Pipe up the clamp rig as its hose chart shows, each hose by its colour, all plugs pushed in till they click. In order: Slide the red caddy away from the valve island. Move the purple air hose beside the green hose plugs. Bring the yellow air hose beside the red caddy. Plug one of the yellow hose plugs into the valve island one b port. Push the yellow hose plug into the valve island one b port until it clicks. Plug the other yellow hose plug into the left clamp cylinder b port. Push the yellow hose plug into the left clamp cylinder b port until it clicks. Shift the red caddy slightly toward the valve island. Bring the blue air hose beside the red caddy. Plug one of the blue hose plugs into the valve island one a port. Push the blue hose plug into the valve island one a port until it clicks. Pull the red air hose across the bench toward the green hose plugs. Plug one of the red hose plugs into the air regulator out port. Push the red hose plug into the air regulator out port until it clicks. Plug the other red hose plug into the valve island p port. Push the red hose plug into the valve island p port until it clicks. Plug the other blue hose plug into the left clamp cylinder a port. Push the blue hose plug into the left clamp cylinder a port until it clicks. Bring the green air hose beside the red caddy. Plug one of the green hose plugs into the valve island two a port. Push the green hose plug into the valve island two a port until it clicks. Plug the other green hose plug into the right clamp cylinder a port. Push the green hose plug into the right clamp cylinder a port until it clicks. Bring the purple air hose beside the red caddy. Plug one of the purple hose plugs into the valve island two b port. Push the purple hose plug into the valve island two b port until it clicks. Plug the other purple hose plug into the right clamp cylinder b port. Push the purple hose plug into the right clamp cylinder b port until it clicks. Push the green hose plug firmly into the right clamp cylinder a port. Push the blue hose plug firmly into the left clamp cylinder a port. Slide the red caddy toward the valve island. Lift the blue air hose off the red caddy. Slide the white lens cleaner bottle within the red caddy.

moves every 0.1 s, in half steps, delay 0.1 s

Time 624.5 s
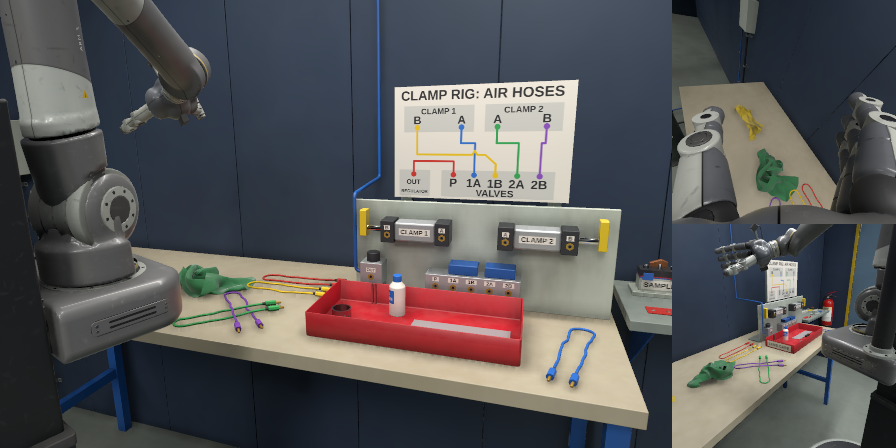C513 R391504571453530583579472555152t500408676i530590678m500590678r470590678e400439428

hold
Ri500503499r500503499
Ri500513494r500513494
Ri500520490r500520490
Ri500527483r500527483
Ri500521485r500521485
Ri500514489r500514489
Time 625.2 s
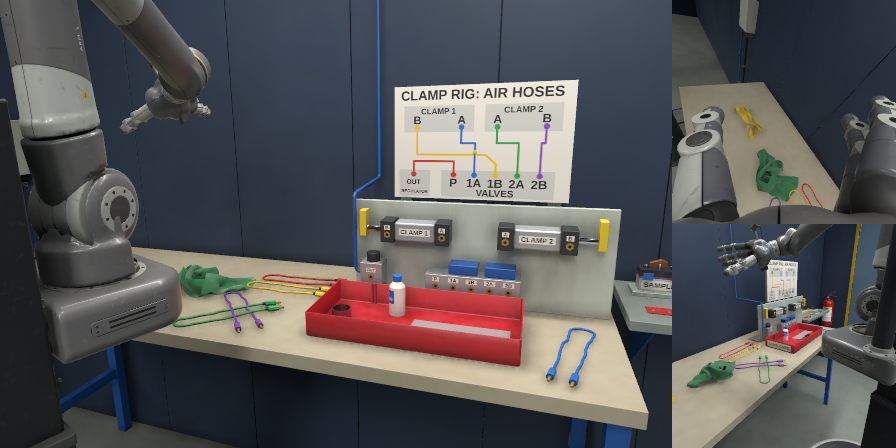C513 R391504571453530583579472555152t500407676i530618663m500590678r470618663e400439428

Ri500507494r500507494
hold
Rt500501500m500499500
R513504492t500509500m500491500
R532510482t500512500m500488500
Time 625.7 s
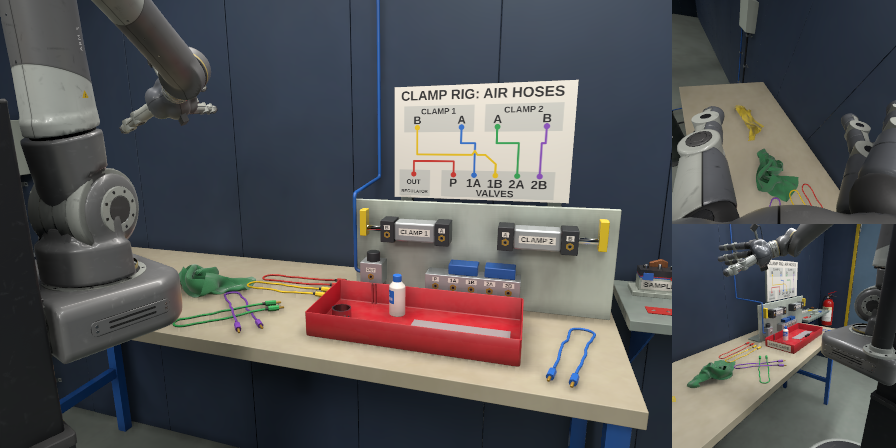C513 R392504571453530583579472555152t500410676i530624657m500587679r470624657e400439428

R533510482t500511499m500489499
Rt500509499m500490499
Rt500507500m500489500
R498500500t500507500m500488500
Rt500507500m500488500
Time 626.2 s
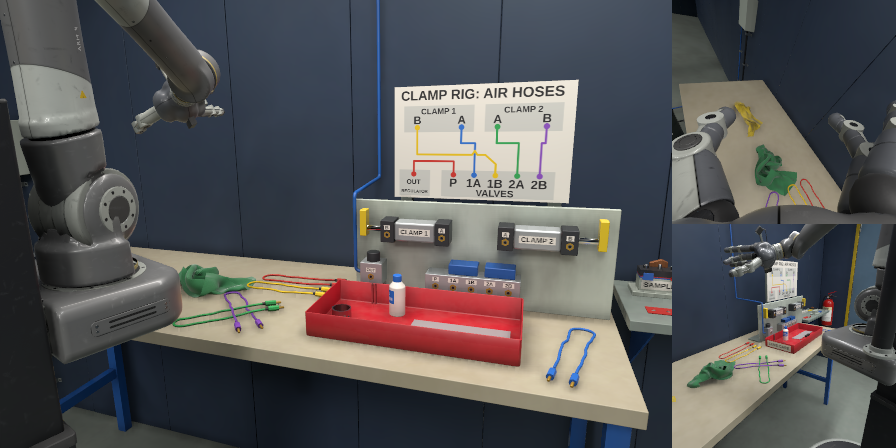C513 R396506568453530583579472555119t500425676i530625657m500568678r470625657e400439428

Rt500507500m500488500
Rt500508500m500488500
Rt500508499m500488500
Rt500509500m500488497
Rt500509499m500488491
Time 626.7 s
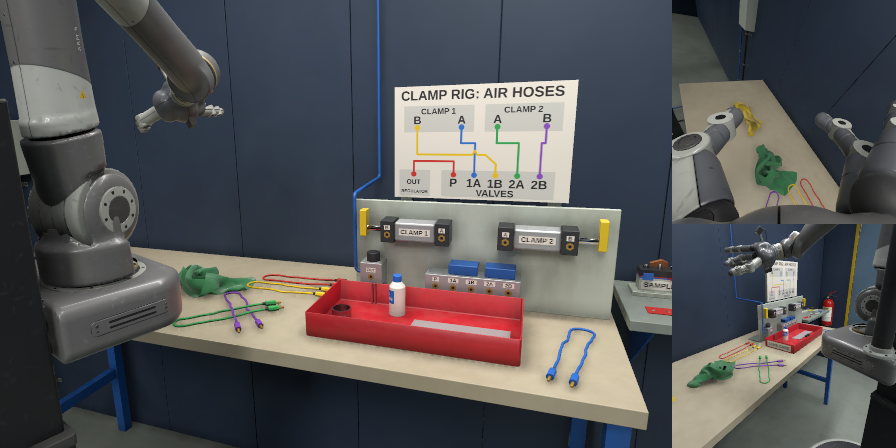C513 R397506568453530583579472555090t500436676i530625657m500549677r470625657e400439428

Rt500510500m500487485
Rt500510500m500488486
Rt500510500m500489491
Rt500511494m500490496
Rt500512489m500494499
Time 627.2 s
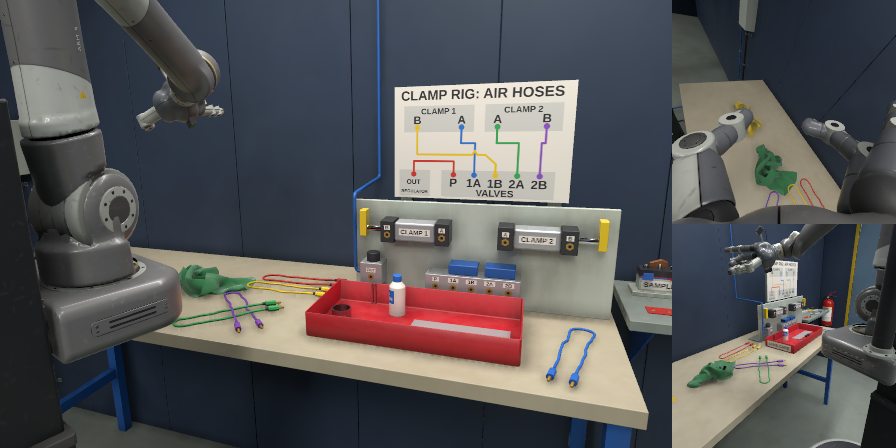C513 R397506568453530583579472555056t500450675i530625657m500529660r470625657e400439428

Rt500512485m500495500
Rt500513487m500496500
R509508492500494500500t500510492
R526522473498482500500t500507497m500498500
R538532463496472499500t500505500
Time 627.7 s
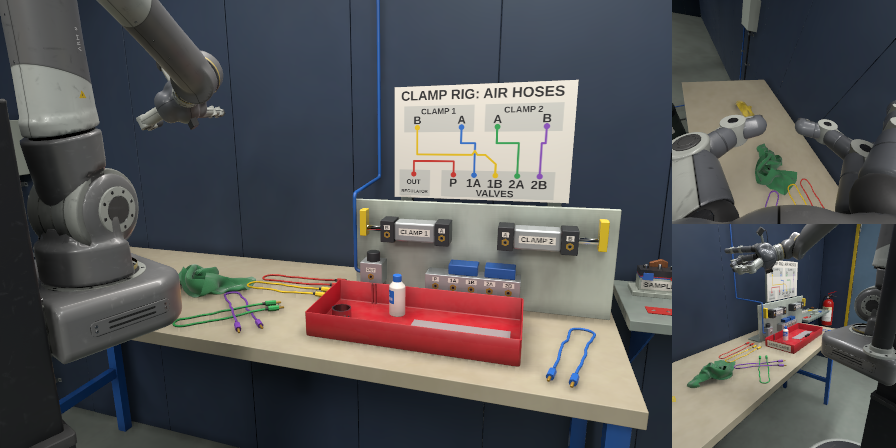C513 R399508566448530580575472559031t500469657i530625657m500523660r470625657e402439430

R540536461496466499500t500505500
R538536463496462499500m500499499
R537534465496462499500t500506498i500496504m500493497r500496504
R538534463496462499500t500501500i500500501m500499500r500500501
R536532463496462499500t500504499i500496503m500494498r500496503
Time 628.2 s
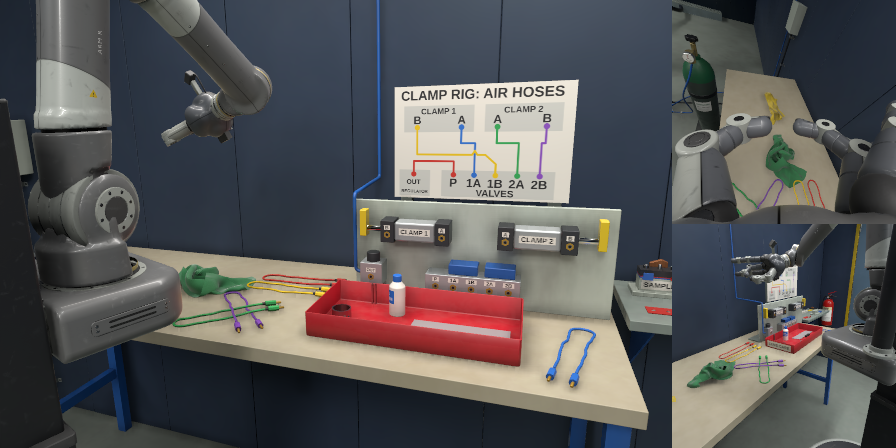C513 R408516556428534560554473580022t500474657i530624658m500520658r470624658e409439444

R537532465496462499500t500501501i500501499m500503502r500501499
R537534465496460499500i500503497r500503497
R535534466496460499500i500505496r500505496
R534534464498460498500i500505496r500505496
R534532464497462496500i500503497m500501500r500503497
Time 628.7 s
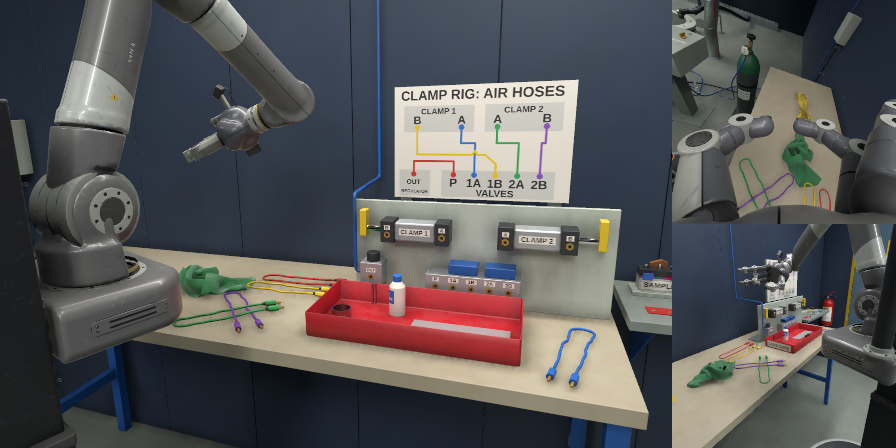C513 R419526544411537527518475595023t500476658i530624658m500522660r470624658e424446465

R535532466497462496500
R533532466497462496500i500502498r500502498
R533534466497462496500
R532534464497460496500
R532532464497460496500
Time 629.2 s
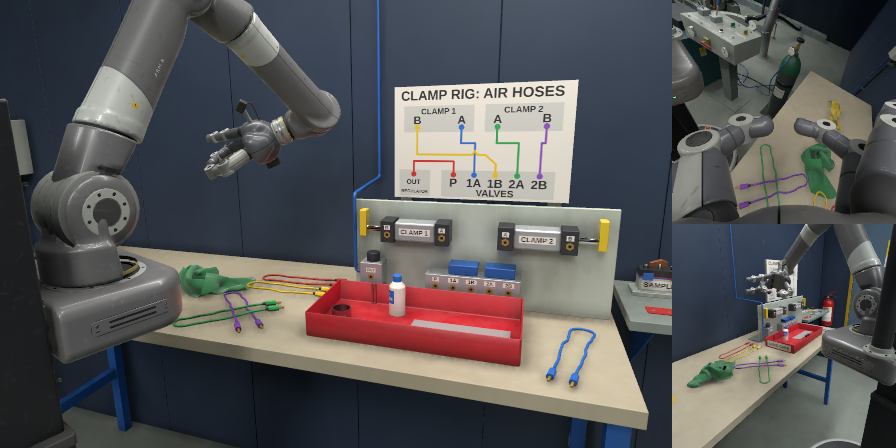C513 R427534534409541498487476596023t500476658i530623659m500522660r470623659e434452473

R533532466499462496500
R533532466499462496500
R532534464499462496500
R533534466499462496500
R533534468499462496500e524526522
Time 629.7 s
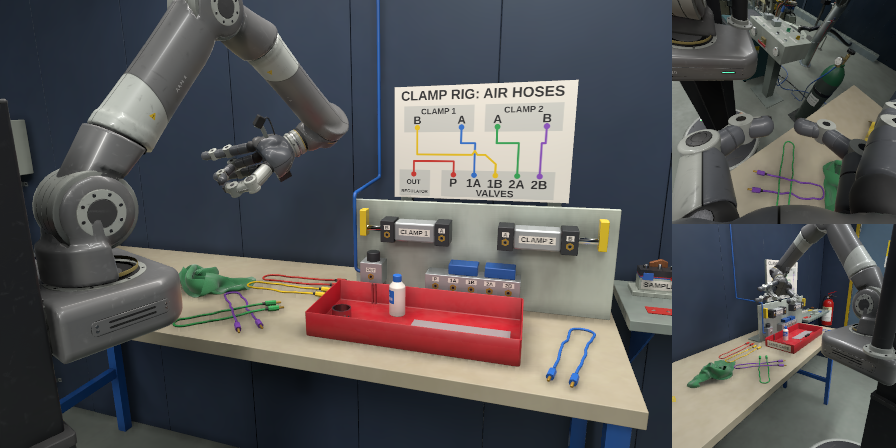C513 R437544524417544466453478585024t500476658i530623659m500522660r470623659e445460479

R533534470501462496500e518526523
R534534474501462496500
R538534475501462496500
R539534477501462496500
R539534481501462496500
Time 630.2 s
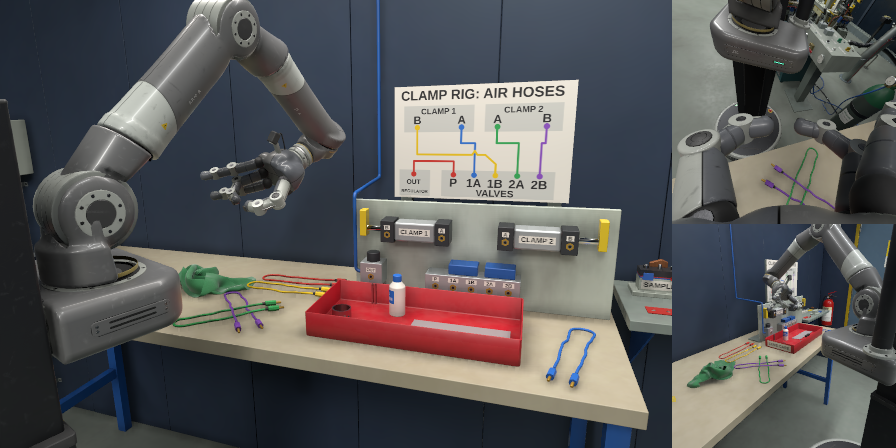C513 R447553516435547440426479563024t500476658i530623659m500522660r470623659e451467484

R540534483501462496500
R542536485501462496500
R545536488503462495500
R543534491504462497500
R543534493504462497500
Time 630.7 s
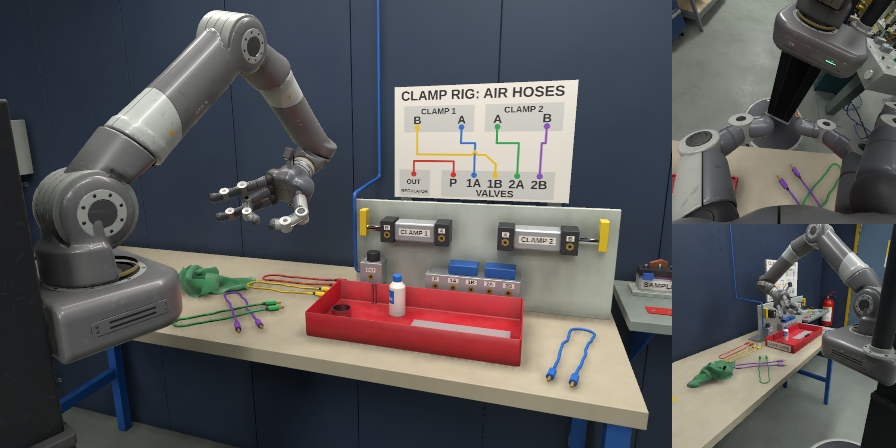C513 R461564511464551421407480530024t500476658i530623659m500522660r470623659e453473491

R544534495504462497500
R544534495504462497500
R546532494506462497500
R546532494506462497500
R546534494504462497500
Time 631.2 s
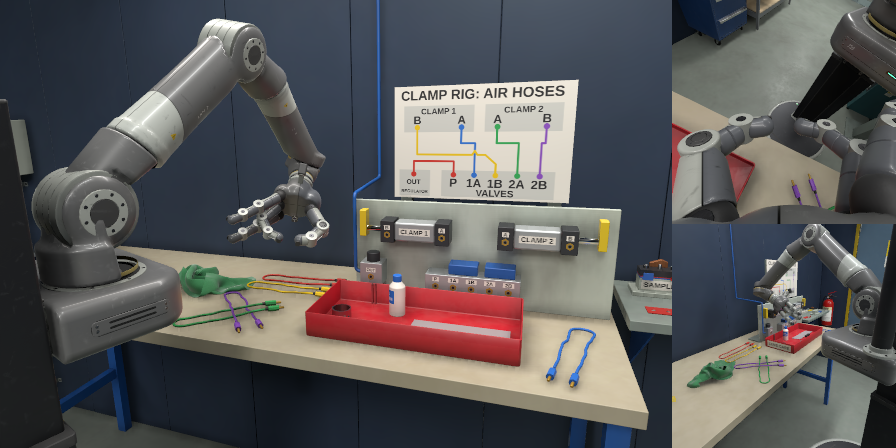C513 R475573509495554416402481494024t500476658i530623659m500522660r470623659e452475494

R544534495504462497500
R544534495506464499500
R545532492506464499500
R545532492506462499500
R536526496504470499500
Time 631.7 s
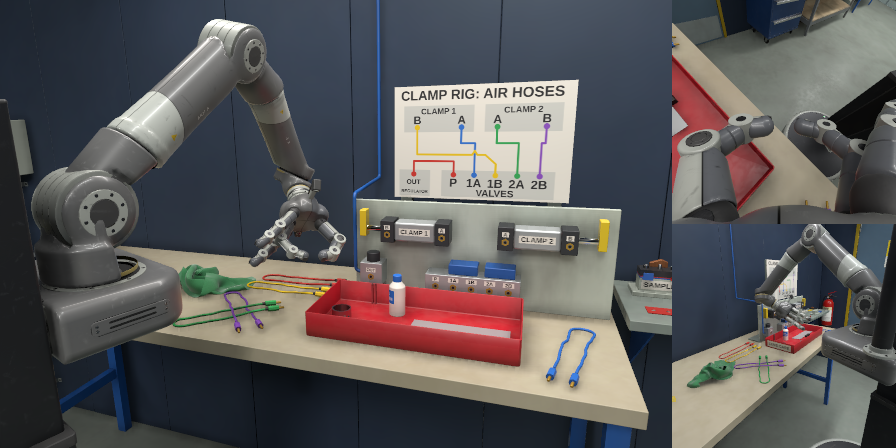C513 R488583508525557422410483460024t500476658i530623659m500522660r470623659e452475493

R516512497502484500500
R504502499
hold
hold
R520516497502486500500
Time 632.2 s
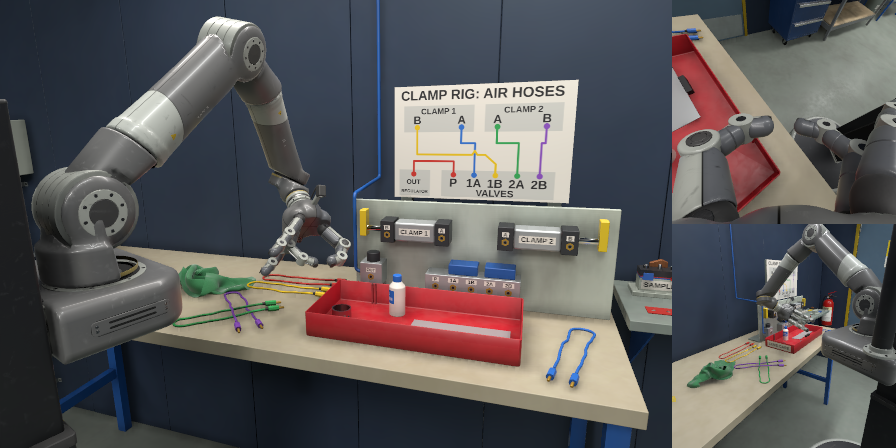C513 R490585508530557424413483453024t500476658i530623659m500522660r470623659e452475493

R539530493504470501500
R547534490504464501500
R547532492504462501500
R545534492504462501500
R545534492504462501500e516494477
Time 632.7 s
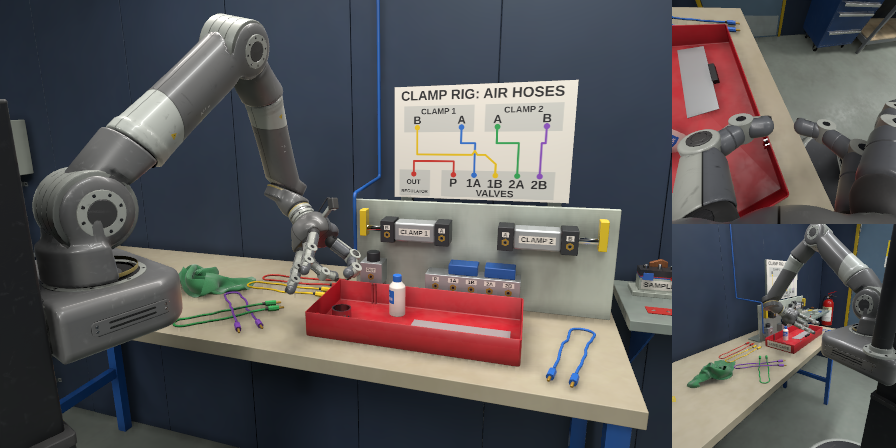C513 R503594506552560439433484427024t500476658i530623659m500522660r470623659e454474490

R543536493505462503500
R541538491505462503500
R535544492504464501500
R527546493504470501500
R513530496502482502500
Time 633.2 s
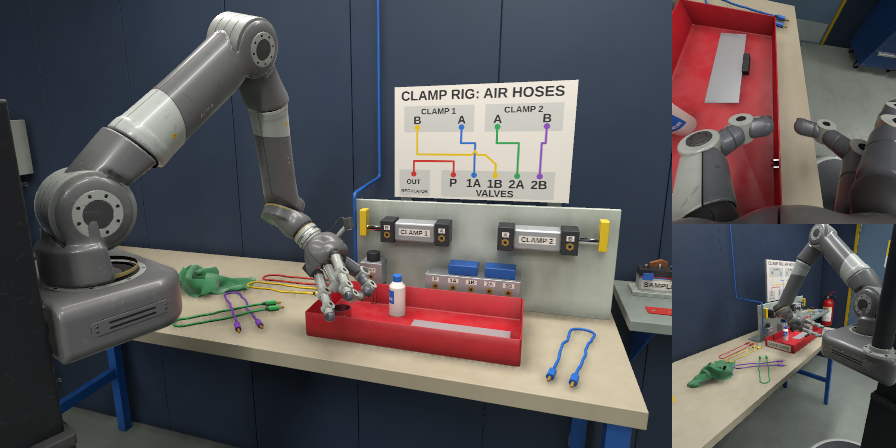C513 R514605505567563461461486409024t500476658i530623659m500522660r470623659e459475486

R504510499
hold
hold
R498520500
R494542501
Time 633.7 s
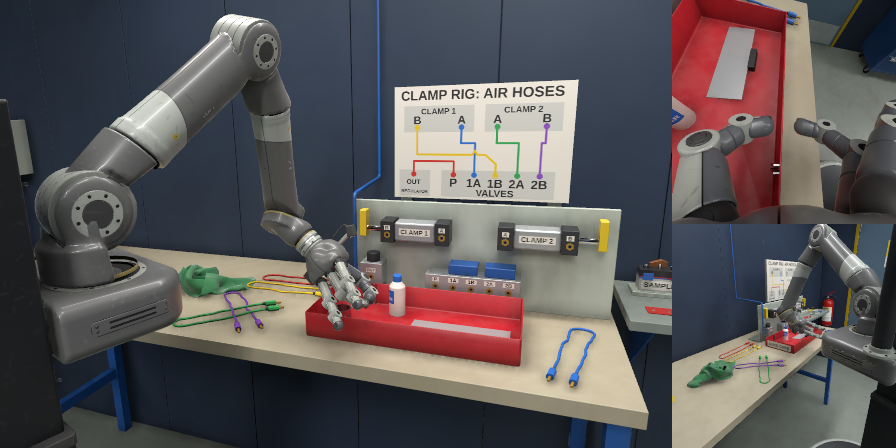C513 R515607505568563463463486408024t500476658i530623659m500522660r470623659e460475486

R494548503e521536517
R496542501
R500534498
R500526500
R498516502
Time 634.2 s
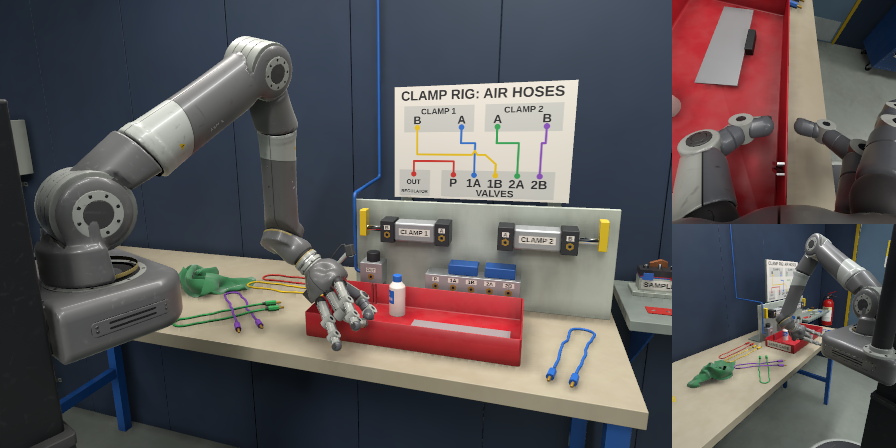C513 R514619505568563463463486408024t500476658i530623659m500522660r470623659e464485491

R500504500
hold
hold
Rt500504500i500502498m500496500r500502498
Rt500505500m500495500
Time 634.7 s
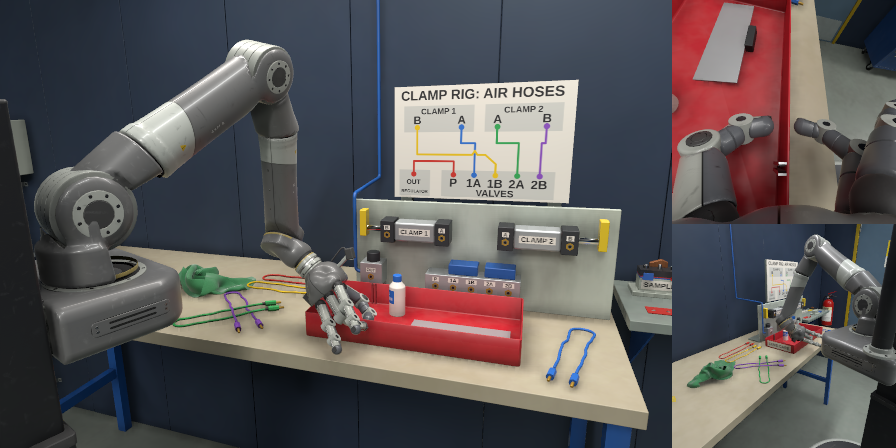C513 R514620505568563463463486408022t500476658i530623659m500522660r470623659e464485492

Rm500495500
Rt500504500m500495500
Rt500503500m500495500
Rt500503500m500495500
Rt500504500m500495500
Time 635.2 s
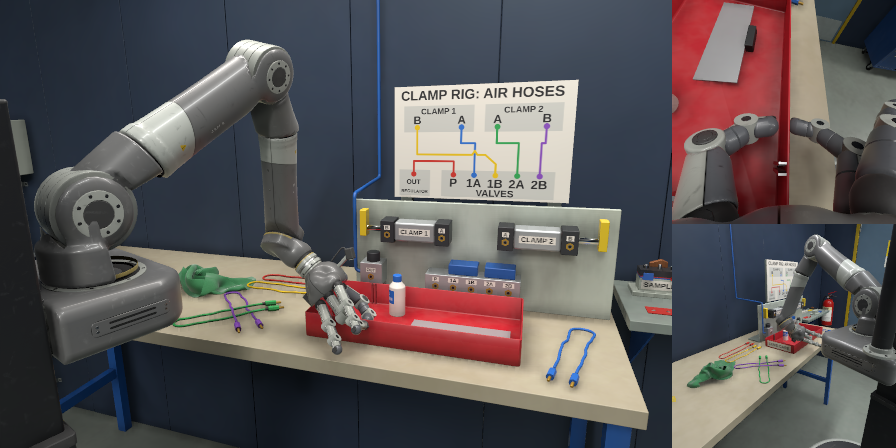C513 R514620505568563463463486408009t500482658i530622659m500514661r470622659e464485492

Rt500504500m500500499
Rt500504499m500501499
Rt500505499
Rt500504500
Rt500504500
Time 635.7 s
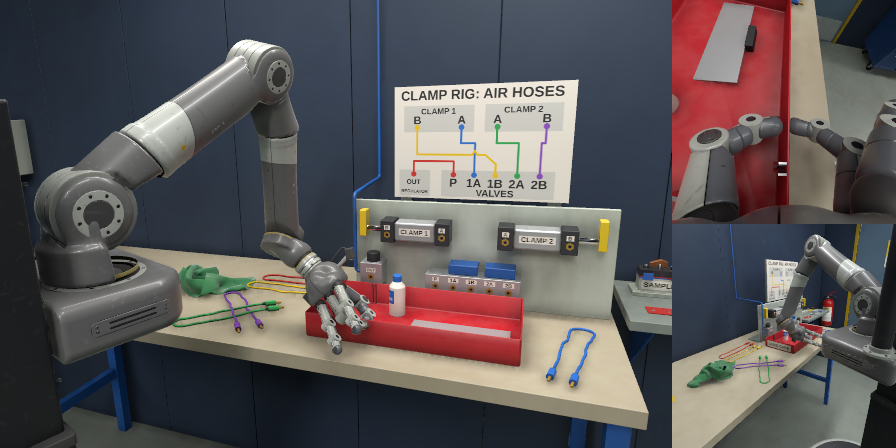C513 R514620505568563463463486408005t500487658i530622659m500515660r470622659e464485492

Rt500499500
Rt500503497i500501499m500491495r500501499
Rt500509493i500498502m500481489r500498502
Rt500516488i500494505m500472480r500494504
Rt500516488i500492506m500472479r500492506
Rt500517488i500492506m500471479r500492506
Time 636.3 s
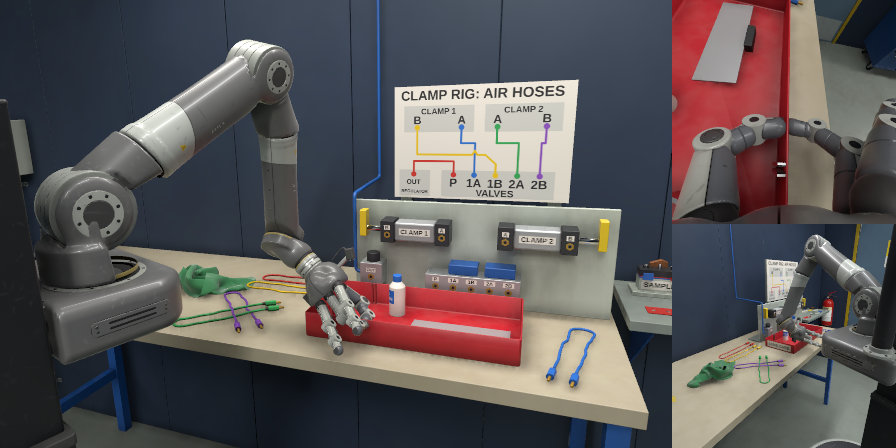C513 R514620505568563463463486408000t500490656i530617663m500512659r470616664e464485491

Ri500494504r500496503
R498500502m500470479
R491500497t500517488r500500499
R483500493i500503498m500470478
R474500488
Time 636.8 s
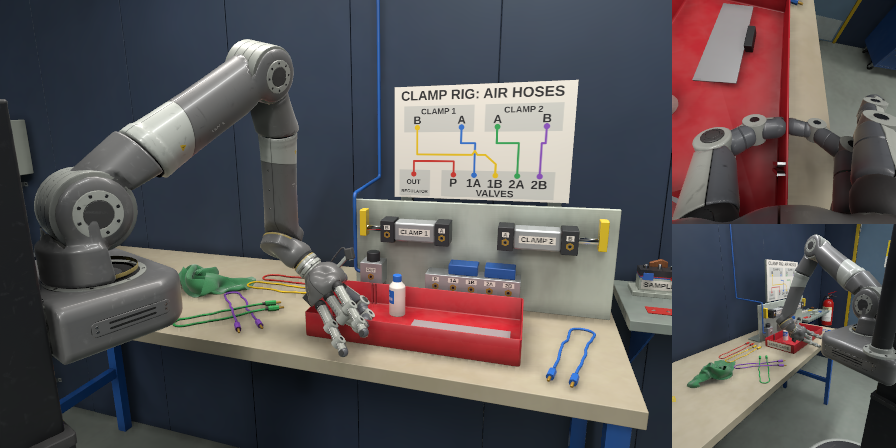C513 R514620505568563464463487408000t500490657i530605672m500511660r470608670e464485491

R462502482
R456504477
R453504474t500522483i500503498r500505497
R459504474
R461504476e500498500
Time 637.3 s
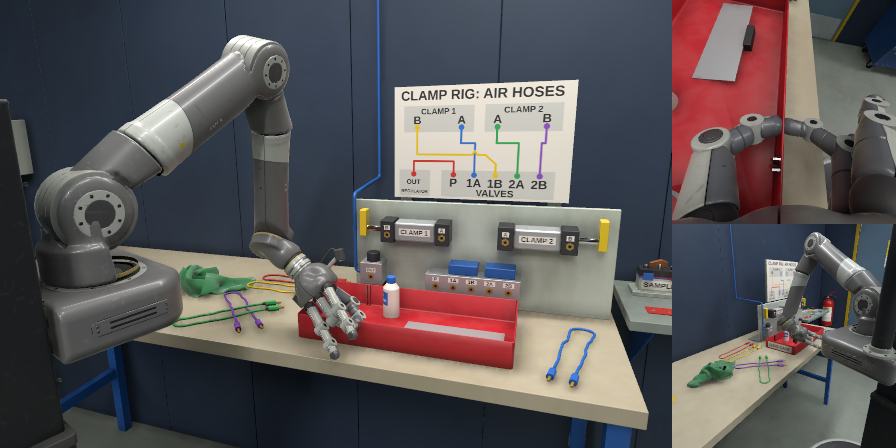C513 R506619501568563464463487408000t500487659i530605672m500507659r470604673e462482492

R461504476
R461504476
R459504474
R459504474
R459504474
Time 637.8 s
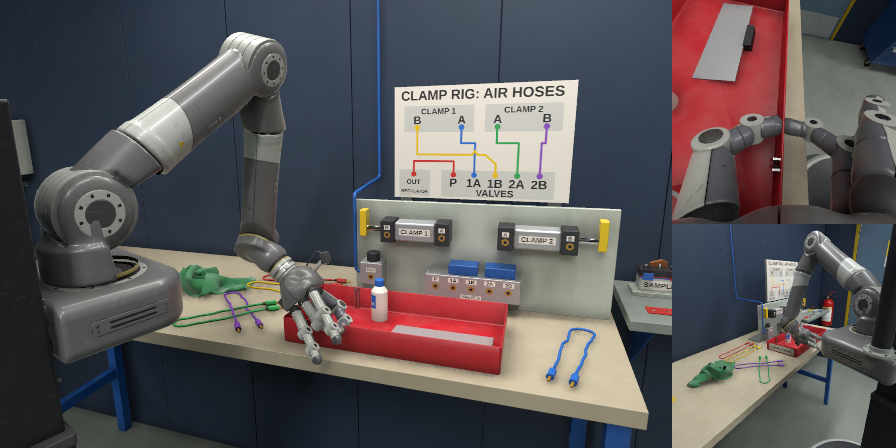C513 R499619497568563464463488408000t500487659i530606672m500507659r470607671e461482492

R461504476
R461504476
R459504474
R459504474
R461504476e501504504
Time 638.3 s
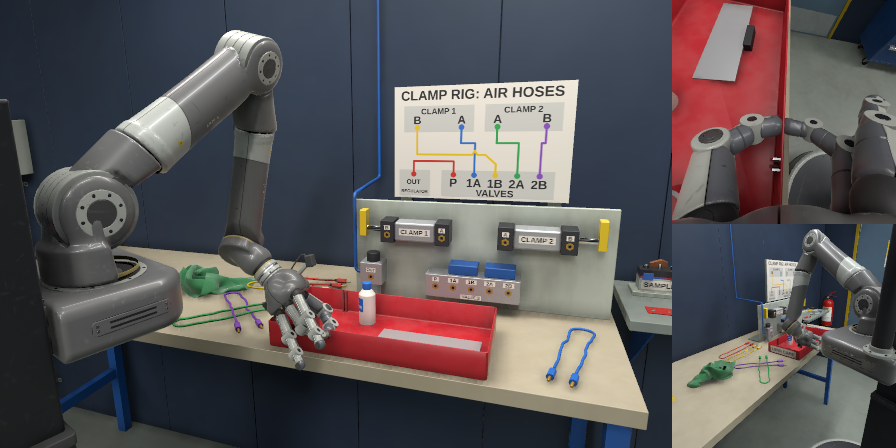C513 R491619492568563464463488408000t500487659i530606672m500507659r470607671e459481493

R468504479
R475504482
R484504489
R493504493
R495504495
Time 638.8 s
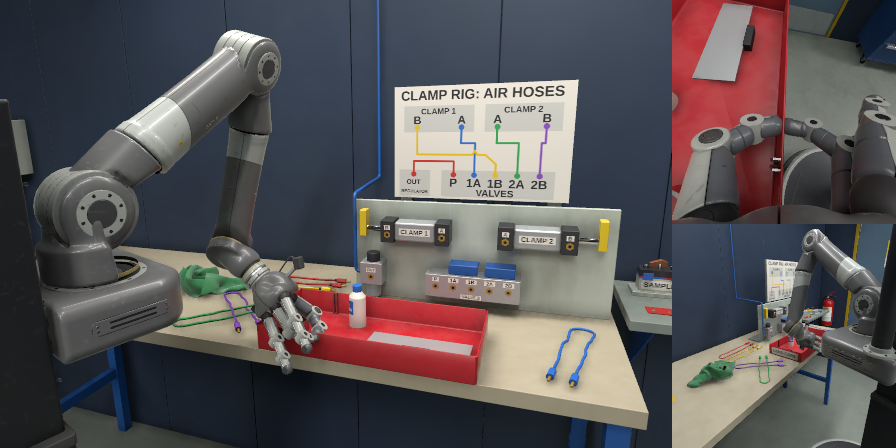C513 R486619489568563464463487408000t500487659i530606672m500508659r470607671e458481493

hold
R495504495
hold
Rt500517488i500502499m500480484
Rt500506496i500501500m500492495
Rt500499500m500500501
Rt500498500m500502500
Rt500497500m500503500
Rt500496500m500504500
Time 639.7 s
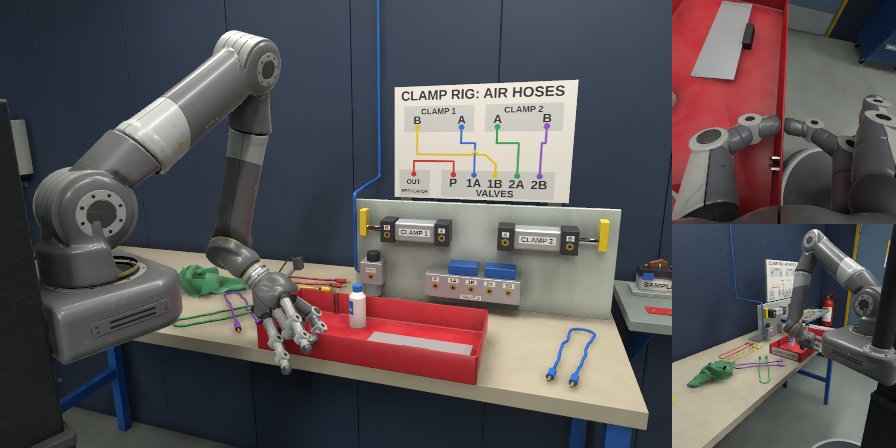C513 R486620489568563463463486408002t500484660i530605672m500509659r470607671e458481494

Rt500489500i500509494m500512500r500508494
Rt500488500i500507495m500512501r500507495
Rt500493498i500513490r500513490
Rt500499498i500508494
Ri500508494r500506495
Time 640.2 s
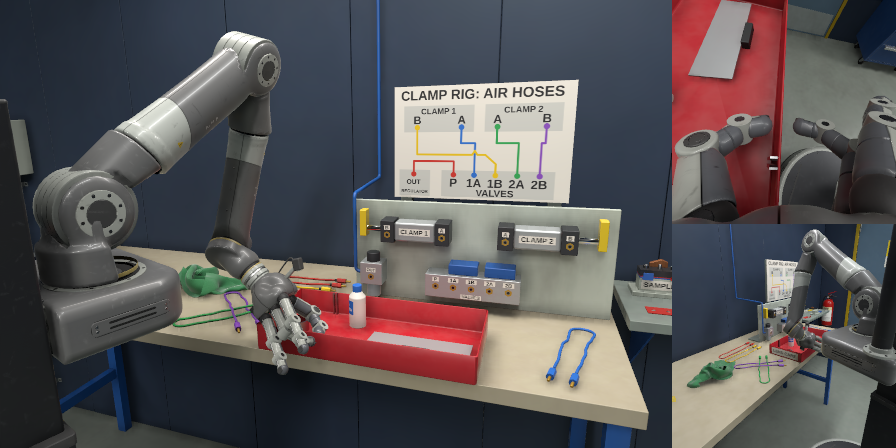C513 R486620489568563463463486408025t500474658i530614666m500522660r470618663e459481494

Rr500505495
Ri500505496r500505496
Ri500505495r500505496
R500498500i500505495r500505496
Ri500505496r500504496
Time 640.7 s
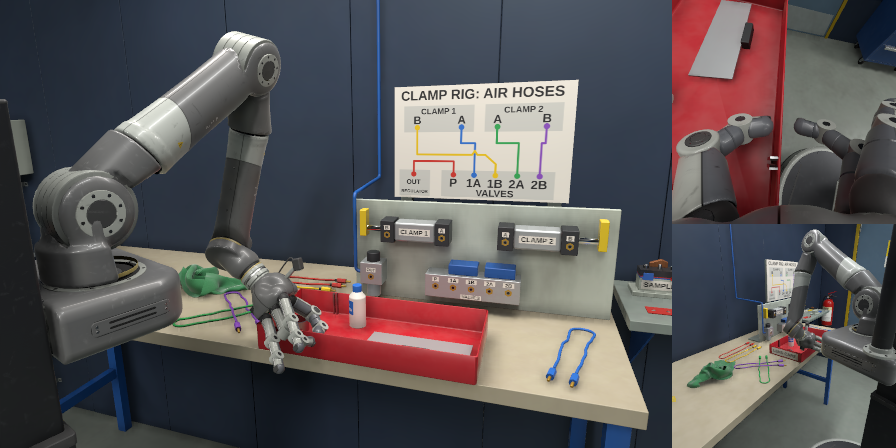C513 R486620489568563463463486408024t500475658i530619662m500522660r470622659e458481494

Ri500503497
R500498500i500503497r500503497
R500496500i500505496r500503497
R500490500i500503497
R500482500
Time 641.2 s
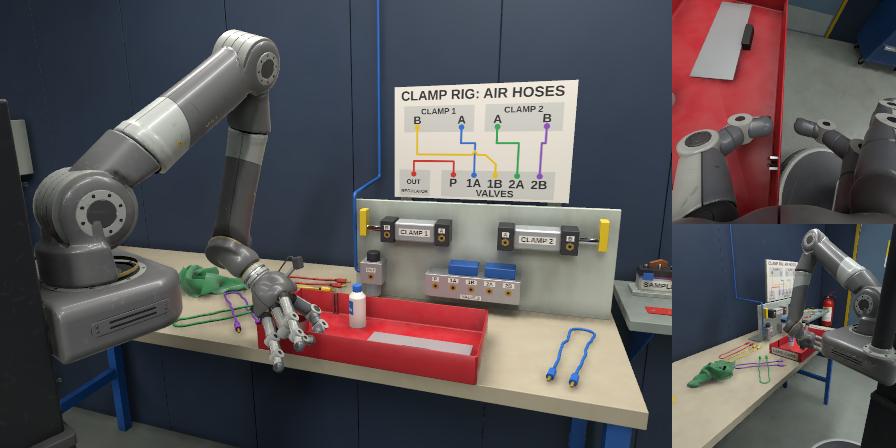C513 R486618489568563463463486408024t500475658i530620661m500522660r470621660e458480493

R500472500i500505496
R500462500i500503497r500503497
R495454509
R489452520500500502500i500505496
R476464549503500506500i500505496r500503497e479472485
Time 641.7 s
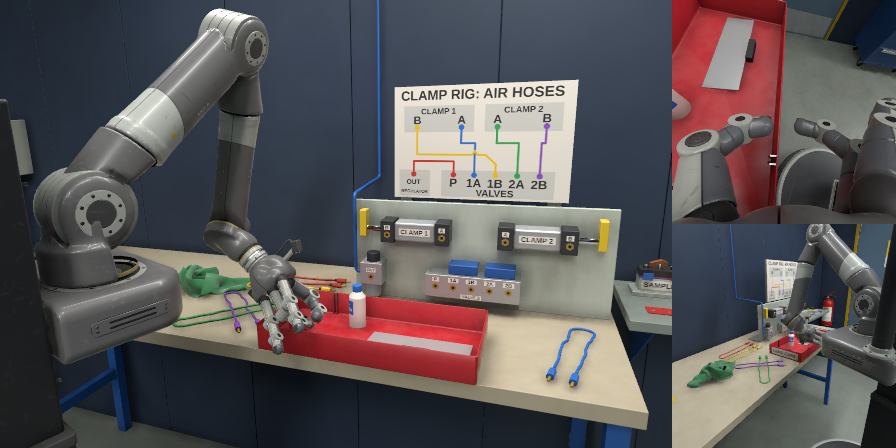C513 R485609490568564464464486408024t500475658i530617664m500522660r470619662e454472489

R464480577505502507500e486490502
R459492590506502511500i500505496r500503497e490502514
R457500593506502513500r500503497e495510517
R457504593508502513500r500503497e497516521
R459508592508502513500i500503497e498518523
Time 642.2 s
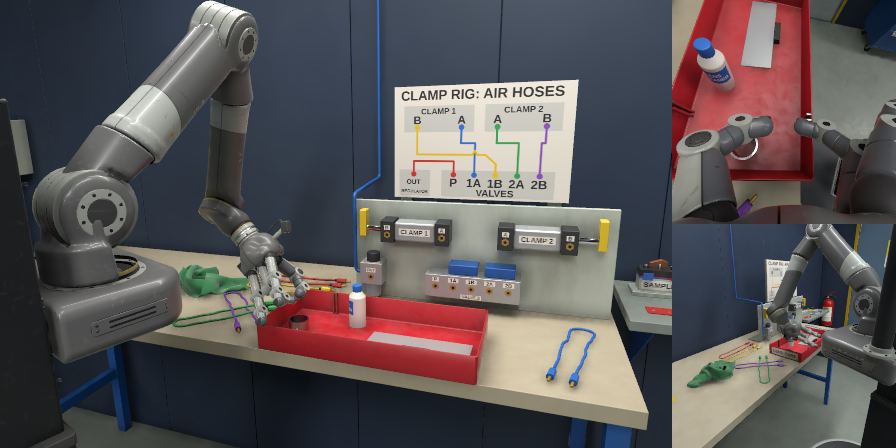C513 R474605512561571466463487408024t500475658i530622659m500522660r470617664e450469489

R457508593508502513500e498520525
R457506593508502513500e500522524
R459506592509500515500r500506495e500524526
R459506592509500515500e498526527
R457506591508500513500e499530529
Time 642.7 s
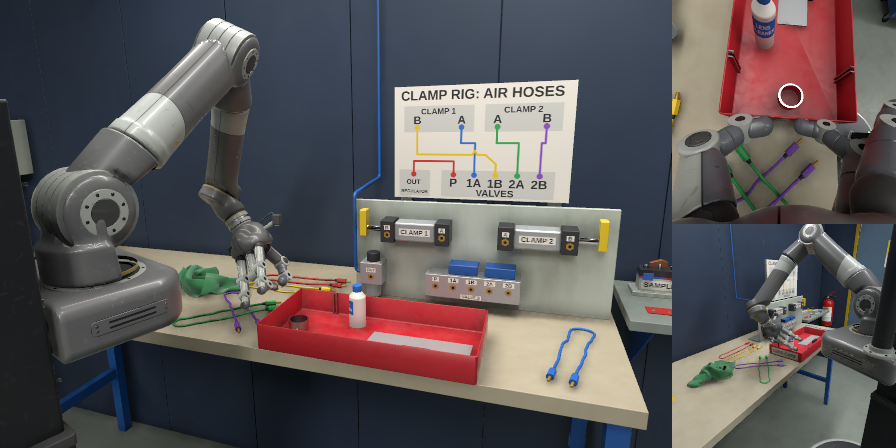C513 R460607541550582471463489408024t500475658i530622659m500522660r470617663e449478499

R457506591508500513500r500505496
R459506592510502512500r500505496
R457508591510502512500r500505496
R457508591508500513500r500504496
R459506590509500515500e493542532
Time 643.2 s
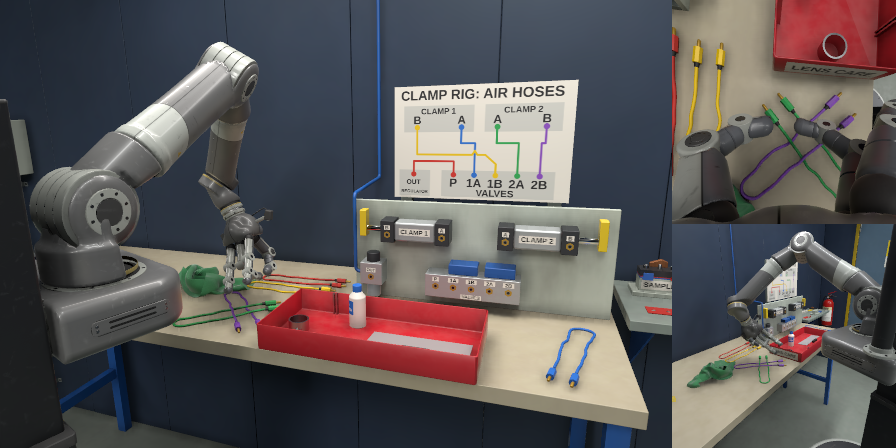C513 R447609566539589476463491408024t500475658i530622659m500522660r470623659e445488509

R459506592511500514500r500503497e493544532
R459508590510500512500r500505496e486546535
R459512592510500512500r500503497
R464518589510500512500r500502498
R485530567508500511500
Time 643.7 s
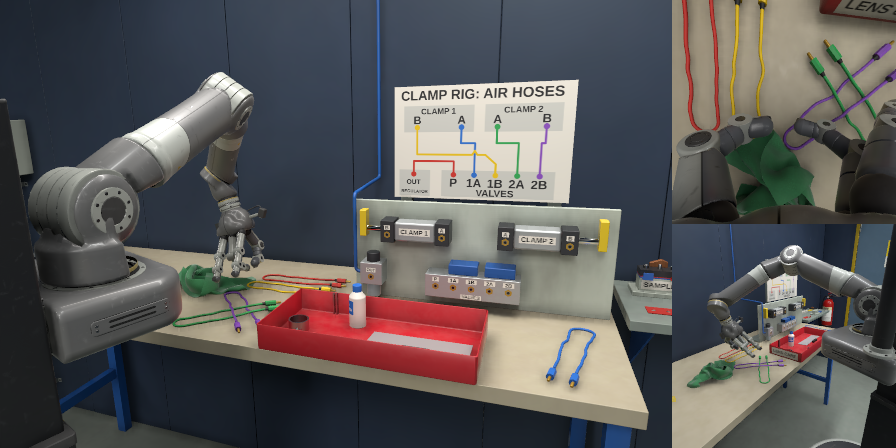C513 R436612590528594482463493407024t500475658i530622659m500522660r470624657e442499517

R503540544508500509500
R510530523507500505500
hold
hold
hold
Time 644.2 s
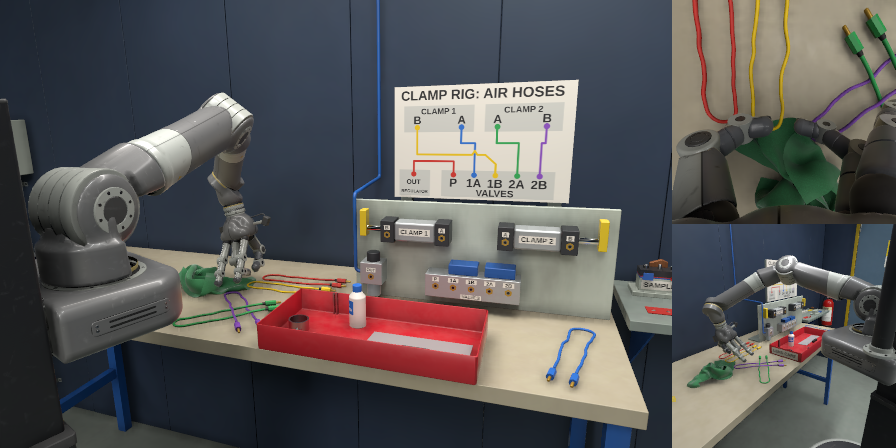C513 R436618598523596486463495407024t500475658i530622659m500522660r470625657e440509522

hold
hold
R521516492t500501500i500502498m500498499
R538534487t500505498i500499500m500492497r500496504
R538542487t500502500i500502498m500497499r500499500
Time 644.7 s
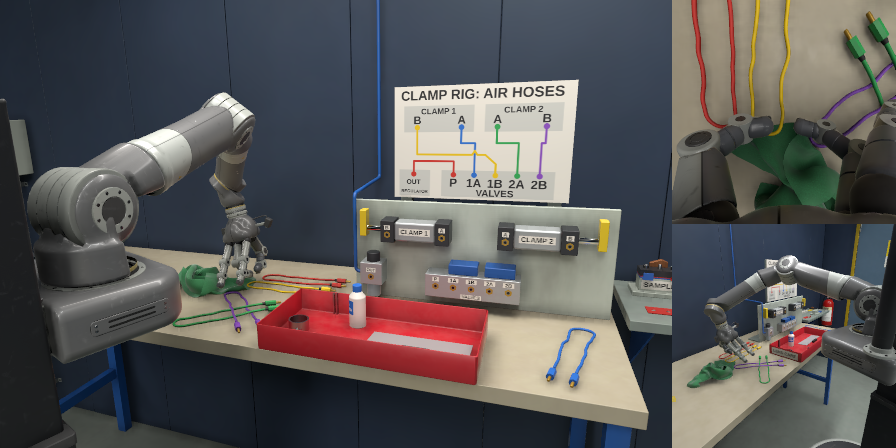C513 R440622597523596486463495407021t500476657i530621661m500520659r470624658e443510521

R525538492t500505498i500501499m500492497r500496503
R513530496t500500501i500503497m500503502r500502498
R508524497i500505496e512518498
R504514497
R502504498i500505496
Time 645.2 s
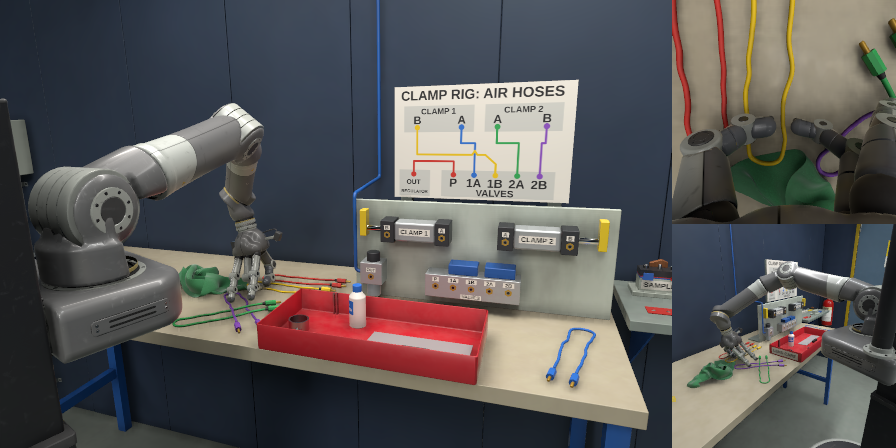C513 R444629596523596486463495407018t500478658i530620661m500520660r470624657e445515521

Ri500505496r500501499
Ri500503497
Rt500499500
Ri500502498
Rt500505501m500495500
Ri500503497
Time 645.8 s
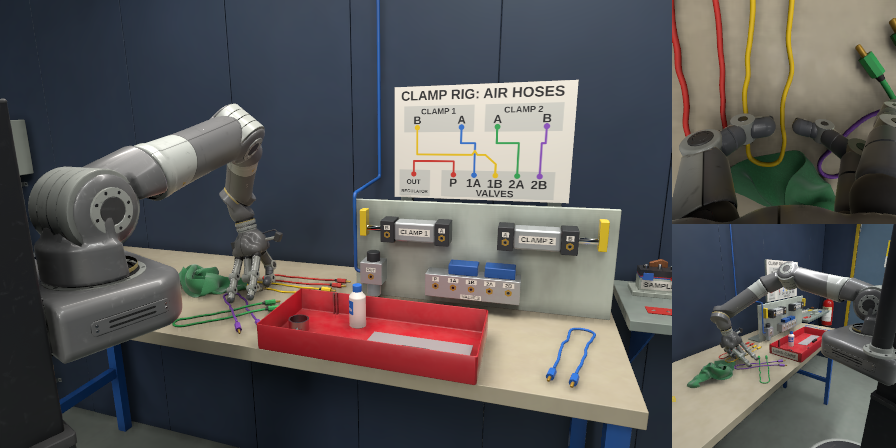C513 R444629596523596486463495407019t500478657i530622659m500520660r470625656e446515521

Rt500505500m500495500
Rt500504500m500495500
Rt500504500i500503497m500495500
Rm500495500
Rt500504499m500495500
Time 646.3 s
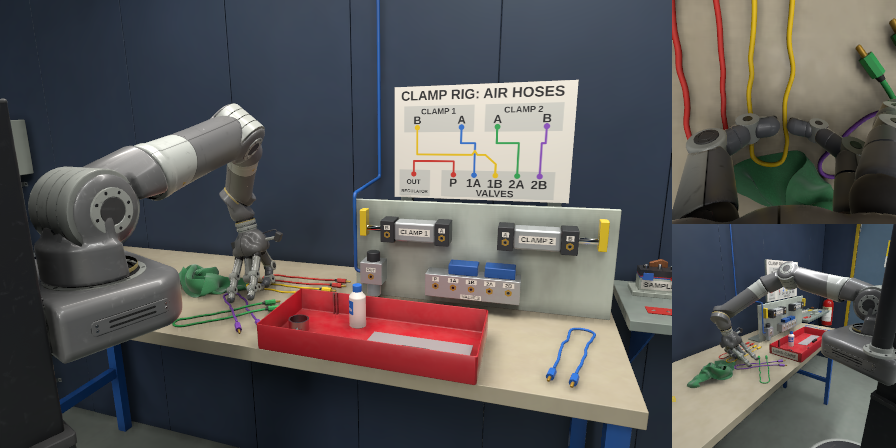C513 R444629596523596486463496407007t500483659i530621660m500513660r470625656e446514521

Rt500505499m500495500
Rm500495500
Rt500505500m500495500
Rm500495499
Rt500507496i500502498m500489493r500497503
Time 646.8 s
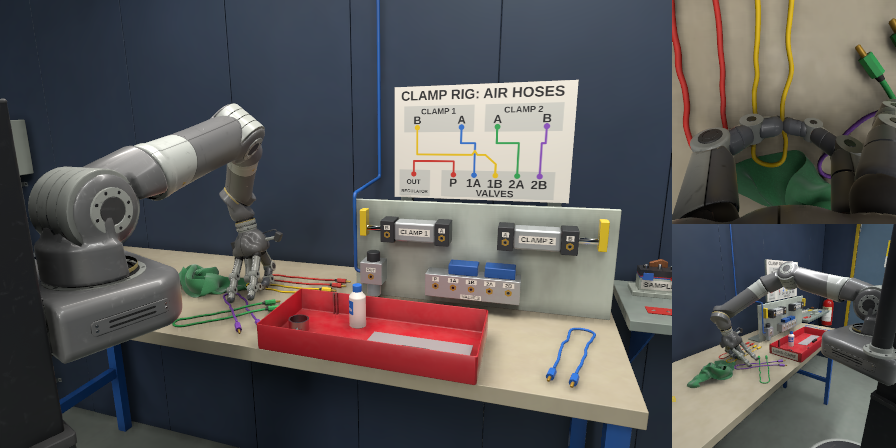C513 R444629596523596486463495407000t500487659i530621660m500508661r470625656e446514521

Rt500514490i500499501m500477483r500494505
Rt500521484i500496504m500467473r500493506
Ri500493505m500467473r500492506
Rt500521484i500492506r500492506
Rt500522484i500492505m500467473r500492506
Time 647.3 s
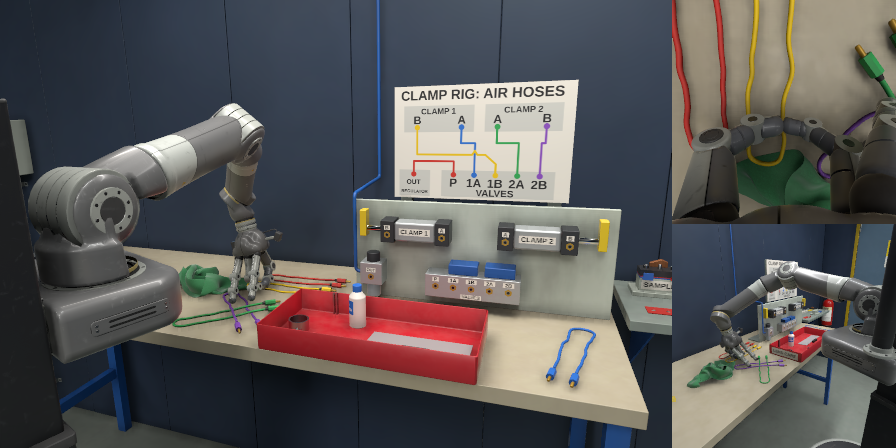C513 R444629596523596486463495407000t500488659i530614665m500507661r470617663e446514521

Ri500492505r500492505
Rt500522483i500493505r500492505
R502500500i500492505m500467472r500492505
R502486500i500495503r500492505
R510472496502500500500i500500499r500492505
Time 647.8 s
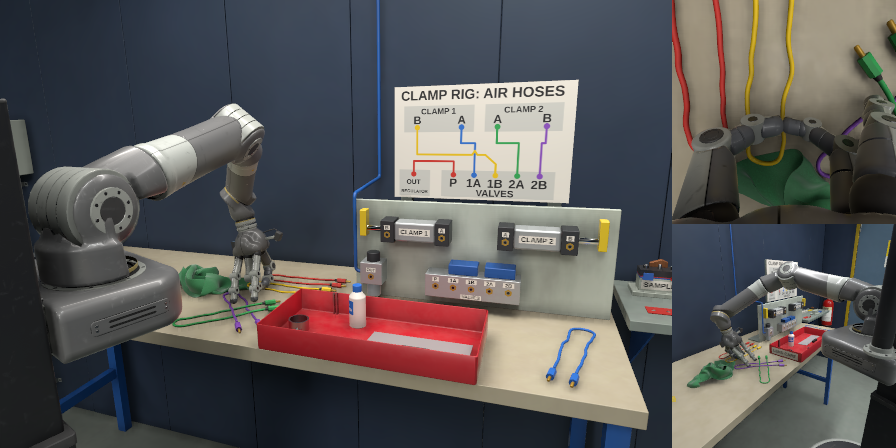C513 R444629595522596485463494407000t500488659i530603673m500507661r470612666e446514520

R524464488t500522483i500500499m500467473r500492505
R543466477t500519486i500496502m500472478r500492505
R557478466t500516489i500491504m500476483r500492504
R565494463t500513491i500491504m500481487r500491504
R557514466t500512492i500495502m500481488r500491504
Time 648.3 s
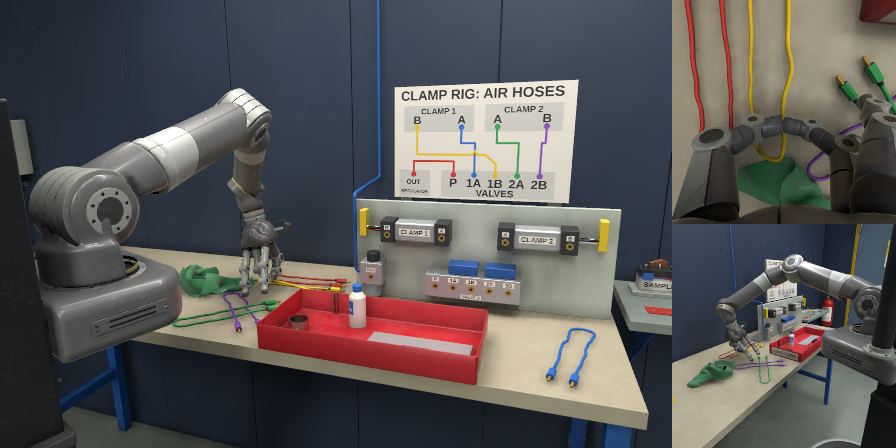C513 R455621590523596487463496407000t500488660i530596676m500507662r470599674e453505513

R540530475i500497501r500494503
R518536489i500499500r500498501e516522497
R506530497i500501500e509524503
R502518498t500514490i500502499m500478485r500498501
Rt500517489m500475482
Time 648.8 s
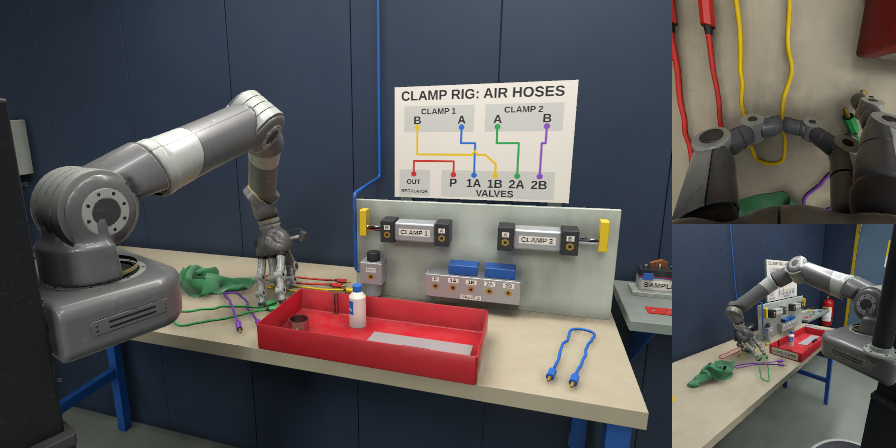C513 R462627585521597485463494407000t500487660i530594677m500507662r470599674e457509512

Rt500519487m500472479
Rt500521485m500470476r500496502
Rt500522483m500467472
Rt500521484i500502499m500469474r500498501
Rt500510490i500512494m500483485r500504498
Rt500495496i500520489m500505495r500514493
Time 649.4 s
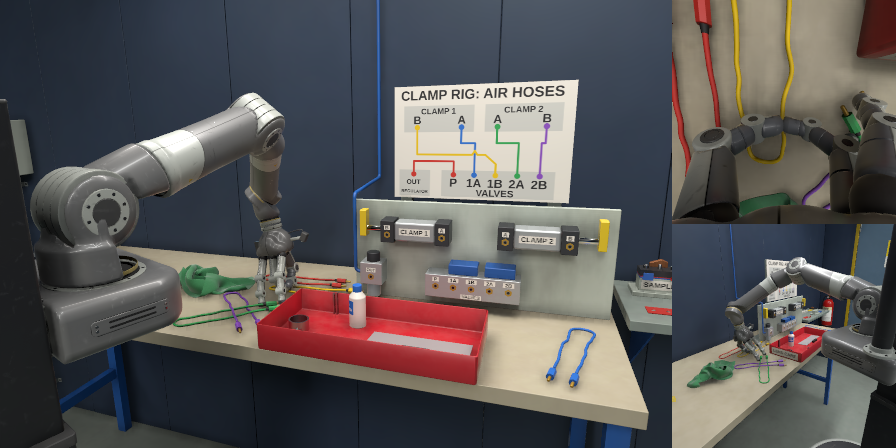C513 R462627585520597484463493407000t500488660i530595676m500507662r470598674e457510512

Rt500488498i500523486m500516498r500523486
Rt500487500i500519487m500517500r500515490
Rt500490501i500512491m500513502r500516486
Rt500496500m500504500r500508492
Rt500499500r500506495
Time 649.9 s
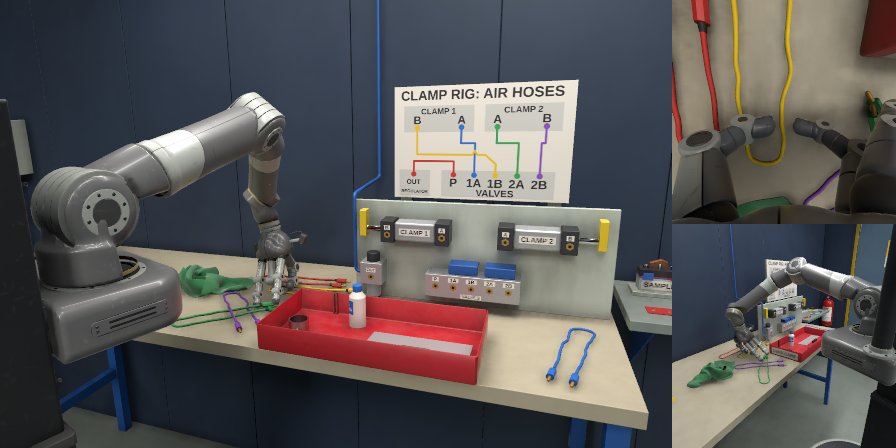C513 R462629585522596486463495407023t500476658i530623659m500522660r470620661e457509512

Rm500499500
Rr500499501
hold
hold
hold
hold
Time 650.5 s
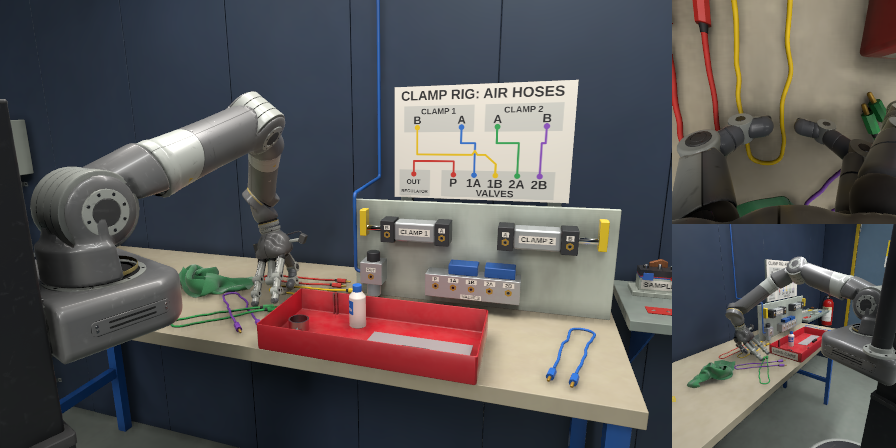C513 R462628585523596486463495407024t500475658i530625657m500522660r470625657e457509512

R500498500
R500496500
R500494500
R500488500
R500478500
R500468500
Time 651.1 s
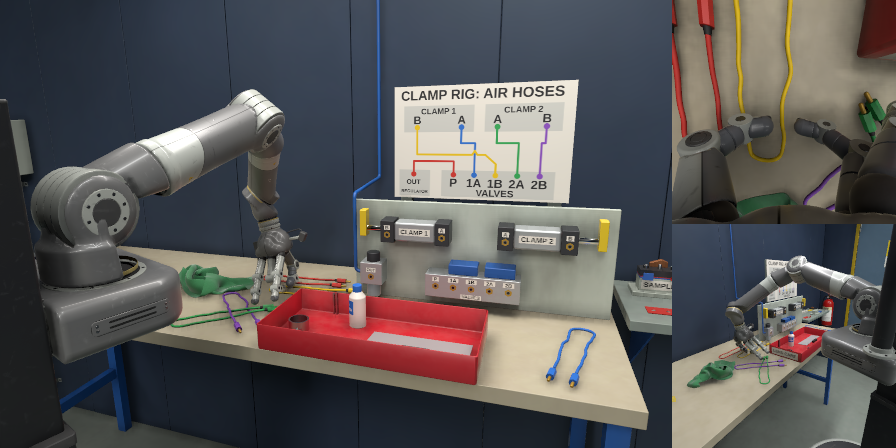C513 R462625585523596486463495407024t500475658i530625657m500522660r470625657e457507511

R497458496
R494452489
R491454481500504500500
R485468474498518500500
R483484474498530500500
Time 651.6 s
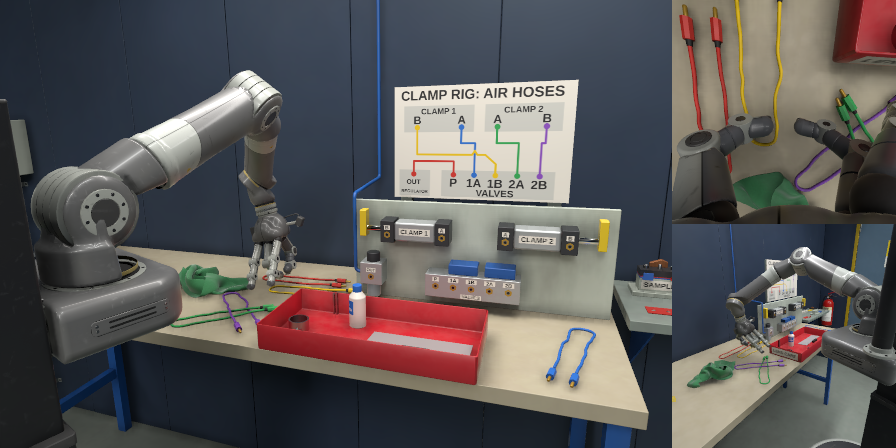C513 R460615582522596486460496408024t500475658i530625657m500522660r470625657e457499508

R486494478500534500500
R490496479500534500500e507500495
R490494479498536500500
R490496479498536500500
R488498480500536500500
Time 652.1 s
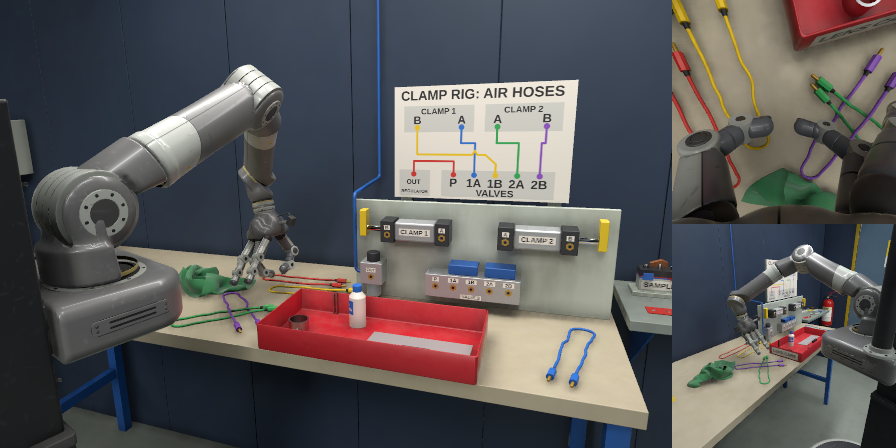C513 R457613575516596478430495429024t500475658i530625657m500522660r470625657e458496506

R488498480500536500500
R490498479500534500500
R490498479498534500500
R488498480498536502500
R490500479500536502500e516498485
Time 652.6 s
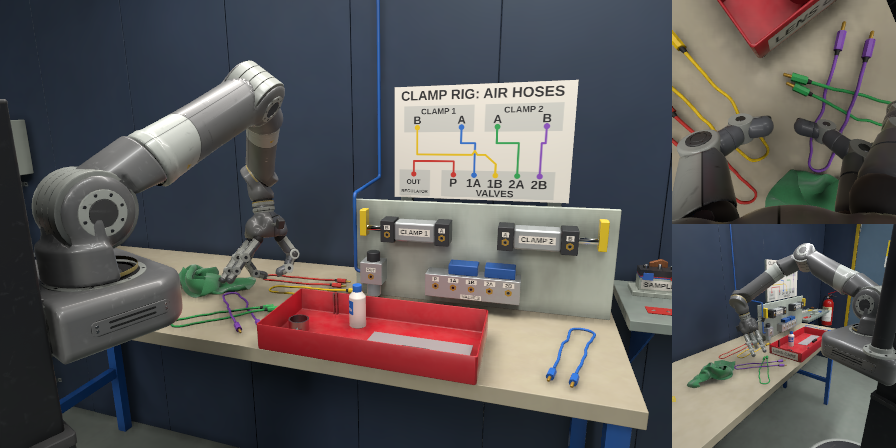C513 R454612570509596474411496454024t500475658i530625657m500522660r470625657e459495504

R490500479500536500500e516498485
R488498480500534500500
R488500478500534500500
R490500477500536500500
R490500479500536502500
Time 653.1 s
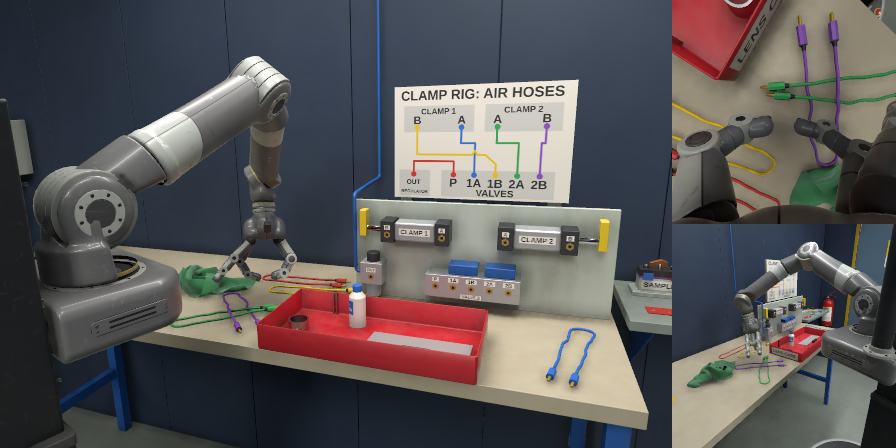C513 R450612563499596474400496491024t500475658i530625657m500522660r470625657e463492499

R490498479500534502500
R488500478498534500500
R488500478498536500500
R488500480500536500500e516492477
R490498479500536500500
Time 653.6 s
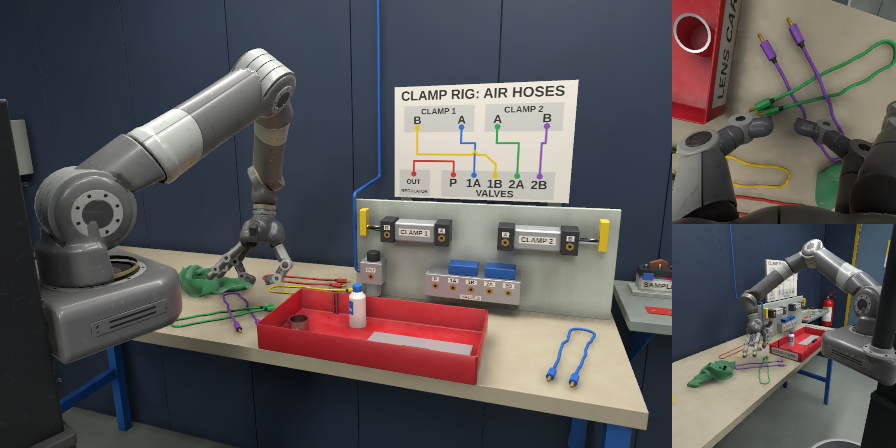C513 R447612558490596475403496526024t500475658i530625657m500522660r470625657e466490494

R490498477500536502500
R490500477500534502500
R488500478500534500500
R488500480500536500500
R488498480500536500500
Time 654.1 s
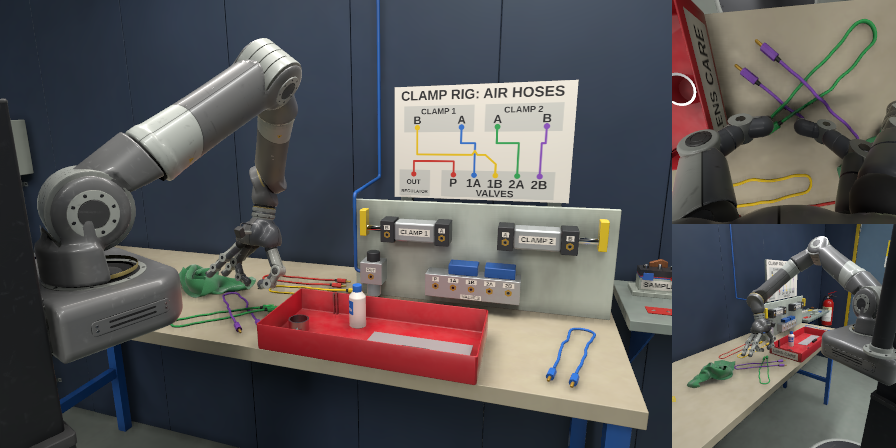C513 R444612552483596480416496554024t500475658i530625657m500522660r470625657e468487489

R490500477500536502500
R488500478500534502500
R488500478500534500500
R486498480500534500500
R485498484500536500500e504484475
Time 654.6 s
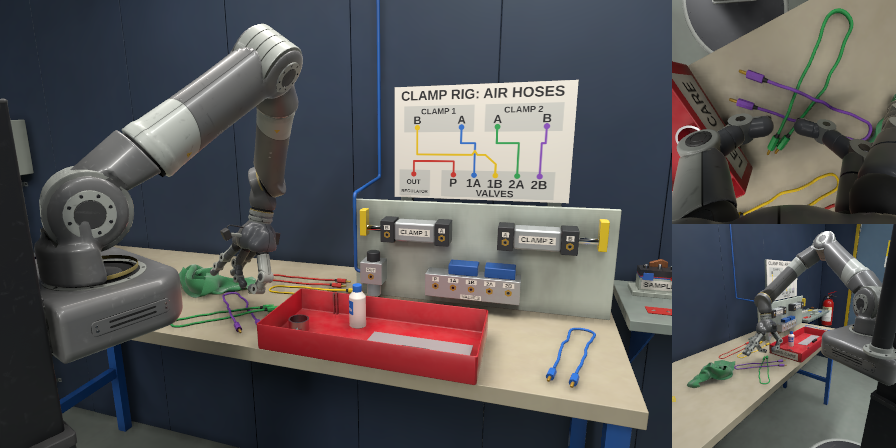C513 R440612546477596487439496580024t500475658i530625657m500522660r470625657e469482482

R484500491500536500500
R488500502500534500500
R494498513500534500500
R499500520500536502500
R502500522502536502500
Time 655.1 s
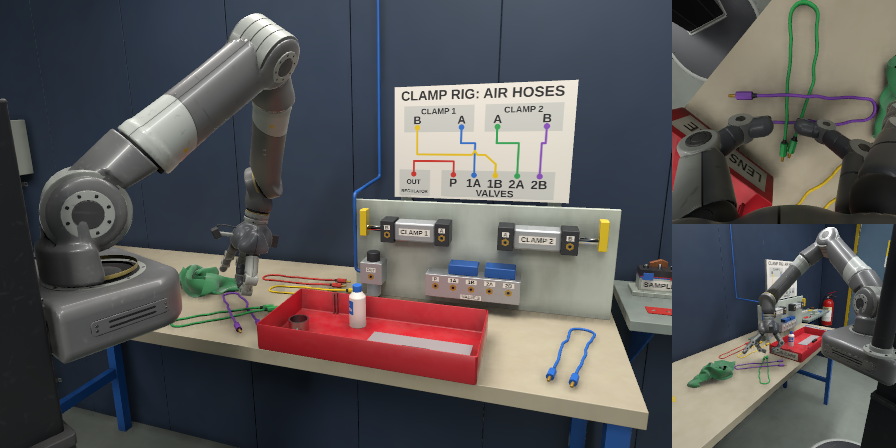C513 R437612548474596496474497596024t500475658i530625657m500522660r470625657e468478479

R504500522502536500500
R504500522500534500500
R504500524500534500500
R506500523502536500500
R505498519502530500500
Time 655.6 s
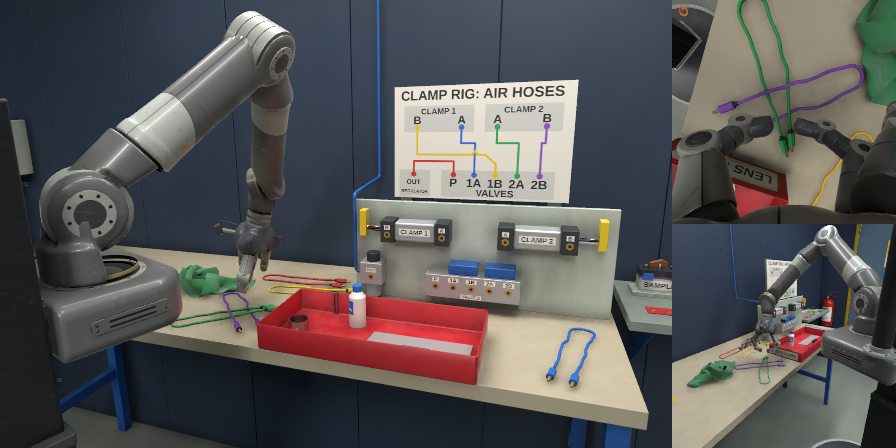C513 R439612554474596506508496600024t500475658i530625657m500522660r470625657e466476480

R501498508500516500500
R500500502
hold
hold
R502500510500514500500
R505500519500530500500
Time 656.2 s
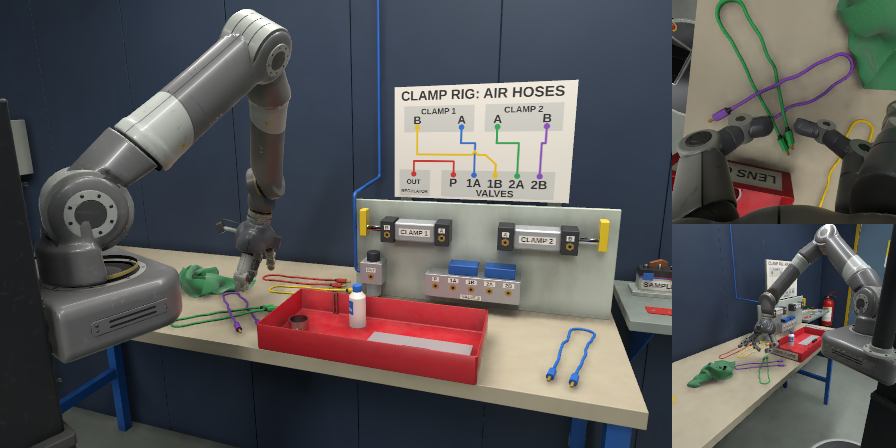C513 R439612555475596508516496599024t500475658i530625657m500522660r470625657e465475481

R506498523500536498500
R506498521500536498500
R504500522502534500500
R506500523502536500500
R506500521500536500500
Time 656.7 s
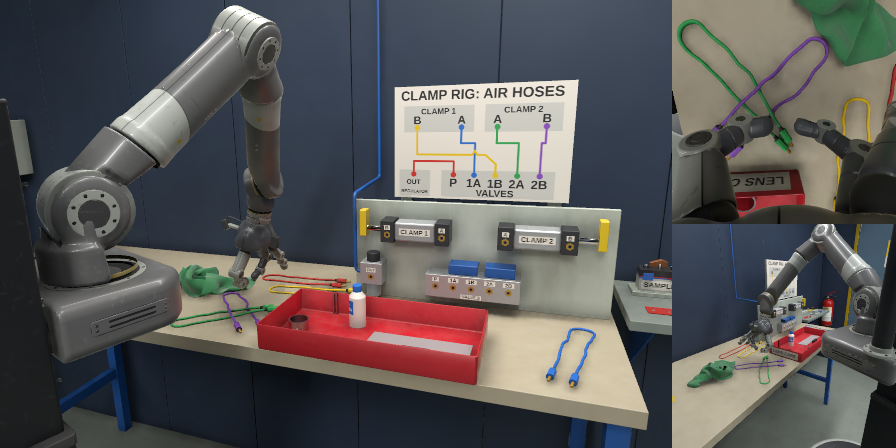C513 R440612562479597515546496589024t500475658i530625657m500522660r470625657e460473484

R504500522500534500500
R504500522502534498500
R506500523502536498500
R504500524500536500500
R504500524500536500500
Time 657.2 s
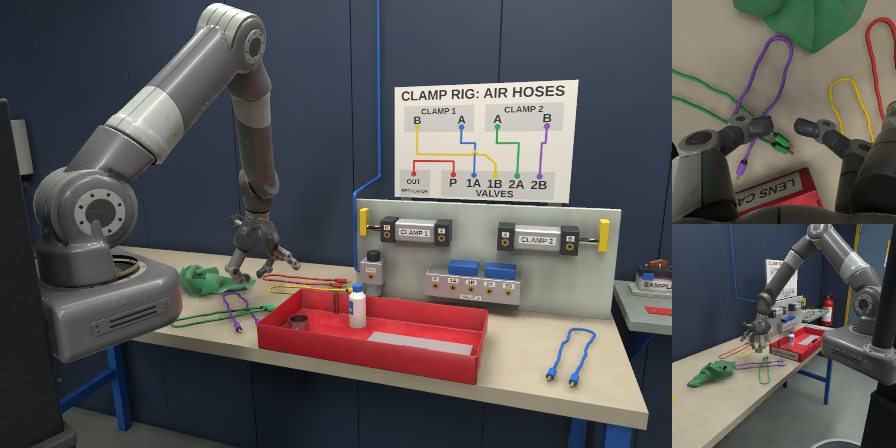C513 R442612568486597522574496567024t500475658i530625657m500522660r470625657e452470488

R506502521500536498500e469496519
R504502522502534498500e467496520
R504502522502534498500
R504500524500536500500
R504500524500536500500
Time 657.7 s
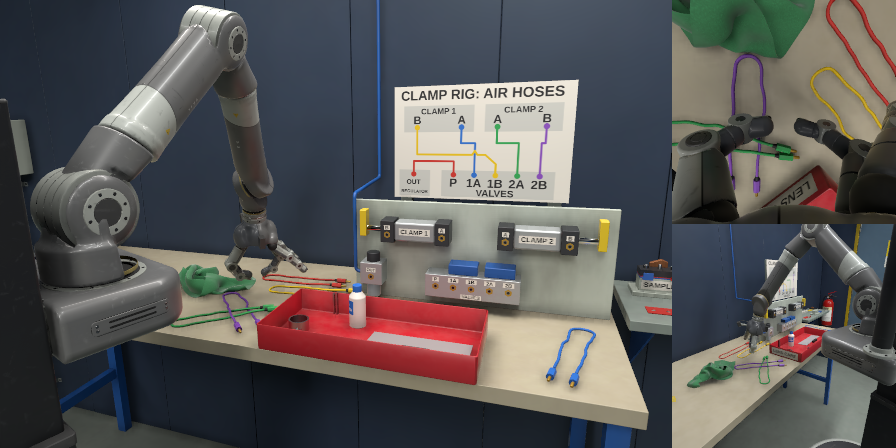C513 R443613575495597525594496535024t500475658i530625657m500522660r470625657e441470496

R506504521500534498500
R506504523500534498500
R504504524502536498500
R504504522502536498500
R504506522500534498500
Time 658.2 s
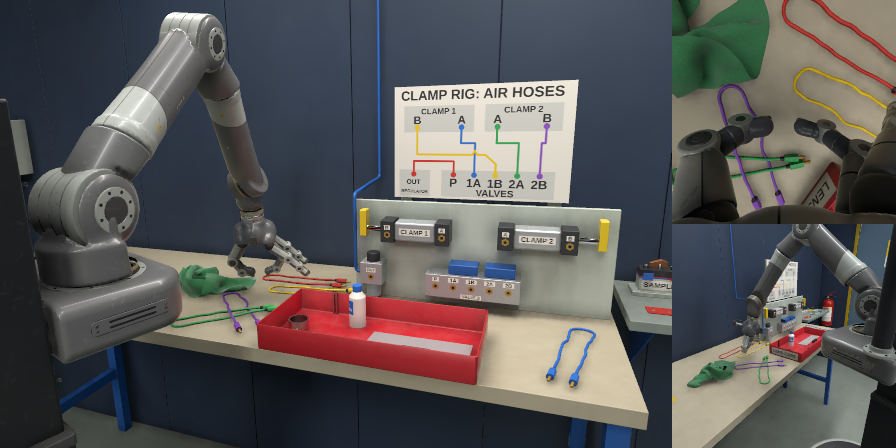C513 R445614581503597526600496504024t500475658i530625657m500522660r470625657e431470502

R506510521500534498500
R506512521500536498500
R505516519500534498500
R505518517500528500500
R504512511502516500500
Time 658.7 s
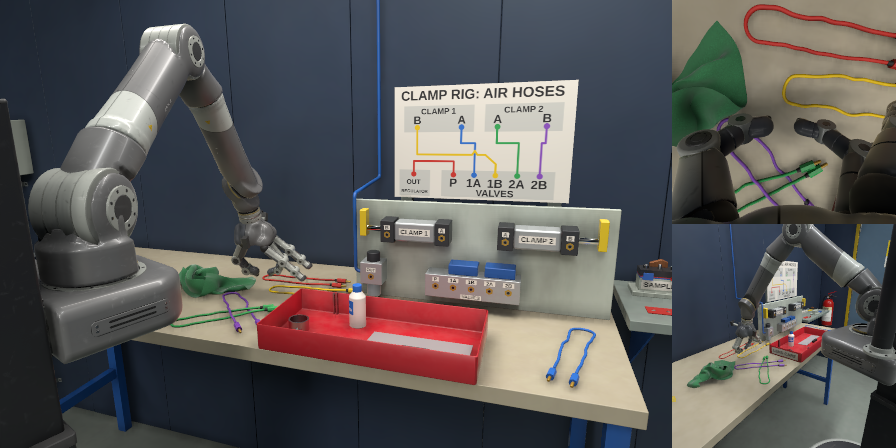C513 R446617587512597522595495470024t500475658i530625657m500522660r470625657e419475509

hold
R500500500500500498500
hold
R500500500
hold
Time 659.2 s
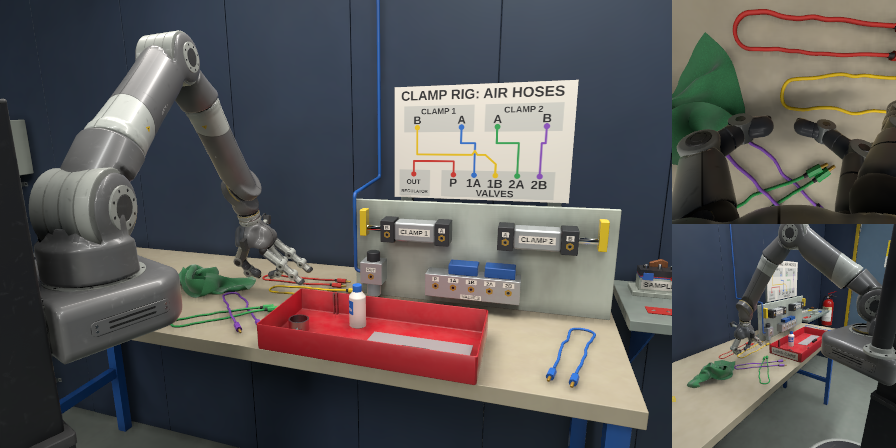C513 R447618589514597522593495463024t500475658i530625657m500522660r470625657e417477512

hold
hold
R502500498
hold
hold
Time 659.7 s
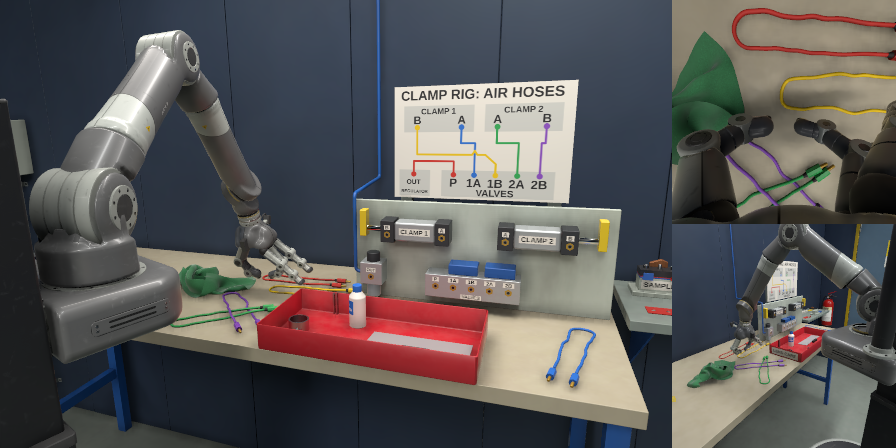C513 R447618588514597522593495463024t500475658i530625657m500522660r470625657e417477511

hold
R508516521500500498500
R517534540499500496500t500503499i500498502m500495498r500498502
R514542536497500496500t500502500i500501500m500498500r500500501
R508538523t500504499i500497502m500494498r500497502
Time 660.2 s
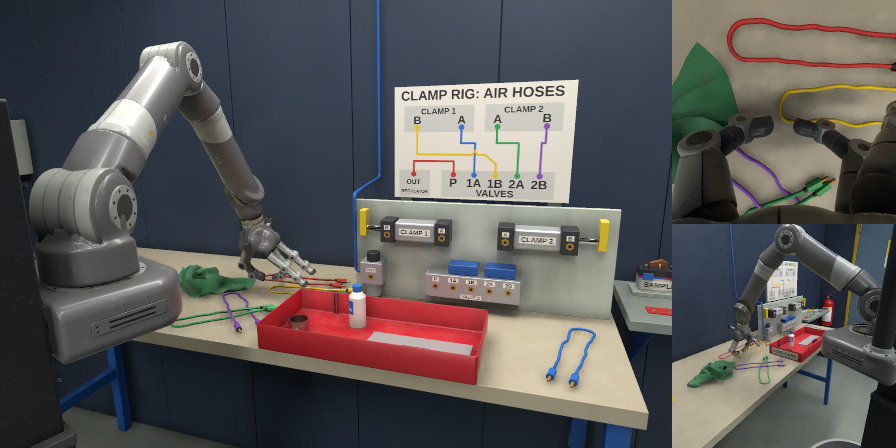C513 R449623594516597521593493463021t500476657i530624657m500520659r470624657e417482515

R504530511500500498500t500499500i500500499m500501501r500500499
R503524506t500500501i500502498r500502498
R501514504i500505496r500505496
hold
Rr500503497
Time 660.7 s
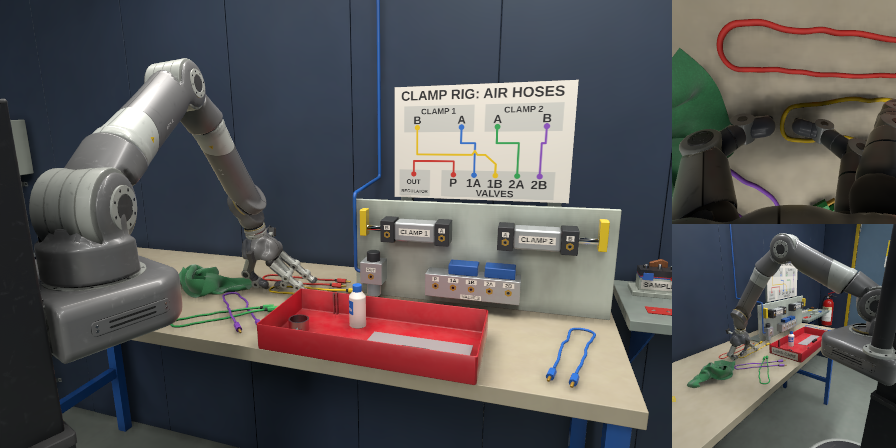C513 R450629596517597520593492463019t500477658i530623659m500520660r470623658e417489520

Rr500501499
Rt500505500m500496500
Rm500495500
Rm500495500
Rt500504500m500495500
Rm500495500
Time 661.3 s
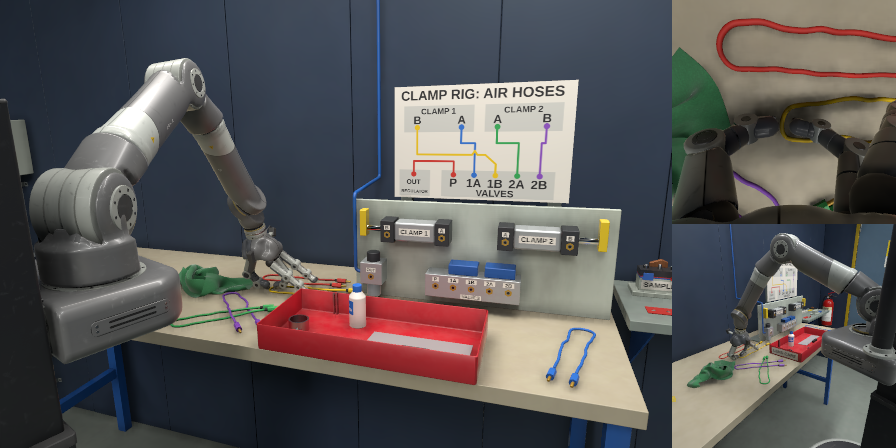C513 R450630596517596520593492463010t500482658i530625657m500516660r470625657e417489520

Rt500503500m500495500
Rt500504500m500495500
Rt500504500m500495500
Rt500504500
Rt500504500m500495500
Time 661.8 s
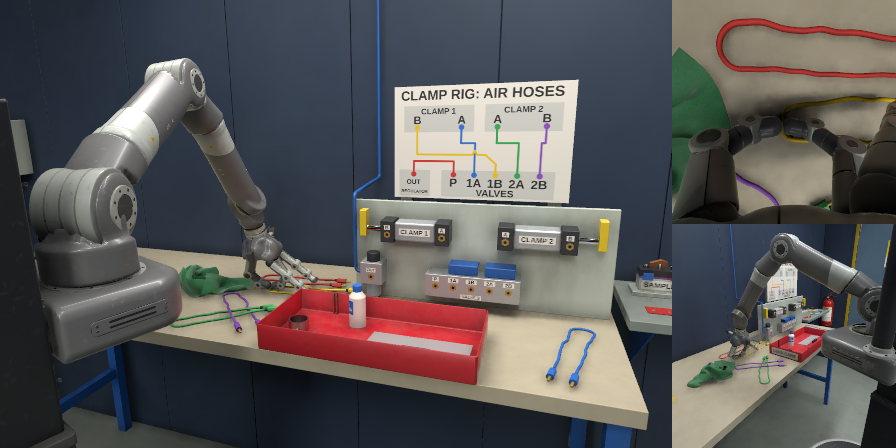C513 R450630596517596520593492463000t500486658i530625657m500509660r470625657e417489520

Rt500505500m500495500
Rt500501499m500498499
Rt500509494i500498502m500486491r500497503
Rt500516488i500494505m500474481r500493506
Rt500522484i500492507m500467473r500493506
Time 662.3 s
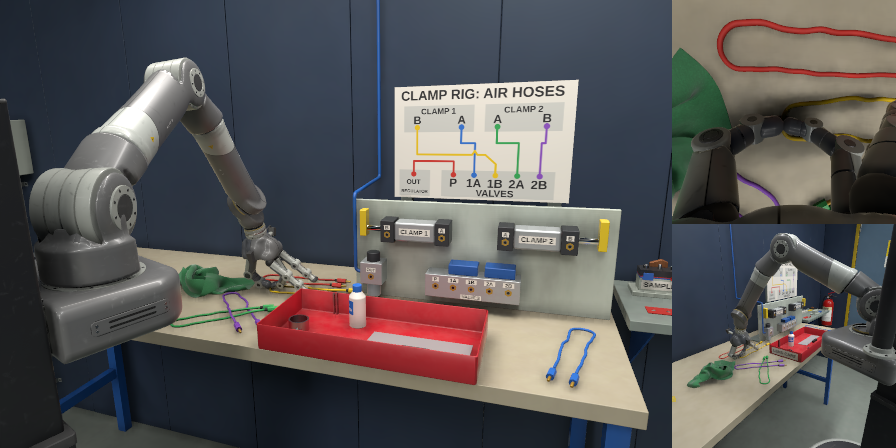C513 R450629596517596520593492463000t500487659i530624658m500508661r470624658e417489520

Ri500492506r500492506
Ri500492506r500492506
Ri500492506r500492506
Ri500492505r500492506
R500500500i500492505
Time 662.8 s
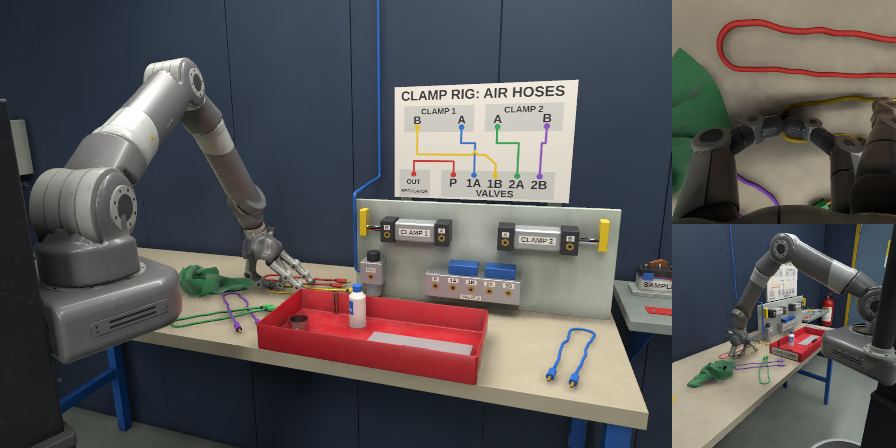C513 R450629596517596520593491463000t500488659i530612668m500507661r470618663e416489520

R502484500t500522483i500494504r500492506
R502464500i500493504m500467473r500492506
R508440497i500495503r500492505
R513428496i500498501r500493504e513454467
R510452496t500523483i500498501
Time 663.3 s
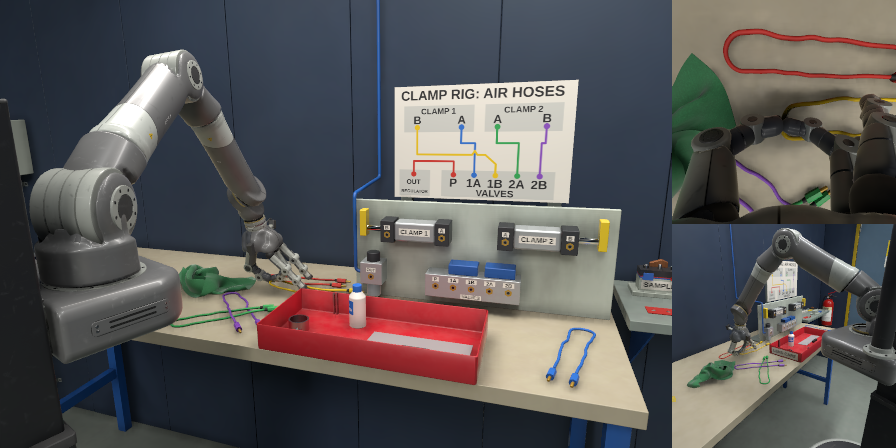C513 R451619596517596521593491463000t500488659i530601674m500507661r470607670e417481515

R504486499500500500500m500467472r500494503
Rr500494503
Ri500498500r500494503
Rr500495502
Ri500498501r500496502
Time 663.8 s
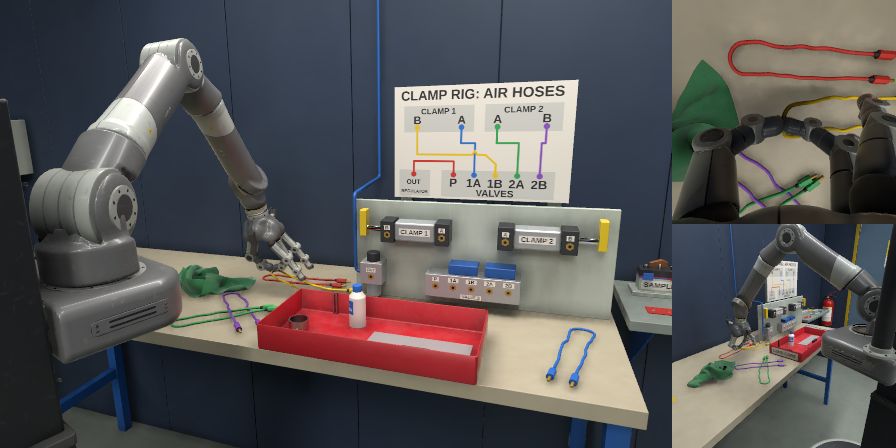C513 R452615596517596521593492463000t500488660i530598675m500507662r470599675e418480514

R500498500i500496502r500497501
R500496498
R504490497
R506480497502500500500i500499500
R508468497506500497500
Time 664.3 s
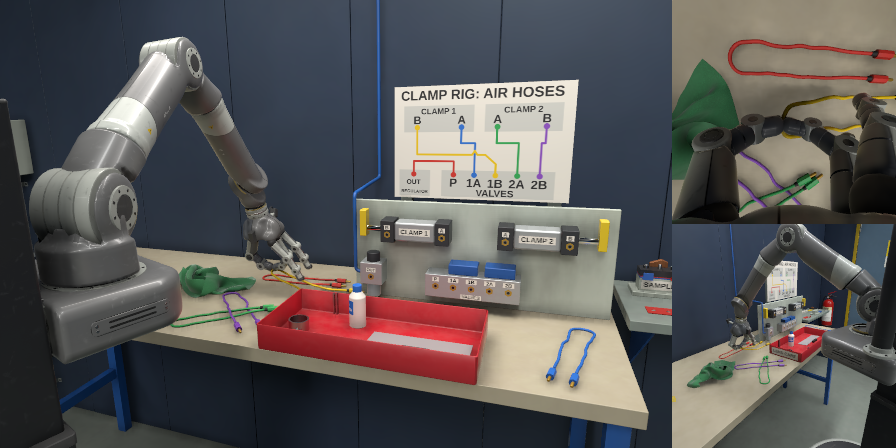C513 R453614595517596521593491463000t500488660i530595677m500507662r470595676e418480513

R511458492506500497500
R514448489506498497500
R522438488508498497500
R526428483510500496500
R529420479511500496500
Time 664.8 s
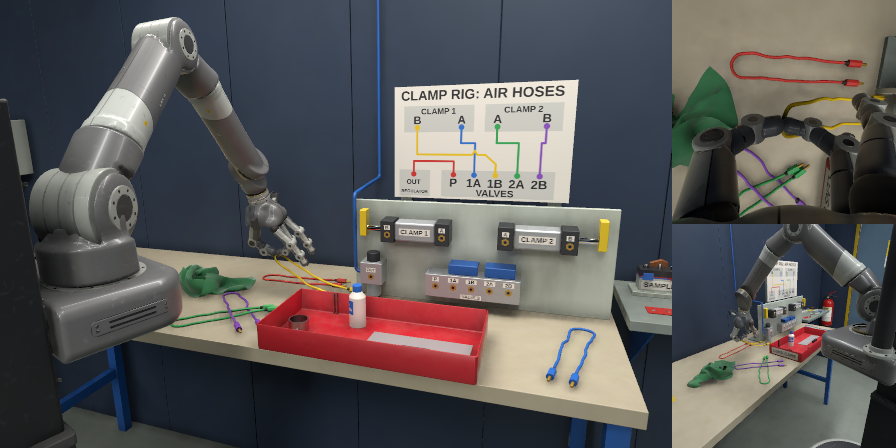C513 R456602594519594527593491464000t500488660i530594676m500507662r470595676e417470506

R532414474511498496500
R533412470511498496500
R531412468513500494500
R530414462513500494500
R527414457511498496500
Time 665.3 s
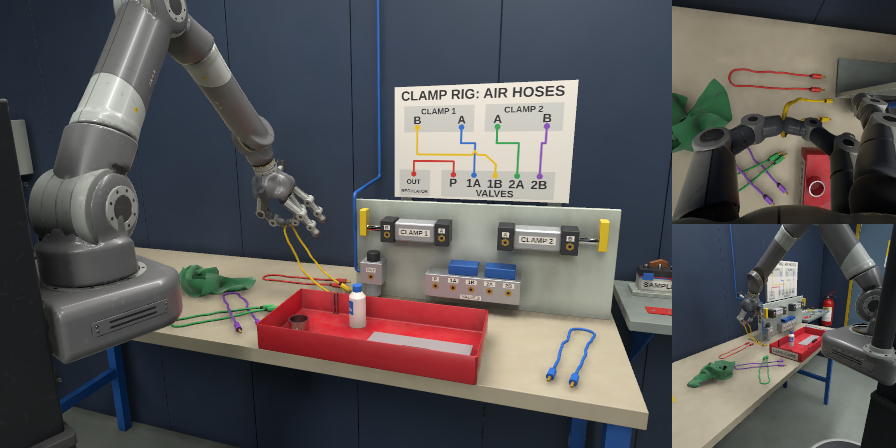C513 R465578587523589538593491463000t500488660i530594676m500507662r470595676e418456488

R525416453511500496500
R520416450513500496500
R511418447511498494500
R509420444511498494500
R506422442511500496500
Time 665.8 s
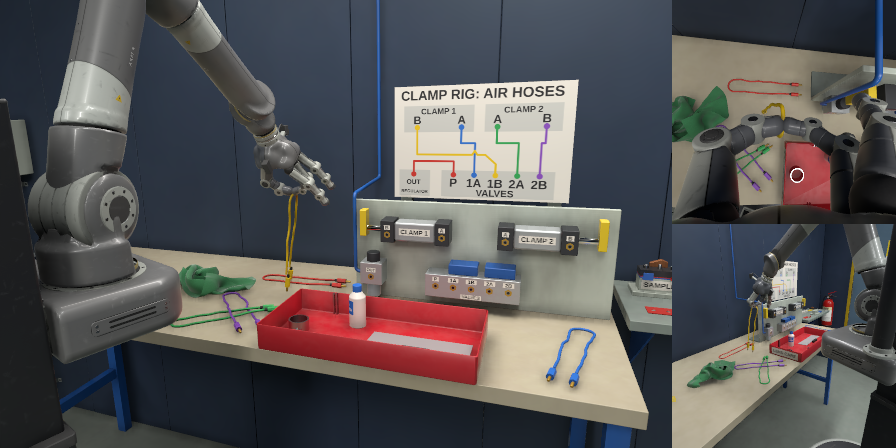C513 R471552572528582550593491464000t500488660i530594676m500507662r470595676e414442459

R502424443511500496500
R499430445511498496500
R498438450510498496500
R497446456508500497500
R498454464508500497500
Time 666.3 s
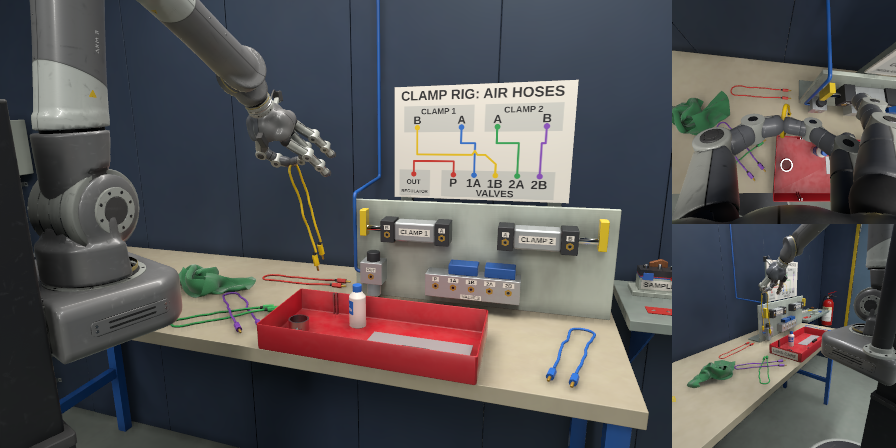C513 R472534558530575559593492464000t500488660i530594676m500507662r470595676e407439440

R497464470
R498474478504498499500
R499482484
R498488490502500500500t500523482
R501494496
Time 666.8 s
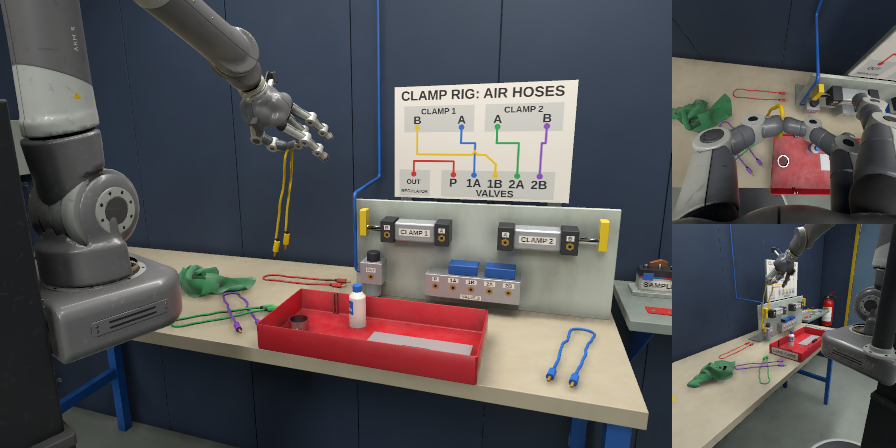C513 R471524550531571563593492464000t500488660i530594676m500507662r470595676e401439428

R502496498
Rm500466472
hold
hold
hold
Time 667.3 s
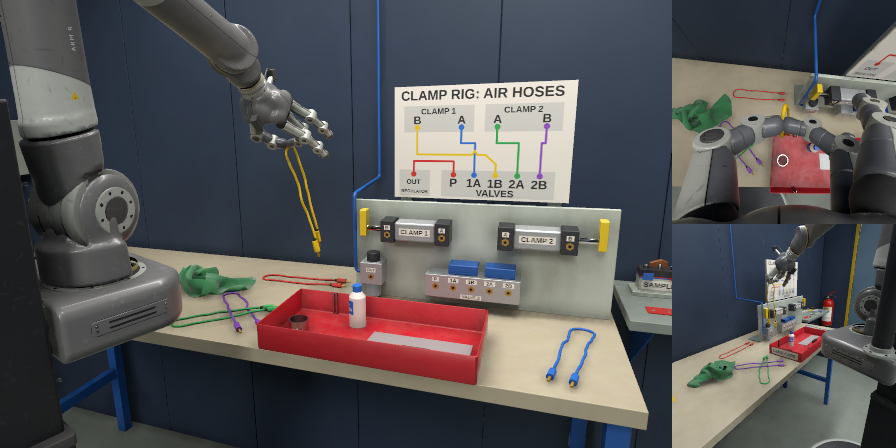C513 R471523549531571563593492464000t500488660i530594676m500507662r470595676e401439427

hold
Rm500466471
hold
hold
R500500500
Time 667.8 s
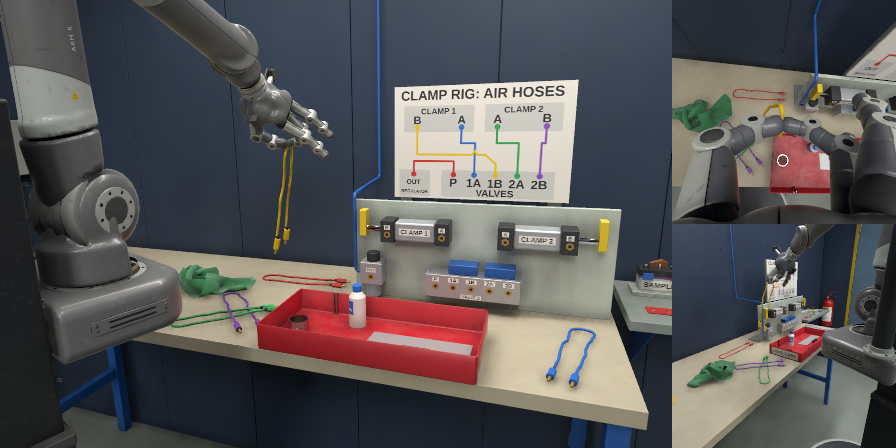C513 R471523550531571563593492464000t500488660i530594676m500507662r470595676e401439427

hold
hold
hold
hold
hold
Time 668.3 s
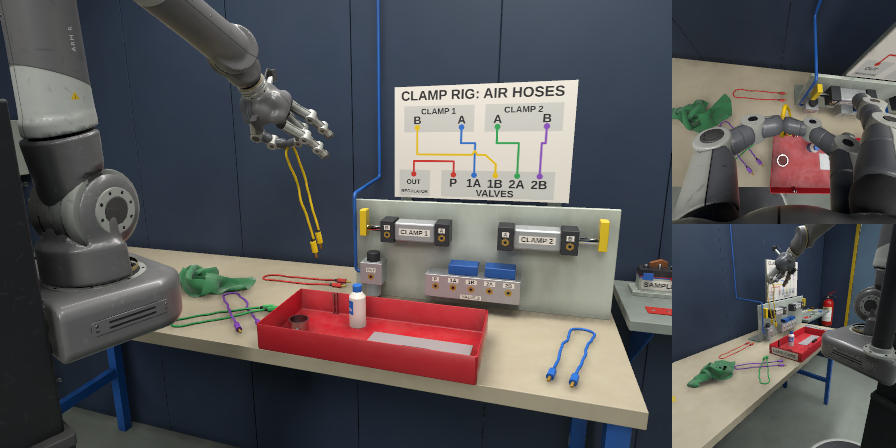C513 R471523550531571563593492464000t500488660i530594676m500507662r470595676e401439427

hold
hold
hold
hold
hold
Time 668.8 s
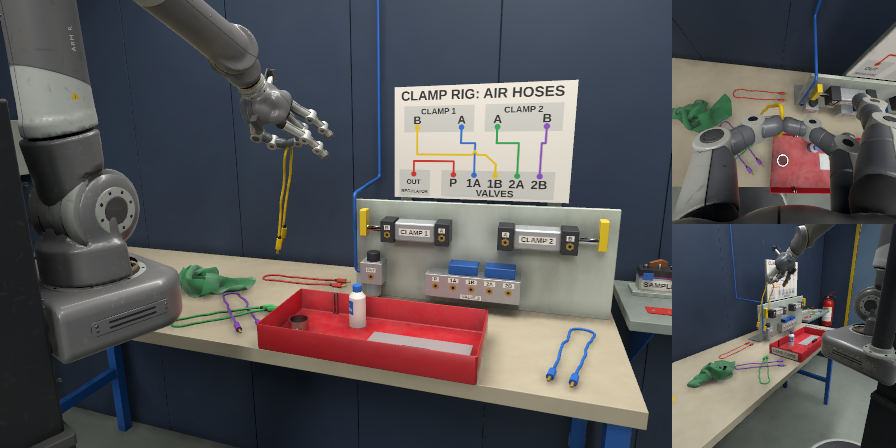C513 R471523550531571563593492464000t500488660i530594676m500507662r470595676e401439427

hold
hold
hold
hold
hold
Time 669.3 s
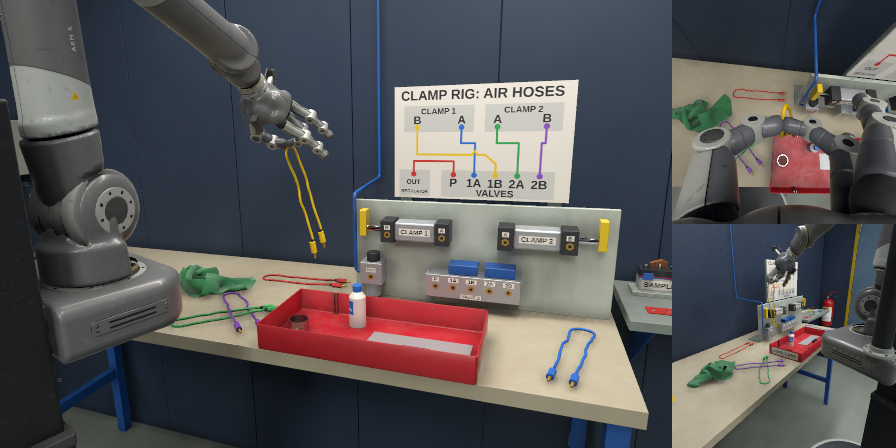C513 R471523550531571563593492464000t500488660i530594676m500507662r470595676e401439427

hold
hold
hold
hold
hold
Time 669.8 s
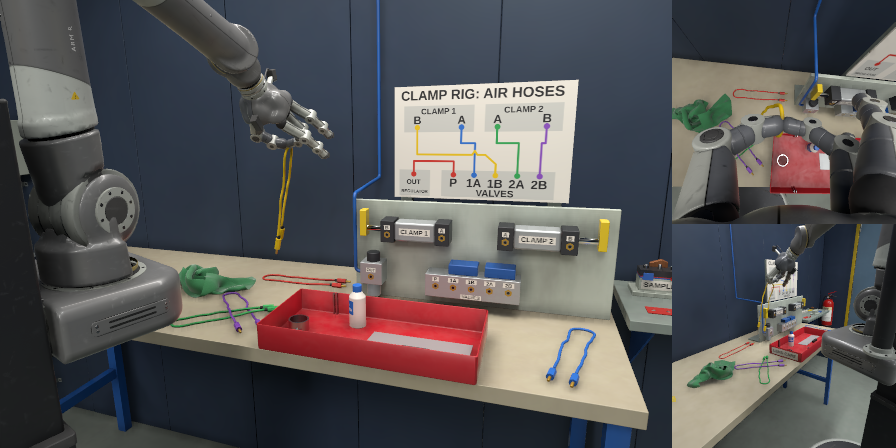C513 R471523550531571563593492464000t500488660i530594676m500507662r470595676e401439427

hold
hold
hold
hold
hold
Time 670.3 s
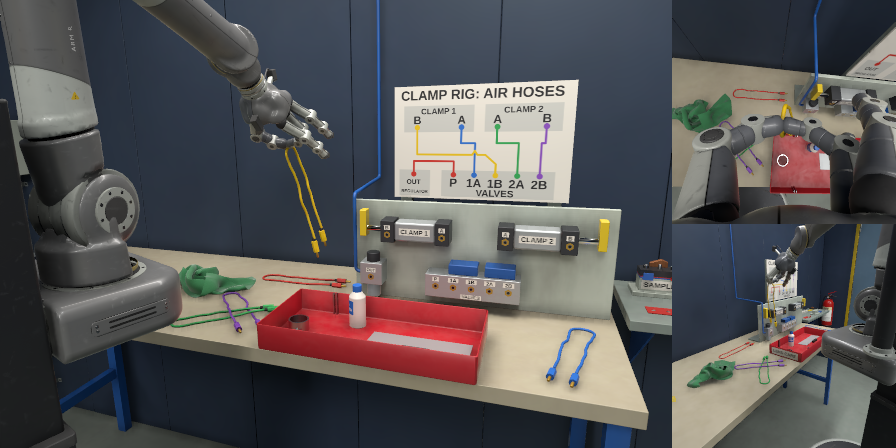C513 R471523550531571563593492464000t500488660i530594676m500507662r470595676e401439427

hold
hold
hold
hold
hold
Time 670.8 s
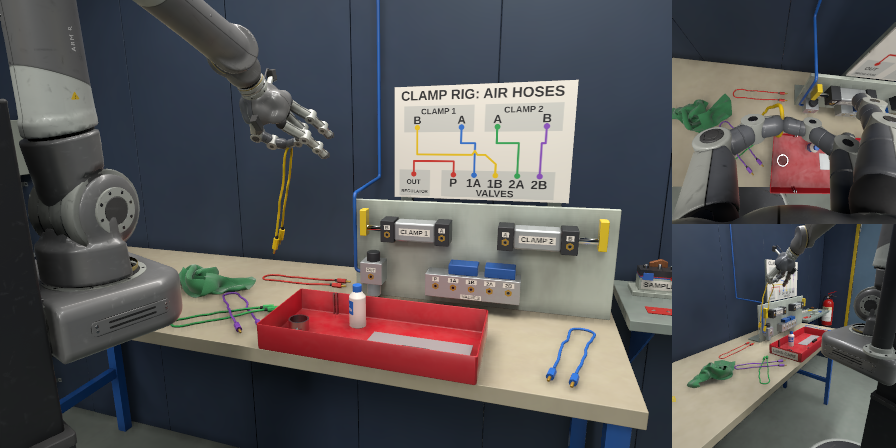C513 R471523550531571563593492464000t500488660i530594676m500507662r470595676e401439427

hold
hold
B501500498
B504500489
B508500476
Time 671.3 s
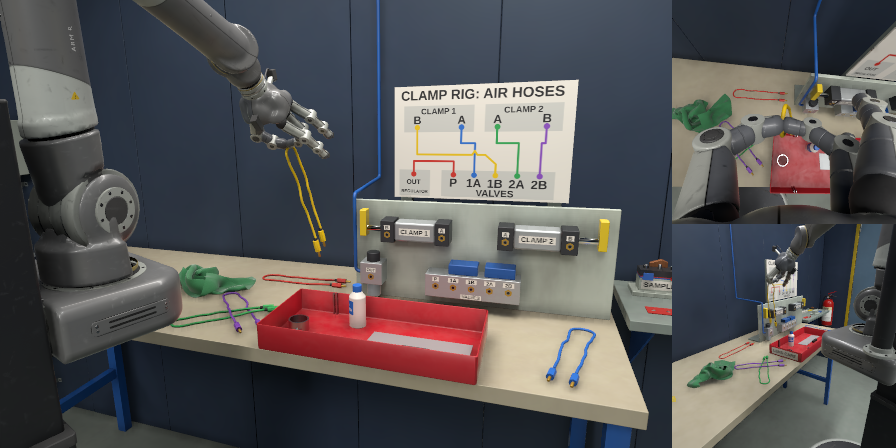C513 R472523549532571563593492463000t500488660i530594676m500507662r470595676e402439428

B512500463
R504500499 B516499452
B519499443
B522499436
R502500500 B524498430
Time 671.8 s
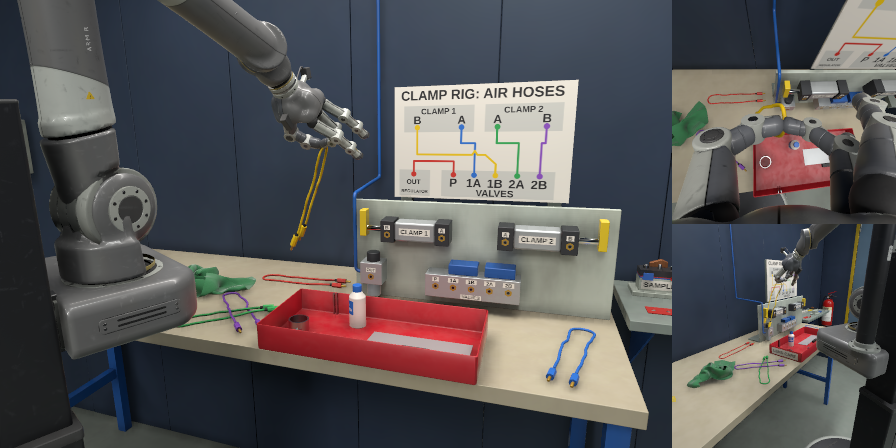C513 R495523541541571558586492450000t500488660i530594676m500507662r470595676e407439431

B525498426
B525498428
B525498429
B523498432
B521499439
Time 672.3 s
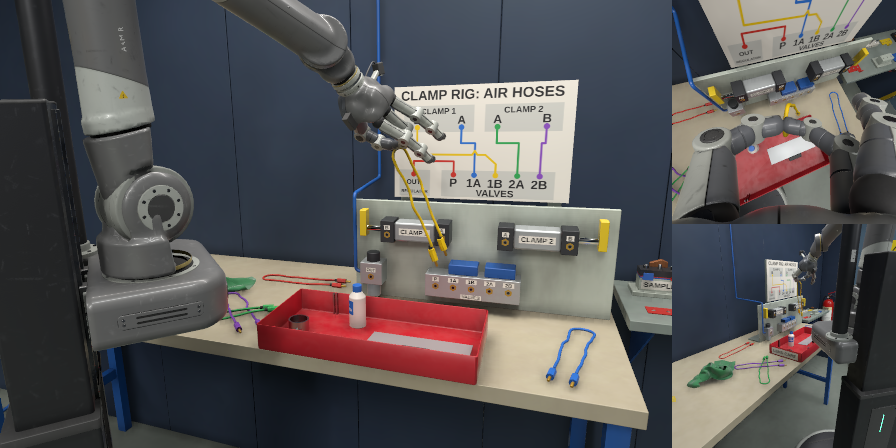C513 R538523514556571543567492426000t500488660i530594676m500507662r470595676e421439436

B518499447
B515499456
B511499468
R498498500 B507500481
R496498503 B502500492
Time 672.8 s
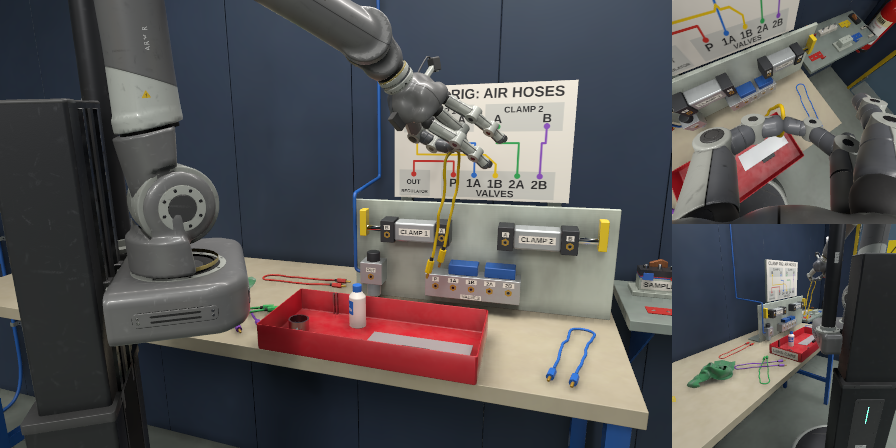C513 R557523494562571533553492416000t500488660i530594676m500507662r470595676e428439437

hold
hold
R500500500
hold
hold
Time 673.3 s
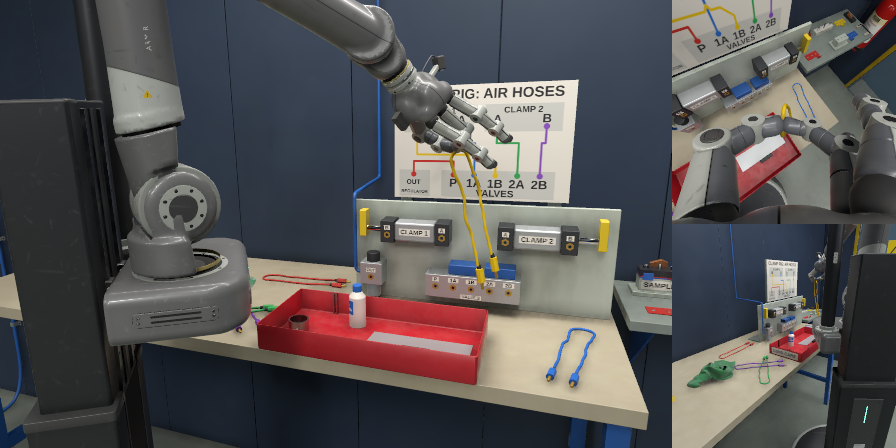C513 R557523494563571532553492415000t500488660i530594676m500507662r470595676e428439437

hold
hold
hold
hold
hold
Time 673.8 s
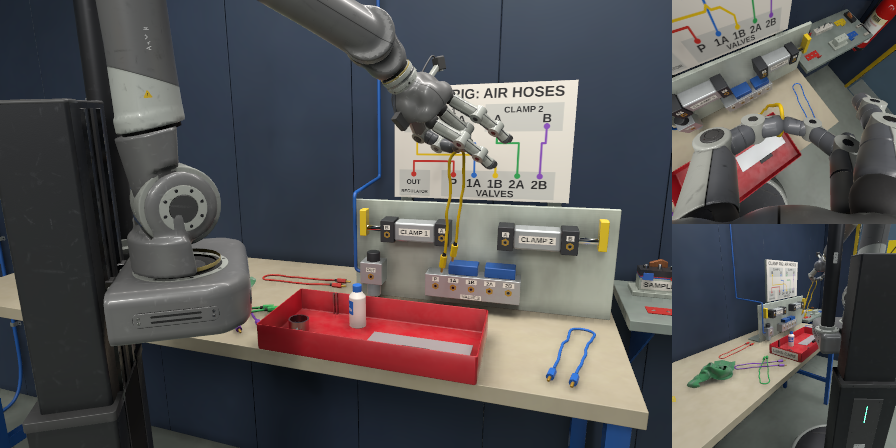C513 R557523494563571532553492415000t500488660i530594676m500507662r470595676e428439437

hold
hold
hold
hold
hold
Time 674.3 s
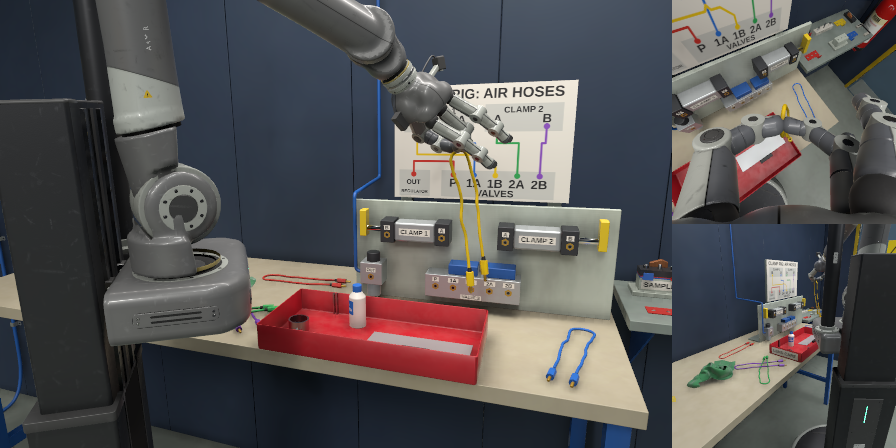C513 R557523494563571532553492415000t500488660i530594676m500507662r470595676e428439437

hold
hold
hold
hold
hold
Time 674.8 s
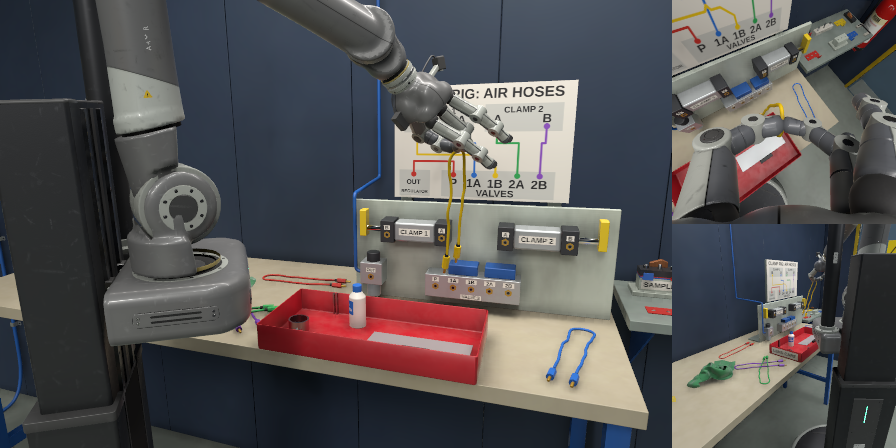C513 R557523494563571532553492415000t500488660i530594676m500507662r470595676e428439437

hold
hold
hold
hold
hold
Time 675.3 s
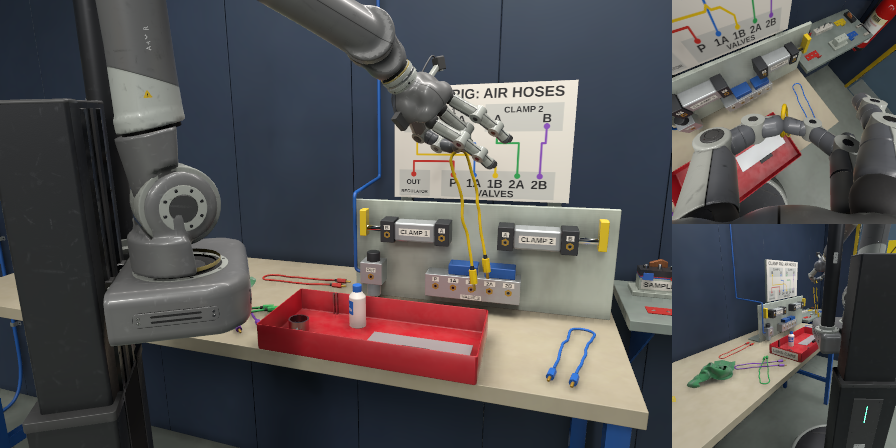C513 R557523494563571532553492415000t500488660i530594676m500507662r470595676e428439437

hold
hold
hold
hold
hold
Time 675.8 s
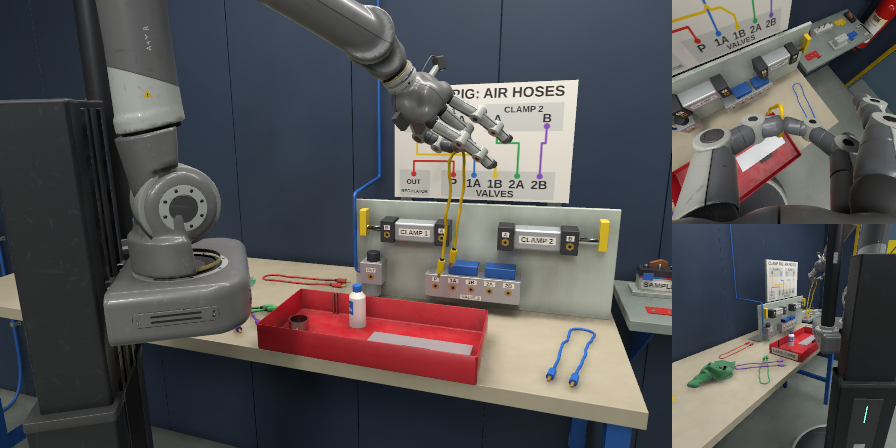C513 R557523494563571532553492415000t500488660i530594676m500507662r470595676e428439437

hold
hold
hold
hold
hold
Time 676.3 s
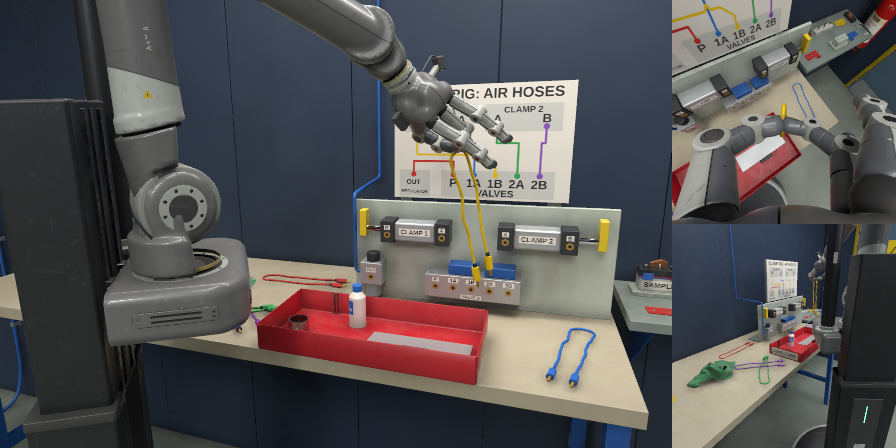C513 R557523494563571532553492415000t500488660i530594676m500507662r470595676e428439437

hold
hold
hold
hold
hold
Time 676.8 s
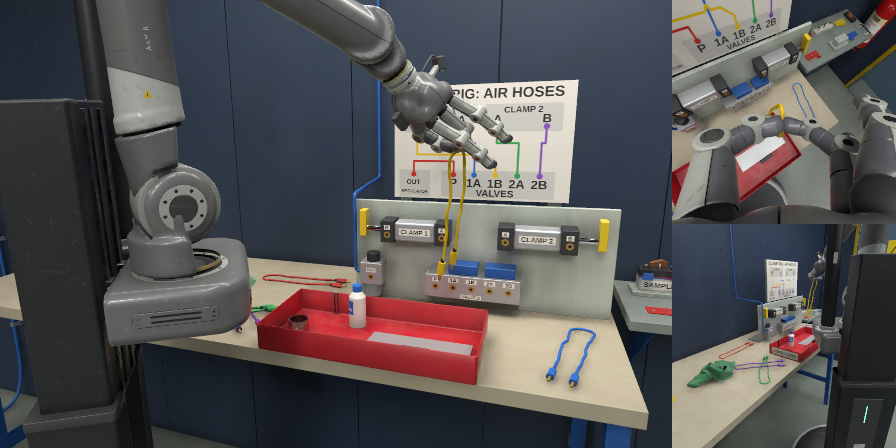C513 R557523494563571532553492415000t500488660i530594676m500507662r470595676e428439437

hold
hold
hold
hold
hold
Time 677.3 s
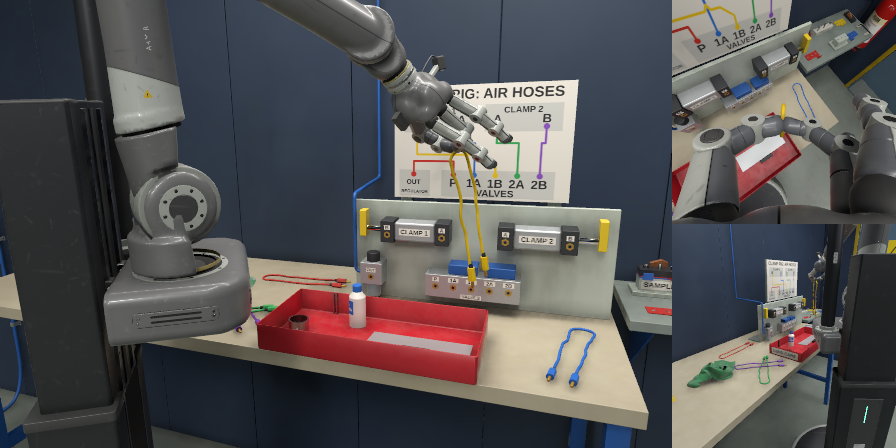C513 R557523494563571532553492415000t500488660i530594676m500507662r470595676e428439437

hold
hold
hold
hold
hold
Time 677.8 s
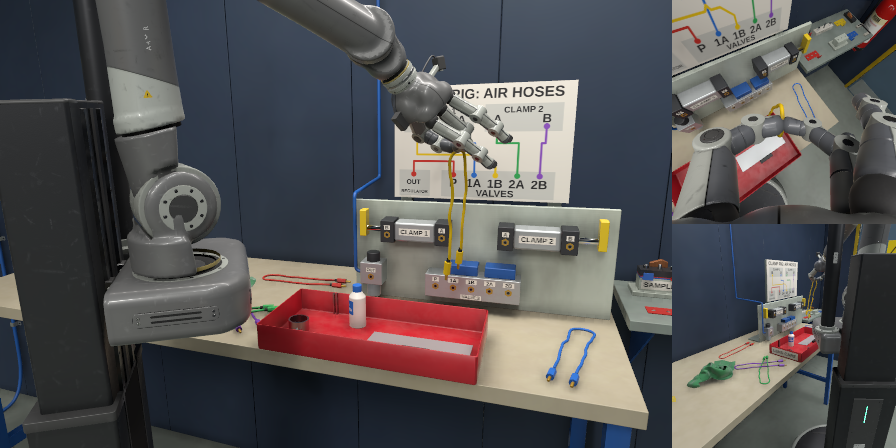C513 R557523494563571532553492415000t500488660i530594676m500507662r470595676e428439437

hold
hold
hold
hold
hold
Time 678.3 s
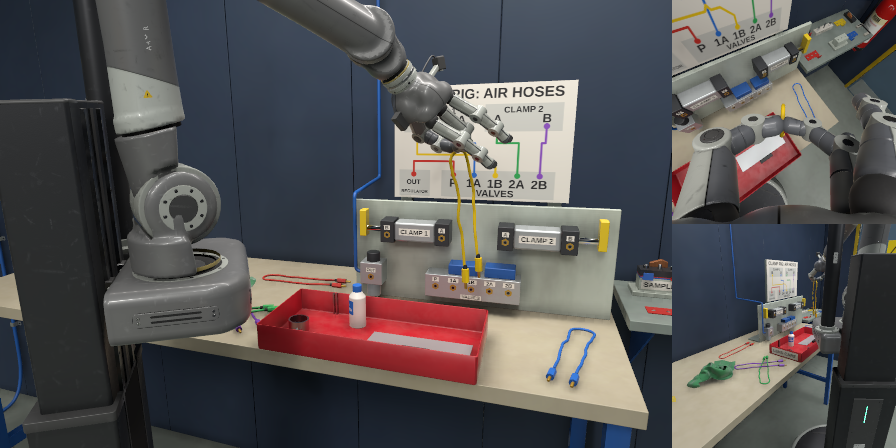C513 R557523494563571532553492415000t500488660i530594676m500507662r470595676e428439437

hold
hold
hold
hold
R502500500
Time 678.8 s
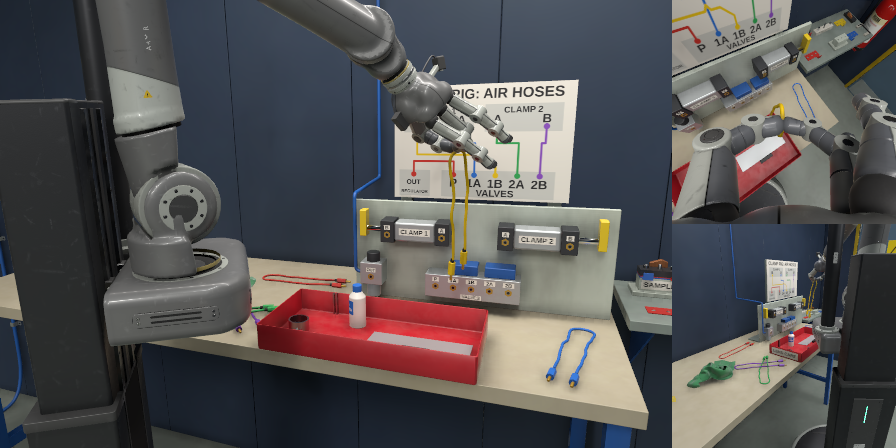C513 R557523494563571532553492415000t500488660i530594676m500507662r470595676e428439437

R506500501
R513500502
R521502505500502500500
R527504506500504500500
R538506508500504500500
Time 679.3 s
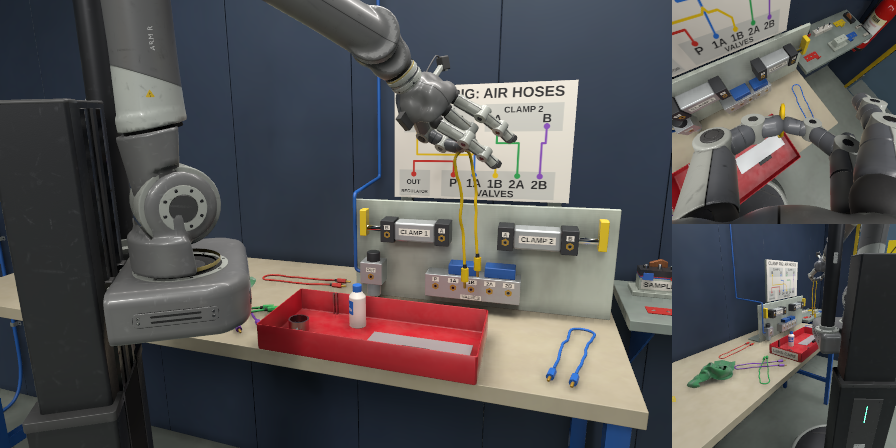C513 R561524494563571531552492415000t500488660i530594676m500507662r470595676e432439440

R548506510500506502500
R559508514500508502500
R566510519500508500500
R571514522500508500500
R575516526500510500500
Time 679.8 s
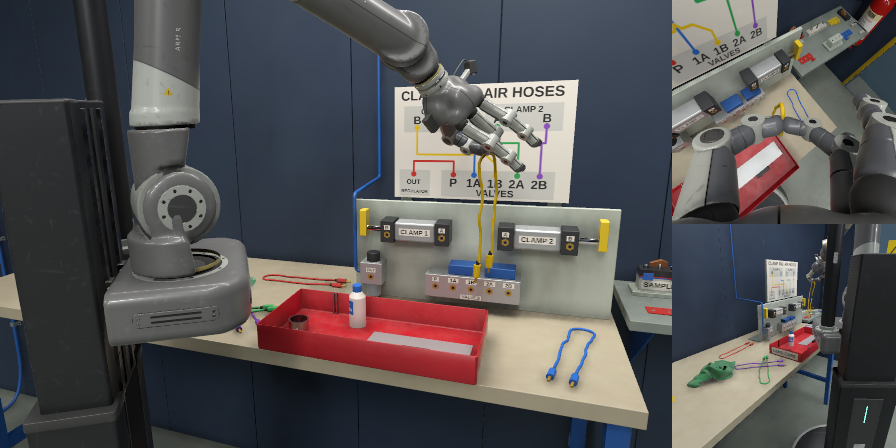C513 R576526499564572527546493412000t500488660i530594676m500507662r470595676e448440448

R578520529502512500500
R579526535502512500500
R576530540500510500500
R570534541500510500500
R564540540502512500500
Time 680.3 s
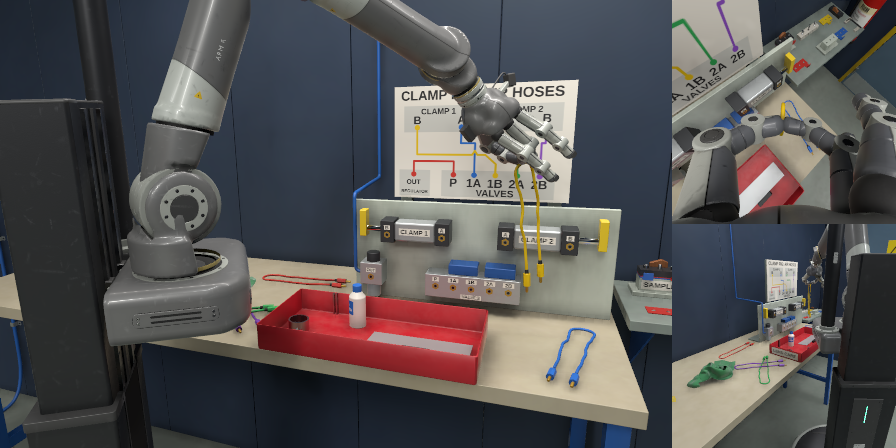C513 R598533508564574521537494407000t500488660i530594676m500507662r470595676e469447462

R557542539502510500500
R549544538500508500500
R542544533500506498500
R533540527500506498500
R526536522
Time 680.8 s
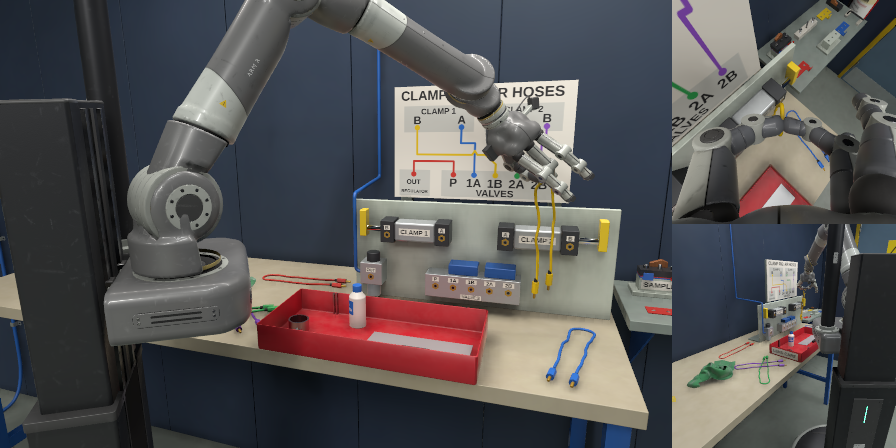C513 R612546518565574516530494405000t500488660i530594676m500507662r470595676e482458475

R519530515502502500500
R512526510502502500500
R507518505
R505512505
R502508502
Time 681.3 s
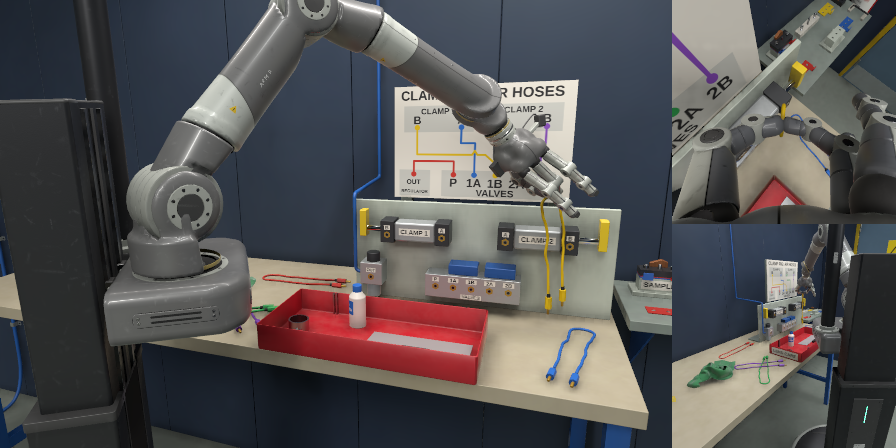C513 R616553522565574515528495404000t500488660i530594676m500507662r470595676e487462479

R500504500
hold
hold
hold
R500500500
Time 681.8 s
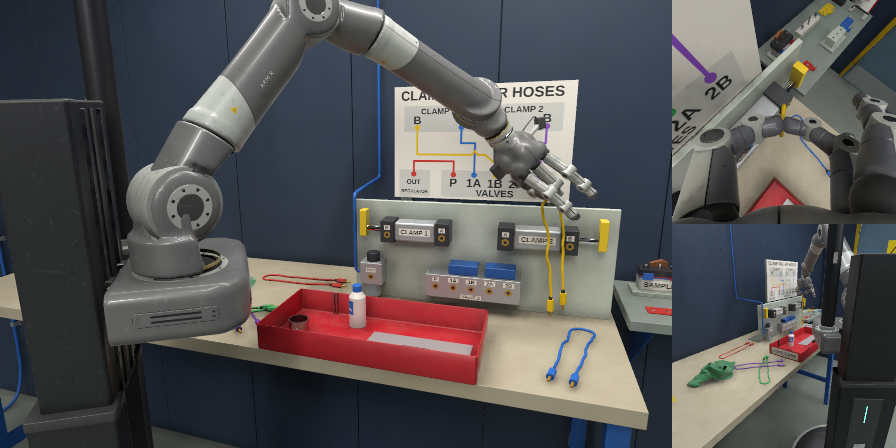C513 R616554522565574515528495404000t500488660i530594676m500507662r470595676e487463479

hold
R495504493500502500500
R484514478499508504500
R473524462497514507500
R465532447497520509500
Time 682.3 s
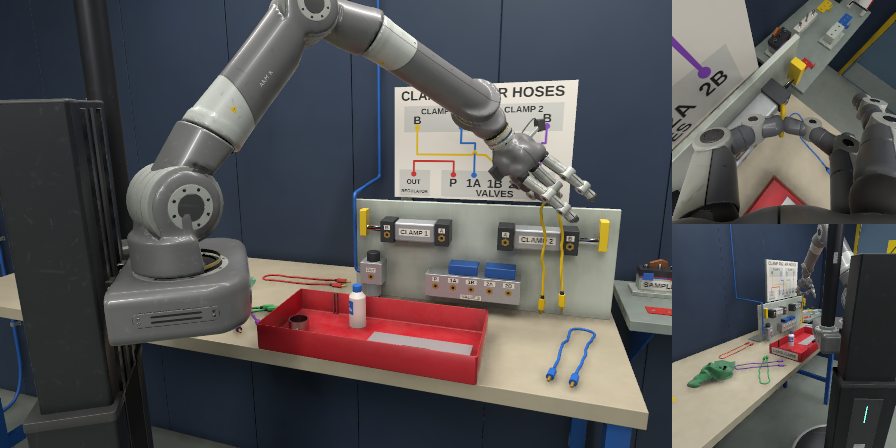C513 R614556519564576512524495403000t500488660i530594676m500507662r470595676e485462481

R460536442498522511500
R459534438498522511500
R457534436500522510500
R457532438500522510500
R457532438498524511500
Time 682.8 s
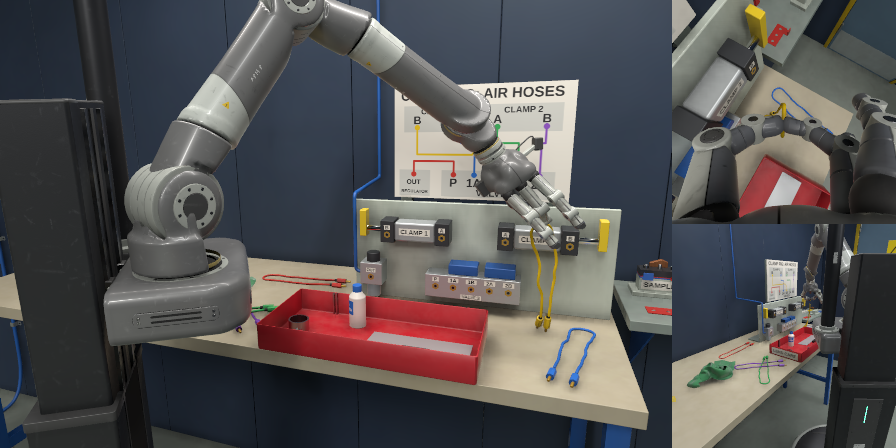C513 R604565503559581500506495400000t500488660i530594676m500507662r470595676e480460482

R459534438498524513500
R459538440500522512500
R461540440500522510500
R462544444502522510500
R463548448502522510500
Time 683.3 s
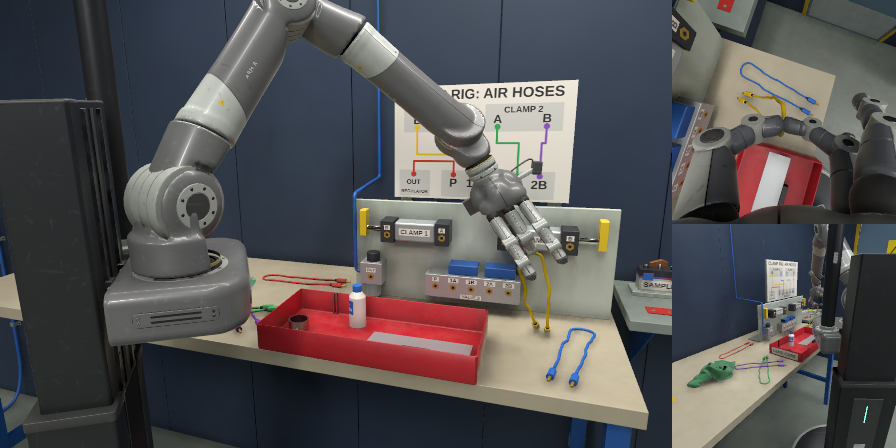C513 R591576484548587487483495402000t500488660i530594676m500507662r470595676e478459483

R464550445502522512500
R467554447502522512500
R469556450502522510500
R470562454504522510500
R473566458504522510500
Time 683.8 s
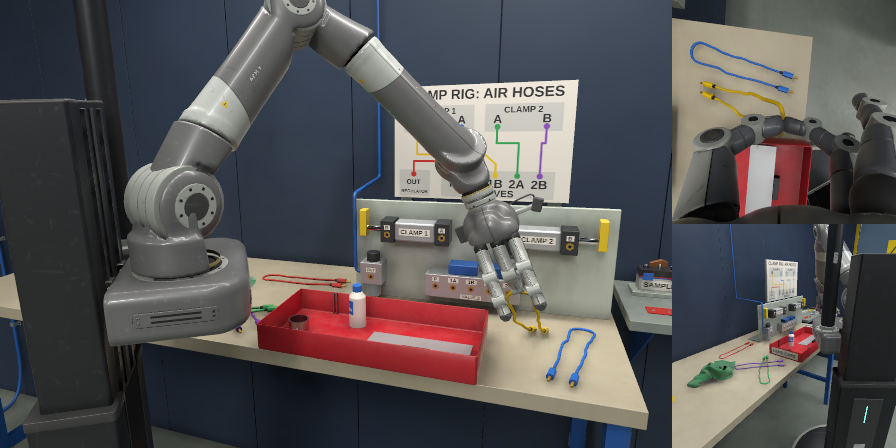C513 R583590471537591481465495407000t500488660i530594676m500507662r470595676e482462484

R478570463504522510500
R481574471504520510500
R484576476506518509500
R489576482505514507500
R493574483502508502500e544540495
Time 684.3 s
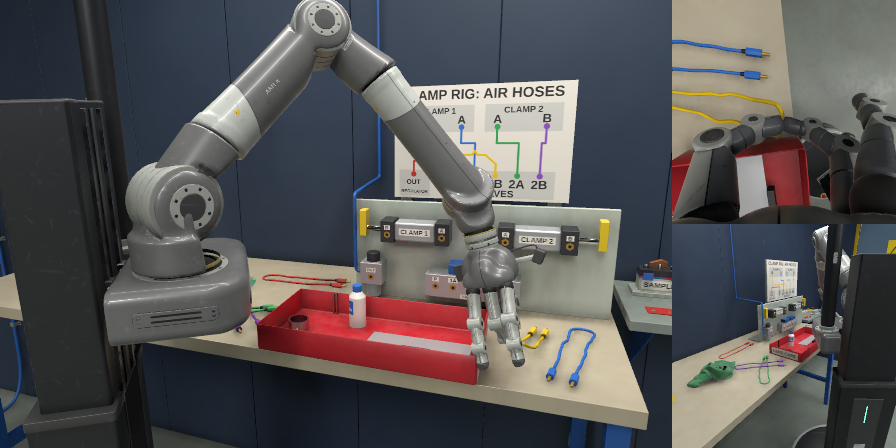C513 R576612461524595478446494416000t500488660i530594676m500507662r470595676e496474485

R494568489500502500500
R495554493
R497536496
R500516500
hold
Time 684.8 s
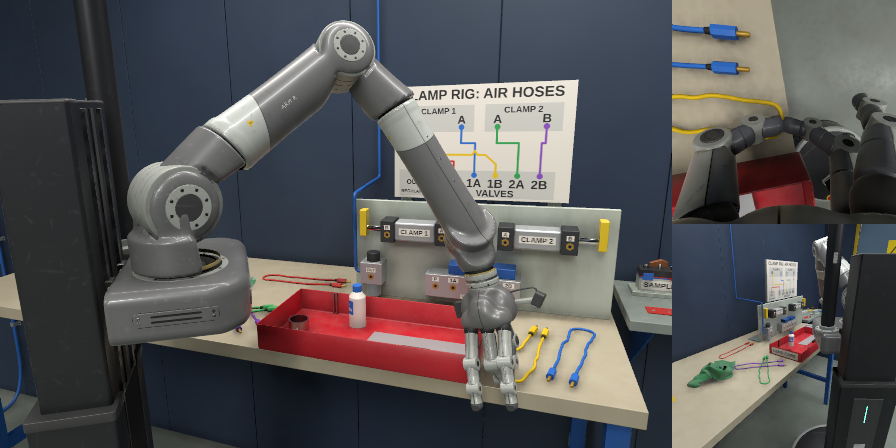C513 R575627459523595478444494417000t500488660i530594676m500507662r470595676e502481485

hold
hold
hold
Rt500522483i500502499m500468473r500501499
Rt500511490i500512494m500482484r500512494
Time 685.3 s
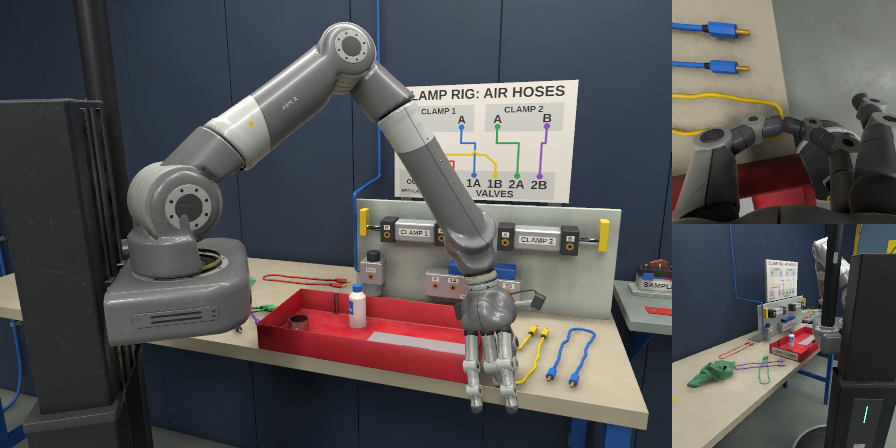C513 R575627459523595478444494417000t500488660i530594676m500507662r470595676e503481485

Rt500495496i500520489m500503495r500517491
Rt500487498i500522486m500515498r500522486
Rt500486500i500518487m500516499r500516489
Rt500490501i500512490r500513490
Rm500505501r500508494
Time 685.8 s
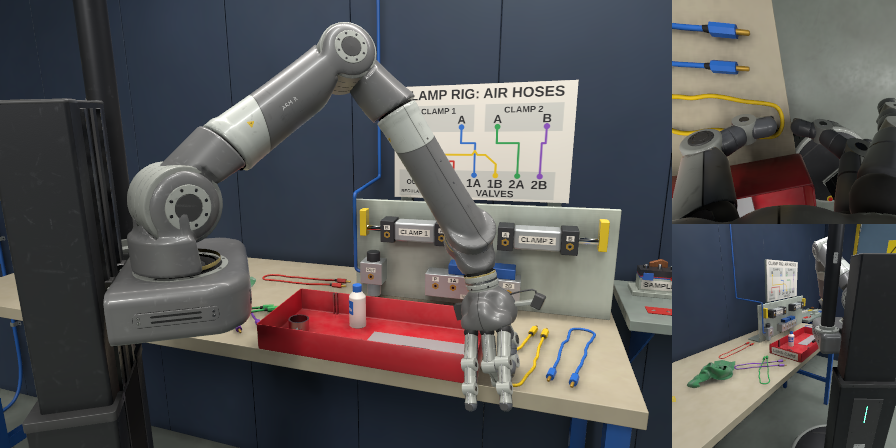C513 R575627459523595478444494417020t500477658i530620661m500521659r470619662e503481485

Rt500499500
Rm500499500
Rm500499500
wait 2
R500498500
R500496500
R500494500
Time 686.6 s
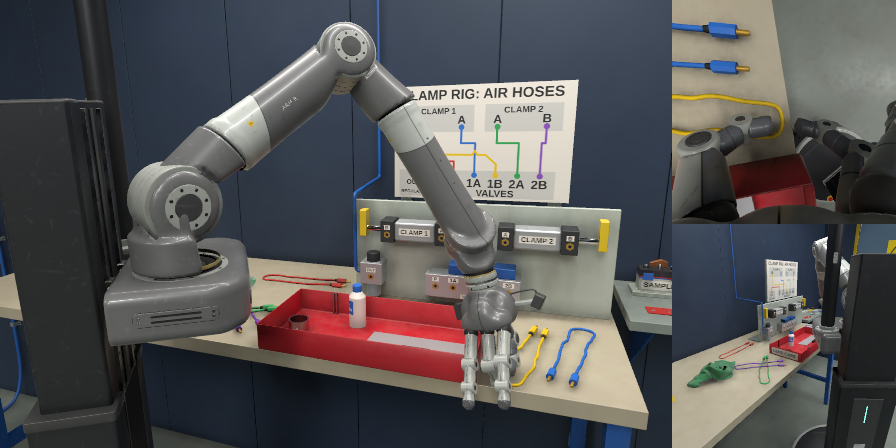C513 R575627459523595478444494417025t500475658i530624657m500523660r470625657e502481485

R500488498
R500480498
R498468500
R500458502
R507450505
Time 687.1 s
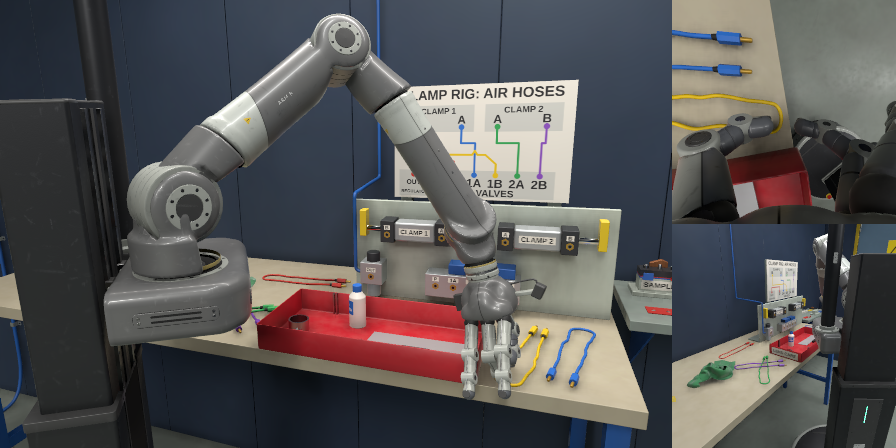C513 R575621459523595478444495417024t500475658i530624657m500523660r470625657e500478485

R516450509500496500500
R530456519498486498500
R539462526495476497500
R539470528495470497500
R539476526497468494500
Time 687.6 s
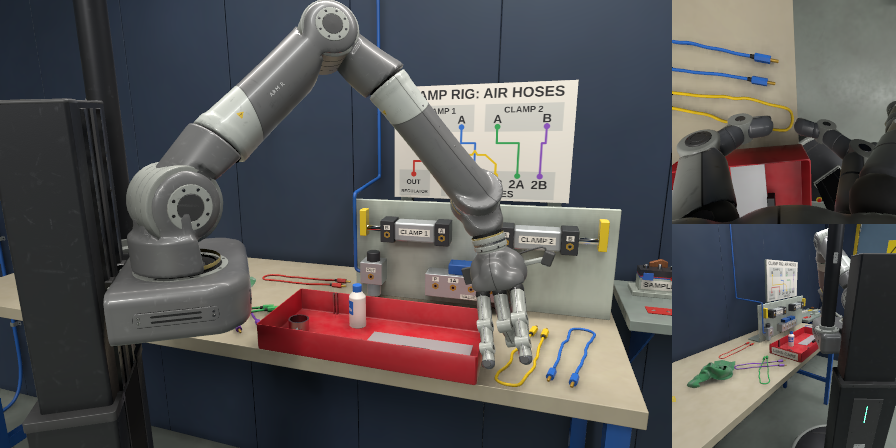C513 R583608464528594480459493409024t500475658i530624657m500523660r470625657e495472483

R541478526499466494500
R541478526497466494500
R541480527497466494500
R539482528499468494500
R539482526501468492500
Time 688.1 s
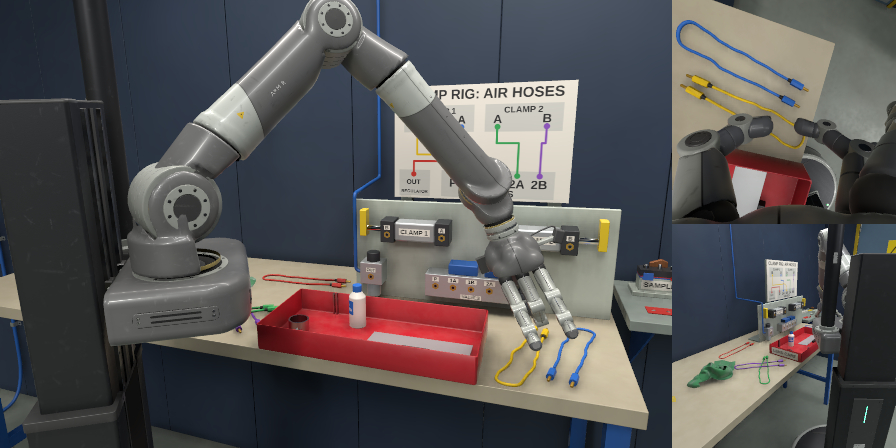C513 R593603471537592488487492401024t500475658i530624657m500523660r470625657e496470479

R541482527501466492500
R540484530499466494500
R540486532501466494500
R537490536501468494500
R531494537501468494500
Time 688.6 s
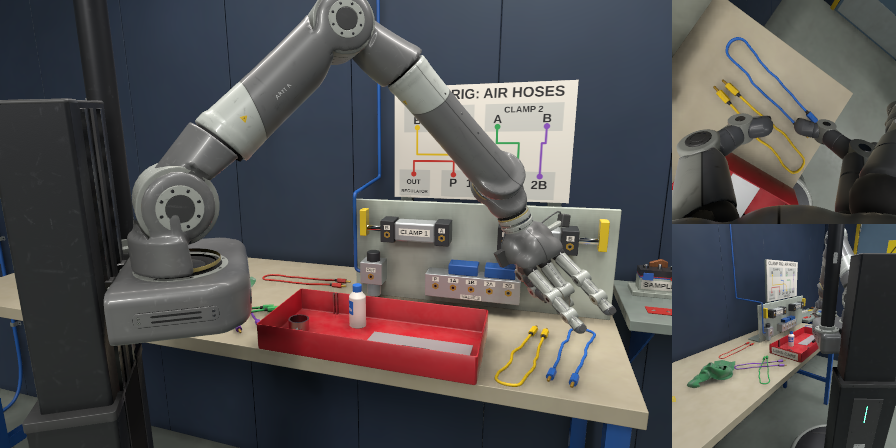C513 R606598481545589502522491403024t500475658i530624657m500523660r470625657e502471468

R518506544503466493500
R505518542503466493500
R490528536503466493500
R479536534503466493500
R474538529505466493500
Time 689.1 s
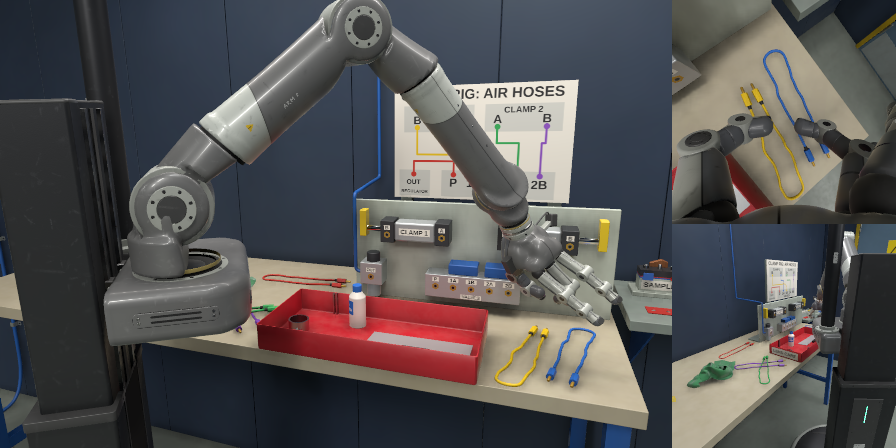C513 R606603493547586518551489415024t500475658i530624657m500523660r470625657e508474457

R474540527505466495500
R478542526505468495500
R487544529505468495500
R499546529506470497500
R508538523504476497500
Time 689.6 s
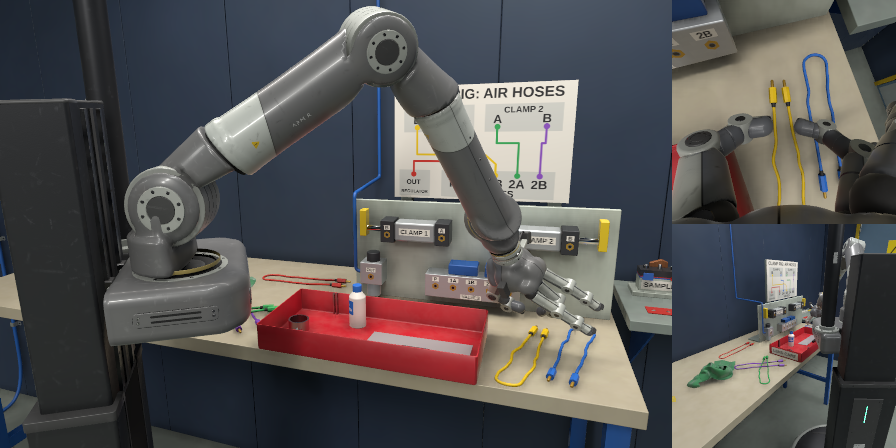C513 R602614500544583533573489433024t500475658i530624657m500523660r470625657e514480444

R506520511504486497500
R498506502502496500500
hold
hold
hold
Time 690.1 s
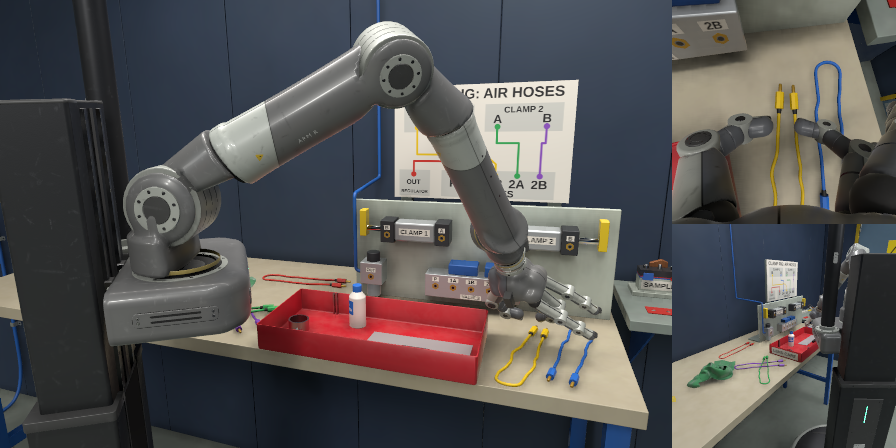C513 R603617503542582538578489439024t500475658i530624657m500523660r470625657e519488438

R500500500
R500502500
hold
hold
hold
R509518519
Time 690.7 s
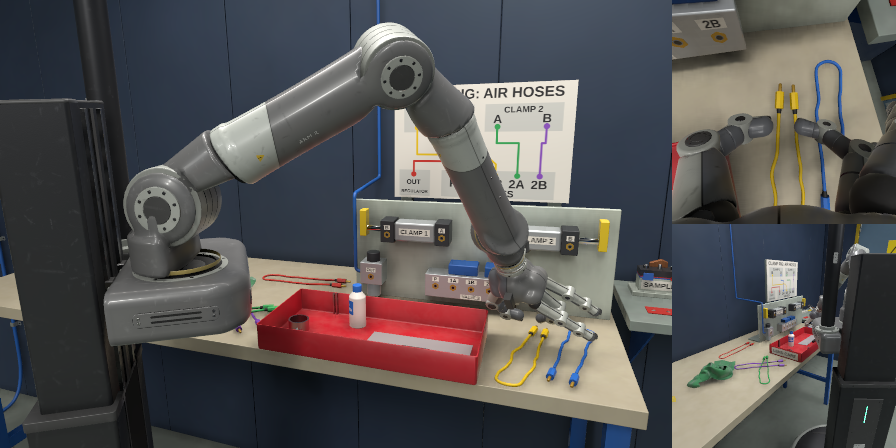C513 R603618503542582538578489439024t500475658i530624657m500523660r470625657e519488437

R517536538
R517542538
R512536524
R508530511
R505524507
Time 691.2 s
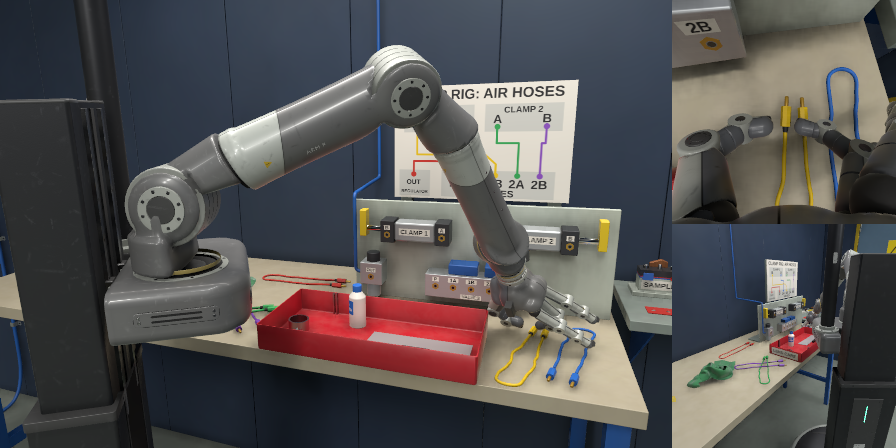C513 R606626510541583538578489439024t500475658i530624656m500523660r470625657e523496444

R501512504
R498504500
hold
Rt500500501r500498501
Rt500503501m500496500
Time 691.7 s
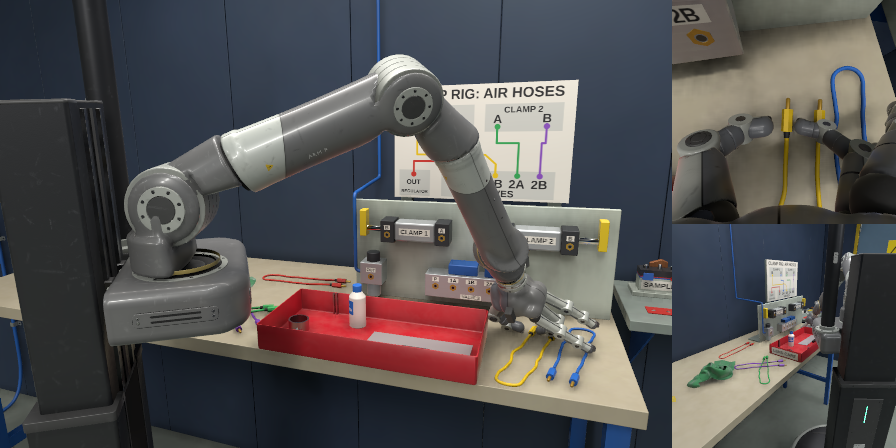C513 R607629511542582538578489439024t500475657i530624656m500523660r470626656e524498446

Rt500504501m500495500r500499501
Rt500504500m500495500
Rt500504500m500495500
Rt500503500m500495500r500499501
Rt500503500m500495500
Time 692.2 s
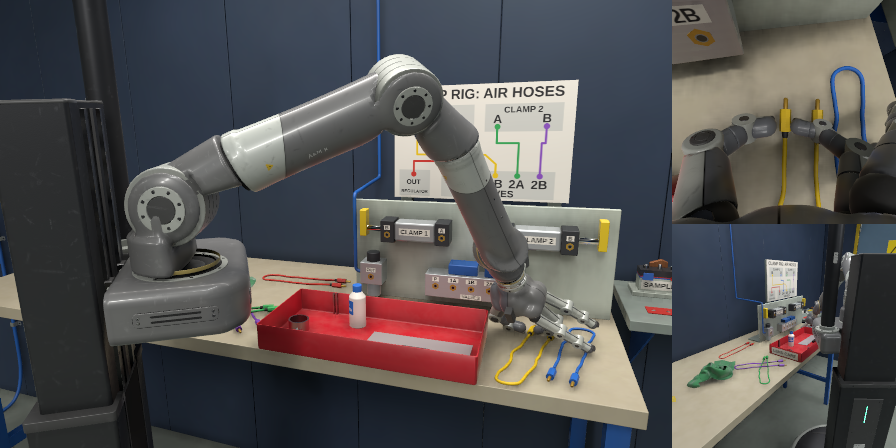C513 R607629511542582538578488439013t500480658i530624656m500516660r470625656e524498446

Rt500504500m500495500
Rt500504500m500495500
Rt500503498i500500501m500495498
Rt500503498i500499502m500494497r500498502
Rt500504497i500495504m500493496r500497503
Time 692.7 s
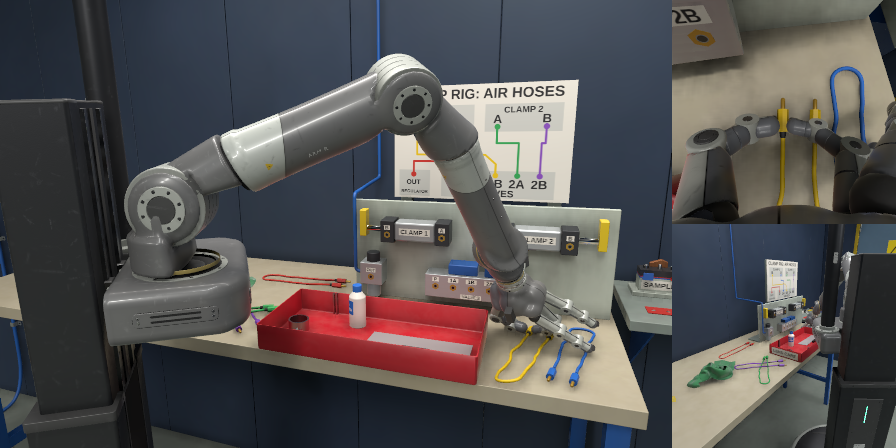C513 R607629511542582538578488439007t500482658i530625656m500513660r470625657e524498446

Rt500505497i500495504m500492496r500496504
Ri500495504r500496504
Rt500506497i500495504m500491496r500496504
hold
Rt500507496i500496503m500489494r500496504
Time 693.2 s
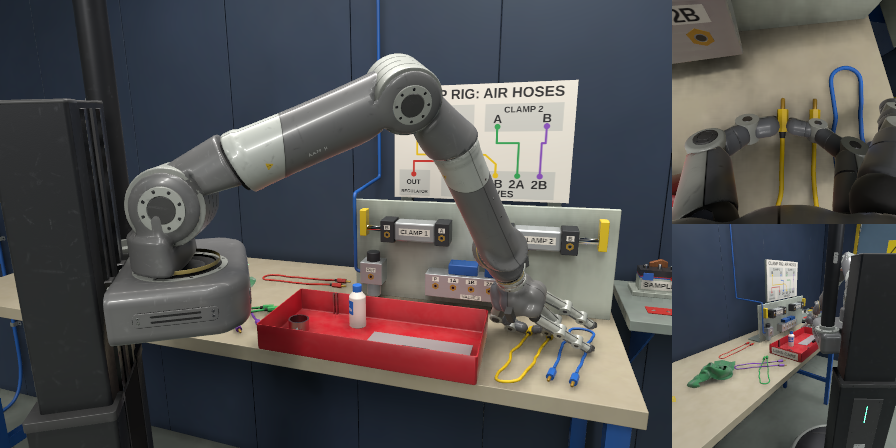C513 R607629510542582538578488439007t500482658i530618662m500513660r470623659e524498446

Ri500497503r500496503
Rt500508496i500497502m500488494r500496503
Rt500508495m500487493r500495504
R498496498t500509495i500500499r500493506
R495480493i500498501m500486492r500492506
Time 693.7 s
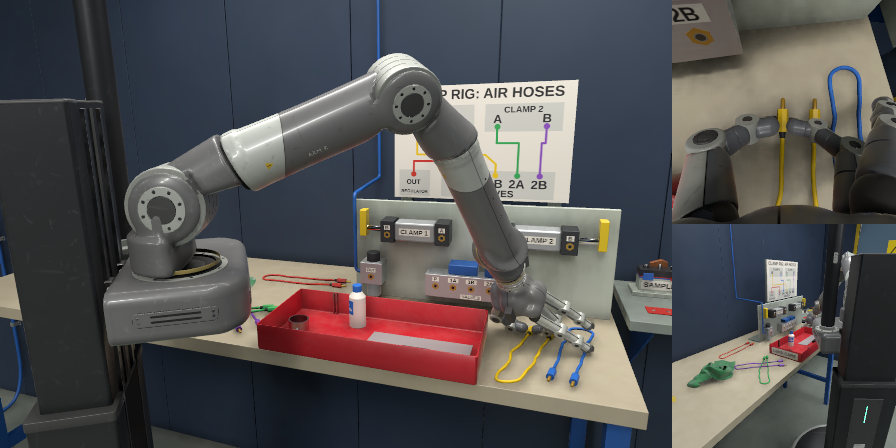C513 R607629510543582537578487439007t500482658i530613666m500513660r470621660e524498447

R485460492502498498500t500510494m500485491r500495504
R471444497498492490500i500497502m500484491r500498501
R457440509495488483500t500511494i500495503r500495503
R445446522494484477500i500493505m500483490r500492505e453428547
R436452531494482475500t500512493i500493504m500482489r500492505e448432564
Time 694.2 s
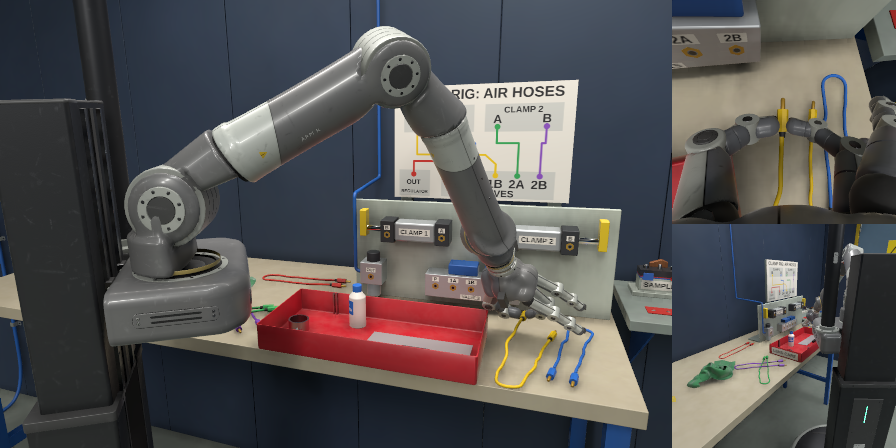C513 R599616510548579539580478445007t500482659i530609669m500513660r470612667e515482449

R431458538493482473500i500493504m500481489r500492505e449442568
R432464540493482473500i500496502m500481488r500493504e453456567
R434472544493482473500t500513492i500499500m500480488r500496502
R443490548496482474500i500502499m500479487r500499500
R460516551496484476500t500514491m500479486r500502499
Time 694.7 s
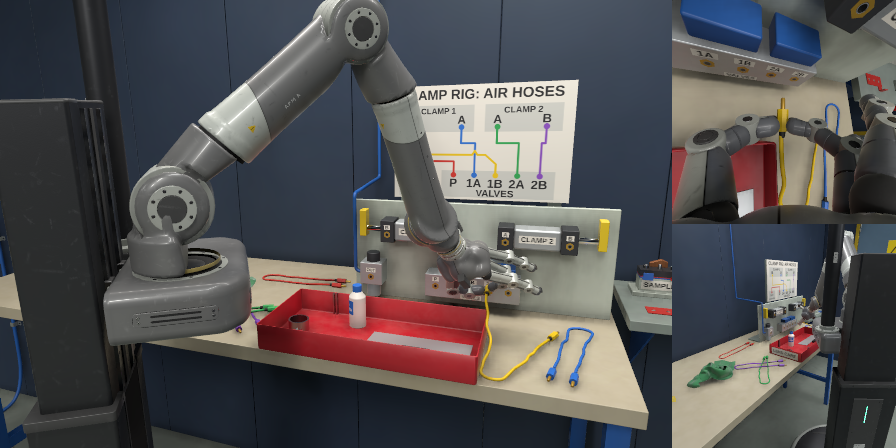C513 R582606520559568544581457460007t500482659i530601673m500513660r470602673e504471464

R479536544497486480500m500478486
R495542533500492488500t500515491m500477485
R503530518501496494500
R503512506t500516490i500499501m500476484r500499501
R500502502t500514491i500495503m500478485r500495503
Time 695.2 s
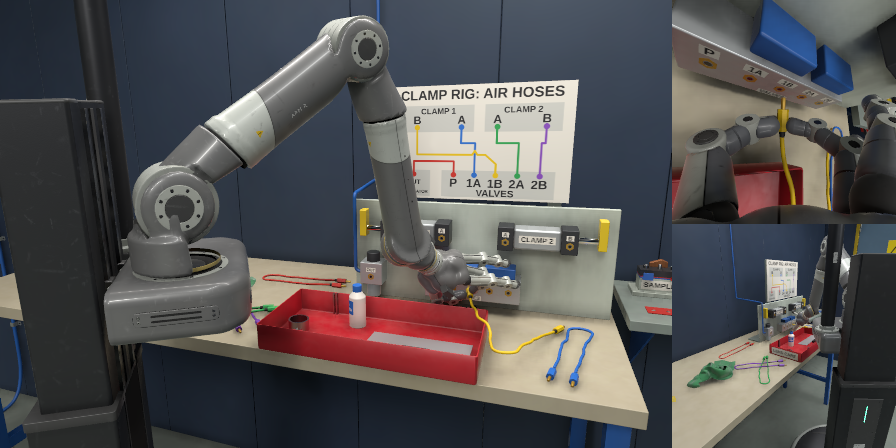C513 R577613531563559550577444469007t500483659i530604672m500513661r470604672e507479474

Rt500512492i500493504m500481487r500493503
Rt500510494m500483490r500495502
Ri500496502r500496502
Rr500497501
hold
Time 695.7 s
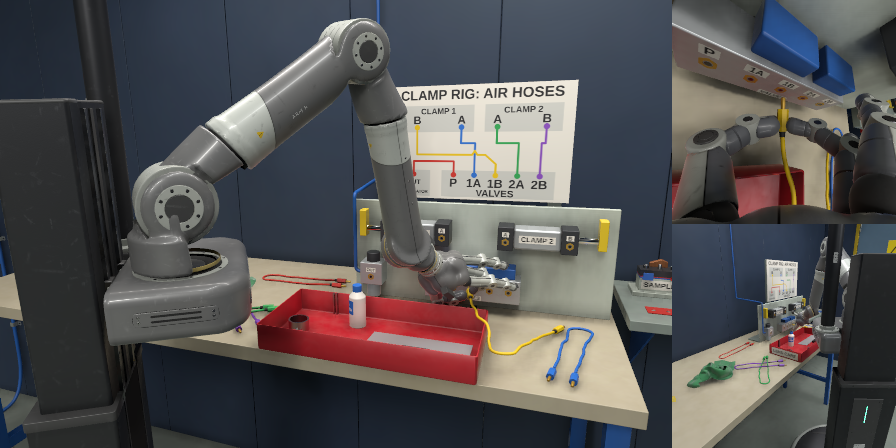C513 R577613531563559550577444469007t500483659i530597675m500513661r470598675e507479474

hold
Ri500498500
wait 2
R502502500
R507514507504500499500
R512524512508498497500
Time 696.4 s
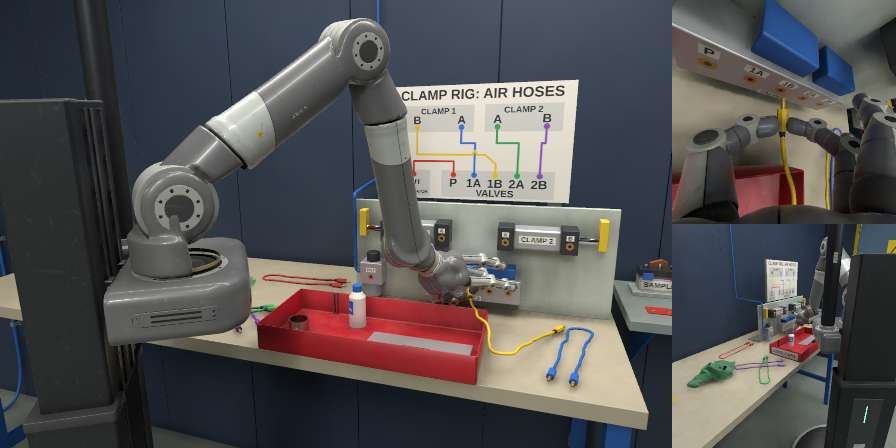C513 R577613531563559550577444469007t500483659i530594676m500513661r470595676e507479474

R510518509
R503504504502500500500t500512492m500480486
Ri500499501m500480487r500499501
Rt500510494m500483489
hold
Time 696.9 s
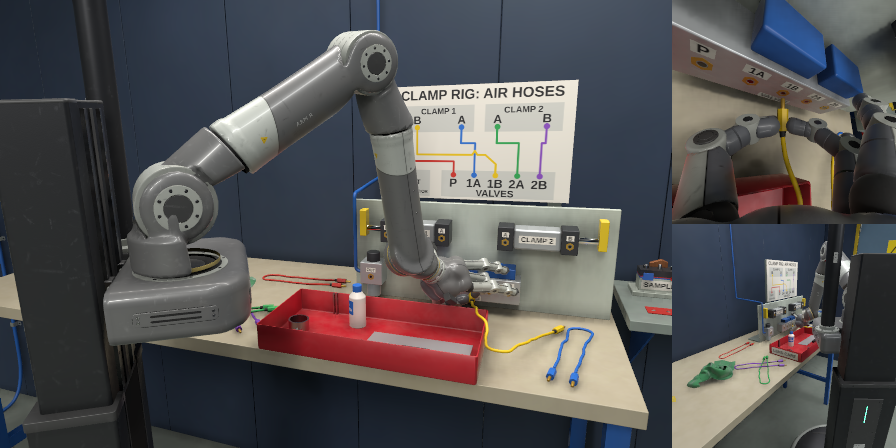C513 R579616533564557552576444468007t500483659i530594676m500513661r470595676e510484474

hold
hold
hold
R496494501494508503500
R492488501490514504500
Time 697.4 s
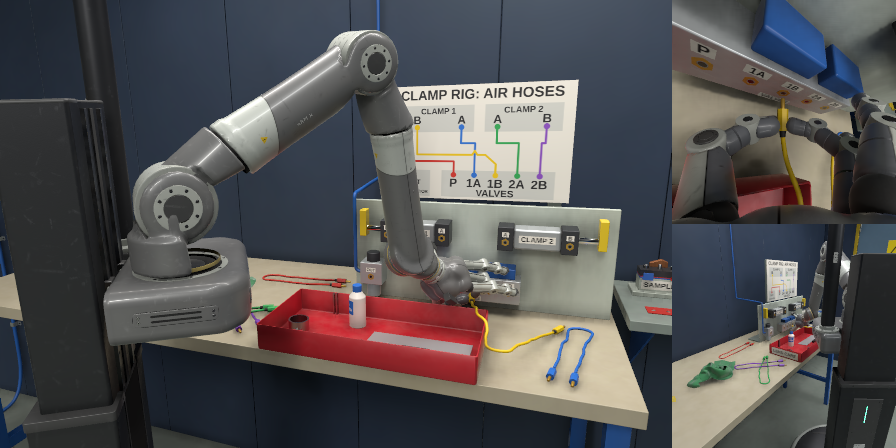C513 R579616532564558551576444468007t500483659i530594677m500513661r470594677e509483476

R492490503t500511493i500501499m500481487r500501500
Rt500513492m500478485
R502502498498502500500i500499500r500499500
Rt500510494m500483489
R498498500i500500501
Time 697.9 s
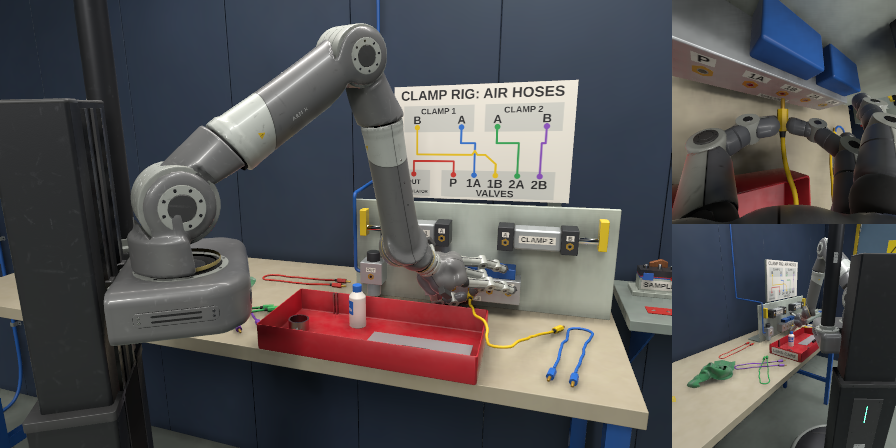C513 R578615533566561545575444466007t500483659i530594676m500513661r470594677e506481479

Ri500501500r500501500
hold
hold
hold
R502502502506496499500
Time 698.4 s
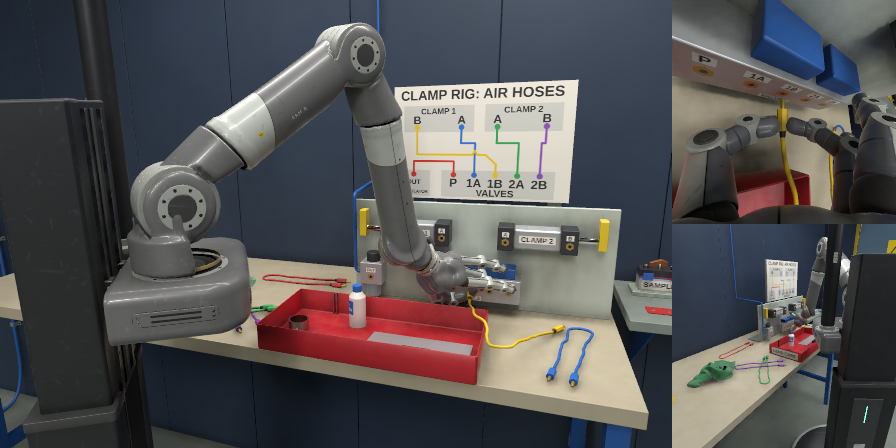C513 R577615533566561545575444466007t500483659i530594677m500513661r470594677e505480479

R505504503510492496500
R505502503508494497500t500511493m500481487
R503500506t500513492m500478485r500500499
R501500506i500499500r500499500
R501500506t500510494m500483488
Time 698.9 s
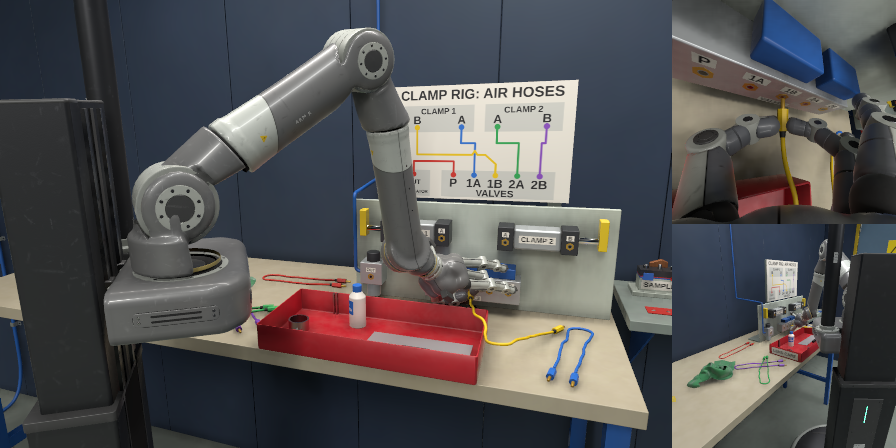C513 R578615534565557550576444466007t500483659i530594676m500513661r470594677e509483476

R501500504
R501500504i500501500
R501498504r500501500
R499496504
R499494504t500512493m500479486
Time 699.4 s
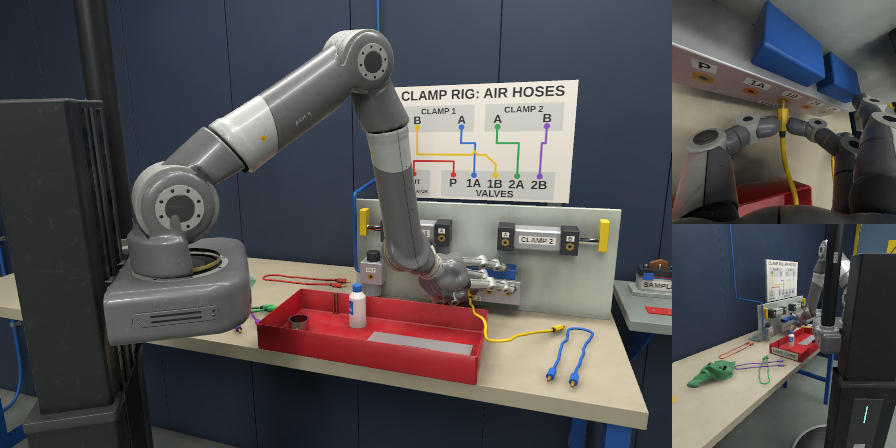C513 R579615535565557550576444466007t500483659i530594676m500513661r470594677e509483477

R499494506t500514492m500476484
R499496508t500516490m500474481
R501494508t500518488m500471478
R502496512t500520486m500469475
R505496515t500521486m500467474
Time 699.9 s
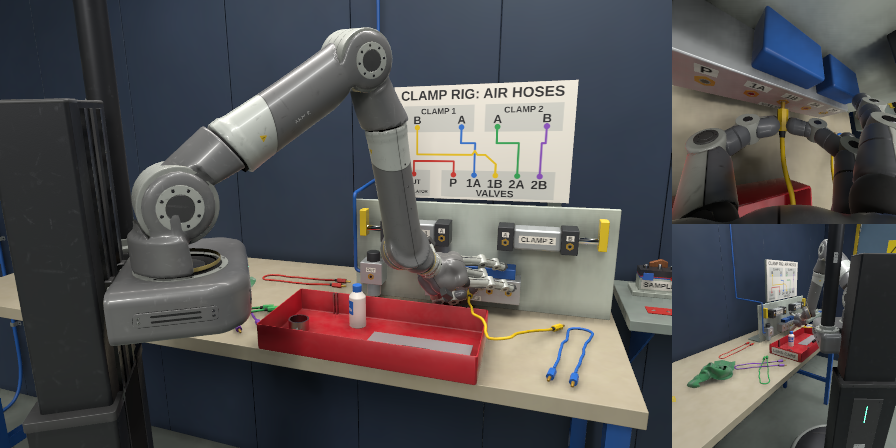C513 R578615536565558550576444466007t500483659i530594677m500513661r470595677e508482477

hold
hold
hold
hold
R503498506t500516490m500474482
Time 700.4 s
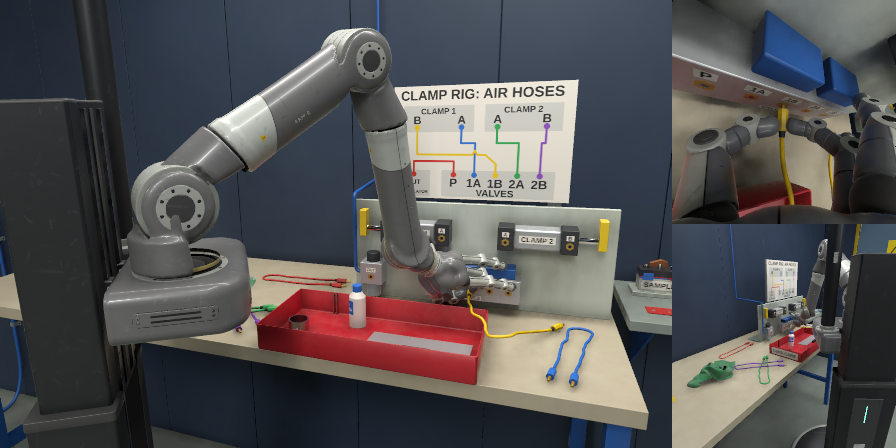C513 R579615536565558550576444466007t500483659i530594677m500513661r470595677e508483478

R503500506t500506497m500490495
Rt500499500m500501500
R503500504t500498500m500502500
R501504494500498500500t500496500m500504500
R499506480500496500500t500495500m500505500
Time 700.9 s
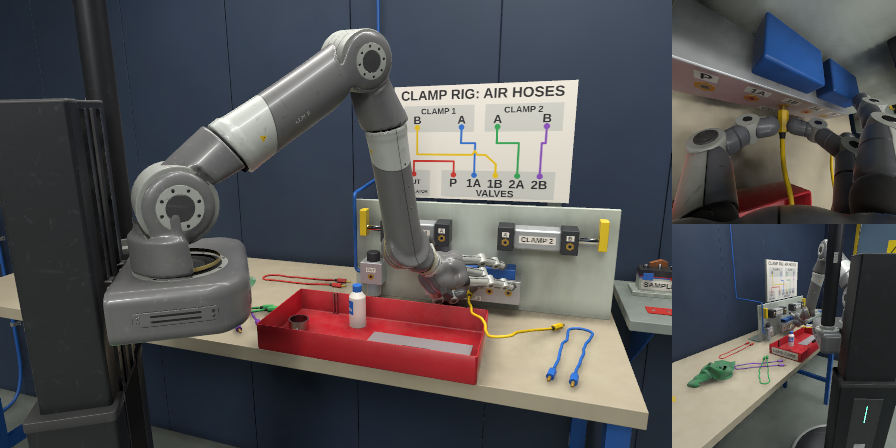C513 R579615537565557550576444466009t500482659i530594677m500514660r470595677e508483477

R498508474500494500500t500494500i500515492m500508500r500515492
R498506478500494500500t500496499i500520489m500505499r500520488
R498504486t500499499i500523485r500521487
Ri500515489r500516489
R500500500t500501500i500510492r500510492
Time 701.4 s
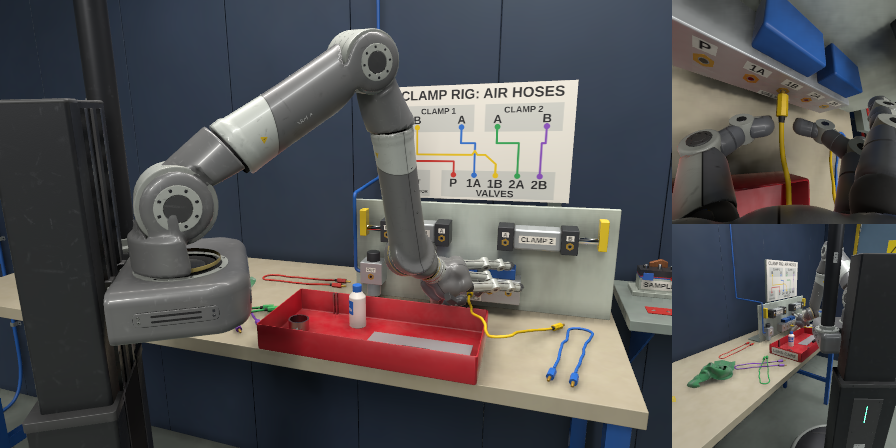C513 R578616532563557553577444469022t500476658i530613666m500521660r470613666e511483473

Ri500506495r500505495
Ri500504497m500499500r500504496
Rr500503497
R502498500r500503497
hold
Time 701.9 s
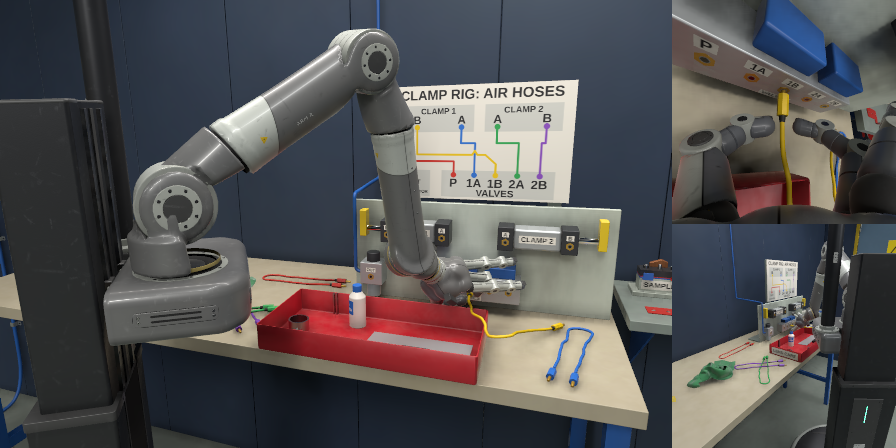C513 R578616532563557553577444469020t500477658i530625657m500520660r470619662e511483473

Rr500503497
Rr500507494
hold
Rr500508493
Rt500505500m500496501r500503497
R502502500
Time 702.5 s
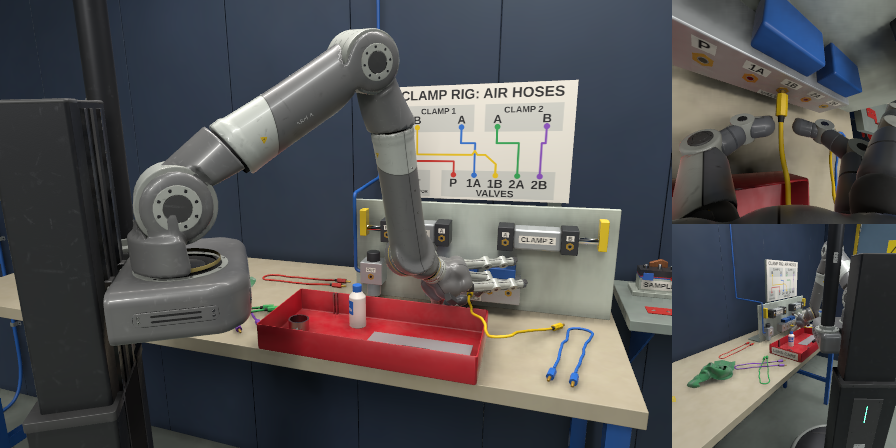C513 R579616532563557553577444469020t500477658i530625657m500520660r470624658e511483473

R502504500t500505500m500495500
Rt500504500m500494500
R500498500t500503500m500494500
R500496502t500503500m500495500
R501496504t500504500m500494500
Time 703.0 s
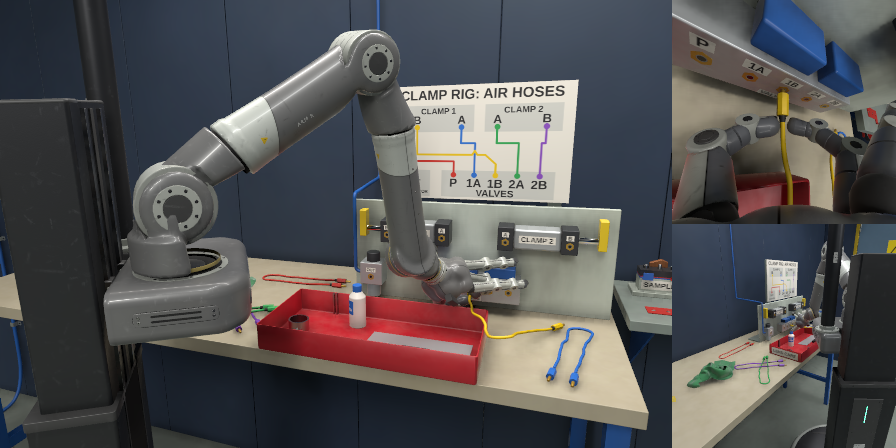C513 R579616532563557553577444469007t500483658i530625657m500513661r470625657e511484473

R501498506t500499499m500494499
R504498510t500504497m500493496r500499501
R506500513t500513492i500496503m500481487r500494505
R505500517t500521487i500493506m500472478r500493506
R503498520t500522486i500493506m500469477r500492506
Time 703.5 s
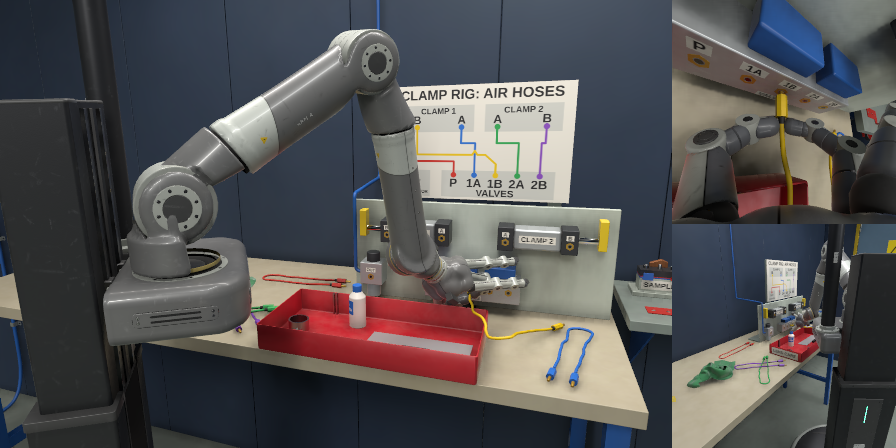C513 R580617532563558552577444469001t500484657i530622659m500509659r470622660e511484473

R504496524i500492506m500470478r500492506
R505494528i500492506r500492506
R507492527i500492506r500492505
R507490529i500492505r500492505
R507490529t500519489m500470480r500492505
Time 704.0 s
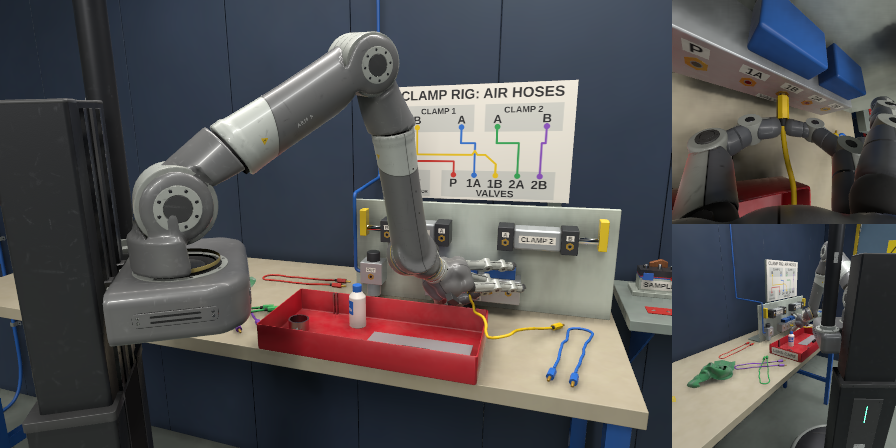C513 R580617533563558552577444469000t500486656i530611668m500509657r470609669e511484474

R509492529i500497502r500492505
Ri500495503r500492505
R507492527r500493503
R503490516i500497501
R499490506i500498501r500497501e494494503
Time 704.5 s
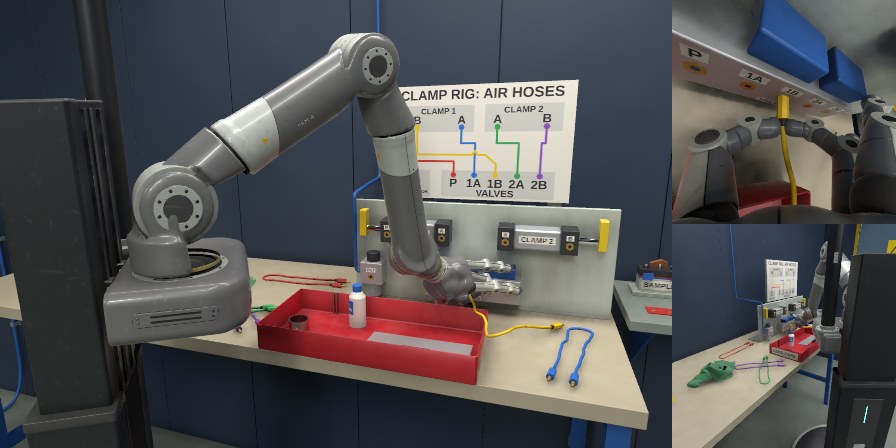C513 R580617534563558552577444469000t500486656i530602674m500509657r470597675e511485474

R496492499i500498501r500498501e494492501
R493492493i500496502m500470479
R492494489i500498501
R494496487t500520487i500498501
R496496489t500521486i500498500m500470477
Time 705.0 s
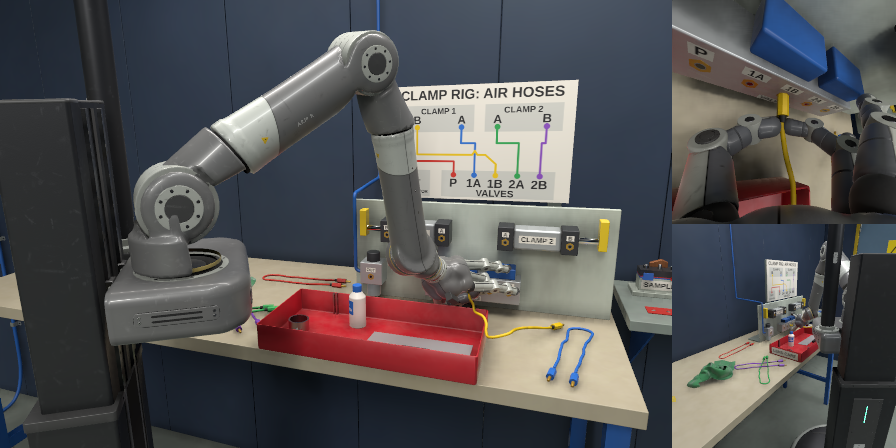C513 R579616533563557553577444469000t500485658i530599675m500508659r470595676e510484474

hold
Ri500498501
Ri500498501
hold
hold
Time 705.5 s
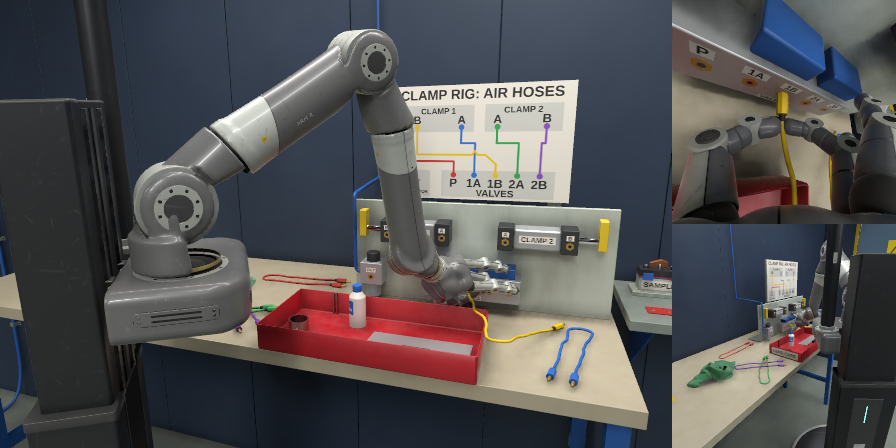C513 R579616533563557553577444469000t500485658i530596676m500508659r470595676e510483474

R497500492
hold
hold
hold
hold
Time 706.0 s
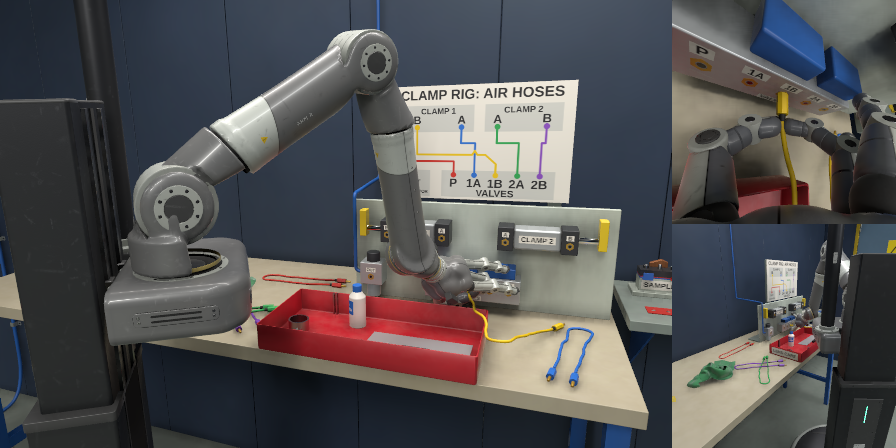C513 R579616533563557553577444469000t500485658i530595676m500508659r470595676e510483474

hold
hold
hold
hold
Rt500520487i500501500m500470478r500501500
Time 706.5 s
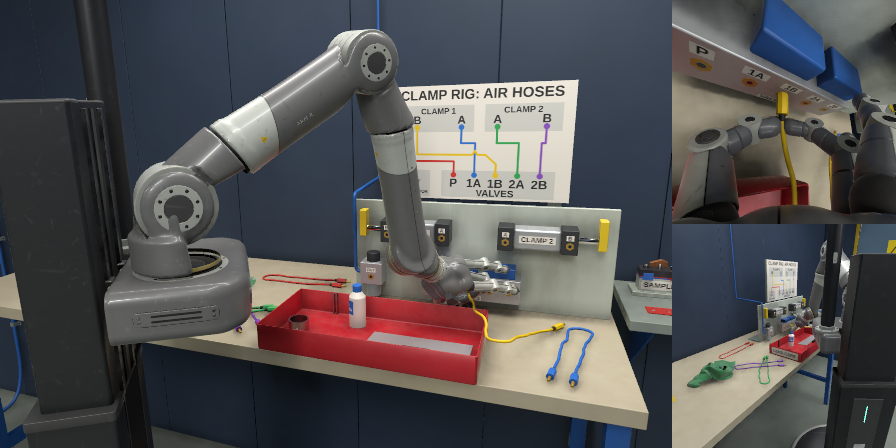C513 R579616533563557553577444469000t500485658i530595676m500508659r470595676e510483474

Rt500513491i500509495m500481486r500509496
Rt500499498i500517491m500500496r500517491
Rt500490502i500521487m500513501r500517490
Rt500489502i500519487m500515501r500521485
Rt500491500i500514489m500513502r500513490
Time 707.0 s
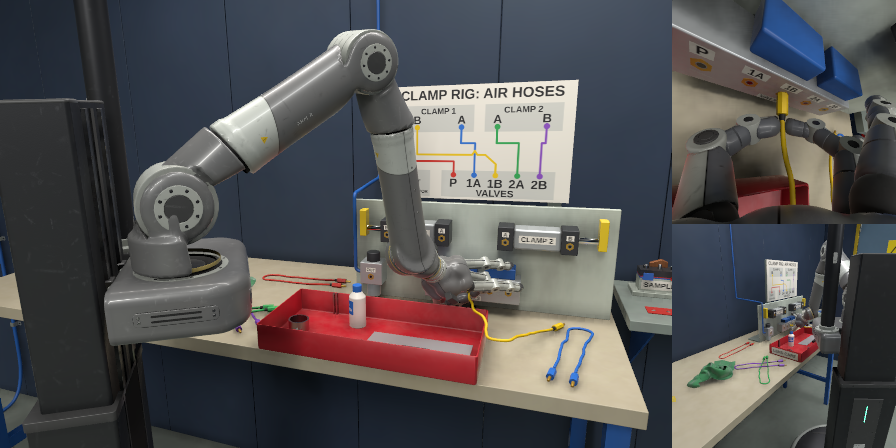C513 R579616532563557552577444469011t500480658i530614666m500515659r470612667e510483473

Rt500496499m500505501r500509492
Rt500499499r500504496
Rm500499500
R498498498
R498496498
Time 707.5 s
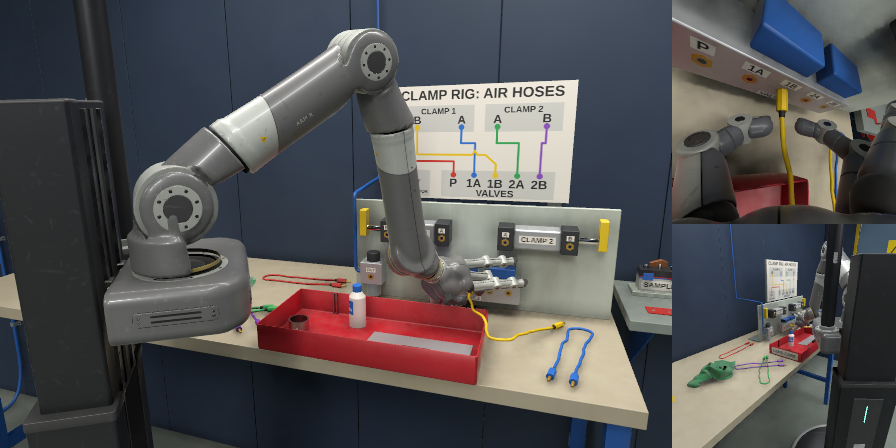C513 R579616532563557553577444469025t500475658i530624657m500523660r470624657e510483473

R495490497
R495486495t500501500
R493482493
R490476490
R491462485
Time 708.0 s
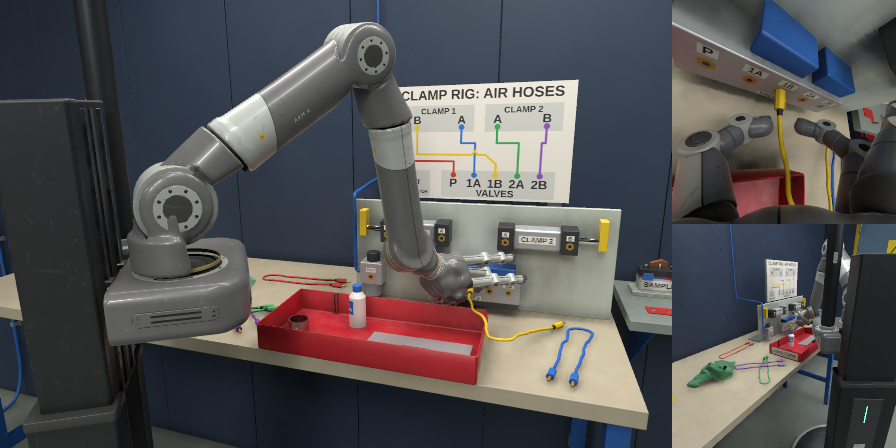C513 R577613531563557553577444469024t500475658i530624657m500523660r470625657e509480472

R499446480500502502500
R513434469503510508500
R534430464504520513500
R556440458505524519500
R570456458508526521500
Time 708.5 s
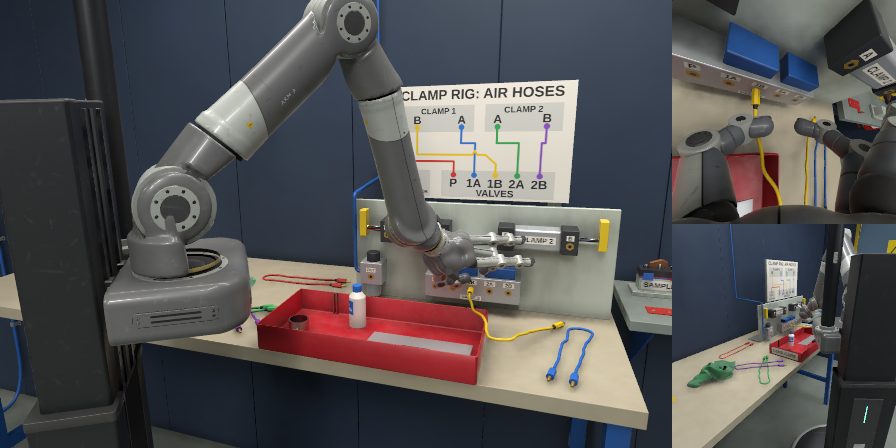C513 R580598524564560548577449462024t500475658i530624657m500523660r470625657e500468465

R578486456509528519500
R578514458509528519500
R573540463511528518500
R567556464511528516500
R562568469511528516500
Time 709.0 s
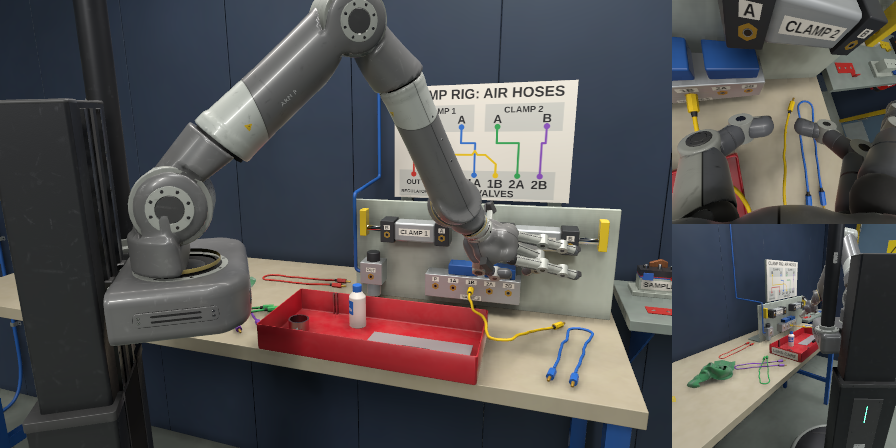C513 R602599512563569536570470436024t500475658i530624657m500523660r470625657e508474457

R557572478513526516500
R552572493513524514500
R543562503510520510500
R523534506505512503500
hold
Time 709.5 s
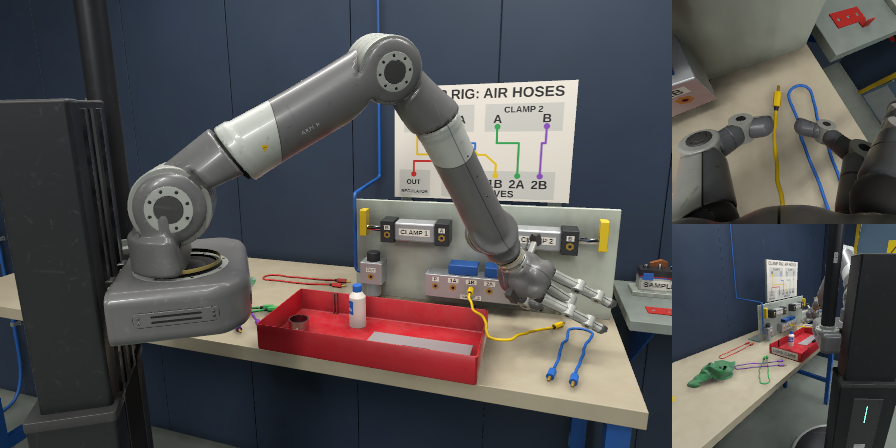C513 R617617508560574530557487419024t500475658i530624657m500523660r470625657e519490459

R498498502
R498500500500500500500
hold
hold
R519514517
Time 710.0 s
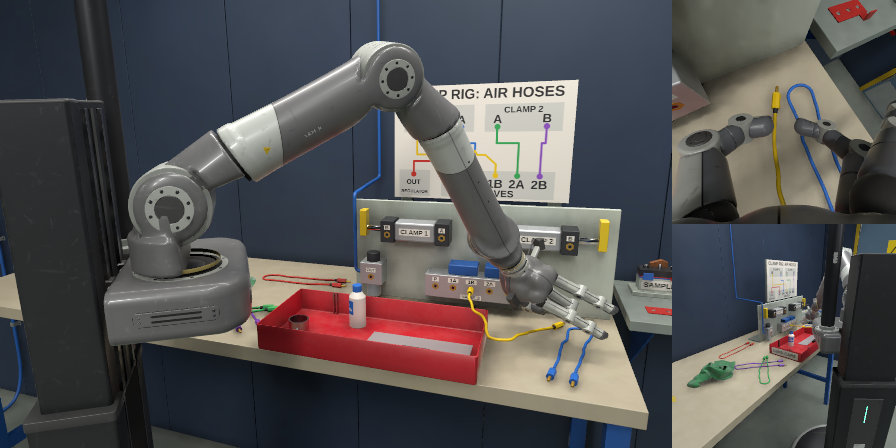C513 R617617509560574530557487419024t500475658i530624657m500523660r470625657e519490459

R536532532500502500500
R534544531500504500500
R522538523
R512530510
R507526503
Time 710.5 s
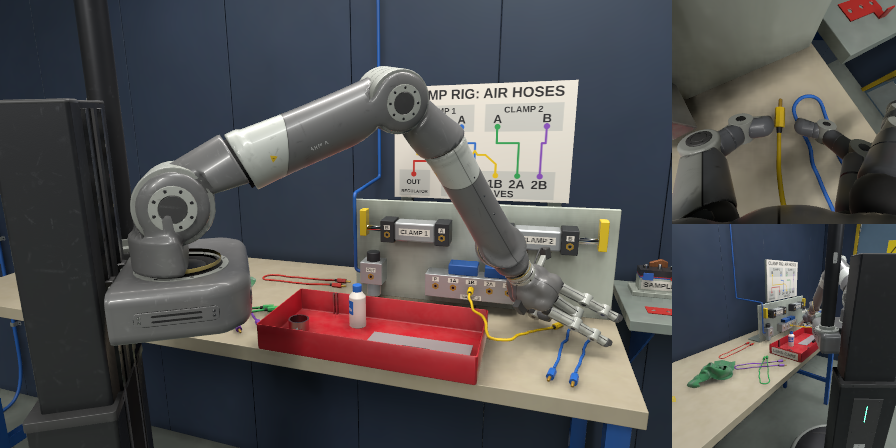C513 R624626515561574529555487418024t500475658i530624657m500523660r470625657e523502466

R503516504
R500504502
Rt500499501
hold
Rt500503501m500496500
Rt500504501m500495500
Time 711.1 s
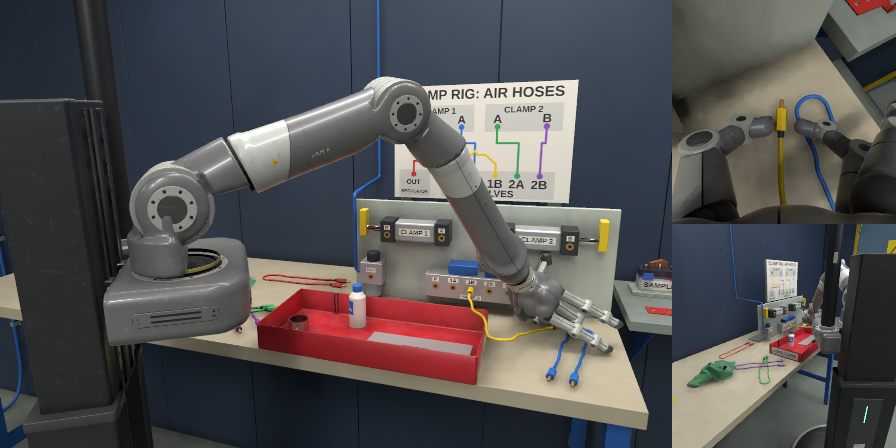C513 R624629515561574529555487418023t500476657i530624657m500522660r470625657e523504466

Rm500495500
Rt500504500m500495500
Rt500503500m500495500
Rt500503500m500495500
Rt500504500m500495500
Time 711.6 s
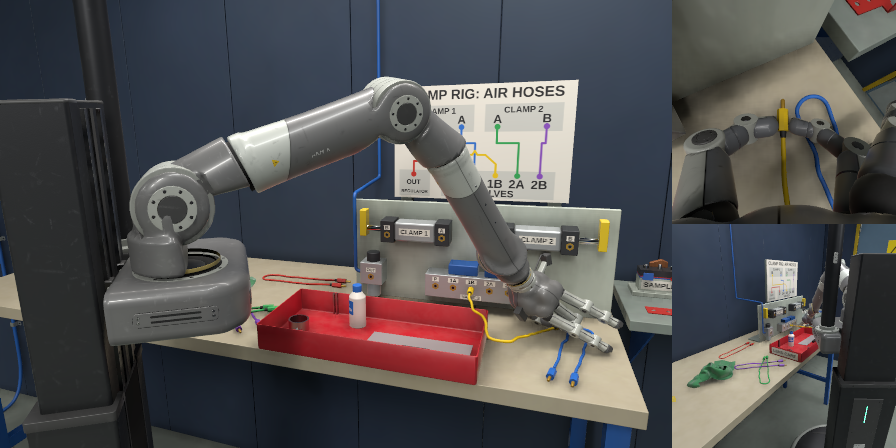C513 R624629515561574529555487418010t500481658i530624657m500515660r470625657e523504466

Rt500502498i500499501m500494497r500499501
Rt500510493i500495504m500482488r500495505
Rt500517488i500493506m500472479r500493506
Rt500515490i500492506m500476483r500493506
Rt500513493i500492506m500479487r500492506
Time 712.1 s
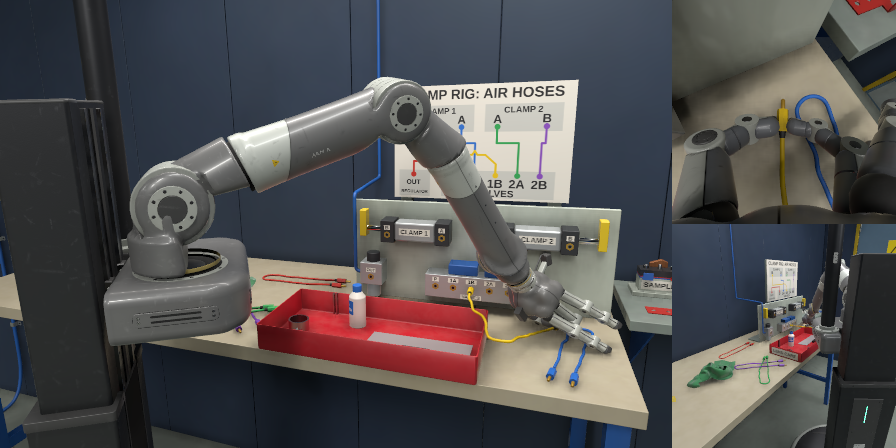C513 R624629515561574529555487418007t500482657i530618663m500513660r470620661e523504466

Rt500512494i500492506m500481489r500492506
Rt500514492i500492505m500478486r500492506
Rt500516490i500492505m500475483r500492506
R500498500t500518488i500492505m500471479r500492506
R497486492t500520486i500492505m500468476
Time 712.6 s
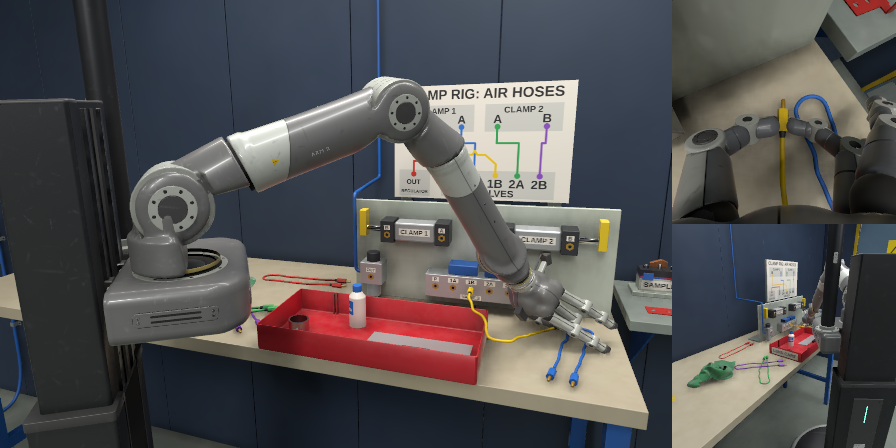C513 R624628515561574529555486418007t500483658i530607670m500513660r470616665e523504467

R489470484i500492505r500492505
R476450480500496500500t500521486i500494503r500493505
R463436484498492498500t500519489i500496502m500471480r500493504
R448434495495488497500t500515491i500496502m500476484r500493504
R438438506495488497500i500497501r500498501e457428497
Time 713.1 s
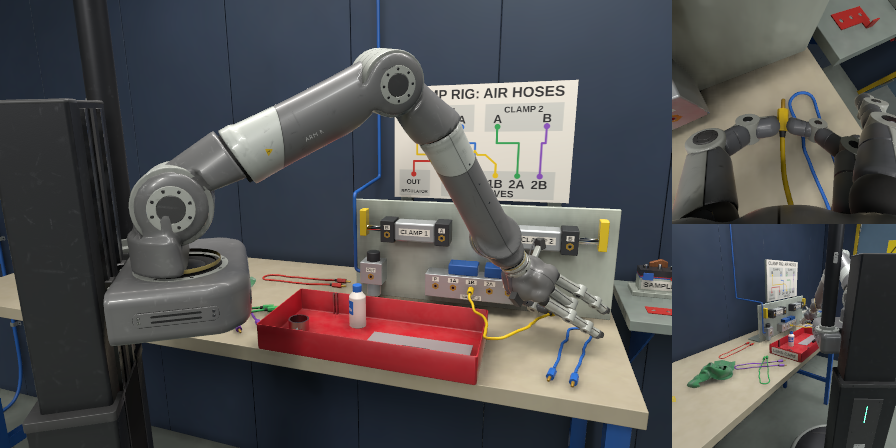C513 R616615512561573531559483421007t500483658i530597676m500513661r470602673e517488461

R434442515493488497500t500517489m500472481r500498501
R430444520493486497500t500519487m500470477
R429446522495486497500t500521486m500467475
R429448522495486497500
R429448526495488497500r500499500
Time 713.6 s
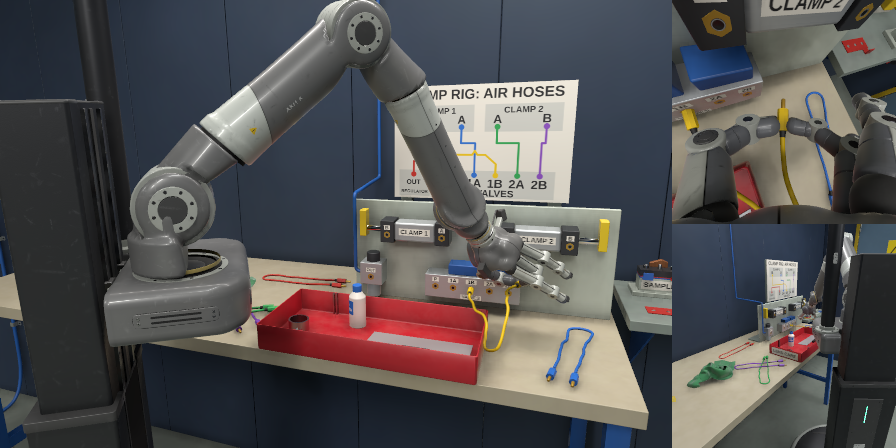C513 R597599517560572535568477430007t500483658i530594677m500513661r470601674e503470463

R430448528495488497500
R427452527495486495500r500498500
R427456525495486495500r500497501
R423460527495488497500r500496502
R420466528495488497500
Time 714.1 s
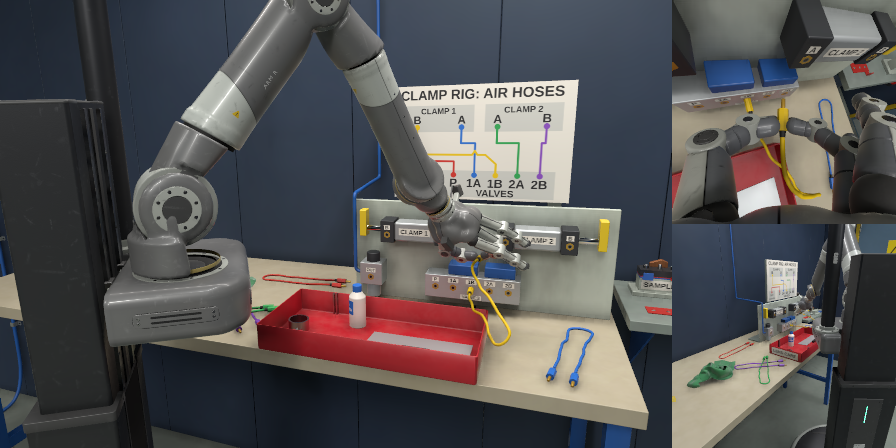C513 R576586524559571539575471440007t500483658i530594677m500513661r470597675e486457465

R418472528495486495500
R418478528495486495500
R418486530495488495500
R416490532495488495500t500520486i500499500m500469476r500499500
R414494531497486494500t500518488m500472479r500498500
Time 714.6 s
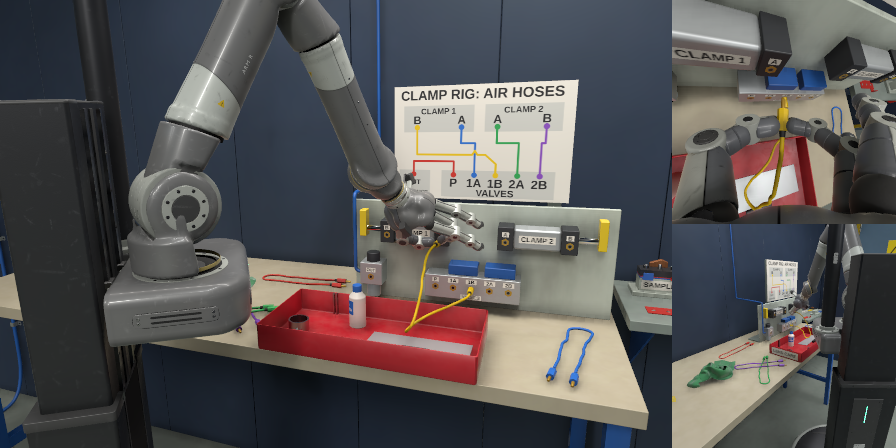C513 R552580532558569543579464451007t500483658i530594677m500513661r470595677e470450468

R414496529497486494500t500515491i500496502m500476484r500496502
R416500532497488494500t500511493i500495502m500481488r500495502
R419502538497488496500t500510494i500498501m500483490r500498501
R429504547495488497500i500501499r500501499e470498525
R446508552497488494500t500510495i500503499m500487493r500503499e479504534
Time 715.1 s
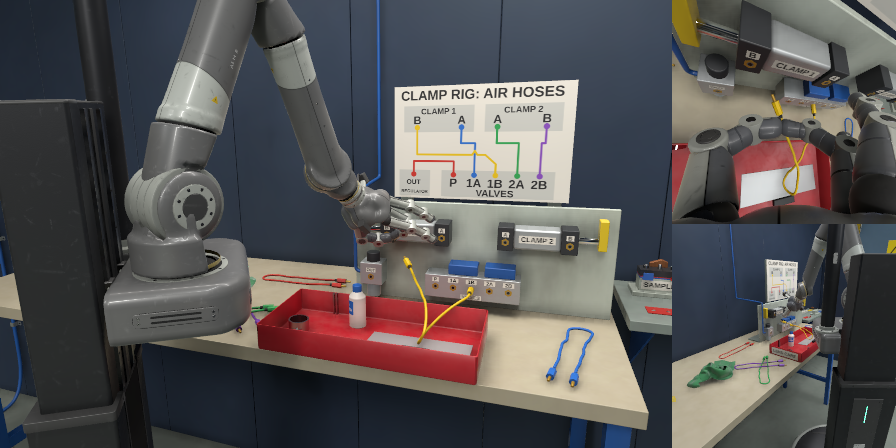C513 R529580542556567548583458463000t500487656i530590678m500505656r470591678e460447472

R474512551497492496500t500512494i500503499m500484491r500503499e498512535
R499512543500496498500t500514493i500503499m500481488r500502499e509514531
R506508525t500516491m500477485
R503502508500498500500t500518489m500474482
Rt500517489i500498501m500475481r500498501
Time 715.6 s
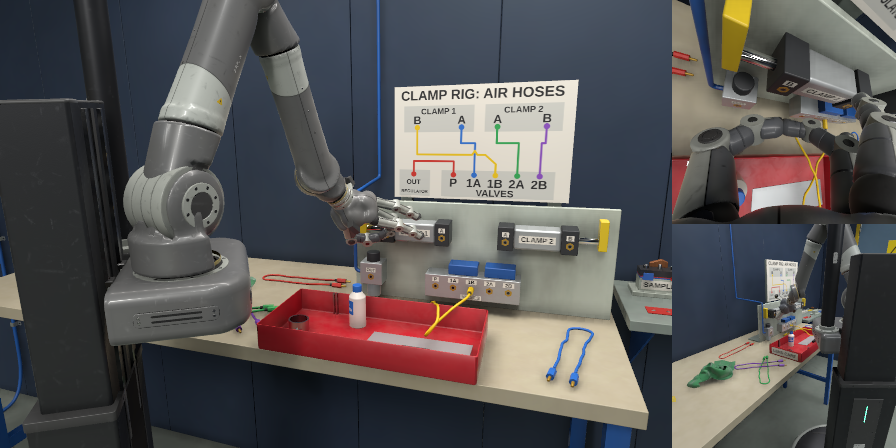C513 R527582551555567550583456467000t500489656i530594677m500505657r470594677e461450478

R500498498t500514491i500493503m500479485r500491503
Rt500510493i500491503m500484489
R507502491498500502500t500507494i500496502m500487491r500497501
R519506468497498507500t500498498i500514494m500500497r500513495
R542510458493498509500t500487501i500529485m500515501r500525488
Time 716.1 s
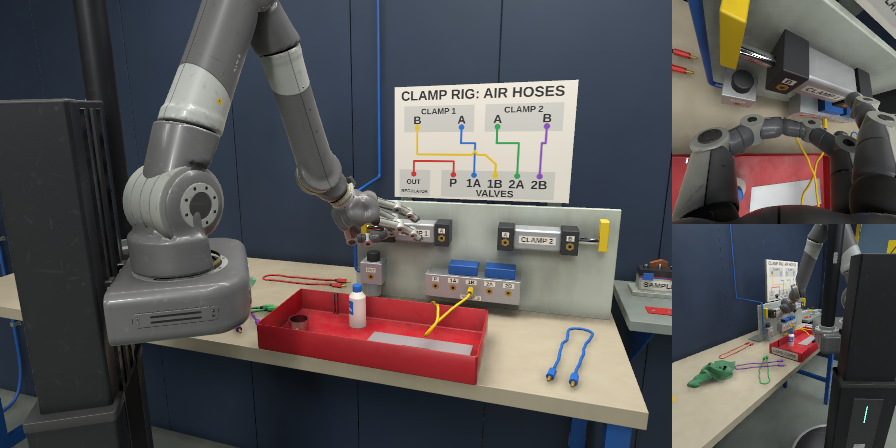C513 R528583549554568550584457467000t500488656i530588679m500505657r470587679e461449478

R570516470492496514500t500483503i500523487m500522504r500527485
R589520485489494516500t500487502i500516489m500518504
R595522486487496516500i500514489m500509502r500514490
R583522474489496516500t500499500m500502500r500510492
R564520457490494514500i500507494m500499500r500508494
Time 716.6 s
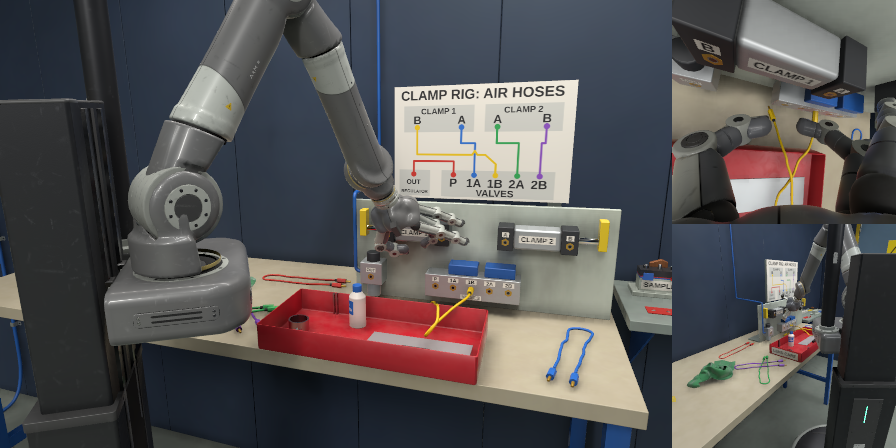C513 R548588543543579544590465475029t500473658i530620661m500525660r470619661e475453472

R549520443490494512500
R524522429490494512500t500501500
R504522416488494514500t500501500m500499500
R491524410486494515500t500501500
R485526413486494515500t500501500m500499500
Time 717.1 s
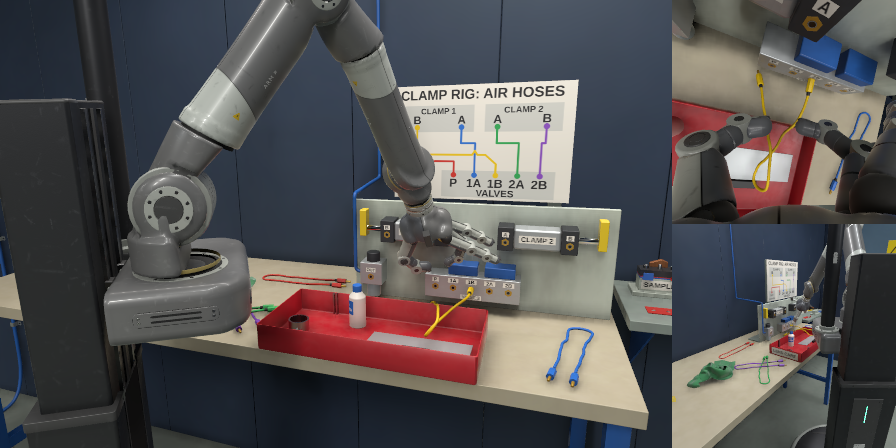C513 R556595521529589535596475484027t500474658i530624657m500524660r470625657e491458452

R484536432488494512500t500502500m500499500
R489542449490494510500m500499500
R495528472493496507500t500501500
R499508492
hold
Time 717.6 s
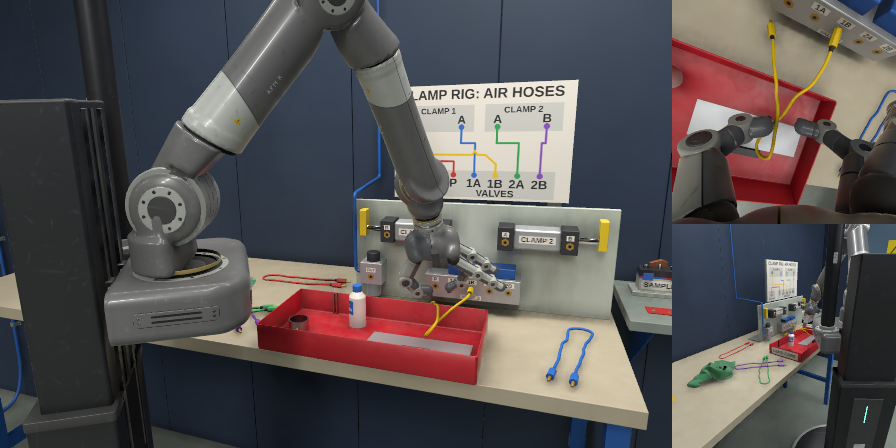C513 R554603509521593530598482490024t500475658i530624657m500523660r470625657e495460447

hold
R500500500
hold
R501508506
R503526516500498500500
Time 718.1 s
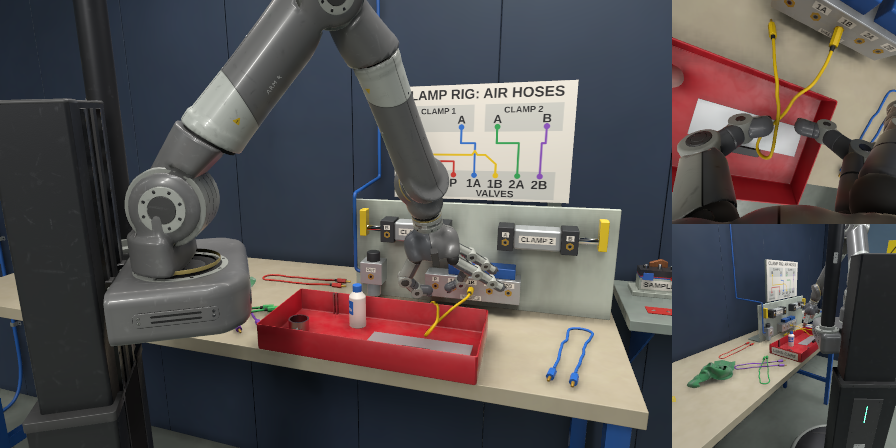C513 R554603509521593529598482490024t500475658i530624657m500523660r470625657e496461448

R503536520
R502536514
R499530506500498500500
R500524502
R502516500
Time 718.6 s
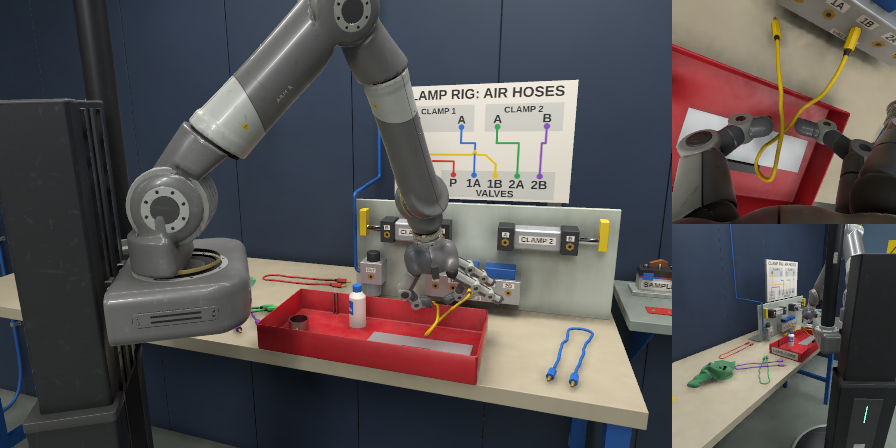C513 R554612513520593530598482492024t500475658i530624657m500523660r470625657e501465452

R500506500
hold
hold
hold
Rt500504500m500495500
hold
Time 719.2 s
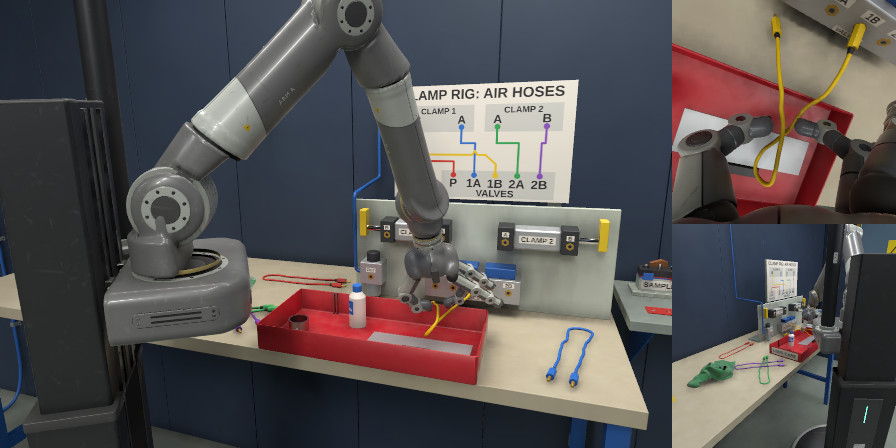C513 R554613513520593530598482492023t500476658i530624657m500522660r470625657e502467453

Rt500504500m500495500
Rt500504500m500495500
Rm500495500
Rt500504500m500495500
Rt500504500m500495500
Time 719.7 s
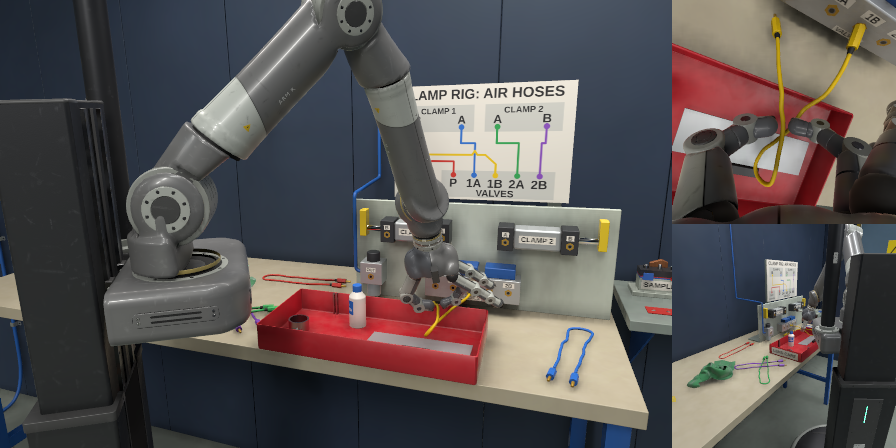C513 R554613513520593530598482492011t500481658i530624657m500515660r470625657e502467453

Rt500504500m500495500
Rt500504500m500495500
Rt500505499m500495500
Rt500505499m500494499
Rt500502498m500498498
Rt500510494i500497503m500485491r500497502
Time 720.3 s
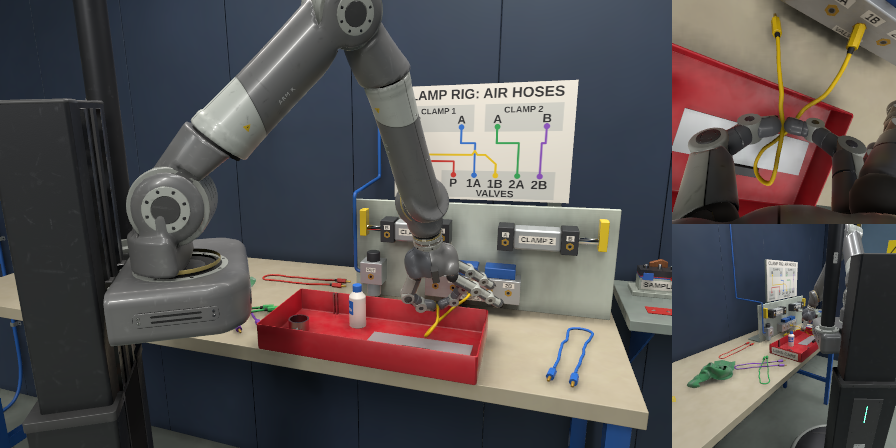C513 R554613513520593530598482492002t500485660i530624657m500510661r470625657e502467453

Rt500517488i500494505m500474481r500494505
Rt500522484i500493506m500468474r500493506
Rt500520486i500492506m500470476r500492506
Ri500492506r500492506
Ri500492506r500492506
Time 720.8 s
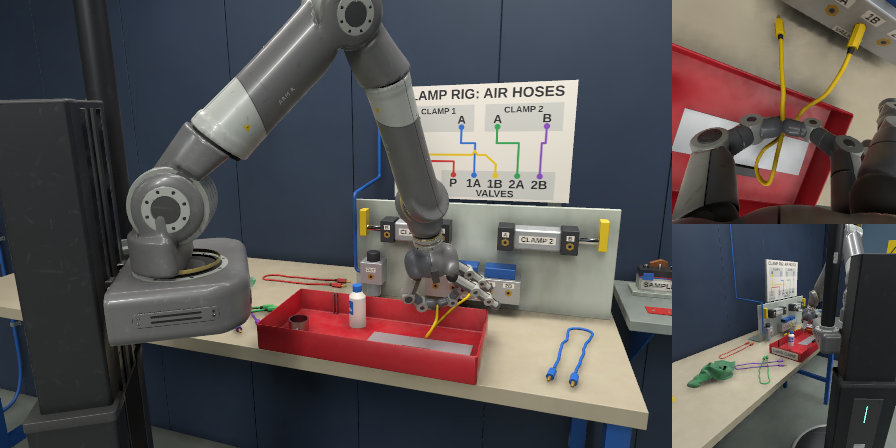C513 R554613513520593530598482492000t500487657i530617663m500507659r470617663e502467453

Ri500492505r500492505
Rt500520486i500492505r500492505
Ri500492505r500492505
R500492498i500492505r500492505
R497478494i500492504r500492504
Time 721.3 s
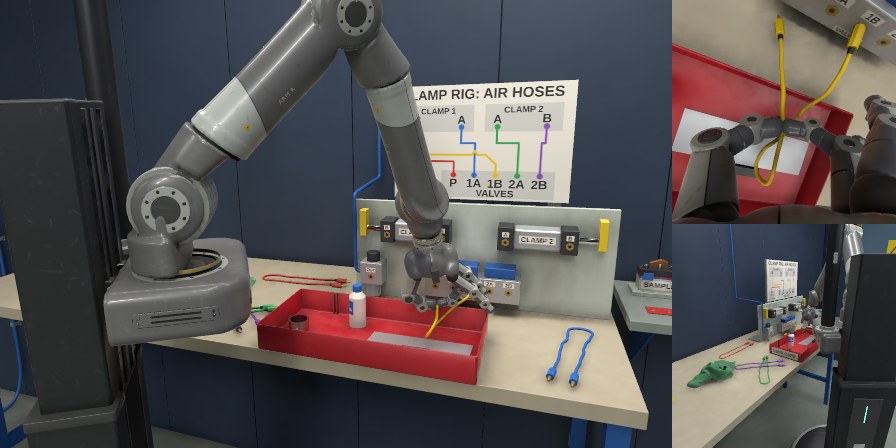C513 R554613512520593530598482492000t500487657i530604672m500507659r470604672e501466452

R496460490r500495502
R500444488502502500500i500496502r500497501e471472462
R506438485506504499500i500497501r500497501
R511436480510508500500
R520438476514510502500
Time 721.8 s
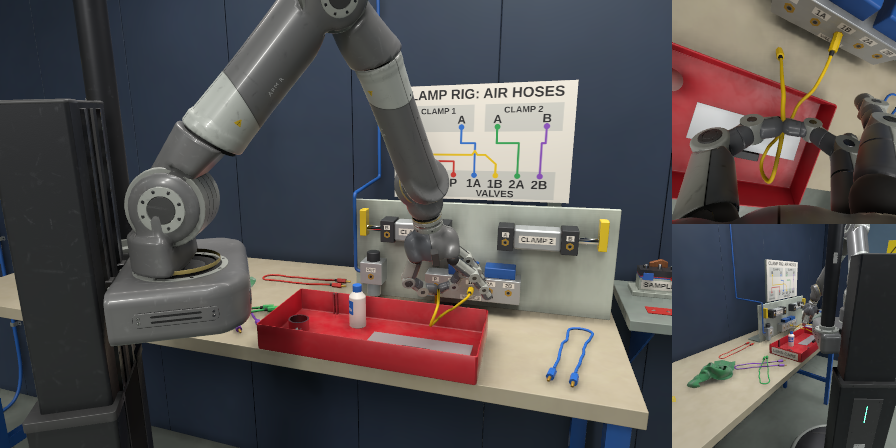C513 R554601510521593531598481490000t500487657i530596676m500507659r470597675e495460445

R530444473514514500500
R544456470512518500500
R552470473510520500500
R562484471508522499500
R564496471506524499500
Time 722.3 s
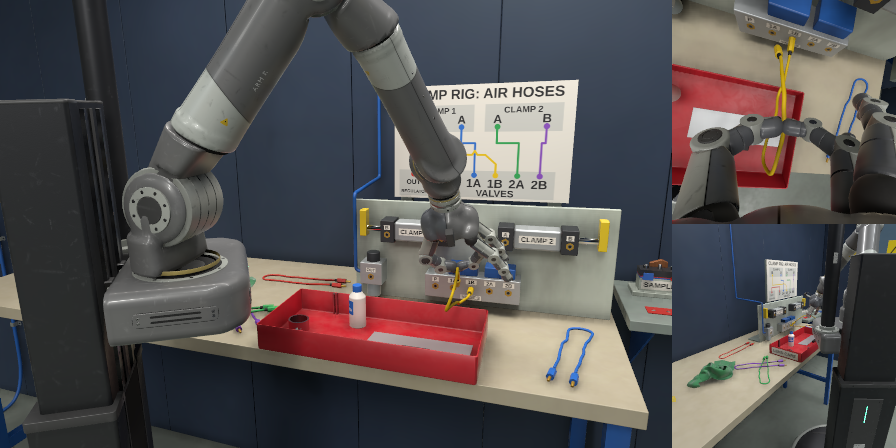C513 R566587502527588538594483471000t500488657i530595676m500507659r470595676e491458431

R562504473504524499500
R562514471502524498500
R558526472500524498500
R551538475498522500500
R545546478498518500500
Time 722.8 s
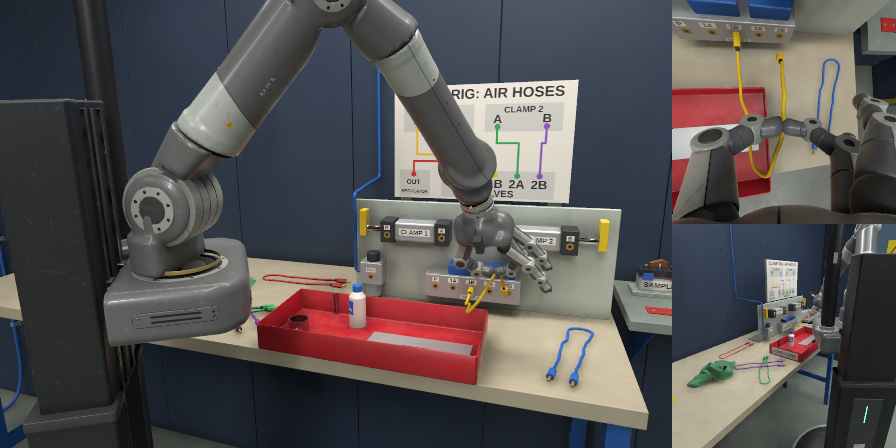C513 R583591494535588533585484450000t500488657i530595676m500507659r470595676e498463436

R537554480496514501500
R529562481496512501500
R524564484496512501500
R516564485498510502500
R508560486499506504500
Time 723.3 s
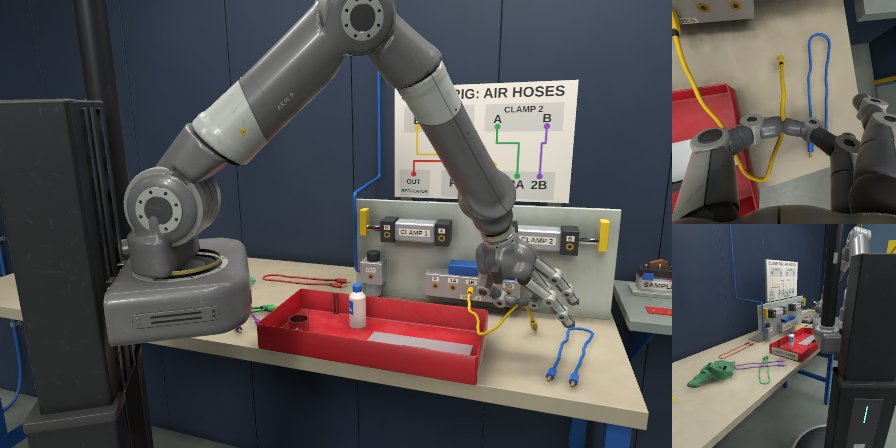C513 R592608489537589526578485440000t500488657i530595676m500507659r470595676e509473442

R502552487499504504500
R500540490498502502500
R499526494498502502500
R500510498
hold
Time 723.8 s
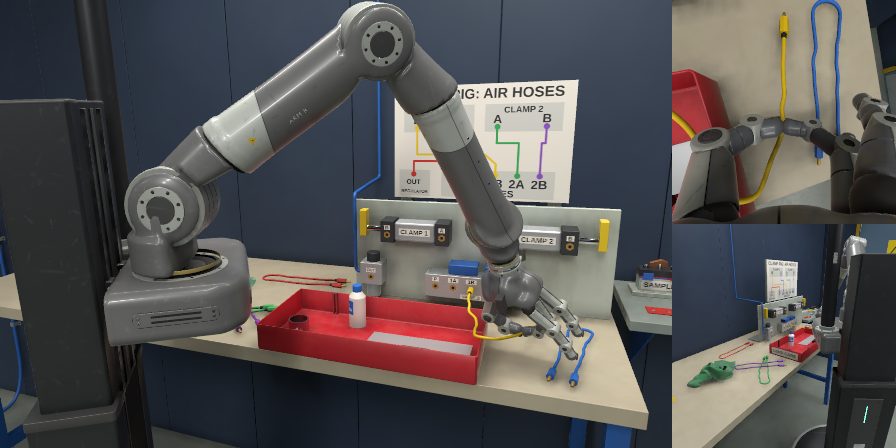C513 R593619486535591524577487438000t500488657i530595676m500507659r470595676e513479443

hold
hold
R500500500
hold
hold
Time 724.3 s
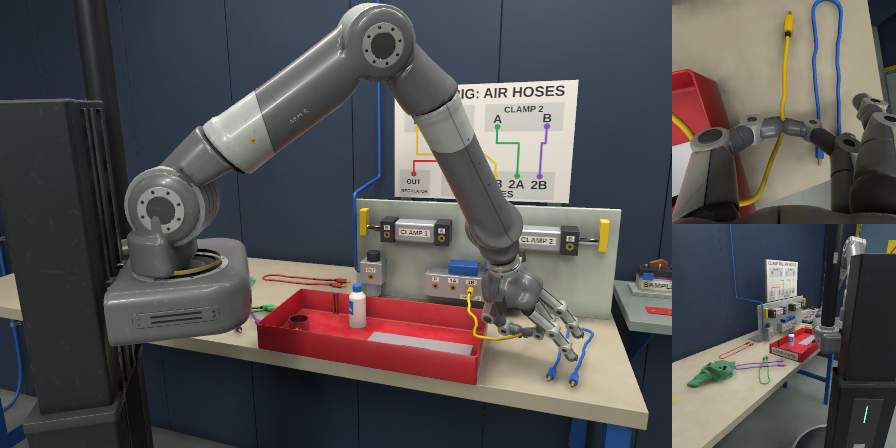C513 R593619486535591524577487438000t500488657i530595676m500507659r470595676e513479444

hold
hold
hold
hold
hold
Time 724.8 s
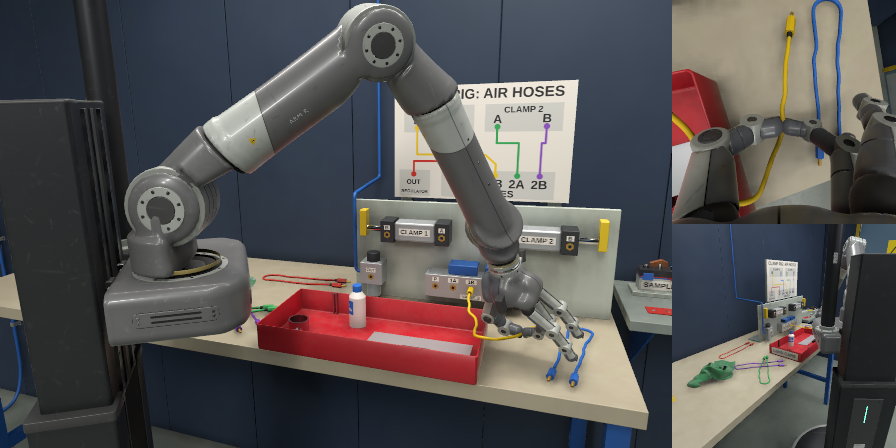C513 R593619486535591524577487438000t500488657i530595676m500507659r470595676e513479444

hold
hold
hold
hold
hold
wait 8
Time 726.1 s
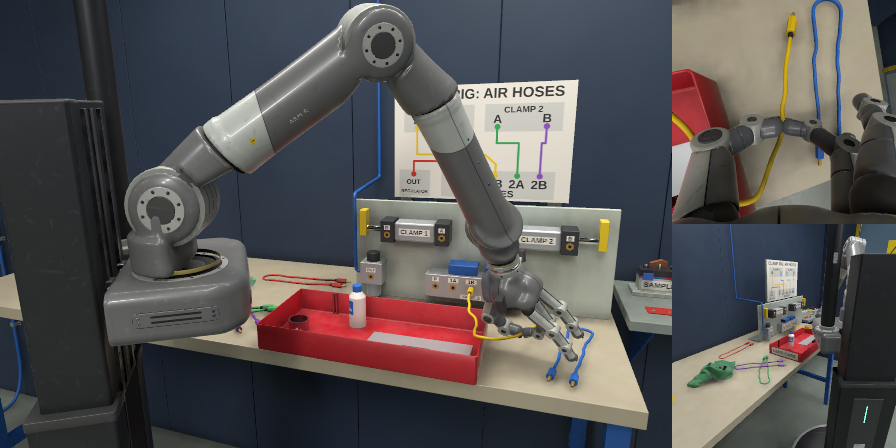C513 R593619486535591524577487438000t500488657i530595676m500507659r470595676e513479444

hold
hold
Rt500517488i500503499m500473480r500502499
Rt500506494i500513493m500489491r500513493
Rt500492499i500521488m500508499r500525485
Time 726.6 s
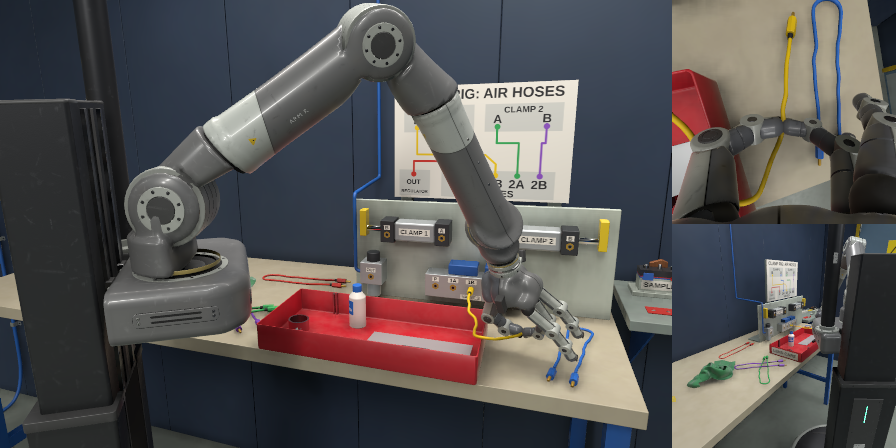C513 R593619486535591524577487438000t500488657i530595676m500507659r470595676e513479444

Rt500488501i500525483m500516501r500521487
Rt500487502i500518487m500517502r500515489
Rr500508493
Rt500497500m500503500
Rm500499500
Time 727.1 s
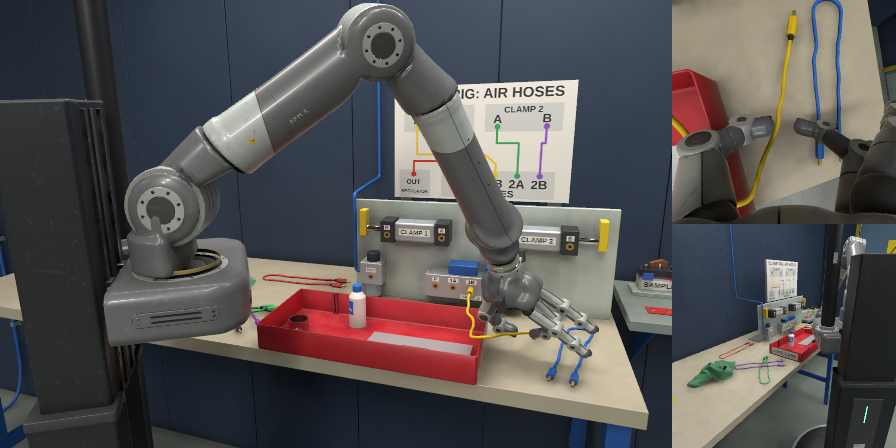C513 R593619486535591524577487438026t500474658i530624657m500524660r470623658e513479444

Rt500501500
hold
R500498500
hold
R500498500
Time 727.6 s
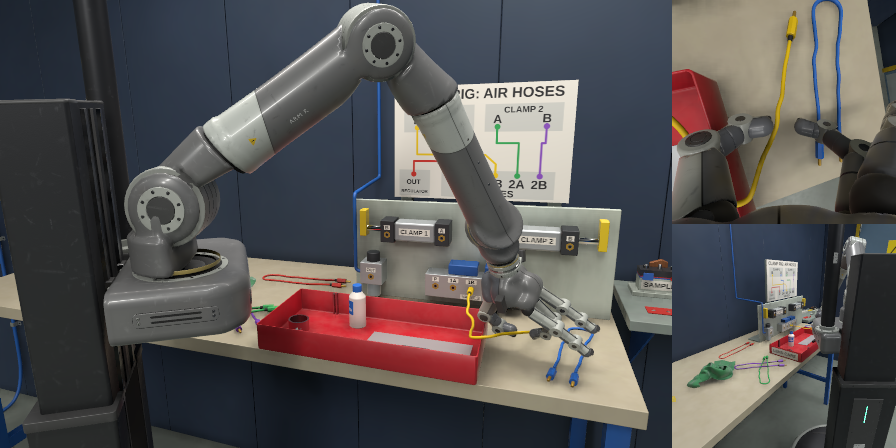C513 R593619486535591524577487438024t500475658i530625657m500523660r470624657e513479444

R500496500
R500492500
R500486500
R500478500
R500466500
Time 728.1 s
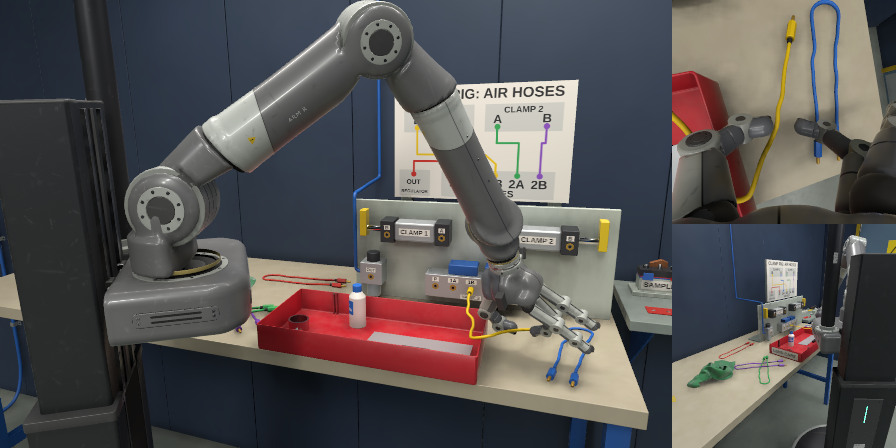C513 R593616486535591524577487438024t500475658i530625657m500523660r470624657e512477443

R502456502
R505452505
R520466521506500497500
R540492542512504490500
R551518552518506485500
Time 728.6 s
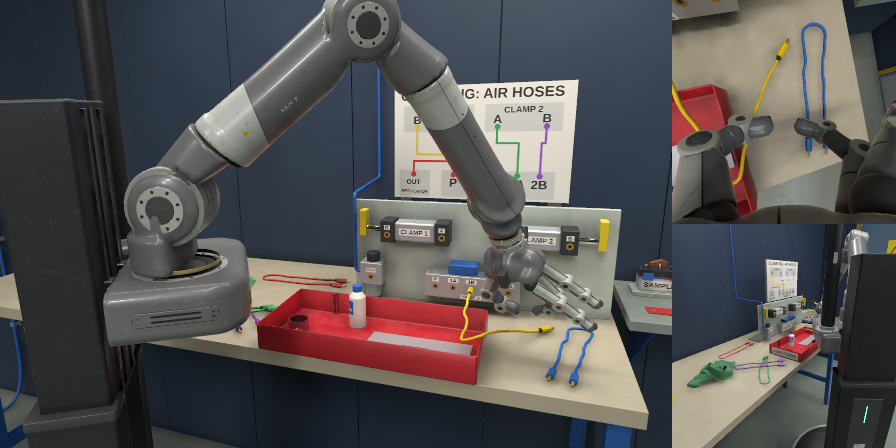C513 R596606490537589526576487437024t500475658i530625657m500523660r470624657e510474443

R552534558521508480500
R547544551523508478500
R542550544521508480500
R529542530516506485500
R512520512
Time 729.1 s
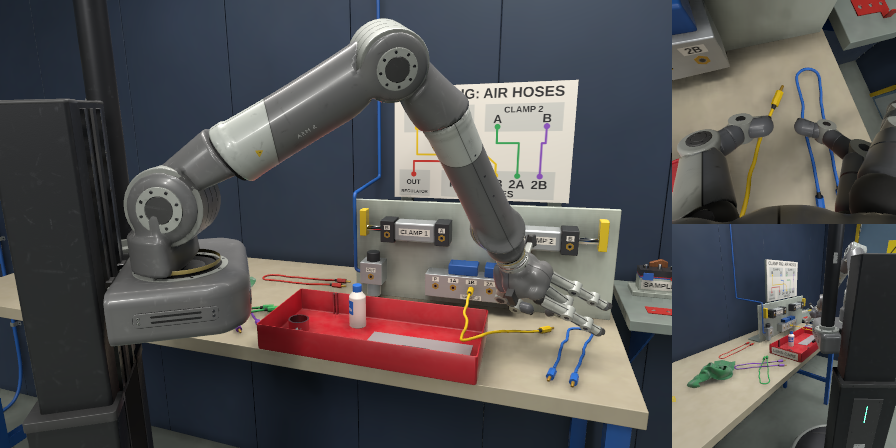C513 R610617504552576538570488429024t500475658i530625657m500523660r470624657e521491440

hold
R498500498502500498500
hold
hold
R504510511500512500500e499496555
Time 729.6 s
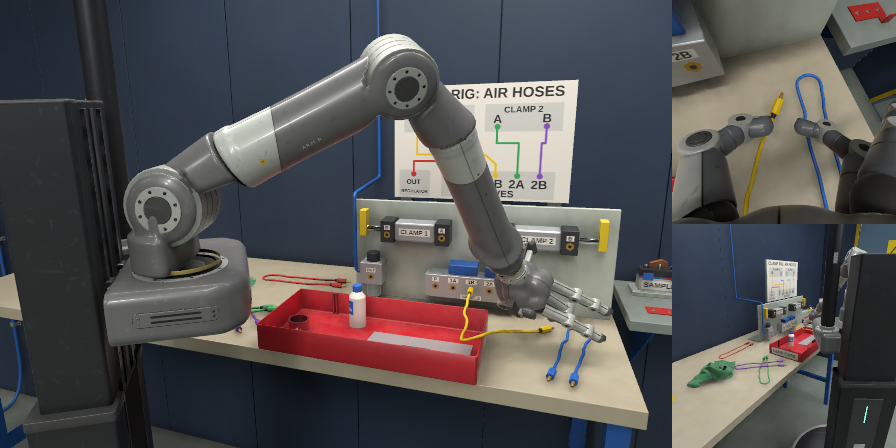C513 R610618505555574540569487429024t500475658i530625657m500523660r470624657e521492439

R510522521500526500500e495496602
R513526526500532500500
R511526518498532500500
R510524512498528498500
R508526513498522498500
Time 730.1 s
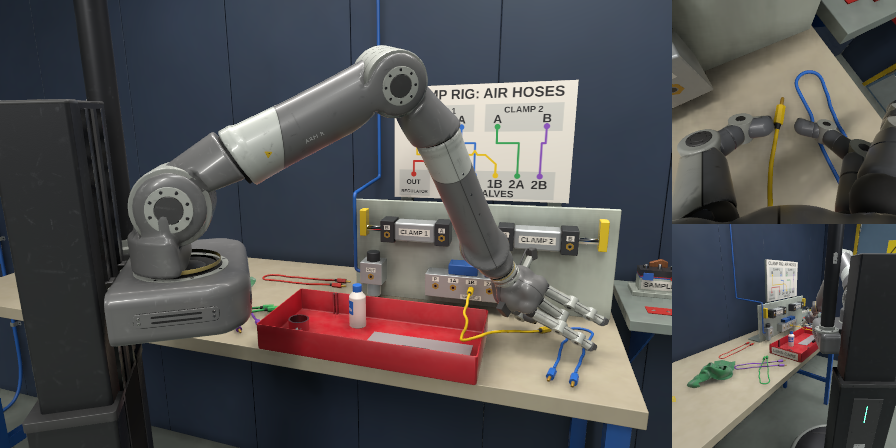C513 R613624509562574526551488415024t500475658i530625657m500523660r470624657e519494465

R508526509
R505522503
R504510499500502498500
hold
hold
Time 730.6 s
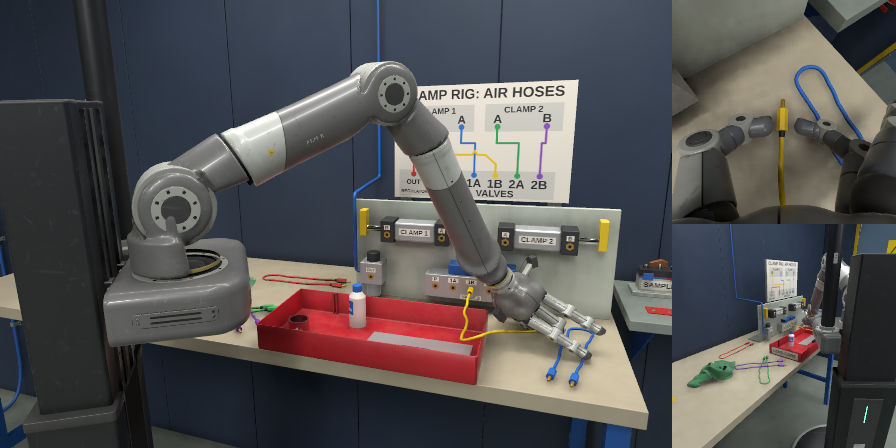C513 R614629511564574521544487411024t500475657i530625657m500523660r470626656e518497472

Rr500498502
Rt500502501m500496500
Rt500504501m500495500r500499502
Rm500495500
Rt500504500m500495500
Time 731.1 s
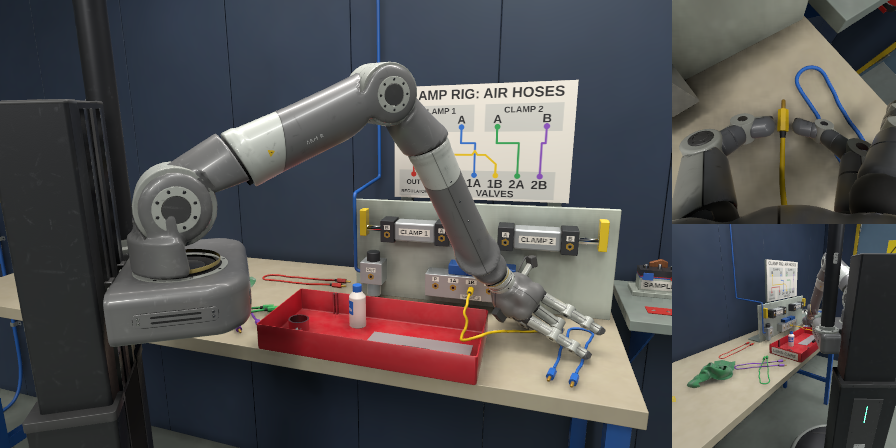C513 R614629511565574521544487411018t500478658i530625657m500519660r470627655e518497472

Rt500503500m500495500
R500506498t500503500m500495500
Rt500503500m500495500
Rt500503498i500499501m500493496r500498501
Rt500512493i500495504m500481488r500496504
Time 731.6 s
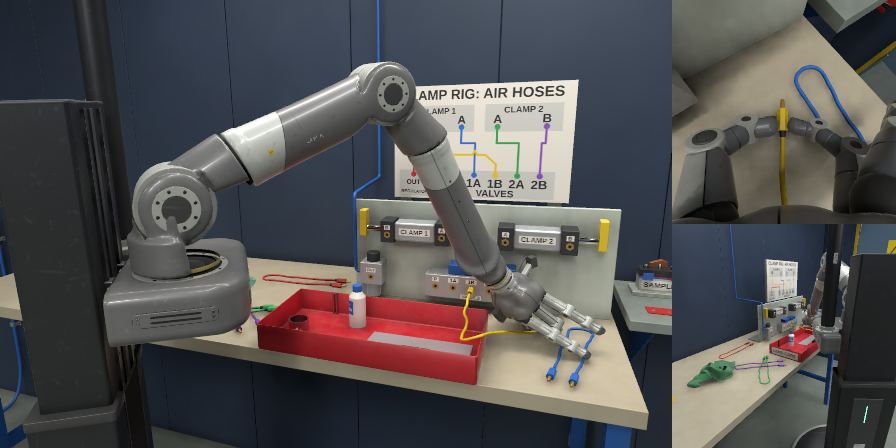C513 R615629511565574520543486411009t500481658i530625657m500513661r470625657e518497473

Rt500519488i500493506m500471478r500492507
Rt500521487i500493506m500469477r500490509
Ri500492506m500468477r500490508
Ri500492506r500490508
Rt500521486i500492506m500467476r500488509
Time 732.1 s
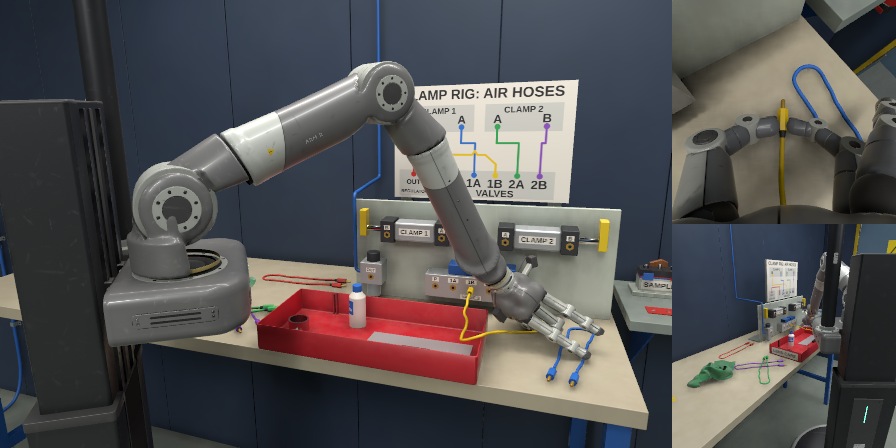C513 R615628510565573519543485411007t500483658i530613666m500513660r470620661e518497474

Ri500492505m500467475r500489509
Rt500522486i500493505
hold
Ri500496502r500490507
Rt500522485i500502499m500466474r500490507
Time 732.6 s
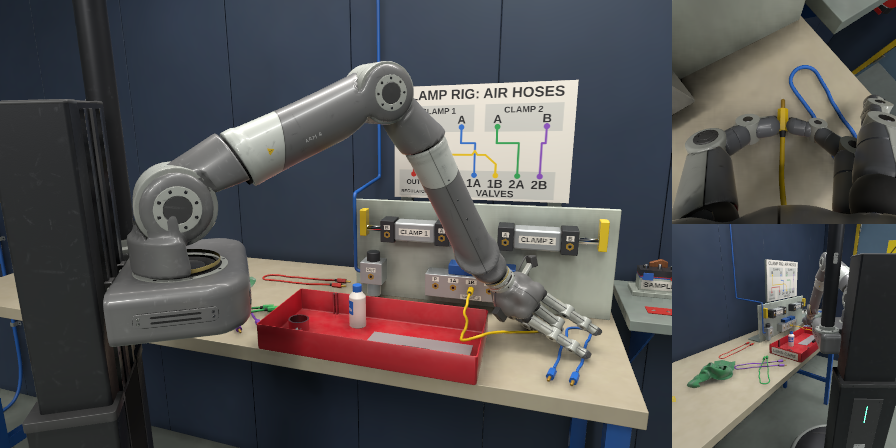C513 R615628510565573519543484411007t500483658i530606672m500513661r470618663e517497475

R496504501i500502498r500491507
R493488495i500499500r500492506
R488468488505498503500
R483444483502494502500i500495502r500492505
R473428486500488498500t500521486i500495503m500467475r500494504
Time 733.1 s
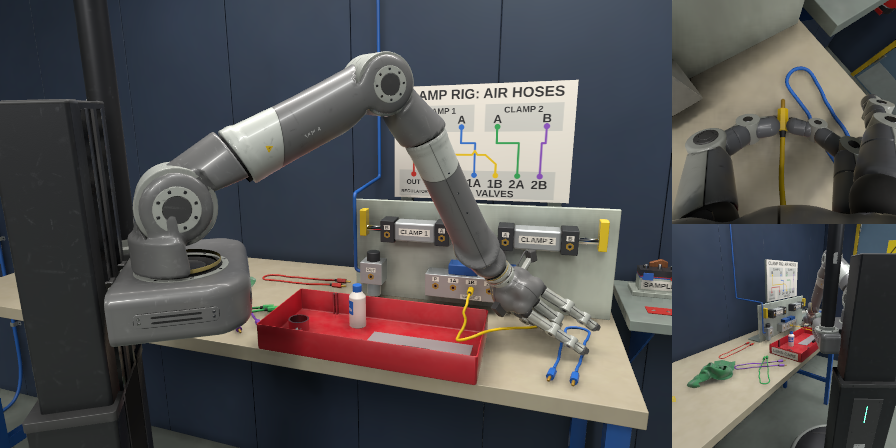C513 R613623509564574520545486412007t500483658i530603673m500513661r470611668e517493472

R464422492495486497500i500495503m500467476r500494504
R458424501496484499500t500522485i500495502m500466474r500494503
R447430511496484499500i500498500r500497501
R442438514493484497500i500499500r500498501
R433446522493482497500i500498500r500496502
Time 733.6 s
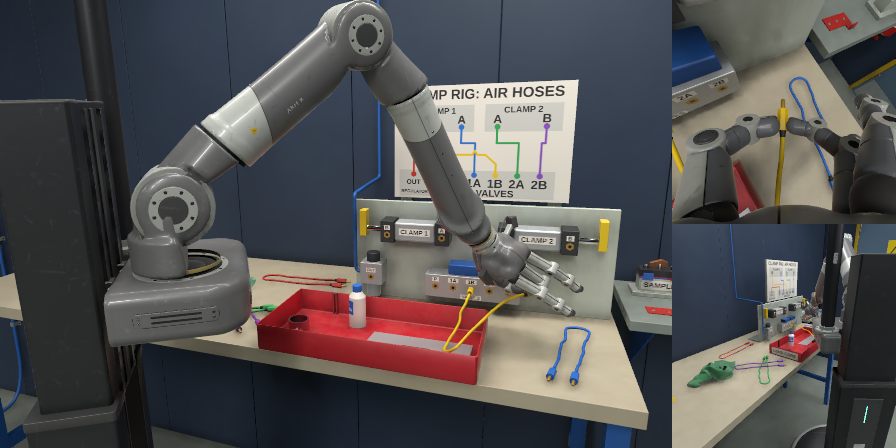C513 R599601509563573527557480420007t500483659i530596675m500513661r470603673e504471463

R427454525495484497500
R425462525495484497500
R422468530495484497500r500497501
R420474532495484495500
R420476532495484495500r500497501
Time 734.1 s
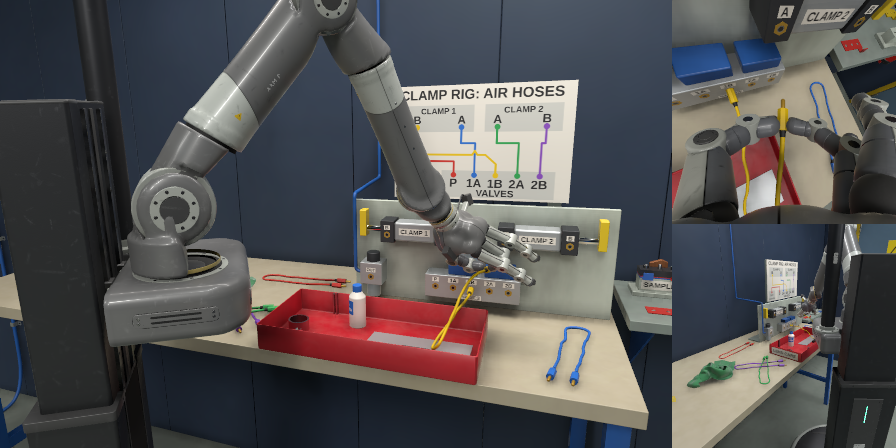C513 R578591516562571533567473431007t500483659i530594676m500513661r470597675e490459462

R422476530495484497500
R422478530495484497500
R420480532495484495500
R421480536495484495500
R421482536495484497500t500521486m500467475r500499500
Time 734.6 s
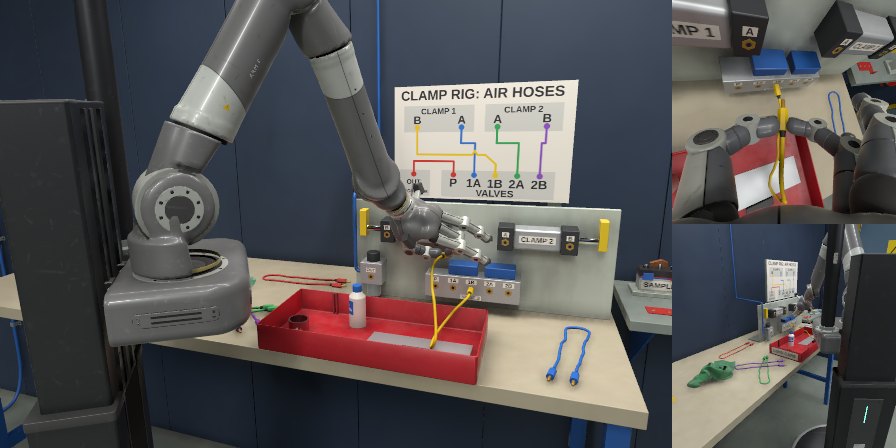C513 R557585524560570539575467442007t500483659i530594676m500513661r470595676e479453464

R423484535495484497500t500520487i500500501m500469478r500498501
R424484539497484494500t500516490i500497502m500474483r500496502
R422486544497484494500t500513492i500495502m500479487r500495502
R425490545497484494500t500511493i500497501m500482489r500497501
R434494552497484494500i500501500r500501500e469494523
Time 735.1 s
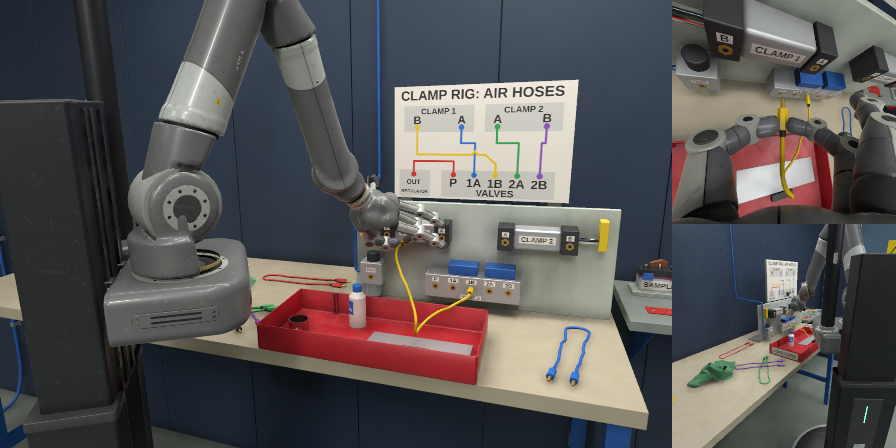C513 R535581535557568545581461456007t500483659i530591678m500513661r470591678e467448466

R449500559497484494500i500503499r500503499
R468506560497488496500
R493510552498492498500
R506510537
R505504517t500512493i500501499m500481488r500501499
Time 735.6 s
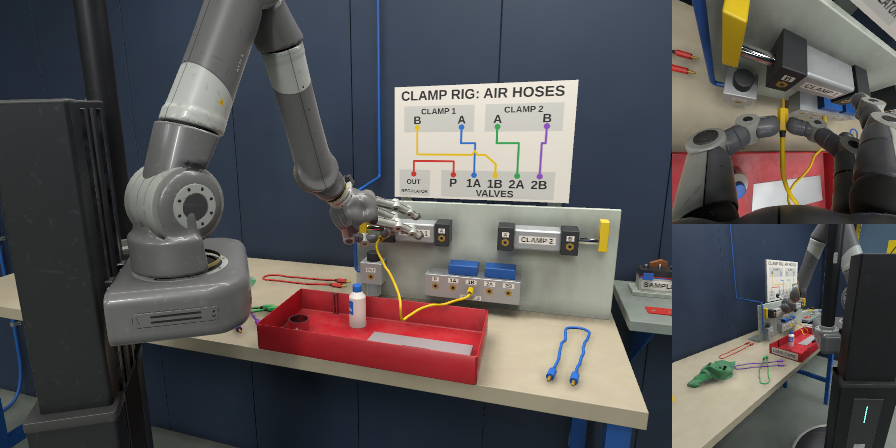C513 R526582550555567550584457466007t500483659i530593677m500513661r470593677e463449473

R501500504m500482489
R500498498
Ri500501500
hold
hold
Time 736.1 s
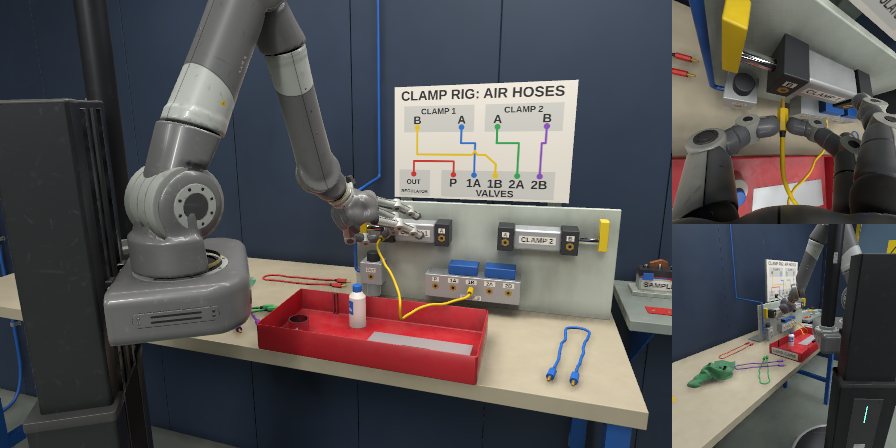C513 R527582551555567550584457466007t500483659i530595676m500513661r470594676e464449475

hold
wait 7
R502504502508496497500
R505506503515494491500
R507508503519494491500m500480488
R505508503519494493500t500514491m500477485r500501500
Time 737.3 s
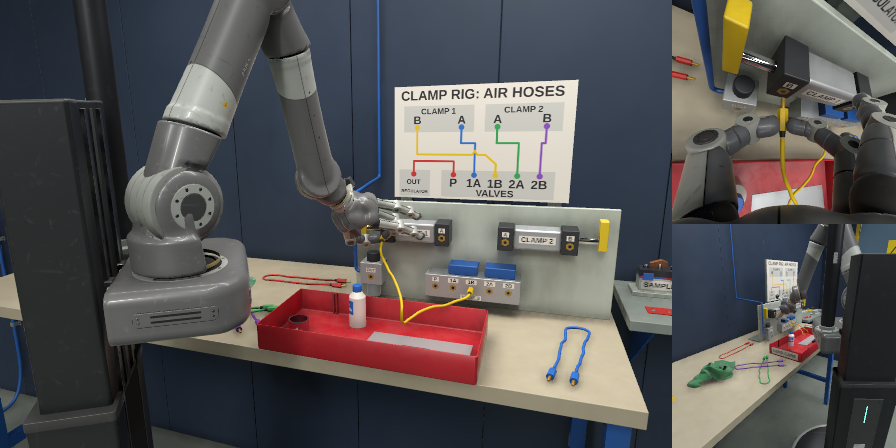C513 R527583552556563555583456466007t500483659i530594676m500513661r470594676e468451475

R505508503519492493500t500517490m500474483
R505508503517492493500t500519488m500471479
R503504504511496496500t500520486m500469476
R501500508t500520486m500469477r500499500
R501500508t500517489i500496502m500474482r500495502
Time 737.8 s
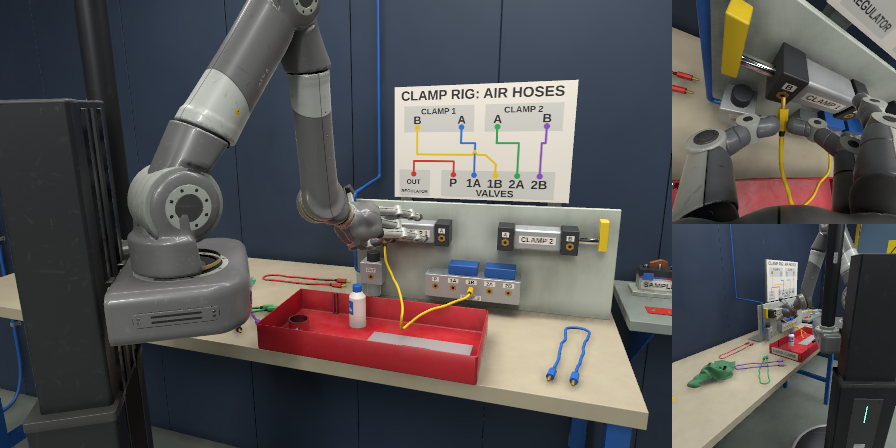C513 R529584553555550566583457464006t500483659i530594676m500512661r470595676e479456476

R503500506t500514491i500493503m500478486r500493503
R503500504t500511493i500496501m500482489r500496502
R501498504i500501500r500501500
R501496504490504504500i500504498r500503499
R501494506483510507500
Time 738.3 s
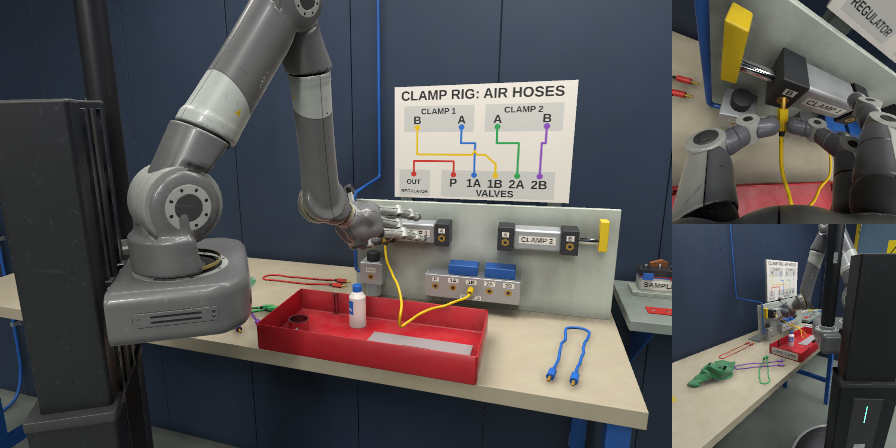C513 R529584555556551566583457464006t500483659i530591678m500512661r470591678e477456477

R497490509479512510500t500513492i500502499m500480487r500503499
R499492508479510510500t500514491i500502499m500478485
R502494510489506506500t500516489m500475482r500502499
R504496511t500518488m500472480
R501500508498500500500t500520486m500470477
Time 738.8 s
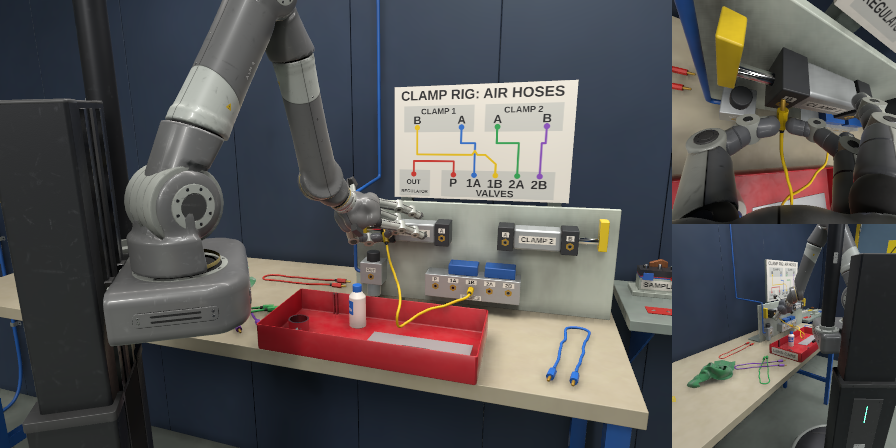C513 R529583557557563554583457463005t500483659i530594676m500511661r470594677e469452478

R500502502t500518489m500476483
Ri500501500r500501499
Rm500475481
Rt500518488m500473480
hold
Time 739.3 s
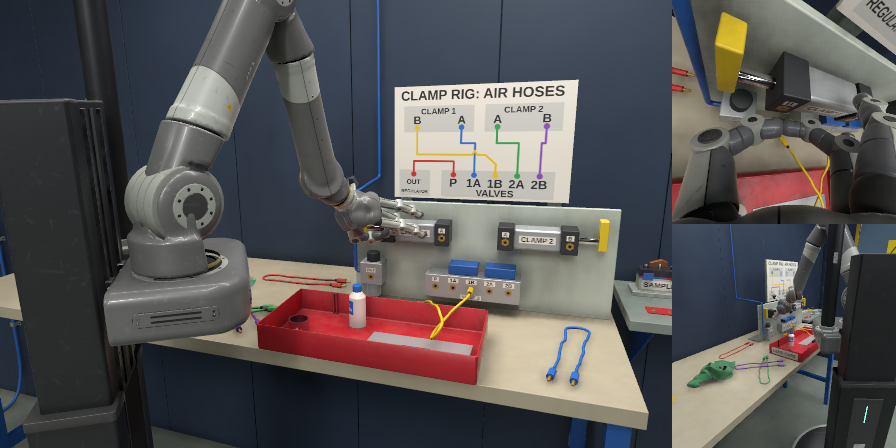C513 R529583557556563553583457464000t500488656i530595676m500505657r470595676e469453479

Ri500499500
Rt500515491i500493503m500477484r500493503
Rt500512492i500491504m500481487r500491504
Rt500508494i500499501m500486490r500498501
Rt500498498i500517491m500501498r500517492
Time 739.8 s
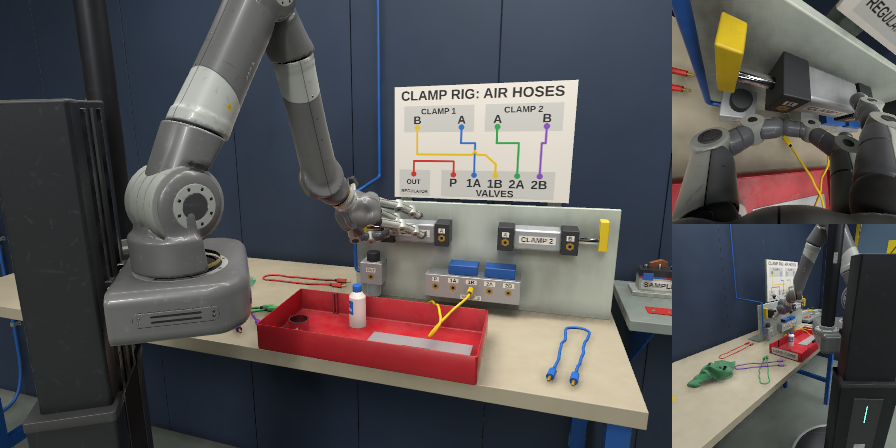C513 R529583557556563553583457464000t500488656i530590678m500505657r470590678e469453479

Rt500488501i500531482m500516502r500529484
Rt500486503i500524486m500519504
Rt500489502i500516489m500515504r500517488
Rt500495501i500510492r500511491
Rt500499500m500501500
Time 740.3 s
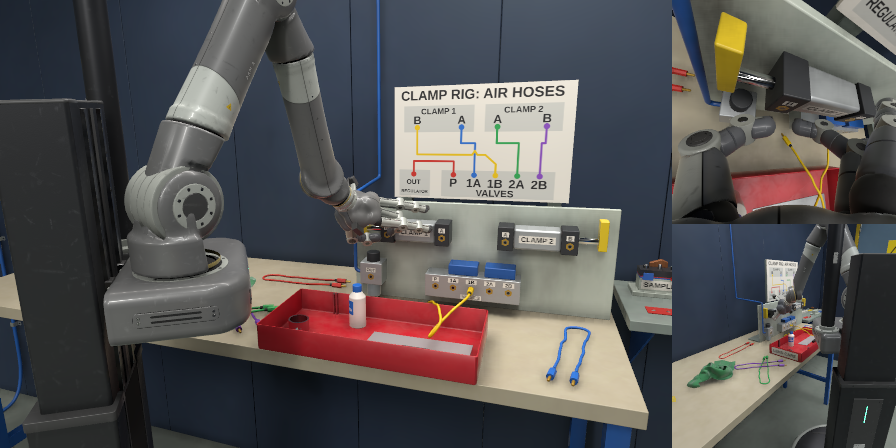C513 R529583557556563553583457464024t500475658i530619662m500522660r470619661e469453479

hold
Rm500499500
Rt500501500m500499500
R501500494m500499500
R499504484500498500500t500501500m500499500
R496506478500496500500
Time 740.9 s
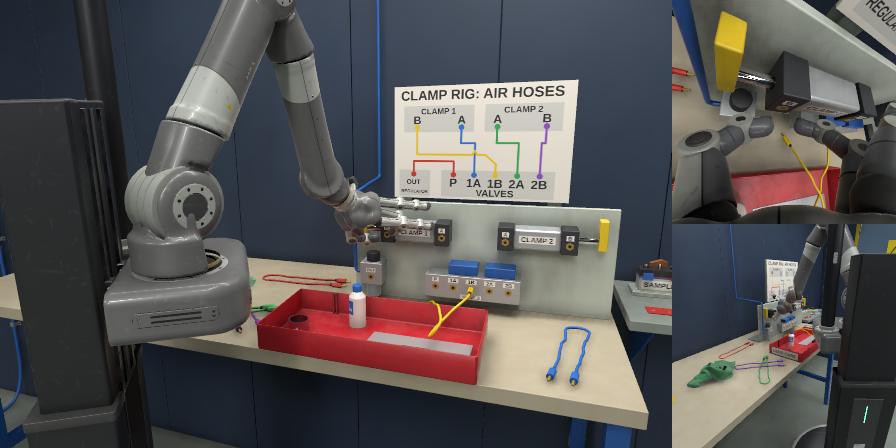C513 R529583556556563553583457464023t500476657i530625657m500522660r470624657e469452478

R496506476500496500500t500501500m500499500
R497504484500496500500
hold
hold
R500502500t500501500m500498500
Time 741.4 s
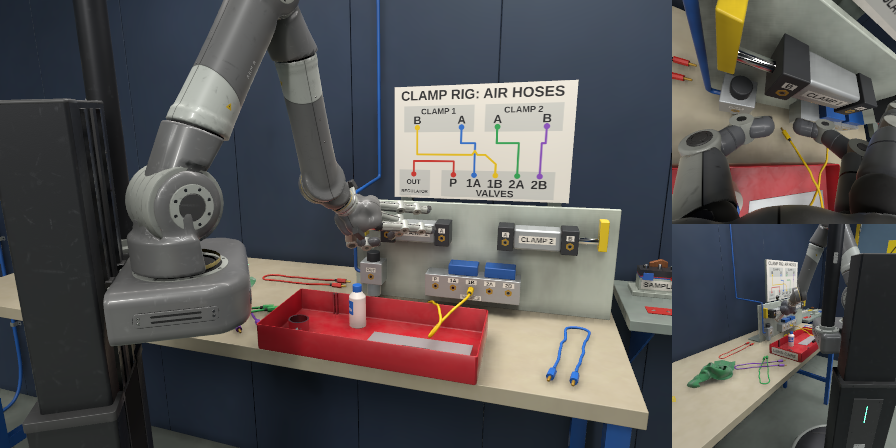C513 R529584552555563555584457467021t500476657i530625657m500521660r470624657e470452476

Rt500504500m500495500
hold
Rt500504500m500495500
Rt500504500m500495500
Rm500495500
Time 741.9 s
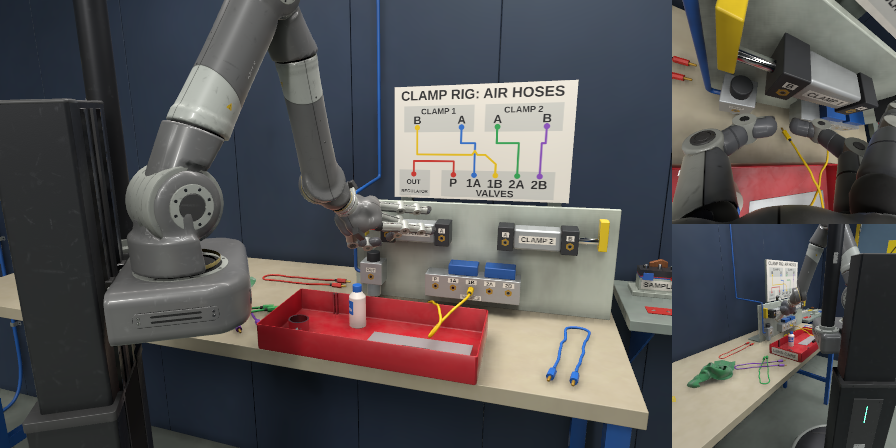C513 R529585552555563555584457467012t500480658i530625657m500515660r470624657e471452476

Rt500504500m500495500
Rt500504500m500495500
Rt500504500m500495500
Rt500504500
Rt500505500
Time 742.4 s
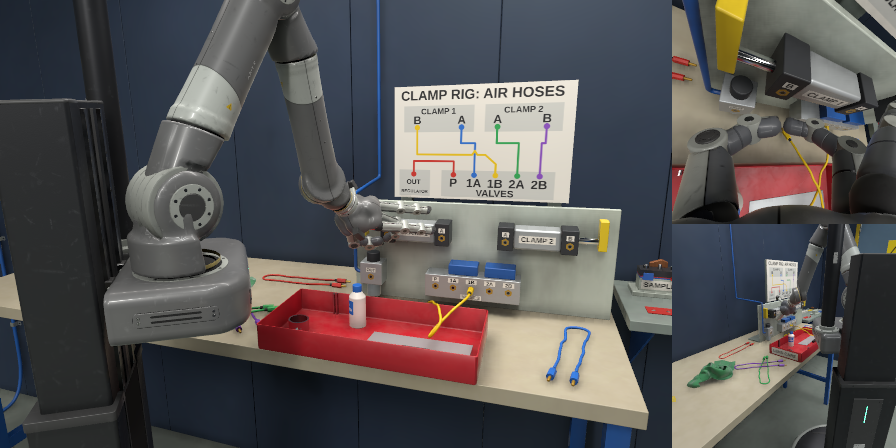C513 R529585552555563555584457467000t500485658i530625657m500508660r470624657e471452476

Rt500505500
Rt500500499m500498499
Rt500501498i500497502m500496498r500496504
R500498502i500495504r500493506
R503498506t500502499i500495505m500496498r500493506
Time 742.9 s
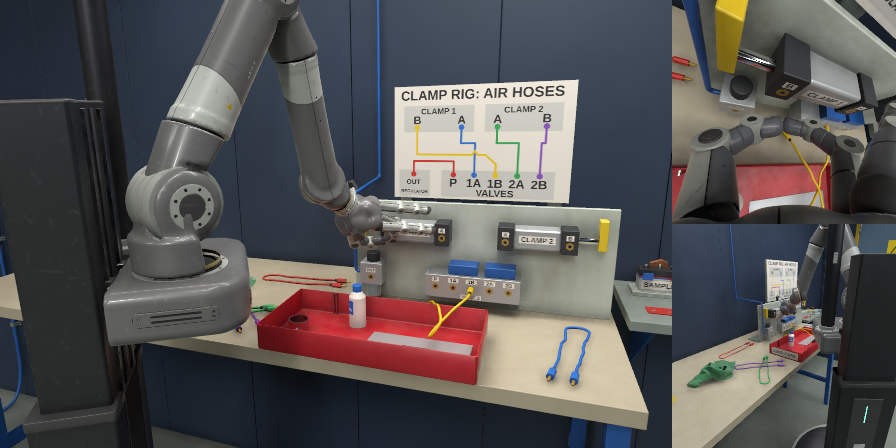C513 R529584553555563555584457467000t500487658i530621660m500507660r470622660e470452476

R506500509i500492506r500495504
R506502511i500492506r500495504
R504500511
R504498511i500496503r500497502
R504500510
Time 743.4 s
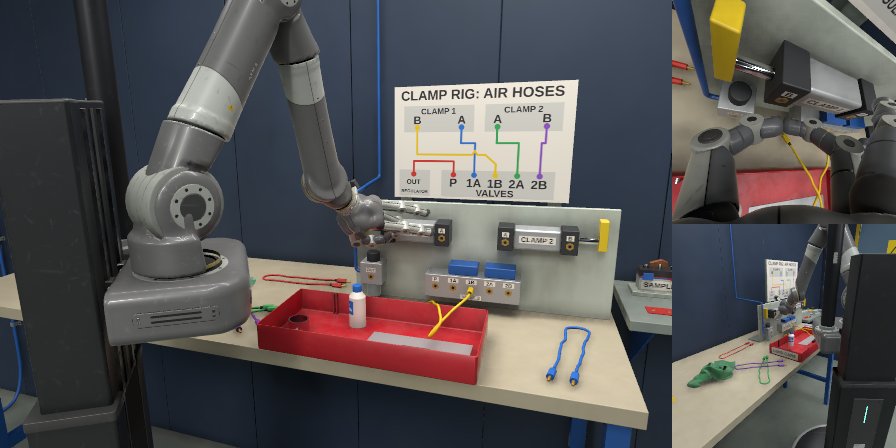C513 R530584556555563555584457466000t500487658i530612666m500507660r470614666e471453477

R502500510r500499501
R501500508m500497498r500497502
R501498504t500501499i500499500r500498501
R502498502r500500499
Rr500499500
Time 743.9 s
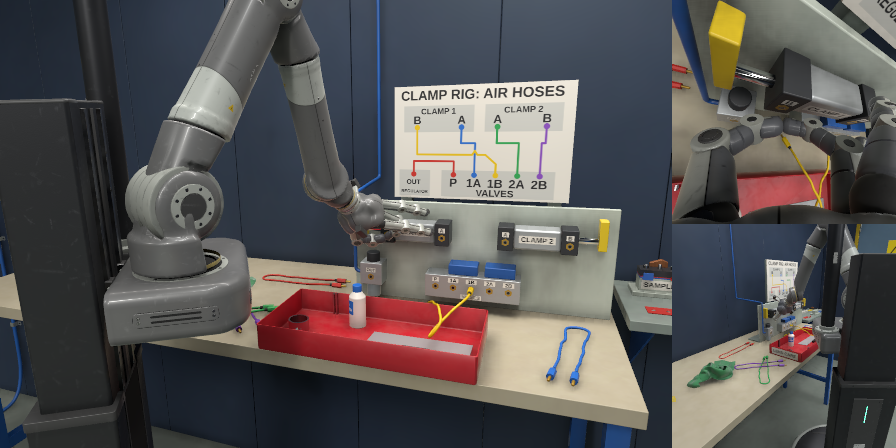C513 R531584557555563555584457467000t500487658i530610668m500507660r470611667e471453478

hold
R497500492m500498499r500499501
R491500481
R490500477
R493500481
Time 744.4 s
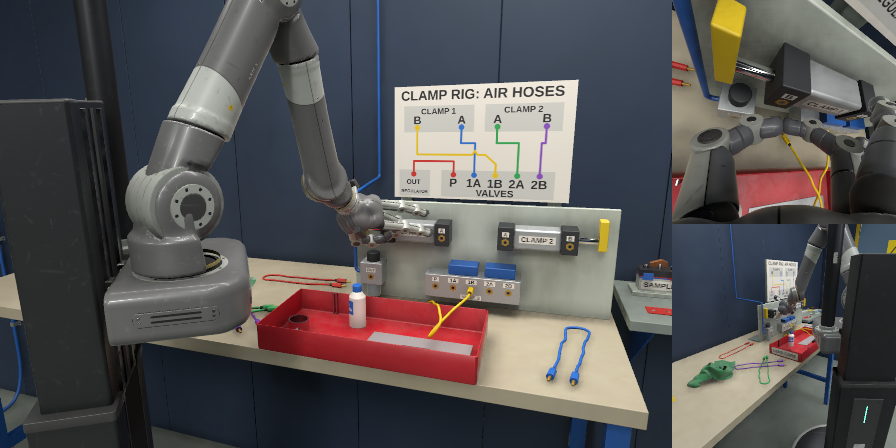C513 R530584555555563555584457467000t500487658i530610668m500507660r470611668e471453477

R496500487t500501499
R496500490
R499500494
hold
hold
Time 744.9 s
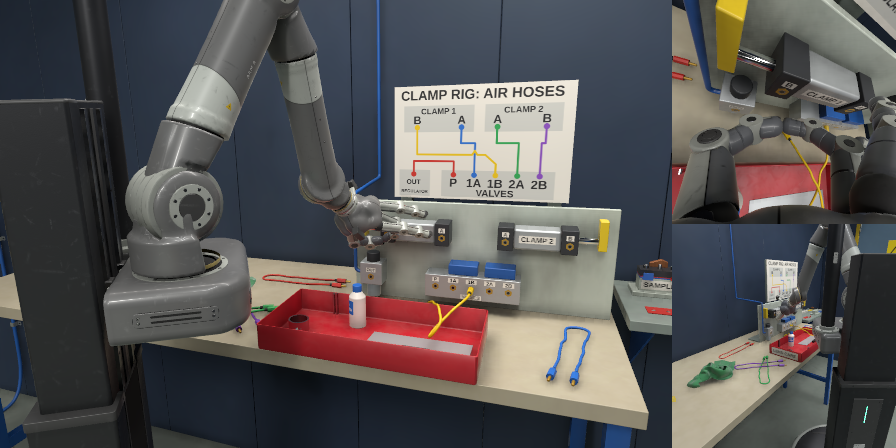C513 R529584552555563555584457467000t500487658i530610668m500507660r470611668e470452476

hold
R512504476497498505500
R529508457493498509500t500499499i500502499m500501499r500502499
R558512462490496514500t500493500i500508495m500509500r500508494
R582514480489494516500t500488501i500511492m500515500r500512490
R593518484487492516500t500489501i500511491m500515501r500511491
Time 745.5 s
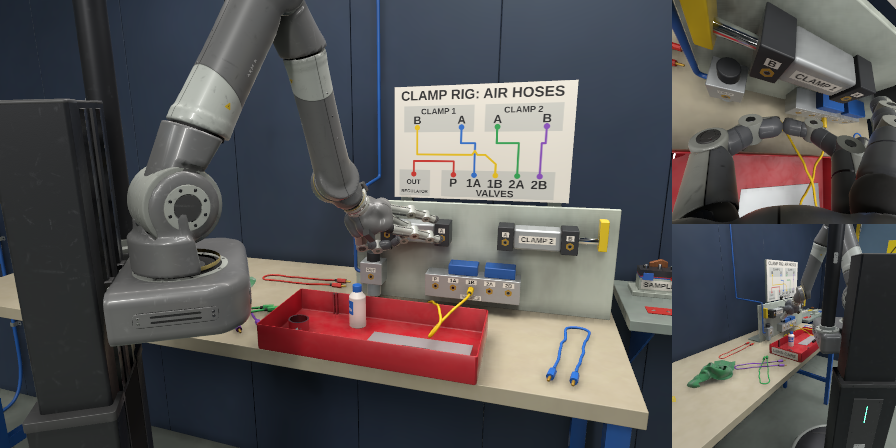C513 R535586546550569553587460470001t500485657i530613666m500509660r470613666e474452471

R591518476484492515500t500493500m500509500
R574518455484492515500
R552520438486492515500m500501500
R527518422486492513500t500500501m500499500
R504518414484492513500m500499500
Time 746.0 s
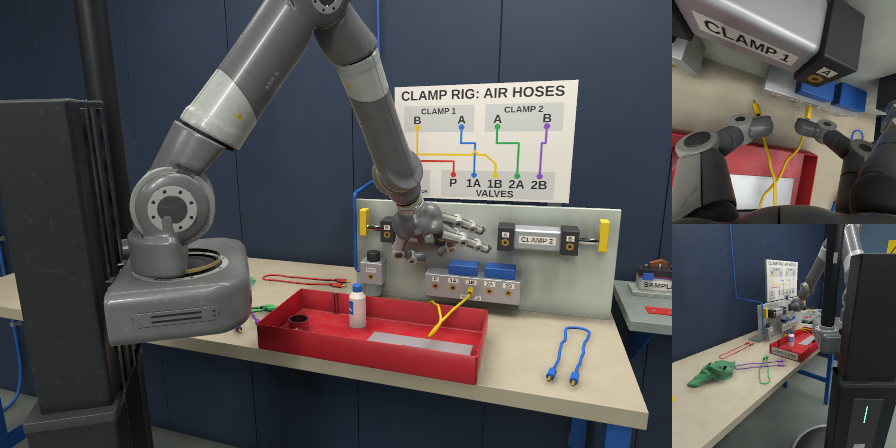C513 R557592536535582545594470482025t500475657i530624657m500523660r470624657e491459458

R487518413482492515500t500501500
R483522414482490513500
R486532427484490511500
R487540447488492510500
R493528473493496507500
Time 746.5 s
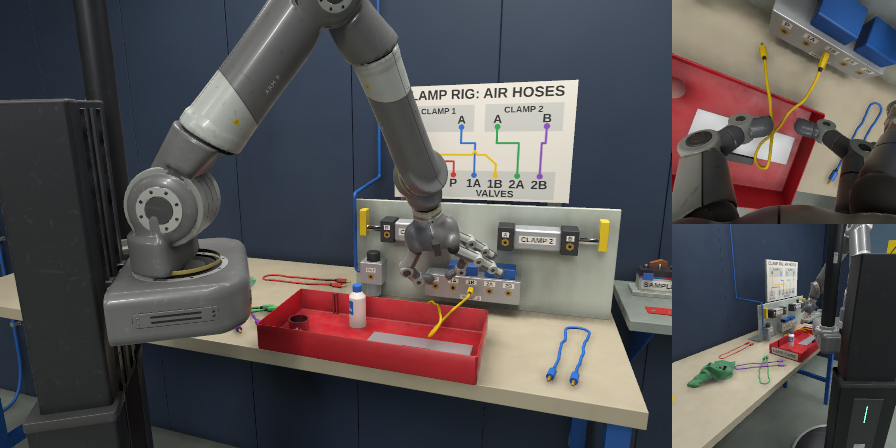C513 R555599512522592534598479494024t500475658i530624657m500522660r470624657e495460444

R498510490496500503500
hold
hold
hold
hold
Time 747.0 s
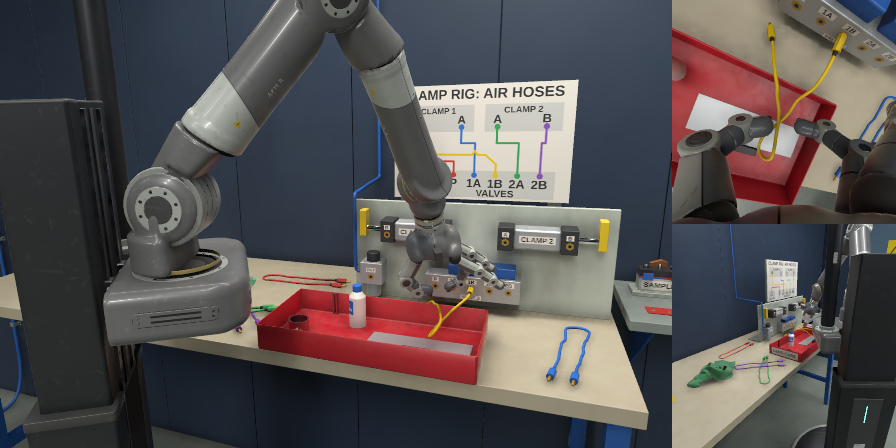C513 R554602509519593531598481497024t500475658i530624657m500522660r470624657e497461443

R500516510
R501534520
R501540520
R500534512
R499526504
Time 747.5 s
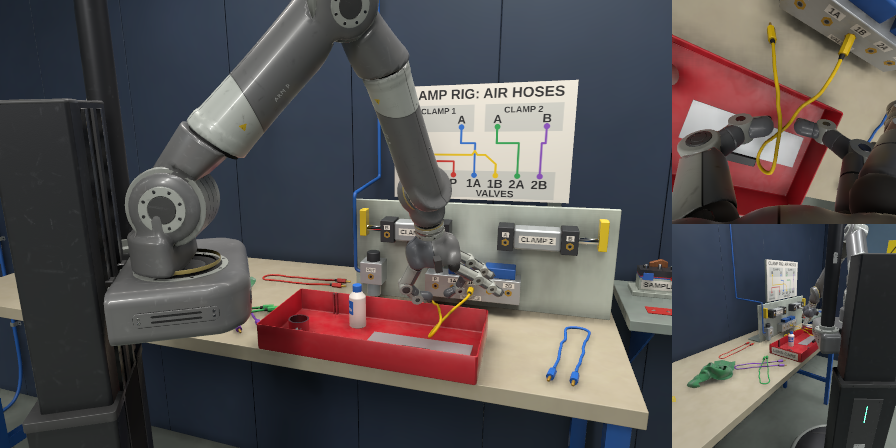C513 R554608512518593531598482497024t500475658i530624657m500522660r470624657e500465448

R500520500
R500512500
hold
hold
hold
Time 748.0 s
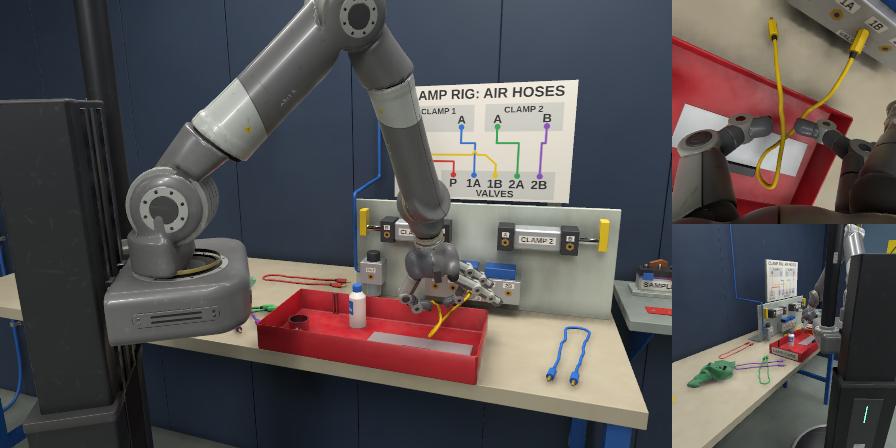C513 R554613513519593531598482497024t500475658i530624657m500522660r470624657e503467450

hold
Rt500505500m500495500
hold
Rm500495500
Rt500503500m500495500
Rt500503500m500495500
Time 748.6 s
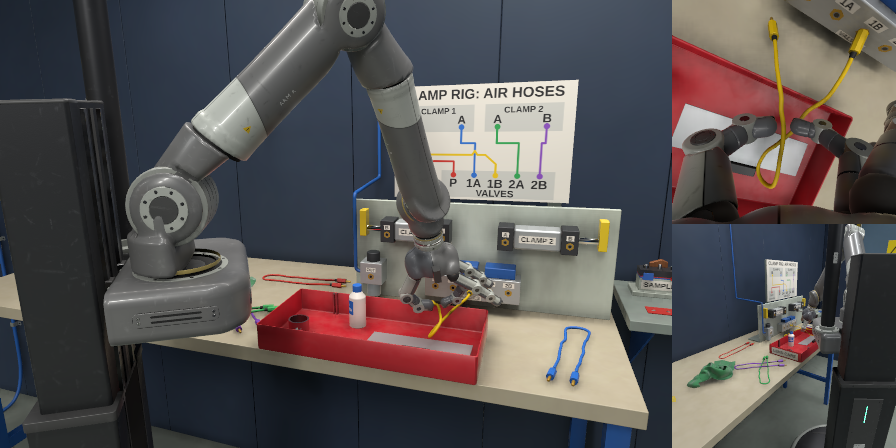C513 R554613513519593531598481497014t500480658i530624657m500517660r470624657e503467450

Rt500503500m500495500
Rt500504500m500495500
Rt500504500m500495500
Rt500505500m500495500
Rt500505499m500495500
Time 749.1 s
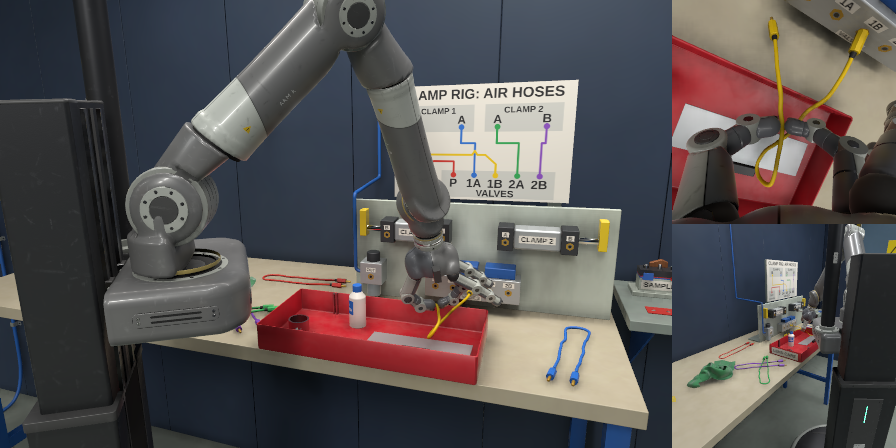C513 R554613513519593531598481497004t500484659i530624657m500511660r470624657e503467450

Rt500506499m500494499
Rt500505496i500499501m500492495r500499501
Rt500513491i500496504m500480486r500494505
Rt500520485i500493506m500470476r500493506
Rt500521485i500492506m500469475r500492506
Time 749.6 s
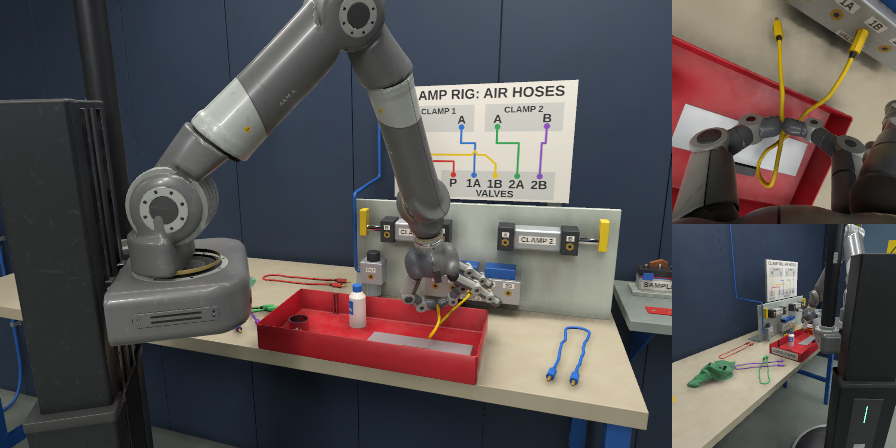C513 R554613512519593531598481497000t500488657i530621660m500506658r470620661e503467450

Rt500519487i500492506m500471478r500492506
Ri500492506r500492506
Ri500492505r500492505
Rt500519487i500492505r500492505
R500492498i500492505r500492505
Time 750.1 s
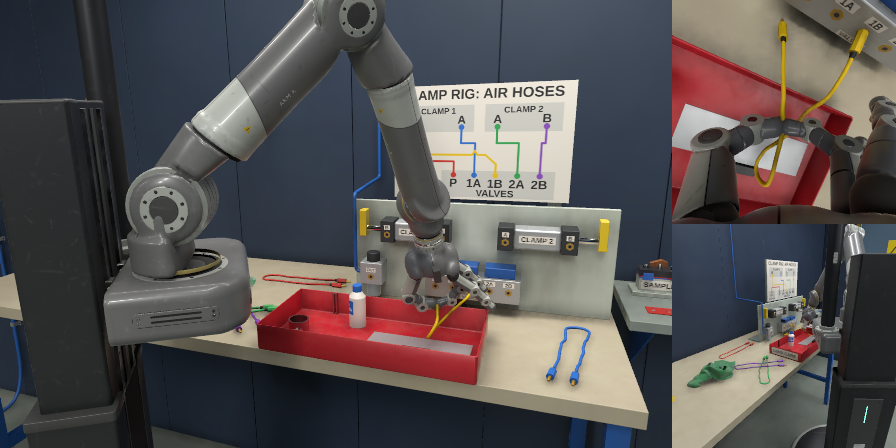C513 R554613513519593531598481497000t500488657i530609668m500506658r470609669e503467450

R499476494i500492505r500492505
R498460490i500492504r500492504
R500446488502502500500i500492504r500494503
R505438483506508501500i500494503r500496502
R510436478511512502500r500496502
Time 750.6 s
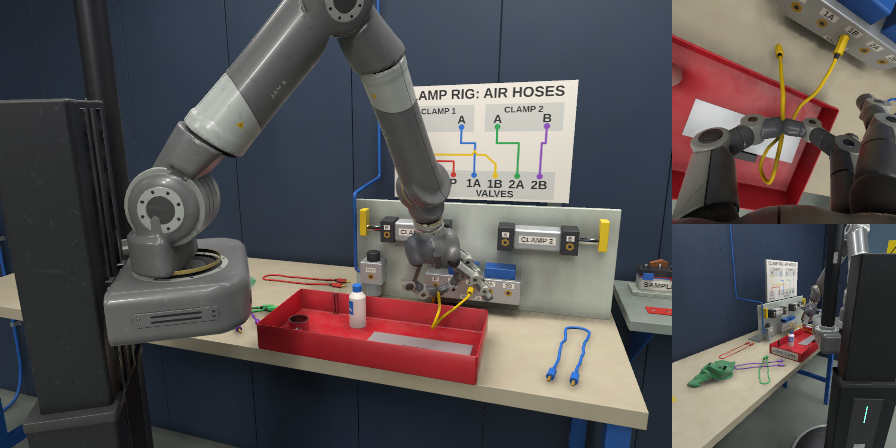C513 R554601510520593532598481493000t500488657i530597675m500506658r470597675e496461443

R522440476514514502500i500498501r500497501
R534446474514518500500
R544456472512522500500
R552470471510524500500
R560486470508526499500
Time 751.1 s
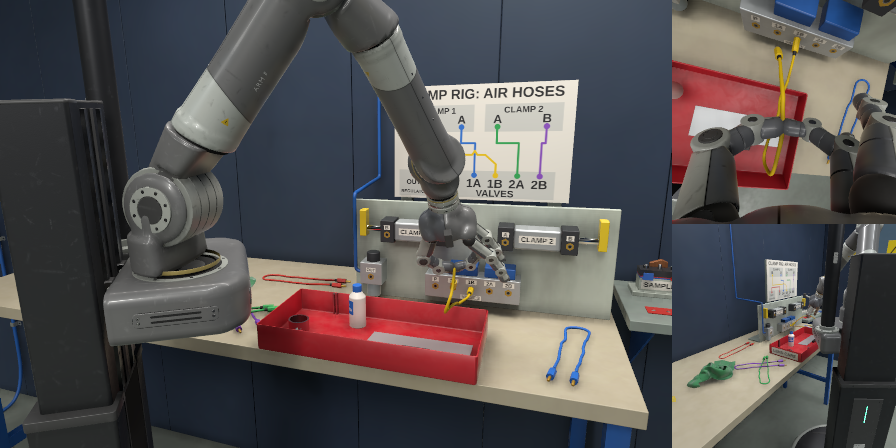C513 R564587502526589538595483473000t500488657i530595676m500506658r470594676e491457432

R564498471506524499500
R564506473504522497500
R562514471500522498500e524516512
R556526474500520498500e529522513
R553538475500516500500
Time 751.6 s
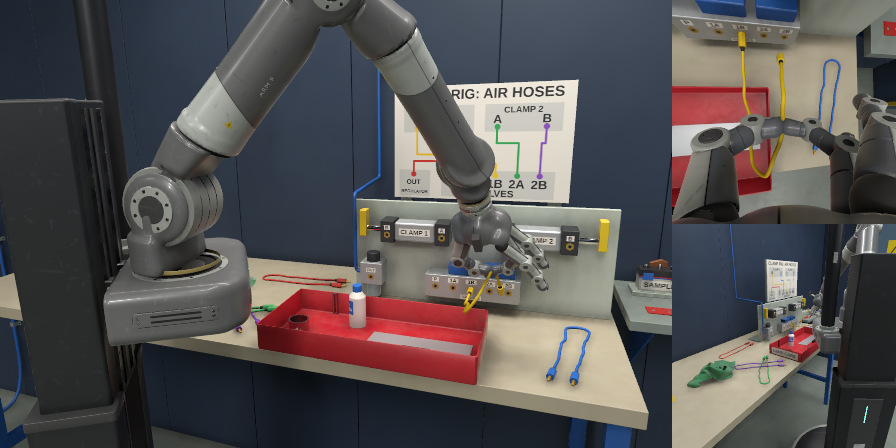C513 R582590495535587534587484453000t500488657i530595676m500506659r470594676e497462433

R543548477498512500500
R535556480496508501500
R528562483496506501500
R523564482496506501500
R515564483498504502500m500470477
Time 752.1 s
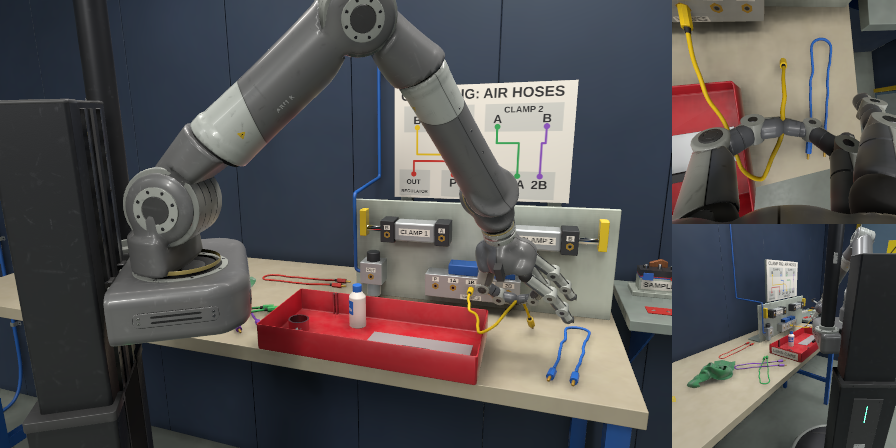C513 R592606489535589529583484446000t500488657i530595676m500506659r470594676e508473437

R508560486499502504500
R502552489499502504500t500519487
R499542492498502502500
R499526494498502502500
R500510498
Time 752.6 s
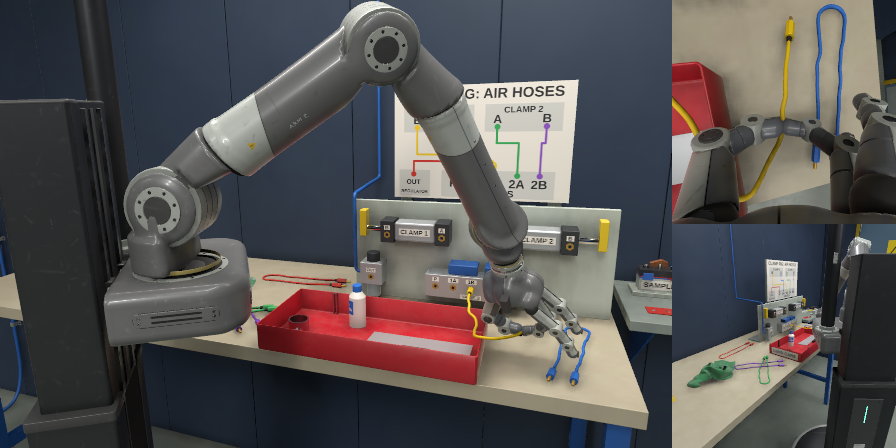C513 R593619487533590527583487445000t500488657i530595676m500506659r470594676e514480437

hold
hold
Rm500471477r500501500
Rt500512491i500507496m500480485r500508496
Rt500498499i500519489m500500496r500520489
Rt500488502i500522487m500515501r500522487
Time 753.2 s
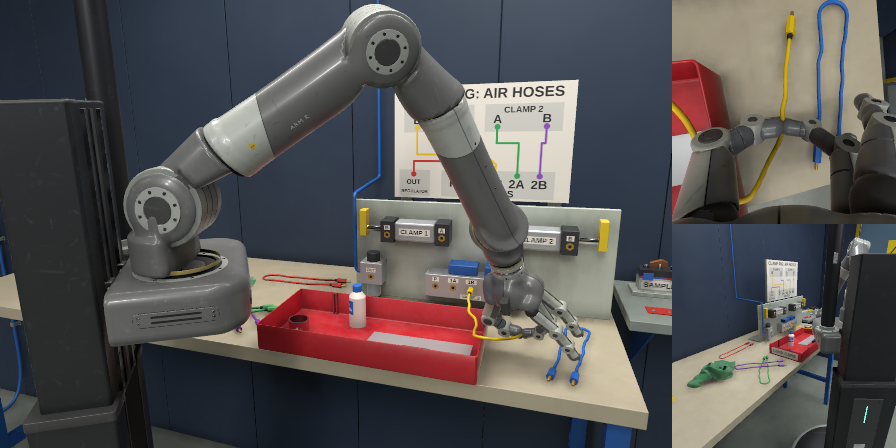C513 R593620486532591527582487445000t500488657i530599674m500506659r470599674e514481438

Rt500486503i500517489m500517502r500522485
Rt500488501i500513490m500515501r500512490
Rt500494500m500506501r500506494
Rt500499499m500501500r500504496
Rr500503497
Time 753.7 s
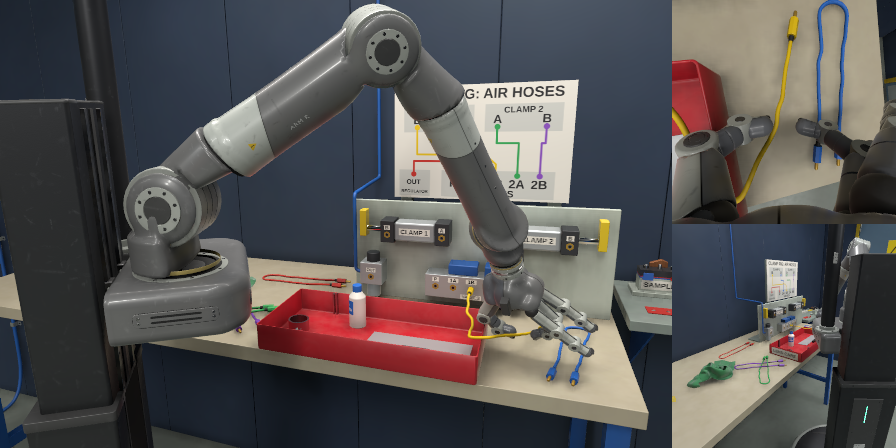C513 R593620486532591527582487445027t500474658i530623658m500524660r470620661e514481438

Ri500501499r500503497
Rm500499500
Rr500503497
R500498500r500503497
R500496500r500506494
R500494500
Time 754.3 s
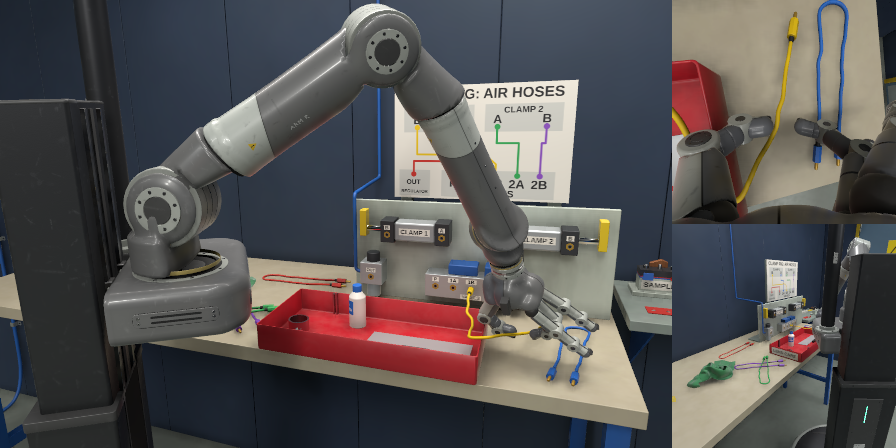C513 R593619486532591527582487445024t500475658i530624657m500523660r470618663e514481438

R500490498
R500482498
R500472500
R500462502
R503454504
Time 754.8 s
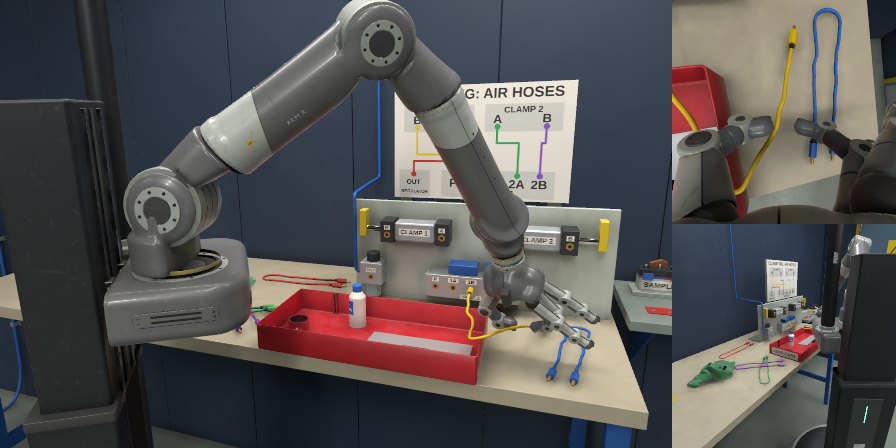C513 R593613486533591527582487445024t500475658i530624657m500523660r470619662e511477437

R508454511
R526476532504502499500
R542504554508506499500
R551528562510508498500
R549540563510508496500
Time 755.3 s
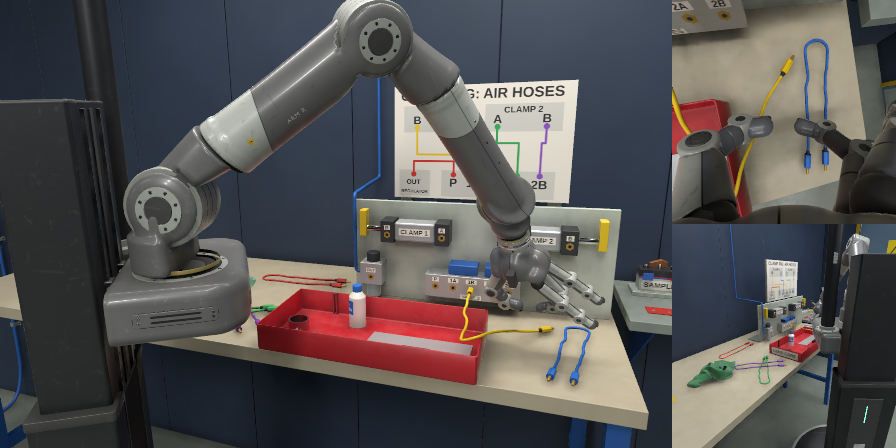C513 R601610497534589530580489441024t500475658i530624657m500523660r470619662e514480442

R541546552510508496500
R533546541510506496500
R520530521
R505510505502502498500
hold
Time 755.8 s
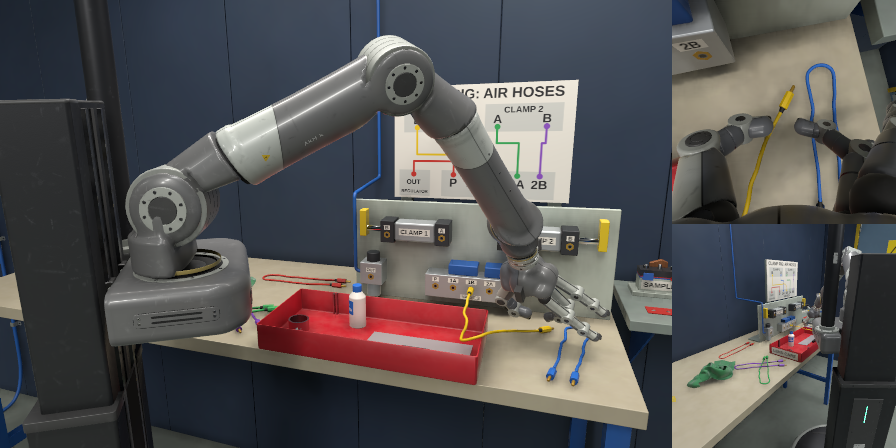C513 R609619506536587534577492437024t500475658i530624657m500523660r470619662e521491447

R498500500
hold
hold
R505508505500512500500
R512516510500526500500
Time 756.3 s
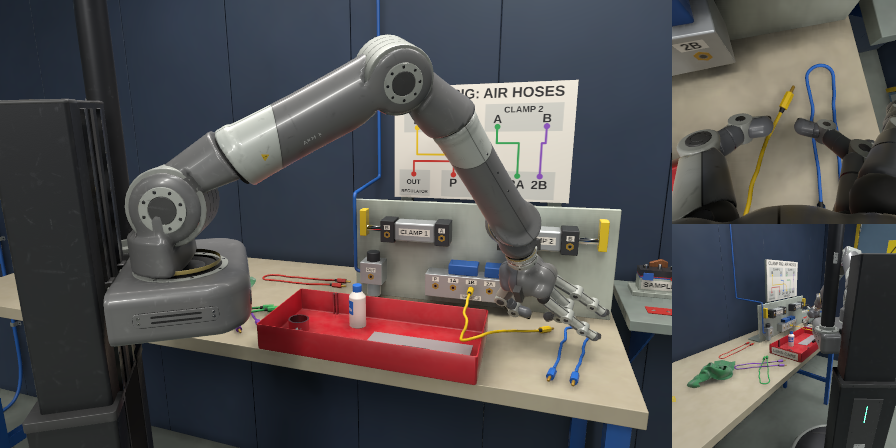C513 R608619506538587533576491436024t500475658i530624657m500523660r470619662e520491447

R515520516500530498500
R515518514500530498500
R514518510500532500500
R512520510498530500500
R510522510498526498500
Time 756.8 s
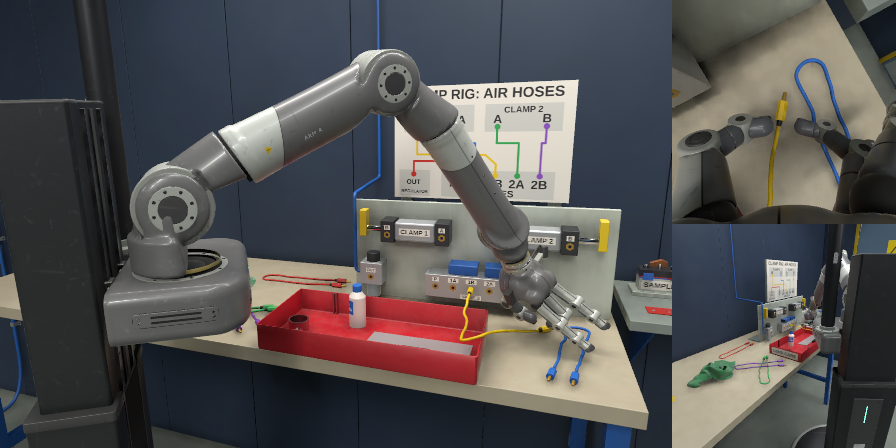C513 R612624509545587522555492417024t500475658i530624657m500523660r470619662e518492466

R510522509498522498500
R507522505500512498500
R505520503500504498500r500503497
R502518500r500504496
Rr500504496
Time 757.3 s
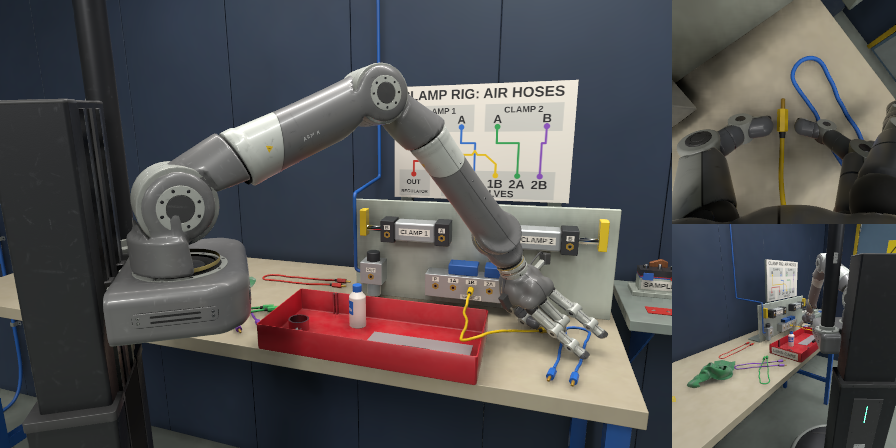C513 R615629511549586514543489411024t500475658i530624657m500523660r470622659e515498481

Rr500505495
R499510496r500505495
Rt500504501m500496500r500503496
Rm500495500r500502498
Rt500504501m500495500r500501499
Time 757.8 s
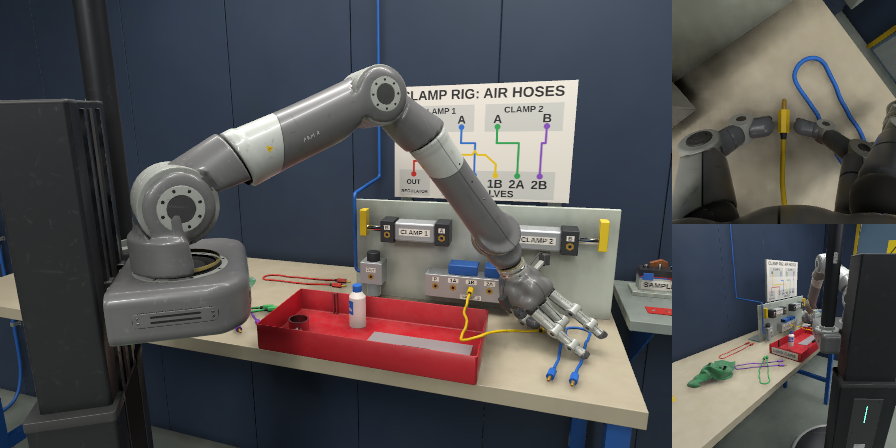C513 R615629511549586514544490411021t500477657i530624657m500521660r470624658e516498481

Rt500503500m500495500
Rt500503500m500495500
Rt500503500m500495500
Rt500500501m500498500
Rt500507496i500497503m500488493r500499501
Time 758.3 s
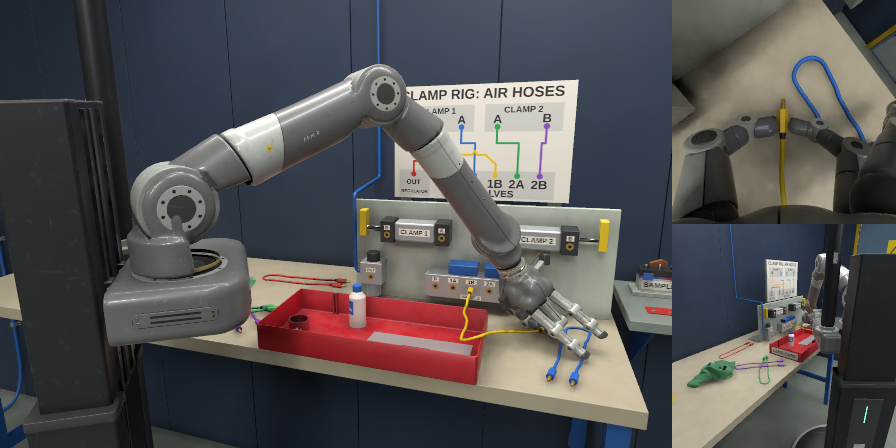C513 R615629511549586514544489411010t500481658i530624657m500515661r470624658e516498481

Rt500514491i500493506m500476484r500496504
Rt500520487i500493506m500468476r500492507
Ri500492506m500469477r500490508
Rt500520487i500492506
Rt500521487i500492506m500468477
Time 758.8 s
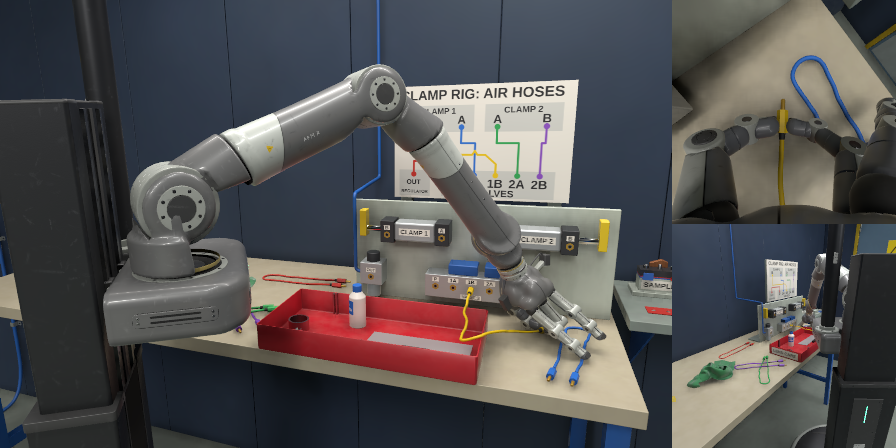C513 R615629510549586513543489411007t500482657i530615665m500513660r470622660e515498481

Ri500492505r500492506
Ri500492505m500468476
Rt500521486i500492505
R498506500i500492505m500467475
R495492495
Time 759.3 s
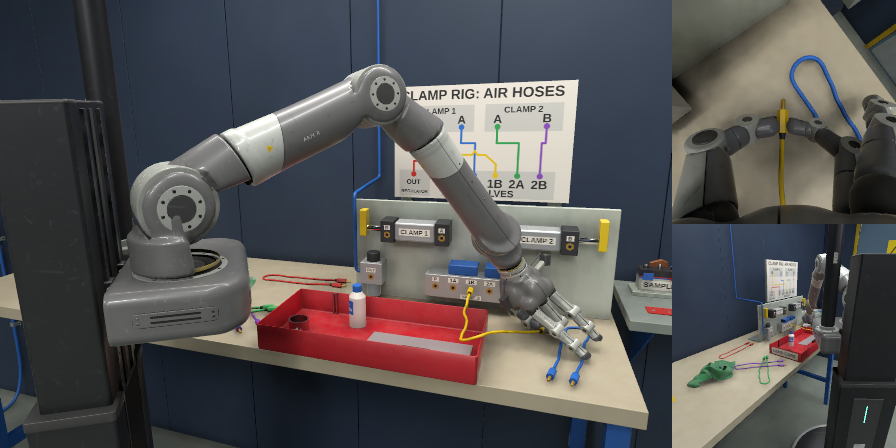C513 R615629510549586513544489411007t500482658i530604672m500513660r470622659e515498481

R490474490
R483450485504494499500i500499500r500492506
R477432484501490496500t500520487m500469477r500492505
R468424489499486492500t500517490i500499500m500473482r500492505
R459424499497484492500t500519489i500497501m500471480r500492505
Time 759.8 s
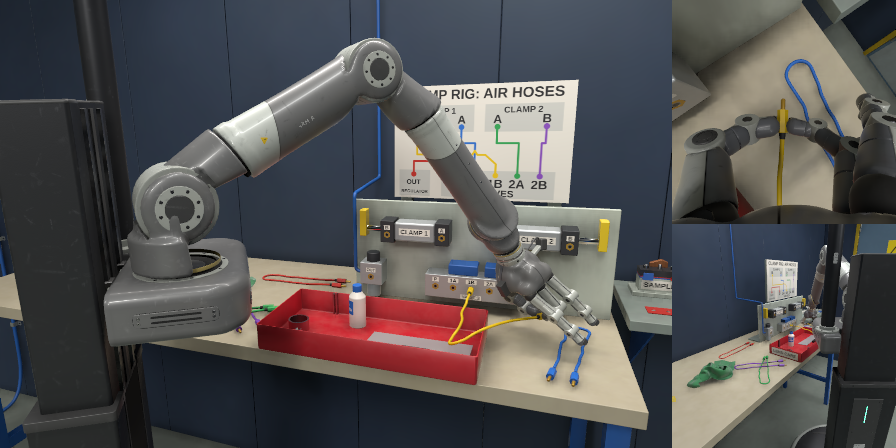C513 R609615507551584517549488414007t500482658i530599675m500513660r470609669e510484473

R450428506497484492500t500521487m500468477r500492505
R445434511496484490500t500521486i500497501m500467475r500492505
R436442519496482490500r500492504
R429450522497482492500
R425460525499484492500r500496502
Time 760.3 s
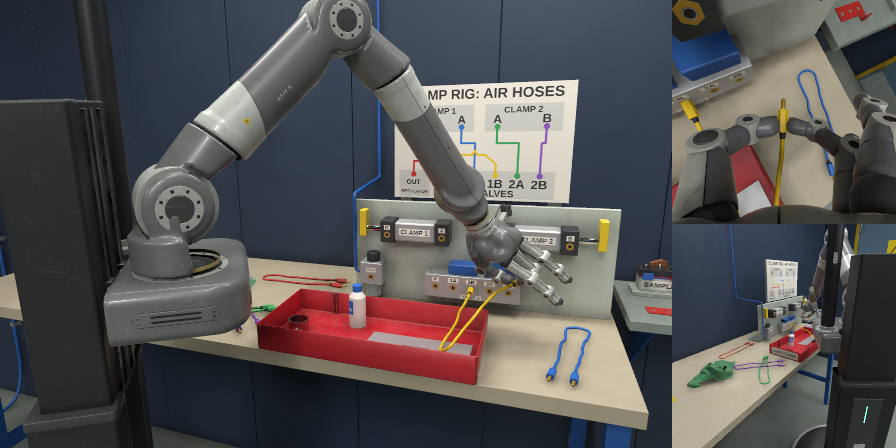C513 R593597511555580523561480423007t500483658i530595676m500513661r470597675e496466470

R423466527499484492500
R422472530499484492500e447462509
R422476530498482490500
R420478530498482490500
R422478530499484492500t500519487i500499500m500469477r500498500
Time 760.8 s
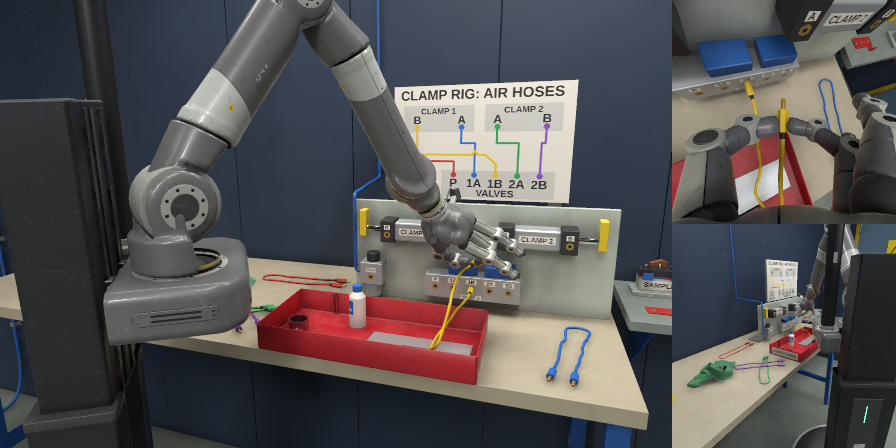C513 R571589519558575532571473435007t500483658i530595676m500513661r470596676e481455471

R420480532501484492500t500521486m500467475r500499500
R421482534500482490500t500520487m500468477r500499500
R421484536500482490500m500468476
R423486537501482492500t500521486i500501500m500467475
R424488539501482492500t500520487m500468477
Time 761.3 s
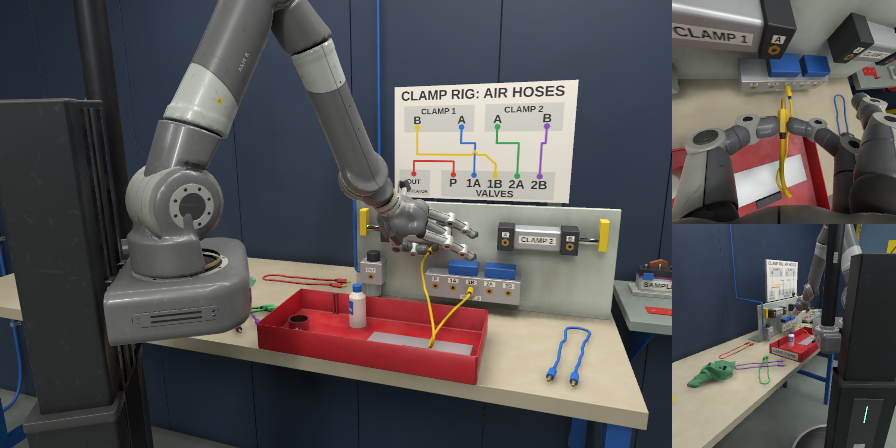C513 R548584528559569542578466447007t500483658i530594676m500513661r470594676e468449472

R424490543500482490500t500517489i500499501m500473481r500499501
R425494547500482490500t500514491i500498501m500476484
R432498552503482491500t500512493m500479487r500498501
R447504558503484491500
R464510561501484494500t500510494m500482489e494514536
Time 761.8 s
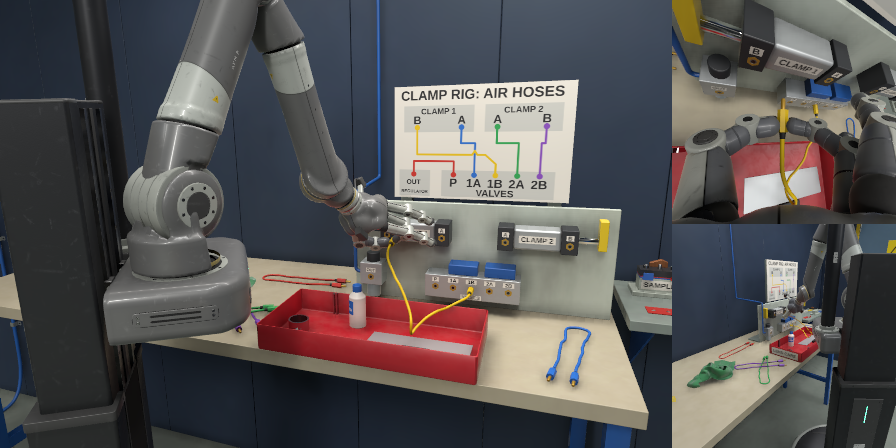C513 R529582542557563552582459460007t500483658i530593677m500513661r470592678e462449476

R485512555501488496500r500501499e502516536
R503512542502494498500i500501500r500502499e513516528
R510506523
hold
Ri500500499
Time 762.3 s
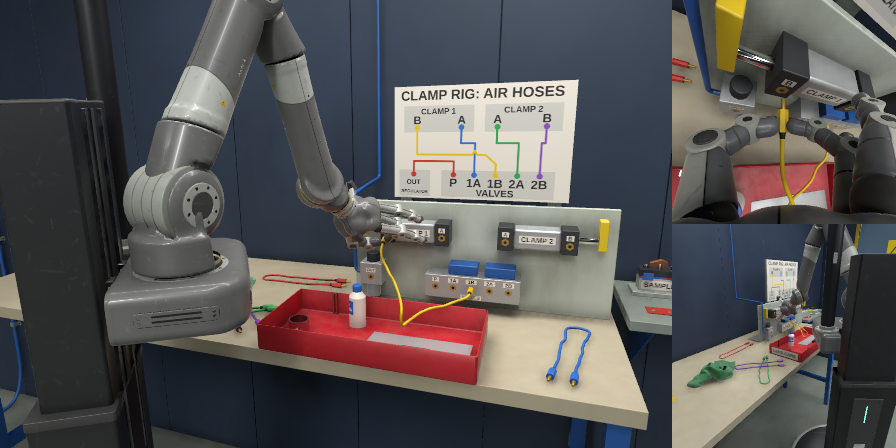C513 R528585552556561556583457464007t500482658i530594677m500513661r470594677e463452482

hold
R500500500
R500500500498500500500i500501500
R501498504492504499500
R501498508486508500500
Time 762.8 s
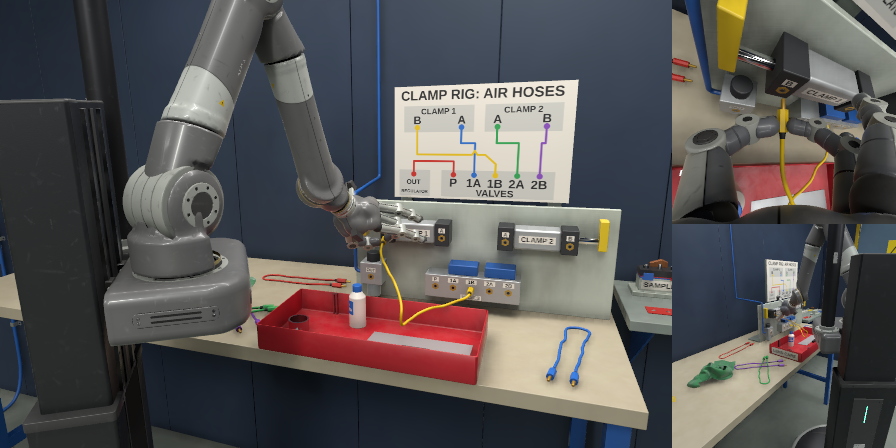C513 R528584551556562555583456465007t500482658i530594676m500513661r470594677e463452482

R500498510482510503500t500512493m500481488
R500496510482510503500
Rt500514492m500478486r500501500
Rt500516490m500475483
R502500500t500513493i500498501m500479487r500498501
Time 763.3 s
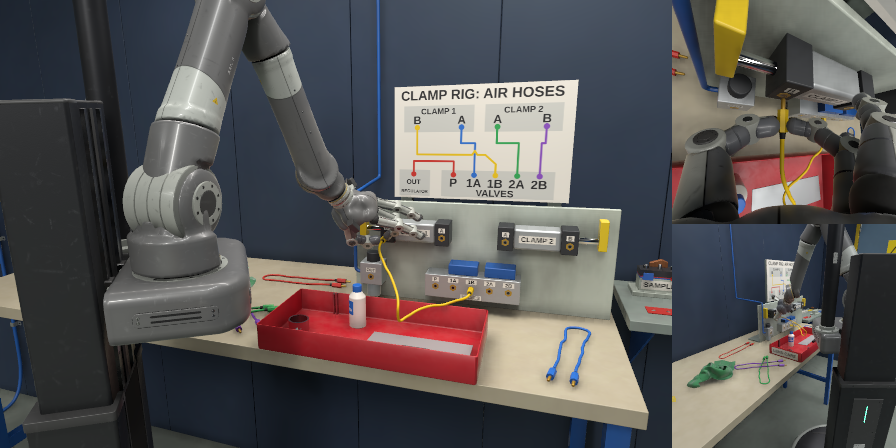C513 R528584553558569543581453465007t500483658i530594676m500513661r470595677e455451486

Rt500510494m500482489
Ri500499500r500499500
Ri500501500
hold
R498500500
hold
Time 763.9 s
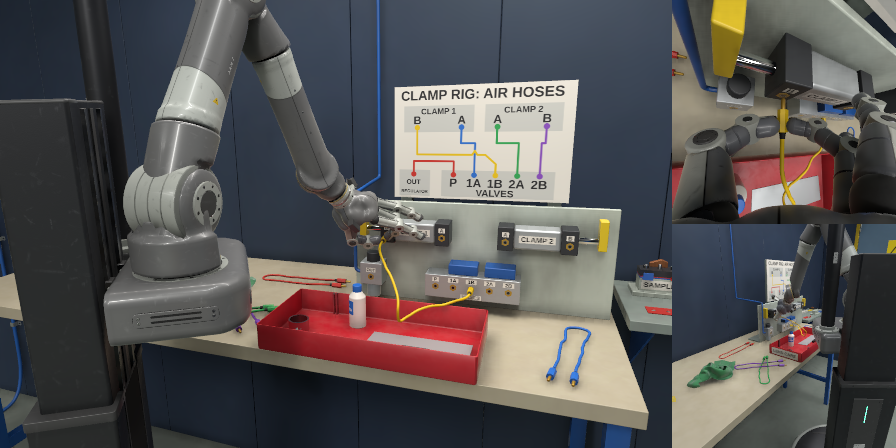C513 R528584554558569543581453465007t500482658i530594677m500513661r470593677e454452486

hold
R500500498
hold
hold
R500498502502498500500
hold
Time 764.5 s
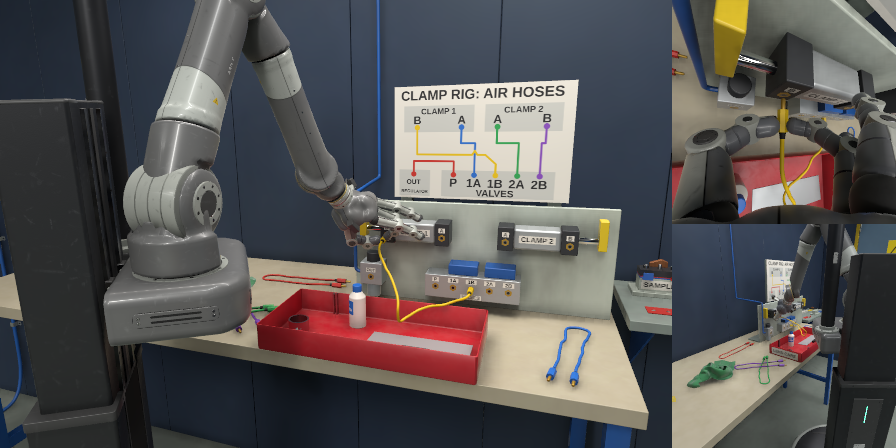C513 R528584554558569543581453465007t500482658i530594677m500513661r470593677e455451486

R502498502502498500500
R503498504
R503498504
R503500506
R503500506496502501500
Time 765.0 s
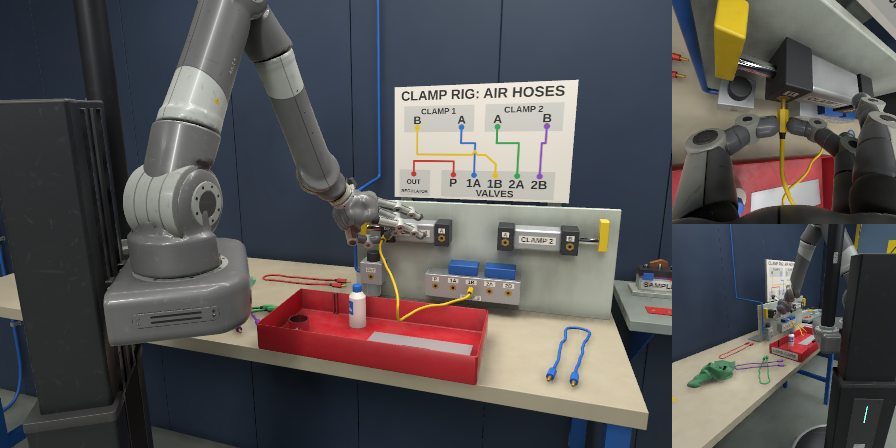C513 R529584555558568545582454465007t500482658i530594677m500513661r470593677e456452486

R501498504494504503500
R501496506492506503500t500512493i500500499m500481488r500501499
R501496508492504503500t500514492m500478486
R502498510t500516490m500475483
R504500511t500518489m500472480
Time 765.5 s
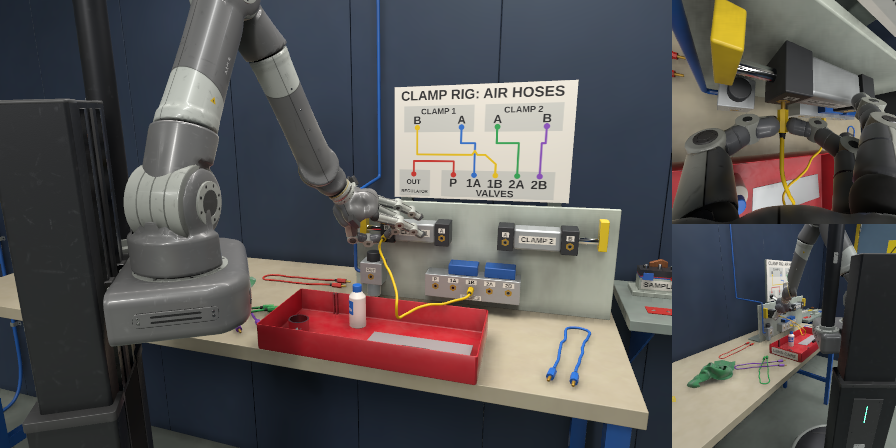C513 R529583556557572539582454465007t500483658i530594676m500513661r470594676e451452488

Rt500520487m500469477
Rt500521486m500467475
hold
hold
hold
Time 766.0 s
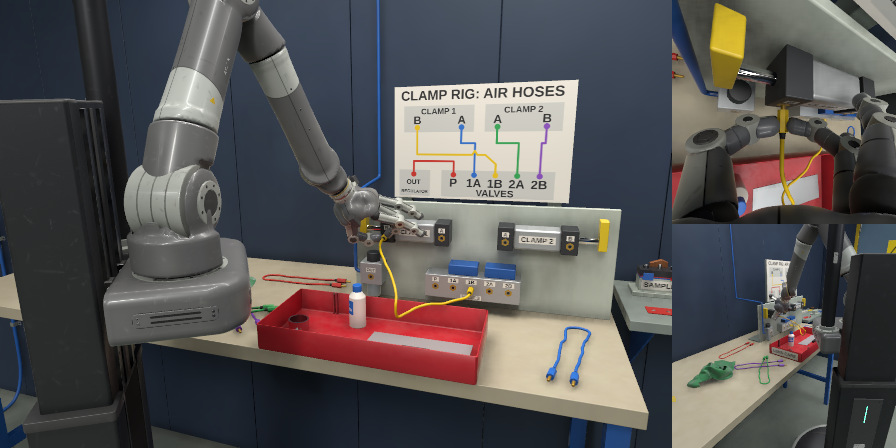C513 R529583556557572539582454465007t500483658i530594676m500513661r470594676e451452489

Rt500516490m500473482
R500500502t500506497m500490495
Rt500499500m500501500
R500500498t500498500m500502500
R500504488504498497500t500496500m500503500
R499506480510494496500t500495500m500503500
R498506476511490496500t500494500i500514493m500507499r500514493
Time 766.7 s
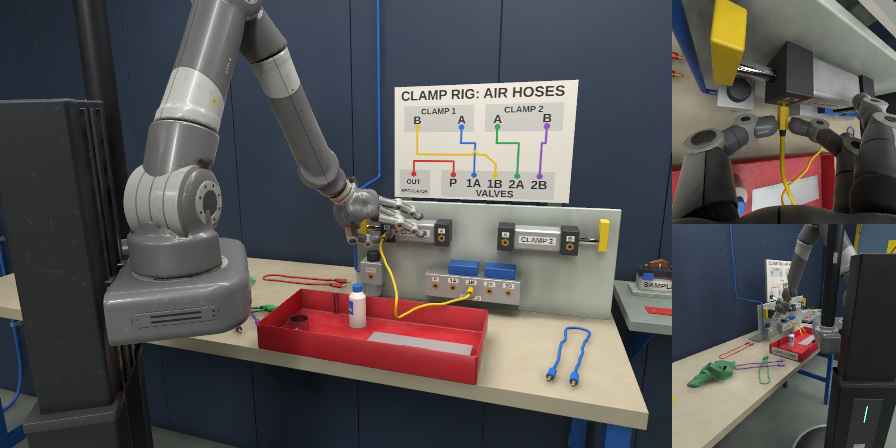C513 R529584554558569543581453466014t500479658i530594676m500516661r470594676e455452486

R496504478511490496500t500495499i500520489m500505499r500517491
R494502489508494497500t500499499m500503499r500520488
Rt500501500i500515490r500514490
Rt500502500i500511491r500511492
Ri500509493r500508494
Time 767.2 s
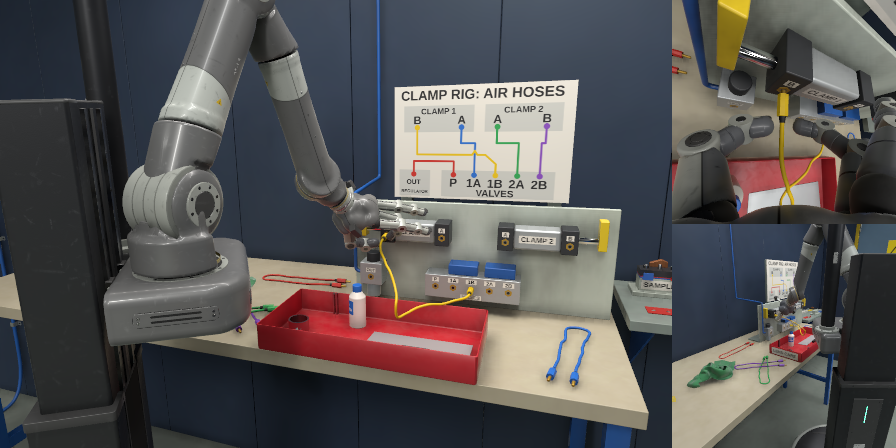C513 R528585552557566549582453467021t500476658i530619662m500521660r470618662e459451483

Rt500505500i500506495m500496500r500507495
Rm500495500r500504497
R502502500t500504500m500495500
Rt500504500m500495500
Rm500495500
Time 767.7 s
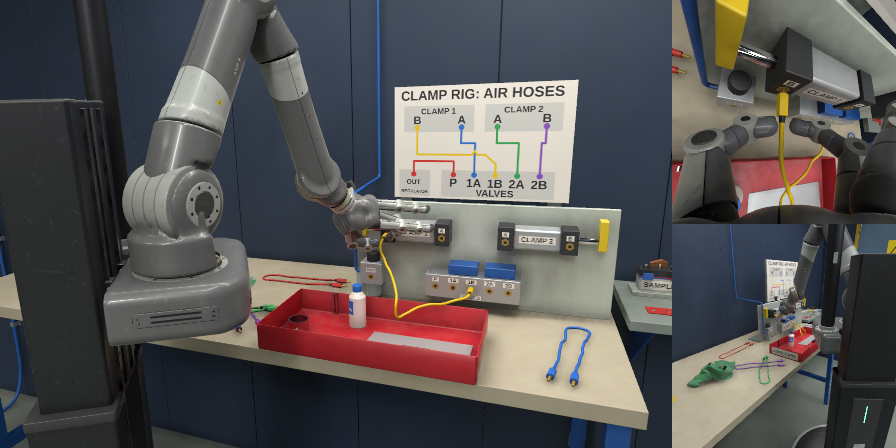C513 R529585552557566549582453467011t500481658i530625657m500515660r470625657e460452483

R498498502t500504500m500495500
R499496504t500504500m500495500
R501498504t500499500m500495500
R503498508t500504497i500499501m500493496r500499501
R506498511t500513492i500495505m500481487r500496503
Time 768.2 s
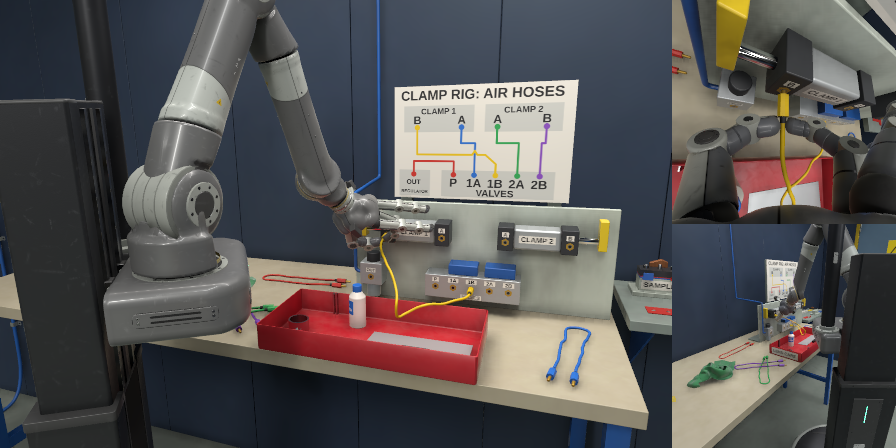C513 R528585552557566549582453467005t500482659i530625657m500511660r470625657e459452484

R507498515t500520487i500493506m500471478r500493506
R505498519t500522486i500492507m500469477r500493506
R506496521i500491507m500471479r500492506
R508494525i500493505r500492506
R509494527i500494504r500492506
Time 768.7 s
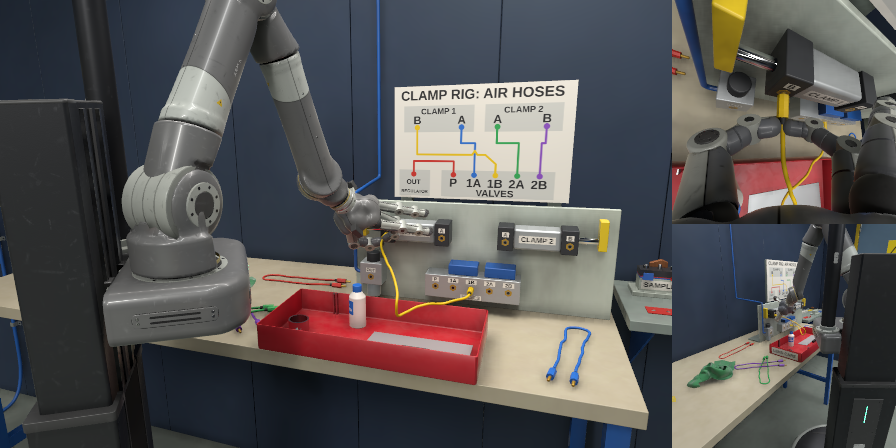C513 R529585553557566549582454467000t500485657i530612667m500508657r470614666e460452485

R509494527i500496503m500472480r500492505
R508492525i500495503r500493504
hold
R508494525i500498501r500494503
Ri500497501r500493503
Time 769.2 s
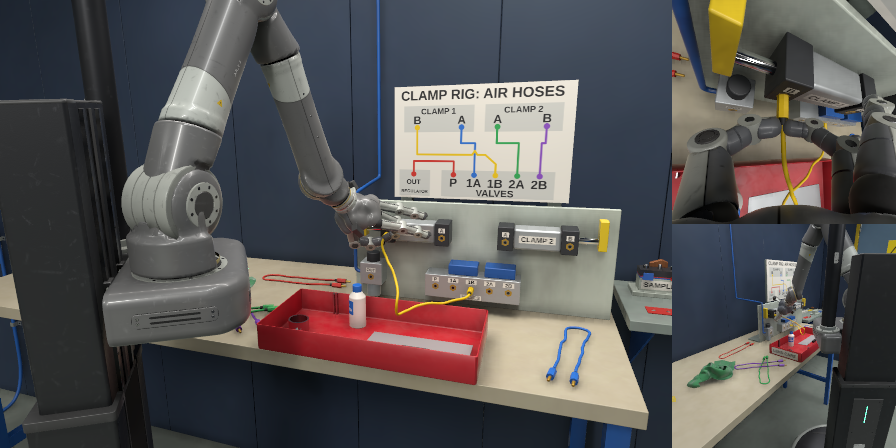C513 R530585554557566548582454467000t500485657i530605672m500508657r470604672e460453485

hold
R503494516i500496502r500494503
R499494504i500495503r500496502
R495494497
R494494491
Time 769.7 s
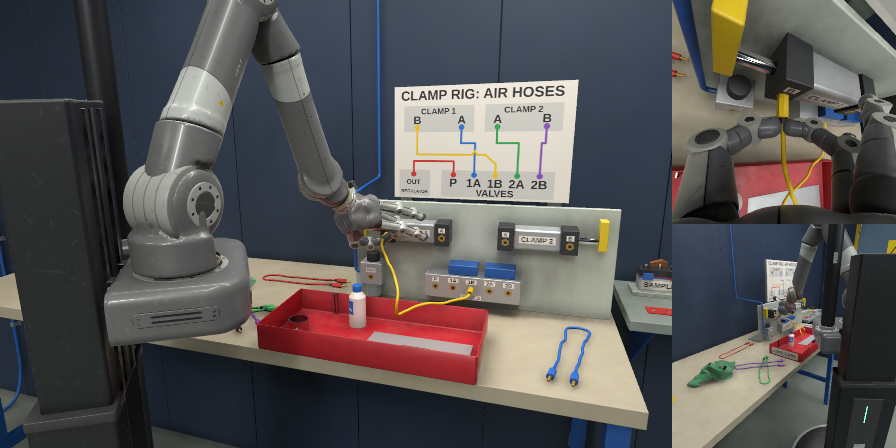C513 R529585554557566549582453467000t500485657i530599675m500508658r470595676e460452484

R494496489
R494496491t500520486m500471479
Rt500519488i500500499m500473481
R497498492t500517490i500501499m500476484r500501499
Rt500515491m500478486r500503499
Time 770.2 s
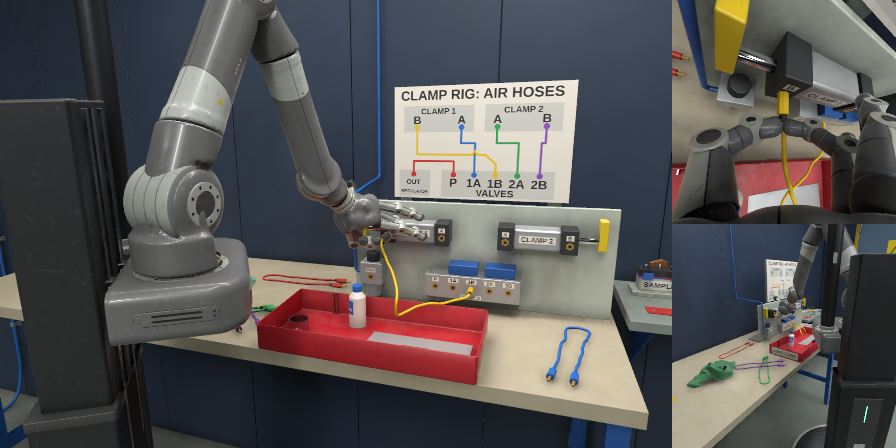C513 R529585553557566549582453467000t500486658i530597675m500507658r470595676e459452484

Rt500513492i500503498m500481488r500505498
Rt500512493i500503498m500483490r500506497
Rt500507495i500509495m500490494r500509495
R497500492t500497499i500518489m500504499r500516490
Rt500490501i500519487m500514501r500516489
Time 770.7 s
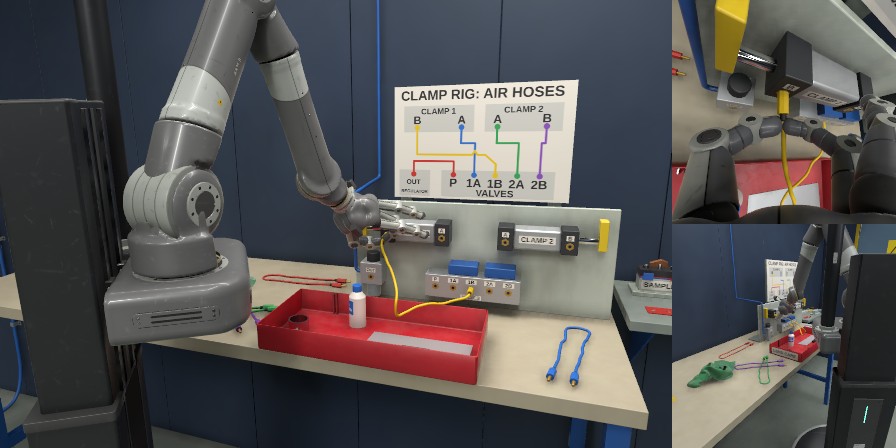C513 R529584553557566549582453467001t500485659i530608669m500509660r470607670e459452484

Rt500490499i500515488m500515500r500516489
Rt500492499i500509492r500511492
Rt500496499m500505500r500507494
Rm500501500
Rr500501499
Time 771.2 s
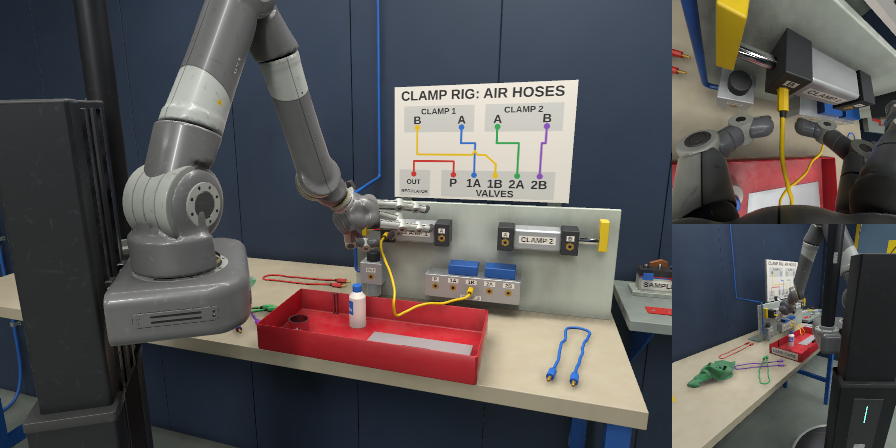C513 R528585552557566549582453467025t500475658i530624657m500523660r470622660e459451483

R498498498i500501500
R498496498r500503497
R495492497r500503497
R493488493r500503497
R488484490r500505496
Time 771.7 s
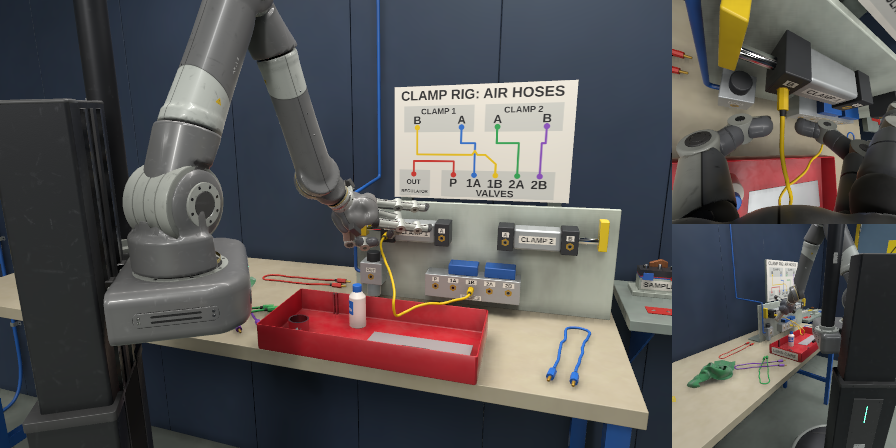C513 R527583551557566549582453467025t500475658i530625657m500523660r470621660e459451482

R485478486
R485474474r500503497
R489474457500500502500
R503482437501500506500
R523494423501500508500
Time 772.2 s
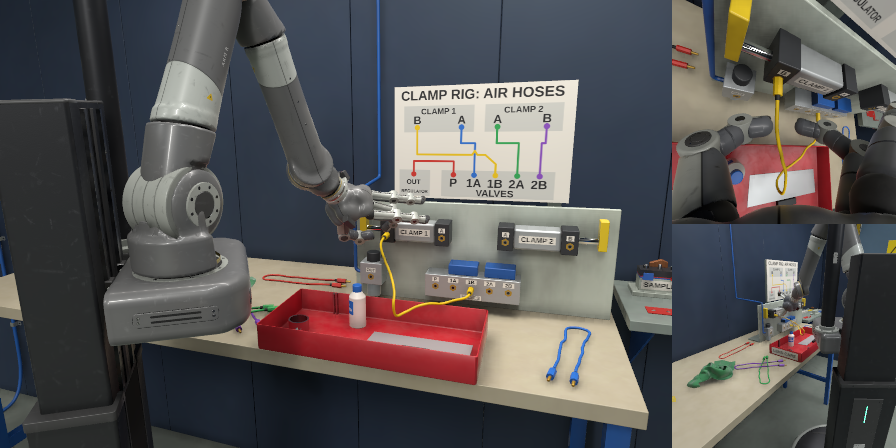C513 R524577543557566549582454467025t500475658i530625657m500523660r470625657e454446473

R540512422500502510500
R550524427500502512500
R557532431502502514500
R562536433502500514500
R562536435500500512500
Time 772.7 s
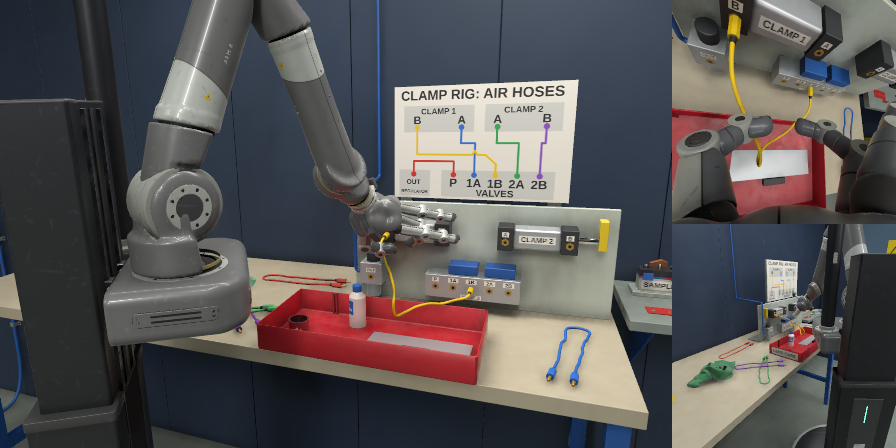C513 R539584521549572549587465465025t500475658i530625657m500523660r470625656e466446462

R562536435500502512500
R562536435500500512500
R562536435500500514500e566528458
R562536433500500514500e564530457
R560538435500500512500
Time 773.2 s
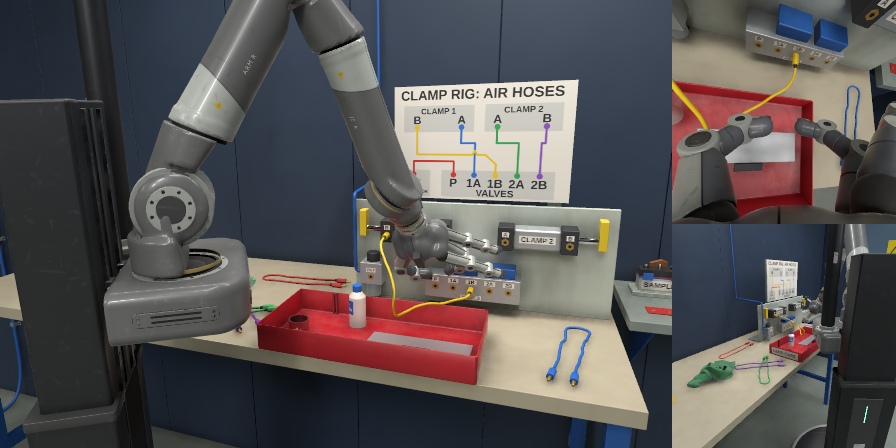C513 R555593505541577549590475464025t500475658i530625657m500523660r470625656e482452454

R560540437502500512500
R560542437502502512500
R550546447500500510500
R536550461499500508500
R519534481
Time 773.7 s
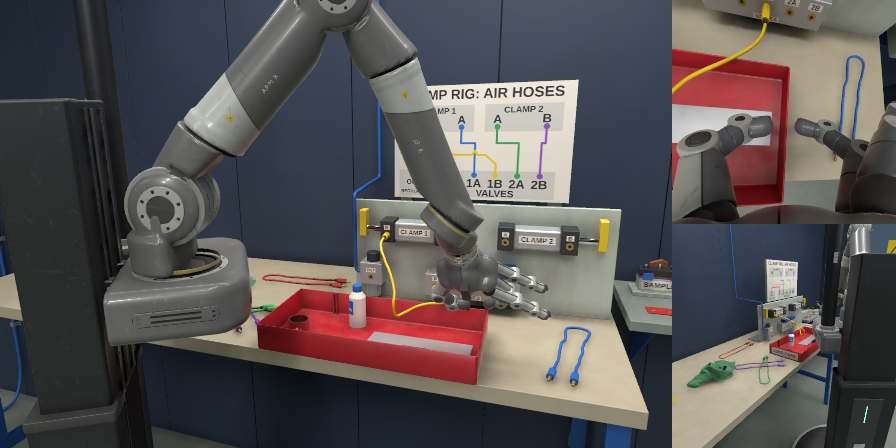C513 R570605489532581550592485464025t500475658i530625657m500523660r470625656e499463442

R507512493500500502500
R500498498
hold
R500502500
R498526502500502500500
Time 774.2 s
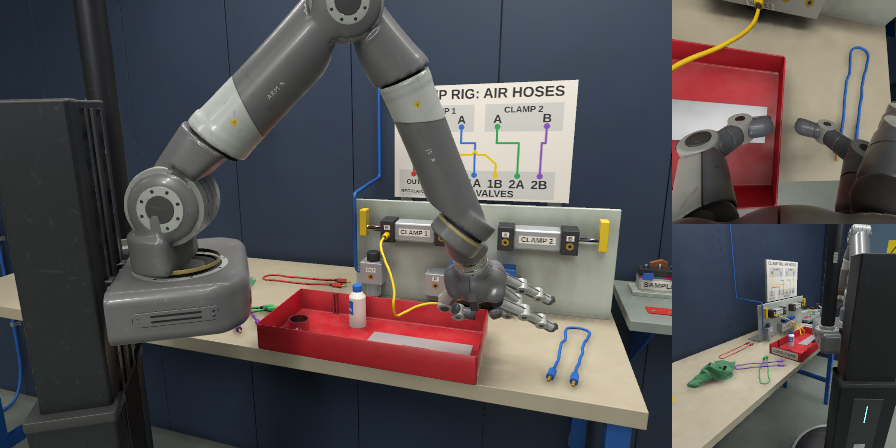C513 R572608487531581550592487464025t500475658i530625657m500523660r470625656e503466441

R499552504
R500558502
R500546500
R498526500
hold
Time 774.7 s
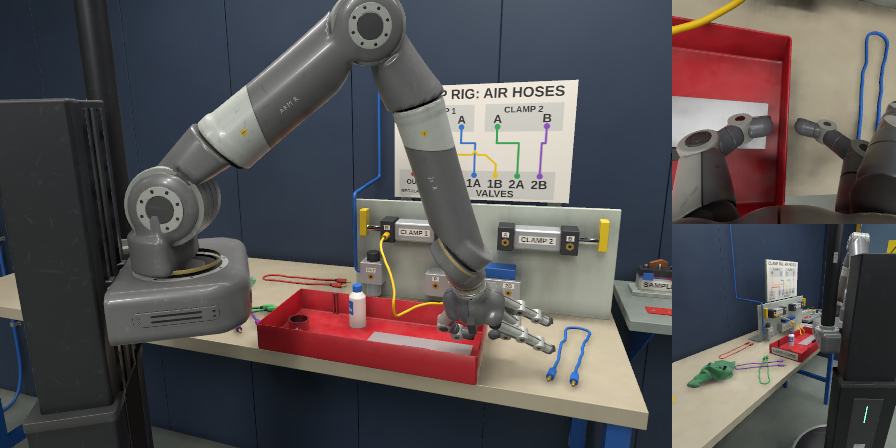C513 R571621487531581550592487463025t500475658i530625657m500523660r470625656e510475440

hold
hold
Rt500503500m500497500
Rt500505500m500495500
hold
Rt500504500m500495500
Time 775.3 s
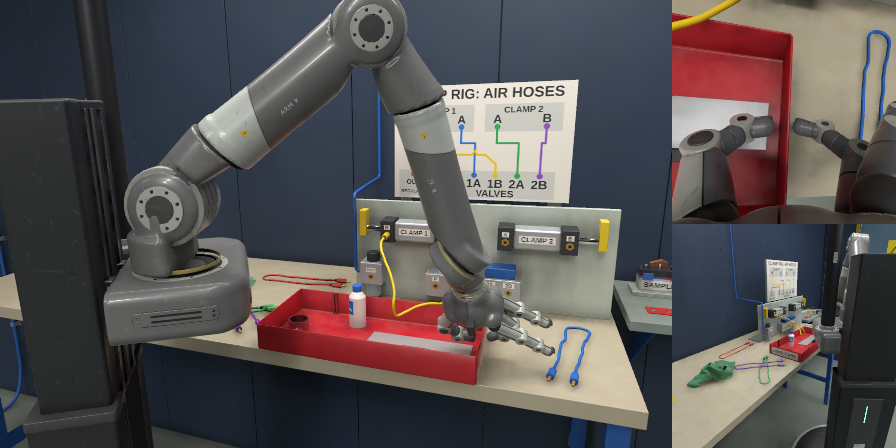C513 R571621487531581550592487463019t500478658i530625657m500520660r470625656e510475440

Rt500503500m500495500
Rt500503500m500495500
Rt500504500m500495500
Rt500504500m500495500
Rt500504500m500501500
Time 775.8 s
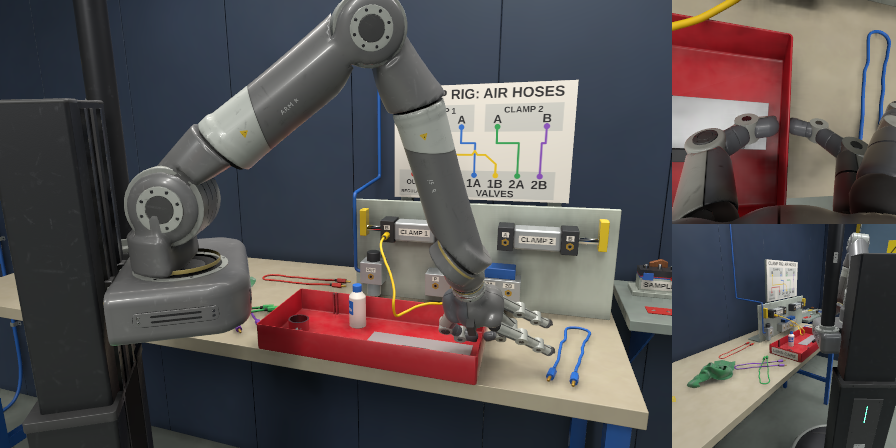C513 R572621487531581550592487463007t500483658i530625657m500513660r470625656e510475440

Rt500504500m500501500
Rt500505500
hold
Rt500505500
Rt500501498m500496498r500499501
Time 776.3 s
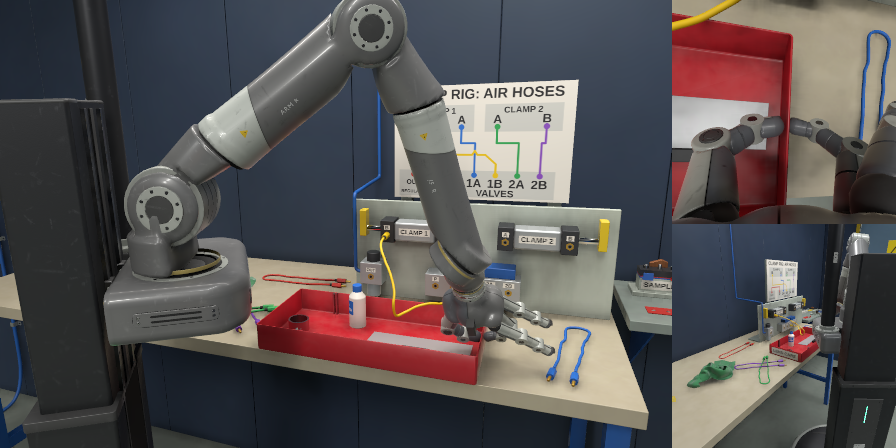C513 R571621487531581550592487463003t500488658i530625657m500514660r470625656e510475440

Rt500506495i500497503m500487493r500494505
Rt500512490i500494505m500476484r500493506
R498500500t500517487i500491508m500470477r500493506
Rt500516488i500492506m500471478r500492506
Rt500518488i500492506m500470478r500492506
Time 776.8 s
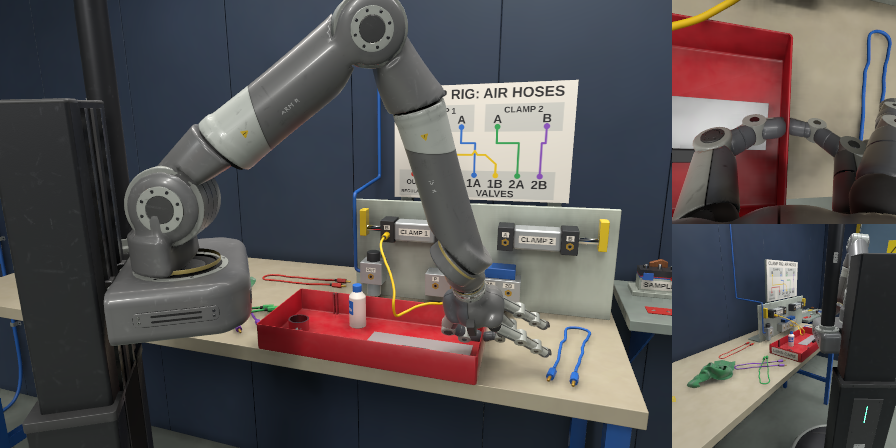C513 R572621488531581550592487463000t500491656i530616664m500512659r470617664e510475440

Ri500492506r500492506
R506498497i500492505r500492505
R513498494t500517488i500492505m500469477r500492505
R525500490i500495503r500492505
R536500486i500494503r500492504
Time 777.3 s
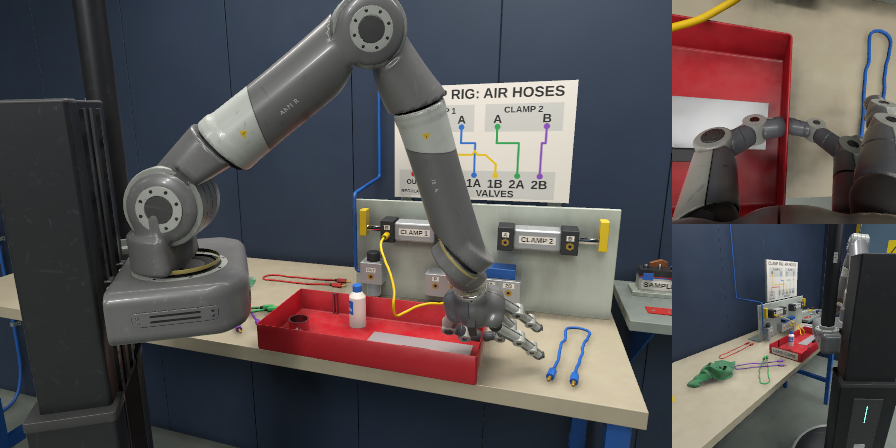C513 R572621487530581550592488464000t500489657i530605672m500510659r470604672e511476440

R546500482
R551500477497502496500
R541500479t500521486i500496502r500496502
R539502479
R535502482i500496502
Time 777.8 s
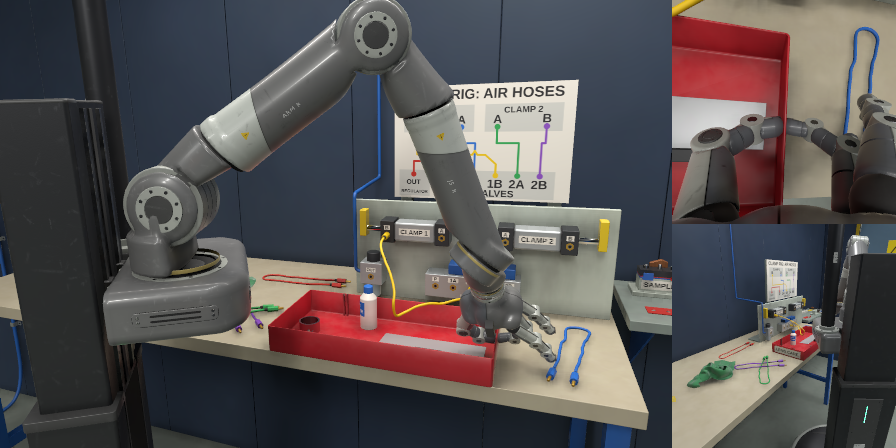C513 R580621485530581550592488464000t500488657i530599675m500508659r470597675e512478440

R532502484
R518502489
R509502492
hold
hold
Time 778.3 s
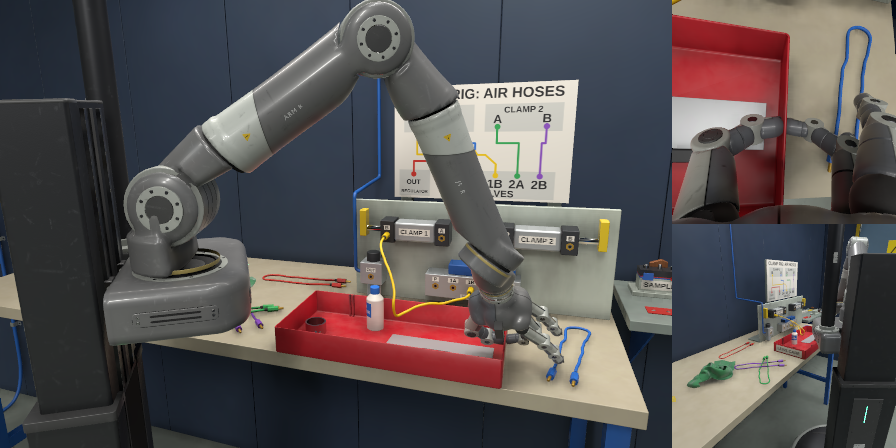C513 R583621483531581550592488463000t500488657i530596676m500508659r470595676e513479440

Rt500512493i500499500m500483489
R507500493t500501499i500499500m500498499
Rt500499500i500501500m500501500
Rt500497500i500501500m500502500
Rt500497500m500504500
Rt500494500i500506497m500508500r500507497
Rt500488500i500516491m500512500r500517491
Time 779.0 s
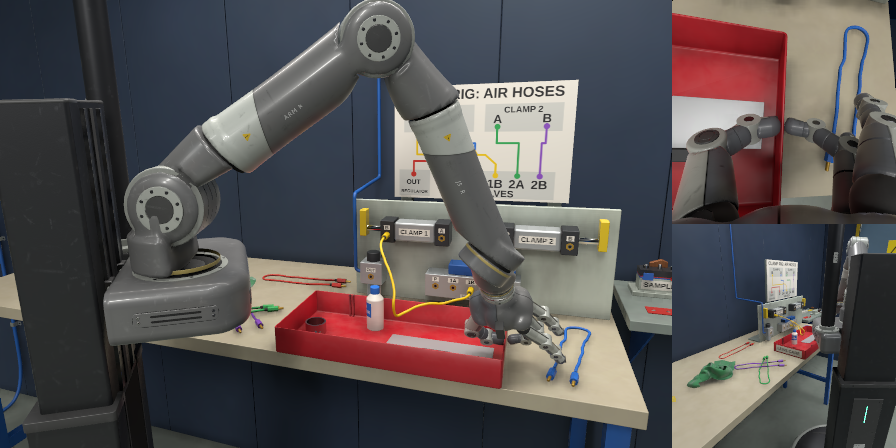C513 R583621483531581549592487463007t500483658i530597676m500513660r470597676e513479440

Rt500488500i500517490r500521487
Rt500494500i500515490r500518488
Rt500499500i500511491r500513490
Rt500502500i500510492r500508493
Ri500507494r500505496
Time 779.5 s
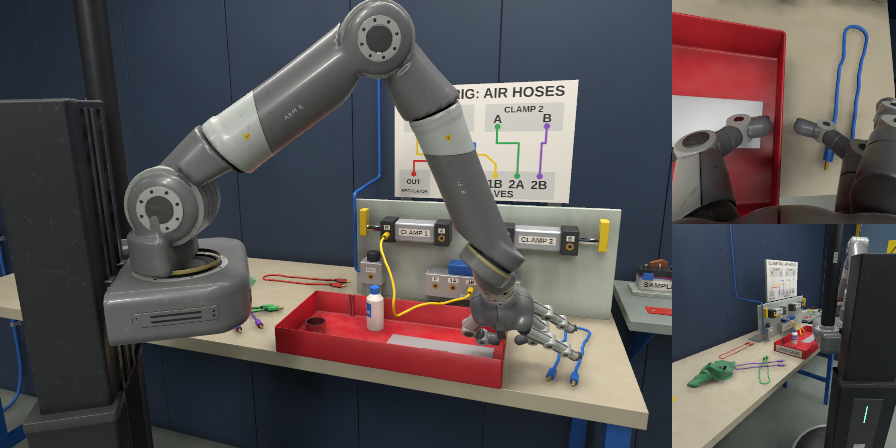C513 R584621483531581549592487463025t500474658i530620661m500522660r470622659e513479440

Ri500504496r500502498
Ri500501499r500504496
Ri500504496
Ri500505496r500504496
R500498500
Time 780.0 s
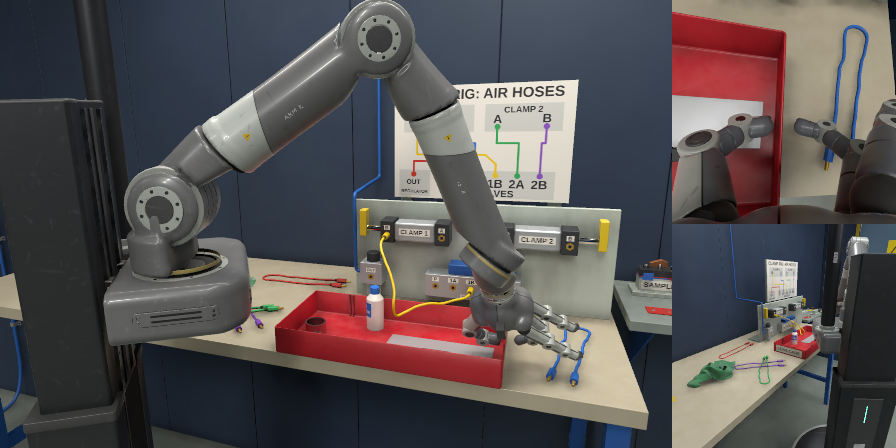C513 R584621483531581549592487463024t500475658i530622659m500522660r470621660e513479440

R500496500
R498492500i500501499
R498488500
R500478500
R502466500
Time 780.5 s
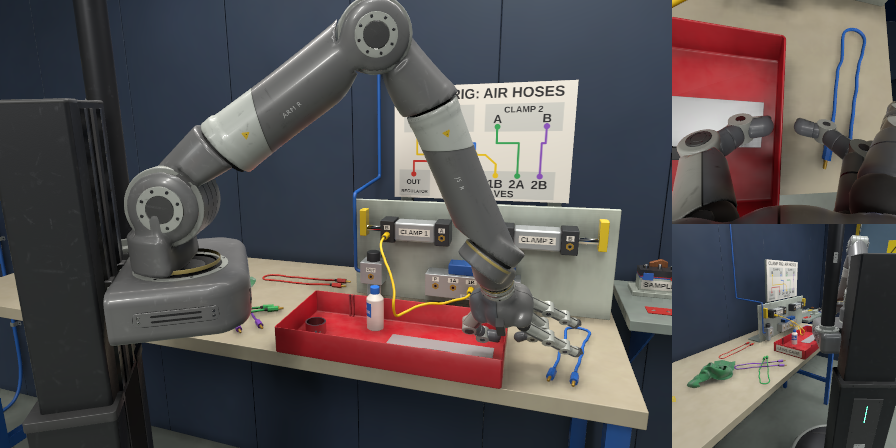C513 R583618483531581549592487463024t500475658i530625657m500522660r470621660e512477440

R502456500
R500452500
R500442500
R500426500
R500414500
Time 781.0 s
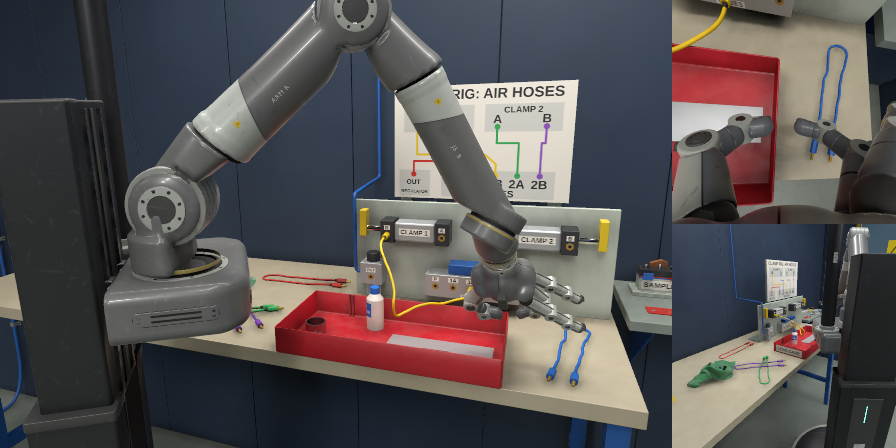C513 R584602482532581549592486463024t500475658i530625657m500522660r470621660e503467443

R500408500
R500426500
R500464502
R502494500
hold
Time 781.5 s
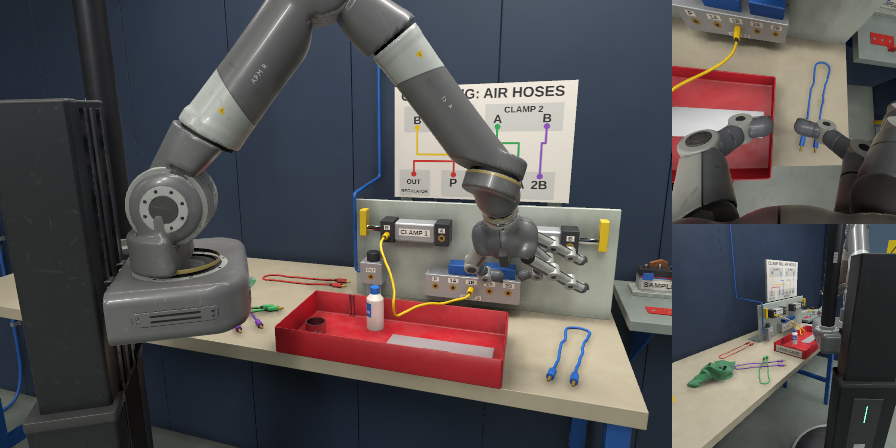C513 R584587482532581549592487463024t500475658i530625657m500522660r470621660e494459446

hold
hold
R504498501500500498500
R512498500499502496500
R522496500501502494500
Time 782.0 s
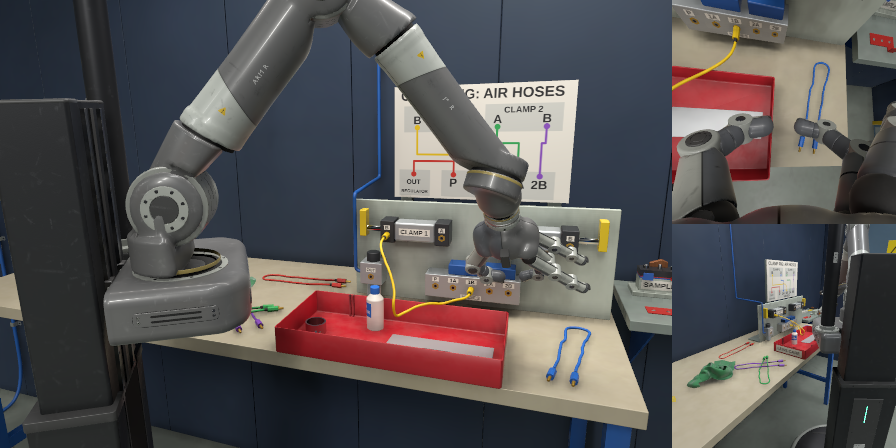C513 R585587483533581549592485463024t500475658i530625657m500522660r470621660e494459446

R530496499500502490500
R538494498498504488500
R546492496496506487500
R552490495495506483500
R556490493495508483500
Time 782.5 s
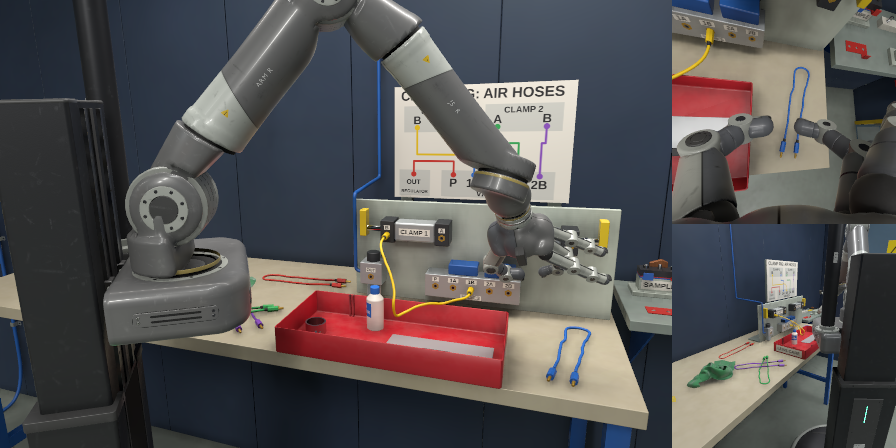C513 R596585482544577546588474460024t500475658i530625657m500522660r470621660e497461446

R561490490493510481500
R565490487491510481500
R564490481489512482500
R563492477489514482500
R560494474487514484500
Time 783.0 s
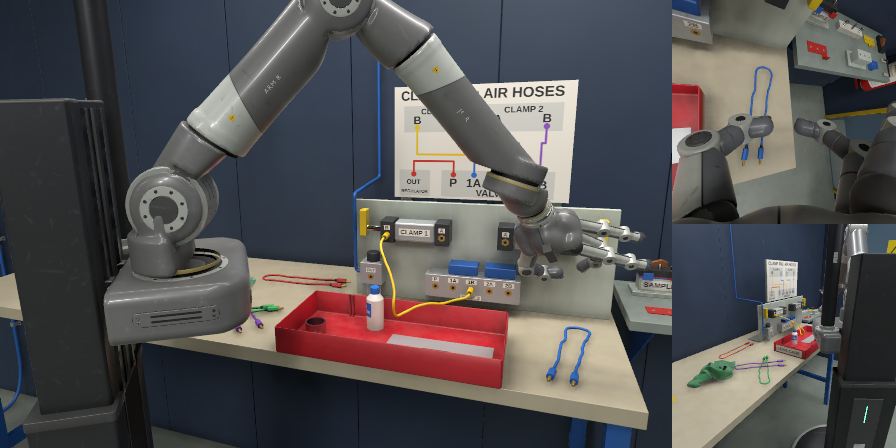C513 R614582477561572534578456455024t500475658i530625657m500522660r470621660e501465446

R556496470486514488500e517518503
R552500469485516492500e516518501
R543504466483516495500e519518503
R537508469484514499500e517518505
R528514471484514503500e518520509
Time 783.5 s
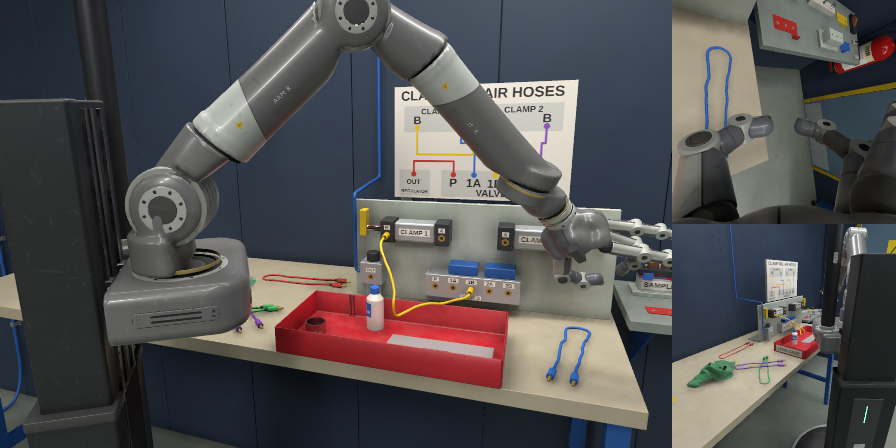C513 R628584469568572515568445452024t500475658i530625657m500522660r470621660e506470445

R520518472485514507500e516520509
R510524478486512513500e518522509
R502528486489510516500e518520509
R493532493491506518500e517520505
R487532498493504519500e515520504
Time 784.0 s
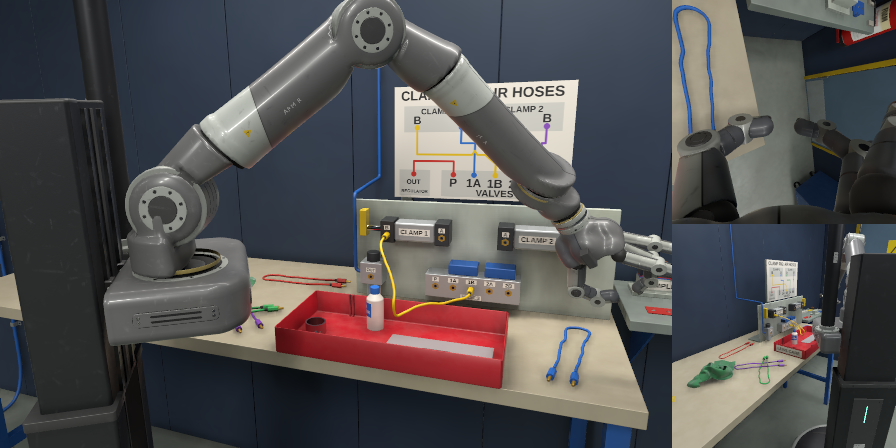C513 R630591463560580499570447452024t500475658i530625657m500522660r470621660e511476446

R483532505495502521500e515522504
R478530516500500522500e514520502
R475530522504498524500e514520502
R474526527506498523500e514520502
R473524533508496523500e514520500
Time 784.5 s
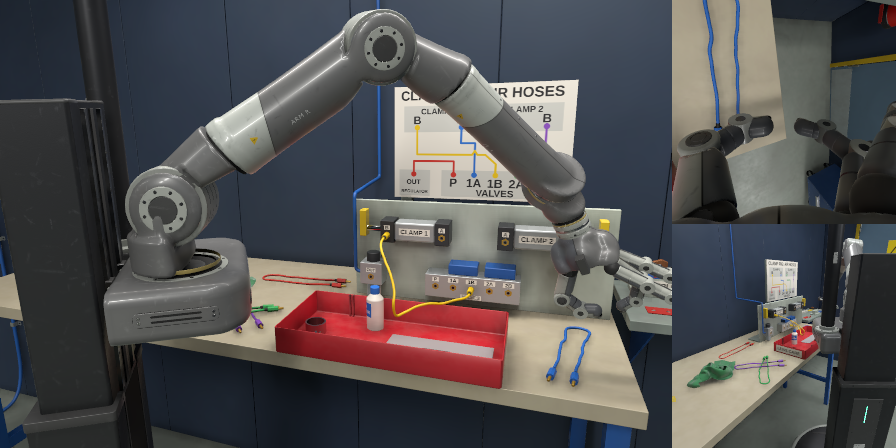C513 R624599467543590499579462452024t500475658i530625657m500522660r470622660e514481447

R474520537510494523500e512518500
R476514541512494520500e510518500
R477510542513496518500e510516498
R480504540515496516500e508514499
R482502538515496514500e506512501
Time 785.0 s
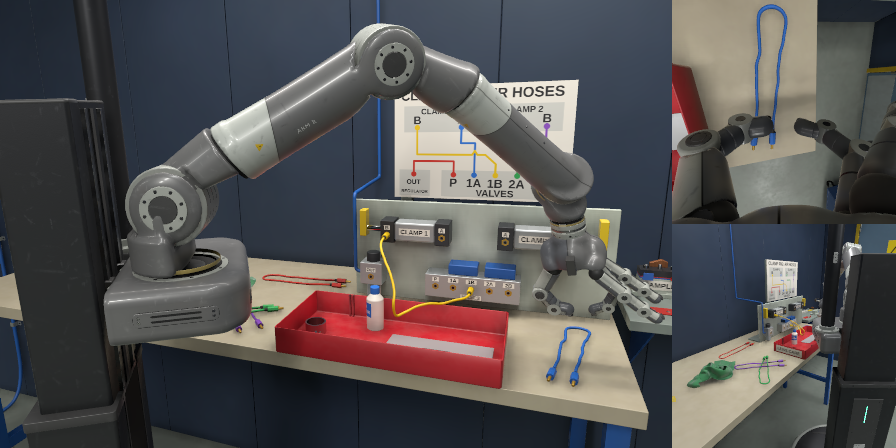C513 R616604479523596512587485453024t500475658i530625657m500522660r470622660e518486447

R485502533512496510500e506510499
R489500528510496509500e506508499
R493498519507496507500e504508499
R496498511505498503500e502504498
R497500505e500500498
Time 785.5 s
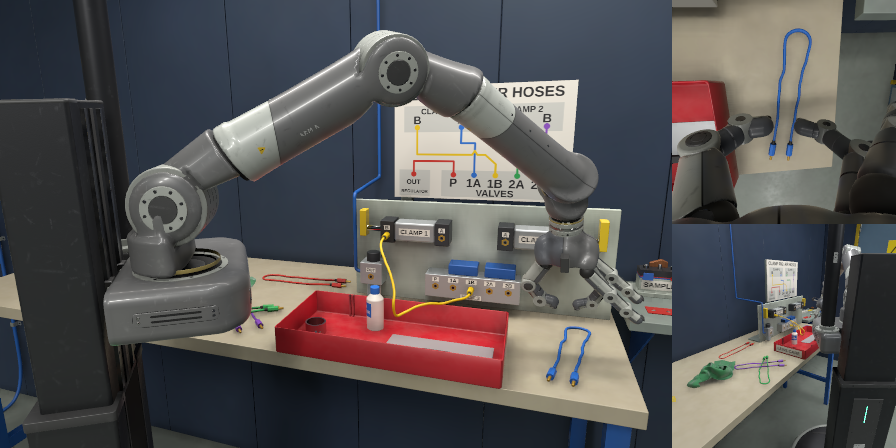C513 R613604486516597520589494455024t500475658i530625657m500522660r470622660e519488448

hold
hold
R494532489502500500500
R491564481
R499572494
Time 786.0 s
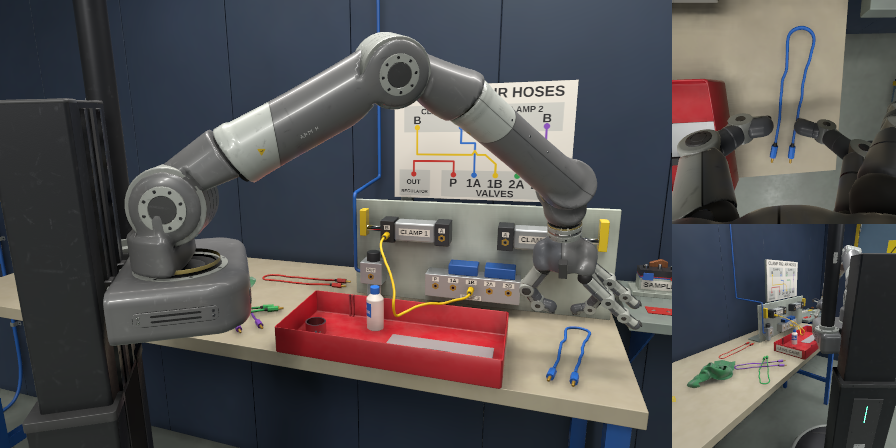C513 R611608485516596521589495455024t500475658i530625657m500522660r470622660e520489447

R509558515
R507534517500502500500
hold
hold
hold
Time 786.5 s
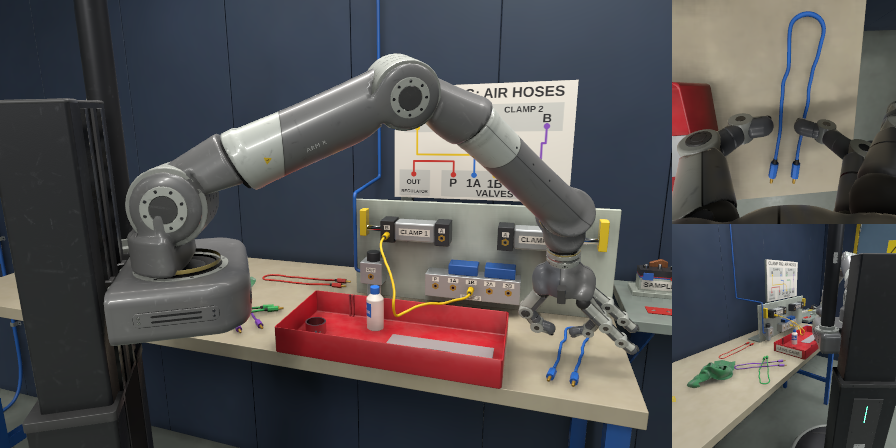C513 R613619486516596521589496454024t500475658i530625657m500522660r470622660e523497448

R510518521500500498500r500503497
R520534537497500496500t500503499i500498502m500495498r500502498
R518542535497500496500t500502500i500499500m500498500r500503497
R512536524499500496500t500504498i500498502m500494498r500502498
R506530511499500496500t500499500i500500499m500501501r500504496
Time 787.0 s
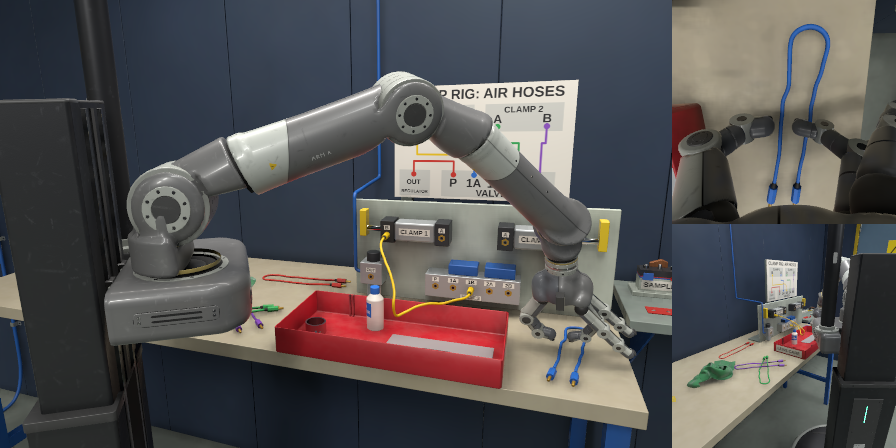C513 R616627493518596520589493455019t500477657i530622660m500519659r470620661e526505453

R505524505t500500501i500504496r500503497
R501514504i500504496
Rr500503497
Rr500503497
R500504500i500505496r500503497
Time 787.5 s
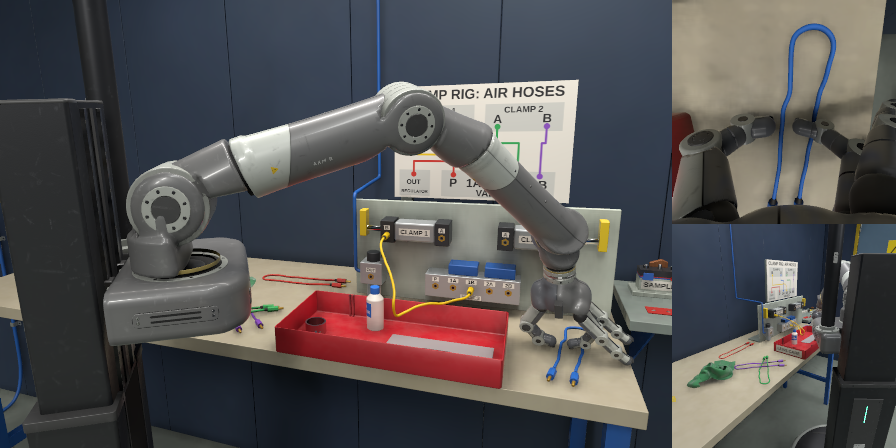C513 R617630494519596520589492455019t500478657i530621660m500520660r470618663e527507454

Rt500504500i500503497m500496500r500507494
Rm500495500
Ri500501499
Rt500503501m500495500
Rm500495500
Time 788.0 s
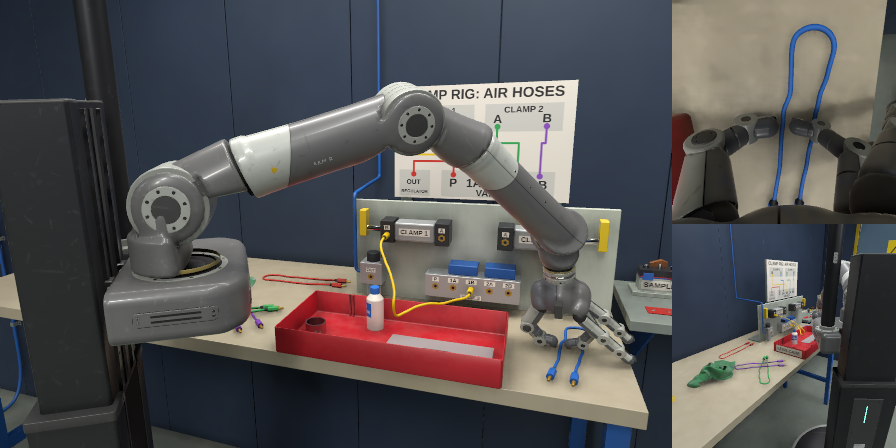C513 R617630494519596520589492455011t500481657i530625657m500516660r470624658e527507454

Rt500503501m500495500
Rt500503500m500495500
Rt500504500m500495500
Rm500496500
Rt500503501m500496500
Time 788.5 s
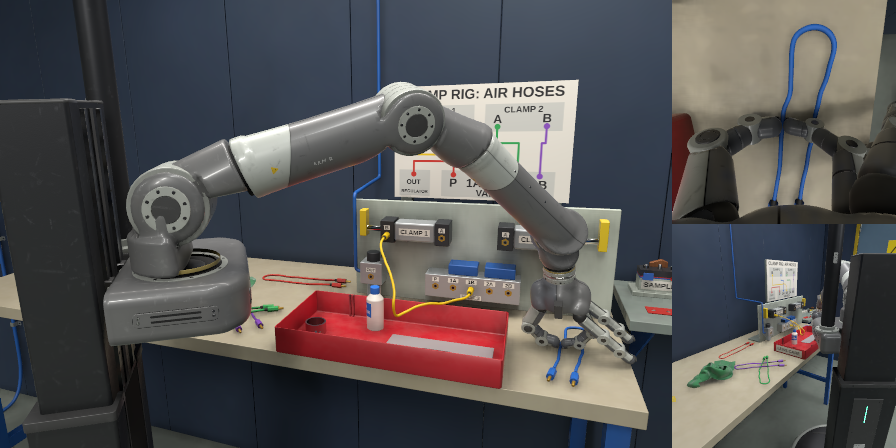C513 R617630494519596520589492455000t500486657i530625657m500508660r470624658e527507454

Rt500504501m500495500
hold
Rt500504498i500498501m500492496
Rt500512492i500494505m500480486r500497503
Rt500519486i500493506m500470475r500493506
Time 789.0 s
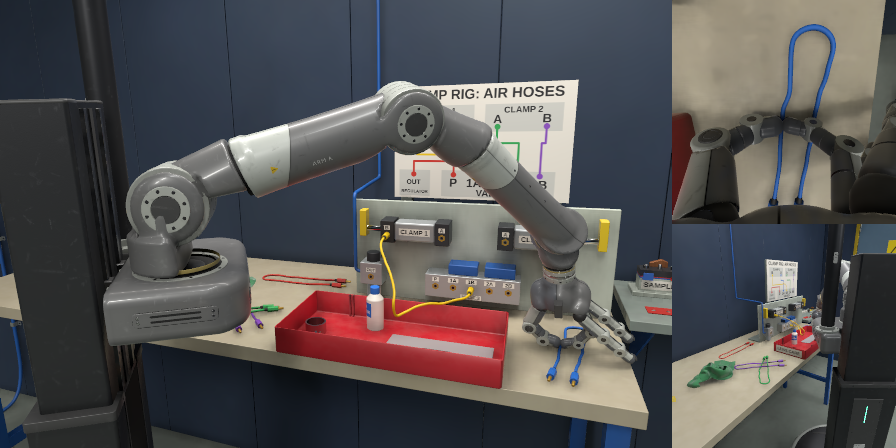C513 R617629494519596520589492455000t500487658i530622659m500508661r470624658e527507454

R500502498t500521485i500492506m500467473r500491508
R494496491i500492506r500492506
R489488482500498500500i500492506r500491506
R480484467503494504500t500522484i500492505m500467472r500494504
R473488460503490506500i500492505
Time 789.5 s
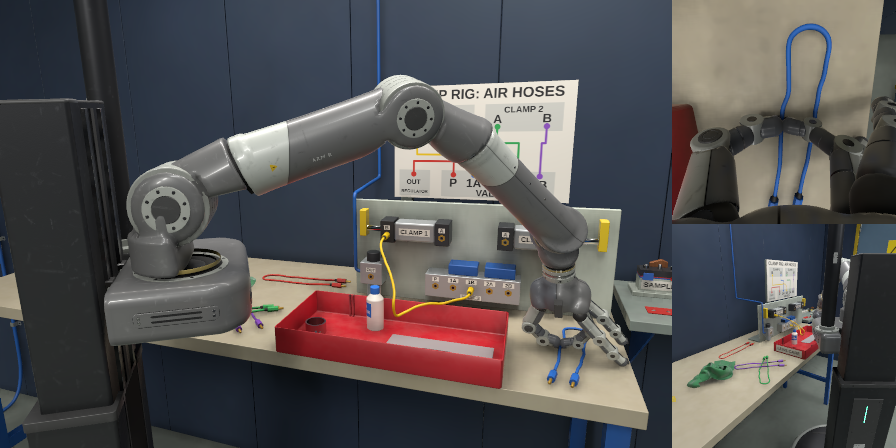C513 R614627490518596521590493456000t500487659i530610668m500507661r470606671e526503451

R480502465503492506500i500492505r500502499
R488516478i500492505
R492516491i500492504
Ri500494503
Ri500495502
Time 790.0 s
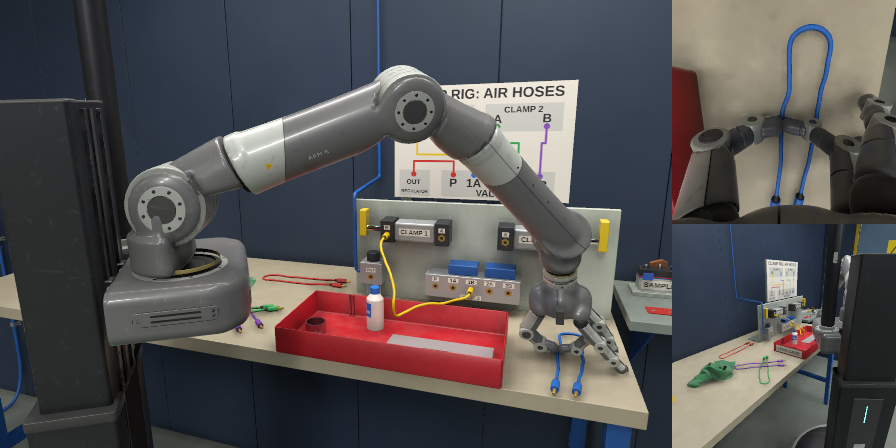C513 R611628485516596522592494460000t500487659i530598675m500507661r470610669e525501446

R500506498i500496502
hold
Rm500466472
hold
hold
Rt500523483m500466471
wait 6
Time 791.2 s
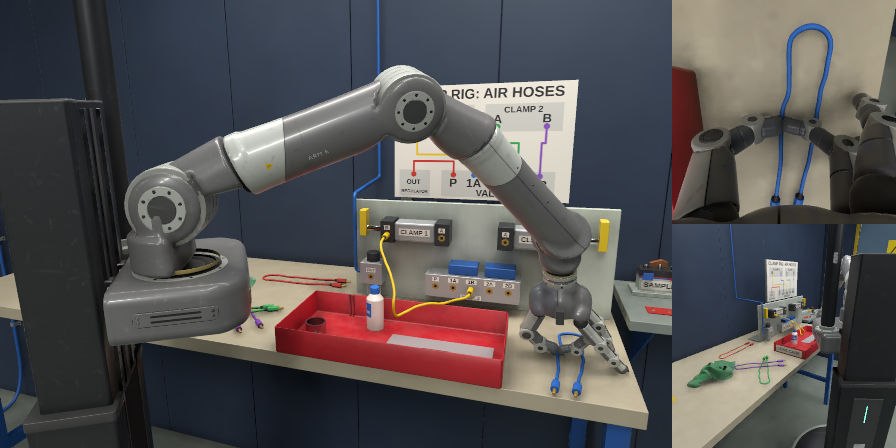C513 R611628485516596522592494460000t500487659i530594677m500507662r470610669e525501446

hold
hold
Rt500522484i500501499m500467472r500502499
Rt500512490i500510495m500480483r500506496
Rt500497496i500523486m500502494r500512490
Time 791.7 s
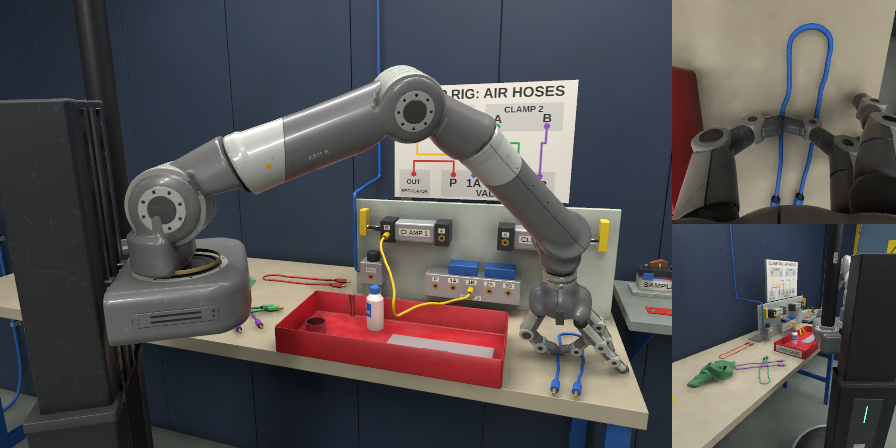C513 R611628485516596522592494460000t500487659i530595676m500507662r470612667e525501446

Rt500488500i500522486m500515498r500508494
Rt500487500i500516489m500516499r500506495
Ri500510492r500506495
Rt500495500i500507494m500505501r500505495
Rt500499500r500503497
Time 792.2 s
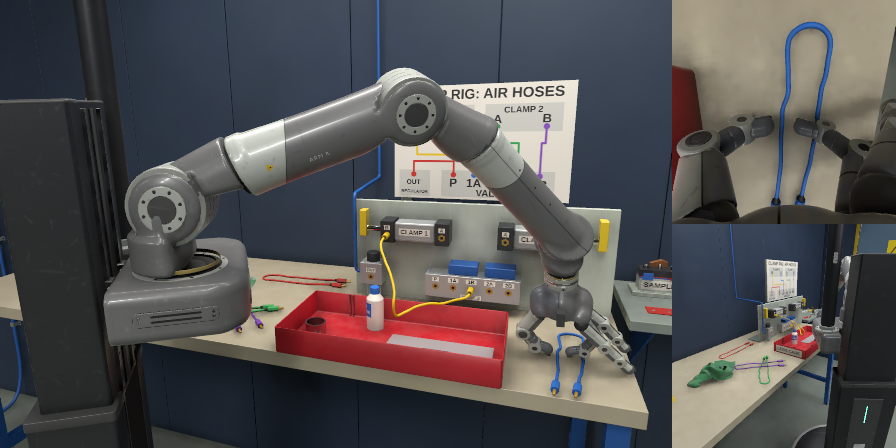C513 R611629485515596523591495460024t500475658i530622659m500523660r470623659e526502445

Rr500502498
Rr500504496
hold
hold
R500498500r500503497
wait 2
R500498500
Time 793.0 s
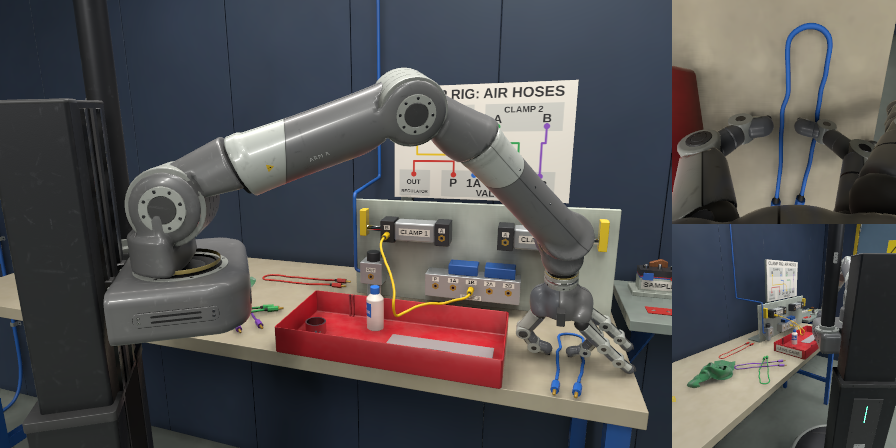C513 R611629485515596523591496460025t500475658i530624657m500523660r470621660e526502445

R500494500r500503497
R500488500
R500480500
R500468500r500503497
R500456498
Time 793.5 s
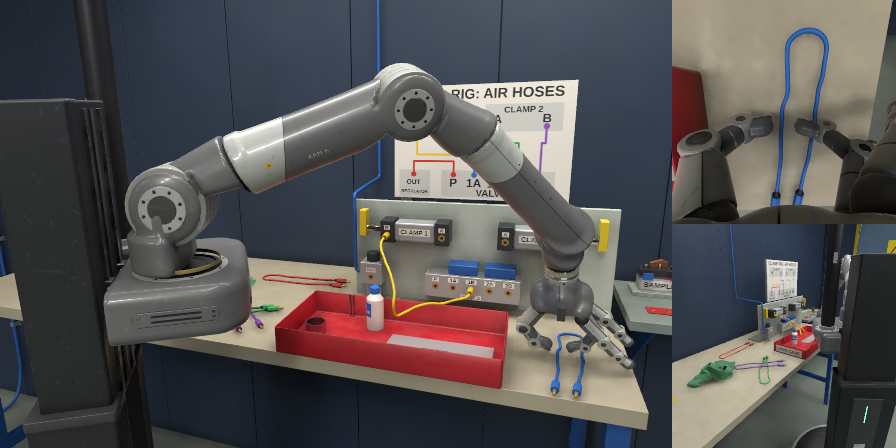C513 R611624485515596523591495460025t500475658i530624657m500523660r470620661e525499445

R498446498r500503497
R497434494500502500500r500503497
R494418489500510500500r500503497
R491404483500518500500r500503497
R491396481502522500500r500503497
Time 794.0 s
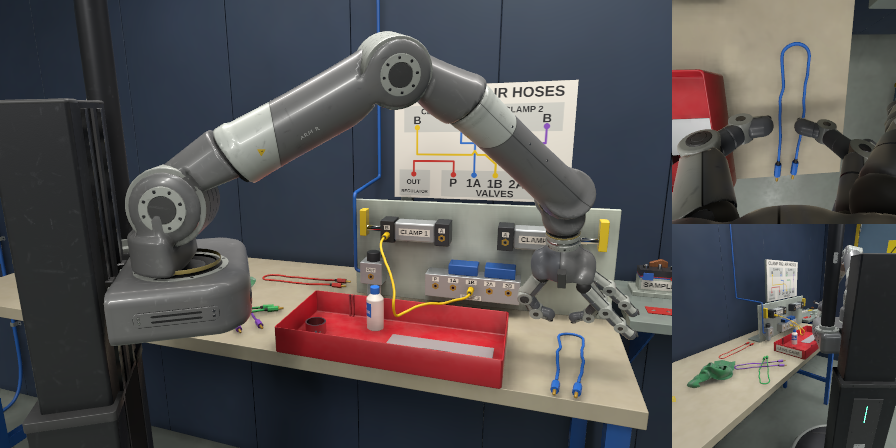C513 R610604482517596522588495453025t500475658i530624657m500523660r470617664e517485445

R490396479502524502500
R488398478500524502500r500505496
R488398478500524500500r500506495
R488396478500524500500r500505496
R488396478500524500500r500505496e453454498
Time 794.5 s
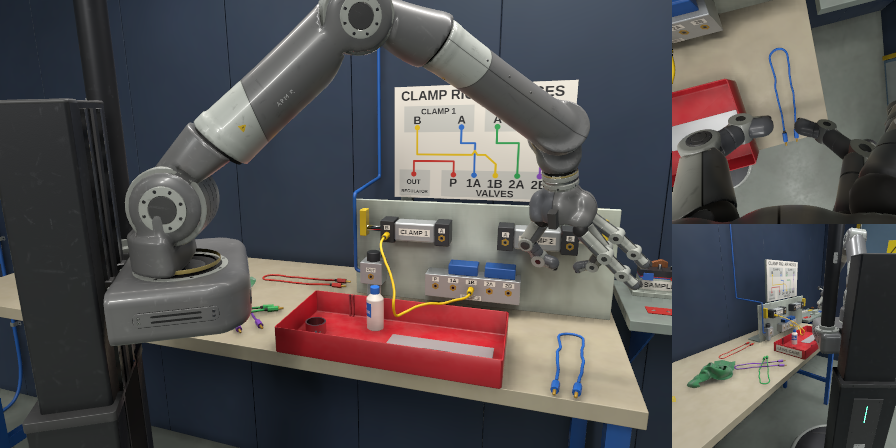C513 R607575476523596518574495433025t500475658i530624657m500523660r470619662e503467446

R491398481502524500500r500505496e455458499
R492400491502524500500r500505496e459464509
R497406517500524500500
R501432540500524500500
R509492565500522500500r500502498
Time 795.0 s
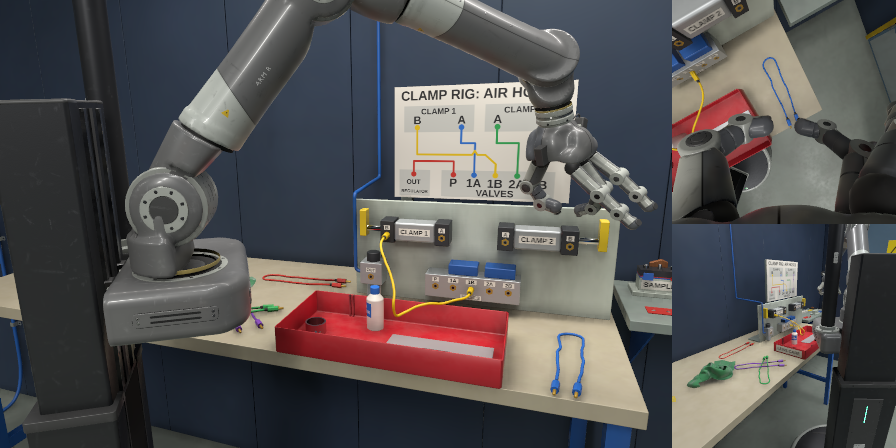C513 R605549478528595514556495418025t500475658i530624657m500523660r470623659e492458449

R514548573500522500500
R517582564500524500500
R515592550500524498500
R511598541499524496500
R512602536499524496500
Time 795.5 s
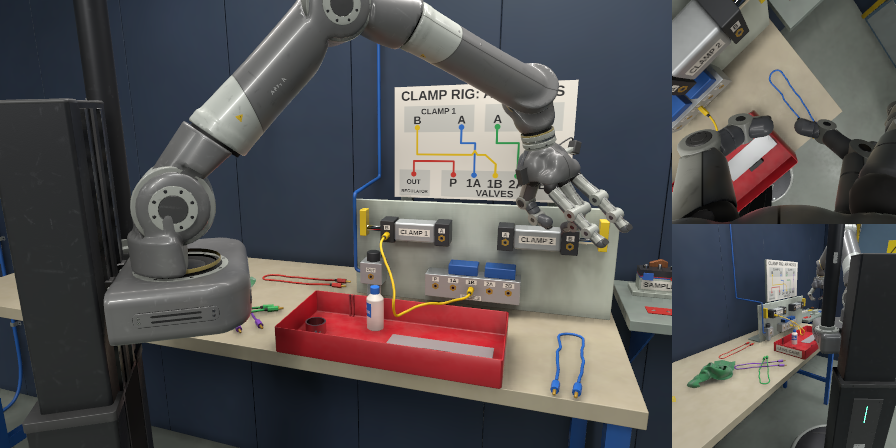C513 R609569493530595507536495407024t500475658i530624657m500523660r470623659e500467462

R512602534499524496500
R512602534501524496500
R512600534501524496500
R514602534499524496500
R518604533499524496500
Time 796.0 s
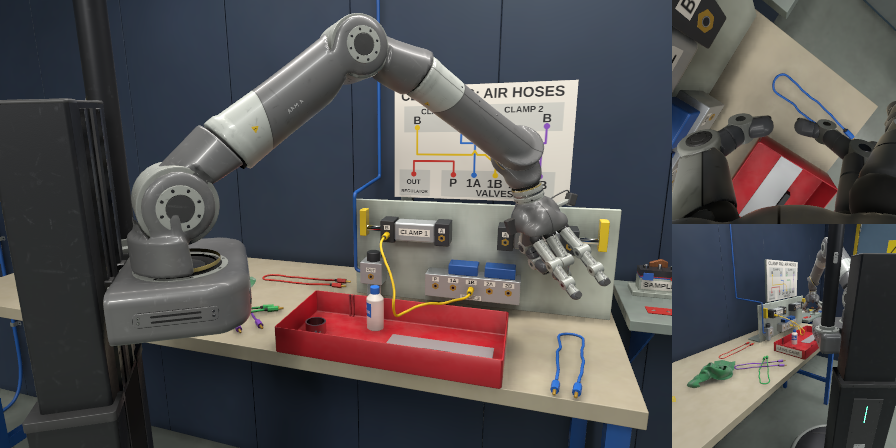C513 R612597503533594499513495401024t500475658i530624657m500523660r470623659e508483477

R521600529500522498500
R530590519500520498500e528584534
R530572511499516496500e528576522
R519540503e514542510
hold
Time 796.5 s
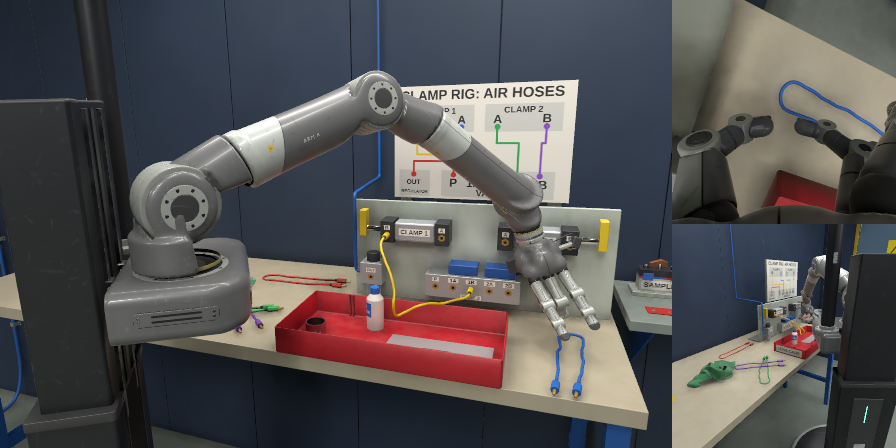C513 R619619508533594493497494400024t500475658i530624657m500523660r470623659e515503486

hold
R500500500
R508506501500500500500m500499499r500502498
R526522500498500500500t500504498i500498502m500494497r500500499
R540536497496500501500t500501499i500500501m500499499r500502498
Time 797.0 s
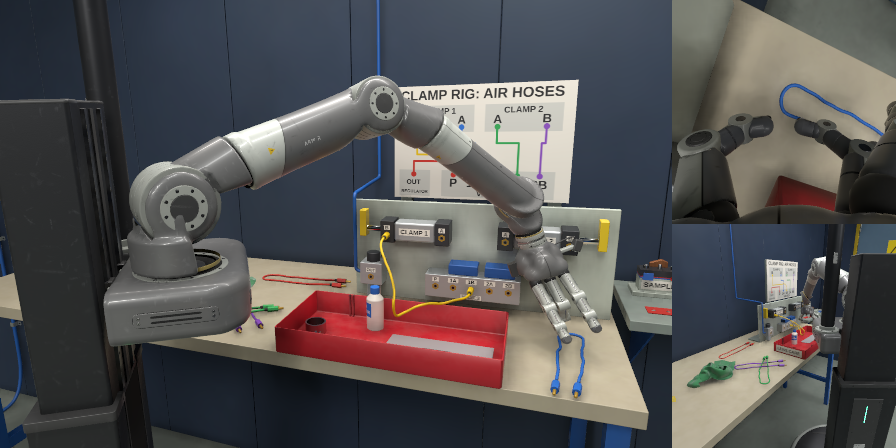C513 R621620508534594493497494400022t500476658i530624657m500521659r470622660e516506486

R536540498496500501500t500505498i500498502m500493498r500501499
R522536500496500499500t500499500i500501500m500501501r500504496
R512528500t500503499i500497503m500495499r500502498
R506522499t500499501i500502499m500503502r500505496
R504512497
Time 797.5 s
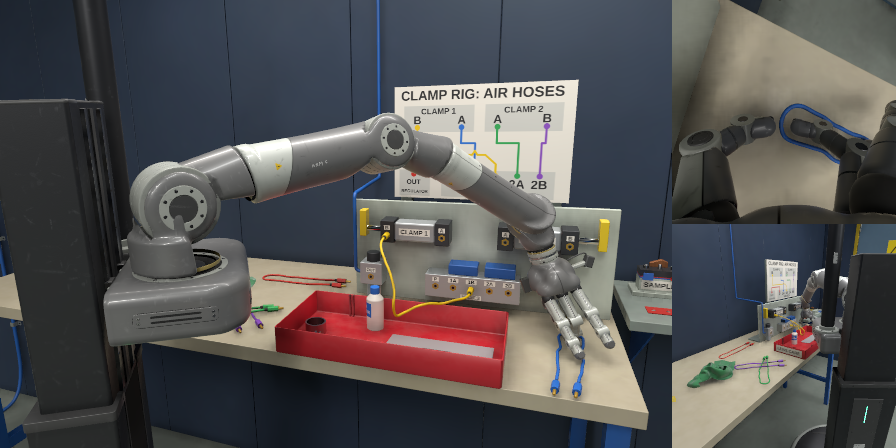C513 R627629508534594490497491401016t500478657i530623658m500517658r470619662e520520486

hold
R500502500t500499501r500504496
Rr500503497
Rt500504501m500495500r500502498
hold
Rt500504501m500495500
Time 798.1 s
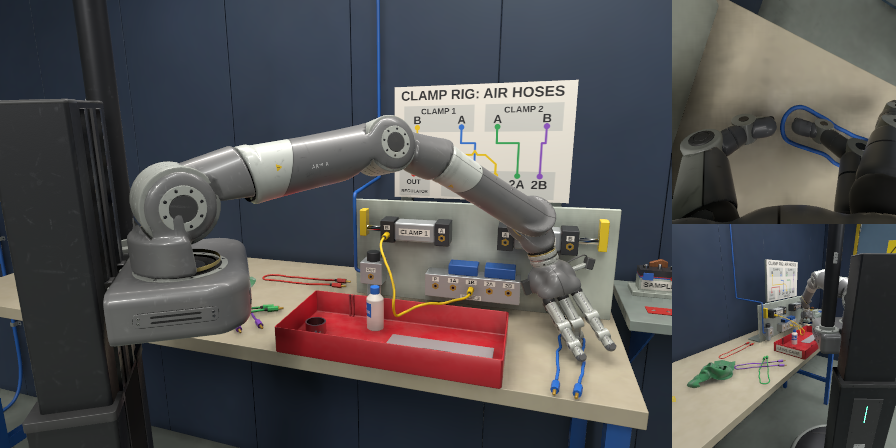C513 R627629508534594490497491400015t500480657i530623658m500518660r470623659e520521486

Rt500503501m500495500
Rt500503500m500495500
Rt500503500m500495500
Rt500504500m500495500
Rm500495500
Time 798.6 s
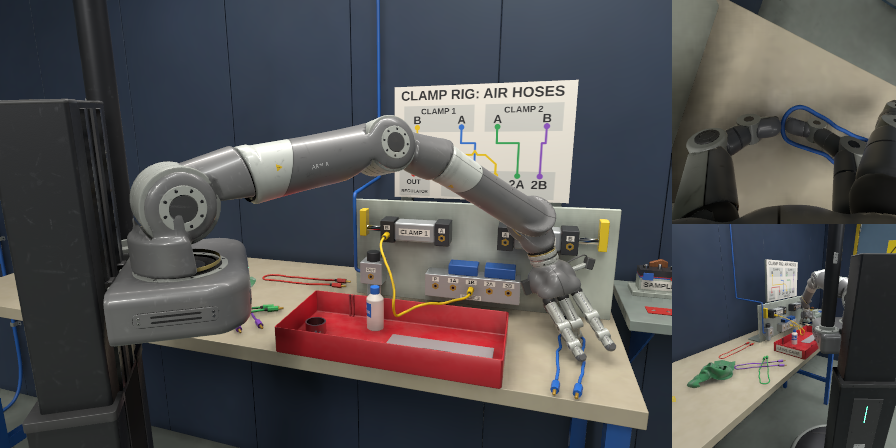C513 R627629508534594490497491400003t500485657i530623658m500511660r470622659e520521486

Rt500504500m500495500
Rt500504500m500495500
Rt500504500m500499499
Rt500505497i500500499m500491494r500502498
Rt500512492i500497502m500478485r500498501
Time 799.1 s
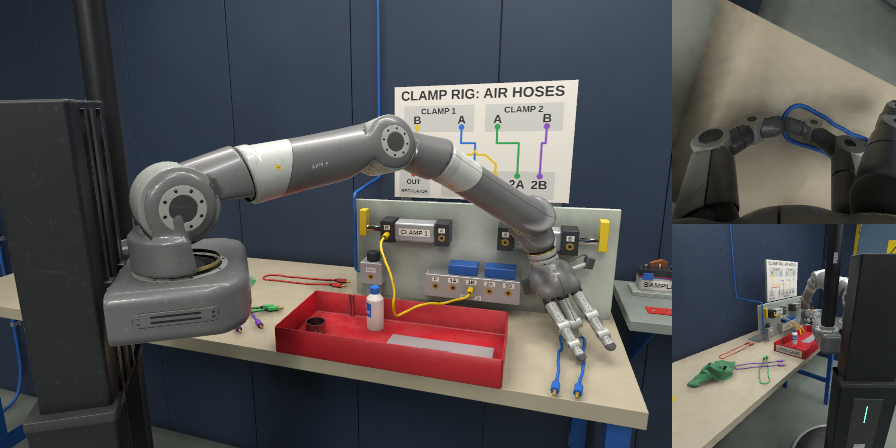C513 R627629508534594490497491400000t500488658i530623659m500509661r470622659e520520486

Rt500519486i500494505m500468475r500495504
Rt500520485i500494505m500467473r500492506
Ri500495504m500467473r500492506
Rt500521484i500496503r500492506
Ri500496503m500467473r500492506
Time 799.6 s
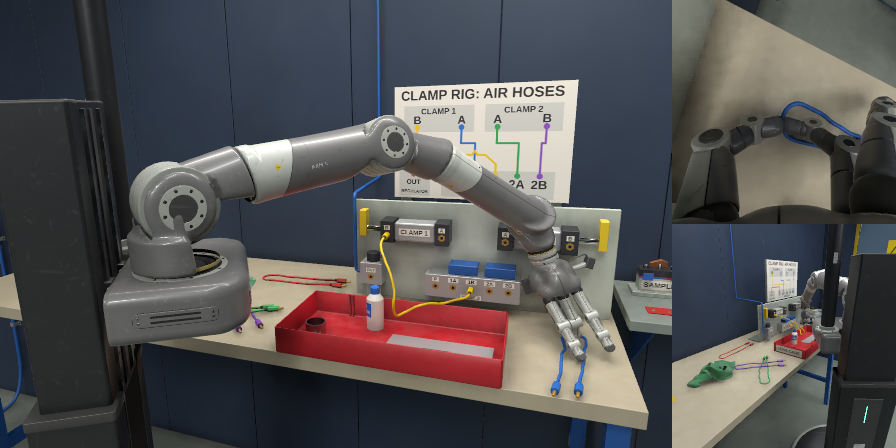C513 R627629507534593489496489401000t500488659i530612668m500507661r470616664e520521487

hold
R501500504i500497502
R501484504t500522484m500467472r500493505
R500464502
R499440496
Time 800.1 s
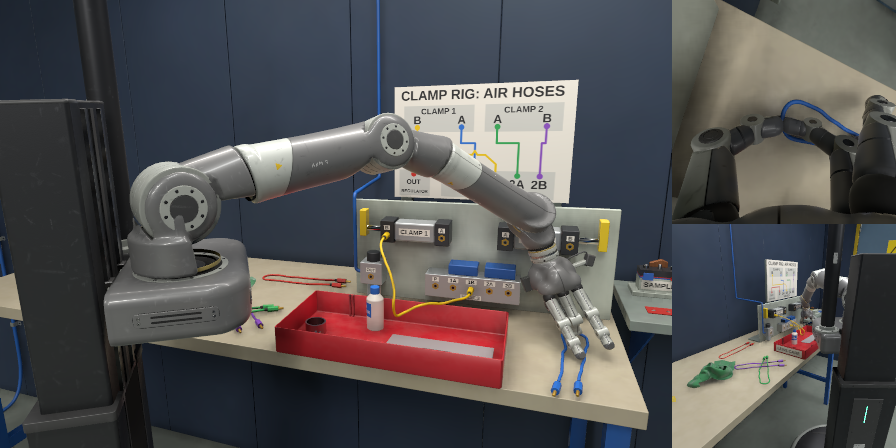C513 R627625507534594489497490401000t500488659i530608671m500507662r470607671e519518486

R499434492m500466472r500501499
R499458496
hold
Rt500523483m500466471
hold
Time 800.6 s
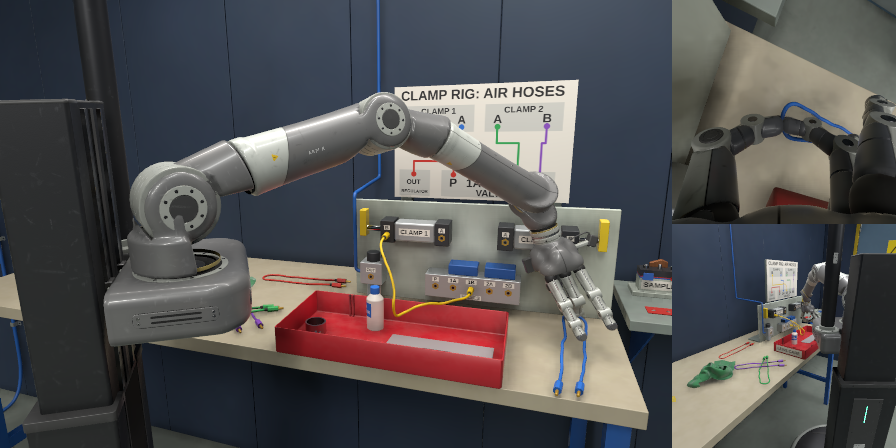C513 R627616506534594490497491400000t500488659i530608670m500507662r470602674e518511485

hold
R500498500
R500494500
R498484498
R497474496502498498500
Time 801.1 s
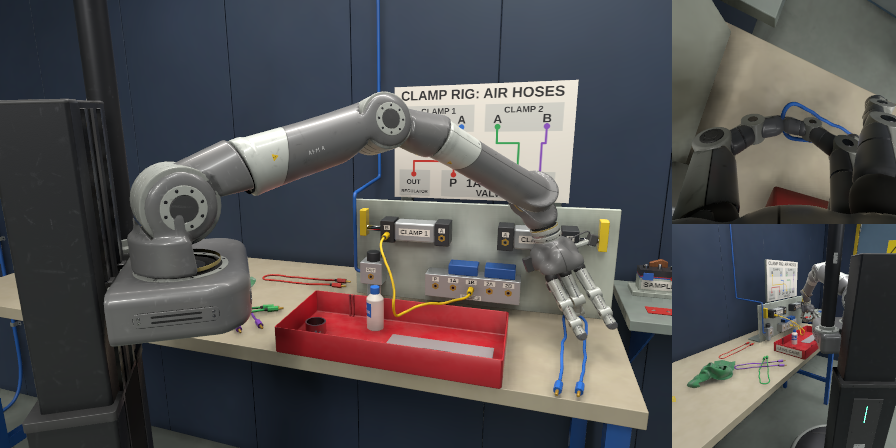C513 R627615506534594490497491400000t500488660i530608670m500507662r470602674e518510485

R497464494501496494500
R494454491501496492500
R494442489500496488500
R494434487500494486500m500465470
R491424483499492484500
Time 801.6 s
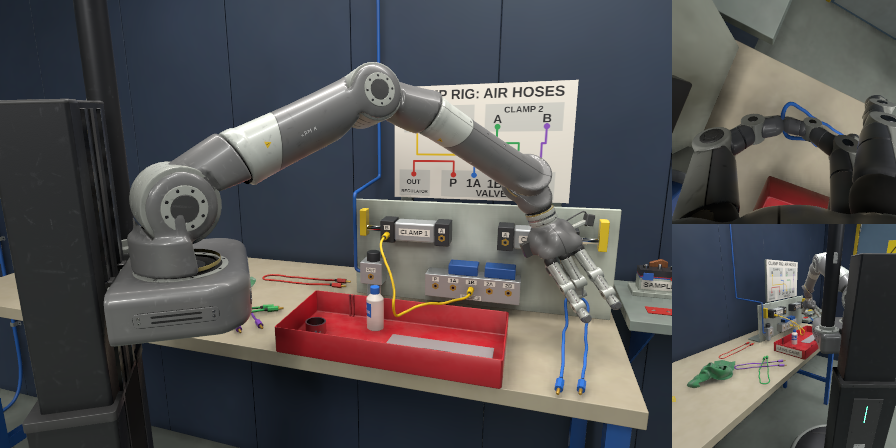C513 R626601504543590493500492400000t500488660i530608670m500507662r470602674e511494484

R490416479501490480500
R491412481502488477500
R491412485502488477500
R494412491503486479500
R495414497503482481500
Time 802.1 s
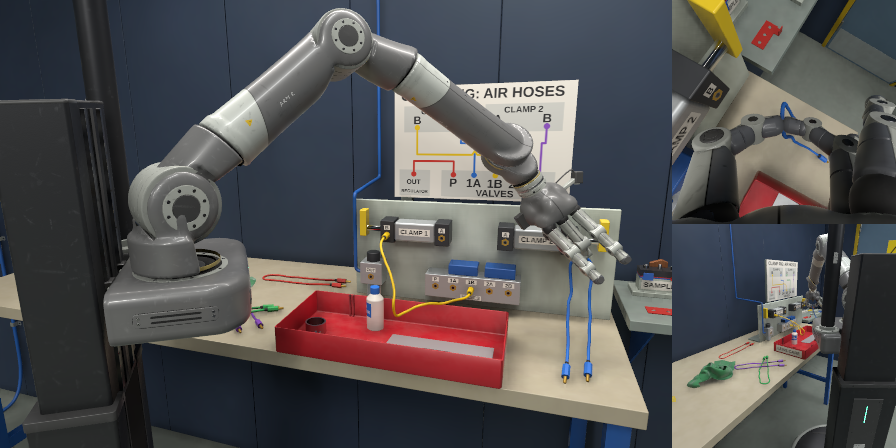C513 R624576500562579501511493401000t500488660i530608670m500507662r470602674e498472479

R499418506504482485500
R502424514504482489500
R508434525503484493500e494474452
R511444531504486497500e503486459
R516456536502486500500
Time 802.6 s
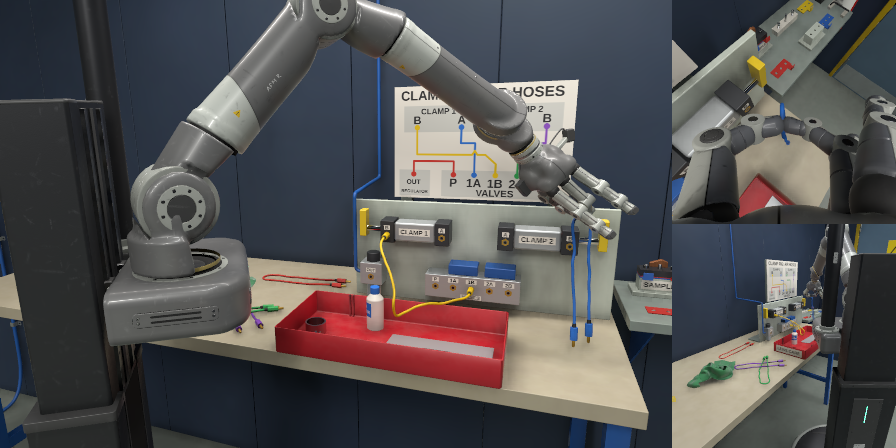C513 R625558504568572513525494403000t500488660i530608670m500507663r470602674e494464470

R515470538502488502500
R514484536501490504500
R513492530501494504500
R512500524500496502500
R510506521
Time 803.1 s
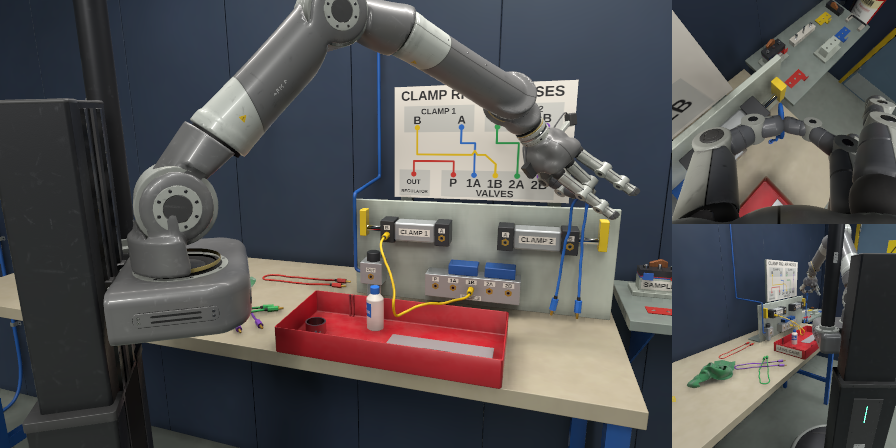C513 R629552514564574519534495406000t500488660i530608670m500507663r470602674e498467467

R506510513
R505510507
R503506504
hold
hold
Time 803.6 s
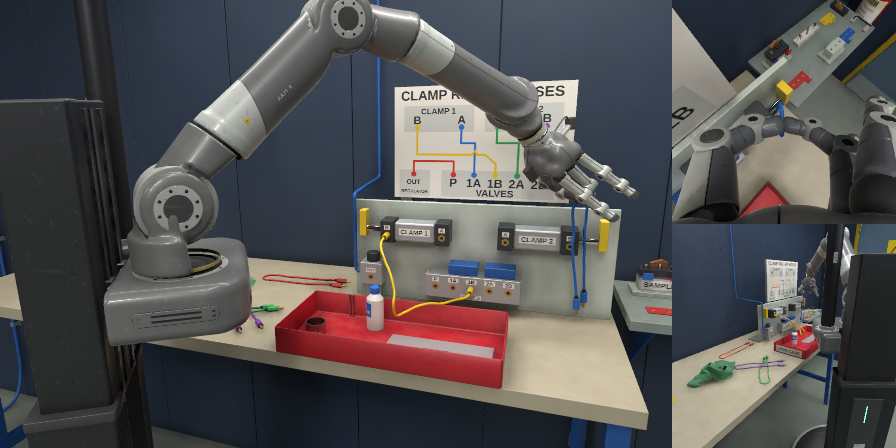C513 R630554516565574520534495406000t500488660i530608670m500507663r470602674e500469468

hold
hold
R487512482499510504500
R474526464499520506500
R464532455499526508500
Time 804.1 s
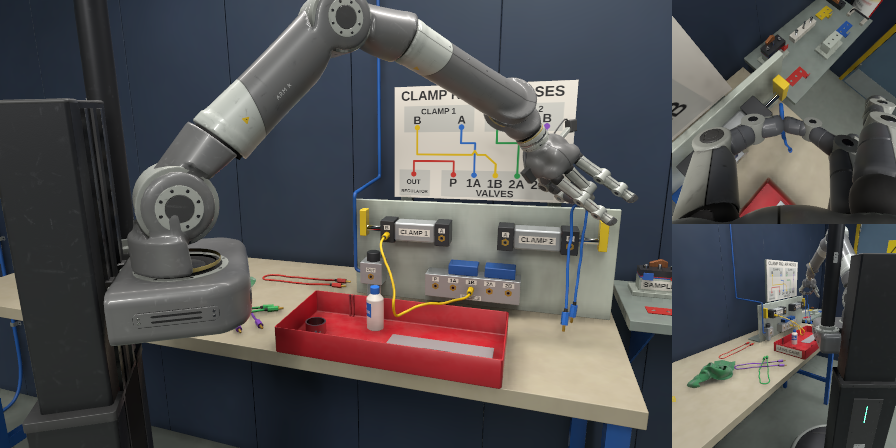C513 R628556514564575516529495404000t500488660i530608670m500507663r470602674e499468469

R458534446498530511500
R455534441498532511500
R455534441498534511500
R455532441498534511500
R455532441498534513500
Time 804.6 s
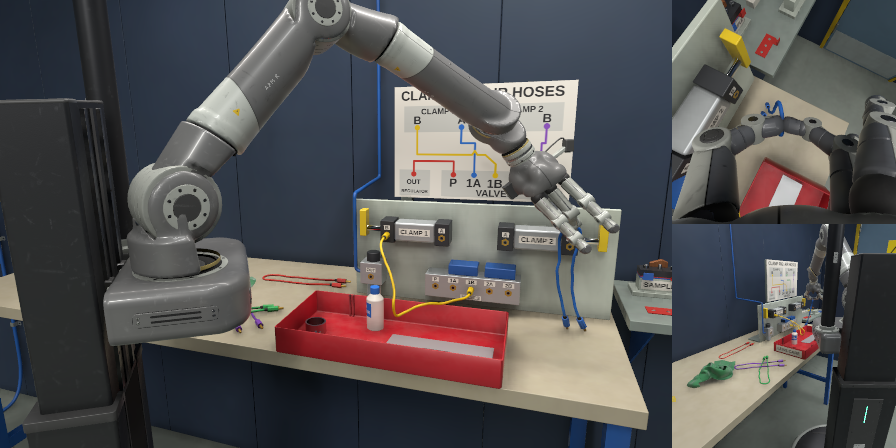C513 R617566498559581498501496400000t500488660i530608670m500507663r470602674e492465477

R455534441498534513500
R455536441500534512500
R458540442502534512500
R460544444502532510500
R460548446502532510500e509512507
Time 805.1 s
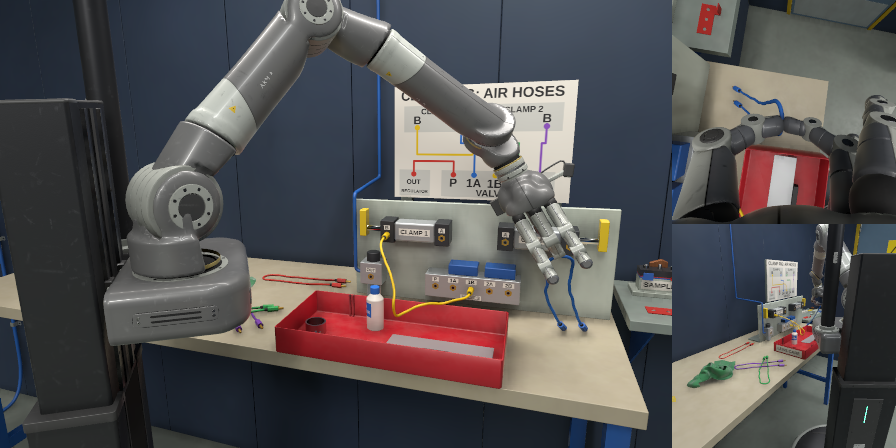C513 R603577479545587481467496406000t500488660i530608670m500507662r470602674e489466482

R463550448502534512500
R465552447504534511500
R465556451506532509500
R466560455506532509500
R471564458506532509500
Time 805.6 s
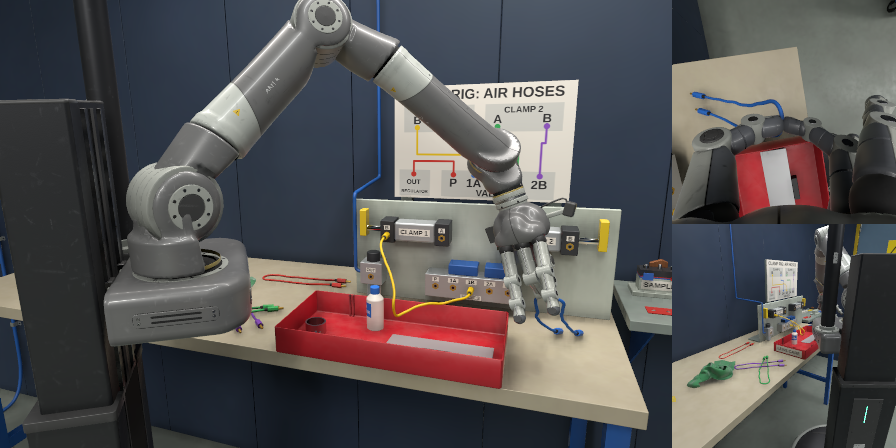C513 R593593465529592473439496421000t500488660i530608670m500507662r470602674e494471483

R478568463506532509500
R479572469506532509500
R482576477507528507500
R487578482507524505500t500523482
R491576483504514501500e535540494
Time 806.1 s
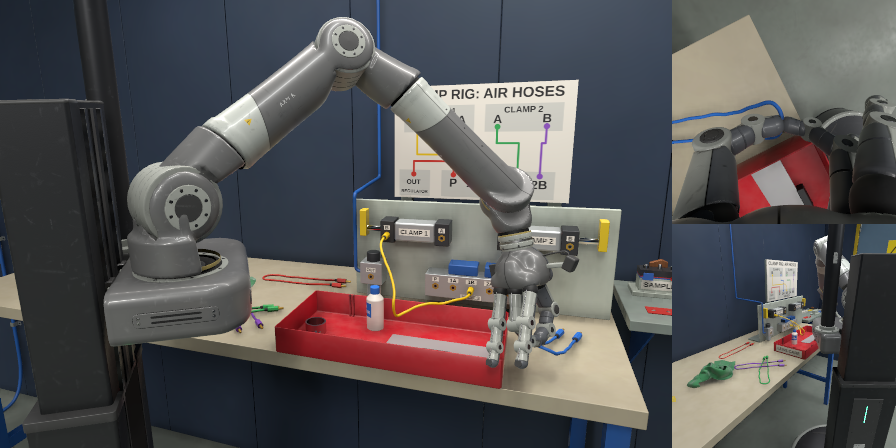C513 R588614457514595472419494441000t500488660i530608670m500507662r470602674e504482484

R492570487e530536495
R494558491500500500500e522532500
R497544496
R500522498
hold
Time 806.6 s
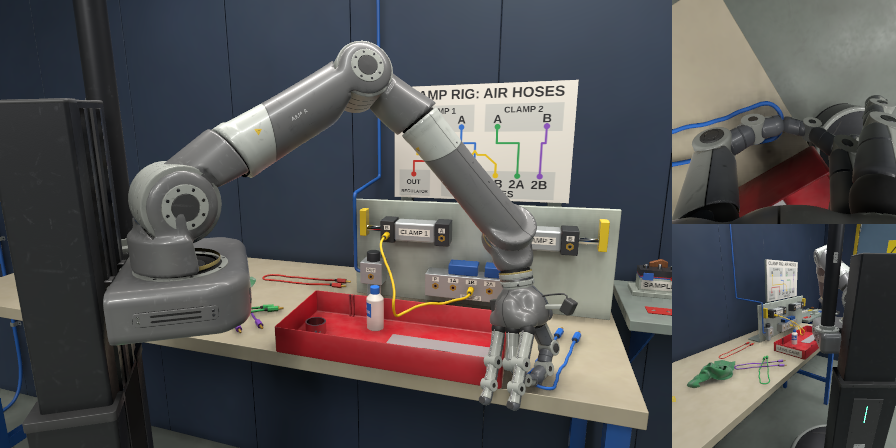C513 R586627455512595472419494442000t500488660i530608670m500507662r470605672e510489483

hold
R501504506
hold
hold
Rt500522483m500467472r500504497
Rt500511490i500506495m500482484r500505497
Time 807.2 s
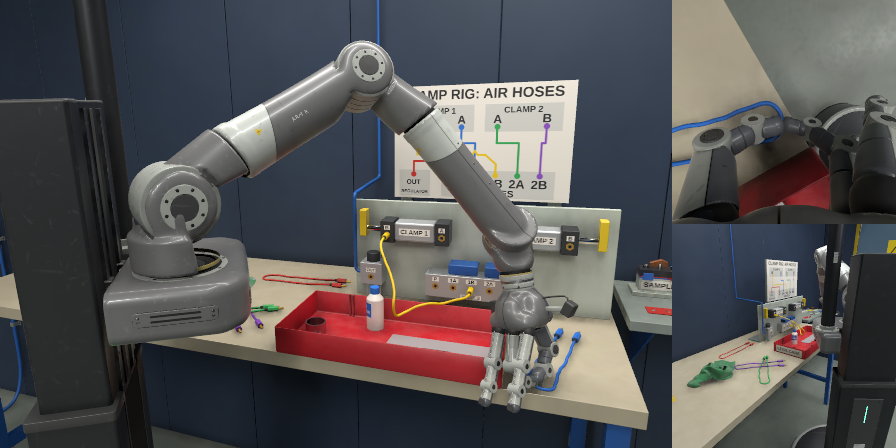C513 R586627455512596473419494442000t500488660i530608670m500507662r470605672e510490482

Rt500495496i500508494m500504494r500520485
Rt500488498i500515488m500515497r500514489
R500500502t500486500i500513490m500517499r500510492
Rt500490501m500513502r500507494
Rm500505501
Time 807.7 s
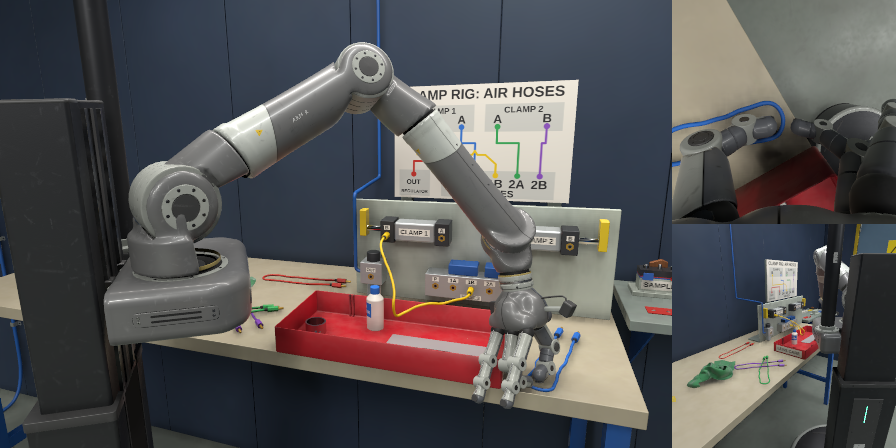C513 R586628455513595472418494442023t500476658i530624658m500522660r470622659e510490483

Rt500499500
Rm500499500
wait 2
R500498500
hold
R500496500
R500494500
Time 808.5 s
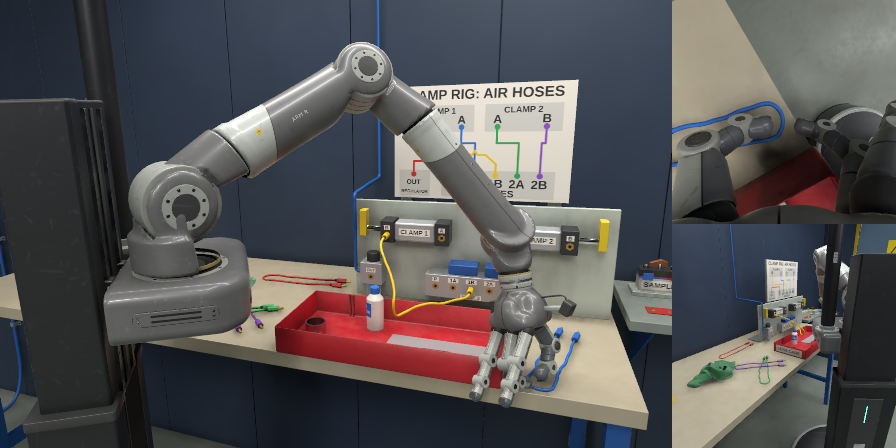C513 R586627455513595472418495442024t500475658i530624657m500522660r470625657e510490484

R500488500
R500478500
R500468500
R502458500
R507450505
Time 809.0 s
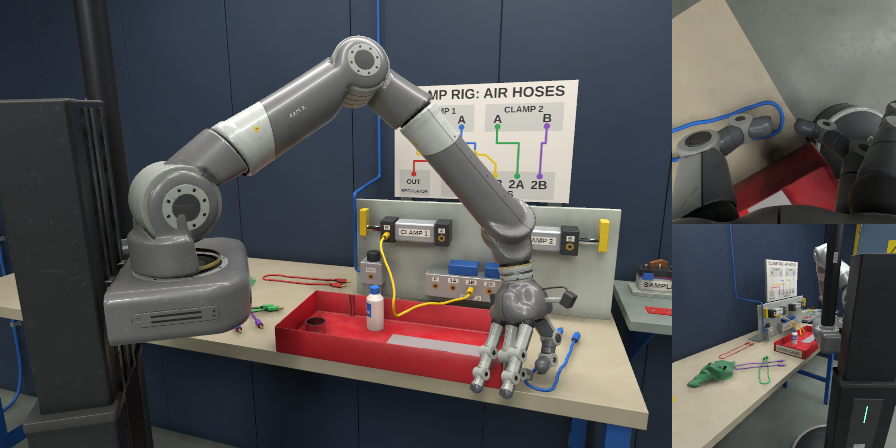C513 R586621455513595472418495442024t500475658i530624657m500522660r470625657e507485483

R516448509500496500500
R527456516498484498500
R534466521496474499500
R537474524496468499500
R534478523495466497500
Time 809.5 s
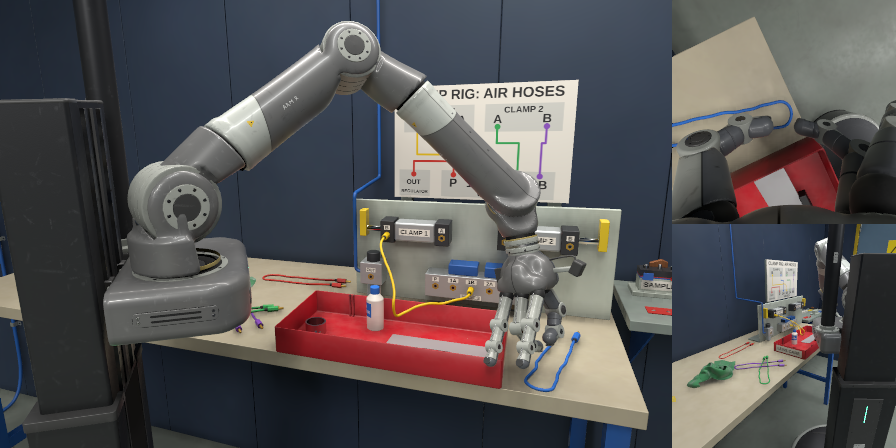C513 R593609459518594473428494431024t500475658i530624657m500522660r470625657e504481482

R534480521495466495500
R534482523497466494500
R534484523497466496500
R536484520497464496500
R536482520497464494500
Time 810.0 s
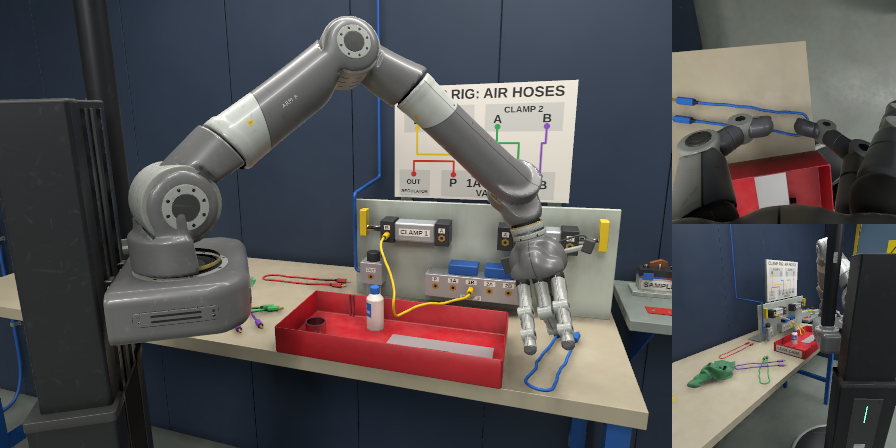C513 R602605465529593477451493413024t500475658i530624657m500522660r470625657e504479480

R534482523499466494500e506490473
R536484522499466494500e507492468
R536486522499466494500e509496468
R535488525499466494500
R533488527499466494500
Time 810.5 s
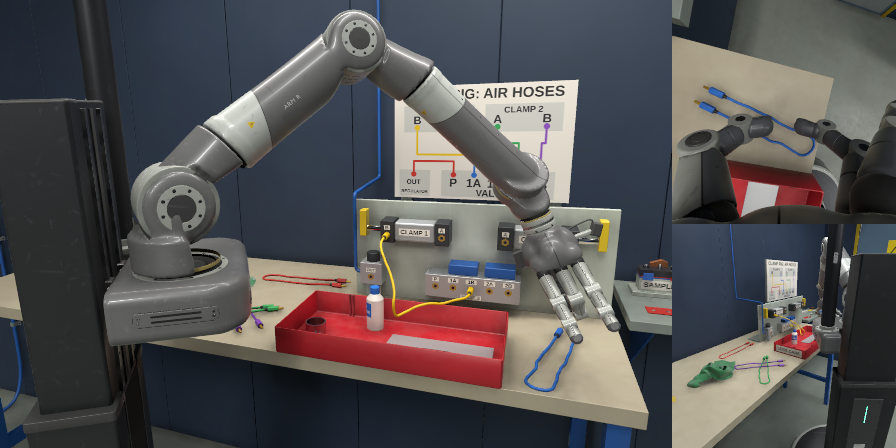C513 R613600473541590487486492401024t500475658i530624657m500522660r470625657e507478472

R531492529501464494500
R528496532501464494500
R520502535501466494500
R511510539501466494500
R500520536501464494500
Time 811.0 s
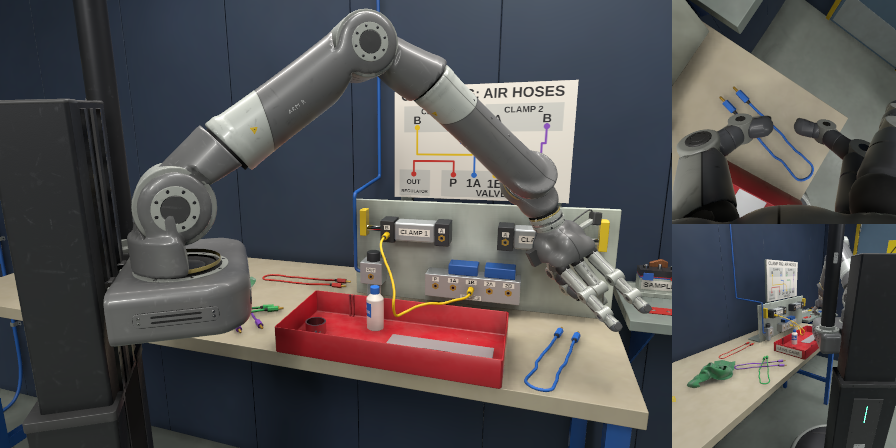C513 R620599482547588502520491402024t500475658i530624657m500522660r470625657e511479463

R489526530503464493500
R480528526503466495500
R478530526503466495500
R478534526503464495500
R482536523503464495500
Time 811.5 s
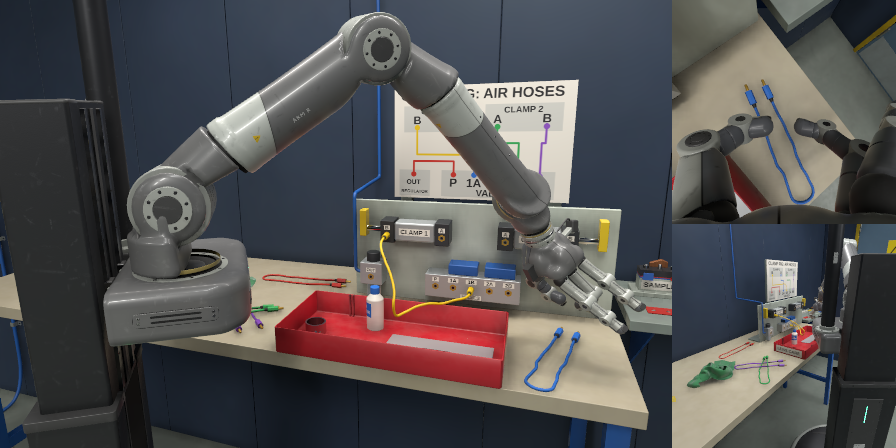C513 R617605490549586517548490413024t500475658i530624657m500522660r470625657e514481454

R486536523505466495500
R494536525505466495500
R504538526504468497500
R510534521504474497500
R506520509
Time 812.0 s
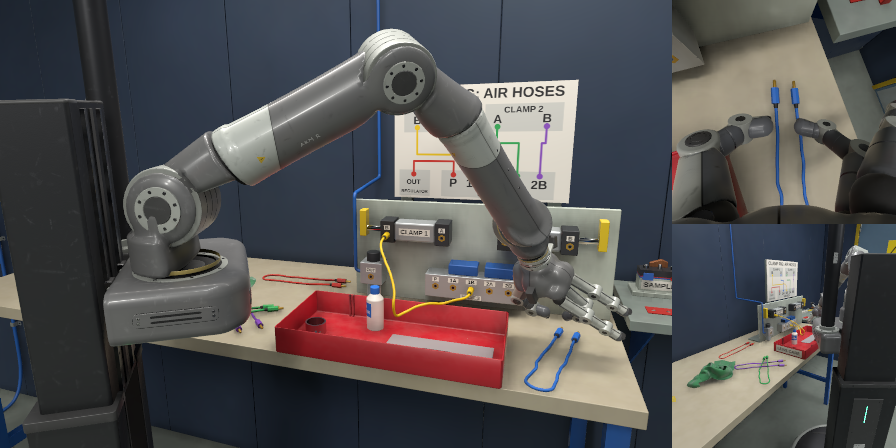C513 R615616499543583536575489435024t500475658i530624657m500522660r470625657e522495435

hold
R498498500502500500500
hold
hold
R511518518
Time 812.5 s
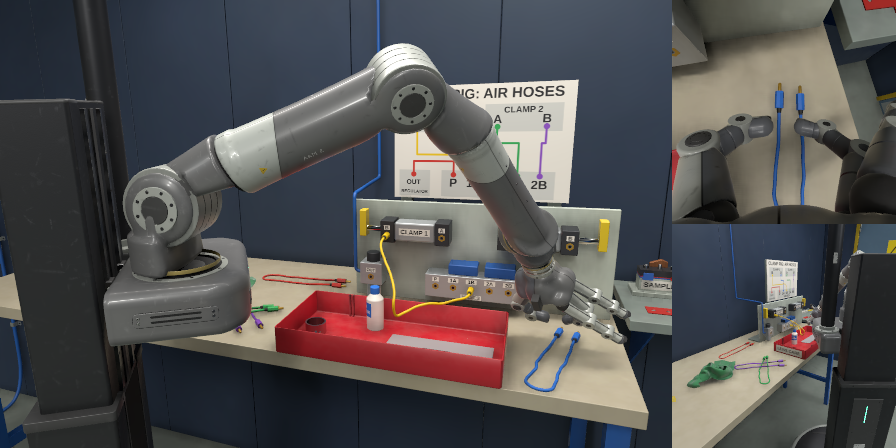C513 R615618499542582538577489437024t500475658i530624657m500522660r470625657e523496433

R520536537500498500500
R519544537
R514538524500498500500
R508530513
R505524507
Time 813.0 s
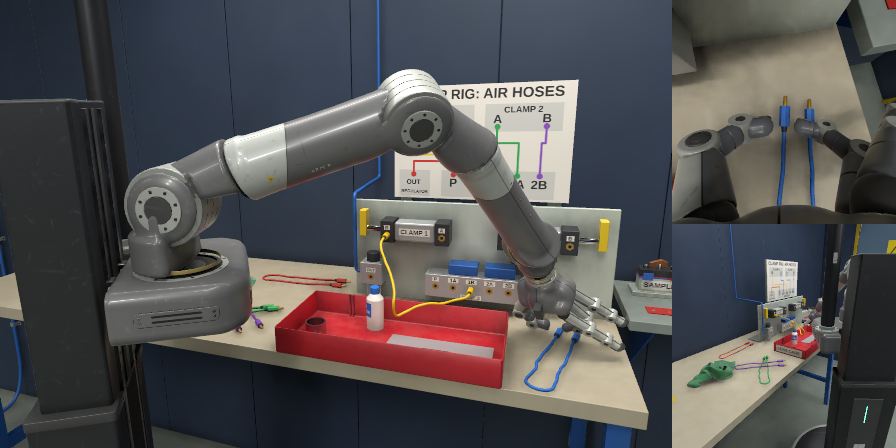C513 R619626506541582539578490438024t500475658i530624657m500522660r470625657e527506438

R503514504
Rm500501501
Rm500501502
Rm500502502
hold
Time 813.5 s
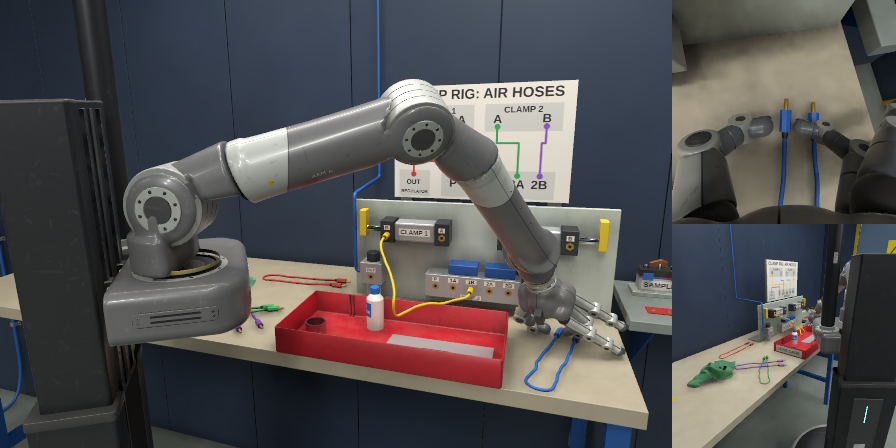C513 R620629507542582539578489438023t500475658i530624657m500521659r470625657e528508440

Rt500504500m500498501
Rt500505500m500496501
Rt500505500
Rt500504500m500496501
R498506500t500503500m500496501
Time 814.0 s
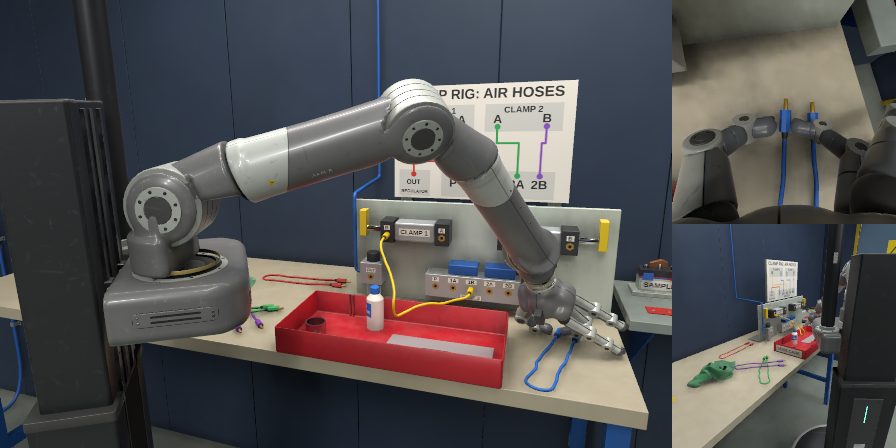C513 R620629507542582539578489438014t500480658i530624657m500517659r470625657e528508440

Rt500503500m500496501
Rt500504500m500496501
Rt500504500m500500501
Rt500502498m500496498r500499501
Rt500502498i500498501m500495497r500498502
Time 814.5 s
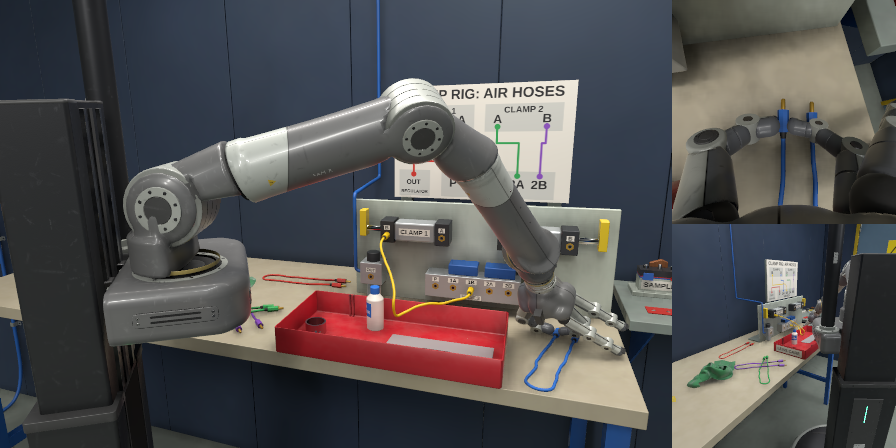C513 R620629507542582539578489438008t500483658i530624657m500514660r470625657e528508440

Rt500503498i500497503m500493497r500496503
Rt500504498i500495504m500492497r500496503
Ri500493505r500497502
Rt500505497i500495504m500491496r500494504
Rt500506497i500496503r500494504
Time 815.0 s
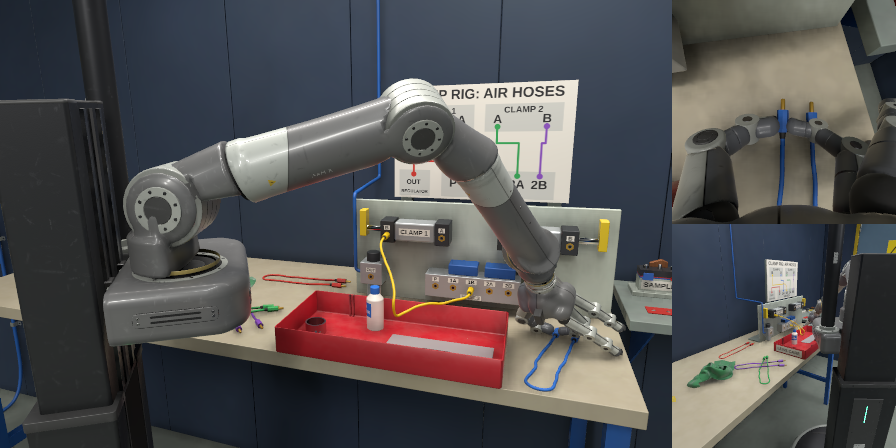C513 R620629507542582539578489438007t500482658i530617663m500513660r470618662e528508440

R498504500t500507496i500497502m500490495r500495504
R495490495
R492472489t500508496i500498502m500488494r500496503
R484448487499498496500
R472432489498494490500t500509495i500496502m500486493r500496502
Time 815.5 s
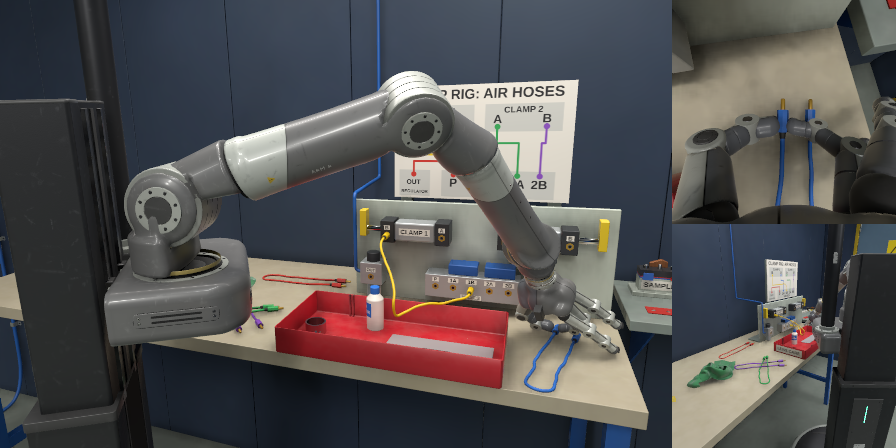C513 R619624505542582539578489439007t500482658i530614666m500513660r470613666e527505438

R459428497496492489500i500496503m500485492r500494504
R452430504496492489500t500510494i500494503r500494504
R443434514496490487500t500511494i500493504m500484491r500495504
R438440519496490487500i500495503m500483490r500496503
R433448524496490487500t500512493m500482489r500498501
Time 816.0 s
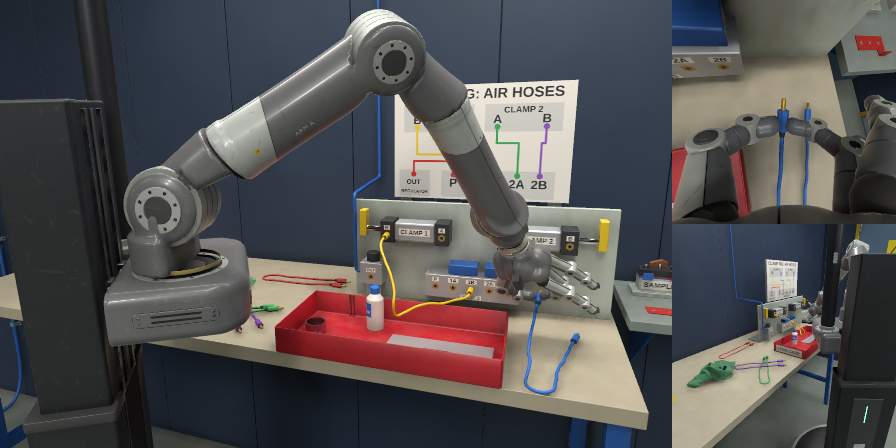C513 R604603507550577540581475446007t500483659i530605671m500513660r470606671e513479441

R430456528496490487500
R426466531496490487500t500513492i500501499m500481488r500501499e445442558
R423476533496490487500r500502499e446450564
R421484536498490486500m500480488e450460561
R421490536498490486500t500514491m500479487
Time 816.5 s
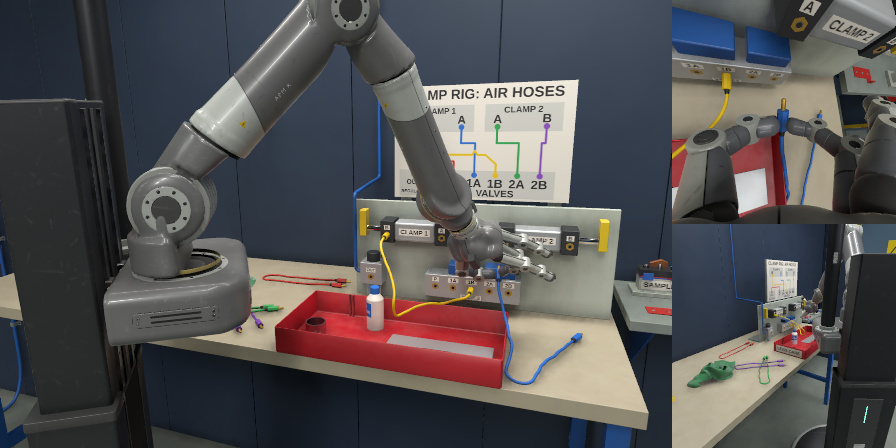C513 R585595514556571542581464454007t500483659i530605671m500513660r470606671e501466453

R422498540498490486500
R426508543498490486500t500515491i500499501m500478486r500499501
R443530546496490487500
R463552547498490486500t500516490i500498501m500477485r500498501
R485564545498490486500t500516489i500498501m500476484
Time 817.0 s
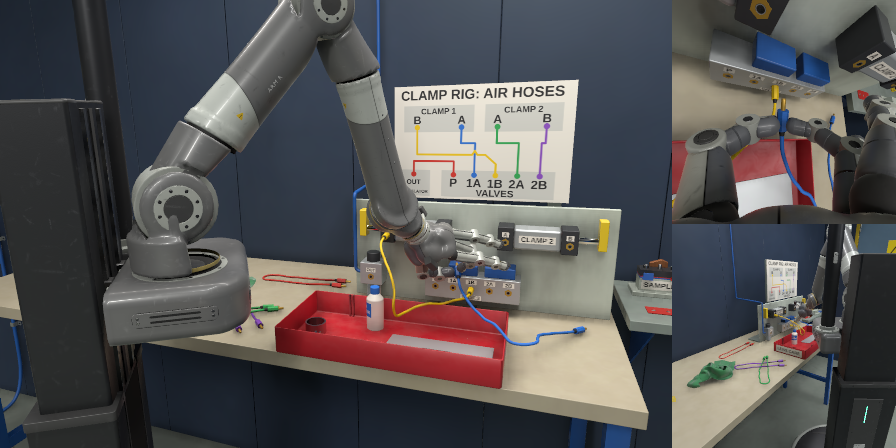C513 R566598526561564547579451464007t500483659i530605671m500513660r470606671e492462468

R501564540498492486500
R507554531500494490500t500517489i500498501m500475483r500498501
R508542523
R504522511t500518488i500498501m500474482r500497501
R501506504500500500500t500518487i500497502m500473481r500497502
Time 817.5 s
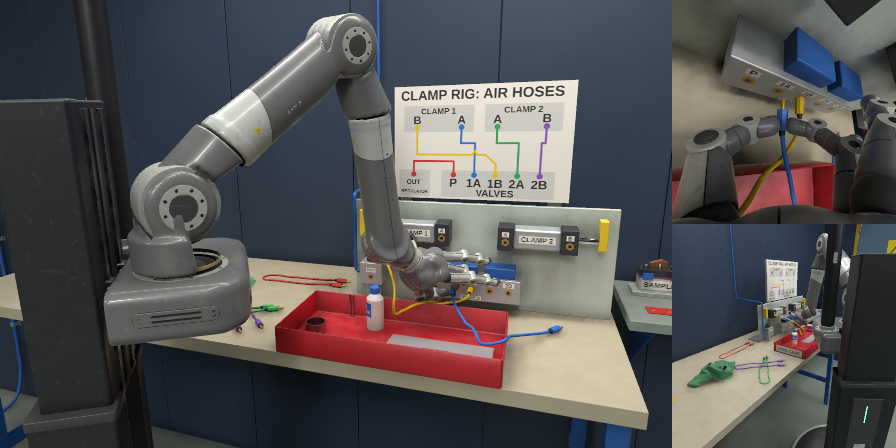C513 R567613535563559550577445468006t500483659i530602672m500513660r470602673e502477480

Rt500517488i500496502m500475482r500496502
Rt500514491i500492504m500479487r500493503
Rt500511493i500493503m500484491r500494503
Rr500495502
Rm500484490r500498501
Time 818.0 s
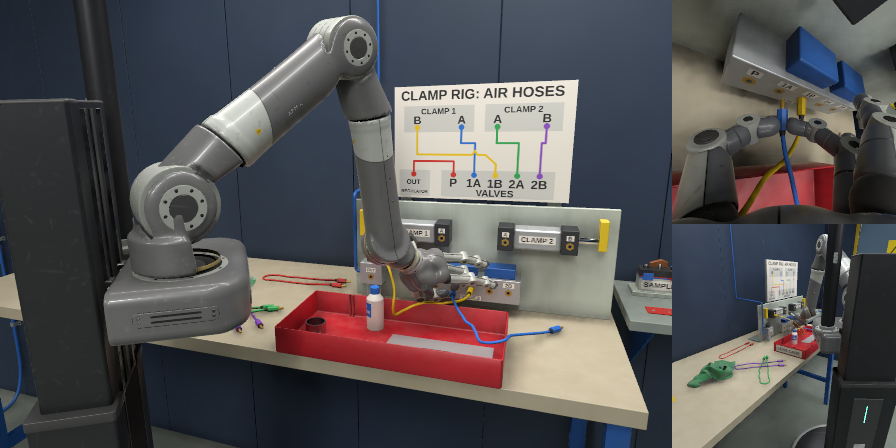C513 R567613535563559550577444469006t500483659i530594676m500513661r470595676e502477480

hold
R501502504502502500500
R498506513504508497500
R497506517506510497500
R498504513t500513492i500501500m500480488r500501500
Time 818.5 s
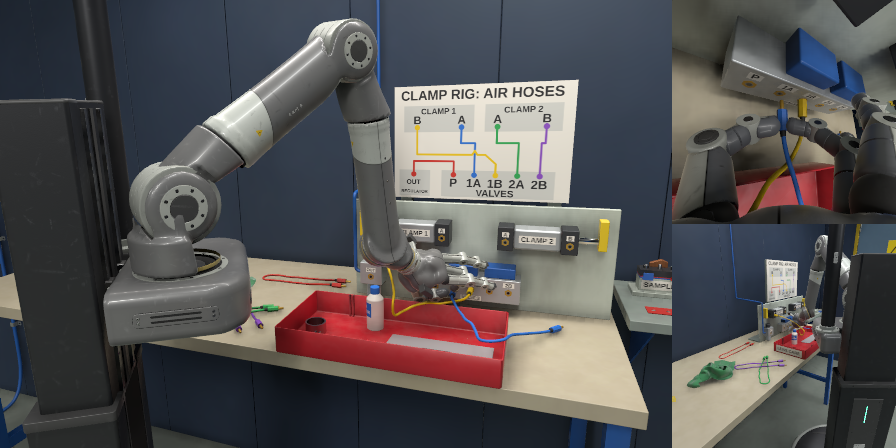C513 R567614537566558548575444464006t500483659i530594676m500513661r470594677e502479483

Rt500511493m500483489
hold
R498500500
hold
hold
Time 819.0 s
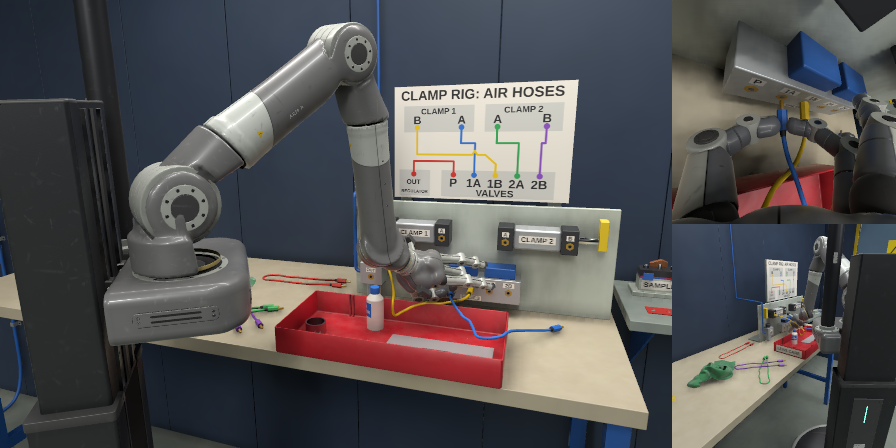C513 R567614538566557548574444463006t500483659i530595676m500513661r470595677e502479483

hold
hold
R500500500500502500500
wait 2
R502500500508496497500
R502502498513492494500
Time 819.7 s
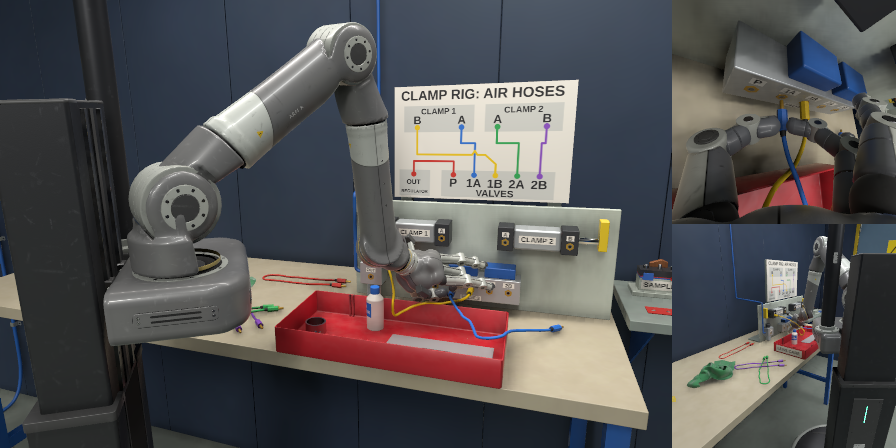C513 R567614538567557548574444462006t500483659i530595676m500513661r470595677e503480483

R503504495517490491500m500481488e533528480
R502504498517492491500t500514491m500478485
R500504502t500516490m500475483
R503502504504498499500t500515490i500499500m500476483r500499500
R503500506t500512493i500496501m500481488r500497501
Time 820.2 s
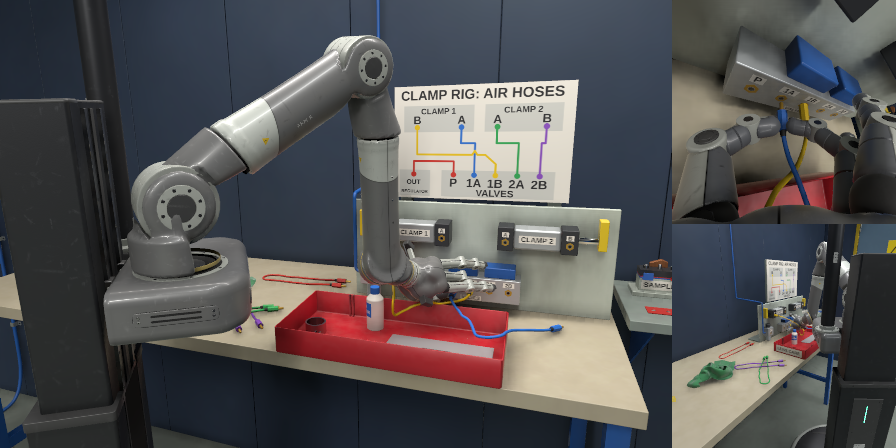C513 R567614538566547558573445461006t500483659i530595676m500513661r470595677e509485479

R501500504t500510493i500498501m500483489
R501500506t500511493m500481488r500499500
R501500508t500513491i500502499m500478485r500501499
R502498510496504501500t500515490m500475483r500502499
R502496514490506504500t500517489m500473480
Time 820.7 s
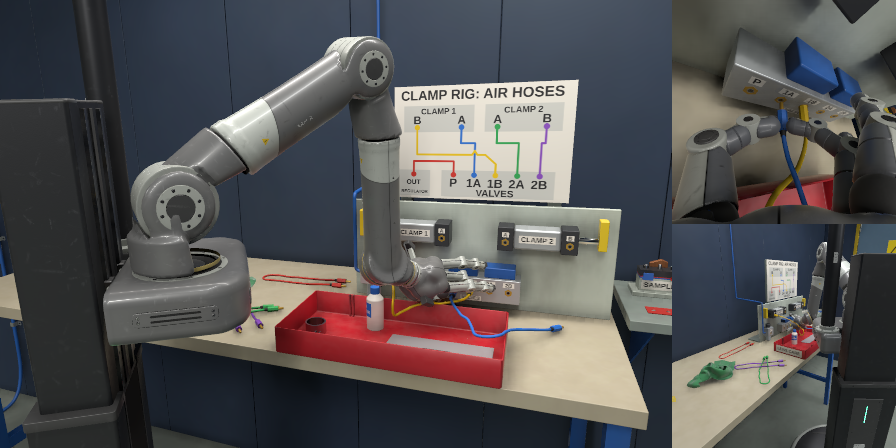C513 R567614538566547558574445461006t500483659i530593677m500513661r470592677e509486479

R503494516489508506500t500519487m500470477
R503494518489508506500t500521485i500501500m500467474
R504498513t500518489m500476483
hold
R500498500
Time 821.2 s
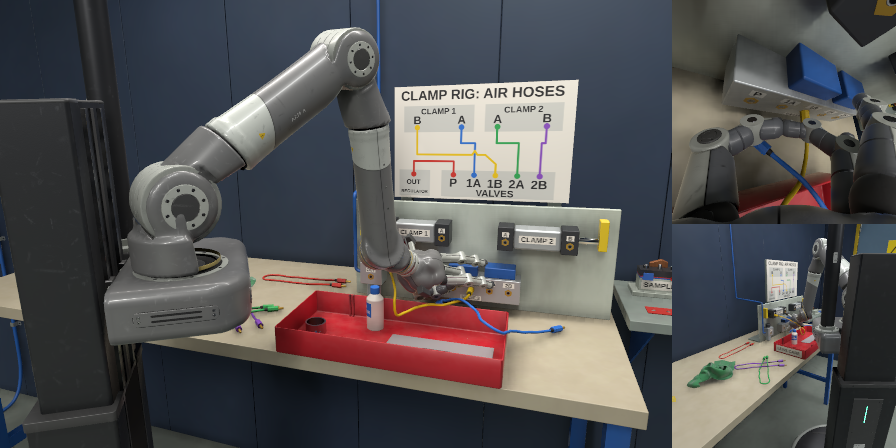C513 R568613541567554550574445461000t500489655i530595676m500505656r470594676e503481485

Rt500518489m500474481
Rm500473481
hold
Rt500516489i500495502m500475482r500496502
Rt500512492i500491504m500480487r500491503
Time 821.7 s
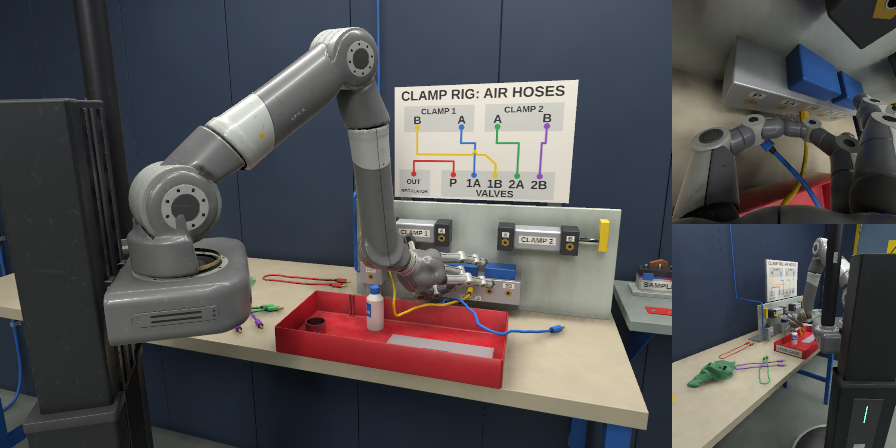C513 R568613541567554550574445461000t500489656i530595676m500506657r470594676e503481485

Rt500509494i500491503m500485491r500491503
Rt500505496i500491503m500491494r500491503
Rt500501498i500492503m500497498r500491503
Rt500497500i500493502m500503501
Rt500497500i500509497m500504502r500509497
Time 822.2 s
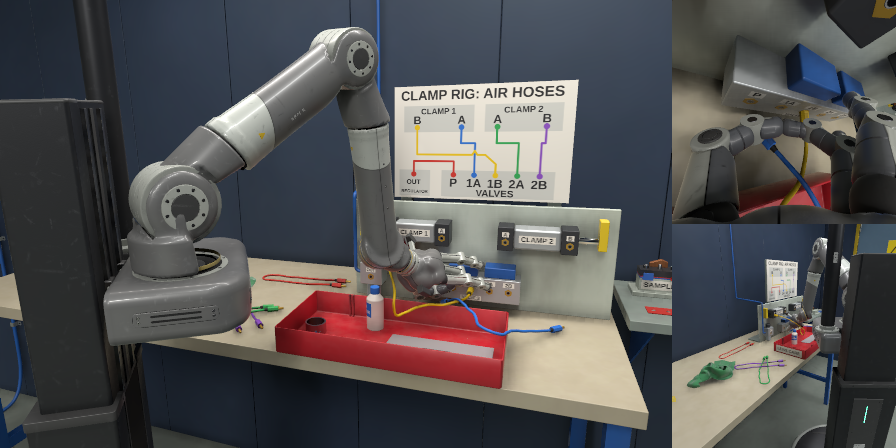C513 R568613541567554550574445461000t500487657i530582681m500506657r470581681e503481485

Ri500518493r500520493
Rt500504498i500523490m500495497r500524490
Rt500510494i500516492m500485490r500517492
R497494494t500506496i500512493m500490493r500512493
R494488487t500495500i500515490m500506500r500515490
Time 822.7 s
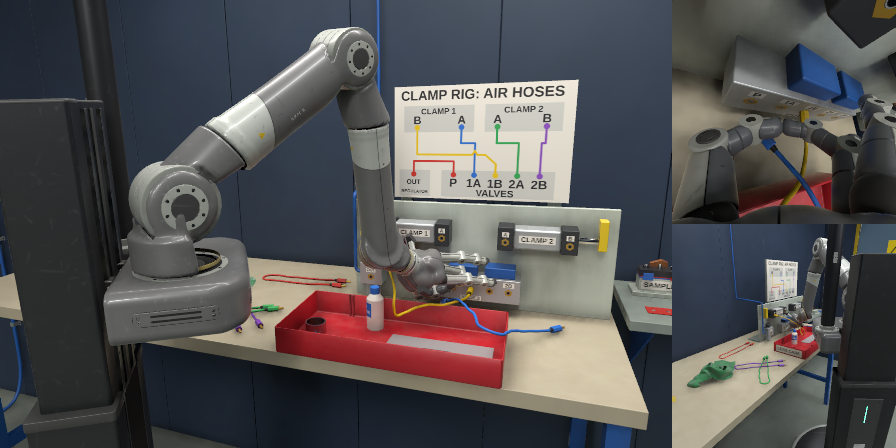C513 R568613541567554550574445461000t500488655i530604672m500506656r470605672e503481484

R491486483500496500500t500486502i500516489m500518503r500516489
R489490486498492500500t500485503i500514490m500519504r500514489
R491492485498490500500t500489502i500509493m500513503r500508493
R489492484498490502500t500495501
R489490486498490502500t500499500m500501500r500505496
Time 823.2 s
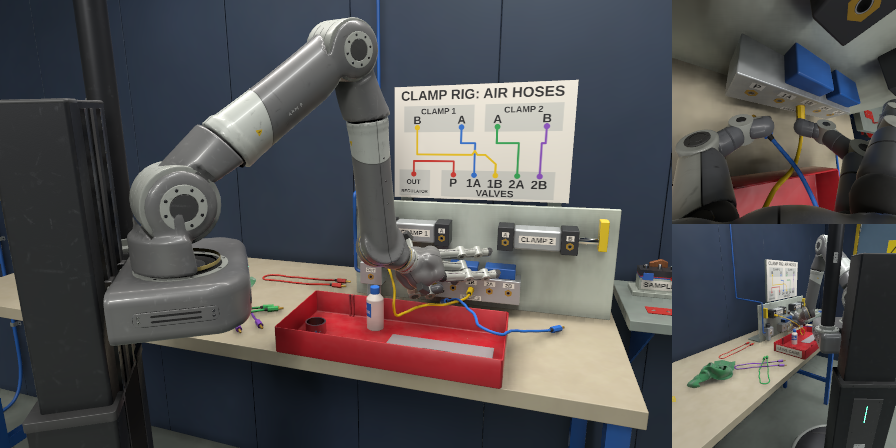C513 R565610537564555553576444466027t500474657i530624658m500524660r470620661e502477479

R489490486498490500500
R492496491498492500500m500499500
Rt500501501r500501499
hold
R500500500
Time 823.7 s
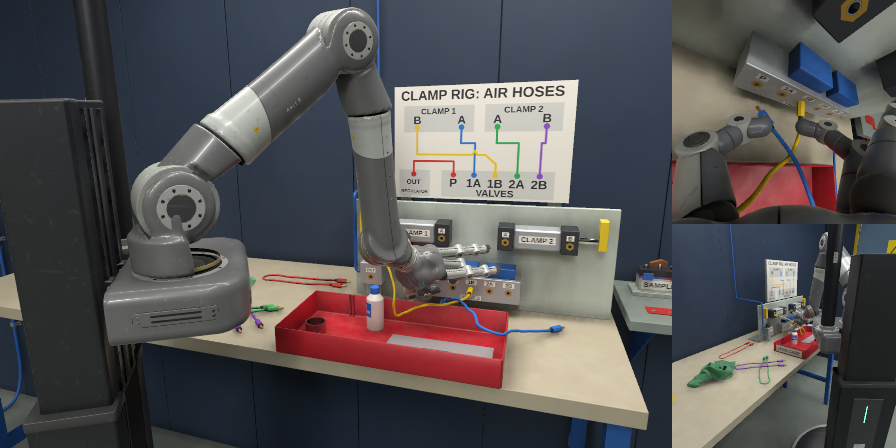C513 R563609534561556556578444472027t500474657i530624657m500524660r470625657e502475476

R500498498t500501500m500499500
R502486489499498506500t500501500
R504470477496494513500
R506464462494490515500
R508468454491488518500
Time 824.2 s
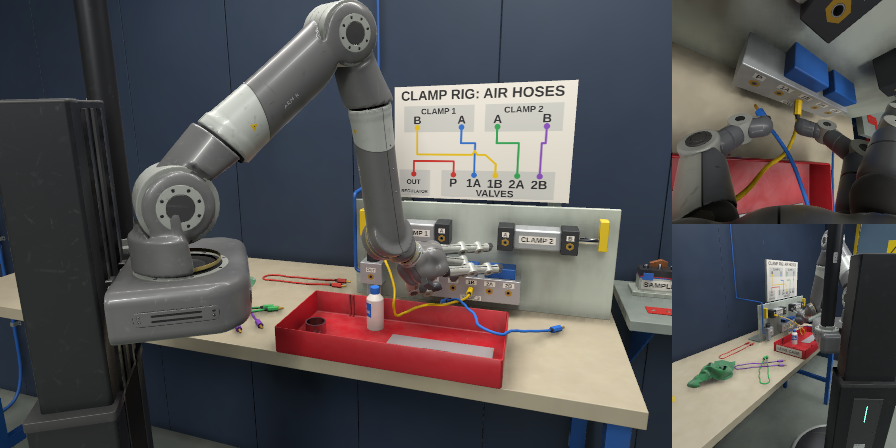C513 R564606532557560557581448474025t500475658i530624657m500523660r470625657e501471472

R510476454489488520500
R509484458491490518500
R508494462492492514500
R506498466492492514500
R507498468492492514500e511504433
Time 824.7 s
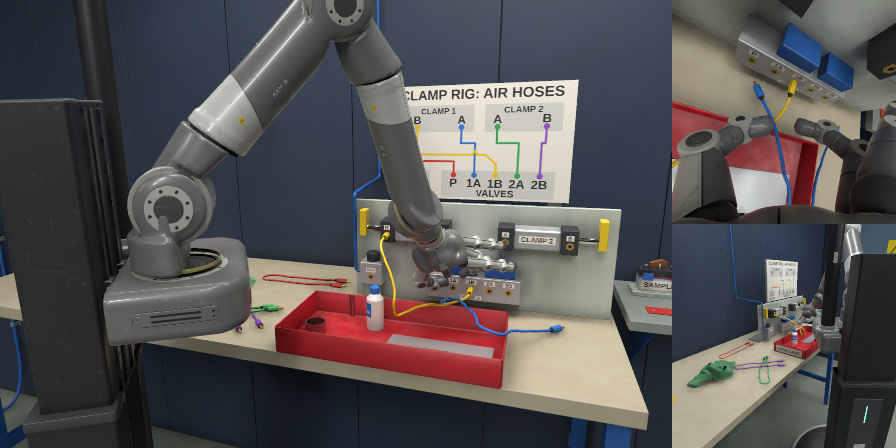C513 R566601520540573556591460487025t500475658i530624657m500523660r470625657e499464450

R505500471492492512500e510506439
R502502477493494509500e511510447
R505502481495494505500e507508460
R505500483495494505500e503504479
R503502481495494507500e499498496
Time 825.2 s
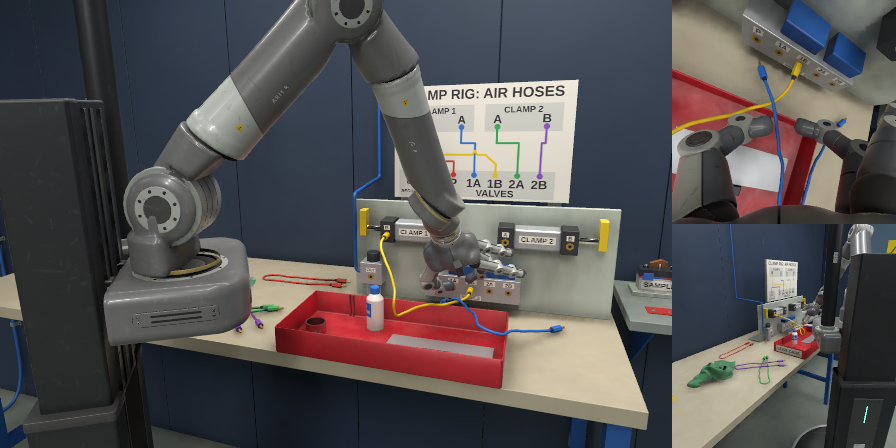C513 R567600513532579553594466494025t500475658i530624657m500523660r470625657e501465440

R503504481495494507500e497494517
R503504481493496507500e491492532
R502502475491494508500e488490547
R506502462488490512500e488490559
R506502462488488512500e494496550
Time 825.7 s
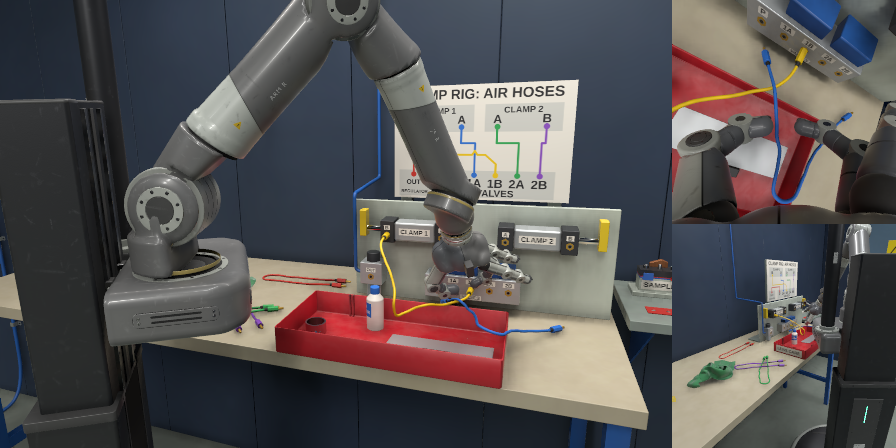C513 R568601506522584549596473502025t500475658i530624657m500523660r470625657e499464448

R505502479
hold
R498500498498500500500
hold
hold
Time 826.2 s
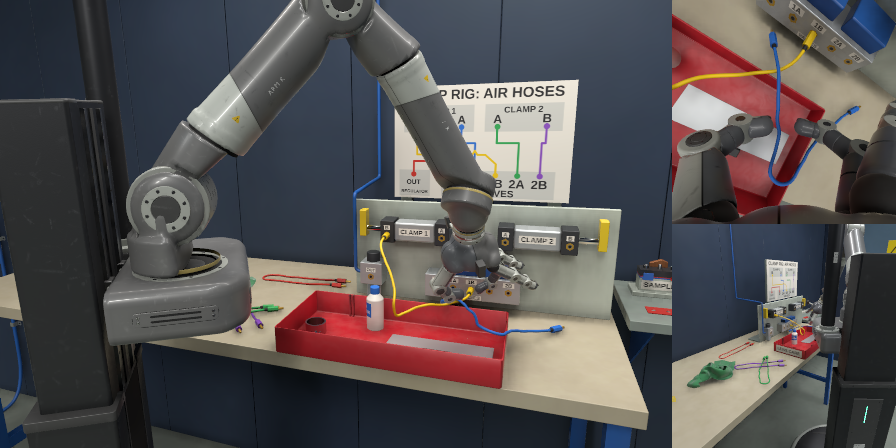C513 R568602502516587546597478507025t500475658i530624657m500523660r470625657e499464451

R500516510
R501530520500498502500
R501534520
R502530512
R499524504
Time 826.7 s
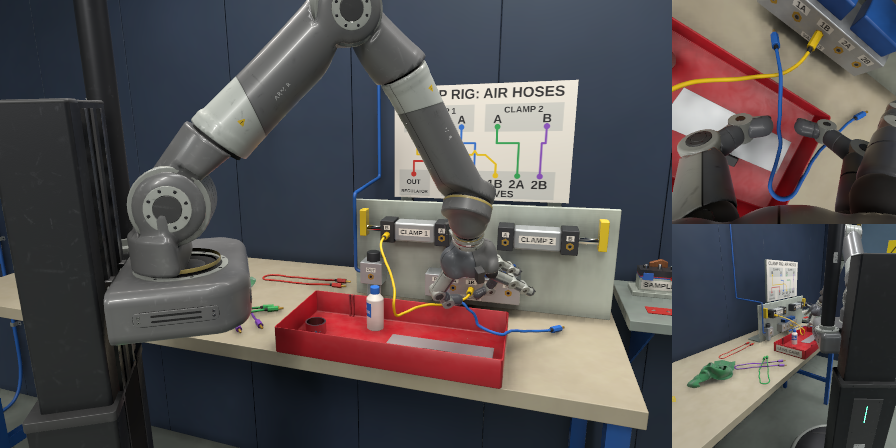C513 R569608506515588546597479508025t500475658i530624657m500523660r470625657e504468453

R498520500500500500500
R500512500
hold
hold
hold
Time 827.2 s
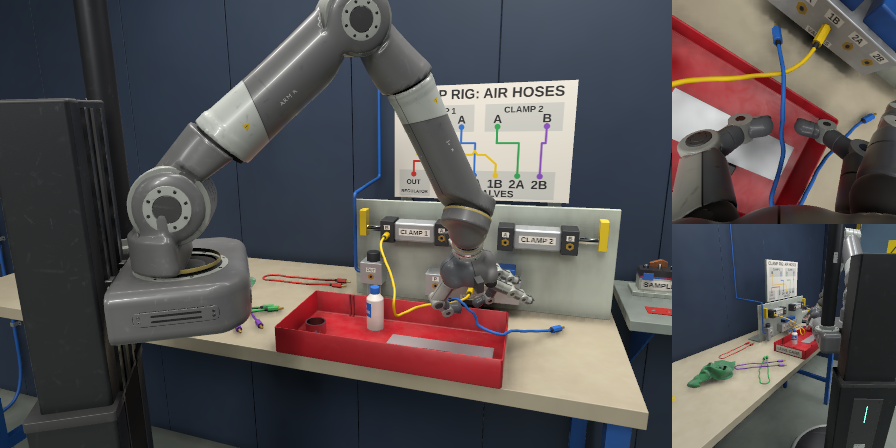C513 R569611506515588546597479508025t500475658i530624657m500523660r470625657e505470453

Rt500504500m500496501
hold
Rt500504500m500495500
Rt500504500m500494500
Rm500494500
Rt500504500m500495500
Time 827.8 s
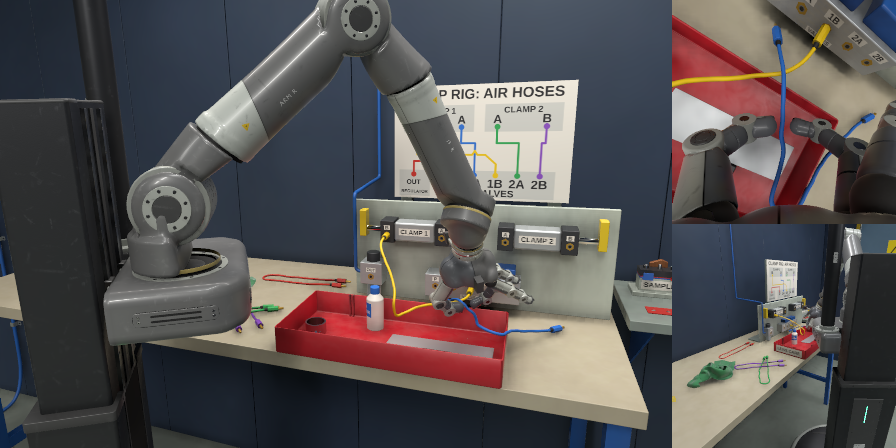C513 R569611506515588546597479508013t500480658i530624657m500516660r470625657e505470453

Rt500504500m500494500
Rt500504500m500495500
Rt500505499m500495499
Rt500505499m500494499
Rt500505499
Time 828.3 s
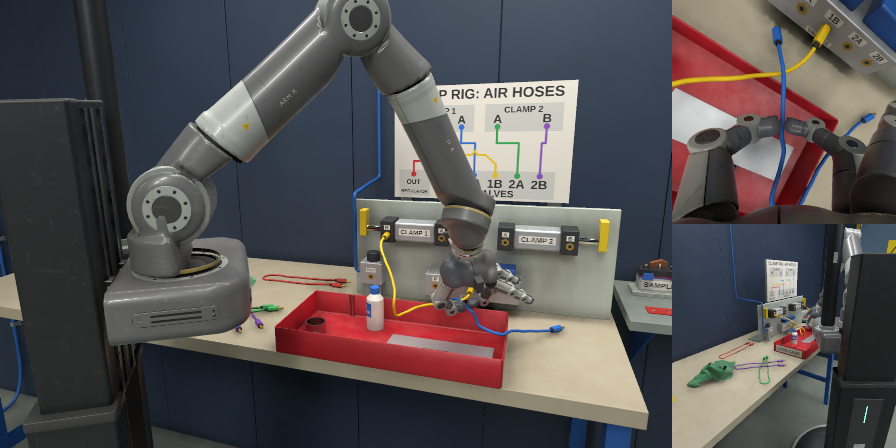C513 R569611506515588546597479508003t500484659i530624657m500510661r470625657e505470453

Rt500501499m500498499
Rt500509494i500498502m500486491r500497503
Rt500517488i500495505m500474481r500494506
Rt500522485i500491507m500468474r500493506
Ri500492507r500492506
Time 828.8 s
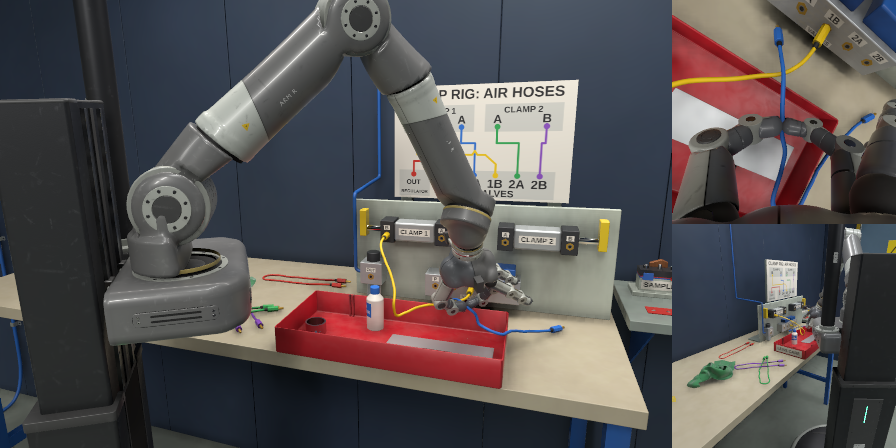C513 R569611506515588546597479508000t500486658i530619662m500507659r470619662e505470453

Ri500492506r500492506
Ri500492506m500469476r500492506
Ri500492505r500492505
R500498500i500493505r500492505
R499482496504500499500t500521485i500494503r500493504
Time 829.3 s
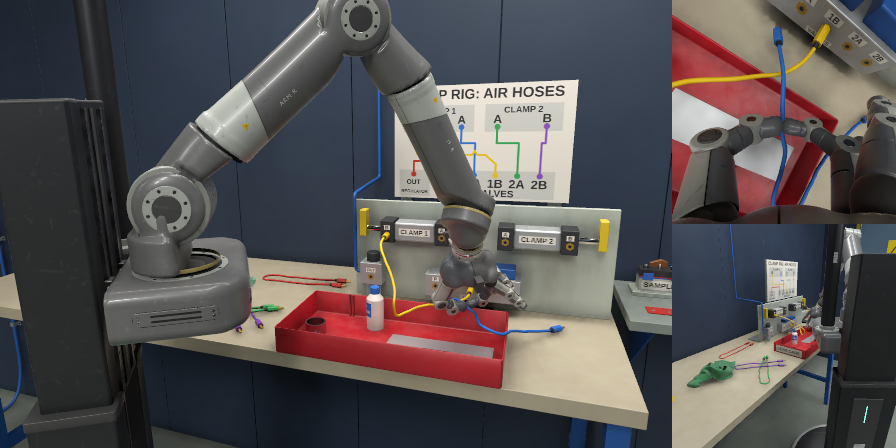C513 R569611506515588546597479508000t500487658i530608670m500507660r470608670e505470453

R498464490508500501500i500496502m500469475r500492504
R498448486513500502500i500499500e480476465
R499438484514500502500i500496502r500494503e475474458
R506434477514506502500i500495502r500494503
R513440471514512502500
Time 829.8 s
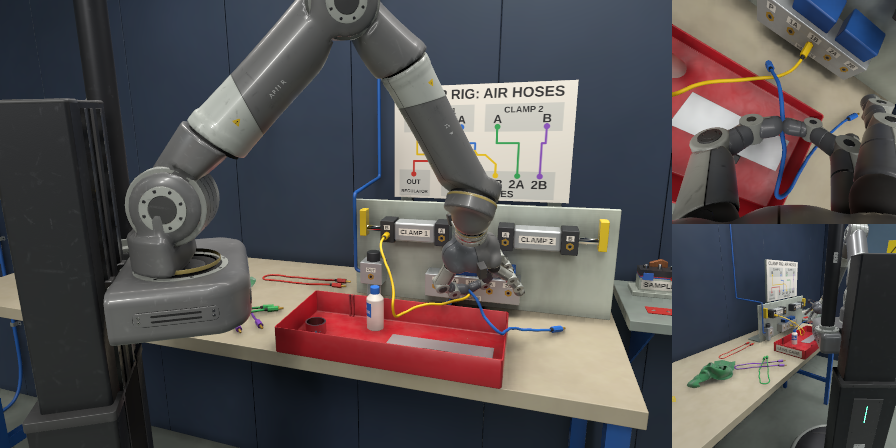C513 R569598503515583554598479505000t500487658i530602673m500507660r470598675e501465446

R525458465513520502500i500496502r500497501
R534480462507530505500i500496502
R536506461501532504500
R530528464496530503500
R519548470492524503500
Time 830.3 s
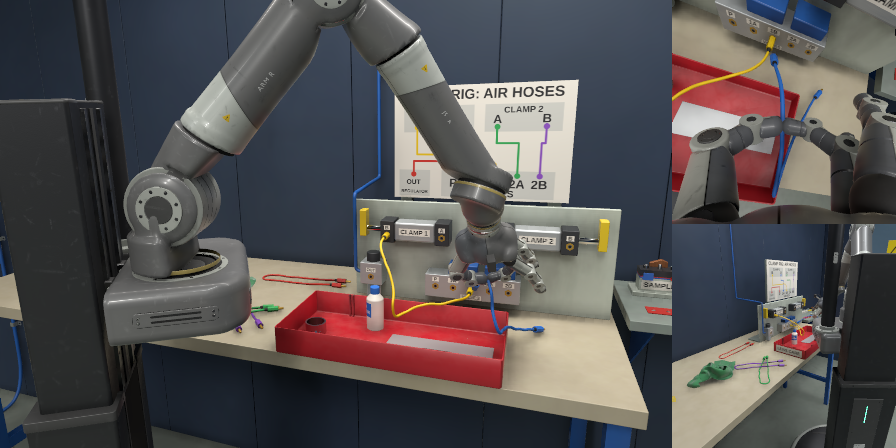C513 R577594492527581553596482478000t500487658i530595676m500507660r470594676e497462440

R510560478489516504500
R502564487489510504500e530526507
R498558490488506502500e529526503
R496546490490504502500
R497534494494504501500
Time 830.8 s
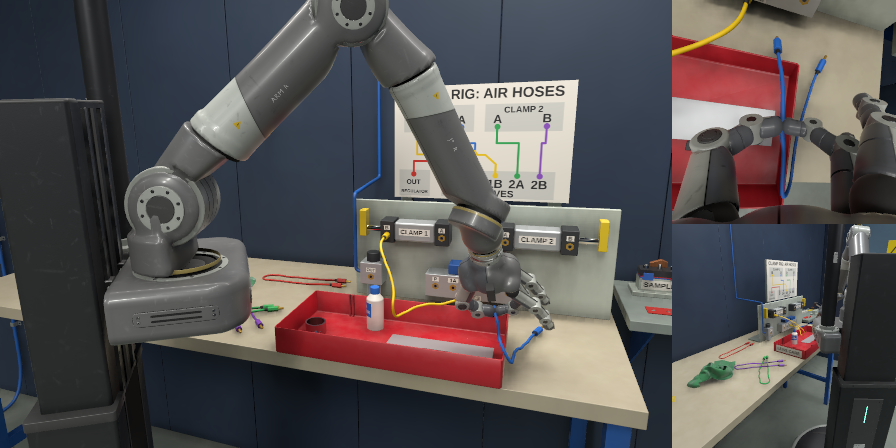C513 R579610487529586542594483470000t500487658i530595676m500507660r470594676e505469442

R498520498496502501500
hold
hold
R500502500
R500506500t500514490i500507496m500478484r500508496
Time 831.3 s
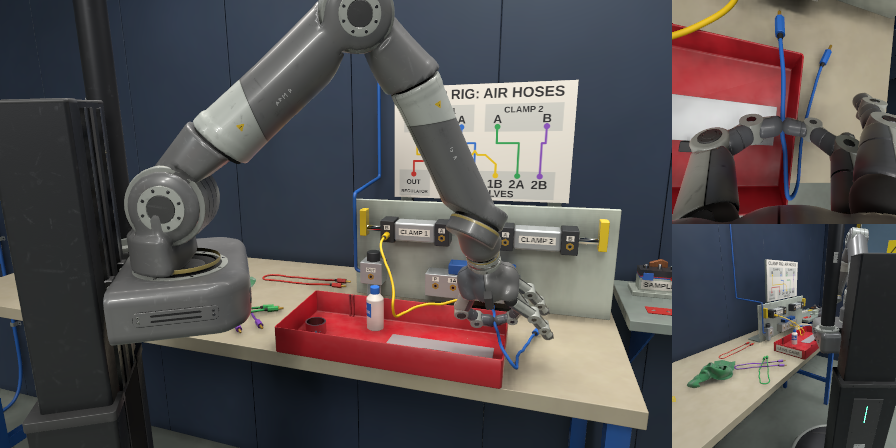C513 R578612487529587540594482470000t500487658i530595676m500507660r470594676e506470443

R500506500t500500496i500517491m500498495r500520489
R500502502t500490500i500522486m500513500r500519489
R501486508502500502500t500488500i500520486m500516500r500520487
R505472517505498503500t500488501i500514489m500515501r500514489
R510468533507496503500t500495501m500507501
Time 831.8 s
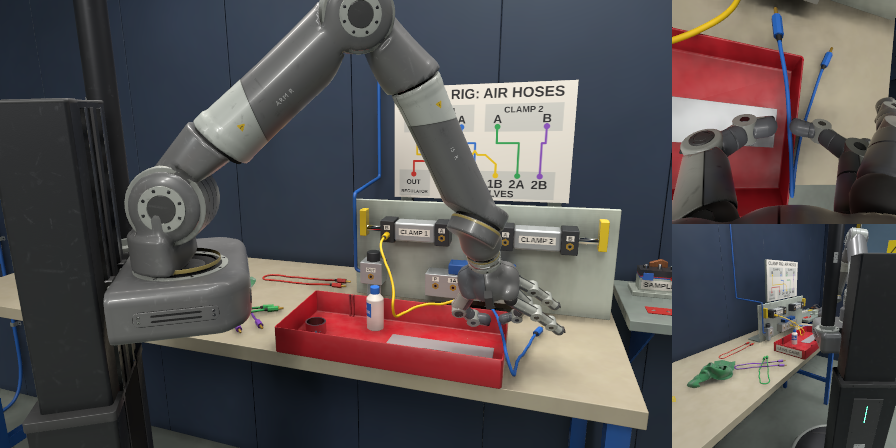C513 R579610489528586542594484470022t500476658i530621660m500522660r470620661e505469445

R515474550509496505500t500499500i500504497m500501500
R519488562509496507500
R520498572510498509500
R520506572509498507500m500499500e520528525
R518508568509498505500e522530521
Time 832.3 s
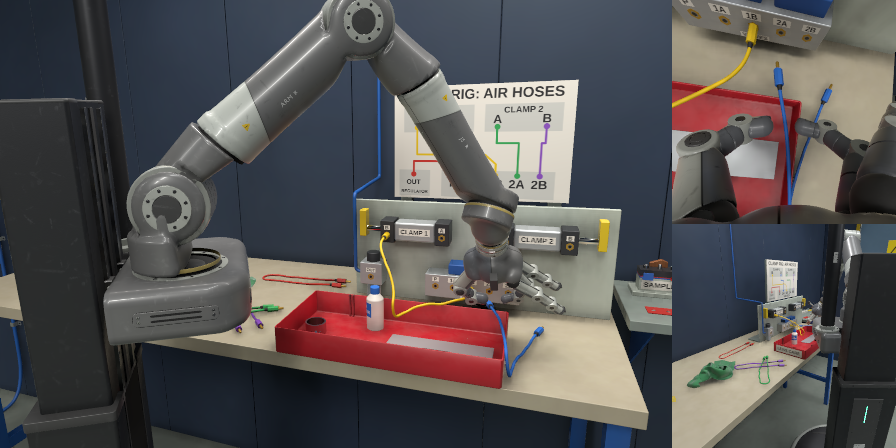C513 R583607505522584549596492472025t500475658i530625657m500523660r470624657e507471452

R514506558507498505500e517526519
R512504545505500503500
R506504525504500501500
hold
hold
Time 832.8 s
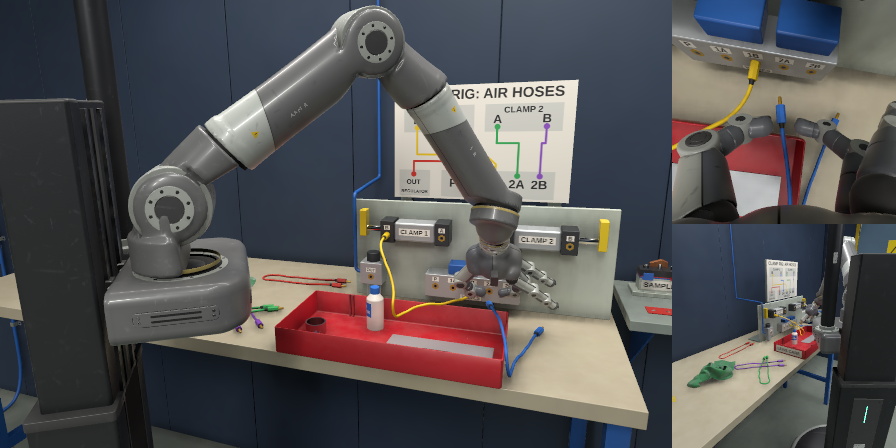C513 R586609517518583553596497473024t500475658i530625657m500523660r470624657e511478457

R500498498500500500500
R500500500
hold
R500502500
R501514506509494507500
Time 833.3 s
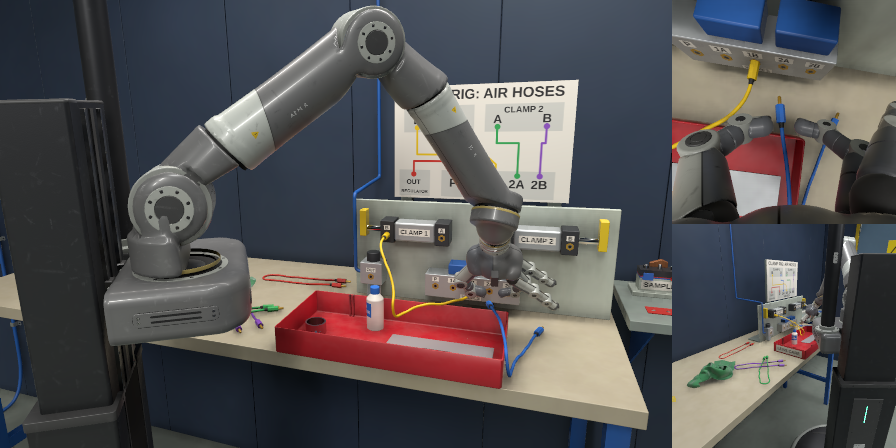C513 R586609517518583553596497473024t500475658i530625657m500523660r470624657e511478457

R504526513518488513500
R506534513520486513500
R504532511518488511500
R500524510512494508500
R500518510
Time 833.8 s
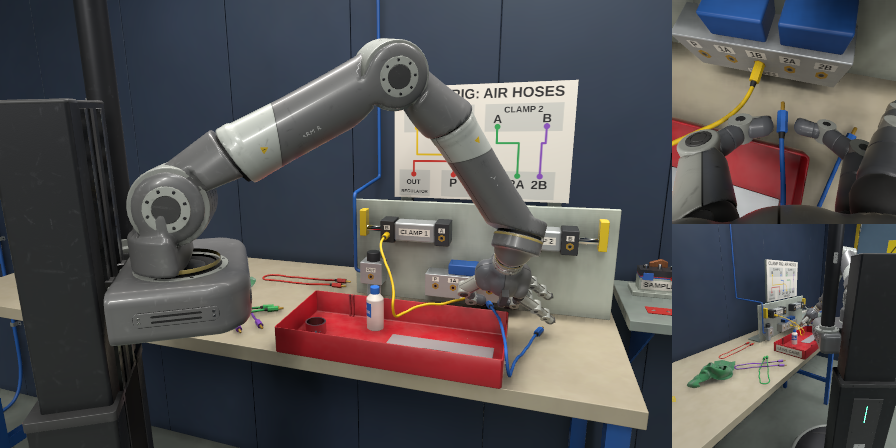C513 R586616520504575565598510483024t500475658i530625657m500523660r470624657e520490452

R499510506
hold
R500500498
hold
Rt500504500m500496500
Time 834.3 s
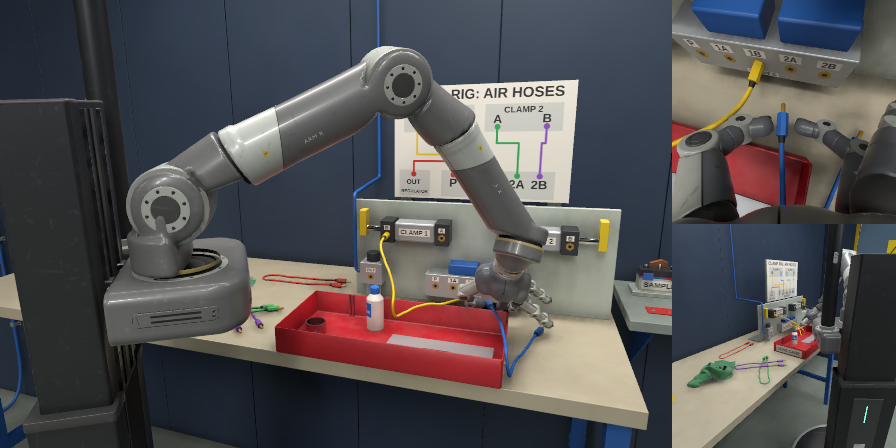C513 R586618521504575566598511483024t500475658i530625657m500523660r470624657e521493452

Rt500505500m500495500
R500500500
Rt500504500m500495500
Rt500503500m500495500
Rt500503500m500495500
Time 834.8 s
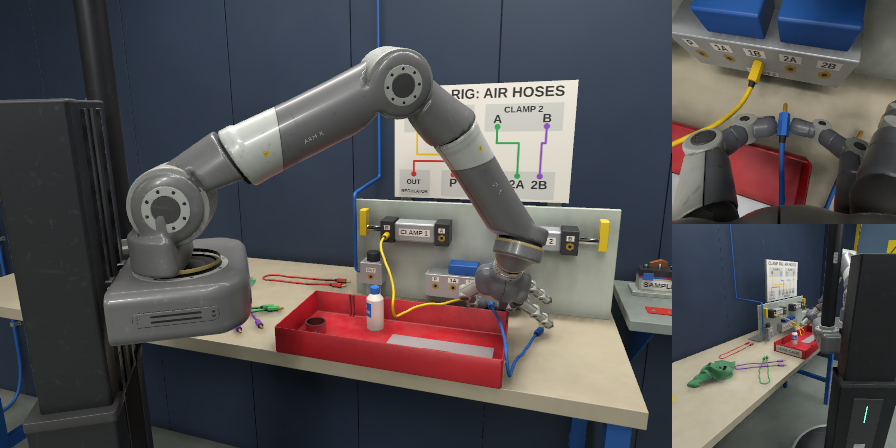C513 R586618521504575566598511483013t500480658i530625657m500516660r470624657e521493452

Rt500502498m500495497r500499501
Rt500510493i500496503m500483489r500495505
Rt500517488i500493506m500473480r500493506
Rt500518488i500493506m500471479r500493506
Rt500519489i500492506m500470479r500492506
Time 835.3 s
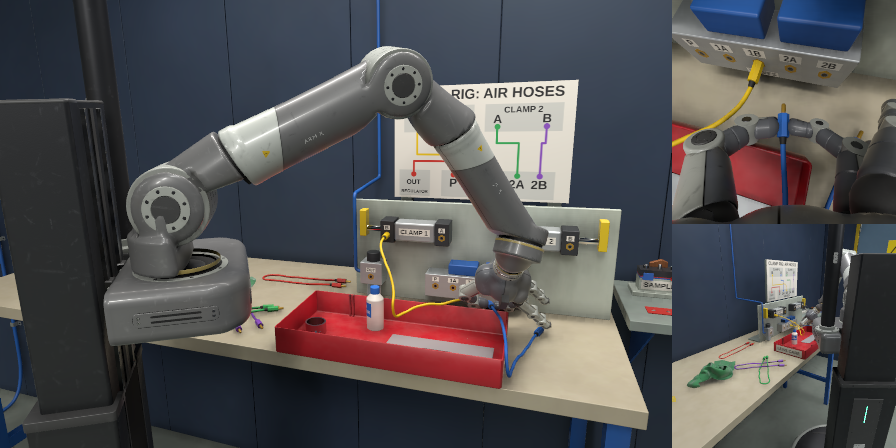C513 R586618521504575566598511483008t500482656i530619662m500514659r470618662e521493452

Ri500492506r500492506
Ri500492506r500492506
Ri500492505r500492505
Ri500493505m500469478r500492505
hold
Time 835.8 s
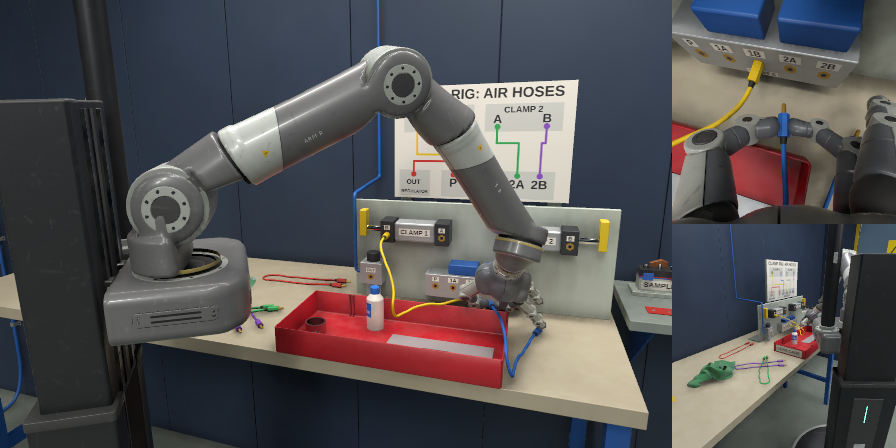C513 R586617521504575566598510483008t500483656i530608670m500514659r470611668e521493452

Ri500497502r500492505
Ri500501499r500492505
hold
Rt500518489i500501499
Ri500497501
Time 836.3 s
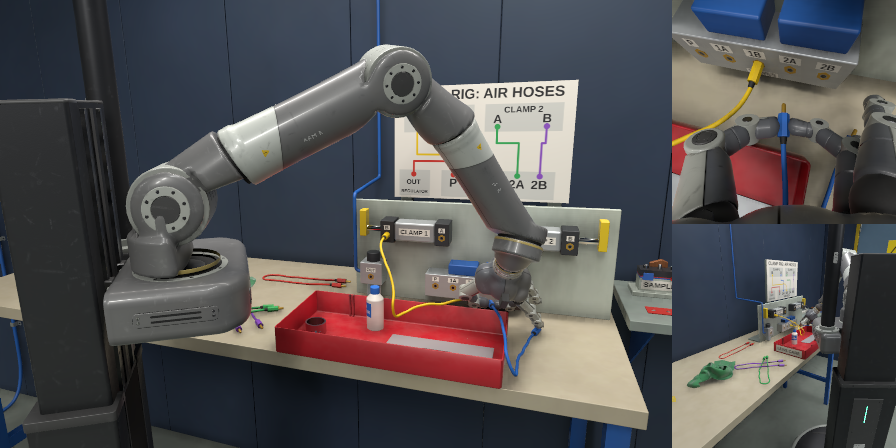C513 R587617521505575566598509483008t500483656i530606671m500514659r470606671e521492452

hold
Ri500495502
Ri500494503
R496492499502502498500i500494503
R493474497502504489500i500494503
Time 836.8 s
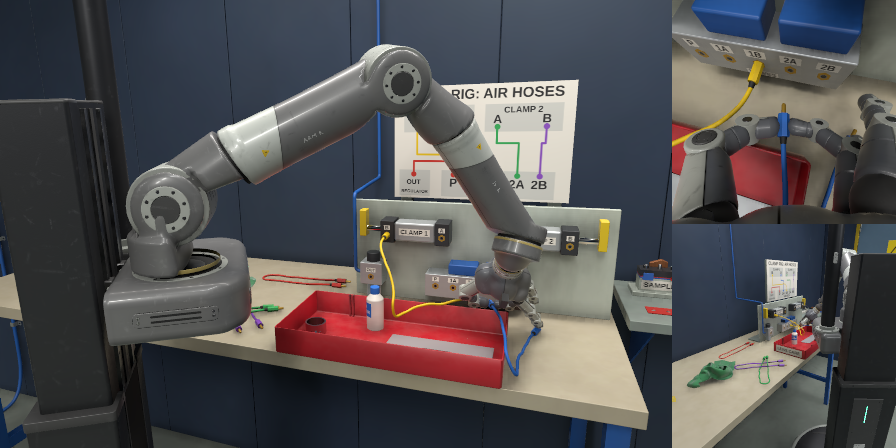C513 R586617521506575566598507483008t500483656i530598675m500514659r470604672e520491452

R491456495501506482500
R485446496500506476500r500498501e469444459
R484456501500506476500
R484476503501506480500
R487486508501504482500r500498501
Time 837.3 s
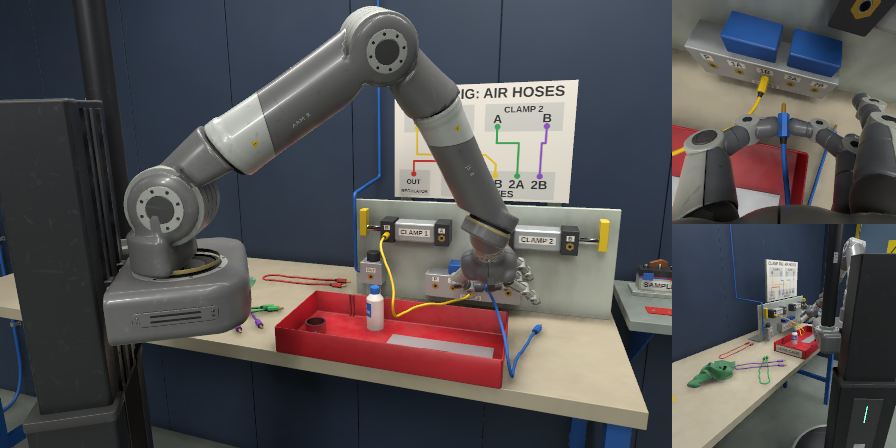C513 R583606521525571566597487477008t500483656i530595677m500514659r470601674e514480441

R485488509499504484500
R483490507500504486500
R483496509500502488500
R485502509498502488500e494490515
R484502511498502488500e492484534
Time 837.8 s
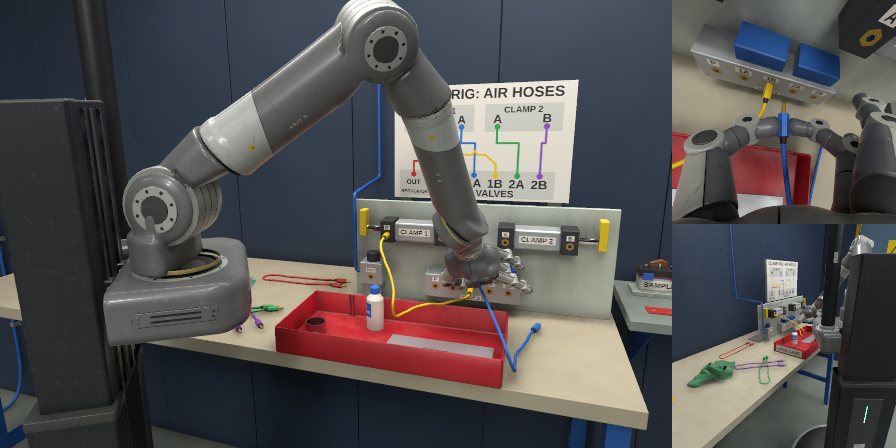C513 R579604523536568564593474474008t500483656i530595677m500514659r470599675e513478436

R485500509500502488500
R486498511500504488500
R480502516497506482500
R475504518496508478500
R471506523496508474500
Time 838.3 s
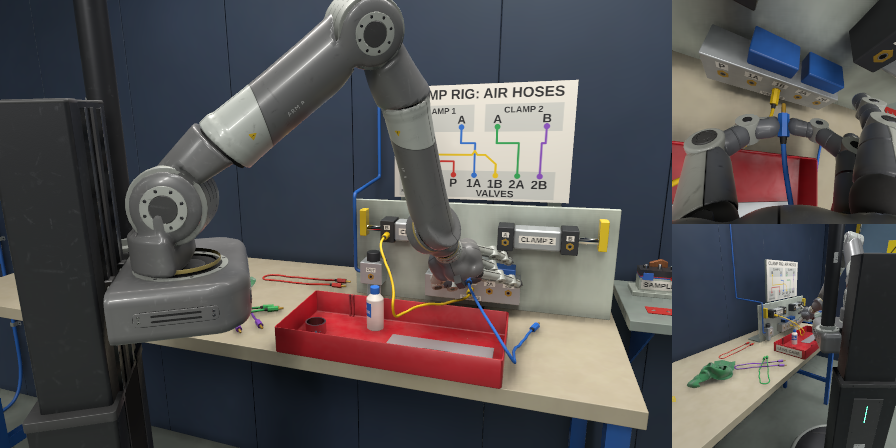C513 R574604527548562562587461471008t500483656i530594677m500514659r470599675e508473453

R468512528495508470500
R469522530493508471500
R477536534494508477500
R488542535495506485500
R496540527499504492500
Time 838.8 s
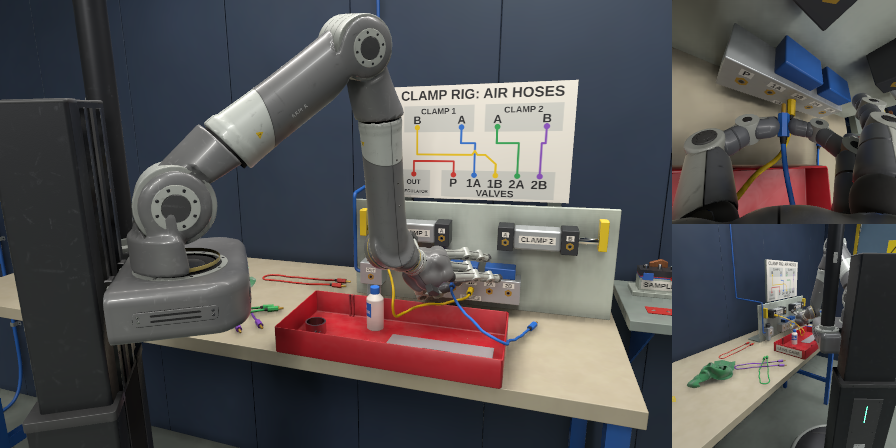C513 R568611535565552556574441469008t500483656i530594677m500514659r470599675e508480473

R501528518
R502514510
hold
hold
hold
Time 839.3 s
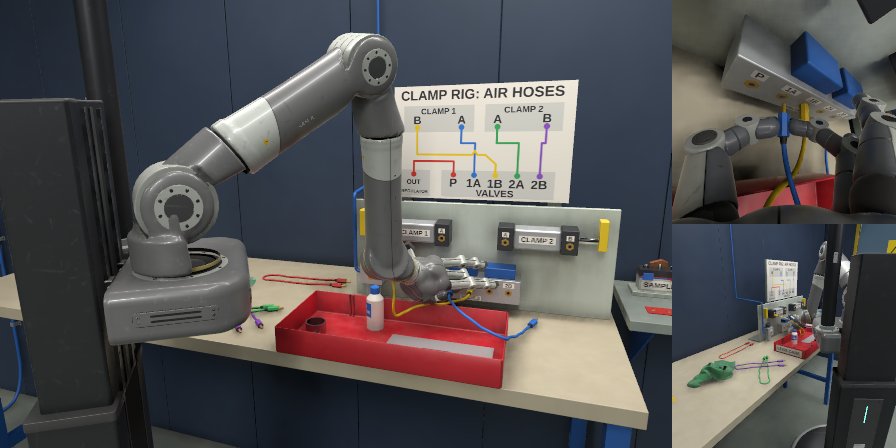C513 R568615537566551555573440468008t500483657i530594677m500514659r470598675e510485476

hold
Rt500518490m500469477r500499500
hold
hold
Rr500497501
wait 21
Rm500469476
hold
hold
hold
hold
hold
hold
hold
hold
hold
R503502508
R505504515
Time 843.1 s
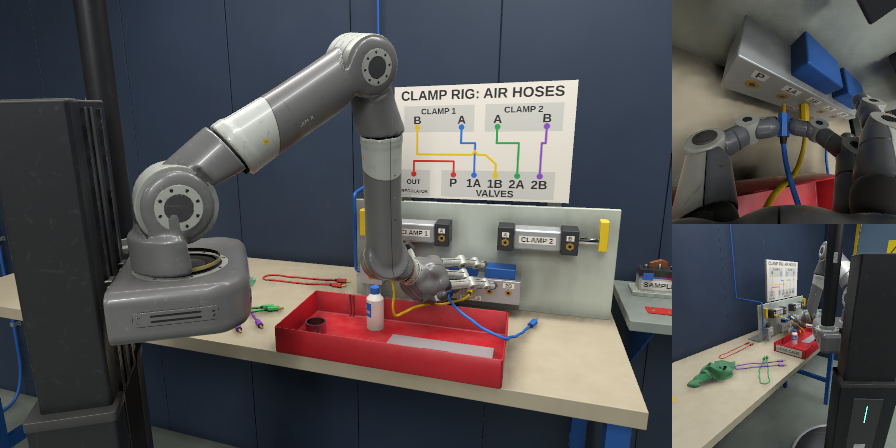C513 R568615538566551555573440468008t500483657i530594677m500514659r470595676e510485476

R504504513
R503502508
R501500504
R501500504
R503500506
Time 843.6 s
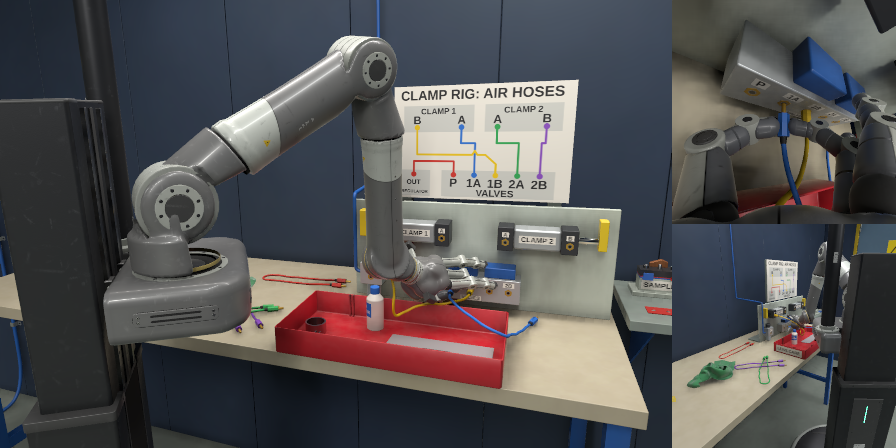C513 R569616540566551555573440468008t500483657i530594677m500514659r470595676e510486477

R503500506
R501500506
R501500508
R504500511
R504498513e494502513
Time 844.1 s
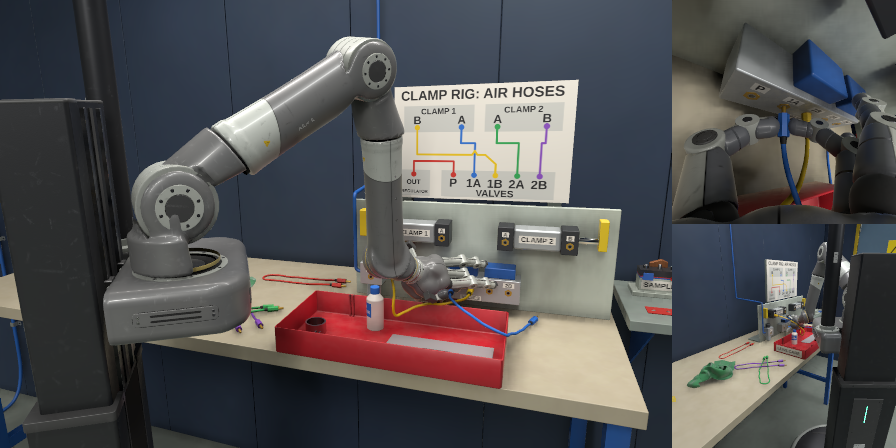C513 R570616541566551555573440468008t500483657i530594677m500514659r470595676e510486478

R504498511
hold
hold
hold
Rt500509496m500482489
R500498502t500499500m500499500
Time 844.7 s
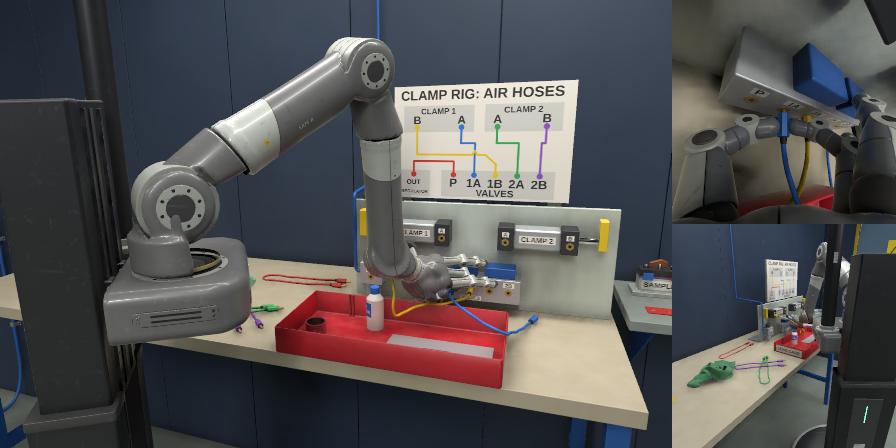C513 R570616542566551555573440468008t500483657i530594677m500514659r470595676e509486479

Rt500498500m500501500
R500500500t500497500m500502500
R498500490500498500500t500497500m500503500
R494500479500496500500t500497500
R493500471500496500500t500498500m500502500
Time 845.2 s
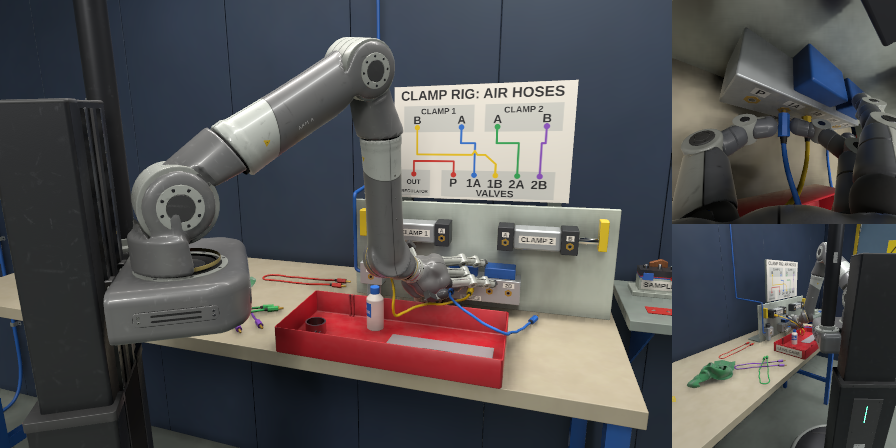C513 R569616542566551556574440468014t500480657i530594677m500517660r470595676e510486479

R493500471500496500500i500510495m500502500r500510495
R495500485i500517491r500519489
Rt500499501i500517490r500519489
R497504494i500513491r500512492
hold
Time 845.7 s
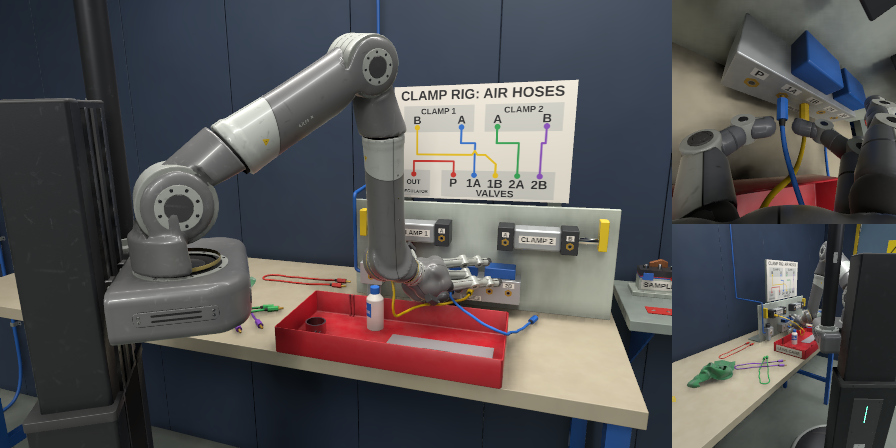C513 R568615537564551557574440470018t500478657i530609669m500520660r470611667e511485475

hold
Rr500501499
hold
Rt500505500i500509493m500495500r500509493
R499502492
Rm500495500r500506495
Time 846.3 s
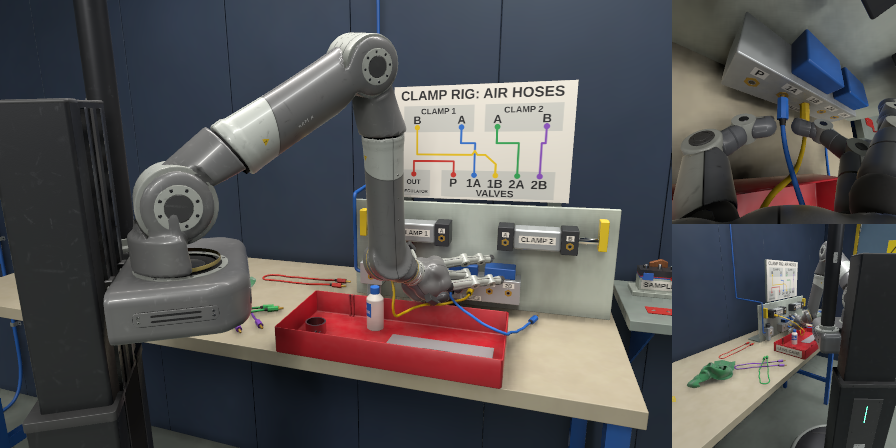C513 R568616537564552556575441470015t500480658i530621660m500518660r470622660e510484475

Rt500504500m500495500
R501502496t500498500m500495500
Rm500495500
R500502500t500505497i500498501m500491495r500498502
R500502502t500514492i500495504m500481486r500494505
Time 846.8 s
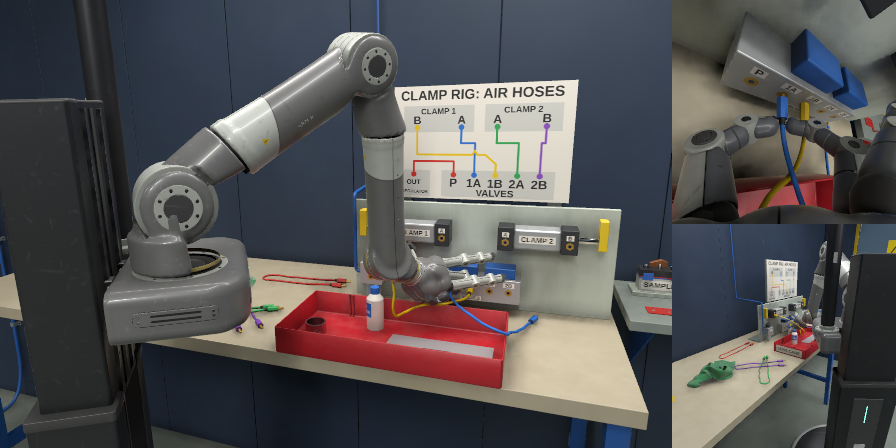C513 R568615537564552556574441470007t500481658i530624657m500511660r470625657e510484475

R503502504t500521487i500493506m500471477r500493506
R505502507i500492506m500470476r500492506
R508502511t500522486i500492506m500468475r500492506
R509502517i500492506r500492506
R508500521t500522486i500492505m500470477r500492505
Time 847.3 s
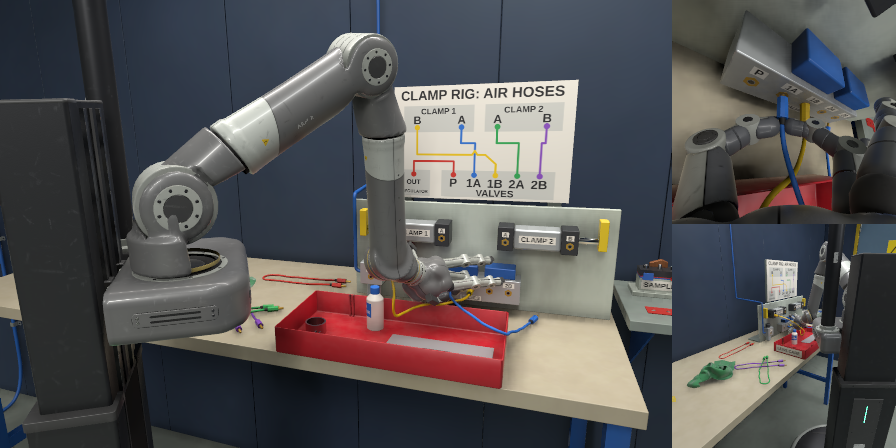C513 R569617537564552556575441470000t500485656i530613666m500508658r470613666e511485476

R504494524t500520489i500492505m500472480r500492505
R505492528i500492505r500492505
R505492530i500492505r500492505
R507490529i500492504r500493504
R507492529
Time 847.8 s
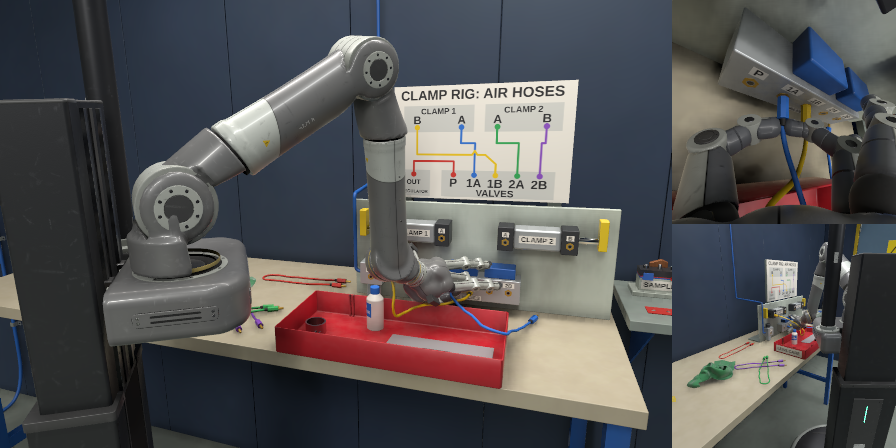C513 R570617538564552556575441470000t500485656i530602673m500509657r470602673e511486476

Ri500495502
hold
R501490520i500497501r500498501
R497490509
R494490499
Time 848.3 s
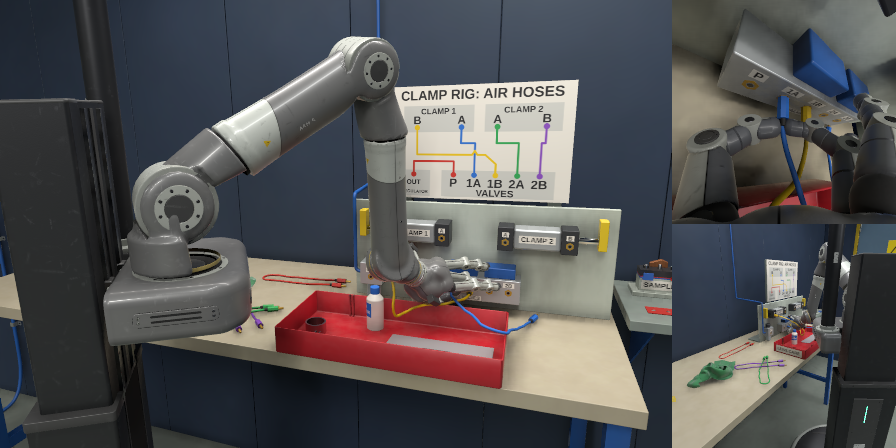C513 R570617539564552557574440470000t500485656i530594676m500509658r470598675e511486476

R491492493
R490492490t500520487m500471478r500499500
R490494488t500521486m500470477
R492496487m500469476r500499500
R494496487r500498500
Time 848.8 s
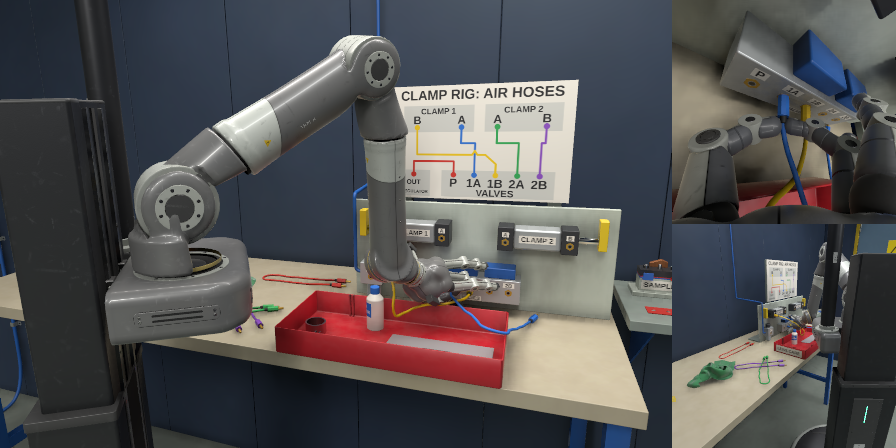C513 R569616538564551557574440470001t500486658i530594676m500510660r470596676e511485475

Rt500522485m500468475
hold
hold
hold
R494496491t500520486i500502499m500470477r500502500
Rt500511492i500511495m500483487r500511495
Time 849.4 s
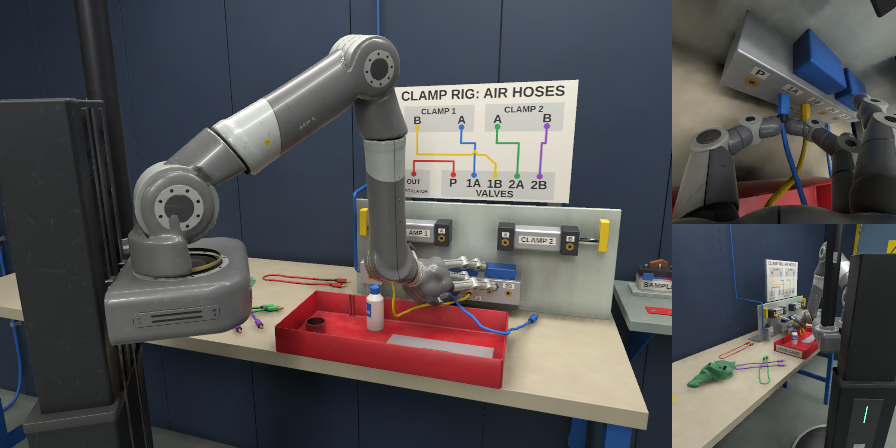C513 R569616538564552557574440470000t500486659i530594676m500509660r470594676e511485475

Rt500497499i500519490m500503497r500521488
Rt500490501i500523486m500513500r500517490
Rt500489501i500518487m500514500r500516489
Rt500489500i500512490m500512501r500513490
Rt500492499m500504500
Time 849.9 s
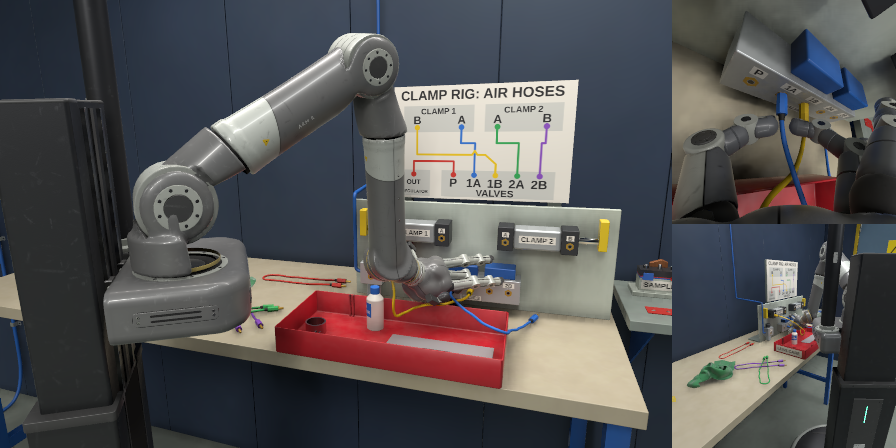C513 R569615537564551557574440470020t500478659i530620661m500521660r470618663e511485475

Rt500494499
R493502493t500496499m500499500
hold
R493498493t500499500
R490494490
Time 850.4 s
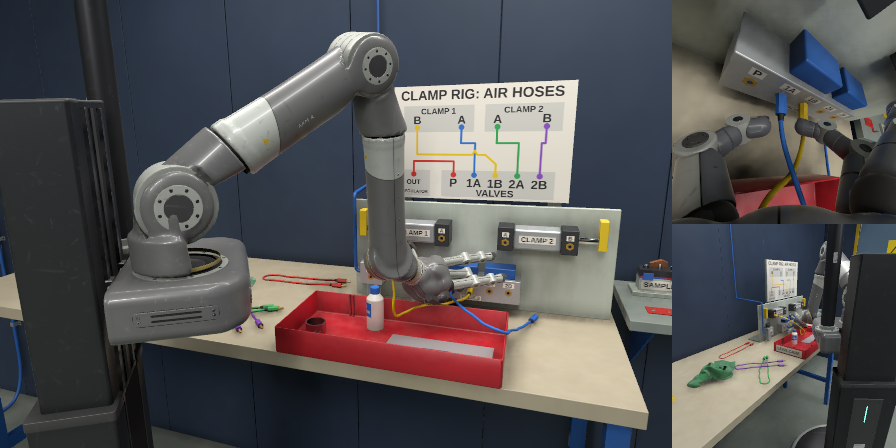C513 R569615537564552556574441470027t500472657i530624657m500523660r470625657e510484475

R488488488t500501500
R487484486
R487476484
R488458480t500501500
R486440476500502502500t500501501
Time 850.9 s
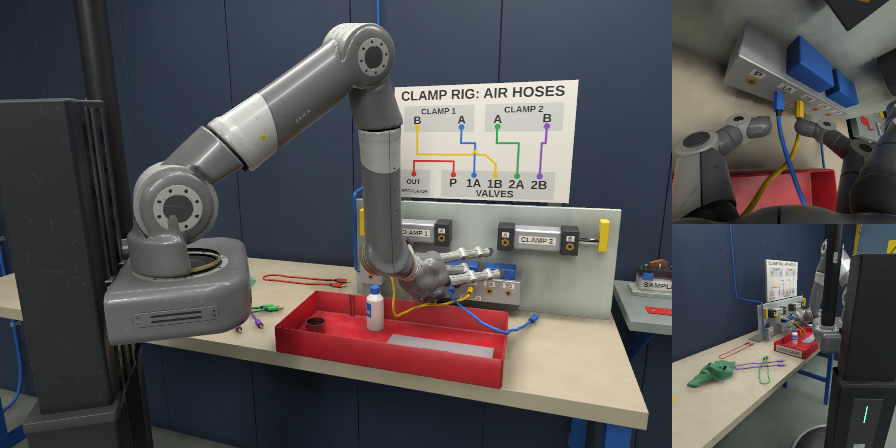C513 R566610534564552557574440470026t500473657i530624657m500523660r470625657e507478471

R477428471500514510500t500502501
R470428469497522517500e414414492
R467436471497526521500t500501500
R467446475498528523500
R465452475498528525500
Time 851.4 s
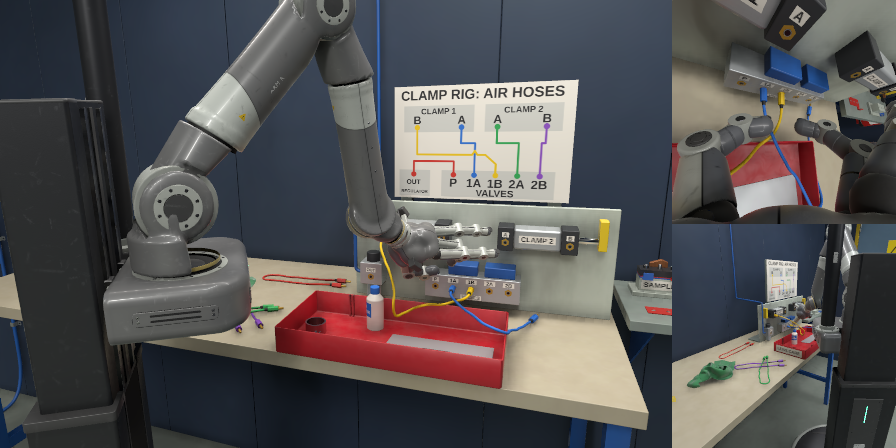C513 R559592525566561545575450457025t500475658i530624657m500523660r470625657e486457467

R455450483498526525500
R436448495500522522500
R418450510502516522500
R411456525501508516500
R409464538502498510500
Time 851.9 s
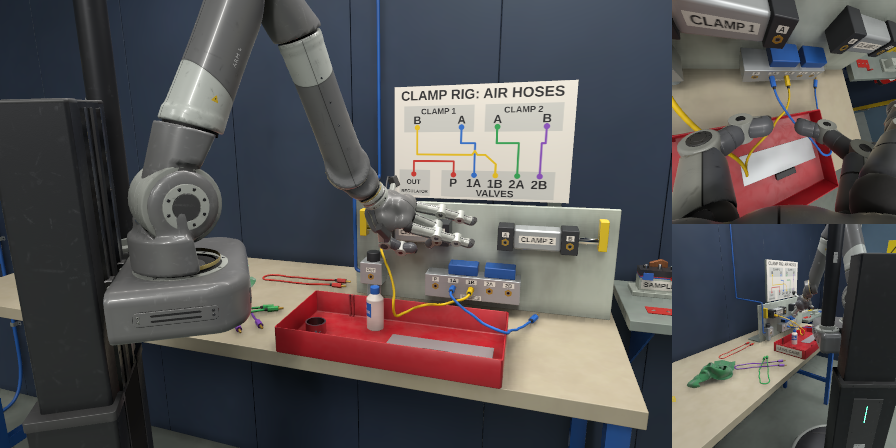C513 R544580523560573533574465443025t500475658i530624657m500523660r470625657e464446464

R408472546503492506500
R411478550503490504500
R412482554502486502500
R412484556502484502500
R412488556502486502500
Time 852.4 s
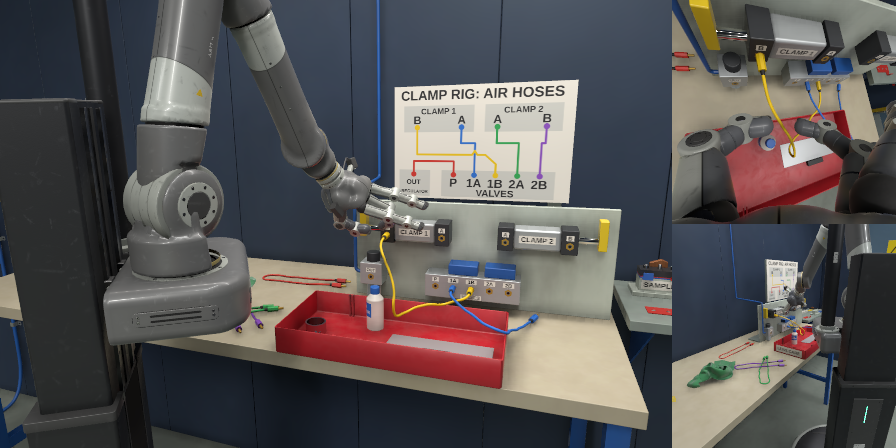C513 R519572535554574539579470447025t500475658i530624657m500523660r470625657e448441460

R415494559502488502500
R417500563502492502500
R418506565501494504500
R418512565499498506500
R422516566497500509500
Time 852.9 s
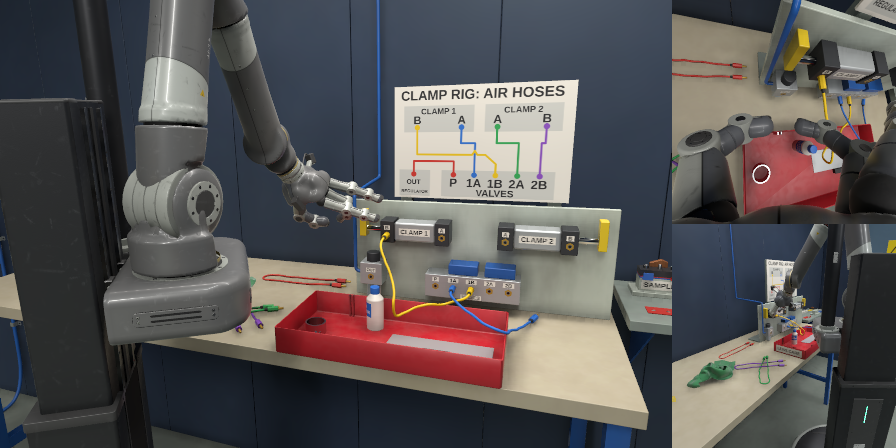C513 R495571551549575545584472454025t500475658i530624657m500523660r470625657e443441462

R424524568496504511500
R427530569496506511500
R431536571494510511500
R435540570492512514500
R437544570492514515500
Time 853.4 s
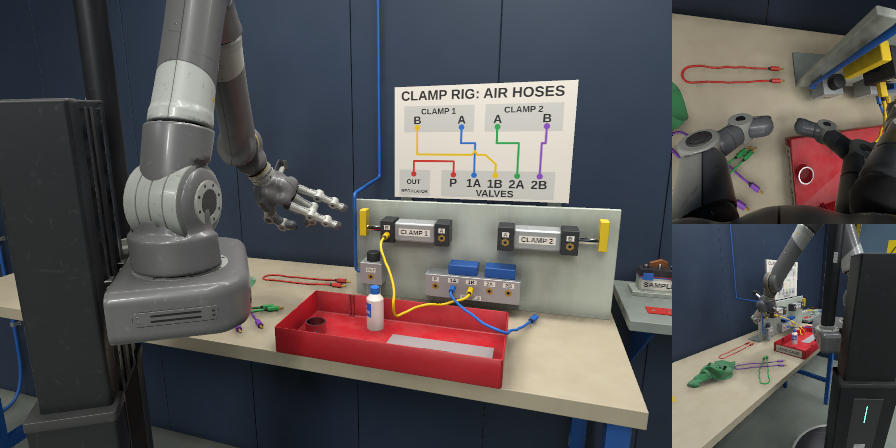C513 R473578570545581539584477450025t500475658i530624657m500523660r470625657e445447480

R439548569493516517500
R441550569493516517500
R443550571493516517500
R443552569495516517500
R445552568495516517500
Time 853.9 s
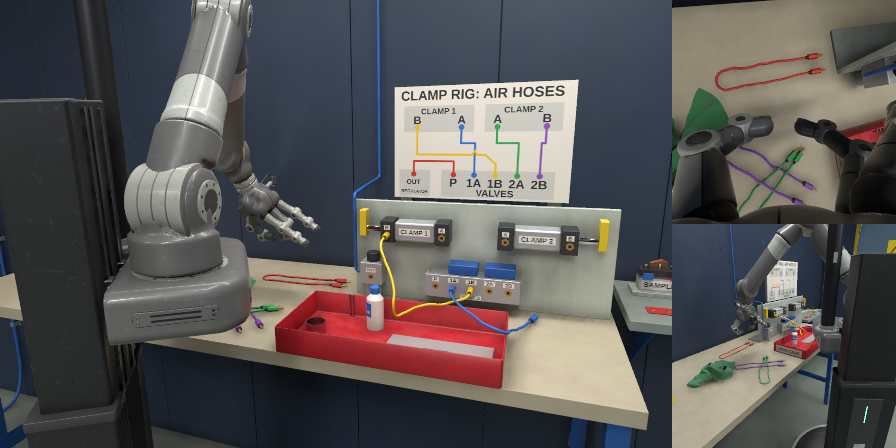C513 R454594591535591524577486438025t500475658i530624657m500523660r470625657e448465507

R447554570495516517500
R447556570497514517500
R451560569498512514500e492580560
R460560566500508512500e489580555
R475562557501504508500e500578547
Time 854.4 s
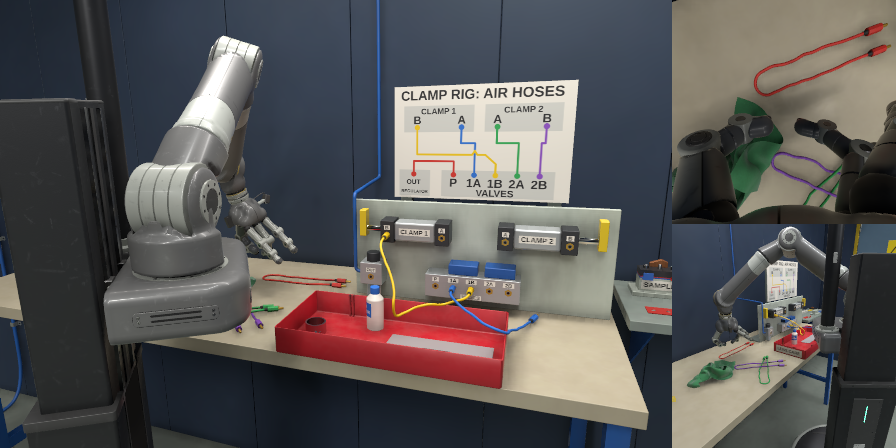C513 R439610610524596514569493428025t500475658i530624657m500523660r470625657e447487526

R489550542e510566535
R497526521
hold
hold
hold
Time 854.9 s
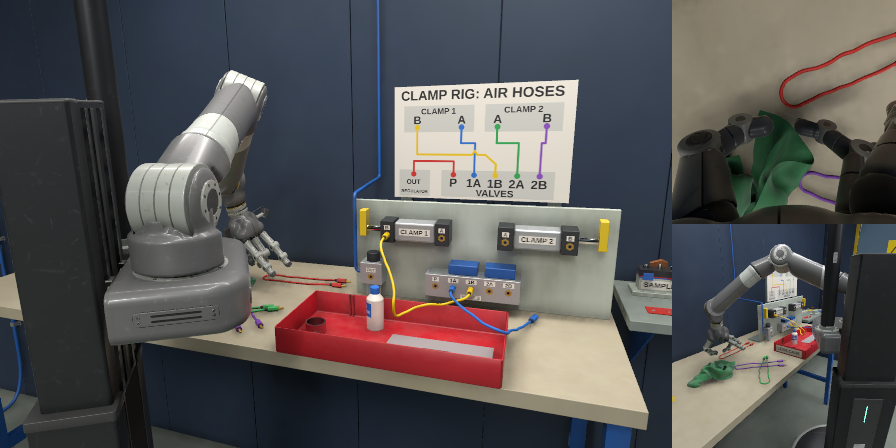C513 R436619617522596515568495427025t500475658i530624657m500523660r470625657e448496530

R502500500500500500500
R502500500t500502500m500498500
R515512514498500498500t500502499i500499501m500496499r500499500
R529528530497500496500t500501500i500501500m500499500r500500499
R530538531497500496500t500503498i500499502m500495498r500499501
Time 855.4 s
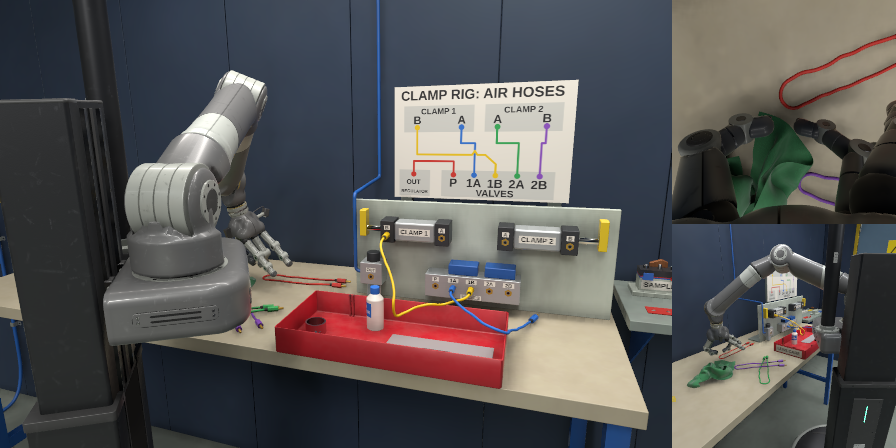C513 R439620620523596514568494427021t500476658i530624657m500521659r470624658e448501532

R522538521498500498500t500501500i500501500m500500501r500501499
R510532510500500498500t500502499i500499501m500496499r500499501
R503528504t500500501i500500499m500502501r500501500
R500516500
Ri500501499
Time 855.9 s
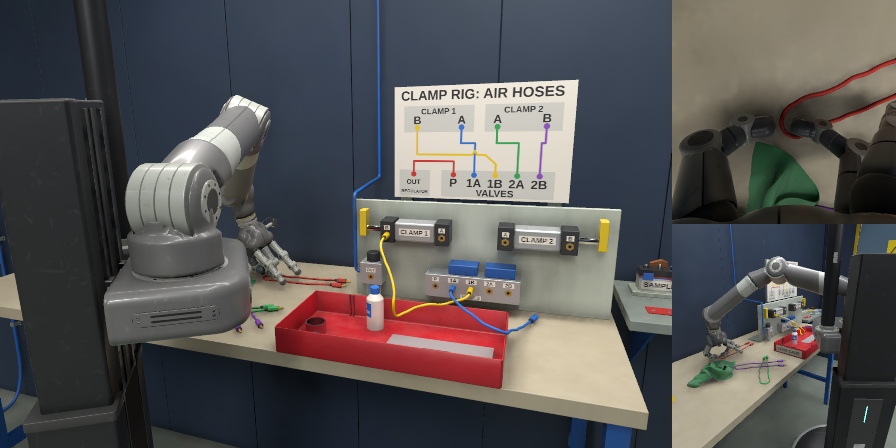C513 R443630624525596512568491427017t500478657i530624658m500519659r470625657e448510535

R500502498t500499501
hold
Rt500502501m500498501
Rt500504501m500496501
Rm500495500
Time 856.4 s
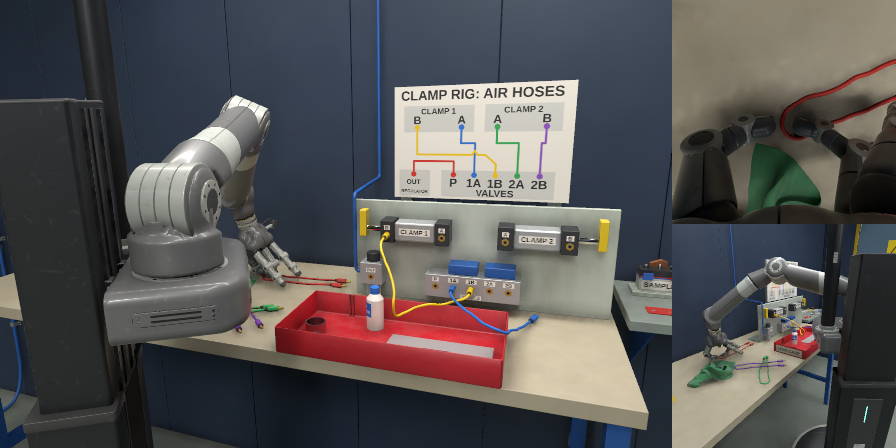C513 R443630624525596512568492427016t500479658i530625656m500519660r470624658e448510535

Rt500504500m500494499
Rt500503500m500495499
Rt500503500m500495500
Rt500503500m500495500
Rt500503500m500495500
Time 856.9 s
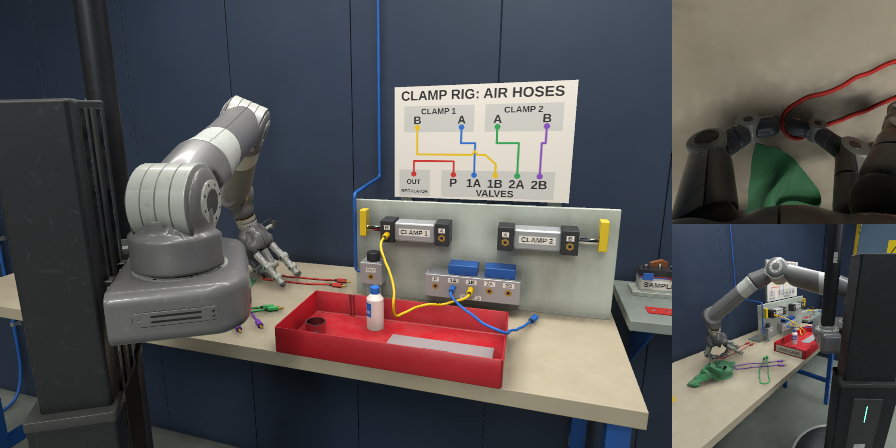C513 R443630624525596512568492427005t500484657i530625657m500512660r470624658e448510535

Rt500504500m500496500
Rm500497500
Rt500504500m500495500
Rt500504500
Rt500502499m500496498
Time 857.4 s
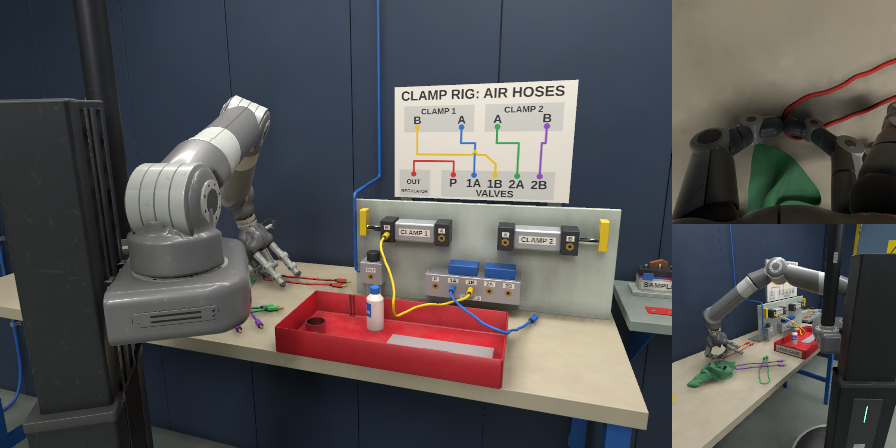C513 R442629624525596512568492427000t500487659i530625657m500508661r470624658e448510535

Rt500510494i500495504m500483489r500498502
Rt500518488i500493506m500473479r500494505
Rt500521485i500493506m500468473r500491507
Ri500492506r500491507
R502500500i500492506r500492506
R505488495500498500500i500492506r500492505
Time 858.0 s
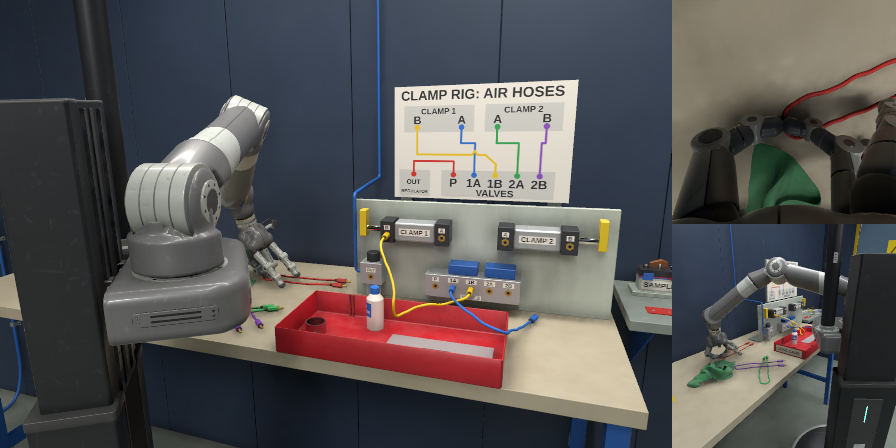C513 R443629624525596512568492427000t500487658i530615664m500508661r470615665e448510535

R506470489502496498500i500492505r500492505
R509448482504494497500t500518487i500492505m500472478r500492505
R509438472502492498500t500516489i500492505m500475482r500492505
R507438458503484495500t500517488i500492505m500473480r500492504
R502442443503478495500t500518487i500493504m500471478
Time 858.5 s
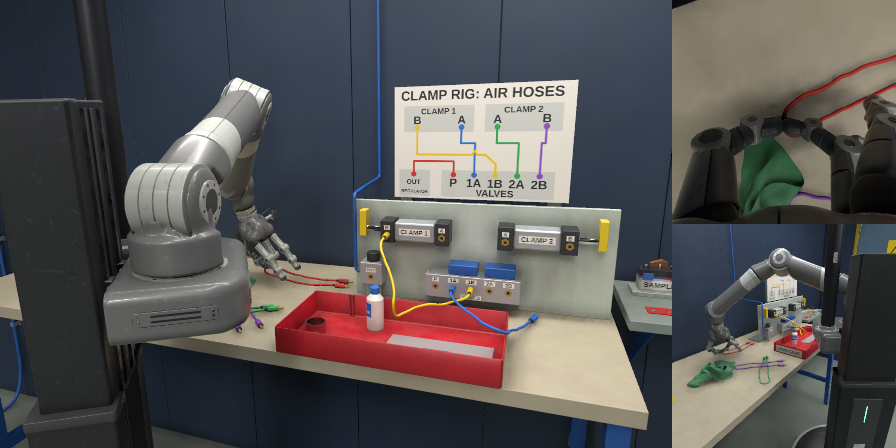C513 R445618619526595516573492432000t500487659i530604672m500508661r470603673e451494528

R496450430503474495500t500520485i500496502m500469475r500496502
R493458424503472495500t500522484m500467473r500496502
R489466421503470495500i500499500
R484474419503468495500i500499500e492430442
R482482418501466496500i500498500m500467472e489438445
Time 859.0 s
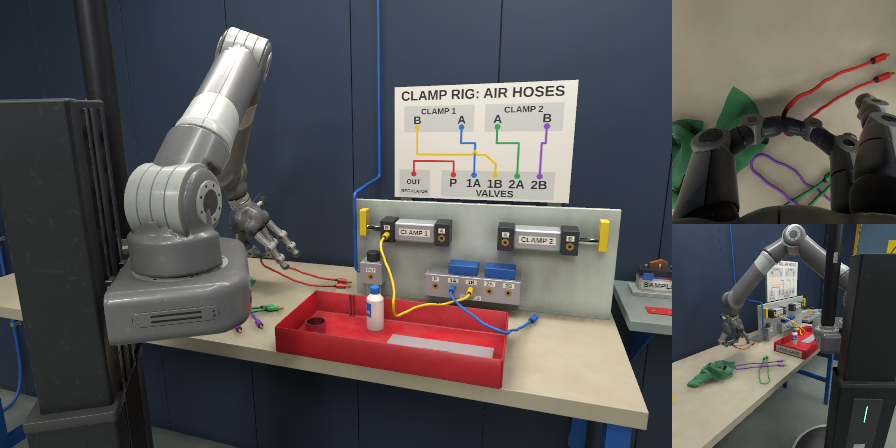C513 R443606599524593528588491454000t500488659i530598675m500507661r470596676e452471512

R478488417502466498500i500497501
R474498419500468500500
R470506420498468500500
R469514424498470500500
R465520425498470500500
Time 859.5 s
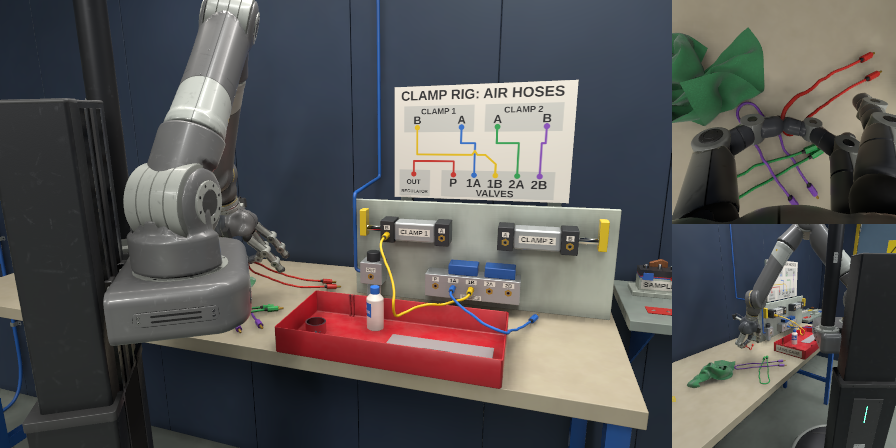C513 R436605576516592536598490484000t500488659i530595676m500507661r470595676e449459500

R463524427496472501500
R462528429494474501500
R458534434494478503500
R457538440492480503500
R458544446490482502500
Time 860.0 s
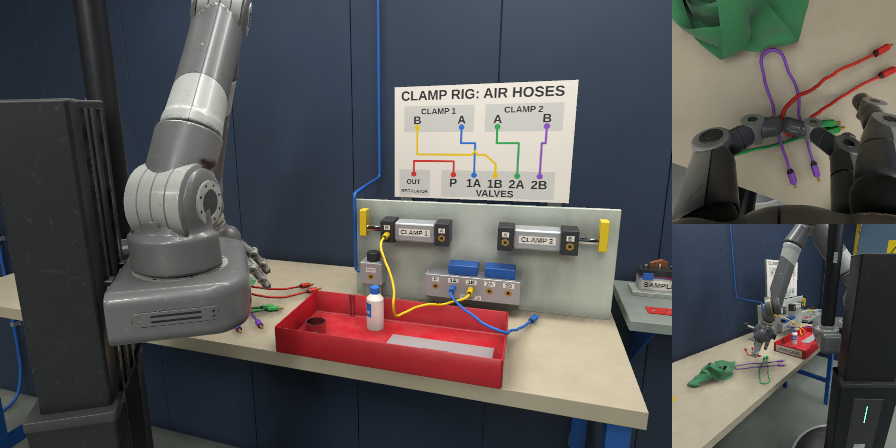C513 R425613557506593535599490509000t500488659i530595676m500507661r470595676e448459501

R459548452492484501500
R467546463494488501500
R476538478494492503500
R483532485
R488524488496498501500
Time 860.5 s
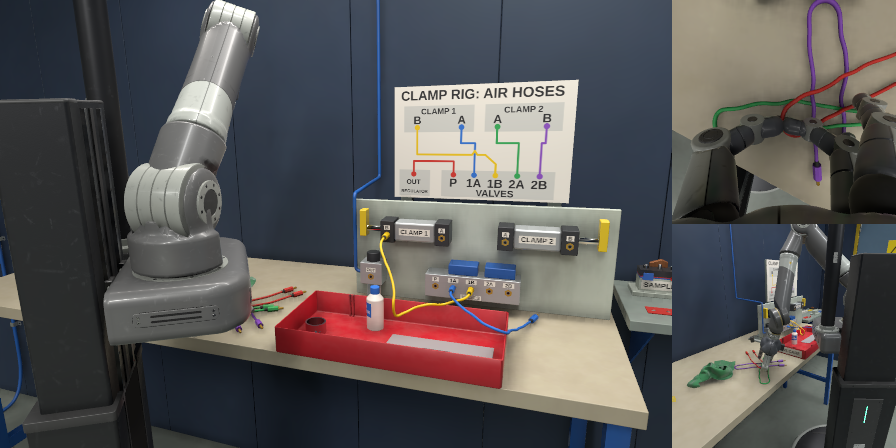C513 R416625546501596529597493521000t500488659i530594676m500507661r470595676e450468510

R493512495498498500500
hold
hold
hold
hold
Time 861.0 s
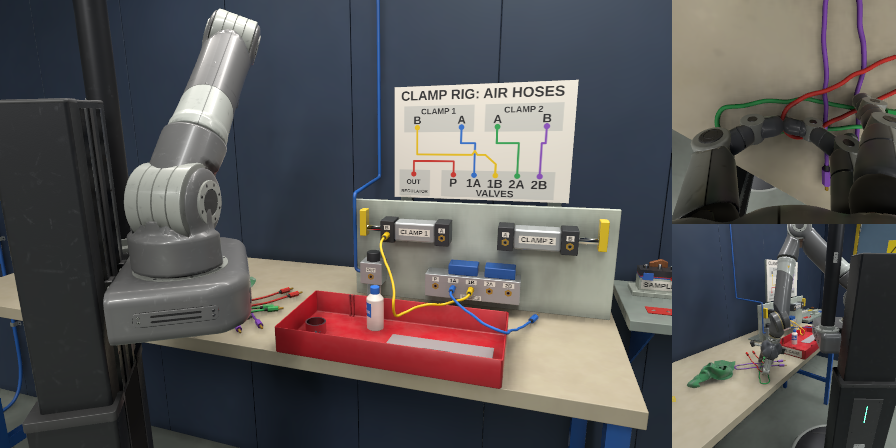C513 R415627545501596529597492523000t500488659i530594676m500507661r470598675e449469512

hold
hold
hold
hold
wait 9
R500500500500500502500i500501500m500467473r500498501
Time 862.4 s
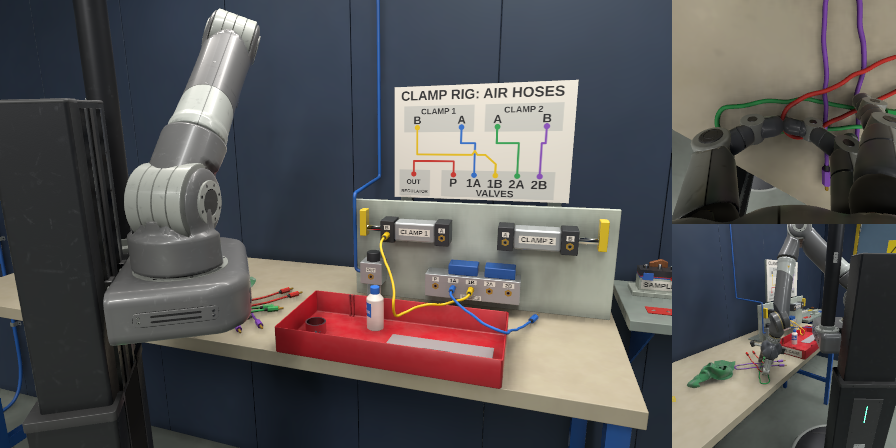C513 R415627545501596529597492523000t500488659i530594676m500508661r470598675e449469512

Rt500513489i500509496m500478482r500505497
Rt500498496i500520489m500499494r500519488
Rt500488499i500522486m500514498r500517490
Rt500487500i500520486m500516499r500517488
Ri500512490m500515502r500513490
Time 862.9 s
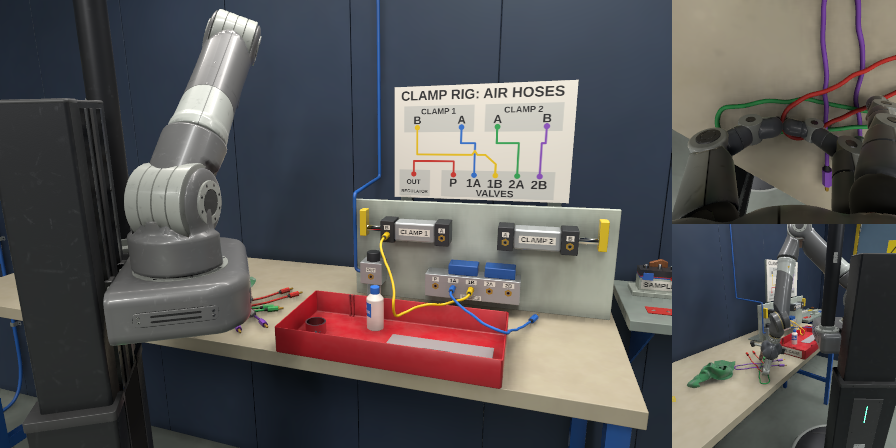C513 R415627545501596529597492523008t500482657i530615665m500514658r470614665e449469512

Rt500495500i500507494m500506501
Rt500499500
Rm500499500
hold
hold
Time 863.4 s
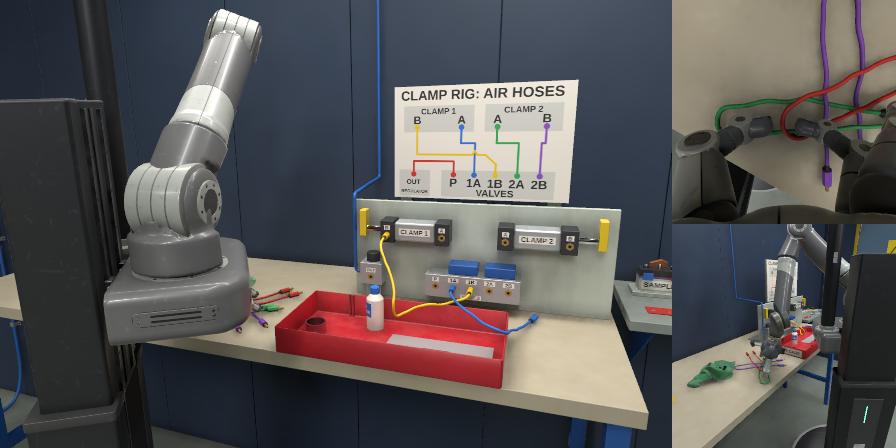C513 R415627545500596529597493523025t500475657i530625657m500523660r470625657e450469512

hold
R500498500
R500496500
R500494498
R500488498
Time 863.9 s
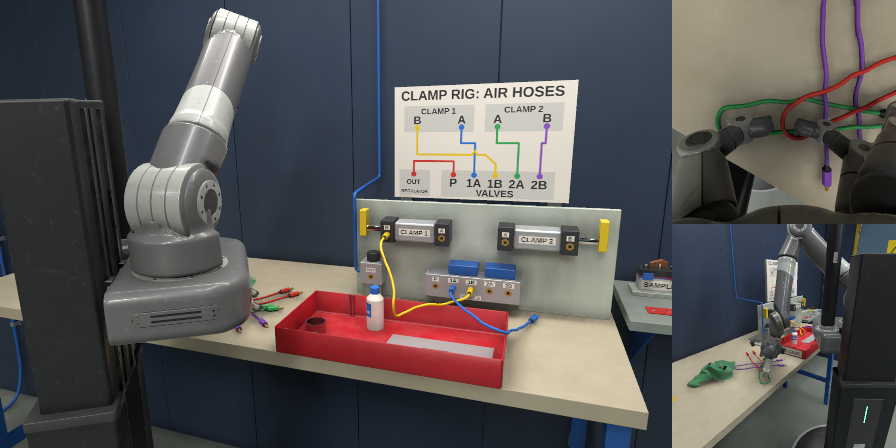C513 R415626545500596529597493523024t500475658i530625657m500522660r470625657e449469511

R500482500
R500472500
R502460500
R505450503500502500500
R514448512502508500500e481458448
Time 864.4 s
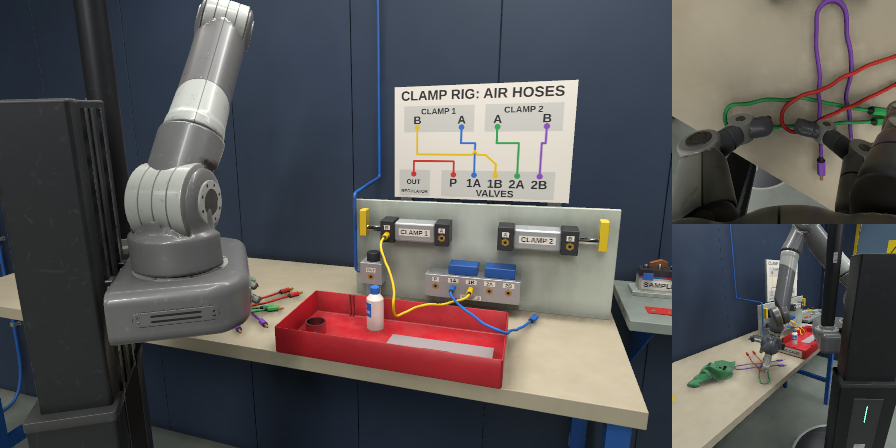C513 R415618545501596529597493522024t500475658i530625657m500522660r470625657e445459502

R534458531506518497500e494472463
R555472549508530497500
R563482558508534497500
R561488559509534494500
R558492555509534492500
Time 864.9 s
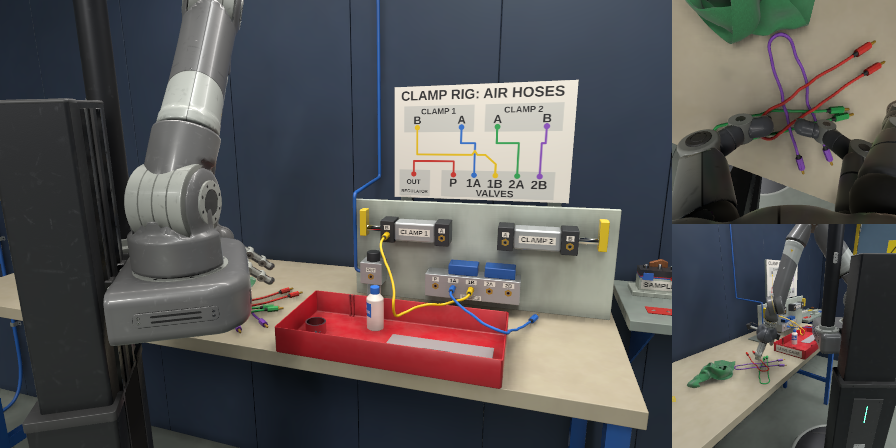C513 R425610556508594533600490502024t500475658i530625657m500522660r470625657e445456497

R553494552509534492500
R547496547507536495500
R540498542508536497500
R535500537507534495500
R530502531505534495500
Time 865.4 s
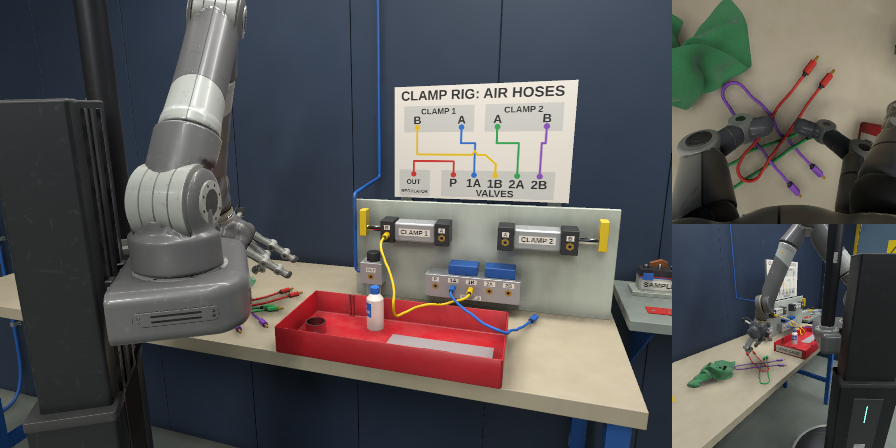C513 R441608571526591534593487464024t500475658i530625657m500522660r470625657e444461503

R523504527506536497500
R518504523506536499500
R514506520504536499500
R511508516504534497500
R509510515506534497500
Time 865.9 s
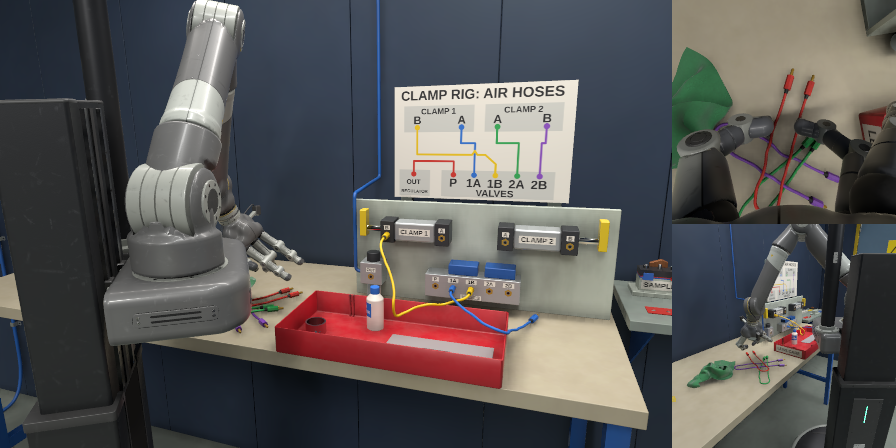C513 R446609577537589527577488437024t500475658i530625657m500522660r470625657e442465508

R509510515506536499500
R511512514506536499500
R511518516504532499500
R517530517504526497500
R521536515502518498500
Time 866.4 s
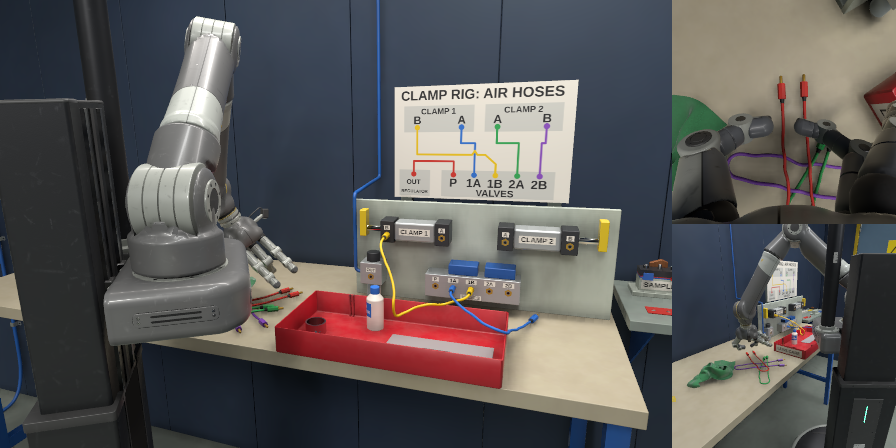C513 R449613581545588517551491415024t500475658i530625657m500522660r470625657e439472515

R514524508502510500500
hold
hold
hold
R517518507
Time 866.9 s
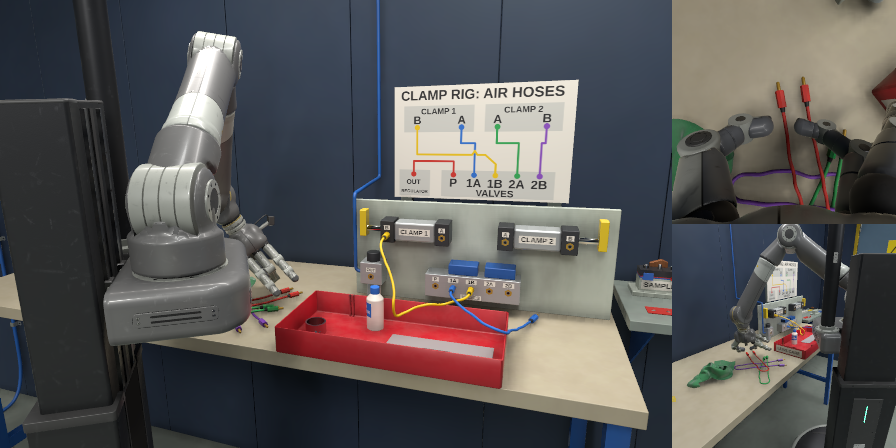C513 R452618583547587514543491410024t500475658i530625657m500522660r470625657e438477520

R535538514
R533542513
R520536509500500500500
R511530504
R509524503
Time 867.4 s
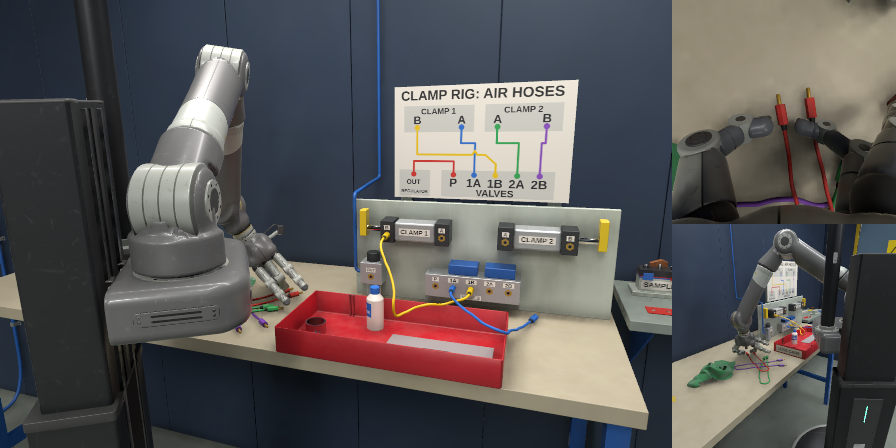C513 R459627586547587514543491410024t500475658i530625657m500522660r470625657e441485525

R504512501
hold
Rt500499501
hold
Rt500503501m500496500
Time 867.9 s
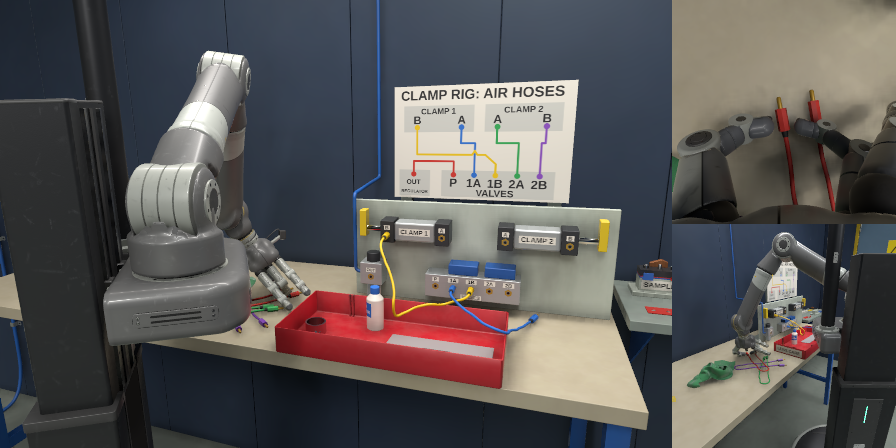C513 R459629586547587514543492410023t500476657i530625657m500522660r470625657e441486525

Rt500504501
Rm500495501
Rt500503500m500495500
Rt500503501m500495500
Rm500495500
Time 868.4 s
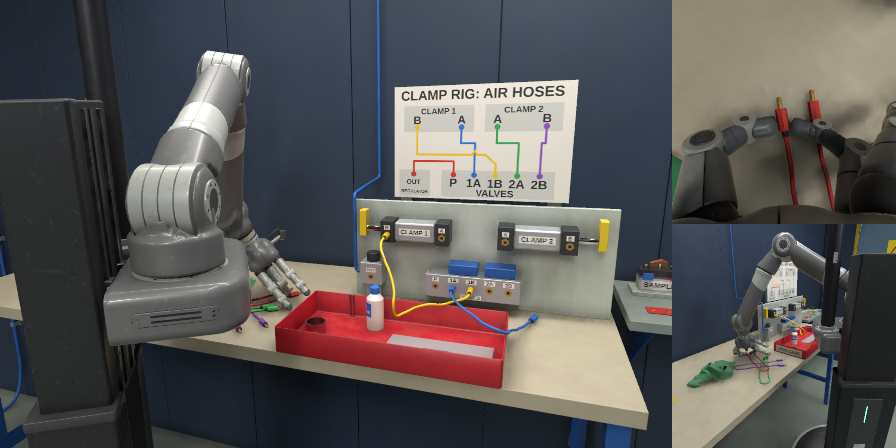C513 R459629586547587514543492410013t500480657i530625657m500516660r470625657e441486525

Rt500498501m500498500
Rt500505496i500497503m500489493r500498502
Rt500513492i500493506m500478485r500494505
Rt500519488i500493506m500471479r500491508
Ri500492506m500472480r500492507
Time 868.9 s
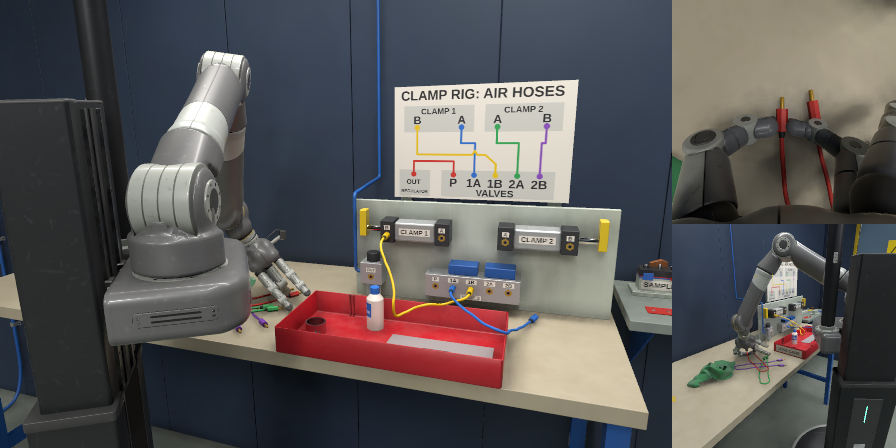C513 R459629586547587514543492410008t500481657i530622659m500512659r470623659e441486525

Rt500521487i500492506m500471480r500492506
R500504500i500492506r500491507
Rt500522486i500492505m500470479r500490508
Rt500521486i500492505m500470478r500491507
Ri500492505
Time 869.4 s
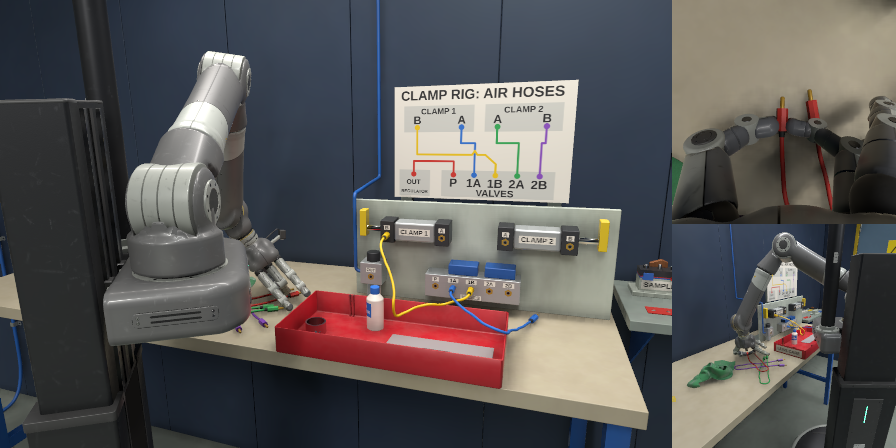C513 R459629586548587513543490410007t500482658i530608670m500512660r470617664e441486526

Ri500492504r500491506
R500500502
R500486502
R502466498504498499500i500495502
R508448488504488497500m500470478r500492505
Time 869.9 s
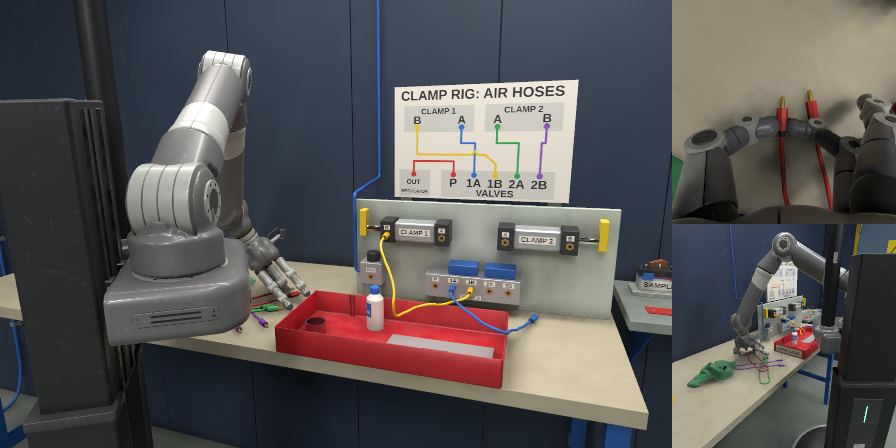C513 R460627586548587513543490410007t500482658i530599674m500512660r470610668e442483524

R513438482501478496500t500517489i500494503m500474483r500492505
R518440473501472492500t500514491i500494502m500479487r500492505
R521446470502468489500t500516490i500497501m500477485r500494503
R525450469502466489500t500518488i500501500m500474482r500497501
R533456466502466489500t500520486m500471479
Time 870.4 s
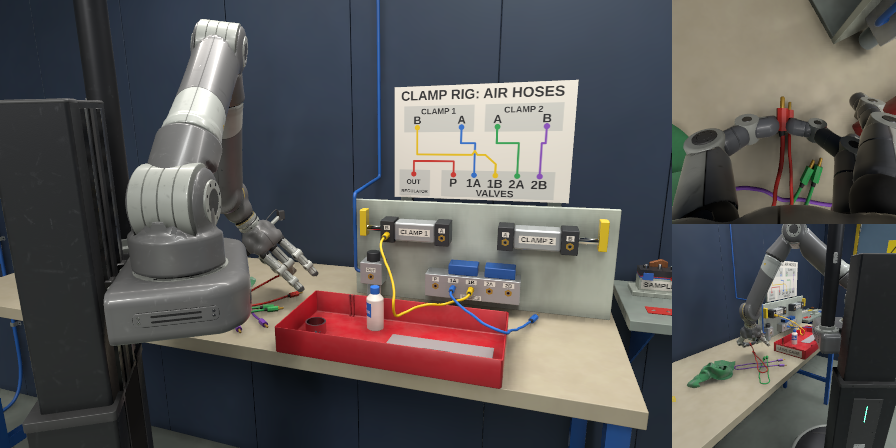C513 R464611580548583527563488423007t500482658i530591677m500512660r470599675e442467511

R546468460503468491500t500521485i500502499m500470477r500498501
R558478458503470493500m500470478r500496501
R564490459501472494500
R568500460501476496500r500497501
R571508464502482498500
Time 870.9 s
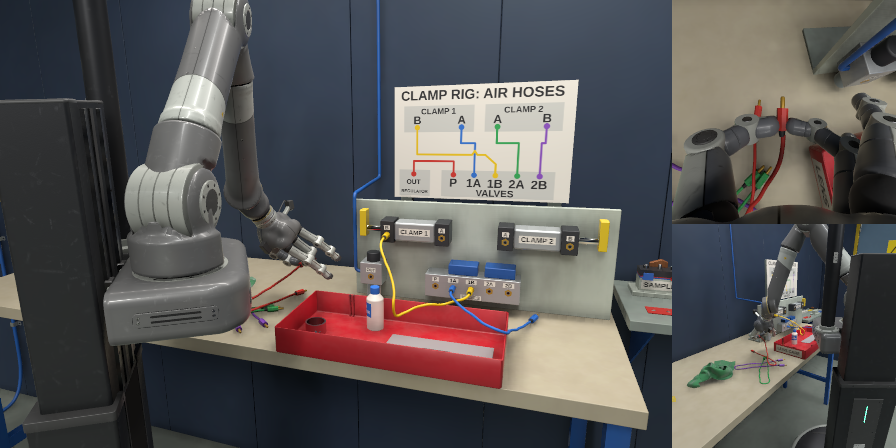C513 R479605570544579542582484445007t500482658i530594676m500512660r470595676e451459500

R571514464502486498500
R569518464502486498500
R570518468502488500500
R572518470502488500500
R572518472502490500500
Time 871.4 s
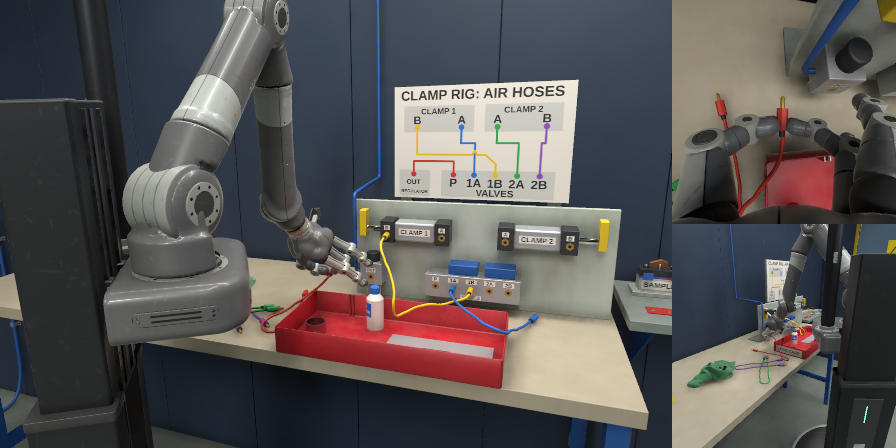C513 R499609561540578549588483456007t500482658i530594676m500512660r470594676e470462494

R571516476502492500500
R566516481502494500500t500519487m500472481
R553514489t500521485m500470478
R538512496t500519487i500499501m500472481r500499500
R520504499t500516489i500496502m500477485r500495502
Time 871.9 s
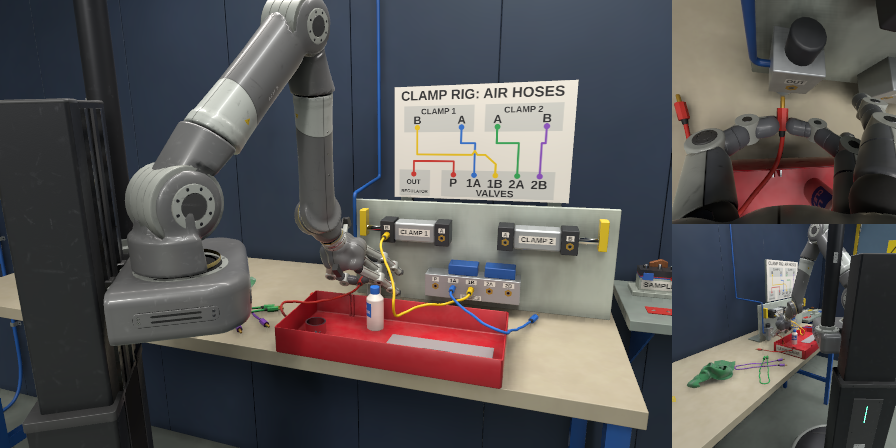C513 R515613556537577552590483461007t500482658i530594676m500512660r470594676e483466489

Rt500513491i500493503m500482489r500493503
R500500500500500498500t500510493i500496501m500486492r500496502
R500500500t500511493i500501500m500485492r500501500
Rt500510493i500504499m500486492r500504498
Ri500504498r500504498
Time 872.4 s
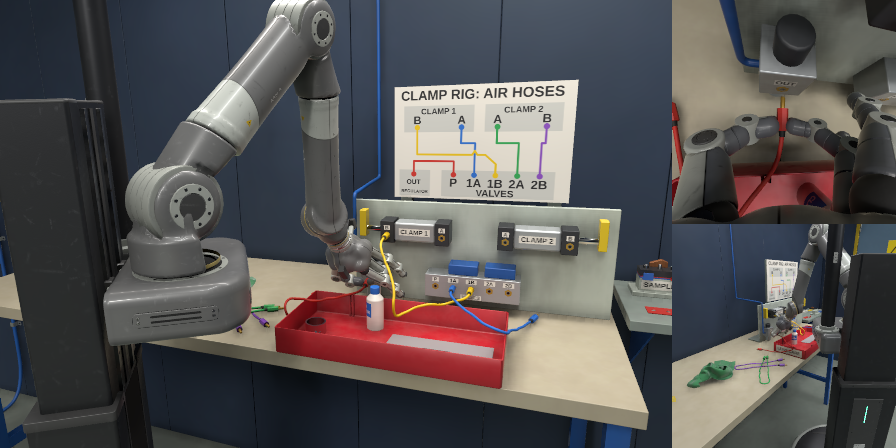C513 R517614556537577552590482461007t500482658i530590678m500512660r470590678e484467489

Ri500502499
hold
hold
hold
hold
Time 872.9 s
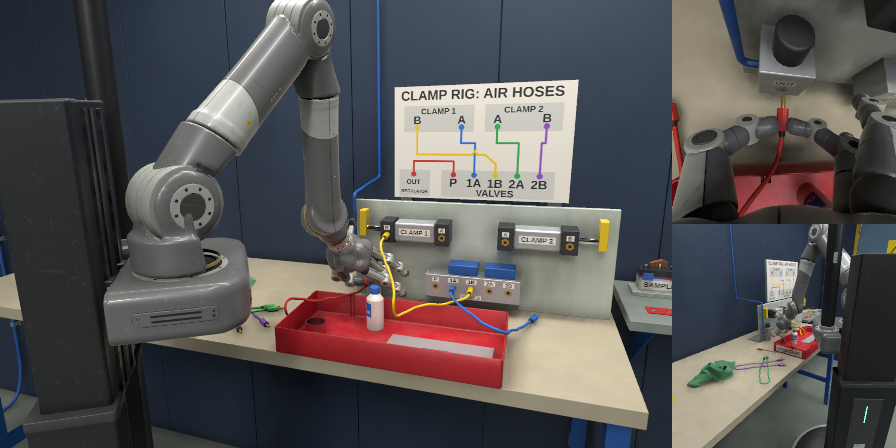C513 R517614556537577552590482461007t500482658i530594677m500512660r470593677e484467489

hold
Ri500501500r500502500
hold
hold
hold
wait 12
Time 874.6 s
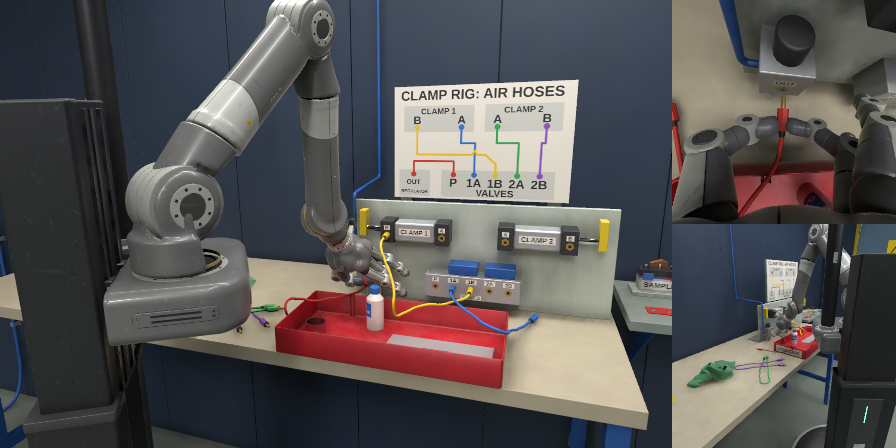C513 R517614556537577552590482461007t500482658i530595677m500512660r470595677e484467489

hold
hold
hold
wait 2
R501500506498498500500
R504502513498496500500
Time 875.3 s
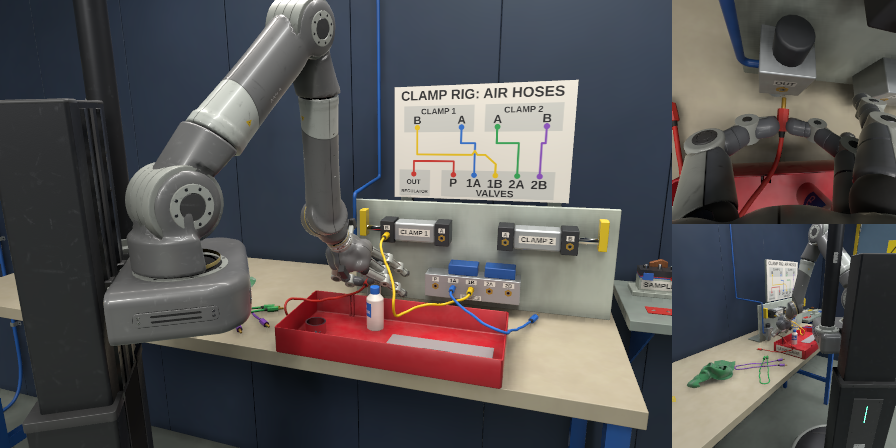C513 R517614556537577551590482461007t500482658i530595677m500512660r470595677e484467489

R504502511
R501500506
R501498504
R503498506
hold
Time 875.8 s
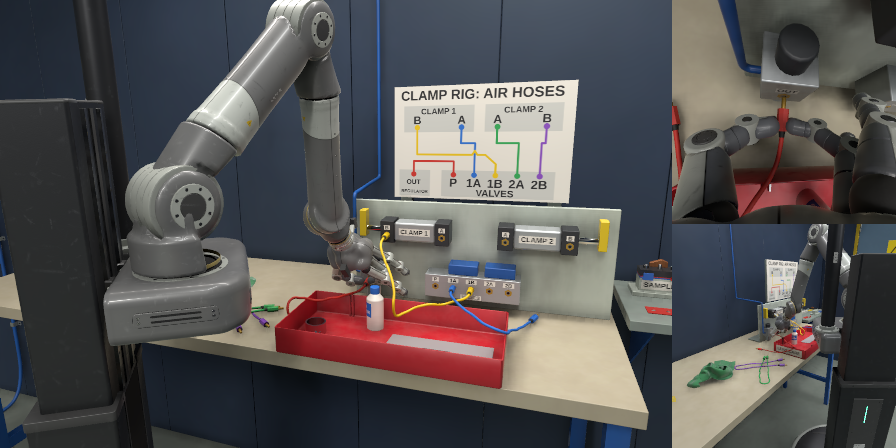C513 R518614558536578552591482463007t500482658i530595677m500512660r470595677e484467490

R503500504
R501498504
R501496506
R503496506t500512492m500483490
R503496508t500514491m500480488
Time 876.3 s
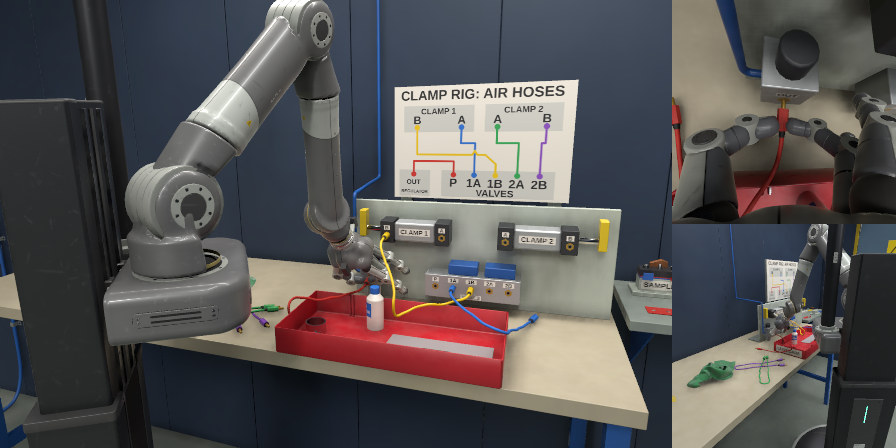C513 R518613559536578551591482463007t500482657i530595677m500512660r470595677e484467490

R504496510t500516489m500477485
R506496509t500518488m500474483
R506496509t500520486m500471480
Rm500470478
hold
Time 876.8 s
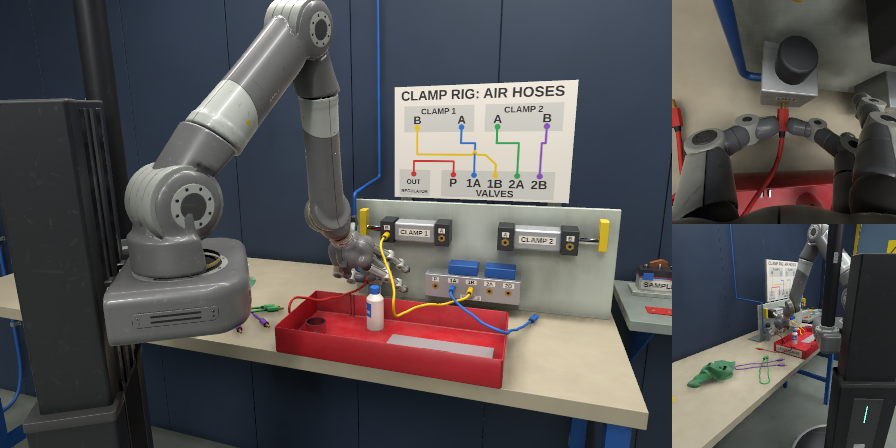C513 R518613560536578551591482463007t500482657i530595677m500513661r470595677e484467490

hold
R503500504
Rt500518488m500473481
Rt500508496m500488494
R500500502t500499500m500500501
Rt500498500m500502500
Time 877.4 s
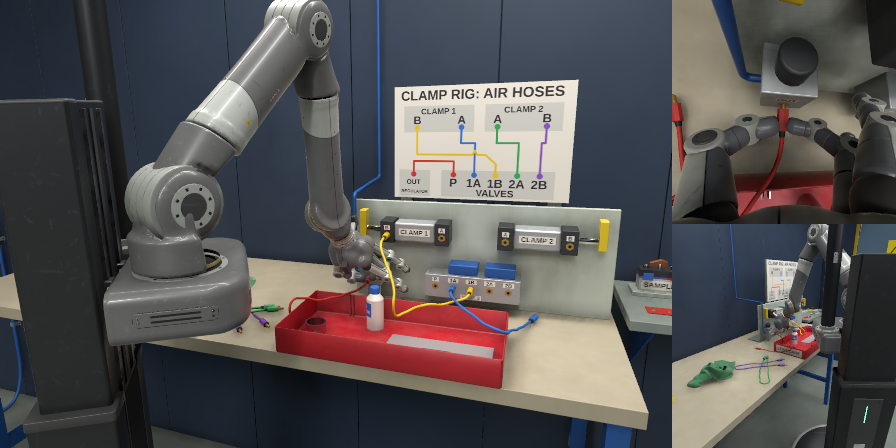C513 R518613560536578551591482463007t500482658i530595677m500513661r470595677e484467491

R500500500t500497500m500503500
R499504492502498500500t500495500m500505500
R497506484506498499500t500493500i500512493m500507499r500512493
R496508478510498496500t500496500i500517491r500520488
R495508481510498496500t500499500i500517490r500522486
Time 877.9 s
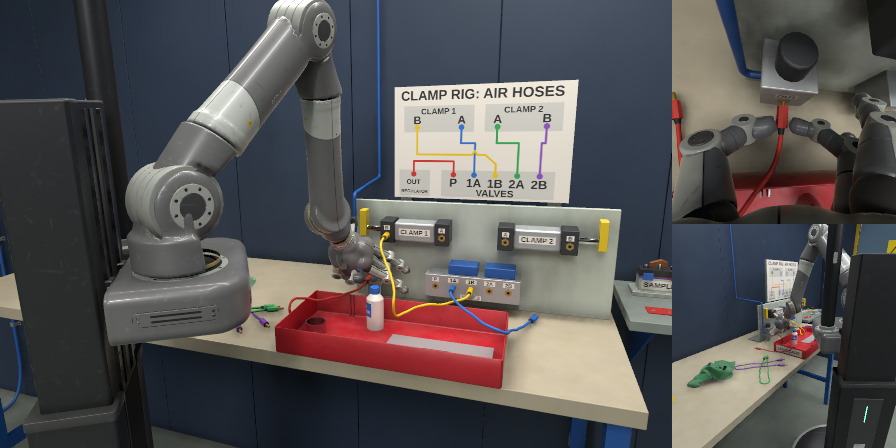C513 R518614558537576554591482463019t500476658i530601674m500519660r470601673e487468488

R494506487506498499500t500501500i500516489m500501500r500517488
Ri500512491r500511492
R500500498502500500500i500510492r500506495
Rr500503497
Ri500503498
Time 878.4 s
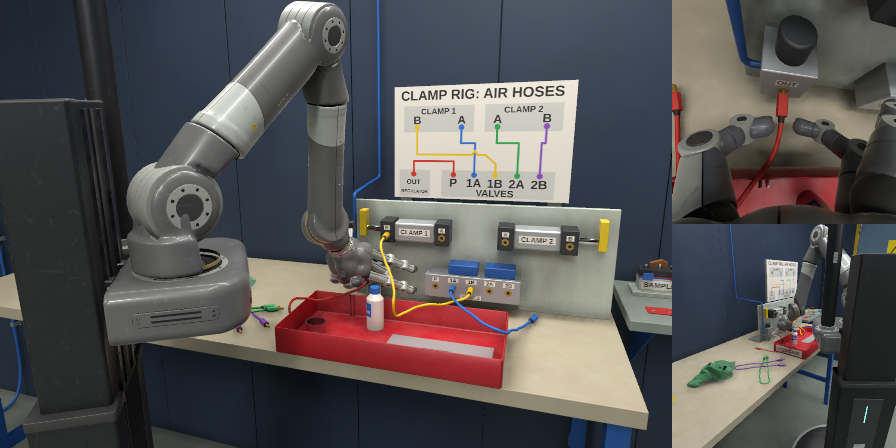C513 R517615556537573558591483463021t500477657i530623659m500521660r470623658e490470487

hold
Rt500502500m500498500r500501499
R500500502t500505500m500495500
R500502502m500495500
R500504500t500504500m500495500
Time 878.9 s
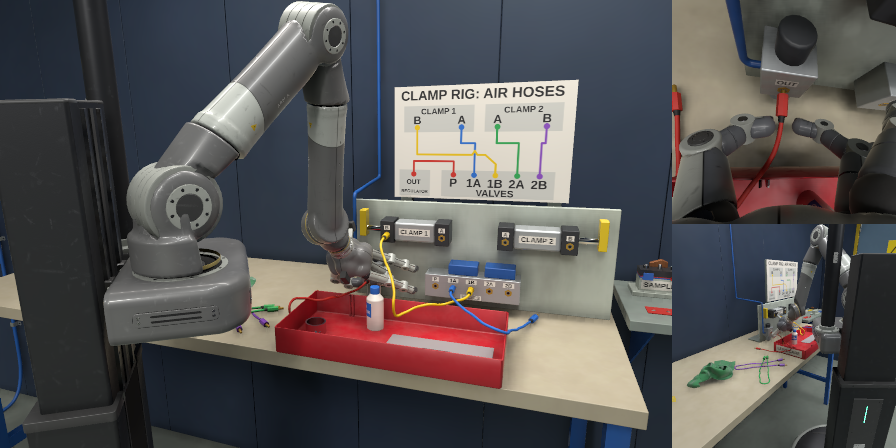C513 R517615556537573558591483463015t500479657i530624657m500518660r470624657e490470487

Rt500503500m500495500
R500498500t500503500m500495500
R502494502t500503500m500495500
R503496504t500504500m500495500
R503498506t500499500m500499500
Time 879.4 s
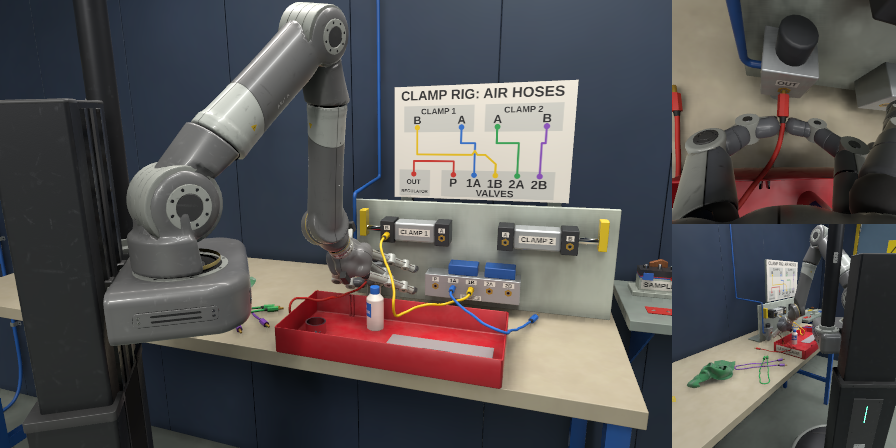C513 R517615557537573558591483463005t500483658i530624657m500511660r470624657e490470487

R506500509t500507496i500498502m500489494r500498502
R506500513t500515491i500493506m500477485r500495504
R506500513t500521486i500493506m500468475r500493506
R507498517i500492506m500469476r500492506
R508496521i500492506r500492506
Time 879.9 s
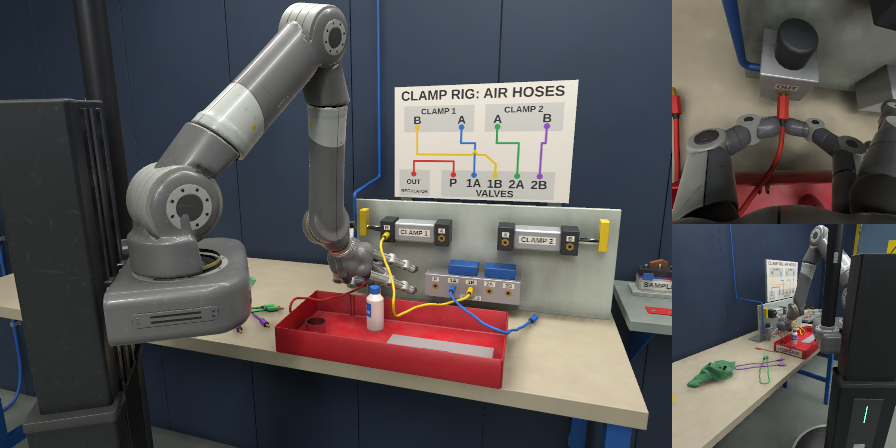C513 R518615558537573557591483463001t500485657i530618662m500509659r470619662e490470488

R508494523i500492506m500470477r500492506
R510494525i500492505r500492505
R513492526i500492505r500492505
R512494524i500492505m500470478r500492505
Ri500492505r500492505
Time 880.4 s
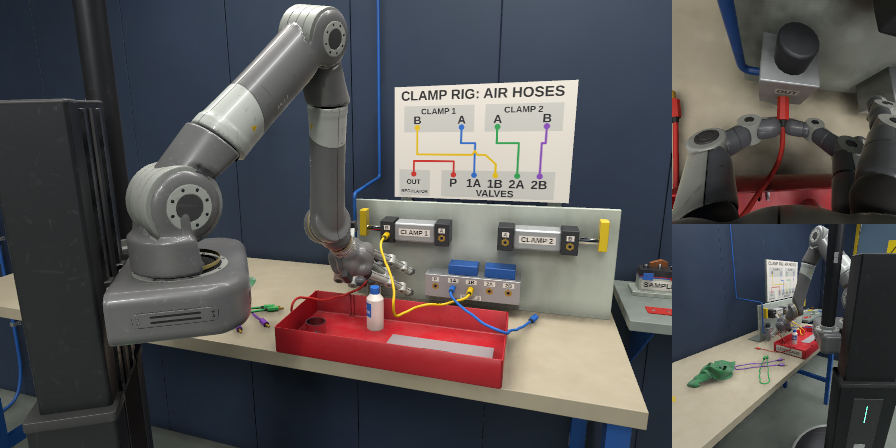C513 R518615559537574557591483463001t500485656i530606671m500509658r470607670e490471489

Ri500493504r500492504
Ri500496502r500492504
R506492513
R500492502i500498501
R497494494
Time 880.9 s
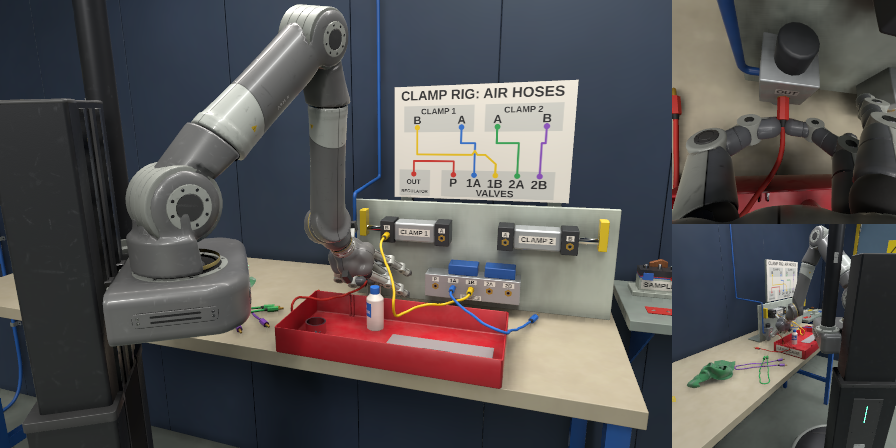C513 R518615559537573557591483463001t500485656i530598675m500509659r470596676e490471489

R496494489
R493494485t500518489i500498500m500472480r500499500
R493496485t500521487i500499500m500469476
R493498485i500498500
R494498487m500468475
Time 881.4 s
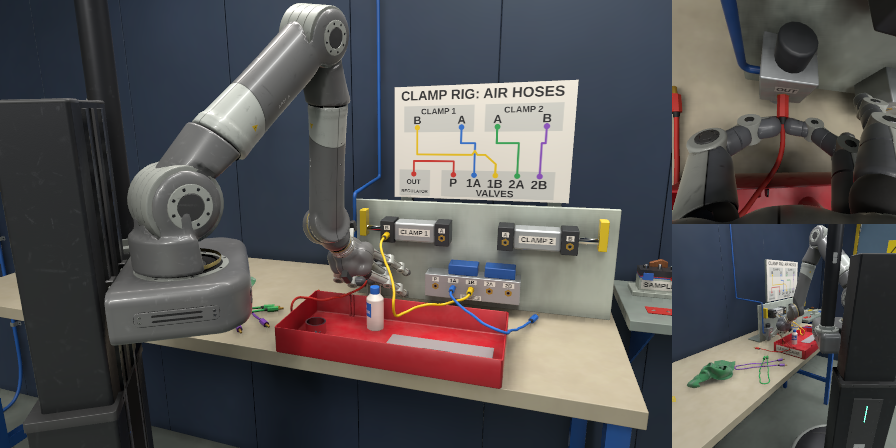C513 R518615558537573558591483463001t500485658i530596676m500509660r470594676e490470488

Rt500521486
hold
hold
Rt500514490i500506498m500476482r500506497
Rt500498498i500515492m500499494r500519490
Rt500481499i500522487m500521499r500524486
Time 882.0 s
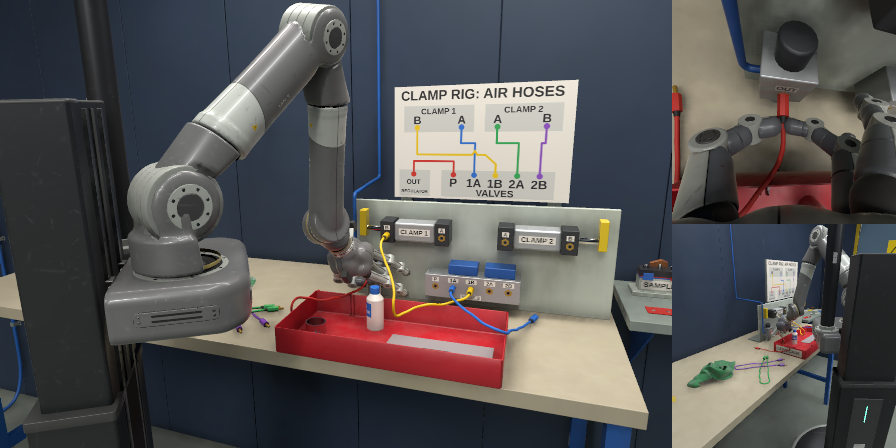C513 R518615558537573557591483463001t500485658i530598675m500509660r470597675e490470488

Rt500478500i500520487m500526500r500520487
Rt500480501i500514489m500525502r500514489
Rt500490501i500509493m500511501
R500500500t500497500m500503500
hold
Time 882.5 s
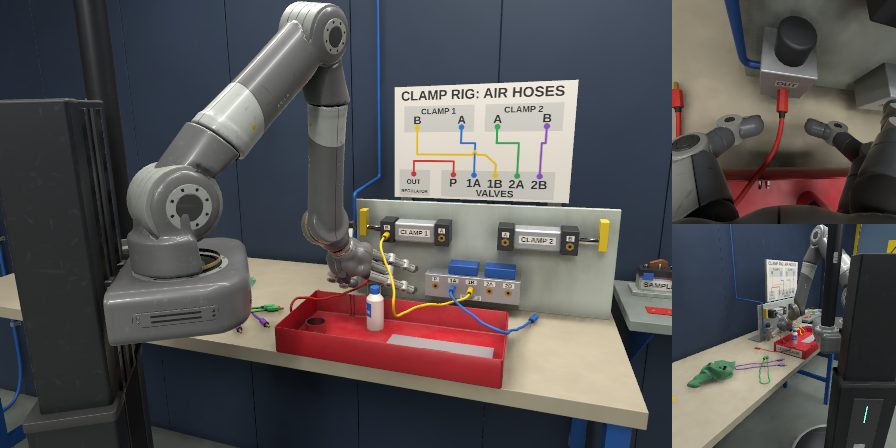C513 R517615556537573558591483463049t500463658i530625657m500535660r470624657e490470487

R500498498
R498496498
R498492498
R497486496
R495482493
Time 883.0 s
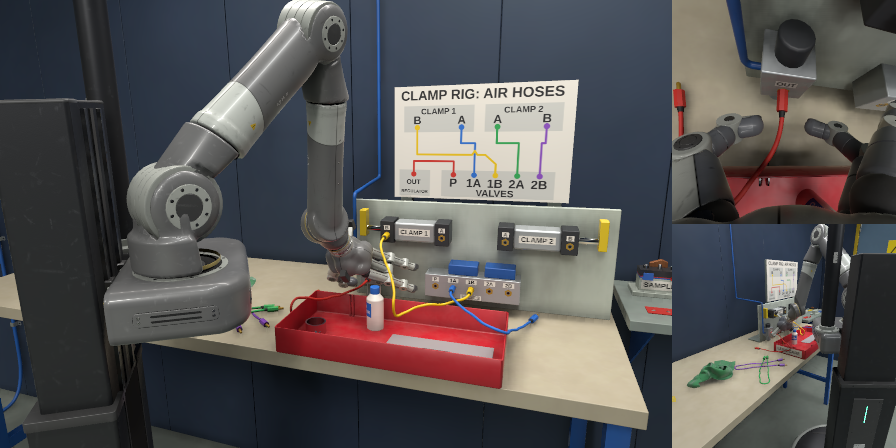C513 R517613556537573558591483463049t500463658i530625657m500535660r470625657e490469486

R492480491
R483474493498500500500
R469468495496498503500
R447468509494498503500
R429474522491498506500i500500499
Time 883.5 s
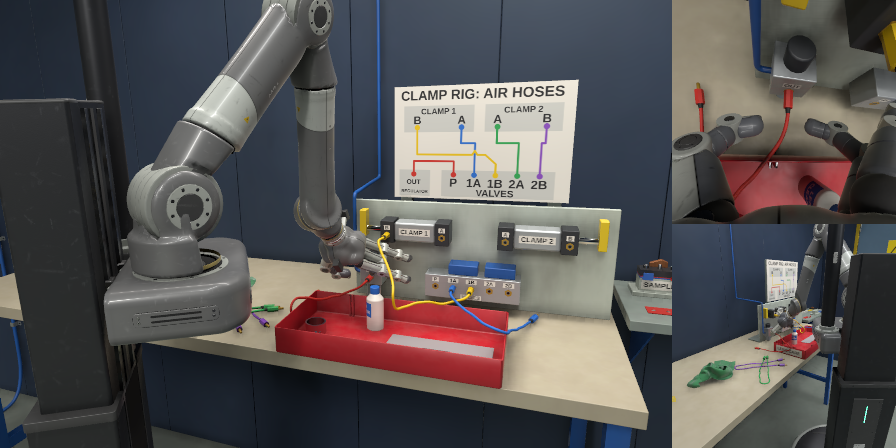C513 R509605555535575556592484464049t500463658i530624657m500535660r470625657e481461483

R419480536489498508500
R415486539490498510500i500501498
R416496541490498510500i500505495
R420506540490498510500i500505496
R428528541490498510500
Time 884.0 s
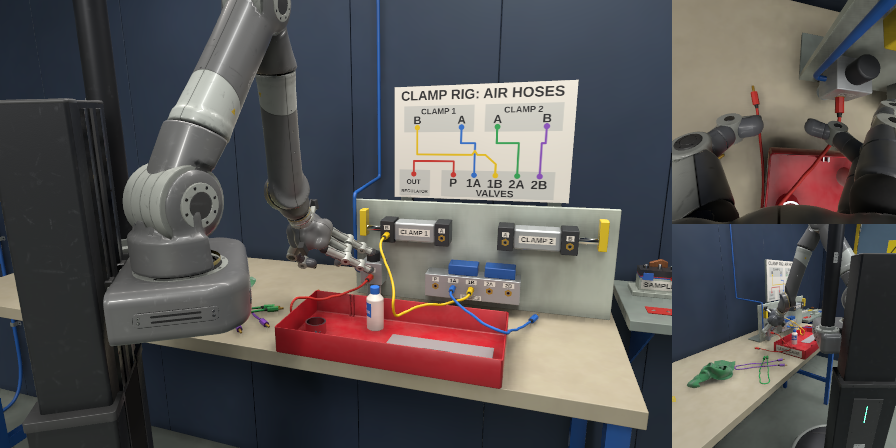C513 R488603564528582550594488467049t500463658i530621660m500535660r470625657e466456488

R441550536489498508500e464528563
R470562525491498506500
R495562517494500503500
R507542507498500502500
hold
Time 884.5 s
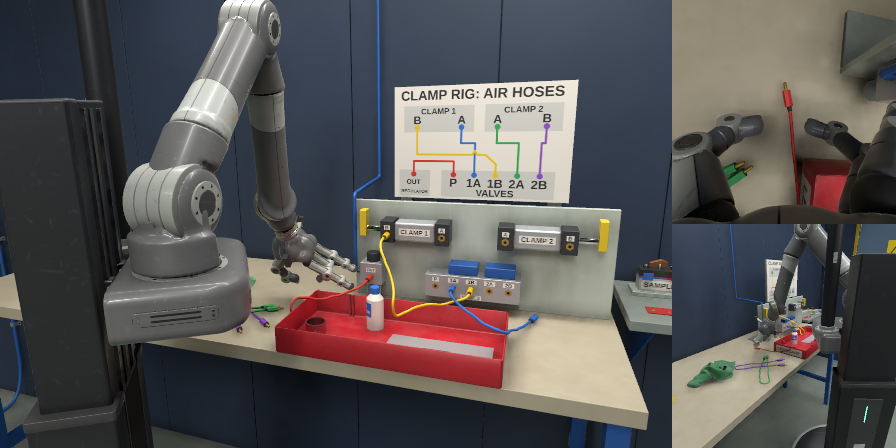C513 R479618571523587543595491469049t500463658i530625657m500535660r470625657e461466505

hold
hold
R504524511500498500500
R508546523500496500500
R509548527500496500500
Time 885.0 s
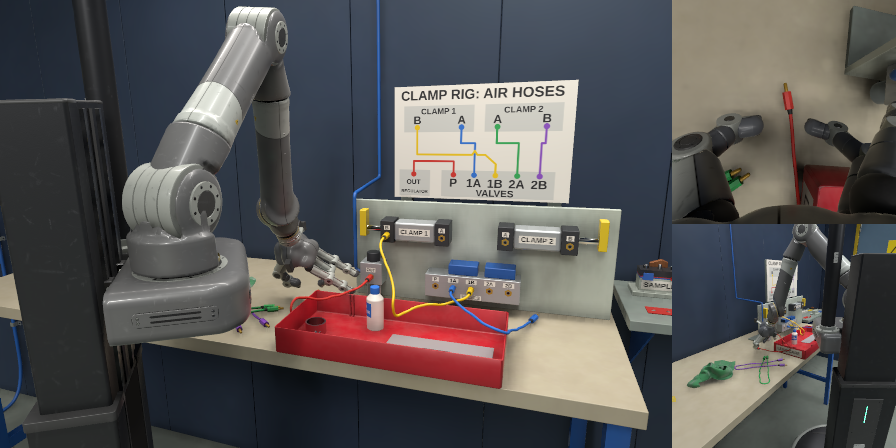C513 R479622573522587544595491470049t500463658i530625657m500535660r470625657e463468506

R511536527
R508524521
R507516517
R504508510
R503506504
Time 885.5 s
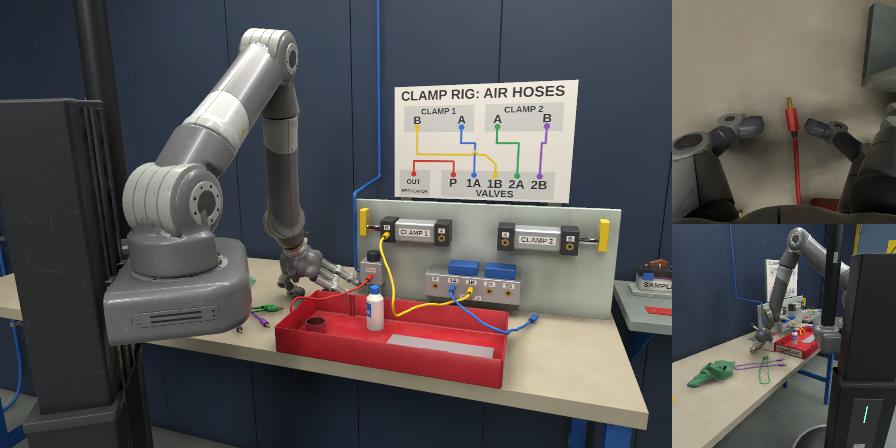C513 R481629579521587544595491471048t500464657i530625657m500535660r470625657e467477513

hold
R502504500500500498500t500498502
R502504500t500505502m500495500
Rt500507501m500494500
hold
Rm500495500
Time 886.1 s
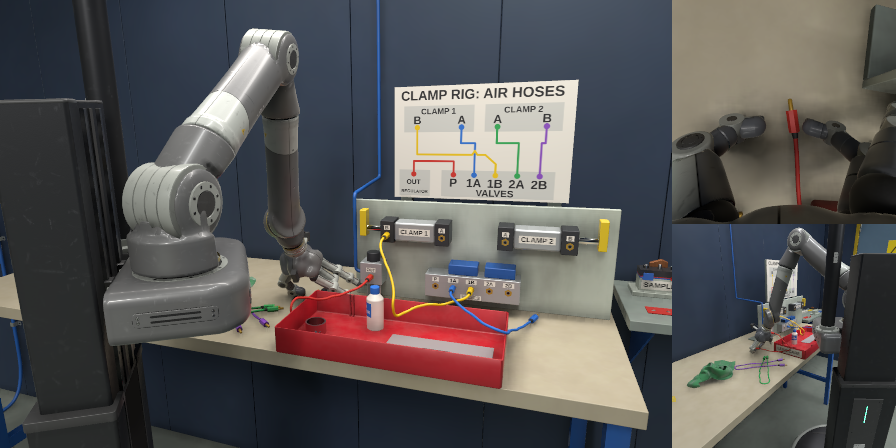C513 R481629580521587545596491472039t500469657i530625657m500531660r470625657e467477513

Rt500503501m500495500
Rm500495500
Rt500502501m500495500
Rt500502501m500495500
Rt500503501m500495500
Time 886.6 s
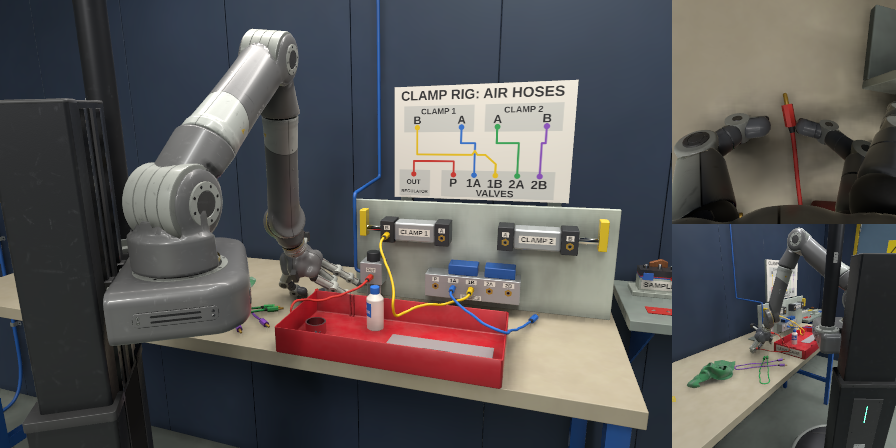C513 R481629580521587545596491472028t500472657i530625657m500524660r470625657e467477513

Rt500503501m500495500
Rt500503500m500495500
Rt500503500m500495500
Rt500504500m500495500
Rt500504501m500495500
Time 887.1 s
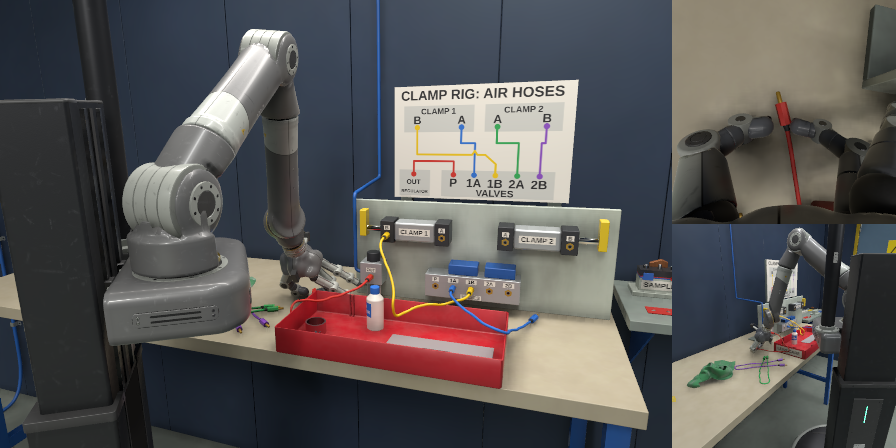C513 R481629580521587545595491472017t500476657i530625657m500516660r470625657e467477513

Rt500504501m500495500
Rt500504501m500495500
Rt500504501m500495500
Rt500503498i500499501m500494496r500499501
Rt500510494i500496504m500482488r500494505
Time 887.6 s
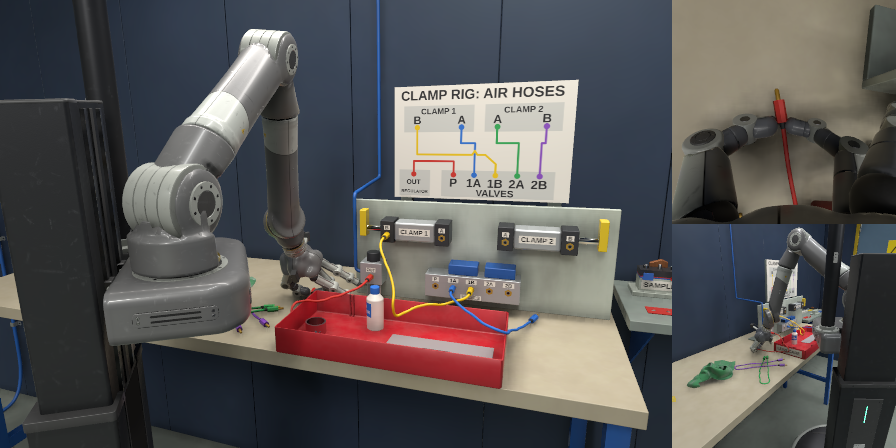C513 R481629580521587545595491472008t500480658i530625657m500512661r470625657e467477513

Rt500517489i500492507m500472478r500493506
Rt500519488i500492507m500470476r500492506
Rt500521487i500492507m500468476r500492506
Ri500491506r500492506
Rt500522486i500493505r500492506
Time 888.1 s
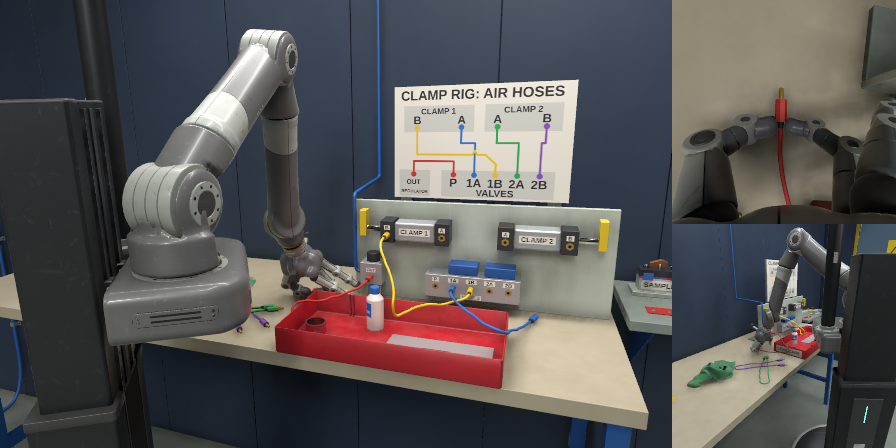C513 R481629580522587544595491472007t500480658i530616664m500511660r470619662e466477513

Ri500492505
Rt500517490m500475483r500495504
R500504500t500506497i500500499m500490495r500499501
R500500500t500499500i500505497m500501500r500501499
Rt500497500m500502500
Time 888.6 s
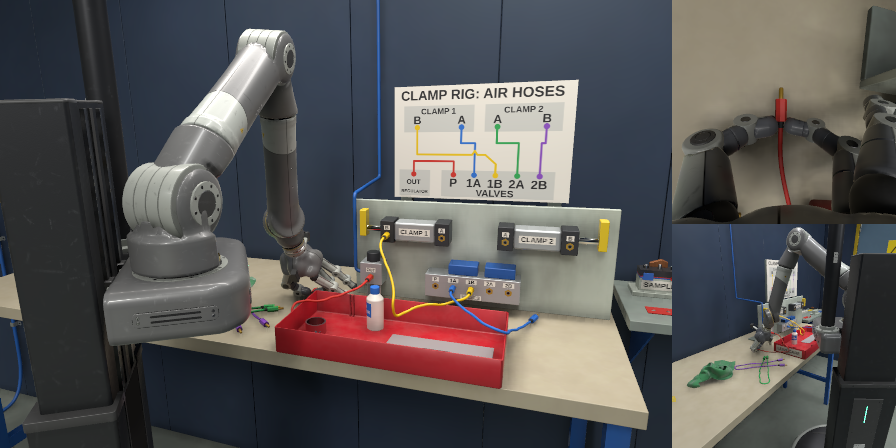C513 R482629580522587544595490472007t500480658i530607670m500510661r470617663e465477513

R500500500t500496500m500504500
R499498506500498502500t500495500m500505500
R500498512500496502500t500493500i500506495m500509499r500503498
R501500516t500497500i500509493r500505496
R501502516t500501500i500510492m500505500r500505496
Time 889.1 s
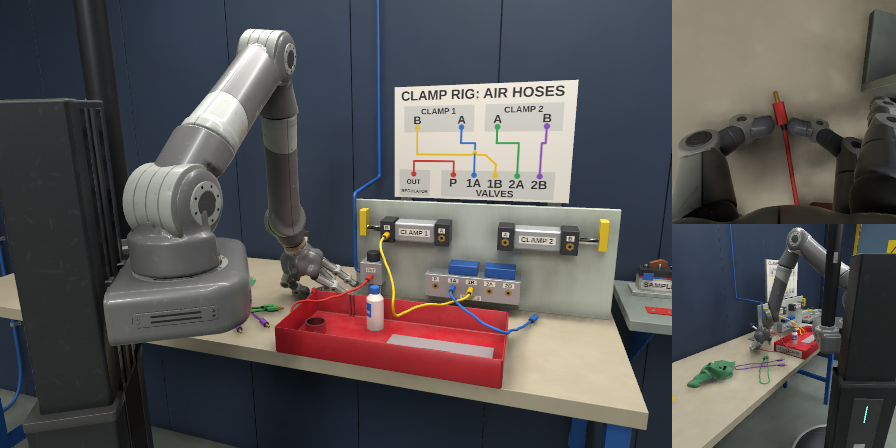C513 R482629581521587544596491473020t500474658i530614666m500518660r470620661e466477513

R499504508t500503500i500508494
R500506500i500505496r500502498
Rt500502500
R502504500i500501499
Rt500501501
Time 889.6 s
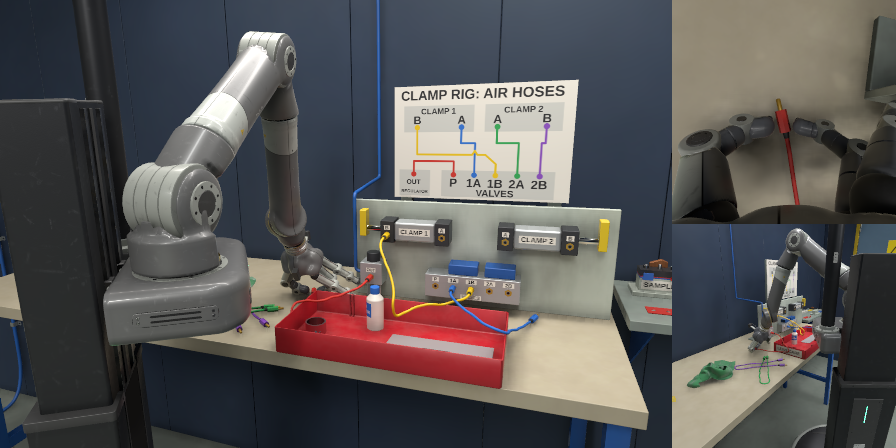C513 R481629583520587545596491473020t500477657i530624658m500521660r470624657e466478514

hold
Rt500503501m500496500
Rt500504501m500495500
R502504500m500495500
Rt500503501m500495500
Rt500500501m500500499
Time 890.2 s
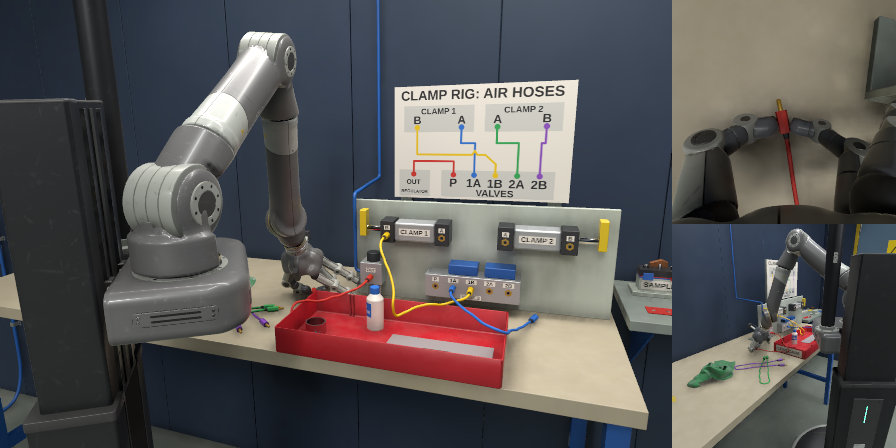C513 R481629583520587545596491473013t500481657i530624657m500517660r470624657e466478514

R502504500t500505497i500498502m500488494r500497503
Rt500512492i500495505m500477485r500493506
Rt500518488i500493506m500470479r500493506
Ri500492506m500472480r500492506
Rt500520487i500492506m500470479r500492506
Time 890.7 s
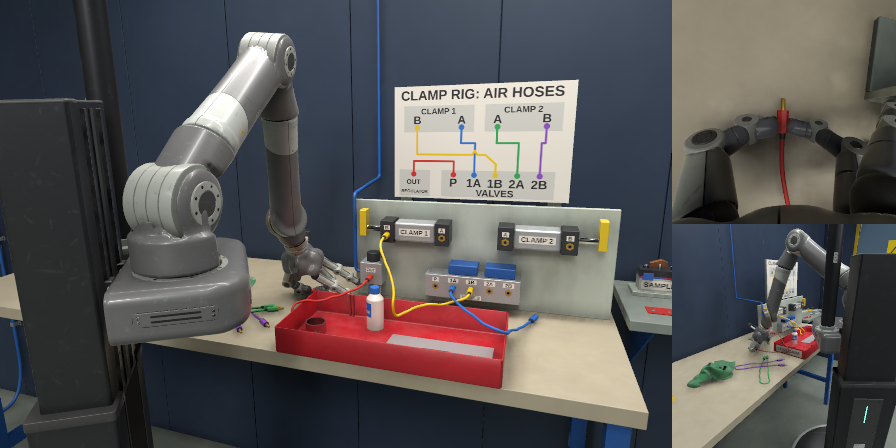C513 R482629583521587545596491473008t500482657i530620661m500513659r470621660e466478514

Ri500492506r500492506
Ri500492505m500470479r500492506
Ri500492505
R498502498t500521486i500492505r500492506
R492494491i500492505
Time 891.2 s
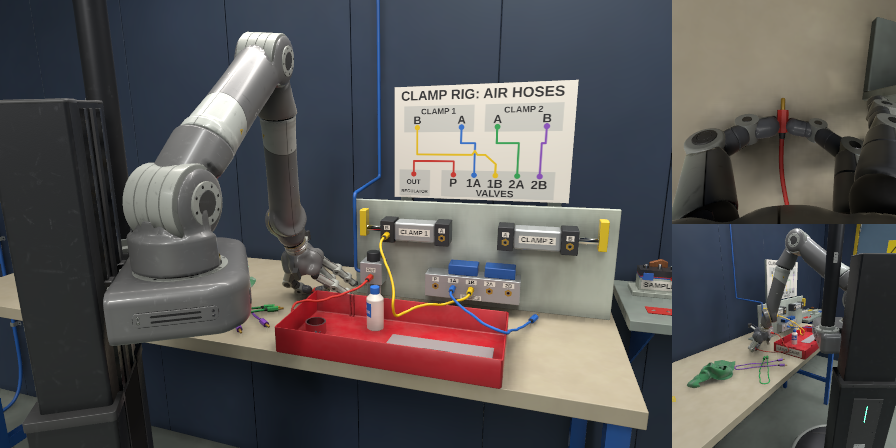C513 R482629583522587544596490473007t500482658i530607670m500513660r470617663e464478514

R487482482
R483466470502502502500r500492505
R487454462504502499500t500519487m500471480r500492505
R495444456504504497500t500516489i500497501m500476484r500492505
R504436455503508495500t500513491m500479487r500492505
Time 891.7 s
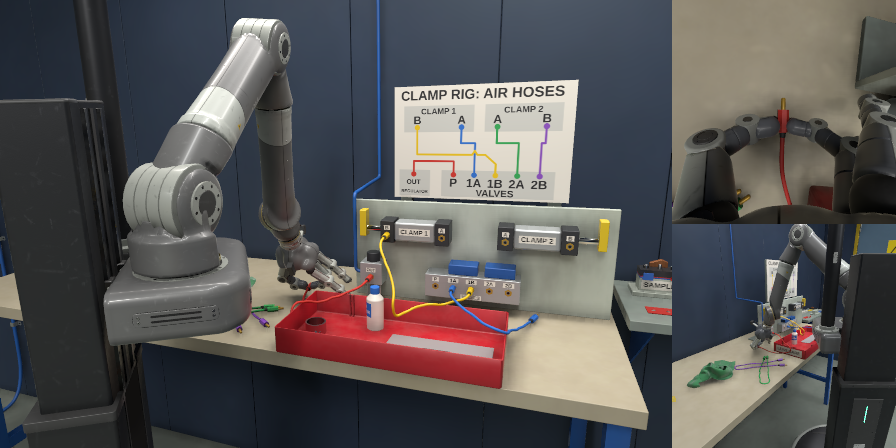C513 R479621576522586546595490472007t500483658i530600675m500513660r470606671e462468506

R511432456505510493500t500515490m500476485r500492504
R515432457505510491500t500517488i500498501m500474482r500495502
R519434456505510491500t500519487i500497501m500471479r500497501
R521436458503510491500t500520485i500498501m500470477r500497501
R526436459502510489500t500522485i500498500m500468476r500497501
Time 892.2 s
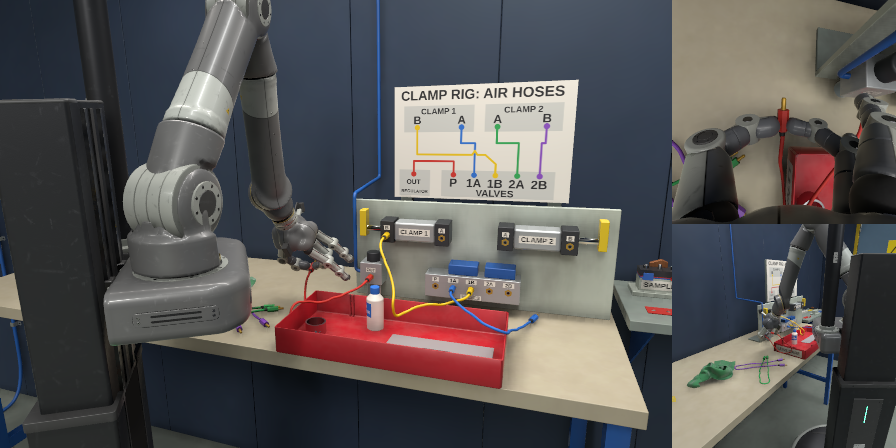C513 R482603565531582547592486464007t500483658i530596676m500513660r470597675e456456493

R529438458504512489500m500468477
R536442459502512487500
R542444460502512487500
R548448461502514487500
R552454463500514488500
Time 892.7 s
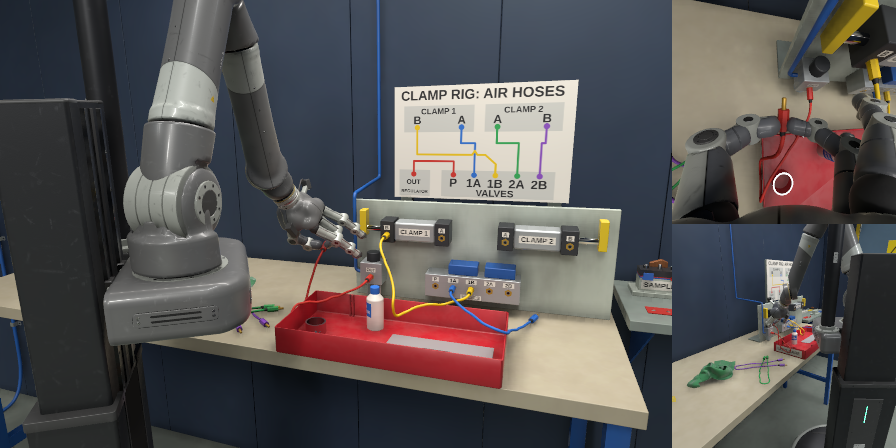C513 R493585552546576546585477452007t500483658i530594676m500513661r470595676e446445474

R559460466498512488500
R563466467498512488500
R567472466498512488500t500519487i500499501m500471479r500498501
R572476468496510490500t500516490i500494503m500475484r500494503
R574482471495508493500t500513492i500493503m500480488r500493503
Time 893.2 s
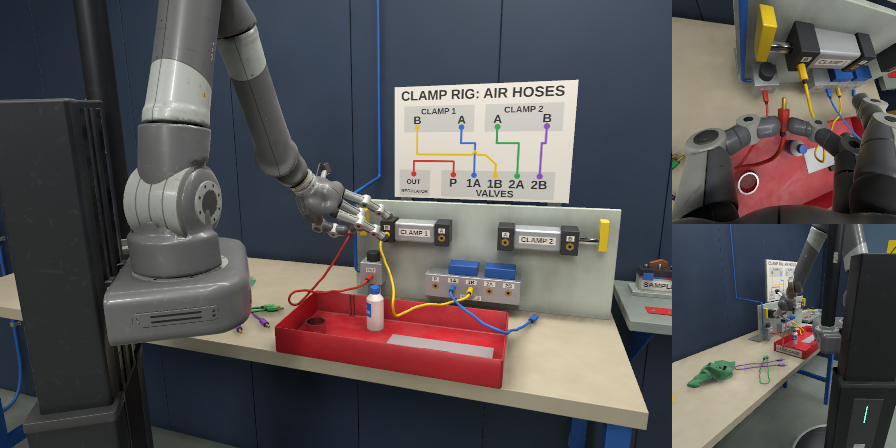C513 R511575543559571539576468444007t500483658i530594676m500513661r470594677e445443468

R575488473495506493500t500511493i500497501m500483490r500497501
R577492475495506493500i500502499r500502499
R577496477495506495500
R577504477493504495500i500504498r500504498
R578512479493500495500
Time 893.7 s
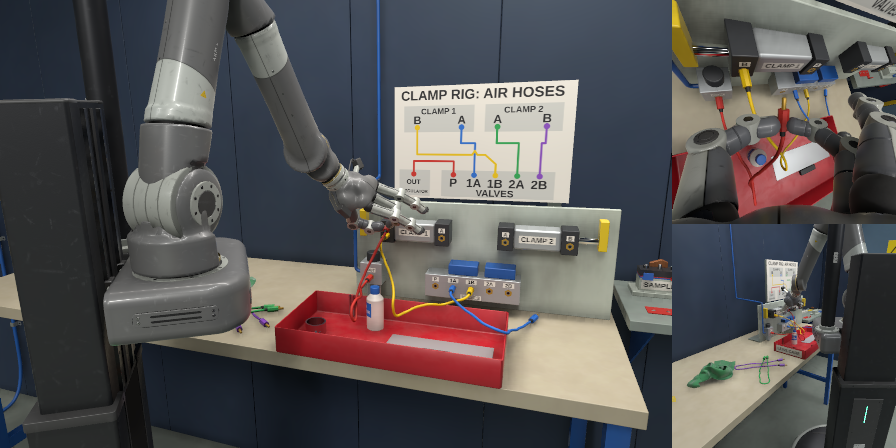C513 R530572536564569533571462441007t500483658i530591678m500513661r470591678e450444469

R572524484493496493500t500512492i500503499m500482489r500502499
R569538486492492491500t500514491m500478487r500502499
R558552494490486491500t500516489m500475484
R545566501490482491500t500518488m500473481r500501500e570540541
R531574505492480489500t500520486m500470478
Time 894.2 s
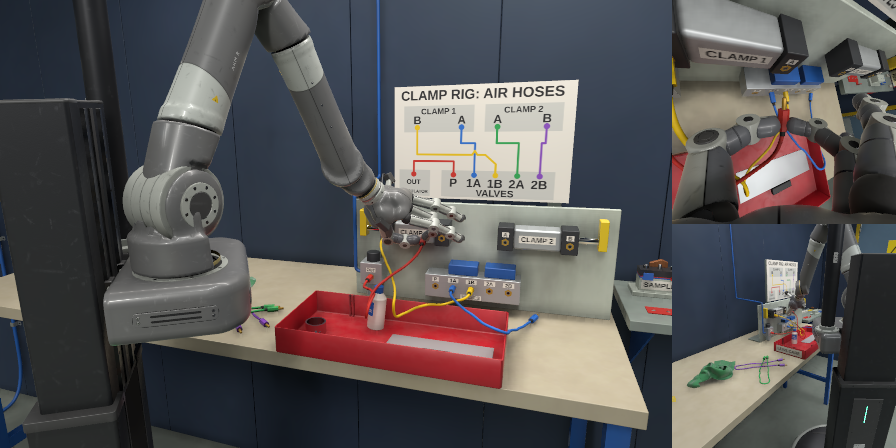C513 R551583533567568531572452451007t500483658i530595676m500513661r470594676e467452480

R522578510494480491500t500522484m500467475
R518578513495480493500
R515578516497482492500
R509574519501486494500
R503568520501492496500
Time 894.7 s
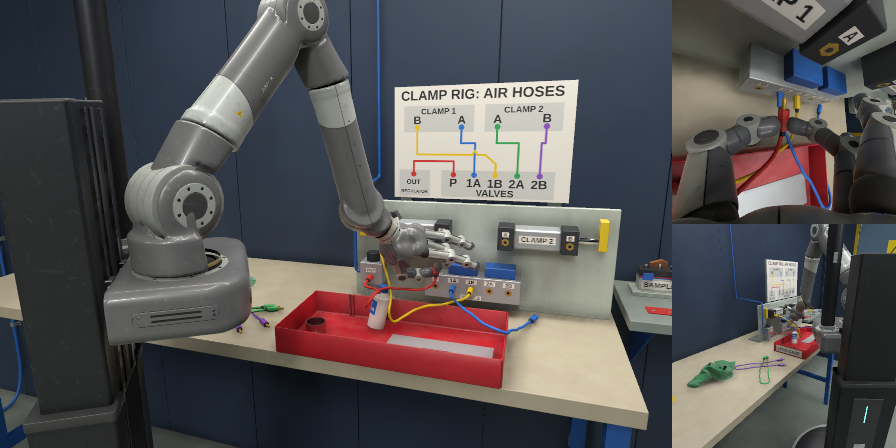C513 R557602536566565538575444466007t500483658i530595676m500513661r470595676e483465488

R499556520502496498500t500520485i500499500m500469477r500499500
R499542516504496497500t500521485m500468476
R499522508t500522484m500467475
Ri500501500r500501500
hold
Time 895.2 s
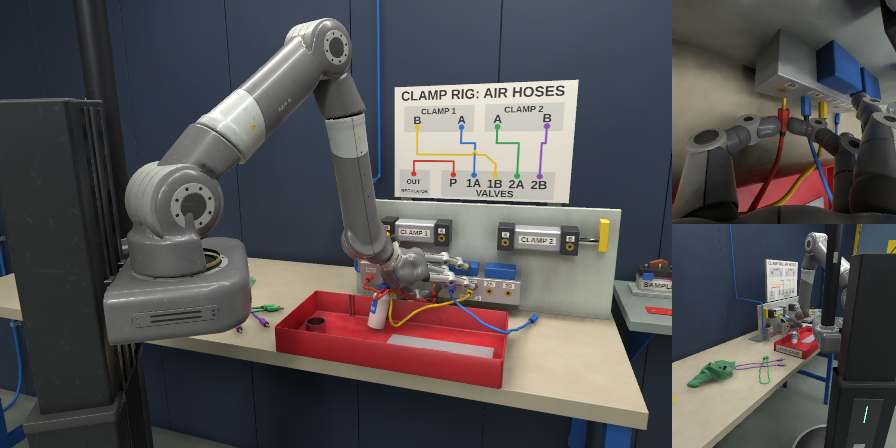C513 R558615540565563542576443468007t500484658i530594676m500513661r470593676e492477494

hold
hold
R505508505495500495500
R510514510492502491500
R506510509495502493500
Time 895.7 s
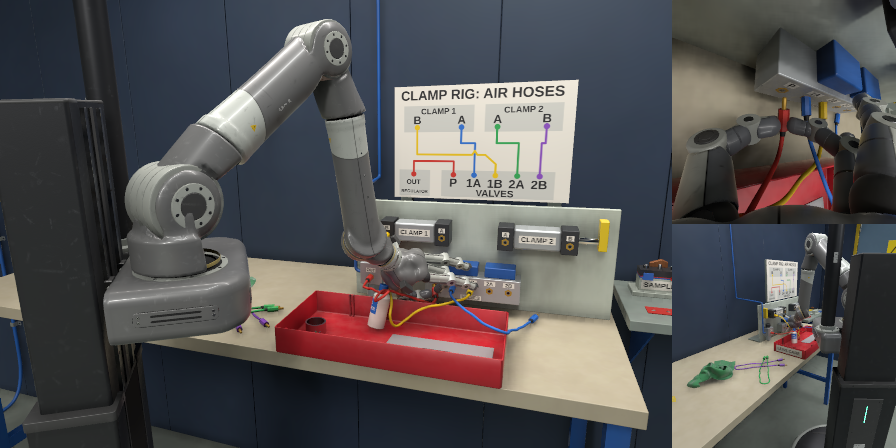C513 R558616541566563541575441470007t500484658i530595676m500513661r470595676e491478497

hold
hold
R500504500
hold
hold
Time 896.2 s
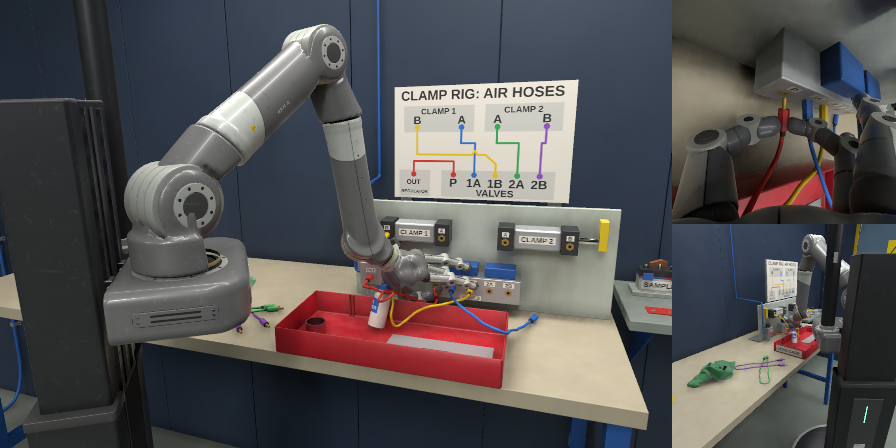C513 R559617541567563539574440470007t500484658i530595676m500513661r470595676e490478498

hold
hold
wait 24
R500504502501498496500
R501504504
R501504504
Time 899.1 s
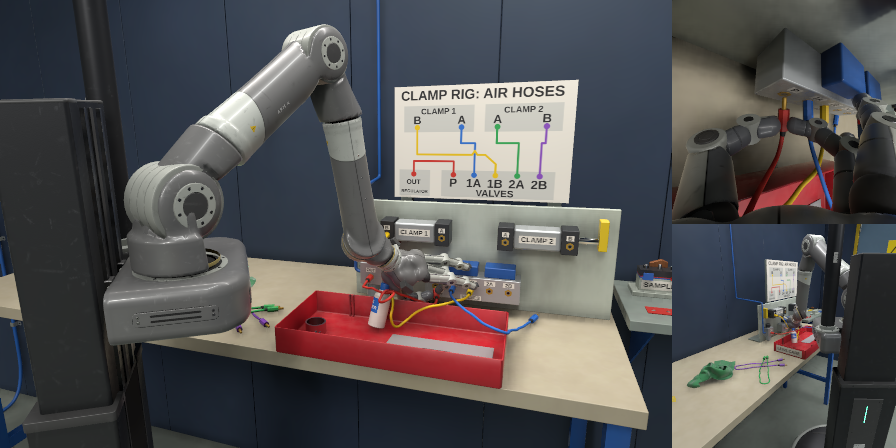C513 R559617542567563539574439471007t500484658i530595676m500513661r470595676e490479498

R501502504
R501502506
R501502506
R501502506
R501500506
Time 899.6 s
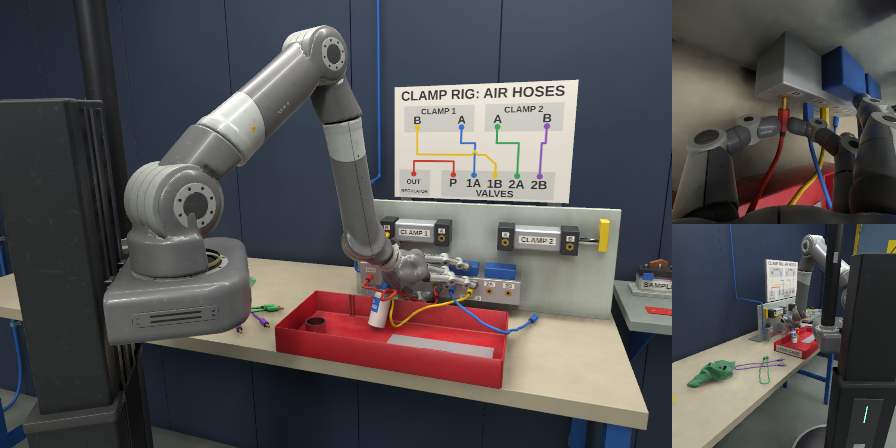C513 R559617543567563539574439470007t500484658i530595676m500513661r470595676e490479499

hold
R499498504
R497496507
R495494507
hold
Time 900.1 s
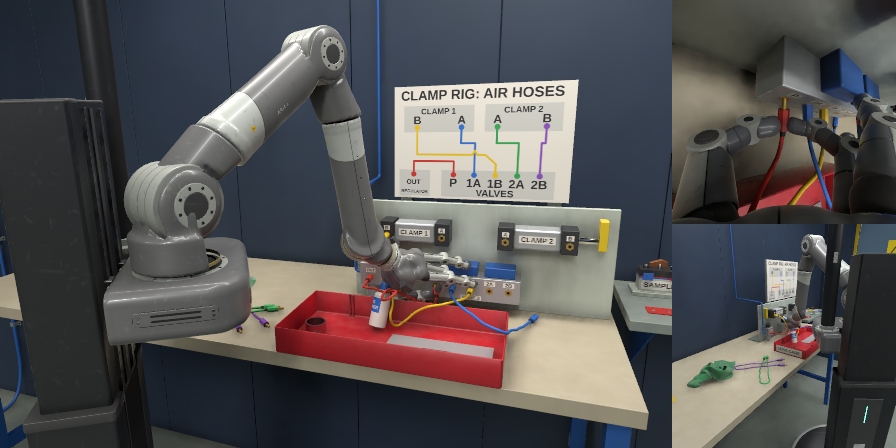C513 R559616543568562539573439470007t500484658i530595676m500514662r470595676e489479499

R497494507
R497494509
R495494509
R498492511
R498492513
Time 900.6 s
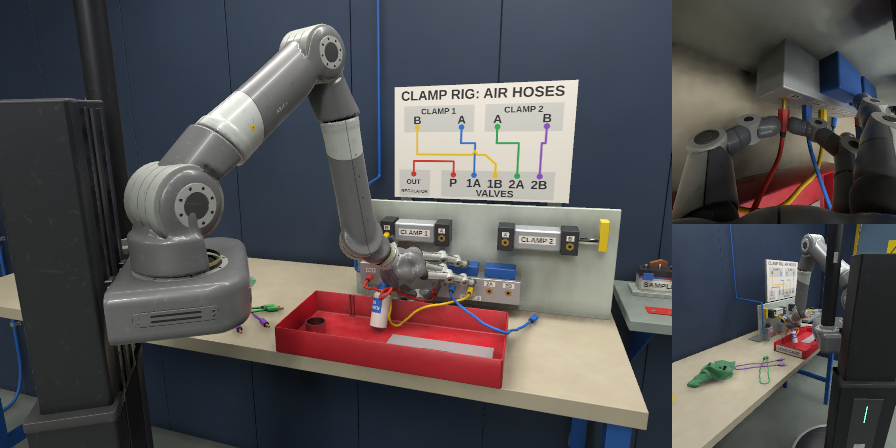C513 R558615543568562539573439470007t500484658i530595676m500514662r470595676e489478499

hold
R500496512
hold
hold
R499496506498502500500
R498496502496506503500
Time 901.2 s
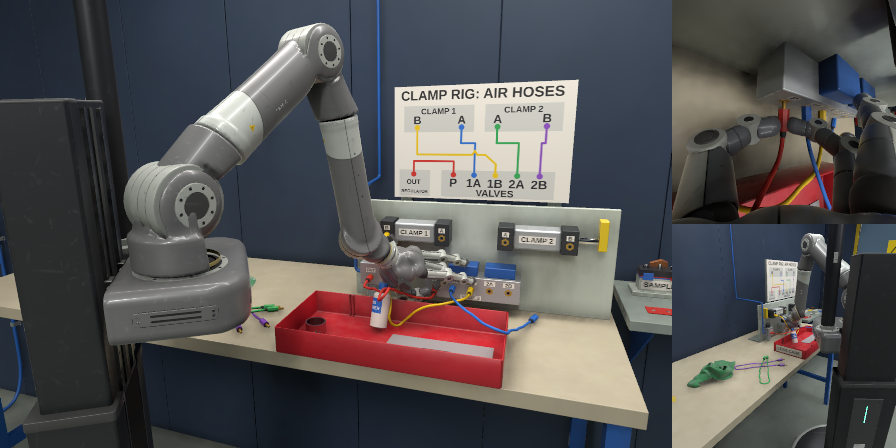C513 R558615544568562539573439470007t500484658i530595676m500514662r470595676e488478499

R498496502494508503500
R498496502492506503500
R499494504494504503500
R499496506496504503500
R499498508
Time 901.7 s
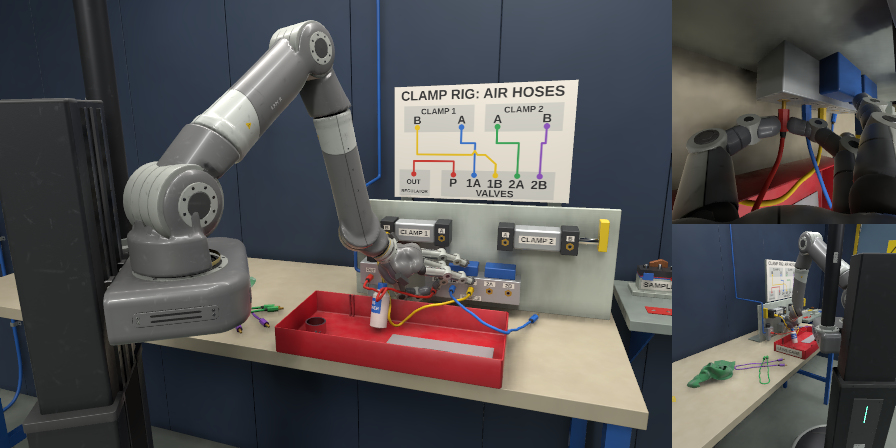C513 R558615544568566532573439470007t500484658i530595676m500514662r470595676e484476502

R502498510
R502498510
R502498512
hold
hold
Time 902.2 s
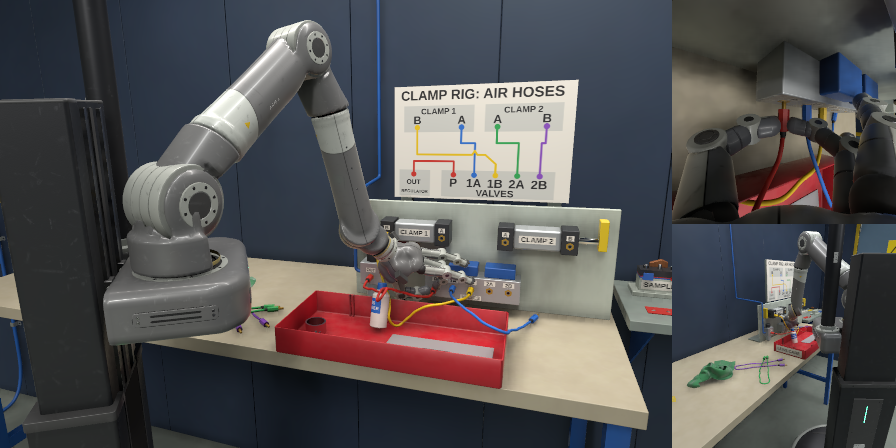C513 R558615544568567531573439469007t500484658i530595676m500514662r470595676e483476502

R501498506498502500500
R500498502
R498498500498502500500
R500500498
R500500500
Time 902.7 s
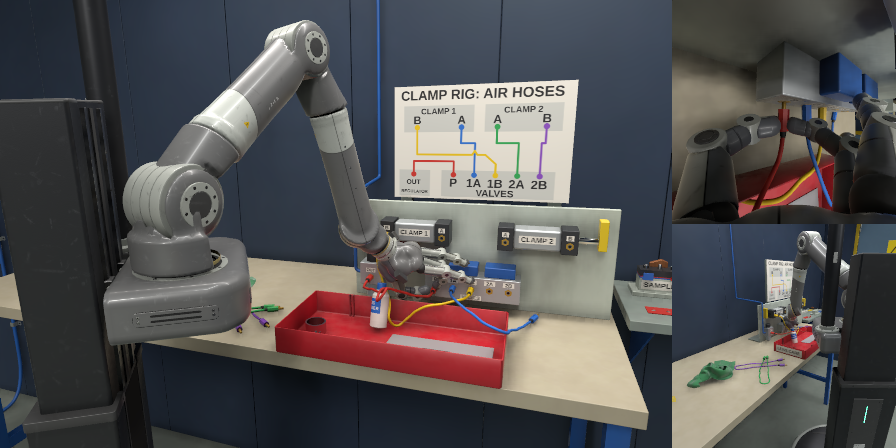C513 R558615544568567529573439469007t500484658i530595676m500514662r470595676e481476503

R500500502t500520486i500499500m500468476r500499500
R501500504t500517489i500497501m500473481r500498501
R501500506t500518487i500499500m500470478r500499500
Rt500520485m500468475
R501498508t500521485m500467474r500501500
R504498510
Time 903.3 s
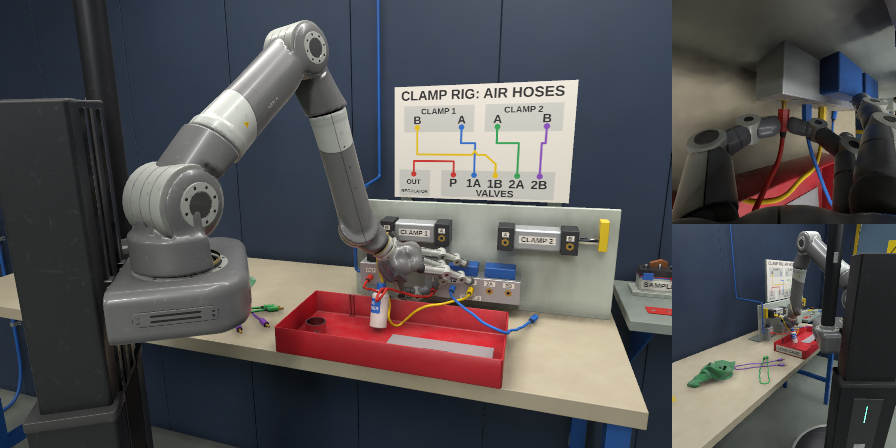C513 R558615544568567529573439469007t500484658i530594676m500514662r470593677e481476503

R504498510r500501500
R504498510
R504498511
hold
hold
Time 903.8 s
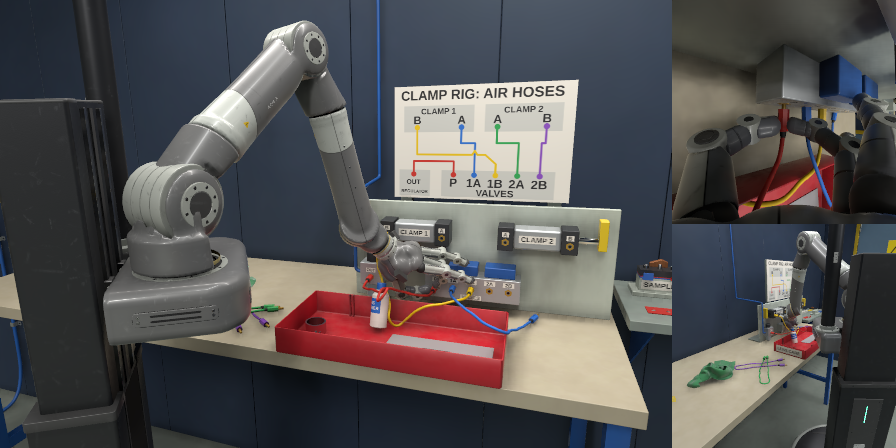C513 R558614545568567529573439469007t500484658i530595676m500514662r470594677e481476504

hold
Rt500511493i500500501m500481489
R501500504t500501500i500500501m500499500
Rt500498500i500499500m500501500
R502500502t500497500i500499500m500503500
R502502489506494499500t500496500m500505500
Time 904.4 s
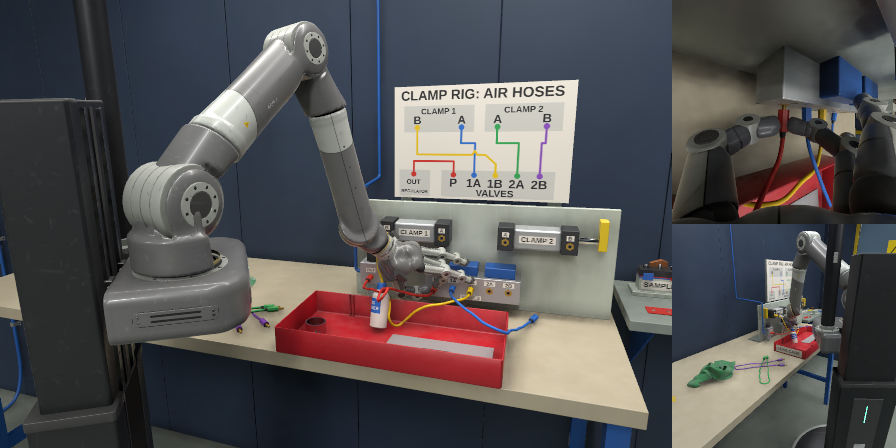C513 R558614545568567529573439469008t500483658i530595676m500514662r470594677e481476504

R501506480511490496500t500492500i500506497m500508500r500509496
R501508471513488494500i500519489m500506499r500517491
R498508476513486494500t500495499i500520488m500503499r500521487
R498506488t500500499i500519487m500500499r500518487
R499502494504496499500i500511492
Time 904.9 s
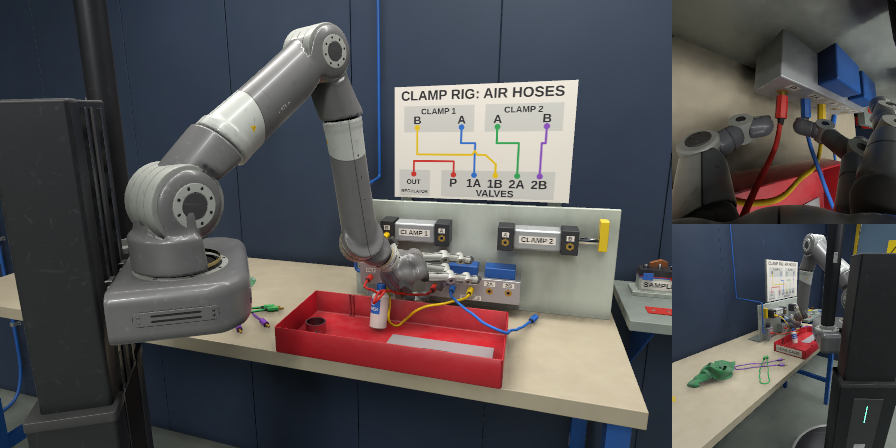C513 R558616540567561542574439470023t500475658i530615664m500521661r470615665e492478496

Rt500502500i500508494r500508493
Ri500505496r500505496
R500502498r500504497
Rt500504500m500495499
R498500500t500505500i500501499
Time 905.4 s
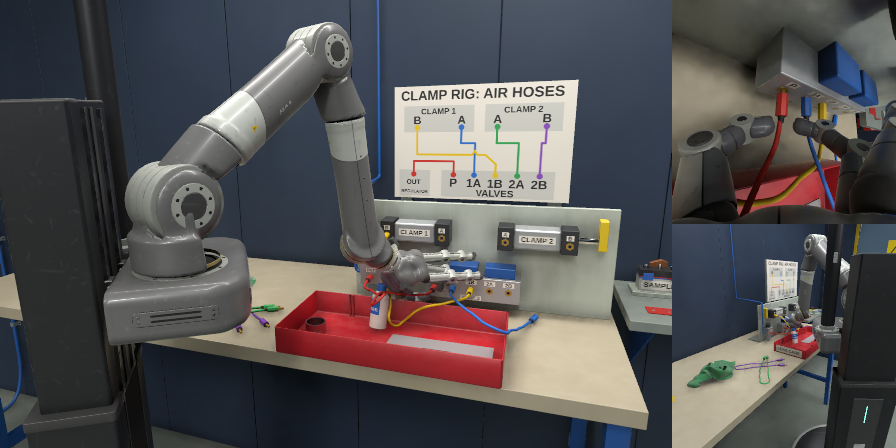C513 R558616540567561542574440471021t500477658i530624657m500521660r470625657e492478495

Rm500495500
R498500500t500504500m500495500
Rt500503500m500495500
R502500500t500504500m500495500
R504502501t500504500m500495500
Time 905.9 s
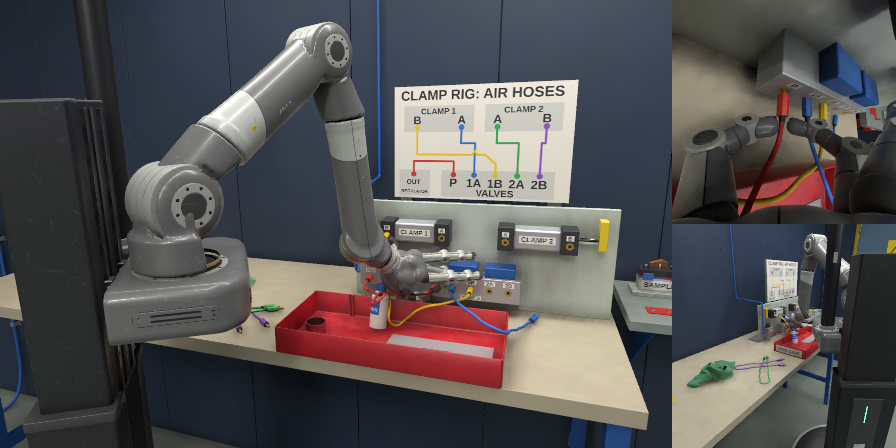C513 R557616540567561542574440471007t500482658i530625657m500513660r470625657e492478495

R505502503t500504500m500495500
R505500505t500501500m500500499
R506500511t500507496i500497503m500488493r500498502
R507500515t500515491i500493506m500476484r500495505
R507500517t500520487i500493506m500468477r500491507
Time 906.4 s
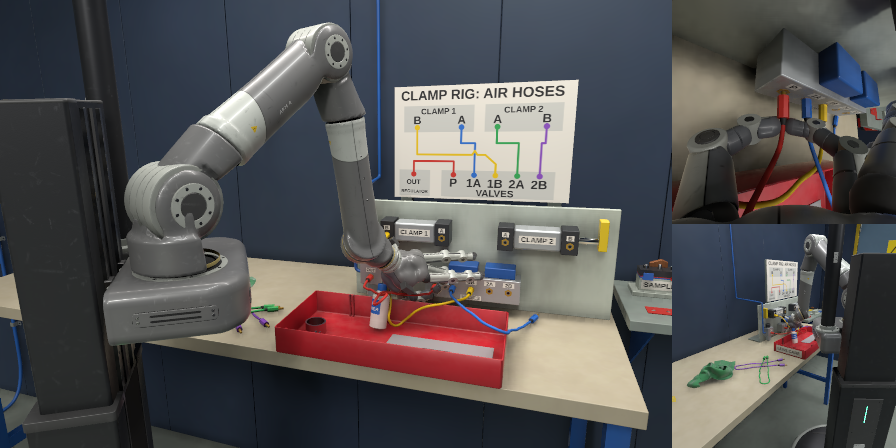C513 R558616541566562542574440471002t500485657i530623658m500510659r470624658e492478496

R508500521i500492506m500469477r500492507
R508498525i500492506m500470478r500492506
R509496527t500518489i500492506m500470479r500492506
R509494531i500492505r500492505e489506518
R510494533i500492505r500492505e489506518
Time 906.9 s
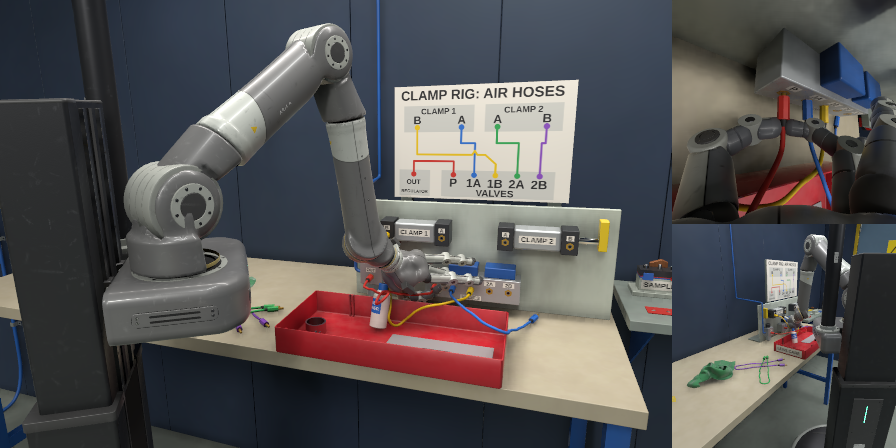C513 R559617541566563542575441471000t500486655i530610668m500509657r470610669e492479497

Ri500492505r500494504
R511494531i500492505r500493504
Ri500493504r500496502
R509494529i500496502
R505494519r500498501
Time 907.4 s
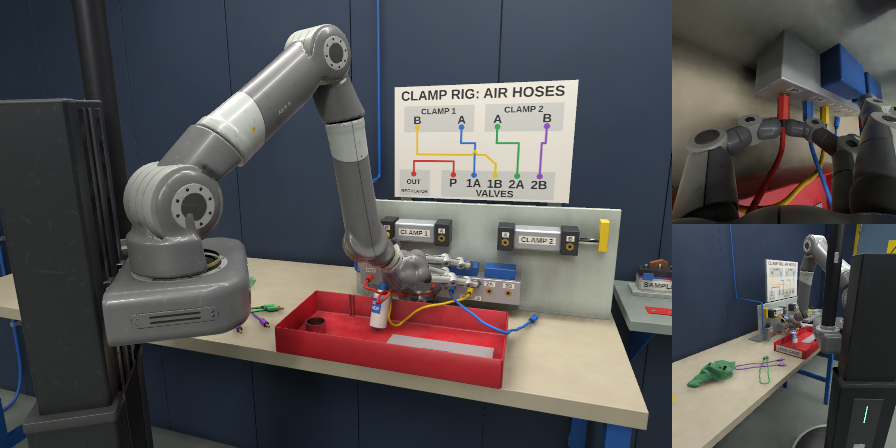C513 R559617542566562542575441471000t500486655i530599675m500509657r470601674e492479497

R502494510i500498500r500497501
R498494502
R495494497501500496500i500497501r500497501
R495496495r500496501
R495498495t500519488m500470478
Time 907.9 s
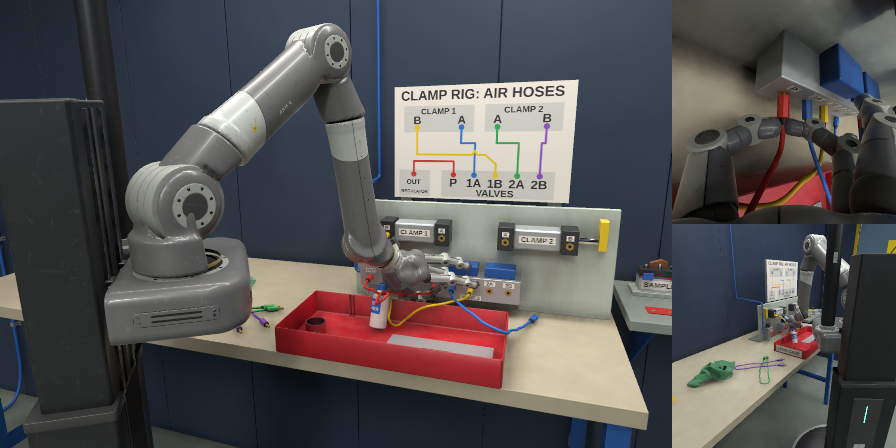C513 R558616541566562542575440471000t500485656i530596675m500509659r470597675e492478496

R497498494
hold
hold
R500498500
R501498506
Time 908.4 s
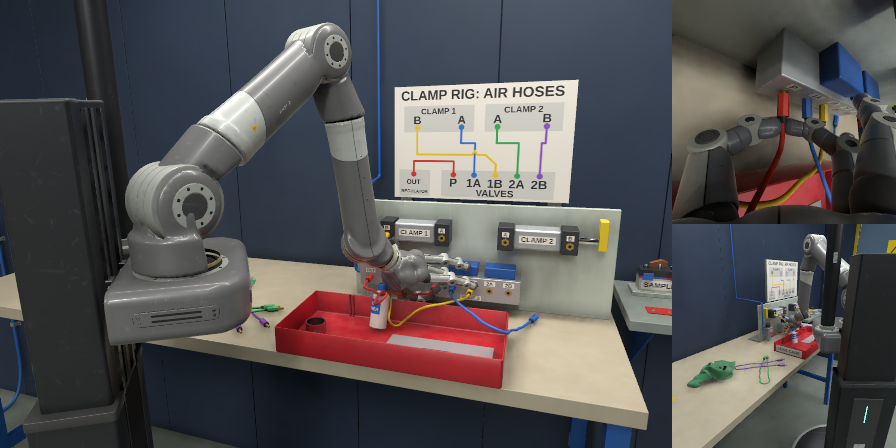C513 R558616541566562542575440471000t500485656i530595676m500509659r470594676e491478496

R504498511
R507498515
R508498521
R508498525
R509496531
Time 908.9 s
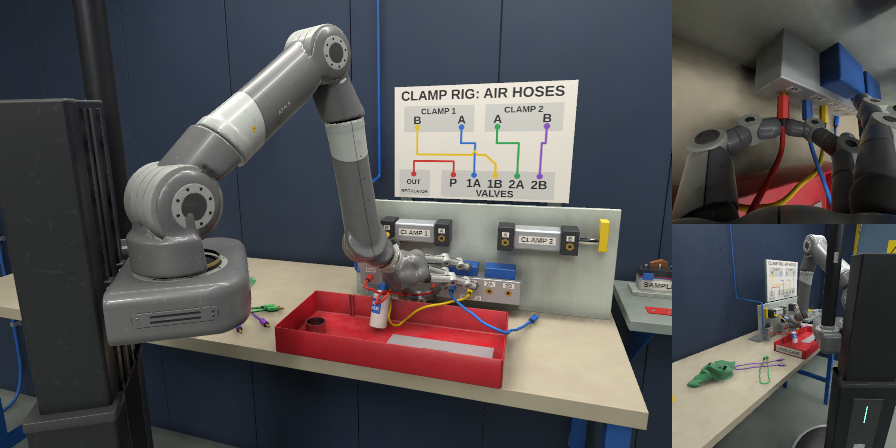C513 R559617541566562542575440470000t500486655i530595676m500509657r470594676e491479497

R510494535t500519490m500470480
R510494535
hold
hold
R510494535
R510494537
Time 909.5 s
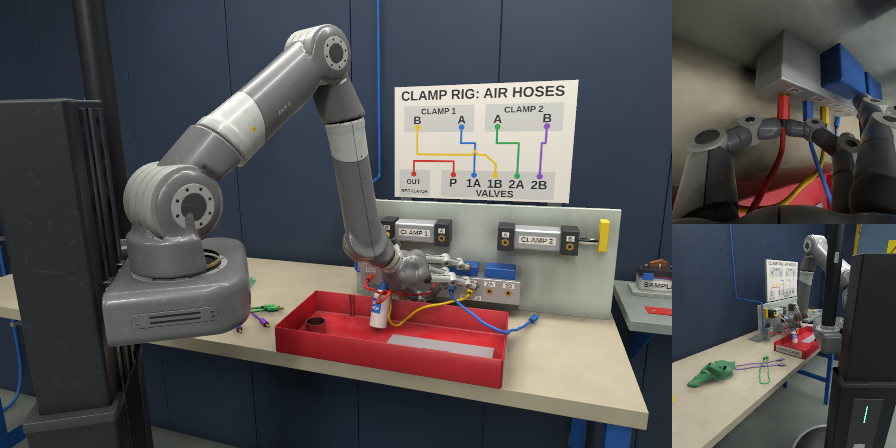C513 R559617542566563542575441470000t500486655i530595676m500509657r470594676e492479497

R513492538
R513492540
hold
hold
R510492533
hold
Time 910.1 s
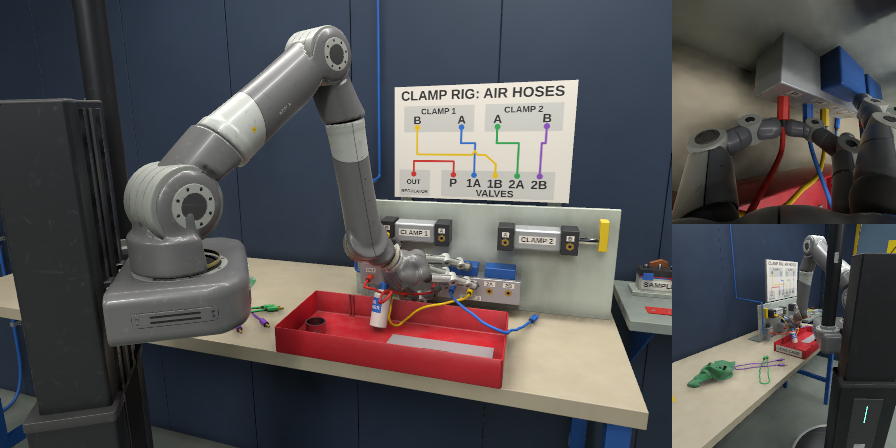C513 R559617543566562542575441470000t500486655i530595676m500509657r470594676e492479497

R509492531
R503492518
R496492503
R495494497
R493496493t500519488m500470478
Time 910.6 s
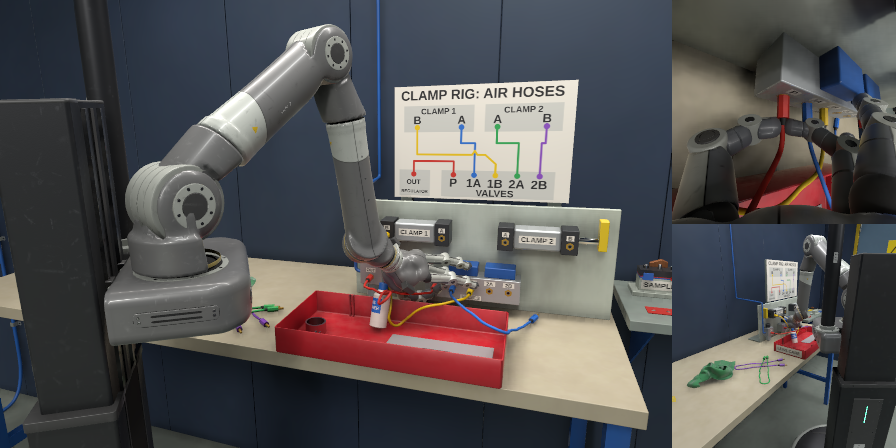C513 R559616542566562543575440471000t500485656i530595676m500509659r470594676e492479496

R492496491
R494498489t500520487m500469477
hold
hold
hold
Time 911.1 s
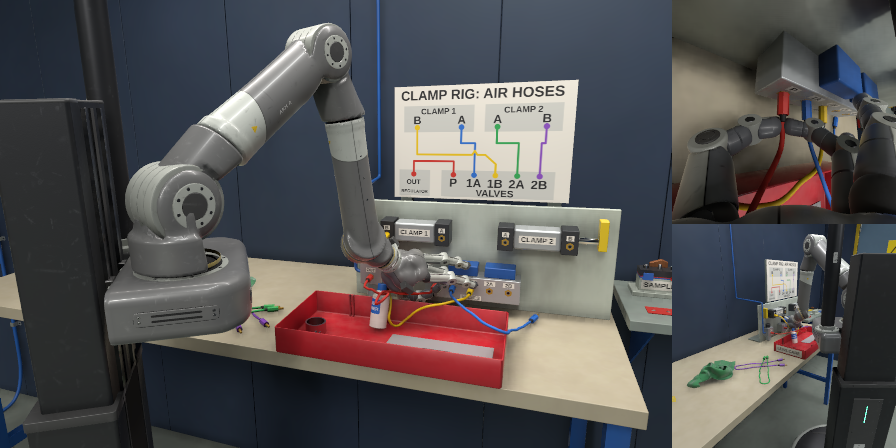C513 R558616541567561542574440471000t500485657i530595676m500509659r470594676e492478496

Rm500470477r500501500
Rt500513492i500507496m500479485r500508497
Rt500500498i500517491m500498496r500520489
Rt500491502i500523487m500512501r500522487
R497500492t500490502i500519487m500514501r500519487
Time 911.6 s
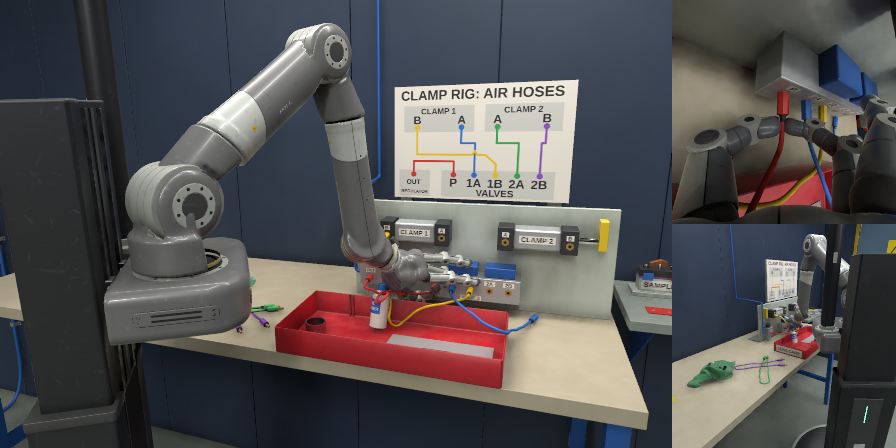C513 R558616541567561542574440471005t500483658i530611668m500511658r470612667e492478496

Rt500490500i500514489m500514501r500513490
Rt500495500m500506501
Rt500499499
Rm500499500
R500498498t500501500
R498496498
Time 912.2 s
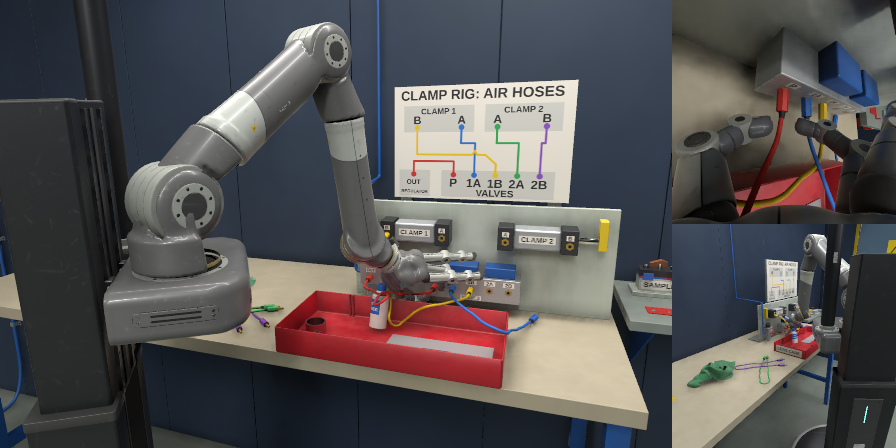C513 R558616540567562542574440471025t500475657i530624657m500523660r470625657e492478496

R495490497
R493486495
R491482493
R490476491
R500462488500502500500
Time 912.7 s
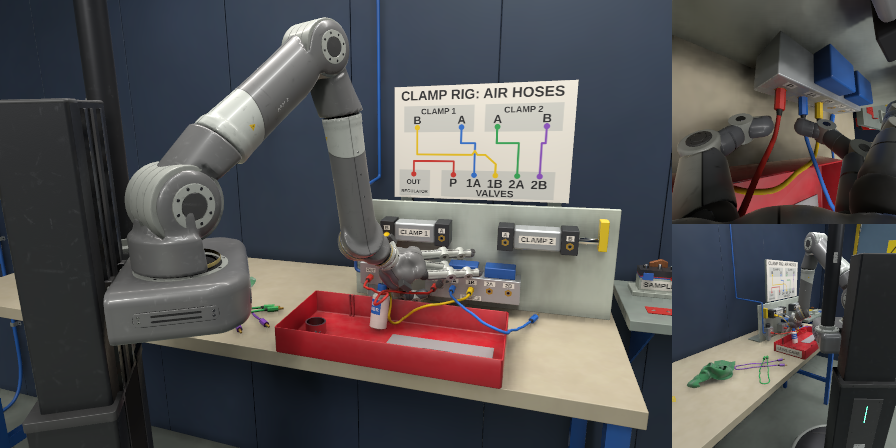C513 R557613539567561542574439470024t500475658i530624657m500523660r470625657e490475495

R516450485500506500500
R545450488500516502500
R568456495499524506500
R568474495503524516500
R560490486506520525500
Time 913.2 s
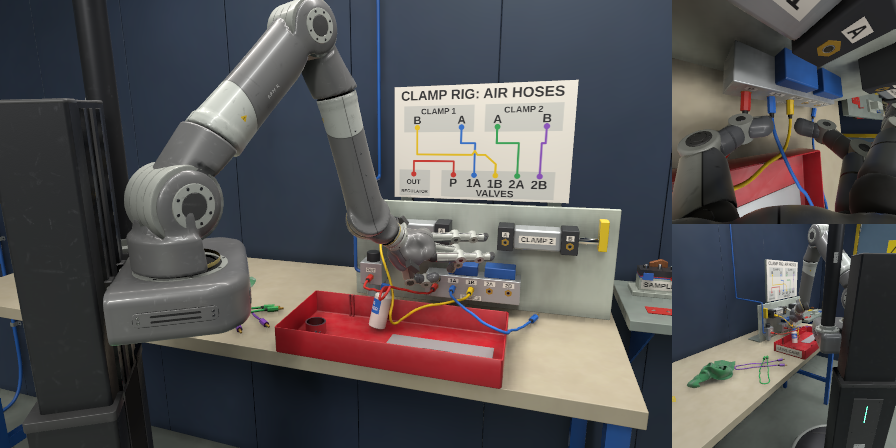C513 R567601536570563534571442461024t500475658i530624657m500523660r470625657e485467489

R555502476509516531500
R551508475512512533500
R546510474512510533500
R546510472512508533500
R550512469512504533500
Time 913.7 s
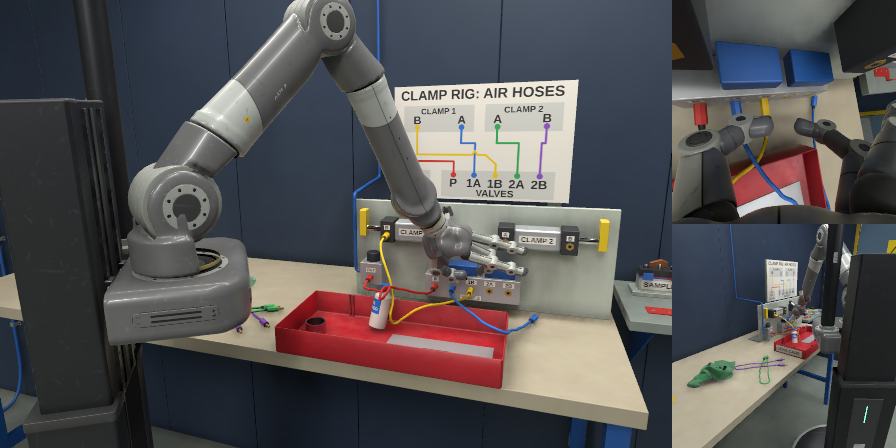C513 R581603530553579531578469446024t500475658i530625657m500522660r470625657e498469474

R553514469513502530500
R565514465514500524500
R578518458517494517500
R582522460517486503500
R581524464514482485500
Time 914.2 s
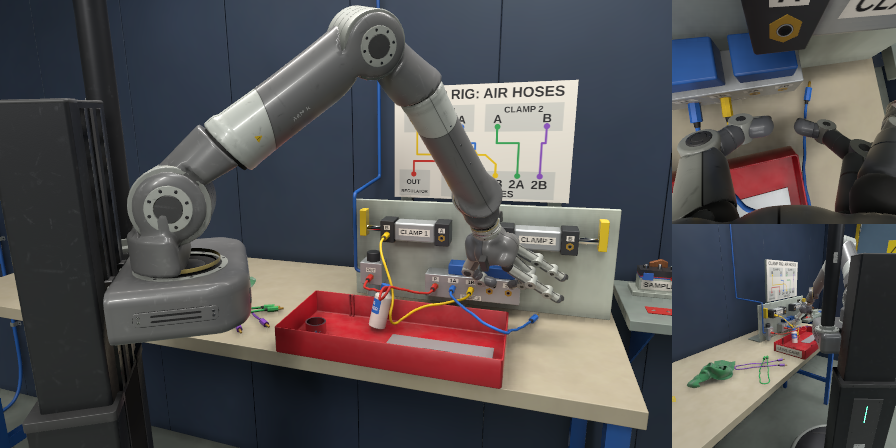C513 R599607521534584541583494445024t500475658i530625657m500522660r470625657e517484448

R562536483511484480500
R539554502508490485500
R519546507
R505520505
hold
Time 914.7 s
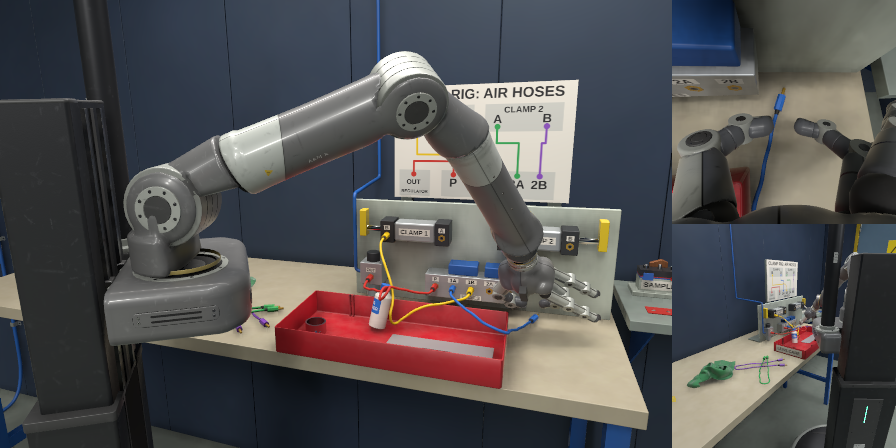C513 R611617519538578550587488453024t500475658i530625657m500522660r470625657e525500438

R498500500
hold
hold
R498500502
hold
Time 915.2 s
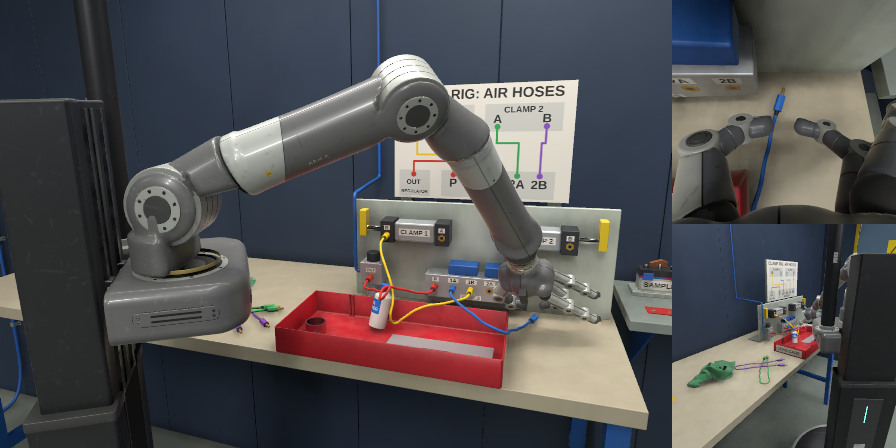C513 R611617519538577550587488453024t500475658i530625657m500522660r470625657e525500438

hold
hold
R507520517498500500500
R515540530498502502500
R516546534498502502500
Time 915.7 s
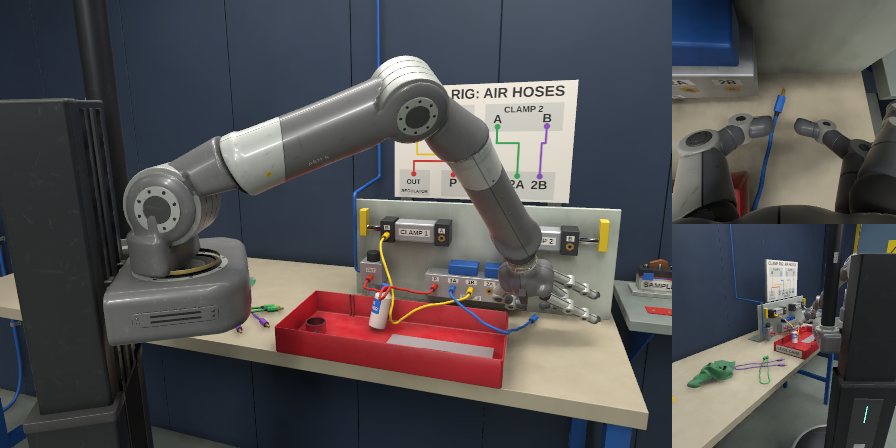C513 R611619520538578550587488453024t500475658i530625657m500522660r470625657e525501440

R514536524498502500500
R509528515
R506522513
hold
R500504502
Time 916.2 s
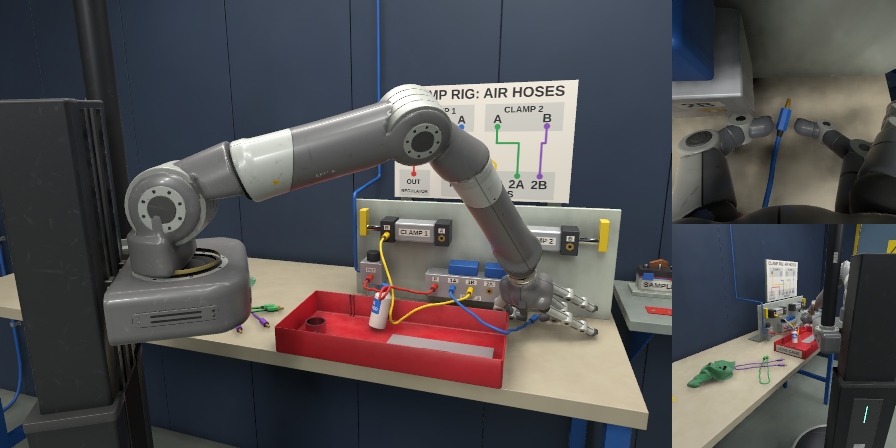C513 R615629527538579549587488452023t500476657i530625657m500522660r470625657e528510448

hold
Rt500499501
Rt500502501m500496500
Rt500503501m500495500
Rt500504501m500495500
Rm500495500
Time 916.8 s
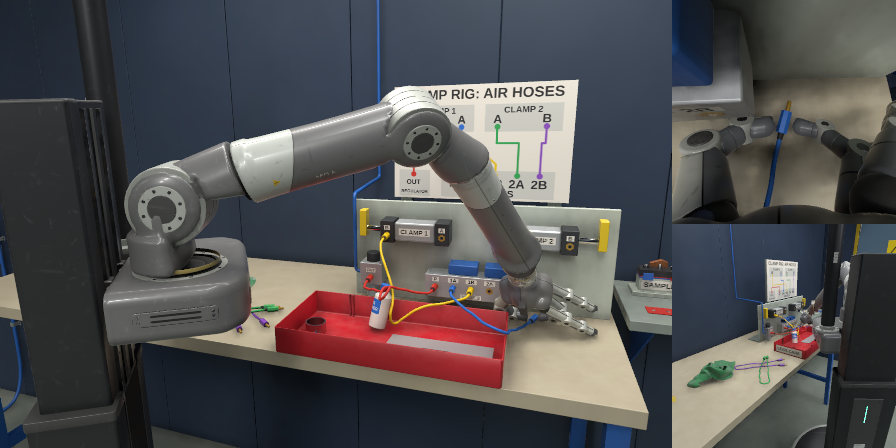C513 R615629527538579549587488452017t500478657i530625657m500519660r470625657e528510449

Rt500503500m500495500
Rt500503500m500495500
Rt500503500m500495500
Rt500502499i500499501m500494497r500499500
Rt500509494i500494505m500482488r500496503
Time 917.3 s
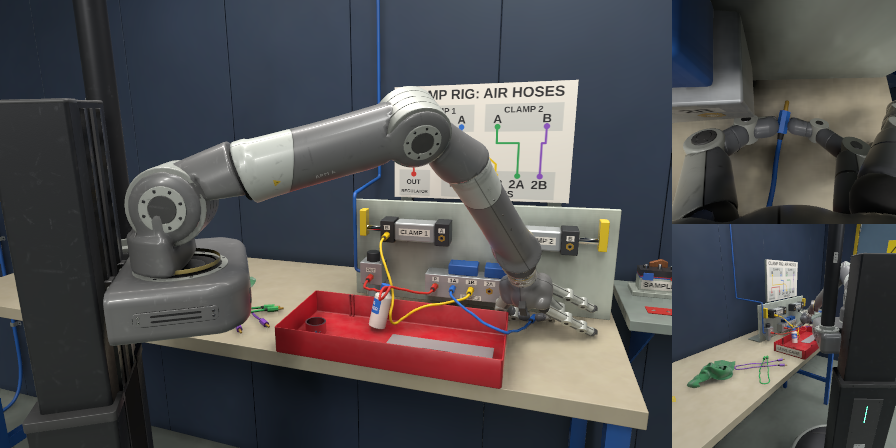C513 R615629527538579549587488452009t500481658i530625657m500514661r470625657e528510449

Rt500516489i500493506m500472479r500493506
R500502498t500518488i500492506m500470477r500492506
Rt500520488i500492506m500468476r500492506
Ri500492506r500492506
Ri500492505r500492506
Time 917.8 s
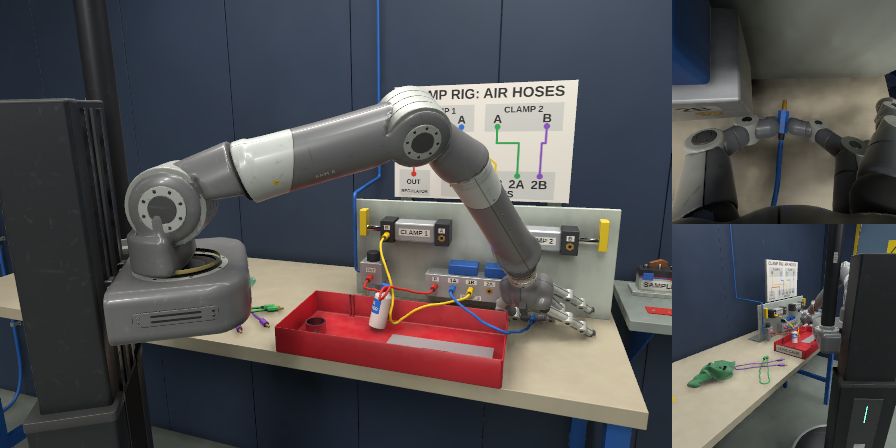C513 R615629527538579548587487452007t500482657i530614665m500513660r470618662e528510449

Ri500492505
Ri500492505r500492506
R497502492501504504500i500492505
R497498482499510506500i500492504r500492505
R497498472497516509500r500492505
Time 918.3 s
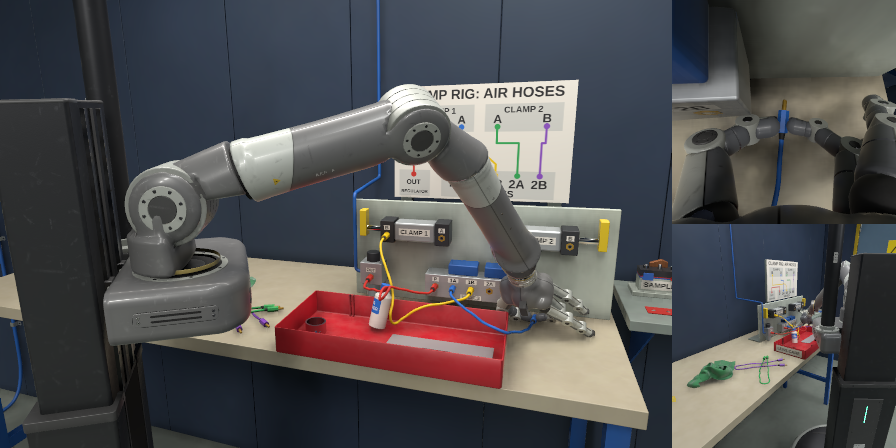C513 R615628525539579547586487450007t500483657i530602673m500513661r470614665e527508450

R502500465496520511500i500496502m500467474r500492505
R508502466492524514500i500496502r500492505
R511504470492526514500
R512506474492526514500r500492505
R512506476494524513500i500499500r500492505
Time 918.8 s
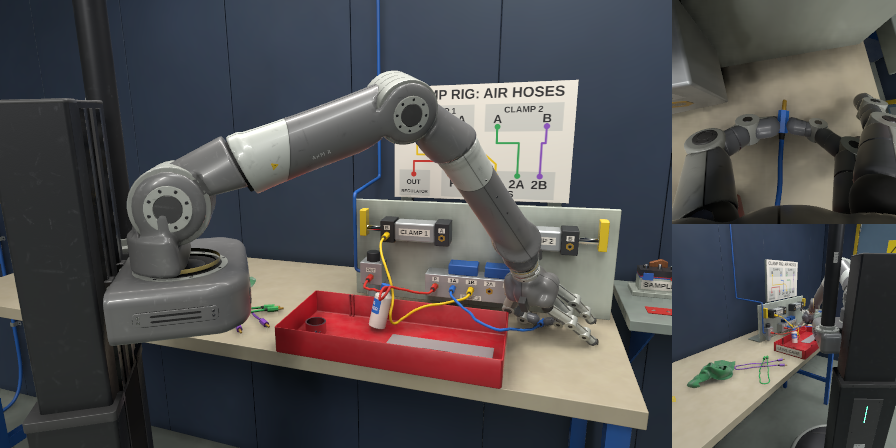C513 R617628517541585533575489435007t500483657i530595676m500513661r470608669e523502464

R508506486
R501508494501506506500r500492505
hold
hold
R498506500t500515491m500474481r500496502
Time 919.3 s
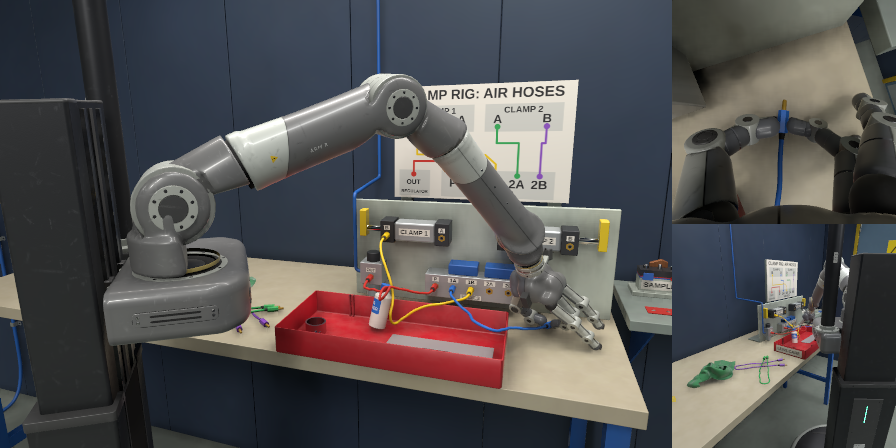C513 R619627515541587527570489429007t500483657i530594676m500513661r470605672e522502468

R500504502t500505498m500490495r500499501
Rt500499500m500501500r500501500
R498506500t500498500m500502500
R498508498503508504500t500496500m500504500r500499500
R497510496503512504500t500495500m500505500r500497501
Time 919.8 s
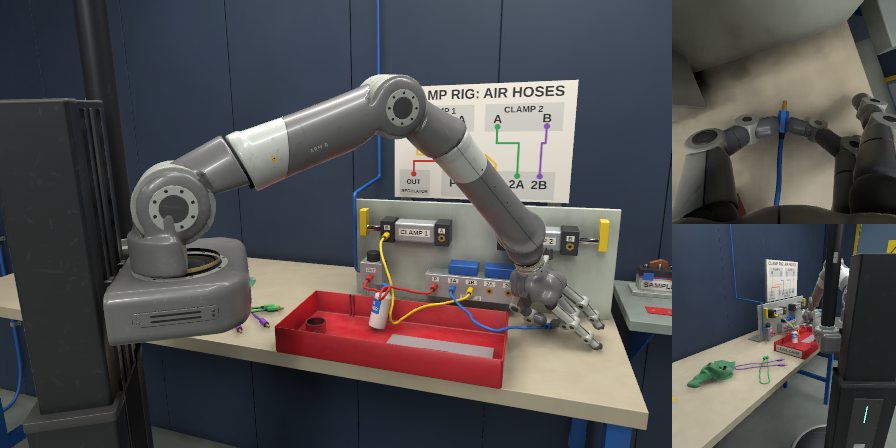C513 R619627515540588526569490429008t500482657i530594676m500514661r470607671e522502469

R496512499503510504500t500494500i500514493m500507500r500502498
R496514499t500497500i500520489m500505499r500507495
R498514498i500522486r500509493
Ri500516489r500510492
Ri500511491r500511490
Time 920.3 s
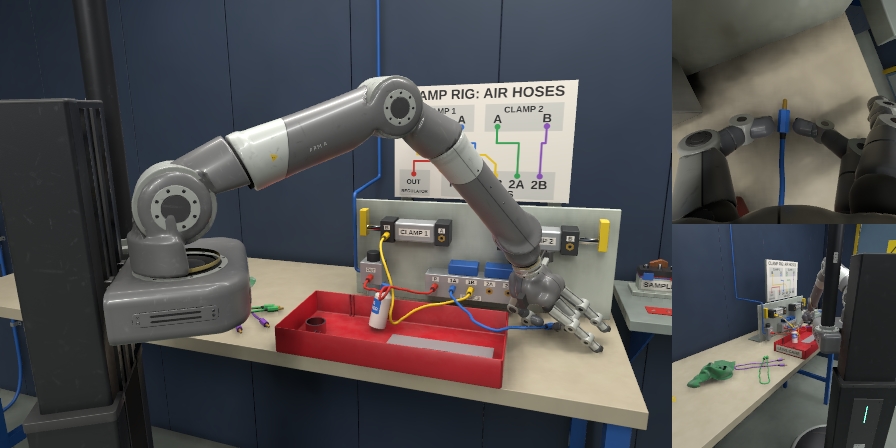C513 R619629515541588524565490425021t500476657i530612666m500521660r470616664e521503472

Rt500500501i500506495r500512489
R500504498i500502498r500505496
R500504498500500500500r500499501
Ri500505496r500496504
Rt500504501i500504497m500496500
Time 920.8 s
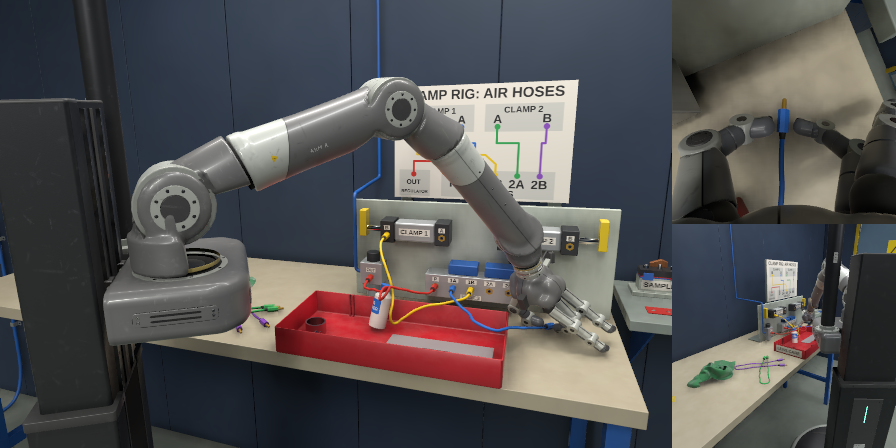C513 R619629515540588524565491424022t500477657i530621660m500521660r470626655e522503471

Rt500505501m500495500
Rm500495500
Rt500503500m500495500
Rt500503500m500495500
Rt500502499i500501499m500494497r500498502
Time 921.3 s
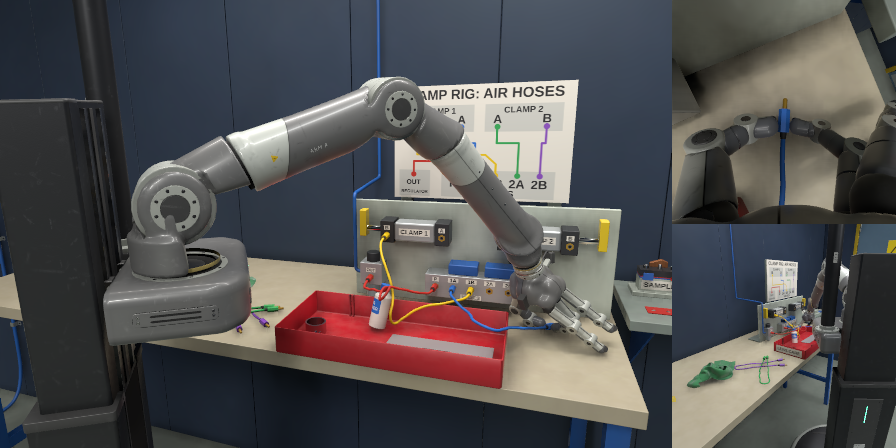C513 R619629515540588524565491424012t500481658i530623658m500516660r470625656e522503471

Rt500509494i500498502m500482488r500493506
Rt500516489i500494505m500472479r500493506
Rt500518489i500491507m500471479r500492506
Rt500519489i500491507m500470479r500492506
R498502502i500494504
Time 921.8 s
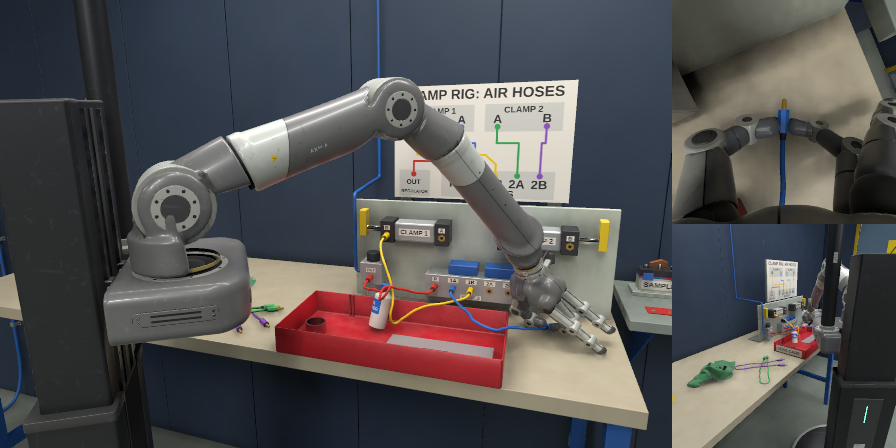C513 R619630514541588524565491424008t500483656i530616665m500514659r470621660e522503471

Ri500498502m500469478r500492506
hold
R498500500
R495488497i500499501r500492506
R494472491i500496502
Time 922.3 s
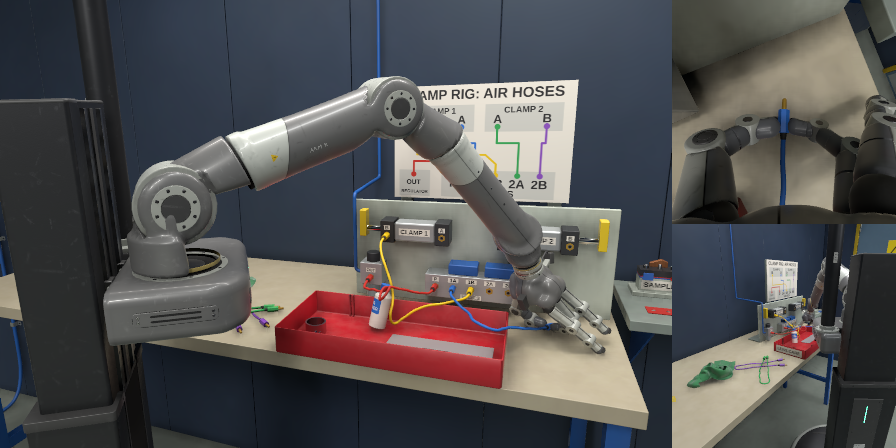C513 R619629514541588523565490425008t500483657i530609670m500514660r470617664e521502472

R491454485502496500500i500497502r500492505
R485438486504492499500t500516491i500497502m500473482r500492505
R474428492506486499500t500512493i500495503m500477486r500492505
R465424498506480497500t500513493i500498501m500477485r500492505
R458428503506474497500t500515492m500474483r500492504
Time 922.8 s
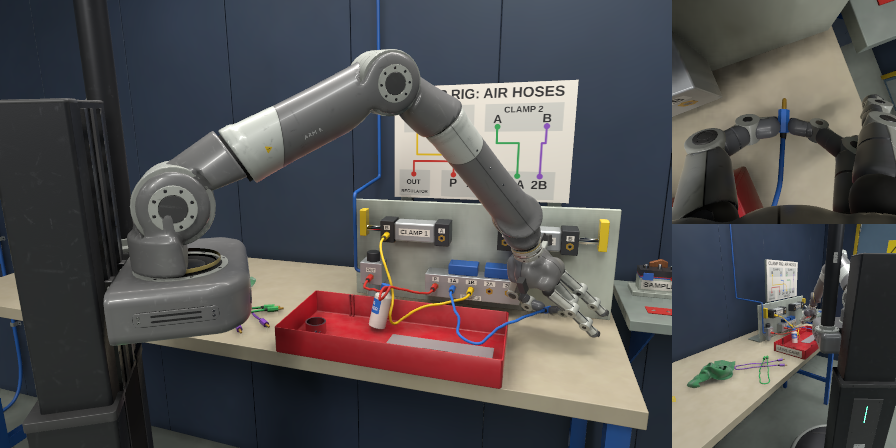C513 R615616512540587528569491428008t500483657i530604673m500514660r470605671e518491464

R451434508508472497500t500517490i500501499m500471480
R442444514506474499500t500518488i500499500m500469477
R434454519504474499500i500498501r500497501
R427466527502476500500i500497501r500497501
R425474527502480502500i500497501
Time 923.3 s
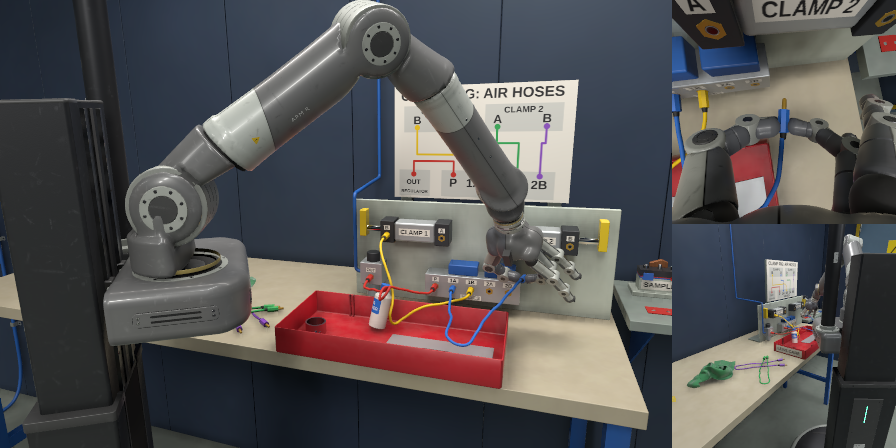C513 R598598515534584542585491448008t500483657i530602674m500514660r470596676e510474446

R423478527502482500500
R424478529500484498500i500496502
R424474531502486498500
R428470532503490495500t500517490i500496502m500471479
R432464532505494491500t500517489m500470478
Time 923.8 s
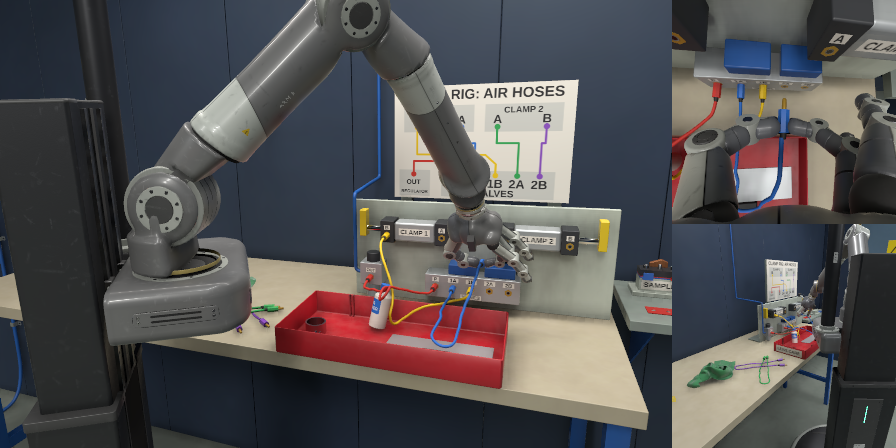C513 R579591523530583547591489461008t500483657i530597676m500514660r470594676e503467443

R435462537506496489500t500515491i500497501m500474482r500498501
R445470548505498491500t500511494i500495502m500479487r500494502
R456484554503498495500t500508496m500484491
R468496550502500498500i500498501r500499501
R480504538i500501499r500503499
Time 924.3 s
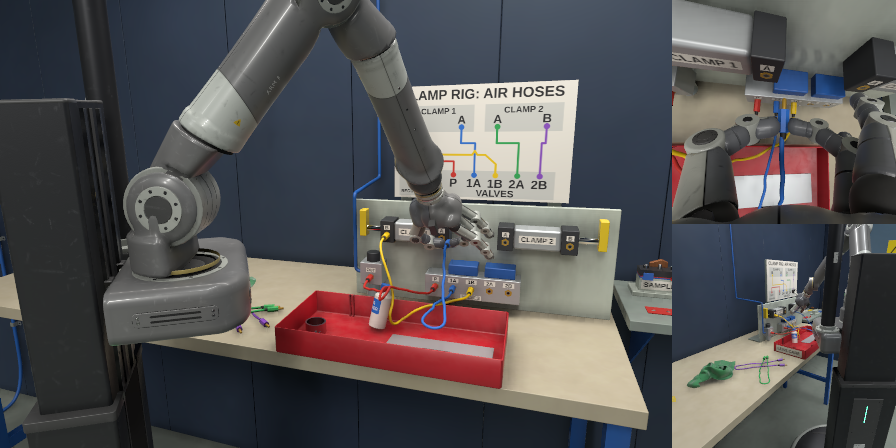C513 R563583534535578552591483463008t500483657i530591678m500514660r470590678e494459445

R492502522
Rt500508496i500503499r500503499
R500498500
R498498500500498500500
hold
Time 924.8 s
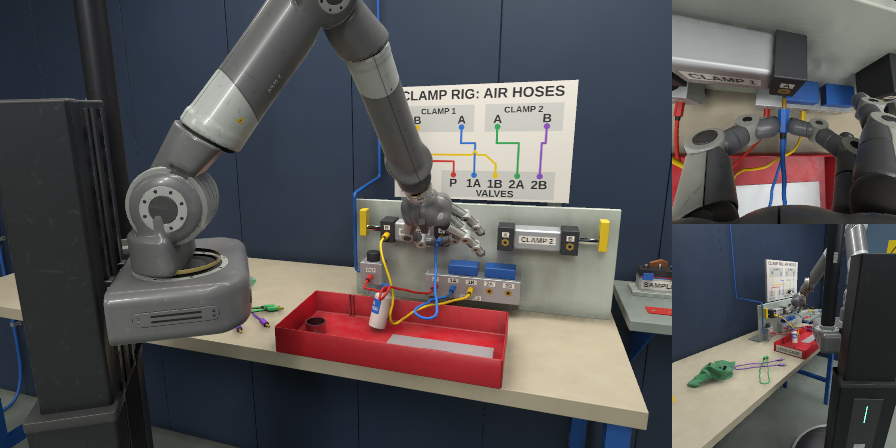C513 R560584539536578552591483463008t500483657i530594677m500514660r470594677e493458450

hold
hold
R500500500
R502502502500502500500
R505504507
R504504511498502500500
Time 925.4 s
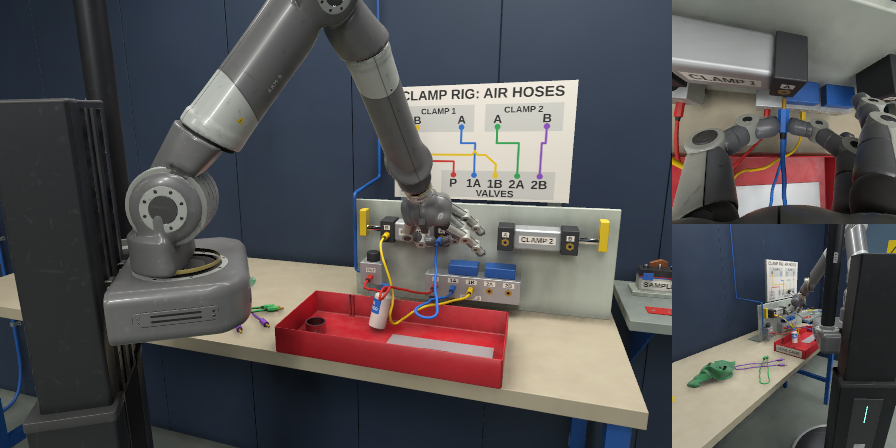C513 R560584540536578552591483463008t500483657i530594677m500514660r470594677e493459451

R503502508
R503498506
R502500502
R503500504
hold
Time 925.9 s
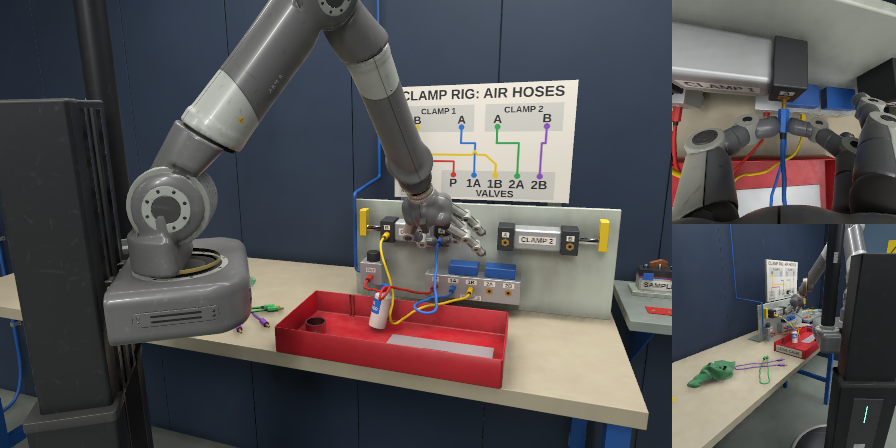C513 R561584542536578551591483462008t500483657i530594677m500514660r470594677e493459454

R501498506
R503498508
R504498510i500501499m500483490
R504500510t500511494m500480487r500501499
R506500509t500513493m500477485
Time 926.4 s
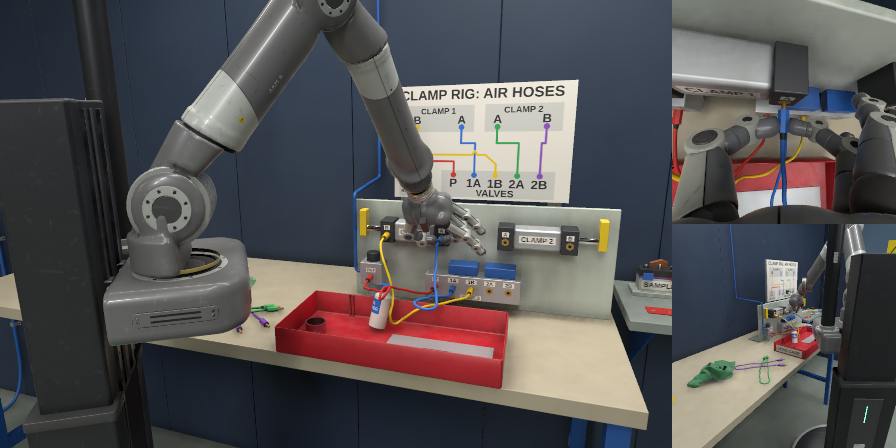C513 R561584543536578551591483462008t500483657i530594676m500514660r470594677e493459455

Rt500515491m500474482
R503500506t500517490m500472480
Rt500519489m500469477
hold
Rt500512494m500480488
Rt500502499m500496498
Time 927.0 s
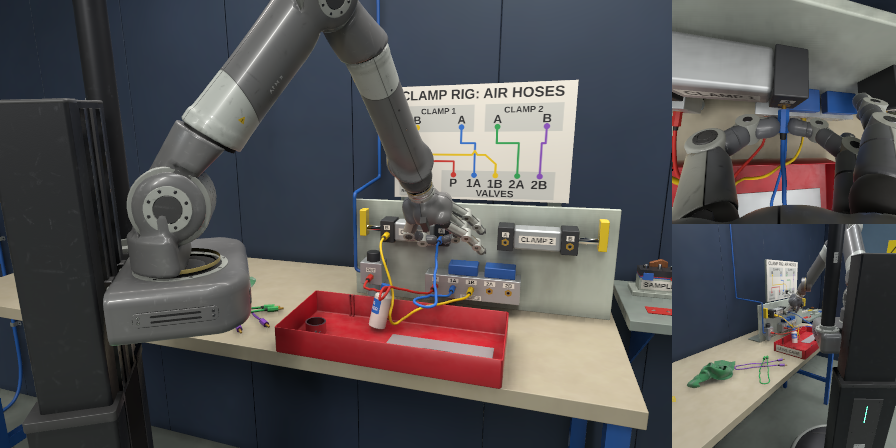C513 R562584544536578551591483462008t500483657i530595676m500514660r470595676e493459456

R501500504t500499500m500501500
Rt500497500m500502500
Rt500496500m500503500
Rt500496500m500503500
hold
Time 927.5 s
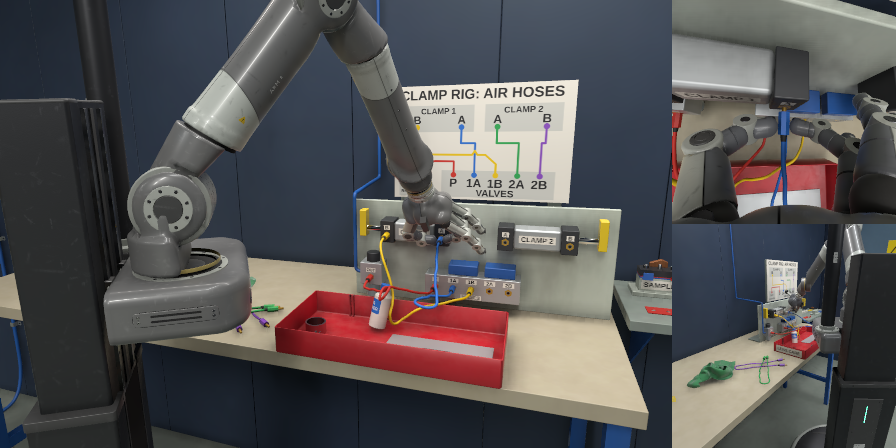C513 R562584544536578551591482462014t500480657i530595676m500517660r470595676e493459456

Rt500499500i500505497m500502500r500505498
Ri500516492m500502500r500517491
Rt500499501i500517491r500520488
Ri500516490r500518488
Ri500514490r500514490
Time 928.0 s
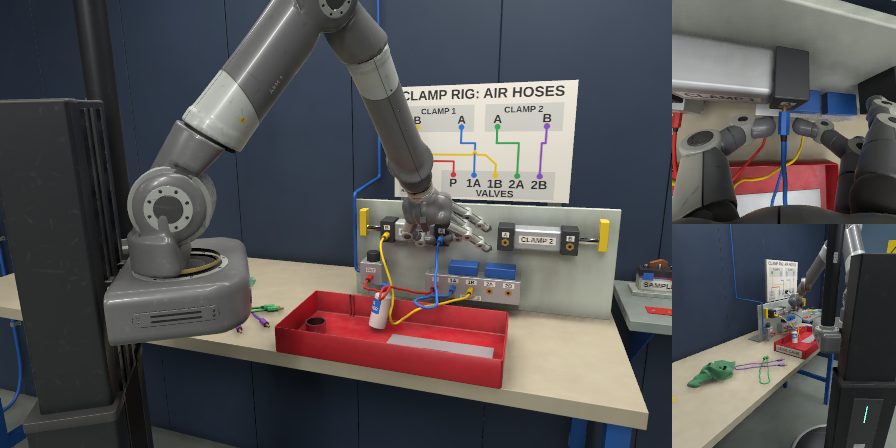C513 R562584544536578551591482462019t500478657i530610668m500520660r470612667e493459456

R499502496502500500500i500512491r500509493
R498502488506498499500r500505496
R496504478508498497500i500503497
R494504475510498496500r500504497
R493500483508496497500i500501499r500502498
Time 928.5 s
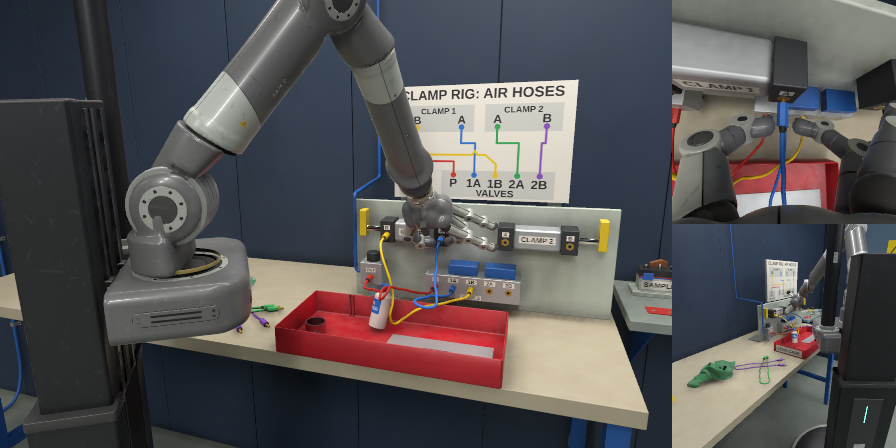C513 R561585541537575555591482462020t500477658i530624658m500521660r470623658e497461446

Ri500501499
hold
R500500502502500502500
hold
hold
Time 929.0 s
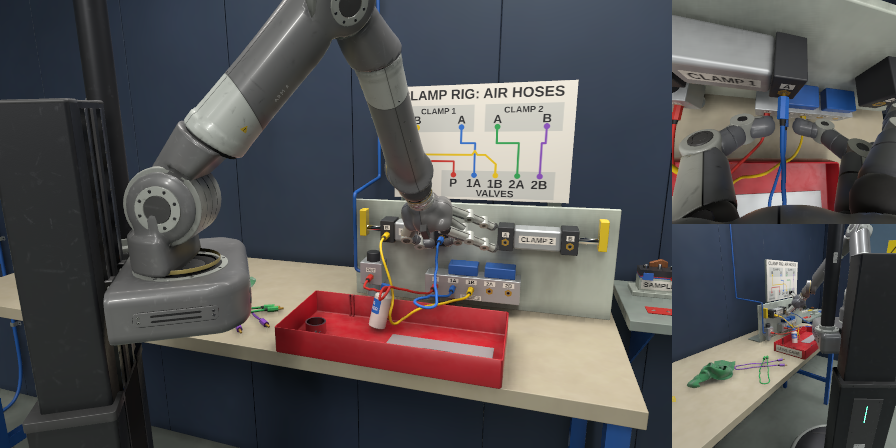C513 R561585540537573557591483463020t500477658i530624657m500521660r470624657e499463442

hold
hold
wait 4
R500502500t500502500m500498500
R500504500t500505500m500495500
Rm500495500
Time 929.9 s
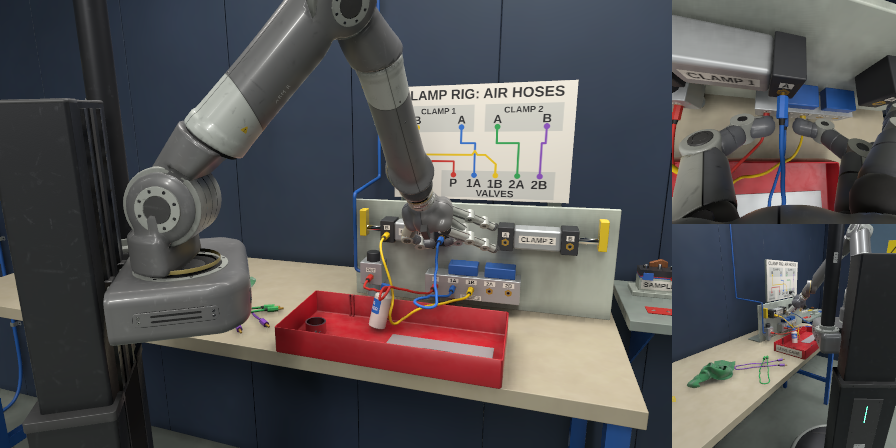C513 R561585540537574557591483463018t500478658i530624657m500520660r470624657e499463442

Rt500504500m500495500
R500498500t500503500m500495500
R500496502t500503500m500495500
R501496504t500504500m500495500
R503498506t500499500m500495500
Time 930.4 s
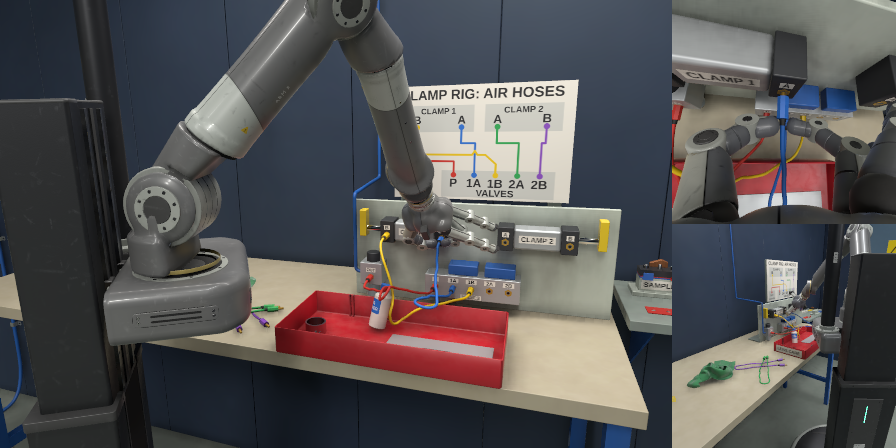C513 R561585540537574557591483463007t500483658i530624657m500513660r470624657e499463442

R505500507t500504497i500499501m500493496r500499501
R506500513t500513492i500494505m500480487r500495505
R507500517t500521487i500493506m500471478r500493506
R508498521t500522486i500492506m500468475r500492506
R506496523i500492506r500491507
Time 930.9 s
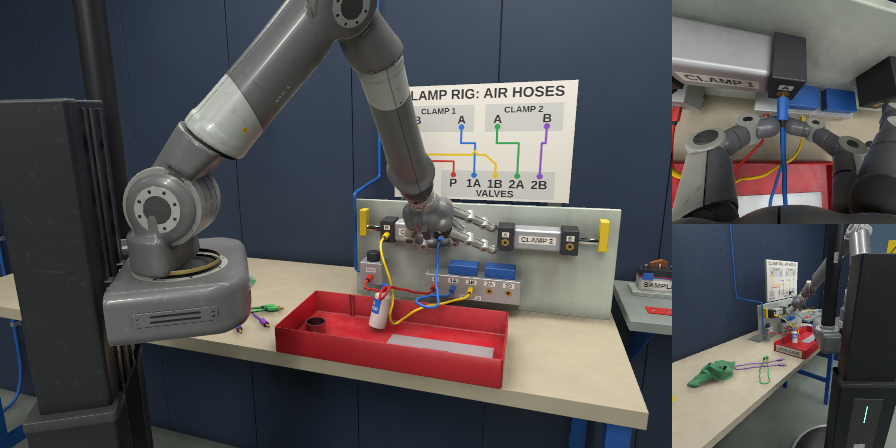C513 R561585541536574557591484463002t500484657i530619662m500509659r470618663e499464444

R508494525i500492506m500470478r500494504
R510494525i500492505r500497502
R508492525i500492505
R510492525i500492505r500502499
Rt500519488i500492505
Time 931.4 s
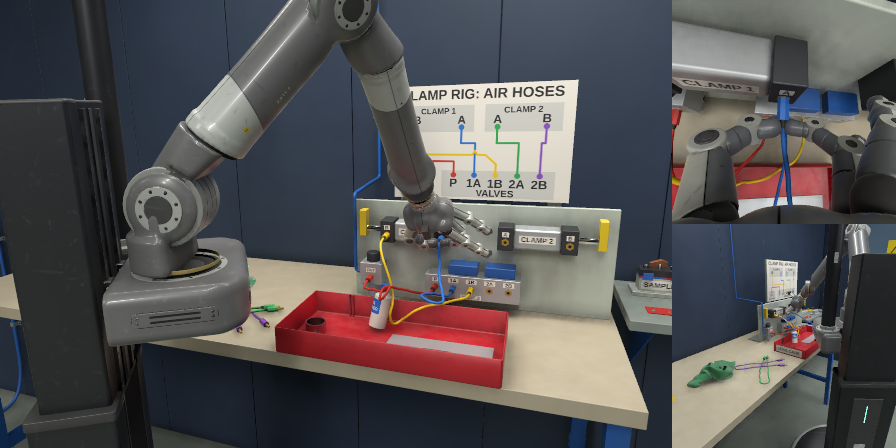C513 R561586542536574557591484463001t500485656i530607670m500509658r470606672e500464446

R510492525i500492504
hold
R504492513i500495502
R500492502
R497492494
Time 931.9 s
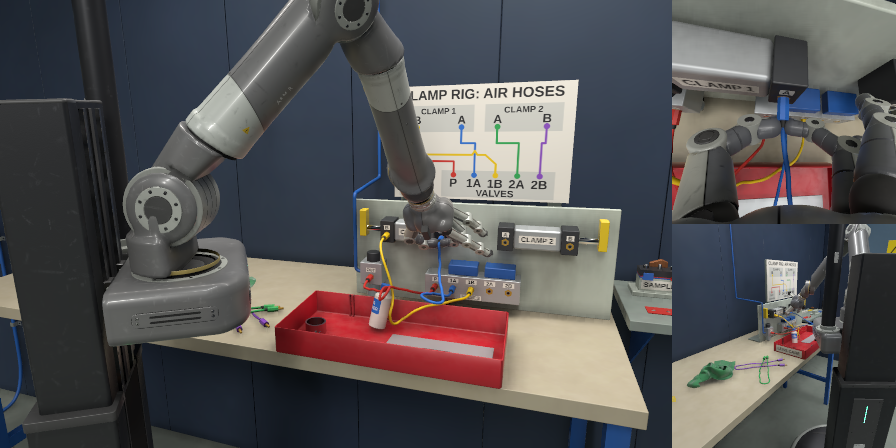C513 R561586542536574557591484463001t500485656i530597675m500509659r470608670e500464445

R494492491
R494494489t500518489i500498501m500472480r500499500
R494496487t500521487m500469476
R496496487r500499501
Rt500521486m500468475r500495503
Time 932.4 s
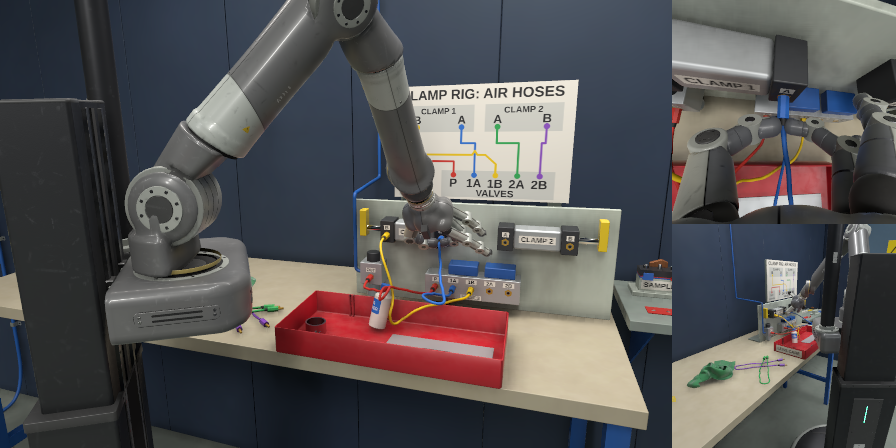C513 R561585541537574557591483463001t500486658i530595676m500509660r470607671e499463444

Rr500495503
Rr500498501
R494496491t500521485r500499500
Ri500501500m500468475r500499500
Rt500514490i500508496m500477483r500505497
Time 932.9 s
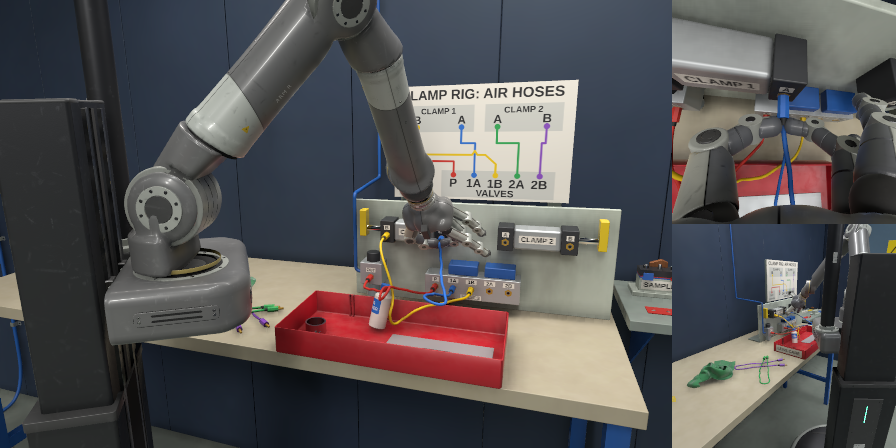C513 R561585541537574557591483463000t500486658i530594676m500510660r470602673e499463444

Rt500500496i500517491m500496494r500515490
Rt500491500i500522486m500511499r500516489
Rt500489500i500520486m500514499r500514490
Rt500490501i500515489m500514501r500511491
Rt500495500m500506501
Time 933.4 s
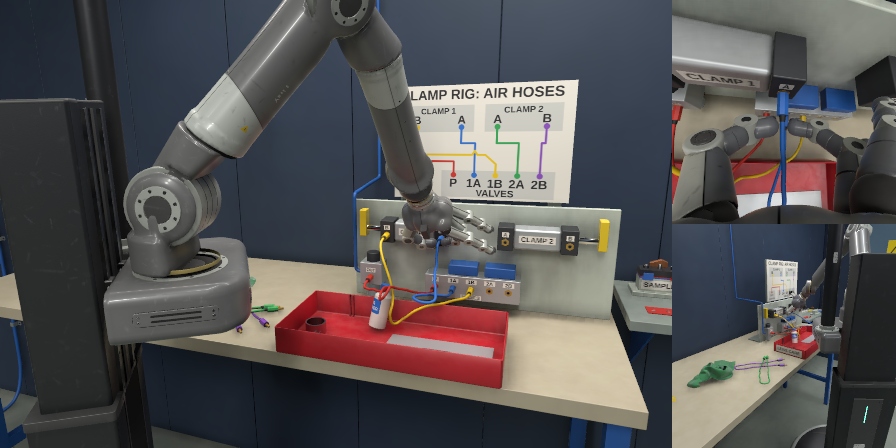C513 R561585540537574557591483463019t500478658i530619662m500520659r470620661e498463442

R500502500t500499500r500503497
Rm500499500
R500498498
R498496498
R495492495
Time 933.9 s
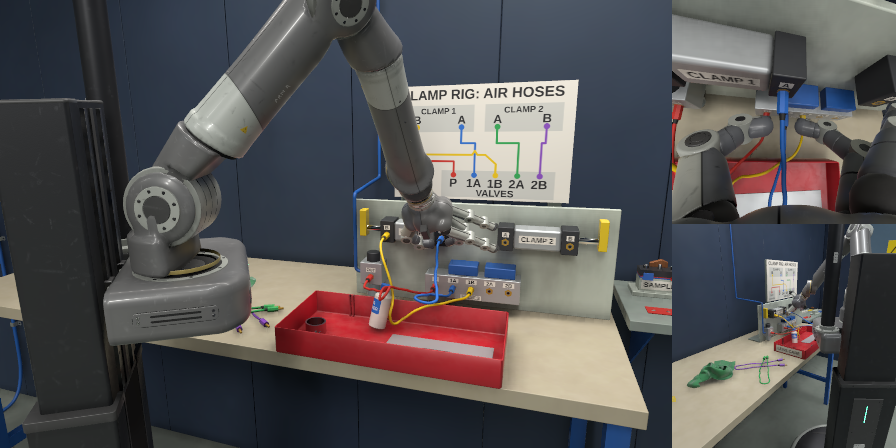C513 R561585540537573557591483463025t500475658i530624657m500523660r470624657e498463442

R494488491
R494480489
R492474487
R483464483
R468456481
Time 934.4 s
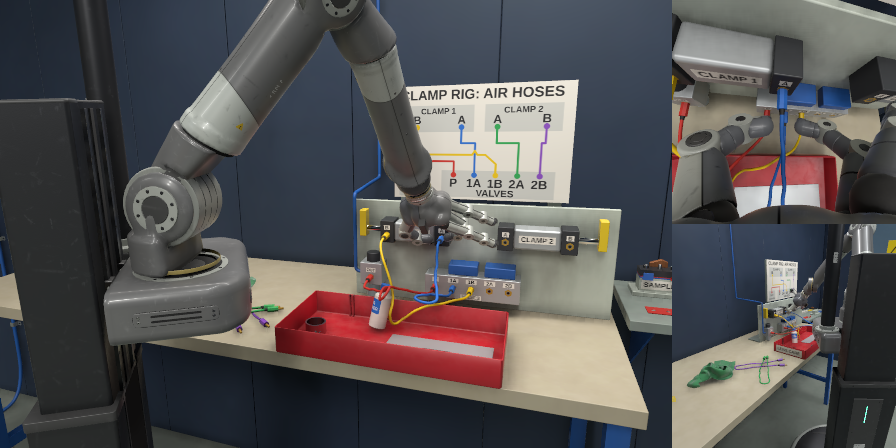C513 R558579537537573557591483463024t500475658i530624657m500523660r470624657e492458438

R440464494498504498500
R415478512496510499500
R401490529496512499500
R400496533496512499500e423466560
R407500528496510501500
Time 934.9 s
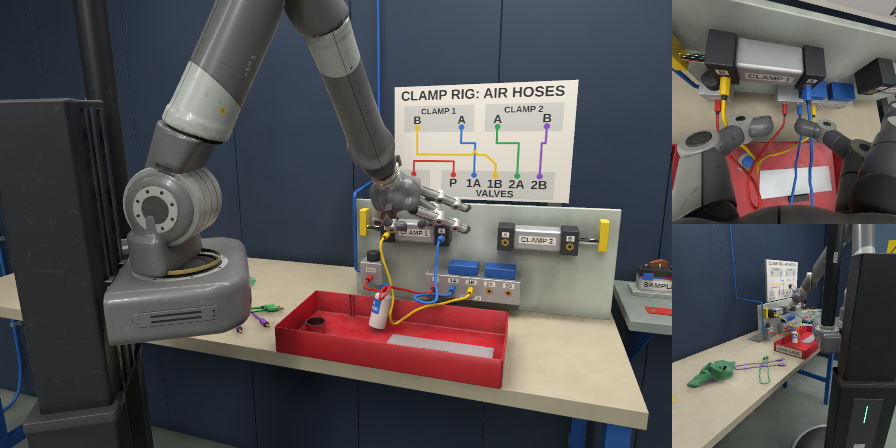C513 R541573538541574553589481458024t500475658i530624657m500523660r470624657e476448445

R413504525494506501500
R409504528494502501500
R403504529496498503500
R403504525497496505500
R403506525495494507500
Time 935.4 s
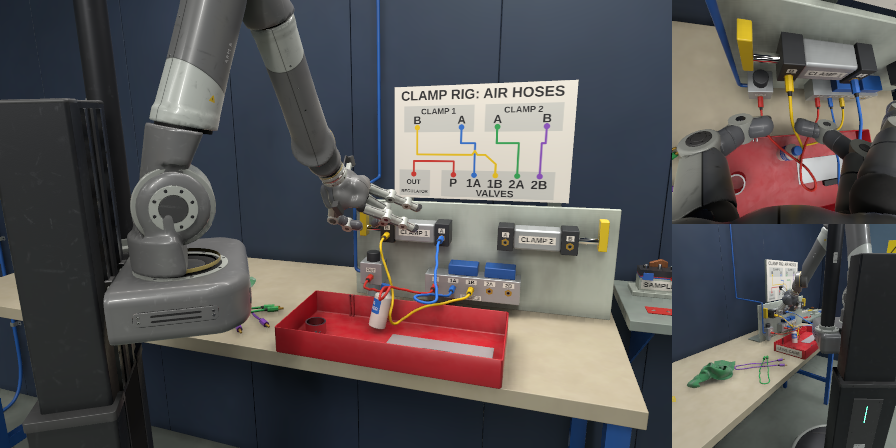C513 R512573546542577548587480455024t500475658i530624657m500523660r470624657e456442457

R401504527495492507500
R401506527495490507500
R403504525495488509500
R402506523495486509500
R402508523495484509500
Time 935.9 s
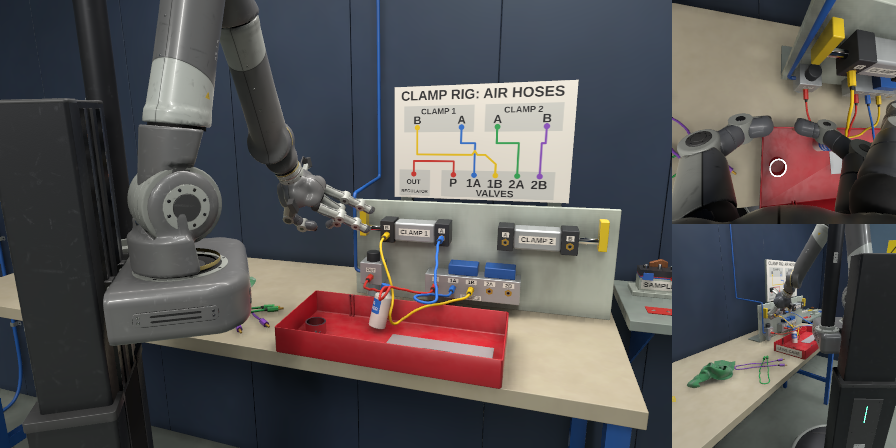C513 R484575552533581548592484463024t500475658i530624657m500523660r470624657e447441459

R402508521495484509500
R401510517493482509500
R400516511493482509500
R402520507491482510500
R403524502489480508500
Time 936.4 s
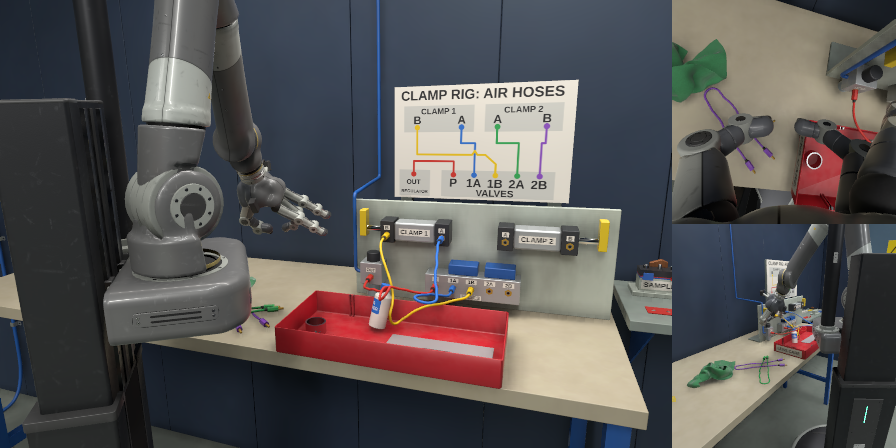C513 R459577556521585548597489477024t500475658i530624657m500523660r470624657e445441461

R404530496489478508500
R407536487487478506500e529514538
R409540479485476505500
R414544474485476505500
R418548469485476505500
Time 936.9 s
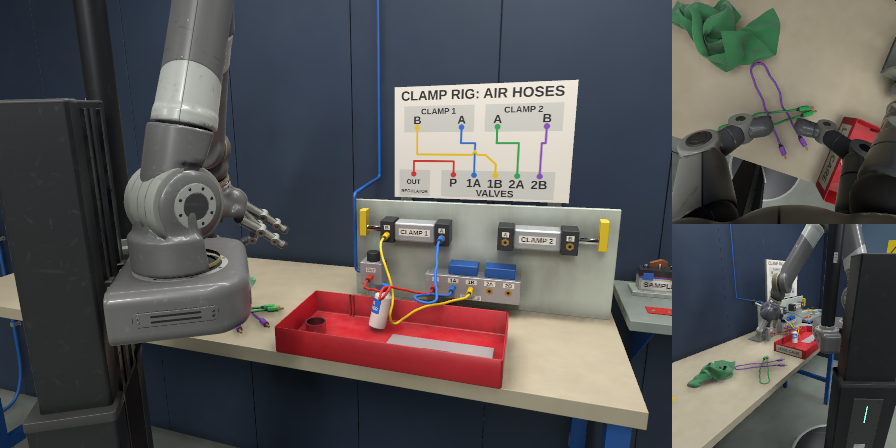C513 R432586554507591540600493499024t500475658i530624657m500523660r470624657e451444471

R421550465484478503500
R423552462484478501500
R425556462484478499500
R429562463486480500500
R433566463490484500500
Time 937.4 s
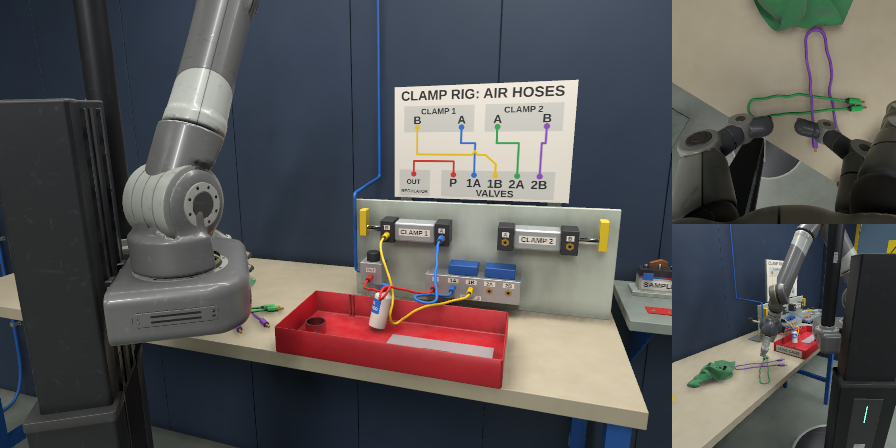C513 R408602542499597525597495523024t500475658i530624657m500523660r470624657e453456494

R445566465494490499500
R458566471
R479546481
R493516493
hold
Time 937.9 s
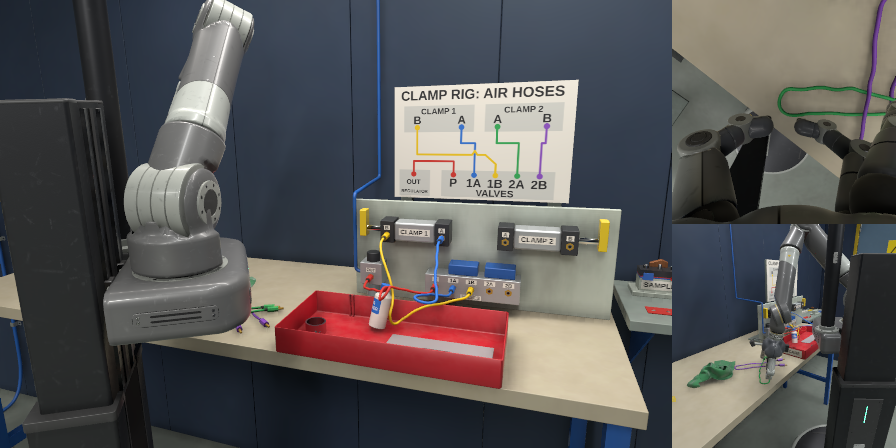C513 R396618535498598521596496529024t500475658i530624657m500523660r470624657e446465508

hold
hold
hold
hold
R502498498
hold
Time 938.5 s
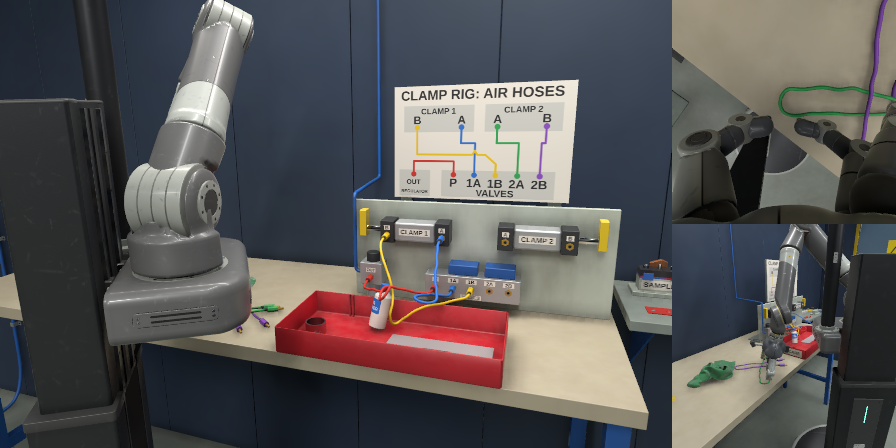C513 R396618535498598521596496529024t500475658i530624657m500523660r470624657e446465508

hold
R495522509502500498500t500501500m500499500
R491544518501498494500t500502499i500499501m500497499r500499501
R491548516501498494500t500506497i500495504m500491496r500495505
R495538509501500496500t500502499i500499500m500497499r500500501
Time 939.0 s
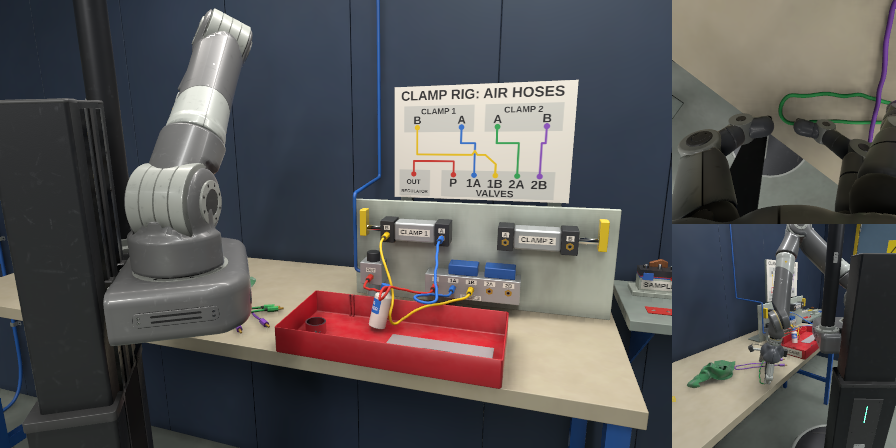C513 R395625538501598521595493530019t500477657i530623658m500519658r470623658e443472515

R500528502t500505498i500496503m500492497r500495504
R500522500t500499502i500504497m500504503r500502498
R500512500r500504496
R500502500r500503497
Rt500497502r500505496
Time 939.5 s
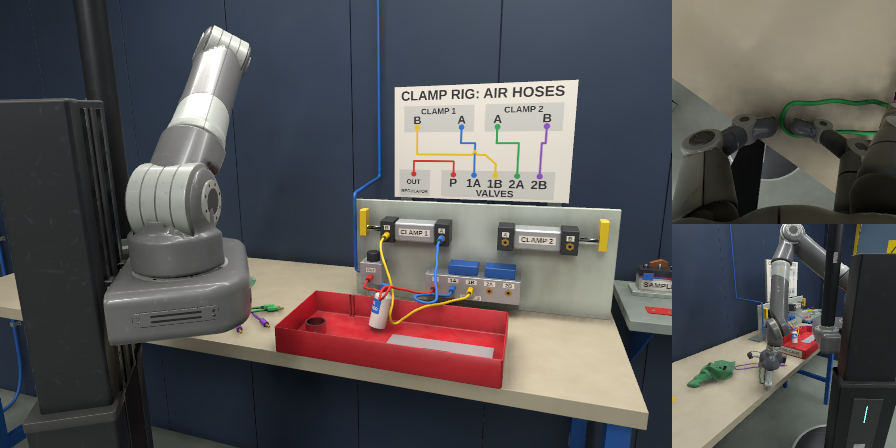C513 R395630538501598522595492530017t500480657i530625657m500520660r470620661e442476519

Rt500496502r500503497
Rt500503502m500496500r500506495
Rm500495500
Rt500504501m500495500
Rt500503501m500495500
Rt500503501m500495500
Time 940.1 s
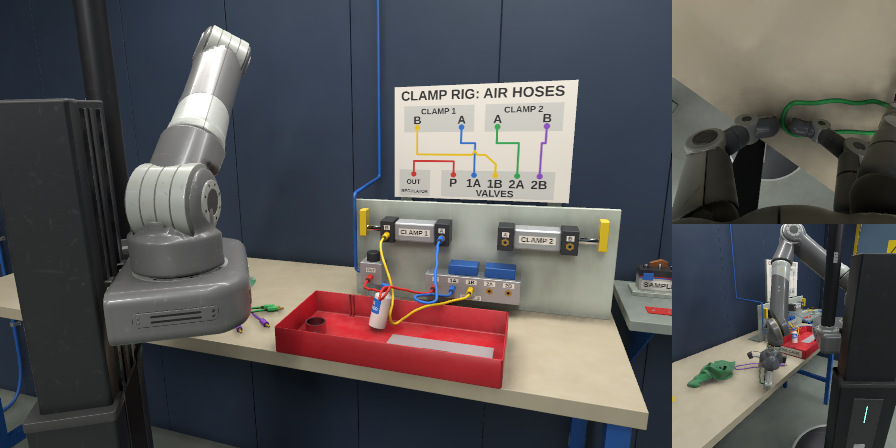C513 R395630538501598522595492530011t500482657i530625657m500516660r470623658e442476519

Rm500495500
Rt500503501m500495500
Rt500503501m500495500
Rt500503501
Rt500504500m500494499
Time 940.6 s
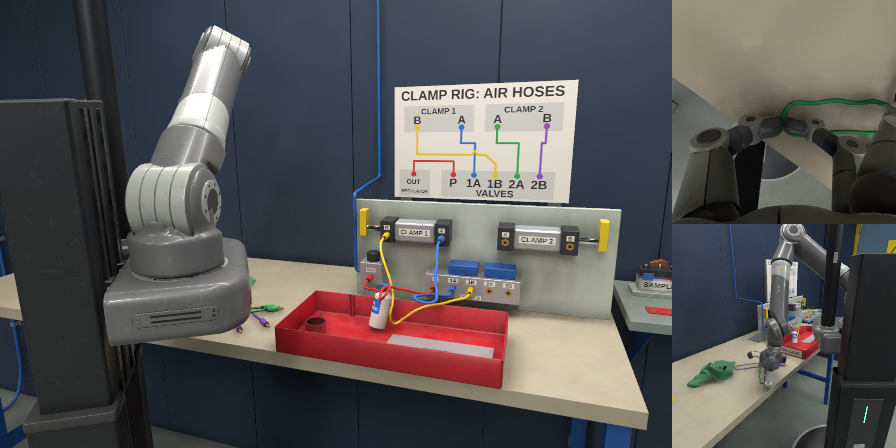C513 R395630538501598522595492530000t500487657i530625657m500509661r470624658e442476519

Rt500504500m500494499
Rt500503498i500499501m500493496
Rt500511493i500496503m500481487r500497502
R502502500t500518487i500493506m500470476r500494505
R502484502t500521485i500493506m500467473r500491507e507488491
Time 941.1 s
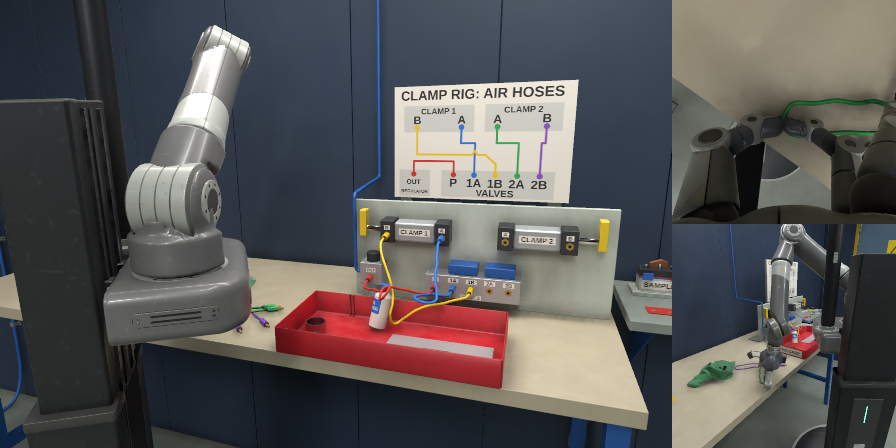C513 R395630538502598522595492530000t500488658i530621660m500508661r470618663e442476519

R502462502i500492506r500493505e509468472
R508436501t500518487i500492506m500471477r500494504e513444447
R513426502498498502500t500515490i500492506m500475482r500496502e517436434
R509448503t500516490i500492505e515456455
R504478501t500518488i500492505m500472478r500503498
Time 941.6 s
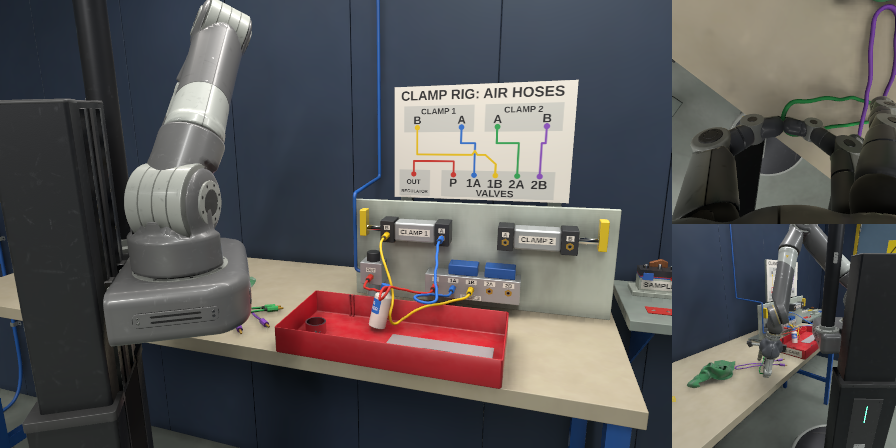C513 R397616539500598522595493530000t500488658i530611668m500508661r470603673e445465508

R502484502t500517488
R504474501500498502500t500514490i500492504m500476483r500504498
R511462502498498502500t500511493i500493504m500481488
R513452504498498502500r500503498
R515440506499498504500t500512492i500497501m500480486r500503498
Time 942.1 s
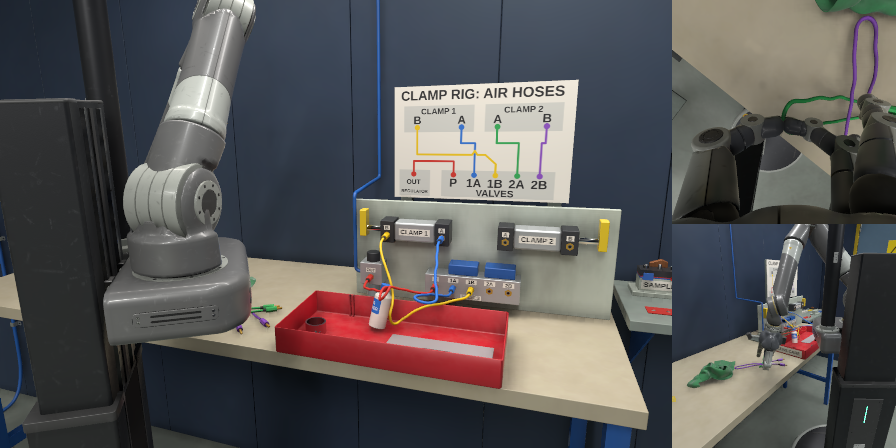C513 R399608539499598521595494532000t500488659i530599675m500508662r470604673e448459501

R519432505497498505500t500514491i500499500m500477484
R523432506497496505500t500516489m500474480r500500499e537472433
R524434508497496505500t500518488i500498501m500471478e536476435
R521434507497498505500t500520485m500468473r500498501e539482441
R523436506499498504500t500521484m500466471r500494503e541486444
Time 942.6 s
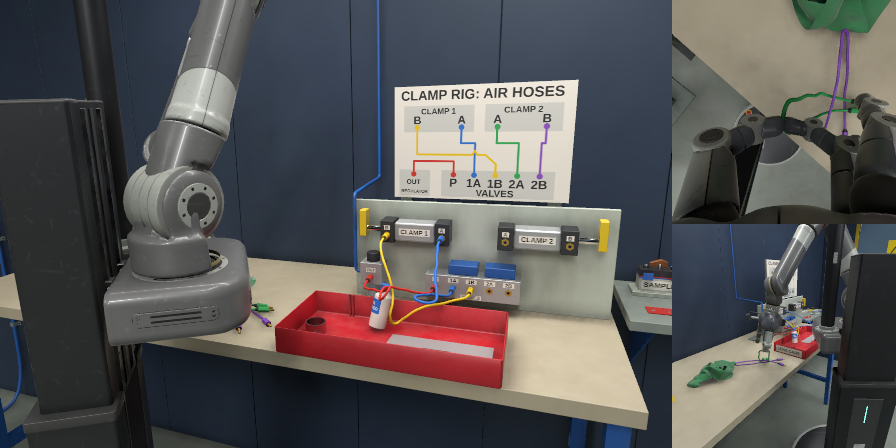C513 R404590541495598519594498534000t500488659i530597676m500508662r470605671e457451483

R527440506499498504500r500493504e540492447
R529440505499500504500i500499500
R531442505499502504500r500496502e549504451
R533442503499502504500e571518462
R535442502499502504500e586530467
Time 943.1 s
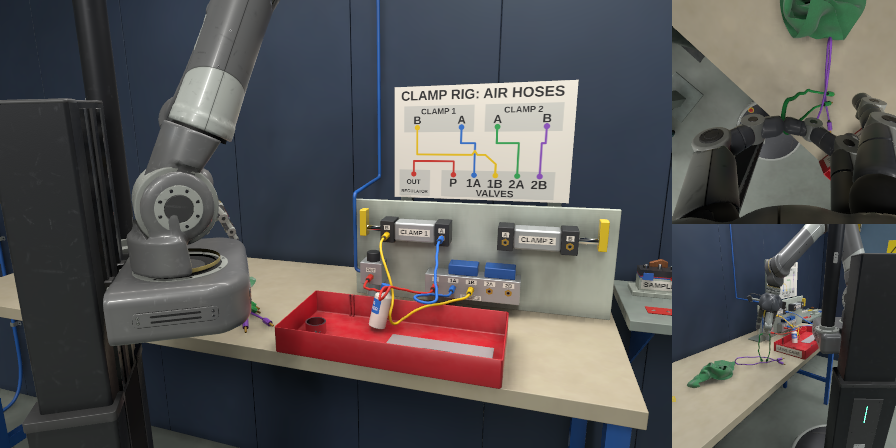C513 R412571542490598519594503534000t500488659i530594676m500508662r470597676e473449465

R541442503501504504500r500498500e590538467
R541442503503504504500e577536465
R539450502503504504500r500498500e561532467
R535460500500506502500e548530474
R526470500500506500500e531520479
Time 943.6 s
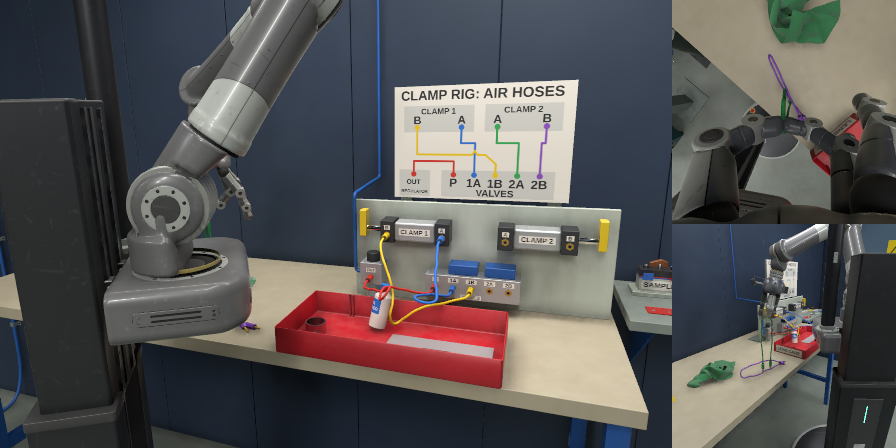C513 R423557542488597521595505531000t500488659i530595676m500508662r470594676e492459456

R520480501502504500500e515508481
R512490500502504500500
R506496499
hold
hold
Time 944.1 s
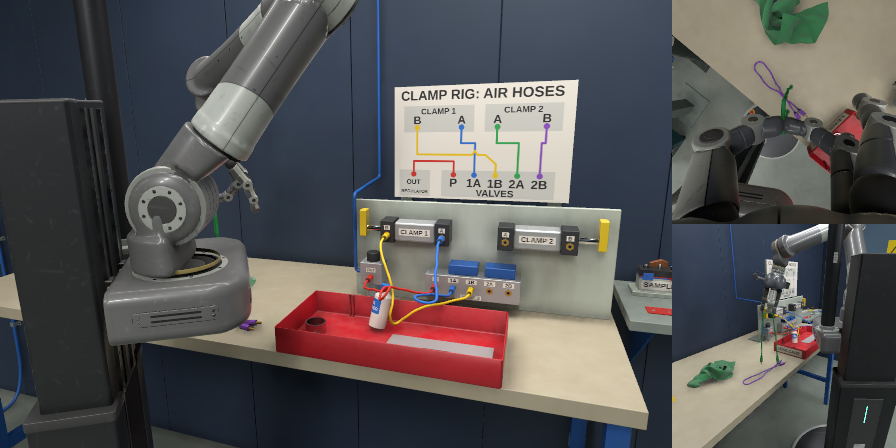C513 R426554542488597523596505528000t500488659i530595676m500508662r470594676e494460453

hold
hold
hold
hold
hold
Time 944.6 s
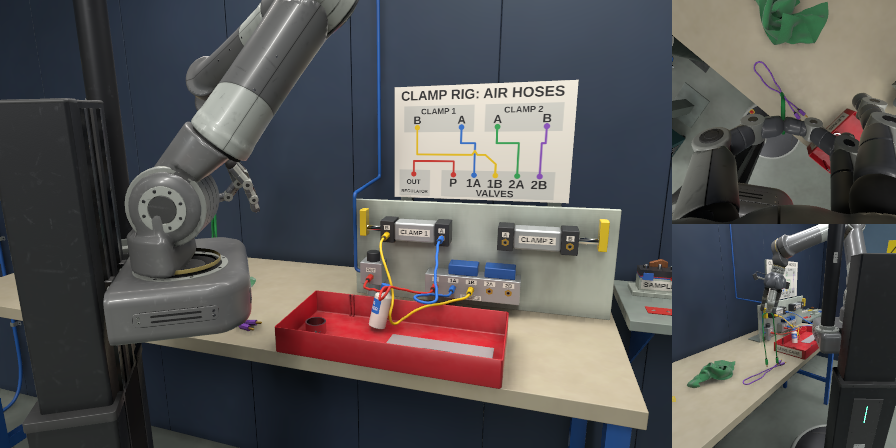C513 R426554542488597523596505528000t500488659i530595676m500508662r470594676e494460453

hold
hold
hold
hold
hold
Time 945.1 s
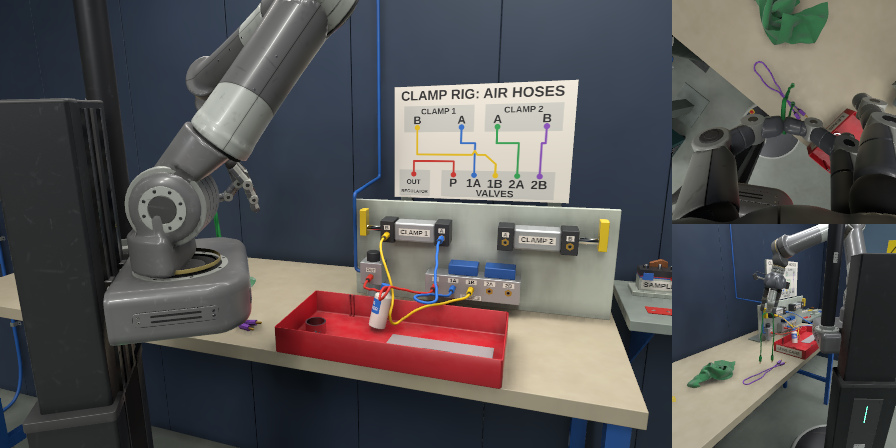C513 R426554542488597523596505528000t500488659i530595676m500508662r470594676e494460453

hold
hold
hold
hold
hold
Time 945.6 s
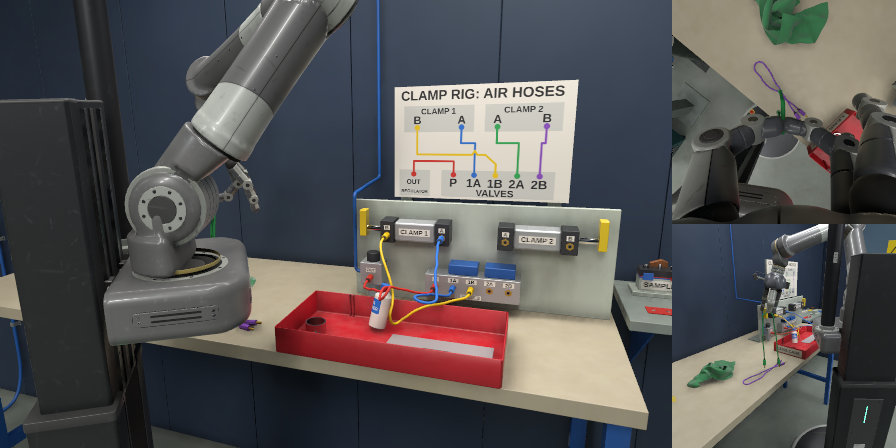C513 R426554542488597523596505528000t500488659i530595676m500508662r470594676e494460453

hold
hold
hold
hold
hold
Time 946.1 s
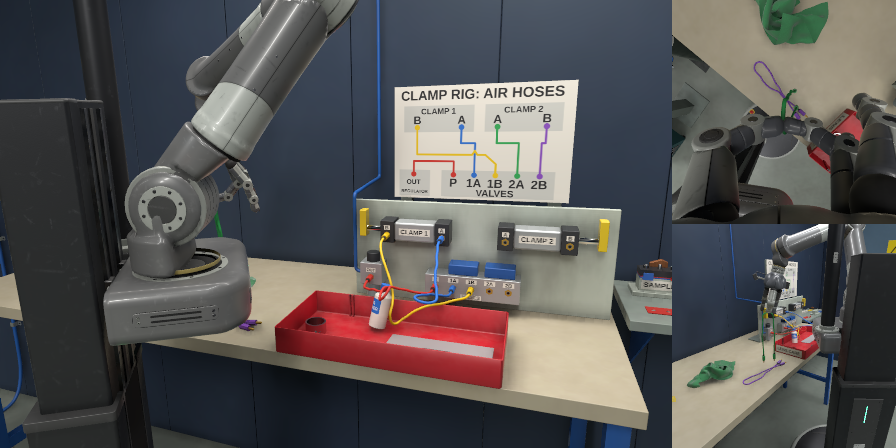C513 R426554542488597523596505528000t500488659i530595676m500508662r470594676e494460453

hold
hold
hold
hold
hold
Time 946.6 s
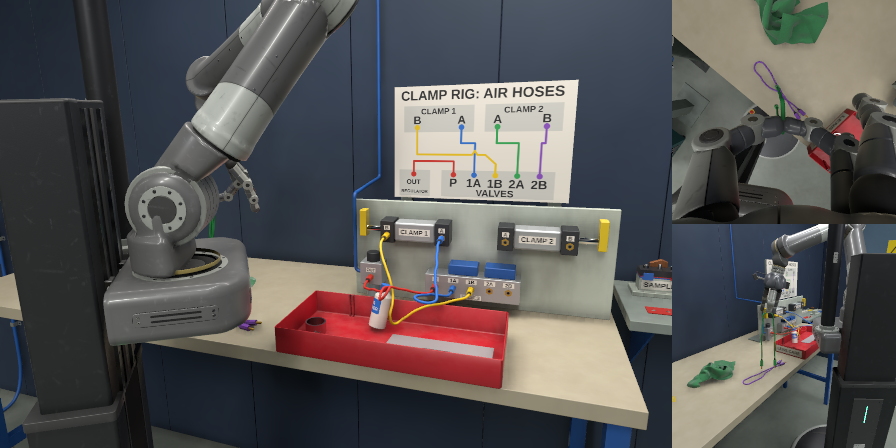C513 R426554542488597523596505528000t500488659i530595676m500508662r470594676e494460453

hold
hold
hold
hold
hold
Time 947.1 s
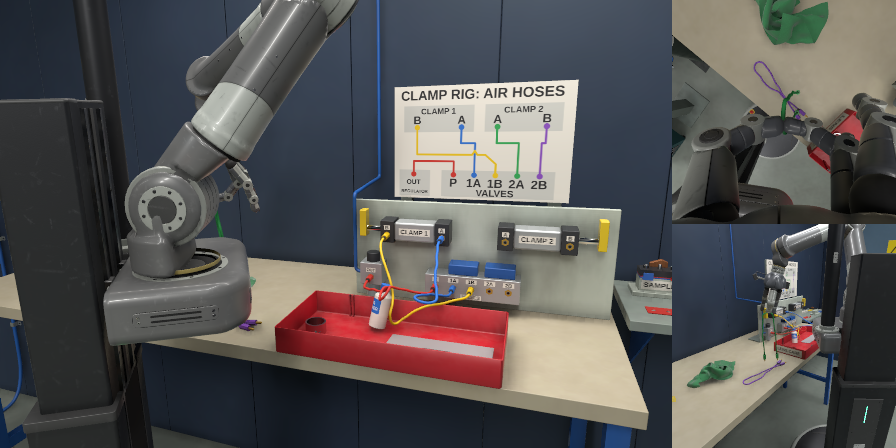C513 R426554542488597523596505528000t500488659i530595676m500508662r470594676e494460453

hold
hold
hold
hold
hold
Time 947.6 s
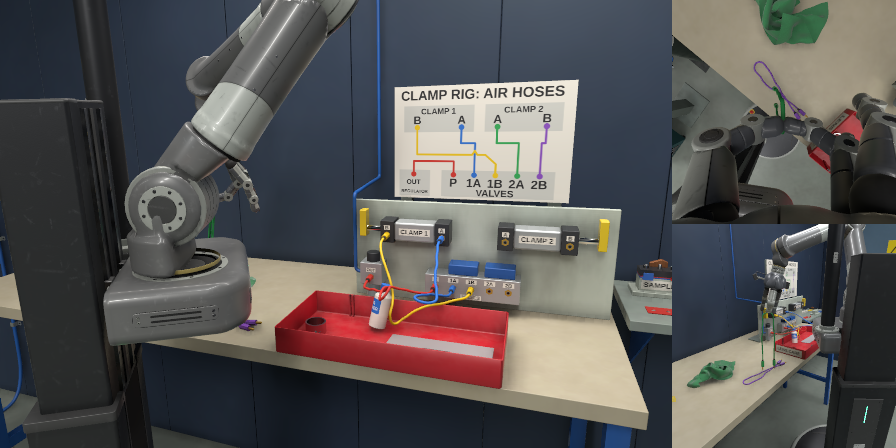C513 R426554542488597523596505528000t500488659i530595676m500508662r470594676e494460453

hold
hold
hold
hold
hold
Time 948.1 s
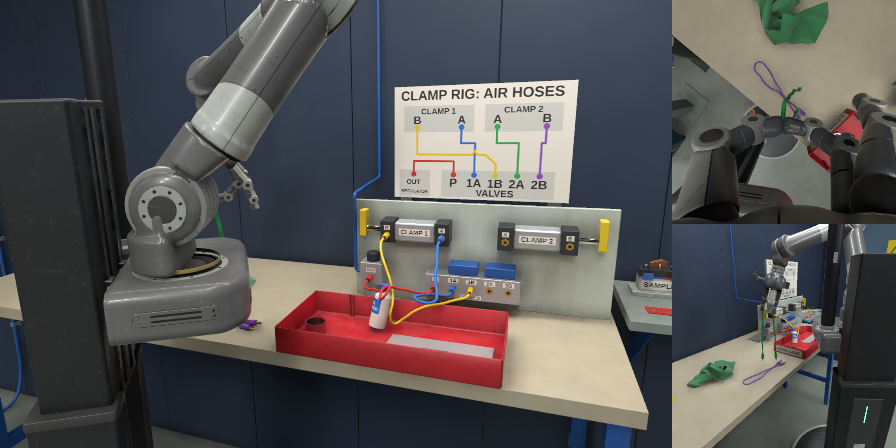C513 R426554542488597523596505528000t500488659i530595676m500508662r470594676e494460453

hold
hold
hold
hold
hold
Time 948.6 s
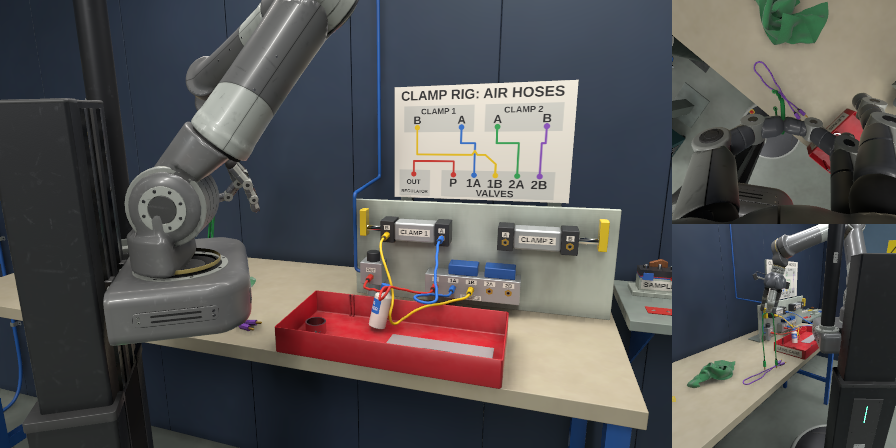C513 R426554542488597523596505528000t500488659i530595676m500508662r470594676e494460453

hold
hold
hold
hold
hold
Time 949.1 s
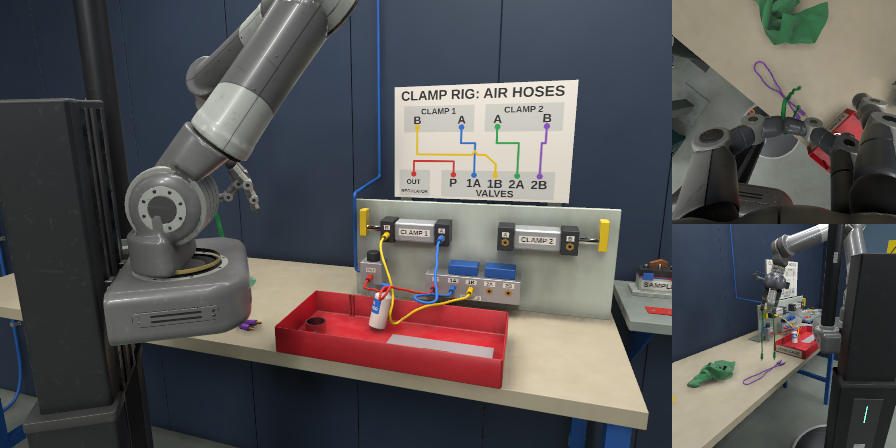C513 R426554542488597523596505528000t500488659i530595676m500508662r470594676e494460453

hold
hold
hold
hold
hold
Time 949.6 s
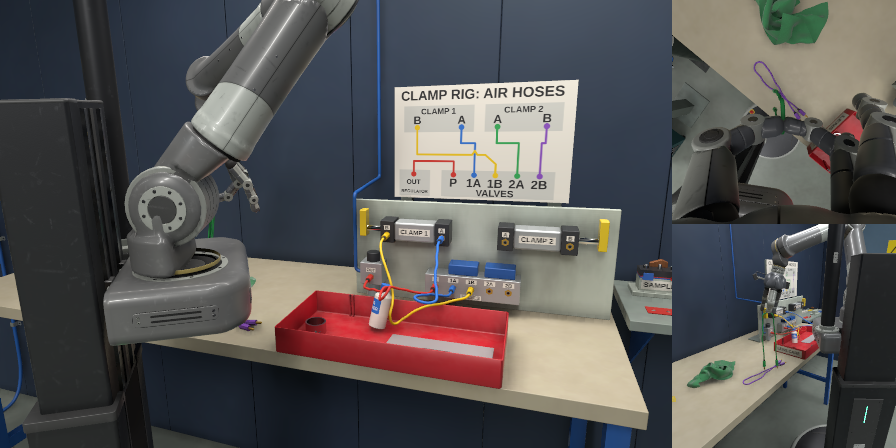C513 R426554542488597523596505528000t500488659i530595676m500508662r470594676e494460453

hold
hold
hold
hold
hold
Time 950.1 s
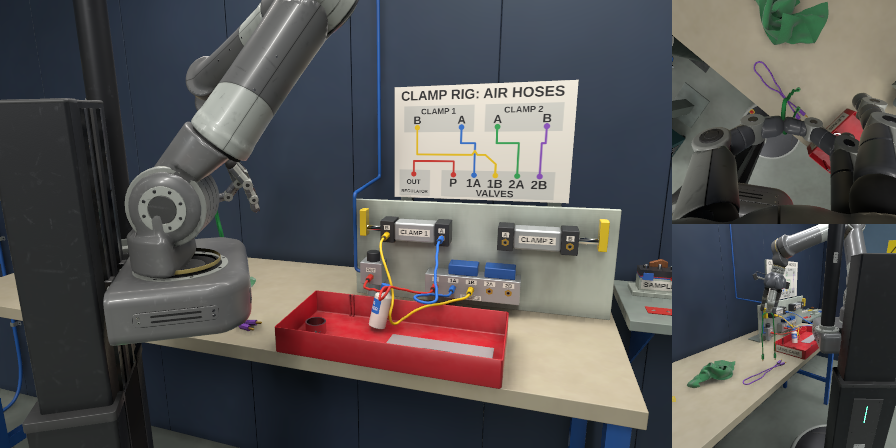C513 R426554542488597523596505528000t500488659i530595676m500508662r470594676e494460453

hold
hold
hold
hold
hold
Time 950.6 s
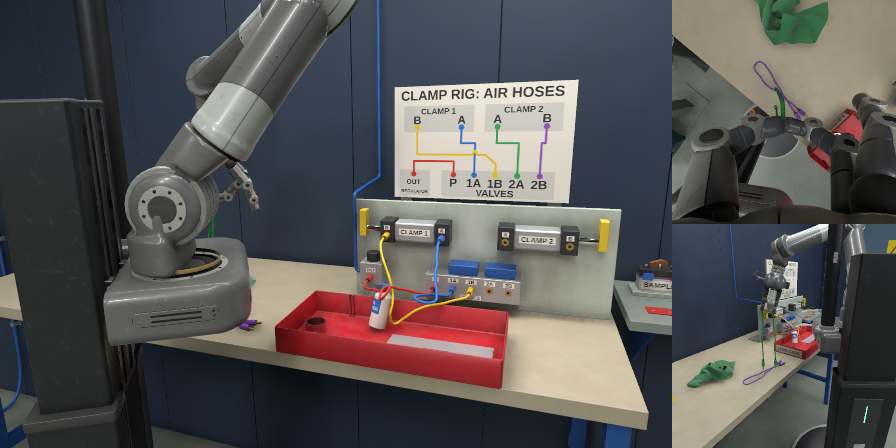C513 R426554542488597523596505528000t500488659i530595676m500508662r470594676e494460453

hold
R502498500
R506496499500502500500
R513490496502506500500
R523486494504508499500
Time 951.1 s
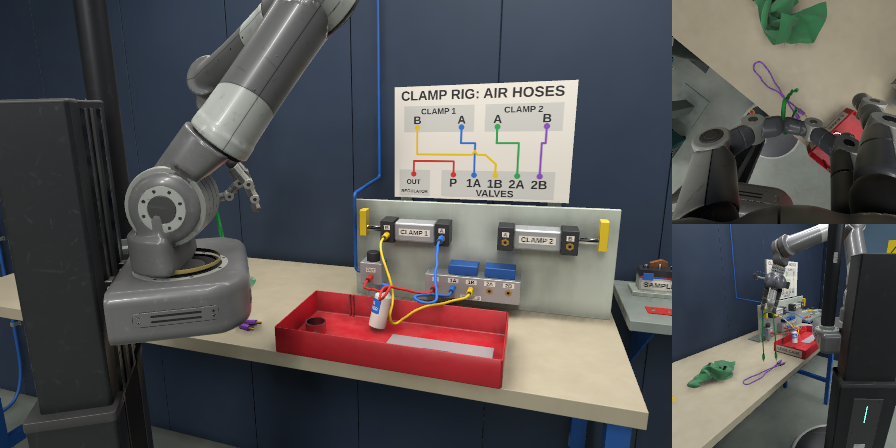C513 R427553542489597523596505527000t500488659i530595676m500508662r470594676e494460452

R533482490506510499500
R543478489508514499500t500519487i500498501m500470476r500499501
R554476485508518499500t500516489i500494502m500474481r500494503
R562472481510520498500t500513492i500493502m500479486r500493503
R573466477511524496500t500512492i500497501r500497501
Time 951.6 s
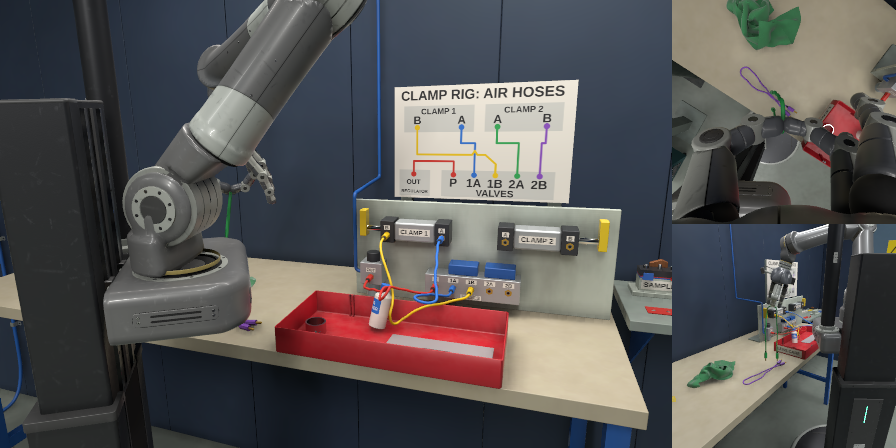C513 R441546539494594533599502512000t500488659i530590678m500508662r470590678e497462434

R580464472511528494500t500514490i500502499m500476483r500502499
R583466466509530494500t500516489i500504499m500473480r500505498
R585468463509530494500t500518487i500504499m500470477
R586468457507528493500t500520486i500503499m500468474r500503499
R585470451503528493500t500522484m500466471e472516420
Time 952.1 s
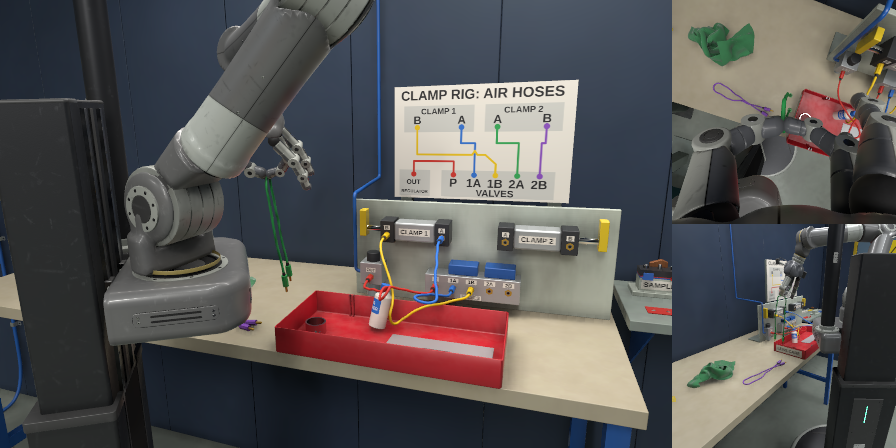C513 R465537529508591542599498485000t500488659i530593677m500508662r470593677e496468409

R580474448501526494500e469516424
R580476444501526496500m500465470e468520430
R579478440499524496500
R576480436496522499500t500522483
R574482435494522499500
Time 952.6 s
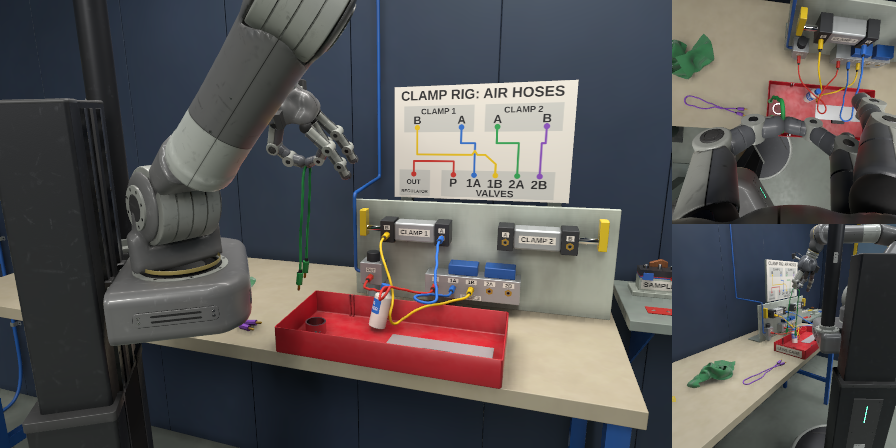C513 R487530513520590539592496462000t500488659i530594677m500508662r470594677e488475389

R576482432494522499500
R576484434494522501500
R579488438494522501500
R582492444494524501500
R585492449494524501500
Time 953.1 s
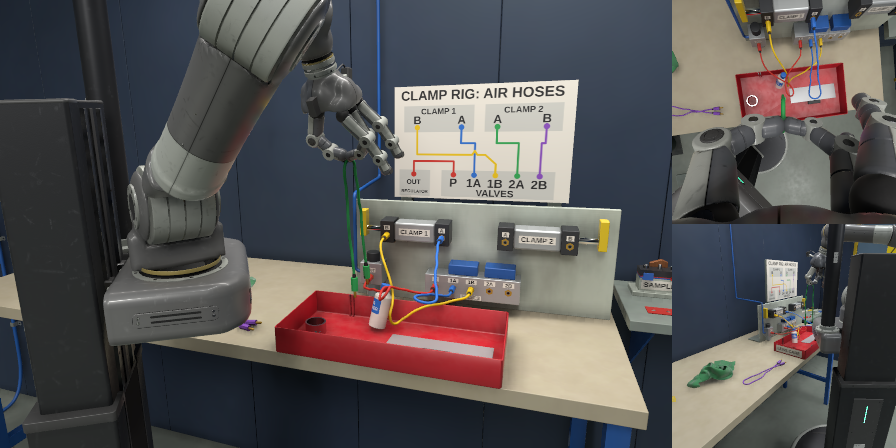C513 R507527497526591531584495445000t500488659i530594677m500508663r470594677e481479379

R590494456496524501500
R592496466498524500500
R596500478500526500500
R597502488500526498500
R599506499499526496500e526484532
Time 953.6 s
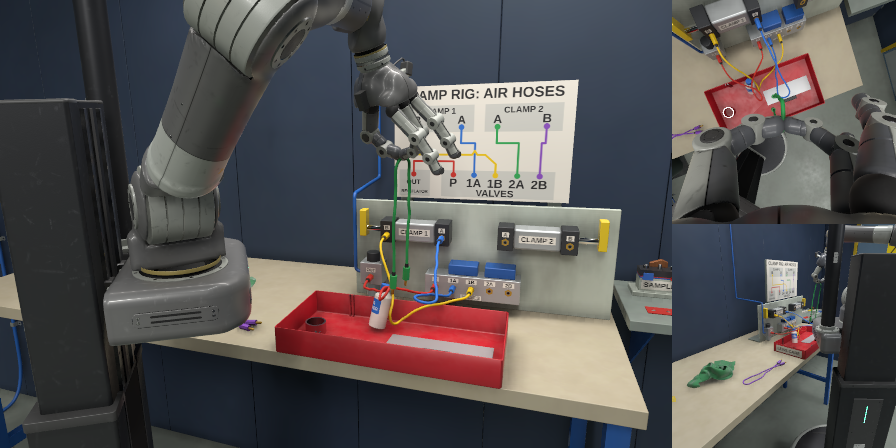C513 R532526487531592523568495427000t500489659i530594677m500508663r470594677e479478378

R599508510501528494500e533484539
R600510515503528493500
R599510522503526493500
R600510526503526491500
R601512532503526491500e543490562
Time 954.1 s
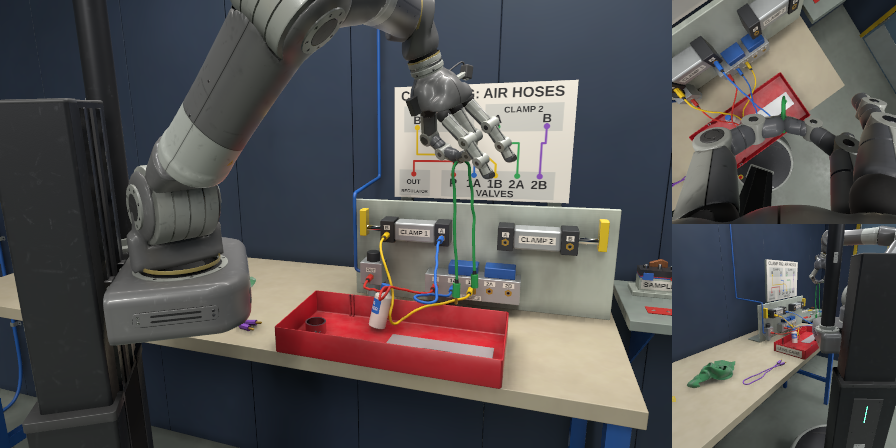C513 R560528490539591516548495412000t500489659i530594677m500508663r470594677e487473390

R599514534505526491500e547498563
R599516534504526489500e548502565
R597516534502526489500e548506569
R595518535502526489500e549512573
R595522535502524489500e549518575
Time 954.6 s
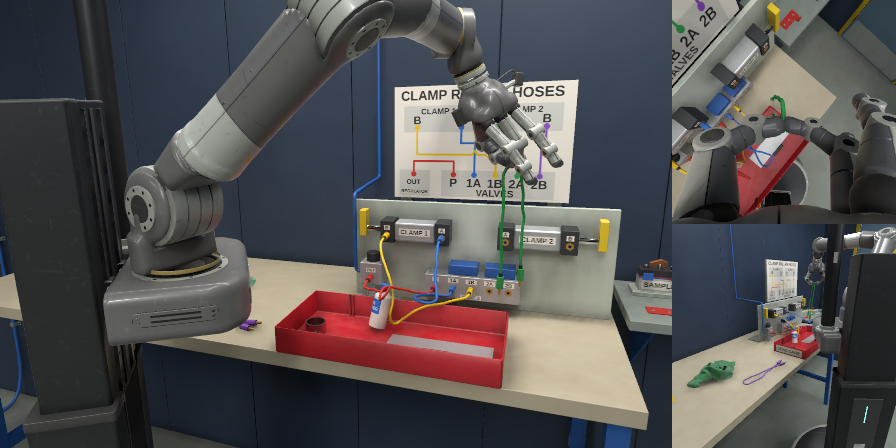C513 R588532499547588507524495403000t500489659i530594677m500508663r470594677e501473409

R593526535500524490500e549526575
R589532534500524490500e547532575
R583536535500522490500e543538572
R574536530500520490500e538540569
R567538527500518490500
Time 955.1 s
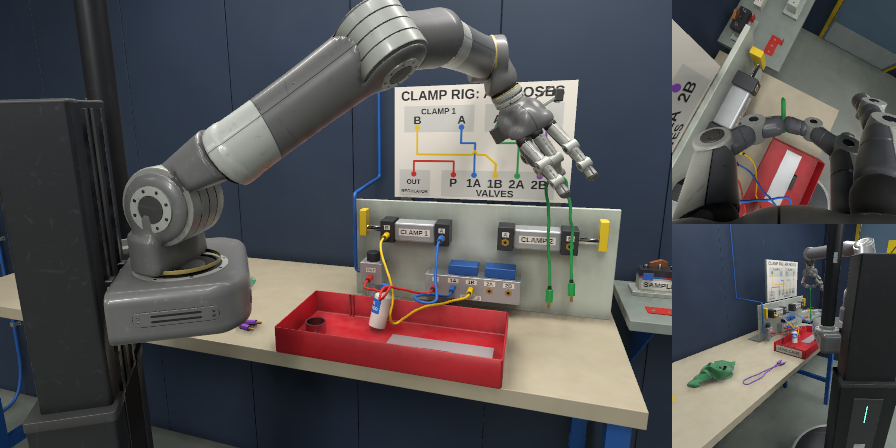C513 R613541507553585496501494400000t500489659i530594677m500508663r470594677e514482430

R557536525501514492500
R546534523501512492500
R535528516499510492500
R525522514499506494500
R516518511499504496500
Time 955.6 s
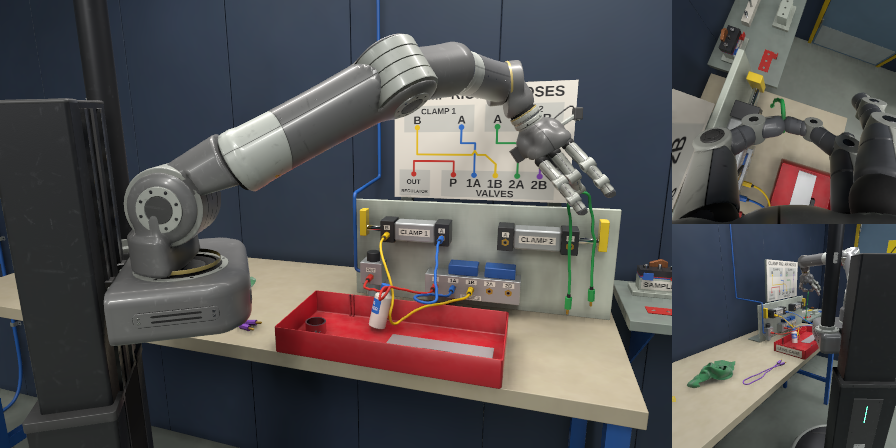C513 R627551512556582488487494401000t500489659i530594677m500509663r470594677e522493447

R512512508t500521484m500466471
R507506503t500518487i500497501m500470476r500497501
R502502502502500498500t500515490i500493503m500474481r500493503
Rt500511493i500495502m500479486r500495502
Ri500499500r500499500
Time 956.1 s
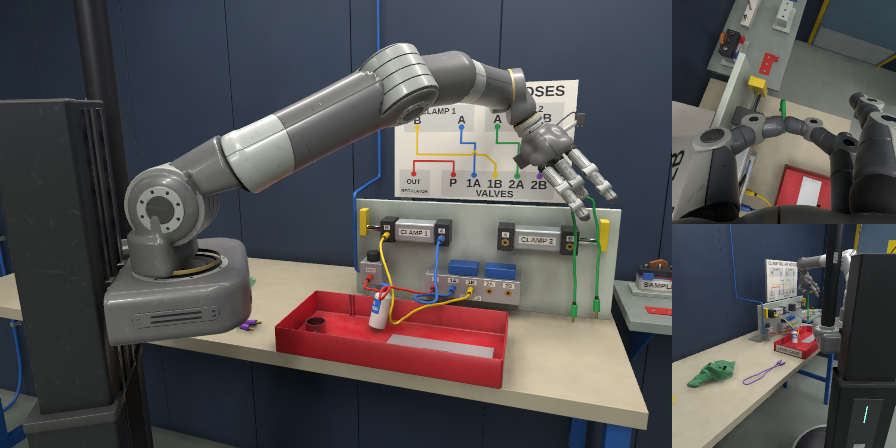C513 R629553513557581488486495401000t500489659i530590678m500509663r470590678e522495448

Ri500503499r500503499
R500500500i500505498r500504498
Rr500504499
hold
hold
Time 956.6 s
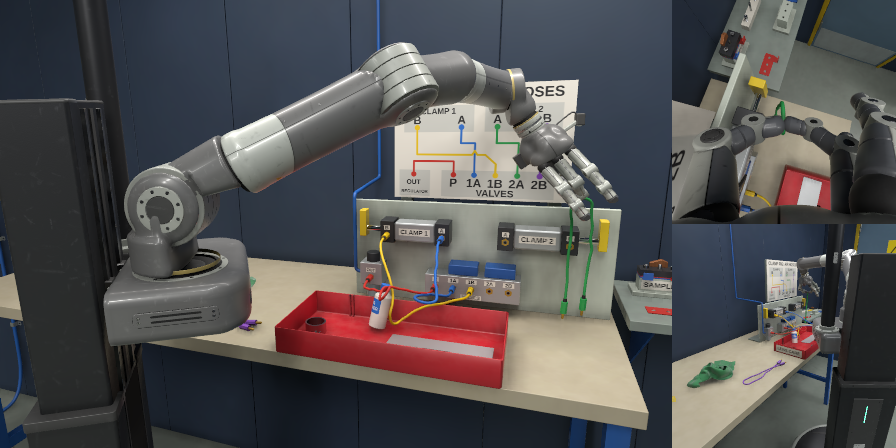C513 R629553513557581488486495401000t500489659i530593677m500509664r470594677e522495448

hold
Ri500501500
Rr500500499
hold
hold
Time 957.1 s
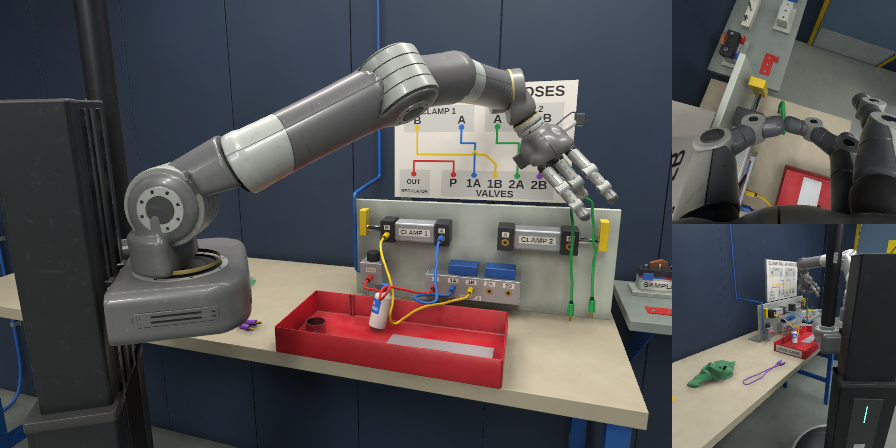C513 R629553513557581488486495401000t500489659i530594677m500509664r470594676e522495448

Rr500501500
hold
hold
hold
hold
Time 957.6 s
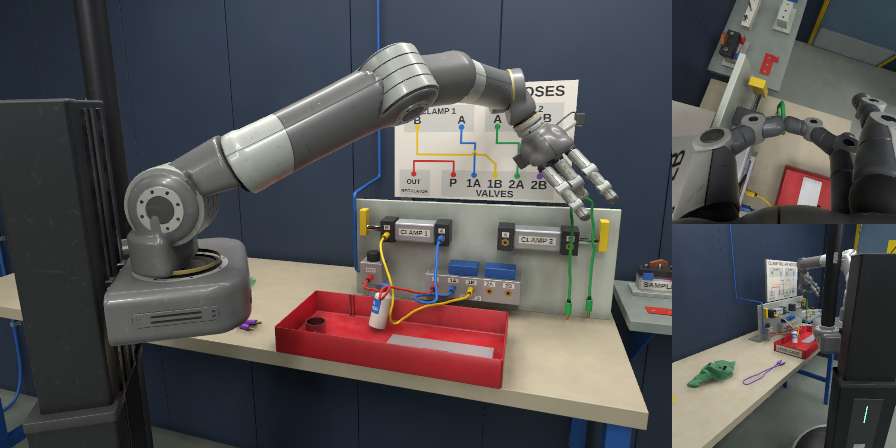C513 R629553513557581488486495401000t500489659i530594677m500509664r470595676e522495448

hold
hold
hold
hold
hold
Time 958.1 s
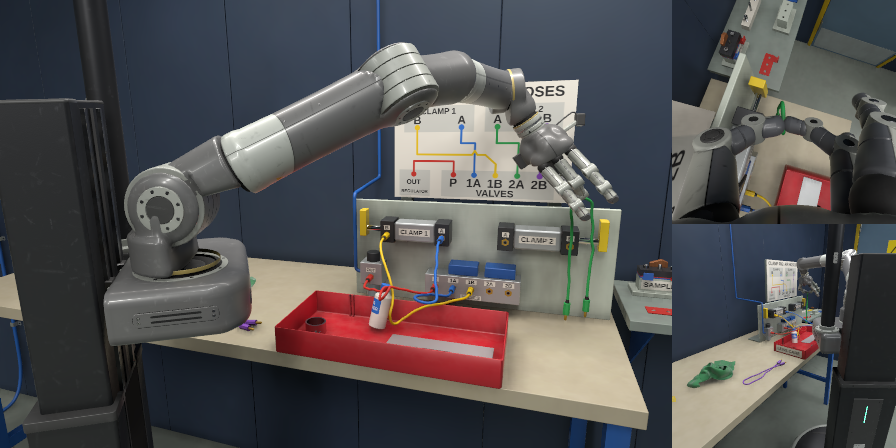C513 R629553513557581488486495401000t500489659i530594677m500509664r470595676e522495448

hold
hold
hold
hold
hold
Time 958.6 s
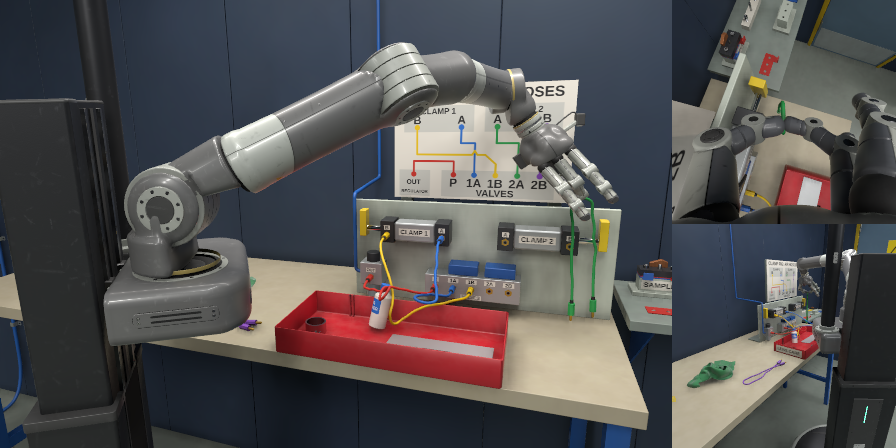C513 R629553513557581488486495401000t500489659i530594677m500509664r470595676e522495448

hold
hold
hold
hold
hold
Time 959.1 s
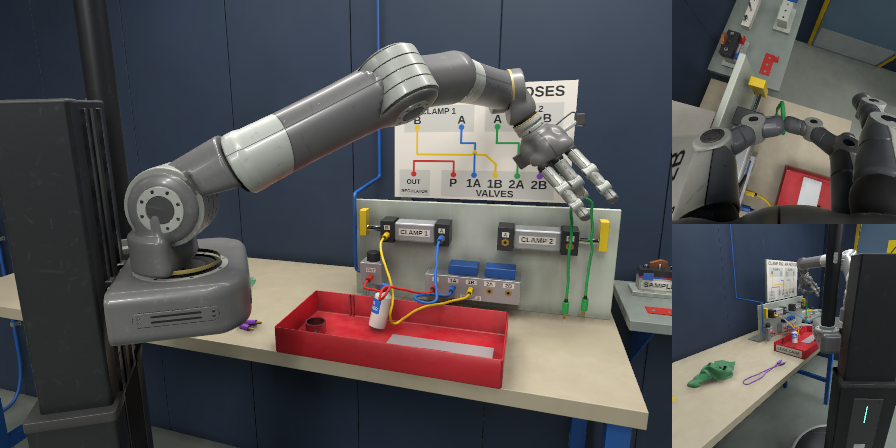C513 R629553513557581488486495401000t500489659i530594677m500509664r470595676e522495448

hold
hold
hold
hold
hold
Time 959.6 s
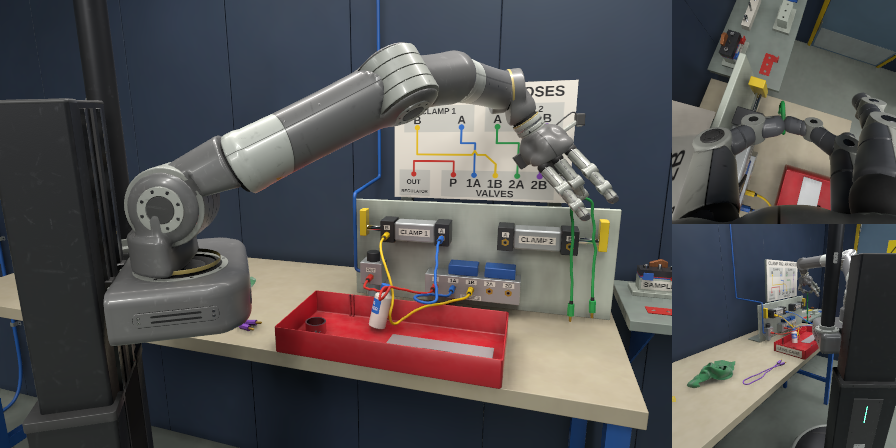C513 R629553513557581488486495401000t500489659i530594677m500509664r470595676e522495448

hold
hold
hold
hold
hold
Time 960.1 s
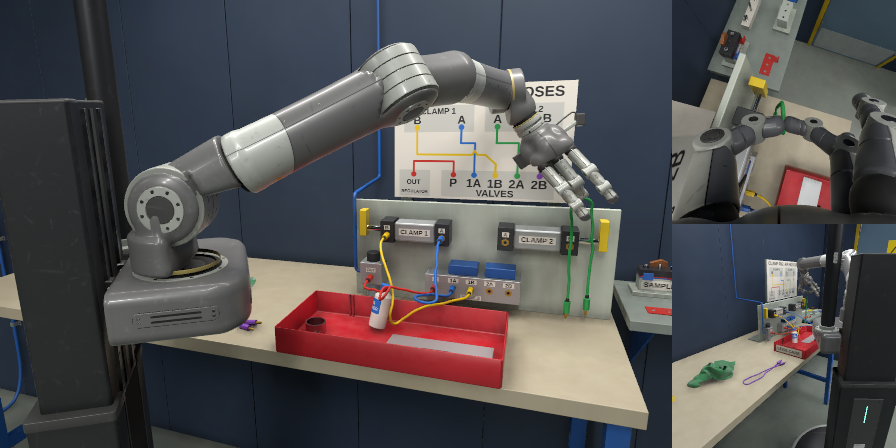C513 R629553513557581488486495401000t500489659i530594677m500509664r470595676e522495448

hold
hold
hold
hold
hold
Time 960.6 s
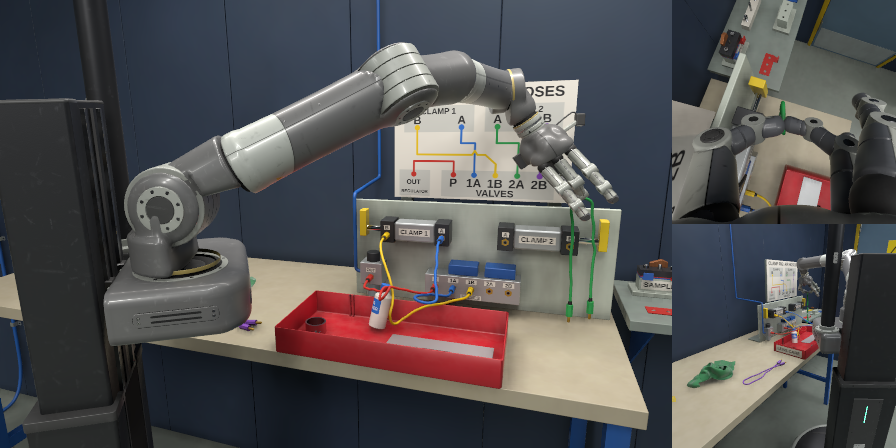C513 R629553513557581488486495401000t500489659i530594677m500509664r470595676e522495448

hold
hold
hold
R489518484501504504500
R478534467503508508500
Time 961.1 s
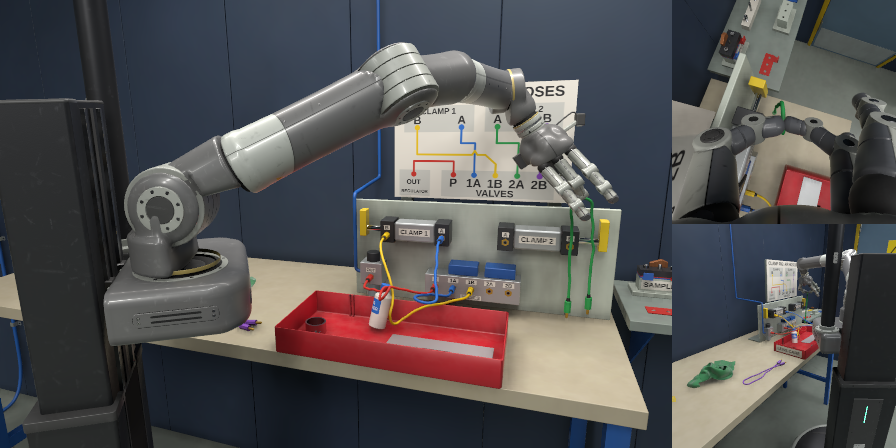C513 R628554512556582488485495401000t500489659i530594677m500509664r470595676e522494447

R469540450503510508500
R460538444501510506500t500514491m500476483e493486444
R455534441501512506500t500516489m500473479
R455534439501512508500t500518487m500470476
R455534439501512508500t500519486m500467473
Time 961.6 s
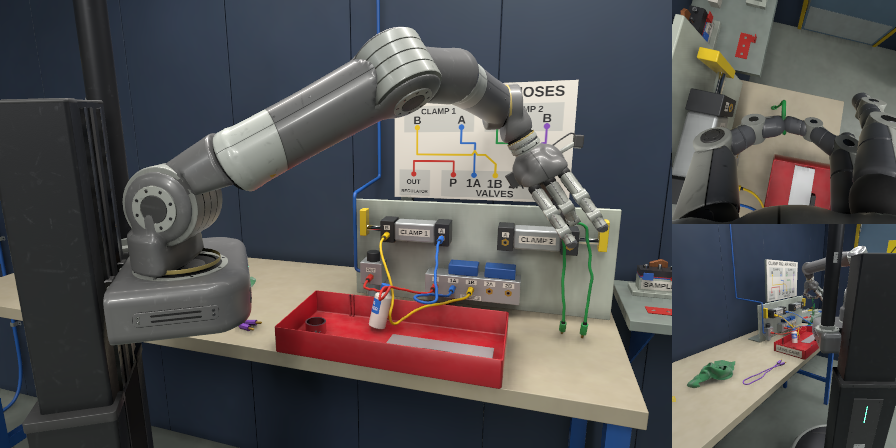C513 R617565496550585484475496403000t500489659i530594677m500509663r470595676e520490433

R455532439501512508500t500521484m500465470
R457532438499512508500t500522483m500464468
R457536438499514508500e485492460
R458540442501514508500m500464469
R460544444501512508500
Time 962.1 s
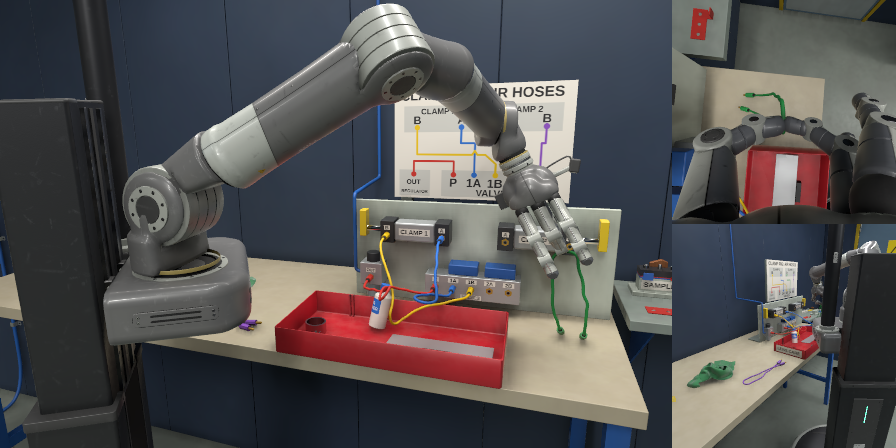C513 R606574481543588479465495406000t500489659i530594677m500508663r470595676e516486423

R460546446501512508500
R461550448503512506500t500521485m500466471r500499500
R463554449503512506500t500518487i500498500m500470476r500498501e492508467
R465556449501512508500t500517488m500471477e497514470
R468560453501512508500t500515489m500473480e500516476
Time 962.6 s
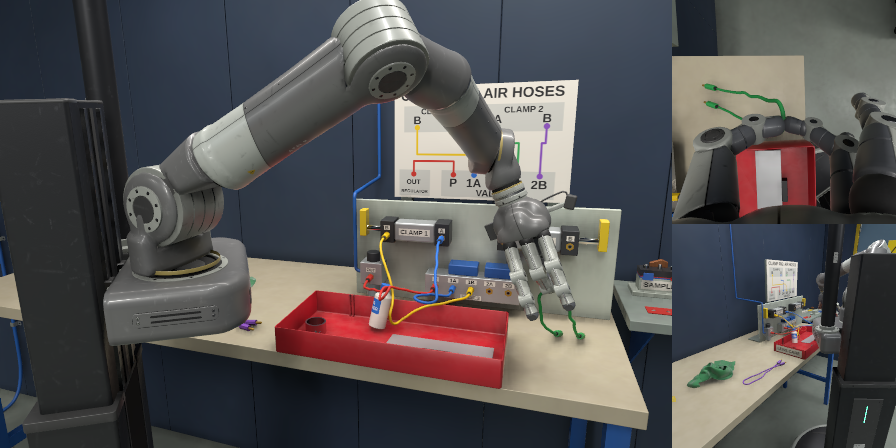C513 R595588466536590477455495411000t500489659i530593677m500509663r470593677e512485413

R471564460501512506500t500513491m500476483r500499500e503518479
R474568466503512506500t500512492m500479485e507524483
R477572469503512506500i500501500r500501499e511530484
R482576475503512506500e516538489
R484578480503510506500i500501500e519542493
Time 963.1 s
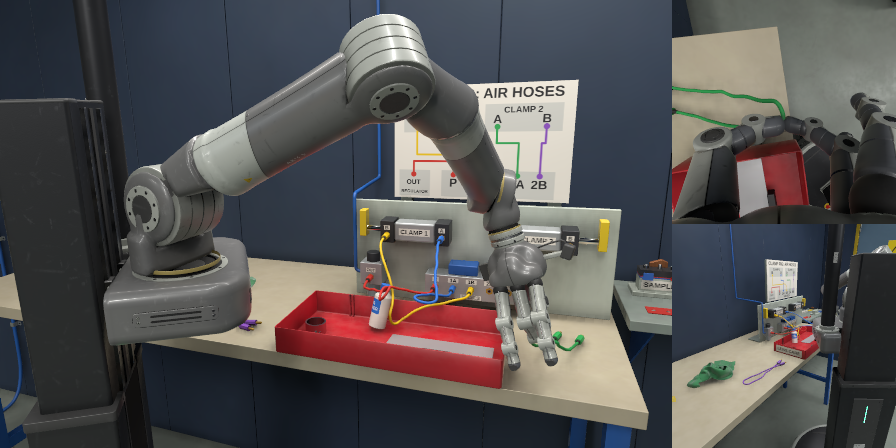C513 R587609455527593475444495417000t500489659i530593677m500509664r470593677e515494407

R489576486i500501500r500501500e519544495
R492570489500502500500m500477484r500501500e517542495
R495558493t500515490m500474481
R499544496i500499500r500499500
R500522498
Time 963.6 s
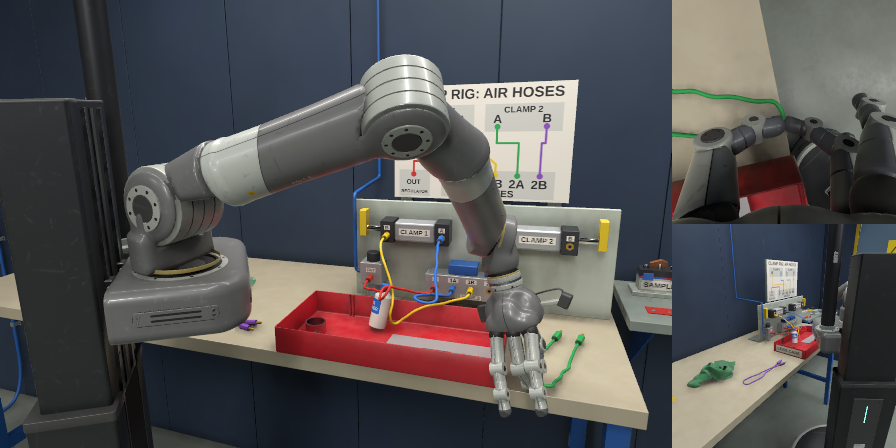C513 R585627452525593475442494419000t500489659i530594677m500509664r470594676e519504406

R500506500t500512492i500499500m500479485
hold
Ri500501500r500501500
hold
Rr500501500
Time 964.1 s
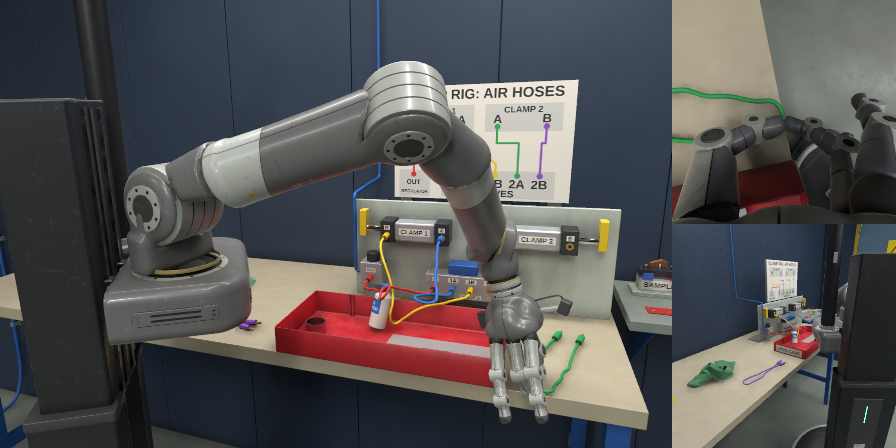C513 R586628452526593475442494419000t500489659i530594677m500509664r470594676e519505406

Rt500506494i500508496m500487489r500508496
Rt500495497i500519490m500502494r500520489
Rt500487499i500522487m500512496r500520488
Rt500486500i500518488m500514498r500516489
Rt500490501i500511491m500512501r500514489
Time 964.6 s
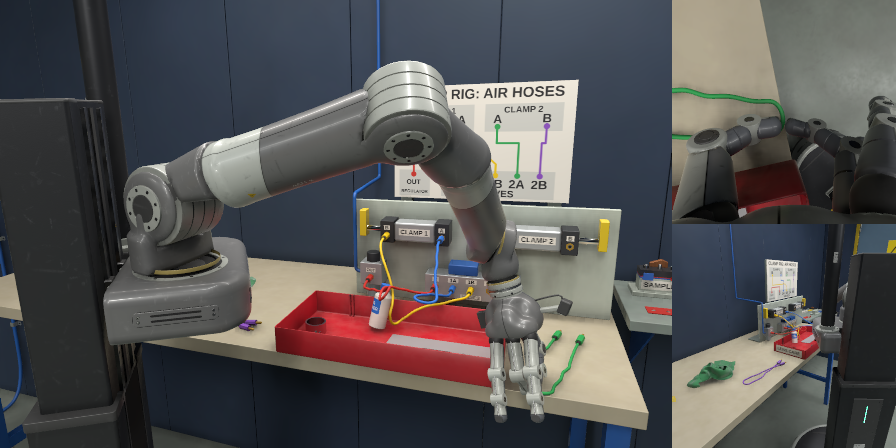C513 R585628452526593475442494419010t500482657i530614666m500515659r470613666e519505406

Ri500509493r500509493
Rt500499500m500501500r500506495
hold
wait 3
R500498500
hold
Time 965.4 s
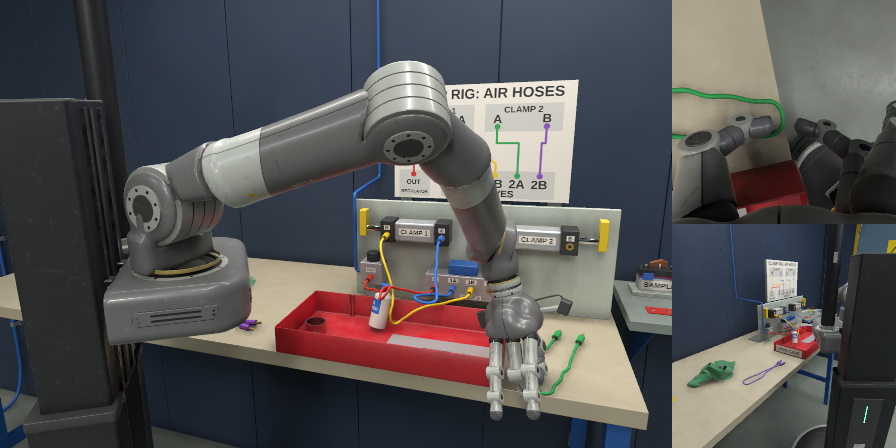C513 R586628452526593475442494419024t500475658i530624657m500523660r470624657e519505406

hold
R500498498
R500494500
R500488500
R498482500
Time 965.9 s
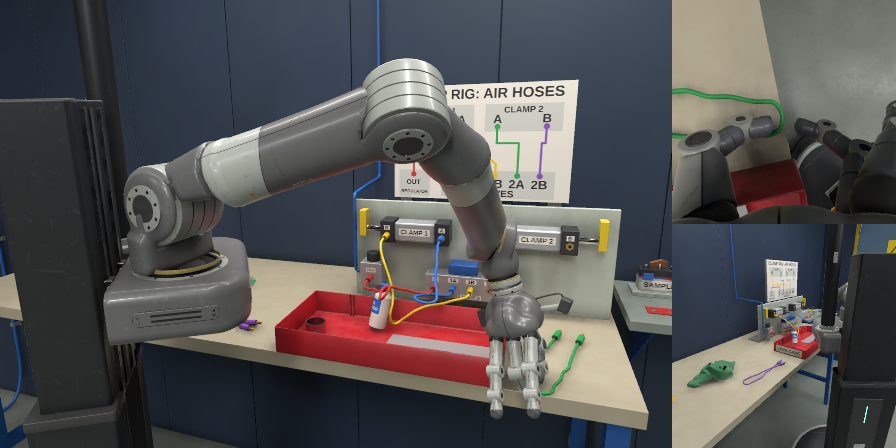C513 R585626452526593475442494419024t500475658i530624657m500523660r470624657e519503406

R500472500
R502460500e487478494
R503450504500496498500e485474492
R508448509499492496500e485472496
R522466521501484492500
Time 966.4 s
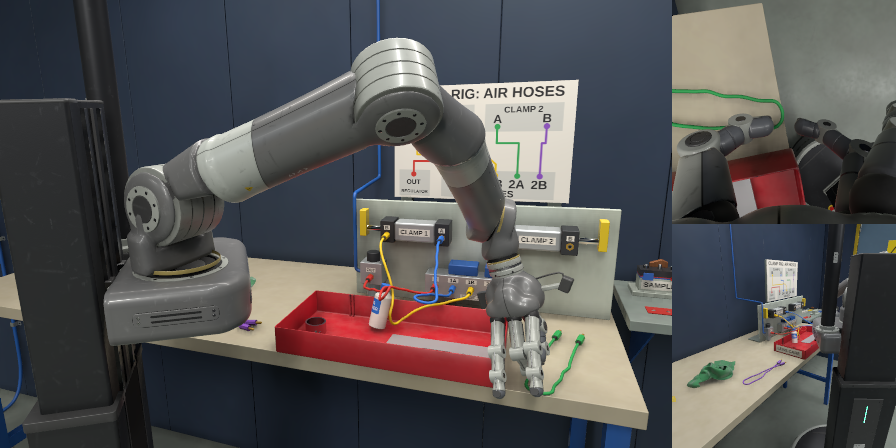C513 R586616452528593476444495417024t500475658i530624657m500523660r470624657e516498405

R536488532500474486500
R541504538499468484500
R537508540502466486500
R533506539502464487500e506530485
R529504538500464490500e505530483
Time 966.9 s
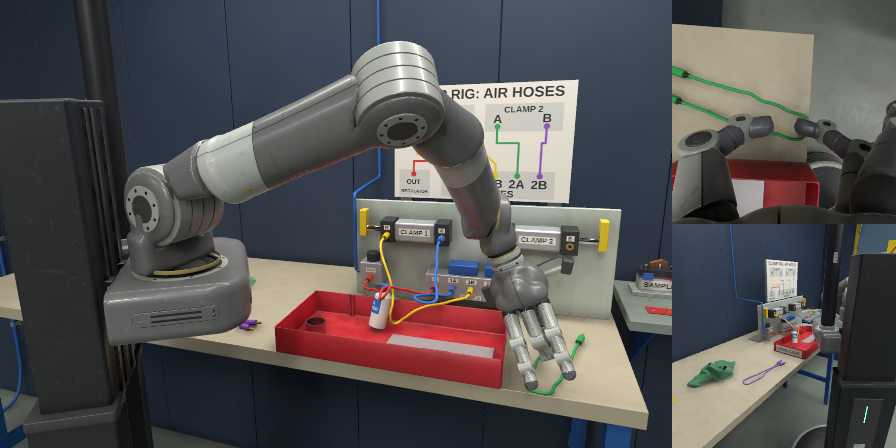C513 R597614463545589487471501404024t500475658i530624657m500523660r470624657e517501404

R525502538501464494500e504526487
R521502541499462496500e502520489
R519500539499462496500e505524491
R519498537498464498500e503518491
R516498536498464498500e503518493
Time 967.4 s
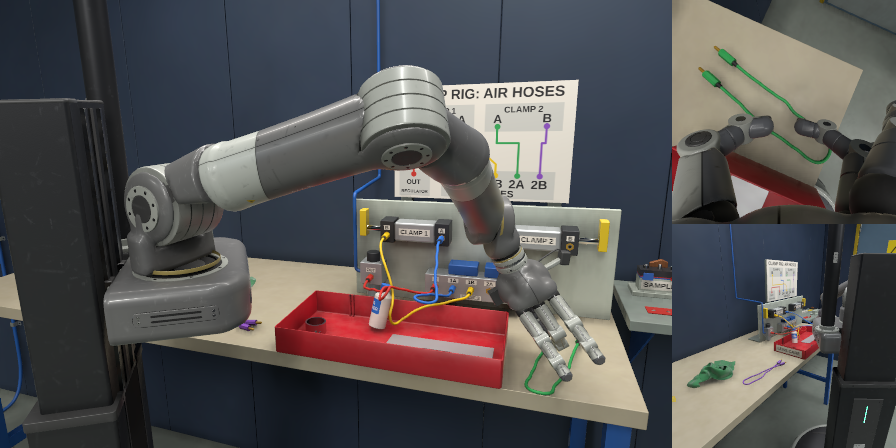C513 R603615474549587502506499400024t500475658i530624657m500523660r470624657e518507402

R515496538498464498500e503520493
R512496536496464499500e506520499
R514496536496464501500e506520501
R515496538496464499500
R515498538496464499500
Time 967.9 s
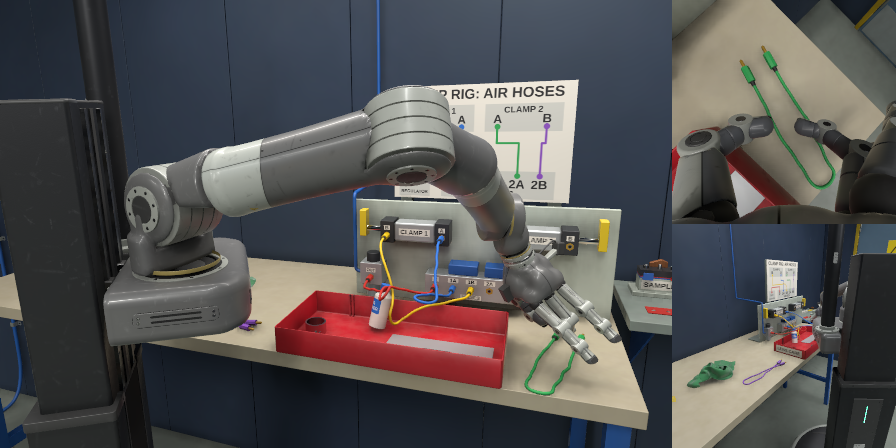C513 R606613484547587514537495407024t500475658i530624657m500523660r470624657e520511402

R515500538496464499500
R517504540498464498500
R519518537498470498500
R521528531498480498500e517546519
R514520520500490498500
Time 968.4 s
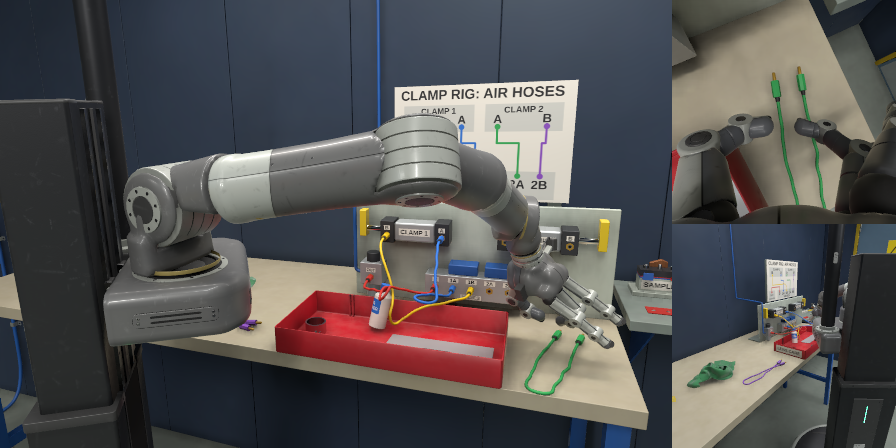C513 R611617496541588526565491425024t500475658i530624657m500523660r470624657e524522407

hold
hold
R500500500
R503506504
R515518516500504500500
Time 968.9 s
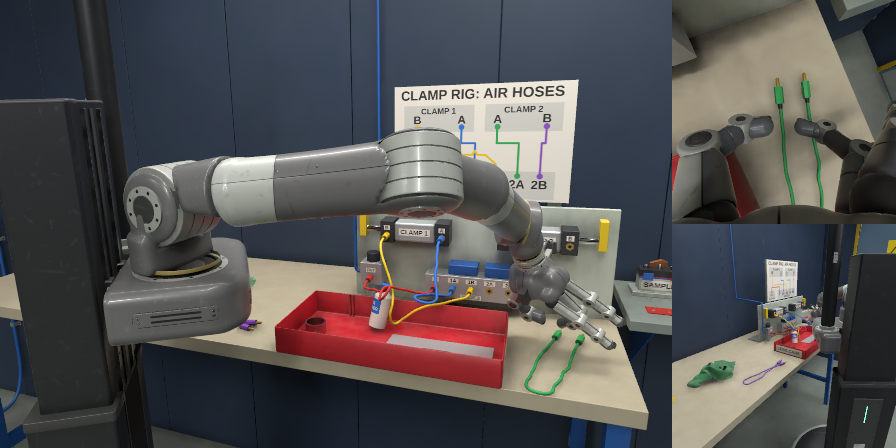C513 R612618497541587526566491426024t500475658i530624657m500523660r470624657e524523407

R527532530500510500500
R528540532500510500500
R522538521500508500500
R514532508
R507524505
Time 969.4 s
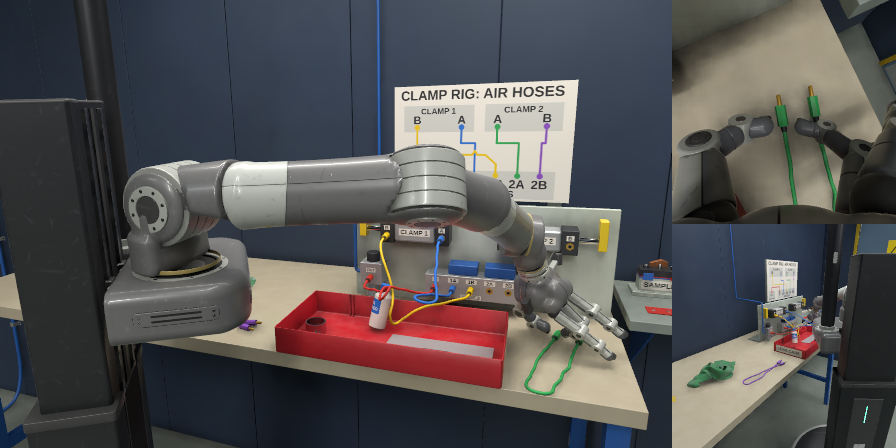C513 R618627503542588523561492421024t500475658i530624657m500523660r470624657e528529417

R503514504500500498500
R500504500
hold
Rt500499501
Rt500503501m500496500
Rt500504501m500495500
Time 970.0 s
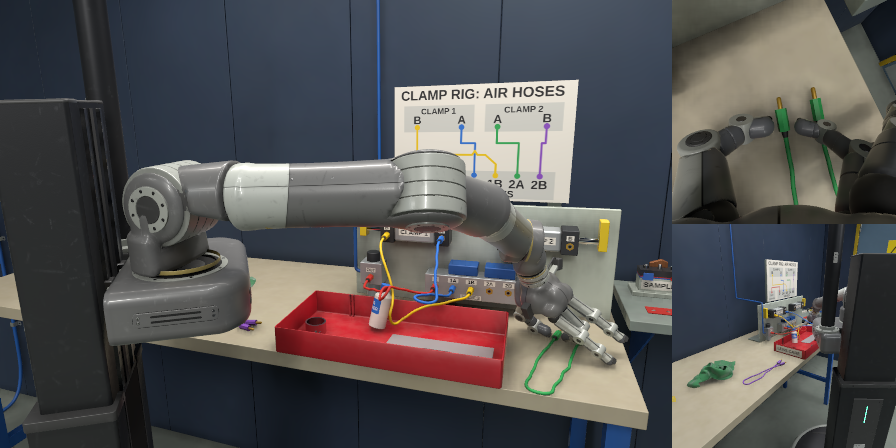C513 R618629504543587524561491421023t500476657i530624657m500523660r470624657e529531419

Rt500504501m500495500
Rt500503501m500495500
Rt500503501m500495500
Rm500495500
Rt500500501m500499500
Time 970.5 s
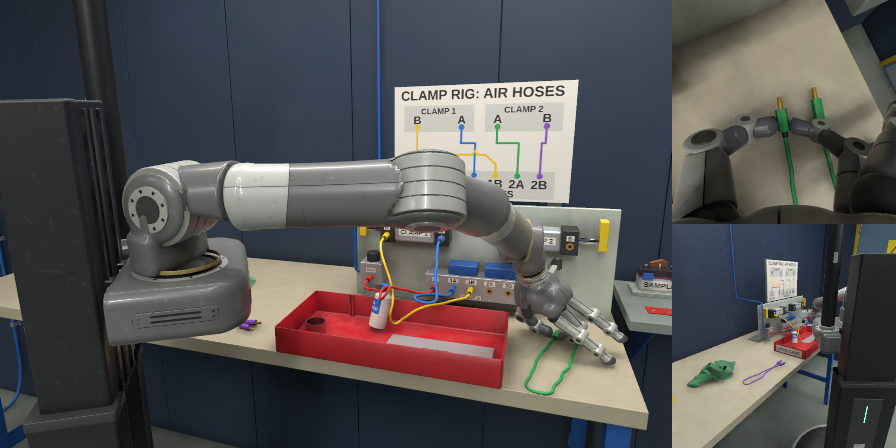C513 R618629504543587524561491421011t500481658i530624657m500515660r470624657e529531419

Rt500505497i500497503m500489494r500497503
Rt500513492i500493506m500478485r500494505
Rt500519487i500493506m500471478r500493506
Ri500492506m500472480r500492506
Rt500521487i500492506m500470479r500492506
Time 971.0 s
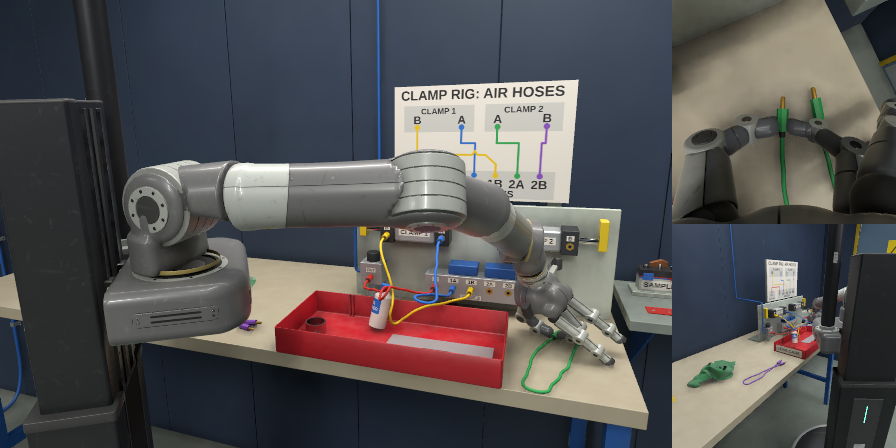C513 R618629503543587523561491421008t500482657i530618662m500513659r470621660e529531419

Ri500492506r500492506
Ri500492505r500492506
Ri500492505m500469478
R500502500i500492505r500492506
R498490502i500492504e499502494
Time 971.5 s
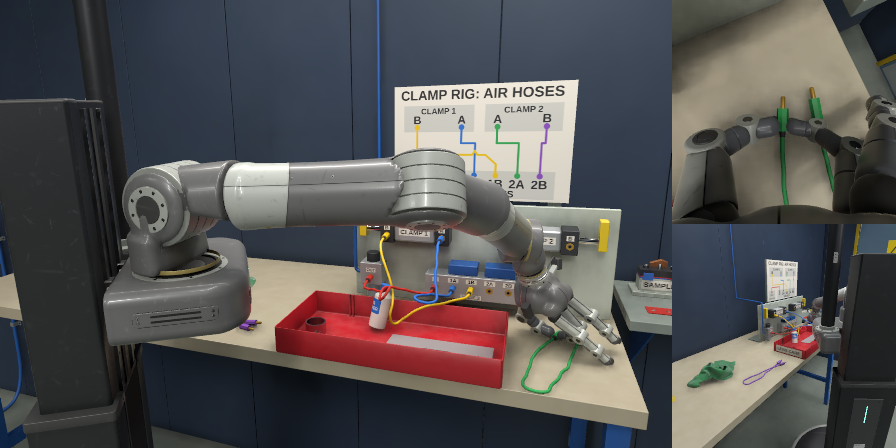C513 R619629503544587522561490421007t500483658i530606671m500513660r470617663e529530419

R495474505502498502500e496496487
R481458509506488501500i500496502m500469477r500492505e491484473
R468448516508478499500t500517488i500494503m500473481r500492505e487482462
R457446522510472500500t500514491i500493503m500478485r500492505
R450450531511466502500i500495502r500492505
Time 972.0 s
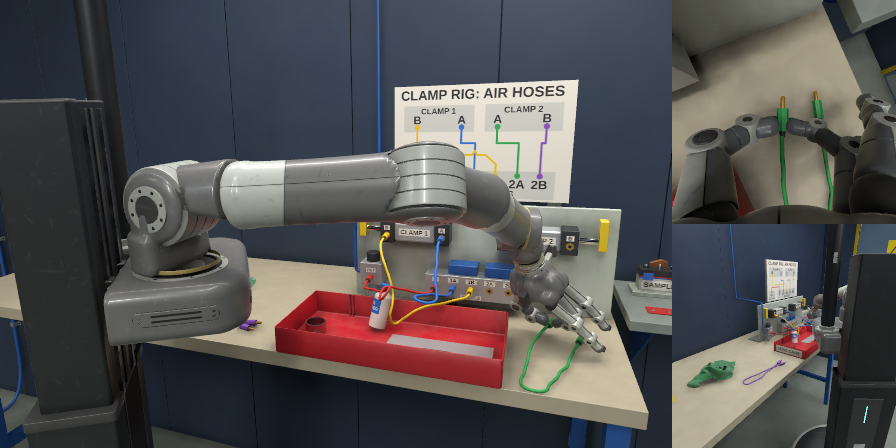C513 R613619506541586531569493428007t500483658i530596676m500513660r470606671e526527411

R445460534513466506500t500516489m500475482r500492504
R443470536516468511500t500518488m500472480r500495502
R446486538517472517500t500520486i500501499m500469477r500497501
R446502542516474522500r500497501
R447514546514478524500
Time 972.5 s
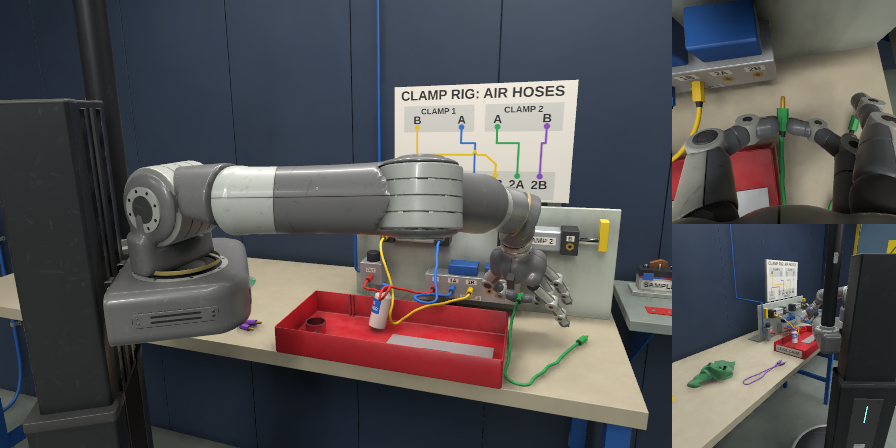C513 R598611516521583551587508451007t500483658i530593677m500513660r470597675e524535405

R451518547512482524500
R462518541509490517500
R477514534t500519487m500471479
R489508520500498502500t500516489i500497502m500475483r500496502
Rt500513492i500493503m500480488r500492503
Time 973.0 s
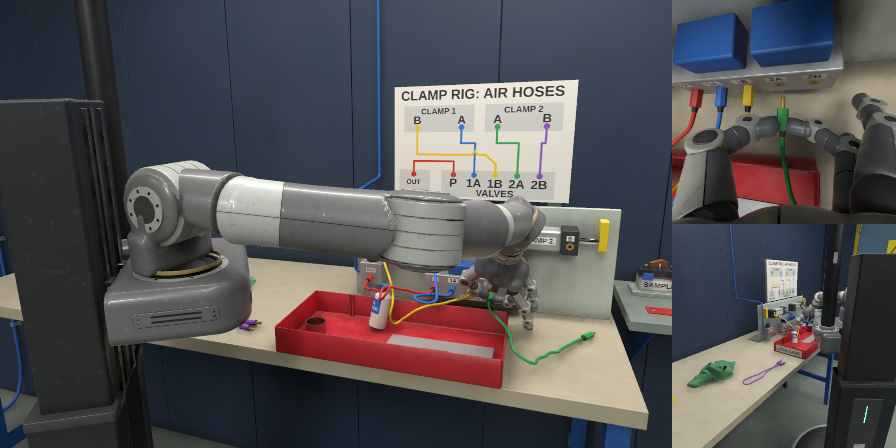C513 R587615527503581559589524462007t500483658i530594676m500513660r470595676e526542409

Rt500509494i500495502m500485491r500495502
R498500498i500499500r500499500
Ri500503499r500503499
R500500500t500510494i500504498r500504498
R502500502
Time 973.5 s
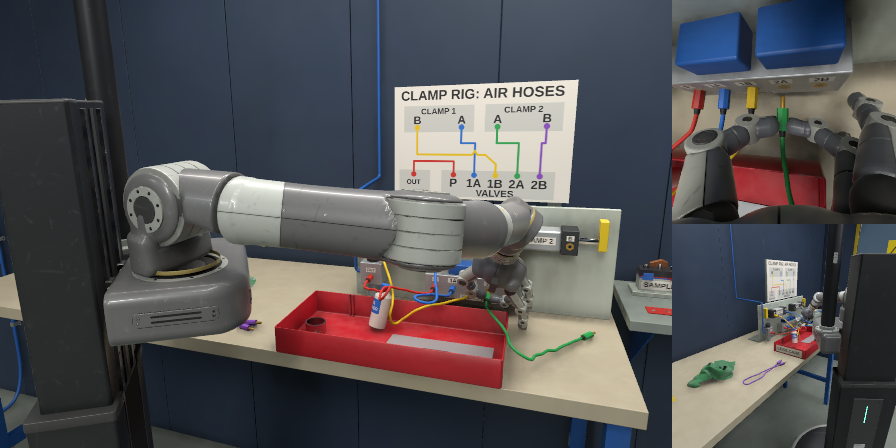C513 R587616527503581559589524463007t500482658i530591678m500513660r470591678e526542410

R504502510502502500500
R505504515i500502499r500502500
R504504513
R503502508
R503500504
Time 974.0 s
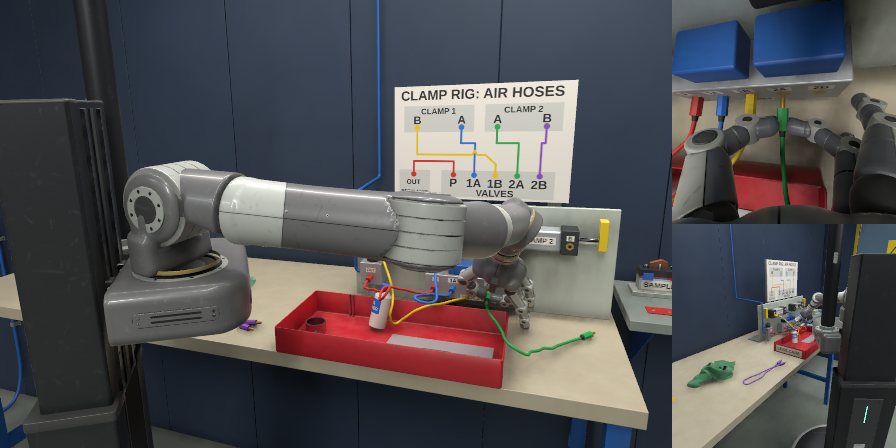C513 R588616530503581559589525462007t500482658i530593676m500513660r470595677e527543412

R503500504t500511493i500501500m500484490
R503500506t500510494m500485492
hold
R501498504
R503496506
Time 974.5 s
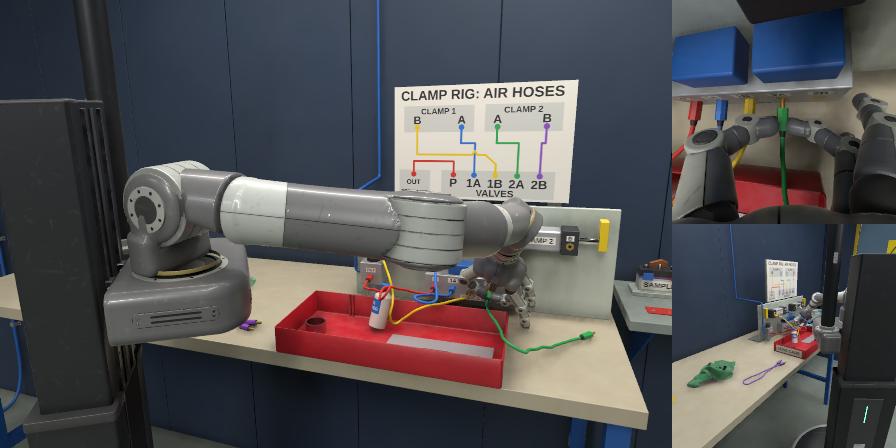C513 R588616531503581559589524462007t500482658i530595676m500513660r470594677e527543413

R503494506t500511493m500484490
R503494508t500513492m500481488r500500499
R504496510t500515490m500478485
R504496510t500517489m500475483
R504498510t500519487m500472480r500501500
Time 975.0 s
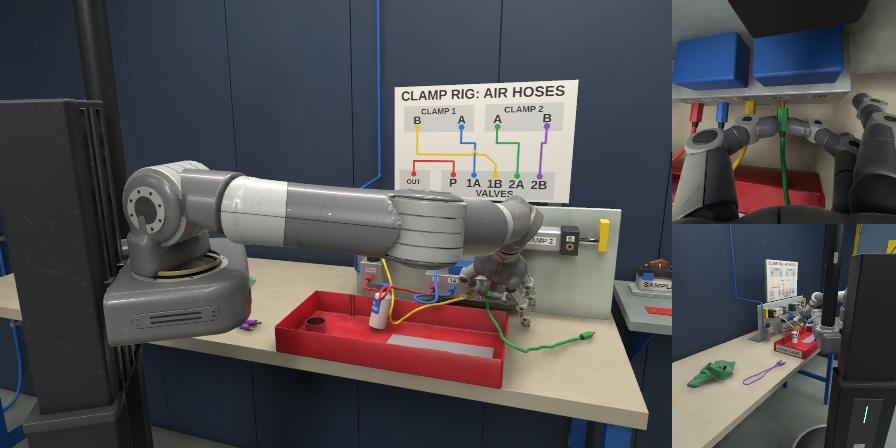C513 R589615532503581559589524462007t500482658i530595676m500513660r470594676e528542414

R503498506t500521485m500469477
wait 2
R500498502t500511493m500483490
Rt500499500m500499500
R500500502t500498500m500501500
R498500500t500497500m500503500
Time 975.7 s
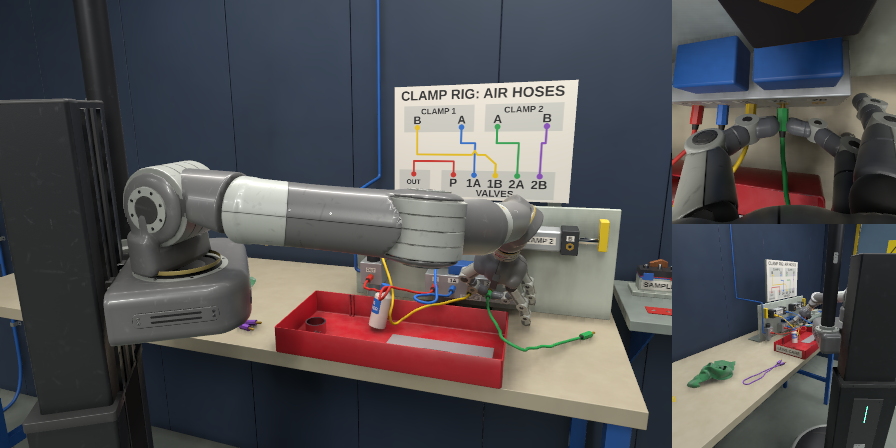C513 R589615532503581559589524462008t500482658i530595676m500513660r470595676e528542414

R495504493504500497500t500496500m500504500e493520483
R491508483510500496500t500494500i500509496m500507500r500509496e483532462
R490508479513500496500t500497500i500519490m500507500r500517491e480530457
R493506481513500494500i500520488m500504500r500518489
R494504489i500516489m500501500r500515490
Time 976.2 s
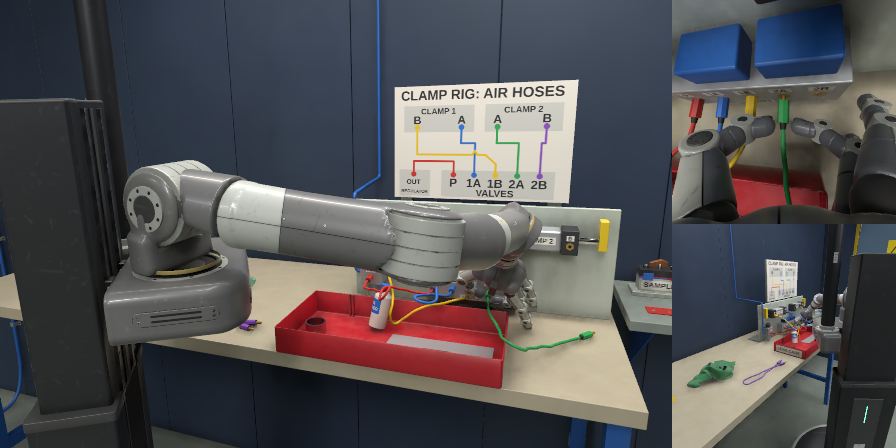C513 R588616529506576565590524464021t500477658i530608670m500521660r470607671e524549406

Ri500512491r500513490
Ri500509493r500510492
Rt500501500
Rt500504500i500502498m500495499r500504497
R500502502t500505500
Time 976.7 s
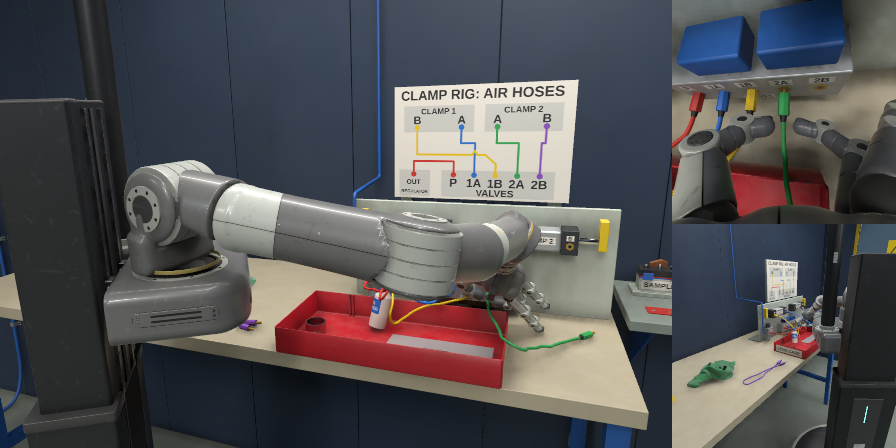C513 R587617528506575566590524464020t500477658i530624658m500521660r470623658e523549405

Ri500501499m500495500
Rt500504500m500495500
Rm500495500
Rt500504500m500495500
R502498502t500504500m500495500
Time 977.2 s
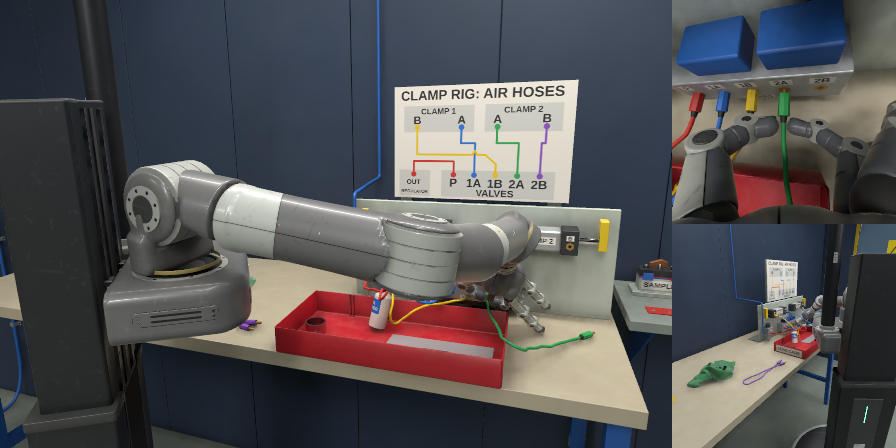C513 R587617528506575566590524464009t500482658i530625657m500514660r470623658e523549405

R503498504t500505499m500495500
R503498508t500500499m500498500
R504498511t500508495i500497503m500488493r500499500
R505498515t500516490i500493506m500476484r500496503
R505500517t500522486i500493506m500468476r500493505
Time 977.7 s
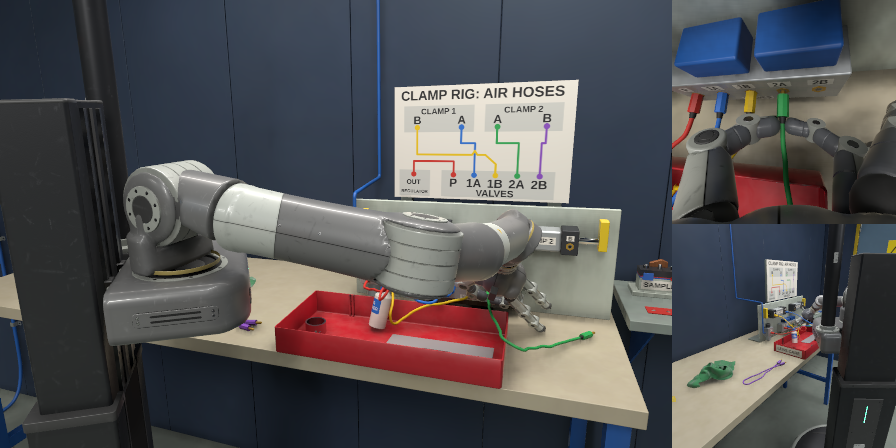C513 R588617529506575566590524464004t500483658i530624657m500511660r470622659e524549406

R506498521i500492506r500494505
R504494526502500500500i500492506r500496503
R505494530i500492506m500471479r500496503
R508492533i500492505r500496503
R508492535i500492505
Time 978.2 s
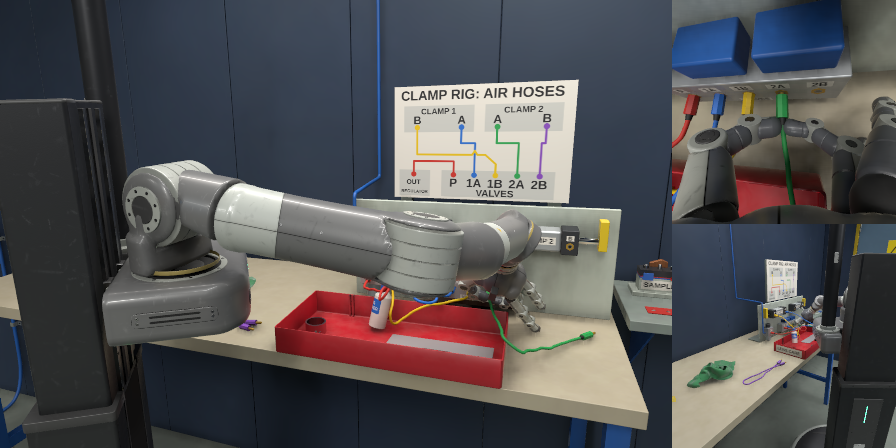C513 R588618529507575565590523464000t500485657i530611668m500509658r470612668e524549408

R508492535i500493504r500496502
R508492535i500492504m500471480
hold
R506492535i500494503r500492505
R502492524i500494503
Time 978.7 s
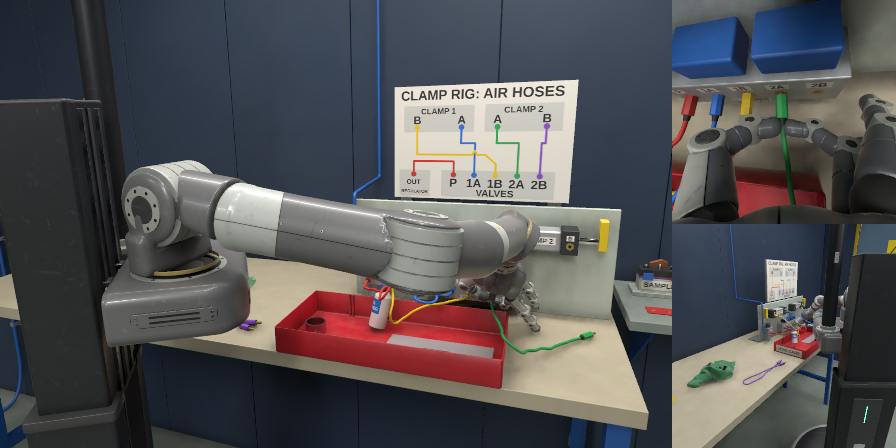C513 R588618530508576565591522464000t500485656i530600674m500509657r470612667e525549408

R498492514
R495494507r500492505
R494494499
R495496497
R497498494r500494503
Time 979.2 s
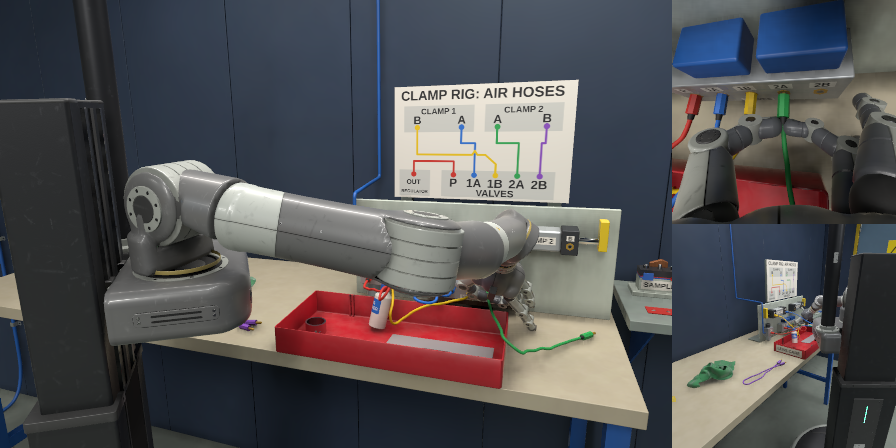C513 R587617529507575566591523464000t500486657i530595676m500508658r470606671e524549406

R499498494
Rt500519487m500471479r500494503
Rm500472480r500494503
Rt500517489i500501499m500475483
R498500500t500515491i500503498m500478486r500495502
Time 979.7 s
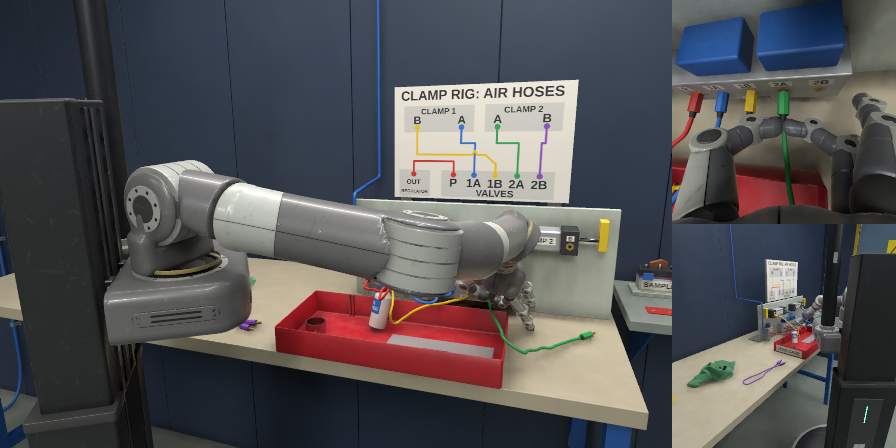C513 R587617529507575566591523464000t500487657i530595676m500507658r470603672e524549405

R499500504t500513492i500505497m500481488r500497501
R502500510t500511494i500507497m500484491r500499500
R504500513t500511493i500507497m500483490r500502499
R507500519t500512493m500482490
R510502525m500481489r500503499
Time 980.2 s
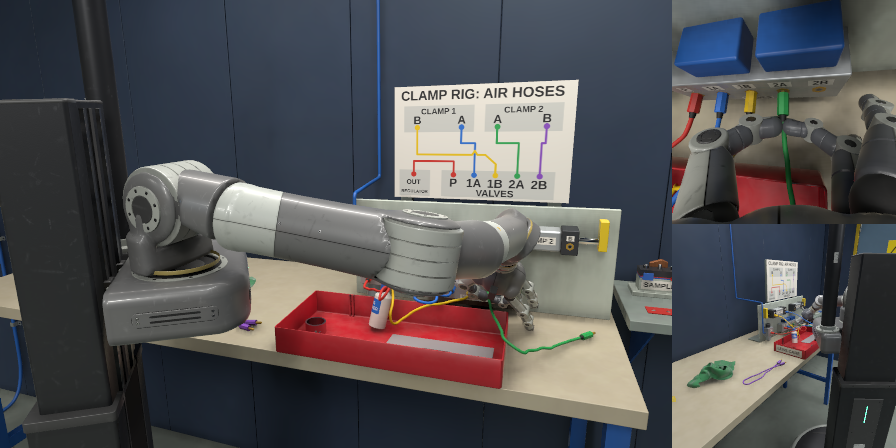C513 R588617529507575566590523464000t500486657i530603672m500508658r470602672e524548406

R509502531t500513493i500501499
R511500539t500513493m500480489
R511500541m500480488r500499500
R510498537t500514493m500479488
Ri500499501r500497501
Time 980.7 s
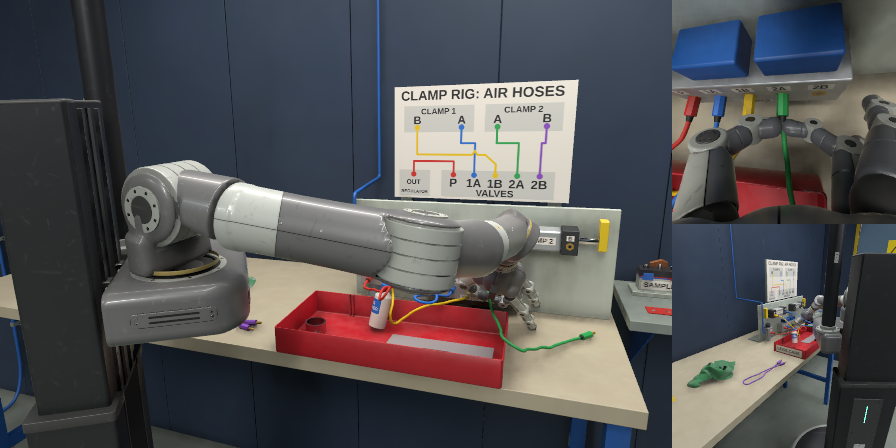C513 R588617530508575565591522464000t500486656i530604671m500507657r470606671e525549408

hold
Rt500516492i500498501m500478487r500496503
R510496535
R504496524i500498501m500477486r500495503
R500496510
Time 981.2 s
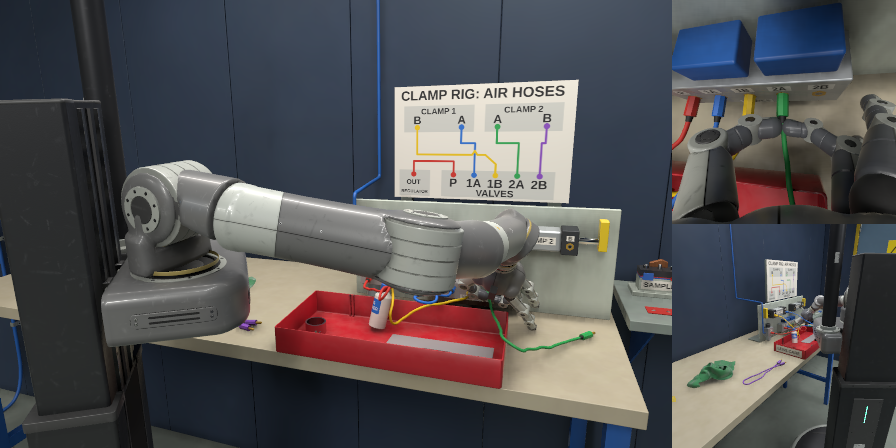C513 R588617530508575566591522464000t500486656i530602672m500507657r470606671e524549407

R498498502t500517491i500498501m500475485
R495498497t500517490i500498501m500475484r500494503
R495498495t500518489i500497501m500474483
R497500492t500518488m500473481r500494503
Rt500517489m500475483
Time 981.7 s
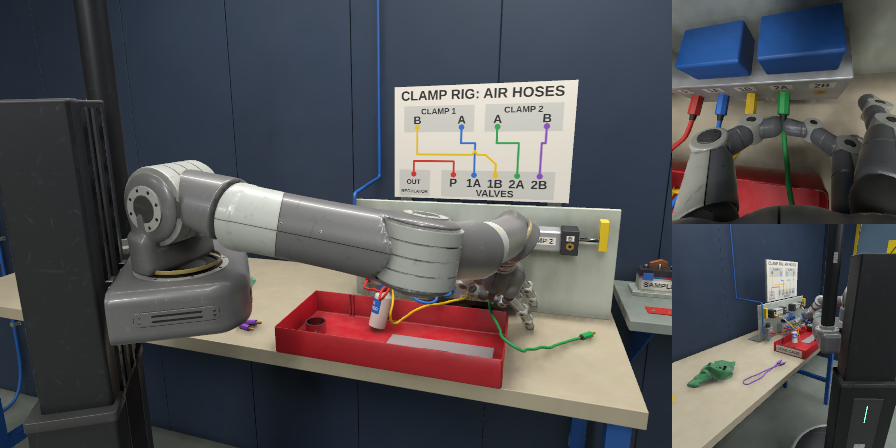C513 R588617530507575566591523464000t500487658i530600674m500508659r470603672e524549406

Rt500515491i500501500m500478486r500497502
Rt500513492i500503499m500481488r500499501
Rt500511493i500505498m500484491r500502499
Rt500509494i500505497m500486492r500503498
Rt500505496i500509495m500492495r500506497
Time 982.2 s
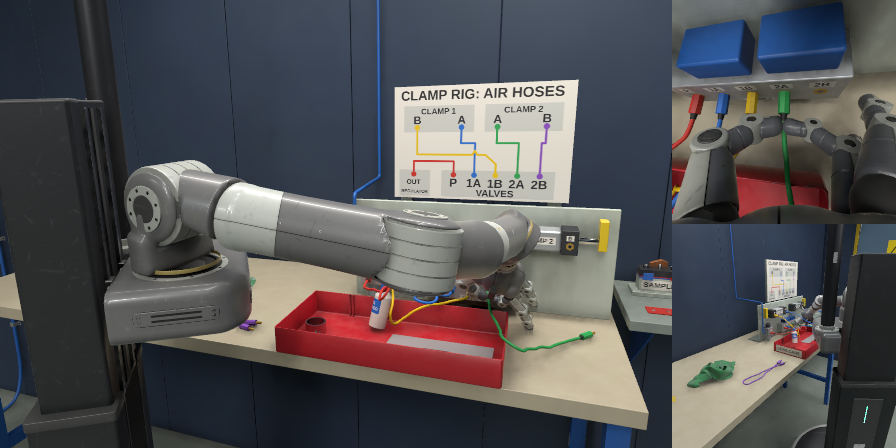C513 R587617529507575566591523465000t500486659i530602673m500508660r470603673e524549406

R497502494t500496498i500515490m500505499r500513491
Rt500490499i500518487m500514500r500513491
Rt500490499i500514489m500514500r500515488
Rt500490500r500510492
Rt500495500r500507495
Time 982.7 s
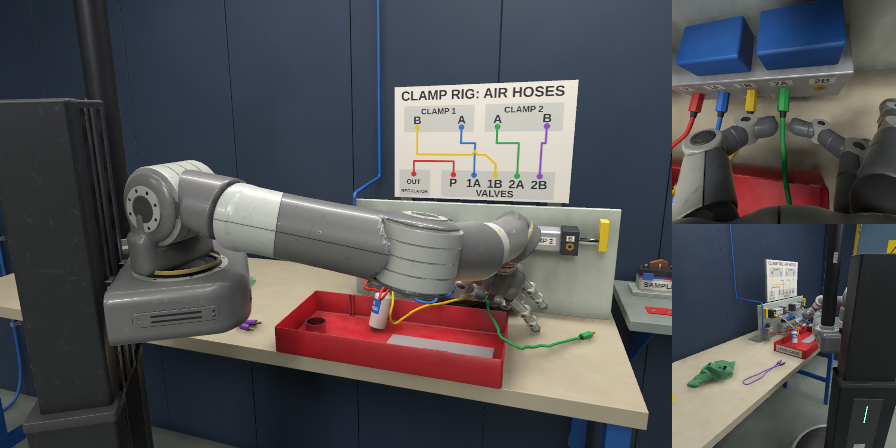C513 R587617528506575566590524464017t500479658i530621660m500519660r470618662e523549405

Rt500499500m500501500
R500498500
hold
R500496498
R501492494
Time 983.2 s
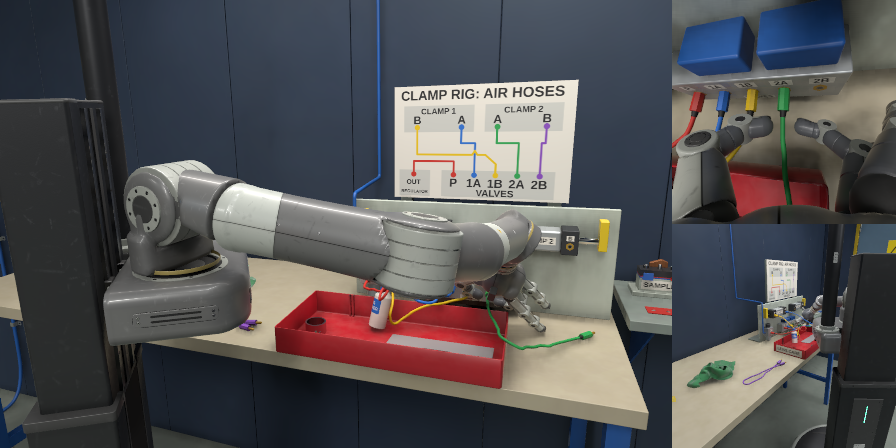C513 R587617528506574567590524464025t500475658i530624657m500523660r470625657e523549405

R500486490
R498480486
R497476482
R491472469
R487468458498502502500
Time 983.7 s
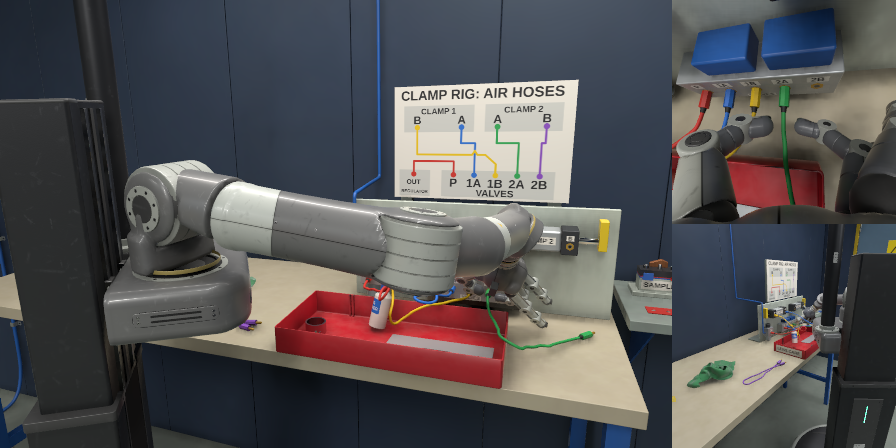C513 R587612525506574567590524464025t500475658i530624657m500523660r470625657e522545400

R504474455493510505500
R528486463488520510500
R549502479486526513500
R560512494484528513500
R564518495484530511500e526470558
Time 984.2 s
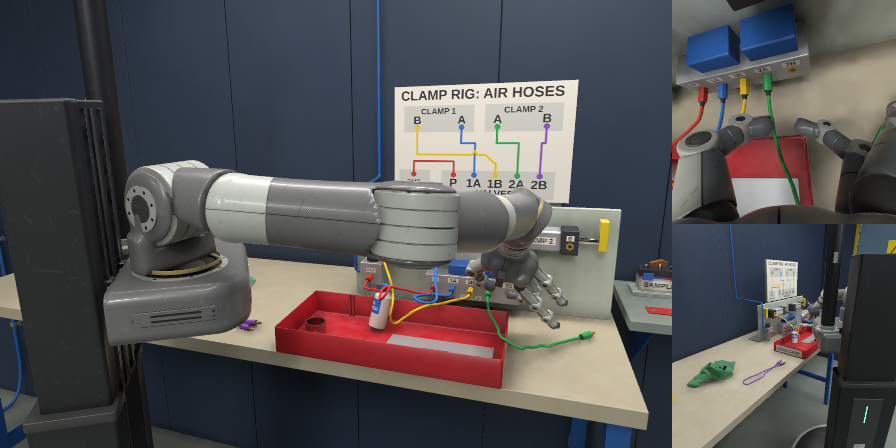C513 R591608515510580560583526450025t500475658i530624657m500523660r470625657e522536399

R565516491483532507500e522474555
R563514479482532499500
R560508472482530491500
R554506462481528485500
R550504457481526481500
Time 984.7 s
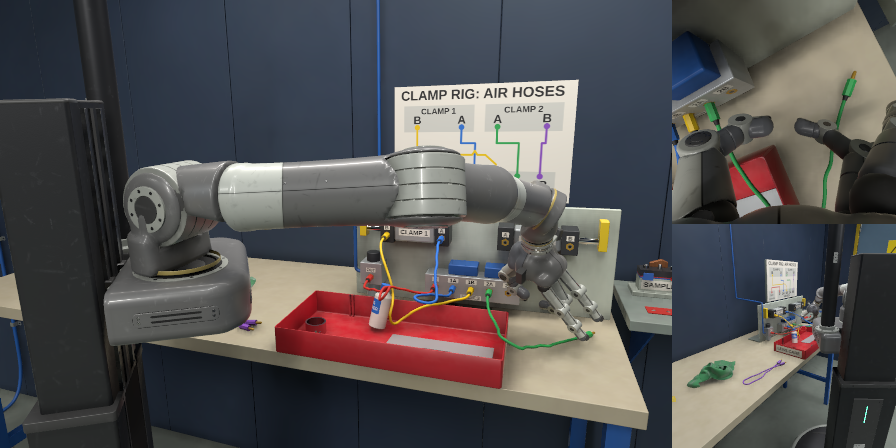C513 R609612511522588542563520425025t500475658i530624657m500523660r470625657e527528413

R547504455478524479500
R546508458478522479500
R544522470481516483500
R540534483485510486500
R523526492492506491500
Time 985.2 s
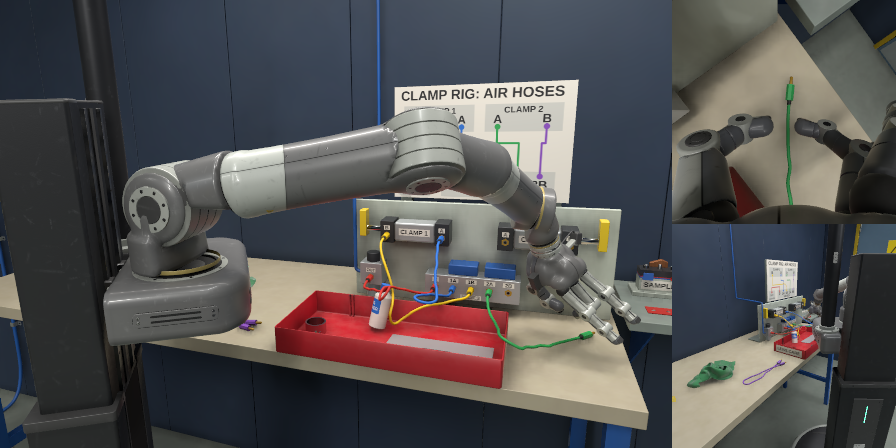C513 R623615500543588519547496412025t500475658i530624657m500523660r470625657e528518422

R506508499
hold
hold
hold
hold
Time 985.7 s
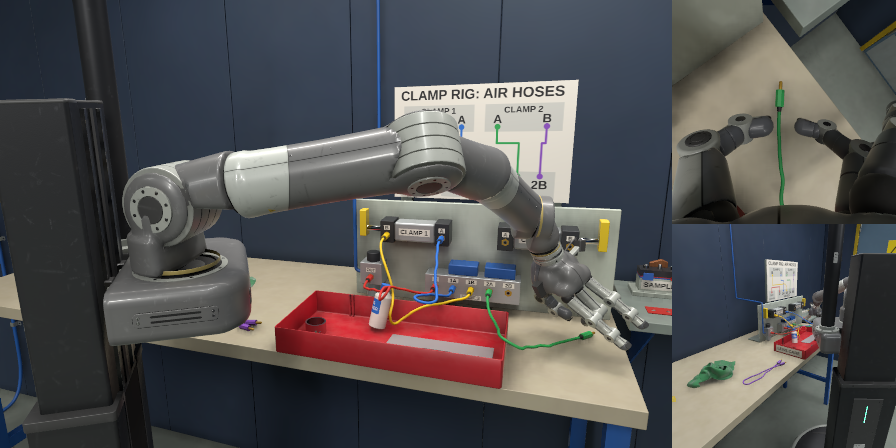C513 R627618499547587515544491411025t500475658i530624657m500523660r470625657e529519425

R516520509
R532538519500502500500
R532544519
R522536512
R513530506
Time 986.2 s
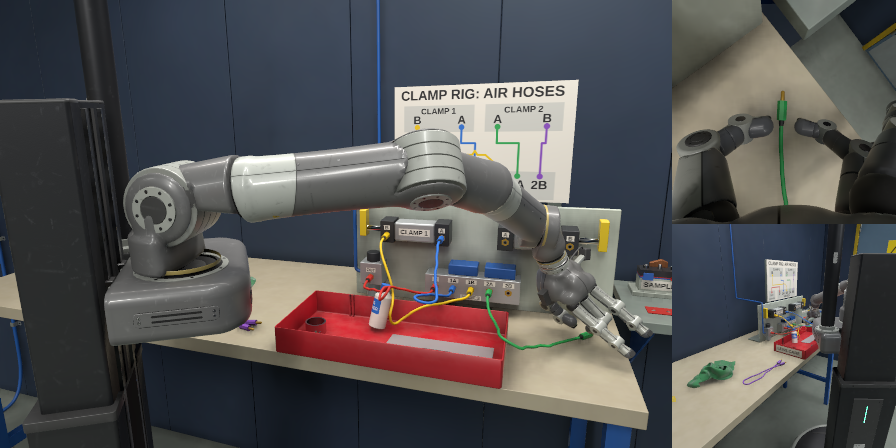C513 R632625502547587514544491411025t500475658i530624657m500523660r470625657e531526431

R509526503
R504514501
hold
hold
Rt500504501m500495500
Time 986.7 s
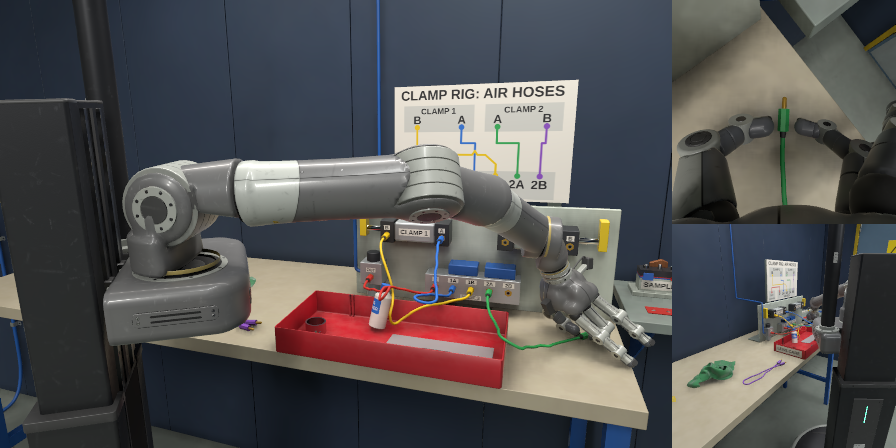C513 R634629503547587514544491410024t500476657i530624657m500523660r470625657e531531434

hold
R500504498t500504501m500495500
Rt500503501m500495500
Rt500503501m500495500
Rm500495500
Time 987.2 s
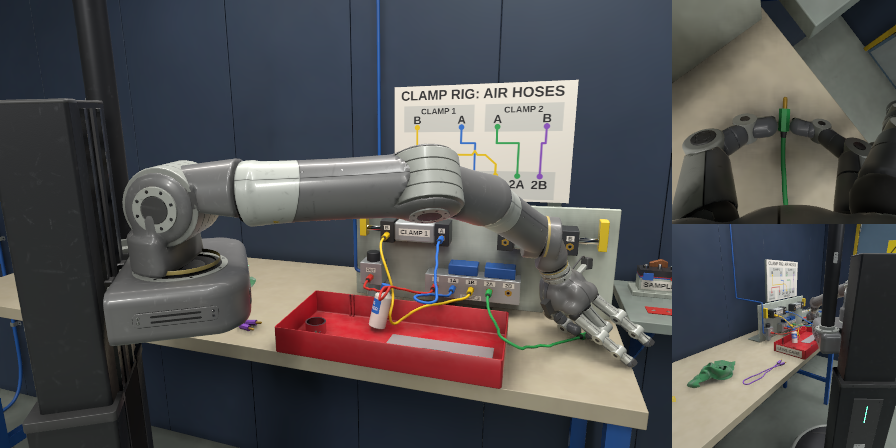C513 R633629503547587514544491411011t500481658i530624657m500515660r470625657e531531434

Rt500503500m500495500
Rt500502498i500499501m500494497
Rt500510494i500494505m500483489r500497503
Rt500517489i500493506m500473480r500493506
Rt500519488i500492506m500470477r500491508
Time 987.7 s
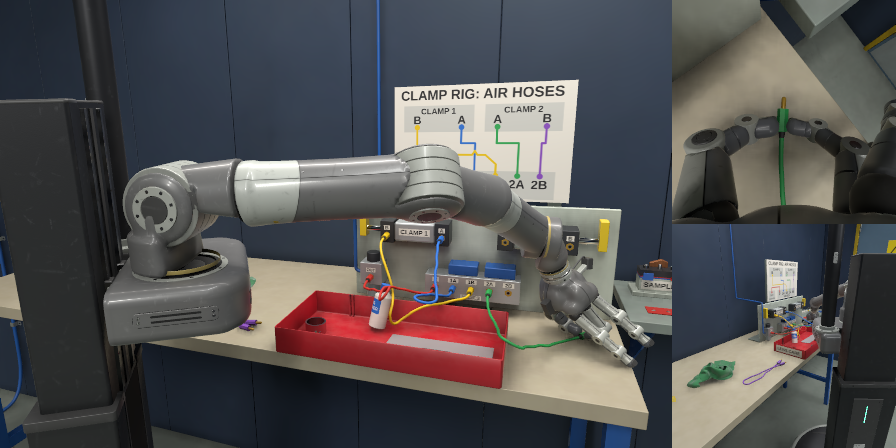C513 R634629503547587514544491411008t500482657i530620661m500513660r470622660e531531434

Rt500520488i500492506m500469477r500492506
Rt500521487i500492506r500491507
Ri500492505m500468476r500490507
Ri500492505r500491506
R498498502i500492505
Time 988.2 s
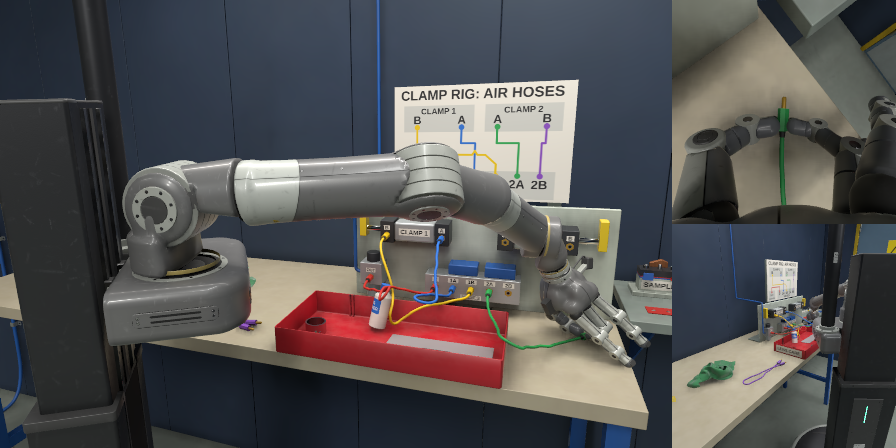C513 R634629502548587512543489411007t500483658i530608669m500513660r470614666e531530435

R497484505i500492505
R489466504502494498500i500492504
R475450498496488490500e490450463
R464438494493484483500t500517489i500494503m500471479r500503498e484432456
R455434496490480479500t500514491i500492504m500476484r500501499e479420459
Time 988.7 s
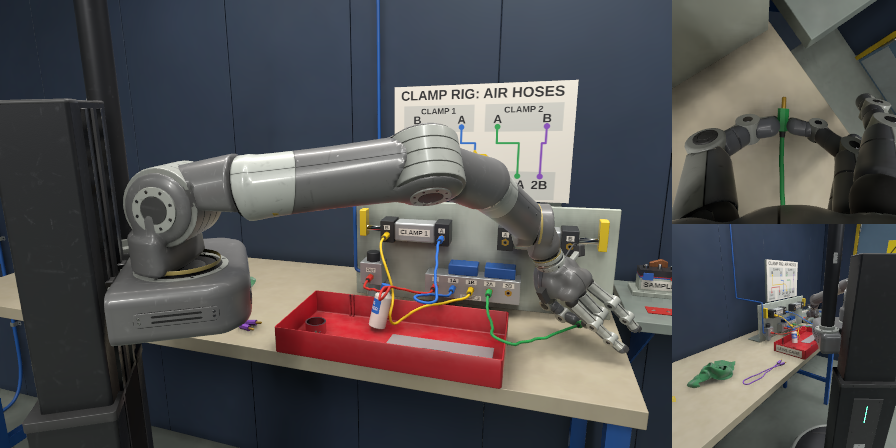C513 R629618502553583514549483415007t500483658i530597675m500513661r470602674e529519429

R451434496488476478500t500511493m500480487r500502499e475422462
R449434499490474477500t500513492i500497501m500477485r500504497e471430458
R448436503490472479500t500515490i500501499m500474482r500506496e468438457
R447438509491470483500t500517489m500472479r500506496e469446463
R446442519490470488500t500519487i500502499m500469476e471450472
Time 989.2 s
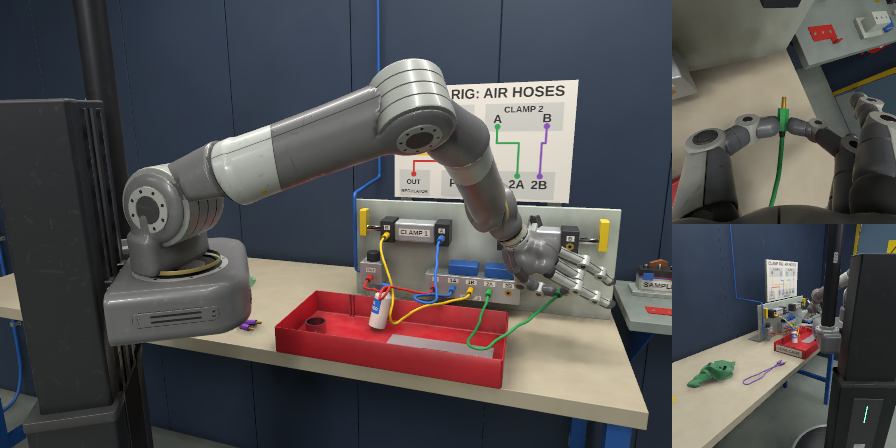C513 R615599503565572522563463432007t500483658i530592677m500513660r470601674e521500417

R446448529491468493500t500520487i500502499m500468475
R446454540490468500500
R448460549489468504500
R451464555489470506500e483454529
R457468556489474506500e487466529
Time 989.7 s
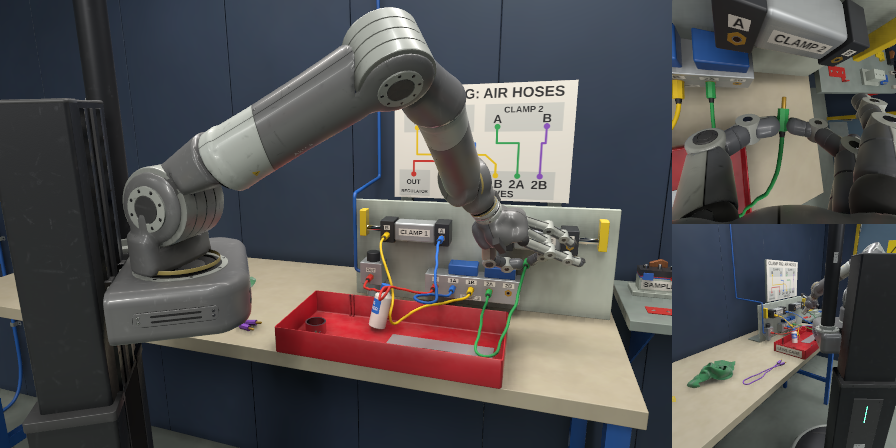C513 R599587514558574533579456458007t500483658i530594676m500513660r470603673e515486419

R468474552491480506500
R482484548496488503500
R494492534t500519487m500469477
R498498514t500516490i500497501m500474482r500503498
Rt500513492i500493503m500478486r500501500
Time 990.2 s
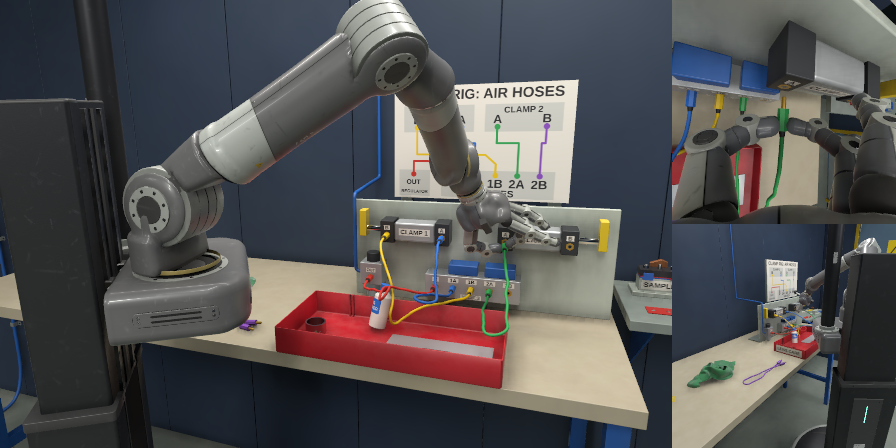C513 R595583525554577535584456468007t500483658i530594676m500513660r470603673e514483425

R500498498t500509495i500495502m500483490r500501499
Ri500499500r500503498
Ri500503499r500501499
hold
R500500500498500500500i500504499
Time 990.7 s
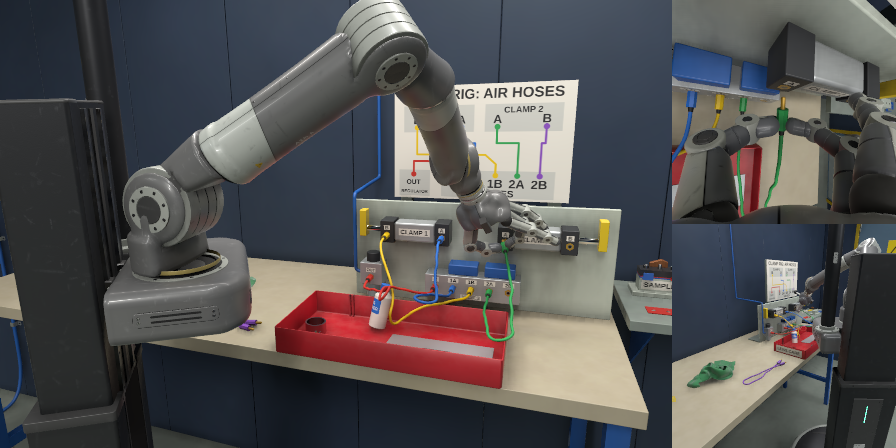C513 R594583524553577536584456468007t500482659i530592677m500512660r470604673e514483425

R500502502494502501500m500485490r500498501
R503502506490506502500
R503502508486508502500
R503502506486508502500t500512492m500482488r500498501
R505502505486508502500t500514491i500500499m500479486r500498501
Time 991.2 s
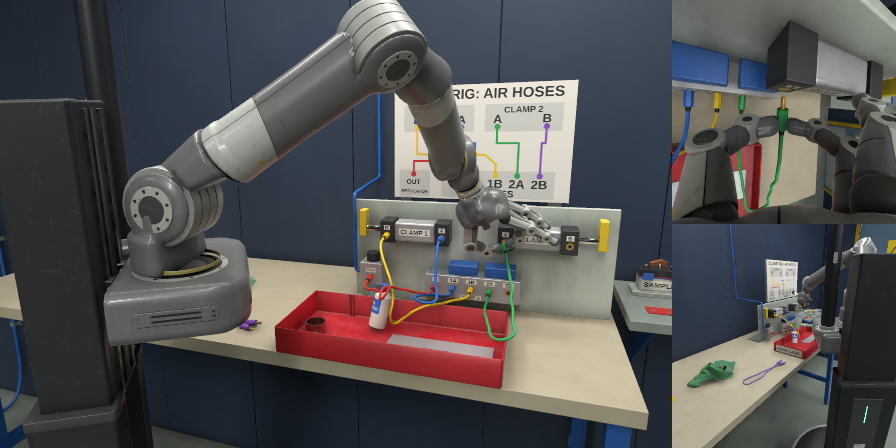C513 R595584525554580526583455468007t500482659i530594677m500512660r470602673e515482432

R503502506486506502500t500515490m500478485r500498501
R501500504490504502500t500514491m500479486r500498501
R500500502t500512492i500499501m500482488r500497501
Rt500510494m500485491
Ri500500501r500498501
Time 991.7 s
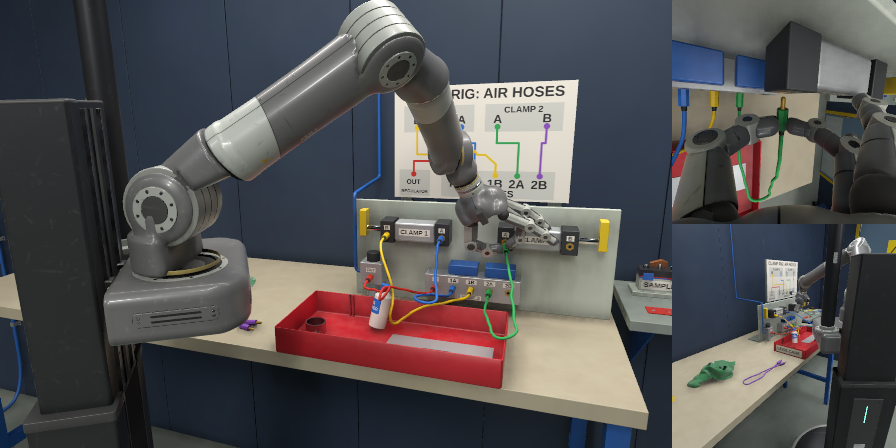C513 R596584526554582518583453468007t500482659i530593677m500512660r470598675e515482437

Rr500497501
R498498502
R501498504
R501498506
R501500504498500500500
R501500504
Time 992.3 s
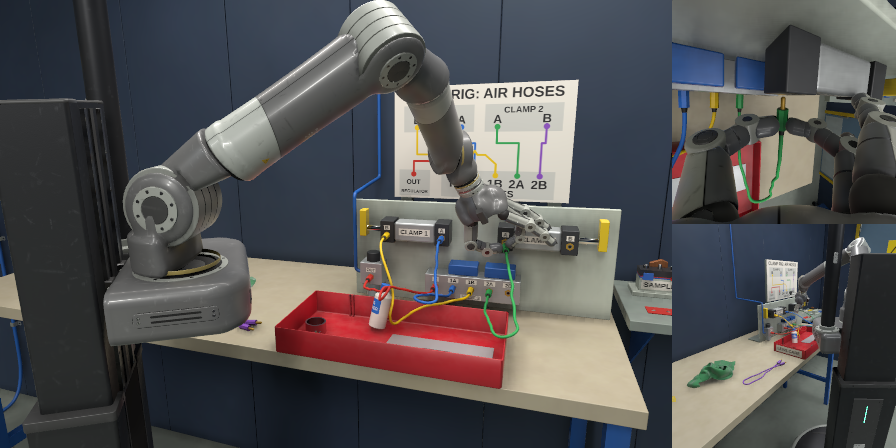C513 R596584527554582518583454468007t500482659i530594677m500512660r470595676e515482438

R501500504
R503500504t500511493i500500499m500484490
R503500504t500513491m500480487
R501498504t500516490m500477485
R499494504
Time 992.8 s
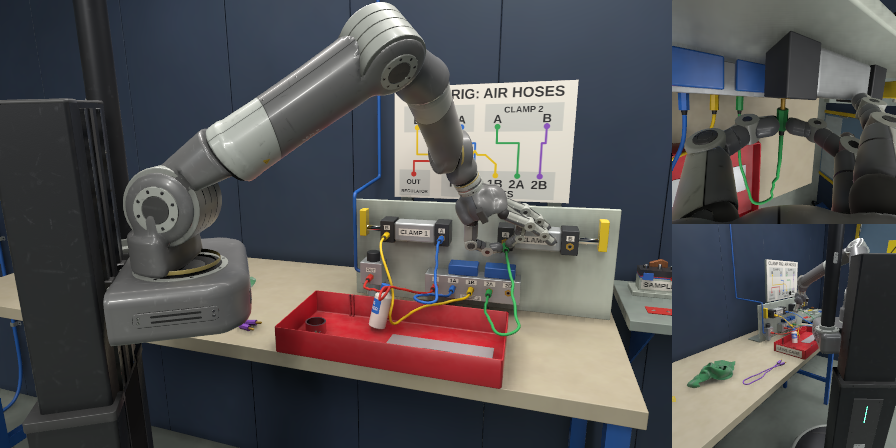C513 R596584528554583518583453468007t500482659i530594676m500512660r470595676e516482439

R497492505t500517489m500476484
R497492507t500518487m500473481
R497492509t500520485m500470478
R498492511t500521484m500469476
R498492513
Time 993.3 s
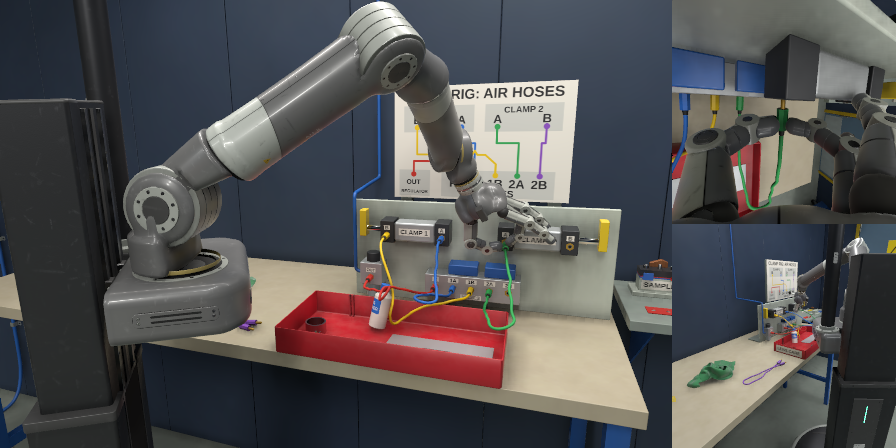C513 R596583528553583517583453468007t500482659i530594676m500512660r470595676e515482440

R500494512
hold
R501498508
hold
hold
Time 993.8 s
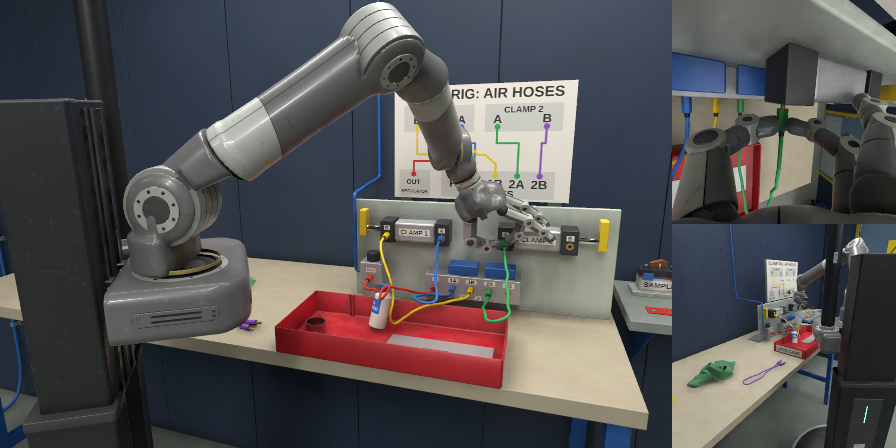C513 R596583529553583517583453469007t500482659i530594676m500512660r470595676e516482440

hold
hold
Rt500520485m500470478
R501498504t500510494m500484491
R500500502t500499500m500499500
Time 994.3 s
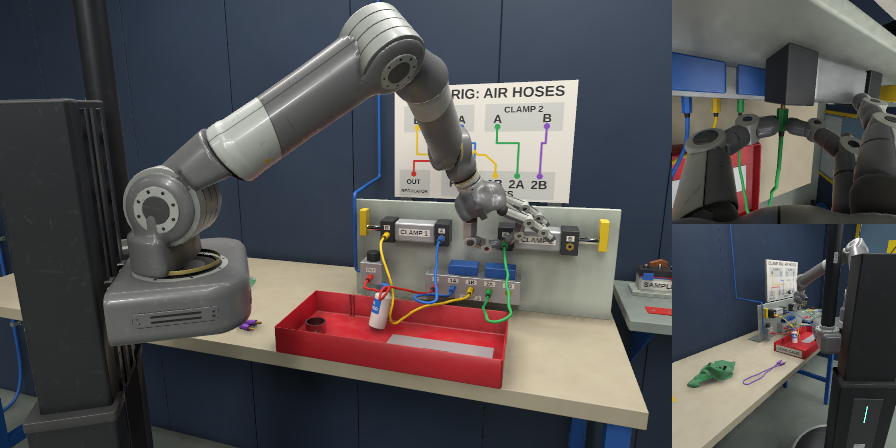C513 R596583529553583517583453469007t500482659i530594676m500512660r470595676e516482440

Rt500498500m500501500
R500500500504500499500t500497500m500503500
R499502494511494494500t500496500m500505500
R499506484521488490500t500494500i500510495m500508500r500510495e497502444
R497506480527486489500t500497500i500520489r500517491e498510429
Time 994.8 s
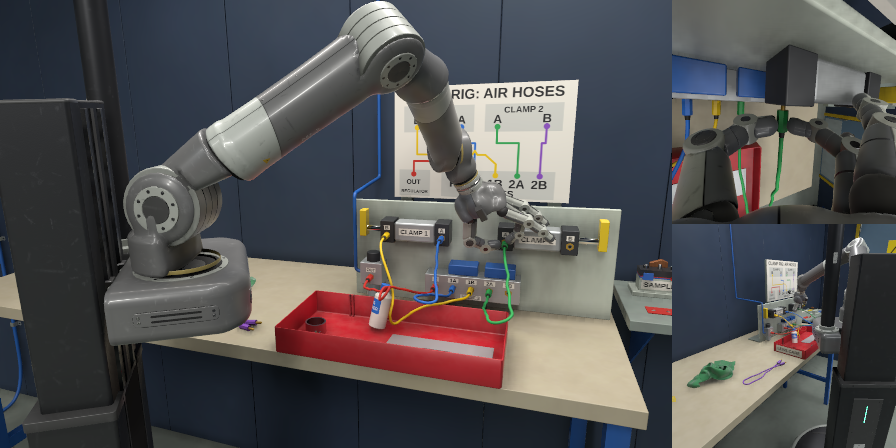C513 R596583530555581522582453468012t500480659i530594676m500515660r470595676e515482438

R497508480527486491500t500499499r500517490e499518425
R495508485527486491500i500515490r500516489e504534418
R497506484525486490500i500511492r500514490e508552414
R498504490517490493500i500509493r500510492e504540440
Ri500507495r500506495e502518475
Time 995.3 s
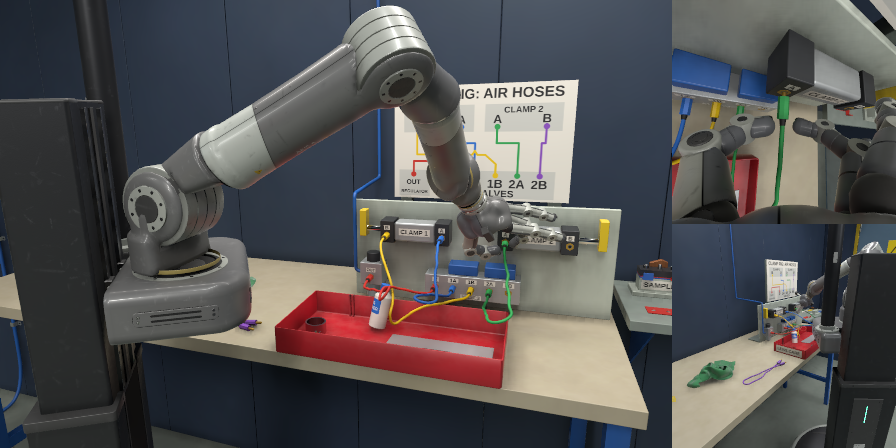C513 R596584525557568546582453468021t500477658i530617663m500521661r470618662e516489417

hold
R500500500
hold
hold
hold
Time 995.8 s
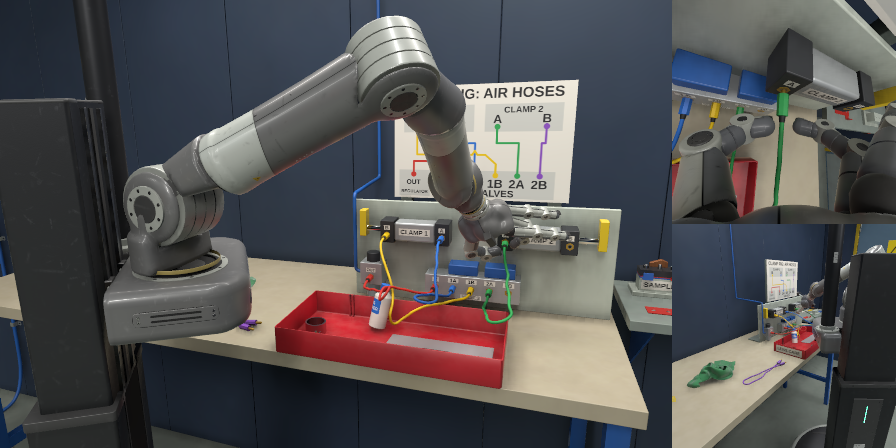C513 R596584525557566549582453468021t500477658i530624657m500521661r470624657e516491414

hold
hold
R500502500t500503500m500497499
R502504500t500505500m500494499
hold
R500500500t500504500m500495500
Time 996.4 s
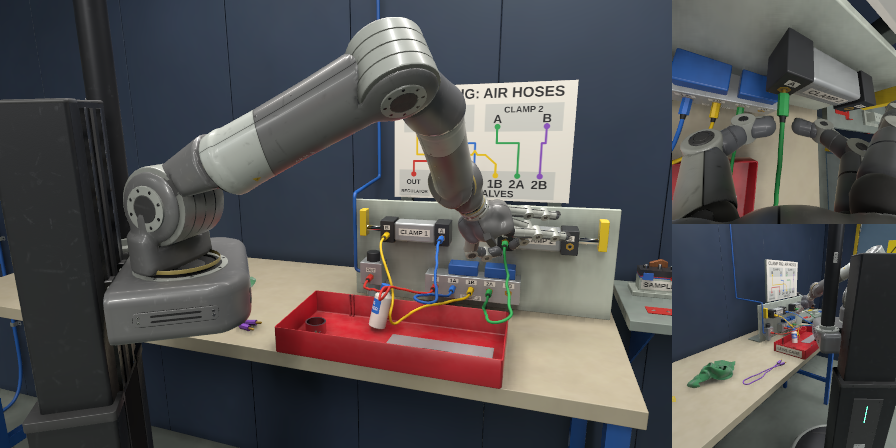C513 R596585525557566549582453468014t500480658i530624657m500517660r470624657e516491414

R498496502t500503500m500496500
R499494504t500503500m500496500
R501498506t500499500m500495500
R503500506t500500499m500500501
R505500505t500508495i500498501m500489493r500497503
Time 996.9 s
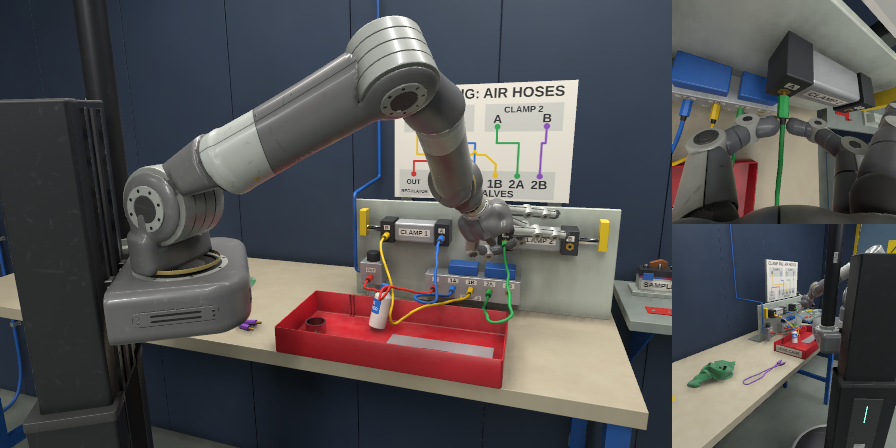C513 R596584526557566549582453468007t500482658i530624657m500512660r470624657e517491416

R505500507t500517490i500495504m500477484r500493506
R504500513t500520488i500493506m500471479r500493506
R505500517t500521487i500492506m500470477r500492506
R503496520i500492506r500492506
R504494524i500492506m500471478r500492506
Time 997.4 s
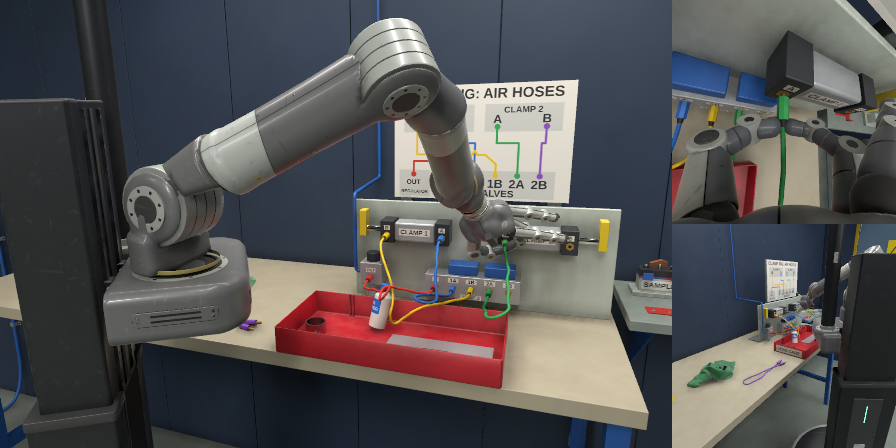C513 R597585527557566549582453468001t500485656i530617663m500510659r470617664e517491417

R505492530i500492505r500492505
R507492531i500492505r500492505
Ri500492505m500471479r500494504
R506492523i500492505r500493504
R506492525i500493504r500496502
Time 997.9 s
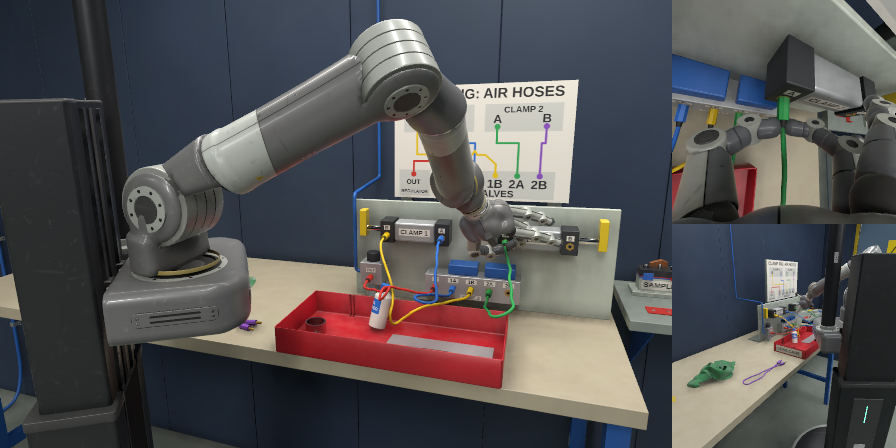C513 R597585528557566549582453468001t500485656i530604672m500509658r470605672e518491418

R504492524
R500492512r500498501
R494492501e496498490
R492492491i500499500r500497501e493498485
R492494487
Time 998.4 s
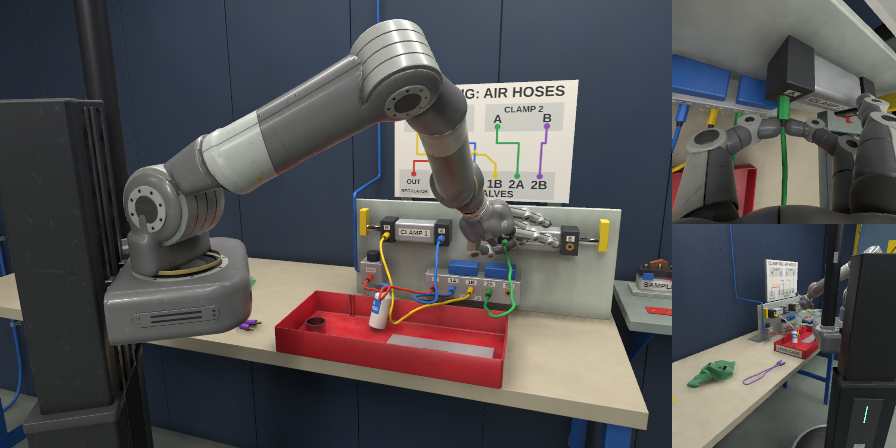C513 R597585528557566549582453468001t500485656i530598675m500509659r470600674e517491417

R492494487t500520487i500498500m500470477r500498501
R493496483i500497501m500469477r500497501
R493496483t500520486m500469476
Rt500521486m500468476
hold
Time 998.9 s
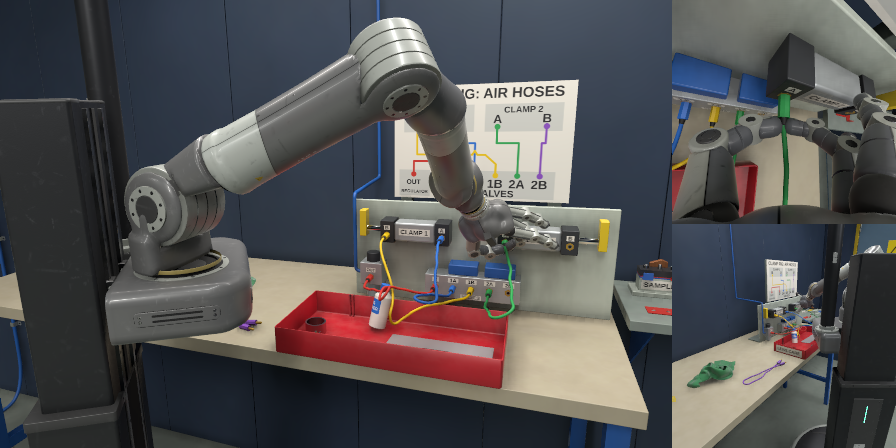C513 R596585527557566549582453468000t500486658i530595676m500510660r470595676e517491416

hold
R499496492m500468475
R500496500
R503496504
R504496510
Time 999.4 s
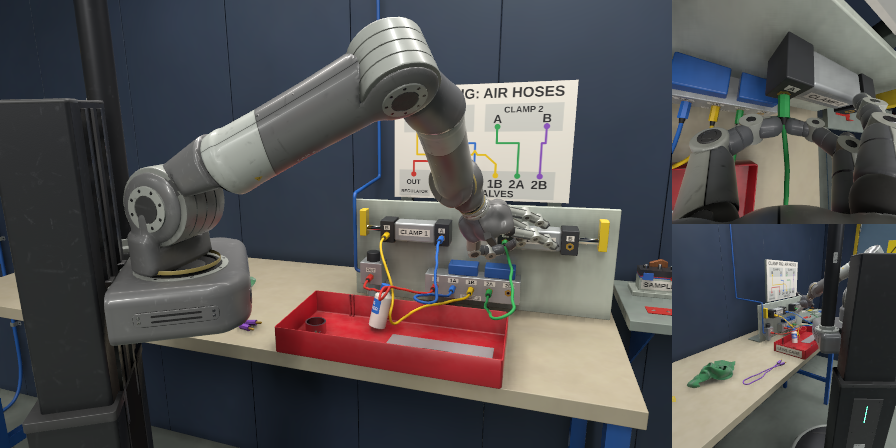C513 R596585527557566549582453468000t500486658i530595676m500510660r470595676e517491417

R505498515t500518488i500498501m500471480r500498501
R506498521t500517489m500473482
R507496529t500519488i500499500m500470479r500499500
R509494531t500521486m500468476
R507492529t500521487i500501499m500468477r500501500
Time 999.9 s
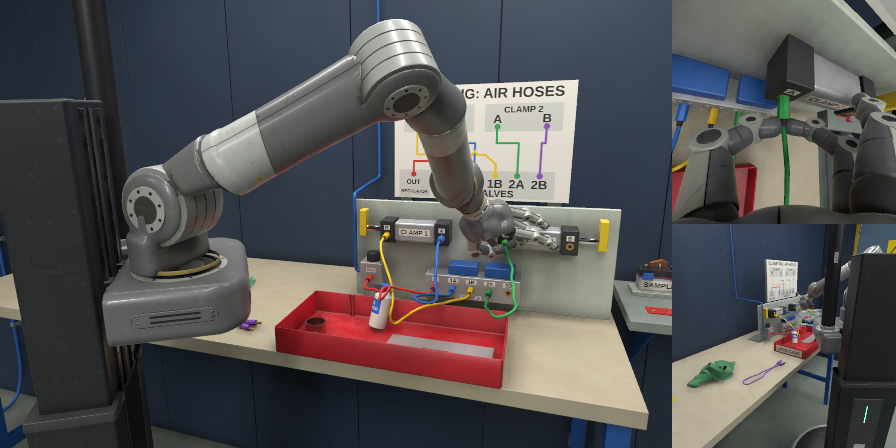C513 R597585528557566549582453468000t500486657i530593677m500510659r470593677e517491418

R507492529r500501500
Ri500501500
hold
hold
R501492516e501500504
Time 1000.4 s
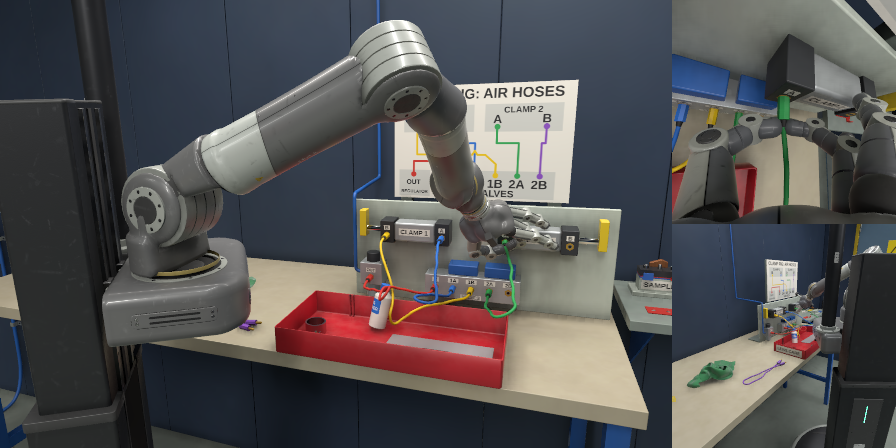C513 R597585528557566549582453468000t500486656i530594676m500509658r470594677e518492418

R496492503e496498490
R493492495
R492494489
R492496487
R493496485m500468475
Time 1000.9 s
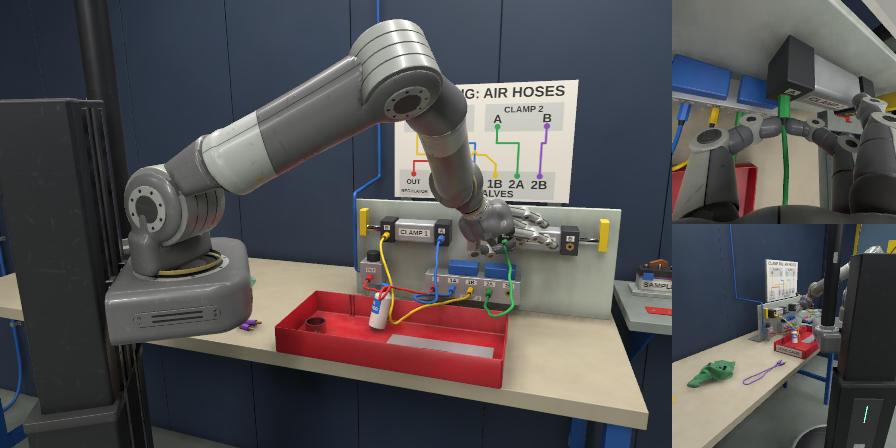C513 R596585527557566550582453468000t500487658i530594676m500510660r470594677e517491416

R495496485t500521485m500467474
hold
hold
hold
Ri500501500m500468475r500501500
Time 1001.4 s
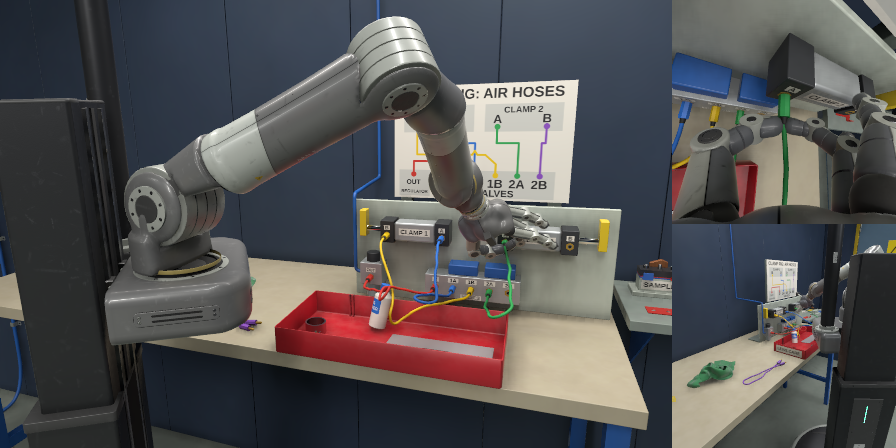C513 R596585527557566549582453468000t500487658i530594676m500510661r470594677e516491416

R496496489t500514490i500508496m500477483r500508496
Rt500500496i500517491m500496494r500519490
Rt500490500i500522486m500511499r500527482
R496498489t500489500i500520486m500513499
Rt500489500i500515489m500514501r500511491
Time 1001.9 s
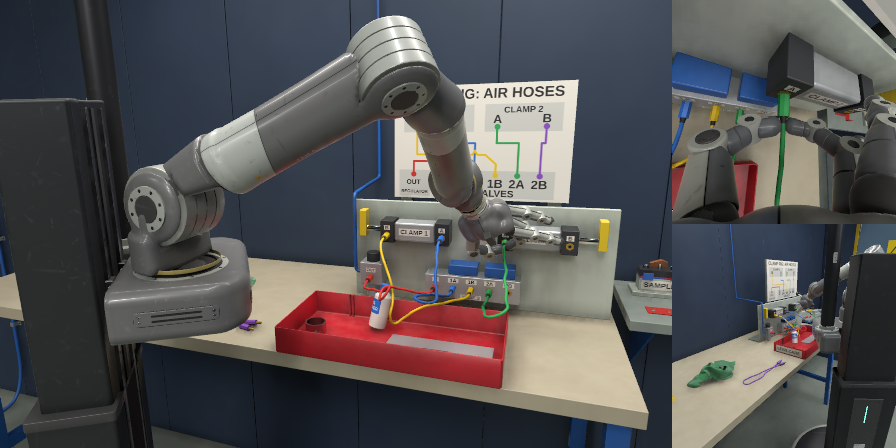C513 R596585526557566549582453468005t500484658i530610668m500512659r470613666e516490416

Rt500495500m500506501
R499500504m500501501
Rm500499500r500503497
R498498500t500501500
R498498498
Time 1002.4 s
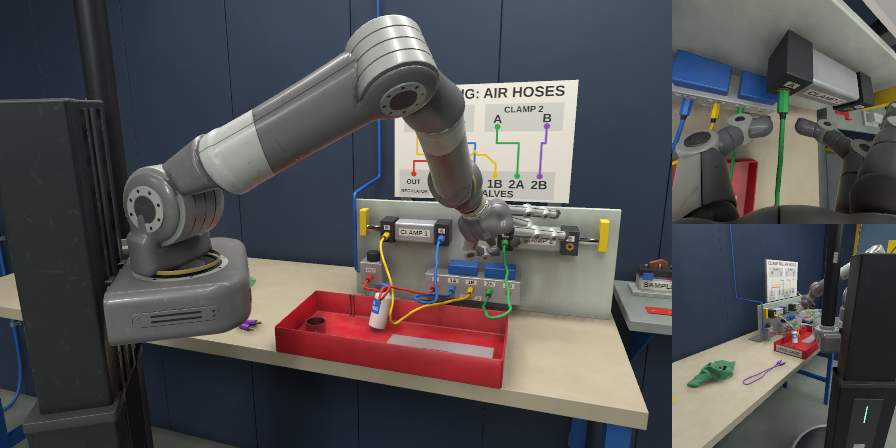C513 R595584525557566549582453468025t500475658i530625657m500523660r470624658e516490415

R495494493r500503497
R492488491
R488482490
R485478486
R483470472e472470480
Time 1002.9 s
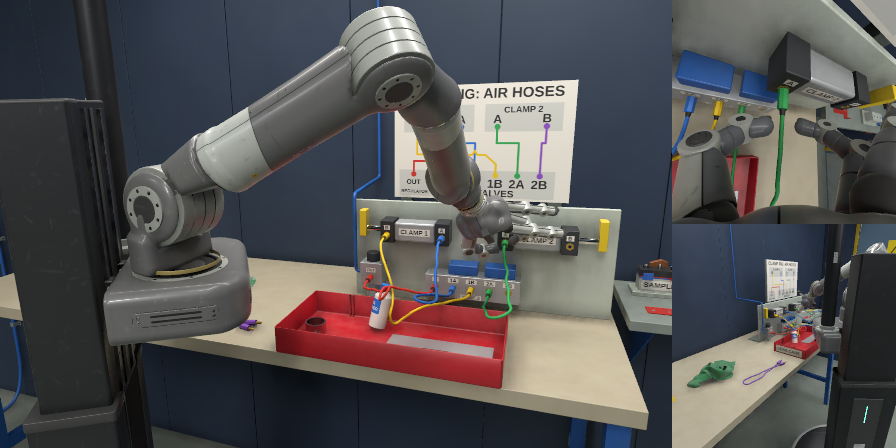C513 R594582524557566550582453468024t500475658i530625657m500523660r470622660e514488413

R475466460500502500500
R449466462498506500500
R419468479496510503500e451448488
R403474500492512503500e457448507
R399484513492514501500
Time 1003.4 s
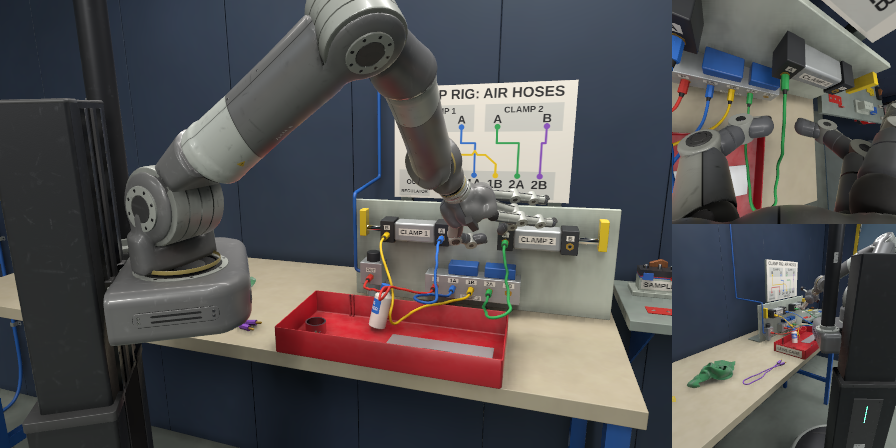C513 R582573515559566546581453465024t500475658i530625657m500523660r470622660e503477407

R398490519492516501500
R397492524492516503500e466440563
R395496526493516505500e467446568
R397500526493516507500e468452572
R397506526495516509500e466456575
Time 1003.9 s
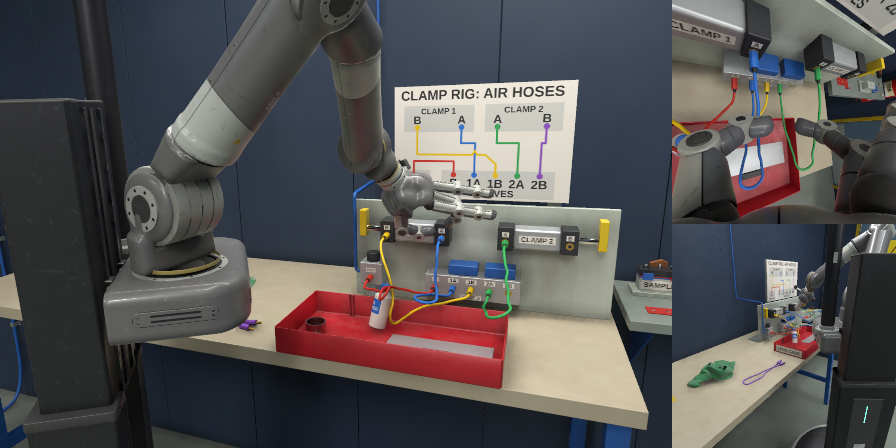C513 R550570520563571532576453455024t500475658i530625657m500523660r470622660e492460423

R397510526495516509500e468464574
R397514526496516511500e474472571
R397518526498516513500e477480569
R399522525500516512500e483486566
R400526523500514514500e489492565
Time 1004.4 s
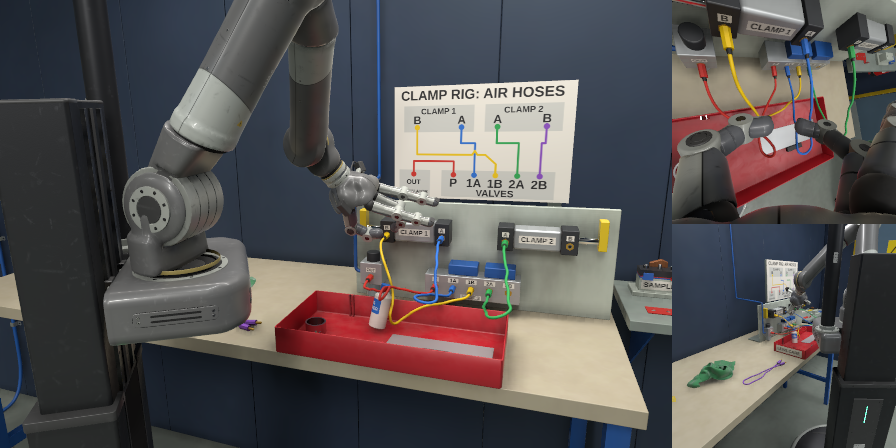C513 R525573525561576522572457445024t500475658i530625657m500523660r470622660e485453438

R400528523501514516500e494498562
R401530525503514516500e501504563
R403532525503514516500e502508562
R402532523503514516500e502512562
R402532523504512513500e502514560
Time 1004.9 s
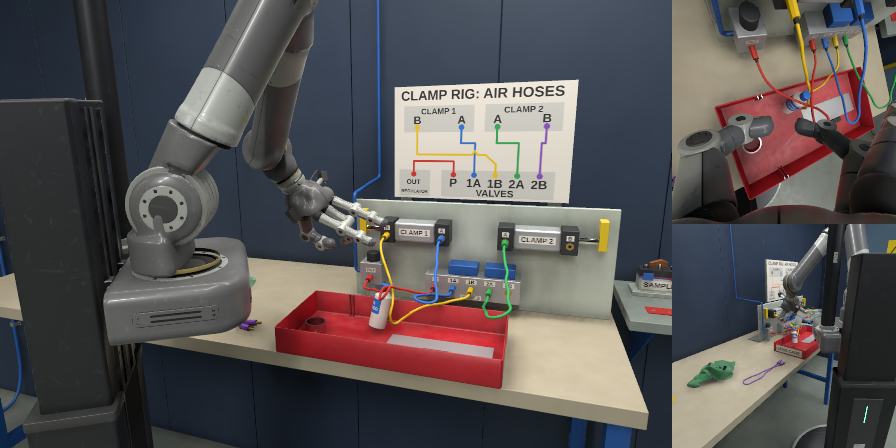C513 R494582532552584515568469433024t500475658i530625657m500523660r470622660e483453459

R402530521504510513500e500516561
R404530520502506514500e500516561
R404530520502504514500e499518563
R402530521502504514500e495522564
R402528521502502512500e491524564
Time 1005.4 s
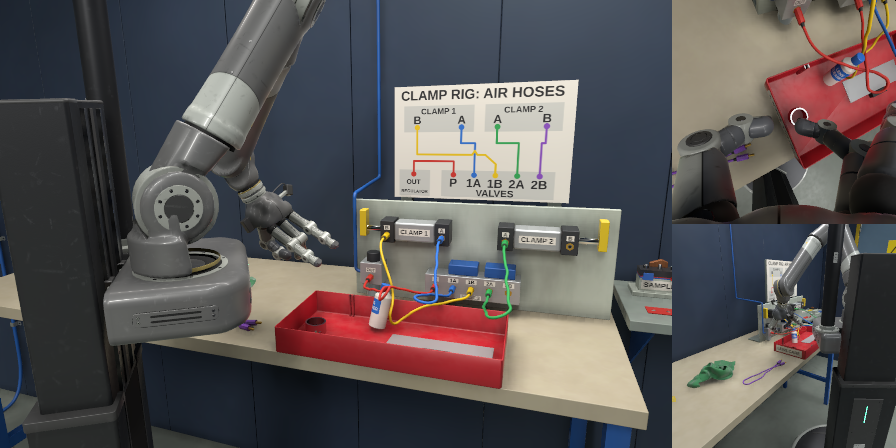C513 R467591537543589514565480427024t500475658i530625657m500523660r470622660e481458478

R402526521502498512500e486524563
R402528521502494512500e484526564
R402526519502492512500e480528564
R402524519502492510500e476530563
R402524519502490510500e474534563
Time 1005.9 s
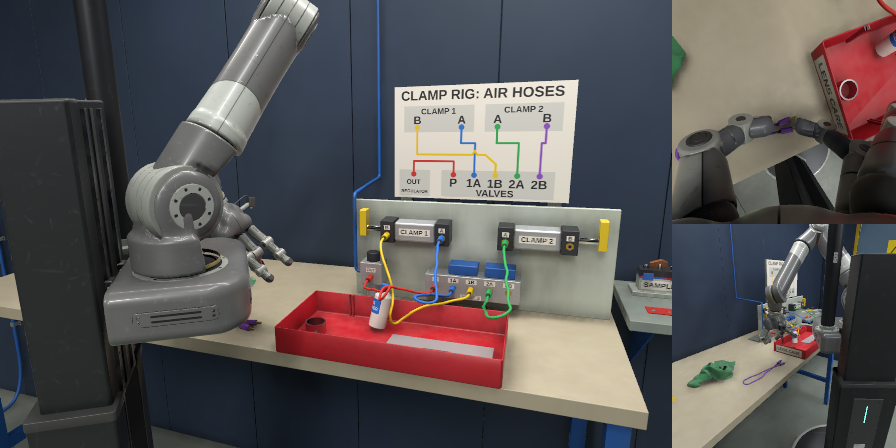C513 R442598542535592516569487429024t500475658i530625657m500523660r470622660e477464493

R402524519499486508500e470536562
R402524519499484508500e465536559
R402524519499484508500e463538557
R402524519499484508500e461540555
R402526519497484509500e458544554
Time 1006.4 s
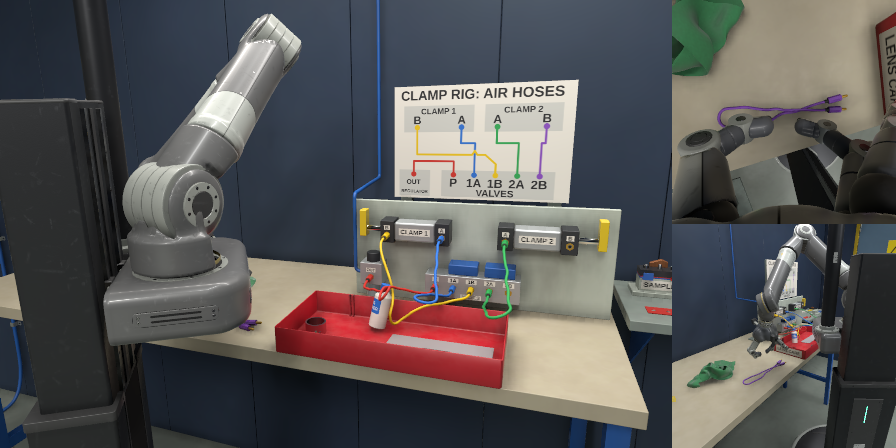C513 R414605547526595519578491438024t500475658i530625657m500523660r470622660e467474510

R402528519497484507500e456548552
R408532520499484506500
R426544517501488506500
R447548513501492504500
R475530506
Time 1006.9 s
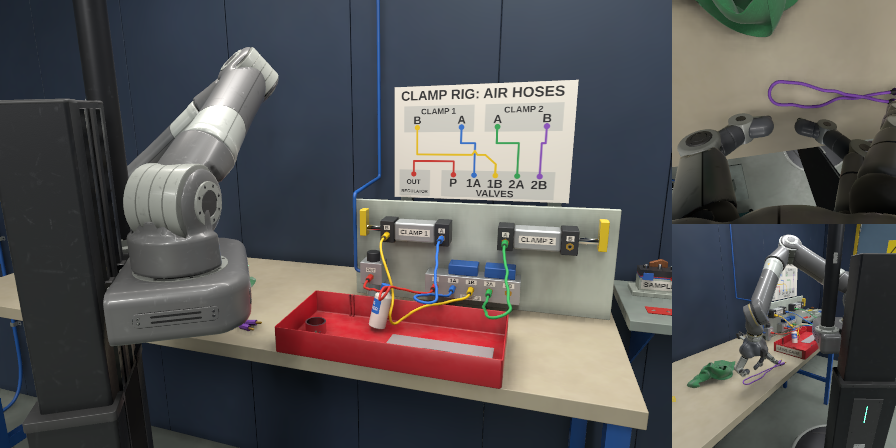C513 R388614552518596520586494449024t500475658i530625657m500523660r470622660e453487525

R494508501
hold
R502500500500500502500
R503504504r500503497
R511516518498500498500t500503499i500498502m500495498r500502498
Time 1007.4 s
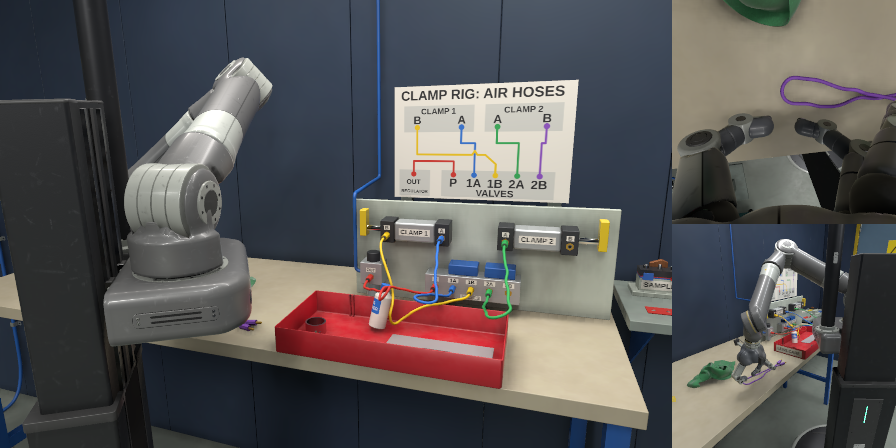C513 R385618553517596520587495451024t500475658i530625657m500523660r470622660e450491527

R522532533497500496500t500502500i500500499m500497500r500503497e511536516
R519540531497500496500t500504498i500498501m500493497r500502499
R514538522t500499500i500501499m500501501r500504497
R506530511t500500501i500503497
R503522506t500499501i500503497m500503502
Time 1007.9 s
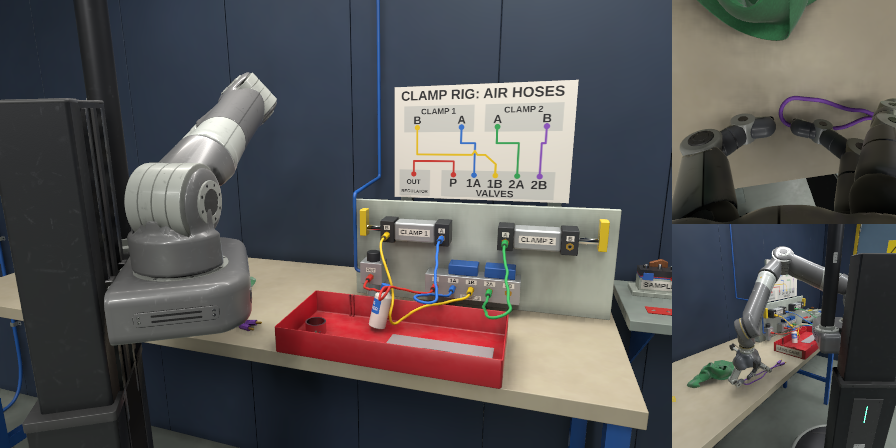C513 R389626560519596518587492451017t500478657i530620661m500518658r470623659e452499531

R503512504i500505496r500501499
R502504500i500503497
hold
R500500500500500498500i500505496
R500500500i500503497
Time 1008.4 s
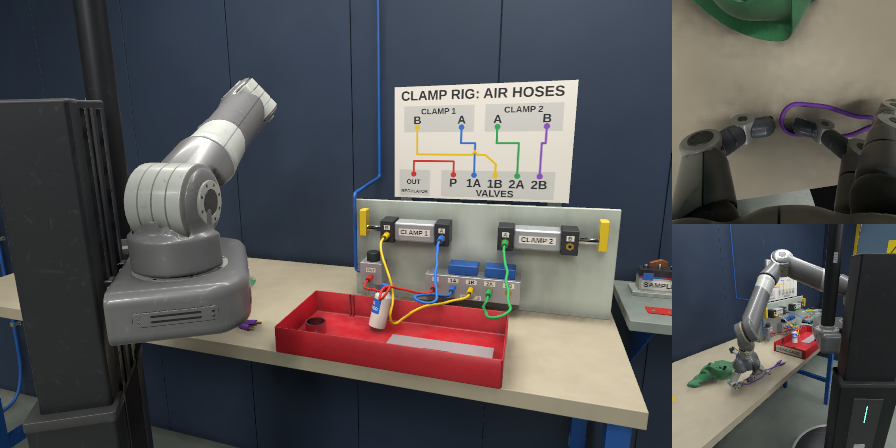C513 R389630561519596518587492451020t500477657i530620661m500521660r470623658e451501532

hold
Rt500504501i500504496m500496500
Rm500495500
Rt500504500m500495500
Rt500504500m500495500
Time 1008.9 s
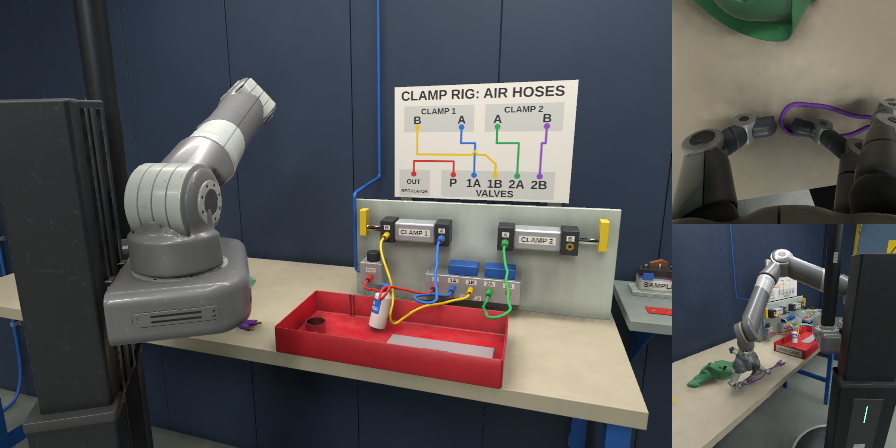C513 R389630561520596518587492451015t500480658i530620661m500518660r470623658e451501532

Rm500495500
Rt500503500m500495500
Rt500504500m500495500
Rt500504500m500495500
Rt500504500m500496500
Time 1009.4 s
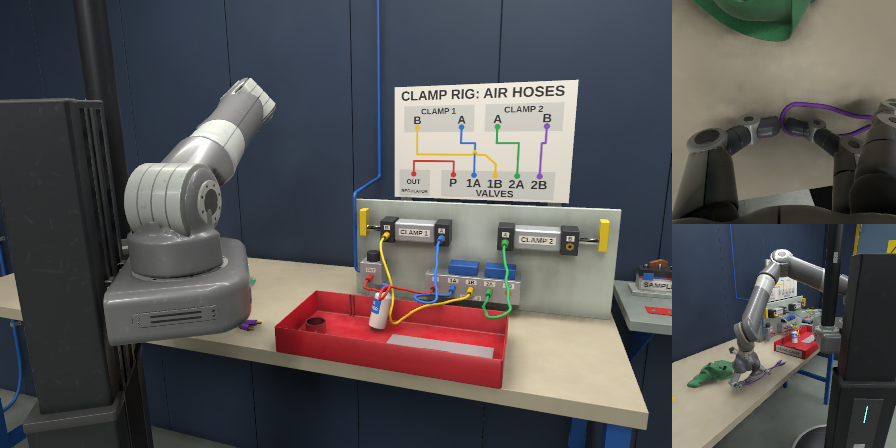C513 R389630561520596518587491451003t500484658i530620661m500511660r470623658e451501532

Rt500504500m500495500
Rt500504500m500494500
Rt500502499m500499499
Rt500508495i500503498m500486491r500499500
Rt500516489i500499501m500475481r500496503
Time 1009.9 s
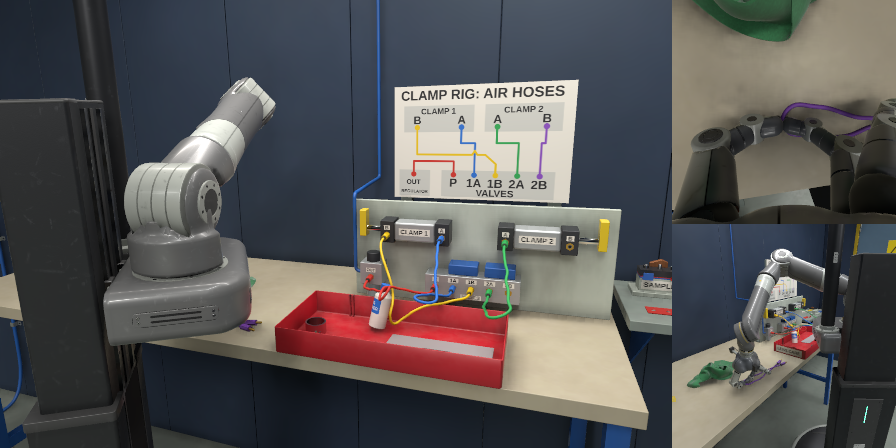C513 R389629561520596518587491451000t500487659i530620661m500508661r470623658e451501532

Rt500521485i500495504m500467473r500493506
R500500500t500521484i500492507r500494505
R502482500i500492506r500495504
R504462499500498500500i500493505r500495503
R509436494500492500500t500522484i500495503m500467473r500496503e526458475
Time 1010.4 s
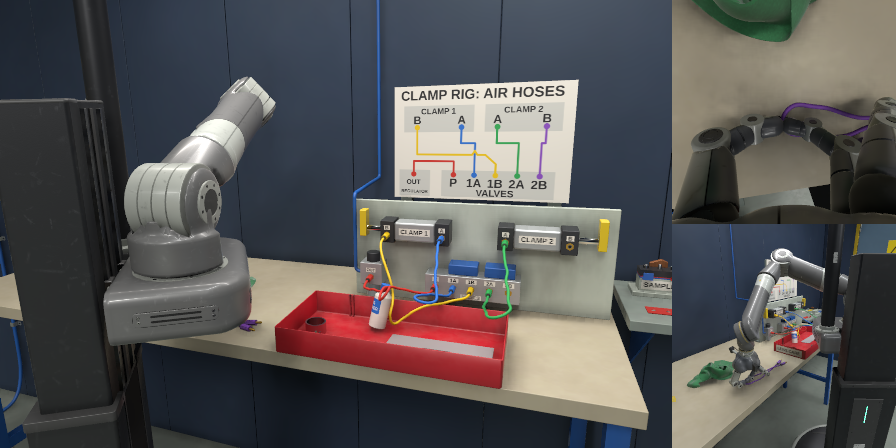C513 R390627561520596518587491451000t500487659i530612668m500507661r470612667e452497530

R514426489500488500500i500499501r500497502e535452468
R513452494m500467472r500495503
R504486497500498500500i500503498r500498501
R498500500r500498501
Rr500497502
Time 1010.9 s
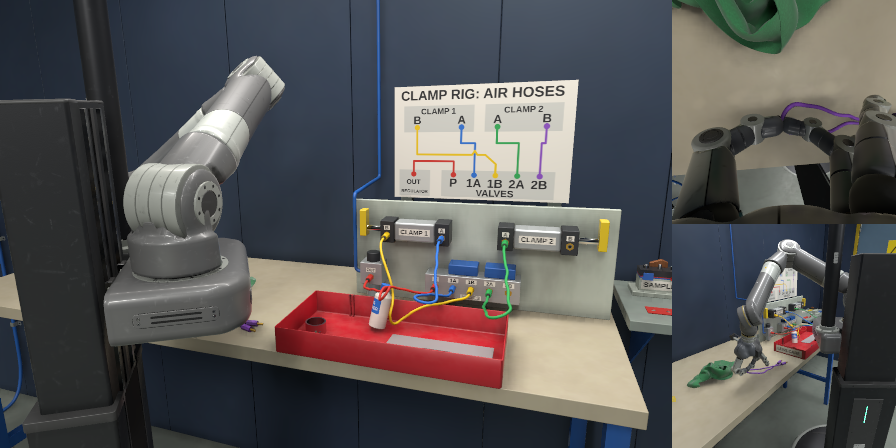C513 R392615559518596520590492457000t500488659i530606672m500507661r470606671e457490525

Rr500496502
hold
R500498500
R502494500500498500500r500497501
R506484497500496500500r500496502
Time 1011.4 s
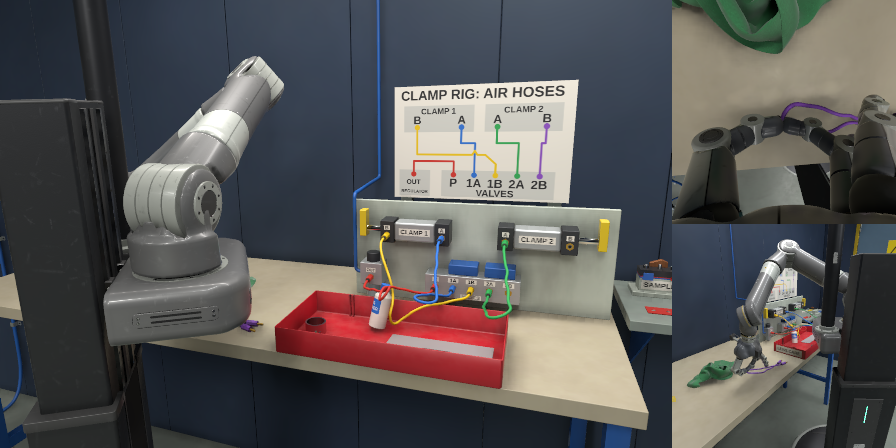C513 R392615559518596520590492457000t500488659i530605672m500507661r470602673e457490525

R509474494500494500500r500496502
R511464492500492500500r500496502
R514454489500488500500
R520442488500484500500e540466463
R526432485500480502500r500498500e551462453
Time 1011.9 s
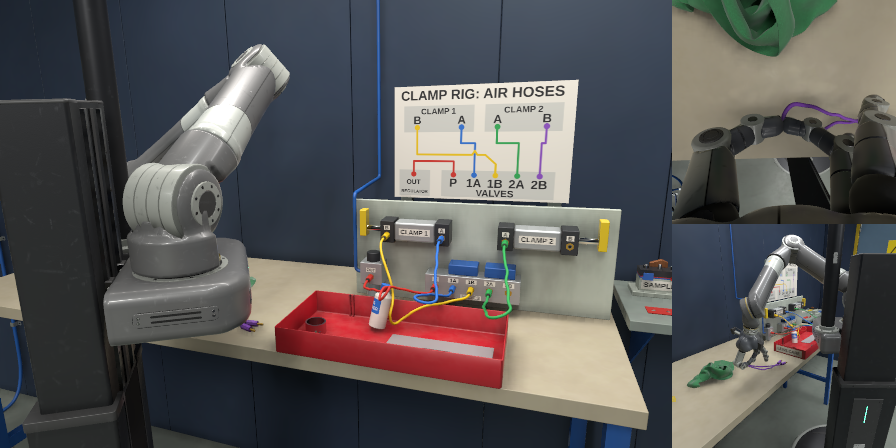C513 R394607558517596521593492463000t500488659i530605672m500507661r470597676e461484520

R532422482500478502500t500522483e555456440
R535414480500474500500r500499500e561458429
R541410479500472500500e566464422
R545410476500472500500e571472417
R551414475498474500500e573482415
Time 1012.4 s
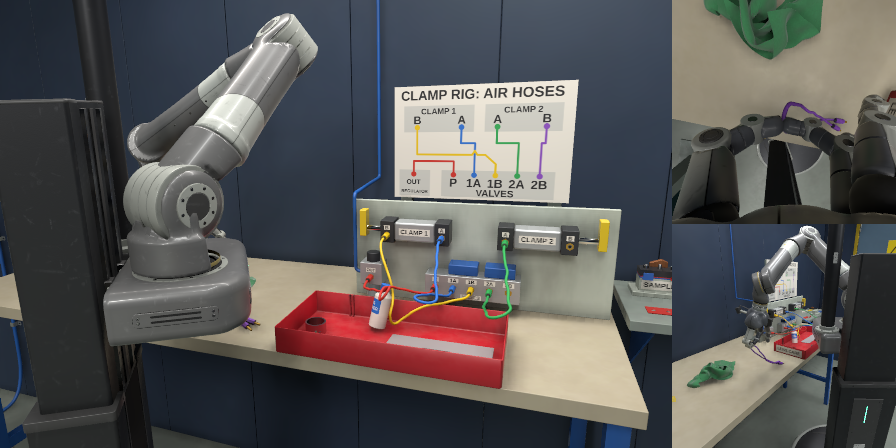C513 R403584553510596525599493486000t500488659i530605672m500507661r470594676e478473502

R555416475498478500500e572494413
R559418476500482500500e572504413
R564424473500488500500e566510414
R568428472500494500500e558512413
R571432474e550512412
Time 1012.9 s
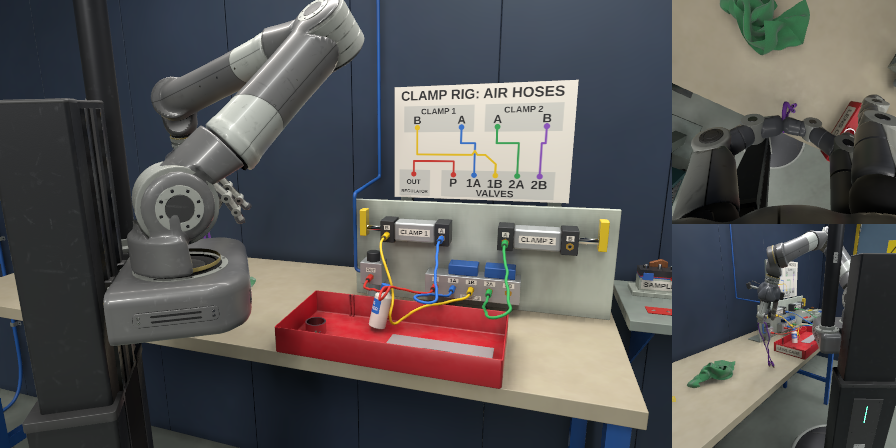C513 R421559545504596528600494506000t500488659i530605672m500507661r470594676e502472472

R577436475500506500500e540512412
R581440474502512500500e533510409
R584446471502518500500e523508409
R586450471502522500500m500466472e513506411
R586454471502526500500e505504412
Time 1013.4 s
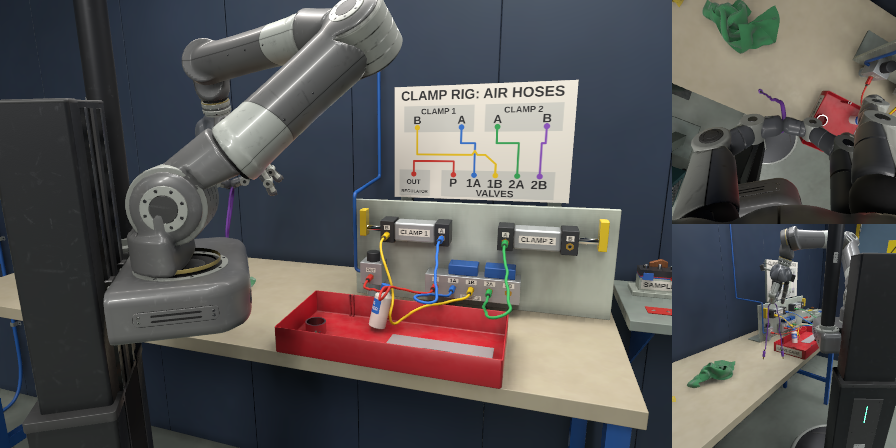C513 R443542538506595530600495496000t500488659i530605672m500507661r470594676e511476446

R588456469502530500500e499502413
R590460467504532497500t500523483e493502414
R591464464504532497500m500466471
R591468460504534497500
R590472456506534497500
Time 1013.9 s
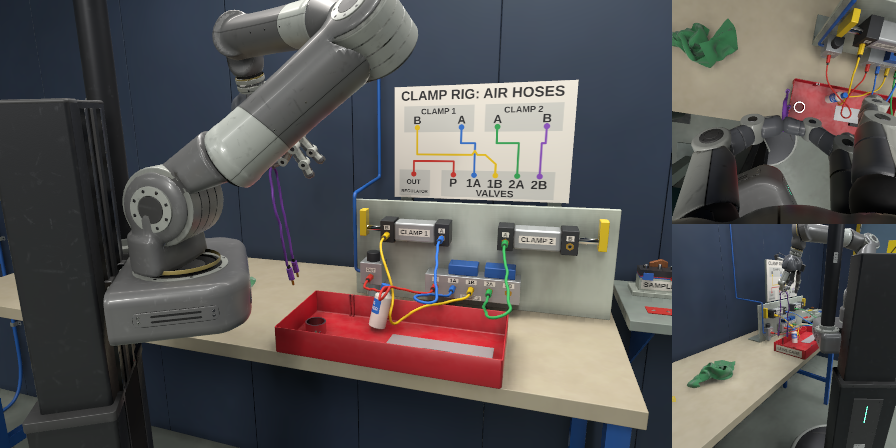C513 R468531528515594531595495469000t500488660i530605672m500507662r470594676e510478421

R589478452506536497500e480512420
R589480450505536495500e477512427
R589484448505536493500
R586486447507536493500t500523482
R586488445505536493500
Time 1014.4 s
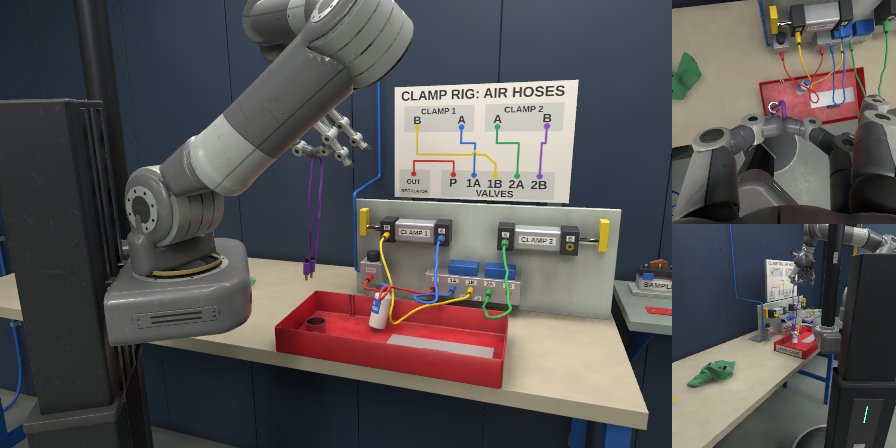C513 R490526516527591530581495442000t500488660i530605672m500507662r470594676e505481404

R588490446505536493500e469506448
R589492448503536493500e472506456
R589490448503536495500e470500465
R589488450503538495500e471492472
R591488452501538496500e475488484
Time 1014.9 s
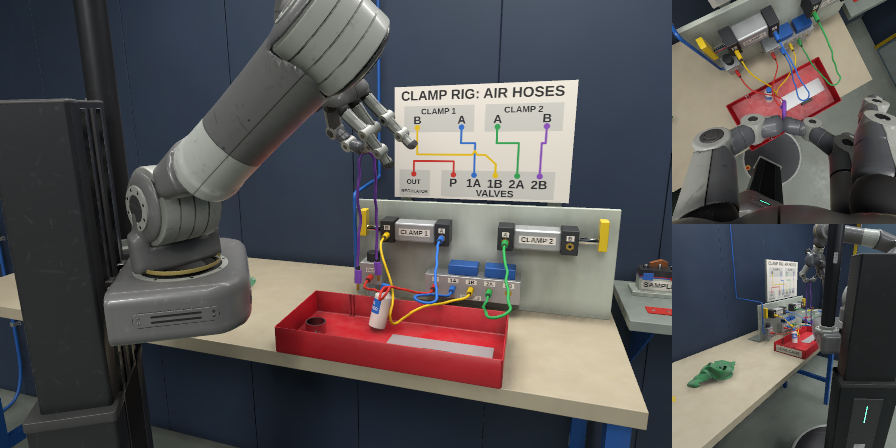C513 R518523500541588522554496416000t500488660i530605672m500507662r470594676e495482388

R592484456499536496500e479484493
R592482458499536496500e482478503
R595482460500536498500e486474511
R595482462500536498500e491474520
R598482465500536498500e499476529
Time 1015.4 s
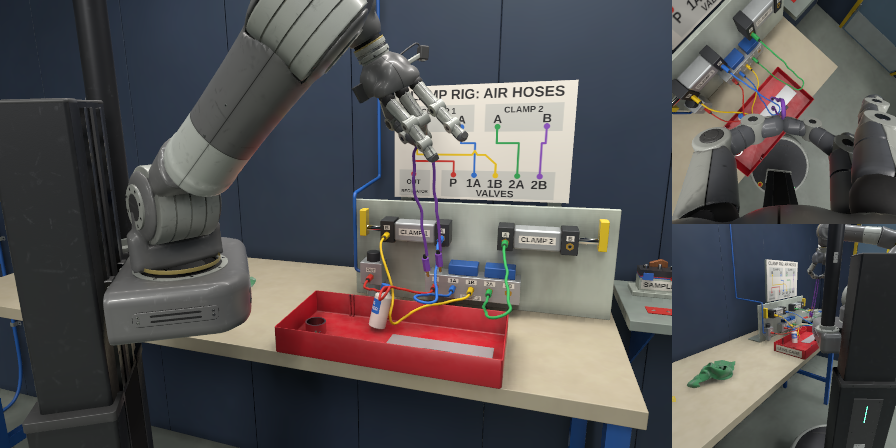C513 R544518488547588506522495403000t500488660i530605672m500507662r470594676e491477389

R598482469500534500500e508478535
R599484473500532500500e515480542
R600488477500530500500e524486547
R599494485500528500500e533494551
R599500495500524500500e542504556
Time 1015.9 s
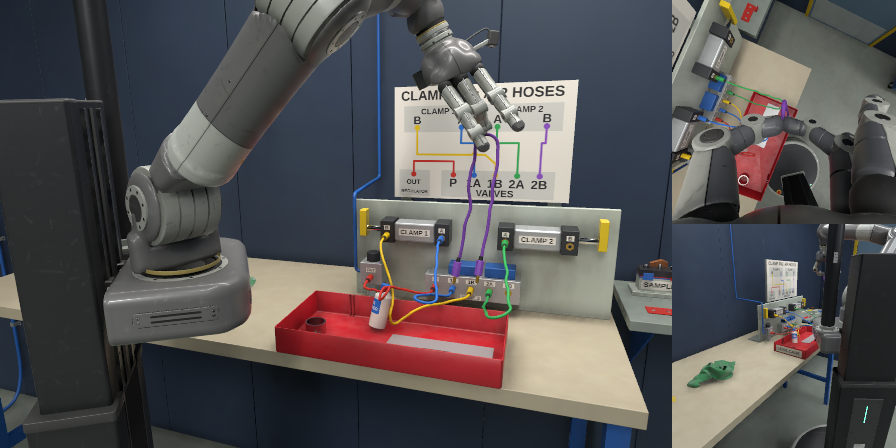C513 R568515480546589493494495400000t500488660i530605672m500507662r470594676e494473398

R598506506500518498500e549514559
R596514514500514498500e555526560
R591524523500508500500e559536561
R589530534500504500500e557542563
R584538542502500500500m500465470e555548564
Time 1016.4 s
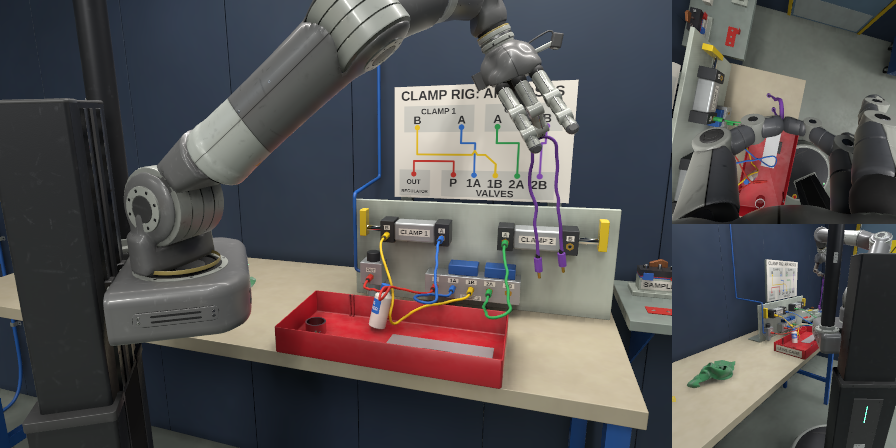C513 R597518482541590485477494403000t500488660i530605672m500507662r470594676e511480419

R577544550502494500500e551554564
R572550555500490498500e547558563
R569556557500490498500
R562560556502488500500
R556562553502488498500
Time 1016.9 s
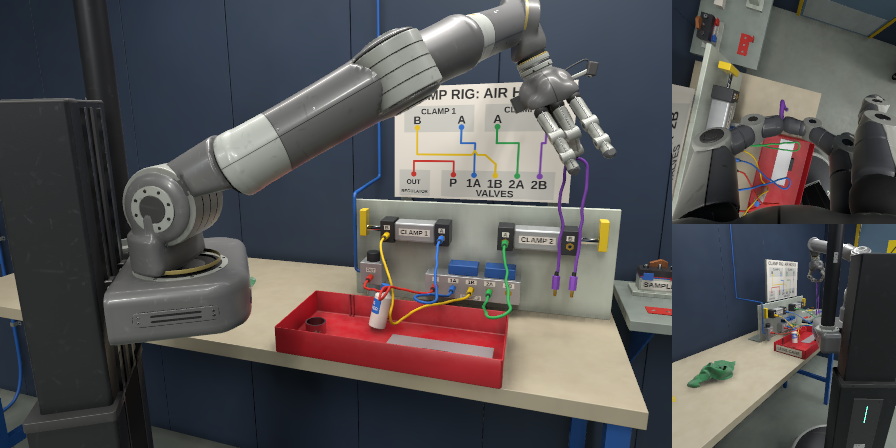C513 R616530494540591487482494402000t500488660i530605672m500507663r470594676e521492435

R549560549502490498500
R542558546502490498500
R535552539500490498500
R530546531500492498500
R522538525
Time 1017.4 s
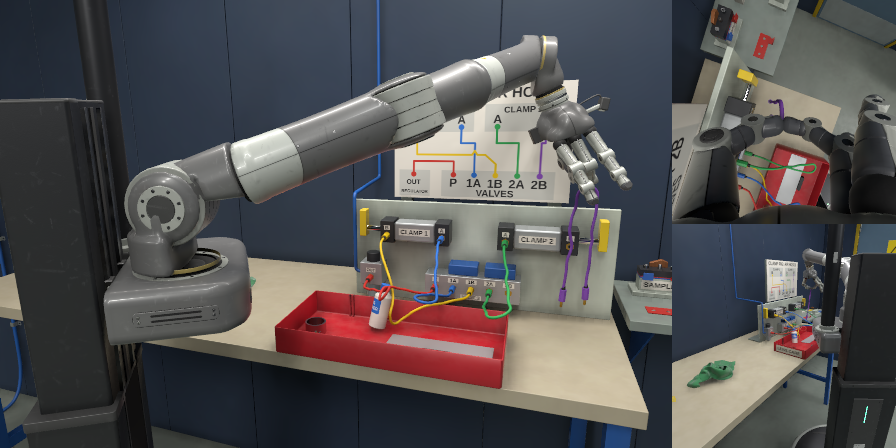C513 R630547507540591491492494400000t500488660i530605672m500507663r470594676e527507454

R517532519502496500500
R511524514
R506516509500498498500
R503508506
hold
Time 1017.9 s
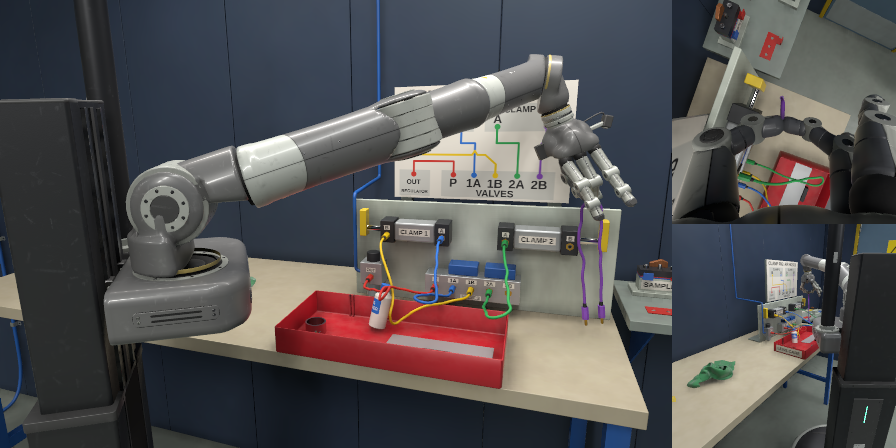C513 R633554511541591493495494400000t500488660i530605672m500507662r470594676e527510459

hold
R500500500
hold
hold
hold
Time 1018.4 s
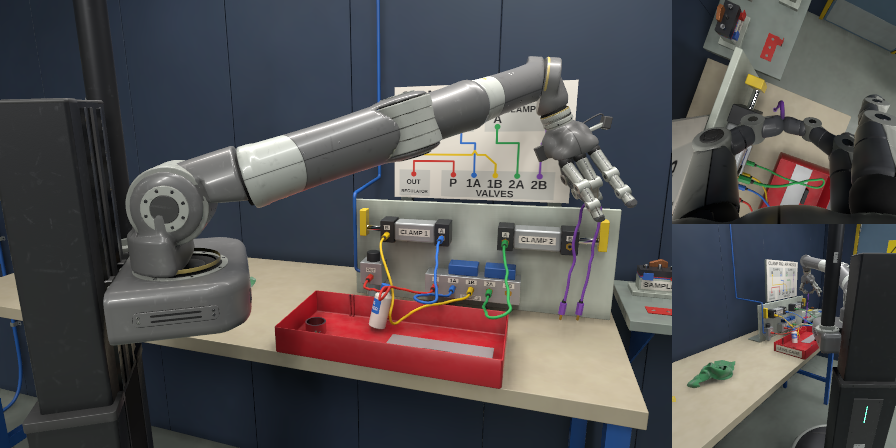C513 R634554511541591493495495400000t500488660i530605672m500507662r470594676e527510459

hold
hold
hold
hold
hold
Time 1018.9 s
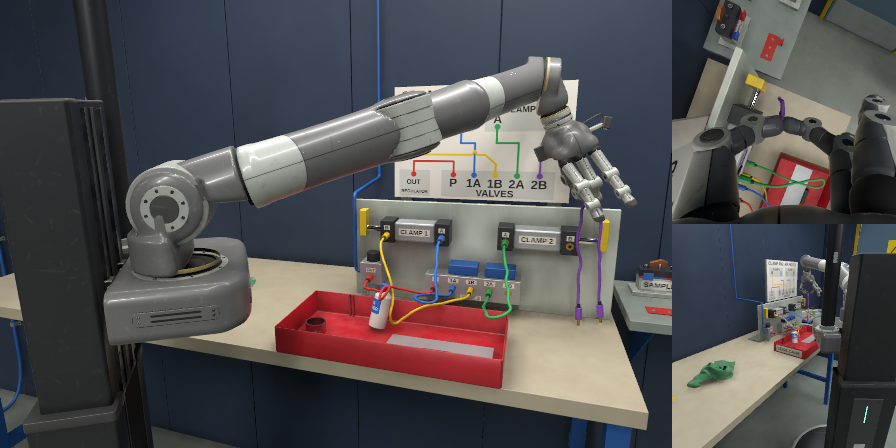C513 R634554511541591493495495400000t500488660i530605672m500507662r470594676e527510459

hold
hold
hold
hold
hold
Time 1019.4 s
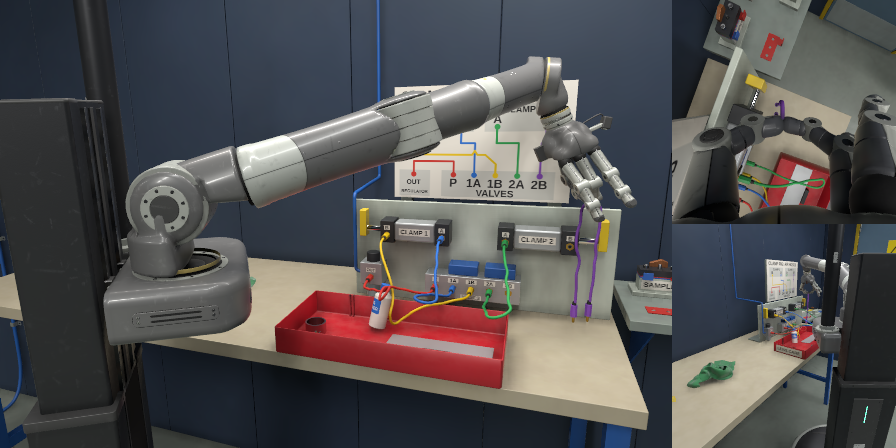C513 R634554511541591493495495400000t500488660i530605672m500507662r470594676e527510459

hold
hold
hold
hold
hold
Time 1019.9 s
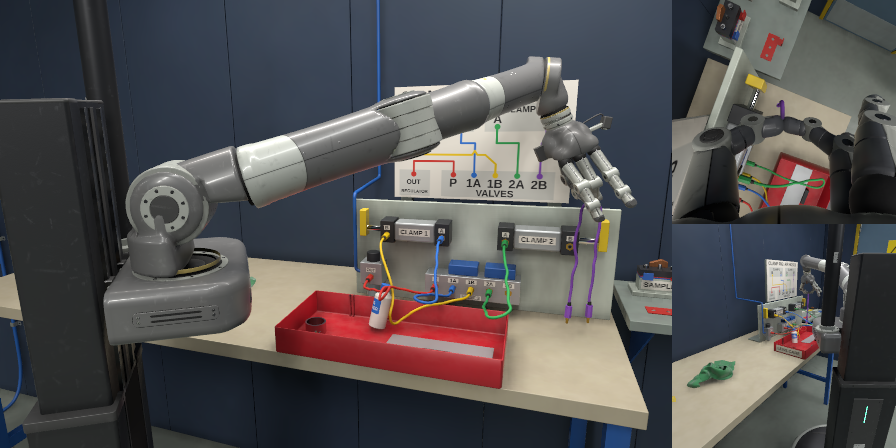C513 R634554511541591493495495400000t500488660i530605672m500507662r470594676e527510459

hold
hold
hold
hold
hold
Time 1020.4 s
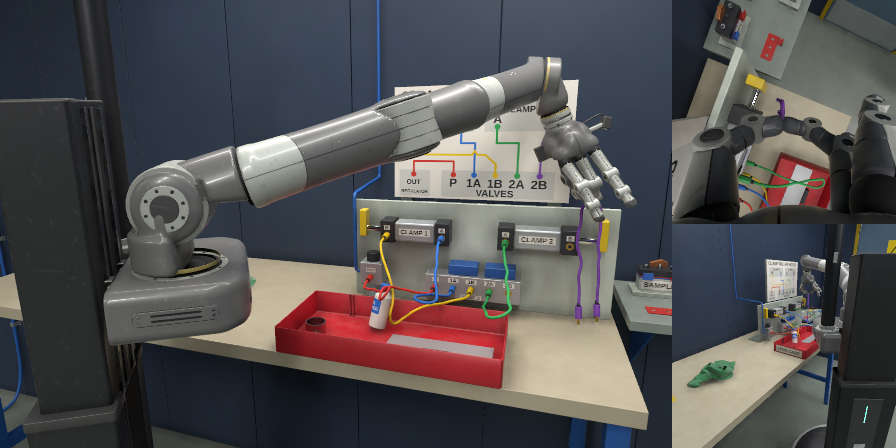C513 R634554511541591493495495400000t500488660i530605672m500507662r470594676e527510459

hold
hold
hold
hold
hold
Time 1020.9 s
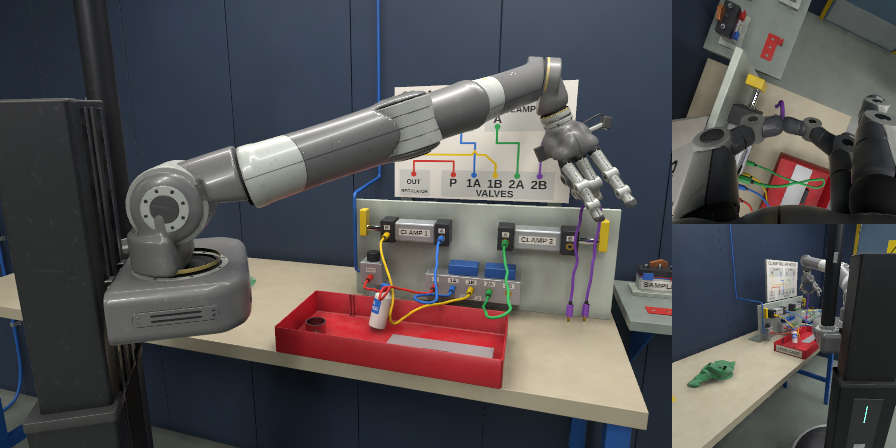C513 R634554511541591493495495400000t500488660i530605672m500507662r470594676e527510459

hold
hold
hold
hold
hold
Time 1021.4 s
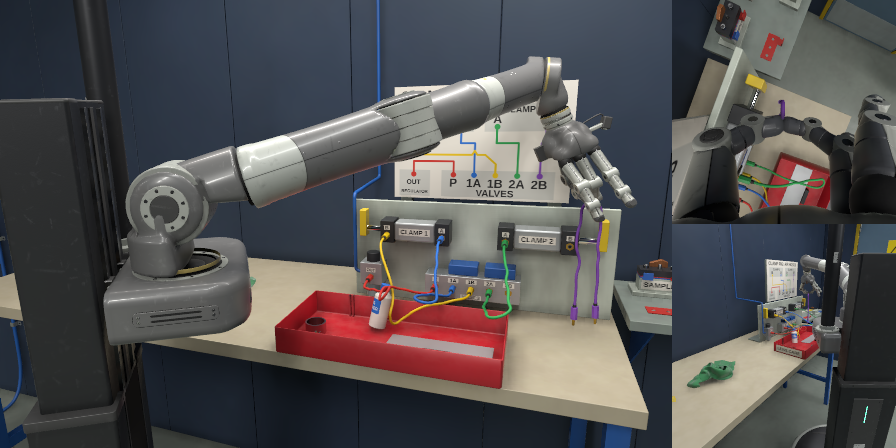C513 R634554511541591493495495400000t500488660i530606672m500507662r470594676e527510459

hold
hold
hold
hold
hold
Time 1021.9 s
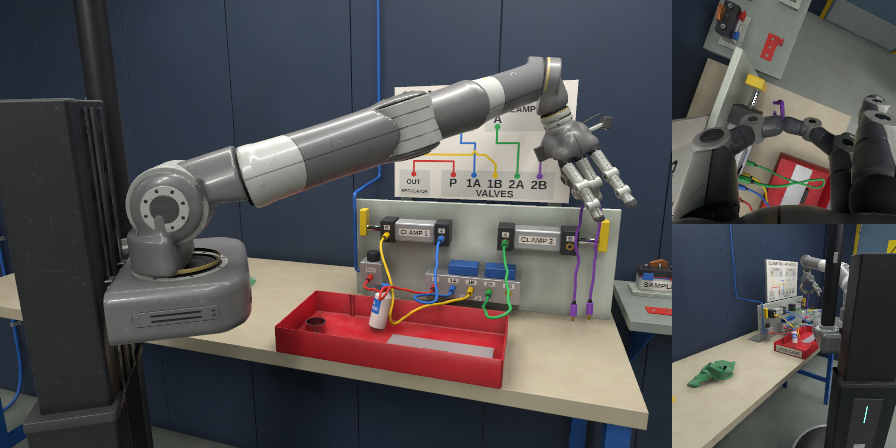C513 R634554511541591493495495400000t500488660i530606672m500507662r470594676e527510459

hold
hold
hold
hold
hold
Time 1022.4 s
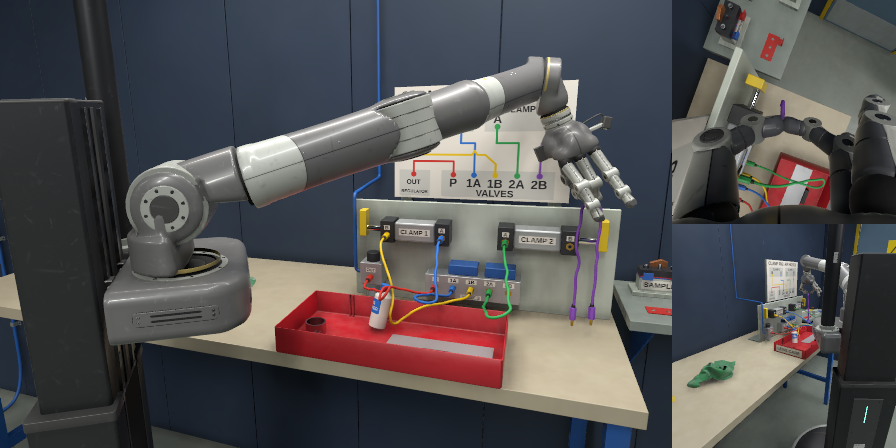C513 R634554511541591493495495400000t500488660i530606672m500507662r470594676e527510459

hold
hold
hold
hold
hold
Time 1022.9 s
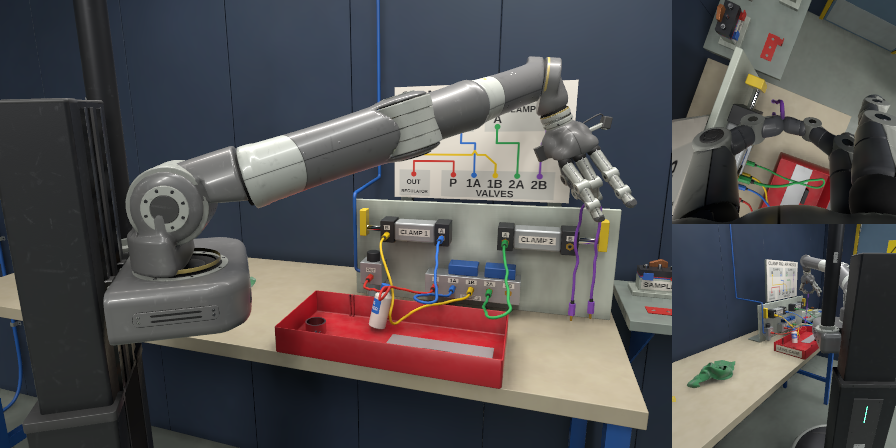C513 R634554511541591493495495400000t500488660i530606672m500507662r470594676e527510459

hold
hold
hold
hold
hold
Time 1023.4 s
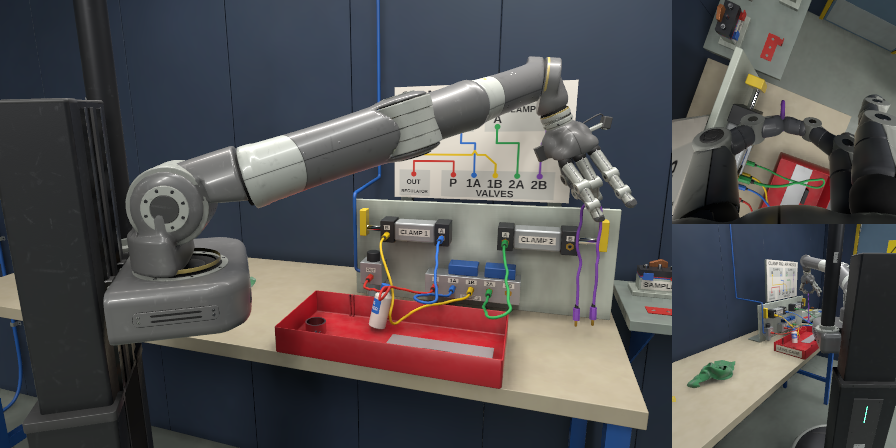C513 R634554511541591493495495400000t500488660i530606672m500507662r470594676e527510459

hold
hold
hold
hold
hold
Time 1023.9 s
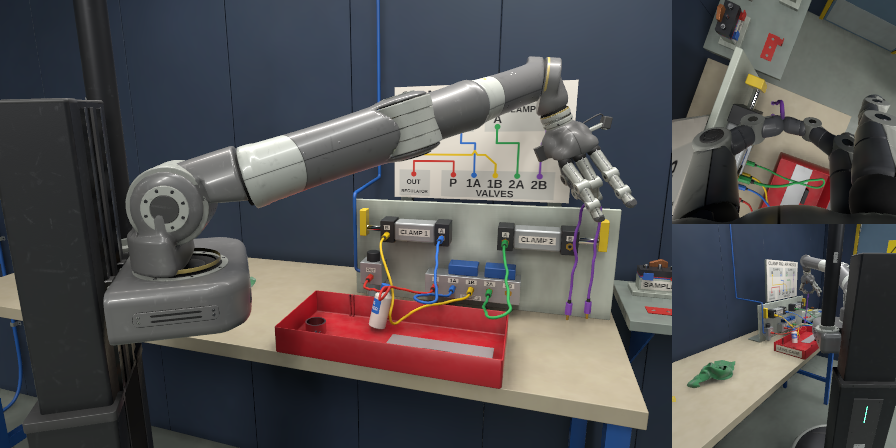C513 R634554511541591493495495400000t500488660i530606672m500507662r470594676e527510459

hold
hold
hold
hold
hold
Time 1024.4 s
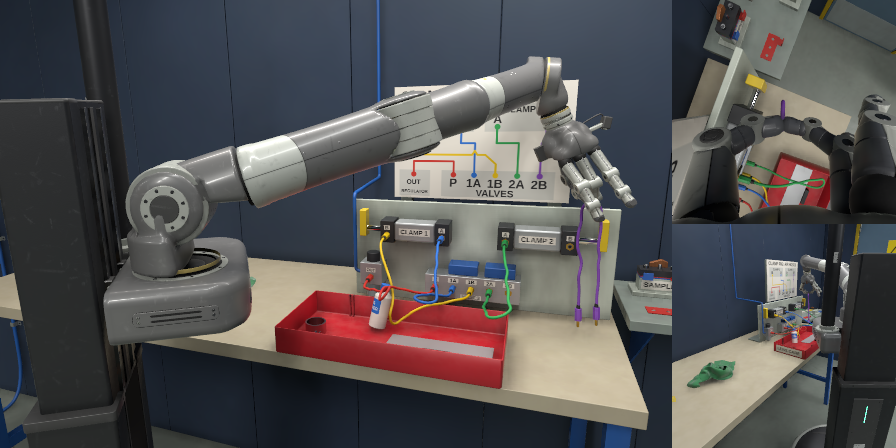C513 R634554511541591493495495400000t500488660i530606672m500507662r470594676e527510459

hold
hold
hold
hold
hold
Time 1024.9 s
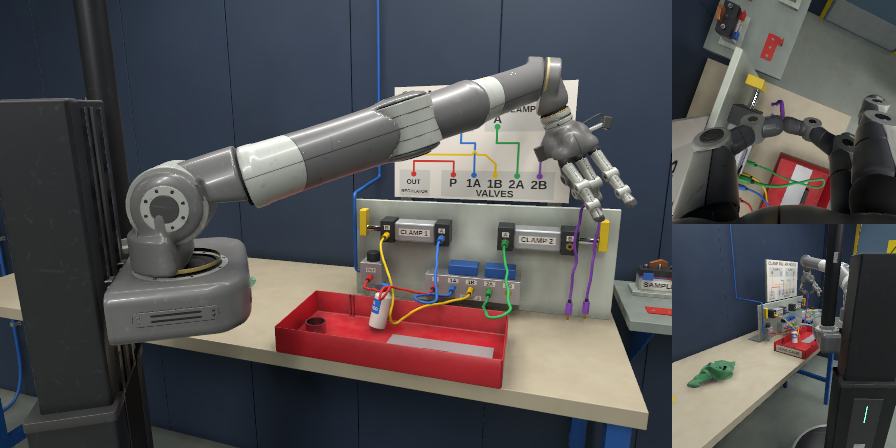C513 R634554511541591493495495400000t500488660i530606672m500507662r470594676e527510459

hold
hold
R489510482500504500500
R476524464500508500500e507500424
R468532445500510502500e505502410
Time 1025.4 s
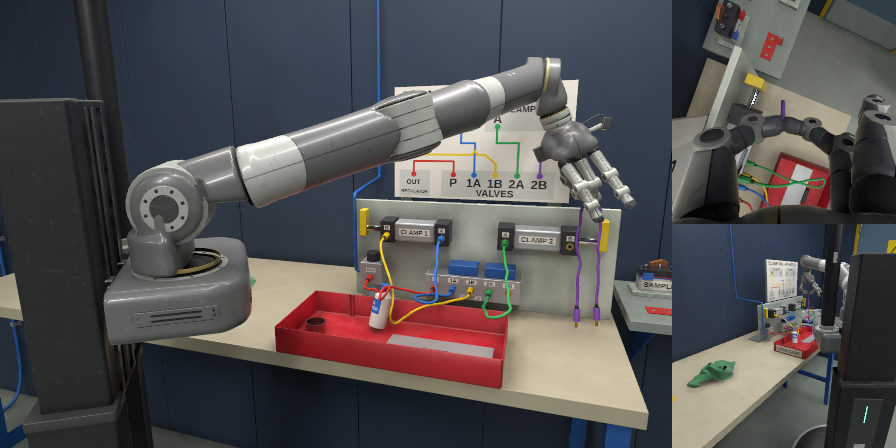C513 R632556509541591492493494400000t500488660i530606672m500507663r470594676e528510450

R461534440500512502500e501498409
R457536438500512502500
R457534436500512502500
R458534434498514502500
R458532434499514504500
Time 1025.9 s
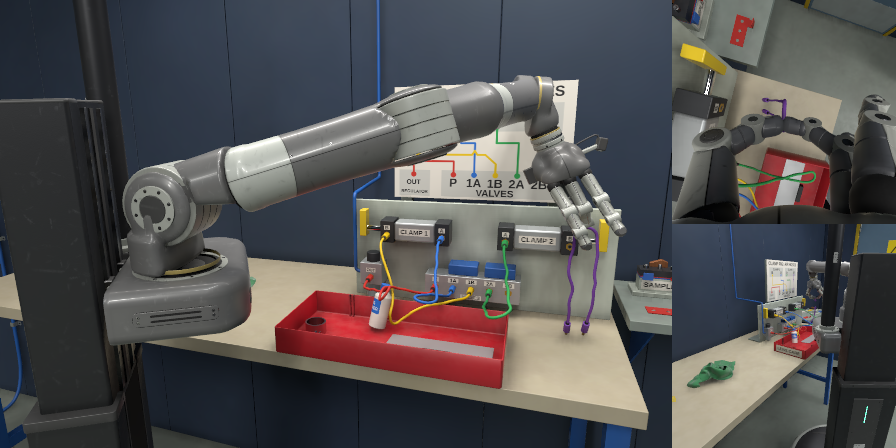C513 R622565494540591488483495402000t500488660i530606672m500507663r470594676e527509430

R459534436501512504500e483498434
R459536436500512502500e481500434
R459540436500514502500e482500442
R461542440499514504500e481500448
R462546444499514504500e482504454
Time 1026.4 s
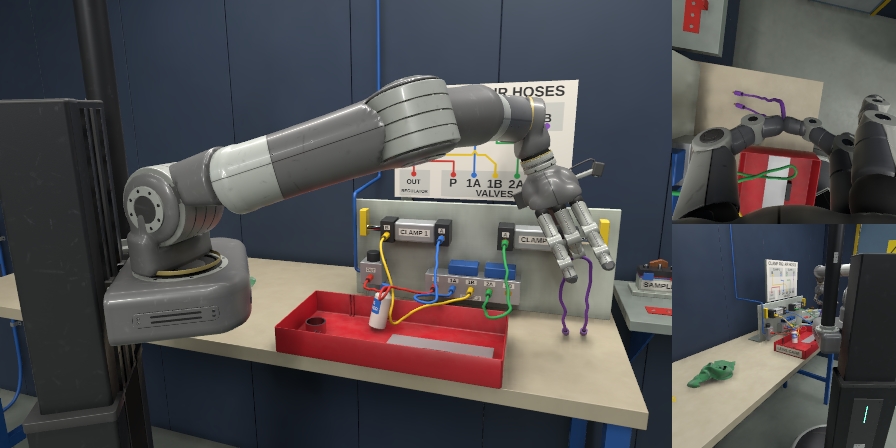C513 R611575476538591483471494405000t500488660i530606672m500507663r470594676e522507411

R464550445500514502500
R464554445500512502500
R467556449498512502500
R470560452498512502500e489518469
R473564458500512502500e491526469
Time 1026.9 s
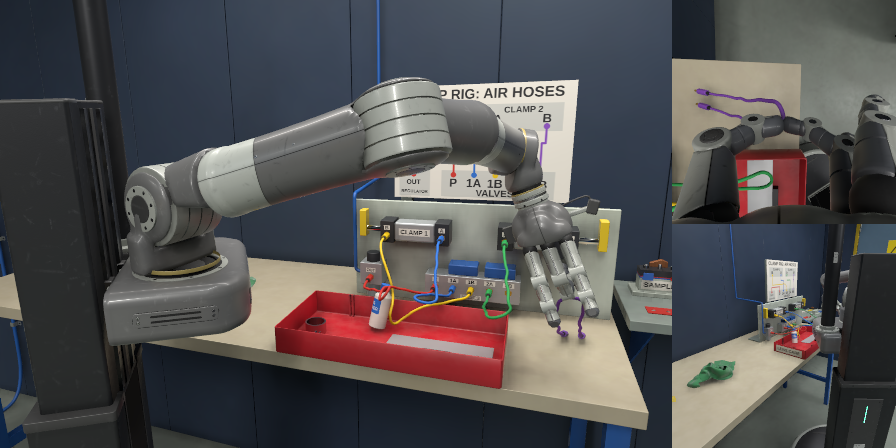C513 R600591459534591478458493409000t500488660i530606672m500507663r470594676e516510397

R475570462500514502500e494526477
R478570467498514502500e500530486
R482576475498512502500e502536489
R486578480500510500500e505540493
R491576483e505544493
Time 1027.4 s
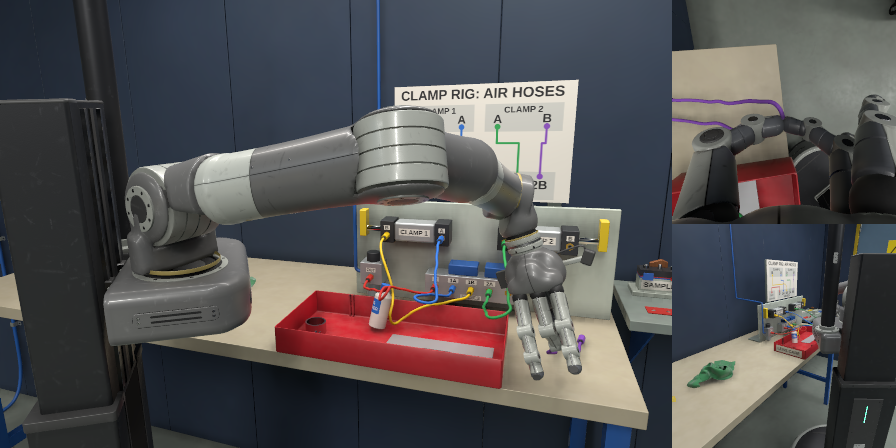C513 R594611449529592474447493415000t500488660i530606672m500507663r470594676e516520392

R494570487t500523482e503540493
R496558490e504536497
R497542496e502526498
R500522498e502512502
R500506500e500508498
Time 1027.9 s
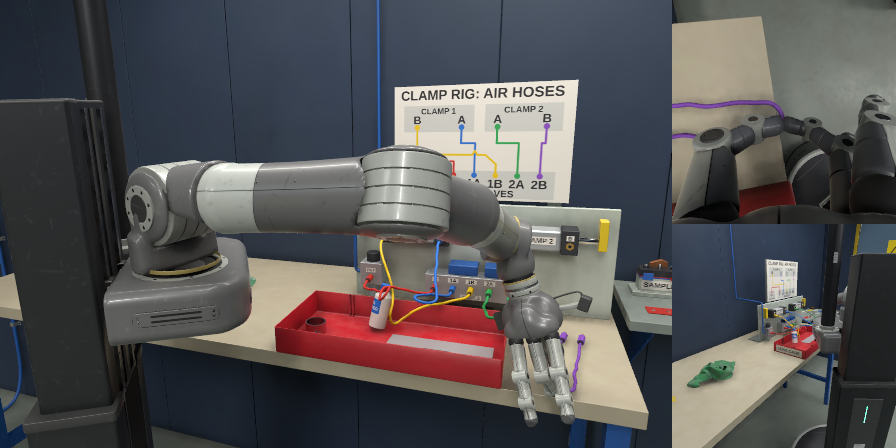C513 R593627447529592473446493416000t500488660i530606672m500507663r470594676e517528392

Re500500500
hold
hold
Ri500503498m500465470
Rt500515488i500505496m500475479r500508496
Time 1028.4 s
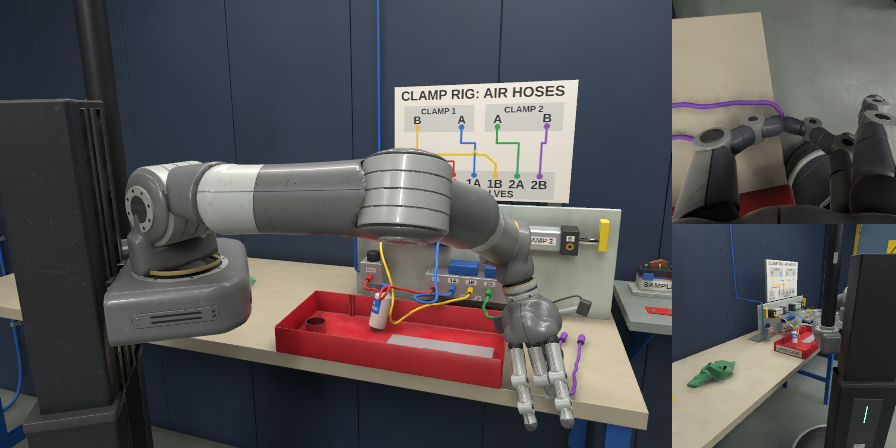C513 R593627447529592473446493416000t500488660i530606672m500507663r470594676e517528392

Rt500500495i500510493m500497492r500517491
Rt500489498i500517487m500513497r500525485
Rt500487499m500516498r500517489
Rt500487501i500508493m500515501r500514489
Rt500494501i500505496m500507501
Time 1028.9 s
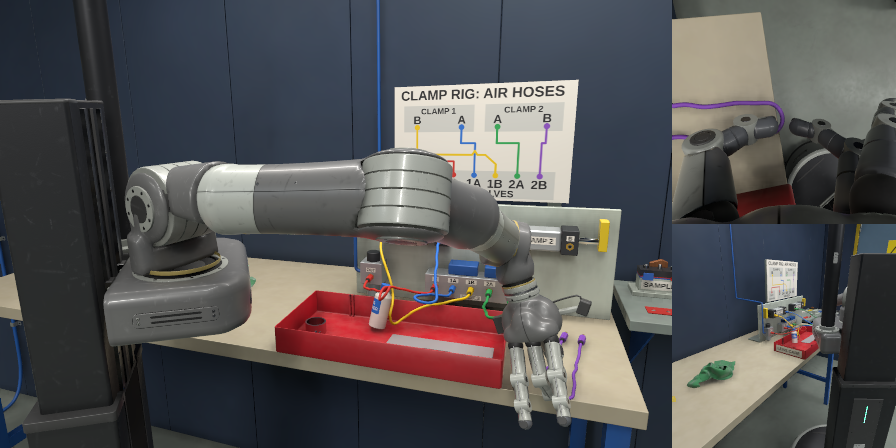C513 R593627447529592473446493416021t500477658i530620661m500521660r470620661e517528392

Ri500505496m500501500
Ri500505496
Ri500503497
hold
R500498500i500502498
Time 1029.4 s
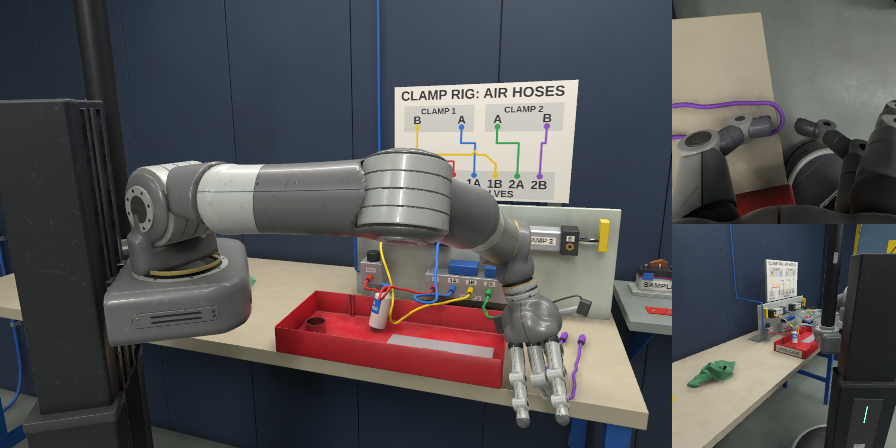C513 R593627447529592473446493416025t500475658i530622660m500523660r470625657e517528392

Ri500504496
R500496500
R500494500
R500490500
R500484500i500503497
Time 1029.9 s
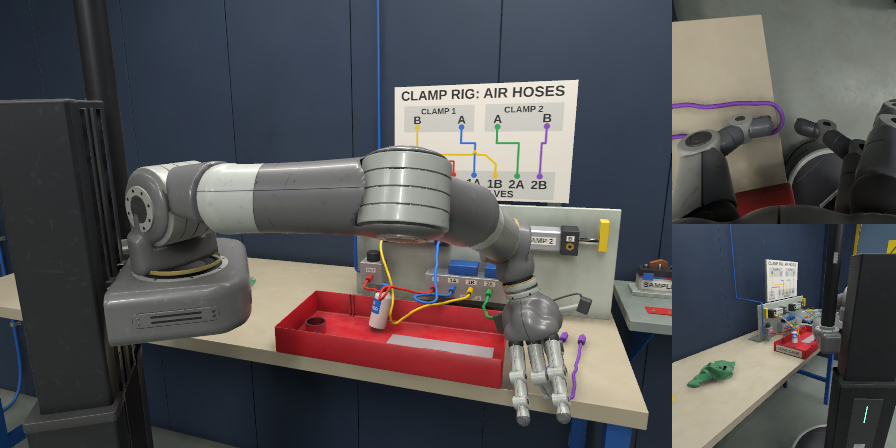C513 R593626447529592473446493416025t500475658i530622659m500523660r470625657e517527392

R500472500e498488498
R500460500i500503497e495480497
R503452504500496500500e496472501
R510448510500492498500e496474501
R526464520497482496500e500494502
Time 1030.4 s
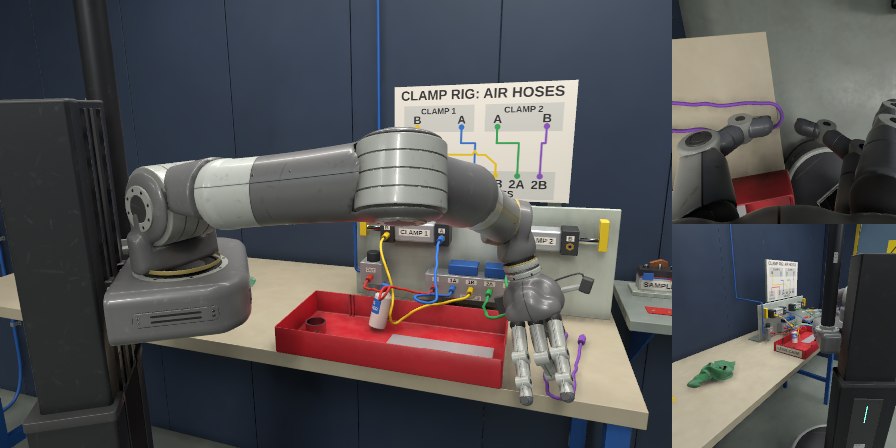C513 R594616447530592474448493415025t500475658i530621660m500523660r470625657e516522391

R542484529497470494500i500503497e507514507
R549498536499464492500e509530507
R549502538498464490500e507534503
R545504537498464490500i500503497e507532505
R543506537501464492500e504534501
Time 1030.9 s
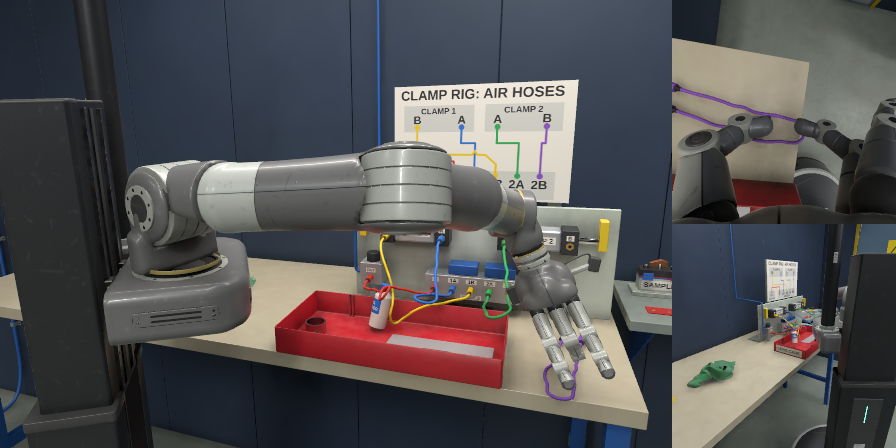C513 R606613457542589483475493403025t500475658i530620661m500523660r470625657e518526393

R537506540501464492500i500503497e502532500
R532504543501464494500i500503497e502530502
R524502545501462496500i500503497
R518502548501462496500i500507494
R511500551501464496500
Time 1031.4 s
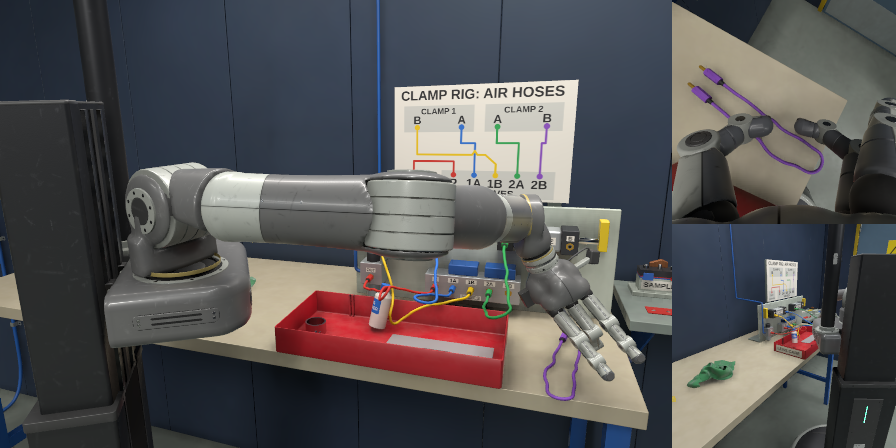C513 R615614470550587501513493401025t500475658i530618663m500523660r470625657e519534395

R503500554500464498500i500508493
R495498556500464500500i500503497
R491496556500464500500
R490498559498464500500
R492504558498464500500e509532519
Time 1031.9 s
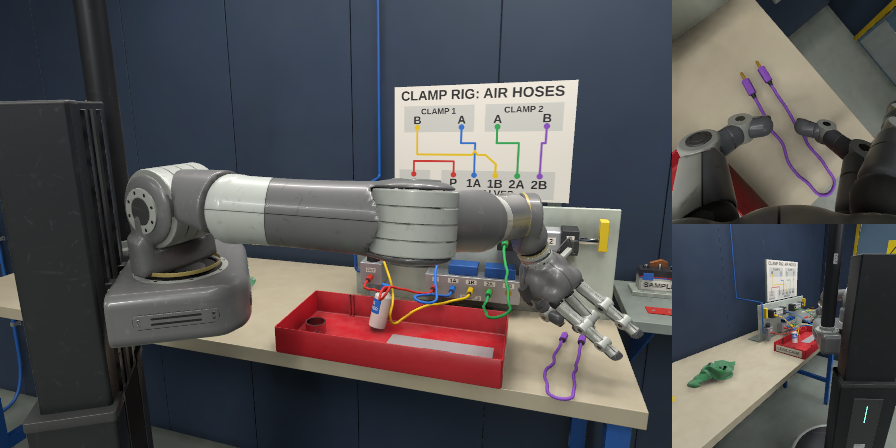C513 R614613486547587516546492412025t500475658i530625657m500523660r470625657e521536398

R499520553498470500500e510544523
R507532541500480500500
R506524525500490500500
hold
hold
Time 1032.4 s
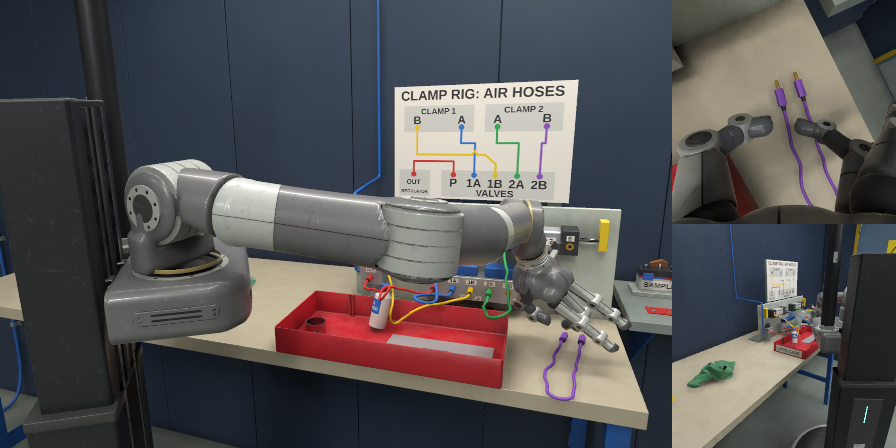C513 R614618496543587523561491421025t500475658i530625657m500523660r470625657e523543404

hold
R516518511500502500500
R532536523500504500500
R530544523500504500500
R521538515
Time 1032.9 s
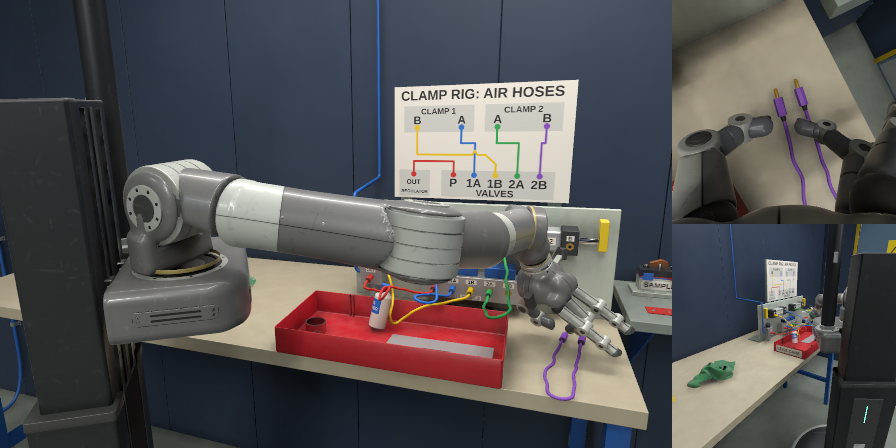C513 R619625499543588522559491420025t500475658i530625657m500523660r470625657e526547410

R512530508e503526518
R507524505
R503514504
hold
hold
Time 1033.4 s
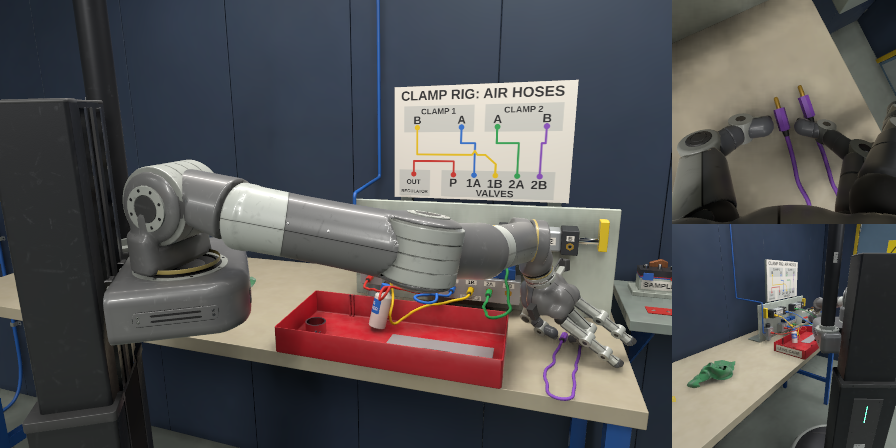C513 R621629501543587522559491420024t500475657i530625657m500523660r470625657e526550413

Rt500504500m500496500
Rm500495500
R502504498m500495500
R502504498t500503500m500495500
Rt500503501m500495500
Rm500495500
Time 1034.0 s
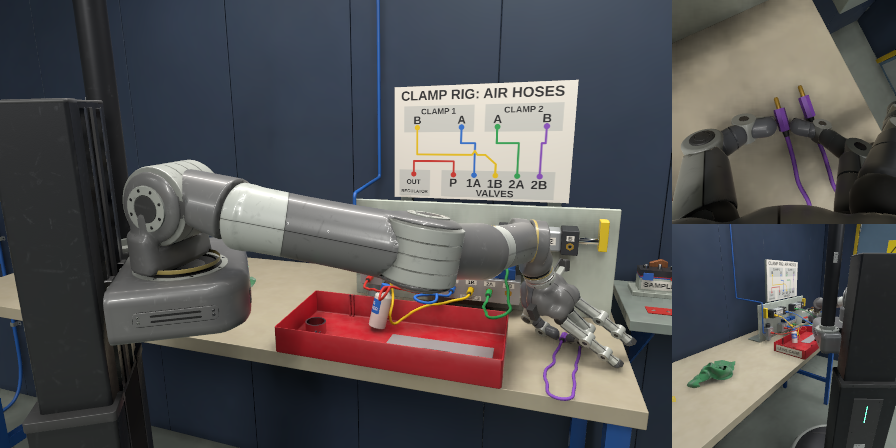C513 R621629501543587522559491420014t500479657i530625657m500516660r470625657e526550413

Rt500501499i500499501m500495497r500499501
Rt500509495i500494505m500484490r500495504
Rt500516490i500493506m500474482r500493506
Rt500518488i500492506m500473481r500493506
Rt500521487i500492506m500471480r500492506
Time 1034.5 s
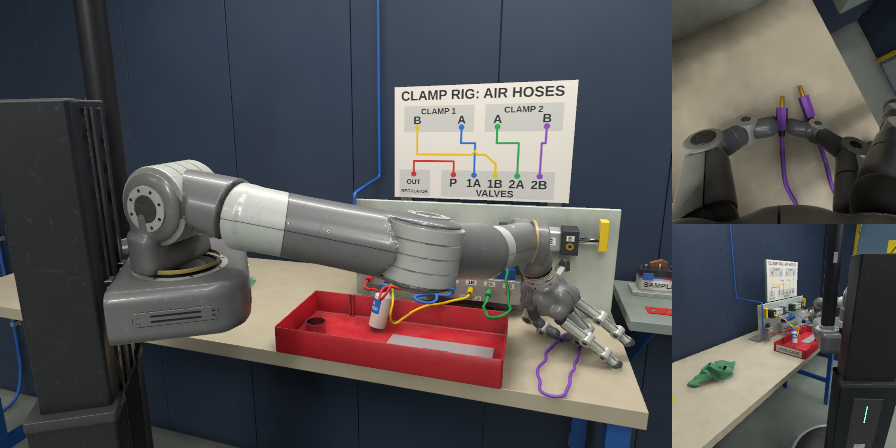C513 R621629501544587522559491420008t500481657i530619661m500512658r470621660e526550413

Ri500492506r500492506
Ri500492505r500492506
Rt500521486i500492505m500470479r500492506
Ri500492505
R498502500i500492505r500492506
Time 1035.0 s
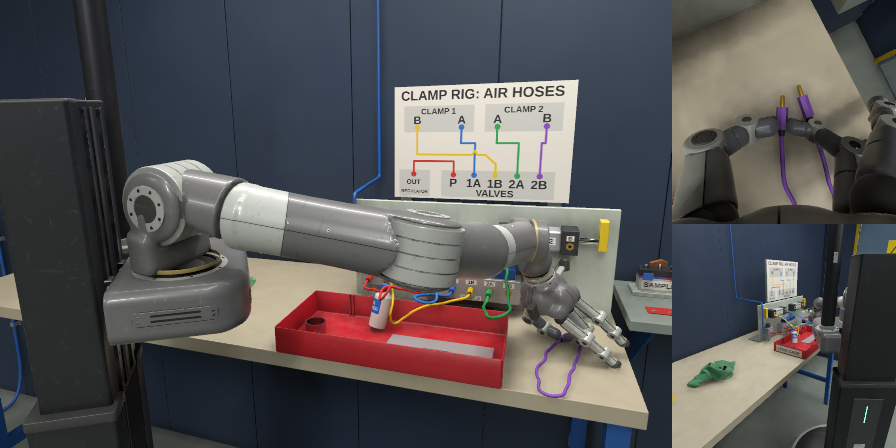C513 R621629500544587521559490420007t500482658i530608669m500512659r470618663e526550413

R498490502i500492505
R497476505504498501500i500493504r500492506
R486464511510488498500r500492505
R474460517515476495500t500518487i500497501m500474482r500492505
R467464520520470497500t500515490i500497501m500479487r500492505e477520451
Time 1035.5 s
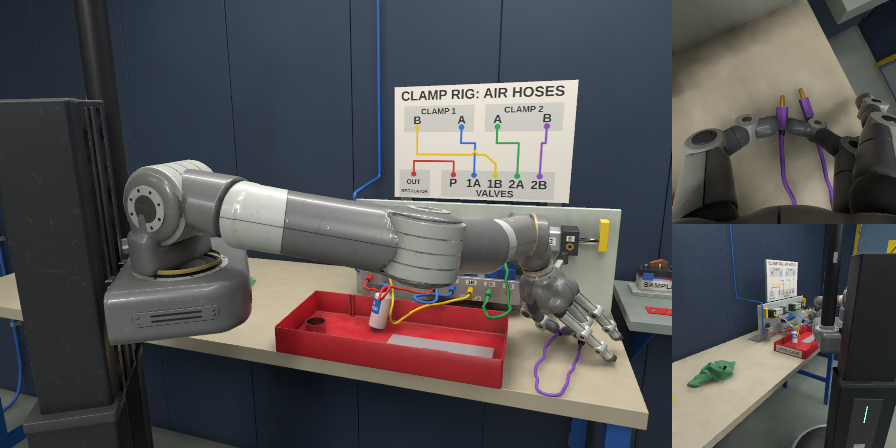C513 R619623502543586528564493423007t500482658i530597676m500512660r470607670e525548408

R464474526520470501500m500478486r500493504e480532463
R465478532517470507500t500517489i500497501m500475484r500496502e487530484
R463482535516470513500t500519487i500499500m500473481r500499500
R464488537515472518500t500521485m500470478r500499500
R464492539512472522500r500498501
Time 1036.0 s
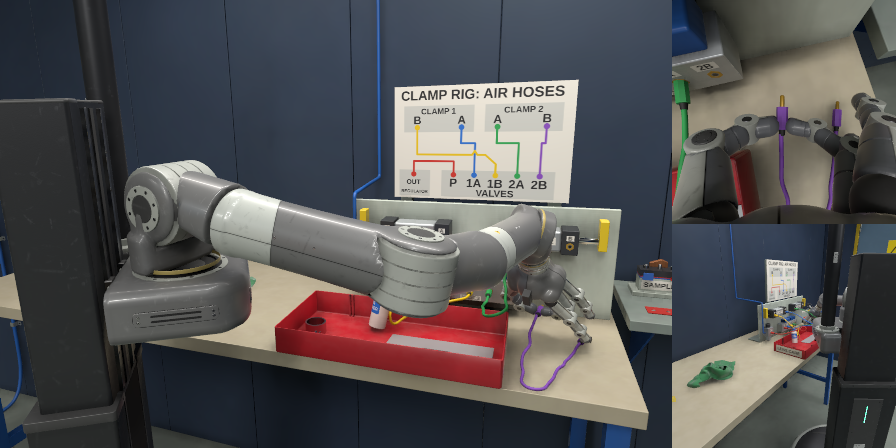C513 R608617511527581552583508444007t500482658i530593677m500512660r470600674e522555404

R464492541508474523500t500523485m500468478r500497501
R463494543506476521500r500497501
R468500538504484513500t500521485m500470479r500497501
R476502528501494506500t500519486i500499500m500472481r500496501
R486502515t500516489i500496502m500477485r500494502
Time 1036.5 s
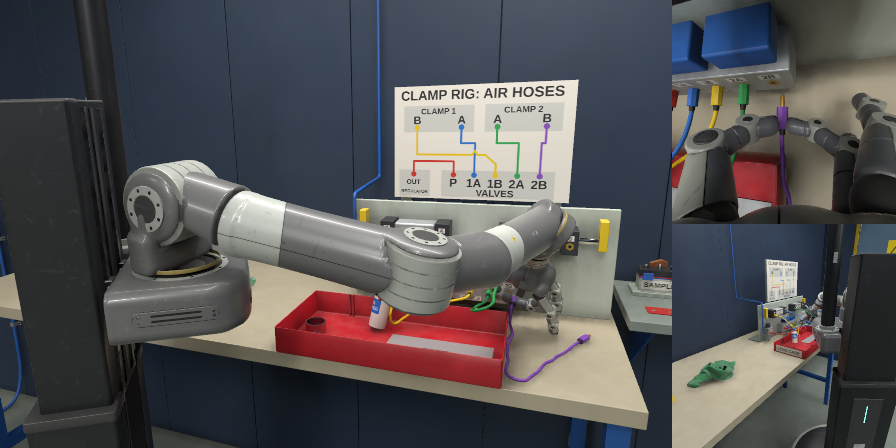C513 R599615521503580560589525462007t500482659i530594676m500512661r470596676e525557412

R495500507500500502500t500513491i500495502m500482489r500494502
Ri500498501r500498501
R500500500t500515490i500502499m500479487r500502500
Rt500517488m500476484r500503499
Rt500519487i500503499m500473482r500503499
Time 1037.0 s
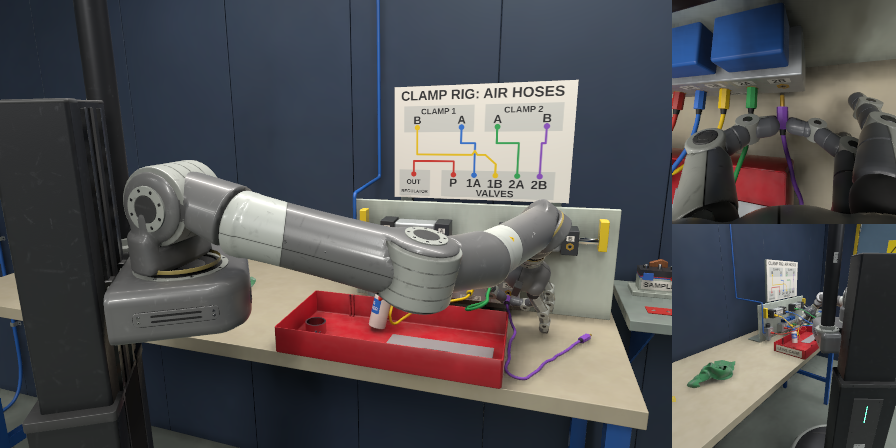C513 R597616523502580560589526463007t500482659i530591678m500513661r470592677e525557413

Rt500515489i500501500m500478486r500499500
Rt500512492i500499501m500483490
Rt500514491i500499500m500480489r500499500
R501500504498502500500t500515490m500478487r500501500
R504500511494504501500t500512492m500483490r500501500
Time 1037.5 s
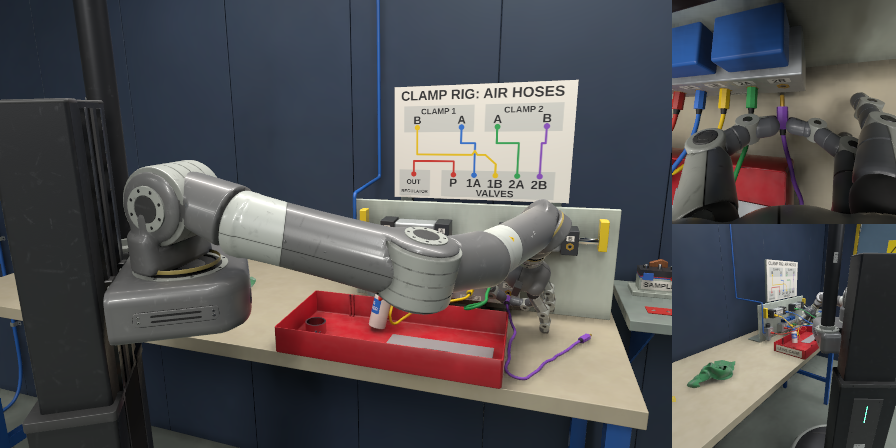C513 R597616523502580560589526462007t500482659i530592678m500513661r470591677e525557413

R505500515492504503500i500501500m500482490r500501500
R502500514t500515490i500502499m500479487r500501499
R501500506498502500500i500501500m500478486
R503498504m500479487
Rt500517488i500501500m500476484
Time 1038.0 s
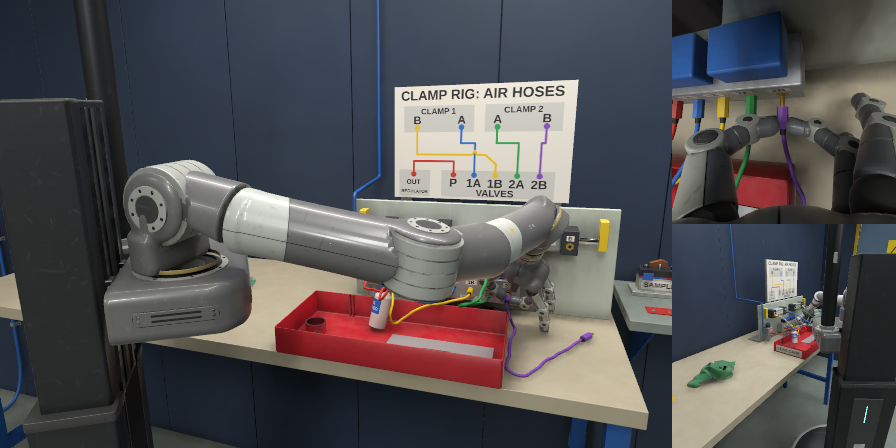C513 R598616526502582557588526460007t500483659i530593677m500513661r470593677e527554417

R501500506t500519487m500473481r500501500
R501500506t500520485m500470478
R503496506t500522484m500467476
R503494506
R503494506
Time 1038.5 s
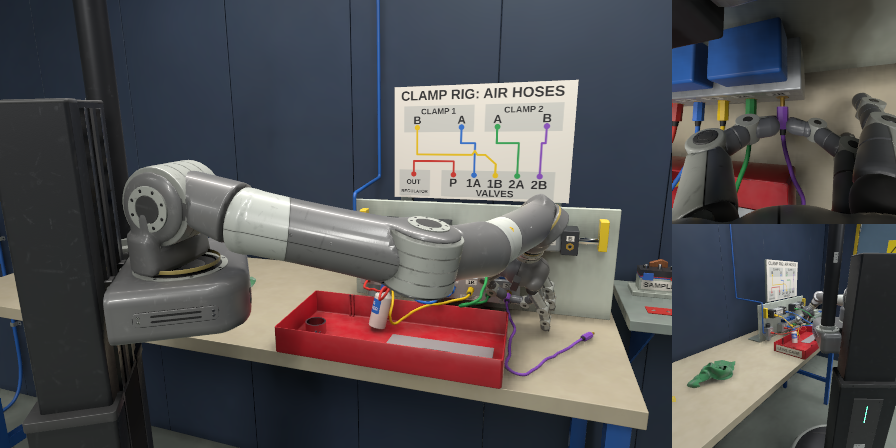C513 R599615527502582557588526460007t500483659i530594677m500513661r470595676e527554418

R505492507
R506494509
R504496510
hold
hold
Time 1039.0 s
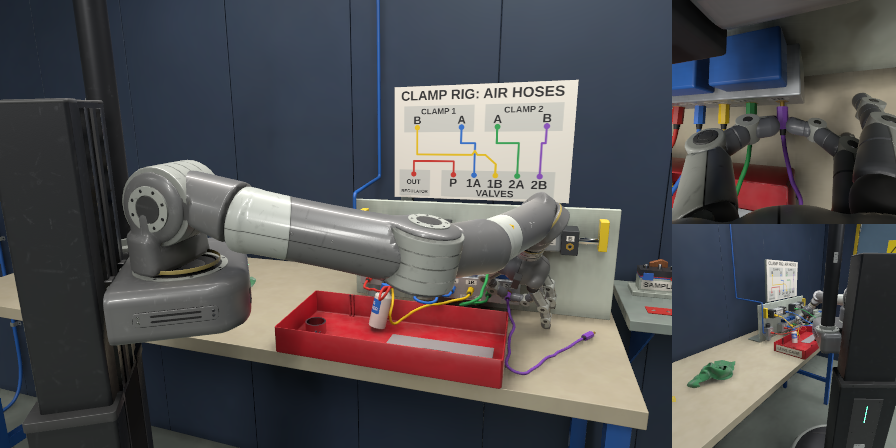C513 R599615528502582557588526460007t500483659i530594677m500512662r470595676e527553419

hold
R501498504t500514491m500479487
R500500502t500503498m500496498
Rt500499500m500501500e498506500
R498500500500500498500t500497500m500503500
R495504495507500495500t500496500m500504500
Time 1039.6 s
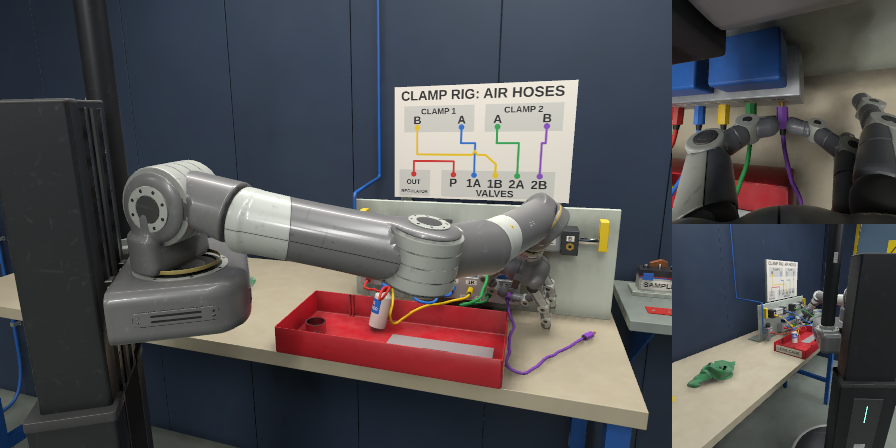C513 R599615528502582557588526460008t500482658i530594677m500513662r470595676e527555419

R492510487514500489500t500494500i500506497m500507500r500506497
R491510481518498487500i500517491m500508499r500516491
R491508481518498487500t500498499i500520488r500520488
R494506491511500492500i500519487m500502499r500519488
R500502498504500497500i500514489m500499499r500515490
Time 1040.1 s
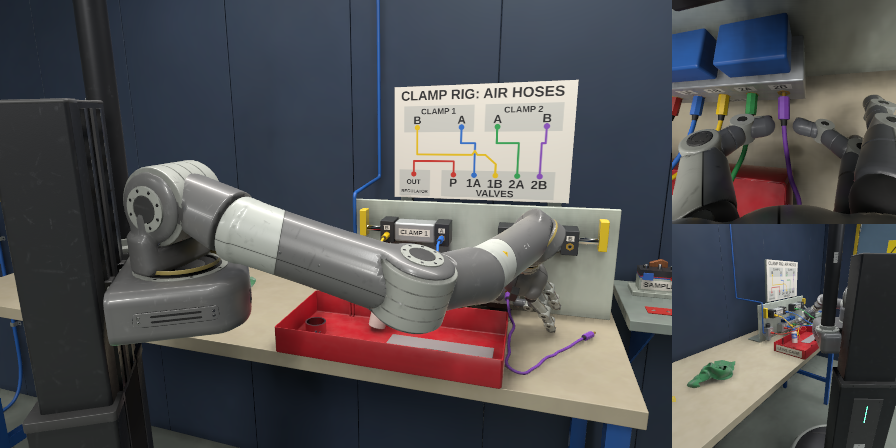C513 R597617524509573568590523464022t500477658i530611667m500522661r470611667e521564408

Ri500510492r500509493
R500500498r500505496
Rt500501501m500499500r500503497
hold
Ri500501499
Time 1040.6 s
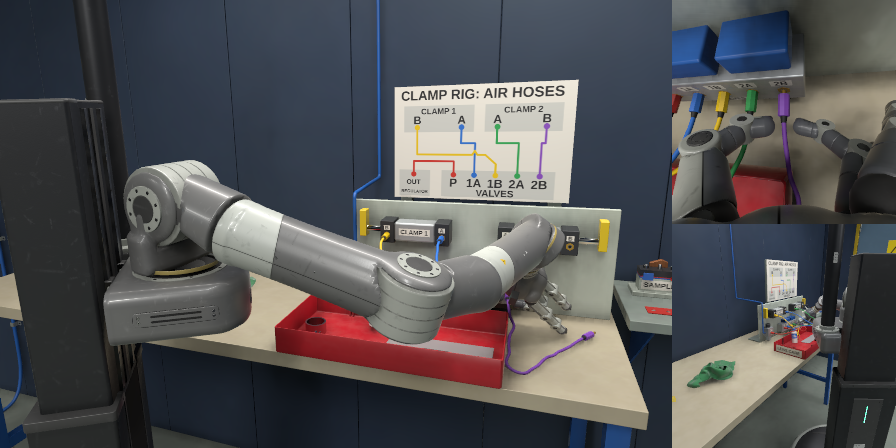C513 R597617524509573568591523464021t500477658i530624658m500521660r470624658e521565408

R500500500
Rt500505500m500495500
R502502500
Rm500495500
Rt500504499m500495500
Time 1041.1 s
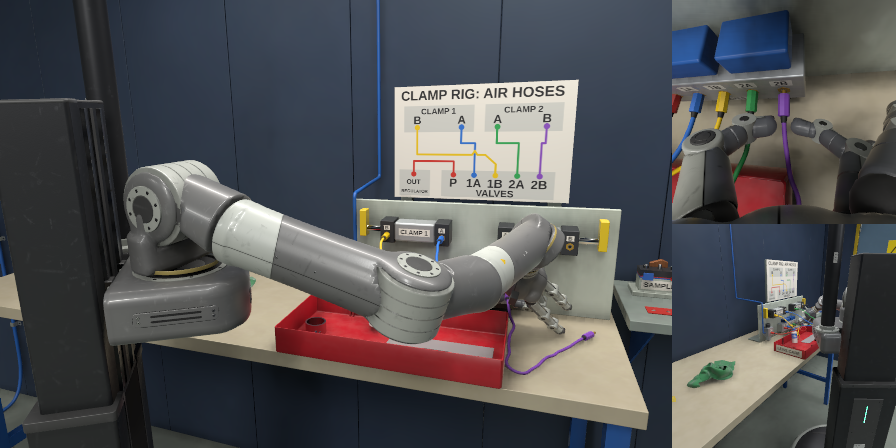C513 R598617524509573568591523464014t500480658i530625657m500517660r470620661e521565408

R500502500t500504499m500495500
R500500502t500504499m500495500
R501498504t500504500m500495500
R501498506t500501500m500495500
R501500508t500505497i500498502m500491496r500504497
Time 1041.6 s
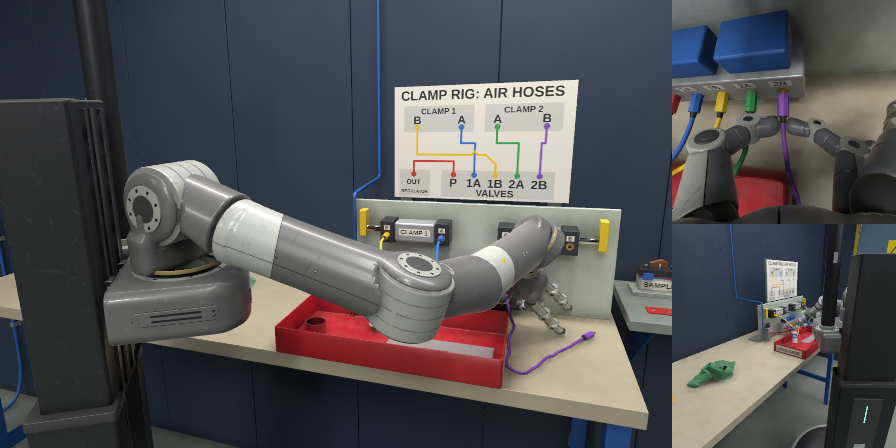C513 R598617524509573568591523464005t500483659i530625657m500511661r470620661e521564408

R504500511t500514491i500494505m500479486r500501499
R505500517t500521486i500493506m500470477r500496503
R505498519t500522485i500492506m500470477r500492506
R506496521t500521486i500492506m500472479r500492506
R506496525i500492506m500472480r500492506
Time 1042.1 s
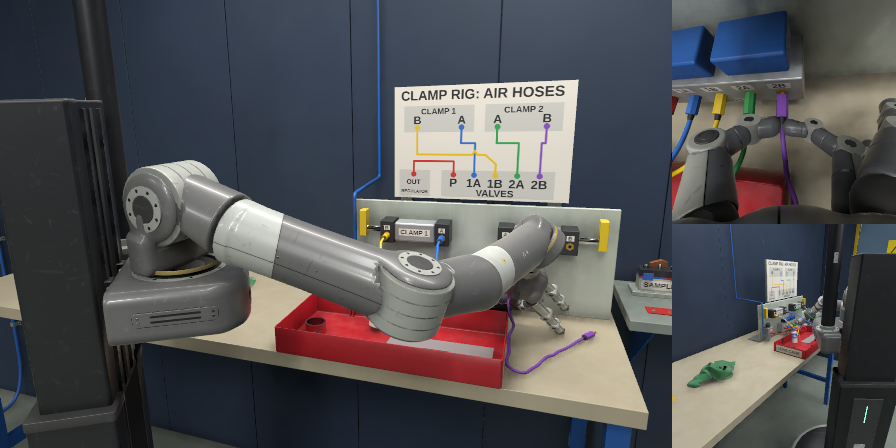C513 R598617525509573568591523464000t500484657i530618663m500507657r470617663e522564410

R507494529i500492505r500492505
R508492533i500492505r500492505
R510492537i500492505r500492505
R510494533i500492505r500492505
R509494531i500492504r500492505
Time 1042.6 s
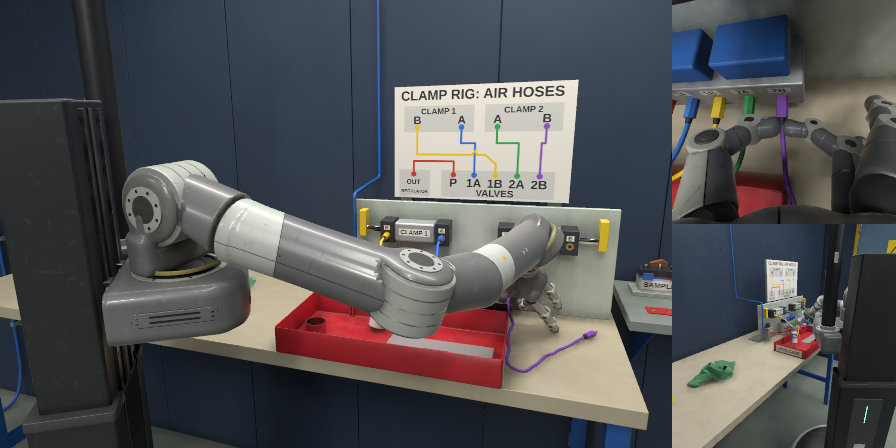C513 R599617527509573567591521464000t500485657i530604672m500507657r470608669e522564411

hold
R507494529i500495502
R501494516
R497494505
R495494497
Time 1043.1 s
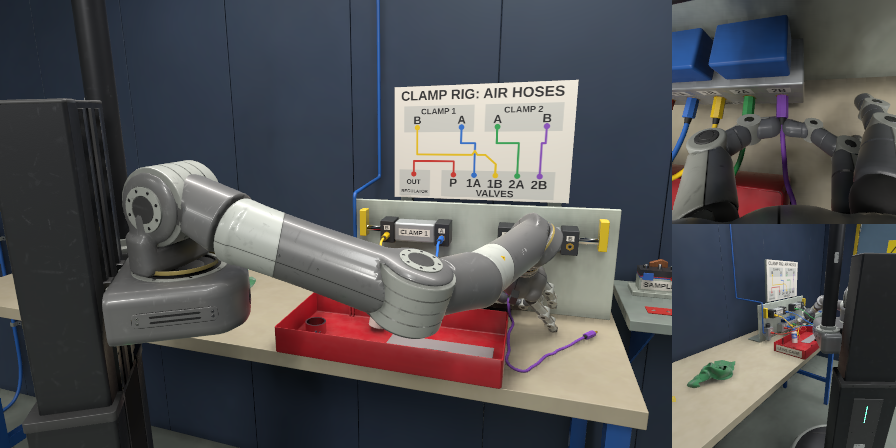C513 R599617526510573567591521464000t500485657i530596675m500507657r470606671e522564410

R495496493
R494498491
R496498489
Rt500520487i500499501m500472480r500497502
Rt500518489i500499500m500474483r500497501
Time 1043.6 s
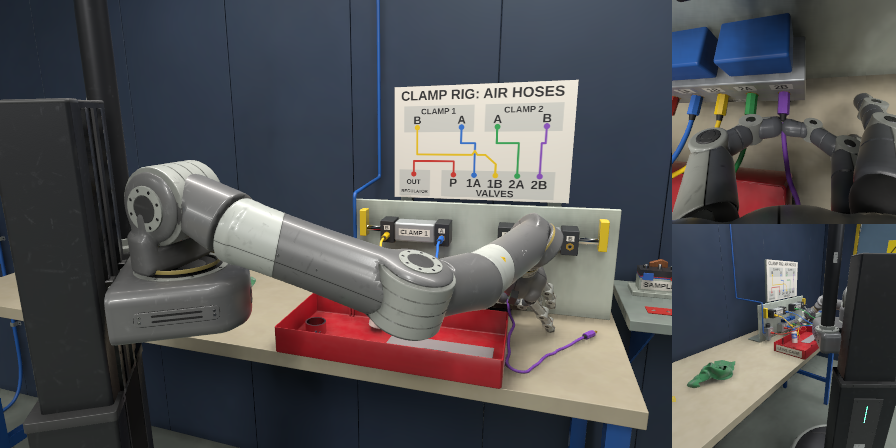C513 R598617526509573568591522464000t500486657i530596676m500507657r470603673e522564409

Rt500516490i500501499m500477485r500499500
Rt500514491i500504498m500479487r500500499
Rt500513491i500506498m500481488
R497500494t500506495i500511494m500491494r500506497
Rt500496498i500519488m500506499r500512493
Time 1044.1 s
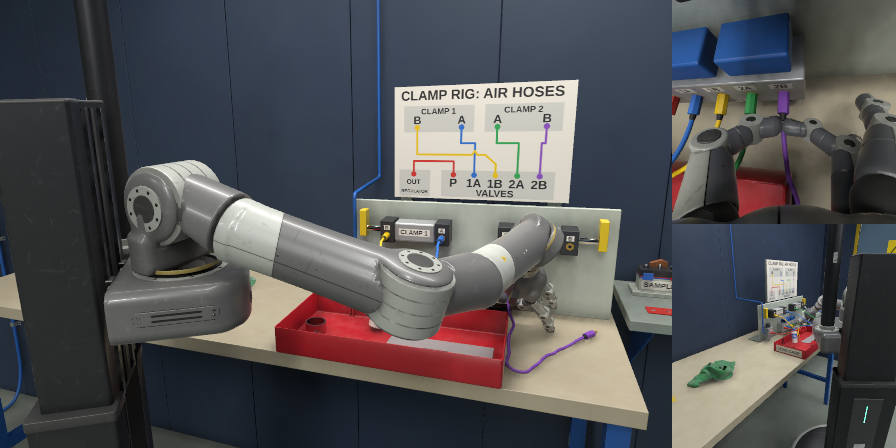C513 R598617525509573568591522464000t500486658i530600674m500507659r470602672e521564408

Rt500490500i500523484m500515501r500514491
Rt500489499m500515501r500515489
Rt500490500m500511501r500512490
Rt500493500m500504501
Rt500495500
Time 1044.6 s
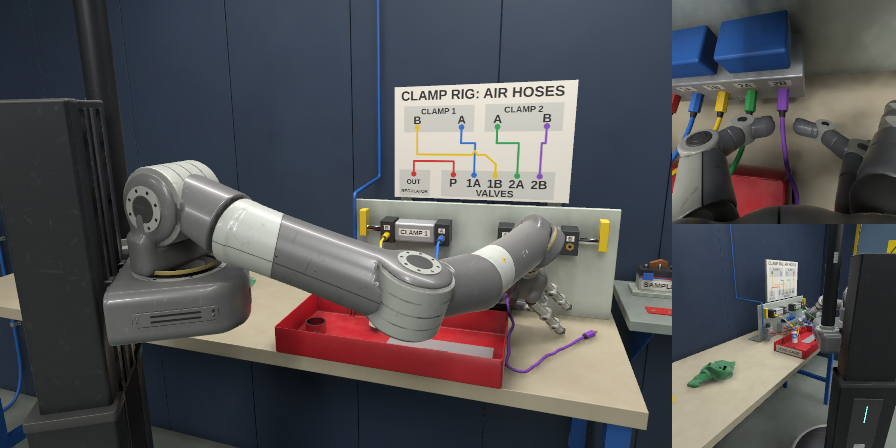C513 R598617524509573568591523464023t500476658i530624658m500522660r470622659e521564408

Rt500497500
R500498498m500499500r500503497
R499496496t500500501r500503497
R499490492t500501501r500503497
R498486490t500503501r500503497e497502492
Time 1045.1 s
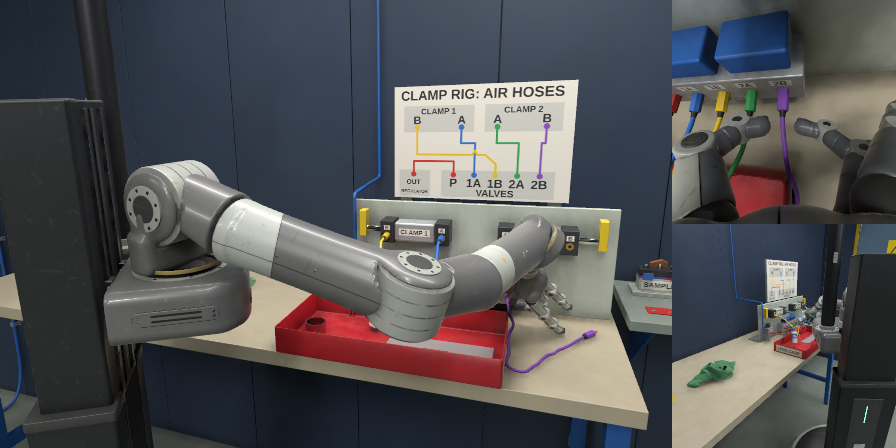C513 R597616524509573568591523464028t500472658i530624657m500523660r470619662e521563407

R498480486t500503500r500503497
R503478481r500503497
R521478468498502500500
R540484461494506503500t500501500
R554490462487516508500
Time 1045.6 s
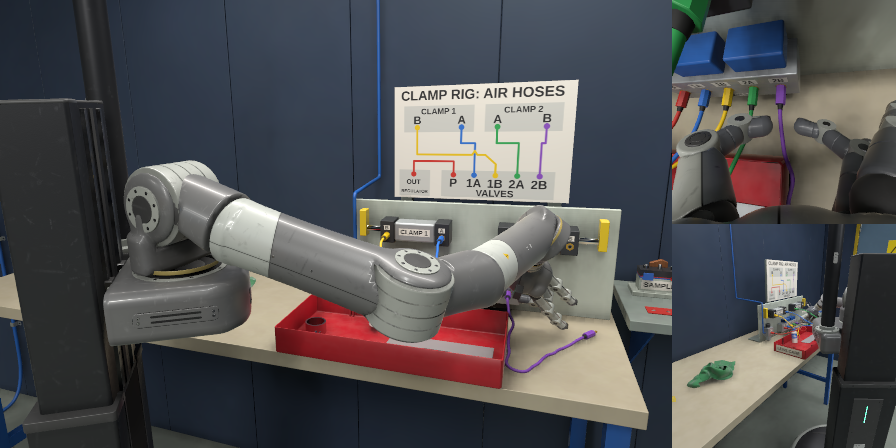C513 R599611519509573568590522463025t500474658i530624657m500522660r470616664e520562405

R560496470480524514500
R561498475478528514500
R557500476479528510500
R548502472480530503500
R542502471479530497500
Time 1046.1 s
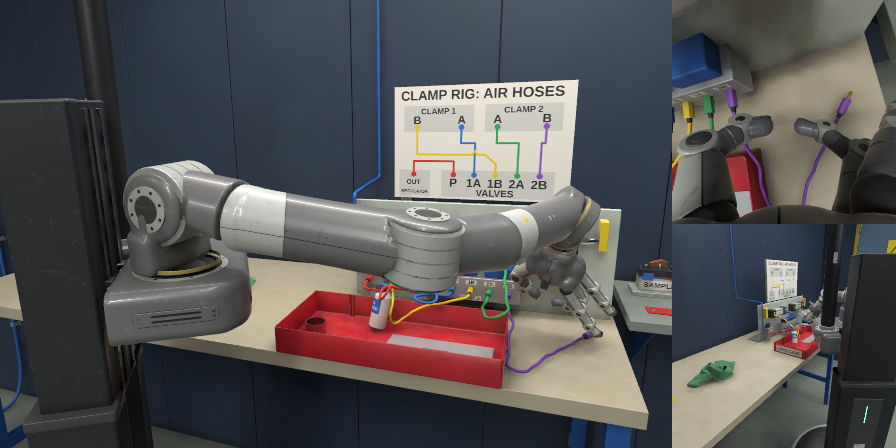C513 R617611509515585551576523439024t500475658i530624657m500522660r470616665e528546415

R531504470478528490500e505466505
R523506470479528483500
R517508471479526481500
R518514475479522483500
R522530488484518487500
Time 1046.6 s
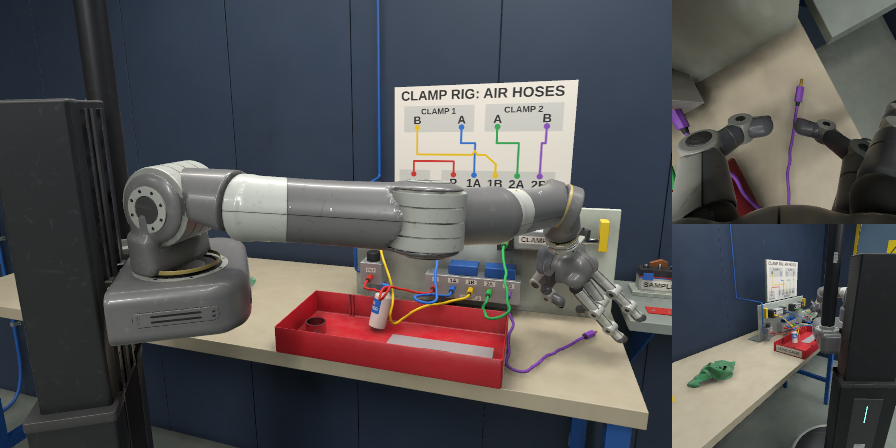C513 R624612501534590529559504420024t500475658i530624657m500522660r470616665e528538415

R522538496488512490500
R512524500493506495500
hold
hold
R500500498
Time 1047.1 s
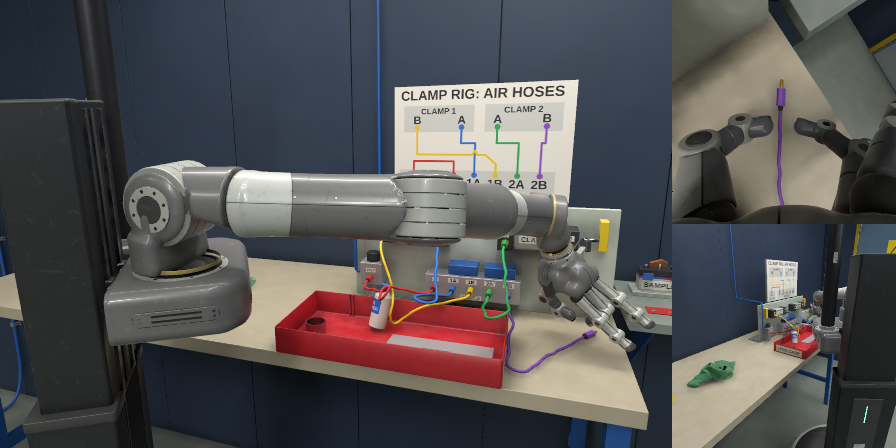C513 R629618499542589517551492414024t500475658i530624657m500522660r470616665e529537420

hold
R505506503
R518522513
R530538521
R528540520
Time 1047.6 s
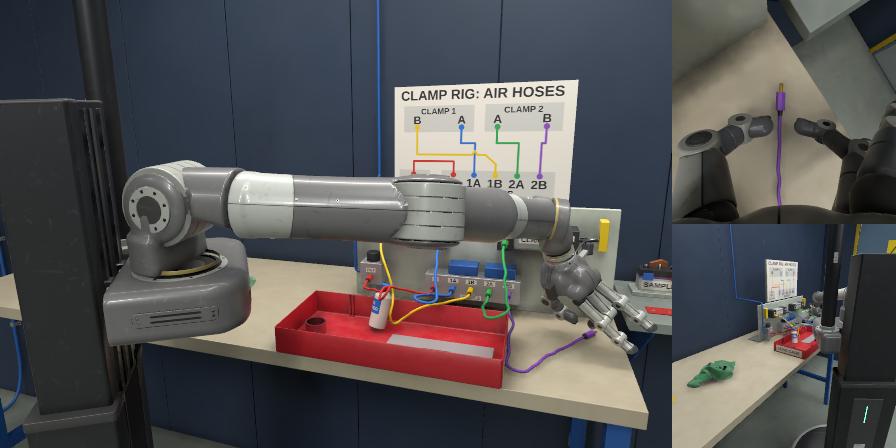C513 R633623501542589517551492414024t500475658i530624657m500522660r470616665e530541426

R520536513
R513528506
R507524503
Rr500506495
Rr500507494
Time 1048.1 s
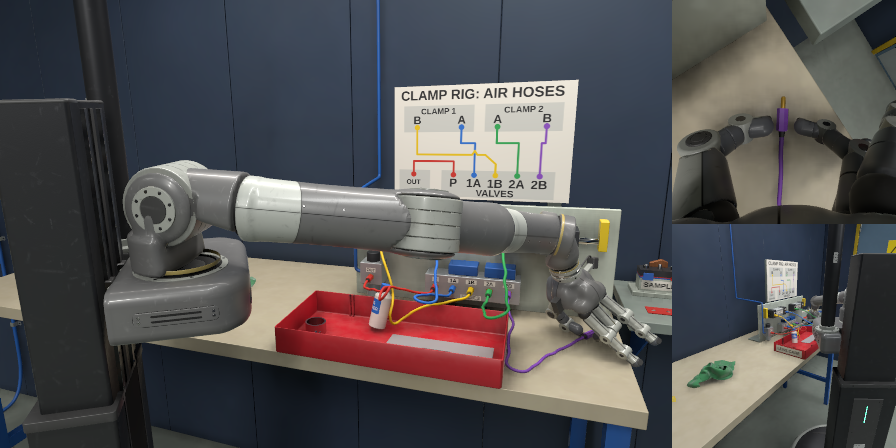C513 R636629503542589517551492415024t500475657i530624657m500522660r470617664e531545432

Rr500507494
hold
Rt500504501m500495500r500505495
hold
Rm500495500
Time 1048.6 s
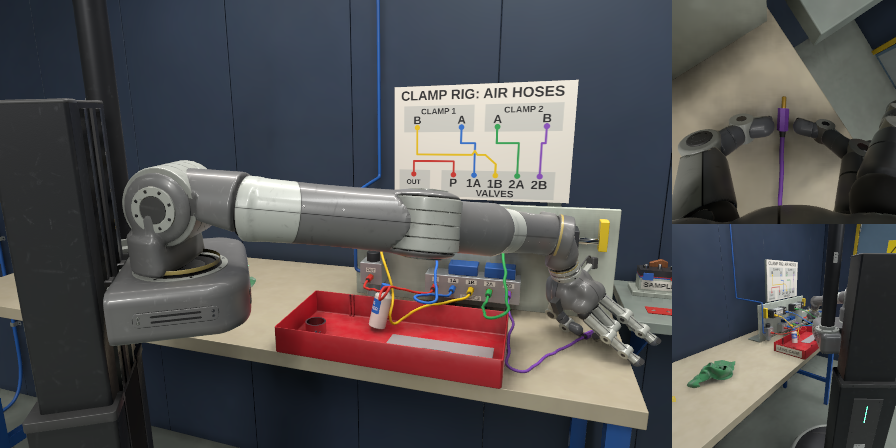C513 R636629503542589517551492414018t500478657i530624657m500519660r470620661e531545432

Rt500503501m500495500
Rt500503501m500495500
Rt500503500m500495500
Rt500504500m500495500
Rt500504497i500499501m500492495r500504496
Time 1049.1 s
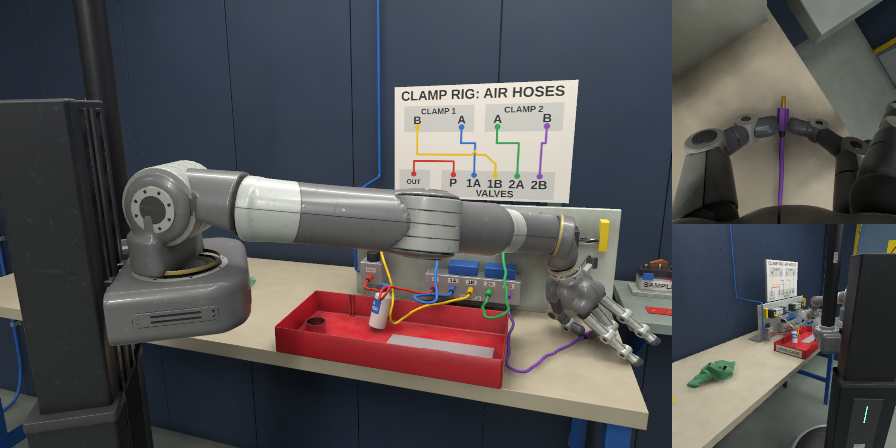C513 R636629503542589517551492414009t500482658i530624657m500514661r470619662e531545432

Rt500511493i500496503m500480486r500501499
Rt500518488i500492507m500471477r500498502
R500504500t500519488i500493506m500470477r500495504
Rt500520488i500492506m500468477r500494505
Ri500492506r500493505
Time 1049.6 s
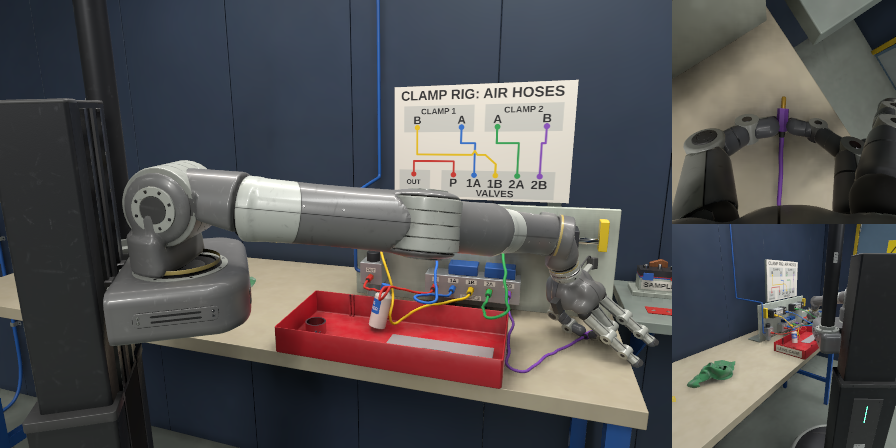C513 R636629503543589517551492414007t500482657i530618663m500513660r470617664e531546432

Rt500520487i500493505m500468476r500493505
Ri500492505r500494504
hold
R496500503i500495503r500495503e499508494
R496488501i500495503
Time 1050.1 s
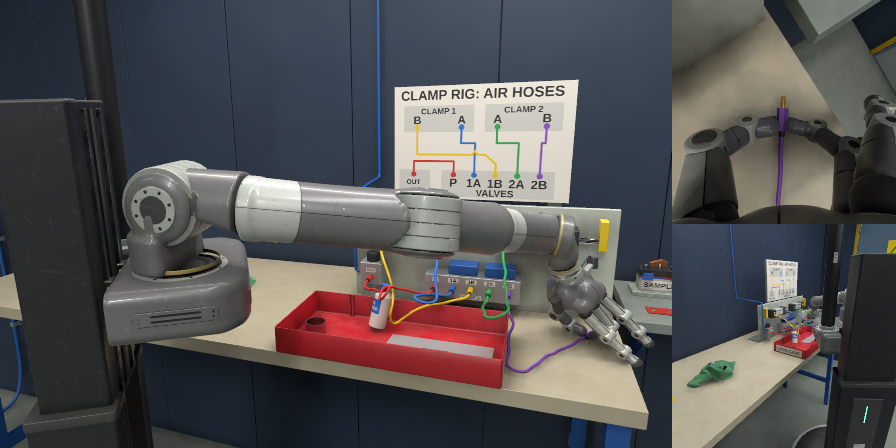C513 R636629503543589516551490415007t500482658i530605671m500512660r470611668e531546432

R494472499504496499500
R486454492503484495500
R481444485501472494500i500498501r500503498
R481444481501468492500t500519488i500498501m500470478
R481448481503466491500t500520487m500468476
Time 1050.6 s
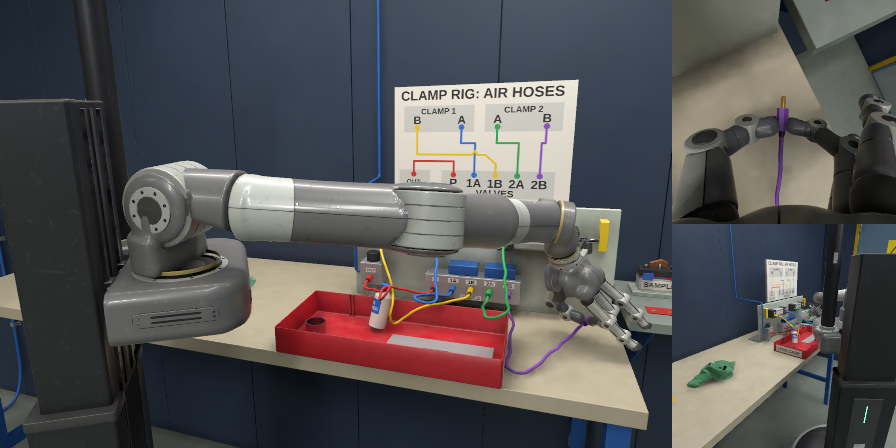C513 R632617500544587524565488425007t500482658i530601674m500512661r470603673e529540419

R479448483503464493500i500498501m500468475e484502442
R480444487503464495500
R481440497504464501500
R485432507505466507500
R491430520504472513500
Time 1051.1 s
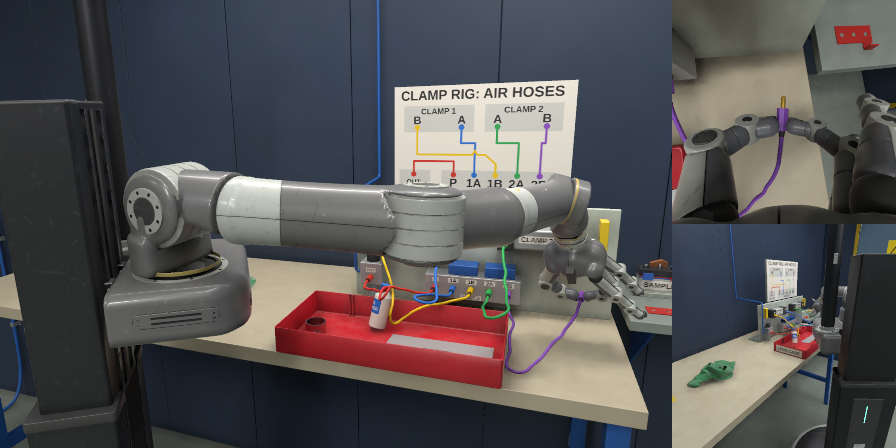C513 R627603498537584539585487448007t500482658i530599675m500512661r470604673e526540409

R495432533505478519500
R498436545504484522500
R501444544501488518500
R505458540500492510500t500519488i500499500m500471478r500503498
R505474532t500515490i500496501m500475482r500501499
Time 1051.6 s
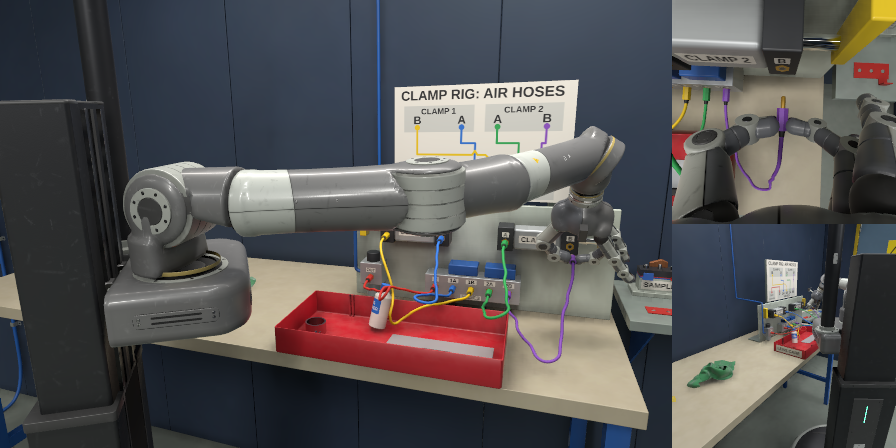C513 R626586508516587547593503464007t500482658i530599675m500512661r470604673e530533424

R505488517t500512493i500494502m500480487r500499500
Rt500509495i500494502m500484490r500502499
R500500498r500506496
Ri500499500
hold
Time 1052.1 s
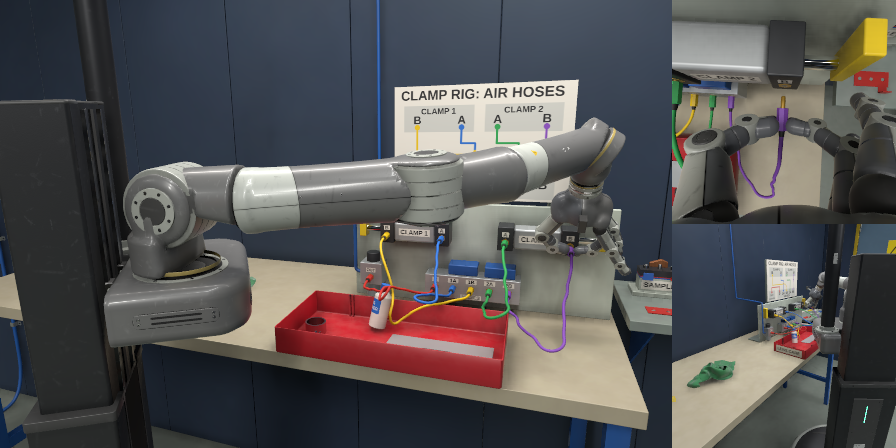C513 R627583511515587546593503464007t500482658i530592677m500512661r470602674e531531430

Rt500510494i500502499r500506496
hold
hold
hold
R503502506490500502500
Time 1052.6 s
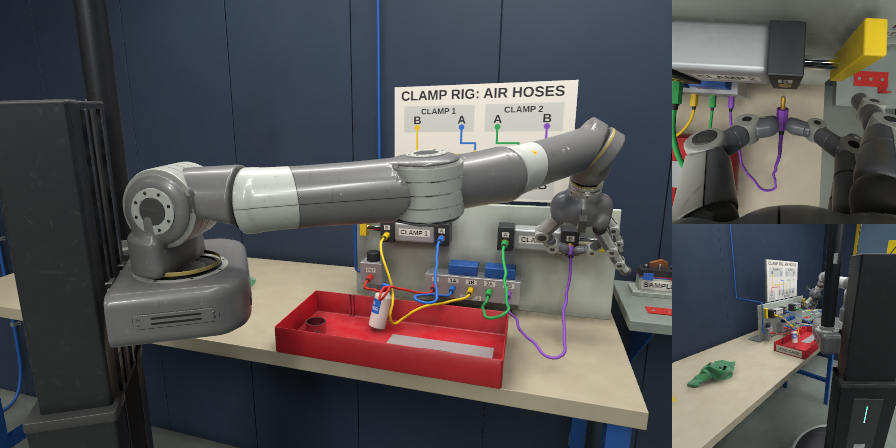C513 R627583511515587546593503464007t500482658i530593676m500512661r470602674e531531430

R506506509482500501500
R505506515477500498500t500511494i500501500m500483489
R504504511479500497500
R503500506487500498500t500512493m500481488
Rt500510494m500484490
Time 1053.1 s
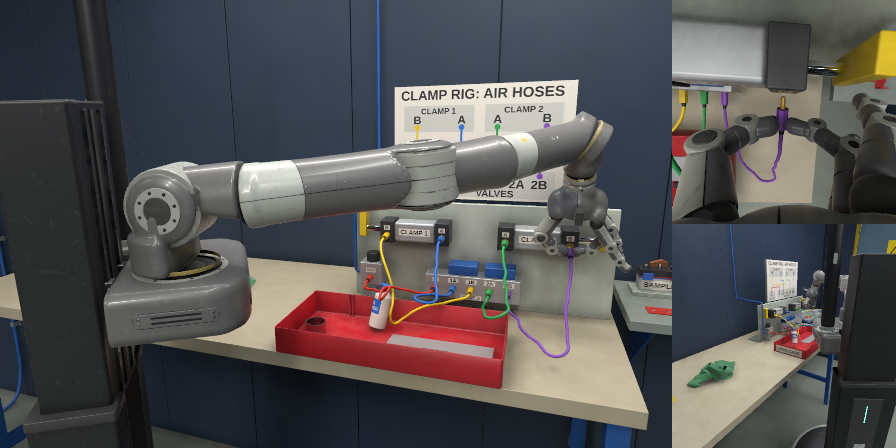C513 R628585514515593532593497464007t500482658i530594676m500512661r470602674e532528443

R502500498498500500500
hold
hold
hold
hold
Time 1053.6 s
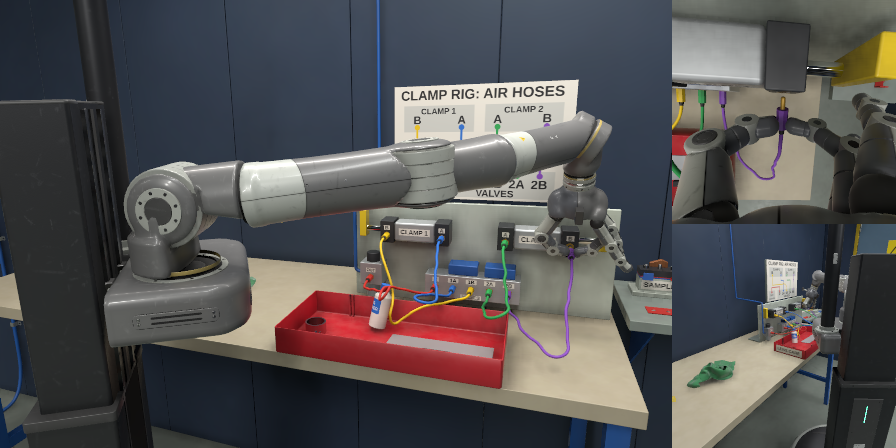C513 R628585513515594531593497464007t500482658i530594676m500512661r470602674e532528444

R500498502496500501500
R501496504492502503500
R499498506t500511494m500483489
R501500506498500500500t500510494m500484490
R502500502
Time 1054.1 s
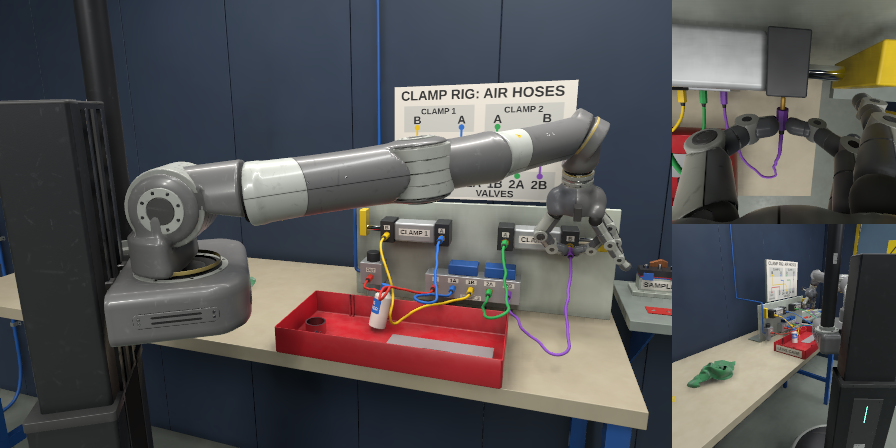C513 R628585514514595528593497464007t500482658i530594676m500512661r470602674e531527449

R501498504
R501498506
R501498504
R500496502
R500494502
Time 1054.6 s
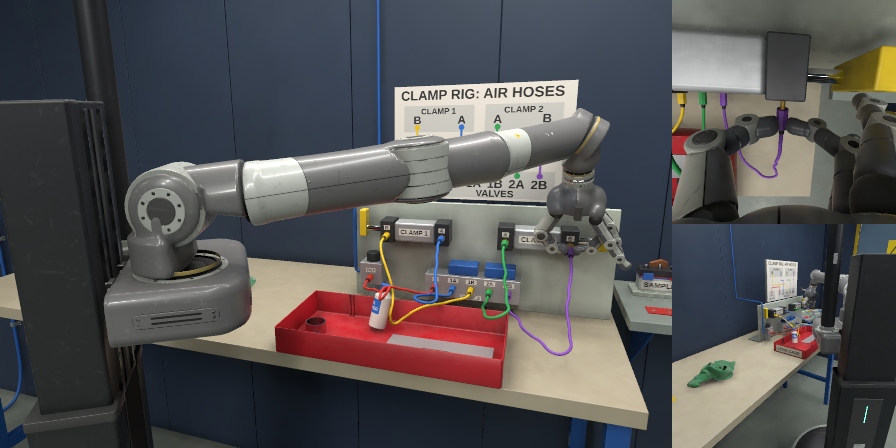C513 R629584515514595528593497464007t500482658i530594676m500512661r470602674e531527451

R501492504t500511493m500483489
R501492504t500513492m500480487
R501492504t500515490m500477484
R501492506t500517489m500474481
R501492506t500519487m500472478
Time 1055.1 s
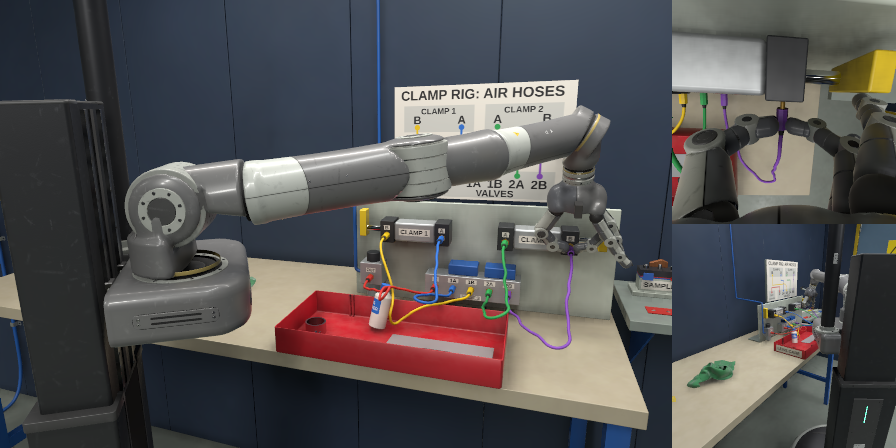C513 R629583515514595528593497464006t500482658i530594676m500512660r470602674e531526453

R501494506t500521486m500469476
R501496508t500521485
R502498510t500523485m500468476
R502500510
hold
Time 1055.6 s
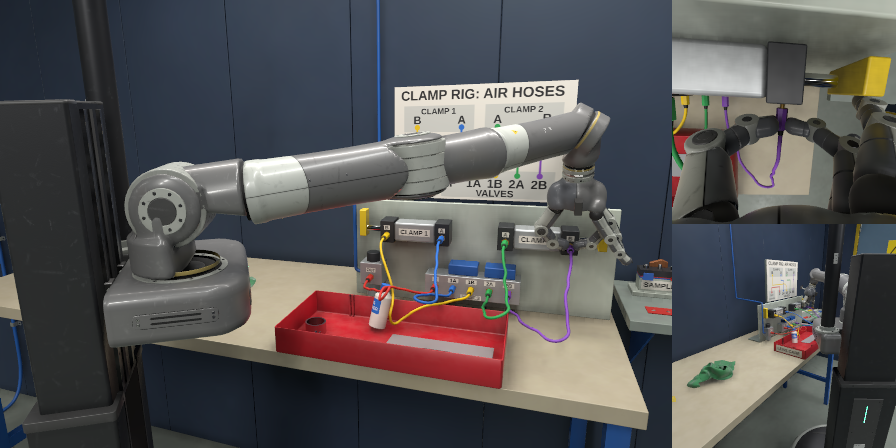C513 R629582516514595528593497464006t500482659i530594676m500511661r470602674e531526455

hold
hold
Rt500518488m500474482r500504497
R500500502t500506496m500490495r500502499
Rt500499500m500501500r500501500
R500502500502500500500t500498500m500502500
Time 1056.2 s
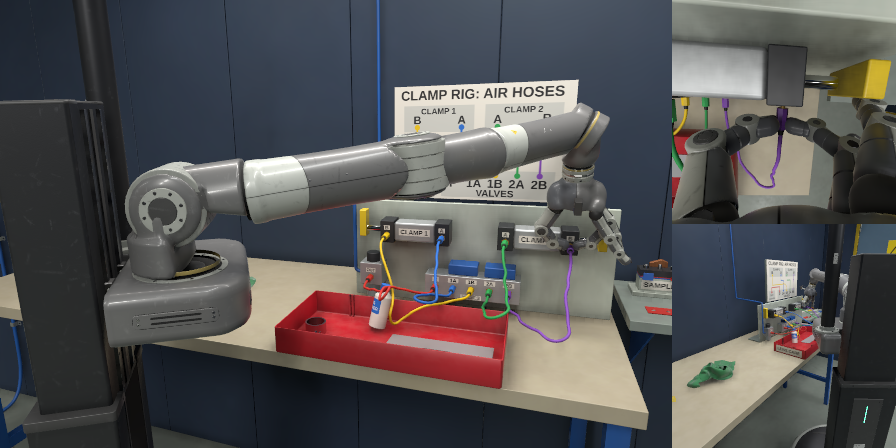C513 R629582516514595528593497464006t500482659i530594676m500511661r470602674e531526455

R499504496509500494500t500496500m500504500
R496506490515500491500t500495500i500502499m500506500r500501499
R496504487518498489500t500495499i500515492m500508499r500512492
R496506489524498486500t500498499i500517491r500514491
R494510487530498483500i500516490r500513491
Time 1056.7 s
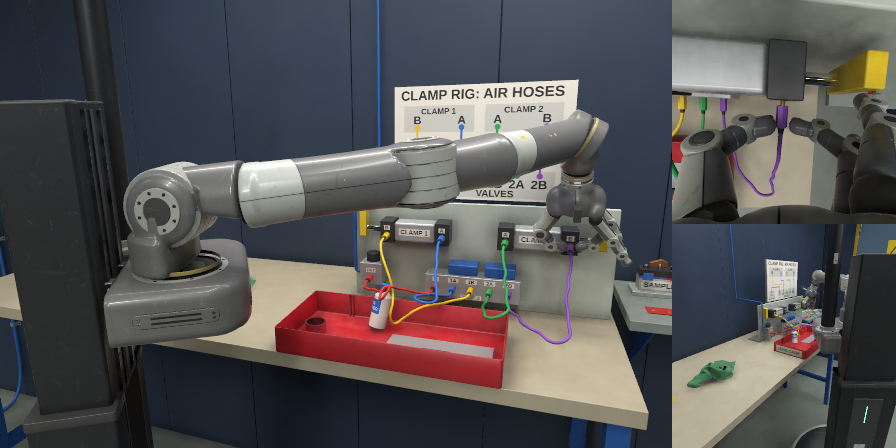C513 R629583515521590538593494464018t500477659i530603672m500519660r470609670e531529432

R493510483533498482500i500515489m500501500r500508494e481556386
R495508483533498482500i500513490e475568403
R496504490522498488500i500509494r500505496
R497502496509498494500i500505496r500505496
Ri500502498r500505495
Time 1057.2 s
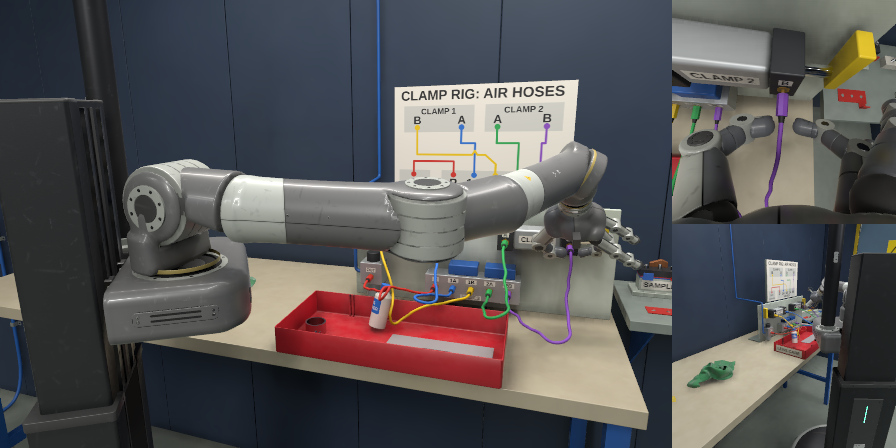C513 R628585512532574559593490464021t500477658i530623658m500521660r470620661e527540412

Rr500504496
Ri500501499r500504496
hold
Rt500505500m500495500r500504496
R500502500
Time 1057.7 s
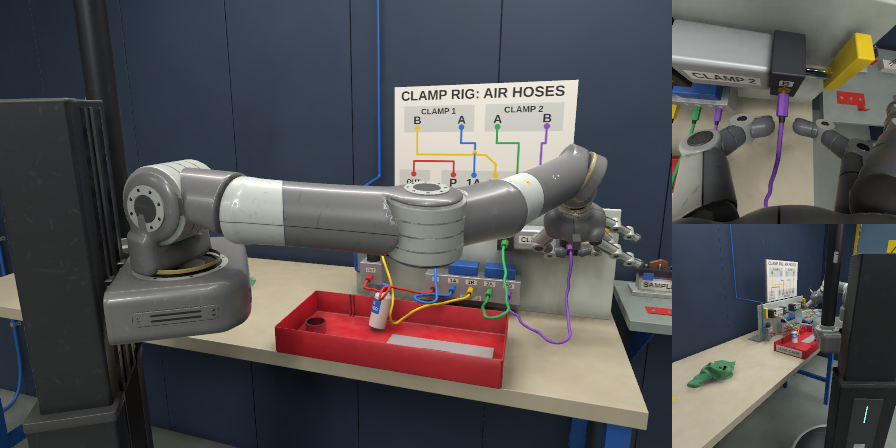C513 R628585513532574559593489464019t500478658i530625657m500520660r470621661e527541412

R500504502t500505500m500495500
Rt500504500m500495500
Rt500504500m500495500
R500496500m500495500
R502496502t500504499m500495500
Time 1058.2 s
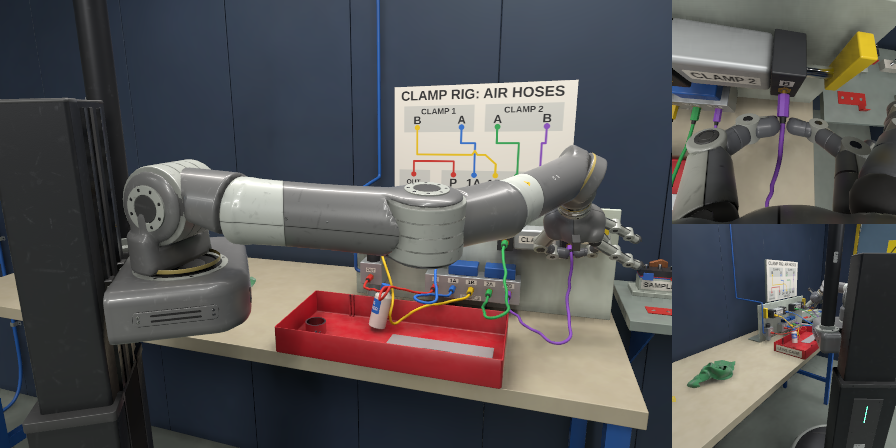C513 R628585513532574559593489464005t500483659i530625657m500512660r470620661e527541412

R503496506t500501499m500498499
R501498508t500509494i500496504m500486492r500502498
R504498513t500517489i500494505m500475483r500499501
R505498517t500522485i500493506m500469476r500496503
R504498522i500492506m500470478r500494504
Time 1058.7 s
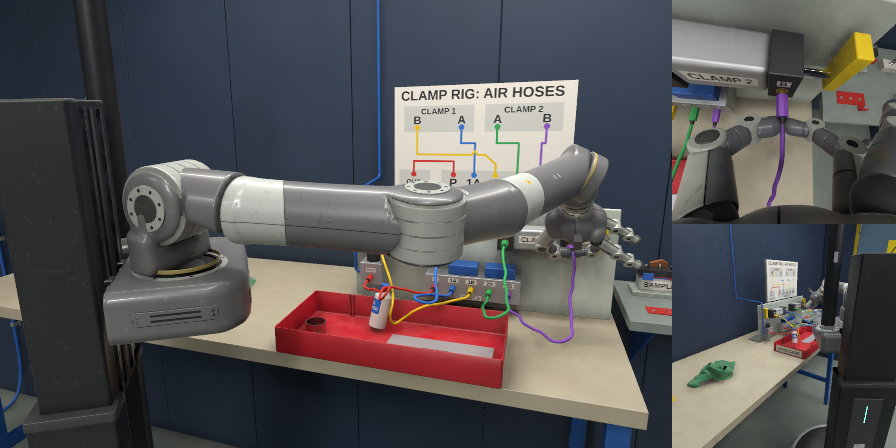C513 R629585513532574559593489464000t500485657i530619661m500509658r470617664e527541414

R504496524i500492506r500493505
R503492530t500520487i500492506r500492505
R504492534i500492505m500472480r500492505
R504490538i500492505r500492505
R507490541i500492505m500472481r500492504
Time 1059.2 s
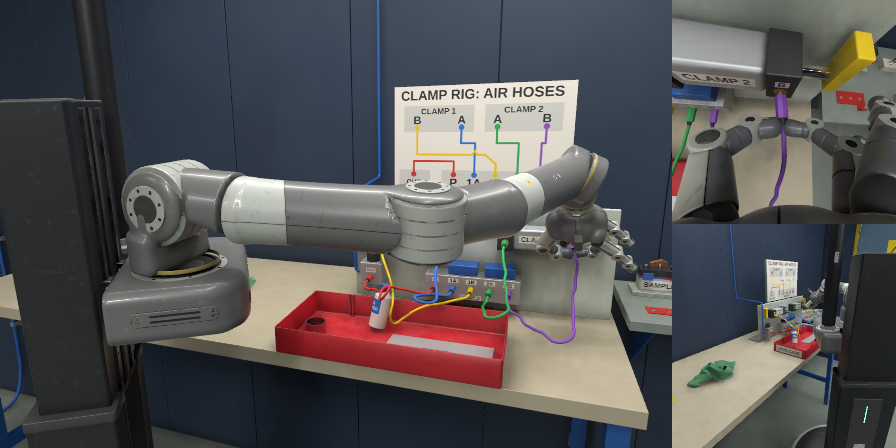C513 R629586513532575558592489463000t500486656i530608669m500508657r470606671e528541415

Ri500492505r500494503
R505490542t500519489i500492504r500495502
Ri500495502r500495502
R502490538
R498490527i500497501r500497501
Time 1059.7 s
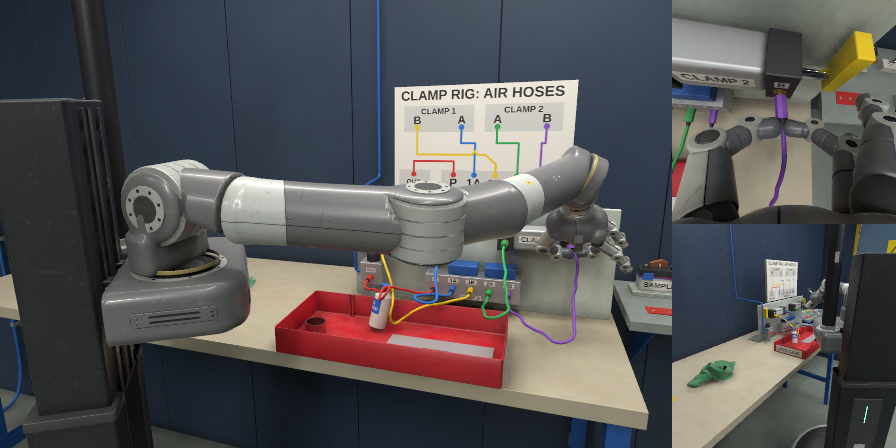C513 R629586513532574559592489463000t500486656i530597675m500508656r470596675e528541415

R494490515
R491490510
R492492503
R494492501
R498494498
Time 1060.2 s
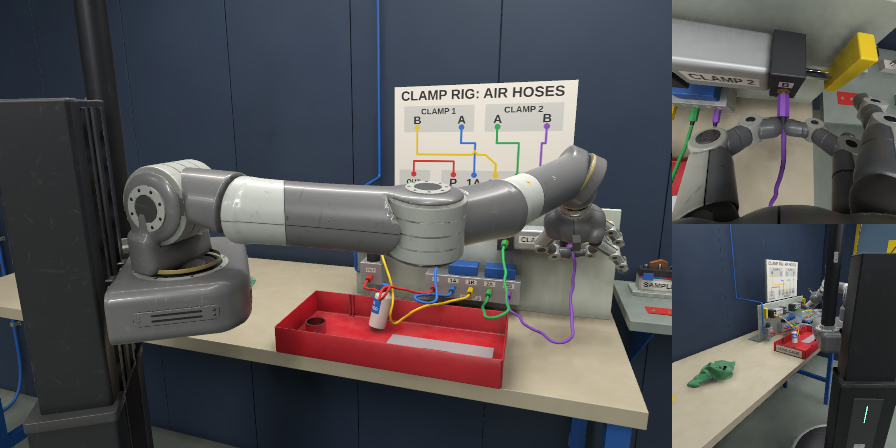C513 R628585513532574559593489464000t500486657i530595676m500508657r470595676e527540413

R499494496
hold
Rt500520487m500471479
hold
R498496500
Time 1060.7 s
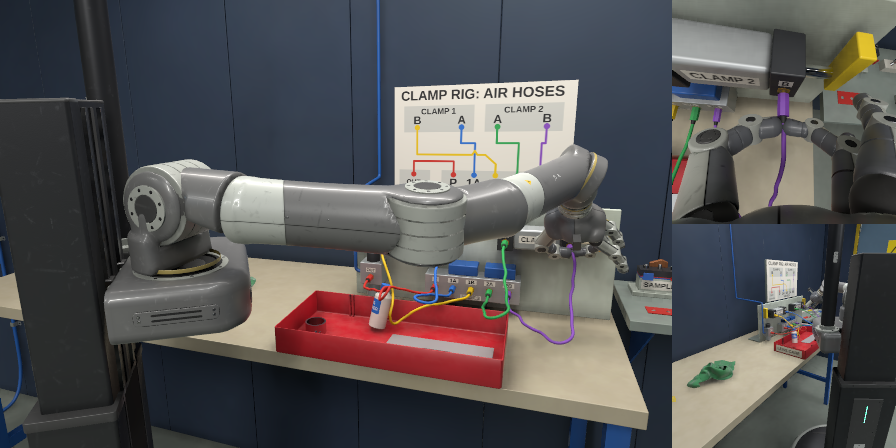C513 R628585513531574559593490464000t500486657i530595676m500508658r470595676e527540413

R501496504
R504496510m500471479r500499501
R505496515t500516490i500497501m500475484r500498501
R506496521t500517489i500498501m500474483
R506496525t500519488i500499500m500472480r500499500
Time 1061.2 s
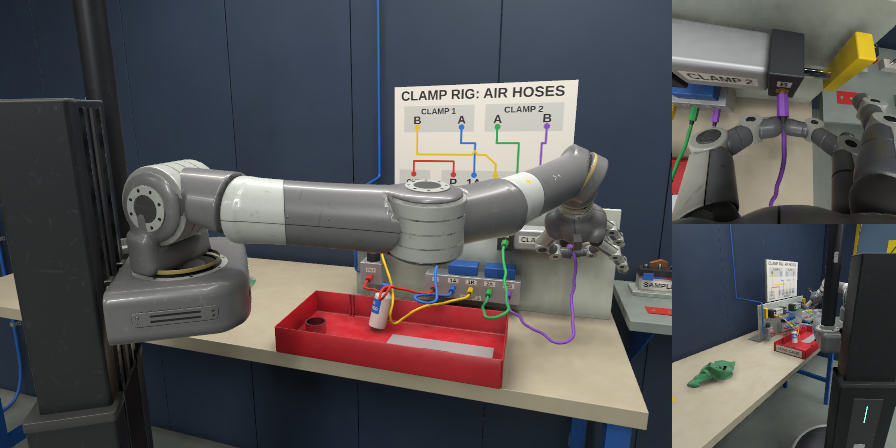C513 R628585513532574559593489464000t500486657i530594676m500508658r470594677e527540414

R508496533t500520487i500501500m500471479r500501500
R509494541
R508492545
R508492545m500471481
hold
R506492546
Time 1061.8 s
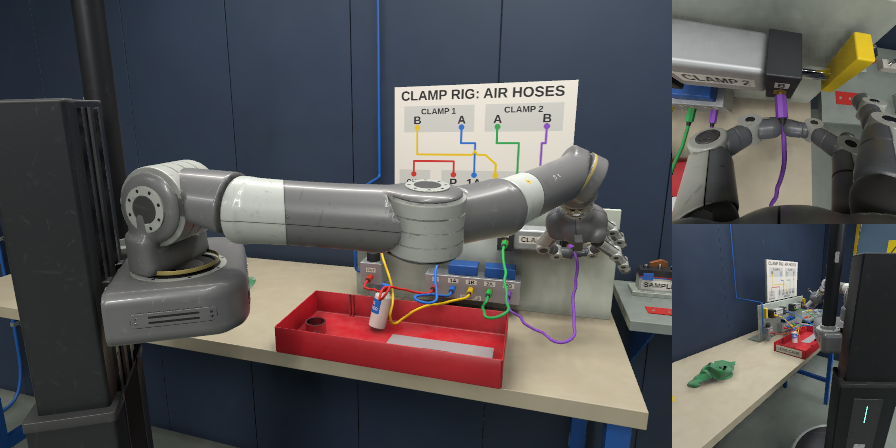C513 R629586513532574559592489463000t500486656i530594676m500508656r470594677e528540415

hold
hold
R506492548
R508492549
R509492551
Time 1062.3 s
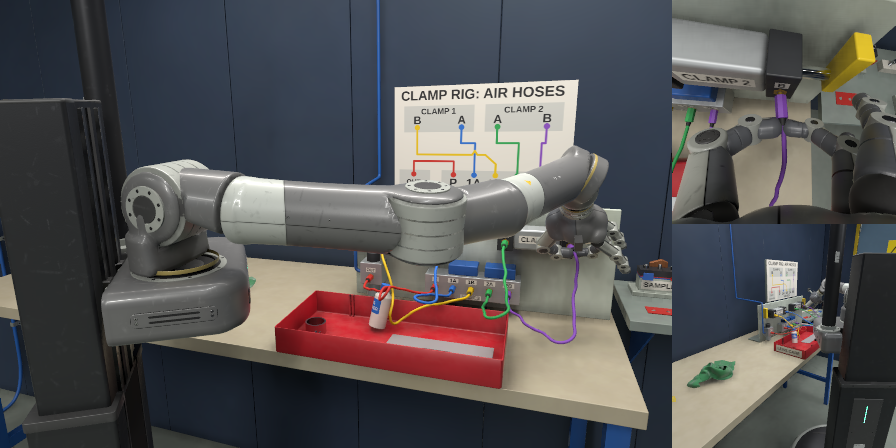C513 R629586513532574559592489464000t500486655i530594676m500508656r470594677e528541415

R509490553
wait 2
R502490534
R495490519
R491492510
R491492506
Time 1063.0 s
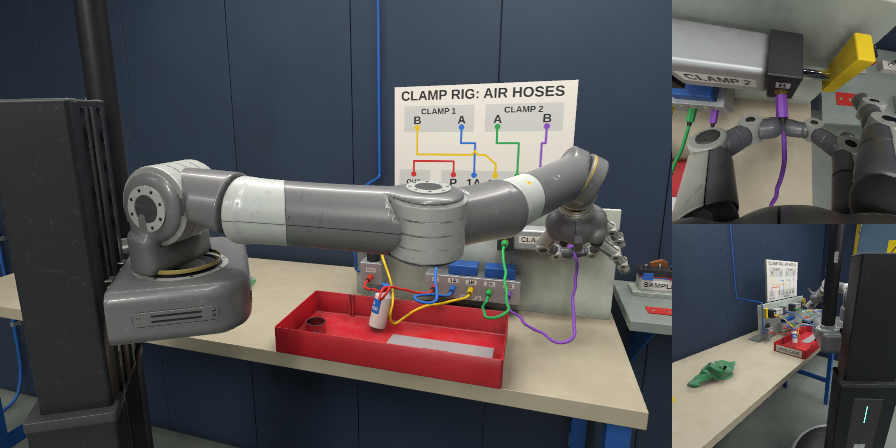C513 R629586513532574559593489464000t500486656i530594676m500508657r470594677e527541414

R494494501
R498494498
R498496498m500471479
R498496498
hold
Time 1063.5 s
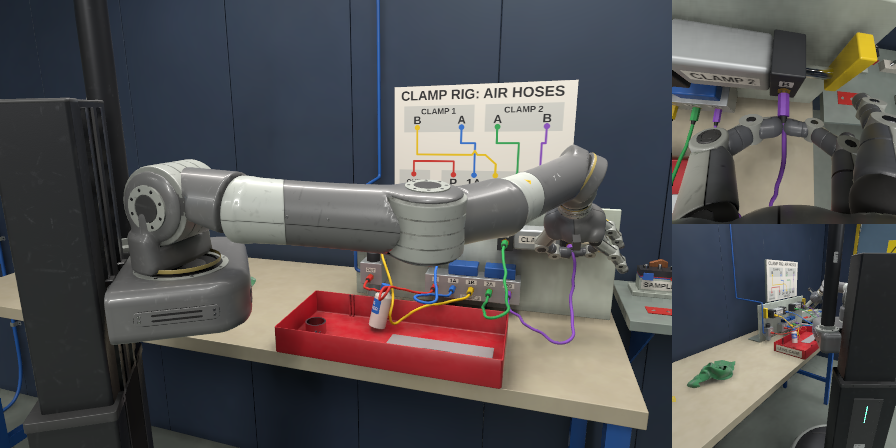C513 R628585513532574559593489464000t500487657i530594676m500508658r470594677e527540412

R500496498m500470478
hold
R498496498m500471479r500501499
R498498500t500513491i500508496m500479486r500508496
R498500502t500501497i500519489m500497496r500519490
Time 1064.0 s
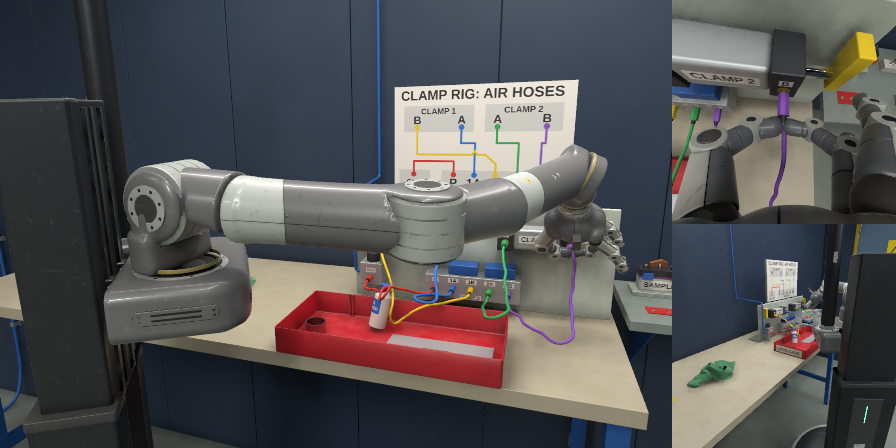C513 R628585513532574559593489464000t500487657i530596676m500508658r470596676e527540412

Rt500492500i500522486m500511501r500519489
Rt500491501i500519487m500513502r500516489
R500498498t500491501i500512491m500513502r500511491
R500498498t500495501i500508494m500506501r500510491
R500498500t500499500i500505496m500501500
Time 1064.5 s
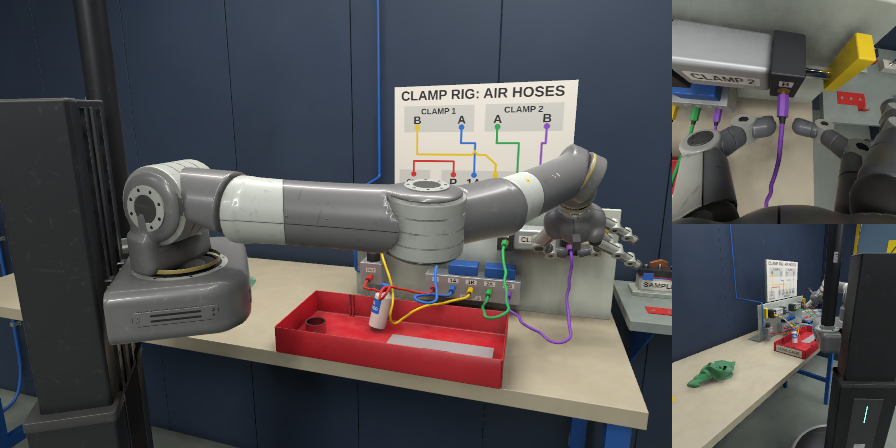C513 R628585513532574559593489464021t500477658i530621660m500521660r470619661e527540412

Rr500504497
hold
Rm500499500
hold
hold
hold
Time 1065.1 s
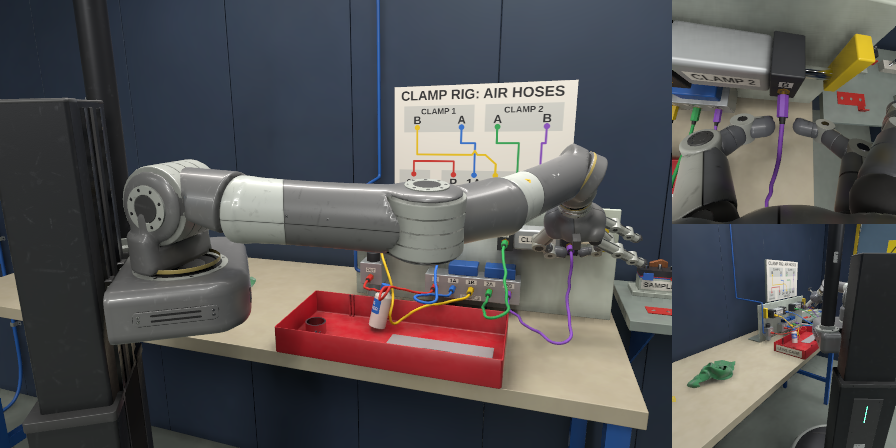C513 R628585513532574559593489464020t500477658i530625657m500521660r470625657e527540413

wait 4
Rt500505500m500495500
R500502498
Rm500495500
Rt500503500m500495500
R500498502t500503500m500495500
R501496504t500503500m500495500
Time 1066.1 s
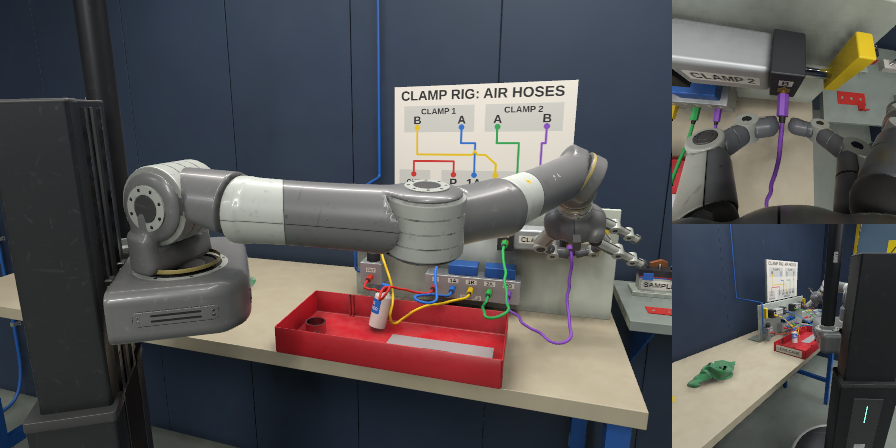C513 R628585513532574559593489464009t500482658i530625657m500514660r470625657e527540412

R501498504t500499500m500495500
R501498504t500500499m500499499
R503500508t500509495i500496503m500487492r500498502
R506500511t500517490i500493506m500476483r500494505
R504500513t500522486i500492506m500469476r500491508
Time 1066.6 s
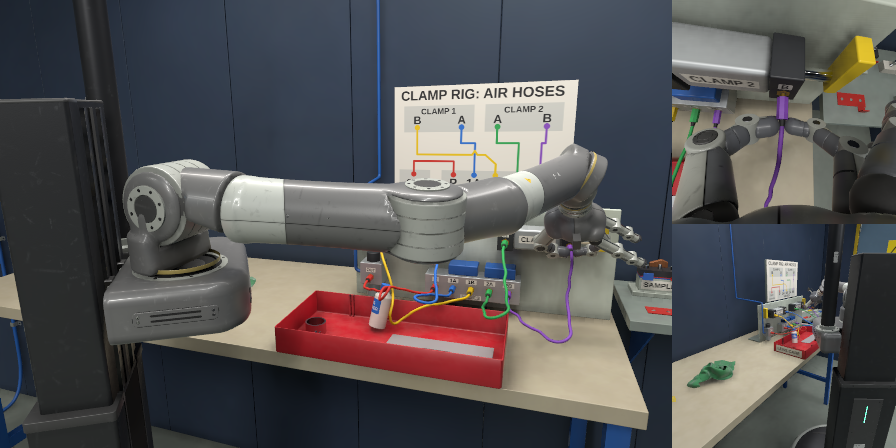C513 R628585514532574559593489464004t500483658i530621660m500511660r470622659e528540414

R503498518i500492506r500492506
R506496521i500492506m500470477r500492506
R504494526i500492505r500492506
R507492529i500492505r500492505
R509492531i500492505m500470478r500492505
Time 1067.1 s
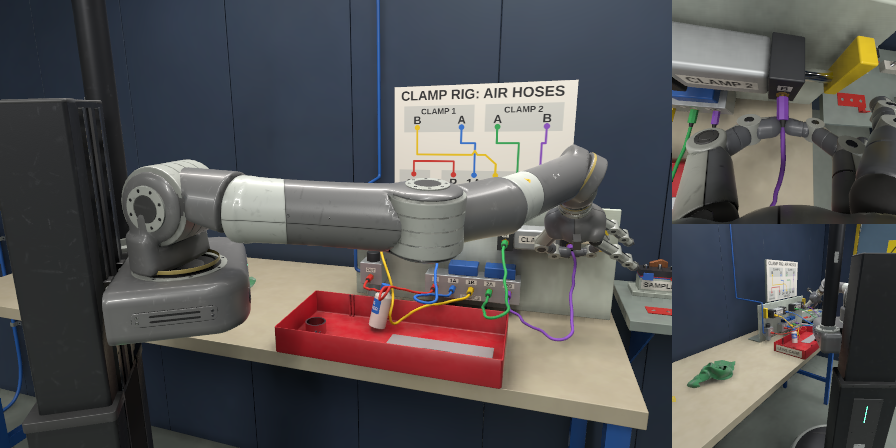C513 R629586514532574559593489464001t500485656i530608669m500509659r470609669e528540415

R507492531t500520488i500492505
R509494531i500492505r500494503
R506492525i500491504
Ri500494503r500495503
R500492514i500496502r500495502
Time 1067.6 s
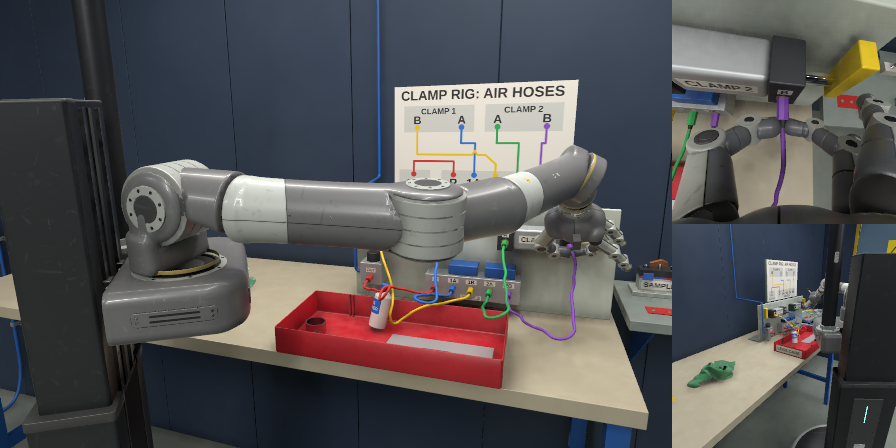C513 R629586515532574559593489464001t500485656i530596675m500509658r470601674e528540416

R496492503
R495492493e496504489
R494494487r500498501
R494494487t500520487m500469477r500498501
R495494485
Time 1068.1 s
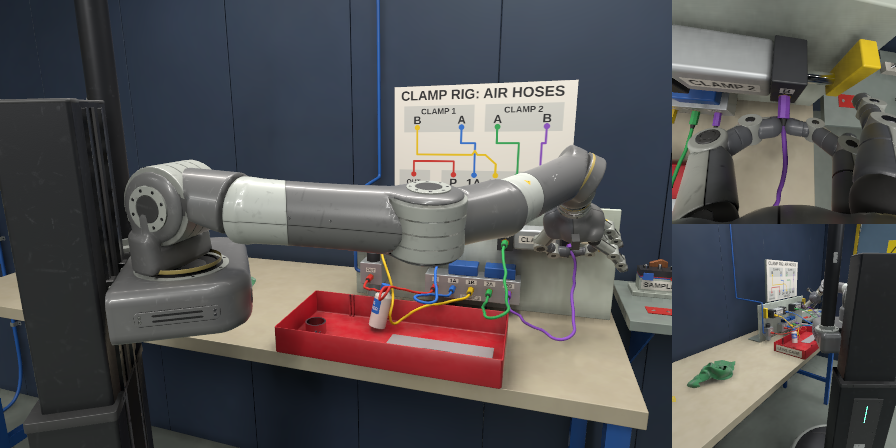C513 R628585515532574559593490464000t500486657i530595676m500510660r470596676e528541414

R497494484m500468476
R497494484t500520486
hold
R498496486m500468475
Rt500520486
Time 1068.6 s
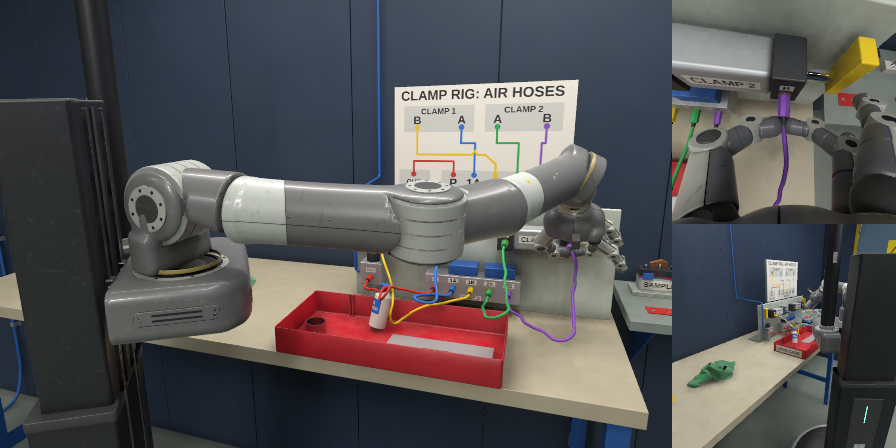C513 R628585514531574559593490464000t500486658i530595676m500510660r470595676e527540414

R496496489t500514490i500508496m500477483r500508496
Rt500500497i500517491m500497495r500517491
Rt500491500i500521488m500511499r500522487
Rt500489501i500516489m500513500r500519487
R499496492t500489500i500512491m500513501r500513490
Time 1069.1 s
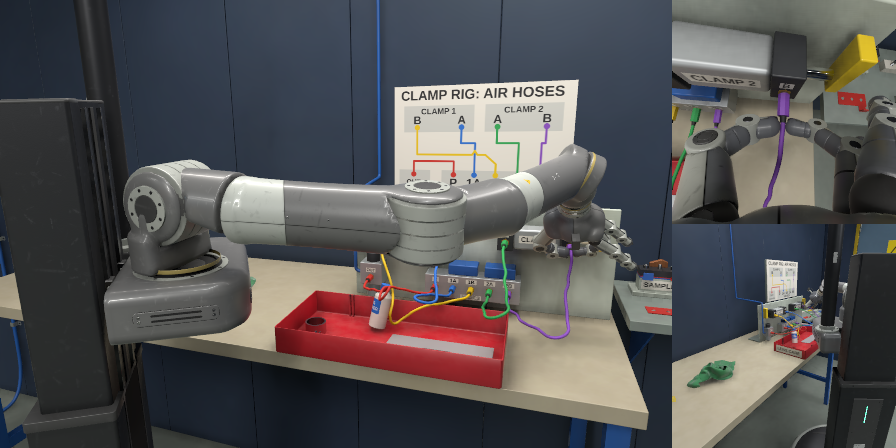C513 R628585512532574559592489463014t500480658i530615665m500517659r470616664e527540412

Rt500495500i500510492m500506501r500508493
R499502504
R498500502t500501500m500499500
hold
R499496496
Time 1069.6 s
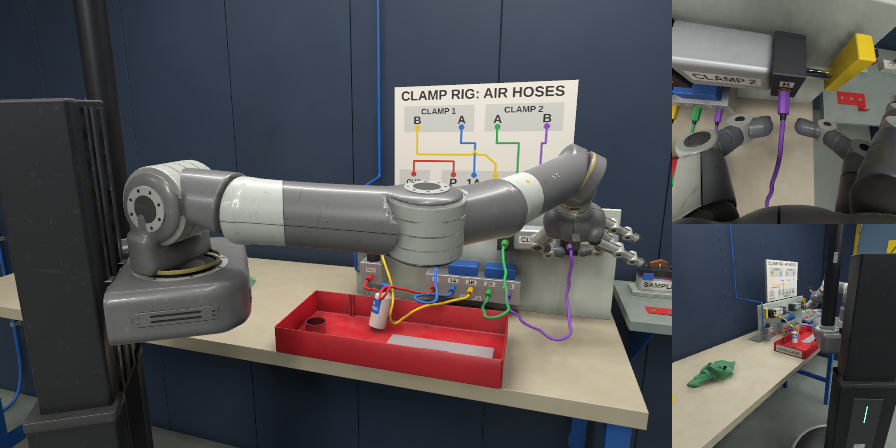C513 R627585513532574559593489464024t500475657i530625657m500523660r470624657e527540412

R499492492
R496486489
R494480487
R491476485
R488474476
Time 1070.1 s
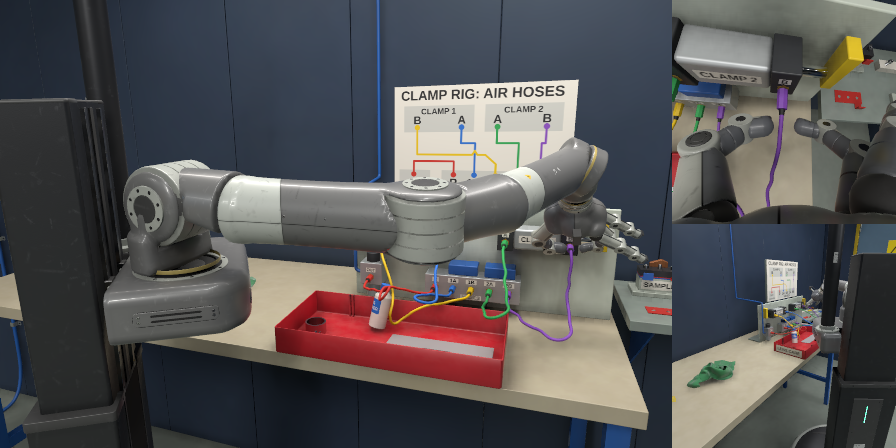C513 R626581510532574559593489464024t500475657i530625657m500522660r470624657e526539410

R484472464
R474464454502494502500
R463458449502488502500
R453456453504480501500
R447458460507474503500
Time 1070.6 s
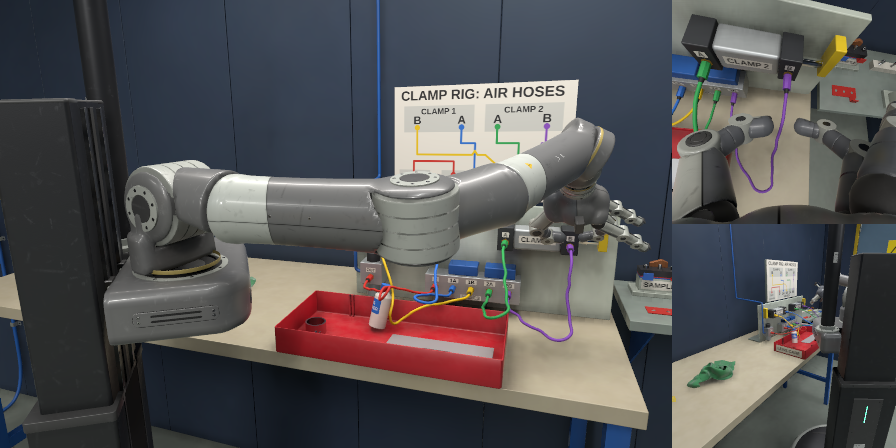C513 R618570498527573563595490471024t500475657i530625657m500522660r470624657e520535396

R446462471507472503500
R451468476507472503500
R460474482505476503500
R471480487505482503500
R483490495503490504500
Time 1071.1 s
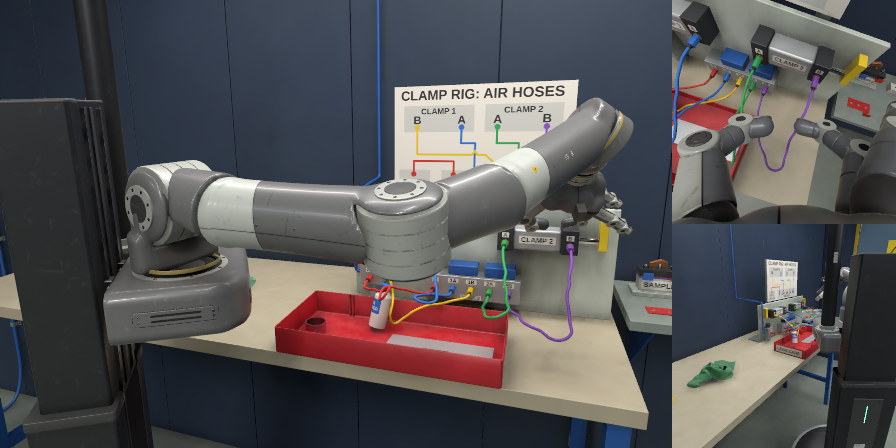C513 R605562491511569571599492492024t500475657i530625657m500522660r470624657e517537390

hold
hold
R500500500500498500500
hold
hold
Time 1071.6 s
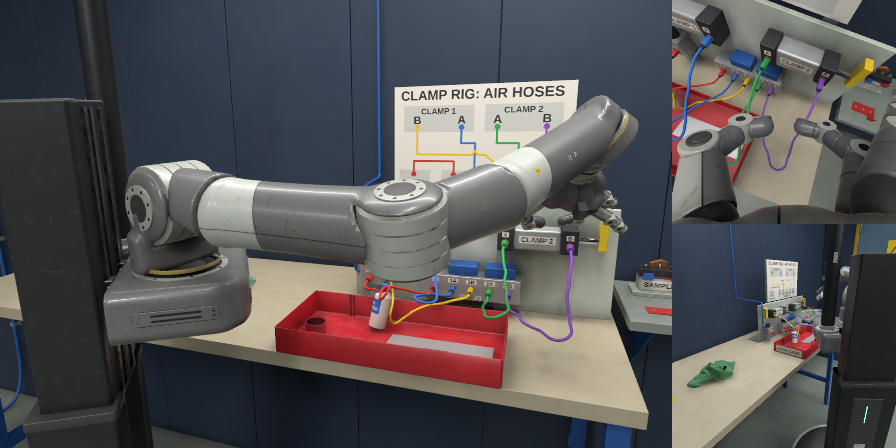C513 R605561491509569571600493494024t500475657i530625657m500522660r470624657e517537390

R523502514500510510500
R547506528501520520500t500503499i500499501m500495498r500498502
R559512539502524524500t500502500i500499500m500498500r500501500
R562518540501526520500t500504499i500498502m500494498r500498502
R558532543497526505500t500500501i500501499m500501501r500501499e523506551
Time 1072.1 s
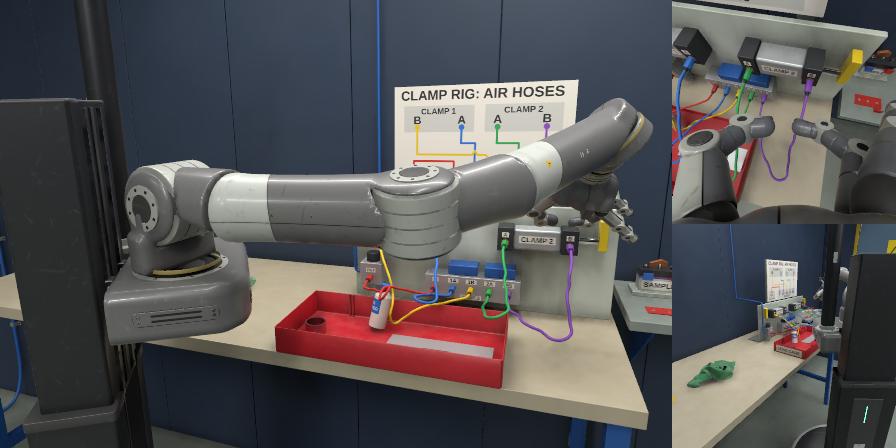C513 R615563497509570571598508480019t500477657i530623658m500520659r470625657e522534400

R549552549492524487500e513518526
R536562547490518475500e502518502
R523560541491512471500i500502498
R516554532492508479500
R513544526496504489500
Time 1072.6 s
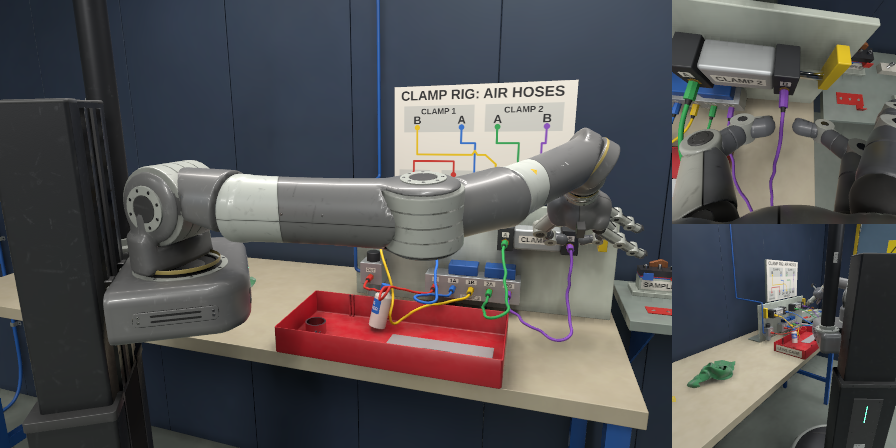C513 R626578509529572563593493465020t500477658i530623659m500520660r470622659e526537408

R512534520
R509524515
R503514508
hold
hold
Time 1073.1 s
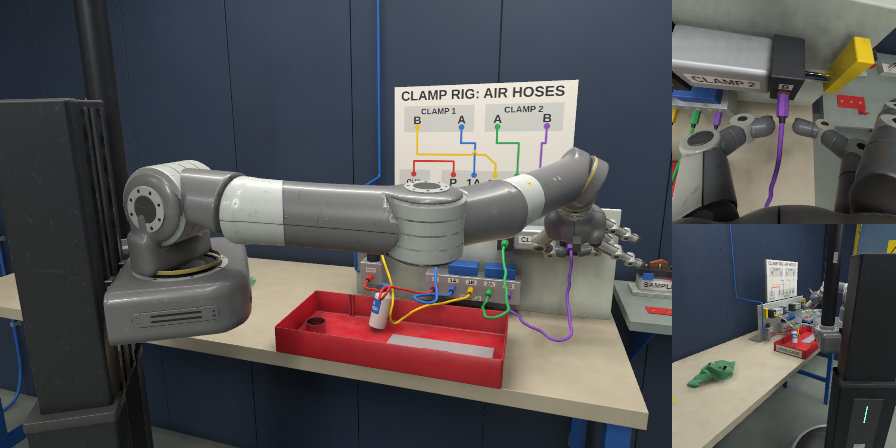C513 R628585514532572562593490464020t500477658i530623659m500520660r470622659e527540412

hold
Rt500505500i500502498m500496501
hold
Rt500505500m500495500
Rt500504500m500494500
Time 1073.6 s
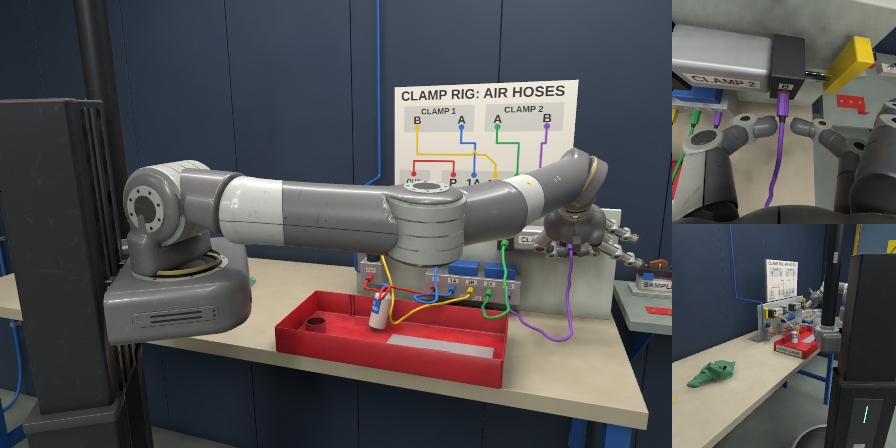C513 R628585513532572562593490464012t500481658i530622660m500517661r470622659e527540411

Rt500503500m500494500
Rt500499500m500495500
Rm500494499
Rm500494499
Rm500494499
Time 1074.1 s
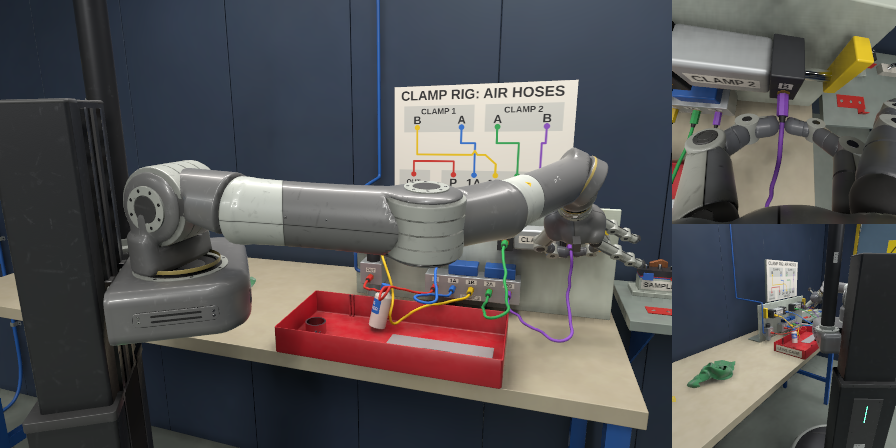C513 R628585513532572562593490464005t500481658i530622660m500509661r470622659e527540411

Rt500504498m500494497r500502498
Rt500511495i500499501m500486491r500499501
Rt500513494i500494505m500484489r500494505
Ri500491507r500491507
Rt500513493i500491507m500481487r500491507
Rt500515491i500493505m500477484r500492506
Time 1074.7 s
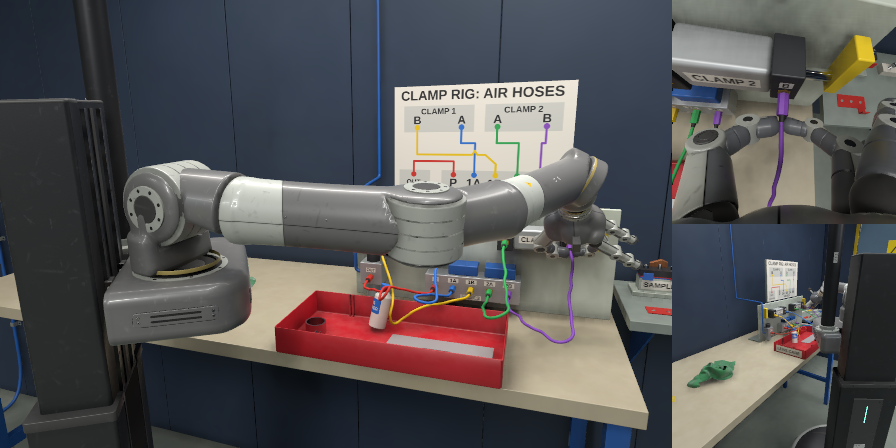C513 R628585513532572562593490464002t500483658i530615665m500508660r470615665e527540411

R503498504t500517490i500494504m500475482r500493505
R503498506t500519488m500472479r500497502
R504498510t500521487i500496503m500470476r500499501
R504498513t500521486i500495503m500469475
R507496517i500497502r500499500
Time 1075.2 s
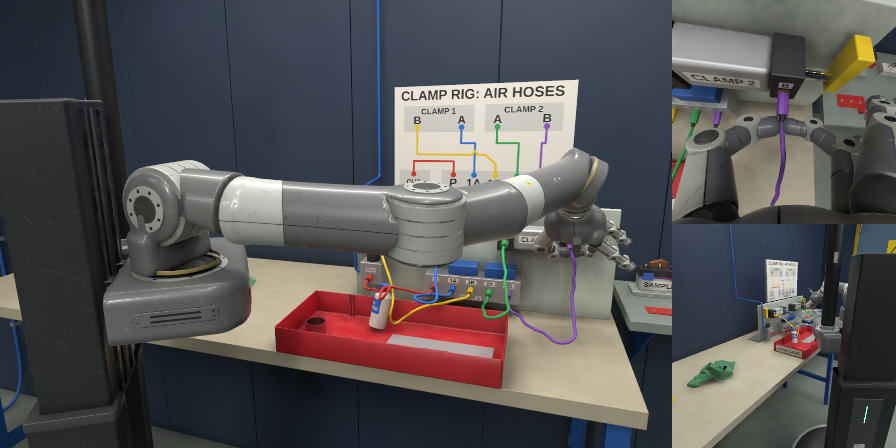C513 R628585513532572562593490464000t500484657i530607671m500507660r470609670e527540412

R507496519i500500499m500469476
R508496521i500499500
R507496527
R507496531i500495503
R508494533t500520488i500495503m500470477
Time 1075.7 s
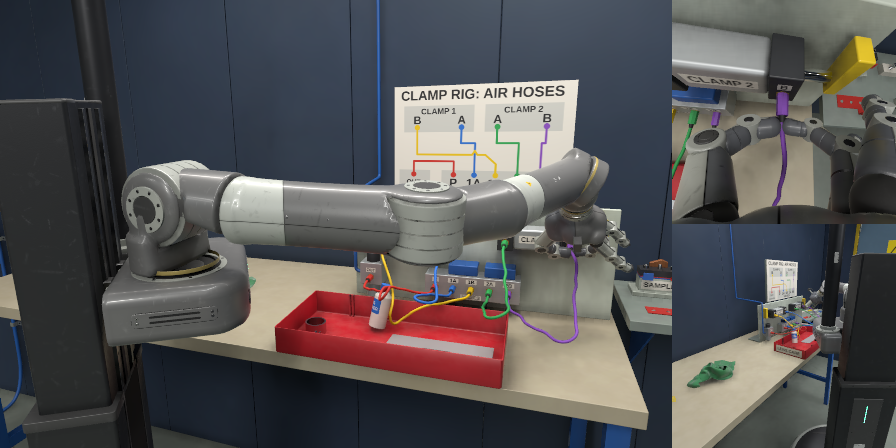C513 R629586514532572561593489464000t500484656i530604672m500507658r470602674e527540414

R508492535m500470478
hold
R510492535
hold
R507492529
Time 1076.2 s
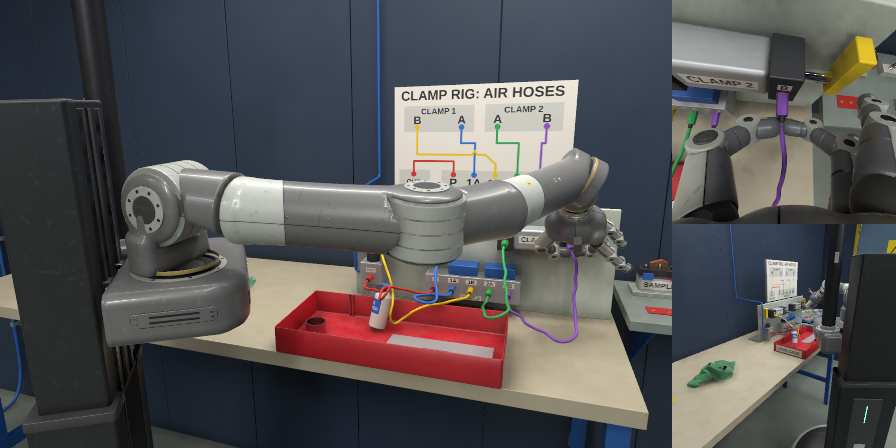C513 R629586514532572561593489464000t500484656i530599675m500507658r470602674e527540414

R504492524
R501492518
R502492512
R502494512
hold
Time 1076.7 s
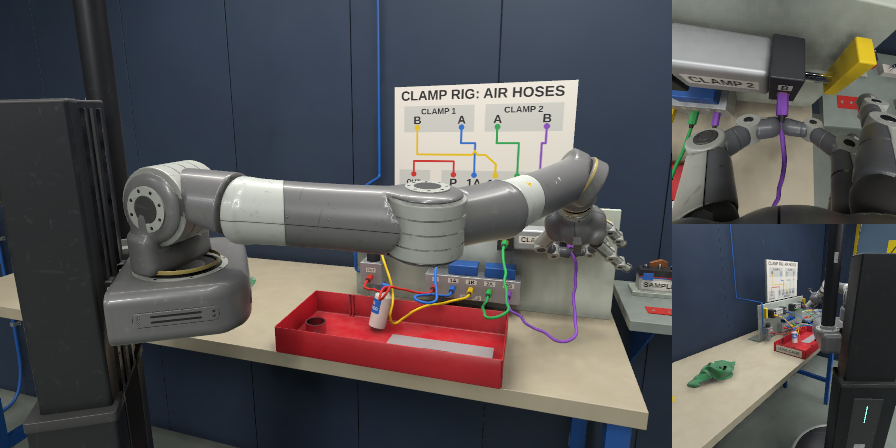C513 R629586514532572562593489464000t500484656i530599675m500507658r470602674e527540413

hold
R501494508
R499494504
R498494500
R496496501t500520488
Rt500519489m500471479
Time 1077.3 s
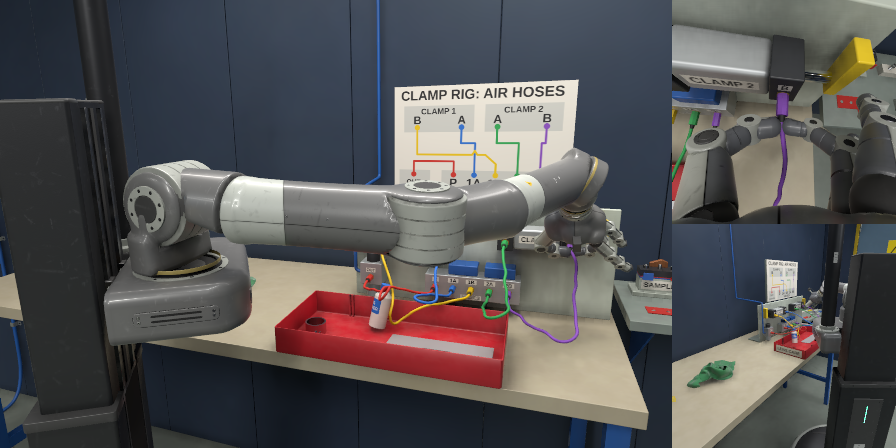C513 R628585514532572562593490464000t500485657i530599675m500507659r470602674e527540412

R498498500t500516491i500499500m500475483r500505497
Rt500517490m500473481
Rt500519488i500499500m500470478r500506496
Rt500520487i500499500m500470477
R498498498t500514491i500506497m500479484r500509494
Rt500502497i500517490m500497495r500511493
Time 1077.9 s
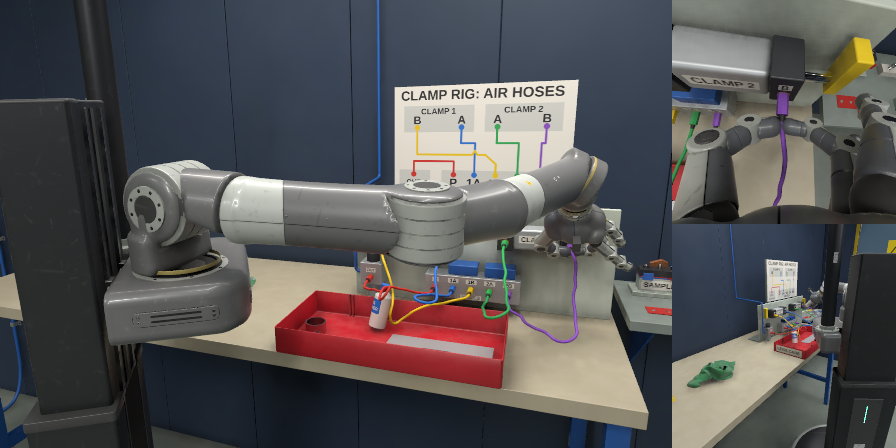C513 R628585514532572562593490463000t500485657i530597675m500507659r470604673e527540412

Rt500493501i500520488m500511500r500516488
Rt500492501i500516489m500513501r500510492
Rt500492501i500512490m500513501r500507494
Rt500496500i500506495m500506501r500505496
Rt500499500m500501500
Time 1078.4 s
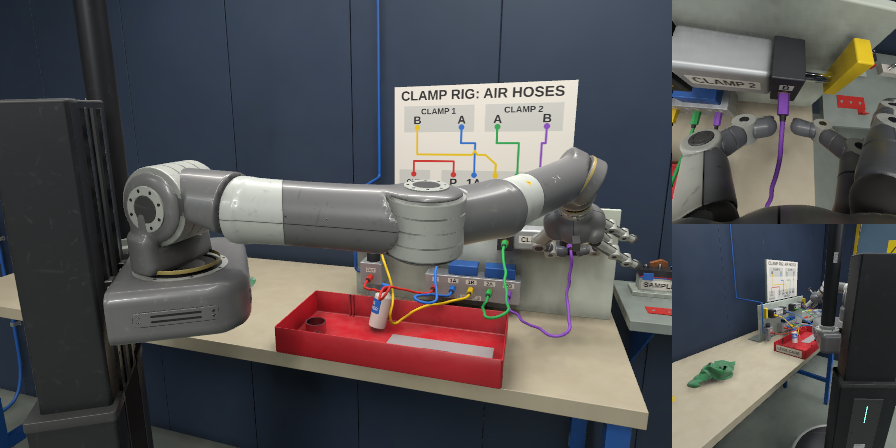C513 R628585514532572562593490464021t500477658i530619662m500521660r470616665e527540412

Ri500505496r500505496
R500498498i500503497r500505496
R500496498m500499500r500505496
R497492494
R494488491
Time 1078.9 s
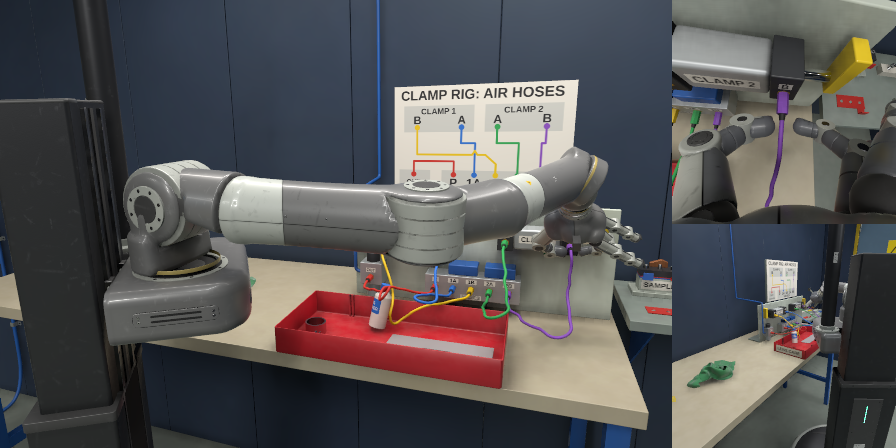C513 R628584513532572562593490464021t500477658i530624657m500521660r470623659e527539411

R494482487
R491476485
R485470472
R474462464500500498500
R450450478496502490500e474470444
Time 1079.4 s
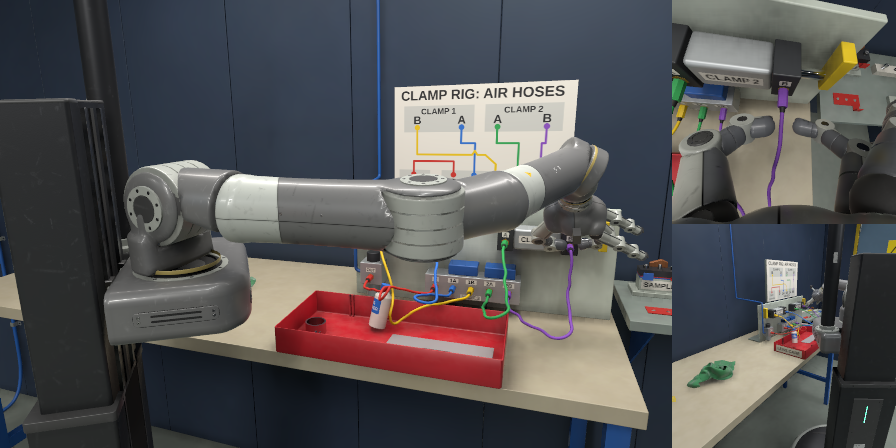C513 R626579509533572562592489463020t500477658i530625657m500521660r470625657e525537406

R427444502491502483500
R413452525488502480500
R411466537490502477500e472432466
R417500547490500475500e483460481
R426532553490498475500e498484500
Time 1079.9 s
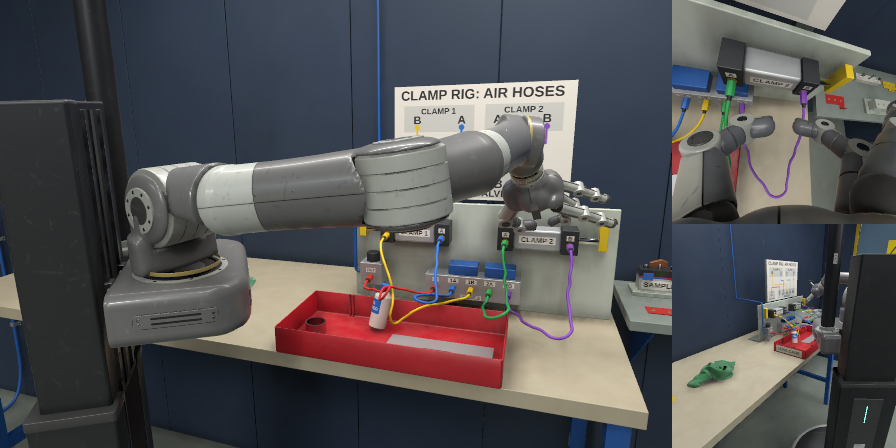C513 R606566510546569555588471462020t500477658i530625657m500520660r470625657e516522392

R444556554490496479500e510510512
R466562548493494485500e517532519
R488556539496496490500e520542525
R505544528
R511532518
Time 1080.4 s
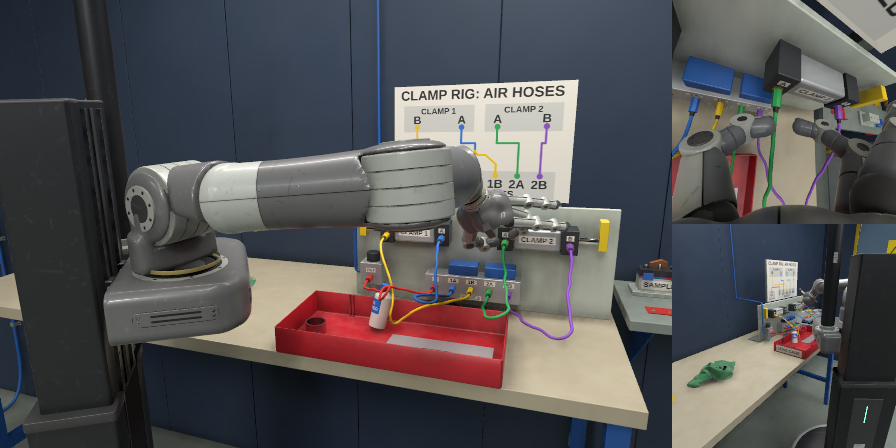C513 R594580524557564552582453468020t500477658i530625657m500520660r470625657e520527397

R512522512
R509510507
hold
hold
hold
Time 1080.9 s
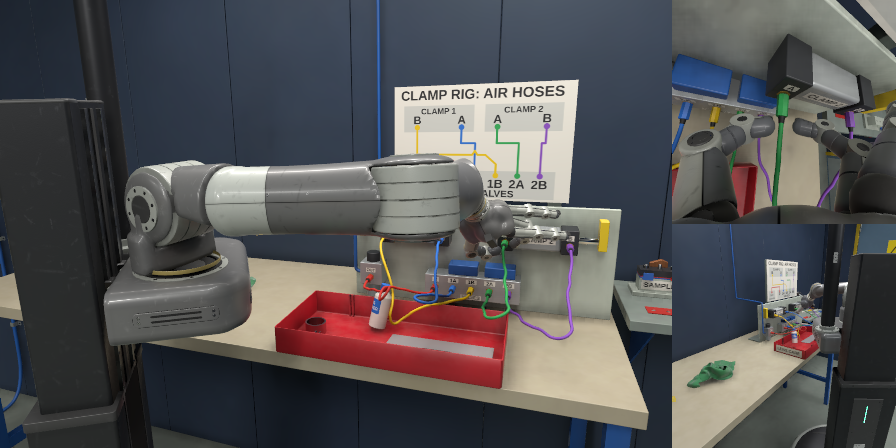C513 R596584526557564552582453468020t500477658i530625657m500520660r470625657e521529399

Rt500504500m500496500
R500502500t500505500m500495500
Rm500495500
Rt500504500m500495500
R500498502t500503500m500495500
Rt500503500m500495500
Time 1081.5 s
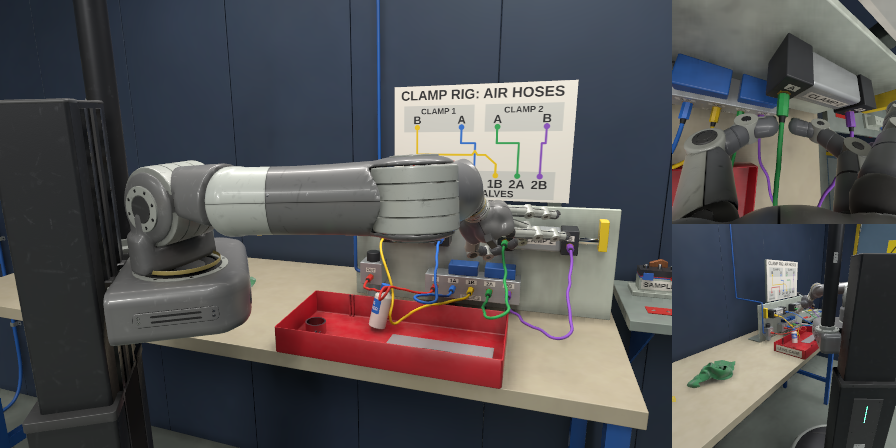C513 R596585526557564552582454468009t500482658i530625657m500514660r470625657e521529399

R503498506t500504500m500495500
R506498509t500500499m500499500
R506498511t500508495i500497503m500487492r500497503
R504498513t500516490i500493506m500476483r500493506
R505500515t500522486i500493506m500469476r500493506
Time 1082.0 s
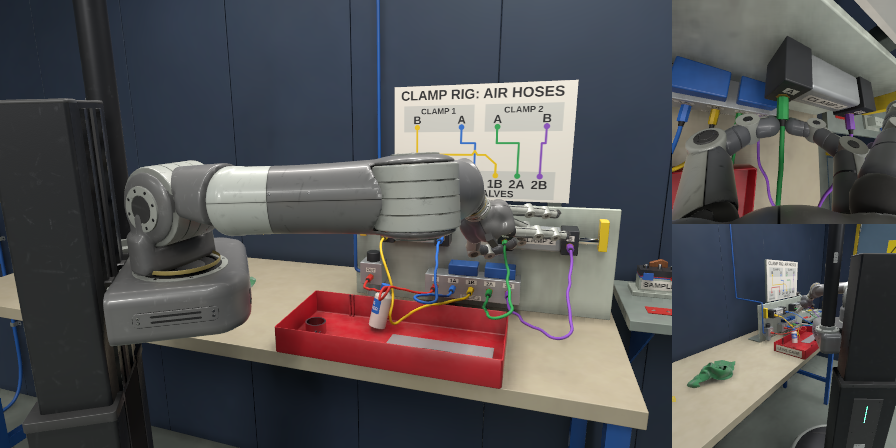C513 R597585527557564552582453468004t500483658i530624658m500511660r470623658e522529400

R505498519i500492506r500492506e506508511
R504496522i500492506r500492506
R502492524i500492506m500471479r500492506
Rt500519489i500492505r500492505
R504492524i500492505r500492505
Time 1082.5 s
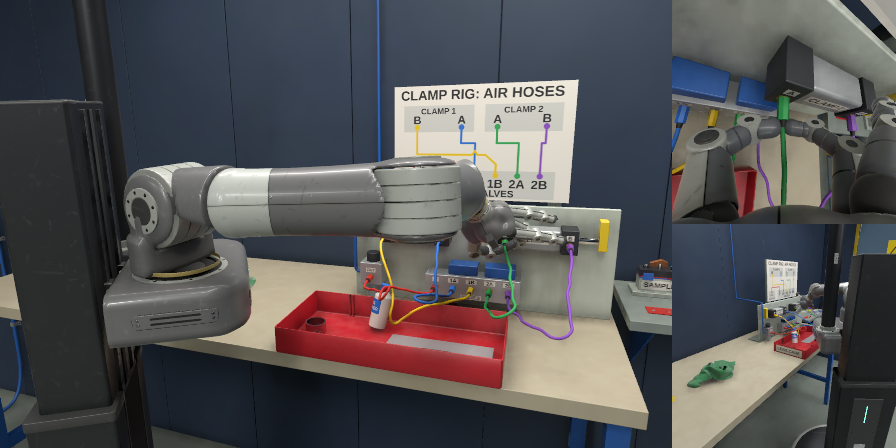C513 R597585528557564552582453468001t500485656i530611668m500509658r470611668e522530401

Ri500492505r500493504
Ri500492505r500493504
R501492516
R498492511i500497501r500495502
R496492503
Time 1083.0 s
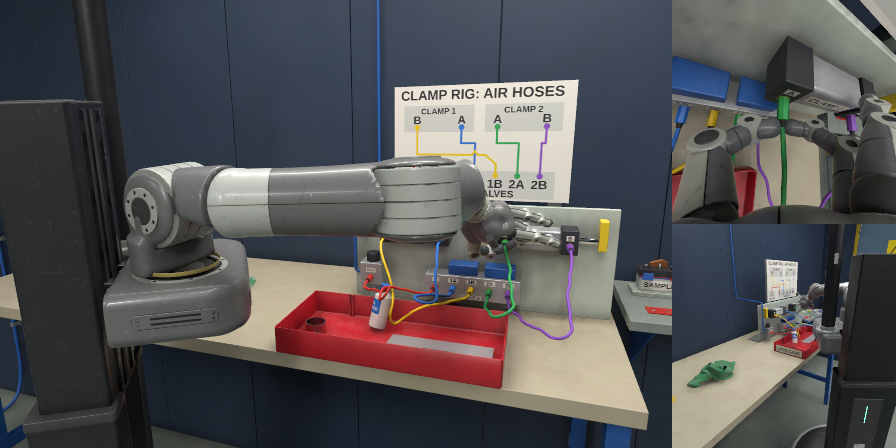C513 R597585528557564552582453468001t500485656i530600674m500509658r470601674e522530401

R493492495t500519488i500499500r500497501
R493494493t500520488i500497501m500470478r500496502
R493494493i500496502
R494494491t500520487m500469477
Ri500498501r500499500e497504492
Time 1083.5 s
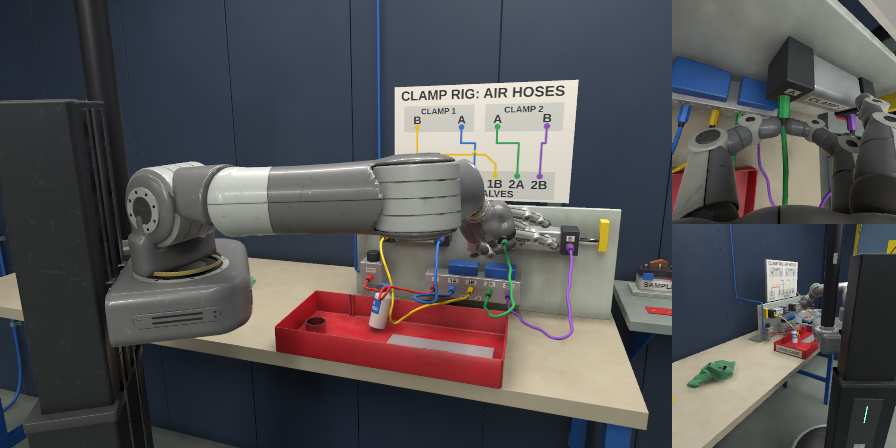C513 R597585528557564552582454468000t500486657i530596676m500510660r470595676e522529400

Rm500468476
Rt500520486
Rm500469476r500501500
R497496494t500514490i500508496m500477483r500508496
R495496497t500501497i500517491m500495495r500517491
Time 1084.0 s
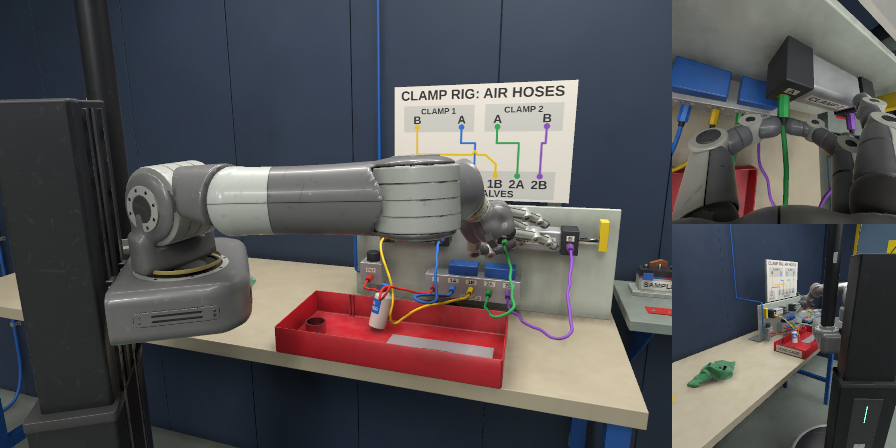C513 R597585527557564552582454467000t500486658i530595676m500510660r470595676e522529400

Rt500492501i500521488m500509500r500522487
R495496495t500491501i500516489m500512500r500521485
R497496492t500492501i500512491m500512501r500514489
R497496494t500496500i500510492m500506501r500508493
R495494495t500499499m500501500
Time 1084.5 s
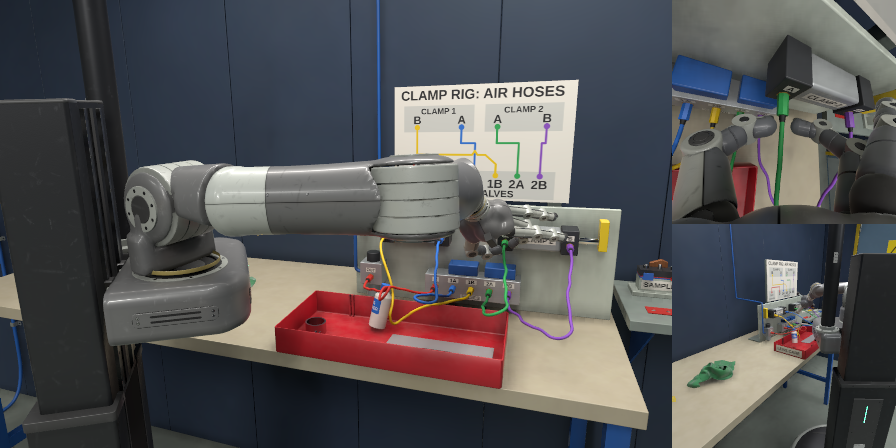C513 R596584526557564552582453467019t500478658i530618663m500520660r470621660e521529399

R490488491m500499500
R488482490
R487478486
R483474474e483486474
R474470466498500502500e476478464
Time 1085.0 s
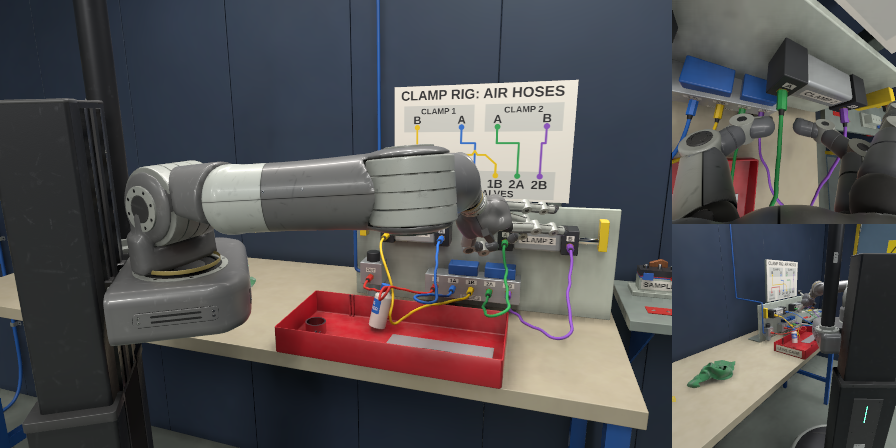C513 R593580523557564552582453468021t500477657i530625657m500521660r470624657e518525394

R449476472496500513500e478456475
R423484489496500523500e482442491
R413492511494500525500e491442506
R411500527496498523500e499452520
R417506547500498512500e508474525
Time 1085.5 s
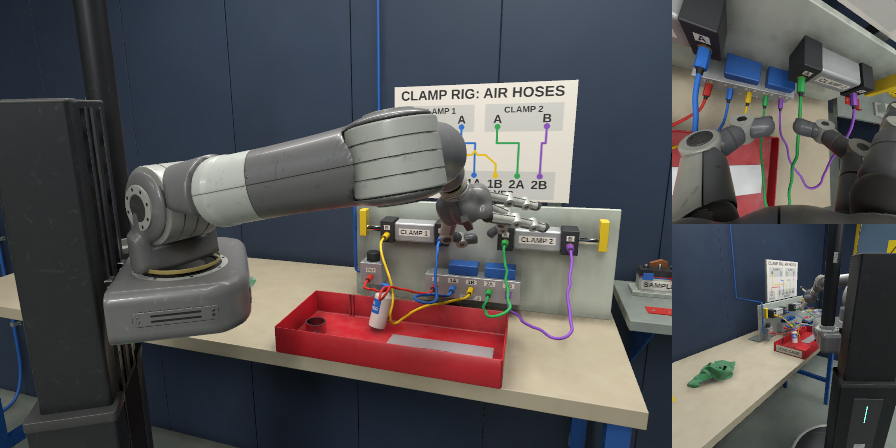C513 R575575520547573550588465468021t500477657i530625657m500521660r470625657e514512392

R427510561506500501500e519500531
R442514567511500494500e526522534
R460520564511500492500e528534536
R484526547507500495500e526538532
R503528532504500497500
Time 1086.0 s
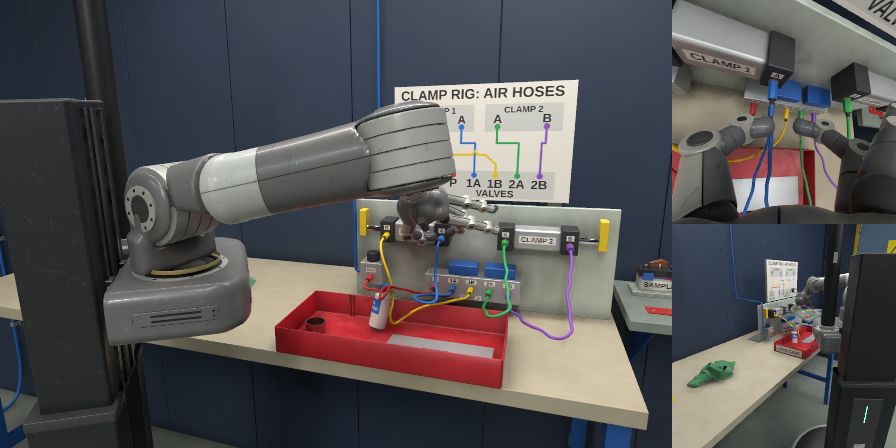C513 R559579536547569555588467466021t500477657i530625657m500521660r470625657e521518401

R510526521
R508522513
R505512507
hold
hold
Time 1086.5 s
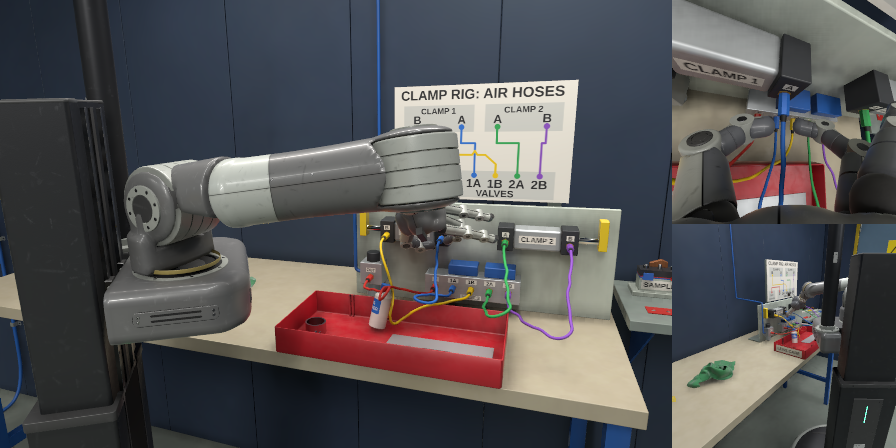C513 R561585540548568555588466466021t500477657i530625657m500521660r470625657e523521404

hold
Rt500504501m500496500
Rm500495500
Rt500504500m500495500
Rt500504500m500495500
Rt500504500m500495500
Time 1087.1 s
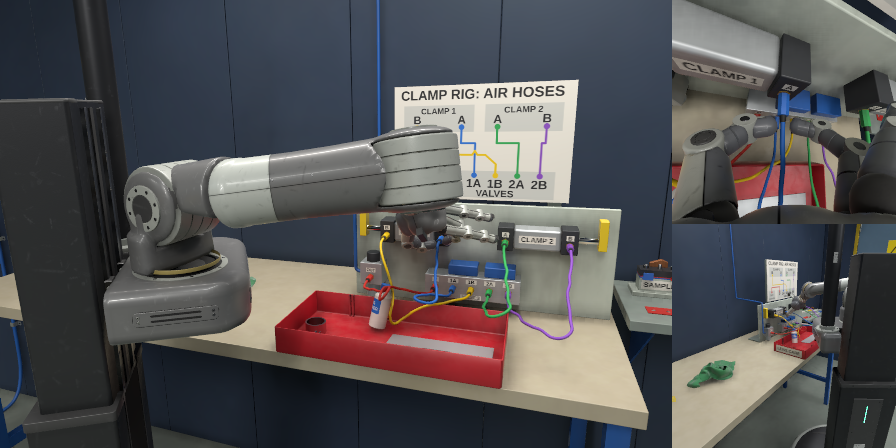C513 R561585540548568556588466466012t500480658i530625657m500516660r470625657e523521404

Rm500495500
Rt500504500m500495500
Rt500504500m500495500
Rt500500499m500494499
R502500500t500504497i500499501m500493496r500499501
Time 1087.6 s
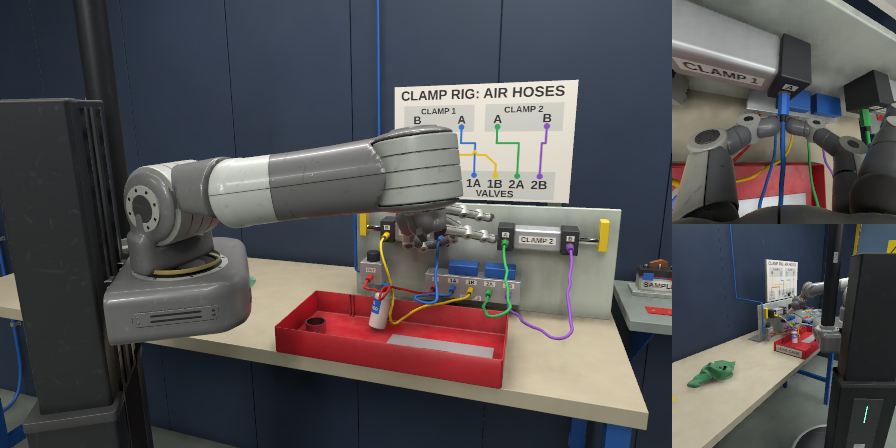C513 R561585540548568556588466466004t500484659i530625657m500511661r470625657e523521404

Rt500513492i500496503m500481487r500495504
Rt500520487i500493506m500472478r500493506
R500498500t500522485i500493506m500469475r500492506
Rt500519487i500492506m500471478r500492506
Rt500516490i500492506m500475483r500492506
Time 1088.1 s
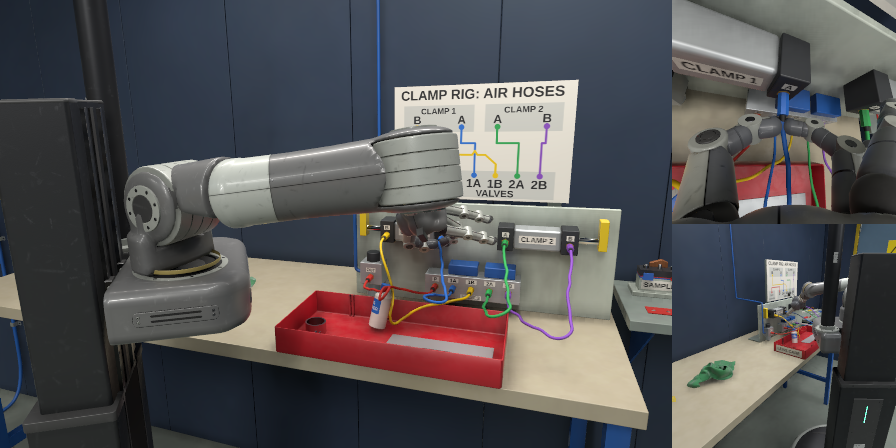C513 R561585540548568555588466466000t500486657i530618663m500509659r470617663e523521404

R500498500t500513493i500492506m500480488r500492505
R500498502t500509495i500492505m500485492r500492505
R501498506i500492505r500492505
R504500511t500512493i500494504m500481488r500492505
R505500515t500514492i500494503m500478486r500492504
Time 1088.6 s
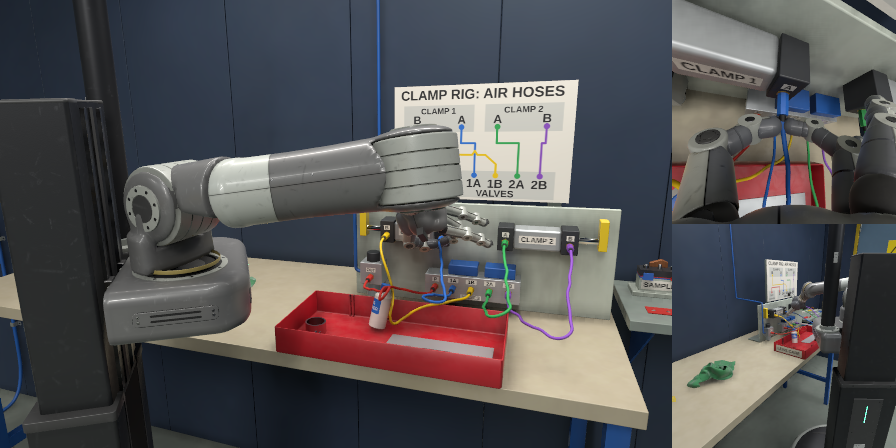C513 R561585540548568555588466466000t500485657i530605671m500509659r470605671e523521405

R507498519t500516491i500496502m500476484r500491504
R508498521t500518489i500498501m500473481r500493503
R508498523t500519488i500497501m500471479r500496502
R509498529t500520488m500469478e510508523
R509496531
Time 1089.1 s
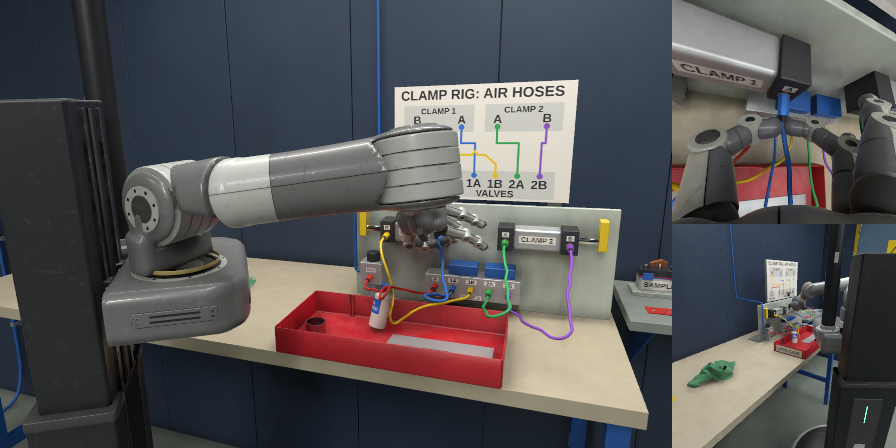C513 R561585541548568555588466466000t500486656i530599675m500509658r470595676e524522406

R511494531i500497501m500469479
Ri500497501
hold
hold
R508494523
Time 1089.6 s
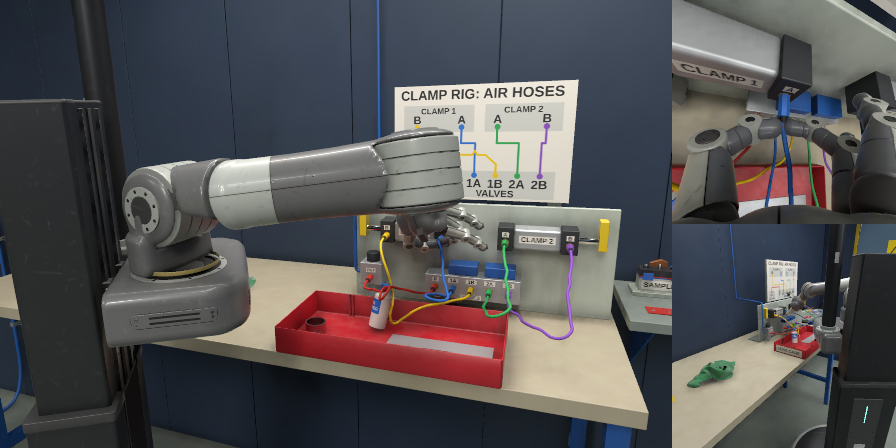C513 R561585541547568556588466466000t500486655i530595676m500509658r470594676e524522406

R507494515
R504496510
R500496502
R498496500
R498498500m500470478
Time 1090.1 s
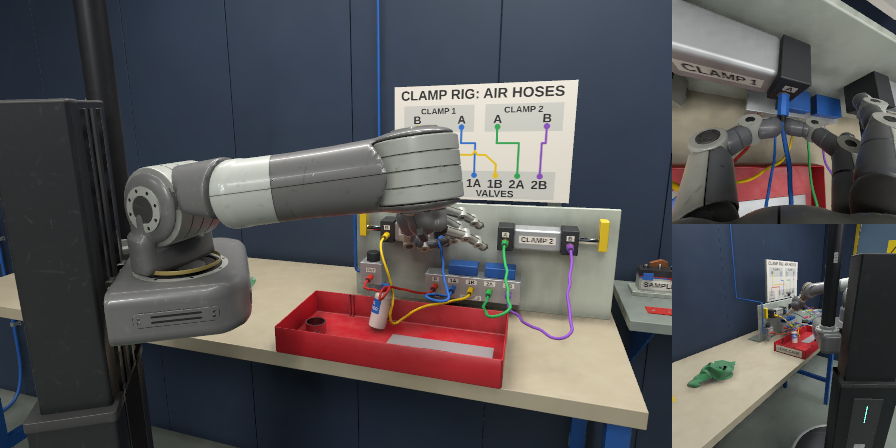C513 R561585541548568556588466466000t500486657i530595676m500509659r470594676e523521405

R500498498
Rt500519488i500499501m500471479
Rt500516491i500496502m500475484r500496502
Rt500512493i500492503m500480488r500493503
Rt500511494i500495502m500483490
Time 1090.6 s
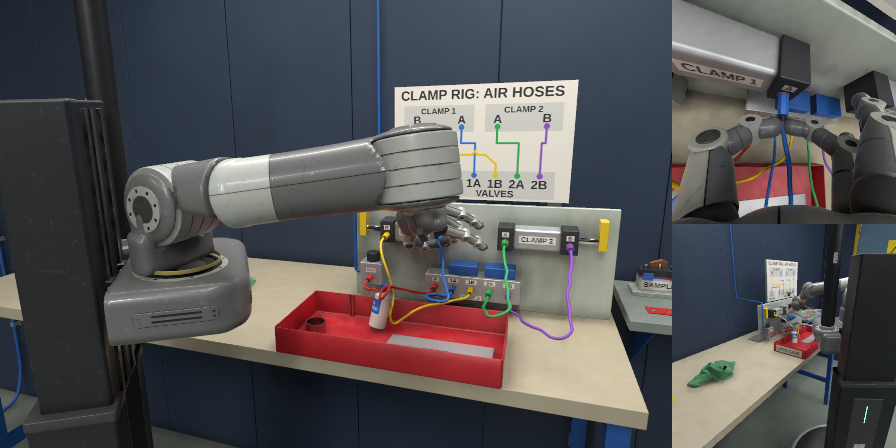C513 R561585540548568555588466466000t500486658i530591678m500509659r470591678e523521405

R498498502t500506496i500507497m500490493r500506497
Rt500496499i500521489m500504498r500521489e502510500
Rt500489501i500526485m500514500r500526486
Rt500487502i500518489m500516501r500520488
R498498498t500490500i500514490r500514490
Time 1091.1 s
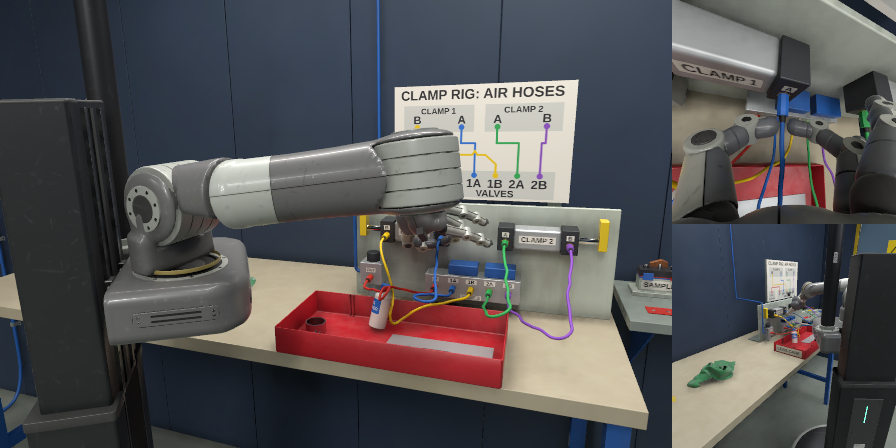C513 R561584541548568555588466466020t500477658i530613666m500520659r470613666e523522405

R497498496t500495500i500510492m500505501r500511491
R495494493t500499499i500508494m500501500
R492488491i500505496r500505496
R492482489
R489476486
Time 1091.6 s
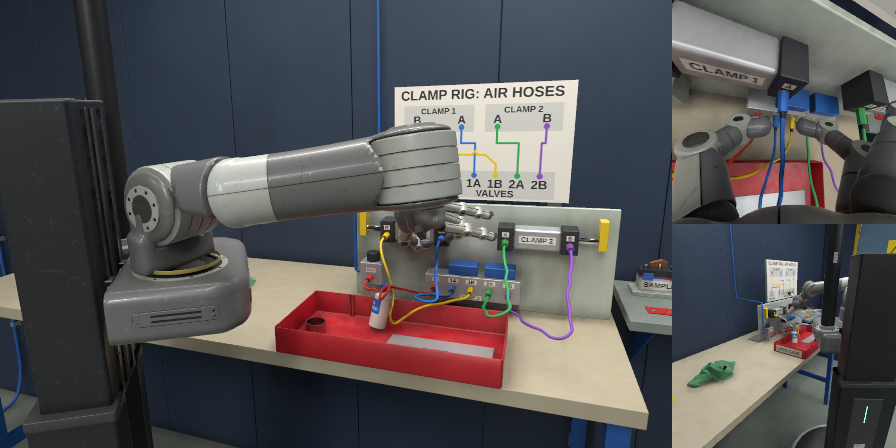C513 R560582538548568555588466466029t500473657i530624657m500525660r470625657e522520403

R483472472
R478468457e470472456
R468472445493492505500e461464448
R459480440486484513500e455450449
R457492449482480515500e459448464
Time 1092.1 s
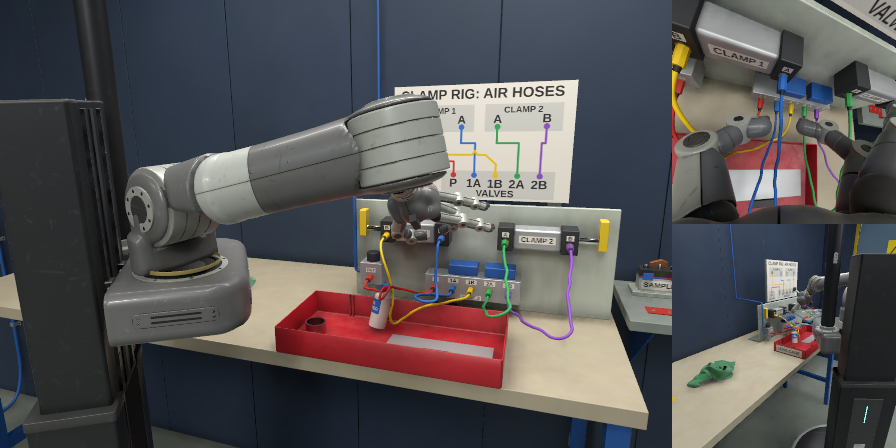C513 R552575526542572555591468472029t500473657i530625657m500525660r470625656e513510391

R456504459480476516500e472464480
R462510466480474516500e481480485
R464510466480472514500e490498488
R465512463484468511500e491512481
R467512463488466510500e490522477
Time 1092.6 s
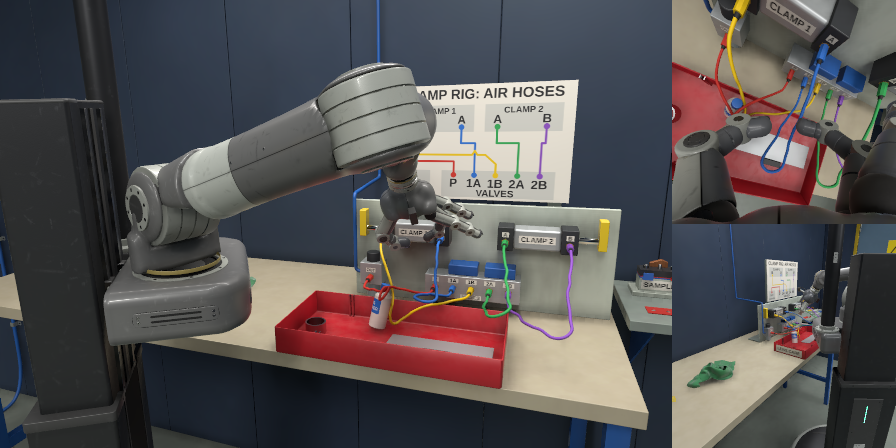C513 R542577516522584549597475498029t500473657i530625657m500525660r470625656e508505387

R471514460489466508500e492534477
R471514462491464508500
R473512462493464507500
R475512460495464505500
R475512460495464505500
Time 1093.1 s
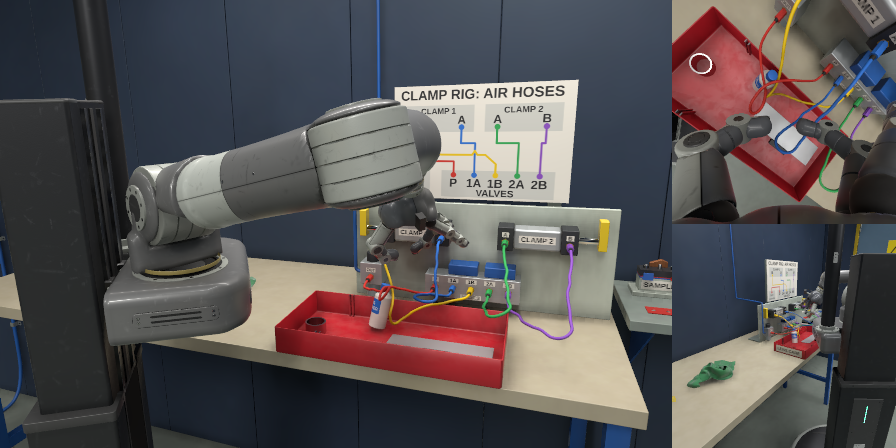C513 R532580504500589546592482535029t500473657i530625657m500525660r470625656e504516378

R477512461497464505500
R479514461497464505500
R479514459497464507500
R477512461497464507500
R477512461497464505500
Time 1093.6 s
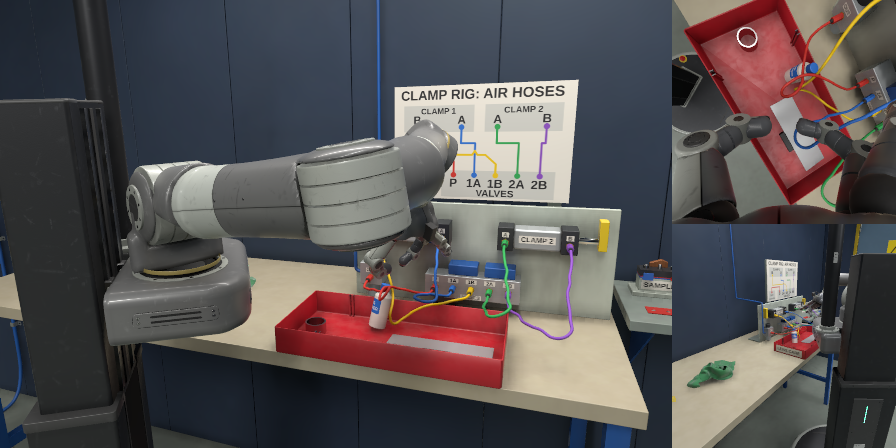C513 R526584492481589541575486564029t500473657i530625657m500525660r470625656e501524373

R479512461495464505500
R479514461495464505500
R479514461497464505500e502518500
R479512461497466505500
R479512461495466505500
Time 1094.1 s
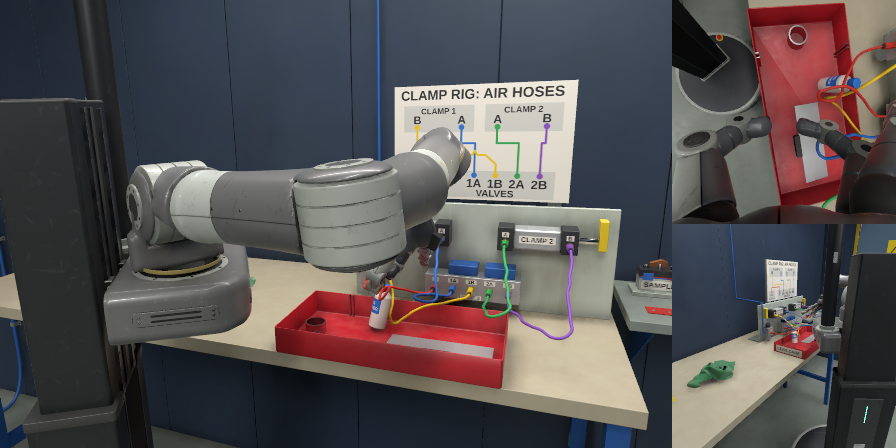C513 R520587482468590531552490584029t500473657i530625657m500525660r470625656e501528372

R480512467494468503500
R488508480496480503500
hold
R500500500498498500500
hold
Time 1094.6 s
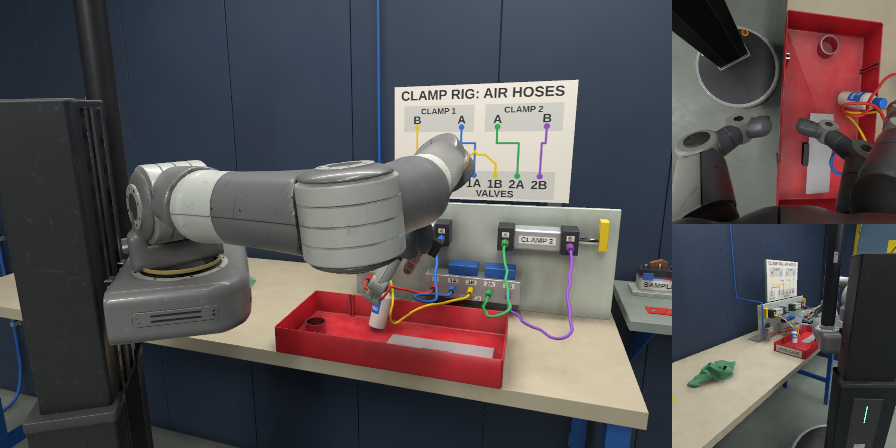C513 R517588476461590522536493593029t500473657i530625657m500525660r470625656e501528372

hold
hold
Ri500487510r500487510
Ri500482514r500482514
Ri500481513r500482513
Ri500481511r500481511
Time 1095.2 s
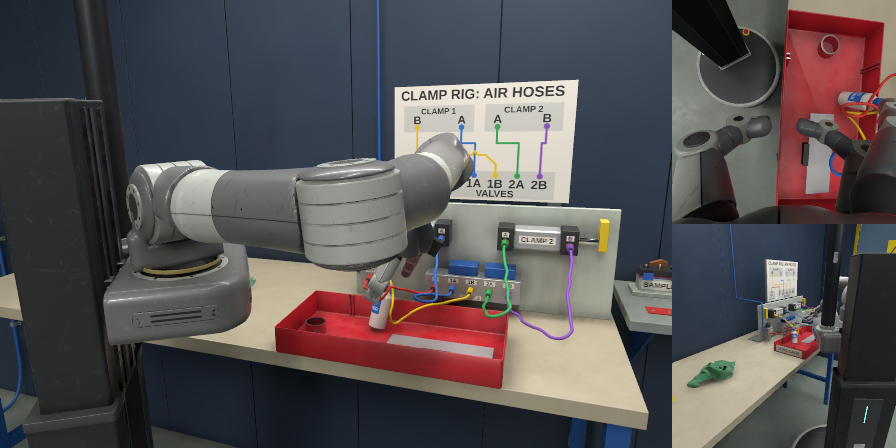C513 R516588476461590521536493593029t500473657i530615665m500525660r470615665e501528372

Ri500480510r500480510
Ri500479509r500480509
Ri500479508r500479508
Ri500479506r500479507
Ri500478505r500478505
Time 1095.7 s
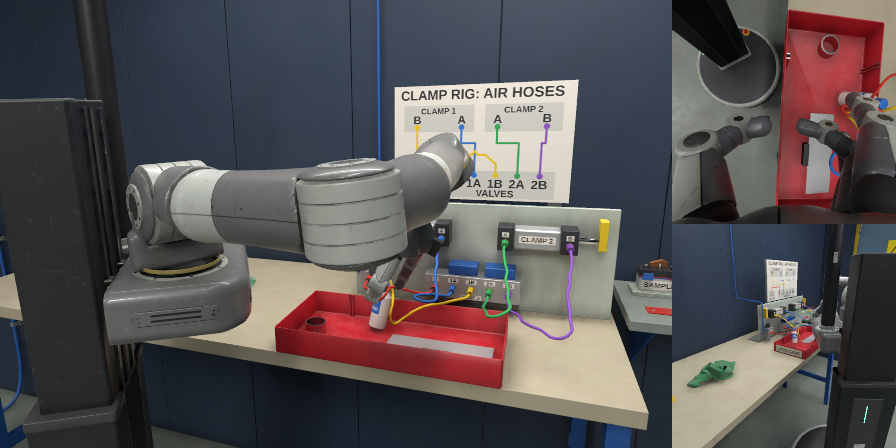C513 R516588476461590521536493593029t500473657i530581682m500525660r470582682e501528372

Ri500478504r500478504
Ri500480502r500481502
Ri500485501r500485501
R500506500i500489499r500489500
R496534503496500501500i500492499r500491499
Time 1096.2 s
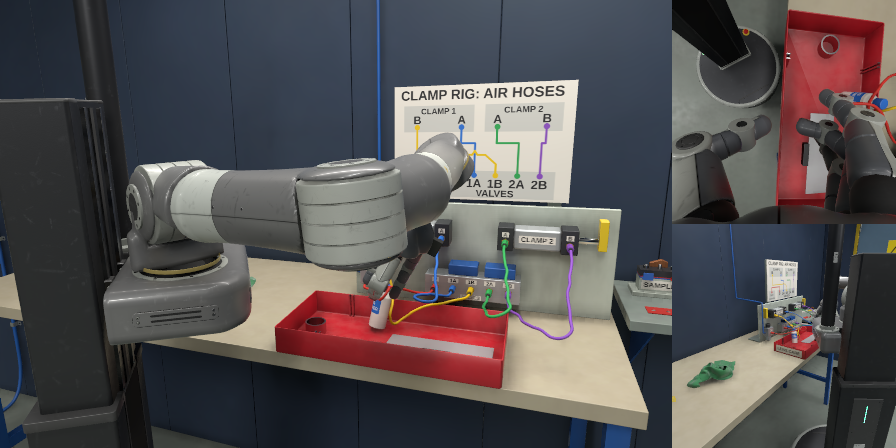C513 R516588476461590521536493593029t500473658i530552686m500525660r470554686e501528372

R495564505490500502500i500493498r500493499
R495582509488500500500i500493498r500494498e524538520
R495590509488500500500i500494498r500494498e526546524
R495580505490500500500i500494498r500494498
R498562502492500499500i500494497r500494498
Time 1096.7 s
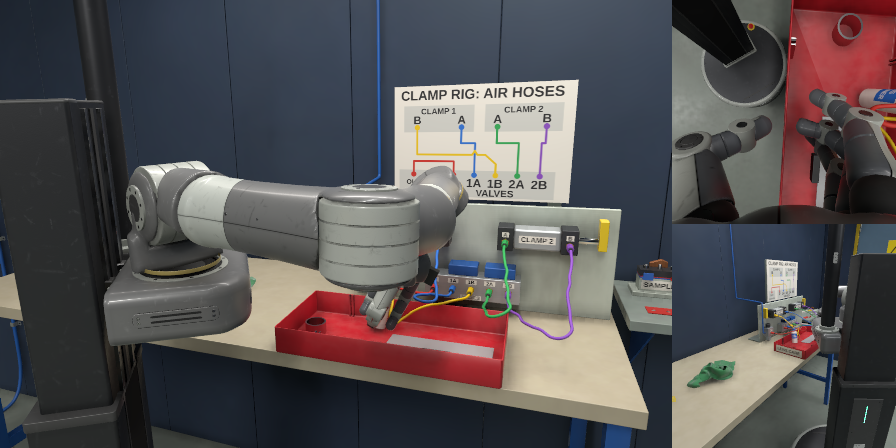C513 R515609478460591513536503593028t500473657i530539683m500525660r470541684e507537378

R500546502i500494497r500494497
R500534502i500494497r500494497
R500518500i500494497r500494497
Ri500496498r500495497
hold
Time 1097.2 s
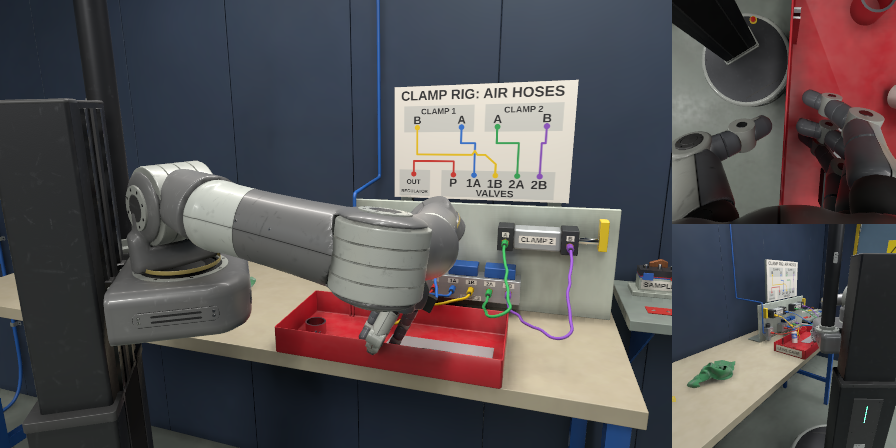C513 R515618478460591510536505593028t500473657i530531679m500525660r470532680e508542379

hold
Rt500500506i500487499m500492503r500487499
Rt500509508i500485497r500485497
Rt500511506i500484497m500492503r500485497
Rt500512505i500485496m500492502r500485496
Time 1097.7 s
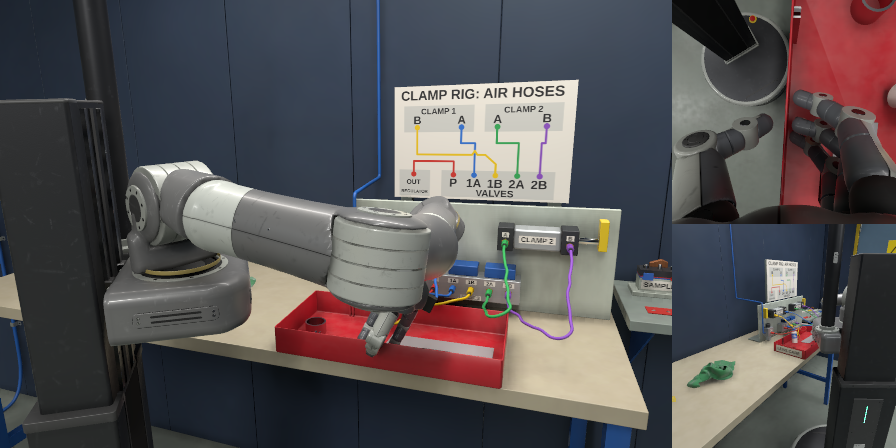C513 R515618478460591510536505593019t500476663i530517676m500519663r470517676e508542379

Rt500512504i500487496m500492502r500487496
R500500500t500512504i500485495m500492502r500485495
Rt500512504i500484493m500491502r500484494
Rt500513502i500483491m500491501r500483492
R497500496498500500500t500514501i500482491m500491501r500482491
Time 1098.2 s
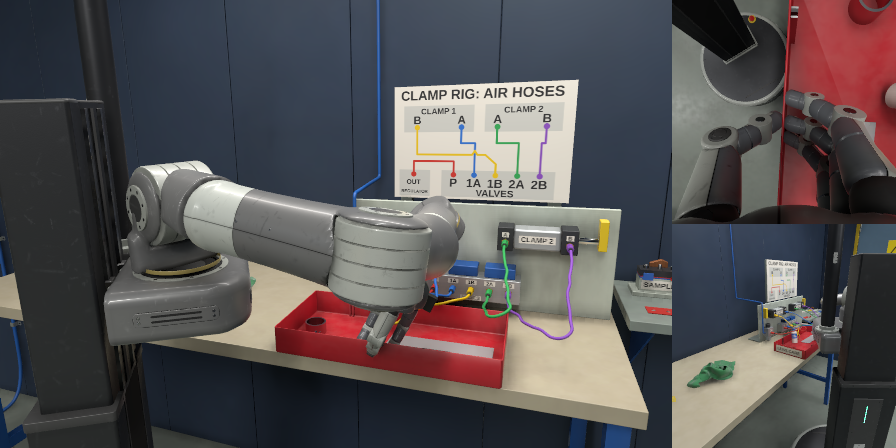C513 R516618479460591511536505593000t500488673i530508675m500509668r470509676e508542379

Rt500515500m500491501
Rt500518497i500482490m500491501
hold
hold
R498502498
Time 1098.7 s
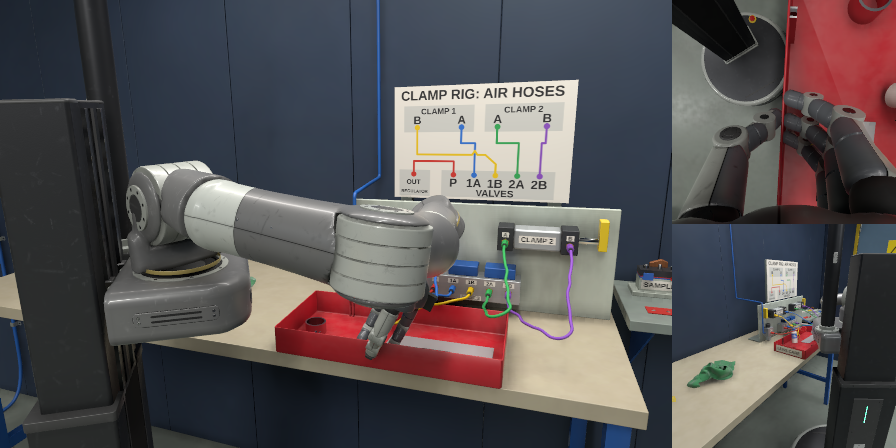C513 R516618479460591510536505593000t500488679i530508675m500508673r470508675e509541380

R501502504
R504502511
R507502519t500509491i500494497m500493499r500493496
R508502523t500509491i500492496m500490498r500490494e513512518
R509502527t500512490i500492496m500489498r500490494
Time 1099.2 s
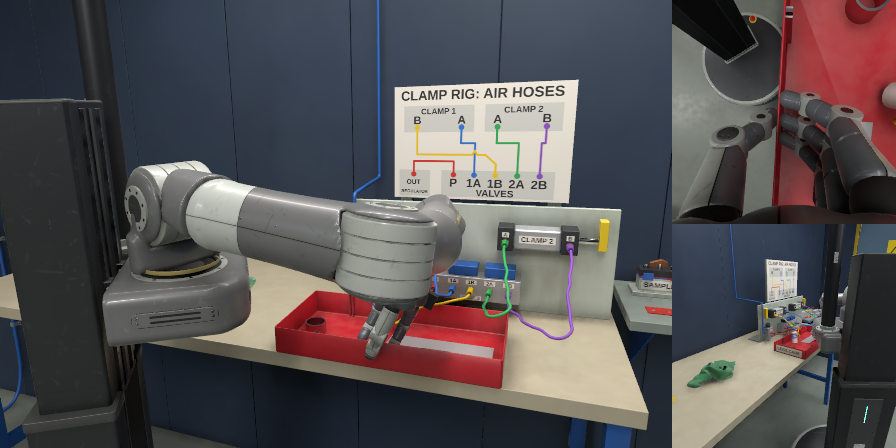C513 R516618480460591509535506593000t500481679i530502672m500503672r470503673e511541382

R511500529t500523486m500491498r500492495
R511498529t500533482i500498500m500496498r500496498
R511498527i500503502m500501499r500501501
R509498519
hold
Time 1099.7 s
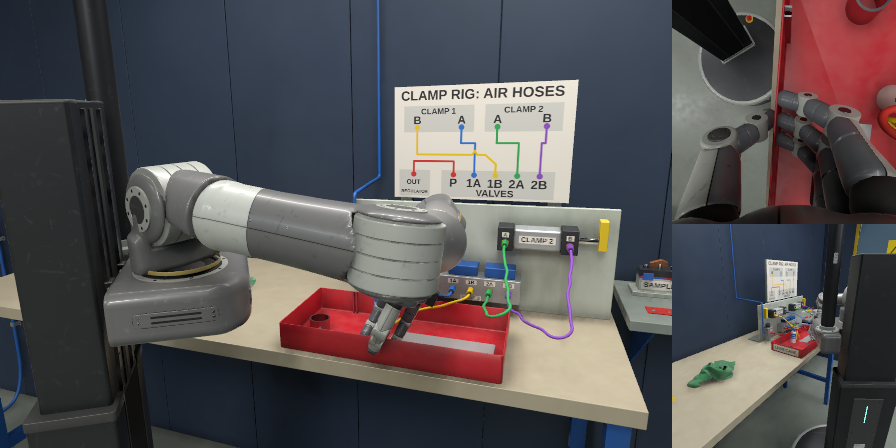C513 R518619486460591509535506593000t500482676i530502673m500502673r470502672e514542387

hold
hold
hold
R508496509
R510496512
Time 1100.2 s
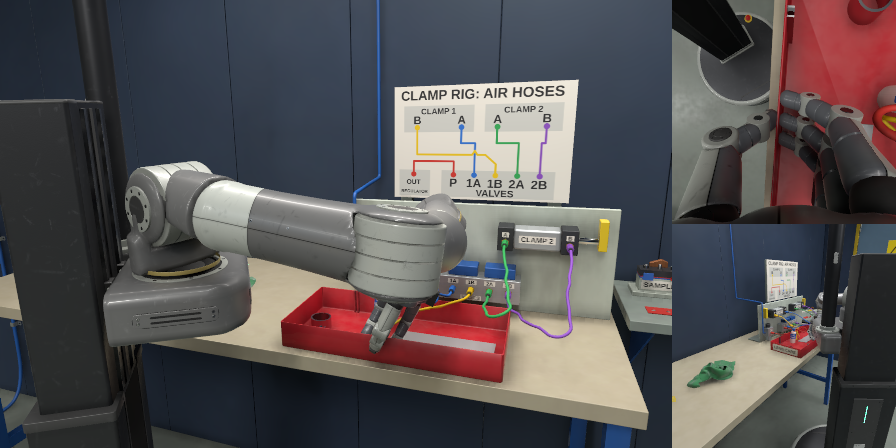C513 R518619486460591510536506593000t500482675i530503673m500503673r470503672e514542387

R515496516
R517496515
R517496515
R515496516
hold
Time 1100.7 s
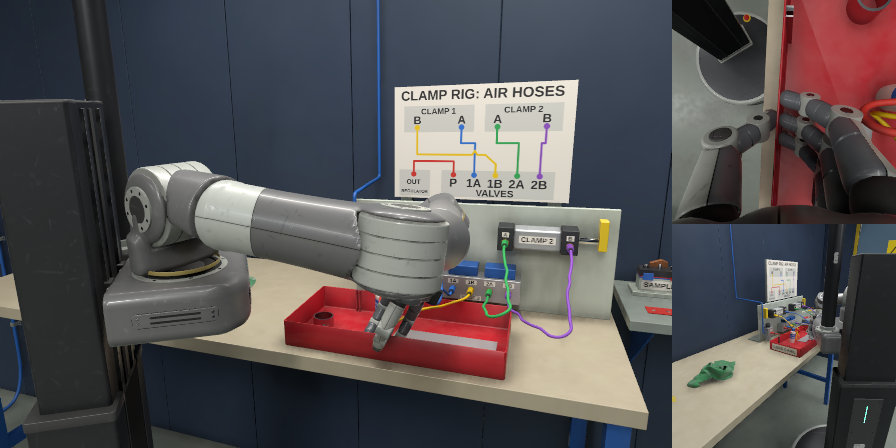C513 R520619488460591510536506593000t500482675i530503673m500503673r470503672e516542389

hold
R507496507
hold
R507496507
R510496510
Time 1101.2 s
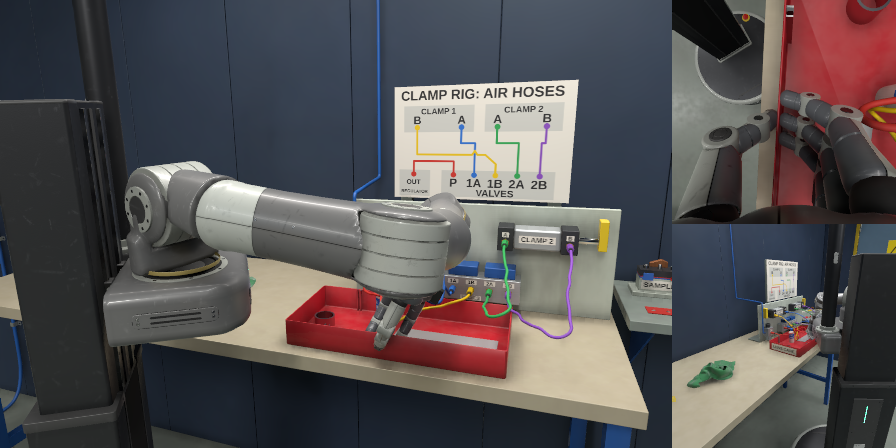C513 R521619489460591510536505593000t500483675i530503673m500503673r470503672e516542390

R515496516
R517496519
R518496521
R518496521
R518496521
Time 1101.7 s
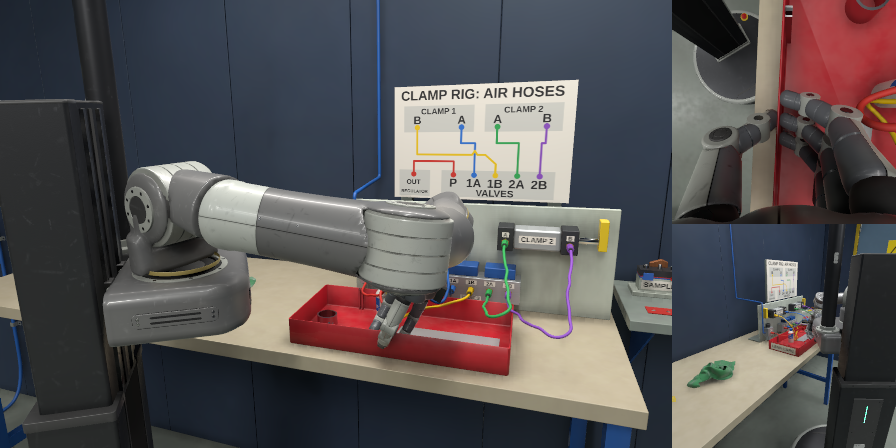C513 R524619492460591510536505593000t500483675i530503673m500504673r470504672e518542393

R513496516
R511496514
hold
hold
hold
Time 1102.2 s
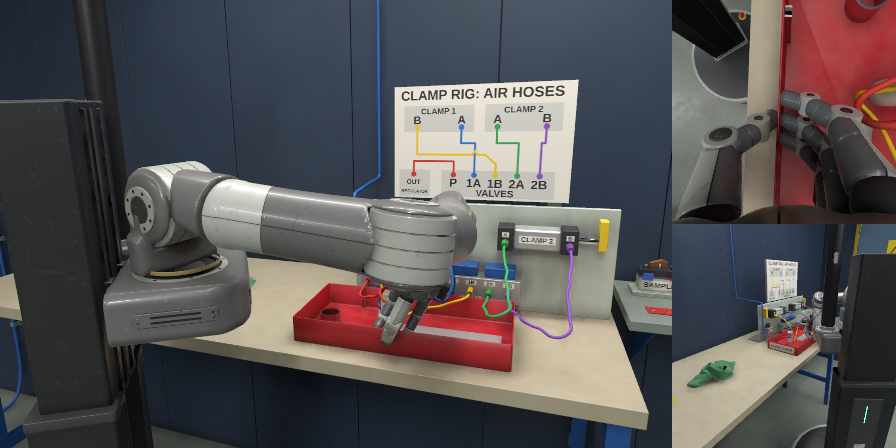C513 R525619493460591510535505593000t500483675i530503673m500504673r470504673e519542395

Rt500505496i500512504m500512504r500512504
Rt500482499i500514503m500514503r500514503
Rt500483498i500514503m500514503r500514503
R503498506t500482499i500513502m500513502r500513502
Rt500493501i500512502m500512502r500512502
Rt500501502m500508501r500508502
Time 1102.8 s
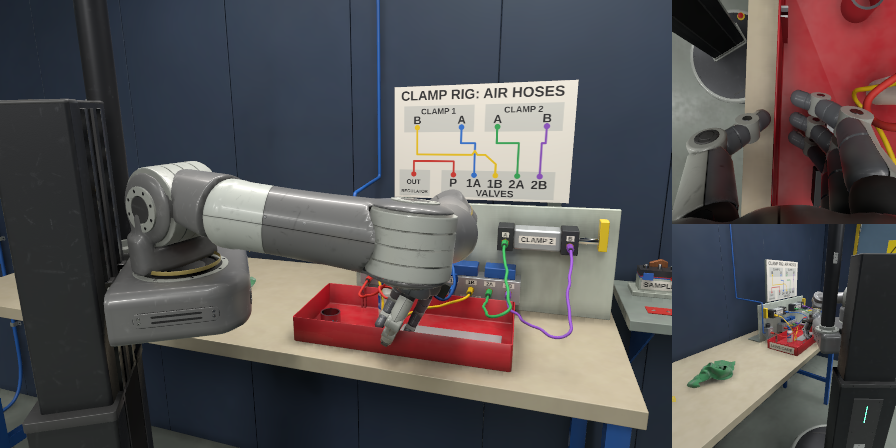C513 R526618494460591510536505593028t500468674i530518677m500519677r470519676e519542395

Rt500505502r500503501
Rt500505501i500502500m500501500
Rt500504501
hold
hold
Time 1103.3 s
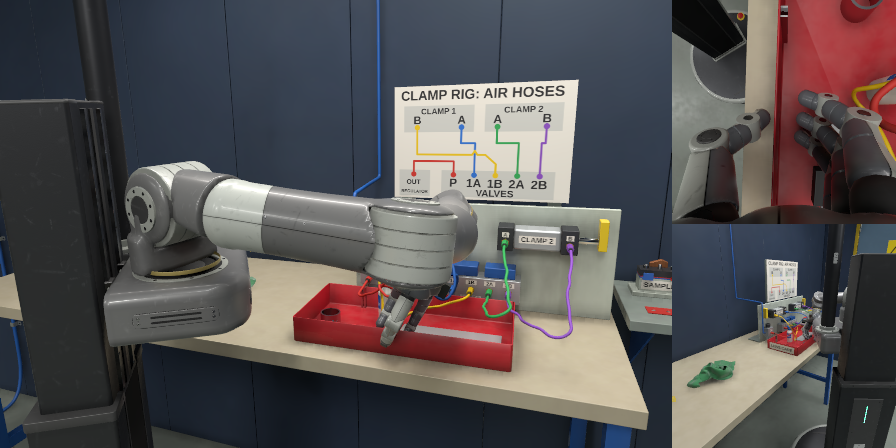C513 R526618494460591510536505593033t500470676i530526678m500527678r470526678e519542395

R500484500
R500466498500500500500e500480498
R497450494500502500500
R497440492500506500500
R496430490504514499500
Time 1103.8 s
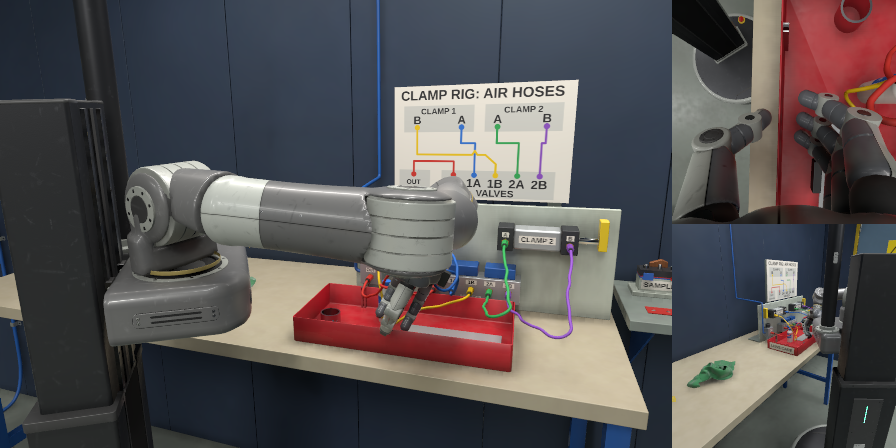C513 R525610493461591512538505592032t500471676i530526678m500527678r470526678e519538394

R494426487506524501500e468462453
R495424483508528501500e461468448
R495426485508528501500e459466450
R494438487506524501500e465472461
R494452491506520499500
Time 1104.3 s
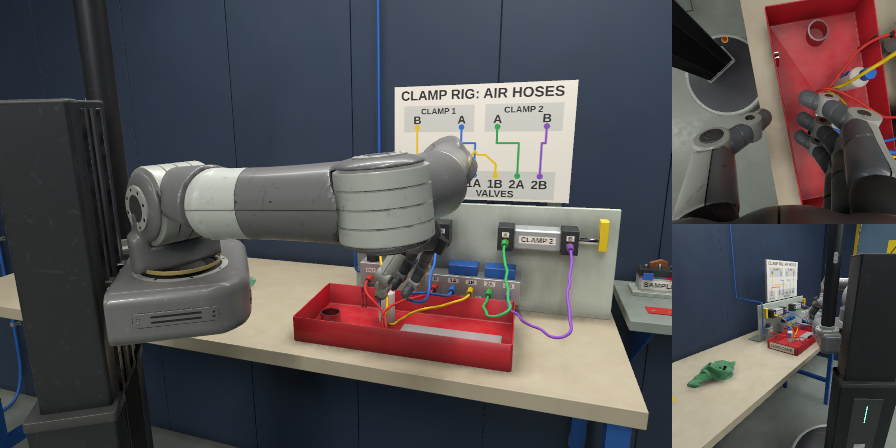C513 R524588489467590527560498580032t500471676i530527678m500527678r470526678e508525380

R497474494
R500492498500502502500
hold
hold
hold
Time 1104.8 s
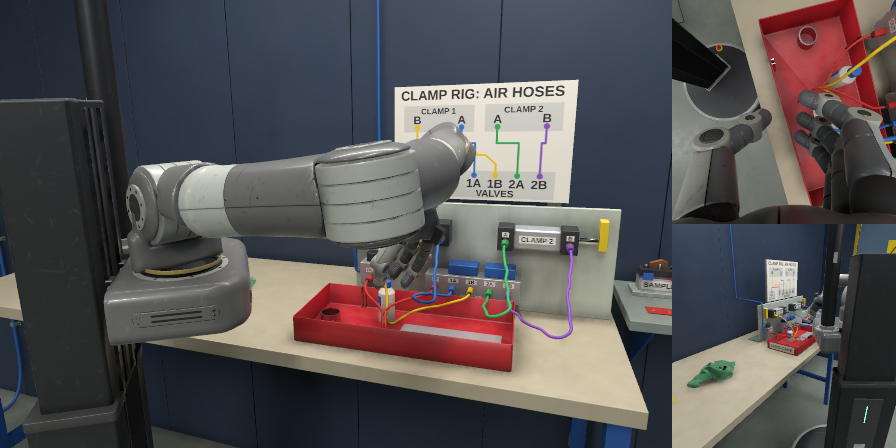C513 R524585489468590530564497577032t500471676i530527678m500527678r470526678e506524378

hold
hold
hold
hold
hold
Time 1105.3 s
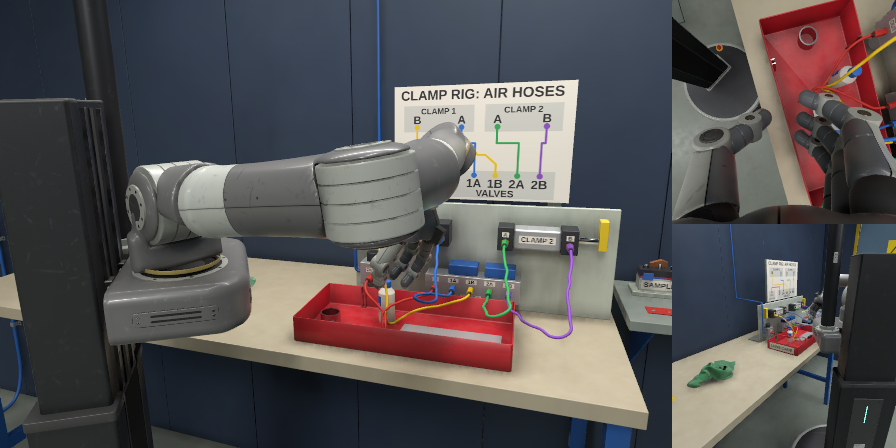C513 R524585489468590530564497577032t500471676i530527678m500527678r470526678e506524378

hold
hold
hold
Rt500494500i500510500m500506500r500510500
Ri500519502r500519502
Ri500520503r500520503
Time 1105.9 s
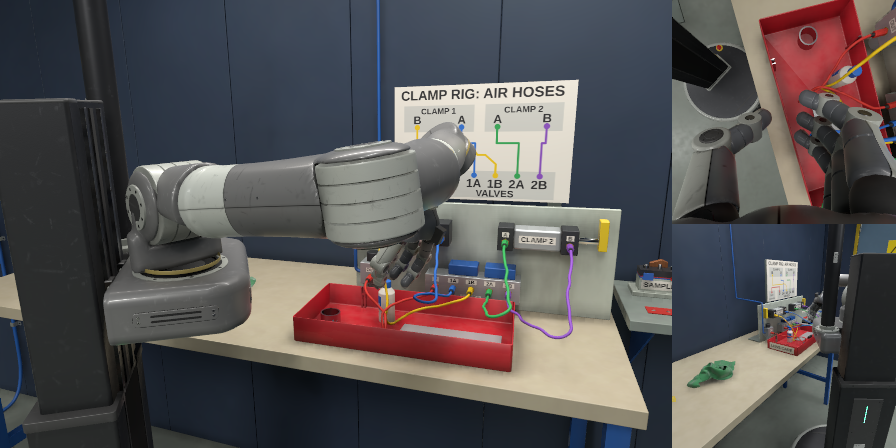C513 R524585489468590530564497577037t500469676i530532678m500529678r470531678e506524378

Ri500521501r500521501
Ri500521500r500521500
Ri500521499r500521499
Ri500519498r500520498
Ri500515498r500516498
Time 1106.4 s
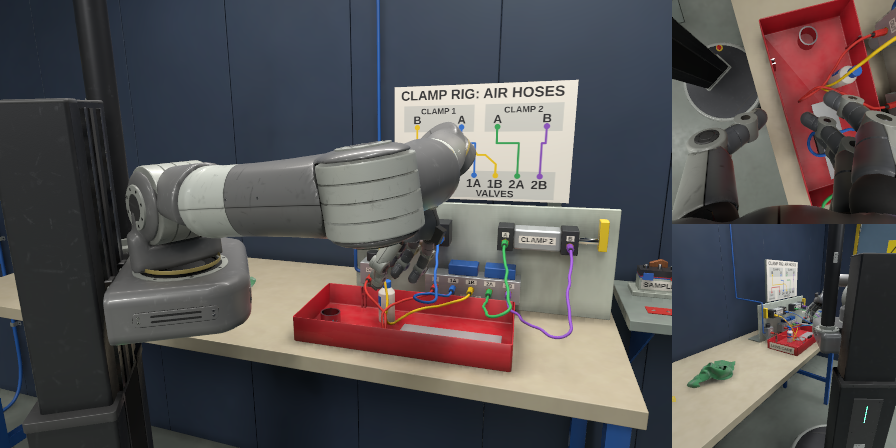C513 R524585489468590530564497577044t500466676i530565680m500533678r470565680e506524378

Ri500512499r500512498
Ri500508499r500508499
hold
hold
R500494510502516498500i500501500
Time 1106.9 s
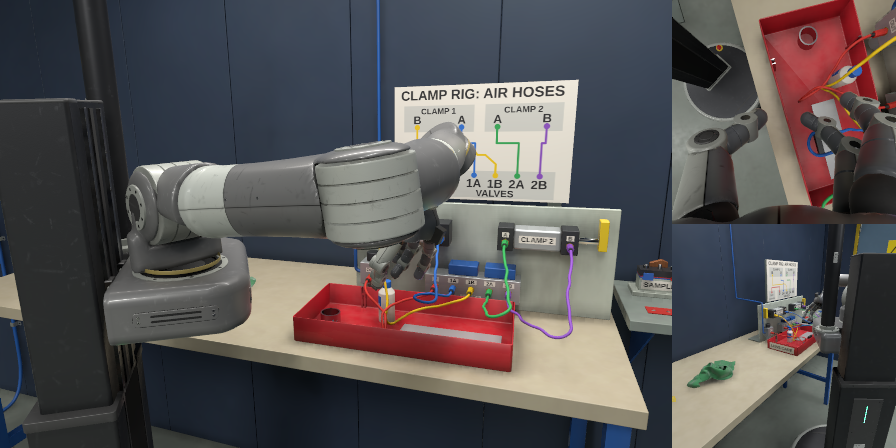C513 R524585489468590530564497577043t500466676i530580678m500533678r470580678e506524378

R499490518502532498500
R497488521502536498500
R498488523501536496500
R498490525501536496500
R498490525501536496500
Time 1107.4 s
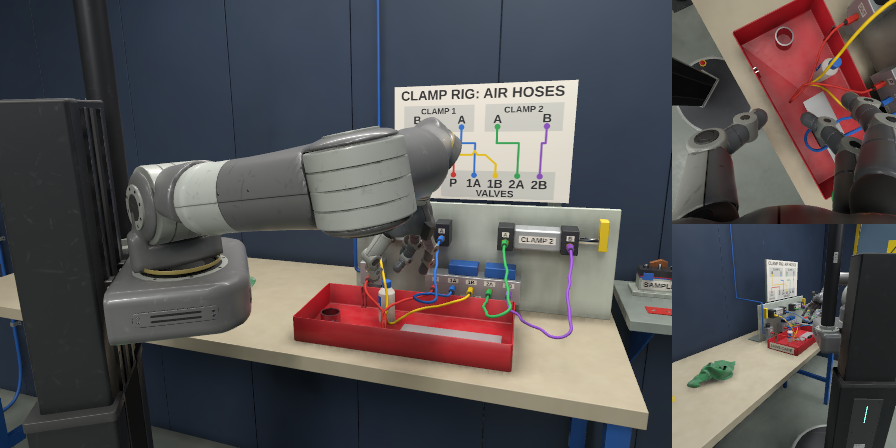C513 R524582494479590538581495558044t500466676i530581678m500533678r470581678e503519375

R498488523501536496500
R498488523501536496500
R498490523502536498500e491462506
R498490525502534498500e494460511
R498490525501534496500e495452519
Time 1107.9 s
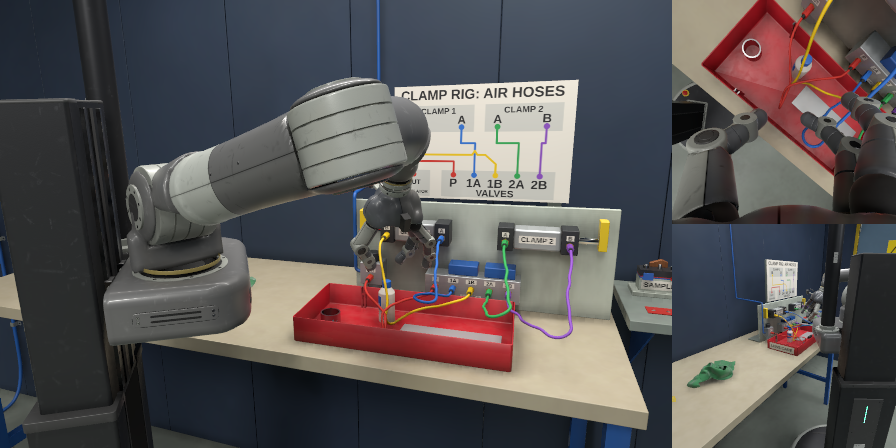C513 R523579501498591542597492523044t500466676i530581678m500533678r470581678e500506377

R498492525501536496500
R498496527499536496500
R498498527499536496500
R499502529499536496500
R497508529499534496500
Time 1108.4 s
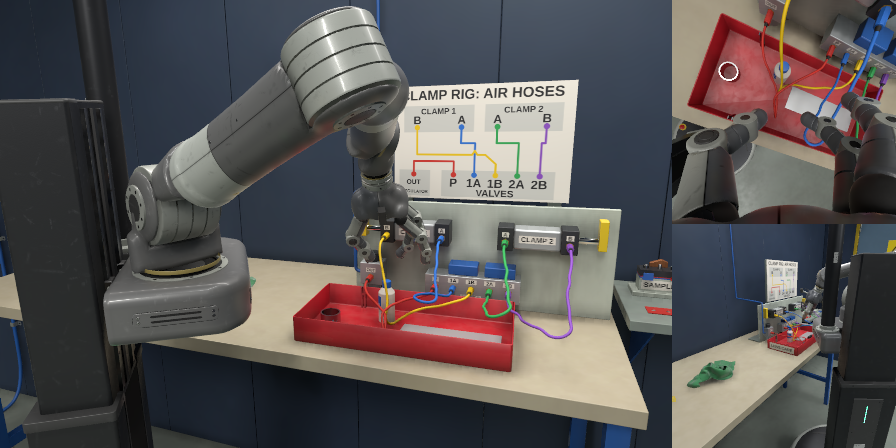C513 R524578508514591540599488492044t500466676i530581678m500533678r470581678e499491386

R497518531502534498500
R498528535502536498500e513452579
R498540535500530498500e524470583
R499550531500524498500e531488578
R500544524502520498500
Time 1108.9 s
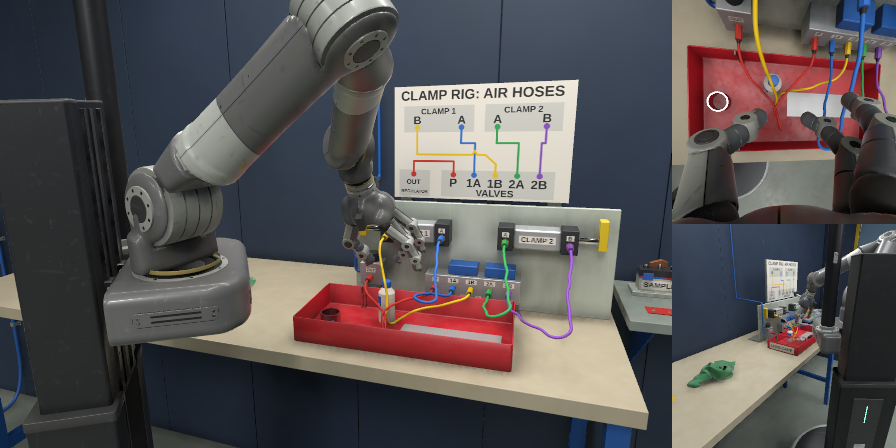C513 R523586518528590532590486459044t500466676i530581678m500533678r470581678e504476411

R499532516502514500500
R497518509
hold
R500500500500500498500
hold
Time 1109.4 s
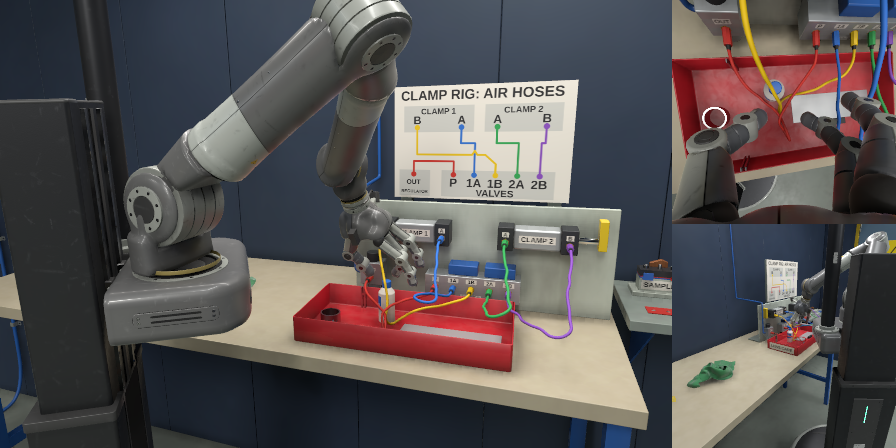C513 R523592521531590530586486451044t500466676i530581678m500533678r470581678e507476417

R500500500500500500500
R500502502
R504510510
R508522521500504500500
R509530529500512500500
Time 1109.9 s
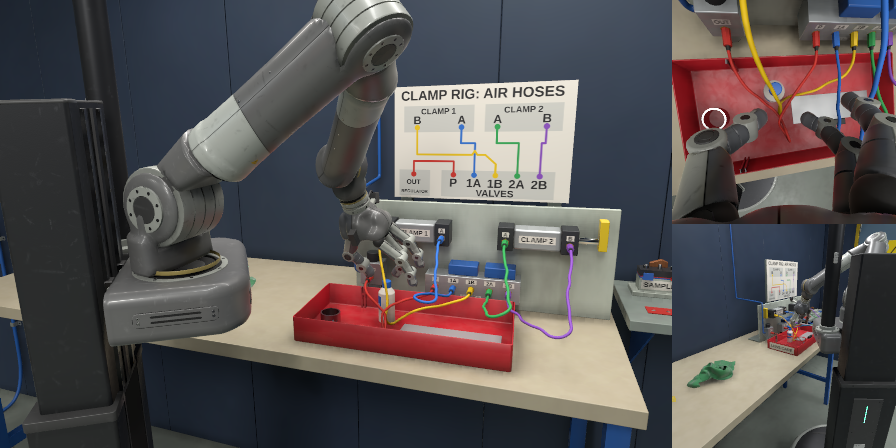C513 R523593522532590530586486451044t500466676i530581678m500533678r470581678e508477418

R510534533500520500500e530520560
R509530529500518500500e527522554
R506524523500512500500e521518541
R505518517
R504514513
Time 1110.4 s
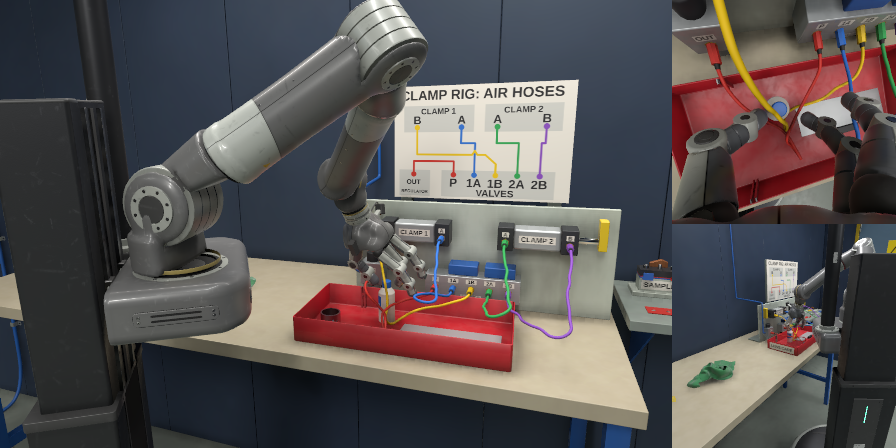C513 R526602530535590526579487440044t500466676i530581678m500533678r470581678e516483433

R503508508
hold
hold
Rt500507500m500496500
Rt500505501m500497501
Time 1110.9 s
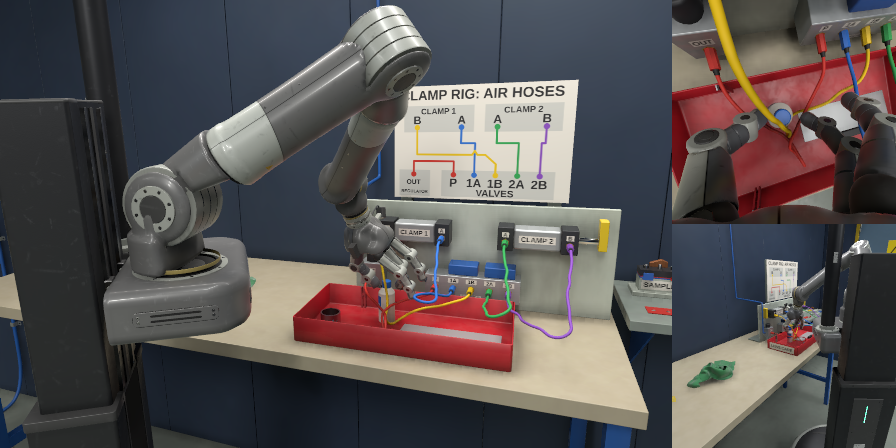C513 R526604531535590526579486440043t500466676i530581678m500533678r470581678e517484434

Rt500505501m500497501
Rt500506501m500497501
Rt500507500m500497501
Rt500508499m500496500
Rt500508499m500495500
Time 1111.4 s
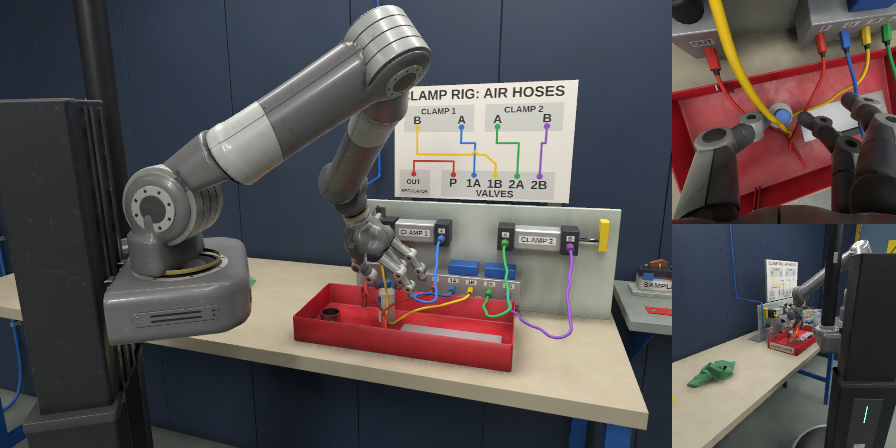C513 R527604531535590526579486440031t500474677i530581678m500528680r470581678e517484434

Rt500507499m500495500
Rm500495499
Rt500503499m500494499
Rt500505499m500494499
Rt500507499
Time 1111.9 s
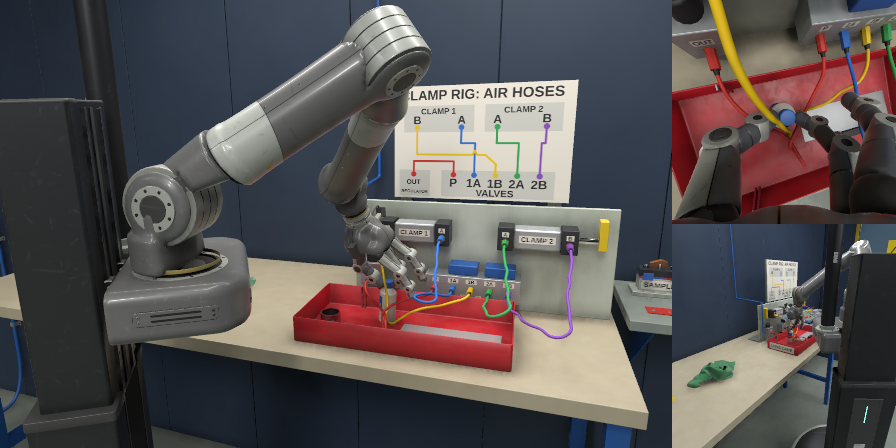C513 R526604531535590526579486440019t500481676i530581678m500523679r470581678e517484434

Rt500508498
R500498500t500509498
R500496500t500508497
R500494500500498500500
R502494502500494500500
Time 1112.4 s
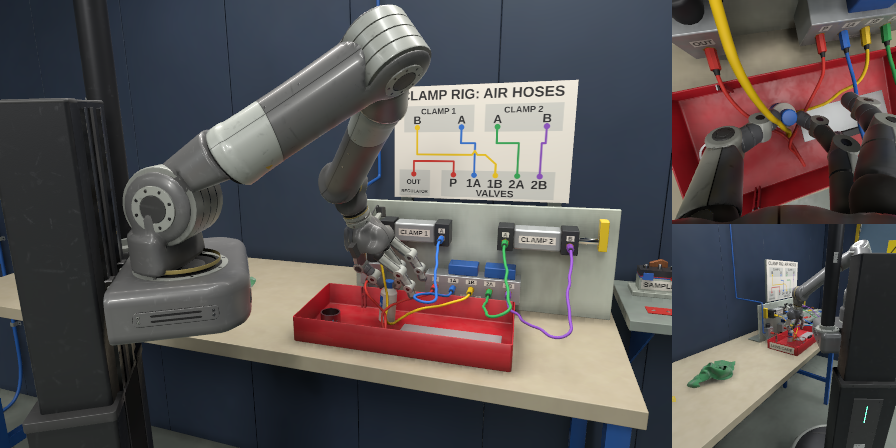C513 R527603531535590526579486440017t500484676i530581678m500525680r470581678e516484434

R505496505500488500500
R507498507500480500500
R510498509502474500500e507520468
R512498508502472500500e508524466
R509498507500470500500e507522470
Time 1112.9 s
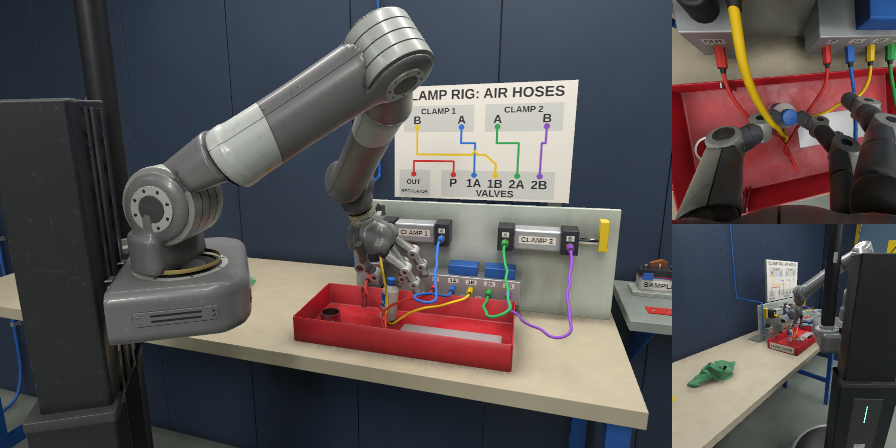C513 R528602533530590532588486454017t500485676i530581678m500525681r470581678e518487428

R510498509500470500500
R510500509502474500500
R509500507502476500500
R505502505500484500500
R503504504500494500500
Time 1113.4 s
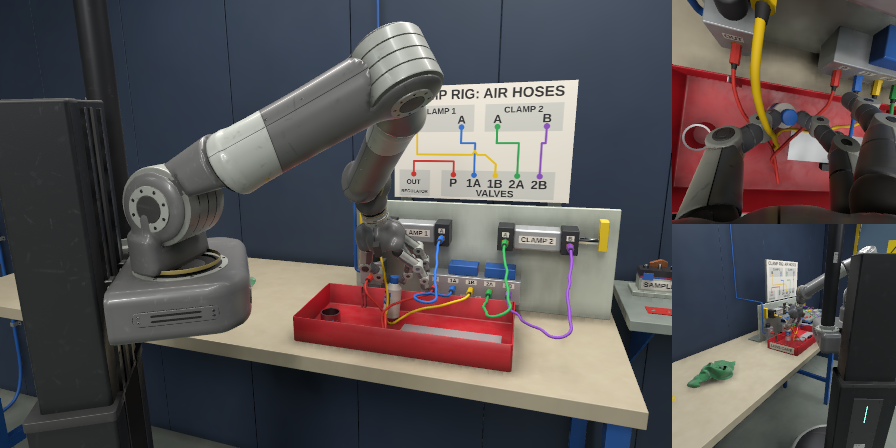C513 R530602536522590538596486477017t500485676i530581678m500525681r470581678e519491423

R500504502500498500500
hold
R500502498
hold
hold
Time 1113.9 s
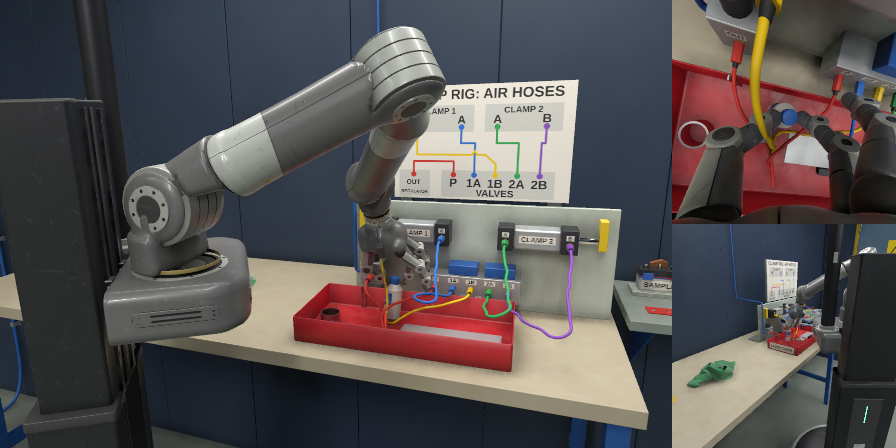C513 R531603536521590539597486480017t500485676i530581678m500525681r470581678e520493423

hold
Rt500496499m500505500
Rm500504500
Rt500496499m500504500
Rt500496499m500505500
Rt500494500m500505500
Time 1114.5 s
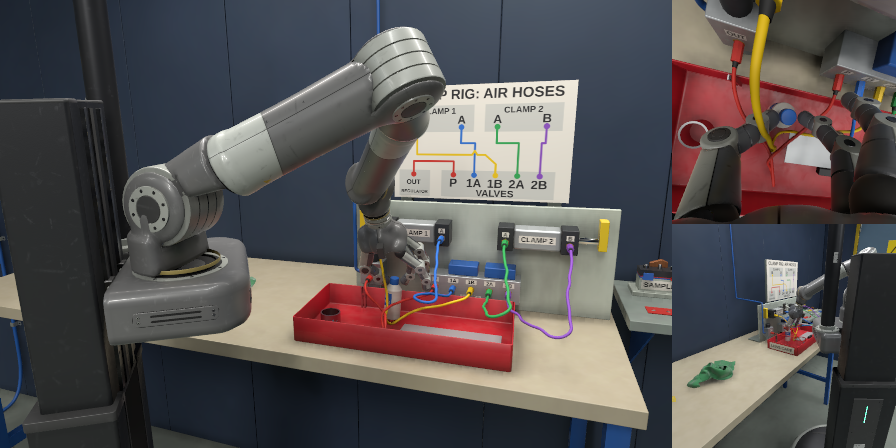C513 R531603536521590539597486480025t500481675i530581678m500530681r470581678e520493423

Rt500493500m500505500
Rt500492501
Rt500491501
Rt500491501m500501500
Rm500502499
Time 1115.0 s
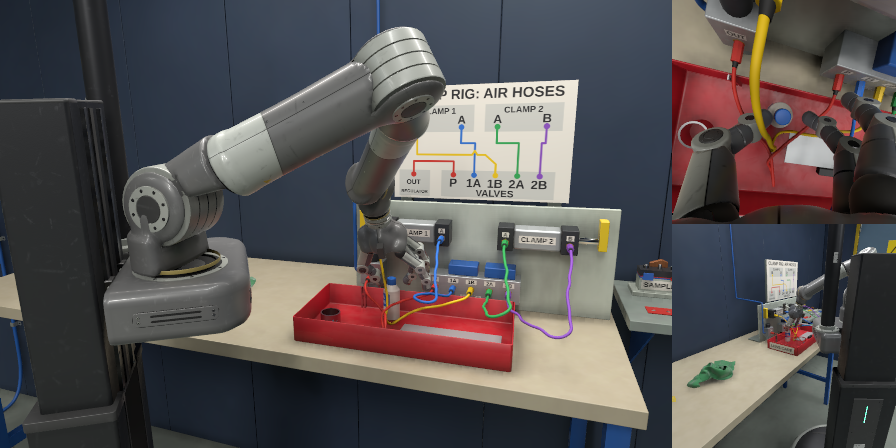C513 R531603536521590539597486480042t500470676i530581678m500535681r470581678e520493423

Rm500503499
Rm500503499
R500498498m500503499
R493492493500502500500t500499500
R486482488500504500500m500501499e490486488
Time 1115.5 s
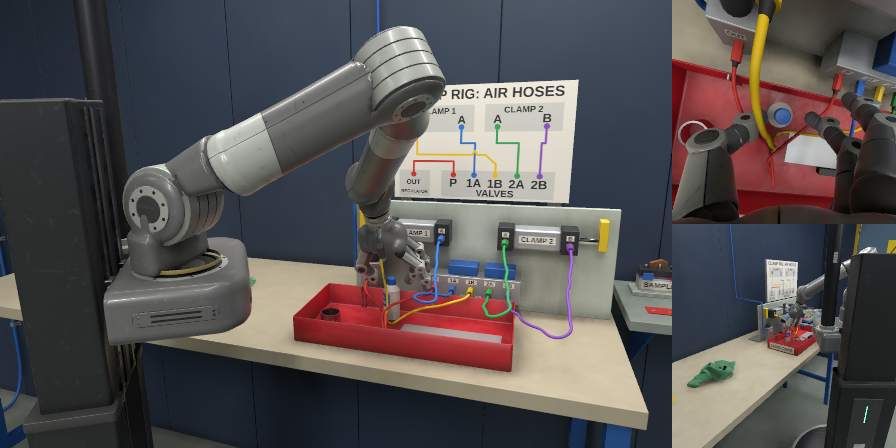C513 R530603535521590539597486479049t500466676i530581678m500539679r470581678e519492423

R481472481500506500500m500500499
R477464471
R475448462500498500500
R476434455500492500500e450462435
R487426449500482502500e448484411
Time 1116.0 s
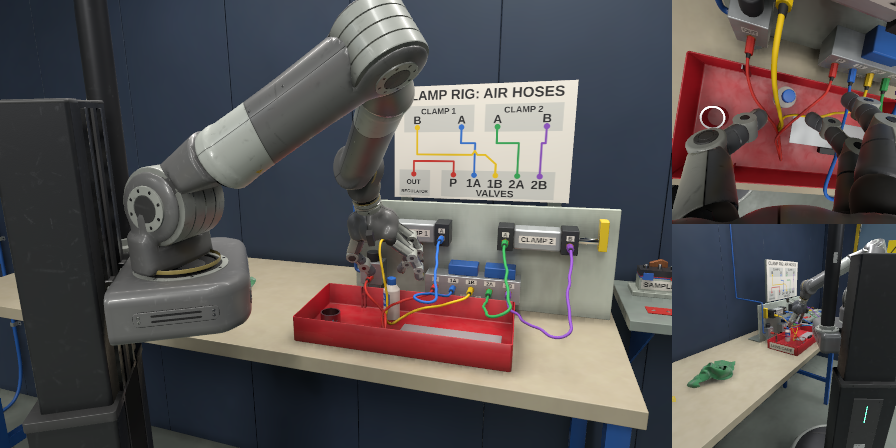C513 R524590526522590539597485479050t500466676i530581678m500539678r470581678e509482412

R499424447502476502500e452510397
R515424447509474503500
R530426448513474504500
R542428448515474506500
R547430452515476506500
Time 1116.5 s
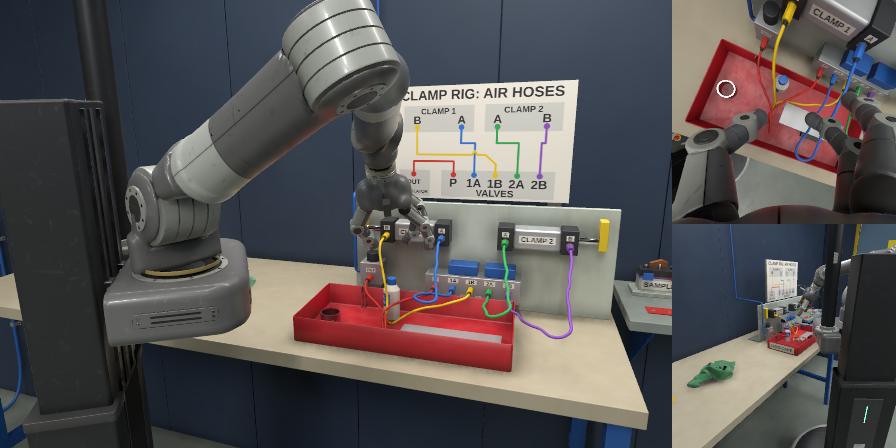C513 R528571513512587549599487499050t500466676i530581678m500539678r470581678e500489388

R551434453517478507500
R553436452519478507500
R551442455517480507500
R544450462514482508500
R536460472511486506500
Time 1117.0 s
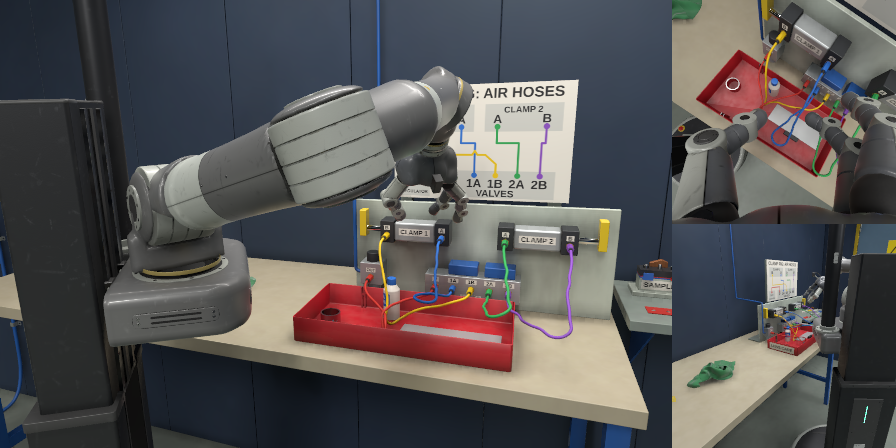C513 R542552500494577564598492519050t500466676i530581678m500539678r470581678e497513371

R529470479509490505500
R516482487
hold
hold
hold
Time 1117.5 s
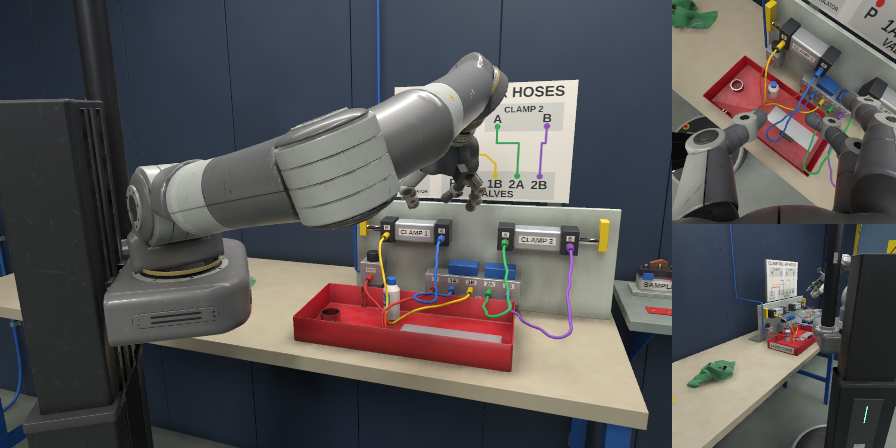C513 R545547497490574566597493523050t500466676i530581678m500539678r470581678e498516371

hold
hold
hold
hold
hold
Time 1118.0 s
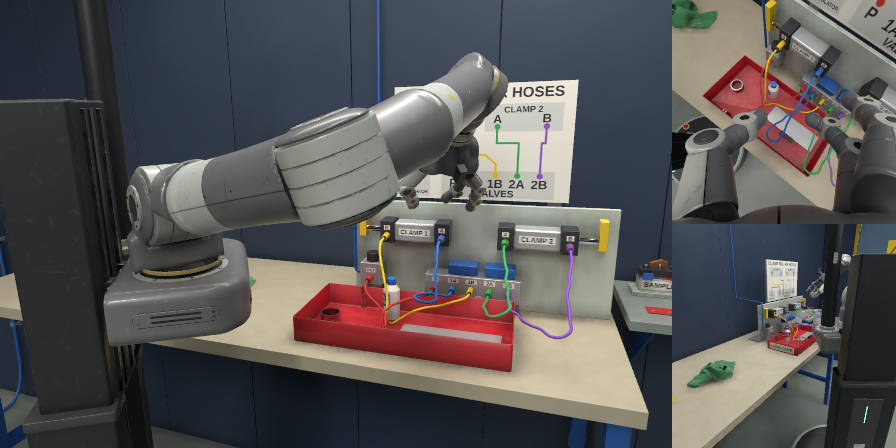C513 R545548497490574566597493523050t500466676i530581678m500539678r470581678e498516371

hold
hold
hold
hold
hold
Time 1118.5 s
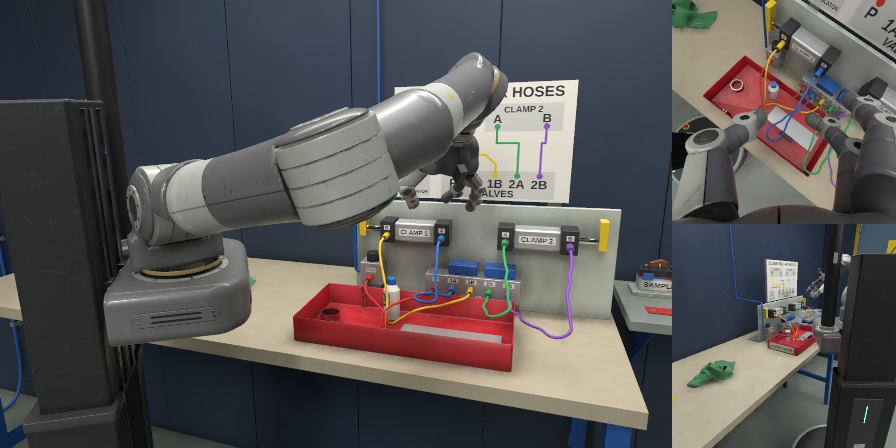C513 R545548497490574566597493523050t500466676i530581678m500539678r470581678e498516371

done
